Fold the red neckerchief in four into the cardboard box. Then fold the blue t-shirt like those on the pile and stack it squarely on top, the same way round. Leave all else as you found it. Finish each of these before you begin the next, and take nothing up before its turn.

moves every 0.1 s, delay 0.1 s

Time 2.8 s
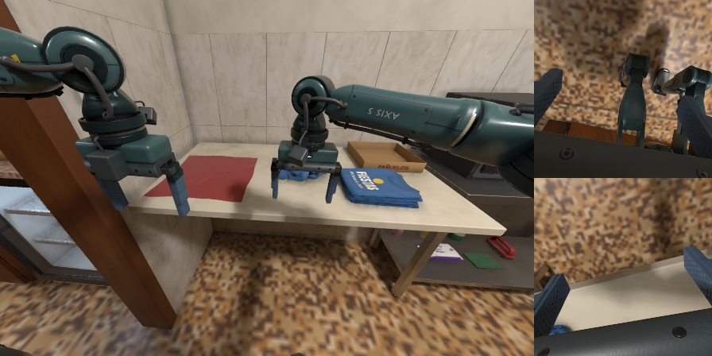C530 R519566338499600501401499515110e582522297 L450555315500600500599500484110e386501274 E508531

hold
E510501
E534503
E568505
E600508
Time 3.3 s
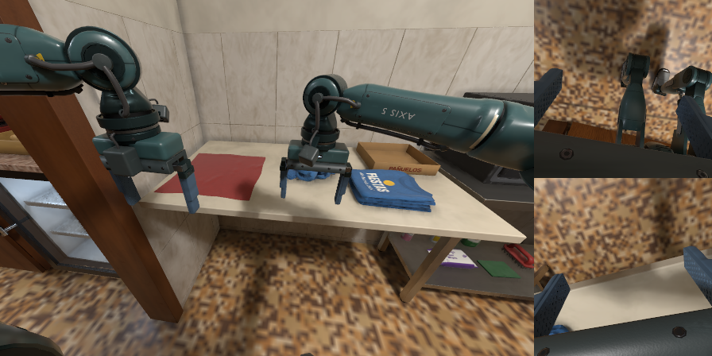C531 R527566337500600501403499522110e587521290 L456555319500600500597500477110e390500283 E513532

E621510
E626510
E613509
E586507
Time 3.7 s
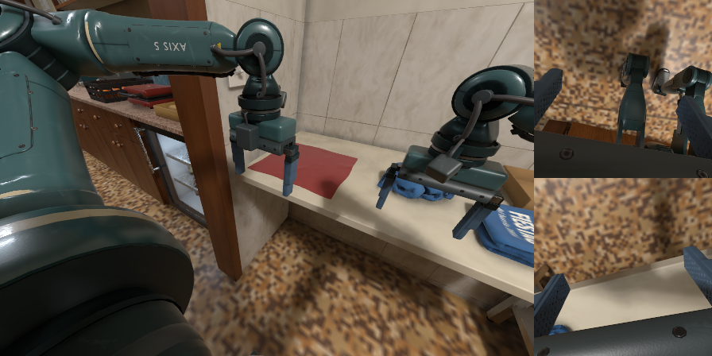C533 R574565310500600501425499567110e604521241 L504554329500600500574500433110e429500329 E542534

hold
hold
hold
hold
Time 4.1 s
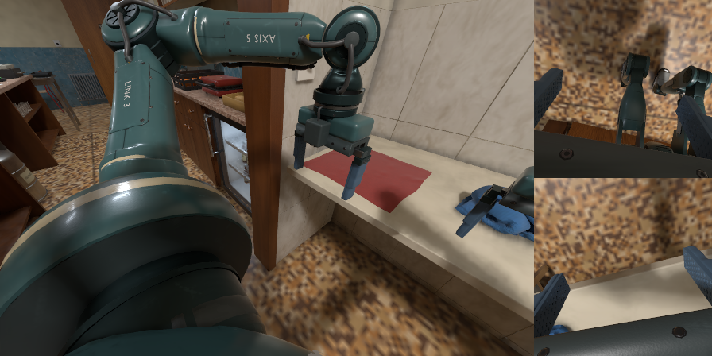C534 R590565291500600501442499582110e604520217 L526554325500600500557500418110e453499343 E555535

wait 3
E497500
E483500
E458501
E427502
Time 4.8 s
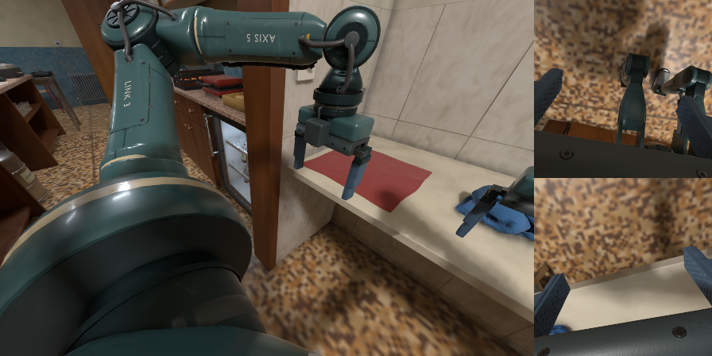C534 R590564293500600501441499581110e604520219 L524554326500600500558500418110e451499342 E554535

E397504
E372504
E353505
E342505
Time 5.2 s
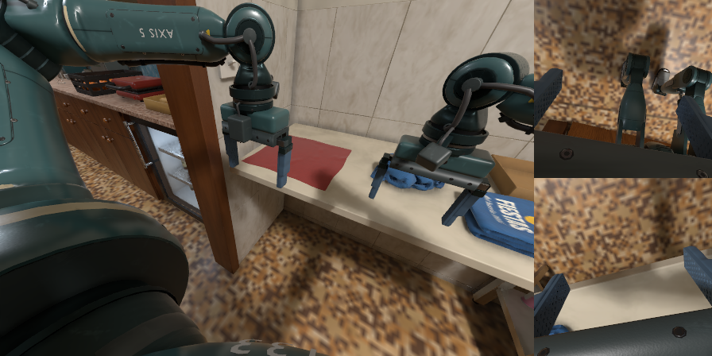C535 R560564322500600501415499553110e601520259 L487553328500600500584500446110e413499316 E532536

E340506
E346505
E360505
E382504
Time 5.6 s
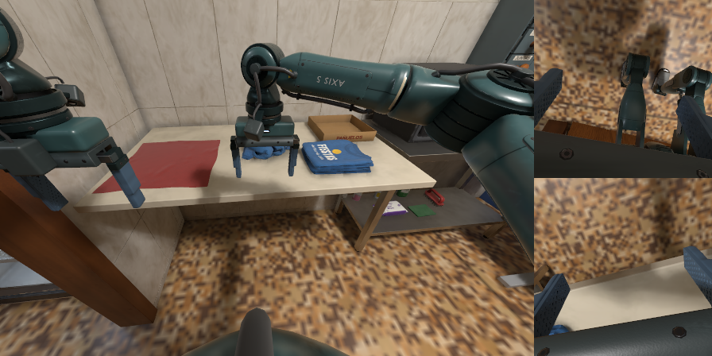C536 R488564340499600500401499487110e560520318 L428553299500600500599500512110e379499242 E492537

E411503
E444502
hold
hold
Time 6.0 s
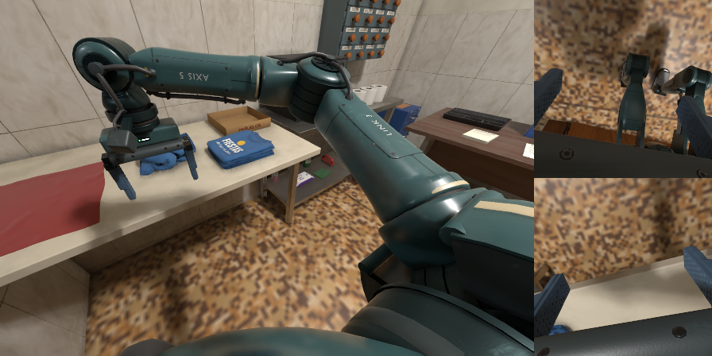C537 R443564326499600500416499446110e518519336 L406553262500600500585500553110e386498190 E467538

hold
hold
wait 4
L498500499500499500500
L496499498501497500500
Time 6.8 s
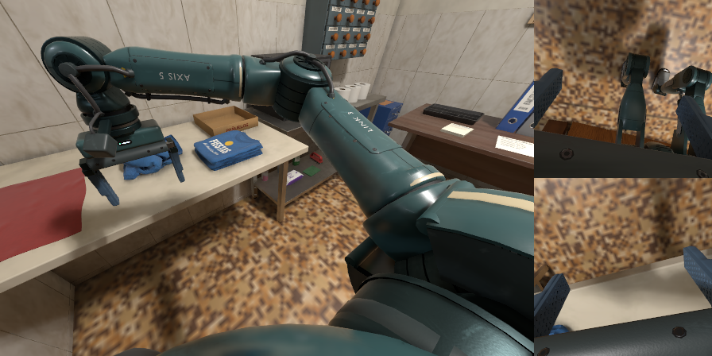C537 R439564323499600500418499443110e514519337 L405553259500600500583500556110e387498186 E465538

L493498497501495500500
L491498495502494500500e502502490
L488498494502492500500e503502487
L487497493502490499500e502504486
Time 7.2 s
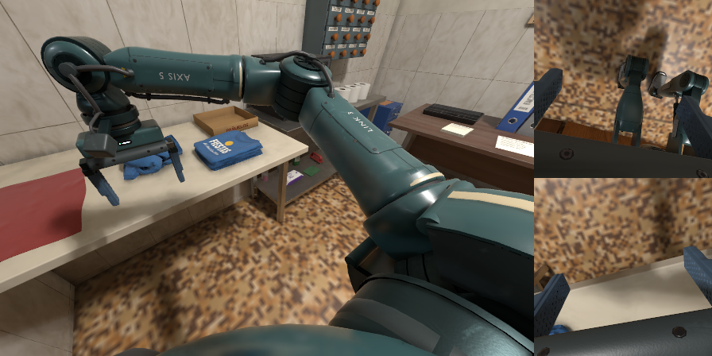C537 R439564323499600500418499443110e514519337 L402552257500600501579499562110e388499183 E465538

L485498492503489499500e502507484
L483498490504488499500e502509482
L482499489504487498500e502510481
L482500488504485497500e502512481
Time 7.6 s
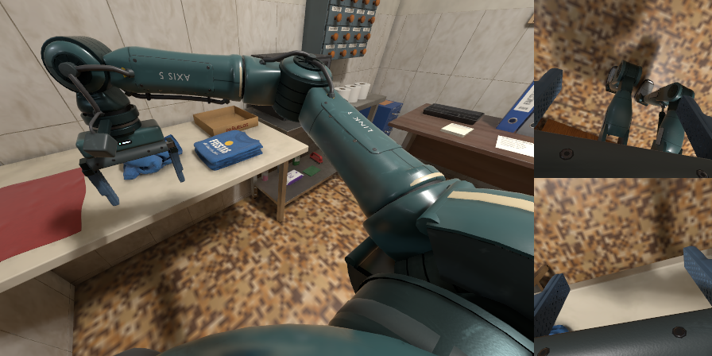C537 R439563323499600500418499443110e514519337 L396551254501600506568495574110e388502176 E465538

L482501487504485496500e502515481
L482502487504485496500e501518481
L483504488504484495500e500520482
L485507489505484494500e500522483
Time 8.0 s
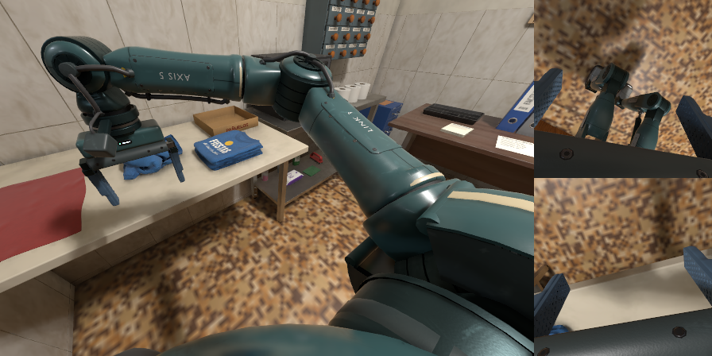C537 R439563323499600500418499443110e514519337 L388551249505599513549486586110e389509167 E465538

L486509490505485493500e499525484
L487511492504485492500e497527488
L489513495504486491500e496528492
L492515499504487491500e495530495
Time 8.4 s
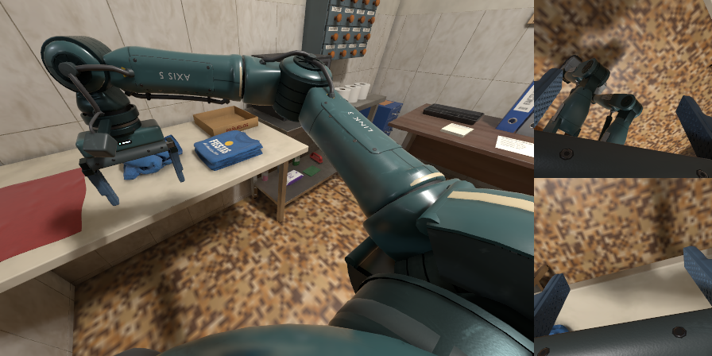C537 R439563323499600500418499443110e514519337 L381555244511597522525475594110e388520160 E465538

L495516503503489490500e494529498
L497517507502490490500e492529503
L500517511501491490500e490528508
L504516515501493490500e490526512
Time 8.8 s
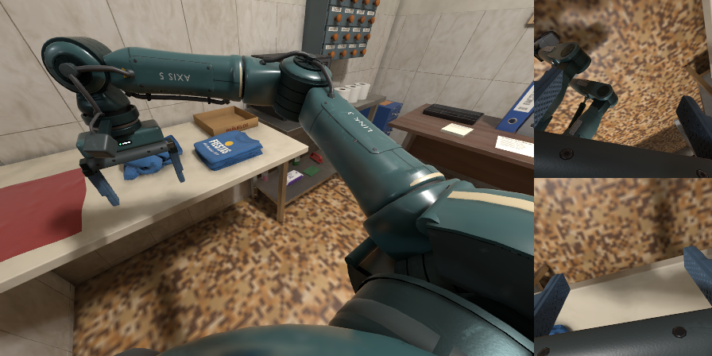C537 R439564323499600500418499443110e514519337 L379562245521593530504468595110e385533160 E465538

Re500500499 L506516519500495491500e489525517
L508514522499496492500e486522521
L510511525498498494500e486516526
L512511526496499495500e487513527
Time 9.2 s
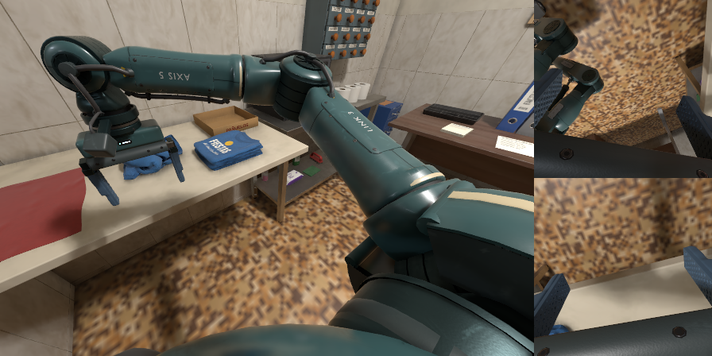C537 R439563323499600500418499443110e514519337 L381568253531589532491469595110e381544167 E465538

L513508527495499497500e487507531
L514506527495500499500e488501533
L514504526494500501500e490498531
L513502525493500503500e491493532
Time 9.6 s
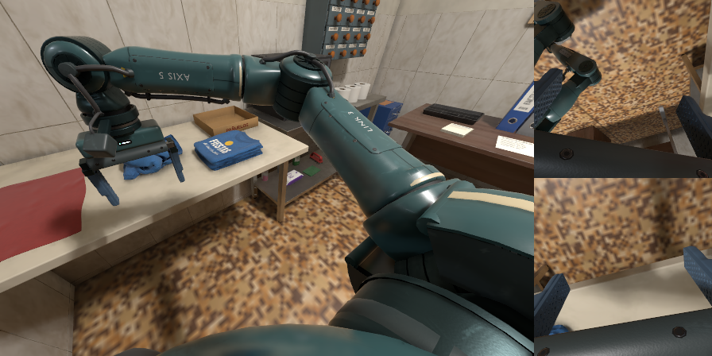C537 R439563323499600500418499443110e514519337 L387572265536590526488476596110e375547180 E465538

L512501523493500504500e492486533
L510500521493500506500e494483531
Re500499499 L508498518493499508500e497480529
L506497516493498510500e499476528
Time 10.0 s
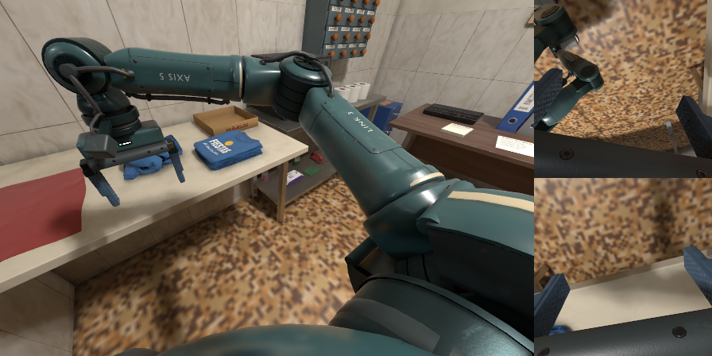C537 R439564323499600500418499443110e514519337 L392573275530594516490486599110e372543194 E465538

L502496514493497511500e501475526
L499495511493497512500e502475521
L497494508494497513500e504473519
L494494506494496513500e506471516
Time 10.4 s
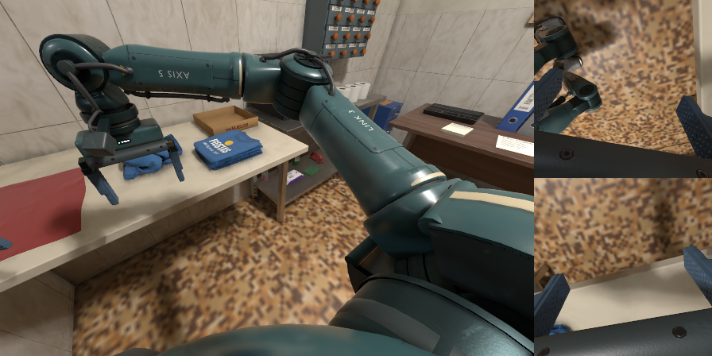C537 R439563323499600500418499443110e514519336 L393571281514599506487495599110e372532206 E465538

L491493504495495513500e507473513
L488492501496495513500e507477510
L487491499496495513500e508477508
L487491499496494512500e508478506
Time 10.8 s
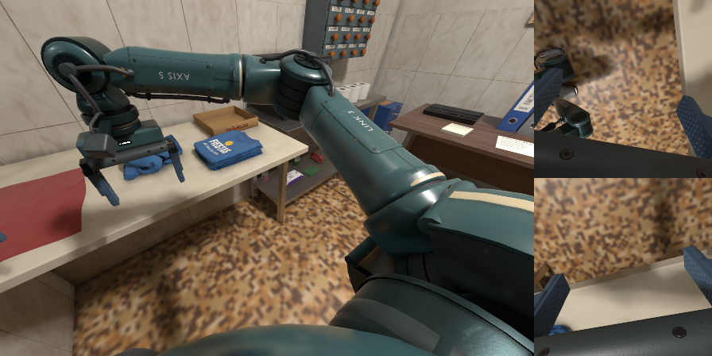C537 R439564323499600500418499443110e514519336 L390568283494600499481500598110e375521211 E465538

L487490498497495511500e508480505
L488491497497495510500e508481503
L489491497498495509500e507484502
L490492497498496507500e506488501
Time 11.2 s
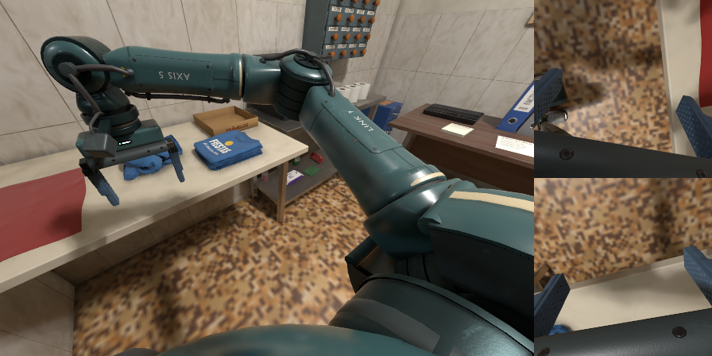C537 R439563323499600500418499443110e514519336 L384564282477597492473501596110e378511214 E465538

L492493497499497506500e505490501
L494495498499498505500e504492500
L496497499
L498499500500499501500
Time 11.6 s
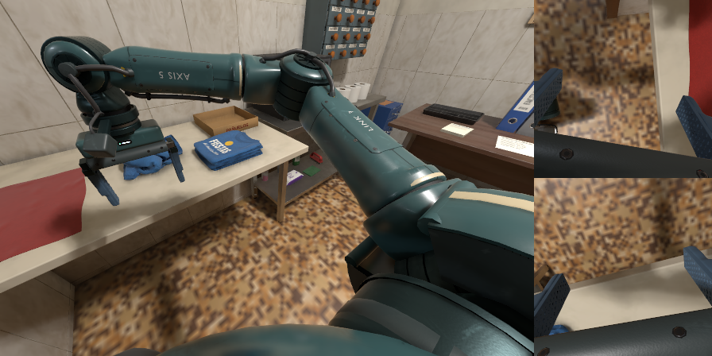C537 R439563323499600500418499443110e514519336 L380561281469594489468500595110e381507214 E465538

hold
hold
R498501500500503500500 L498501501
R496501499499507500493 L495502502500500500493
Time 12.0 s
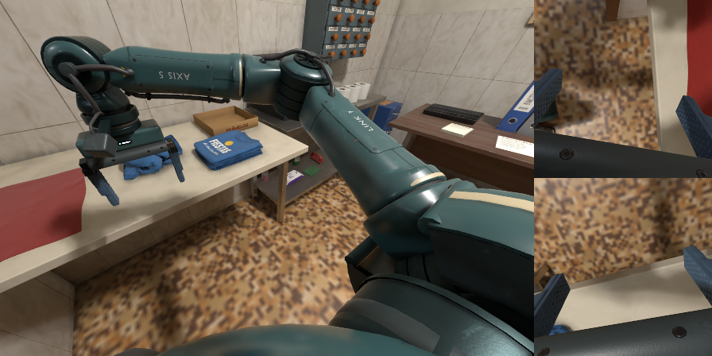C537 R439563323499600500418499443110e514519336 L380561281468594489467500594110e381506214 E465538

R494502498498511501500 L493503503
R493503498498514501490 L492503504500501500491
R493503499498515501500 L491503504
R493503498497515501495 L490504504500500500496
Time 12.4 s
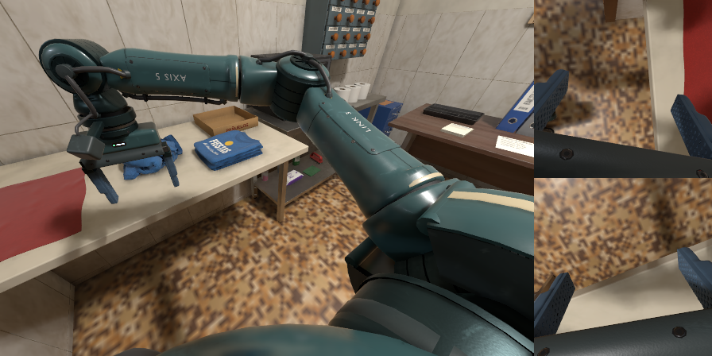C537 R437564323498600498410497456100e512519336 L377562282468594489468500595099e381507215 E465538

R492503498497515501500 L491504504
R492503498498515500496 L491503504500500500496
R492503498498515500500 L491503504
R492503498498515501495 L490504505500500500495
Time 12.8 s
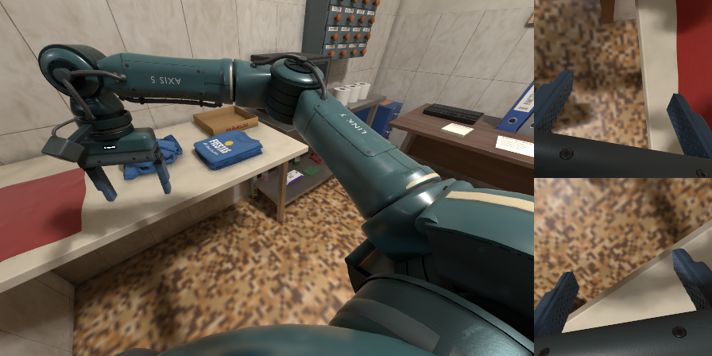C537 R434566322497600495403495478091e510520335 L373563284468594489468500595091e380509216 E465538

R492503499498515501500 L491504505
R492503498498515501496 L491503504500500500496
R492503498497515501500 L491503504
R492503499497515501496 L490503504500500501496
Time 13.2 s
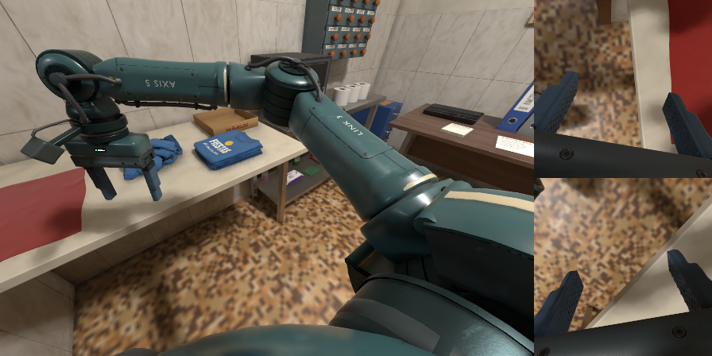C537 R430567321494600492400494501082e508521334 L369565286468594489468500595082e380510218 E465538

R492503499498515501500 L490504504
R492503498498514501495 L491504504500500500495
R492503498498514501500 L491503504
R492503499498515501496 L491503505500500500496
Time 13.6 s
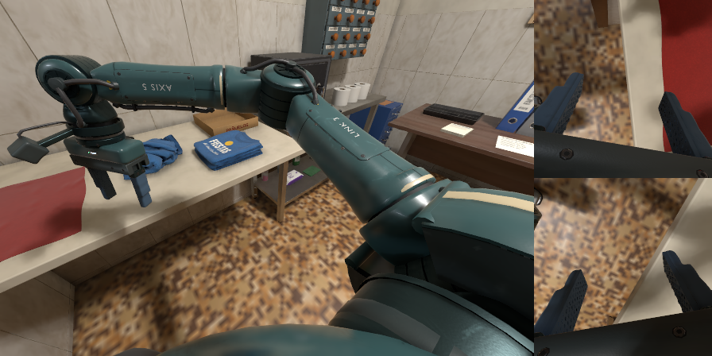C537 R427568321491599490403493523073e507522334 L365567288468594489467500595073e380511219 E465538

R492502499498515500500 L491504504
R492503498497515500495 L490504504500500500495
R492503498497515501500 L490503504
R492503499498515501496 L491503504500500500496
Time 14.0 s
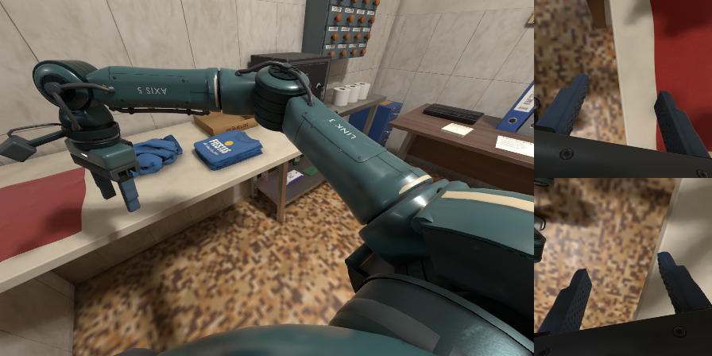C537 R423569320488599489411494545064e505522333 L361568290468594489467500595064e380512221 E465538

R492503499498515501500 L491503504
R492503498498515501496 L490503504500501501496
R492503498498515501500 L491504505
R492503499498515501495 L491504504500500500495
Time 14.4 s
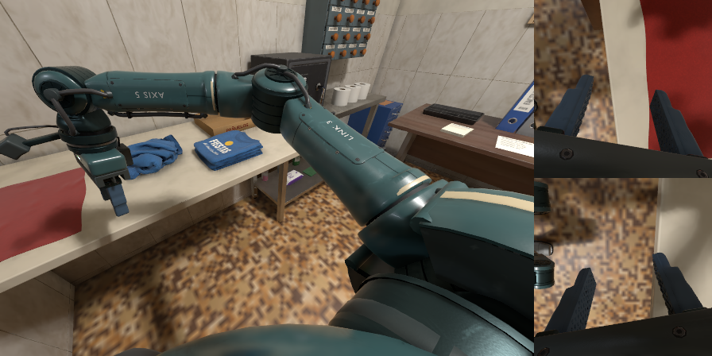C537 R420571319484598489424495564056e504523332 L357569292467594489468500595056e380514223 E465538

R492503499498515501500 L491504504
R492503499498515501496 L491503504500500500496
R492503499497515501500 L491503504
R492503499497515501496 L491503504500500500496
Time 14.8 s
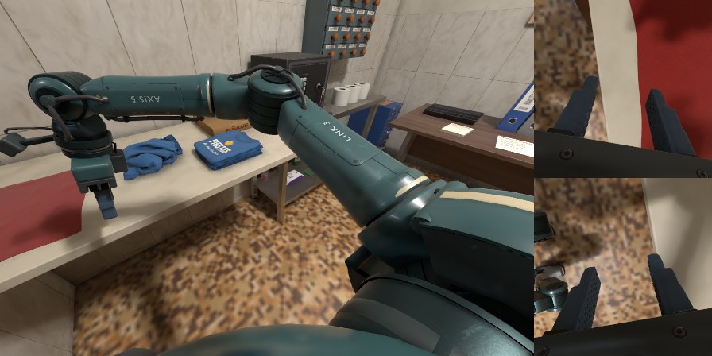C537 R416572319480597490441496580047e502523332 L353571293467594489468500595047e380515225 E465538

R492502499498515501500 L490503505
R492502499498514500497 L491503504500500500497
R493502499498511500500 L493503503
R496502499499508500500 L495502503
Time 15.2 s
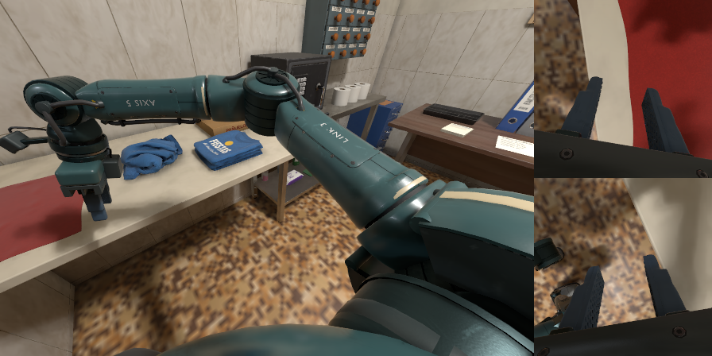C537 R413573318477597491460499592040e501523331 L348572295468594489468500595040e380516228 E465538

R498501500500505501500 L497501502
hold
R500500500500500500500
hold
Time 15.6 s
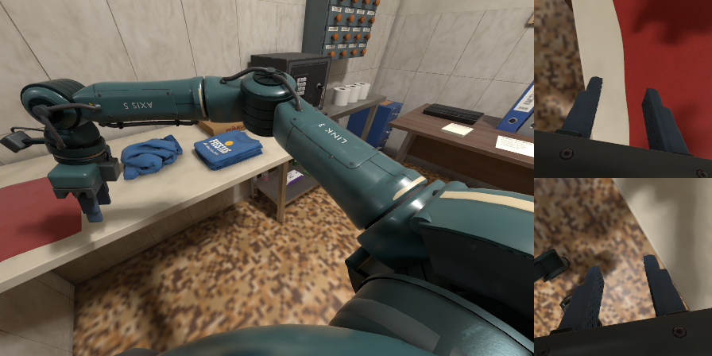C537 R411574318476597492468500595040e500523330 L347573296468594488468501595040e380517229 E465538

E502500
E517501
E544503
E578505
E608507
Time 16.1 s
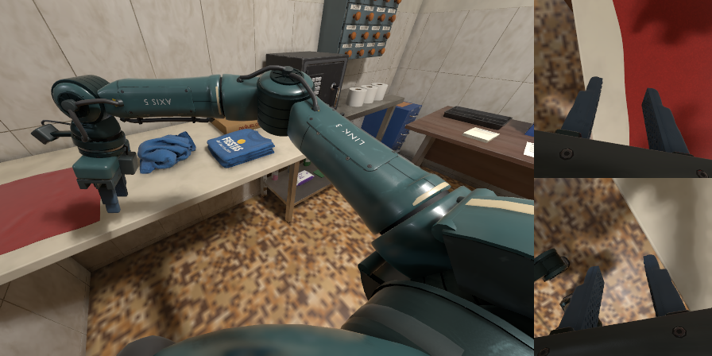C538 R421573327475597494478500597040e510523330 L355573312467594492478500598040e381517241 E471538

E630509
E639509
E634509
E616508
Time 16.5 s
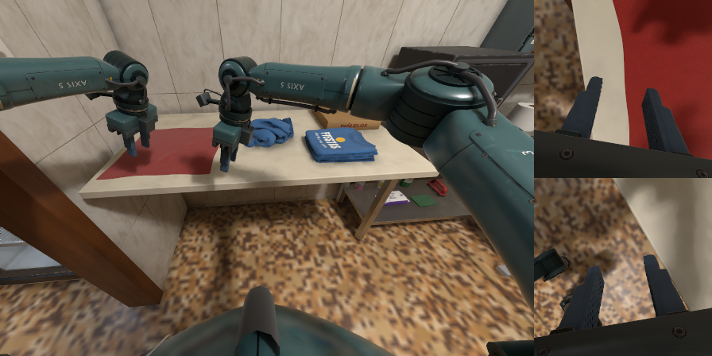C540 R482573354476597508532500595040e560522310 L418572376467594511532500595040e403516302 E502541

E586506
E551503
hold
hold
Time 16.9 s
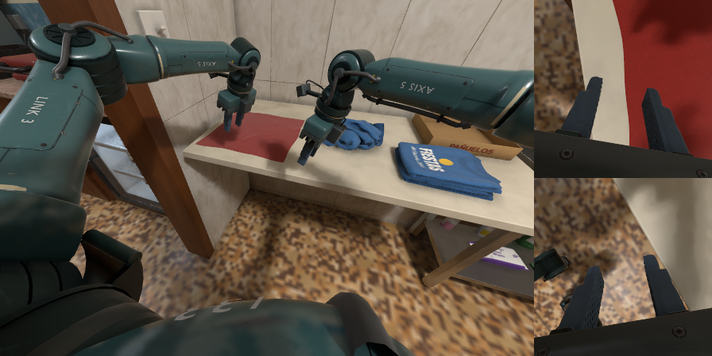C541 R526572352480597516563500578040e583522283 L474572395473594521563500577040e434516332 E523542

hold
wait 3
B501500500
B507499503
B517497508
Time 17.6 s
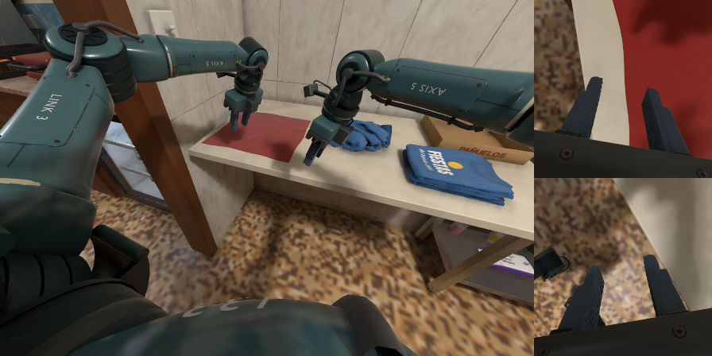C541 R528572352480597517564500576040e584522282 L476572396474594522565500576040e436516333 E524542

B528495514
B539494519
B548493524
B555492527
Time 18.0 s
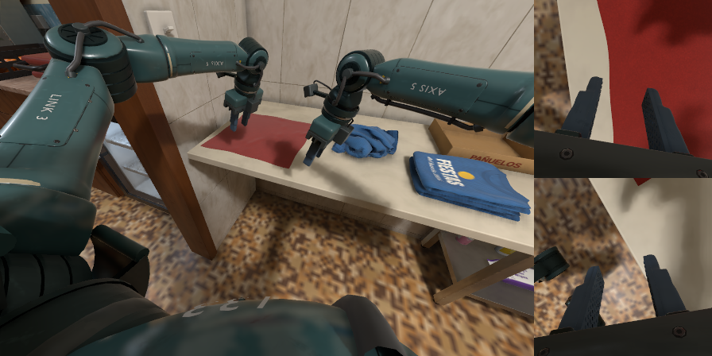C541 R528572352480597517564500576040e584522282 L476572396474594522565500576040e436516333 E524542

B560491529
B564491531
B565491532
B564491531
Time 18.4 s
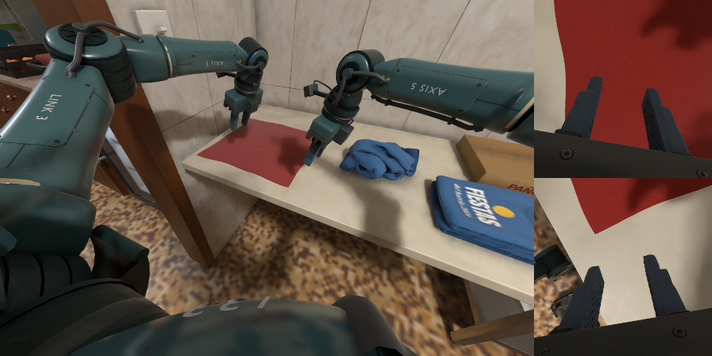C541 R528572352480597517564500576040e584522282 L476572396474594522565500576040e436516333 E524542

B560491530
B555492527
B549493524
B540494520
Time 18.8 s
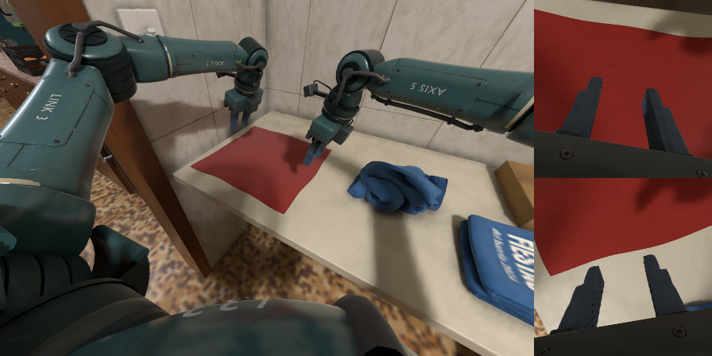C541 R528572352480597516564500576040e584522282 L476572396474594522565501576040e436516333 E524542

B530496515
B519497509
B508499504
hold
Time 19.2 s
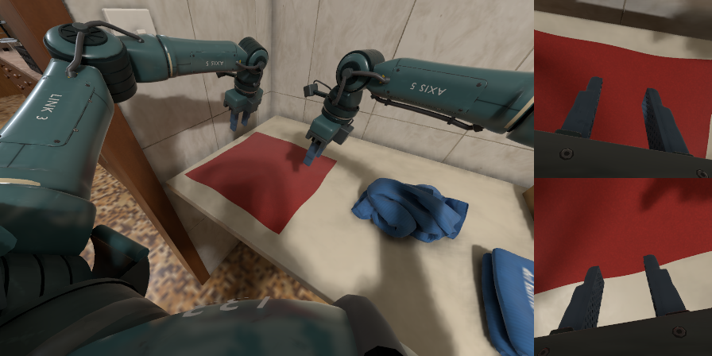C541 R528573352480597516564500576040e584522282 L476572396474594522565501576040e436516333 E524542

hold
hold
hold
hold
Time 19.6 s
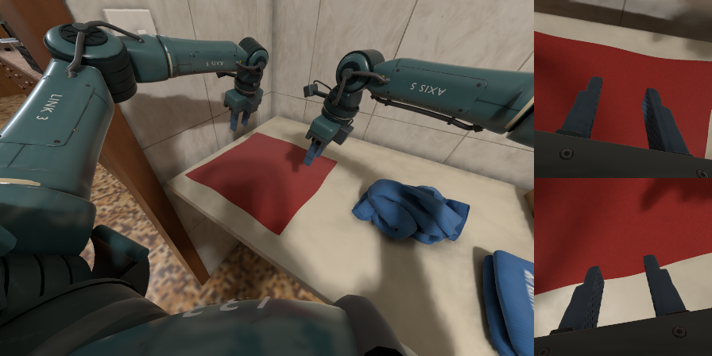C541 R528572352480597517564500576040e584522282 L476572396474594522565501576040e436516333 E524542

hold
R499505500499499499500 L497505499499499499500
R498511499498499498500 L494511497499499498500
R497518498497498496500 L491519495498498497500
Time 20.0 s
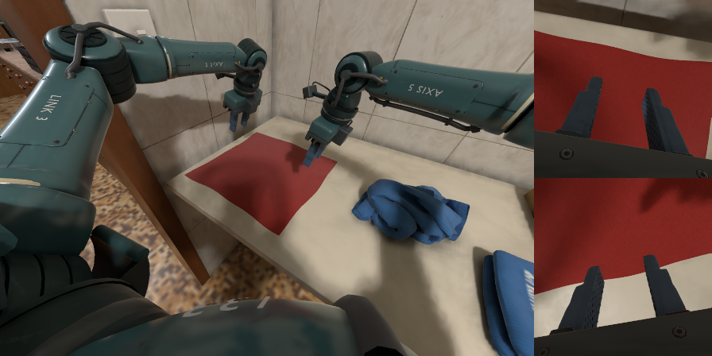C541 R528574352481597516564500577040e584522282 L475573395474594521564500577040e435516333 E524542

R498523498496498495500 L489524495497498497500
R498526499496498495500 L490527497497498496500
R498527500497498496500 L491527499498498496500
R498527501498498497500 L492527500498498498500
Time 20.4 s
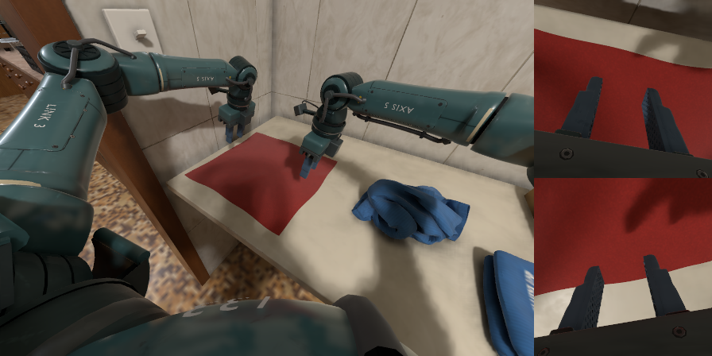C541 R527584351487599510562500579040e579526285 L471584394479596517562500579040e430521333 E524542

R499527501 L493526501
R499522501 L495522502500500500500
R499515500 L496516502
R499507500 L498508502
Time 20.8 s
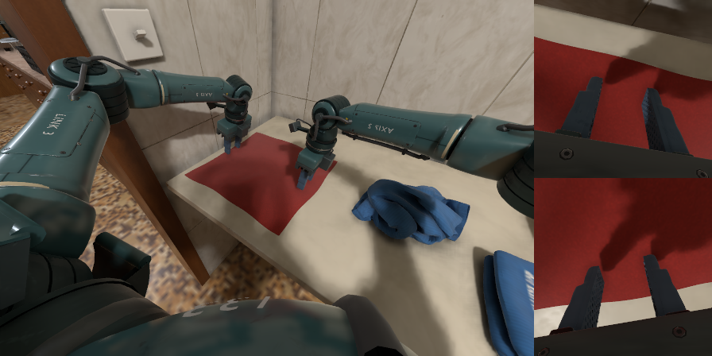C541 R526594352489599508561500580040e577531287 L469594394479597516561500579040e428526334 E524542

hold
hold
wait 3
R500501500 L500501500
R500503500 L500502500
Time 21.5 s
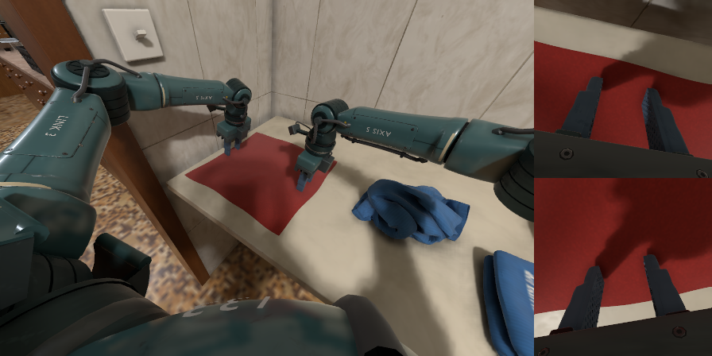C541 R526596352489599508561500580040e577532287 L468595395480597516561500579040e428527334 E524542

R500504500 L499503500
R500504501 L499504500
R500504501 L499504501
L499504501
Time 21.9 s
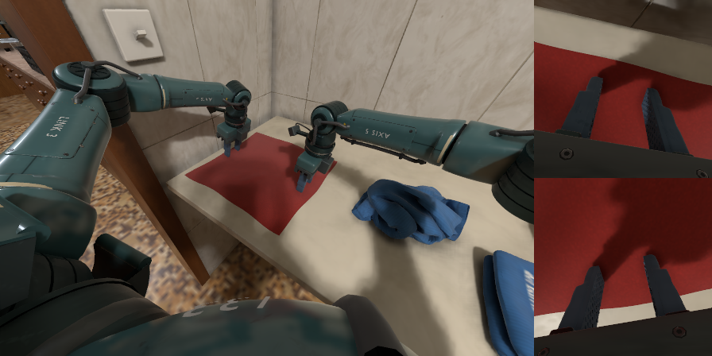C541 R526596352489599509561500579040e577533287 L468597395480597516561500579040e428527334 E524542

L499504501
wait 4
R500504500500500500495 L499504501500500500495
hold
hold
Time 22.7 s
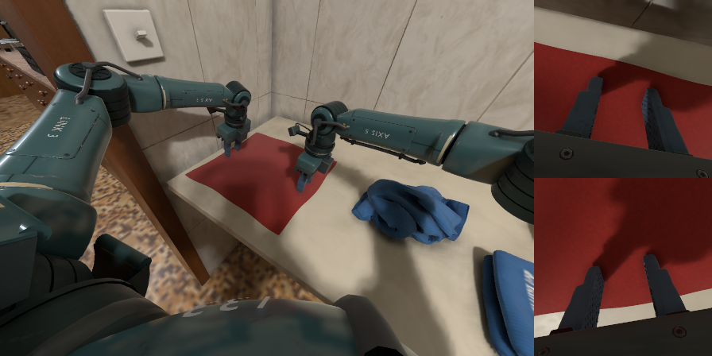C541 R526596352489599509561500580039e577533287 L468597395480597516561500579035e428527334 E524542

R500503501
R500503501500500500495 L499504500500500500495
R500504500
R500504500
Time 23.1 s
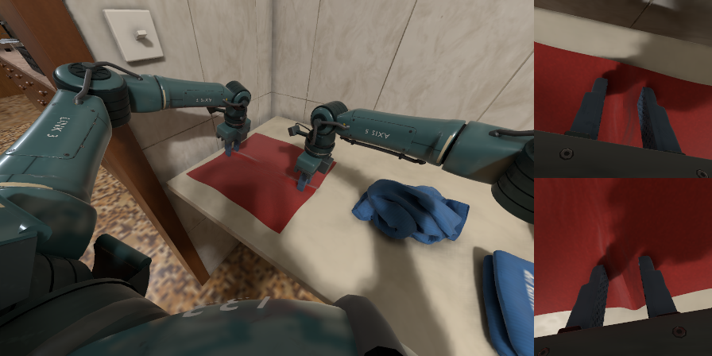C541 R526596352489599509561500580030e577533287 L468597395480597516561500579030e428527334 E524542

hold
R500504500499500500495 L499504501500500501495
hold
hold
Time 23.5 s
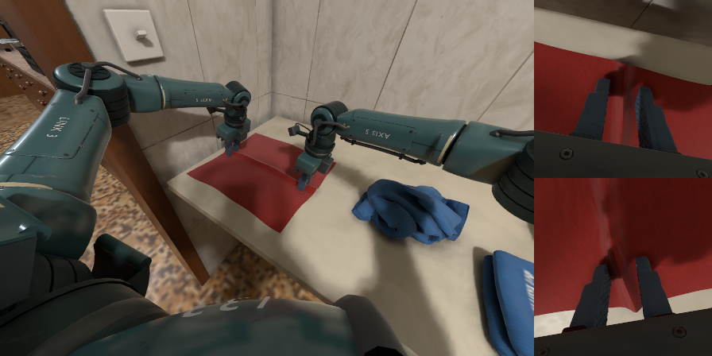C541 R526596352489599509561500579025e577533287 L468597395480597516561500579025e428527334 E524542

hold
R500504500500500500495 L500504500500500500495
hold
hold
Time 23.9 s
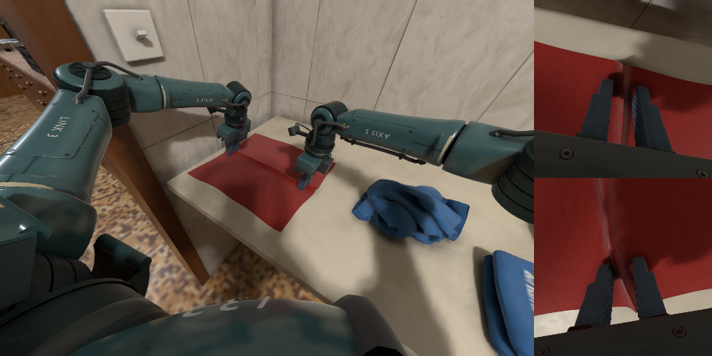C541 R526596352489599509561500579020e577533287 L468597395479596516561500579020e428527334 E524542

hold
R501504501499500500495 L499505501499500500495
L499504501
R500504500 L499504500
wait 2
R500504500500500500500
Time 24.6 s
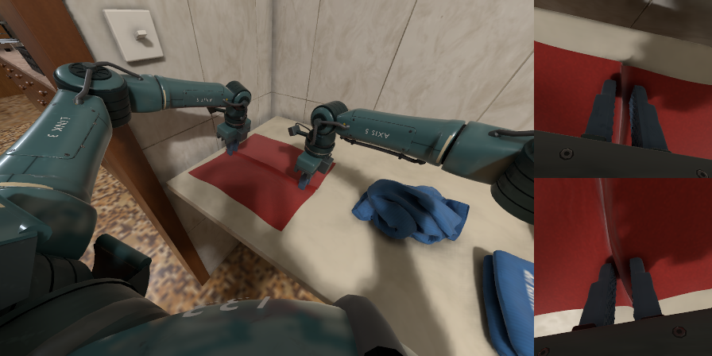C541 R526596352489599509561500579015e577533287 L468597395480597516561500579015e428527334 E524542

hold
hold
hold
L499505500
hold
hold
L499504500
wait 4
L499505500
hold
hold
L499504500
hold
hold
hold
L499505500
hold
hold
L499504500
hold
hold
hold
L499505500
hold
hold
L499504500
hold
hold
hold
L499505500
hold
hold
L499504500
hold
hold
hold
L499505500
hold
hold
L499504500
R500505500
R500505500500500500495 L499505500500500500495
R500504500
L499504501499500500497
L499504501499500500495
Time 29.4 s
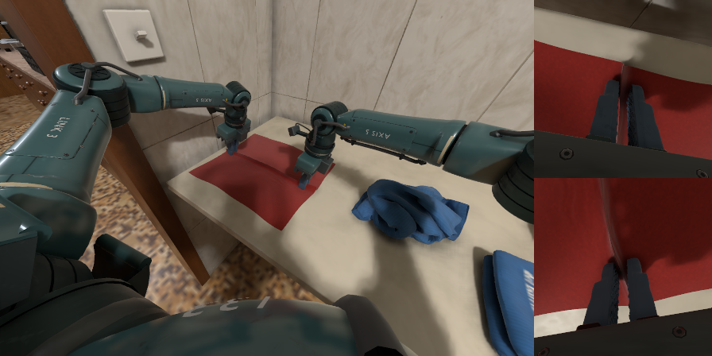C541 R526596352489599509561500579011e577533287 L468597395480597516561499579010e428528334 E524542

L499504500500500501504
hold
hold
hold
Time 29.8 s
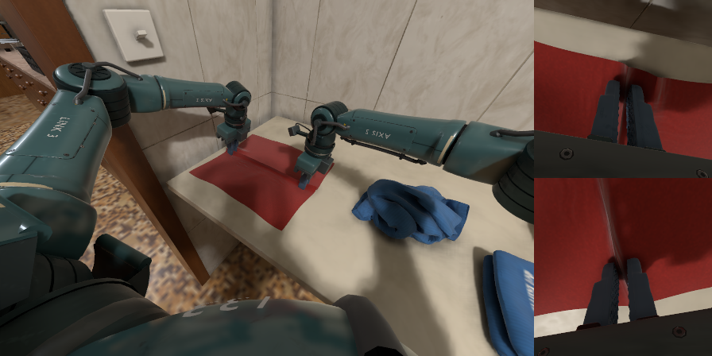C541 R526596352489599509561500579011e577533287 L468597395479597516561500579009e428528334 E524542

hold
L499505500
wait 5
L499504500
hold
hold
hold
L499505501
hold
L499504500
hold
L499505500
hold
hold
hold
hold
L499504500
hold
hold
L499505500
hold
hold
hold
hold
L499504500
hold
L499505500
hold
hold
hold
hold
L499504500
hold
L499505500
hold
hold
hold
hold
R501505501499500500497 L499504500499500500497
hold
R500504500
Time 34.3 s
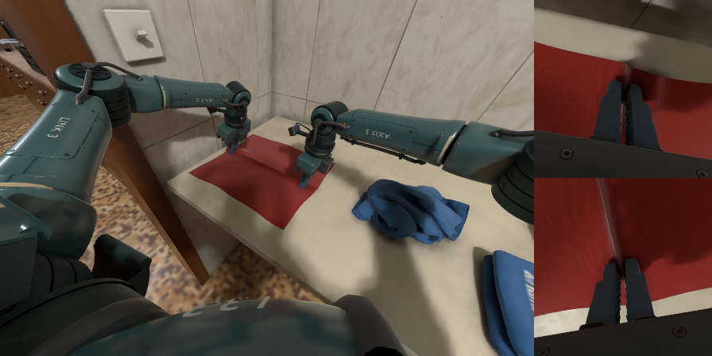C541 R526596352488599509561500579006e577533287 L468597395480597516561500579003e428528334 E524542

L499505500500500500504
R500504500500500500495 L499505501500500500495
hold
L499505500
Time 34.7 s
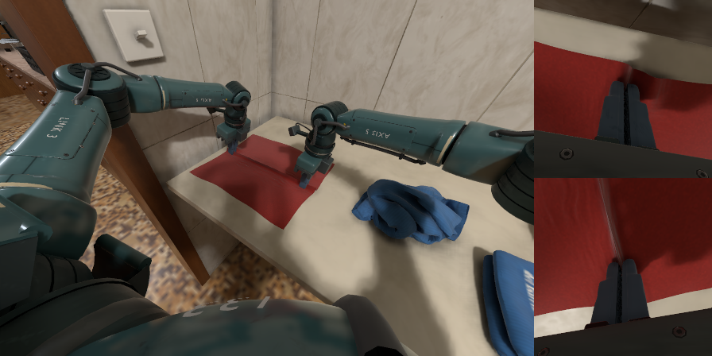C541 R526596352488599509561500579002e577533287 L468597395480597516561499579002e428528334 E524542

L499504500
hold
L499505500
hold
hold
L499504500
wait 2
R500499500500500499500 L500499500
R501492500500499499500 L500492500500499500500
R501482501501498499500 L501481500501498499500
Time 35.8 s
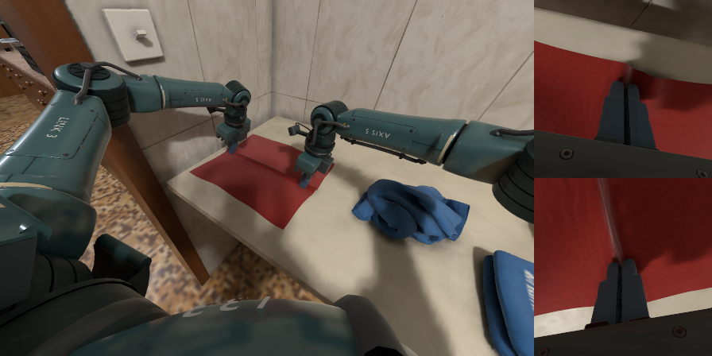C541 R526596352489599509561500579002e577533287 L468596395480597516561500579002e428527334 E524542

R502475501502498498500 L501474499502498499500
R502473501502499498500 L501473498502498499500
R502474502502499498500 L501473499502498499500
R503474503503497498500 L501473499503497498500
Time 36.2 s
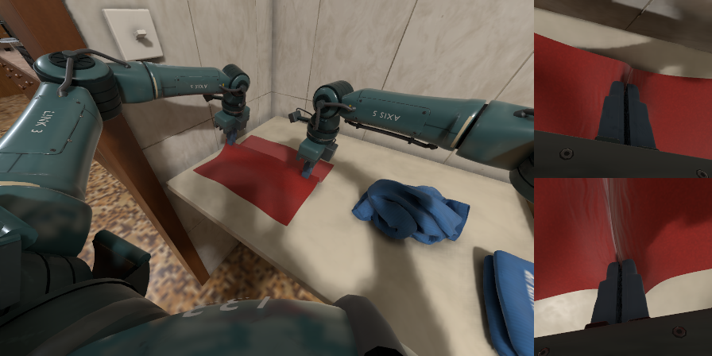C541 R527585352491599511559496581002e577528286 L468585395481597518559497581002e426524333 E524542

R503473503504496498500 L501473498504496498500
R504473504504496497500 L501473498504496498500
R505474506504495497500 L501474498505496497500
R506474508505495497500 L501475498505495497500
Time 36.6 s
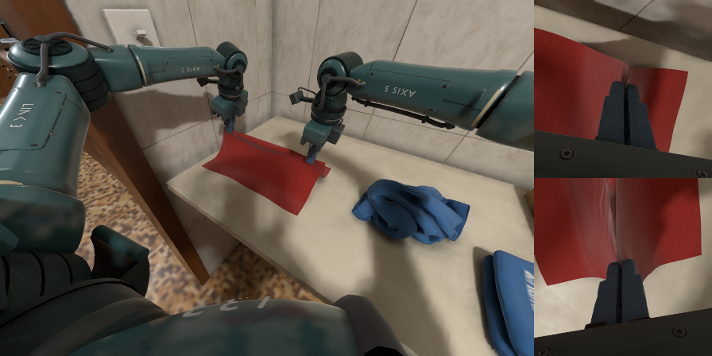C541 R528574354494599516554489584002e577521285 L469573394483596523554490584002e424519331 E524542

R507474508505495497500 L500474498505495497500
R508475509505495497500 L501475497505495497500
R509477511505495497500 L501477497505495497500e495489494
R510480513506494497500 L502480498506494497500
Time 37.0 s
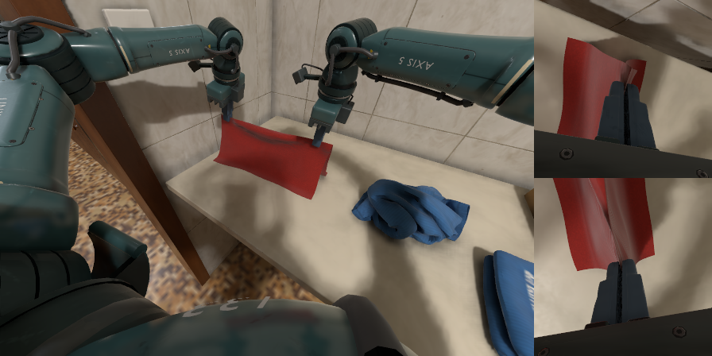C541 R532562358497597523547481586002e576516283 L469562393486595529547481586002e421516328 E524542

R511483514507493497500 L503483498507493497500
R510487515507492498500 L503487499506492497500
R509490516507492499500 L503490499506492498500
R510493517507491499500 L504492499506492498500
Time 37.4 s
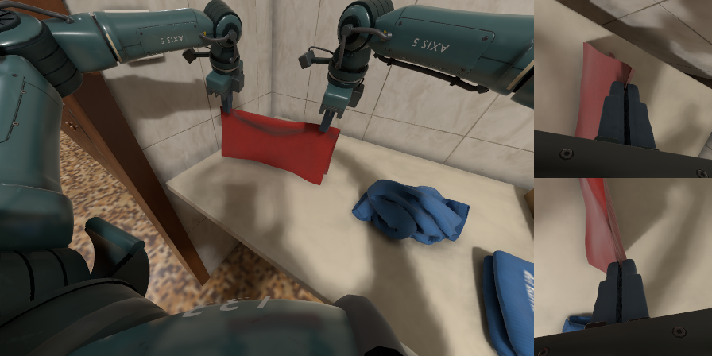C541 R536556364498595532536471588002e577514282 L470556392486592536536471589002e419512326 E524542

R510493518506491499500 L504493499506492498500
R510494519506491499500 L504493499506491498500
R510495521507491499500 L505494499506491499500
R512496522507491499500 L506496499506492499500
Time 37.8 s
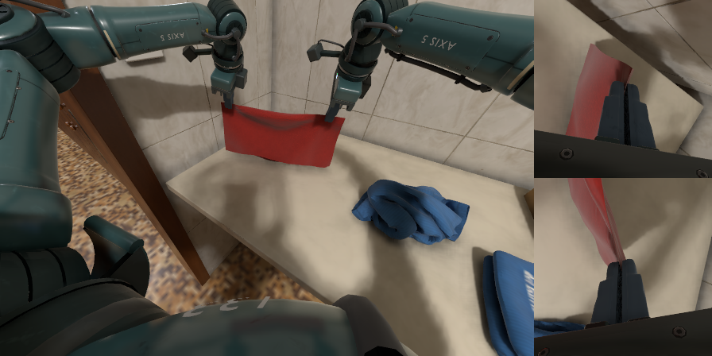C541 R540553372494591541524462589002e577515283 L472553391483589542523462589002e419511326 E524542

R511496522506491499500 L506497500506492498500
R508498519505493499500 L504498500505493498500
R506499514504495500500 L503499500504495499500
R504499508
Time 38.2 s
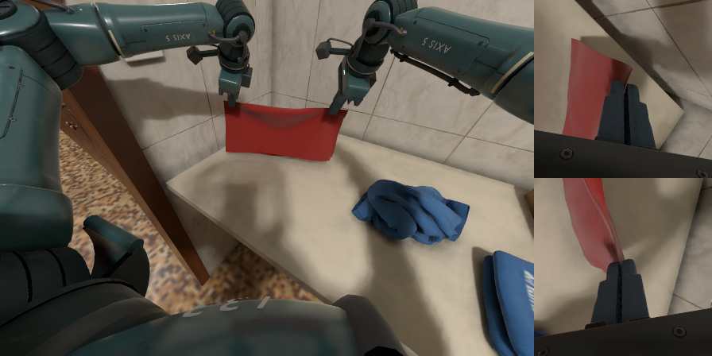C541 R545551380490588547513454588002e574518284 L474551391480586547513454588002e421510326 E524542

L501500500
hold
hold
hold
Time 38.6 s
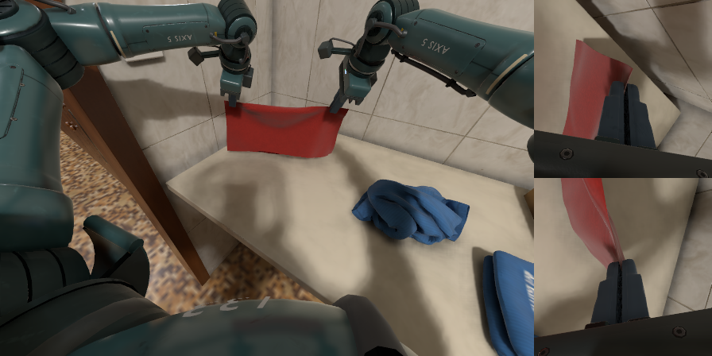C541 R545551382489587548512453588002e573519285 L475551391480585548512454588002e422510326 E524542

hold
hold
hold
hold
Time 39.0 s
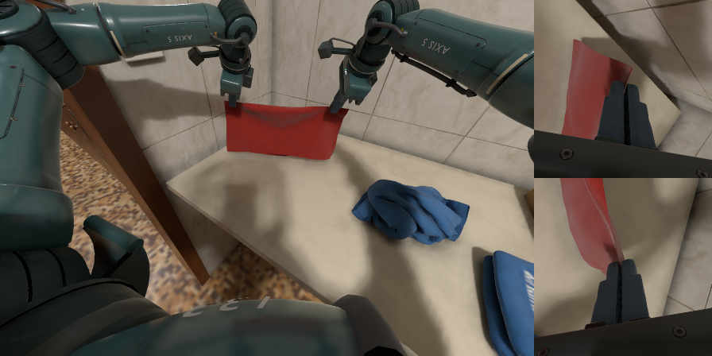C541 R545551382489587548512453588002e573519285 L475551391480585548512454588002e422510326 E524542

hold
hold
hold
hold
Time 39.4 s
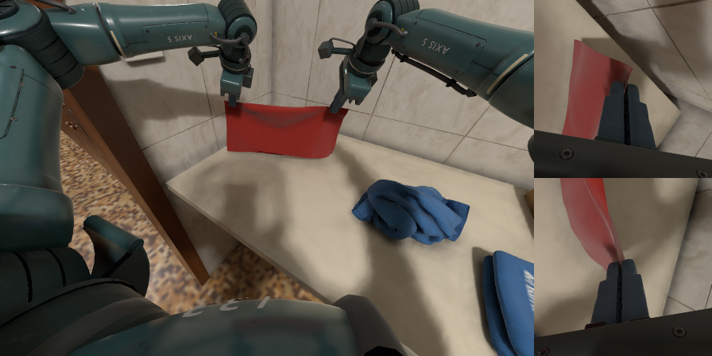C541 R545551382489587548512453588002e573519285 L475551391480585548512454588002e422510326 E524542

hold
hold
hold
hold
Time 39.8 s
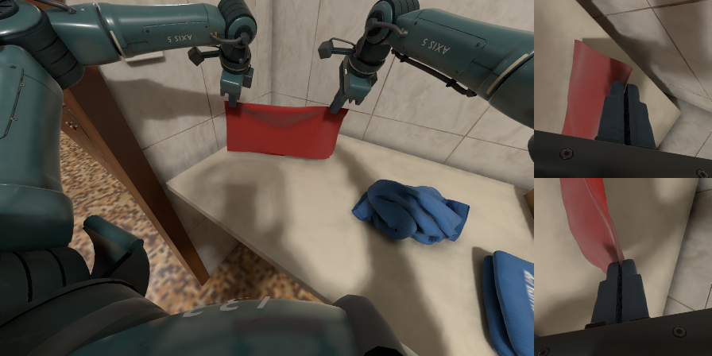C541 R545551382489587548512453588002e573519285 L475551391480585548512454588002e422510326 E524542

hold
hold
hold
R500503496 L499502495
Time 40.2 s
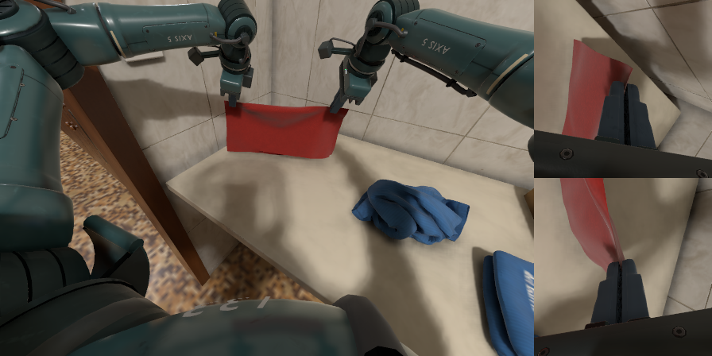C541 R545551382489587548512453588002e573519285 L475551391480585548512454588002e422510326 E524542

R499507491 L499506491
R499510485 L498510486
R499513482 L498513482
R499514481 L498514481
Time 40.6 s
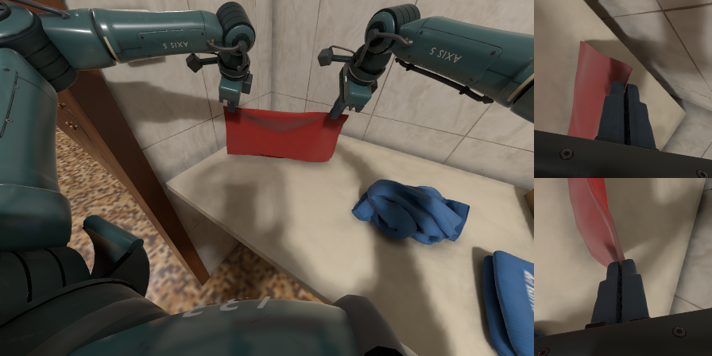C541 R545554377489587548512453587002e580519283 L474555387480585548512453588002e419510325 E524542

R498515480 L497515481500500499500e489502495
R498516481 L497516482501500499500
R498516482500500499500 L498515482
R498516483501500499500 L498516483
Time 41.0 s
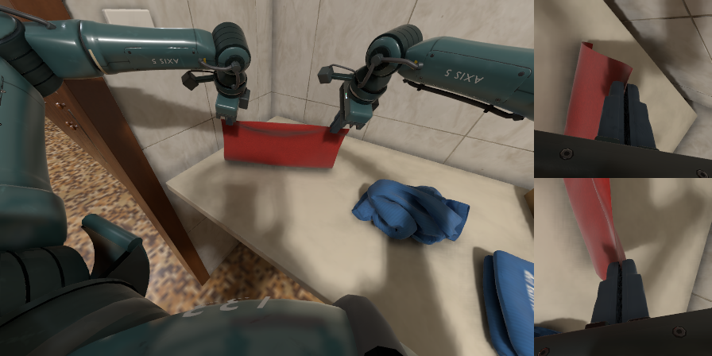C541 R544561369489587548512453587002e589519279 L473561378481585549512452587002e414512324 E524542

R498517483 L498517483
R498517483501500499500e512500492 L498517483501500500500
R498517483e509497493 L498518483
R497517484e509501494 L498518484
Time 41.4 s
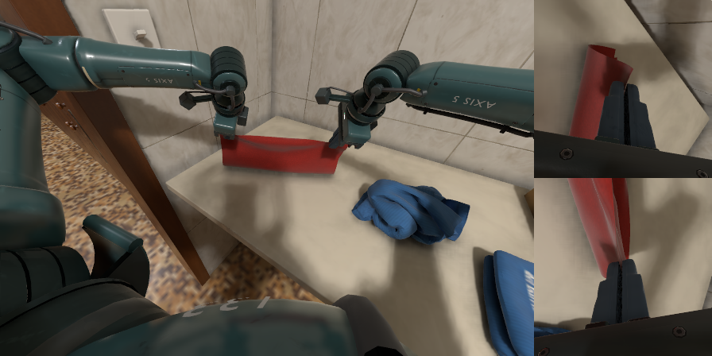C541 R543568361491586550511451587002e595520275 L472568371481584550512451587002e411514323 E524542

R498517484500500499500 L498517484
R498517483 L498517484501500500500
R498517483501501499500 L498518483
R498518484 L498518483
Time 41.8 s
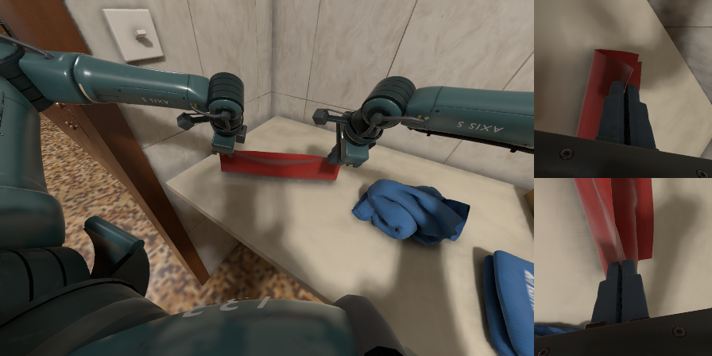C541 R542576354492586550511451586002e599520273 L471576364481584551512451586002e409517323 E524542

R498517484 L498517484501500499500
R498517483501500499500 L498517484
R497516483502501498500 L498516483501500498500
R498516483502501498500 L498516483502501498500e497505499
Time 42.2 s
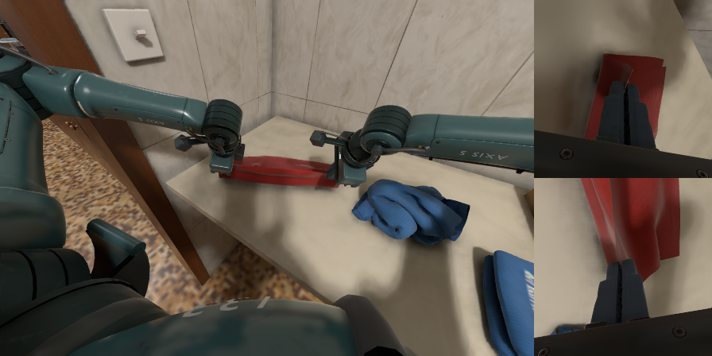C541 R541583347493585552511449585002e602522271 L470583356482583552511449585002e407520323 E524542

R498516483501501498500 L498517483502501498500e497504499
R498516483501501498500 L498516483501501498500e496507499
R498516484502501498500 L498516483501501498500e497514501
R498513487502501498500 L498513487e495512501
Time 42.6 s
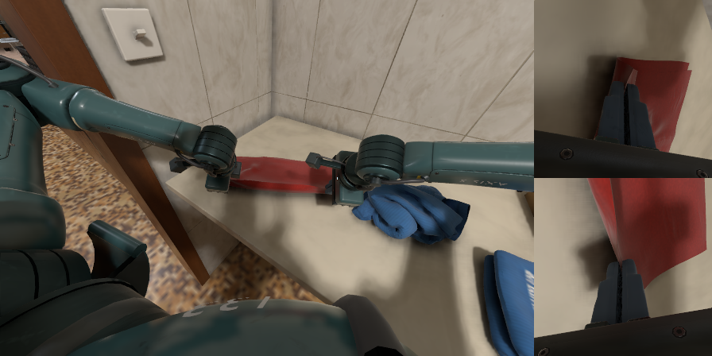C541 R540590339497584554511447584002e603523270 L469590349485583554511447584002e406523322 E524542

R499510490 L499509491501501499500e496510500
L499505495
hold
R500500500
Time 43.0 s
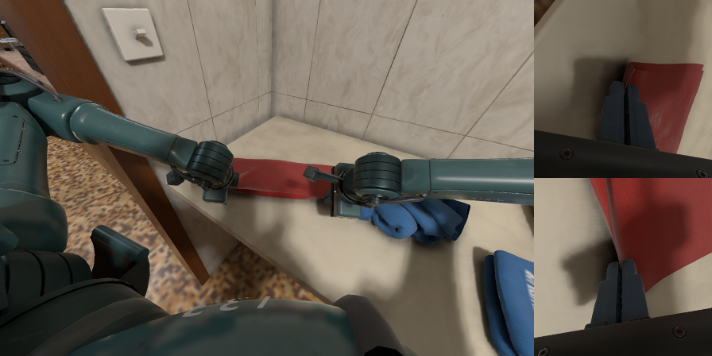C541 R540594336498584555511446583002e604525270 L468593346487582555511446583002e404527323 E524542

hold
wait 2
R500500500500500500520 L500500500500500500520
hold
hold
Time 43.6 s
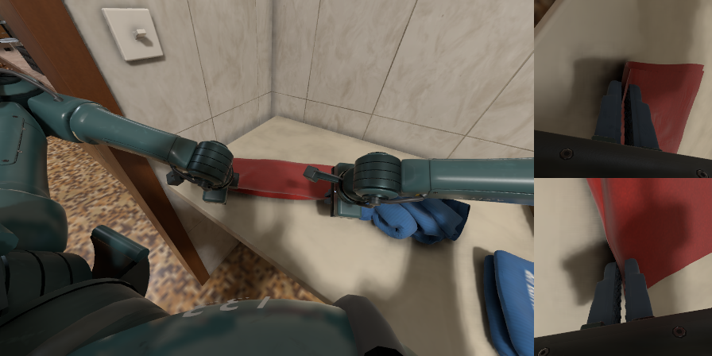C541 R540594336498584555511446583011e604525270 L468594346486582555511446583010e404527322 E524542

hold
hold
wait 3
R499494496498500500504 L500495496498500500504
R498488493496500500509e498487498 L500488492496500500509
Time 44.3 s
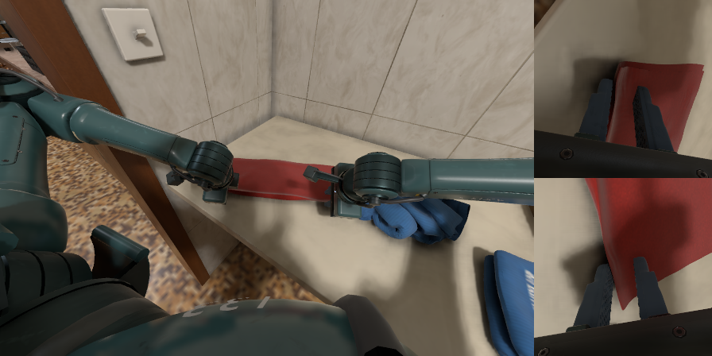C541 R540594336498584554511446584022e604525270 L468593345486582555511446584022e404527322 E524542

R498480492493502501500 L499480492493501500500
R498475493491504502500 L499475495490504500500
R499473498490505502500 L501474504490507498500
R500474502491506502504 L502475512490508497504
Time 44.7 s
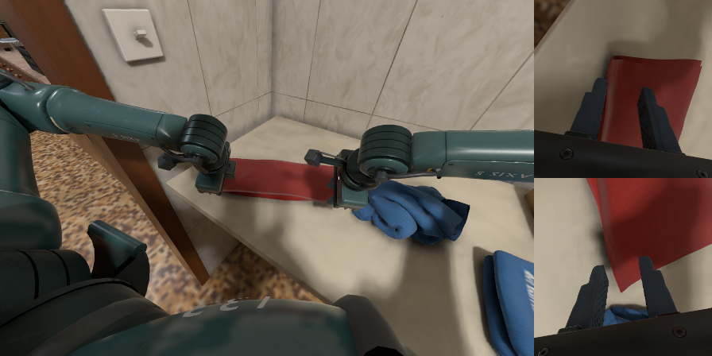C541 R539584333499589545515456588031e603519269 L468584343489588546515456589031e401525319 E524542

R500477504492507502500 L501477518490508497500
R501479504492507502500 L502478522491508498500
R500481504492506502500 L502480524492508498500
R499482505493506502504 L503482525492508497504
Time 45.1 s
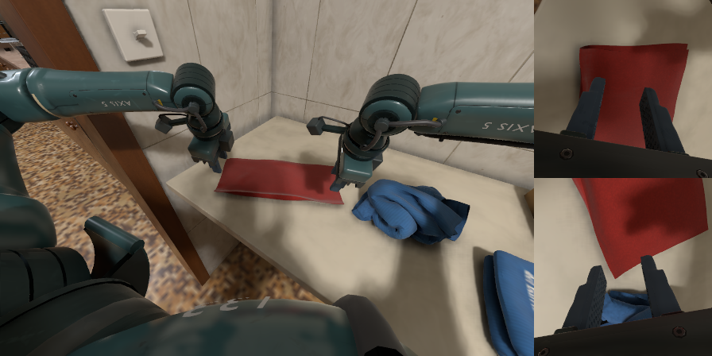C541 R539574334499594533526468591035e600515270 L469574351498594533524468592035e397524316 E524542

R499485505493507502500 L504485525491509497500
R498487505492507502500 L506487526491509498500
R497491504493509503500 L508490525491510498500
R495494503495511504500 L510494523492512498500e517492511
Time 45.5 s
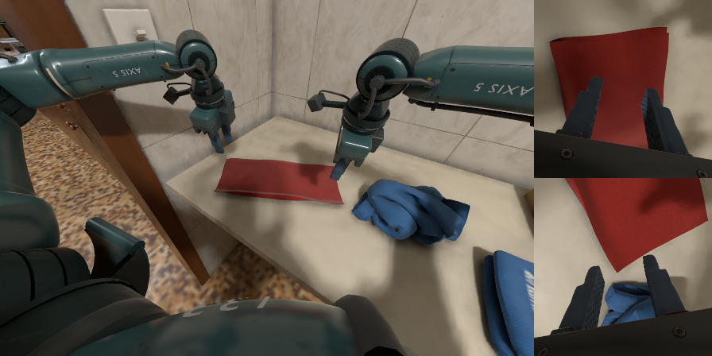C541 R538568336499598522536480591039e595513272 L471568362505598520535480591039e401522318 E524542

R494496502497512505500 L510496522493513498500
R493497502498512505500 L511496522494514499500
R492497502498513505500 L511498522494514500500
R490498501498513505500 L512498522494514500500
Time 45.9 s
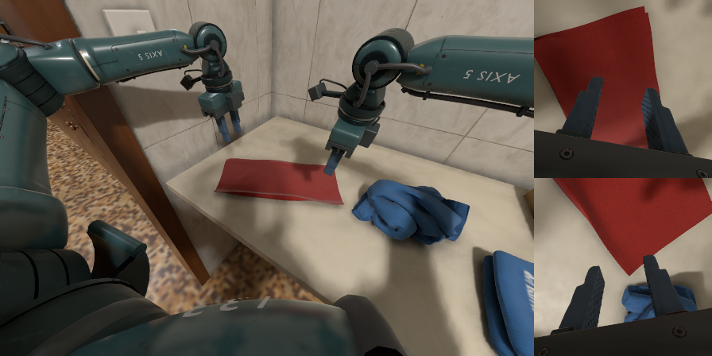C541 R536566337495598518553487584039e593513274 L476566372510599507553489584039e409520324 E524542

R489498500499513505500 L513498522494514499500
R488498500499513505500 L513498522494514499500
R488498500499513505500 L514498522494514499500
R487499499499513505500 L515498522494513499500
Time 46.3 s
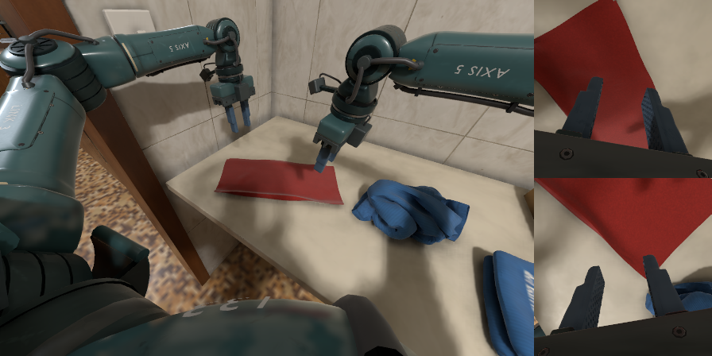C541 R531565337491598517570494572039e590513275 L482565381511599495569496572039e422519330 E524542

R489499498499511505500 L513499517496511500500
R492500499499507504500 L510500512497508500500
R496500500499503502500 L505500506
R498500500
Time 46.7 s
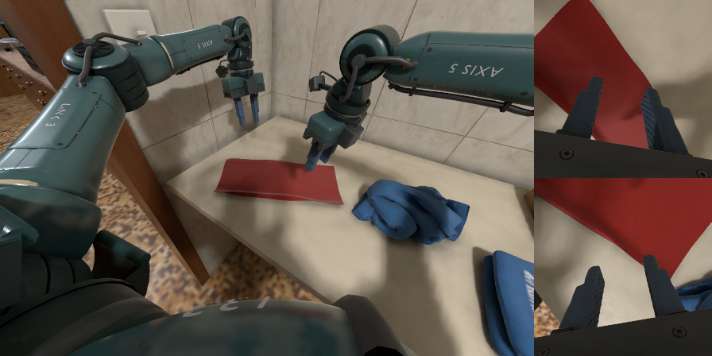C541 R527565337487598517579500561039e589513276 L487565388511598486579500561039e437521335 E524542

hold
hold
R496501500501504500500 L506501500499503500500
R490503500502507500503 L512503498499507500503
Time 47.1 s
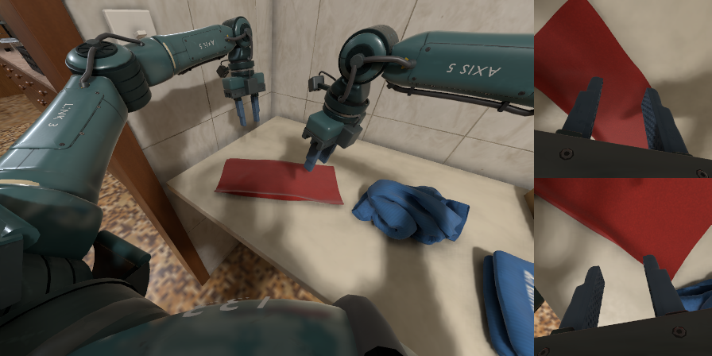C541 R526565337487598517580500560039e589513276 L487565388511599487579500561039e438521335 E524542

R485505500502511500500e489493502 L518505495498511499500
R481507501502514501500e485492503 L521507494497514499500
R480509501503515501500 L522510494497516499500
R482511502503515501500 L521512493497516499500
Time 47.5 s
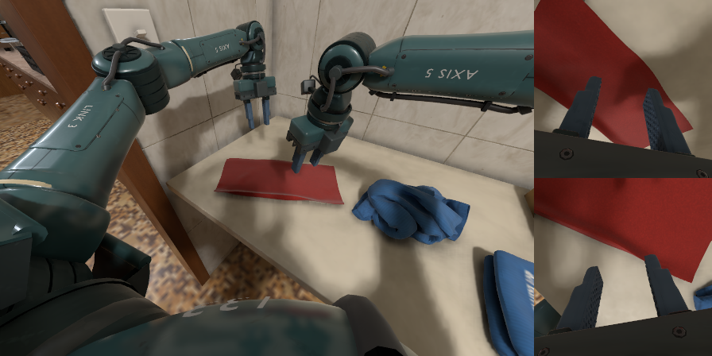C541 R519567337490597522589499545042e584510277 L495567386509598481589501545042e446522336 E524542

R484513503503515501500 L518513493497515499500
R486514503503516501500 L517514493497515499500
R487515504503516501503 L515516492497515499503
R488516504502515501500 L513517492497515500500
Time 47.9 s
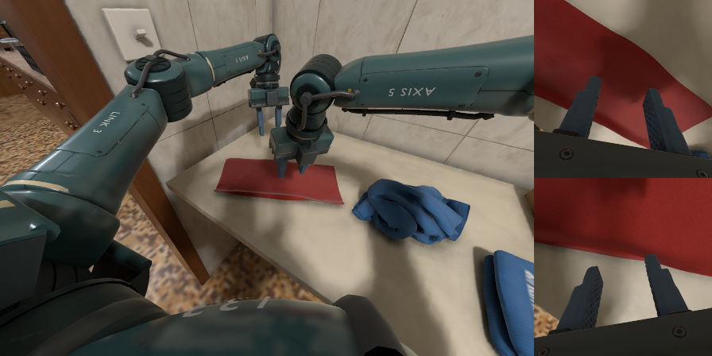C541 R512573338495596528597499523042e578509280 L503573383505597475597501523042e455526336 E524542

R490517505502515501500 L511517493497515500500
R491518506503515501500 L510518493497515499500
R493520507503513500500 L508520493497513499500
R494522507502511500500 L507522492497511500500
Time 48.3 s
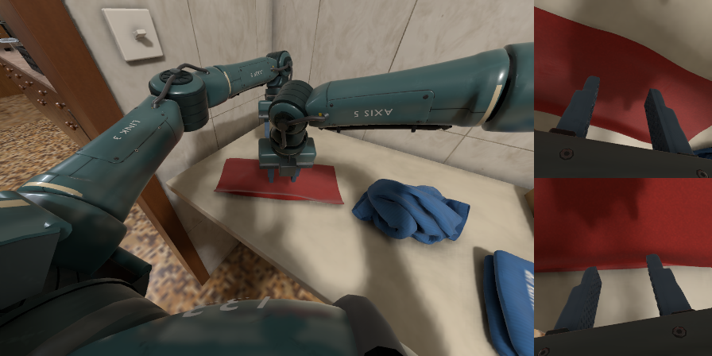C541 R508581341500595532600500501045e570510283 L508581380500595470600500501045e462530336 E524542

R495524508502508500500 L505524492498508500500
R498525508501506500500 L503525492498506500500
R499521506501504500500 L501521494498504500500
R500514505501502500500 L500515495499503500500
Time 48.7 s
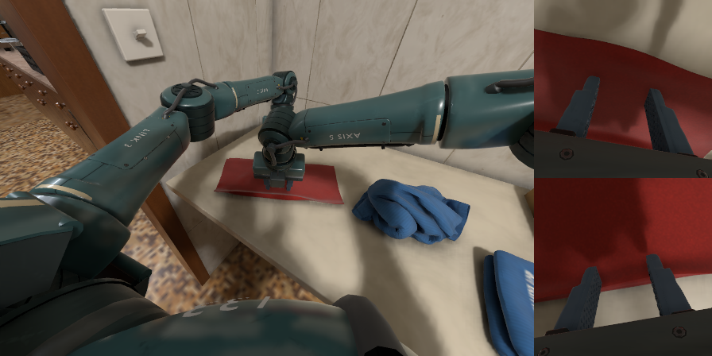C541 R506592344504594533599500489045e564515286 L510591376496594467599500489045e464536337 E524542

R500507502 L500507497
hold
L500500500
hold
R500500500
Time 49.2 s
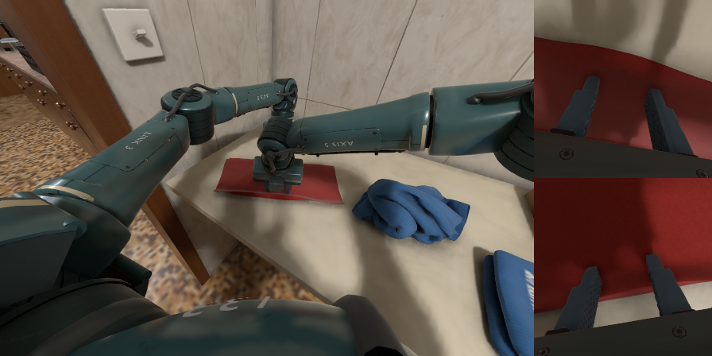C541 R506594345505594534599500488045e563517287 L510594375496594466599500487045e463538337 E524542

R500501501 L500501500
R500503501 L500503500
R500504501 L500504499
R500504501 L499503499
R500503502 L499503499
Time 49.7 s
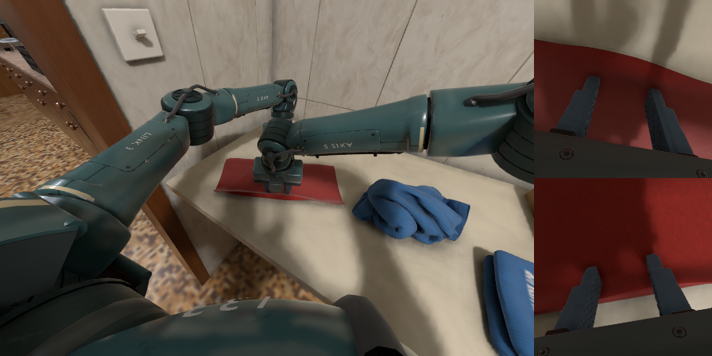C541 R506595345505594534599500488045e563518287 L510595375496594466599500487045e463538337 E524542

R501503502 L500503499
R501504501 L500504498
R501505501 L500504498
L500505499
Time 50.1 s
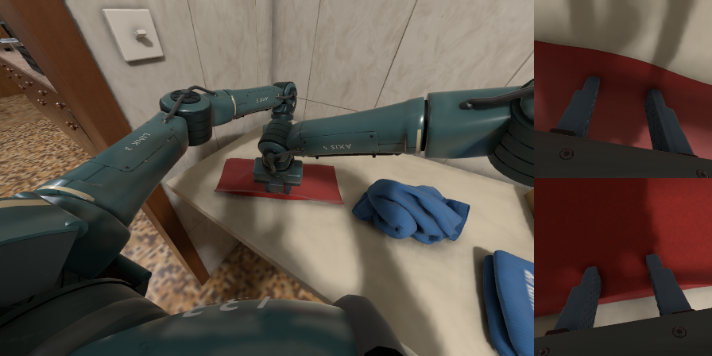C541 R506596346504594534599500488045e563518287 L510596375496594467599500487045e462538337 E524542

hold
hold
R501505500499501500495 L500504500499500501495
hold
R501504500500500499500
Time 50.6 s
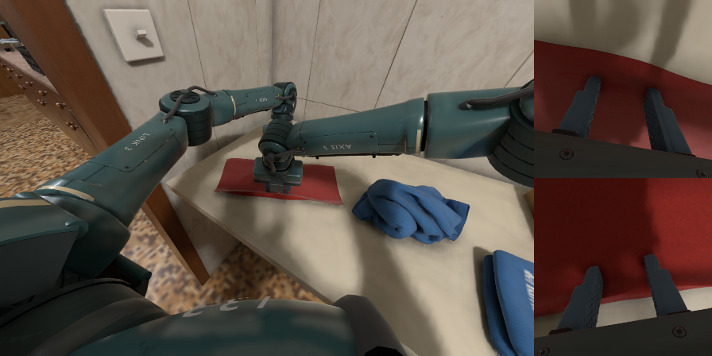C541 R506596346504594534599500487040e563519287 L510596374496594466599500487040e462538337 E524542

L499505500
R501505500499500500495 L499505500500500500495
R501505500499500500500
hold
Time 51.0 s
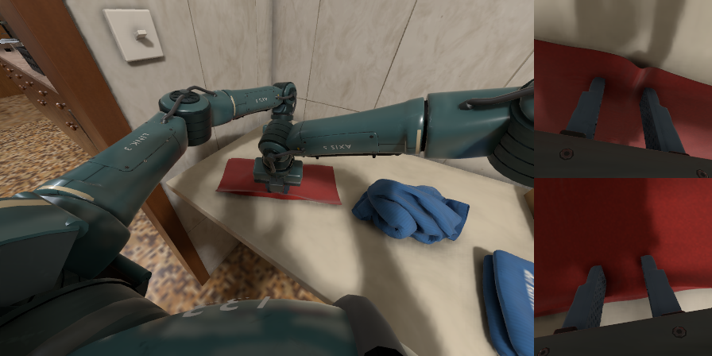C541 R506596346504594534599500487035e563519287 L510596374497594466599499487035e462539338 E524542

hold
R500505500499500499495 L500504500500500501495
hold
R501505500
R501505500500500500500
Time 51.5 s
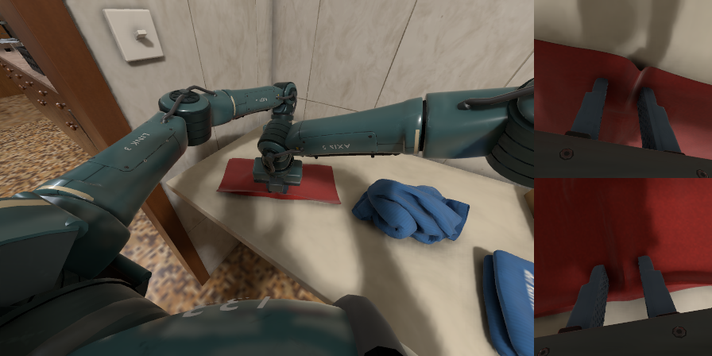C541 R506596346505594534599500487030e562519287 L510596374496594467599500487030e462538337 E524542

hold
hold
L499505500
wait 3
L500504500
hold
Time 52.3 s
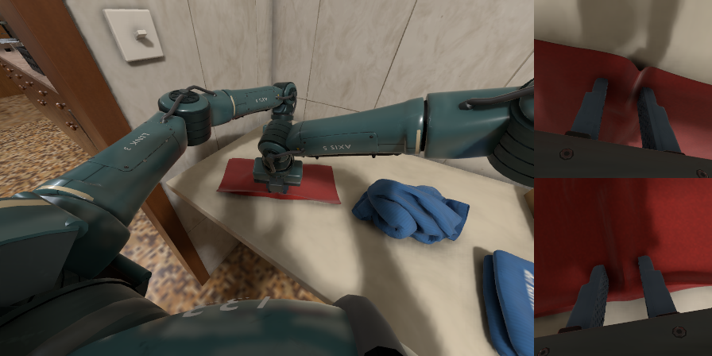C541 R506596346504594535599500487031e563519287 L510596374496594467599500487030e462538338 E524542

hold
L499505500
hold
hold
hold
hold
L500504500
hold
hold
L499505500
hold
hold
hold
hold
hold
L500504500
hold
hold
L499505500
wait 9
L500504500
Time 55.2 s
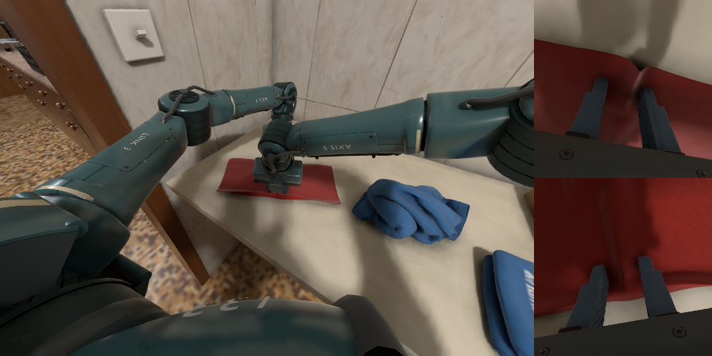C541 R506596346504594535599500487031e563519287 L510596374496594467599500487030e462538338 E524542

hold
hold
L499505500
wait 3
R501506500
hold
R501505500
R501505500499500499495 L500504500499500501495
hold
L499505500
R501505500499500500497 L499505500500500500497
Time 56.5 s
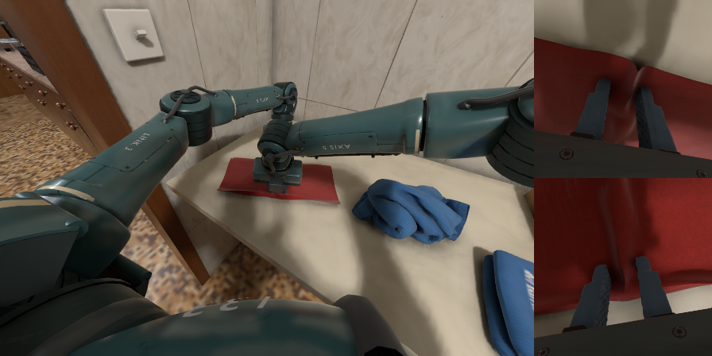C541 R506596346504594535599500487026e562519287 L510596374496594466599500487025e462538337 E524542

hold
hold
R501506500500500499497 L500505501500500500497
hold
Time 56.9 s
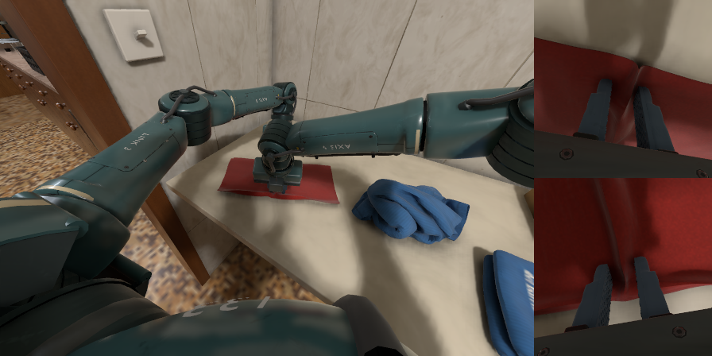C541 R506596346504594534599500488023e563519287 L510596374496594467599500487023e462538338 E524542

R501505500499500500494 L500505500499500501495
hold
L500505500500500500500
hold
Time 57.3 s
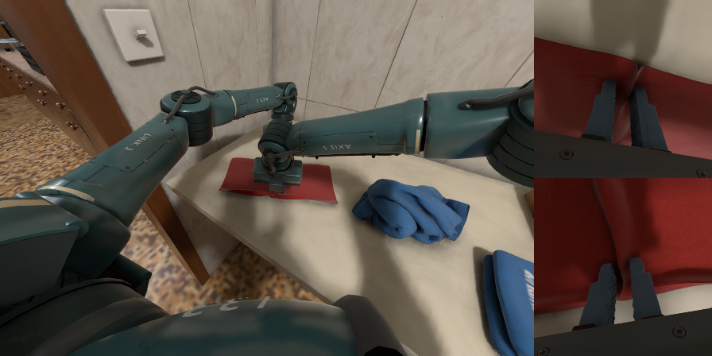C541 R506596346504594535599500488015e563519287 L510596374496594466599500487015e463539337 E524542

R502506500499500499495 L500505501500500500495
hold
R501505500 L499504500
L499505500
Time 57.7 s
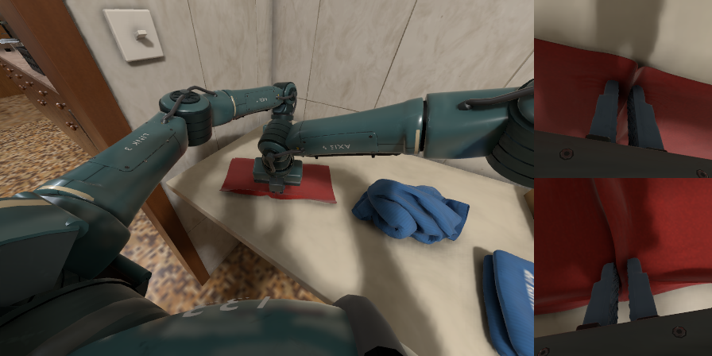C541 R506596346504594534599500488011e563519288 L510596374496594467599500487011e462539338 E524542

R501505500500500500497 L500505500500500501497
R501505500500500500497
R501506500499500500497
hold
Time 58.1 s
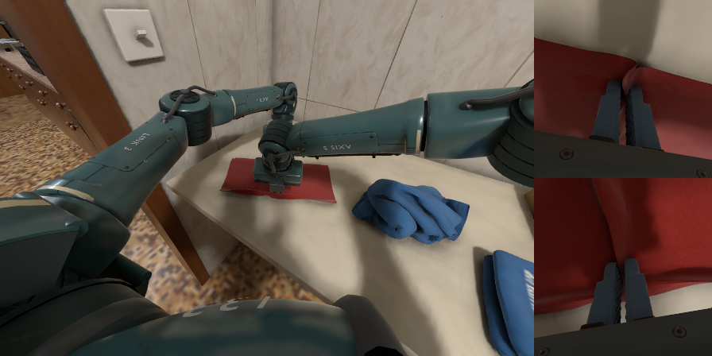C541 R506596346504594535599500488006e563519287 L510596374496594467599500487007e462538337 E524542

R501505500 L500504500
L500504500499500500500
hold
L500505500
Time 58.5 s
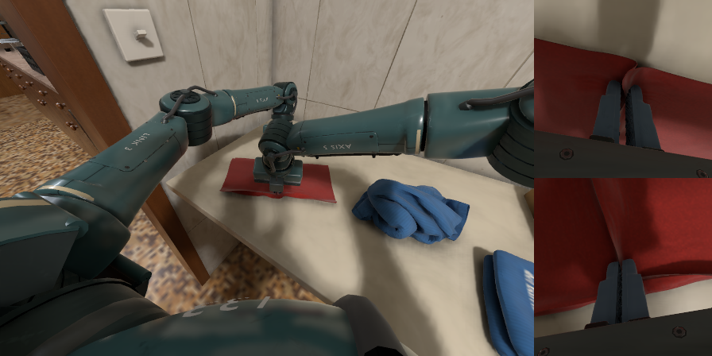C541 R506596346504594534599500488002e563519287 L510596374496594467599500487007e462538337 E524542

hold
hold
hold
R501506500
hold
R501505500
hold
hold
hold
hold
R501506500
hold
R501505500
hold
hold
hold
hold
R501506500
hold
R501505500
hold
hold
hold
hold
R501506500
hold
R501505500
hold
hold
hold
hold
R501506500
hold
R501505500
hold
hold
hold
hold
R501506500
hold
R501505500
hold
hold
hold
hold
R501506500
hold
R501505500
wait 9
R500501501500500500500 L500501501
hold
L500501500500500500495
hold
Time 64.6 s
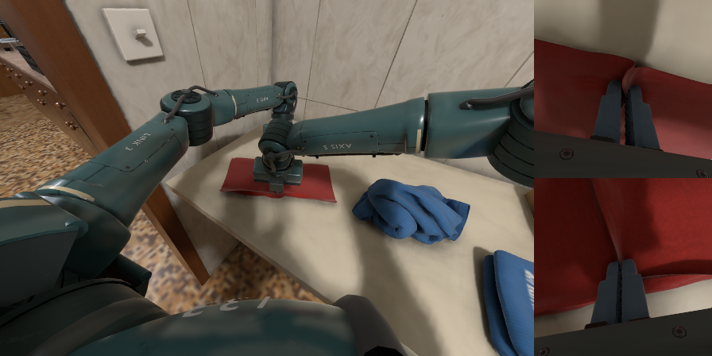C541 R506596346504594535599500488002e563519287 L510596374496594466599500487006e463538337 E524542

L500502500
hold
R500500500 L500500500
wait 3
R500500500500500500505 L500500500500500500510
L500501500500500500506
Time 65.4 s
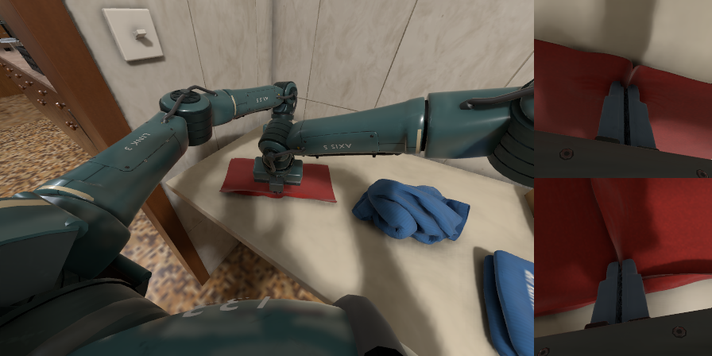C541 R506596346504594534599500488002e563519287 L510596374496594466599500487002e462538337 E524542

L500501500500500500495
R500501500500500500495
L500500500
hold
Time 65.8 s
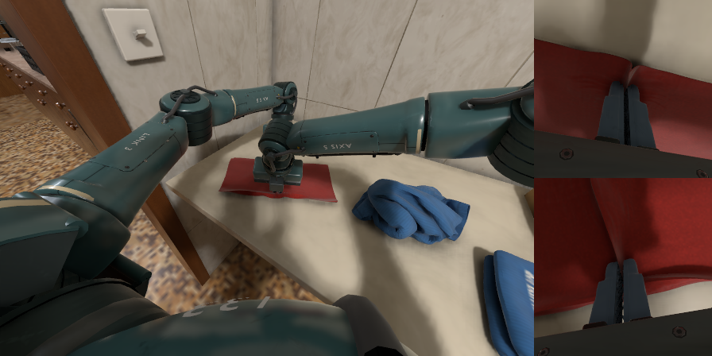C541 R506596346504594534599500488002e563519287 L510596374496594466599500487002e462538337 E524542

hold
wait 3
R501498499 L500498500500499500500
R501495499500499499500 L499494499
R501487499 L499486499500498500500
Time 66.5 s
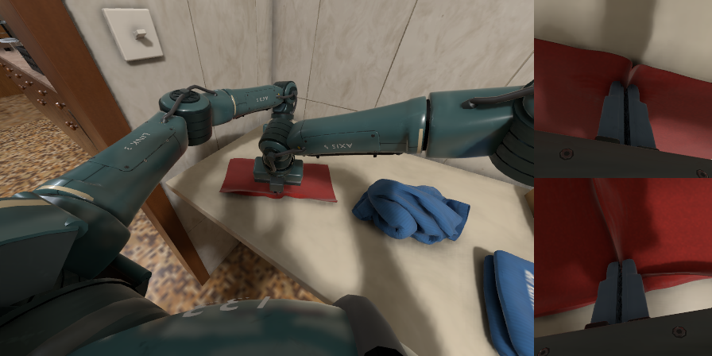C541 R507595346504594534599500488002e563518287 L510595374496594466599500488002e462538337 E524542

R501480498499498500500 L499480499500497500500
R502477498499498500500 L499477499
R502477499500498500500 L499477499500498500500
R501478499500497500500 L499478499499497500500
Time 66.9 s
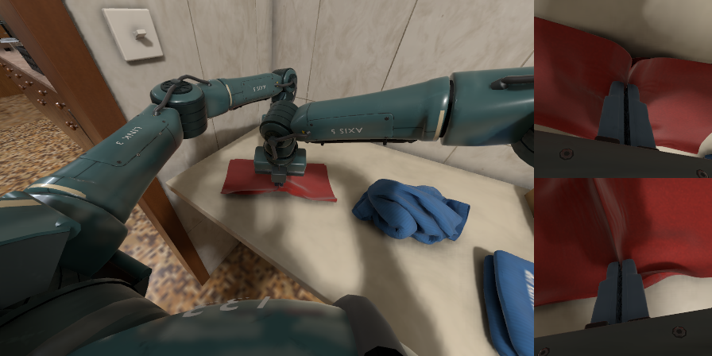C541 R507587345504594534600500491002e565515285 L509587374497594466600500491002e460534337 E524542

R501479499 L499479500499497500500
R501482500499498499500 L500482500500498500500
R500487499 L500487499
R500494499500499500500 L499493500
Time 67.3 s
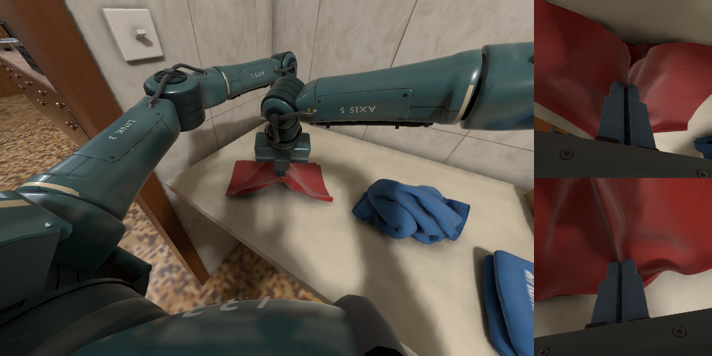C541 R507578345503594533600499494002e566511284 L509578373498594466600500495002e460530337 E524542

hold
hold
hold
R500496500500499500500 L500496499500498500500
R501491500500498500500 L500491499500497500500
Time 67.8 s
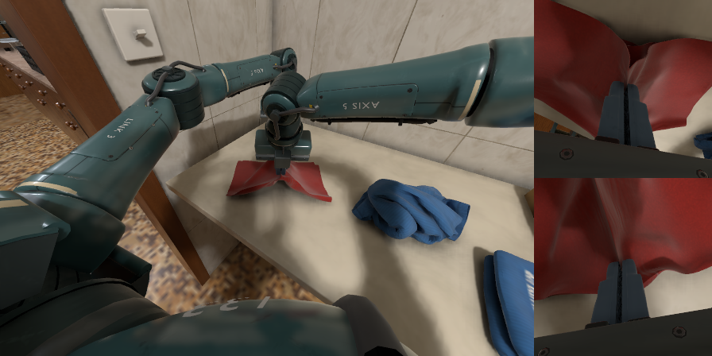C541 R508577345503594534600499495002e567510283 L509577373498594466600500494002e460529337 E524542

R503485499500496500500 L499486499500496499500
R504481498500495501500 L498482499500494500500
R504480498500494501500 L498480499500494500500
R504480498500494500500 L498480498500494500500
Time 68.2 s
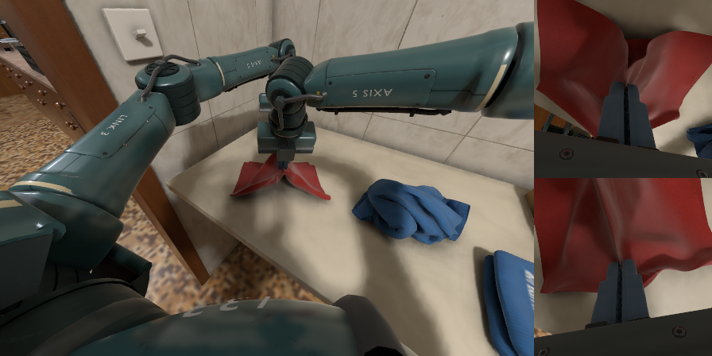C541 R509572344500594534600500500002e569508282 L508571373500594466600500501002e458527336 E524542

R504480498500494500500 L498480498500494500500
R503481498500494500500 L498481499500494500500
R503485498500496500500 L499485499500495500500
R502489498500497500500 L499489499500497500500
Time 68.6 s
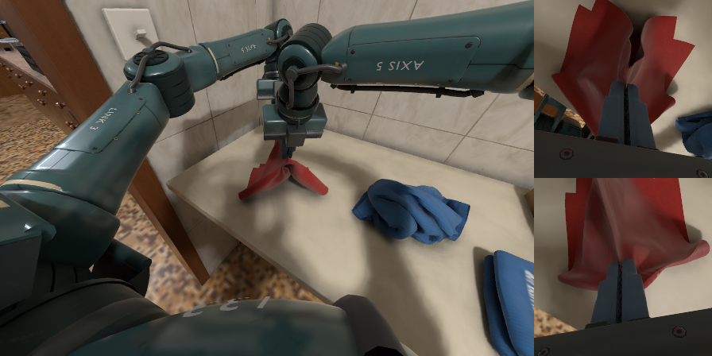C541 R510563343497594534600500509002e572505280 L508563372503594466600500510002e456523336 E524542

R501494499
L500498501500499500500
L500500501
hold
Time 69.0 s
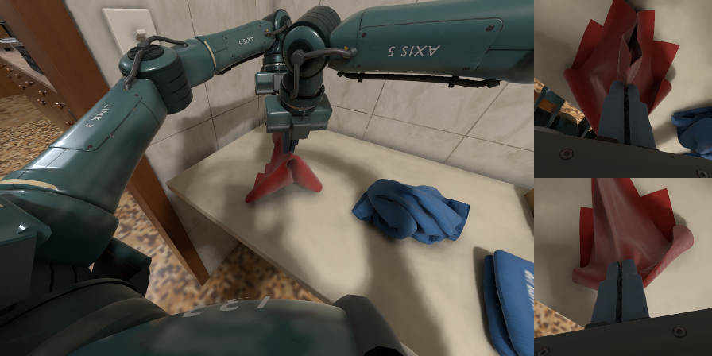C541 R511560343496594534599500512002e573504279 L507560372504594466599500513002e456522336 E524542

hold
hold
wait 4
R500504497 L500504498500501500500
R499509494500501500500 L501509495
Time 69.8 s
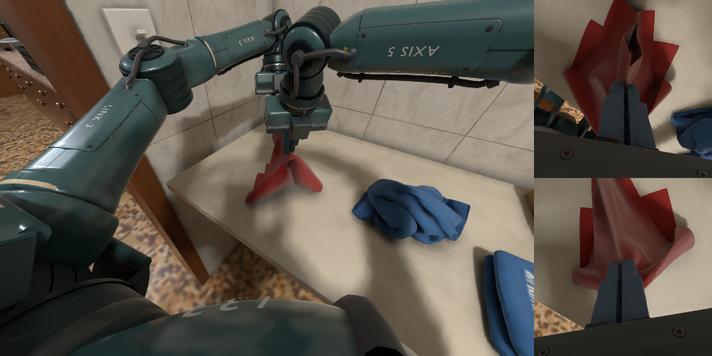C541 R511560343496594534599500512002e573504279 L507560372504594466599500513002e456522336 E524542

R499515491500502500500 L501515492500502500500
R499519490500502500500 L501519489500502500500
R499521489500502500500 L501521488500502500500
R499521488499502500500 L501521488500503500500e487505500
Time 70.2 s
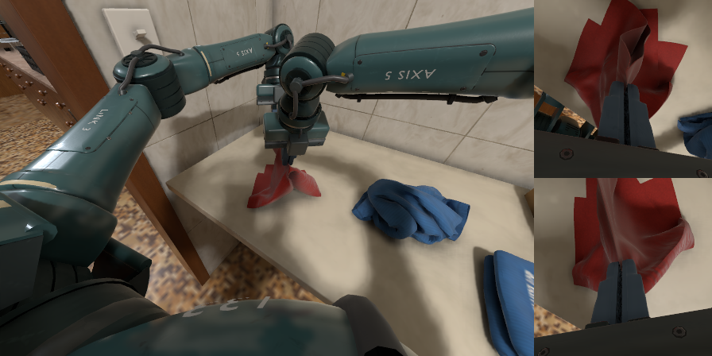C541 R510567339497594534600500509002e574505279 L508567368503594466600500510002e452524336 E524542

R498521488499502500500 L501522489500503500500
R498521489500502500500 L501521489500503500500
R498521489500502500500 L500522489
R498521489500502500500e498501501 L500521489500502500500
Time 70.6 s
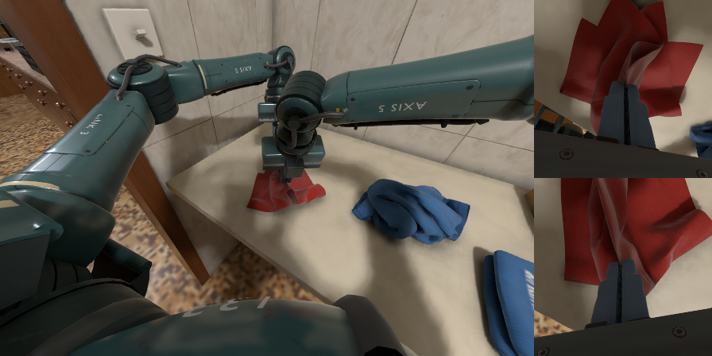C541 R510576334498594534600500506002e575507280 L508576363502594466600500505002e447527337 E524542

R498521489 L500521489
R498521489500501500500 L500521489500501499500
R499521489500502500500 L500521489500501499500
R499520490 L499521490500502500500
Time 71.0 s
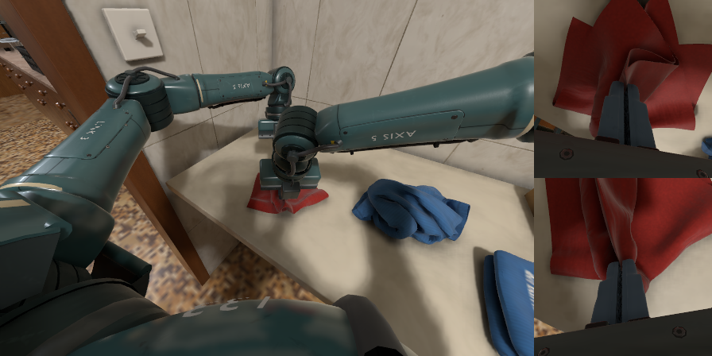C541 R509586329499594534600500503002e574508281 L508586358502594466600500503002e444531337 E524542

R498517492 L500517492
R498512494500501500500 L500512494
R500506496
R500502498
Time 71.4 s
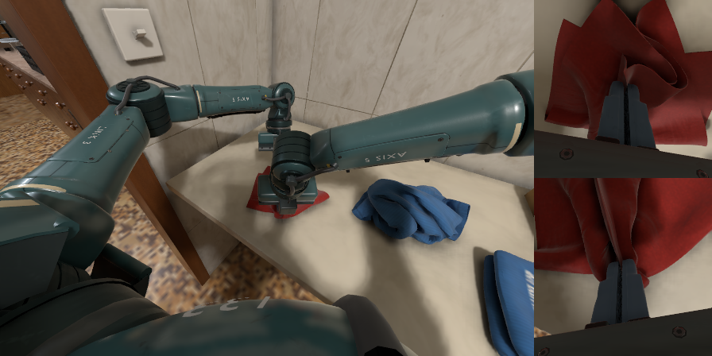C541 R508592326500594534600500502002e573510282 L508592355501594466600500502002e442534338 E524542

L500500500
hold
R500500500
hold
hold
R500500500500500500528 L500500501500500500528
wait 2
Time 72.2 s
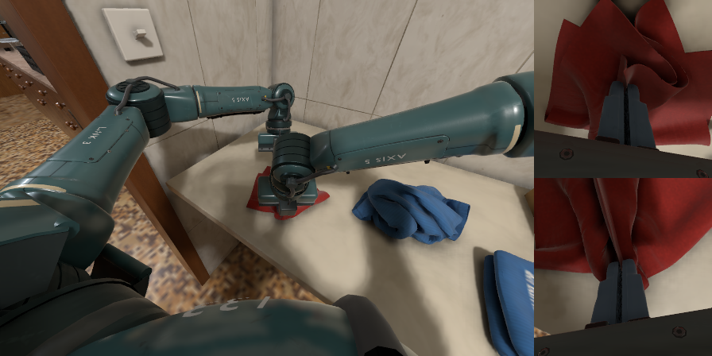C541 R508592326500594534600500501003e573510282 L508592355501594466600500502004e442535338 E524542

hold
hold
hold
hold
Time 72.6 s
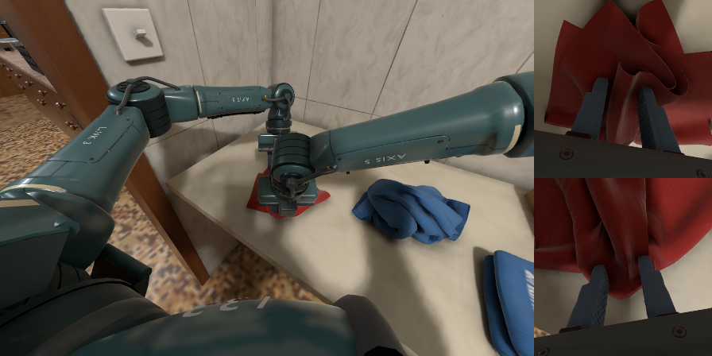C541 R508592326500594534600500502030e573510282 L508592355501594466600500502030e442535338 E524542

hold
R500493500500499500500 L500494502
R501485500500498500504 L499486504500498500504
R502477499500496500500 L498476507500496500500
R503472499499495500500 L497471510500495500500
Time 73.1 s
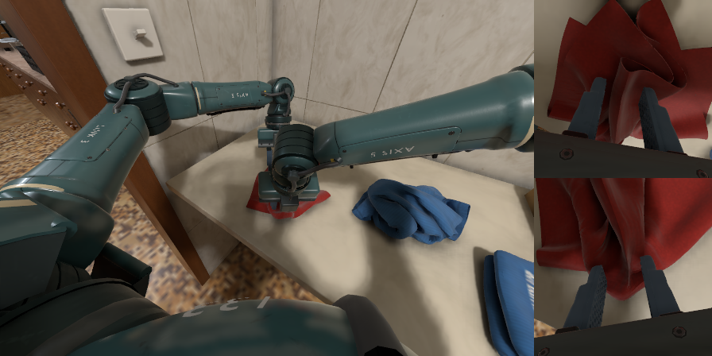C541 R509588326499594534600500504034e574509281 L508588356501594466600500504034e442533338 E524542

R504472499499492500500 L495473511501493501500
R505476498498489499500 L492476511503490502500e495484497
R507479499496487498500 L490479510505487503500
R509481501495486498500 L489480510506486503500
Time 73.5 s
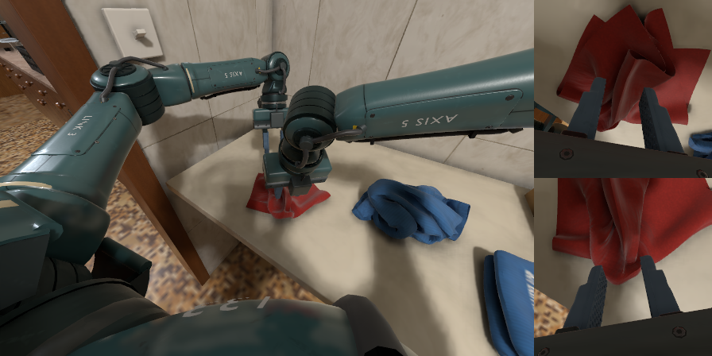C541 R510576325495595531598499517034e579505277 L505576361504595469599501516034e441528337 E524542

R511483502495486498500 L489482511506486503500
R513483503496486498500 L488483512506485503500
R514484504496486498500 L487484512506485503500
R516485506496486498500 L487485512505486503500
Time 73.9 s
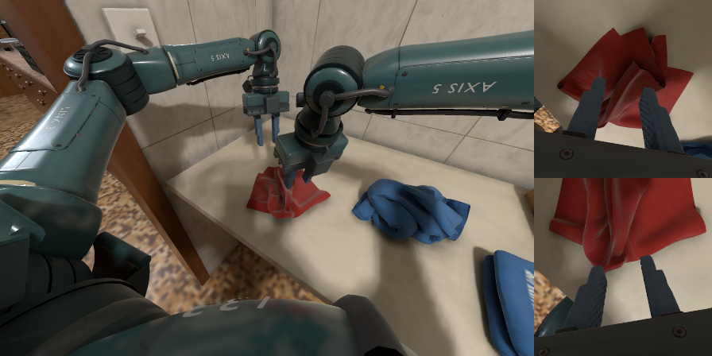C541 R516568326492597524592498538034e584506275 L500569366505598479592503538034e436522335 E524542

R519487507495485498500 L486486513505486503500
R521488508495485497500 L485488514506486503500
R522490509496486497500 L484489514506486503500
R523491510496486498500 L483490515506486503500
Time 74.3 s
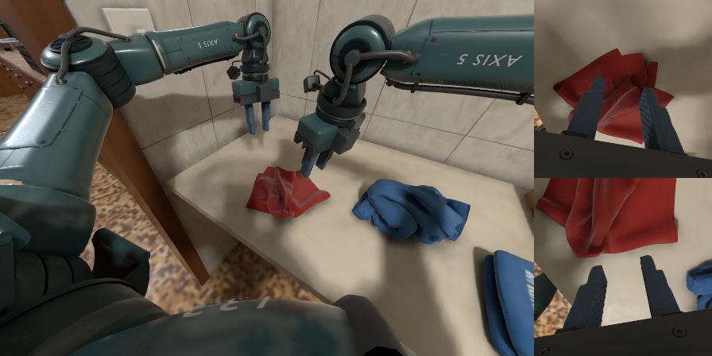C541 R524563329492598515582498557034e588508274 L494563372504599489582503557034e433519333 E524542

R526494511496485498500 L483493516506486504500
R526496511496486498500 L483495515506486503500
R522497510497489498500 L485497513505489502500
R516499508498492498500 L489499509503492502500
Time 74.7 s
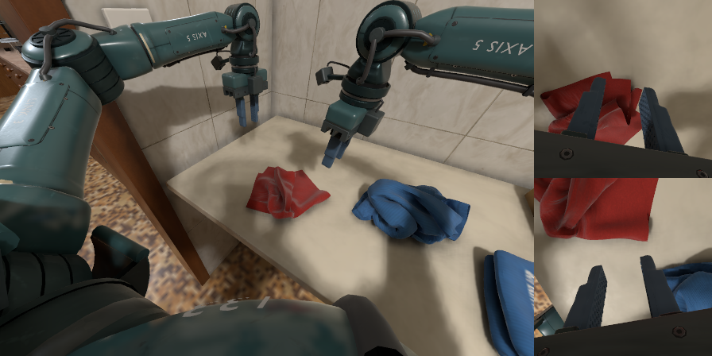C541 R535560334492599507568500573034e590511274 L486560378501600498568501573034e429517332 E524542

R509500504499495499500 L494499505
hold
L500500500
hold
hold
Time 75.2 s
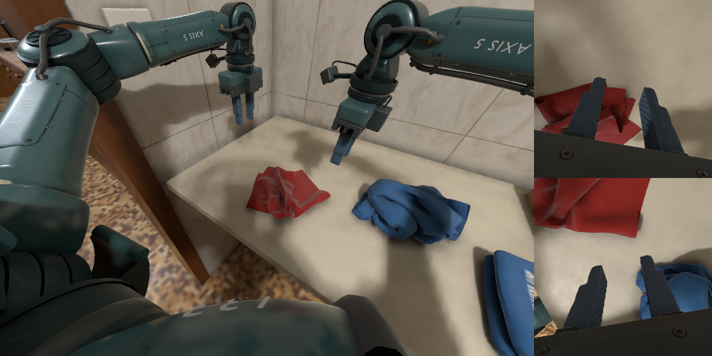C541 R538560335493600506563500577034e591512275 L484560380500600500564500577034e429517331 E524542

hold
R498502507500499500500
R497504514500498500500
R496508522500496501500
R495512527501494501497
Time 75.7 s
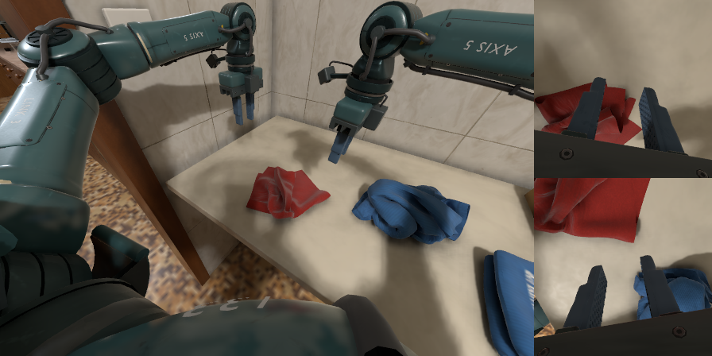C541 R538561338493600505562500578034e589513277 L484560380500600500564500577034e429517332 E524542

R494514529501493501500
R493516528501493501500
R493518527501493501500
R493519525502493501495
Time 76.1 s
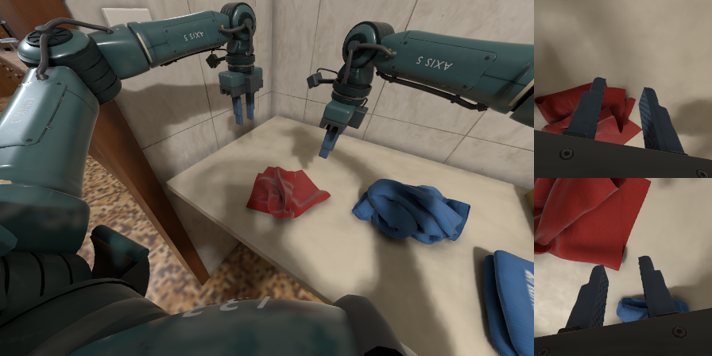C541 R535566350490599505554501584031e579519283 L484560380500600500564500577034e429517331 E524542

R492521523502493502500
R492524521501493502500
R491526518501493501500
R489527514501493501500
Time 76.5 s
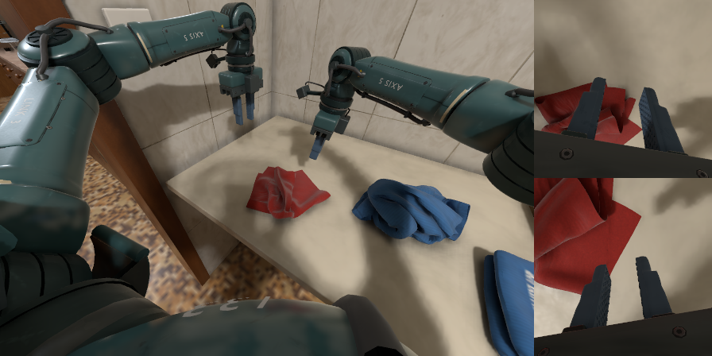C541 R532576361487599505545501589026e568527288 L484560380500600500564500577034e429517332 E524542

R489528511501495501500
R491528509
R494524506
R496518503
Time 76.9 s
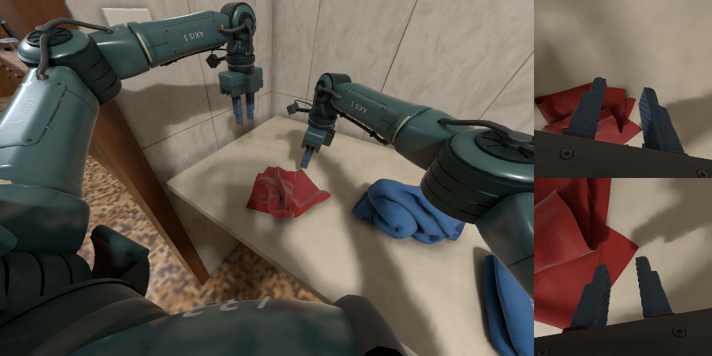C541 R527588366486599505538501592026e557535291 L484560380500600500564500577034e429517331 E524542

R498509502
hold
hold
hold
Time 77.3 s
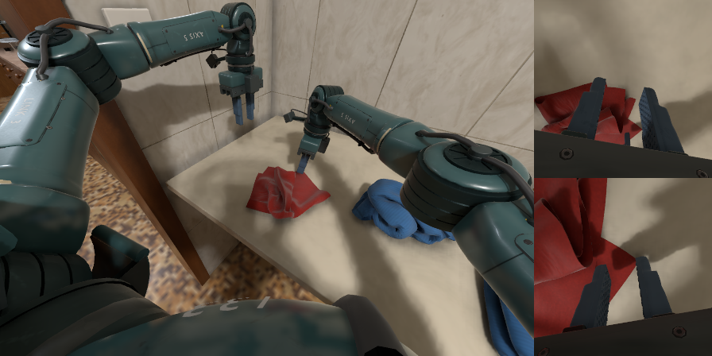C541 R526593367486599506538500592026e553538291 L484560380500600500564500577034e429517331 E524542

R500506499
R499511499501500500500
R499509500
hold
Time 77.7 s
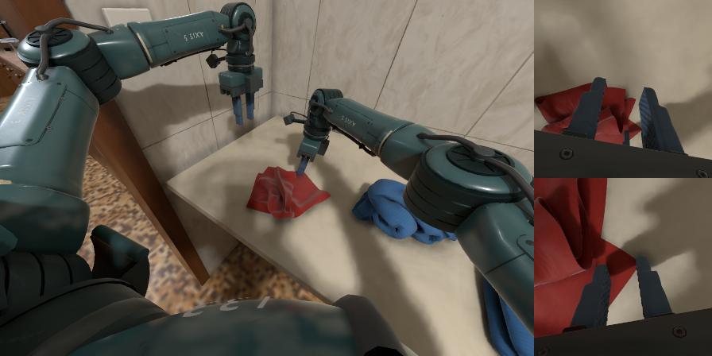C541 R526595367486599506538500592026e555539291 L484560380500600499564500577034e429517331 E524542

hold
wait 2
R500502500
R500503500
R500504500500500500497
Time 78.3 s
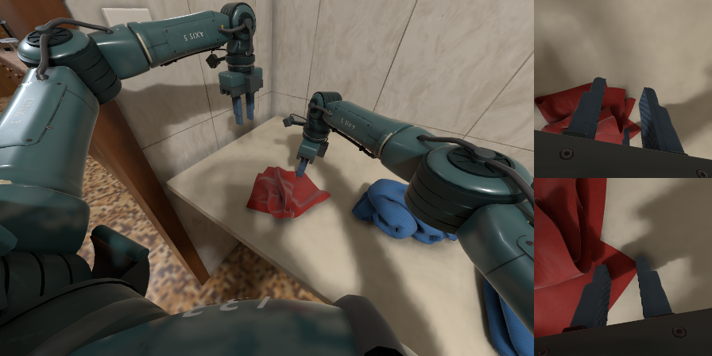C541 R526596367486599506538499592026e555540291 L484560380500600499564500577034e429517332 E524542

R499504500500500500496
hold
R500504501500500500492
hold
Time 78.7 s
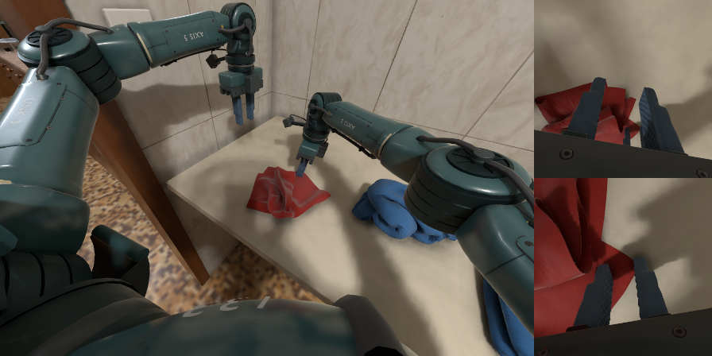C541 R526596367486599507538499592022e555540291 L484560380500600500564500577034e429517332 E524542

hold
R500503500
R500503500500500500493
R500503501500500500493
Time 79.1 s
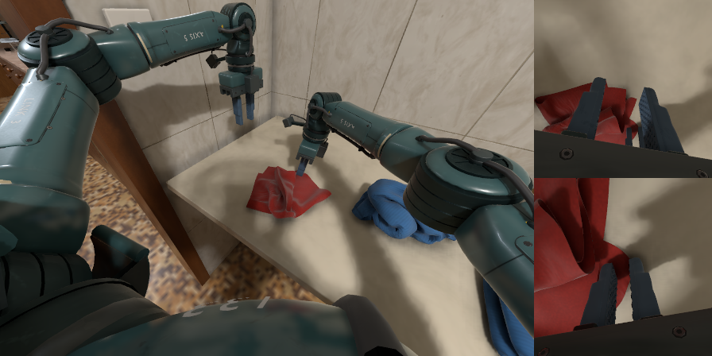C541 R526596367486599506538500592014e555540291 L484560380500600500564500577034e429517332 E524542

hold
R500504500500500500495
hold
hold
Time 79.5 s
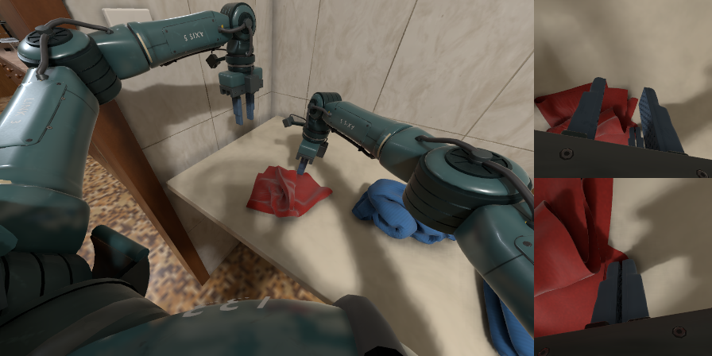C541 R526596367486599506539500592002e555540291 L484560380500600500564500577034e429517332 E524542

R501503500
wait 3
R502496500
R503491499
R503488499
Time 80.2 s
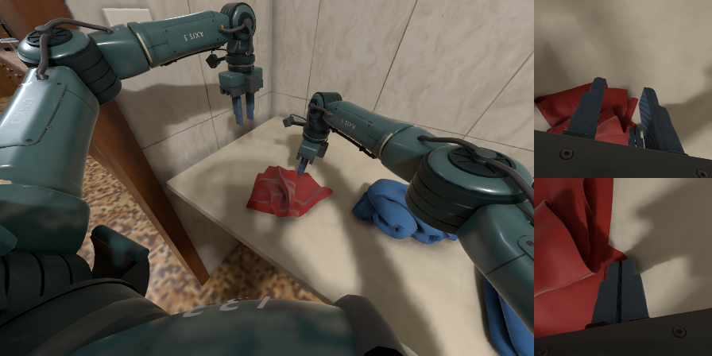C541 R526595366486599506538500592001e556539291 L484560380500600499564500577034e429517331 E524542

R503488499
R501492499499500500500
hold
R500500500
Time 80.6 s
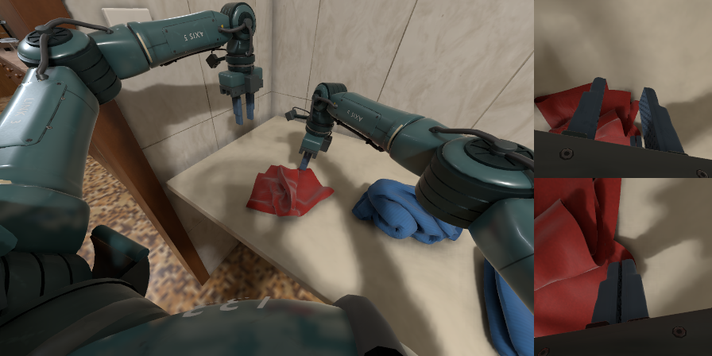C541 R527591366486599506539500592001e557537291 L484560380500600500564500577034e429517332 E524542

hold
hold
R501499499 L499503497500497499500
R503497499 L499506494500493499497
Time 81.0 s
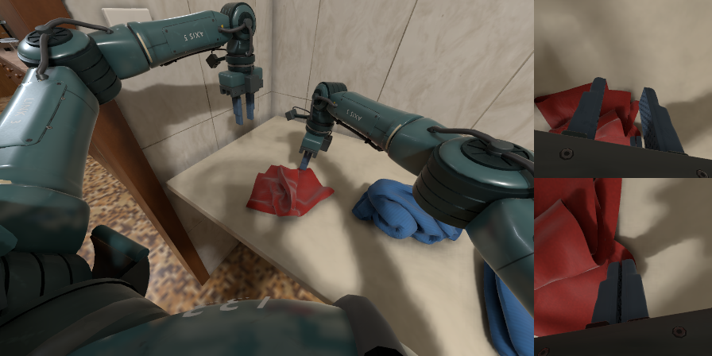C541 R527591366486599506538500592001e557537291 L484560380500600500564500577034e429517331 E524542

R506495499 L498510491499489498500
R508494497 L499513489499487497497
R510494497 L500515488499486497500
R510494497 L501516488499486497500
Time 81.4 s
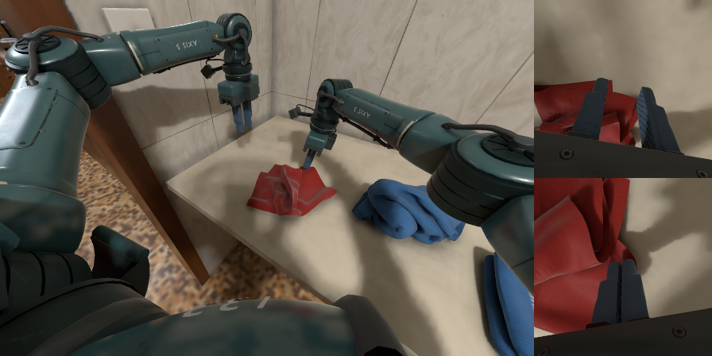C541 R530589365486599506539500592001e561536290 L484564376504600499550499587029e424519331 E524542

R510495497500500501500 L501518489498486497500
R511495496 L503518489498486497497
R512496496 L505518490499487497500
R513497496 L505519491500489497500
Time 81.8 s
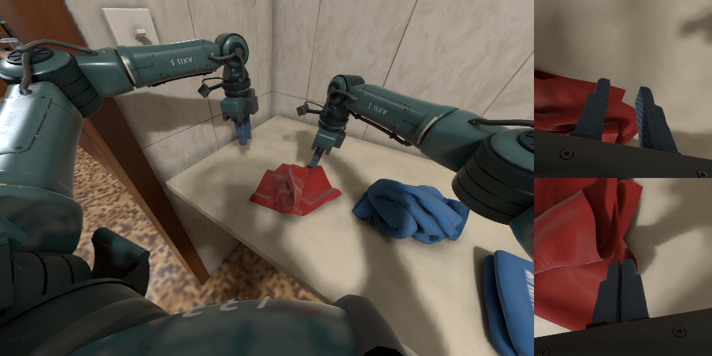C541 R535586364485599506539500592001e567534289 L485572371508600498530500595026e419522330 E524542

R514497496 L506521491
R515497496 L507522490
R515498496 L508523490
R514498496 L508522491e502505502
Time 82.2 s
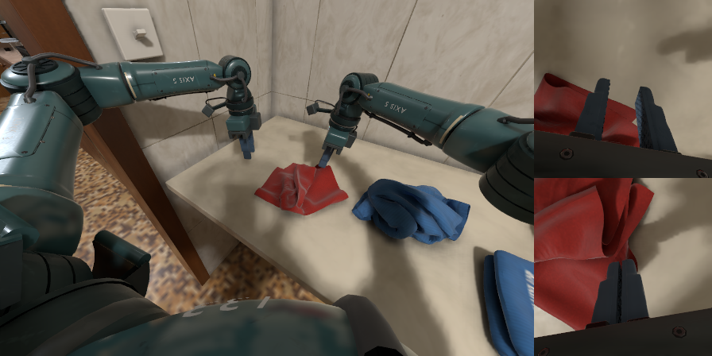C541 R541585362485599506539500592001e574533288 L487581366510599499523499597026e417525330 E524542

R512499496 L508518493e504501502
R509499497 L506513496
L503506498
R501500500
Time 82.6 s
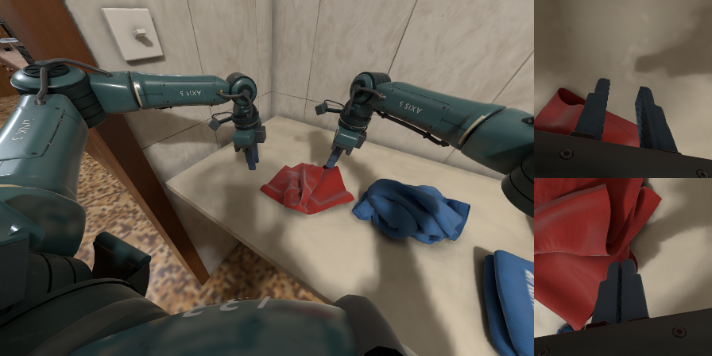C541 R546585361485599506539500592001e579532286 L490588364510599498523499597026e418527330 E524542

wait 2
L500500500
R500500500501500501500 L502500502500501500500
R500500500502500503500 L505499504500504501500
R501501499503500506500 L509498507500508502500
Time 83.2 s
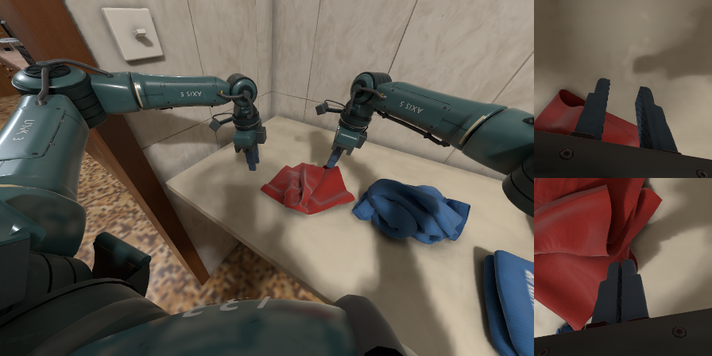C541 R546585361485599506538500592001e579532286 L491588364510599498524499597026e419527331 E524542

R501501499503500509500 L513498509501511503500
R502501500504500510500 L516498510501513503500
R501501500505500511500 L517498510501513503500
R500500500504500511500 L518499508501513503500
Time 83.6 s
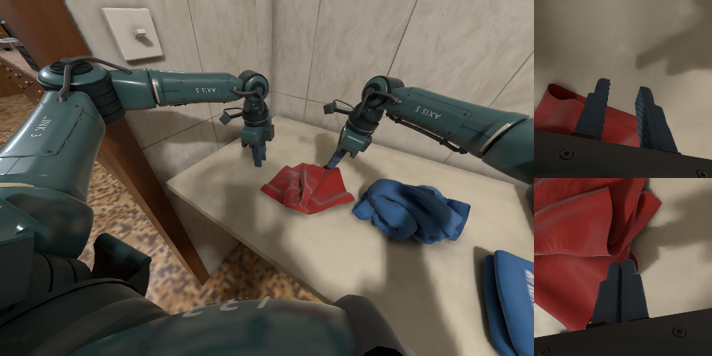C541 R546585360473596511538500592001e587534283 L496587368506600498539500592026e427526333 E524542

R499499500504500511500 L518499507502513503500
R499500500504500510500 L517500506502512503500
R499499500504500508500 L518502505501510502500
R499499500502500505500 L519506503501507502500
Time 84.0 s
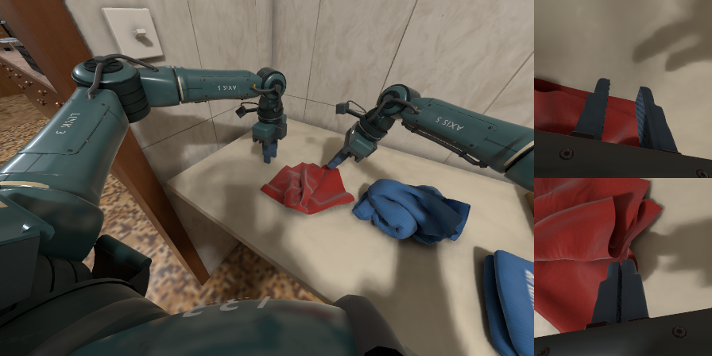C541 R546585360458589518538500592001e594538279 L504587371501600499556500583026e437526336 E524542

R499500500501500503500 L519511501
L516513500
R500500500 L512512499
L508507499500500499500
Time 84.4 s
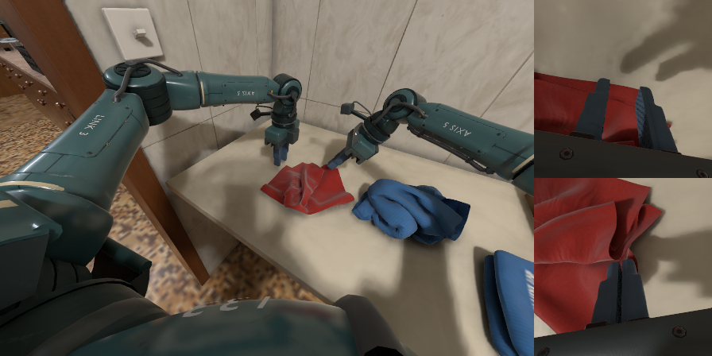C541 R546585360454586520539500592001e596540278 L511591372499600500561500579026e446528337 E524542

L503503500
hold
hold
L500506498
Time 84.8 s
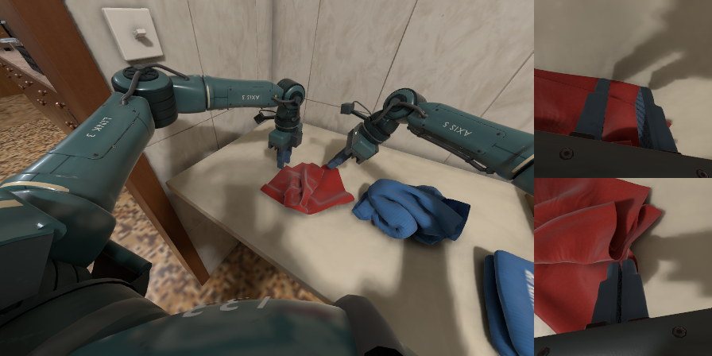C541 R546585360454586520539500592001e596540278 L513593371500600500561500579026e447529337 E524542

L500510497
L500508498
L500502499
hold
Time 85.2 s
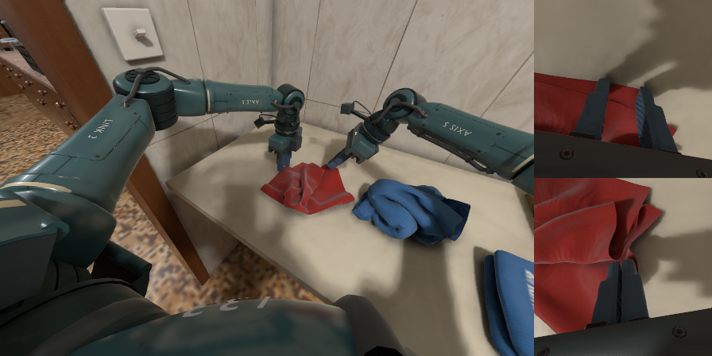C541 R546585360454586520539500592001e596540278 L513596370500600500561500579026e447530337 E524542

hold
L500500500
L500501500
L500503500
L500504500
L500504500
L500504500
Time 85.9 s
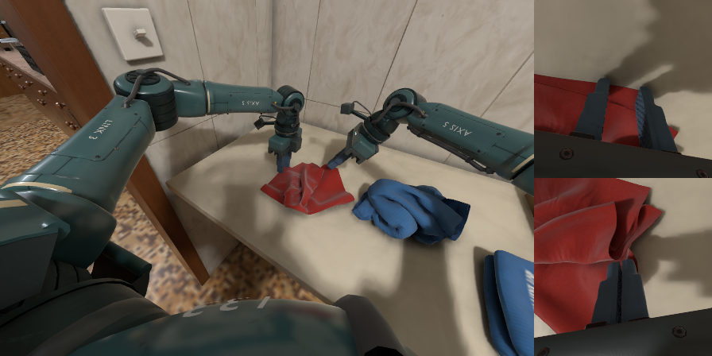C541 R546585360454586520538500592001e596540278 L513597370500600500561500579026e447531338 E524542

L500504500500501501495
hold
L500504500500500500500
L500504500500500500497
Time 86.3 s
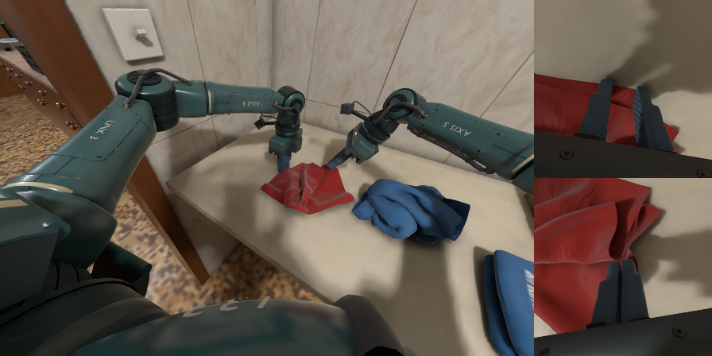C541 R546585361454586520538500592001e596540278 L514597371500600500561500579022e447531338 E524542

hold
hold
L499504500500500500495
hold
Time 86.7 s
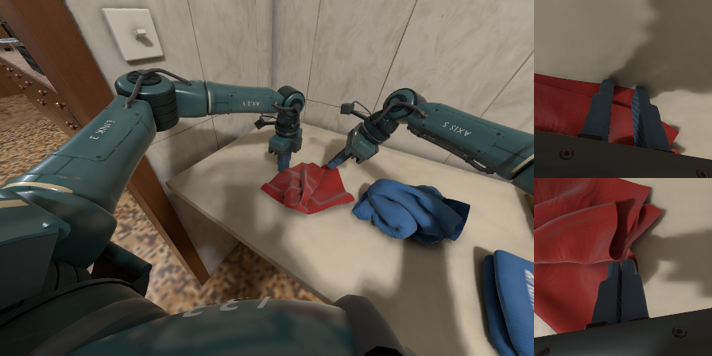C541 R546585361454586520538500592001e596540278 L514597371500600500561500579015e447531338 E524542

hold
L500504500
L500504500500500500493
L500504500500500500493
L500504500500500500495
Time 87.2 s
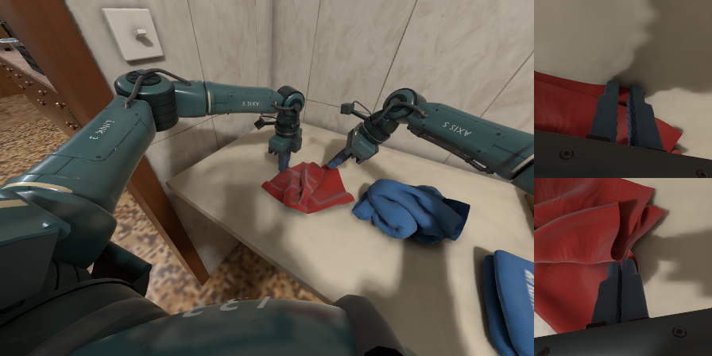C541 R546584361454586520539500592001e596540278 L514597371500600500561500579006e447531338 E524542

hold
hold
hold
hold
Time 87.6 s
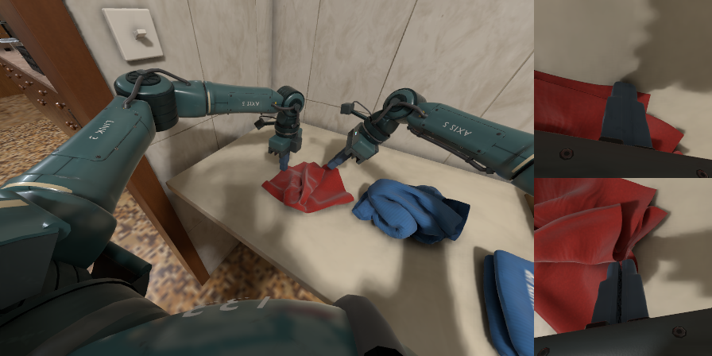C541 R546584361454586520539500592001e596540278 L514597371500600500561500579000e447531338 E524542

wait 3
L499497500502502504500
L499494500504503507500
L500494499
L500497500501501501500
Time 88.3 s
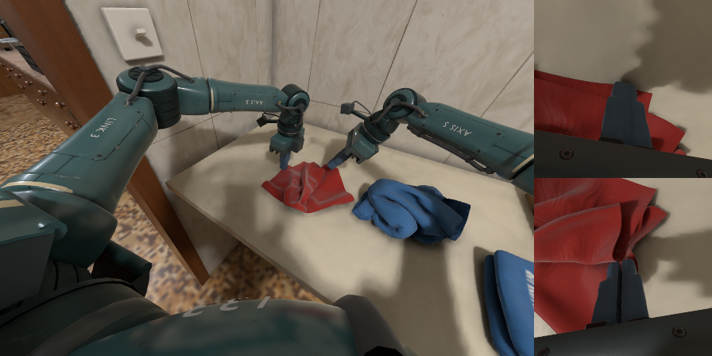C541 R546585360454586520539500592001e596540278 L513595370494600504563501577000e449529337 E524542

hold
hold
L500500499500500500509
L500500499500500500521
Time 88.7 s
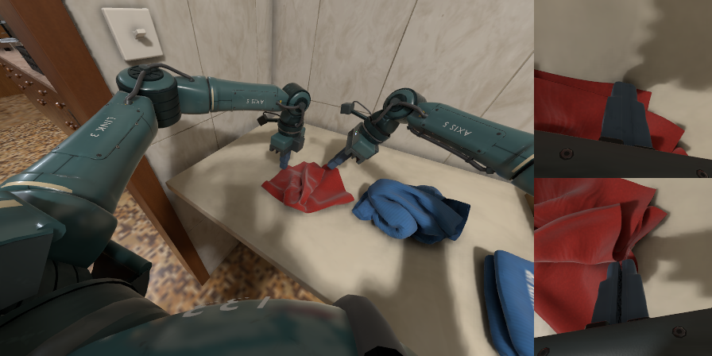C541 R546584360454586520538500592001e596540278 L513595370494600504564501577000e449529337 E524542

L499500499
L499499498501500500522
L499499498
L499499498500500500512
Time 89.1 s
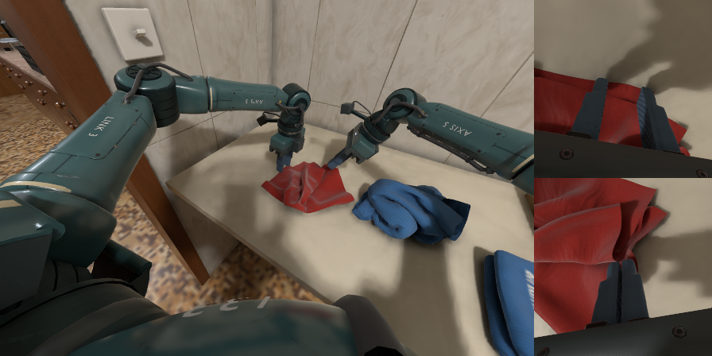C541 R546585360454586520538500592001e596540278 L513595370494600505564500577034e449529337 E524542

hold
L500499499
L500500499
hold
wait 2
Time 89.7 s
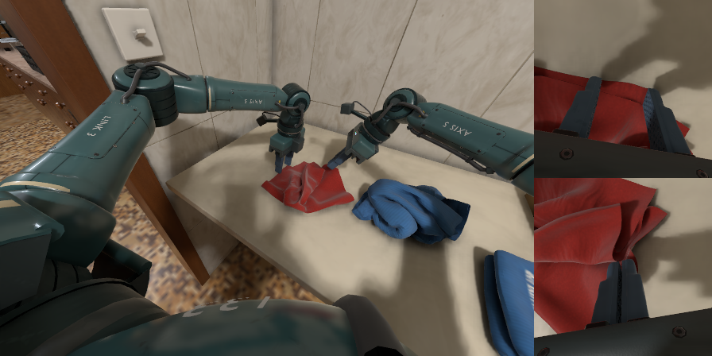C541 R546585360454586520538500592001e596540278 L513594369494600504564500577042e448528337 E524542

hold
L500503500
L501505500
L501504500
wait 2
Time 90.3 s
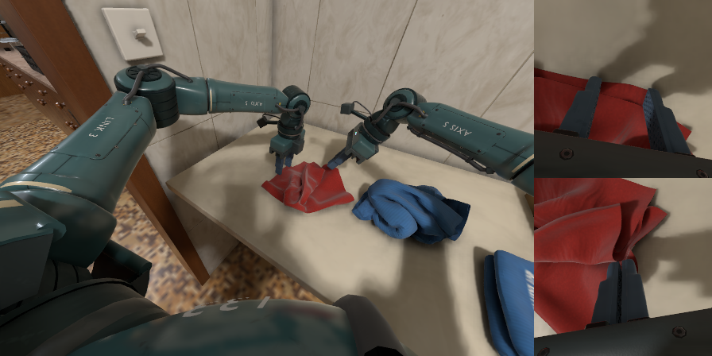C541 R546585360454586520539500592001e596540278 L513596369494600504564500577042e448529337 E524542

hold
L500502500
L499504500
L499505500
L499505500
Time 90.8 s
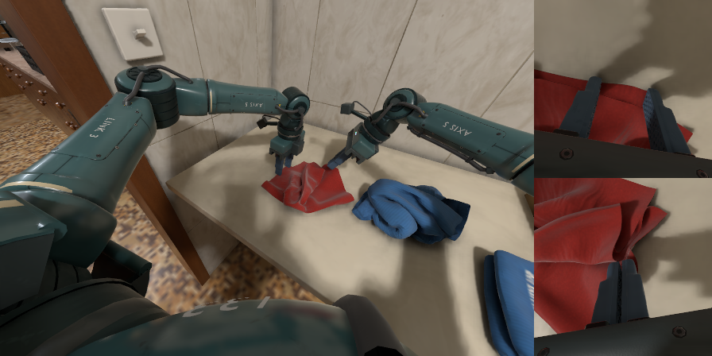C541 R546584361454586520538500592001e596540278 L513597369495600504564500577042e448529337 E524542

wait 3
L499505501500500500496
hold
hold
L500505500501500500497
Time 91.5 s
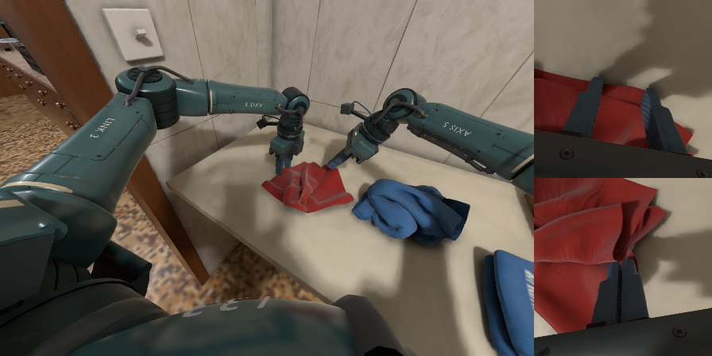C541 R546584361454586520538500592001e596540279 L513597369495600504564500577038e448530338 E524542

hold
hold
L500505501500500500497
hold
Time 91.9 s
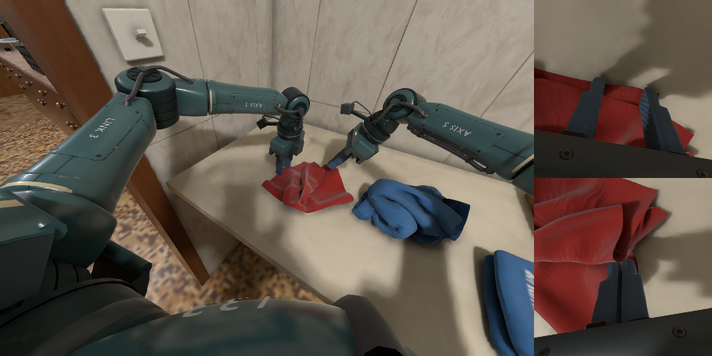C541 R546584361454586520538500592001e596540278 L513597369495600504564500577035e448530338 E524542

L500504501501500500496
hold
L500505501
hold
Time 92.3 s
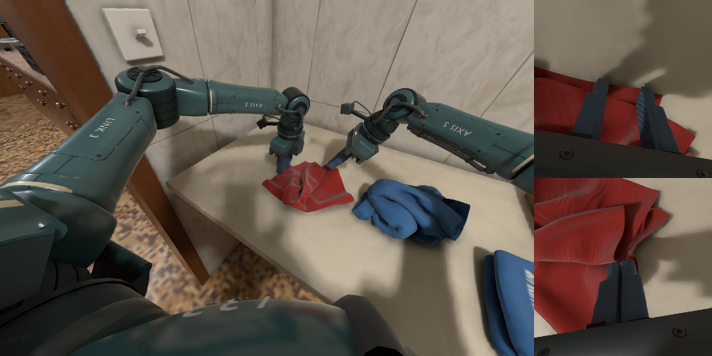C541 R546584361454586520538500592001e596540278 L513597369494600505564500577029e448529338 E524542

L500505500500500500497
L500505500500500500496
L500505501500500500497
hold
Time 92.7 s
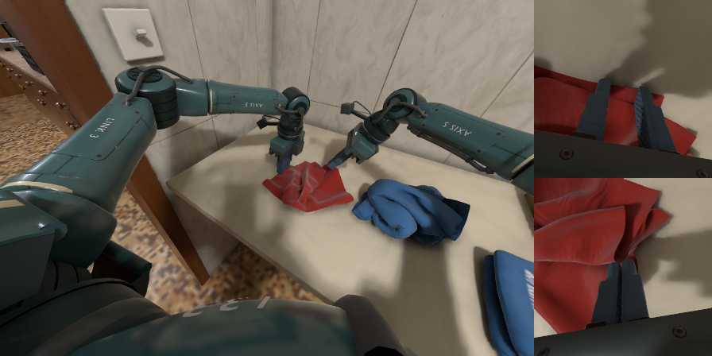C541 R546584361454586520538500592001e596540278 L513597369494600504564500577023e448530338 E524542

L500504501501500500496
hold
L499505500500500500497
hold
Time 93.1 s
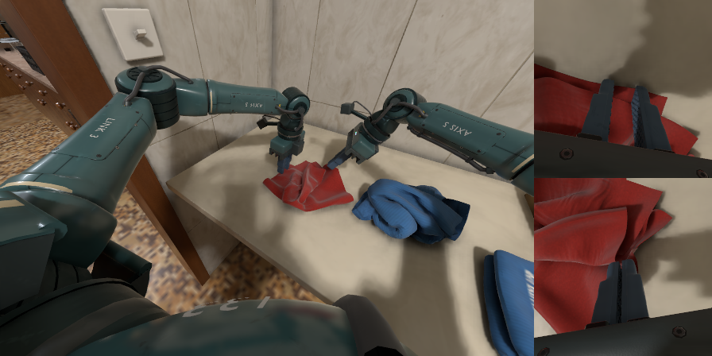C541 R546584361454586520539500592001e596540278 L513597369494600505564500577016e448529338 E524542

L500505501500500500497
hold
L500505501500500500493
L500505500500500500493
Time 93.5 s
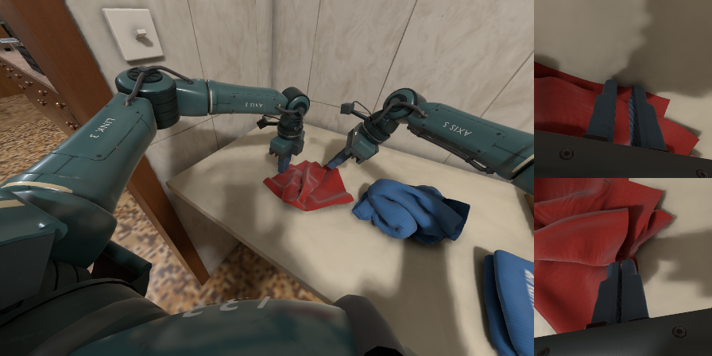C541 R546584361454586520538500592001e596540278 L513597369495600504564500577009e448530338 E524542

hold
L499505500501500500495
hold
L500505501
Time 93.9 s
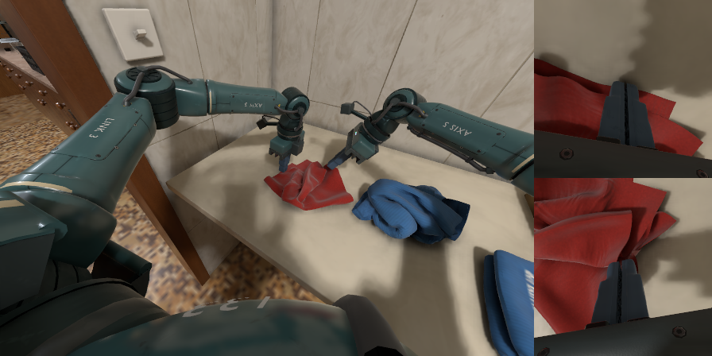C541 R546584361454586520538500592001e596540278 L513597369495600505564500577000e448530338 E524542

hold
hold
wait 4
L499495501500500500510
L498489501500500500516
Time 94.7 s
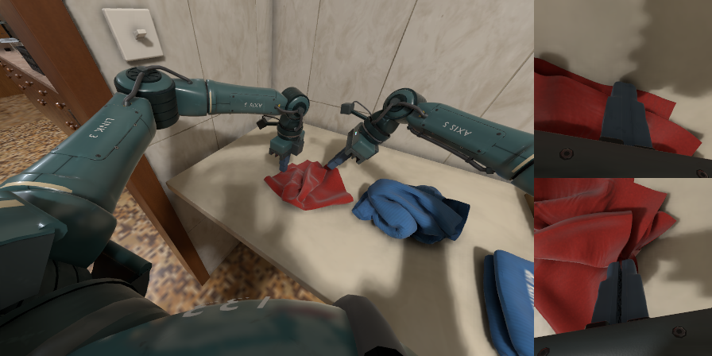C541 R546584361454586520538500592001e596540278 L513596369495600505564500577000e448530338 E524542

L497479502500500500500
L494471502499500501520
L488469504
L481473504500500500511
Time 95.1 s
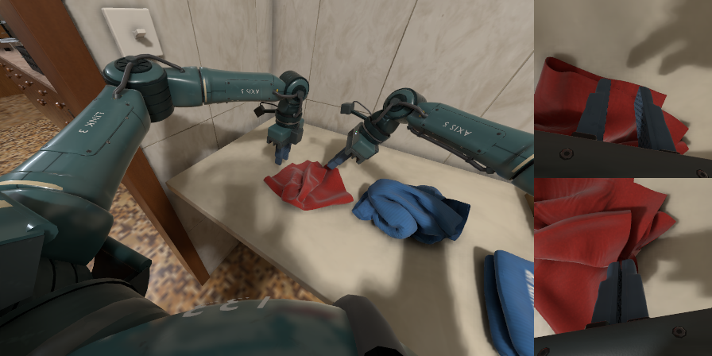C541 R546584360454586520538500592001e596540278 L511586370494600504564500577027e446526337 E524542

L475478504
L474481504500500500504
L478487504
L483492503
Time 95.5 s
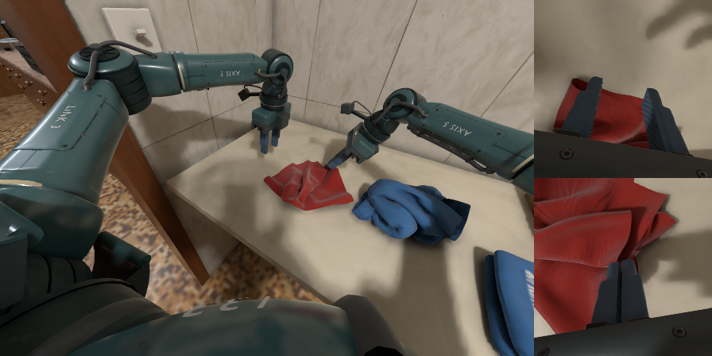C541 R546584360454586520538500592001e596540278 L500577372495600505564500577040e438522335 E524542

L491496501
hold
hold
hold
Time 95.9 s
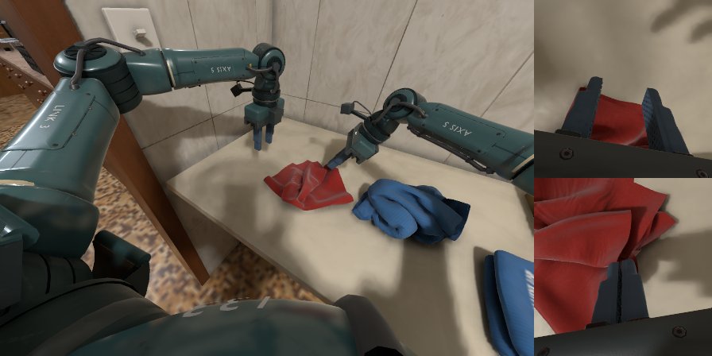C541 R546585360454586520539500592001e596540278 L497576372495600504564500577040e434521334 E524542

R499493500 L498499500499499499500
R497485499 L496496500498498498500
R495475499501500502500 L495494500498497496500
R494469498 L494492499497496495500
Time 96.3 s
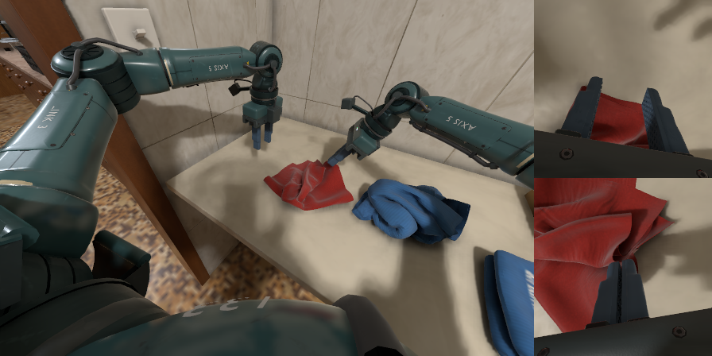C541 R545580360453586520538500592001e596538278 L496574372497600502562500578040e433521334 E524542

R494467497501500502500 L494491498496496495500
R493467497501500503500 L494491498496496495500
R493466497 L495492498497496495500
R493467496500500502500 L495492497497496495500
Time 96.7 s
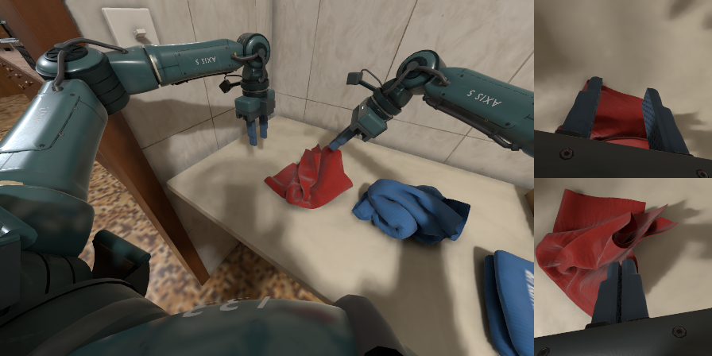C541 R542566359450584521539500592001e596533278 L494571372504600497557500582040e429522333 E524542

R493467495501499503500 L496491496496496495500
R494467494501499503500 L497491496496496495500
R495466494501500503500 L498492496497496496500
R493466494501501504500 L498492495498496496500
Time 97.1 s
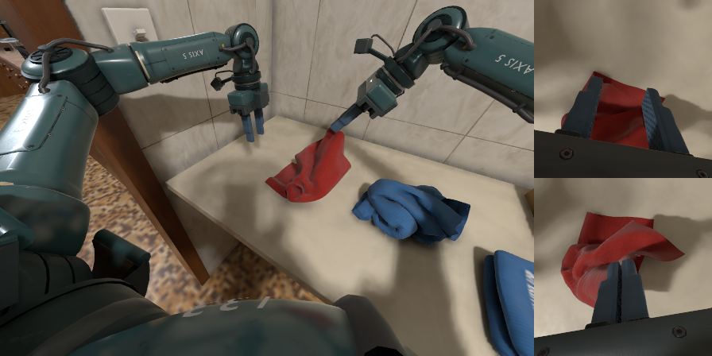C541 R539551357447582522538500593001e595527277 L492567370512599492552500585040e425522332 E524542

R493468493502501504500 L499492494498496496500
R493468492502500504500 L500492494498497496500
R493467492502500504500 L501492493498497496500
R493467492501500504500 L500493493498497496500
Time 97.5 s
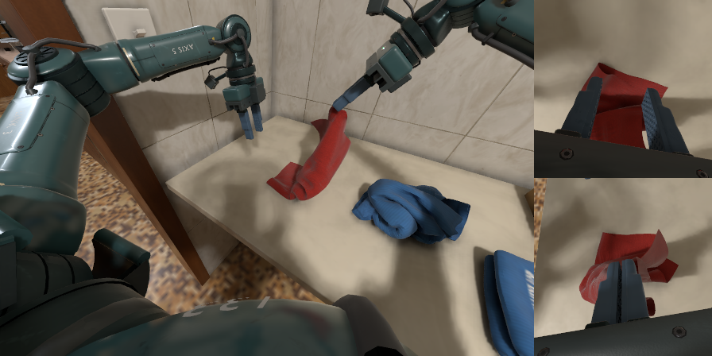C541 R536537353442578524538500592001e596521275 L492563367518598490548500588040e421522331 E524542

R493468491501500504500 L501492493498497496500e493497496
R492468491502500504500 L502492493498497495500e493497496
R493468491502501504500 L501492493498497496500
R492467491501501504500 L501493493498497496500
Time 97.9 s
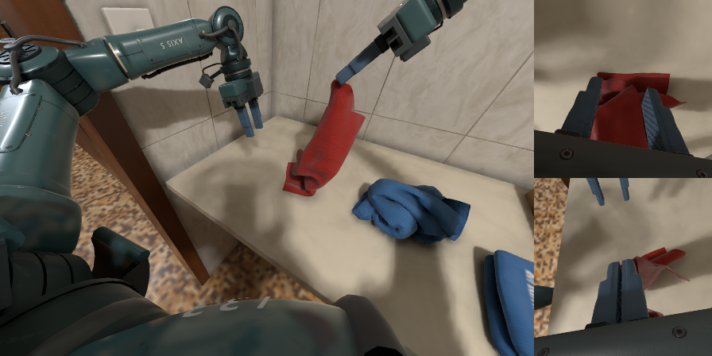C541 R533522349438574526539500592001e595516274 L492560364525596488543499590040e418521329 E524542

R493468491501500504500 L502492492498497496500
R492468490502500504500 L502491492498496496500
R492468490502500504500e498485493 L502491492498496496500
R493467490502500504500 L502492492497497495500
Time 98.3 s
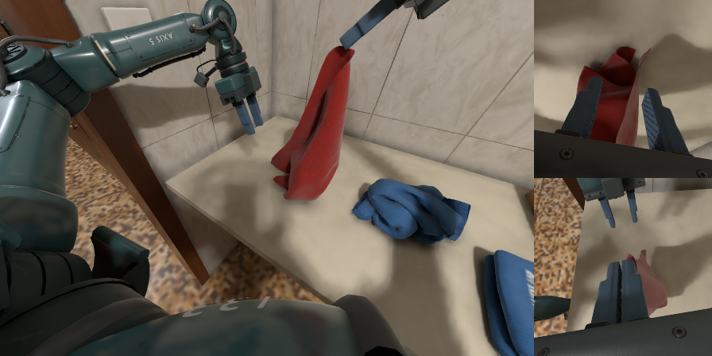C541 R529508345434569528539500592001e594511272 L493556361532594487538500592040e415521328 E524542

R494468490501501504500 L502492493497497494500
R494469489501500503500 L502491493498496494500
R495469488501500503500 L503490492498496494500
R497468487502501503500 L503490492498496494500
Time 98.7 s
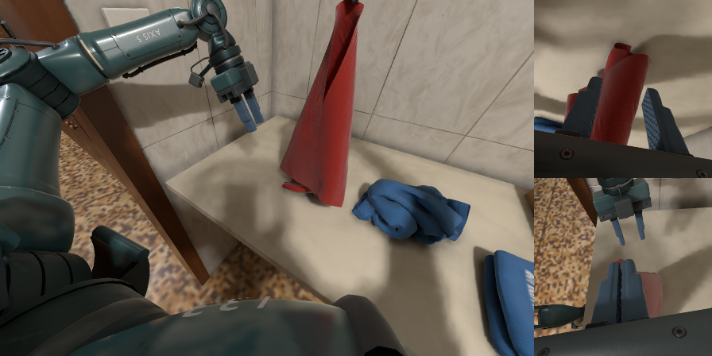C541 R527494340431565530540500592001e592504270 L494552358540590486533500594040e412522326 E524542

R498469486501501503500 L504490492498496493500
R499469485501500503500 L504489491498496493500
R499469485501500502500 L504490491498496494500
R500470485501501502500 L504490492498496494500
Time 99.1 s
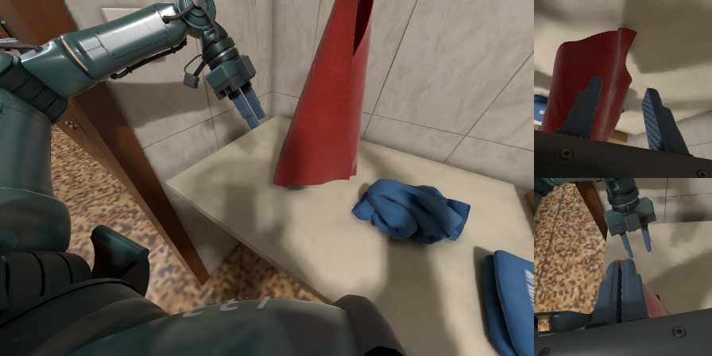C541 R526481334428562532540500591001e590498267 L495548354550586486527500596040e408523324 E524542

R500470484501500503500 L504489492499496493500
R501471484501500503500 L504489491499496494500
R501476487501501502500 L504492493498497495500
R500484491501500502500 L503494496499498496500
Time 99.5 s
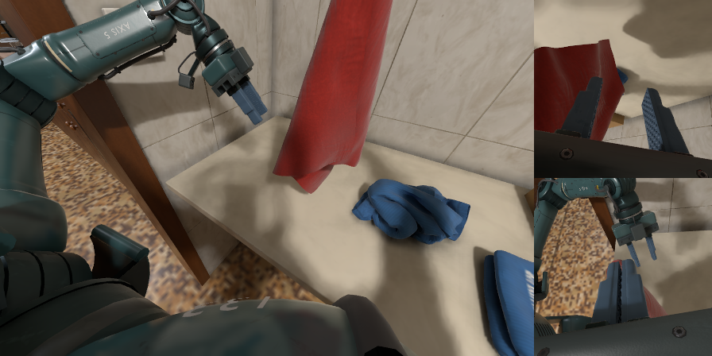C541 R526468327426559533541500591001e588493263 L497543350558581487521500598040e404524322 E524542

R500492496 L501497498
R500497499500500500500 L501499499
hold
hold
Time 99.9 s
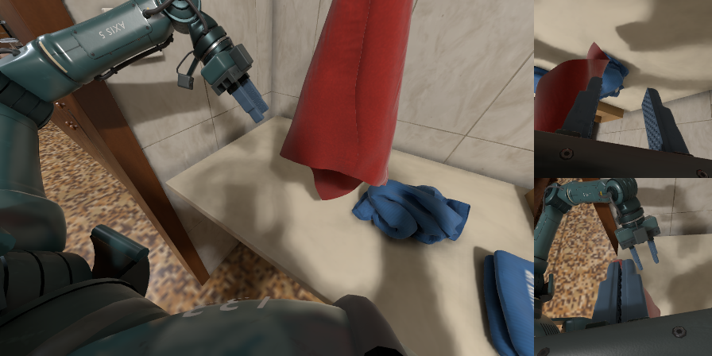C541 R526465325426558534541500591001e586491262 L498542349560579488520500598040e403524321 E524542

hold
hold
hold
hold
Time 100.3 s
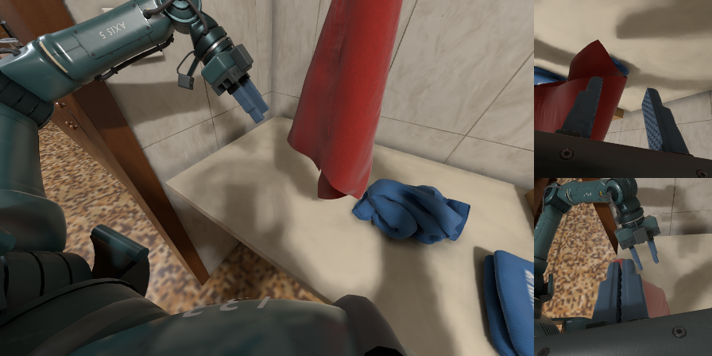C541 R526465326426558534541500591001e586490262 L498542349560579488520500598040e403524321 E524542

E489492
E470475
E452461
E452460
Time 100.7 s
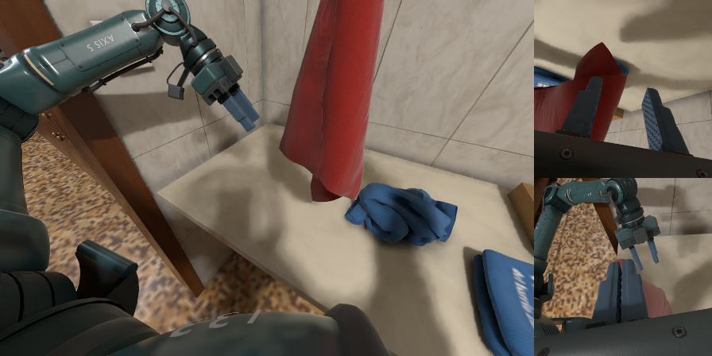C538 R520466327424558528535500594001e584492268 L490543348561579492514500599040e398525314 E520539

hold
hold
hold
hold
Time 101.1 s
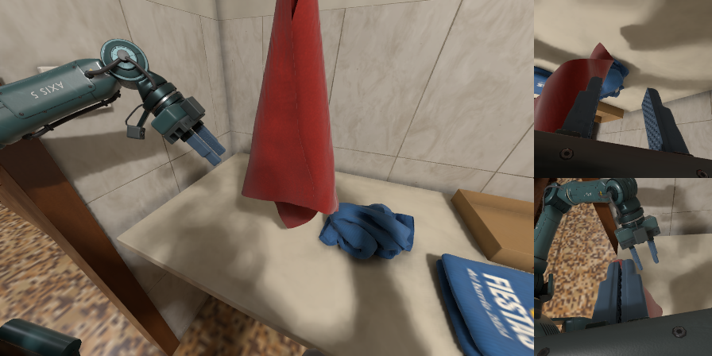C531 R506468328420558518522500598001e578494278 L474545345561579500500500600040e387527298 E512532

hold
hold
hold
hold
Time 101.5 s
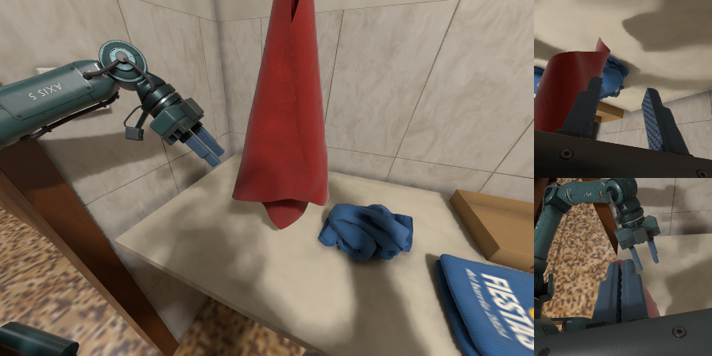C531 R506468328420558517521500598001e578494278 L473545345561579500500500600040e387527298 E512532

hold
hold
hold
hold
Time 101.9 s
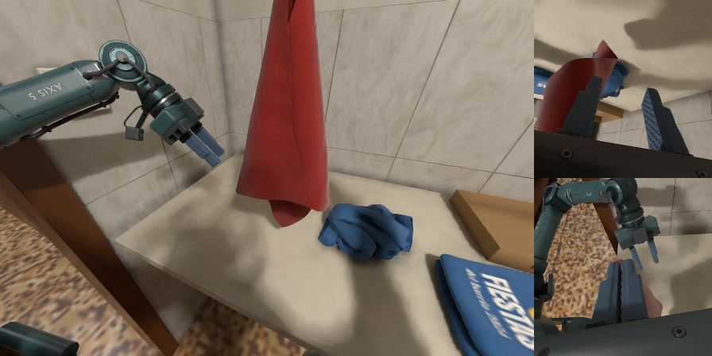C531 R506468328420558517521500598001e578494278 L473545345561579500500500600040e387527298 E512532

hold
hold
hold
hold
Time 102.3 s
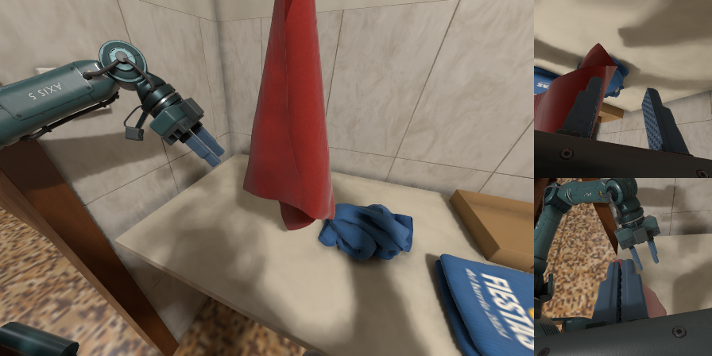C531 R506468328420558517521500598001e578494278 L473545345561579500500500600040e387527298 E512532

hold
hold
hold
hold
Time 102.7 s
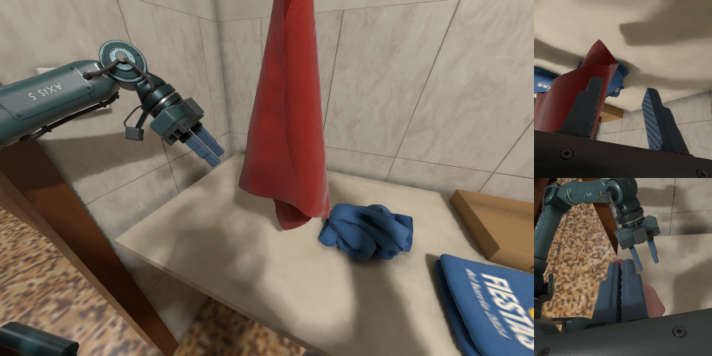C531 R506468328420558517521500598001e578494278 L473545345561579500500500600040e387527298 E512532

hold
hold
hold
hold
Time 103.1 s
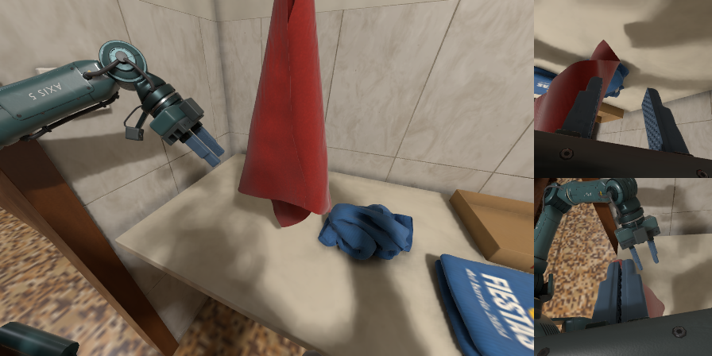C531 R506468328420558517521500598001e578494278 L473545345561579500500500600040e387527298 E512532

hold
hold
hold
hold
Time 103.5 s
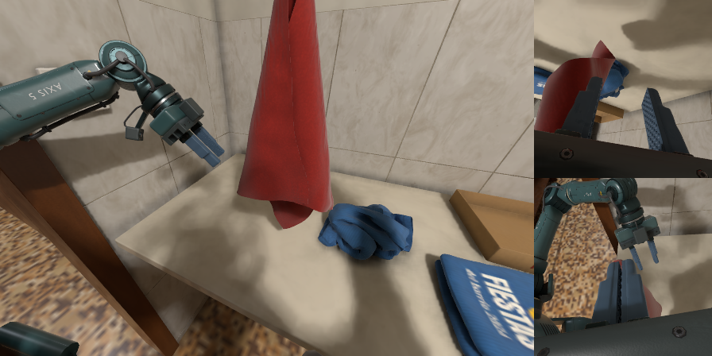C531 R506468328420558517521500598001e578494278 L473545345561579500500500600040e387527298 E512532

hold
hold
hold
hold
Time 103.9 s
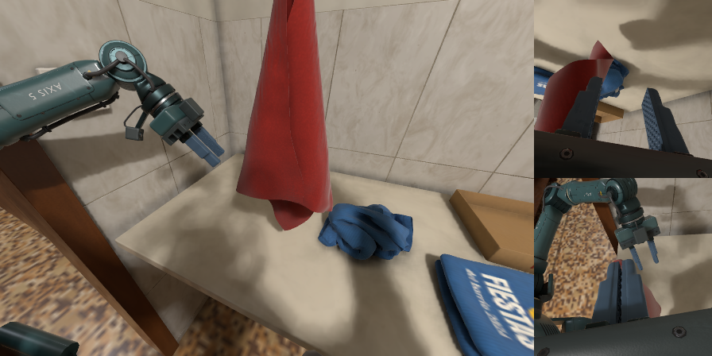C531 R506468328420558517521500598001e578494278 L473545345561579500500500600040e387527298 E512532

hold
hold
hold
hold
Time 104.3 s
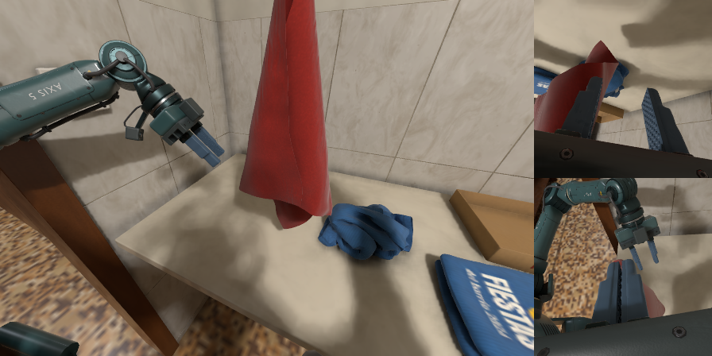C531 R506468328420558517521500598001e578494278 L473545345561579500500500600040e387527298 E512532

hold
hold
hold
hold
hold
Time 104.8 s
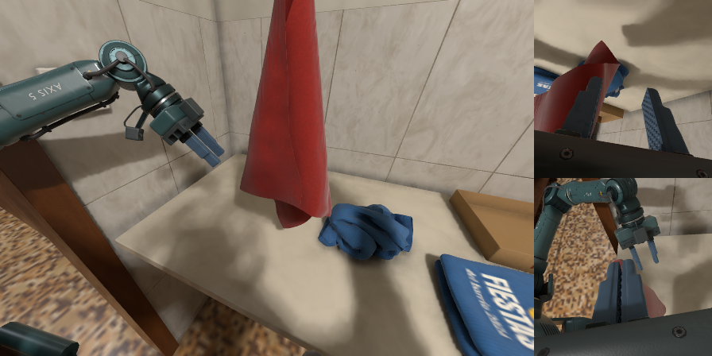C531 R506468328420558517521500598001e578494278 L473545345561579500500500600040e387527298 E512532

hold
hold
hold
hold
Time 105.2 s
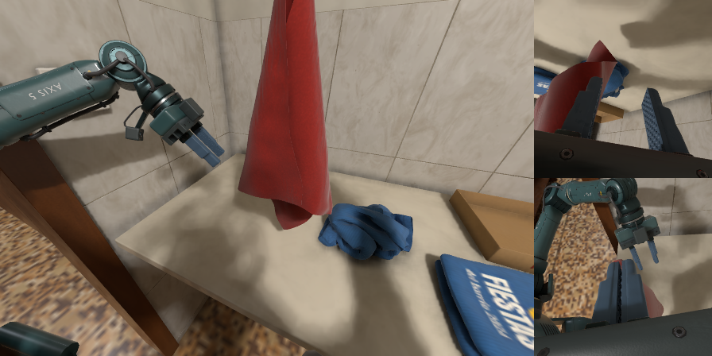C531 R506468328420558517521500598001e578494278 L473545345561579500500500600040e387527298 E512532

hold
hold
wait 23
R495500498500502500500 L496500502500500501500
R488500495500505500500 L492500504500500503500
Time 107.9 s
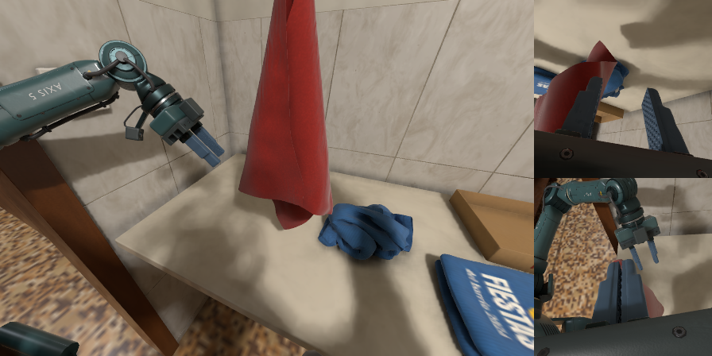C531 R506468328420558517521500598001e578494278 L473545345561579500500500600040e387527298 E512532

R481500493500508500500 L488501506500501505500
R478500493500510500500 L485501508500502507500
R477500494500510500500 L483502510500503508500
R477500495500511501500 L483502510500503508500
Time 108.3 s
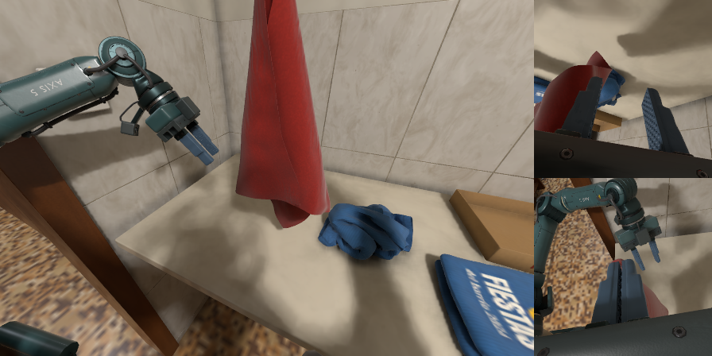C531 R500468326422558524530500595001e579492276 L469546347557582500501500600040e388527299 E512532

R479500496500511501500 L484501510500502508500e506492503
R481500498500511500500 L486501510501502508500
R483500499500512500500 L487501510501502508500
R485500500500512500500 L487502510500502508500
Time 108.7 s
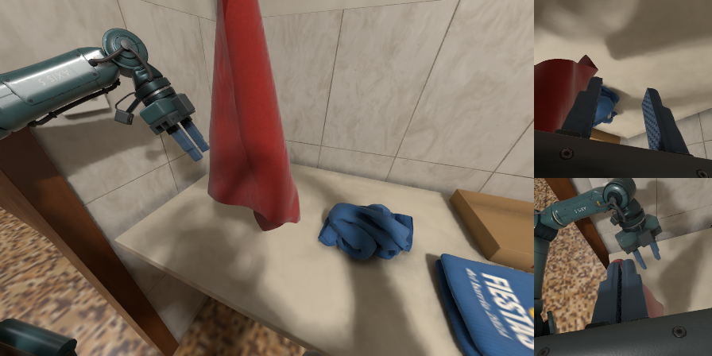C531 R489468324428558538547500588001e576488273 L462546352545589498505500600040e391524301 E512532

R487500501501511500500 L489502510500502508500
R488500502501511500500 L490501510501503508500
R490501503500512500500e490488489 L491501509501503508500
R492501503500512500500 L492502508501502508500
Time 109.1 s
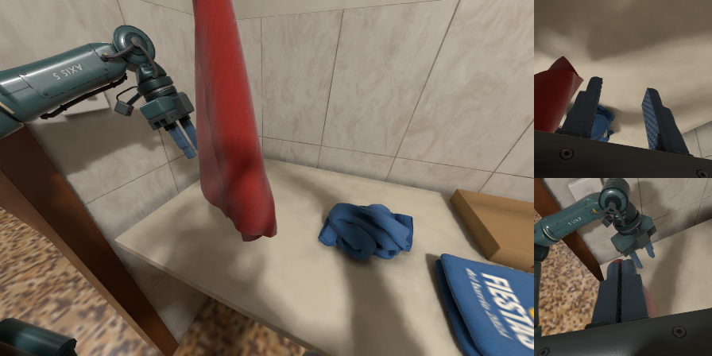C531 R483468324435557550561500579001e572484270 L457547357535594497509500600040e394521303 E512532

R494501503500511500500 L494502508501502508500
R496502504500511500500 L495502509500502508500
R498507507499511500500 L496503510500503507500
R499514508499510499500 L497506510501504505500
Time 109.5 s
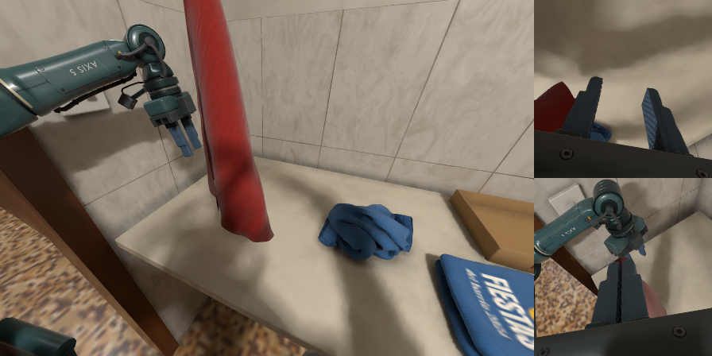C531 R481469326445557561574500567001e568480266 L454548360523597497512500599040e399519306 E512532

R502520511499509499500 L500508510501504504500
R504524512498507499500 L501508510501503503500
R506525513498506499500 L501507508500503502500
R506525513498506499500 L500507506500503502500
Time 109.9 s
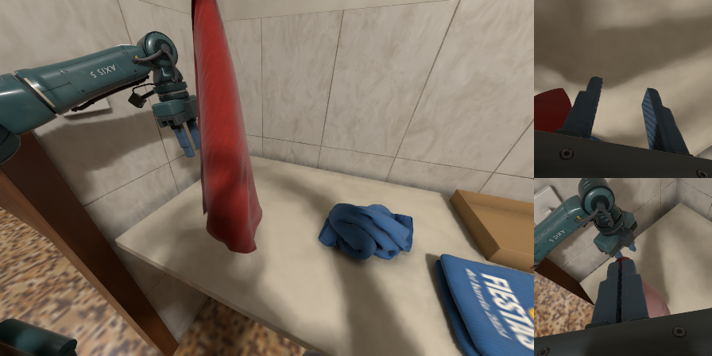C531 R481477330454559566582500557001e567480265 L453551365517599497518500598040e402519309 E512532

R507525513498505499500 L500506503501503502500
R508524513498504499500 L501505501
R510523513 L501505500
R511522513499501499500 L500505500
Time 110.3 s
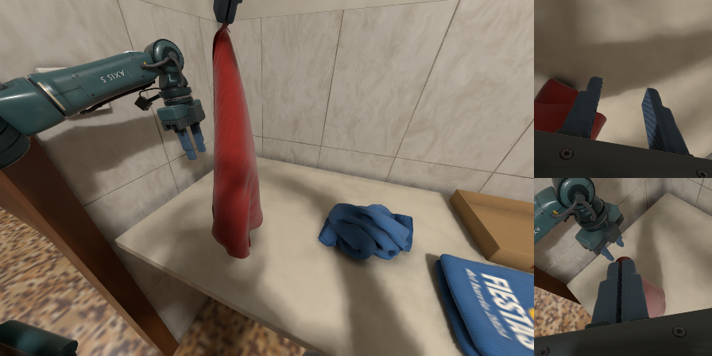C531 R484488336460562568587501550001e569482268 L454553366514599497522500598040e404520310 E512532

R513521514499501499500 L501504500
R514521514499501499500 L501503499
R515520514499501499500 L501503499
R515519514498501499500e509506503 L502503499
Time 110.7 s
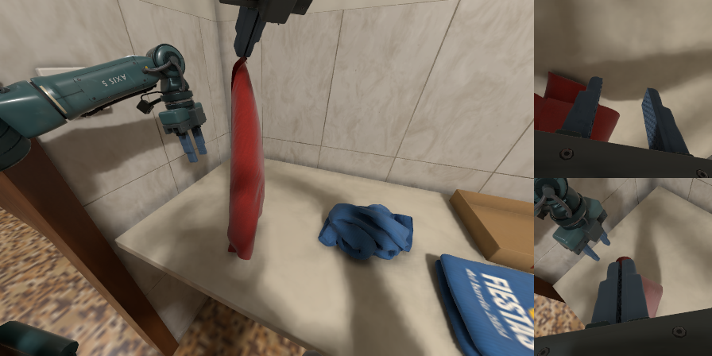C531 R490497342462563567587500549001e574485271 L454555366514599497521500598040e403520310 E512532

R515519513 L502503499
R515519513499501499500 L502503499
R516520514499502499500 L502503499
R515519514 L502503499
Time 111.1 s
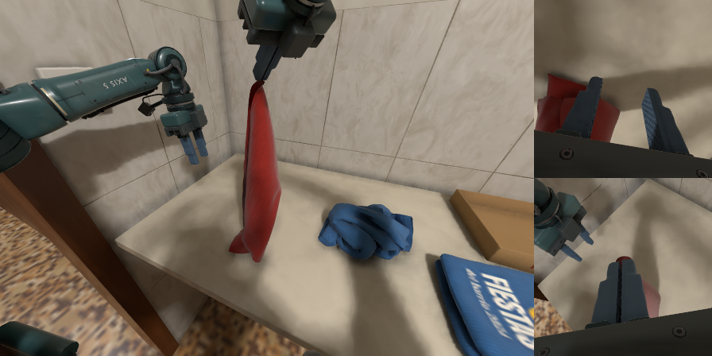C531 R496506348464565567588500548001e578488272 L455556366514599497522500598040e403521310 E512532

R515520513499501499500 L502503499
R515520513498501499500 L502503499
R514520513 L502503499500500501500
R514521513499501500500 L502503499
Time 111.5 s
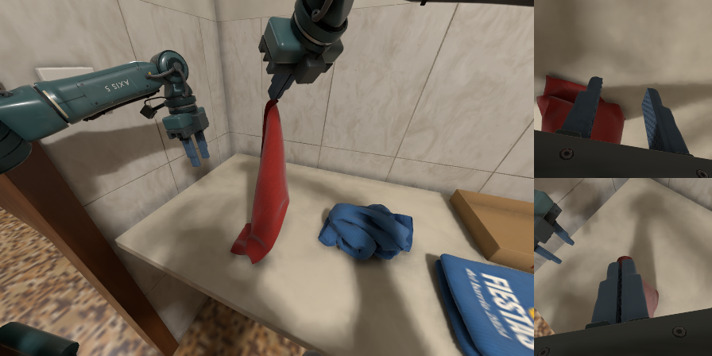C531 R503514354466567566589500546001e583492275 L456558365514599497521500598040e403521310 E512532

R514521513 L502503498500500501500
R513521513499500499500 L502504498500500501500
R513521513 L502504497500500501500
R514521513499500499500 L502504497500500501500
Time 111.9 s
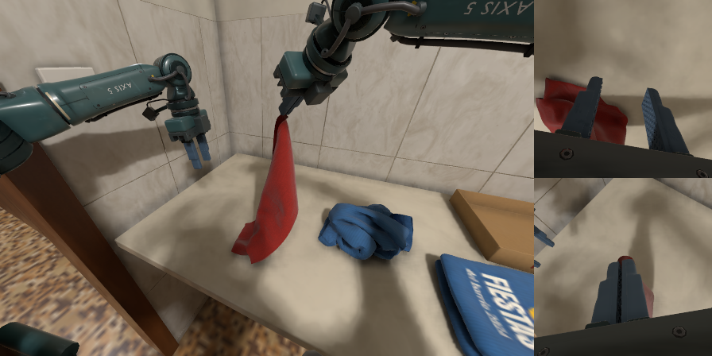C531 R509524360466568565589500546001e586497278 L456559365512599497521500598040e403522310 E512532

R514521512 L502503497500500501500
R514521512499500500500 L502503497500500501500
R513522512 L503503496500500501500
R513521513499500499500 L503504496500500501500
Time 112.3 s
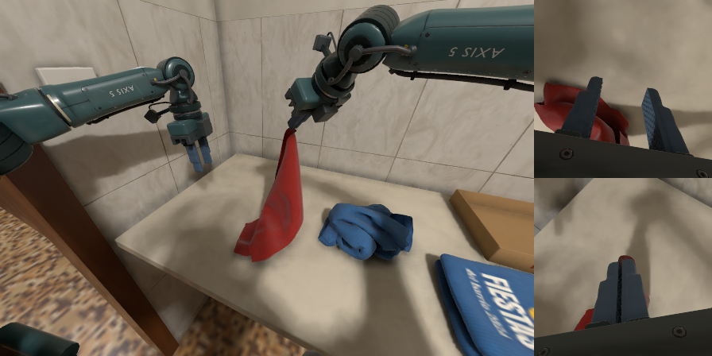C531 R515533365467569564589500546001e590502280 L457561363511599497521500598040e403522310 E512532

R513521513 L503504496
R513520512 L502504496501500501500
R511516509499501500500 L502502497
R508512507 L501501497500500501500
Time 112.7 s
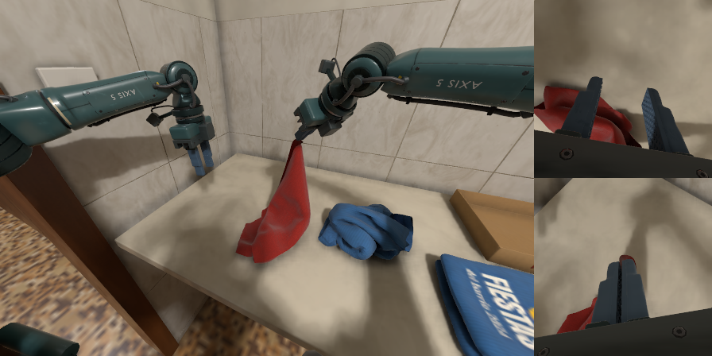C531 R521542371467570563589500546001e592508282 L459562362509600498521500598040e402522310 E512532

R504506504
hold
hold
hold
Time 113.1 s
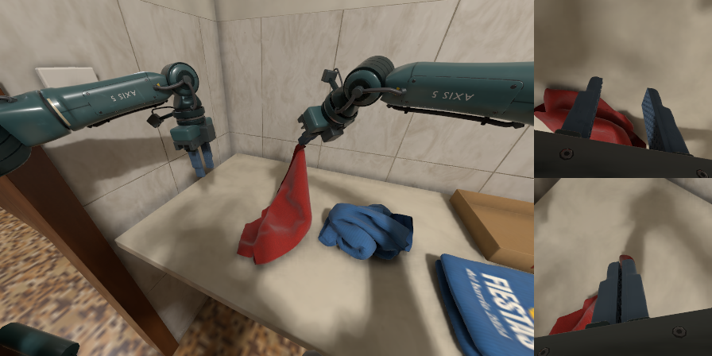C531 R523545373468571563589500546001e593510283 L459563361508600498521500598040e402522310 E512532

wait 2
E500502
E505514
E513532
E517542
E514535
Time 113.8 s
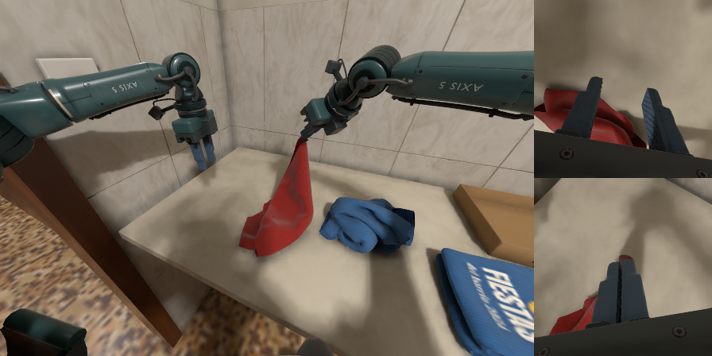C534 R526544372469571564590500544001e594509282 L461562362508600498523500597040e404521312 E513535

hold
hold
hold
hold
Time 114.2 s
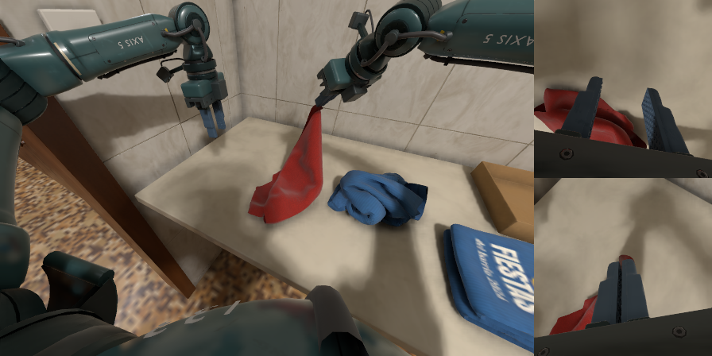C541 R532542372472571565592500540001e596507278 L467559365508600497528500596040e408519317 E516542

hold
hold
L503502497500499497500
L507504494499498494500
L510507490498497490500
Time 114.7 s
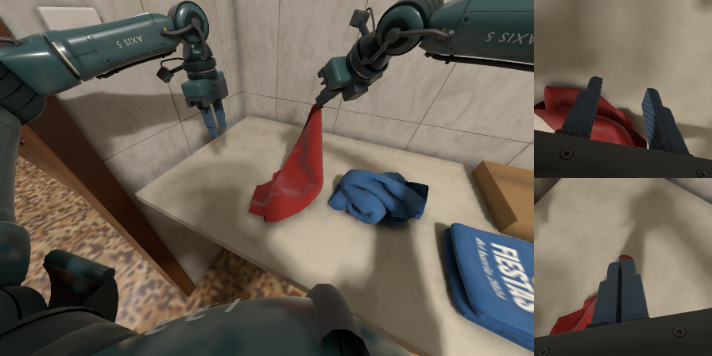C541 R532542372472571565592500539001e596507278 L468560364511599497527500596040e407519317 E516542

L512509487498497487500e485508493
L513509487498496486500
L514508486498496486500
R500501500 L513509486497496486500
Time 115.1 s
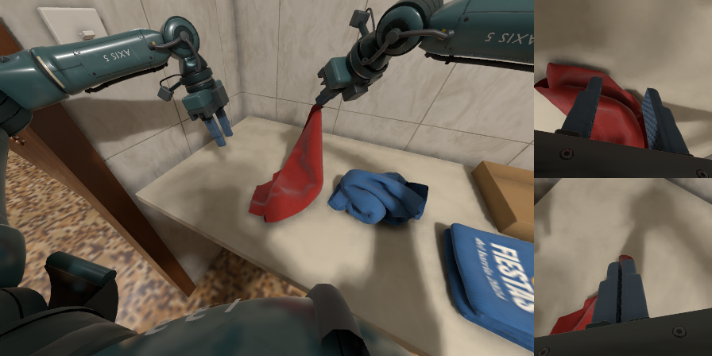C541 R532542372472570565592500540001e596507278 L474564358530595495521498598040e401523315 E516542

L513508487497496485500
L513509487498496485500
L513508487498496486500
L513508487498497486500
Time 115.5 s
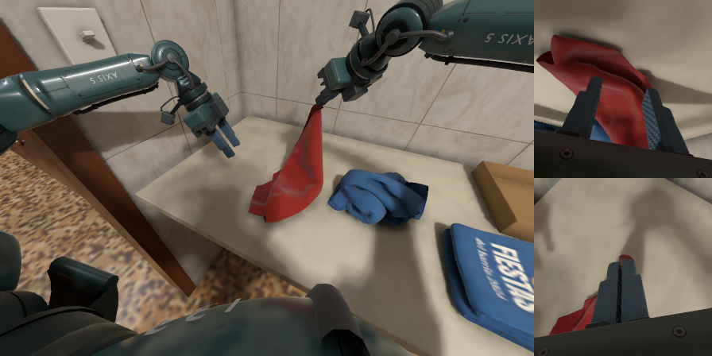C541 R532542372472571565592500540001e596507278 L480567352550586494515498599040e394529310 E516542

L513508487497497486500
L512508486497496486500
L512507487498496486500
L510505490499497489500
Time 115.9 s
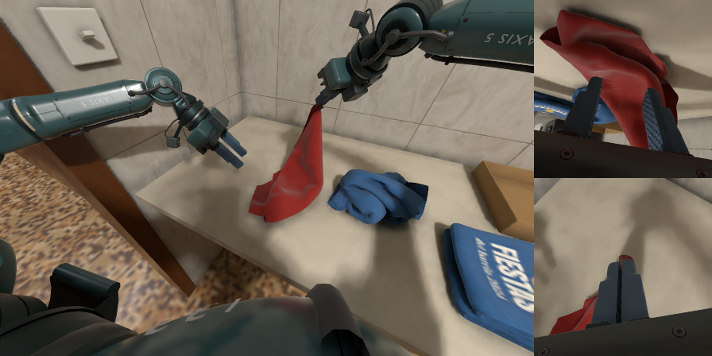C541 R532542372472571565592500540001e596507278 L485571347567574495509499600040e389535306 E516542

L507504493499498492500
L503502496499499496500
hold
hold
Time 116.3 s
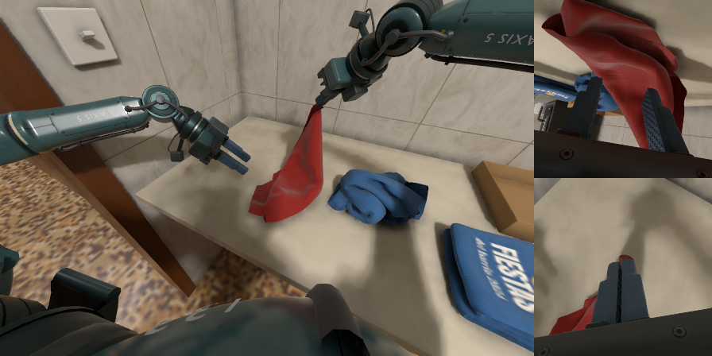C541 R532542372472571565592500539001e596507278 L487572344574567496506500600040e386538303 E516542

hold
L501501497500501503500
L501503494501501506500
L500505492501502510500
L500507491501503514500
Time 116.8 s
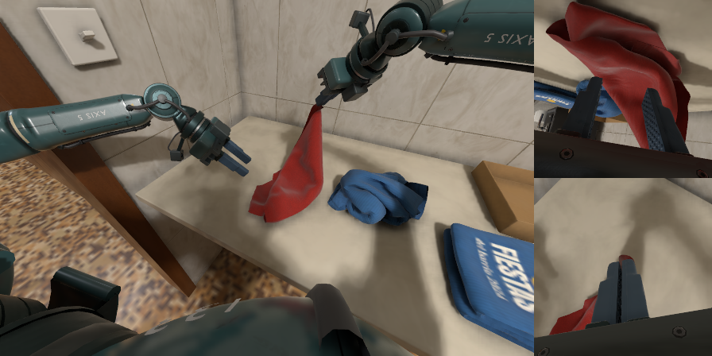C541 R532542372472571565592500539001e596507278 L488573342570571495507500600040e386537304 E516542

L501509490502503515500e513487512
L501510490502502515500
L501511492502502515500
L502513493502503515500
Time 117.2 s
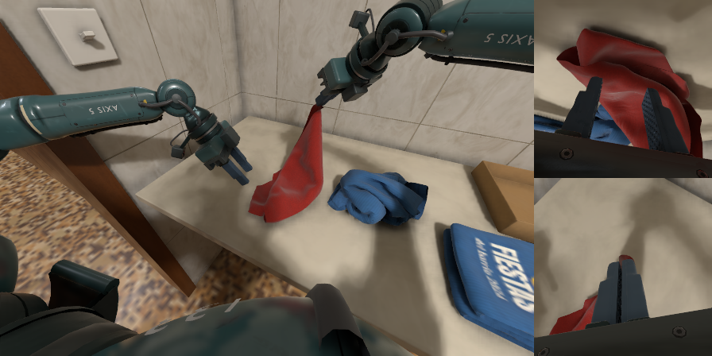C541 R532542372472570565592500539001e596507278 L488577338552585495511499599040e391533308 E516542

L503514493501503515500
L503513493501502515500
L503513495502502514500
L504515495502503514500
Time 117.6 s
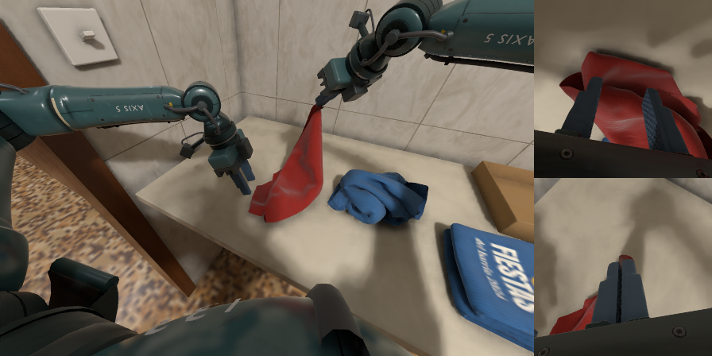C541 R532542372472571565592500539001e596507278 L489583335531595495515500599040e399529314 E516542

L505518496502504514500
L505519496503504514500
L504517497503503511500e525493511
L503512499502502508500
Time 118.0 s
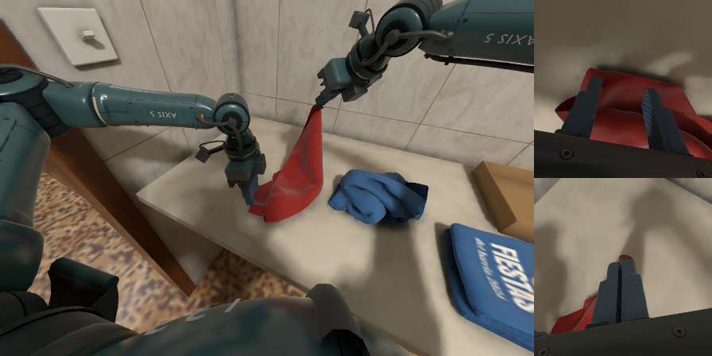C541 R532542372472571565592500539001e596507278 L491591333511599498521500598040e410526321 E516542

L501506500
L500502500500500501500
hold
hold
L502505500
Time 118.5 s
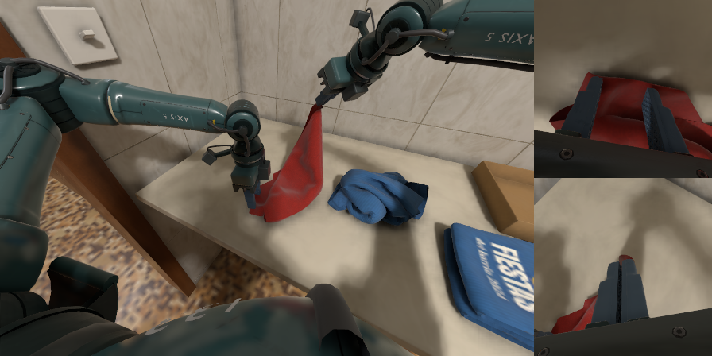C541 R532542372472571565592500539001e596507278 L491593333505600499522500598040e416525323 E516542

L502510500500500501500
L501508500
hold
L500500501
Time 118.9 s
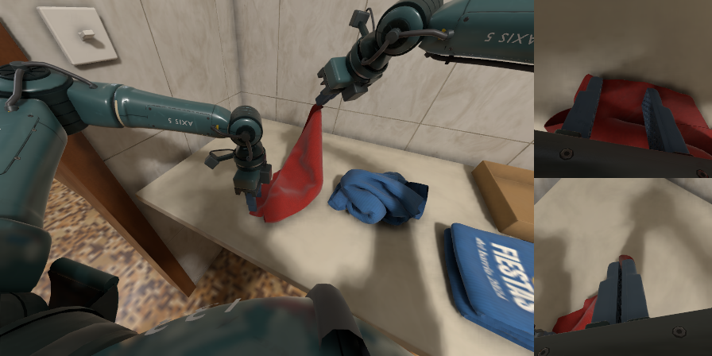C541 R532542372472571565592500539001e596507278 L492596333504600499522500598040e417526324 E516542

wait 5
L500501500
L500502500
L500503500
L500504500
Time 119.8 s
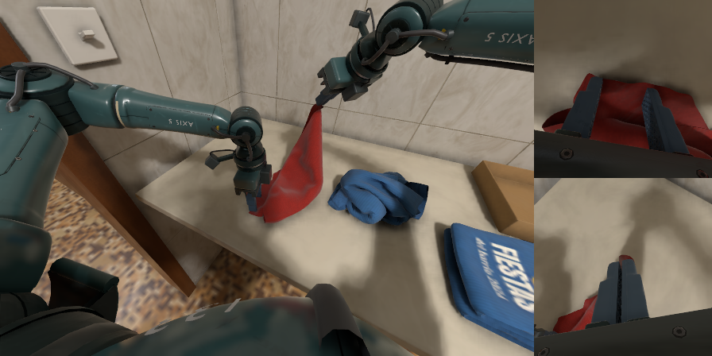C541 R532542372472571565592500539001e596507278 L492596334505600499522500598040e417526324 E516542

L500504500
L500505499
hold
L500504500
L500504500500500500494
hold
L500503499
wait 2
L500504500
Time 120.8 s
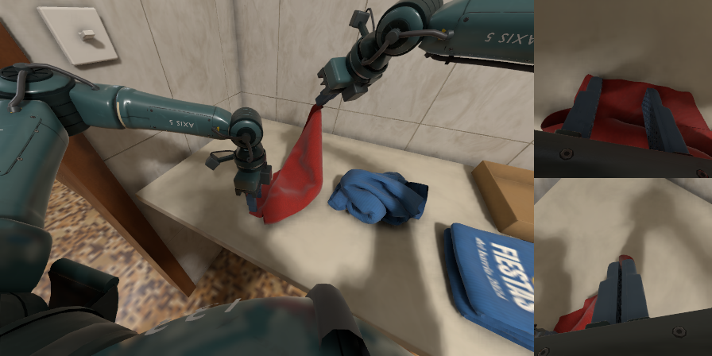C541 R532542372472571565592500539001e596507278 L492596334504600499522500598040e417526324 E516542

hold
hold
L500503500500500500493
hold
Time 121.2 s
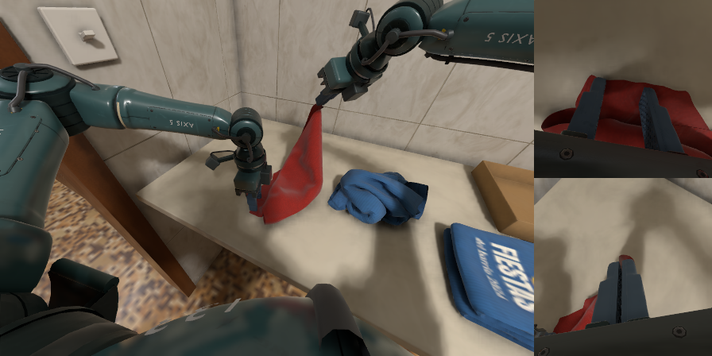C541 R532542372472570565592500539001e596507278 L492597334505600499522500598030e417526324 E516542

hold
L500504500
L500504500500500500493
hold
hold
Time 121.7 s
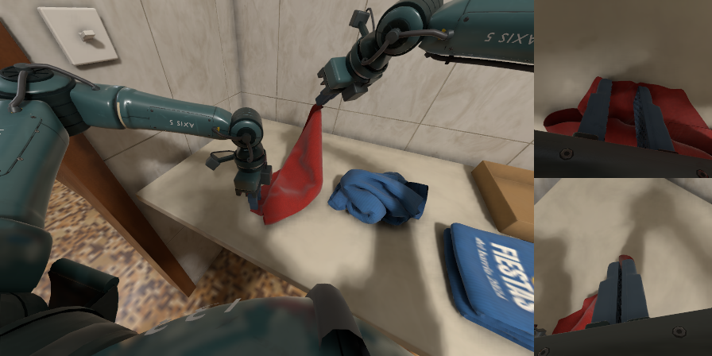C541 R532542372472570565592500539001e596507278 L492597333505600499522500598020e417526324 E516542

hold
L500503501500500500494
hold
L499504500500500500497
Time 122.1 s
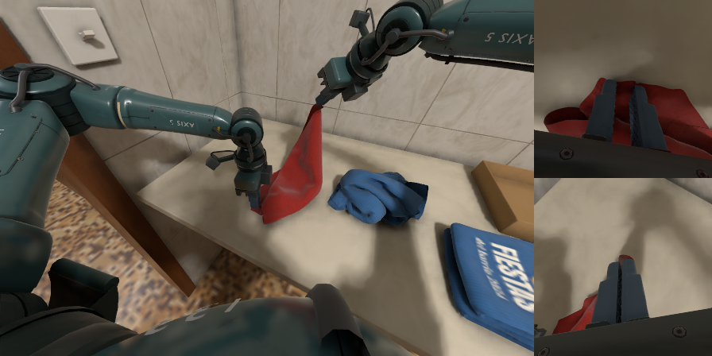C541 R532542372472570565592500539001e596507278 L492596334504600499522500598015e417526324 E516542

hold
L499504500500500500494
L499504500500500500494
hold
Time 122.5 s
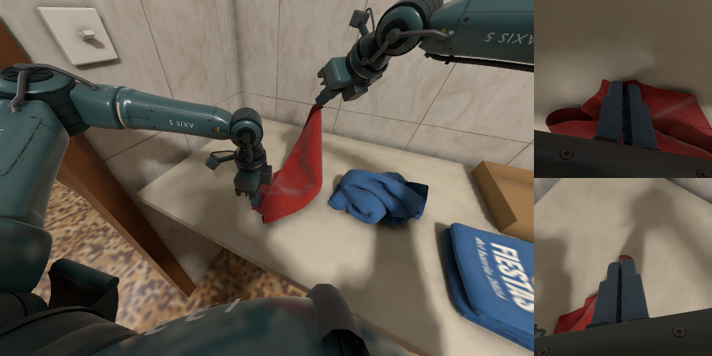C541 R532542372472570565592500539001e596507278 L492597334505600499522500598004e417526324 E516542

L500504500499500500495
hold
hold
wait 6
L499495502501499503500
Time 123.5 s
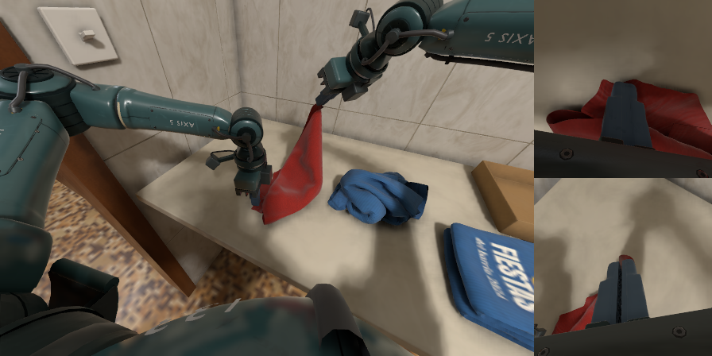C541 R532542372472570565592500539001e596507278 L492596334505600499522500598000e417526324 E516542

L499490503502499505500
L500492502
hold
hold
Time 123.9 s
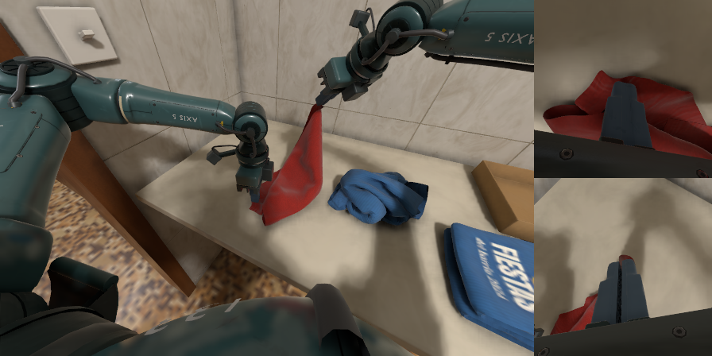C541 R532542372472571565592500539001e596507278 L492594334500600500521500598000e419524324 E516542

hold
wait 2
L500500501500500502510
L500500502501500504520
L500500503501500505500
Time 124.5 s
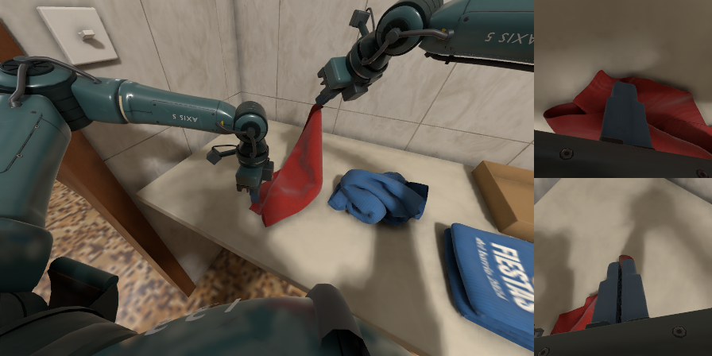C541 R532542372472571565592500539001e596507278 L492594334499600500521500598001e420524324 E516542

L500500505501500506523
L501500505502500507500
L501499504502500508512
L500499504501500507500
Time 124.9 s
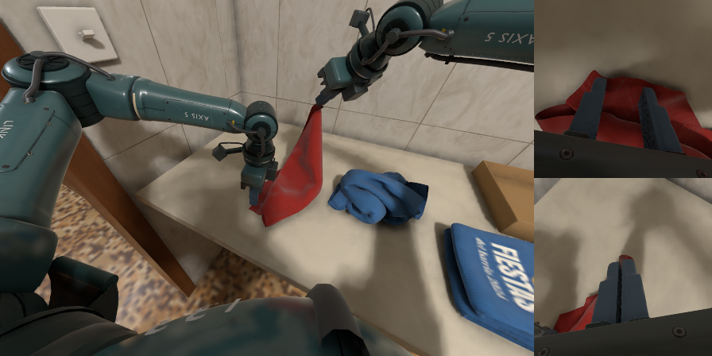C541 R532542372472571565592500539001e596507278 L492594336490599502521500598033e425523326 E516542

L499500503501500504500
L500501501501500502500
L500500500
hold
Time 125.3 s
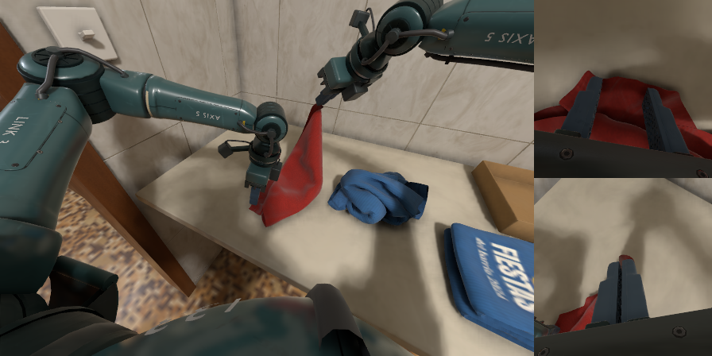C541 R532542372472571565592500539001e596507278 L492594337483598504521500598040e429522327 E516542

hold
hold
L501504500
L501506500499501500500
L500505500
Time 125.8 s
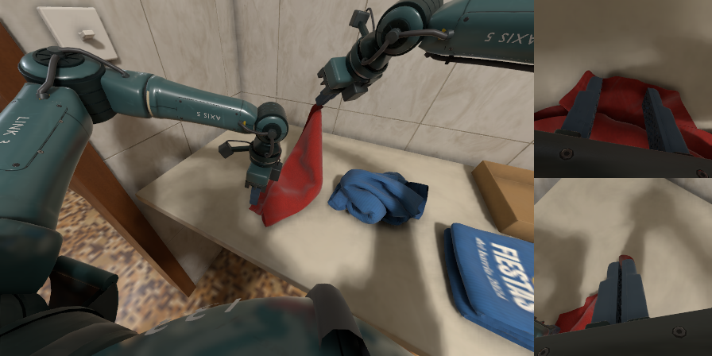C541 R532542372472571565592500539001e596507278 L492594337483598504521500598040e429522327 E516542

L500502500500500500500
hold
L500500500
hold
L500501500
L499503500
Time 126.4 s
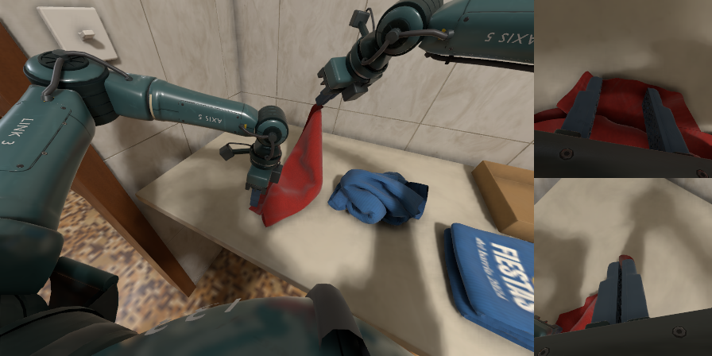C541 R532542372472571565592500539001e596507278 L492595337483598504522500598040e429523327 E516542

L499504500
L499504500
L499505500
hold
L499504500
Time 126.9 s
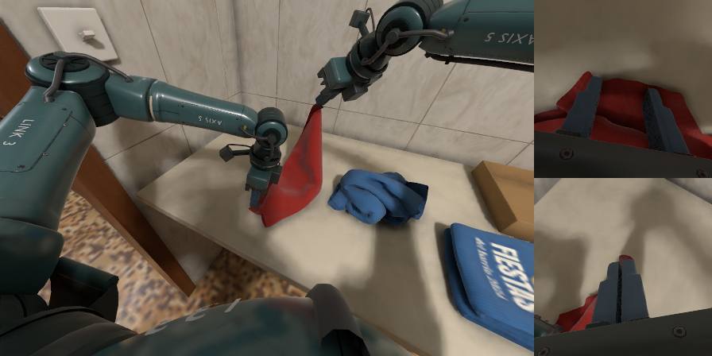C541 R532542372472570565592500539001e596507278 L492596337483599504522500598040e429523327 E516542

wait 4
L499503500499500500500
hold
L499504500
hold
hold
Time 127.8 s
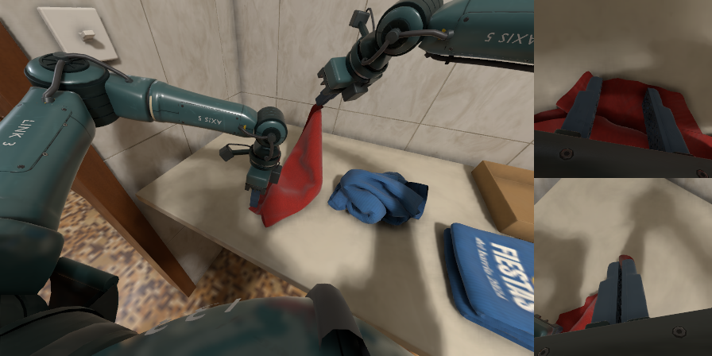C541 R532542372472570565592500539001e596507278 L492596337484599503522501598040e429523327 E516542

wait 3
L499503500500500501495
hold
L499504500
hold
L499504500499500500495
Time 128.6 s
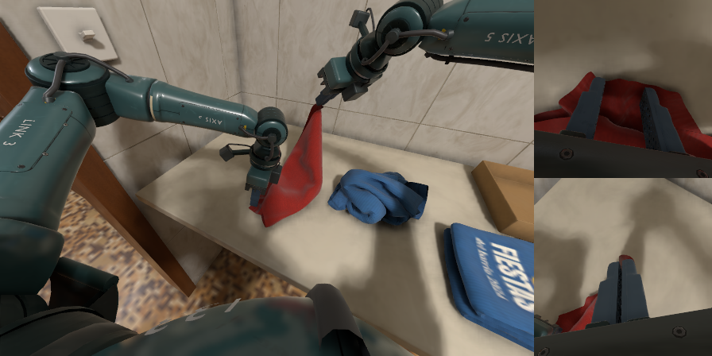C541 R532542372472570565592500539001e596507278 L492596337483599503522500598035e429523327 E516542

hold
L499504500500500500497
L499503500500500500490
L499504500500500501497
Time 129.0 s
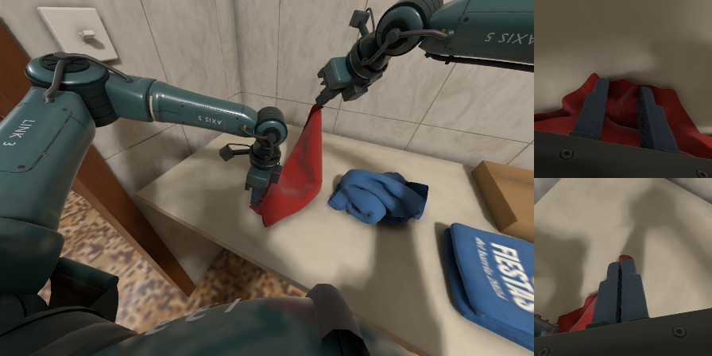C541 R532542372472570565592500539001e596507278 L492596338484599503522501598028e429523327 E516542

hold
hold
hold
L499503500499500500495
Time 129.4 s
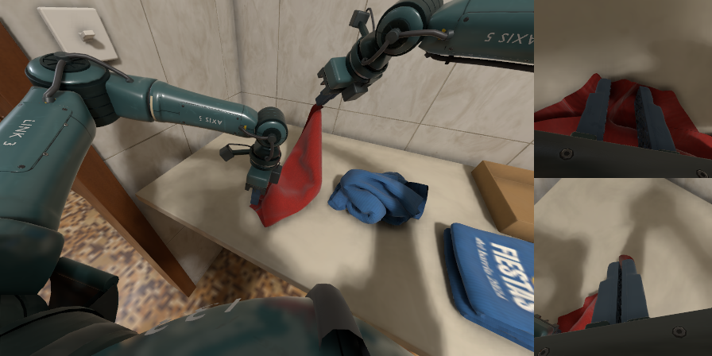C541 R532542372472570565592500539001e596507278 L492596338483598504522500598025e429523327 E516542

hold
hold
L500504499
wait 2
L499504500500500500495
hold
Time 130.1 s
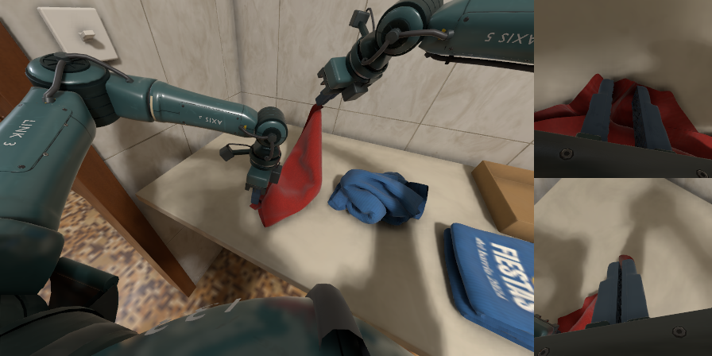C541 R532542372472570565592500539001e596507278 L492596338483599503522501598020e429523327 E516542

hold
hold
L499503500499500501495
hold
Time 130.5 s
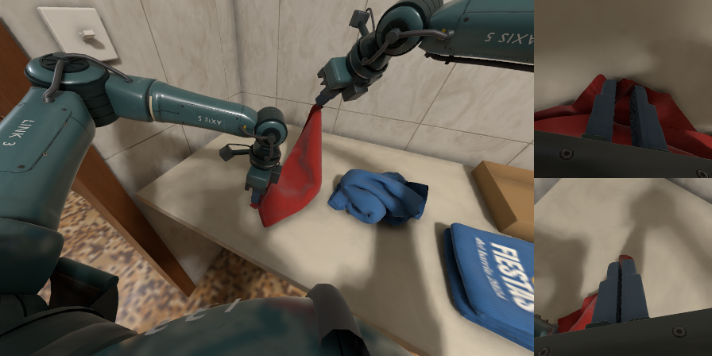C541 R532542372472570565592500539001e596507278 L492596338483599503522500598011e429523327 E516542

L500504499500500500497
hold
L499504500500500500495
hold
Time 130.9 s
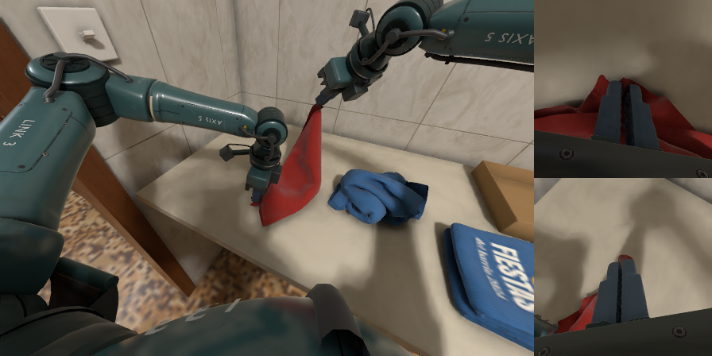C541 R532542372472570565592500539001e596507278 L492596338483599504522500598003e429523327 E516542

hold
hold
L499503500
hold
L499504500
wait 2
R502497498500498500500 L497498501499500499500
R504493496500496500500 L493492502499499498500
R506489493500494500500 L490483504499499497500
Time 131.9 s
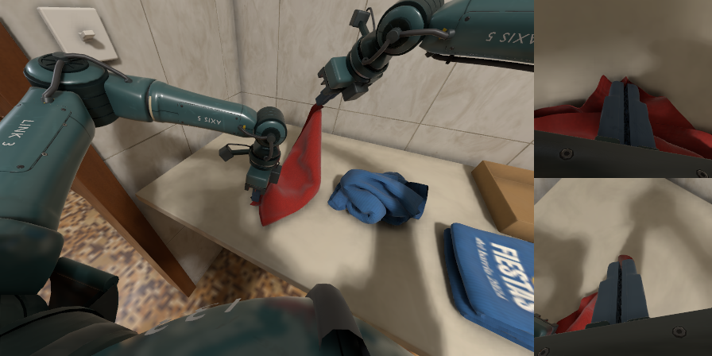C541 R533541372471570565591500541001e596507278 L491596338484599503522501598002e428523327 E516542

R508487490500493500500 L488477505499500496500
R509486489500492500500 L487475505499500495500
R508486489500492500500 L488474505499500495500
R507487490499492500500 L488474505498500495500
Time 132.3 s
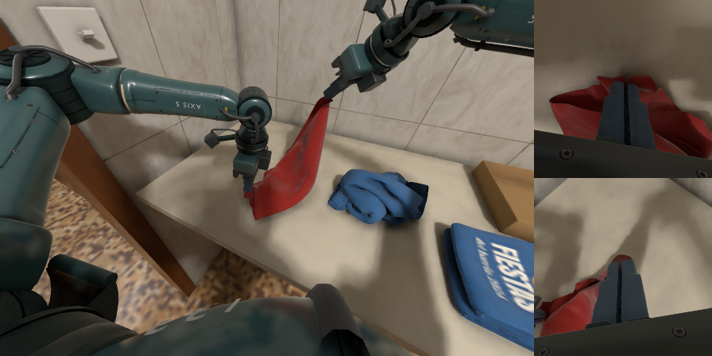C541 R536536368465570562587500550001e601508275 L487587339490600502521500598002e419521324 E516542

R507487490499492500500 L488474505498500495500
R506489490500491500500 L489474506499500495500
R506490489500491500500 L489474506499500495500
R506491489499491499500 L490474506499499495500
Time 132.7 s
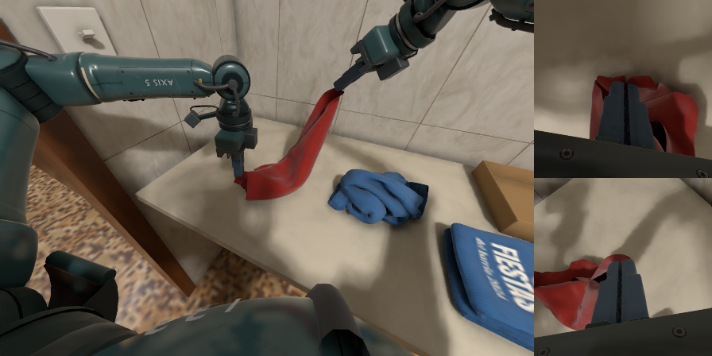C541 R538531364458571557581500559001e605509272 L482577341497600500521501598002e411519319 E516542

R505491490499491499500 L490474506499499496500e489493491
R504491489499491499500 L490473506499499495500e490493491
R504492489499491499500 L490473506499499495500e490495492
R504492488500491499500 L490473506499499495500
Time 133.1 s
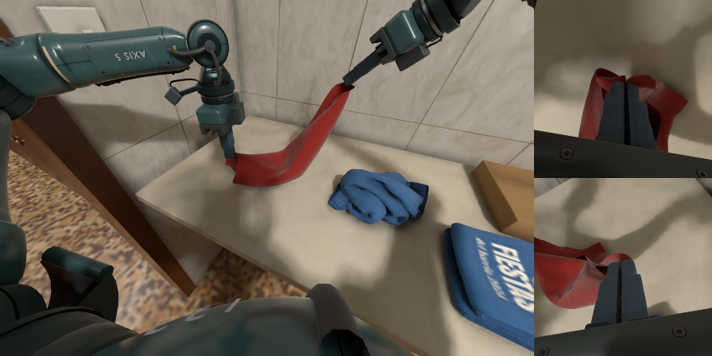C541 R541526358451572549571500570001e607510271 L477564344506600498520501598002e406517315 E516542

R504492488499491499500 L491474505499499495500
R504492488499490499500 L491473505499499495500
R502492488499490499500 L490473506499499495500
R503493488499491499500 L491473506499500495500
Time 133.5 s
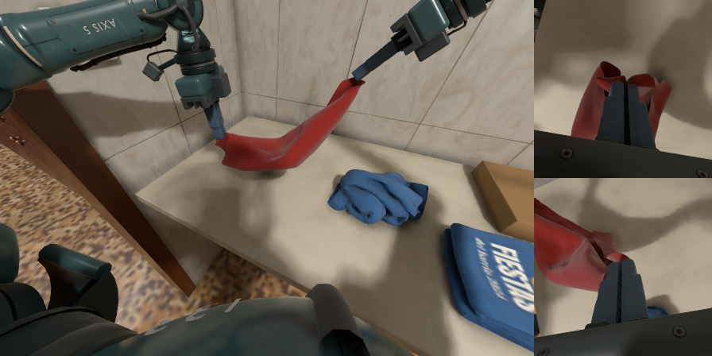C541 R543523353446573541560499580001e608511270 L473552347514599497519501598002e402516313 E516542

R503494488499491499500 L491473506499499495500
R502494488499491499500 L492473505499499495500
R501495487499491499500 L492473505499499495500
R501495487499490499500 L492472505499499495500
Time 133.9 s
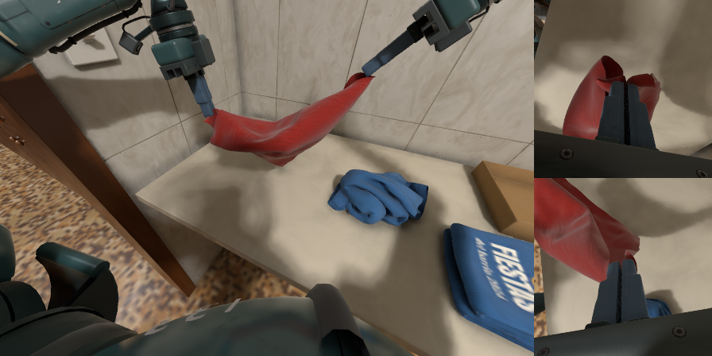C541 R544520348442574533549500587001e608511270 L469540349521598495518501598002e401514311 E516542

R501495487499490499500 L492472506499499495500e502490496
R500496487499491499500 L493472506499499495500
R500496488500491499500 L493473505499499496500
R500497490500493499500 L494479504500500496500
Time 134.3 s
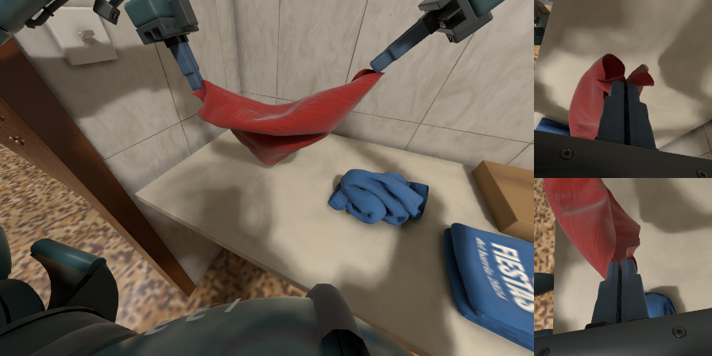C541 R544518342439576523536500593001e608511270 L465527352529595494516501599002e402511310 E516542

R500499493499495499500 L496485503500500497500
R500499496 L498492501
hold
R500500500 L500500500
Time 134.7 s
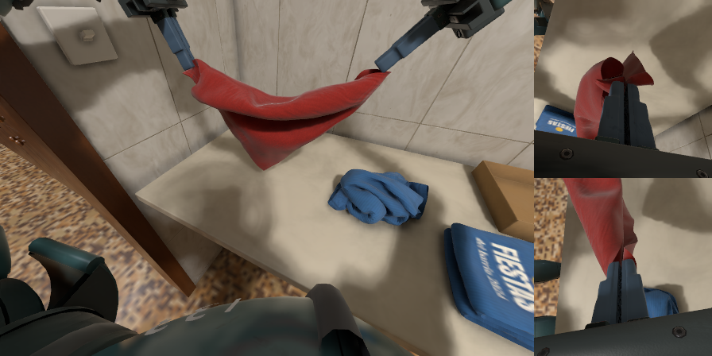C541 R544517339438577518528500596001e608511270 L464520353533594494516501599002e403509310 E516542

hold
hold
hold
hold
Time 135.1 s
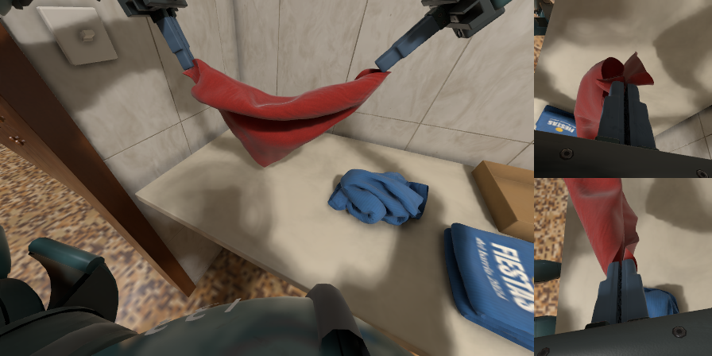C541 R544517339438577518529500596001e608511270 L463520353533594494516501599002e403509310 E516542

hold
hold
hold
hold
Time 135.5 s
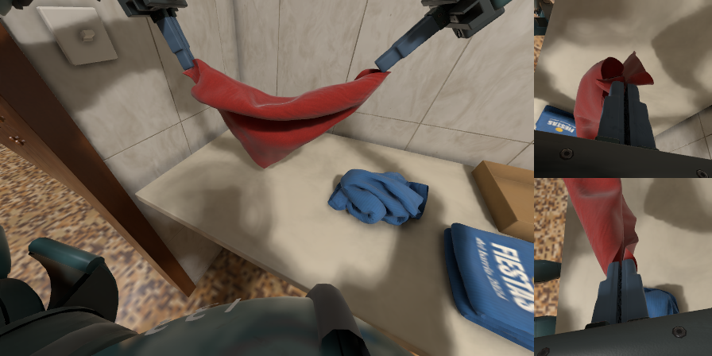C541 R544517339438577518529500596001e608511270 L464520353533594494516501599002e403509310 E516542

hold
hold
hold
hold
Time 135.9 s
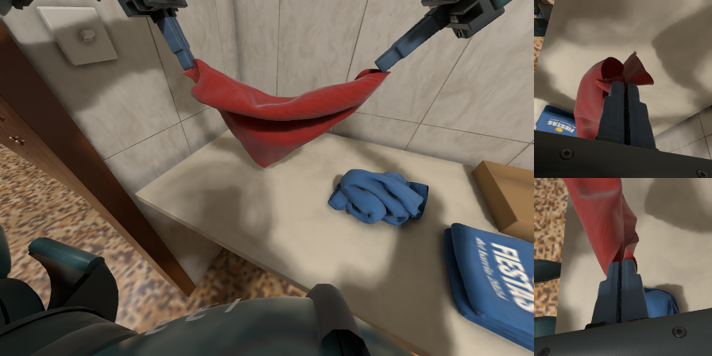C541 R544517339438577518529500596001e608511270 L464520353533594494516501599002e403509310 E516542

B500500499
B495501491
B485503475
B474505457
B466506445
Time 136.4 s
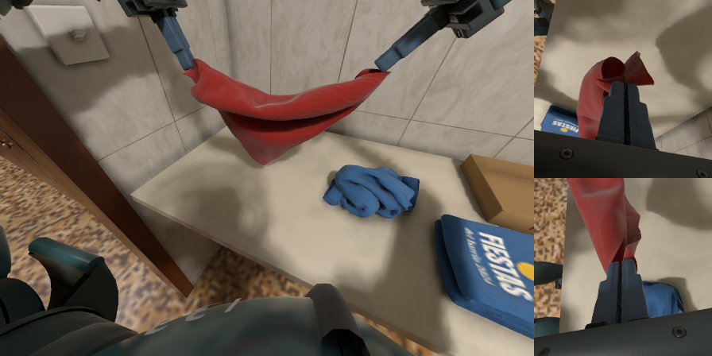C541 R544517339438577518529501596001e608511273 L463521353533594494516501599002e402509309 E516542

B464507440
B466507442
B472506452
B481503468
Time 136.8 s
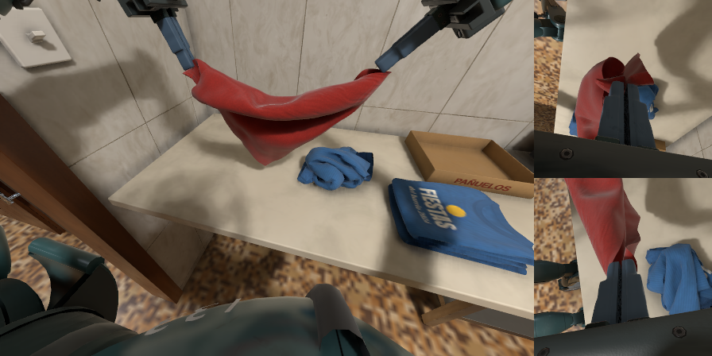C541 R544517339438577518529500596001e608511273 L464520353533594494516501599002e402509310 E516542

B492501487
hold
hold
hold
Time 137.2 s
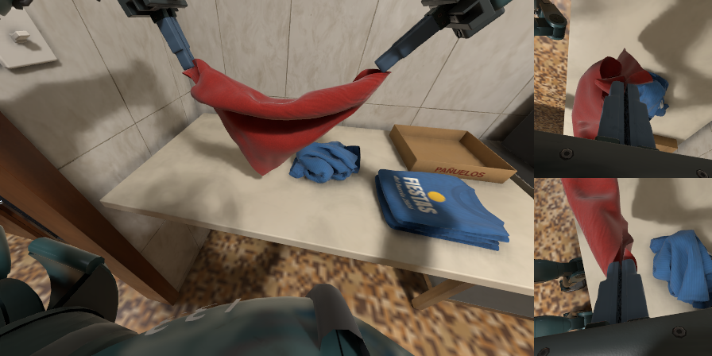C541 R544517339438577518528500596001e608511269 L464520353533594494516501599002e403509309 E516542

hold
hold
hold
hold
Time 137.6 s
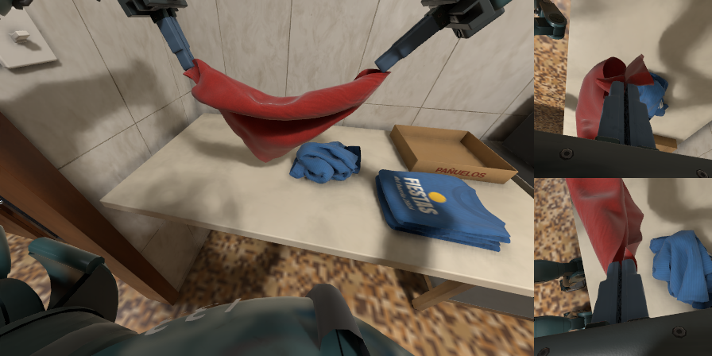C541 R544517339438577518528500596001e608511270 L464520353533594494516501599002e403509310 E516542

hold
hold
E502499
E506494
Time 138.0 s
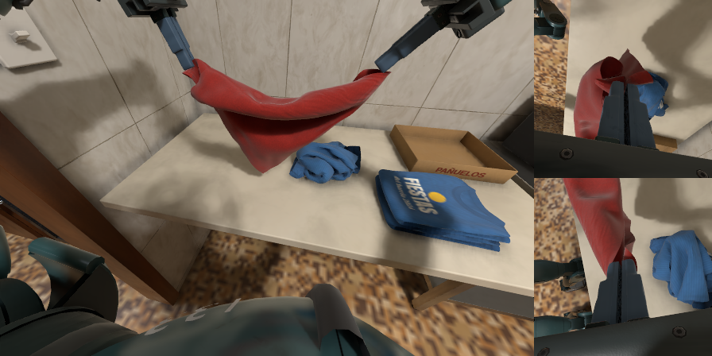C541 R544517339438577518528500596001e608511270 L464520353533594494516501599002e403509310 E516542

E510491
hold
hold
hold
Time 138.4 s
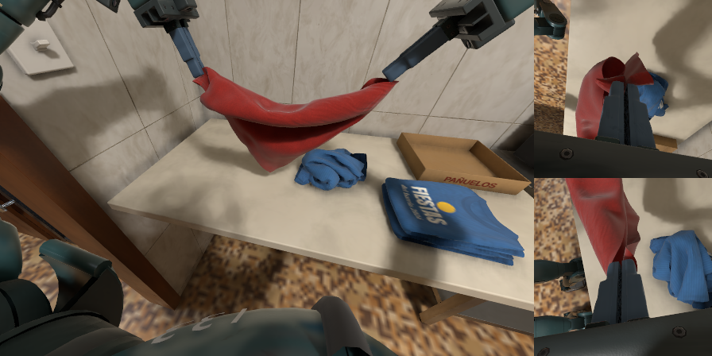C539 R548517337439577520532500595001e609512266 L468521354533594493519501598002e406509313 E518540

hold
hold
hold
hold
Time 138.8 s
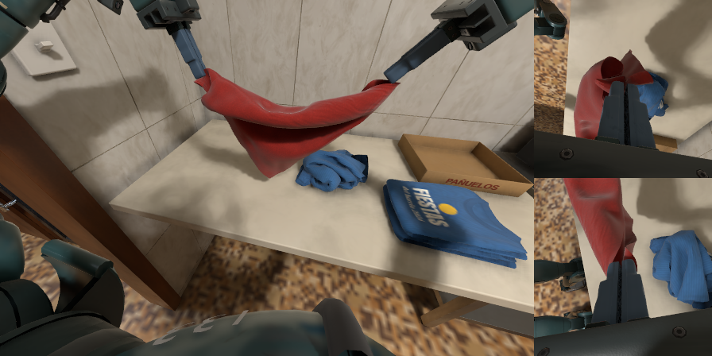C539 R548517337439577520532500595001e610512265 L468521354533594493520501598002e406509313 E518540

hold
hold
hold
hold
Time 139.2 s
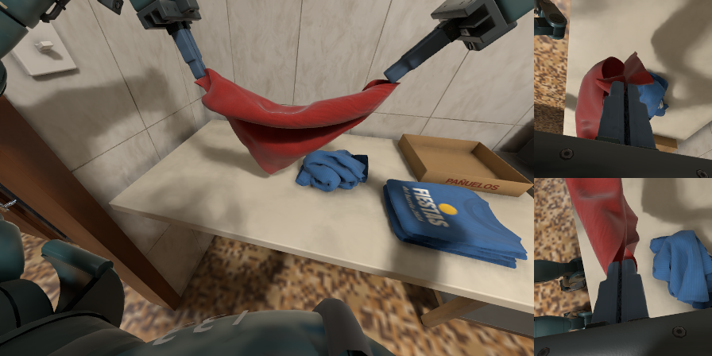C539 R548517337439577520532500595001e610512265 L468521354533594493520501598002e406509313 E518540

hold
hold
hold
R499500504 L497500505501500500500
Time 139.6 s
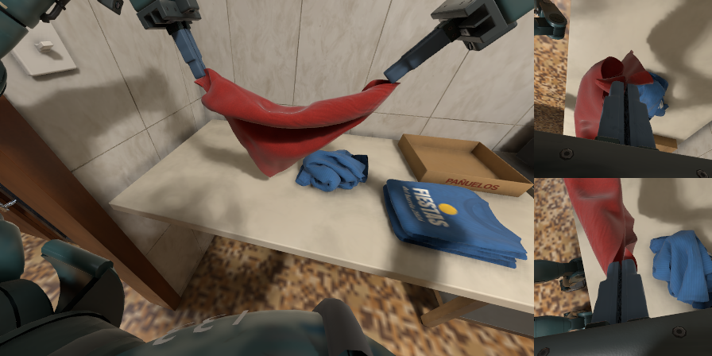C539 R548517337439577520532500595001e610512265 L468521354533594493520501598002e406509313 E518540

R499500509501500499500 L493500511502501500500
R498501514502500498500 L490501518503501499500
R498501517503500498500 L487500523504501499500
R497501518503500498500 L485500524504502500500
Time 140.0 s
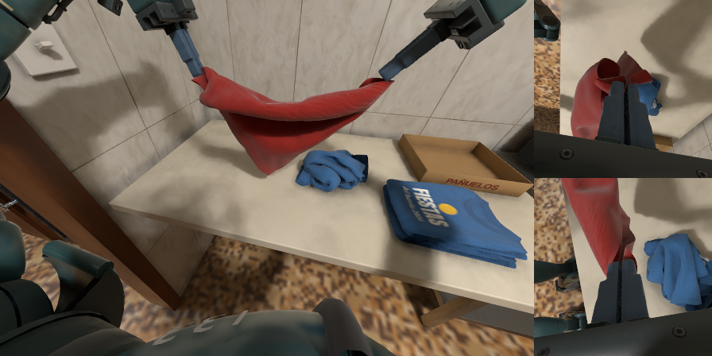C539 R547518341440577522532498595001e607511268 L465521360534594496521497598002e406510313 E518540

R497502518503500498500 L485501524504502500500
R497502518503501498500 L484502524505501499500
R496502517503501498500 L484501524505501499500
R496503516503500498500 L484501523506502500500
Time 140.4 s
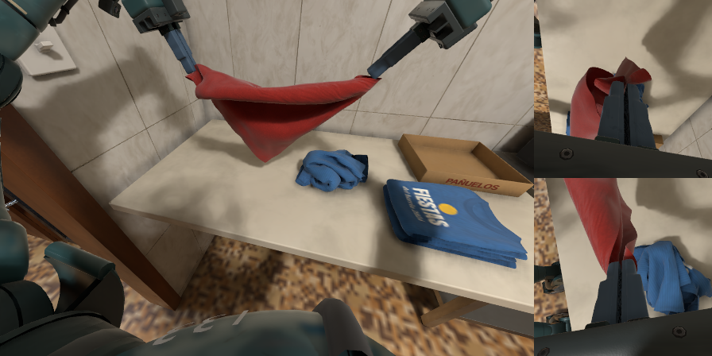C539 R546518349443578525532493594001e602511272 L458521370535594501523491597002e408510315 E518540

R497504517504500497500 L484502523506502500500
R497504516504501497500 L483503523506502499500
R496505515505501497500 L482503523507502499500
R496507515505500496500 L482503523508503499500
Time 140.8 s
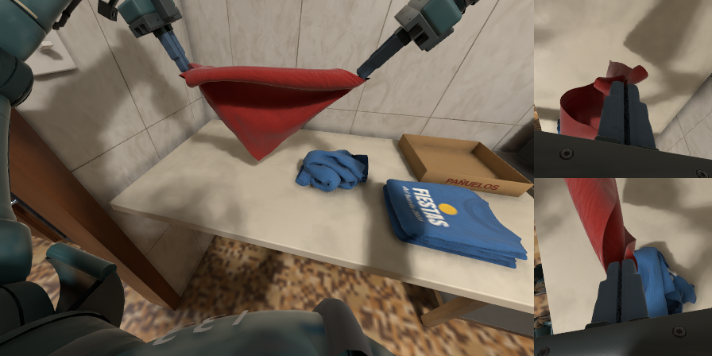C539 R544520356446579530532486594001e598510276 L451522381536593508526482595002e410511316 E518540

R496510513506500496500 L483505521509503499500
R496514509506501496500 L486510515509503499500
R499519503505501496500 L490513508508502500500
R499522496502500498500 L493518500505501502500
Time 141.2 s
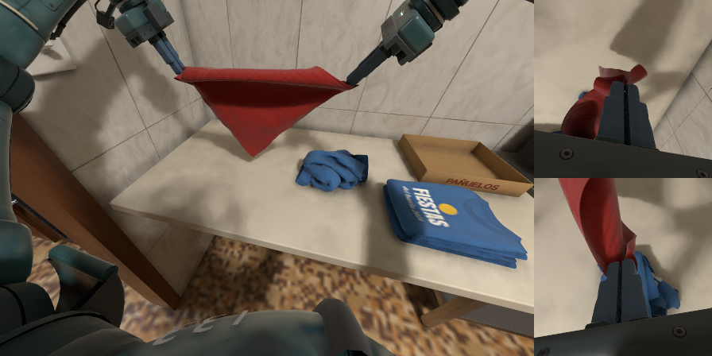C539 R543525361451579537531477592001e597511277 L444526388538591518529470591002e408513316 E518540

R498524490 L495523493501500504500
R498525487499500500500 L495525489499499504500
R498525486498500500500 L495524488498499503500e484509491
R498524486e513507491 L495524489498499502500e485508490
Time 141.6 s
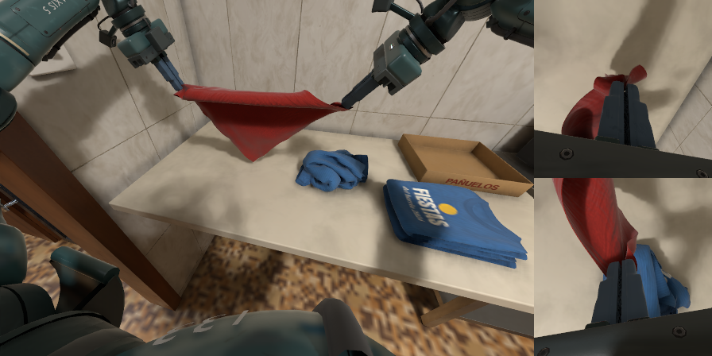C539 R542536357452579537531476592001e603516274 L442535385533592520531469590002e400519313 E518540

R497524486499500500500e512506492 L495524488499499503500
R497523485499500501500e512507492 L494524487499500503500
R496523485498500501500 L494524487499500503500
R496523485 L495525488499499503500
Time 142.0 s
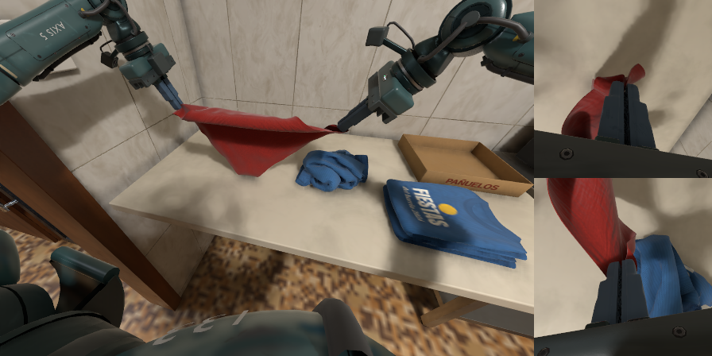C539 R540546350451580535531478592001e608519271 L440546380529594518531472591002e394523309 E518540

R496522485499500499500 L495524487499499503500
R496522485499500498500 L494523487500499503500
R495522485 L494523486501499503500
R496522485499500499500 L494524486501499503500
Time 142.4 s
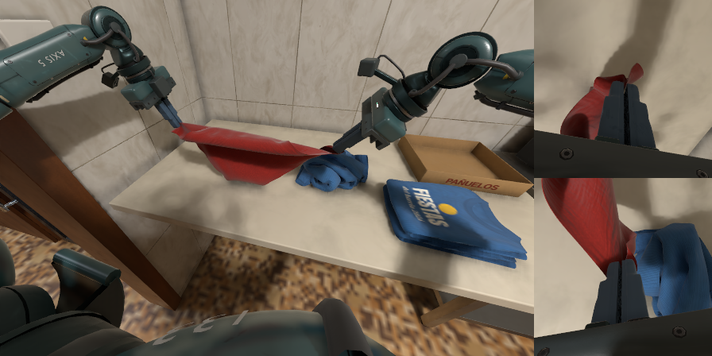C539 R538556344452581534531479593001e612522268 L438557374525595519531474592002e388528304 E518540

R496521484499501499500 L495523486501499503500
R496520483499501499500 L494522485501499504500
R495520483498500499500 L494522485501500504500
R495519484498500498500 L494522485501500503500
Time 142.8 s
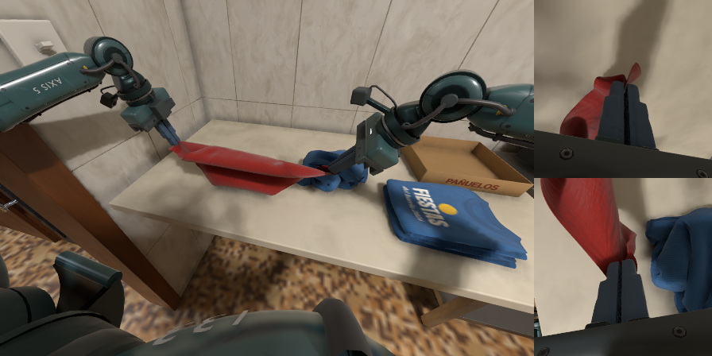C539 R536566337453582533532480593001e615525265 L435567368520596521531474592002e383533298 E518540

R495519484 L494522484501499503500
R495519483 L494522483501499503500
R495518483499500499500 L495522484501499503500
R494518482499500498500e501499498 L495522484501499503500
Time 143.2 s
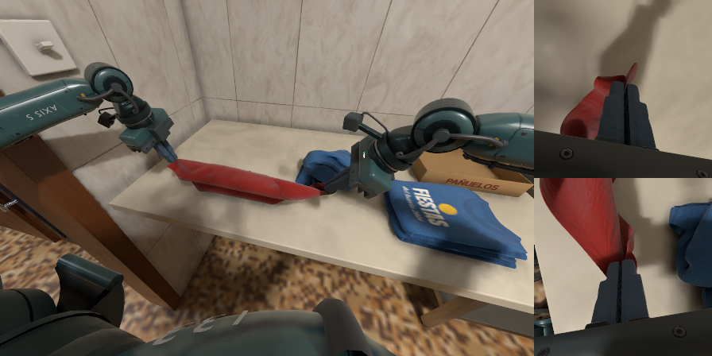C539 R534574330455583532532481593001e617527264 L433577361515596523531474591002e378537292 E518540

R494517482499500498500e501498498 L494521483501499503500
R495516482 L494520482501499503500
R495516483499500499500 L495520483501500503500
R495513486 L496516486501500502500
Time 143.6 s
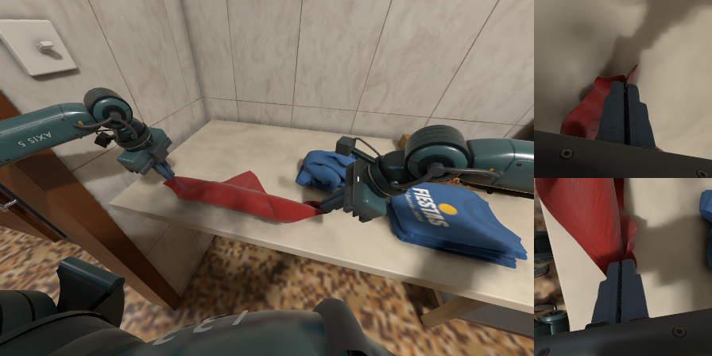C539 R531582322456584531531482593001e617527263 L431586353510596524531474591002e375540286 E518540

R496509490499500499500 L497511490500499502500
L498506495
hold
R500500500
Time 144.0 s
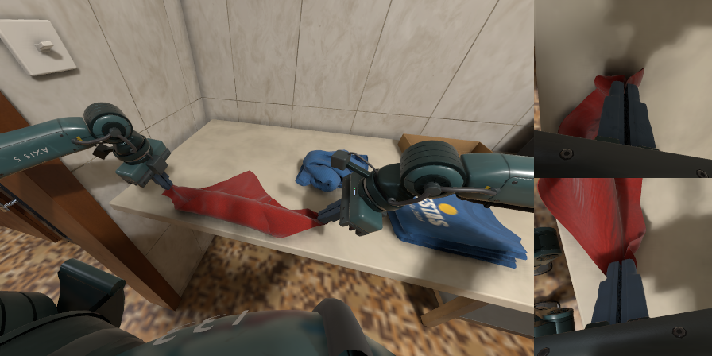C539 R530585319457585530531483593001e617528263 L429590350508597525531474592002e374542282 E518540

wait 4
L500500500500500500523
hold
hold
hold
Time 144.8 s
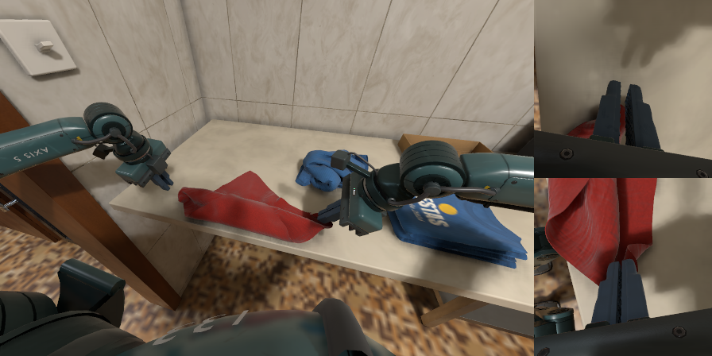C539 R530585319457585530531483593001e617528263 L429590350508597525531474592012e374542282 E518540

hold
hold
hold
hold
L500492501499500500500
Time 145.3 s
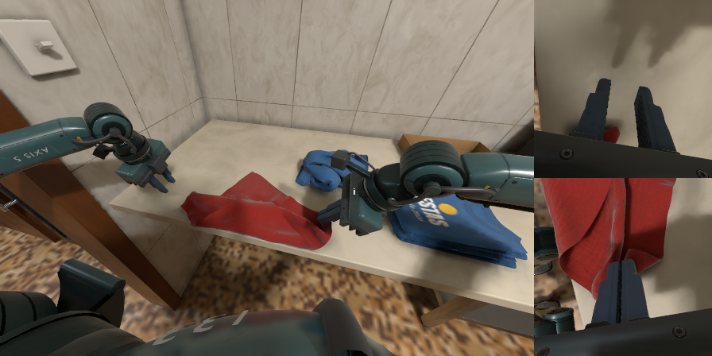C539 R530585319457585530531483593001e617528263 L429590350508597525531474592025e374542282 E518540

L501482502498500501508
L504473503496500502500
L508469506494500502503
L517478512493500504500
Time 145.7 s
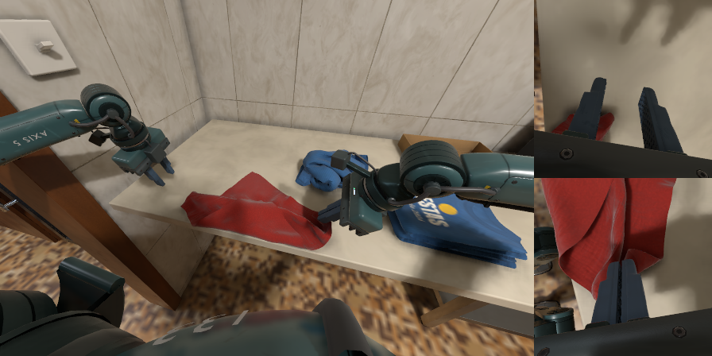C539 R530585319457585530531483593001e617528263 L431581351506598520531479593034e375540285 E518540

L526492516494500506500e524481540
L532500517495500506500e527481539
L533500517496500505500e530481536
L534500516497500504500e531486533
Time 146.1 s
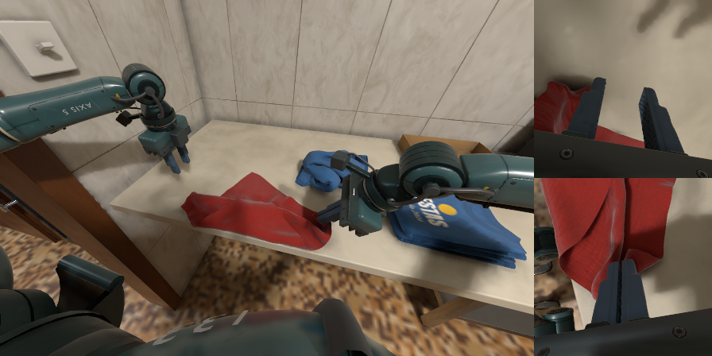C539 R530585319457585530531483593001e617528263 L442578357499599511532490594034e384533301 E518540

L535499515498499504500e532489530
L535500513497499504500e535490529
L535501513497500504500e536490526
L536502513498500504500
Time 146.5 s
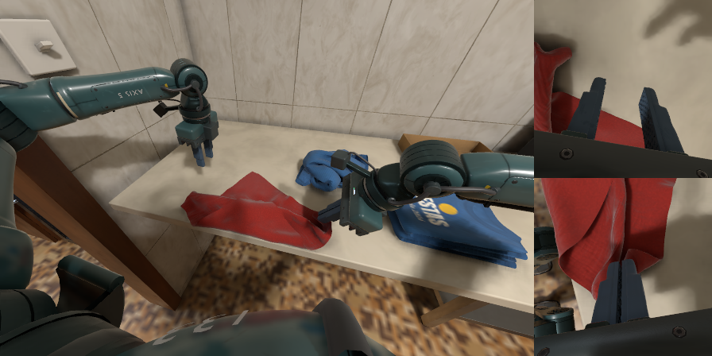C539 R530585319457585530531483593001e617528263 L457577364492599506532497595034e399527315 E518540

L535504512499500504500
L532512510500500503500
L529520509501500502500
L525527507501500502500
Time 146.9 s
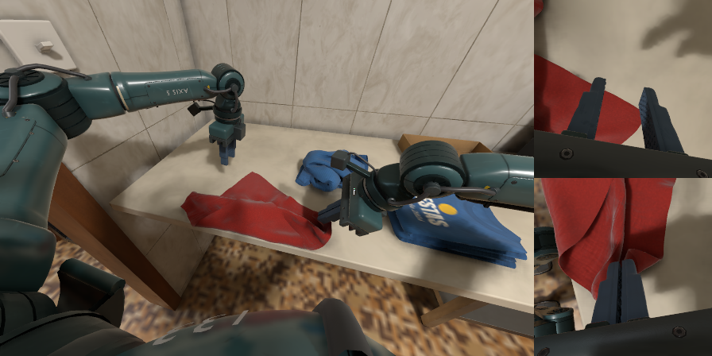C539 R530585319457585530531483593001e617528263 L472581368487599505532500595034e415525324 E518540

L522529505501500502500
L517525504501500502500
L512518503
L506510501
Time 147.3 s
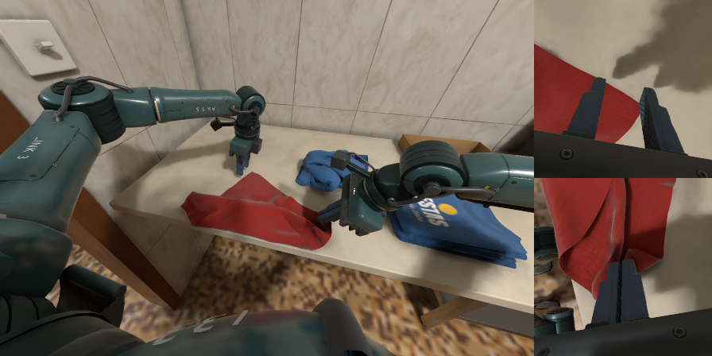C539 R530585319457585530531483593001e617528263 L480592370484598505532500595034e426529329 E518540

L501503500
hold
hold
L502500500500497500500
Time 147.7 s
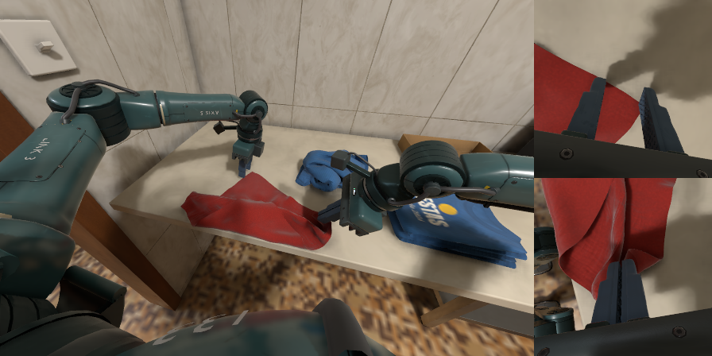C539 R530585319457585530531483593001e617528263 L482594371483598506532500595034e427531329 E518540

L503501499500494500500
L504502498500490500500
L505502497500487500500
L506502497500485500500
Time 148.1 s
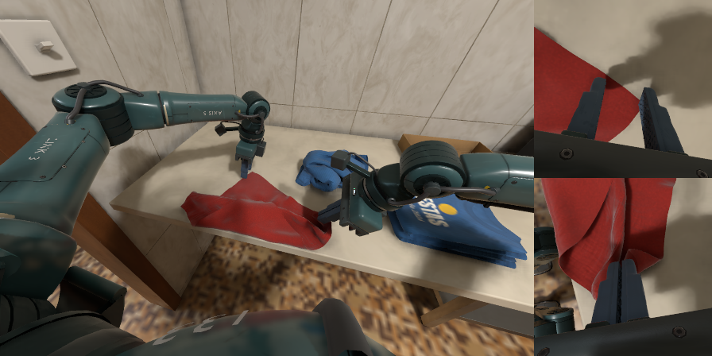C539 R530585319457585530531483593001e617528263 L483595370483598504521500598034e428531330 E518540

L506502497500485500500
L506502497500486500500
L506502497500486500500
L505502498500488500500
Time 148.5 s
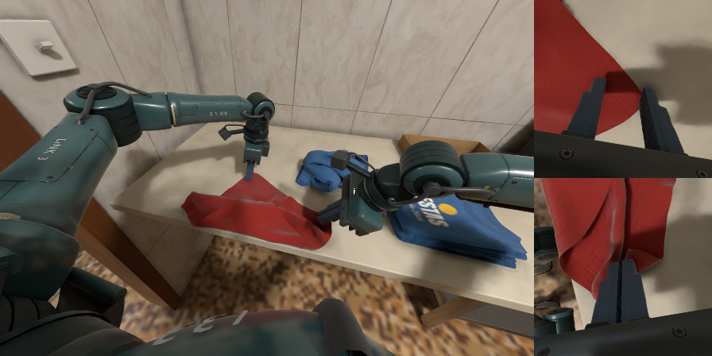C539 R530585319457585530531483593001e617528263 L486595369482598500499500600034e431532330 E518540

L504501498500492499500
L502500499500496499500
hold
hold
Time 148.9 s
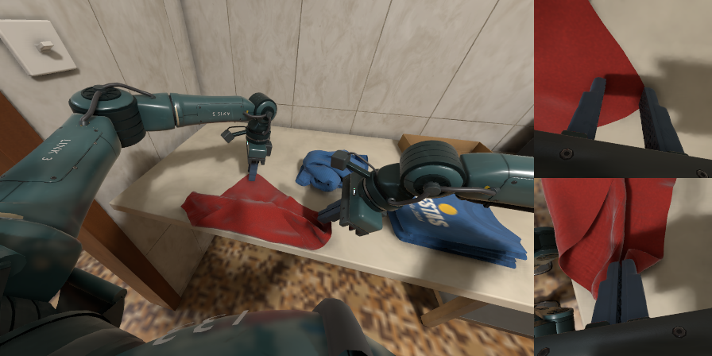C539 R530585319457585530531483593001e617528263 L487596368483599498488500599034e433532331 E518540

L500501500
L499503500
L499504500
L499504500
L500504499
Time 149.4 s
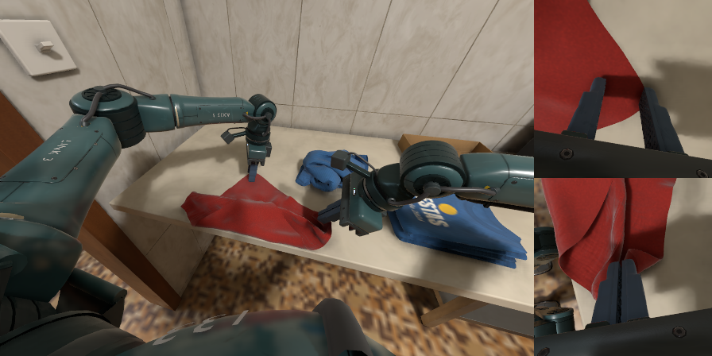C539 R530585319457585530531483593001e617528263 L487597368483599498488500599034e433533331 E518540

L499504499
L499505500
hold
L499504500500500501500
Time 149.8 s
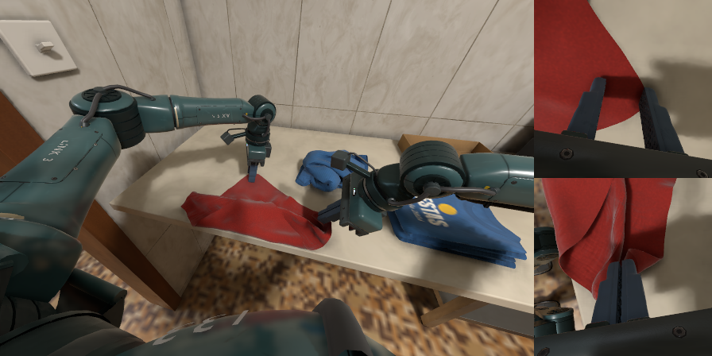C539 R530585319457585530531483593001e617528263 L487597368484599498488500599034e432533331 E518540

hold
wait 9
L499504499499500500500
hold
R500500500
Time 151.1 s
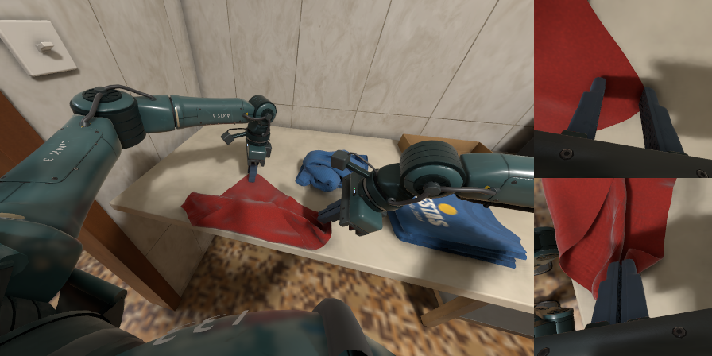C539 R530585319457585530531483593001e617528263 L487597368483599498488500599034e433533331 E518540

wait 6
L499505500
hold
hold
L499504499
hold
hold
hold
L500504500499500501496
hold
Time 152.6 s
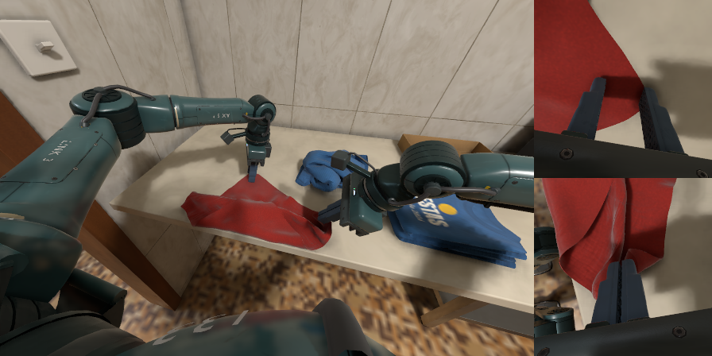C539 R530585319457585530531483593001e617528263 L487597368483599497488501599034e432533331 E518540

L499505500500500500496
L499505499500500500497
L499504499
hold
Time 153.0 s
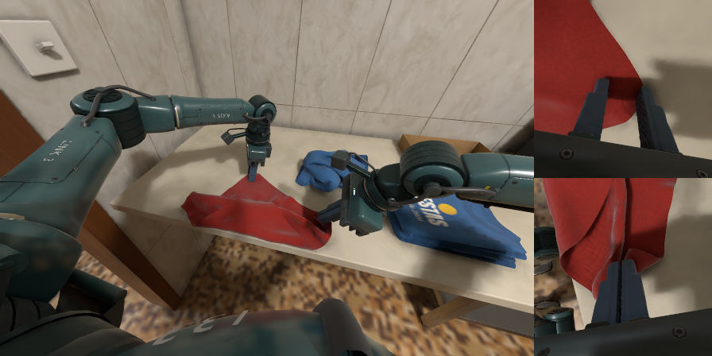C539 R530585319457585530531483593001e617528263 L487597368483599497488501599027e433533331 E518540

L499504500
hold
L499504500500500500497
hold
L499505500
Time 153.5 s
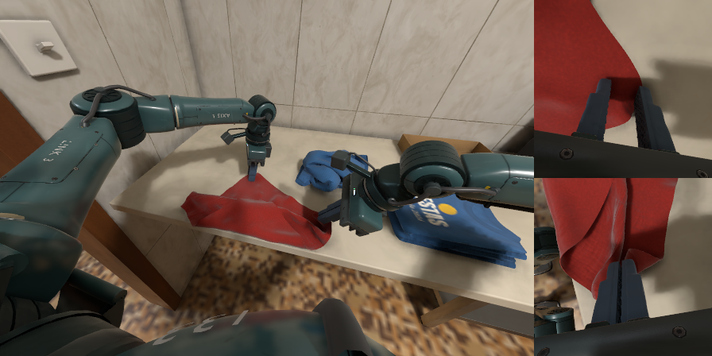C539 R530585319457585530531483593001e617528263 L487597368484599498488500599024e433533331 E518540

L499505500499500501500
L499504500499500501495
hold
hold
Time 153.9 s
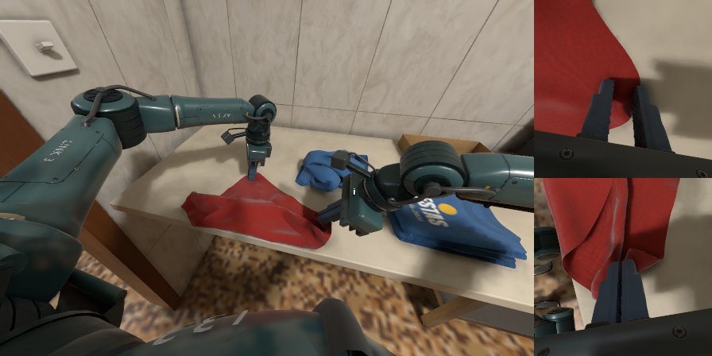C539 R530585319457585530531483593001e617528263 L487597368483599497488501599019e433533331 E518540

hold
L499505500500500500495
hold
L499504500
hold
L499504500500500501495
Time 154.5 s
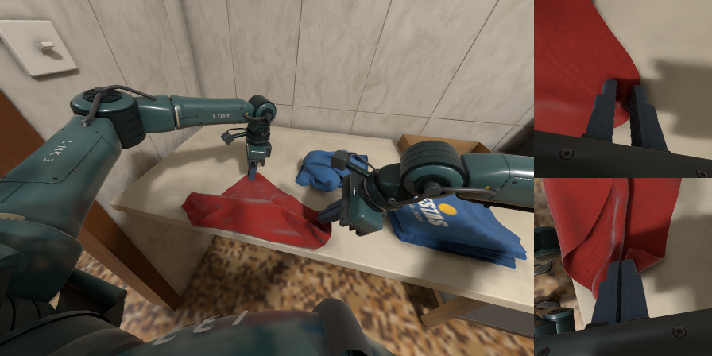C539 R530585319457585530531483593001e617528263 L487597368484599497488501599015e433533331 E518540

hold
hold
L499505499499500500500
L499505499499500500495
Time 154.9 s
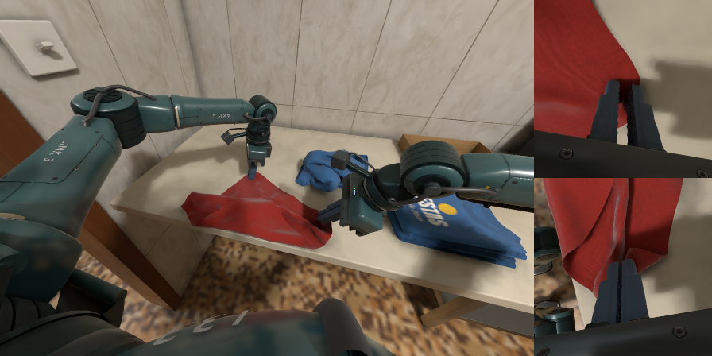C539 R530585319457585530531483593001e617528263 L487597368483599498488500599010e433533331 E518540

L499504500499500500495
hold
hold
hold
L499505500
hold
hold
hold
L499504500
hold
hold
hold
hold
hold
hold
L499505500
hold
hold
L499504500
hold
hold
hold
hold
hold
L499505500
hold
hold
L499504500
hold
hold
hold
hold
hold
L499505500
hold
hold
hold
L499504500
hold
hold
hold
hold
hold
L499505500
hold
hold
L499504500
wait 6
R500498501 L499503500
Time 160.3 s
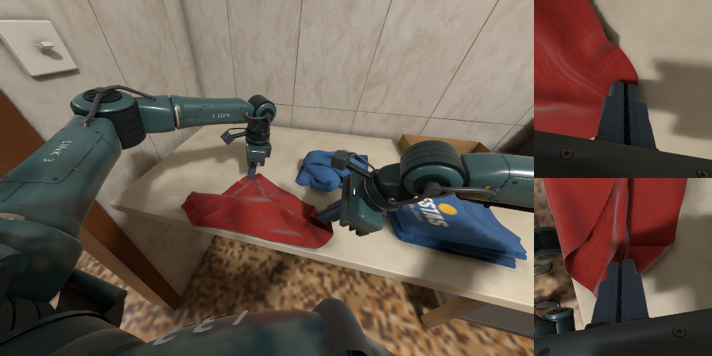C539 R530585319457585530531483593001e617528263 L487597368484599497488501599002e433533331 E518540

R500492501e500491500 L499497500e500494500
R500484500e500482500 L499487500e500484500
R500477500e500477500 L500478500e500477500
R500474500e500476499 L500473500e500476500
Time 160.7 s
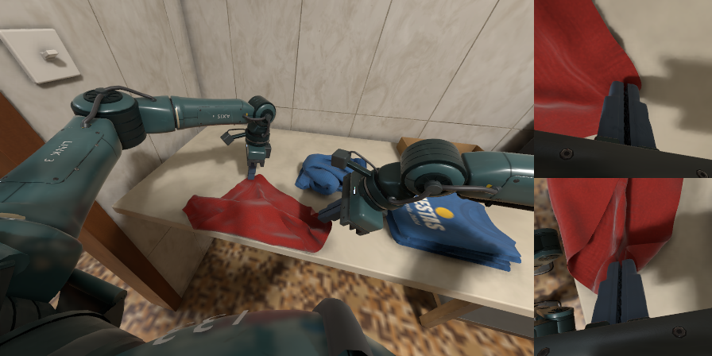C539 R530584319457585530531483593001e617529263 L487598368483599497488501599002e433535331 E518540

R500476500e500478499 L501476500e500478500
R500478500e500479500 L500478500e500479500
R500480500e500479500 L500479500e500479500
R500483500e500481500 L500482500e500481500
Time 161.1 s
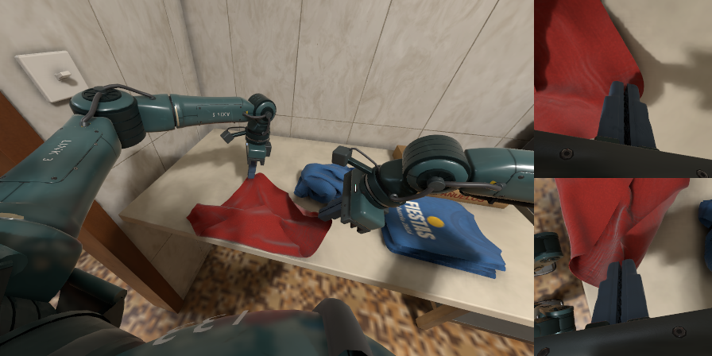C539 R530583319457585530531483593001e617528263 L487596368483599497488501599002e433534331 E518540

R500488500e500484501 L500488500e501484500
hold
hold
hold
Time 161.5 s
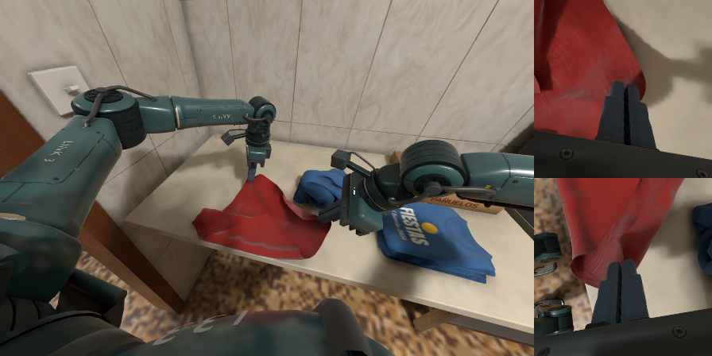C539 R530585319457585530531483593001e617528263 L487598368483598497488501599002e433533331 E518540

hold
hold
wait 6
L500499500
R500499500499502500500 L500498500500503500500
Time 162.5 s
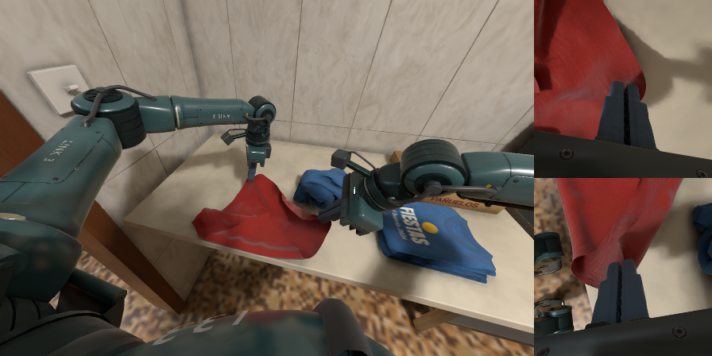C539 R530584319457585530531483593001e617528263 L487598368483599497488501599002e433533331 E518540

R500499500499505500500 L500496501500507499500
R500499500499508501500 L500493502500512499500
R499498499498509501500 L501490502499515498500
R499497499497510501500 L501488502499515498500
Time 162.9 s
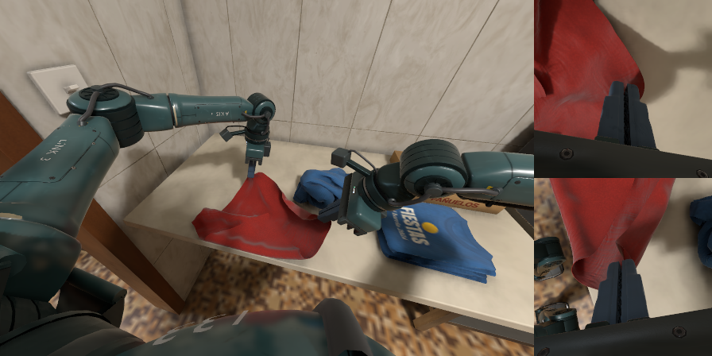C539 R530584319459585532539485591001e617527263 L487595369484599499501501600002e432532331 E518540

R499496498497510500500 L501488502499515498500
R498494498498510500500 L501488503499516498500
R497493499498510501500 L501487503499516498500
R497493499498510501500 L501486503499515498500
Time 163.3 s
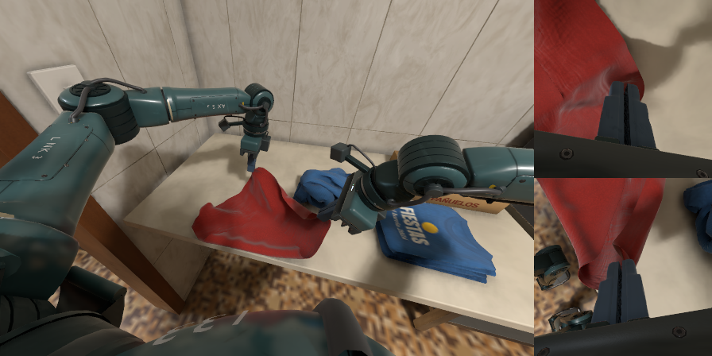C539 R529582318463586535553488584001e616525264 L487590370487599501525503597002e431530330 E518540

R498492498498511500500 L501486504499515498500
R497491498497511500500 L502486504499516498500
R496490498497510501500 L502485504499516498500
R496490498498510501500 L502484504499516498500
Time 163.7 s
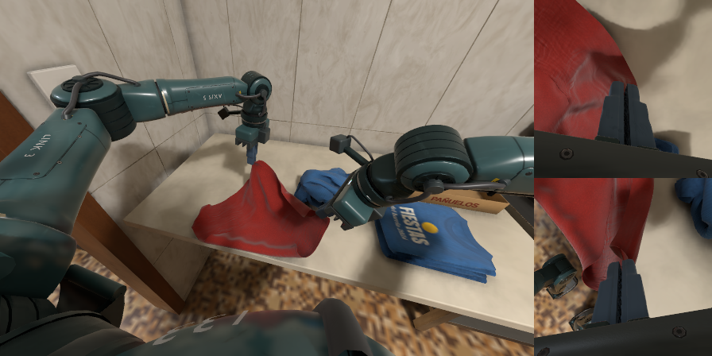C539 R528578317468588536565492575001e614521266 L488584371491600502547503588002e430529330 E518540

R496489497498510500500e492487504 L502483504499516498500
R495488497497510500500e491485504 L502484504499515498500
R495488497497510501500e491486503 L502484504499515498500
R494488497498510501500 L502483505499516499500
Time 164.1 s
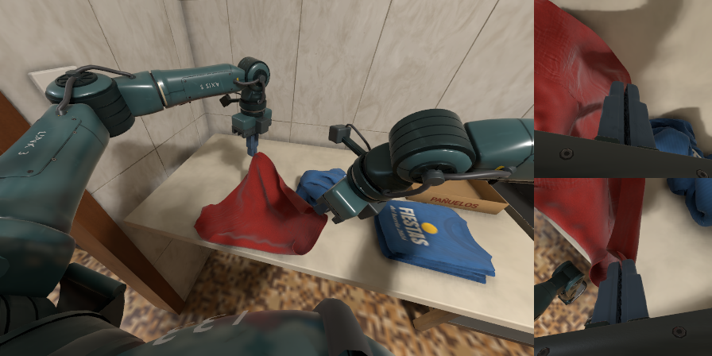C539 R526574316473589538576496565001e610516267 L489577373495600502567502575002e430527329 E518540

R494487498498510501500 L502482505499516499500
R494487497497511501500 L502482505499516498500
R494486497497511500500 L503482505499515498500
R493486497497510501500 L503481504499515499500
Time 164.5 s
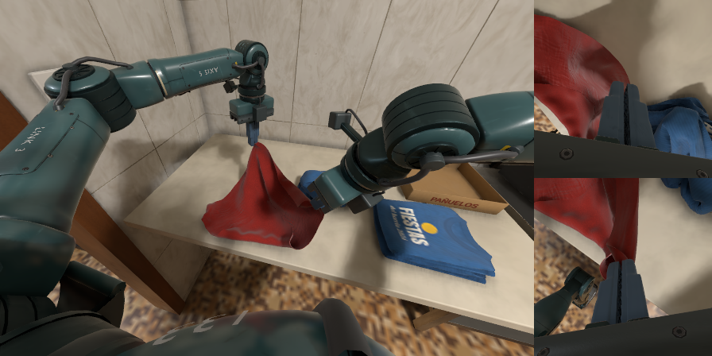C539 R523568314478590538586499552001e607511268 L490569375498600502583501556002e432524329 E518540

R492486497496510502500 L502481505500515501500
R490483497495511503500 L502479507502514504500
R487480496494511504500 L504478507504513507500
R484478496493511505500 L506476507505512508500
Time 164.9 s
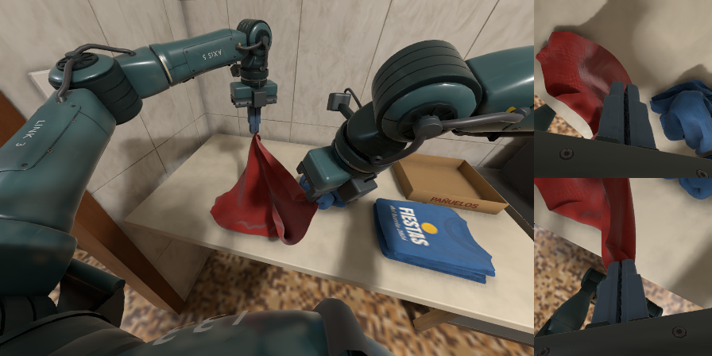C539 R520562313481591536592504539001e602506270 L491562377496600503592502539002e436521329 E518540

R482476497493511506500 L507476508505512508500
R481476497493510505500 L508476508505512508500
R480476497494509505500 L508477507505511508500
R480476498494509505500 L509477507505511507500
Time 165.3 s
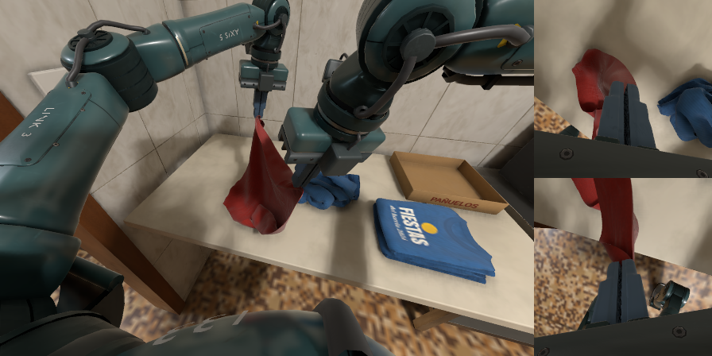C539 R511551311479593529597515521001e595502272 L494550381485598513597513520002e445515328 E518540

R479476498494510505500 L509477506504511507500
R478476499494510504500 L509477505504511507500
R478477500494510505500 L509478504505511508500
R477478501495511506500 L508479504505512508500
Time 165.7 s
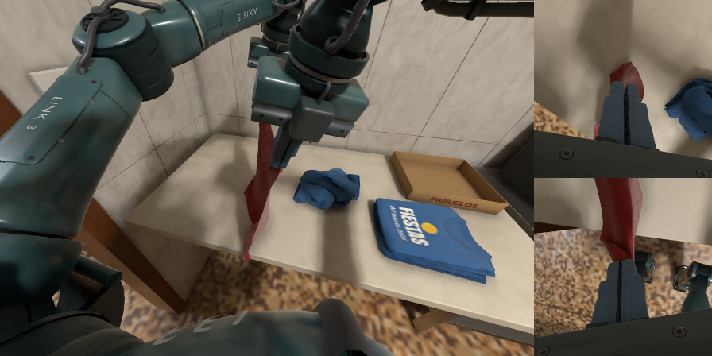C539 R502540311476594523597523505001e587497274 L498540384477595522597522505002e454510325 E518540

R477480502496511507500 L508480503505514507500
R477481503498511507500 L507481502505514506500
R476481504499512508500e483488497 L508482501505514507500
R476482505499512508500 L508482501504514507500
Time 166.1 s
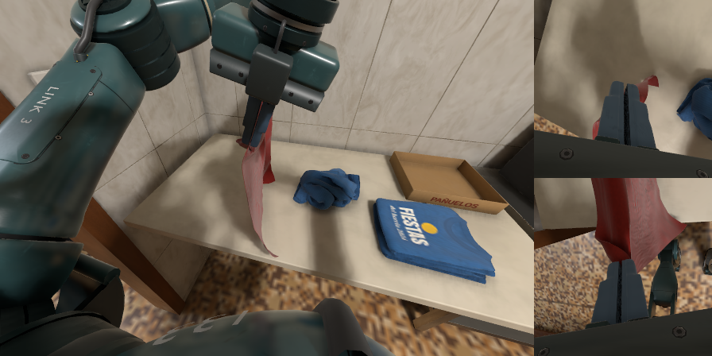C539 R491532312470593523594533487001e579493274 L501532385473590535594533487002e459506322 E518540

R476484505499511507500 L508484500504513506500
R480488505499509506500 L506488500504510505500
R485492504499507505500 L505491500503508504500
R493495502
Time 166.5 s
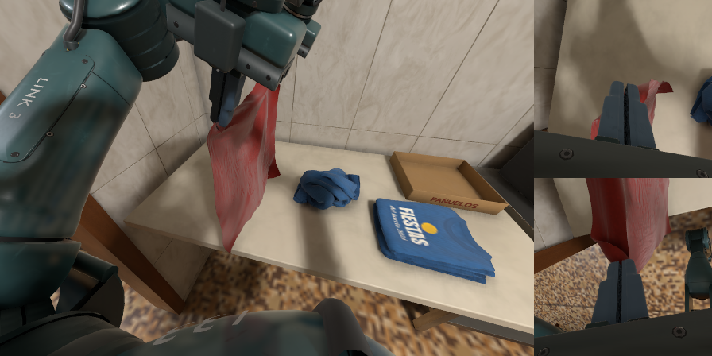C539 R482526314465590526587541472002e572489274 L504525385473585545587542473002e461502320 E518540

R498498501
hold
hold
hold
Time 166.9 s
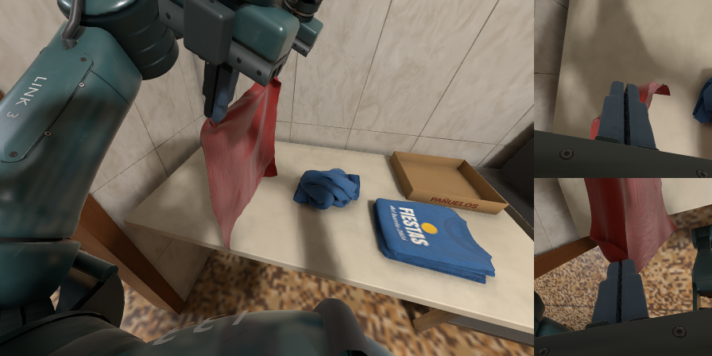C539 R481525314464590527586543471002e570489274 L505525385473585546586543472002e461502320 E518540

hold
hold
hold
E500499
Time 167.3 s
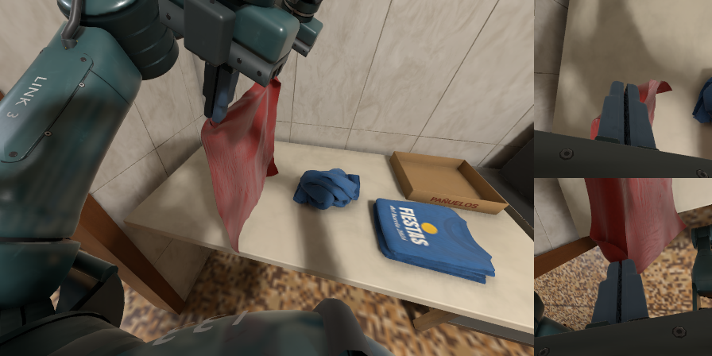C539 R481525314464590527586543471002e570489274 L505525385473585546586543472002e461502320 E518540

E505490
E513474
E518465
E515471
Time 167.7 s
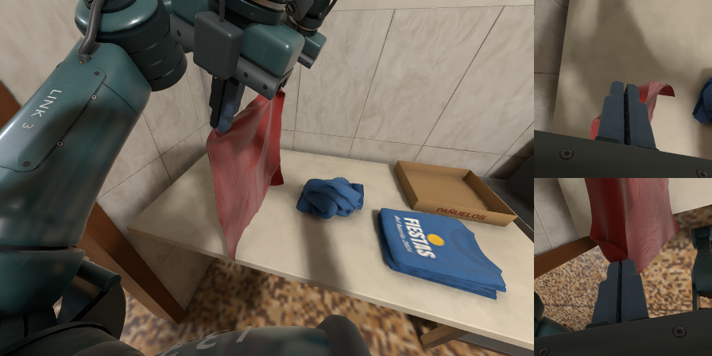C536 R483526314465590528585543468002e572490271 L509526384474585546585543469002e463503321 E520537

hold
hold
hold
hold
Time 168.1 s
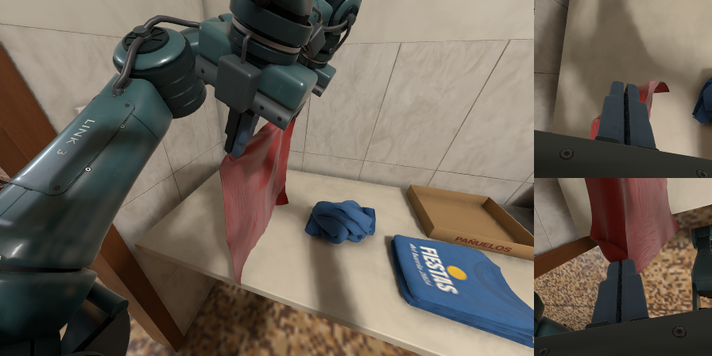C531 R487527314466590529583543465002e573491267 L516527383476585547584543466002e467504321 E522532

hold
hold
hold
hold
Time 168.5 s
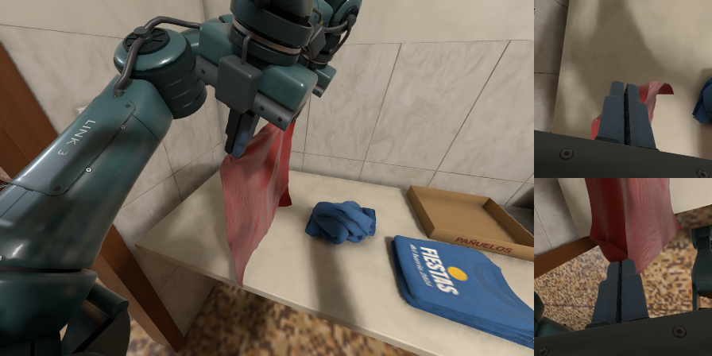C531 R487527314466590529583543465002e573491267 L516527383476585548584543466002e467504322 E522532

hold
hold
hold
hold
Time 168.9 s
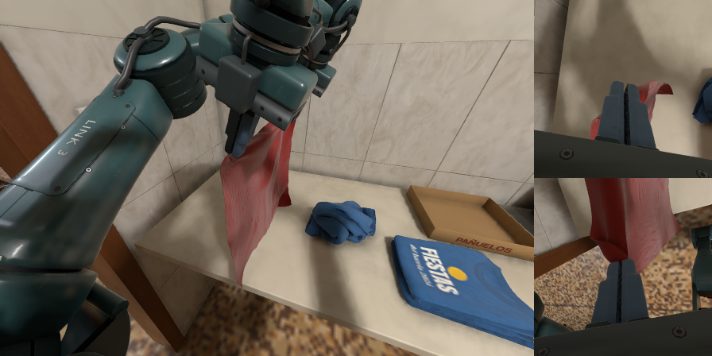C531 R487527314466590529583543465002e573491267 L516527383476585548584543466002e467504322 E522532

hold
hold
hold
hold
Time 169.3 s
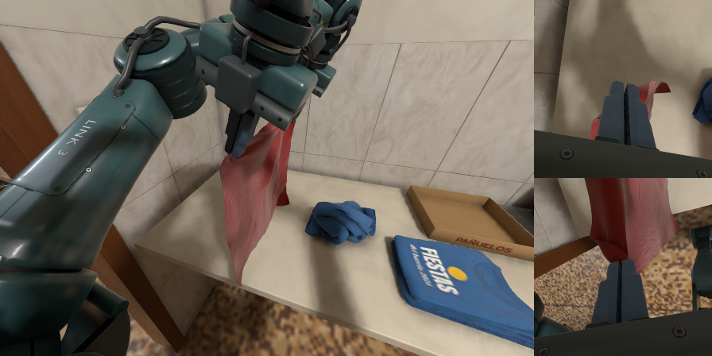C531 R487527314466590529583543465002e573491267 L516527383476585548584543466002e467504322 E522532

R501500499 L501500500 B501501500
R503500498 L503500499 B501503500
R504500498 L504500498 B501505500
R505500497 L505500496 B500506500
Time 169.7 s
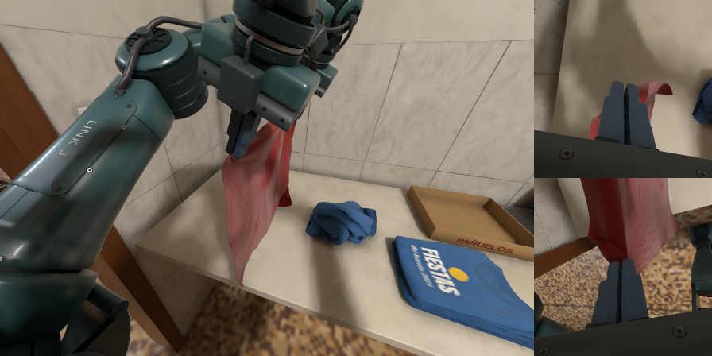C531 R488528314466590529583543465002e574491267 L517527383476585548584543466002e468504321 E522532

R507500496 L507499495 B501508500
R509500494 L509499495 B501510500
R510500494 L510500495 B502512500
R510500494 L510501494 B502513500
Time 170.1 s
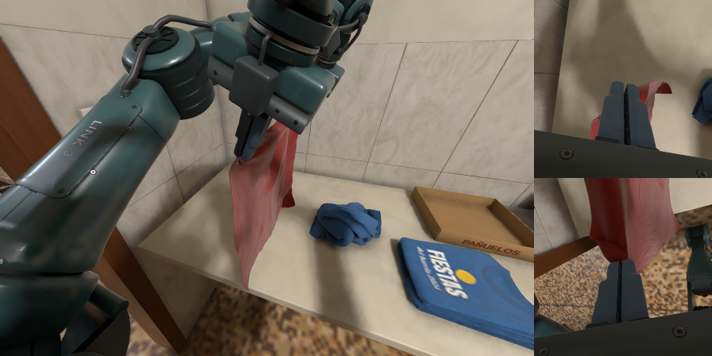C531 R491528312466590529583543465002e578491265 L520527380476585547584543466002e471504320 E522532

R511500493 L512500493 B502514499
R513500492 L513500493 B502514499
R514500492 L513500492 B502515500
R514500492 L513500492 B502516500
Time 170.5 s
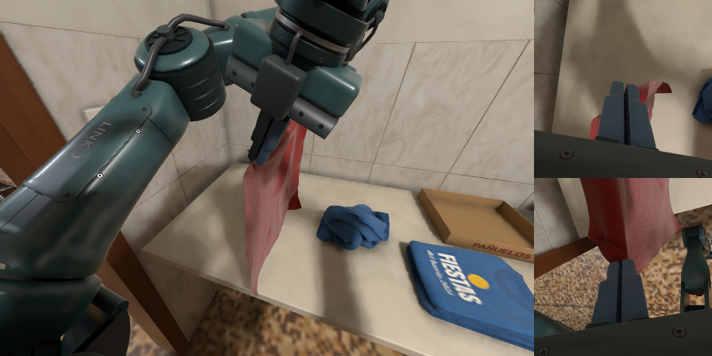C531 R496527309466589529583543465002e583492263 L525527377476585548584543466002e475504318 E522532

R513500492 L513500492 B502516500
R513500492 L513500492 B502516500
R513500492 L513500492 B502515500
R512500493 L512500493 B502514499
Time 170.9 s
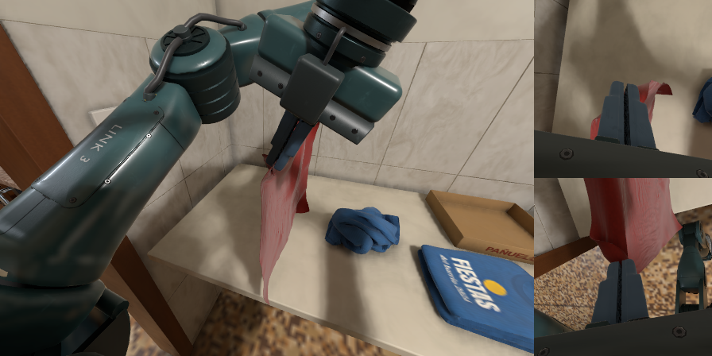C531 R501527305466589529583543465002e588492260 L530527374476585548584543466002e480505316 E522532

R511500493 L512500493 B502513499
R511500494 L511500494 B502513500
R509500495 L509500495 B502511500
R507500495 L508501495 B502509500
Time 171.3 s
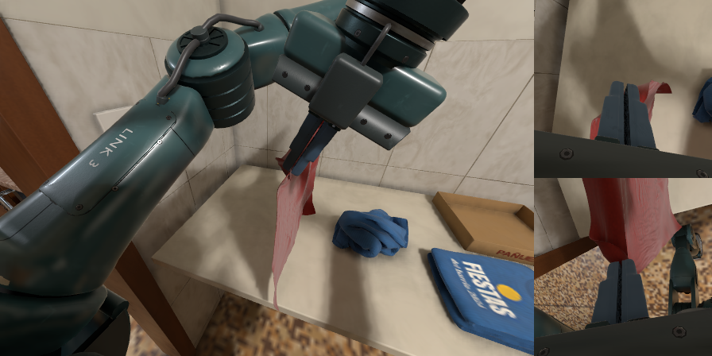C531 R507527302466590529583543465002e594493257 L536527371476585547584543466002e485505314 E522532

R507500496 L507500496 B501508500
R506500497 L505500497 B500506500
R503500498 L502500498 B500504500
L502500499
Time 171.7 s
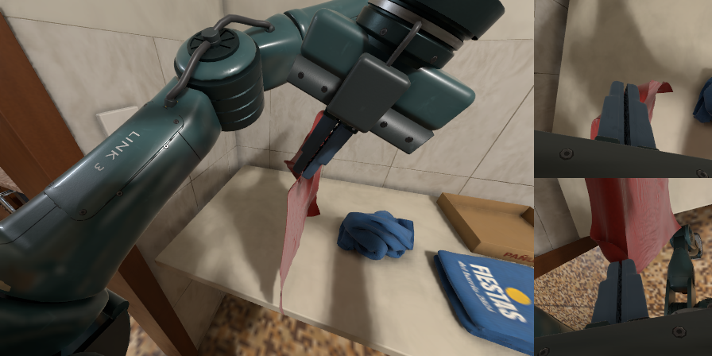C531 R509527301466590529583543465002e596494255 L538527369476585547584543466002e488506312 E522532

hold
hold
hold
hold
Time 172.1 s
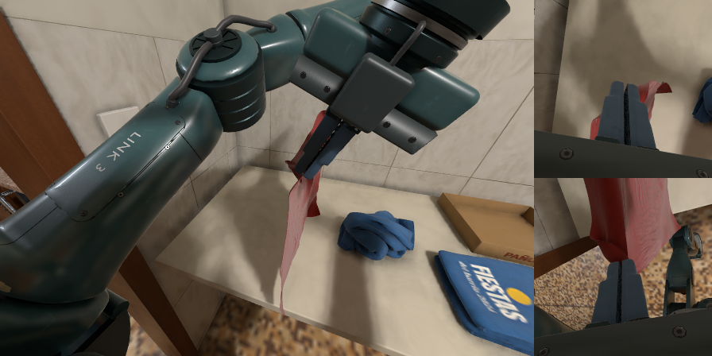C531 R510527301466590529583543465002e596494255 L538527369476585547584543466002e488506312 E522532

hold
hold
hold
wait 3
R497504498 L497504500499499501500
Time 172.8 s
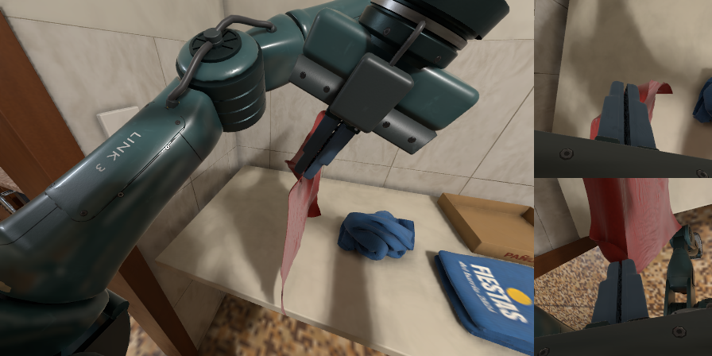C531 R510527301466590529583543465002e596494255 L539527369476585547584543466002e488506312 E522532

R493508496500500501500 L494508499498499502500
R489513495501500502500 L490513499497498503500
R486516495501500503500 L487516500496498504500
R485518497501500503500 L486518501496498505500
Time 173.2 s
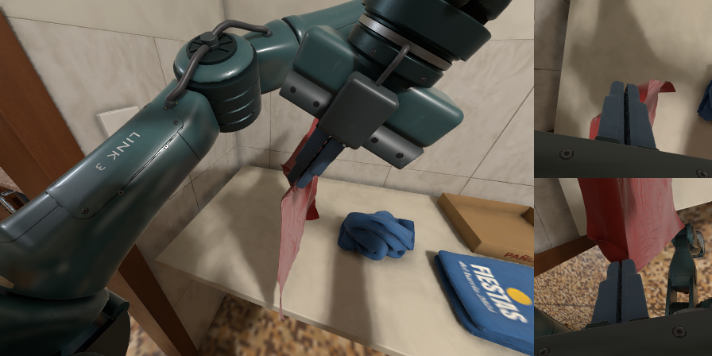C531 R507531299465589530583544465002e596494256 L536531369473585545583544466002e486506314 E522532

R485519500501499503500 L486519503496497505500
R485519503502499504500 L485519504497497505500e494503506
R485519505502500504500 L484519506498498506500e493501505
R484518505502500504500 L485518506499498506500e494502504
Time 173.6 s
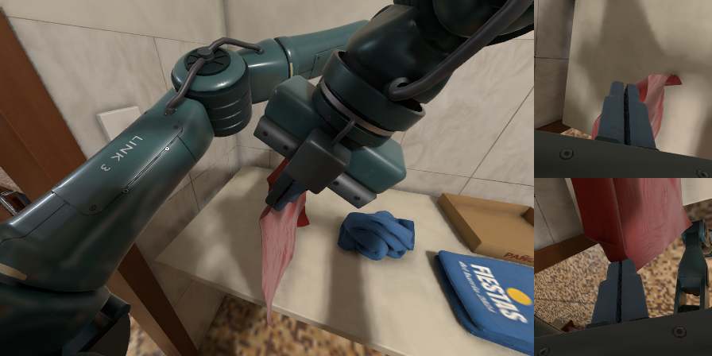C531 R500539299461586531581549467002e594495259 L530539370465585539581549467002e483509317 E522532

R484518506502500504500 L485518506499498505500e495502505
R485518507501500505500 L484518507498498505500e495503505
R485518506501500505500 L484517507498498505500e496506506
R484517506502500504500 L485517507499498505500
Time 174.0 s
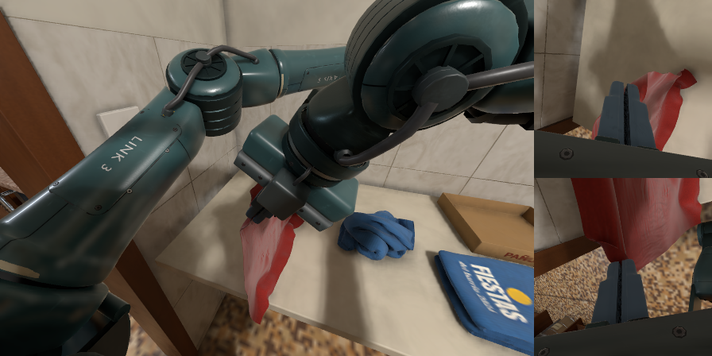C531 R493547302455583533578554468002e591497263 L523547373457583536577555468002e480510319 E522532

R484517506502500504500 L484517506499498506500
R484517507502500505500 L484517506498497506500
R484517507502500505500 L485518507498497505500
R484517506502500504500 L484518507499498505500
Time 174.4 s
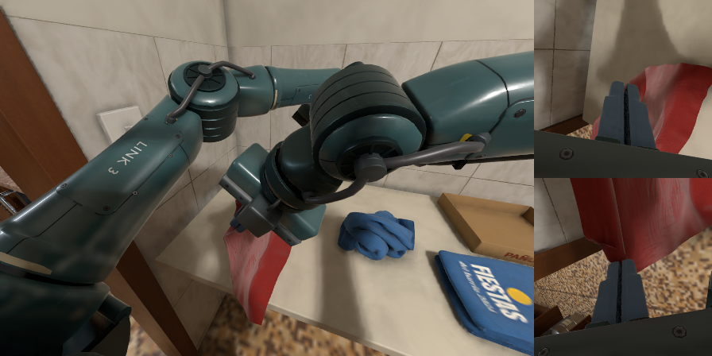C531 R486554305450579536574560470002e587499268 L516554376448579532574560469002e479513322 E522532

R484517506502500504500 L483517507500498506500
R484517507502500505500e486502509 L484517506500497506500
R484517507502501505500 L485517507499497506500
R484516507502501505500 L484517507499498505500
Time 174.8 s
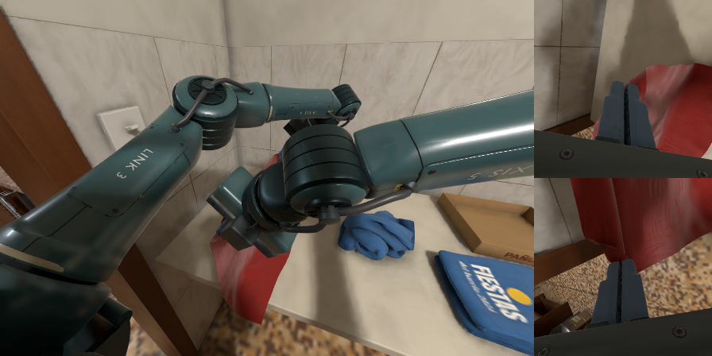C531 R479562308445575538570566472001e581501272 L509562379441575529569566472002e477517325 E522532

R484517507502500505500 L483517507499498505500
R484516507502500505500 L484517506499497506500
R484516506502500505500 L485515506499497506500
R487513505 L488512505500498504500
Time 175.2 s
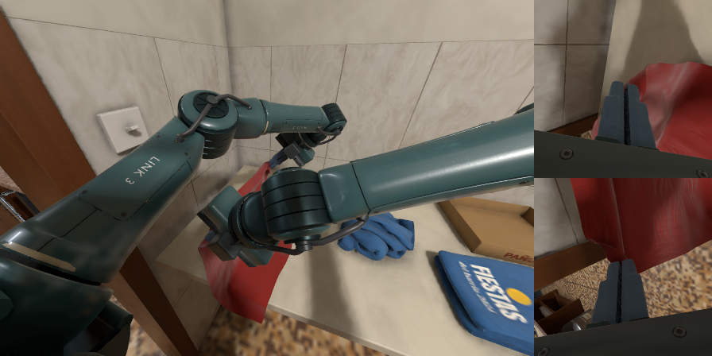C531 R472570311440569540565571473001e575505278 L502570382433570525565571473002e476522327 E522532

R491509503501500502500 L491509504500499503500
R495504501501500502500e497505503 L495505502
Re499500500
hold
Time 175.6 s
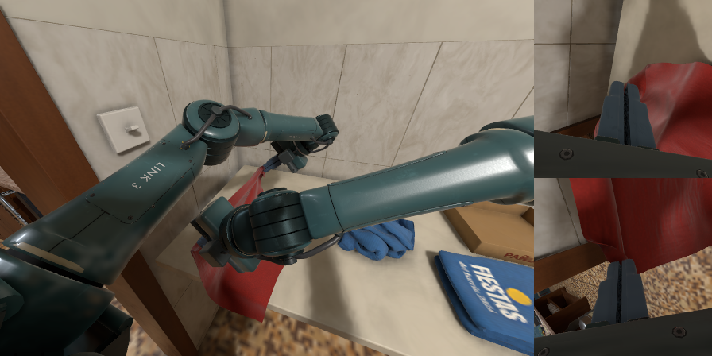C531 R468574312437566541562574474001e573511281 L498574383430567524562574474002e476525328 E522532

hold
hold
hold
hold
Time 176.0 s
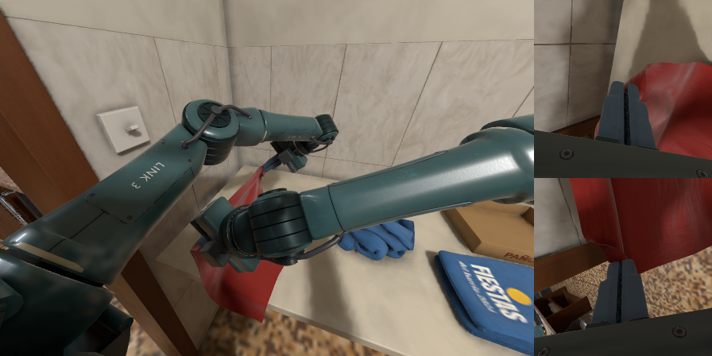C531 R468574312437566541562574474001e573510281 L498574383430567524562574474002e476525328 E522532

E499501
E493516
E483542
E473567
E470575
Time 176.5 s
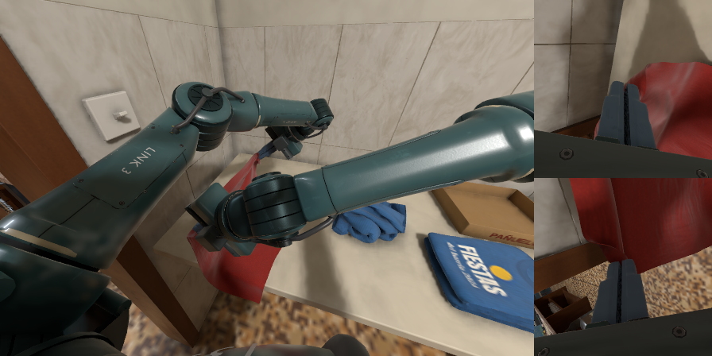C535 R466573312436566540562574476001e571509284 L494573384429567522562574476002e473524327 E521536

E476560
hold
R500500500
hold
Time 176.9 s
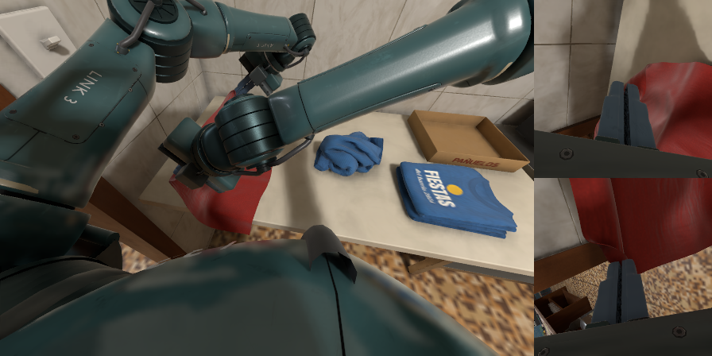C551 R457568310432566532565574483001e565504294 L476568385427567514565574483002e463519327 E514552

hold
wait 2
R500501500 L500501500
R500505500 L500505500
R500509501 L500509500501500500500
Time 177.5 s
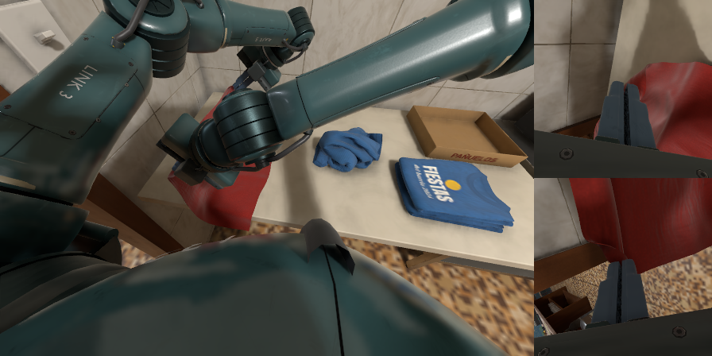C551 R457568310432566532565575484001e565504295 L476568385427567514565574483002e462519327 E514552

R501514501 L501514500502501500500
R502518500 L501518500502502500500
R502520499e499515506 L502521500502502499500
R503520499500500499500e499513505 L503521500501502499500
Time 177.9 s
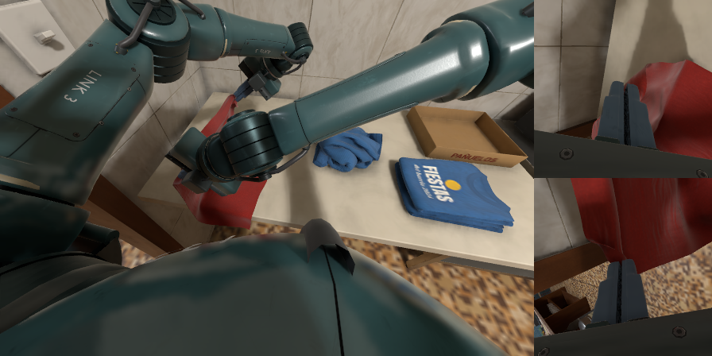C551 R457575310432566532565574484001e565510297 L476575385427567516565575484002e461521327 E514552

R505519498499500498500 L506519499500501499500
R509519498499500498500e507519505 L509518498500500498500
R512517498e514524505 L512516497500500498500
R514515496499500498500e514519503 L514515496500500498500
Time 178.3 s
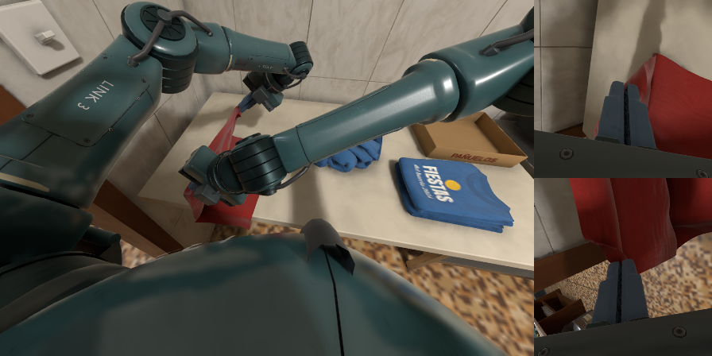C551 R460583310434568531567573483001e566517299 L479583384429568518566573484002e463525328 E514552

R515514496e511510500 L515515496500500498500
R514515496500500498500 L514515497500500498500
R514515496499500497500 L514516497499501497500
R514516497499500496500 L514515497499501496500
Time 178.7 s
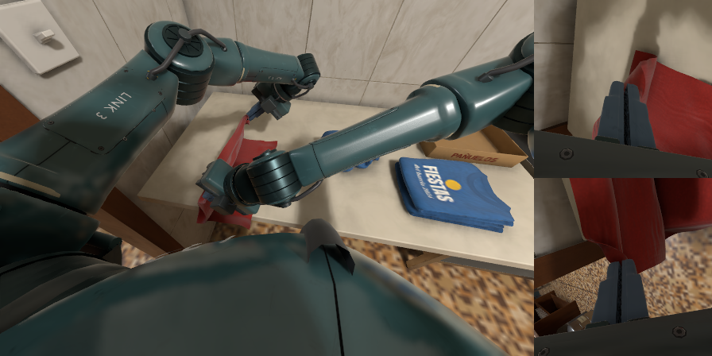C551 R466589308436570531569571483001e571523300 L485590383431570517568571483002e467530327 E514552

R513516496499500496500 L514516496499500496500
R514516496499500495500e504500500 L514516497499500495500
R514516496498500495500e501498499 L514516497499500495500
R513516496498500495500e503499500 L513515497499500495500
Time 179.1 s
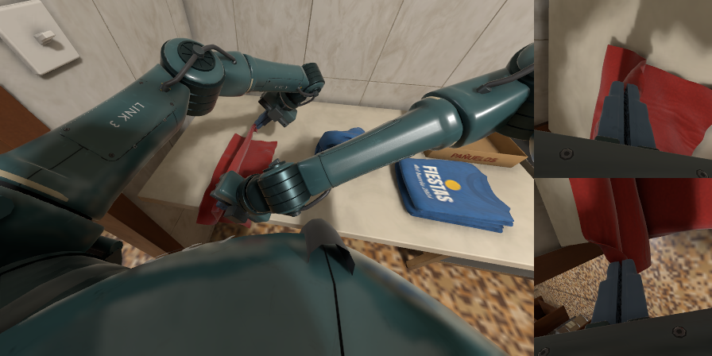C551 R473597307441575530573566481001e573525300 L491597381436575516573566482002e470534326 E514552

R511512497499500496500e503500500 L511513497499500496500
R508508498e500500499 L508509498499500497500
R504505498500500499500
L501501500
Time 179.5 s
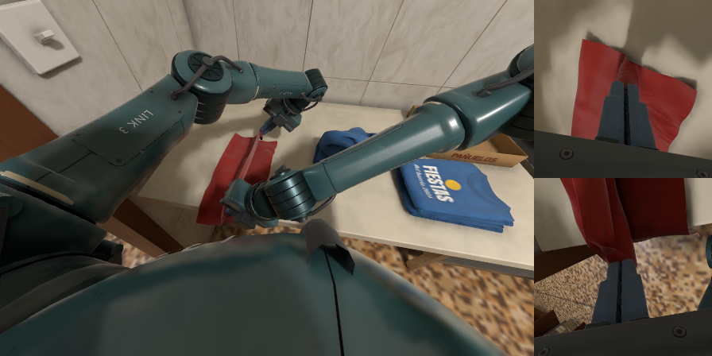C551 R477601305444578529576562481001e574524299 L496601380440579515576562481002e473537326 E514552

hold
hold
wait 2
R503503500499500498500 L502503500500500498500
R506507499499500496500 L505506499499500497500
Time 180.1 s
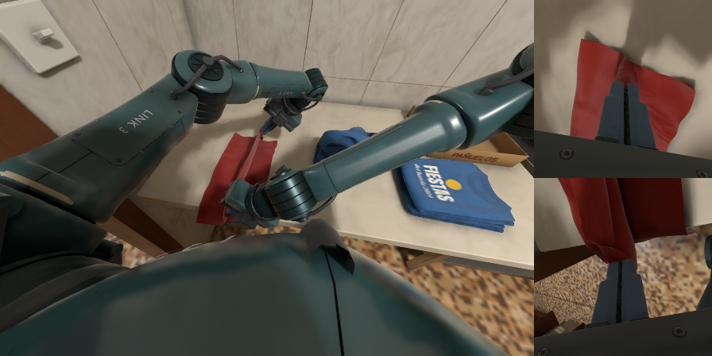C551 R477601305445578529577561480001e574524299 L496601380440579515577561481002e473537326 E514552

R509510498499500495500 L507509498499501495500
R512512497498500494500 L509511497499501493500
R513513497498500493500 L510512497498500492500
R513514497498500492500 L510512497498500493500
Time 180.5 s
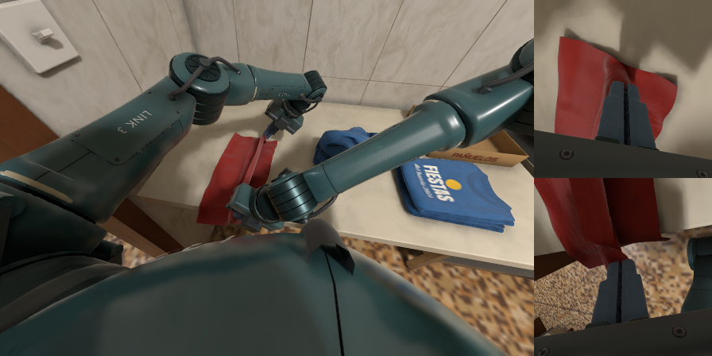C551 R481606305451583527581554479001e573523299 L499605379447584514581554480002e472538326 E514552

R511511498498500493500e492493500 L508509498498500494500
R507507498499499495500e493493500 L505507499499500495500
R504504499e497497500 L502504500
hold
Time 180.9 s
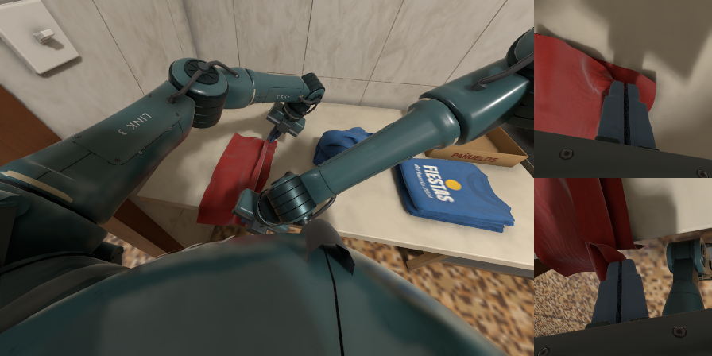C551 R485610304459588525586547479001e571521299 L502609378455588512586547479002e471540326 E514552

hold
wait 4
R500500500499500500519 L500500500500500500518
hold
hold
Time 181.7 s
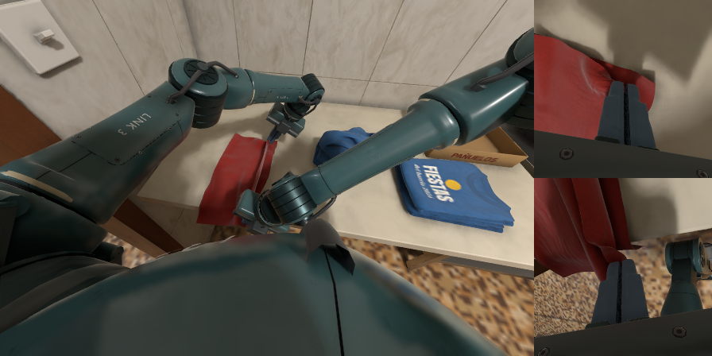C551 R486610304459588525586547479001e571520299 L502609378455588512586547478002e471540326 E514552

hold
hold
hold
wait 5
R505496498501501500504 L507495498500500500505
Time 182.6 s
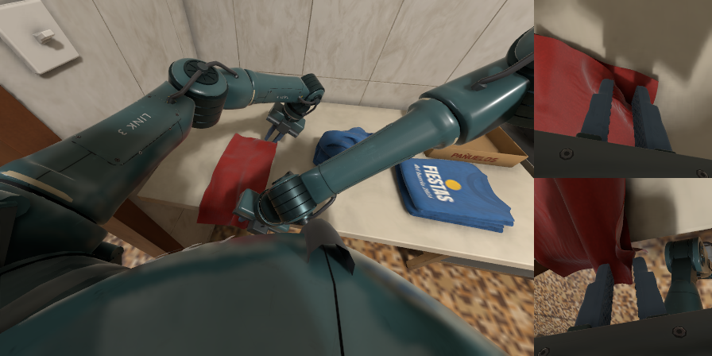C551 R486610304459588524586547478020e571520299 L502609378455588512586547478020e471540326 E514552

R511492495501500500511 L513489496500500500512
R517487493502498498500 L514482495500498498500
R520484492503496495504e508474490 L512477495501496495503
R518484493504494492500 L506476496502493491500
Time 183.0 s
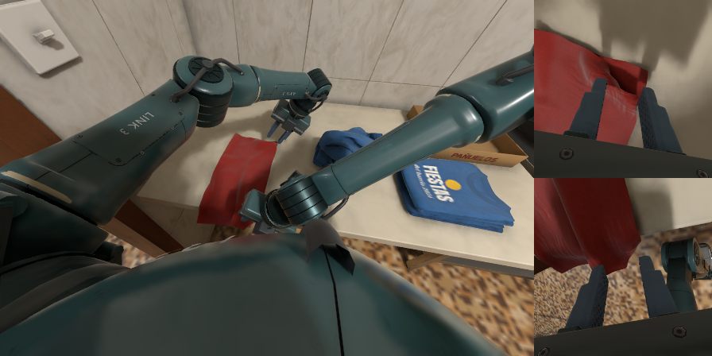C551 R490607302459588525587546480031e574517298 L506605377456589511586546479032e473538325 E514552

R516485494505492489503 L501478496503491489503
R514486495505491488500 L497479495503490488500
R513486496506491488503 L497479493503491488503
R512486497506491488500e486471487 L496479493503491488500
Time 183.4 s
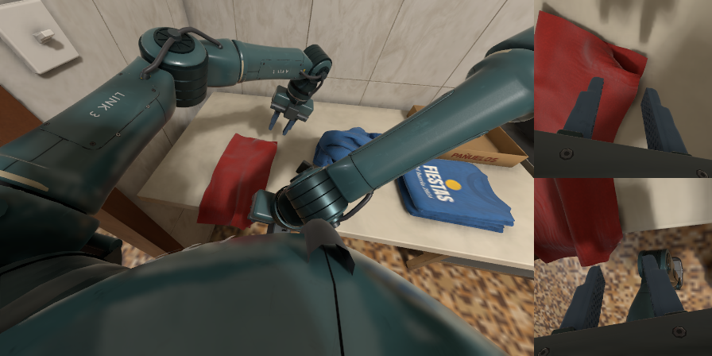C551 R498600299470591528594534493038e573504293 L508595375468594510594533492038e464530328 E514552

R511487497505491488503e485473487 L495480492503490488503
R510488497505491488500e486477487 L494481492503490488500
R510489498506491488503e488480488 L494481491503491488503
R511489498506491488500e489482487 L493482490503491488500
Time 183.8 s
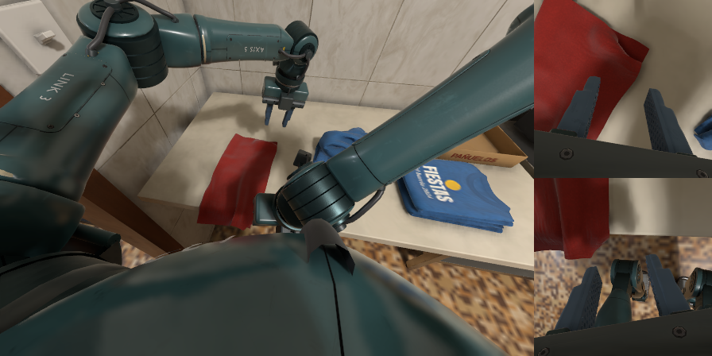C551 R503595298482593533598516508044e567493287 L506586371484598512599515507044e449524329 E514552

R511489498505491488503e490483487 L493483490503490488503
R512490498505491489500e491484488 L492485491502490489500
R513491498506491489500e493486489 L492485491502490489500
R513492498505489491500e500489489 L490486490502489490500
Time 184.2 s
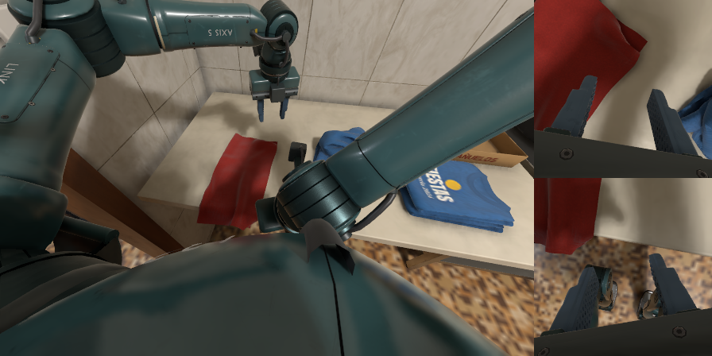C551 R508590297493592539597498522050e563485282 L503579367499599515598497522050e435520328 E514552

R513492498503487493503e509491489 L488487490501487492503
R514492499503486495500e513491489 L486487490500486493500
R514492499503485495500 L484487490500487493500
R514493499503485494500 L481487489501487493500
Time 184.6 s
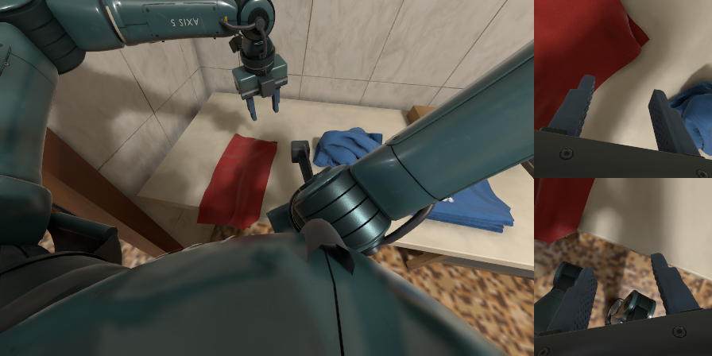C551 R513587296496590544591485540053e565481277 L497573363509598518590484540053e423518325 E514552

R513493500503487495500 L479488488501486493500
R508496501501492497500 L477488488500486492500
R503498501500497498503 L477490489500488493503
L485494494500493496500
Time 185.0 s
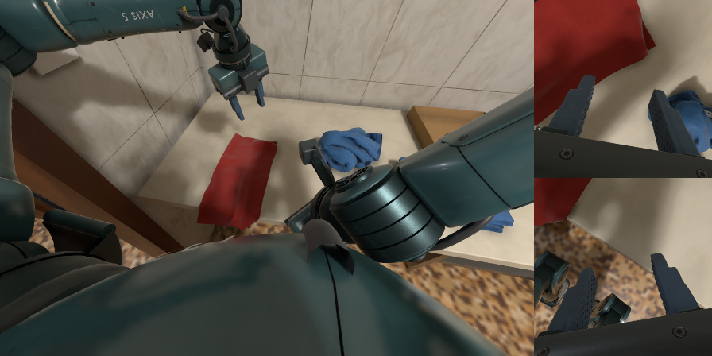C551 R518584296494589546580477555053e571478272 L488567358516596522578474557053e409518319 E514552

R498500500500500500500 L499500500500500500500
hold
L499500501
hold
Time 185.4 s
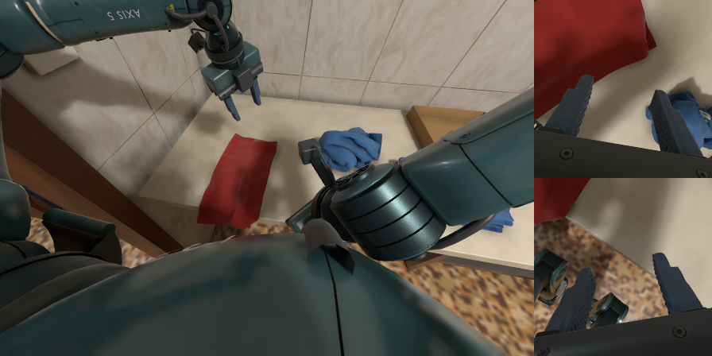C551 R519584296494589546580477556056e571478272 L487566357517596523576473559056e407518318 E514552

hold
R498500501 L501500500
L504500499
L507501499
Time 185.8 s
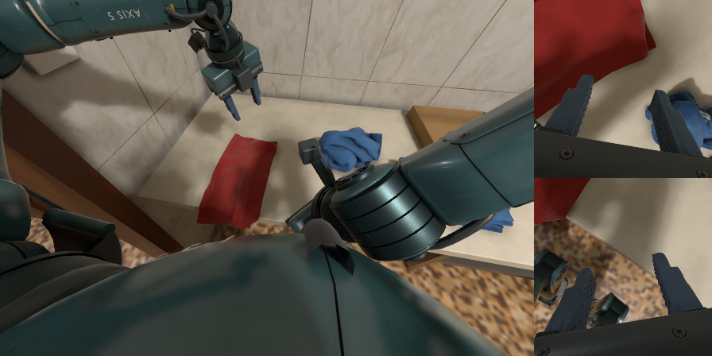C551 R518584296494589546580477555056e571478272 L488566357517596523576473559056e408518319 E514552

L509501499
L505500499
hold
R500500500
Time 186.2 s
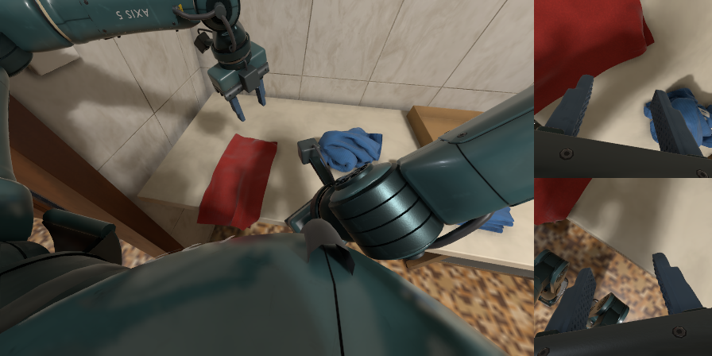C551 R518584296494589546580477555056e571478272 L490566356517596523576473559056e410517320 E514552

hold
B499500500
B493499500
B481498500
B468496500
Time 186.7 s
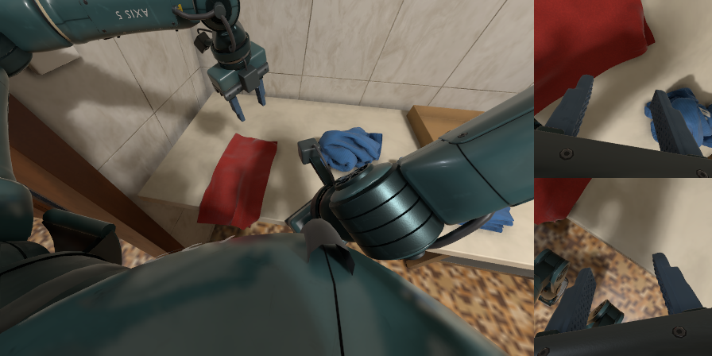C551 R518584296494589546580477556056e571478272 L490567356517596522576473559056e410517319 E514552

B456495499
B447494499
B441493499
B439492499
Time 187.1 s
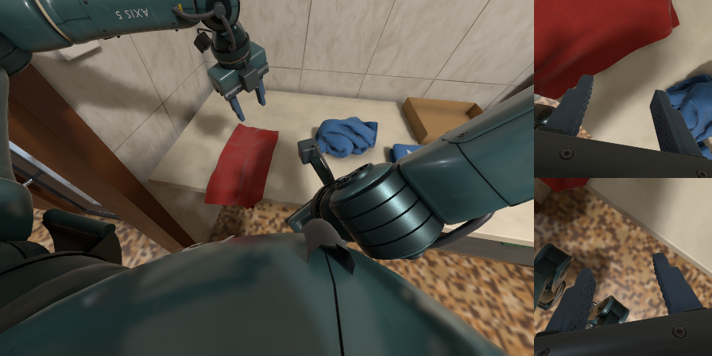C551 R518584296494589546580477556056e571478272 L490567356517596522576473559056e410517319 E514552

B440492499
B445493500
B452494500
B461496499
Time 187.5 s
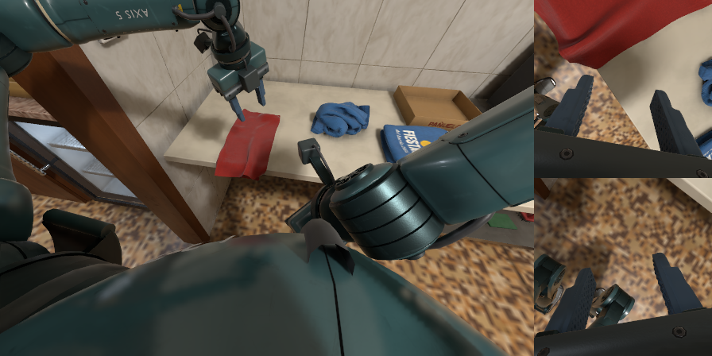C551 R518584296494589546580477555056e571478273 L490566356517596523576473559056e410517320 E514552

B473497499
B487498500
hold
hold
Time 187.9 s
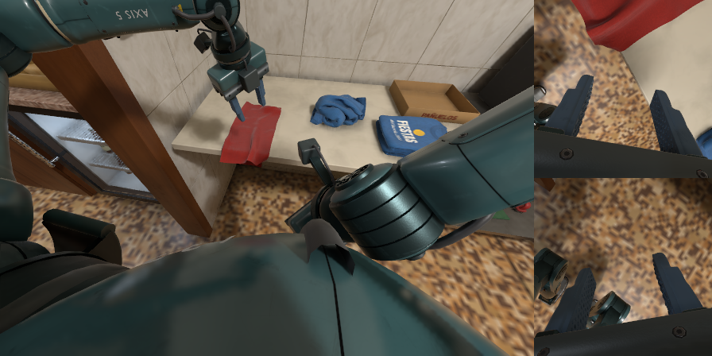C551 R519584296494589546580477555056e571478273 L490566356517596523576472559056e410517320 E514552

hold
hold
hold
hold
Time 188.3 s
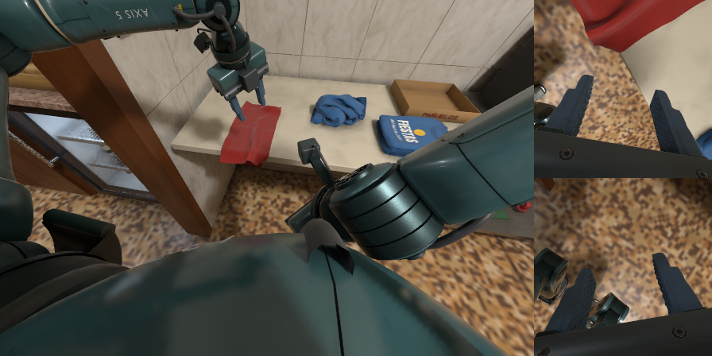C551 R518584296494589546580477555056e571478272 L490566356517596523576473559056e410517320 E514552

E503499
E518492
E547479
E580464
E611451
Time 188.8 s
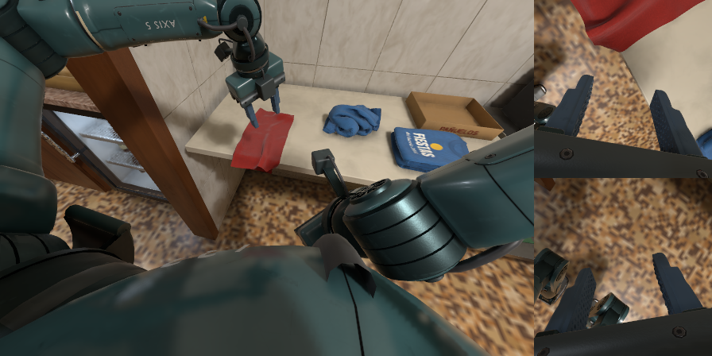C548 R525585293499589546586477546056e575479263 L504567356520596520582473550056e420518328 E520549

E632441
E641437
E636440
E619448
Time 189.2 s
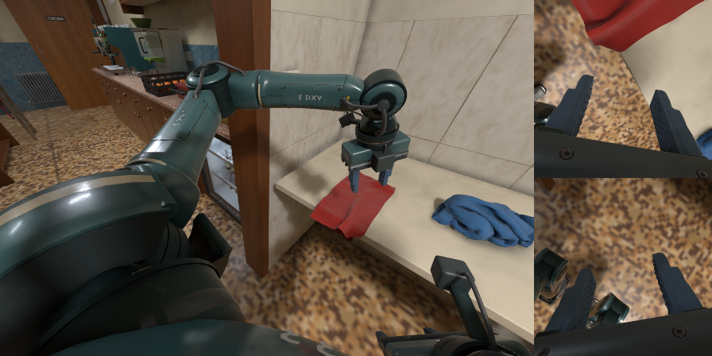C534 R553589268524589540597477494056e579484216 L568572332527596507596473498056e483523353 E552535

E590460
E554476
hold
hold
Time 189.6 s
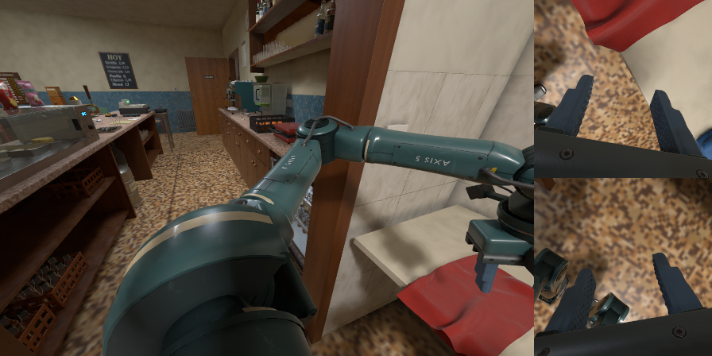C525 R562592244537589528588477458056e568487187 L601575299528596496589473463056e529526350 E574525

hold
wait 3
E498500
E482496
E453489
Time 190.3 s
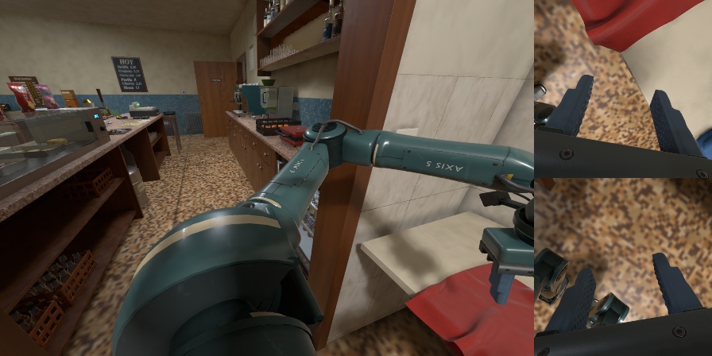C524 R563592243537589527587477457056e567487185 L602575297528596496588473462056e531526349 E575525

E418482
E390476
E377473
E381473
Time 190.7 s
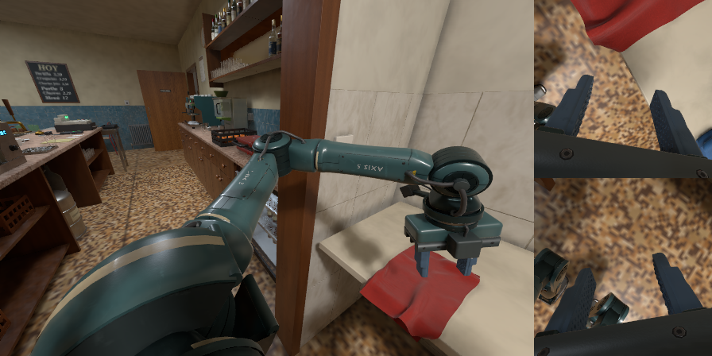C521 R556594260528589537596477483056e577488206 L579576323528596504595473488056e496527353 E558521

E401478
E435485
hold
hold
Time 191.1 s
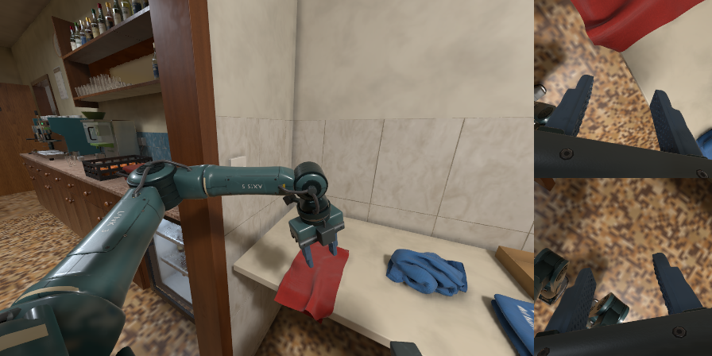C515 R537596282509589545594477527056e580490243 L530578348523596516591473531056e442529339 E533516

hold
hold
hold
hold
R509498502500498499506
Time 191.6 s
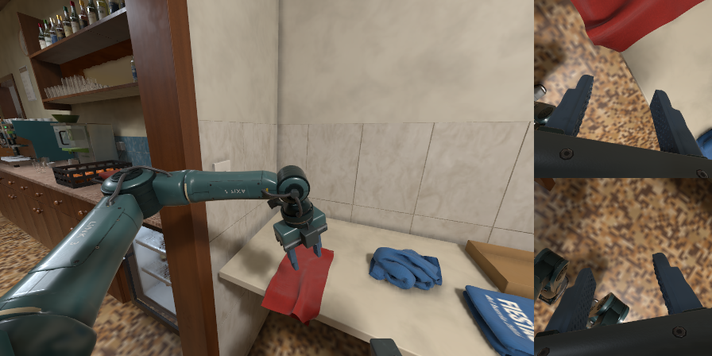C514 R535596284507589546592477531056e579490246 L525578350523596517590473535056e437529337 E530515

R520495505500495497510
R532492508500493496500
R539490510500491494503e533502470
R542489511500490494500e545514468
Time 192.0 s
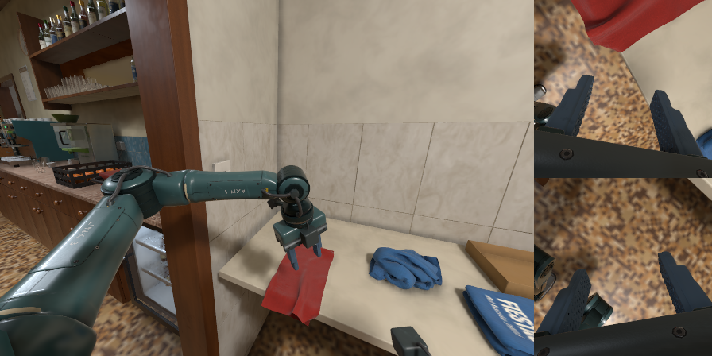C514 R545593287507588546588473538069e586490240 L525578350523596517590473535056e437529337 E530515

R543489512500490494504e553527468
R544490512500490493500e551534467
R544490511500489493504e544537467
R544489511500489493500e539539466
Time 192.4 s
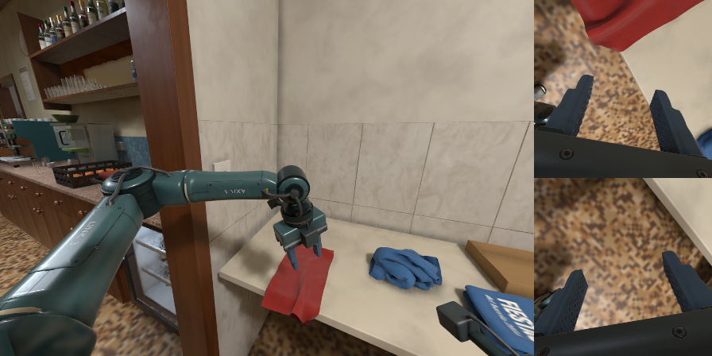C514 R564588292508588548578465551077e607500225 L525578349523596517590473535056e437529337 E530515

R544489511500490493504e531538469
R543490512500490493500e521530473
R543489512500490493503e515526477
R543489512500489493500
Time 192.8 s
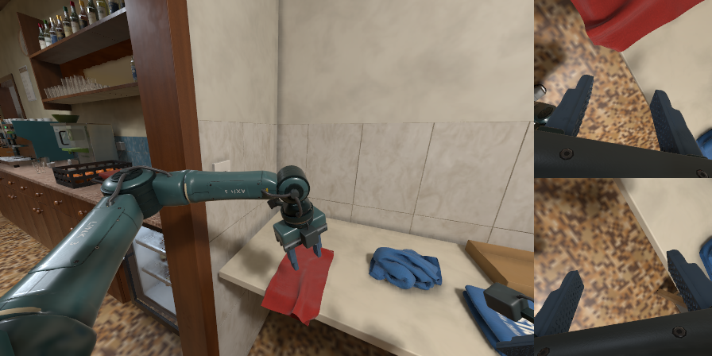C514 R583584297509587549566458562084e620516212 L525579350523596517590473535056e437529337 E530515

R543489511500489494504
R543489512500490494500
R542489511500490494500
R534491509500492494500
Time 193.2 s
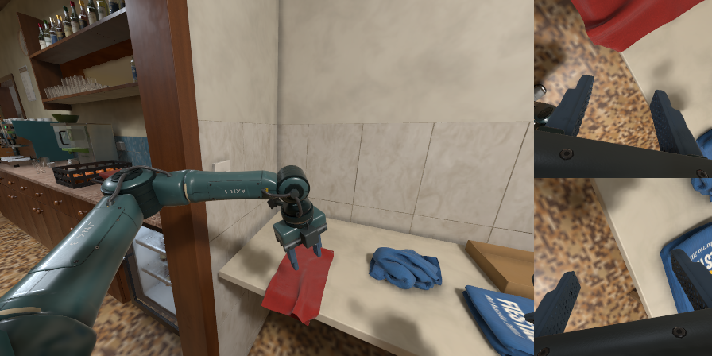C514 R602579301509586550552453571088e624523204 L525578350523596517590473535056e437529337 E530515

R524494507501494496500
R512497504
R504499501500499499503
hold
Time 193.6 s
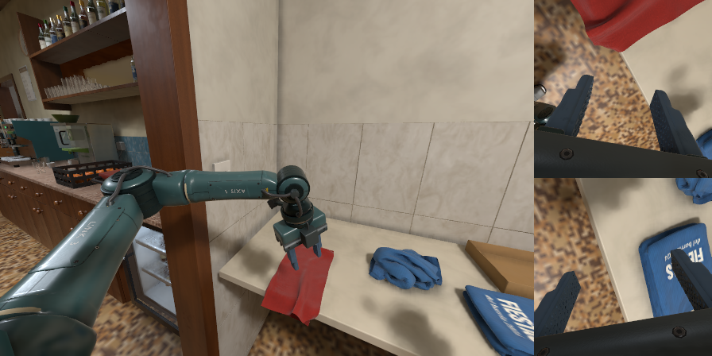C514 R611576304509585551544450575088e624525202 L525578350523596517590473535056e437529337 E530515

hold
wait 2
B500501500
B499505500
B496511500
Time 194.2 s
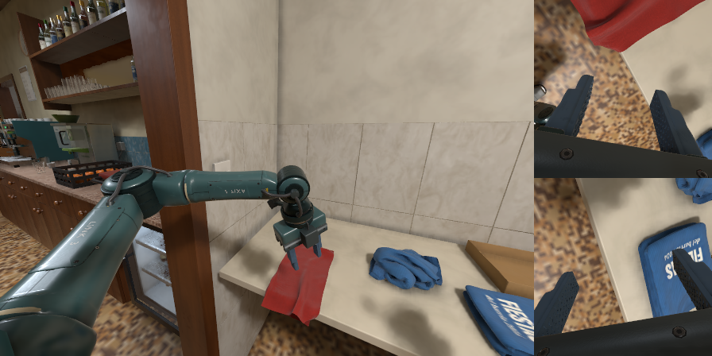C514 R611576304510585551544450575091e624525202 L525578350523596517590473535056e437529337 E530515

B493517500
B491522500
B490527500
B489531500
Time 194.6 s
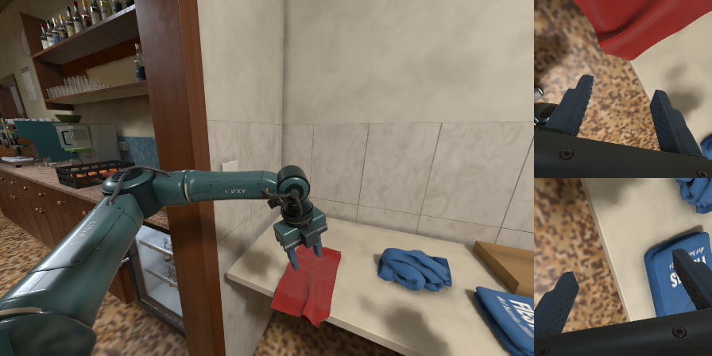C514 R611576304510585551544450575091e626525202 L525578350523596517590473535056e439529337 E530515

B488533500
B487534500
B486535500
B486535500
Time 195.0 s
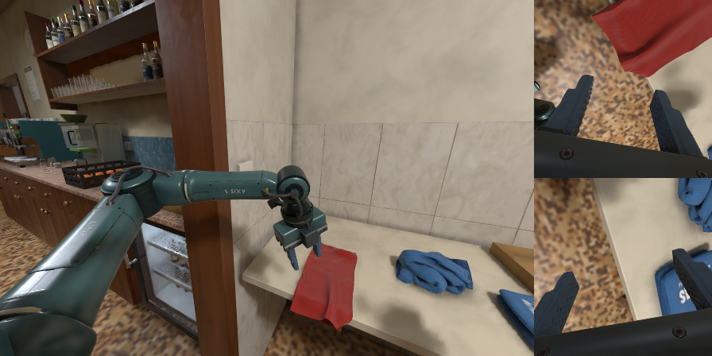C514 R611576304510585551544450575091e626525202 L525578350523596517590473535056e439529336 E530515

B487534500
B488532500
B489529500
B491526500
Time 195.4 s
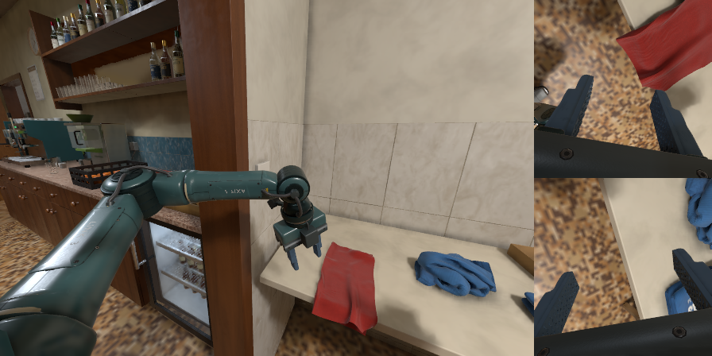C514 R611576304510585551544450575091e626525202 L525578350523596517590473535056e439529336 E530515

B493521500
B494515500
B496509500
B498504500
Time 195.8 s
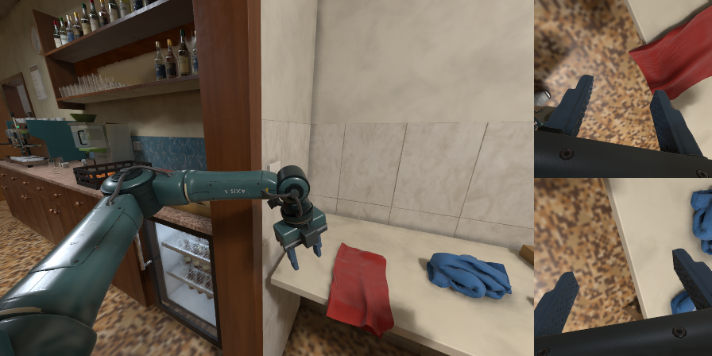C514 R611576304510585551544450575091e625525202 L525579350523596517590473535056e438529337 E530515

hold
hold
hold
hold
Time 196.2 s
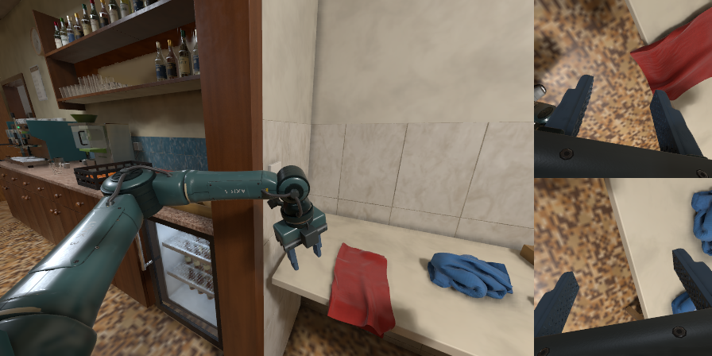C514 R611576304510585551544450575091e624525202 L525578350523596517590473535056e437529337 E530515

hold
R500503500 L500502500
R500507500e500507500 L500507500e500507500
R500513500e500514500 L500513500e500514500
R500518500e500519500 L500518500e500519500
R500521500e500520500 L500522500e500521500
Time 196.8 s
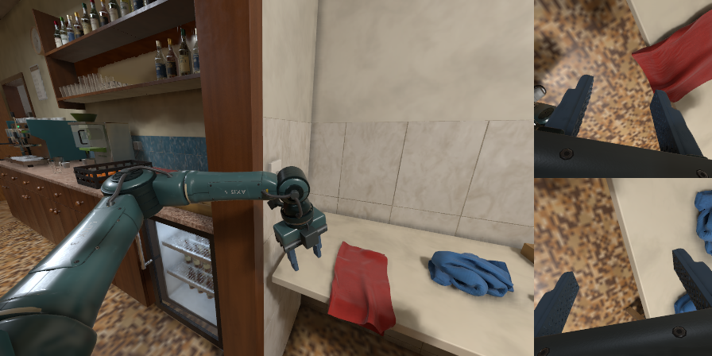C514 R611577304510585551544450575091e624525203 L525579350523596517590473535056e437530337 E530515

R500526500e500522500 L500526500e500523500
R500525500e500523500 L500525500e500523500
R500523500e500523500 L500524500e500523500
R500521500e500523500 L500522500e500522500
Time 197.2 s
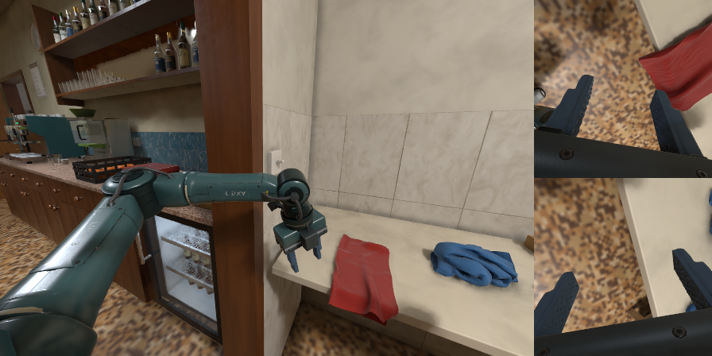C514 R611578304510585551544450575091e624525203 L525580349523596517590473535056e437530337 E530515

R500523500e500523500 L500522500e500523500
R500523500e500522500 L500522500e500523500
R500522500e500522500 L500522500e500522500
R500520500e500522500 L500521500e500521500
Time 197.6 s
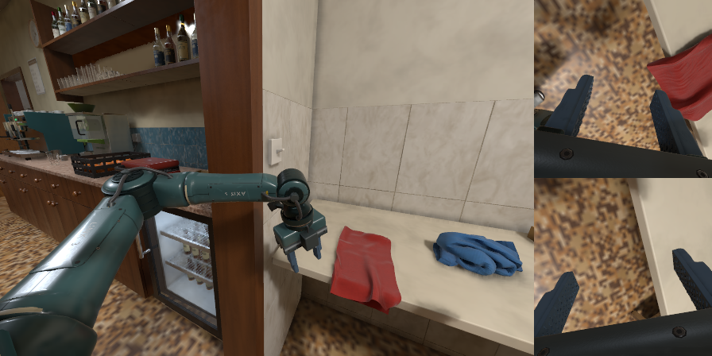C514 R611578304510585551544450575091e624525203 L525580349523596517590473535056e437530337 E530515

R500521500e500521500 L500521500e500521500
R500521500e500521500 L500521500e500521500
R500522500e500521500 L500522500e500522500
R500520500e500521500 L500520500e500521500
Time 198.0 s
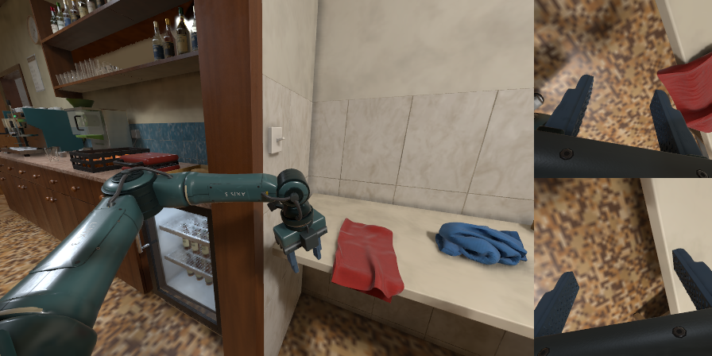C514 R611578304510585551544450575091e624525203 L525580349523596517590473535056e437530337 E530515

R500520500e500521500 L500520500e500521500
R500520500e500521500 L500520501e500521500
R500521500e500521500 L500521501e500521500
R500520500e500521500 L500520500e500520500
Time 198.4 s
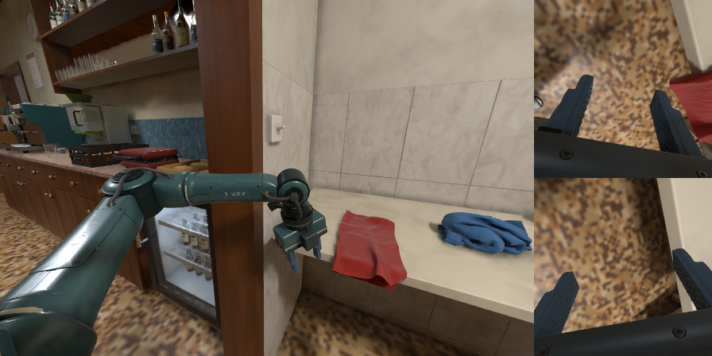C514 R611578304510585551544450575091e624525203 L525580350523596517590473535056e437530337 E530515

R500517500e500519500 L500517499e500518500
R500512500e499515499 L500512499e500515499
Re499508500 L500505500
R500501500
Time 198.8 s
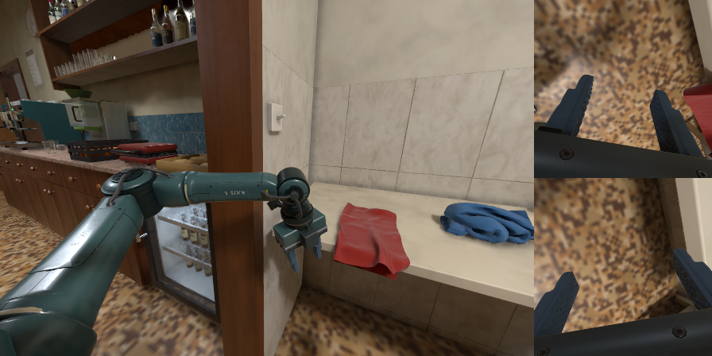C514 R611577304510585551544450575091e624525202 L525579349523596517590473535056e437529337 E530515

hold
hold
hold
R500501500 L500501500
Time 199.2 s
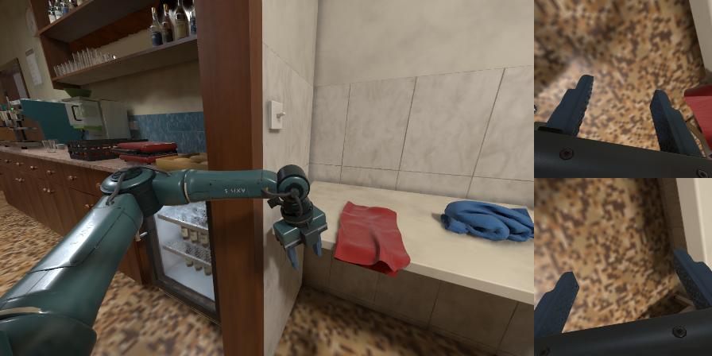C514 R611576304510585551544450575091e624525202 L525578350523596517590473535056e437529337 E530515

hold
R497502502501501503500
R493504506503503507500
R489506509505505511500
R485507512507507515500e504512501
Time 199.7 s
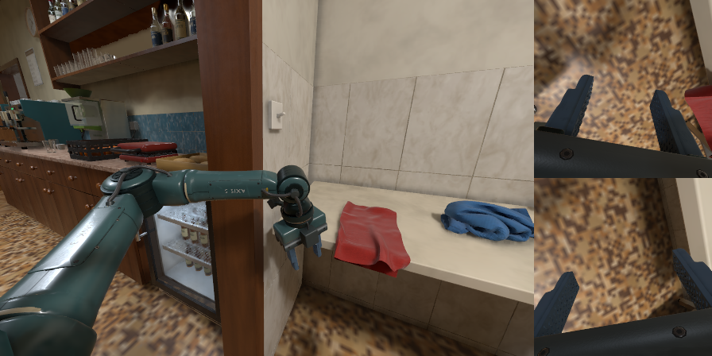C514 R610577305507585553548451573091e625525203 L525578350523596517590473535056e437529337 E530515

R481508514509510519500e505517501
R479508515510512524500e505520500
R478506516510513528500e505522500
R478504516510515532500e505524498
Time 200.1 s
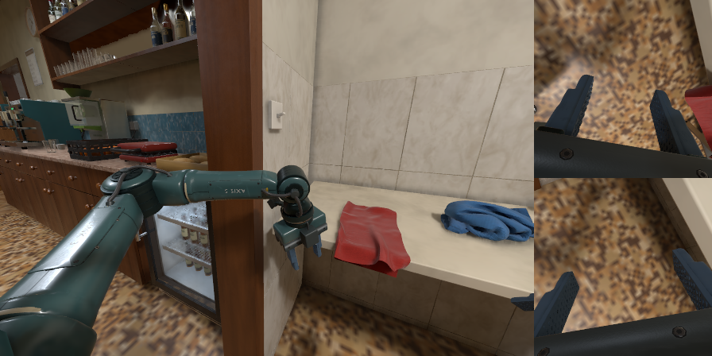C514 R602580311492577563570459559091e626532203 L525578350523596517590473535056e437529337 E530515

R480501515510517536500e504525496
R483498514509517538500e503525495
R488495512508518540500e502525494
R493493509508518542500e502526490
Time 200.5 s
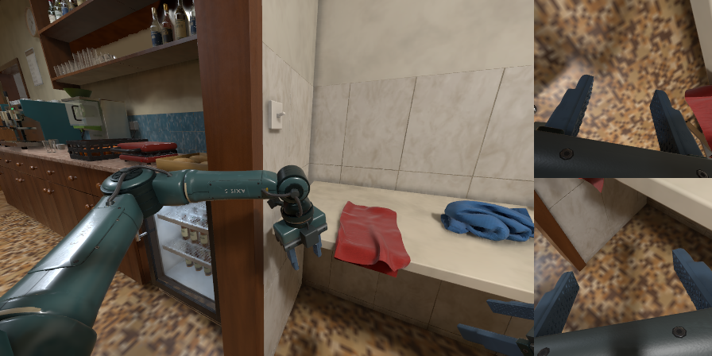C514 R593581318473557578594497535091e628542202 L525578350523596517590473535056e437529337 E530515

R499492506508517542500e500524488 Le501498500
R505491503507517543500e498521487
R510490501507516542500e498520487 Le500501500
R514490498507514539500e497518486
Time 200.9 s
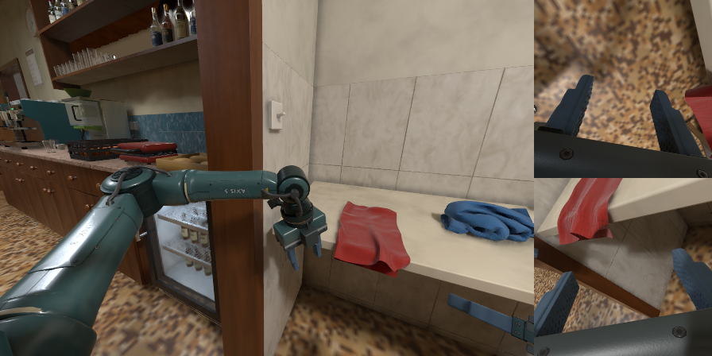C514 R593577320468527591583554513091e628552198 L525578350523596517590473535056e437529337 E530515

R517492495506512536500e497514487
R517493494506511533500e497512488
R518493493506509530500
R517495492506508525500
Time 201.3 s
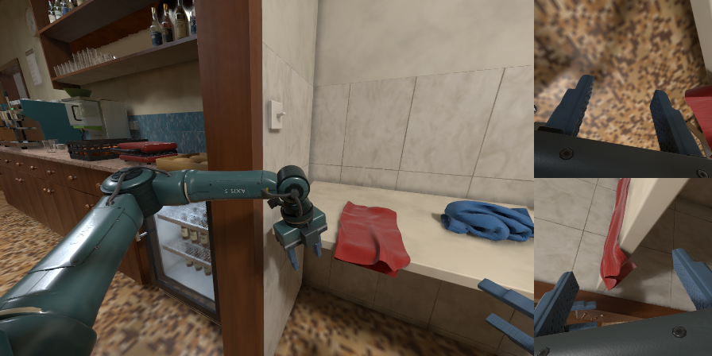C514 R600574319478502598544589508091e627559192 L525578350523596517590473535056e437529337 E530515

R515496492506506520500
R512497493505504516500
R509498495503503512500e498505495
R506499497501502507500
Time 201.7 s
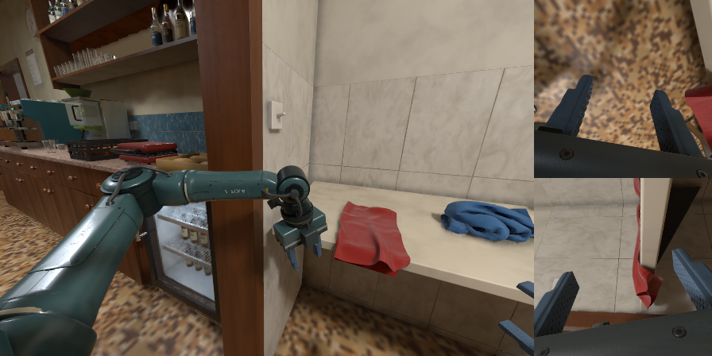C514 R606572315489488599514598514091e626561188 L525579350523596517590473535056e437529337 E530515

hold
hold
hold
hold
L502502498499499498500
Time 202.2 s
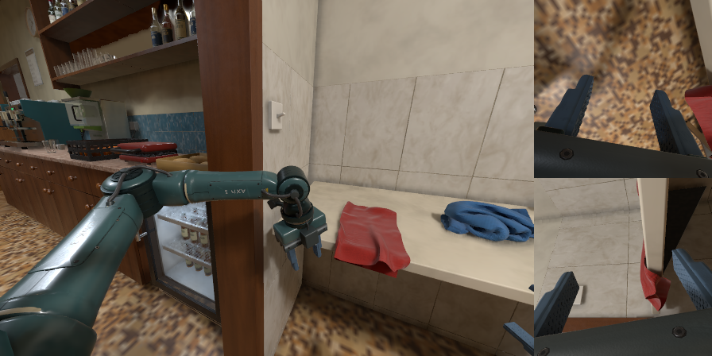C514 R608572314491486599509599515091e625562187 L525579350523596517590473535056e437529337 E530515

L505505496496496495500
L509508494493493491500
L513510491490490488500
L516511488487487485500
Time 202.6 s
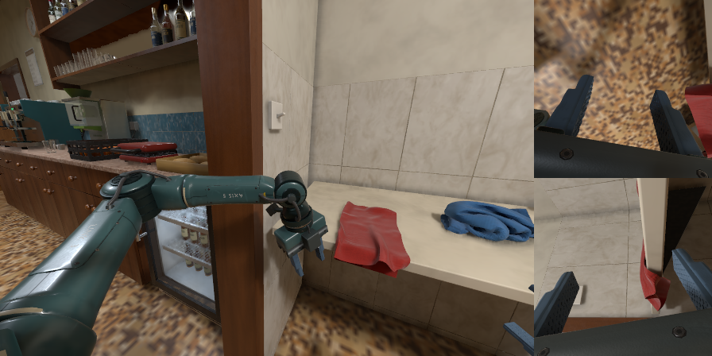C514 R608572314491486599509599515091e625562187 L528581347531594512584467544056e436532337 E530515

L518511485483484482500
L519510484479481480500e486517499
L520507484475479479500
L520503484471476478500
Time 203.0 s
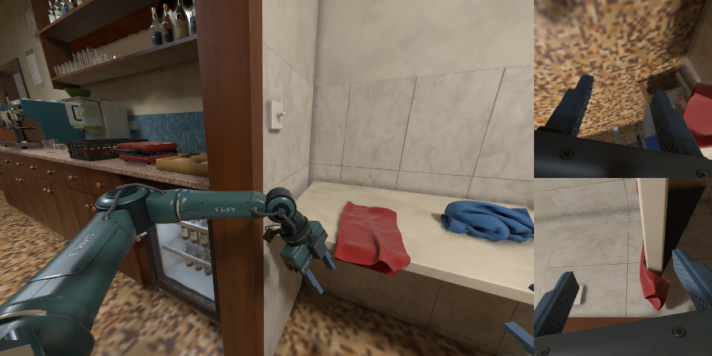C514 R608571314491486599509599515091e626562187 L536585341554584497559464573056e432538337 E530515

L518498487468474477500
L514494491465474476500
L510490496462473476500
L505487501461473477500
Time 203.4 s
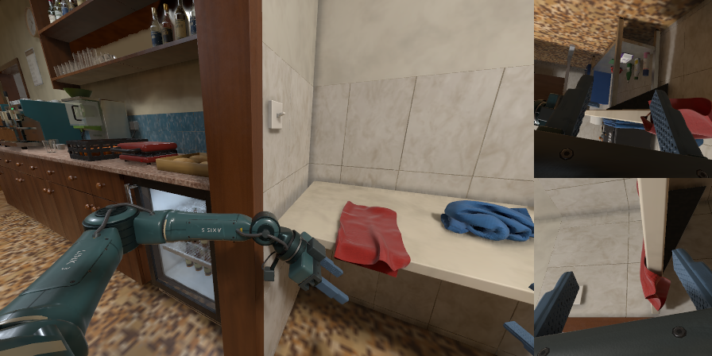C514 R608571314491486599509599515091e626562187 L543584336582556488516497599056e424548336 E530515

L500485506460474478500
L495484511460476478500
L490485515461477477500
L485486518463478478500e481514487
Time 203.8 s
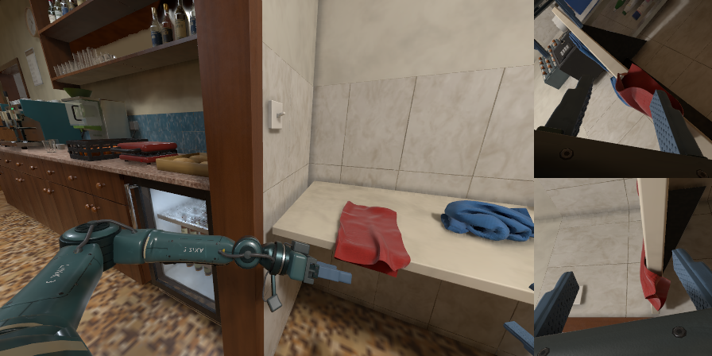C514 R608571314491486599509599515091e626562187 L542577339598522499488555583056e415555332 E530515

L481488520466481479500e482512487
L479491520470483480500e484509488
L478493518473485481500e486506489
L478494517477488483500e487504490
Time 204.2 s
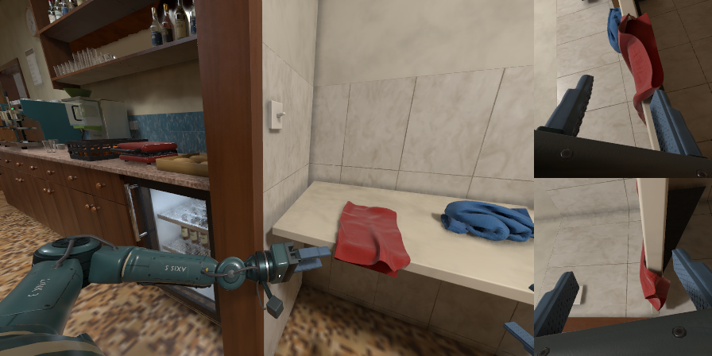C514 R608571314491486599509599515091e626562187 L533573348597497523493590542056e408560326 E530515

L480496514482490486500
L484498511486492489500
L489498508491494493500
L494499504495497496500
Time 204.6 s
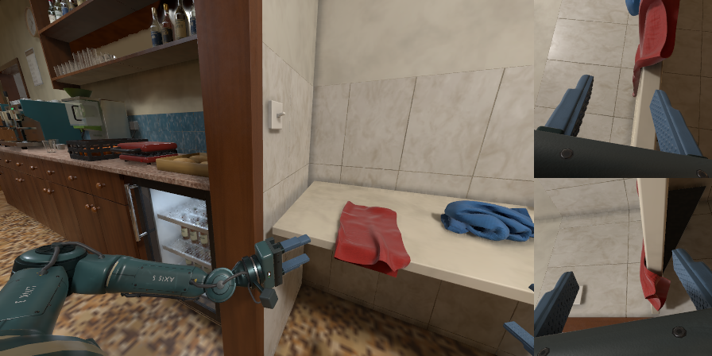C514 R608571314491486599509599515091e626562187 L525571354591487539507598518056e403562322 E530515

L498500501
hold
hold
L500500500 E491505
E467519
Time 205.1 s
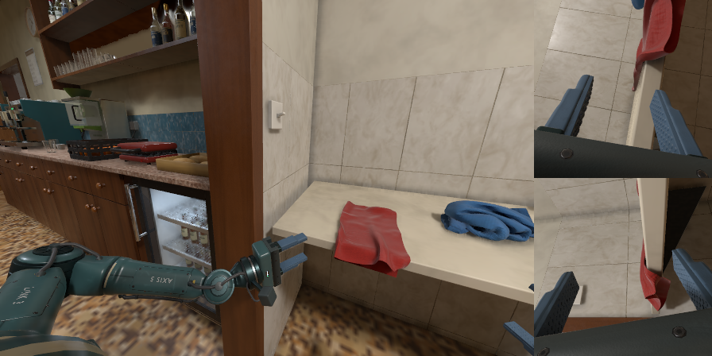C514 R608571314491486599509599515091e626562187 L524571355590486541509598515056e402562322 E530515

E436536
E413549
E409551
E427541
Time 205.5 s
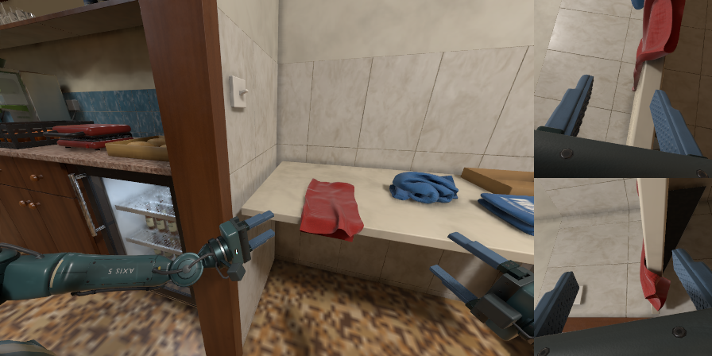C521 R587569336470486594505599516091e632560216 L497569357579486559505598517056e385559299 E518522

hold
hold
hold
hold
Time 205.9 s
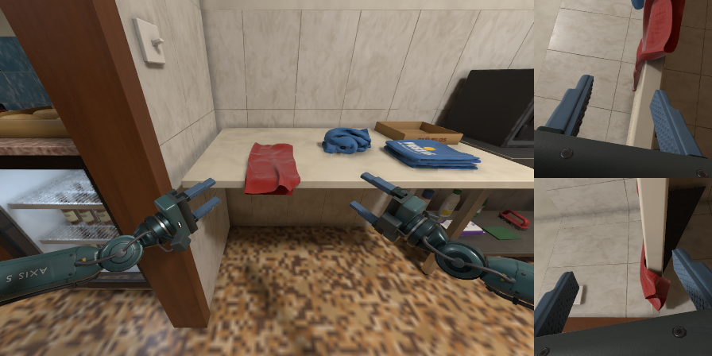C529 R558566355448486584501599517091e631557249 L466566353562486577501598517056e371557269 E503530

hold
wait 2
R494503500501501500500 L502502500500499500505
R487505500501502500500 L504505500500498499508
R479508499501502501500 L507508500501498499500
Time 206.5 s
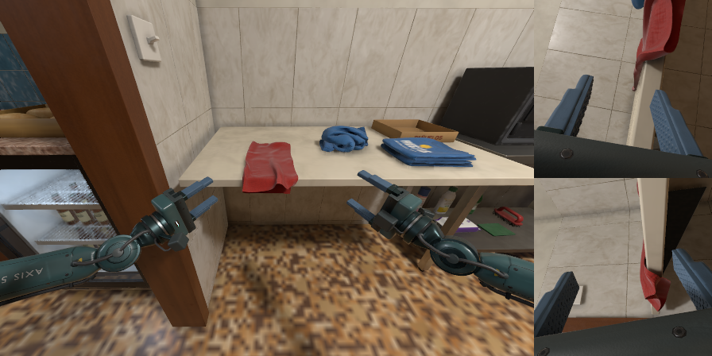C529 R557566355448486584501598518091e631557251 L465566353561486578501598518060e371557269 E503530

R474509499501503501497 L508509500501497499503
R471510499501504501500 L509510501501496499500
R471509500502504501500 L510509501502496499503
R471509500502504501500 L510509501502496499500
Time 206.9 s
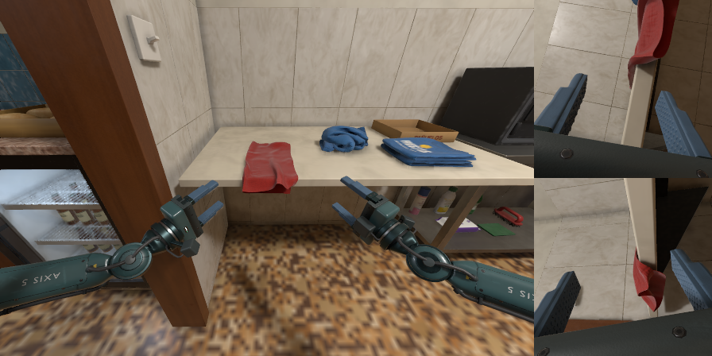C529 R546570355452484586501598519088e627563258 L468570353558484580501598519067e374560273 E503530

R471509500501504501500e484514524 L510509501501495499504
R471507500502505501500e482514525 L510507501501495499500
R471506501502505501500 L511506502502495498505
R471507501502505501500 L511506503502494498500
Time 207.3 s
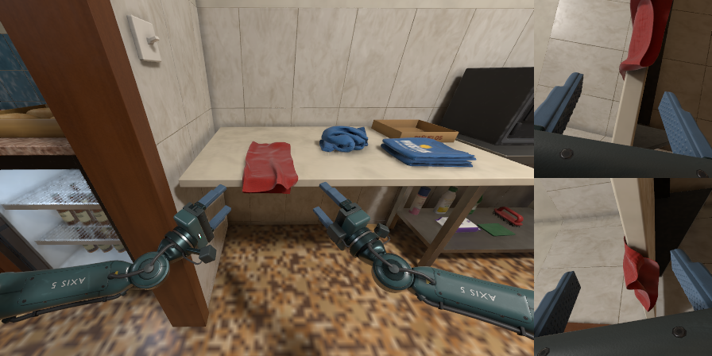C529 R533574355458481589501598522088e620570269 L473574354552481584501598521074e378565278 E503530

R471505502502506501497 L512505503502494499506
R471503502503507501500 L513504505502493499500e518512517
R472502503503507502500 L514502508502493498500e520511519
R478500512502505501500 L513499515502496498500
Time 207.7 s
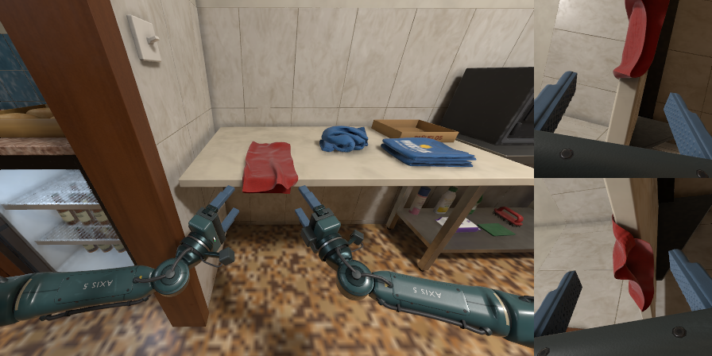C529 R521576356467477591501597525085e609579279 L478576355543477587501597524085e385571285 E503530

R484498521 L511497521501498499500
R491496521 L508496520
R495497516 L505497515
R498498509e496495506 L502498508
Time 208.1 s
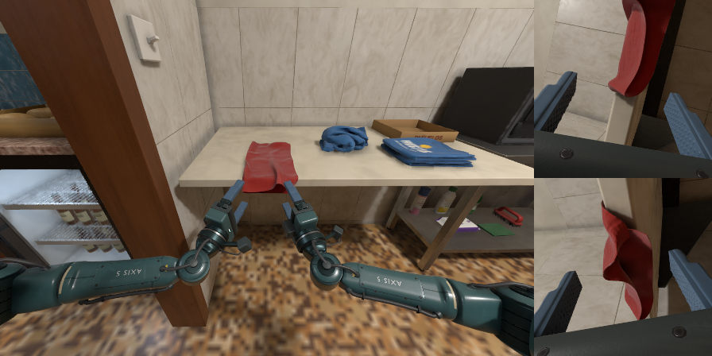C529 R513576362471475592502596527085e599582285 L483575362539475589502596526085e392574291 E503530

L501500503
hold
hold
hold
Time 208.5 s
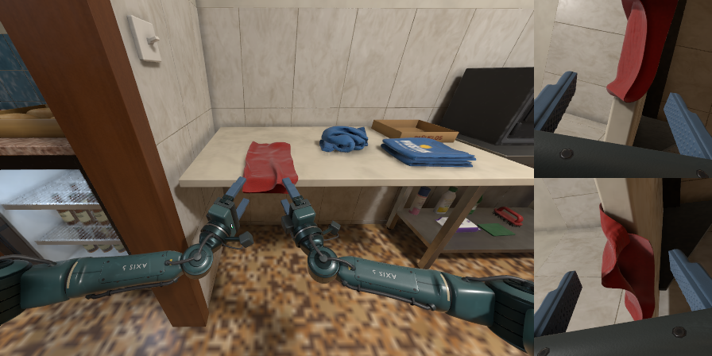C529 R513575365471475592501596526085e599581287 L484575365539475589502596526085e393574292 E503530

R500500501 L500500501
R500500503 L501500503
R499500505 L502500504
R499500506499500500500 L503500505
R499500506 L503500505499500501500
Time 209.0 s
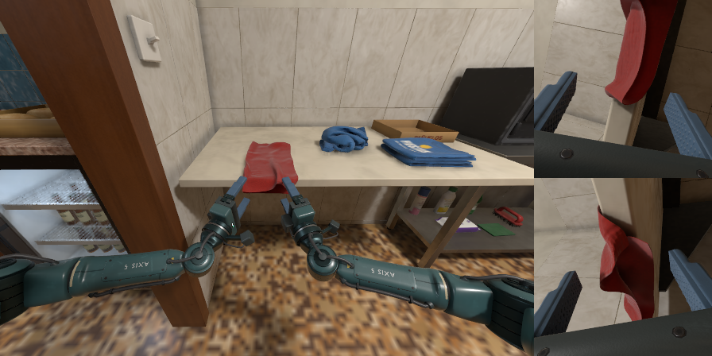C529 R512575367471475592501596526085e598581287 L484575367539475589502597526085e394574292 E503530

R500500505 L502500505
R499500505 L502500505
R499500505 L502500505
R499500505 L502499504
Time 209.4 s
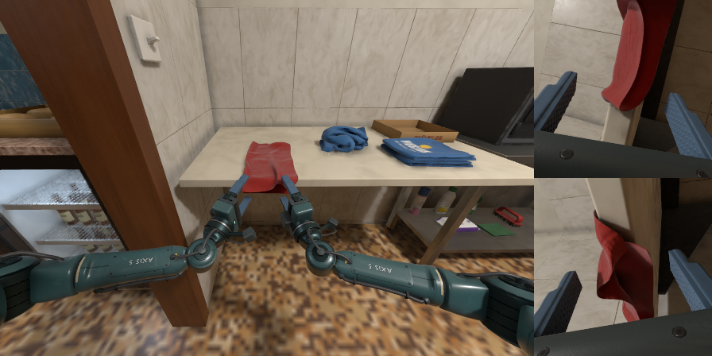C529 R512575369471476593502597526085e597581288 L485575369539476589501597525085e395574294 E503530

L501499503
R500500501
L500500500
hold
R500500500500501500475 L500500500500500500475
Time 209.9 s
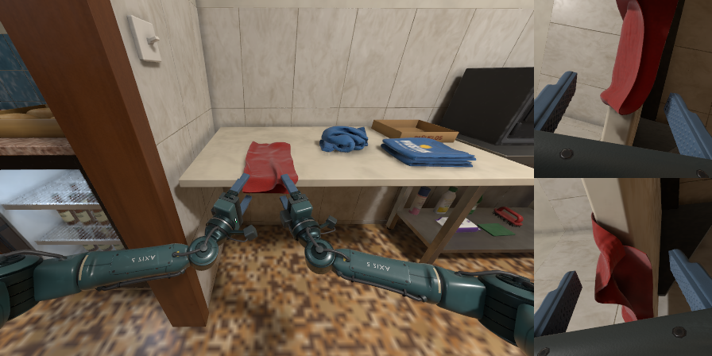C529 R512575370471476593501597526085e597581288 L486575370539476589501597525085e395574294 E503530

hold
hold
hold
hold
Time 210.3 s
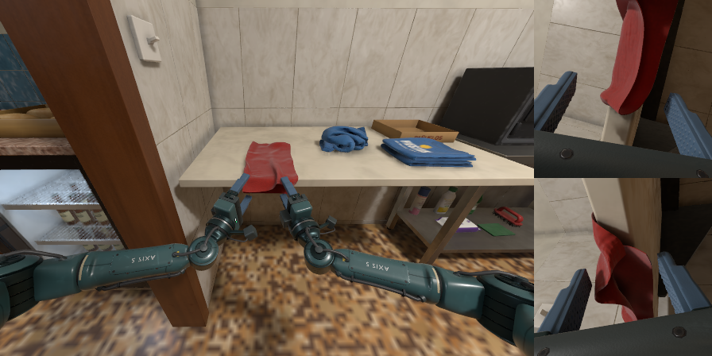C529 R512575370472476593502597526061e596581289 L486575370539476589501597525085e395574294 E503530

hold
hold
hold
R500500500500500500480 L500500500500500500480
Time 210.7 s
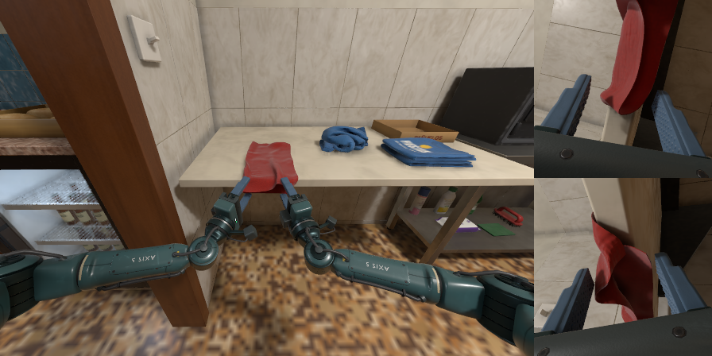C529 R512575370472476593502597526060e596581289 L486575370539476589501597525060e395574294 E503530

hold
hold
hold
hold
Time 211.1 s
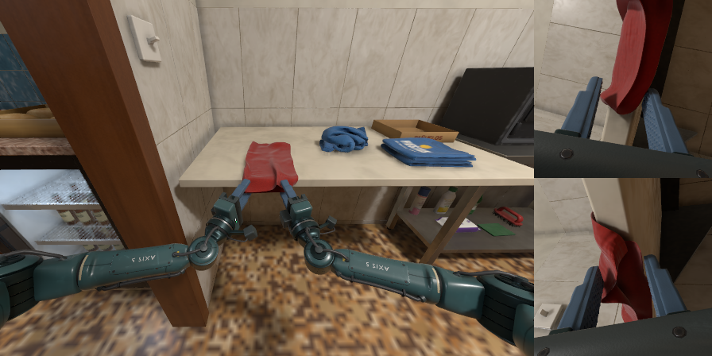C529 R512575370472476593502597526040e596581289 L486575370539476589501597525040e395574294 E503530

hold
hold
hold
R500500500500500500490 L500500500500500500490
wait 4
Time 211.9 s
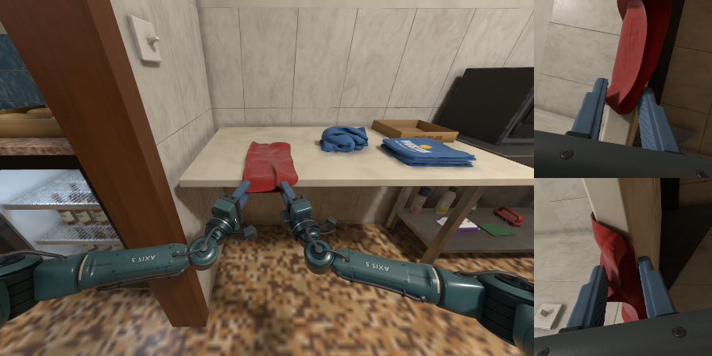C529 R512575370472476593502597526030e596581289 L486575370539476589501597525030e395574294 E503530

hold
R500500500500500500490 L500500500500500500490
hold
hold
hold
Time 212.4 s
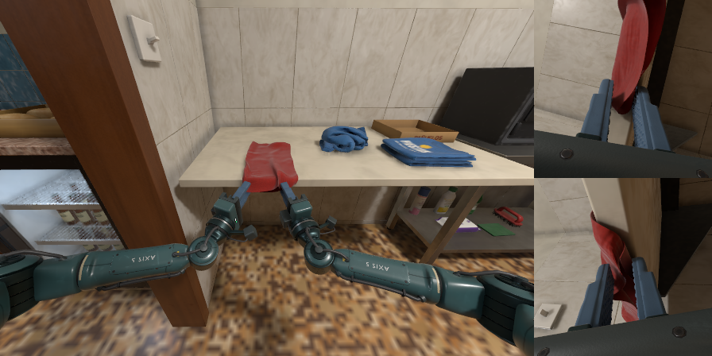C529 R512575370472476593502597526020e596581289 L486575370539476589501597525020e395574294 E503530

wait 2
R500500500500500500490 L500500500500500500490
R500500500500500500490 L500500500500500500490
R500500500500500500491 L500500500500500500491
R500500500500500500495 L500500500500500500494
R500500500500500500495 L500500500500500500494
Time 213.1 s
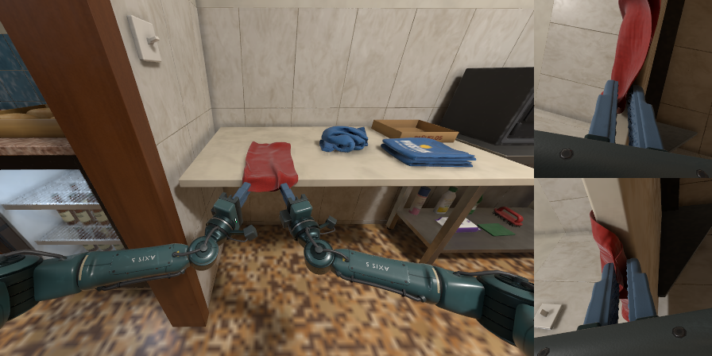C529 R512575370472476593502597526009e596581289 L486575370539476589501597525011e395574294 E503530

hold
hold
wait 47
R500496500499499500500 L500496500
R500491500 L500492499499500500500
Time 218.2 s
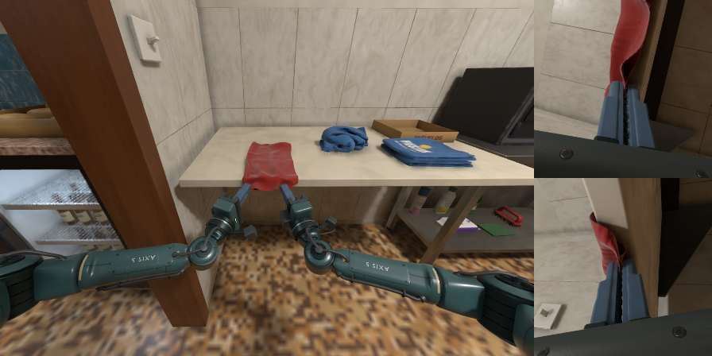C529 R512575370472476593502597526003e596581289 L486575370539476589501597525002e396574294 E503530

R500486500499499500500 L500486499498499500500
R500482500498499500500 L499483500498498500500e498488504
R501480499498499501500 L499481500498498500500
R501480500498499500500 L500481500498499500500
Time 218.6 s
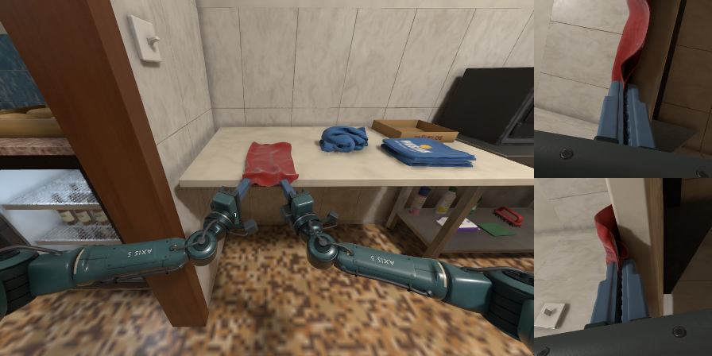C529 R512570370470478593501597523002e598578289 L486569370538478590501597523002e395571295 E503530

R500480499497498500500 L500480500498499500500
R500480499e507483504 L499480500498499500500
R500481499498498500500e505484504 L499481499498498500500
R501481499498498500500e504485503 L500482499498498500500
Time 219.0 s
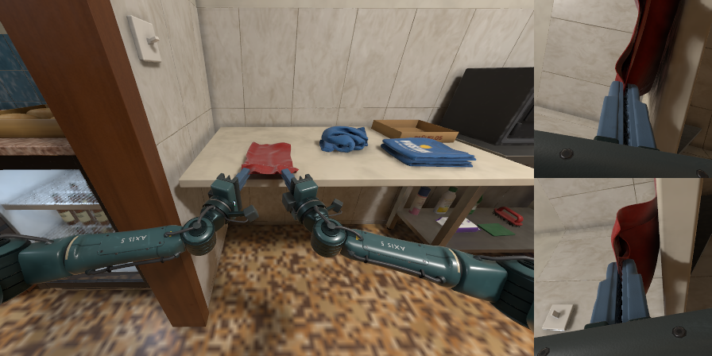C529 R512561370468481593500598520002e600572291 L485561370537481591501598520002e394566297 E503530

R501484499498499500500e503489502 L500485500
R500489499e502493501 L500489500499500500500
R500495500 L499494500
hold
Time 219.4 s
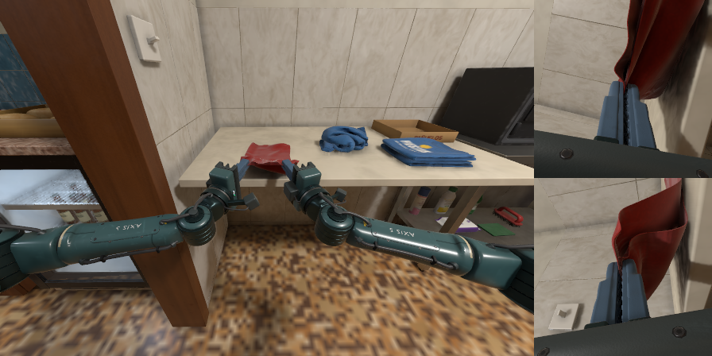C529 R512554369466484593500598517002e602567292 L485554369535483592500598518002e394562298 E503530

L500501500500499500500
hold
hold
hold
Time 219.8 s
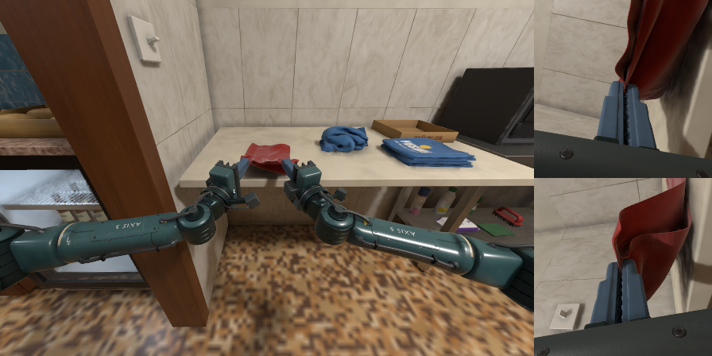C529 R512554369466483593500598518002e602567292 L485554369535483592500598518002e394562298 E503530

hold
R501495503497500500500 L500495503498500500500
R501490506495501500500 L500490507495500500500
R502483510493501500500 L500483511493500500500
R502480513491501501500 L500480513491500500500
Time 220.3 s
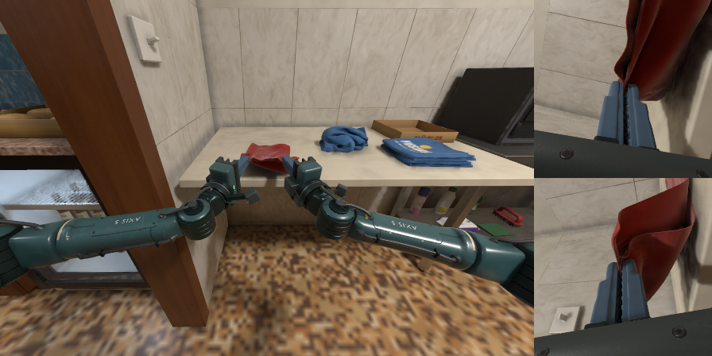C529 R512552371466487593500599514002e602564293 L485552371535487593500599514002e394560299 E503530

R502477513490501501500 L501477514490500500500
R502478513490502500500 L501478514490500500500
R503478513490502500500 L501478513490500500500e505472506
R503478513490501500500 L501478513489499500500
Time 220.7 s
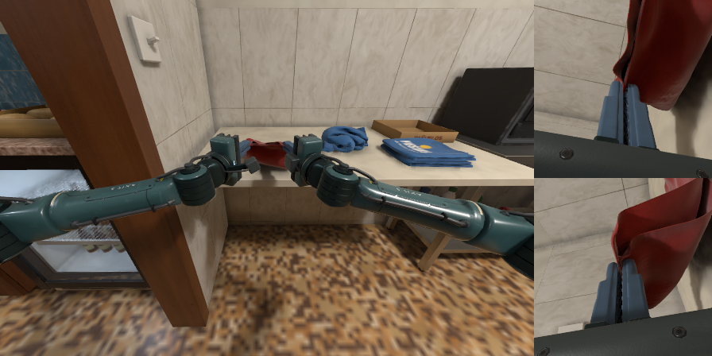C529 R513543376468500595499600500002e600553296 L486543377535500594500600500002e396550302 E503530

R503477512489501500500 L501477513489499500500
R502478512489502500500 L500478513489500501500
R502478512489502500500 L500478513489500501500
R503478512488502500500 L501478513489499501500
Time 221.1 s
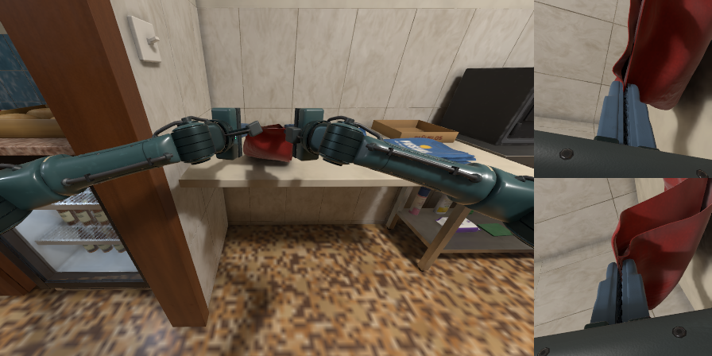C529 R514533382470515594499599484002e597541298 L487533382535515592499599484002e399538304 E503530

R504478512488503500500e488470502 L501478513488499501500
R503478512488503500500 L500478513488500501500
R503478512488503500500 L500478512488500501500
R504479511489503500500 L501479512488499501500e519476503
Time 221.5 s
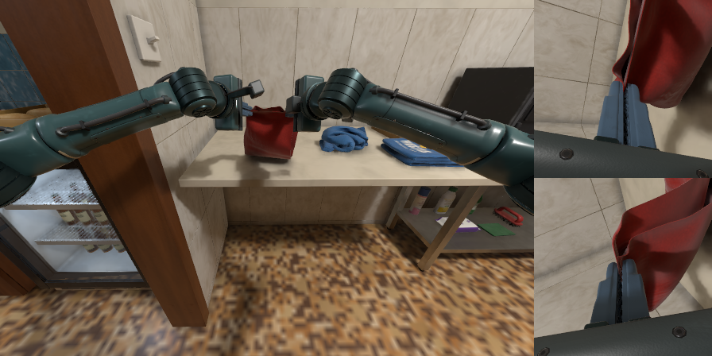C529 R514523387472532591498594467002e592529300 L488523388535531588498594467002e405528306 E503530

R504483509491503500500 L501483510491499501500
R503488507493502500500 L500488507494499500500
R501494504 L499495504496499500500
R501498501
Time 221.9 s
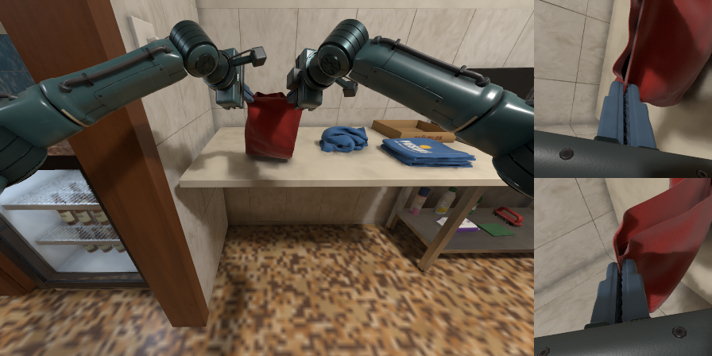C529 R515516390475544586497589454002e585522301 L489516392534544583497589454002e413520307 E503530

hold
hold
hold
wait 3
R501498500 L499498500
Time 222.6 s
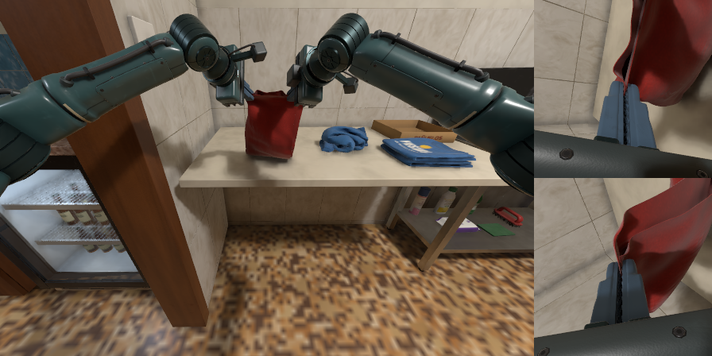C529 R515515390475545586497588453002e584522301 L489515392534545583498588453002e414520307 E503530

R501494500e499493500 L499494500e499493499
R501487500e500486500 L499488500e499486499
R501482500e500481500 L498482500e499482500
R501478500e499479500 L498478500e500480500
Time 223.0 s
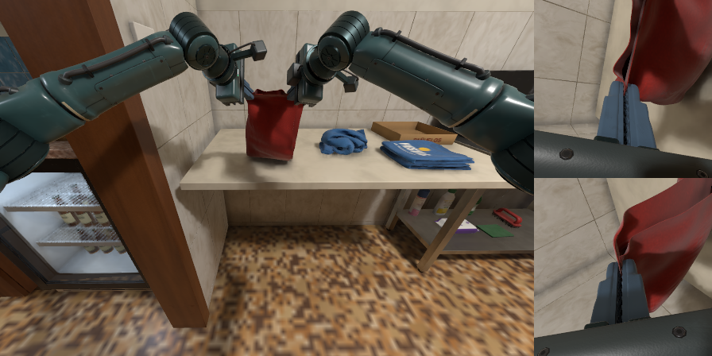C529 R515514390475545586497588453002e584522301 L489515392534545583498588453002e414520307 E503530

R501475500e498478500 L499475501e501478500
R501476500e498477500 L499476501e501478500
R501481501e500479500 L499480500e499480500
R501480501e500479500 L498480500e499479500
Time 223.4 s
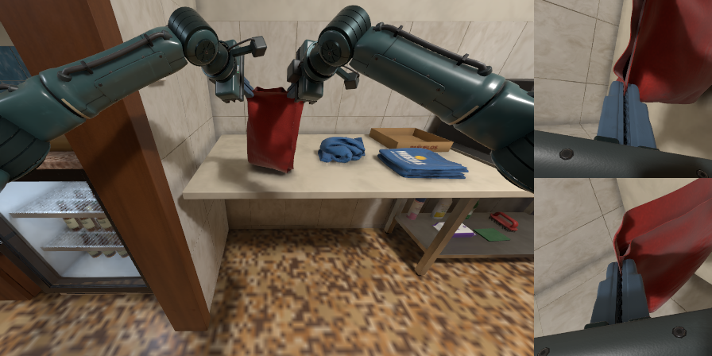C529 R515513390475545586497588453002e583521301 L489513392534545583498588453002e414520307 E503530

R501479500e499479500 L498479501e500479500
R501480500e499480500 L499480501e500480500
R501483500e500481500 L499482500e499481500
R501482500e500481500 L499481500e499481500
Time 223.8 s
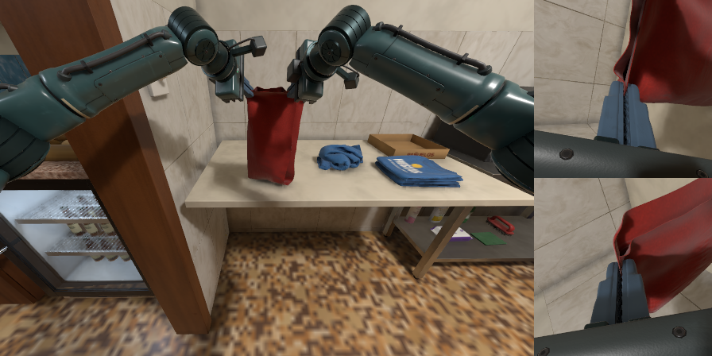C529 R515513390475545586497588453002e583521301 L489513392534545583498588453002e414520307 E503530

R501481500e500481500 L499481501e499481500
R501480501e500480500 L499480501e500480500
R501481501e500480500 L499481500e499480500
R501481500e500480500 L499481500e499480500
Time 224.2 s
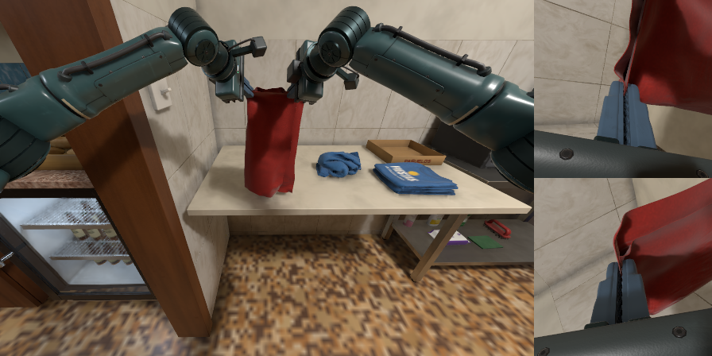C529 R515513391475545586497588453002e583522301 L489513392534545583498588453002e414520307 E503530

R501480500e500480500 L499480500e499480500
R501479500e500479500 L499479501e500479500
R501479500e500479500 L499479500e500479500
R501480500e500479500 L499480500e499480500
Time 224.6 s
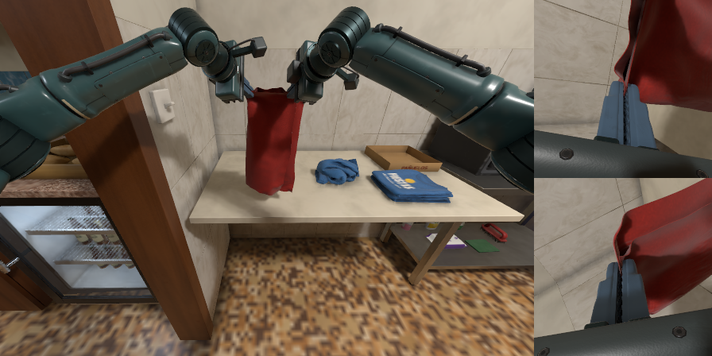C529 R515513391475545586497588453002e583522301 L489513392534545583498588453002e414520307 E503530

R501484500e501481500 L499483500e498481500
R501489500e502485500 L499489501e497485500
L499496501e498492500
hold
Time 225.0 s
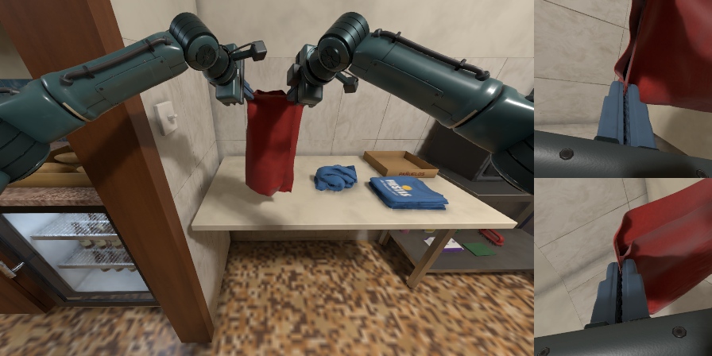C529 R515515390475545586497588453002e584522301 L489515392534545583498588453002e414520307 E503530

hold
hold
R501498500
L499499500
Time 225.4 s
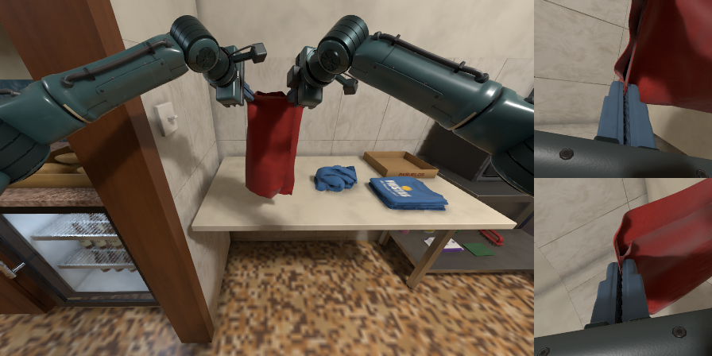C529 R515516391475545586497588453002e584522301 L489516392534545583498588453002e413520307 E503530

hold
hold
hold
E498496
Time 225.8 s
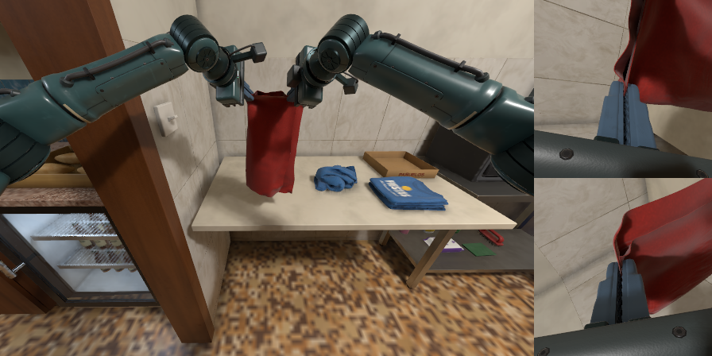C529 R515515391475545586497588453002e584522301 L489515392534545583498588453002e413520307 E503530

E492486
E487478
E488480
hold
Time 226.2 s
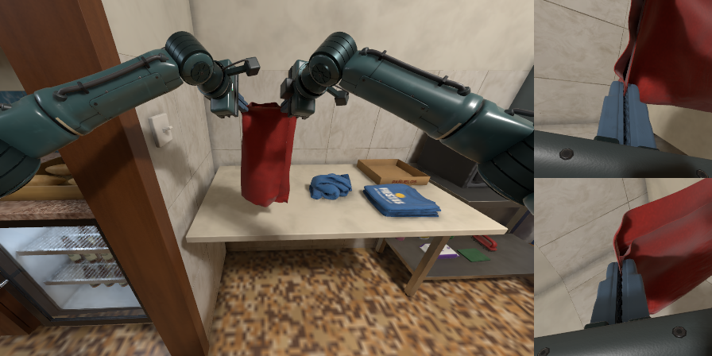C526 R510516391472545585498588453002e582523304 L483516391531545584499588453002e411521304 E501527

hold
hold
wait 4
B500499500
B500497500
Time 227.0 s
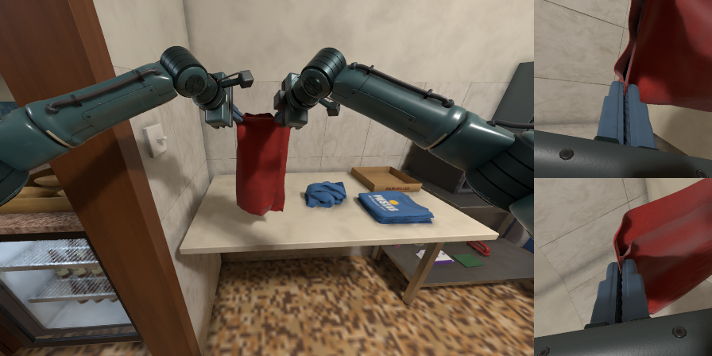C524 R507517391470545585499588453002e581523305 L481517391530545584500588453002e410522302 E500525

B501495500
B501493500
B502491500
B502489500
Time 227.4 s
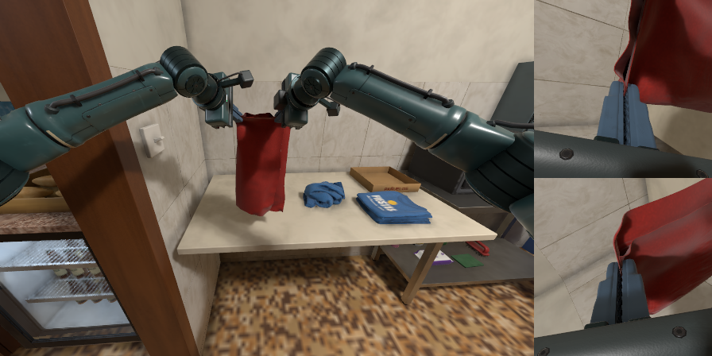C524 R507517391470545585499588453002e580523305 L481517391530545584500588453002e409522302 E500525

B502487500
L499500500 B502485500
B502483500
B503481500
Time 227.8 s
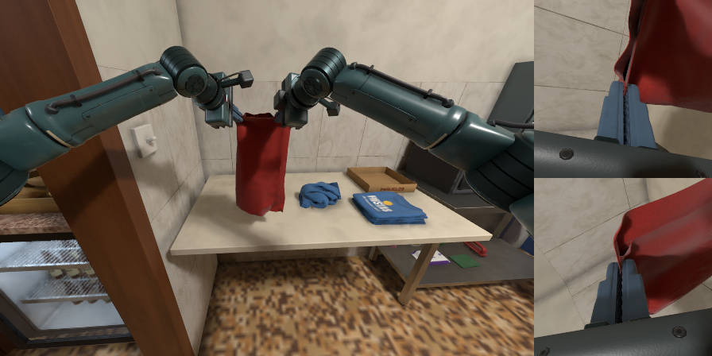C524 R507517391470545585499588453002e580523305 L481517391530545584500588453002e409522302 E500525

B503479500
B504477500
B504475500
B504474500
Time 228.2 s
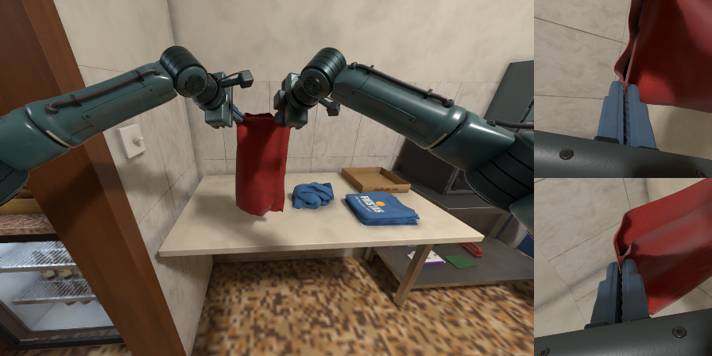C524 R507517391470545585499588453002e579523305 L481517391530545584500588453002e408522302 E500525

B504473500
B504471500
B504469500
B505468500
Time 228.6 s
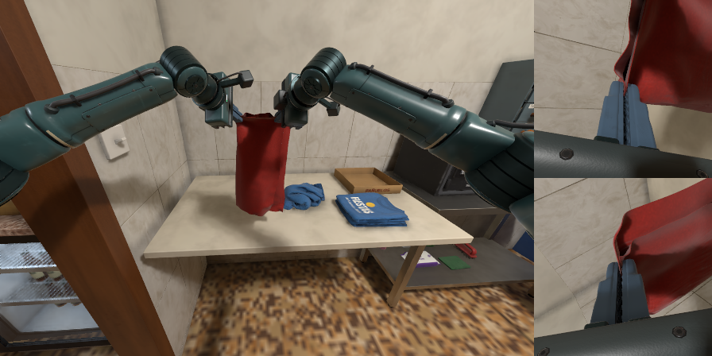C524 R507517391470545585499588453002e579523305 L481517391530545584500588453002e408522302 E500525

B505467500
B505466500
B505465500
B506464500
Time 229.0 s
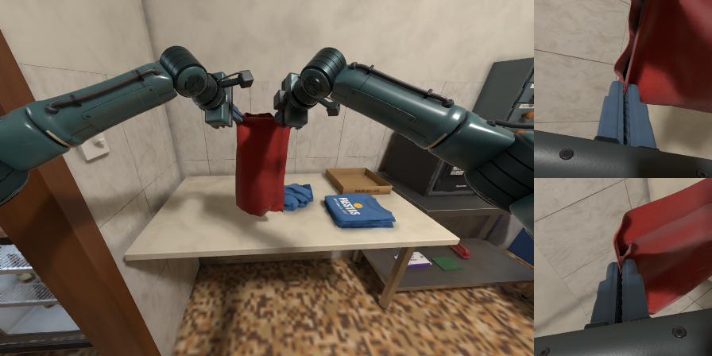C524 R507517391470545585499588453002e579523305 L481517391530545584500588453002e408522302 E500525

B506463500
B506462500
B506461500
B506460500
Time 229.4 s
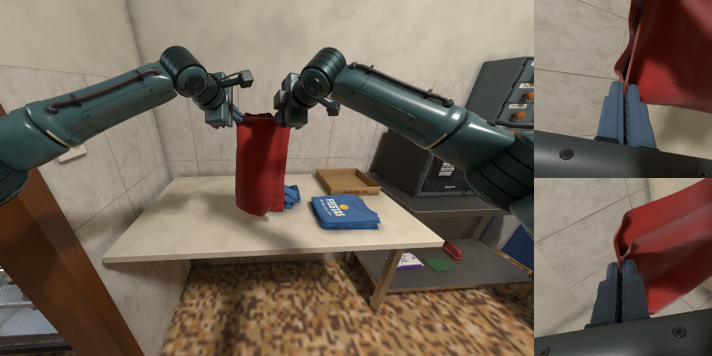C524 R507517391470545585499588453002e578523305 L481517391530545584500588453002e407522302 E500525

B506460500
R501500500 B506460500
B506460500
B506460500
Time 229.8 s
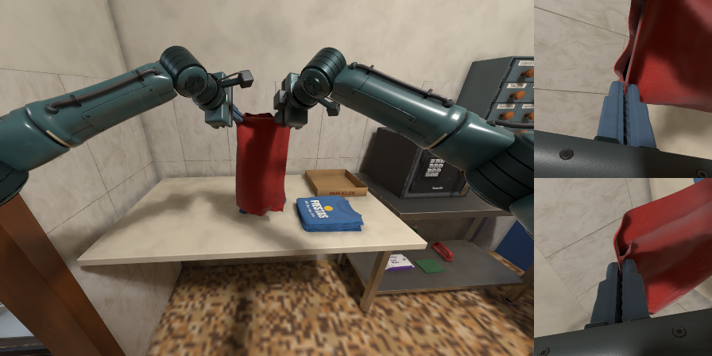C524 R507517391470545585499588453002e578523305 L481517391530545584500588453002e407522302 E500525

B506460500
B506460500
B506460500
B506460500
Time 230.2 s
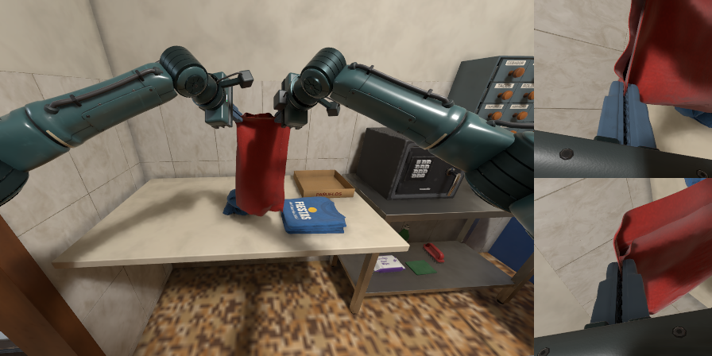C524 R507517391470545585499588453002e578523305 L481517391530545584500588453002e407522302 E500525

B506461500
B506461500
B506462500
B505463500
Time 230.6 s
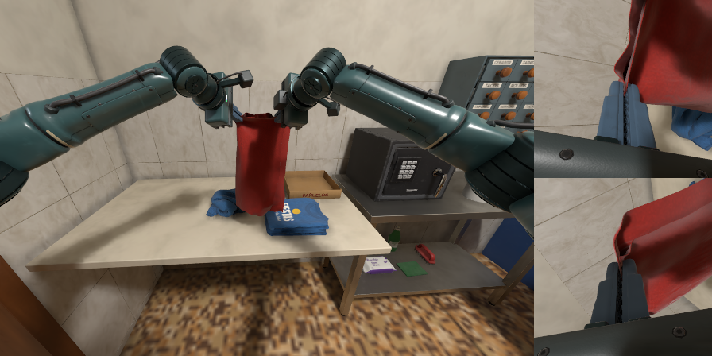C524 R507517391470545585499588453002e578523305 L481517391530545584500588453002e408522302 E500525

B505464500
B505465500
B505466500
B505467500
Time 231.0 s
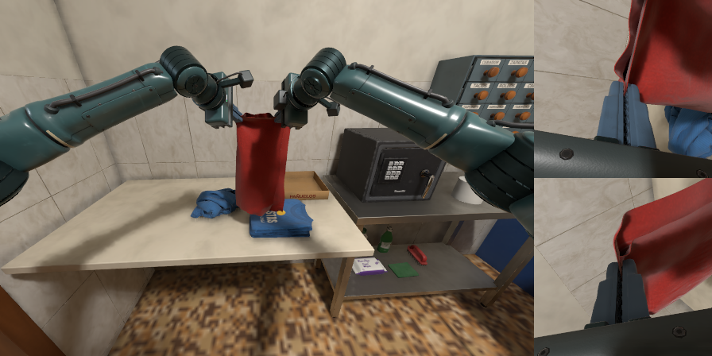C524 R507517391470545585499588453002e579523305 L481517391530545584500588453002e408522302 E500525

B505468500
B505470500
B505471500
B504473500
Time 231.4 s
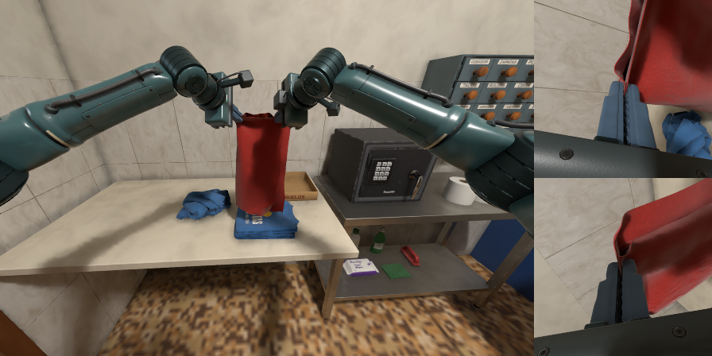C524 R507517391470545585499588453002e579523305 L481517391530545584500588453002e408522302 E500525

B504474500
B503476500
B503478500
B503480500
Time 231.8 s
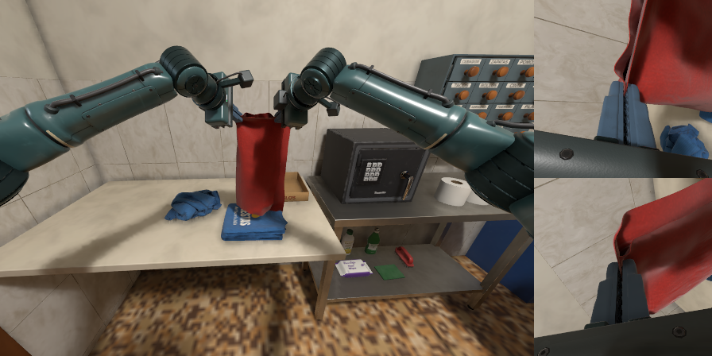C524 R507517391470545584499588453002e579523305 L481517391530545584500588453002e408522302 E500525

B503481500
B503483500
B502486500
B502488500
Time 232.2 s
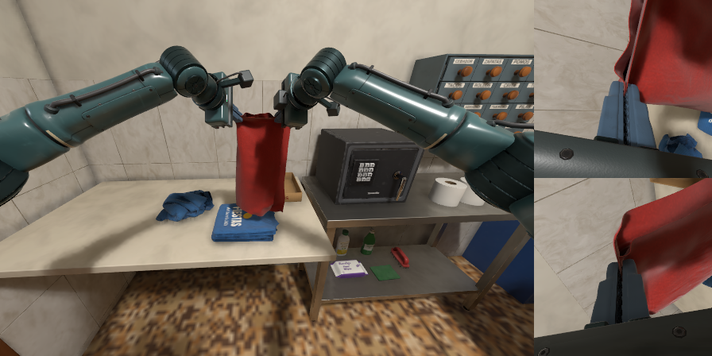C524 R507517391470545585499588453002e580523305 L481517391530545584500588453002e409522302 E500525

B501490500
B501491500
B501493500
B501496500
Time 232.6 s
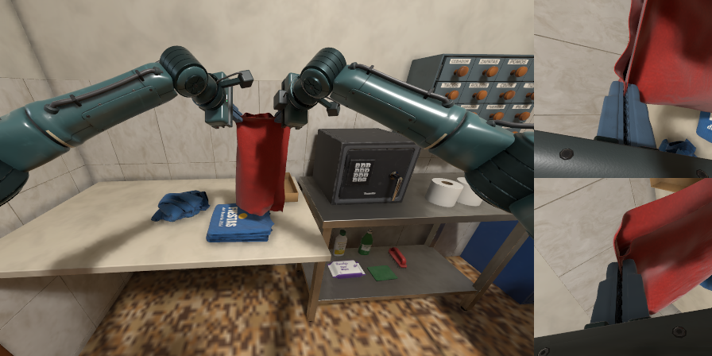C524 R507517391470545585499588453002e580523305 L481517391530545584500588453002e409522302 E500525

B501498500
B504498500
B513496502
B526493504
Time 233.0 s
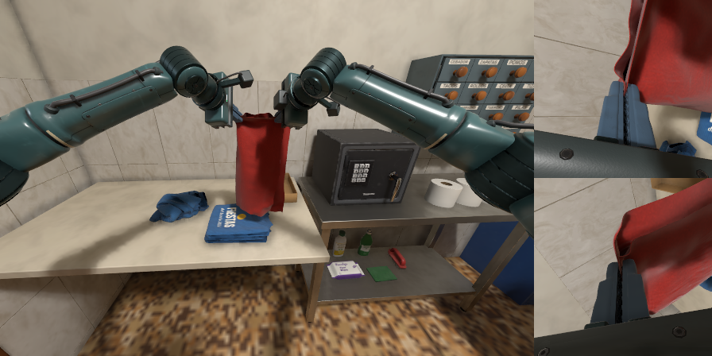C524 R507517391470544585499588453002e580523305 L481517391530545584500588453002e410522302 E500525

B539490505
B549487506
B556485507
B560484508
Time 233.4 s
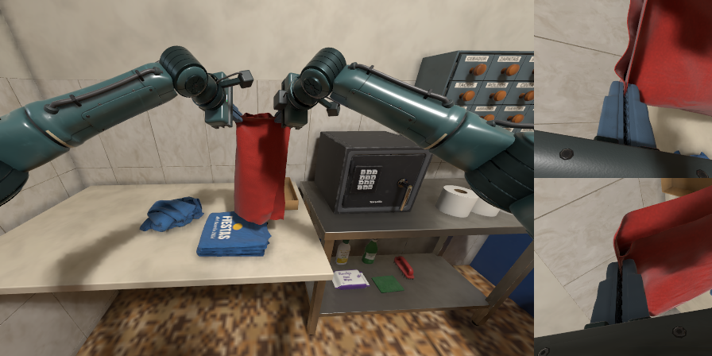C524 R507517391471544585499588453002e580523302 L481517391530545584500588453002e409522299 E500525

B560485508
B556486508
B550487507
B541489506
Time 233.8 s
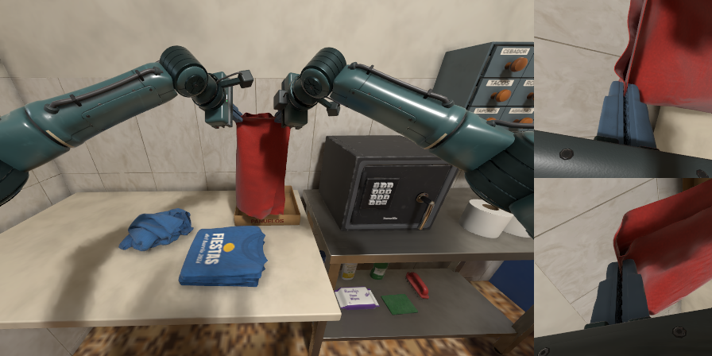C524 R507517391470545584499588453002e580523302 L481517391530545584500588453002e409522299 E500525

B530492504
B517495503
hold
hold
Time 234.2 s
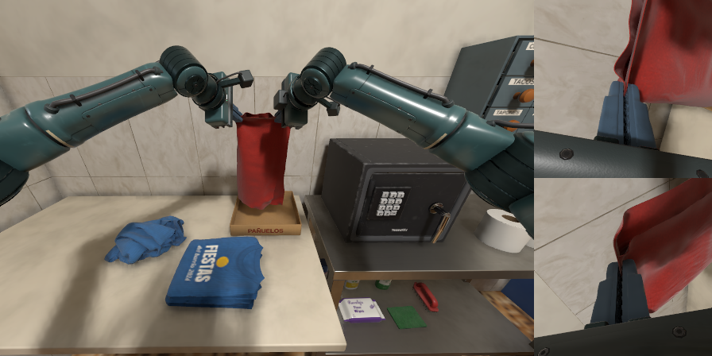C524 R507517391470545584499588453002e580523304 L481517391530545584500588453002e410522301 E500525

hold
hold
hold
hold
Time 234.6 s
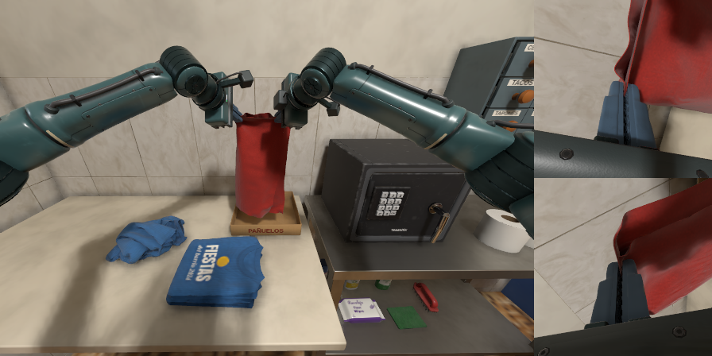C524 R507517391470545584499588453002e580523305 L481517391530545584500588453002e410522302 E500525

hold
R500500500500500500500 L500500500500500500500
hold
hold
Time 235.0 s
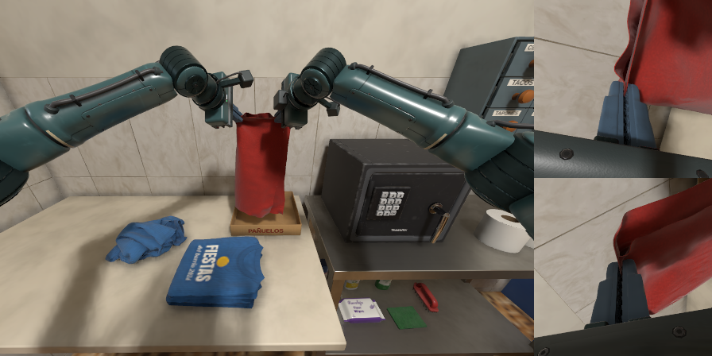C524 R507517391470545584499588453002e580523305 L481517391530545584500588453002e410522302 E500525

E500503
E500520
E500542
E500554
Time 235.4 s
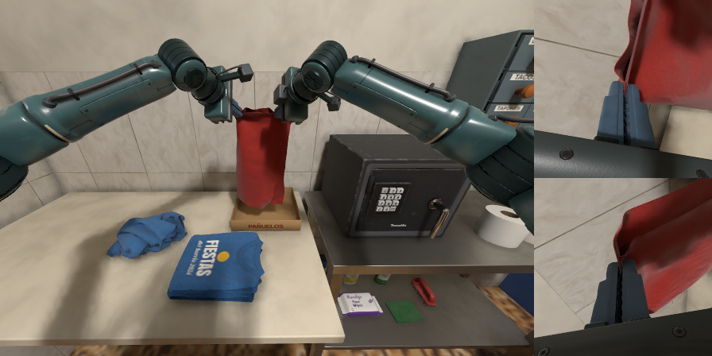C527 R507516391470544584499588453002e581522305 L481516391530545584500588453002e410521302 E500527

E500545
hold
hold
hold
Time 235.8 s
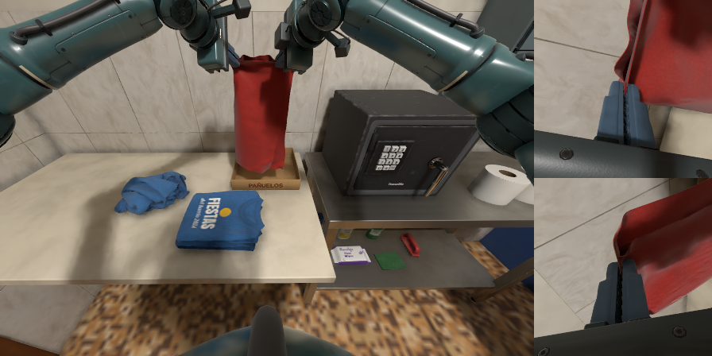C537 R507513392470544584499588453002e580519306 L480513392530545584500588453002e410517303 E500538

hold
hold
hold
hold
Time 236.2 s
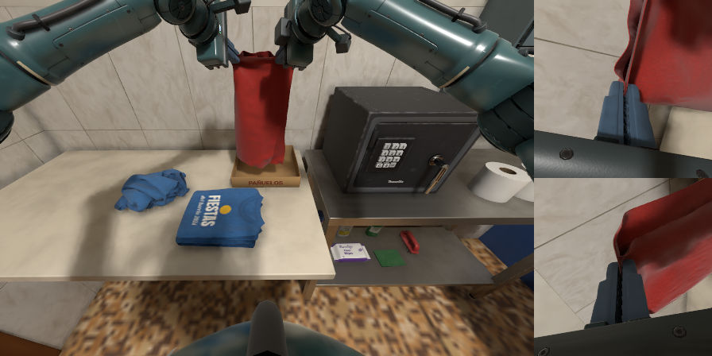C537 R507513392470544584499588453002e580519306 L480513392530545584500588453002e410517303 E500538

hold
hold
hold
hold
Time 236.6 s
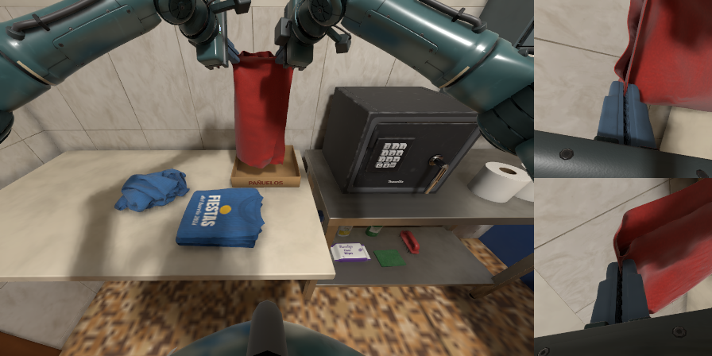C537 R507513392470544584499588453002e580519306 L480513392530545584500588453002e410517303 E500538

hold
hold
hold
R500500499 L500500499
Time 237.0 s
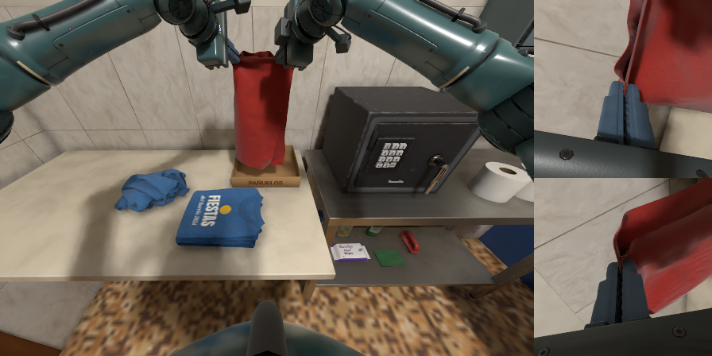C537 R507513392470544584499588453002e580519306 L480513392530545584500588453002e410517303 E500538

R500500497 L500500497 B502500500
R501500495 L500500495 B504500500
R501500494 L500500494 B507500500
R500500492 L499500492 B509500500
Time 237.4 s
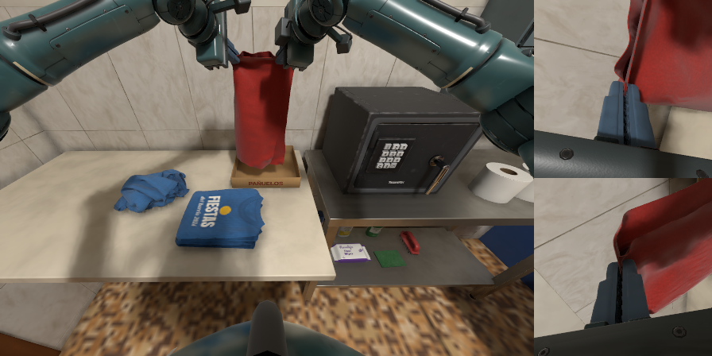C537 R507513391470544584499588453002e581519306 L481513391530545584500588453002e409517303 E500538

R500500489 L499500489 B511500500
R500500487 L500500488 B512500500
R501500487 L500500487 B513500501
R501500486 L500500486 B515500501
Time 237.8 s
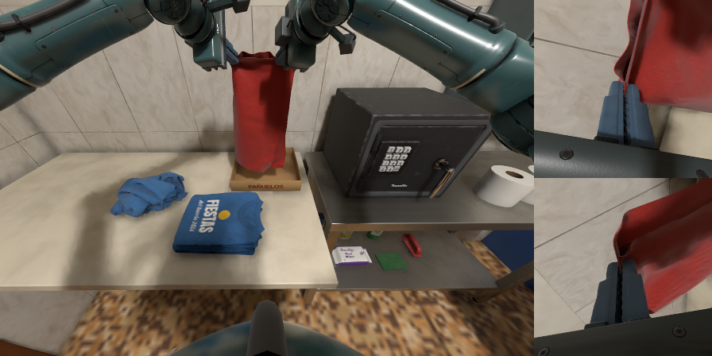C537 R507513386470544585499588453002e583519305 L480513386530545584500588453002e407517301 E500538

R500500485 L500500485 B515500500
R501500485 L500500484 B515500500
R501500484 L500500484 B515500500
R500500484 L500499485 B515501500
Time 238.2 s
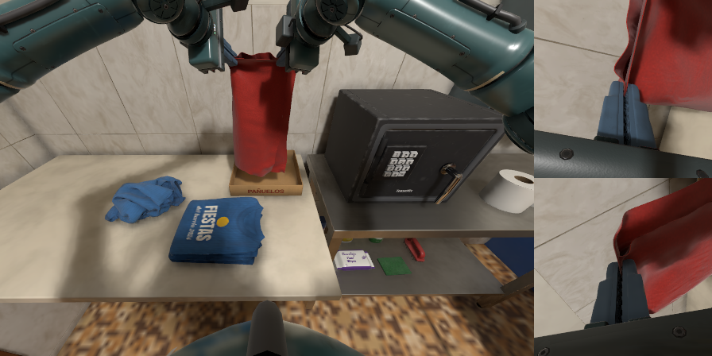C537 R507513379470544585499588453002e586519303 L481513379530545584500588453002e404517299 E500538

R500501487 L500500487 B514501500
R500500488 L500500487 B513500501
R501499488 L500500488 B512500501
R501500490 L500500490 B510500500
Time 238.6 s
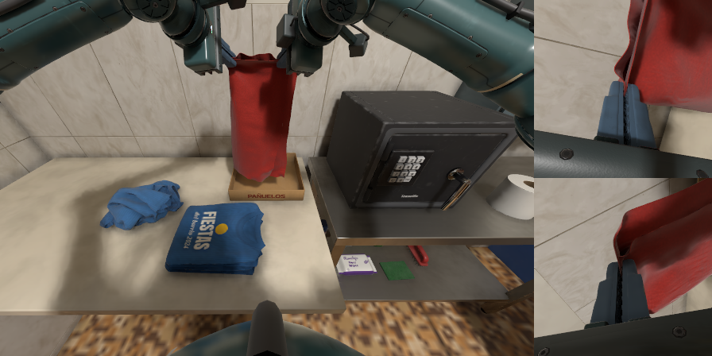C537 R507513373470544585499588453002e589518302 L481513373530545584500588453002e401517298 E500538

R500501492 L500500493 B508500500
R500500494 L500500494e498496497 B505500500
B503500500
R500499498
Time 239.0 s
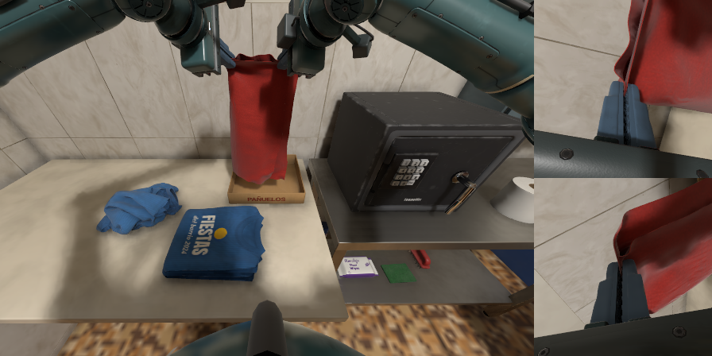C537 R507513370470544585499588453002e590518302 L481513370530545584500588453002e400516297 E500538

hold
hold
hold
hold
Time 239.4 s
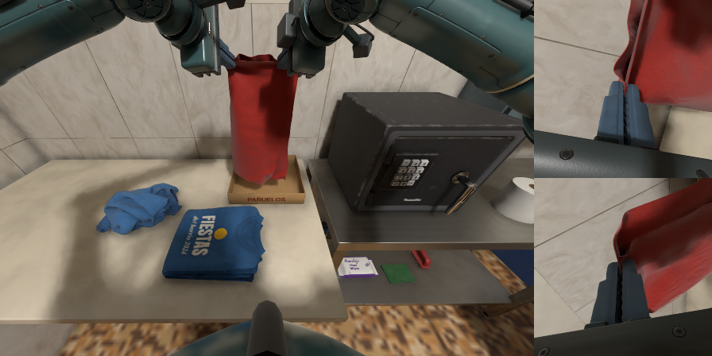C537 R507513370470544585499588453002e590518302 L481513370530545584500588453002e400516297 E500538

hold
hold
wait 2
R502505500499500500500 L502505500499500500500
R504511500497501499500 L505510500498499500500
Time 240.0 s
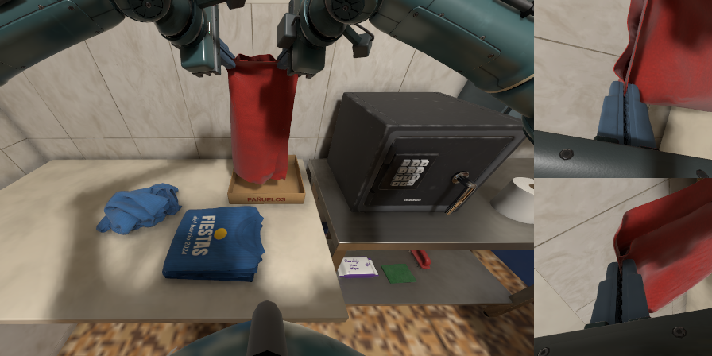C537 R507513370470545584499588453002e590518302 L481513370530545584500588453002e400516297 E500538

R506517501496502499500 L508517501496499501500
R507521502495502499500 L509521502494499501500
R507524504494502499500 L508524503494499501500
R506524505494502498500 L506524505494499501500
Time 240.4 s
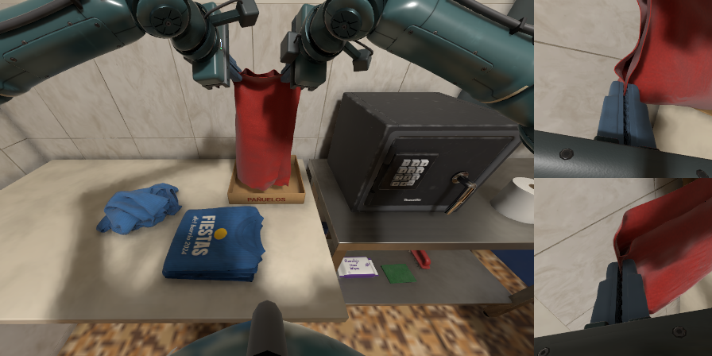C537 R510521370473550582499585448002e591520302 L484521371528551581500585447002e402517299 E500538

R503523506494501499500 L503523507495499501500
R501522508495500500500 L501523509496499501500
R500522511497500500500 L500522510497500500500
R500521513498500499500 L500520512497500500500
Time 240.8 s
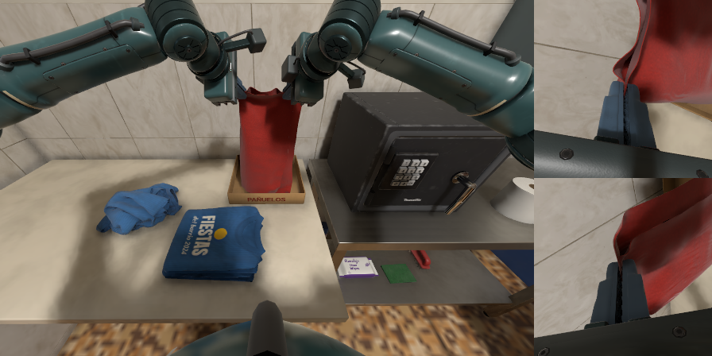C537 R511531374475557578499581441002e591524303 L485531374526557578499581441002e405520302 E500538

R500520514498500500500 L499519514498500500500
R500518515498500500500 L500519515498500500500e504506504
R500518515 L500519515499500500500e503506503
R500518514 L500518515
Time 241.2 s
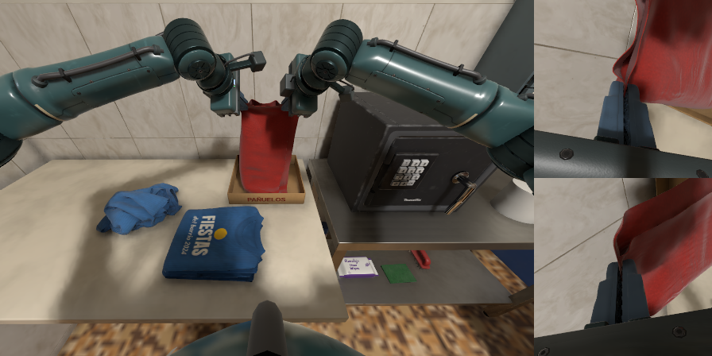C537 R511539380475559576500579439002e590529305 L485539380526559576499579439002e406524304 E500538

R500519515501500500500e498506502 L500518515501500500500
R500518515e498507502 L500518515
R501517516501500500500e498509502 L500518515501500500500
R500518516501500500500 L500517516501500500500
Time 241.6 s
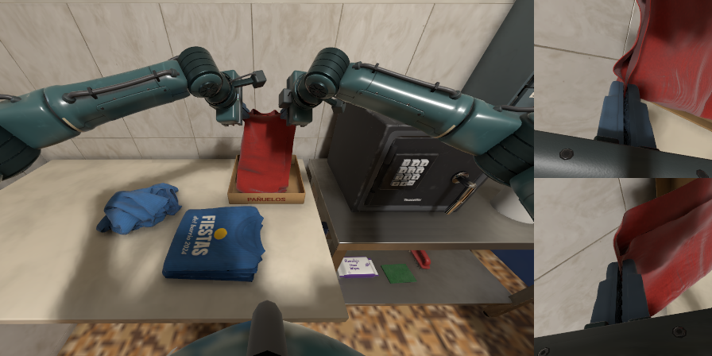C537 R511547387475559577500580439002e589532306 L485547387526559577499579439002e408528306 E500538

R500517516 L500517516501500500500
R500517516501500500500 L500517516501500500500
R500517517 L500517517501500500500
R501516517501500500500 L500516517501500500500
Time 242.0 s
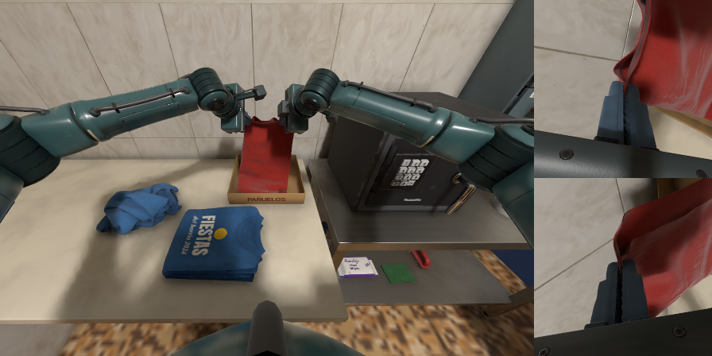C537 R511555394475558578500580441002e586536308 L485555394526558577499580440002e410532308 E500538

R500516517501500500500 L500516517502500500500
R500515517502500500500 L500515517
R500516518 L499516518
R500515518 L500515518501500500500
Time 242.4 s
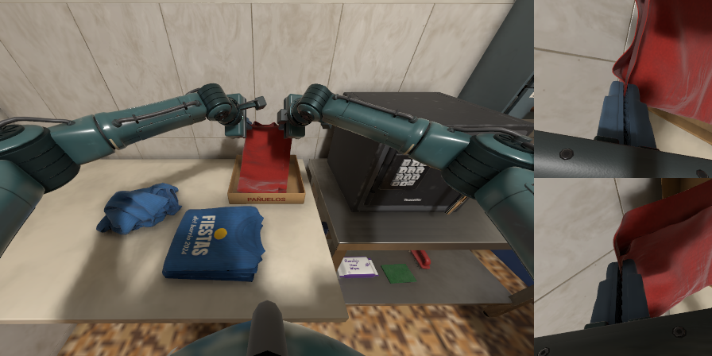C537 R511562402475556579500581442002e583540309 L485562402527556578499581442002e414537309 E500538

R500512514 L500512514
R500508510501500500500 L500507510
R501503505 L500504505
hold
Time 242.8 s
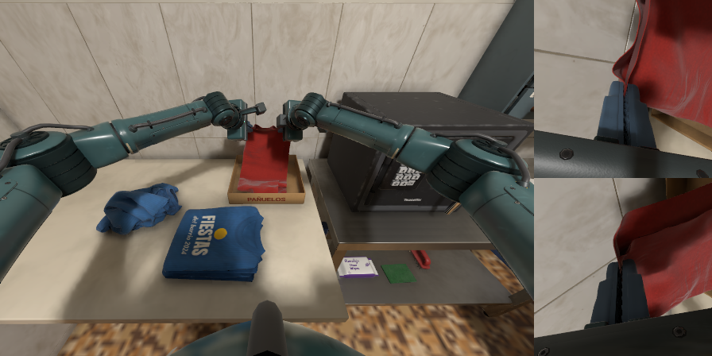C537 R511567407475555579500582443002e579543311 L485566407527556579500582442002e418540311 E500538

hold
hold
R500500500
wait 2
E500501
E500506
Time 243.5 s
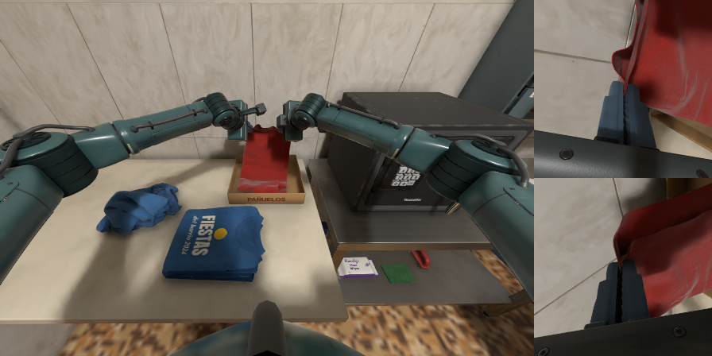C537 R512566407475555579500582443002e579543311 L485567407527556579500582442002e418540311 E500538

E500509
hold
hold
hold
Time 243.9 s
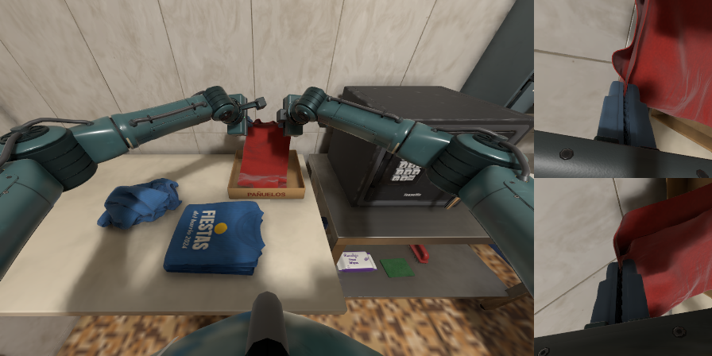C539 R511566408475555579500582443002e579543311 L485566408527556579500582443002e418539311 E500540

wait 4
R500495500 L500495500
R501490499 L501489499
R502484498 L502483498
R502480497 L502480497
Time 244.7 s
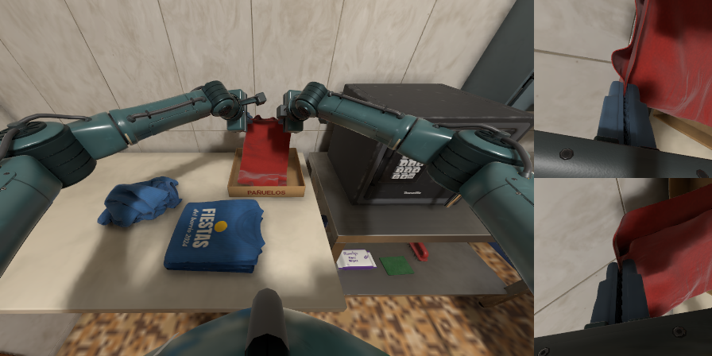C539 R511564407475555579500582443002e579542311 L485564408526555579500582443002e418538311 E500540

R502478497 L502478496e499486498
R502478496 L502478496
R502478495 L502479495
R502479494 L502479494
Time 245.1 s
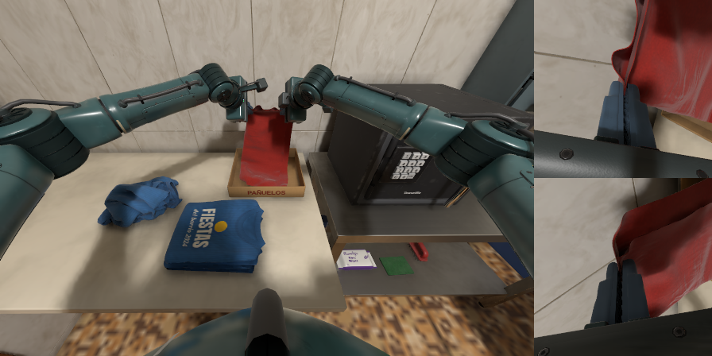C539 R512555406475555579500582443002e580538311 L486555406527555579500582443002e418533311 E500540

R502479493e502486499 L502478493
R501479492 L501479492
R501480491 L501480491
R501481490 L501481490
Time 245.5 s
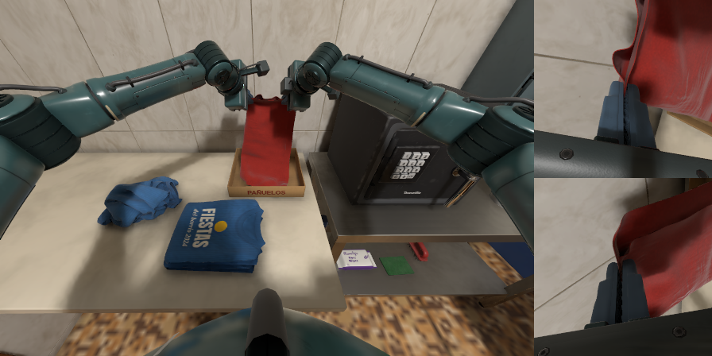C539 R513546403475555579500582443002e581532310 L487545403527556579499582443002e418529310 E500540

R501485492 L501485492
R501489494 L500490494
R501495497 L500495497
R500498499
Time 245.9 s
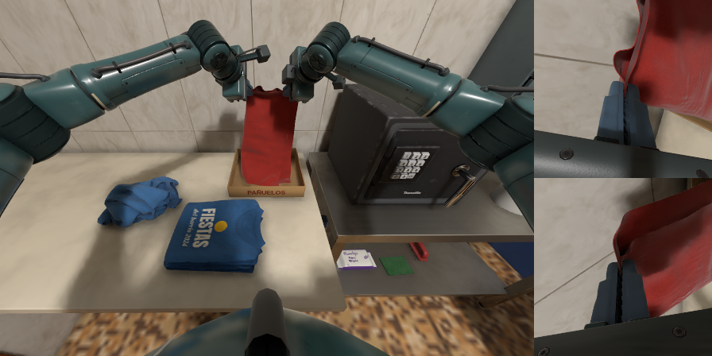C539 R514539399475555579500582443002e583530309 L487539399527556579499582443002e417526309 E500540

hold
hold
hold
hold
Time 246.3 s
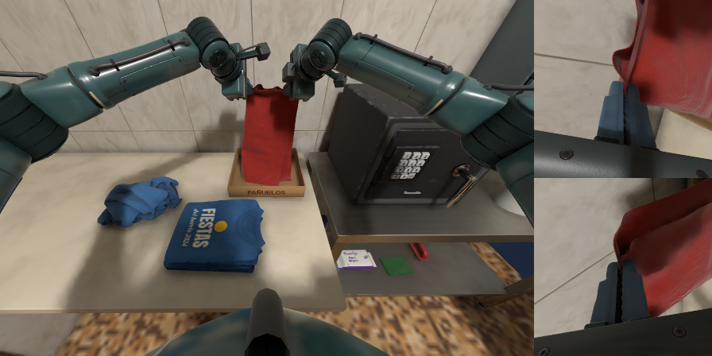C539 R514538399475555579500582443002e583529309 L487538399527556579499582442002e417525309 E500540

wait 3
R500495495 L500495495
R499489490 L499489489
R499482483 L499482483
R498478479 L499478479e491487493
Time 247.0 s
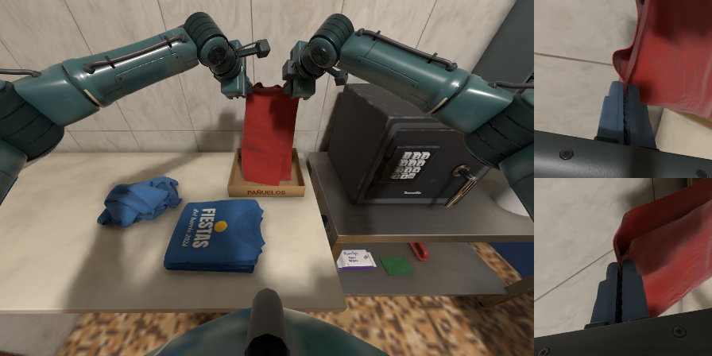C539 R513536397475555579500582443002e584528308 L487536397527555579499582443002e416524308 E500540

R499475477499501501500 L499476477e491484492
R498475477 L498476477e492485492
R498476478 L499477478
R498476478 L498476478
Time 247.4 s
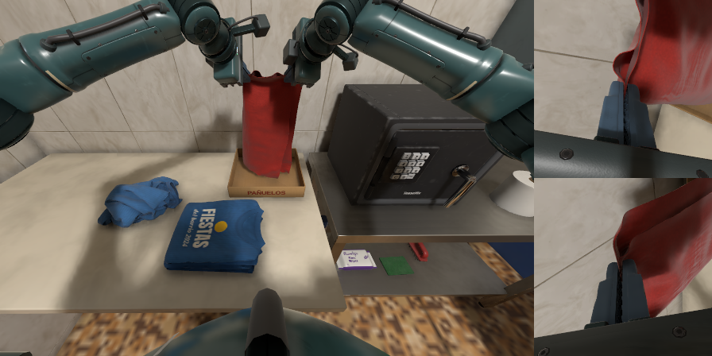C539 R513526387475556579499582442002e586523306 L487526387527555579499582443002e412519305 E500540

R499476477 L499476477500500500500
R499477478 L499476477
R498481482e502486494 L499481482
R498487488 L499487488
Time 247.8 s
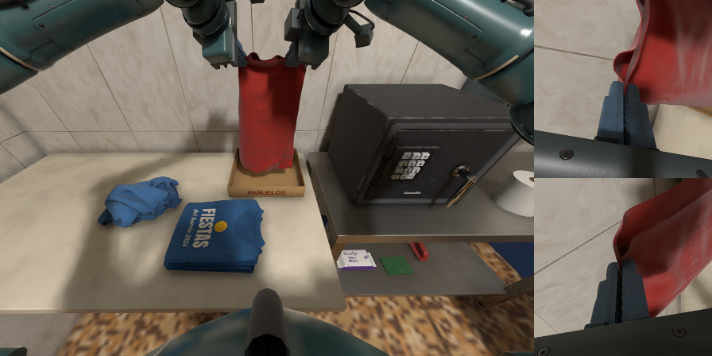C539 R512516378475556579499582442002e587518304 L486516377527555579499582443002e410513302 E500540

R499493494 L500494494
L500498498
R500500500
hold
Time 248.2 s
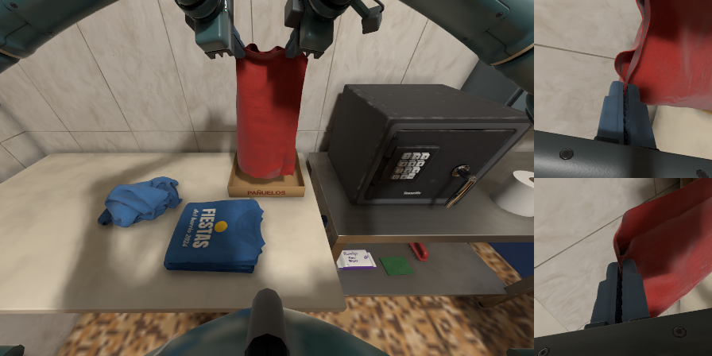C539 R511512374475556579499582442002e587515303 L486512374527555579499582443002e409512301 E500540

hold
hold
hold
hold
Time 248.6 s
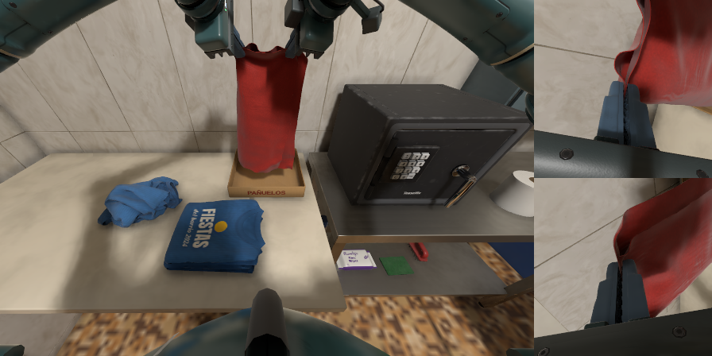C539 R511512374475556579499582442002e587515303 L486512374527555579499582443002e409512301 E500540

B495501500
B484502500
B470504500
L500498497501500500500 B458505501
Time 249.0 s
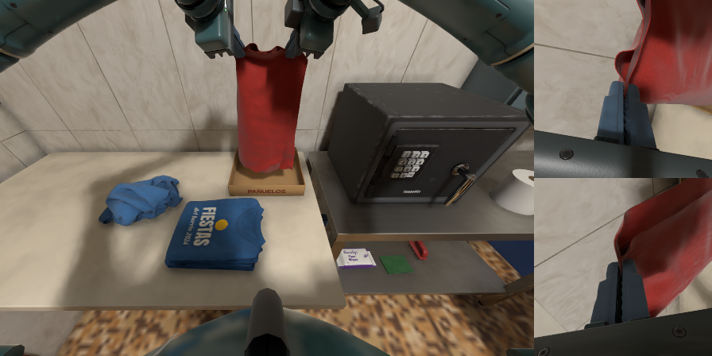C539 R512513374475556579499581442002e587515302 L486513374527556579499582442002e409512300 E500540

B449506501
B443507501
B439508501
B438508501
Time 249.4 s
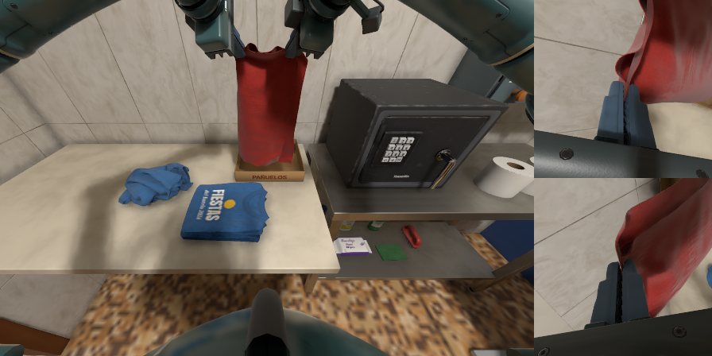C539 R512512374475556579499582442002e587515302 L486513374527555579499582443002e409512301 E500540

B442508500
B448507500
B456505501
B467504501
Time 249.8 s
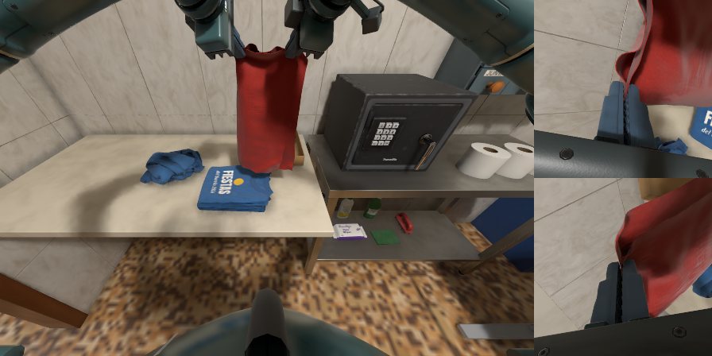C539 R512512374475556579499582442002e587515303 L486512374527555579499582443002e409512301 E500540

B480503500
hold
B500501500
B501504500
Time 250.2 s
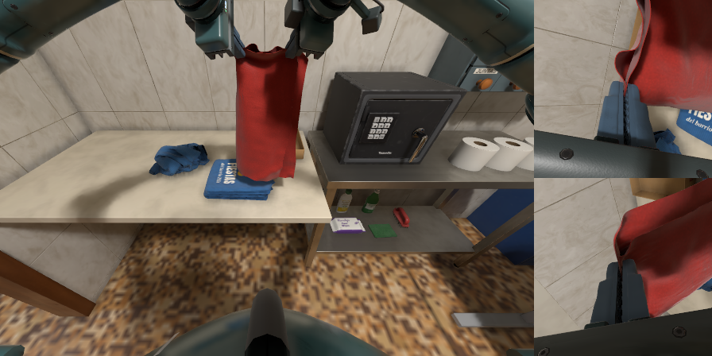C539 R512512374475556579499582442002e588515303 L486512374527555579499582443002e409512302 E500540

B500507500
B500510500
B500513501
B500516501
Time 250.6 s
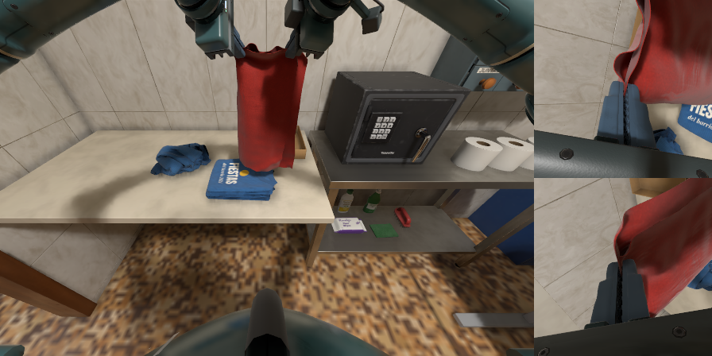C539 R512512374475556579499582442002e587515303 L486512374527555579499582443002e409512301 E500540

B500518500
B500521500
B500523501
B500525501
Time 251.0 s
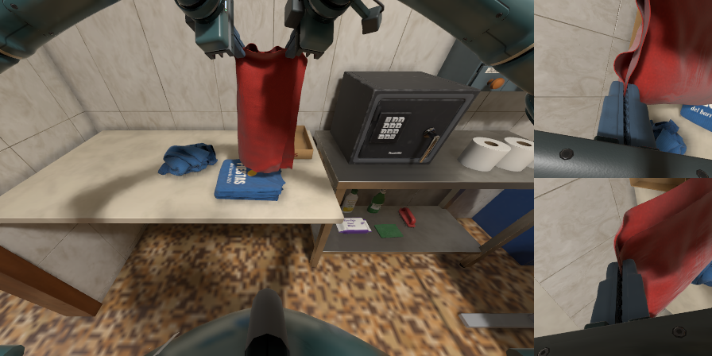C539 R512512374475556579499582442002e587515303 L486512374526555579499582443002e409512301 E500540

B501527501
B501530500
B501532500
B500533501
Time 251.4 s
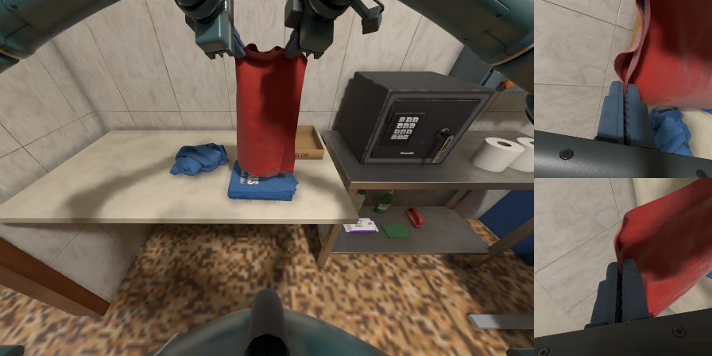C539 R512512374475556579499582442002e587515303 L486512374526555579499582443002e409512301 E500540

B500534501
B501535501
B501537501
B501538501
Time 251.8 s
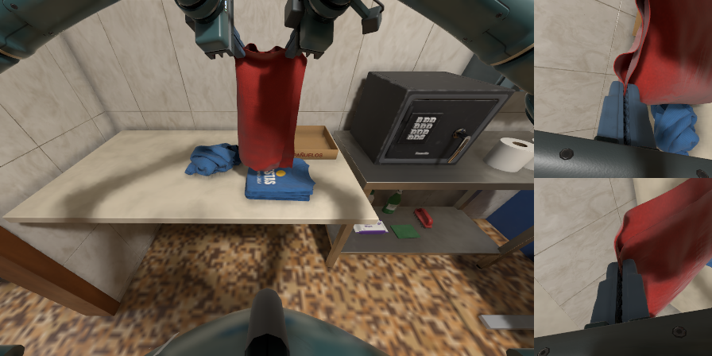C539 R512512374475556579499582442002e587515303 L486512374527555579499582443002e409512301 E500540

B501539501
B501539501
B501539501
B501539501
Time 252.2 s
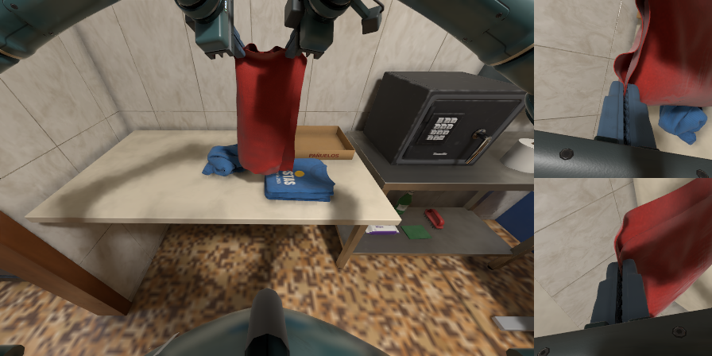C539 R512512374475556579499582442002e587515303 L486512374527555579499582443002e409512301 E500540

B501540501
B500540501
B500539501
B501538501
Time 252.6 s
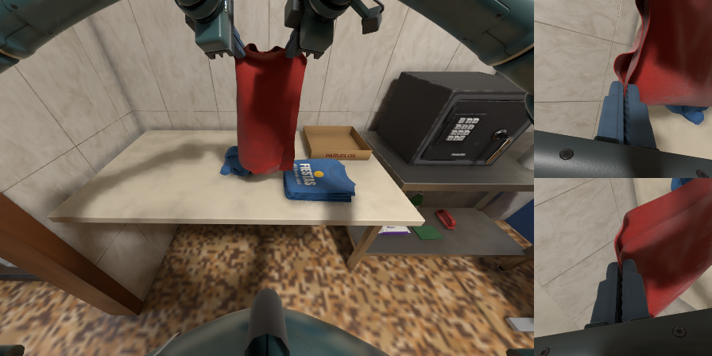C539 R512512374475556579499582442002e588515302 L486513374527555579499582443002e409512301 E500540

B501537501
B501536501
B501534501
B501533500
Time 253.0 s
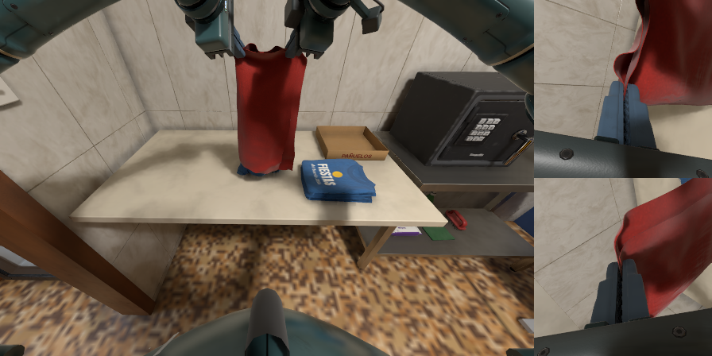C539 R512512374475556579499582442002e586515302 L486513374527555579499582443002e407512301 E500540

B500532500
B500530501
B501527501
B501526501
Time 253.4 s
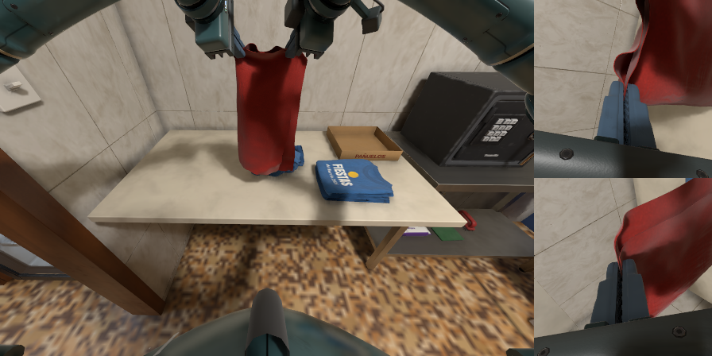C539 R512512374475556579499582442002e588515303 L486512374527555579499582443002e409512301 E500540

B500524500
B500521500
B501518501
B501516501
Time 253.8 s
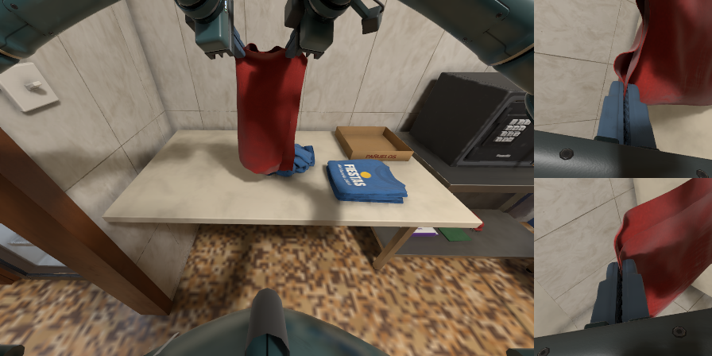C539 R512512374475556579499582442002e588515303 L486512374527555579499582443002e409512301 E500540

B500513500
B500510500
B500508500
B500505500
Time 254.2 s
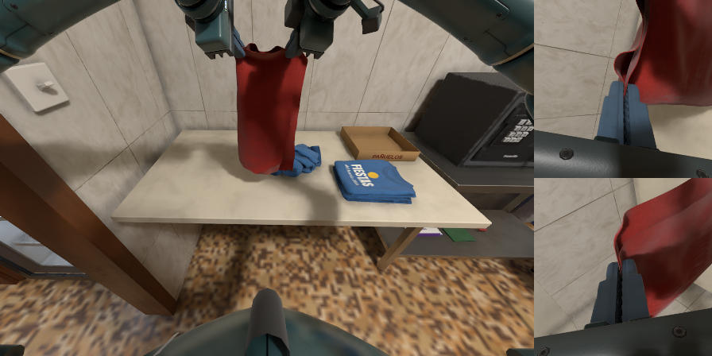C539 R512512374475556579499582442002e588515303 L486512374527555579499582443002e409512301 E500540

hold
hold
hold
hold
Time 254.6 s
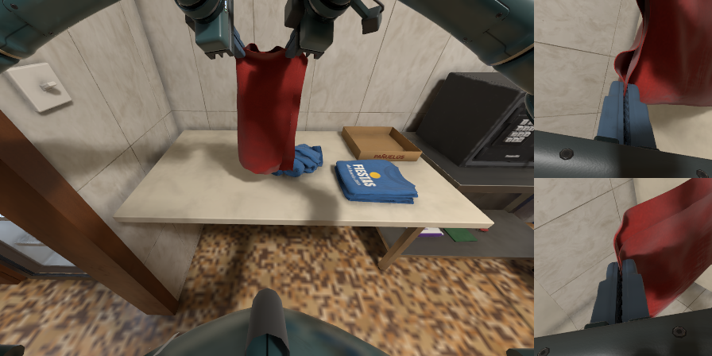C539 R512512374475556579499582442002e587515303 L486512374527555579499582443002e409512301 E500540

hold
hold
hold
hold
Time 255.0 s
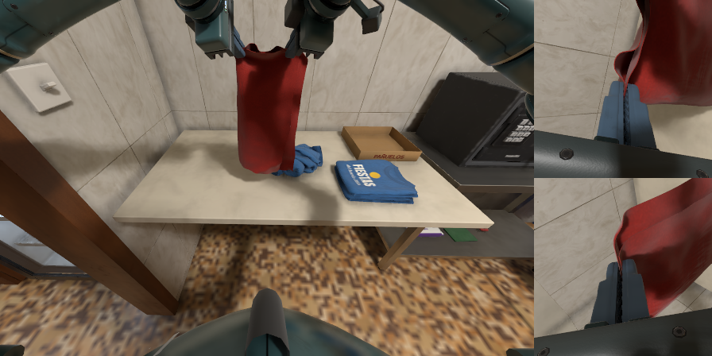C539 R512512374475556579499582442002e587515303 L486512374527555579499582443002e409512301 E500540

E504499
E522494
E548487
E567482
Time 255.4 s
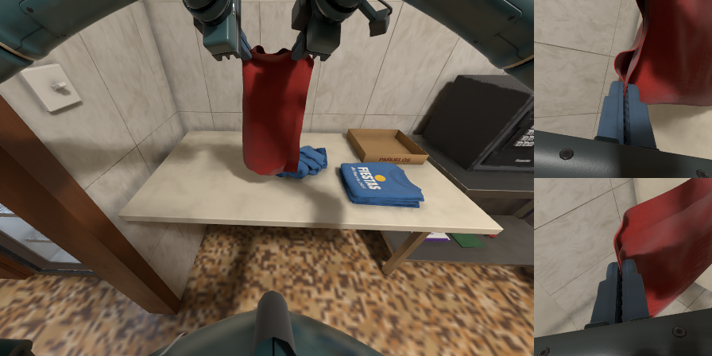C538 R518512373479556580496582442002e591515298 L492513374530555578497582443002e412512305 E503539

E566482
E544488
hold
hold
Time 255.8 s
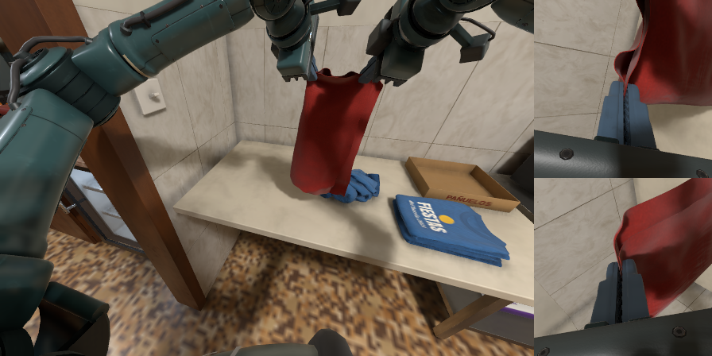C534 R553514364499556583482582445002e604516273 L528514371549555568483582446002e433513324 E517535

hold
hold
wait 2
R494500498 L494500498
R488500496499500500500 L488500496499500500500
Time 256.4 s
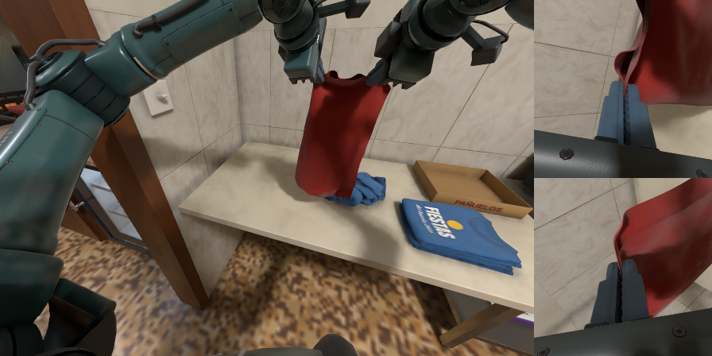C534 R555514363501556583481582445002e605516271 L530514371550555567482582446002e434513325 E518535

R481500494498500501500 L481500495497500501500
R476501492497501501500 L476501493497501501500
R474502490497501501500 L474501491497501501500
R474502489497500501500 L474502490497500501500
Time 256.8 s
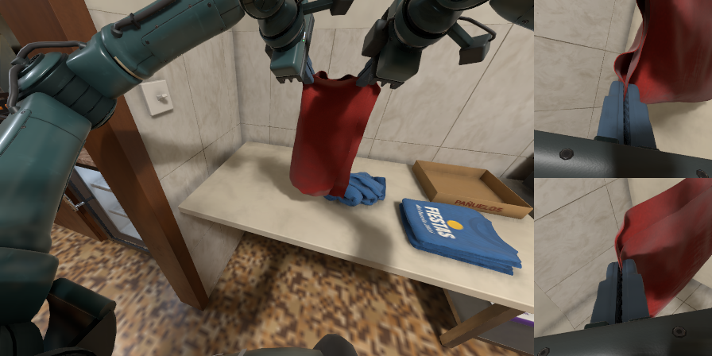C534 R547514360500558582480580443002e601514274 L522514368549557565481581444002e428514324 E518535

R475501488497500501500 L475501489497500501500
R475501488497500501500 L475502489496501501500
R475502488497500501500 L475502489496501501500
R475503487496500501500 L476503488497500501500
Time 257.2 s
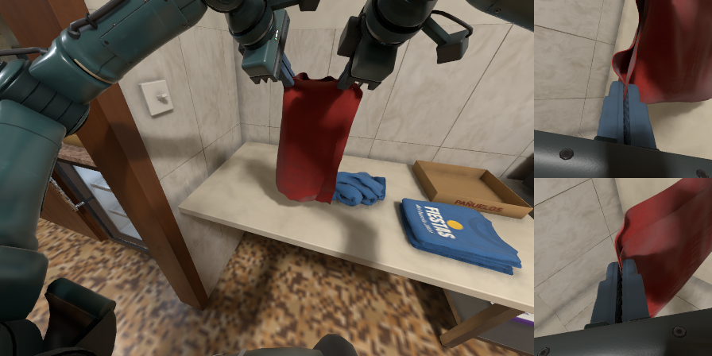C534 R536515355500561579479577440002e596512276 L511515364549561562479578440002e418516321 E518535

R476503486496500501500 L477503486497500502500
R477503485497501501500 L477503485496501502500e481501490
R477503484497501501500 L478503485496501501500
R477504484497500501500e488492502 L478504484496500501500
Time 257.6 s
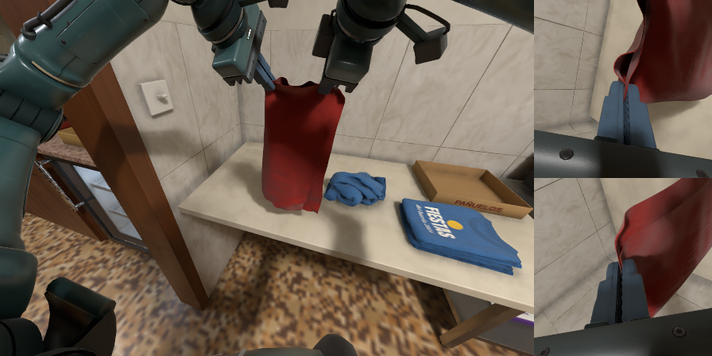C534 R525516349500565576477574436002e590509279 L501516358548565559477574437002e410518318 E518535

R479504483496500501500 L479504483496500501500
R480505481495500502500 L480505482496500502500
R480506481495500502500 L480506481495500502500
R482508481495500502500 L482507480495500502500
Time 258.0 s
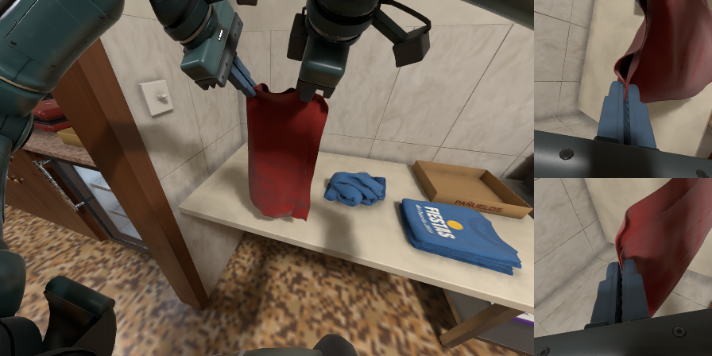C534 R516518341498570572475569432002e584506280 L491518350547569555476570433002e402520314 E518535

R482510480495500502500 L482510480495500502500
R483511480495500501500 L483512480495500502500
R484514481495500502500 L485514481494500502500
R487518484495500502500 L487518484494500502500
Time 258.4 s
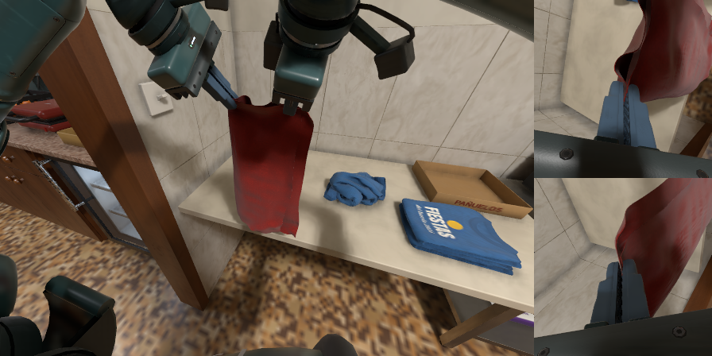C534 R508522333497574567474564428002e580506282 L483522342545574550474564428002e396522310 E518535

R493523490496500502500 L493523490496501501500
R497527496497500501500 L497526497497500501500
R500528500e505510503 L499527501e492509494
R501527502 L501527502e492508494
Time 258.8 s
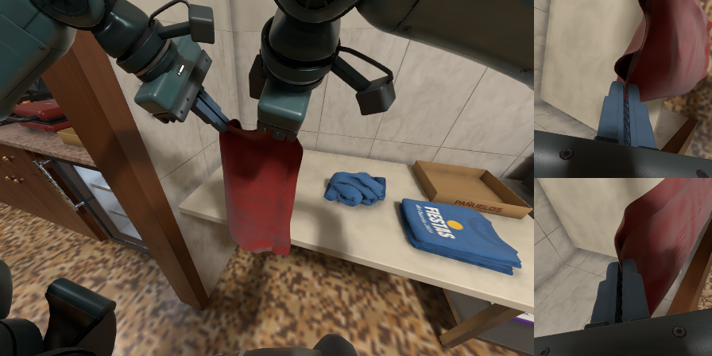C534 R504532328495578562472559424002e579510284 L480532337544578545472559424002e391527307 E518535

R501527502 L501527501
R501527503 L501527502
R502526506502500499500 L502526506502501499500
R504523511504500498500 L504523511505501498500
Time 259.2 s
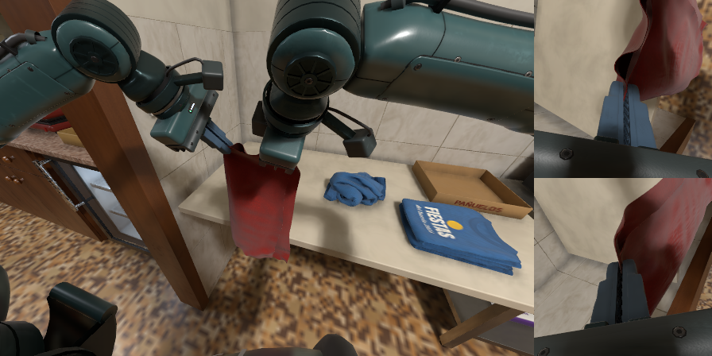C534 R505544329495578562472559424002e581514285 L480544338543578545473559424002e388531304 E518535

R506518516505500498500 L506519517505500498500
R508514521505500498500 L507515522505500499500
R508512524505500498500 L508511524505500499500
R508510525505500499500 L508510525505500498500
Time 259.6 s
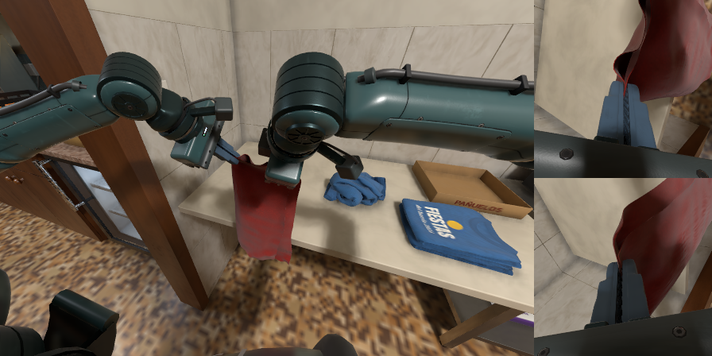C534 R507552336497574567474565428002e583519287 L483552345546574550474564428002e388535304 E518535

R509509525504499499500 L508509525505500498500
R509509525504500498500 L508509525505500498500
R509509525505500498500 L509509524504500498500
R508511524505500499500 L508510524504500499500e506502507
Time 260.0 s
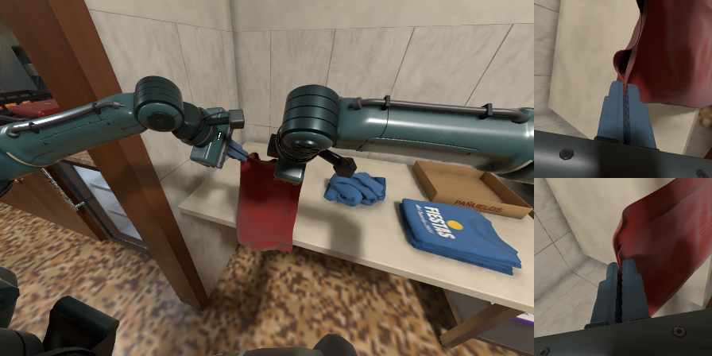C534 R511556347499569572476570433002e584523287 L486557356548569555475570433002e390537307 E518535

R509513523504500499500 L508512523504500499500
R508513522e501506501 L508513522503500499500
R507515521 L507515521
R507515520501500500500 L507516521
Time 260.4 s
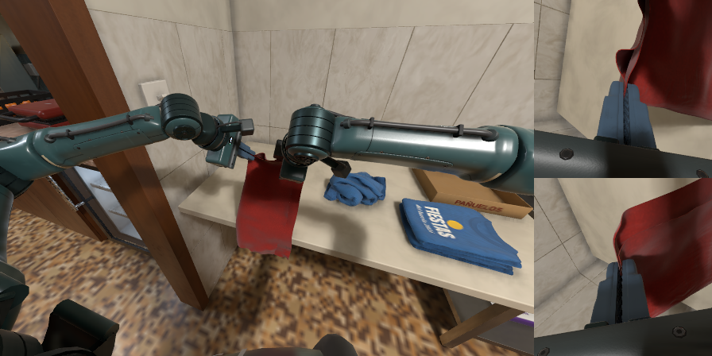C534 R515562357500565576477574436002e585527288 L490561366549565558477574437002e393539311 E518535

R508517520 L507517521
R508517520 L508517520
R507517520 L507516520
R507517520 L507517519
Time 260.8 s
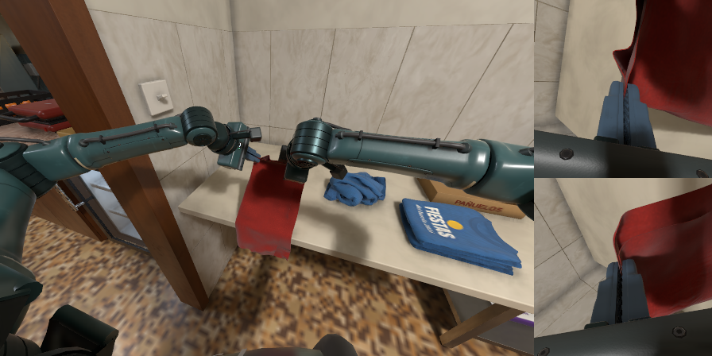C534 R518569366500565576477574437002e585532289 L493569375549565558477574437002e398542315 E518535

R507517519 L507518519
R507518519 L507518519
R507518519 L507518519
R507518519 L507518519
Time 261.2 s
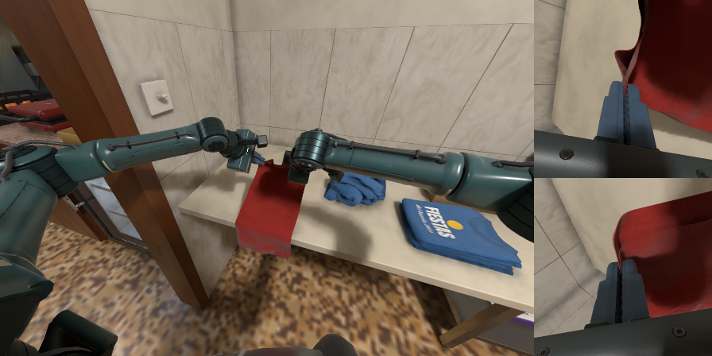C534 R521576375500565576477574437002e583537290 L497577384549565558477574437002e403545318 E518535

R507519518 L506519518e513504508
R506519517e494508502 L506518517
R505515514 L505514514
R504510510 L503511510
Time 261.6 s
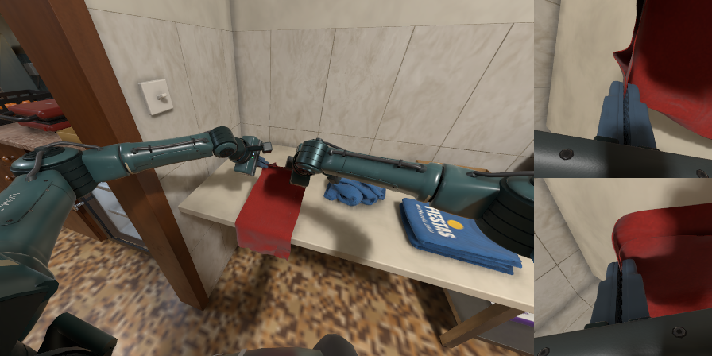C534 R524585383500565576477574437002e581542291 L500584392549565558477574437002e408547322 E518535

L502506505
R501502501
hold
R500500500
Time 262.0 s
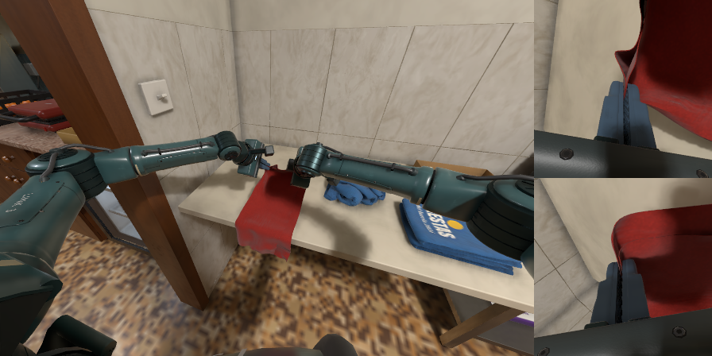C534 R525587386500565576477574437002e579543292 L501588395549565558477574437002e410548323 E518535

hold
hold
hold
hold
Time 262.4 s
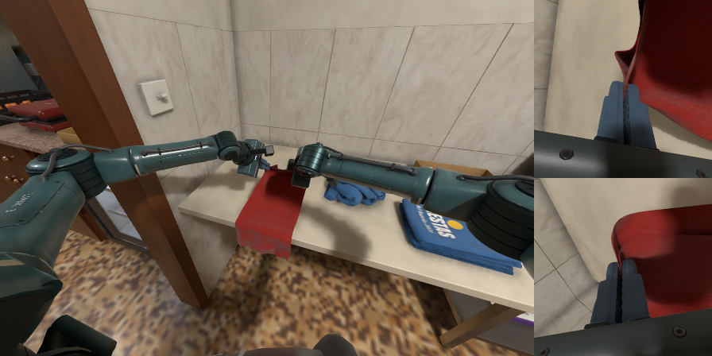C534 R525588386500565576477574437002e579543292 L501588395549565558477574437002e410548323 E518535

E500510
E500524
E500532
hold
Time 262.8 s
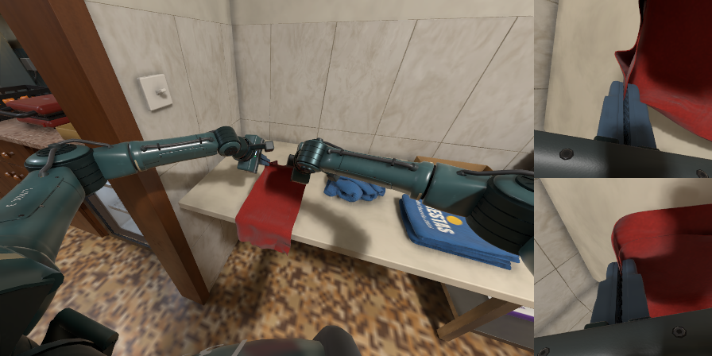C536 R525587386500565576477574437002e579543292 L501587395549565558477574437002e410547323 E518537

hold
hold
hold
hold
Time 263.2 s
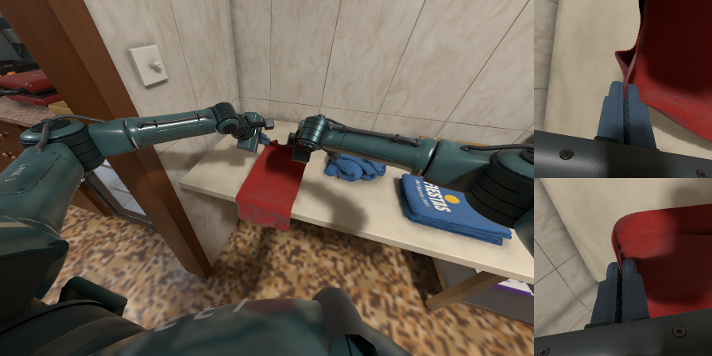C541 R525585387500565576477574437002e579541293 L500585396549565558477574437002e410546324 E518542

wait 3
R500500499 B501500500
R499500498 L499500498 B502499501
R499500497 L499500497 B503498501
R498500496 L498500496 B505498501
R498500495 L498500495 B506498501
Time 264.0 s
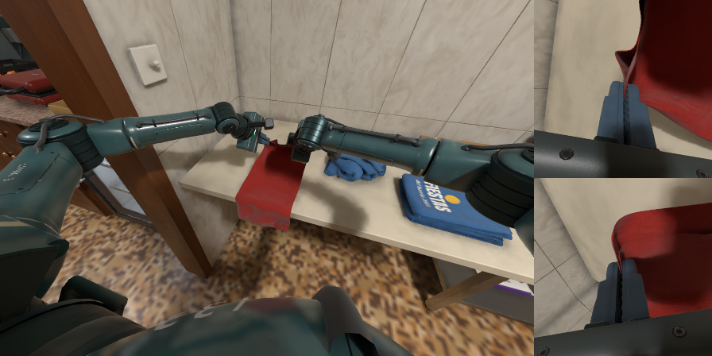C541 R525585386500565576477574437002e580541293 L500585395549565558477574437002e410546323 E518542

R498500494500501500500 L498501494 B507497502
R497500492 L498500493501501500500 B508497503
R497500491 L497499492 B510496503
R496500491 L496500492500501500500 B511496503
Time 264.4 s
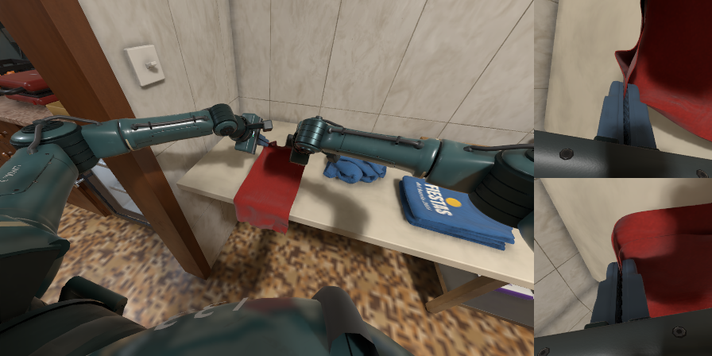C541 R523585383500565576476574437002e580541293 L499585392549565558477574437002e408546322 E518542

R497500491500501500500 L497500491 B512496503
R496500489 L496500490 B512496504
R495500488 L495500489500501500500 B513495504
R495500488500501499500 L496500488 B514494504
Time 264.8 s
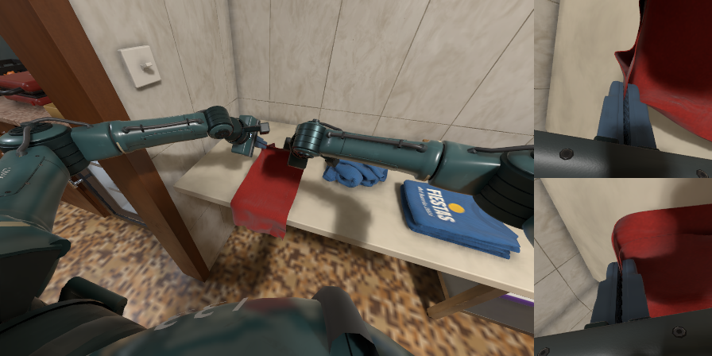C541 R522585379501565576476574438002e582541292 L497585388550565558476574438002e404546320 E518542

R495500488 L496500488 B514494504
R494501487499501500500 L495501488499501500500 B515495504
R494500487 L494500488 B515495504
R494500487500501500500 L495501488500501500500 B515494505
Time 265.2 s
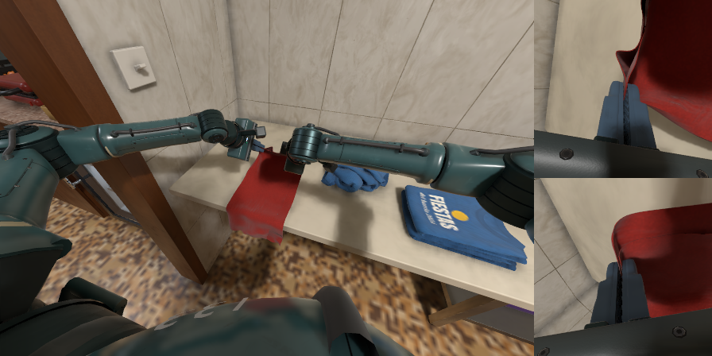C541 R519585373502565576476574438002e582541292 L495585383550565557475574438002e401546318 E518542

R495500487e500497500 L495501487500501500500 B515494505
R495500486500501500500e500496500 L495500487500501500500 B516494504
R494500487 L495500488500501500500 B516494504
R494500487500501500500 L495500488500501500500 B515494505
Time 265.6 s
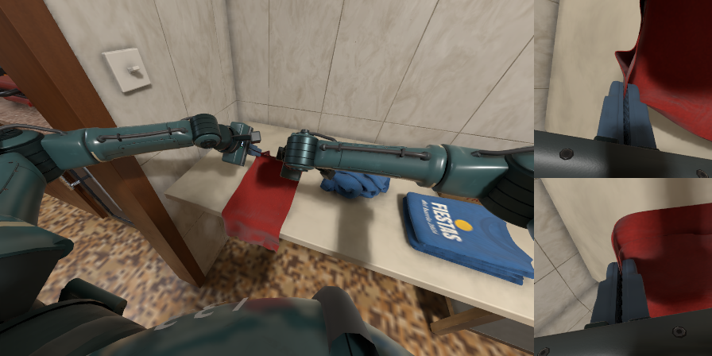C541 R517586367504565576475574438002e582540292 L493586377551565557475574438002e397546315 E518542

R494499487 L494499488500501500500 B515494505
R494500488500501500500 L494500488500501500500 B514495504
R495500489 L496500489500501500500 B514495503
R495500489500501500500 L496500490500501500500 B513495504
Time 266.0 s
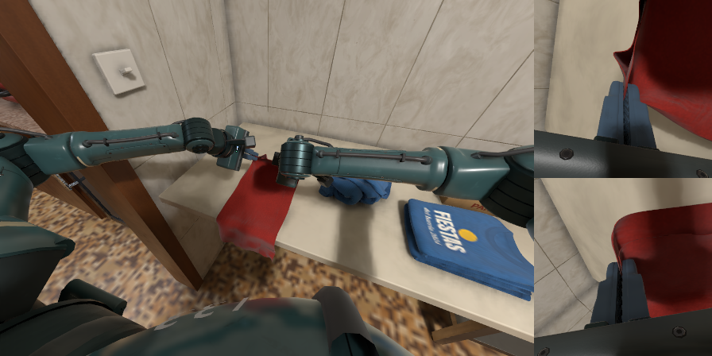C541 R515586362504565576474574438002e582540292 L490586372552565556474574438002e393546312 E518542

R495500489 L496500490 B512495504
R495500490 L495500491 B511496503
R495500491500501500500 L496500491500501500500 B511496503
R496500492 L497500493 B510496503
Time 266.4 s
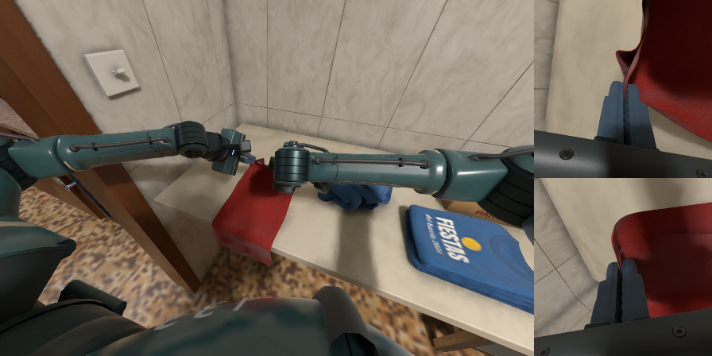C541 R512586357505565576473574439002e581540292 L489586368552565555473574439002e391546309 E518542

R497500493 L497500493 B508497502
R498500494 L497500494 B507498502
R498500495 L497500495 B506498502
R498500497 L498500497500501500500 B505498501
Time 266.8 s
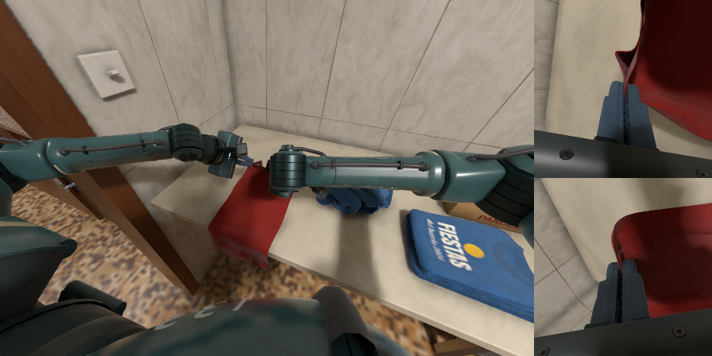C541 R511586354506565576473574439002e580540293 L487586365553565555472574439002e389546307 E518542

R499500498 L500500498
R499500498 L500500499 B501499501
hold
R500500500500501500500
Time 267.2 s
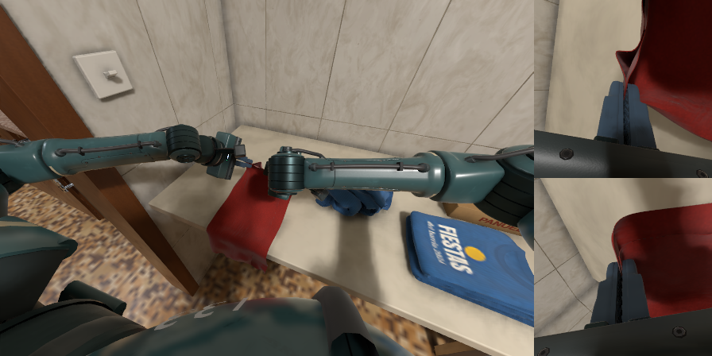C541 R510586353506565576473574439002e580541293 L487586364553565555472574439002e388546306 E518542

L500500500
R500500500
hold
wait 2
R501503504498500501500 L501503504498500501500
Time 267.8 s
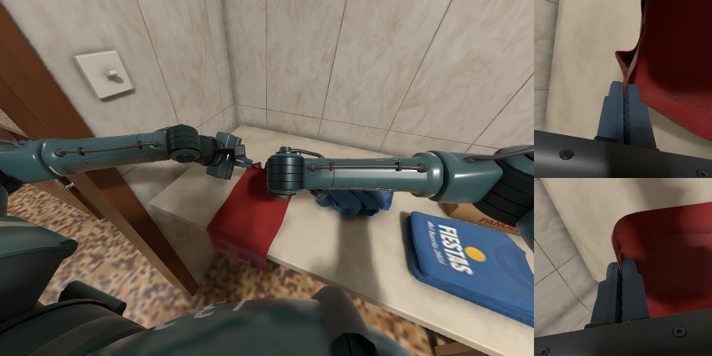C541 R510586353506565576472574439002e580541293 L487586364553565554472574439002e388546306 E518542

R503506508495500502500 L503506508495500502500
R505510512492500503500 L505510513492500503500
R506512516491500505500 L506512516490500505500
R507513517490500505500 L506513516490500505500
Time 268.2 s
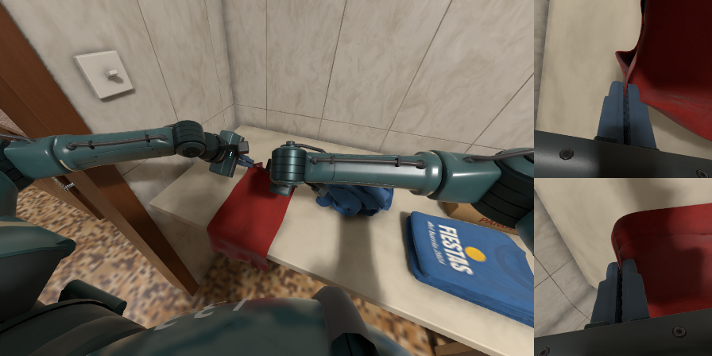C541 R511588356505570571470569434002e580542293 L488588367552570550470569434002e391546309 E518542

R507514517489499505500 L506514516490499505500
R506514516489499505500 L506515516489499505500
R507514516490500505500 L507514516489500505500
R507514516490500505500 L507514516490500505500
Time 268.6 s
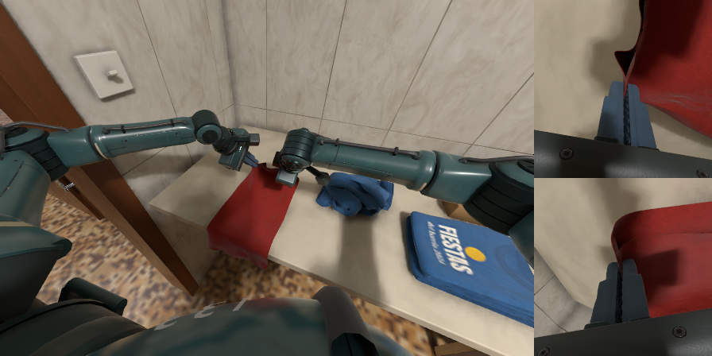C541 R514594363498581559466555424002e580545293 L491594374545581538466555424002e400546317 E518542

R506514515490500505500 L506514515490500505500
R506514515491500504500 L506515515490500504500
R507515516492500503500 L506515516492499503500
R507515516492500503500 L506515515493499504500
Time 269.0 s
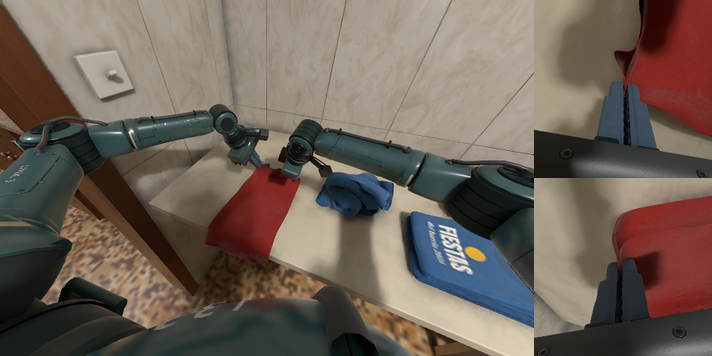C541 R517600370492588546462540417002e577549293 L494600381540588524462540417002e411547324 E518542

R506514515492500504500 L506515515493500504500
R507515515493500504500 L507515515492500503500
R507515515493500503500 L506514514493500503500
R505513512494500502500 L505512511494500503500
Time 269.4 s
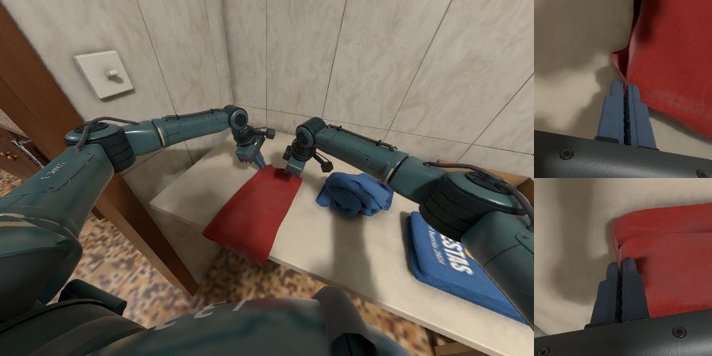C541 R520607377487593535460528412003e569553295 L497607388535593514460528412002e423550329 E518542

R503509508496500502500 L503509508496500502500
R503504504 L502505504
hold
hold
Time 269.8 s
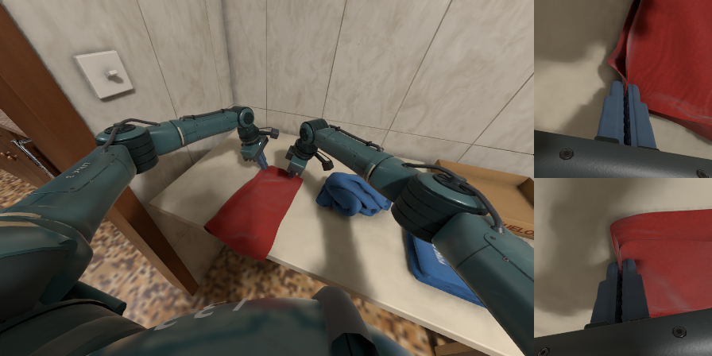C541 R522611380484594529460521411003e560554296 L498611391532594507459521411002e432551331 E518542

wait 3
E500501
E497508
E492516
E491518
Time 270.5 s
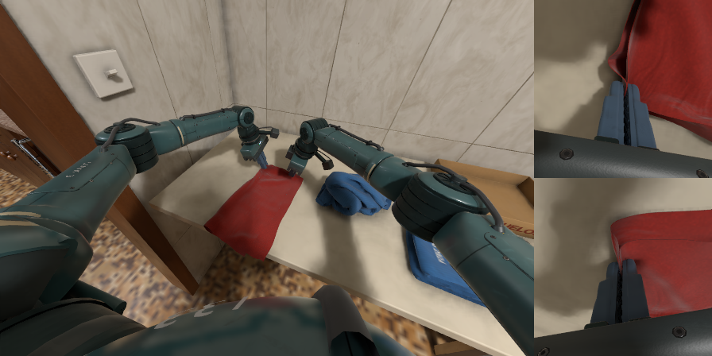C542 R521611381484594529460521411003e561554296 L498611391532594508460521411002e431551331 E518542

hold
hold
hold
hold
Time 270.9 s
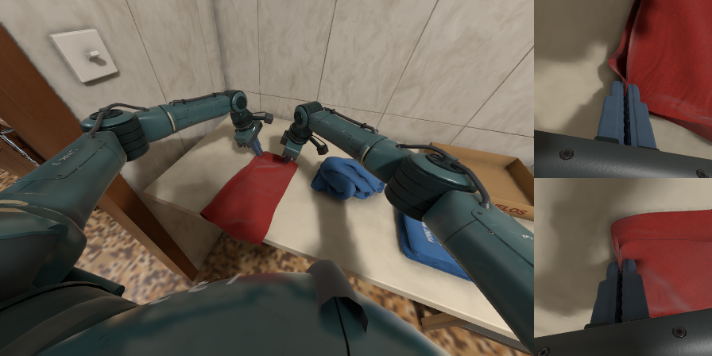C545 R517610382483594529463521410003e559553298 L493610392532594509463521410002e428550329 E516546

hold
hold
hold
R500500500500500500520 L500500500500500500520
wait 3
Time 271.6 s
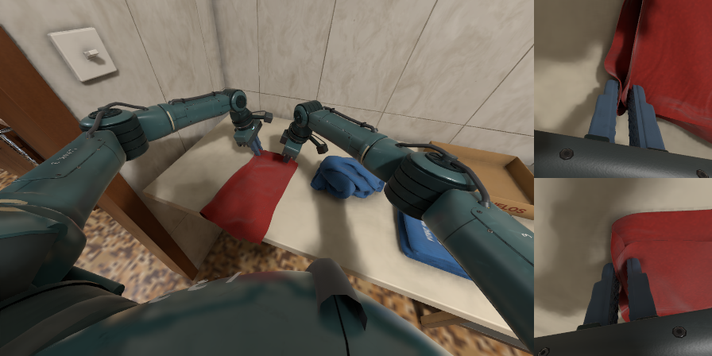C545 R517610382483594529463521409015e559553298 L493610392532594509463521410017e428550329 E516546

hold
hold
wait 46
R501493502500501499503 L501492502500500500503
R502483504501501499508 L502483504501500500508e502489502
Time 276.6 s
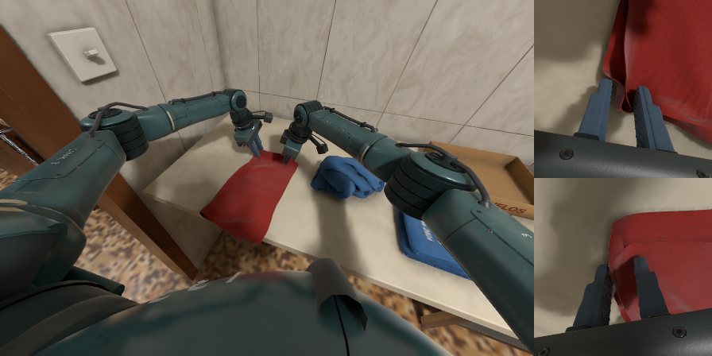C545 R517610382484594529463521410023e559553298 L493610392532594509463521410022e428550329 E516546

R502472503 L502474505502500501500
R503466499500501499500 L500469504
R505464491498501499500 L498470502501500502500
R505466482496501500503e523481499 L496474501500500503500
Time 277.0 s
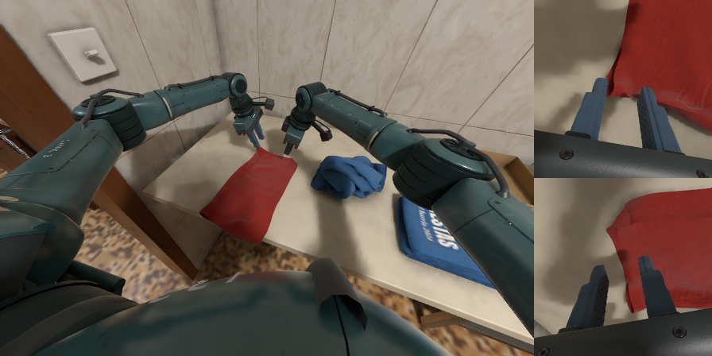C545 R518597382485594529462522410031e560547299 L493598394531594511462523410030e429545330 E516546

R507471475495502501500 L495479500499501504500
R508475471496502501500 L494482499499501504503
R508479468496501500500 L493486499500500503500
R508483465496501500500 L492488498500500502500
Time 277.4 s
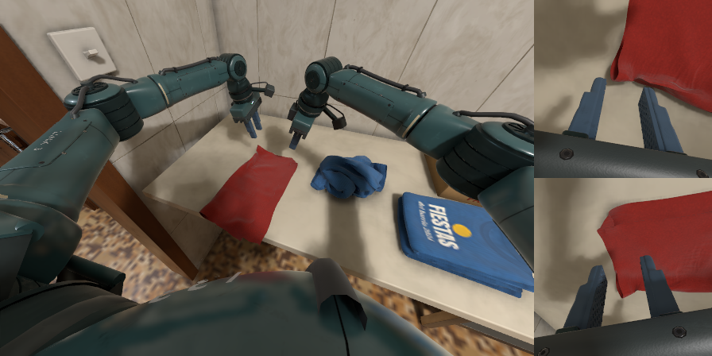C545 R521584371485596524460517410034e572540298 L491589393526596510460520410033e429540330 E516546

R507486463497501501500 L491491497500501502500
R507489462497501501503 L492493497500501502500
R507491461496501500500e527495488 L492494496499500502500
R507493461e525495488 L491496495499500502503e493494498
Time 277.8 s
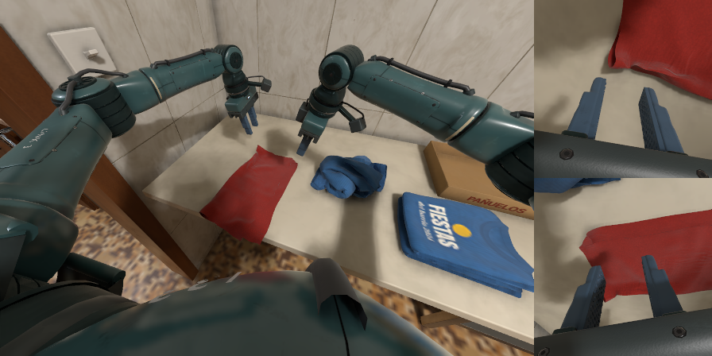C545 R524578355485597521458513410037e586539293 L487585392523597510459519411033e427537329 E516546

R506496460497500500500e525499487 L491497495500501502500
R506497461497501501500e523500487 L492498495500501502500
R505499468 L493500495
R503500478498500500500 L495500496500500501500
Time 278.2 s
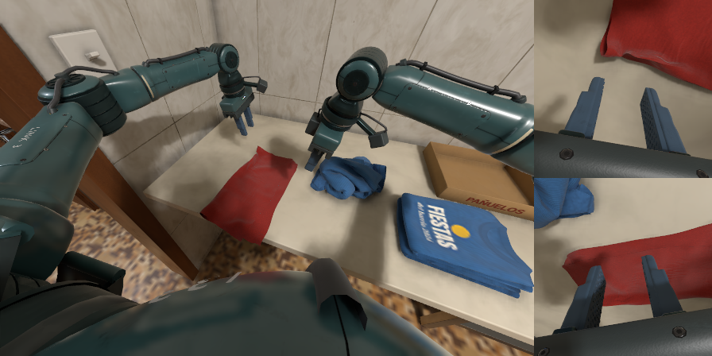C545 R527577339485597518457510410037e596538288 L484585390520598509458517411036e424536329 E516546

R501501488
L499500500
hold
hold
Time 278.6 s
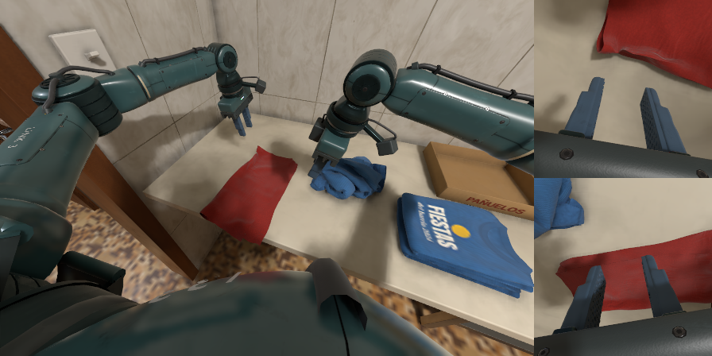C545 R528577334486598517457509410037e599538286 L483585389520598509458517411036e422536328 E516546

R500500499500500501500 L500500493499500500500
R502500498500500502506 L500500485498500499500
R503500496500499503500 L500501477497499499500
R504501494500499504505 L501502471496499499500
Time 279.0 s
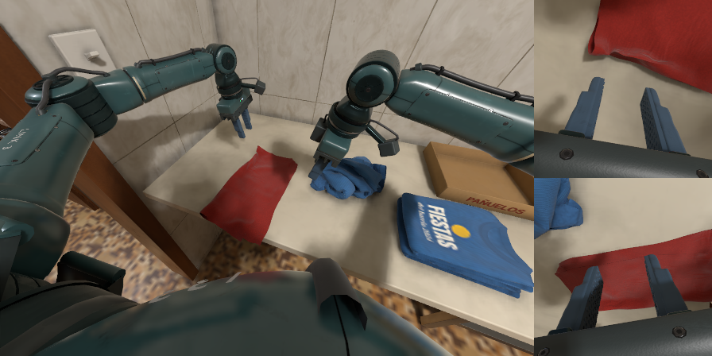C545 R529577334484597517457508410043e600539285 L482585385520598508458516411036e420536327 E516546

R504503493500499504500 L501504468496500498500
R503504492500499504505 L501505467496500498500
R502505491500499505500 L502506468496499498500
R502505491500499505505e506505494 L503507468496499498500e486501493
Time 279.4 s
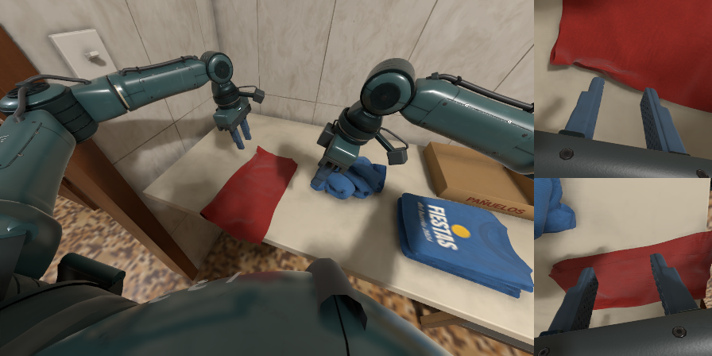C545 R530579330477596517458506409052e605541282 L483587371522597502459512409036e413538324 E516546

R501506491500498504500 L503508469495499498500e487501493
R501507490500498504505 L504508469495499498500e491503495
R500508490500499505500 L504510469495500498500e491505495
R499509489500499505505 L505511470496500498500
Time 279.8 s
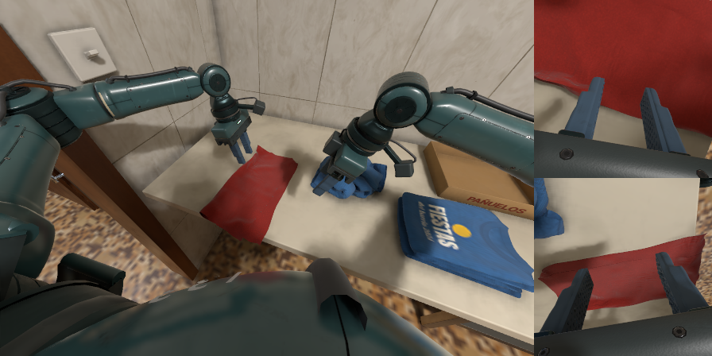C545 R530581326470594516460503408062e609544278 L484589357525597496461507408036e407538321 E516546

R499510489500499505500 L505512470496499498500
R499510489500499505505 L506513470495499499500
R497510489501499505500 L507513472495500498500
R496511488501499505506 L507514472496500498500
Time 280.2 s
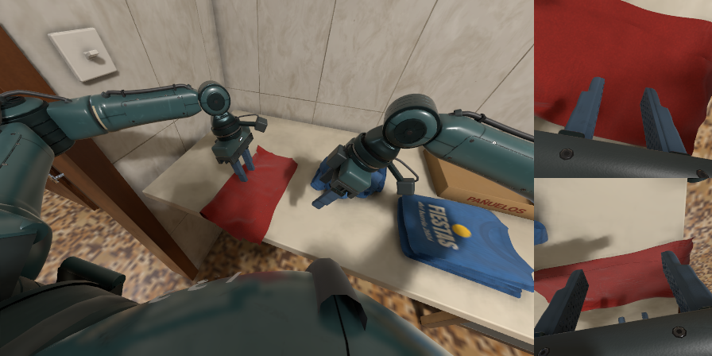C545 R530585321463592516461500408072e613549274 L487595344527596490462502408036e403541319 E516546

R495513488501499506500 L507516474
R495515488502500506505 L507519476
R494516487502500506500 L508521478
R494516486502500506503 L508522480e504506502
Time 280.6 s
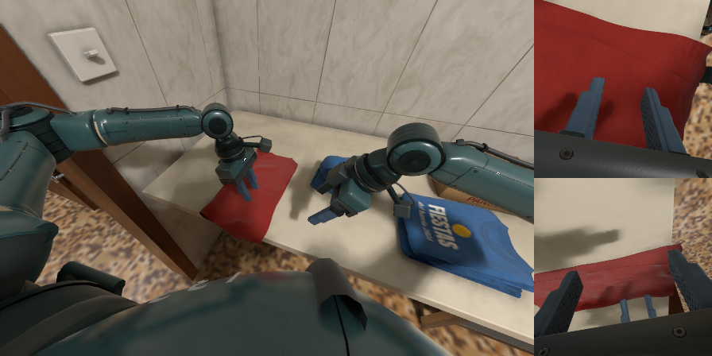C545 R528591316455588518462499408083e616554268 L490602333529595488462500407036e402544318 E516546

R495514489502500505500 L507518485
R496510492502500503500 L505513489
R498505496501500502500 L502507494
hold
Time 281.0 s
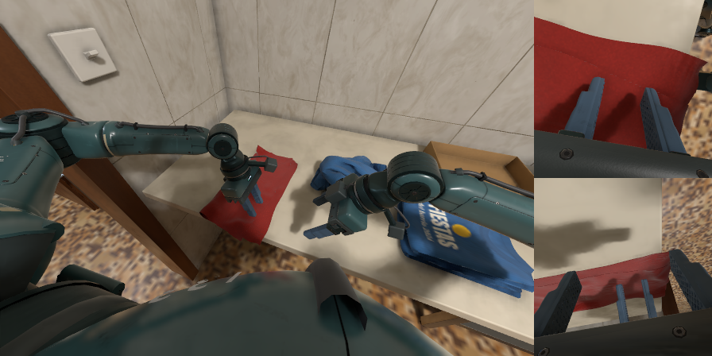C545 R525596312450584520462500408086e618559263 L492610327529595488462500408036e404547319 E516546

R500500500
hold
L500501501
L499505501
L499509500
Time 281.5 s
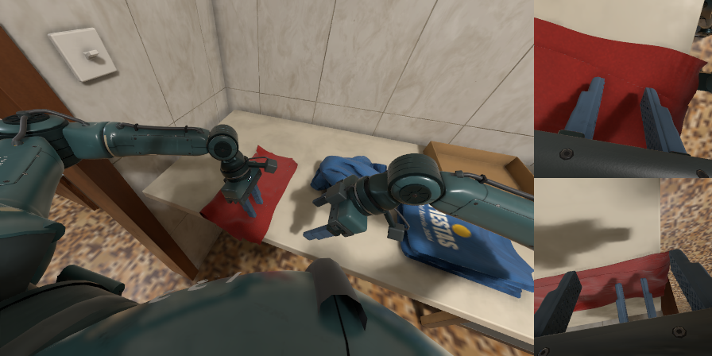C545 R525597312449584520462499408086e618560263 L492610327529595488462500408036e404547319 E516546

L499507500
hold
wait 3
L501501500
L501503500
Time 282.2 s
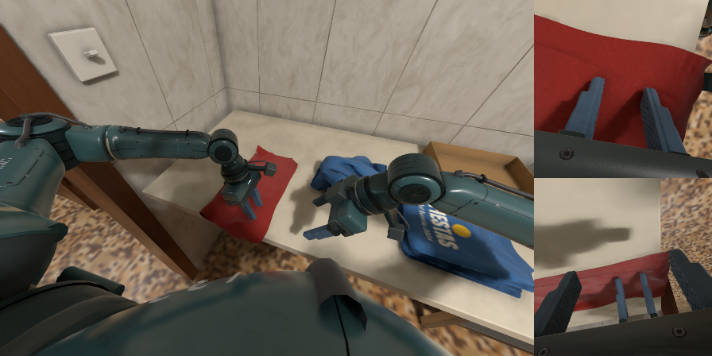C545 R525597312449584520462499408086e618560263 L492612327529595488462500408036e404548319 E516546

L501503500
L501503500
L501503499
hold
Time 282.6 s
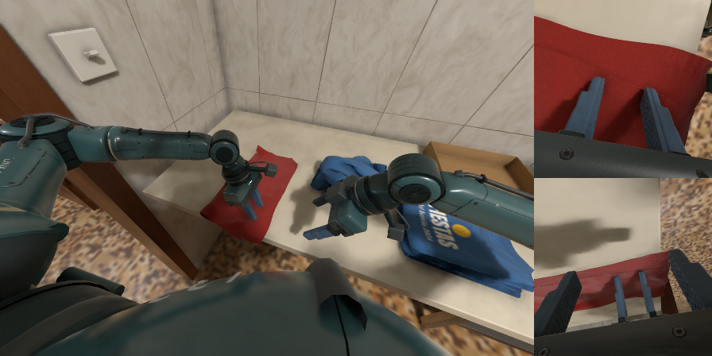C545 R525596312449584521462499408086e618560263 L493613327529595488462500408036e404549319 E516546

hold
L500503500
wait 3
L500503499499500501500
hold
hold
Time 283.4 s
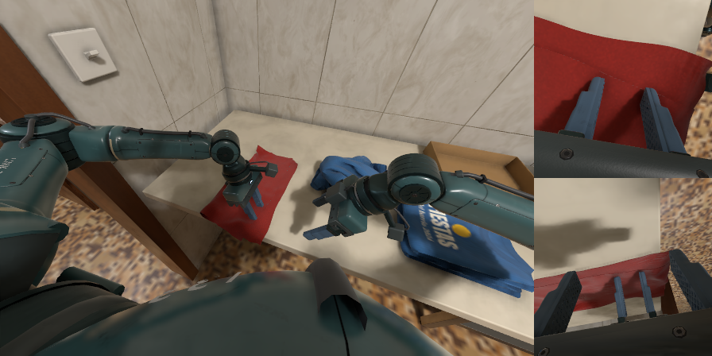C545 R525597312449584520462499408086e618560263 L493613327528595488462499408036e405549319 E516546

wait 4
L500503500500500500500
hold
L500503500501500500500
hold
hold
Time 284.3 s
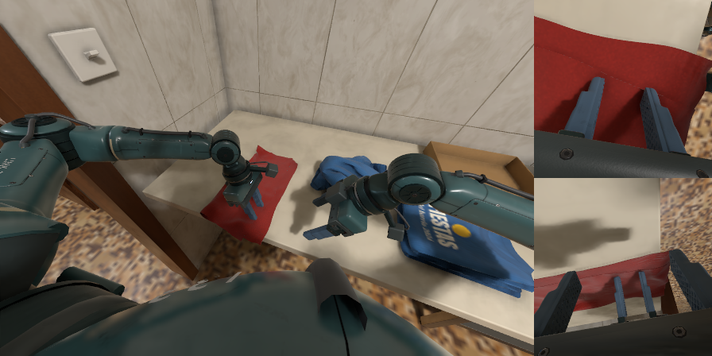C545 R525596312449584521462499408086e618560263 L493613327528595489462500408036e405549319 E516546

hold
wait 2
L500503500500500499497
hold
L499503500500500500500
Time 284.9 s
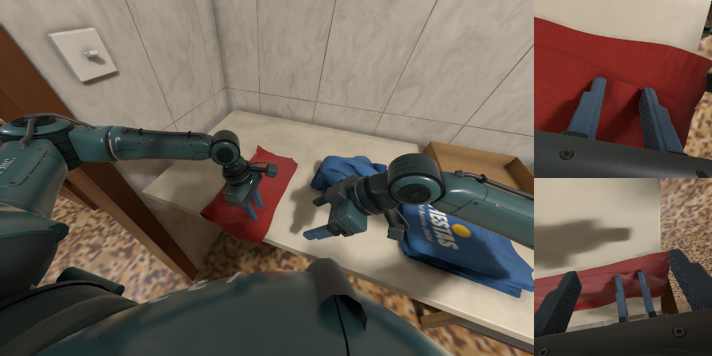C545 R525596312449584521462499408086e618560263 L493613327529595489462500408034e404549319 E516546

hold
hold
hold
L500504500
hold
L499503500
hold
hold
hold
L500504500
hold
L499503500
hold
hold
hold
L500504500
hold
L499503500
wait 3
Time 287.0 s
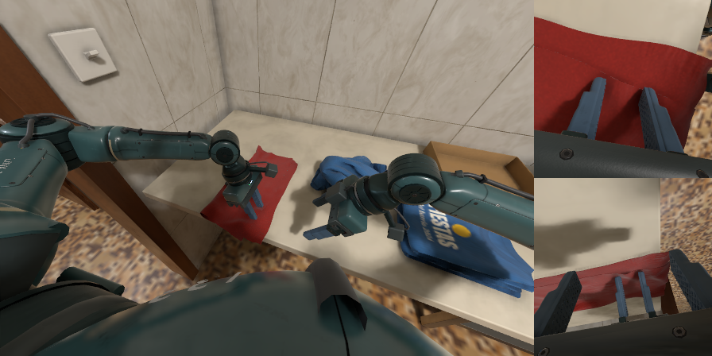C545 R525596312449584521462499408086e618560263 L493613327529595488462500408034e404549319 E516546

L500504500
hold
L499503500
hold
hold
hold
L500504500
hold
L499503500
hold
hold
hold
L500504500
hold
L499503500
hold
hold
hold
L500504500
hold
L499503500
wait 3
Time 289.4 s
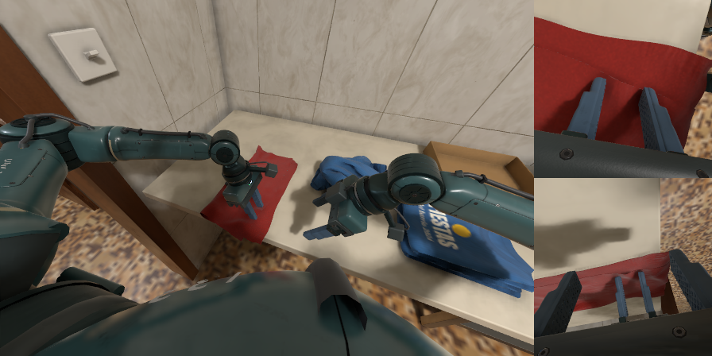C545 R525596312449584521462499408086e618560263 L493613327529595488462500408034e404549319 E516546

L500504500
hold
L499503500500500500495
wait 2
L500504500
L500504500500500500495
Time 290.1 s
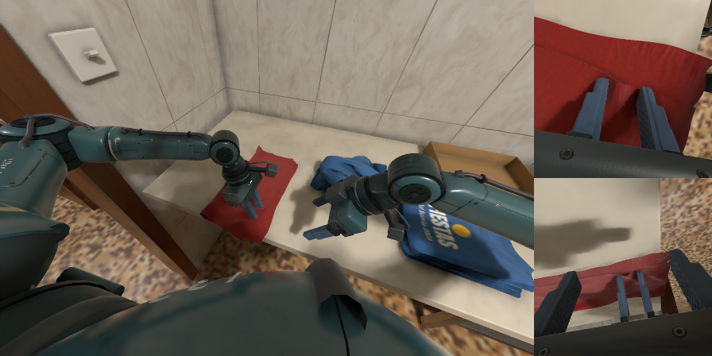C545 R525596312449584521462499408086e618560263 L493613327529595488462500408029e404549319 E516546

L500503500
hold
hold
L499503500500500500495
hold
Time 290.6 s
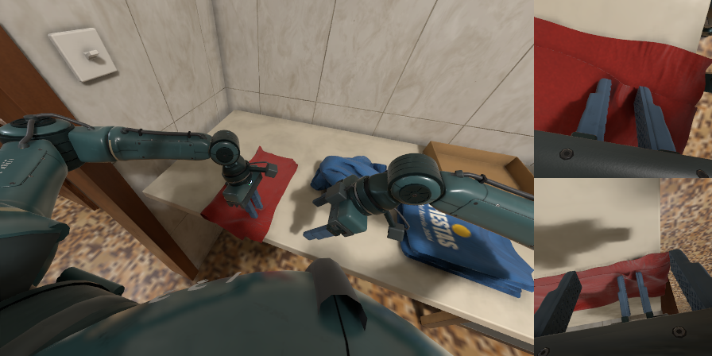C545 R525596312449584521462499408086e618560263 L493613327529595488462500408020e404549319 E516546

L500504500
hold
L499503500500500501495
hold
hold
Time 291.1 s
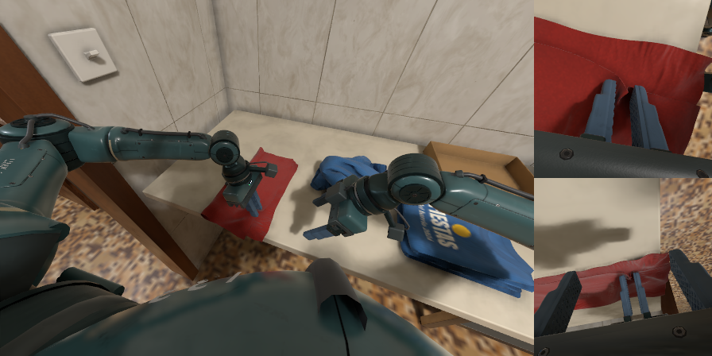C545 R525596312449584521462499408086e618560263 L493613327529595488462500408015e404549319 E516546

L500504500
L500504500500500500495
L499503500
hold
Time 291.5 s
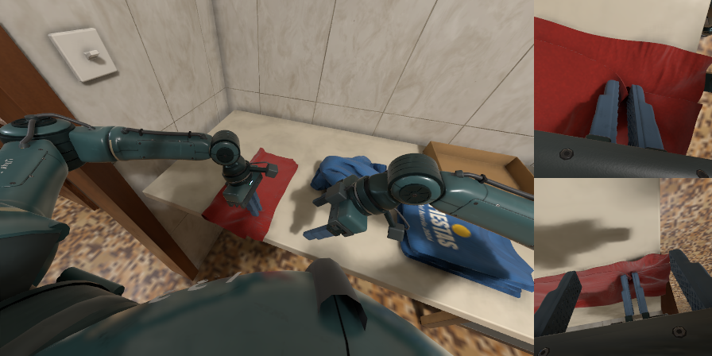C545 R525596312449584521462499408086e618560263 L493613327529595488461500408010e404549319 E516546

hold
L500504500500499500495
L500504500500499500495
L499503500
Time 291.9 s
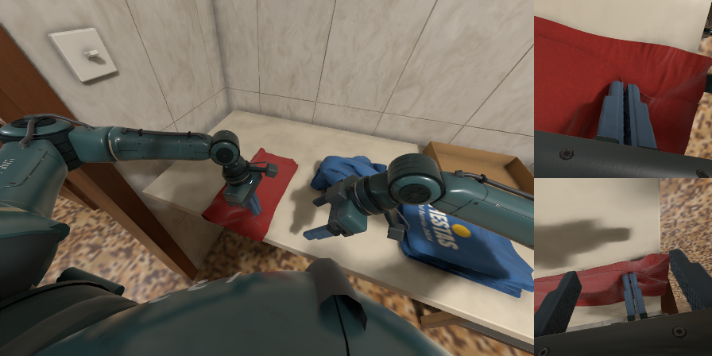C545 R525596312449584521462499408086e618560263 L493613327529595489462501407002e404549319 E516546

hold
hold
L499504499
hold
hold
hold
hold
hold
L499503500
hold
L499504499
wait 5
L499503500
hold
L500504499
hold
L499503499
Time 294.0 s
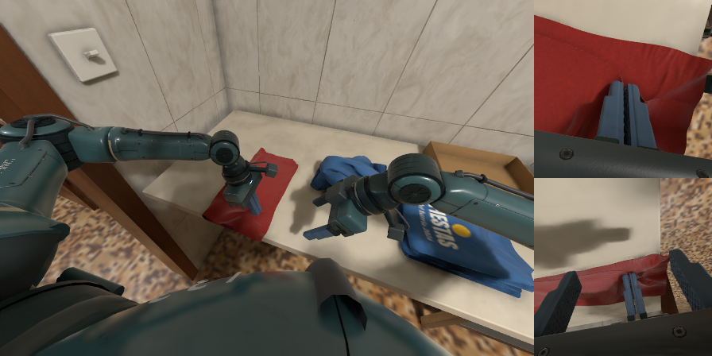C545 R525596312449584521462499408086e618560263 L493613327529595489462501407002e404549319 E516546

hold
hold
L499504500
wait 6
L499503499
hold
hold
L500504500
hold
hold
L499503499
hold
hold
hold
L500504500
hold
hold
L499503500
hold
hold
hold
L500504499
hold
hold
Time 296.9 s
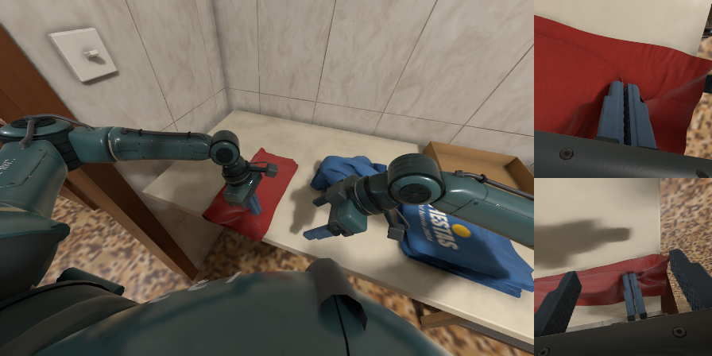C545 R525596312449584521462499408086e618560263 L493613327529595489462501407002e404549319 E516546

hold
L499500500499500498500
L499499500497501495500
L499495499496501491500
L499492500495500488500
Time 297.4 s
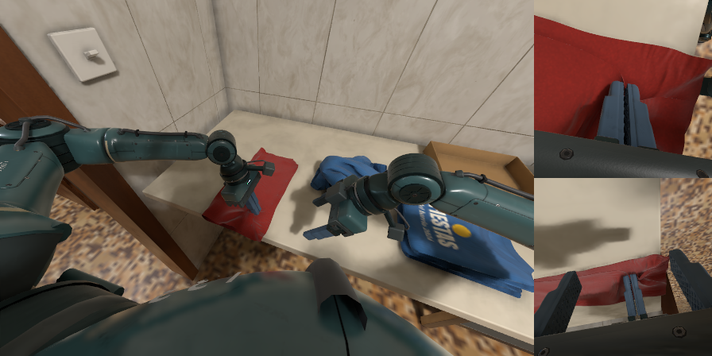C545 R525596312449584520462499408086e618560263 L493612327534593486462500408002e403550318 E516546

L499490500495500487500
L499490500495500488500
L499492500496500490500
L500494500496500493500
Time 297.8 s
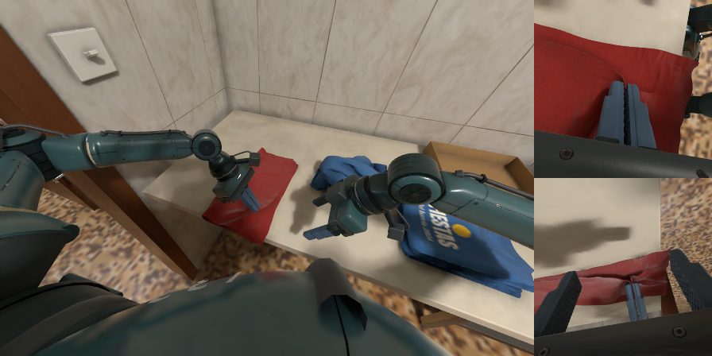C545 R525596312449584520462499408086e618560263 L492608327550584479462500408002e396551313 E516546

L500497500498501496500
hold
hold
hold
R495501502500500500496
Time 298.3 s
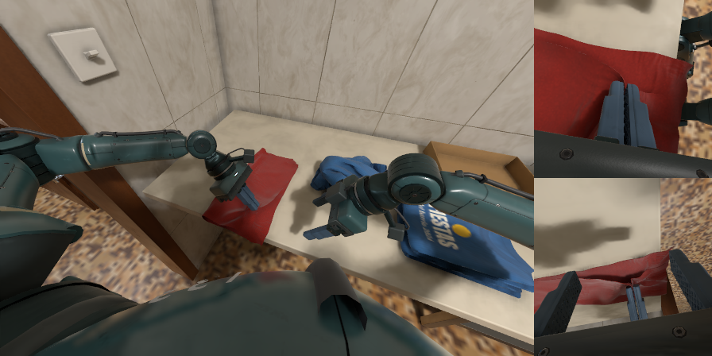C545 R525596312449584520462499408086e618560263 L492607327554581477461500408002e394551311 E516546

R489502505500500500489
R484504508
R480506509500500501493
R478508510
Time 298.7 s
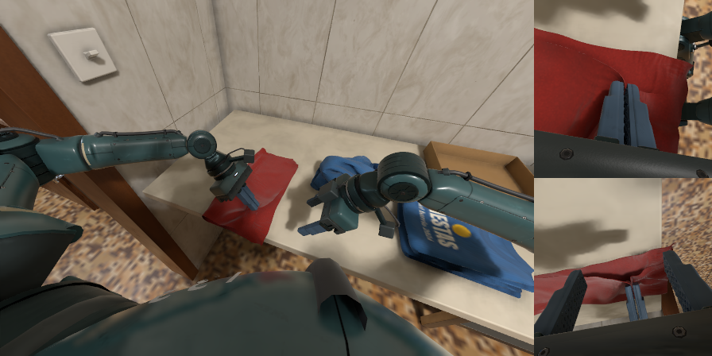C545 R521597314449584520462499408075e615561267 L492607327554581477461500408002e394551311 E516546

R478509510501500501493
R478510510
R479512510501500501492
R480513509
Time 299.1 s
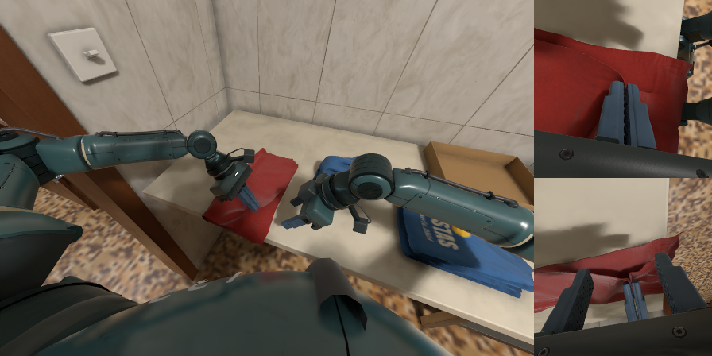C545 R512601318448583521462499408060e608564274 L492607327554581477461500408002e394551311 E516546

R481513509
R481514509
R482515508
R486513506
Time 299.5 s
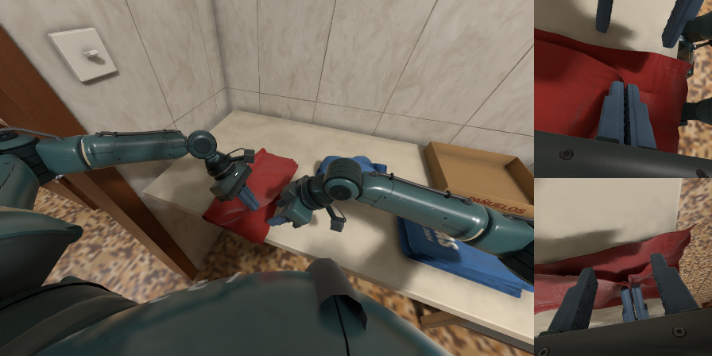C545 R503607322448582521462500408052e600568279 L492607327554581477461500408002e394551311 E516546

R491510504501500501497
R496505502501500501497
R499502500500500500500
R500500500
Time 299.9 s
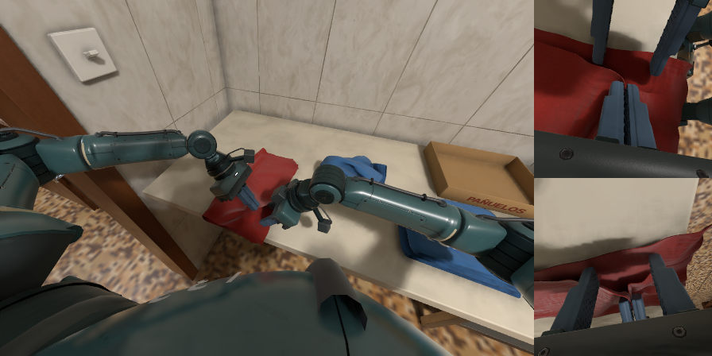C545 R499612324447582522462500408049e596571280 L492607327554581477461500408002e394551311 E516546

hold
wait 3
R500501500
R499501501
R499501501
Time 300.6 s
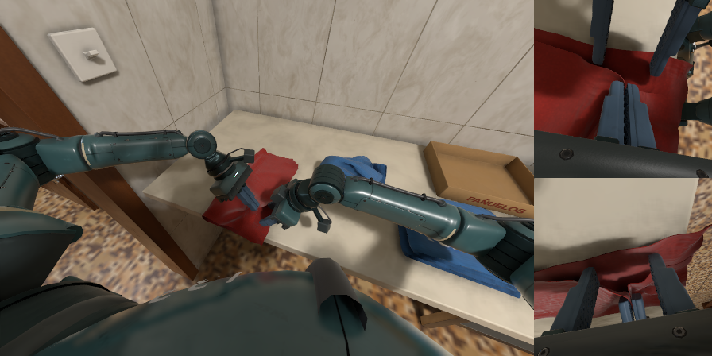C545 R499612324447582522462500408049e596571280 L492607327554581477461500408002e394551311 E516546

R499501500
hold
R500501500
hold
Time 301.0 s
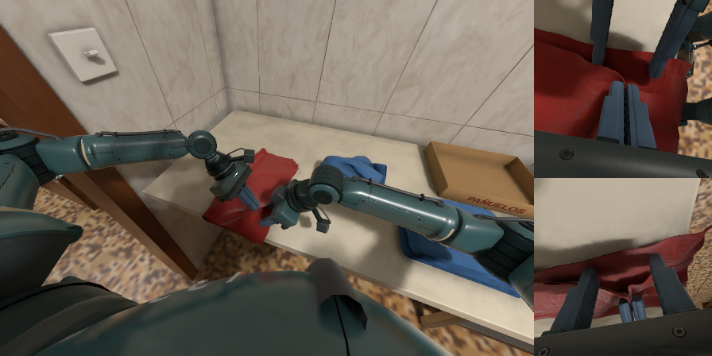C545 R498612324447582522462500408049e596571280 L492607327554581477461500408002e394551311 E516546

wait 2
R499501500 L503499499
L506499498
L509499496500499500500
L511500495
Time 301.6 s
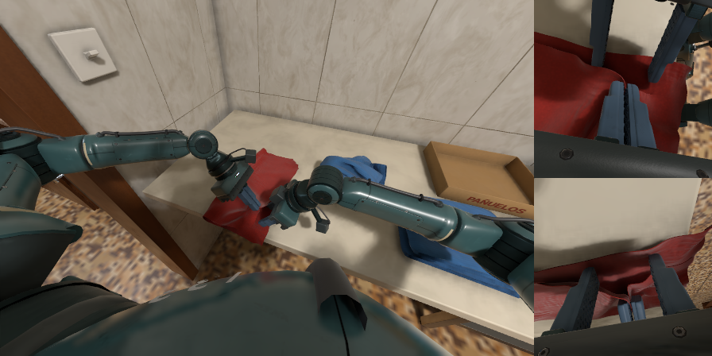C545 R498612324447582522462500408049e596571280 L493607327554581477461500408002e395552312 E516546

R500501500 L513500495
L513499495500500499500
L510499496
R499502501 L507500497
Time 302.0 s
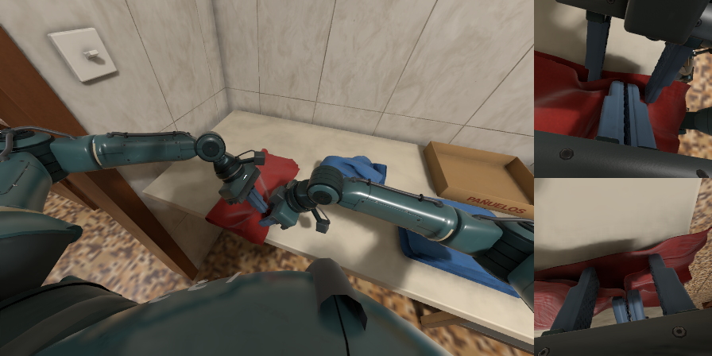C545 R498612324447582522462500408049e596571280 L498607324554581477462500408002e398552314 E516546

L504500498
R500501500
hold
hold
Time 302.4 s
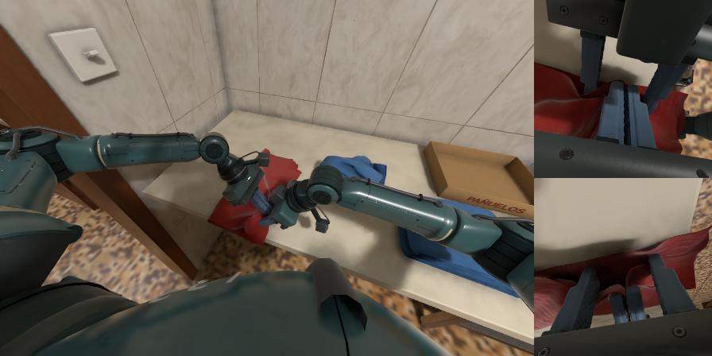C545 R498612325447582522462500408049e595571280 L500607323555581478462500407002e399553315 E516546

R500502500
hold
R501500500
R505498498
R510496495
R517491493
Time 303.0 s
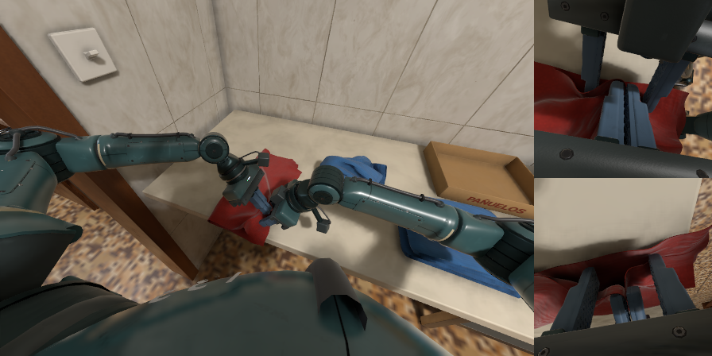C545 R499612324447582522462500408049e596571280 L500607323555581478462500407002e399553315 E516546

R522486491500500499500
R524485490499500498500
R524485490498500497500
R523484491498499496500
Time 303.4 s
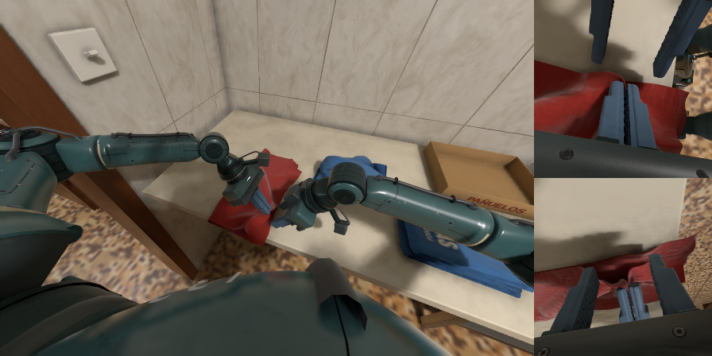C545 R508607321448583522462500408049e604568276 L500607323555581478462500407002e399553315 E516546

R523484491498499496500
R524484492498500496500
R524483492498500496500
R523482493499500496500
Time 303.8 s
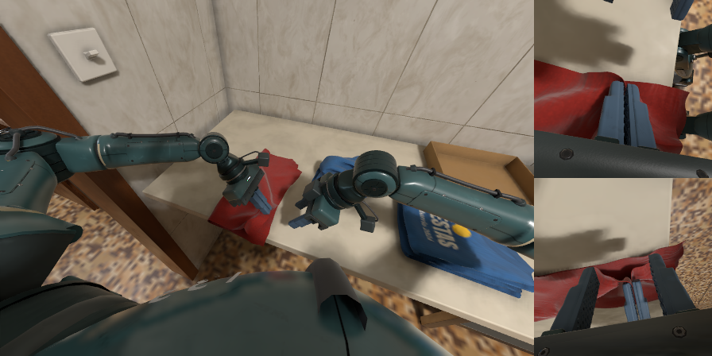C545 R518600317453586519462500407049e611562272 L500607323555581478462500407002e399553315 E516546

R523483493499500497500
R523482494498500497500
R522482494498500496500
R517485496499500497500
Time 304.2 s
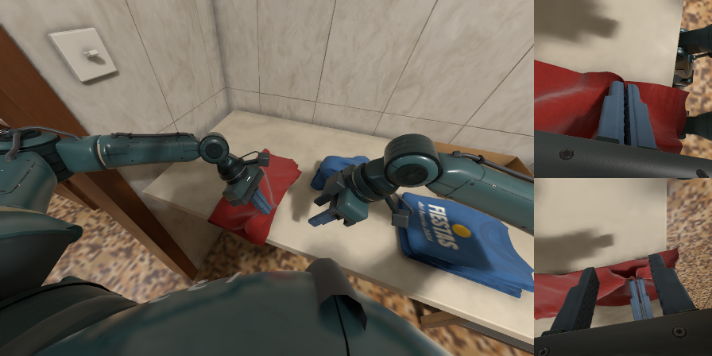C545 R528592313458589517462500408049e616556267 L500607323555581478462500407002e399553315 E516546

R512489497499500498500
R506494499
R502498500
hold
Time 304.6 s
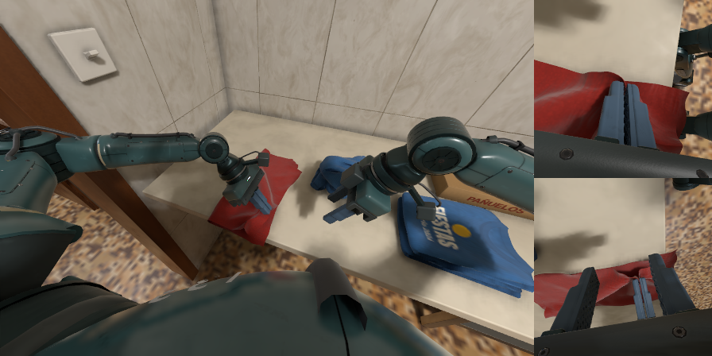C545 R534587312461591516462500407049e619553265 L500607323555581478462500407002e399553315 E516546

hold
L499502501501500503500
L499504501502500506500
L498506501504500509500
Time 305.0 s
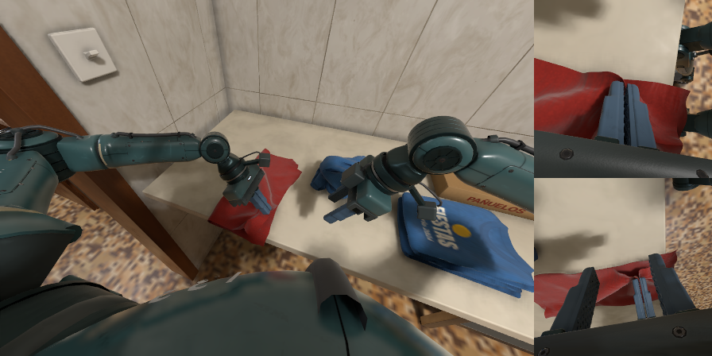C545 R534587312461591516462500407049e619553265 L500607324552582478462500407002e399553315 E516546

L497507502505500512500
L497507502506500513500
L497508502505500513500
L498506502504500510500
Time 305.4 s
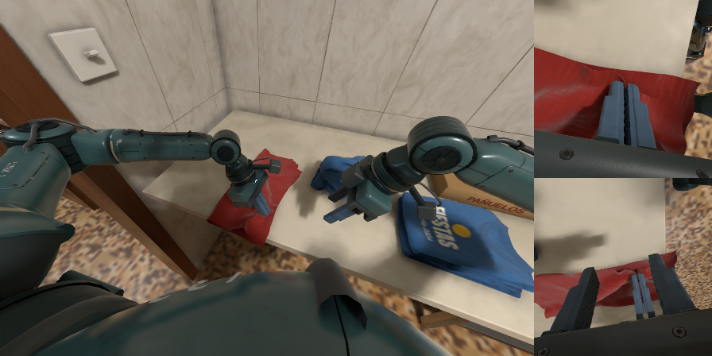C545 R534587312461591516462500407049e619553265 L499610324537592485462500408002e404551319 E516546

L498504501503500508500
L499502500502500504500
L500501500
hold
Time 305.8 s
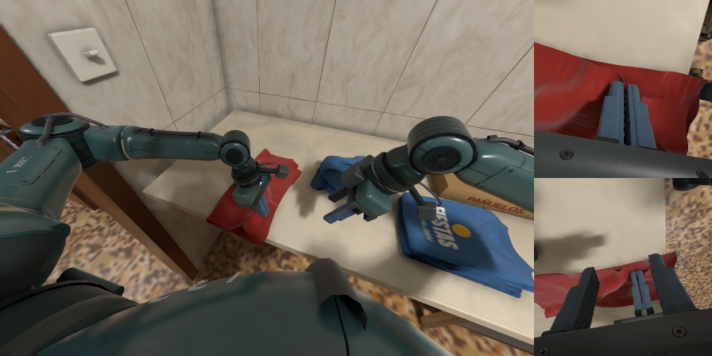C545 R534587312461591516462500407049e619553265 L498612325528595489462500408002e409550322 E516546

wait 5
L500501500
hold
L500502500
hold
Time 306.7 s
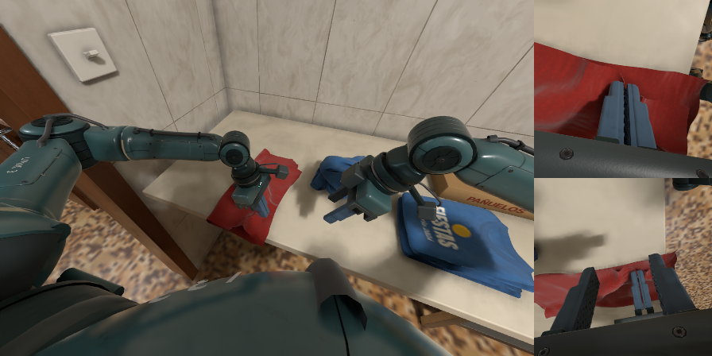C545 R534587312461591516462500407049e619553265 L498612325529595488462500408002e409550322 E516546

L501501500
hold
hold
hold
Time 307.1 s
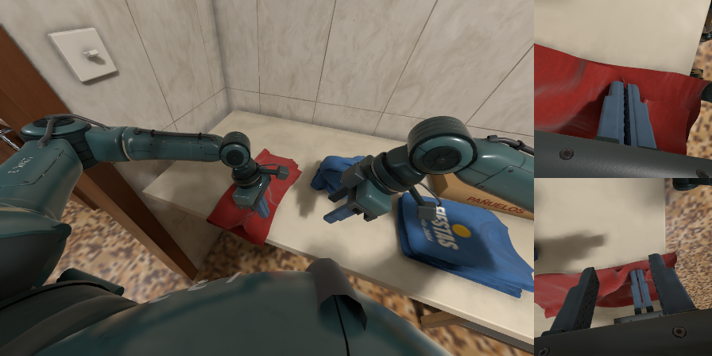C545 R534587312461591516462500407049e619553265 L499613325528595488462500408002e409550322 E516546

hold
L500500500500500500512
hold
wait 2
L500500500500500500514
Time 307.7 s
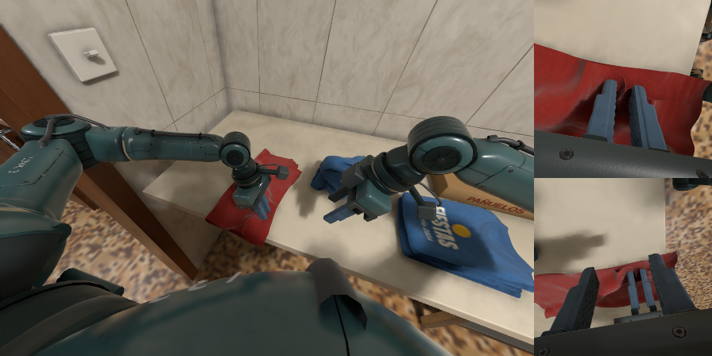C545 R534587312461591516462500407049e619553265 L499613325528595488462500408014e409550322 E516546

hold
hold
hold
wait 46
L500500500500500500514
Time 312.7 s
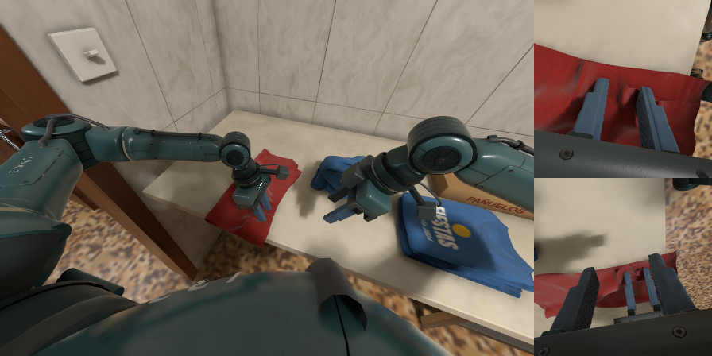C545 R534587312461591516462500407049e619553265 L499613325528595488462500408028e409550322 E516546

hold
hold
hold
hold
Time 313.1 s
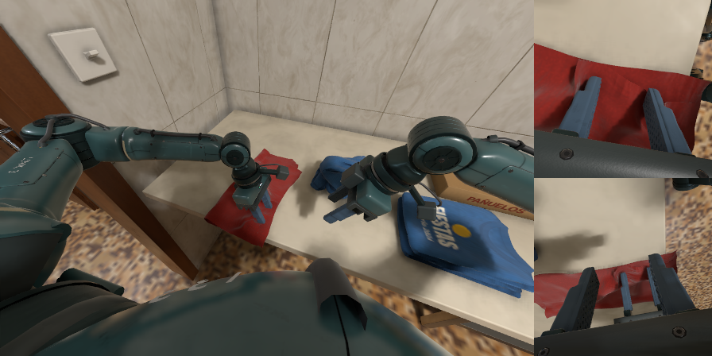C545 R534587312461591516462500407049e619553265 L499613325528595488462500408042e409550322 E516546

hold
L499492500
L497483501
L494473503
L492466506501500501500
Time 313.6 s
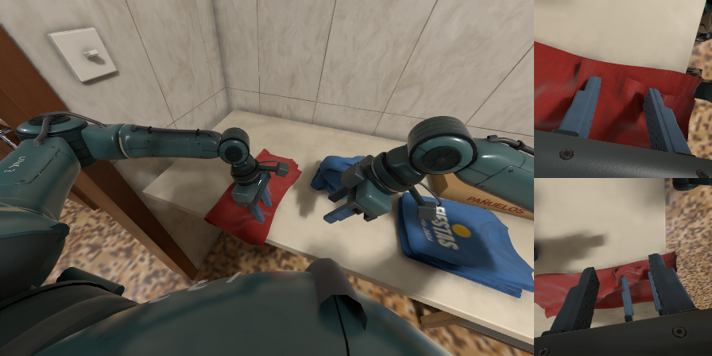C545 R534587312461591516462500407049e619553265 L498609325528595488462500407042e408549322 E516546

L488466511503500501500
L485468516505500501500
L484471520506500501500
L483475523505500502500
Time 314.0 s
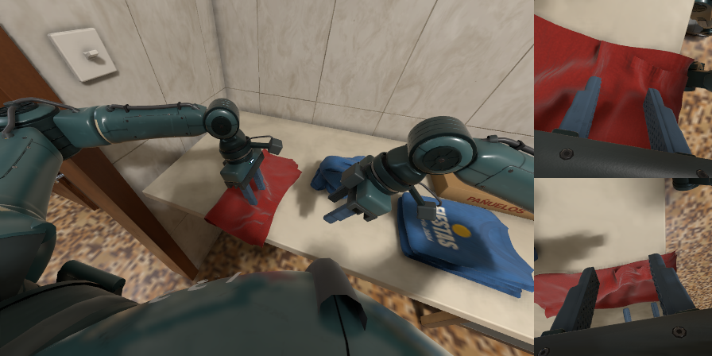C545 R534587312461591516462500407049e619553265 L493595329527596493462504408042e404543320 E516546

L482479527505499502500
L481481530505499502500
L481484531505500501500e494490495
L481487531504500501500
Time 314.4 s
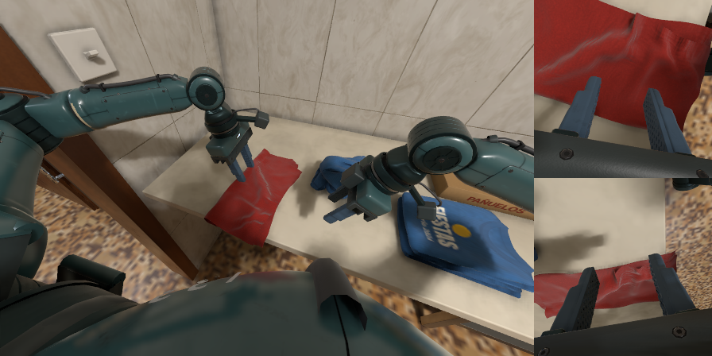C545 R534587312461591516462500407049e619553265 L485585341525597501462510408042e401539317 E516546

L481490533504500501500
L481492532504500501500
L484495526503499501500
L489497519503499501500
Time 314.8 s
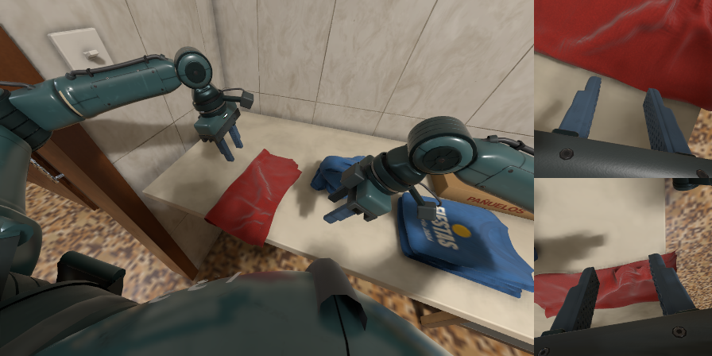C545 R534587312461591516462500407049e619553265 L477580355524597506462515409042e399537316 E516546

L494499510
L498500503
hold
hold
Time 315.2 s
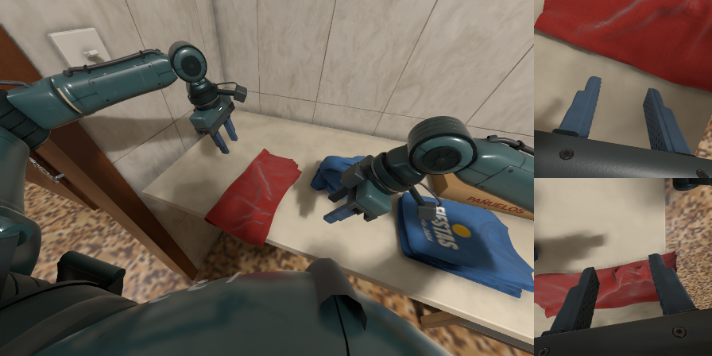C545 R534587312461591516462500407049e619553265 L474579360523597509463517409042e398536316 E516546

L500504494499500501500
L500509488498500502497
L499515481497500502500
L498519477496500503500
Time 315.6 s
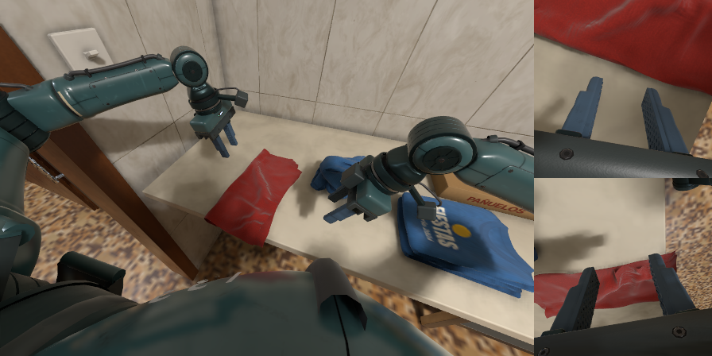C545 R534587312461591516462500407049e619553265 L474582357521597507462515409039e398537315 E516546

L498522476495500503500
L499524477495500503497
L500525478496500503500
L500525479496500503500e500504500
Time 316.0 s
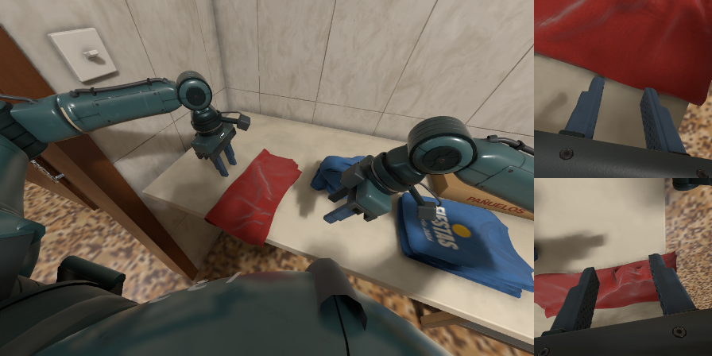C545 R534587312461591516462500407049e619553265 L473592346517599500462507408036e396540314 E516546

L500526481496500503500
L500527483496500503500
L501529484
L501528487
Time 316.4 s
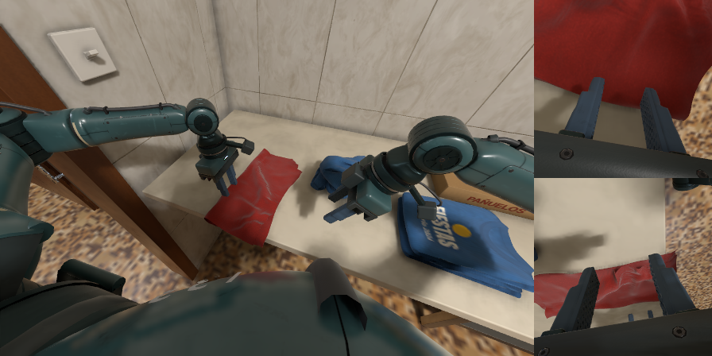C545 R534587312461591516462500407049e619553265 L473603338513599495462500408036e396543314 E516546

L501523490
L501517494
L501509497
hold
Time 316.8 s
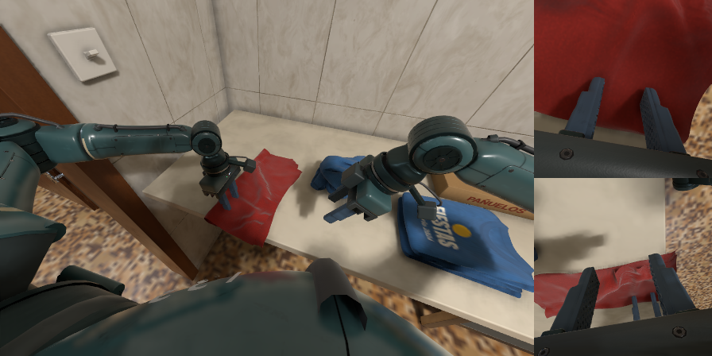C545 R534587312461591516462500407049e619553265 L474612334512599495462500408036e396547314 E516546

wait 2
L500500500
L500501500
L500502500
L500502500
L501502500500500500497
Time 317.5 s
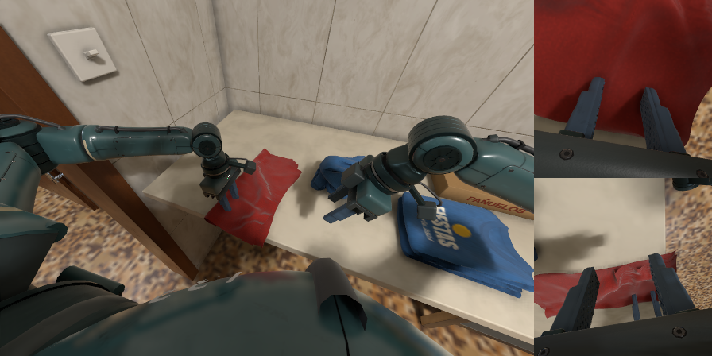C545 R534587312461591516462500407049e619553265 L474613334513599495462500408036e397547314 E516546

L501502500
L500502500
hold
L499502498
L498502496
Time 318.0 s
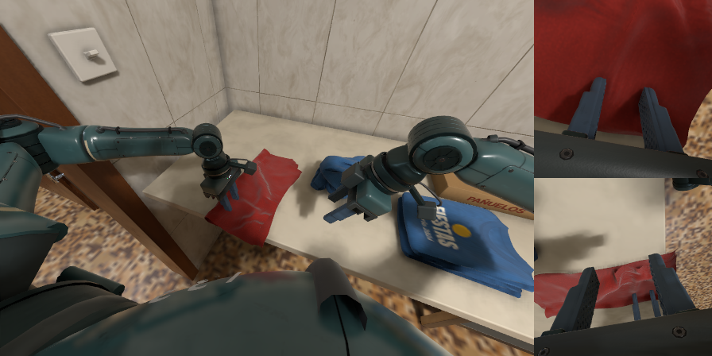C545 R534587312461591516462500407049e619553265 L474613334513599495462500408033e397547314 E516546

L497502494
L497502494
L497502494
L497502494
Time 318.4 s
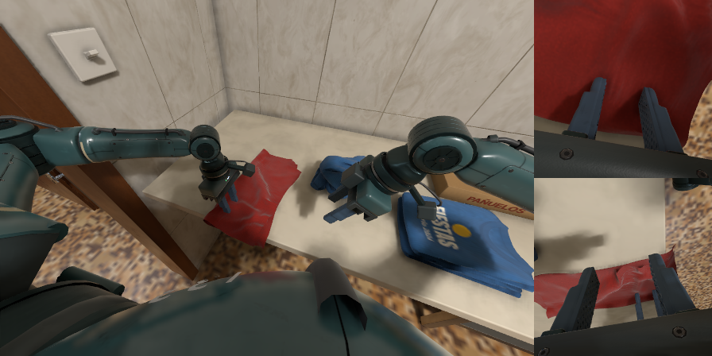C545 R534587312461591516462500407049e619553265 L473613333513599495462500407033e395547313 E516546

L497502494
L498502494
L498502496
hold
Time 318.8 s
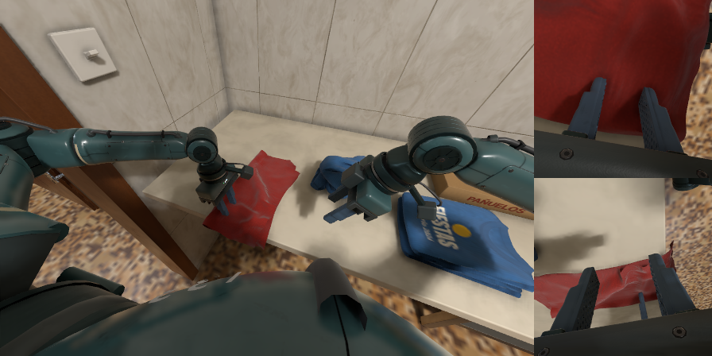C545 R534587312461591516462500407049e619553265 L472613330513599495462500407033e394547312 E516546

hold
hold
R501498503502500498503 L500498499
R503495506505500496507 L500493499
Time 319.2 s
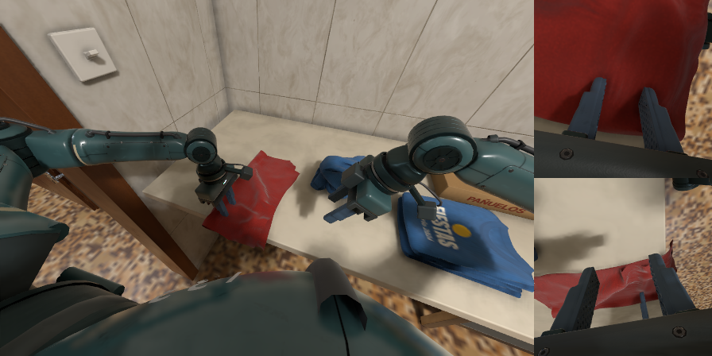C545 R534587312461591516462500407049e619553265 L472613330513599495462500407033e394547312 E516546

R505492509509500493500 L500486500
R506491512511501492504 L500482501500501499503
R506490513512501492500 L500481501
R506490513511500492500 L500481501501500498504
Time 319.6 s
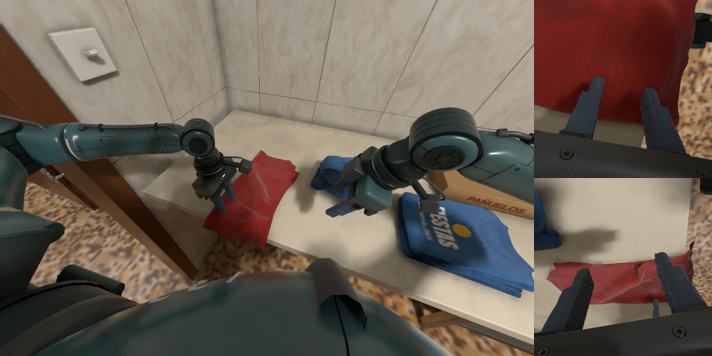C545 R536583317471591529462517409060e618550266 L472607330513599495461500408036e393546311 E516546

R505491512510500493500 L501480504505500495500
R503491512508501495500 L502480508510501492504
R502491512507501496500 L503481512512501491500
R502491513507500496500 L504481516511501490505
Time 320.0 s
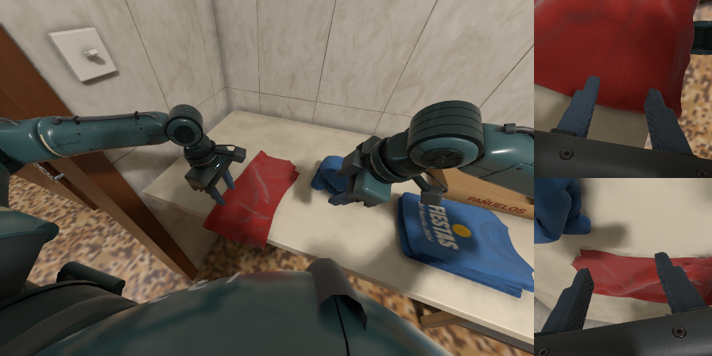C545 R538579322479588542464533413060e617547268 L473599332522597505461513409044e390543308 E516546

R501492514507500495500 L504481520511502490500
R500492514507500495500 L503480524512502490504
R499492514507500496500 L503481527511501490500
R498492514507501496500 L504481529511501490505
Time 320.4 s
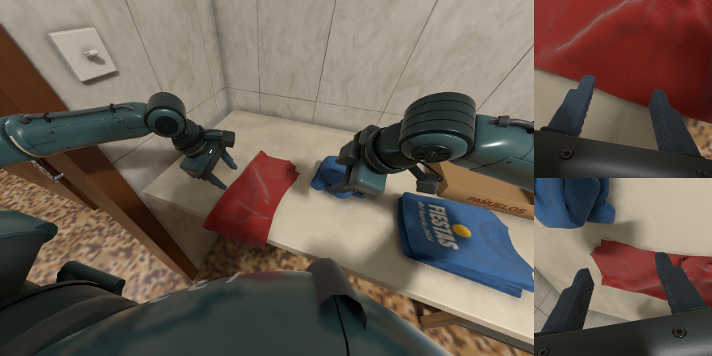C545 R539575328485585551467544417060e615545271 L474590341536591520463534414053e385542303 E516546

R498493514507501496500 L504481532511501490500
R497493514507500496500 L503481533511501491500
R497494512506500497500 L503484527509501493500e498496499
R498496508504500498500 L502489520507500495500
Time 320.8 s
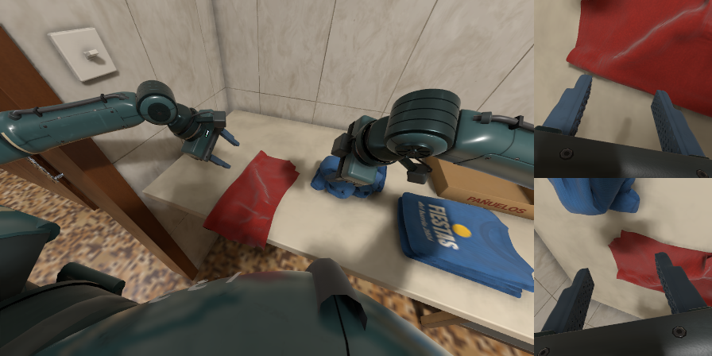C545 R537572334491580560469555422060e613543274 L476582355549581533467552421058e384542301 E516546

R499499504502500499500 L501494510504500497500
R500500501 L500499503
hold
hold
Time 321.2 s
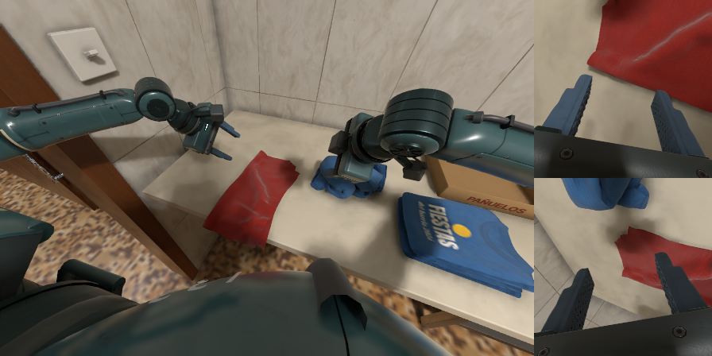C545 R537572336492578562470557424060e611543276 L476580359552577537469557424058e383541300 E516546

hold
B496503499
B490507497
B483513495
B477518493
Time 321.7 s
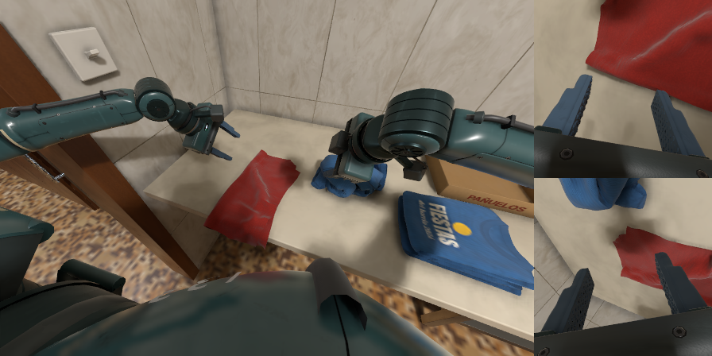C545 R537572335492578562470557424060e611543275 L476580359552577537469557424058e383541300 E516546

B471522491
B465526489
B460530488
B457533487
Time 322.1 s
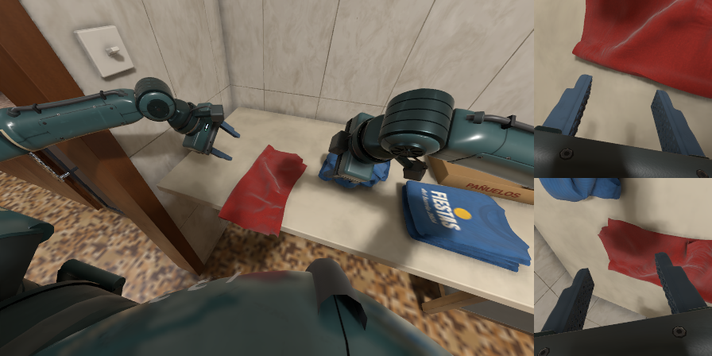C545 R537572335492578562470557424060e611543275 L476580359552577537469557424058e383541300 E516546

B454535486
B453537485
B452537485
B452536485
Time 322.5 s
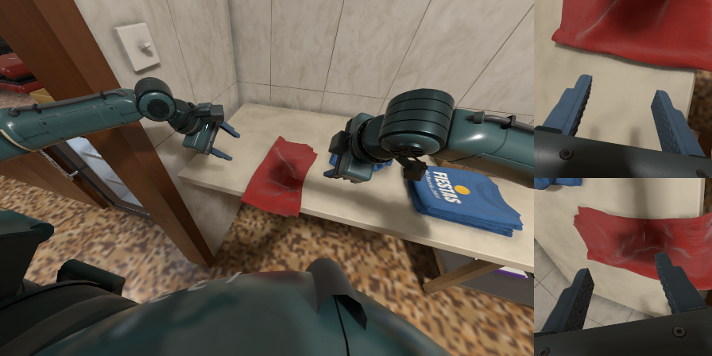C545 R537572336492578562470557424060e611543276 L476580359552577537469557424058e383541300 E516546

B453536485
B455534486
B458532487
B463529489
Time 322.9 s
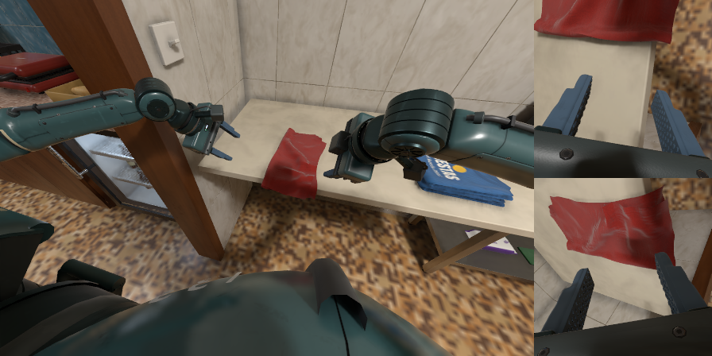C545 R537572335492578562470557424060e612543276 L476580359552577537469557424058e383541300 E516546

B468525490
B473520491
B479516493
B485511496
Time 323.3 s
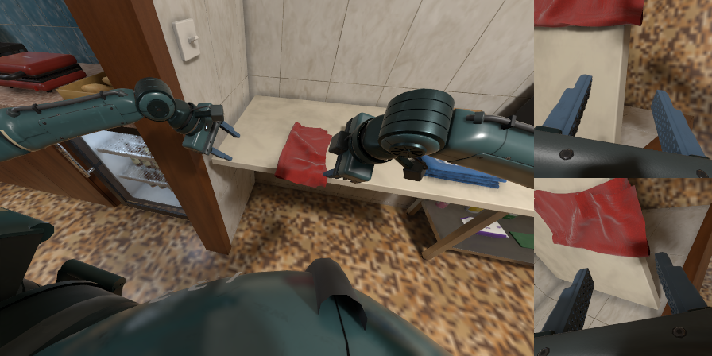C545 R537572335492578562470557424060e612543276 L476580359552577537469557424058e384541300 E516546

B492506498
hold
hold
hold
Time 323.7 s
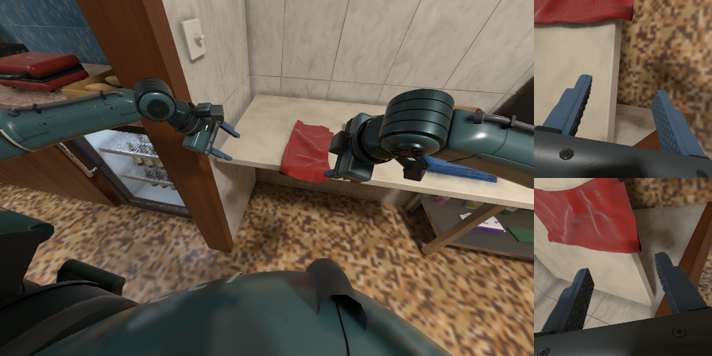C545 R537572336492578562470557424060e612543276 L476580359552577537469557424058e383541301 E516546

hold
hold
R501500502503500499500 L503499501503500499503
R502500504506499498500 L506498501507499498500
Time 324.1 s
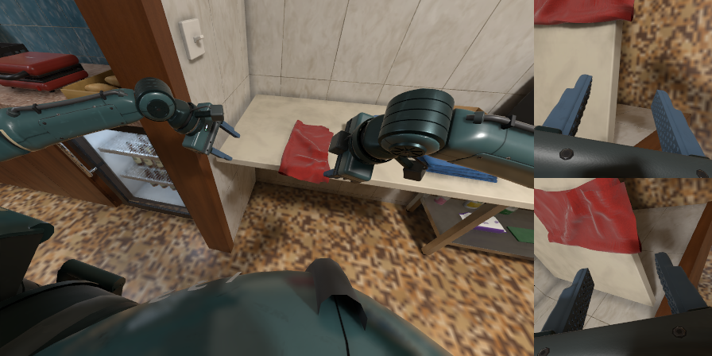C545 R537572336492578562470558424060e611543276 L476580359552577537469558424058e383541300 E516546

R503500505510499497500 L510498501510499497500
R504499506513499496503 L513496501513499496500
R505499507514498495500 L514496501514499495500
R505499507514498495500 L514496501514499495500
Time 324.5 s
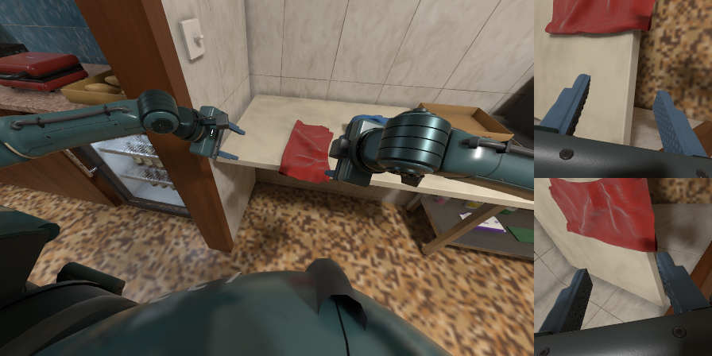C545 R539571338495567574474571434063e613544274 L481578360555567550474571434061e383542300 E516546

R504499507514498495500 L514496501514499495500
R504499507515499496500 L514495501514499495503
R504499506515499496500 L513494500514499495500
R504499506514498495503 L513494500515499495500
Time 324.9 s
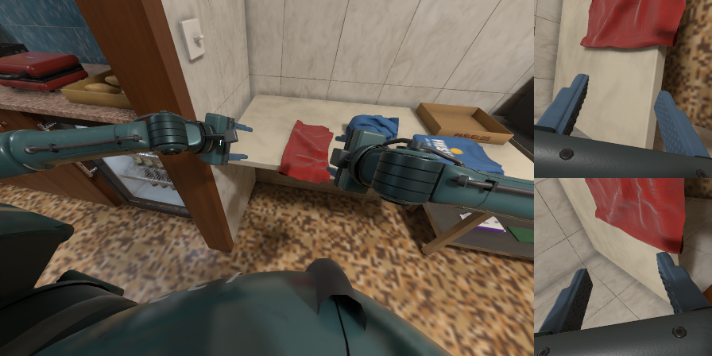C545 R541571341497550587481585451063e614548272 L487576360559551563481585450064e384545301 E516546

R504498506514498495500 L514494501515499495500
R504499506514498496500 L514495501514499495500
R505498506514499496500e503508494 L513494500514499495500
R504498506515499495500e503507495 L513494500515499495503
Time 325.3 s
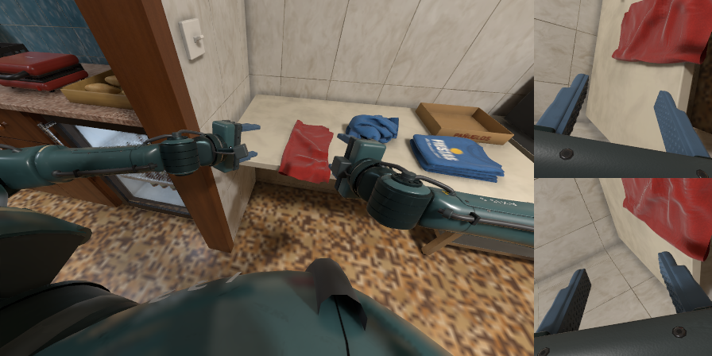C545 R543570344497531595489594469066e616552269 L493574360561532573488594469064e386551303 E516546

R504498506515498495500 L513494500515499495500
R504499506514498495503 L513494500515499495500
R504498505514499495500 L513494499515499495500
R503498505514499496500 L513494499515499495500e513518506
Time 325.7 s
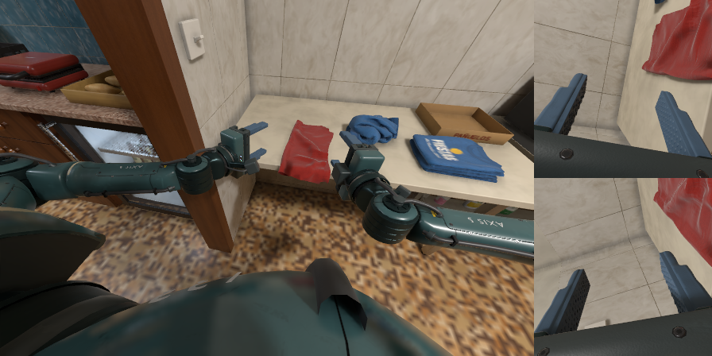C545 R544570346496510599497599490069e617556266 L499572360561510578496599490067e390559305 E516546

R504498505514498496500 L513494499514499495500
R504498504514498495500 L512494499514499496503
R503499503512499496500 L510495498511499496500
R501499502508499497500 L507497499508499497500
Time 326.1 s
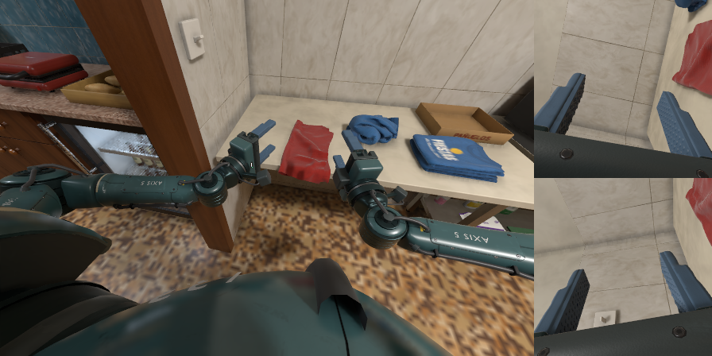C545 R546569348494489599503599511069e617561264 L504569359560490579503599511070e396567307 E516546

R500499501504499499500 L504498499
L501499500502500500500
hold
hold
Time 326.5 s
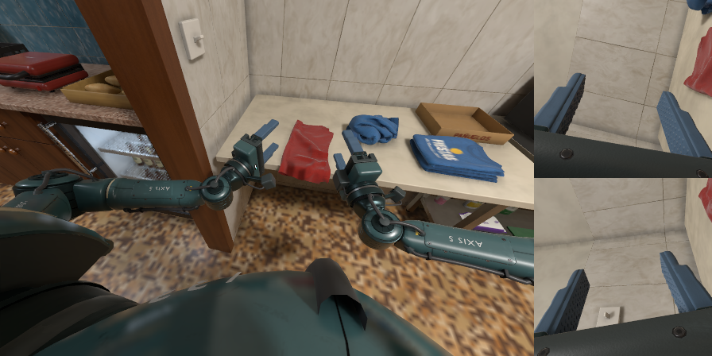C545 R546569349493484598505599517069e617563263 L505568359559484579505598517070e399571308 E516546

hold
R500503500 L500503500
R500508500e500506502 L500508500e500508500
R500514500e500512502 L500514500e500515501
R500519500e500519501 L500519500e500520500
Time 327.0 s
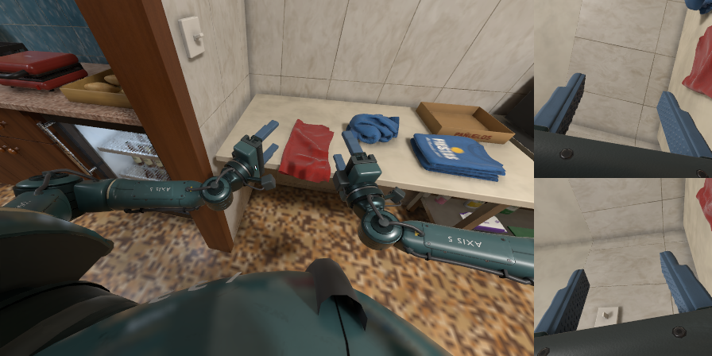C545 R546569349493484598505599516069e617561264 L505569359559484579505598517070e399570308 E516546

R500522500e499522500 L500523500e500522499
R500526500e499524500 L500526500e501523499
R500525500e499523500 L500525500e500522499
R501522500e500522500 L500522500e500521500
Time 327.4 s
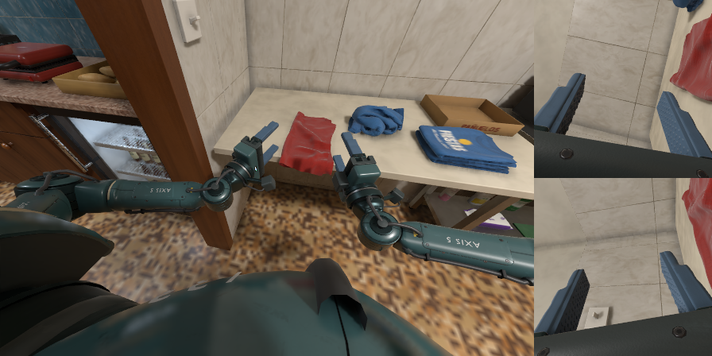C545 R546570349493484598505599516069e617561264 L505570359559484579505598517070e399570307 E516546

R500520500e500521500 L500521500e500521500
R500521500e500521500 L500521500e500521500
R500521500e499521501 L500521500e500521500
R500522500e500521500 L500521500e500521500
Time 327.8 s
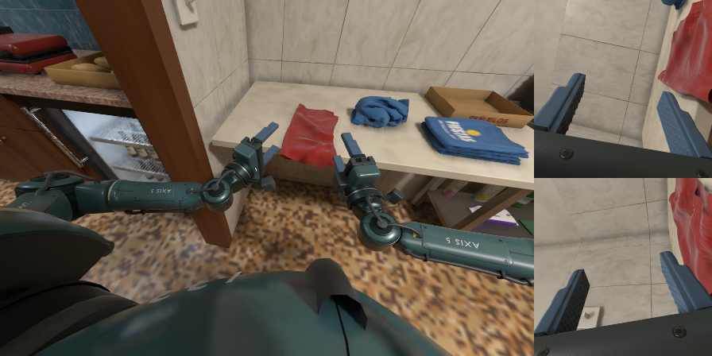C545 R546570349493484598505599516069e617562263 L505570359559484579505598517070e399570307 E516546

R500520500e500520500 L500520500e500520500
R500519500e500520500 L500519500e500520500
R500519500e500520500 L500520500e500520500
R500520500e500520500 L500520500e500520500
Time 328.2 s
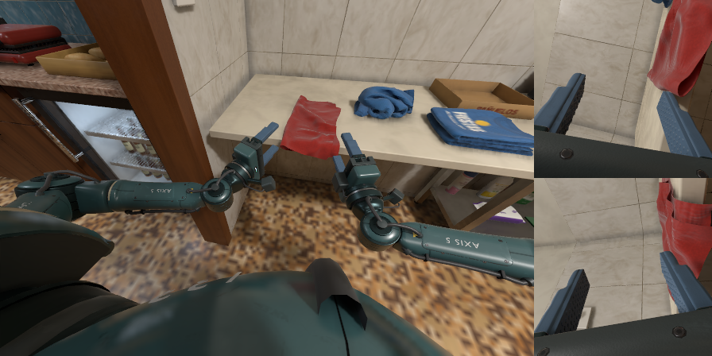C545 R546570349493484598505599516069e617562263 L505570359559484579505598517070e399570307 E516546

R500519500e500520500 L500519500e500520500
R500521500e500521500 L500520500e500520500
R500520500e500520501 L500520500e500520500
R500520500e500520501 L500520500e500520500
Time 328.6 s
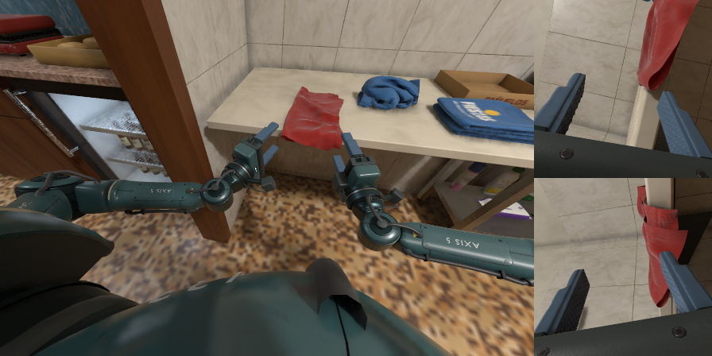C545 R546570349493484598505599516069e617562263 L505570359559484579505598517070e399570307 E516546

R500518500e500519501 L500518500e500519500
R500514500e501517501 L500514500e499517501
R500508500e501511501 L500508500e499511501
hold
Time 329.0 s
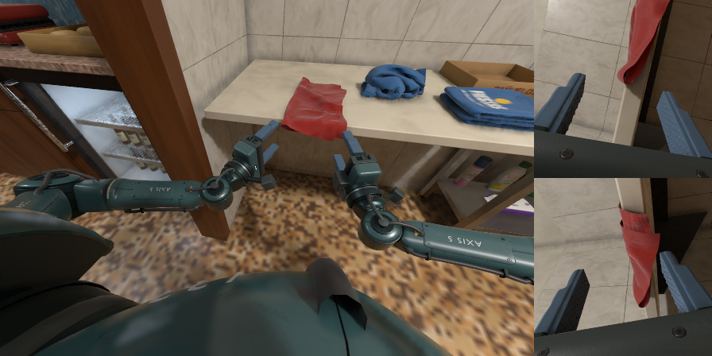C545 R546569349493484598505599516069e617561264 L505569359559484579505598517070e399570307 E516546

hold
hold
hold
L500501500
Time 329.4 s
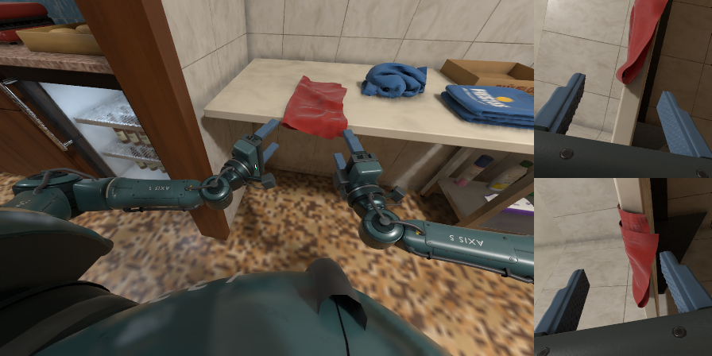C545 R546568349493484598505599516069e617562264 L505568359559484579505598517070e399570308 E516546

E497496
E483479
E463455
E450438
E453442
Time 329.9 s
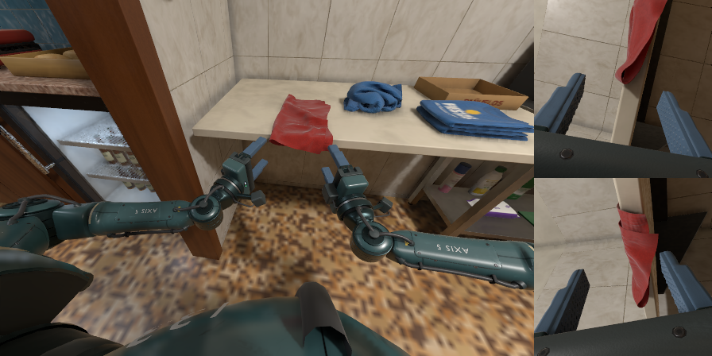C539 R536570351484484597503599517069e614564273 L494570358552484584503598517070e392572297 E511540

hold
hold
hold
hold
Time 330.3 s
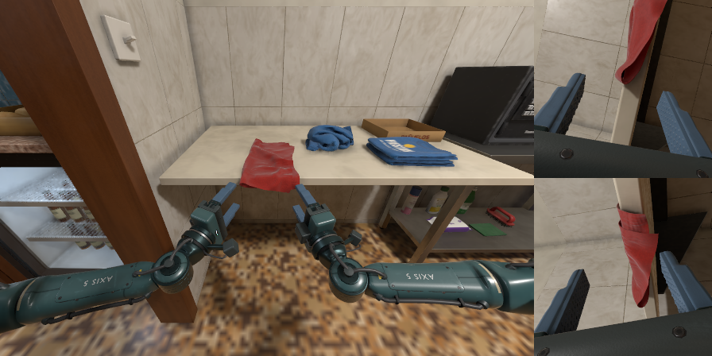C529 R520573354472484595501599517069e607567286 L478573355541484590501598517070e385575282 E503530

hold
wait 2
R499502504501500500503 L501501503501500500503
R497503509502500500509 L503501507502500500507
R495504514503500499500 L506502512502500499500
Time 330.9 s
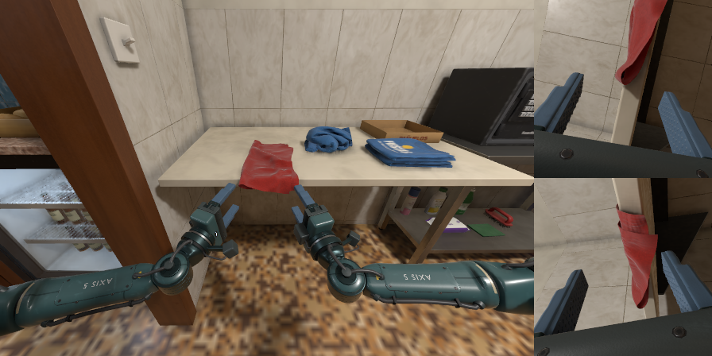C529 R519574355472483594501598518076e607567287 L478574356540483590501598518077e385576282 E503530

R494506518504501499504 L507502515503500499505
R493507519504501500500 L508502516504500500500
R493507518503500500503 L507502515504500500503
R495505515503500500500 L506501512503500500500
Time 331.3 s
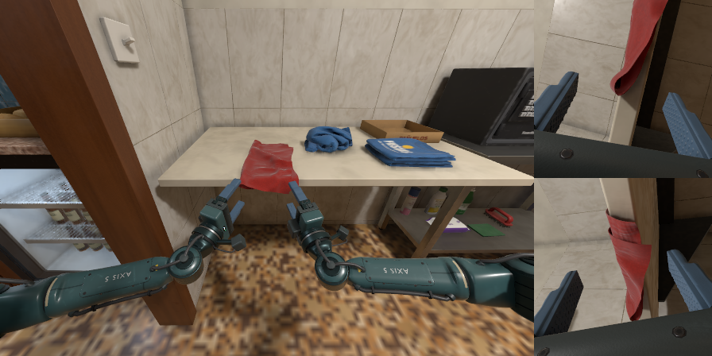C529 R516576363472478594502597524085e602570290 L481574362540478589502597523085e389579285 E503530

R496503511 L504501508502500500500
R498502506501500499500 L502500504
hold
R500500500500500500500
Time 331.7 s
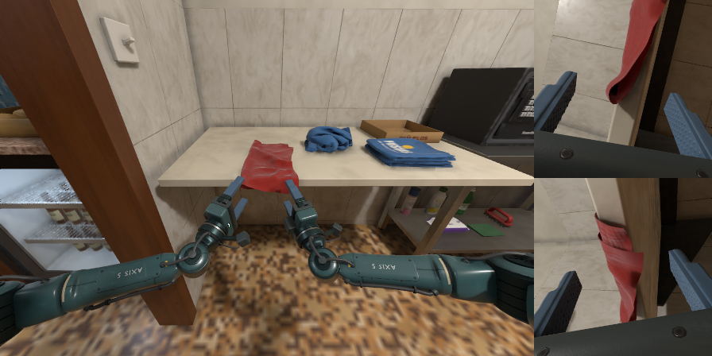C529 R515578367472475593502596526085e599571292 L482575365540476588502597526085e392581287 E503530

hold
R500500500500500500497 L500500501500500500497
R499499502 L500500503
R499499504e498496503 L501500504
R499498505 L502499505
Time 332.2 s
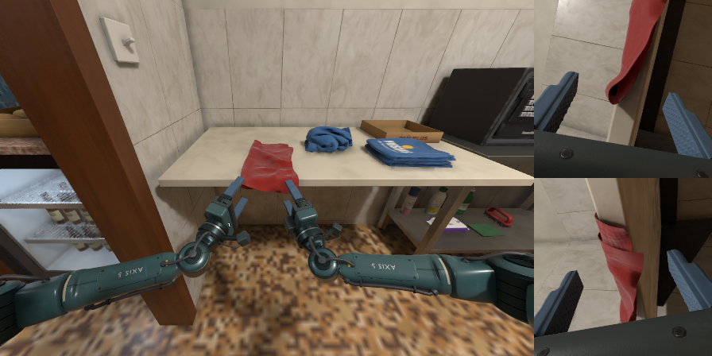C529 R515577367472475593502596526082e599571292 L482575366540476588502597526082e392581287 E503530

R498499505 L502499505
R498499505499500501500 L502499505
R498499505499500501497 L502500505500500500497
R499498505 L503499505
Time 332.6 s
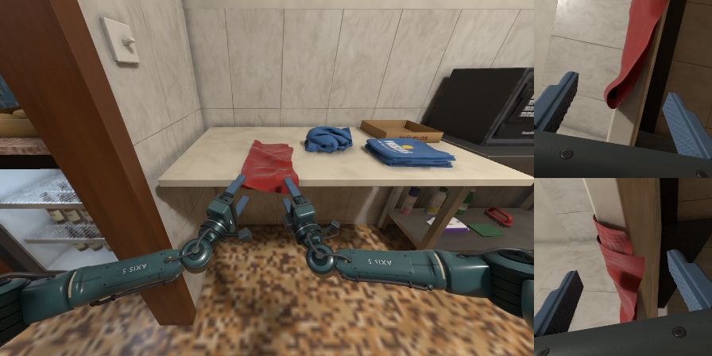C529 R514577369472476593502597526082e598570293 L483574368540476588502597526082e394581288 E503530

R499498505 L503499505
R498498505 L502500505
hold
R500500501 L500500501
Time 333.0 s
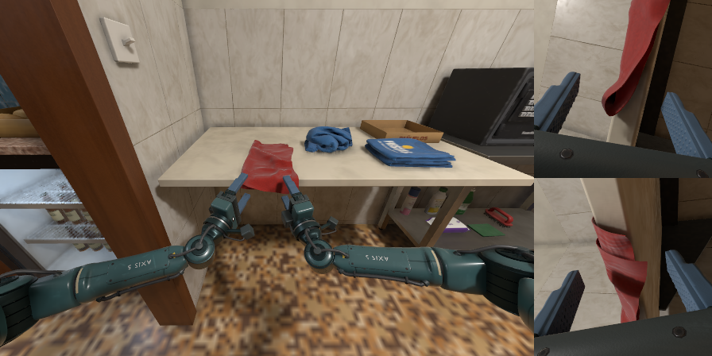C529 R513576372472476593501597525079e597570294 L484574370540475588502597526079e395581289 E503530

hold
hold
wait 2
R500500500500500500486 L500500500500500500486
hold
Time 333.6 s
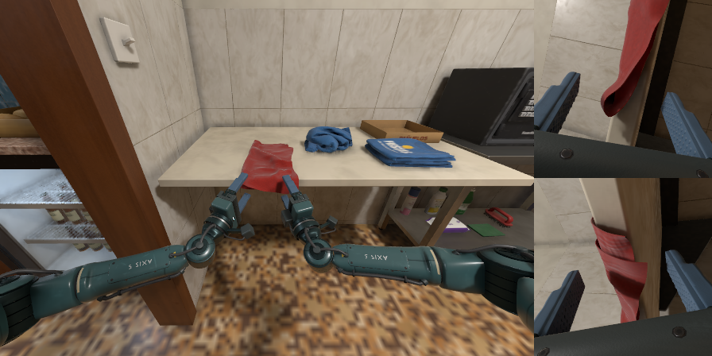C529 R513576372472476593501597525079e597570294 L484574371540475588502597526079e395581290 E503530

hold
hold
hold
hold
R500500500500500500485 L500500500500500500485
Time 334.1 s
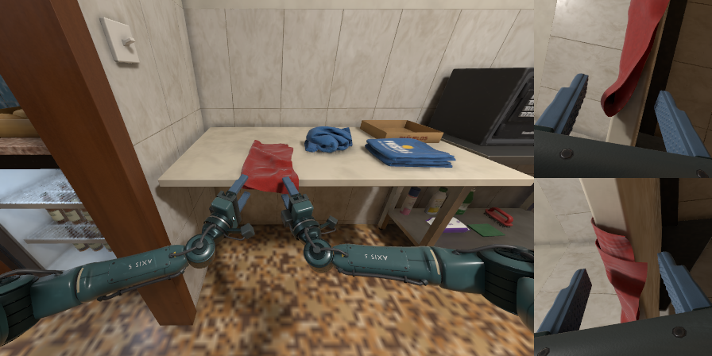C529 R513576372472476593501597525065e597570294 L484574371540475588502597526065e395581290 E503530

hold
hold
hold
R500500500500500500490 L500500500500500500490
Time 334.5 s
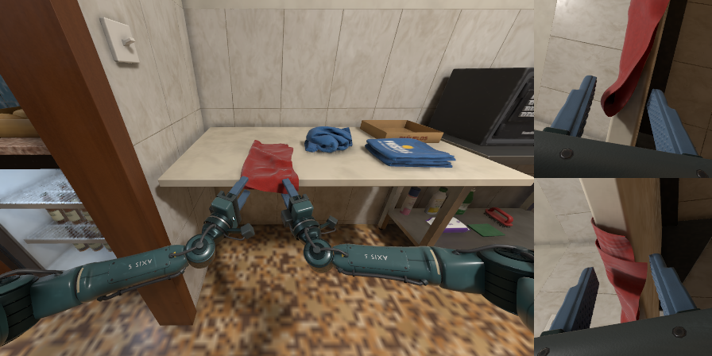C529 R513576372472476593501597525050e597570294 L484574371540475588502597526050e395581290 E503530

hold
hold
hold
hold
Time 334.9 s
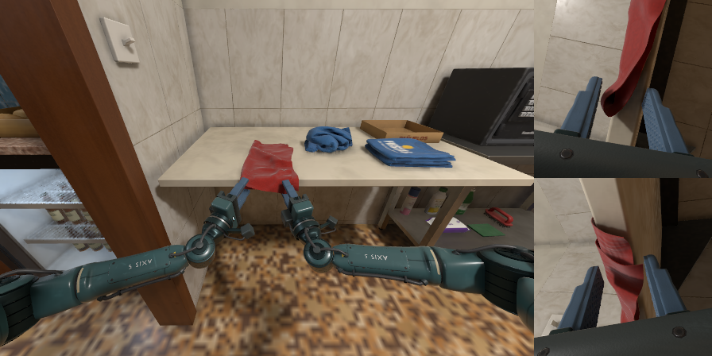C529 R513576372472476593501597525040e597570294 L484574371540475588502597526040e395581290 E503530

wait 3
R500497500500500500495 L500499500500500500495
R500494500500500500490 L500498500500500500490
R500492500 L500498500
R500493500 L500498499
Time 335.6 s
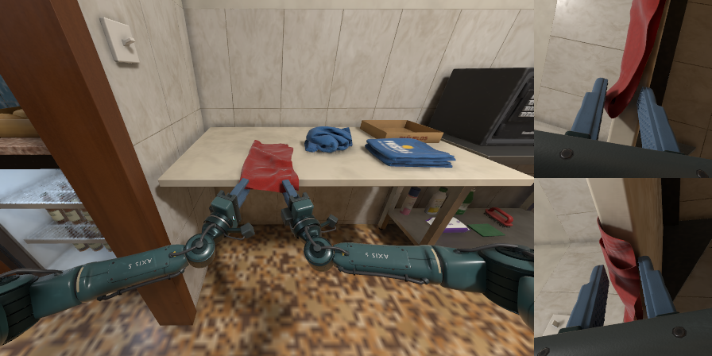C529 R513574372472476593501597525030e597569294 L484574371540475588502597526030e395581290 E503530

hold
R500499499 L500499500
hold
hold
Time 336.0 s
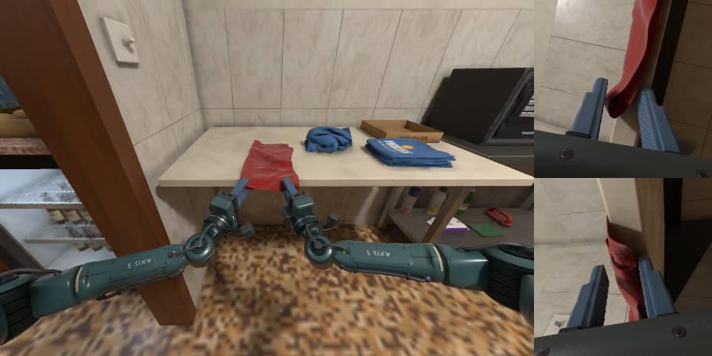C529 R513573372472476593501597525030e597569294 L484573371540475588502597526030e395581290 E503530

hold
R500500499501499500500
R500499497
R500498496
R500496495500500499500
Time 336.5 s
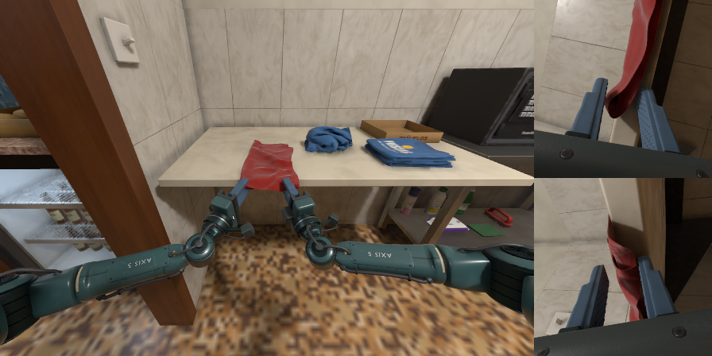C529 R513573371471475593501596526030e598569294 L484573371540475588502597526030e395581290 E503530

R500495496
R500494496
R500495497
R501496499
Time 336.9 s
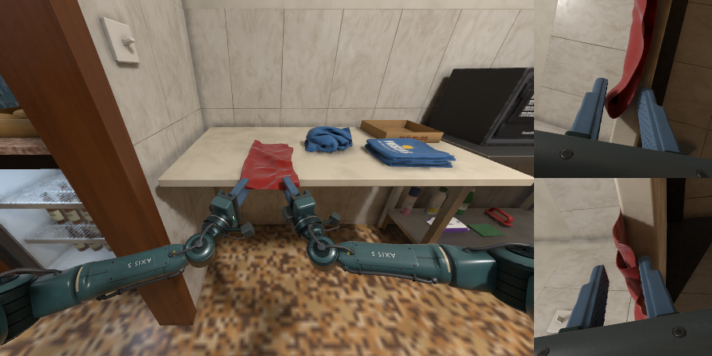C529 R513570369471476593502597526030e599568293 L484573371540475588502597526030e395581290 E503530

hold
R500499500
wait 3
R499499504e497497503
R499499507500501501500e496497504
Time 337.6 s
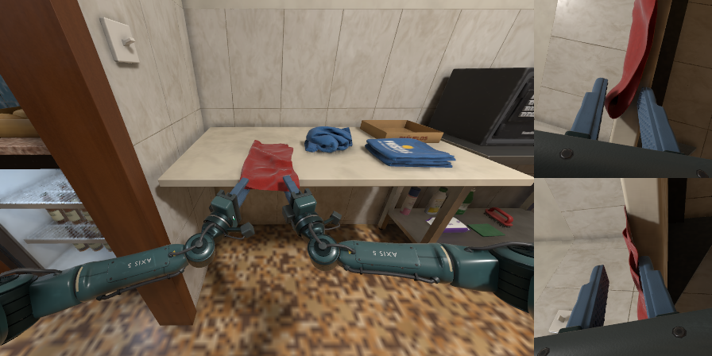C529 R513570369471475593502596526030e599567293 L484573371540475588502597526030e395581290 E503530

hold
hold
R500500500
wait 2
R500501500500500500497 L500500500500500501497
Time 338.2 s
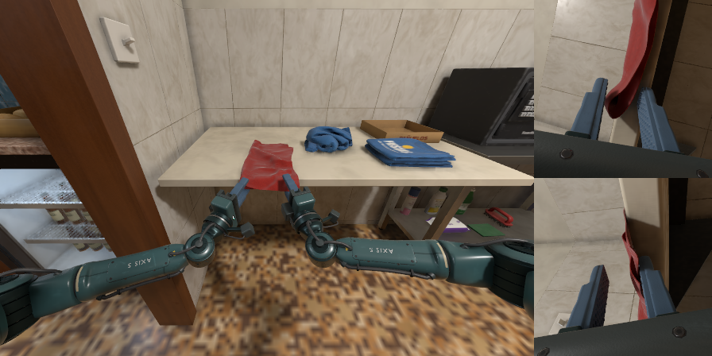C529 R513569371472475593501596526030e598567294 L484573371540475588502597526030e395581290 E503530

R500502500500500500491
R500502501 L500500500499500500494
R499503501499499500494 L500500500499500500488
R499503500 L500499500
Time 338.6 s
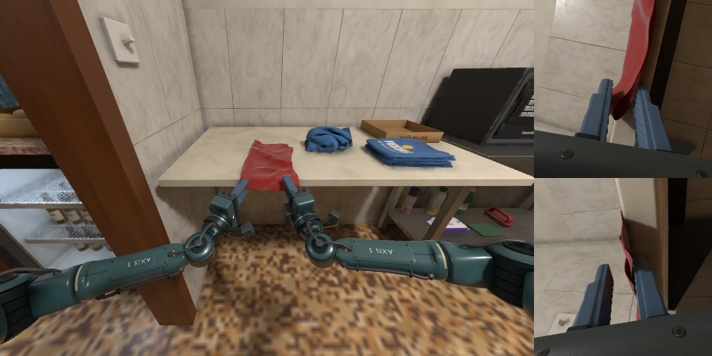C529 R513570371472475593501597526017e598567294 L484573370540476588501597525017e395580290 E503530

R500503500500500499497 L500499500500500500497
R500503501
R500502501500500500500
R500501500
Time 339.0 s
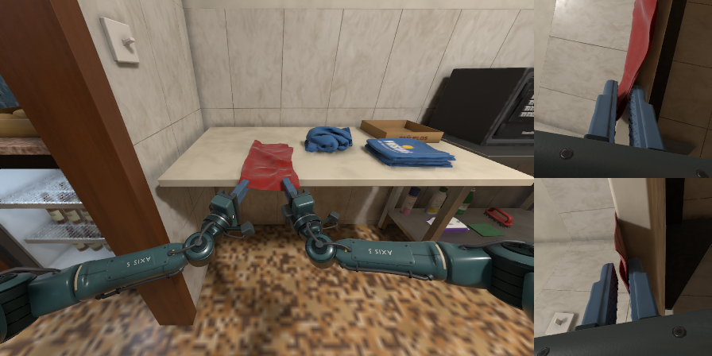C529 R513571371472476593502597526013e598567294 L484573370540476588501597525012e395580290 E503530

hold
hold
R500500500500500500488 L500500500500500500494
L500500500500500500494
L500500500500500500495
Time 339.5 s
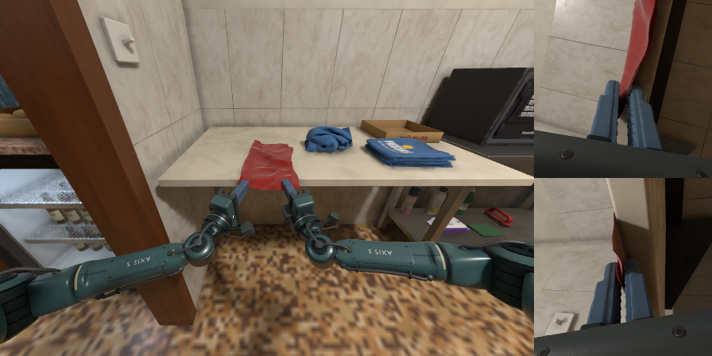C529 R513571371472476593502597526003e598567294 L484573371540476588501597525005e395580290 E503530

hold
hold
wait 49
R500494500499500500500 L501494501499499500500e500494504
R501488501497499500500 L501487502498499500500e500489507
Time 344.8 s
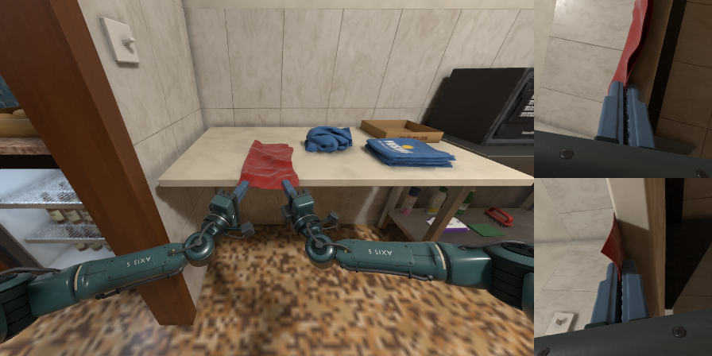C529 R513571371472476593502597526002e598567294 L484573371540476588501597525002e395580290 E503530

R501480501496498500500 L501478503496498500500
R501476502495498501500 L501473505495498500500
R501473503494499501500 L501470506494498500500
R501473504493499500500e503475503 L501471506493498500500
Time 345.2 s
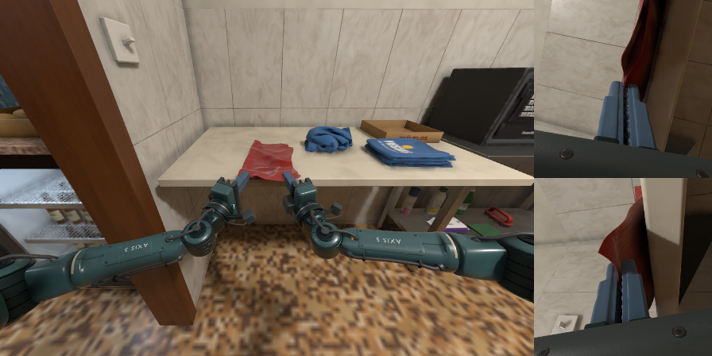C529 R513564372470481593501598520002e600562294 L485564372538481591501598520002e395574293 E503530

R501472505492500500500e501471504 L501472507492499500500
R501472507491501500500 L501472508491499500500
R501473508490502501500 L500473509490499500500
R501473509490502501500 L501474510490500500500
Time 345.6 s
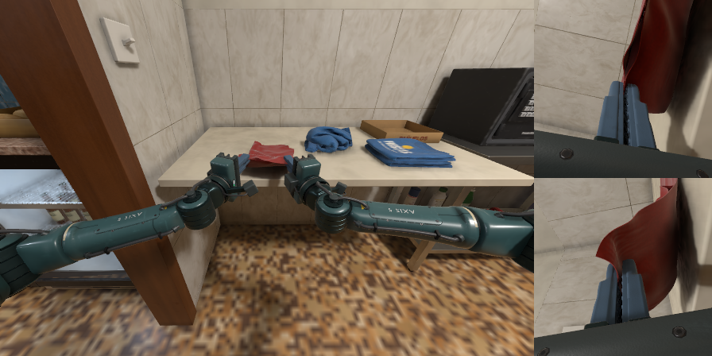C529 R514553373470490595500599510002e601551296 L485553375537490593500599510002e395564298 E503530

R501473510490502500500 L501473511490500500500
R501474511490502500500 L501473510490499500500
R501474511490501500500 L501474511489499500500e508468509
R502474511489501501500 L501475512489500501500
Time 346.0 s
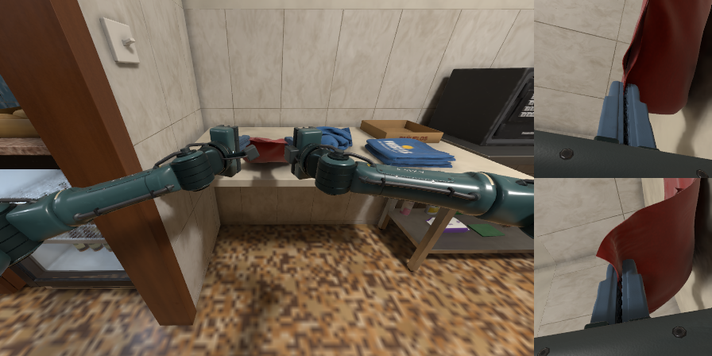C529 R514540378473506596500600494002e599539297 L486540379536506593500600494002e398552303 E503530

R503475511488502501500e492469499 L501476511489500501500
R502476511488502500500 L501476511488499501500
R502477512488501500500 L502476512487500501500
R502477512487501501500 L502477513487500500500
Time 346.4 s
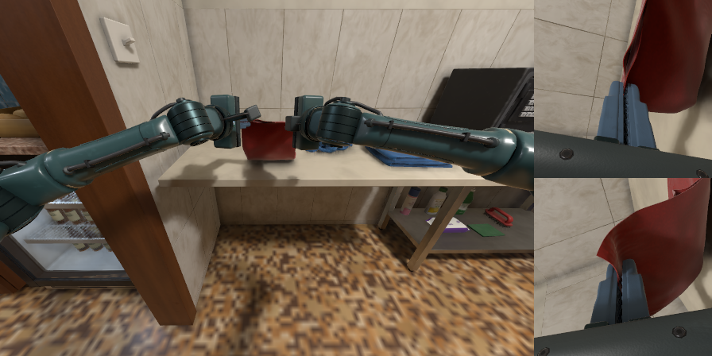C529 R515529383475522594499597477002e596526297 L486529384535522591499597477002e402539306 E503530

R503477512487501501500 L502478513487500500500
R503478512488501501500 L502479512488500501500
R502483510490501501500 L502482509491500501500
R501488507493501500500 L501488507493500500500
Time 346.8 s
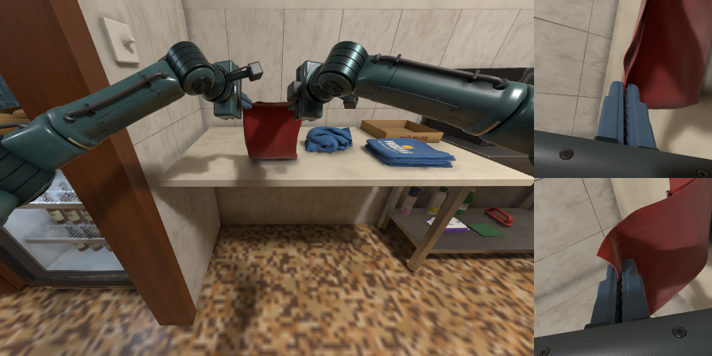C529 R516519388476539589497591459002e589517297 L487519390535539585497591459002e410529308 E503530

R501494503 L501495504496500500500
R501498501499500500500 L501498501
hold
hold
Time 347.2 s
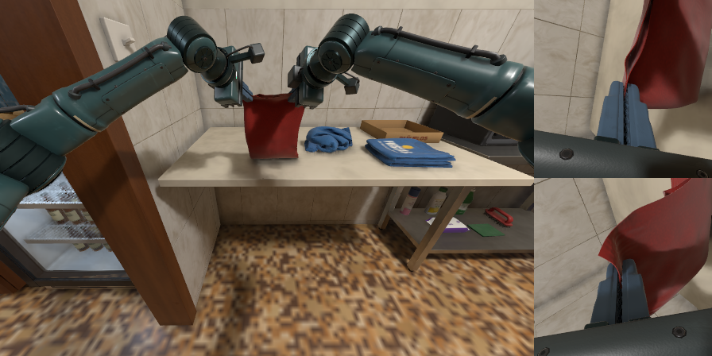C529 R516516390476545586497588453002e586515298 L488516392535545582497588453002e414526309 E503530

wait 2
L499501501
R500501501
hold
R501500500
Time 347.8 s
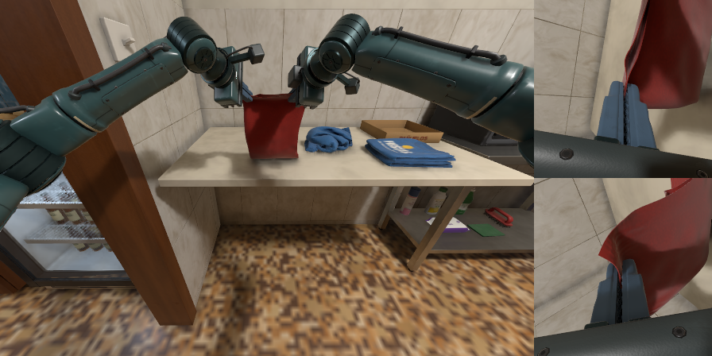C529 R516516390476545586497588453002e586515298 L488516392535545582497588453002e414526309 E503530

hold
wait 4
R500499500 L500499501
R500495500e499493499 L500495500e500494500
R500489500e499487499 L500489500e500488499
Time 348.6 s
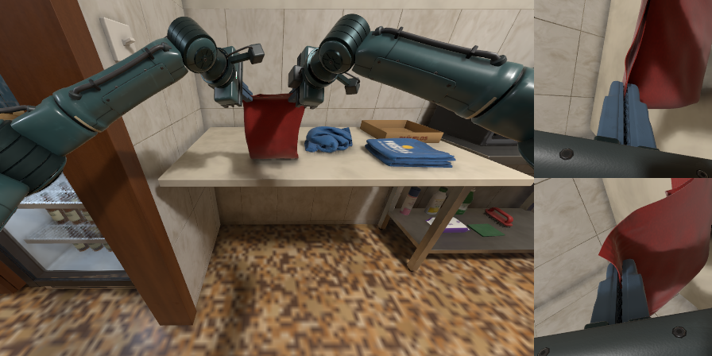C529 R516516390476545586497588453002e586515298 L488516392535545582497588453002e414526309 E503530

R500484500e500484500 L500483499e500483500
R500480500e499481501 L500480500e500480500
R500475500e499478500 L500476500e501477500
R500476500e499477500 L500476500e501477500
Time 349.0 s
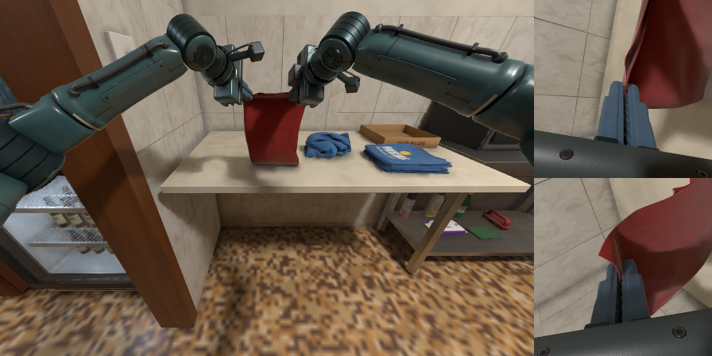C529 R516515390476545586497588453002e585516298 L488515392535545582497588453002e414526309 E503530

R500477500e500477500 L500477500e501478500
R500477500e500478500 L500477500e500478500
R500478499e500478500 L500478500e500478500
R500479499e500478500 L500478500e500478500
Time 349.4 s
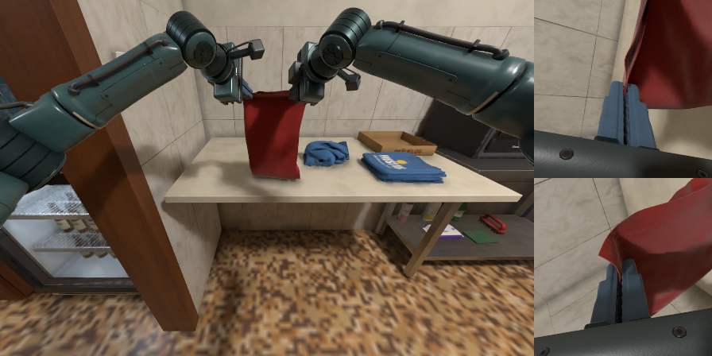C529 R516514390476545586497588453002e585516298 L488514392535545582497588453002e415526309 E503530

R500479500e500478500 L499479500e500478500
R500479500e500479500 L500479500e500479500
R500479500e499479500 L500479500e500479500
R500481500e500480500 L500481500e500480500
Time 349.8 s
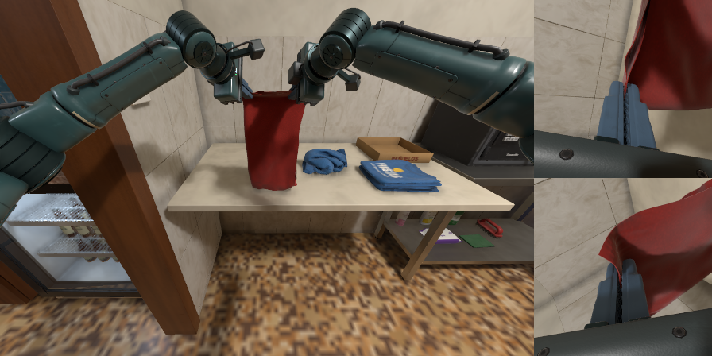C529 R516514390476545586497588453002e585515298 L488514392535545582497588453002e415526309 E503530

R500481500e500480500 L500481500e499481500
R500480500e500480500 L499480500e500480500
R501480500e500481500 L500480500e500480500
R500481500e500481500 L500481500e500481500
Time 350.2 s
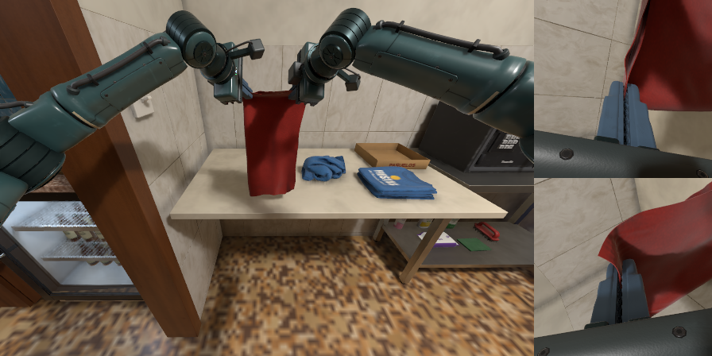C529 R516514390476545586497588453002e585515298 L488514392535545582497588453002e414525309 E503530

R500482500e500481500 L500482500e500481500
R500481500e500481500 L499481500e500481500
R500483500e501481500 L499483500e499482500
R500488500e502483500 L500488500e498484500
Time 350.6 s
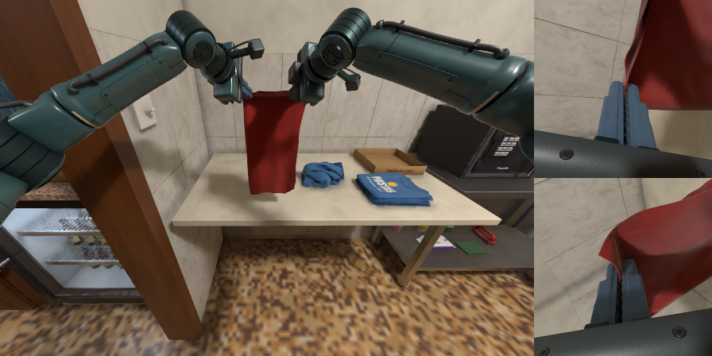C529 R516514390476545586497588453002e585515298 L488514392535545582497588453002e414525309 E503530

R501494500e502491500 L500495500
hold
hold
hold
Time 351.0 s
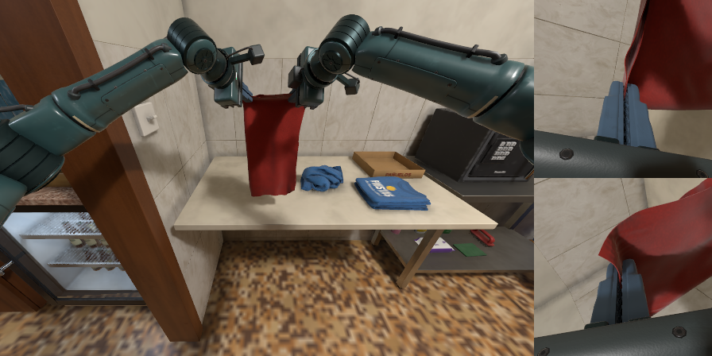C529 R516516390476545586497588453002e586515298 L488516392535545582497588453002e414525309 E503530

L500498500
hold
R500500500
hold
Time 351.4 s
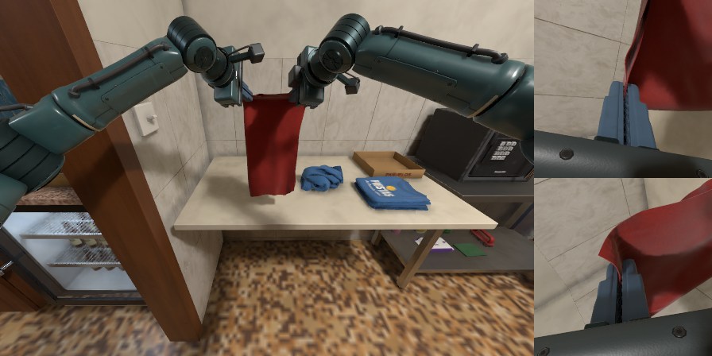C529 R516516390476545586497588453002e586515298 L488516392535545582497588453002e414525309 E503530

hold
E497500
E490500
E486500
E488500
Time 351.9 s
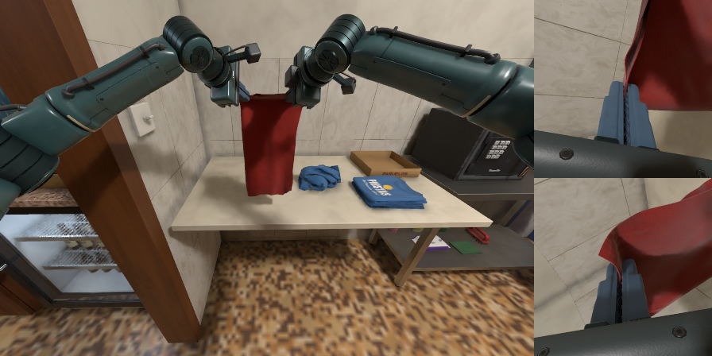C529 R513516391474545586498588453002e584515300 L484516392533545583498588453002e412525307 E502530

hold
hold
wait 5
B501499500
B501497500
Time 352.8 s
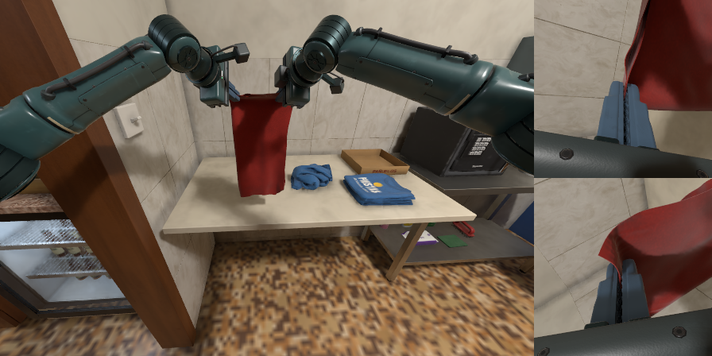C529 R508516391471545585500588453002e582515302 L479516391530545584500588453002e410525304 E500530

B502494500
B503492500
B504491501
B504489501
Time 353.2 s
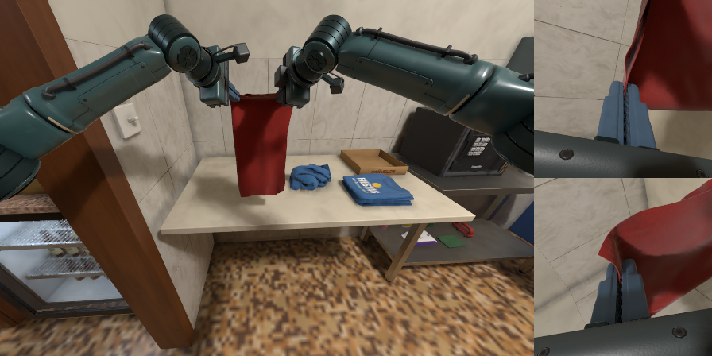C529 R508516391471545585500588453002e582515302 L479516391530545584500588453002e410525304 E500530

B504487501
B505485500
B506482500
B507481501
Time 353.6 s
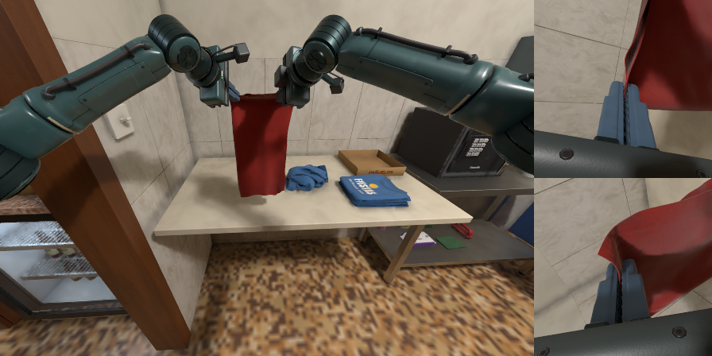C529 R508515391471545585500588453002e582515303 L479516391530545584500588453002e410525304 E500530

B508479502
B508478501
B508476501
B509474501
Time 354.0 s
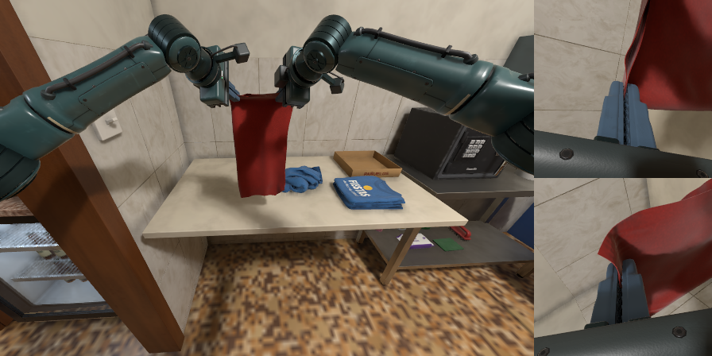C529 R508516391471545585500588453002e582515302 L479516391530545584500588453002e410525304 E500530

B510472501
B511471501
B511470502
B511468502
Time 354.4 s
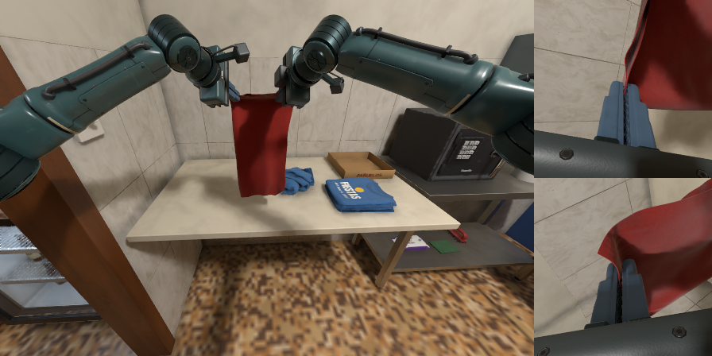C529 R508516391471545585500588453002e582515302 L479516391530545584500588453002e410525304 E500530

B512467501
B512466501
B512465502
B513464502
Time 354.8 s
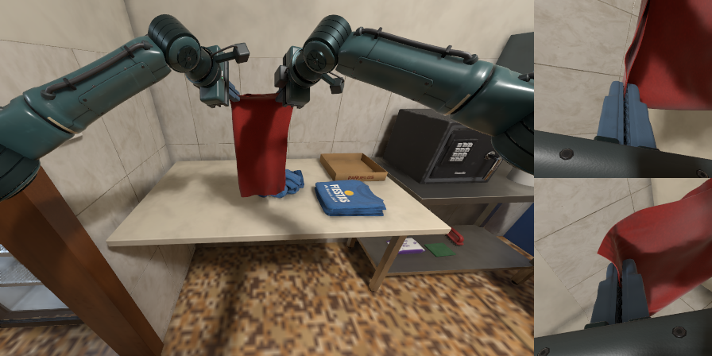C529 R508516391471545585500588453002e582515302 L479516391530545584500588453002e410525304 E500530

B514463502
B514462502
B514461502
B514461501
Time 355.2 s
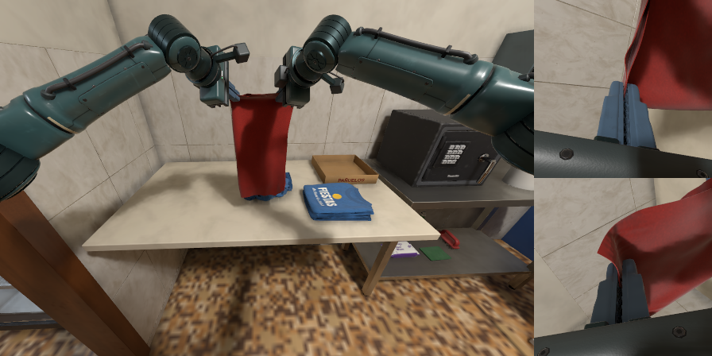C529 R508516391471545585500588453002e582515302 L479516391530545584500588453002e410525304 E500530

B514460501
B514460502
B514460502
B514460502
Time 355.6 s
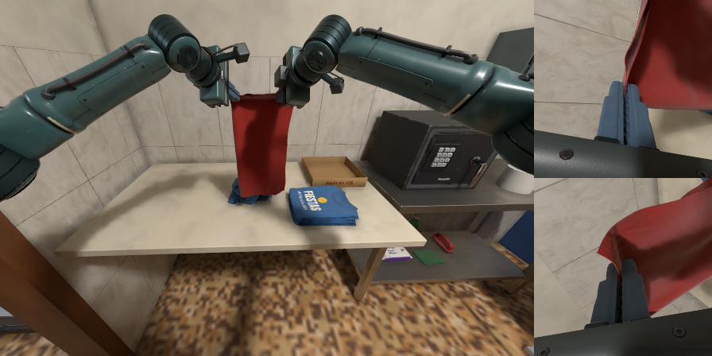C529 R508516391471545585500588453002e582515302 L479516391530545584500588453002e410525304 E500530

B514460502
B515459502
B515460502
B514460502
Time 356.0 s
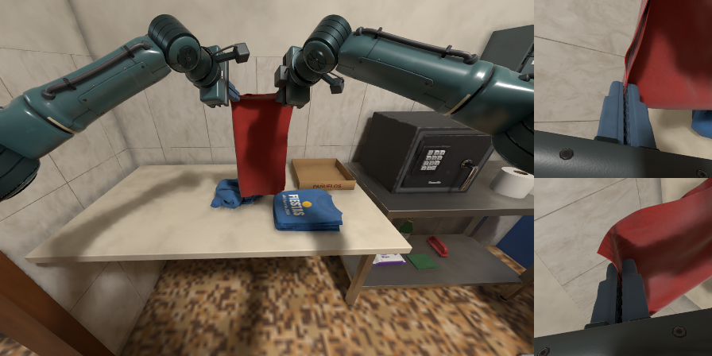C529 R508516391471545585500588453002e582515302 L479516391530545584500588453002e410525304 E500530

B514461502
B514461502
B514461501
B513462501
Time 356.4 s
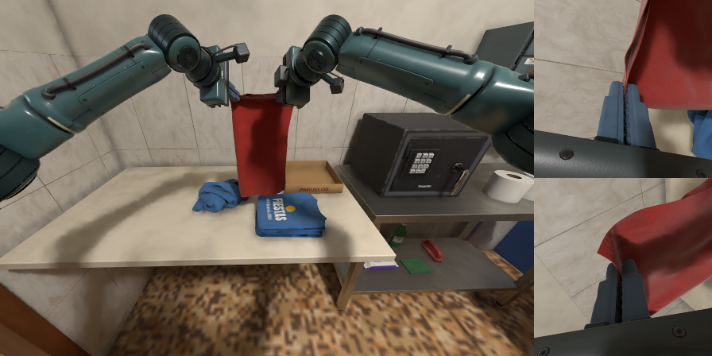C529 R508516391471545585500588453002e582515302 L479516391530545584500588453002e410525304 E500530

B513463502
B513464502
B513465502
B512466502
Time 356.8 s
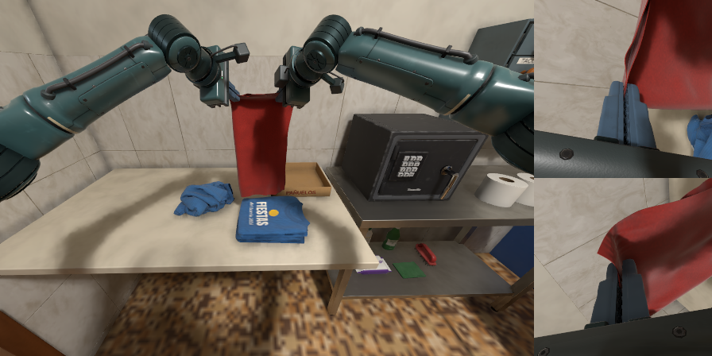C529 R508516391471545585500588453002e582515302 L479516391530545584500588453002e410525304 E500530

B512467501
B511468501
B511469501
B510471502
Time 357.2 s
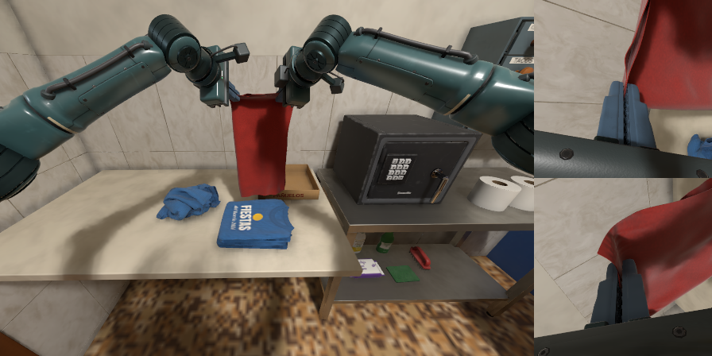C529 R508516391471545585500588453002e582515302 L479516391530545584500588453002e410525304 E500530

B510472502
B509474501
B509476501
B508478501
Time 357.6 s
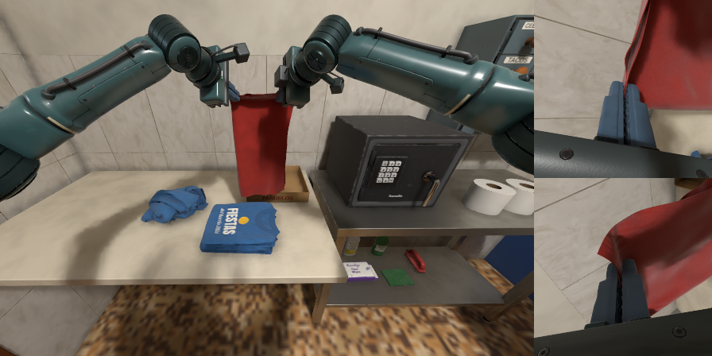C529 R508516391471545585500588453002e582515302 L479516391530545584500588453002e410525304 E500530

B508479501
B507481501
B506482501
B505484500
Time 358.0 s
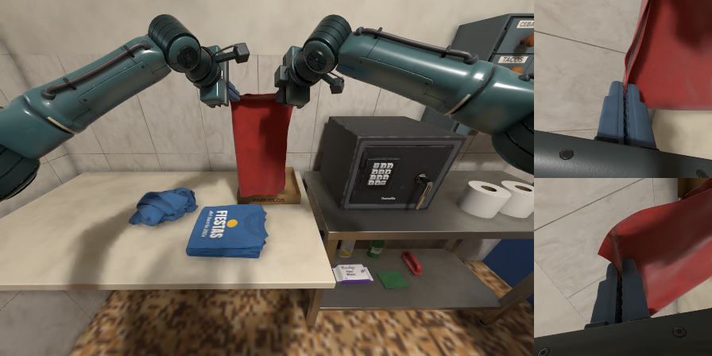C529 R508516391471545585499588453002e582515302 L479516391530545584500588453002e410525304 E500530

B505487500
B504489501
B503491501
B503492500
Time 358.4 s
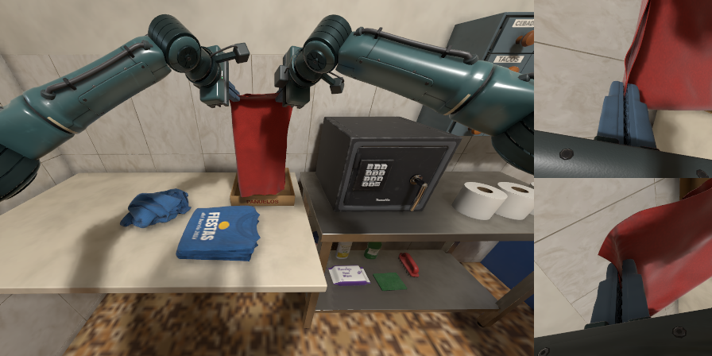C529 R508516391471545585499588453002e582515302 L479516391530545584500588453002e410525304 E500530

B502494500
hold
hold
hold
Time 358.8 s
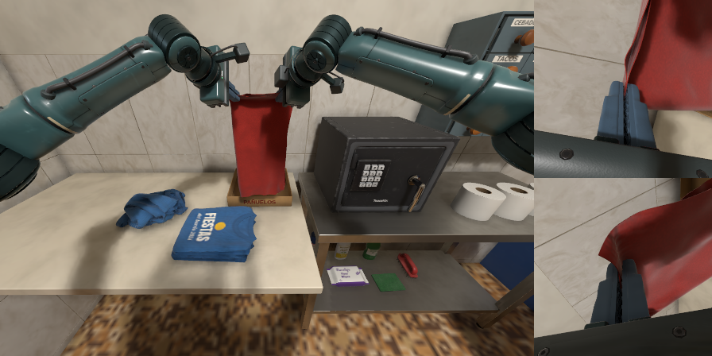C529 R508516391471545585499588453002e581515302 L479516391530545584500588453002e410525304 E500530

hold
hold
hold
hold
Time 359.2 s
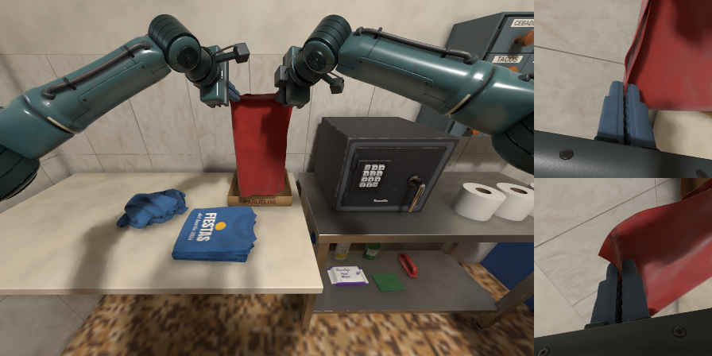C529 R508516391471545585499588453002e582515302 L479516391530545584500588453002e410525304 E500530

hold
hold
hold
hold
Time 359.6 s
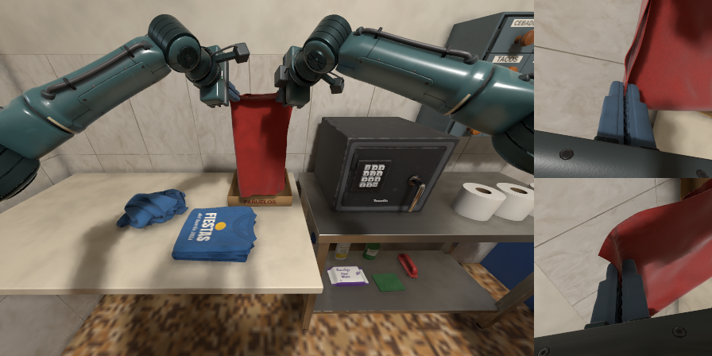C529 R508516391471545585500588453002e582515302 L479516391530545584500588453002e410525304 E500530

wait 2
R500500499 L500500499
R500500497 L500500497 B502500500
R501500496 L500500496 B504501500
R501500495 L501500495 B506501500
R500500494 L501500494 B507501500
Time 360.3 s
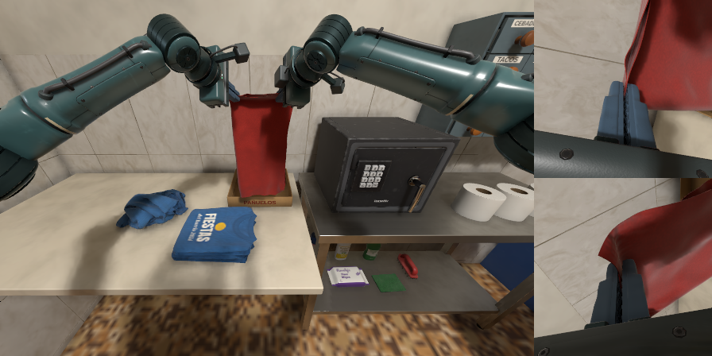C529 R508516390471545585500588453002e582515302 L479516390530545584500588453002e409525304 E500530

R501499492 L501499492 B508501499
R501500490 L501500490 B510501499
R501500489 L501500489 B511502499
R501500488 L501500489 B512502500
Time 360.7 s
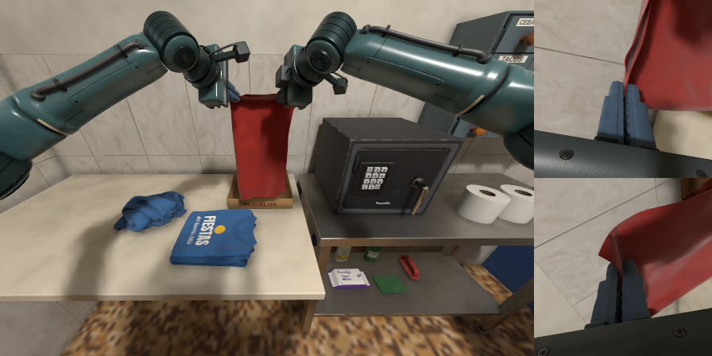C529 R508515386471545585500588453002e585514301 L480515387530545584500588453002e408525303 E500530

R500500487 L501500487 B513502500
R501500486 L501500486 B514502499
R502501486 L502500486 B515502499
R502500485 L502500485 B515502499
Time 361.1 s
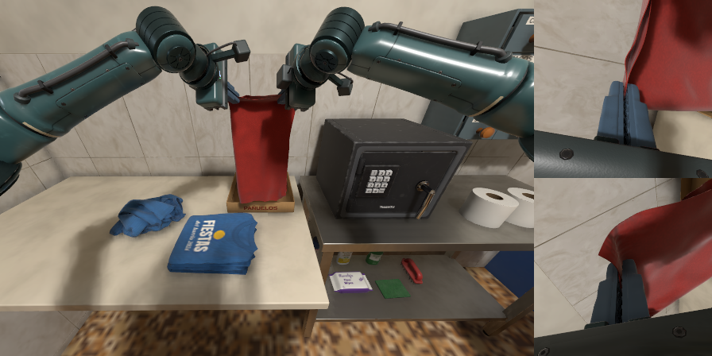C529 R509516381471545585500588453002e588514300 L480516381530545584500588453002e405525302 E500530

R502500485 L501500484 B516502499
R501500484 L501500484 B516502499
R501500484499499500500 L502500485 B516503499
R502500484e508496493 L502500484 B516503499
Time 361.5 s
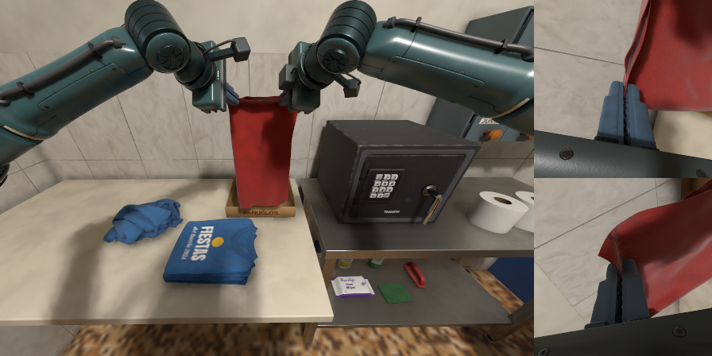C529 R509516374471545585499588453002e591514298 L481516374530545584500588453002e403525301 E500530

R501500484 L502499484 B516502499
R501500484 L502500484 B516502500
R502500485500500500500 L502501485500499500500e496495496 B515502500
R501500486 L501500486 B515502499
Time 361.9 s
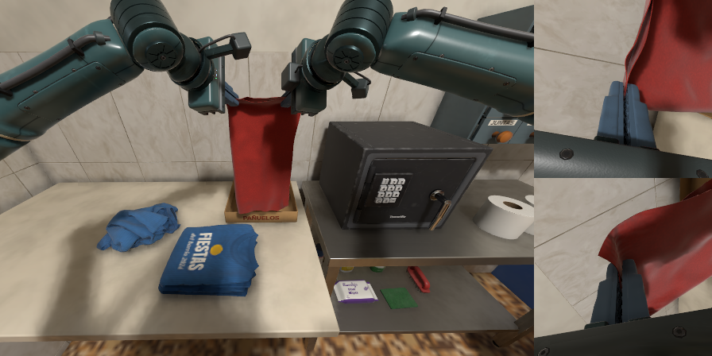C529 R510515367471545584500588453002e594512295 L481515367530545584500588453002e401524299 E500530

R501500486 L501500486 B514502499
R502501488 L502500487 B513502499
R501500488 L501500488 B512502499
R501499489 L501500489 B512502499
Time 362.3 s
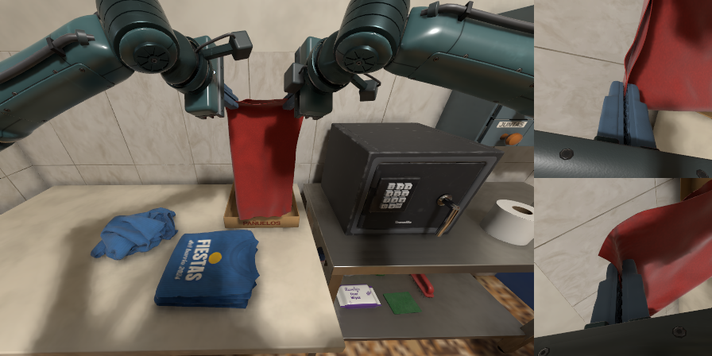C529 R511516361471545584500588453002e596512293 L482516361529545585500588453002e400523298 E500530

R501500490 L501500491 B510501500
R501500492 L501500492 B509501500
R501500492 L501499492 B507501500
R501500494 L501499494 B506501499
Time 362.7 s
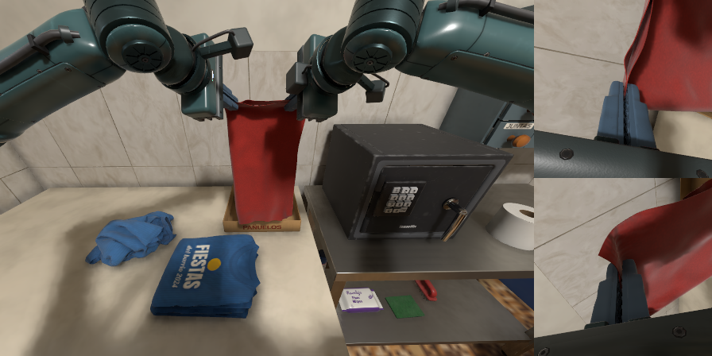C529 R511516357471545584500588453002e598511292 L482516357529545584500588453002e399522297 E500530

R500500496 L500500496 B504501500
B503500500
R500500499 L500500499
hold
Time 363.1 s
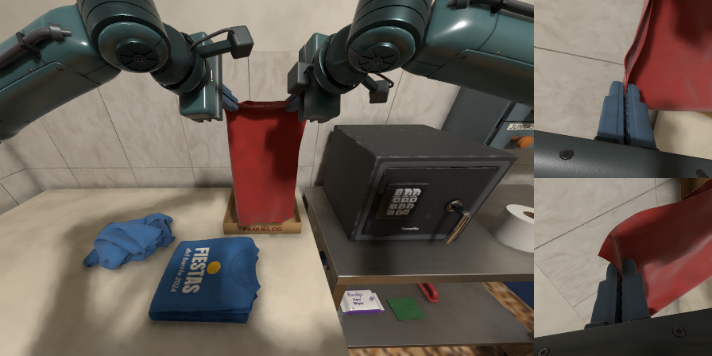C529 R511516355471545584500588453002e598511292 L483516355529545584500588453002e399522297 E500530

hold
hold
hold
R500500500
hold
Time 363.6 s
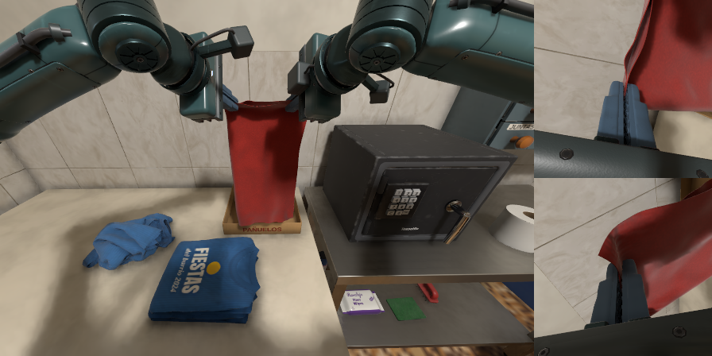C529 R511516355471545584500588453002e598511292 L483516355529545584500588453002e399522297 E500530

hold
R499504500 L499504500
R498509500 L498509500
R496515501 L497515501
R495519501 L496519502
R495521502 L496520502
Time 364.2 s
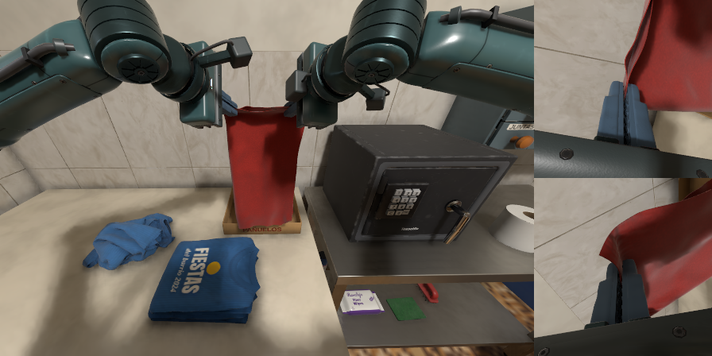C529 R510519355471545584500588453002e598513292 L482519355529545585500588453002e398524297 E500530

R495520503 L495520503
R496519505 L496520504
R497518507 L497519507
R498514512 L498514512
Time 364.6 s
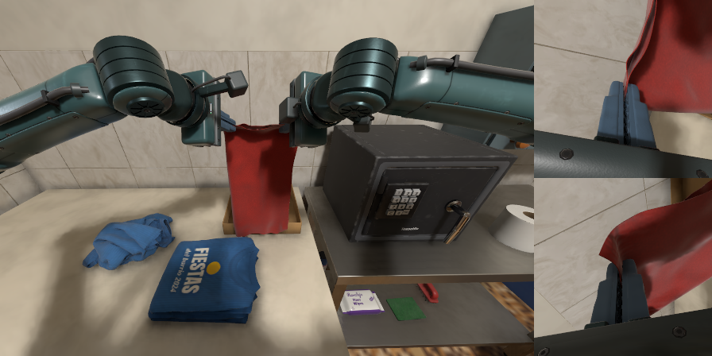C529 R508528356471545584500588453002e597516295 L480528356529545585500588453002e395529296 E500530

R500509517 L500509517
R501506520 L500506519
R501505520e496502503 L500506520
R500507519 L500506519
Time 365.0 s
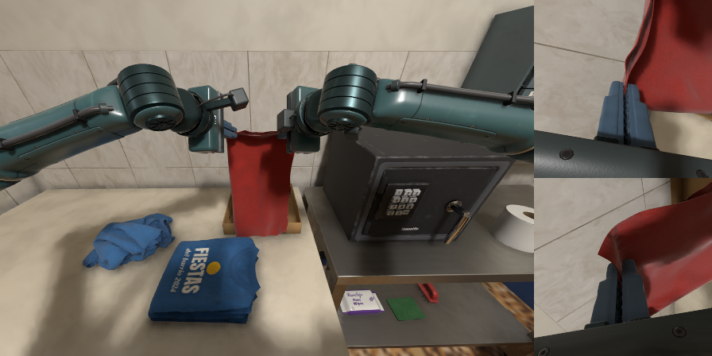C529 R508533363471545584500588453002e596520297 L480533363529545584500588453002e395533297 E500530

R499508518 L500508519
R500510518 L500510518500499501500
R500510518501501499500 L499511517
R500511517 L500511517e503504503
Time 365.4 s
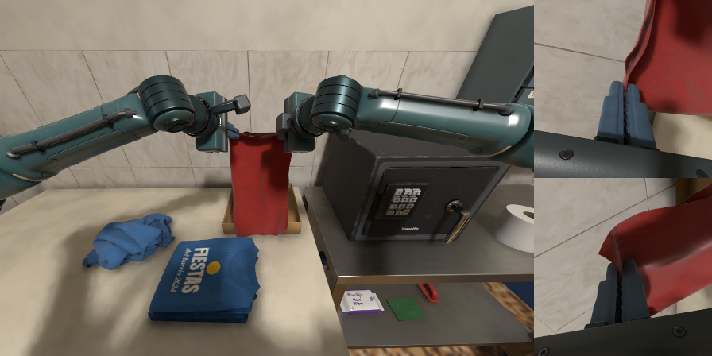C529 R508536371471545584500588453002e594521299 L480536371529545585500588453002e398535299 E500530

R500512516 L500512516e504502503
R501510513 L500510513500499500500
R500508509 L500507509
R500503504500501500500
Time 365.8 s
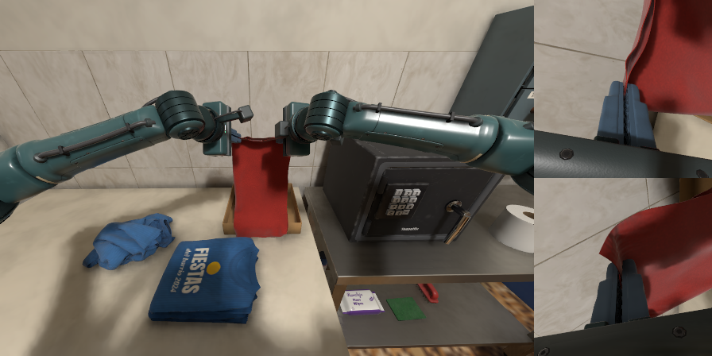C529 R508541378472545585500588453002e592525301 L480541378528545585500588453002e399536301 E500530

R500501501 L500501501
hold
L500501500
hold
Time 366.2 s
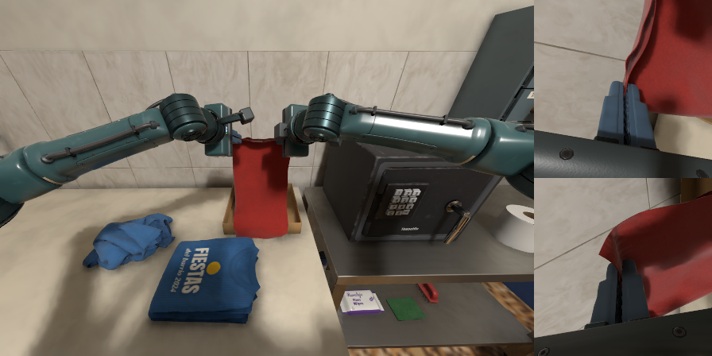C529 R508542380473545585500589454002e592525302 L480542379527545585500588453002e400537301 E500530

hold
R499500499 L499499499
R499499499
hold
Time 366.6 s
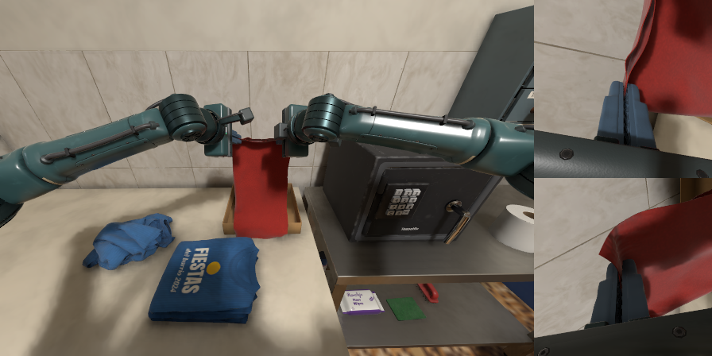C529 R508542379473545585500588453002e592525302 L480542379527545585500588453002e400537301 E500530

hold
hold
hold
hold
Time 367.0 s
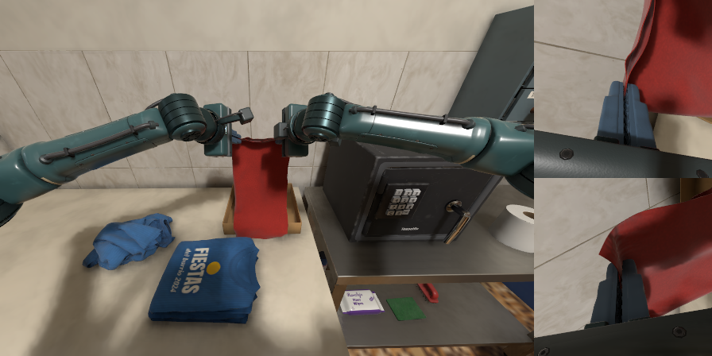C529 R508542379473545585500589453002e592525302 L480542379527545585500588453002e399537301 E500530

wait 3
R500502504 L500502504
R500505508 L500505508
R500508513 L501508513
R500509516 L501509516
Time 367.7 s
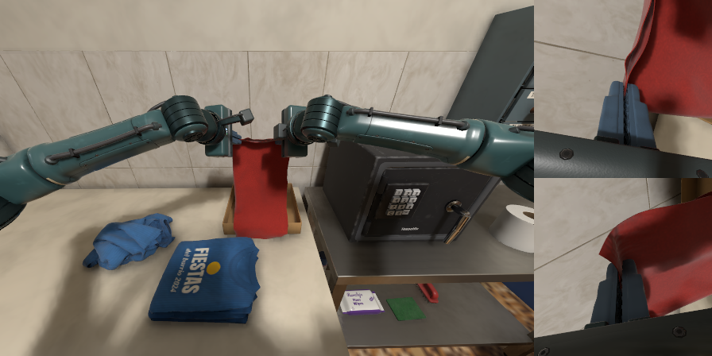C529 R508543382473545585500588453002e591526302 L480543382527545585500588453002e400537301 E500530

R500510517 L500509517500499501500
R500511517500501499500 L500510517
R500511517 L500511517
R500511516 L500511517
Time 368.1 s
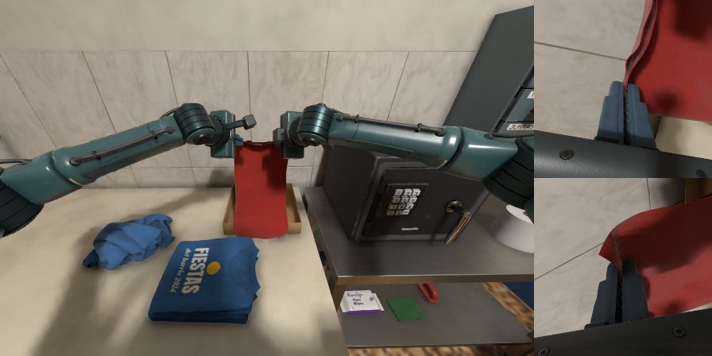C529 R508548389474545585500588453002e588528304 L480548389526546585500588453002e403539303 E500530

R500512516e492502504 L500511516
R501512516e492503504 L500512515
R501511516 L499512516
R500513515499500500500 L500512516
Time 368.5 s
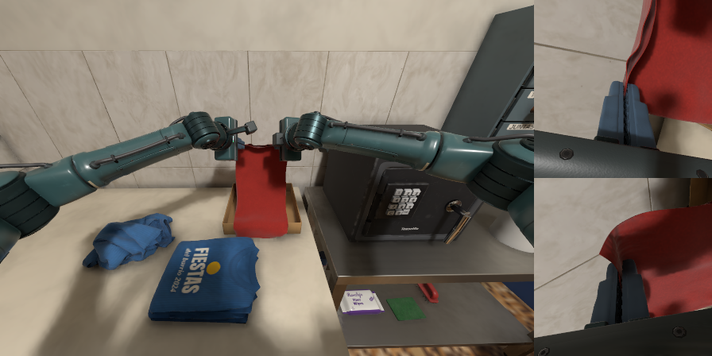C529 R508553396474545585500588453002e585530306 L480553396526546585500588453002e406542305 E500530

R500513515 L501512515
R500513515 L500513515
R500513515 L500513514
R500514514 L500514514
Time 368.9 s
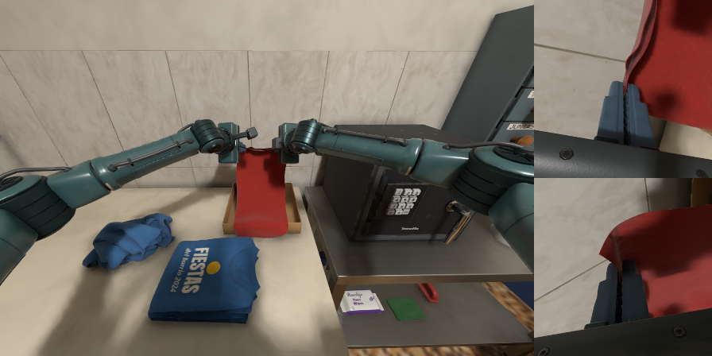C529 R508558403474546585500588453002e581534308 L480558403526546585500588453002e410545307 E500530

R500514514 L499514514
R500514513 L500514513
R500511510 L500511511
R500508507 L500508507
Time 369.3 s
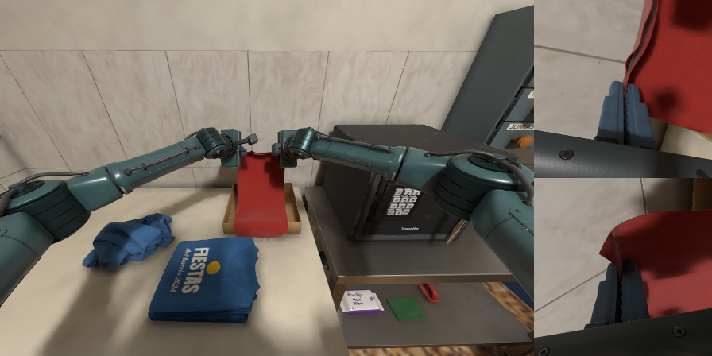C529 R508564409474546585500588453002e577538310 L480564409526545585500588453002e413547308 E500530

R500504504 L500504503
hold
hold
hold
hold
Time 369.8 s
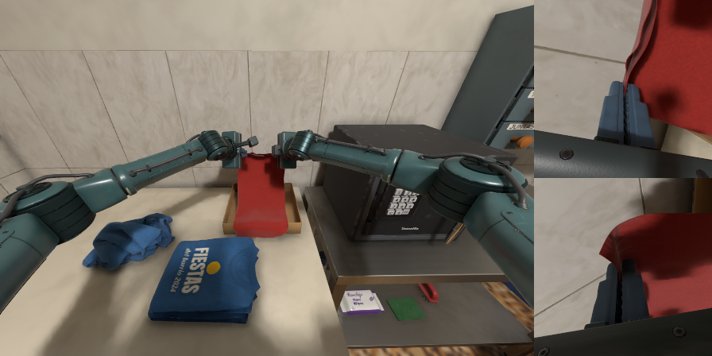C529 R508566411474546585500588453002e576539310 L480566410526545585500588453002e415548309 E500530

hold
R500498501 L500498502
R500495503 L500495504500499501500
R500491505 L500491505
R500489506 L500489506
R500488507501500500500 L500488507
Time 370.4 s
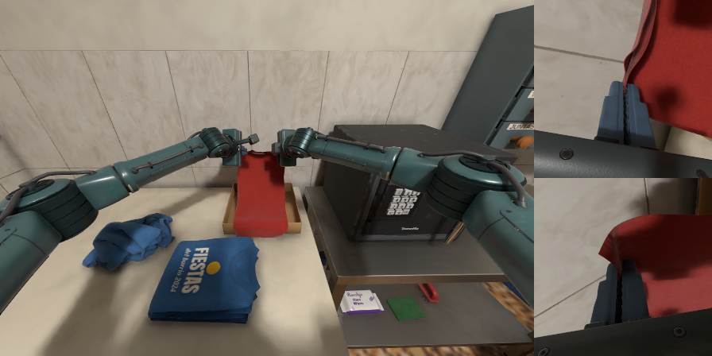C529 R508563412474546585500588453002e575538311 L480564412525546585500588453002e416547310 E500530

R500489507 L500488506
R500490505e497499500 L500491505e504491501
R500493504500501500500e495493500 L500494504
R500497502e496493500 L500496502
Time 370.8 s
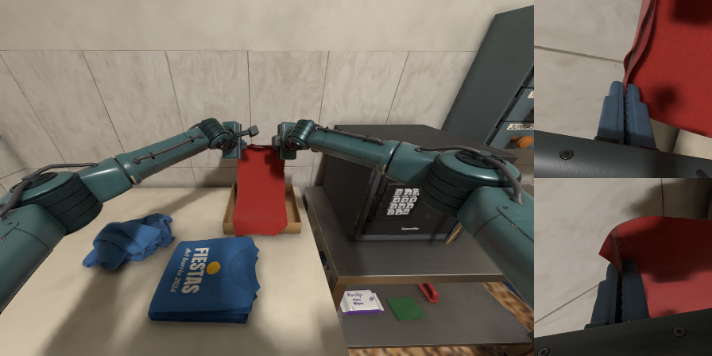C529 R508559414474545585500588453002e573537311 L480559415525546585500588453002e419544310 E500530

Re499499500
hold
hold
hold
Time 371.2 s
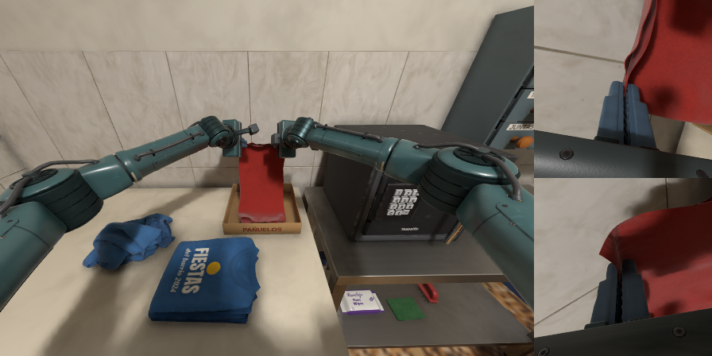C529 R508558415475545586500588453002e572535311 L480558415525546585500588453002e419543311 E500530

hold
hold
hold
hold
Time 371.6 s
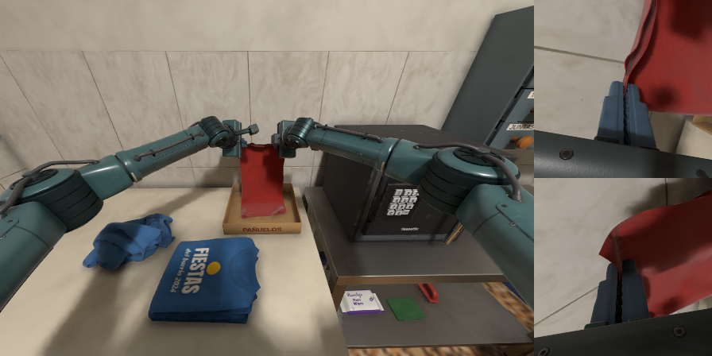C529 R508558415475545586500588453002e572536311 L480558415525546585500588453002e419544310 E500530

hold
hold
hold
hold
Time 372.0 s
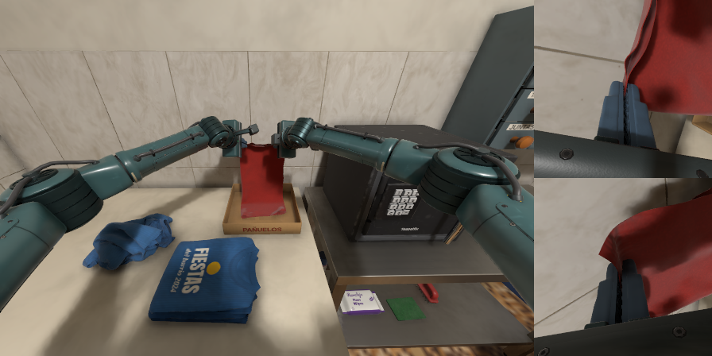C529 R508558415475545586500588453002e572536311 L480558415525546585500588453002e419544310 E500530

hold
hold
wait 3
R500497498 L500497498
R500494495 L500494495
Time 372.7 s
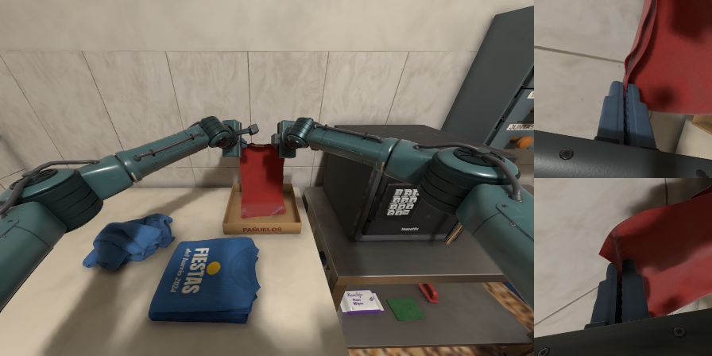C529 R508558415475545586500588453002e572536311 L480558415525546585500588453002e419544310 E500530

R501489491 L500489491
R501487488 L500487488
R501486487 L500486487
R500487487 L500487487
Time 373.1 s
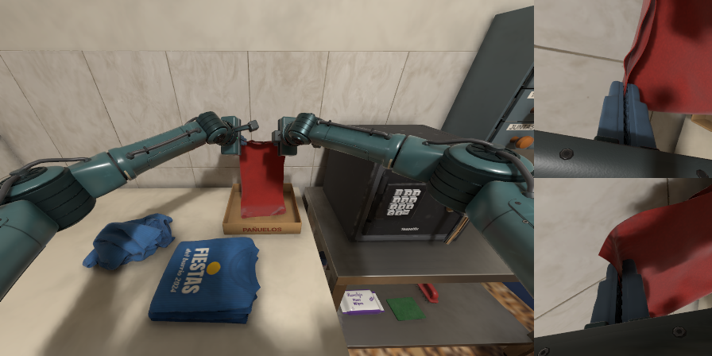C529 R508554411475545586500588453002e575533310 L480554411525546585500588453002e416542310 E500530

R500487487 L500488486
R500487486500499500500 L499488486
R501488486 L500487486500500499500
R500489486 L500488486
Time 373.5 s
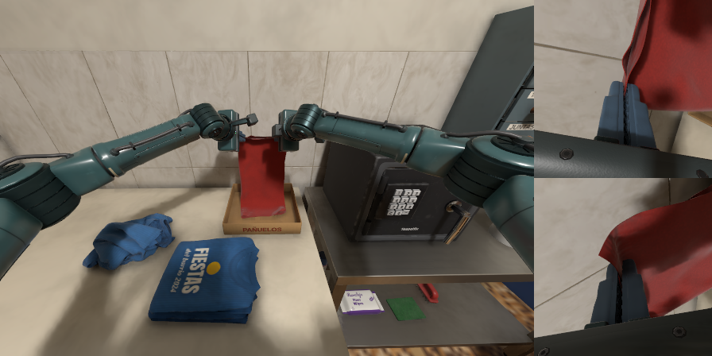C529 R508548405474545586500589454002e579530308 L480549405525545585500588453002e413540308 E500530

R500488486 L500489486
R499488485e506488495 L499489486
R500489485499500500500e506489495 L499488485
R500490485 L500489484
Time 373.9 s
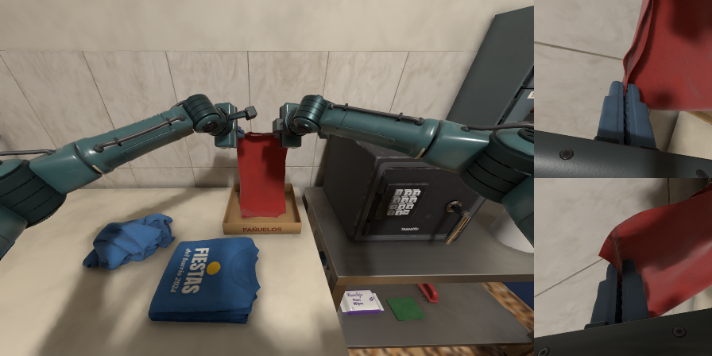C529 R508543399474545585500589454002e582526306 L479544399526545585500588453002e409538306 E500530

R500494483 L500494484
R499497482 L500498483
R499499482 L500499482
R500500482 L500499481e490497494
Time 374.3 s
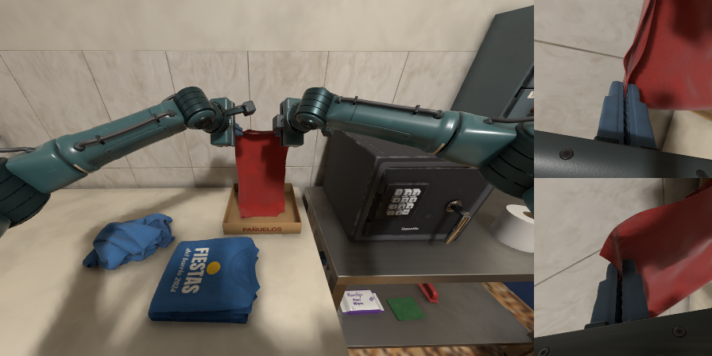C529 R508540392474545585500588453002e586524304 L479540392526545585500588453002e406536304 E500530

R500500481 L500500481e489496493
R500500482 L500500482
R499500486 L500500486
R500500490 L500500490
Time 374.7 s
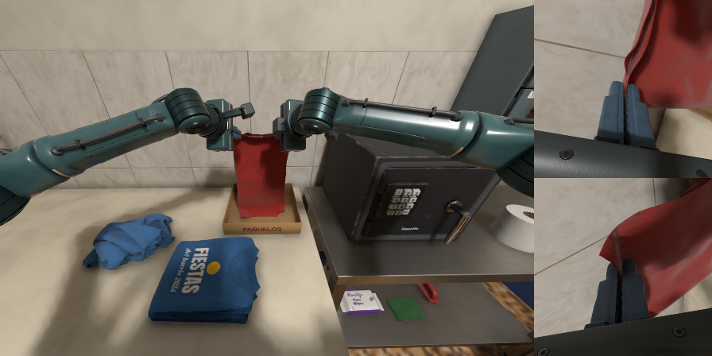C529 R508540384474545585500588453002e589523303 L479540384526545585500588453002e402535302 E500530

R500501494
hold
hold
hold
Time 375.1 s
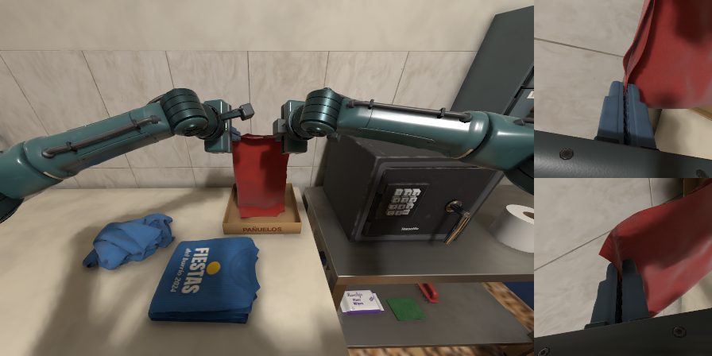C529 R508540381474545585500588453002e590523302 L479540381526545585500588453002e401535301 E500530

hold
hold
hold
hold
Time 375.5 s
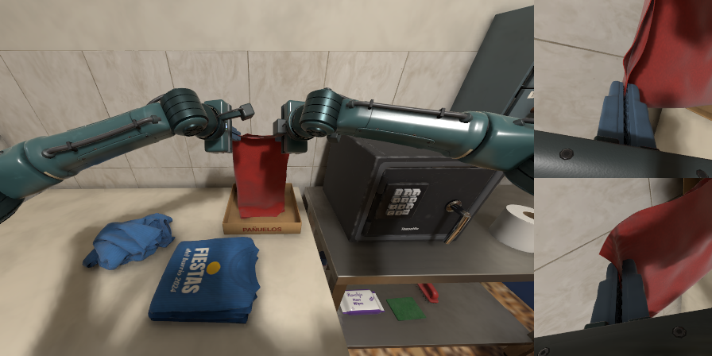C529 R508540381474545585500588453002e590523302 L479540381526545585500588453002e401535301 E500530

hold
hold
R500500505 L500501504
R500501510 L500502509
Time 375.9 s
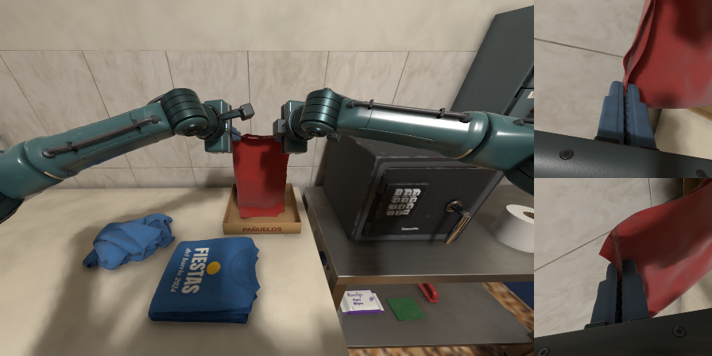C529 R508540381474545585500588453002e590523302 L479540381526545585500588453002e401535301 E500530

R500504515 L500504515
R500505519 L501504519
R501506521 L501505520
R500507521e492502504 L501507520
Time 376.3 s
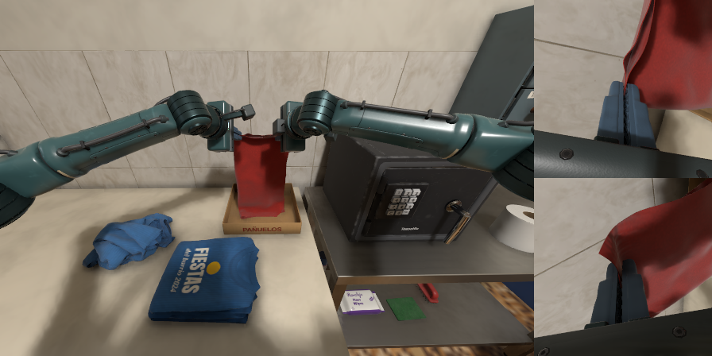C529 R508542387474546585500588453002e588525304 L479542387526546585500588453002e403536303 E500530

R500508520 L500508520
R500507519 L500508519
R501509519 L500509519
R501510519 L501510519500501500500
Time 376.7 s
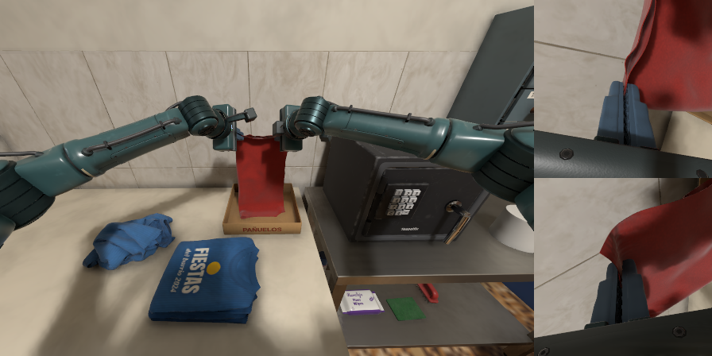C529 R508545395474546585500588453002e584527306 L480545395526546585500588453002e407538305 E500530

R500512518 L500511518
R500512518 L500512517
R500513517 L500513517
R500514516 L500514516
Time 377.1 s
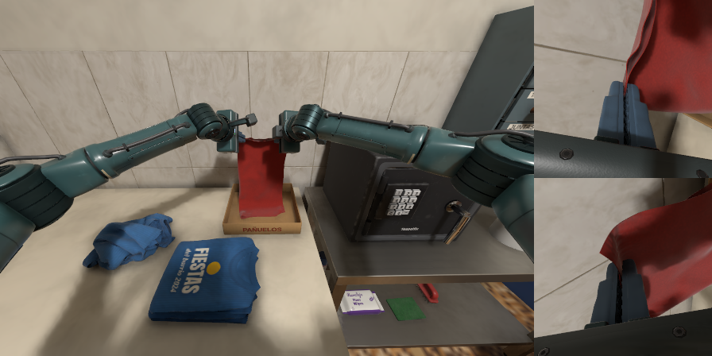C529 R508550404474546585500588453002e580530308 L480550404526546585500588453002e411540308 E500530

R500515515 L499515515
R500515514 L500516514
R500517513 L500517513
R500518512 L500518512
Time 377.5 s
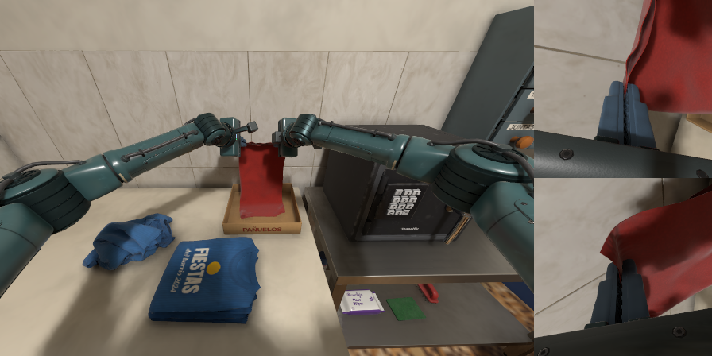C529 R508556411474546585500588453002e575534310 L480556411526546585500588453002e416544309 E500530

R500519510 L500518510
R500519508 L500519508
R500520507 L500520507
R500520507e493508502 L500521507e505507501
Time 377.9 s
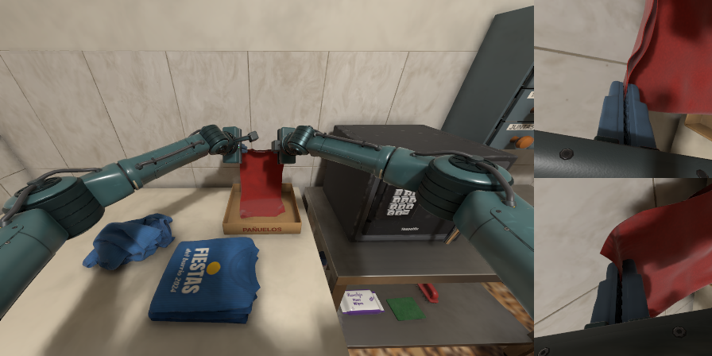C529 R508565415474546585500588453002e572539311 L480564415526545585500588453002e419547310 E500530

R500521504e494506501 L500521504e504505501
R500521501498500500500e498508501 L500521501499500500500e502506501
R500520494496500500500 L500519494497500500500e498508499
R500517487495500500500 L500517487495500500500
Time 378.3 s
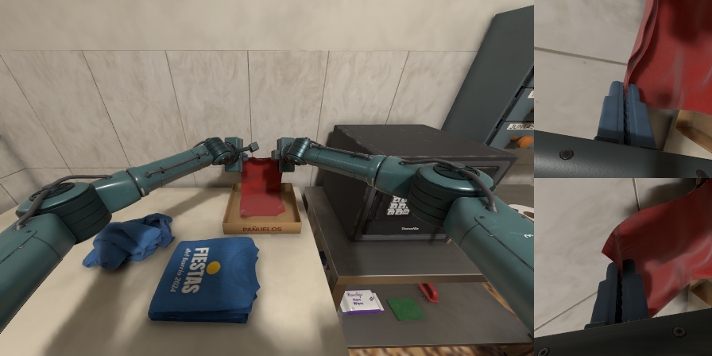C529 R508572417474546585500588453002e569543312 L480572417526546585500588453002e420550311 E500530

R501515482495500499500 L499515483494500500500
R501514481495500499500 L499514482494500500500
R500514482494500500500 L500514481494500500500
R500514482493500500500 L500515482494500500500
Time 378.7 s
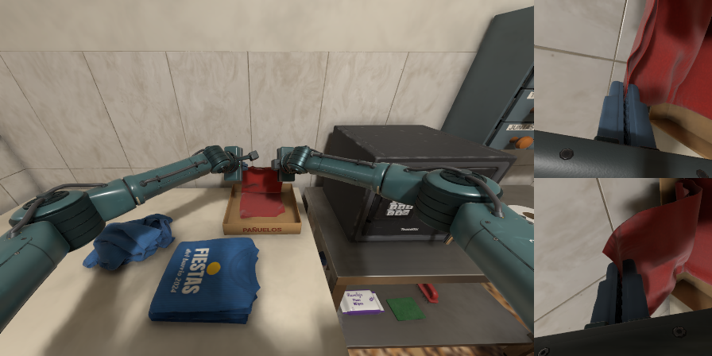C529 R508581411474552581501584446002e574545311 L480581411526553581500584446002e416553309 E500530

R500515481492500500500 L501515482493500500500
R500516481491500500500 L500515482491500500500
R500516482491500500500 L500515482491500500500
R500515482490500500500 L500516482491500500500
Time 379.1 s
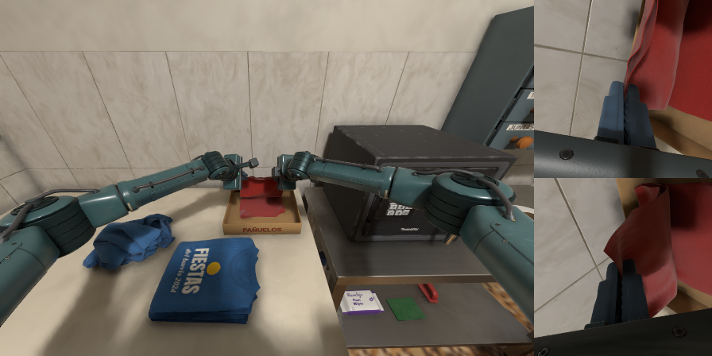C529 R508587403474561575500577437002e577545310 L480587402526561575500577437002e413555308 E500530

R500516482490500500500 L500517482490500500500
R500517483490500500500 L500517483490500500500
R500518485490500500500 L500518485490500500500
R500519486489500500500 L500519485489500500500
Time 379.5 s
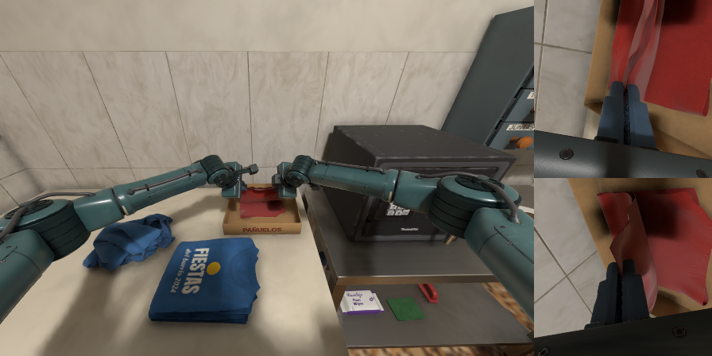C529 R508595395474571565500568426002e579547310 L480594395526571566500568427002e411556307 E500530

R500520486489500500500e496502502 L500520486489500500500
R500519487489500500500 L500520488489500500500e504501502
R500515490491500500500 L500516490491500500500
R500512493494500500500 L500510493494500500500
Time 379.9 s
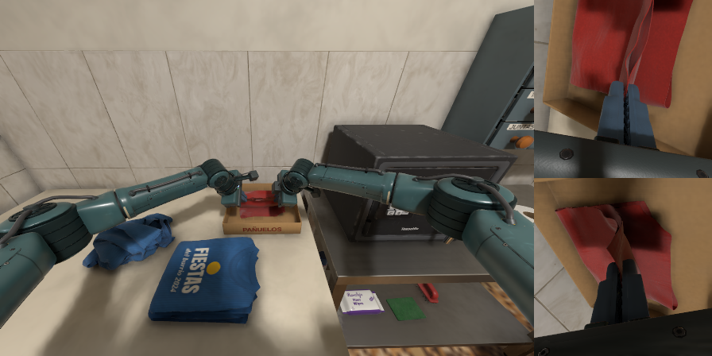C529 R508603389474581553500555416002e578547310 L480603389526581553500555416002e412557307 E500530

L500507496
R500502499
hold
hold
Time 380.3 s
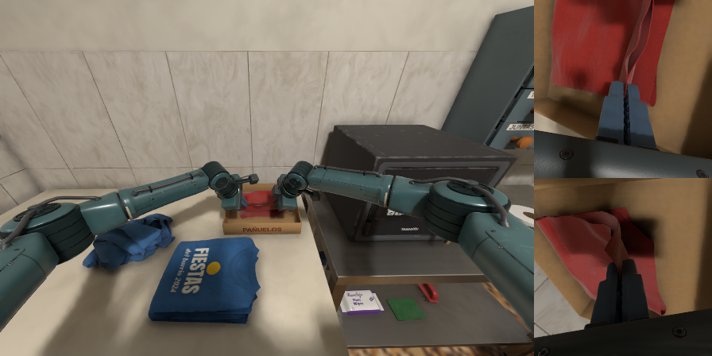C529 R508606387474584548500550413002e578549310 L480606387526583549500550414002e412557307 E500530

hold
R501502501498500499500 L500502501498500500500
R501506501497500499500 L500506501497500501500
R500510500496501499500 L500510501496500501500
R500512500494501499500 L500512500494499501500
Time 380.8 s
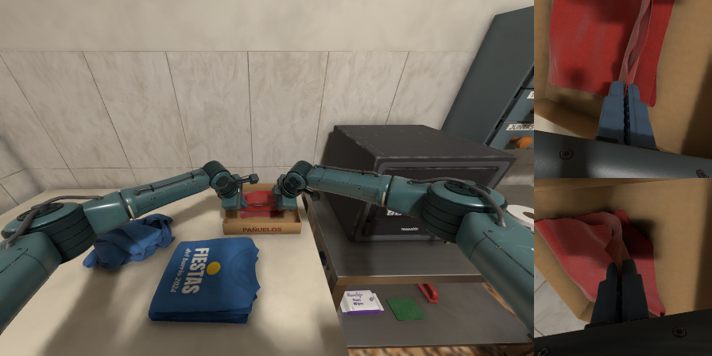C529 R508607387474585547501548412002e577549310 L480607387526585547500548413002e414558308 E500530

R500512501494500499500 L499512500493499501500
R501512501494500499500 L500512501494500501500
R500510500495501500500 L500510501495500500500
R500508500496501500500 L500507500497499500500
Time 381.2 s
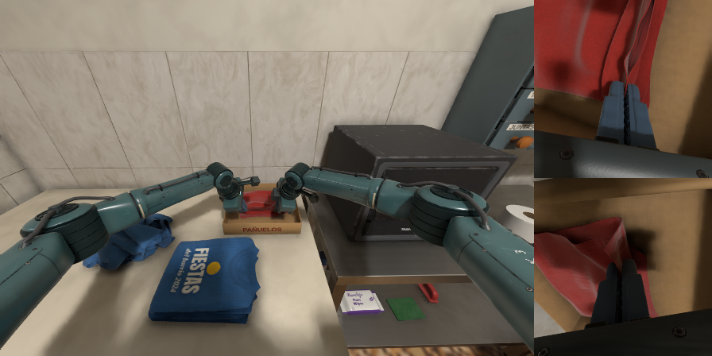C529 R508612387476589539501540409002e572552311 L480612387524589539499540408002e418559309 E500530

hold
L499502500499500500500
L499501500
hold
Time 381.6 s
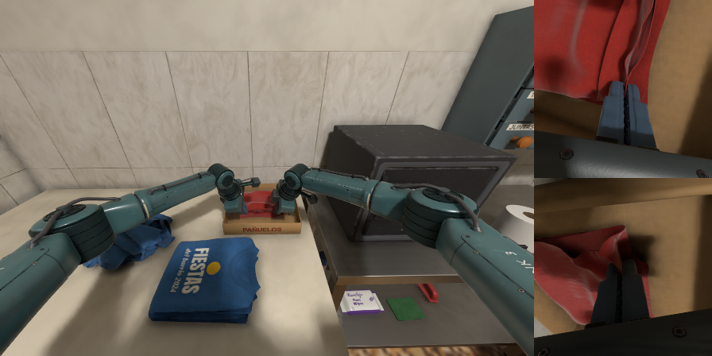C529 R508614387476590536500537407002e571553311 L480614387524590537500538407002e419560309 E500530

hold
hold
hold
R501500500
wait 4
R500501501
R500501502 L499501501500500501500
R500501502 L499501502
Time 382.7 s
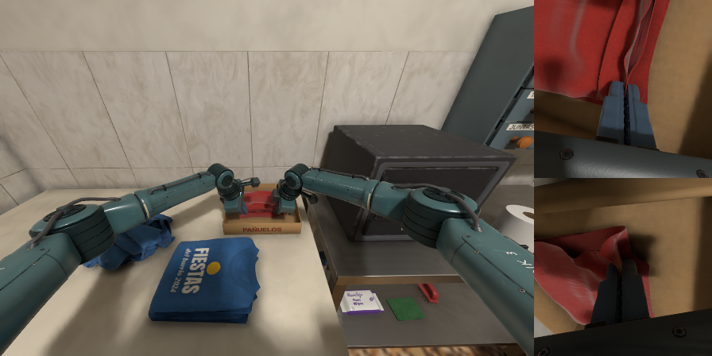C529 R508614388476590536500537407002e571553311 L480614387525590536500537407002e419560309 E500530

R501501502 L500501503
R500501502 L500501503
R500502502 L500501502
R500502502 L500502502
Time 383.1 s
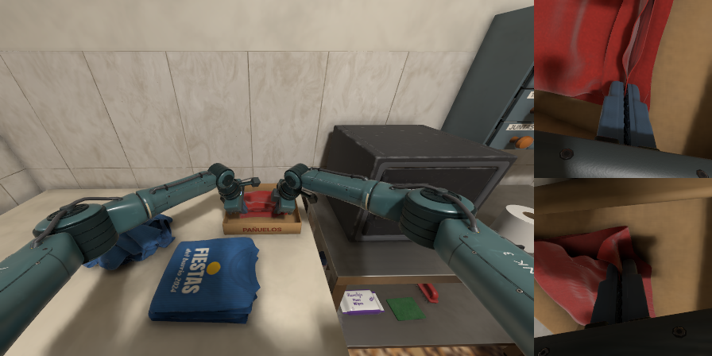C529 R508614388476590536500537407002e570554312 L480614388524590536500537407002e421560310 E500530

R500502502 L500502502
R500502501500499500500 L499502502
R500500500500500500500 L500500500
L500500500
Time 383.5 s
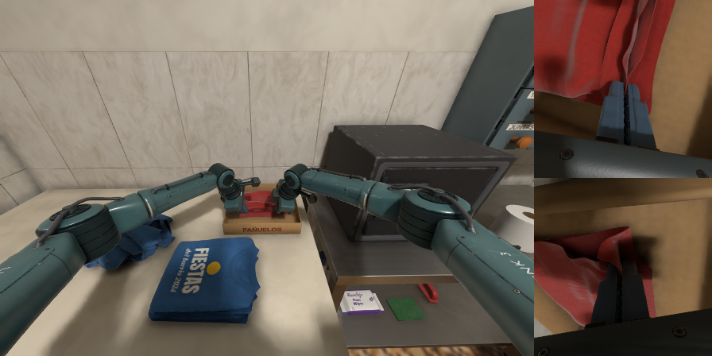C529 R508615389476590536500537407002e569554312 L480615389524590536500537407002e421560310 E500530

hold
hold
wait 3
R500501501 L500501500
R500502501 L500502501
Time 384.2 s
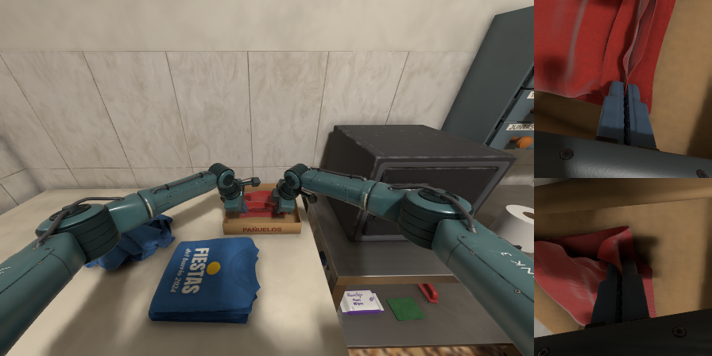C529 R508615389476590536500537407002e569554312 L480615389524590536500537407002e421560310 E500530

R500503501500499500500 L500503501501499500500
hold
R500503500
L500502501
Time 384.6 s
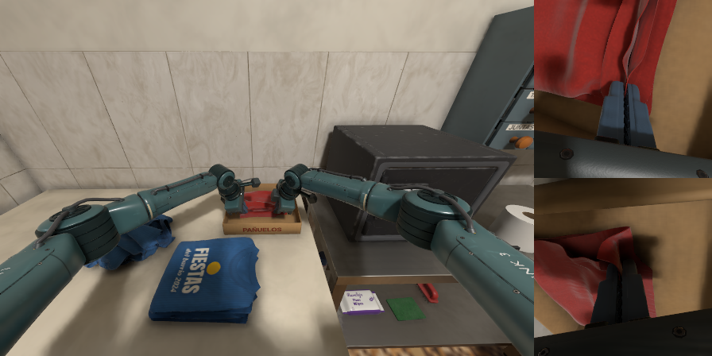C529 R508615389475590537501538407002e569554312 L480615389524590537501538408002e421560310 E500530

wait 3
R500502498 L500502498
R500502495 L500502495
R500502494 L500502494
R500502494 L500501494
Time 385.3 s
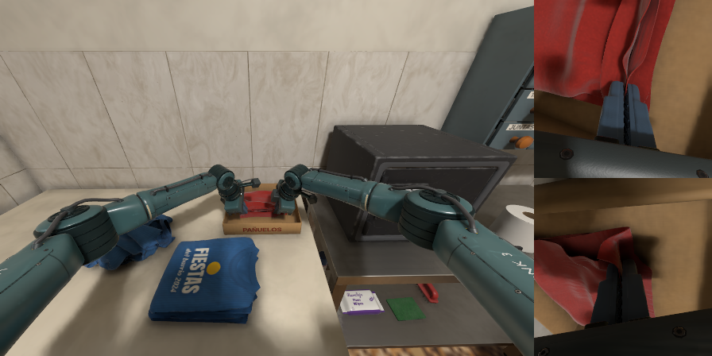C529 R508615388475590537501538408002e570554311 L480615388524590537501538408002e420560309 E500530

R500502493 L500501494
R500502494 L500501494
R500502496
hold
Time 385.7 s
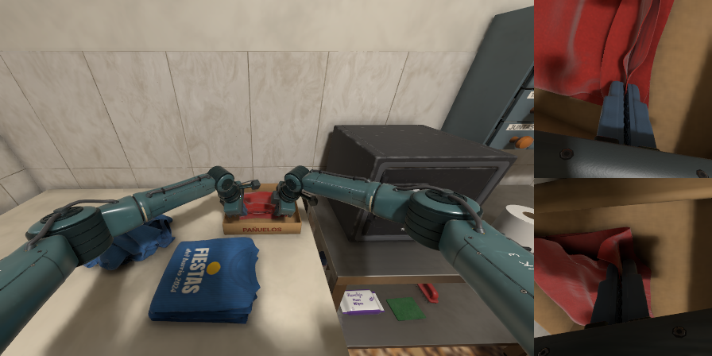C529 R508615386475590537501538408002e572554311 L480615386524590537501538408002e418561309 E500530

hold
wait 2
R500501496 L500501497
R500501492 L500501493
R501501491 L500501492
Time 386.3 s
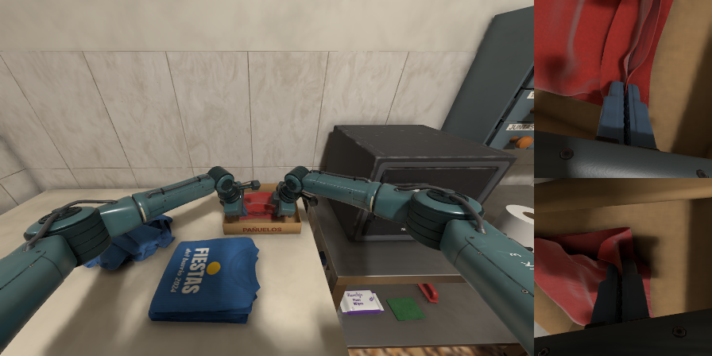C529 R508615385476590537501538408002e573554311 L480615385524590537501538408002e418561308 E500530

R500501491 L500501493
R500501492 L500501493
R500501492 L500501493
R500501492 L500501493
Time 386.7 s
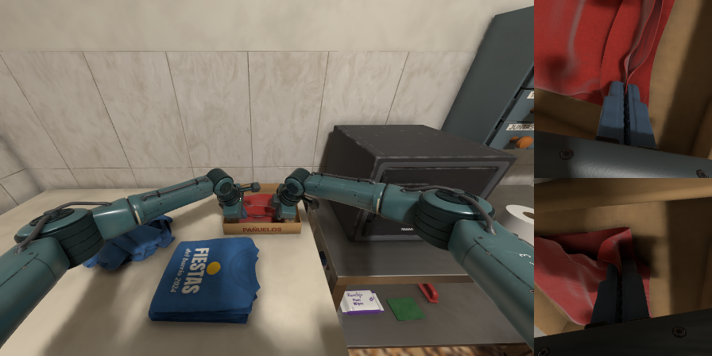C529 R508615381476590537501538407002e576553310 L480615382524590537501538408002e415561307 E500530

R500501492 L500501492
R500501492 L500501492
R500500492 L500501493
R500500495
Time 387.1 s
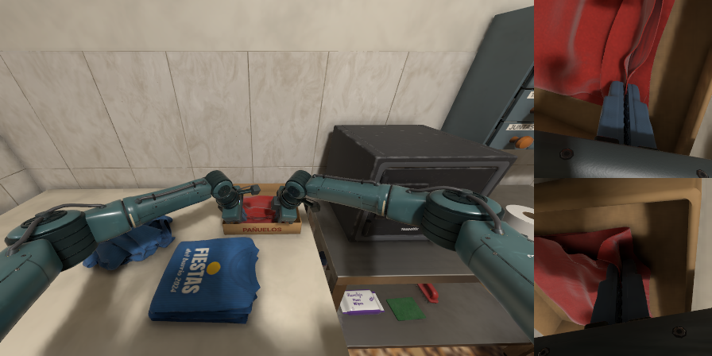C529 R508615378476590537501538407002e578553310 L480615379524590537501538408002e413561306 E500530

hold
R500501500
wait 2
R500496501500500500500 L500496500500500499500
R500490503502500500500 L500490501502500499500
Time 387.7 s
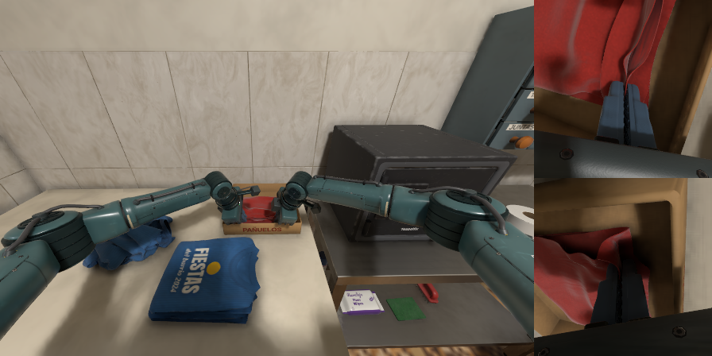C529 R508615377476590537501538407002e579553309 L480615378524590537500538408002e412561306 E500530

R500482505503501500500 L500482504503501500500
R500478507505501500500e501487501 L500476506504501500500
R500476509506500500500e502487500 L500475508506500500500
R500477510508500501500e503489500 L500476509508500500500
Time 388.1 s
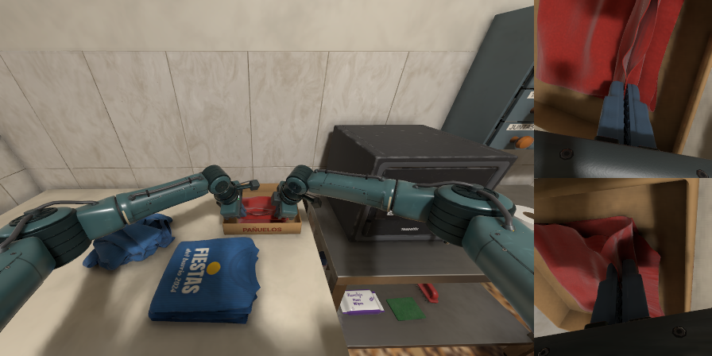C529 R508608379476588541500542409002e580549309 L480608379525588541500542409002e411558306 E500530

R500477512509500501500 L500477511509500500500
R500478514509500500500 L500478513509500500500
R499478515509500500500 L500478515509500500500
R499479516509500500500 L500479516509500500500
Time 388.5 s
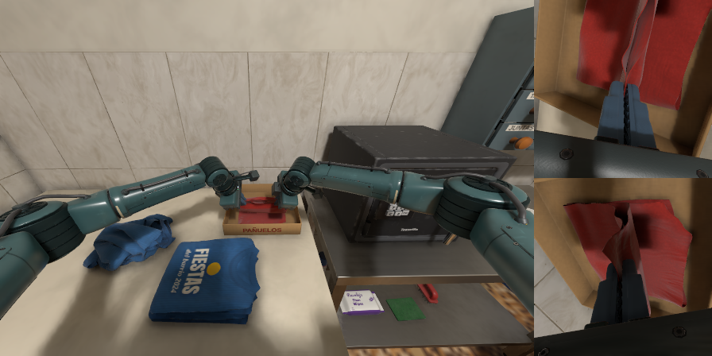C529 R508599384476582551500553415002e581546309 L480599383524582551500553415002e410556306 E500530

R500481517509500500500 L500481518509500500500
R500482519509500500500 L500482519509500500500
R500484521508500500500 L500484521508500500500
R500486521506500500500 L500486521506500500500
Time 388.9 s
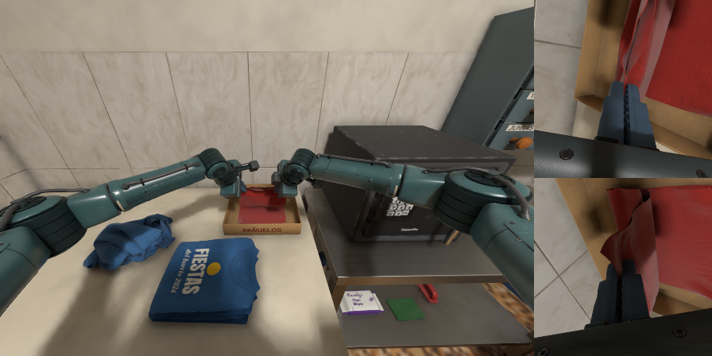C529 R508590391476575562500564423002e580544310 L480590391525575562500564423002e411553307 E500530

R500488522505500500500 L500488522505500500500
R500489522505500500500 L499489522504500500500
R500490523505500500500 L500490523504500500500
R500491523505500500500 L499490523505500500500
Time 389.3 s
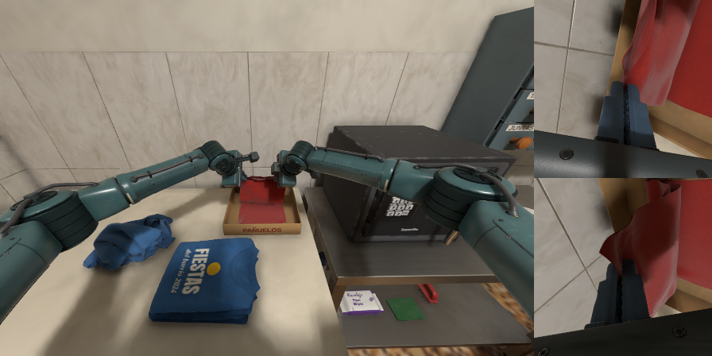C529 R508585401476570568500570428002e575543311 L480585401525570567500570428002e415552309 E500530

R500492521505500500500 L500491520506500500500e510495504
R500494515505500500500e492498501 L500494514505500500500
R500500499501500500500 L500500499501500500500
R501506484497501500500 L500507484496500500500
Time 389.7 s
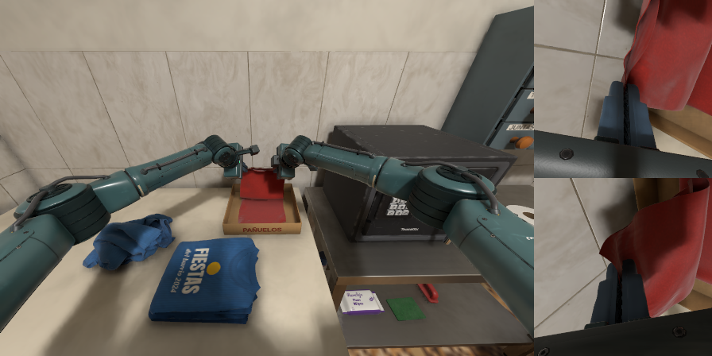C529 R508581409475565572500575433002e570543312 L480581409525565572500575433002e420550311 E500530

R501510477495500500500 L499510478495500500500
R500511477495500500500 L500511477496500500500
R500512477495500500500 L500512477496499500500
R500512477495500500500 L500512478495500500500
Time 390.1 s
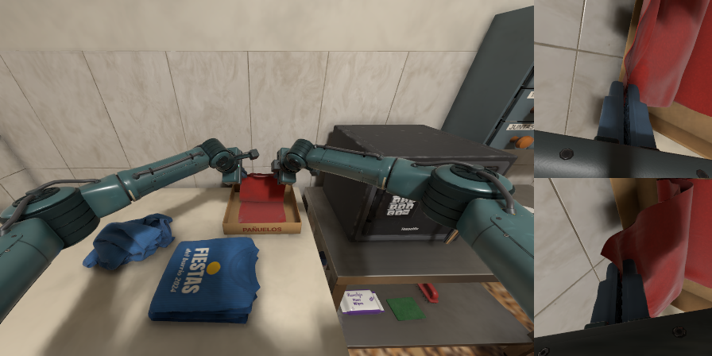C529 R508584401476569569500571429002e575542311 L480584401525568569500571429002e415551309 E500530

R500513478495500500500 L500513479494500500500
R500515479494500500500 L500515479494500500500
R500516479493500500500e506500498 L500516479493500500500
R500516480493500500500 L500517480493500500500
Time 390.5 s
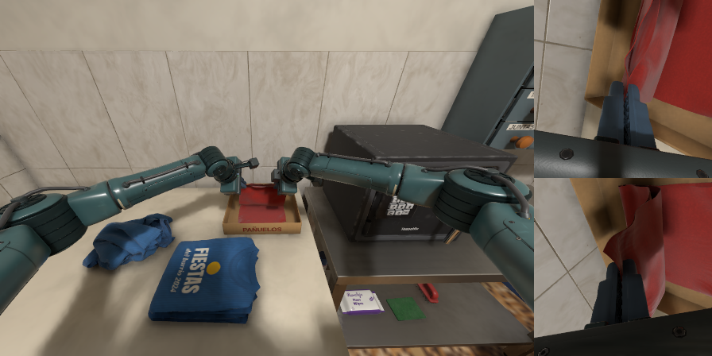C529 R508590391476574563500565424002e580544309 L480590392524574563500565424002e410553307 E500530

R500517481493500500500 L500518481493500500500
R500520483492500500500 L501519483492500500500e497502498
R500521485491500500500 L501521484492500500500
R501522485491500500500 L500521486492500500500
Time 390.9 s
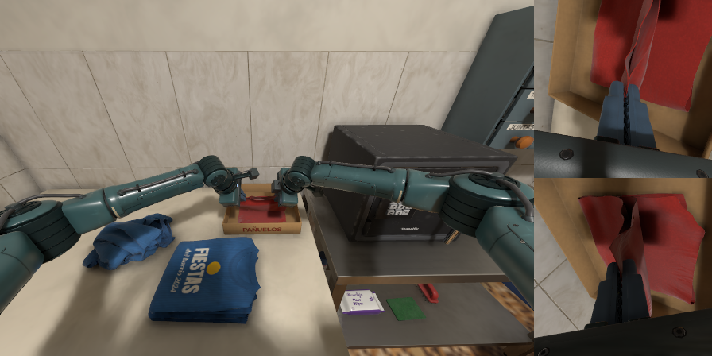C529 R508598383476580555499557418002e582545309 L480598383524580555500556417002e408555306 E500530

R500523487491500500500 L500523487491500500500
R501522489491500500500 L501522489490500500500
R501518492492500500500 L501519492492500500500
R500513495495500500500 L501513495495500500500
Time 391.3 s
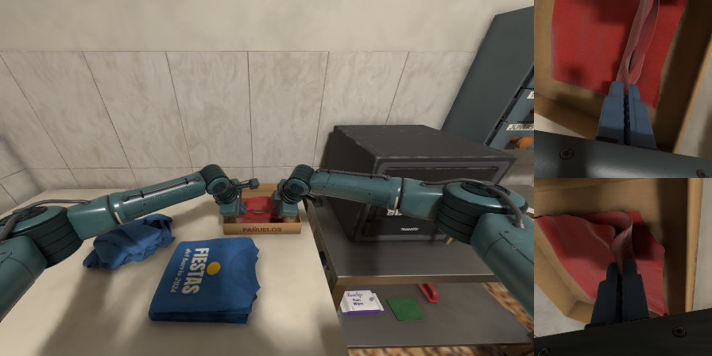C529 R508608378476587544499545411002e582549309 L480608377524587543500545411002e409558305 E500530

R500507497497500500500 L500507497497500500500
hold
hold
hold
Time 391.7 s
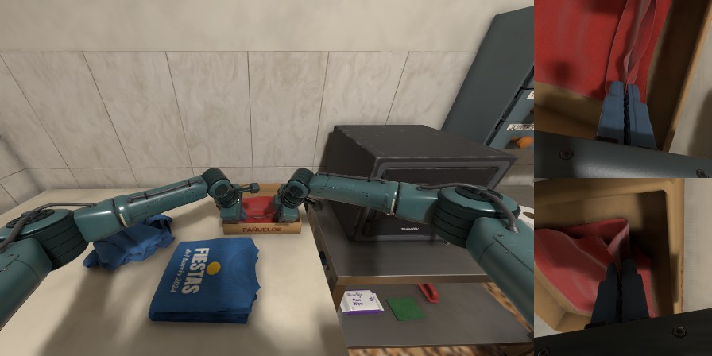C529 R508611376476589539499540408002e581551309 L480611376524589539500540408002e410559306 E500530

R499502499 L500502500
R499505498501499499500 L500504499
R500506497 L500506498501500500500
R500505498 L500505497
L500503498
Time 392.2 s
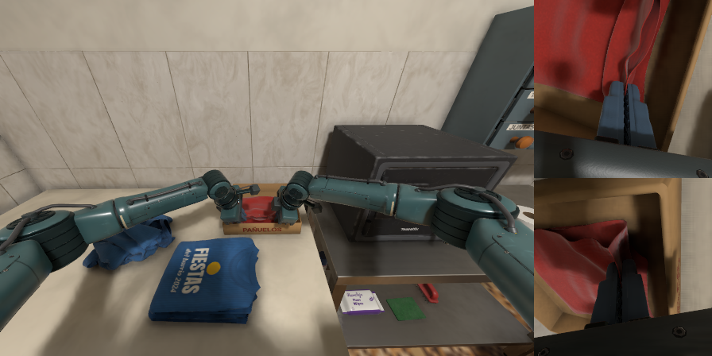C529 R508613375476589540501541409002e581551309 L480613376524589539500541409002e410560305 E500530

R500502499
hold
hold
R501500500500500500512 L500500500500500500512
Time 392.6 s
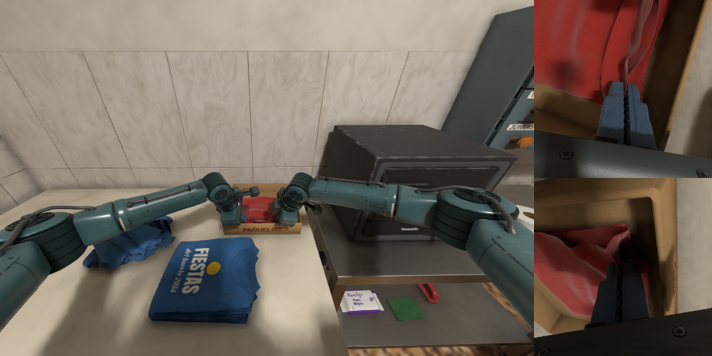C529 R508614375476589540500541409002e581552309 L480613375524588540500541409002e409561305 E500530

hold
hold
hold
hold
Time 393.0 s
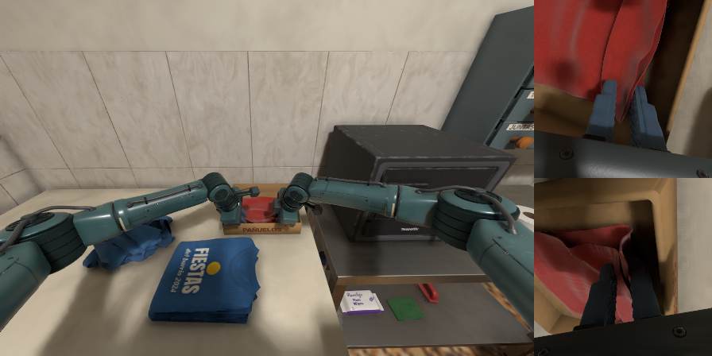C529 R508614375476589540500541409014e581552309 L480613375524588540500541409014e409561305 E500530

hold
R500497499 L500498498
R500494497 L500495496
R500491495 L500491495
R500489493e503490500 L501489494
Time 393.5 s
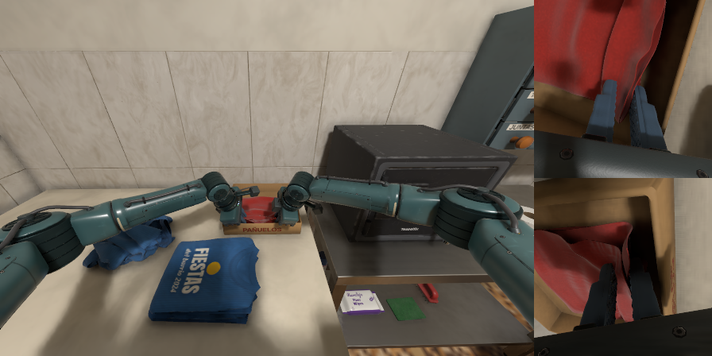C529 R508612374476589540500541409014e582551309 L480612374524588540500541409014e409560305 E500530

R500488494 L500488494
R499488494 L500487494
R499487495 L500488495499500500500
R500486496 L501487495
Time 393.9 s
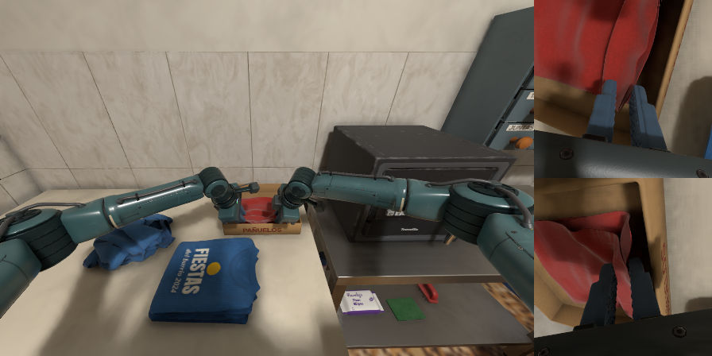C529 R508607371476589540501541409014e584548308 L480607371524588540500541409014e407558304 E500530

R500487496 L500487496
R500488496 L500487497
R500489498 L500490498
R500492499 L500493499
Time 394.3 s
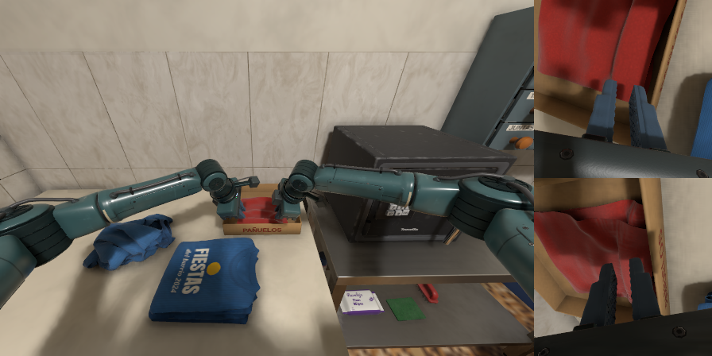C529 R508601370476589540500541409014e585545308 L480601370524589539500541409014e406556304 E500530

L500496499
hold
hold
hold
R504494500499501499503 L497494501500500501503
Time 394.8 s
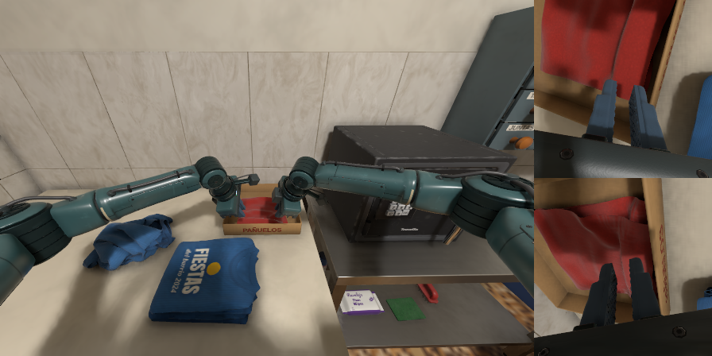C529 R508600370476589540500541409014e585544308 L480600369524589539500540409014e406555304 E500530

R509488500499501498508 L493488501499499503507
R514480501499502497500 L488481501499498504500e498484501
R518477501498502495505 L485477501498498505506
R519474502498502495500e504482497 L483473501498498505500
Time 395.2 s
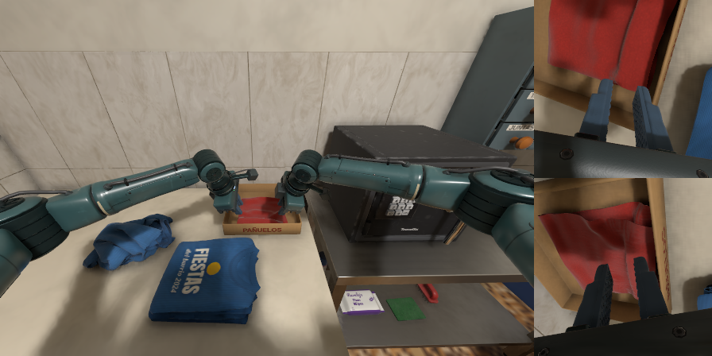C529 R512595370479590539500540408022e586541307 L477595370521590539500540408021e405551305 E500530

R519474502498502495505e503481497 L484473501498498505505
R520474501498502495500 L484474501498498505500
R520474501498502495505 L484475502498498505505
R520473502498503495500 L484473502498498505500
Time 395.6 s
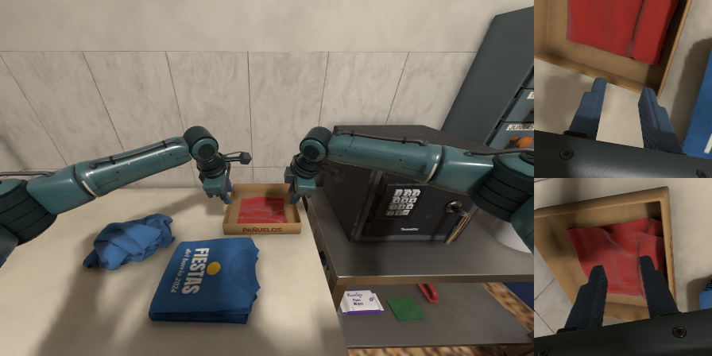C529 R520584370487592537500537407032e588534305 L470584370513592537500537407032e405544304 E500530

R519475502498502495503 L484474501498498505503
R515480501499502495500 L487480500499498505500
R511486501499501497500 L491486501
R505493500499500498500 L495492501500499502500
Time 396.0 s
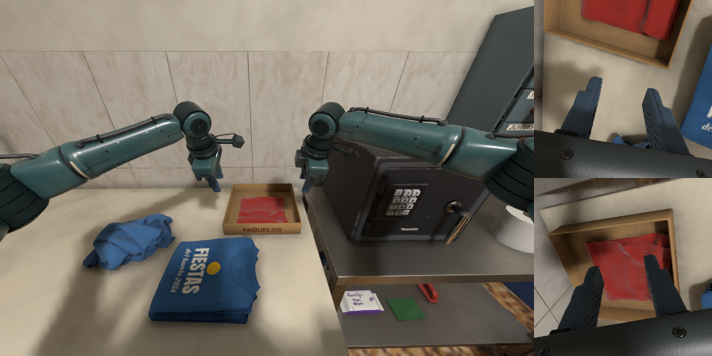C529 R528573371495594535500535406040e589529304 L463573371505594535500535406040e405538304 E500530

hold
hold
hold
hold
B500503500
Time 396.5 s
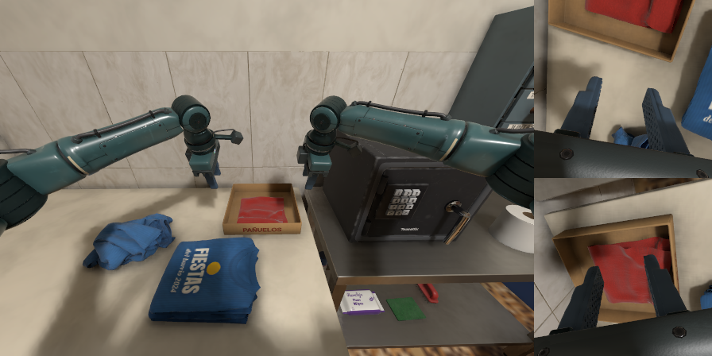C529 R529571371497594534500534406040e589528304 L462571371503594535500535406040e405537304 E500530

B499506500
B498510499
B498513499
B498516499
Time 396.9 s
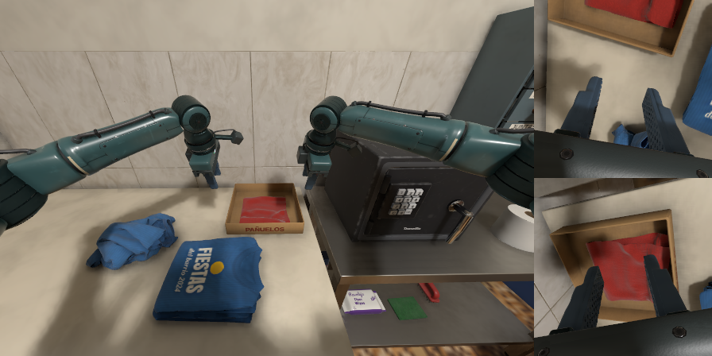C529 R529571371497594534500534406040e590528304 L462571371503594535500535406040e406537304 E500530

R500500501 B498518499
B497521499
B497524499
B497527498
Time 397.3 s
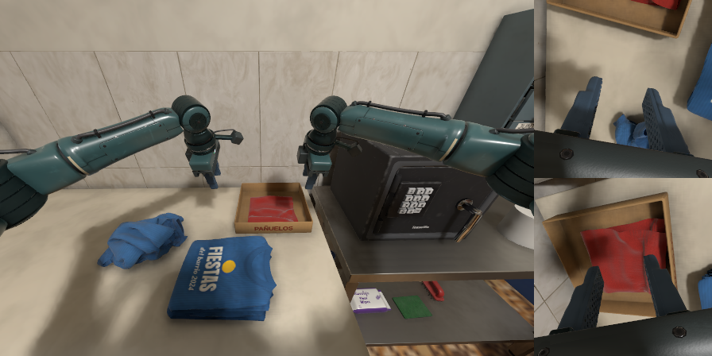C529 R529571371497594534500534406040e590528304 L462571371503594535500535406040e406537304 E500530

B496529498
B496531498
B496533498
B496534498
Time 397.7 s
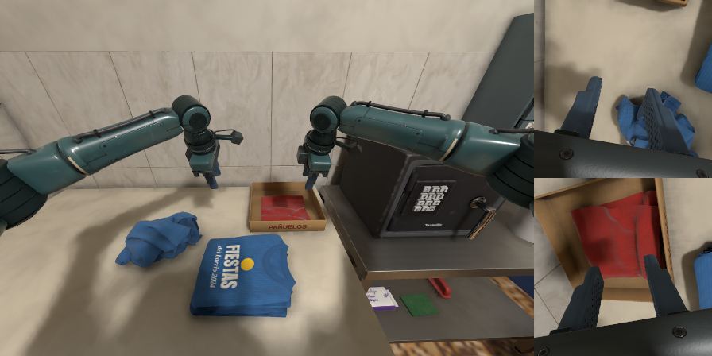C529 R529571371497594534500534406040e591528304 L462571371503594535500535406040e407537305 E500530

B495536498
B495537498
B495538498
B495538498
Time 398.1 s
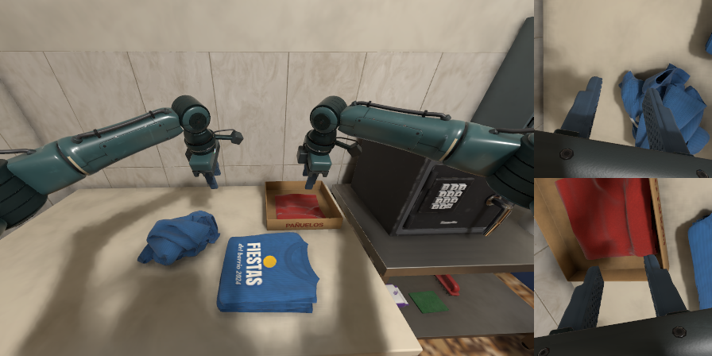C529 R529571371497594534500534406040e591528304 L462571371503594535500535406040e407537305 E500530

R500500500 B495539498
B495539498
B495539498
B495539498
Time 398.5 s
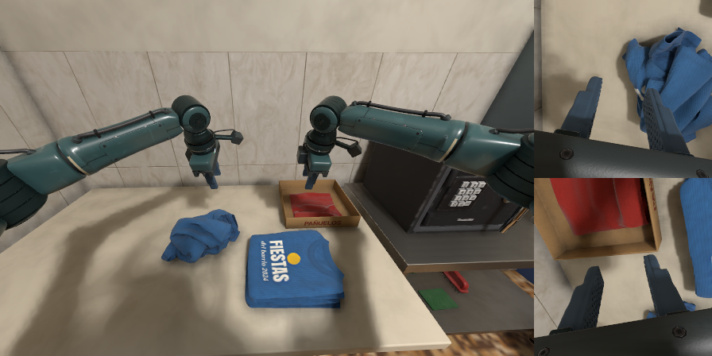C529 R530571371497594534500534406040e591528304 L462571371503594535500535406040e407537304 E500530

B495538497
B495537497
B495536498
B495535498
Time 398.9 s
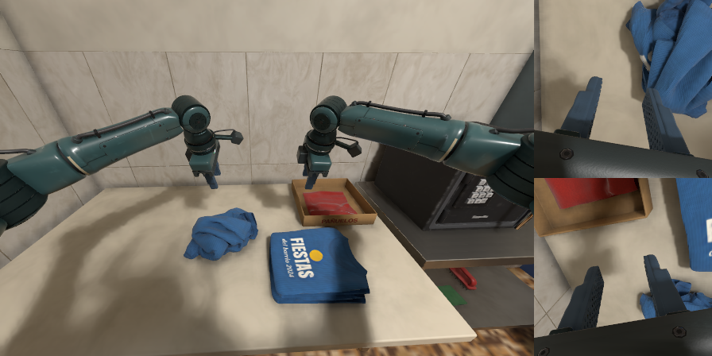C529 R529571371497594534500534406040e591528304 L462571371503594535500535406040e407537304 E500530

B496533498
B496530498
B496528499
B496526499
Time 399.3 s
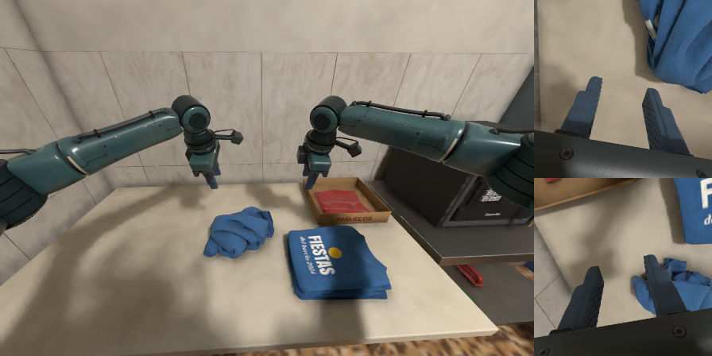C529 R529571371497594534500534406040e591528304 L462571371503594535500535406040e407537304 E500530

B497524499
B497521499
B498519499
B498516499
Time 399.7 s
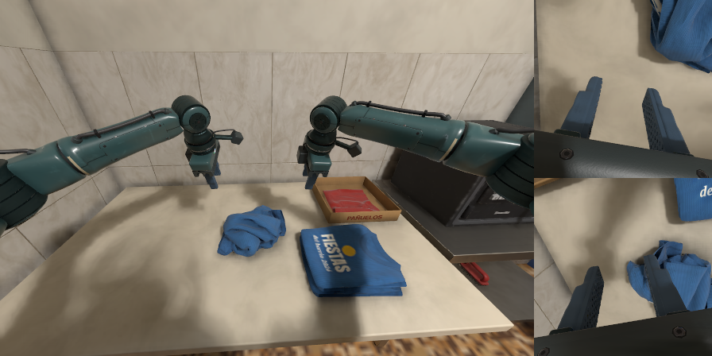C529 R529571371497594534500534406040e590528304 L462571371503594535500535406040e406537304 E500530

B498512499
B499509499
B499506499
hold
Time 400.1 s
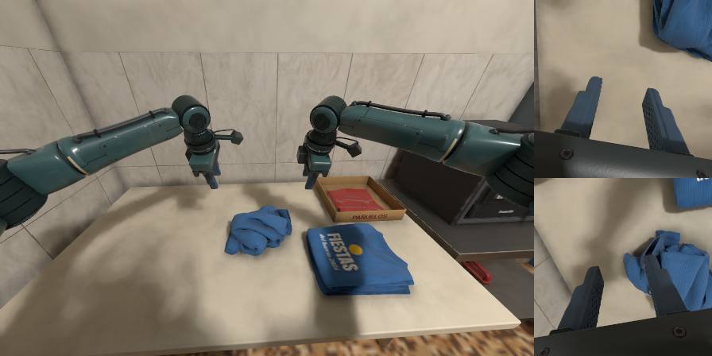C529 R529571371497594534500534406040e589528304 L462571371503594535500535406040e406537304 E500530

hold
hold
hold
hold
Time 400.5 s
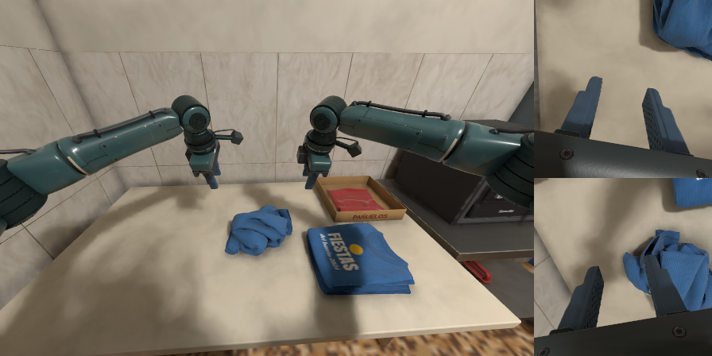C529 R529571371497594534500534406040e589528304 L462571371503594535500535406040e405537304 E500530

hold
R499502502498500502500
R498504504495499505500
R497508506492499507500
R496511507490499509497
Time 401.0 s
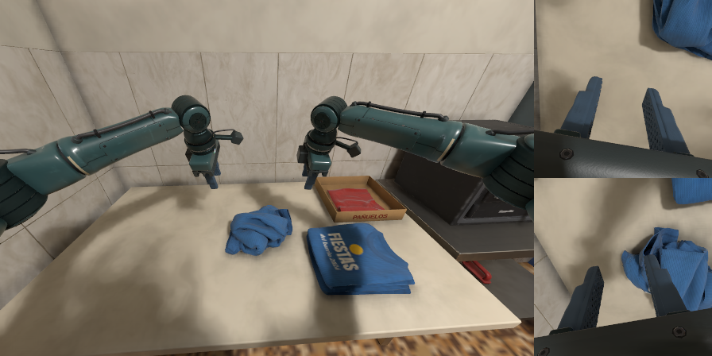C529 R529572371495595532500532405040e588529304 L462571371503594535500535406040e405537304 E500530

R494514506489499510500
R493516504489499510500
R492518503489499510500
R491519502489499510500
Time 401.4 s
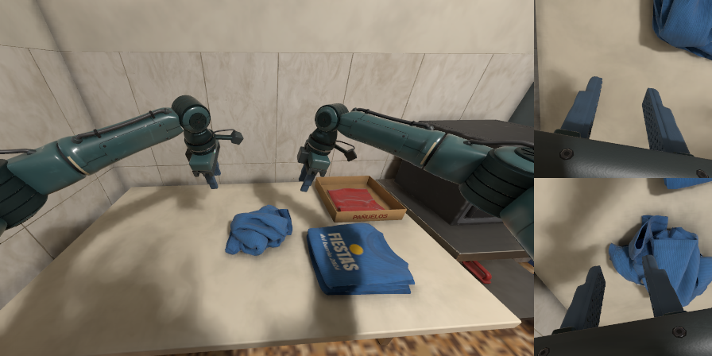C529 R527578374479597515498515401037e585535307 L462571371503594535500535406040e405537304 E500530

R490520501489499510500
R490522499489499509500
R490525499493499506500
R489527499
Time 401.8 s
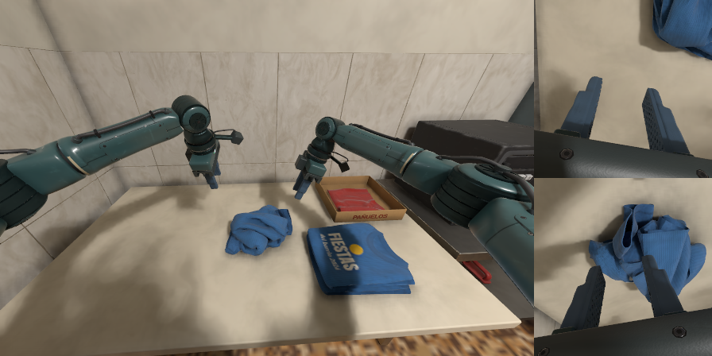C529 R522586374465593498499497400037e578542310 L462571371503594535500535406040e405537304 E500530

R490522499500500501500
R493516499
R497508499e500501500
R499503499
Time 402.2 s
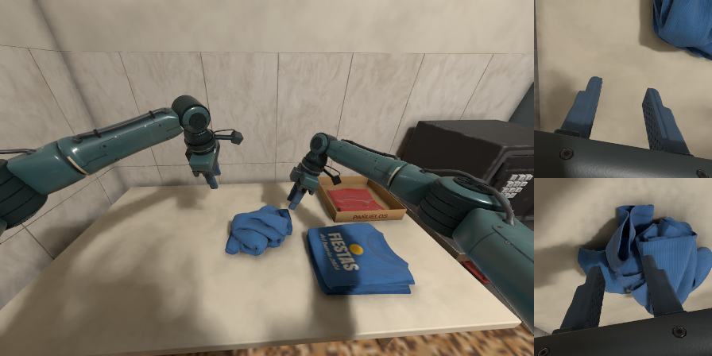C529 R518596374462592495499495400037e576548310 L462571371503594535500535406040e405537304 E500530

hold
hold
R497508501
R494516501
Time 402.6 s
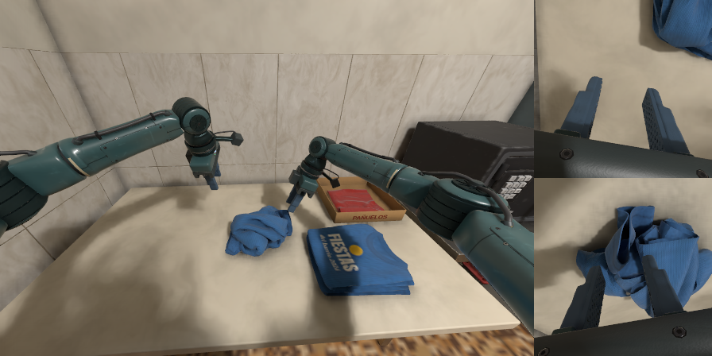C529 R518598374462592496499495400037e576549310 L462572371503594535500535406040e405537304 E500530

R493520501
R494518502500500499500
R496511501
hold
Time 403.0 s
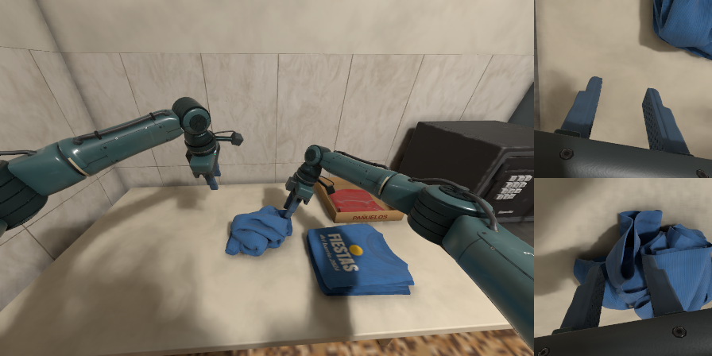C529 R516605374463593495499495400037e573552311 L462572371503594535500535406040e405537304 E500530

hold
R501500500
R500500500500500500483
R500500500
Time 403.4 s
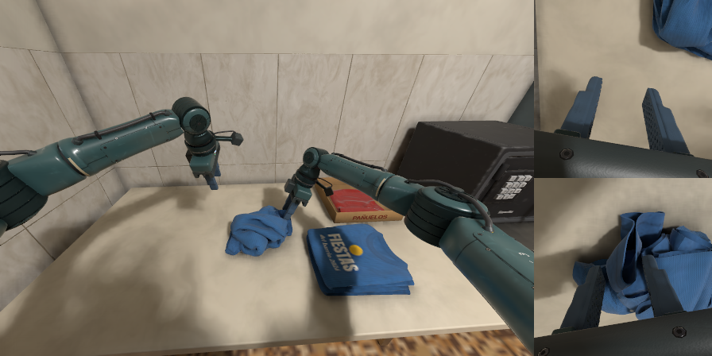C529 R515606374463593496499495400037e573553311 L462572371503594535500535406040e405537304 E500530

hold
hold
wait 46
R500500500500500500490
R500500500500500500490
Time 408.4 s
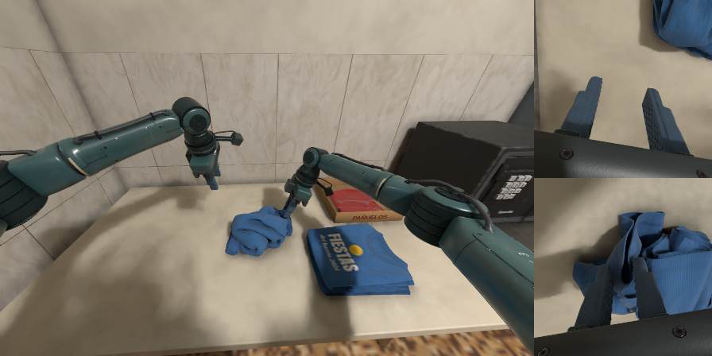C529 R515606374463593496499495400020e573553311 L462572371503594535500535406040e405537304 E500530

R500500500500500500491
R500500500500500500495
hold
hold
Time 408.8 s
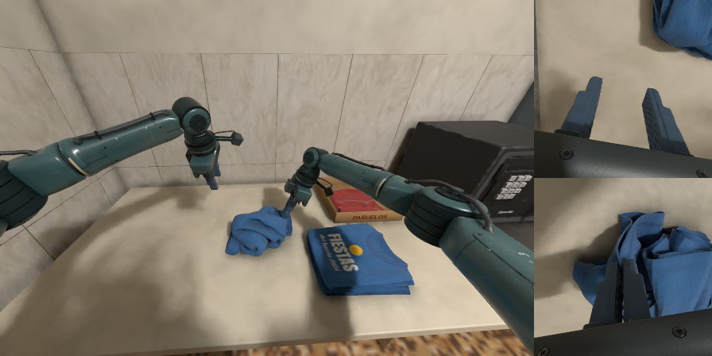C529 R515606374463593496499495400003e573553311 L462572371503594535500535406040e405537304 E500530

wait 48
R497492500502500500500 L494500497501501499500
R494483500504500500500 L488500493501501497504
R490473499507500500500 L481501489502502496500
R487467499510500501500e513481498 L477501487503503495500
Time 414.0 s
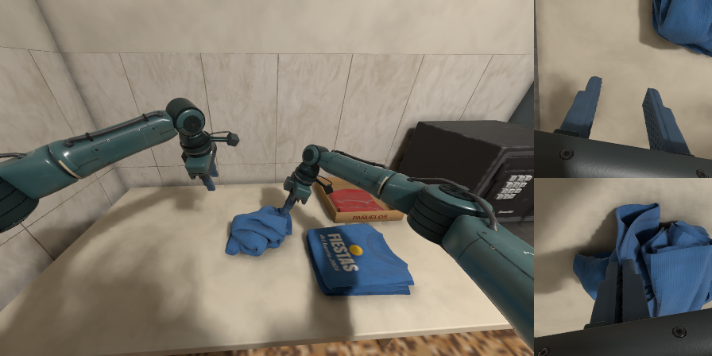C529 R514602374463593498499498400003e574551311 L459572369505593535500535407044e402538302 E500530

R487464499511500501500 L476501486503503494500
R487463498511500500500 L478501486502502494505
R487463498511500500500 L480502487502502494500
R488463497510500500500 L483502487503503494500
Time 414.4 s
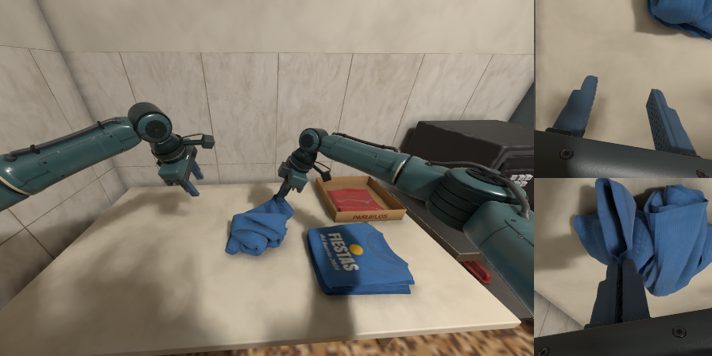C529 R509587374463592513499514401003e579542310 L450572364514591539499540408049e389541293 E500530

R488463496510500500500 L486502486504503495500
R488462496511500501500e503479497 L489502487504502496504
R489462496512500501500e505478495 L491503488505502496500
R489463495512500500500 L491504487505503496500
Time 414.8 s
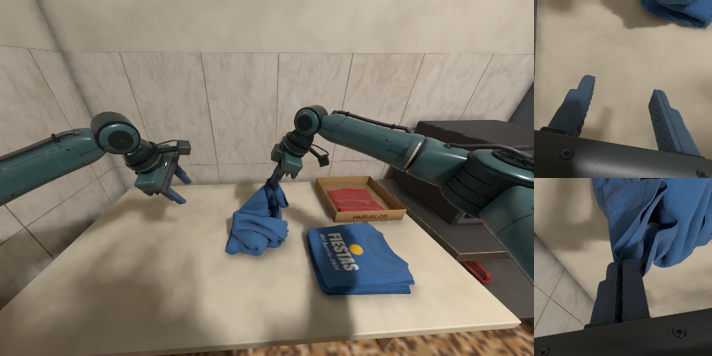C529 R503570372463589528499530404003e581534309 L443572358522587543499545411053e380544283 E500530

R488463494512500500500 L492504487506503497500
R488463493512500500500 L493504488506502497503
R489462493512500500500 L494504488506502497500
R490462493512500500500e499479494 L494504488506502496500
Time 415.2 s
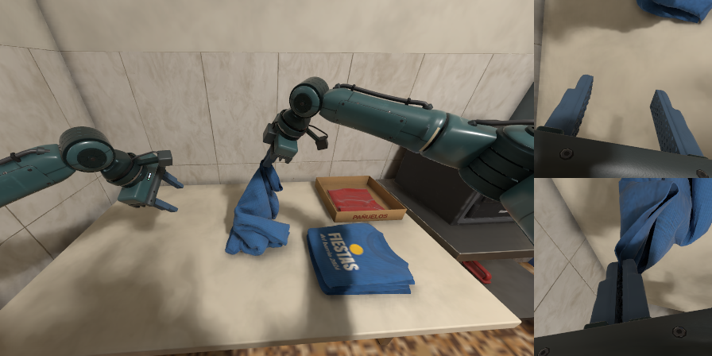C529 R498554370463582544499547412003e581526307 L440574352529582550499553415056e373546273 E500530

R490462492512500500500e499479493 L494505488505502496500
R491462492512500500500e498480493 L495505488505502497504
R492462493512500500500 L497505489506502497500
R492461492512500500500 L498505490506503497500
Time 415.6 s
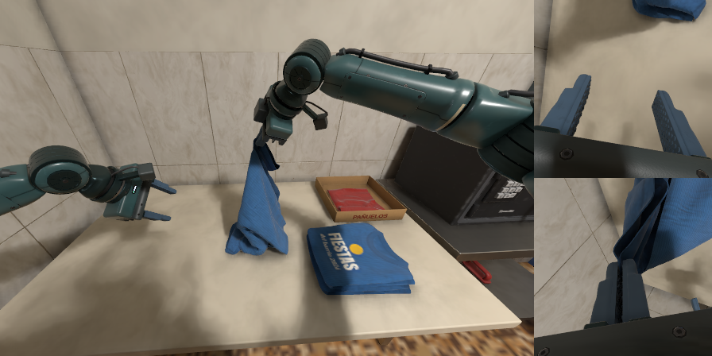C529 R494537366463573558499562422003e581517304 L437576347534575556499560420060e369547262 E500530

R493460492512500500500 L499504490506503497500
R494460493513500500500 L499504490506502497500
R495460493513500500500 L500504491506502497500
R495461492513500500500e497481491 L500505491506503498500
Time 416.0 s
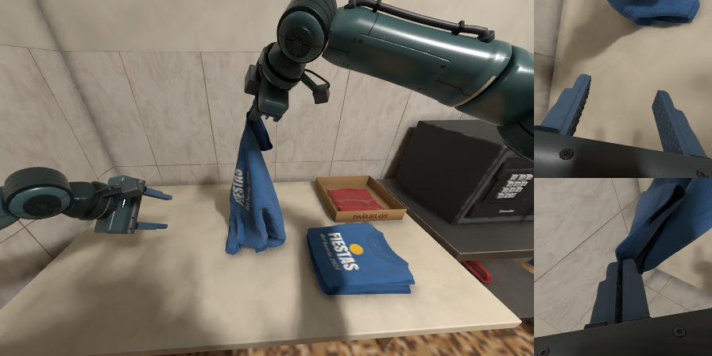C529 R491520363463561571499576434003e579510301 L437577343540568561499567426060e366547253 E500530

R495460492513500500500e497481490 L500505491506503498500
R495460492513500500500e496483491 L499504491507503498500
R495460492512500500500e496485491 L500504491506503497500
R496459492513500500500e496486491 L500504492506502497500
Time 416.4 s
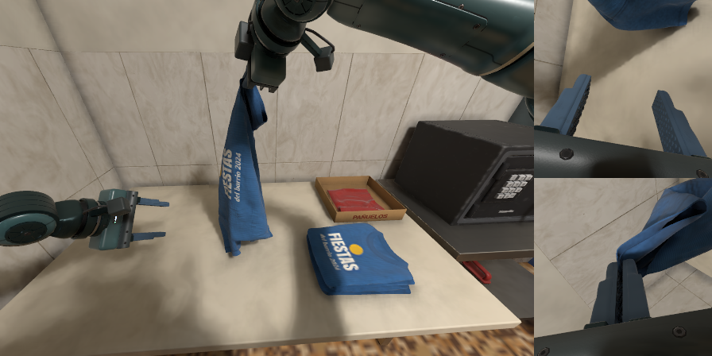C529 R489503360464546581499587450003e578502297 L436580339544561566499574433060e365546245 E500530

R497459492513500500500e497487490 L500505492506502498500
R497461492512500500500e497487490 L501504492506503498500
R498468493510500500500 L500503494505502498500
R499477495507500500500 L500503496503501499500
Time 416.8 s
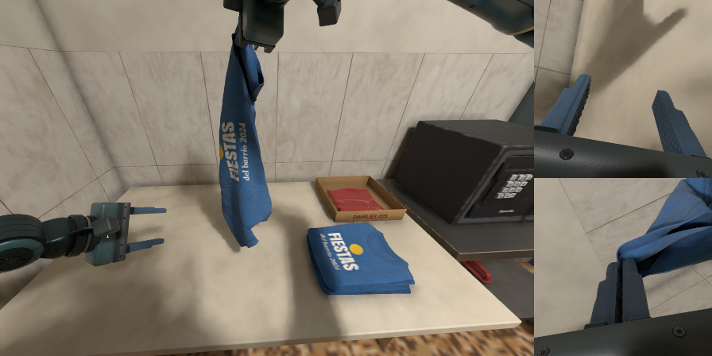C529 R487485356464531588500594467003e576496293 L437581335549553569499580440060e364544238 E500530

R500489498504500500500 L501501498502501500500
R500496499
R500500500
hold
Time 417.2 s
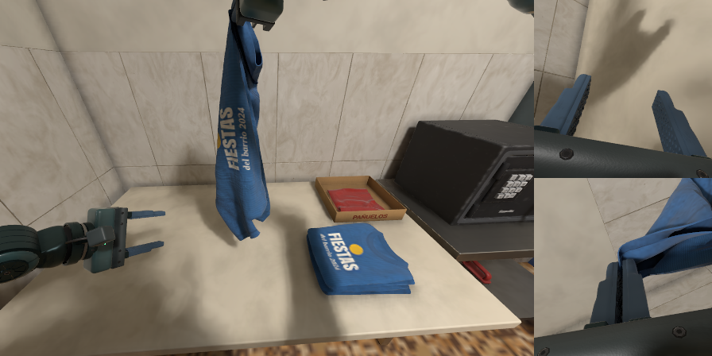C529 R487479355464524590500597474003e576494291 L437582334551550571499582443060e364544236 E500530

hold
hold
hold
hold
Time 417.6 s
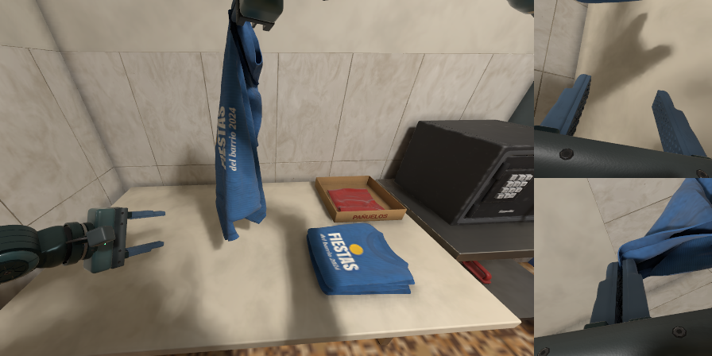C529 R487479355464524590500596474003e576494291 L437582334551550571499582443060e364544236 E500530

hold
hold
hold
hold
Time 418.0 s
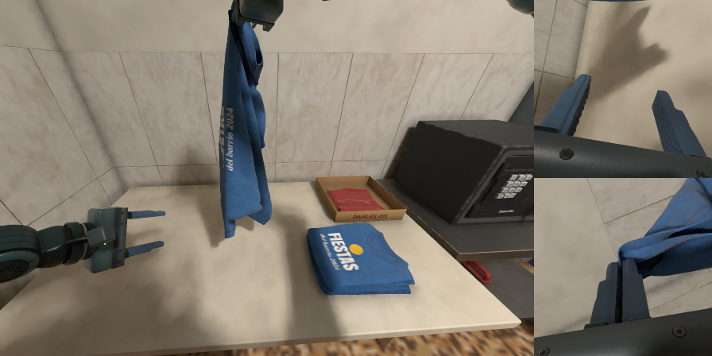C529 R487479355464524590500596474003e576494291 L437582334551550571499582443060e364544236 E500530

hold
hold
hold
hold
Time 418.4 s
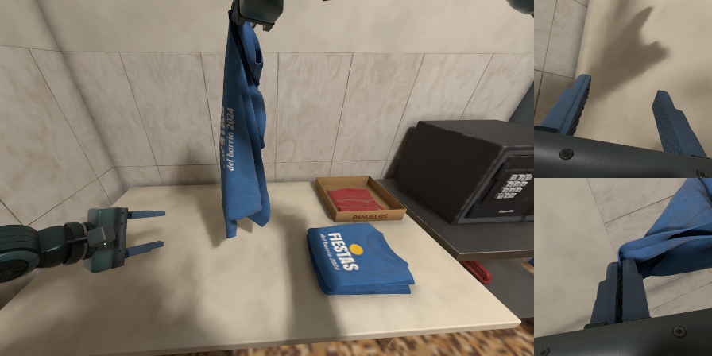C529 R487479355464524590500596474003e576494291 L437582334551550571499582443060e364544236 E500530

hold
hold
hold
hold
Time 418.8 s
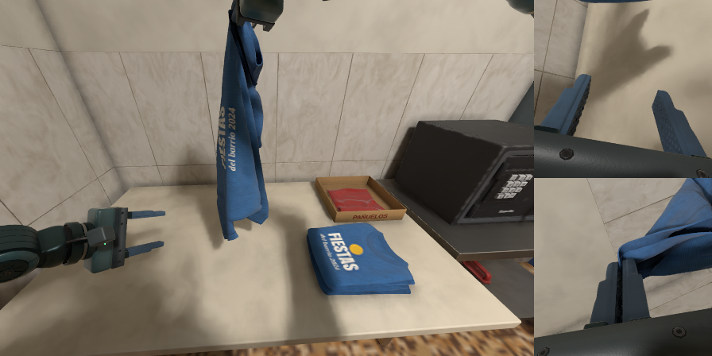C529 R487479355464524590500596474003e576494291 L437582334551550570499582443060e364544236 E500530

hold
hold
hold
hold
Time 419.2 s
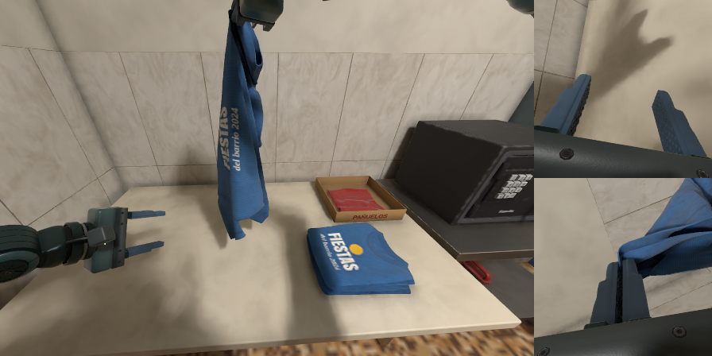C529 R487479355464524590500596474003e576494291 L437582334551550570499582443060e364544236 E500530

hold
hold
hold
hold
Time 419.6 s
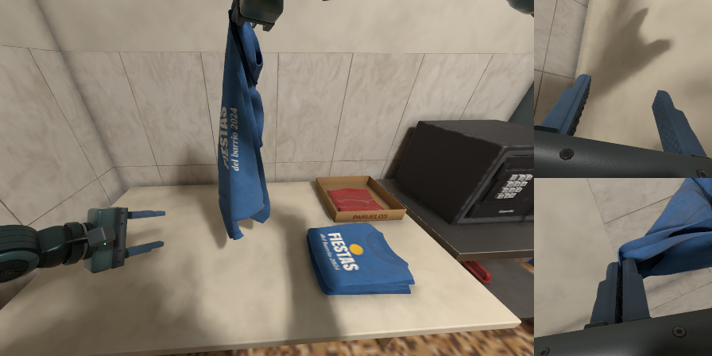C529 R487479355464524590500596474003e576494291 L437582334551550570499582443060e364544236 E500530

hold
hold
hold
hold
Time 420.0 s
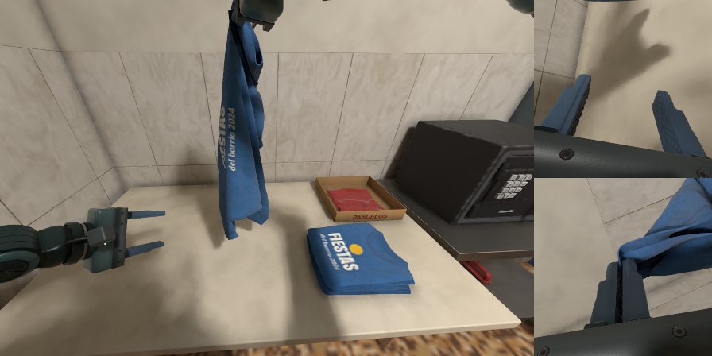C529 R487479355464524590500596474003e576494291 L437582334551550571499582443060e364544236 E500530

hold
hold
hold
hold
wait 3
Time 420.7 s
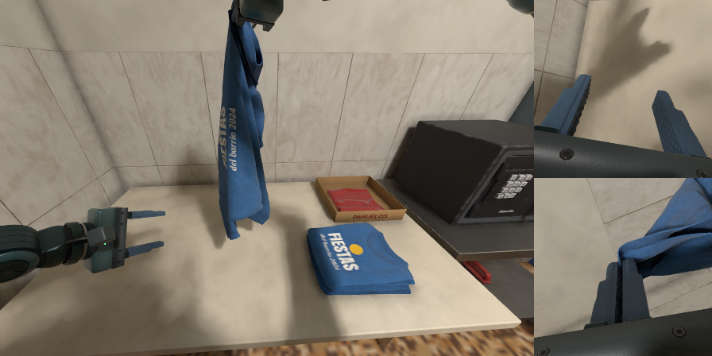C529 R487479355464524590500596474003e576494291 L437582334551550571499582443060e364544236 E500530

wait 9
E501498
E505483
E513457
E520433
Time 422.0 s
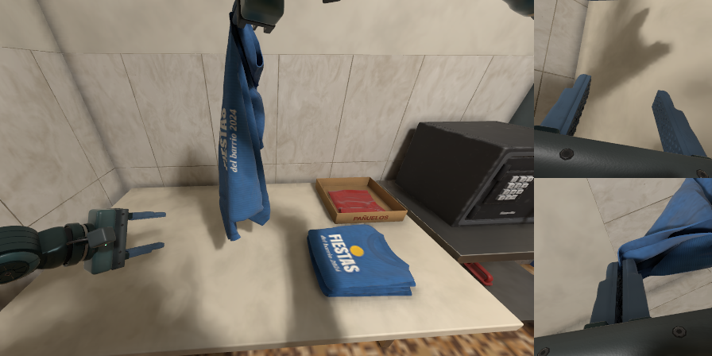C528 R488480355464524590500596474003e576495291 L437582335551550570499582443060e364544237 E500529

E522425
E518440
hold
hold
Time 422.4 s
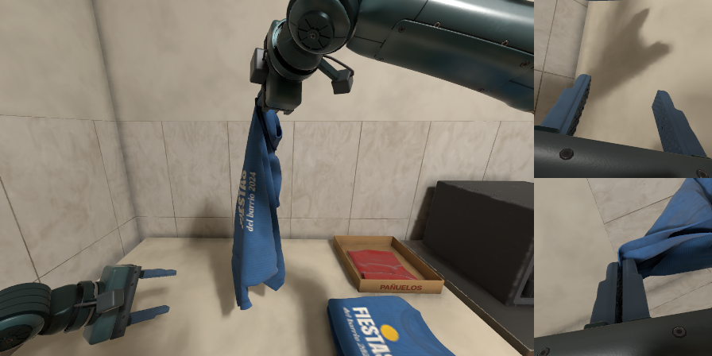C512 R498485354472524593497596474003e581500283 L446588339557550566494582443060e365550248 E505513

hold
hold
hold
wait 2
E500510
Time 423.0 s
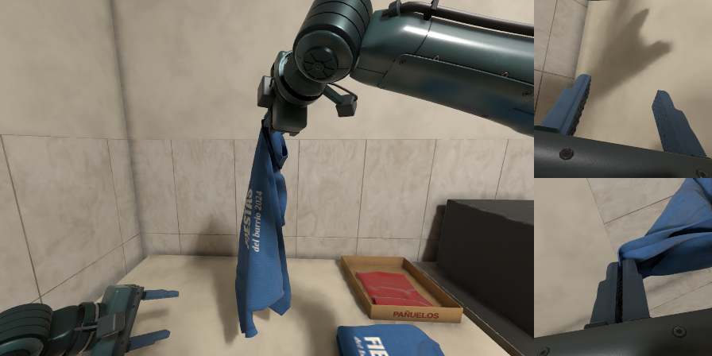C509 R500486354474524593497596474003e582501282 L448589340558550565493582443060e365551250 E506510

E500531
E500551
E500556
E500541
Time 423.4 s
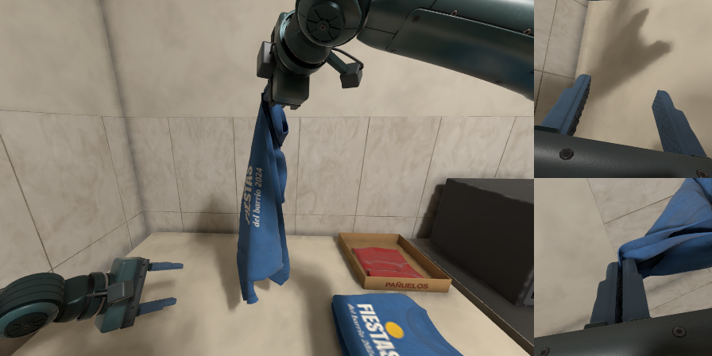C517 R500484354474524593497596474003e582499282 L448586340558550565493582443060e365548250 E506518

hold
hold
hold
hold
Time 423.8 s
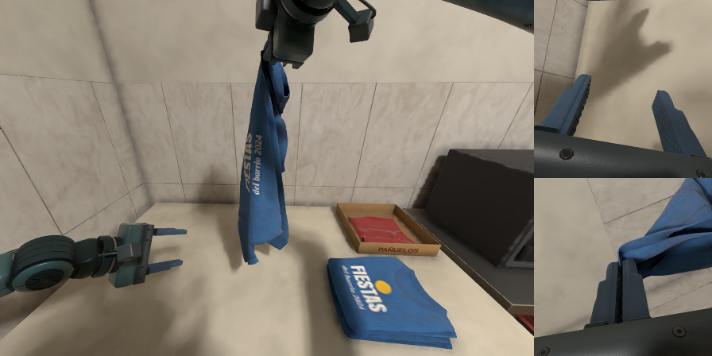C523 R500481355474524593497596474003e582497282 L448584340558550565493582443060e365546250 E506524

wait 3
R500496500e500496500 L500496500e500497500
R500489500e500489500 L500490500e500490500
R500482499e500482500 L500482500e500482500
R500477499e500478500 L500477500e500479500
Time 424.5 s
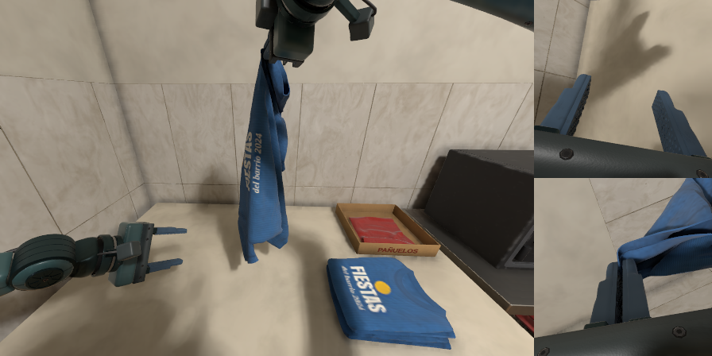C523 R500481355474524593497596474003e582496282 L448584340558550565493582443060e366546250 E506524

R500472500e498476499 L500473500e500477499
R500475500e499478499 L500475500e500478499
R500479500e500480500 L500480500e500480500
R500480500e500480500 L500479500e500480500
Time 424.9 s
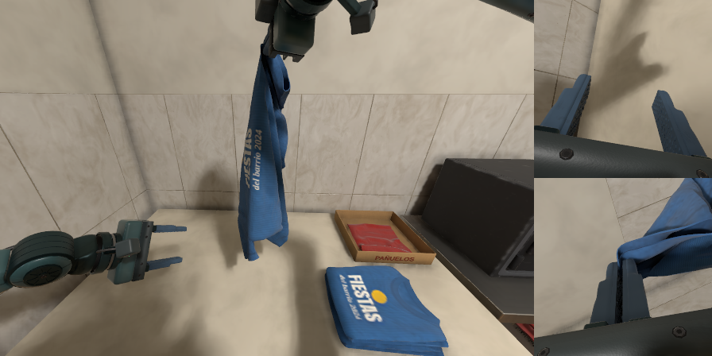C523 R500480355473524593497596474003e581496282 L448583340558550565493582443060e365546250 E506524

R500479500e500480500 L500479500e500479500
R500481500e501481500 L500481500e500480500
R500480500e501480500 L500481500e500481500
R501480501e501480500 L500480500e500480500
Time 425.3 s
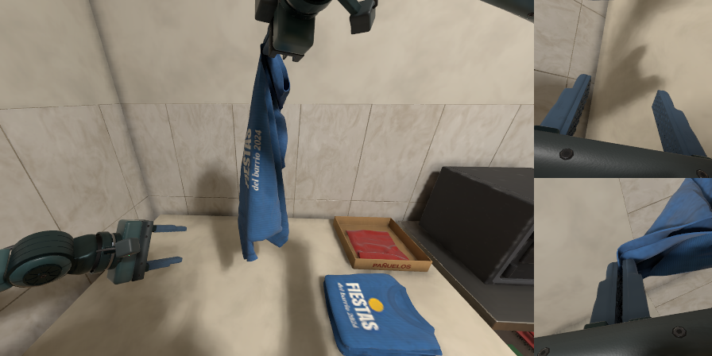C523 R500480355473524593497596474003e581496282 L448582340558550565493582443060e365546250 E506524

R500481500e501480500 L500481500e500479500
R500486500e503482501 L500487500e500480501
Re502490501 L500494500e500488501
hold
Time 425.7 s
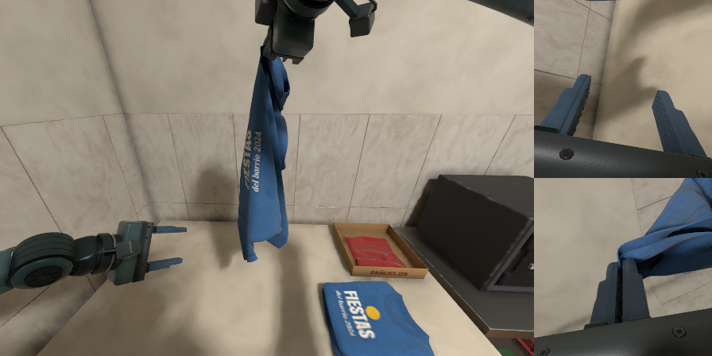C523 R500481355474524593497596474003e581496282 L448584340558550565493582443060e365546250 E506524

R500500500 L500500500
hold
hold
hold
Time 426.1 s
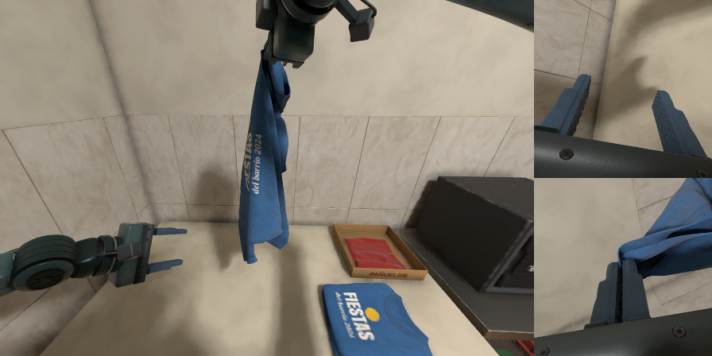C523 R500481355474524593497596474003e582497282 L448584340558550565493582443060e366546250 E506524

hold
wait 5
R500500498500497500500 L501500499498501499500
R500500497500494500500 L502501498496502498500
R500499495500491500500 L504502496493503497500
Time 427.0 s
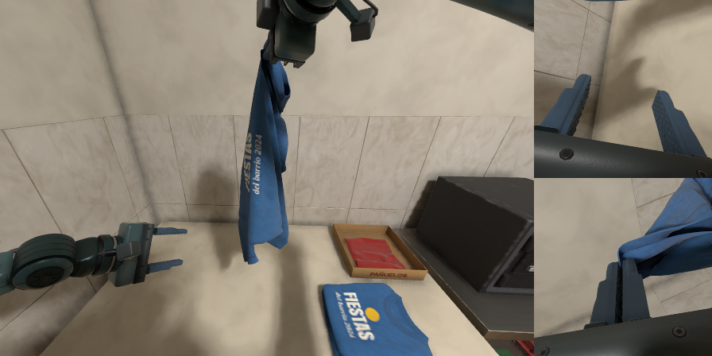C523 R500482354471525592498596474003e582497282 L448584340559550563493581442060e366546250 E506524

R500499493499488500500 L505502494491504497500
R499500492499487500500 L506501494491504496500
R500500493499487500500 L507502494491504496500
R499500493499487500500 L506502494491504496500
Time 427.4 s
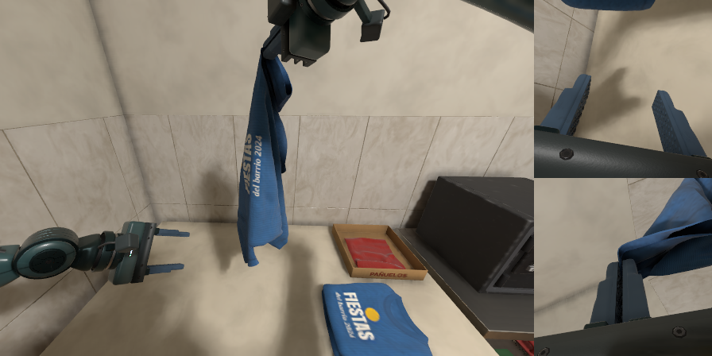C523 R500481351455526586503596473003e588501283 L451585337565555553494573432060e366546252 E506524

R499499493499487500500 L506502494491505496500
R499499492499487500500 L507502494491505496500
R499499492499487500500 L507502495491504496500
R499500493499487500500 L507503494491504497500
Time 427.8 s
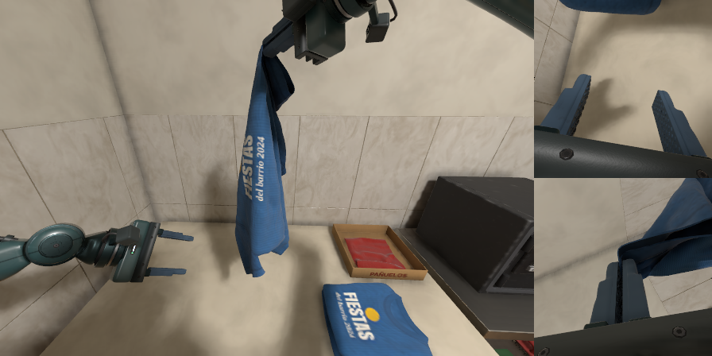C523 R499481348439527575508596472003e592506284 L453586335571557540493563423060e366547255 E506524

R499500493499486500500 L507503494491504497500
R499500493499486500500 L507503494491504496500
R499500493500487500500e503509504 L507503494491504496500
R498501493500487500500 L507503494490503497500
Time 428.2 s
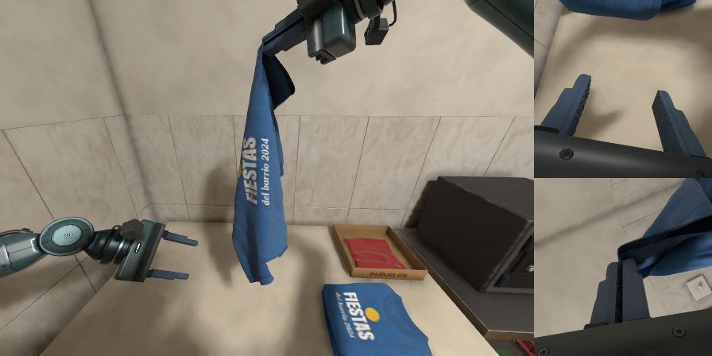C523 R499481345425528560514595473003e594511286 L456587332577558528491553416060e367549258 E506524

R499500493499487500500 L506503495489502497500
R499500493499487499500 L507503495489502497500
R498500493500487499500 L507503495489501497500
R498500492500487500500 L508503494489501497500
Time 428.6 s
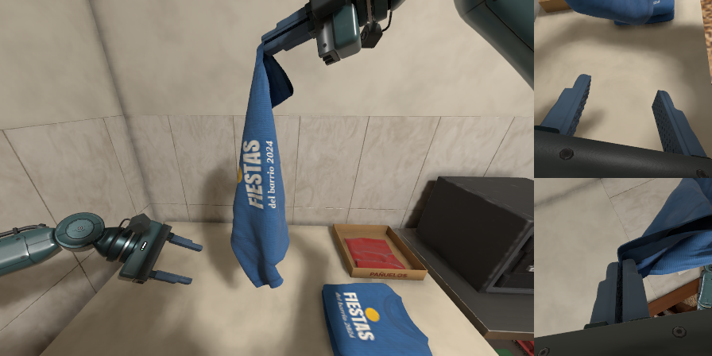C523 R498482342416529546519595475003e594516289 L459588330580558517490541409060e368550262 E506524

R499500493499487500500 L508504494489501497500
R499500493499487499500 L509504494489501497500
R499500493500487499500 L508504495489501497500
R499500493500487500500 L508504495489501497500
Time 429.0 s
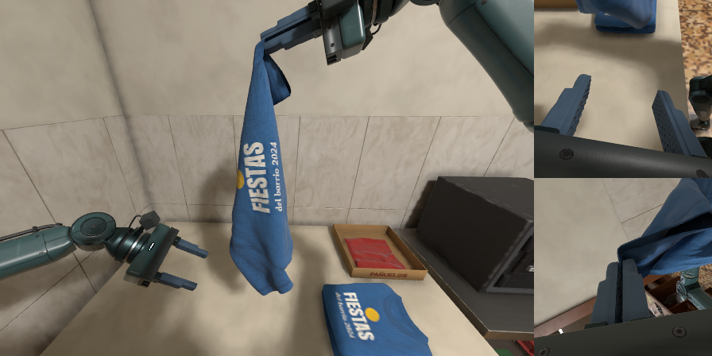C523 R498481338408530526525595479003e591519293 L463590327583556505490523403060e369552267 E506524

R500500494500487500500 L509503495489501497500
R500500494499487499500 L509503495490501497500
R499500493499488499500 L509504495490501497500e504501510
R499499494500490500500 L507504495491501498500
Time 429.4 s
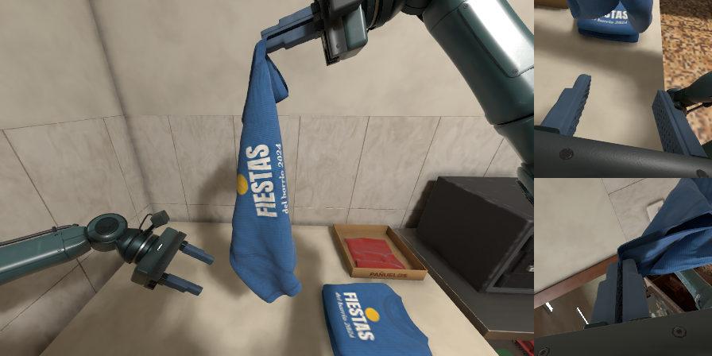C523 R498482335405531507530594484003e586521296 L467592325585552495489508401060e371554271 E506524

R500500496500493500500 L505502497494501498500
R500500498500496500500
L501500500499500500500
hold
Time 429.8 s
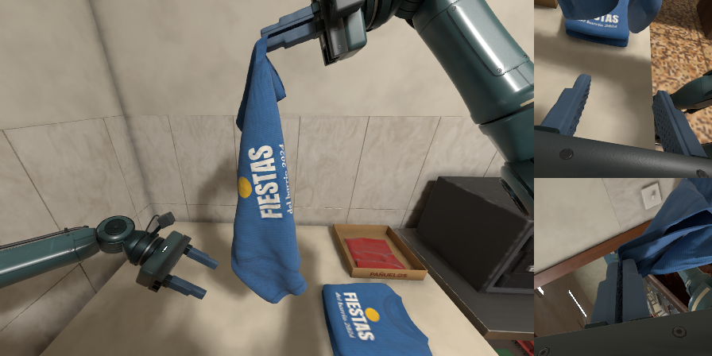C523 R498482334405531499531594487003e583522297 L469593324586549490488500401060e372555273 E506524

hold
hold
hold
hold
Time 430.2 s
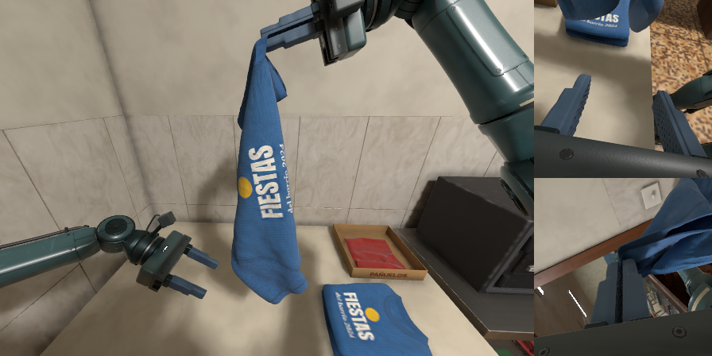C523 R498482334405531499531594487003e583522297 L469593324586550490489500401060e372555274 E506524

hold
hold
hold
hold
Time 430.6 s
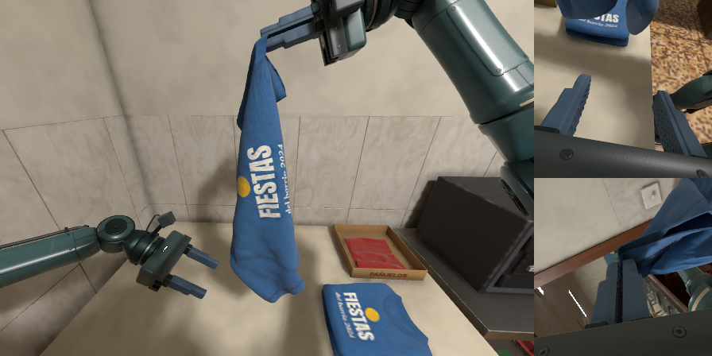C523 R498482334405531499531594487003e583522297 L469593324586550490489500401060e372555274 E506524

hold
hold
hold
hold
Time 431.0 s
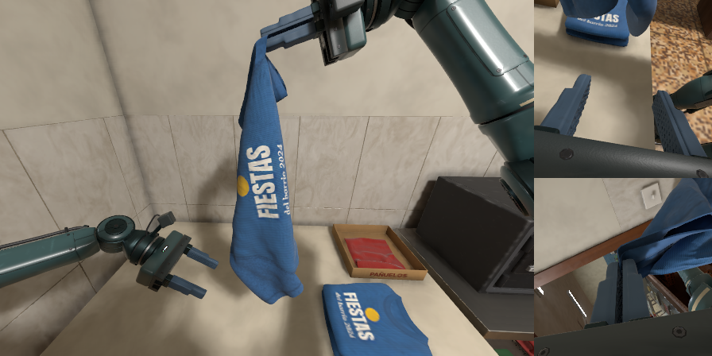C523 R498482334405531499531594487003e583522297 L469593324586550490489500401060e372555274 E506524

hold
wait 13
L500493501500500498500
L500484502500500496500
L500475504499500494500
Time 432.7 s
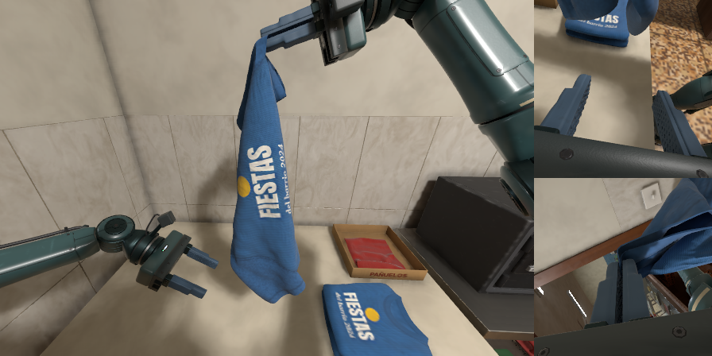C523 R498482334405531499531594487003e583522297 L469592324587549490489500401060e372555274 E506524

L501469505499500492500
L501467506499500491500
L501468505499500491500
L501473504499501492500
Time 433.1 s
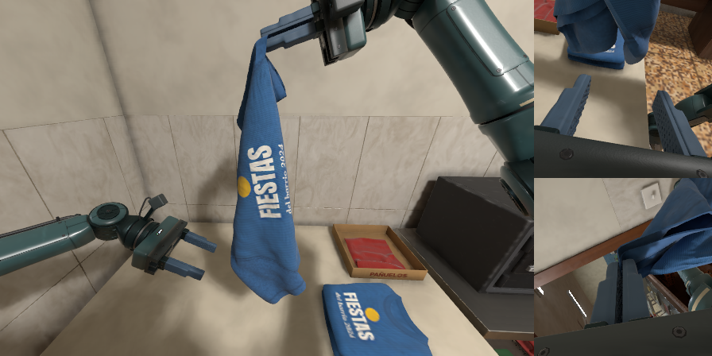C523 R498482334405531499531594487003e583522297 L469579326591539490489500401060e372554273 E506524

L501480503499501494500
L501490502500500497500
hold
hold
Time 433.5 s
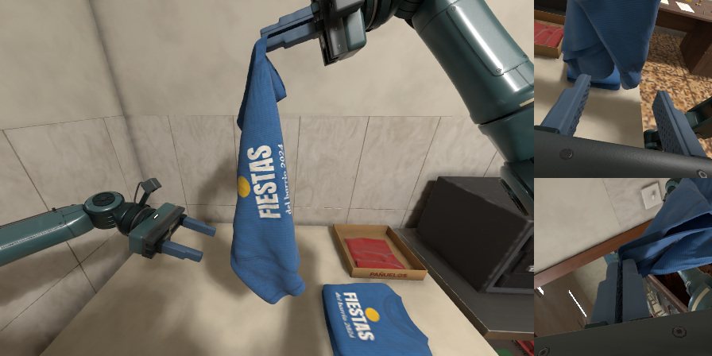C523 R498482334405531499531594487003e583522297 L469570327594531489488500401060e372554274 E506524

hold
hold
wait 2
L505501499
L511503497
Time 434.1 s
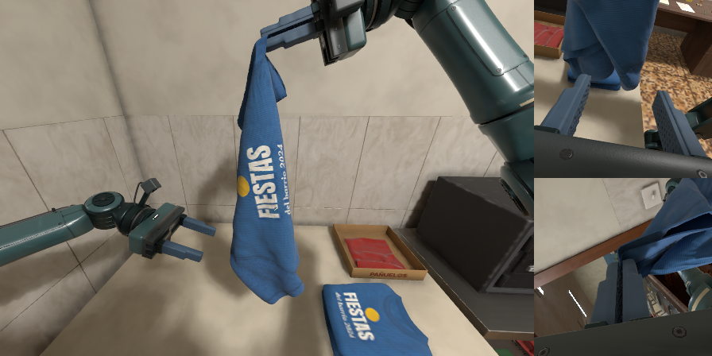C523 R498482334405531499531594487003e583522297 L469570327594531489488500401060e372554274 E506524

L518506496
L523507496
L526507495e506502512
L525507495
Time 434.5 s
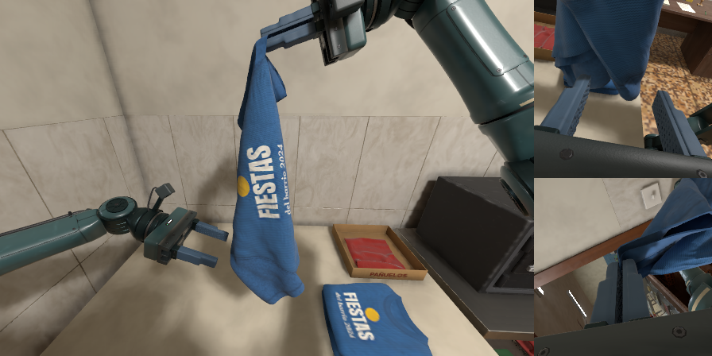C523 R498482334405531499531594487003e583522297 L478573326594531489488500401060e374555277 E506524

L520506496
L514505497499499500500
L507502498
L502501499500500500500
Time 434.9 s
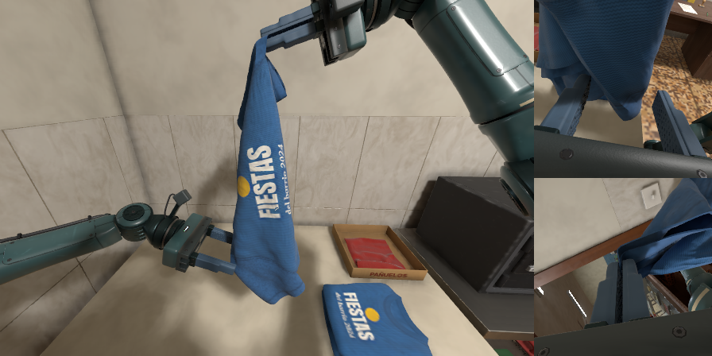C523 R498482334405531499531594487003e583522297 L486575324595531489489499401060e376557281 E506524

hold
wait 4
L500499500500500500480
hold
L500500500
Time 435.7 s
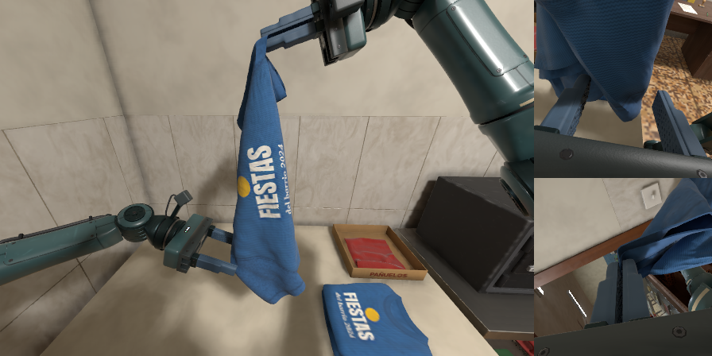C523 R498482334405531499531594487003e583522297 L486575324595531489489499401060e377557282 E506524

hold
hold
hold
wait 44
L500500500500500500490
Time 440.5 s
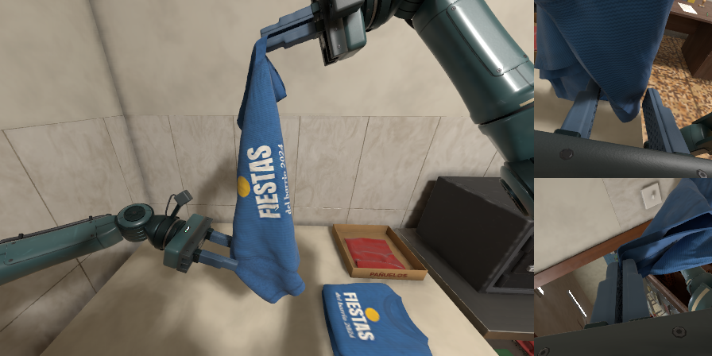C523 R498482334405531499531594487003e583522297 L486575324595531489489499401040e377557282 E506524

L500500500500500500490
L500500500500500500490
L500500500500500500495
hold
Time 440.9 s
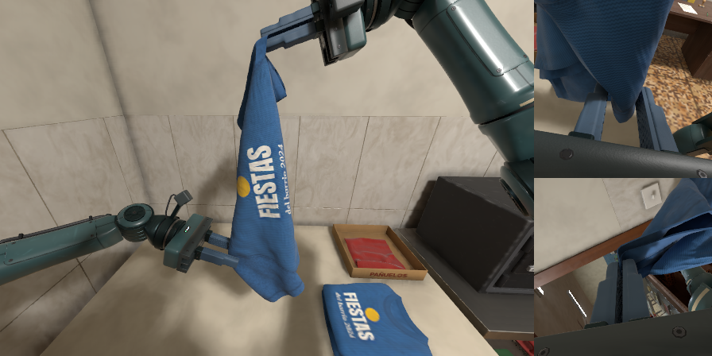C523 R498482334405531499531594487003e583522297 L486575324595531489489499401025e377557282 E506524

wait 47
L500500500500500500490
L500500500500500500490
L500500500500500500490
L500500500500500500497
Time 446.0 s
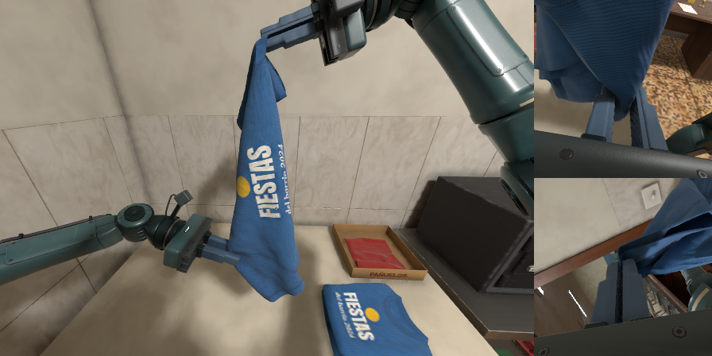C523 R498482334405531499531594487003e583522297 L486575324595531489489499401015e377557282 E506524

hold
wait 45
L500500500500500500494
L500500500500500500494
L500500500500500500495
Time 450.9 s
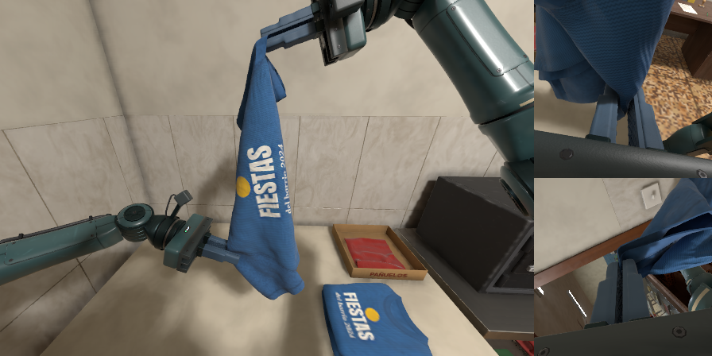C523 R498482334405531499531594487003e583522297 L486575324595531489489499401006e377557282 E506524

hold
hold
hold
hold
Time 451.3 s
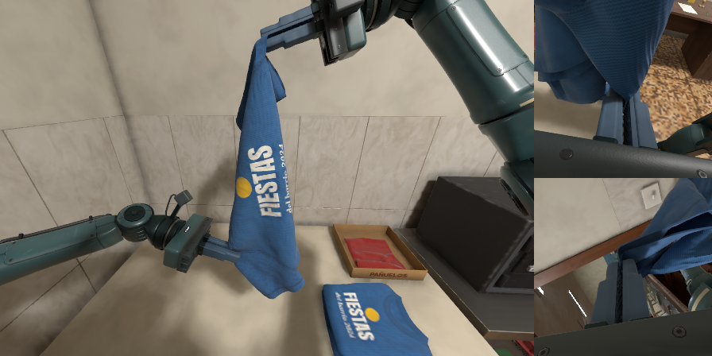C523 R498482334405531499531594487003e583522297 L486575324595531489489499401004e377557282 E506524

hold
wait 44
R506500499498502499500e507498496 L495496501502500503500
R512500498496505499500e514498493 L489491502503499505500
R520500496494508499500e521500491 L484484502505499508500
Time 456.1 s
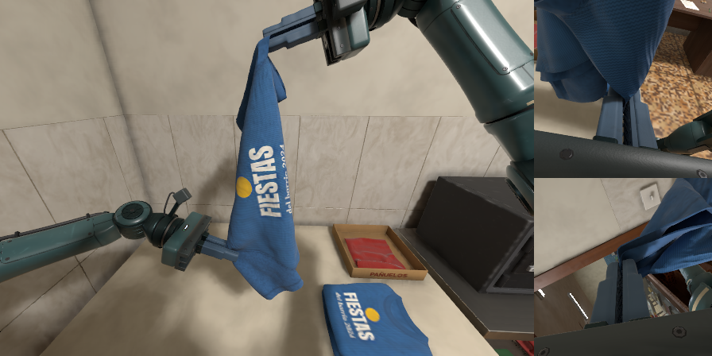C523 R499482334405532500532594484003e584521297 L484574324594534490489501401004e377556281 E506524

R525502495492509499500e525502489 L479480503507499511500
R526503496491510499500 L478478504507498512500
R526503496491510498500 L478478504507498512500
R524503495492510498500 L479478503507499512500
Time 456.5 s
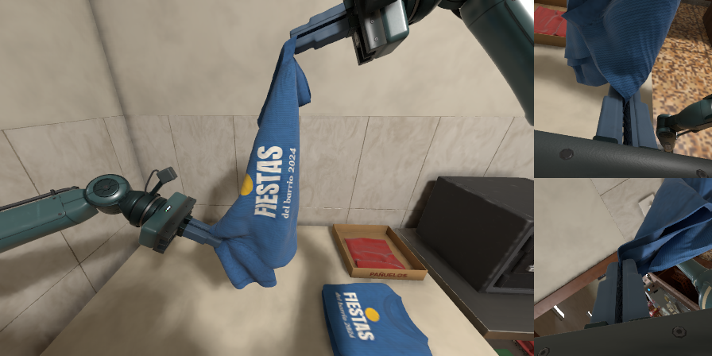C523 R509483332406534510529590469003e594522292 L475566326587549496491509401004e374550277 E506524

R523504495492511498500 L480477504507498512500
R522505496491511498500 L483476504507498512500
R521505496491510498500 L485476503508499512500
R519506496491510499500 L487476503507499512500
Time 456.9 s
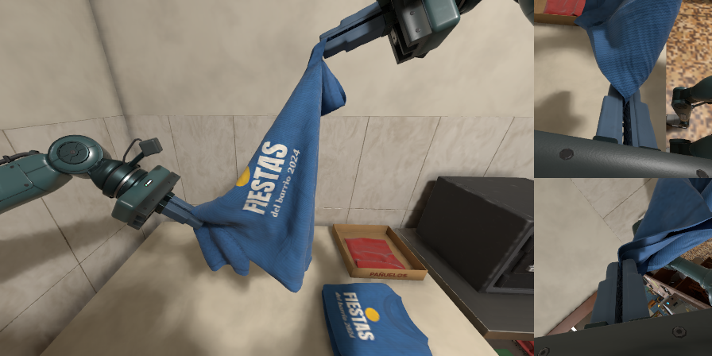C523 R520484330410539520526585453003e602522286 L467556327577564504490518402004e373545276 E506524

R517506496492510499500e515499486 L488475503507498512500
R515506496492509498500e514497485 L491474503507497512500e505483507
R514507495492509498500 L493474502507496511500
R514509495493509499500 L494474503507495511500
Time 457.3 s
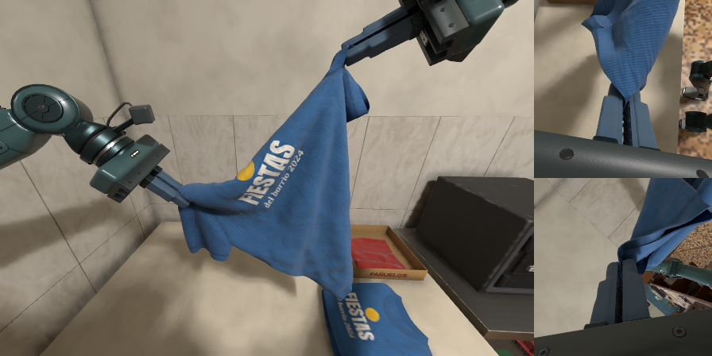C523 R527487328414543528519577440003e609522280 L462545328564575515490527404004e375539279 E506524

R513511496493508499500 L494473503508495511500
R513512496493508499500 L494472503508495511500
R512513496493508498500 L494471502507495511500
R512515496493508498500 L495471502507495511500
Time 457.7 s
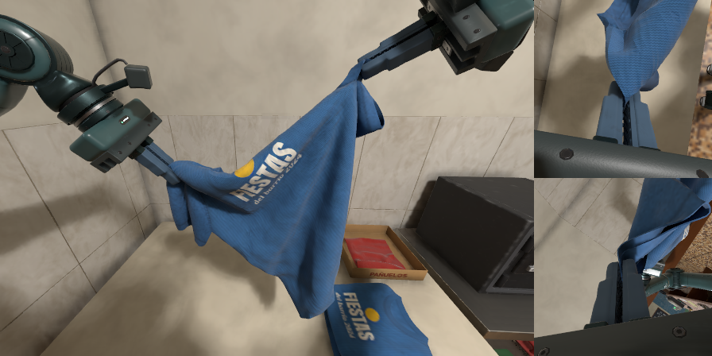C523 R533492326419548535512570430003e614523275 L460533330549582528492536407004e379532283 E506524

R512517495493508499500 L495471502507494511500
R511519495493508499500 L495470502507494511500
R510520495493508499500 L495469502508495511500e514474503
R508521496493508498500 L495469502508495510500
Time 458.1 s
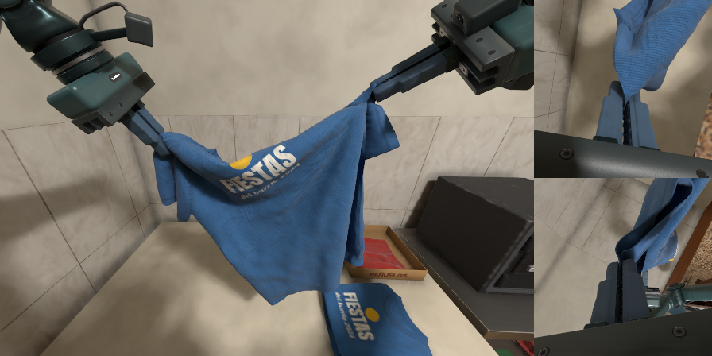C523 R537500324425553539504562422003e618525270 L457520330532585541493545411004e385522287 E506524

R508521496493508498500 L495468502507494510500e515472499
R507522495493508499500 L496468502507494511500e515468493
R506522495493508499500e508504487 L497469501507495511500e514467487
R504519496495507499500e506502490 L497474501506496509500e511472486
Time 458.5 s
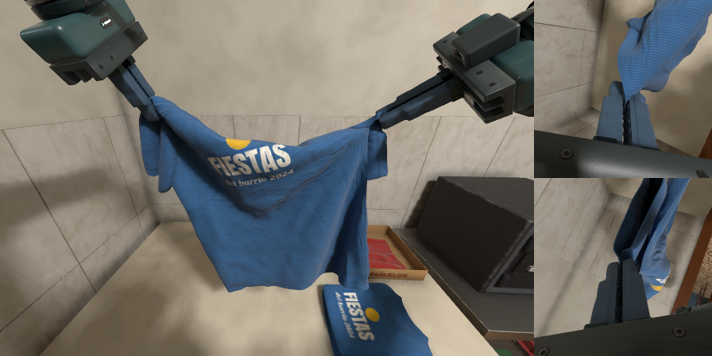C523 R541509322431559542495554416003e622528265 L455506331515584552492553416004e391509286 E506524

R502512497496504499500e504502494 L497481501505497506500e508480489
R500507499498502499500 L498490501503498503500e504490494
Le501497498
R500500500500500500500
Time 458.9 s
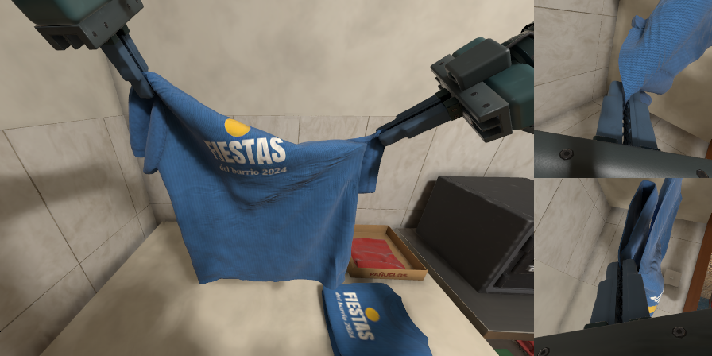C523 R541514321434562543490550414003e624528262 L454499332506582557491557419004e395500282 E506524

hold
hold
hold
hold
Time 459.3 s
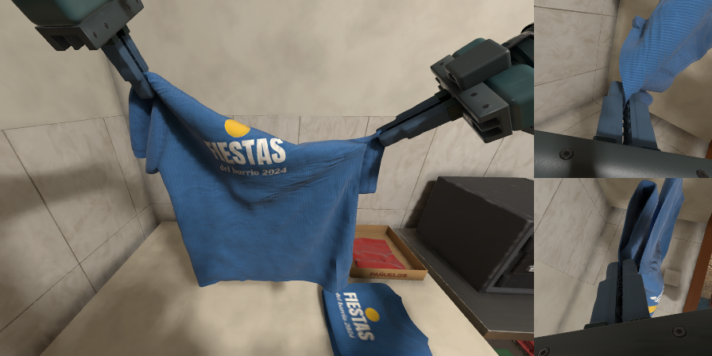C523 R542514321434562543490550414003e624528262 L455499332506582557491557419004e395500282 E506524

hold
hold
E495491
E489478
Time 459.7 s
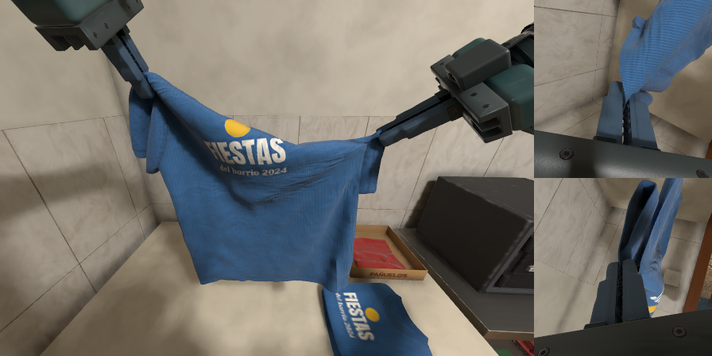C523 R541514321434562543490550414003e624528262 L454499332506582557491557419004e395500282 E506524

E486473
E490479
hold
hold
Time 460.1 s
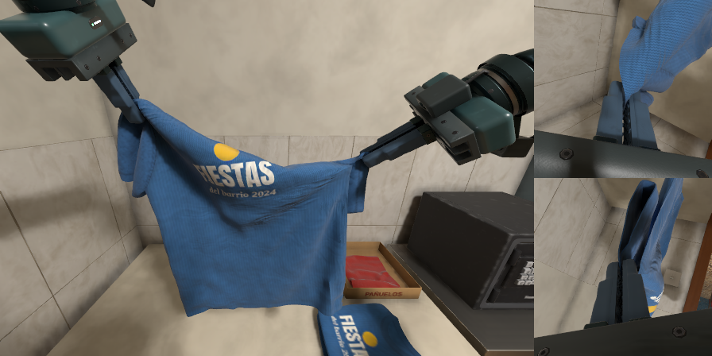C518 R537516323432562540495550414003e622530268 L450501329504582557495557418004e393502276 E503518

hold
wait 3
R500507500499500501500 L503499500
R499514501497499503500 L506497499501500500500
R500522501495498505500 L511496499502501500500
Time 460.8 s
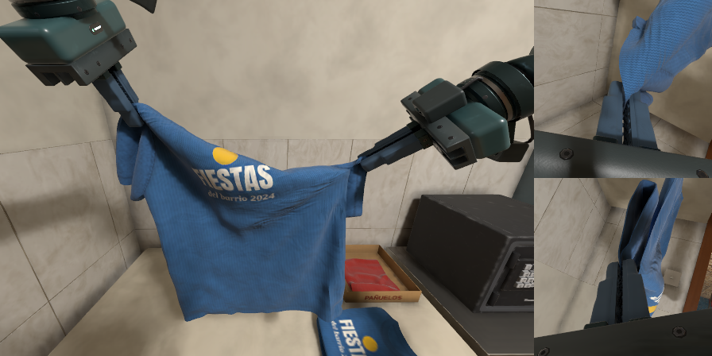C517 R537517323432561539495550413003e623531268 L450501329504582557495557418004e393502276 E503518

R499528501494498505500 L513495499503501500500
R498531500494498506500 L514495500504500500500
R498531500494498506500 L514494500504500500500
R498531500493498506500 L514495499503500499500
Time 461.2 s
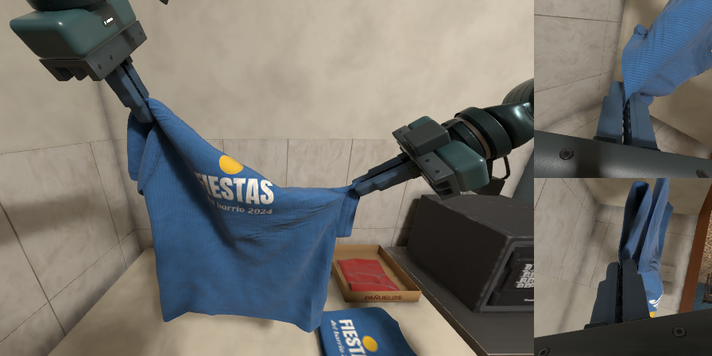C517 R536529324426559532494542409003e625538266 L455499329504579561494561421004e395500277 E503518

R498530500493498506500 L514495499503500499500
R497530499493497506500e505511491 L514496499504500500500
R497531499493497506500e504511493 L515496499504500500500e508493499
R496530499493498507500 L516496499503500500500e508492499
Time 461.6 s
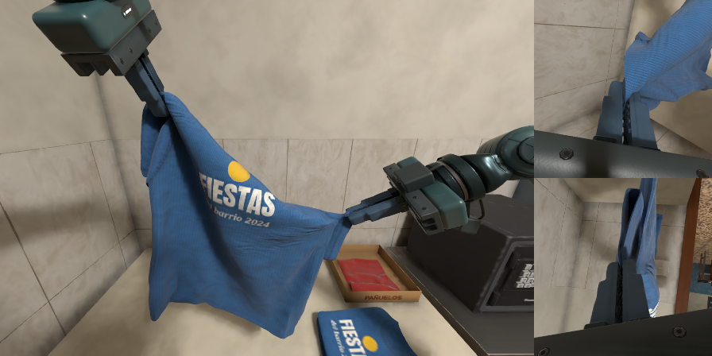C517 R535542324419554524493532405003e628544262 L461497328504576565495565424004e399498278 E503518

R494530499493499507500 L515496499503500500500
R491529499493499506500 L515497499503500500500
R487528499494499506500 L515497499503500499500
R483526499494499506500 L514497499
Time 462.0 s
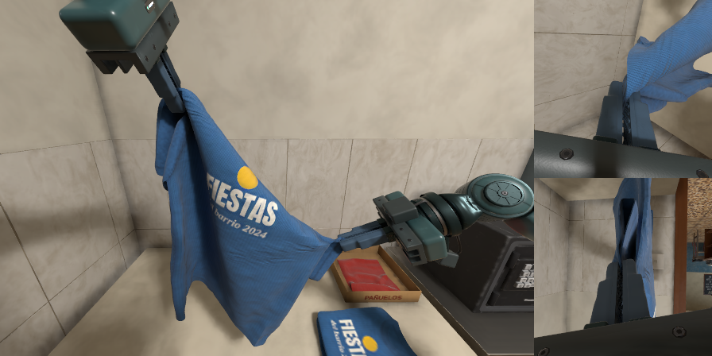C517 R532555323414548516493521402003e628550261 L468496328504573568495568427004e403495278 E503518

R481524499495499505500 L514498499502500500500
R479523500495500505500 L513498499503500500500
R478522500495500505500 L512498499503501500500
R476520499495499505500 L512498499502501500500
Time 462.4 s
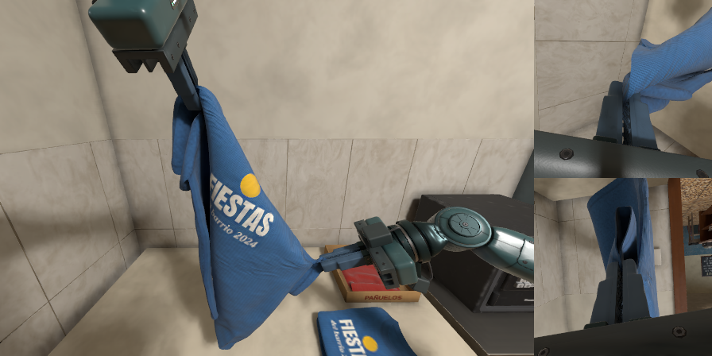C517 R524566323410541512493512401003e627556264 L474495327505571571495571429004e407493279 E503518

R476519499495499505500e491510514 L512499500502500500500
R476518500495500505500 L512499500502500499500
R475516499496500505500 L511499499502500499500
R479514499496500504500 L508499499502500500500
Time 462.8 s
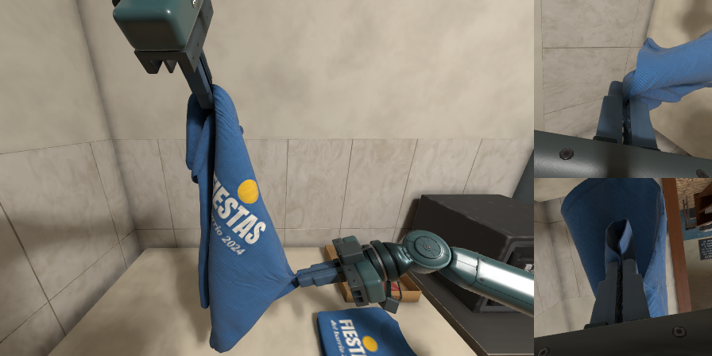C517 R513574323407535508493504400003e623561270 L479494327505568573495573432004e410491279 E503518

R485509499497500503500 L506499500
R493504500 L504499500
R498501500
hold
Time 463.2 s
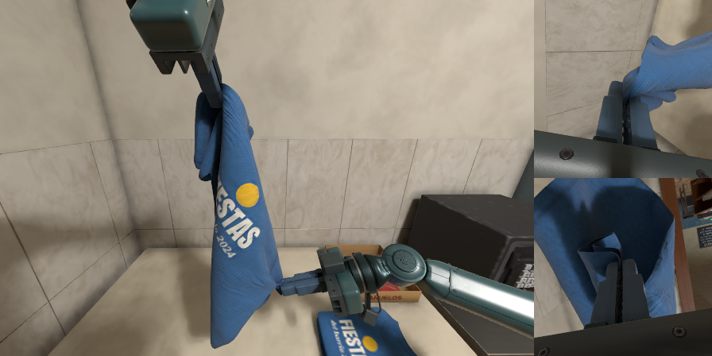C517 R507579323405531506493500400003e619565274 L482494327505567574495574433004e412490280 E503518

hold
hold
hold
hold
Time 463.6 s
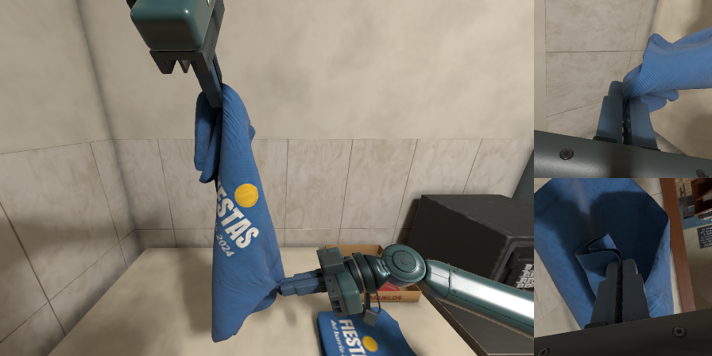C517 R506579323405531506493500400003e619565274 L482494327505567574495574433004e412490280 E503518

R500500500500500500540
R500500500500500500540
R500500500500500500540
R500500500500500500538
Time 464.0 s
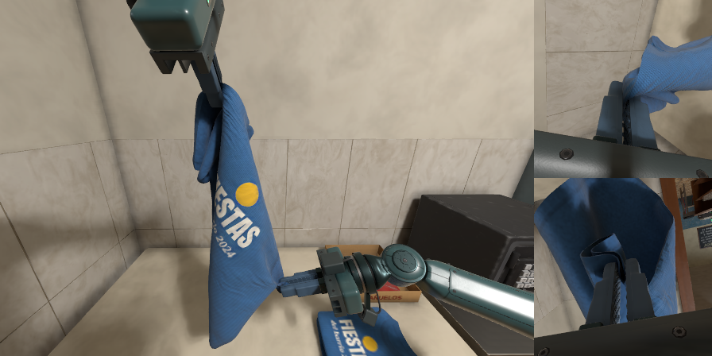C517 R506579323405531506493500400012e619565274 L482494327505567574495574433004e412490280 E503518

hold
hold
hold
hold
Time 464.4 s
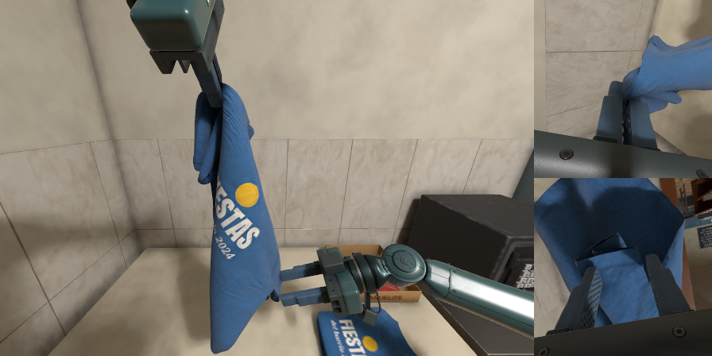C517 R506579323405531507493500400048e619565274 L482494327505567574495574433004e412490280 E503518

hold
hold
hold
hold
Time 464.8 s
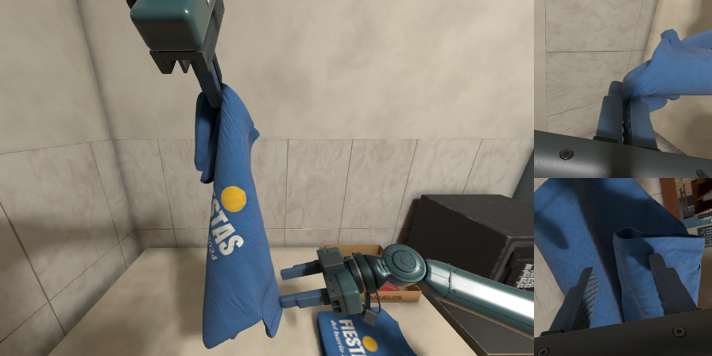C517 R506579323405531506493500400050e619565274 L482494327505567574495574433004e412490280 E503518

hold
hold
hold
hold
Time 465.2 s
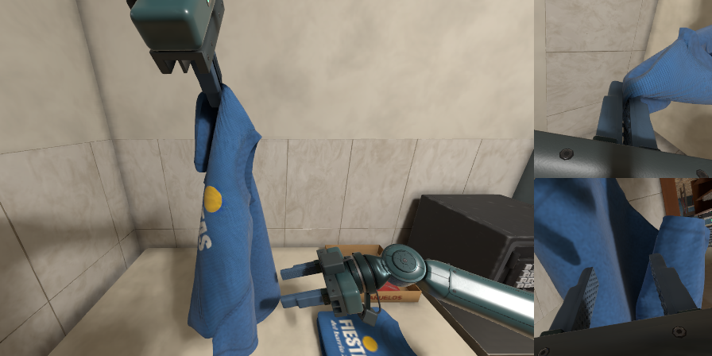C517 R506579323405531506493500400050e619565274 L482494327505567574495574433004e412490280 E503518

R501500500500500500503
R507499500
R513498499500500500506
R520494499
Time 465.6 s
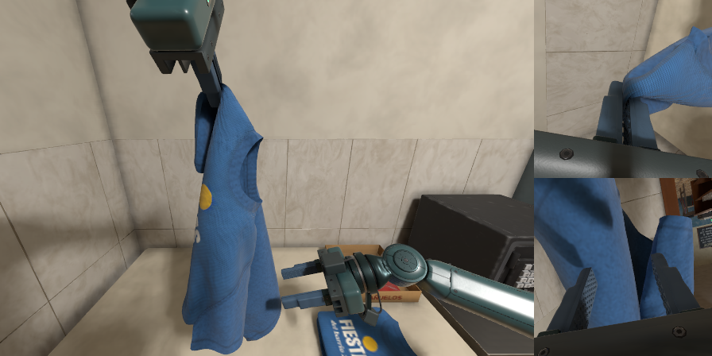C517 R508579323405531506493500400053e620565273 L482494327505567574495574433004e412490280 E503518

R525489498500499500500
R524484500e510488487
R520479502e508488490
R516475503e505490494
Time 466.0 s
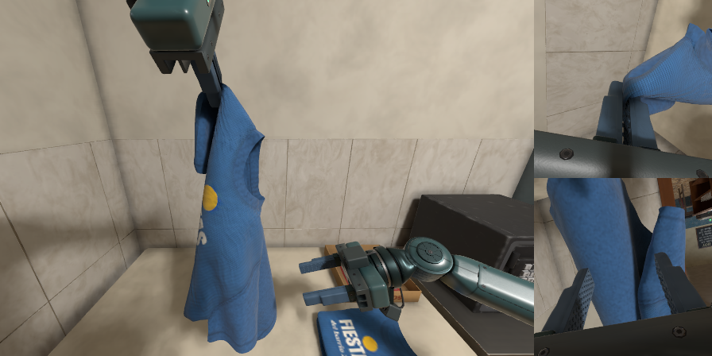C517 R517574322405531506494500400059e624563267 L482494327505567574495574433004e412490280 E503518

R512474504 Le499498497
R507478505
R503484503
R501492502
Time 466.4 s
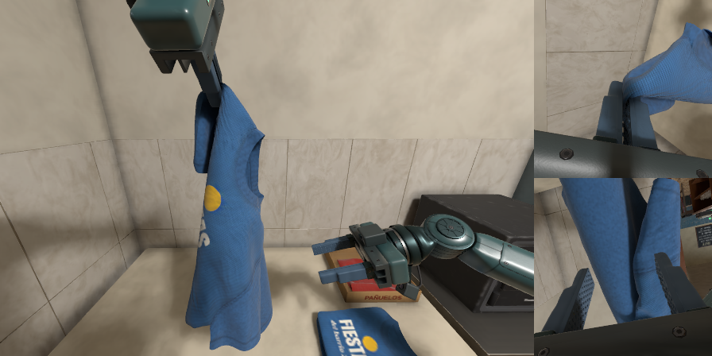C517 R523564324405531506494500400059e626559266 L482494327505567574495574433004e412490279 E503518

R500497501
hold
hold
hold
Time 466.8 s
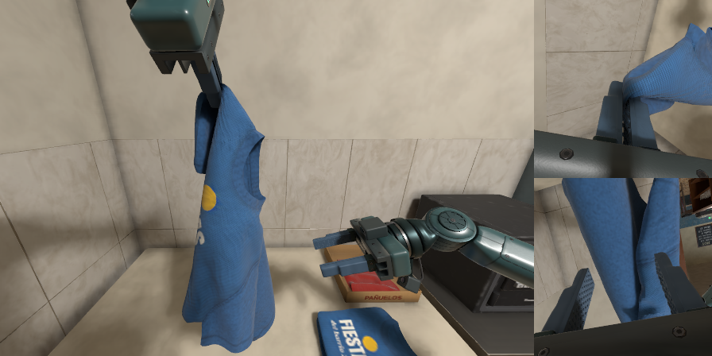C517 R523561324405531506494500400059e625558266 L482494327505567574495574433004e412490279 E503518

hold
hold
hold
hold
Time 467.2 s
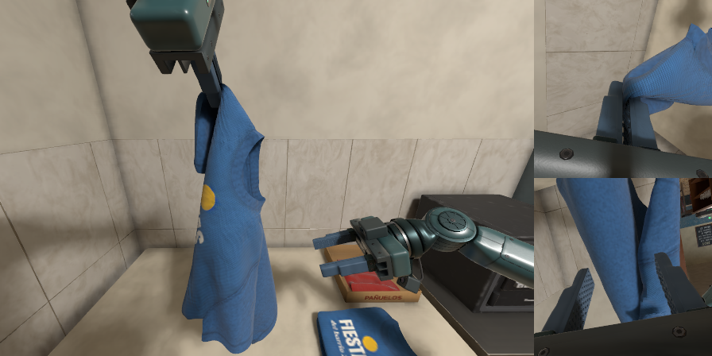C517 R523561324405531506494500400059e625558266 L482494327505567574495574433004e412490279 E503518

hold
hold
hold
hold
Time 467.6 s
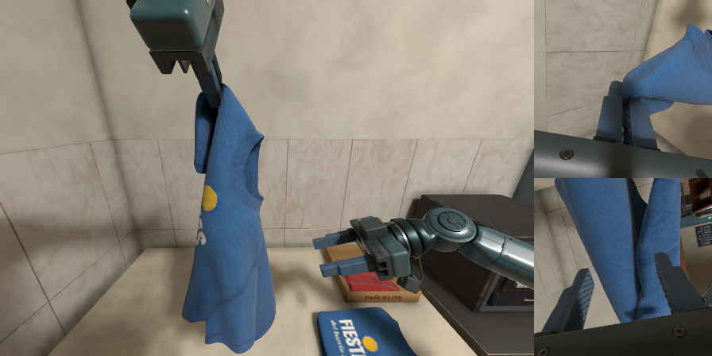C517 R523562324405531506494500400059e625558266 L482494327505567574495574433004e412490279 E503518

hold
hold
hold
hold
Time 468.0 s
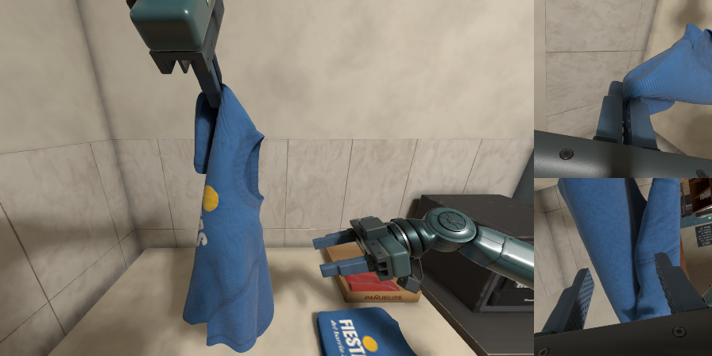C517 R523562324405531506494500400059e625558266 L482494327505567574495574433004e412490279 E503518

hold
hold
hold
hold
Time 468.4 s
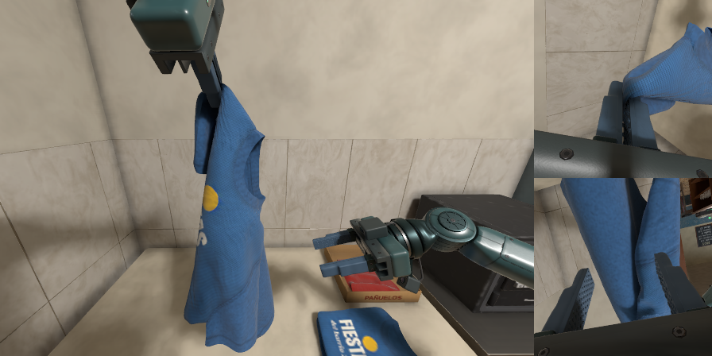C517 R523562324405531506494500400059e625558266 L482494327505567574495574433004e412490279 E503518

hold
hold
hold
hold
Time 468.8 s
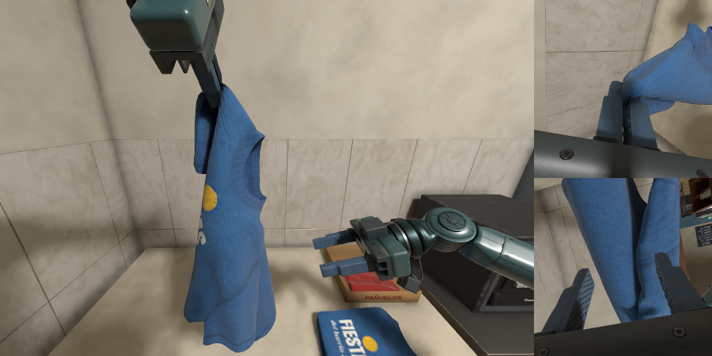C517 R523562324405531506494500400059e625558266 L482494327505567574495574433004e412490279 E503518

hold
hold
hold
hold
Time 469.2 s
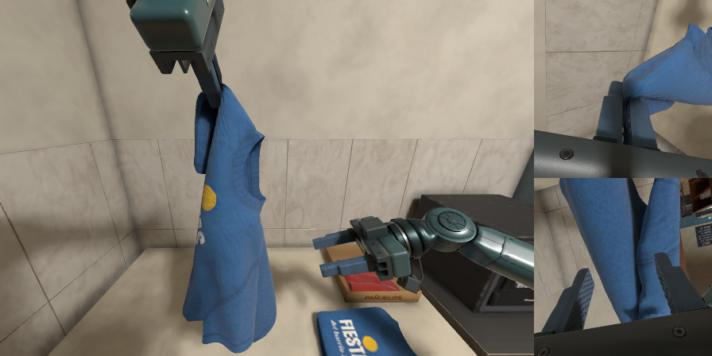C517 R523562324405531506494500400059e625558266 L482494327505567574495574433004e412490279 E503518

hold
hold
hold
hold
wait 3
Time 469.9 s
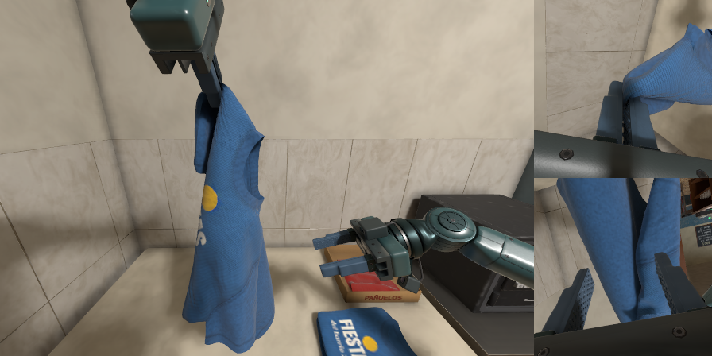C517 R523562324405531506494500400059e625558266 L482494327505567574495574433004e412490279 E503518

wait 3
R496503497
R491506494500500500495
R485509491
R481512489500500500496
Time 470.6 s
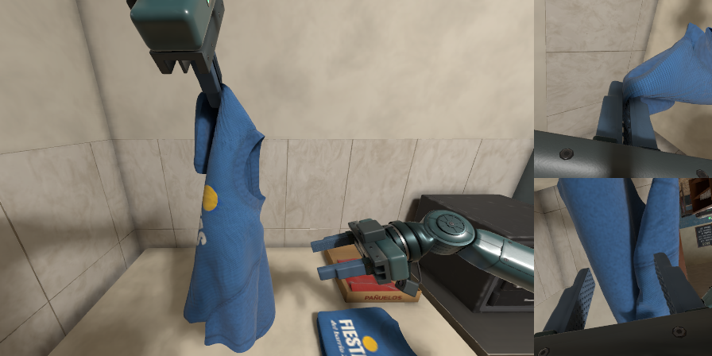C517 R521563323405531506494500400054e625559266 L482494327505567574495574433004e412490279 E503518

R479514488
R479513487500500500497
R479513487
R480513488
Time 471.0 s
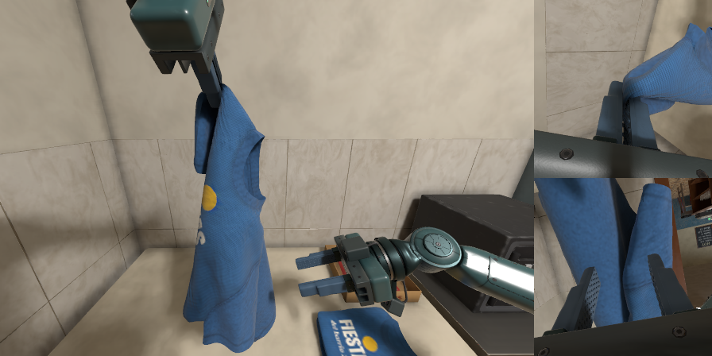C517 R512568318405531506494500400047e624561269 L482494327505567574495574433004e412490279 E503518

R484511490
R489507493
R494504496
R498501499500500500497
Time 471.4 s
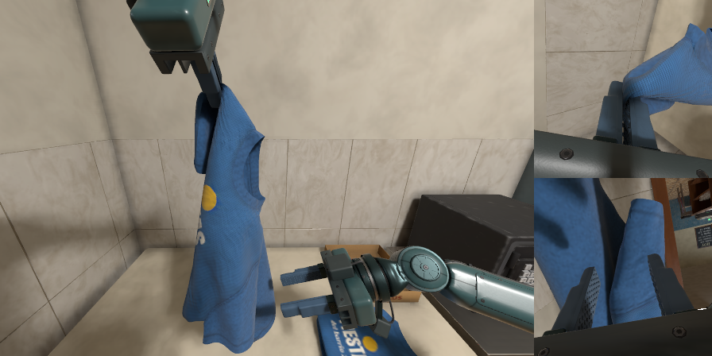C517 R505573314405531506494500400047e622562271 L482494327505567574495574433004e412490279 E503518

hold
hold
hold
hold
R498502498e500497501
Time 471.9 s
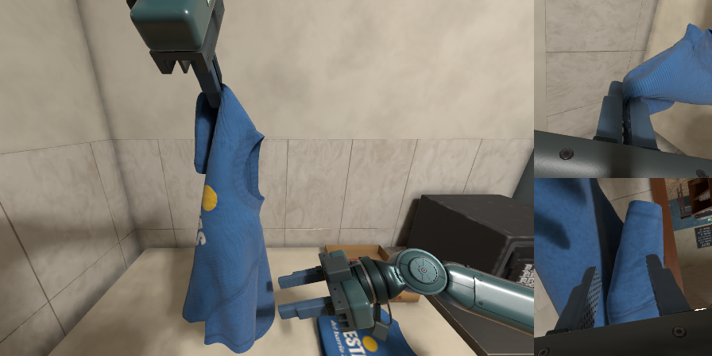C517 R505573314405531506494500400044e622562272 L482494327505567574495574433004e412490279 E503518

R494504496e499497503
R489505496500501500500
R485506497
R483506498
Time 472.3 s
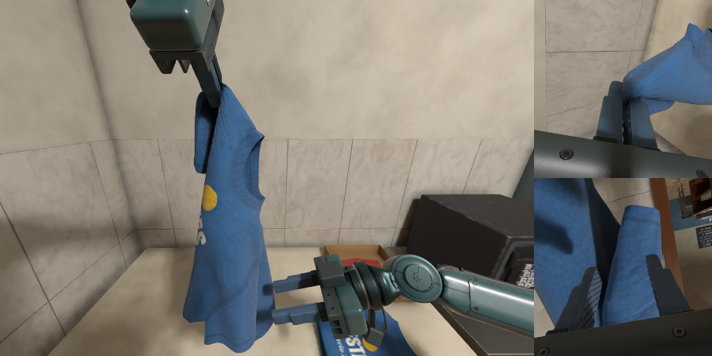C517 R501575312405531507493500400044e621561273 L482494327505567574495574433004e412490279 E503518

R483505500
R483504501
R483503502
R486502501
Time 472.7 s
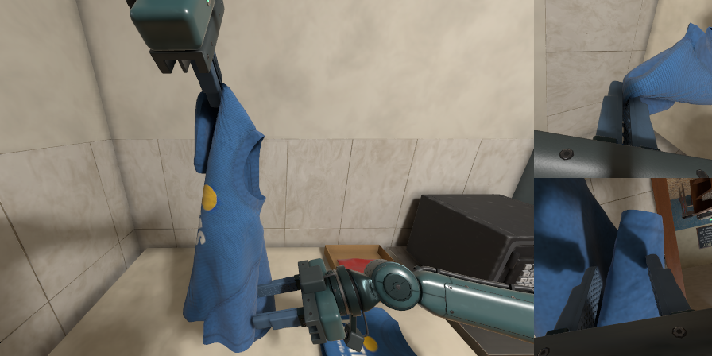C517 R494577312405531507493500400044e616561279 L482494327505567574495574433004e412490279 E503518

R490501501500500501500e492496509
R495500501
R499500501500500500500
hold
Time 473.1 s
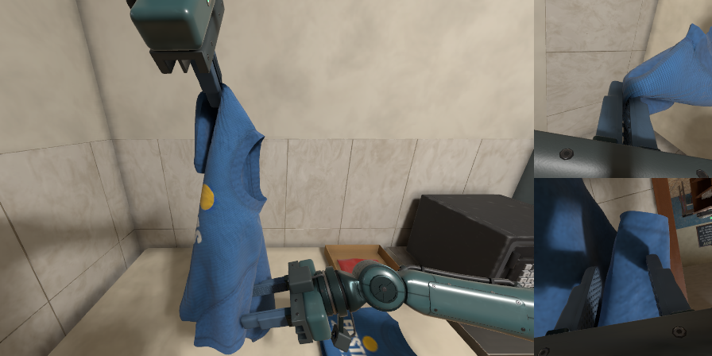C517 R490578313405530507493500400044e613560283 L482494327505567574495574433004e412490279 E503518

hold
hold
hold
hold
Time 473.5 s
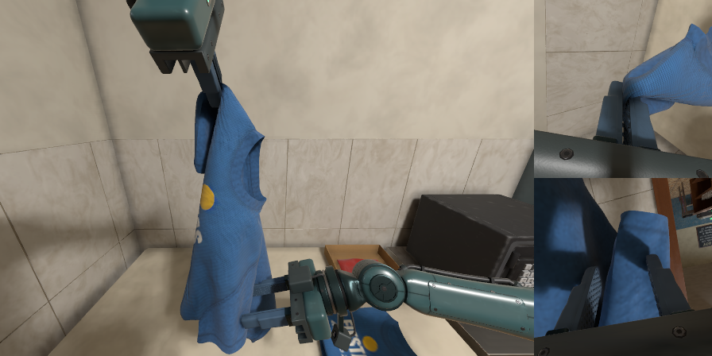C517 R490578313405531506493500400044e613560283 L482494327505567574495574433004e412490279 E503518

hold
hold
hold
hold
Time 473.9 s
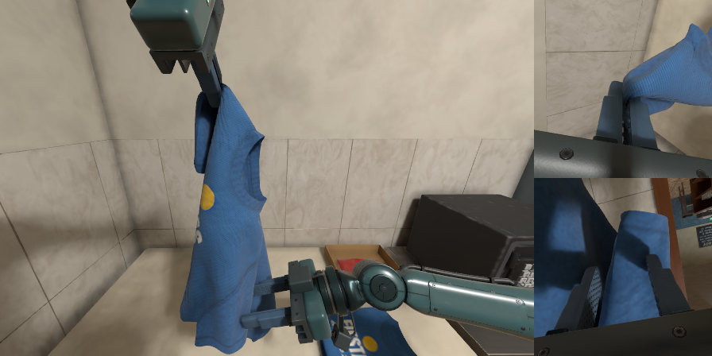C517 R490578313405531506493500400044e613560283 L482494327505567574495574433004e412490279 E503518

hold
hold
hold
hold
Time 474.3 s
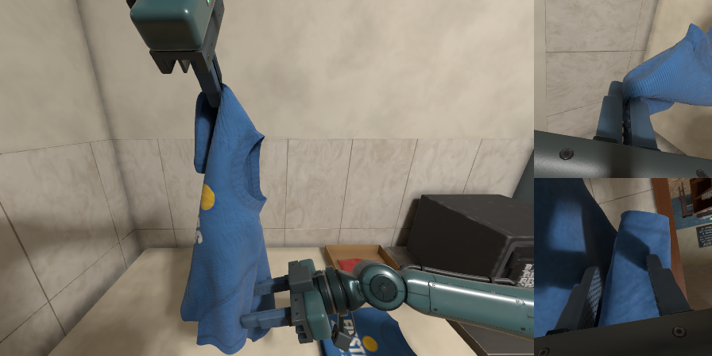C517 R490578313405531506493500400044e613560283 L482494327505567574495574433004e412490279 E503518

hold
hold
R500496501
R499491503
R499485506
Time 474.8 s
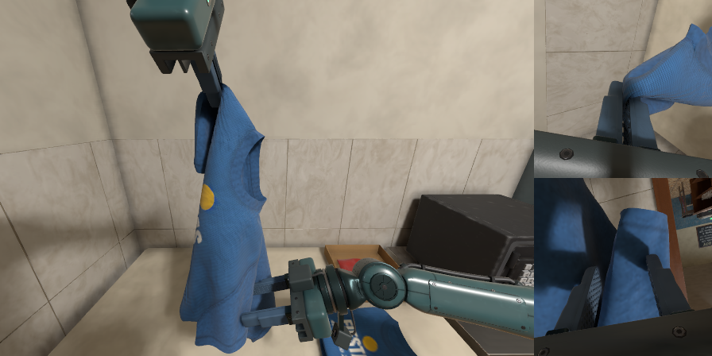C517 R490576313405531506493500400044e613560283 L482494327505567574495574433004e412490279 E503518

R499482507
R499481508
R500480508
R500480507
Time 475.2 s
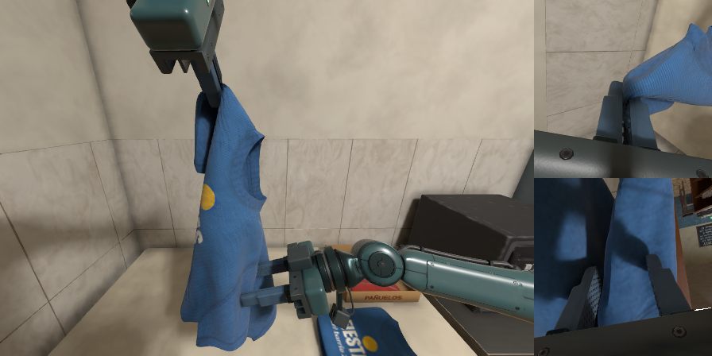C517 R490569316405531506493500400044e612557285 L482494327505567574495574433004e412490279 E503518

R500481507
R500484506
R500489504
R501494503
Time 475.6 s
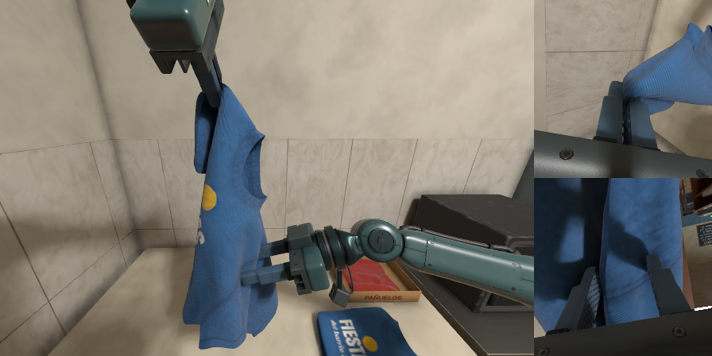C517 R490561319405531506493500400044e611554286 L482494327505567574495574433004e412490279 E503518

hold
R500500500
hold
hold
hold
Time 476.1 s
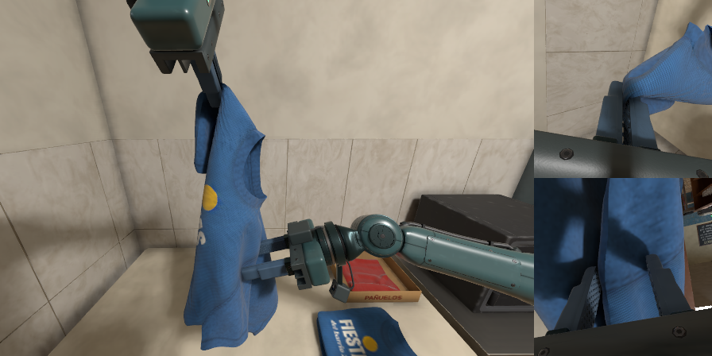C517 R490560320405531506493500400044e611554287 L482494327505567574495574433004e412490279 E503518

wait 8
R500500501500500499490
R501500502500499499490
R501501503501499500490
R501501503500500500490
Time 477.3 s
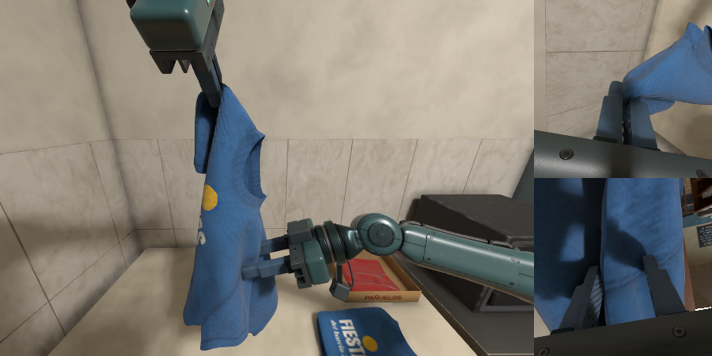C517 R490560320405531506494500400035e611554287 L482494327505567574495574433004e412490279 E503518

R500500502500500500490
R500499500500500500490e500497500
Re500494500
R501500500500500500497
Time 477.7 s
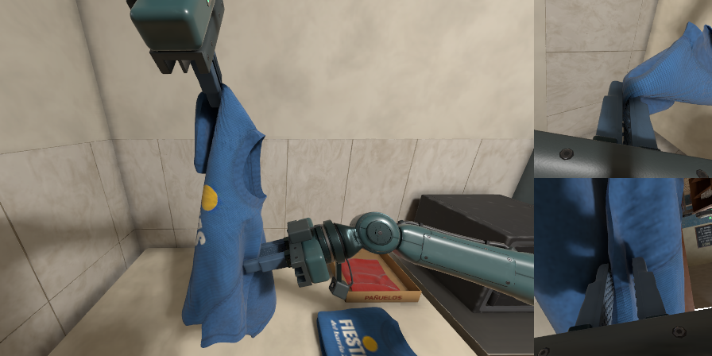C517 R490561321405531506494500400015e611554287 L482494327505567574495574433004e412490279 E503518

hold
hold
hold
hold
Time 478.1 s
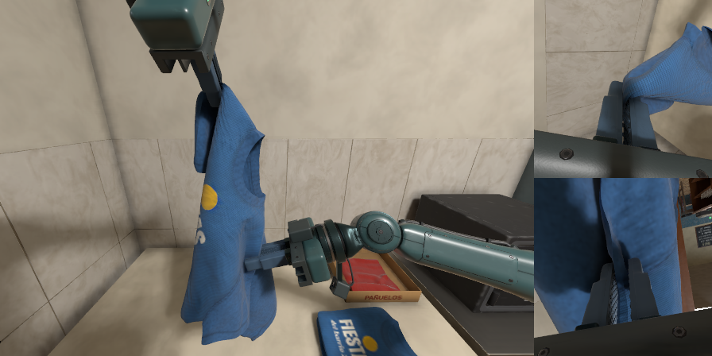C517 R490560321405531506494500400012e611553287 L482494327505567574495574433004e412490279 E503518

hold
R499500500500500500494
R499500500500500500494
R500500500500500500495
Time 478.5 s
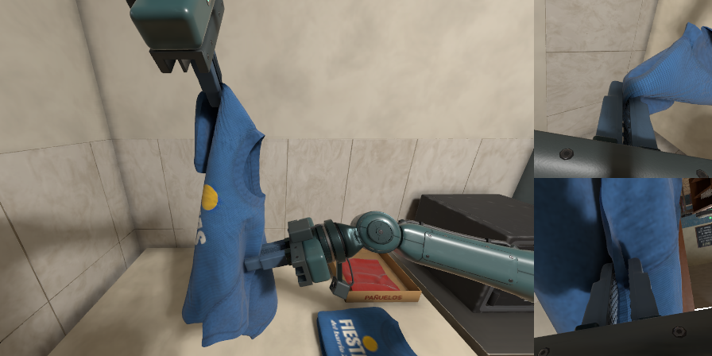C517 R490560321405531506494500400011e611553287 L482494327505567574495574433004e412490279 E503518

hold
hold
hold
hold
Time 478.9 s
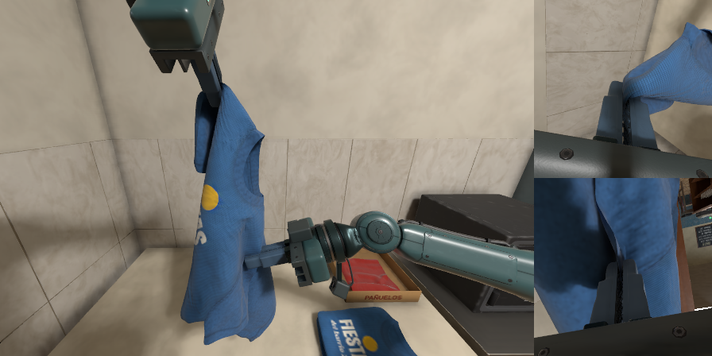C517 R490560321405531506494500400003e611553287 L482494327505567574495574433004e412490279 E503518

hold
hold
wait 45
R504498500502501497500 L496500500
R508495501503502493500 L491501501500499500500
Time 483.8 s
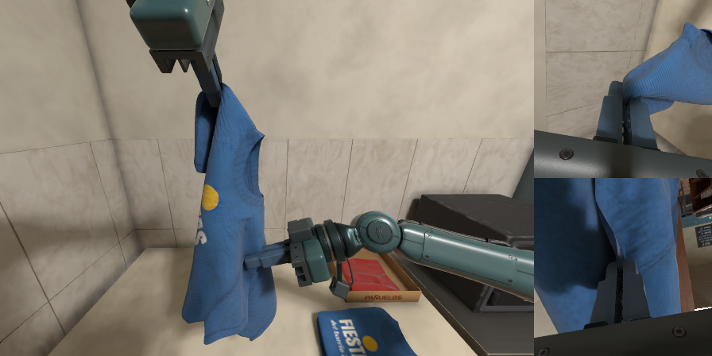C517 R490560321405531506494500400003e611553287 L482494327505567574495574433004e412490279 E503518

R512492502505502490500 L486501501
R515490502506502487500 L483502502500499501500
R516489503506502486500 L482503502499499501500
R516489503506502486500 L483503502499499501500
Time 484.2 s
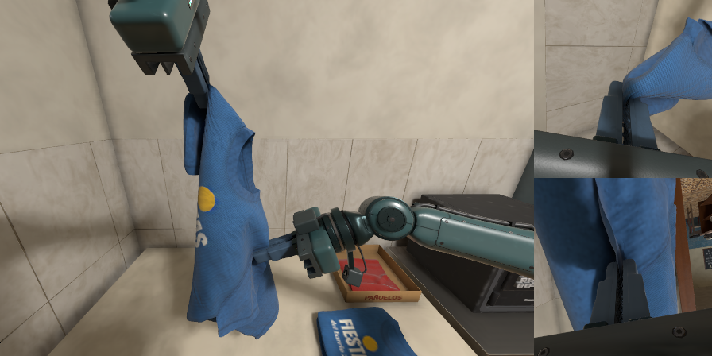C517 R495557321411544511492508401003e613544285 L476494327504567574496574433004e408492279 E503518

R515488503506503486500 L484503503
R515487503507503486500 L485504503499499501500
R514487504507502486500 L485504503
R513487504506502486500 L486504503500499501500
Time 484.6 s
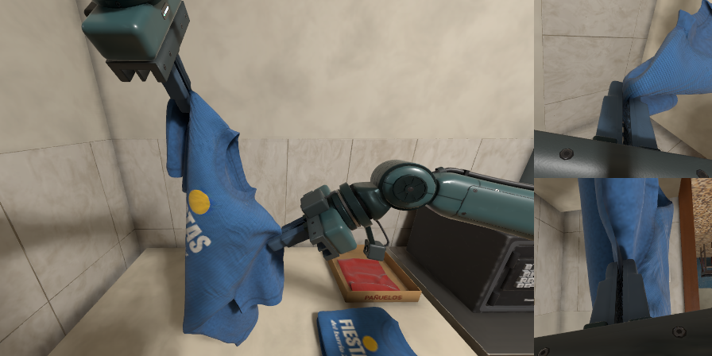C517 R502552323423560520491520402003e613534283 L469496329502568573496573432004e404494278 E503518

R512487504506503485500e493474497 L487505503500499501500e491504496
R511486504507503485500 L488506503499499501500
R510485504507503486500 L489505502499499501500
R510485505506505487500 L490505503
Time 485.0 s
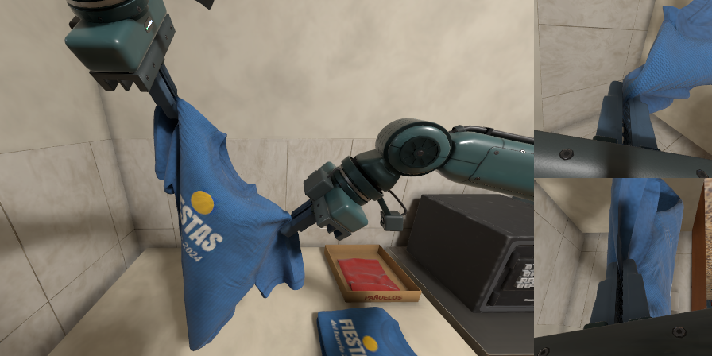C517 R508546324439573529493531405003e610523282 L464498330500569573495572431004e400497277 E503518

R509484506507506488500 L491506504500499501500
R508483506507507488500 L491507504
R508483506507507488500 L492507504500499501500
R508482506507507488500 L492508504
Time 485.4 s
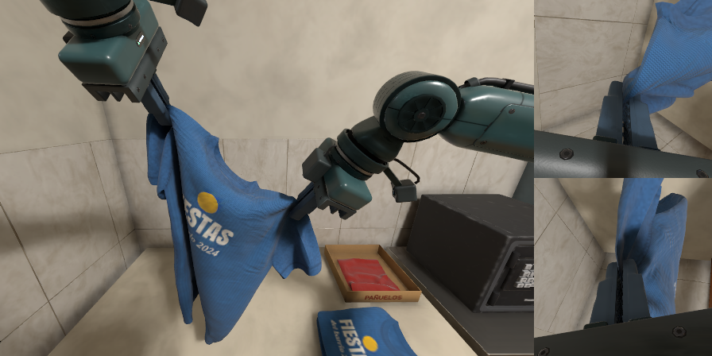C517 R512539327456580541491542410003e605514281 L459501332498569572495572431004e397499277 E503518

R509482506507507488500e485476494 L493509505499499500500
R508481506507508488500 L493509505
R507480506507508488500 L493509505500499501500
R507480506508507488500 L493510506
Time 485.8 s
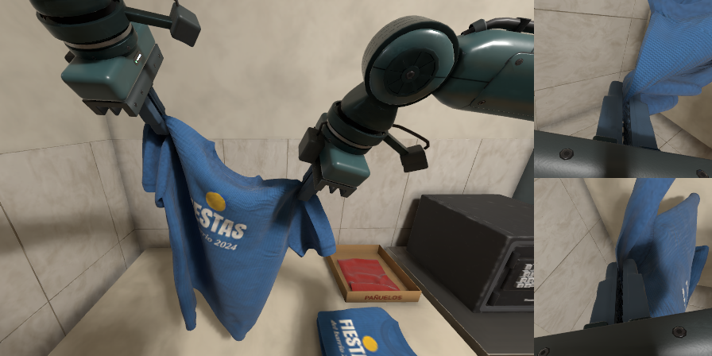C517 R515531329477581553490553416003e599504279 L456505334497570572496571430004e394502277 E503518

R507479506508507488500 L494511506
R507479507507507488500 L495512506500499501500
R506479507507507488500 L496512506
R505479506507507488500 L497512506
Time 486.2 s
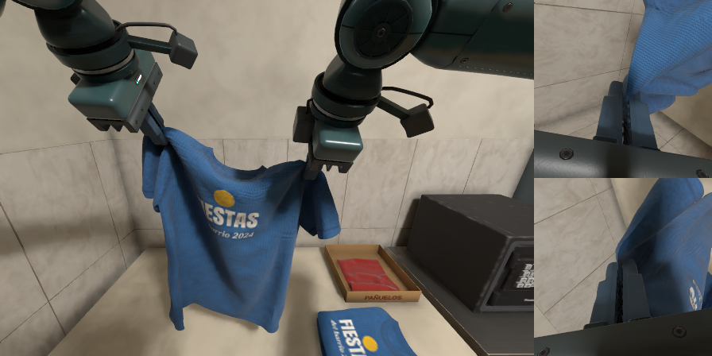C517 R518522332497577563492563423003e591496277 L454509336495570572496572430004e392505278 E503518

R504482504506506490500e482485492 L498509505499500500500
R503487503504505493500 L498507504
R502493502 L500504502500500501500
R501498501501501499500 Le500497497
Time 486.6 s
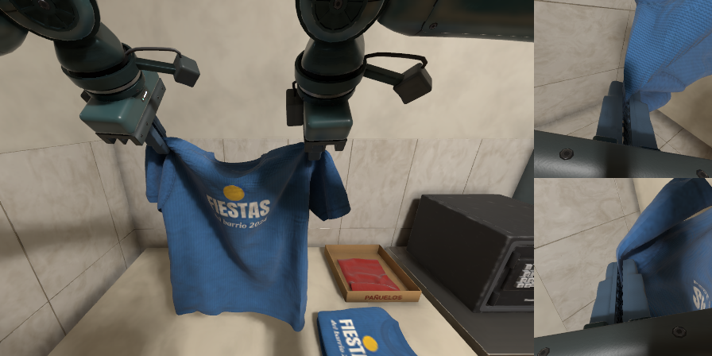C517 R520514334515571569495570429003e583490274 L453513339495570571496571430004e391507279 E503518

R500500500501500500500
L500499499
hold
hold
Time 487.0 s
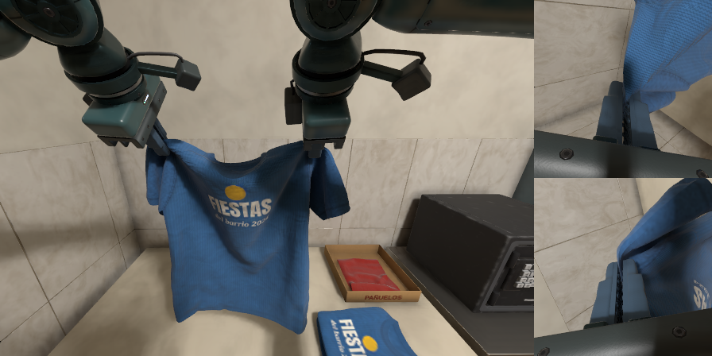C517 R520514334516570570495571430003e583490274 L453514339494570571495571430004e391506278 E503518

hold
hold
hold
hold
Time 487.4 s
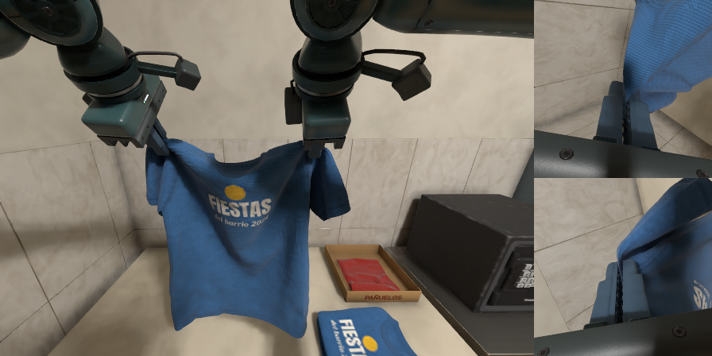C517 R520514334515570570495571430003e583490274 L453514339494570571495571430004e391506278 E503518

hold
hold
E501508
E505525
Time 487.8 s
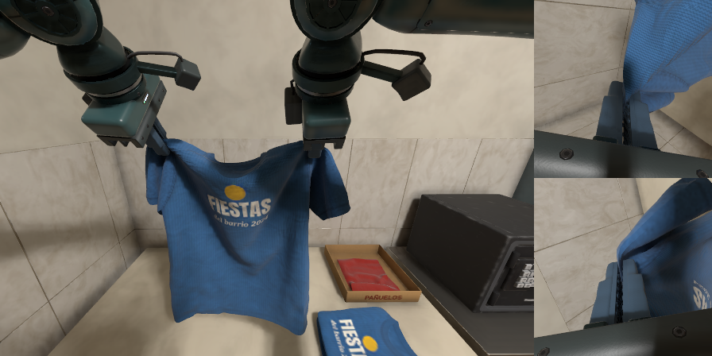C517 R520514334515570570495571430003e583490274 L453514339494570571495571430004e391506278 E503518

E508538
E508536
hold
hold
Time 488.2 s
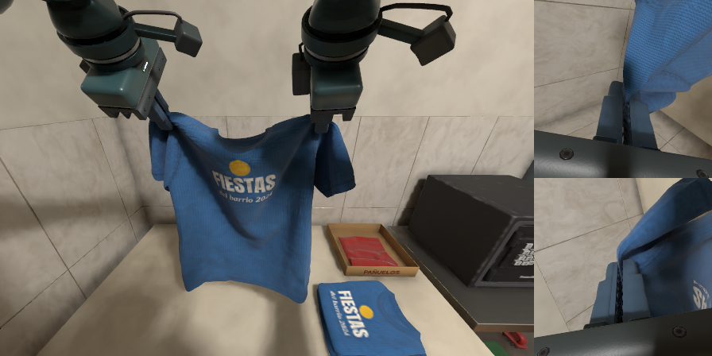C524 R523511334517570569493571430003e584487272 L455511340496570571494571430004e392504281 E505525

hold
hold
hold
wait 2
B498503505
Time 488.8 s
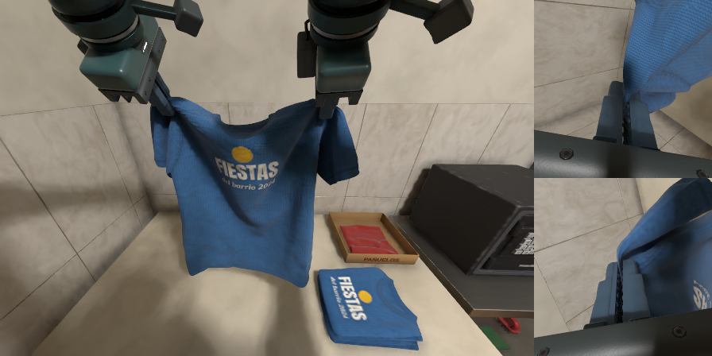C526 R524510334518570569493571430003e584486272 L456511341496570571493571430004e393503282 E505527

B492510518
B484518533
B479523544
B478525547
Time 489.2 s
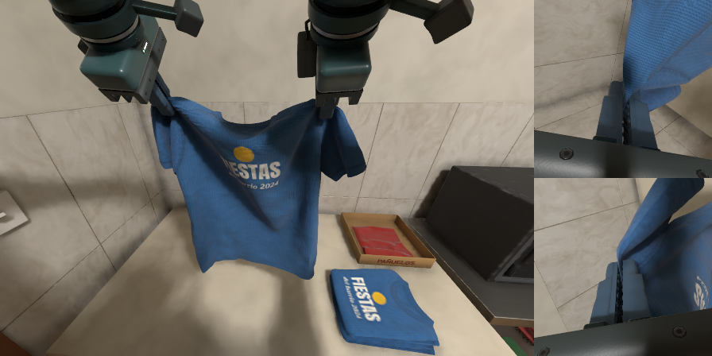C526 R524511334517570569493571430003e586486271 L456511341496570571493571430004e395503285 E505527

B481522541
B487515527
B495505511
hold
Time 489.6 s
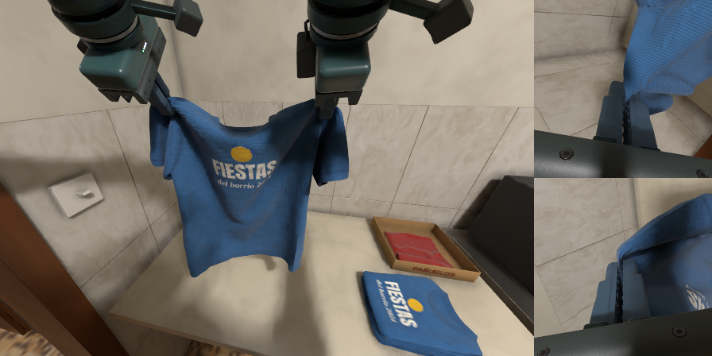C526 R524510334518570569493571430003e586486272 L456511341497570571493571430004e394503283 E505527

hold
hold
hold
hold
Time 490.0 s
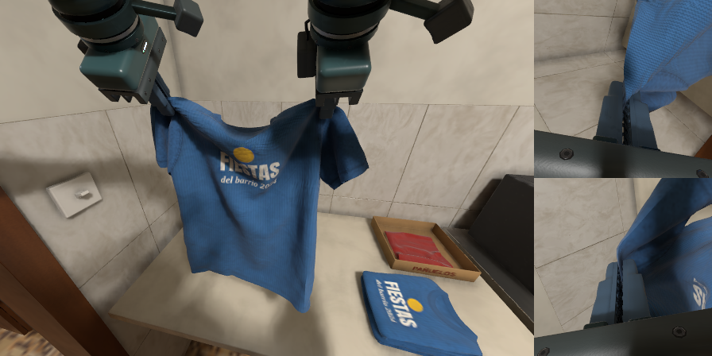C526 R524510334518570569493571430003e584486272 L456511341496570571493571430004e393503282 E505527

hold
hold
hold
hold
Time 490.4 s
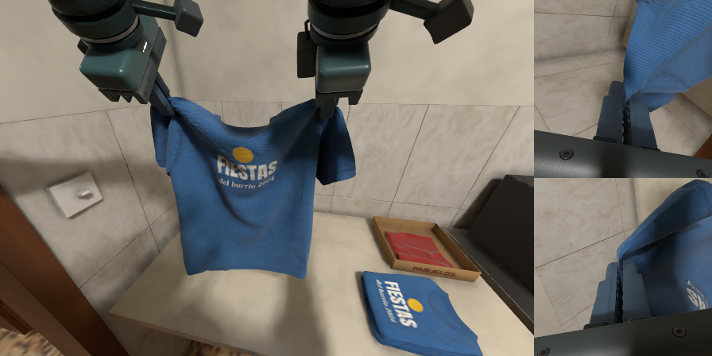C526 R524510334518570569493571430003e584486272 L456511341496570571493571430004e393503282 E505527

hold
hold
hold
hold
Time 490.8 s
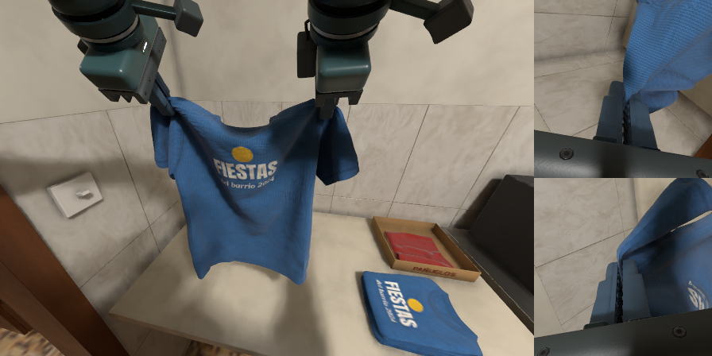C526 R524510334518570569493571430003e584486272 L456511341496570571493571430004e393503282 E505527

hold
hold
R501500501 L501500501
R504501504501501500500 L503501506501500500500
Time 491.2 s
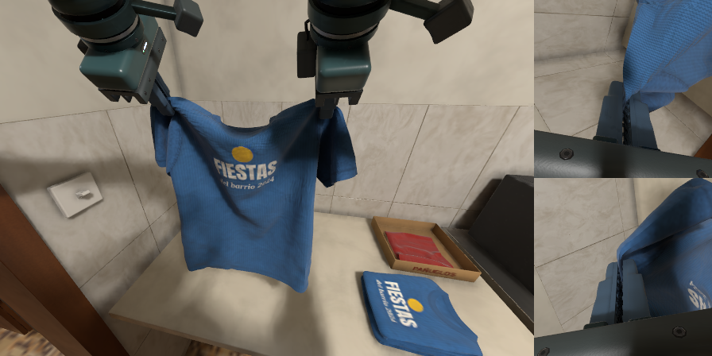C526 R524510334518570569493571430003e584486272 L456511341496570571493571430004e393503282 E505527

R508503509502502499500 L506503513502500500500
R512505516503502498500 L511505521504501500500
R516506521504503498500 L514506528505501501500
R517506523505504498500 L514506531505501501500
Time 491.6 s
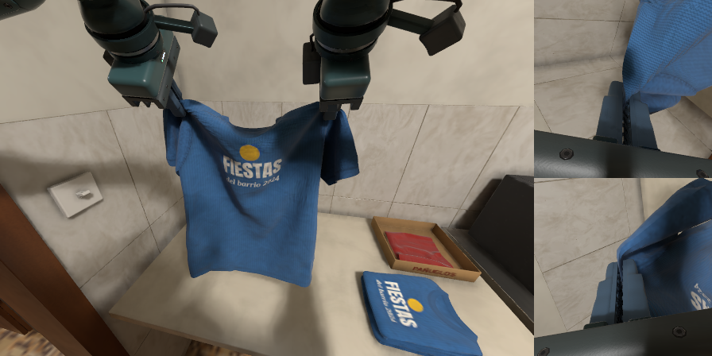C526 R528512339521567571492574433003e586488273 L460512348497567574492574433004e395503285 E505527

R517506523505504498500 L514506530505501500500
R516506523505504498500 L513506530506500500500e512500511
R516507524505504498500 L513506530506500500500
R515507525505504498500e501504504 L513506530505501501500
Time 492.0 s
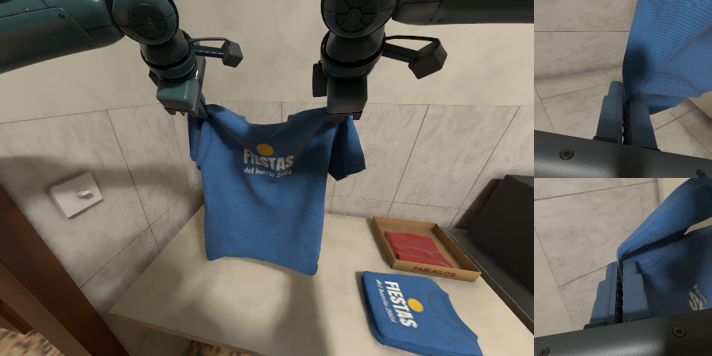C526 R535515349527561574490579439003e588491275 L466515361497561579492579439004e400504291 E505527

R515507525505504498500 L512506530505501501500
R513507525505503498500 L511507530506501500500
R512507525505503498500 L511507531506501500500
R511507526505504498500 L510507531506501500500
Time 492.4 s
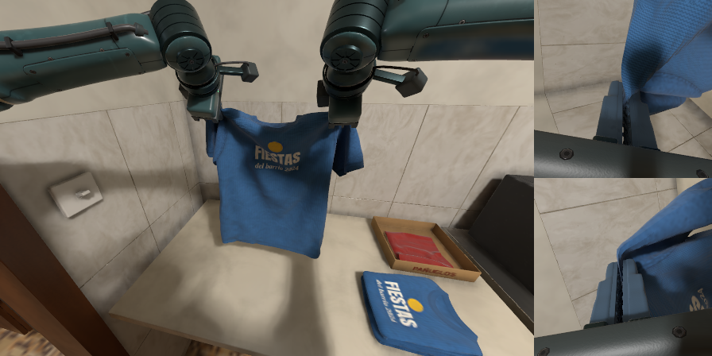C526 R542518360533555577490583445003e588493278 L471518374497555584490583445004e406505296 E505527

R511507528505504498500 L509507531506501500500
R509507528506502498500e494506509 L509507531506501500500e514504510
R509508528506501498500 L509507531506500500500
R508507529507501498500 L508506531507500499500
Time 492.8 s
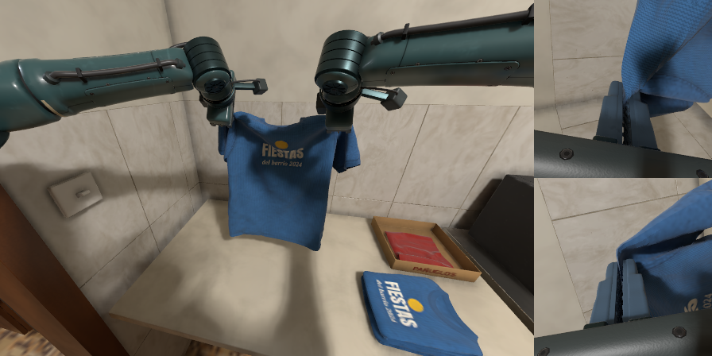C526 R546521372538547579490587453003e585496282 L475521388498548588490587452004e412508302 E505527

R508507530507501499500 L508507531507500498500
R508508530507500499500 L507508531507500498500
R508508530507499498500 L507507531508500499500
R508508530507499498500e493510511 L507507531508500499500
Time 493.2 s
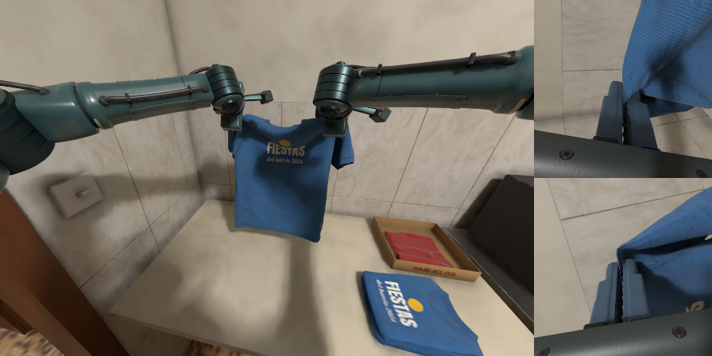C526 R550524386540538583491592462003e583501287 L479524402499539592492592461004e419512307 E505527

R507508530507500498500 L507508531507500498500
R507507531508500499500 L506508531507501498500
R507508531508500499500 L506508531508501499500
R508508531507500498500 L505507530508500499500e520512508
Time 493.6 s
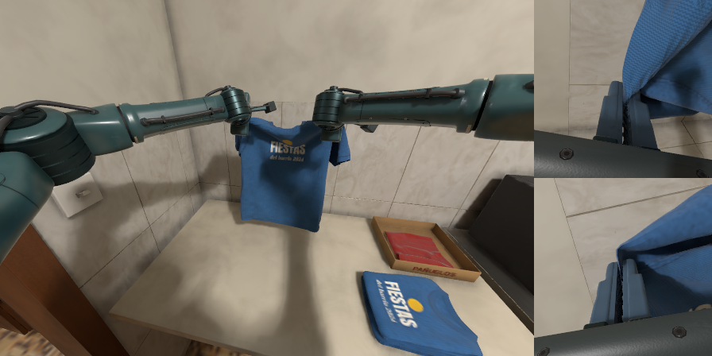C526 R553528399540528587494596472003e580507293 L482528416500528596494596472004e426518312 E505527

R507508531507500498500 L505507529507500499500
R506508530507500499500 L504507529507500499500
R506508529506500499500 L504508529506500498500
R505506524505500499500 L503506523505500499500
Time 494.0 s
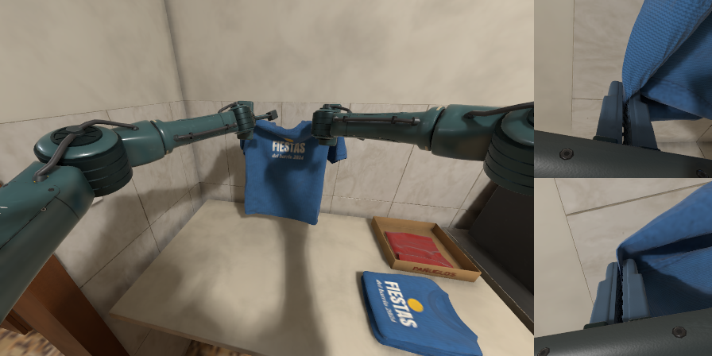C526 R556531413541519589496598482003e574515299 L484531429500518598496598482004e436525315 E505527

R503504517504500499500 L502504516504500499500
R501502508 L501501508
L500500502501500500500
R500499500
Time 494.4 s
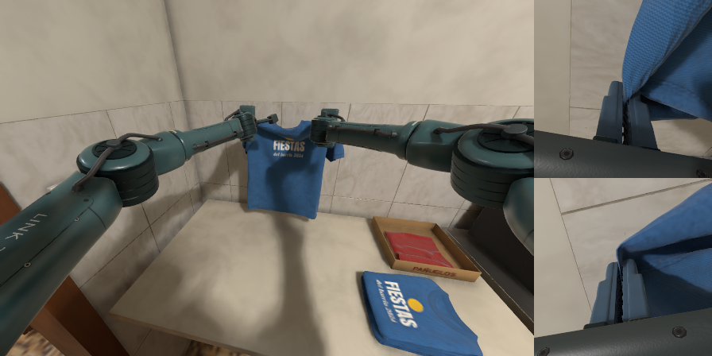C526 R557533419541514590497599486003e569521303 L485533435500514599497599486004e445530317 E505527

hold
hold
hold
hold
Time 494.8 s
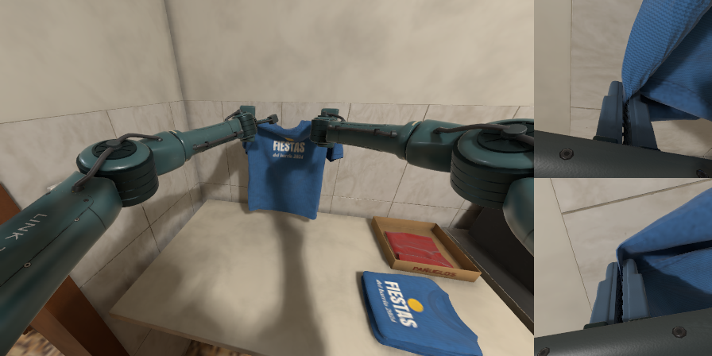C526 R557533419541514590497599486003e569521303 L485533435500514599497599486004e445530317 E505527

hold
hold
hold
L501499500
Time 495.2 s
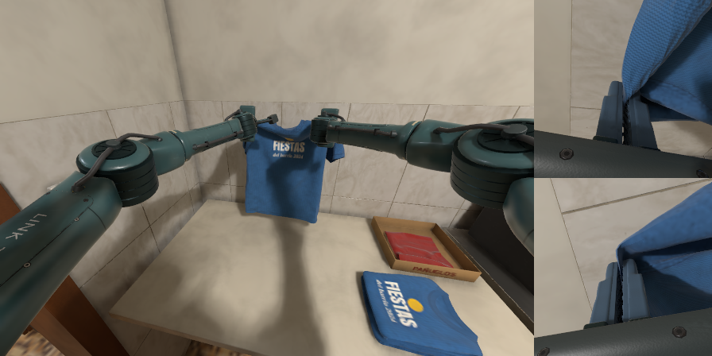C526 R557533419541514590497599486003e569521303 L485533435500514599497599486004e445530317 E505527

hold
hold
hold
hold
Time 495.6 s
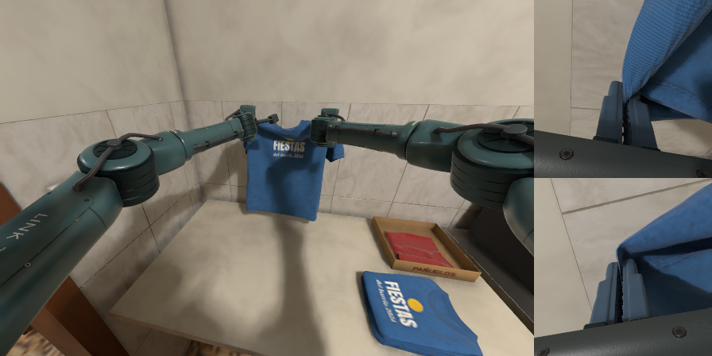C526 R557533419541514590497599486003e569521303 L485533435500514599497599486004e445530317 E505527

hold
hold
hold
E494499
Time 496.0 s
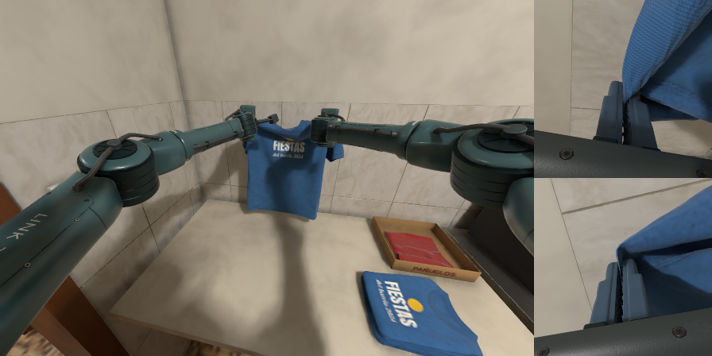C526 R557533419541514590497599486003e569521303 L485533435500514599497599486004e445530317 E505527

E483497
E477495
hold
hold
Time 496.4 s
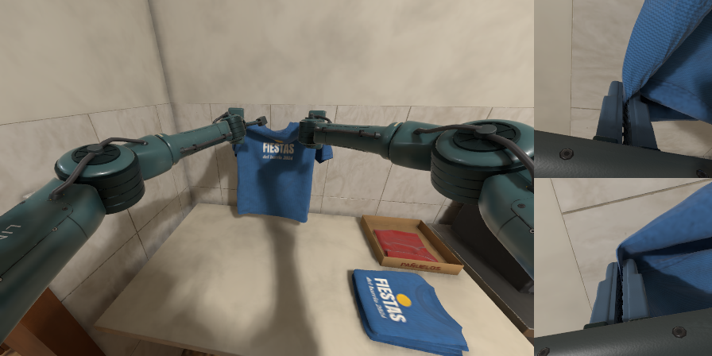C525 R545533422535514592498599486003e564521307 L472533434494514599498599486004e440530313 E501526

hold
hold
hold
hold
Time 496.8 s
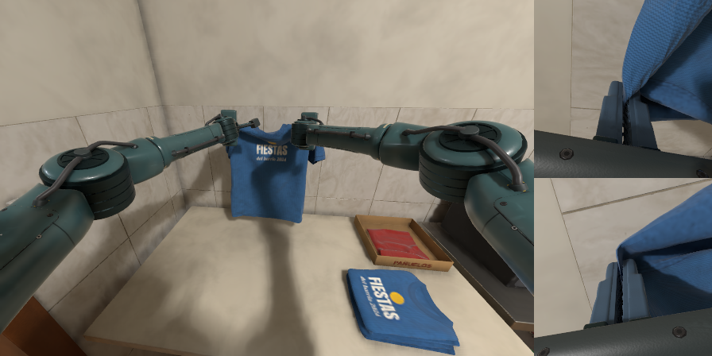C525 R541533423534514593498599486003e563522308 L468533433492514599498599486004e438530312 E500526

hold
hold
hold
hold
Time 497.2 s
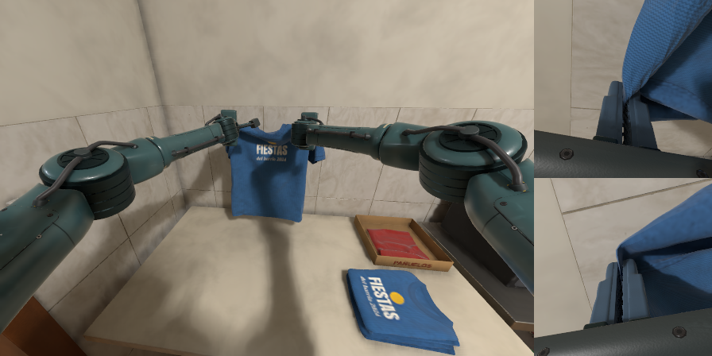C525 R541533423534514593498599486003e563522308 L468533433492514599498599486004e438530312 E500526

hold
hold
hold
hold
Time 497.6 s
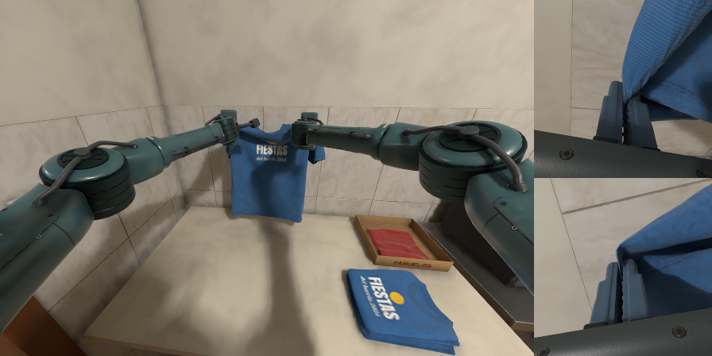C525 R541533423534514593498599486003e563522308 L468533433492514599498599486004e438530312 E500526

hold
hold
hold
hold
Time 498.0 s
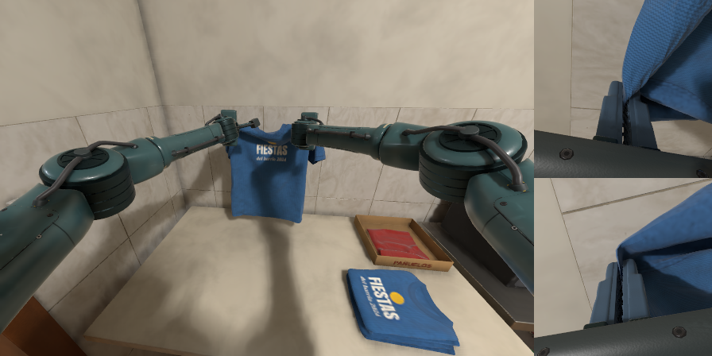C525 R541533423534514593498599486003e563522308 L468533433492514599498599486004e438530312 E500526

hold
hold
R501506502e498500500 L499506502
R502513504 L499514504
R502522503 L499522503
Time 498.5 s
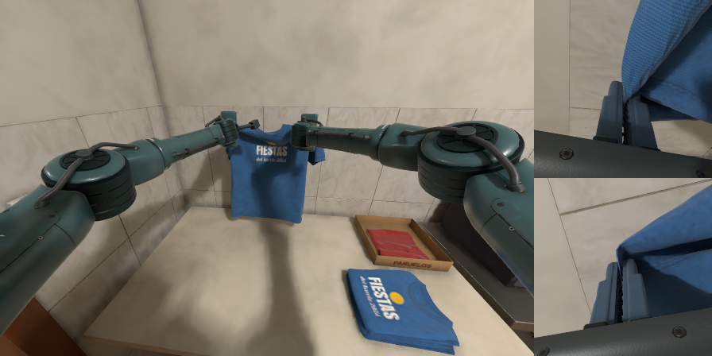C525 R541535424533514593498599486003e562522309 L467535434492514599498599486004e438531312 E500526

R502527499 L499527500
R500524489 L498525490
R498519479499499500500 L497519480499500500500
R497513473 L496513473498500500500e468492494
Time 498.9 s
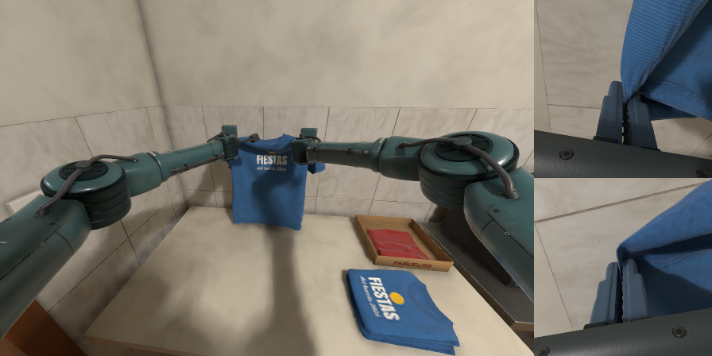C525 R542546421533514593498599486003e565525309 L467546431492514599498599486004e435535312 E500526

R497510471498500500500e516488493 L496510471498500500500
R496508471497501500500e512486492 L496508471497500500500
R496507470497501500500 L496507471497500500500
R496507470497500501500 L496507470497500500500
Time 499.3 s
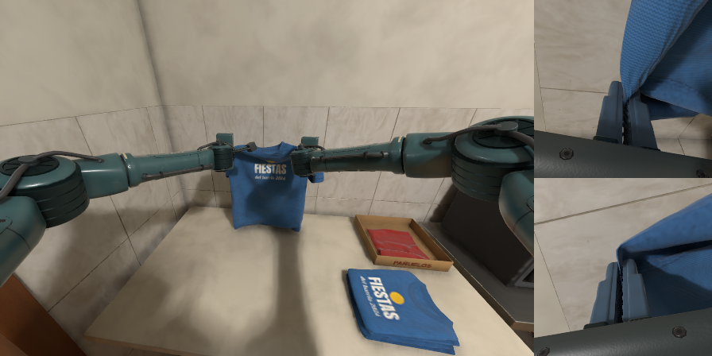C525 R540550409533517593498598483003e572520306 L465550419492518598498598482004e421532310 E500526

R497507471496500501500 L497507470497500500500
R496509471496500500500 L497509471496500500500
R496510472496500500500e507493495 L496510473496500500500
R497509478e504494496 L497509478497500501500
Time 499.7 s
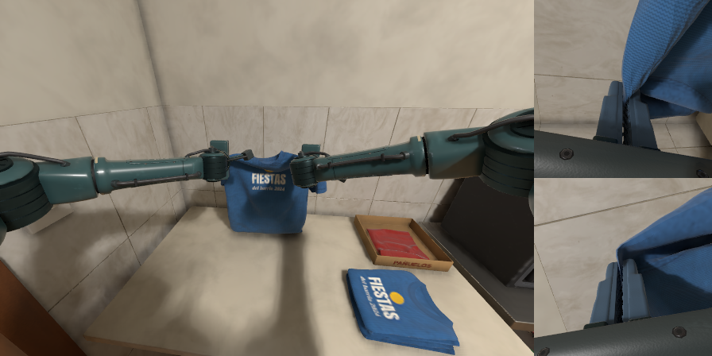C525 R538553396532522592498597477003e578517304 L463553406492522597498597477004e411531306 E500526

R499507485498501500500 L498507485498500501500
R500504492 L499504492
L500501498499500500500
hold
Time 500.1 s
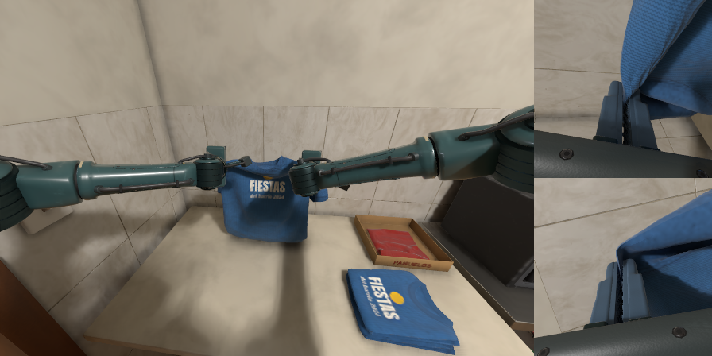C525 R538556390533524591497597475003e579515302 L463556400492525597497597475004e407531304 E500526

hold
L500500500
hold
hold
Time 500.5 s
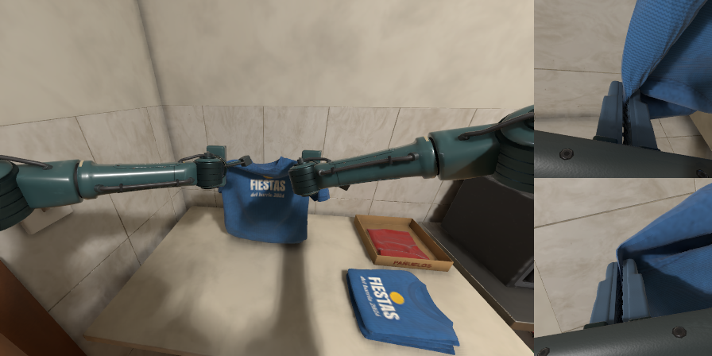C525 R538556390533525591497597475003e579515302 L463556400492525596497597474004e407531304 E500526

hold
hold
hold
hold
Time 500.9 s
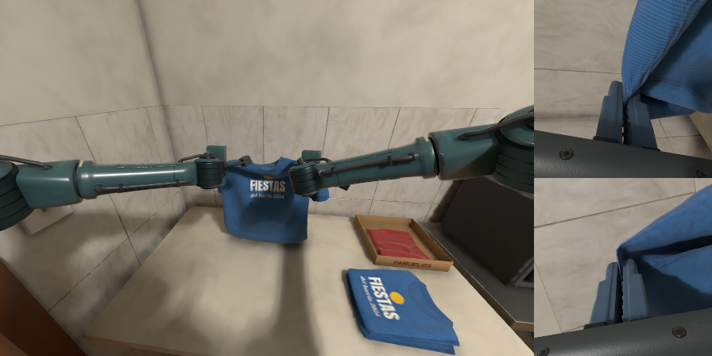C525 R538556390533525591497597475003e579515302 L463556400492525596497597474004e407531304 E500526

hold
hold
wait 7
L500500501
R500500501 L500500502 B499500500
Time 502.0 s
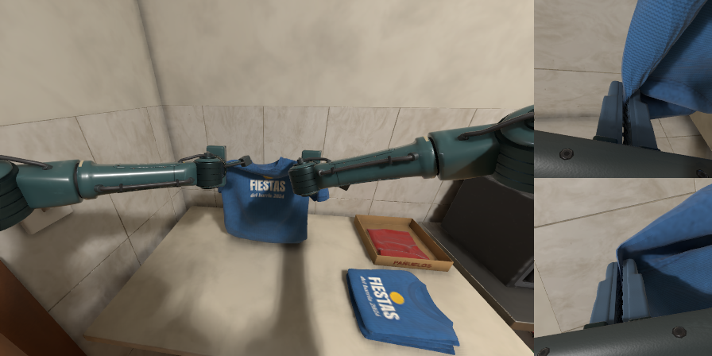C525 R538556390533525591497597475003e579515302 L463556400492525596497597474004e407531304 E500526

R500500504 L500500503 B497500500
R500500505 L501500505 B495501500
R500500506 L501500506 B493501500
R501500509 L501500508 B491501500
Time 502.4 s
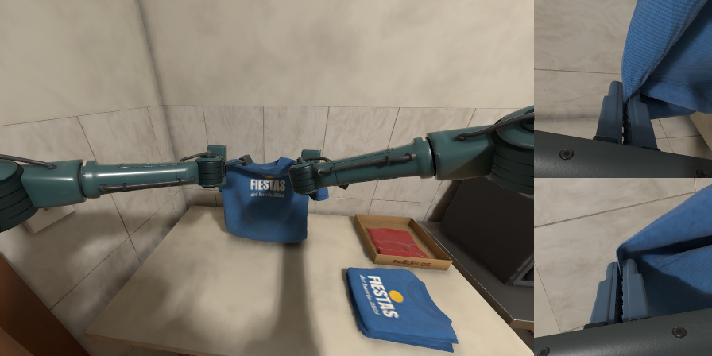C525 R538556392533525591497597475003e579516303 L463556402492525596497597474004e408531304 E500526

R502500510 L501499510 B489501500
R502499511 L501499511e509497504 B488501500
R501500513 L501500512 B487501500
R501500514 L501499514 B487502500
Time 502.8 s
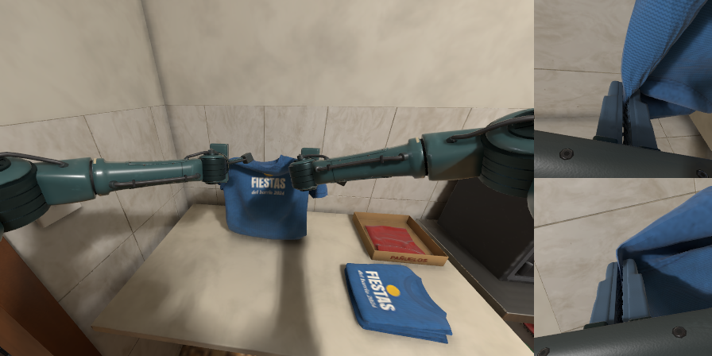C525 R538556397533525591497597475003e577517304 L463556406492525596497597474004e411531306 E500526

R501500514 L502500515 B486502500
R501500515 L501500515 B485502500
R502500516 L502500515 B484502500
R503499516 L502499515 B484502499
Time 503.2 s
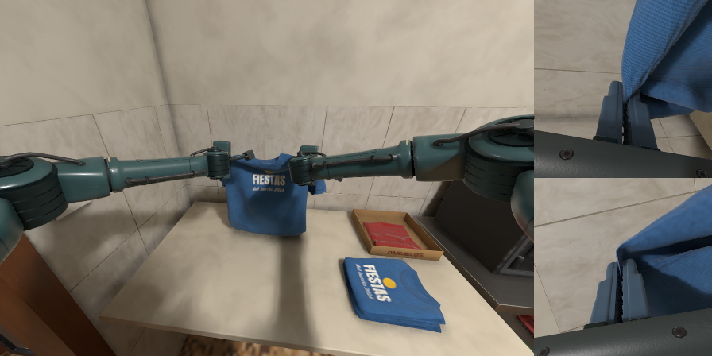C525 R539556403533525591497597475003e575519306 L464556413492525596497597474004e415532308 E500526

R502500516 L502500516 B484501499
R502501515e492504503 L501500516 B484501500
R502500515e492503502 L502500515 B485502500
R501499514e492505503 L501500513 B486502500
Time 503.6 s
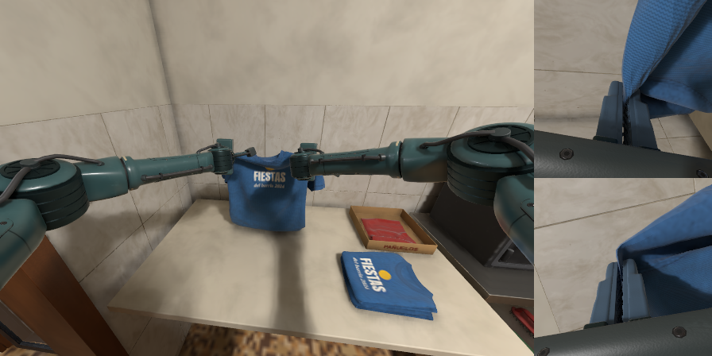C525 R540556410533525591497597475003e572522308 L465556420492525596497597474004e420533310 E500526

R501500514e492505503 L501500513 B486502500
R501500512 L502500512 B487501500
R501499510 L501499511 B489501500
R501500510 L501500509 B490501500
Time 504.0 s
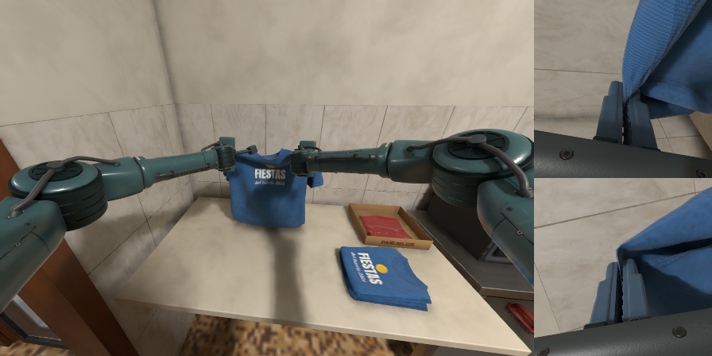C525 R540556416533525591497597475003e568524309 L465556426492525596497597474004e426535312 E500526

R501501509 L501501509 B492501500
R500500506 L501500506 B494501500
R501499504 L500499504 B495501500
R501500503 L500500503
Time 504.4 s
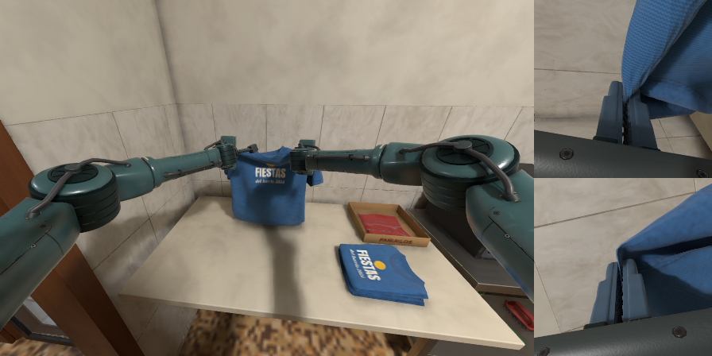C525 R541556419533525591497597475003e566526310 L466556429492525596497597474004e430536313 E500526

hold
L500500501500499500500
hold
hold
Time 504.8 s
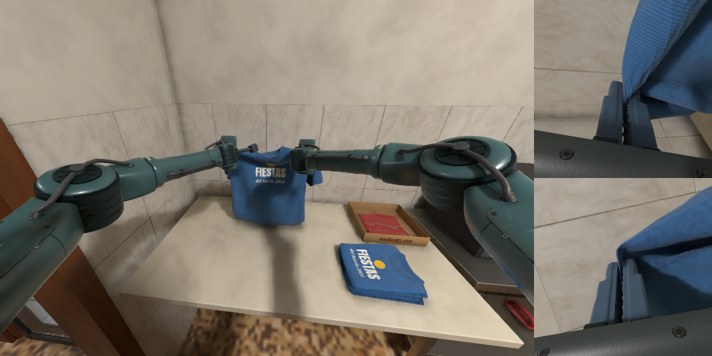C525 R541556419533525591497597475003e566527309 L466556429492525596497597474004e431537312 E500526

hold
L500500500
hold
hold
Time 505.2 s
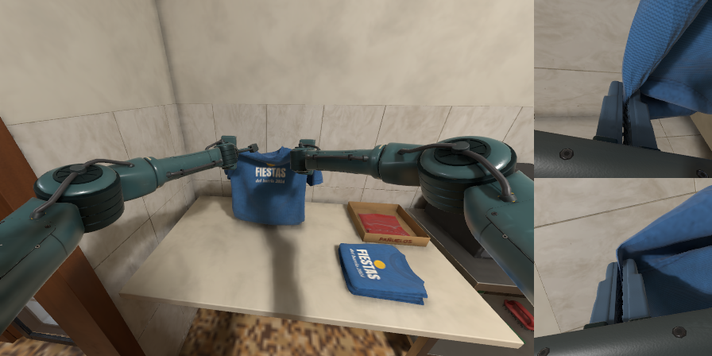C525 R541556419533525591497597475003e566527310 L466556429491525596497597474004e432537312 E500526

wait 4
R499504495499500500500 L499504494499500500500
R498508488 L499508488
R498512481498500501500 L497512482498500500500
R497516477497500501500 L497517477497500501500
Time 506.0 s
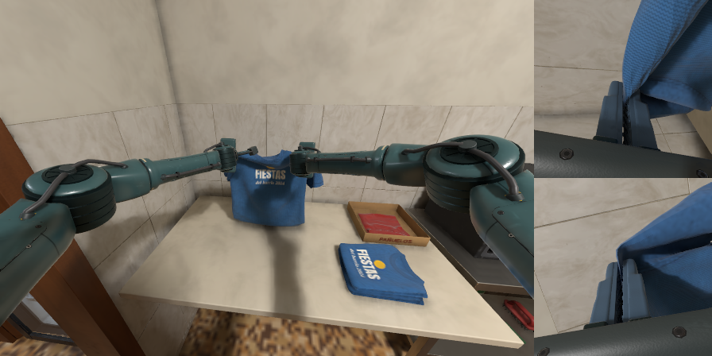C525 R540558416533526591497596474003e567526309 L466558426491526596497596473004e429537312 E500526

R497519476496500501500 L497519475497500501500
R496520476496500500500 L497520476497500500500
R497520476497500500500e508497497 L497520476496500500500
R497520476497500501500 L497520476496501501500
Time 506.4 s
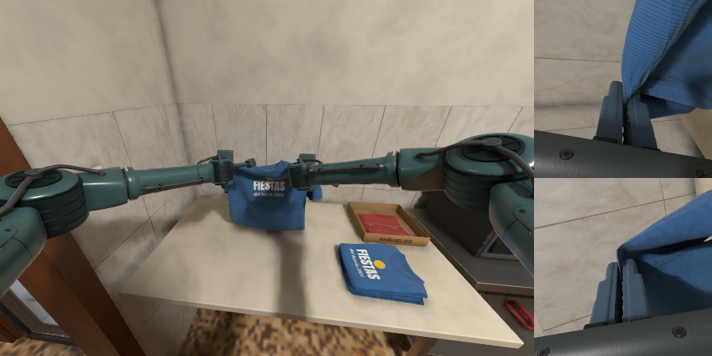C525 R539567405532531589496595468003e573525308 L464567415491531595496595469004e419537310 E500526

R498520476496500501500 L497521477497501501500e486500495
R497521476496500500500 L497522477497500500500e487501495
R497522477496501500500 L498521477496500500500
R497522478497501501500 L497522478496500500500
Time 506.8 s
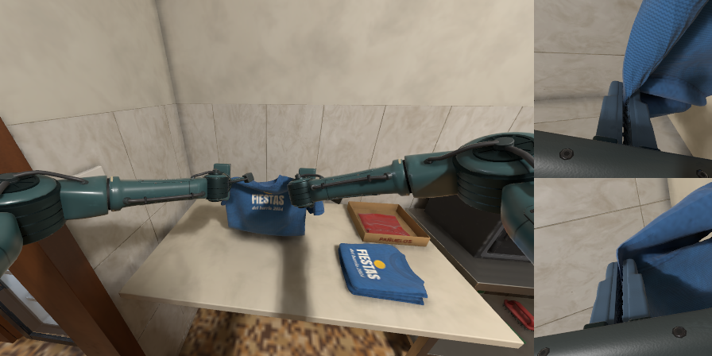C525 R537576395532536588496593464003e576525307 L463576405492535593495593464004e412538307 E500526

R497522478497500501500 L497523478497500500500
R498523478496500500500 L497523478497499501500
R498523478496500500500e501504501 L498522479496500501500
R498523478497500500500e500504501 L498523479496500500500
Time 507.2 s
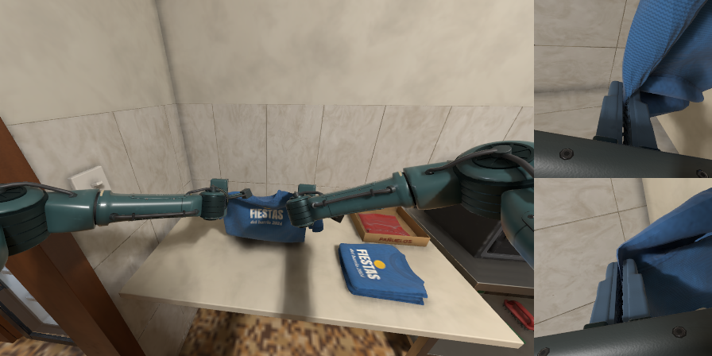C525 R536586385532540586495591459003e578528307 L461586395491540591495591459004e407541305 E500526

R497523478497500500500 L497523479497500500500
R497523478496500500500 L497523478497500500500
R497523479497500501500 L497523478497500501500
R497523479497500501500 L497523479497500501500e495506497
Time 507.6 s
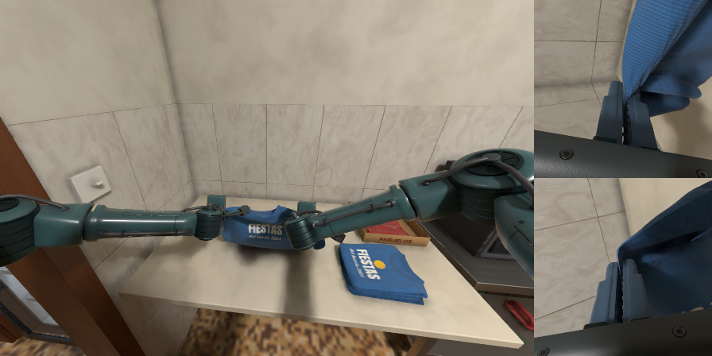C525 R535595376532545584495589455003e578530308 L460596385491544589494589455004e403545304 E500526

R497523479497500500500 L498523479497500500500e495505497
R497523479498500500500e504522502 L498523479498500500500
R498523479498500500500 L497524479498500500500
R499523479498501500500 L497523480498500500500
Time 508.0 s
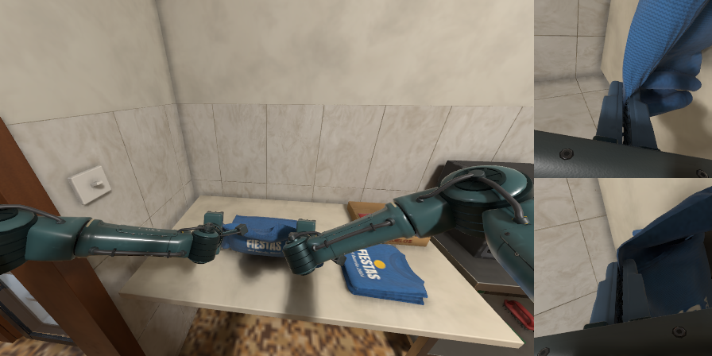C525 R534606367531548582494587452003e578537309 L459606376491548587494587452004e401548302 E500526

R497523479498500500500 L497523480498500500500
R497523479498500500500 L498524479498500501500
R498524479498500500500 L498524479498500501500
R497524479498500501500 L498523480498500500500
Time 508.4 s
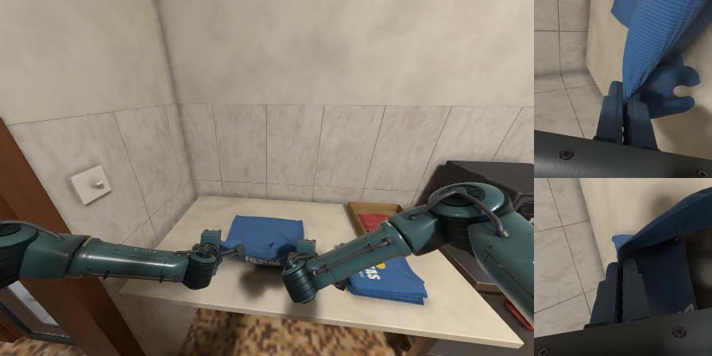C525 R533616357532550581494586449003e577544310 L458616367490550586493586449004e399553301 E500526

R497523479e492513502 L497523480
R497523480499500500500e491514501 L497523479499500500500e500511498
R498522480 L497523479
R498523479 L498523479
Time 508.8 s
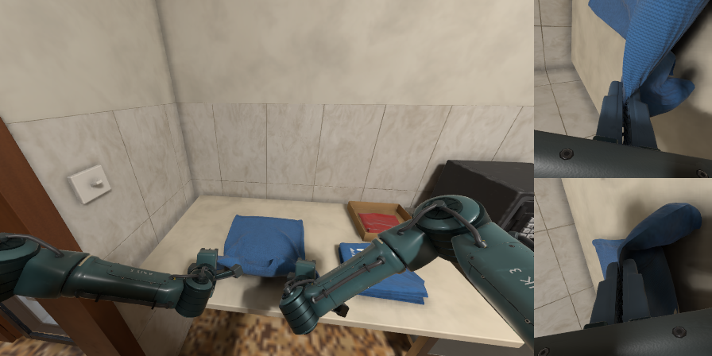C525 R531626348531552580493585448003e575551310 L456626358490552585493585448004e398559299 E500526

R498524479 L498524479
R497522480 L498522480
R498517484 L498518484
R499512488 L499512489
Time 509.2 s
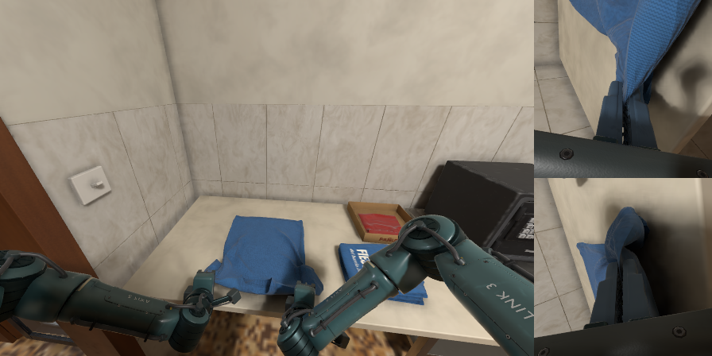C525 R530636340531552580493585448003e571560310 L456636349490552585493585448004e398566297 E500526

R499507494 L499506494
hold
L500501500
hold
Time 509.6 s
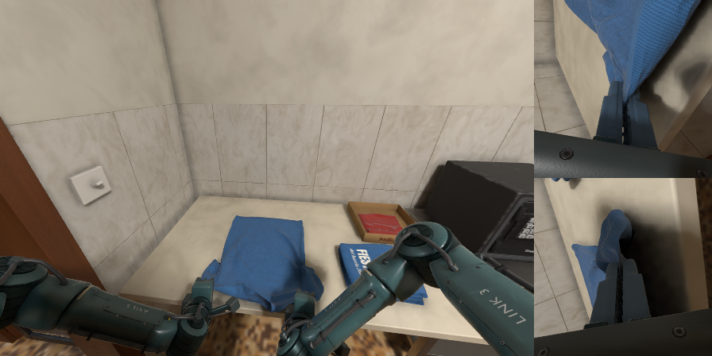C525 R530638337531551580493585448003e570564309 L455638347490552585493585448004e398568296 E500526

L500500500
hold
hold
E499501
E499511
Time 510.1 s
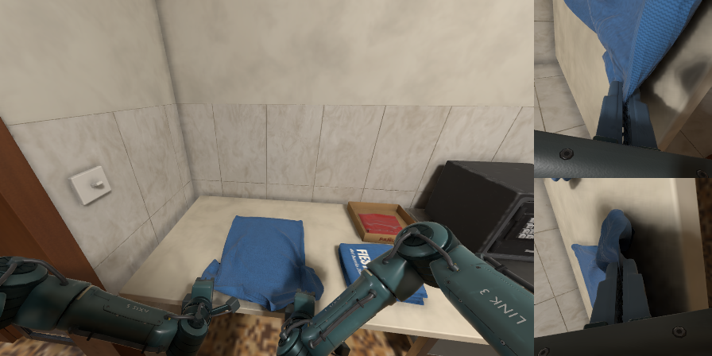C525 R530638337531552580493585448003e570564309 L455638347490552585493585448004e398568296 E500526

E500529
E500542
E500538
hold
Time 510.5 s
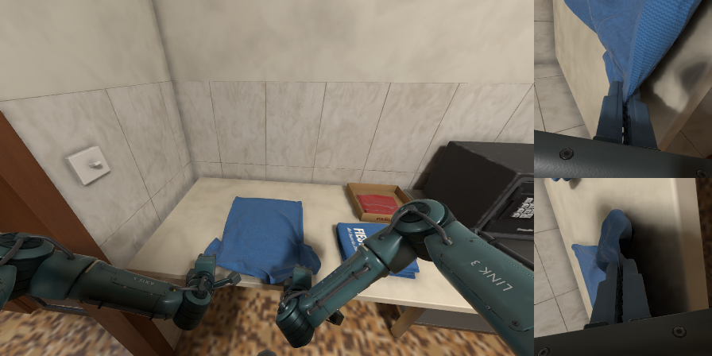C532 R530636338531552580493585448003e570561310 L455636348490552585493585448004e398566297 E500533

hold
hold
hold
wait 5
R500499500e499499502 Le500500502
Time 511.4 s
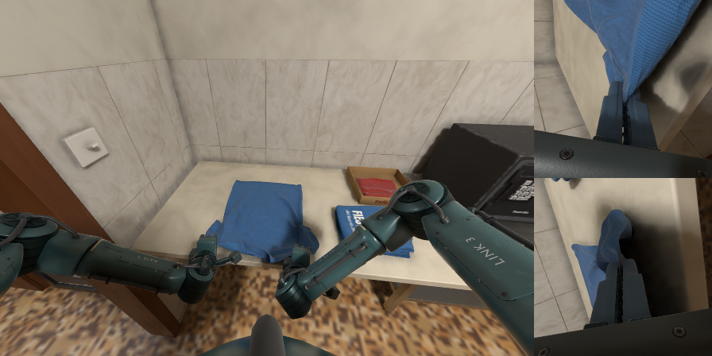C535 R530635339531552580494585448003e570560311 L455635348490552585493585448004e398565297 E500536

Re500500502 L500499500e499501502
Re502502501 Le497503500
Re503503501 Le496505500
Re504505501 Le496506500
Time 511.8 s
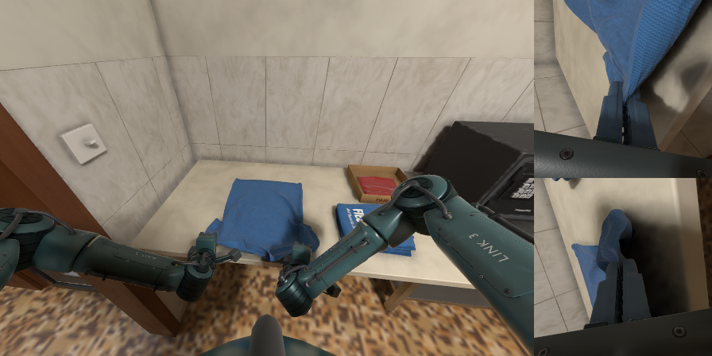C535 R530632339531552580494585448003e570557311 L455632348490552585493585448004e397562297 E500536

Re504505501 Le496507499
Re504505501 Le495507499
Re505506501 Le495508499
Re505507500 Le495509499
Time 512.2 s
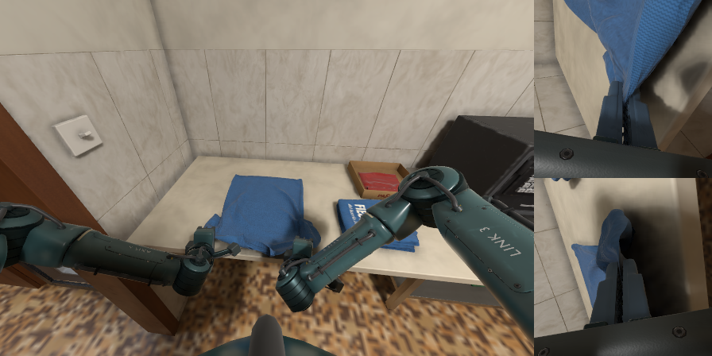C535 R530625339531552580494585448003e572553312 L455625348490552585493585448004e396558297 E500536

Re505507500 Le495509498
Re505506500 Le496509498
Re504505500 Le496508499
R500500500e504507499 Le496509499
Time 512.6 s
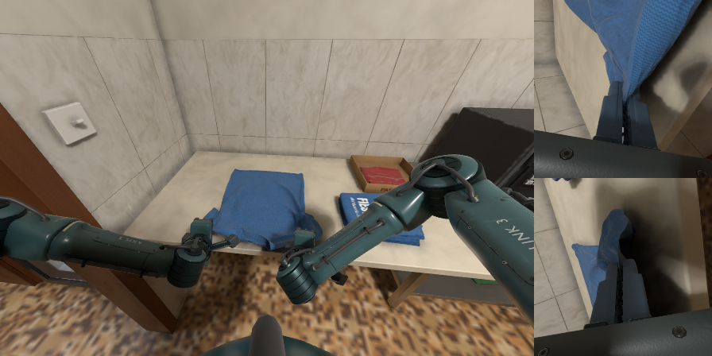C535 R530616339531552580494585448003e574547312 L455616348490552585493585448004e393554297 E500536

Re505508499 Le496510498
Re505507499 Le496510498
Re505507498 Le496510498
Re505508498 Le496510498
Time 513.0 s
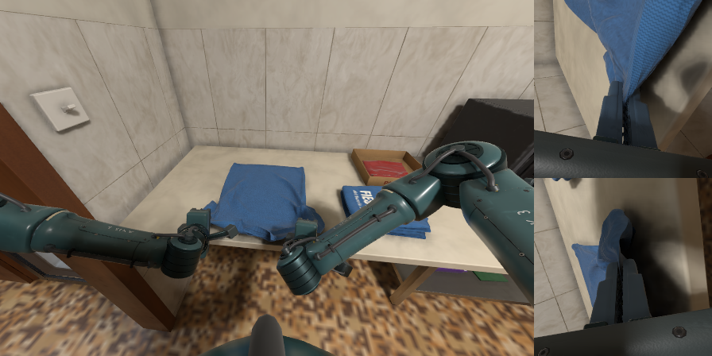C535 R530607338531552580494585447003e576541311 L455607348490552585493585448004e392549296 E500536

Re505508498 Le496510498
Re504507498 Le497509498
Re503506498 Le498508498
R500501500e503505498 L500501501e499506499
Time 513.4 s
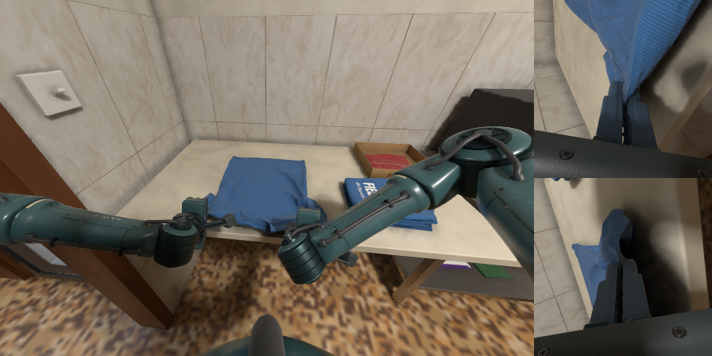C535 R530598338531552580494585447003e578535310 L455598348490552585493585448004e390544295 E500536

Re503503499 Le499504498
Re502504499 Le499505499
hold
hold
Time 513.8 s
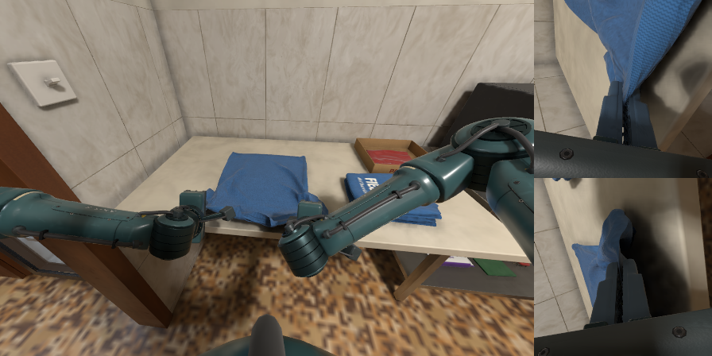C535 R530593338531552580494585447003e579532310 L455593348490552585493585448004e389541294 E500536

hold
hold
hold
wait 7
R500502500503500500500 L500502499503500500500
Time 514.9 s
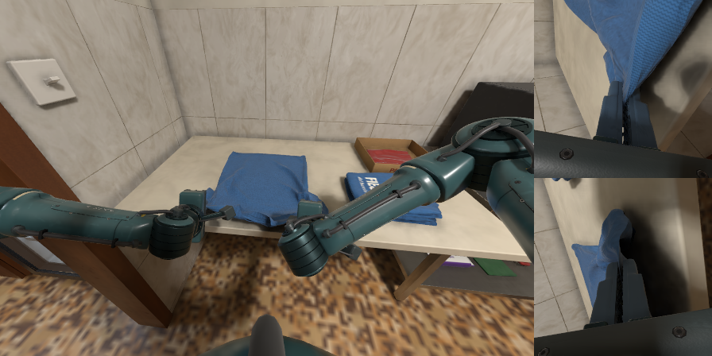C535 R530593338531552580494585448003e579532310 L455593348490552585493585448004e389541294 E500536

R500505500506500499500 L500504498506500499500
R499507499509500499500 L500507498509499499500
R499508498512501499500 L500508498512499499500
R499509497514501498500e478515506 L500509497514500498500
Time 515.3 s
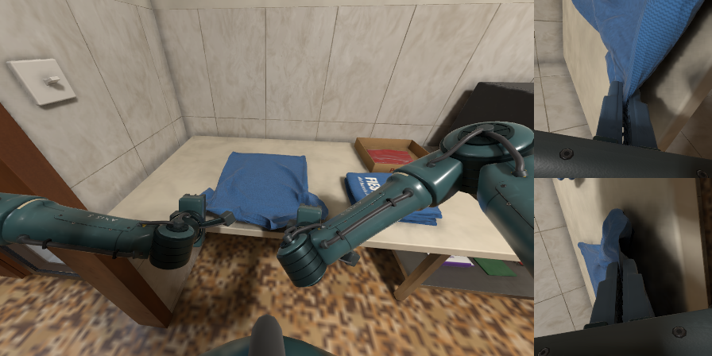C535 R530594338531546583494588453003e576535311 L455594348490546588494588453004e390545295 E500536

R499509497514500498500e470502506 L500509497514500498500
R499508497513500498500e453487504 L500508497514500498500
R499507497513500498500e443481501 L501507497513500498500e504520500
R500507498510501499500e449487498 L501507497511500499500e503521499
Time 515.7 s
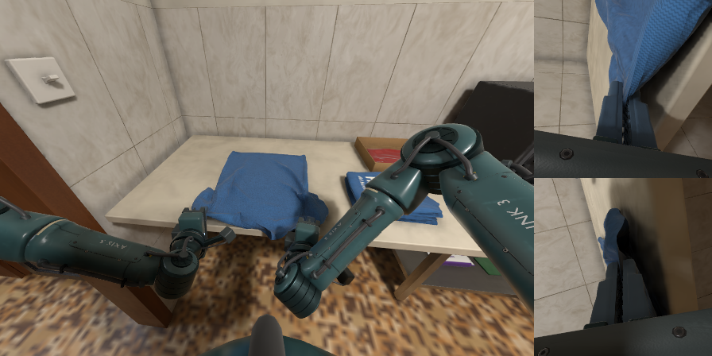C535 R529598337532526591497597474003e562535313 L455597346491525596497597474004e392552295 E500536

R500505499507501500500e463493496 L501505497508500499500e501517497
R500502499504500500500e480498497
Re494499499 L499501500501500500500
hold
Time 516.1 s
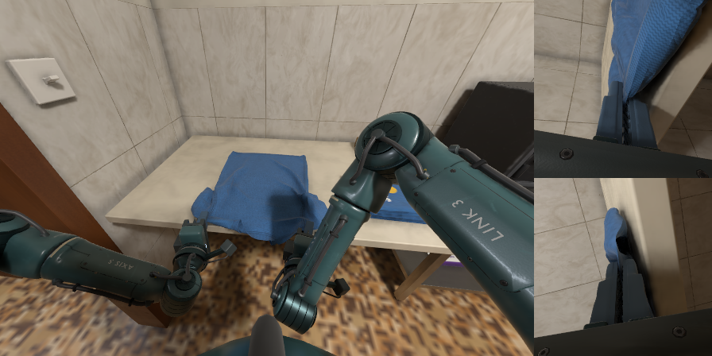C535 R529600336532514594498599486003e545531312 L455600345491514599499599486004e393559295 E500536

L500500500
hold
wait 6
R500498500500501500513 L501497500500501500512
R500496500 L502495500
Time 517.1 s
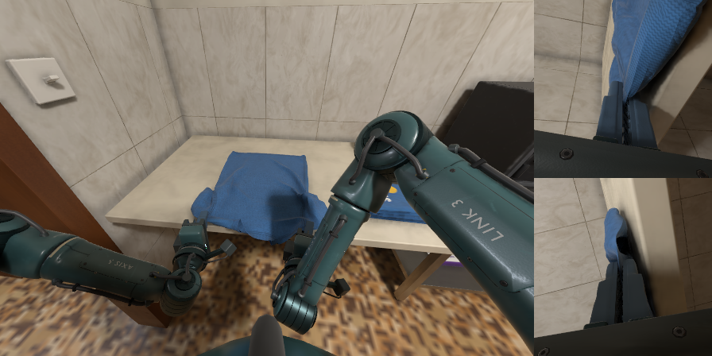C535 R529600336533514594498599486003e545531312 L455600345491514599498599486004e393559295 E500536

R500496500
hold
hold
hold
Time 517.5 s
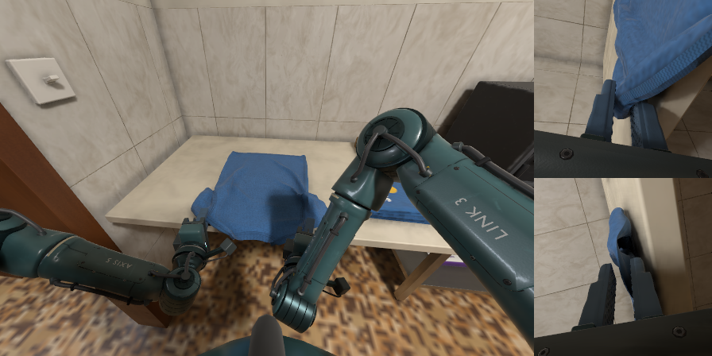C535 R529598336533514593498599486016e546530312 L455599345492514599498599486016e392559294 E500536

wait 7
B497500500
B485502500
B471504500
B463504500
B468503500
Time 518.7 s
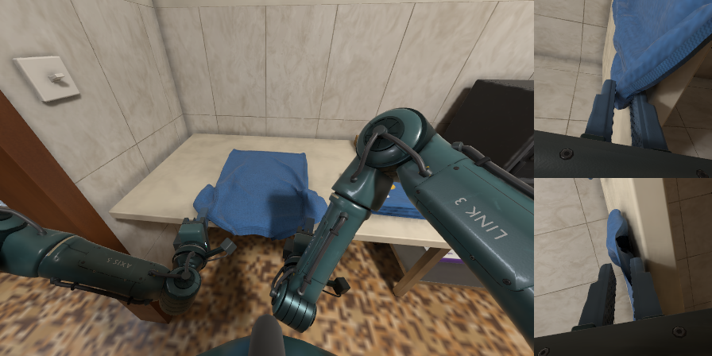C535 R529599336533514593498599486016e546530312 L455599345492514599498599486016e392559294 E500536

B482502500
hold
hold
L500500501
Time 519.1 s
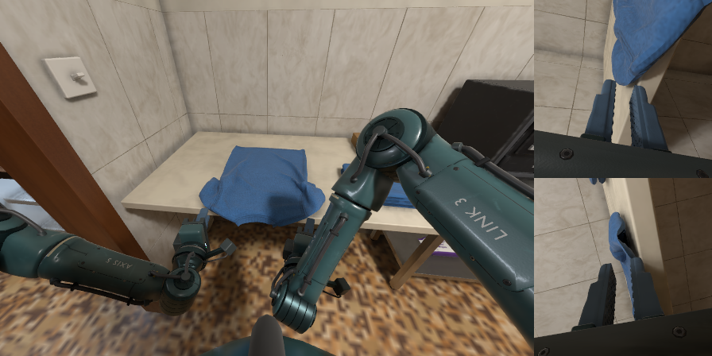C535 R529598336533514593498599486016e546530312 L455598345492514599498599486016e392559295 E500536

hold
hold
hold
hold
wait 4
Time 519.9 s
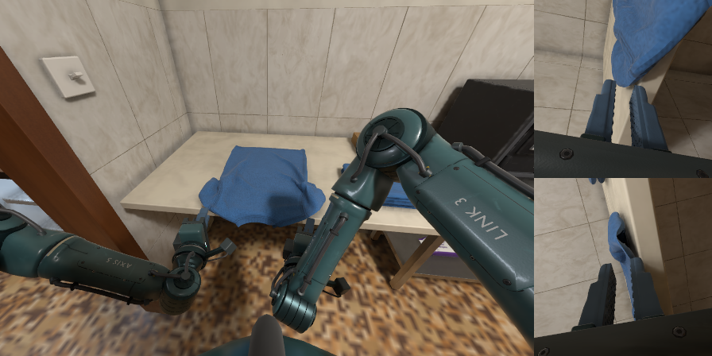C535 R529598336533514593498599486016e546530312 L455598345492514599498599486016e392559295 E500536

hold
R501496501497499501500 L499497501497502500500
R502492502495497502503 L498492502494504500503
R503488503492495503500 L497487504491505500500
R504485505489494505500 L497485506488507499500
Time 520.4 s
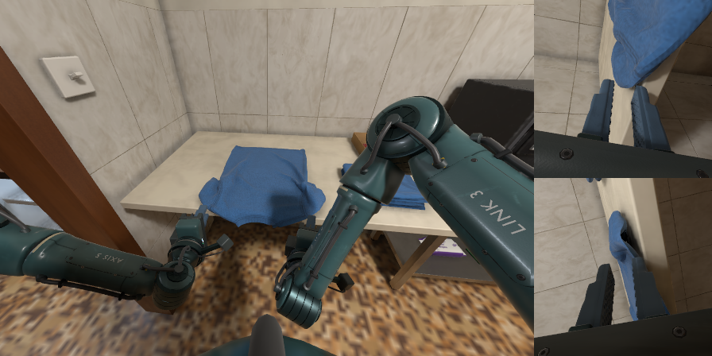C535 R529596337530520593496598481019e548527312 L455596346496520598498598480019e390556293 E500536

R505484506488494505500 L497484506487508499500
R504484506488494505503 L496484507487508500504
R505485506488494505500e544472483 L495486508487508500500
R506485507488493505500e553481481 L494486508487508499500
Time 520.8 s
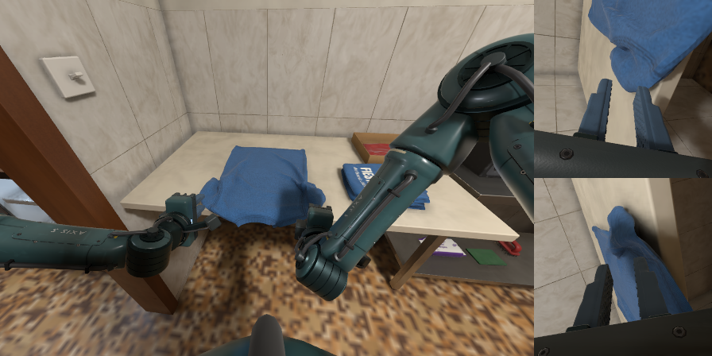C535 R531589339520538590492593463022e563512307 L453589349507538592495592462023e381545285 E500536

R506486507488493505500e556489479 L494486508487508499500
R507487507488494504505e554495477 L494487509487507499505
R508488508488496504500e547499477 L493488510486505500500
R509488509487498503503e539501478 L491489511486503502503
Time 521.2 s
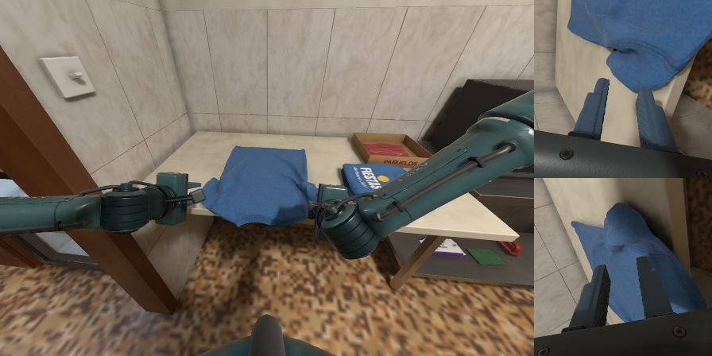C535 R535583342509555583490583446027e586506298 L451583353517555582491583446028e376535277 E500536

R510489509486499502500e532503481 L490490511486501503500
R511489510486500501504e525505485 L490491511485500503503
R512490511485501501500e520506488 L489490513485499503500
R512490511485501501503e515507491 L488490514485499503503
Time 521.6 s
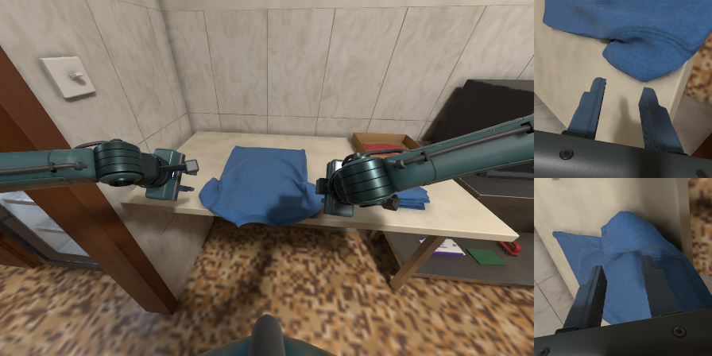C535 R539579347506572569488570429034e600507289 L446579358516572568487570429033e377527277 E500536

R513490511485501501500e510504494 L488491515485499504500
R514491512485501501503 L488491516485499504504
R514492513485501501500 L487491517485499504500
R515492513485501500503 L487492518485499503503
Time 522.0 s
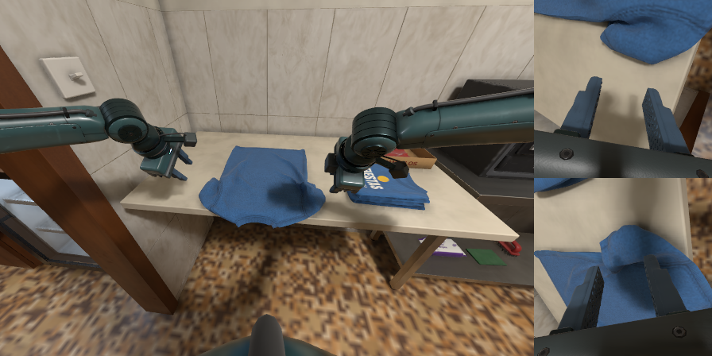C535 R545574352506586551485551415040e605509286 L441574365511586550484551416040e383521282 E500536

R515492514485501500500 L487492519485499503500e522491519
R515493514486501501500 L487493519486499503500
R513494511489500501500 L489494515489500503500
R509496508492500500500 L492496511492500502500
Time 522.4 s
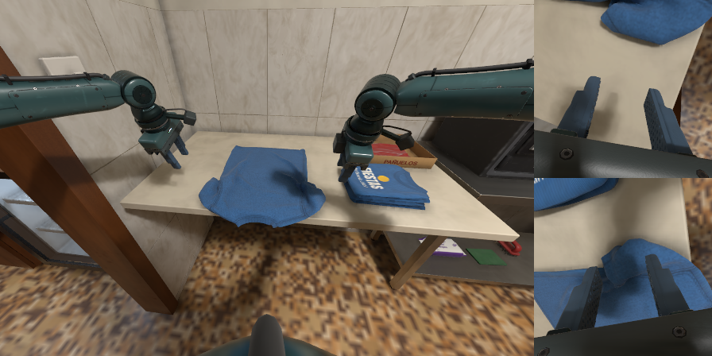C535 R551571357505595531483531407043e603510288 L436571373506595531483531407043e392517291 E500536

R504498504496500500500 L495497506
R501499502499500500503
hold
hold
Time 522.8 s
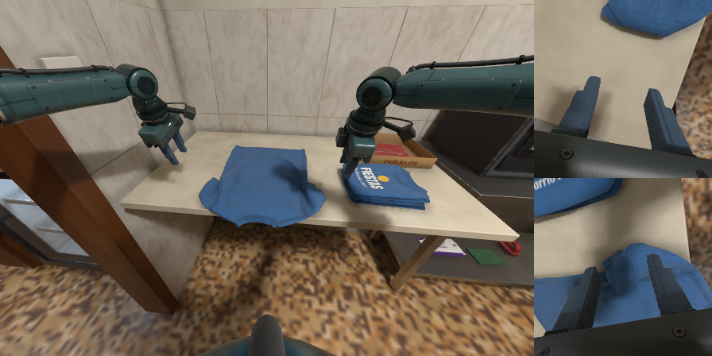C535 R553570359504597526483526405046e602510290 L434570375505597526483526405043e397517295 E500536

R500501500
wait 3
R499502500499497500500 L501503499498502500500
R497505500497492501500 L503506498497505500503
R496509501496488501500 L506510497496509500500
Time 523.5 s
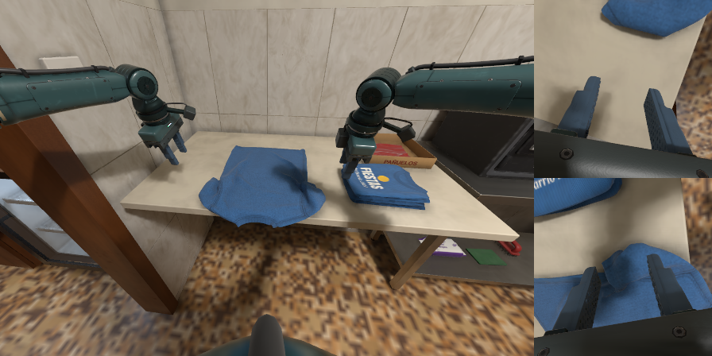C535 R553570359504597525485526405046e602511290 L434570375505597525482525405043e397517295 E500536

R495511501496485501500e498506505 L507512496495511500500
R494512500495483501500e497505505 L507512496495512500500
R494512500495482502500 L507512495495512500500
R494512501495482502500 L507512495494512500500
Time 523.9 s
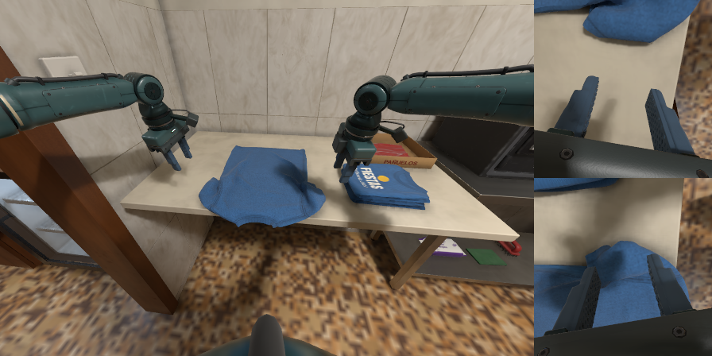C535 R551575359498598519506519402046e601513292 L437575373509598517467519408046e398520297 E500536

R495513501495483501503 L507512495494512500500
R494512500495483501500 L507512495494513500500
R495512500495483501500 L507513495495513500503
R495512501495483501500 L507512496495512500500e508505506
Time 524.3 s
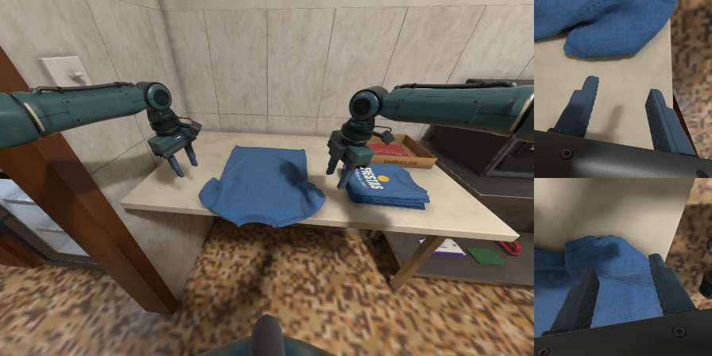C535 R548580359492599509531512406049e600519296 L440580371511599507450511414046e401523300 E500536

R495512500495483501500 L507512495494512499500e509504506
R495512500495483502500 L507511495494512499500
R495511500495483502500 L506512495495512500500
R496512500494483501500 L506512495495512500500
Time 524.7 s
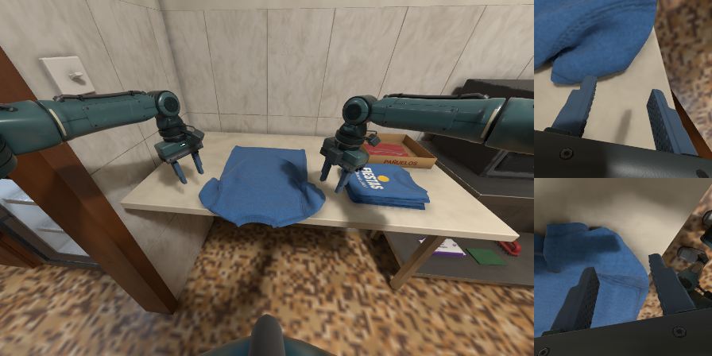C535 R546585360488599499555506416049e597523300 L443585369512599496435505424049e405526303 E500536

R496511500495483501500e488508509 L506511496495511500500
R496509501496486501500e489505507 L505509497496509500500
R498506500497490501500 L504506497497507500500
R499504500499495500500 L502504498498504500500
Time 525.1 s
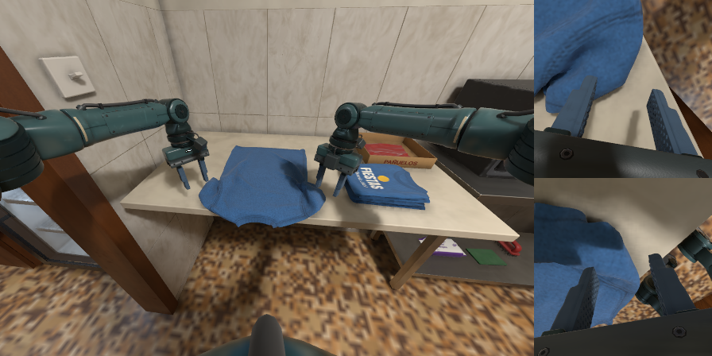C535 R544590360488599488573501432049e592527303 L445590367511599488423500436049e409529306 E500536

hold
hold
hold
R500509499 L501509499
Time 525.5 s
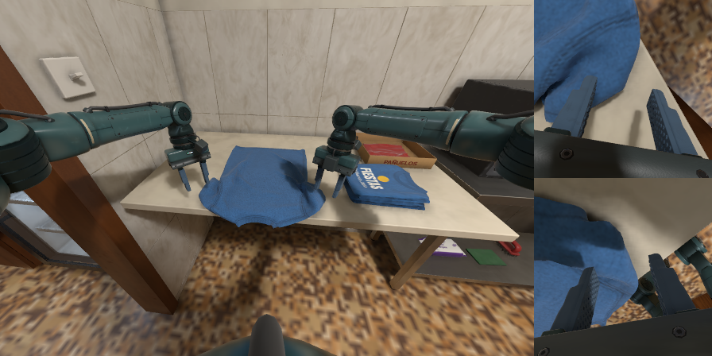C535 R544591360489598487576500435049e591528304 L446591367510598486421499439049e410530307 E500536

R500518498 L501518497
R500522498 L501522497501500500500
R499520498 L501519497
R499512499 L502512498
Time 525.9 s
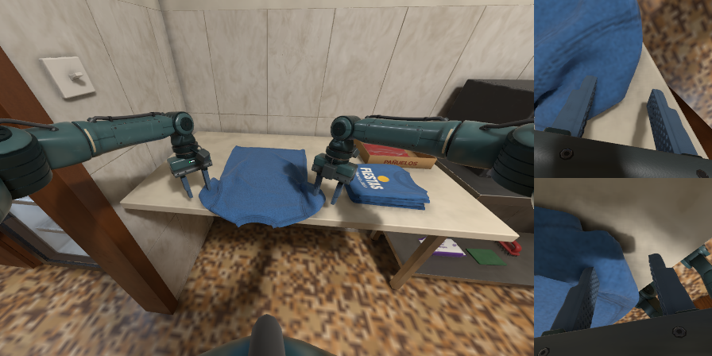C535 R544598359489598487576500435049e591531304 L446599366510599487421500439049e409533306 E500536

hold
R500500500 L500500500
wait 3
R500501500 L500501500
R500502500 L500502500
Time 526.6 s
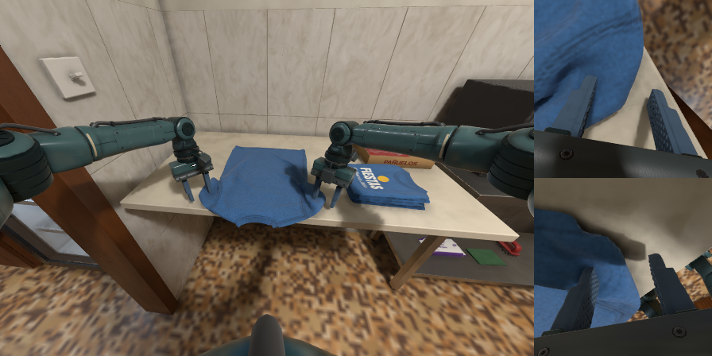C535 R544601359489598487576500435049e592533305 L447601365510599487421500439049e408534306 E500536

R500504500 L500503500
R500504500500499500500 L500504500500500499500
R500505500 L500505500
R500505499 L500505500
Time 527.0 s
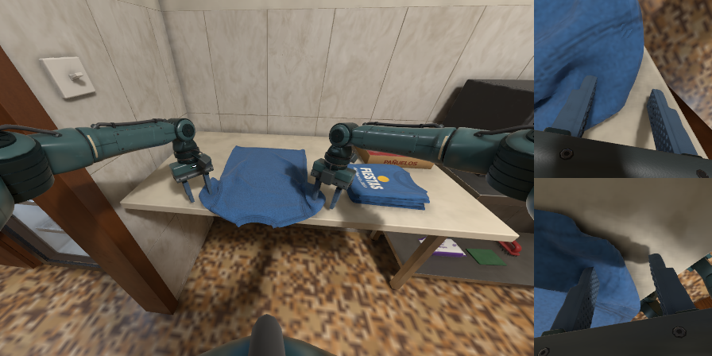C535 R544602359489598487576500435049e591533305 L447602365511599487421500439049e408535306 E500536

R500504499 L500504500499500500500
R500503500 L500503500
hold
hold
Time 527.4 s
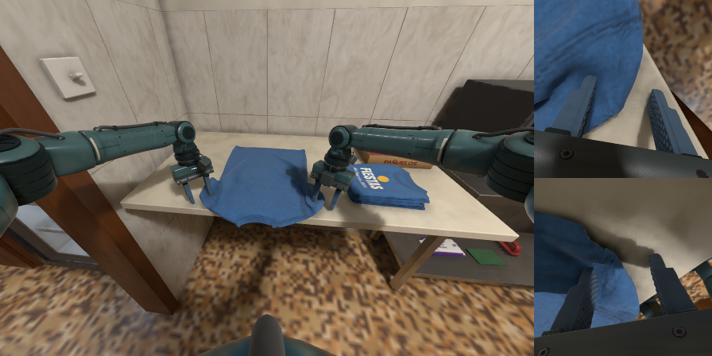C535 R543603359489598487577500436049e592534305 L447603365511598486421500439049e409536307 E500536

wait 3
R500502500499500500487 L500500500500500500486
hold
hold
R501502499
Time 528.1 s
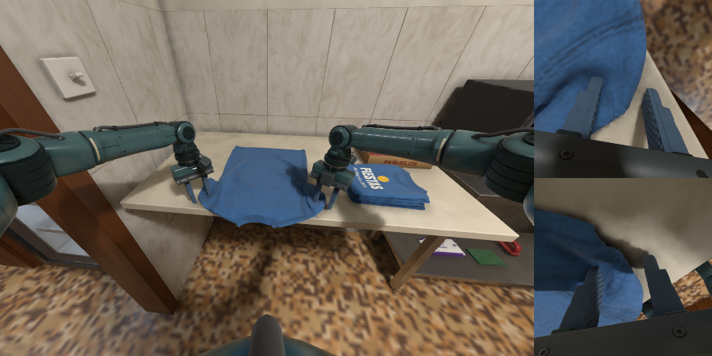C535 R543603359488598487576501436036e592534305 L447603365511598486421500439036e409536307 E500536

R501502499500500499488 L500501501500500500488
hold
L500500500
hold
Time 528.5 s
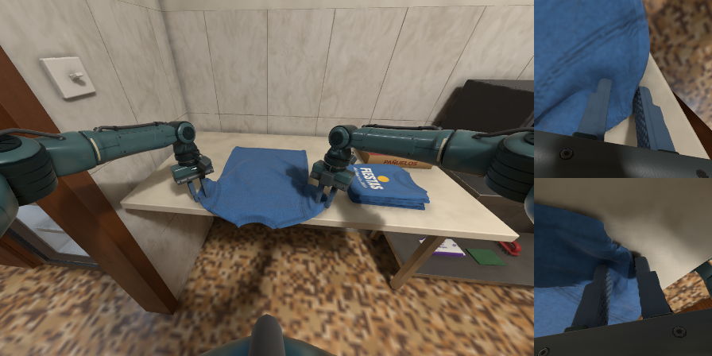C535 R543603359488599487576501436024e592534305 L447604366511598486421500439024e409536307 E500536

R501502499499500500490 L500500500500500500490
R501502499499500500490 L500501500500500500490
R501502500499500499497 L500501500500500500497
Re497498501
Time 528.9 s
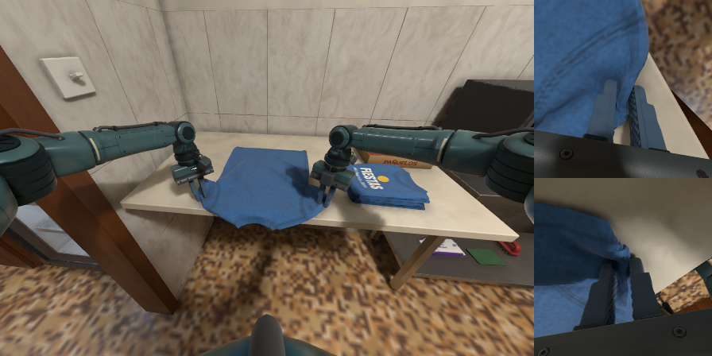C535 R543603359488598487576501436013e592534305 L447604366511598486421501439012e408536307 E500536

R500502500500500500497 Le501497500
R500502499500500500500 L500500500
R501502499
hold
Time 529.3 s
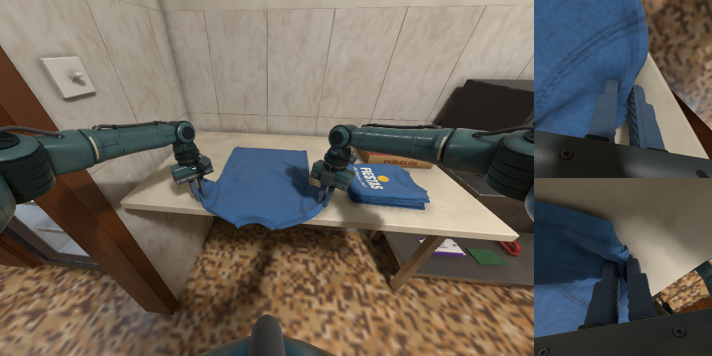C535 R543603359488598487576500436010e591533305 L447603366511598486421501439012e409535307 E500536

R501503499500500500495 L500500500500500500494
R501503499500500500495 L500500500500500500494
hold
R500502500499500499500
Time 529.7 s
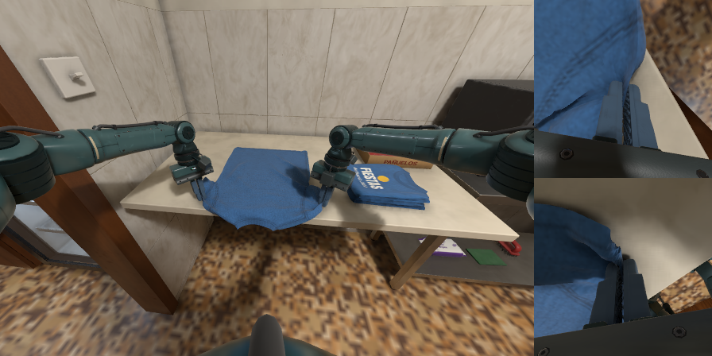C535 R543603359488599487576501435004e592533305 L447603366511598486421501439004e409535307 E500536

hold
R501503499499500500490
hold
hold
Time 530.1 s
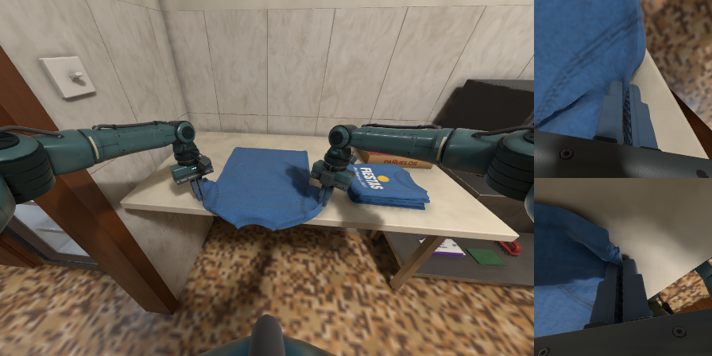C535 R543603359488598487576500435003e591533305 L447603366511598486421501439004e409535307 E500536

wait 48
L500502501
hold
hold
hold
R501498499 L500497499
R501493498 L499491499500501501500
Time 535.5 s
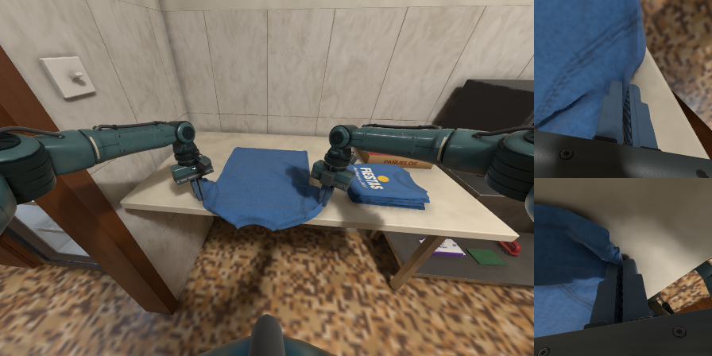C535 R543603359488598487576501435003e591533305 L447603366511598486421501439004e409535307 E500536

R500487496500500499500 L498485498
R500481495 L498480497
R500479493 L498479495
R501480491e505487495 L498480495
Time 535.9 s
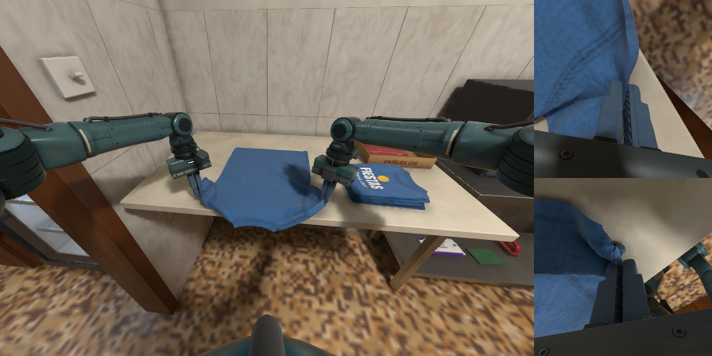C535 R544596357489599487576500435003e593531304 L446596364510599486421500439004e407532306 E500536

R501481490e506487494 L498481494
R501482489e506488494 L498482494
R500486490e505492495 L498486495
R500491492 L499491497
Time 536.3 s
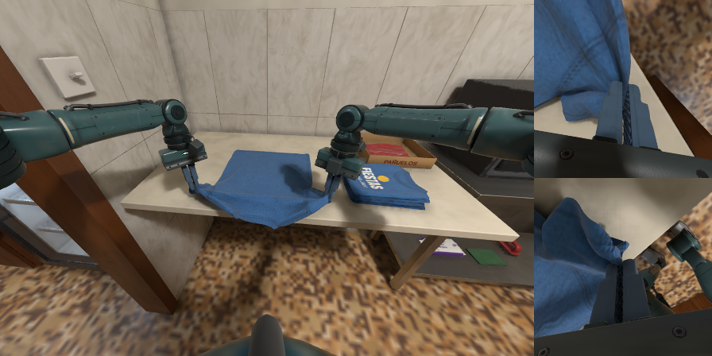C535 R544588353489599487576500435003e596525301 L445588362511599486421500439004e405528304 E500536

R500496496 L500495499
Le501496500
R500500500
hold
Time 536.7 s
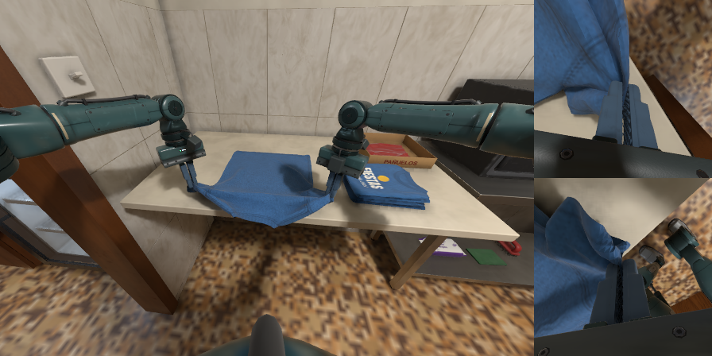C535 R544587351489599487576500435003e597524300 L445586361510598486421500439004e404527303 E500536

hold
hold
hold
hold
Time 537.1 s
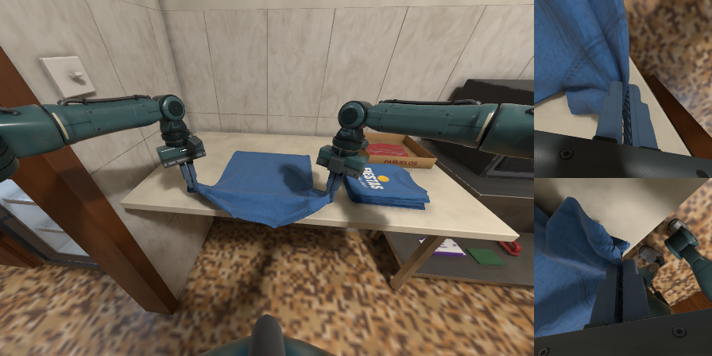C535 R544587351489599487576500435003e597524300 L445586361510598486421500439004e404526303 E500536

hold
hold
hold
hold
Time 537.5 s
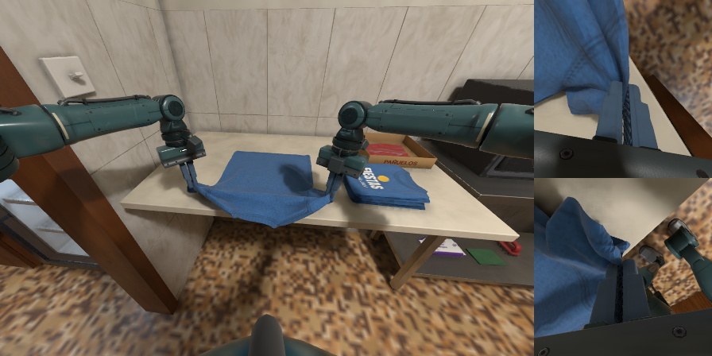C535 R544587351489599487576500435003e597524300 L445586361510598486421500439004e404526303 E500536

hold
hold
hold
hold
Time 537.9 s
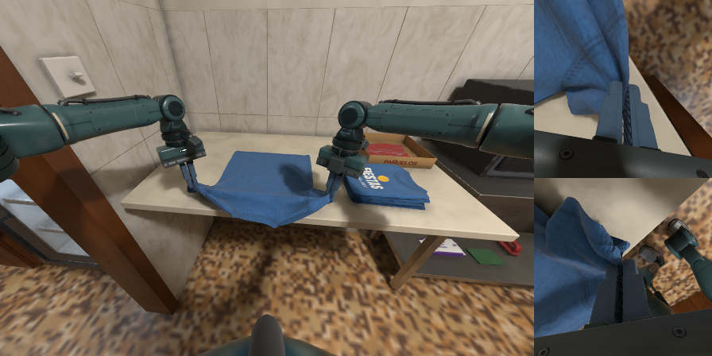C535 R544587351489599487576500435003e597524300 L445586361510598486421500439004e404526303 E500536

hold
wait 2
R500500500502501497500 L499500500502499503500
R500500501504503495500 L499500501505498505500
R500500501507504493500 L498500501508497507500
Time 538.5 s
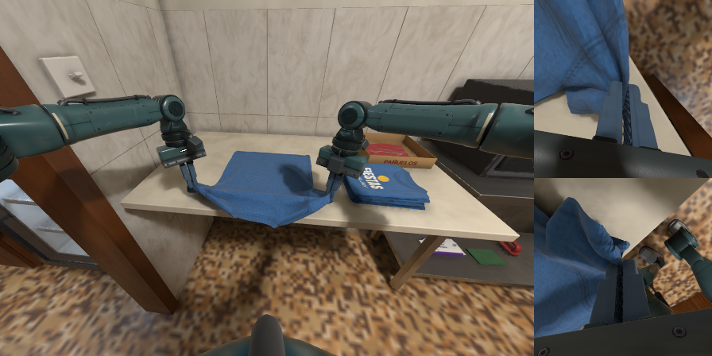C535 R544587351491599488576499435003e597524300 L445587361509599487421499439004e404526303 E500536

R501501501509506491500 L498501501509496508500
R501500501510506490500 L498501501510495509500
R500501501509506489500 L499501502511495510500
R500501501509507489500 L499501502511496510500
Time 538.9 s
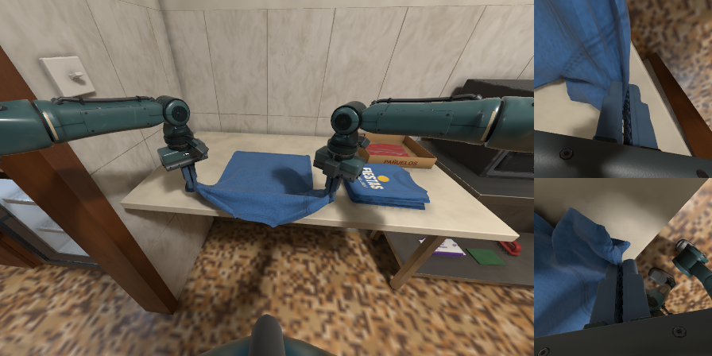C535 R544587351503600501570498429003e596520299 L444587362498600501425499434004e402523301 E500536

R500501501510507489500 L500501501510496510500e504488498
R500501501510506490500 L500501500510495510500
R500502500509506490500 L500501500511496509500
R499503500508506491500e485491504 L500504500509497508500
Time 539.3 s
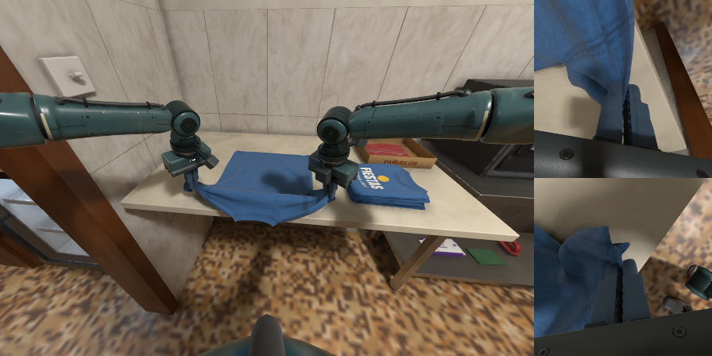C535 R544588352520597514563498422003e592516300 L444587362482597516430499429004e404518300 E500536

R498506500506505493500 L501507499507497507500
R497511499504502496500 L503511498
R496515498 L504514498
R496516498500500500500 L504516497
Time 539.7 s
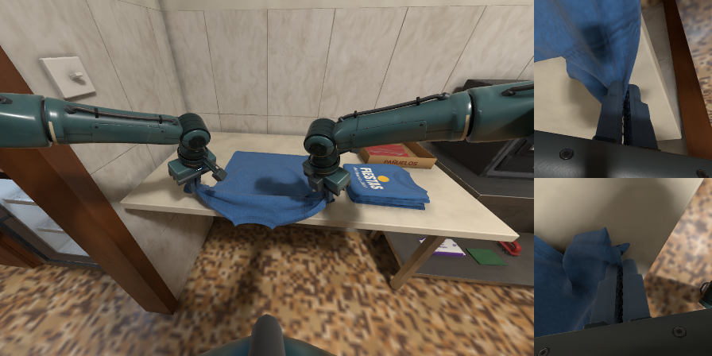C535 R543591352531593522557500418003e586514302 L444591362472593525433500426004e406517301 E500536

R496516498 L504516497
R494515498 L505516496
R493514498 L506515495
R494511498 L505511496
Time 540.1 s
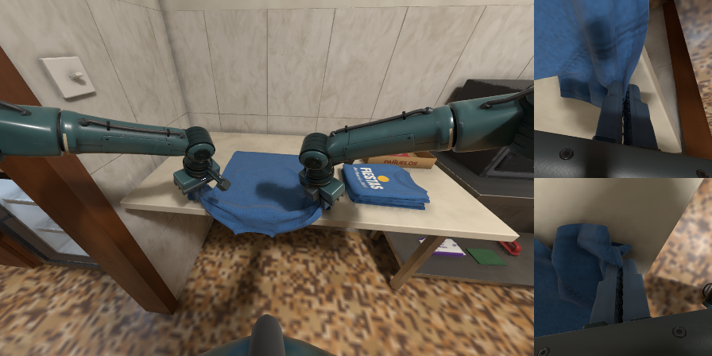C535 R541597351531593522558500418003e584517304 L446598360472593525433500426004e407521303 E500536

R496508498e495501502 L503508497
R498505499 L502504498e503499501
R499501500
hold
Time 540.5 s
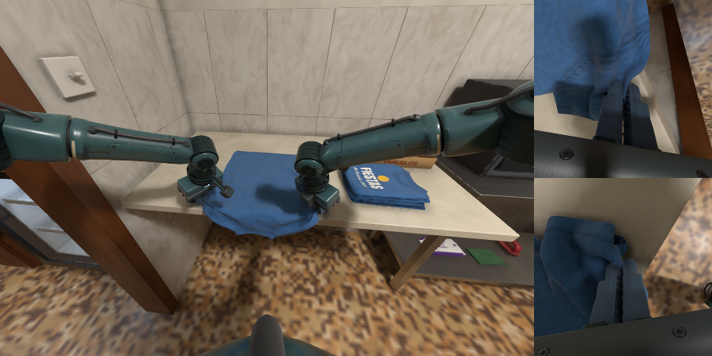C535 R539601350531593522558500418003e582518305 L448601359472593525433500426004e408521303 E500536

L500501500
hold
hold
hold
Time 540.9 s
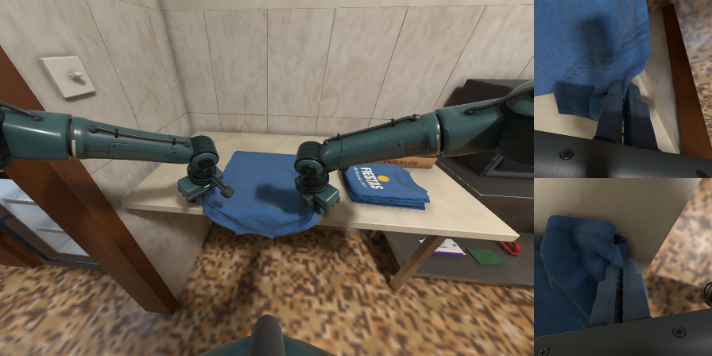C535 R539601350531593522558500418003e582518305 L448601359472593525433500426004e408521303 E500536

hold
hold
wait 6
R500499500500501500512 L499499500500500500511
R501499500500501500527 L499498500500500500526
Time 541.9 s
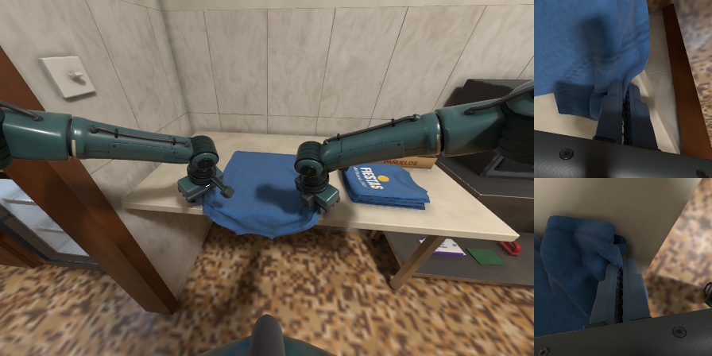C535 R539601350531593522558500418003e582518305 L448601359472593525433500426004e408521304 E500536

R501498500 L499498501
hold
R500499500 L499499500501499500500
hold
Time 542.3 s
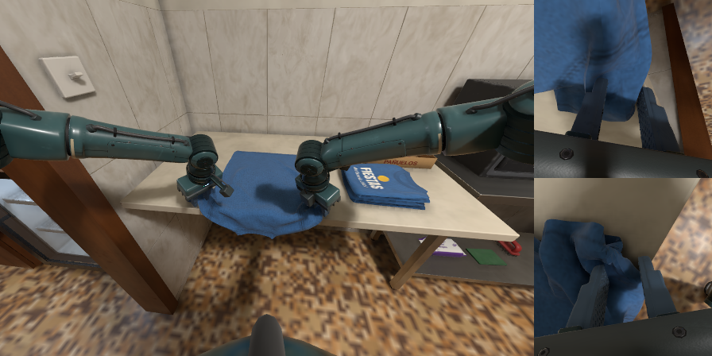C535 R540600350531593521557500418030e583518305 L448600359472593525433500426030e408521303 E500536

L500500500500500500500
hold
hold
hold
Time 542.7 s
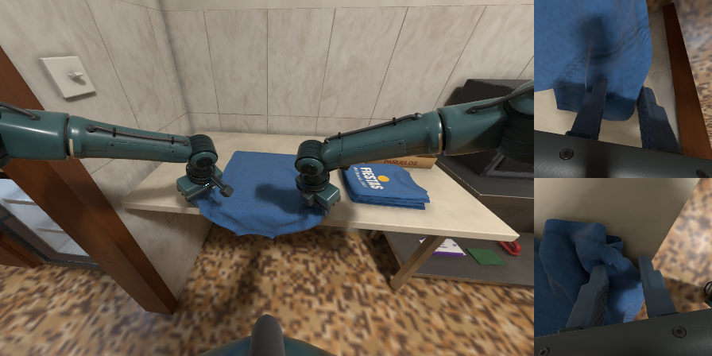C535 R540600350531593521557500418030e583518305 L447600359472593525433500426030e408521303 E500536

R500494499 L500494499
R500486498500500500504 L500486498500500500504
R500478498 L500478498
R500474499500501501505 L500473499500500499504
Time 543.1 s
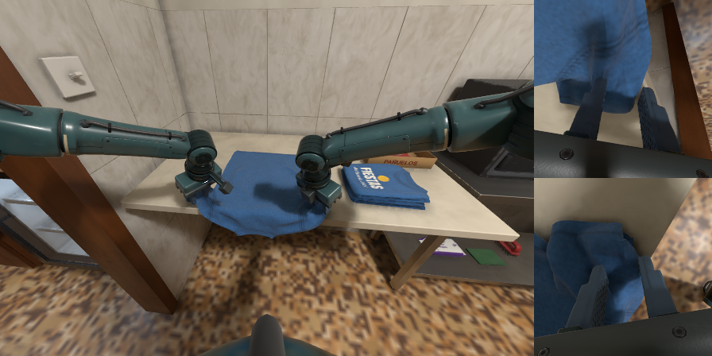C535 R540596350531593521557500418034e583517304 L448596359472593525433500426034e407520302 E500536

R500474500500503503500 L500473500500498497500
R501476501501506505500e508489491 L500476501500496494500e494490493
R502479503502508508500e511491491 L499479503500495492500
R503481505502509509500 L497481506501494491500
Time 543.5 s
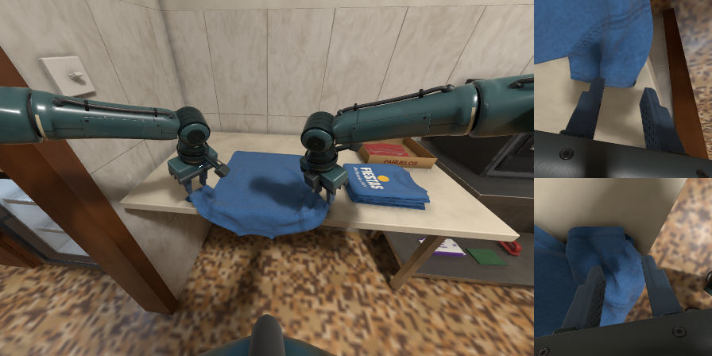C535 R540585350527594521552504414036e586512301 L448585359477594524436504423035e405515299 E500536

R506482507502510510500 L496482509501493490500
R508483509503510510503 L495483512500492490503
R510484511503510509500 L494484514500493490500
R512485513502510509500 L492485516501493490500
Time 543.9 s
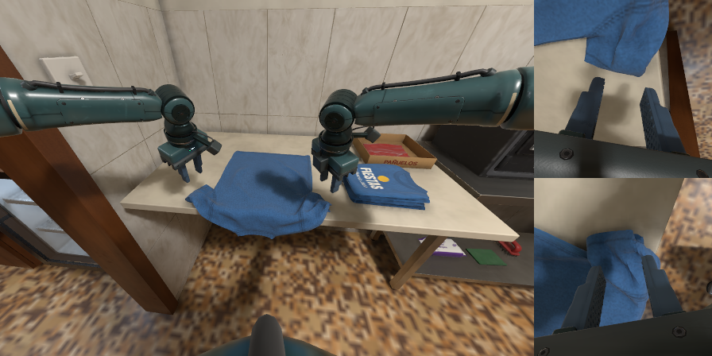C535 R543577353515596522537515408039e593511297 L446577363489597523446514417038e401515297 E500536

R514487516502510510500 L490487519501493490500
R515489517502510510500 L489489521501493491500
R516491519502510509500 L488491523501493491500
R517493519503510508500 L488493524500494491500
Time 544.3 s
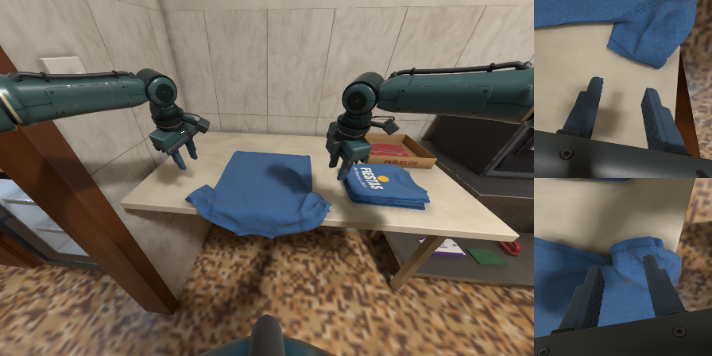C535 R549572360505597523520521404039e599513294 L441572372500597524458522412038e399517296 E500536

R515496516502508507500e507503496 L489495520500495492500
R510498512501505505500 L493498514501496495500
R505498506501502502500 L496499508501498498500
hold
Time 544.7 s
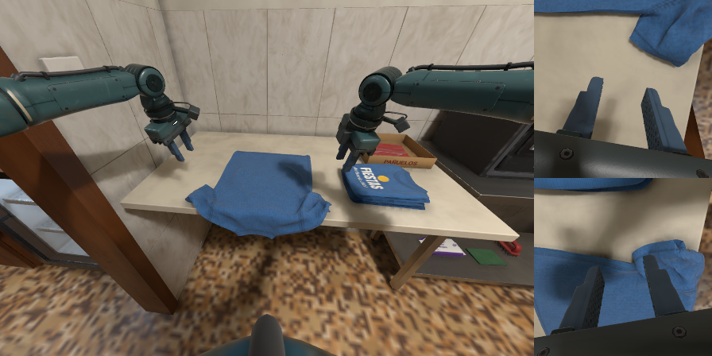C535 R554570366498597525508525404039e601514293 L437570380509597524467526409038e400520298 E500536

hold
hold
B501500499
B506503494
B516509483
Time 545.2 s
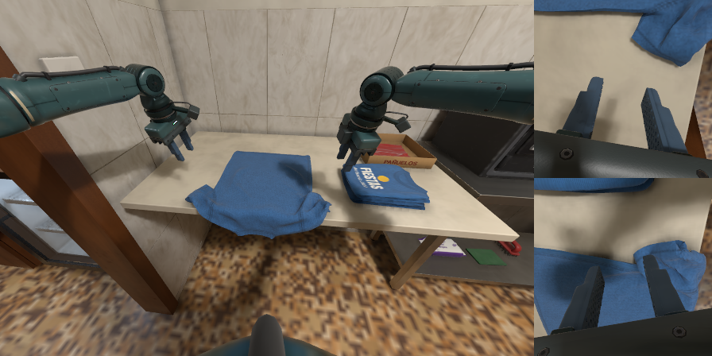C535 R554570366498597525508526404039e602514293 L437570380509597524466526409038e401520299 E500536

B527516471
B537521460
B545525451
B552528444
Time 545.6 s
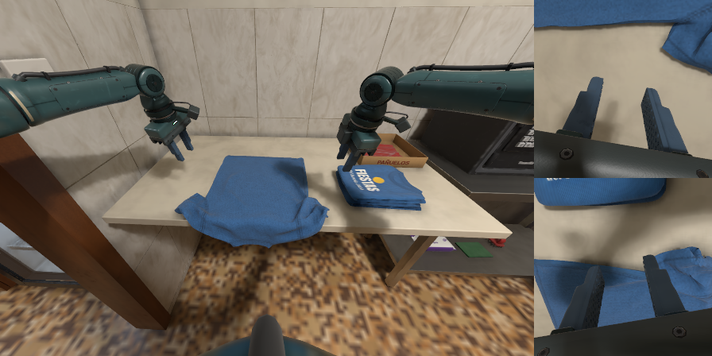C535 R554570366498597526508526404039e602514293 L437570380509597525467526409038e401520299 E500536

B555530441
B556530440
B554529441
B550526446
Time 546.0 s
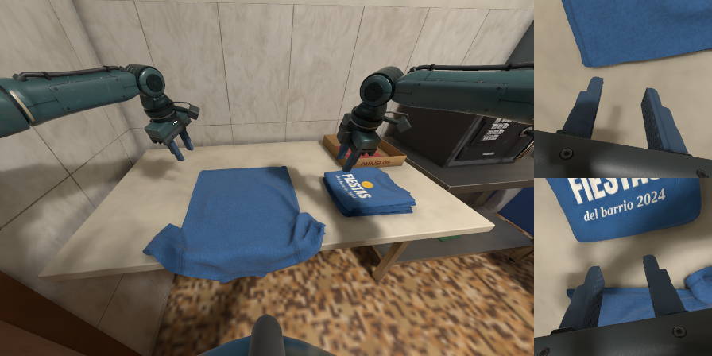C535 R555570366498597526508526404039e602514292 L437570380509597524466526409038e401520299 E500536

B543523453
B535519462
B524514473
B513508485
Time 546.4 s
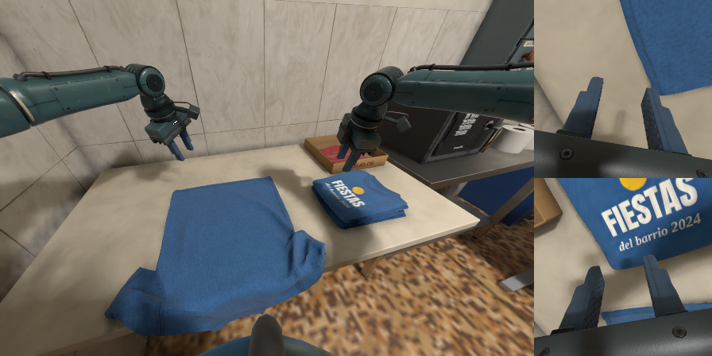C535 R555570366498597525508525404039e602514292 L437570380509597524466526409038e401520298 E500536

hold
hold
hold
hold
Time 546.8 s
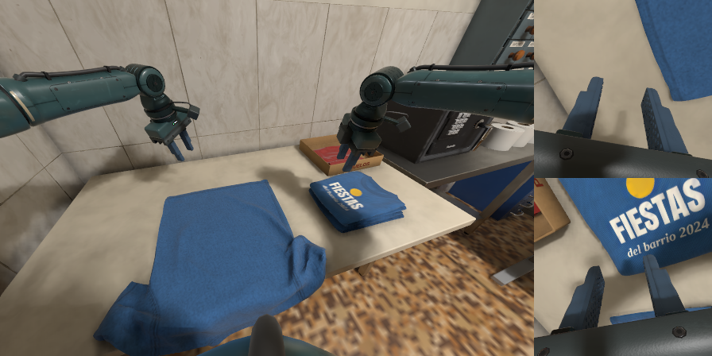C535 R554570366498597525508526404039e602514293 L437570380509597524466526409038e401520299 E500536

R500500501
hold
hold
R493500501501500500500 L499501498501498500500
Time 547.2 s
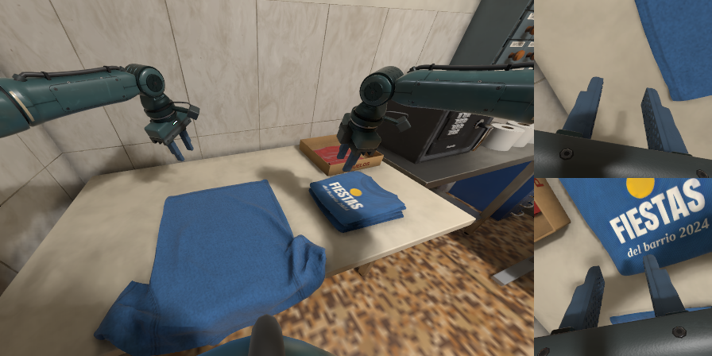C535 R555570366498597525508526404039e602514293 L437570380509597524466526409038e401520299 E500536

R485500503502499500496 L498503495502497500496
R476501505503498501500 L497505492503495500500
R470501506504498501495 L496507490504493499496
R468502506504498501500 L496508490505492499500
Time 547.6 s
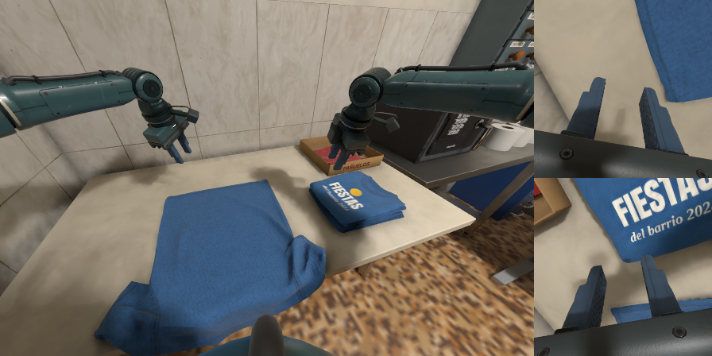C535 R547570368497596529510529405031e599514295 L436572377507596528472529409031e398520296 E500536

R467503507505498501496e482497510 L496508490505492500496
R468505507505498501500e481497510 L496509491505492500500
R468505507505497501496e481499510 L496509491505492499495
R468507507505497501500e481501510 L496510491505492499500
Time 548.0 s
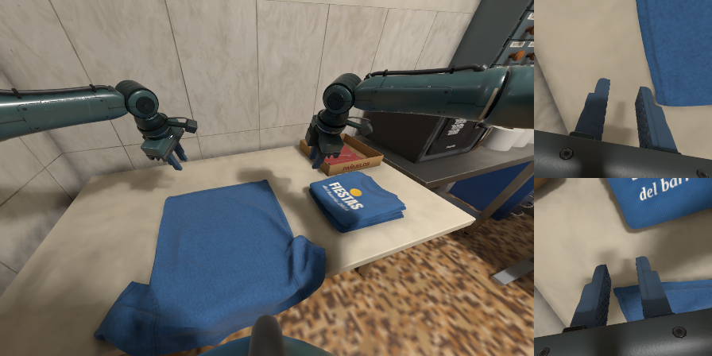C535 R533572371495593535512536407022e591514299 L435576373504593536484536408022e391520292 E500536

R468508507505498501495 L496511492505491500495
R470510507505498501500 L496511493505491500500
R470510508506497501495 L497512493505491500495
R470511508506497501500 L497513493505491500500
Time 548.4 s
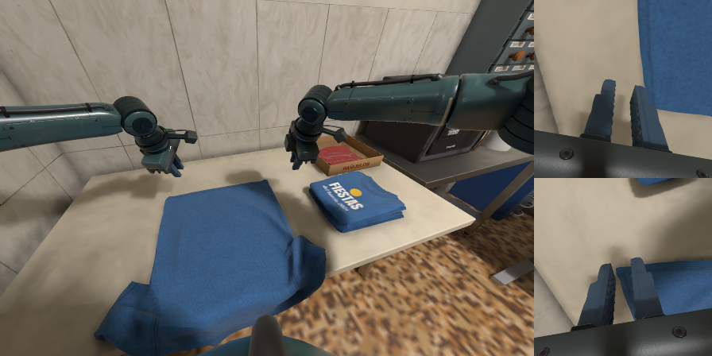C535 R519576374492590542515543411013e582515304 L433580370499590544496544410012e387522288 E500536

R470512507506497502496e479505508 L497514494506490499497
R471513508506497502500e479505507 L496515496506490499500e497503497
R472515508506497501494 L497515497506490500493
R472516508506497501500 L498515498506490500500
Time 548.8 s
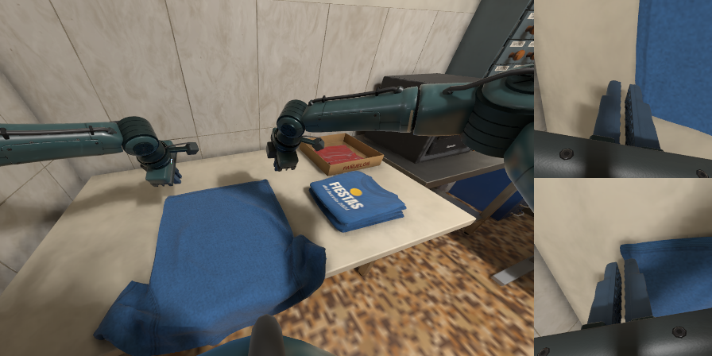C535 R506581378489586550518551416002e574517307 L431586367492586551510551415002e385523286 E500536

R473517508506497501500 L498517499506490499500
R476520507504498501500 L498518500504493500500
R479523507 L500519500502497500500
R482526507501500500500 L500518501
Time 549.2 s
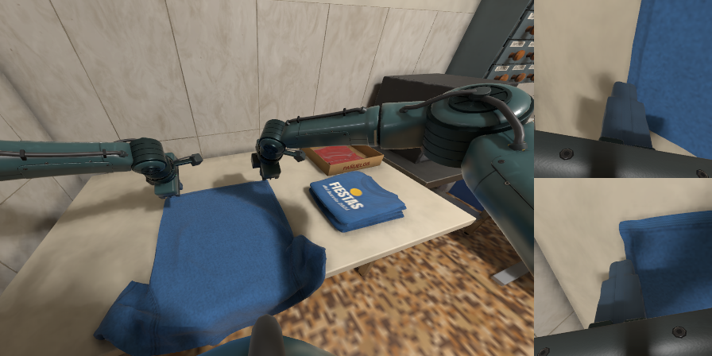C535 R495589381486582555520557420000e564523311 L431594367486582555520557420000e386526288 E500536

R485527505e480514504 L499517501
R489523504e484513503 L499514501
R493516503e490511502 L500510501
R496508501 L500505501
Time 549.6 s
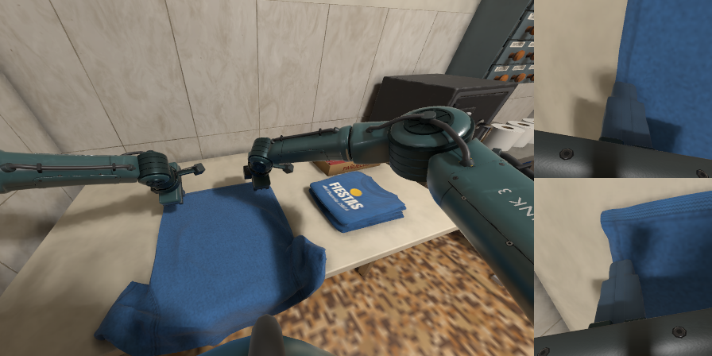C535 R489600384486582555520557420000e556530313 L430601367486582556520557421000e386529289 E500536

hold
R500500500
hold
L500500500
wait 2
L500499499
hold
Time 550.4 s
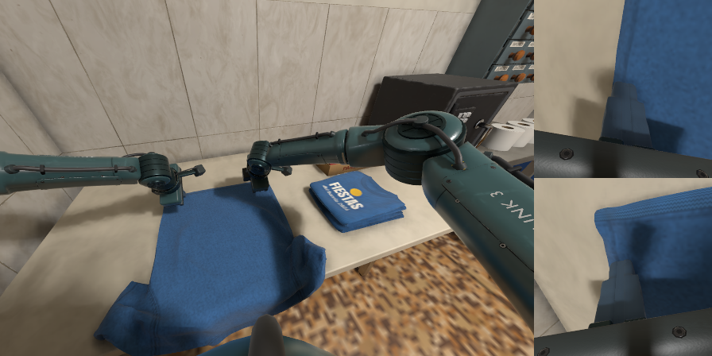C535 R488601384486582555520557420000e555531313 L430601368486582556520557421000e386529290 E500536

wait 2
E504507
E512523
E520539
E520541
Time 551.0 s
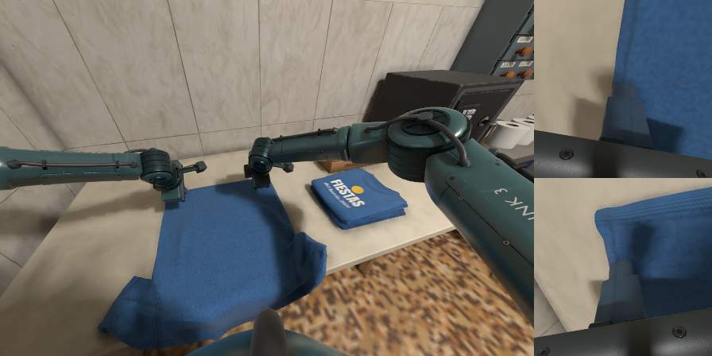C537 R491601384487582556519557420000e556531312 L433600369487582556519557420000e387529291 E501538

hold
hold
hold
hold
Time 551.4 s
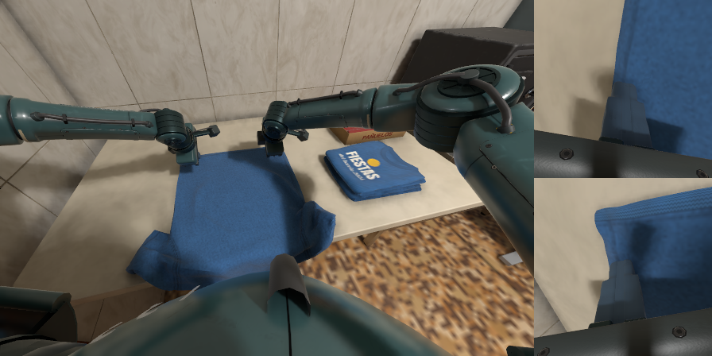C545 R501598386490582556514557419000e561528310 L442598374491582557514557419000e391526300 E505546

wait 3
L500501500
R500501501
L500501501
R500501501 L500501501
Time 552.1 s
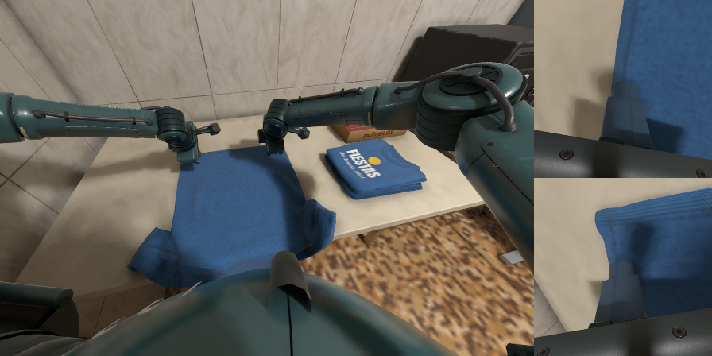C545 R501598386491582556514557419000e561528310 L442598374491582557513557419000e392526300 E505546

R499502501 L500501501
R499502501 L500501501
hold
hold
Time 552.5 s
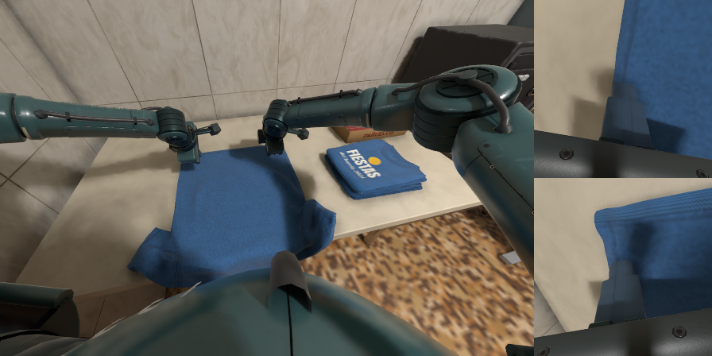C545 R501599386491582556514557419000e561529310 L442599375491582557513557419000e392527301 E505546

R500501500 L500502500
R500502500 L500503500
hold
hold
hold
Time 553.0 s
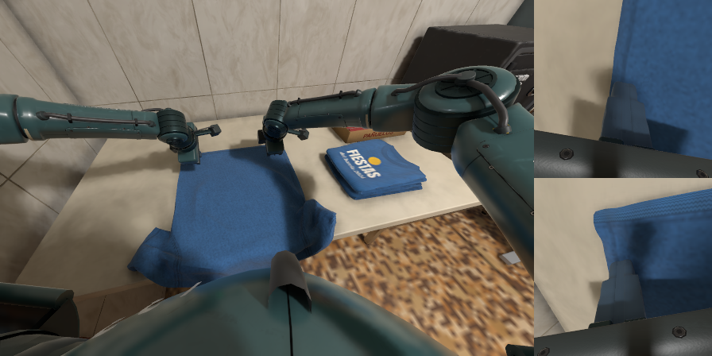C545 R501599386491582556514557419000e561529310 L442599375491582557513557419000e392527301 E505546

hold
hold
R500501500 L500501500
L500502500
R500502500
L500501500
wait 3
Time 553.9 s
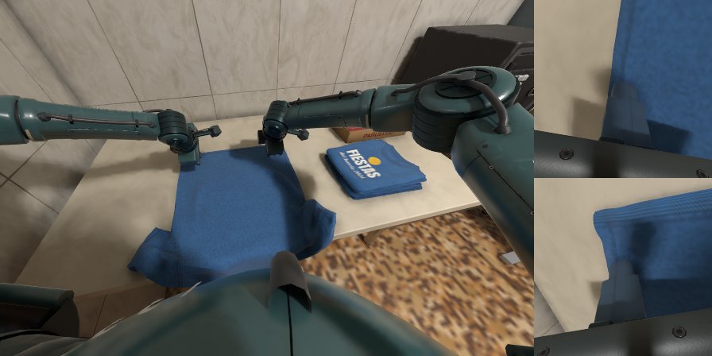C545 R501599386491582557514557419000e561529310 L442600375491582557513557419000e392527301 E505546

R500501501 L499501501
R500501503 L499502503
R499502507 L498502507
R498502510 L498501510
R498502512 L497501512
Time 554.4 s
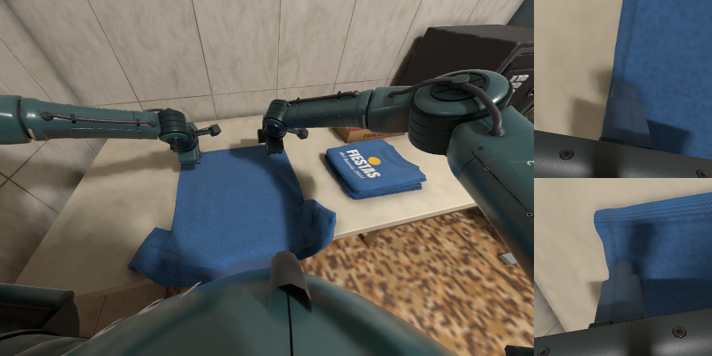C545 R501599388491582556514557419000e560530310 L442600377491582557513557419000e392527302 E505546

R498502513 L497501513
R498502513 L497501513
R498502512 L497501512
R498502513 L497501512
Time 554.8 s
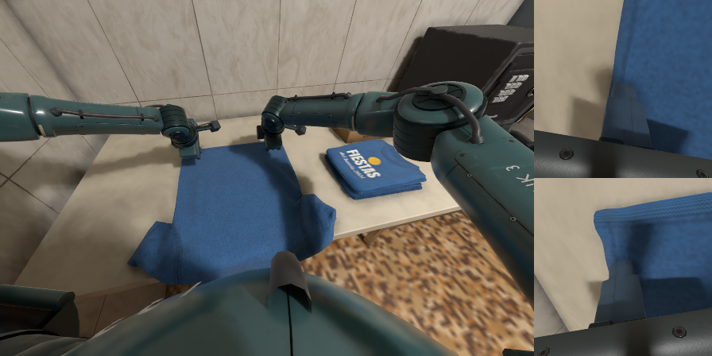C545 R500599393490582556513557419000e556534311 L440600382491582557513557419000e394528303 E505546

R498502513 L497501513
R498502513 L497501513500499500500
R498502512 L497501512
R498502512 L497501512
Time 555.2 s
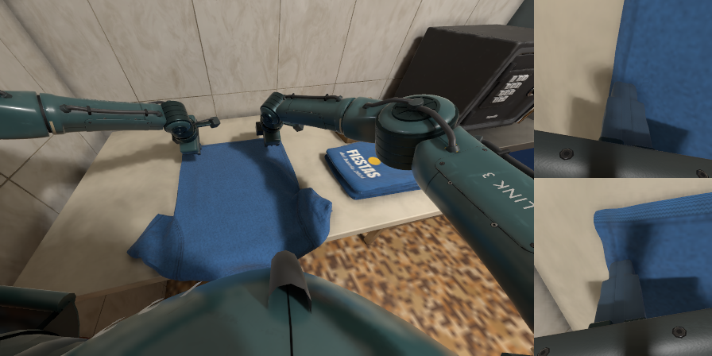C545 R499599399490582556513557419000e551538311 L439600387491582557514557419000e396529305 E505546

R498502513 L497501512
R498501513 L497501513
R498502512 L497501512e506499504
L498501507
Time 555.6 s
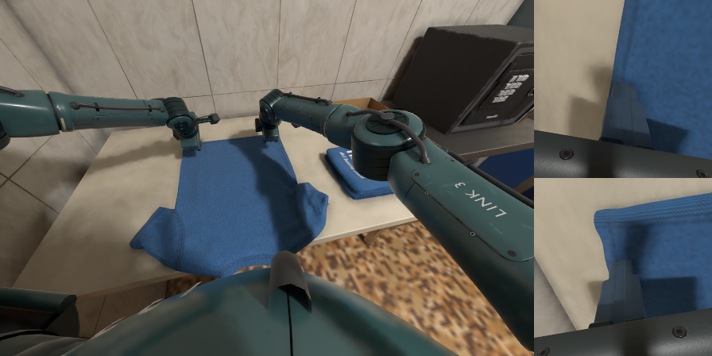C545 R498599404490582556513557419000e543542310 L438600392491582557514557419000e398530306 E505546

hold
hold
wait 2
R501495498500500500510 L500493500500501501510
R503487495500500500515 L501484499500503503515
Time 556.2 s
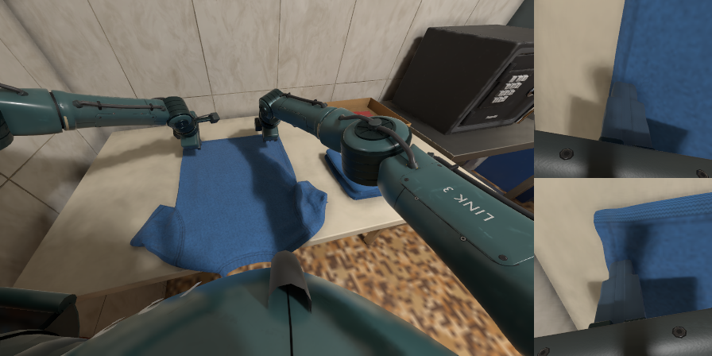C545 R498599405490582556513557419000e539544309 L438600393491582557514557419000e399529307 E505546

R506477490 L504475498501505504500
R508472485500501500514e530467503 L506473497501507506507
R512475480497504501500 L509479499500510508500
R515482476493507502505 L512487500500513510504
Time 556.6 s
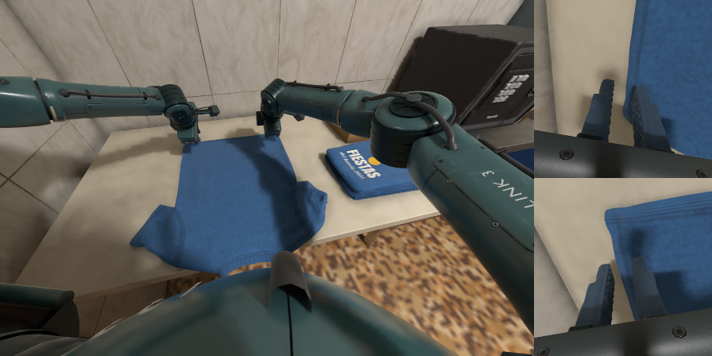C545 R500591400491582557513557419021e550534310 L439591392490581558505559419020e398525306 E505546

R518486474491509503500 L516492501500513511500
R520486472491509503504 L520493502500513511504e515491507
R522488471492508503500 L523494503500513510500e517491508
R523489471492508503505 L525495503501512510503
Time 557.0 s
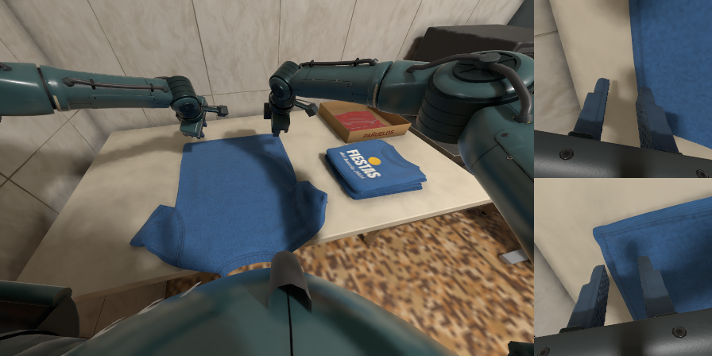C545 R508584389494587548501548413030e563524309 L446586393489579560480557421028e403521307 E505546

R522491470492508503500 L526496504501512510500
R522492469492508502505e526485490 L527497504500512510504
R522493469492508502500e525486489 L529497504500512510500
R521494469491508503505e525490489 L531497504500513511505
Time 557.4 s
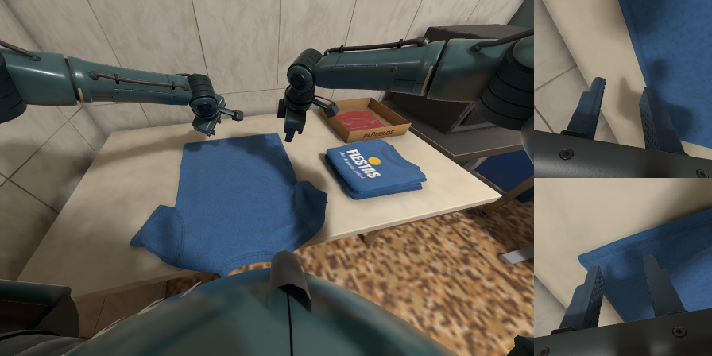C545 R517580376496592539488539408040e575517305 L457584394488577563457553427035e411519311 E505546

R519496469491509503500e524493489 L531498505500513511500
R517498469492509503500e522494489 L530499506500513511500
R514499470492509502500e518494490 L529500505500513511500
R513501472492510501500 L530500505500513511500
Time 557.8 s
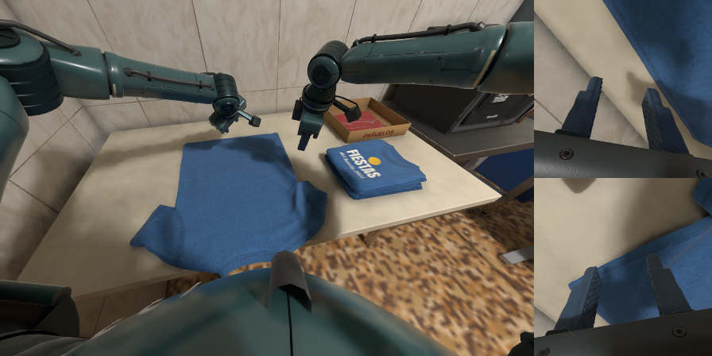C545 R526578362496596529475527407045e586513300 L470584396488575565435544438040e422518315 E505546

R511502473493511500500 L530501506500513511500
R511503473493511500500 L530503507499512512500
R510503474493510501500 L530504507499512512500
R510504474493510501500 L531504507499512512500
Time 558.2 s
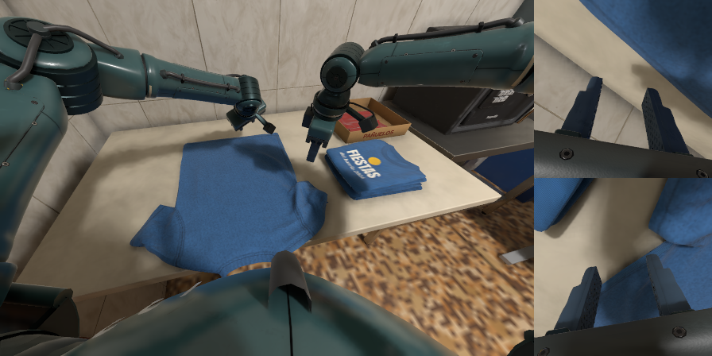C545 R531578350499598519460517410045e592512296 L483584399488573567418531452040e435520318 E505546

R509505475493511500500e508496493 L531506507500513512500e533508502
R508506475493511500500 L532506507500513511500e533509501
R506507475493510500500 L532507508499512511500e535514500
R506509477493510500500 L532508509499512511500
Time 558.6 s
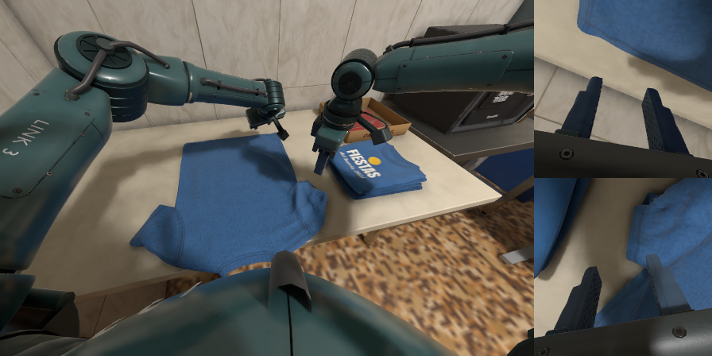C545 R535580339500600509446508416045e596510293 L497587402488572569406514469040e449523319 E505546

R505508481495508500500 L527507507500510509500
R503506486496506500500 L519505505500507507500
R501503493 L509502502
R500502498499501500500 L503501501500501501500
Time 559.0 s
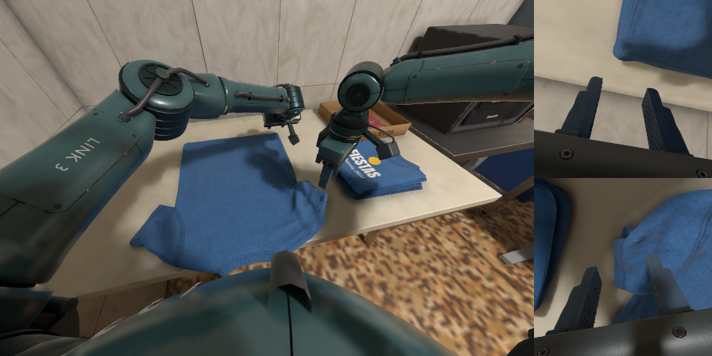C545 R537583331501600501436501423045e599511291 L508590405488571570402500483040e462530318 E505546

hold
hold
R500504501500502500500 L500502500
R500509502500504501500 L500505501
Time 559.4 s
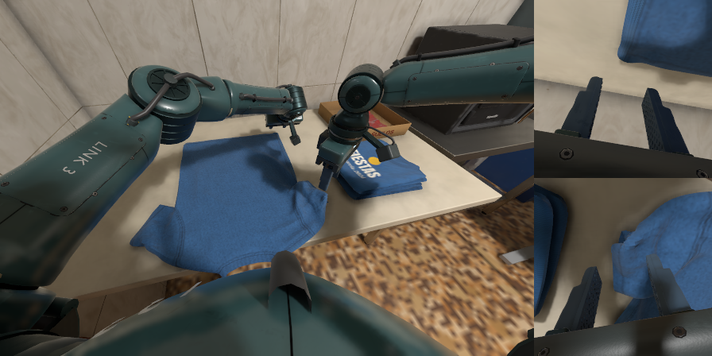C545 R537584330501600500435501424045e599511291 L509590405488571570401499484040e463531318 E505546

R501515504500506501500 L500508501
R502519504500508500497 L500510501
R501521504500509500500 L500511502
R501520505500509500500e496506505 L500510502500500499500
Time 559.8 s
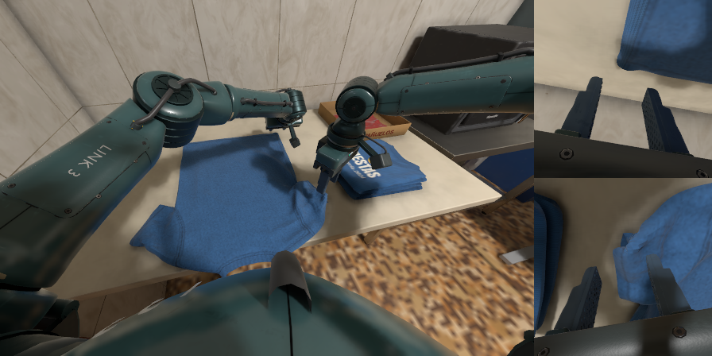C545 R538590331500600500428500430042e599514293 L509593406488571570401499483040e463533318 E505546

R501517504500507500500 L500508502
R501512502500505500500 L499506501
R500506501 L500503500
hold
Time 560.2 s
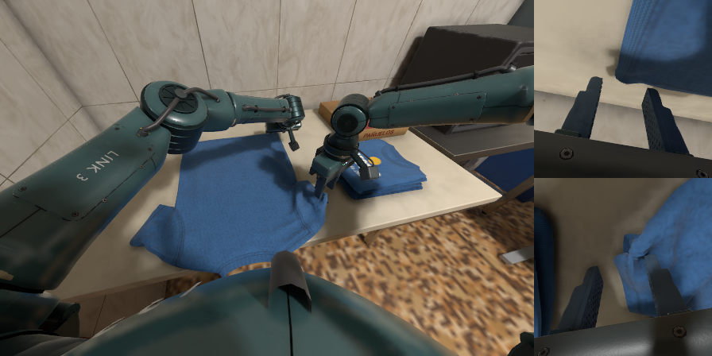C545 R538597333500600500421500438042e598517294 L509596406489571570401500483040e464536318 E505546

R500500500
hold
hold
R500502500 L500503501
R500505500 L500505501
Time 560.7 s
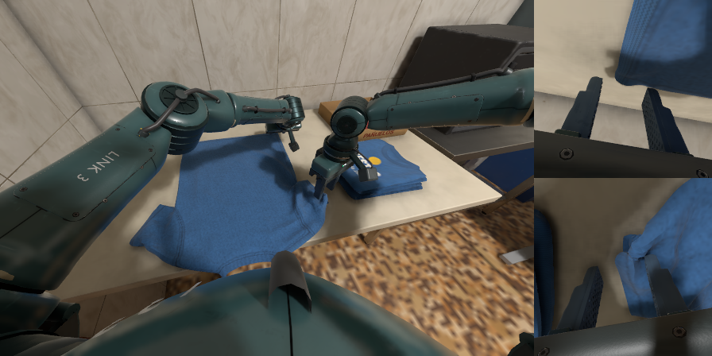C545 R538598333500600500421500439042e598517295 L509597406489571570401500483040e464536318 E505546

R501506500 L500507500
R501505500500501500500 L500507500
R500503500
hold
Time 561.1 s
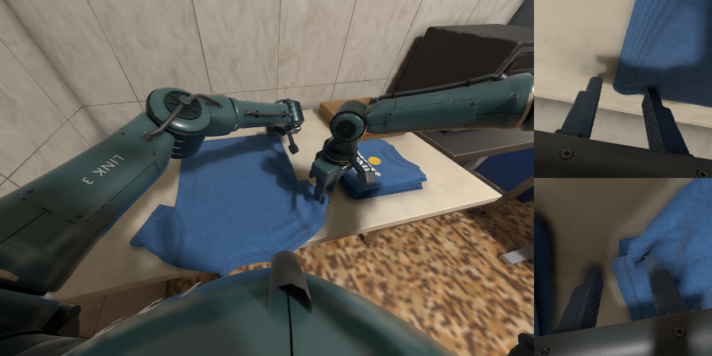C545 R538600333500600500420500439042e598518295 L509600407489571570401500483040e465538318 E505546

hold
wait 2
R500501499499500502500 L499501501500499502500
R499503499497500504500 L498502502500496505500
R499504499496500504500 L498503502499495505500
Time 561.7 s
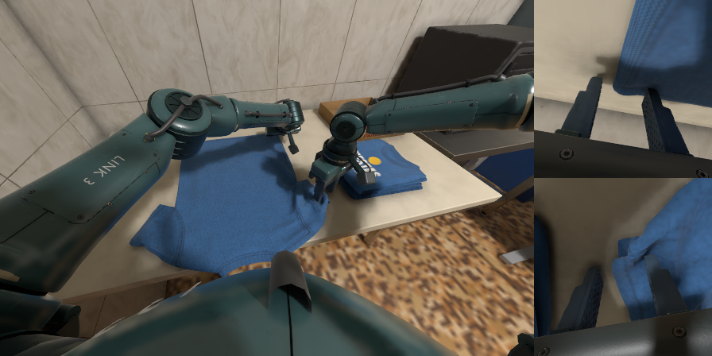C545 R538600333499600500420499439042e598519295 L509600407487571570401499483040e466539317 E505546

R500503500 L499503501
R500503500 L499503501
hold
hold
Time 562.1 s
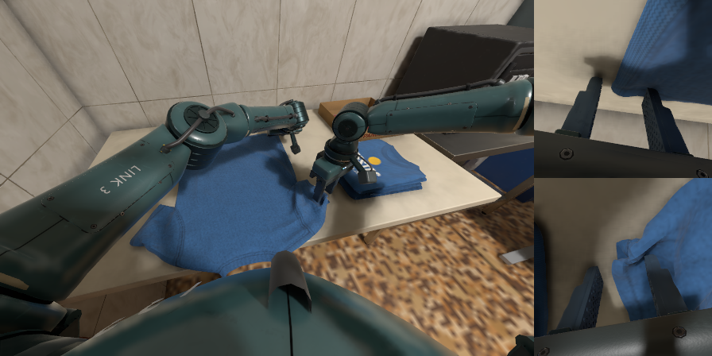C545 R538601333495600496421494439042e599520295 L509600408481570568402495479040e471542316 E505546

hold
R500502500500500501493 L499503501500500500492
R500502499 L498503501
R499502498499500500488 L496503501500500500486
R498502498499500500500 L496502500
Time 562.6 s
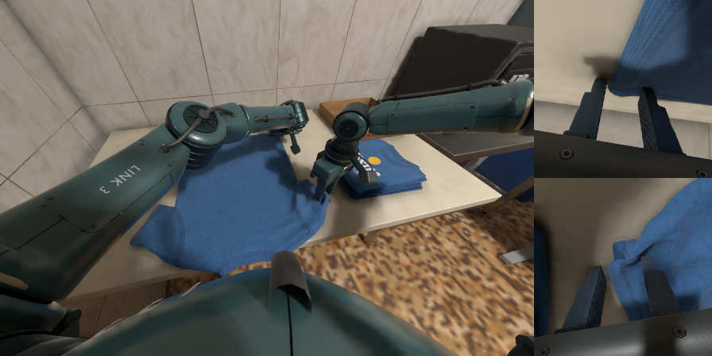C545 R538601333495600497421494439031e599520295 L508600408481570569402495479028e471542316 E505546

R498502499500500500492 L498503499499500500492
L497503500
R500502500500500500492 L498503500500500500494
R499502499 L498503500
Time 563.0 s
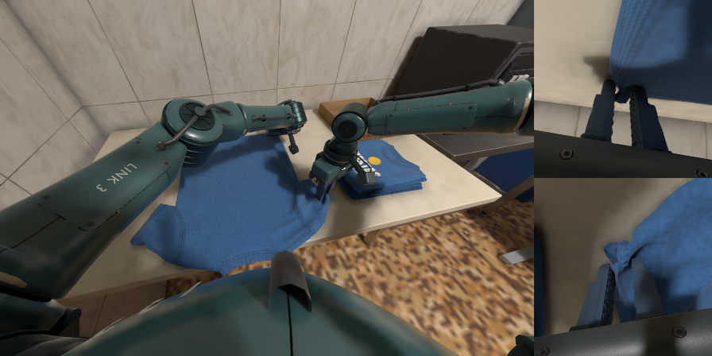C545 R537601333495600497421494439014e599520295 L507600408481570569403494478012e469541316 E505546

R500502499500500500495 L499503500499500499495
R500502500500500500495 L499504500499500499495
hold
hold
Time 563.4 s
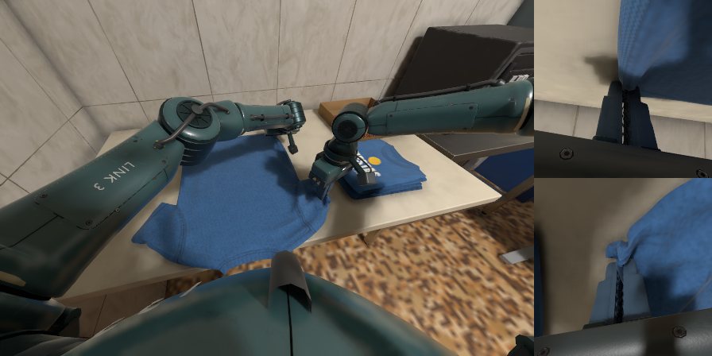C545 R537601332495600497421494440004e599520295 L507600408481570569403495478004e468541317 E505546

hold
L500504500499500500490
hold
hold
hold
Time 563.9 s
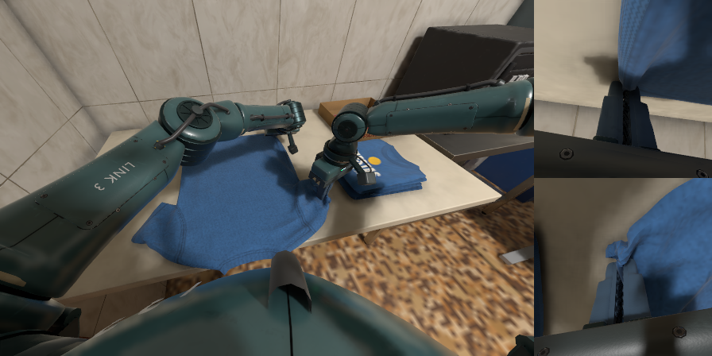C545 R537601332495600497421494440004e599520295 L506600408481570569403495478003e469541317 E505546

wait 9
L500504501
hold
L500504500
hold
hold
hold
hold
L500505500
hold
hold
hold
L500504500
hold
hold
hold
L500505500
hold
hold
hold
hold
L500504500
hold
hold
hold
hold
L500505500
hold
hold
hold
hold
L500504500
hold
hold
hold
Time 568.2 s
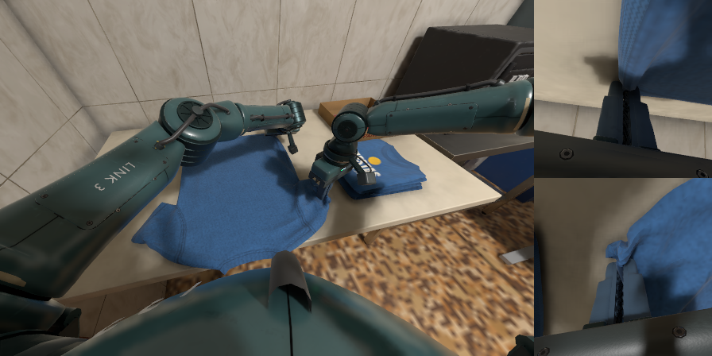C545 R537601332495600497421494440004e599520295 L506600408481570569403495478003e469541317 E505546

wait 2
R501499499500500499500 L499502500499501499500
R501494497501501498500 L499498499499502498500
R501487494502503497500 L498492498500503496500e480490507
R500481493503504496500 L497487498500504495500e474488507
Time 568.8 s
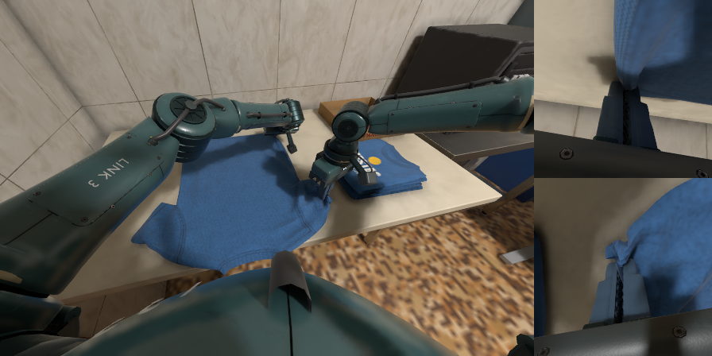C545 R537599331497600497420496441004e599519295 L506599407483571569402496480003e466540317 E505546

R497479495502505497500 L495486498500503496500
R494480497501506499500 L494488499501501497500
R492481497500506500500 L493491499501500497500
R489482497499506500500 L493491498500500497500
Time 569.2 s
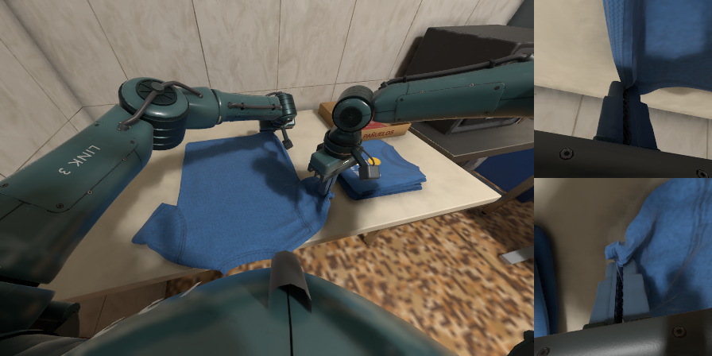C545 R536591329500600500415500447004e598514293 L504594406490571570401502484003e457535319 E505546

R487483497499505500500 L492492498500500498500
R485485497500505500500 L492493499500500498500
R484486497500506500500 L492494499500500498500
R483487496500506500500e486489502 L492495498500500498500
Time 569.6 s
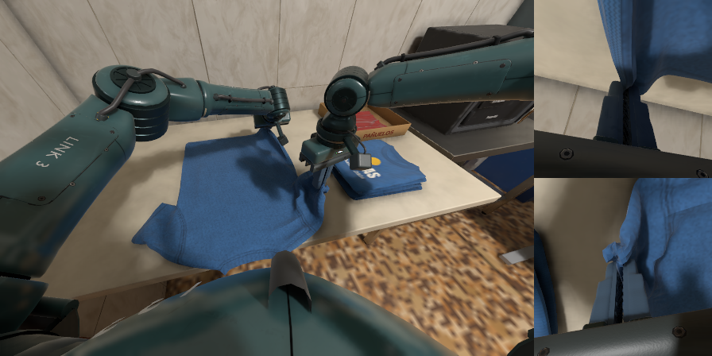C545 R530583327500600500411500454004e595510293 L501591406492571570402505484003e451531320 E505546

R482490496500506500500e486489502 L491496499501500498500
R481492496500506500500 L491497499501500497500
R480495496500506499500 L490499498500500497500
R479497496500507499500 L490500498500500497500
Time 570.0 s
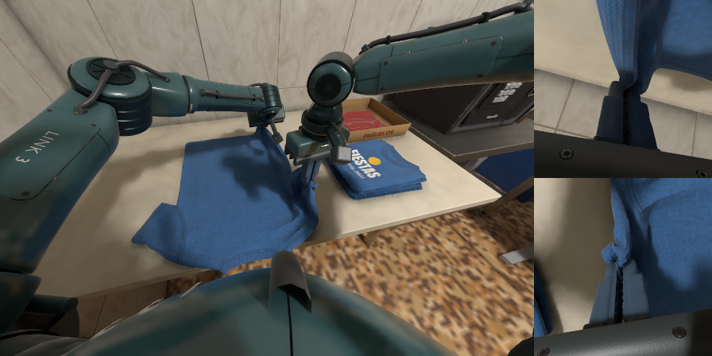C545 R522579326500600500407500463004e589506295 L497589405495571570402509484003e445529320 E505546

R479498496500507499500 L490500498501500497500
R479499496501506499500 L490500498501500497500
R479499496501505499500 L490500498500500497500
R479499496500506499500e479494503 L490500499500500497500e488495498
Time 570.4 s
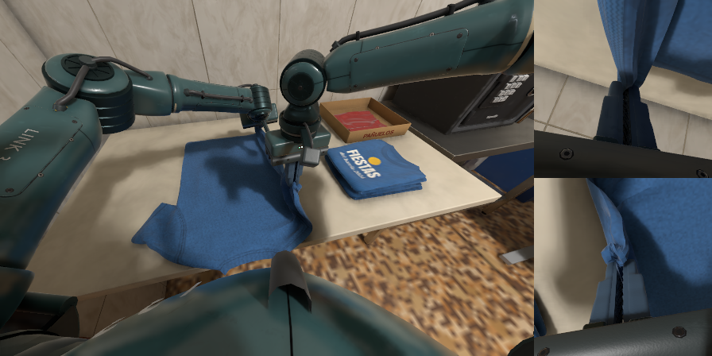C545 R512578324502600501404502472004e581504298 L492589404498570571402514484003e439528320 E505546

R479499496500506499500 L491500499500500497500
R479499496501506499500 L491500498501500497500
R479499496500505499500 L490500498501500497500
R479499496500506499500 L491501498500500497500
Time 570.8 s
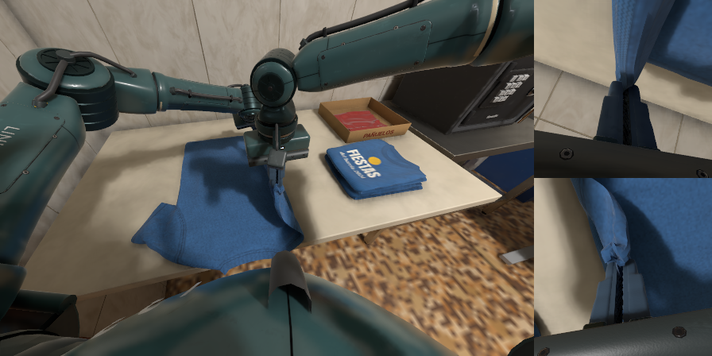C545 R503578322504600501402504481004e571502299 L488588403501570572403518484003e433526319 E505546

R479501495501507499500 L491501499500500496500
R480502496501507499500 L491501499501500496500
R480505496501507499500 L491502498501500497500
R481508496501507498500e476500501 L492504498500500497500
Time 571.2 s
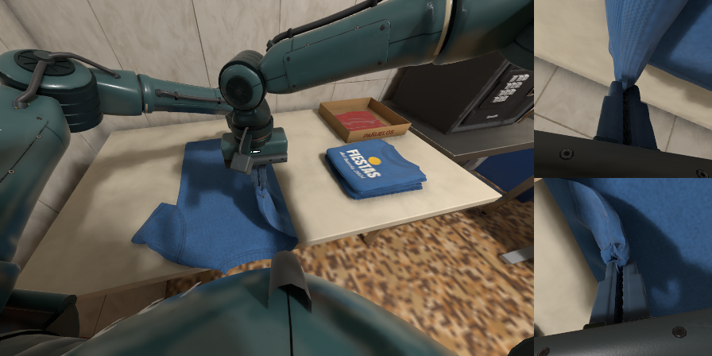C545 R494578320506600501401506491004e562501300 L484589403505569572404523484003e427526318 E505546

R482511496501507498500e476500500 L493505499500500496500
R483512497501507499500 L493506499501500496500
R484513497500507499500 L493507498501500497500
R485514497500507499500 L493507498500500497500
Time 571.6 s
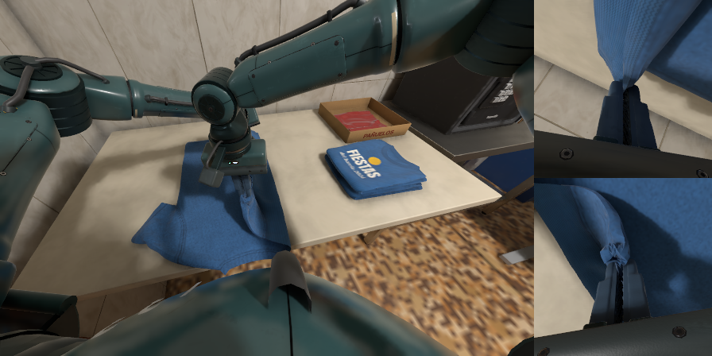C545 R486583319509600502400509502004e552502301 L481591402508568573405528484003e423528317 E505546

R488512497501506499500 L495505499500500497500
R492508498501504499500 L497503500
R496504499 L499502500
hold
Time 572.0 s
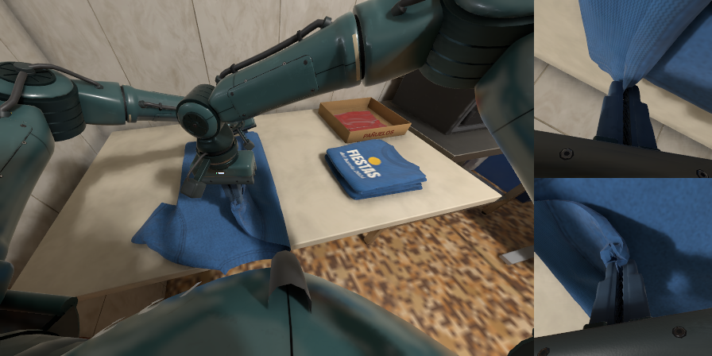C545 R482587318510599502401510509004e545505301 L479593402510568573406531484003e420529317 E505546

hold
hold
R499502500500501499500 L500501499501500498500
R498506500501501497500 L500502499501500497500
R497510499501501496500 L499503498501500496500
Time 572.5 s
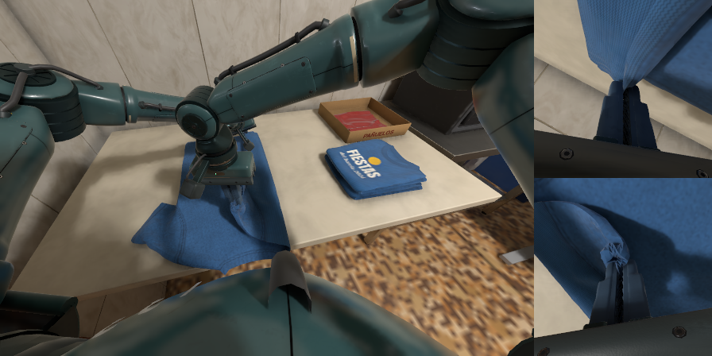C545 R481588318511599502401511510004e544505301 L479593402511567573407532484003e419530317 E505546

R496512498501502495500 L499503498501500495500
R496512498502503494500 L500504498501500495500
R496512499502502494500e486514502 L500503498501501495500
R497510499501502495500e493517505 L499503498501501496500
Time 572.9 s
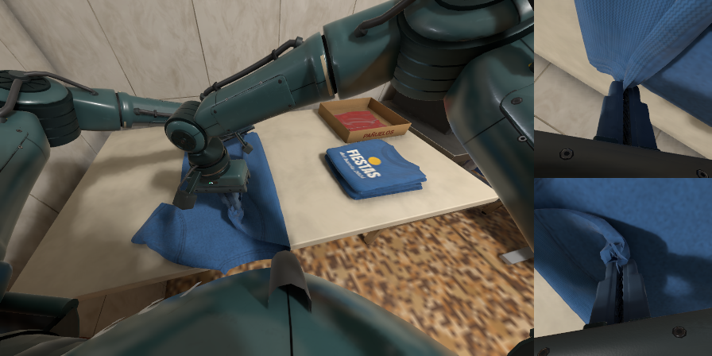C545 R480593317518598503402518513004e537508301 L479595401515566574409538485003e416532316 E505546

R498507499501502497500e494513504 L499503499501500497500
R499504499
hold
R500500500
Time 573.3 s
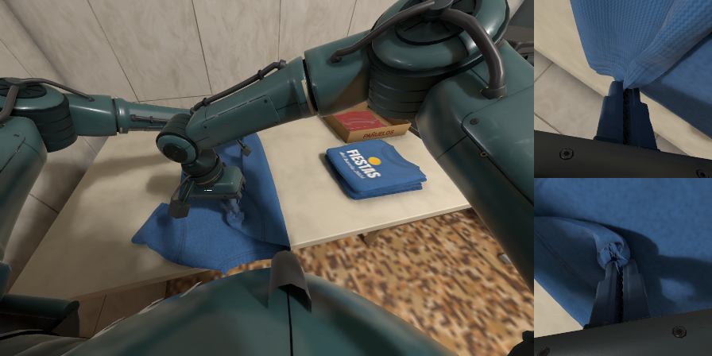C545 R479596317523597504404523516004e535513302 L478596400518564575411542486003e414534315 E505546

hold
R500500500500500500507 L500499500500500500510
R499499500 L500499500500500500506
R499499500499500499511e500505502 L500499500500500500509
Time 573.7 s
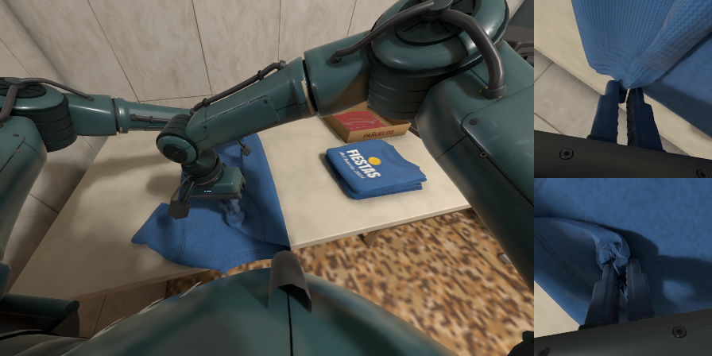C545 R479596317523597504404522515011e534513302 L478595400518564575411542486013e414533315 E505546

R499498500e500505502 L499499500
R499499500e500503501 L499499500
R499499500
hold
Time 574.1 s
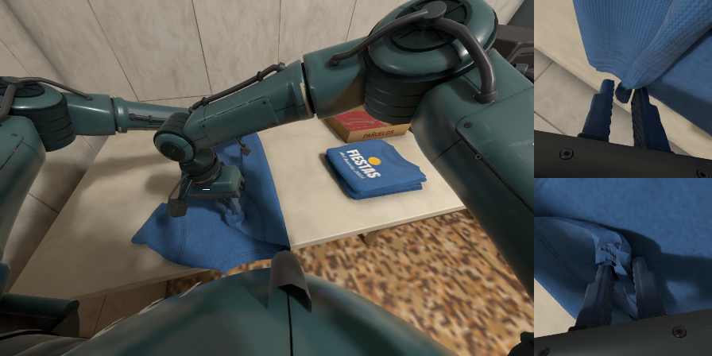C545 R478595317524597503404523515020e534515303 L478595400518564575411542486018e414533315 E505546

hold
R498495500 L498497499
R495489499 L495492497499499500500
R494481498501500500500 L491487495
R494476499501499501503 L489484493499499500503
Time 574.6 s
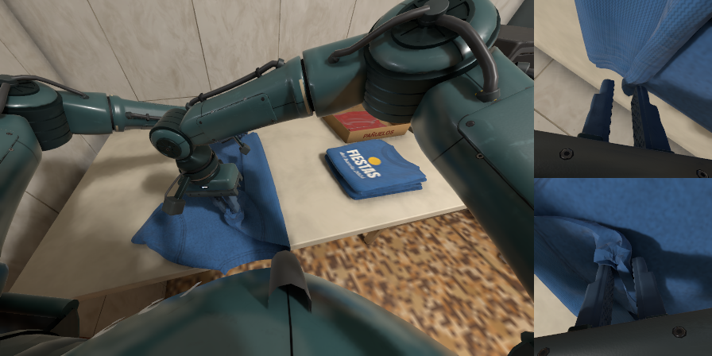C545 R477593316524597503404523515020e534514302 L477594400518564575411542485018e413532315 E505546

R497476501501494503500 L487484492498497500500
R501479502502488505504 L487485492497496500503
R506480504502486506500 L486486492496494500500
R510480506502486506507e525485499 L486486492495494499503e494486494
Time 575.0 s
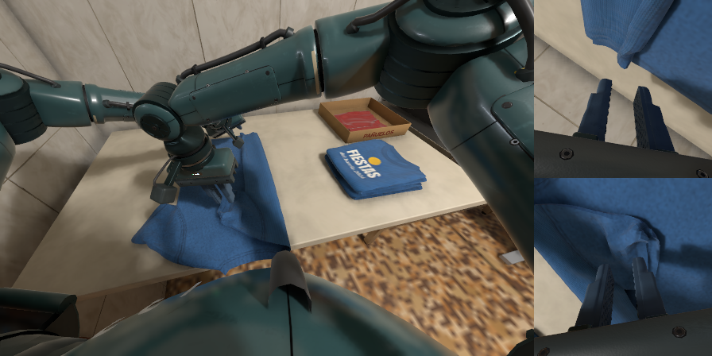C545 R476583316520598508402519507020e537509301 L472587396515566573411542480023e408527312 E505546

R514482507502486506500 L485488492495494500500
R517484507502487505500 L485489492496494500500
R520486508502488505500 L486490493496494500500
R521488508502489505503 L487491494496495500503
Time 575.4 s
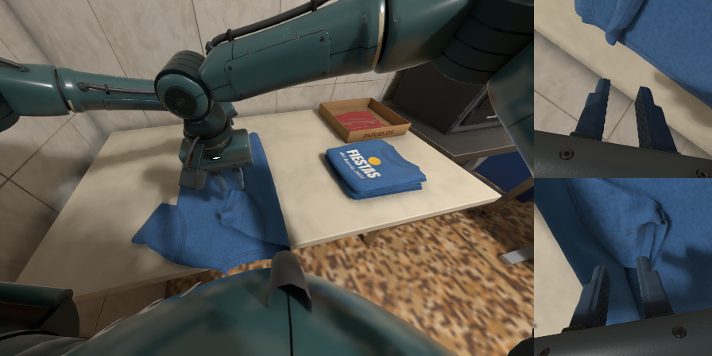C545 R482575319509599514401511487027e550504301 L465581393509571570414540470026e405522309 E505546

R522490509502490504500 L489493494496496500500
R522492508501490503500 L489494494497496500500
R518494507501492503500 L491495495498497500500
R513496505500495502500 L494497497498498500500
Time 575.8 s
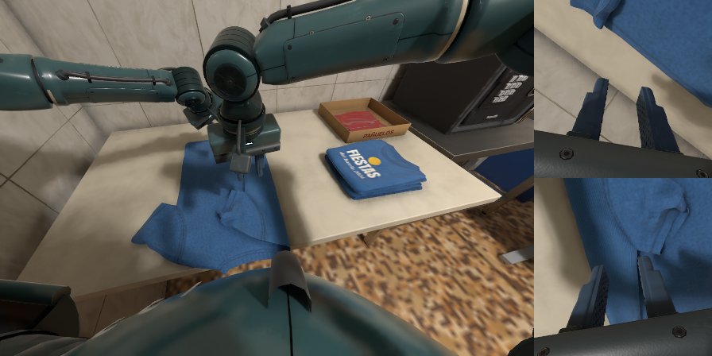C545 R491571323500599517404505471030e565503301 L460578390504575566416539462029e402520307 E505546

R507498502 L497498499
R503500501500500500500 L499499500500499500500
hold
R500500500
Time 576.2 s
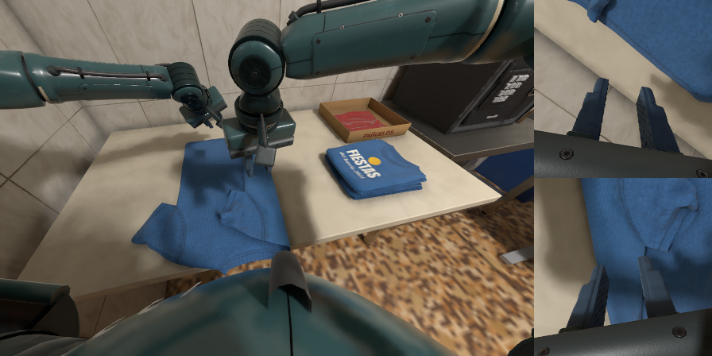C545 R495569324497598517406503467030e570504300 L459577389503576565417538459029e401520306 E505546

hold
hold
R499500500
hold
hold
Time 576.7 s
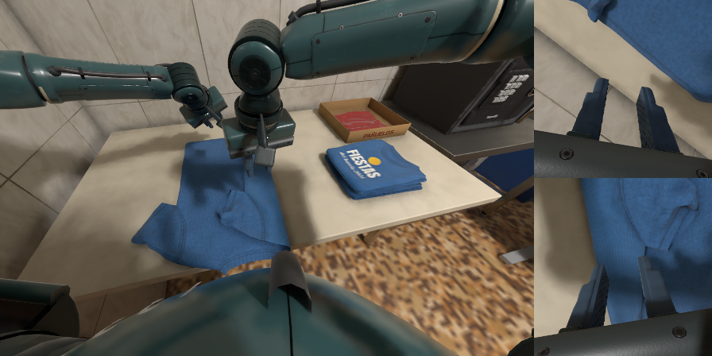C545 R495569324497598517406503467030e570504300 L459577389503576565417538459029e401520306 E505546

hold
R507500504501497499500 L499500499499499499500
R515500510502493498500 L498500498498497498503
R525500516503489498500e520502496 L498499497497495497500
R531500521503486497503e525503494 L498498496497494497500
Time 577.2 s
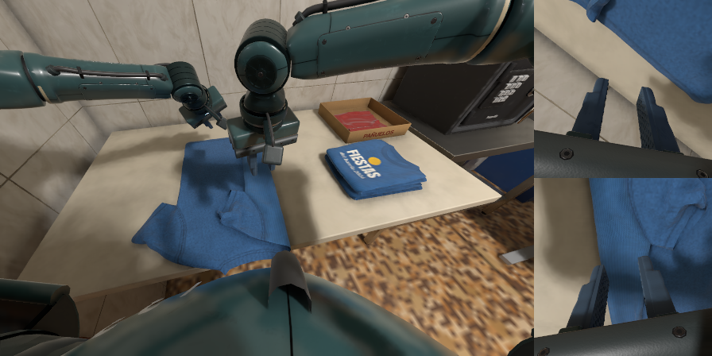C545 R498569326498598519408505462030e572504300 L458577389502577564419539457032e401520306 E505546

R533500523504485497500e526505494 L497498495497493497500
R533501524504484496500 L498499495496493496500
R532500524505484496500 L499499495496493496500
R532500525505484496500 L499499494496493496503
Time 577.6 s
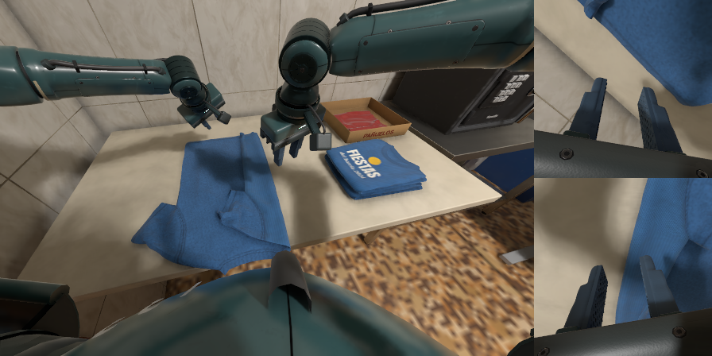C545 R512569336497597523419512443033e584506297 L457576387500580560425540447032e401519306 E505546

R530500525504483496500 L500499494496493495500
R528500525504482496500 L500499494496492495500
R525500525505483496500 L500500493496492496500
R522501524505483495503e512505495 L500500493496493496500
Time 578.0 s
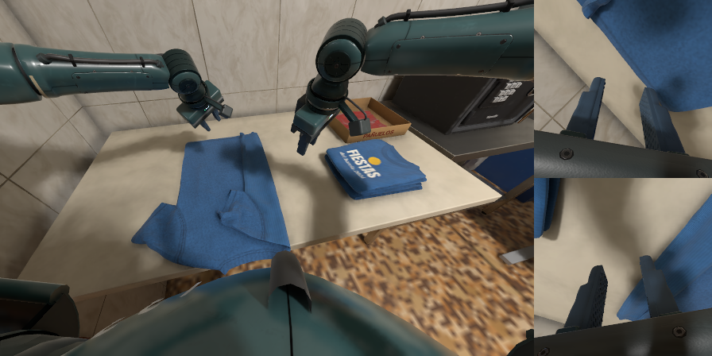C545 R525569347496596529437520425033e593511295 L457576384500583555435542437035e401519306 E505546

R519500524504483494500e505503498 L501500493495492496500
R517500523503484492500 L501501493495490496500
R516501522501486490500 L502501492495489496500e505495502
R515502522500487488500 L503501492494489496500
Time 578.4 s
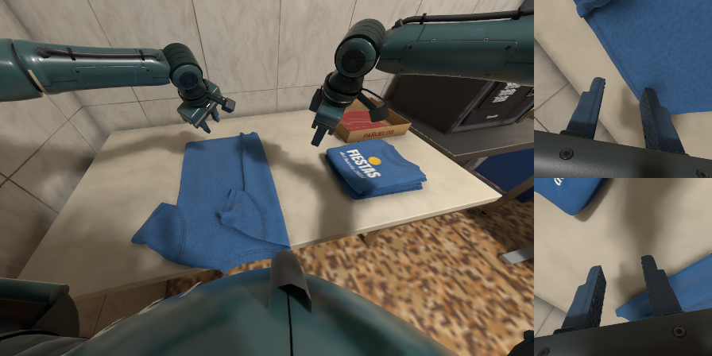C545 R534569357497594533459529413036e596513294 L457576381498587549446541426035e402518306 E505546

R514502522499487487500 L504500492494488497500
R514502523499487487500 L505501492494488497503
R514502523500487487500 L507501491495488497500
R514503522500487487500 L508501491495488497500
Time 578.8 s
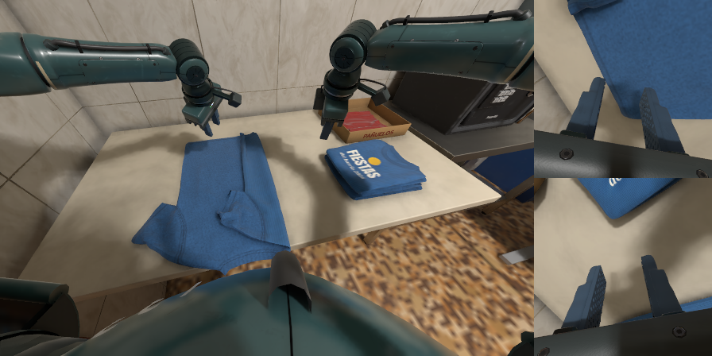C545 R540570367508594532483533407036e591514298 L459576377494591541462536415035e405517307 E505546

R513503522500487487500 L509501491494488496500
R512503523500487487500 L510501491494488496500
R511503524500487487500 L511501490494488497500
R511504523500487487503e483503507 L513500490495488497500
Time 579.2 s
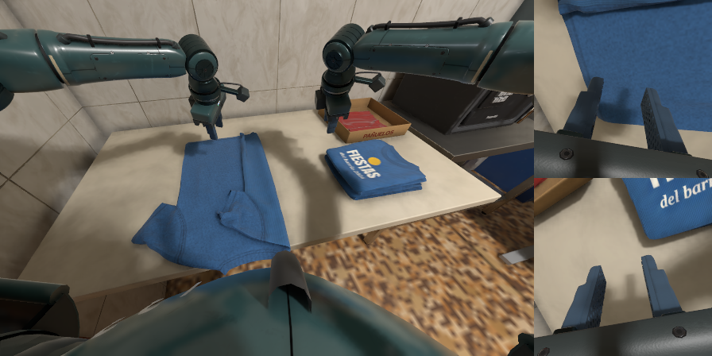C545 R546572377519592534508533406036e585516301 L463577373493595532481530406038e409517309 E505546

R511504523499487487500e482503507 L514500491495488496500e512496504
R509503523500487487500 L515500490494488496503
R508504523500487487500 L516500490494488497500
R507505523500487487500 L517501489494488497500
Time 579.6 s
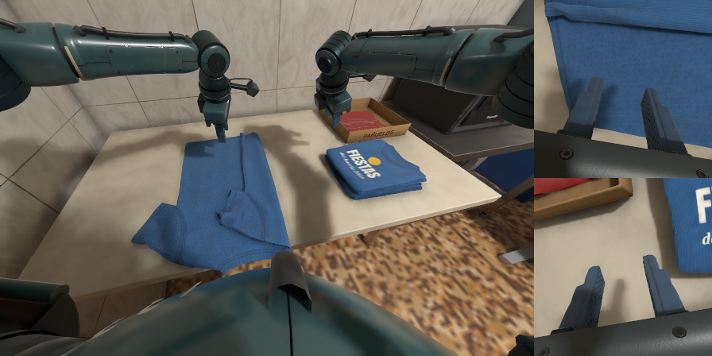C545 R550573387530588538533528410039e577518305 L469577369493597522500522402038e414516311 E505546

R506505524500487487500 L518501490494488497500
R505504523500487487500 L518501490495488496500
R504505523499487487500 L520501489495488496500
R503505524499487487500 L520501488494489496500
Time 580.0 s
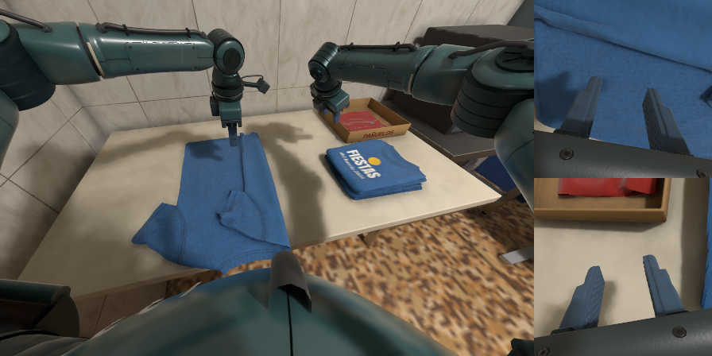C545 R553575397539581544554519418039e569523308 L477577364494599512519513403041e419516314 E505546

R501505524500487487500 L521501489494489497500
R500505523500487488500 L521500490495488497500e514499503
R499504519500489490500 L518500491496490497500e511498502
R499503513500493492500 L512500493497493498500e507499501
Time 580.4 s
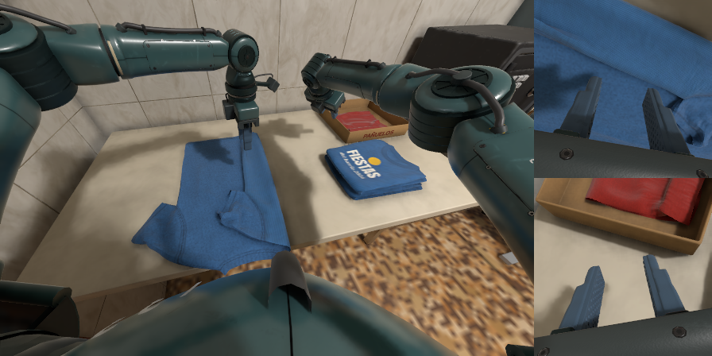C545 R554577407544574551572505430039e558530310 L486577359498600503536504407041e425517315 E505546

R499501507500496496500 L506500496
hold
L501499500
hold
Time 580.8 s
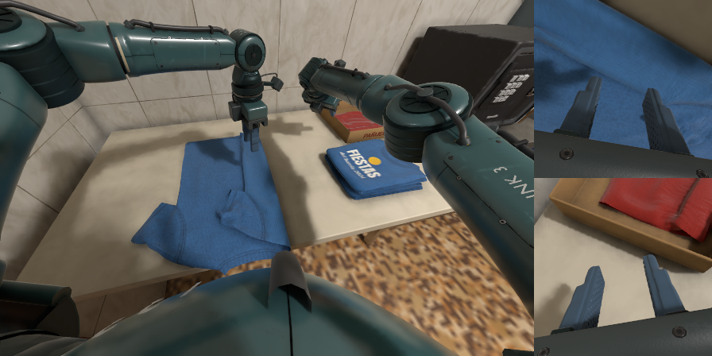C545 R554578411545571554577500436039e553534310 L489577358499600500542500409041e427516316 E505546

hold
B499498506
B498495515
B498492526
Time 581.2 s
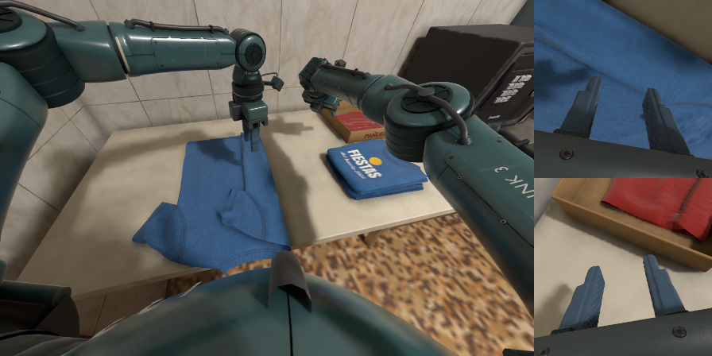C545 R554578411545571554577500436039e553534310 L489577358499600500542500409041e428516316 E505546

B498490536
B497487546
B496484554
B496482562
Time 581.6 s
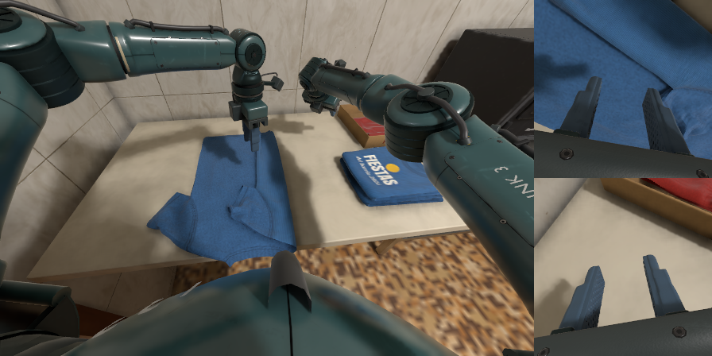C545 R554578411545571554577500436039e554534309 L489577358499600500542500409041e429516317 E505546

B496481568
B496479573
B495478576
B495477578
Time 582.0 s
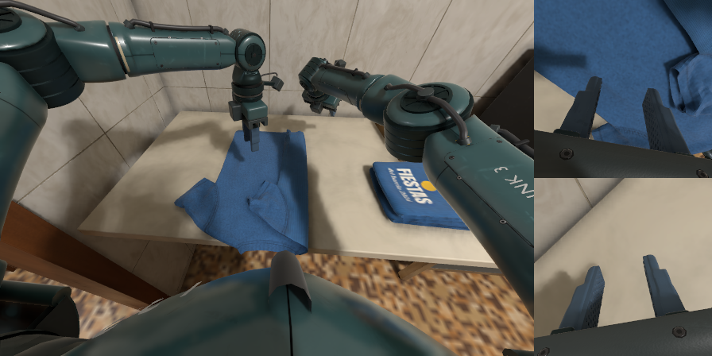C545 R554578411545571554577500436039e554534309 L489577358500600500542500409041e429516318 E505546

B495477578
B496478577
B496479575
B496480571
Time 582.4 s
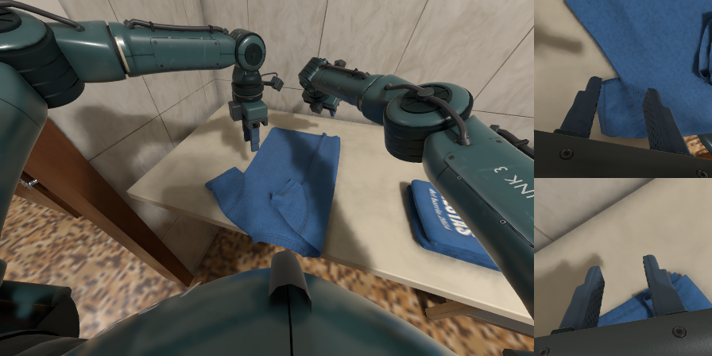C545 R554578411545571554576500436039e554534309 L489577358500600500542500409041e429516318 E505546

B495481566
B496483559
B497485551
B497487543
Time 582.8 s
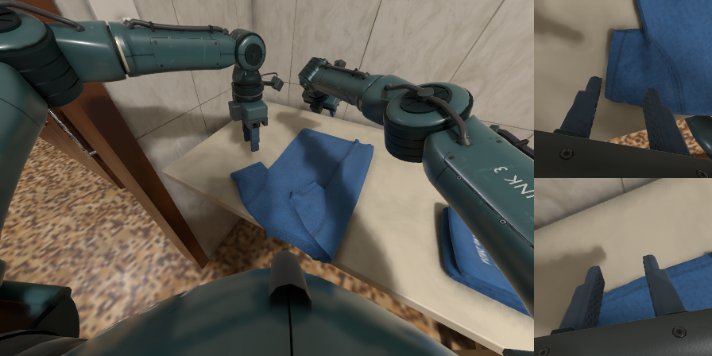C545 R554578411545571554576500436039e554534310 L489577358500600500542500409041e428516317 E505546

B497490533
L500500500 B498494523
B499497512
hold
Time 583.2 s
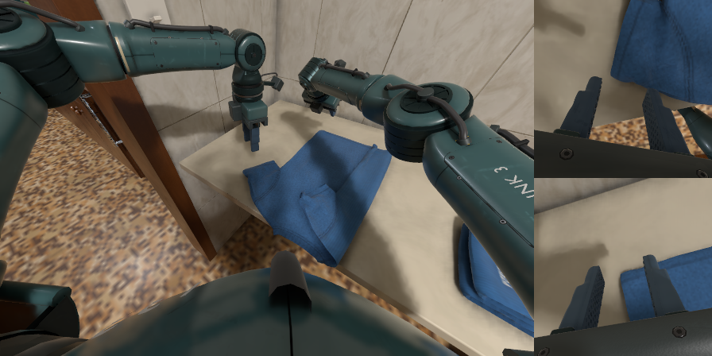C545 R554578411545571554577500436039e553534310 L489577358499600500542500409041e428516316 E505546

hold
hold
hold
E498500
E481499
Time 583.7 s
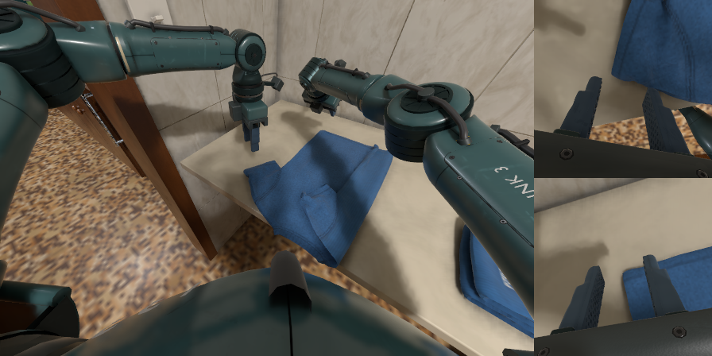C545 R554578411545571554577500436039e553534310 L489577358499600500542500409041e428516316 E505546

E452497
E423494
E408493
E415494
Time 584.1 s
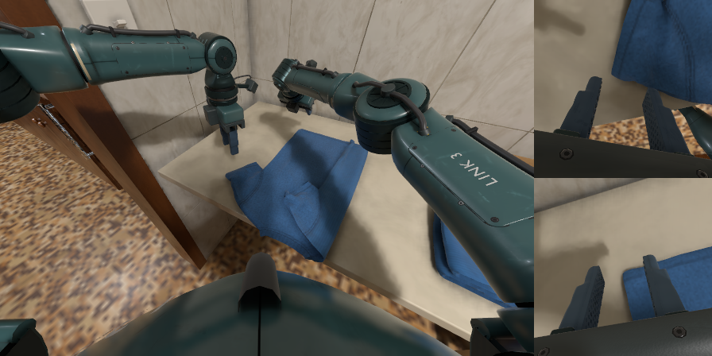C544 R524578417536571560586500449039e540534318 L469577354499600500556500417041e415516303 E496545

E442496
hold
hold
hold
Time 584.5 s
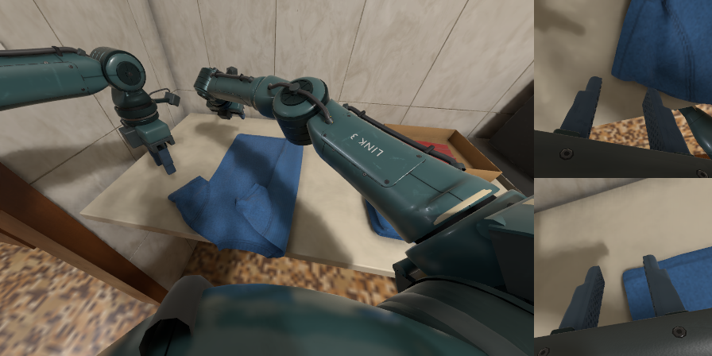C543 R470579417517571568597500476039e513534326 L435577340499600500578500437041e398517275 E479544

hold
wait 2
R500504501500499500500 L500505500
R500508501501498499500 L499510501500500499500
R500513502502497498500 L499516501499500499500
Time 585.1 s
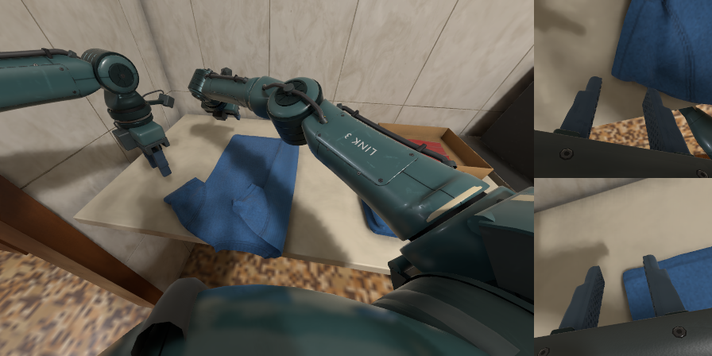C543 R467579416516571569597500478039e512535326 L434578339499600500578500438041e398517274 E478544

R499517502502497498500 L499519501499500499500
R499519502502496498500 L499521501499500498500
R498519502502496499500 L499522501499500498500
R500519502502496499500 L499522501499500498500
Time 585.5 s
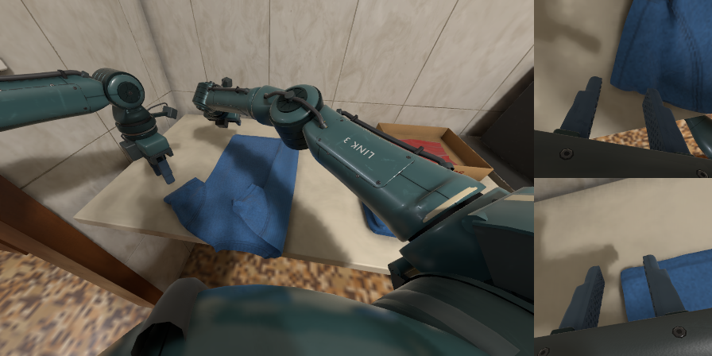C543 R467586417514569571598498483039e514538327 L433586340502600499578498438041e397522275 E478544

R500520501502496498500 L500522501499500499500
R500520501502497498500 L500521501499500499500e501508502
R499520500501497499500 L500520500499500499500
R499516500 L500516500
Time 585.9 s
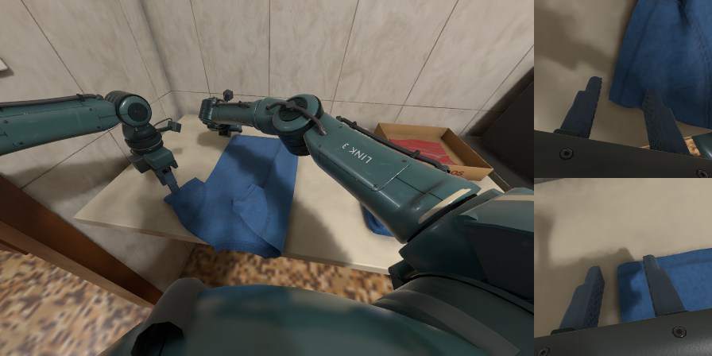C543 R467595418512566574599496488039e515542328 L433596340504600497578495438041e397527277 E478544

R501512500 L500512500
R500506500 L500506500
hold
R500502500500500500500
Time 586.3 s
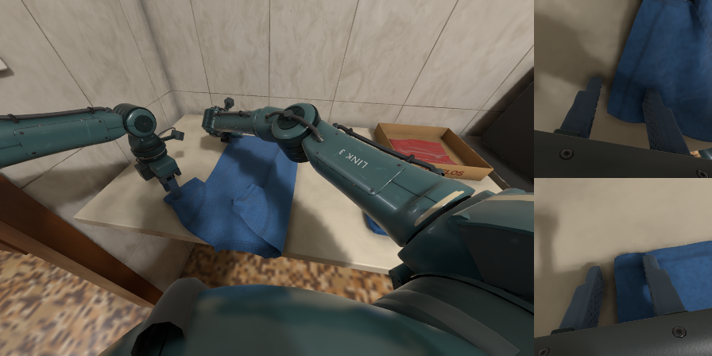C543 R467599418511566575599496489039e514545327 L433601340504600496578495438041e397530277 E478544

hold
hold
L500501500
R500503501 L500503500
R500503502 L500504500
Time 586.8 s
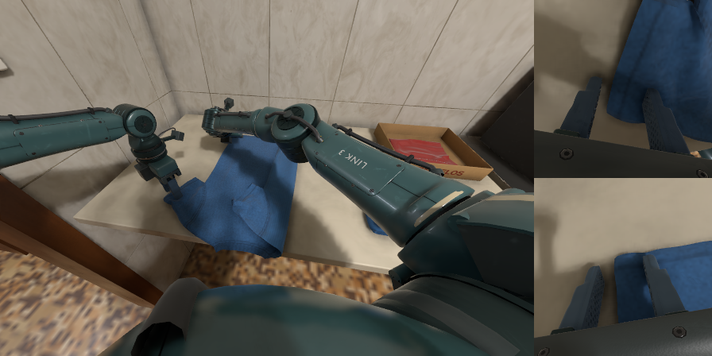C543 R467599418511565575599496489039e514545327 L433601340504600497578495438041e397530277 E478544

R501504502 L500504500
R501505502 L500503500
R501505502 L500503500
R501505502500500500493 L500504500500500500493
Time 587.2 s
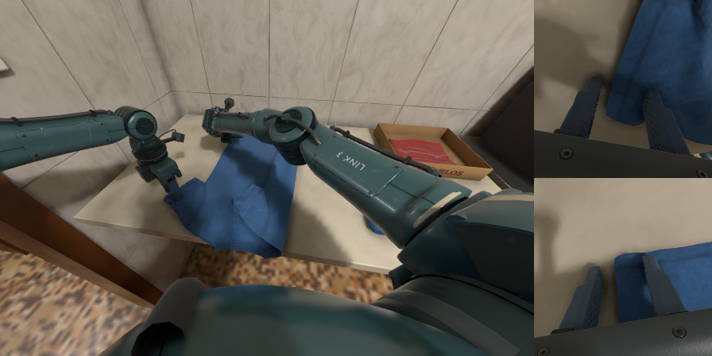C543 R467599419511565575599496489039e513546327 L433602340504600497578495438041e397530278 E478544

R502505501 L501503499
R504505500499500500487 L502503498499500500488
R503505499 L502503499
R502505500499500500492 L502503499500500500492
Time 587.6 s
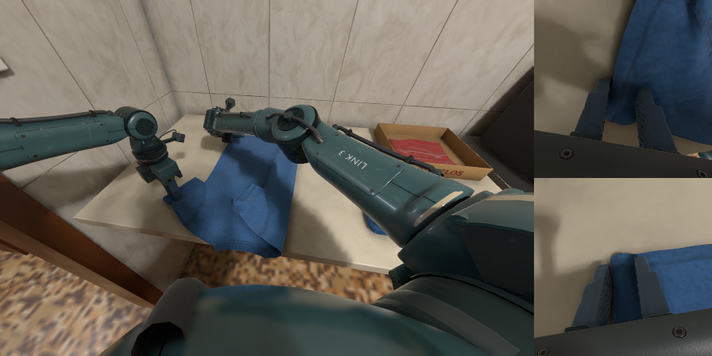C543 R468599419511565575599496490024e514546328 L434602340504600497579494438026e397530278 E478544

R503505500 L502502498
R503506500499500500494 L501503498500500500492
R503506500 L502503498
R502506500499500500495 L501503499500500501495
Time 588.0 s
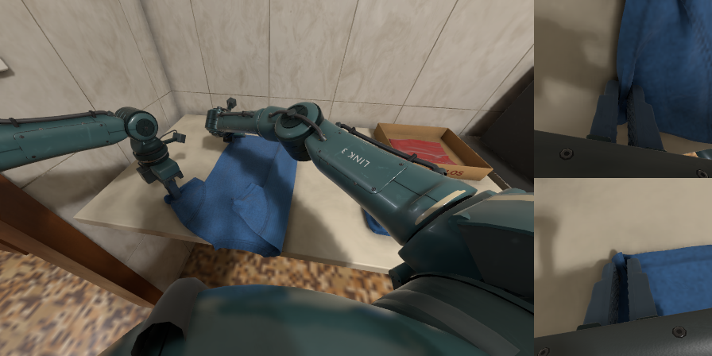C543 R469599419511564576599495489011e516545328 L435602339505600497579494438010e396530277 E478544

R502507500498500500495 L501502500499500500495
R501507500 L501503500499500500500
hold
hold
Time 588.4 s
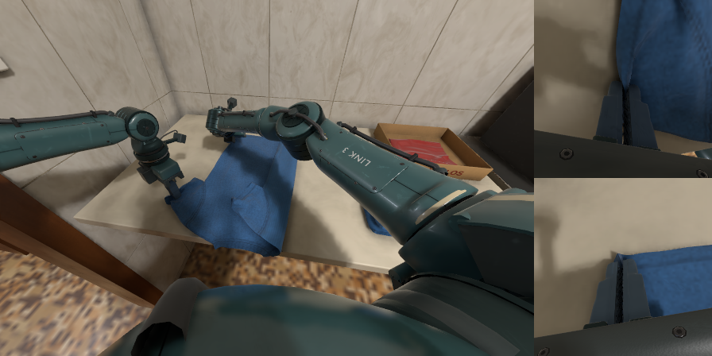C543 R469599419511565575599495489004e516545329 L435602339505600497579494439004e397530277 E478544

hold
R501507501
hold
hold
hold
hold
hold
hold
hold
hold
R501508500
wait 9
L500504501
hold
L500503500
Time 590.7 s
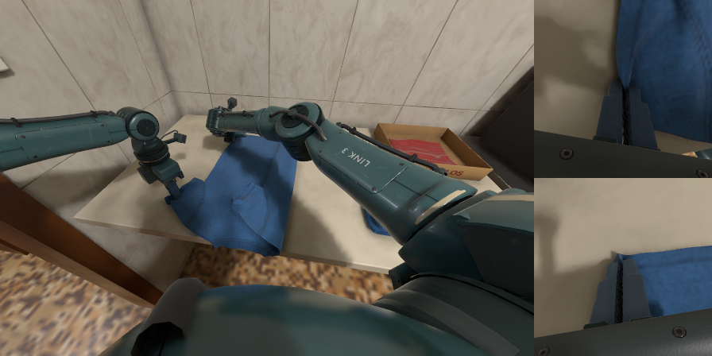C543 R469599420511565575599495490003e516545329 L435602339505600497579494439004e397530278 E478544

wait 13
L500504500
hold
hold
L500503500
hold
hold
hold
hold
hold
hold
L500504501
hold
hold
R501504500499500501500 L500499500501500501500
R501501499498500502500 L501494500501499502500
R502495499497499503500 L503487499502498503500
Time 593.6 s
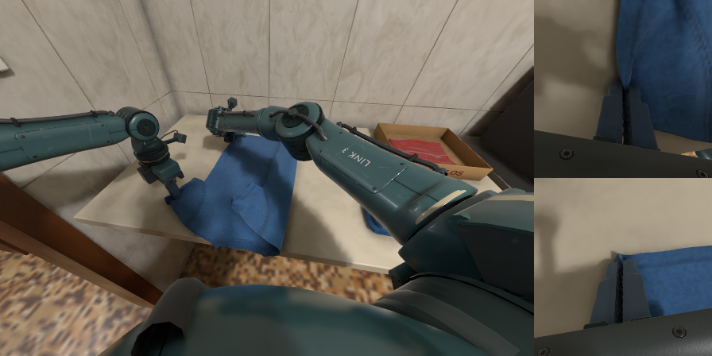C543 R469599420511565575599496490003e517544329 L435601339504600497579495439004e397530277 E478544

R503490499497499504500 L505481499502498503500
R505487499498500504500 L507479499502497502500
R505489498499501503500 L509480499501495501500
R507491498499502503500 L511481498500495500500
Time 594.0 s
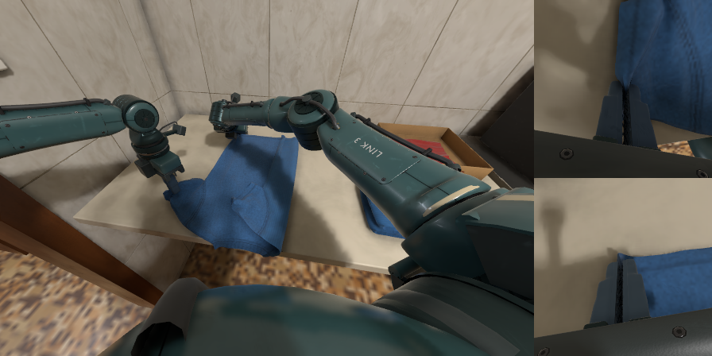C543 R471596419507568573600500491003e522540331 L437594338500600500581500441004e397525276 E478544

R507491499499502502500 L513483497500495500500e506487501
R507492499499502502500 L514484497500495500500
R508493498500502502500 L514484497500495500500
R509494499500502502500 L515486497500495500500
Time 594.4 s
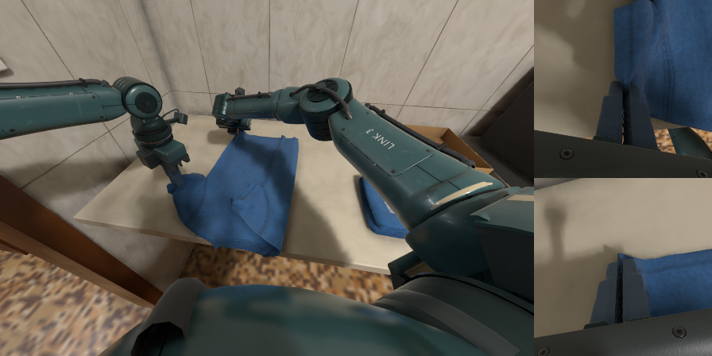C543 R474592418506569572599504488003e527536333 L442587337500600500585500448004e399520277 E478544

R509495499499502503500 L517487497500495500500
R509496498499502503500 L519489497500495500500
R510497498499502503500 L519492496500495500500
R510499498499501503500 L519495496500494500500
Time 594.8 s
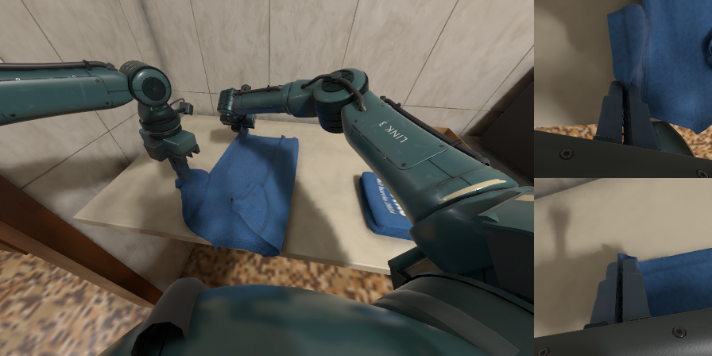C543 R478589417506569572599508485003e533533334 L450581335500600500589500455004e403517278 E478544

R510500498500501503500 L521496496500493501500
R510500498500502503500 L521497496500494501500e514492505
R509500498500502503500 L521498496501494501500
R509500498500502503500 L520499496501494501500
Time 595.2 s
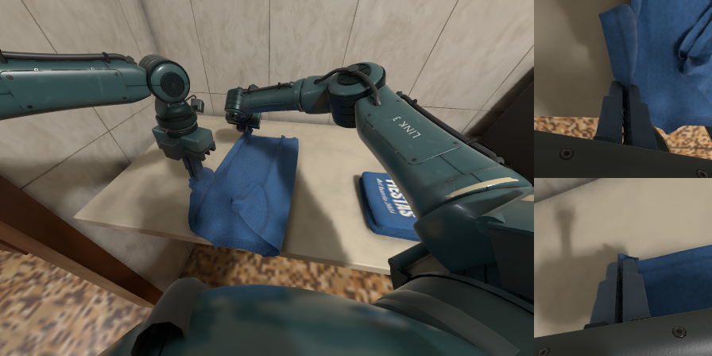C543 R482589416504570571598512482003e539531335 L459579334499600500593501463004e408514280 E478544

R509501498500502503500e511494500 L521499496501494501500
R509500498500502502500 L522499495500495501500
R509500498500502502500 L521499495500495501500
R509500498500501503500 L521499496501494501500
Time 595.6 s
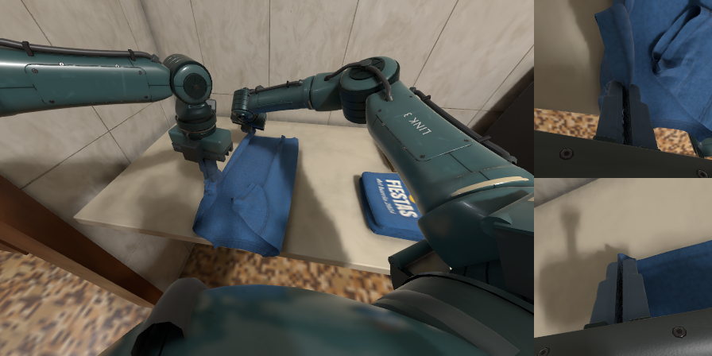C543 R486589416503570571597516480003e543529335 L468578332497600501596503471004e414512282 E478544

R509501498500501503500 L521500496501494501500
R509500498501501503500 L521500496501493501500
R508501498501501504500 L520501496501493501500
R508502498500501504500 L520504496501493501500
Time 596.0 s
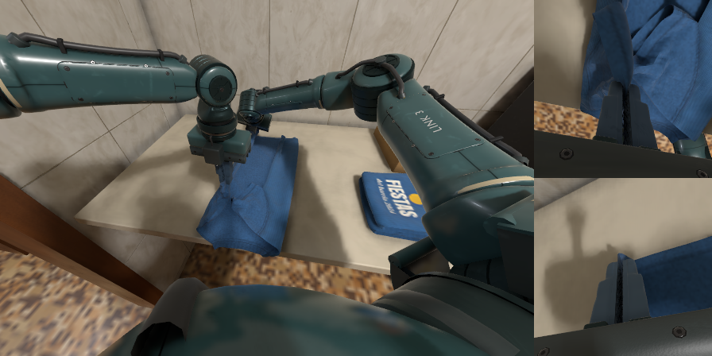C543 R490589415502570572595520478003e549528335 L477578330495600501598505481004e421511284 E478544

R508504498500500503500 L520508496501492501500e519498504
R507505499501500503500 L518510496501492502500
R508506499501500503500 L517511497501493502500
R507506498501500503500 L517513497501494501500
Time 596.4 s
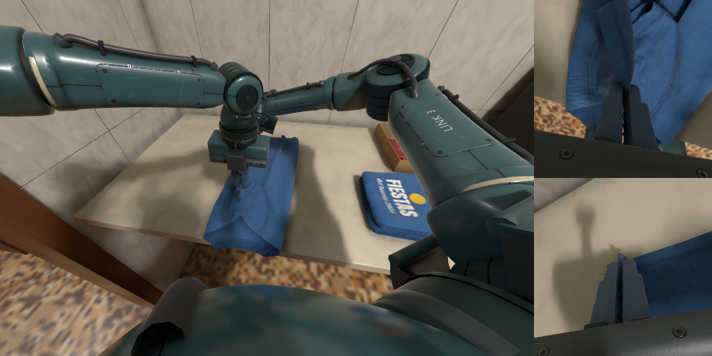C543 R493590414498569572594526477003e554528335 L485581328492600502599508492004e429510286 E478544

R506506498501500503500 L516513497501494501500
R504506498500500503500 L512511498501495501500
R504505499 L509508498500496500500
L504504499500498500500
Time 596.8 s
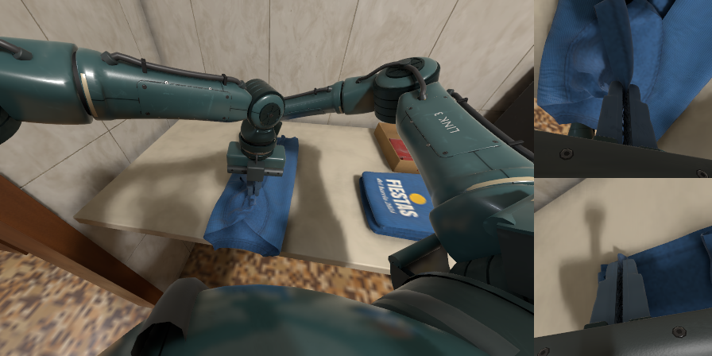C543 R496593413495568573593530478003e558530335 L492586327490599503599510501004e435512288 E478544

hold
L500500500
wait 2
R500500500501500501500 L501502499500499501500
R501501500501500503500 L503505499501498503500
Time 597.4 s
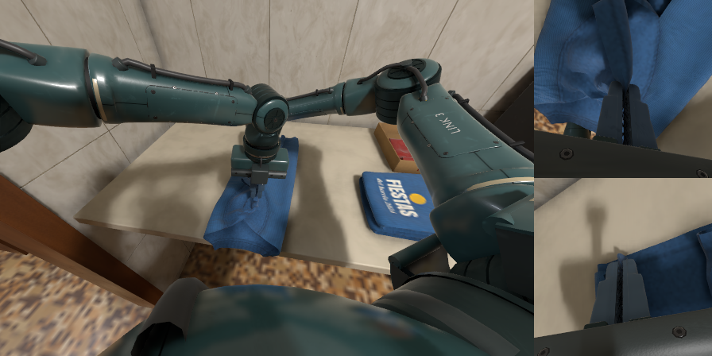C543 R496593413495568573593531478003e559530335 L493587326490599502599510503004e436513288 E478544

R501503499501500504500 L504508499502498504500
R501503499502500505500 L505510499502498505500
R500502499502500505500 L506510499502497506500
R501502499502500505500 L506510499502497506500
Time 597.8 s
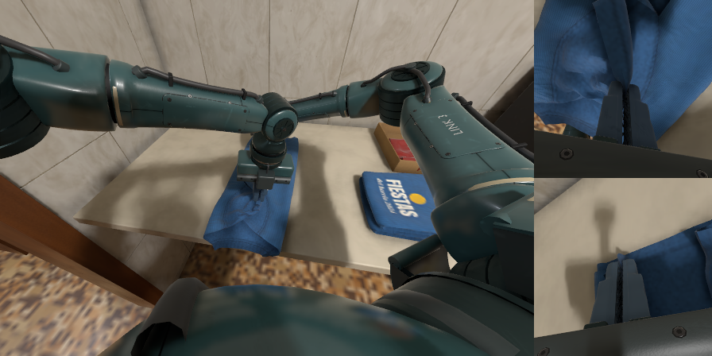C543 R497594413491566574591536478003e561531335 L495590326484599504599516506004e441514289 E478544

R501502499501500504500 L504509499501498505500
R500502499501500503500 L503506499501499503500
L502503499
hold
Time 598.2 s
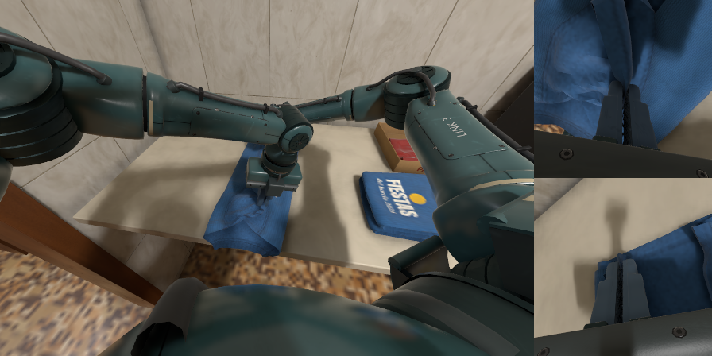C543 R497595412487564576588542479003e564532335 L497594325477597505597523509004e447515290 E478544

hold
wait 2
R500500501
hold
hold
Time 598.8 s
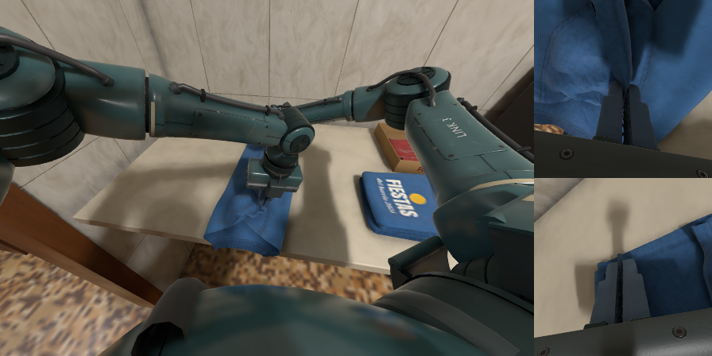C543 R497595413487564576588542479003e564532335 L497594325477597506597523509004e447515290 E478544

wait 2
R501500500500499501507 L501500500500500501506
R501500499500499501515e502495499 L501500500500500501516
R501499499e499495500 L501499500
R500499499499500500500e499497500 L501499500
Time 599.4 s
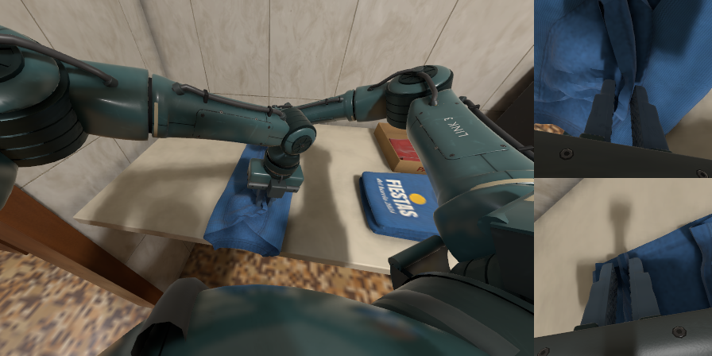C543 R497595413486564576588543480014e564532334 L497594325476597506597523509016e448515290 E478544

R501500499e502502500
Re501501500
hold
hold
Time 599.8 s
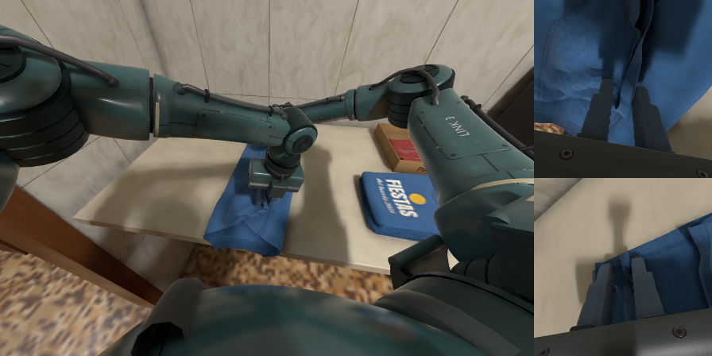C543 R497595412486564575588543480018e565532334 L498594325476597506597524509020e448515290 E478544

hold
hold
R502495498 L502494500
R505490496 L504487500
R508485493500501499500 L505480499499501500500
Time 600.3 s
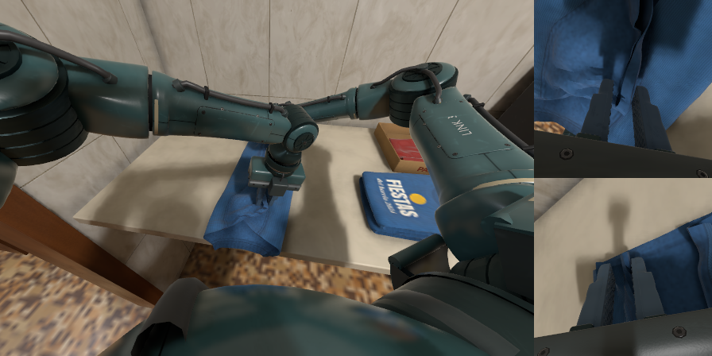C543 R498594412486564575588543480018e565531334 L498592325476597506597524509020e448515289 E478544

R511483491500501499503 L504476499499503499503
R513484492499502500503 L500477500500508498503
R513487493498504500500 L498480501500512497500
R512489493497504500500 L495481503500514497500
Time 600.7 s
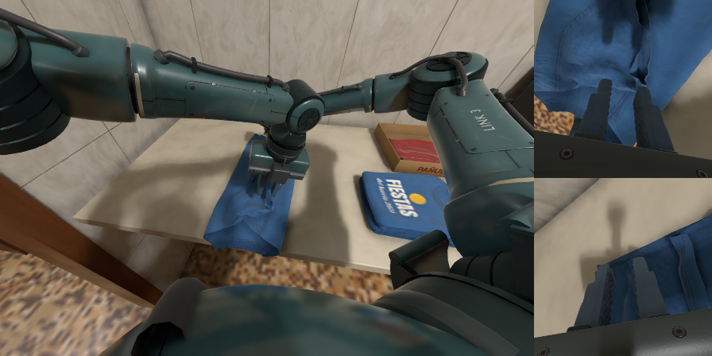C543 R503587408488565575588542477021e571527332 L499582325479597507598521501023e447511288 E478544

R512490493497504500500 L492482503500515497500
R512490494497504500500 L489483503501514498500
R512491494497504500504 L486484504501514498503
R513491494497504500500 L483485505500515497500
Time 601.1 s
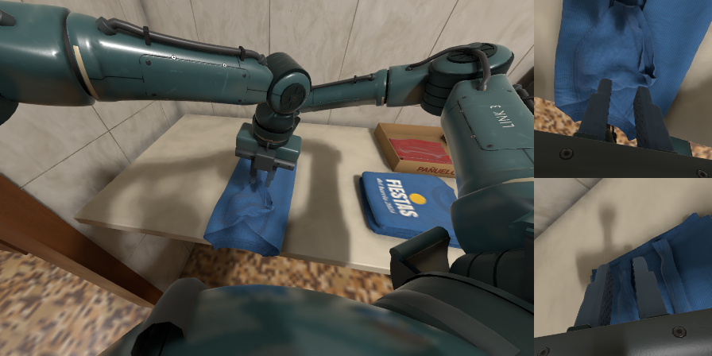C543 R508582405493568573586541470025e575524330 L495575326485598512596518480026e439508287 E478544

R512492494497504500500 L480486505500515497500
R512493495498504500500 L477488506500514497500e473496493
R511495495498503500500 L475489506500513497500
R511496495497503500500 L474491506500513498500
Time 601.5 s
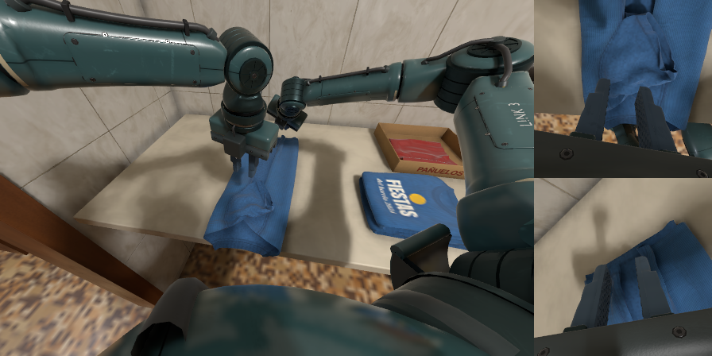C543 R514579403497571571584540464025e579522328 L486569329493599515590513459026e427506284 E478544

R511496496497503500504 L473493506500512498503
R510497497498503500500 L473494506500511498500
R509498497498503501500 L473495506500511498500
R508498497498503501500 L473497506500510498500
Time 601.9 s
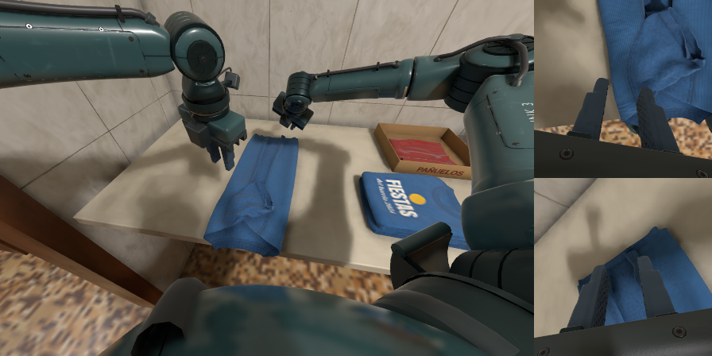C543 R518578401500573568582539458029e582522327 L474566332499599516582510443029e415508280 E478544

R508499498498502500500 L473498506500509498500
R506500499499502500500 L477499505500507499500
R504500499 L484500503500505500500
L492500502
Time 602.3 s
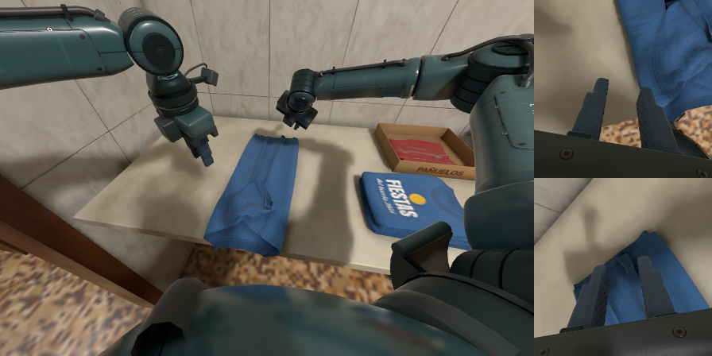C543 R521577400501575566581538455029e584522326 L464565334503599516574508433029e405511277 E478544

R501500500 Le499497498
L500500500
hold
L501500499500500500509
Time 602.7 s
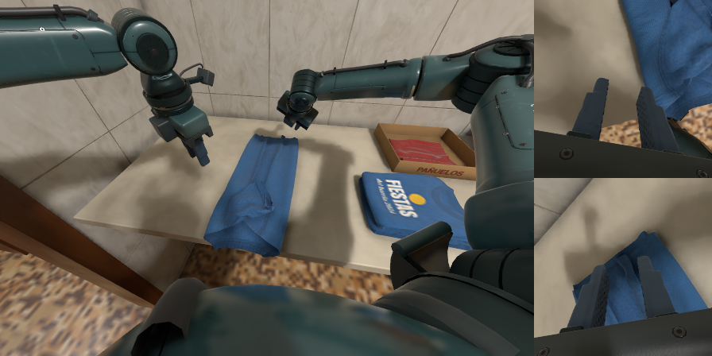C543 R521578400501575566581538455029e584522326 L462565334503599516573509433029e404511276 E478544

L506502497499497499500
L513504494498494499520
L521507490497491500500
L526511488497488500523
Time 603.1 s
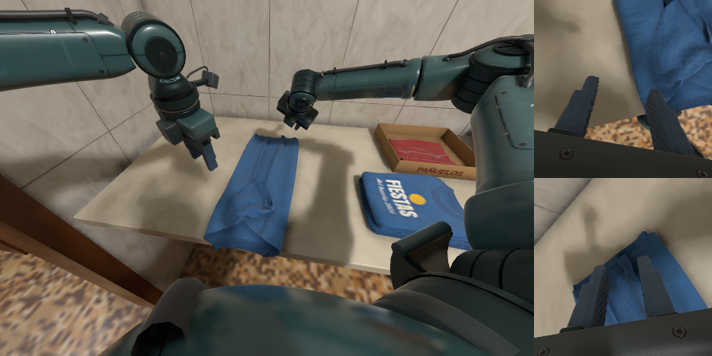C543 R521578400501575566581538455029e584522326 L466566332503599514577507437051e406511277 E478544

L527514487496486500500
L526516487495485499524
L524518488495485499500e518501509
L521520489496486499525
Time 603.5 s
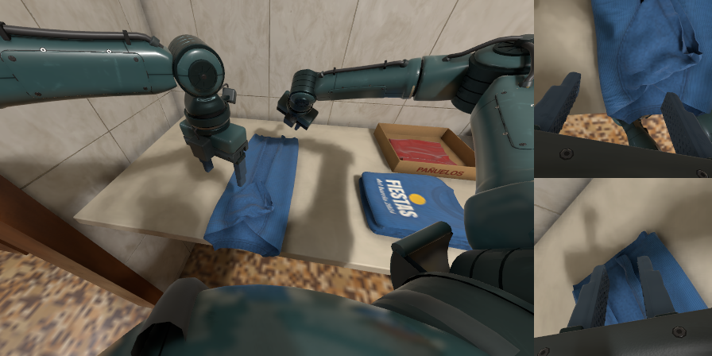C543 R521578400501575566581538455029e584522326 L478573327501600508589503455083e413511281 E478544

L518522490496486500500
L515523491495486500516
L512525492496488499500
L509528493498492499500
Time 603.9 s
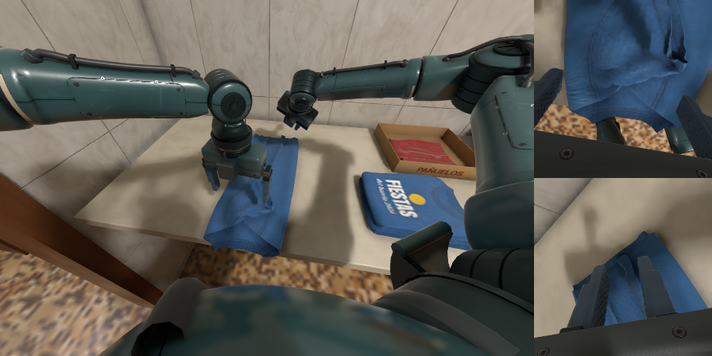C543 R521578400501575566581538455029e584522326 L485582322500600501597500474110e420513285 E478544

L506531495e506512506
L505531496e506511505
L503526497
L501518499
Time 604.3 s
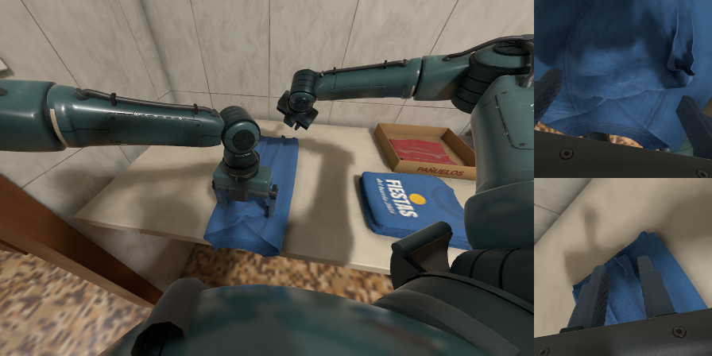C543 R521577400501575566581538455029e584521326 L488595320500600500598500479110e423518288 E478544

L501509500
L500503500
hold
hold
hold
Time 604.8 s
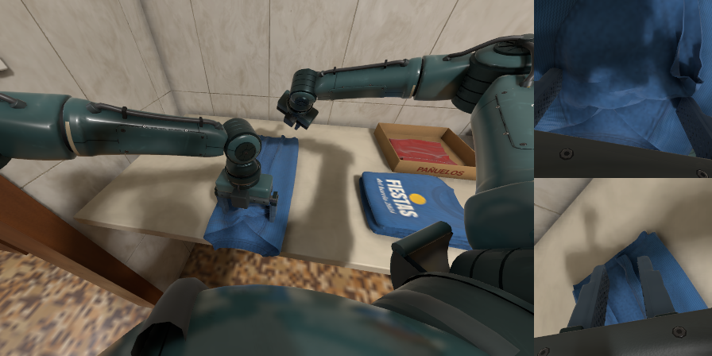C543 R521577400501575566581538455029e584522326 L488599320501600500598499479110e424521289 E478544

hold
L500501500
L500502500
L500503500
L500503500
L500503500
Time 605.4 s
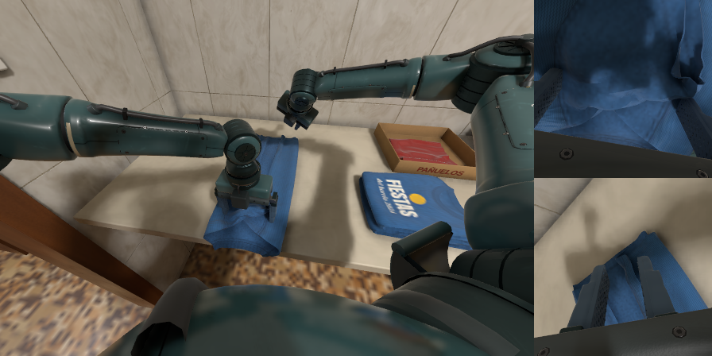C543 R521577400501575566581538455029e584522326 L488600320501600500598500479110e424521289 E478544

L500502500
L500502500
L500503500
hold
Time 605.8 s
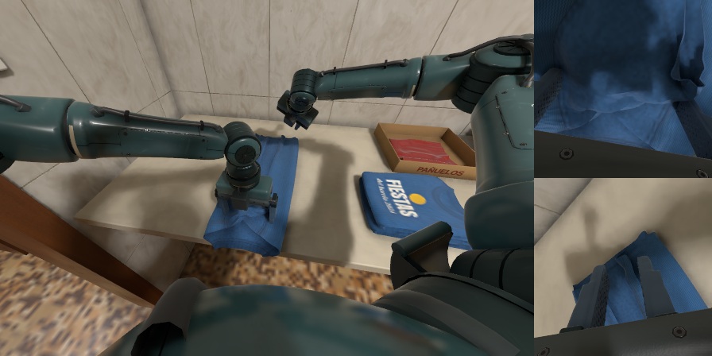C543 R521577400501575566581538455029e584522326 L488600320501600500598500479110e424522289 E478544

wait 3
L500502500
L500502497
L499502493
L498502491
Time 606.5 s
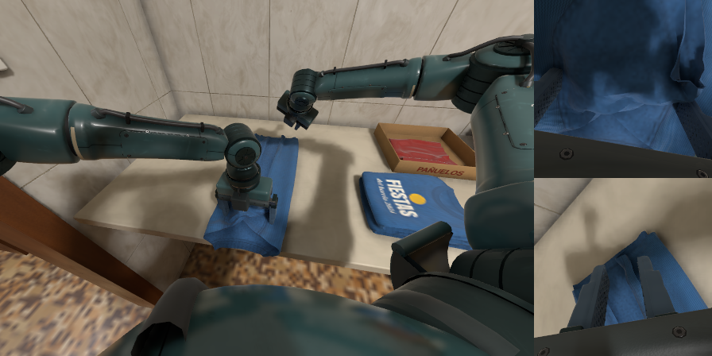C543 R521577400501575566581538455029e584522326 L488601320501600500598499479110e423522289 E478544

L497502490
L497502489
L498502489
L498502489
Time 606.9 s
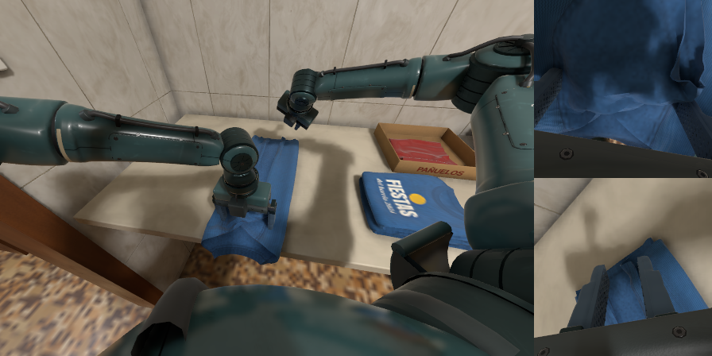C543 R521577400501575566581538455029e584522326 L487601316501600501598499479110e421521288 E478544

L498502489
L497502489
L497502489
L497502489
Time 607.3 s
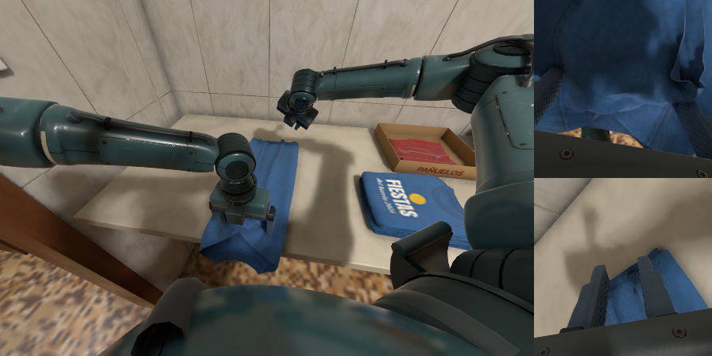C543 R521577400501575566581538455029e584522326 L486601311501600501598499479110e420520287 E478544

L498502489
L498502489
L498502489
L498502491
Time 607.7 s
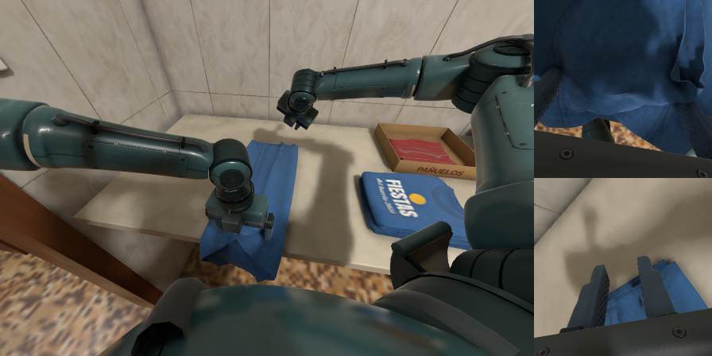C543 R521577400501575566581538455029e584522326 L485601307501600501598499479110e418519286 E478544

hold
hold
hold
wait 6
L500494500
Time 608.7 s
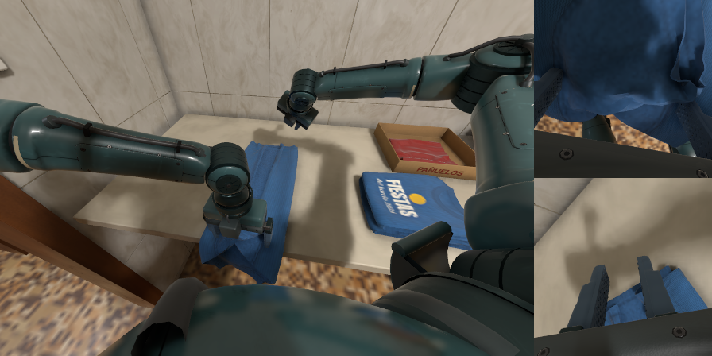C543 R521577400501575566581538455029e584522326 L485601305501600501598499479110e417519286 E478544

L499487500499500500492
L499478501
L500471502500500501484
L500468503501503501500
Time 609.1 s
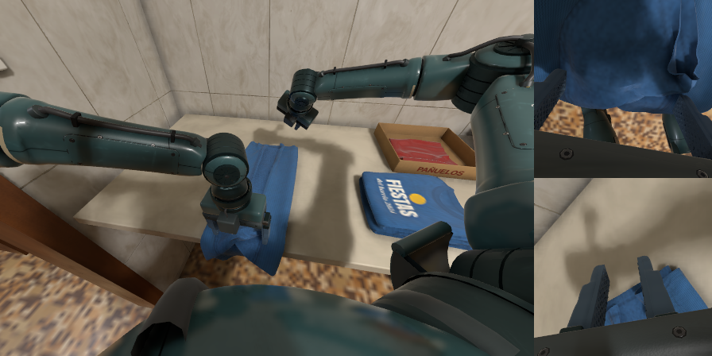C543 R521577400501575566581538455029e584522326 L485596305501600500598499479102e416517285 E478544

L499468505501506500485
L497469508502509500500e497487493
L496469511503511500483e496486492
L495470513504512500500
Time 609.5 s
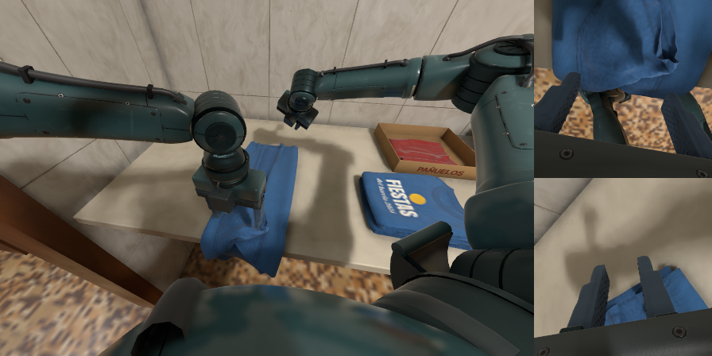C543 R521577400501575566581538455029e584522326 L484582307500600502596500471078e415511282 E478544

L493473515504511500490
R500500500 L493479513502509500500
L495485509501507500500
L498492505
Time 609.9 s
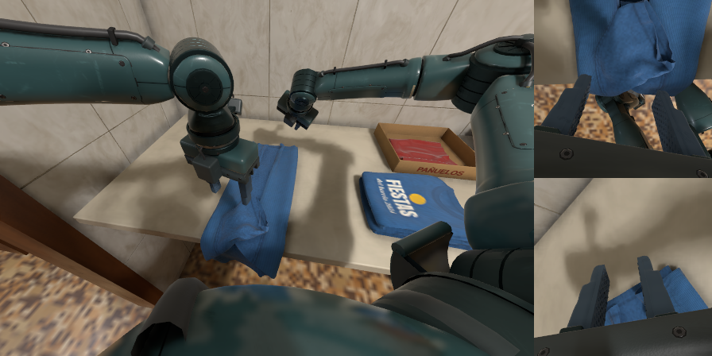C543 R521577400501575566581538455029e584522326 L482570313501600507590502456060e413507279 E478544

L499498502501501500500
hold
hold
hold
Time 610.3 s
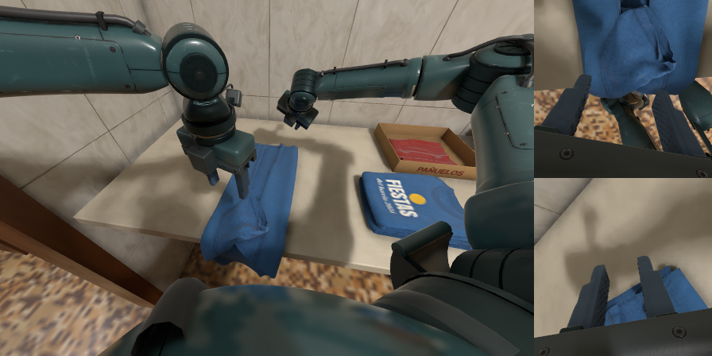C543 R521577400501575566581538455029e584522326 L481568314502600508588502453060e412507279 E478544

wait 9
B501501496
B504504486
B507509472
L500500500 B511513459
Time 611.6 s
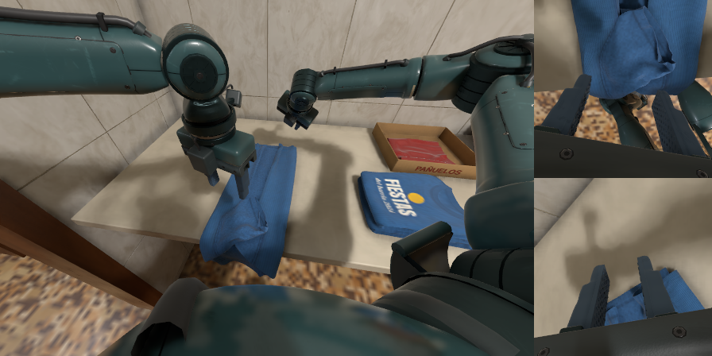C543 R521577400501575566581538455029e584522326 L481568314502600508588502453060e412507279 E478544

B515516448
B518518438
B519520431
B520522427
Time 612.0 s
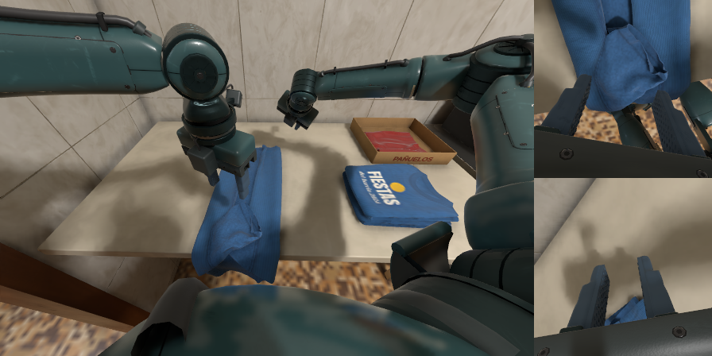C543 R521577400501575566581538455029e585522326 L481568314502600508588502453060e412507279 E478544

B521522426
B521522427
B519520432
B517518438
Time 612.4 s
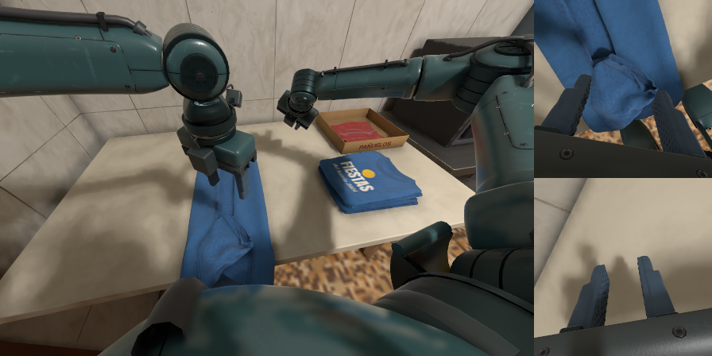C543 R521577400501575566581538455029e585522326 L481568314502600508588502453060e412507279 E478544

B514515448
B511512460
B507508472
B504504486
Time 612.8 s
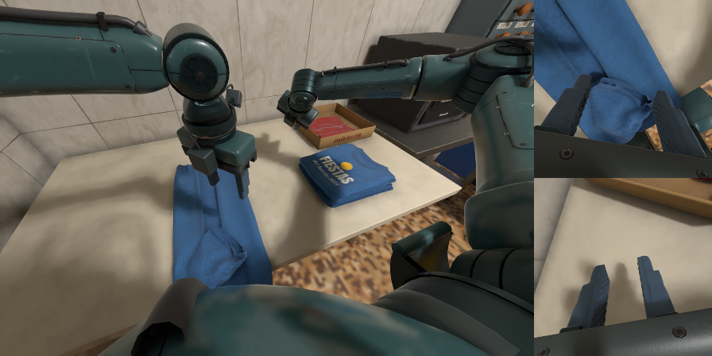C543 R521577400501575566581539455029e585522326 L481568314502600508588502453060e412507279 E478544

hold
hold
hold
hold
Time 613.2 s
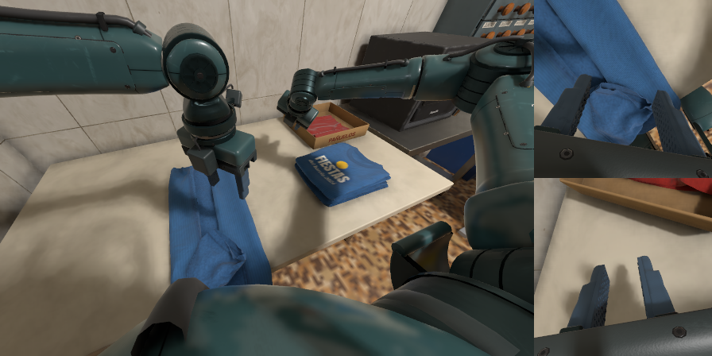C543 R521577400501575566581538455029e585522326 L481568314502600508588502453060e412507279 E478544

hold
E503500
E521498
E548495
E573493
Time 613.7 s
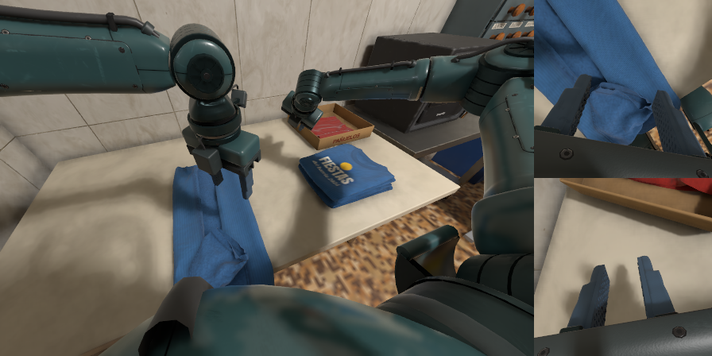C543 R529577399504575566578538451029e588522322 L485568315502600508586502449060e414507283 E481544

E580493
E564494
hold
hold
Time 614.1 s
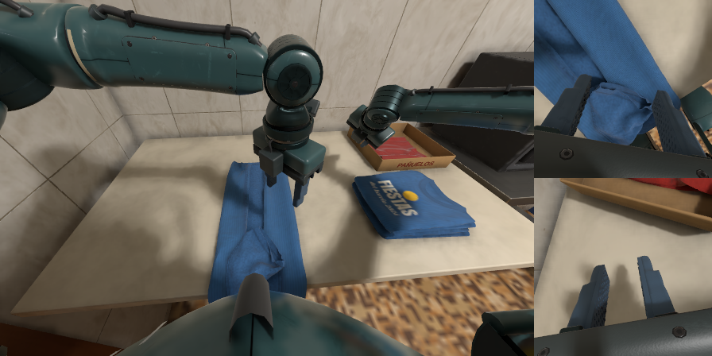C541 R577578382524575562560538430029e611522290 L510569315504600507567502425060e433508306 E498542

hold
hold
hold
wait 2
R497501500498501503503 L495500504500502500500
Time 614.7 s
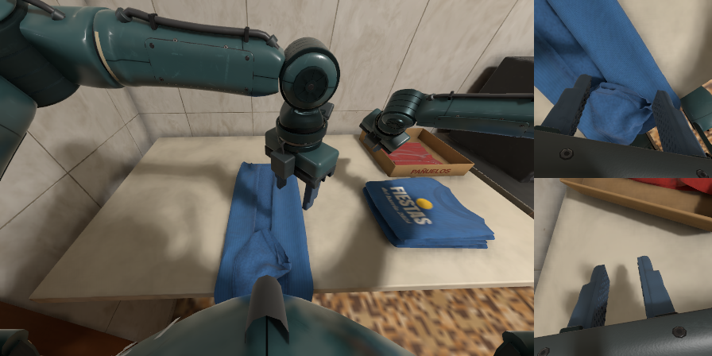C541 R582578379526575561558538428029e613522287 L513569315504600507564502423060e436508308 E500542

R494501500497502507504 L489501509500504499497
R488501500495504510500 L482502515499506498500
R485501500493505513500 L478503520499508498500
R482502501493505514500 L477503522500509498500
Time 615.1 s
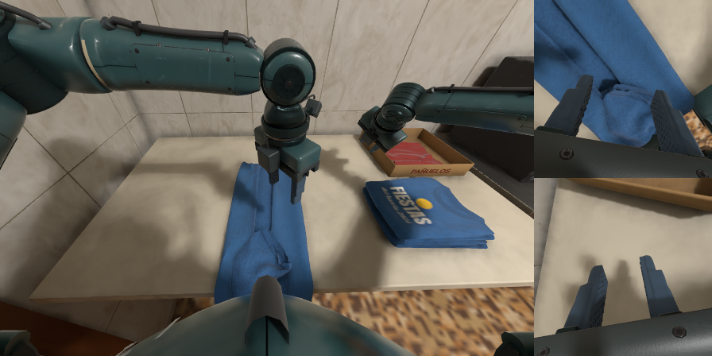C541 R579578379520581555550540423033e612522288 L507569320507600506558500419057e430510308 E500542

R481502501493505514505 L478504523500509498496
R479502500492505514500 L480505524500509498500
R478502500492505515500 L480507524500509499500
R477502501493505515500 L482507525500509499500e487509499
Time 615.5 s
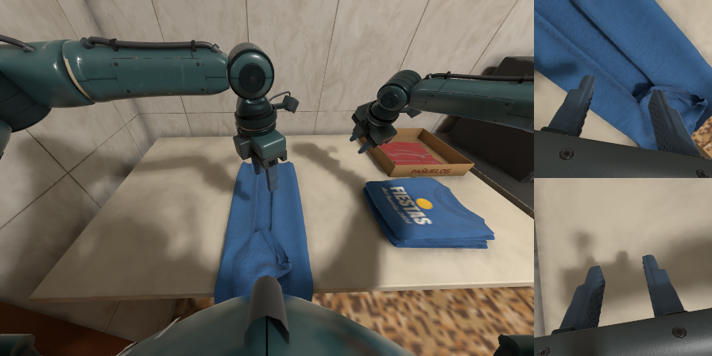C541 R570579379505589545535540415038e609523291 L498571330511599504547499411053e421516308 E500542

R476501501493506514504 L484507525500509498495e489509499
R474502501493506514500 L485508526499509498500e492511500
R474501501493505515500 L485508527499509498500
R473501501493505515500e490505510 L488508527500509498500
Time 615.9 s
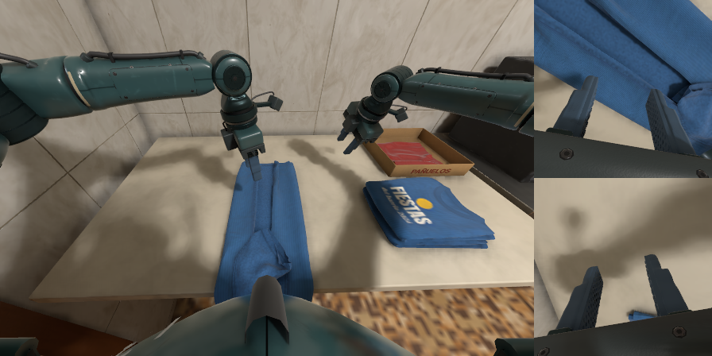C541 R559580380488593535519537409042e606525295 L491574341514599501534496406048e416520308 E500542

R472501501492505514503e488505511 L490509527500508498497
R470503501491504511500e484506513 L491510529500508497500
R470505501489504509500e479505515 L492510531500509495500
R468507501488503506500 L493512532500509493500
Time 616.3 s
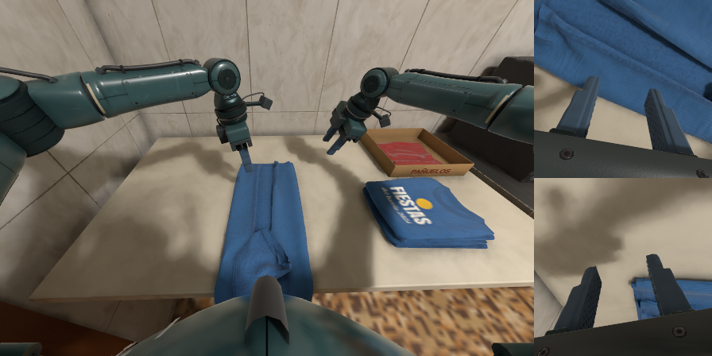C541 R546581380472593524506527404045e600528300 L486579354519598499521495402045e416526309 E500542

R467508501487502504500 L494513532500508493500
R466511500487502503500 L495514532500507493500
R465512500488502503500 L497514532500507493500
R465514500489502503500 L498514532500507493500
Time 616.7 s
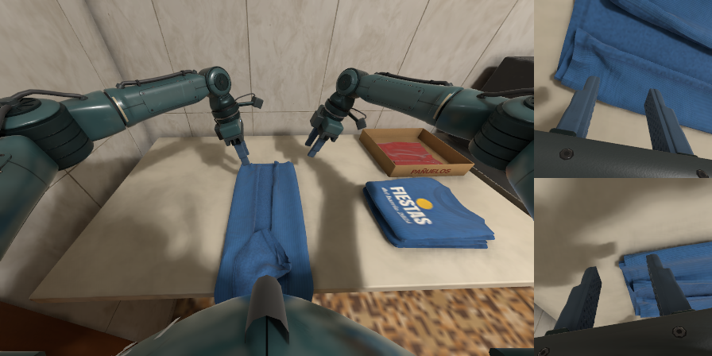C541 R532585380466594507501508400045e586531308 L484584368529596495509492401045e420533312 E500542

R467513501489502503500 L499514530500506494500
R473510501491502502500 L499512524500505496500
R480507500494501501500 L500508517500504497500
R490504500 L500504509
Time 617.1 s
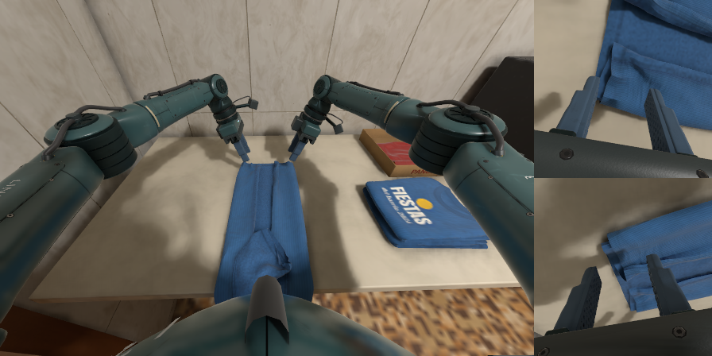C541 R518590380463593494498493400045e569537313 L484590379536593491499491400045e433540315 E500542

hold
L500500501
hold
hold
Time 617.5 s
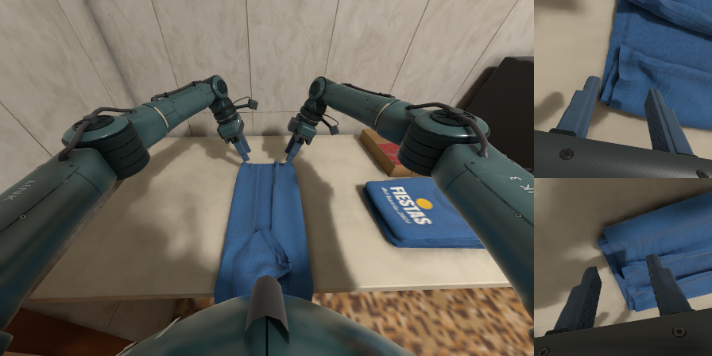C541 R517591380463592493498491400045e565538314 L484591381537592491498491400045e438541315 E500542

R500503501 L499503501
R500507501 L499507501
R499512502 L499511501
R499514502 L498514501500499499503
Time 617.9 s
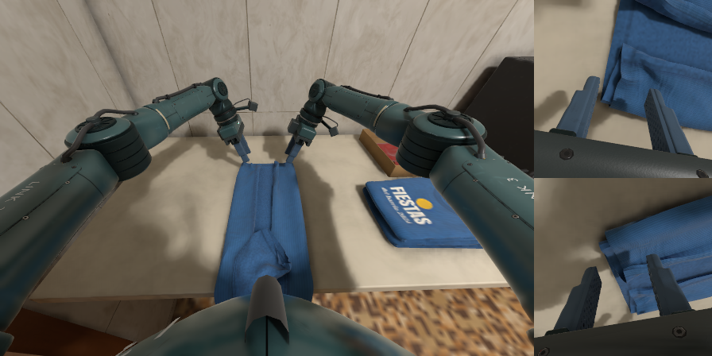C541 R517593381463592493498492400045e565539314 L484593381537593491498491400045e438541315 E500542

R498515502 L498515501
R499515502500499500500 L498515501
R499513502 L499512501
R499509502 L499509501
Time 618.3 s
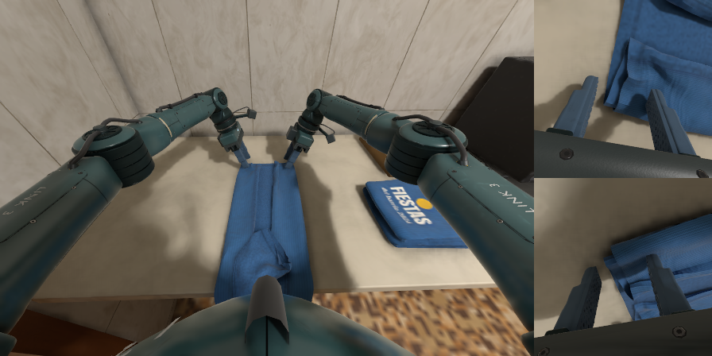C541 R516599382463592492499491400045e562543315 L483599382538592491499491400048e438545315 E500542

hold
L500501500
hold
hold
hold
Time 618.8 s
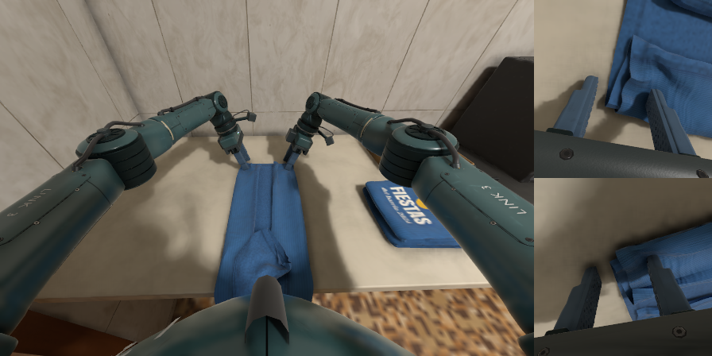C541 R516601382463592492499491400045e560544315 L483601382538592492499491400048e439546315 E500542

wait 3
R500501500 L501501500
R500502500 L501502500
L501503500
R499502500 L501503500
R499503500 L501503500
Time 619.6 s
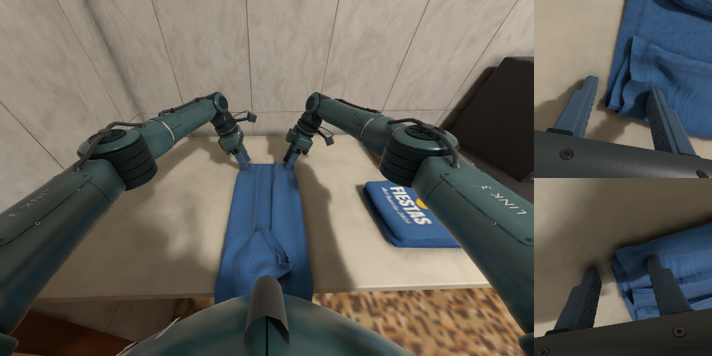C541 R516601382463592492499492400045e560545315 L483601382538592492499491400048e439546315 E500542

R499503500499500500493 L501503500500499500490
hold
L500502500500500500500
L500502501
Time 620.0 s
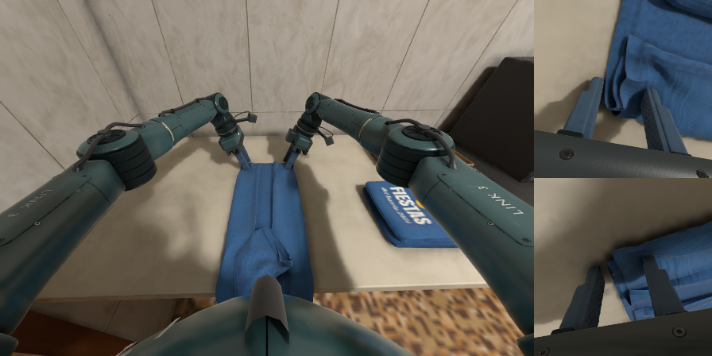C541 R516601382463592492499491400038e559545315 L483601382538592492500491400038e439547315 E500542

R499503499500500500491 L500503501500500500490
hold
hold
hold
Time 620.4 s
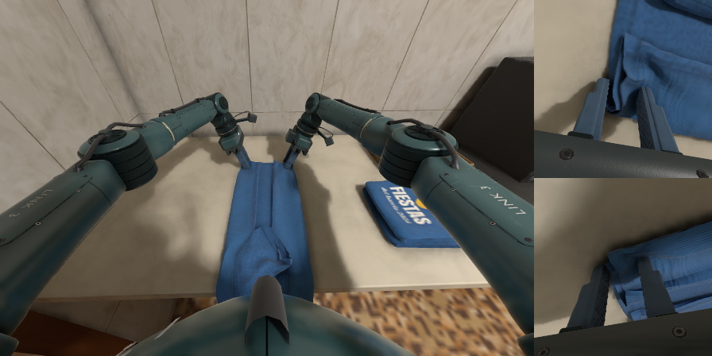C541 R516601382462592492499491400030e559545315 L483601382538592492500491400028e439547315 E500542

R500503500500500500490 L500504501500500500492
hold
hold
L500504500
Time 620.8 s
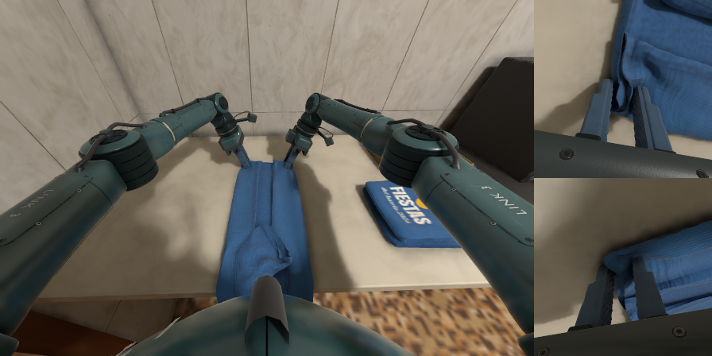C541 R516601382462592492499491400020e560545315 L483601382538592492499491400020e440547315 E500542

R500504501500500500492 L500504500500500501491
L500504501
R500504501
L500503501
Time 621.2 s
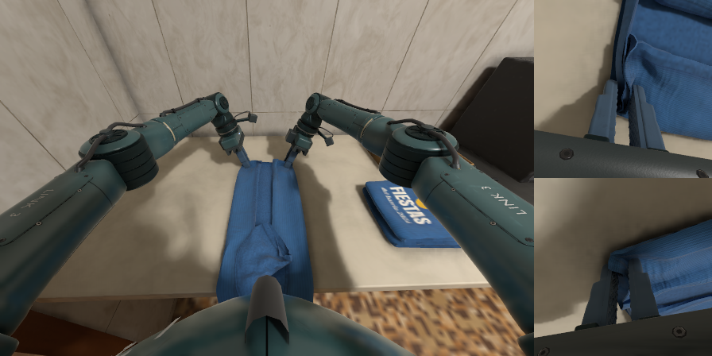C541 R516601382462592492499491400012e560545315 L483601382538592492499491400012e440547316 E500542

R500504501500500500494 L500504501501500500494
R500504501500500500494 L500504501501500500494
hold
hold
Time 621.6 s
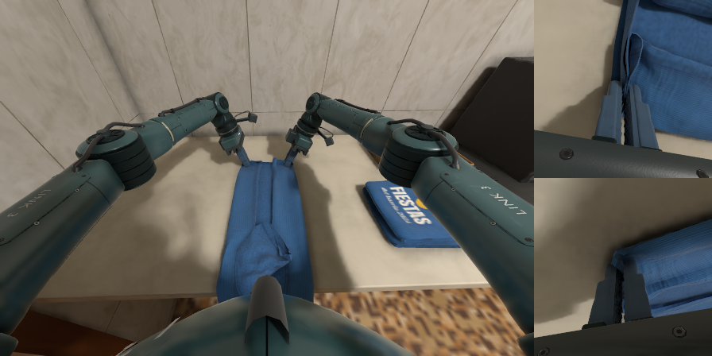C541 R516601382462592492499491400005e560545315 L483601382538592492499492400005e439547315 E500542

hold
hold
R501503500 L499503500
hold
R500504501 L500504501
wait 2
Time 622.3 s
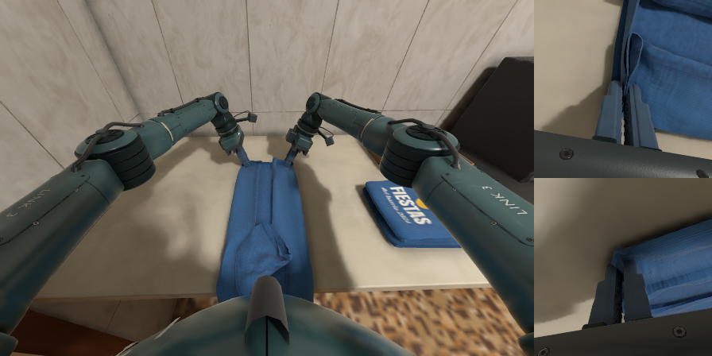C541 R516601382462592492499491400005e560545315 L483601382538592492499492400005e439547315 E500542

hold
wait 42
R500499500501500499500 L500499500
R500495499502500499500 L500494500502500501500
R500488499504500499500 L500487499504500501500
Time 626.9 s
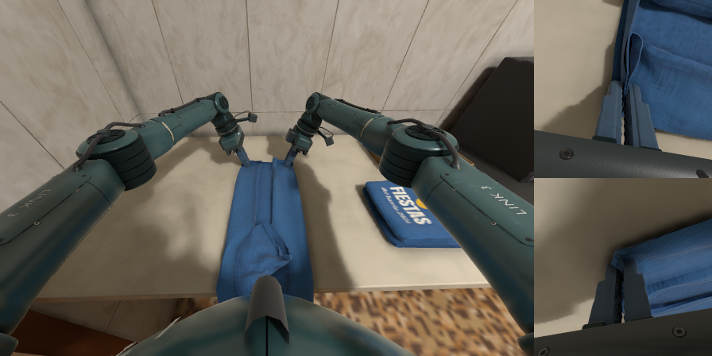C541 R516600382462592493499492400005e560544315 L483601382538592492499492400005e439546315 E500542

R500482497505499498500 L499482498505500501500
R500480496506499498500 L499480497505500501500
R500481496506500499500 L500480496505500501500
R500480495506500500500 L500480495506500500500
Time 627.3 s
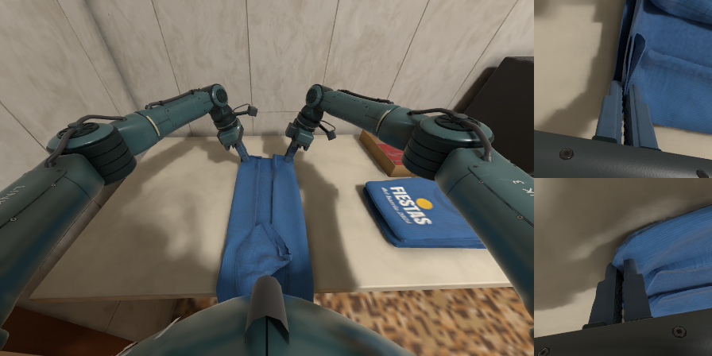C541 R516594381465594499500499400005e569540314 L483594381536593499499499400004e430543314 E500542

R500480493506500500500 L500481494506500500500
R500481493506500499500e518485494 L500481493506500500500
R499482493506500499500e515484494 L500482493506500501500
R499482492506500500500e515486494 L500482492506500501500
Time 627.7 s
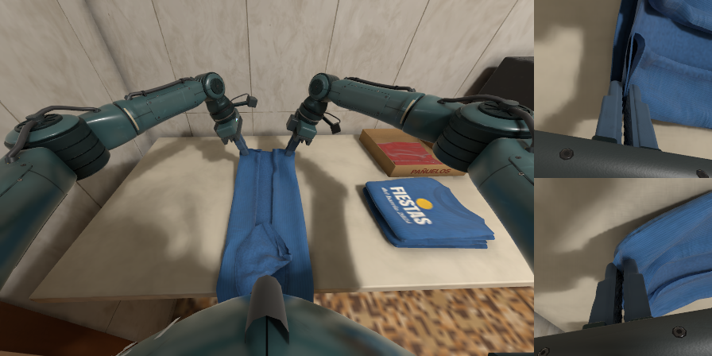C541 R516585378466594508499508400005e578534311 L483586378535593507499508400004e421539313 E500542

R500483491506500500500 L500483491506500501500e485487494
R500483490506500499500 L500483490506500500500
R500482489505500499500 L500483490505500500500
R499483489505500499500 L500483489505500501500
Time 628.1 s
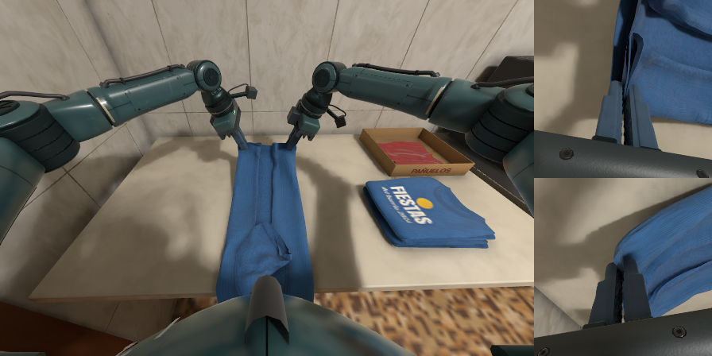C541 R516577374467593517499518402005e584528308 L483577374534593516499517402004e414533310 E500542

R499484489506500499500 L500483489506500502500
R500485487506500499500 L499485488506500502500
R500486487505500498500e510487492 L500486488505500501500
R500489490504500499500e507487493 L500489489504500501500
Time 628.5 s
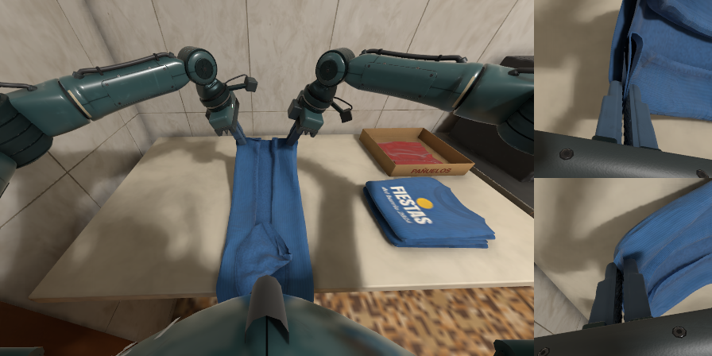C541 R515570369468592525500526403005e589523305 L483570369532592524499526403004e409529307 E500542

R499492492503500499500e505492495 L500492492503500501500
L500496496
R500499499 L500499499
hold
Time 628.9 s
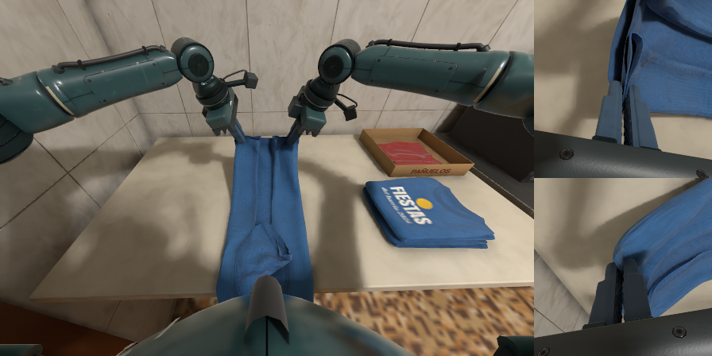C541 R515567365470591529500531405005e591520303 L483567366531591528499530405004e407527306 E500542

R500500500
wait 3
B499500500
L500500500501500500500 B493500500
B481500500
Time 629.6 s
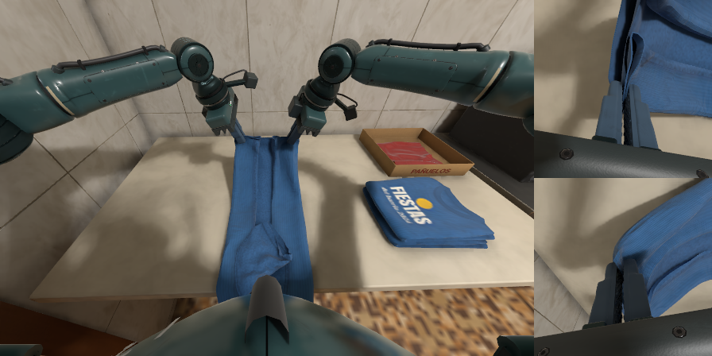C541 R515567365470591529500530405005e591520303 L483567366531591528499530405004e407527306 E500542

R500499499501500500500 B468500500
R500498498 B456501500
B447501500
B441501500
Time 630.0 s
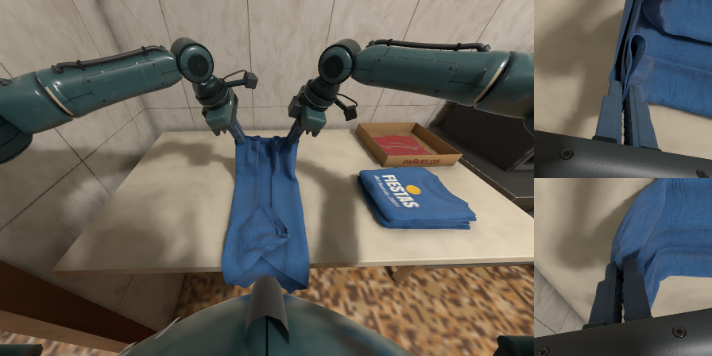C541 R515567365470591529500531405005e592520306 L483567366531591529499530405004e407527308 E500542

B438501500
B439501500
B443501500
B449500500
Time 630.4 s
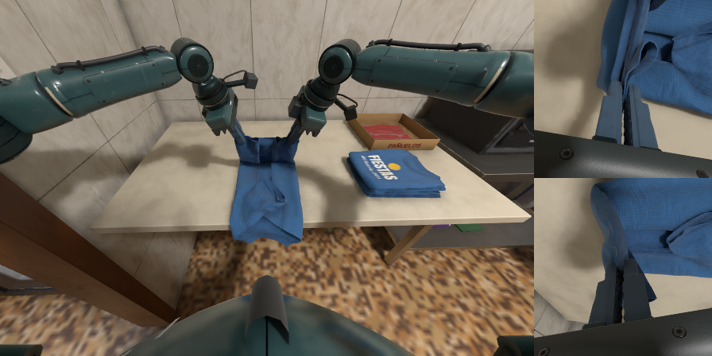C541 R515567365470591530500531405005e592520306 L483567366531591529499531405004e407527309 E500542

B459500500
B471500500
B484501500
hold
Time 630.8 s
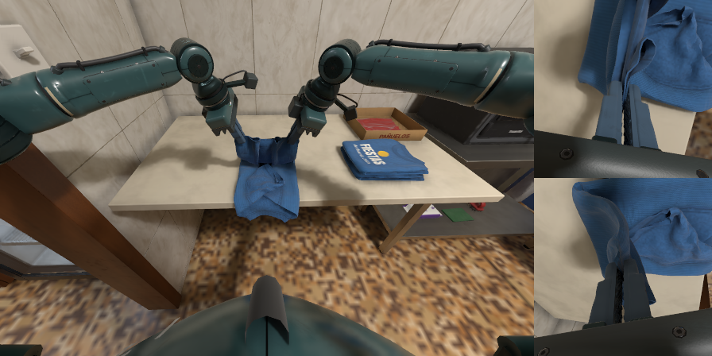C541 R515567366470591530500531405005e592520304 L483567366531591529499531405004e406527307 E500542

hold
hold
hold
hold
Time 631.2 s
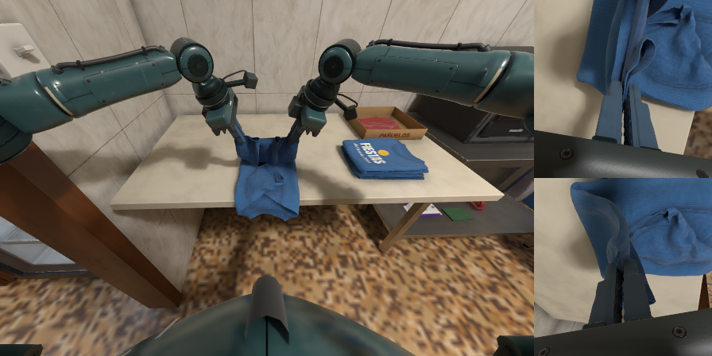C541 R515567365470591530500531405005e592520303 L483567366531591529499531405004e406527305 E500542

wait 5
E500498
E500493
E500491
hold
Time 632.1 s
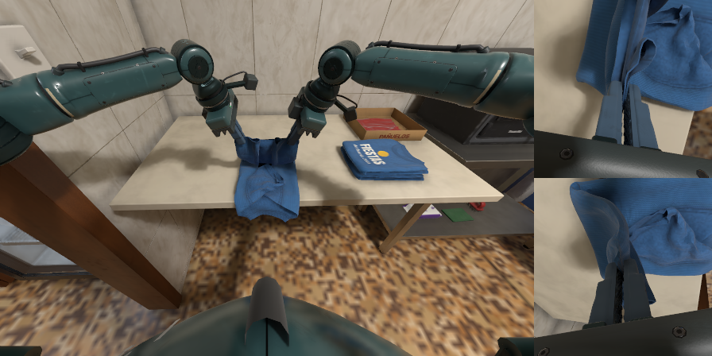C541 R515567365470591530500531405005e592520303 L483567366531591529499531405004e406527305 E500541

hold
hold
hold
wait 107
R500501497502500500500 L500501497502500500500
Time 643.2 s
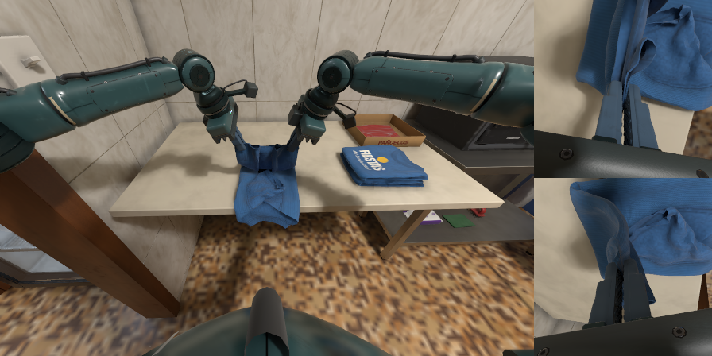C539 R515567365470591530500531405005e592520303 L483567366531591529499531405004e406528305 E500540

R501503492504500500500 L500503492504500500500
R501505487506500500500 L500505488506500500500
R501507485507500500500 L501507485507500500500
R500508484508500501500 L501508484508500500500
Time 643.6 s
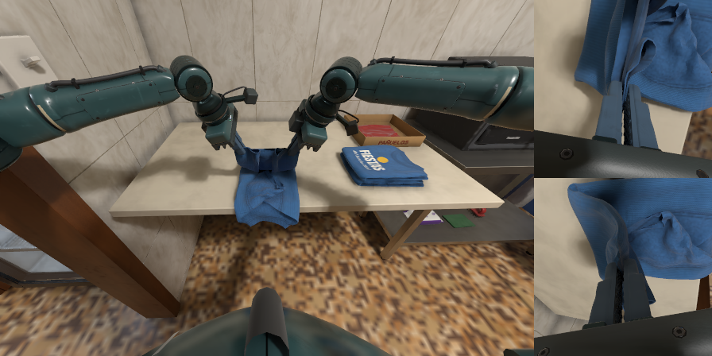C539 R516569361470588536500538407005e595520301 L483569362531588535499537407004e403528304 E500540

R500509484508500501500 L501509484508500500500
R500509484508500500500 L500510484508500500500
R500511485508500500500 L500510484509500500500
R500511485508500500500 L500511485509500500500
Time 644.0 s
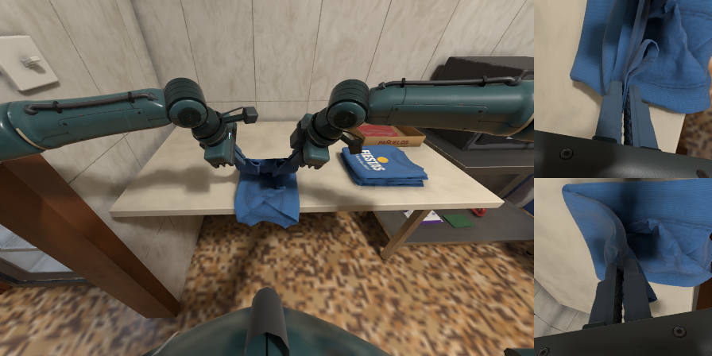C539 R516573354470583547500549413005e600521297 L483573355531583546499548413004e398530300 E500540

R500512485509500500500e508502495 L500511486509500500500
R499512486509500500500e506503497 L500512487509500500500
R499512487509500500500e505507499 L500513487509500500500
R500514488509500500500e504510500 L500513487509500500500
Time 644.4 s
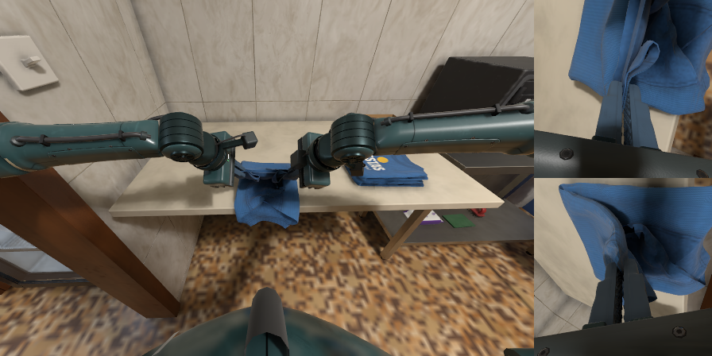C539 R516578348470576558500560420005e603522296 L483578349531576557499560420004e394533298 E500540

R500514488509500500500 L499514488509500500500
R500514488509500500500 L499514489509500500500
R500514489509500500500 L500515489509500500500e497513499
R500515490509500500500 L500515490510500500500e499514500
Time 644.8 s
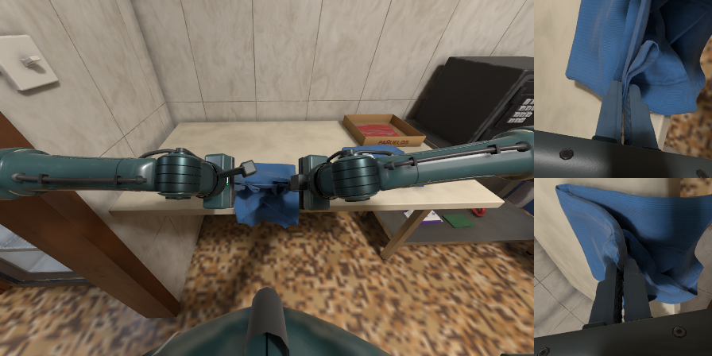C539 R516584343470567568499571429005e605527296 L483584343531567567500571429004e392538297 E500540

R499515490510500500500 L500515490510500500500
R499515491511500500500 L500515491510500500500
R500515491510500500500 L500515491510500500500
R500512493508499500500 L500512493509500500500
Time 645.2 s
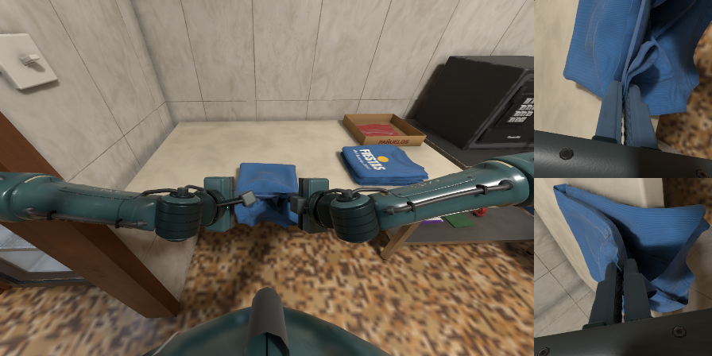C539 R515590339470556577499581441005e604536298 L483590339531557576500580440004e392545297 E500540

R499508496506500500500 L500508495506500500500
R499504498 L500504498503500500500
R500502499501500500500
hold
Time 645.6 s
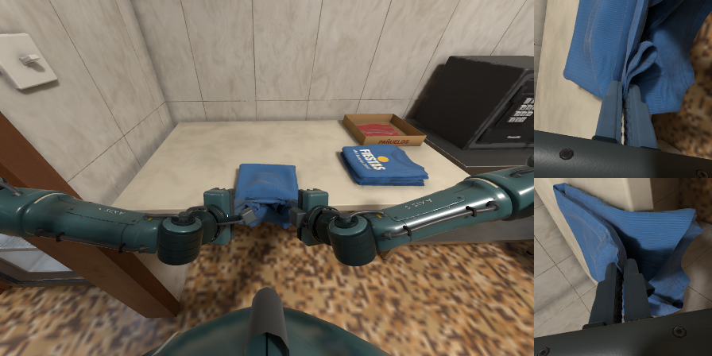C539 R515593337469551581499585447005e603542299 L483593337531550581500585447004e392550296 E500540

hold
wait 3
R500500501 L500500501
hold
hold
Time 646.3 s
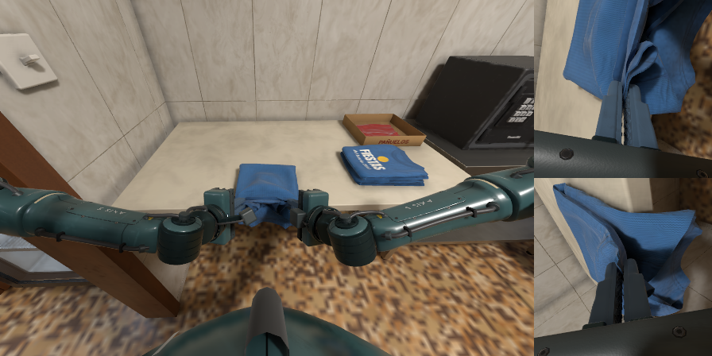C539 R515593337469550581499585447005e603542298 L483593338531551580500585447004e392550296 E500540

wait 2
L500500501
R500500502 L500500502 B499500500
R500500504 L500500504 B497500500
R500499506 L500500506 B494500500
R500499508e499496501 L500500507 B492500500
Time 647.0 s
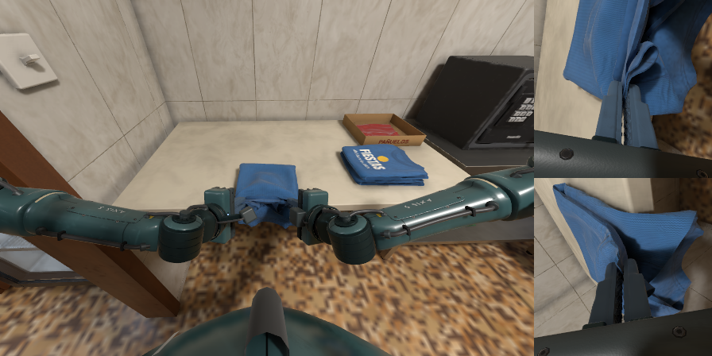C539 R515593338469551581499585447005e604542298 L483593338531551580500585447004e392550296 E500540

R500500509e499495501 L500500509 B490500500
R500501510 L500500511 B489500500
R500500512 L500500512 B488500500
R500499513 L501499513 B487500500
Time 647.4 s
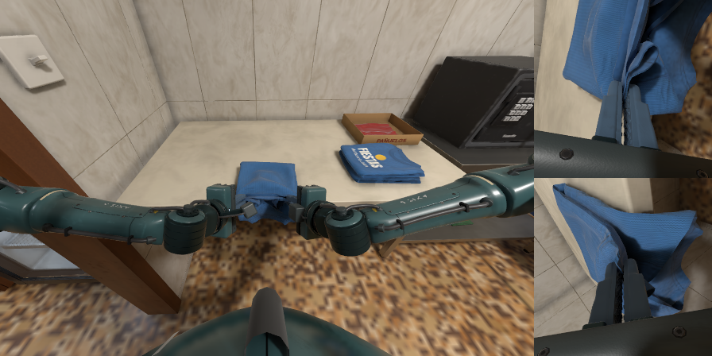C539 R515594342469551581499585447005e603541299 L483594343531551580500585447004e392550297 E500540

R500500514 L500500514 B486501500
R500500515 L500500515 B485501500
R500500516 L500500515 B484500499
R501500516 L500499515 B484500499
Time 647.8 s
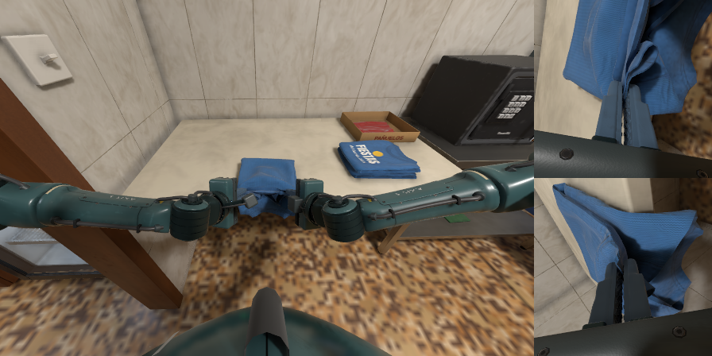C539 R515594348469551581499585447005e603540299 L483594349531551580500585447004e393550297 E500540

R501500515 L500499515e503494503 B484500500
R500499515 L500500516 B484500500
R500499515 L500500515 B485500500
R500500514e495495503 L500500514 B486500500
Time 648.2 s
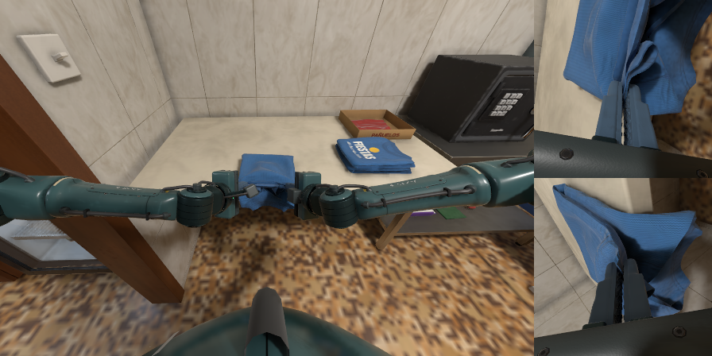C539 R516594355469551581499585447005e602540299 L483594356531551580500585447004e394548299 E500540

R500501513e495496503 L500500513 B486500500
R500500512 L500500512 B487500500
R501500510 L500499510 B489501500
R500500509 L500501509 B491501500
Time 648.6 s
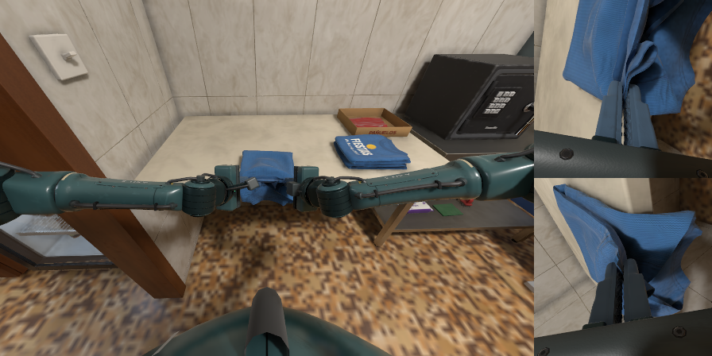C539 R515594361469550581499585447005e601539301 L483594361531551580500585447004e396548300 E500540

R500500507 L500500507 B493500500
R500500505 L500500506 B494500500
R501500504 L501500504 B496500500
R500500502 L500500502
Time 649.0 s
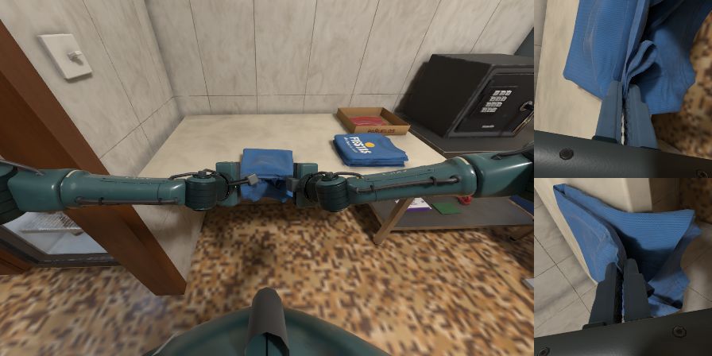C539 R516594364469550581499585447005e600539301 L483594365531551580500585447004e396547300 E500540

hold
hold
hold
hold
R500499500
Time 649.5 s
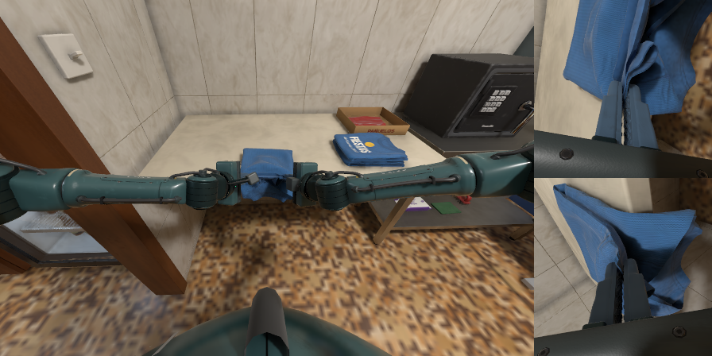C539 R516594365469550581499585447005e600539301 L483594365531551580500585447004e397547300 E500540

R500497500 L500497500
R500493501 L500493500
R500488501 L500488500
R499485501 L500486500
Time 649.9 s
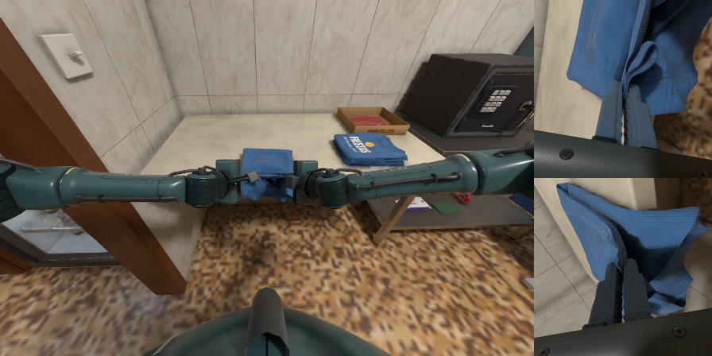C539 R516592365469551581499585447005e600538301 L483592365531551580500585447004e396547300 E500540

R499485500 L500485500
R500485500 L499484500
R500485497501500500500 L499485497501500500500
R500487494503500500500 L500487494503500500500
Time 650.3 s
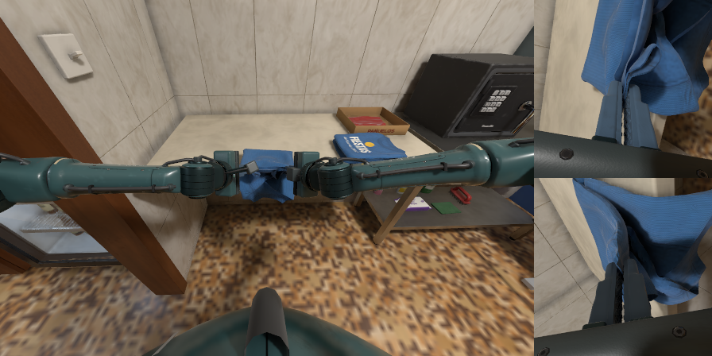C539 R515585365469550581499585447005e601534300 L483585365531550581500585447004e396543300 E500540

R500492491504500500500 L500492491504500500500
R500497490504500500500 L500497490504500500500
R499505491504500500500 L500505491504500500500
R499511494504500500500e499509502 L500511494504500500500
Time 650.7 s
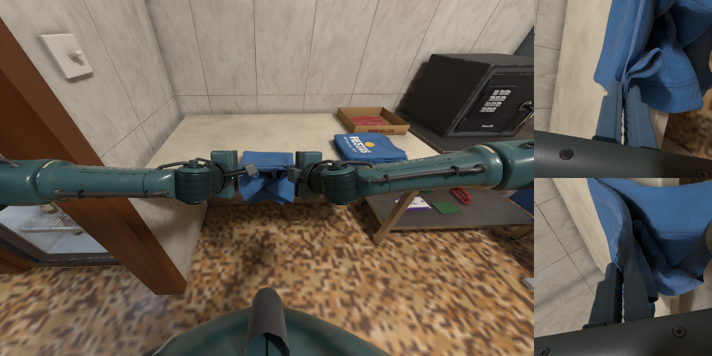C539 R515583361469546583499588452005e602534299 L483583361531546583500588452004e394543299 E500540

R500515497504500500500 L500515497504500500500
R500515498504500500500 L500516498504500500500
R500515499504500500500 L500516498504500500500
R500515499505500500500 L500514499505500500500e502511500
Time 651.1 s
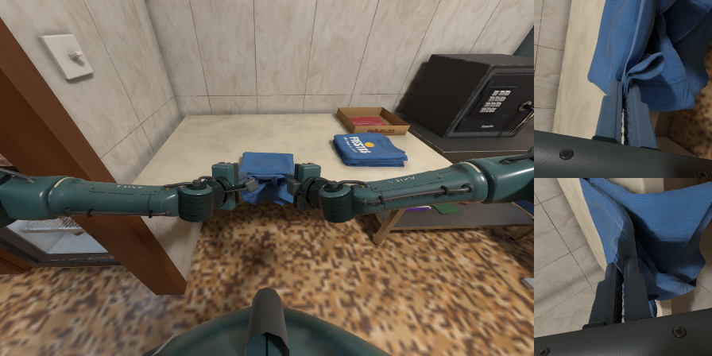C539 R515589360469541586499590457005e602539300 L483589360531541586500590457004e394549298 E500540

R500515499505500500500 L500514500505500500500
R500514500505500500500 L500514500505500500500
R500511500504500500500 L500512500504500500500
R500508500503500500500 L500508500503500500500
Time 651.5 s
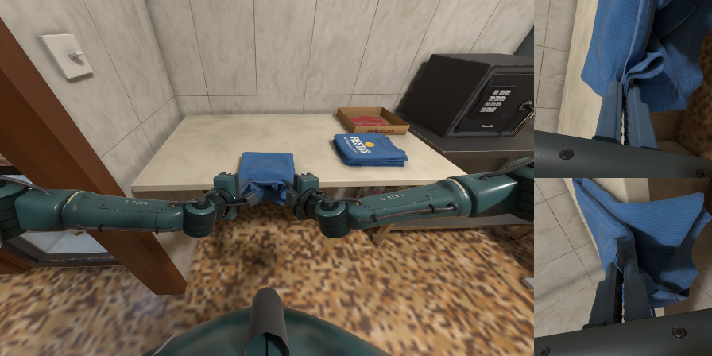C539 R515595359469534589499593464005e601546300 L483595360531535589500593464004e395554298 E500540

R500505500 L500504500502500500500
hold
hold
hold
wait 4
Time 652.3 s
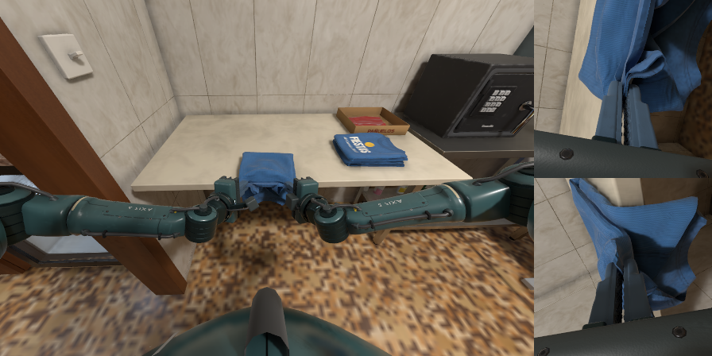C539 R515597359469533589499594465005e601549300 L483597360531533589500594466004e395557298 E500540

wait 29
R500499500
L500499500
Re500499500 Le499501501
Re501501500 Le499503501
Re502503499 Le498505500
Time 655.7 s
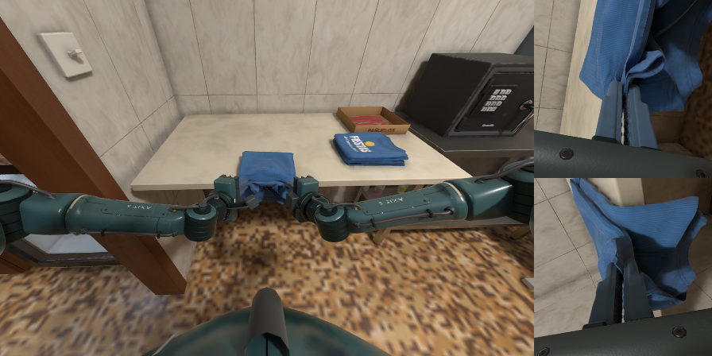C539 R515595359469533589499594465005e601547300 L483595360531532589500594466004e395555298 E500540

R500498501501500500500e502504499 Le498505500
Re503505499 Le498506501
Re503507498 Le498508501
Re503507498 Le498508500
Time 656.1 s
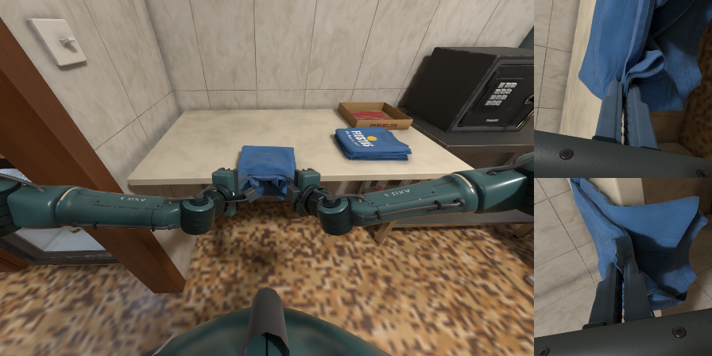C539 R515589359469532589500594466005e601542300 L483589359531533589500594466004e394551298 E500540

Re503506498 Le498507500
Re503507497 Le498508500
Re503508497 Le498510500
Re503508497 Le498509499
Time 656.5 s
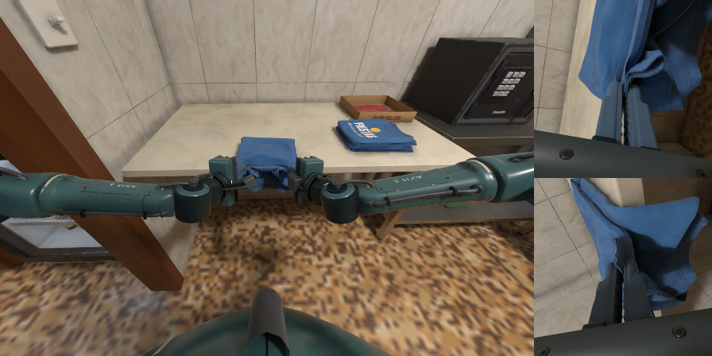C539 R515580360469532590499594466005e603537299 L483580359531533589500594466004e394546298 E500540

Re502507497 Le499508499
Re502507497 Le499508499
Re502507497 Le499508499
Re502506497 Le499507499
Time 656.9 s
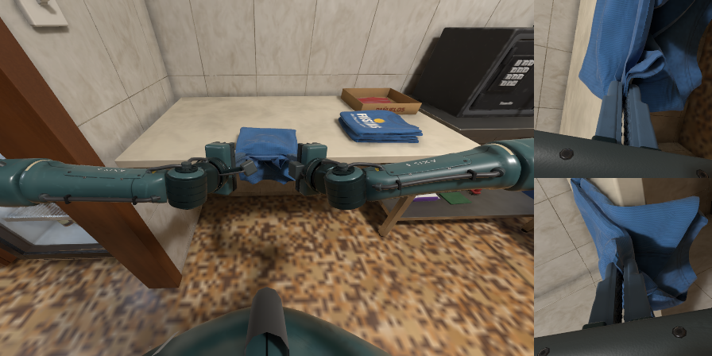C539 R515570359469532590500594466005e603531298 L483571359531533589500594466004e393541298 E500540

R500501500e501505497 Le500506500
Re501505498
L500500501
Re501502499 Le500503500
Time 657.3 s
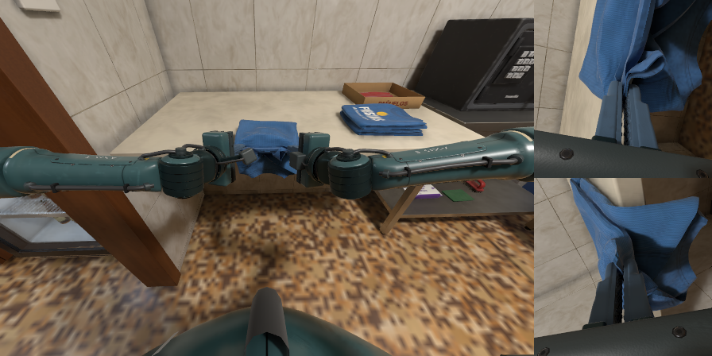C539 R515565359469532589500594466005e604528297 L483565359531533589500594466004e392537297 E500540

hold
L500501500
hold
hold
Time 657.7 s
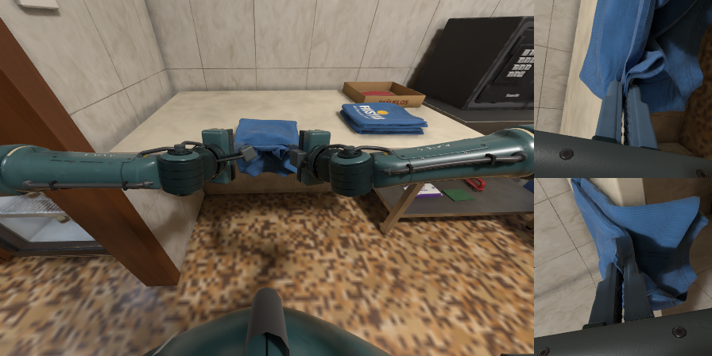C539 R515564359469532590500594466005e604527296 L483564360531532589500594466004e392537297 E500540

hold
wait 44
R500500500500500500518
hold
hold
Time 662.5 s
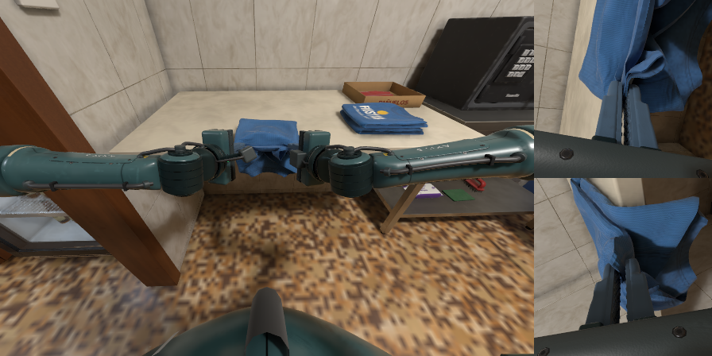C539 R515564359469532589500594466012e604527296 L483564360531532589500594466004e392537297 E500540

hold
hold
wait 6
R502499494
R504497488500500500503
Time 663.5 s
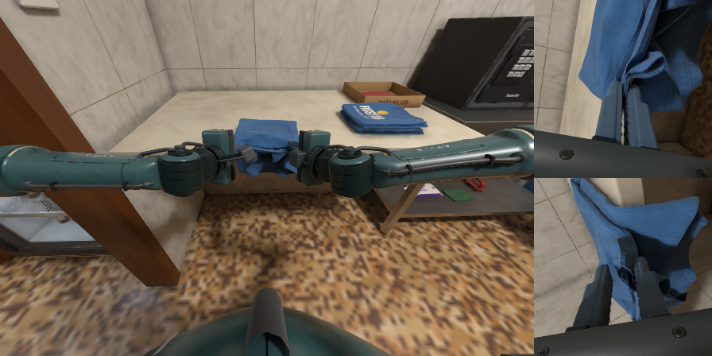C539 R515564359469532590500594466023e604527296 L483564360531532589500594466004e392537297 E500540

R506492483
R508488482498502500497
R506484489494505502500
R504481498491508503497
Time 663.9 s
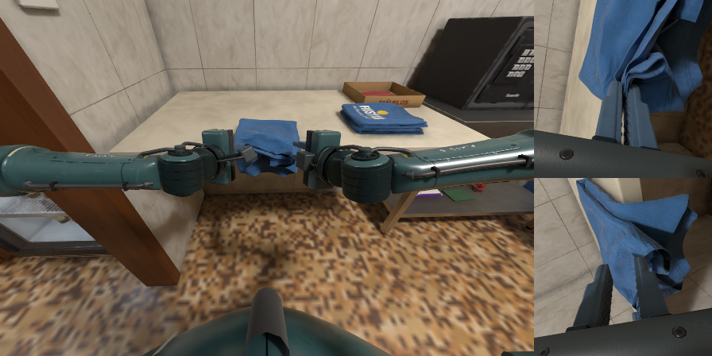C539 R518560352471534589498593464023e607526293 L483564360531532589500594466004e392537297 E500540

R503478503490510503500
R503475505489511503497
R502477506489510504500
R502482507489509503497e488482501
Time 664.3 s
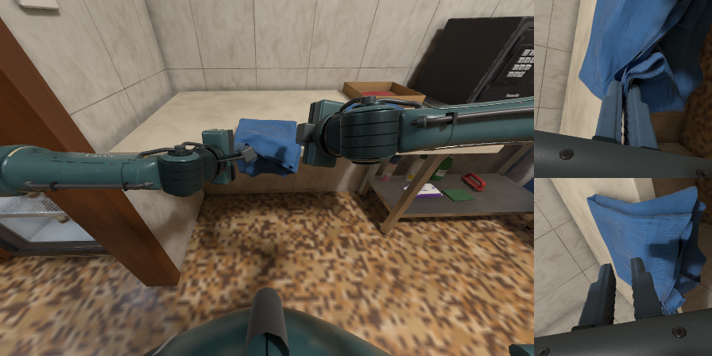C539 R519550353482547587487586451016e604517293 L483564360531532589500594466004e392537297 E500540

R500490510489507502500e488485502
R497496513488505501497
R494501519488501500500
R490502524490499499500
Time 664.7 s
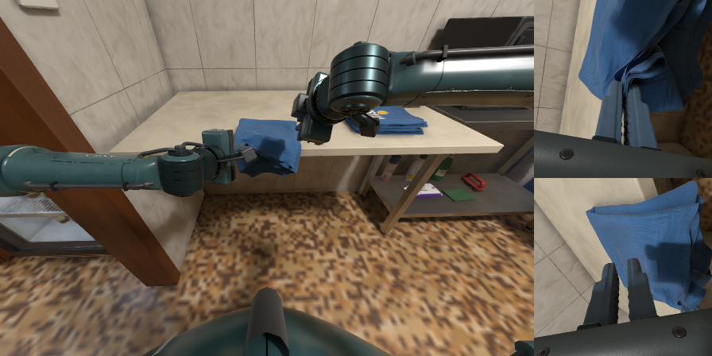C539 R519546358488561578480576438010e599511294 L483564360531533589500594466004e392537297 E500540

R488503526492498498500
R487502525492498499500
R487501525493498499500
R487501526493498499496
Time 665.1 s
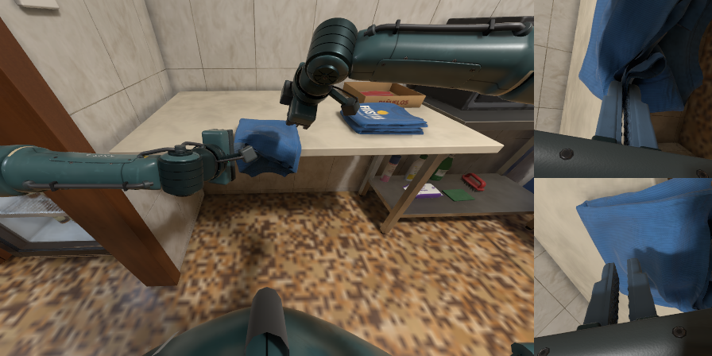C539 R514547369487571569483567428010e591512300 L483564360531533589500594466004e392537297 E500540

R487502526493499499500
R487502526493499499490
R487502525492498499500
R487503524491498499500
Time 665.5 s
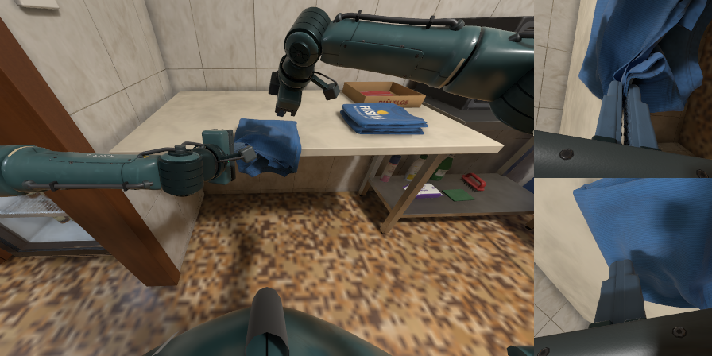C539 R508548381487579560486558420000e579514306 L483564360531533589500594466004e392537297 E500540

R488510521494499499500
R490517518e478508507
R493523515500500500500e487510505
R495525511e492512505
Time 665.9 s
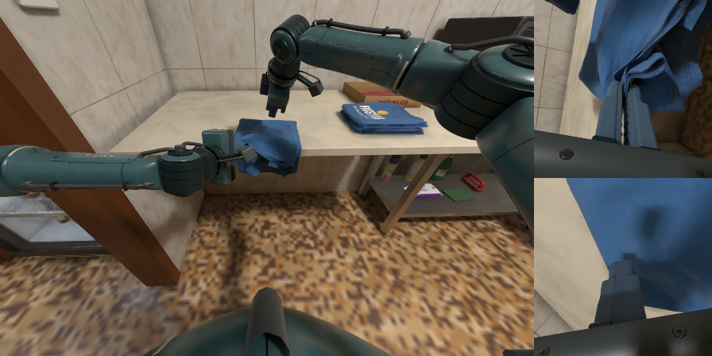C539 R503554389487584553488552415000e567517310 L483564360531533589500594466004e392537297 E500540

R497523507
R498516504
R499508502
hold
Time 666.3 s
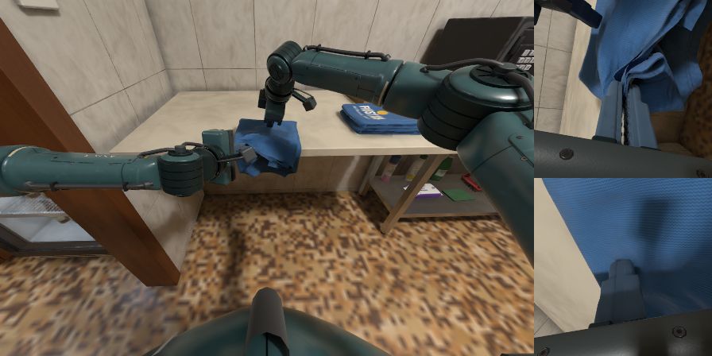C539 R501562392487584553488552415000e564522312 L483564360531533589500594466004e392537297 E500540

R500500500
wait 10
R500502500
R500504500
R500505500
R500504500
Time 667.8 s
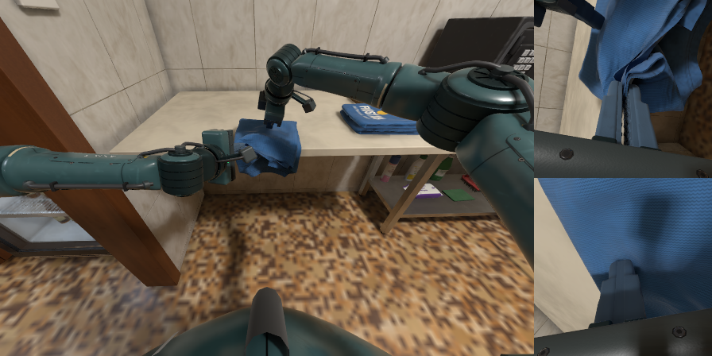C539 R501563392487584553488552416000e564523312 L483564360531532589500594466004e392537297 E500540

R500504500
R500505500
R500505500
R500504500
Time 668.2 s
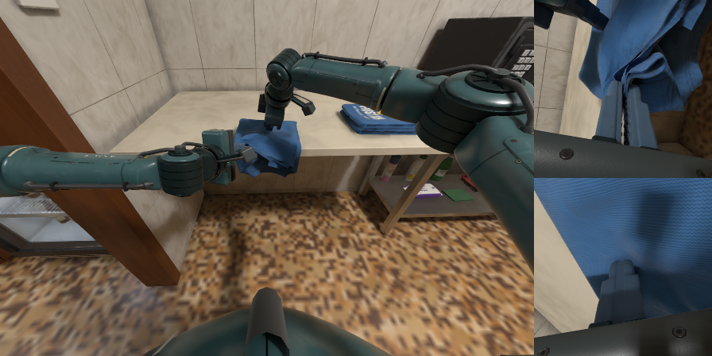C539 R501565392487584553488552415000e564523312 L483564360531532589500594466004e392537297 E500540

R500504500
R500505500
R500505500
R500500500
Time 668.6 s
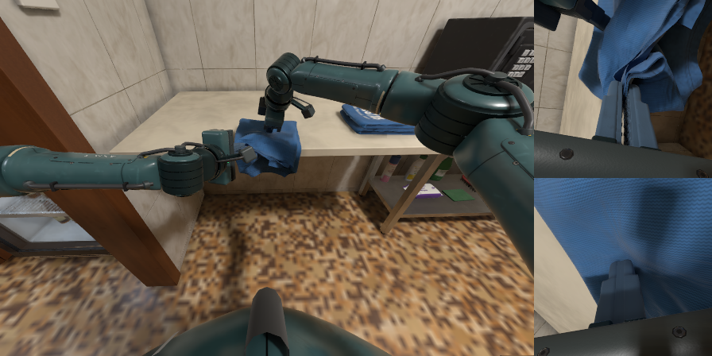C539 R501567392487583554488552416000e565524312 L483564360531532589500594466004e392537297 E500540

hold
hold
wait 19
R500502501
R500502502 L500500502
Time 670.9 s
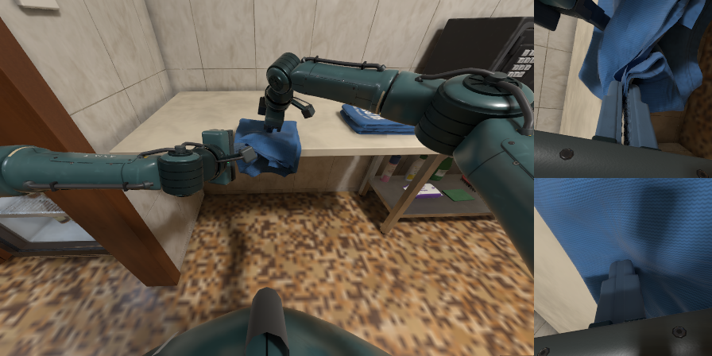C539 R501567392487583553488552416000e565524312 L483564360531532589500594466004e392537297 E500540

R500502504 L500500505
R500502507 L500500507
R500501509 L500500508
R500501509 L500500508
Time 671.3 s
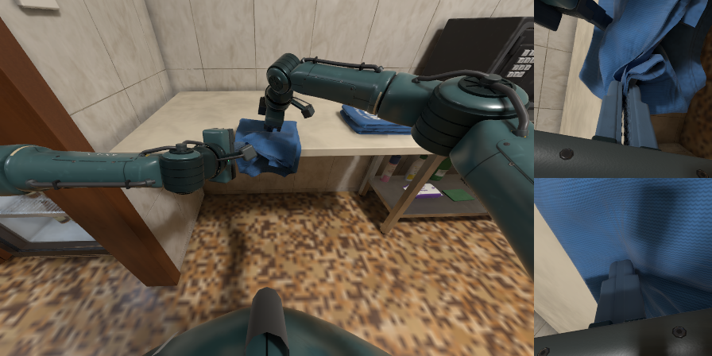C539 R501567394487584553488552415000e563525312 L483564361531532589500594466004e393537297 E500540

R501501509 L500500508
R500500508 L500500509
R500500508 L500500509
R500500509 L499500508
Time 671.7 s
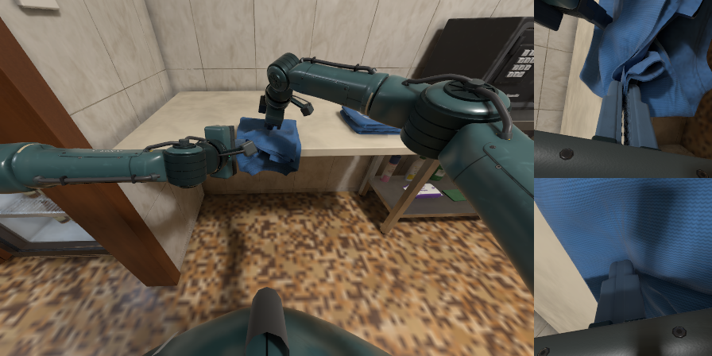C539 R501567397487584553488552415000e560526313 L483564365531532589500594466004e393537298 E500540

R500500509 L499500508
R500501508 L500501507
L500501505
hold
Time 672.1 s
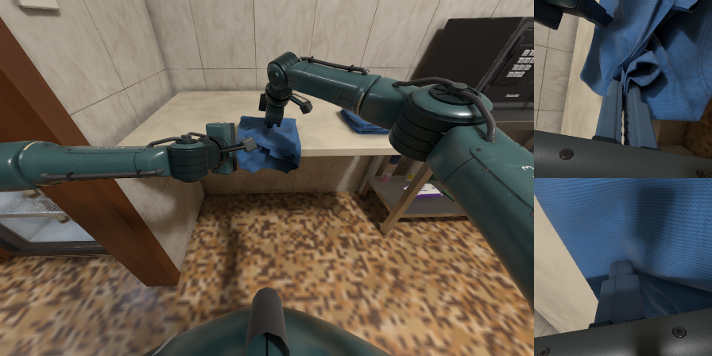C539 R501567401487584553488552415000e556528313 L483564369531532589500594466004e394538299 E500540

R500500501
R500500501
L500500500
hold
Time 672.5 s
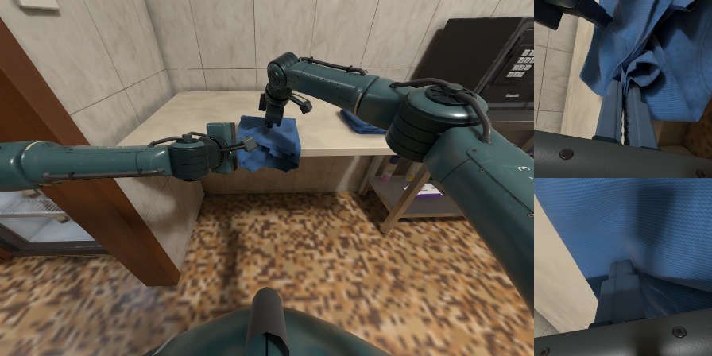C539 R501567401487584553488552415000e556528313 L483564369531532589500594466004e394538299 E500540

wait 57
R500502501
R500503502
R499503502
R500504502
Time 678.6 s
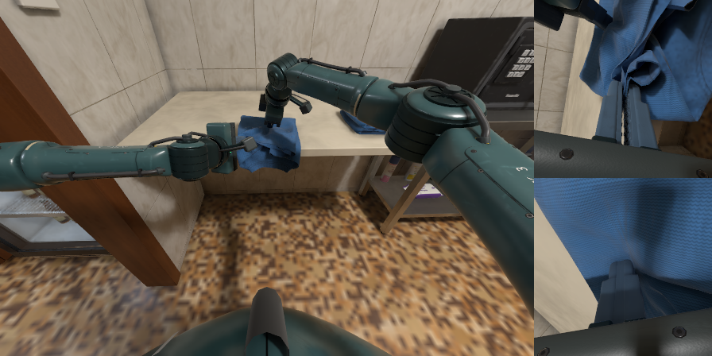C539 R501567402487584553488552416000e555528313 L483564369531532589500594466004e394538299 E500540

R500504502
hold
hold
R500504501
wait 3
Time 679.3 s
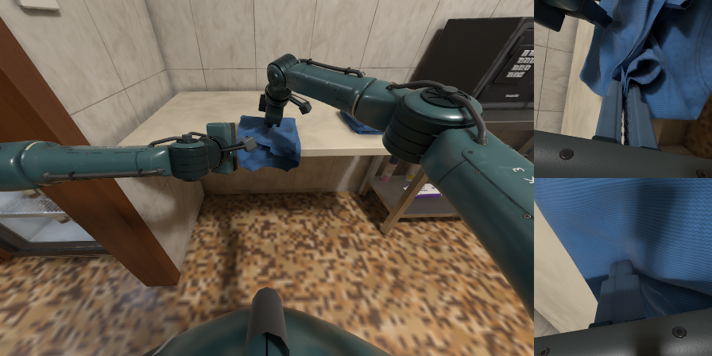C539 R501568402487583554488552416000e555528313 L483564369531532589500594466004e394538299 E500540

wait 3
B502500500
B510500500
B521500500
B524500500
B516500500
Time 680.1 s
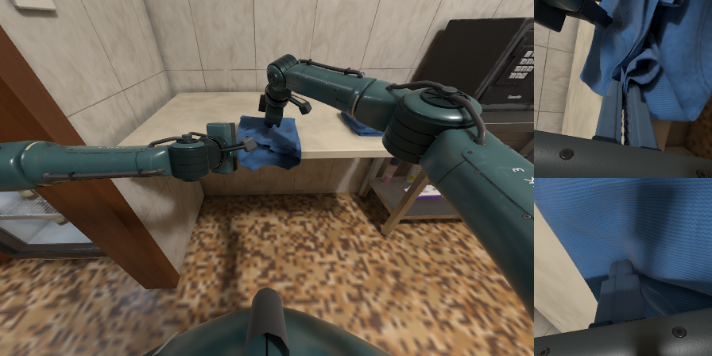C539 R501568402487583554488552416000e555528314 L483564369531532589500594466004e394538299 E500540

hold
hold
hold
hold
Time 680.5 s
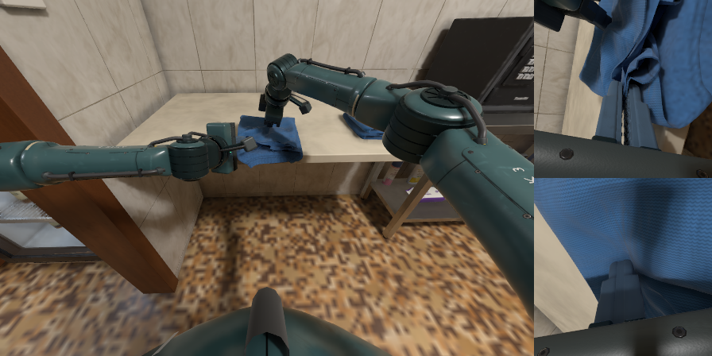C539 R501568402487583554488552416000e555528313 L483564369531532589500594466004e394538299 E500540

hold
R500500500500500500500
hold
hold
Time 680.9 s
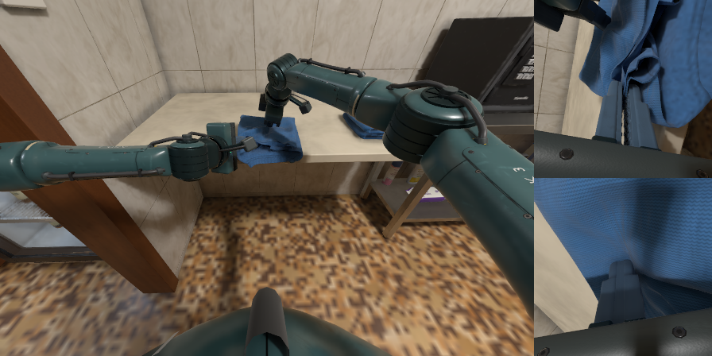C539 R501567402487583554488553416000e555528313 L483564369531532589500594466004e394538299 E500540

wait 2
R500495499
R501487498500500500510
R502478495500500500508
R503473492500500500509
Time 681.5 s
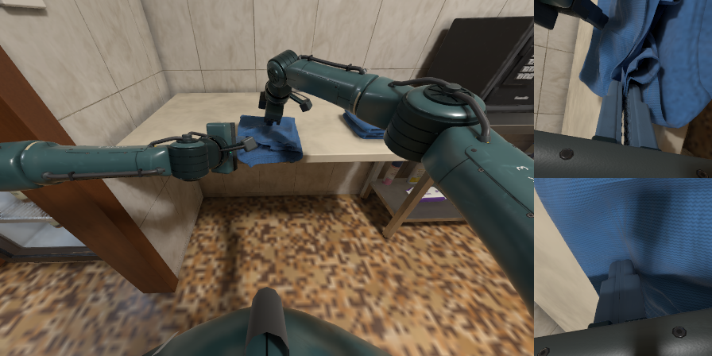C539 R501565402487583554488553416003e555527313 L483564369531532589500594466004e394538299 E500540

R504473488501501500500
R506478484503501500505
R510484480507501501500 L500499500
R512489476509502501503e541486490
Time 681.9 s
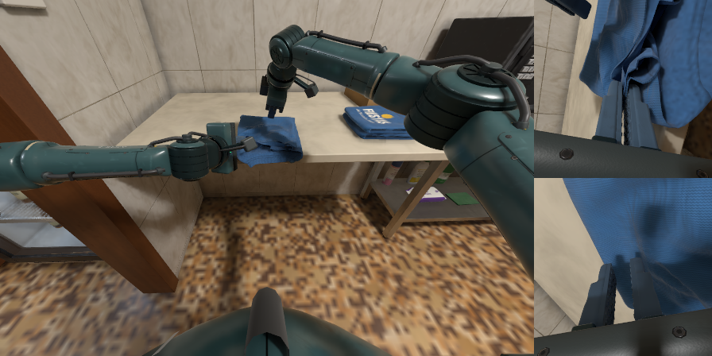C539 R503554397487582556487554417016e561521312 L483564369531532589500594466004e394538299 E500540

R513493474509502501500e539487488 L500498500
R512494473509502502503e535490488 L500497500
R512496473508502502500 L500496501
R512497473507501501503 L500497501
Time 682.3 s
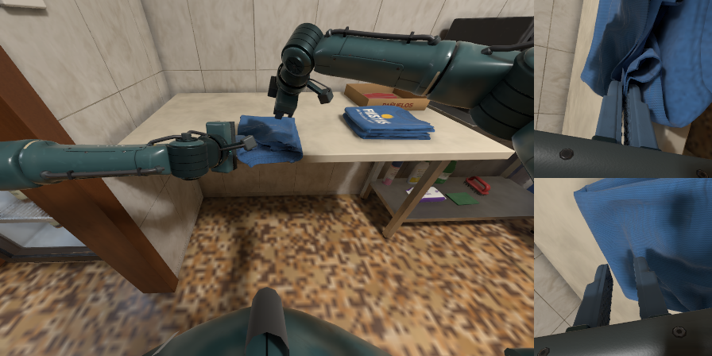C539 R509550386488573568483566426022e578516307 L483563369531533589500594466004e394537299 E500540

R512496473508501501500 L500497501
R512497473508502501505 L500496500
R511497472509502501500 L500495500
R509498473510501501500 L500495501
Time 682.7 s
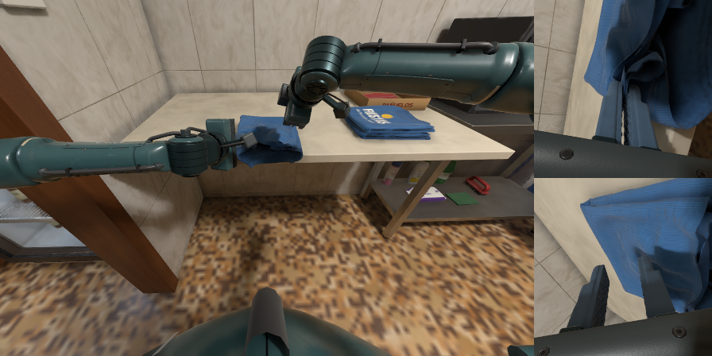C539 R514548374488563576480574436030e590515301 L483562369531532589500594466004e394536299 E500540

R506501477511497499500e516500490 L500495501
R503505481511492497500 L500495501
R501511483511490496500 L500494501
R501517485510490496500 L501493501
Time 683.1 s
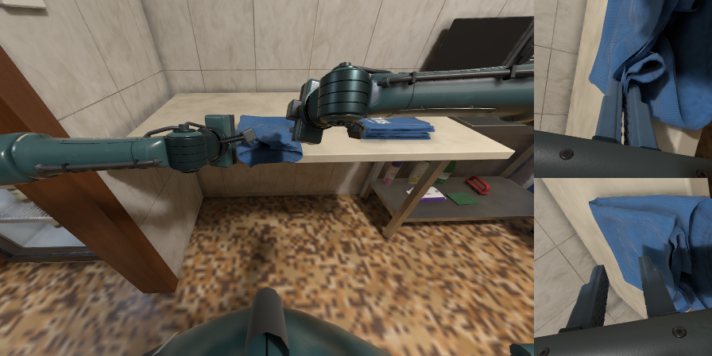C539 R517549364485550585484584448030e598515297 L483560370531532589500594466004e394535298 E500540

R500521486510489496500 L501493501
R499523487510490497500 L501493501
R499521489508492498500 L501495501
R499515493506494498500 L501496501
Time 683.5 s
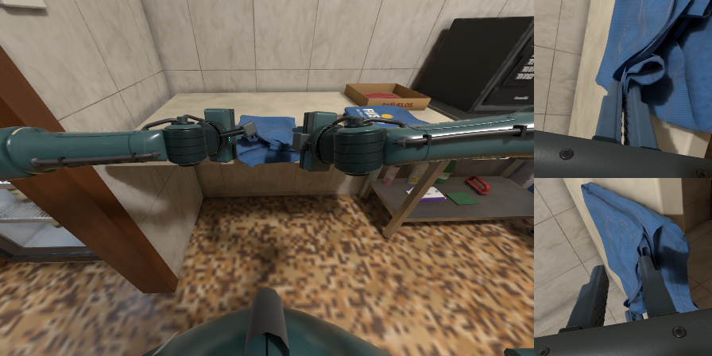C539 R517557358474537589496592460030e605523295 L483556370531532589500594466004e394533298 E500540

R499508497
R499503499501499499500
hold
hold
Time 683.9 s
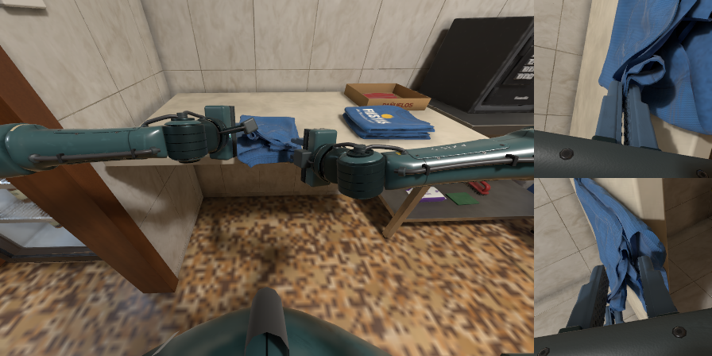C539 R517561356470533589500594466030e606527294 L483555370531532589500594466004e395533299 E500540

hold
hold
hold
L500500499
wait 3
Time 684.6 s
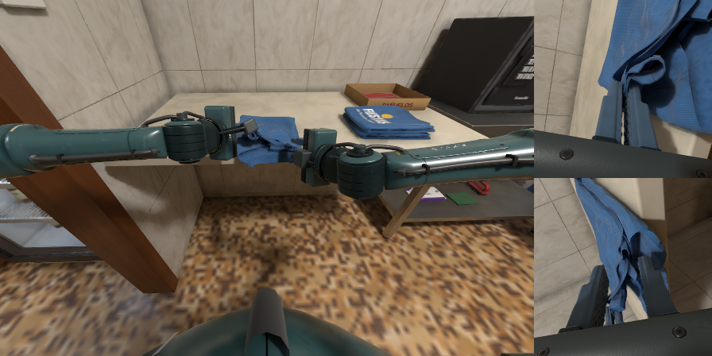C539 R517561356470533589500594466030e606527294 L483555370531532589500594466004e395533299 E500540

L499497501499500500500
L499493502498500500500
L500488504497500500500
L501485505496500500500
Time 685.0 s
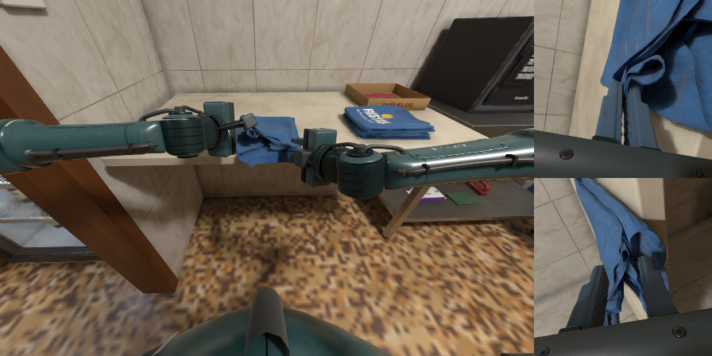C539 R517561356470533589500594466030e606527294 L483553371531534589500593464004e395532298 E500540

L500484505495500500500
L499485504495500500500
L499487504497500500500
L500490503498500500500
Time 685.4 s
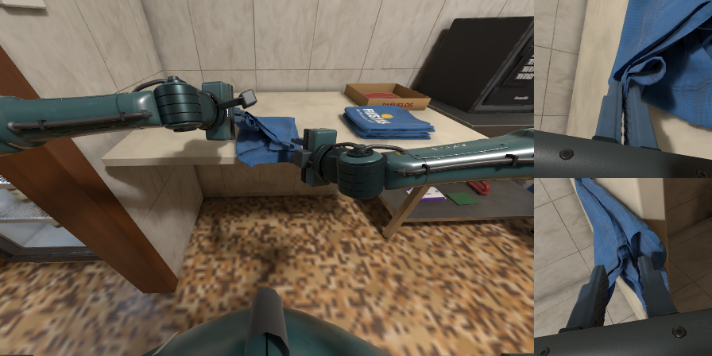C539 R517561356470533589500594466030e606527294 L483547373531540586500591458004e396526298 E500540

hold
hold
L500500500
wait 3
R498500501500500500506
R495500502500500500515
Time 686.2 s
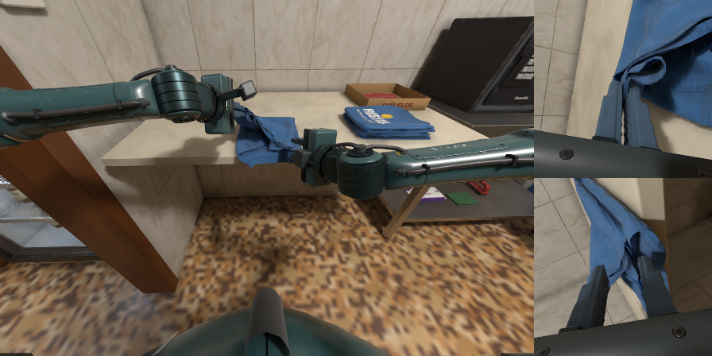C539 R517561356470533589500594466030e606527294 L483545373531541585500590456004e396525298 E500540

R491500503e493496506
R490499505500500501511e490496507
R491500507
R493501509
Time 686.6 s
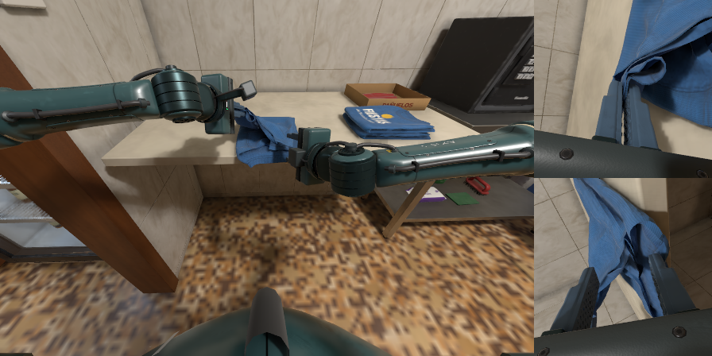C539 R514561357469533589500594466050e603526297 L483545373531541585500590456004e396525298 E500540

R495501508
R498501507
hold
hold
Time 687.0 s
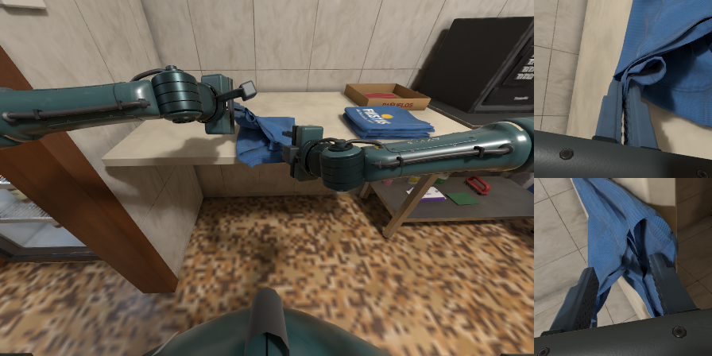C539 R511562361469533589499594466050e601527299 L483545373531541585500590456004e396525298 E500540

hold
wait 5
R500500499
hold
hold
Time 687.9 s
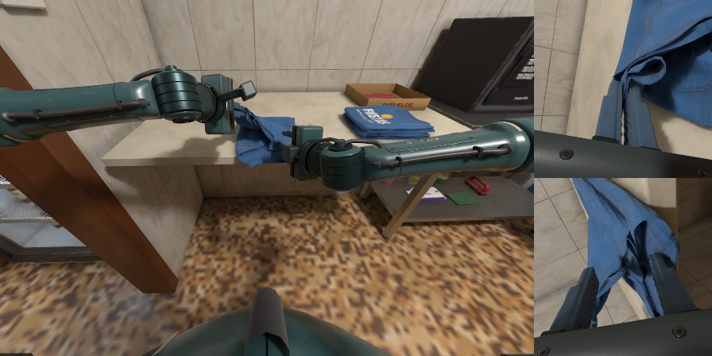C539 R511562361469533589499594466050e601527299 L483545373531541585500590456004e396525298 E500540

hold
R500500502
R499501503
R498501504
R498501506
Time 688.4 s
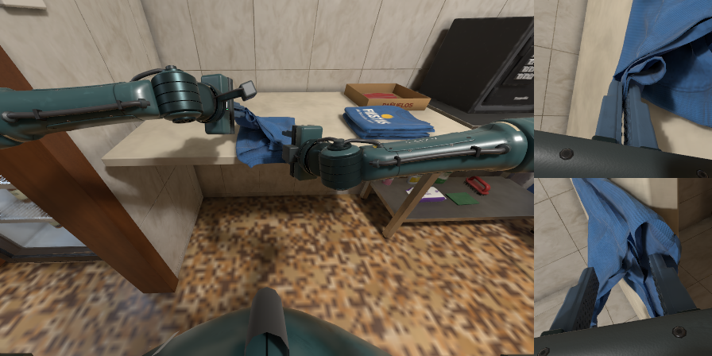C539 R511562361469533589499594466050e601527299 L483545373531541585500590456004e396525298 E500540

R498501507501499499500
R498501506
R499500506500500500500
R499500507
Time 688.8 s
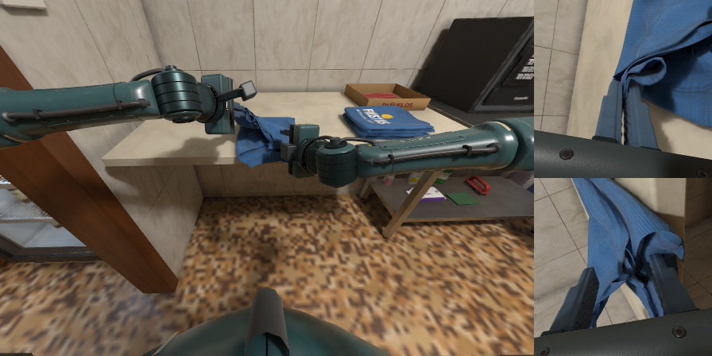C539 R510562364469532589501594466050e600527300 L483545373531541586500590457004e396525298 E500540

R499501509
R498502508
R499501506
R499500506
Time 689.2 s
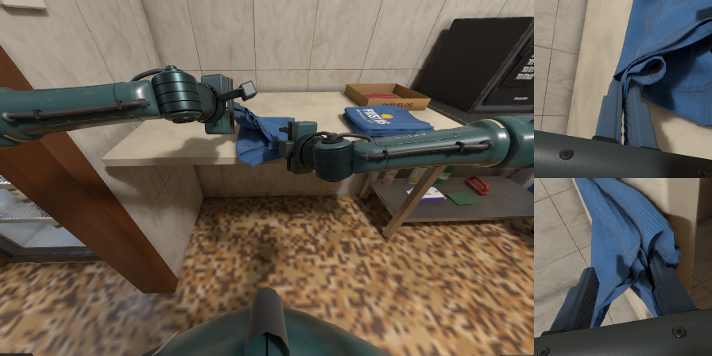C539 R510562367469532590500594466050e599527300 L483545373531541585500590457004e396525298 E500540

R498498504
R498495502
R498493502
R498493501
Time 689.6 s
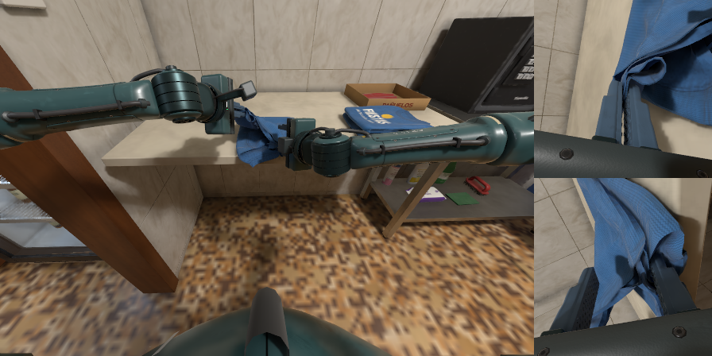C539 R509560368469532589500594466050e598527301 L483545373531541585500590456004e396525298 E500540

R499495501
R500496501
hold
hold
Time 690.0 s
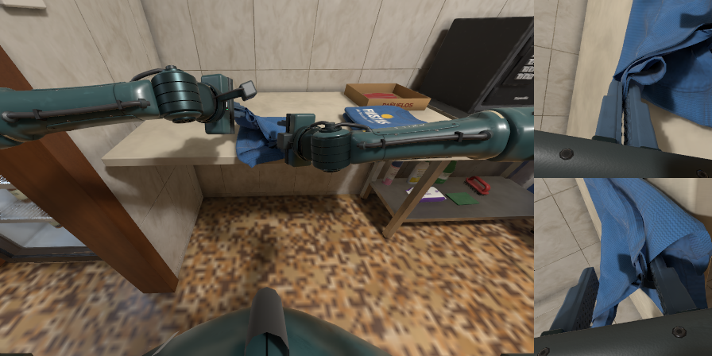C539 R509558369469532589500594466050e597525301 L483545373531541585500590456004e396525298 E500540

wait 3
R498500499
R497499499e496495501
R496499498
R495498498
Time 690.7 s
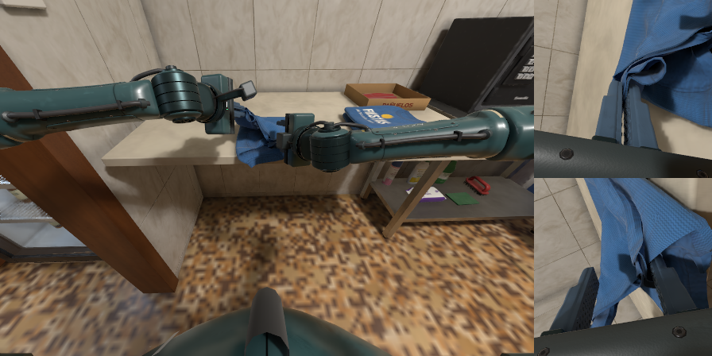C539 R508558368469532589500594466050e597525301 L483545373531541585500590456004e396525298 E500540

R494499497
R494499498
R496499498
R497499499
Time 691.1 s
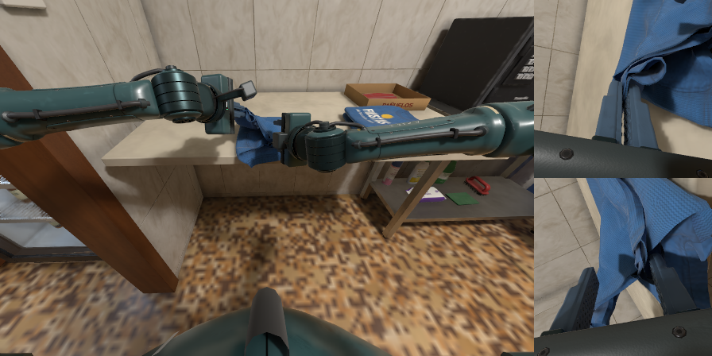C539 R506557367469532589500594466050e595524302 L483545373531541585500590456004e396525298 E500540

hold
hold
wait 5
R500499500
R500498500
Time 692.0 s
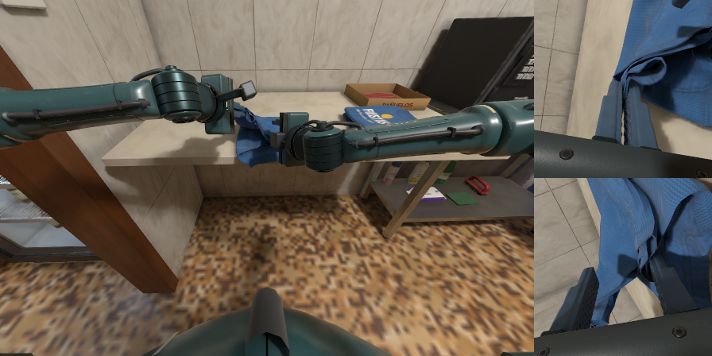C539 R505557367469532589500594466050e594524302 L483545373531541585500590456004e396525298 E500540

R500496501499500500500
R501495501
R501495502
R502496503
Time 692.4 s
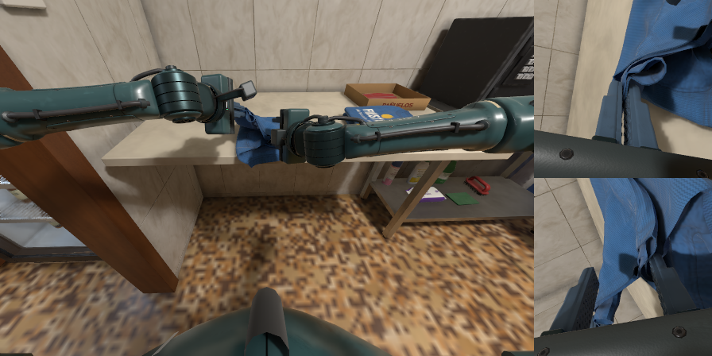C539 R505556367469533589500594465050e594523302 L483545373531541585500590456004e396525298 E500540

R503496504
R503497504
R503498504
R503498504
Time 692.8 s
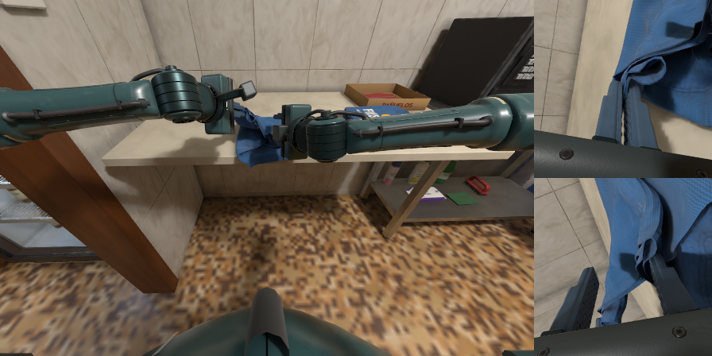C539 R506554369469533589500594465050e595522301 L483545373531541585500590456004e396525298 E500540

R503498504
R502499503
hold
hold
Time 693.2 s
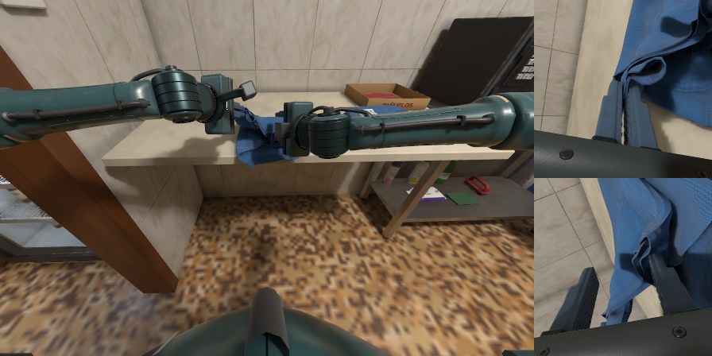C539 R507553370469533589500594465050e596522301 L483545373531541585500590456004e396525298 E500540

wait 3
R500502500
R501504500
R501506500
R501507499
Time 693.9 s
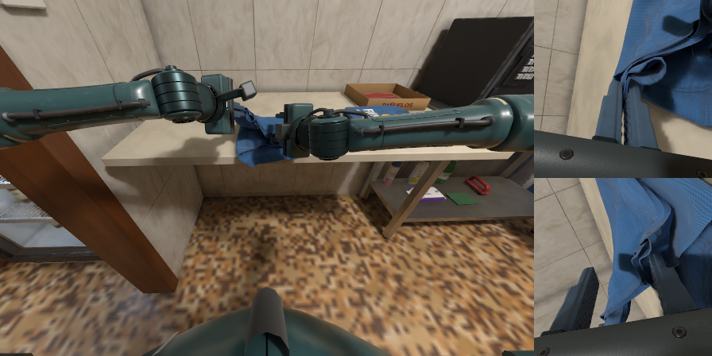C539 R507555371469533589500594465050e596522301 L483545373531541585500590456004e396525298 E500540

R502507499
R502507500501501500500
R502508501
R502507501
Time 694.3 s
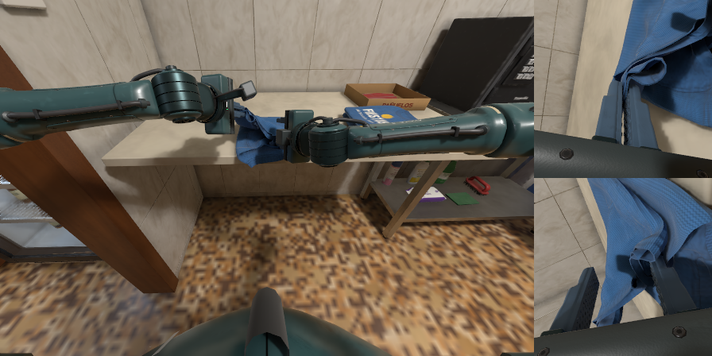C539 R508558370470532590500594466050e596524301 L483545373531541585500590456004e396525298 E500540

R502505502
R501504501
hold
hold
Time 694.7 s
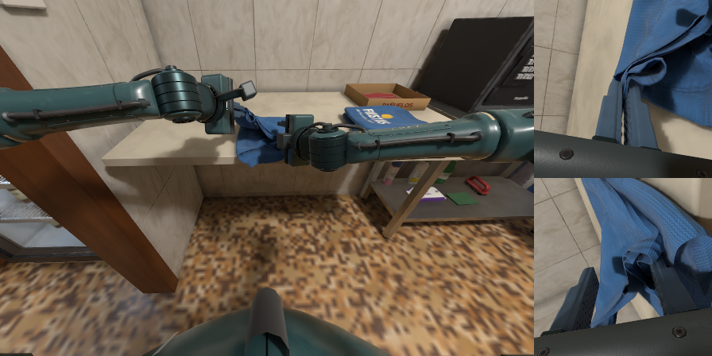C539 R509560371470532590500594466050e597526301 L483545373531541585500590456004e396525298 E500540

hold
hold
R500500501
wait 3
R500500501500499500500
R501500503
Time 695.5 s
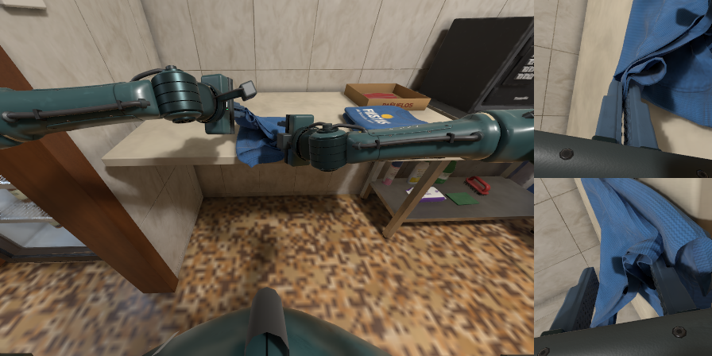C539 R509560371470532590500594466050e597526301 L483545373531541585500590456004e396525298 E500540

R501500504
R501501504500500500488
R501502502
R501503501500500500481
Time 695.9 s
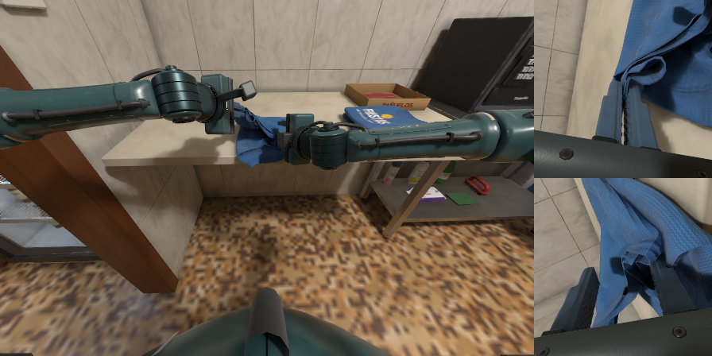C539 R509560372469532589500594466045e597527301 L483545373531541585500590456004e396525298 E500540

R500504500
R500504499500500500485
R500503498
R500503498500500500492
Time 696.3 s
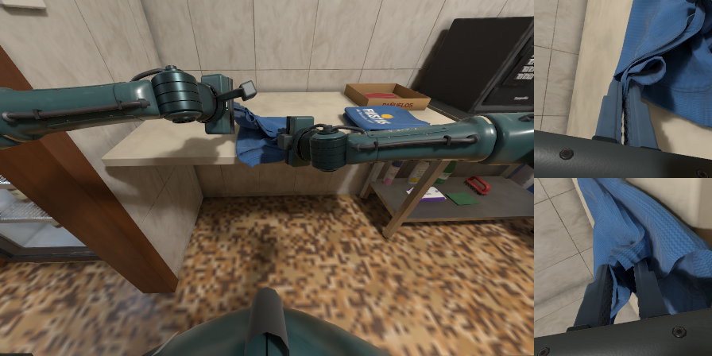C539 R509562372469532589500594466017e597528301 L483545373531541585500590456004e396525298 E500540

R500504499500500500493e499498500
R500504499e499498500 Le501496499
R500502499500500500495
hold
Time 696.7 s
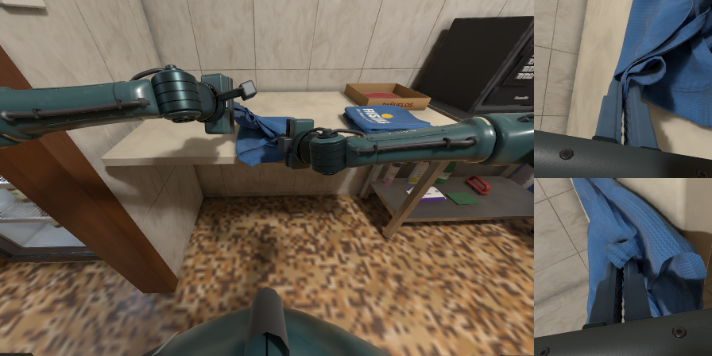C539 R509563372469532589500594466005e597527301 L483545373531541585500590456004e397524298 E500540

R500500500
hold
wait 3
R502496500499500500500
R504491500498500500500
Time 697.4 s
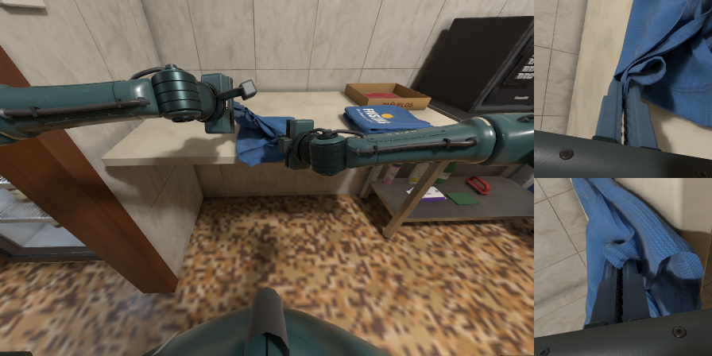C539 R509563372469532589500594466003e597527302 L483545373531541585500590456004e397524298 E500540

R506485501497500500500 L500499501499499500500
R507482501496500500500
R507481502496500500500 L500498502
R507480503496500500500 L500498502499500500500
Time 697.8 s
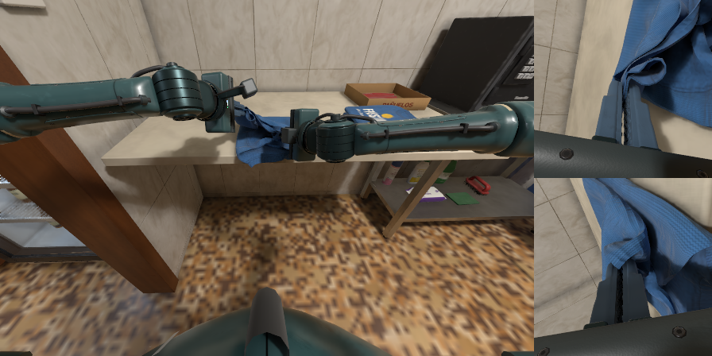C539 R512557372469536588500593462003e599523299 L483545373531542585500590456004e397523298 E500540

R506480504496500500500 L501497503
R504480505496500500500 L501496503499500500500
R502481507496500500500 L500495505498500500500
R502481507495500500500 L500493506497500500500
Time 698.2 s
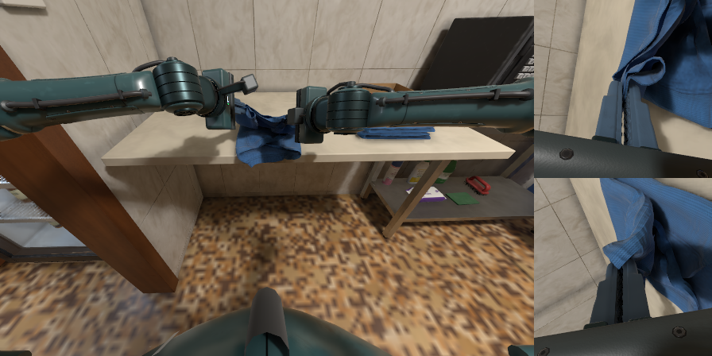C539 R514548374469541586500590457003e600517296 L483543375531543585500589454004e398522298 E500540

R502482509495500500500 L500491507496500500500
R501482510496500500500e493485498 L500489509496500500500
R501483512496500500500 L500487511496500500500
R501483512495500500500 L500485511496500500500
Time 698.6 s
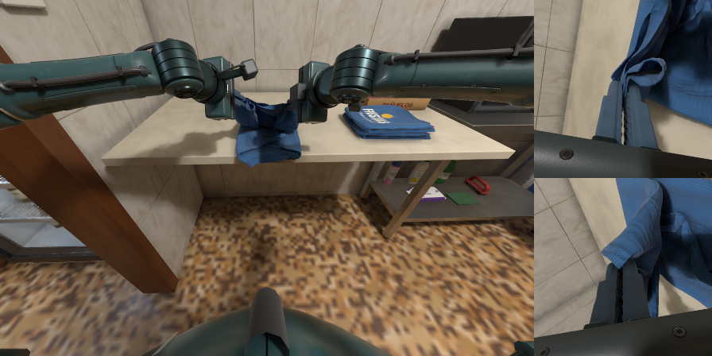C539 R515541377469547583500587451003e598511295 L483540378531548582500586450004e400520299 E500540

R501484513495500500500 L501486512496500500500
R500484514496500500500 L500486512496500500500
R501485514496500500500 L500486513496500500500
R501485514496500500500 L500486513496500500500
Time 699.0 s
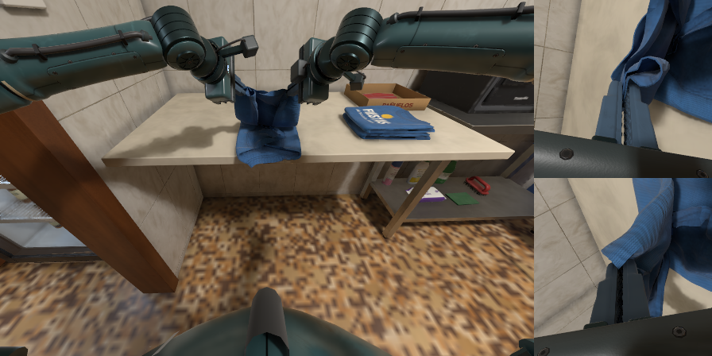C539 R515534383469553579500583445003e594508296 L484534383531553579500583444004e404517301 E500540

R501485515496501500500 L501486514496500500500
R500487515496501500500 L500486515497500500500
R500487516496500500500 L500486515497500500500
R500488516496500500500 L500487515496500500500
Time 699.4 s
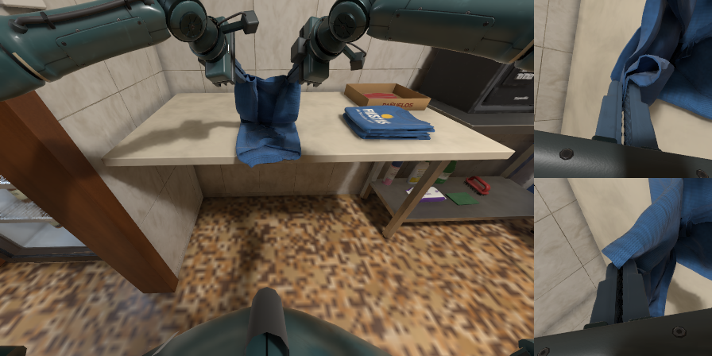C539 R515527389469557576500580440003e588506298 L484527389531558576500580440004e410514303 E500540

R500490513497500500500 L500490513497499500500
R501493509 L499493509498499500500
R501496504499500500500 L500496504499500500500
R500499501
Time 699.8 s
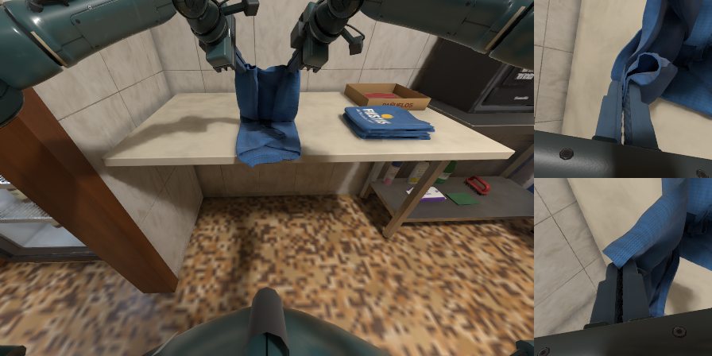C539 R515523395469561573500577436003e583507301 L484523395531561573500577436004e416513305 E500540

hold
L499500500
hold
hold
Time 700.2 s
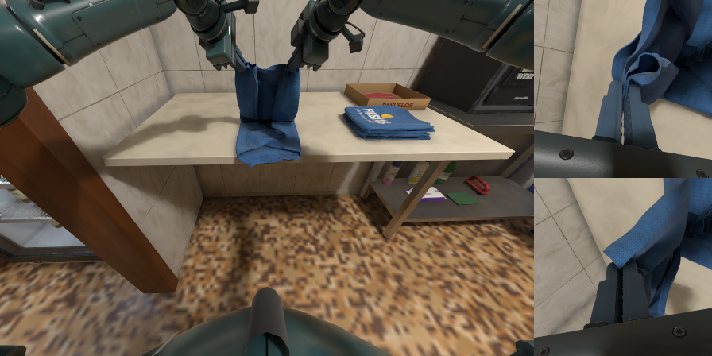C539 R515522395469561573500576436003e582507301 L484523395531561573500577436004e416513305 E500540

hold
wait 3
R500499503 L500499504
R500497507501500500500 L500497507501500500500
R500495511502500499500 L500494510502499500500
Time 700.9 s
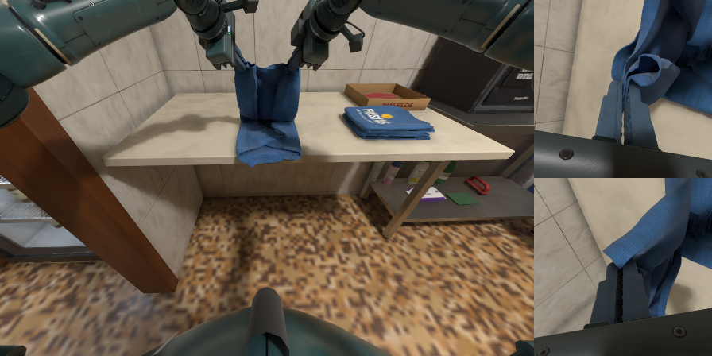C539 R515522396469561573500577436003e582507301 L484522396531561573500577436004e417513305 E500540

R500492514502500499500 L500491513502499500500
R500490514502500500500 L501489514502500500500
R500489513503500500500 L500489513502500500500
R500488512503500500500 L500488512503500500500
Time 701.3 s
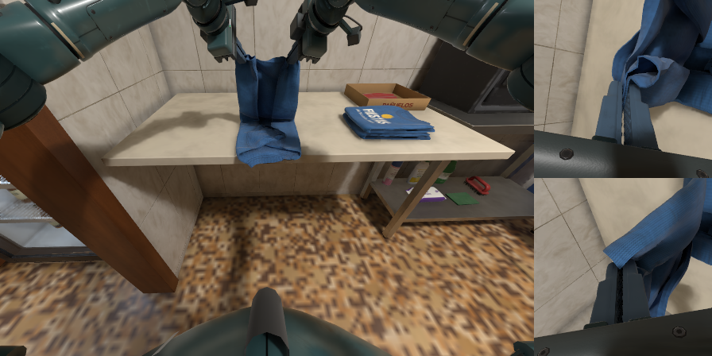C539 R515519402469559575500579438003e577507303 L484518402530559575500578438004e421512306 E500540

R501488511502500500500e488497501 L500488511
R500489509502500500500 L501490508502500500500
R500491506 L501492505
L500495503
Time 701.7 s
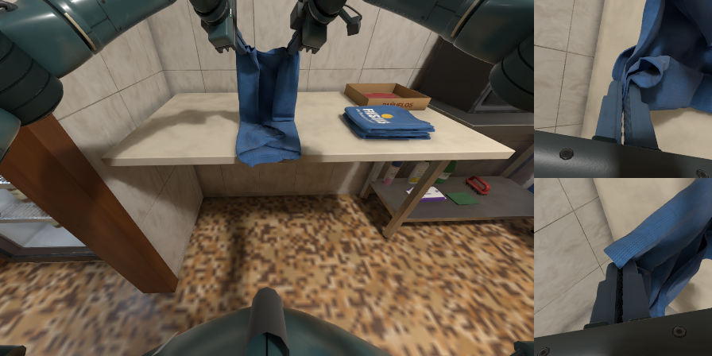C539 R515514406469556577501581441003e572507304 L484514406530557577500580441004e427511307 E500540

R501499501
hold
hold
L499500500
hold
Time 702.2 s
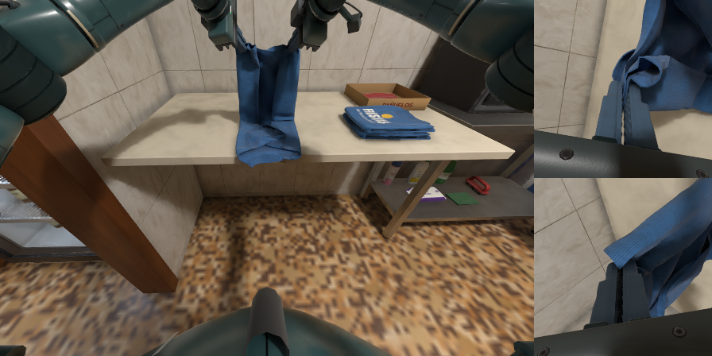C539 R516513407469556577501581441003e571507304 L484513406530556577500581441004e428511307 E500540

hold
hold
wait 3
R500501496501500500500 L500501496501500500500e494496498
R500503491 L500503492
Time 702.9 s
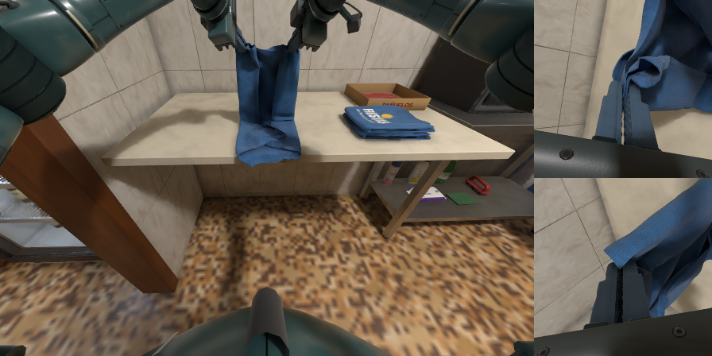C539 R516513406469556577501581441003e571507304 L484513406530556577500581441004e428511307 E500540

R500506486501500501500 L500506487502500500500
R499508483502499501500 L501509484503500500500
R499510481502499500500 L500510482
R500511481502500500500 L500510482502501500500
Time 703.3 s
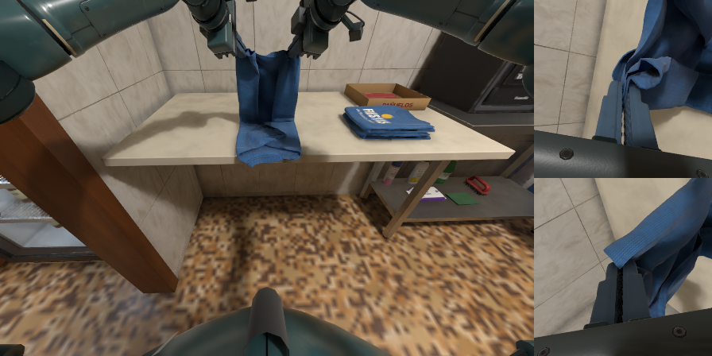C539 R515516400468553578500583444003e579506302 L484516400530554579501583444004e420511305 E500540

R499511482 L500511483502501500500
R499512482501500500500e514496491 L500512483502500500500
R500513483502500500500 L499512484
R500513484 L499513484502500500500
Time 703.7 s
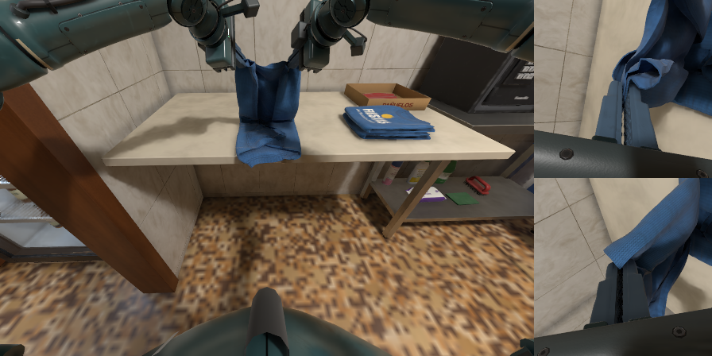C539 R515521392469551580500584446003e587505298 L484521392530551580500584446004e412512303 E500540

R499514485502499500500 L500514485502500500500
R499515485 L500515485502500500500
R499515486502500500500 L500515486502500500500e489503495
R499515486502500500500 L500516487502500500500e489503495
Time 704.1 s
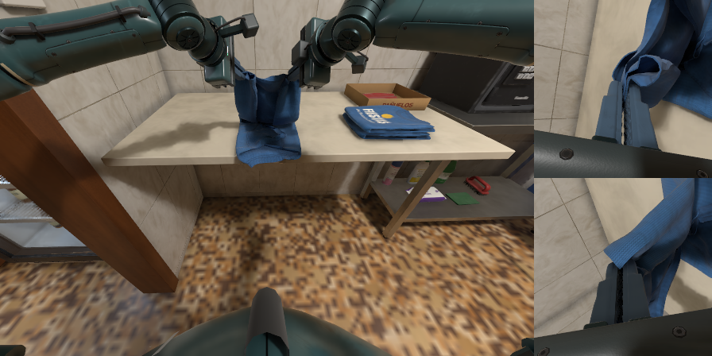C539 R515527386468549581500586449003e592505295 L484527386530548582501586449004e406514301 E500540

R500516487502500500500 L499515487502500500500e490505496
R500517487502500500500 L500517487502501500500e491507497
R499516487503500500500 L500516487503500500500
R499515487503500500500 L500515487503500500500
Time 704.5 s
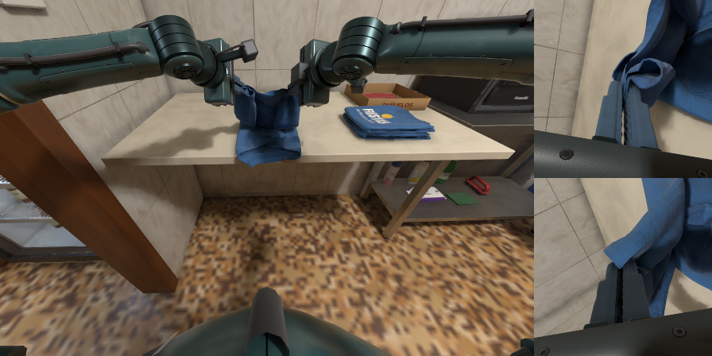C539 R515534380468546583500588452003e596507294 L484534380531545584500588452004e402517299 E500540

R500516487503500500500 L500516487503500500500
R500516487503500500500e506506499 L499516487503500500500
R499516487504500500500 L500516487503500500500
R499516487504500500500 L500516488504500500500
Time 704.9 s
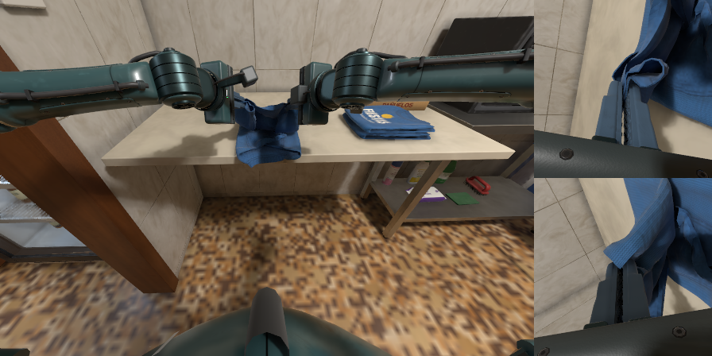C539 R515541374468541585500590457003e599511294 L483541374530541586501590457004e398520298 E500540

R500517488503500500500 L500516488504500501500
R500516488504500500500 L500516488504500501500
R500516488504500500500 L500516488504500500500
R500516489504500500500 L500517489504500500500
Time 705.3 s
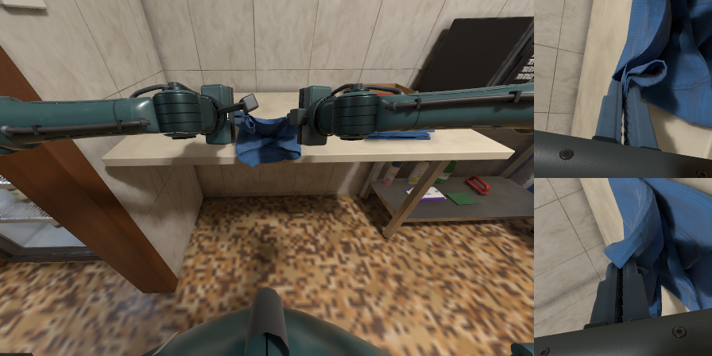C539 R515548369468536588500593462003e602516294 L483548369530536588500593462004e396525298 E500540

R499513491503500500500 L500514491503500500500
R499510493502500500500 L500509493502500500500
R500505496 L500504497
L500502499
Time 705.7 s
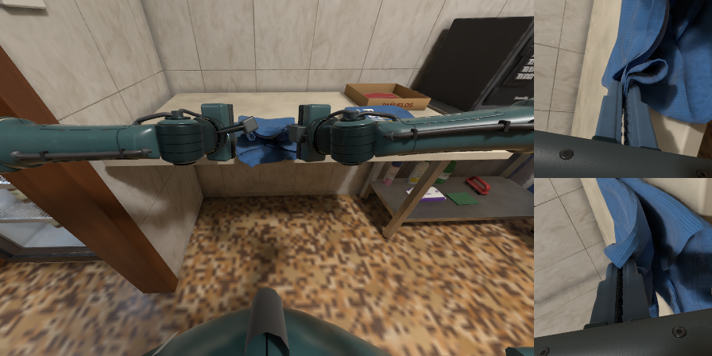C539 R514553365468533589500594466003e603520295 L483553365530532590500594466004e394530298 E500540

hold
L500500500
R500499500501500500500
hold
hold
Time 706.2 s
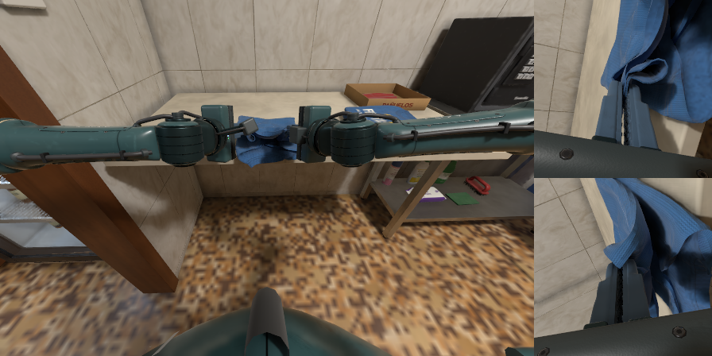C539 R514553365468532589500594466003e603521295 L483553365530533590500594466004e394530298 E500540

hold
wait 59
R500502499 L500502499501501500500
R500505498501500500500 L499504497
R500507496502500499500e499502501 L499507495502500500500
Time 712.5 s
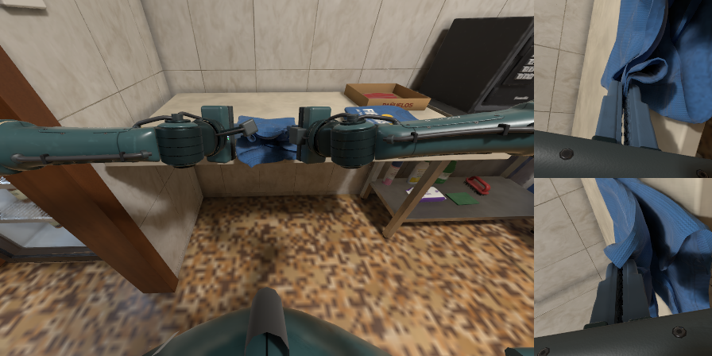C539 R514554365468532589500594466003e603521295 L483554365531532590500594467004e394531298 E500540

R500508494502501499500 L499508494503500500500e498503499
R499509493502501500500 L499509493e498504499
R500510493502500500500 L499509493502500500500e497506499
R500510493503500500500 L500510494503500500500
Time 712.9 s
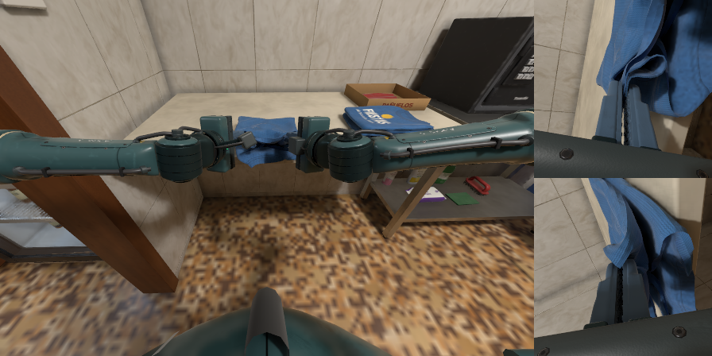C539 R514558362469529590500595469003e603523296 L483557362531529591500595469004e393532297 E500540

R500509494504500500500 L500509494504500500500
R500509494504500500500 L500509494504500500500
R500508494504500500500 L500509494504500500500
R500506495504500500500 L500507495503500500500
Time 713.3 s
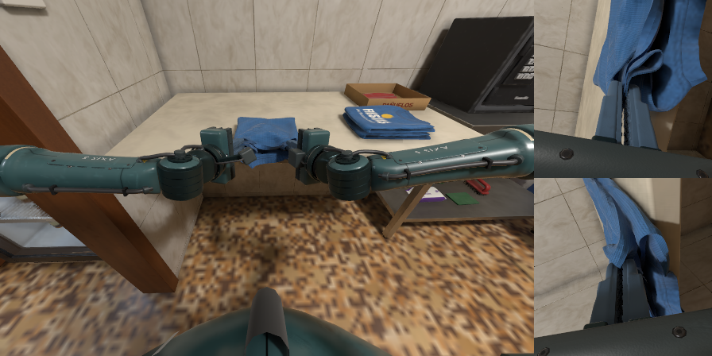C539 R514561359469525592500597474003e603527297 L482561360531524592500597475004e392536297 E500540

R499505496 L500504496503500500500
R499503498501500500500 L500502498
hold
hold
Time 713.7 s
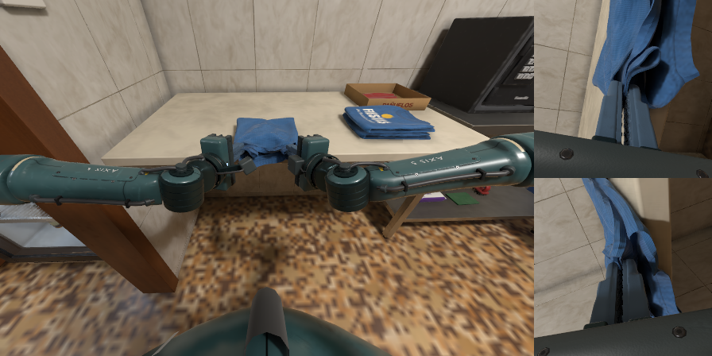C539 R514563358469522593500597477003e603530298 L482563358531521593500598478004e392539297 E500540

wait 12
B497500500
B493500500
B490500500
B489500500
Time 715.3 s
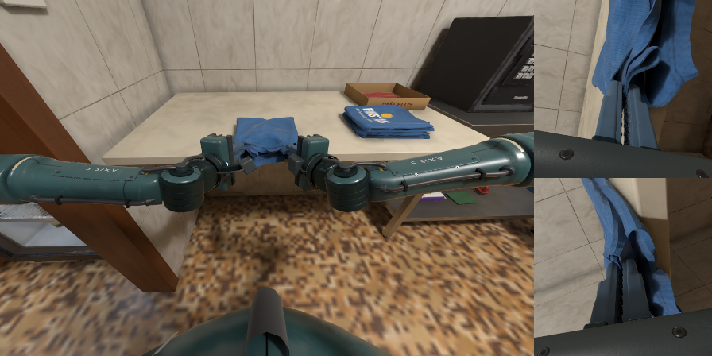C539 R514563358469522593500597477003e603530298 L483563358531521593500598478004e392539297 E500540

B489500500
B492500500
B496500500
hold
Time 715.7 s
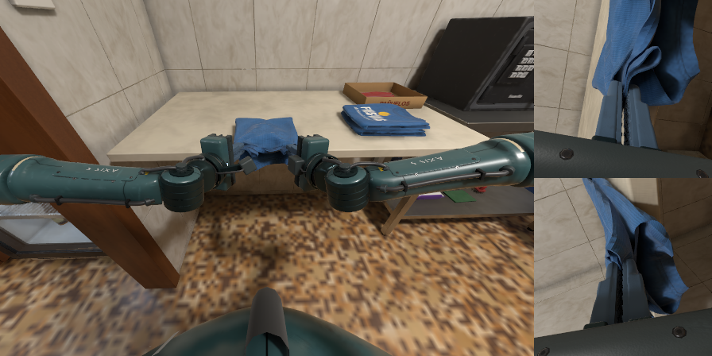C539 R514563358469522593500597477003e603530298 L483563358531521593500598478004e392539297 E500540

hold
hold
hold
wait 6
R500500500500500500510
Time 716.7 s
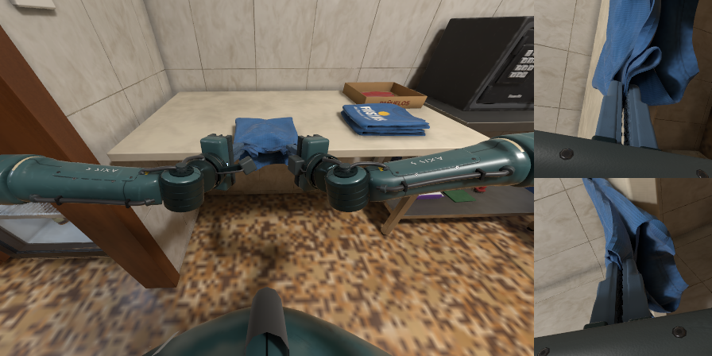C539 R514563358469522593500597477003e603530298 L483563358531521593500598478004e392539297 E500540

R500500499500500500507
hold
R500500500500500500497
hold
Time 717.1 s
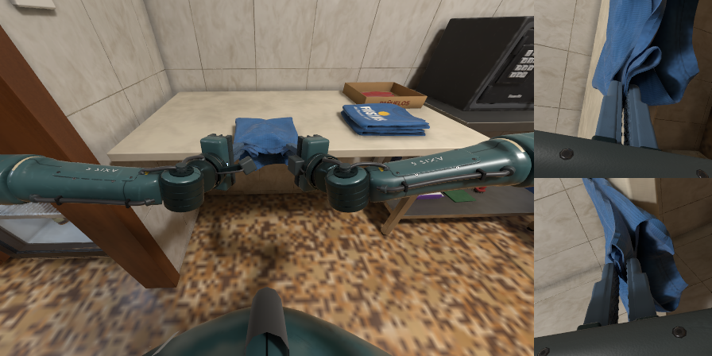C539 R514563358469522593500597477006e603530298 L483563358531521593500598478004e392539297 E500540

R500501500500500500505
hold
R500500500
R501500497500500500513
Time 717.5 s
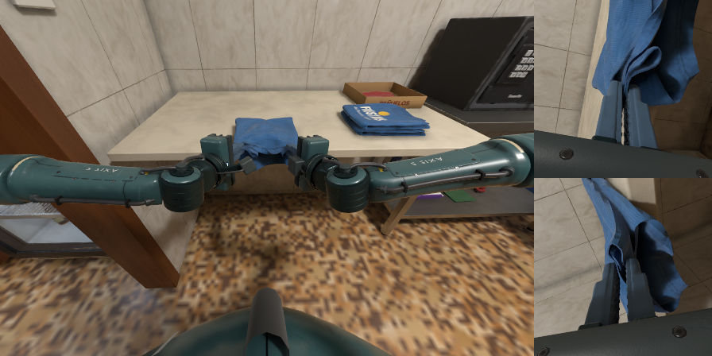C539 R514563358469522593500597477009e603530298 L483563358531521593500598478004e392539297 E500540

R502502493
R504503489501500500512
R505503486
R505502485503500500510
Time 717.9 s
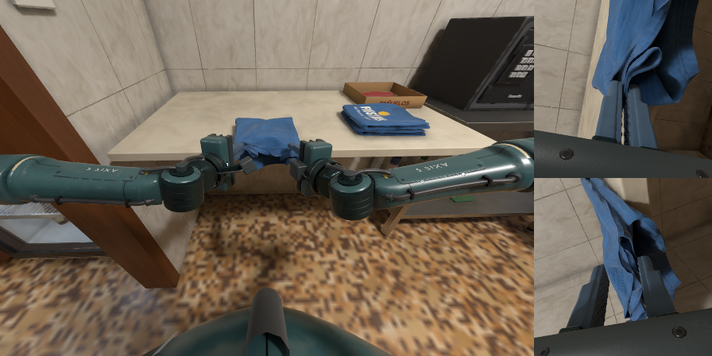C539 R515564354469521593500598478030e604531297 L483563358531521593500598478004e392539297 E500540

R505502484505500500500
R505502486508500500519
R504502489511501500500e500512502
R503503492512502500528e496514505
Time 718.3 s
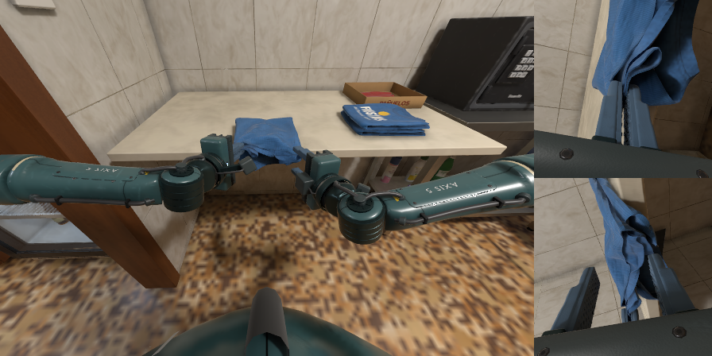C539 R518565348469512594500599487053e606534296 L483563358531521593500598478004e392539297 E500540

R502504494513502500500e492515507
R501506498513502501529
R499509502513501501500
R498509506510500500514
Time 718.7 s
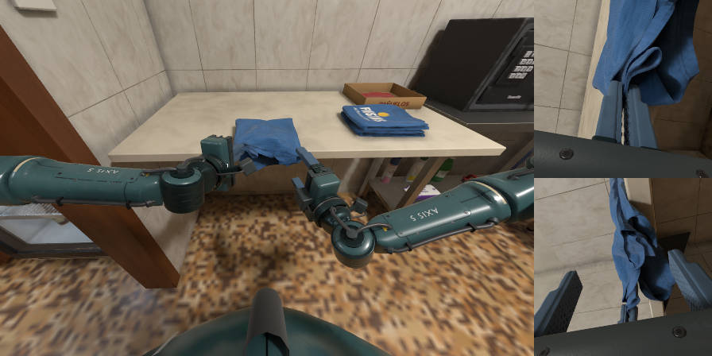C539 R518568346472494596500600506088e604542298 L483564358531521593500598478004e392540297 E500540

R497506510505500500500
R497503514502500500500
R497501516
R496500514
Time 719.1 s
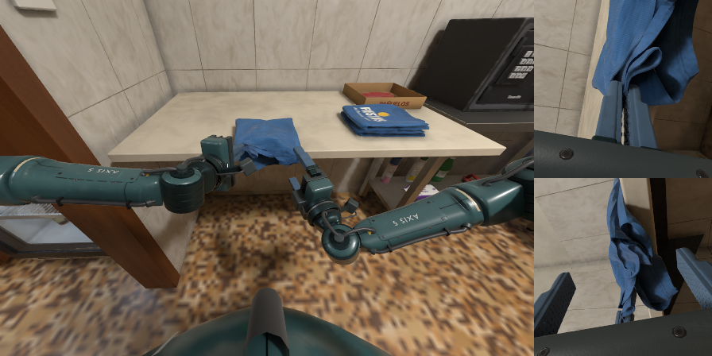C539 R517570351472486595499599514098e601546300 L483564358531521593500598478004e392540297 E500540

R497500511
R499500507
R500500503
hold
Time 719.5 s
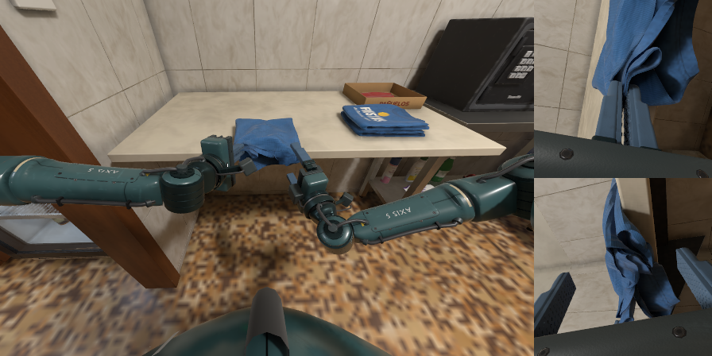C539 R516570355472487595500599514098e600546301 L483564358531521593500598478004e392540297 E500540

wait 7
R499500502
R499500504
R498500506e496496503
R497500508
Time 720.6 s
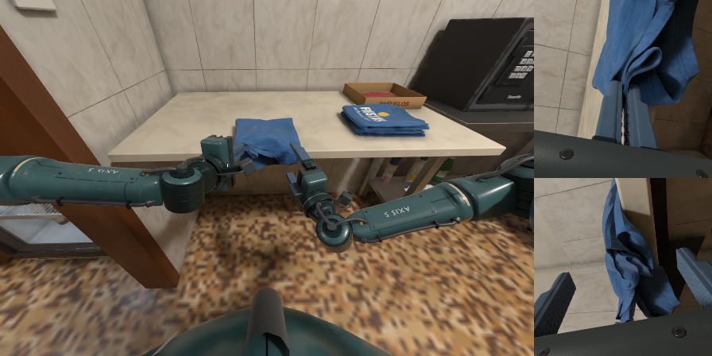C539 R516570356472487595500599514098e600546301 L483564358531521593500598478004e392540297 E500540

R497499509
R498499509
R497500509
R497500509
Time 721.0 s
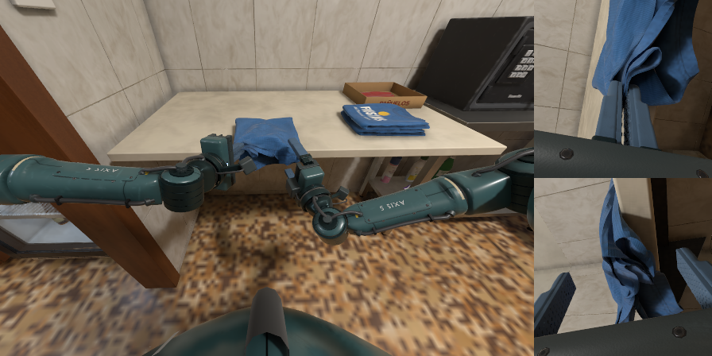C539 R515569360472487595499599514098e598544302 L483563358531521593500598478004e392539297 E500540

R498499507
R499497505
R499494503
R499492500500500500494
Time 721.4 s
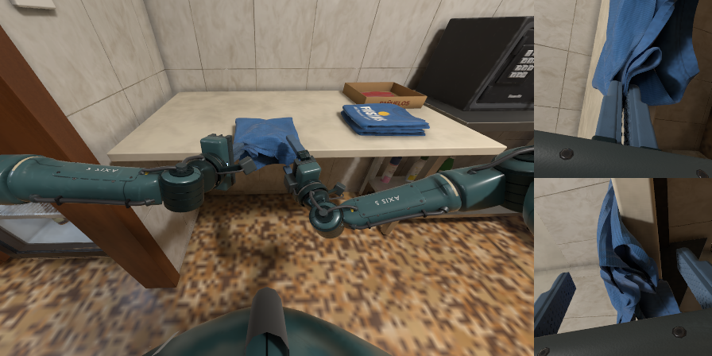C539 R514569363472487595499599514098e597544303 L483563358531521593500598478004e392539297 E500540

R500491498
R501491497500500500483
R501492498499500500500
R501493499497500500487
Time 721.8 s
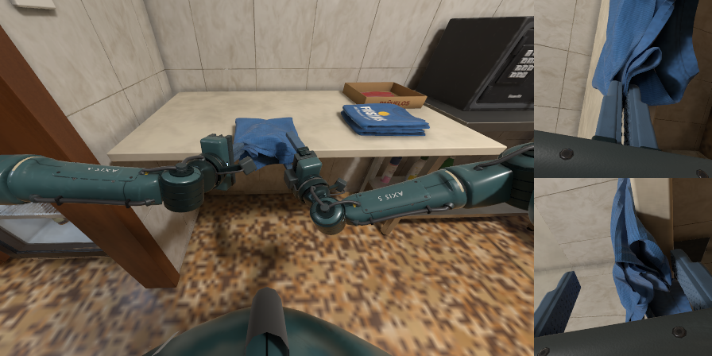C539 R514565362472487595500599514083e598542302 L483563358531521593500598478004e392539297 E500540

R501495500496500500500e500490499
R500497501497500500500
hold
R500499500
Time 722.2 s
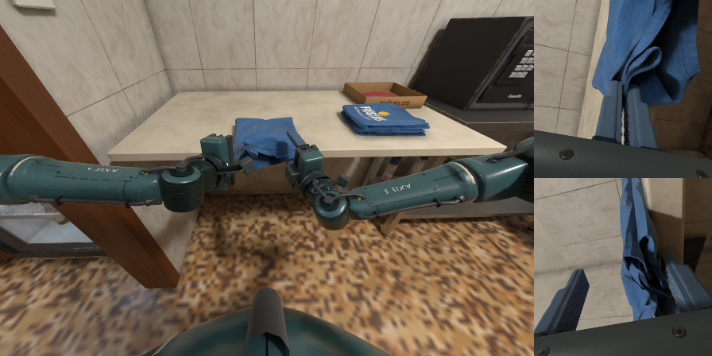C539 R514563362472491596499600509070e599538302 L483563358531521593500598478004e392539297 E500540

hold
hold
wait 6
R500502502498500499490
R500504504496500499480
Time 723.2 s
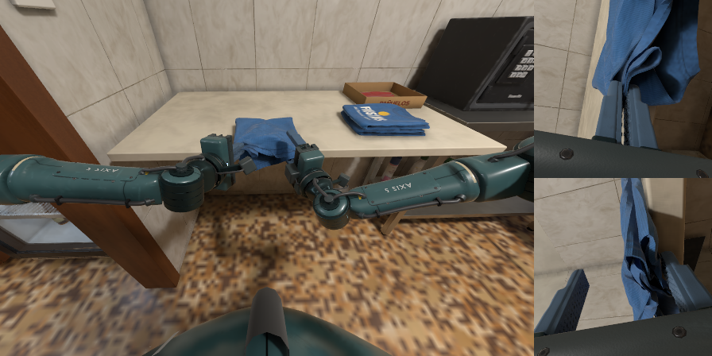C539 R514563362472491596499600509070e599538302 L483563358531521593500598478004e392539297 E500540

R500504505496500500500
R501505504497500500477
R500505502
R500506501500500500484
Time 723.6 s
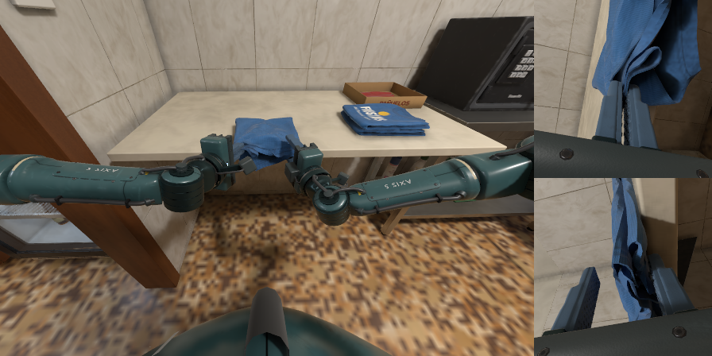C539 R514565364472497596500600504044e599538302 L483563358531521593500598478004e392539297 E500540

R500506501500500500500
R500505501500500500490
R500505500500500500490
R500506500500500500490
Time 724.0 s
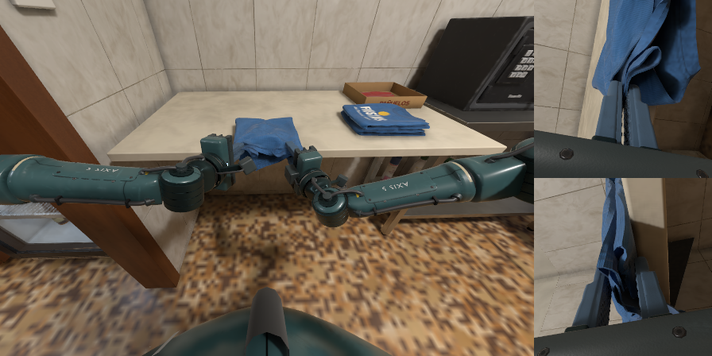C539 R514567365472497596500600504020e598539302 L483563358531521593500598478004e392539297 E500540

R500505500500500500491
R500504500500500500495
hold
hold
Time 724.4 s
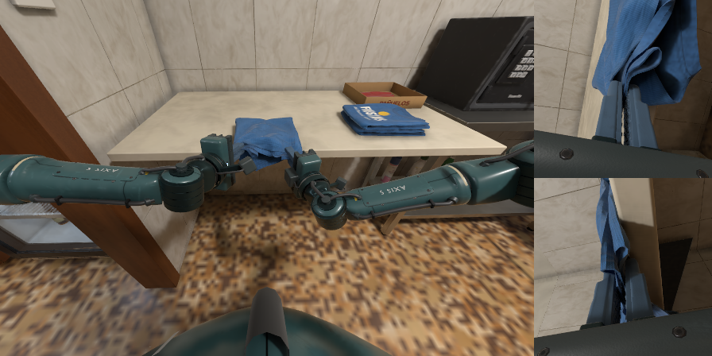C539 R514569365472497596500600504007e598541302 L483563358531521593500598478004e392539297 E500540

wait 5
L500500500500500500505
hold
L500500499
hold
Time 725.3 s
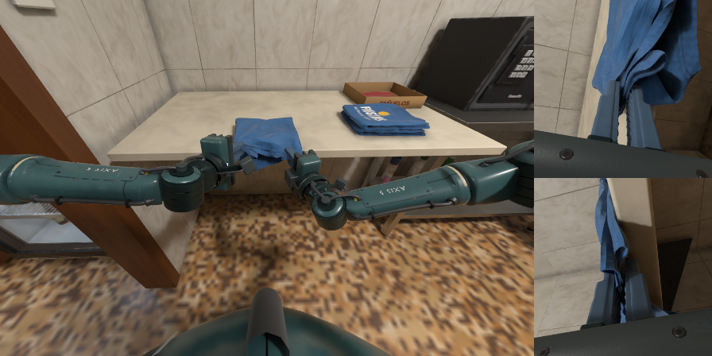C539 R514569365472497596500600504007e598541302 L483563358531521593500598478009e392539297 E500540

L499501497500500500514
L498503493
L497504488500500500513
L495504485501500500500
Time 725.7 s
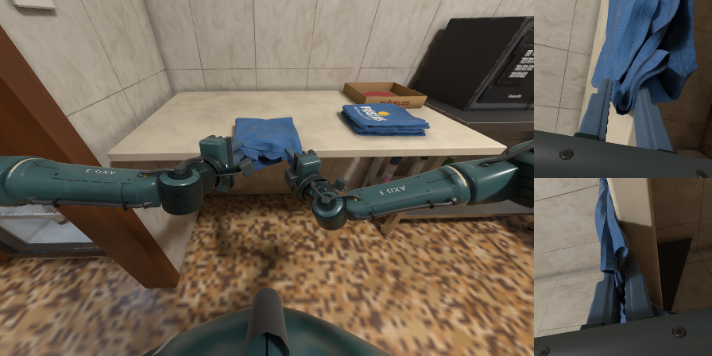C539 R514569365472497596500600504007e598541302 L482564357531521593500598478023e392540297 E500540

L494503484502499500510
L495503484504498500500
L496503485507497500519
L497504488509497500500
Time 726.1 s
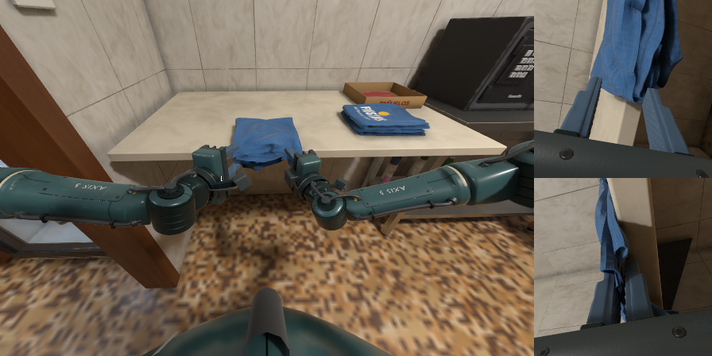C539 R514569365472497596500600504007e598541302 L480565350530518594500598481041e390542295 E500540

L498504491511497501528
L499505494513497501500e509514506
L500507497513497500526
L500511500512498500500
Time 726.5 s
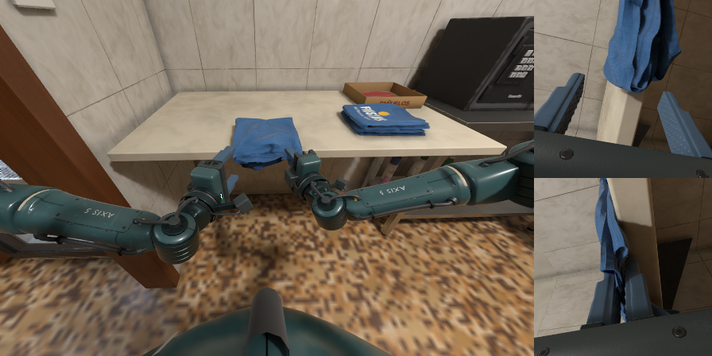C539 R514569365472497596500600504007e598541302 L479567346525502597500600497076e392549297 E500540

L501513503511500501521
L503511505510500501500
L504508509507500500500
L504505514
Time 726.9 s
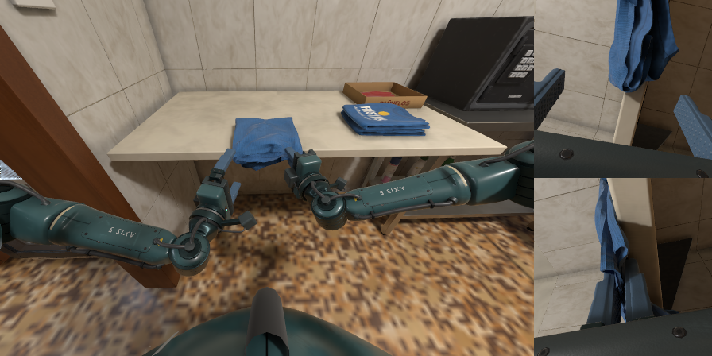C539 R514569365472497596500600504007e598541302 L479571347523486596499599515106e396556298 E500540

L504502516501500500500
L503500517e505497504
L503501516e504496504
L502500512e504497503
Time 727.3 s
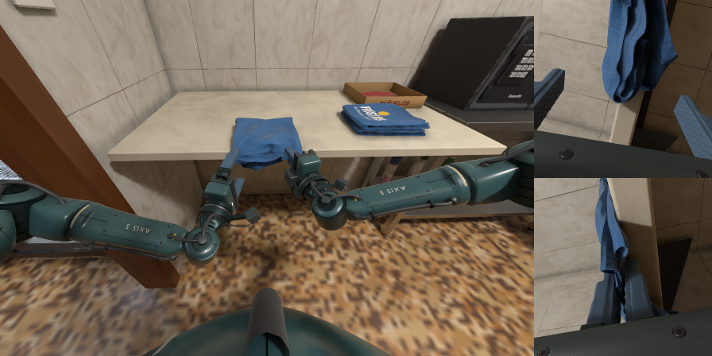C539 R514569365472497596500600504007e598541302 L481573353523483596499598518106e398556300 E500540

L501500507e501497502
hold
L500500501
hold
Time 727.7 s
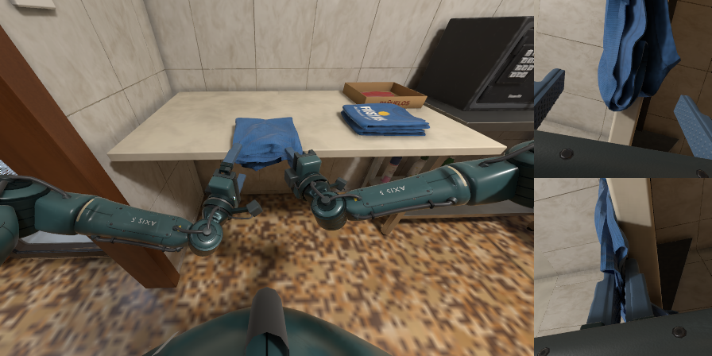C539 R514569365472497596500600504007e598541302 L482573357523483596499598518106e399555301 E500540

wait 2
L501500502
L501500504
L502500507
L502499509
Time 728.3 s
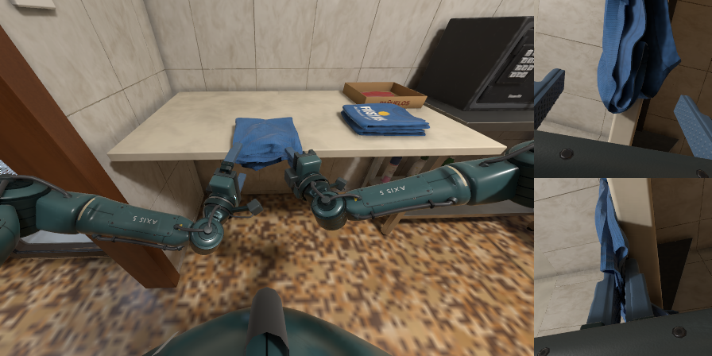C539 R514569365472497596500600504007e598541302 L482573358523483596499598518106e399555301 E500540

L502499509
L502499509
L503499509
L503498509
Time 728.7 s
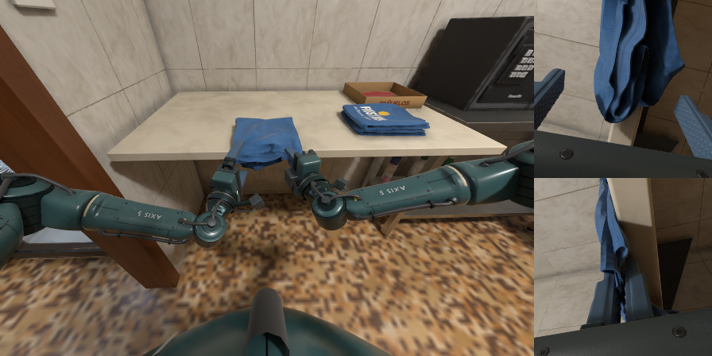C539 R514569365472497596500600504007e598541302 L483573362523483596500598518106e400555302 E500540

L502496506
L500493504
L500491502
L500490500
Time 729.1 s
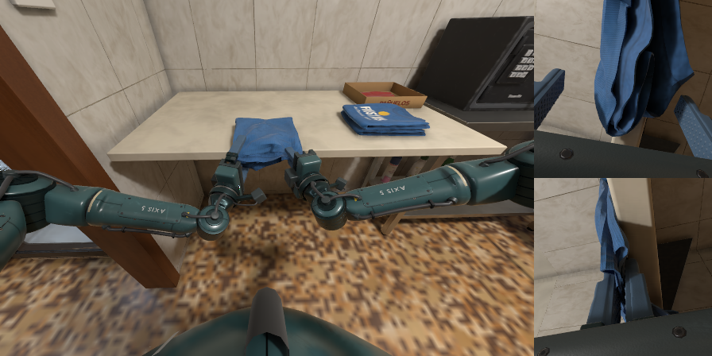C539 R514569365472497596500600504007e598541302 L484571365523483596499598517106e401554302 E500540

L499491497e498492500
L499492495500500500496
L500494493
L499496492500500500488
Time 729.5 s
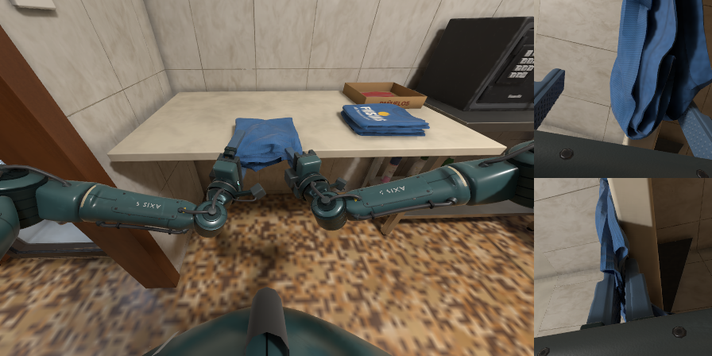C539 R514569365472497596500600504007e598541302 L483567364523483596499598518106e400552302 E500540

L499495492
L499494493499500500486
L500494496498500500500
L500494499497500500485
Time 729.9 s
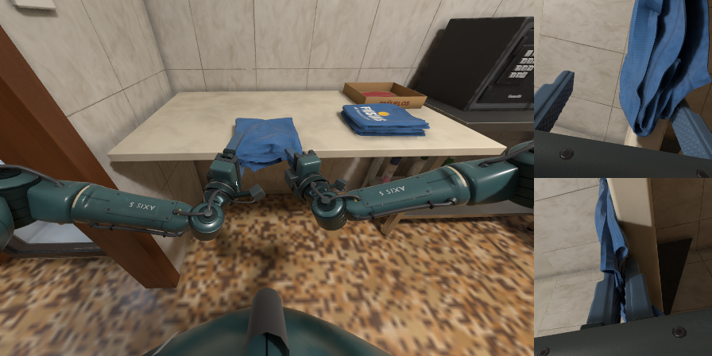C539 R514569365472497596500600504007e598541302 L483565360524484596499599517085e399551302 E500540

L500496500496500500500
L500497501496500499500
L500499501497500500500
hold
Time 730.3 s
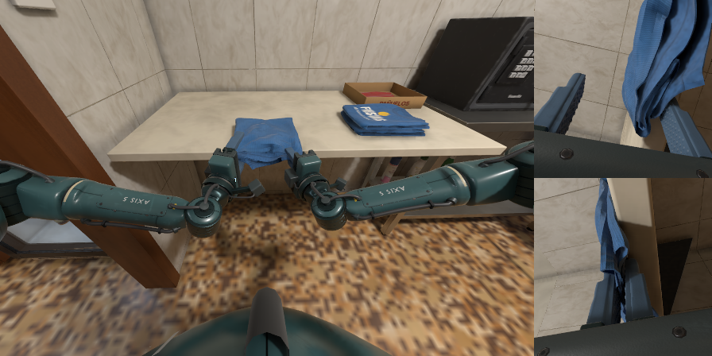C539 R514569365472497596500600504007e598541302 L483563360523489597500599512070e398549301 E500540

L500500500
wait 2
L500501502500500499495
L500503504499500499491
L501504504
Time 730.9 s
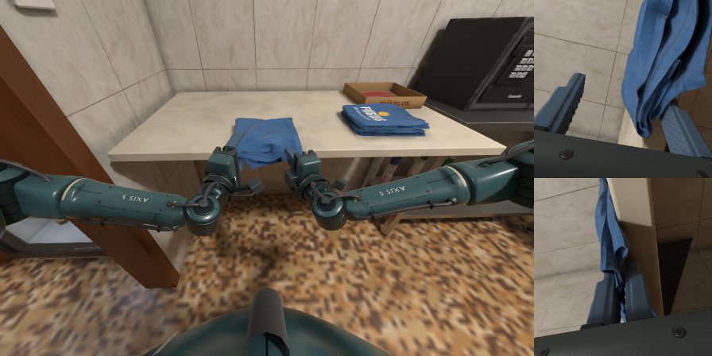C539 R514569365472497596500600504007e598541302 L483563360523490597500599510069e398549301 E500540

L501504504500500500495
L500504504500500500500
L500504504499500500483
L500503503496500500500
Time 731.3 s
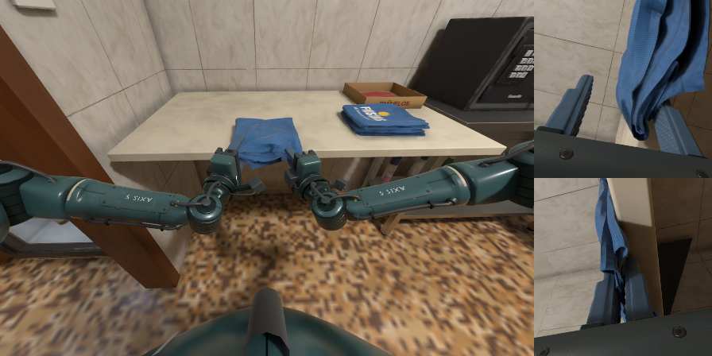C539 R514569365472497596500600504007e598541302 L483565362523491597500600510056e399549302 E500540

L500503502494500500480
L500504501
L500505501499500500485e501499501
L500506501e501500501
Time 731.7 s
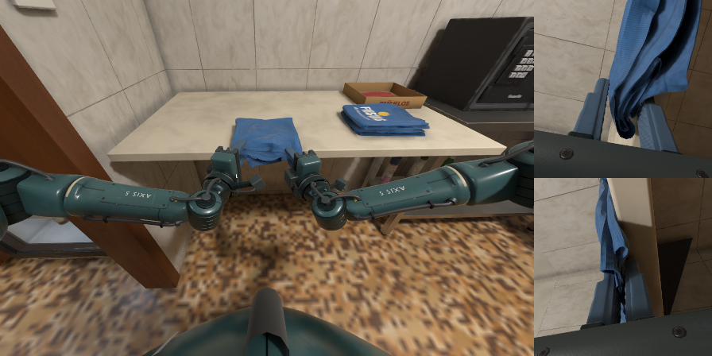C539 R514569365472497596500600504007e598541302 L483566363523496597500600504028e398549302 E500540

R500500500 L500505501500500500491e502501501
L500505500500500500492
L500505500500500500495
hold
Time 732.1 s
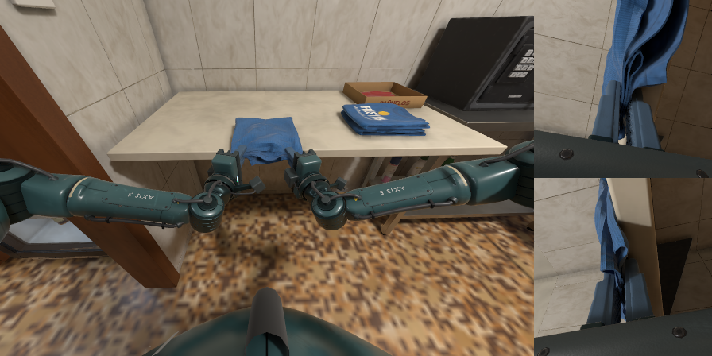C539 R514569365472497596500600504007e598541302 L483568363524496597500600504008e399549302 E500540

hold
hold
hold
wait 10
R500497500e499494500 L500497500e500497500
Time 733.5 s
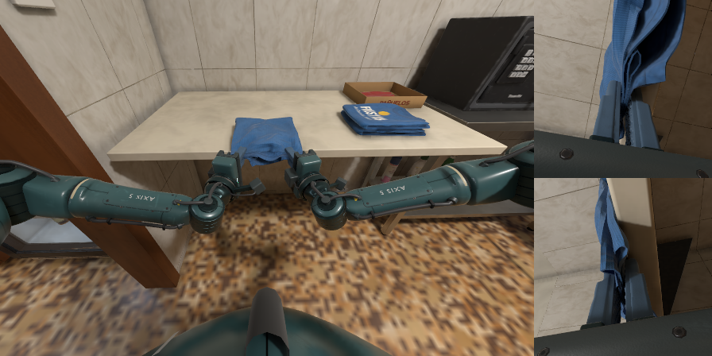C539 R514569365472497596500600504007e598541302 L483569363524496597500600504007e399549302 E500540

R500492500e499490500 L500492500e500492500
R500487500e500487500 L500488500e500487500
R500484500e500483500 L500484500e500483500
R500480500e500480500 L500480500e500481500
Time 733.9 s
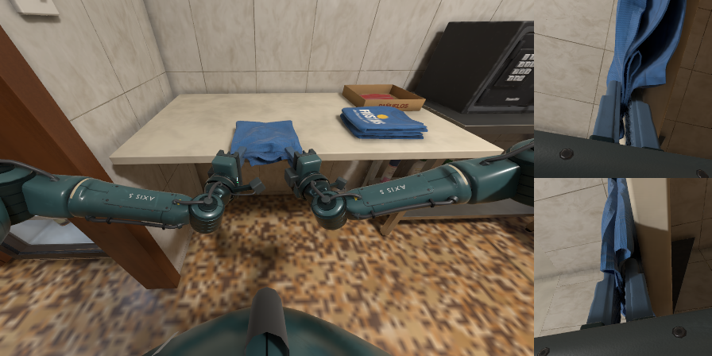C539 R514569365472497596500600504007e598541302 L483569363524496597500600504007e399550302 E500540

R500476500e501479499 L500476500e499479499
R500475500e502478499 L500475500e500477500
R500478500e500478500 L500478500e500478500
R500481500e500479500 L500481500e500480500
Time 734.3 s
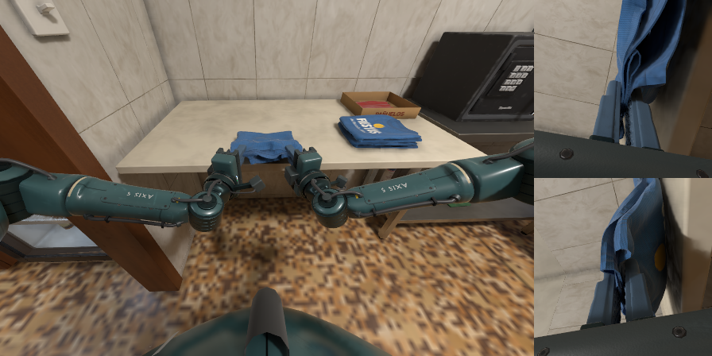C539 R514567365472497596500600504007e598541302 L483567363524496597500600504007e399549302 E500540

R500480500e500480500 L500480500e500481500
R500481500e500481500 L500481500e500481500
R500480500e500480500 L500480500e500480500
R500479500e500479500 L500479500e500479500
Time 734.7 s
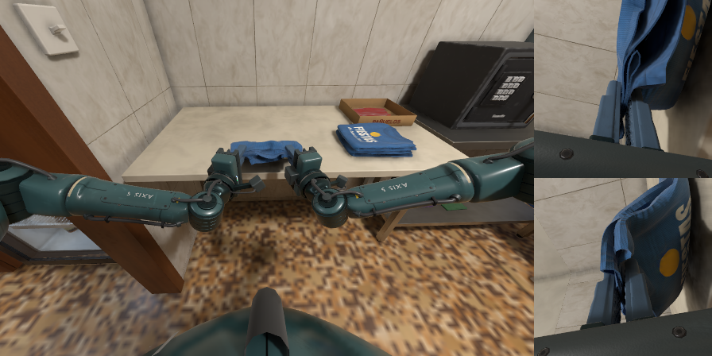C539 R514567365472497596500600503007e598540302 L483567363524496597500600504007e399549302 E500540

R500479500e500479500 L500479500e500480500
R500481500e500481500 L500481500e500481500
R500482500e500482500 L500482500e500481500
R500480500e500480500 L500480500e500480500
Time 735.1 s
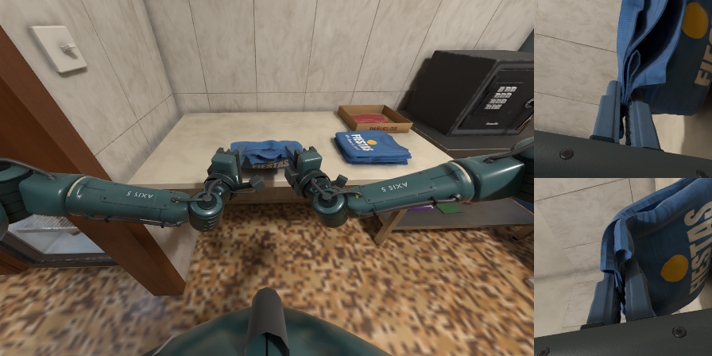C539 R514567365472497596500600503007e598540302 L483567363524496597500600504007e399549302 E500540

R500480500e500480500 L500480500e500480500
R500480500e500480500 L500479500e500480500
R500480500e500480500 L500480500e500480500
R500480500e500480500 L500480500e500480500
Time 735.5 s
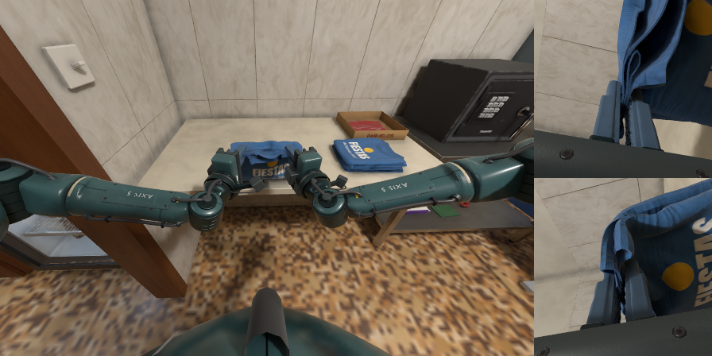C539 R514567365472497596500600504007e598540302 L483567363524496597500600504007e399549302 E500540

R500480500e500480500 L500480500e500480500
R500480500e500480500 L500480500e500480500
R500481500e500481500 L500481500e500481500
R500482500e500482500 L500482500e500482500
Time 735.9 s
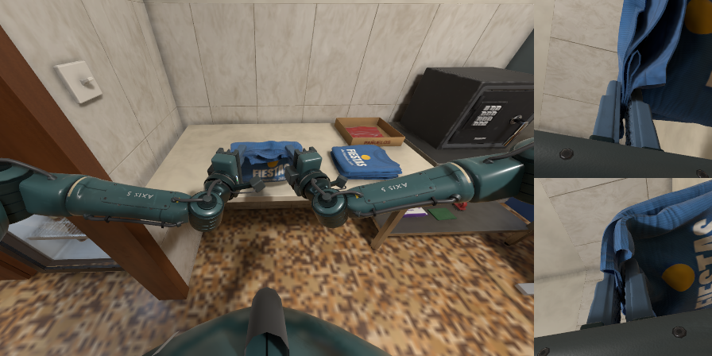C539 R514567365472497596500600503007e598539302 L483567363524496597500600504007e399548302 E500540

R500482500e500482500 L500482500e500482500
R500481500e500481500 L500481500e500481500
R500481499e500481500 L500481500e500481500
R500482500e500481500 L500482500e500482500
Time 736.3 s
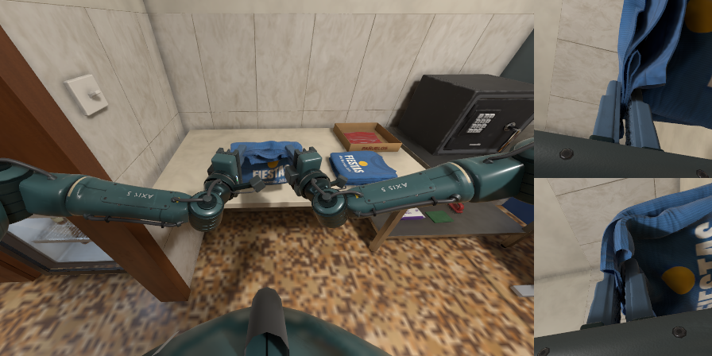C539 R514567365472497596500600503007e598540302 L483567363524496597500600504007e399549302 E500540

R500485500e499483500 L500485500e501484500
R500489500e499486501 L500489500e501486500
R500494500 L500494500e500491500
hold
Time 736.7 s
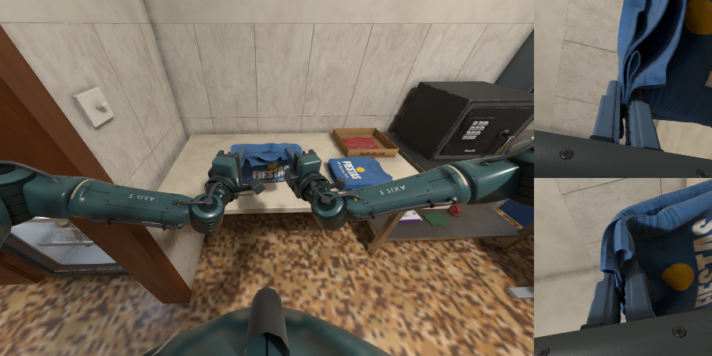C539 R514570365472497596500600504007e598541302 L483570364524496597500600504007e399550302 E500540

hold
hold
hold
hold
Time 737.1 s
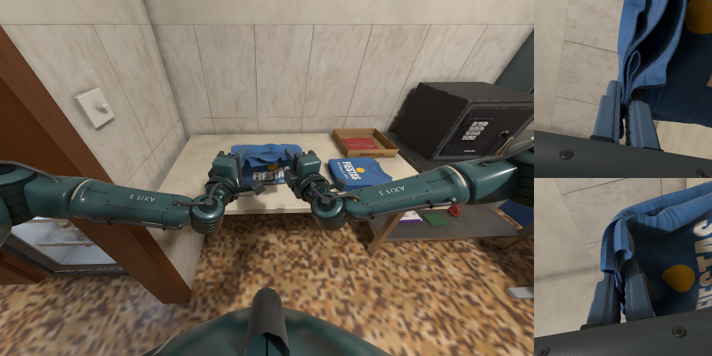C539 R514570365472497596500600503007e598541302 L483569364524496597500600504007e399549302 E500540

hold
hold
hold
hold
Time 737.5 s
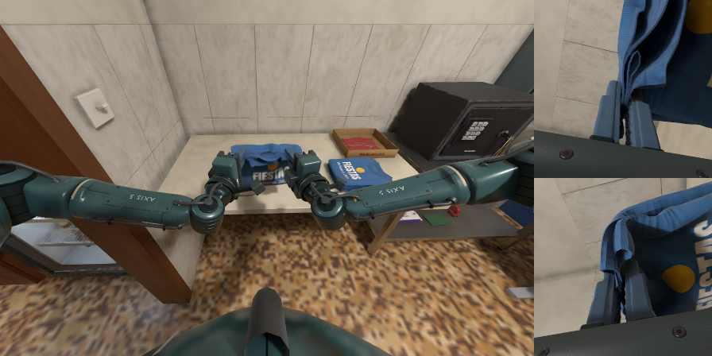C539 R514569365472497596500600503007e598541302 L483569364524496597500600504007e399549302 E500540

hold
hold
hold
hold
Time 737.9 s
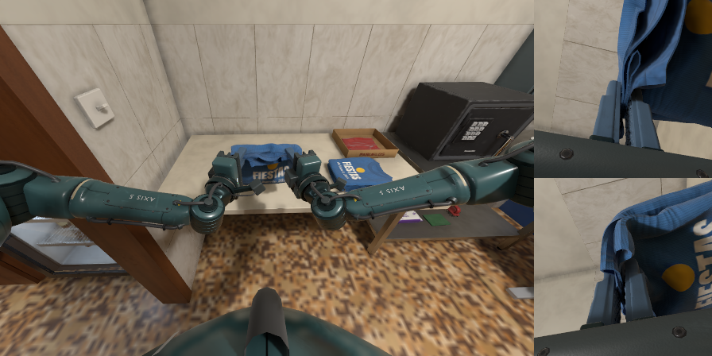C539 R514569365472497596500600503007e598541302 L483569364524496597500600504007e399549302 E500540

hold
hold
hold
hold
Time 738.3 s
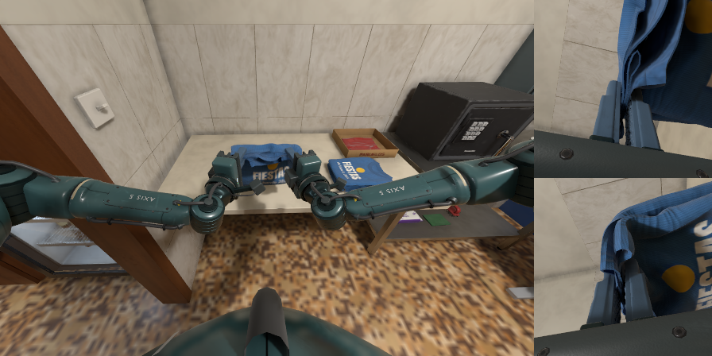C539 R514569365472497596500600503007e598541302 L483569364524496597500600504007e399549302 E500540

hold
hold
hold
hold
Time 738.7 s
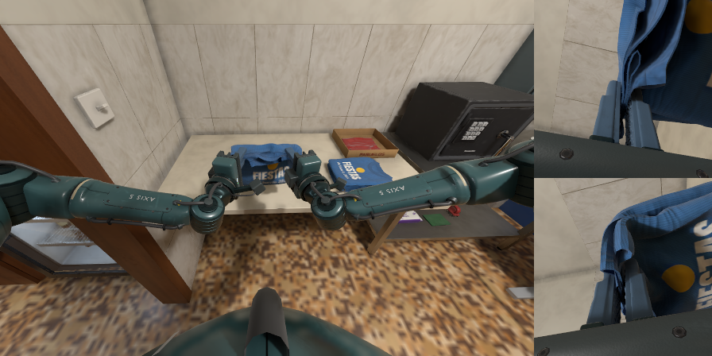C539 R514569365472497596500600503007e598541302 L483569364524496597500600504007e399549302 E500540

hold
R500499500497500500500 L500499500497500500500
R499498500494501500500 L499498500494500500500
R499496499491501500500 L498497499491501500500
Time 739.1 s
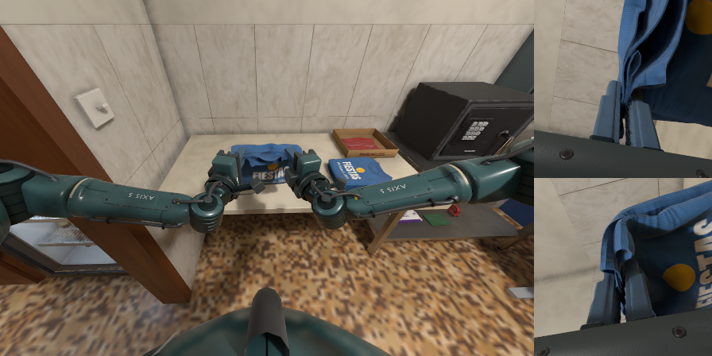C539 R514569365472500596500600500007e598540302 L483569364524499597500600501007e399549302 E500540

R498496497488501500500 L498496499488502500500
R497495497487502500500 L498495499487502500500
R497496496487502500500 L497497499487501500500
R496497496487501500500 L496497499487501500500
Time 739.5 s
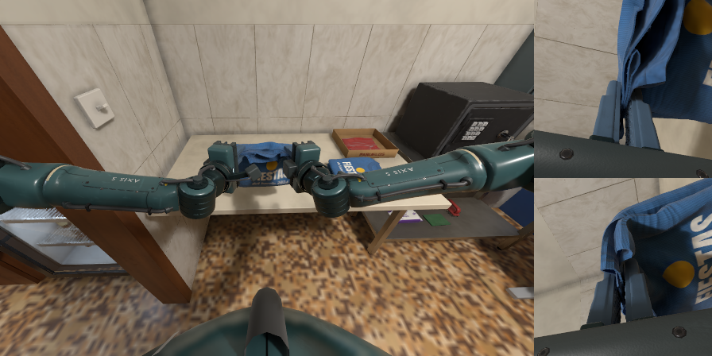C539 R513567364474516595500599483007e598535302 L482567363526516595500599483007e396543300 E500540

R496497495486501500500e496481499 L496497498486502501500
R495497494486502500500e494481500 L495497497486502501500
R495497494487502500500e494484500 L495498497487502500500
R495498494487503501500e492487501 L494499497487502500500
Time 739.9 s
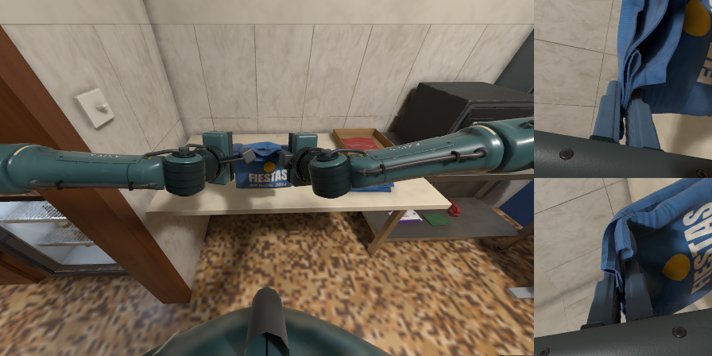C539 R511566361476535591499593464007e597527302 L480566362528535589498593464007e393536298 E500540

R494499493487504502500e491488502 L494499496487503501500
R493498492488504501500e488489503 L493498495487504502500
R492498491488504501500e488489503 L492499495487505502500
R490499489487505502500 L490499494487505502500
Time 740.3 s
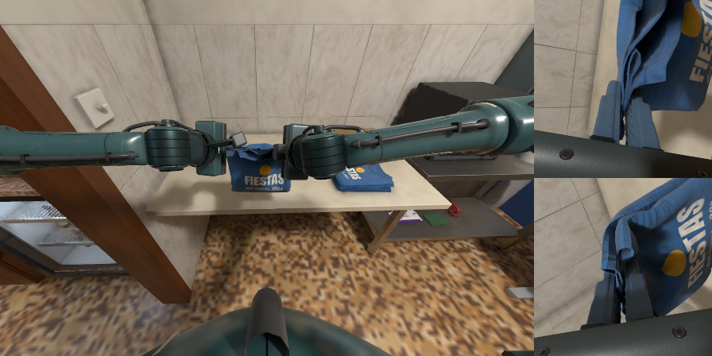C539 R508565358480551584495585447007e593522302 L478566360532552579494585447007e390530294 E500540

R489499488487505502500 L489499493488504501500
R489499487488505501500 L489499492488504501500
R488499486488505501500 L489500491487505502500
R487499486487505502500 L488500491487505502500e496490491
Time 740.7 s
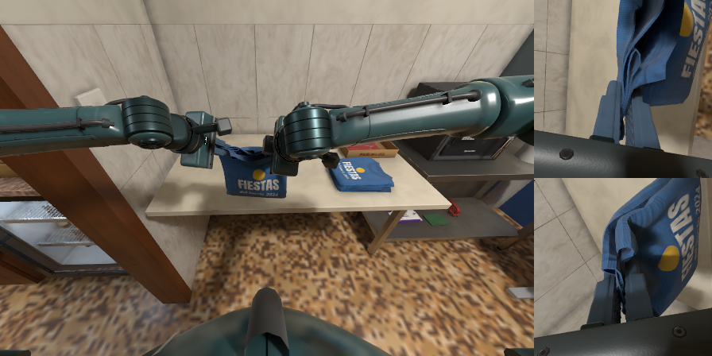C539 R504565353485565574488573433007e587518304 L473565357536566566488574433007e386525289 E500540

R487499485487505502500 L488500491487505502500
R487499485488505502500 L488499491487505502500
R487499485488505502500 L488499491488505502500
R487499485489506503500 L488500491489506503500
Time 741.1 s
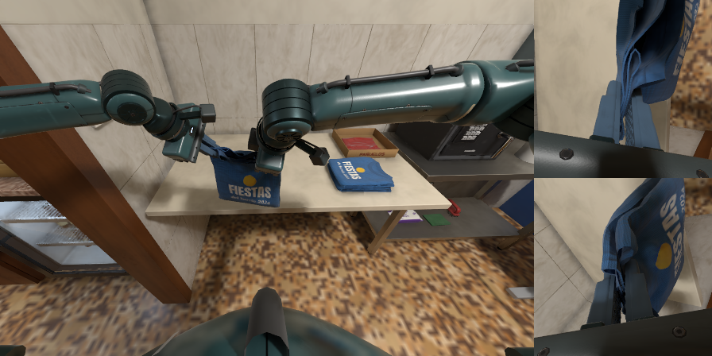C539 R498564346488578562481559422007e580516306 L468564353538578550481559422007e384522286 E500540

R486499485490507504500 L488500491489507504500
R486499485490507505500e486498503 L488499491489507505500
R485499484489507505500e487497502 L488499490489507505500
R485498484489507505500 L488499490489507505500
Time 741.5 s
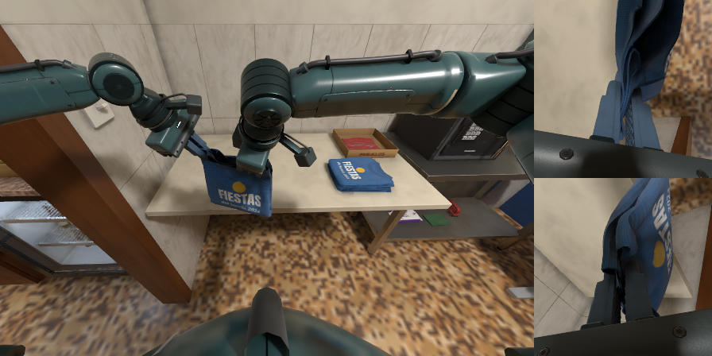C539 R492564339489586550469545416007e574515308 L463564349537587533469545416007e383522285 E500540

R484498483490507505500 L488499489489507505500
R484499482490507504500 L488499489490507504500
R483499482490507504500 L487499489490507504500
R482499481490507505500 L485499489489507505500
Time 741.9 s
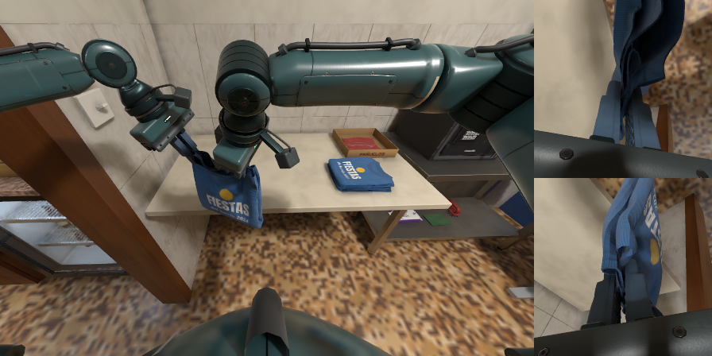C539 R485563332487592537458529414006e568515309 L457563345534593515458530414007e384521285 E500540

R482499481489507505500 L485499488489507505500
R481500481489507505500 L485500488490507505500
R480500480490507505500 L484500487490507505500e502496501
R479500479491508505500 L483500487490508506500e502494500
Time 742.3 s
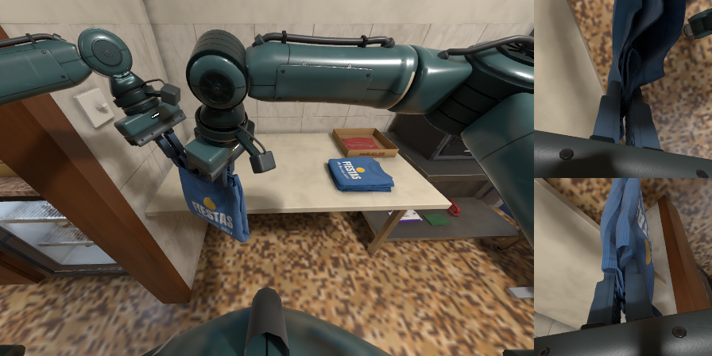C539 R476563323484596524447512416006e562516310 L451563340528596497447513416007e385521286 E500540

R477500479491508506500 L482500486491508507500
R475500478492508507500 L481500485492508507500
R474499477492508508500 L480500485492508507500
R474499477492508507500 L480500484492508507500
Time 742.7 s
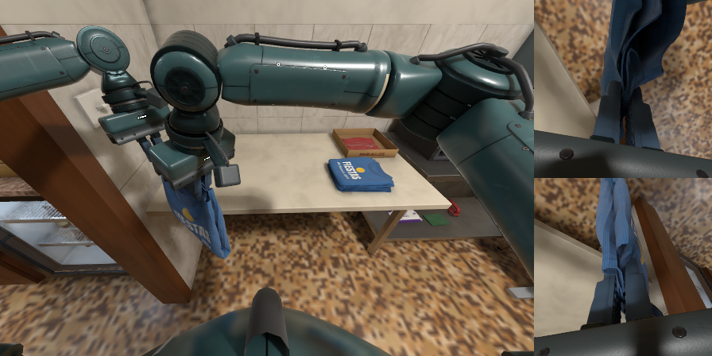C539 R466563314477596515437497423006e555518311 L442563333518597482437497423007e385520286 E500540

R474500478492508507500e483501499 L480500483492508507500
R473500478493508507500 L479500483492508507500
R474500478493507507500 L479499483493508507500
R474499477493507507500 L479499483493507507500e498493494
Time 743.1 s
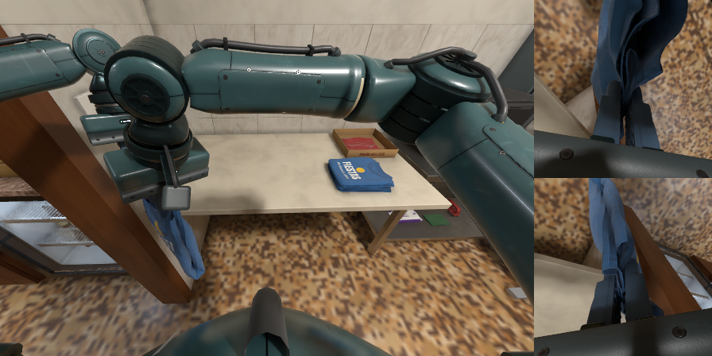C539 R454563304469595507429482432006e547519310 L433564326505595470429482432007e384520285 E500540

R474499478493508508500 L480500483493507507500e499489493
R473499478493508508500 L480499483493508508500e499489493
R473500478493507508500 L479499483493508509500e500488493
R472500478493507509500 L479500483493507509500e499489492
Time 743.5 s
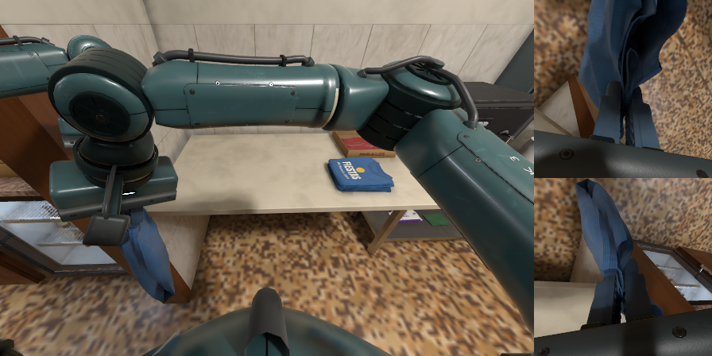C539 R443563294459591502425467443006e540521310 L424563319490591461425467443007e383517282 E500540

R474500479494507509500 L480500483494507508500e499491493
R479499483495506507500 L483500486495506507500e499491493
R485500488496504505500 L487499490496504505500e501491495
R492500495498502503500 L494499495498502503500
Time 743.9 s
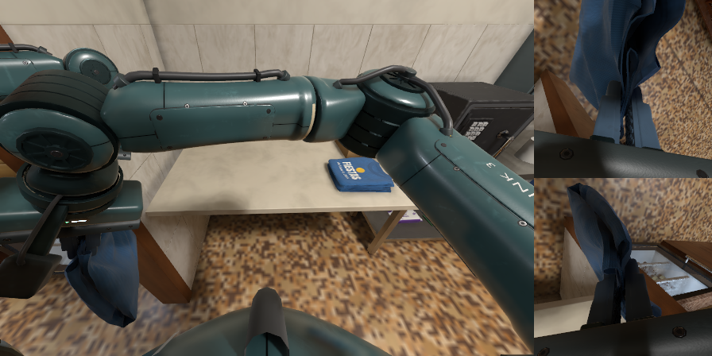C539 R433563286449586499424455453006e533522309 L416564312477586455424455453007e383512279 E500540

hold
hold
hold
L500500500499500500500
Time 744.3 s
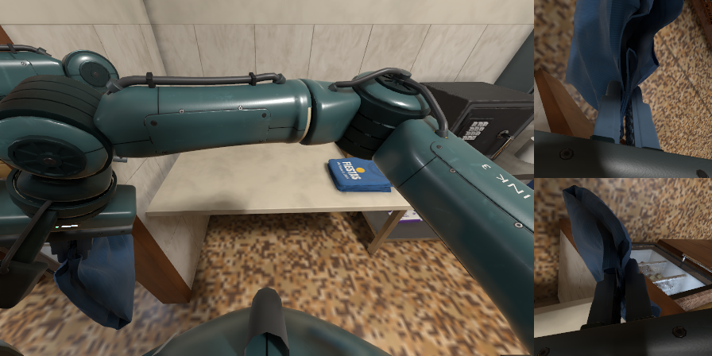C539 R431563285448585498424453455006e532523308 L415563311475585455425453454007e383511278 E500540

hold
hold
hold
hold
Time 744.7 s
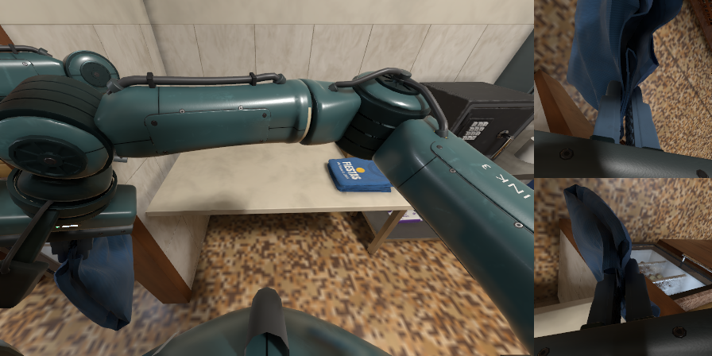C539 R431563285448585498424453454006e532523308 L415563311475585454425453454007e383511278 E500540

hold
hold
hold
hold
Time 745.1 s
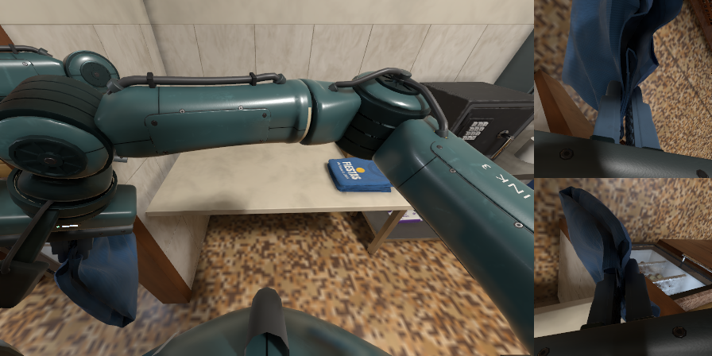C539 R431563285448585498424453454006e532523308 L415563311475585454425453454007e383511278 E500540

hold
hold
hold
hold
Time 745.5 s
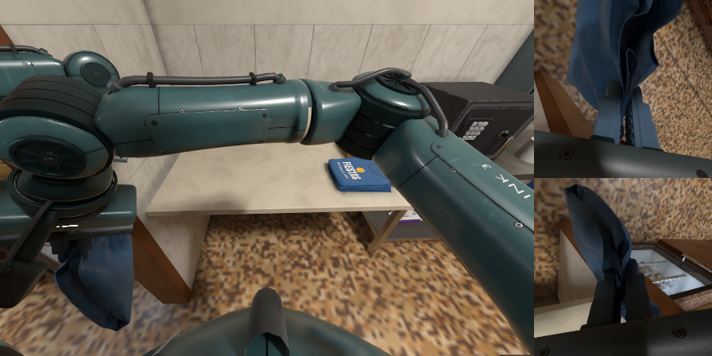C539 R431563285448585498424453454006e532523308 L415563311475585454425453454007e383511278 E500540

hold
B501499499
B504496497
B510493494
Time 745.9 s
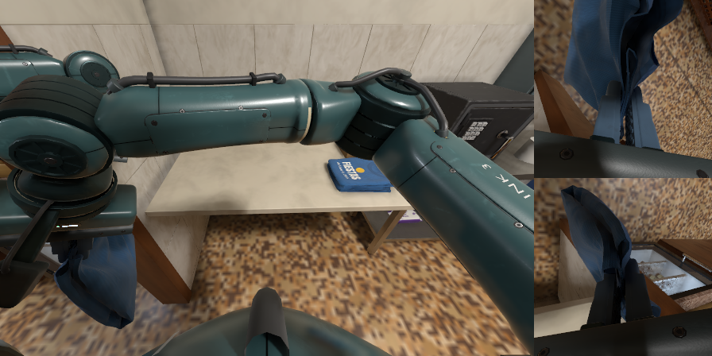C539 R431563285448585498424453454006e532523308 L415563311475585454424453454007e383511278 E500540

B516489490
R500500501 B522484487
B526480484
B531477481
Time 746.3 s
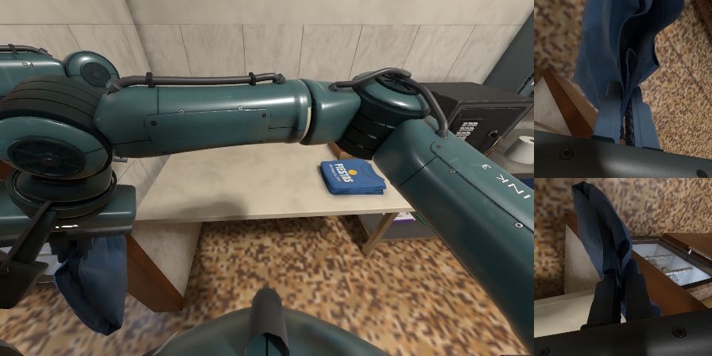C539 R431563285448585499424453454006e531523307 L415563311475585454424453454007e382511276 E500540

B535474478
B539471475
B542469473
B545466471
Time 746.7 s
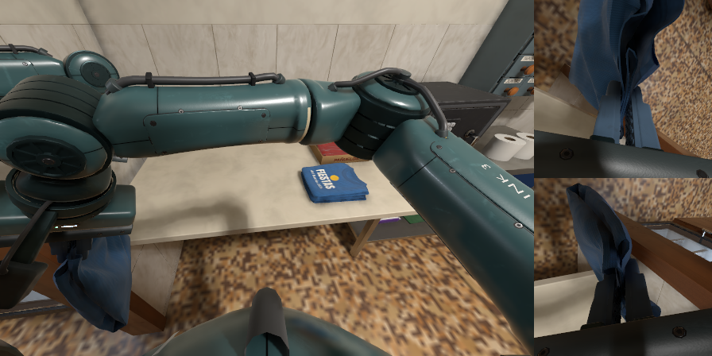C539 R431563285448585498424453454006e530523306 L415563311475585454425453454007e381511274 E500540

B547464470
B550462469
B551461468
B552461467
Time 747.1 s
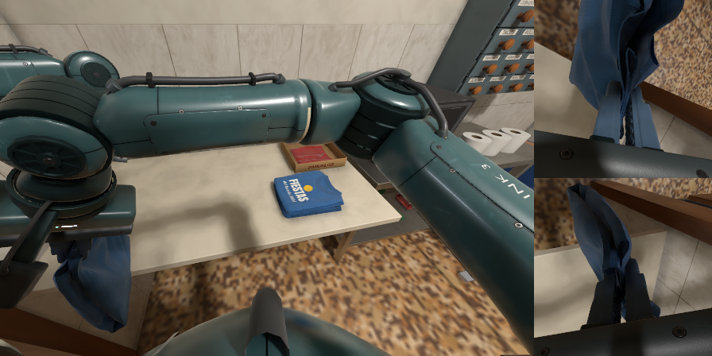C539 R431563285448585498424453454006e529523306 L415563311475585454425453454007e380511274 E500540

B552461467
B552460467
B551460467
B550462468
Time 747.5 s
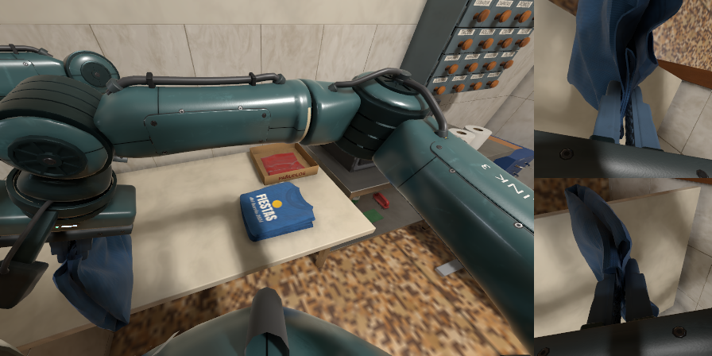C539 R431563285448585498425453454006e529523306 L415563311475585454425453454007e380511274 E500540

B548464469
B546466471
B544467473
B540470475
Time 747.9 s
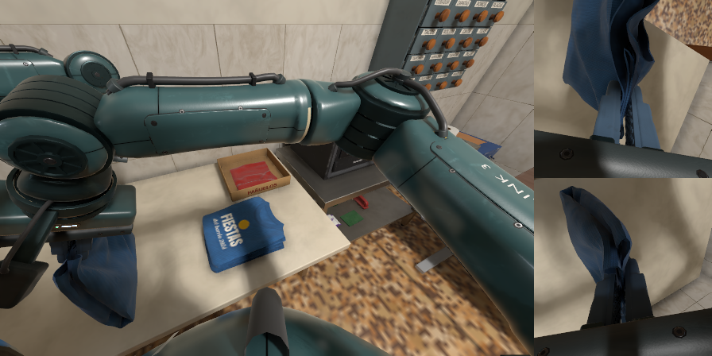C539 R431563285448585498425453454006e530523306 L415563311475585454425453454007e381511274 E500540

B536473477
B532476480
B528480483
B523483485
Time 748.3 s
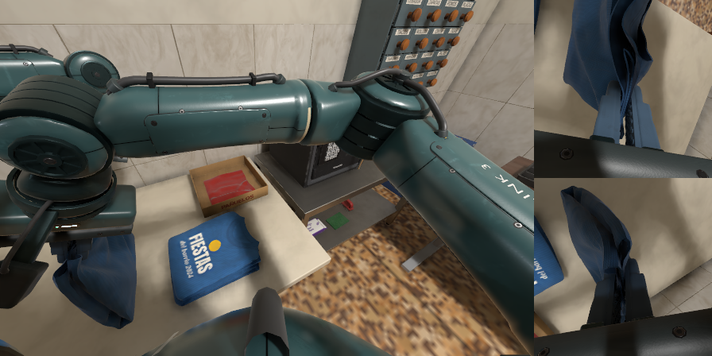C539 R431563285448585498425453454006e530523307 L415563311475585454425453454007e381511276 E500540

B518487488
B512491492
B507495496
hold
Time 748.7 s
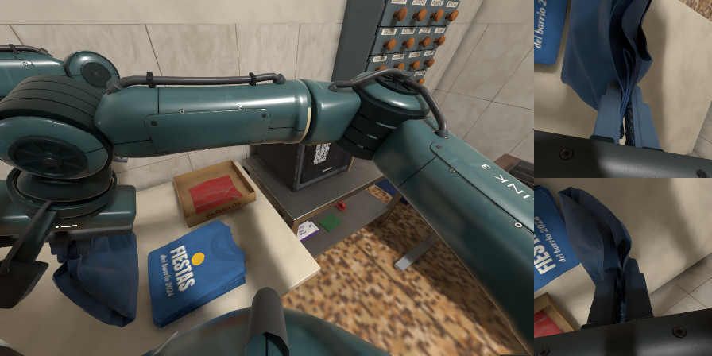C539 R431563285448585498425453454006e532523308 L415563311475585454425453454007e382511277 E500540

hold
hold
hold
hold
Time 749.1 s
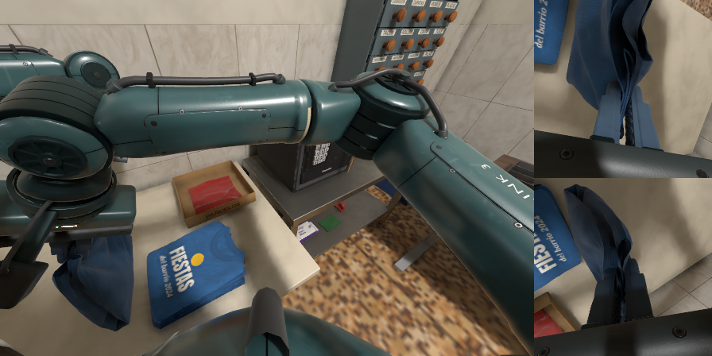C539 R431563285448585498425453454006e532523308 L415563311475585454425453454007e383511278 E500540

hold
E510504
E535515
E568529
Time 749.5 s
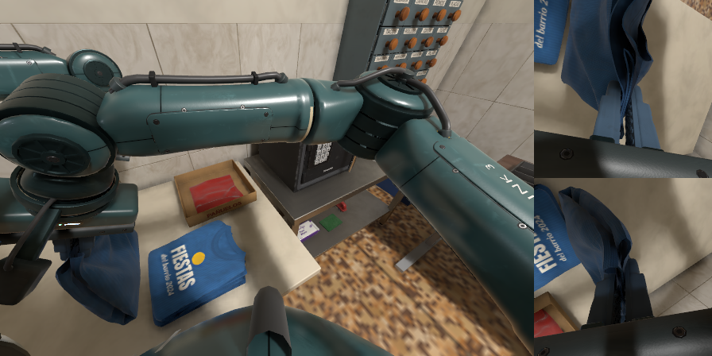C540 R432563287448585499424453456006e534523308 L417563313474585454424453456007e384511280 E501541

E596541
E608546
E600543
E573531
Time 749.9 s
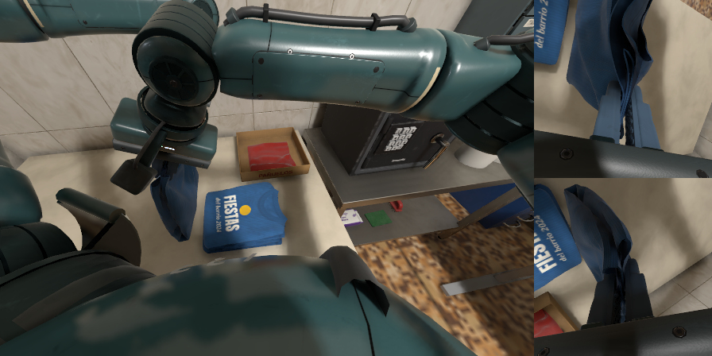C549 R458560310451585520413453489006e560520290 L454560340458585468413453488007e411508323 E524550

hold
hold
hold
hold
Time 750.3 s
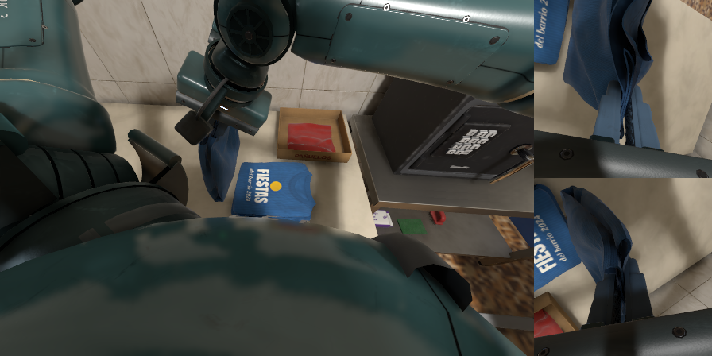C554 R474559317456585528412453505006e570519279 L475559348453585476412453505007e430507339 E535555

hold
hold
hold
hold
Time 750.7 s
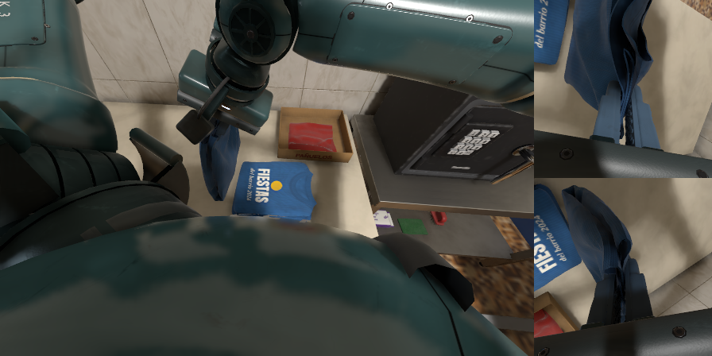C554 R474559317456585529412453506006e570519278 L476559348453585477412453505007e430507339 E535555

hold
R501503499 L501503499
R501507498 L501507498
R502512497 L502512498
R504514497 L504514497
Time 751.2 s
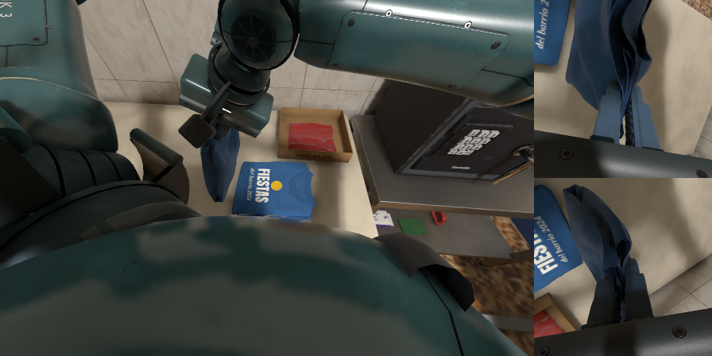C554 R474560317456585529412453506006e570519278 L476560347453585477412453505007e430507339 E535555

R506515497 L506515497500501500500
R507515497 L507515497
R508514498 L508514498
R509514499 L509513499
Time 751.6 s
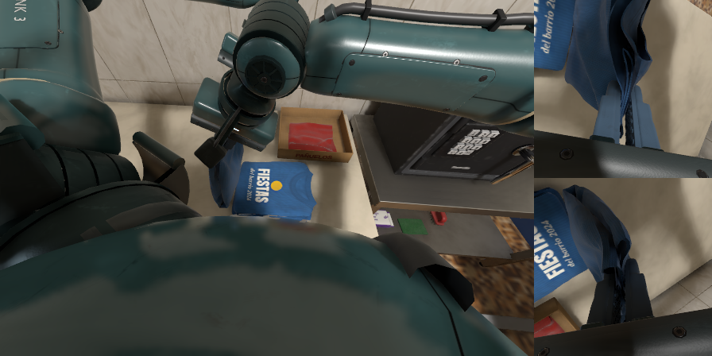C554 R476567316456585529412453506006e573522278 L478567346453585477412453506007e432509341 E535555

R511513499500500501500 L511512500500500501500
R512511499500500502500 L512511500e517498504
R513510499 L513510499500500501500
R513509499500501502500 L513509499500501502500
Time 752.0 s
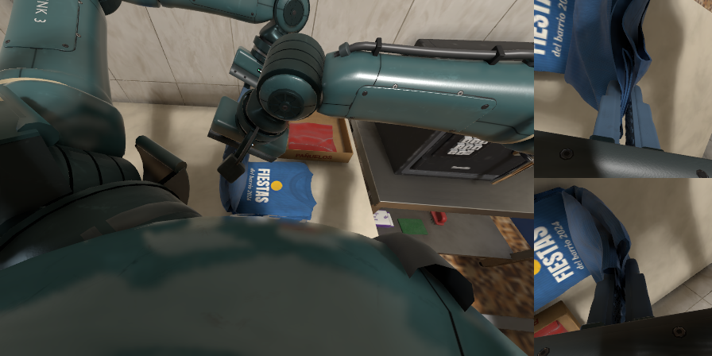C554 R481573315455584529413451505006e578526277 L483572346452584477413452506007e438510343 E535555

R514508499 L514509499
R515508499500500502500 L515508499501500501500
R514508499 L514508499501500502500
R513508499500500502500 L513508499500500502500
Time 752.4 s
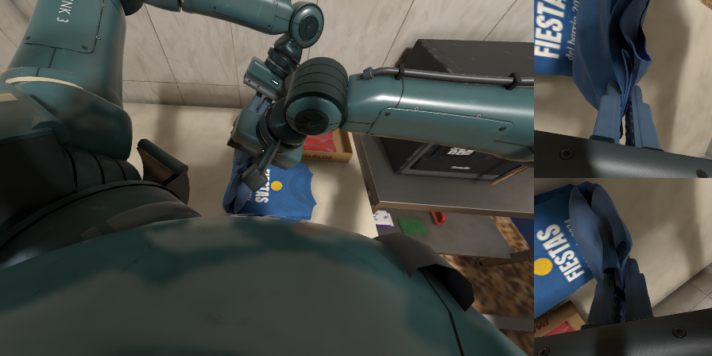C554 R487576315453583529414449506006e585529274 L489576345450583477414450506007e446510344 E535555

R513509499 L513509499500500502500
R513510499500500502500e514506492 L513509499500500502500
R513510499500500503500 L513509499500500502500
R513509499500501503500 L513509499500500502500
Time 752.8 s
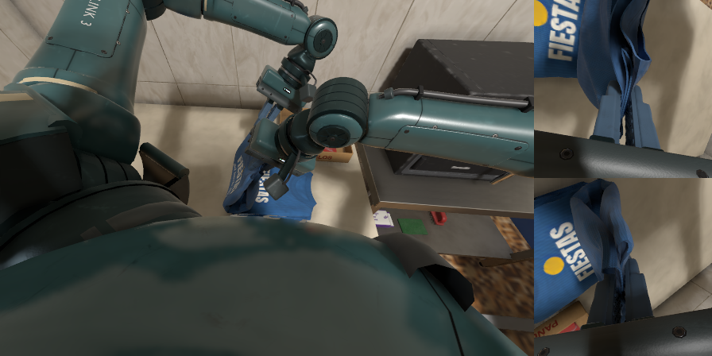C554 R493580314450582529415447505006e591533271 L495580345447582478416447505007e454512345 E535555

R510507499 L510508500500501502500
R507506499499500501500 L507506500500501502500
L503503500500500501500
hold
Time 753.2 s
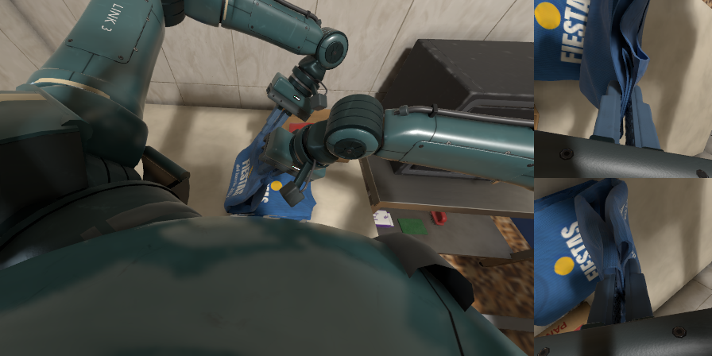C554 R497583314448580529417444506006e595536268 L499583345444580478417444506007e460514346 E535555

hold
hold
R500500500
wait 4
L501500500
hold
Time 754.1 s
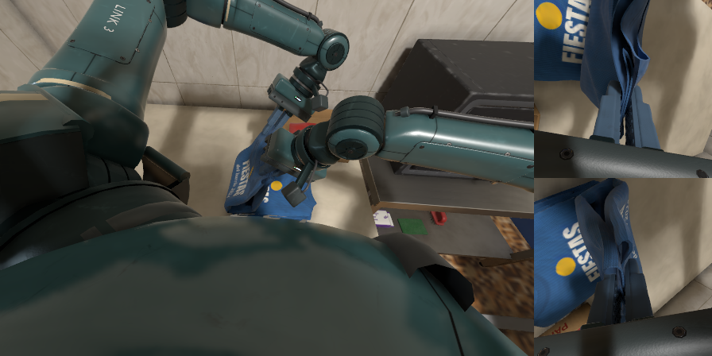C554 R497584314448580529417444506006e595536268 L499584345445580478417444505007e460514346 E535555

hold
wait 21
R503502500500500501500 L502501500
R506504500 L505504500500500501500e509499499
R509507499501500502500 L509507499500500502500
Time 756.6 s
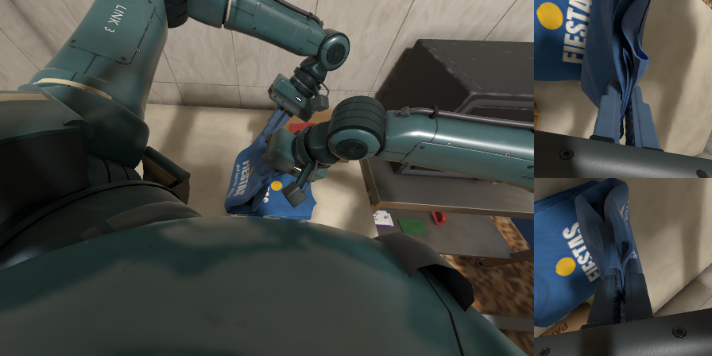C554 R498584314448580529417444506006e596536268 L500584345445580478417444505007e461514346 E535555

R511509499 L511509499500500502500
R512511499500500502500 L512510499500500502500
R512511500500500503500 L512511499500501502500
R512511499 L511511499500501502500
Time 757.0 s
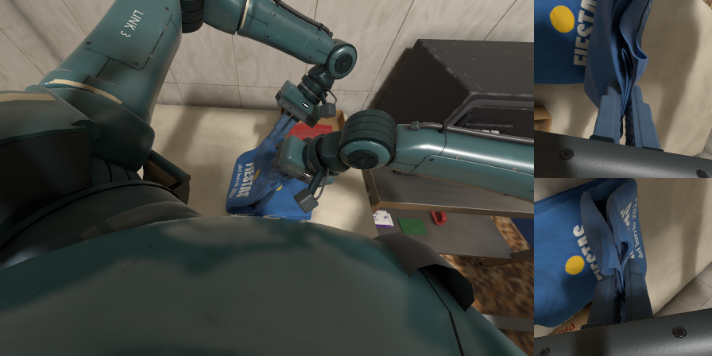C554 R502588314446579530419442505006e600540264 L504588344442579478419442505007e468516346 E535555

R512511499500500502500 L511511499500500502500
R511512499500500502500 L511511499500500502500
R511512499500501502500 L511511499500500502500
R510512500500501502500 L510512500500500502500
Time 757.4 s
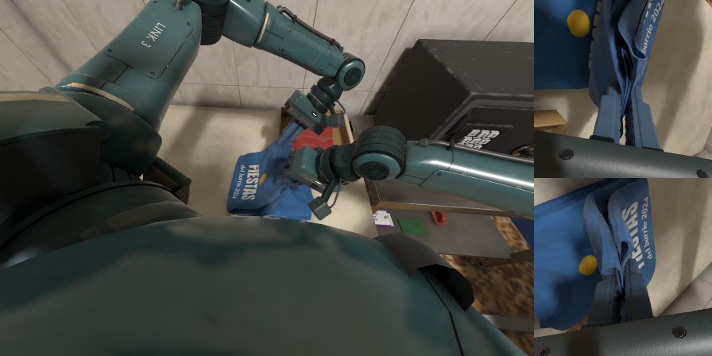C554 R507593314443577530421439505006e604545260 L509593344440577478421439505007e475520345 E535555

R510512500500500502500 L510512500501500502500
R510512499500500502500 L510512499501500502500
R510512499500500502500e507506491 L510513499500501502500e516507495
R510513499500500502500e506507491 L509513499500501502500
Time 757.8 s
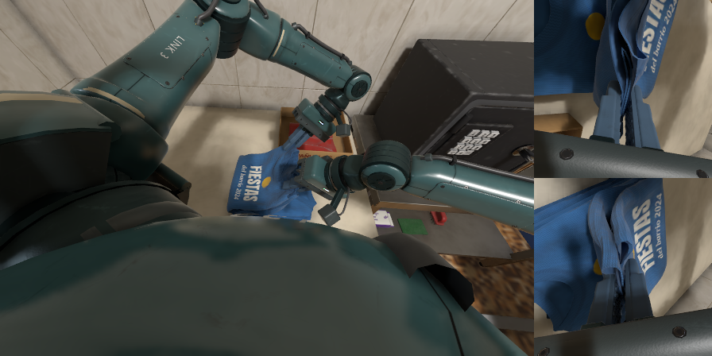C554 R512598313441575530423437505006e607549256 L514598344438575478422437505007e481525344 E535555

R509513500500500502500e505507492 L509513499500500502500
R509513500500500502500 L509513500
R509513500500500502500 L509513500500500502500
R508514499 L508513500
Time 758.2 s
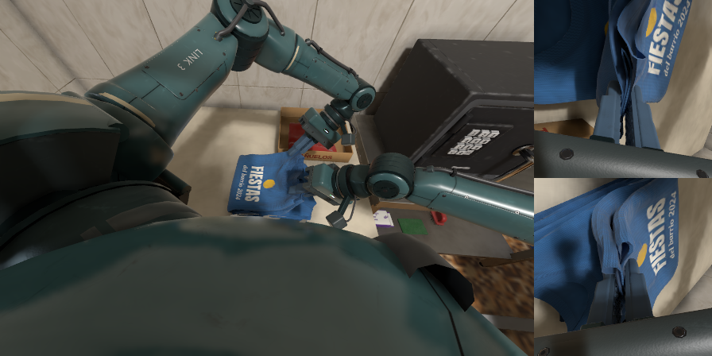C554 R516603313439573530424435504006e610552252 L518604343436573478424435505007e488529342 E535555

R507513499500500502500 L508513499500500502500
R506511500 L506511499
R505508500500501501500 L504508499
R502504500 L502504500
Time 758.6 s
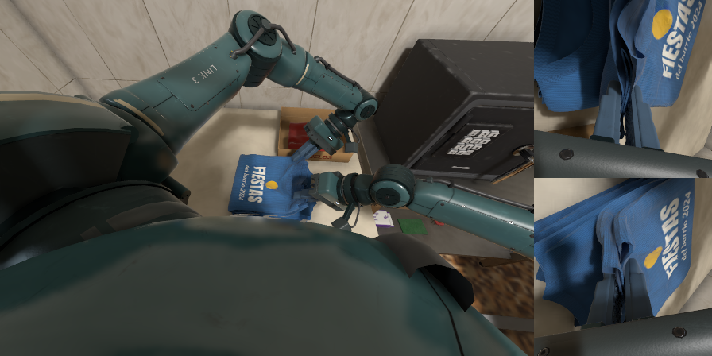C554 R519609313437572530426433504006e611556249 L521609343434572478426433505007e493535340 E535555

hold
hold
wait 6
L500500500500500501500
hold
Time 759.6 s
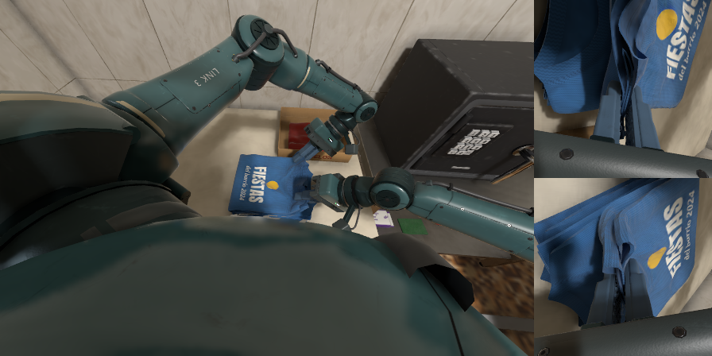C554 R520610313437571530426433505006e611556248 L522610343434572478426433505007e493536340 E535555

hold
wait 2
R501501500 L501501500
R502502500500500501500 L502502500500501501500
R504504499 L503504500
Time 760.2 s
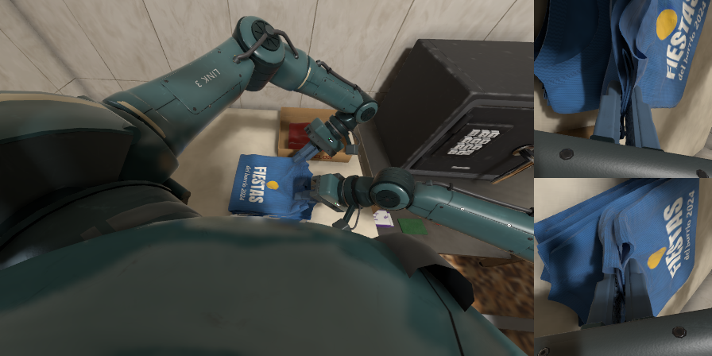C554 R520610313437571530426433505006e611556248 L522610343434571478426433505007e494536339 E535555

R505504499500500502500 L504505500500500502500
R505505500 L504506500500500502500
R505505500500500501500 L504506499500500502500
R504505499500500502500 L504505500501500502500
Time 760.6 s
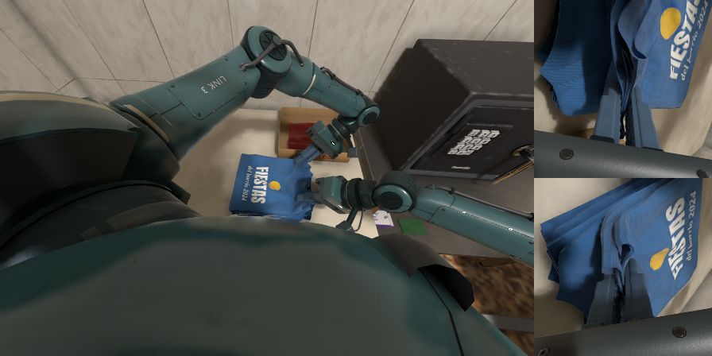C554 R522612313435570530427431505006e612558246 L523612343432570478428431505007e497539338 E535555

R504505499 L505505500501501502500
R505505500500500502500 L505505500500501502500
R505505500500500502500 L504505499500500502500
R504505500500500502500 L503504499500500502500
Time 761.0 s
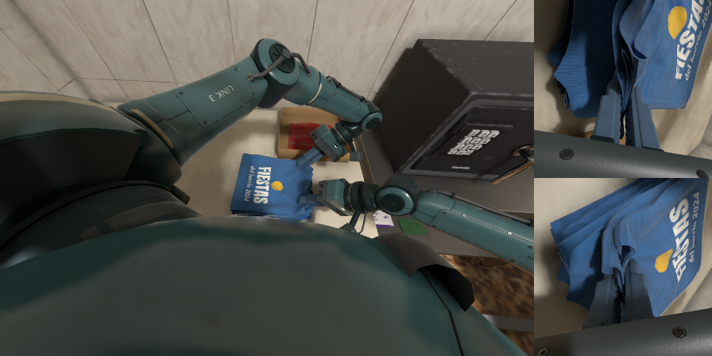C554 R523614313434568530429430504006e613560244 L526614343430568479429429505007e500542335 E535555

R503503500 L503503500500500502500
hold
hold
hold
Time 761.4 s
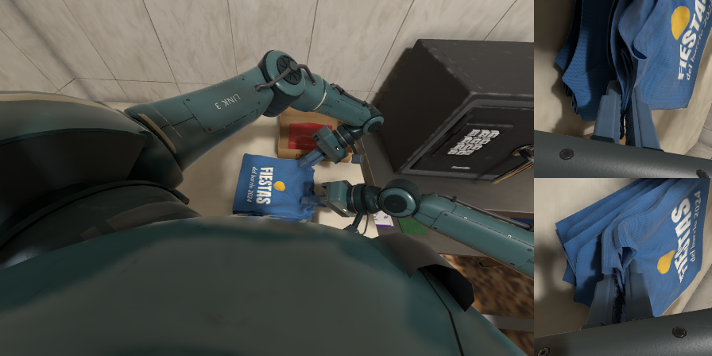C554 R525615313432567530431428504006e613562243 L527616343428567479431428505007e503545333 E535555

hold
R500501500
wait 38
R499500500500500500506 L499499499500500500505
R498498500500500500520 L498497499500500499519
R498497500 L498496500
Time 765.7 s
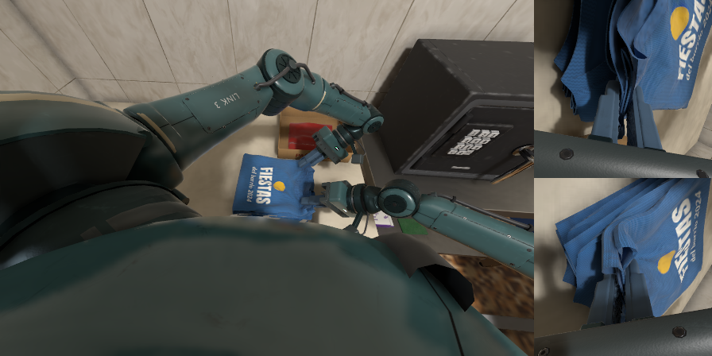C554 R524615312432567530431428504006e613562243 L526615343429567479431428505014e502545333 E535555

R498496500 L498496501
hold
L500499500
hold
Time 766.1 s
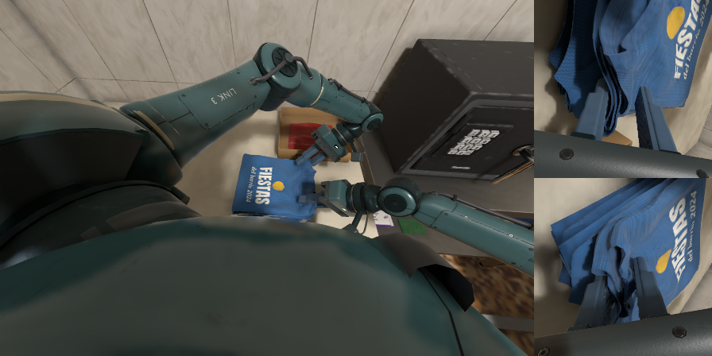C554 R524614312432567530430428504026e613561243 L526614343429567479430428505026e501543334 E535555

R500500500
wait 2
R503499500 L503499500
R506498500 L506498499500500500503
R509497499 L509497499
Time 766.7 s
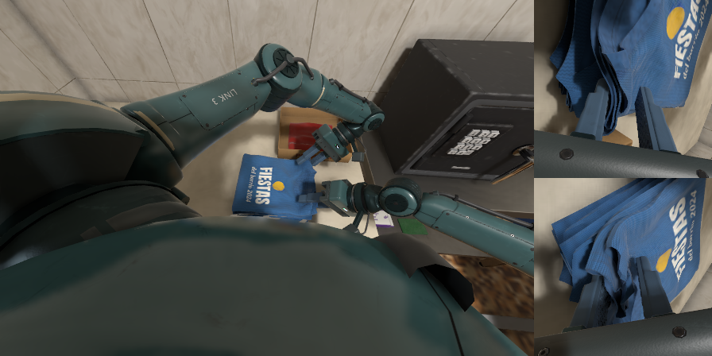C554 R525614312432567530431428504026e613561243 L527614343429567479430428505026e502543334 E535555

R512496499500501499503 L511496499500499499500
R513495499499501498500 L513495499500500498500
R513495499499500498500 L513495499499500498500
R513496500500500498500 L513496500500500498500
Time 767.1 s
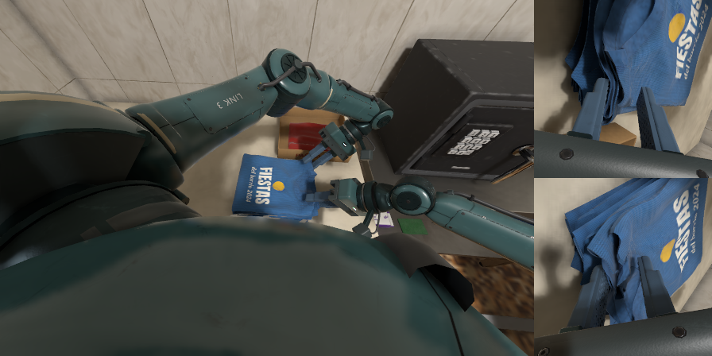C554 R530612312434569530429430505029e615559240 L532612342430569479429430505029e505544331 E535555

R512496499500500498500e505490496 L513496500500500498500
R512494499500500497500e505488497 L512495499500500497500
R512493499500500496500 L511494499500500496503
R511493500499500495500 L512492499500500495500
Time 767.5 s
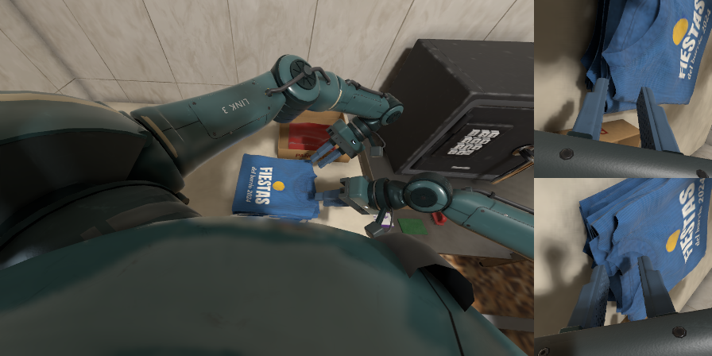C554 R535610311437571530427432505029e617556238 L537610342433571478426432505030e508545328 E535555

R511493500499500495503 L512492499499500495500
R511492500500500495500 L511492500499500495500
R510491499500500495500 L510491500500500495500e500490500
R507492499500500496500 L507492500500500496500e500488500
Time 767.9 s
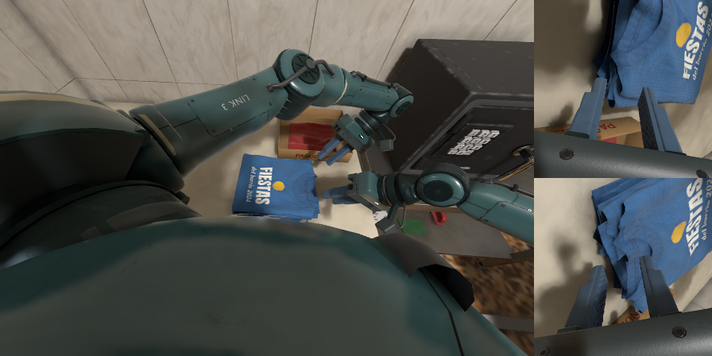C554 R540606311442576530422438506032e619551237 L542606342439576478422438505032e509543327 E535555

R505495500500499497500 L504495500500500497500e499494502
R503497500 L503497500e499498501
Le500500500
hold
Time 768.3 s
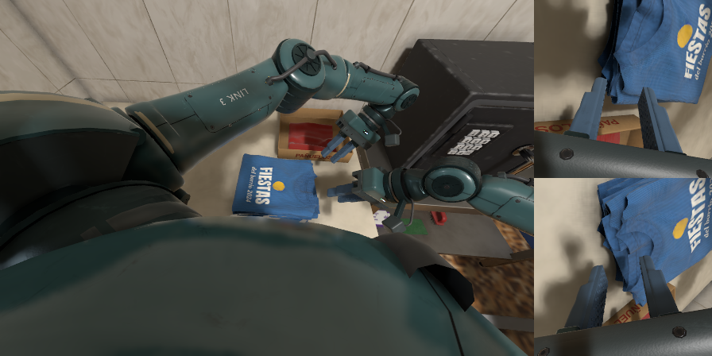C554 R542604311445578530419441505032e619548237 L544604342442578478419441505032e509539328 E535555

hold
hold
R500493501499500498503 L499493500500500498504
R500483501499500496512 L498484500500500496512
R499473501500500494500 L495474501500500494500
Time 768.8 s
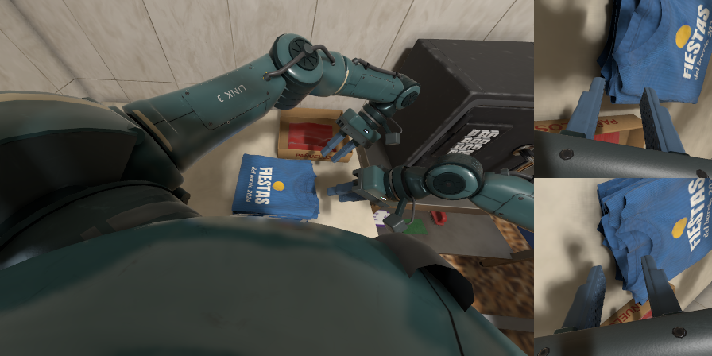C554 R542602311446579529418443506040e619547237 L544602342443579478418443505040e508538329 E535555

R500468500500500493508 L493468500499500493508e475467516
R501468500500498491500 L491467500499499491500e470465516
R503471499500496490504 L489470501500497490504
R505477497500493489500 L487475502500495491500
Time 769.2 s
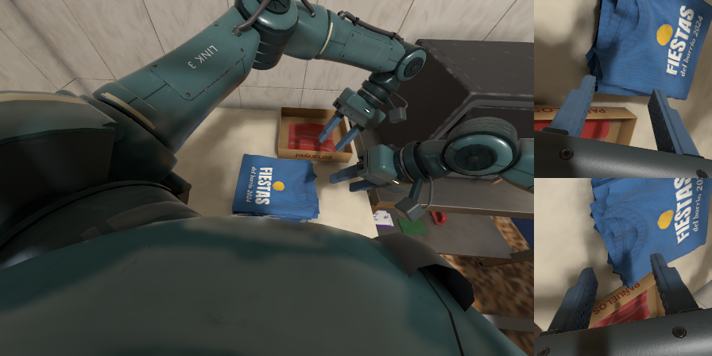C554 R542589311456585528412453504056e618537240 L540589342453585477412453505056e498525336 E535555

R507481495501491489504 L486479502500494491504
R510484493501489489500 L484482501500493491500
R512486491502489489504 L481484502500493491504
R514487490502489489500e501483494 L479485502501493490500e458486508
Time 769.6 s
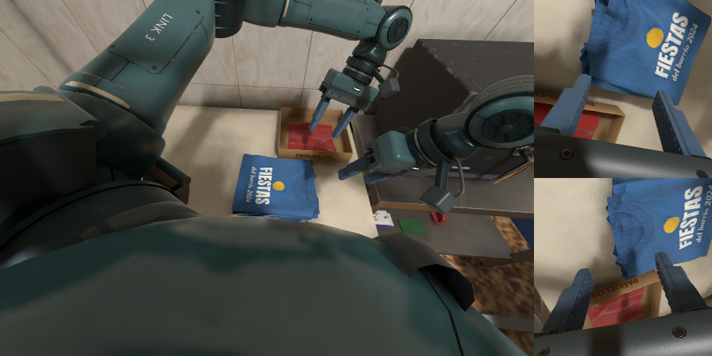C554 R546581309467591524406468490064e617529242 L534580342468591474406466496064e481516342 E535555

R516488489501489489504 L478485502501493490504e456486505
R516489489501489490500 L477486502500493491500
R516489490501490490504 L477486503500493491504
R516488491502490489500 L476486503501492491500
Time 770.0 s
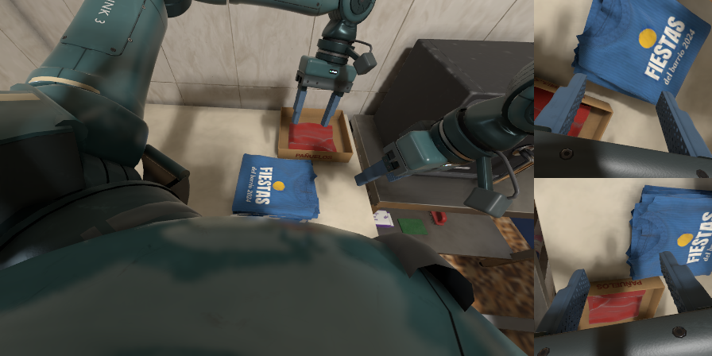C554 R553575304478595522405484474072e618523239 L524573343485595472403480485072e462511345 E535555

R516487491504489489504 L474485504502492490505
R516487492505489490500 L473485504503491490500
R517487493505490490505 L472485503504491490504
R517488493505490491500 L470486503504491490500e450504486
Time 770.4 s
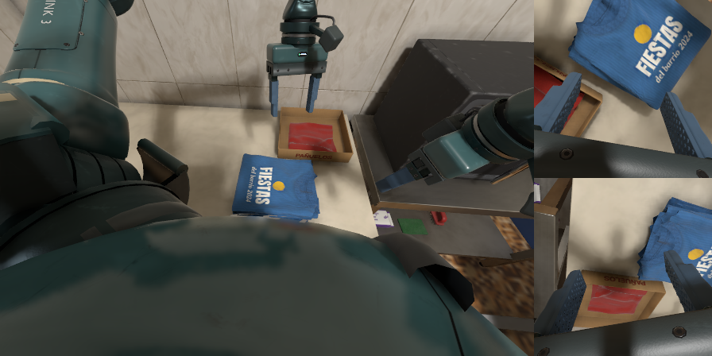C554 R559570301488596524408499460076e619519234 L514568345501597475404494474077e441511344 E535555

R517488492505490491503 L468486504503491490504
R517489492505490491500 L467486504503491491500
R517490493505490491504e503494482 L467487504504491491503
R518490494505491491500 L467487503504492491500
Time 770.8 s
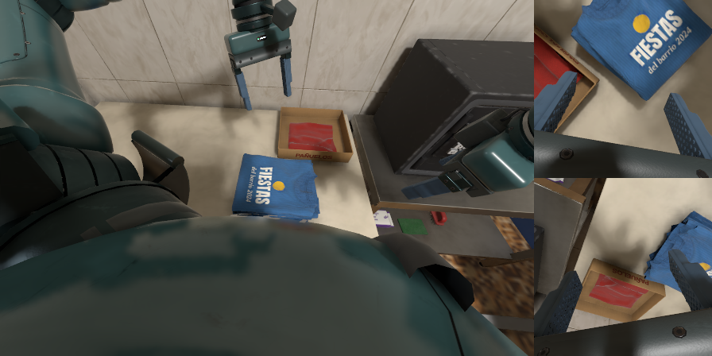C554 R567565297498595532418516446088e621516226 L499561347521596483409512459088e418515337 E535555

R517490494505492491500 L468488503503492492500
R513493495504493493500 L474491503502493494500
R510495497503495495500 L481494503502496496500
R506497498 L490497501501498498500
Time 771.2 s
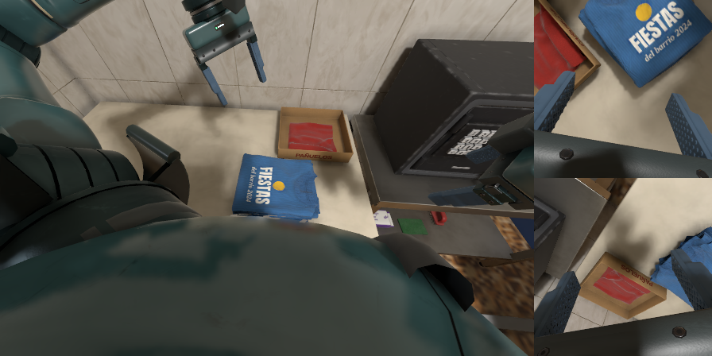C554 R574561294505592538427530438088e622515219 L486556348533594490417525450088e402526328 E535555

R502499499500499500503 L497499500500499499503
hold
hold
hold
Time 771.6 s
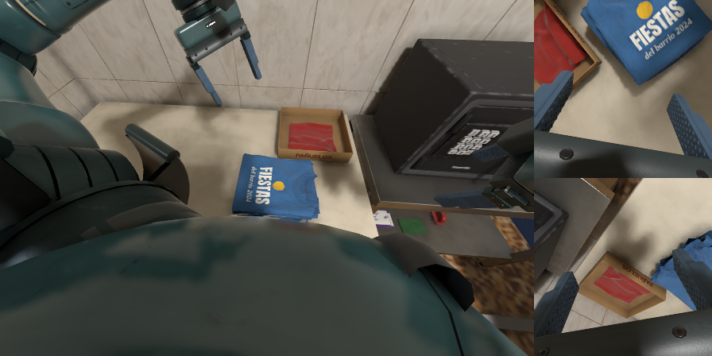C554 R575560294505592539429530437091e623516217 L485556348535593491418526450091e400528326 E535555

hold
hold
hold
hold
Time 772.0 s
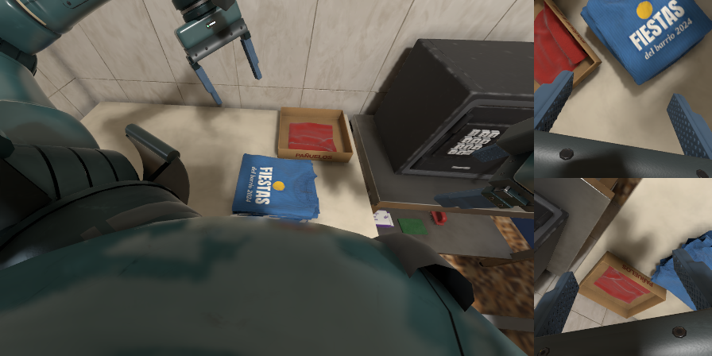C554 R575560294505592539428530437091e623516217 L485556348535593491418526450091e400528326 E535555

hold
hold
hold
hold
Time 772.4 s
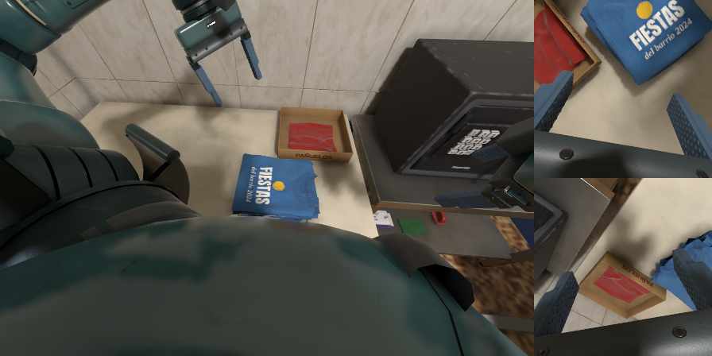C554 R575560294505592539428530437091e623516217 L485556348535593491418526450091e400528326 E535555

done
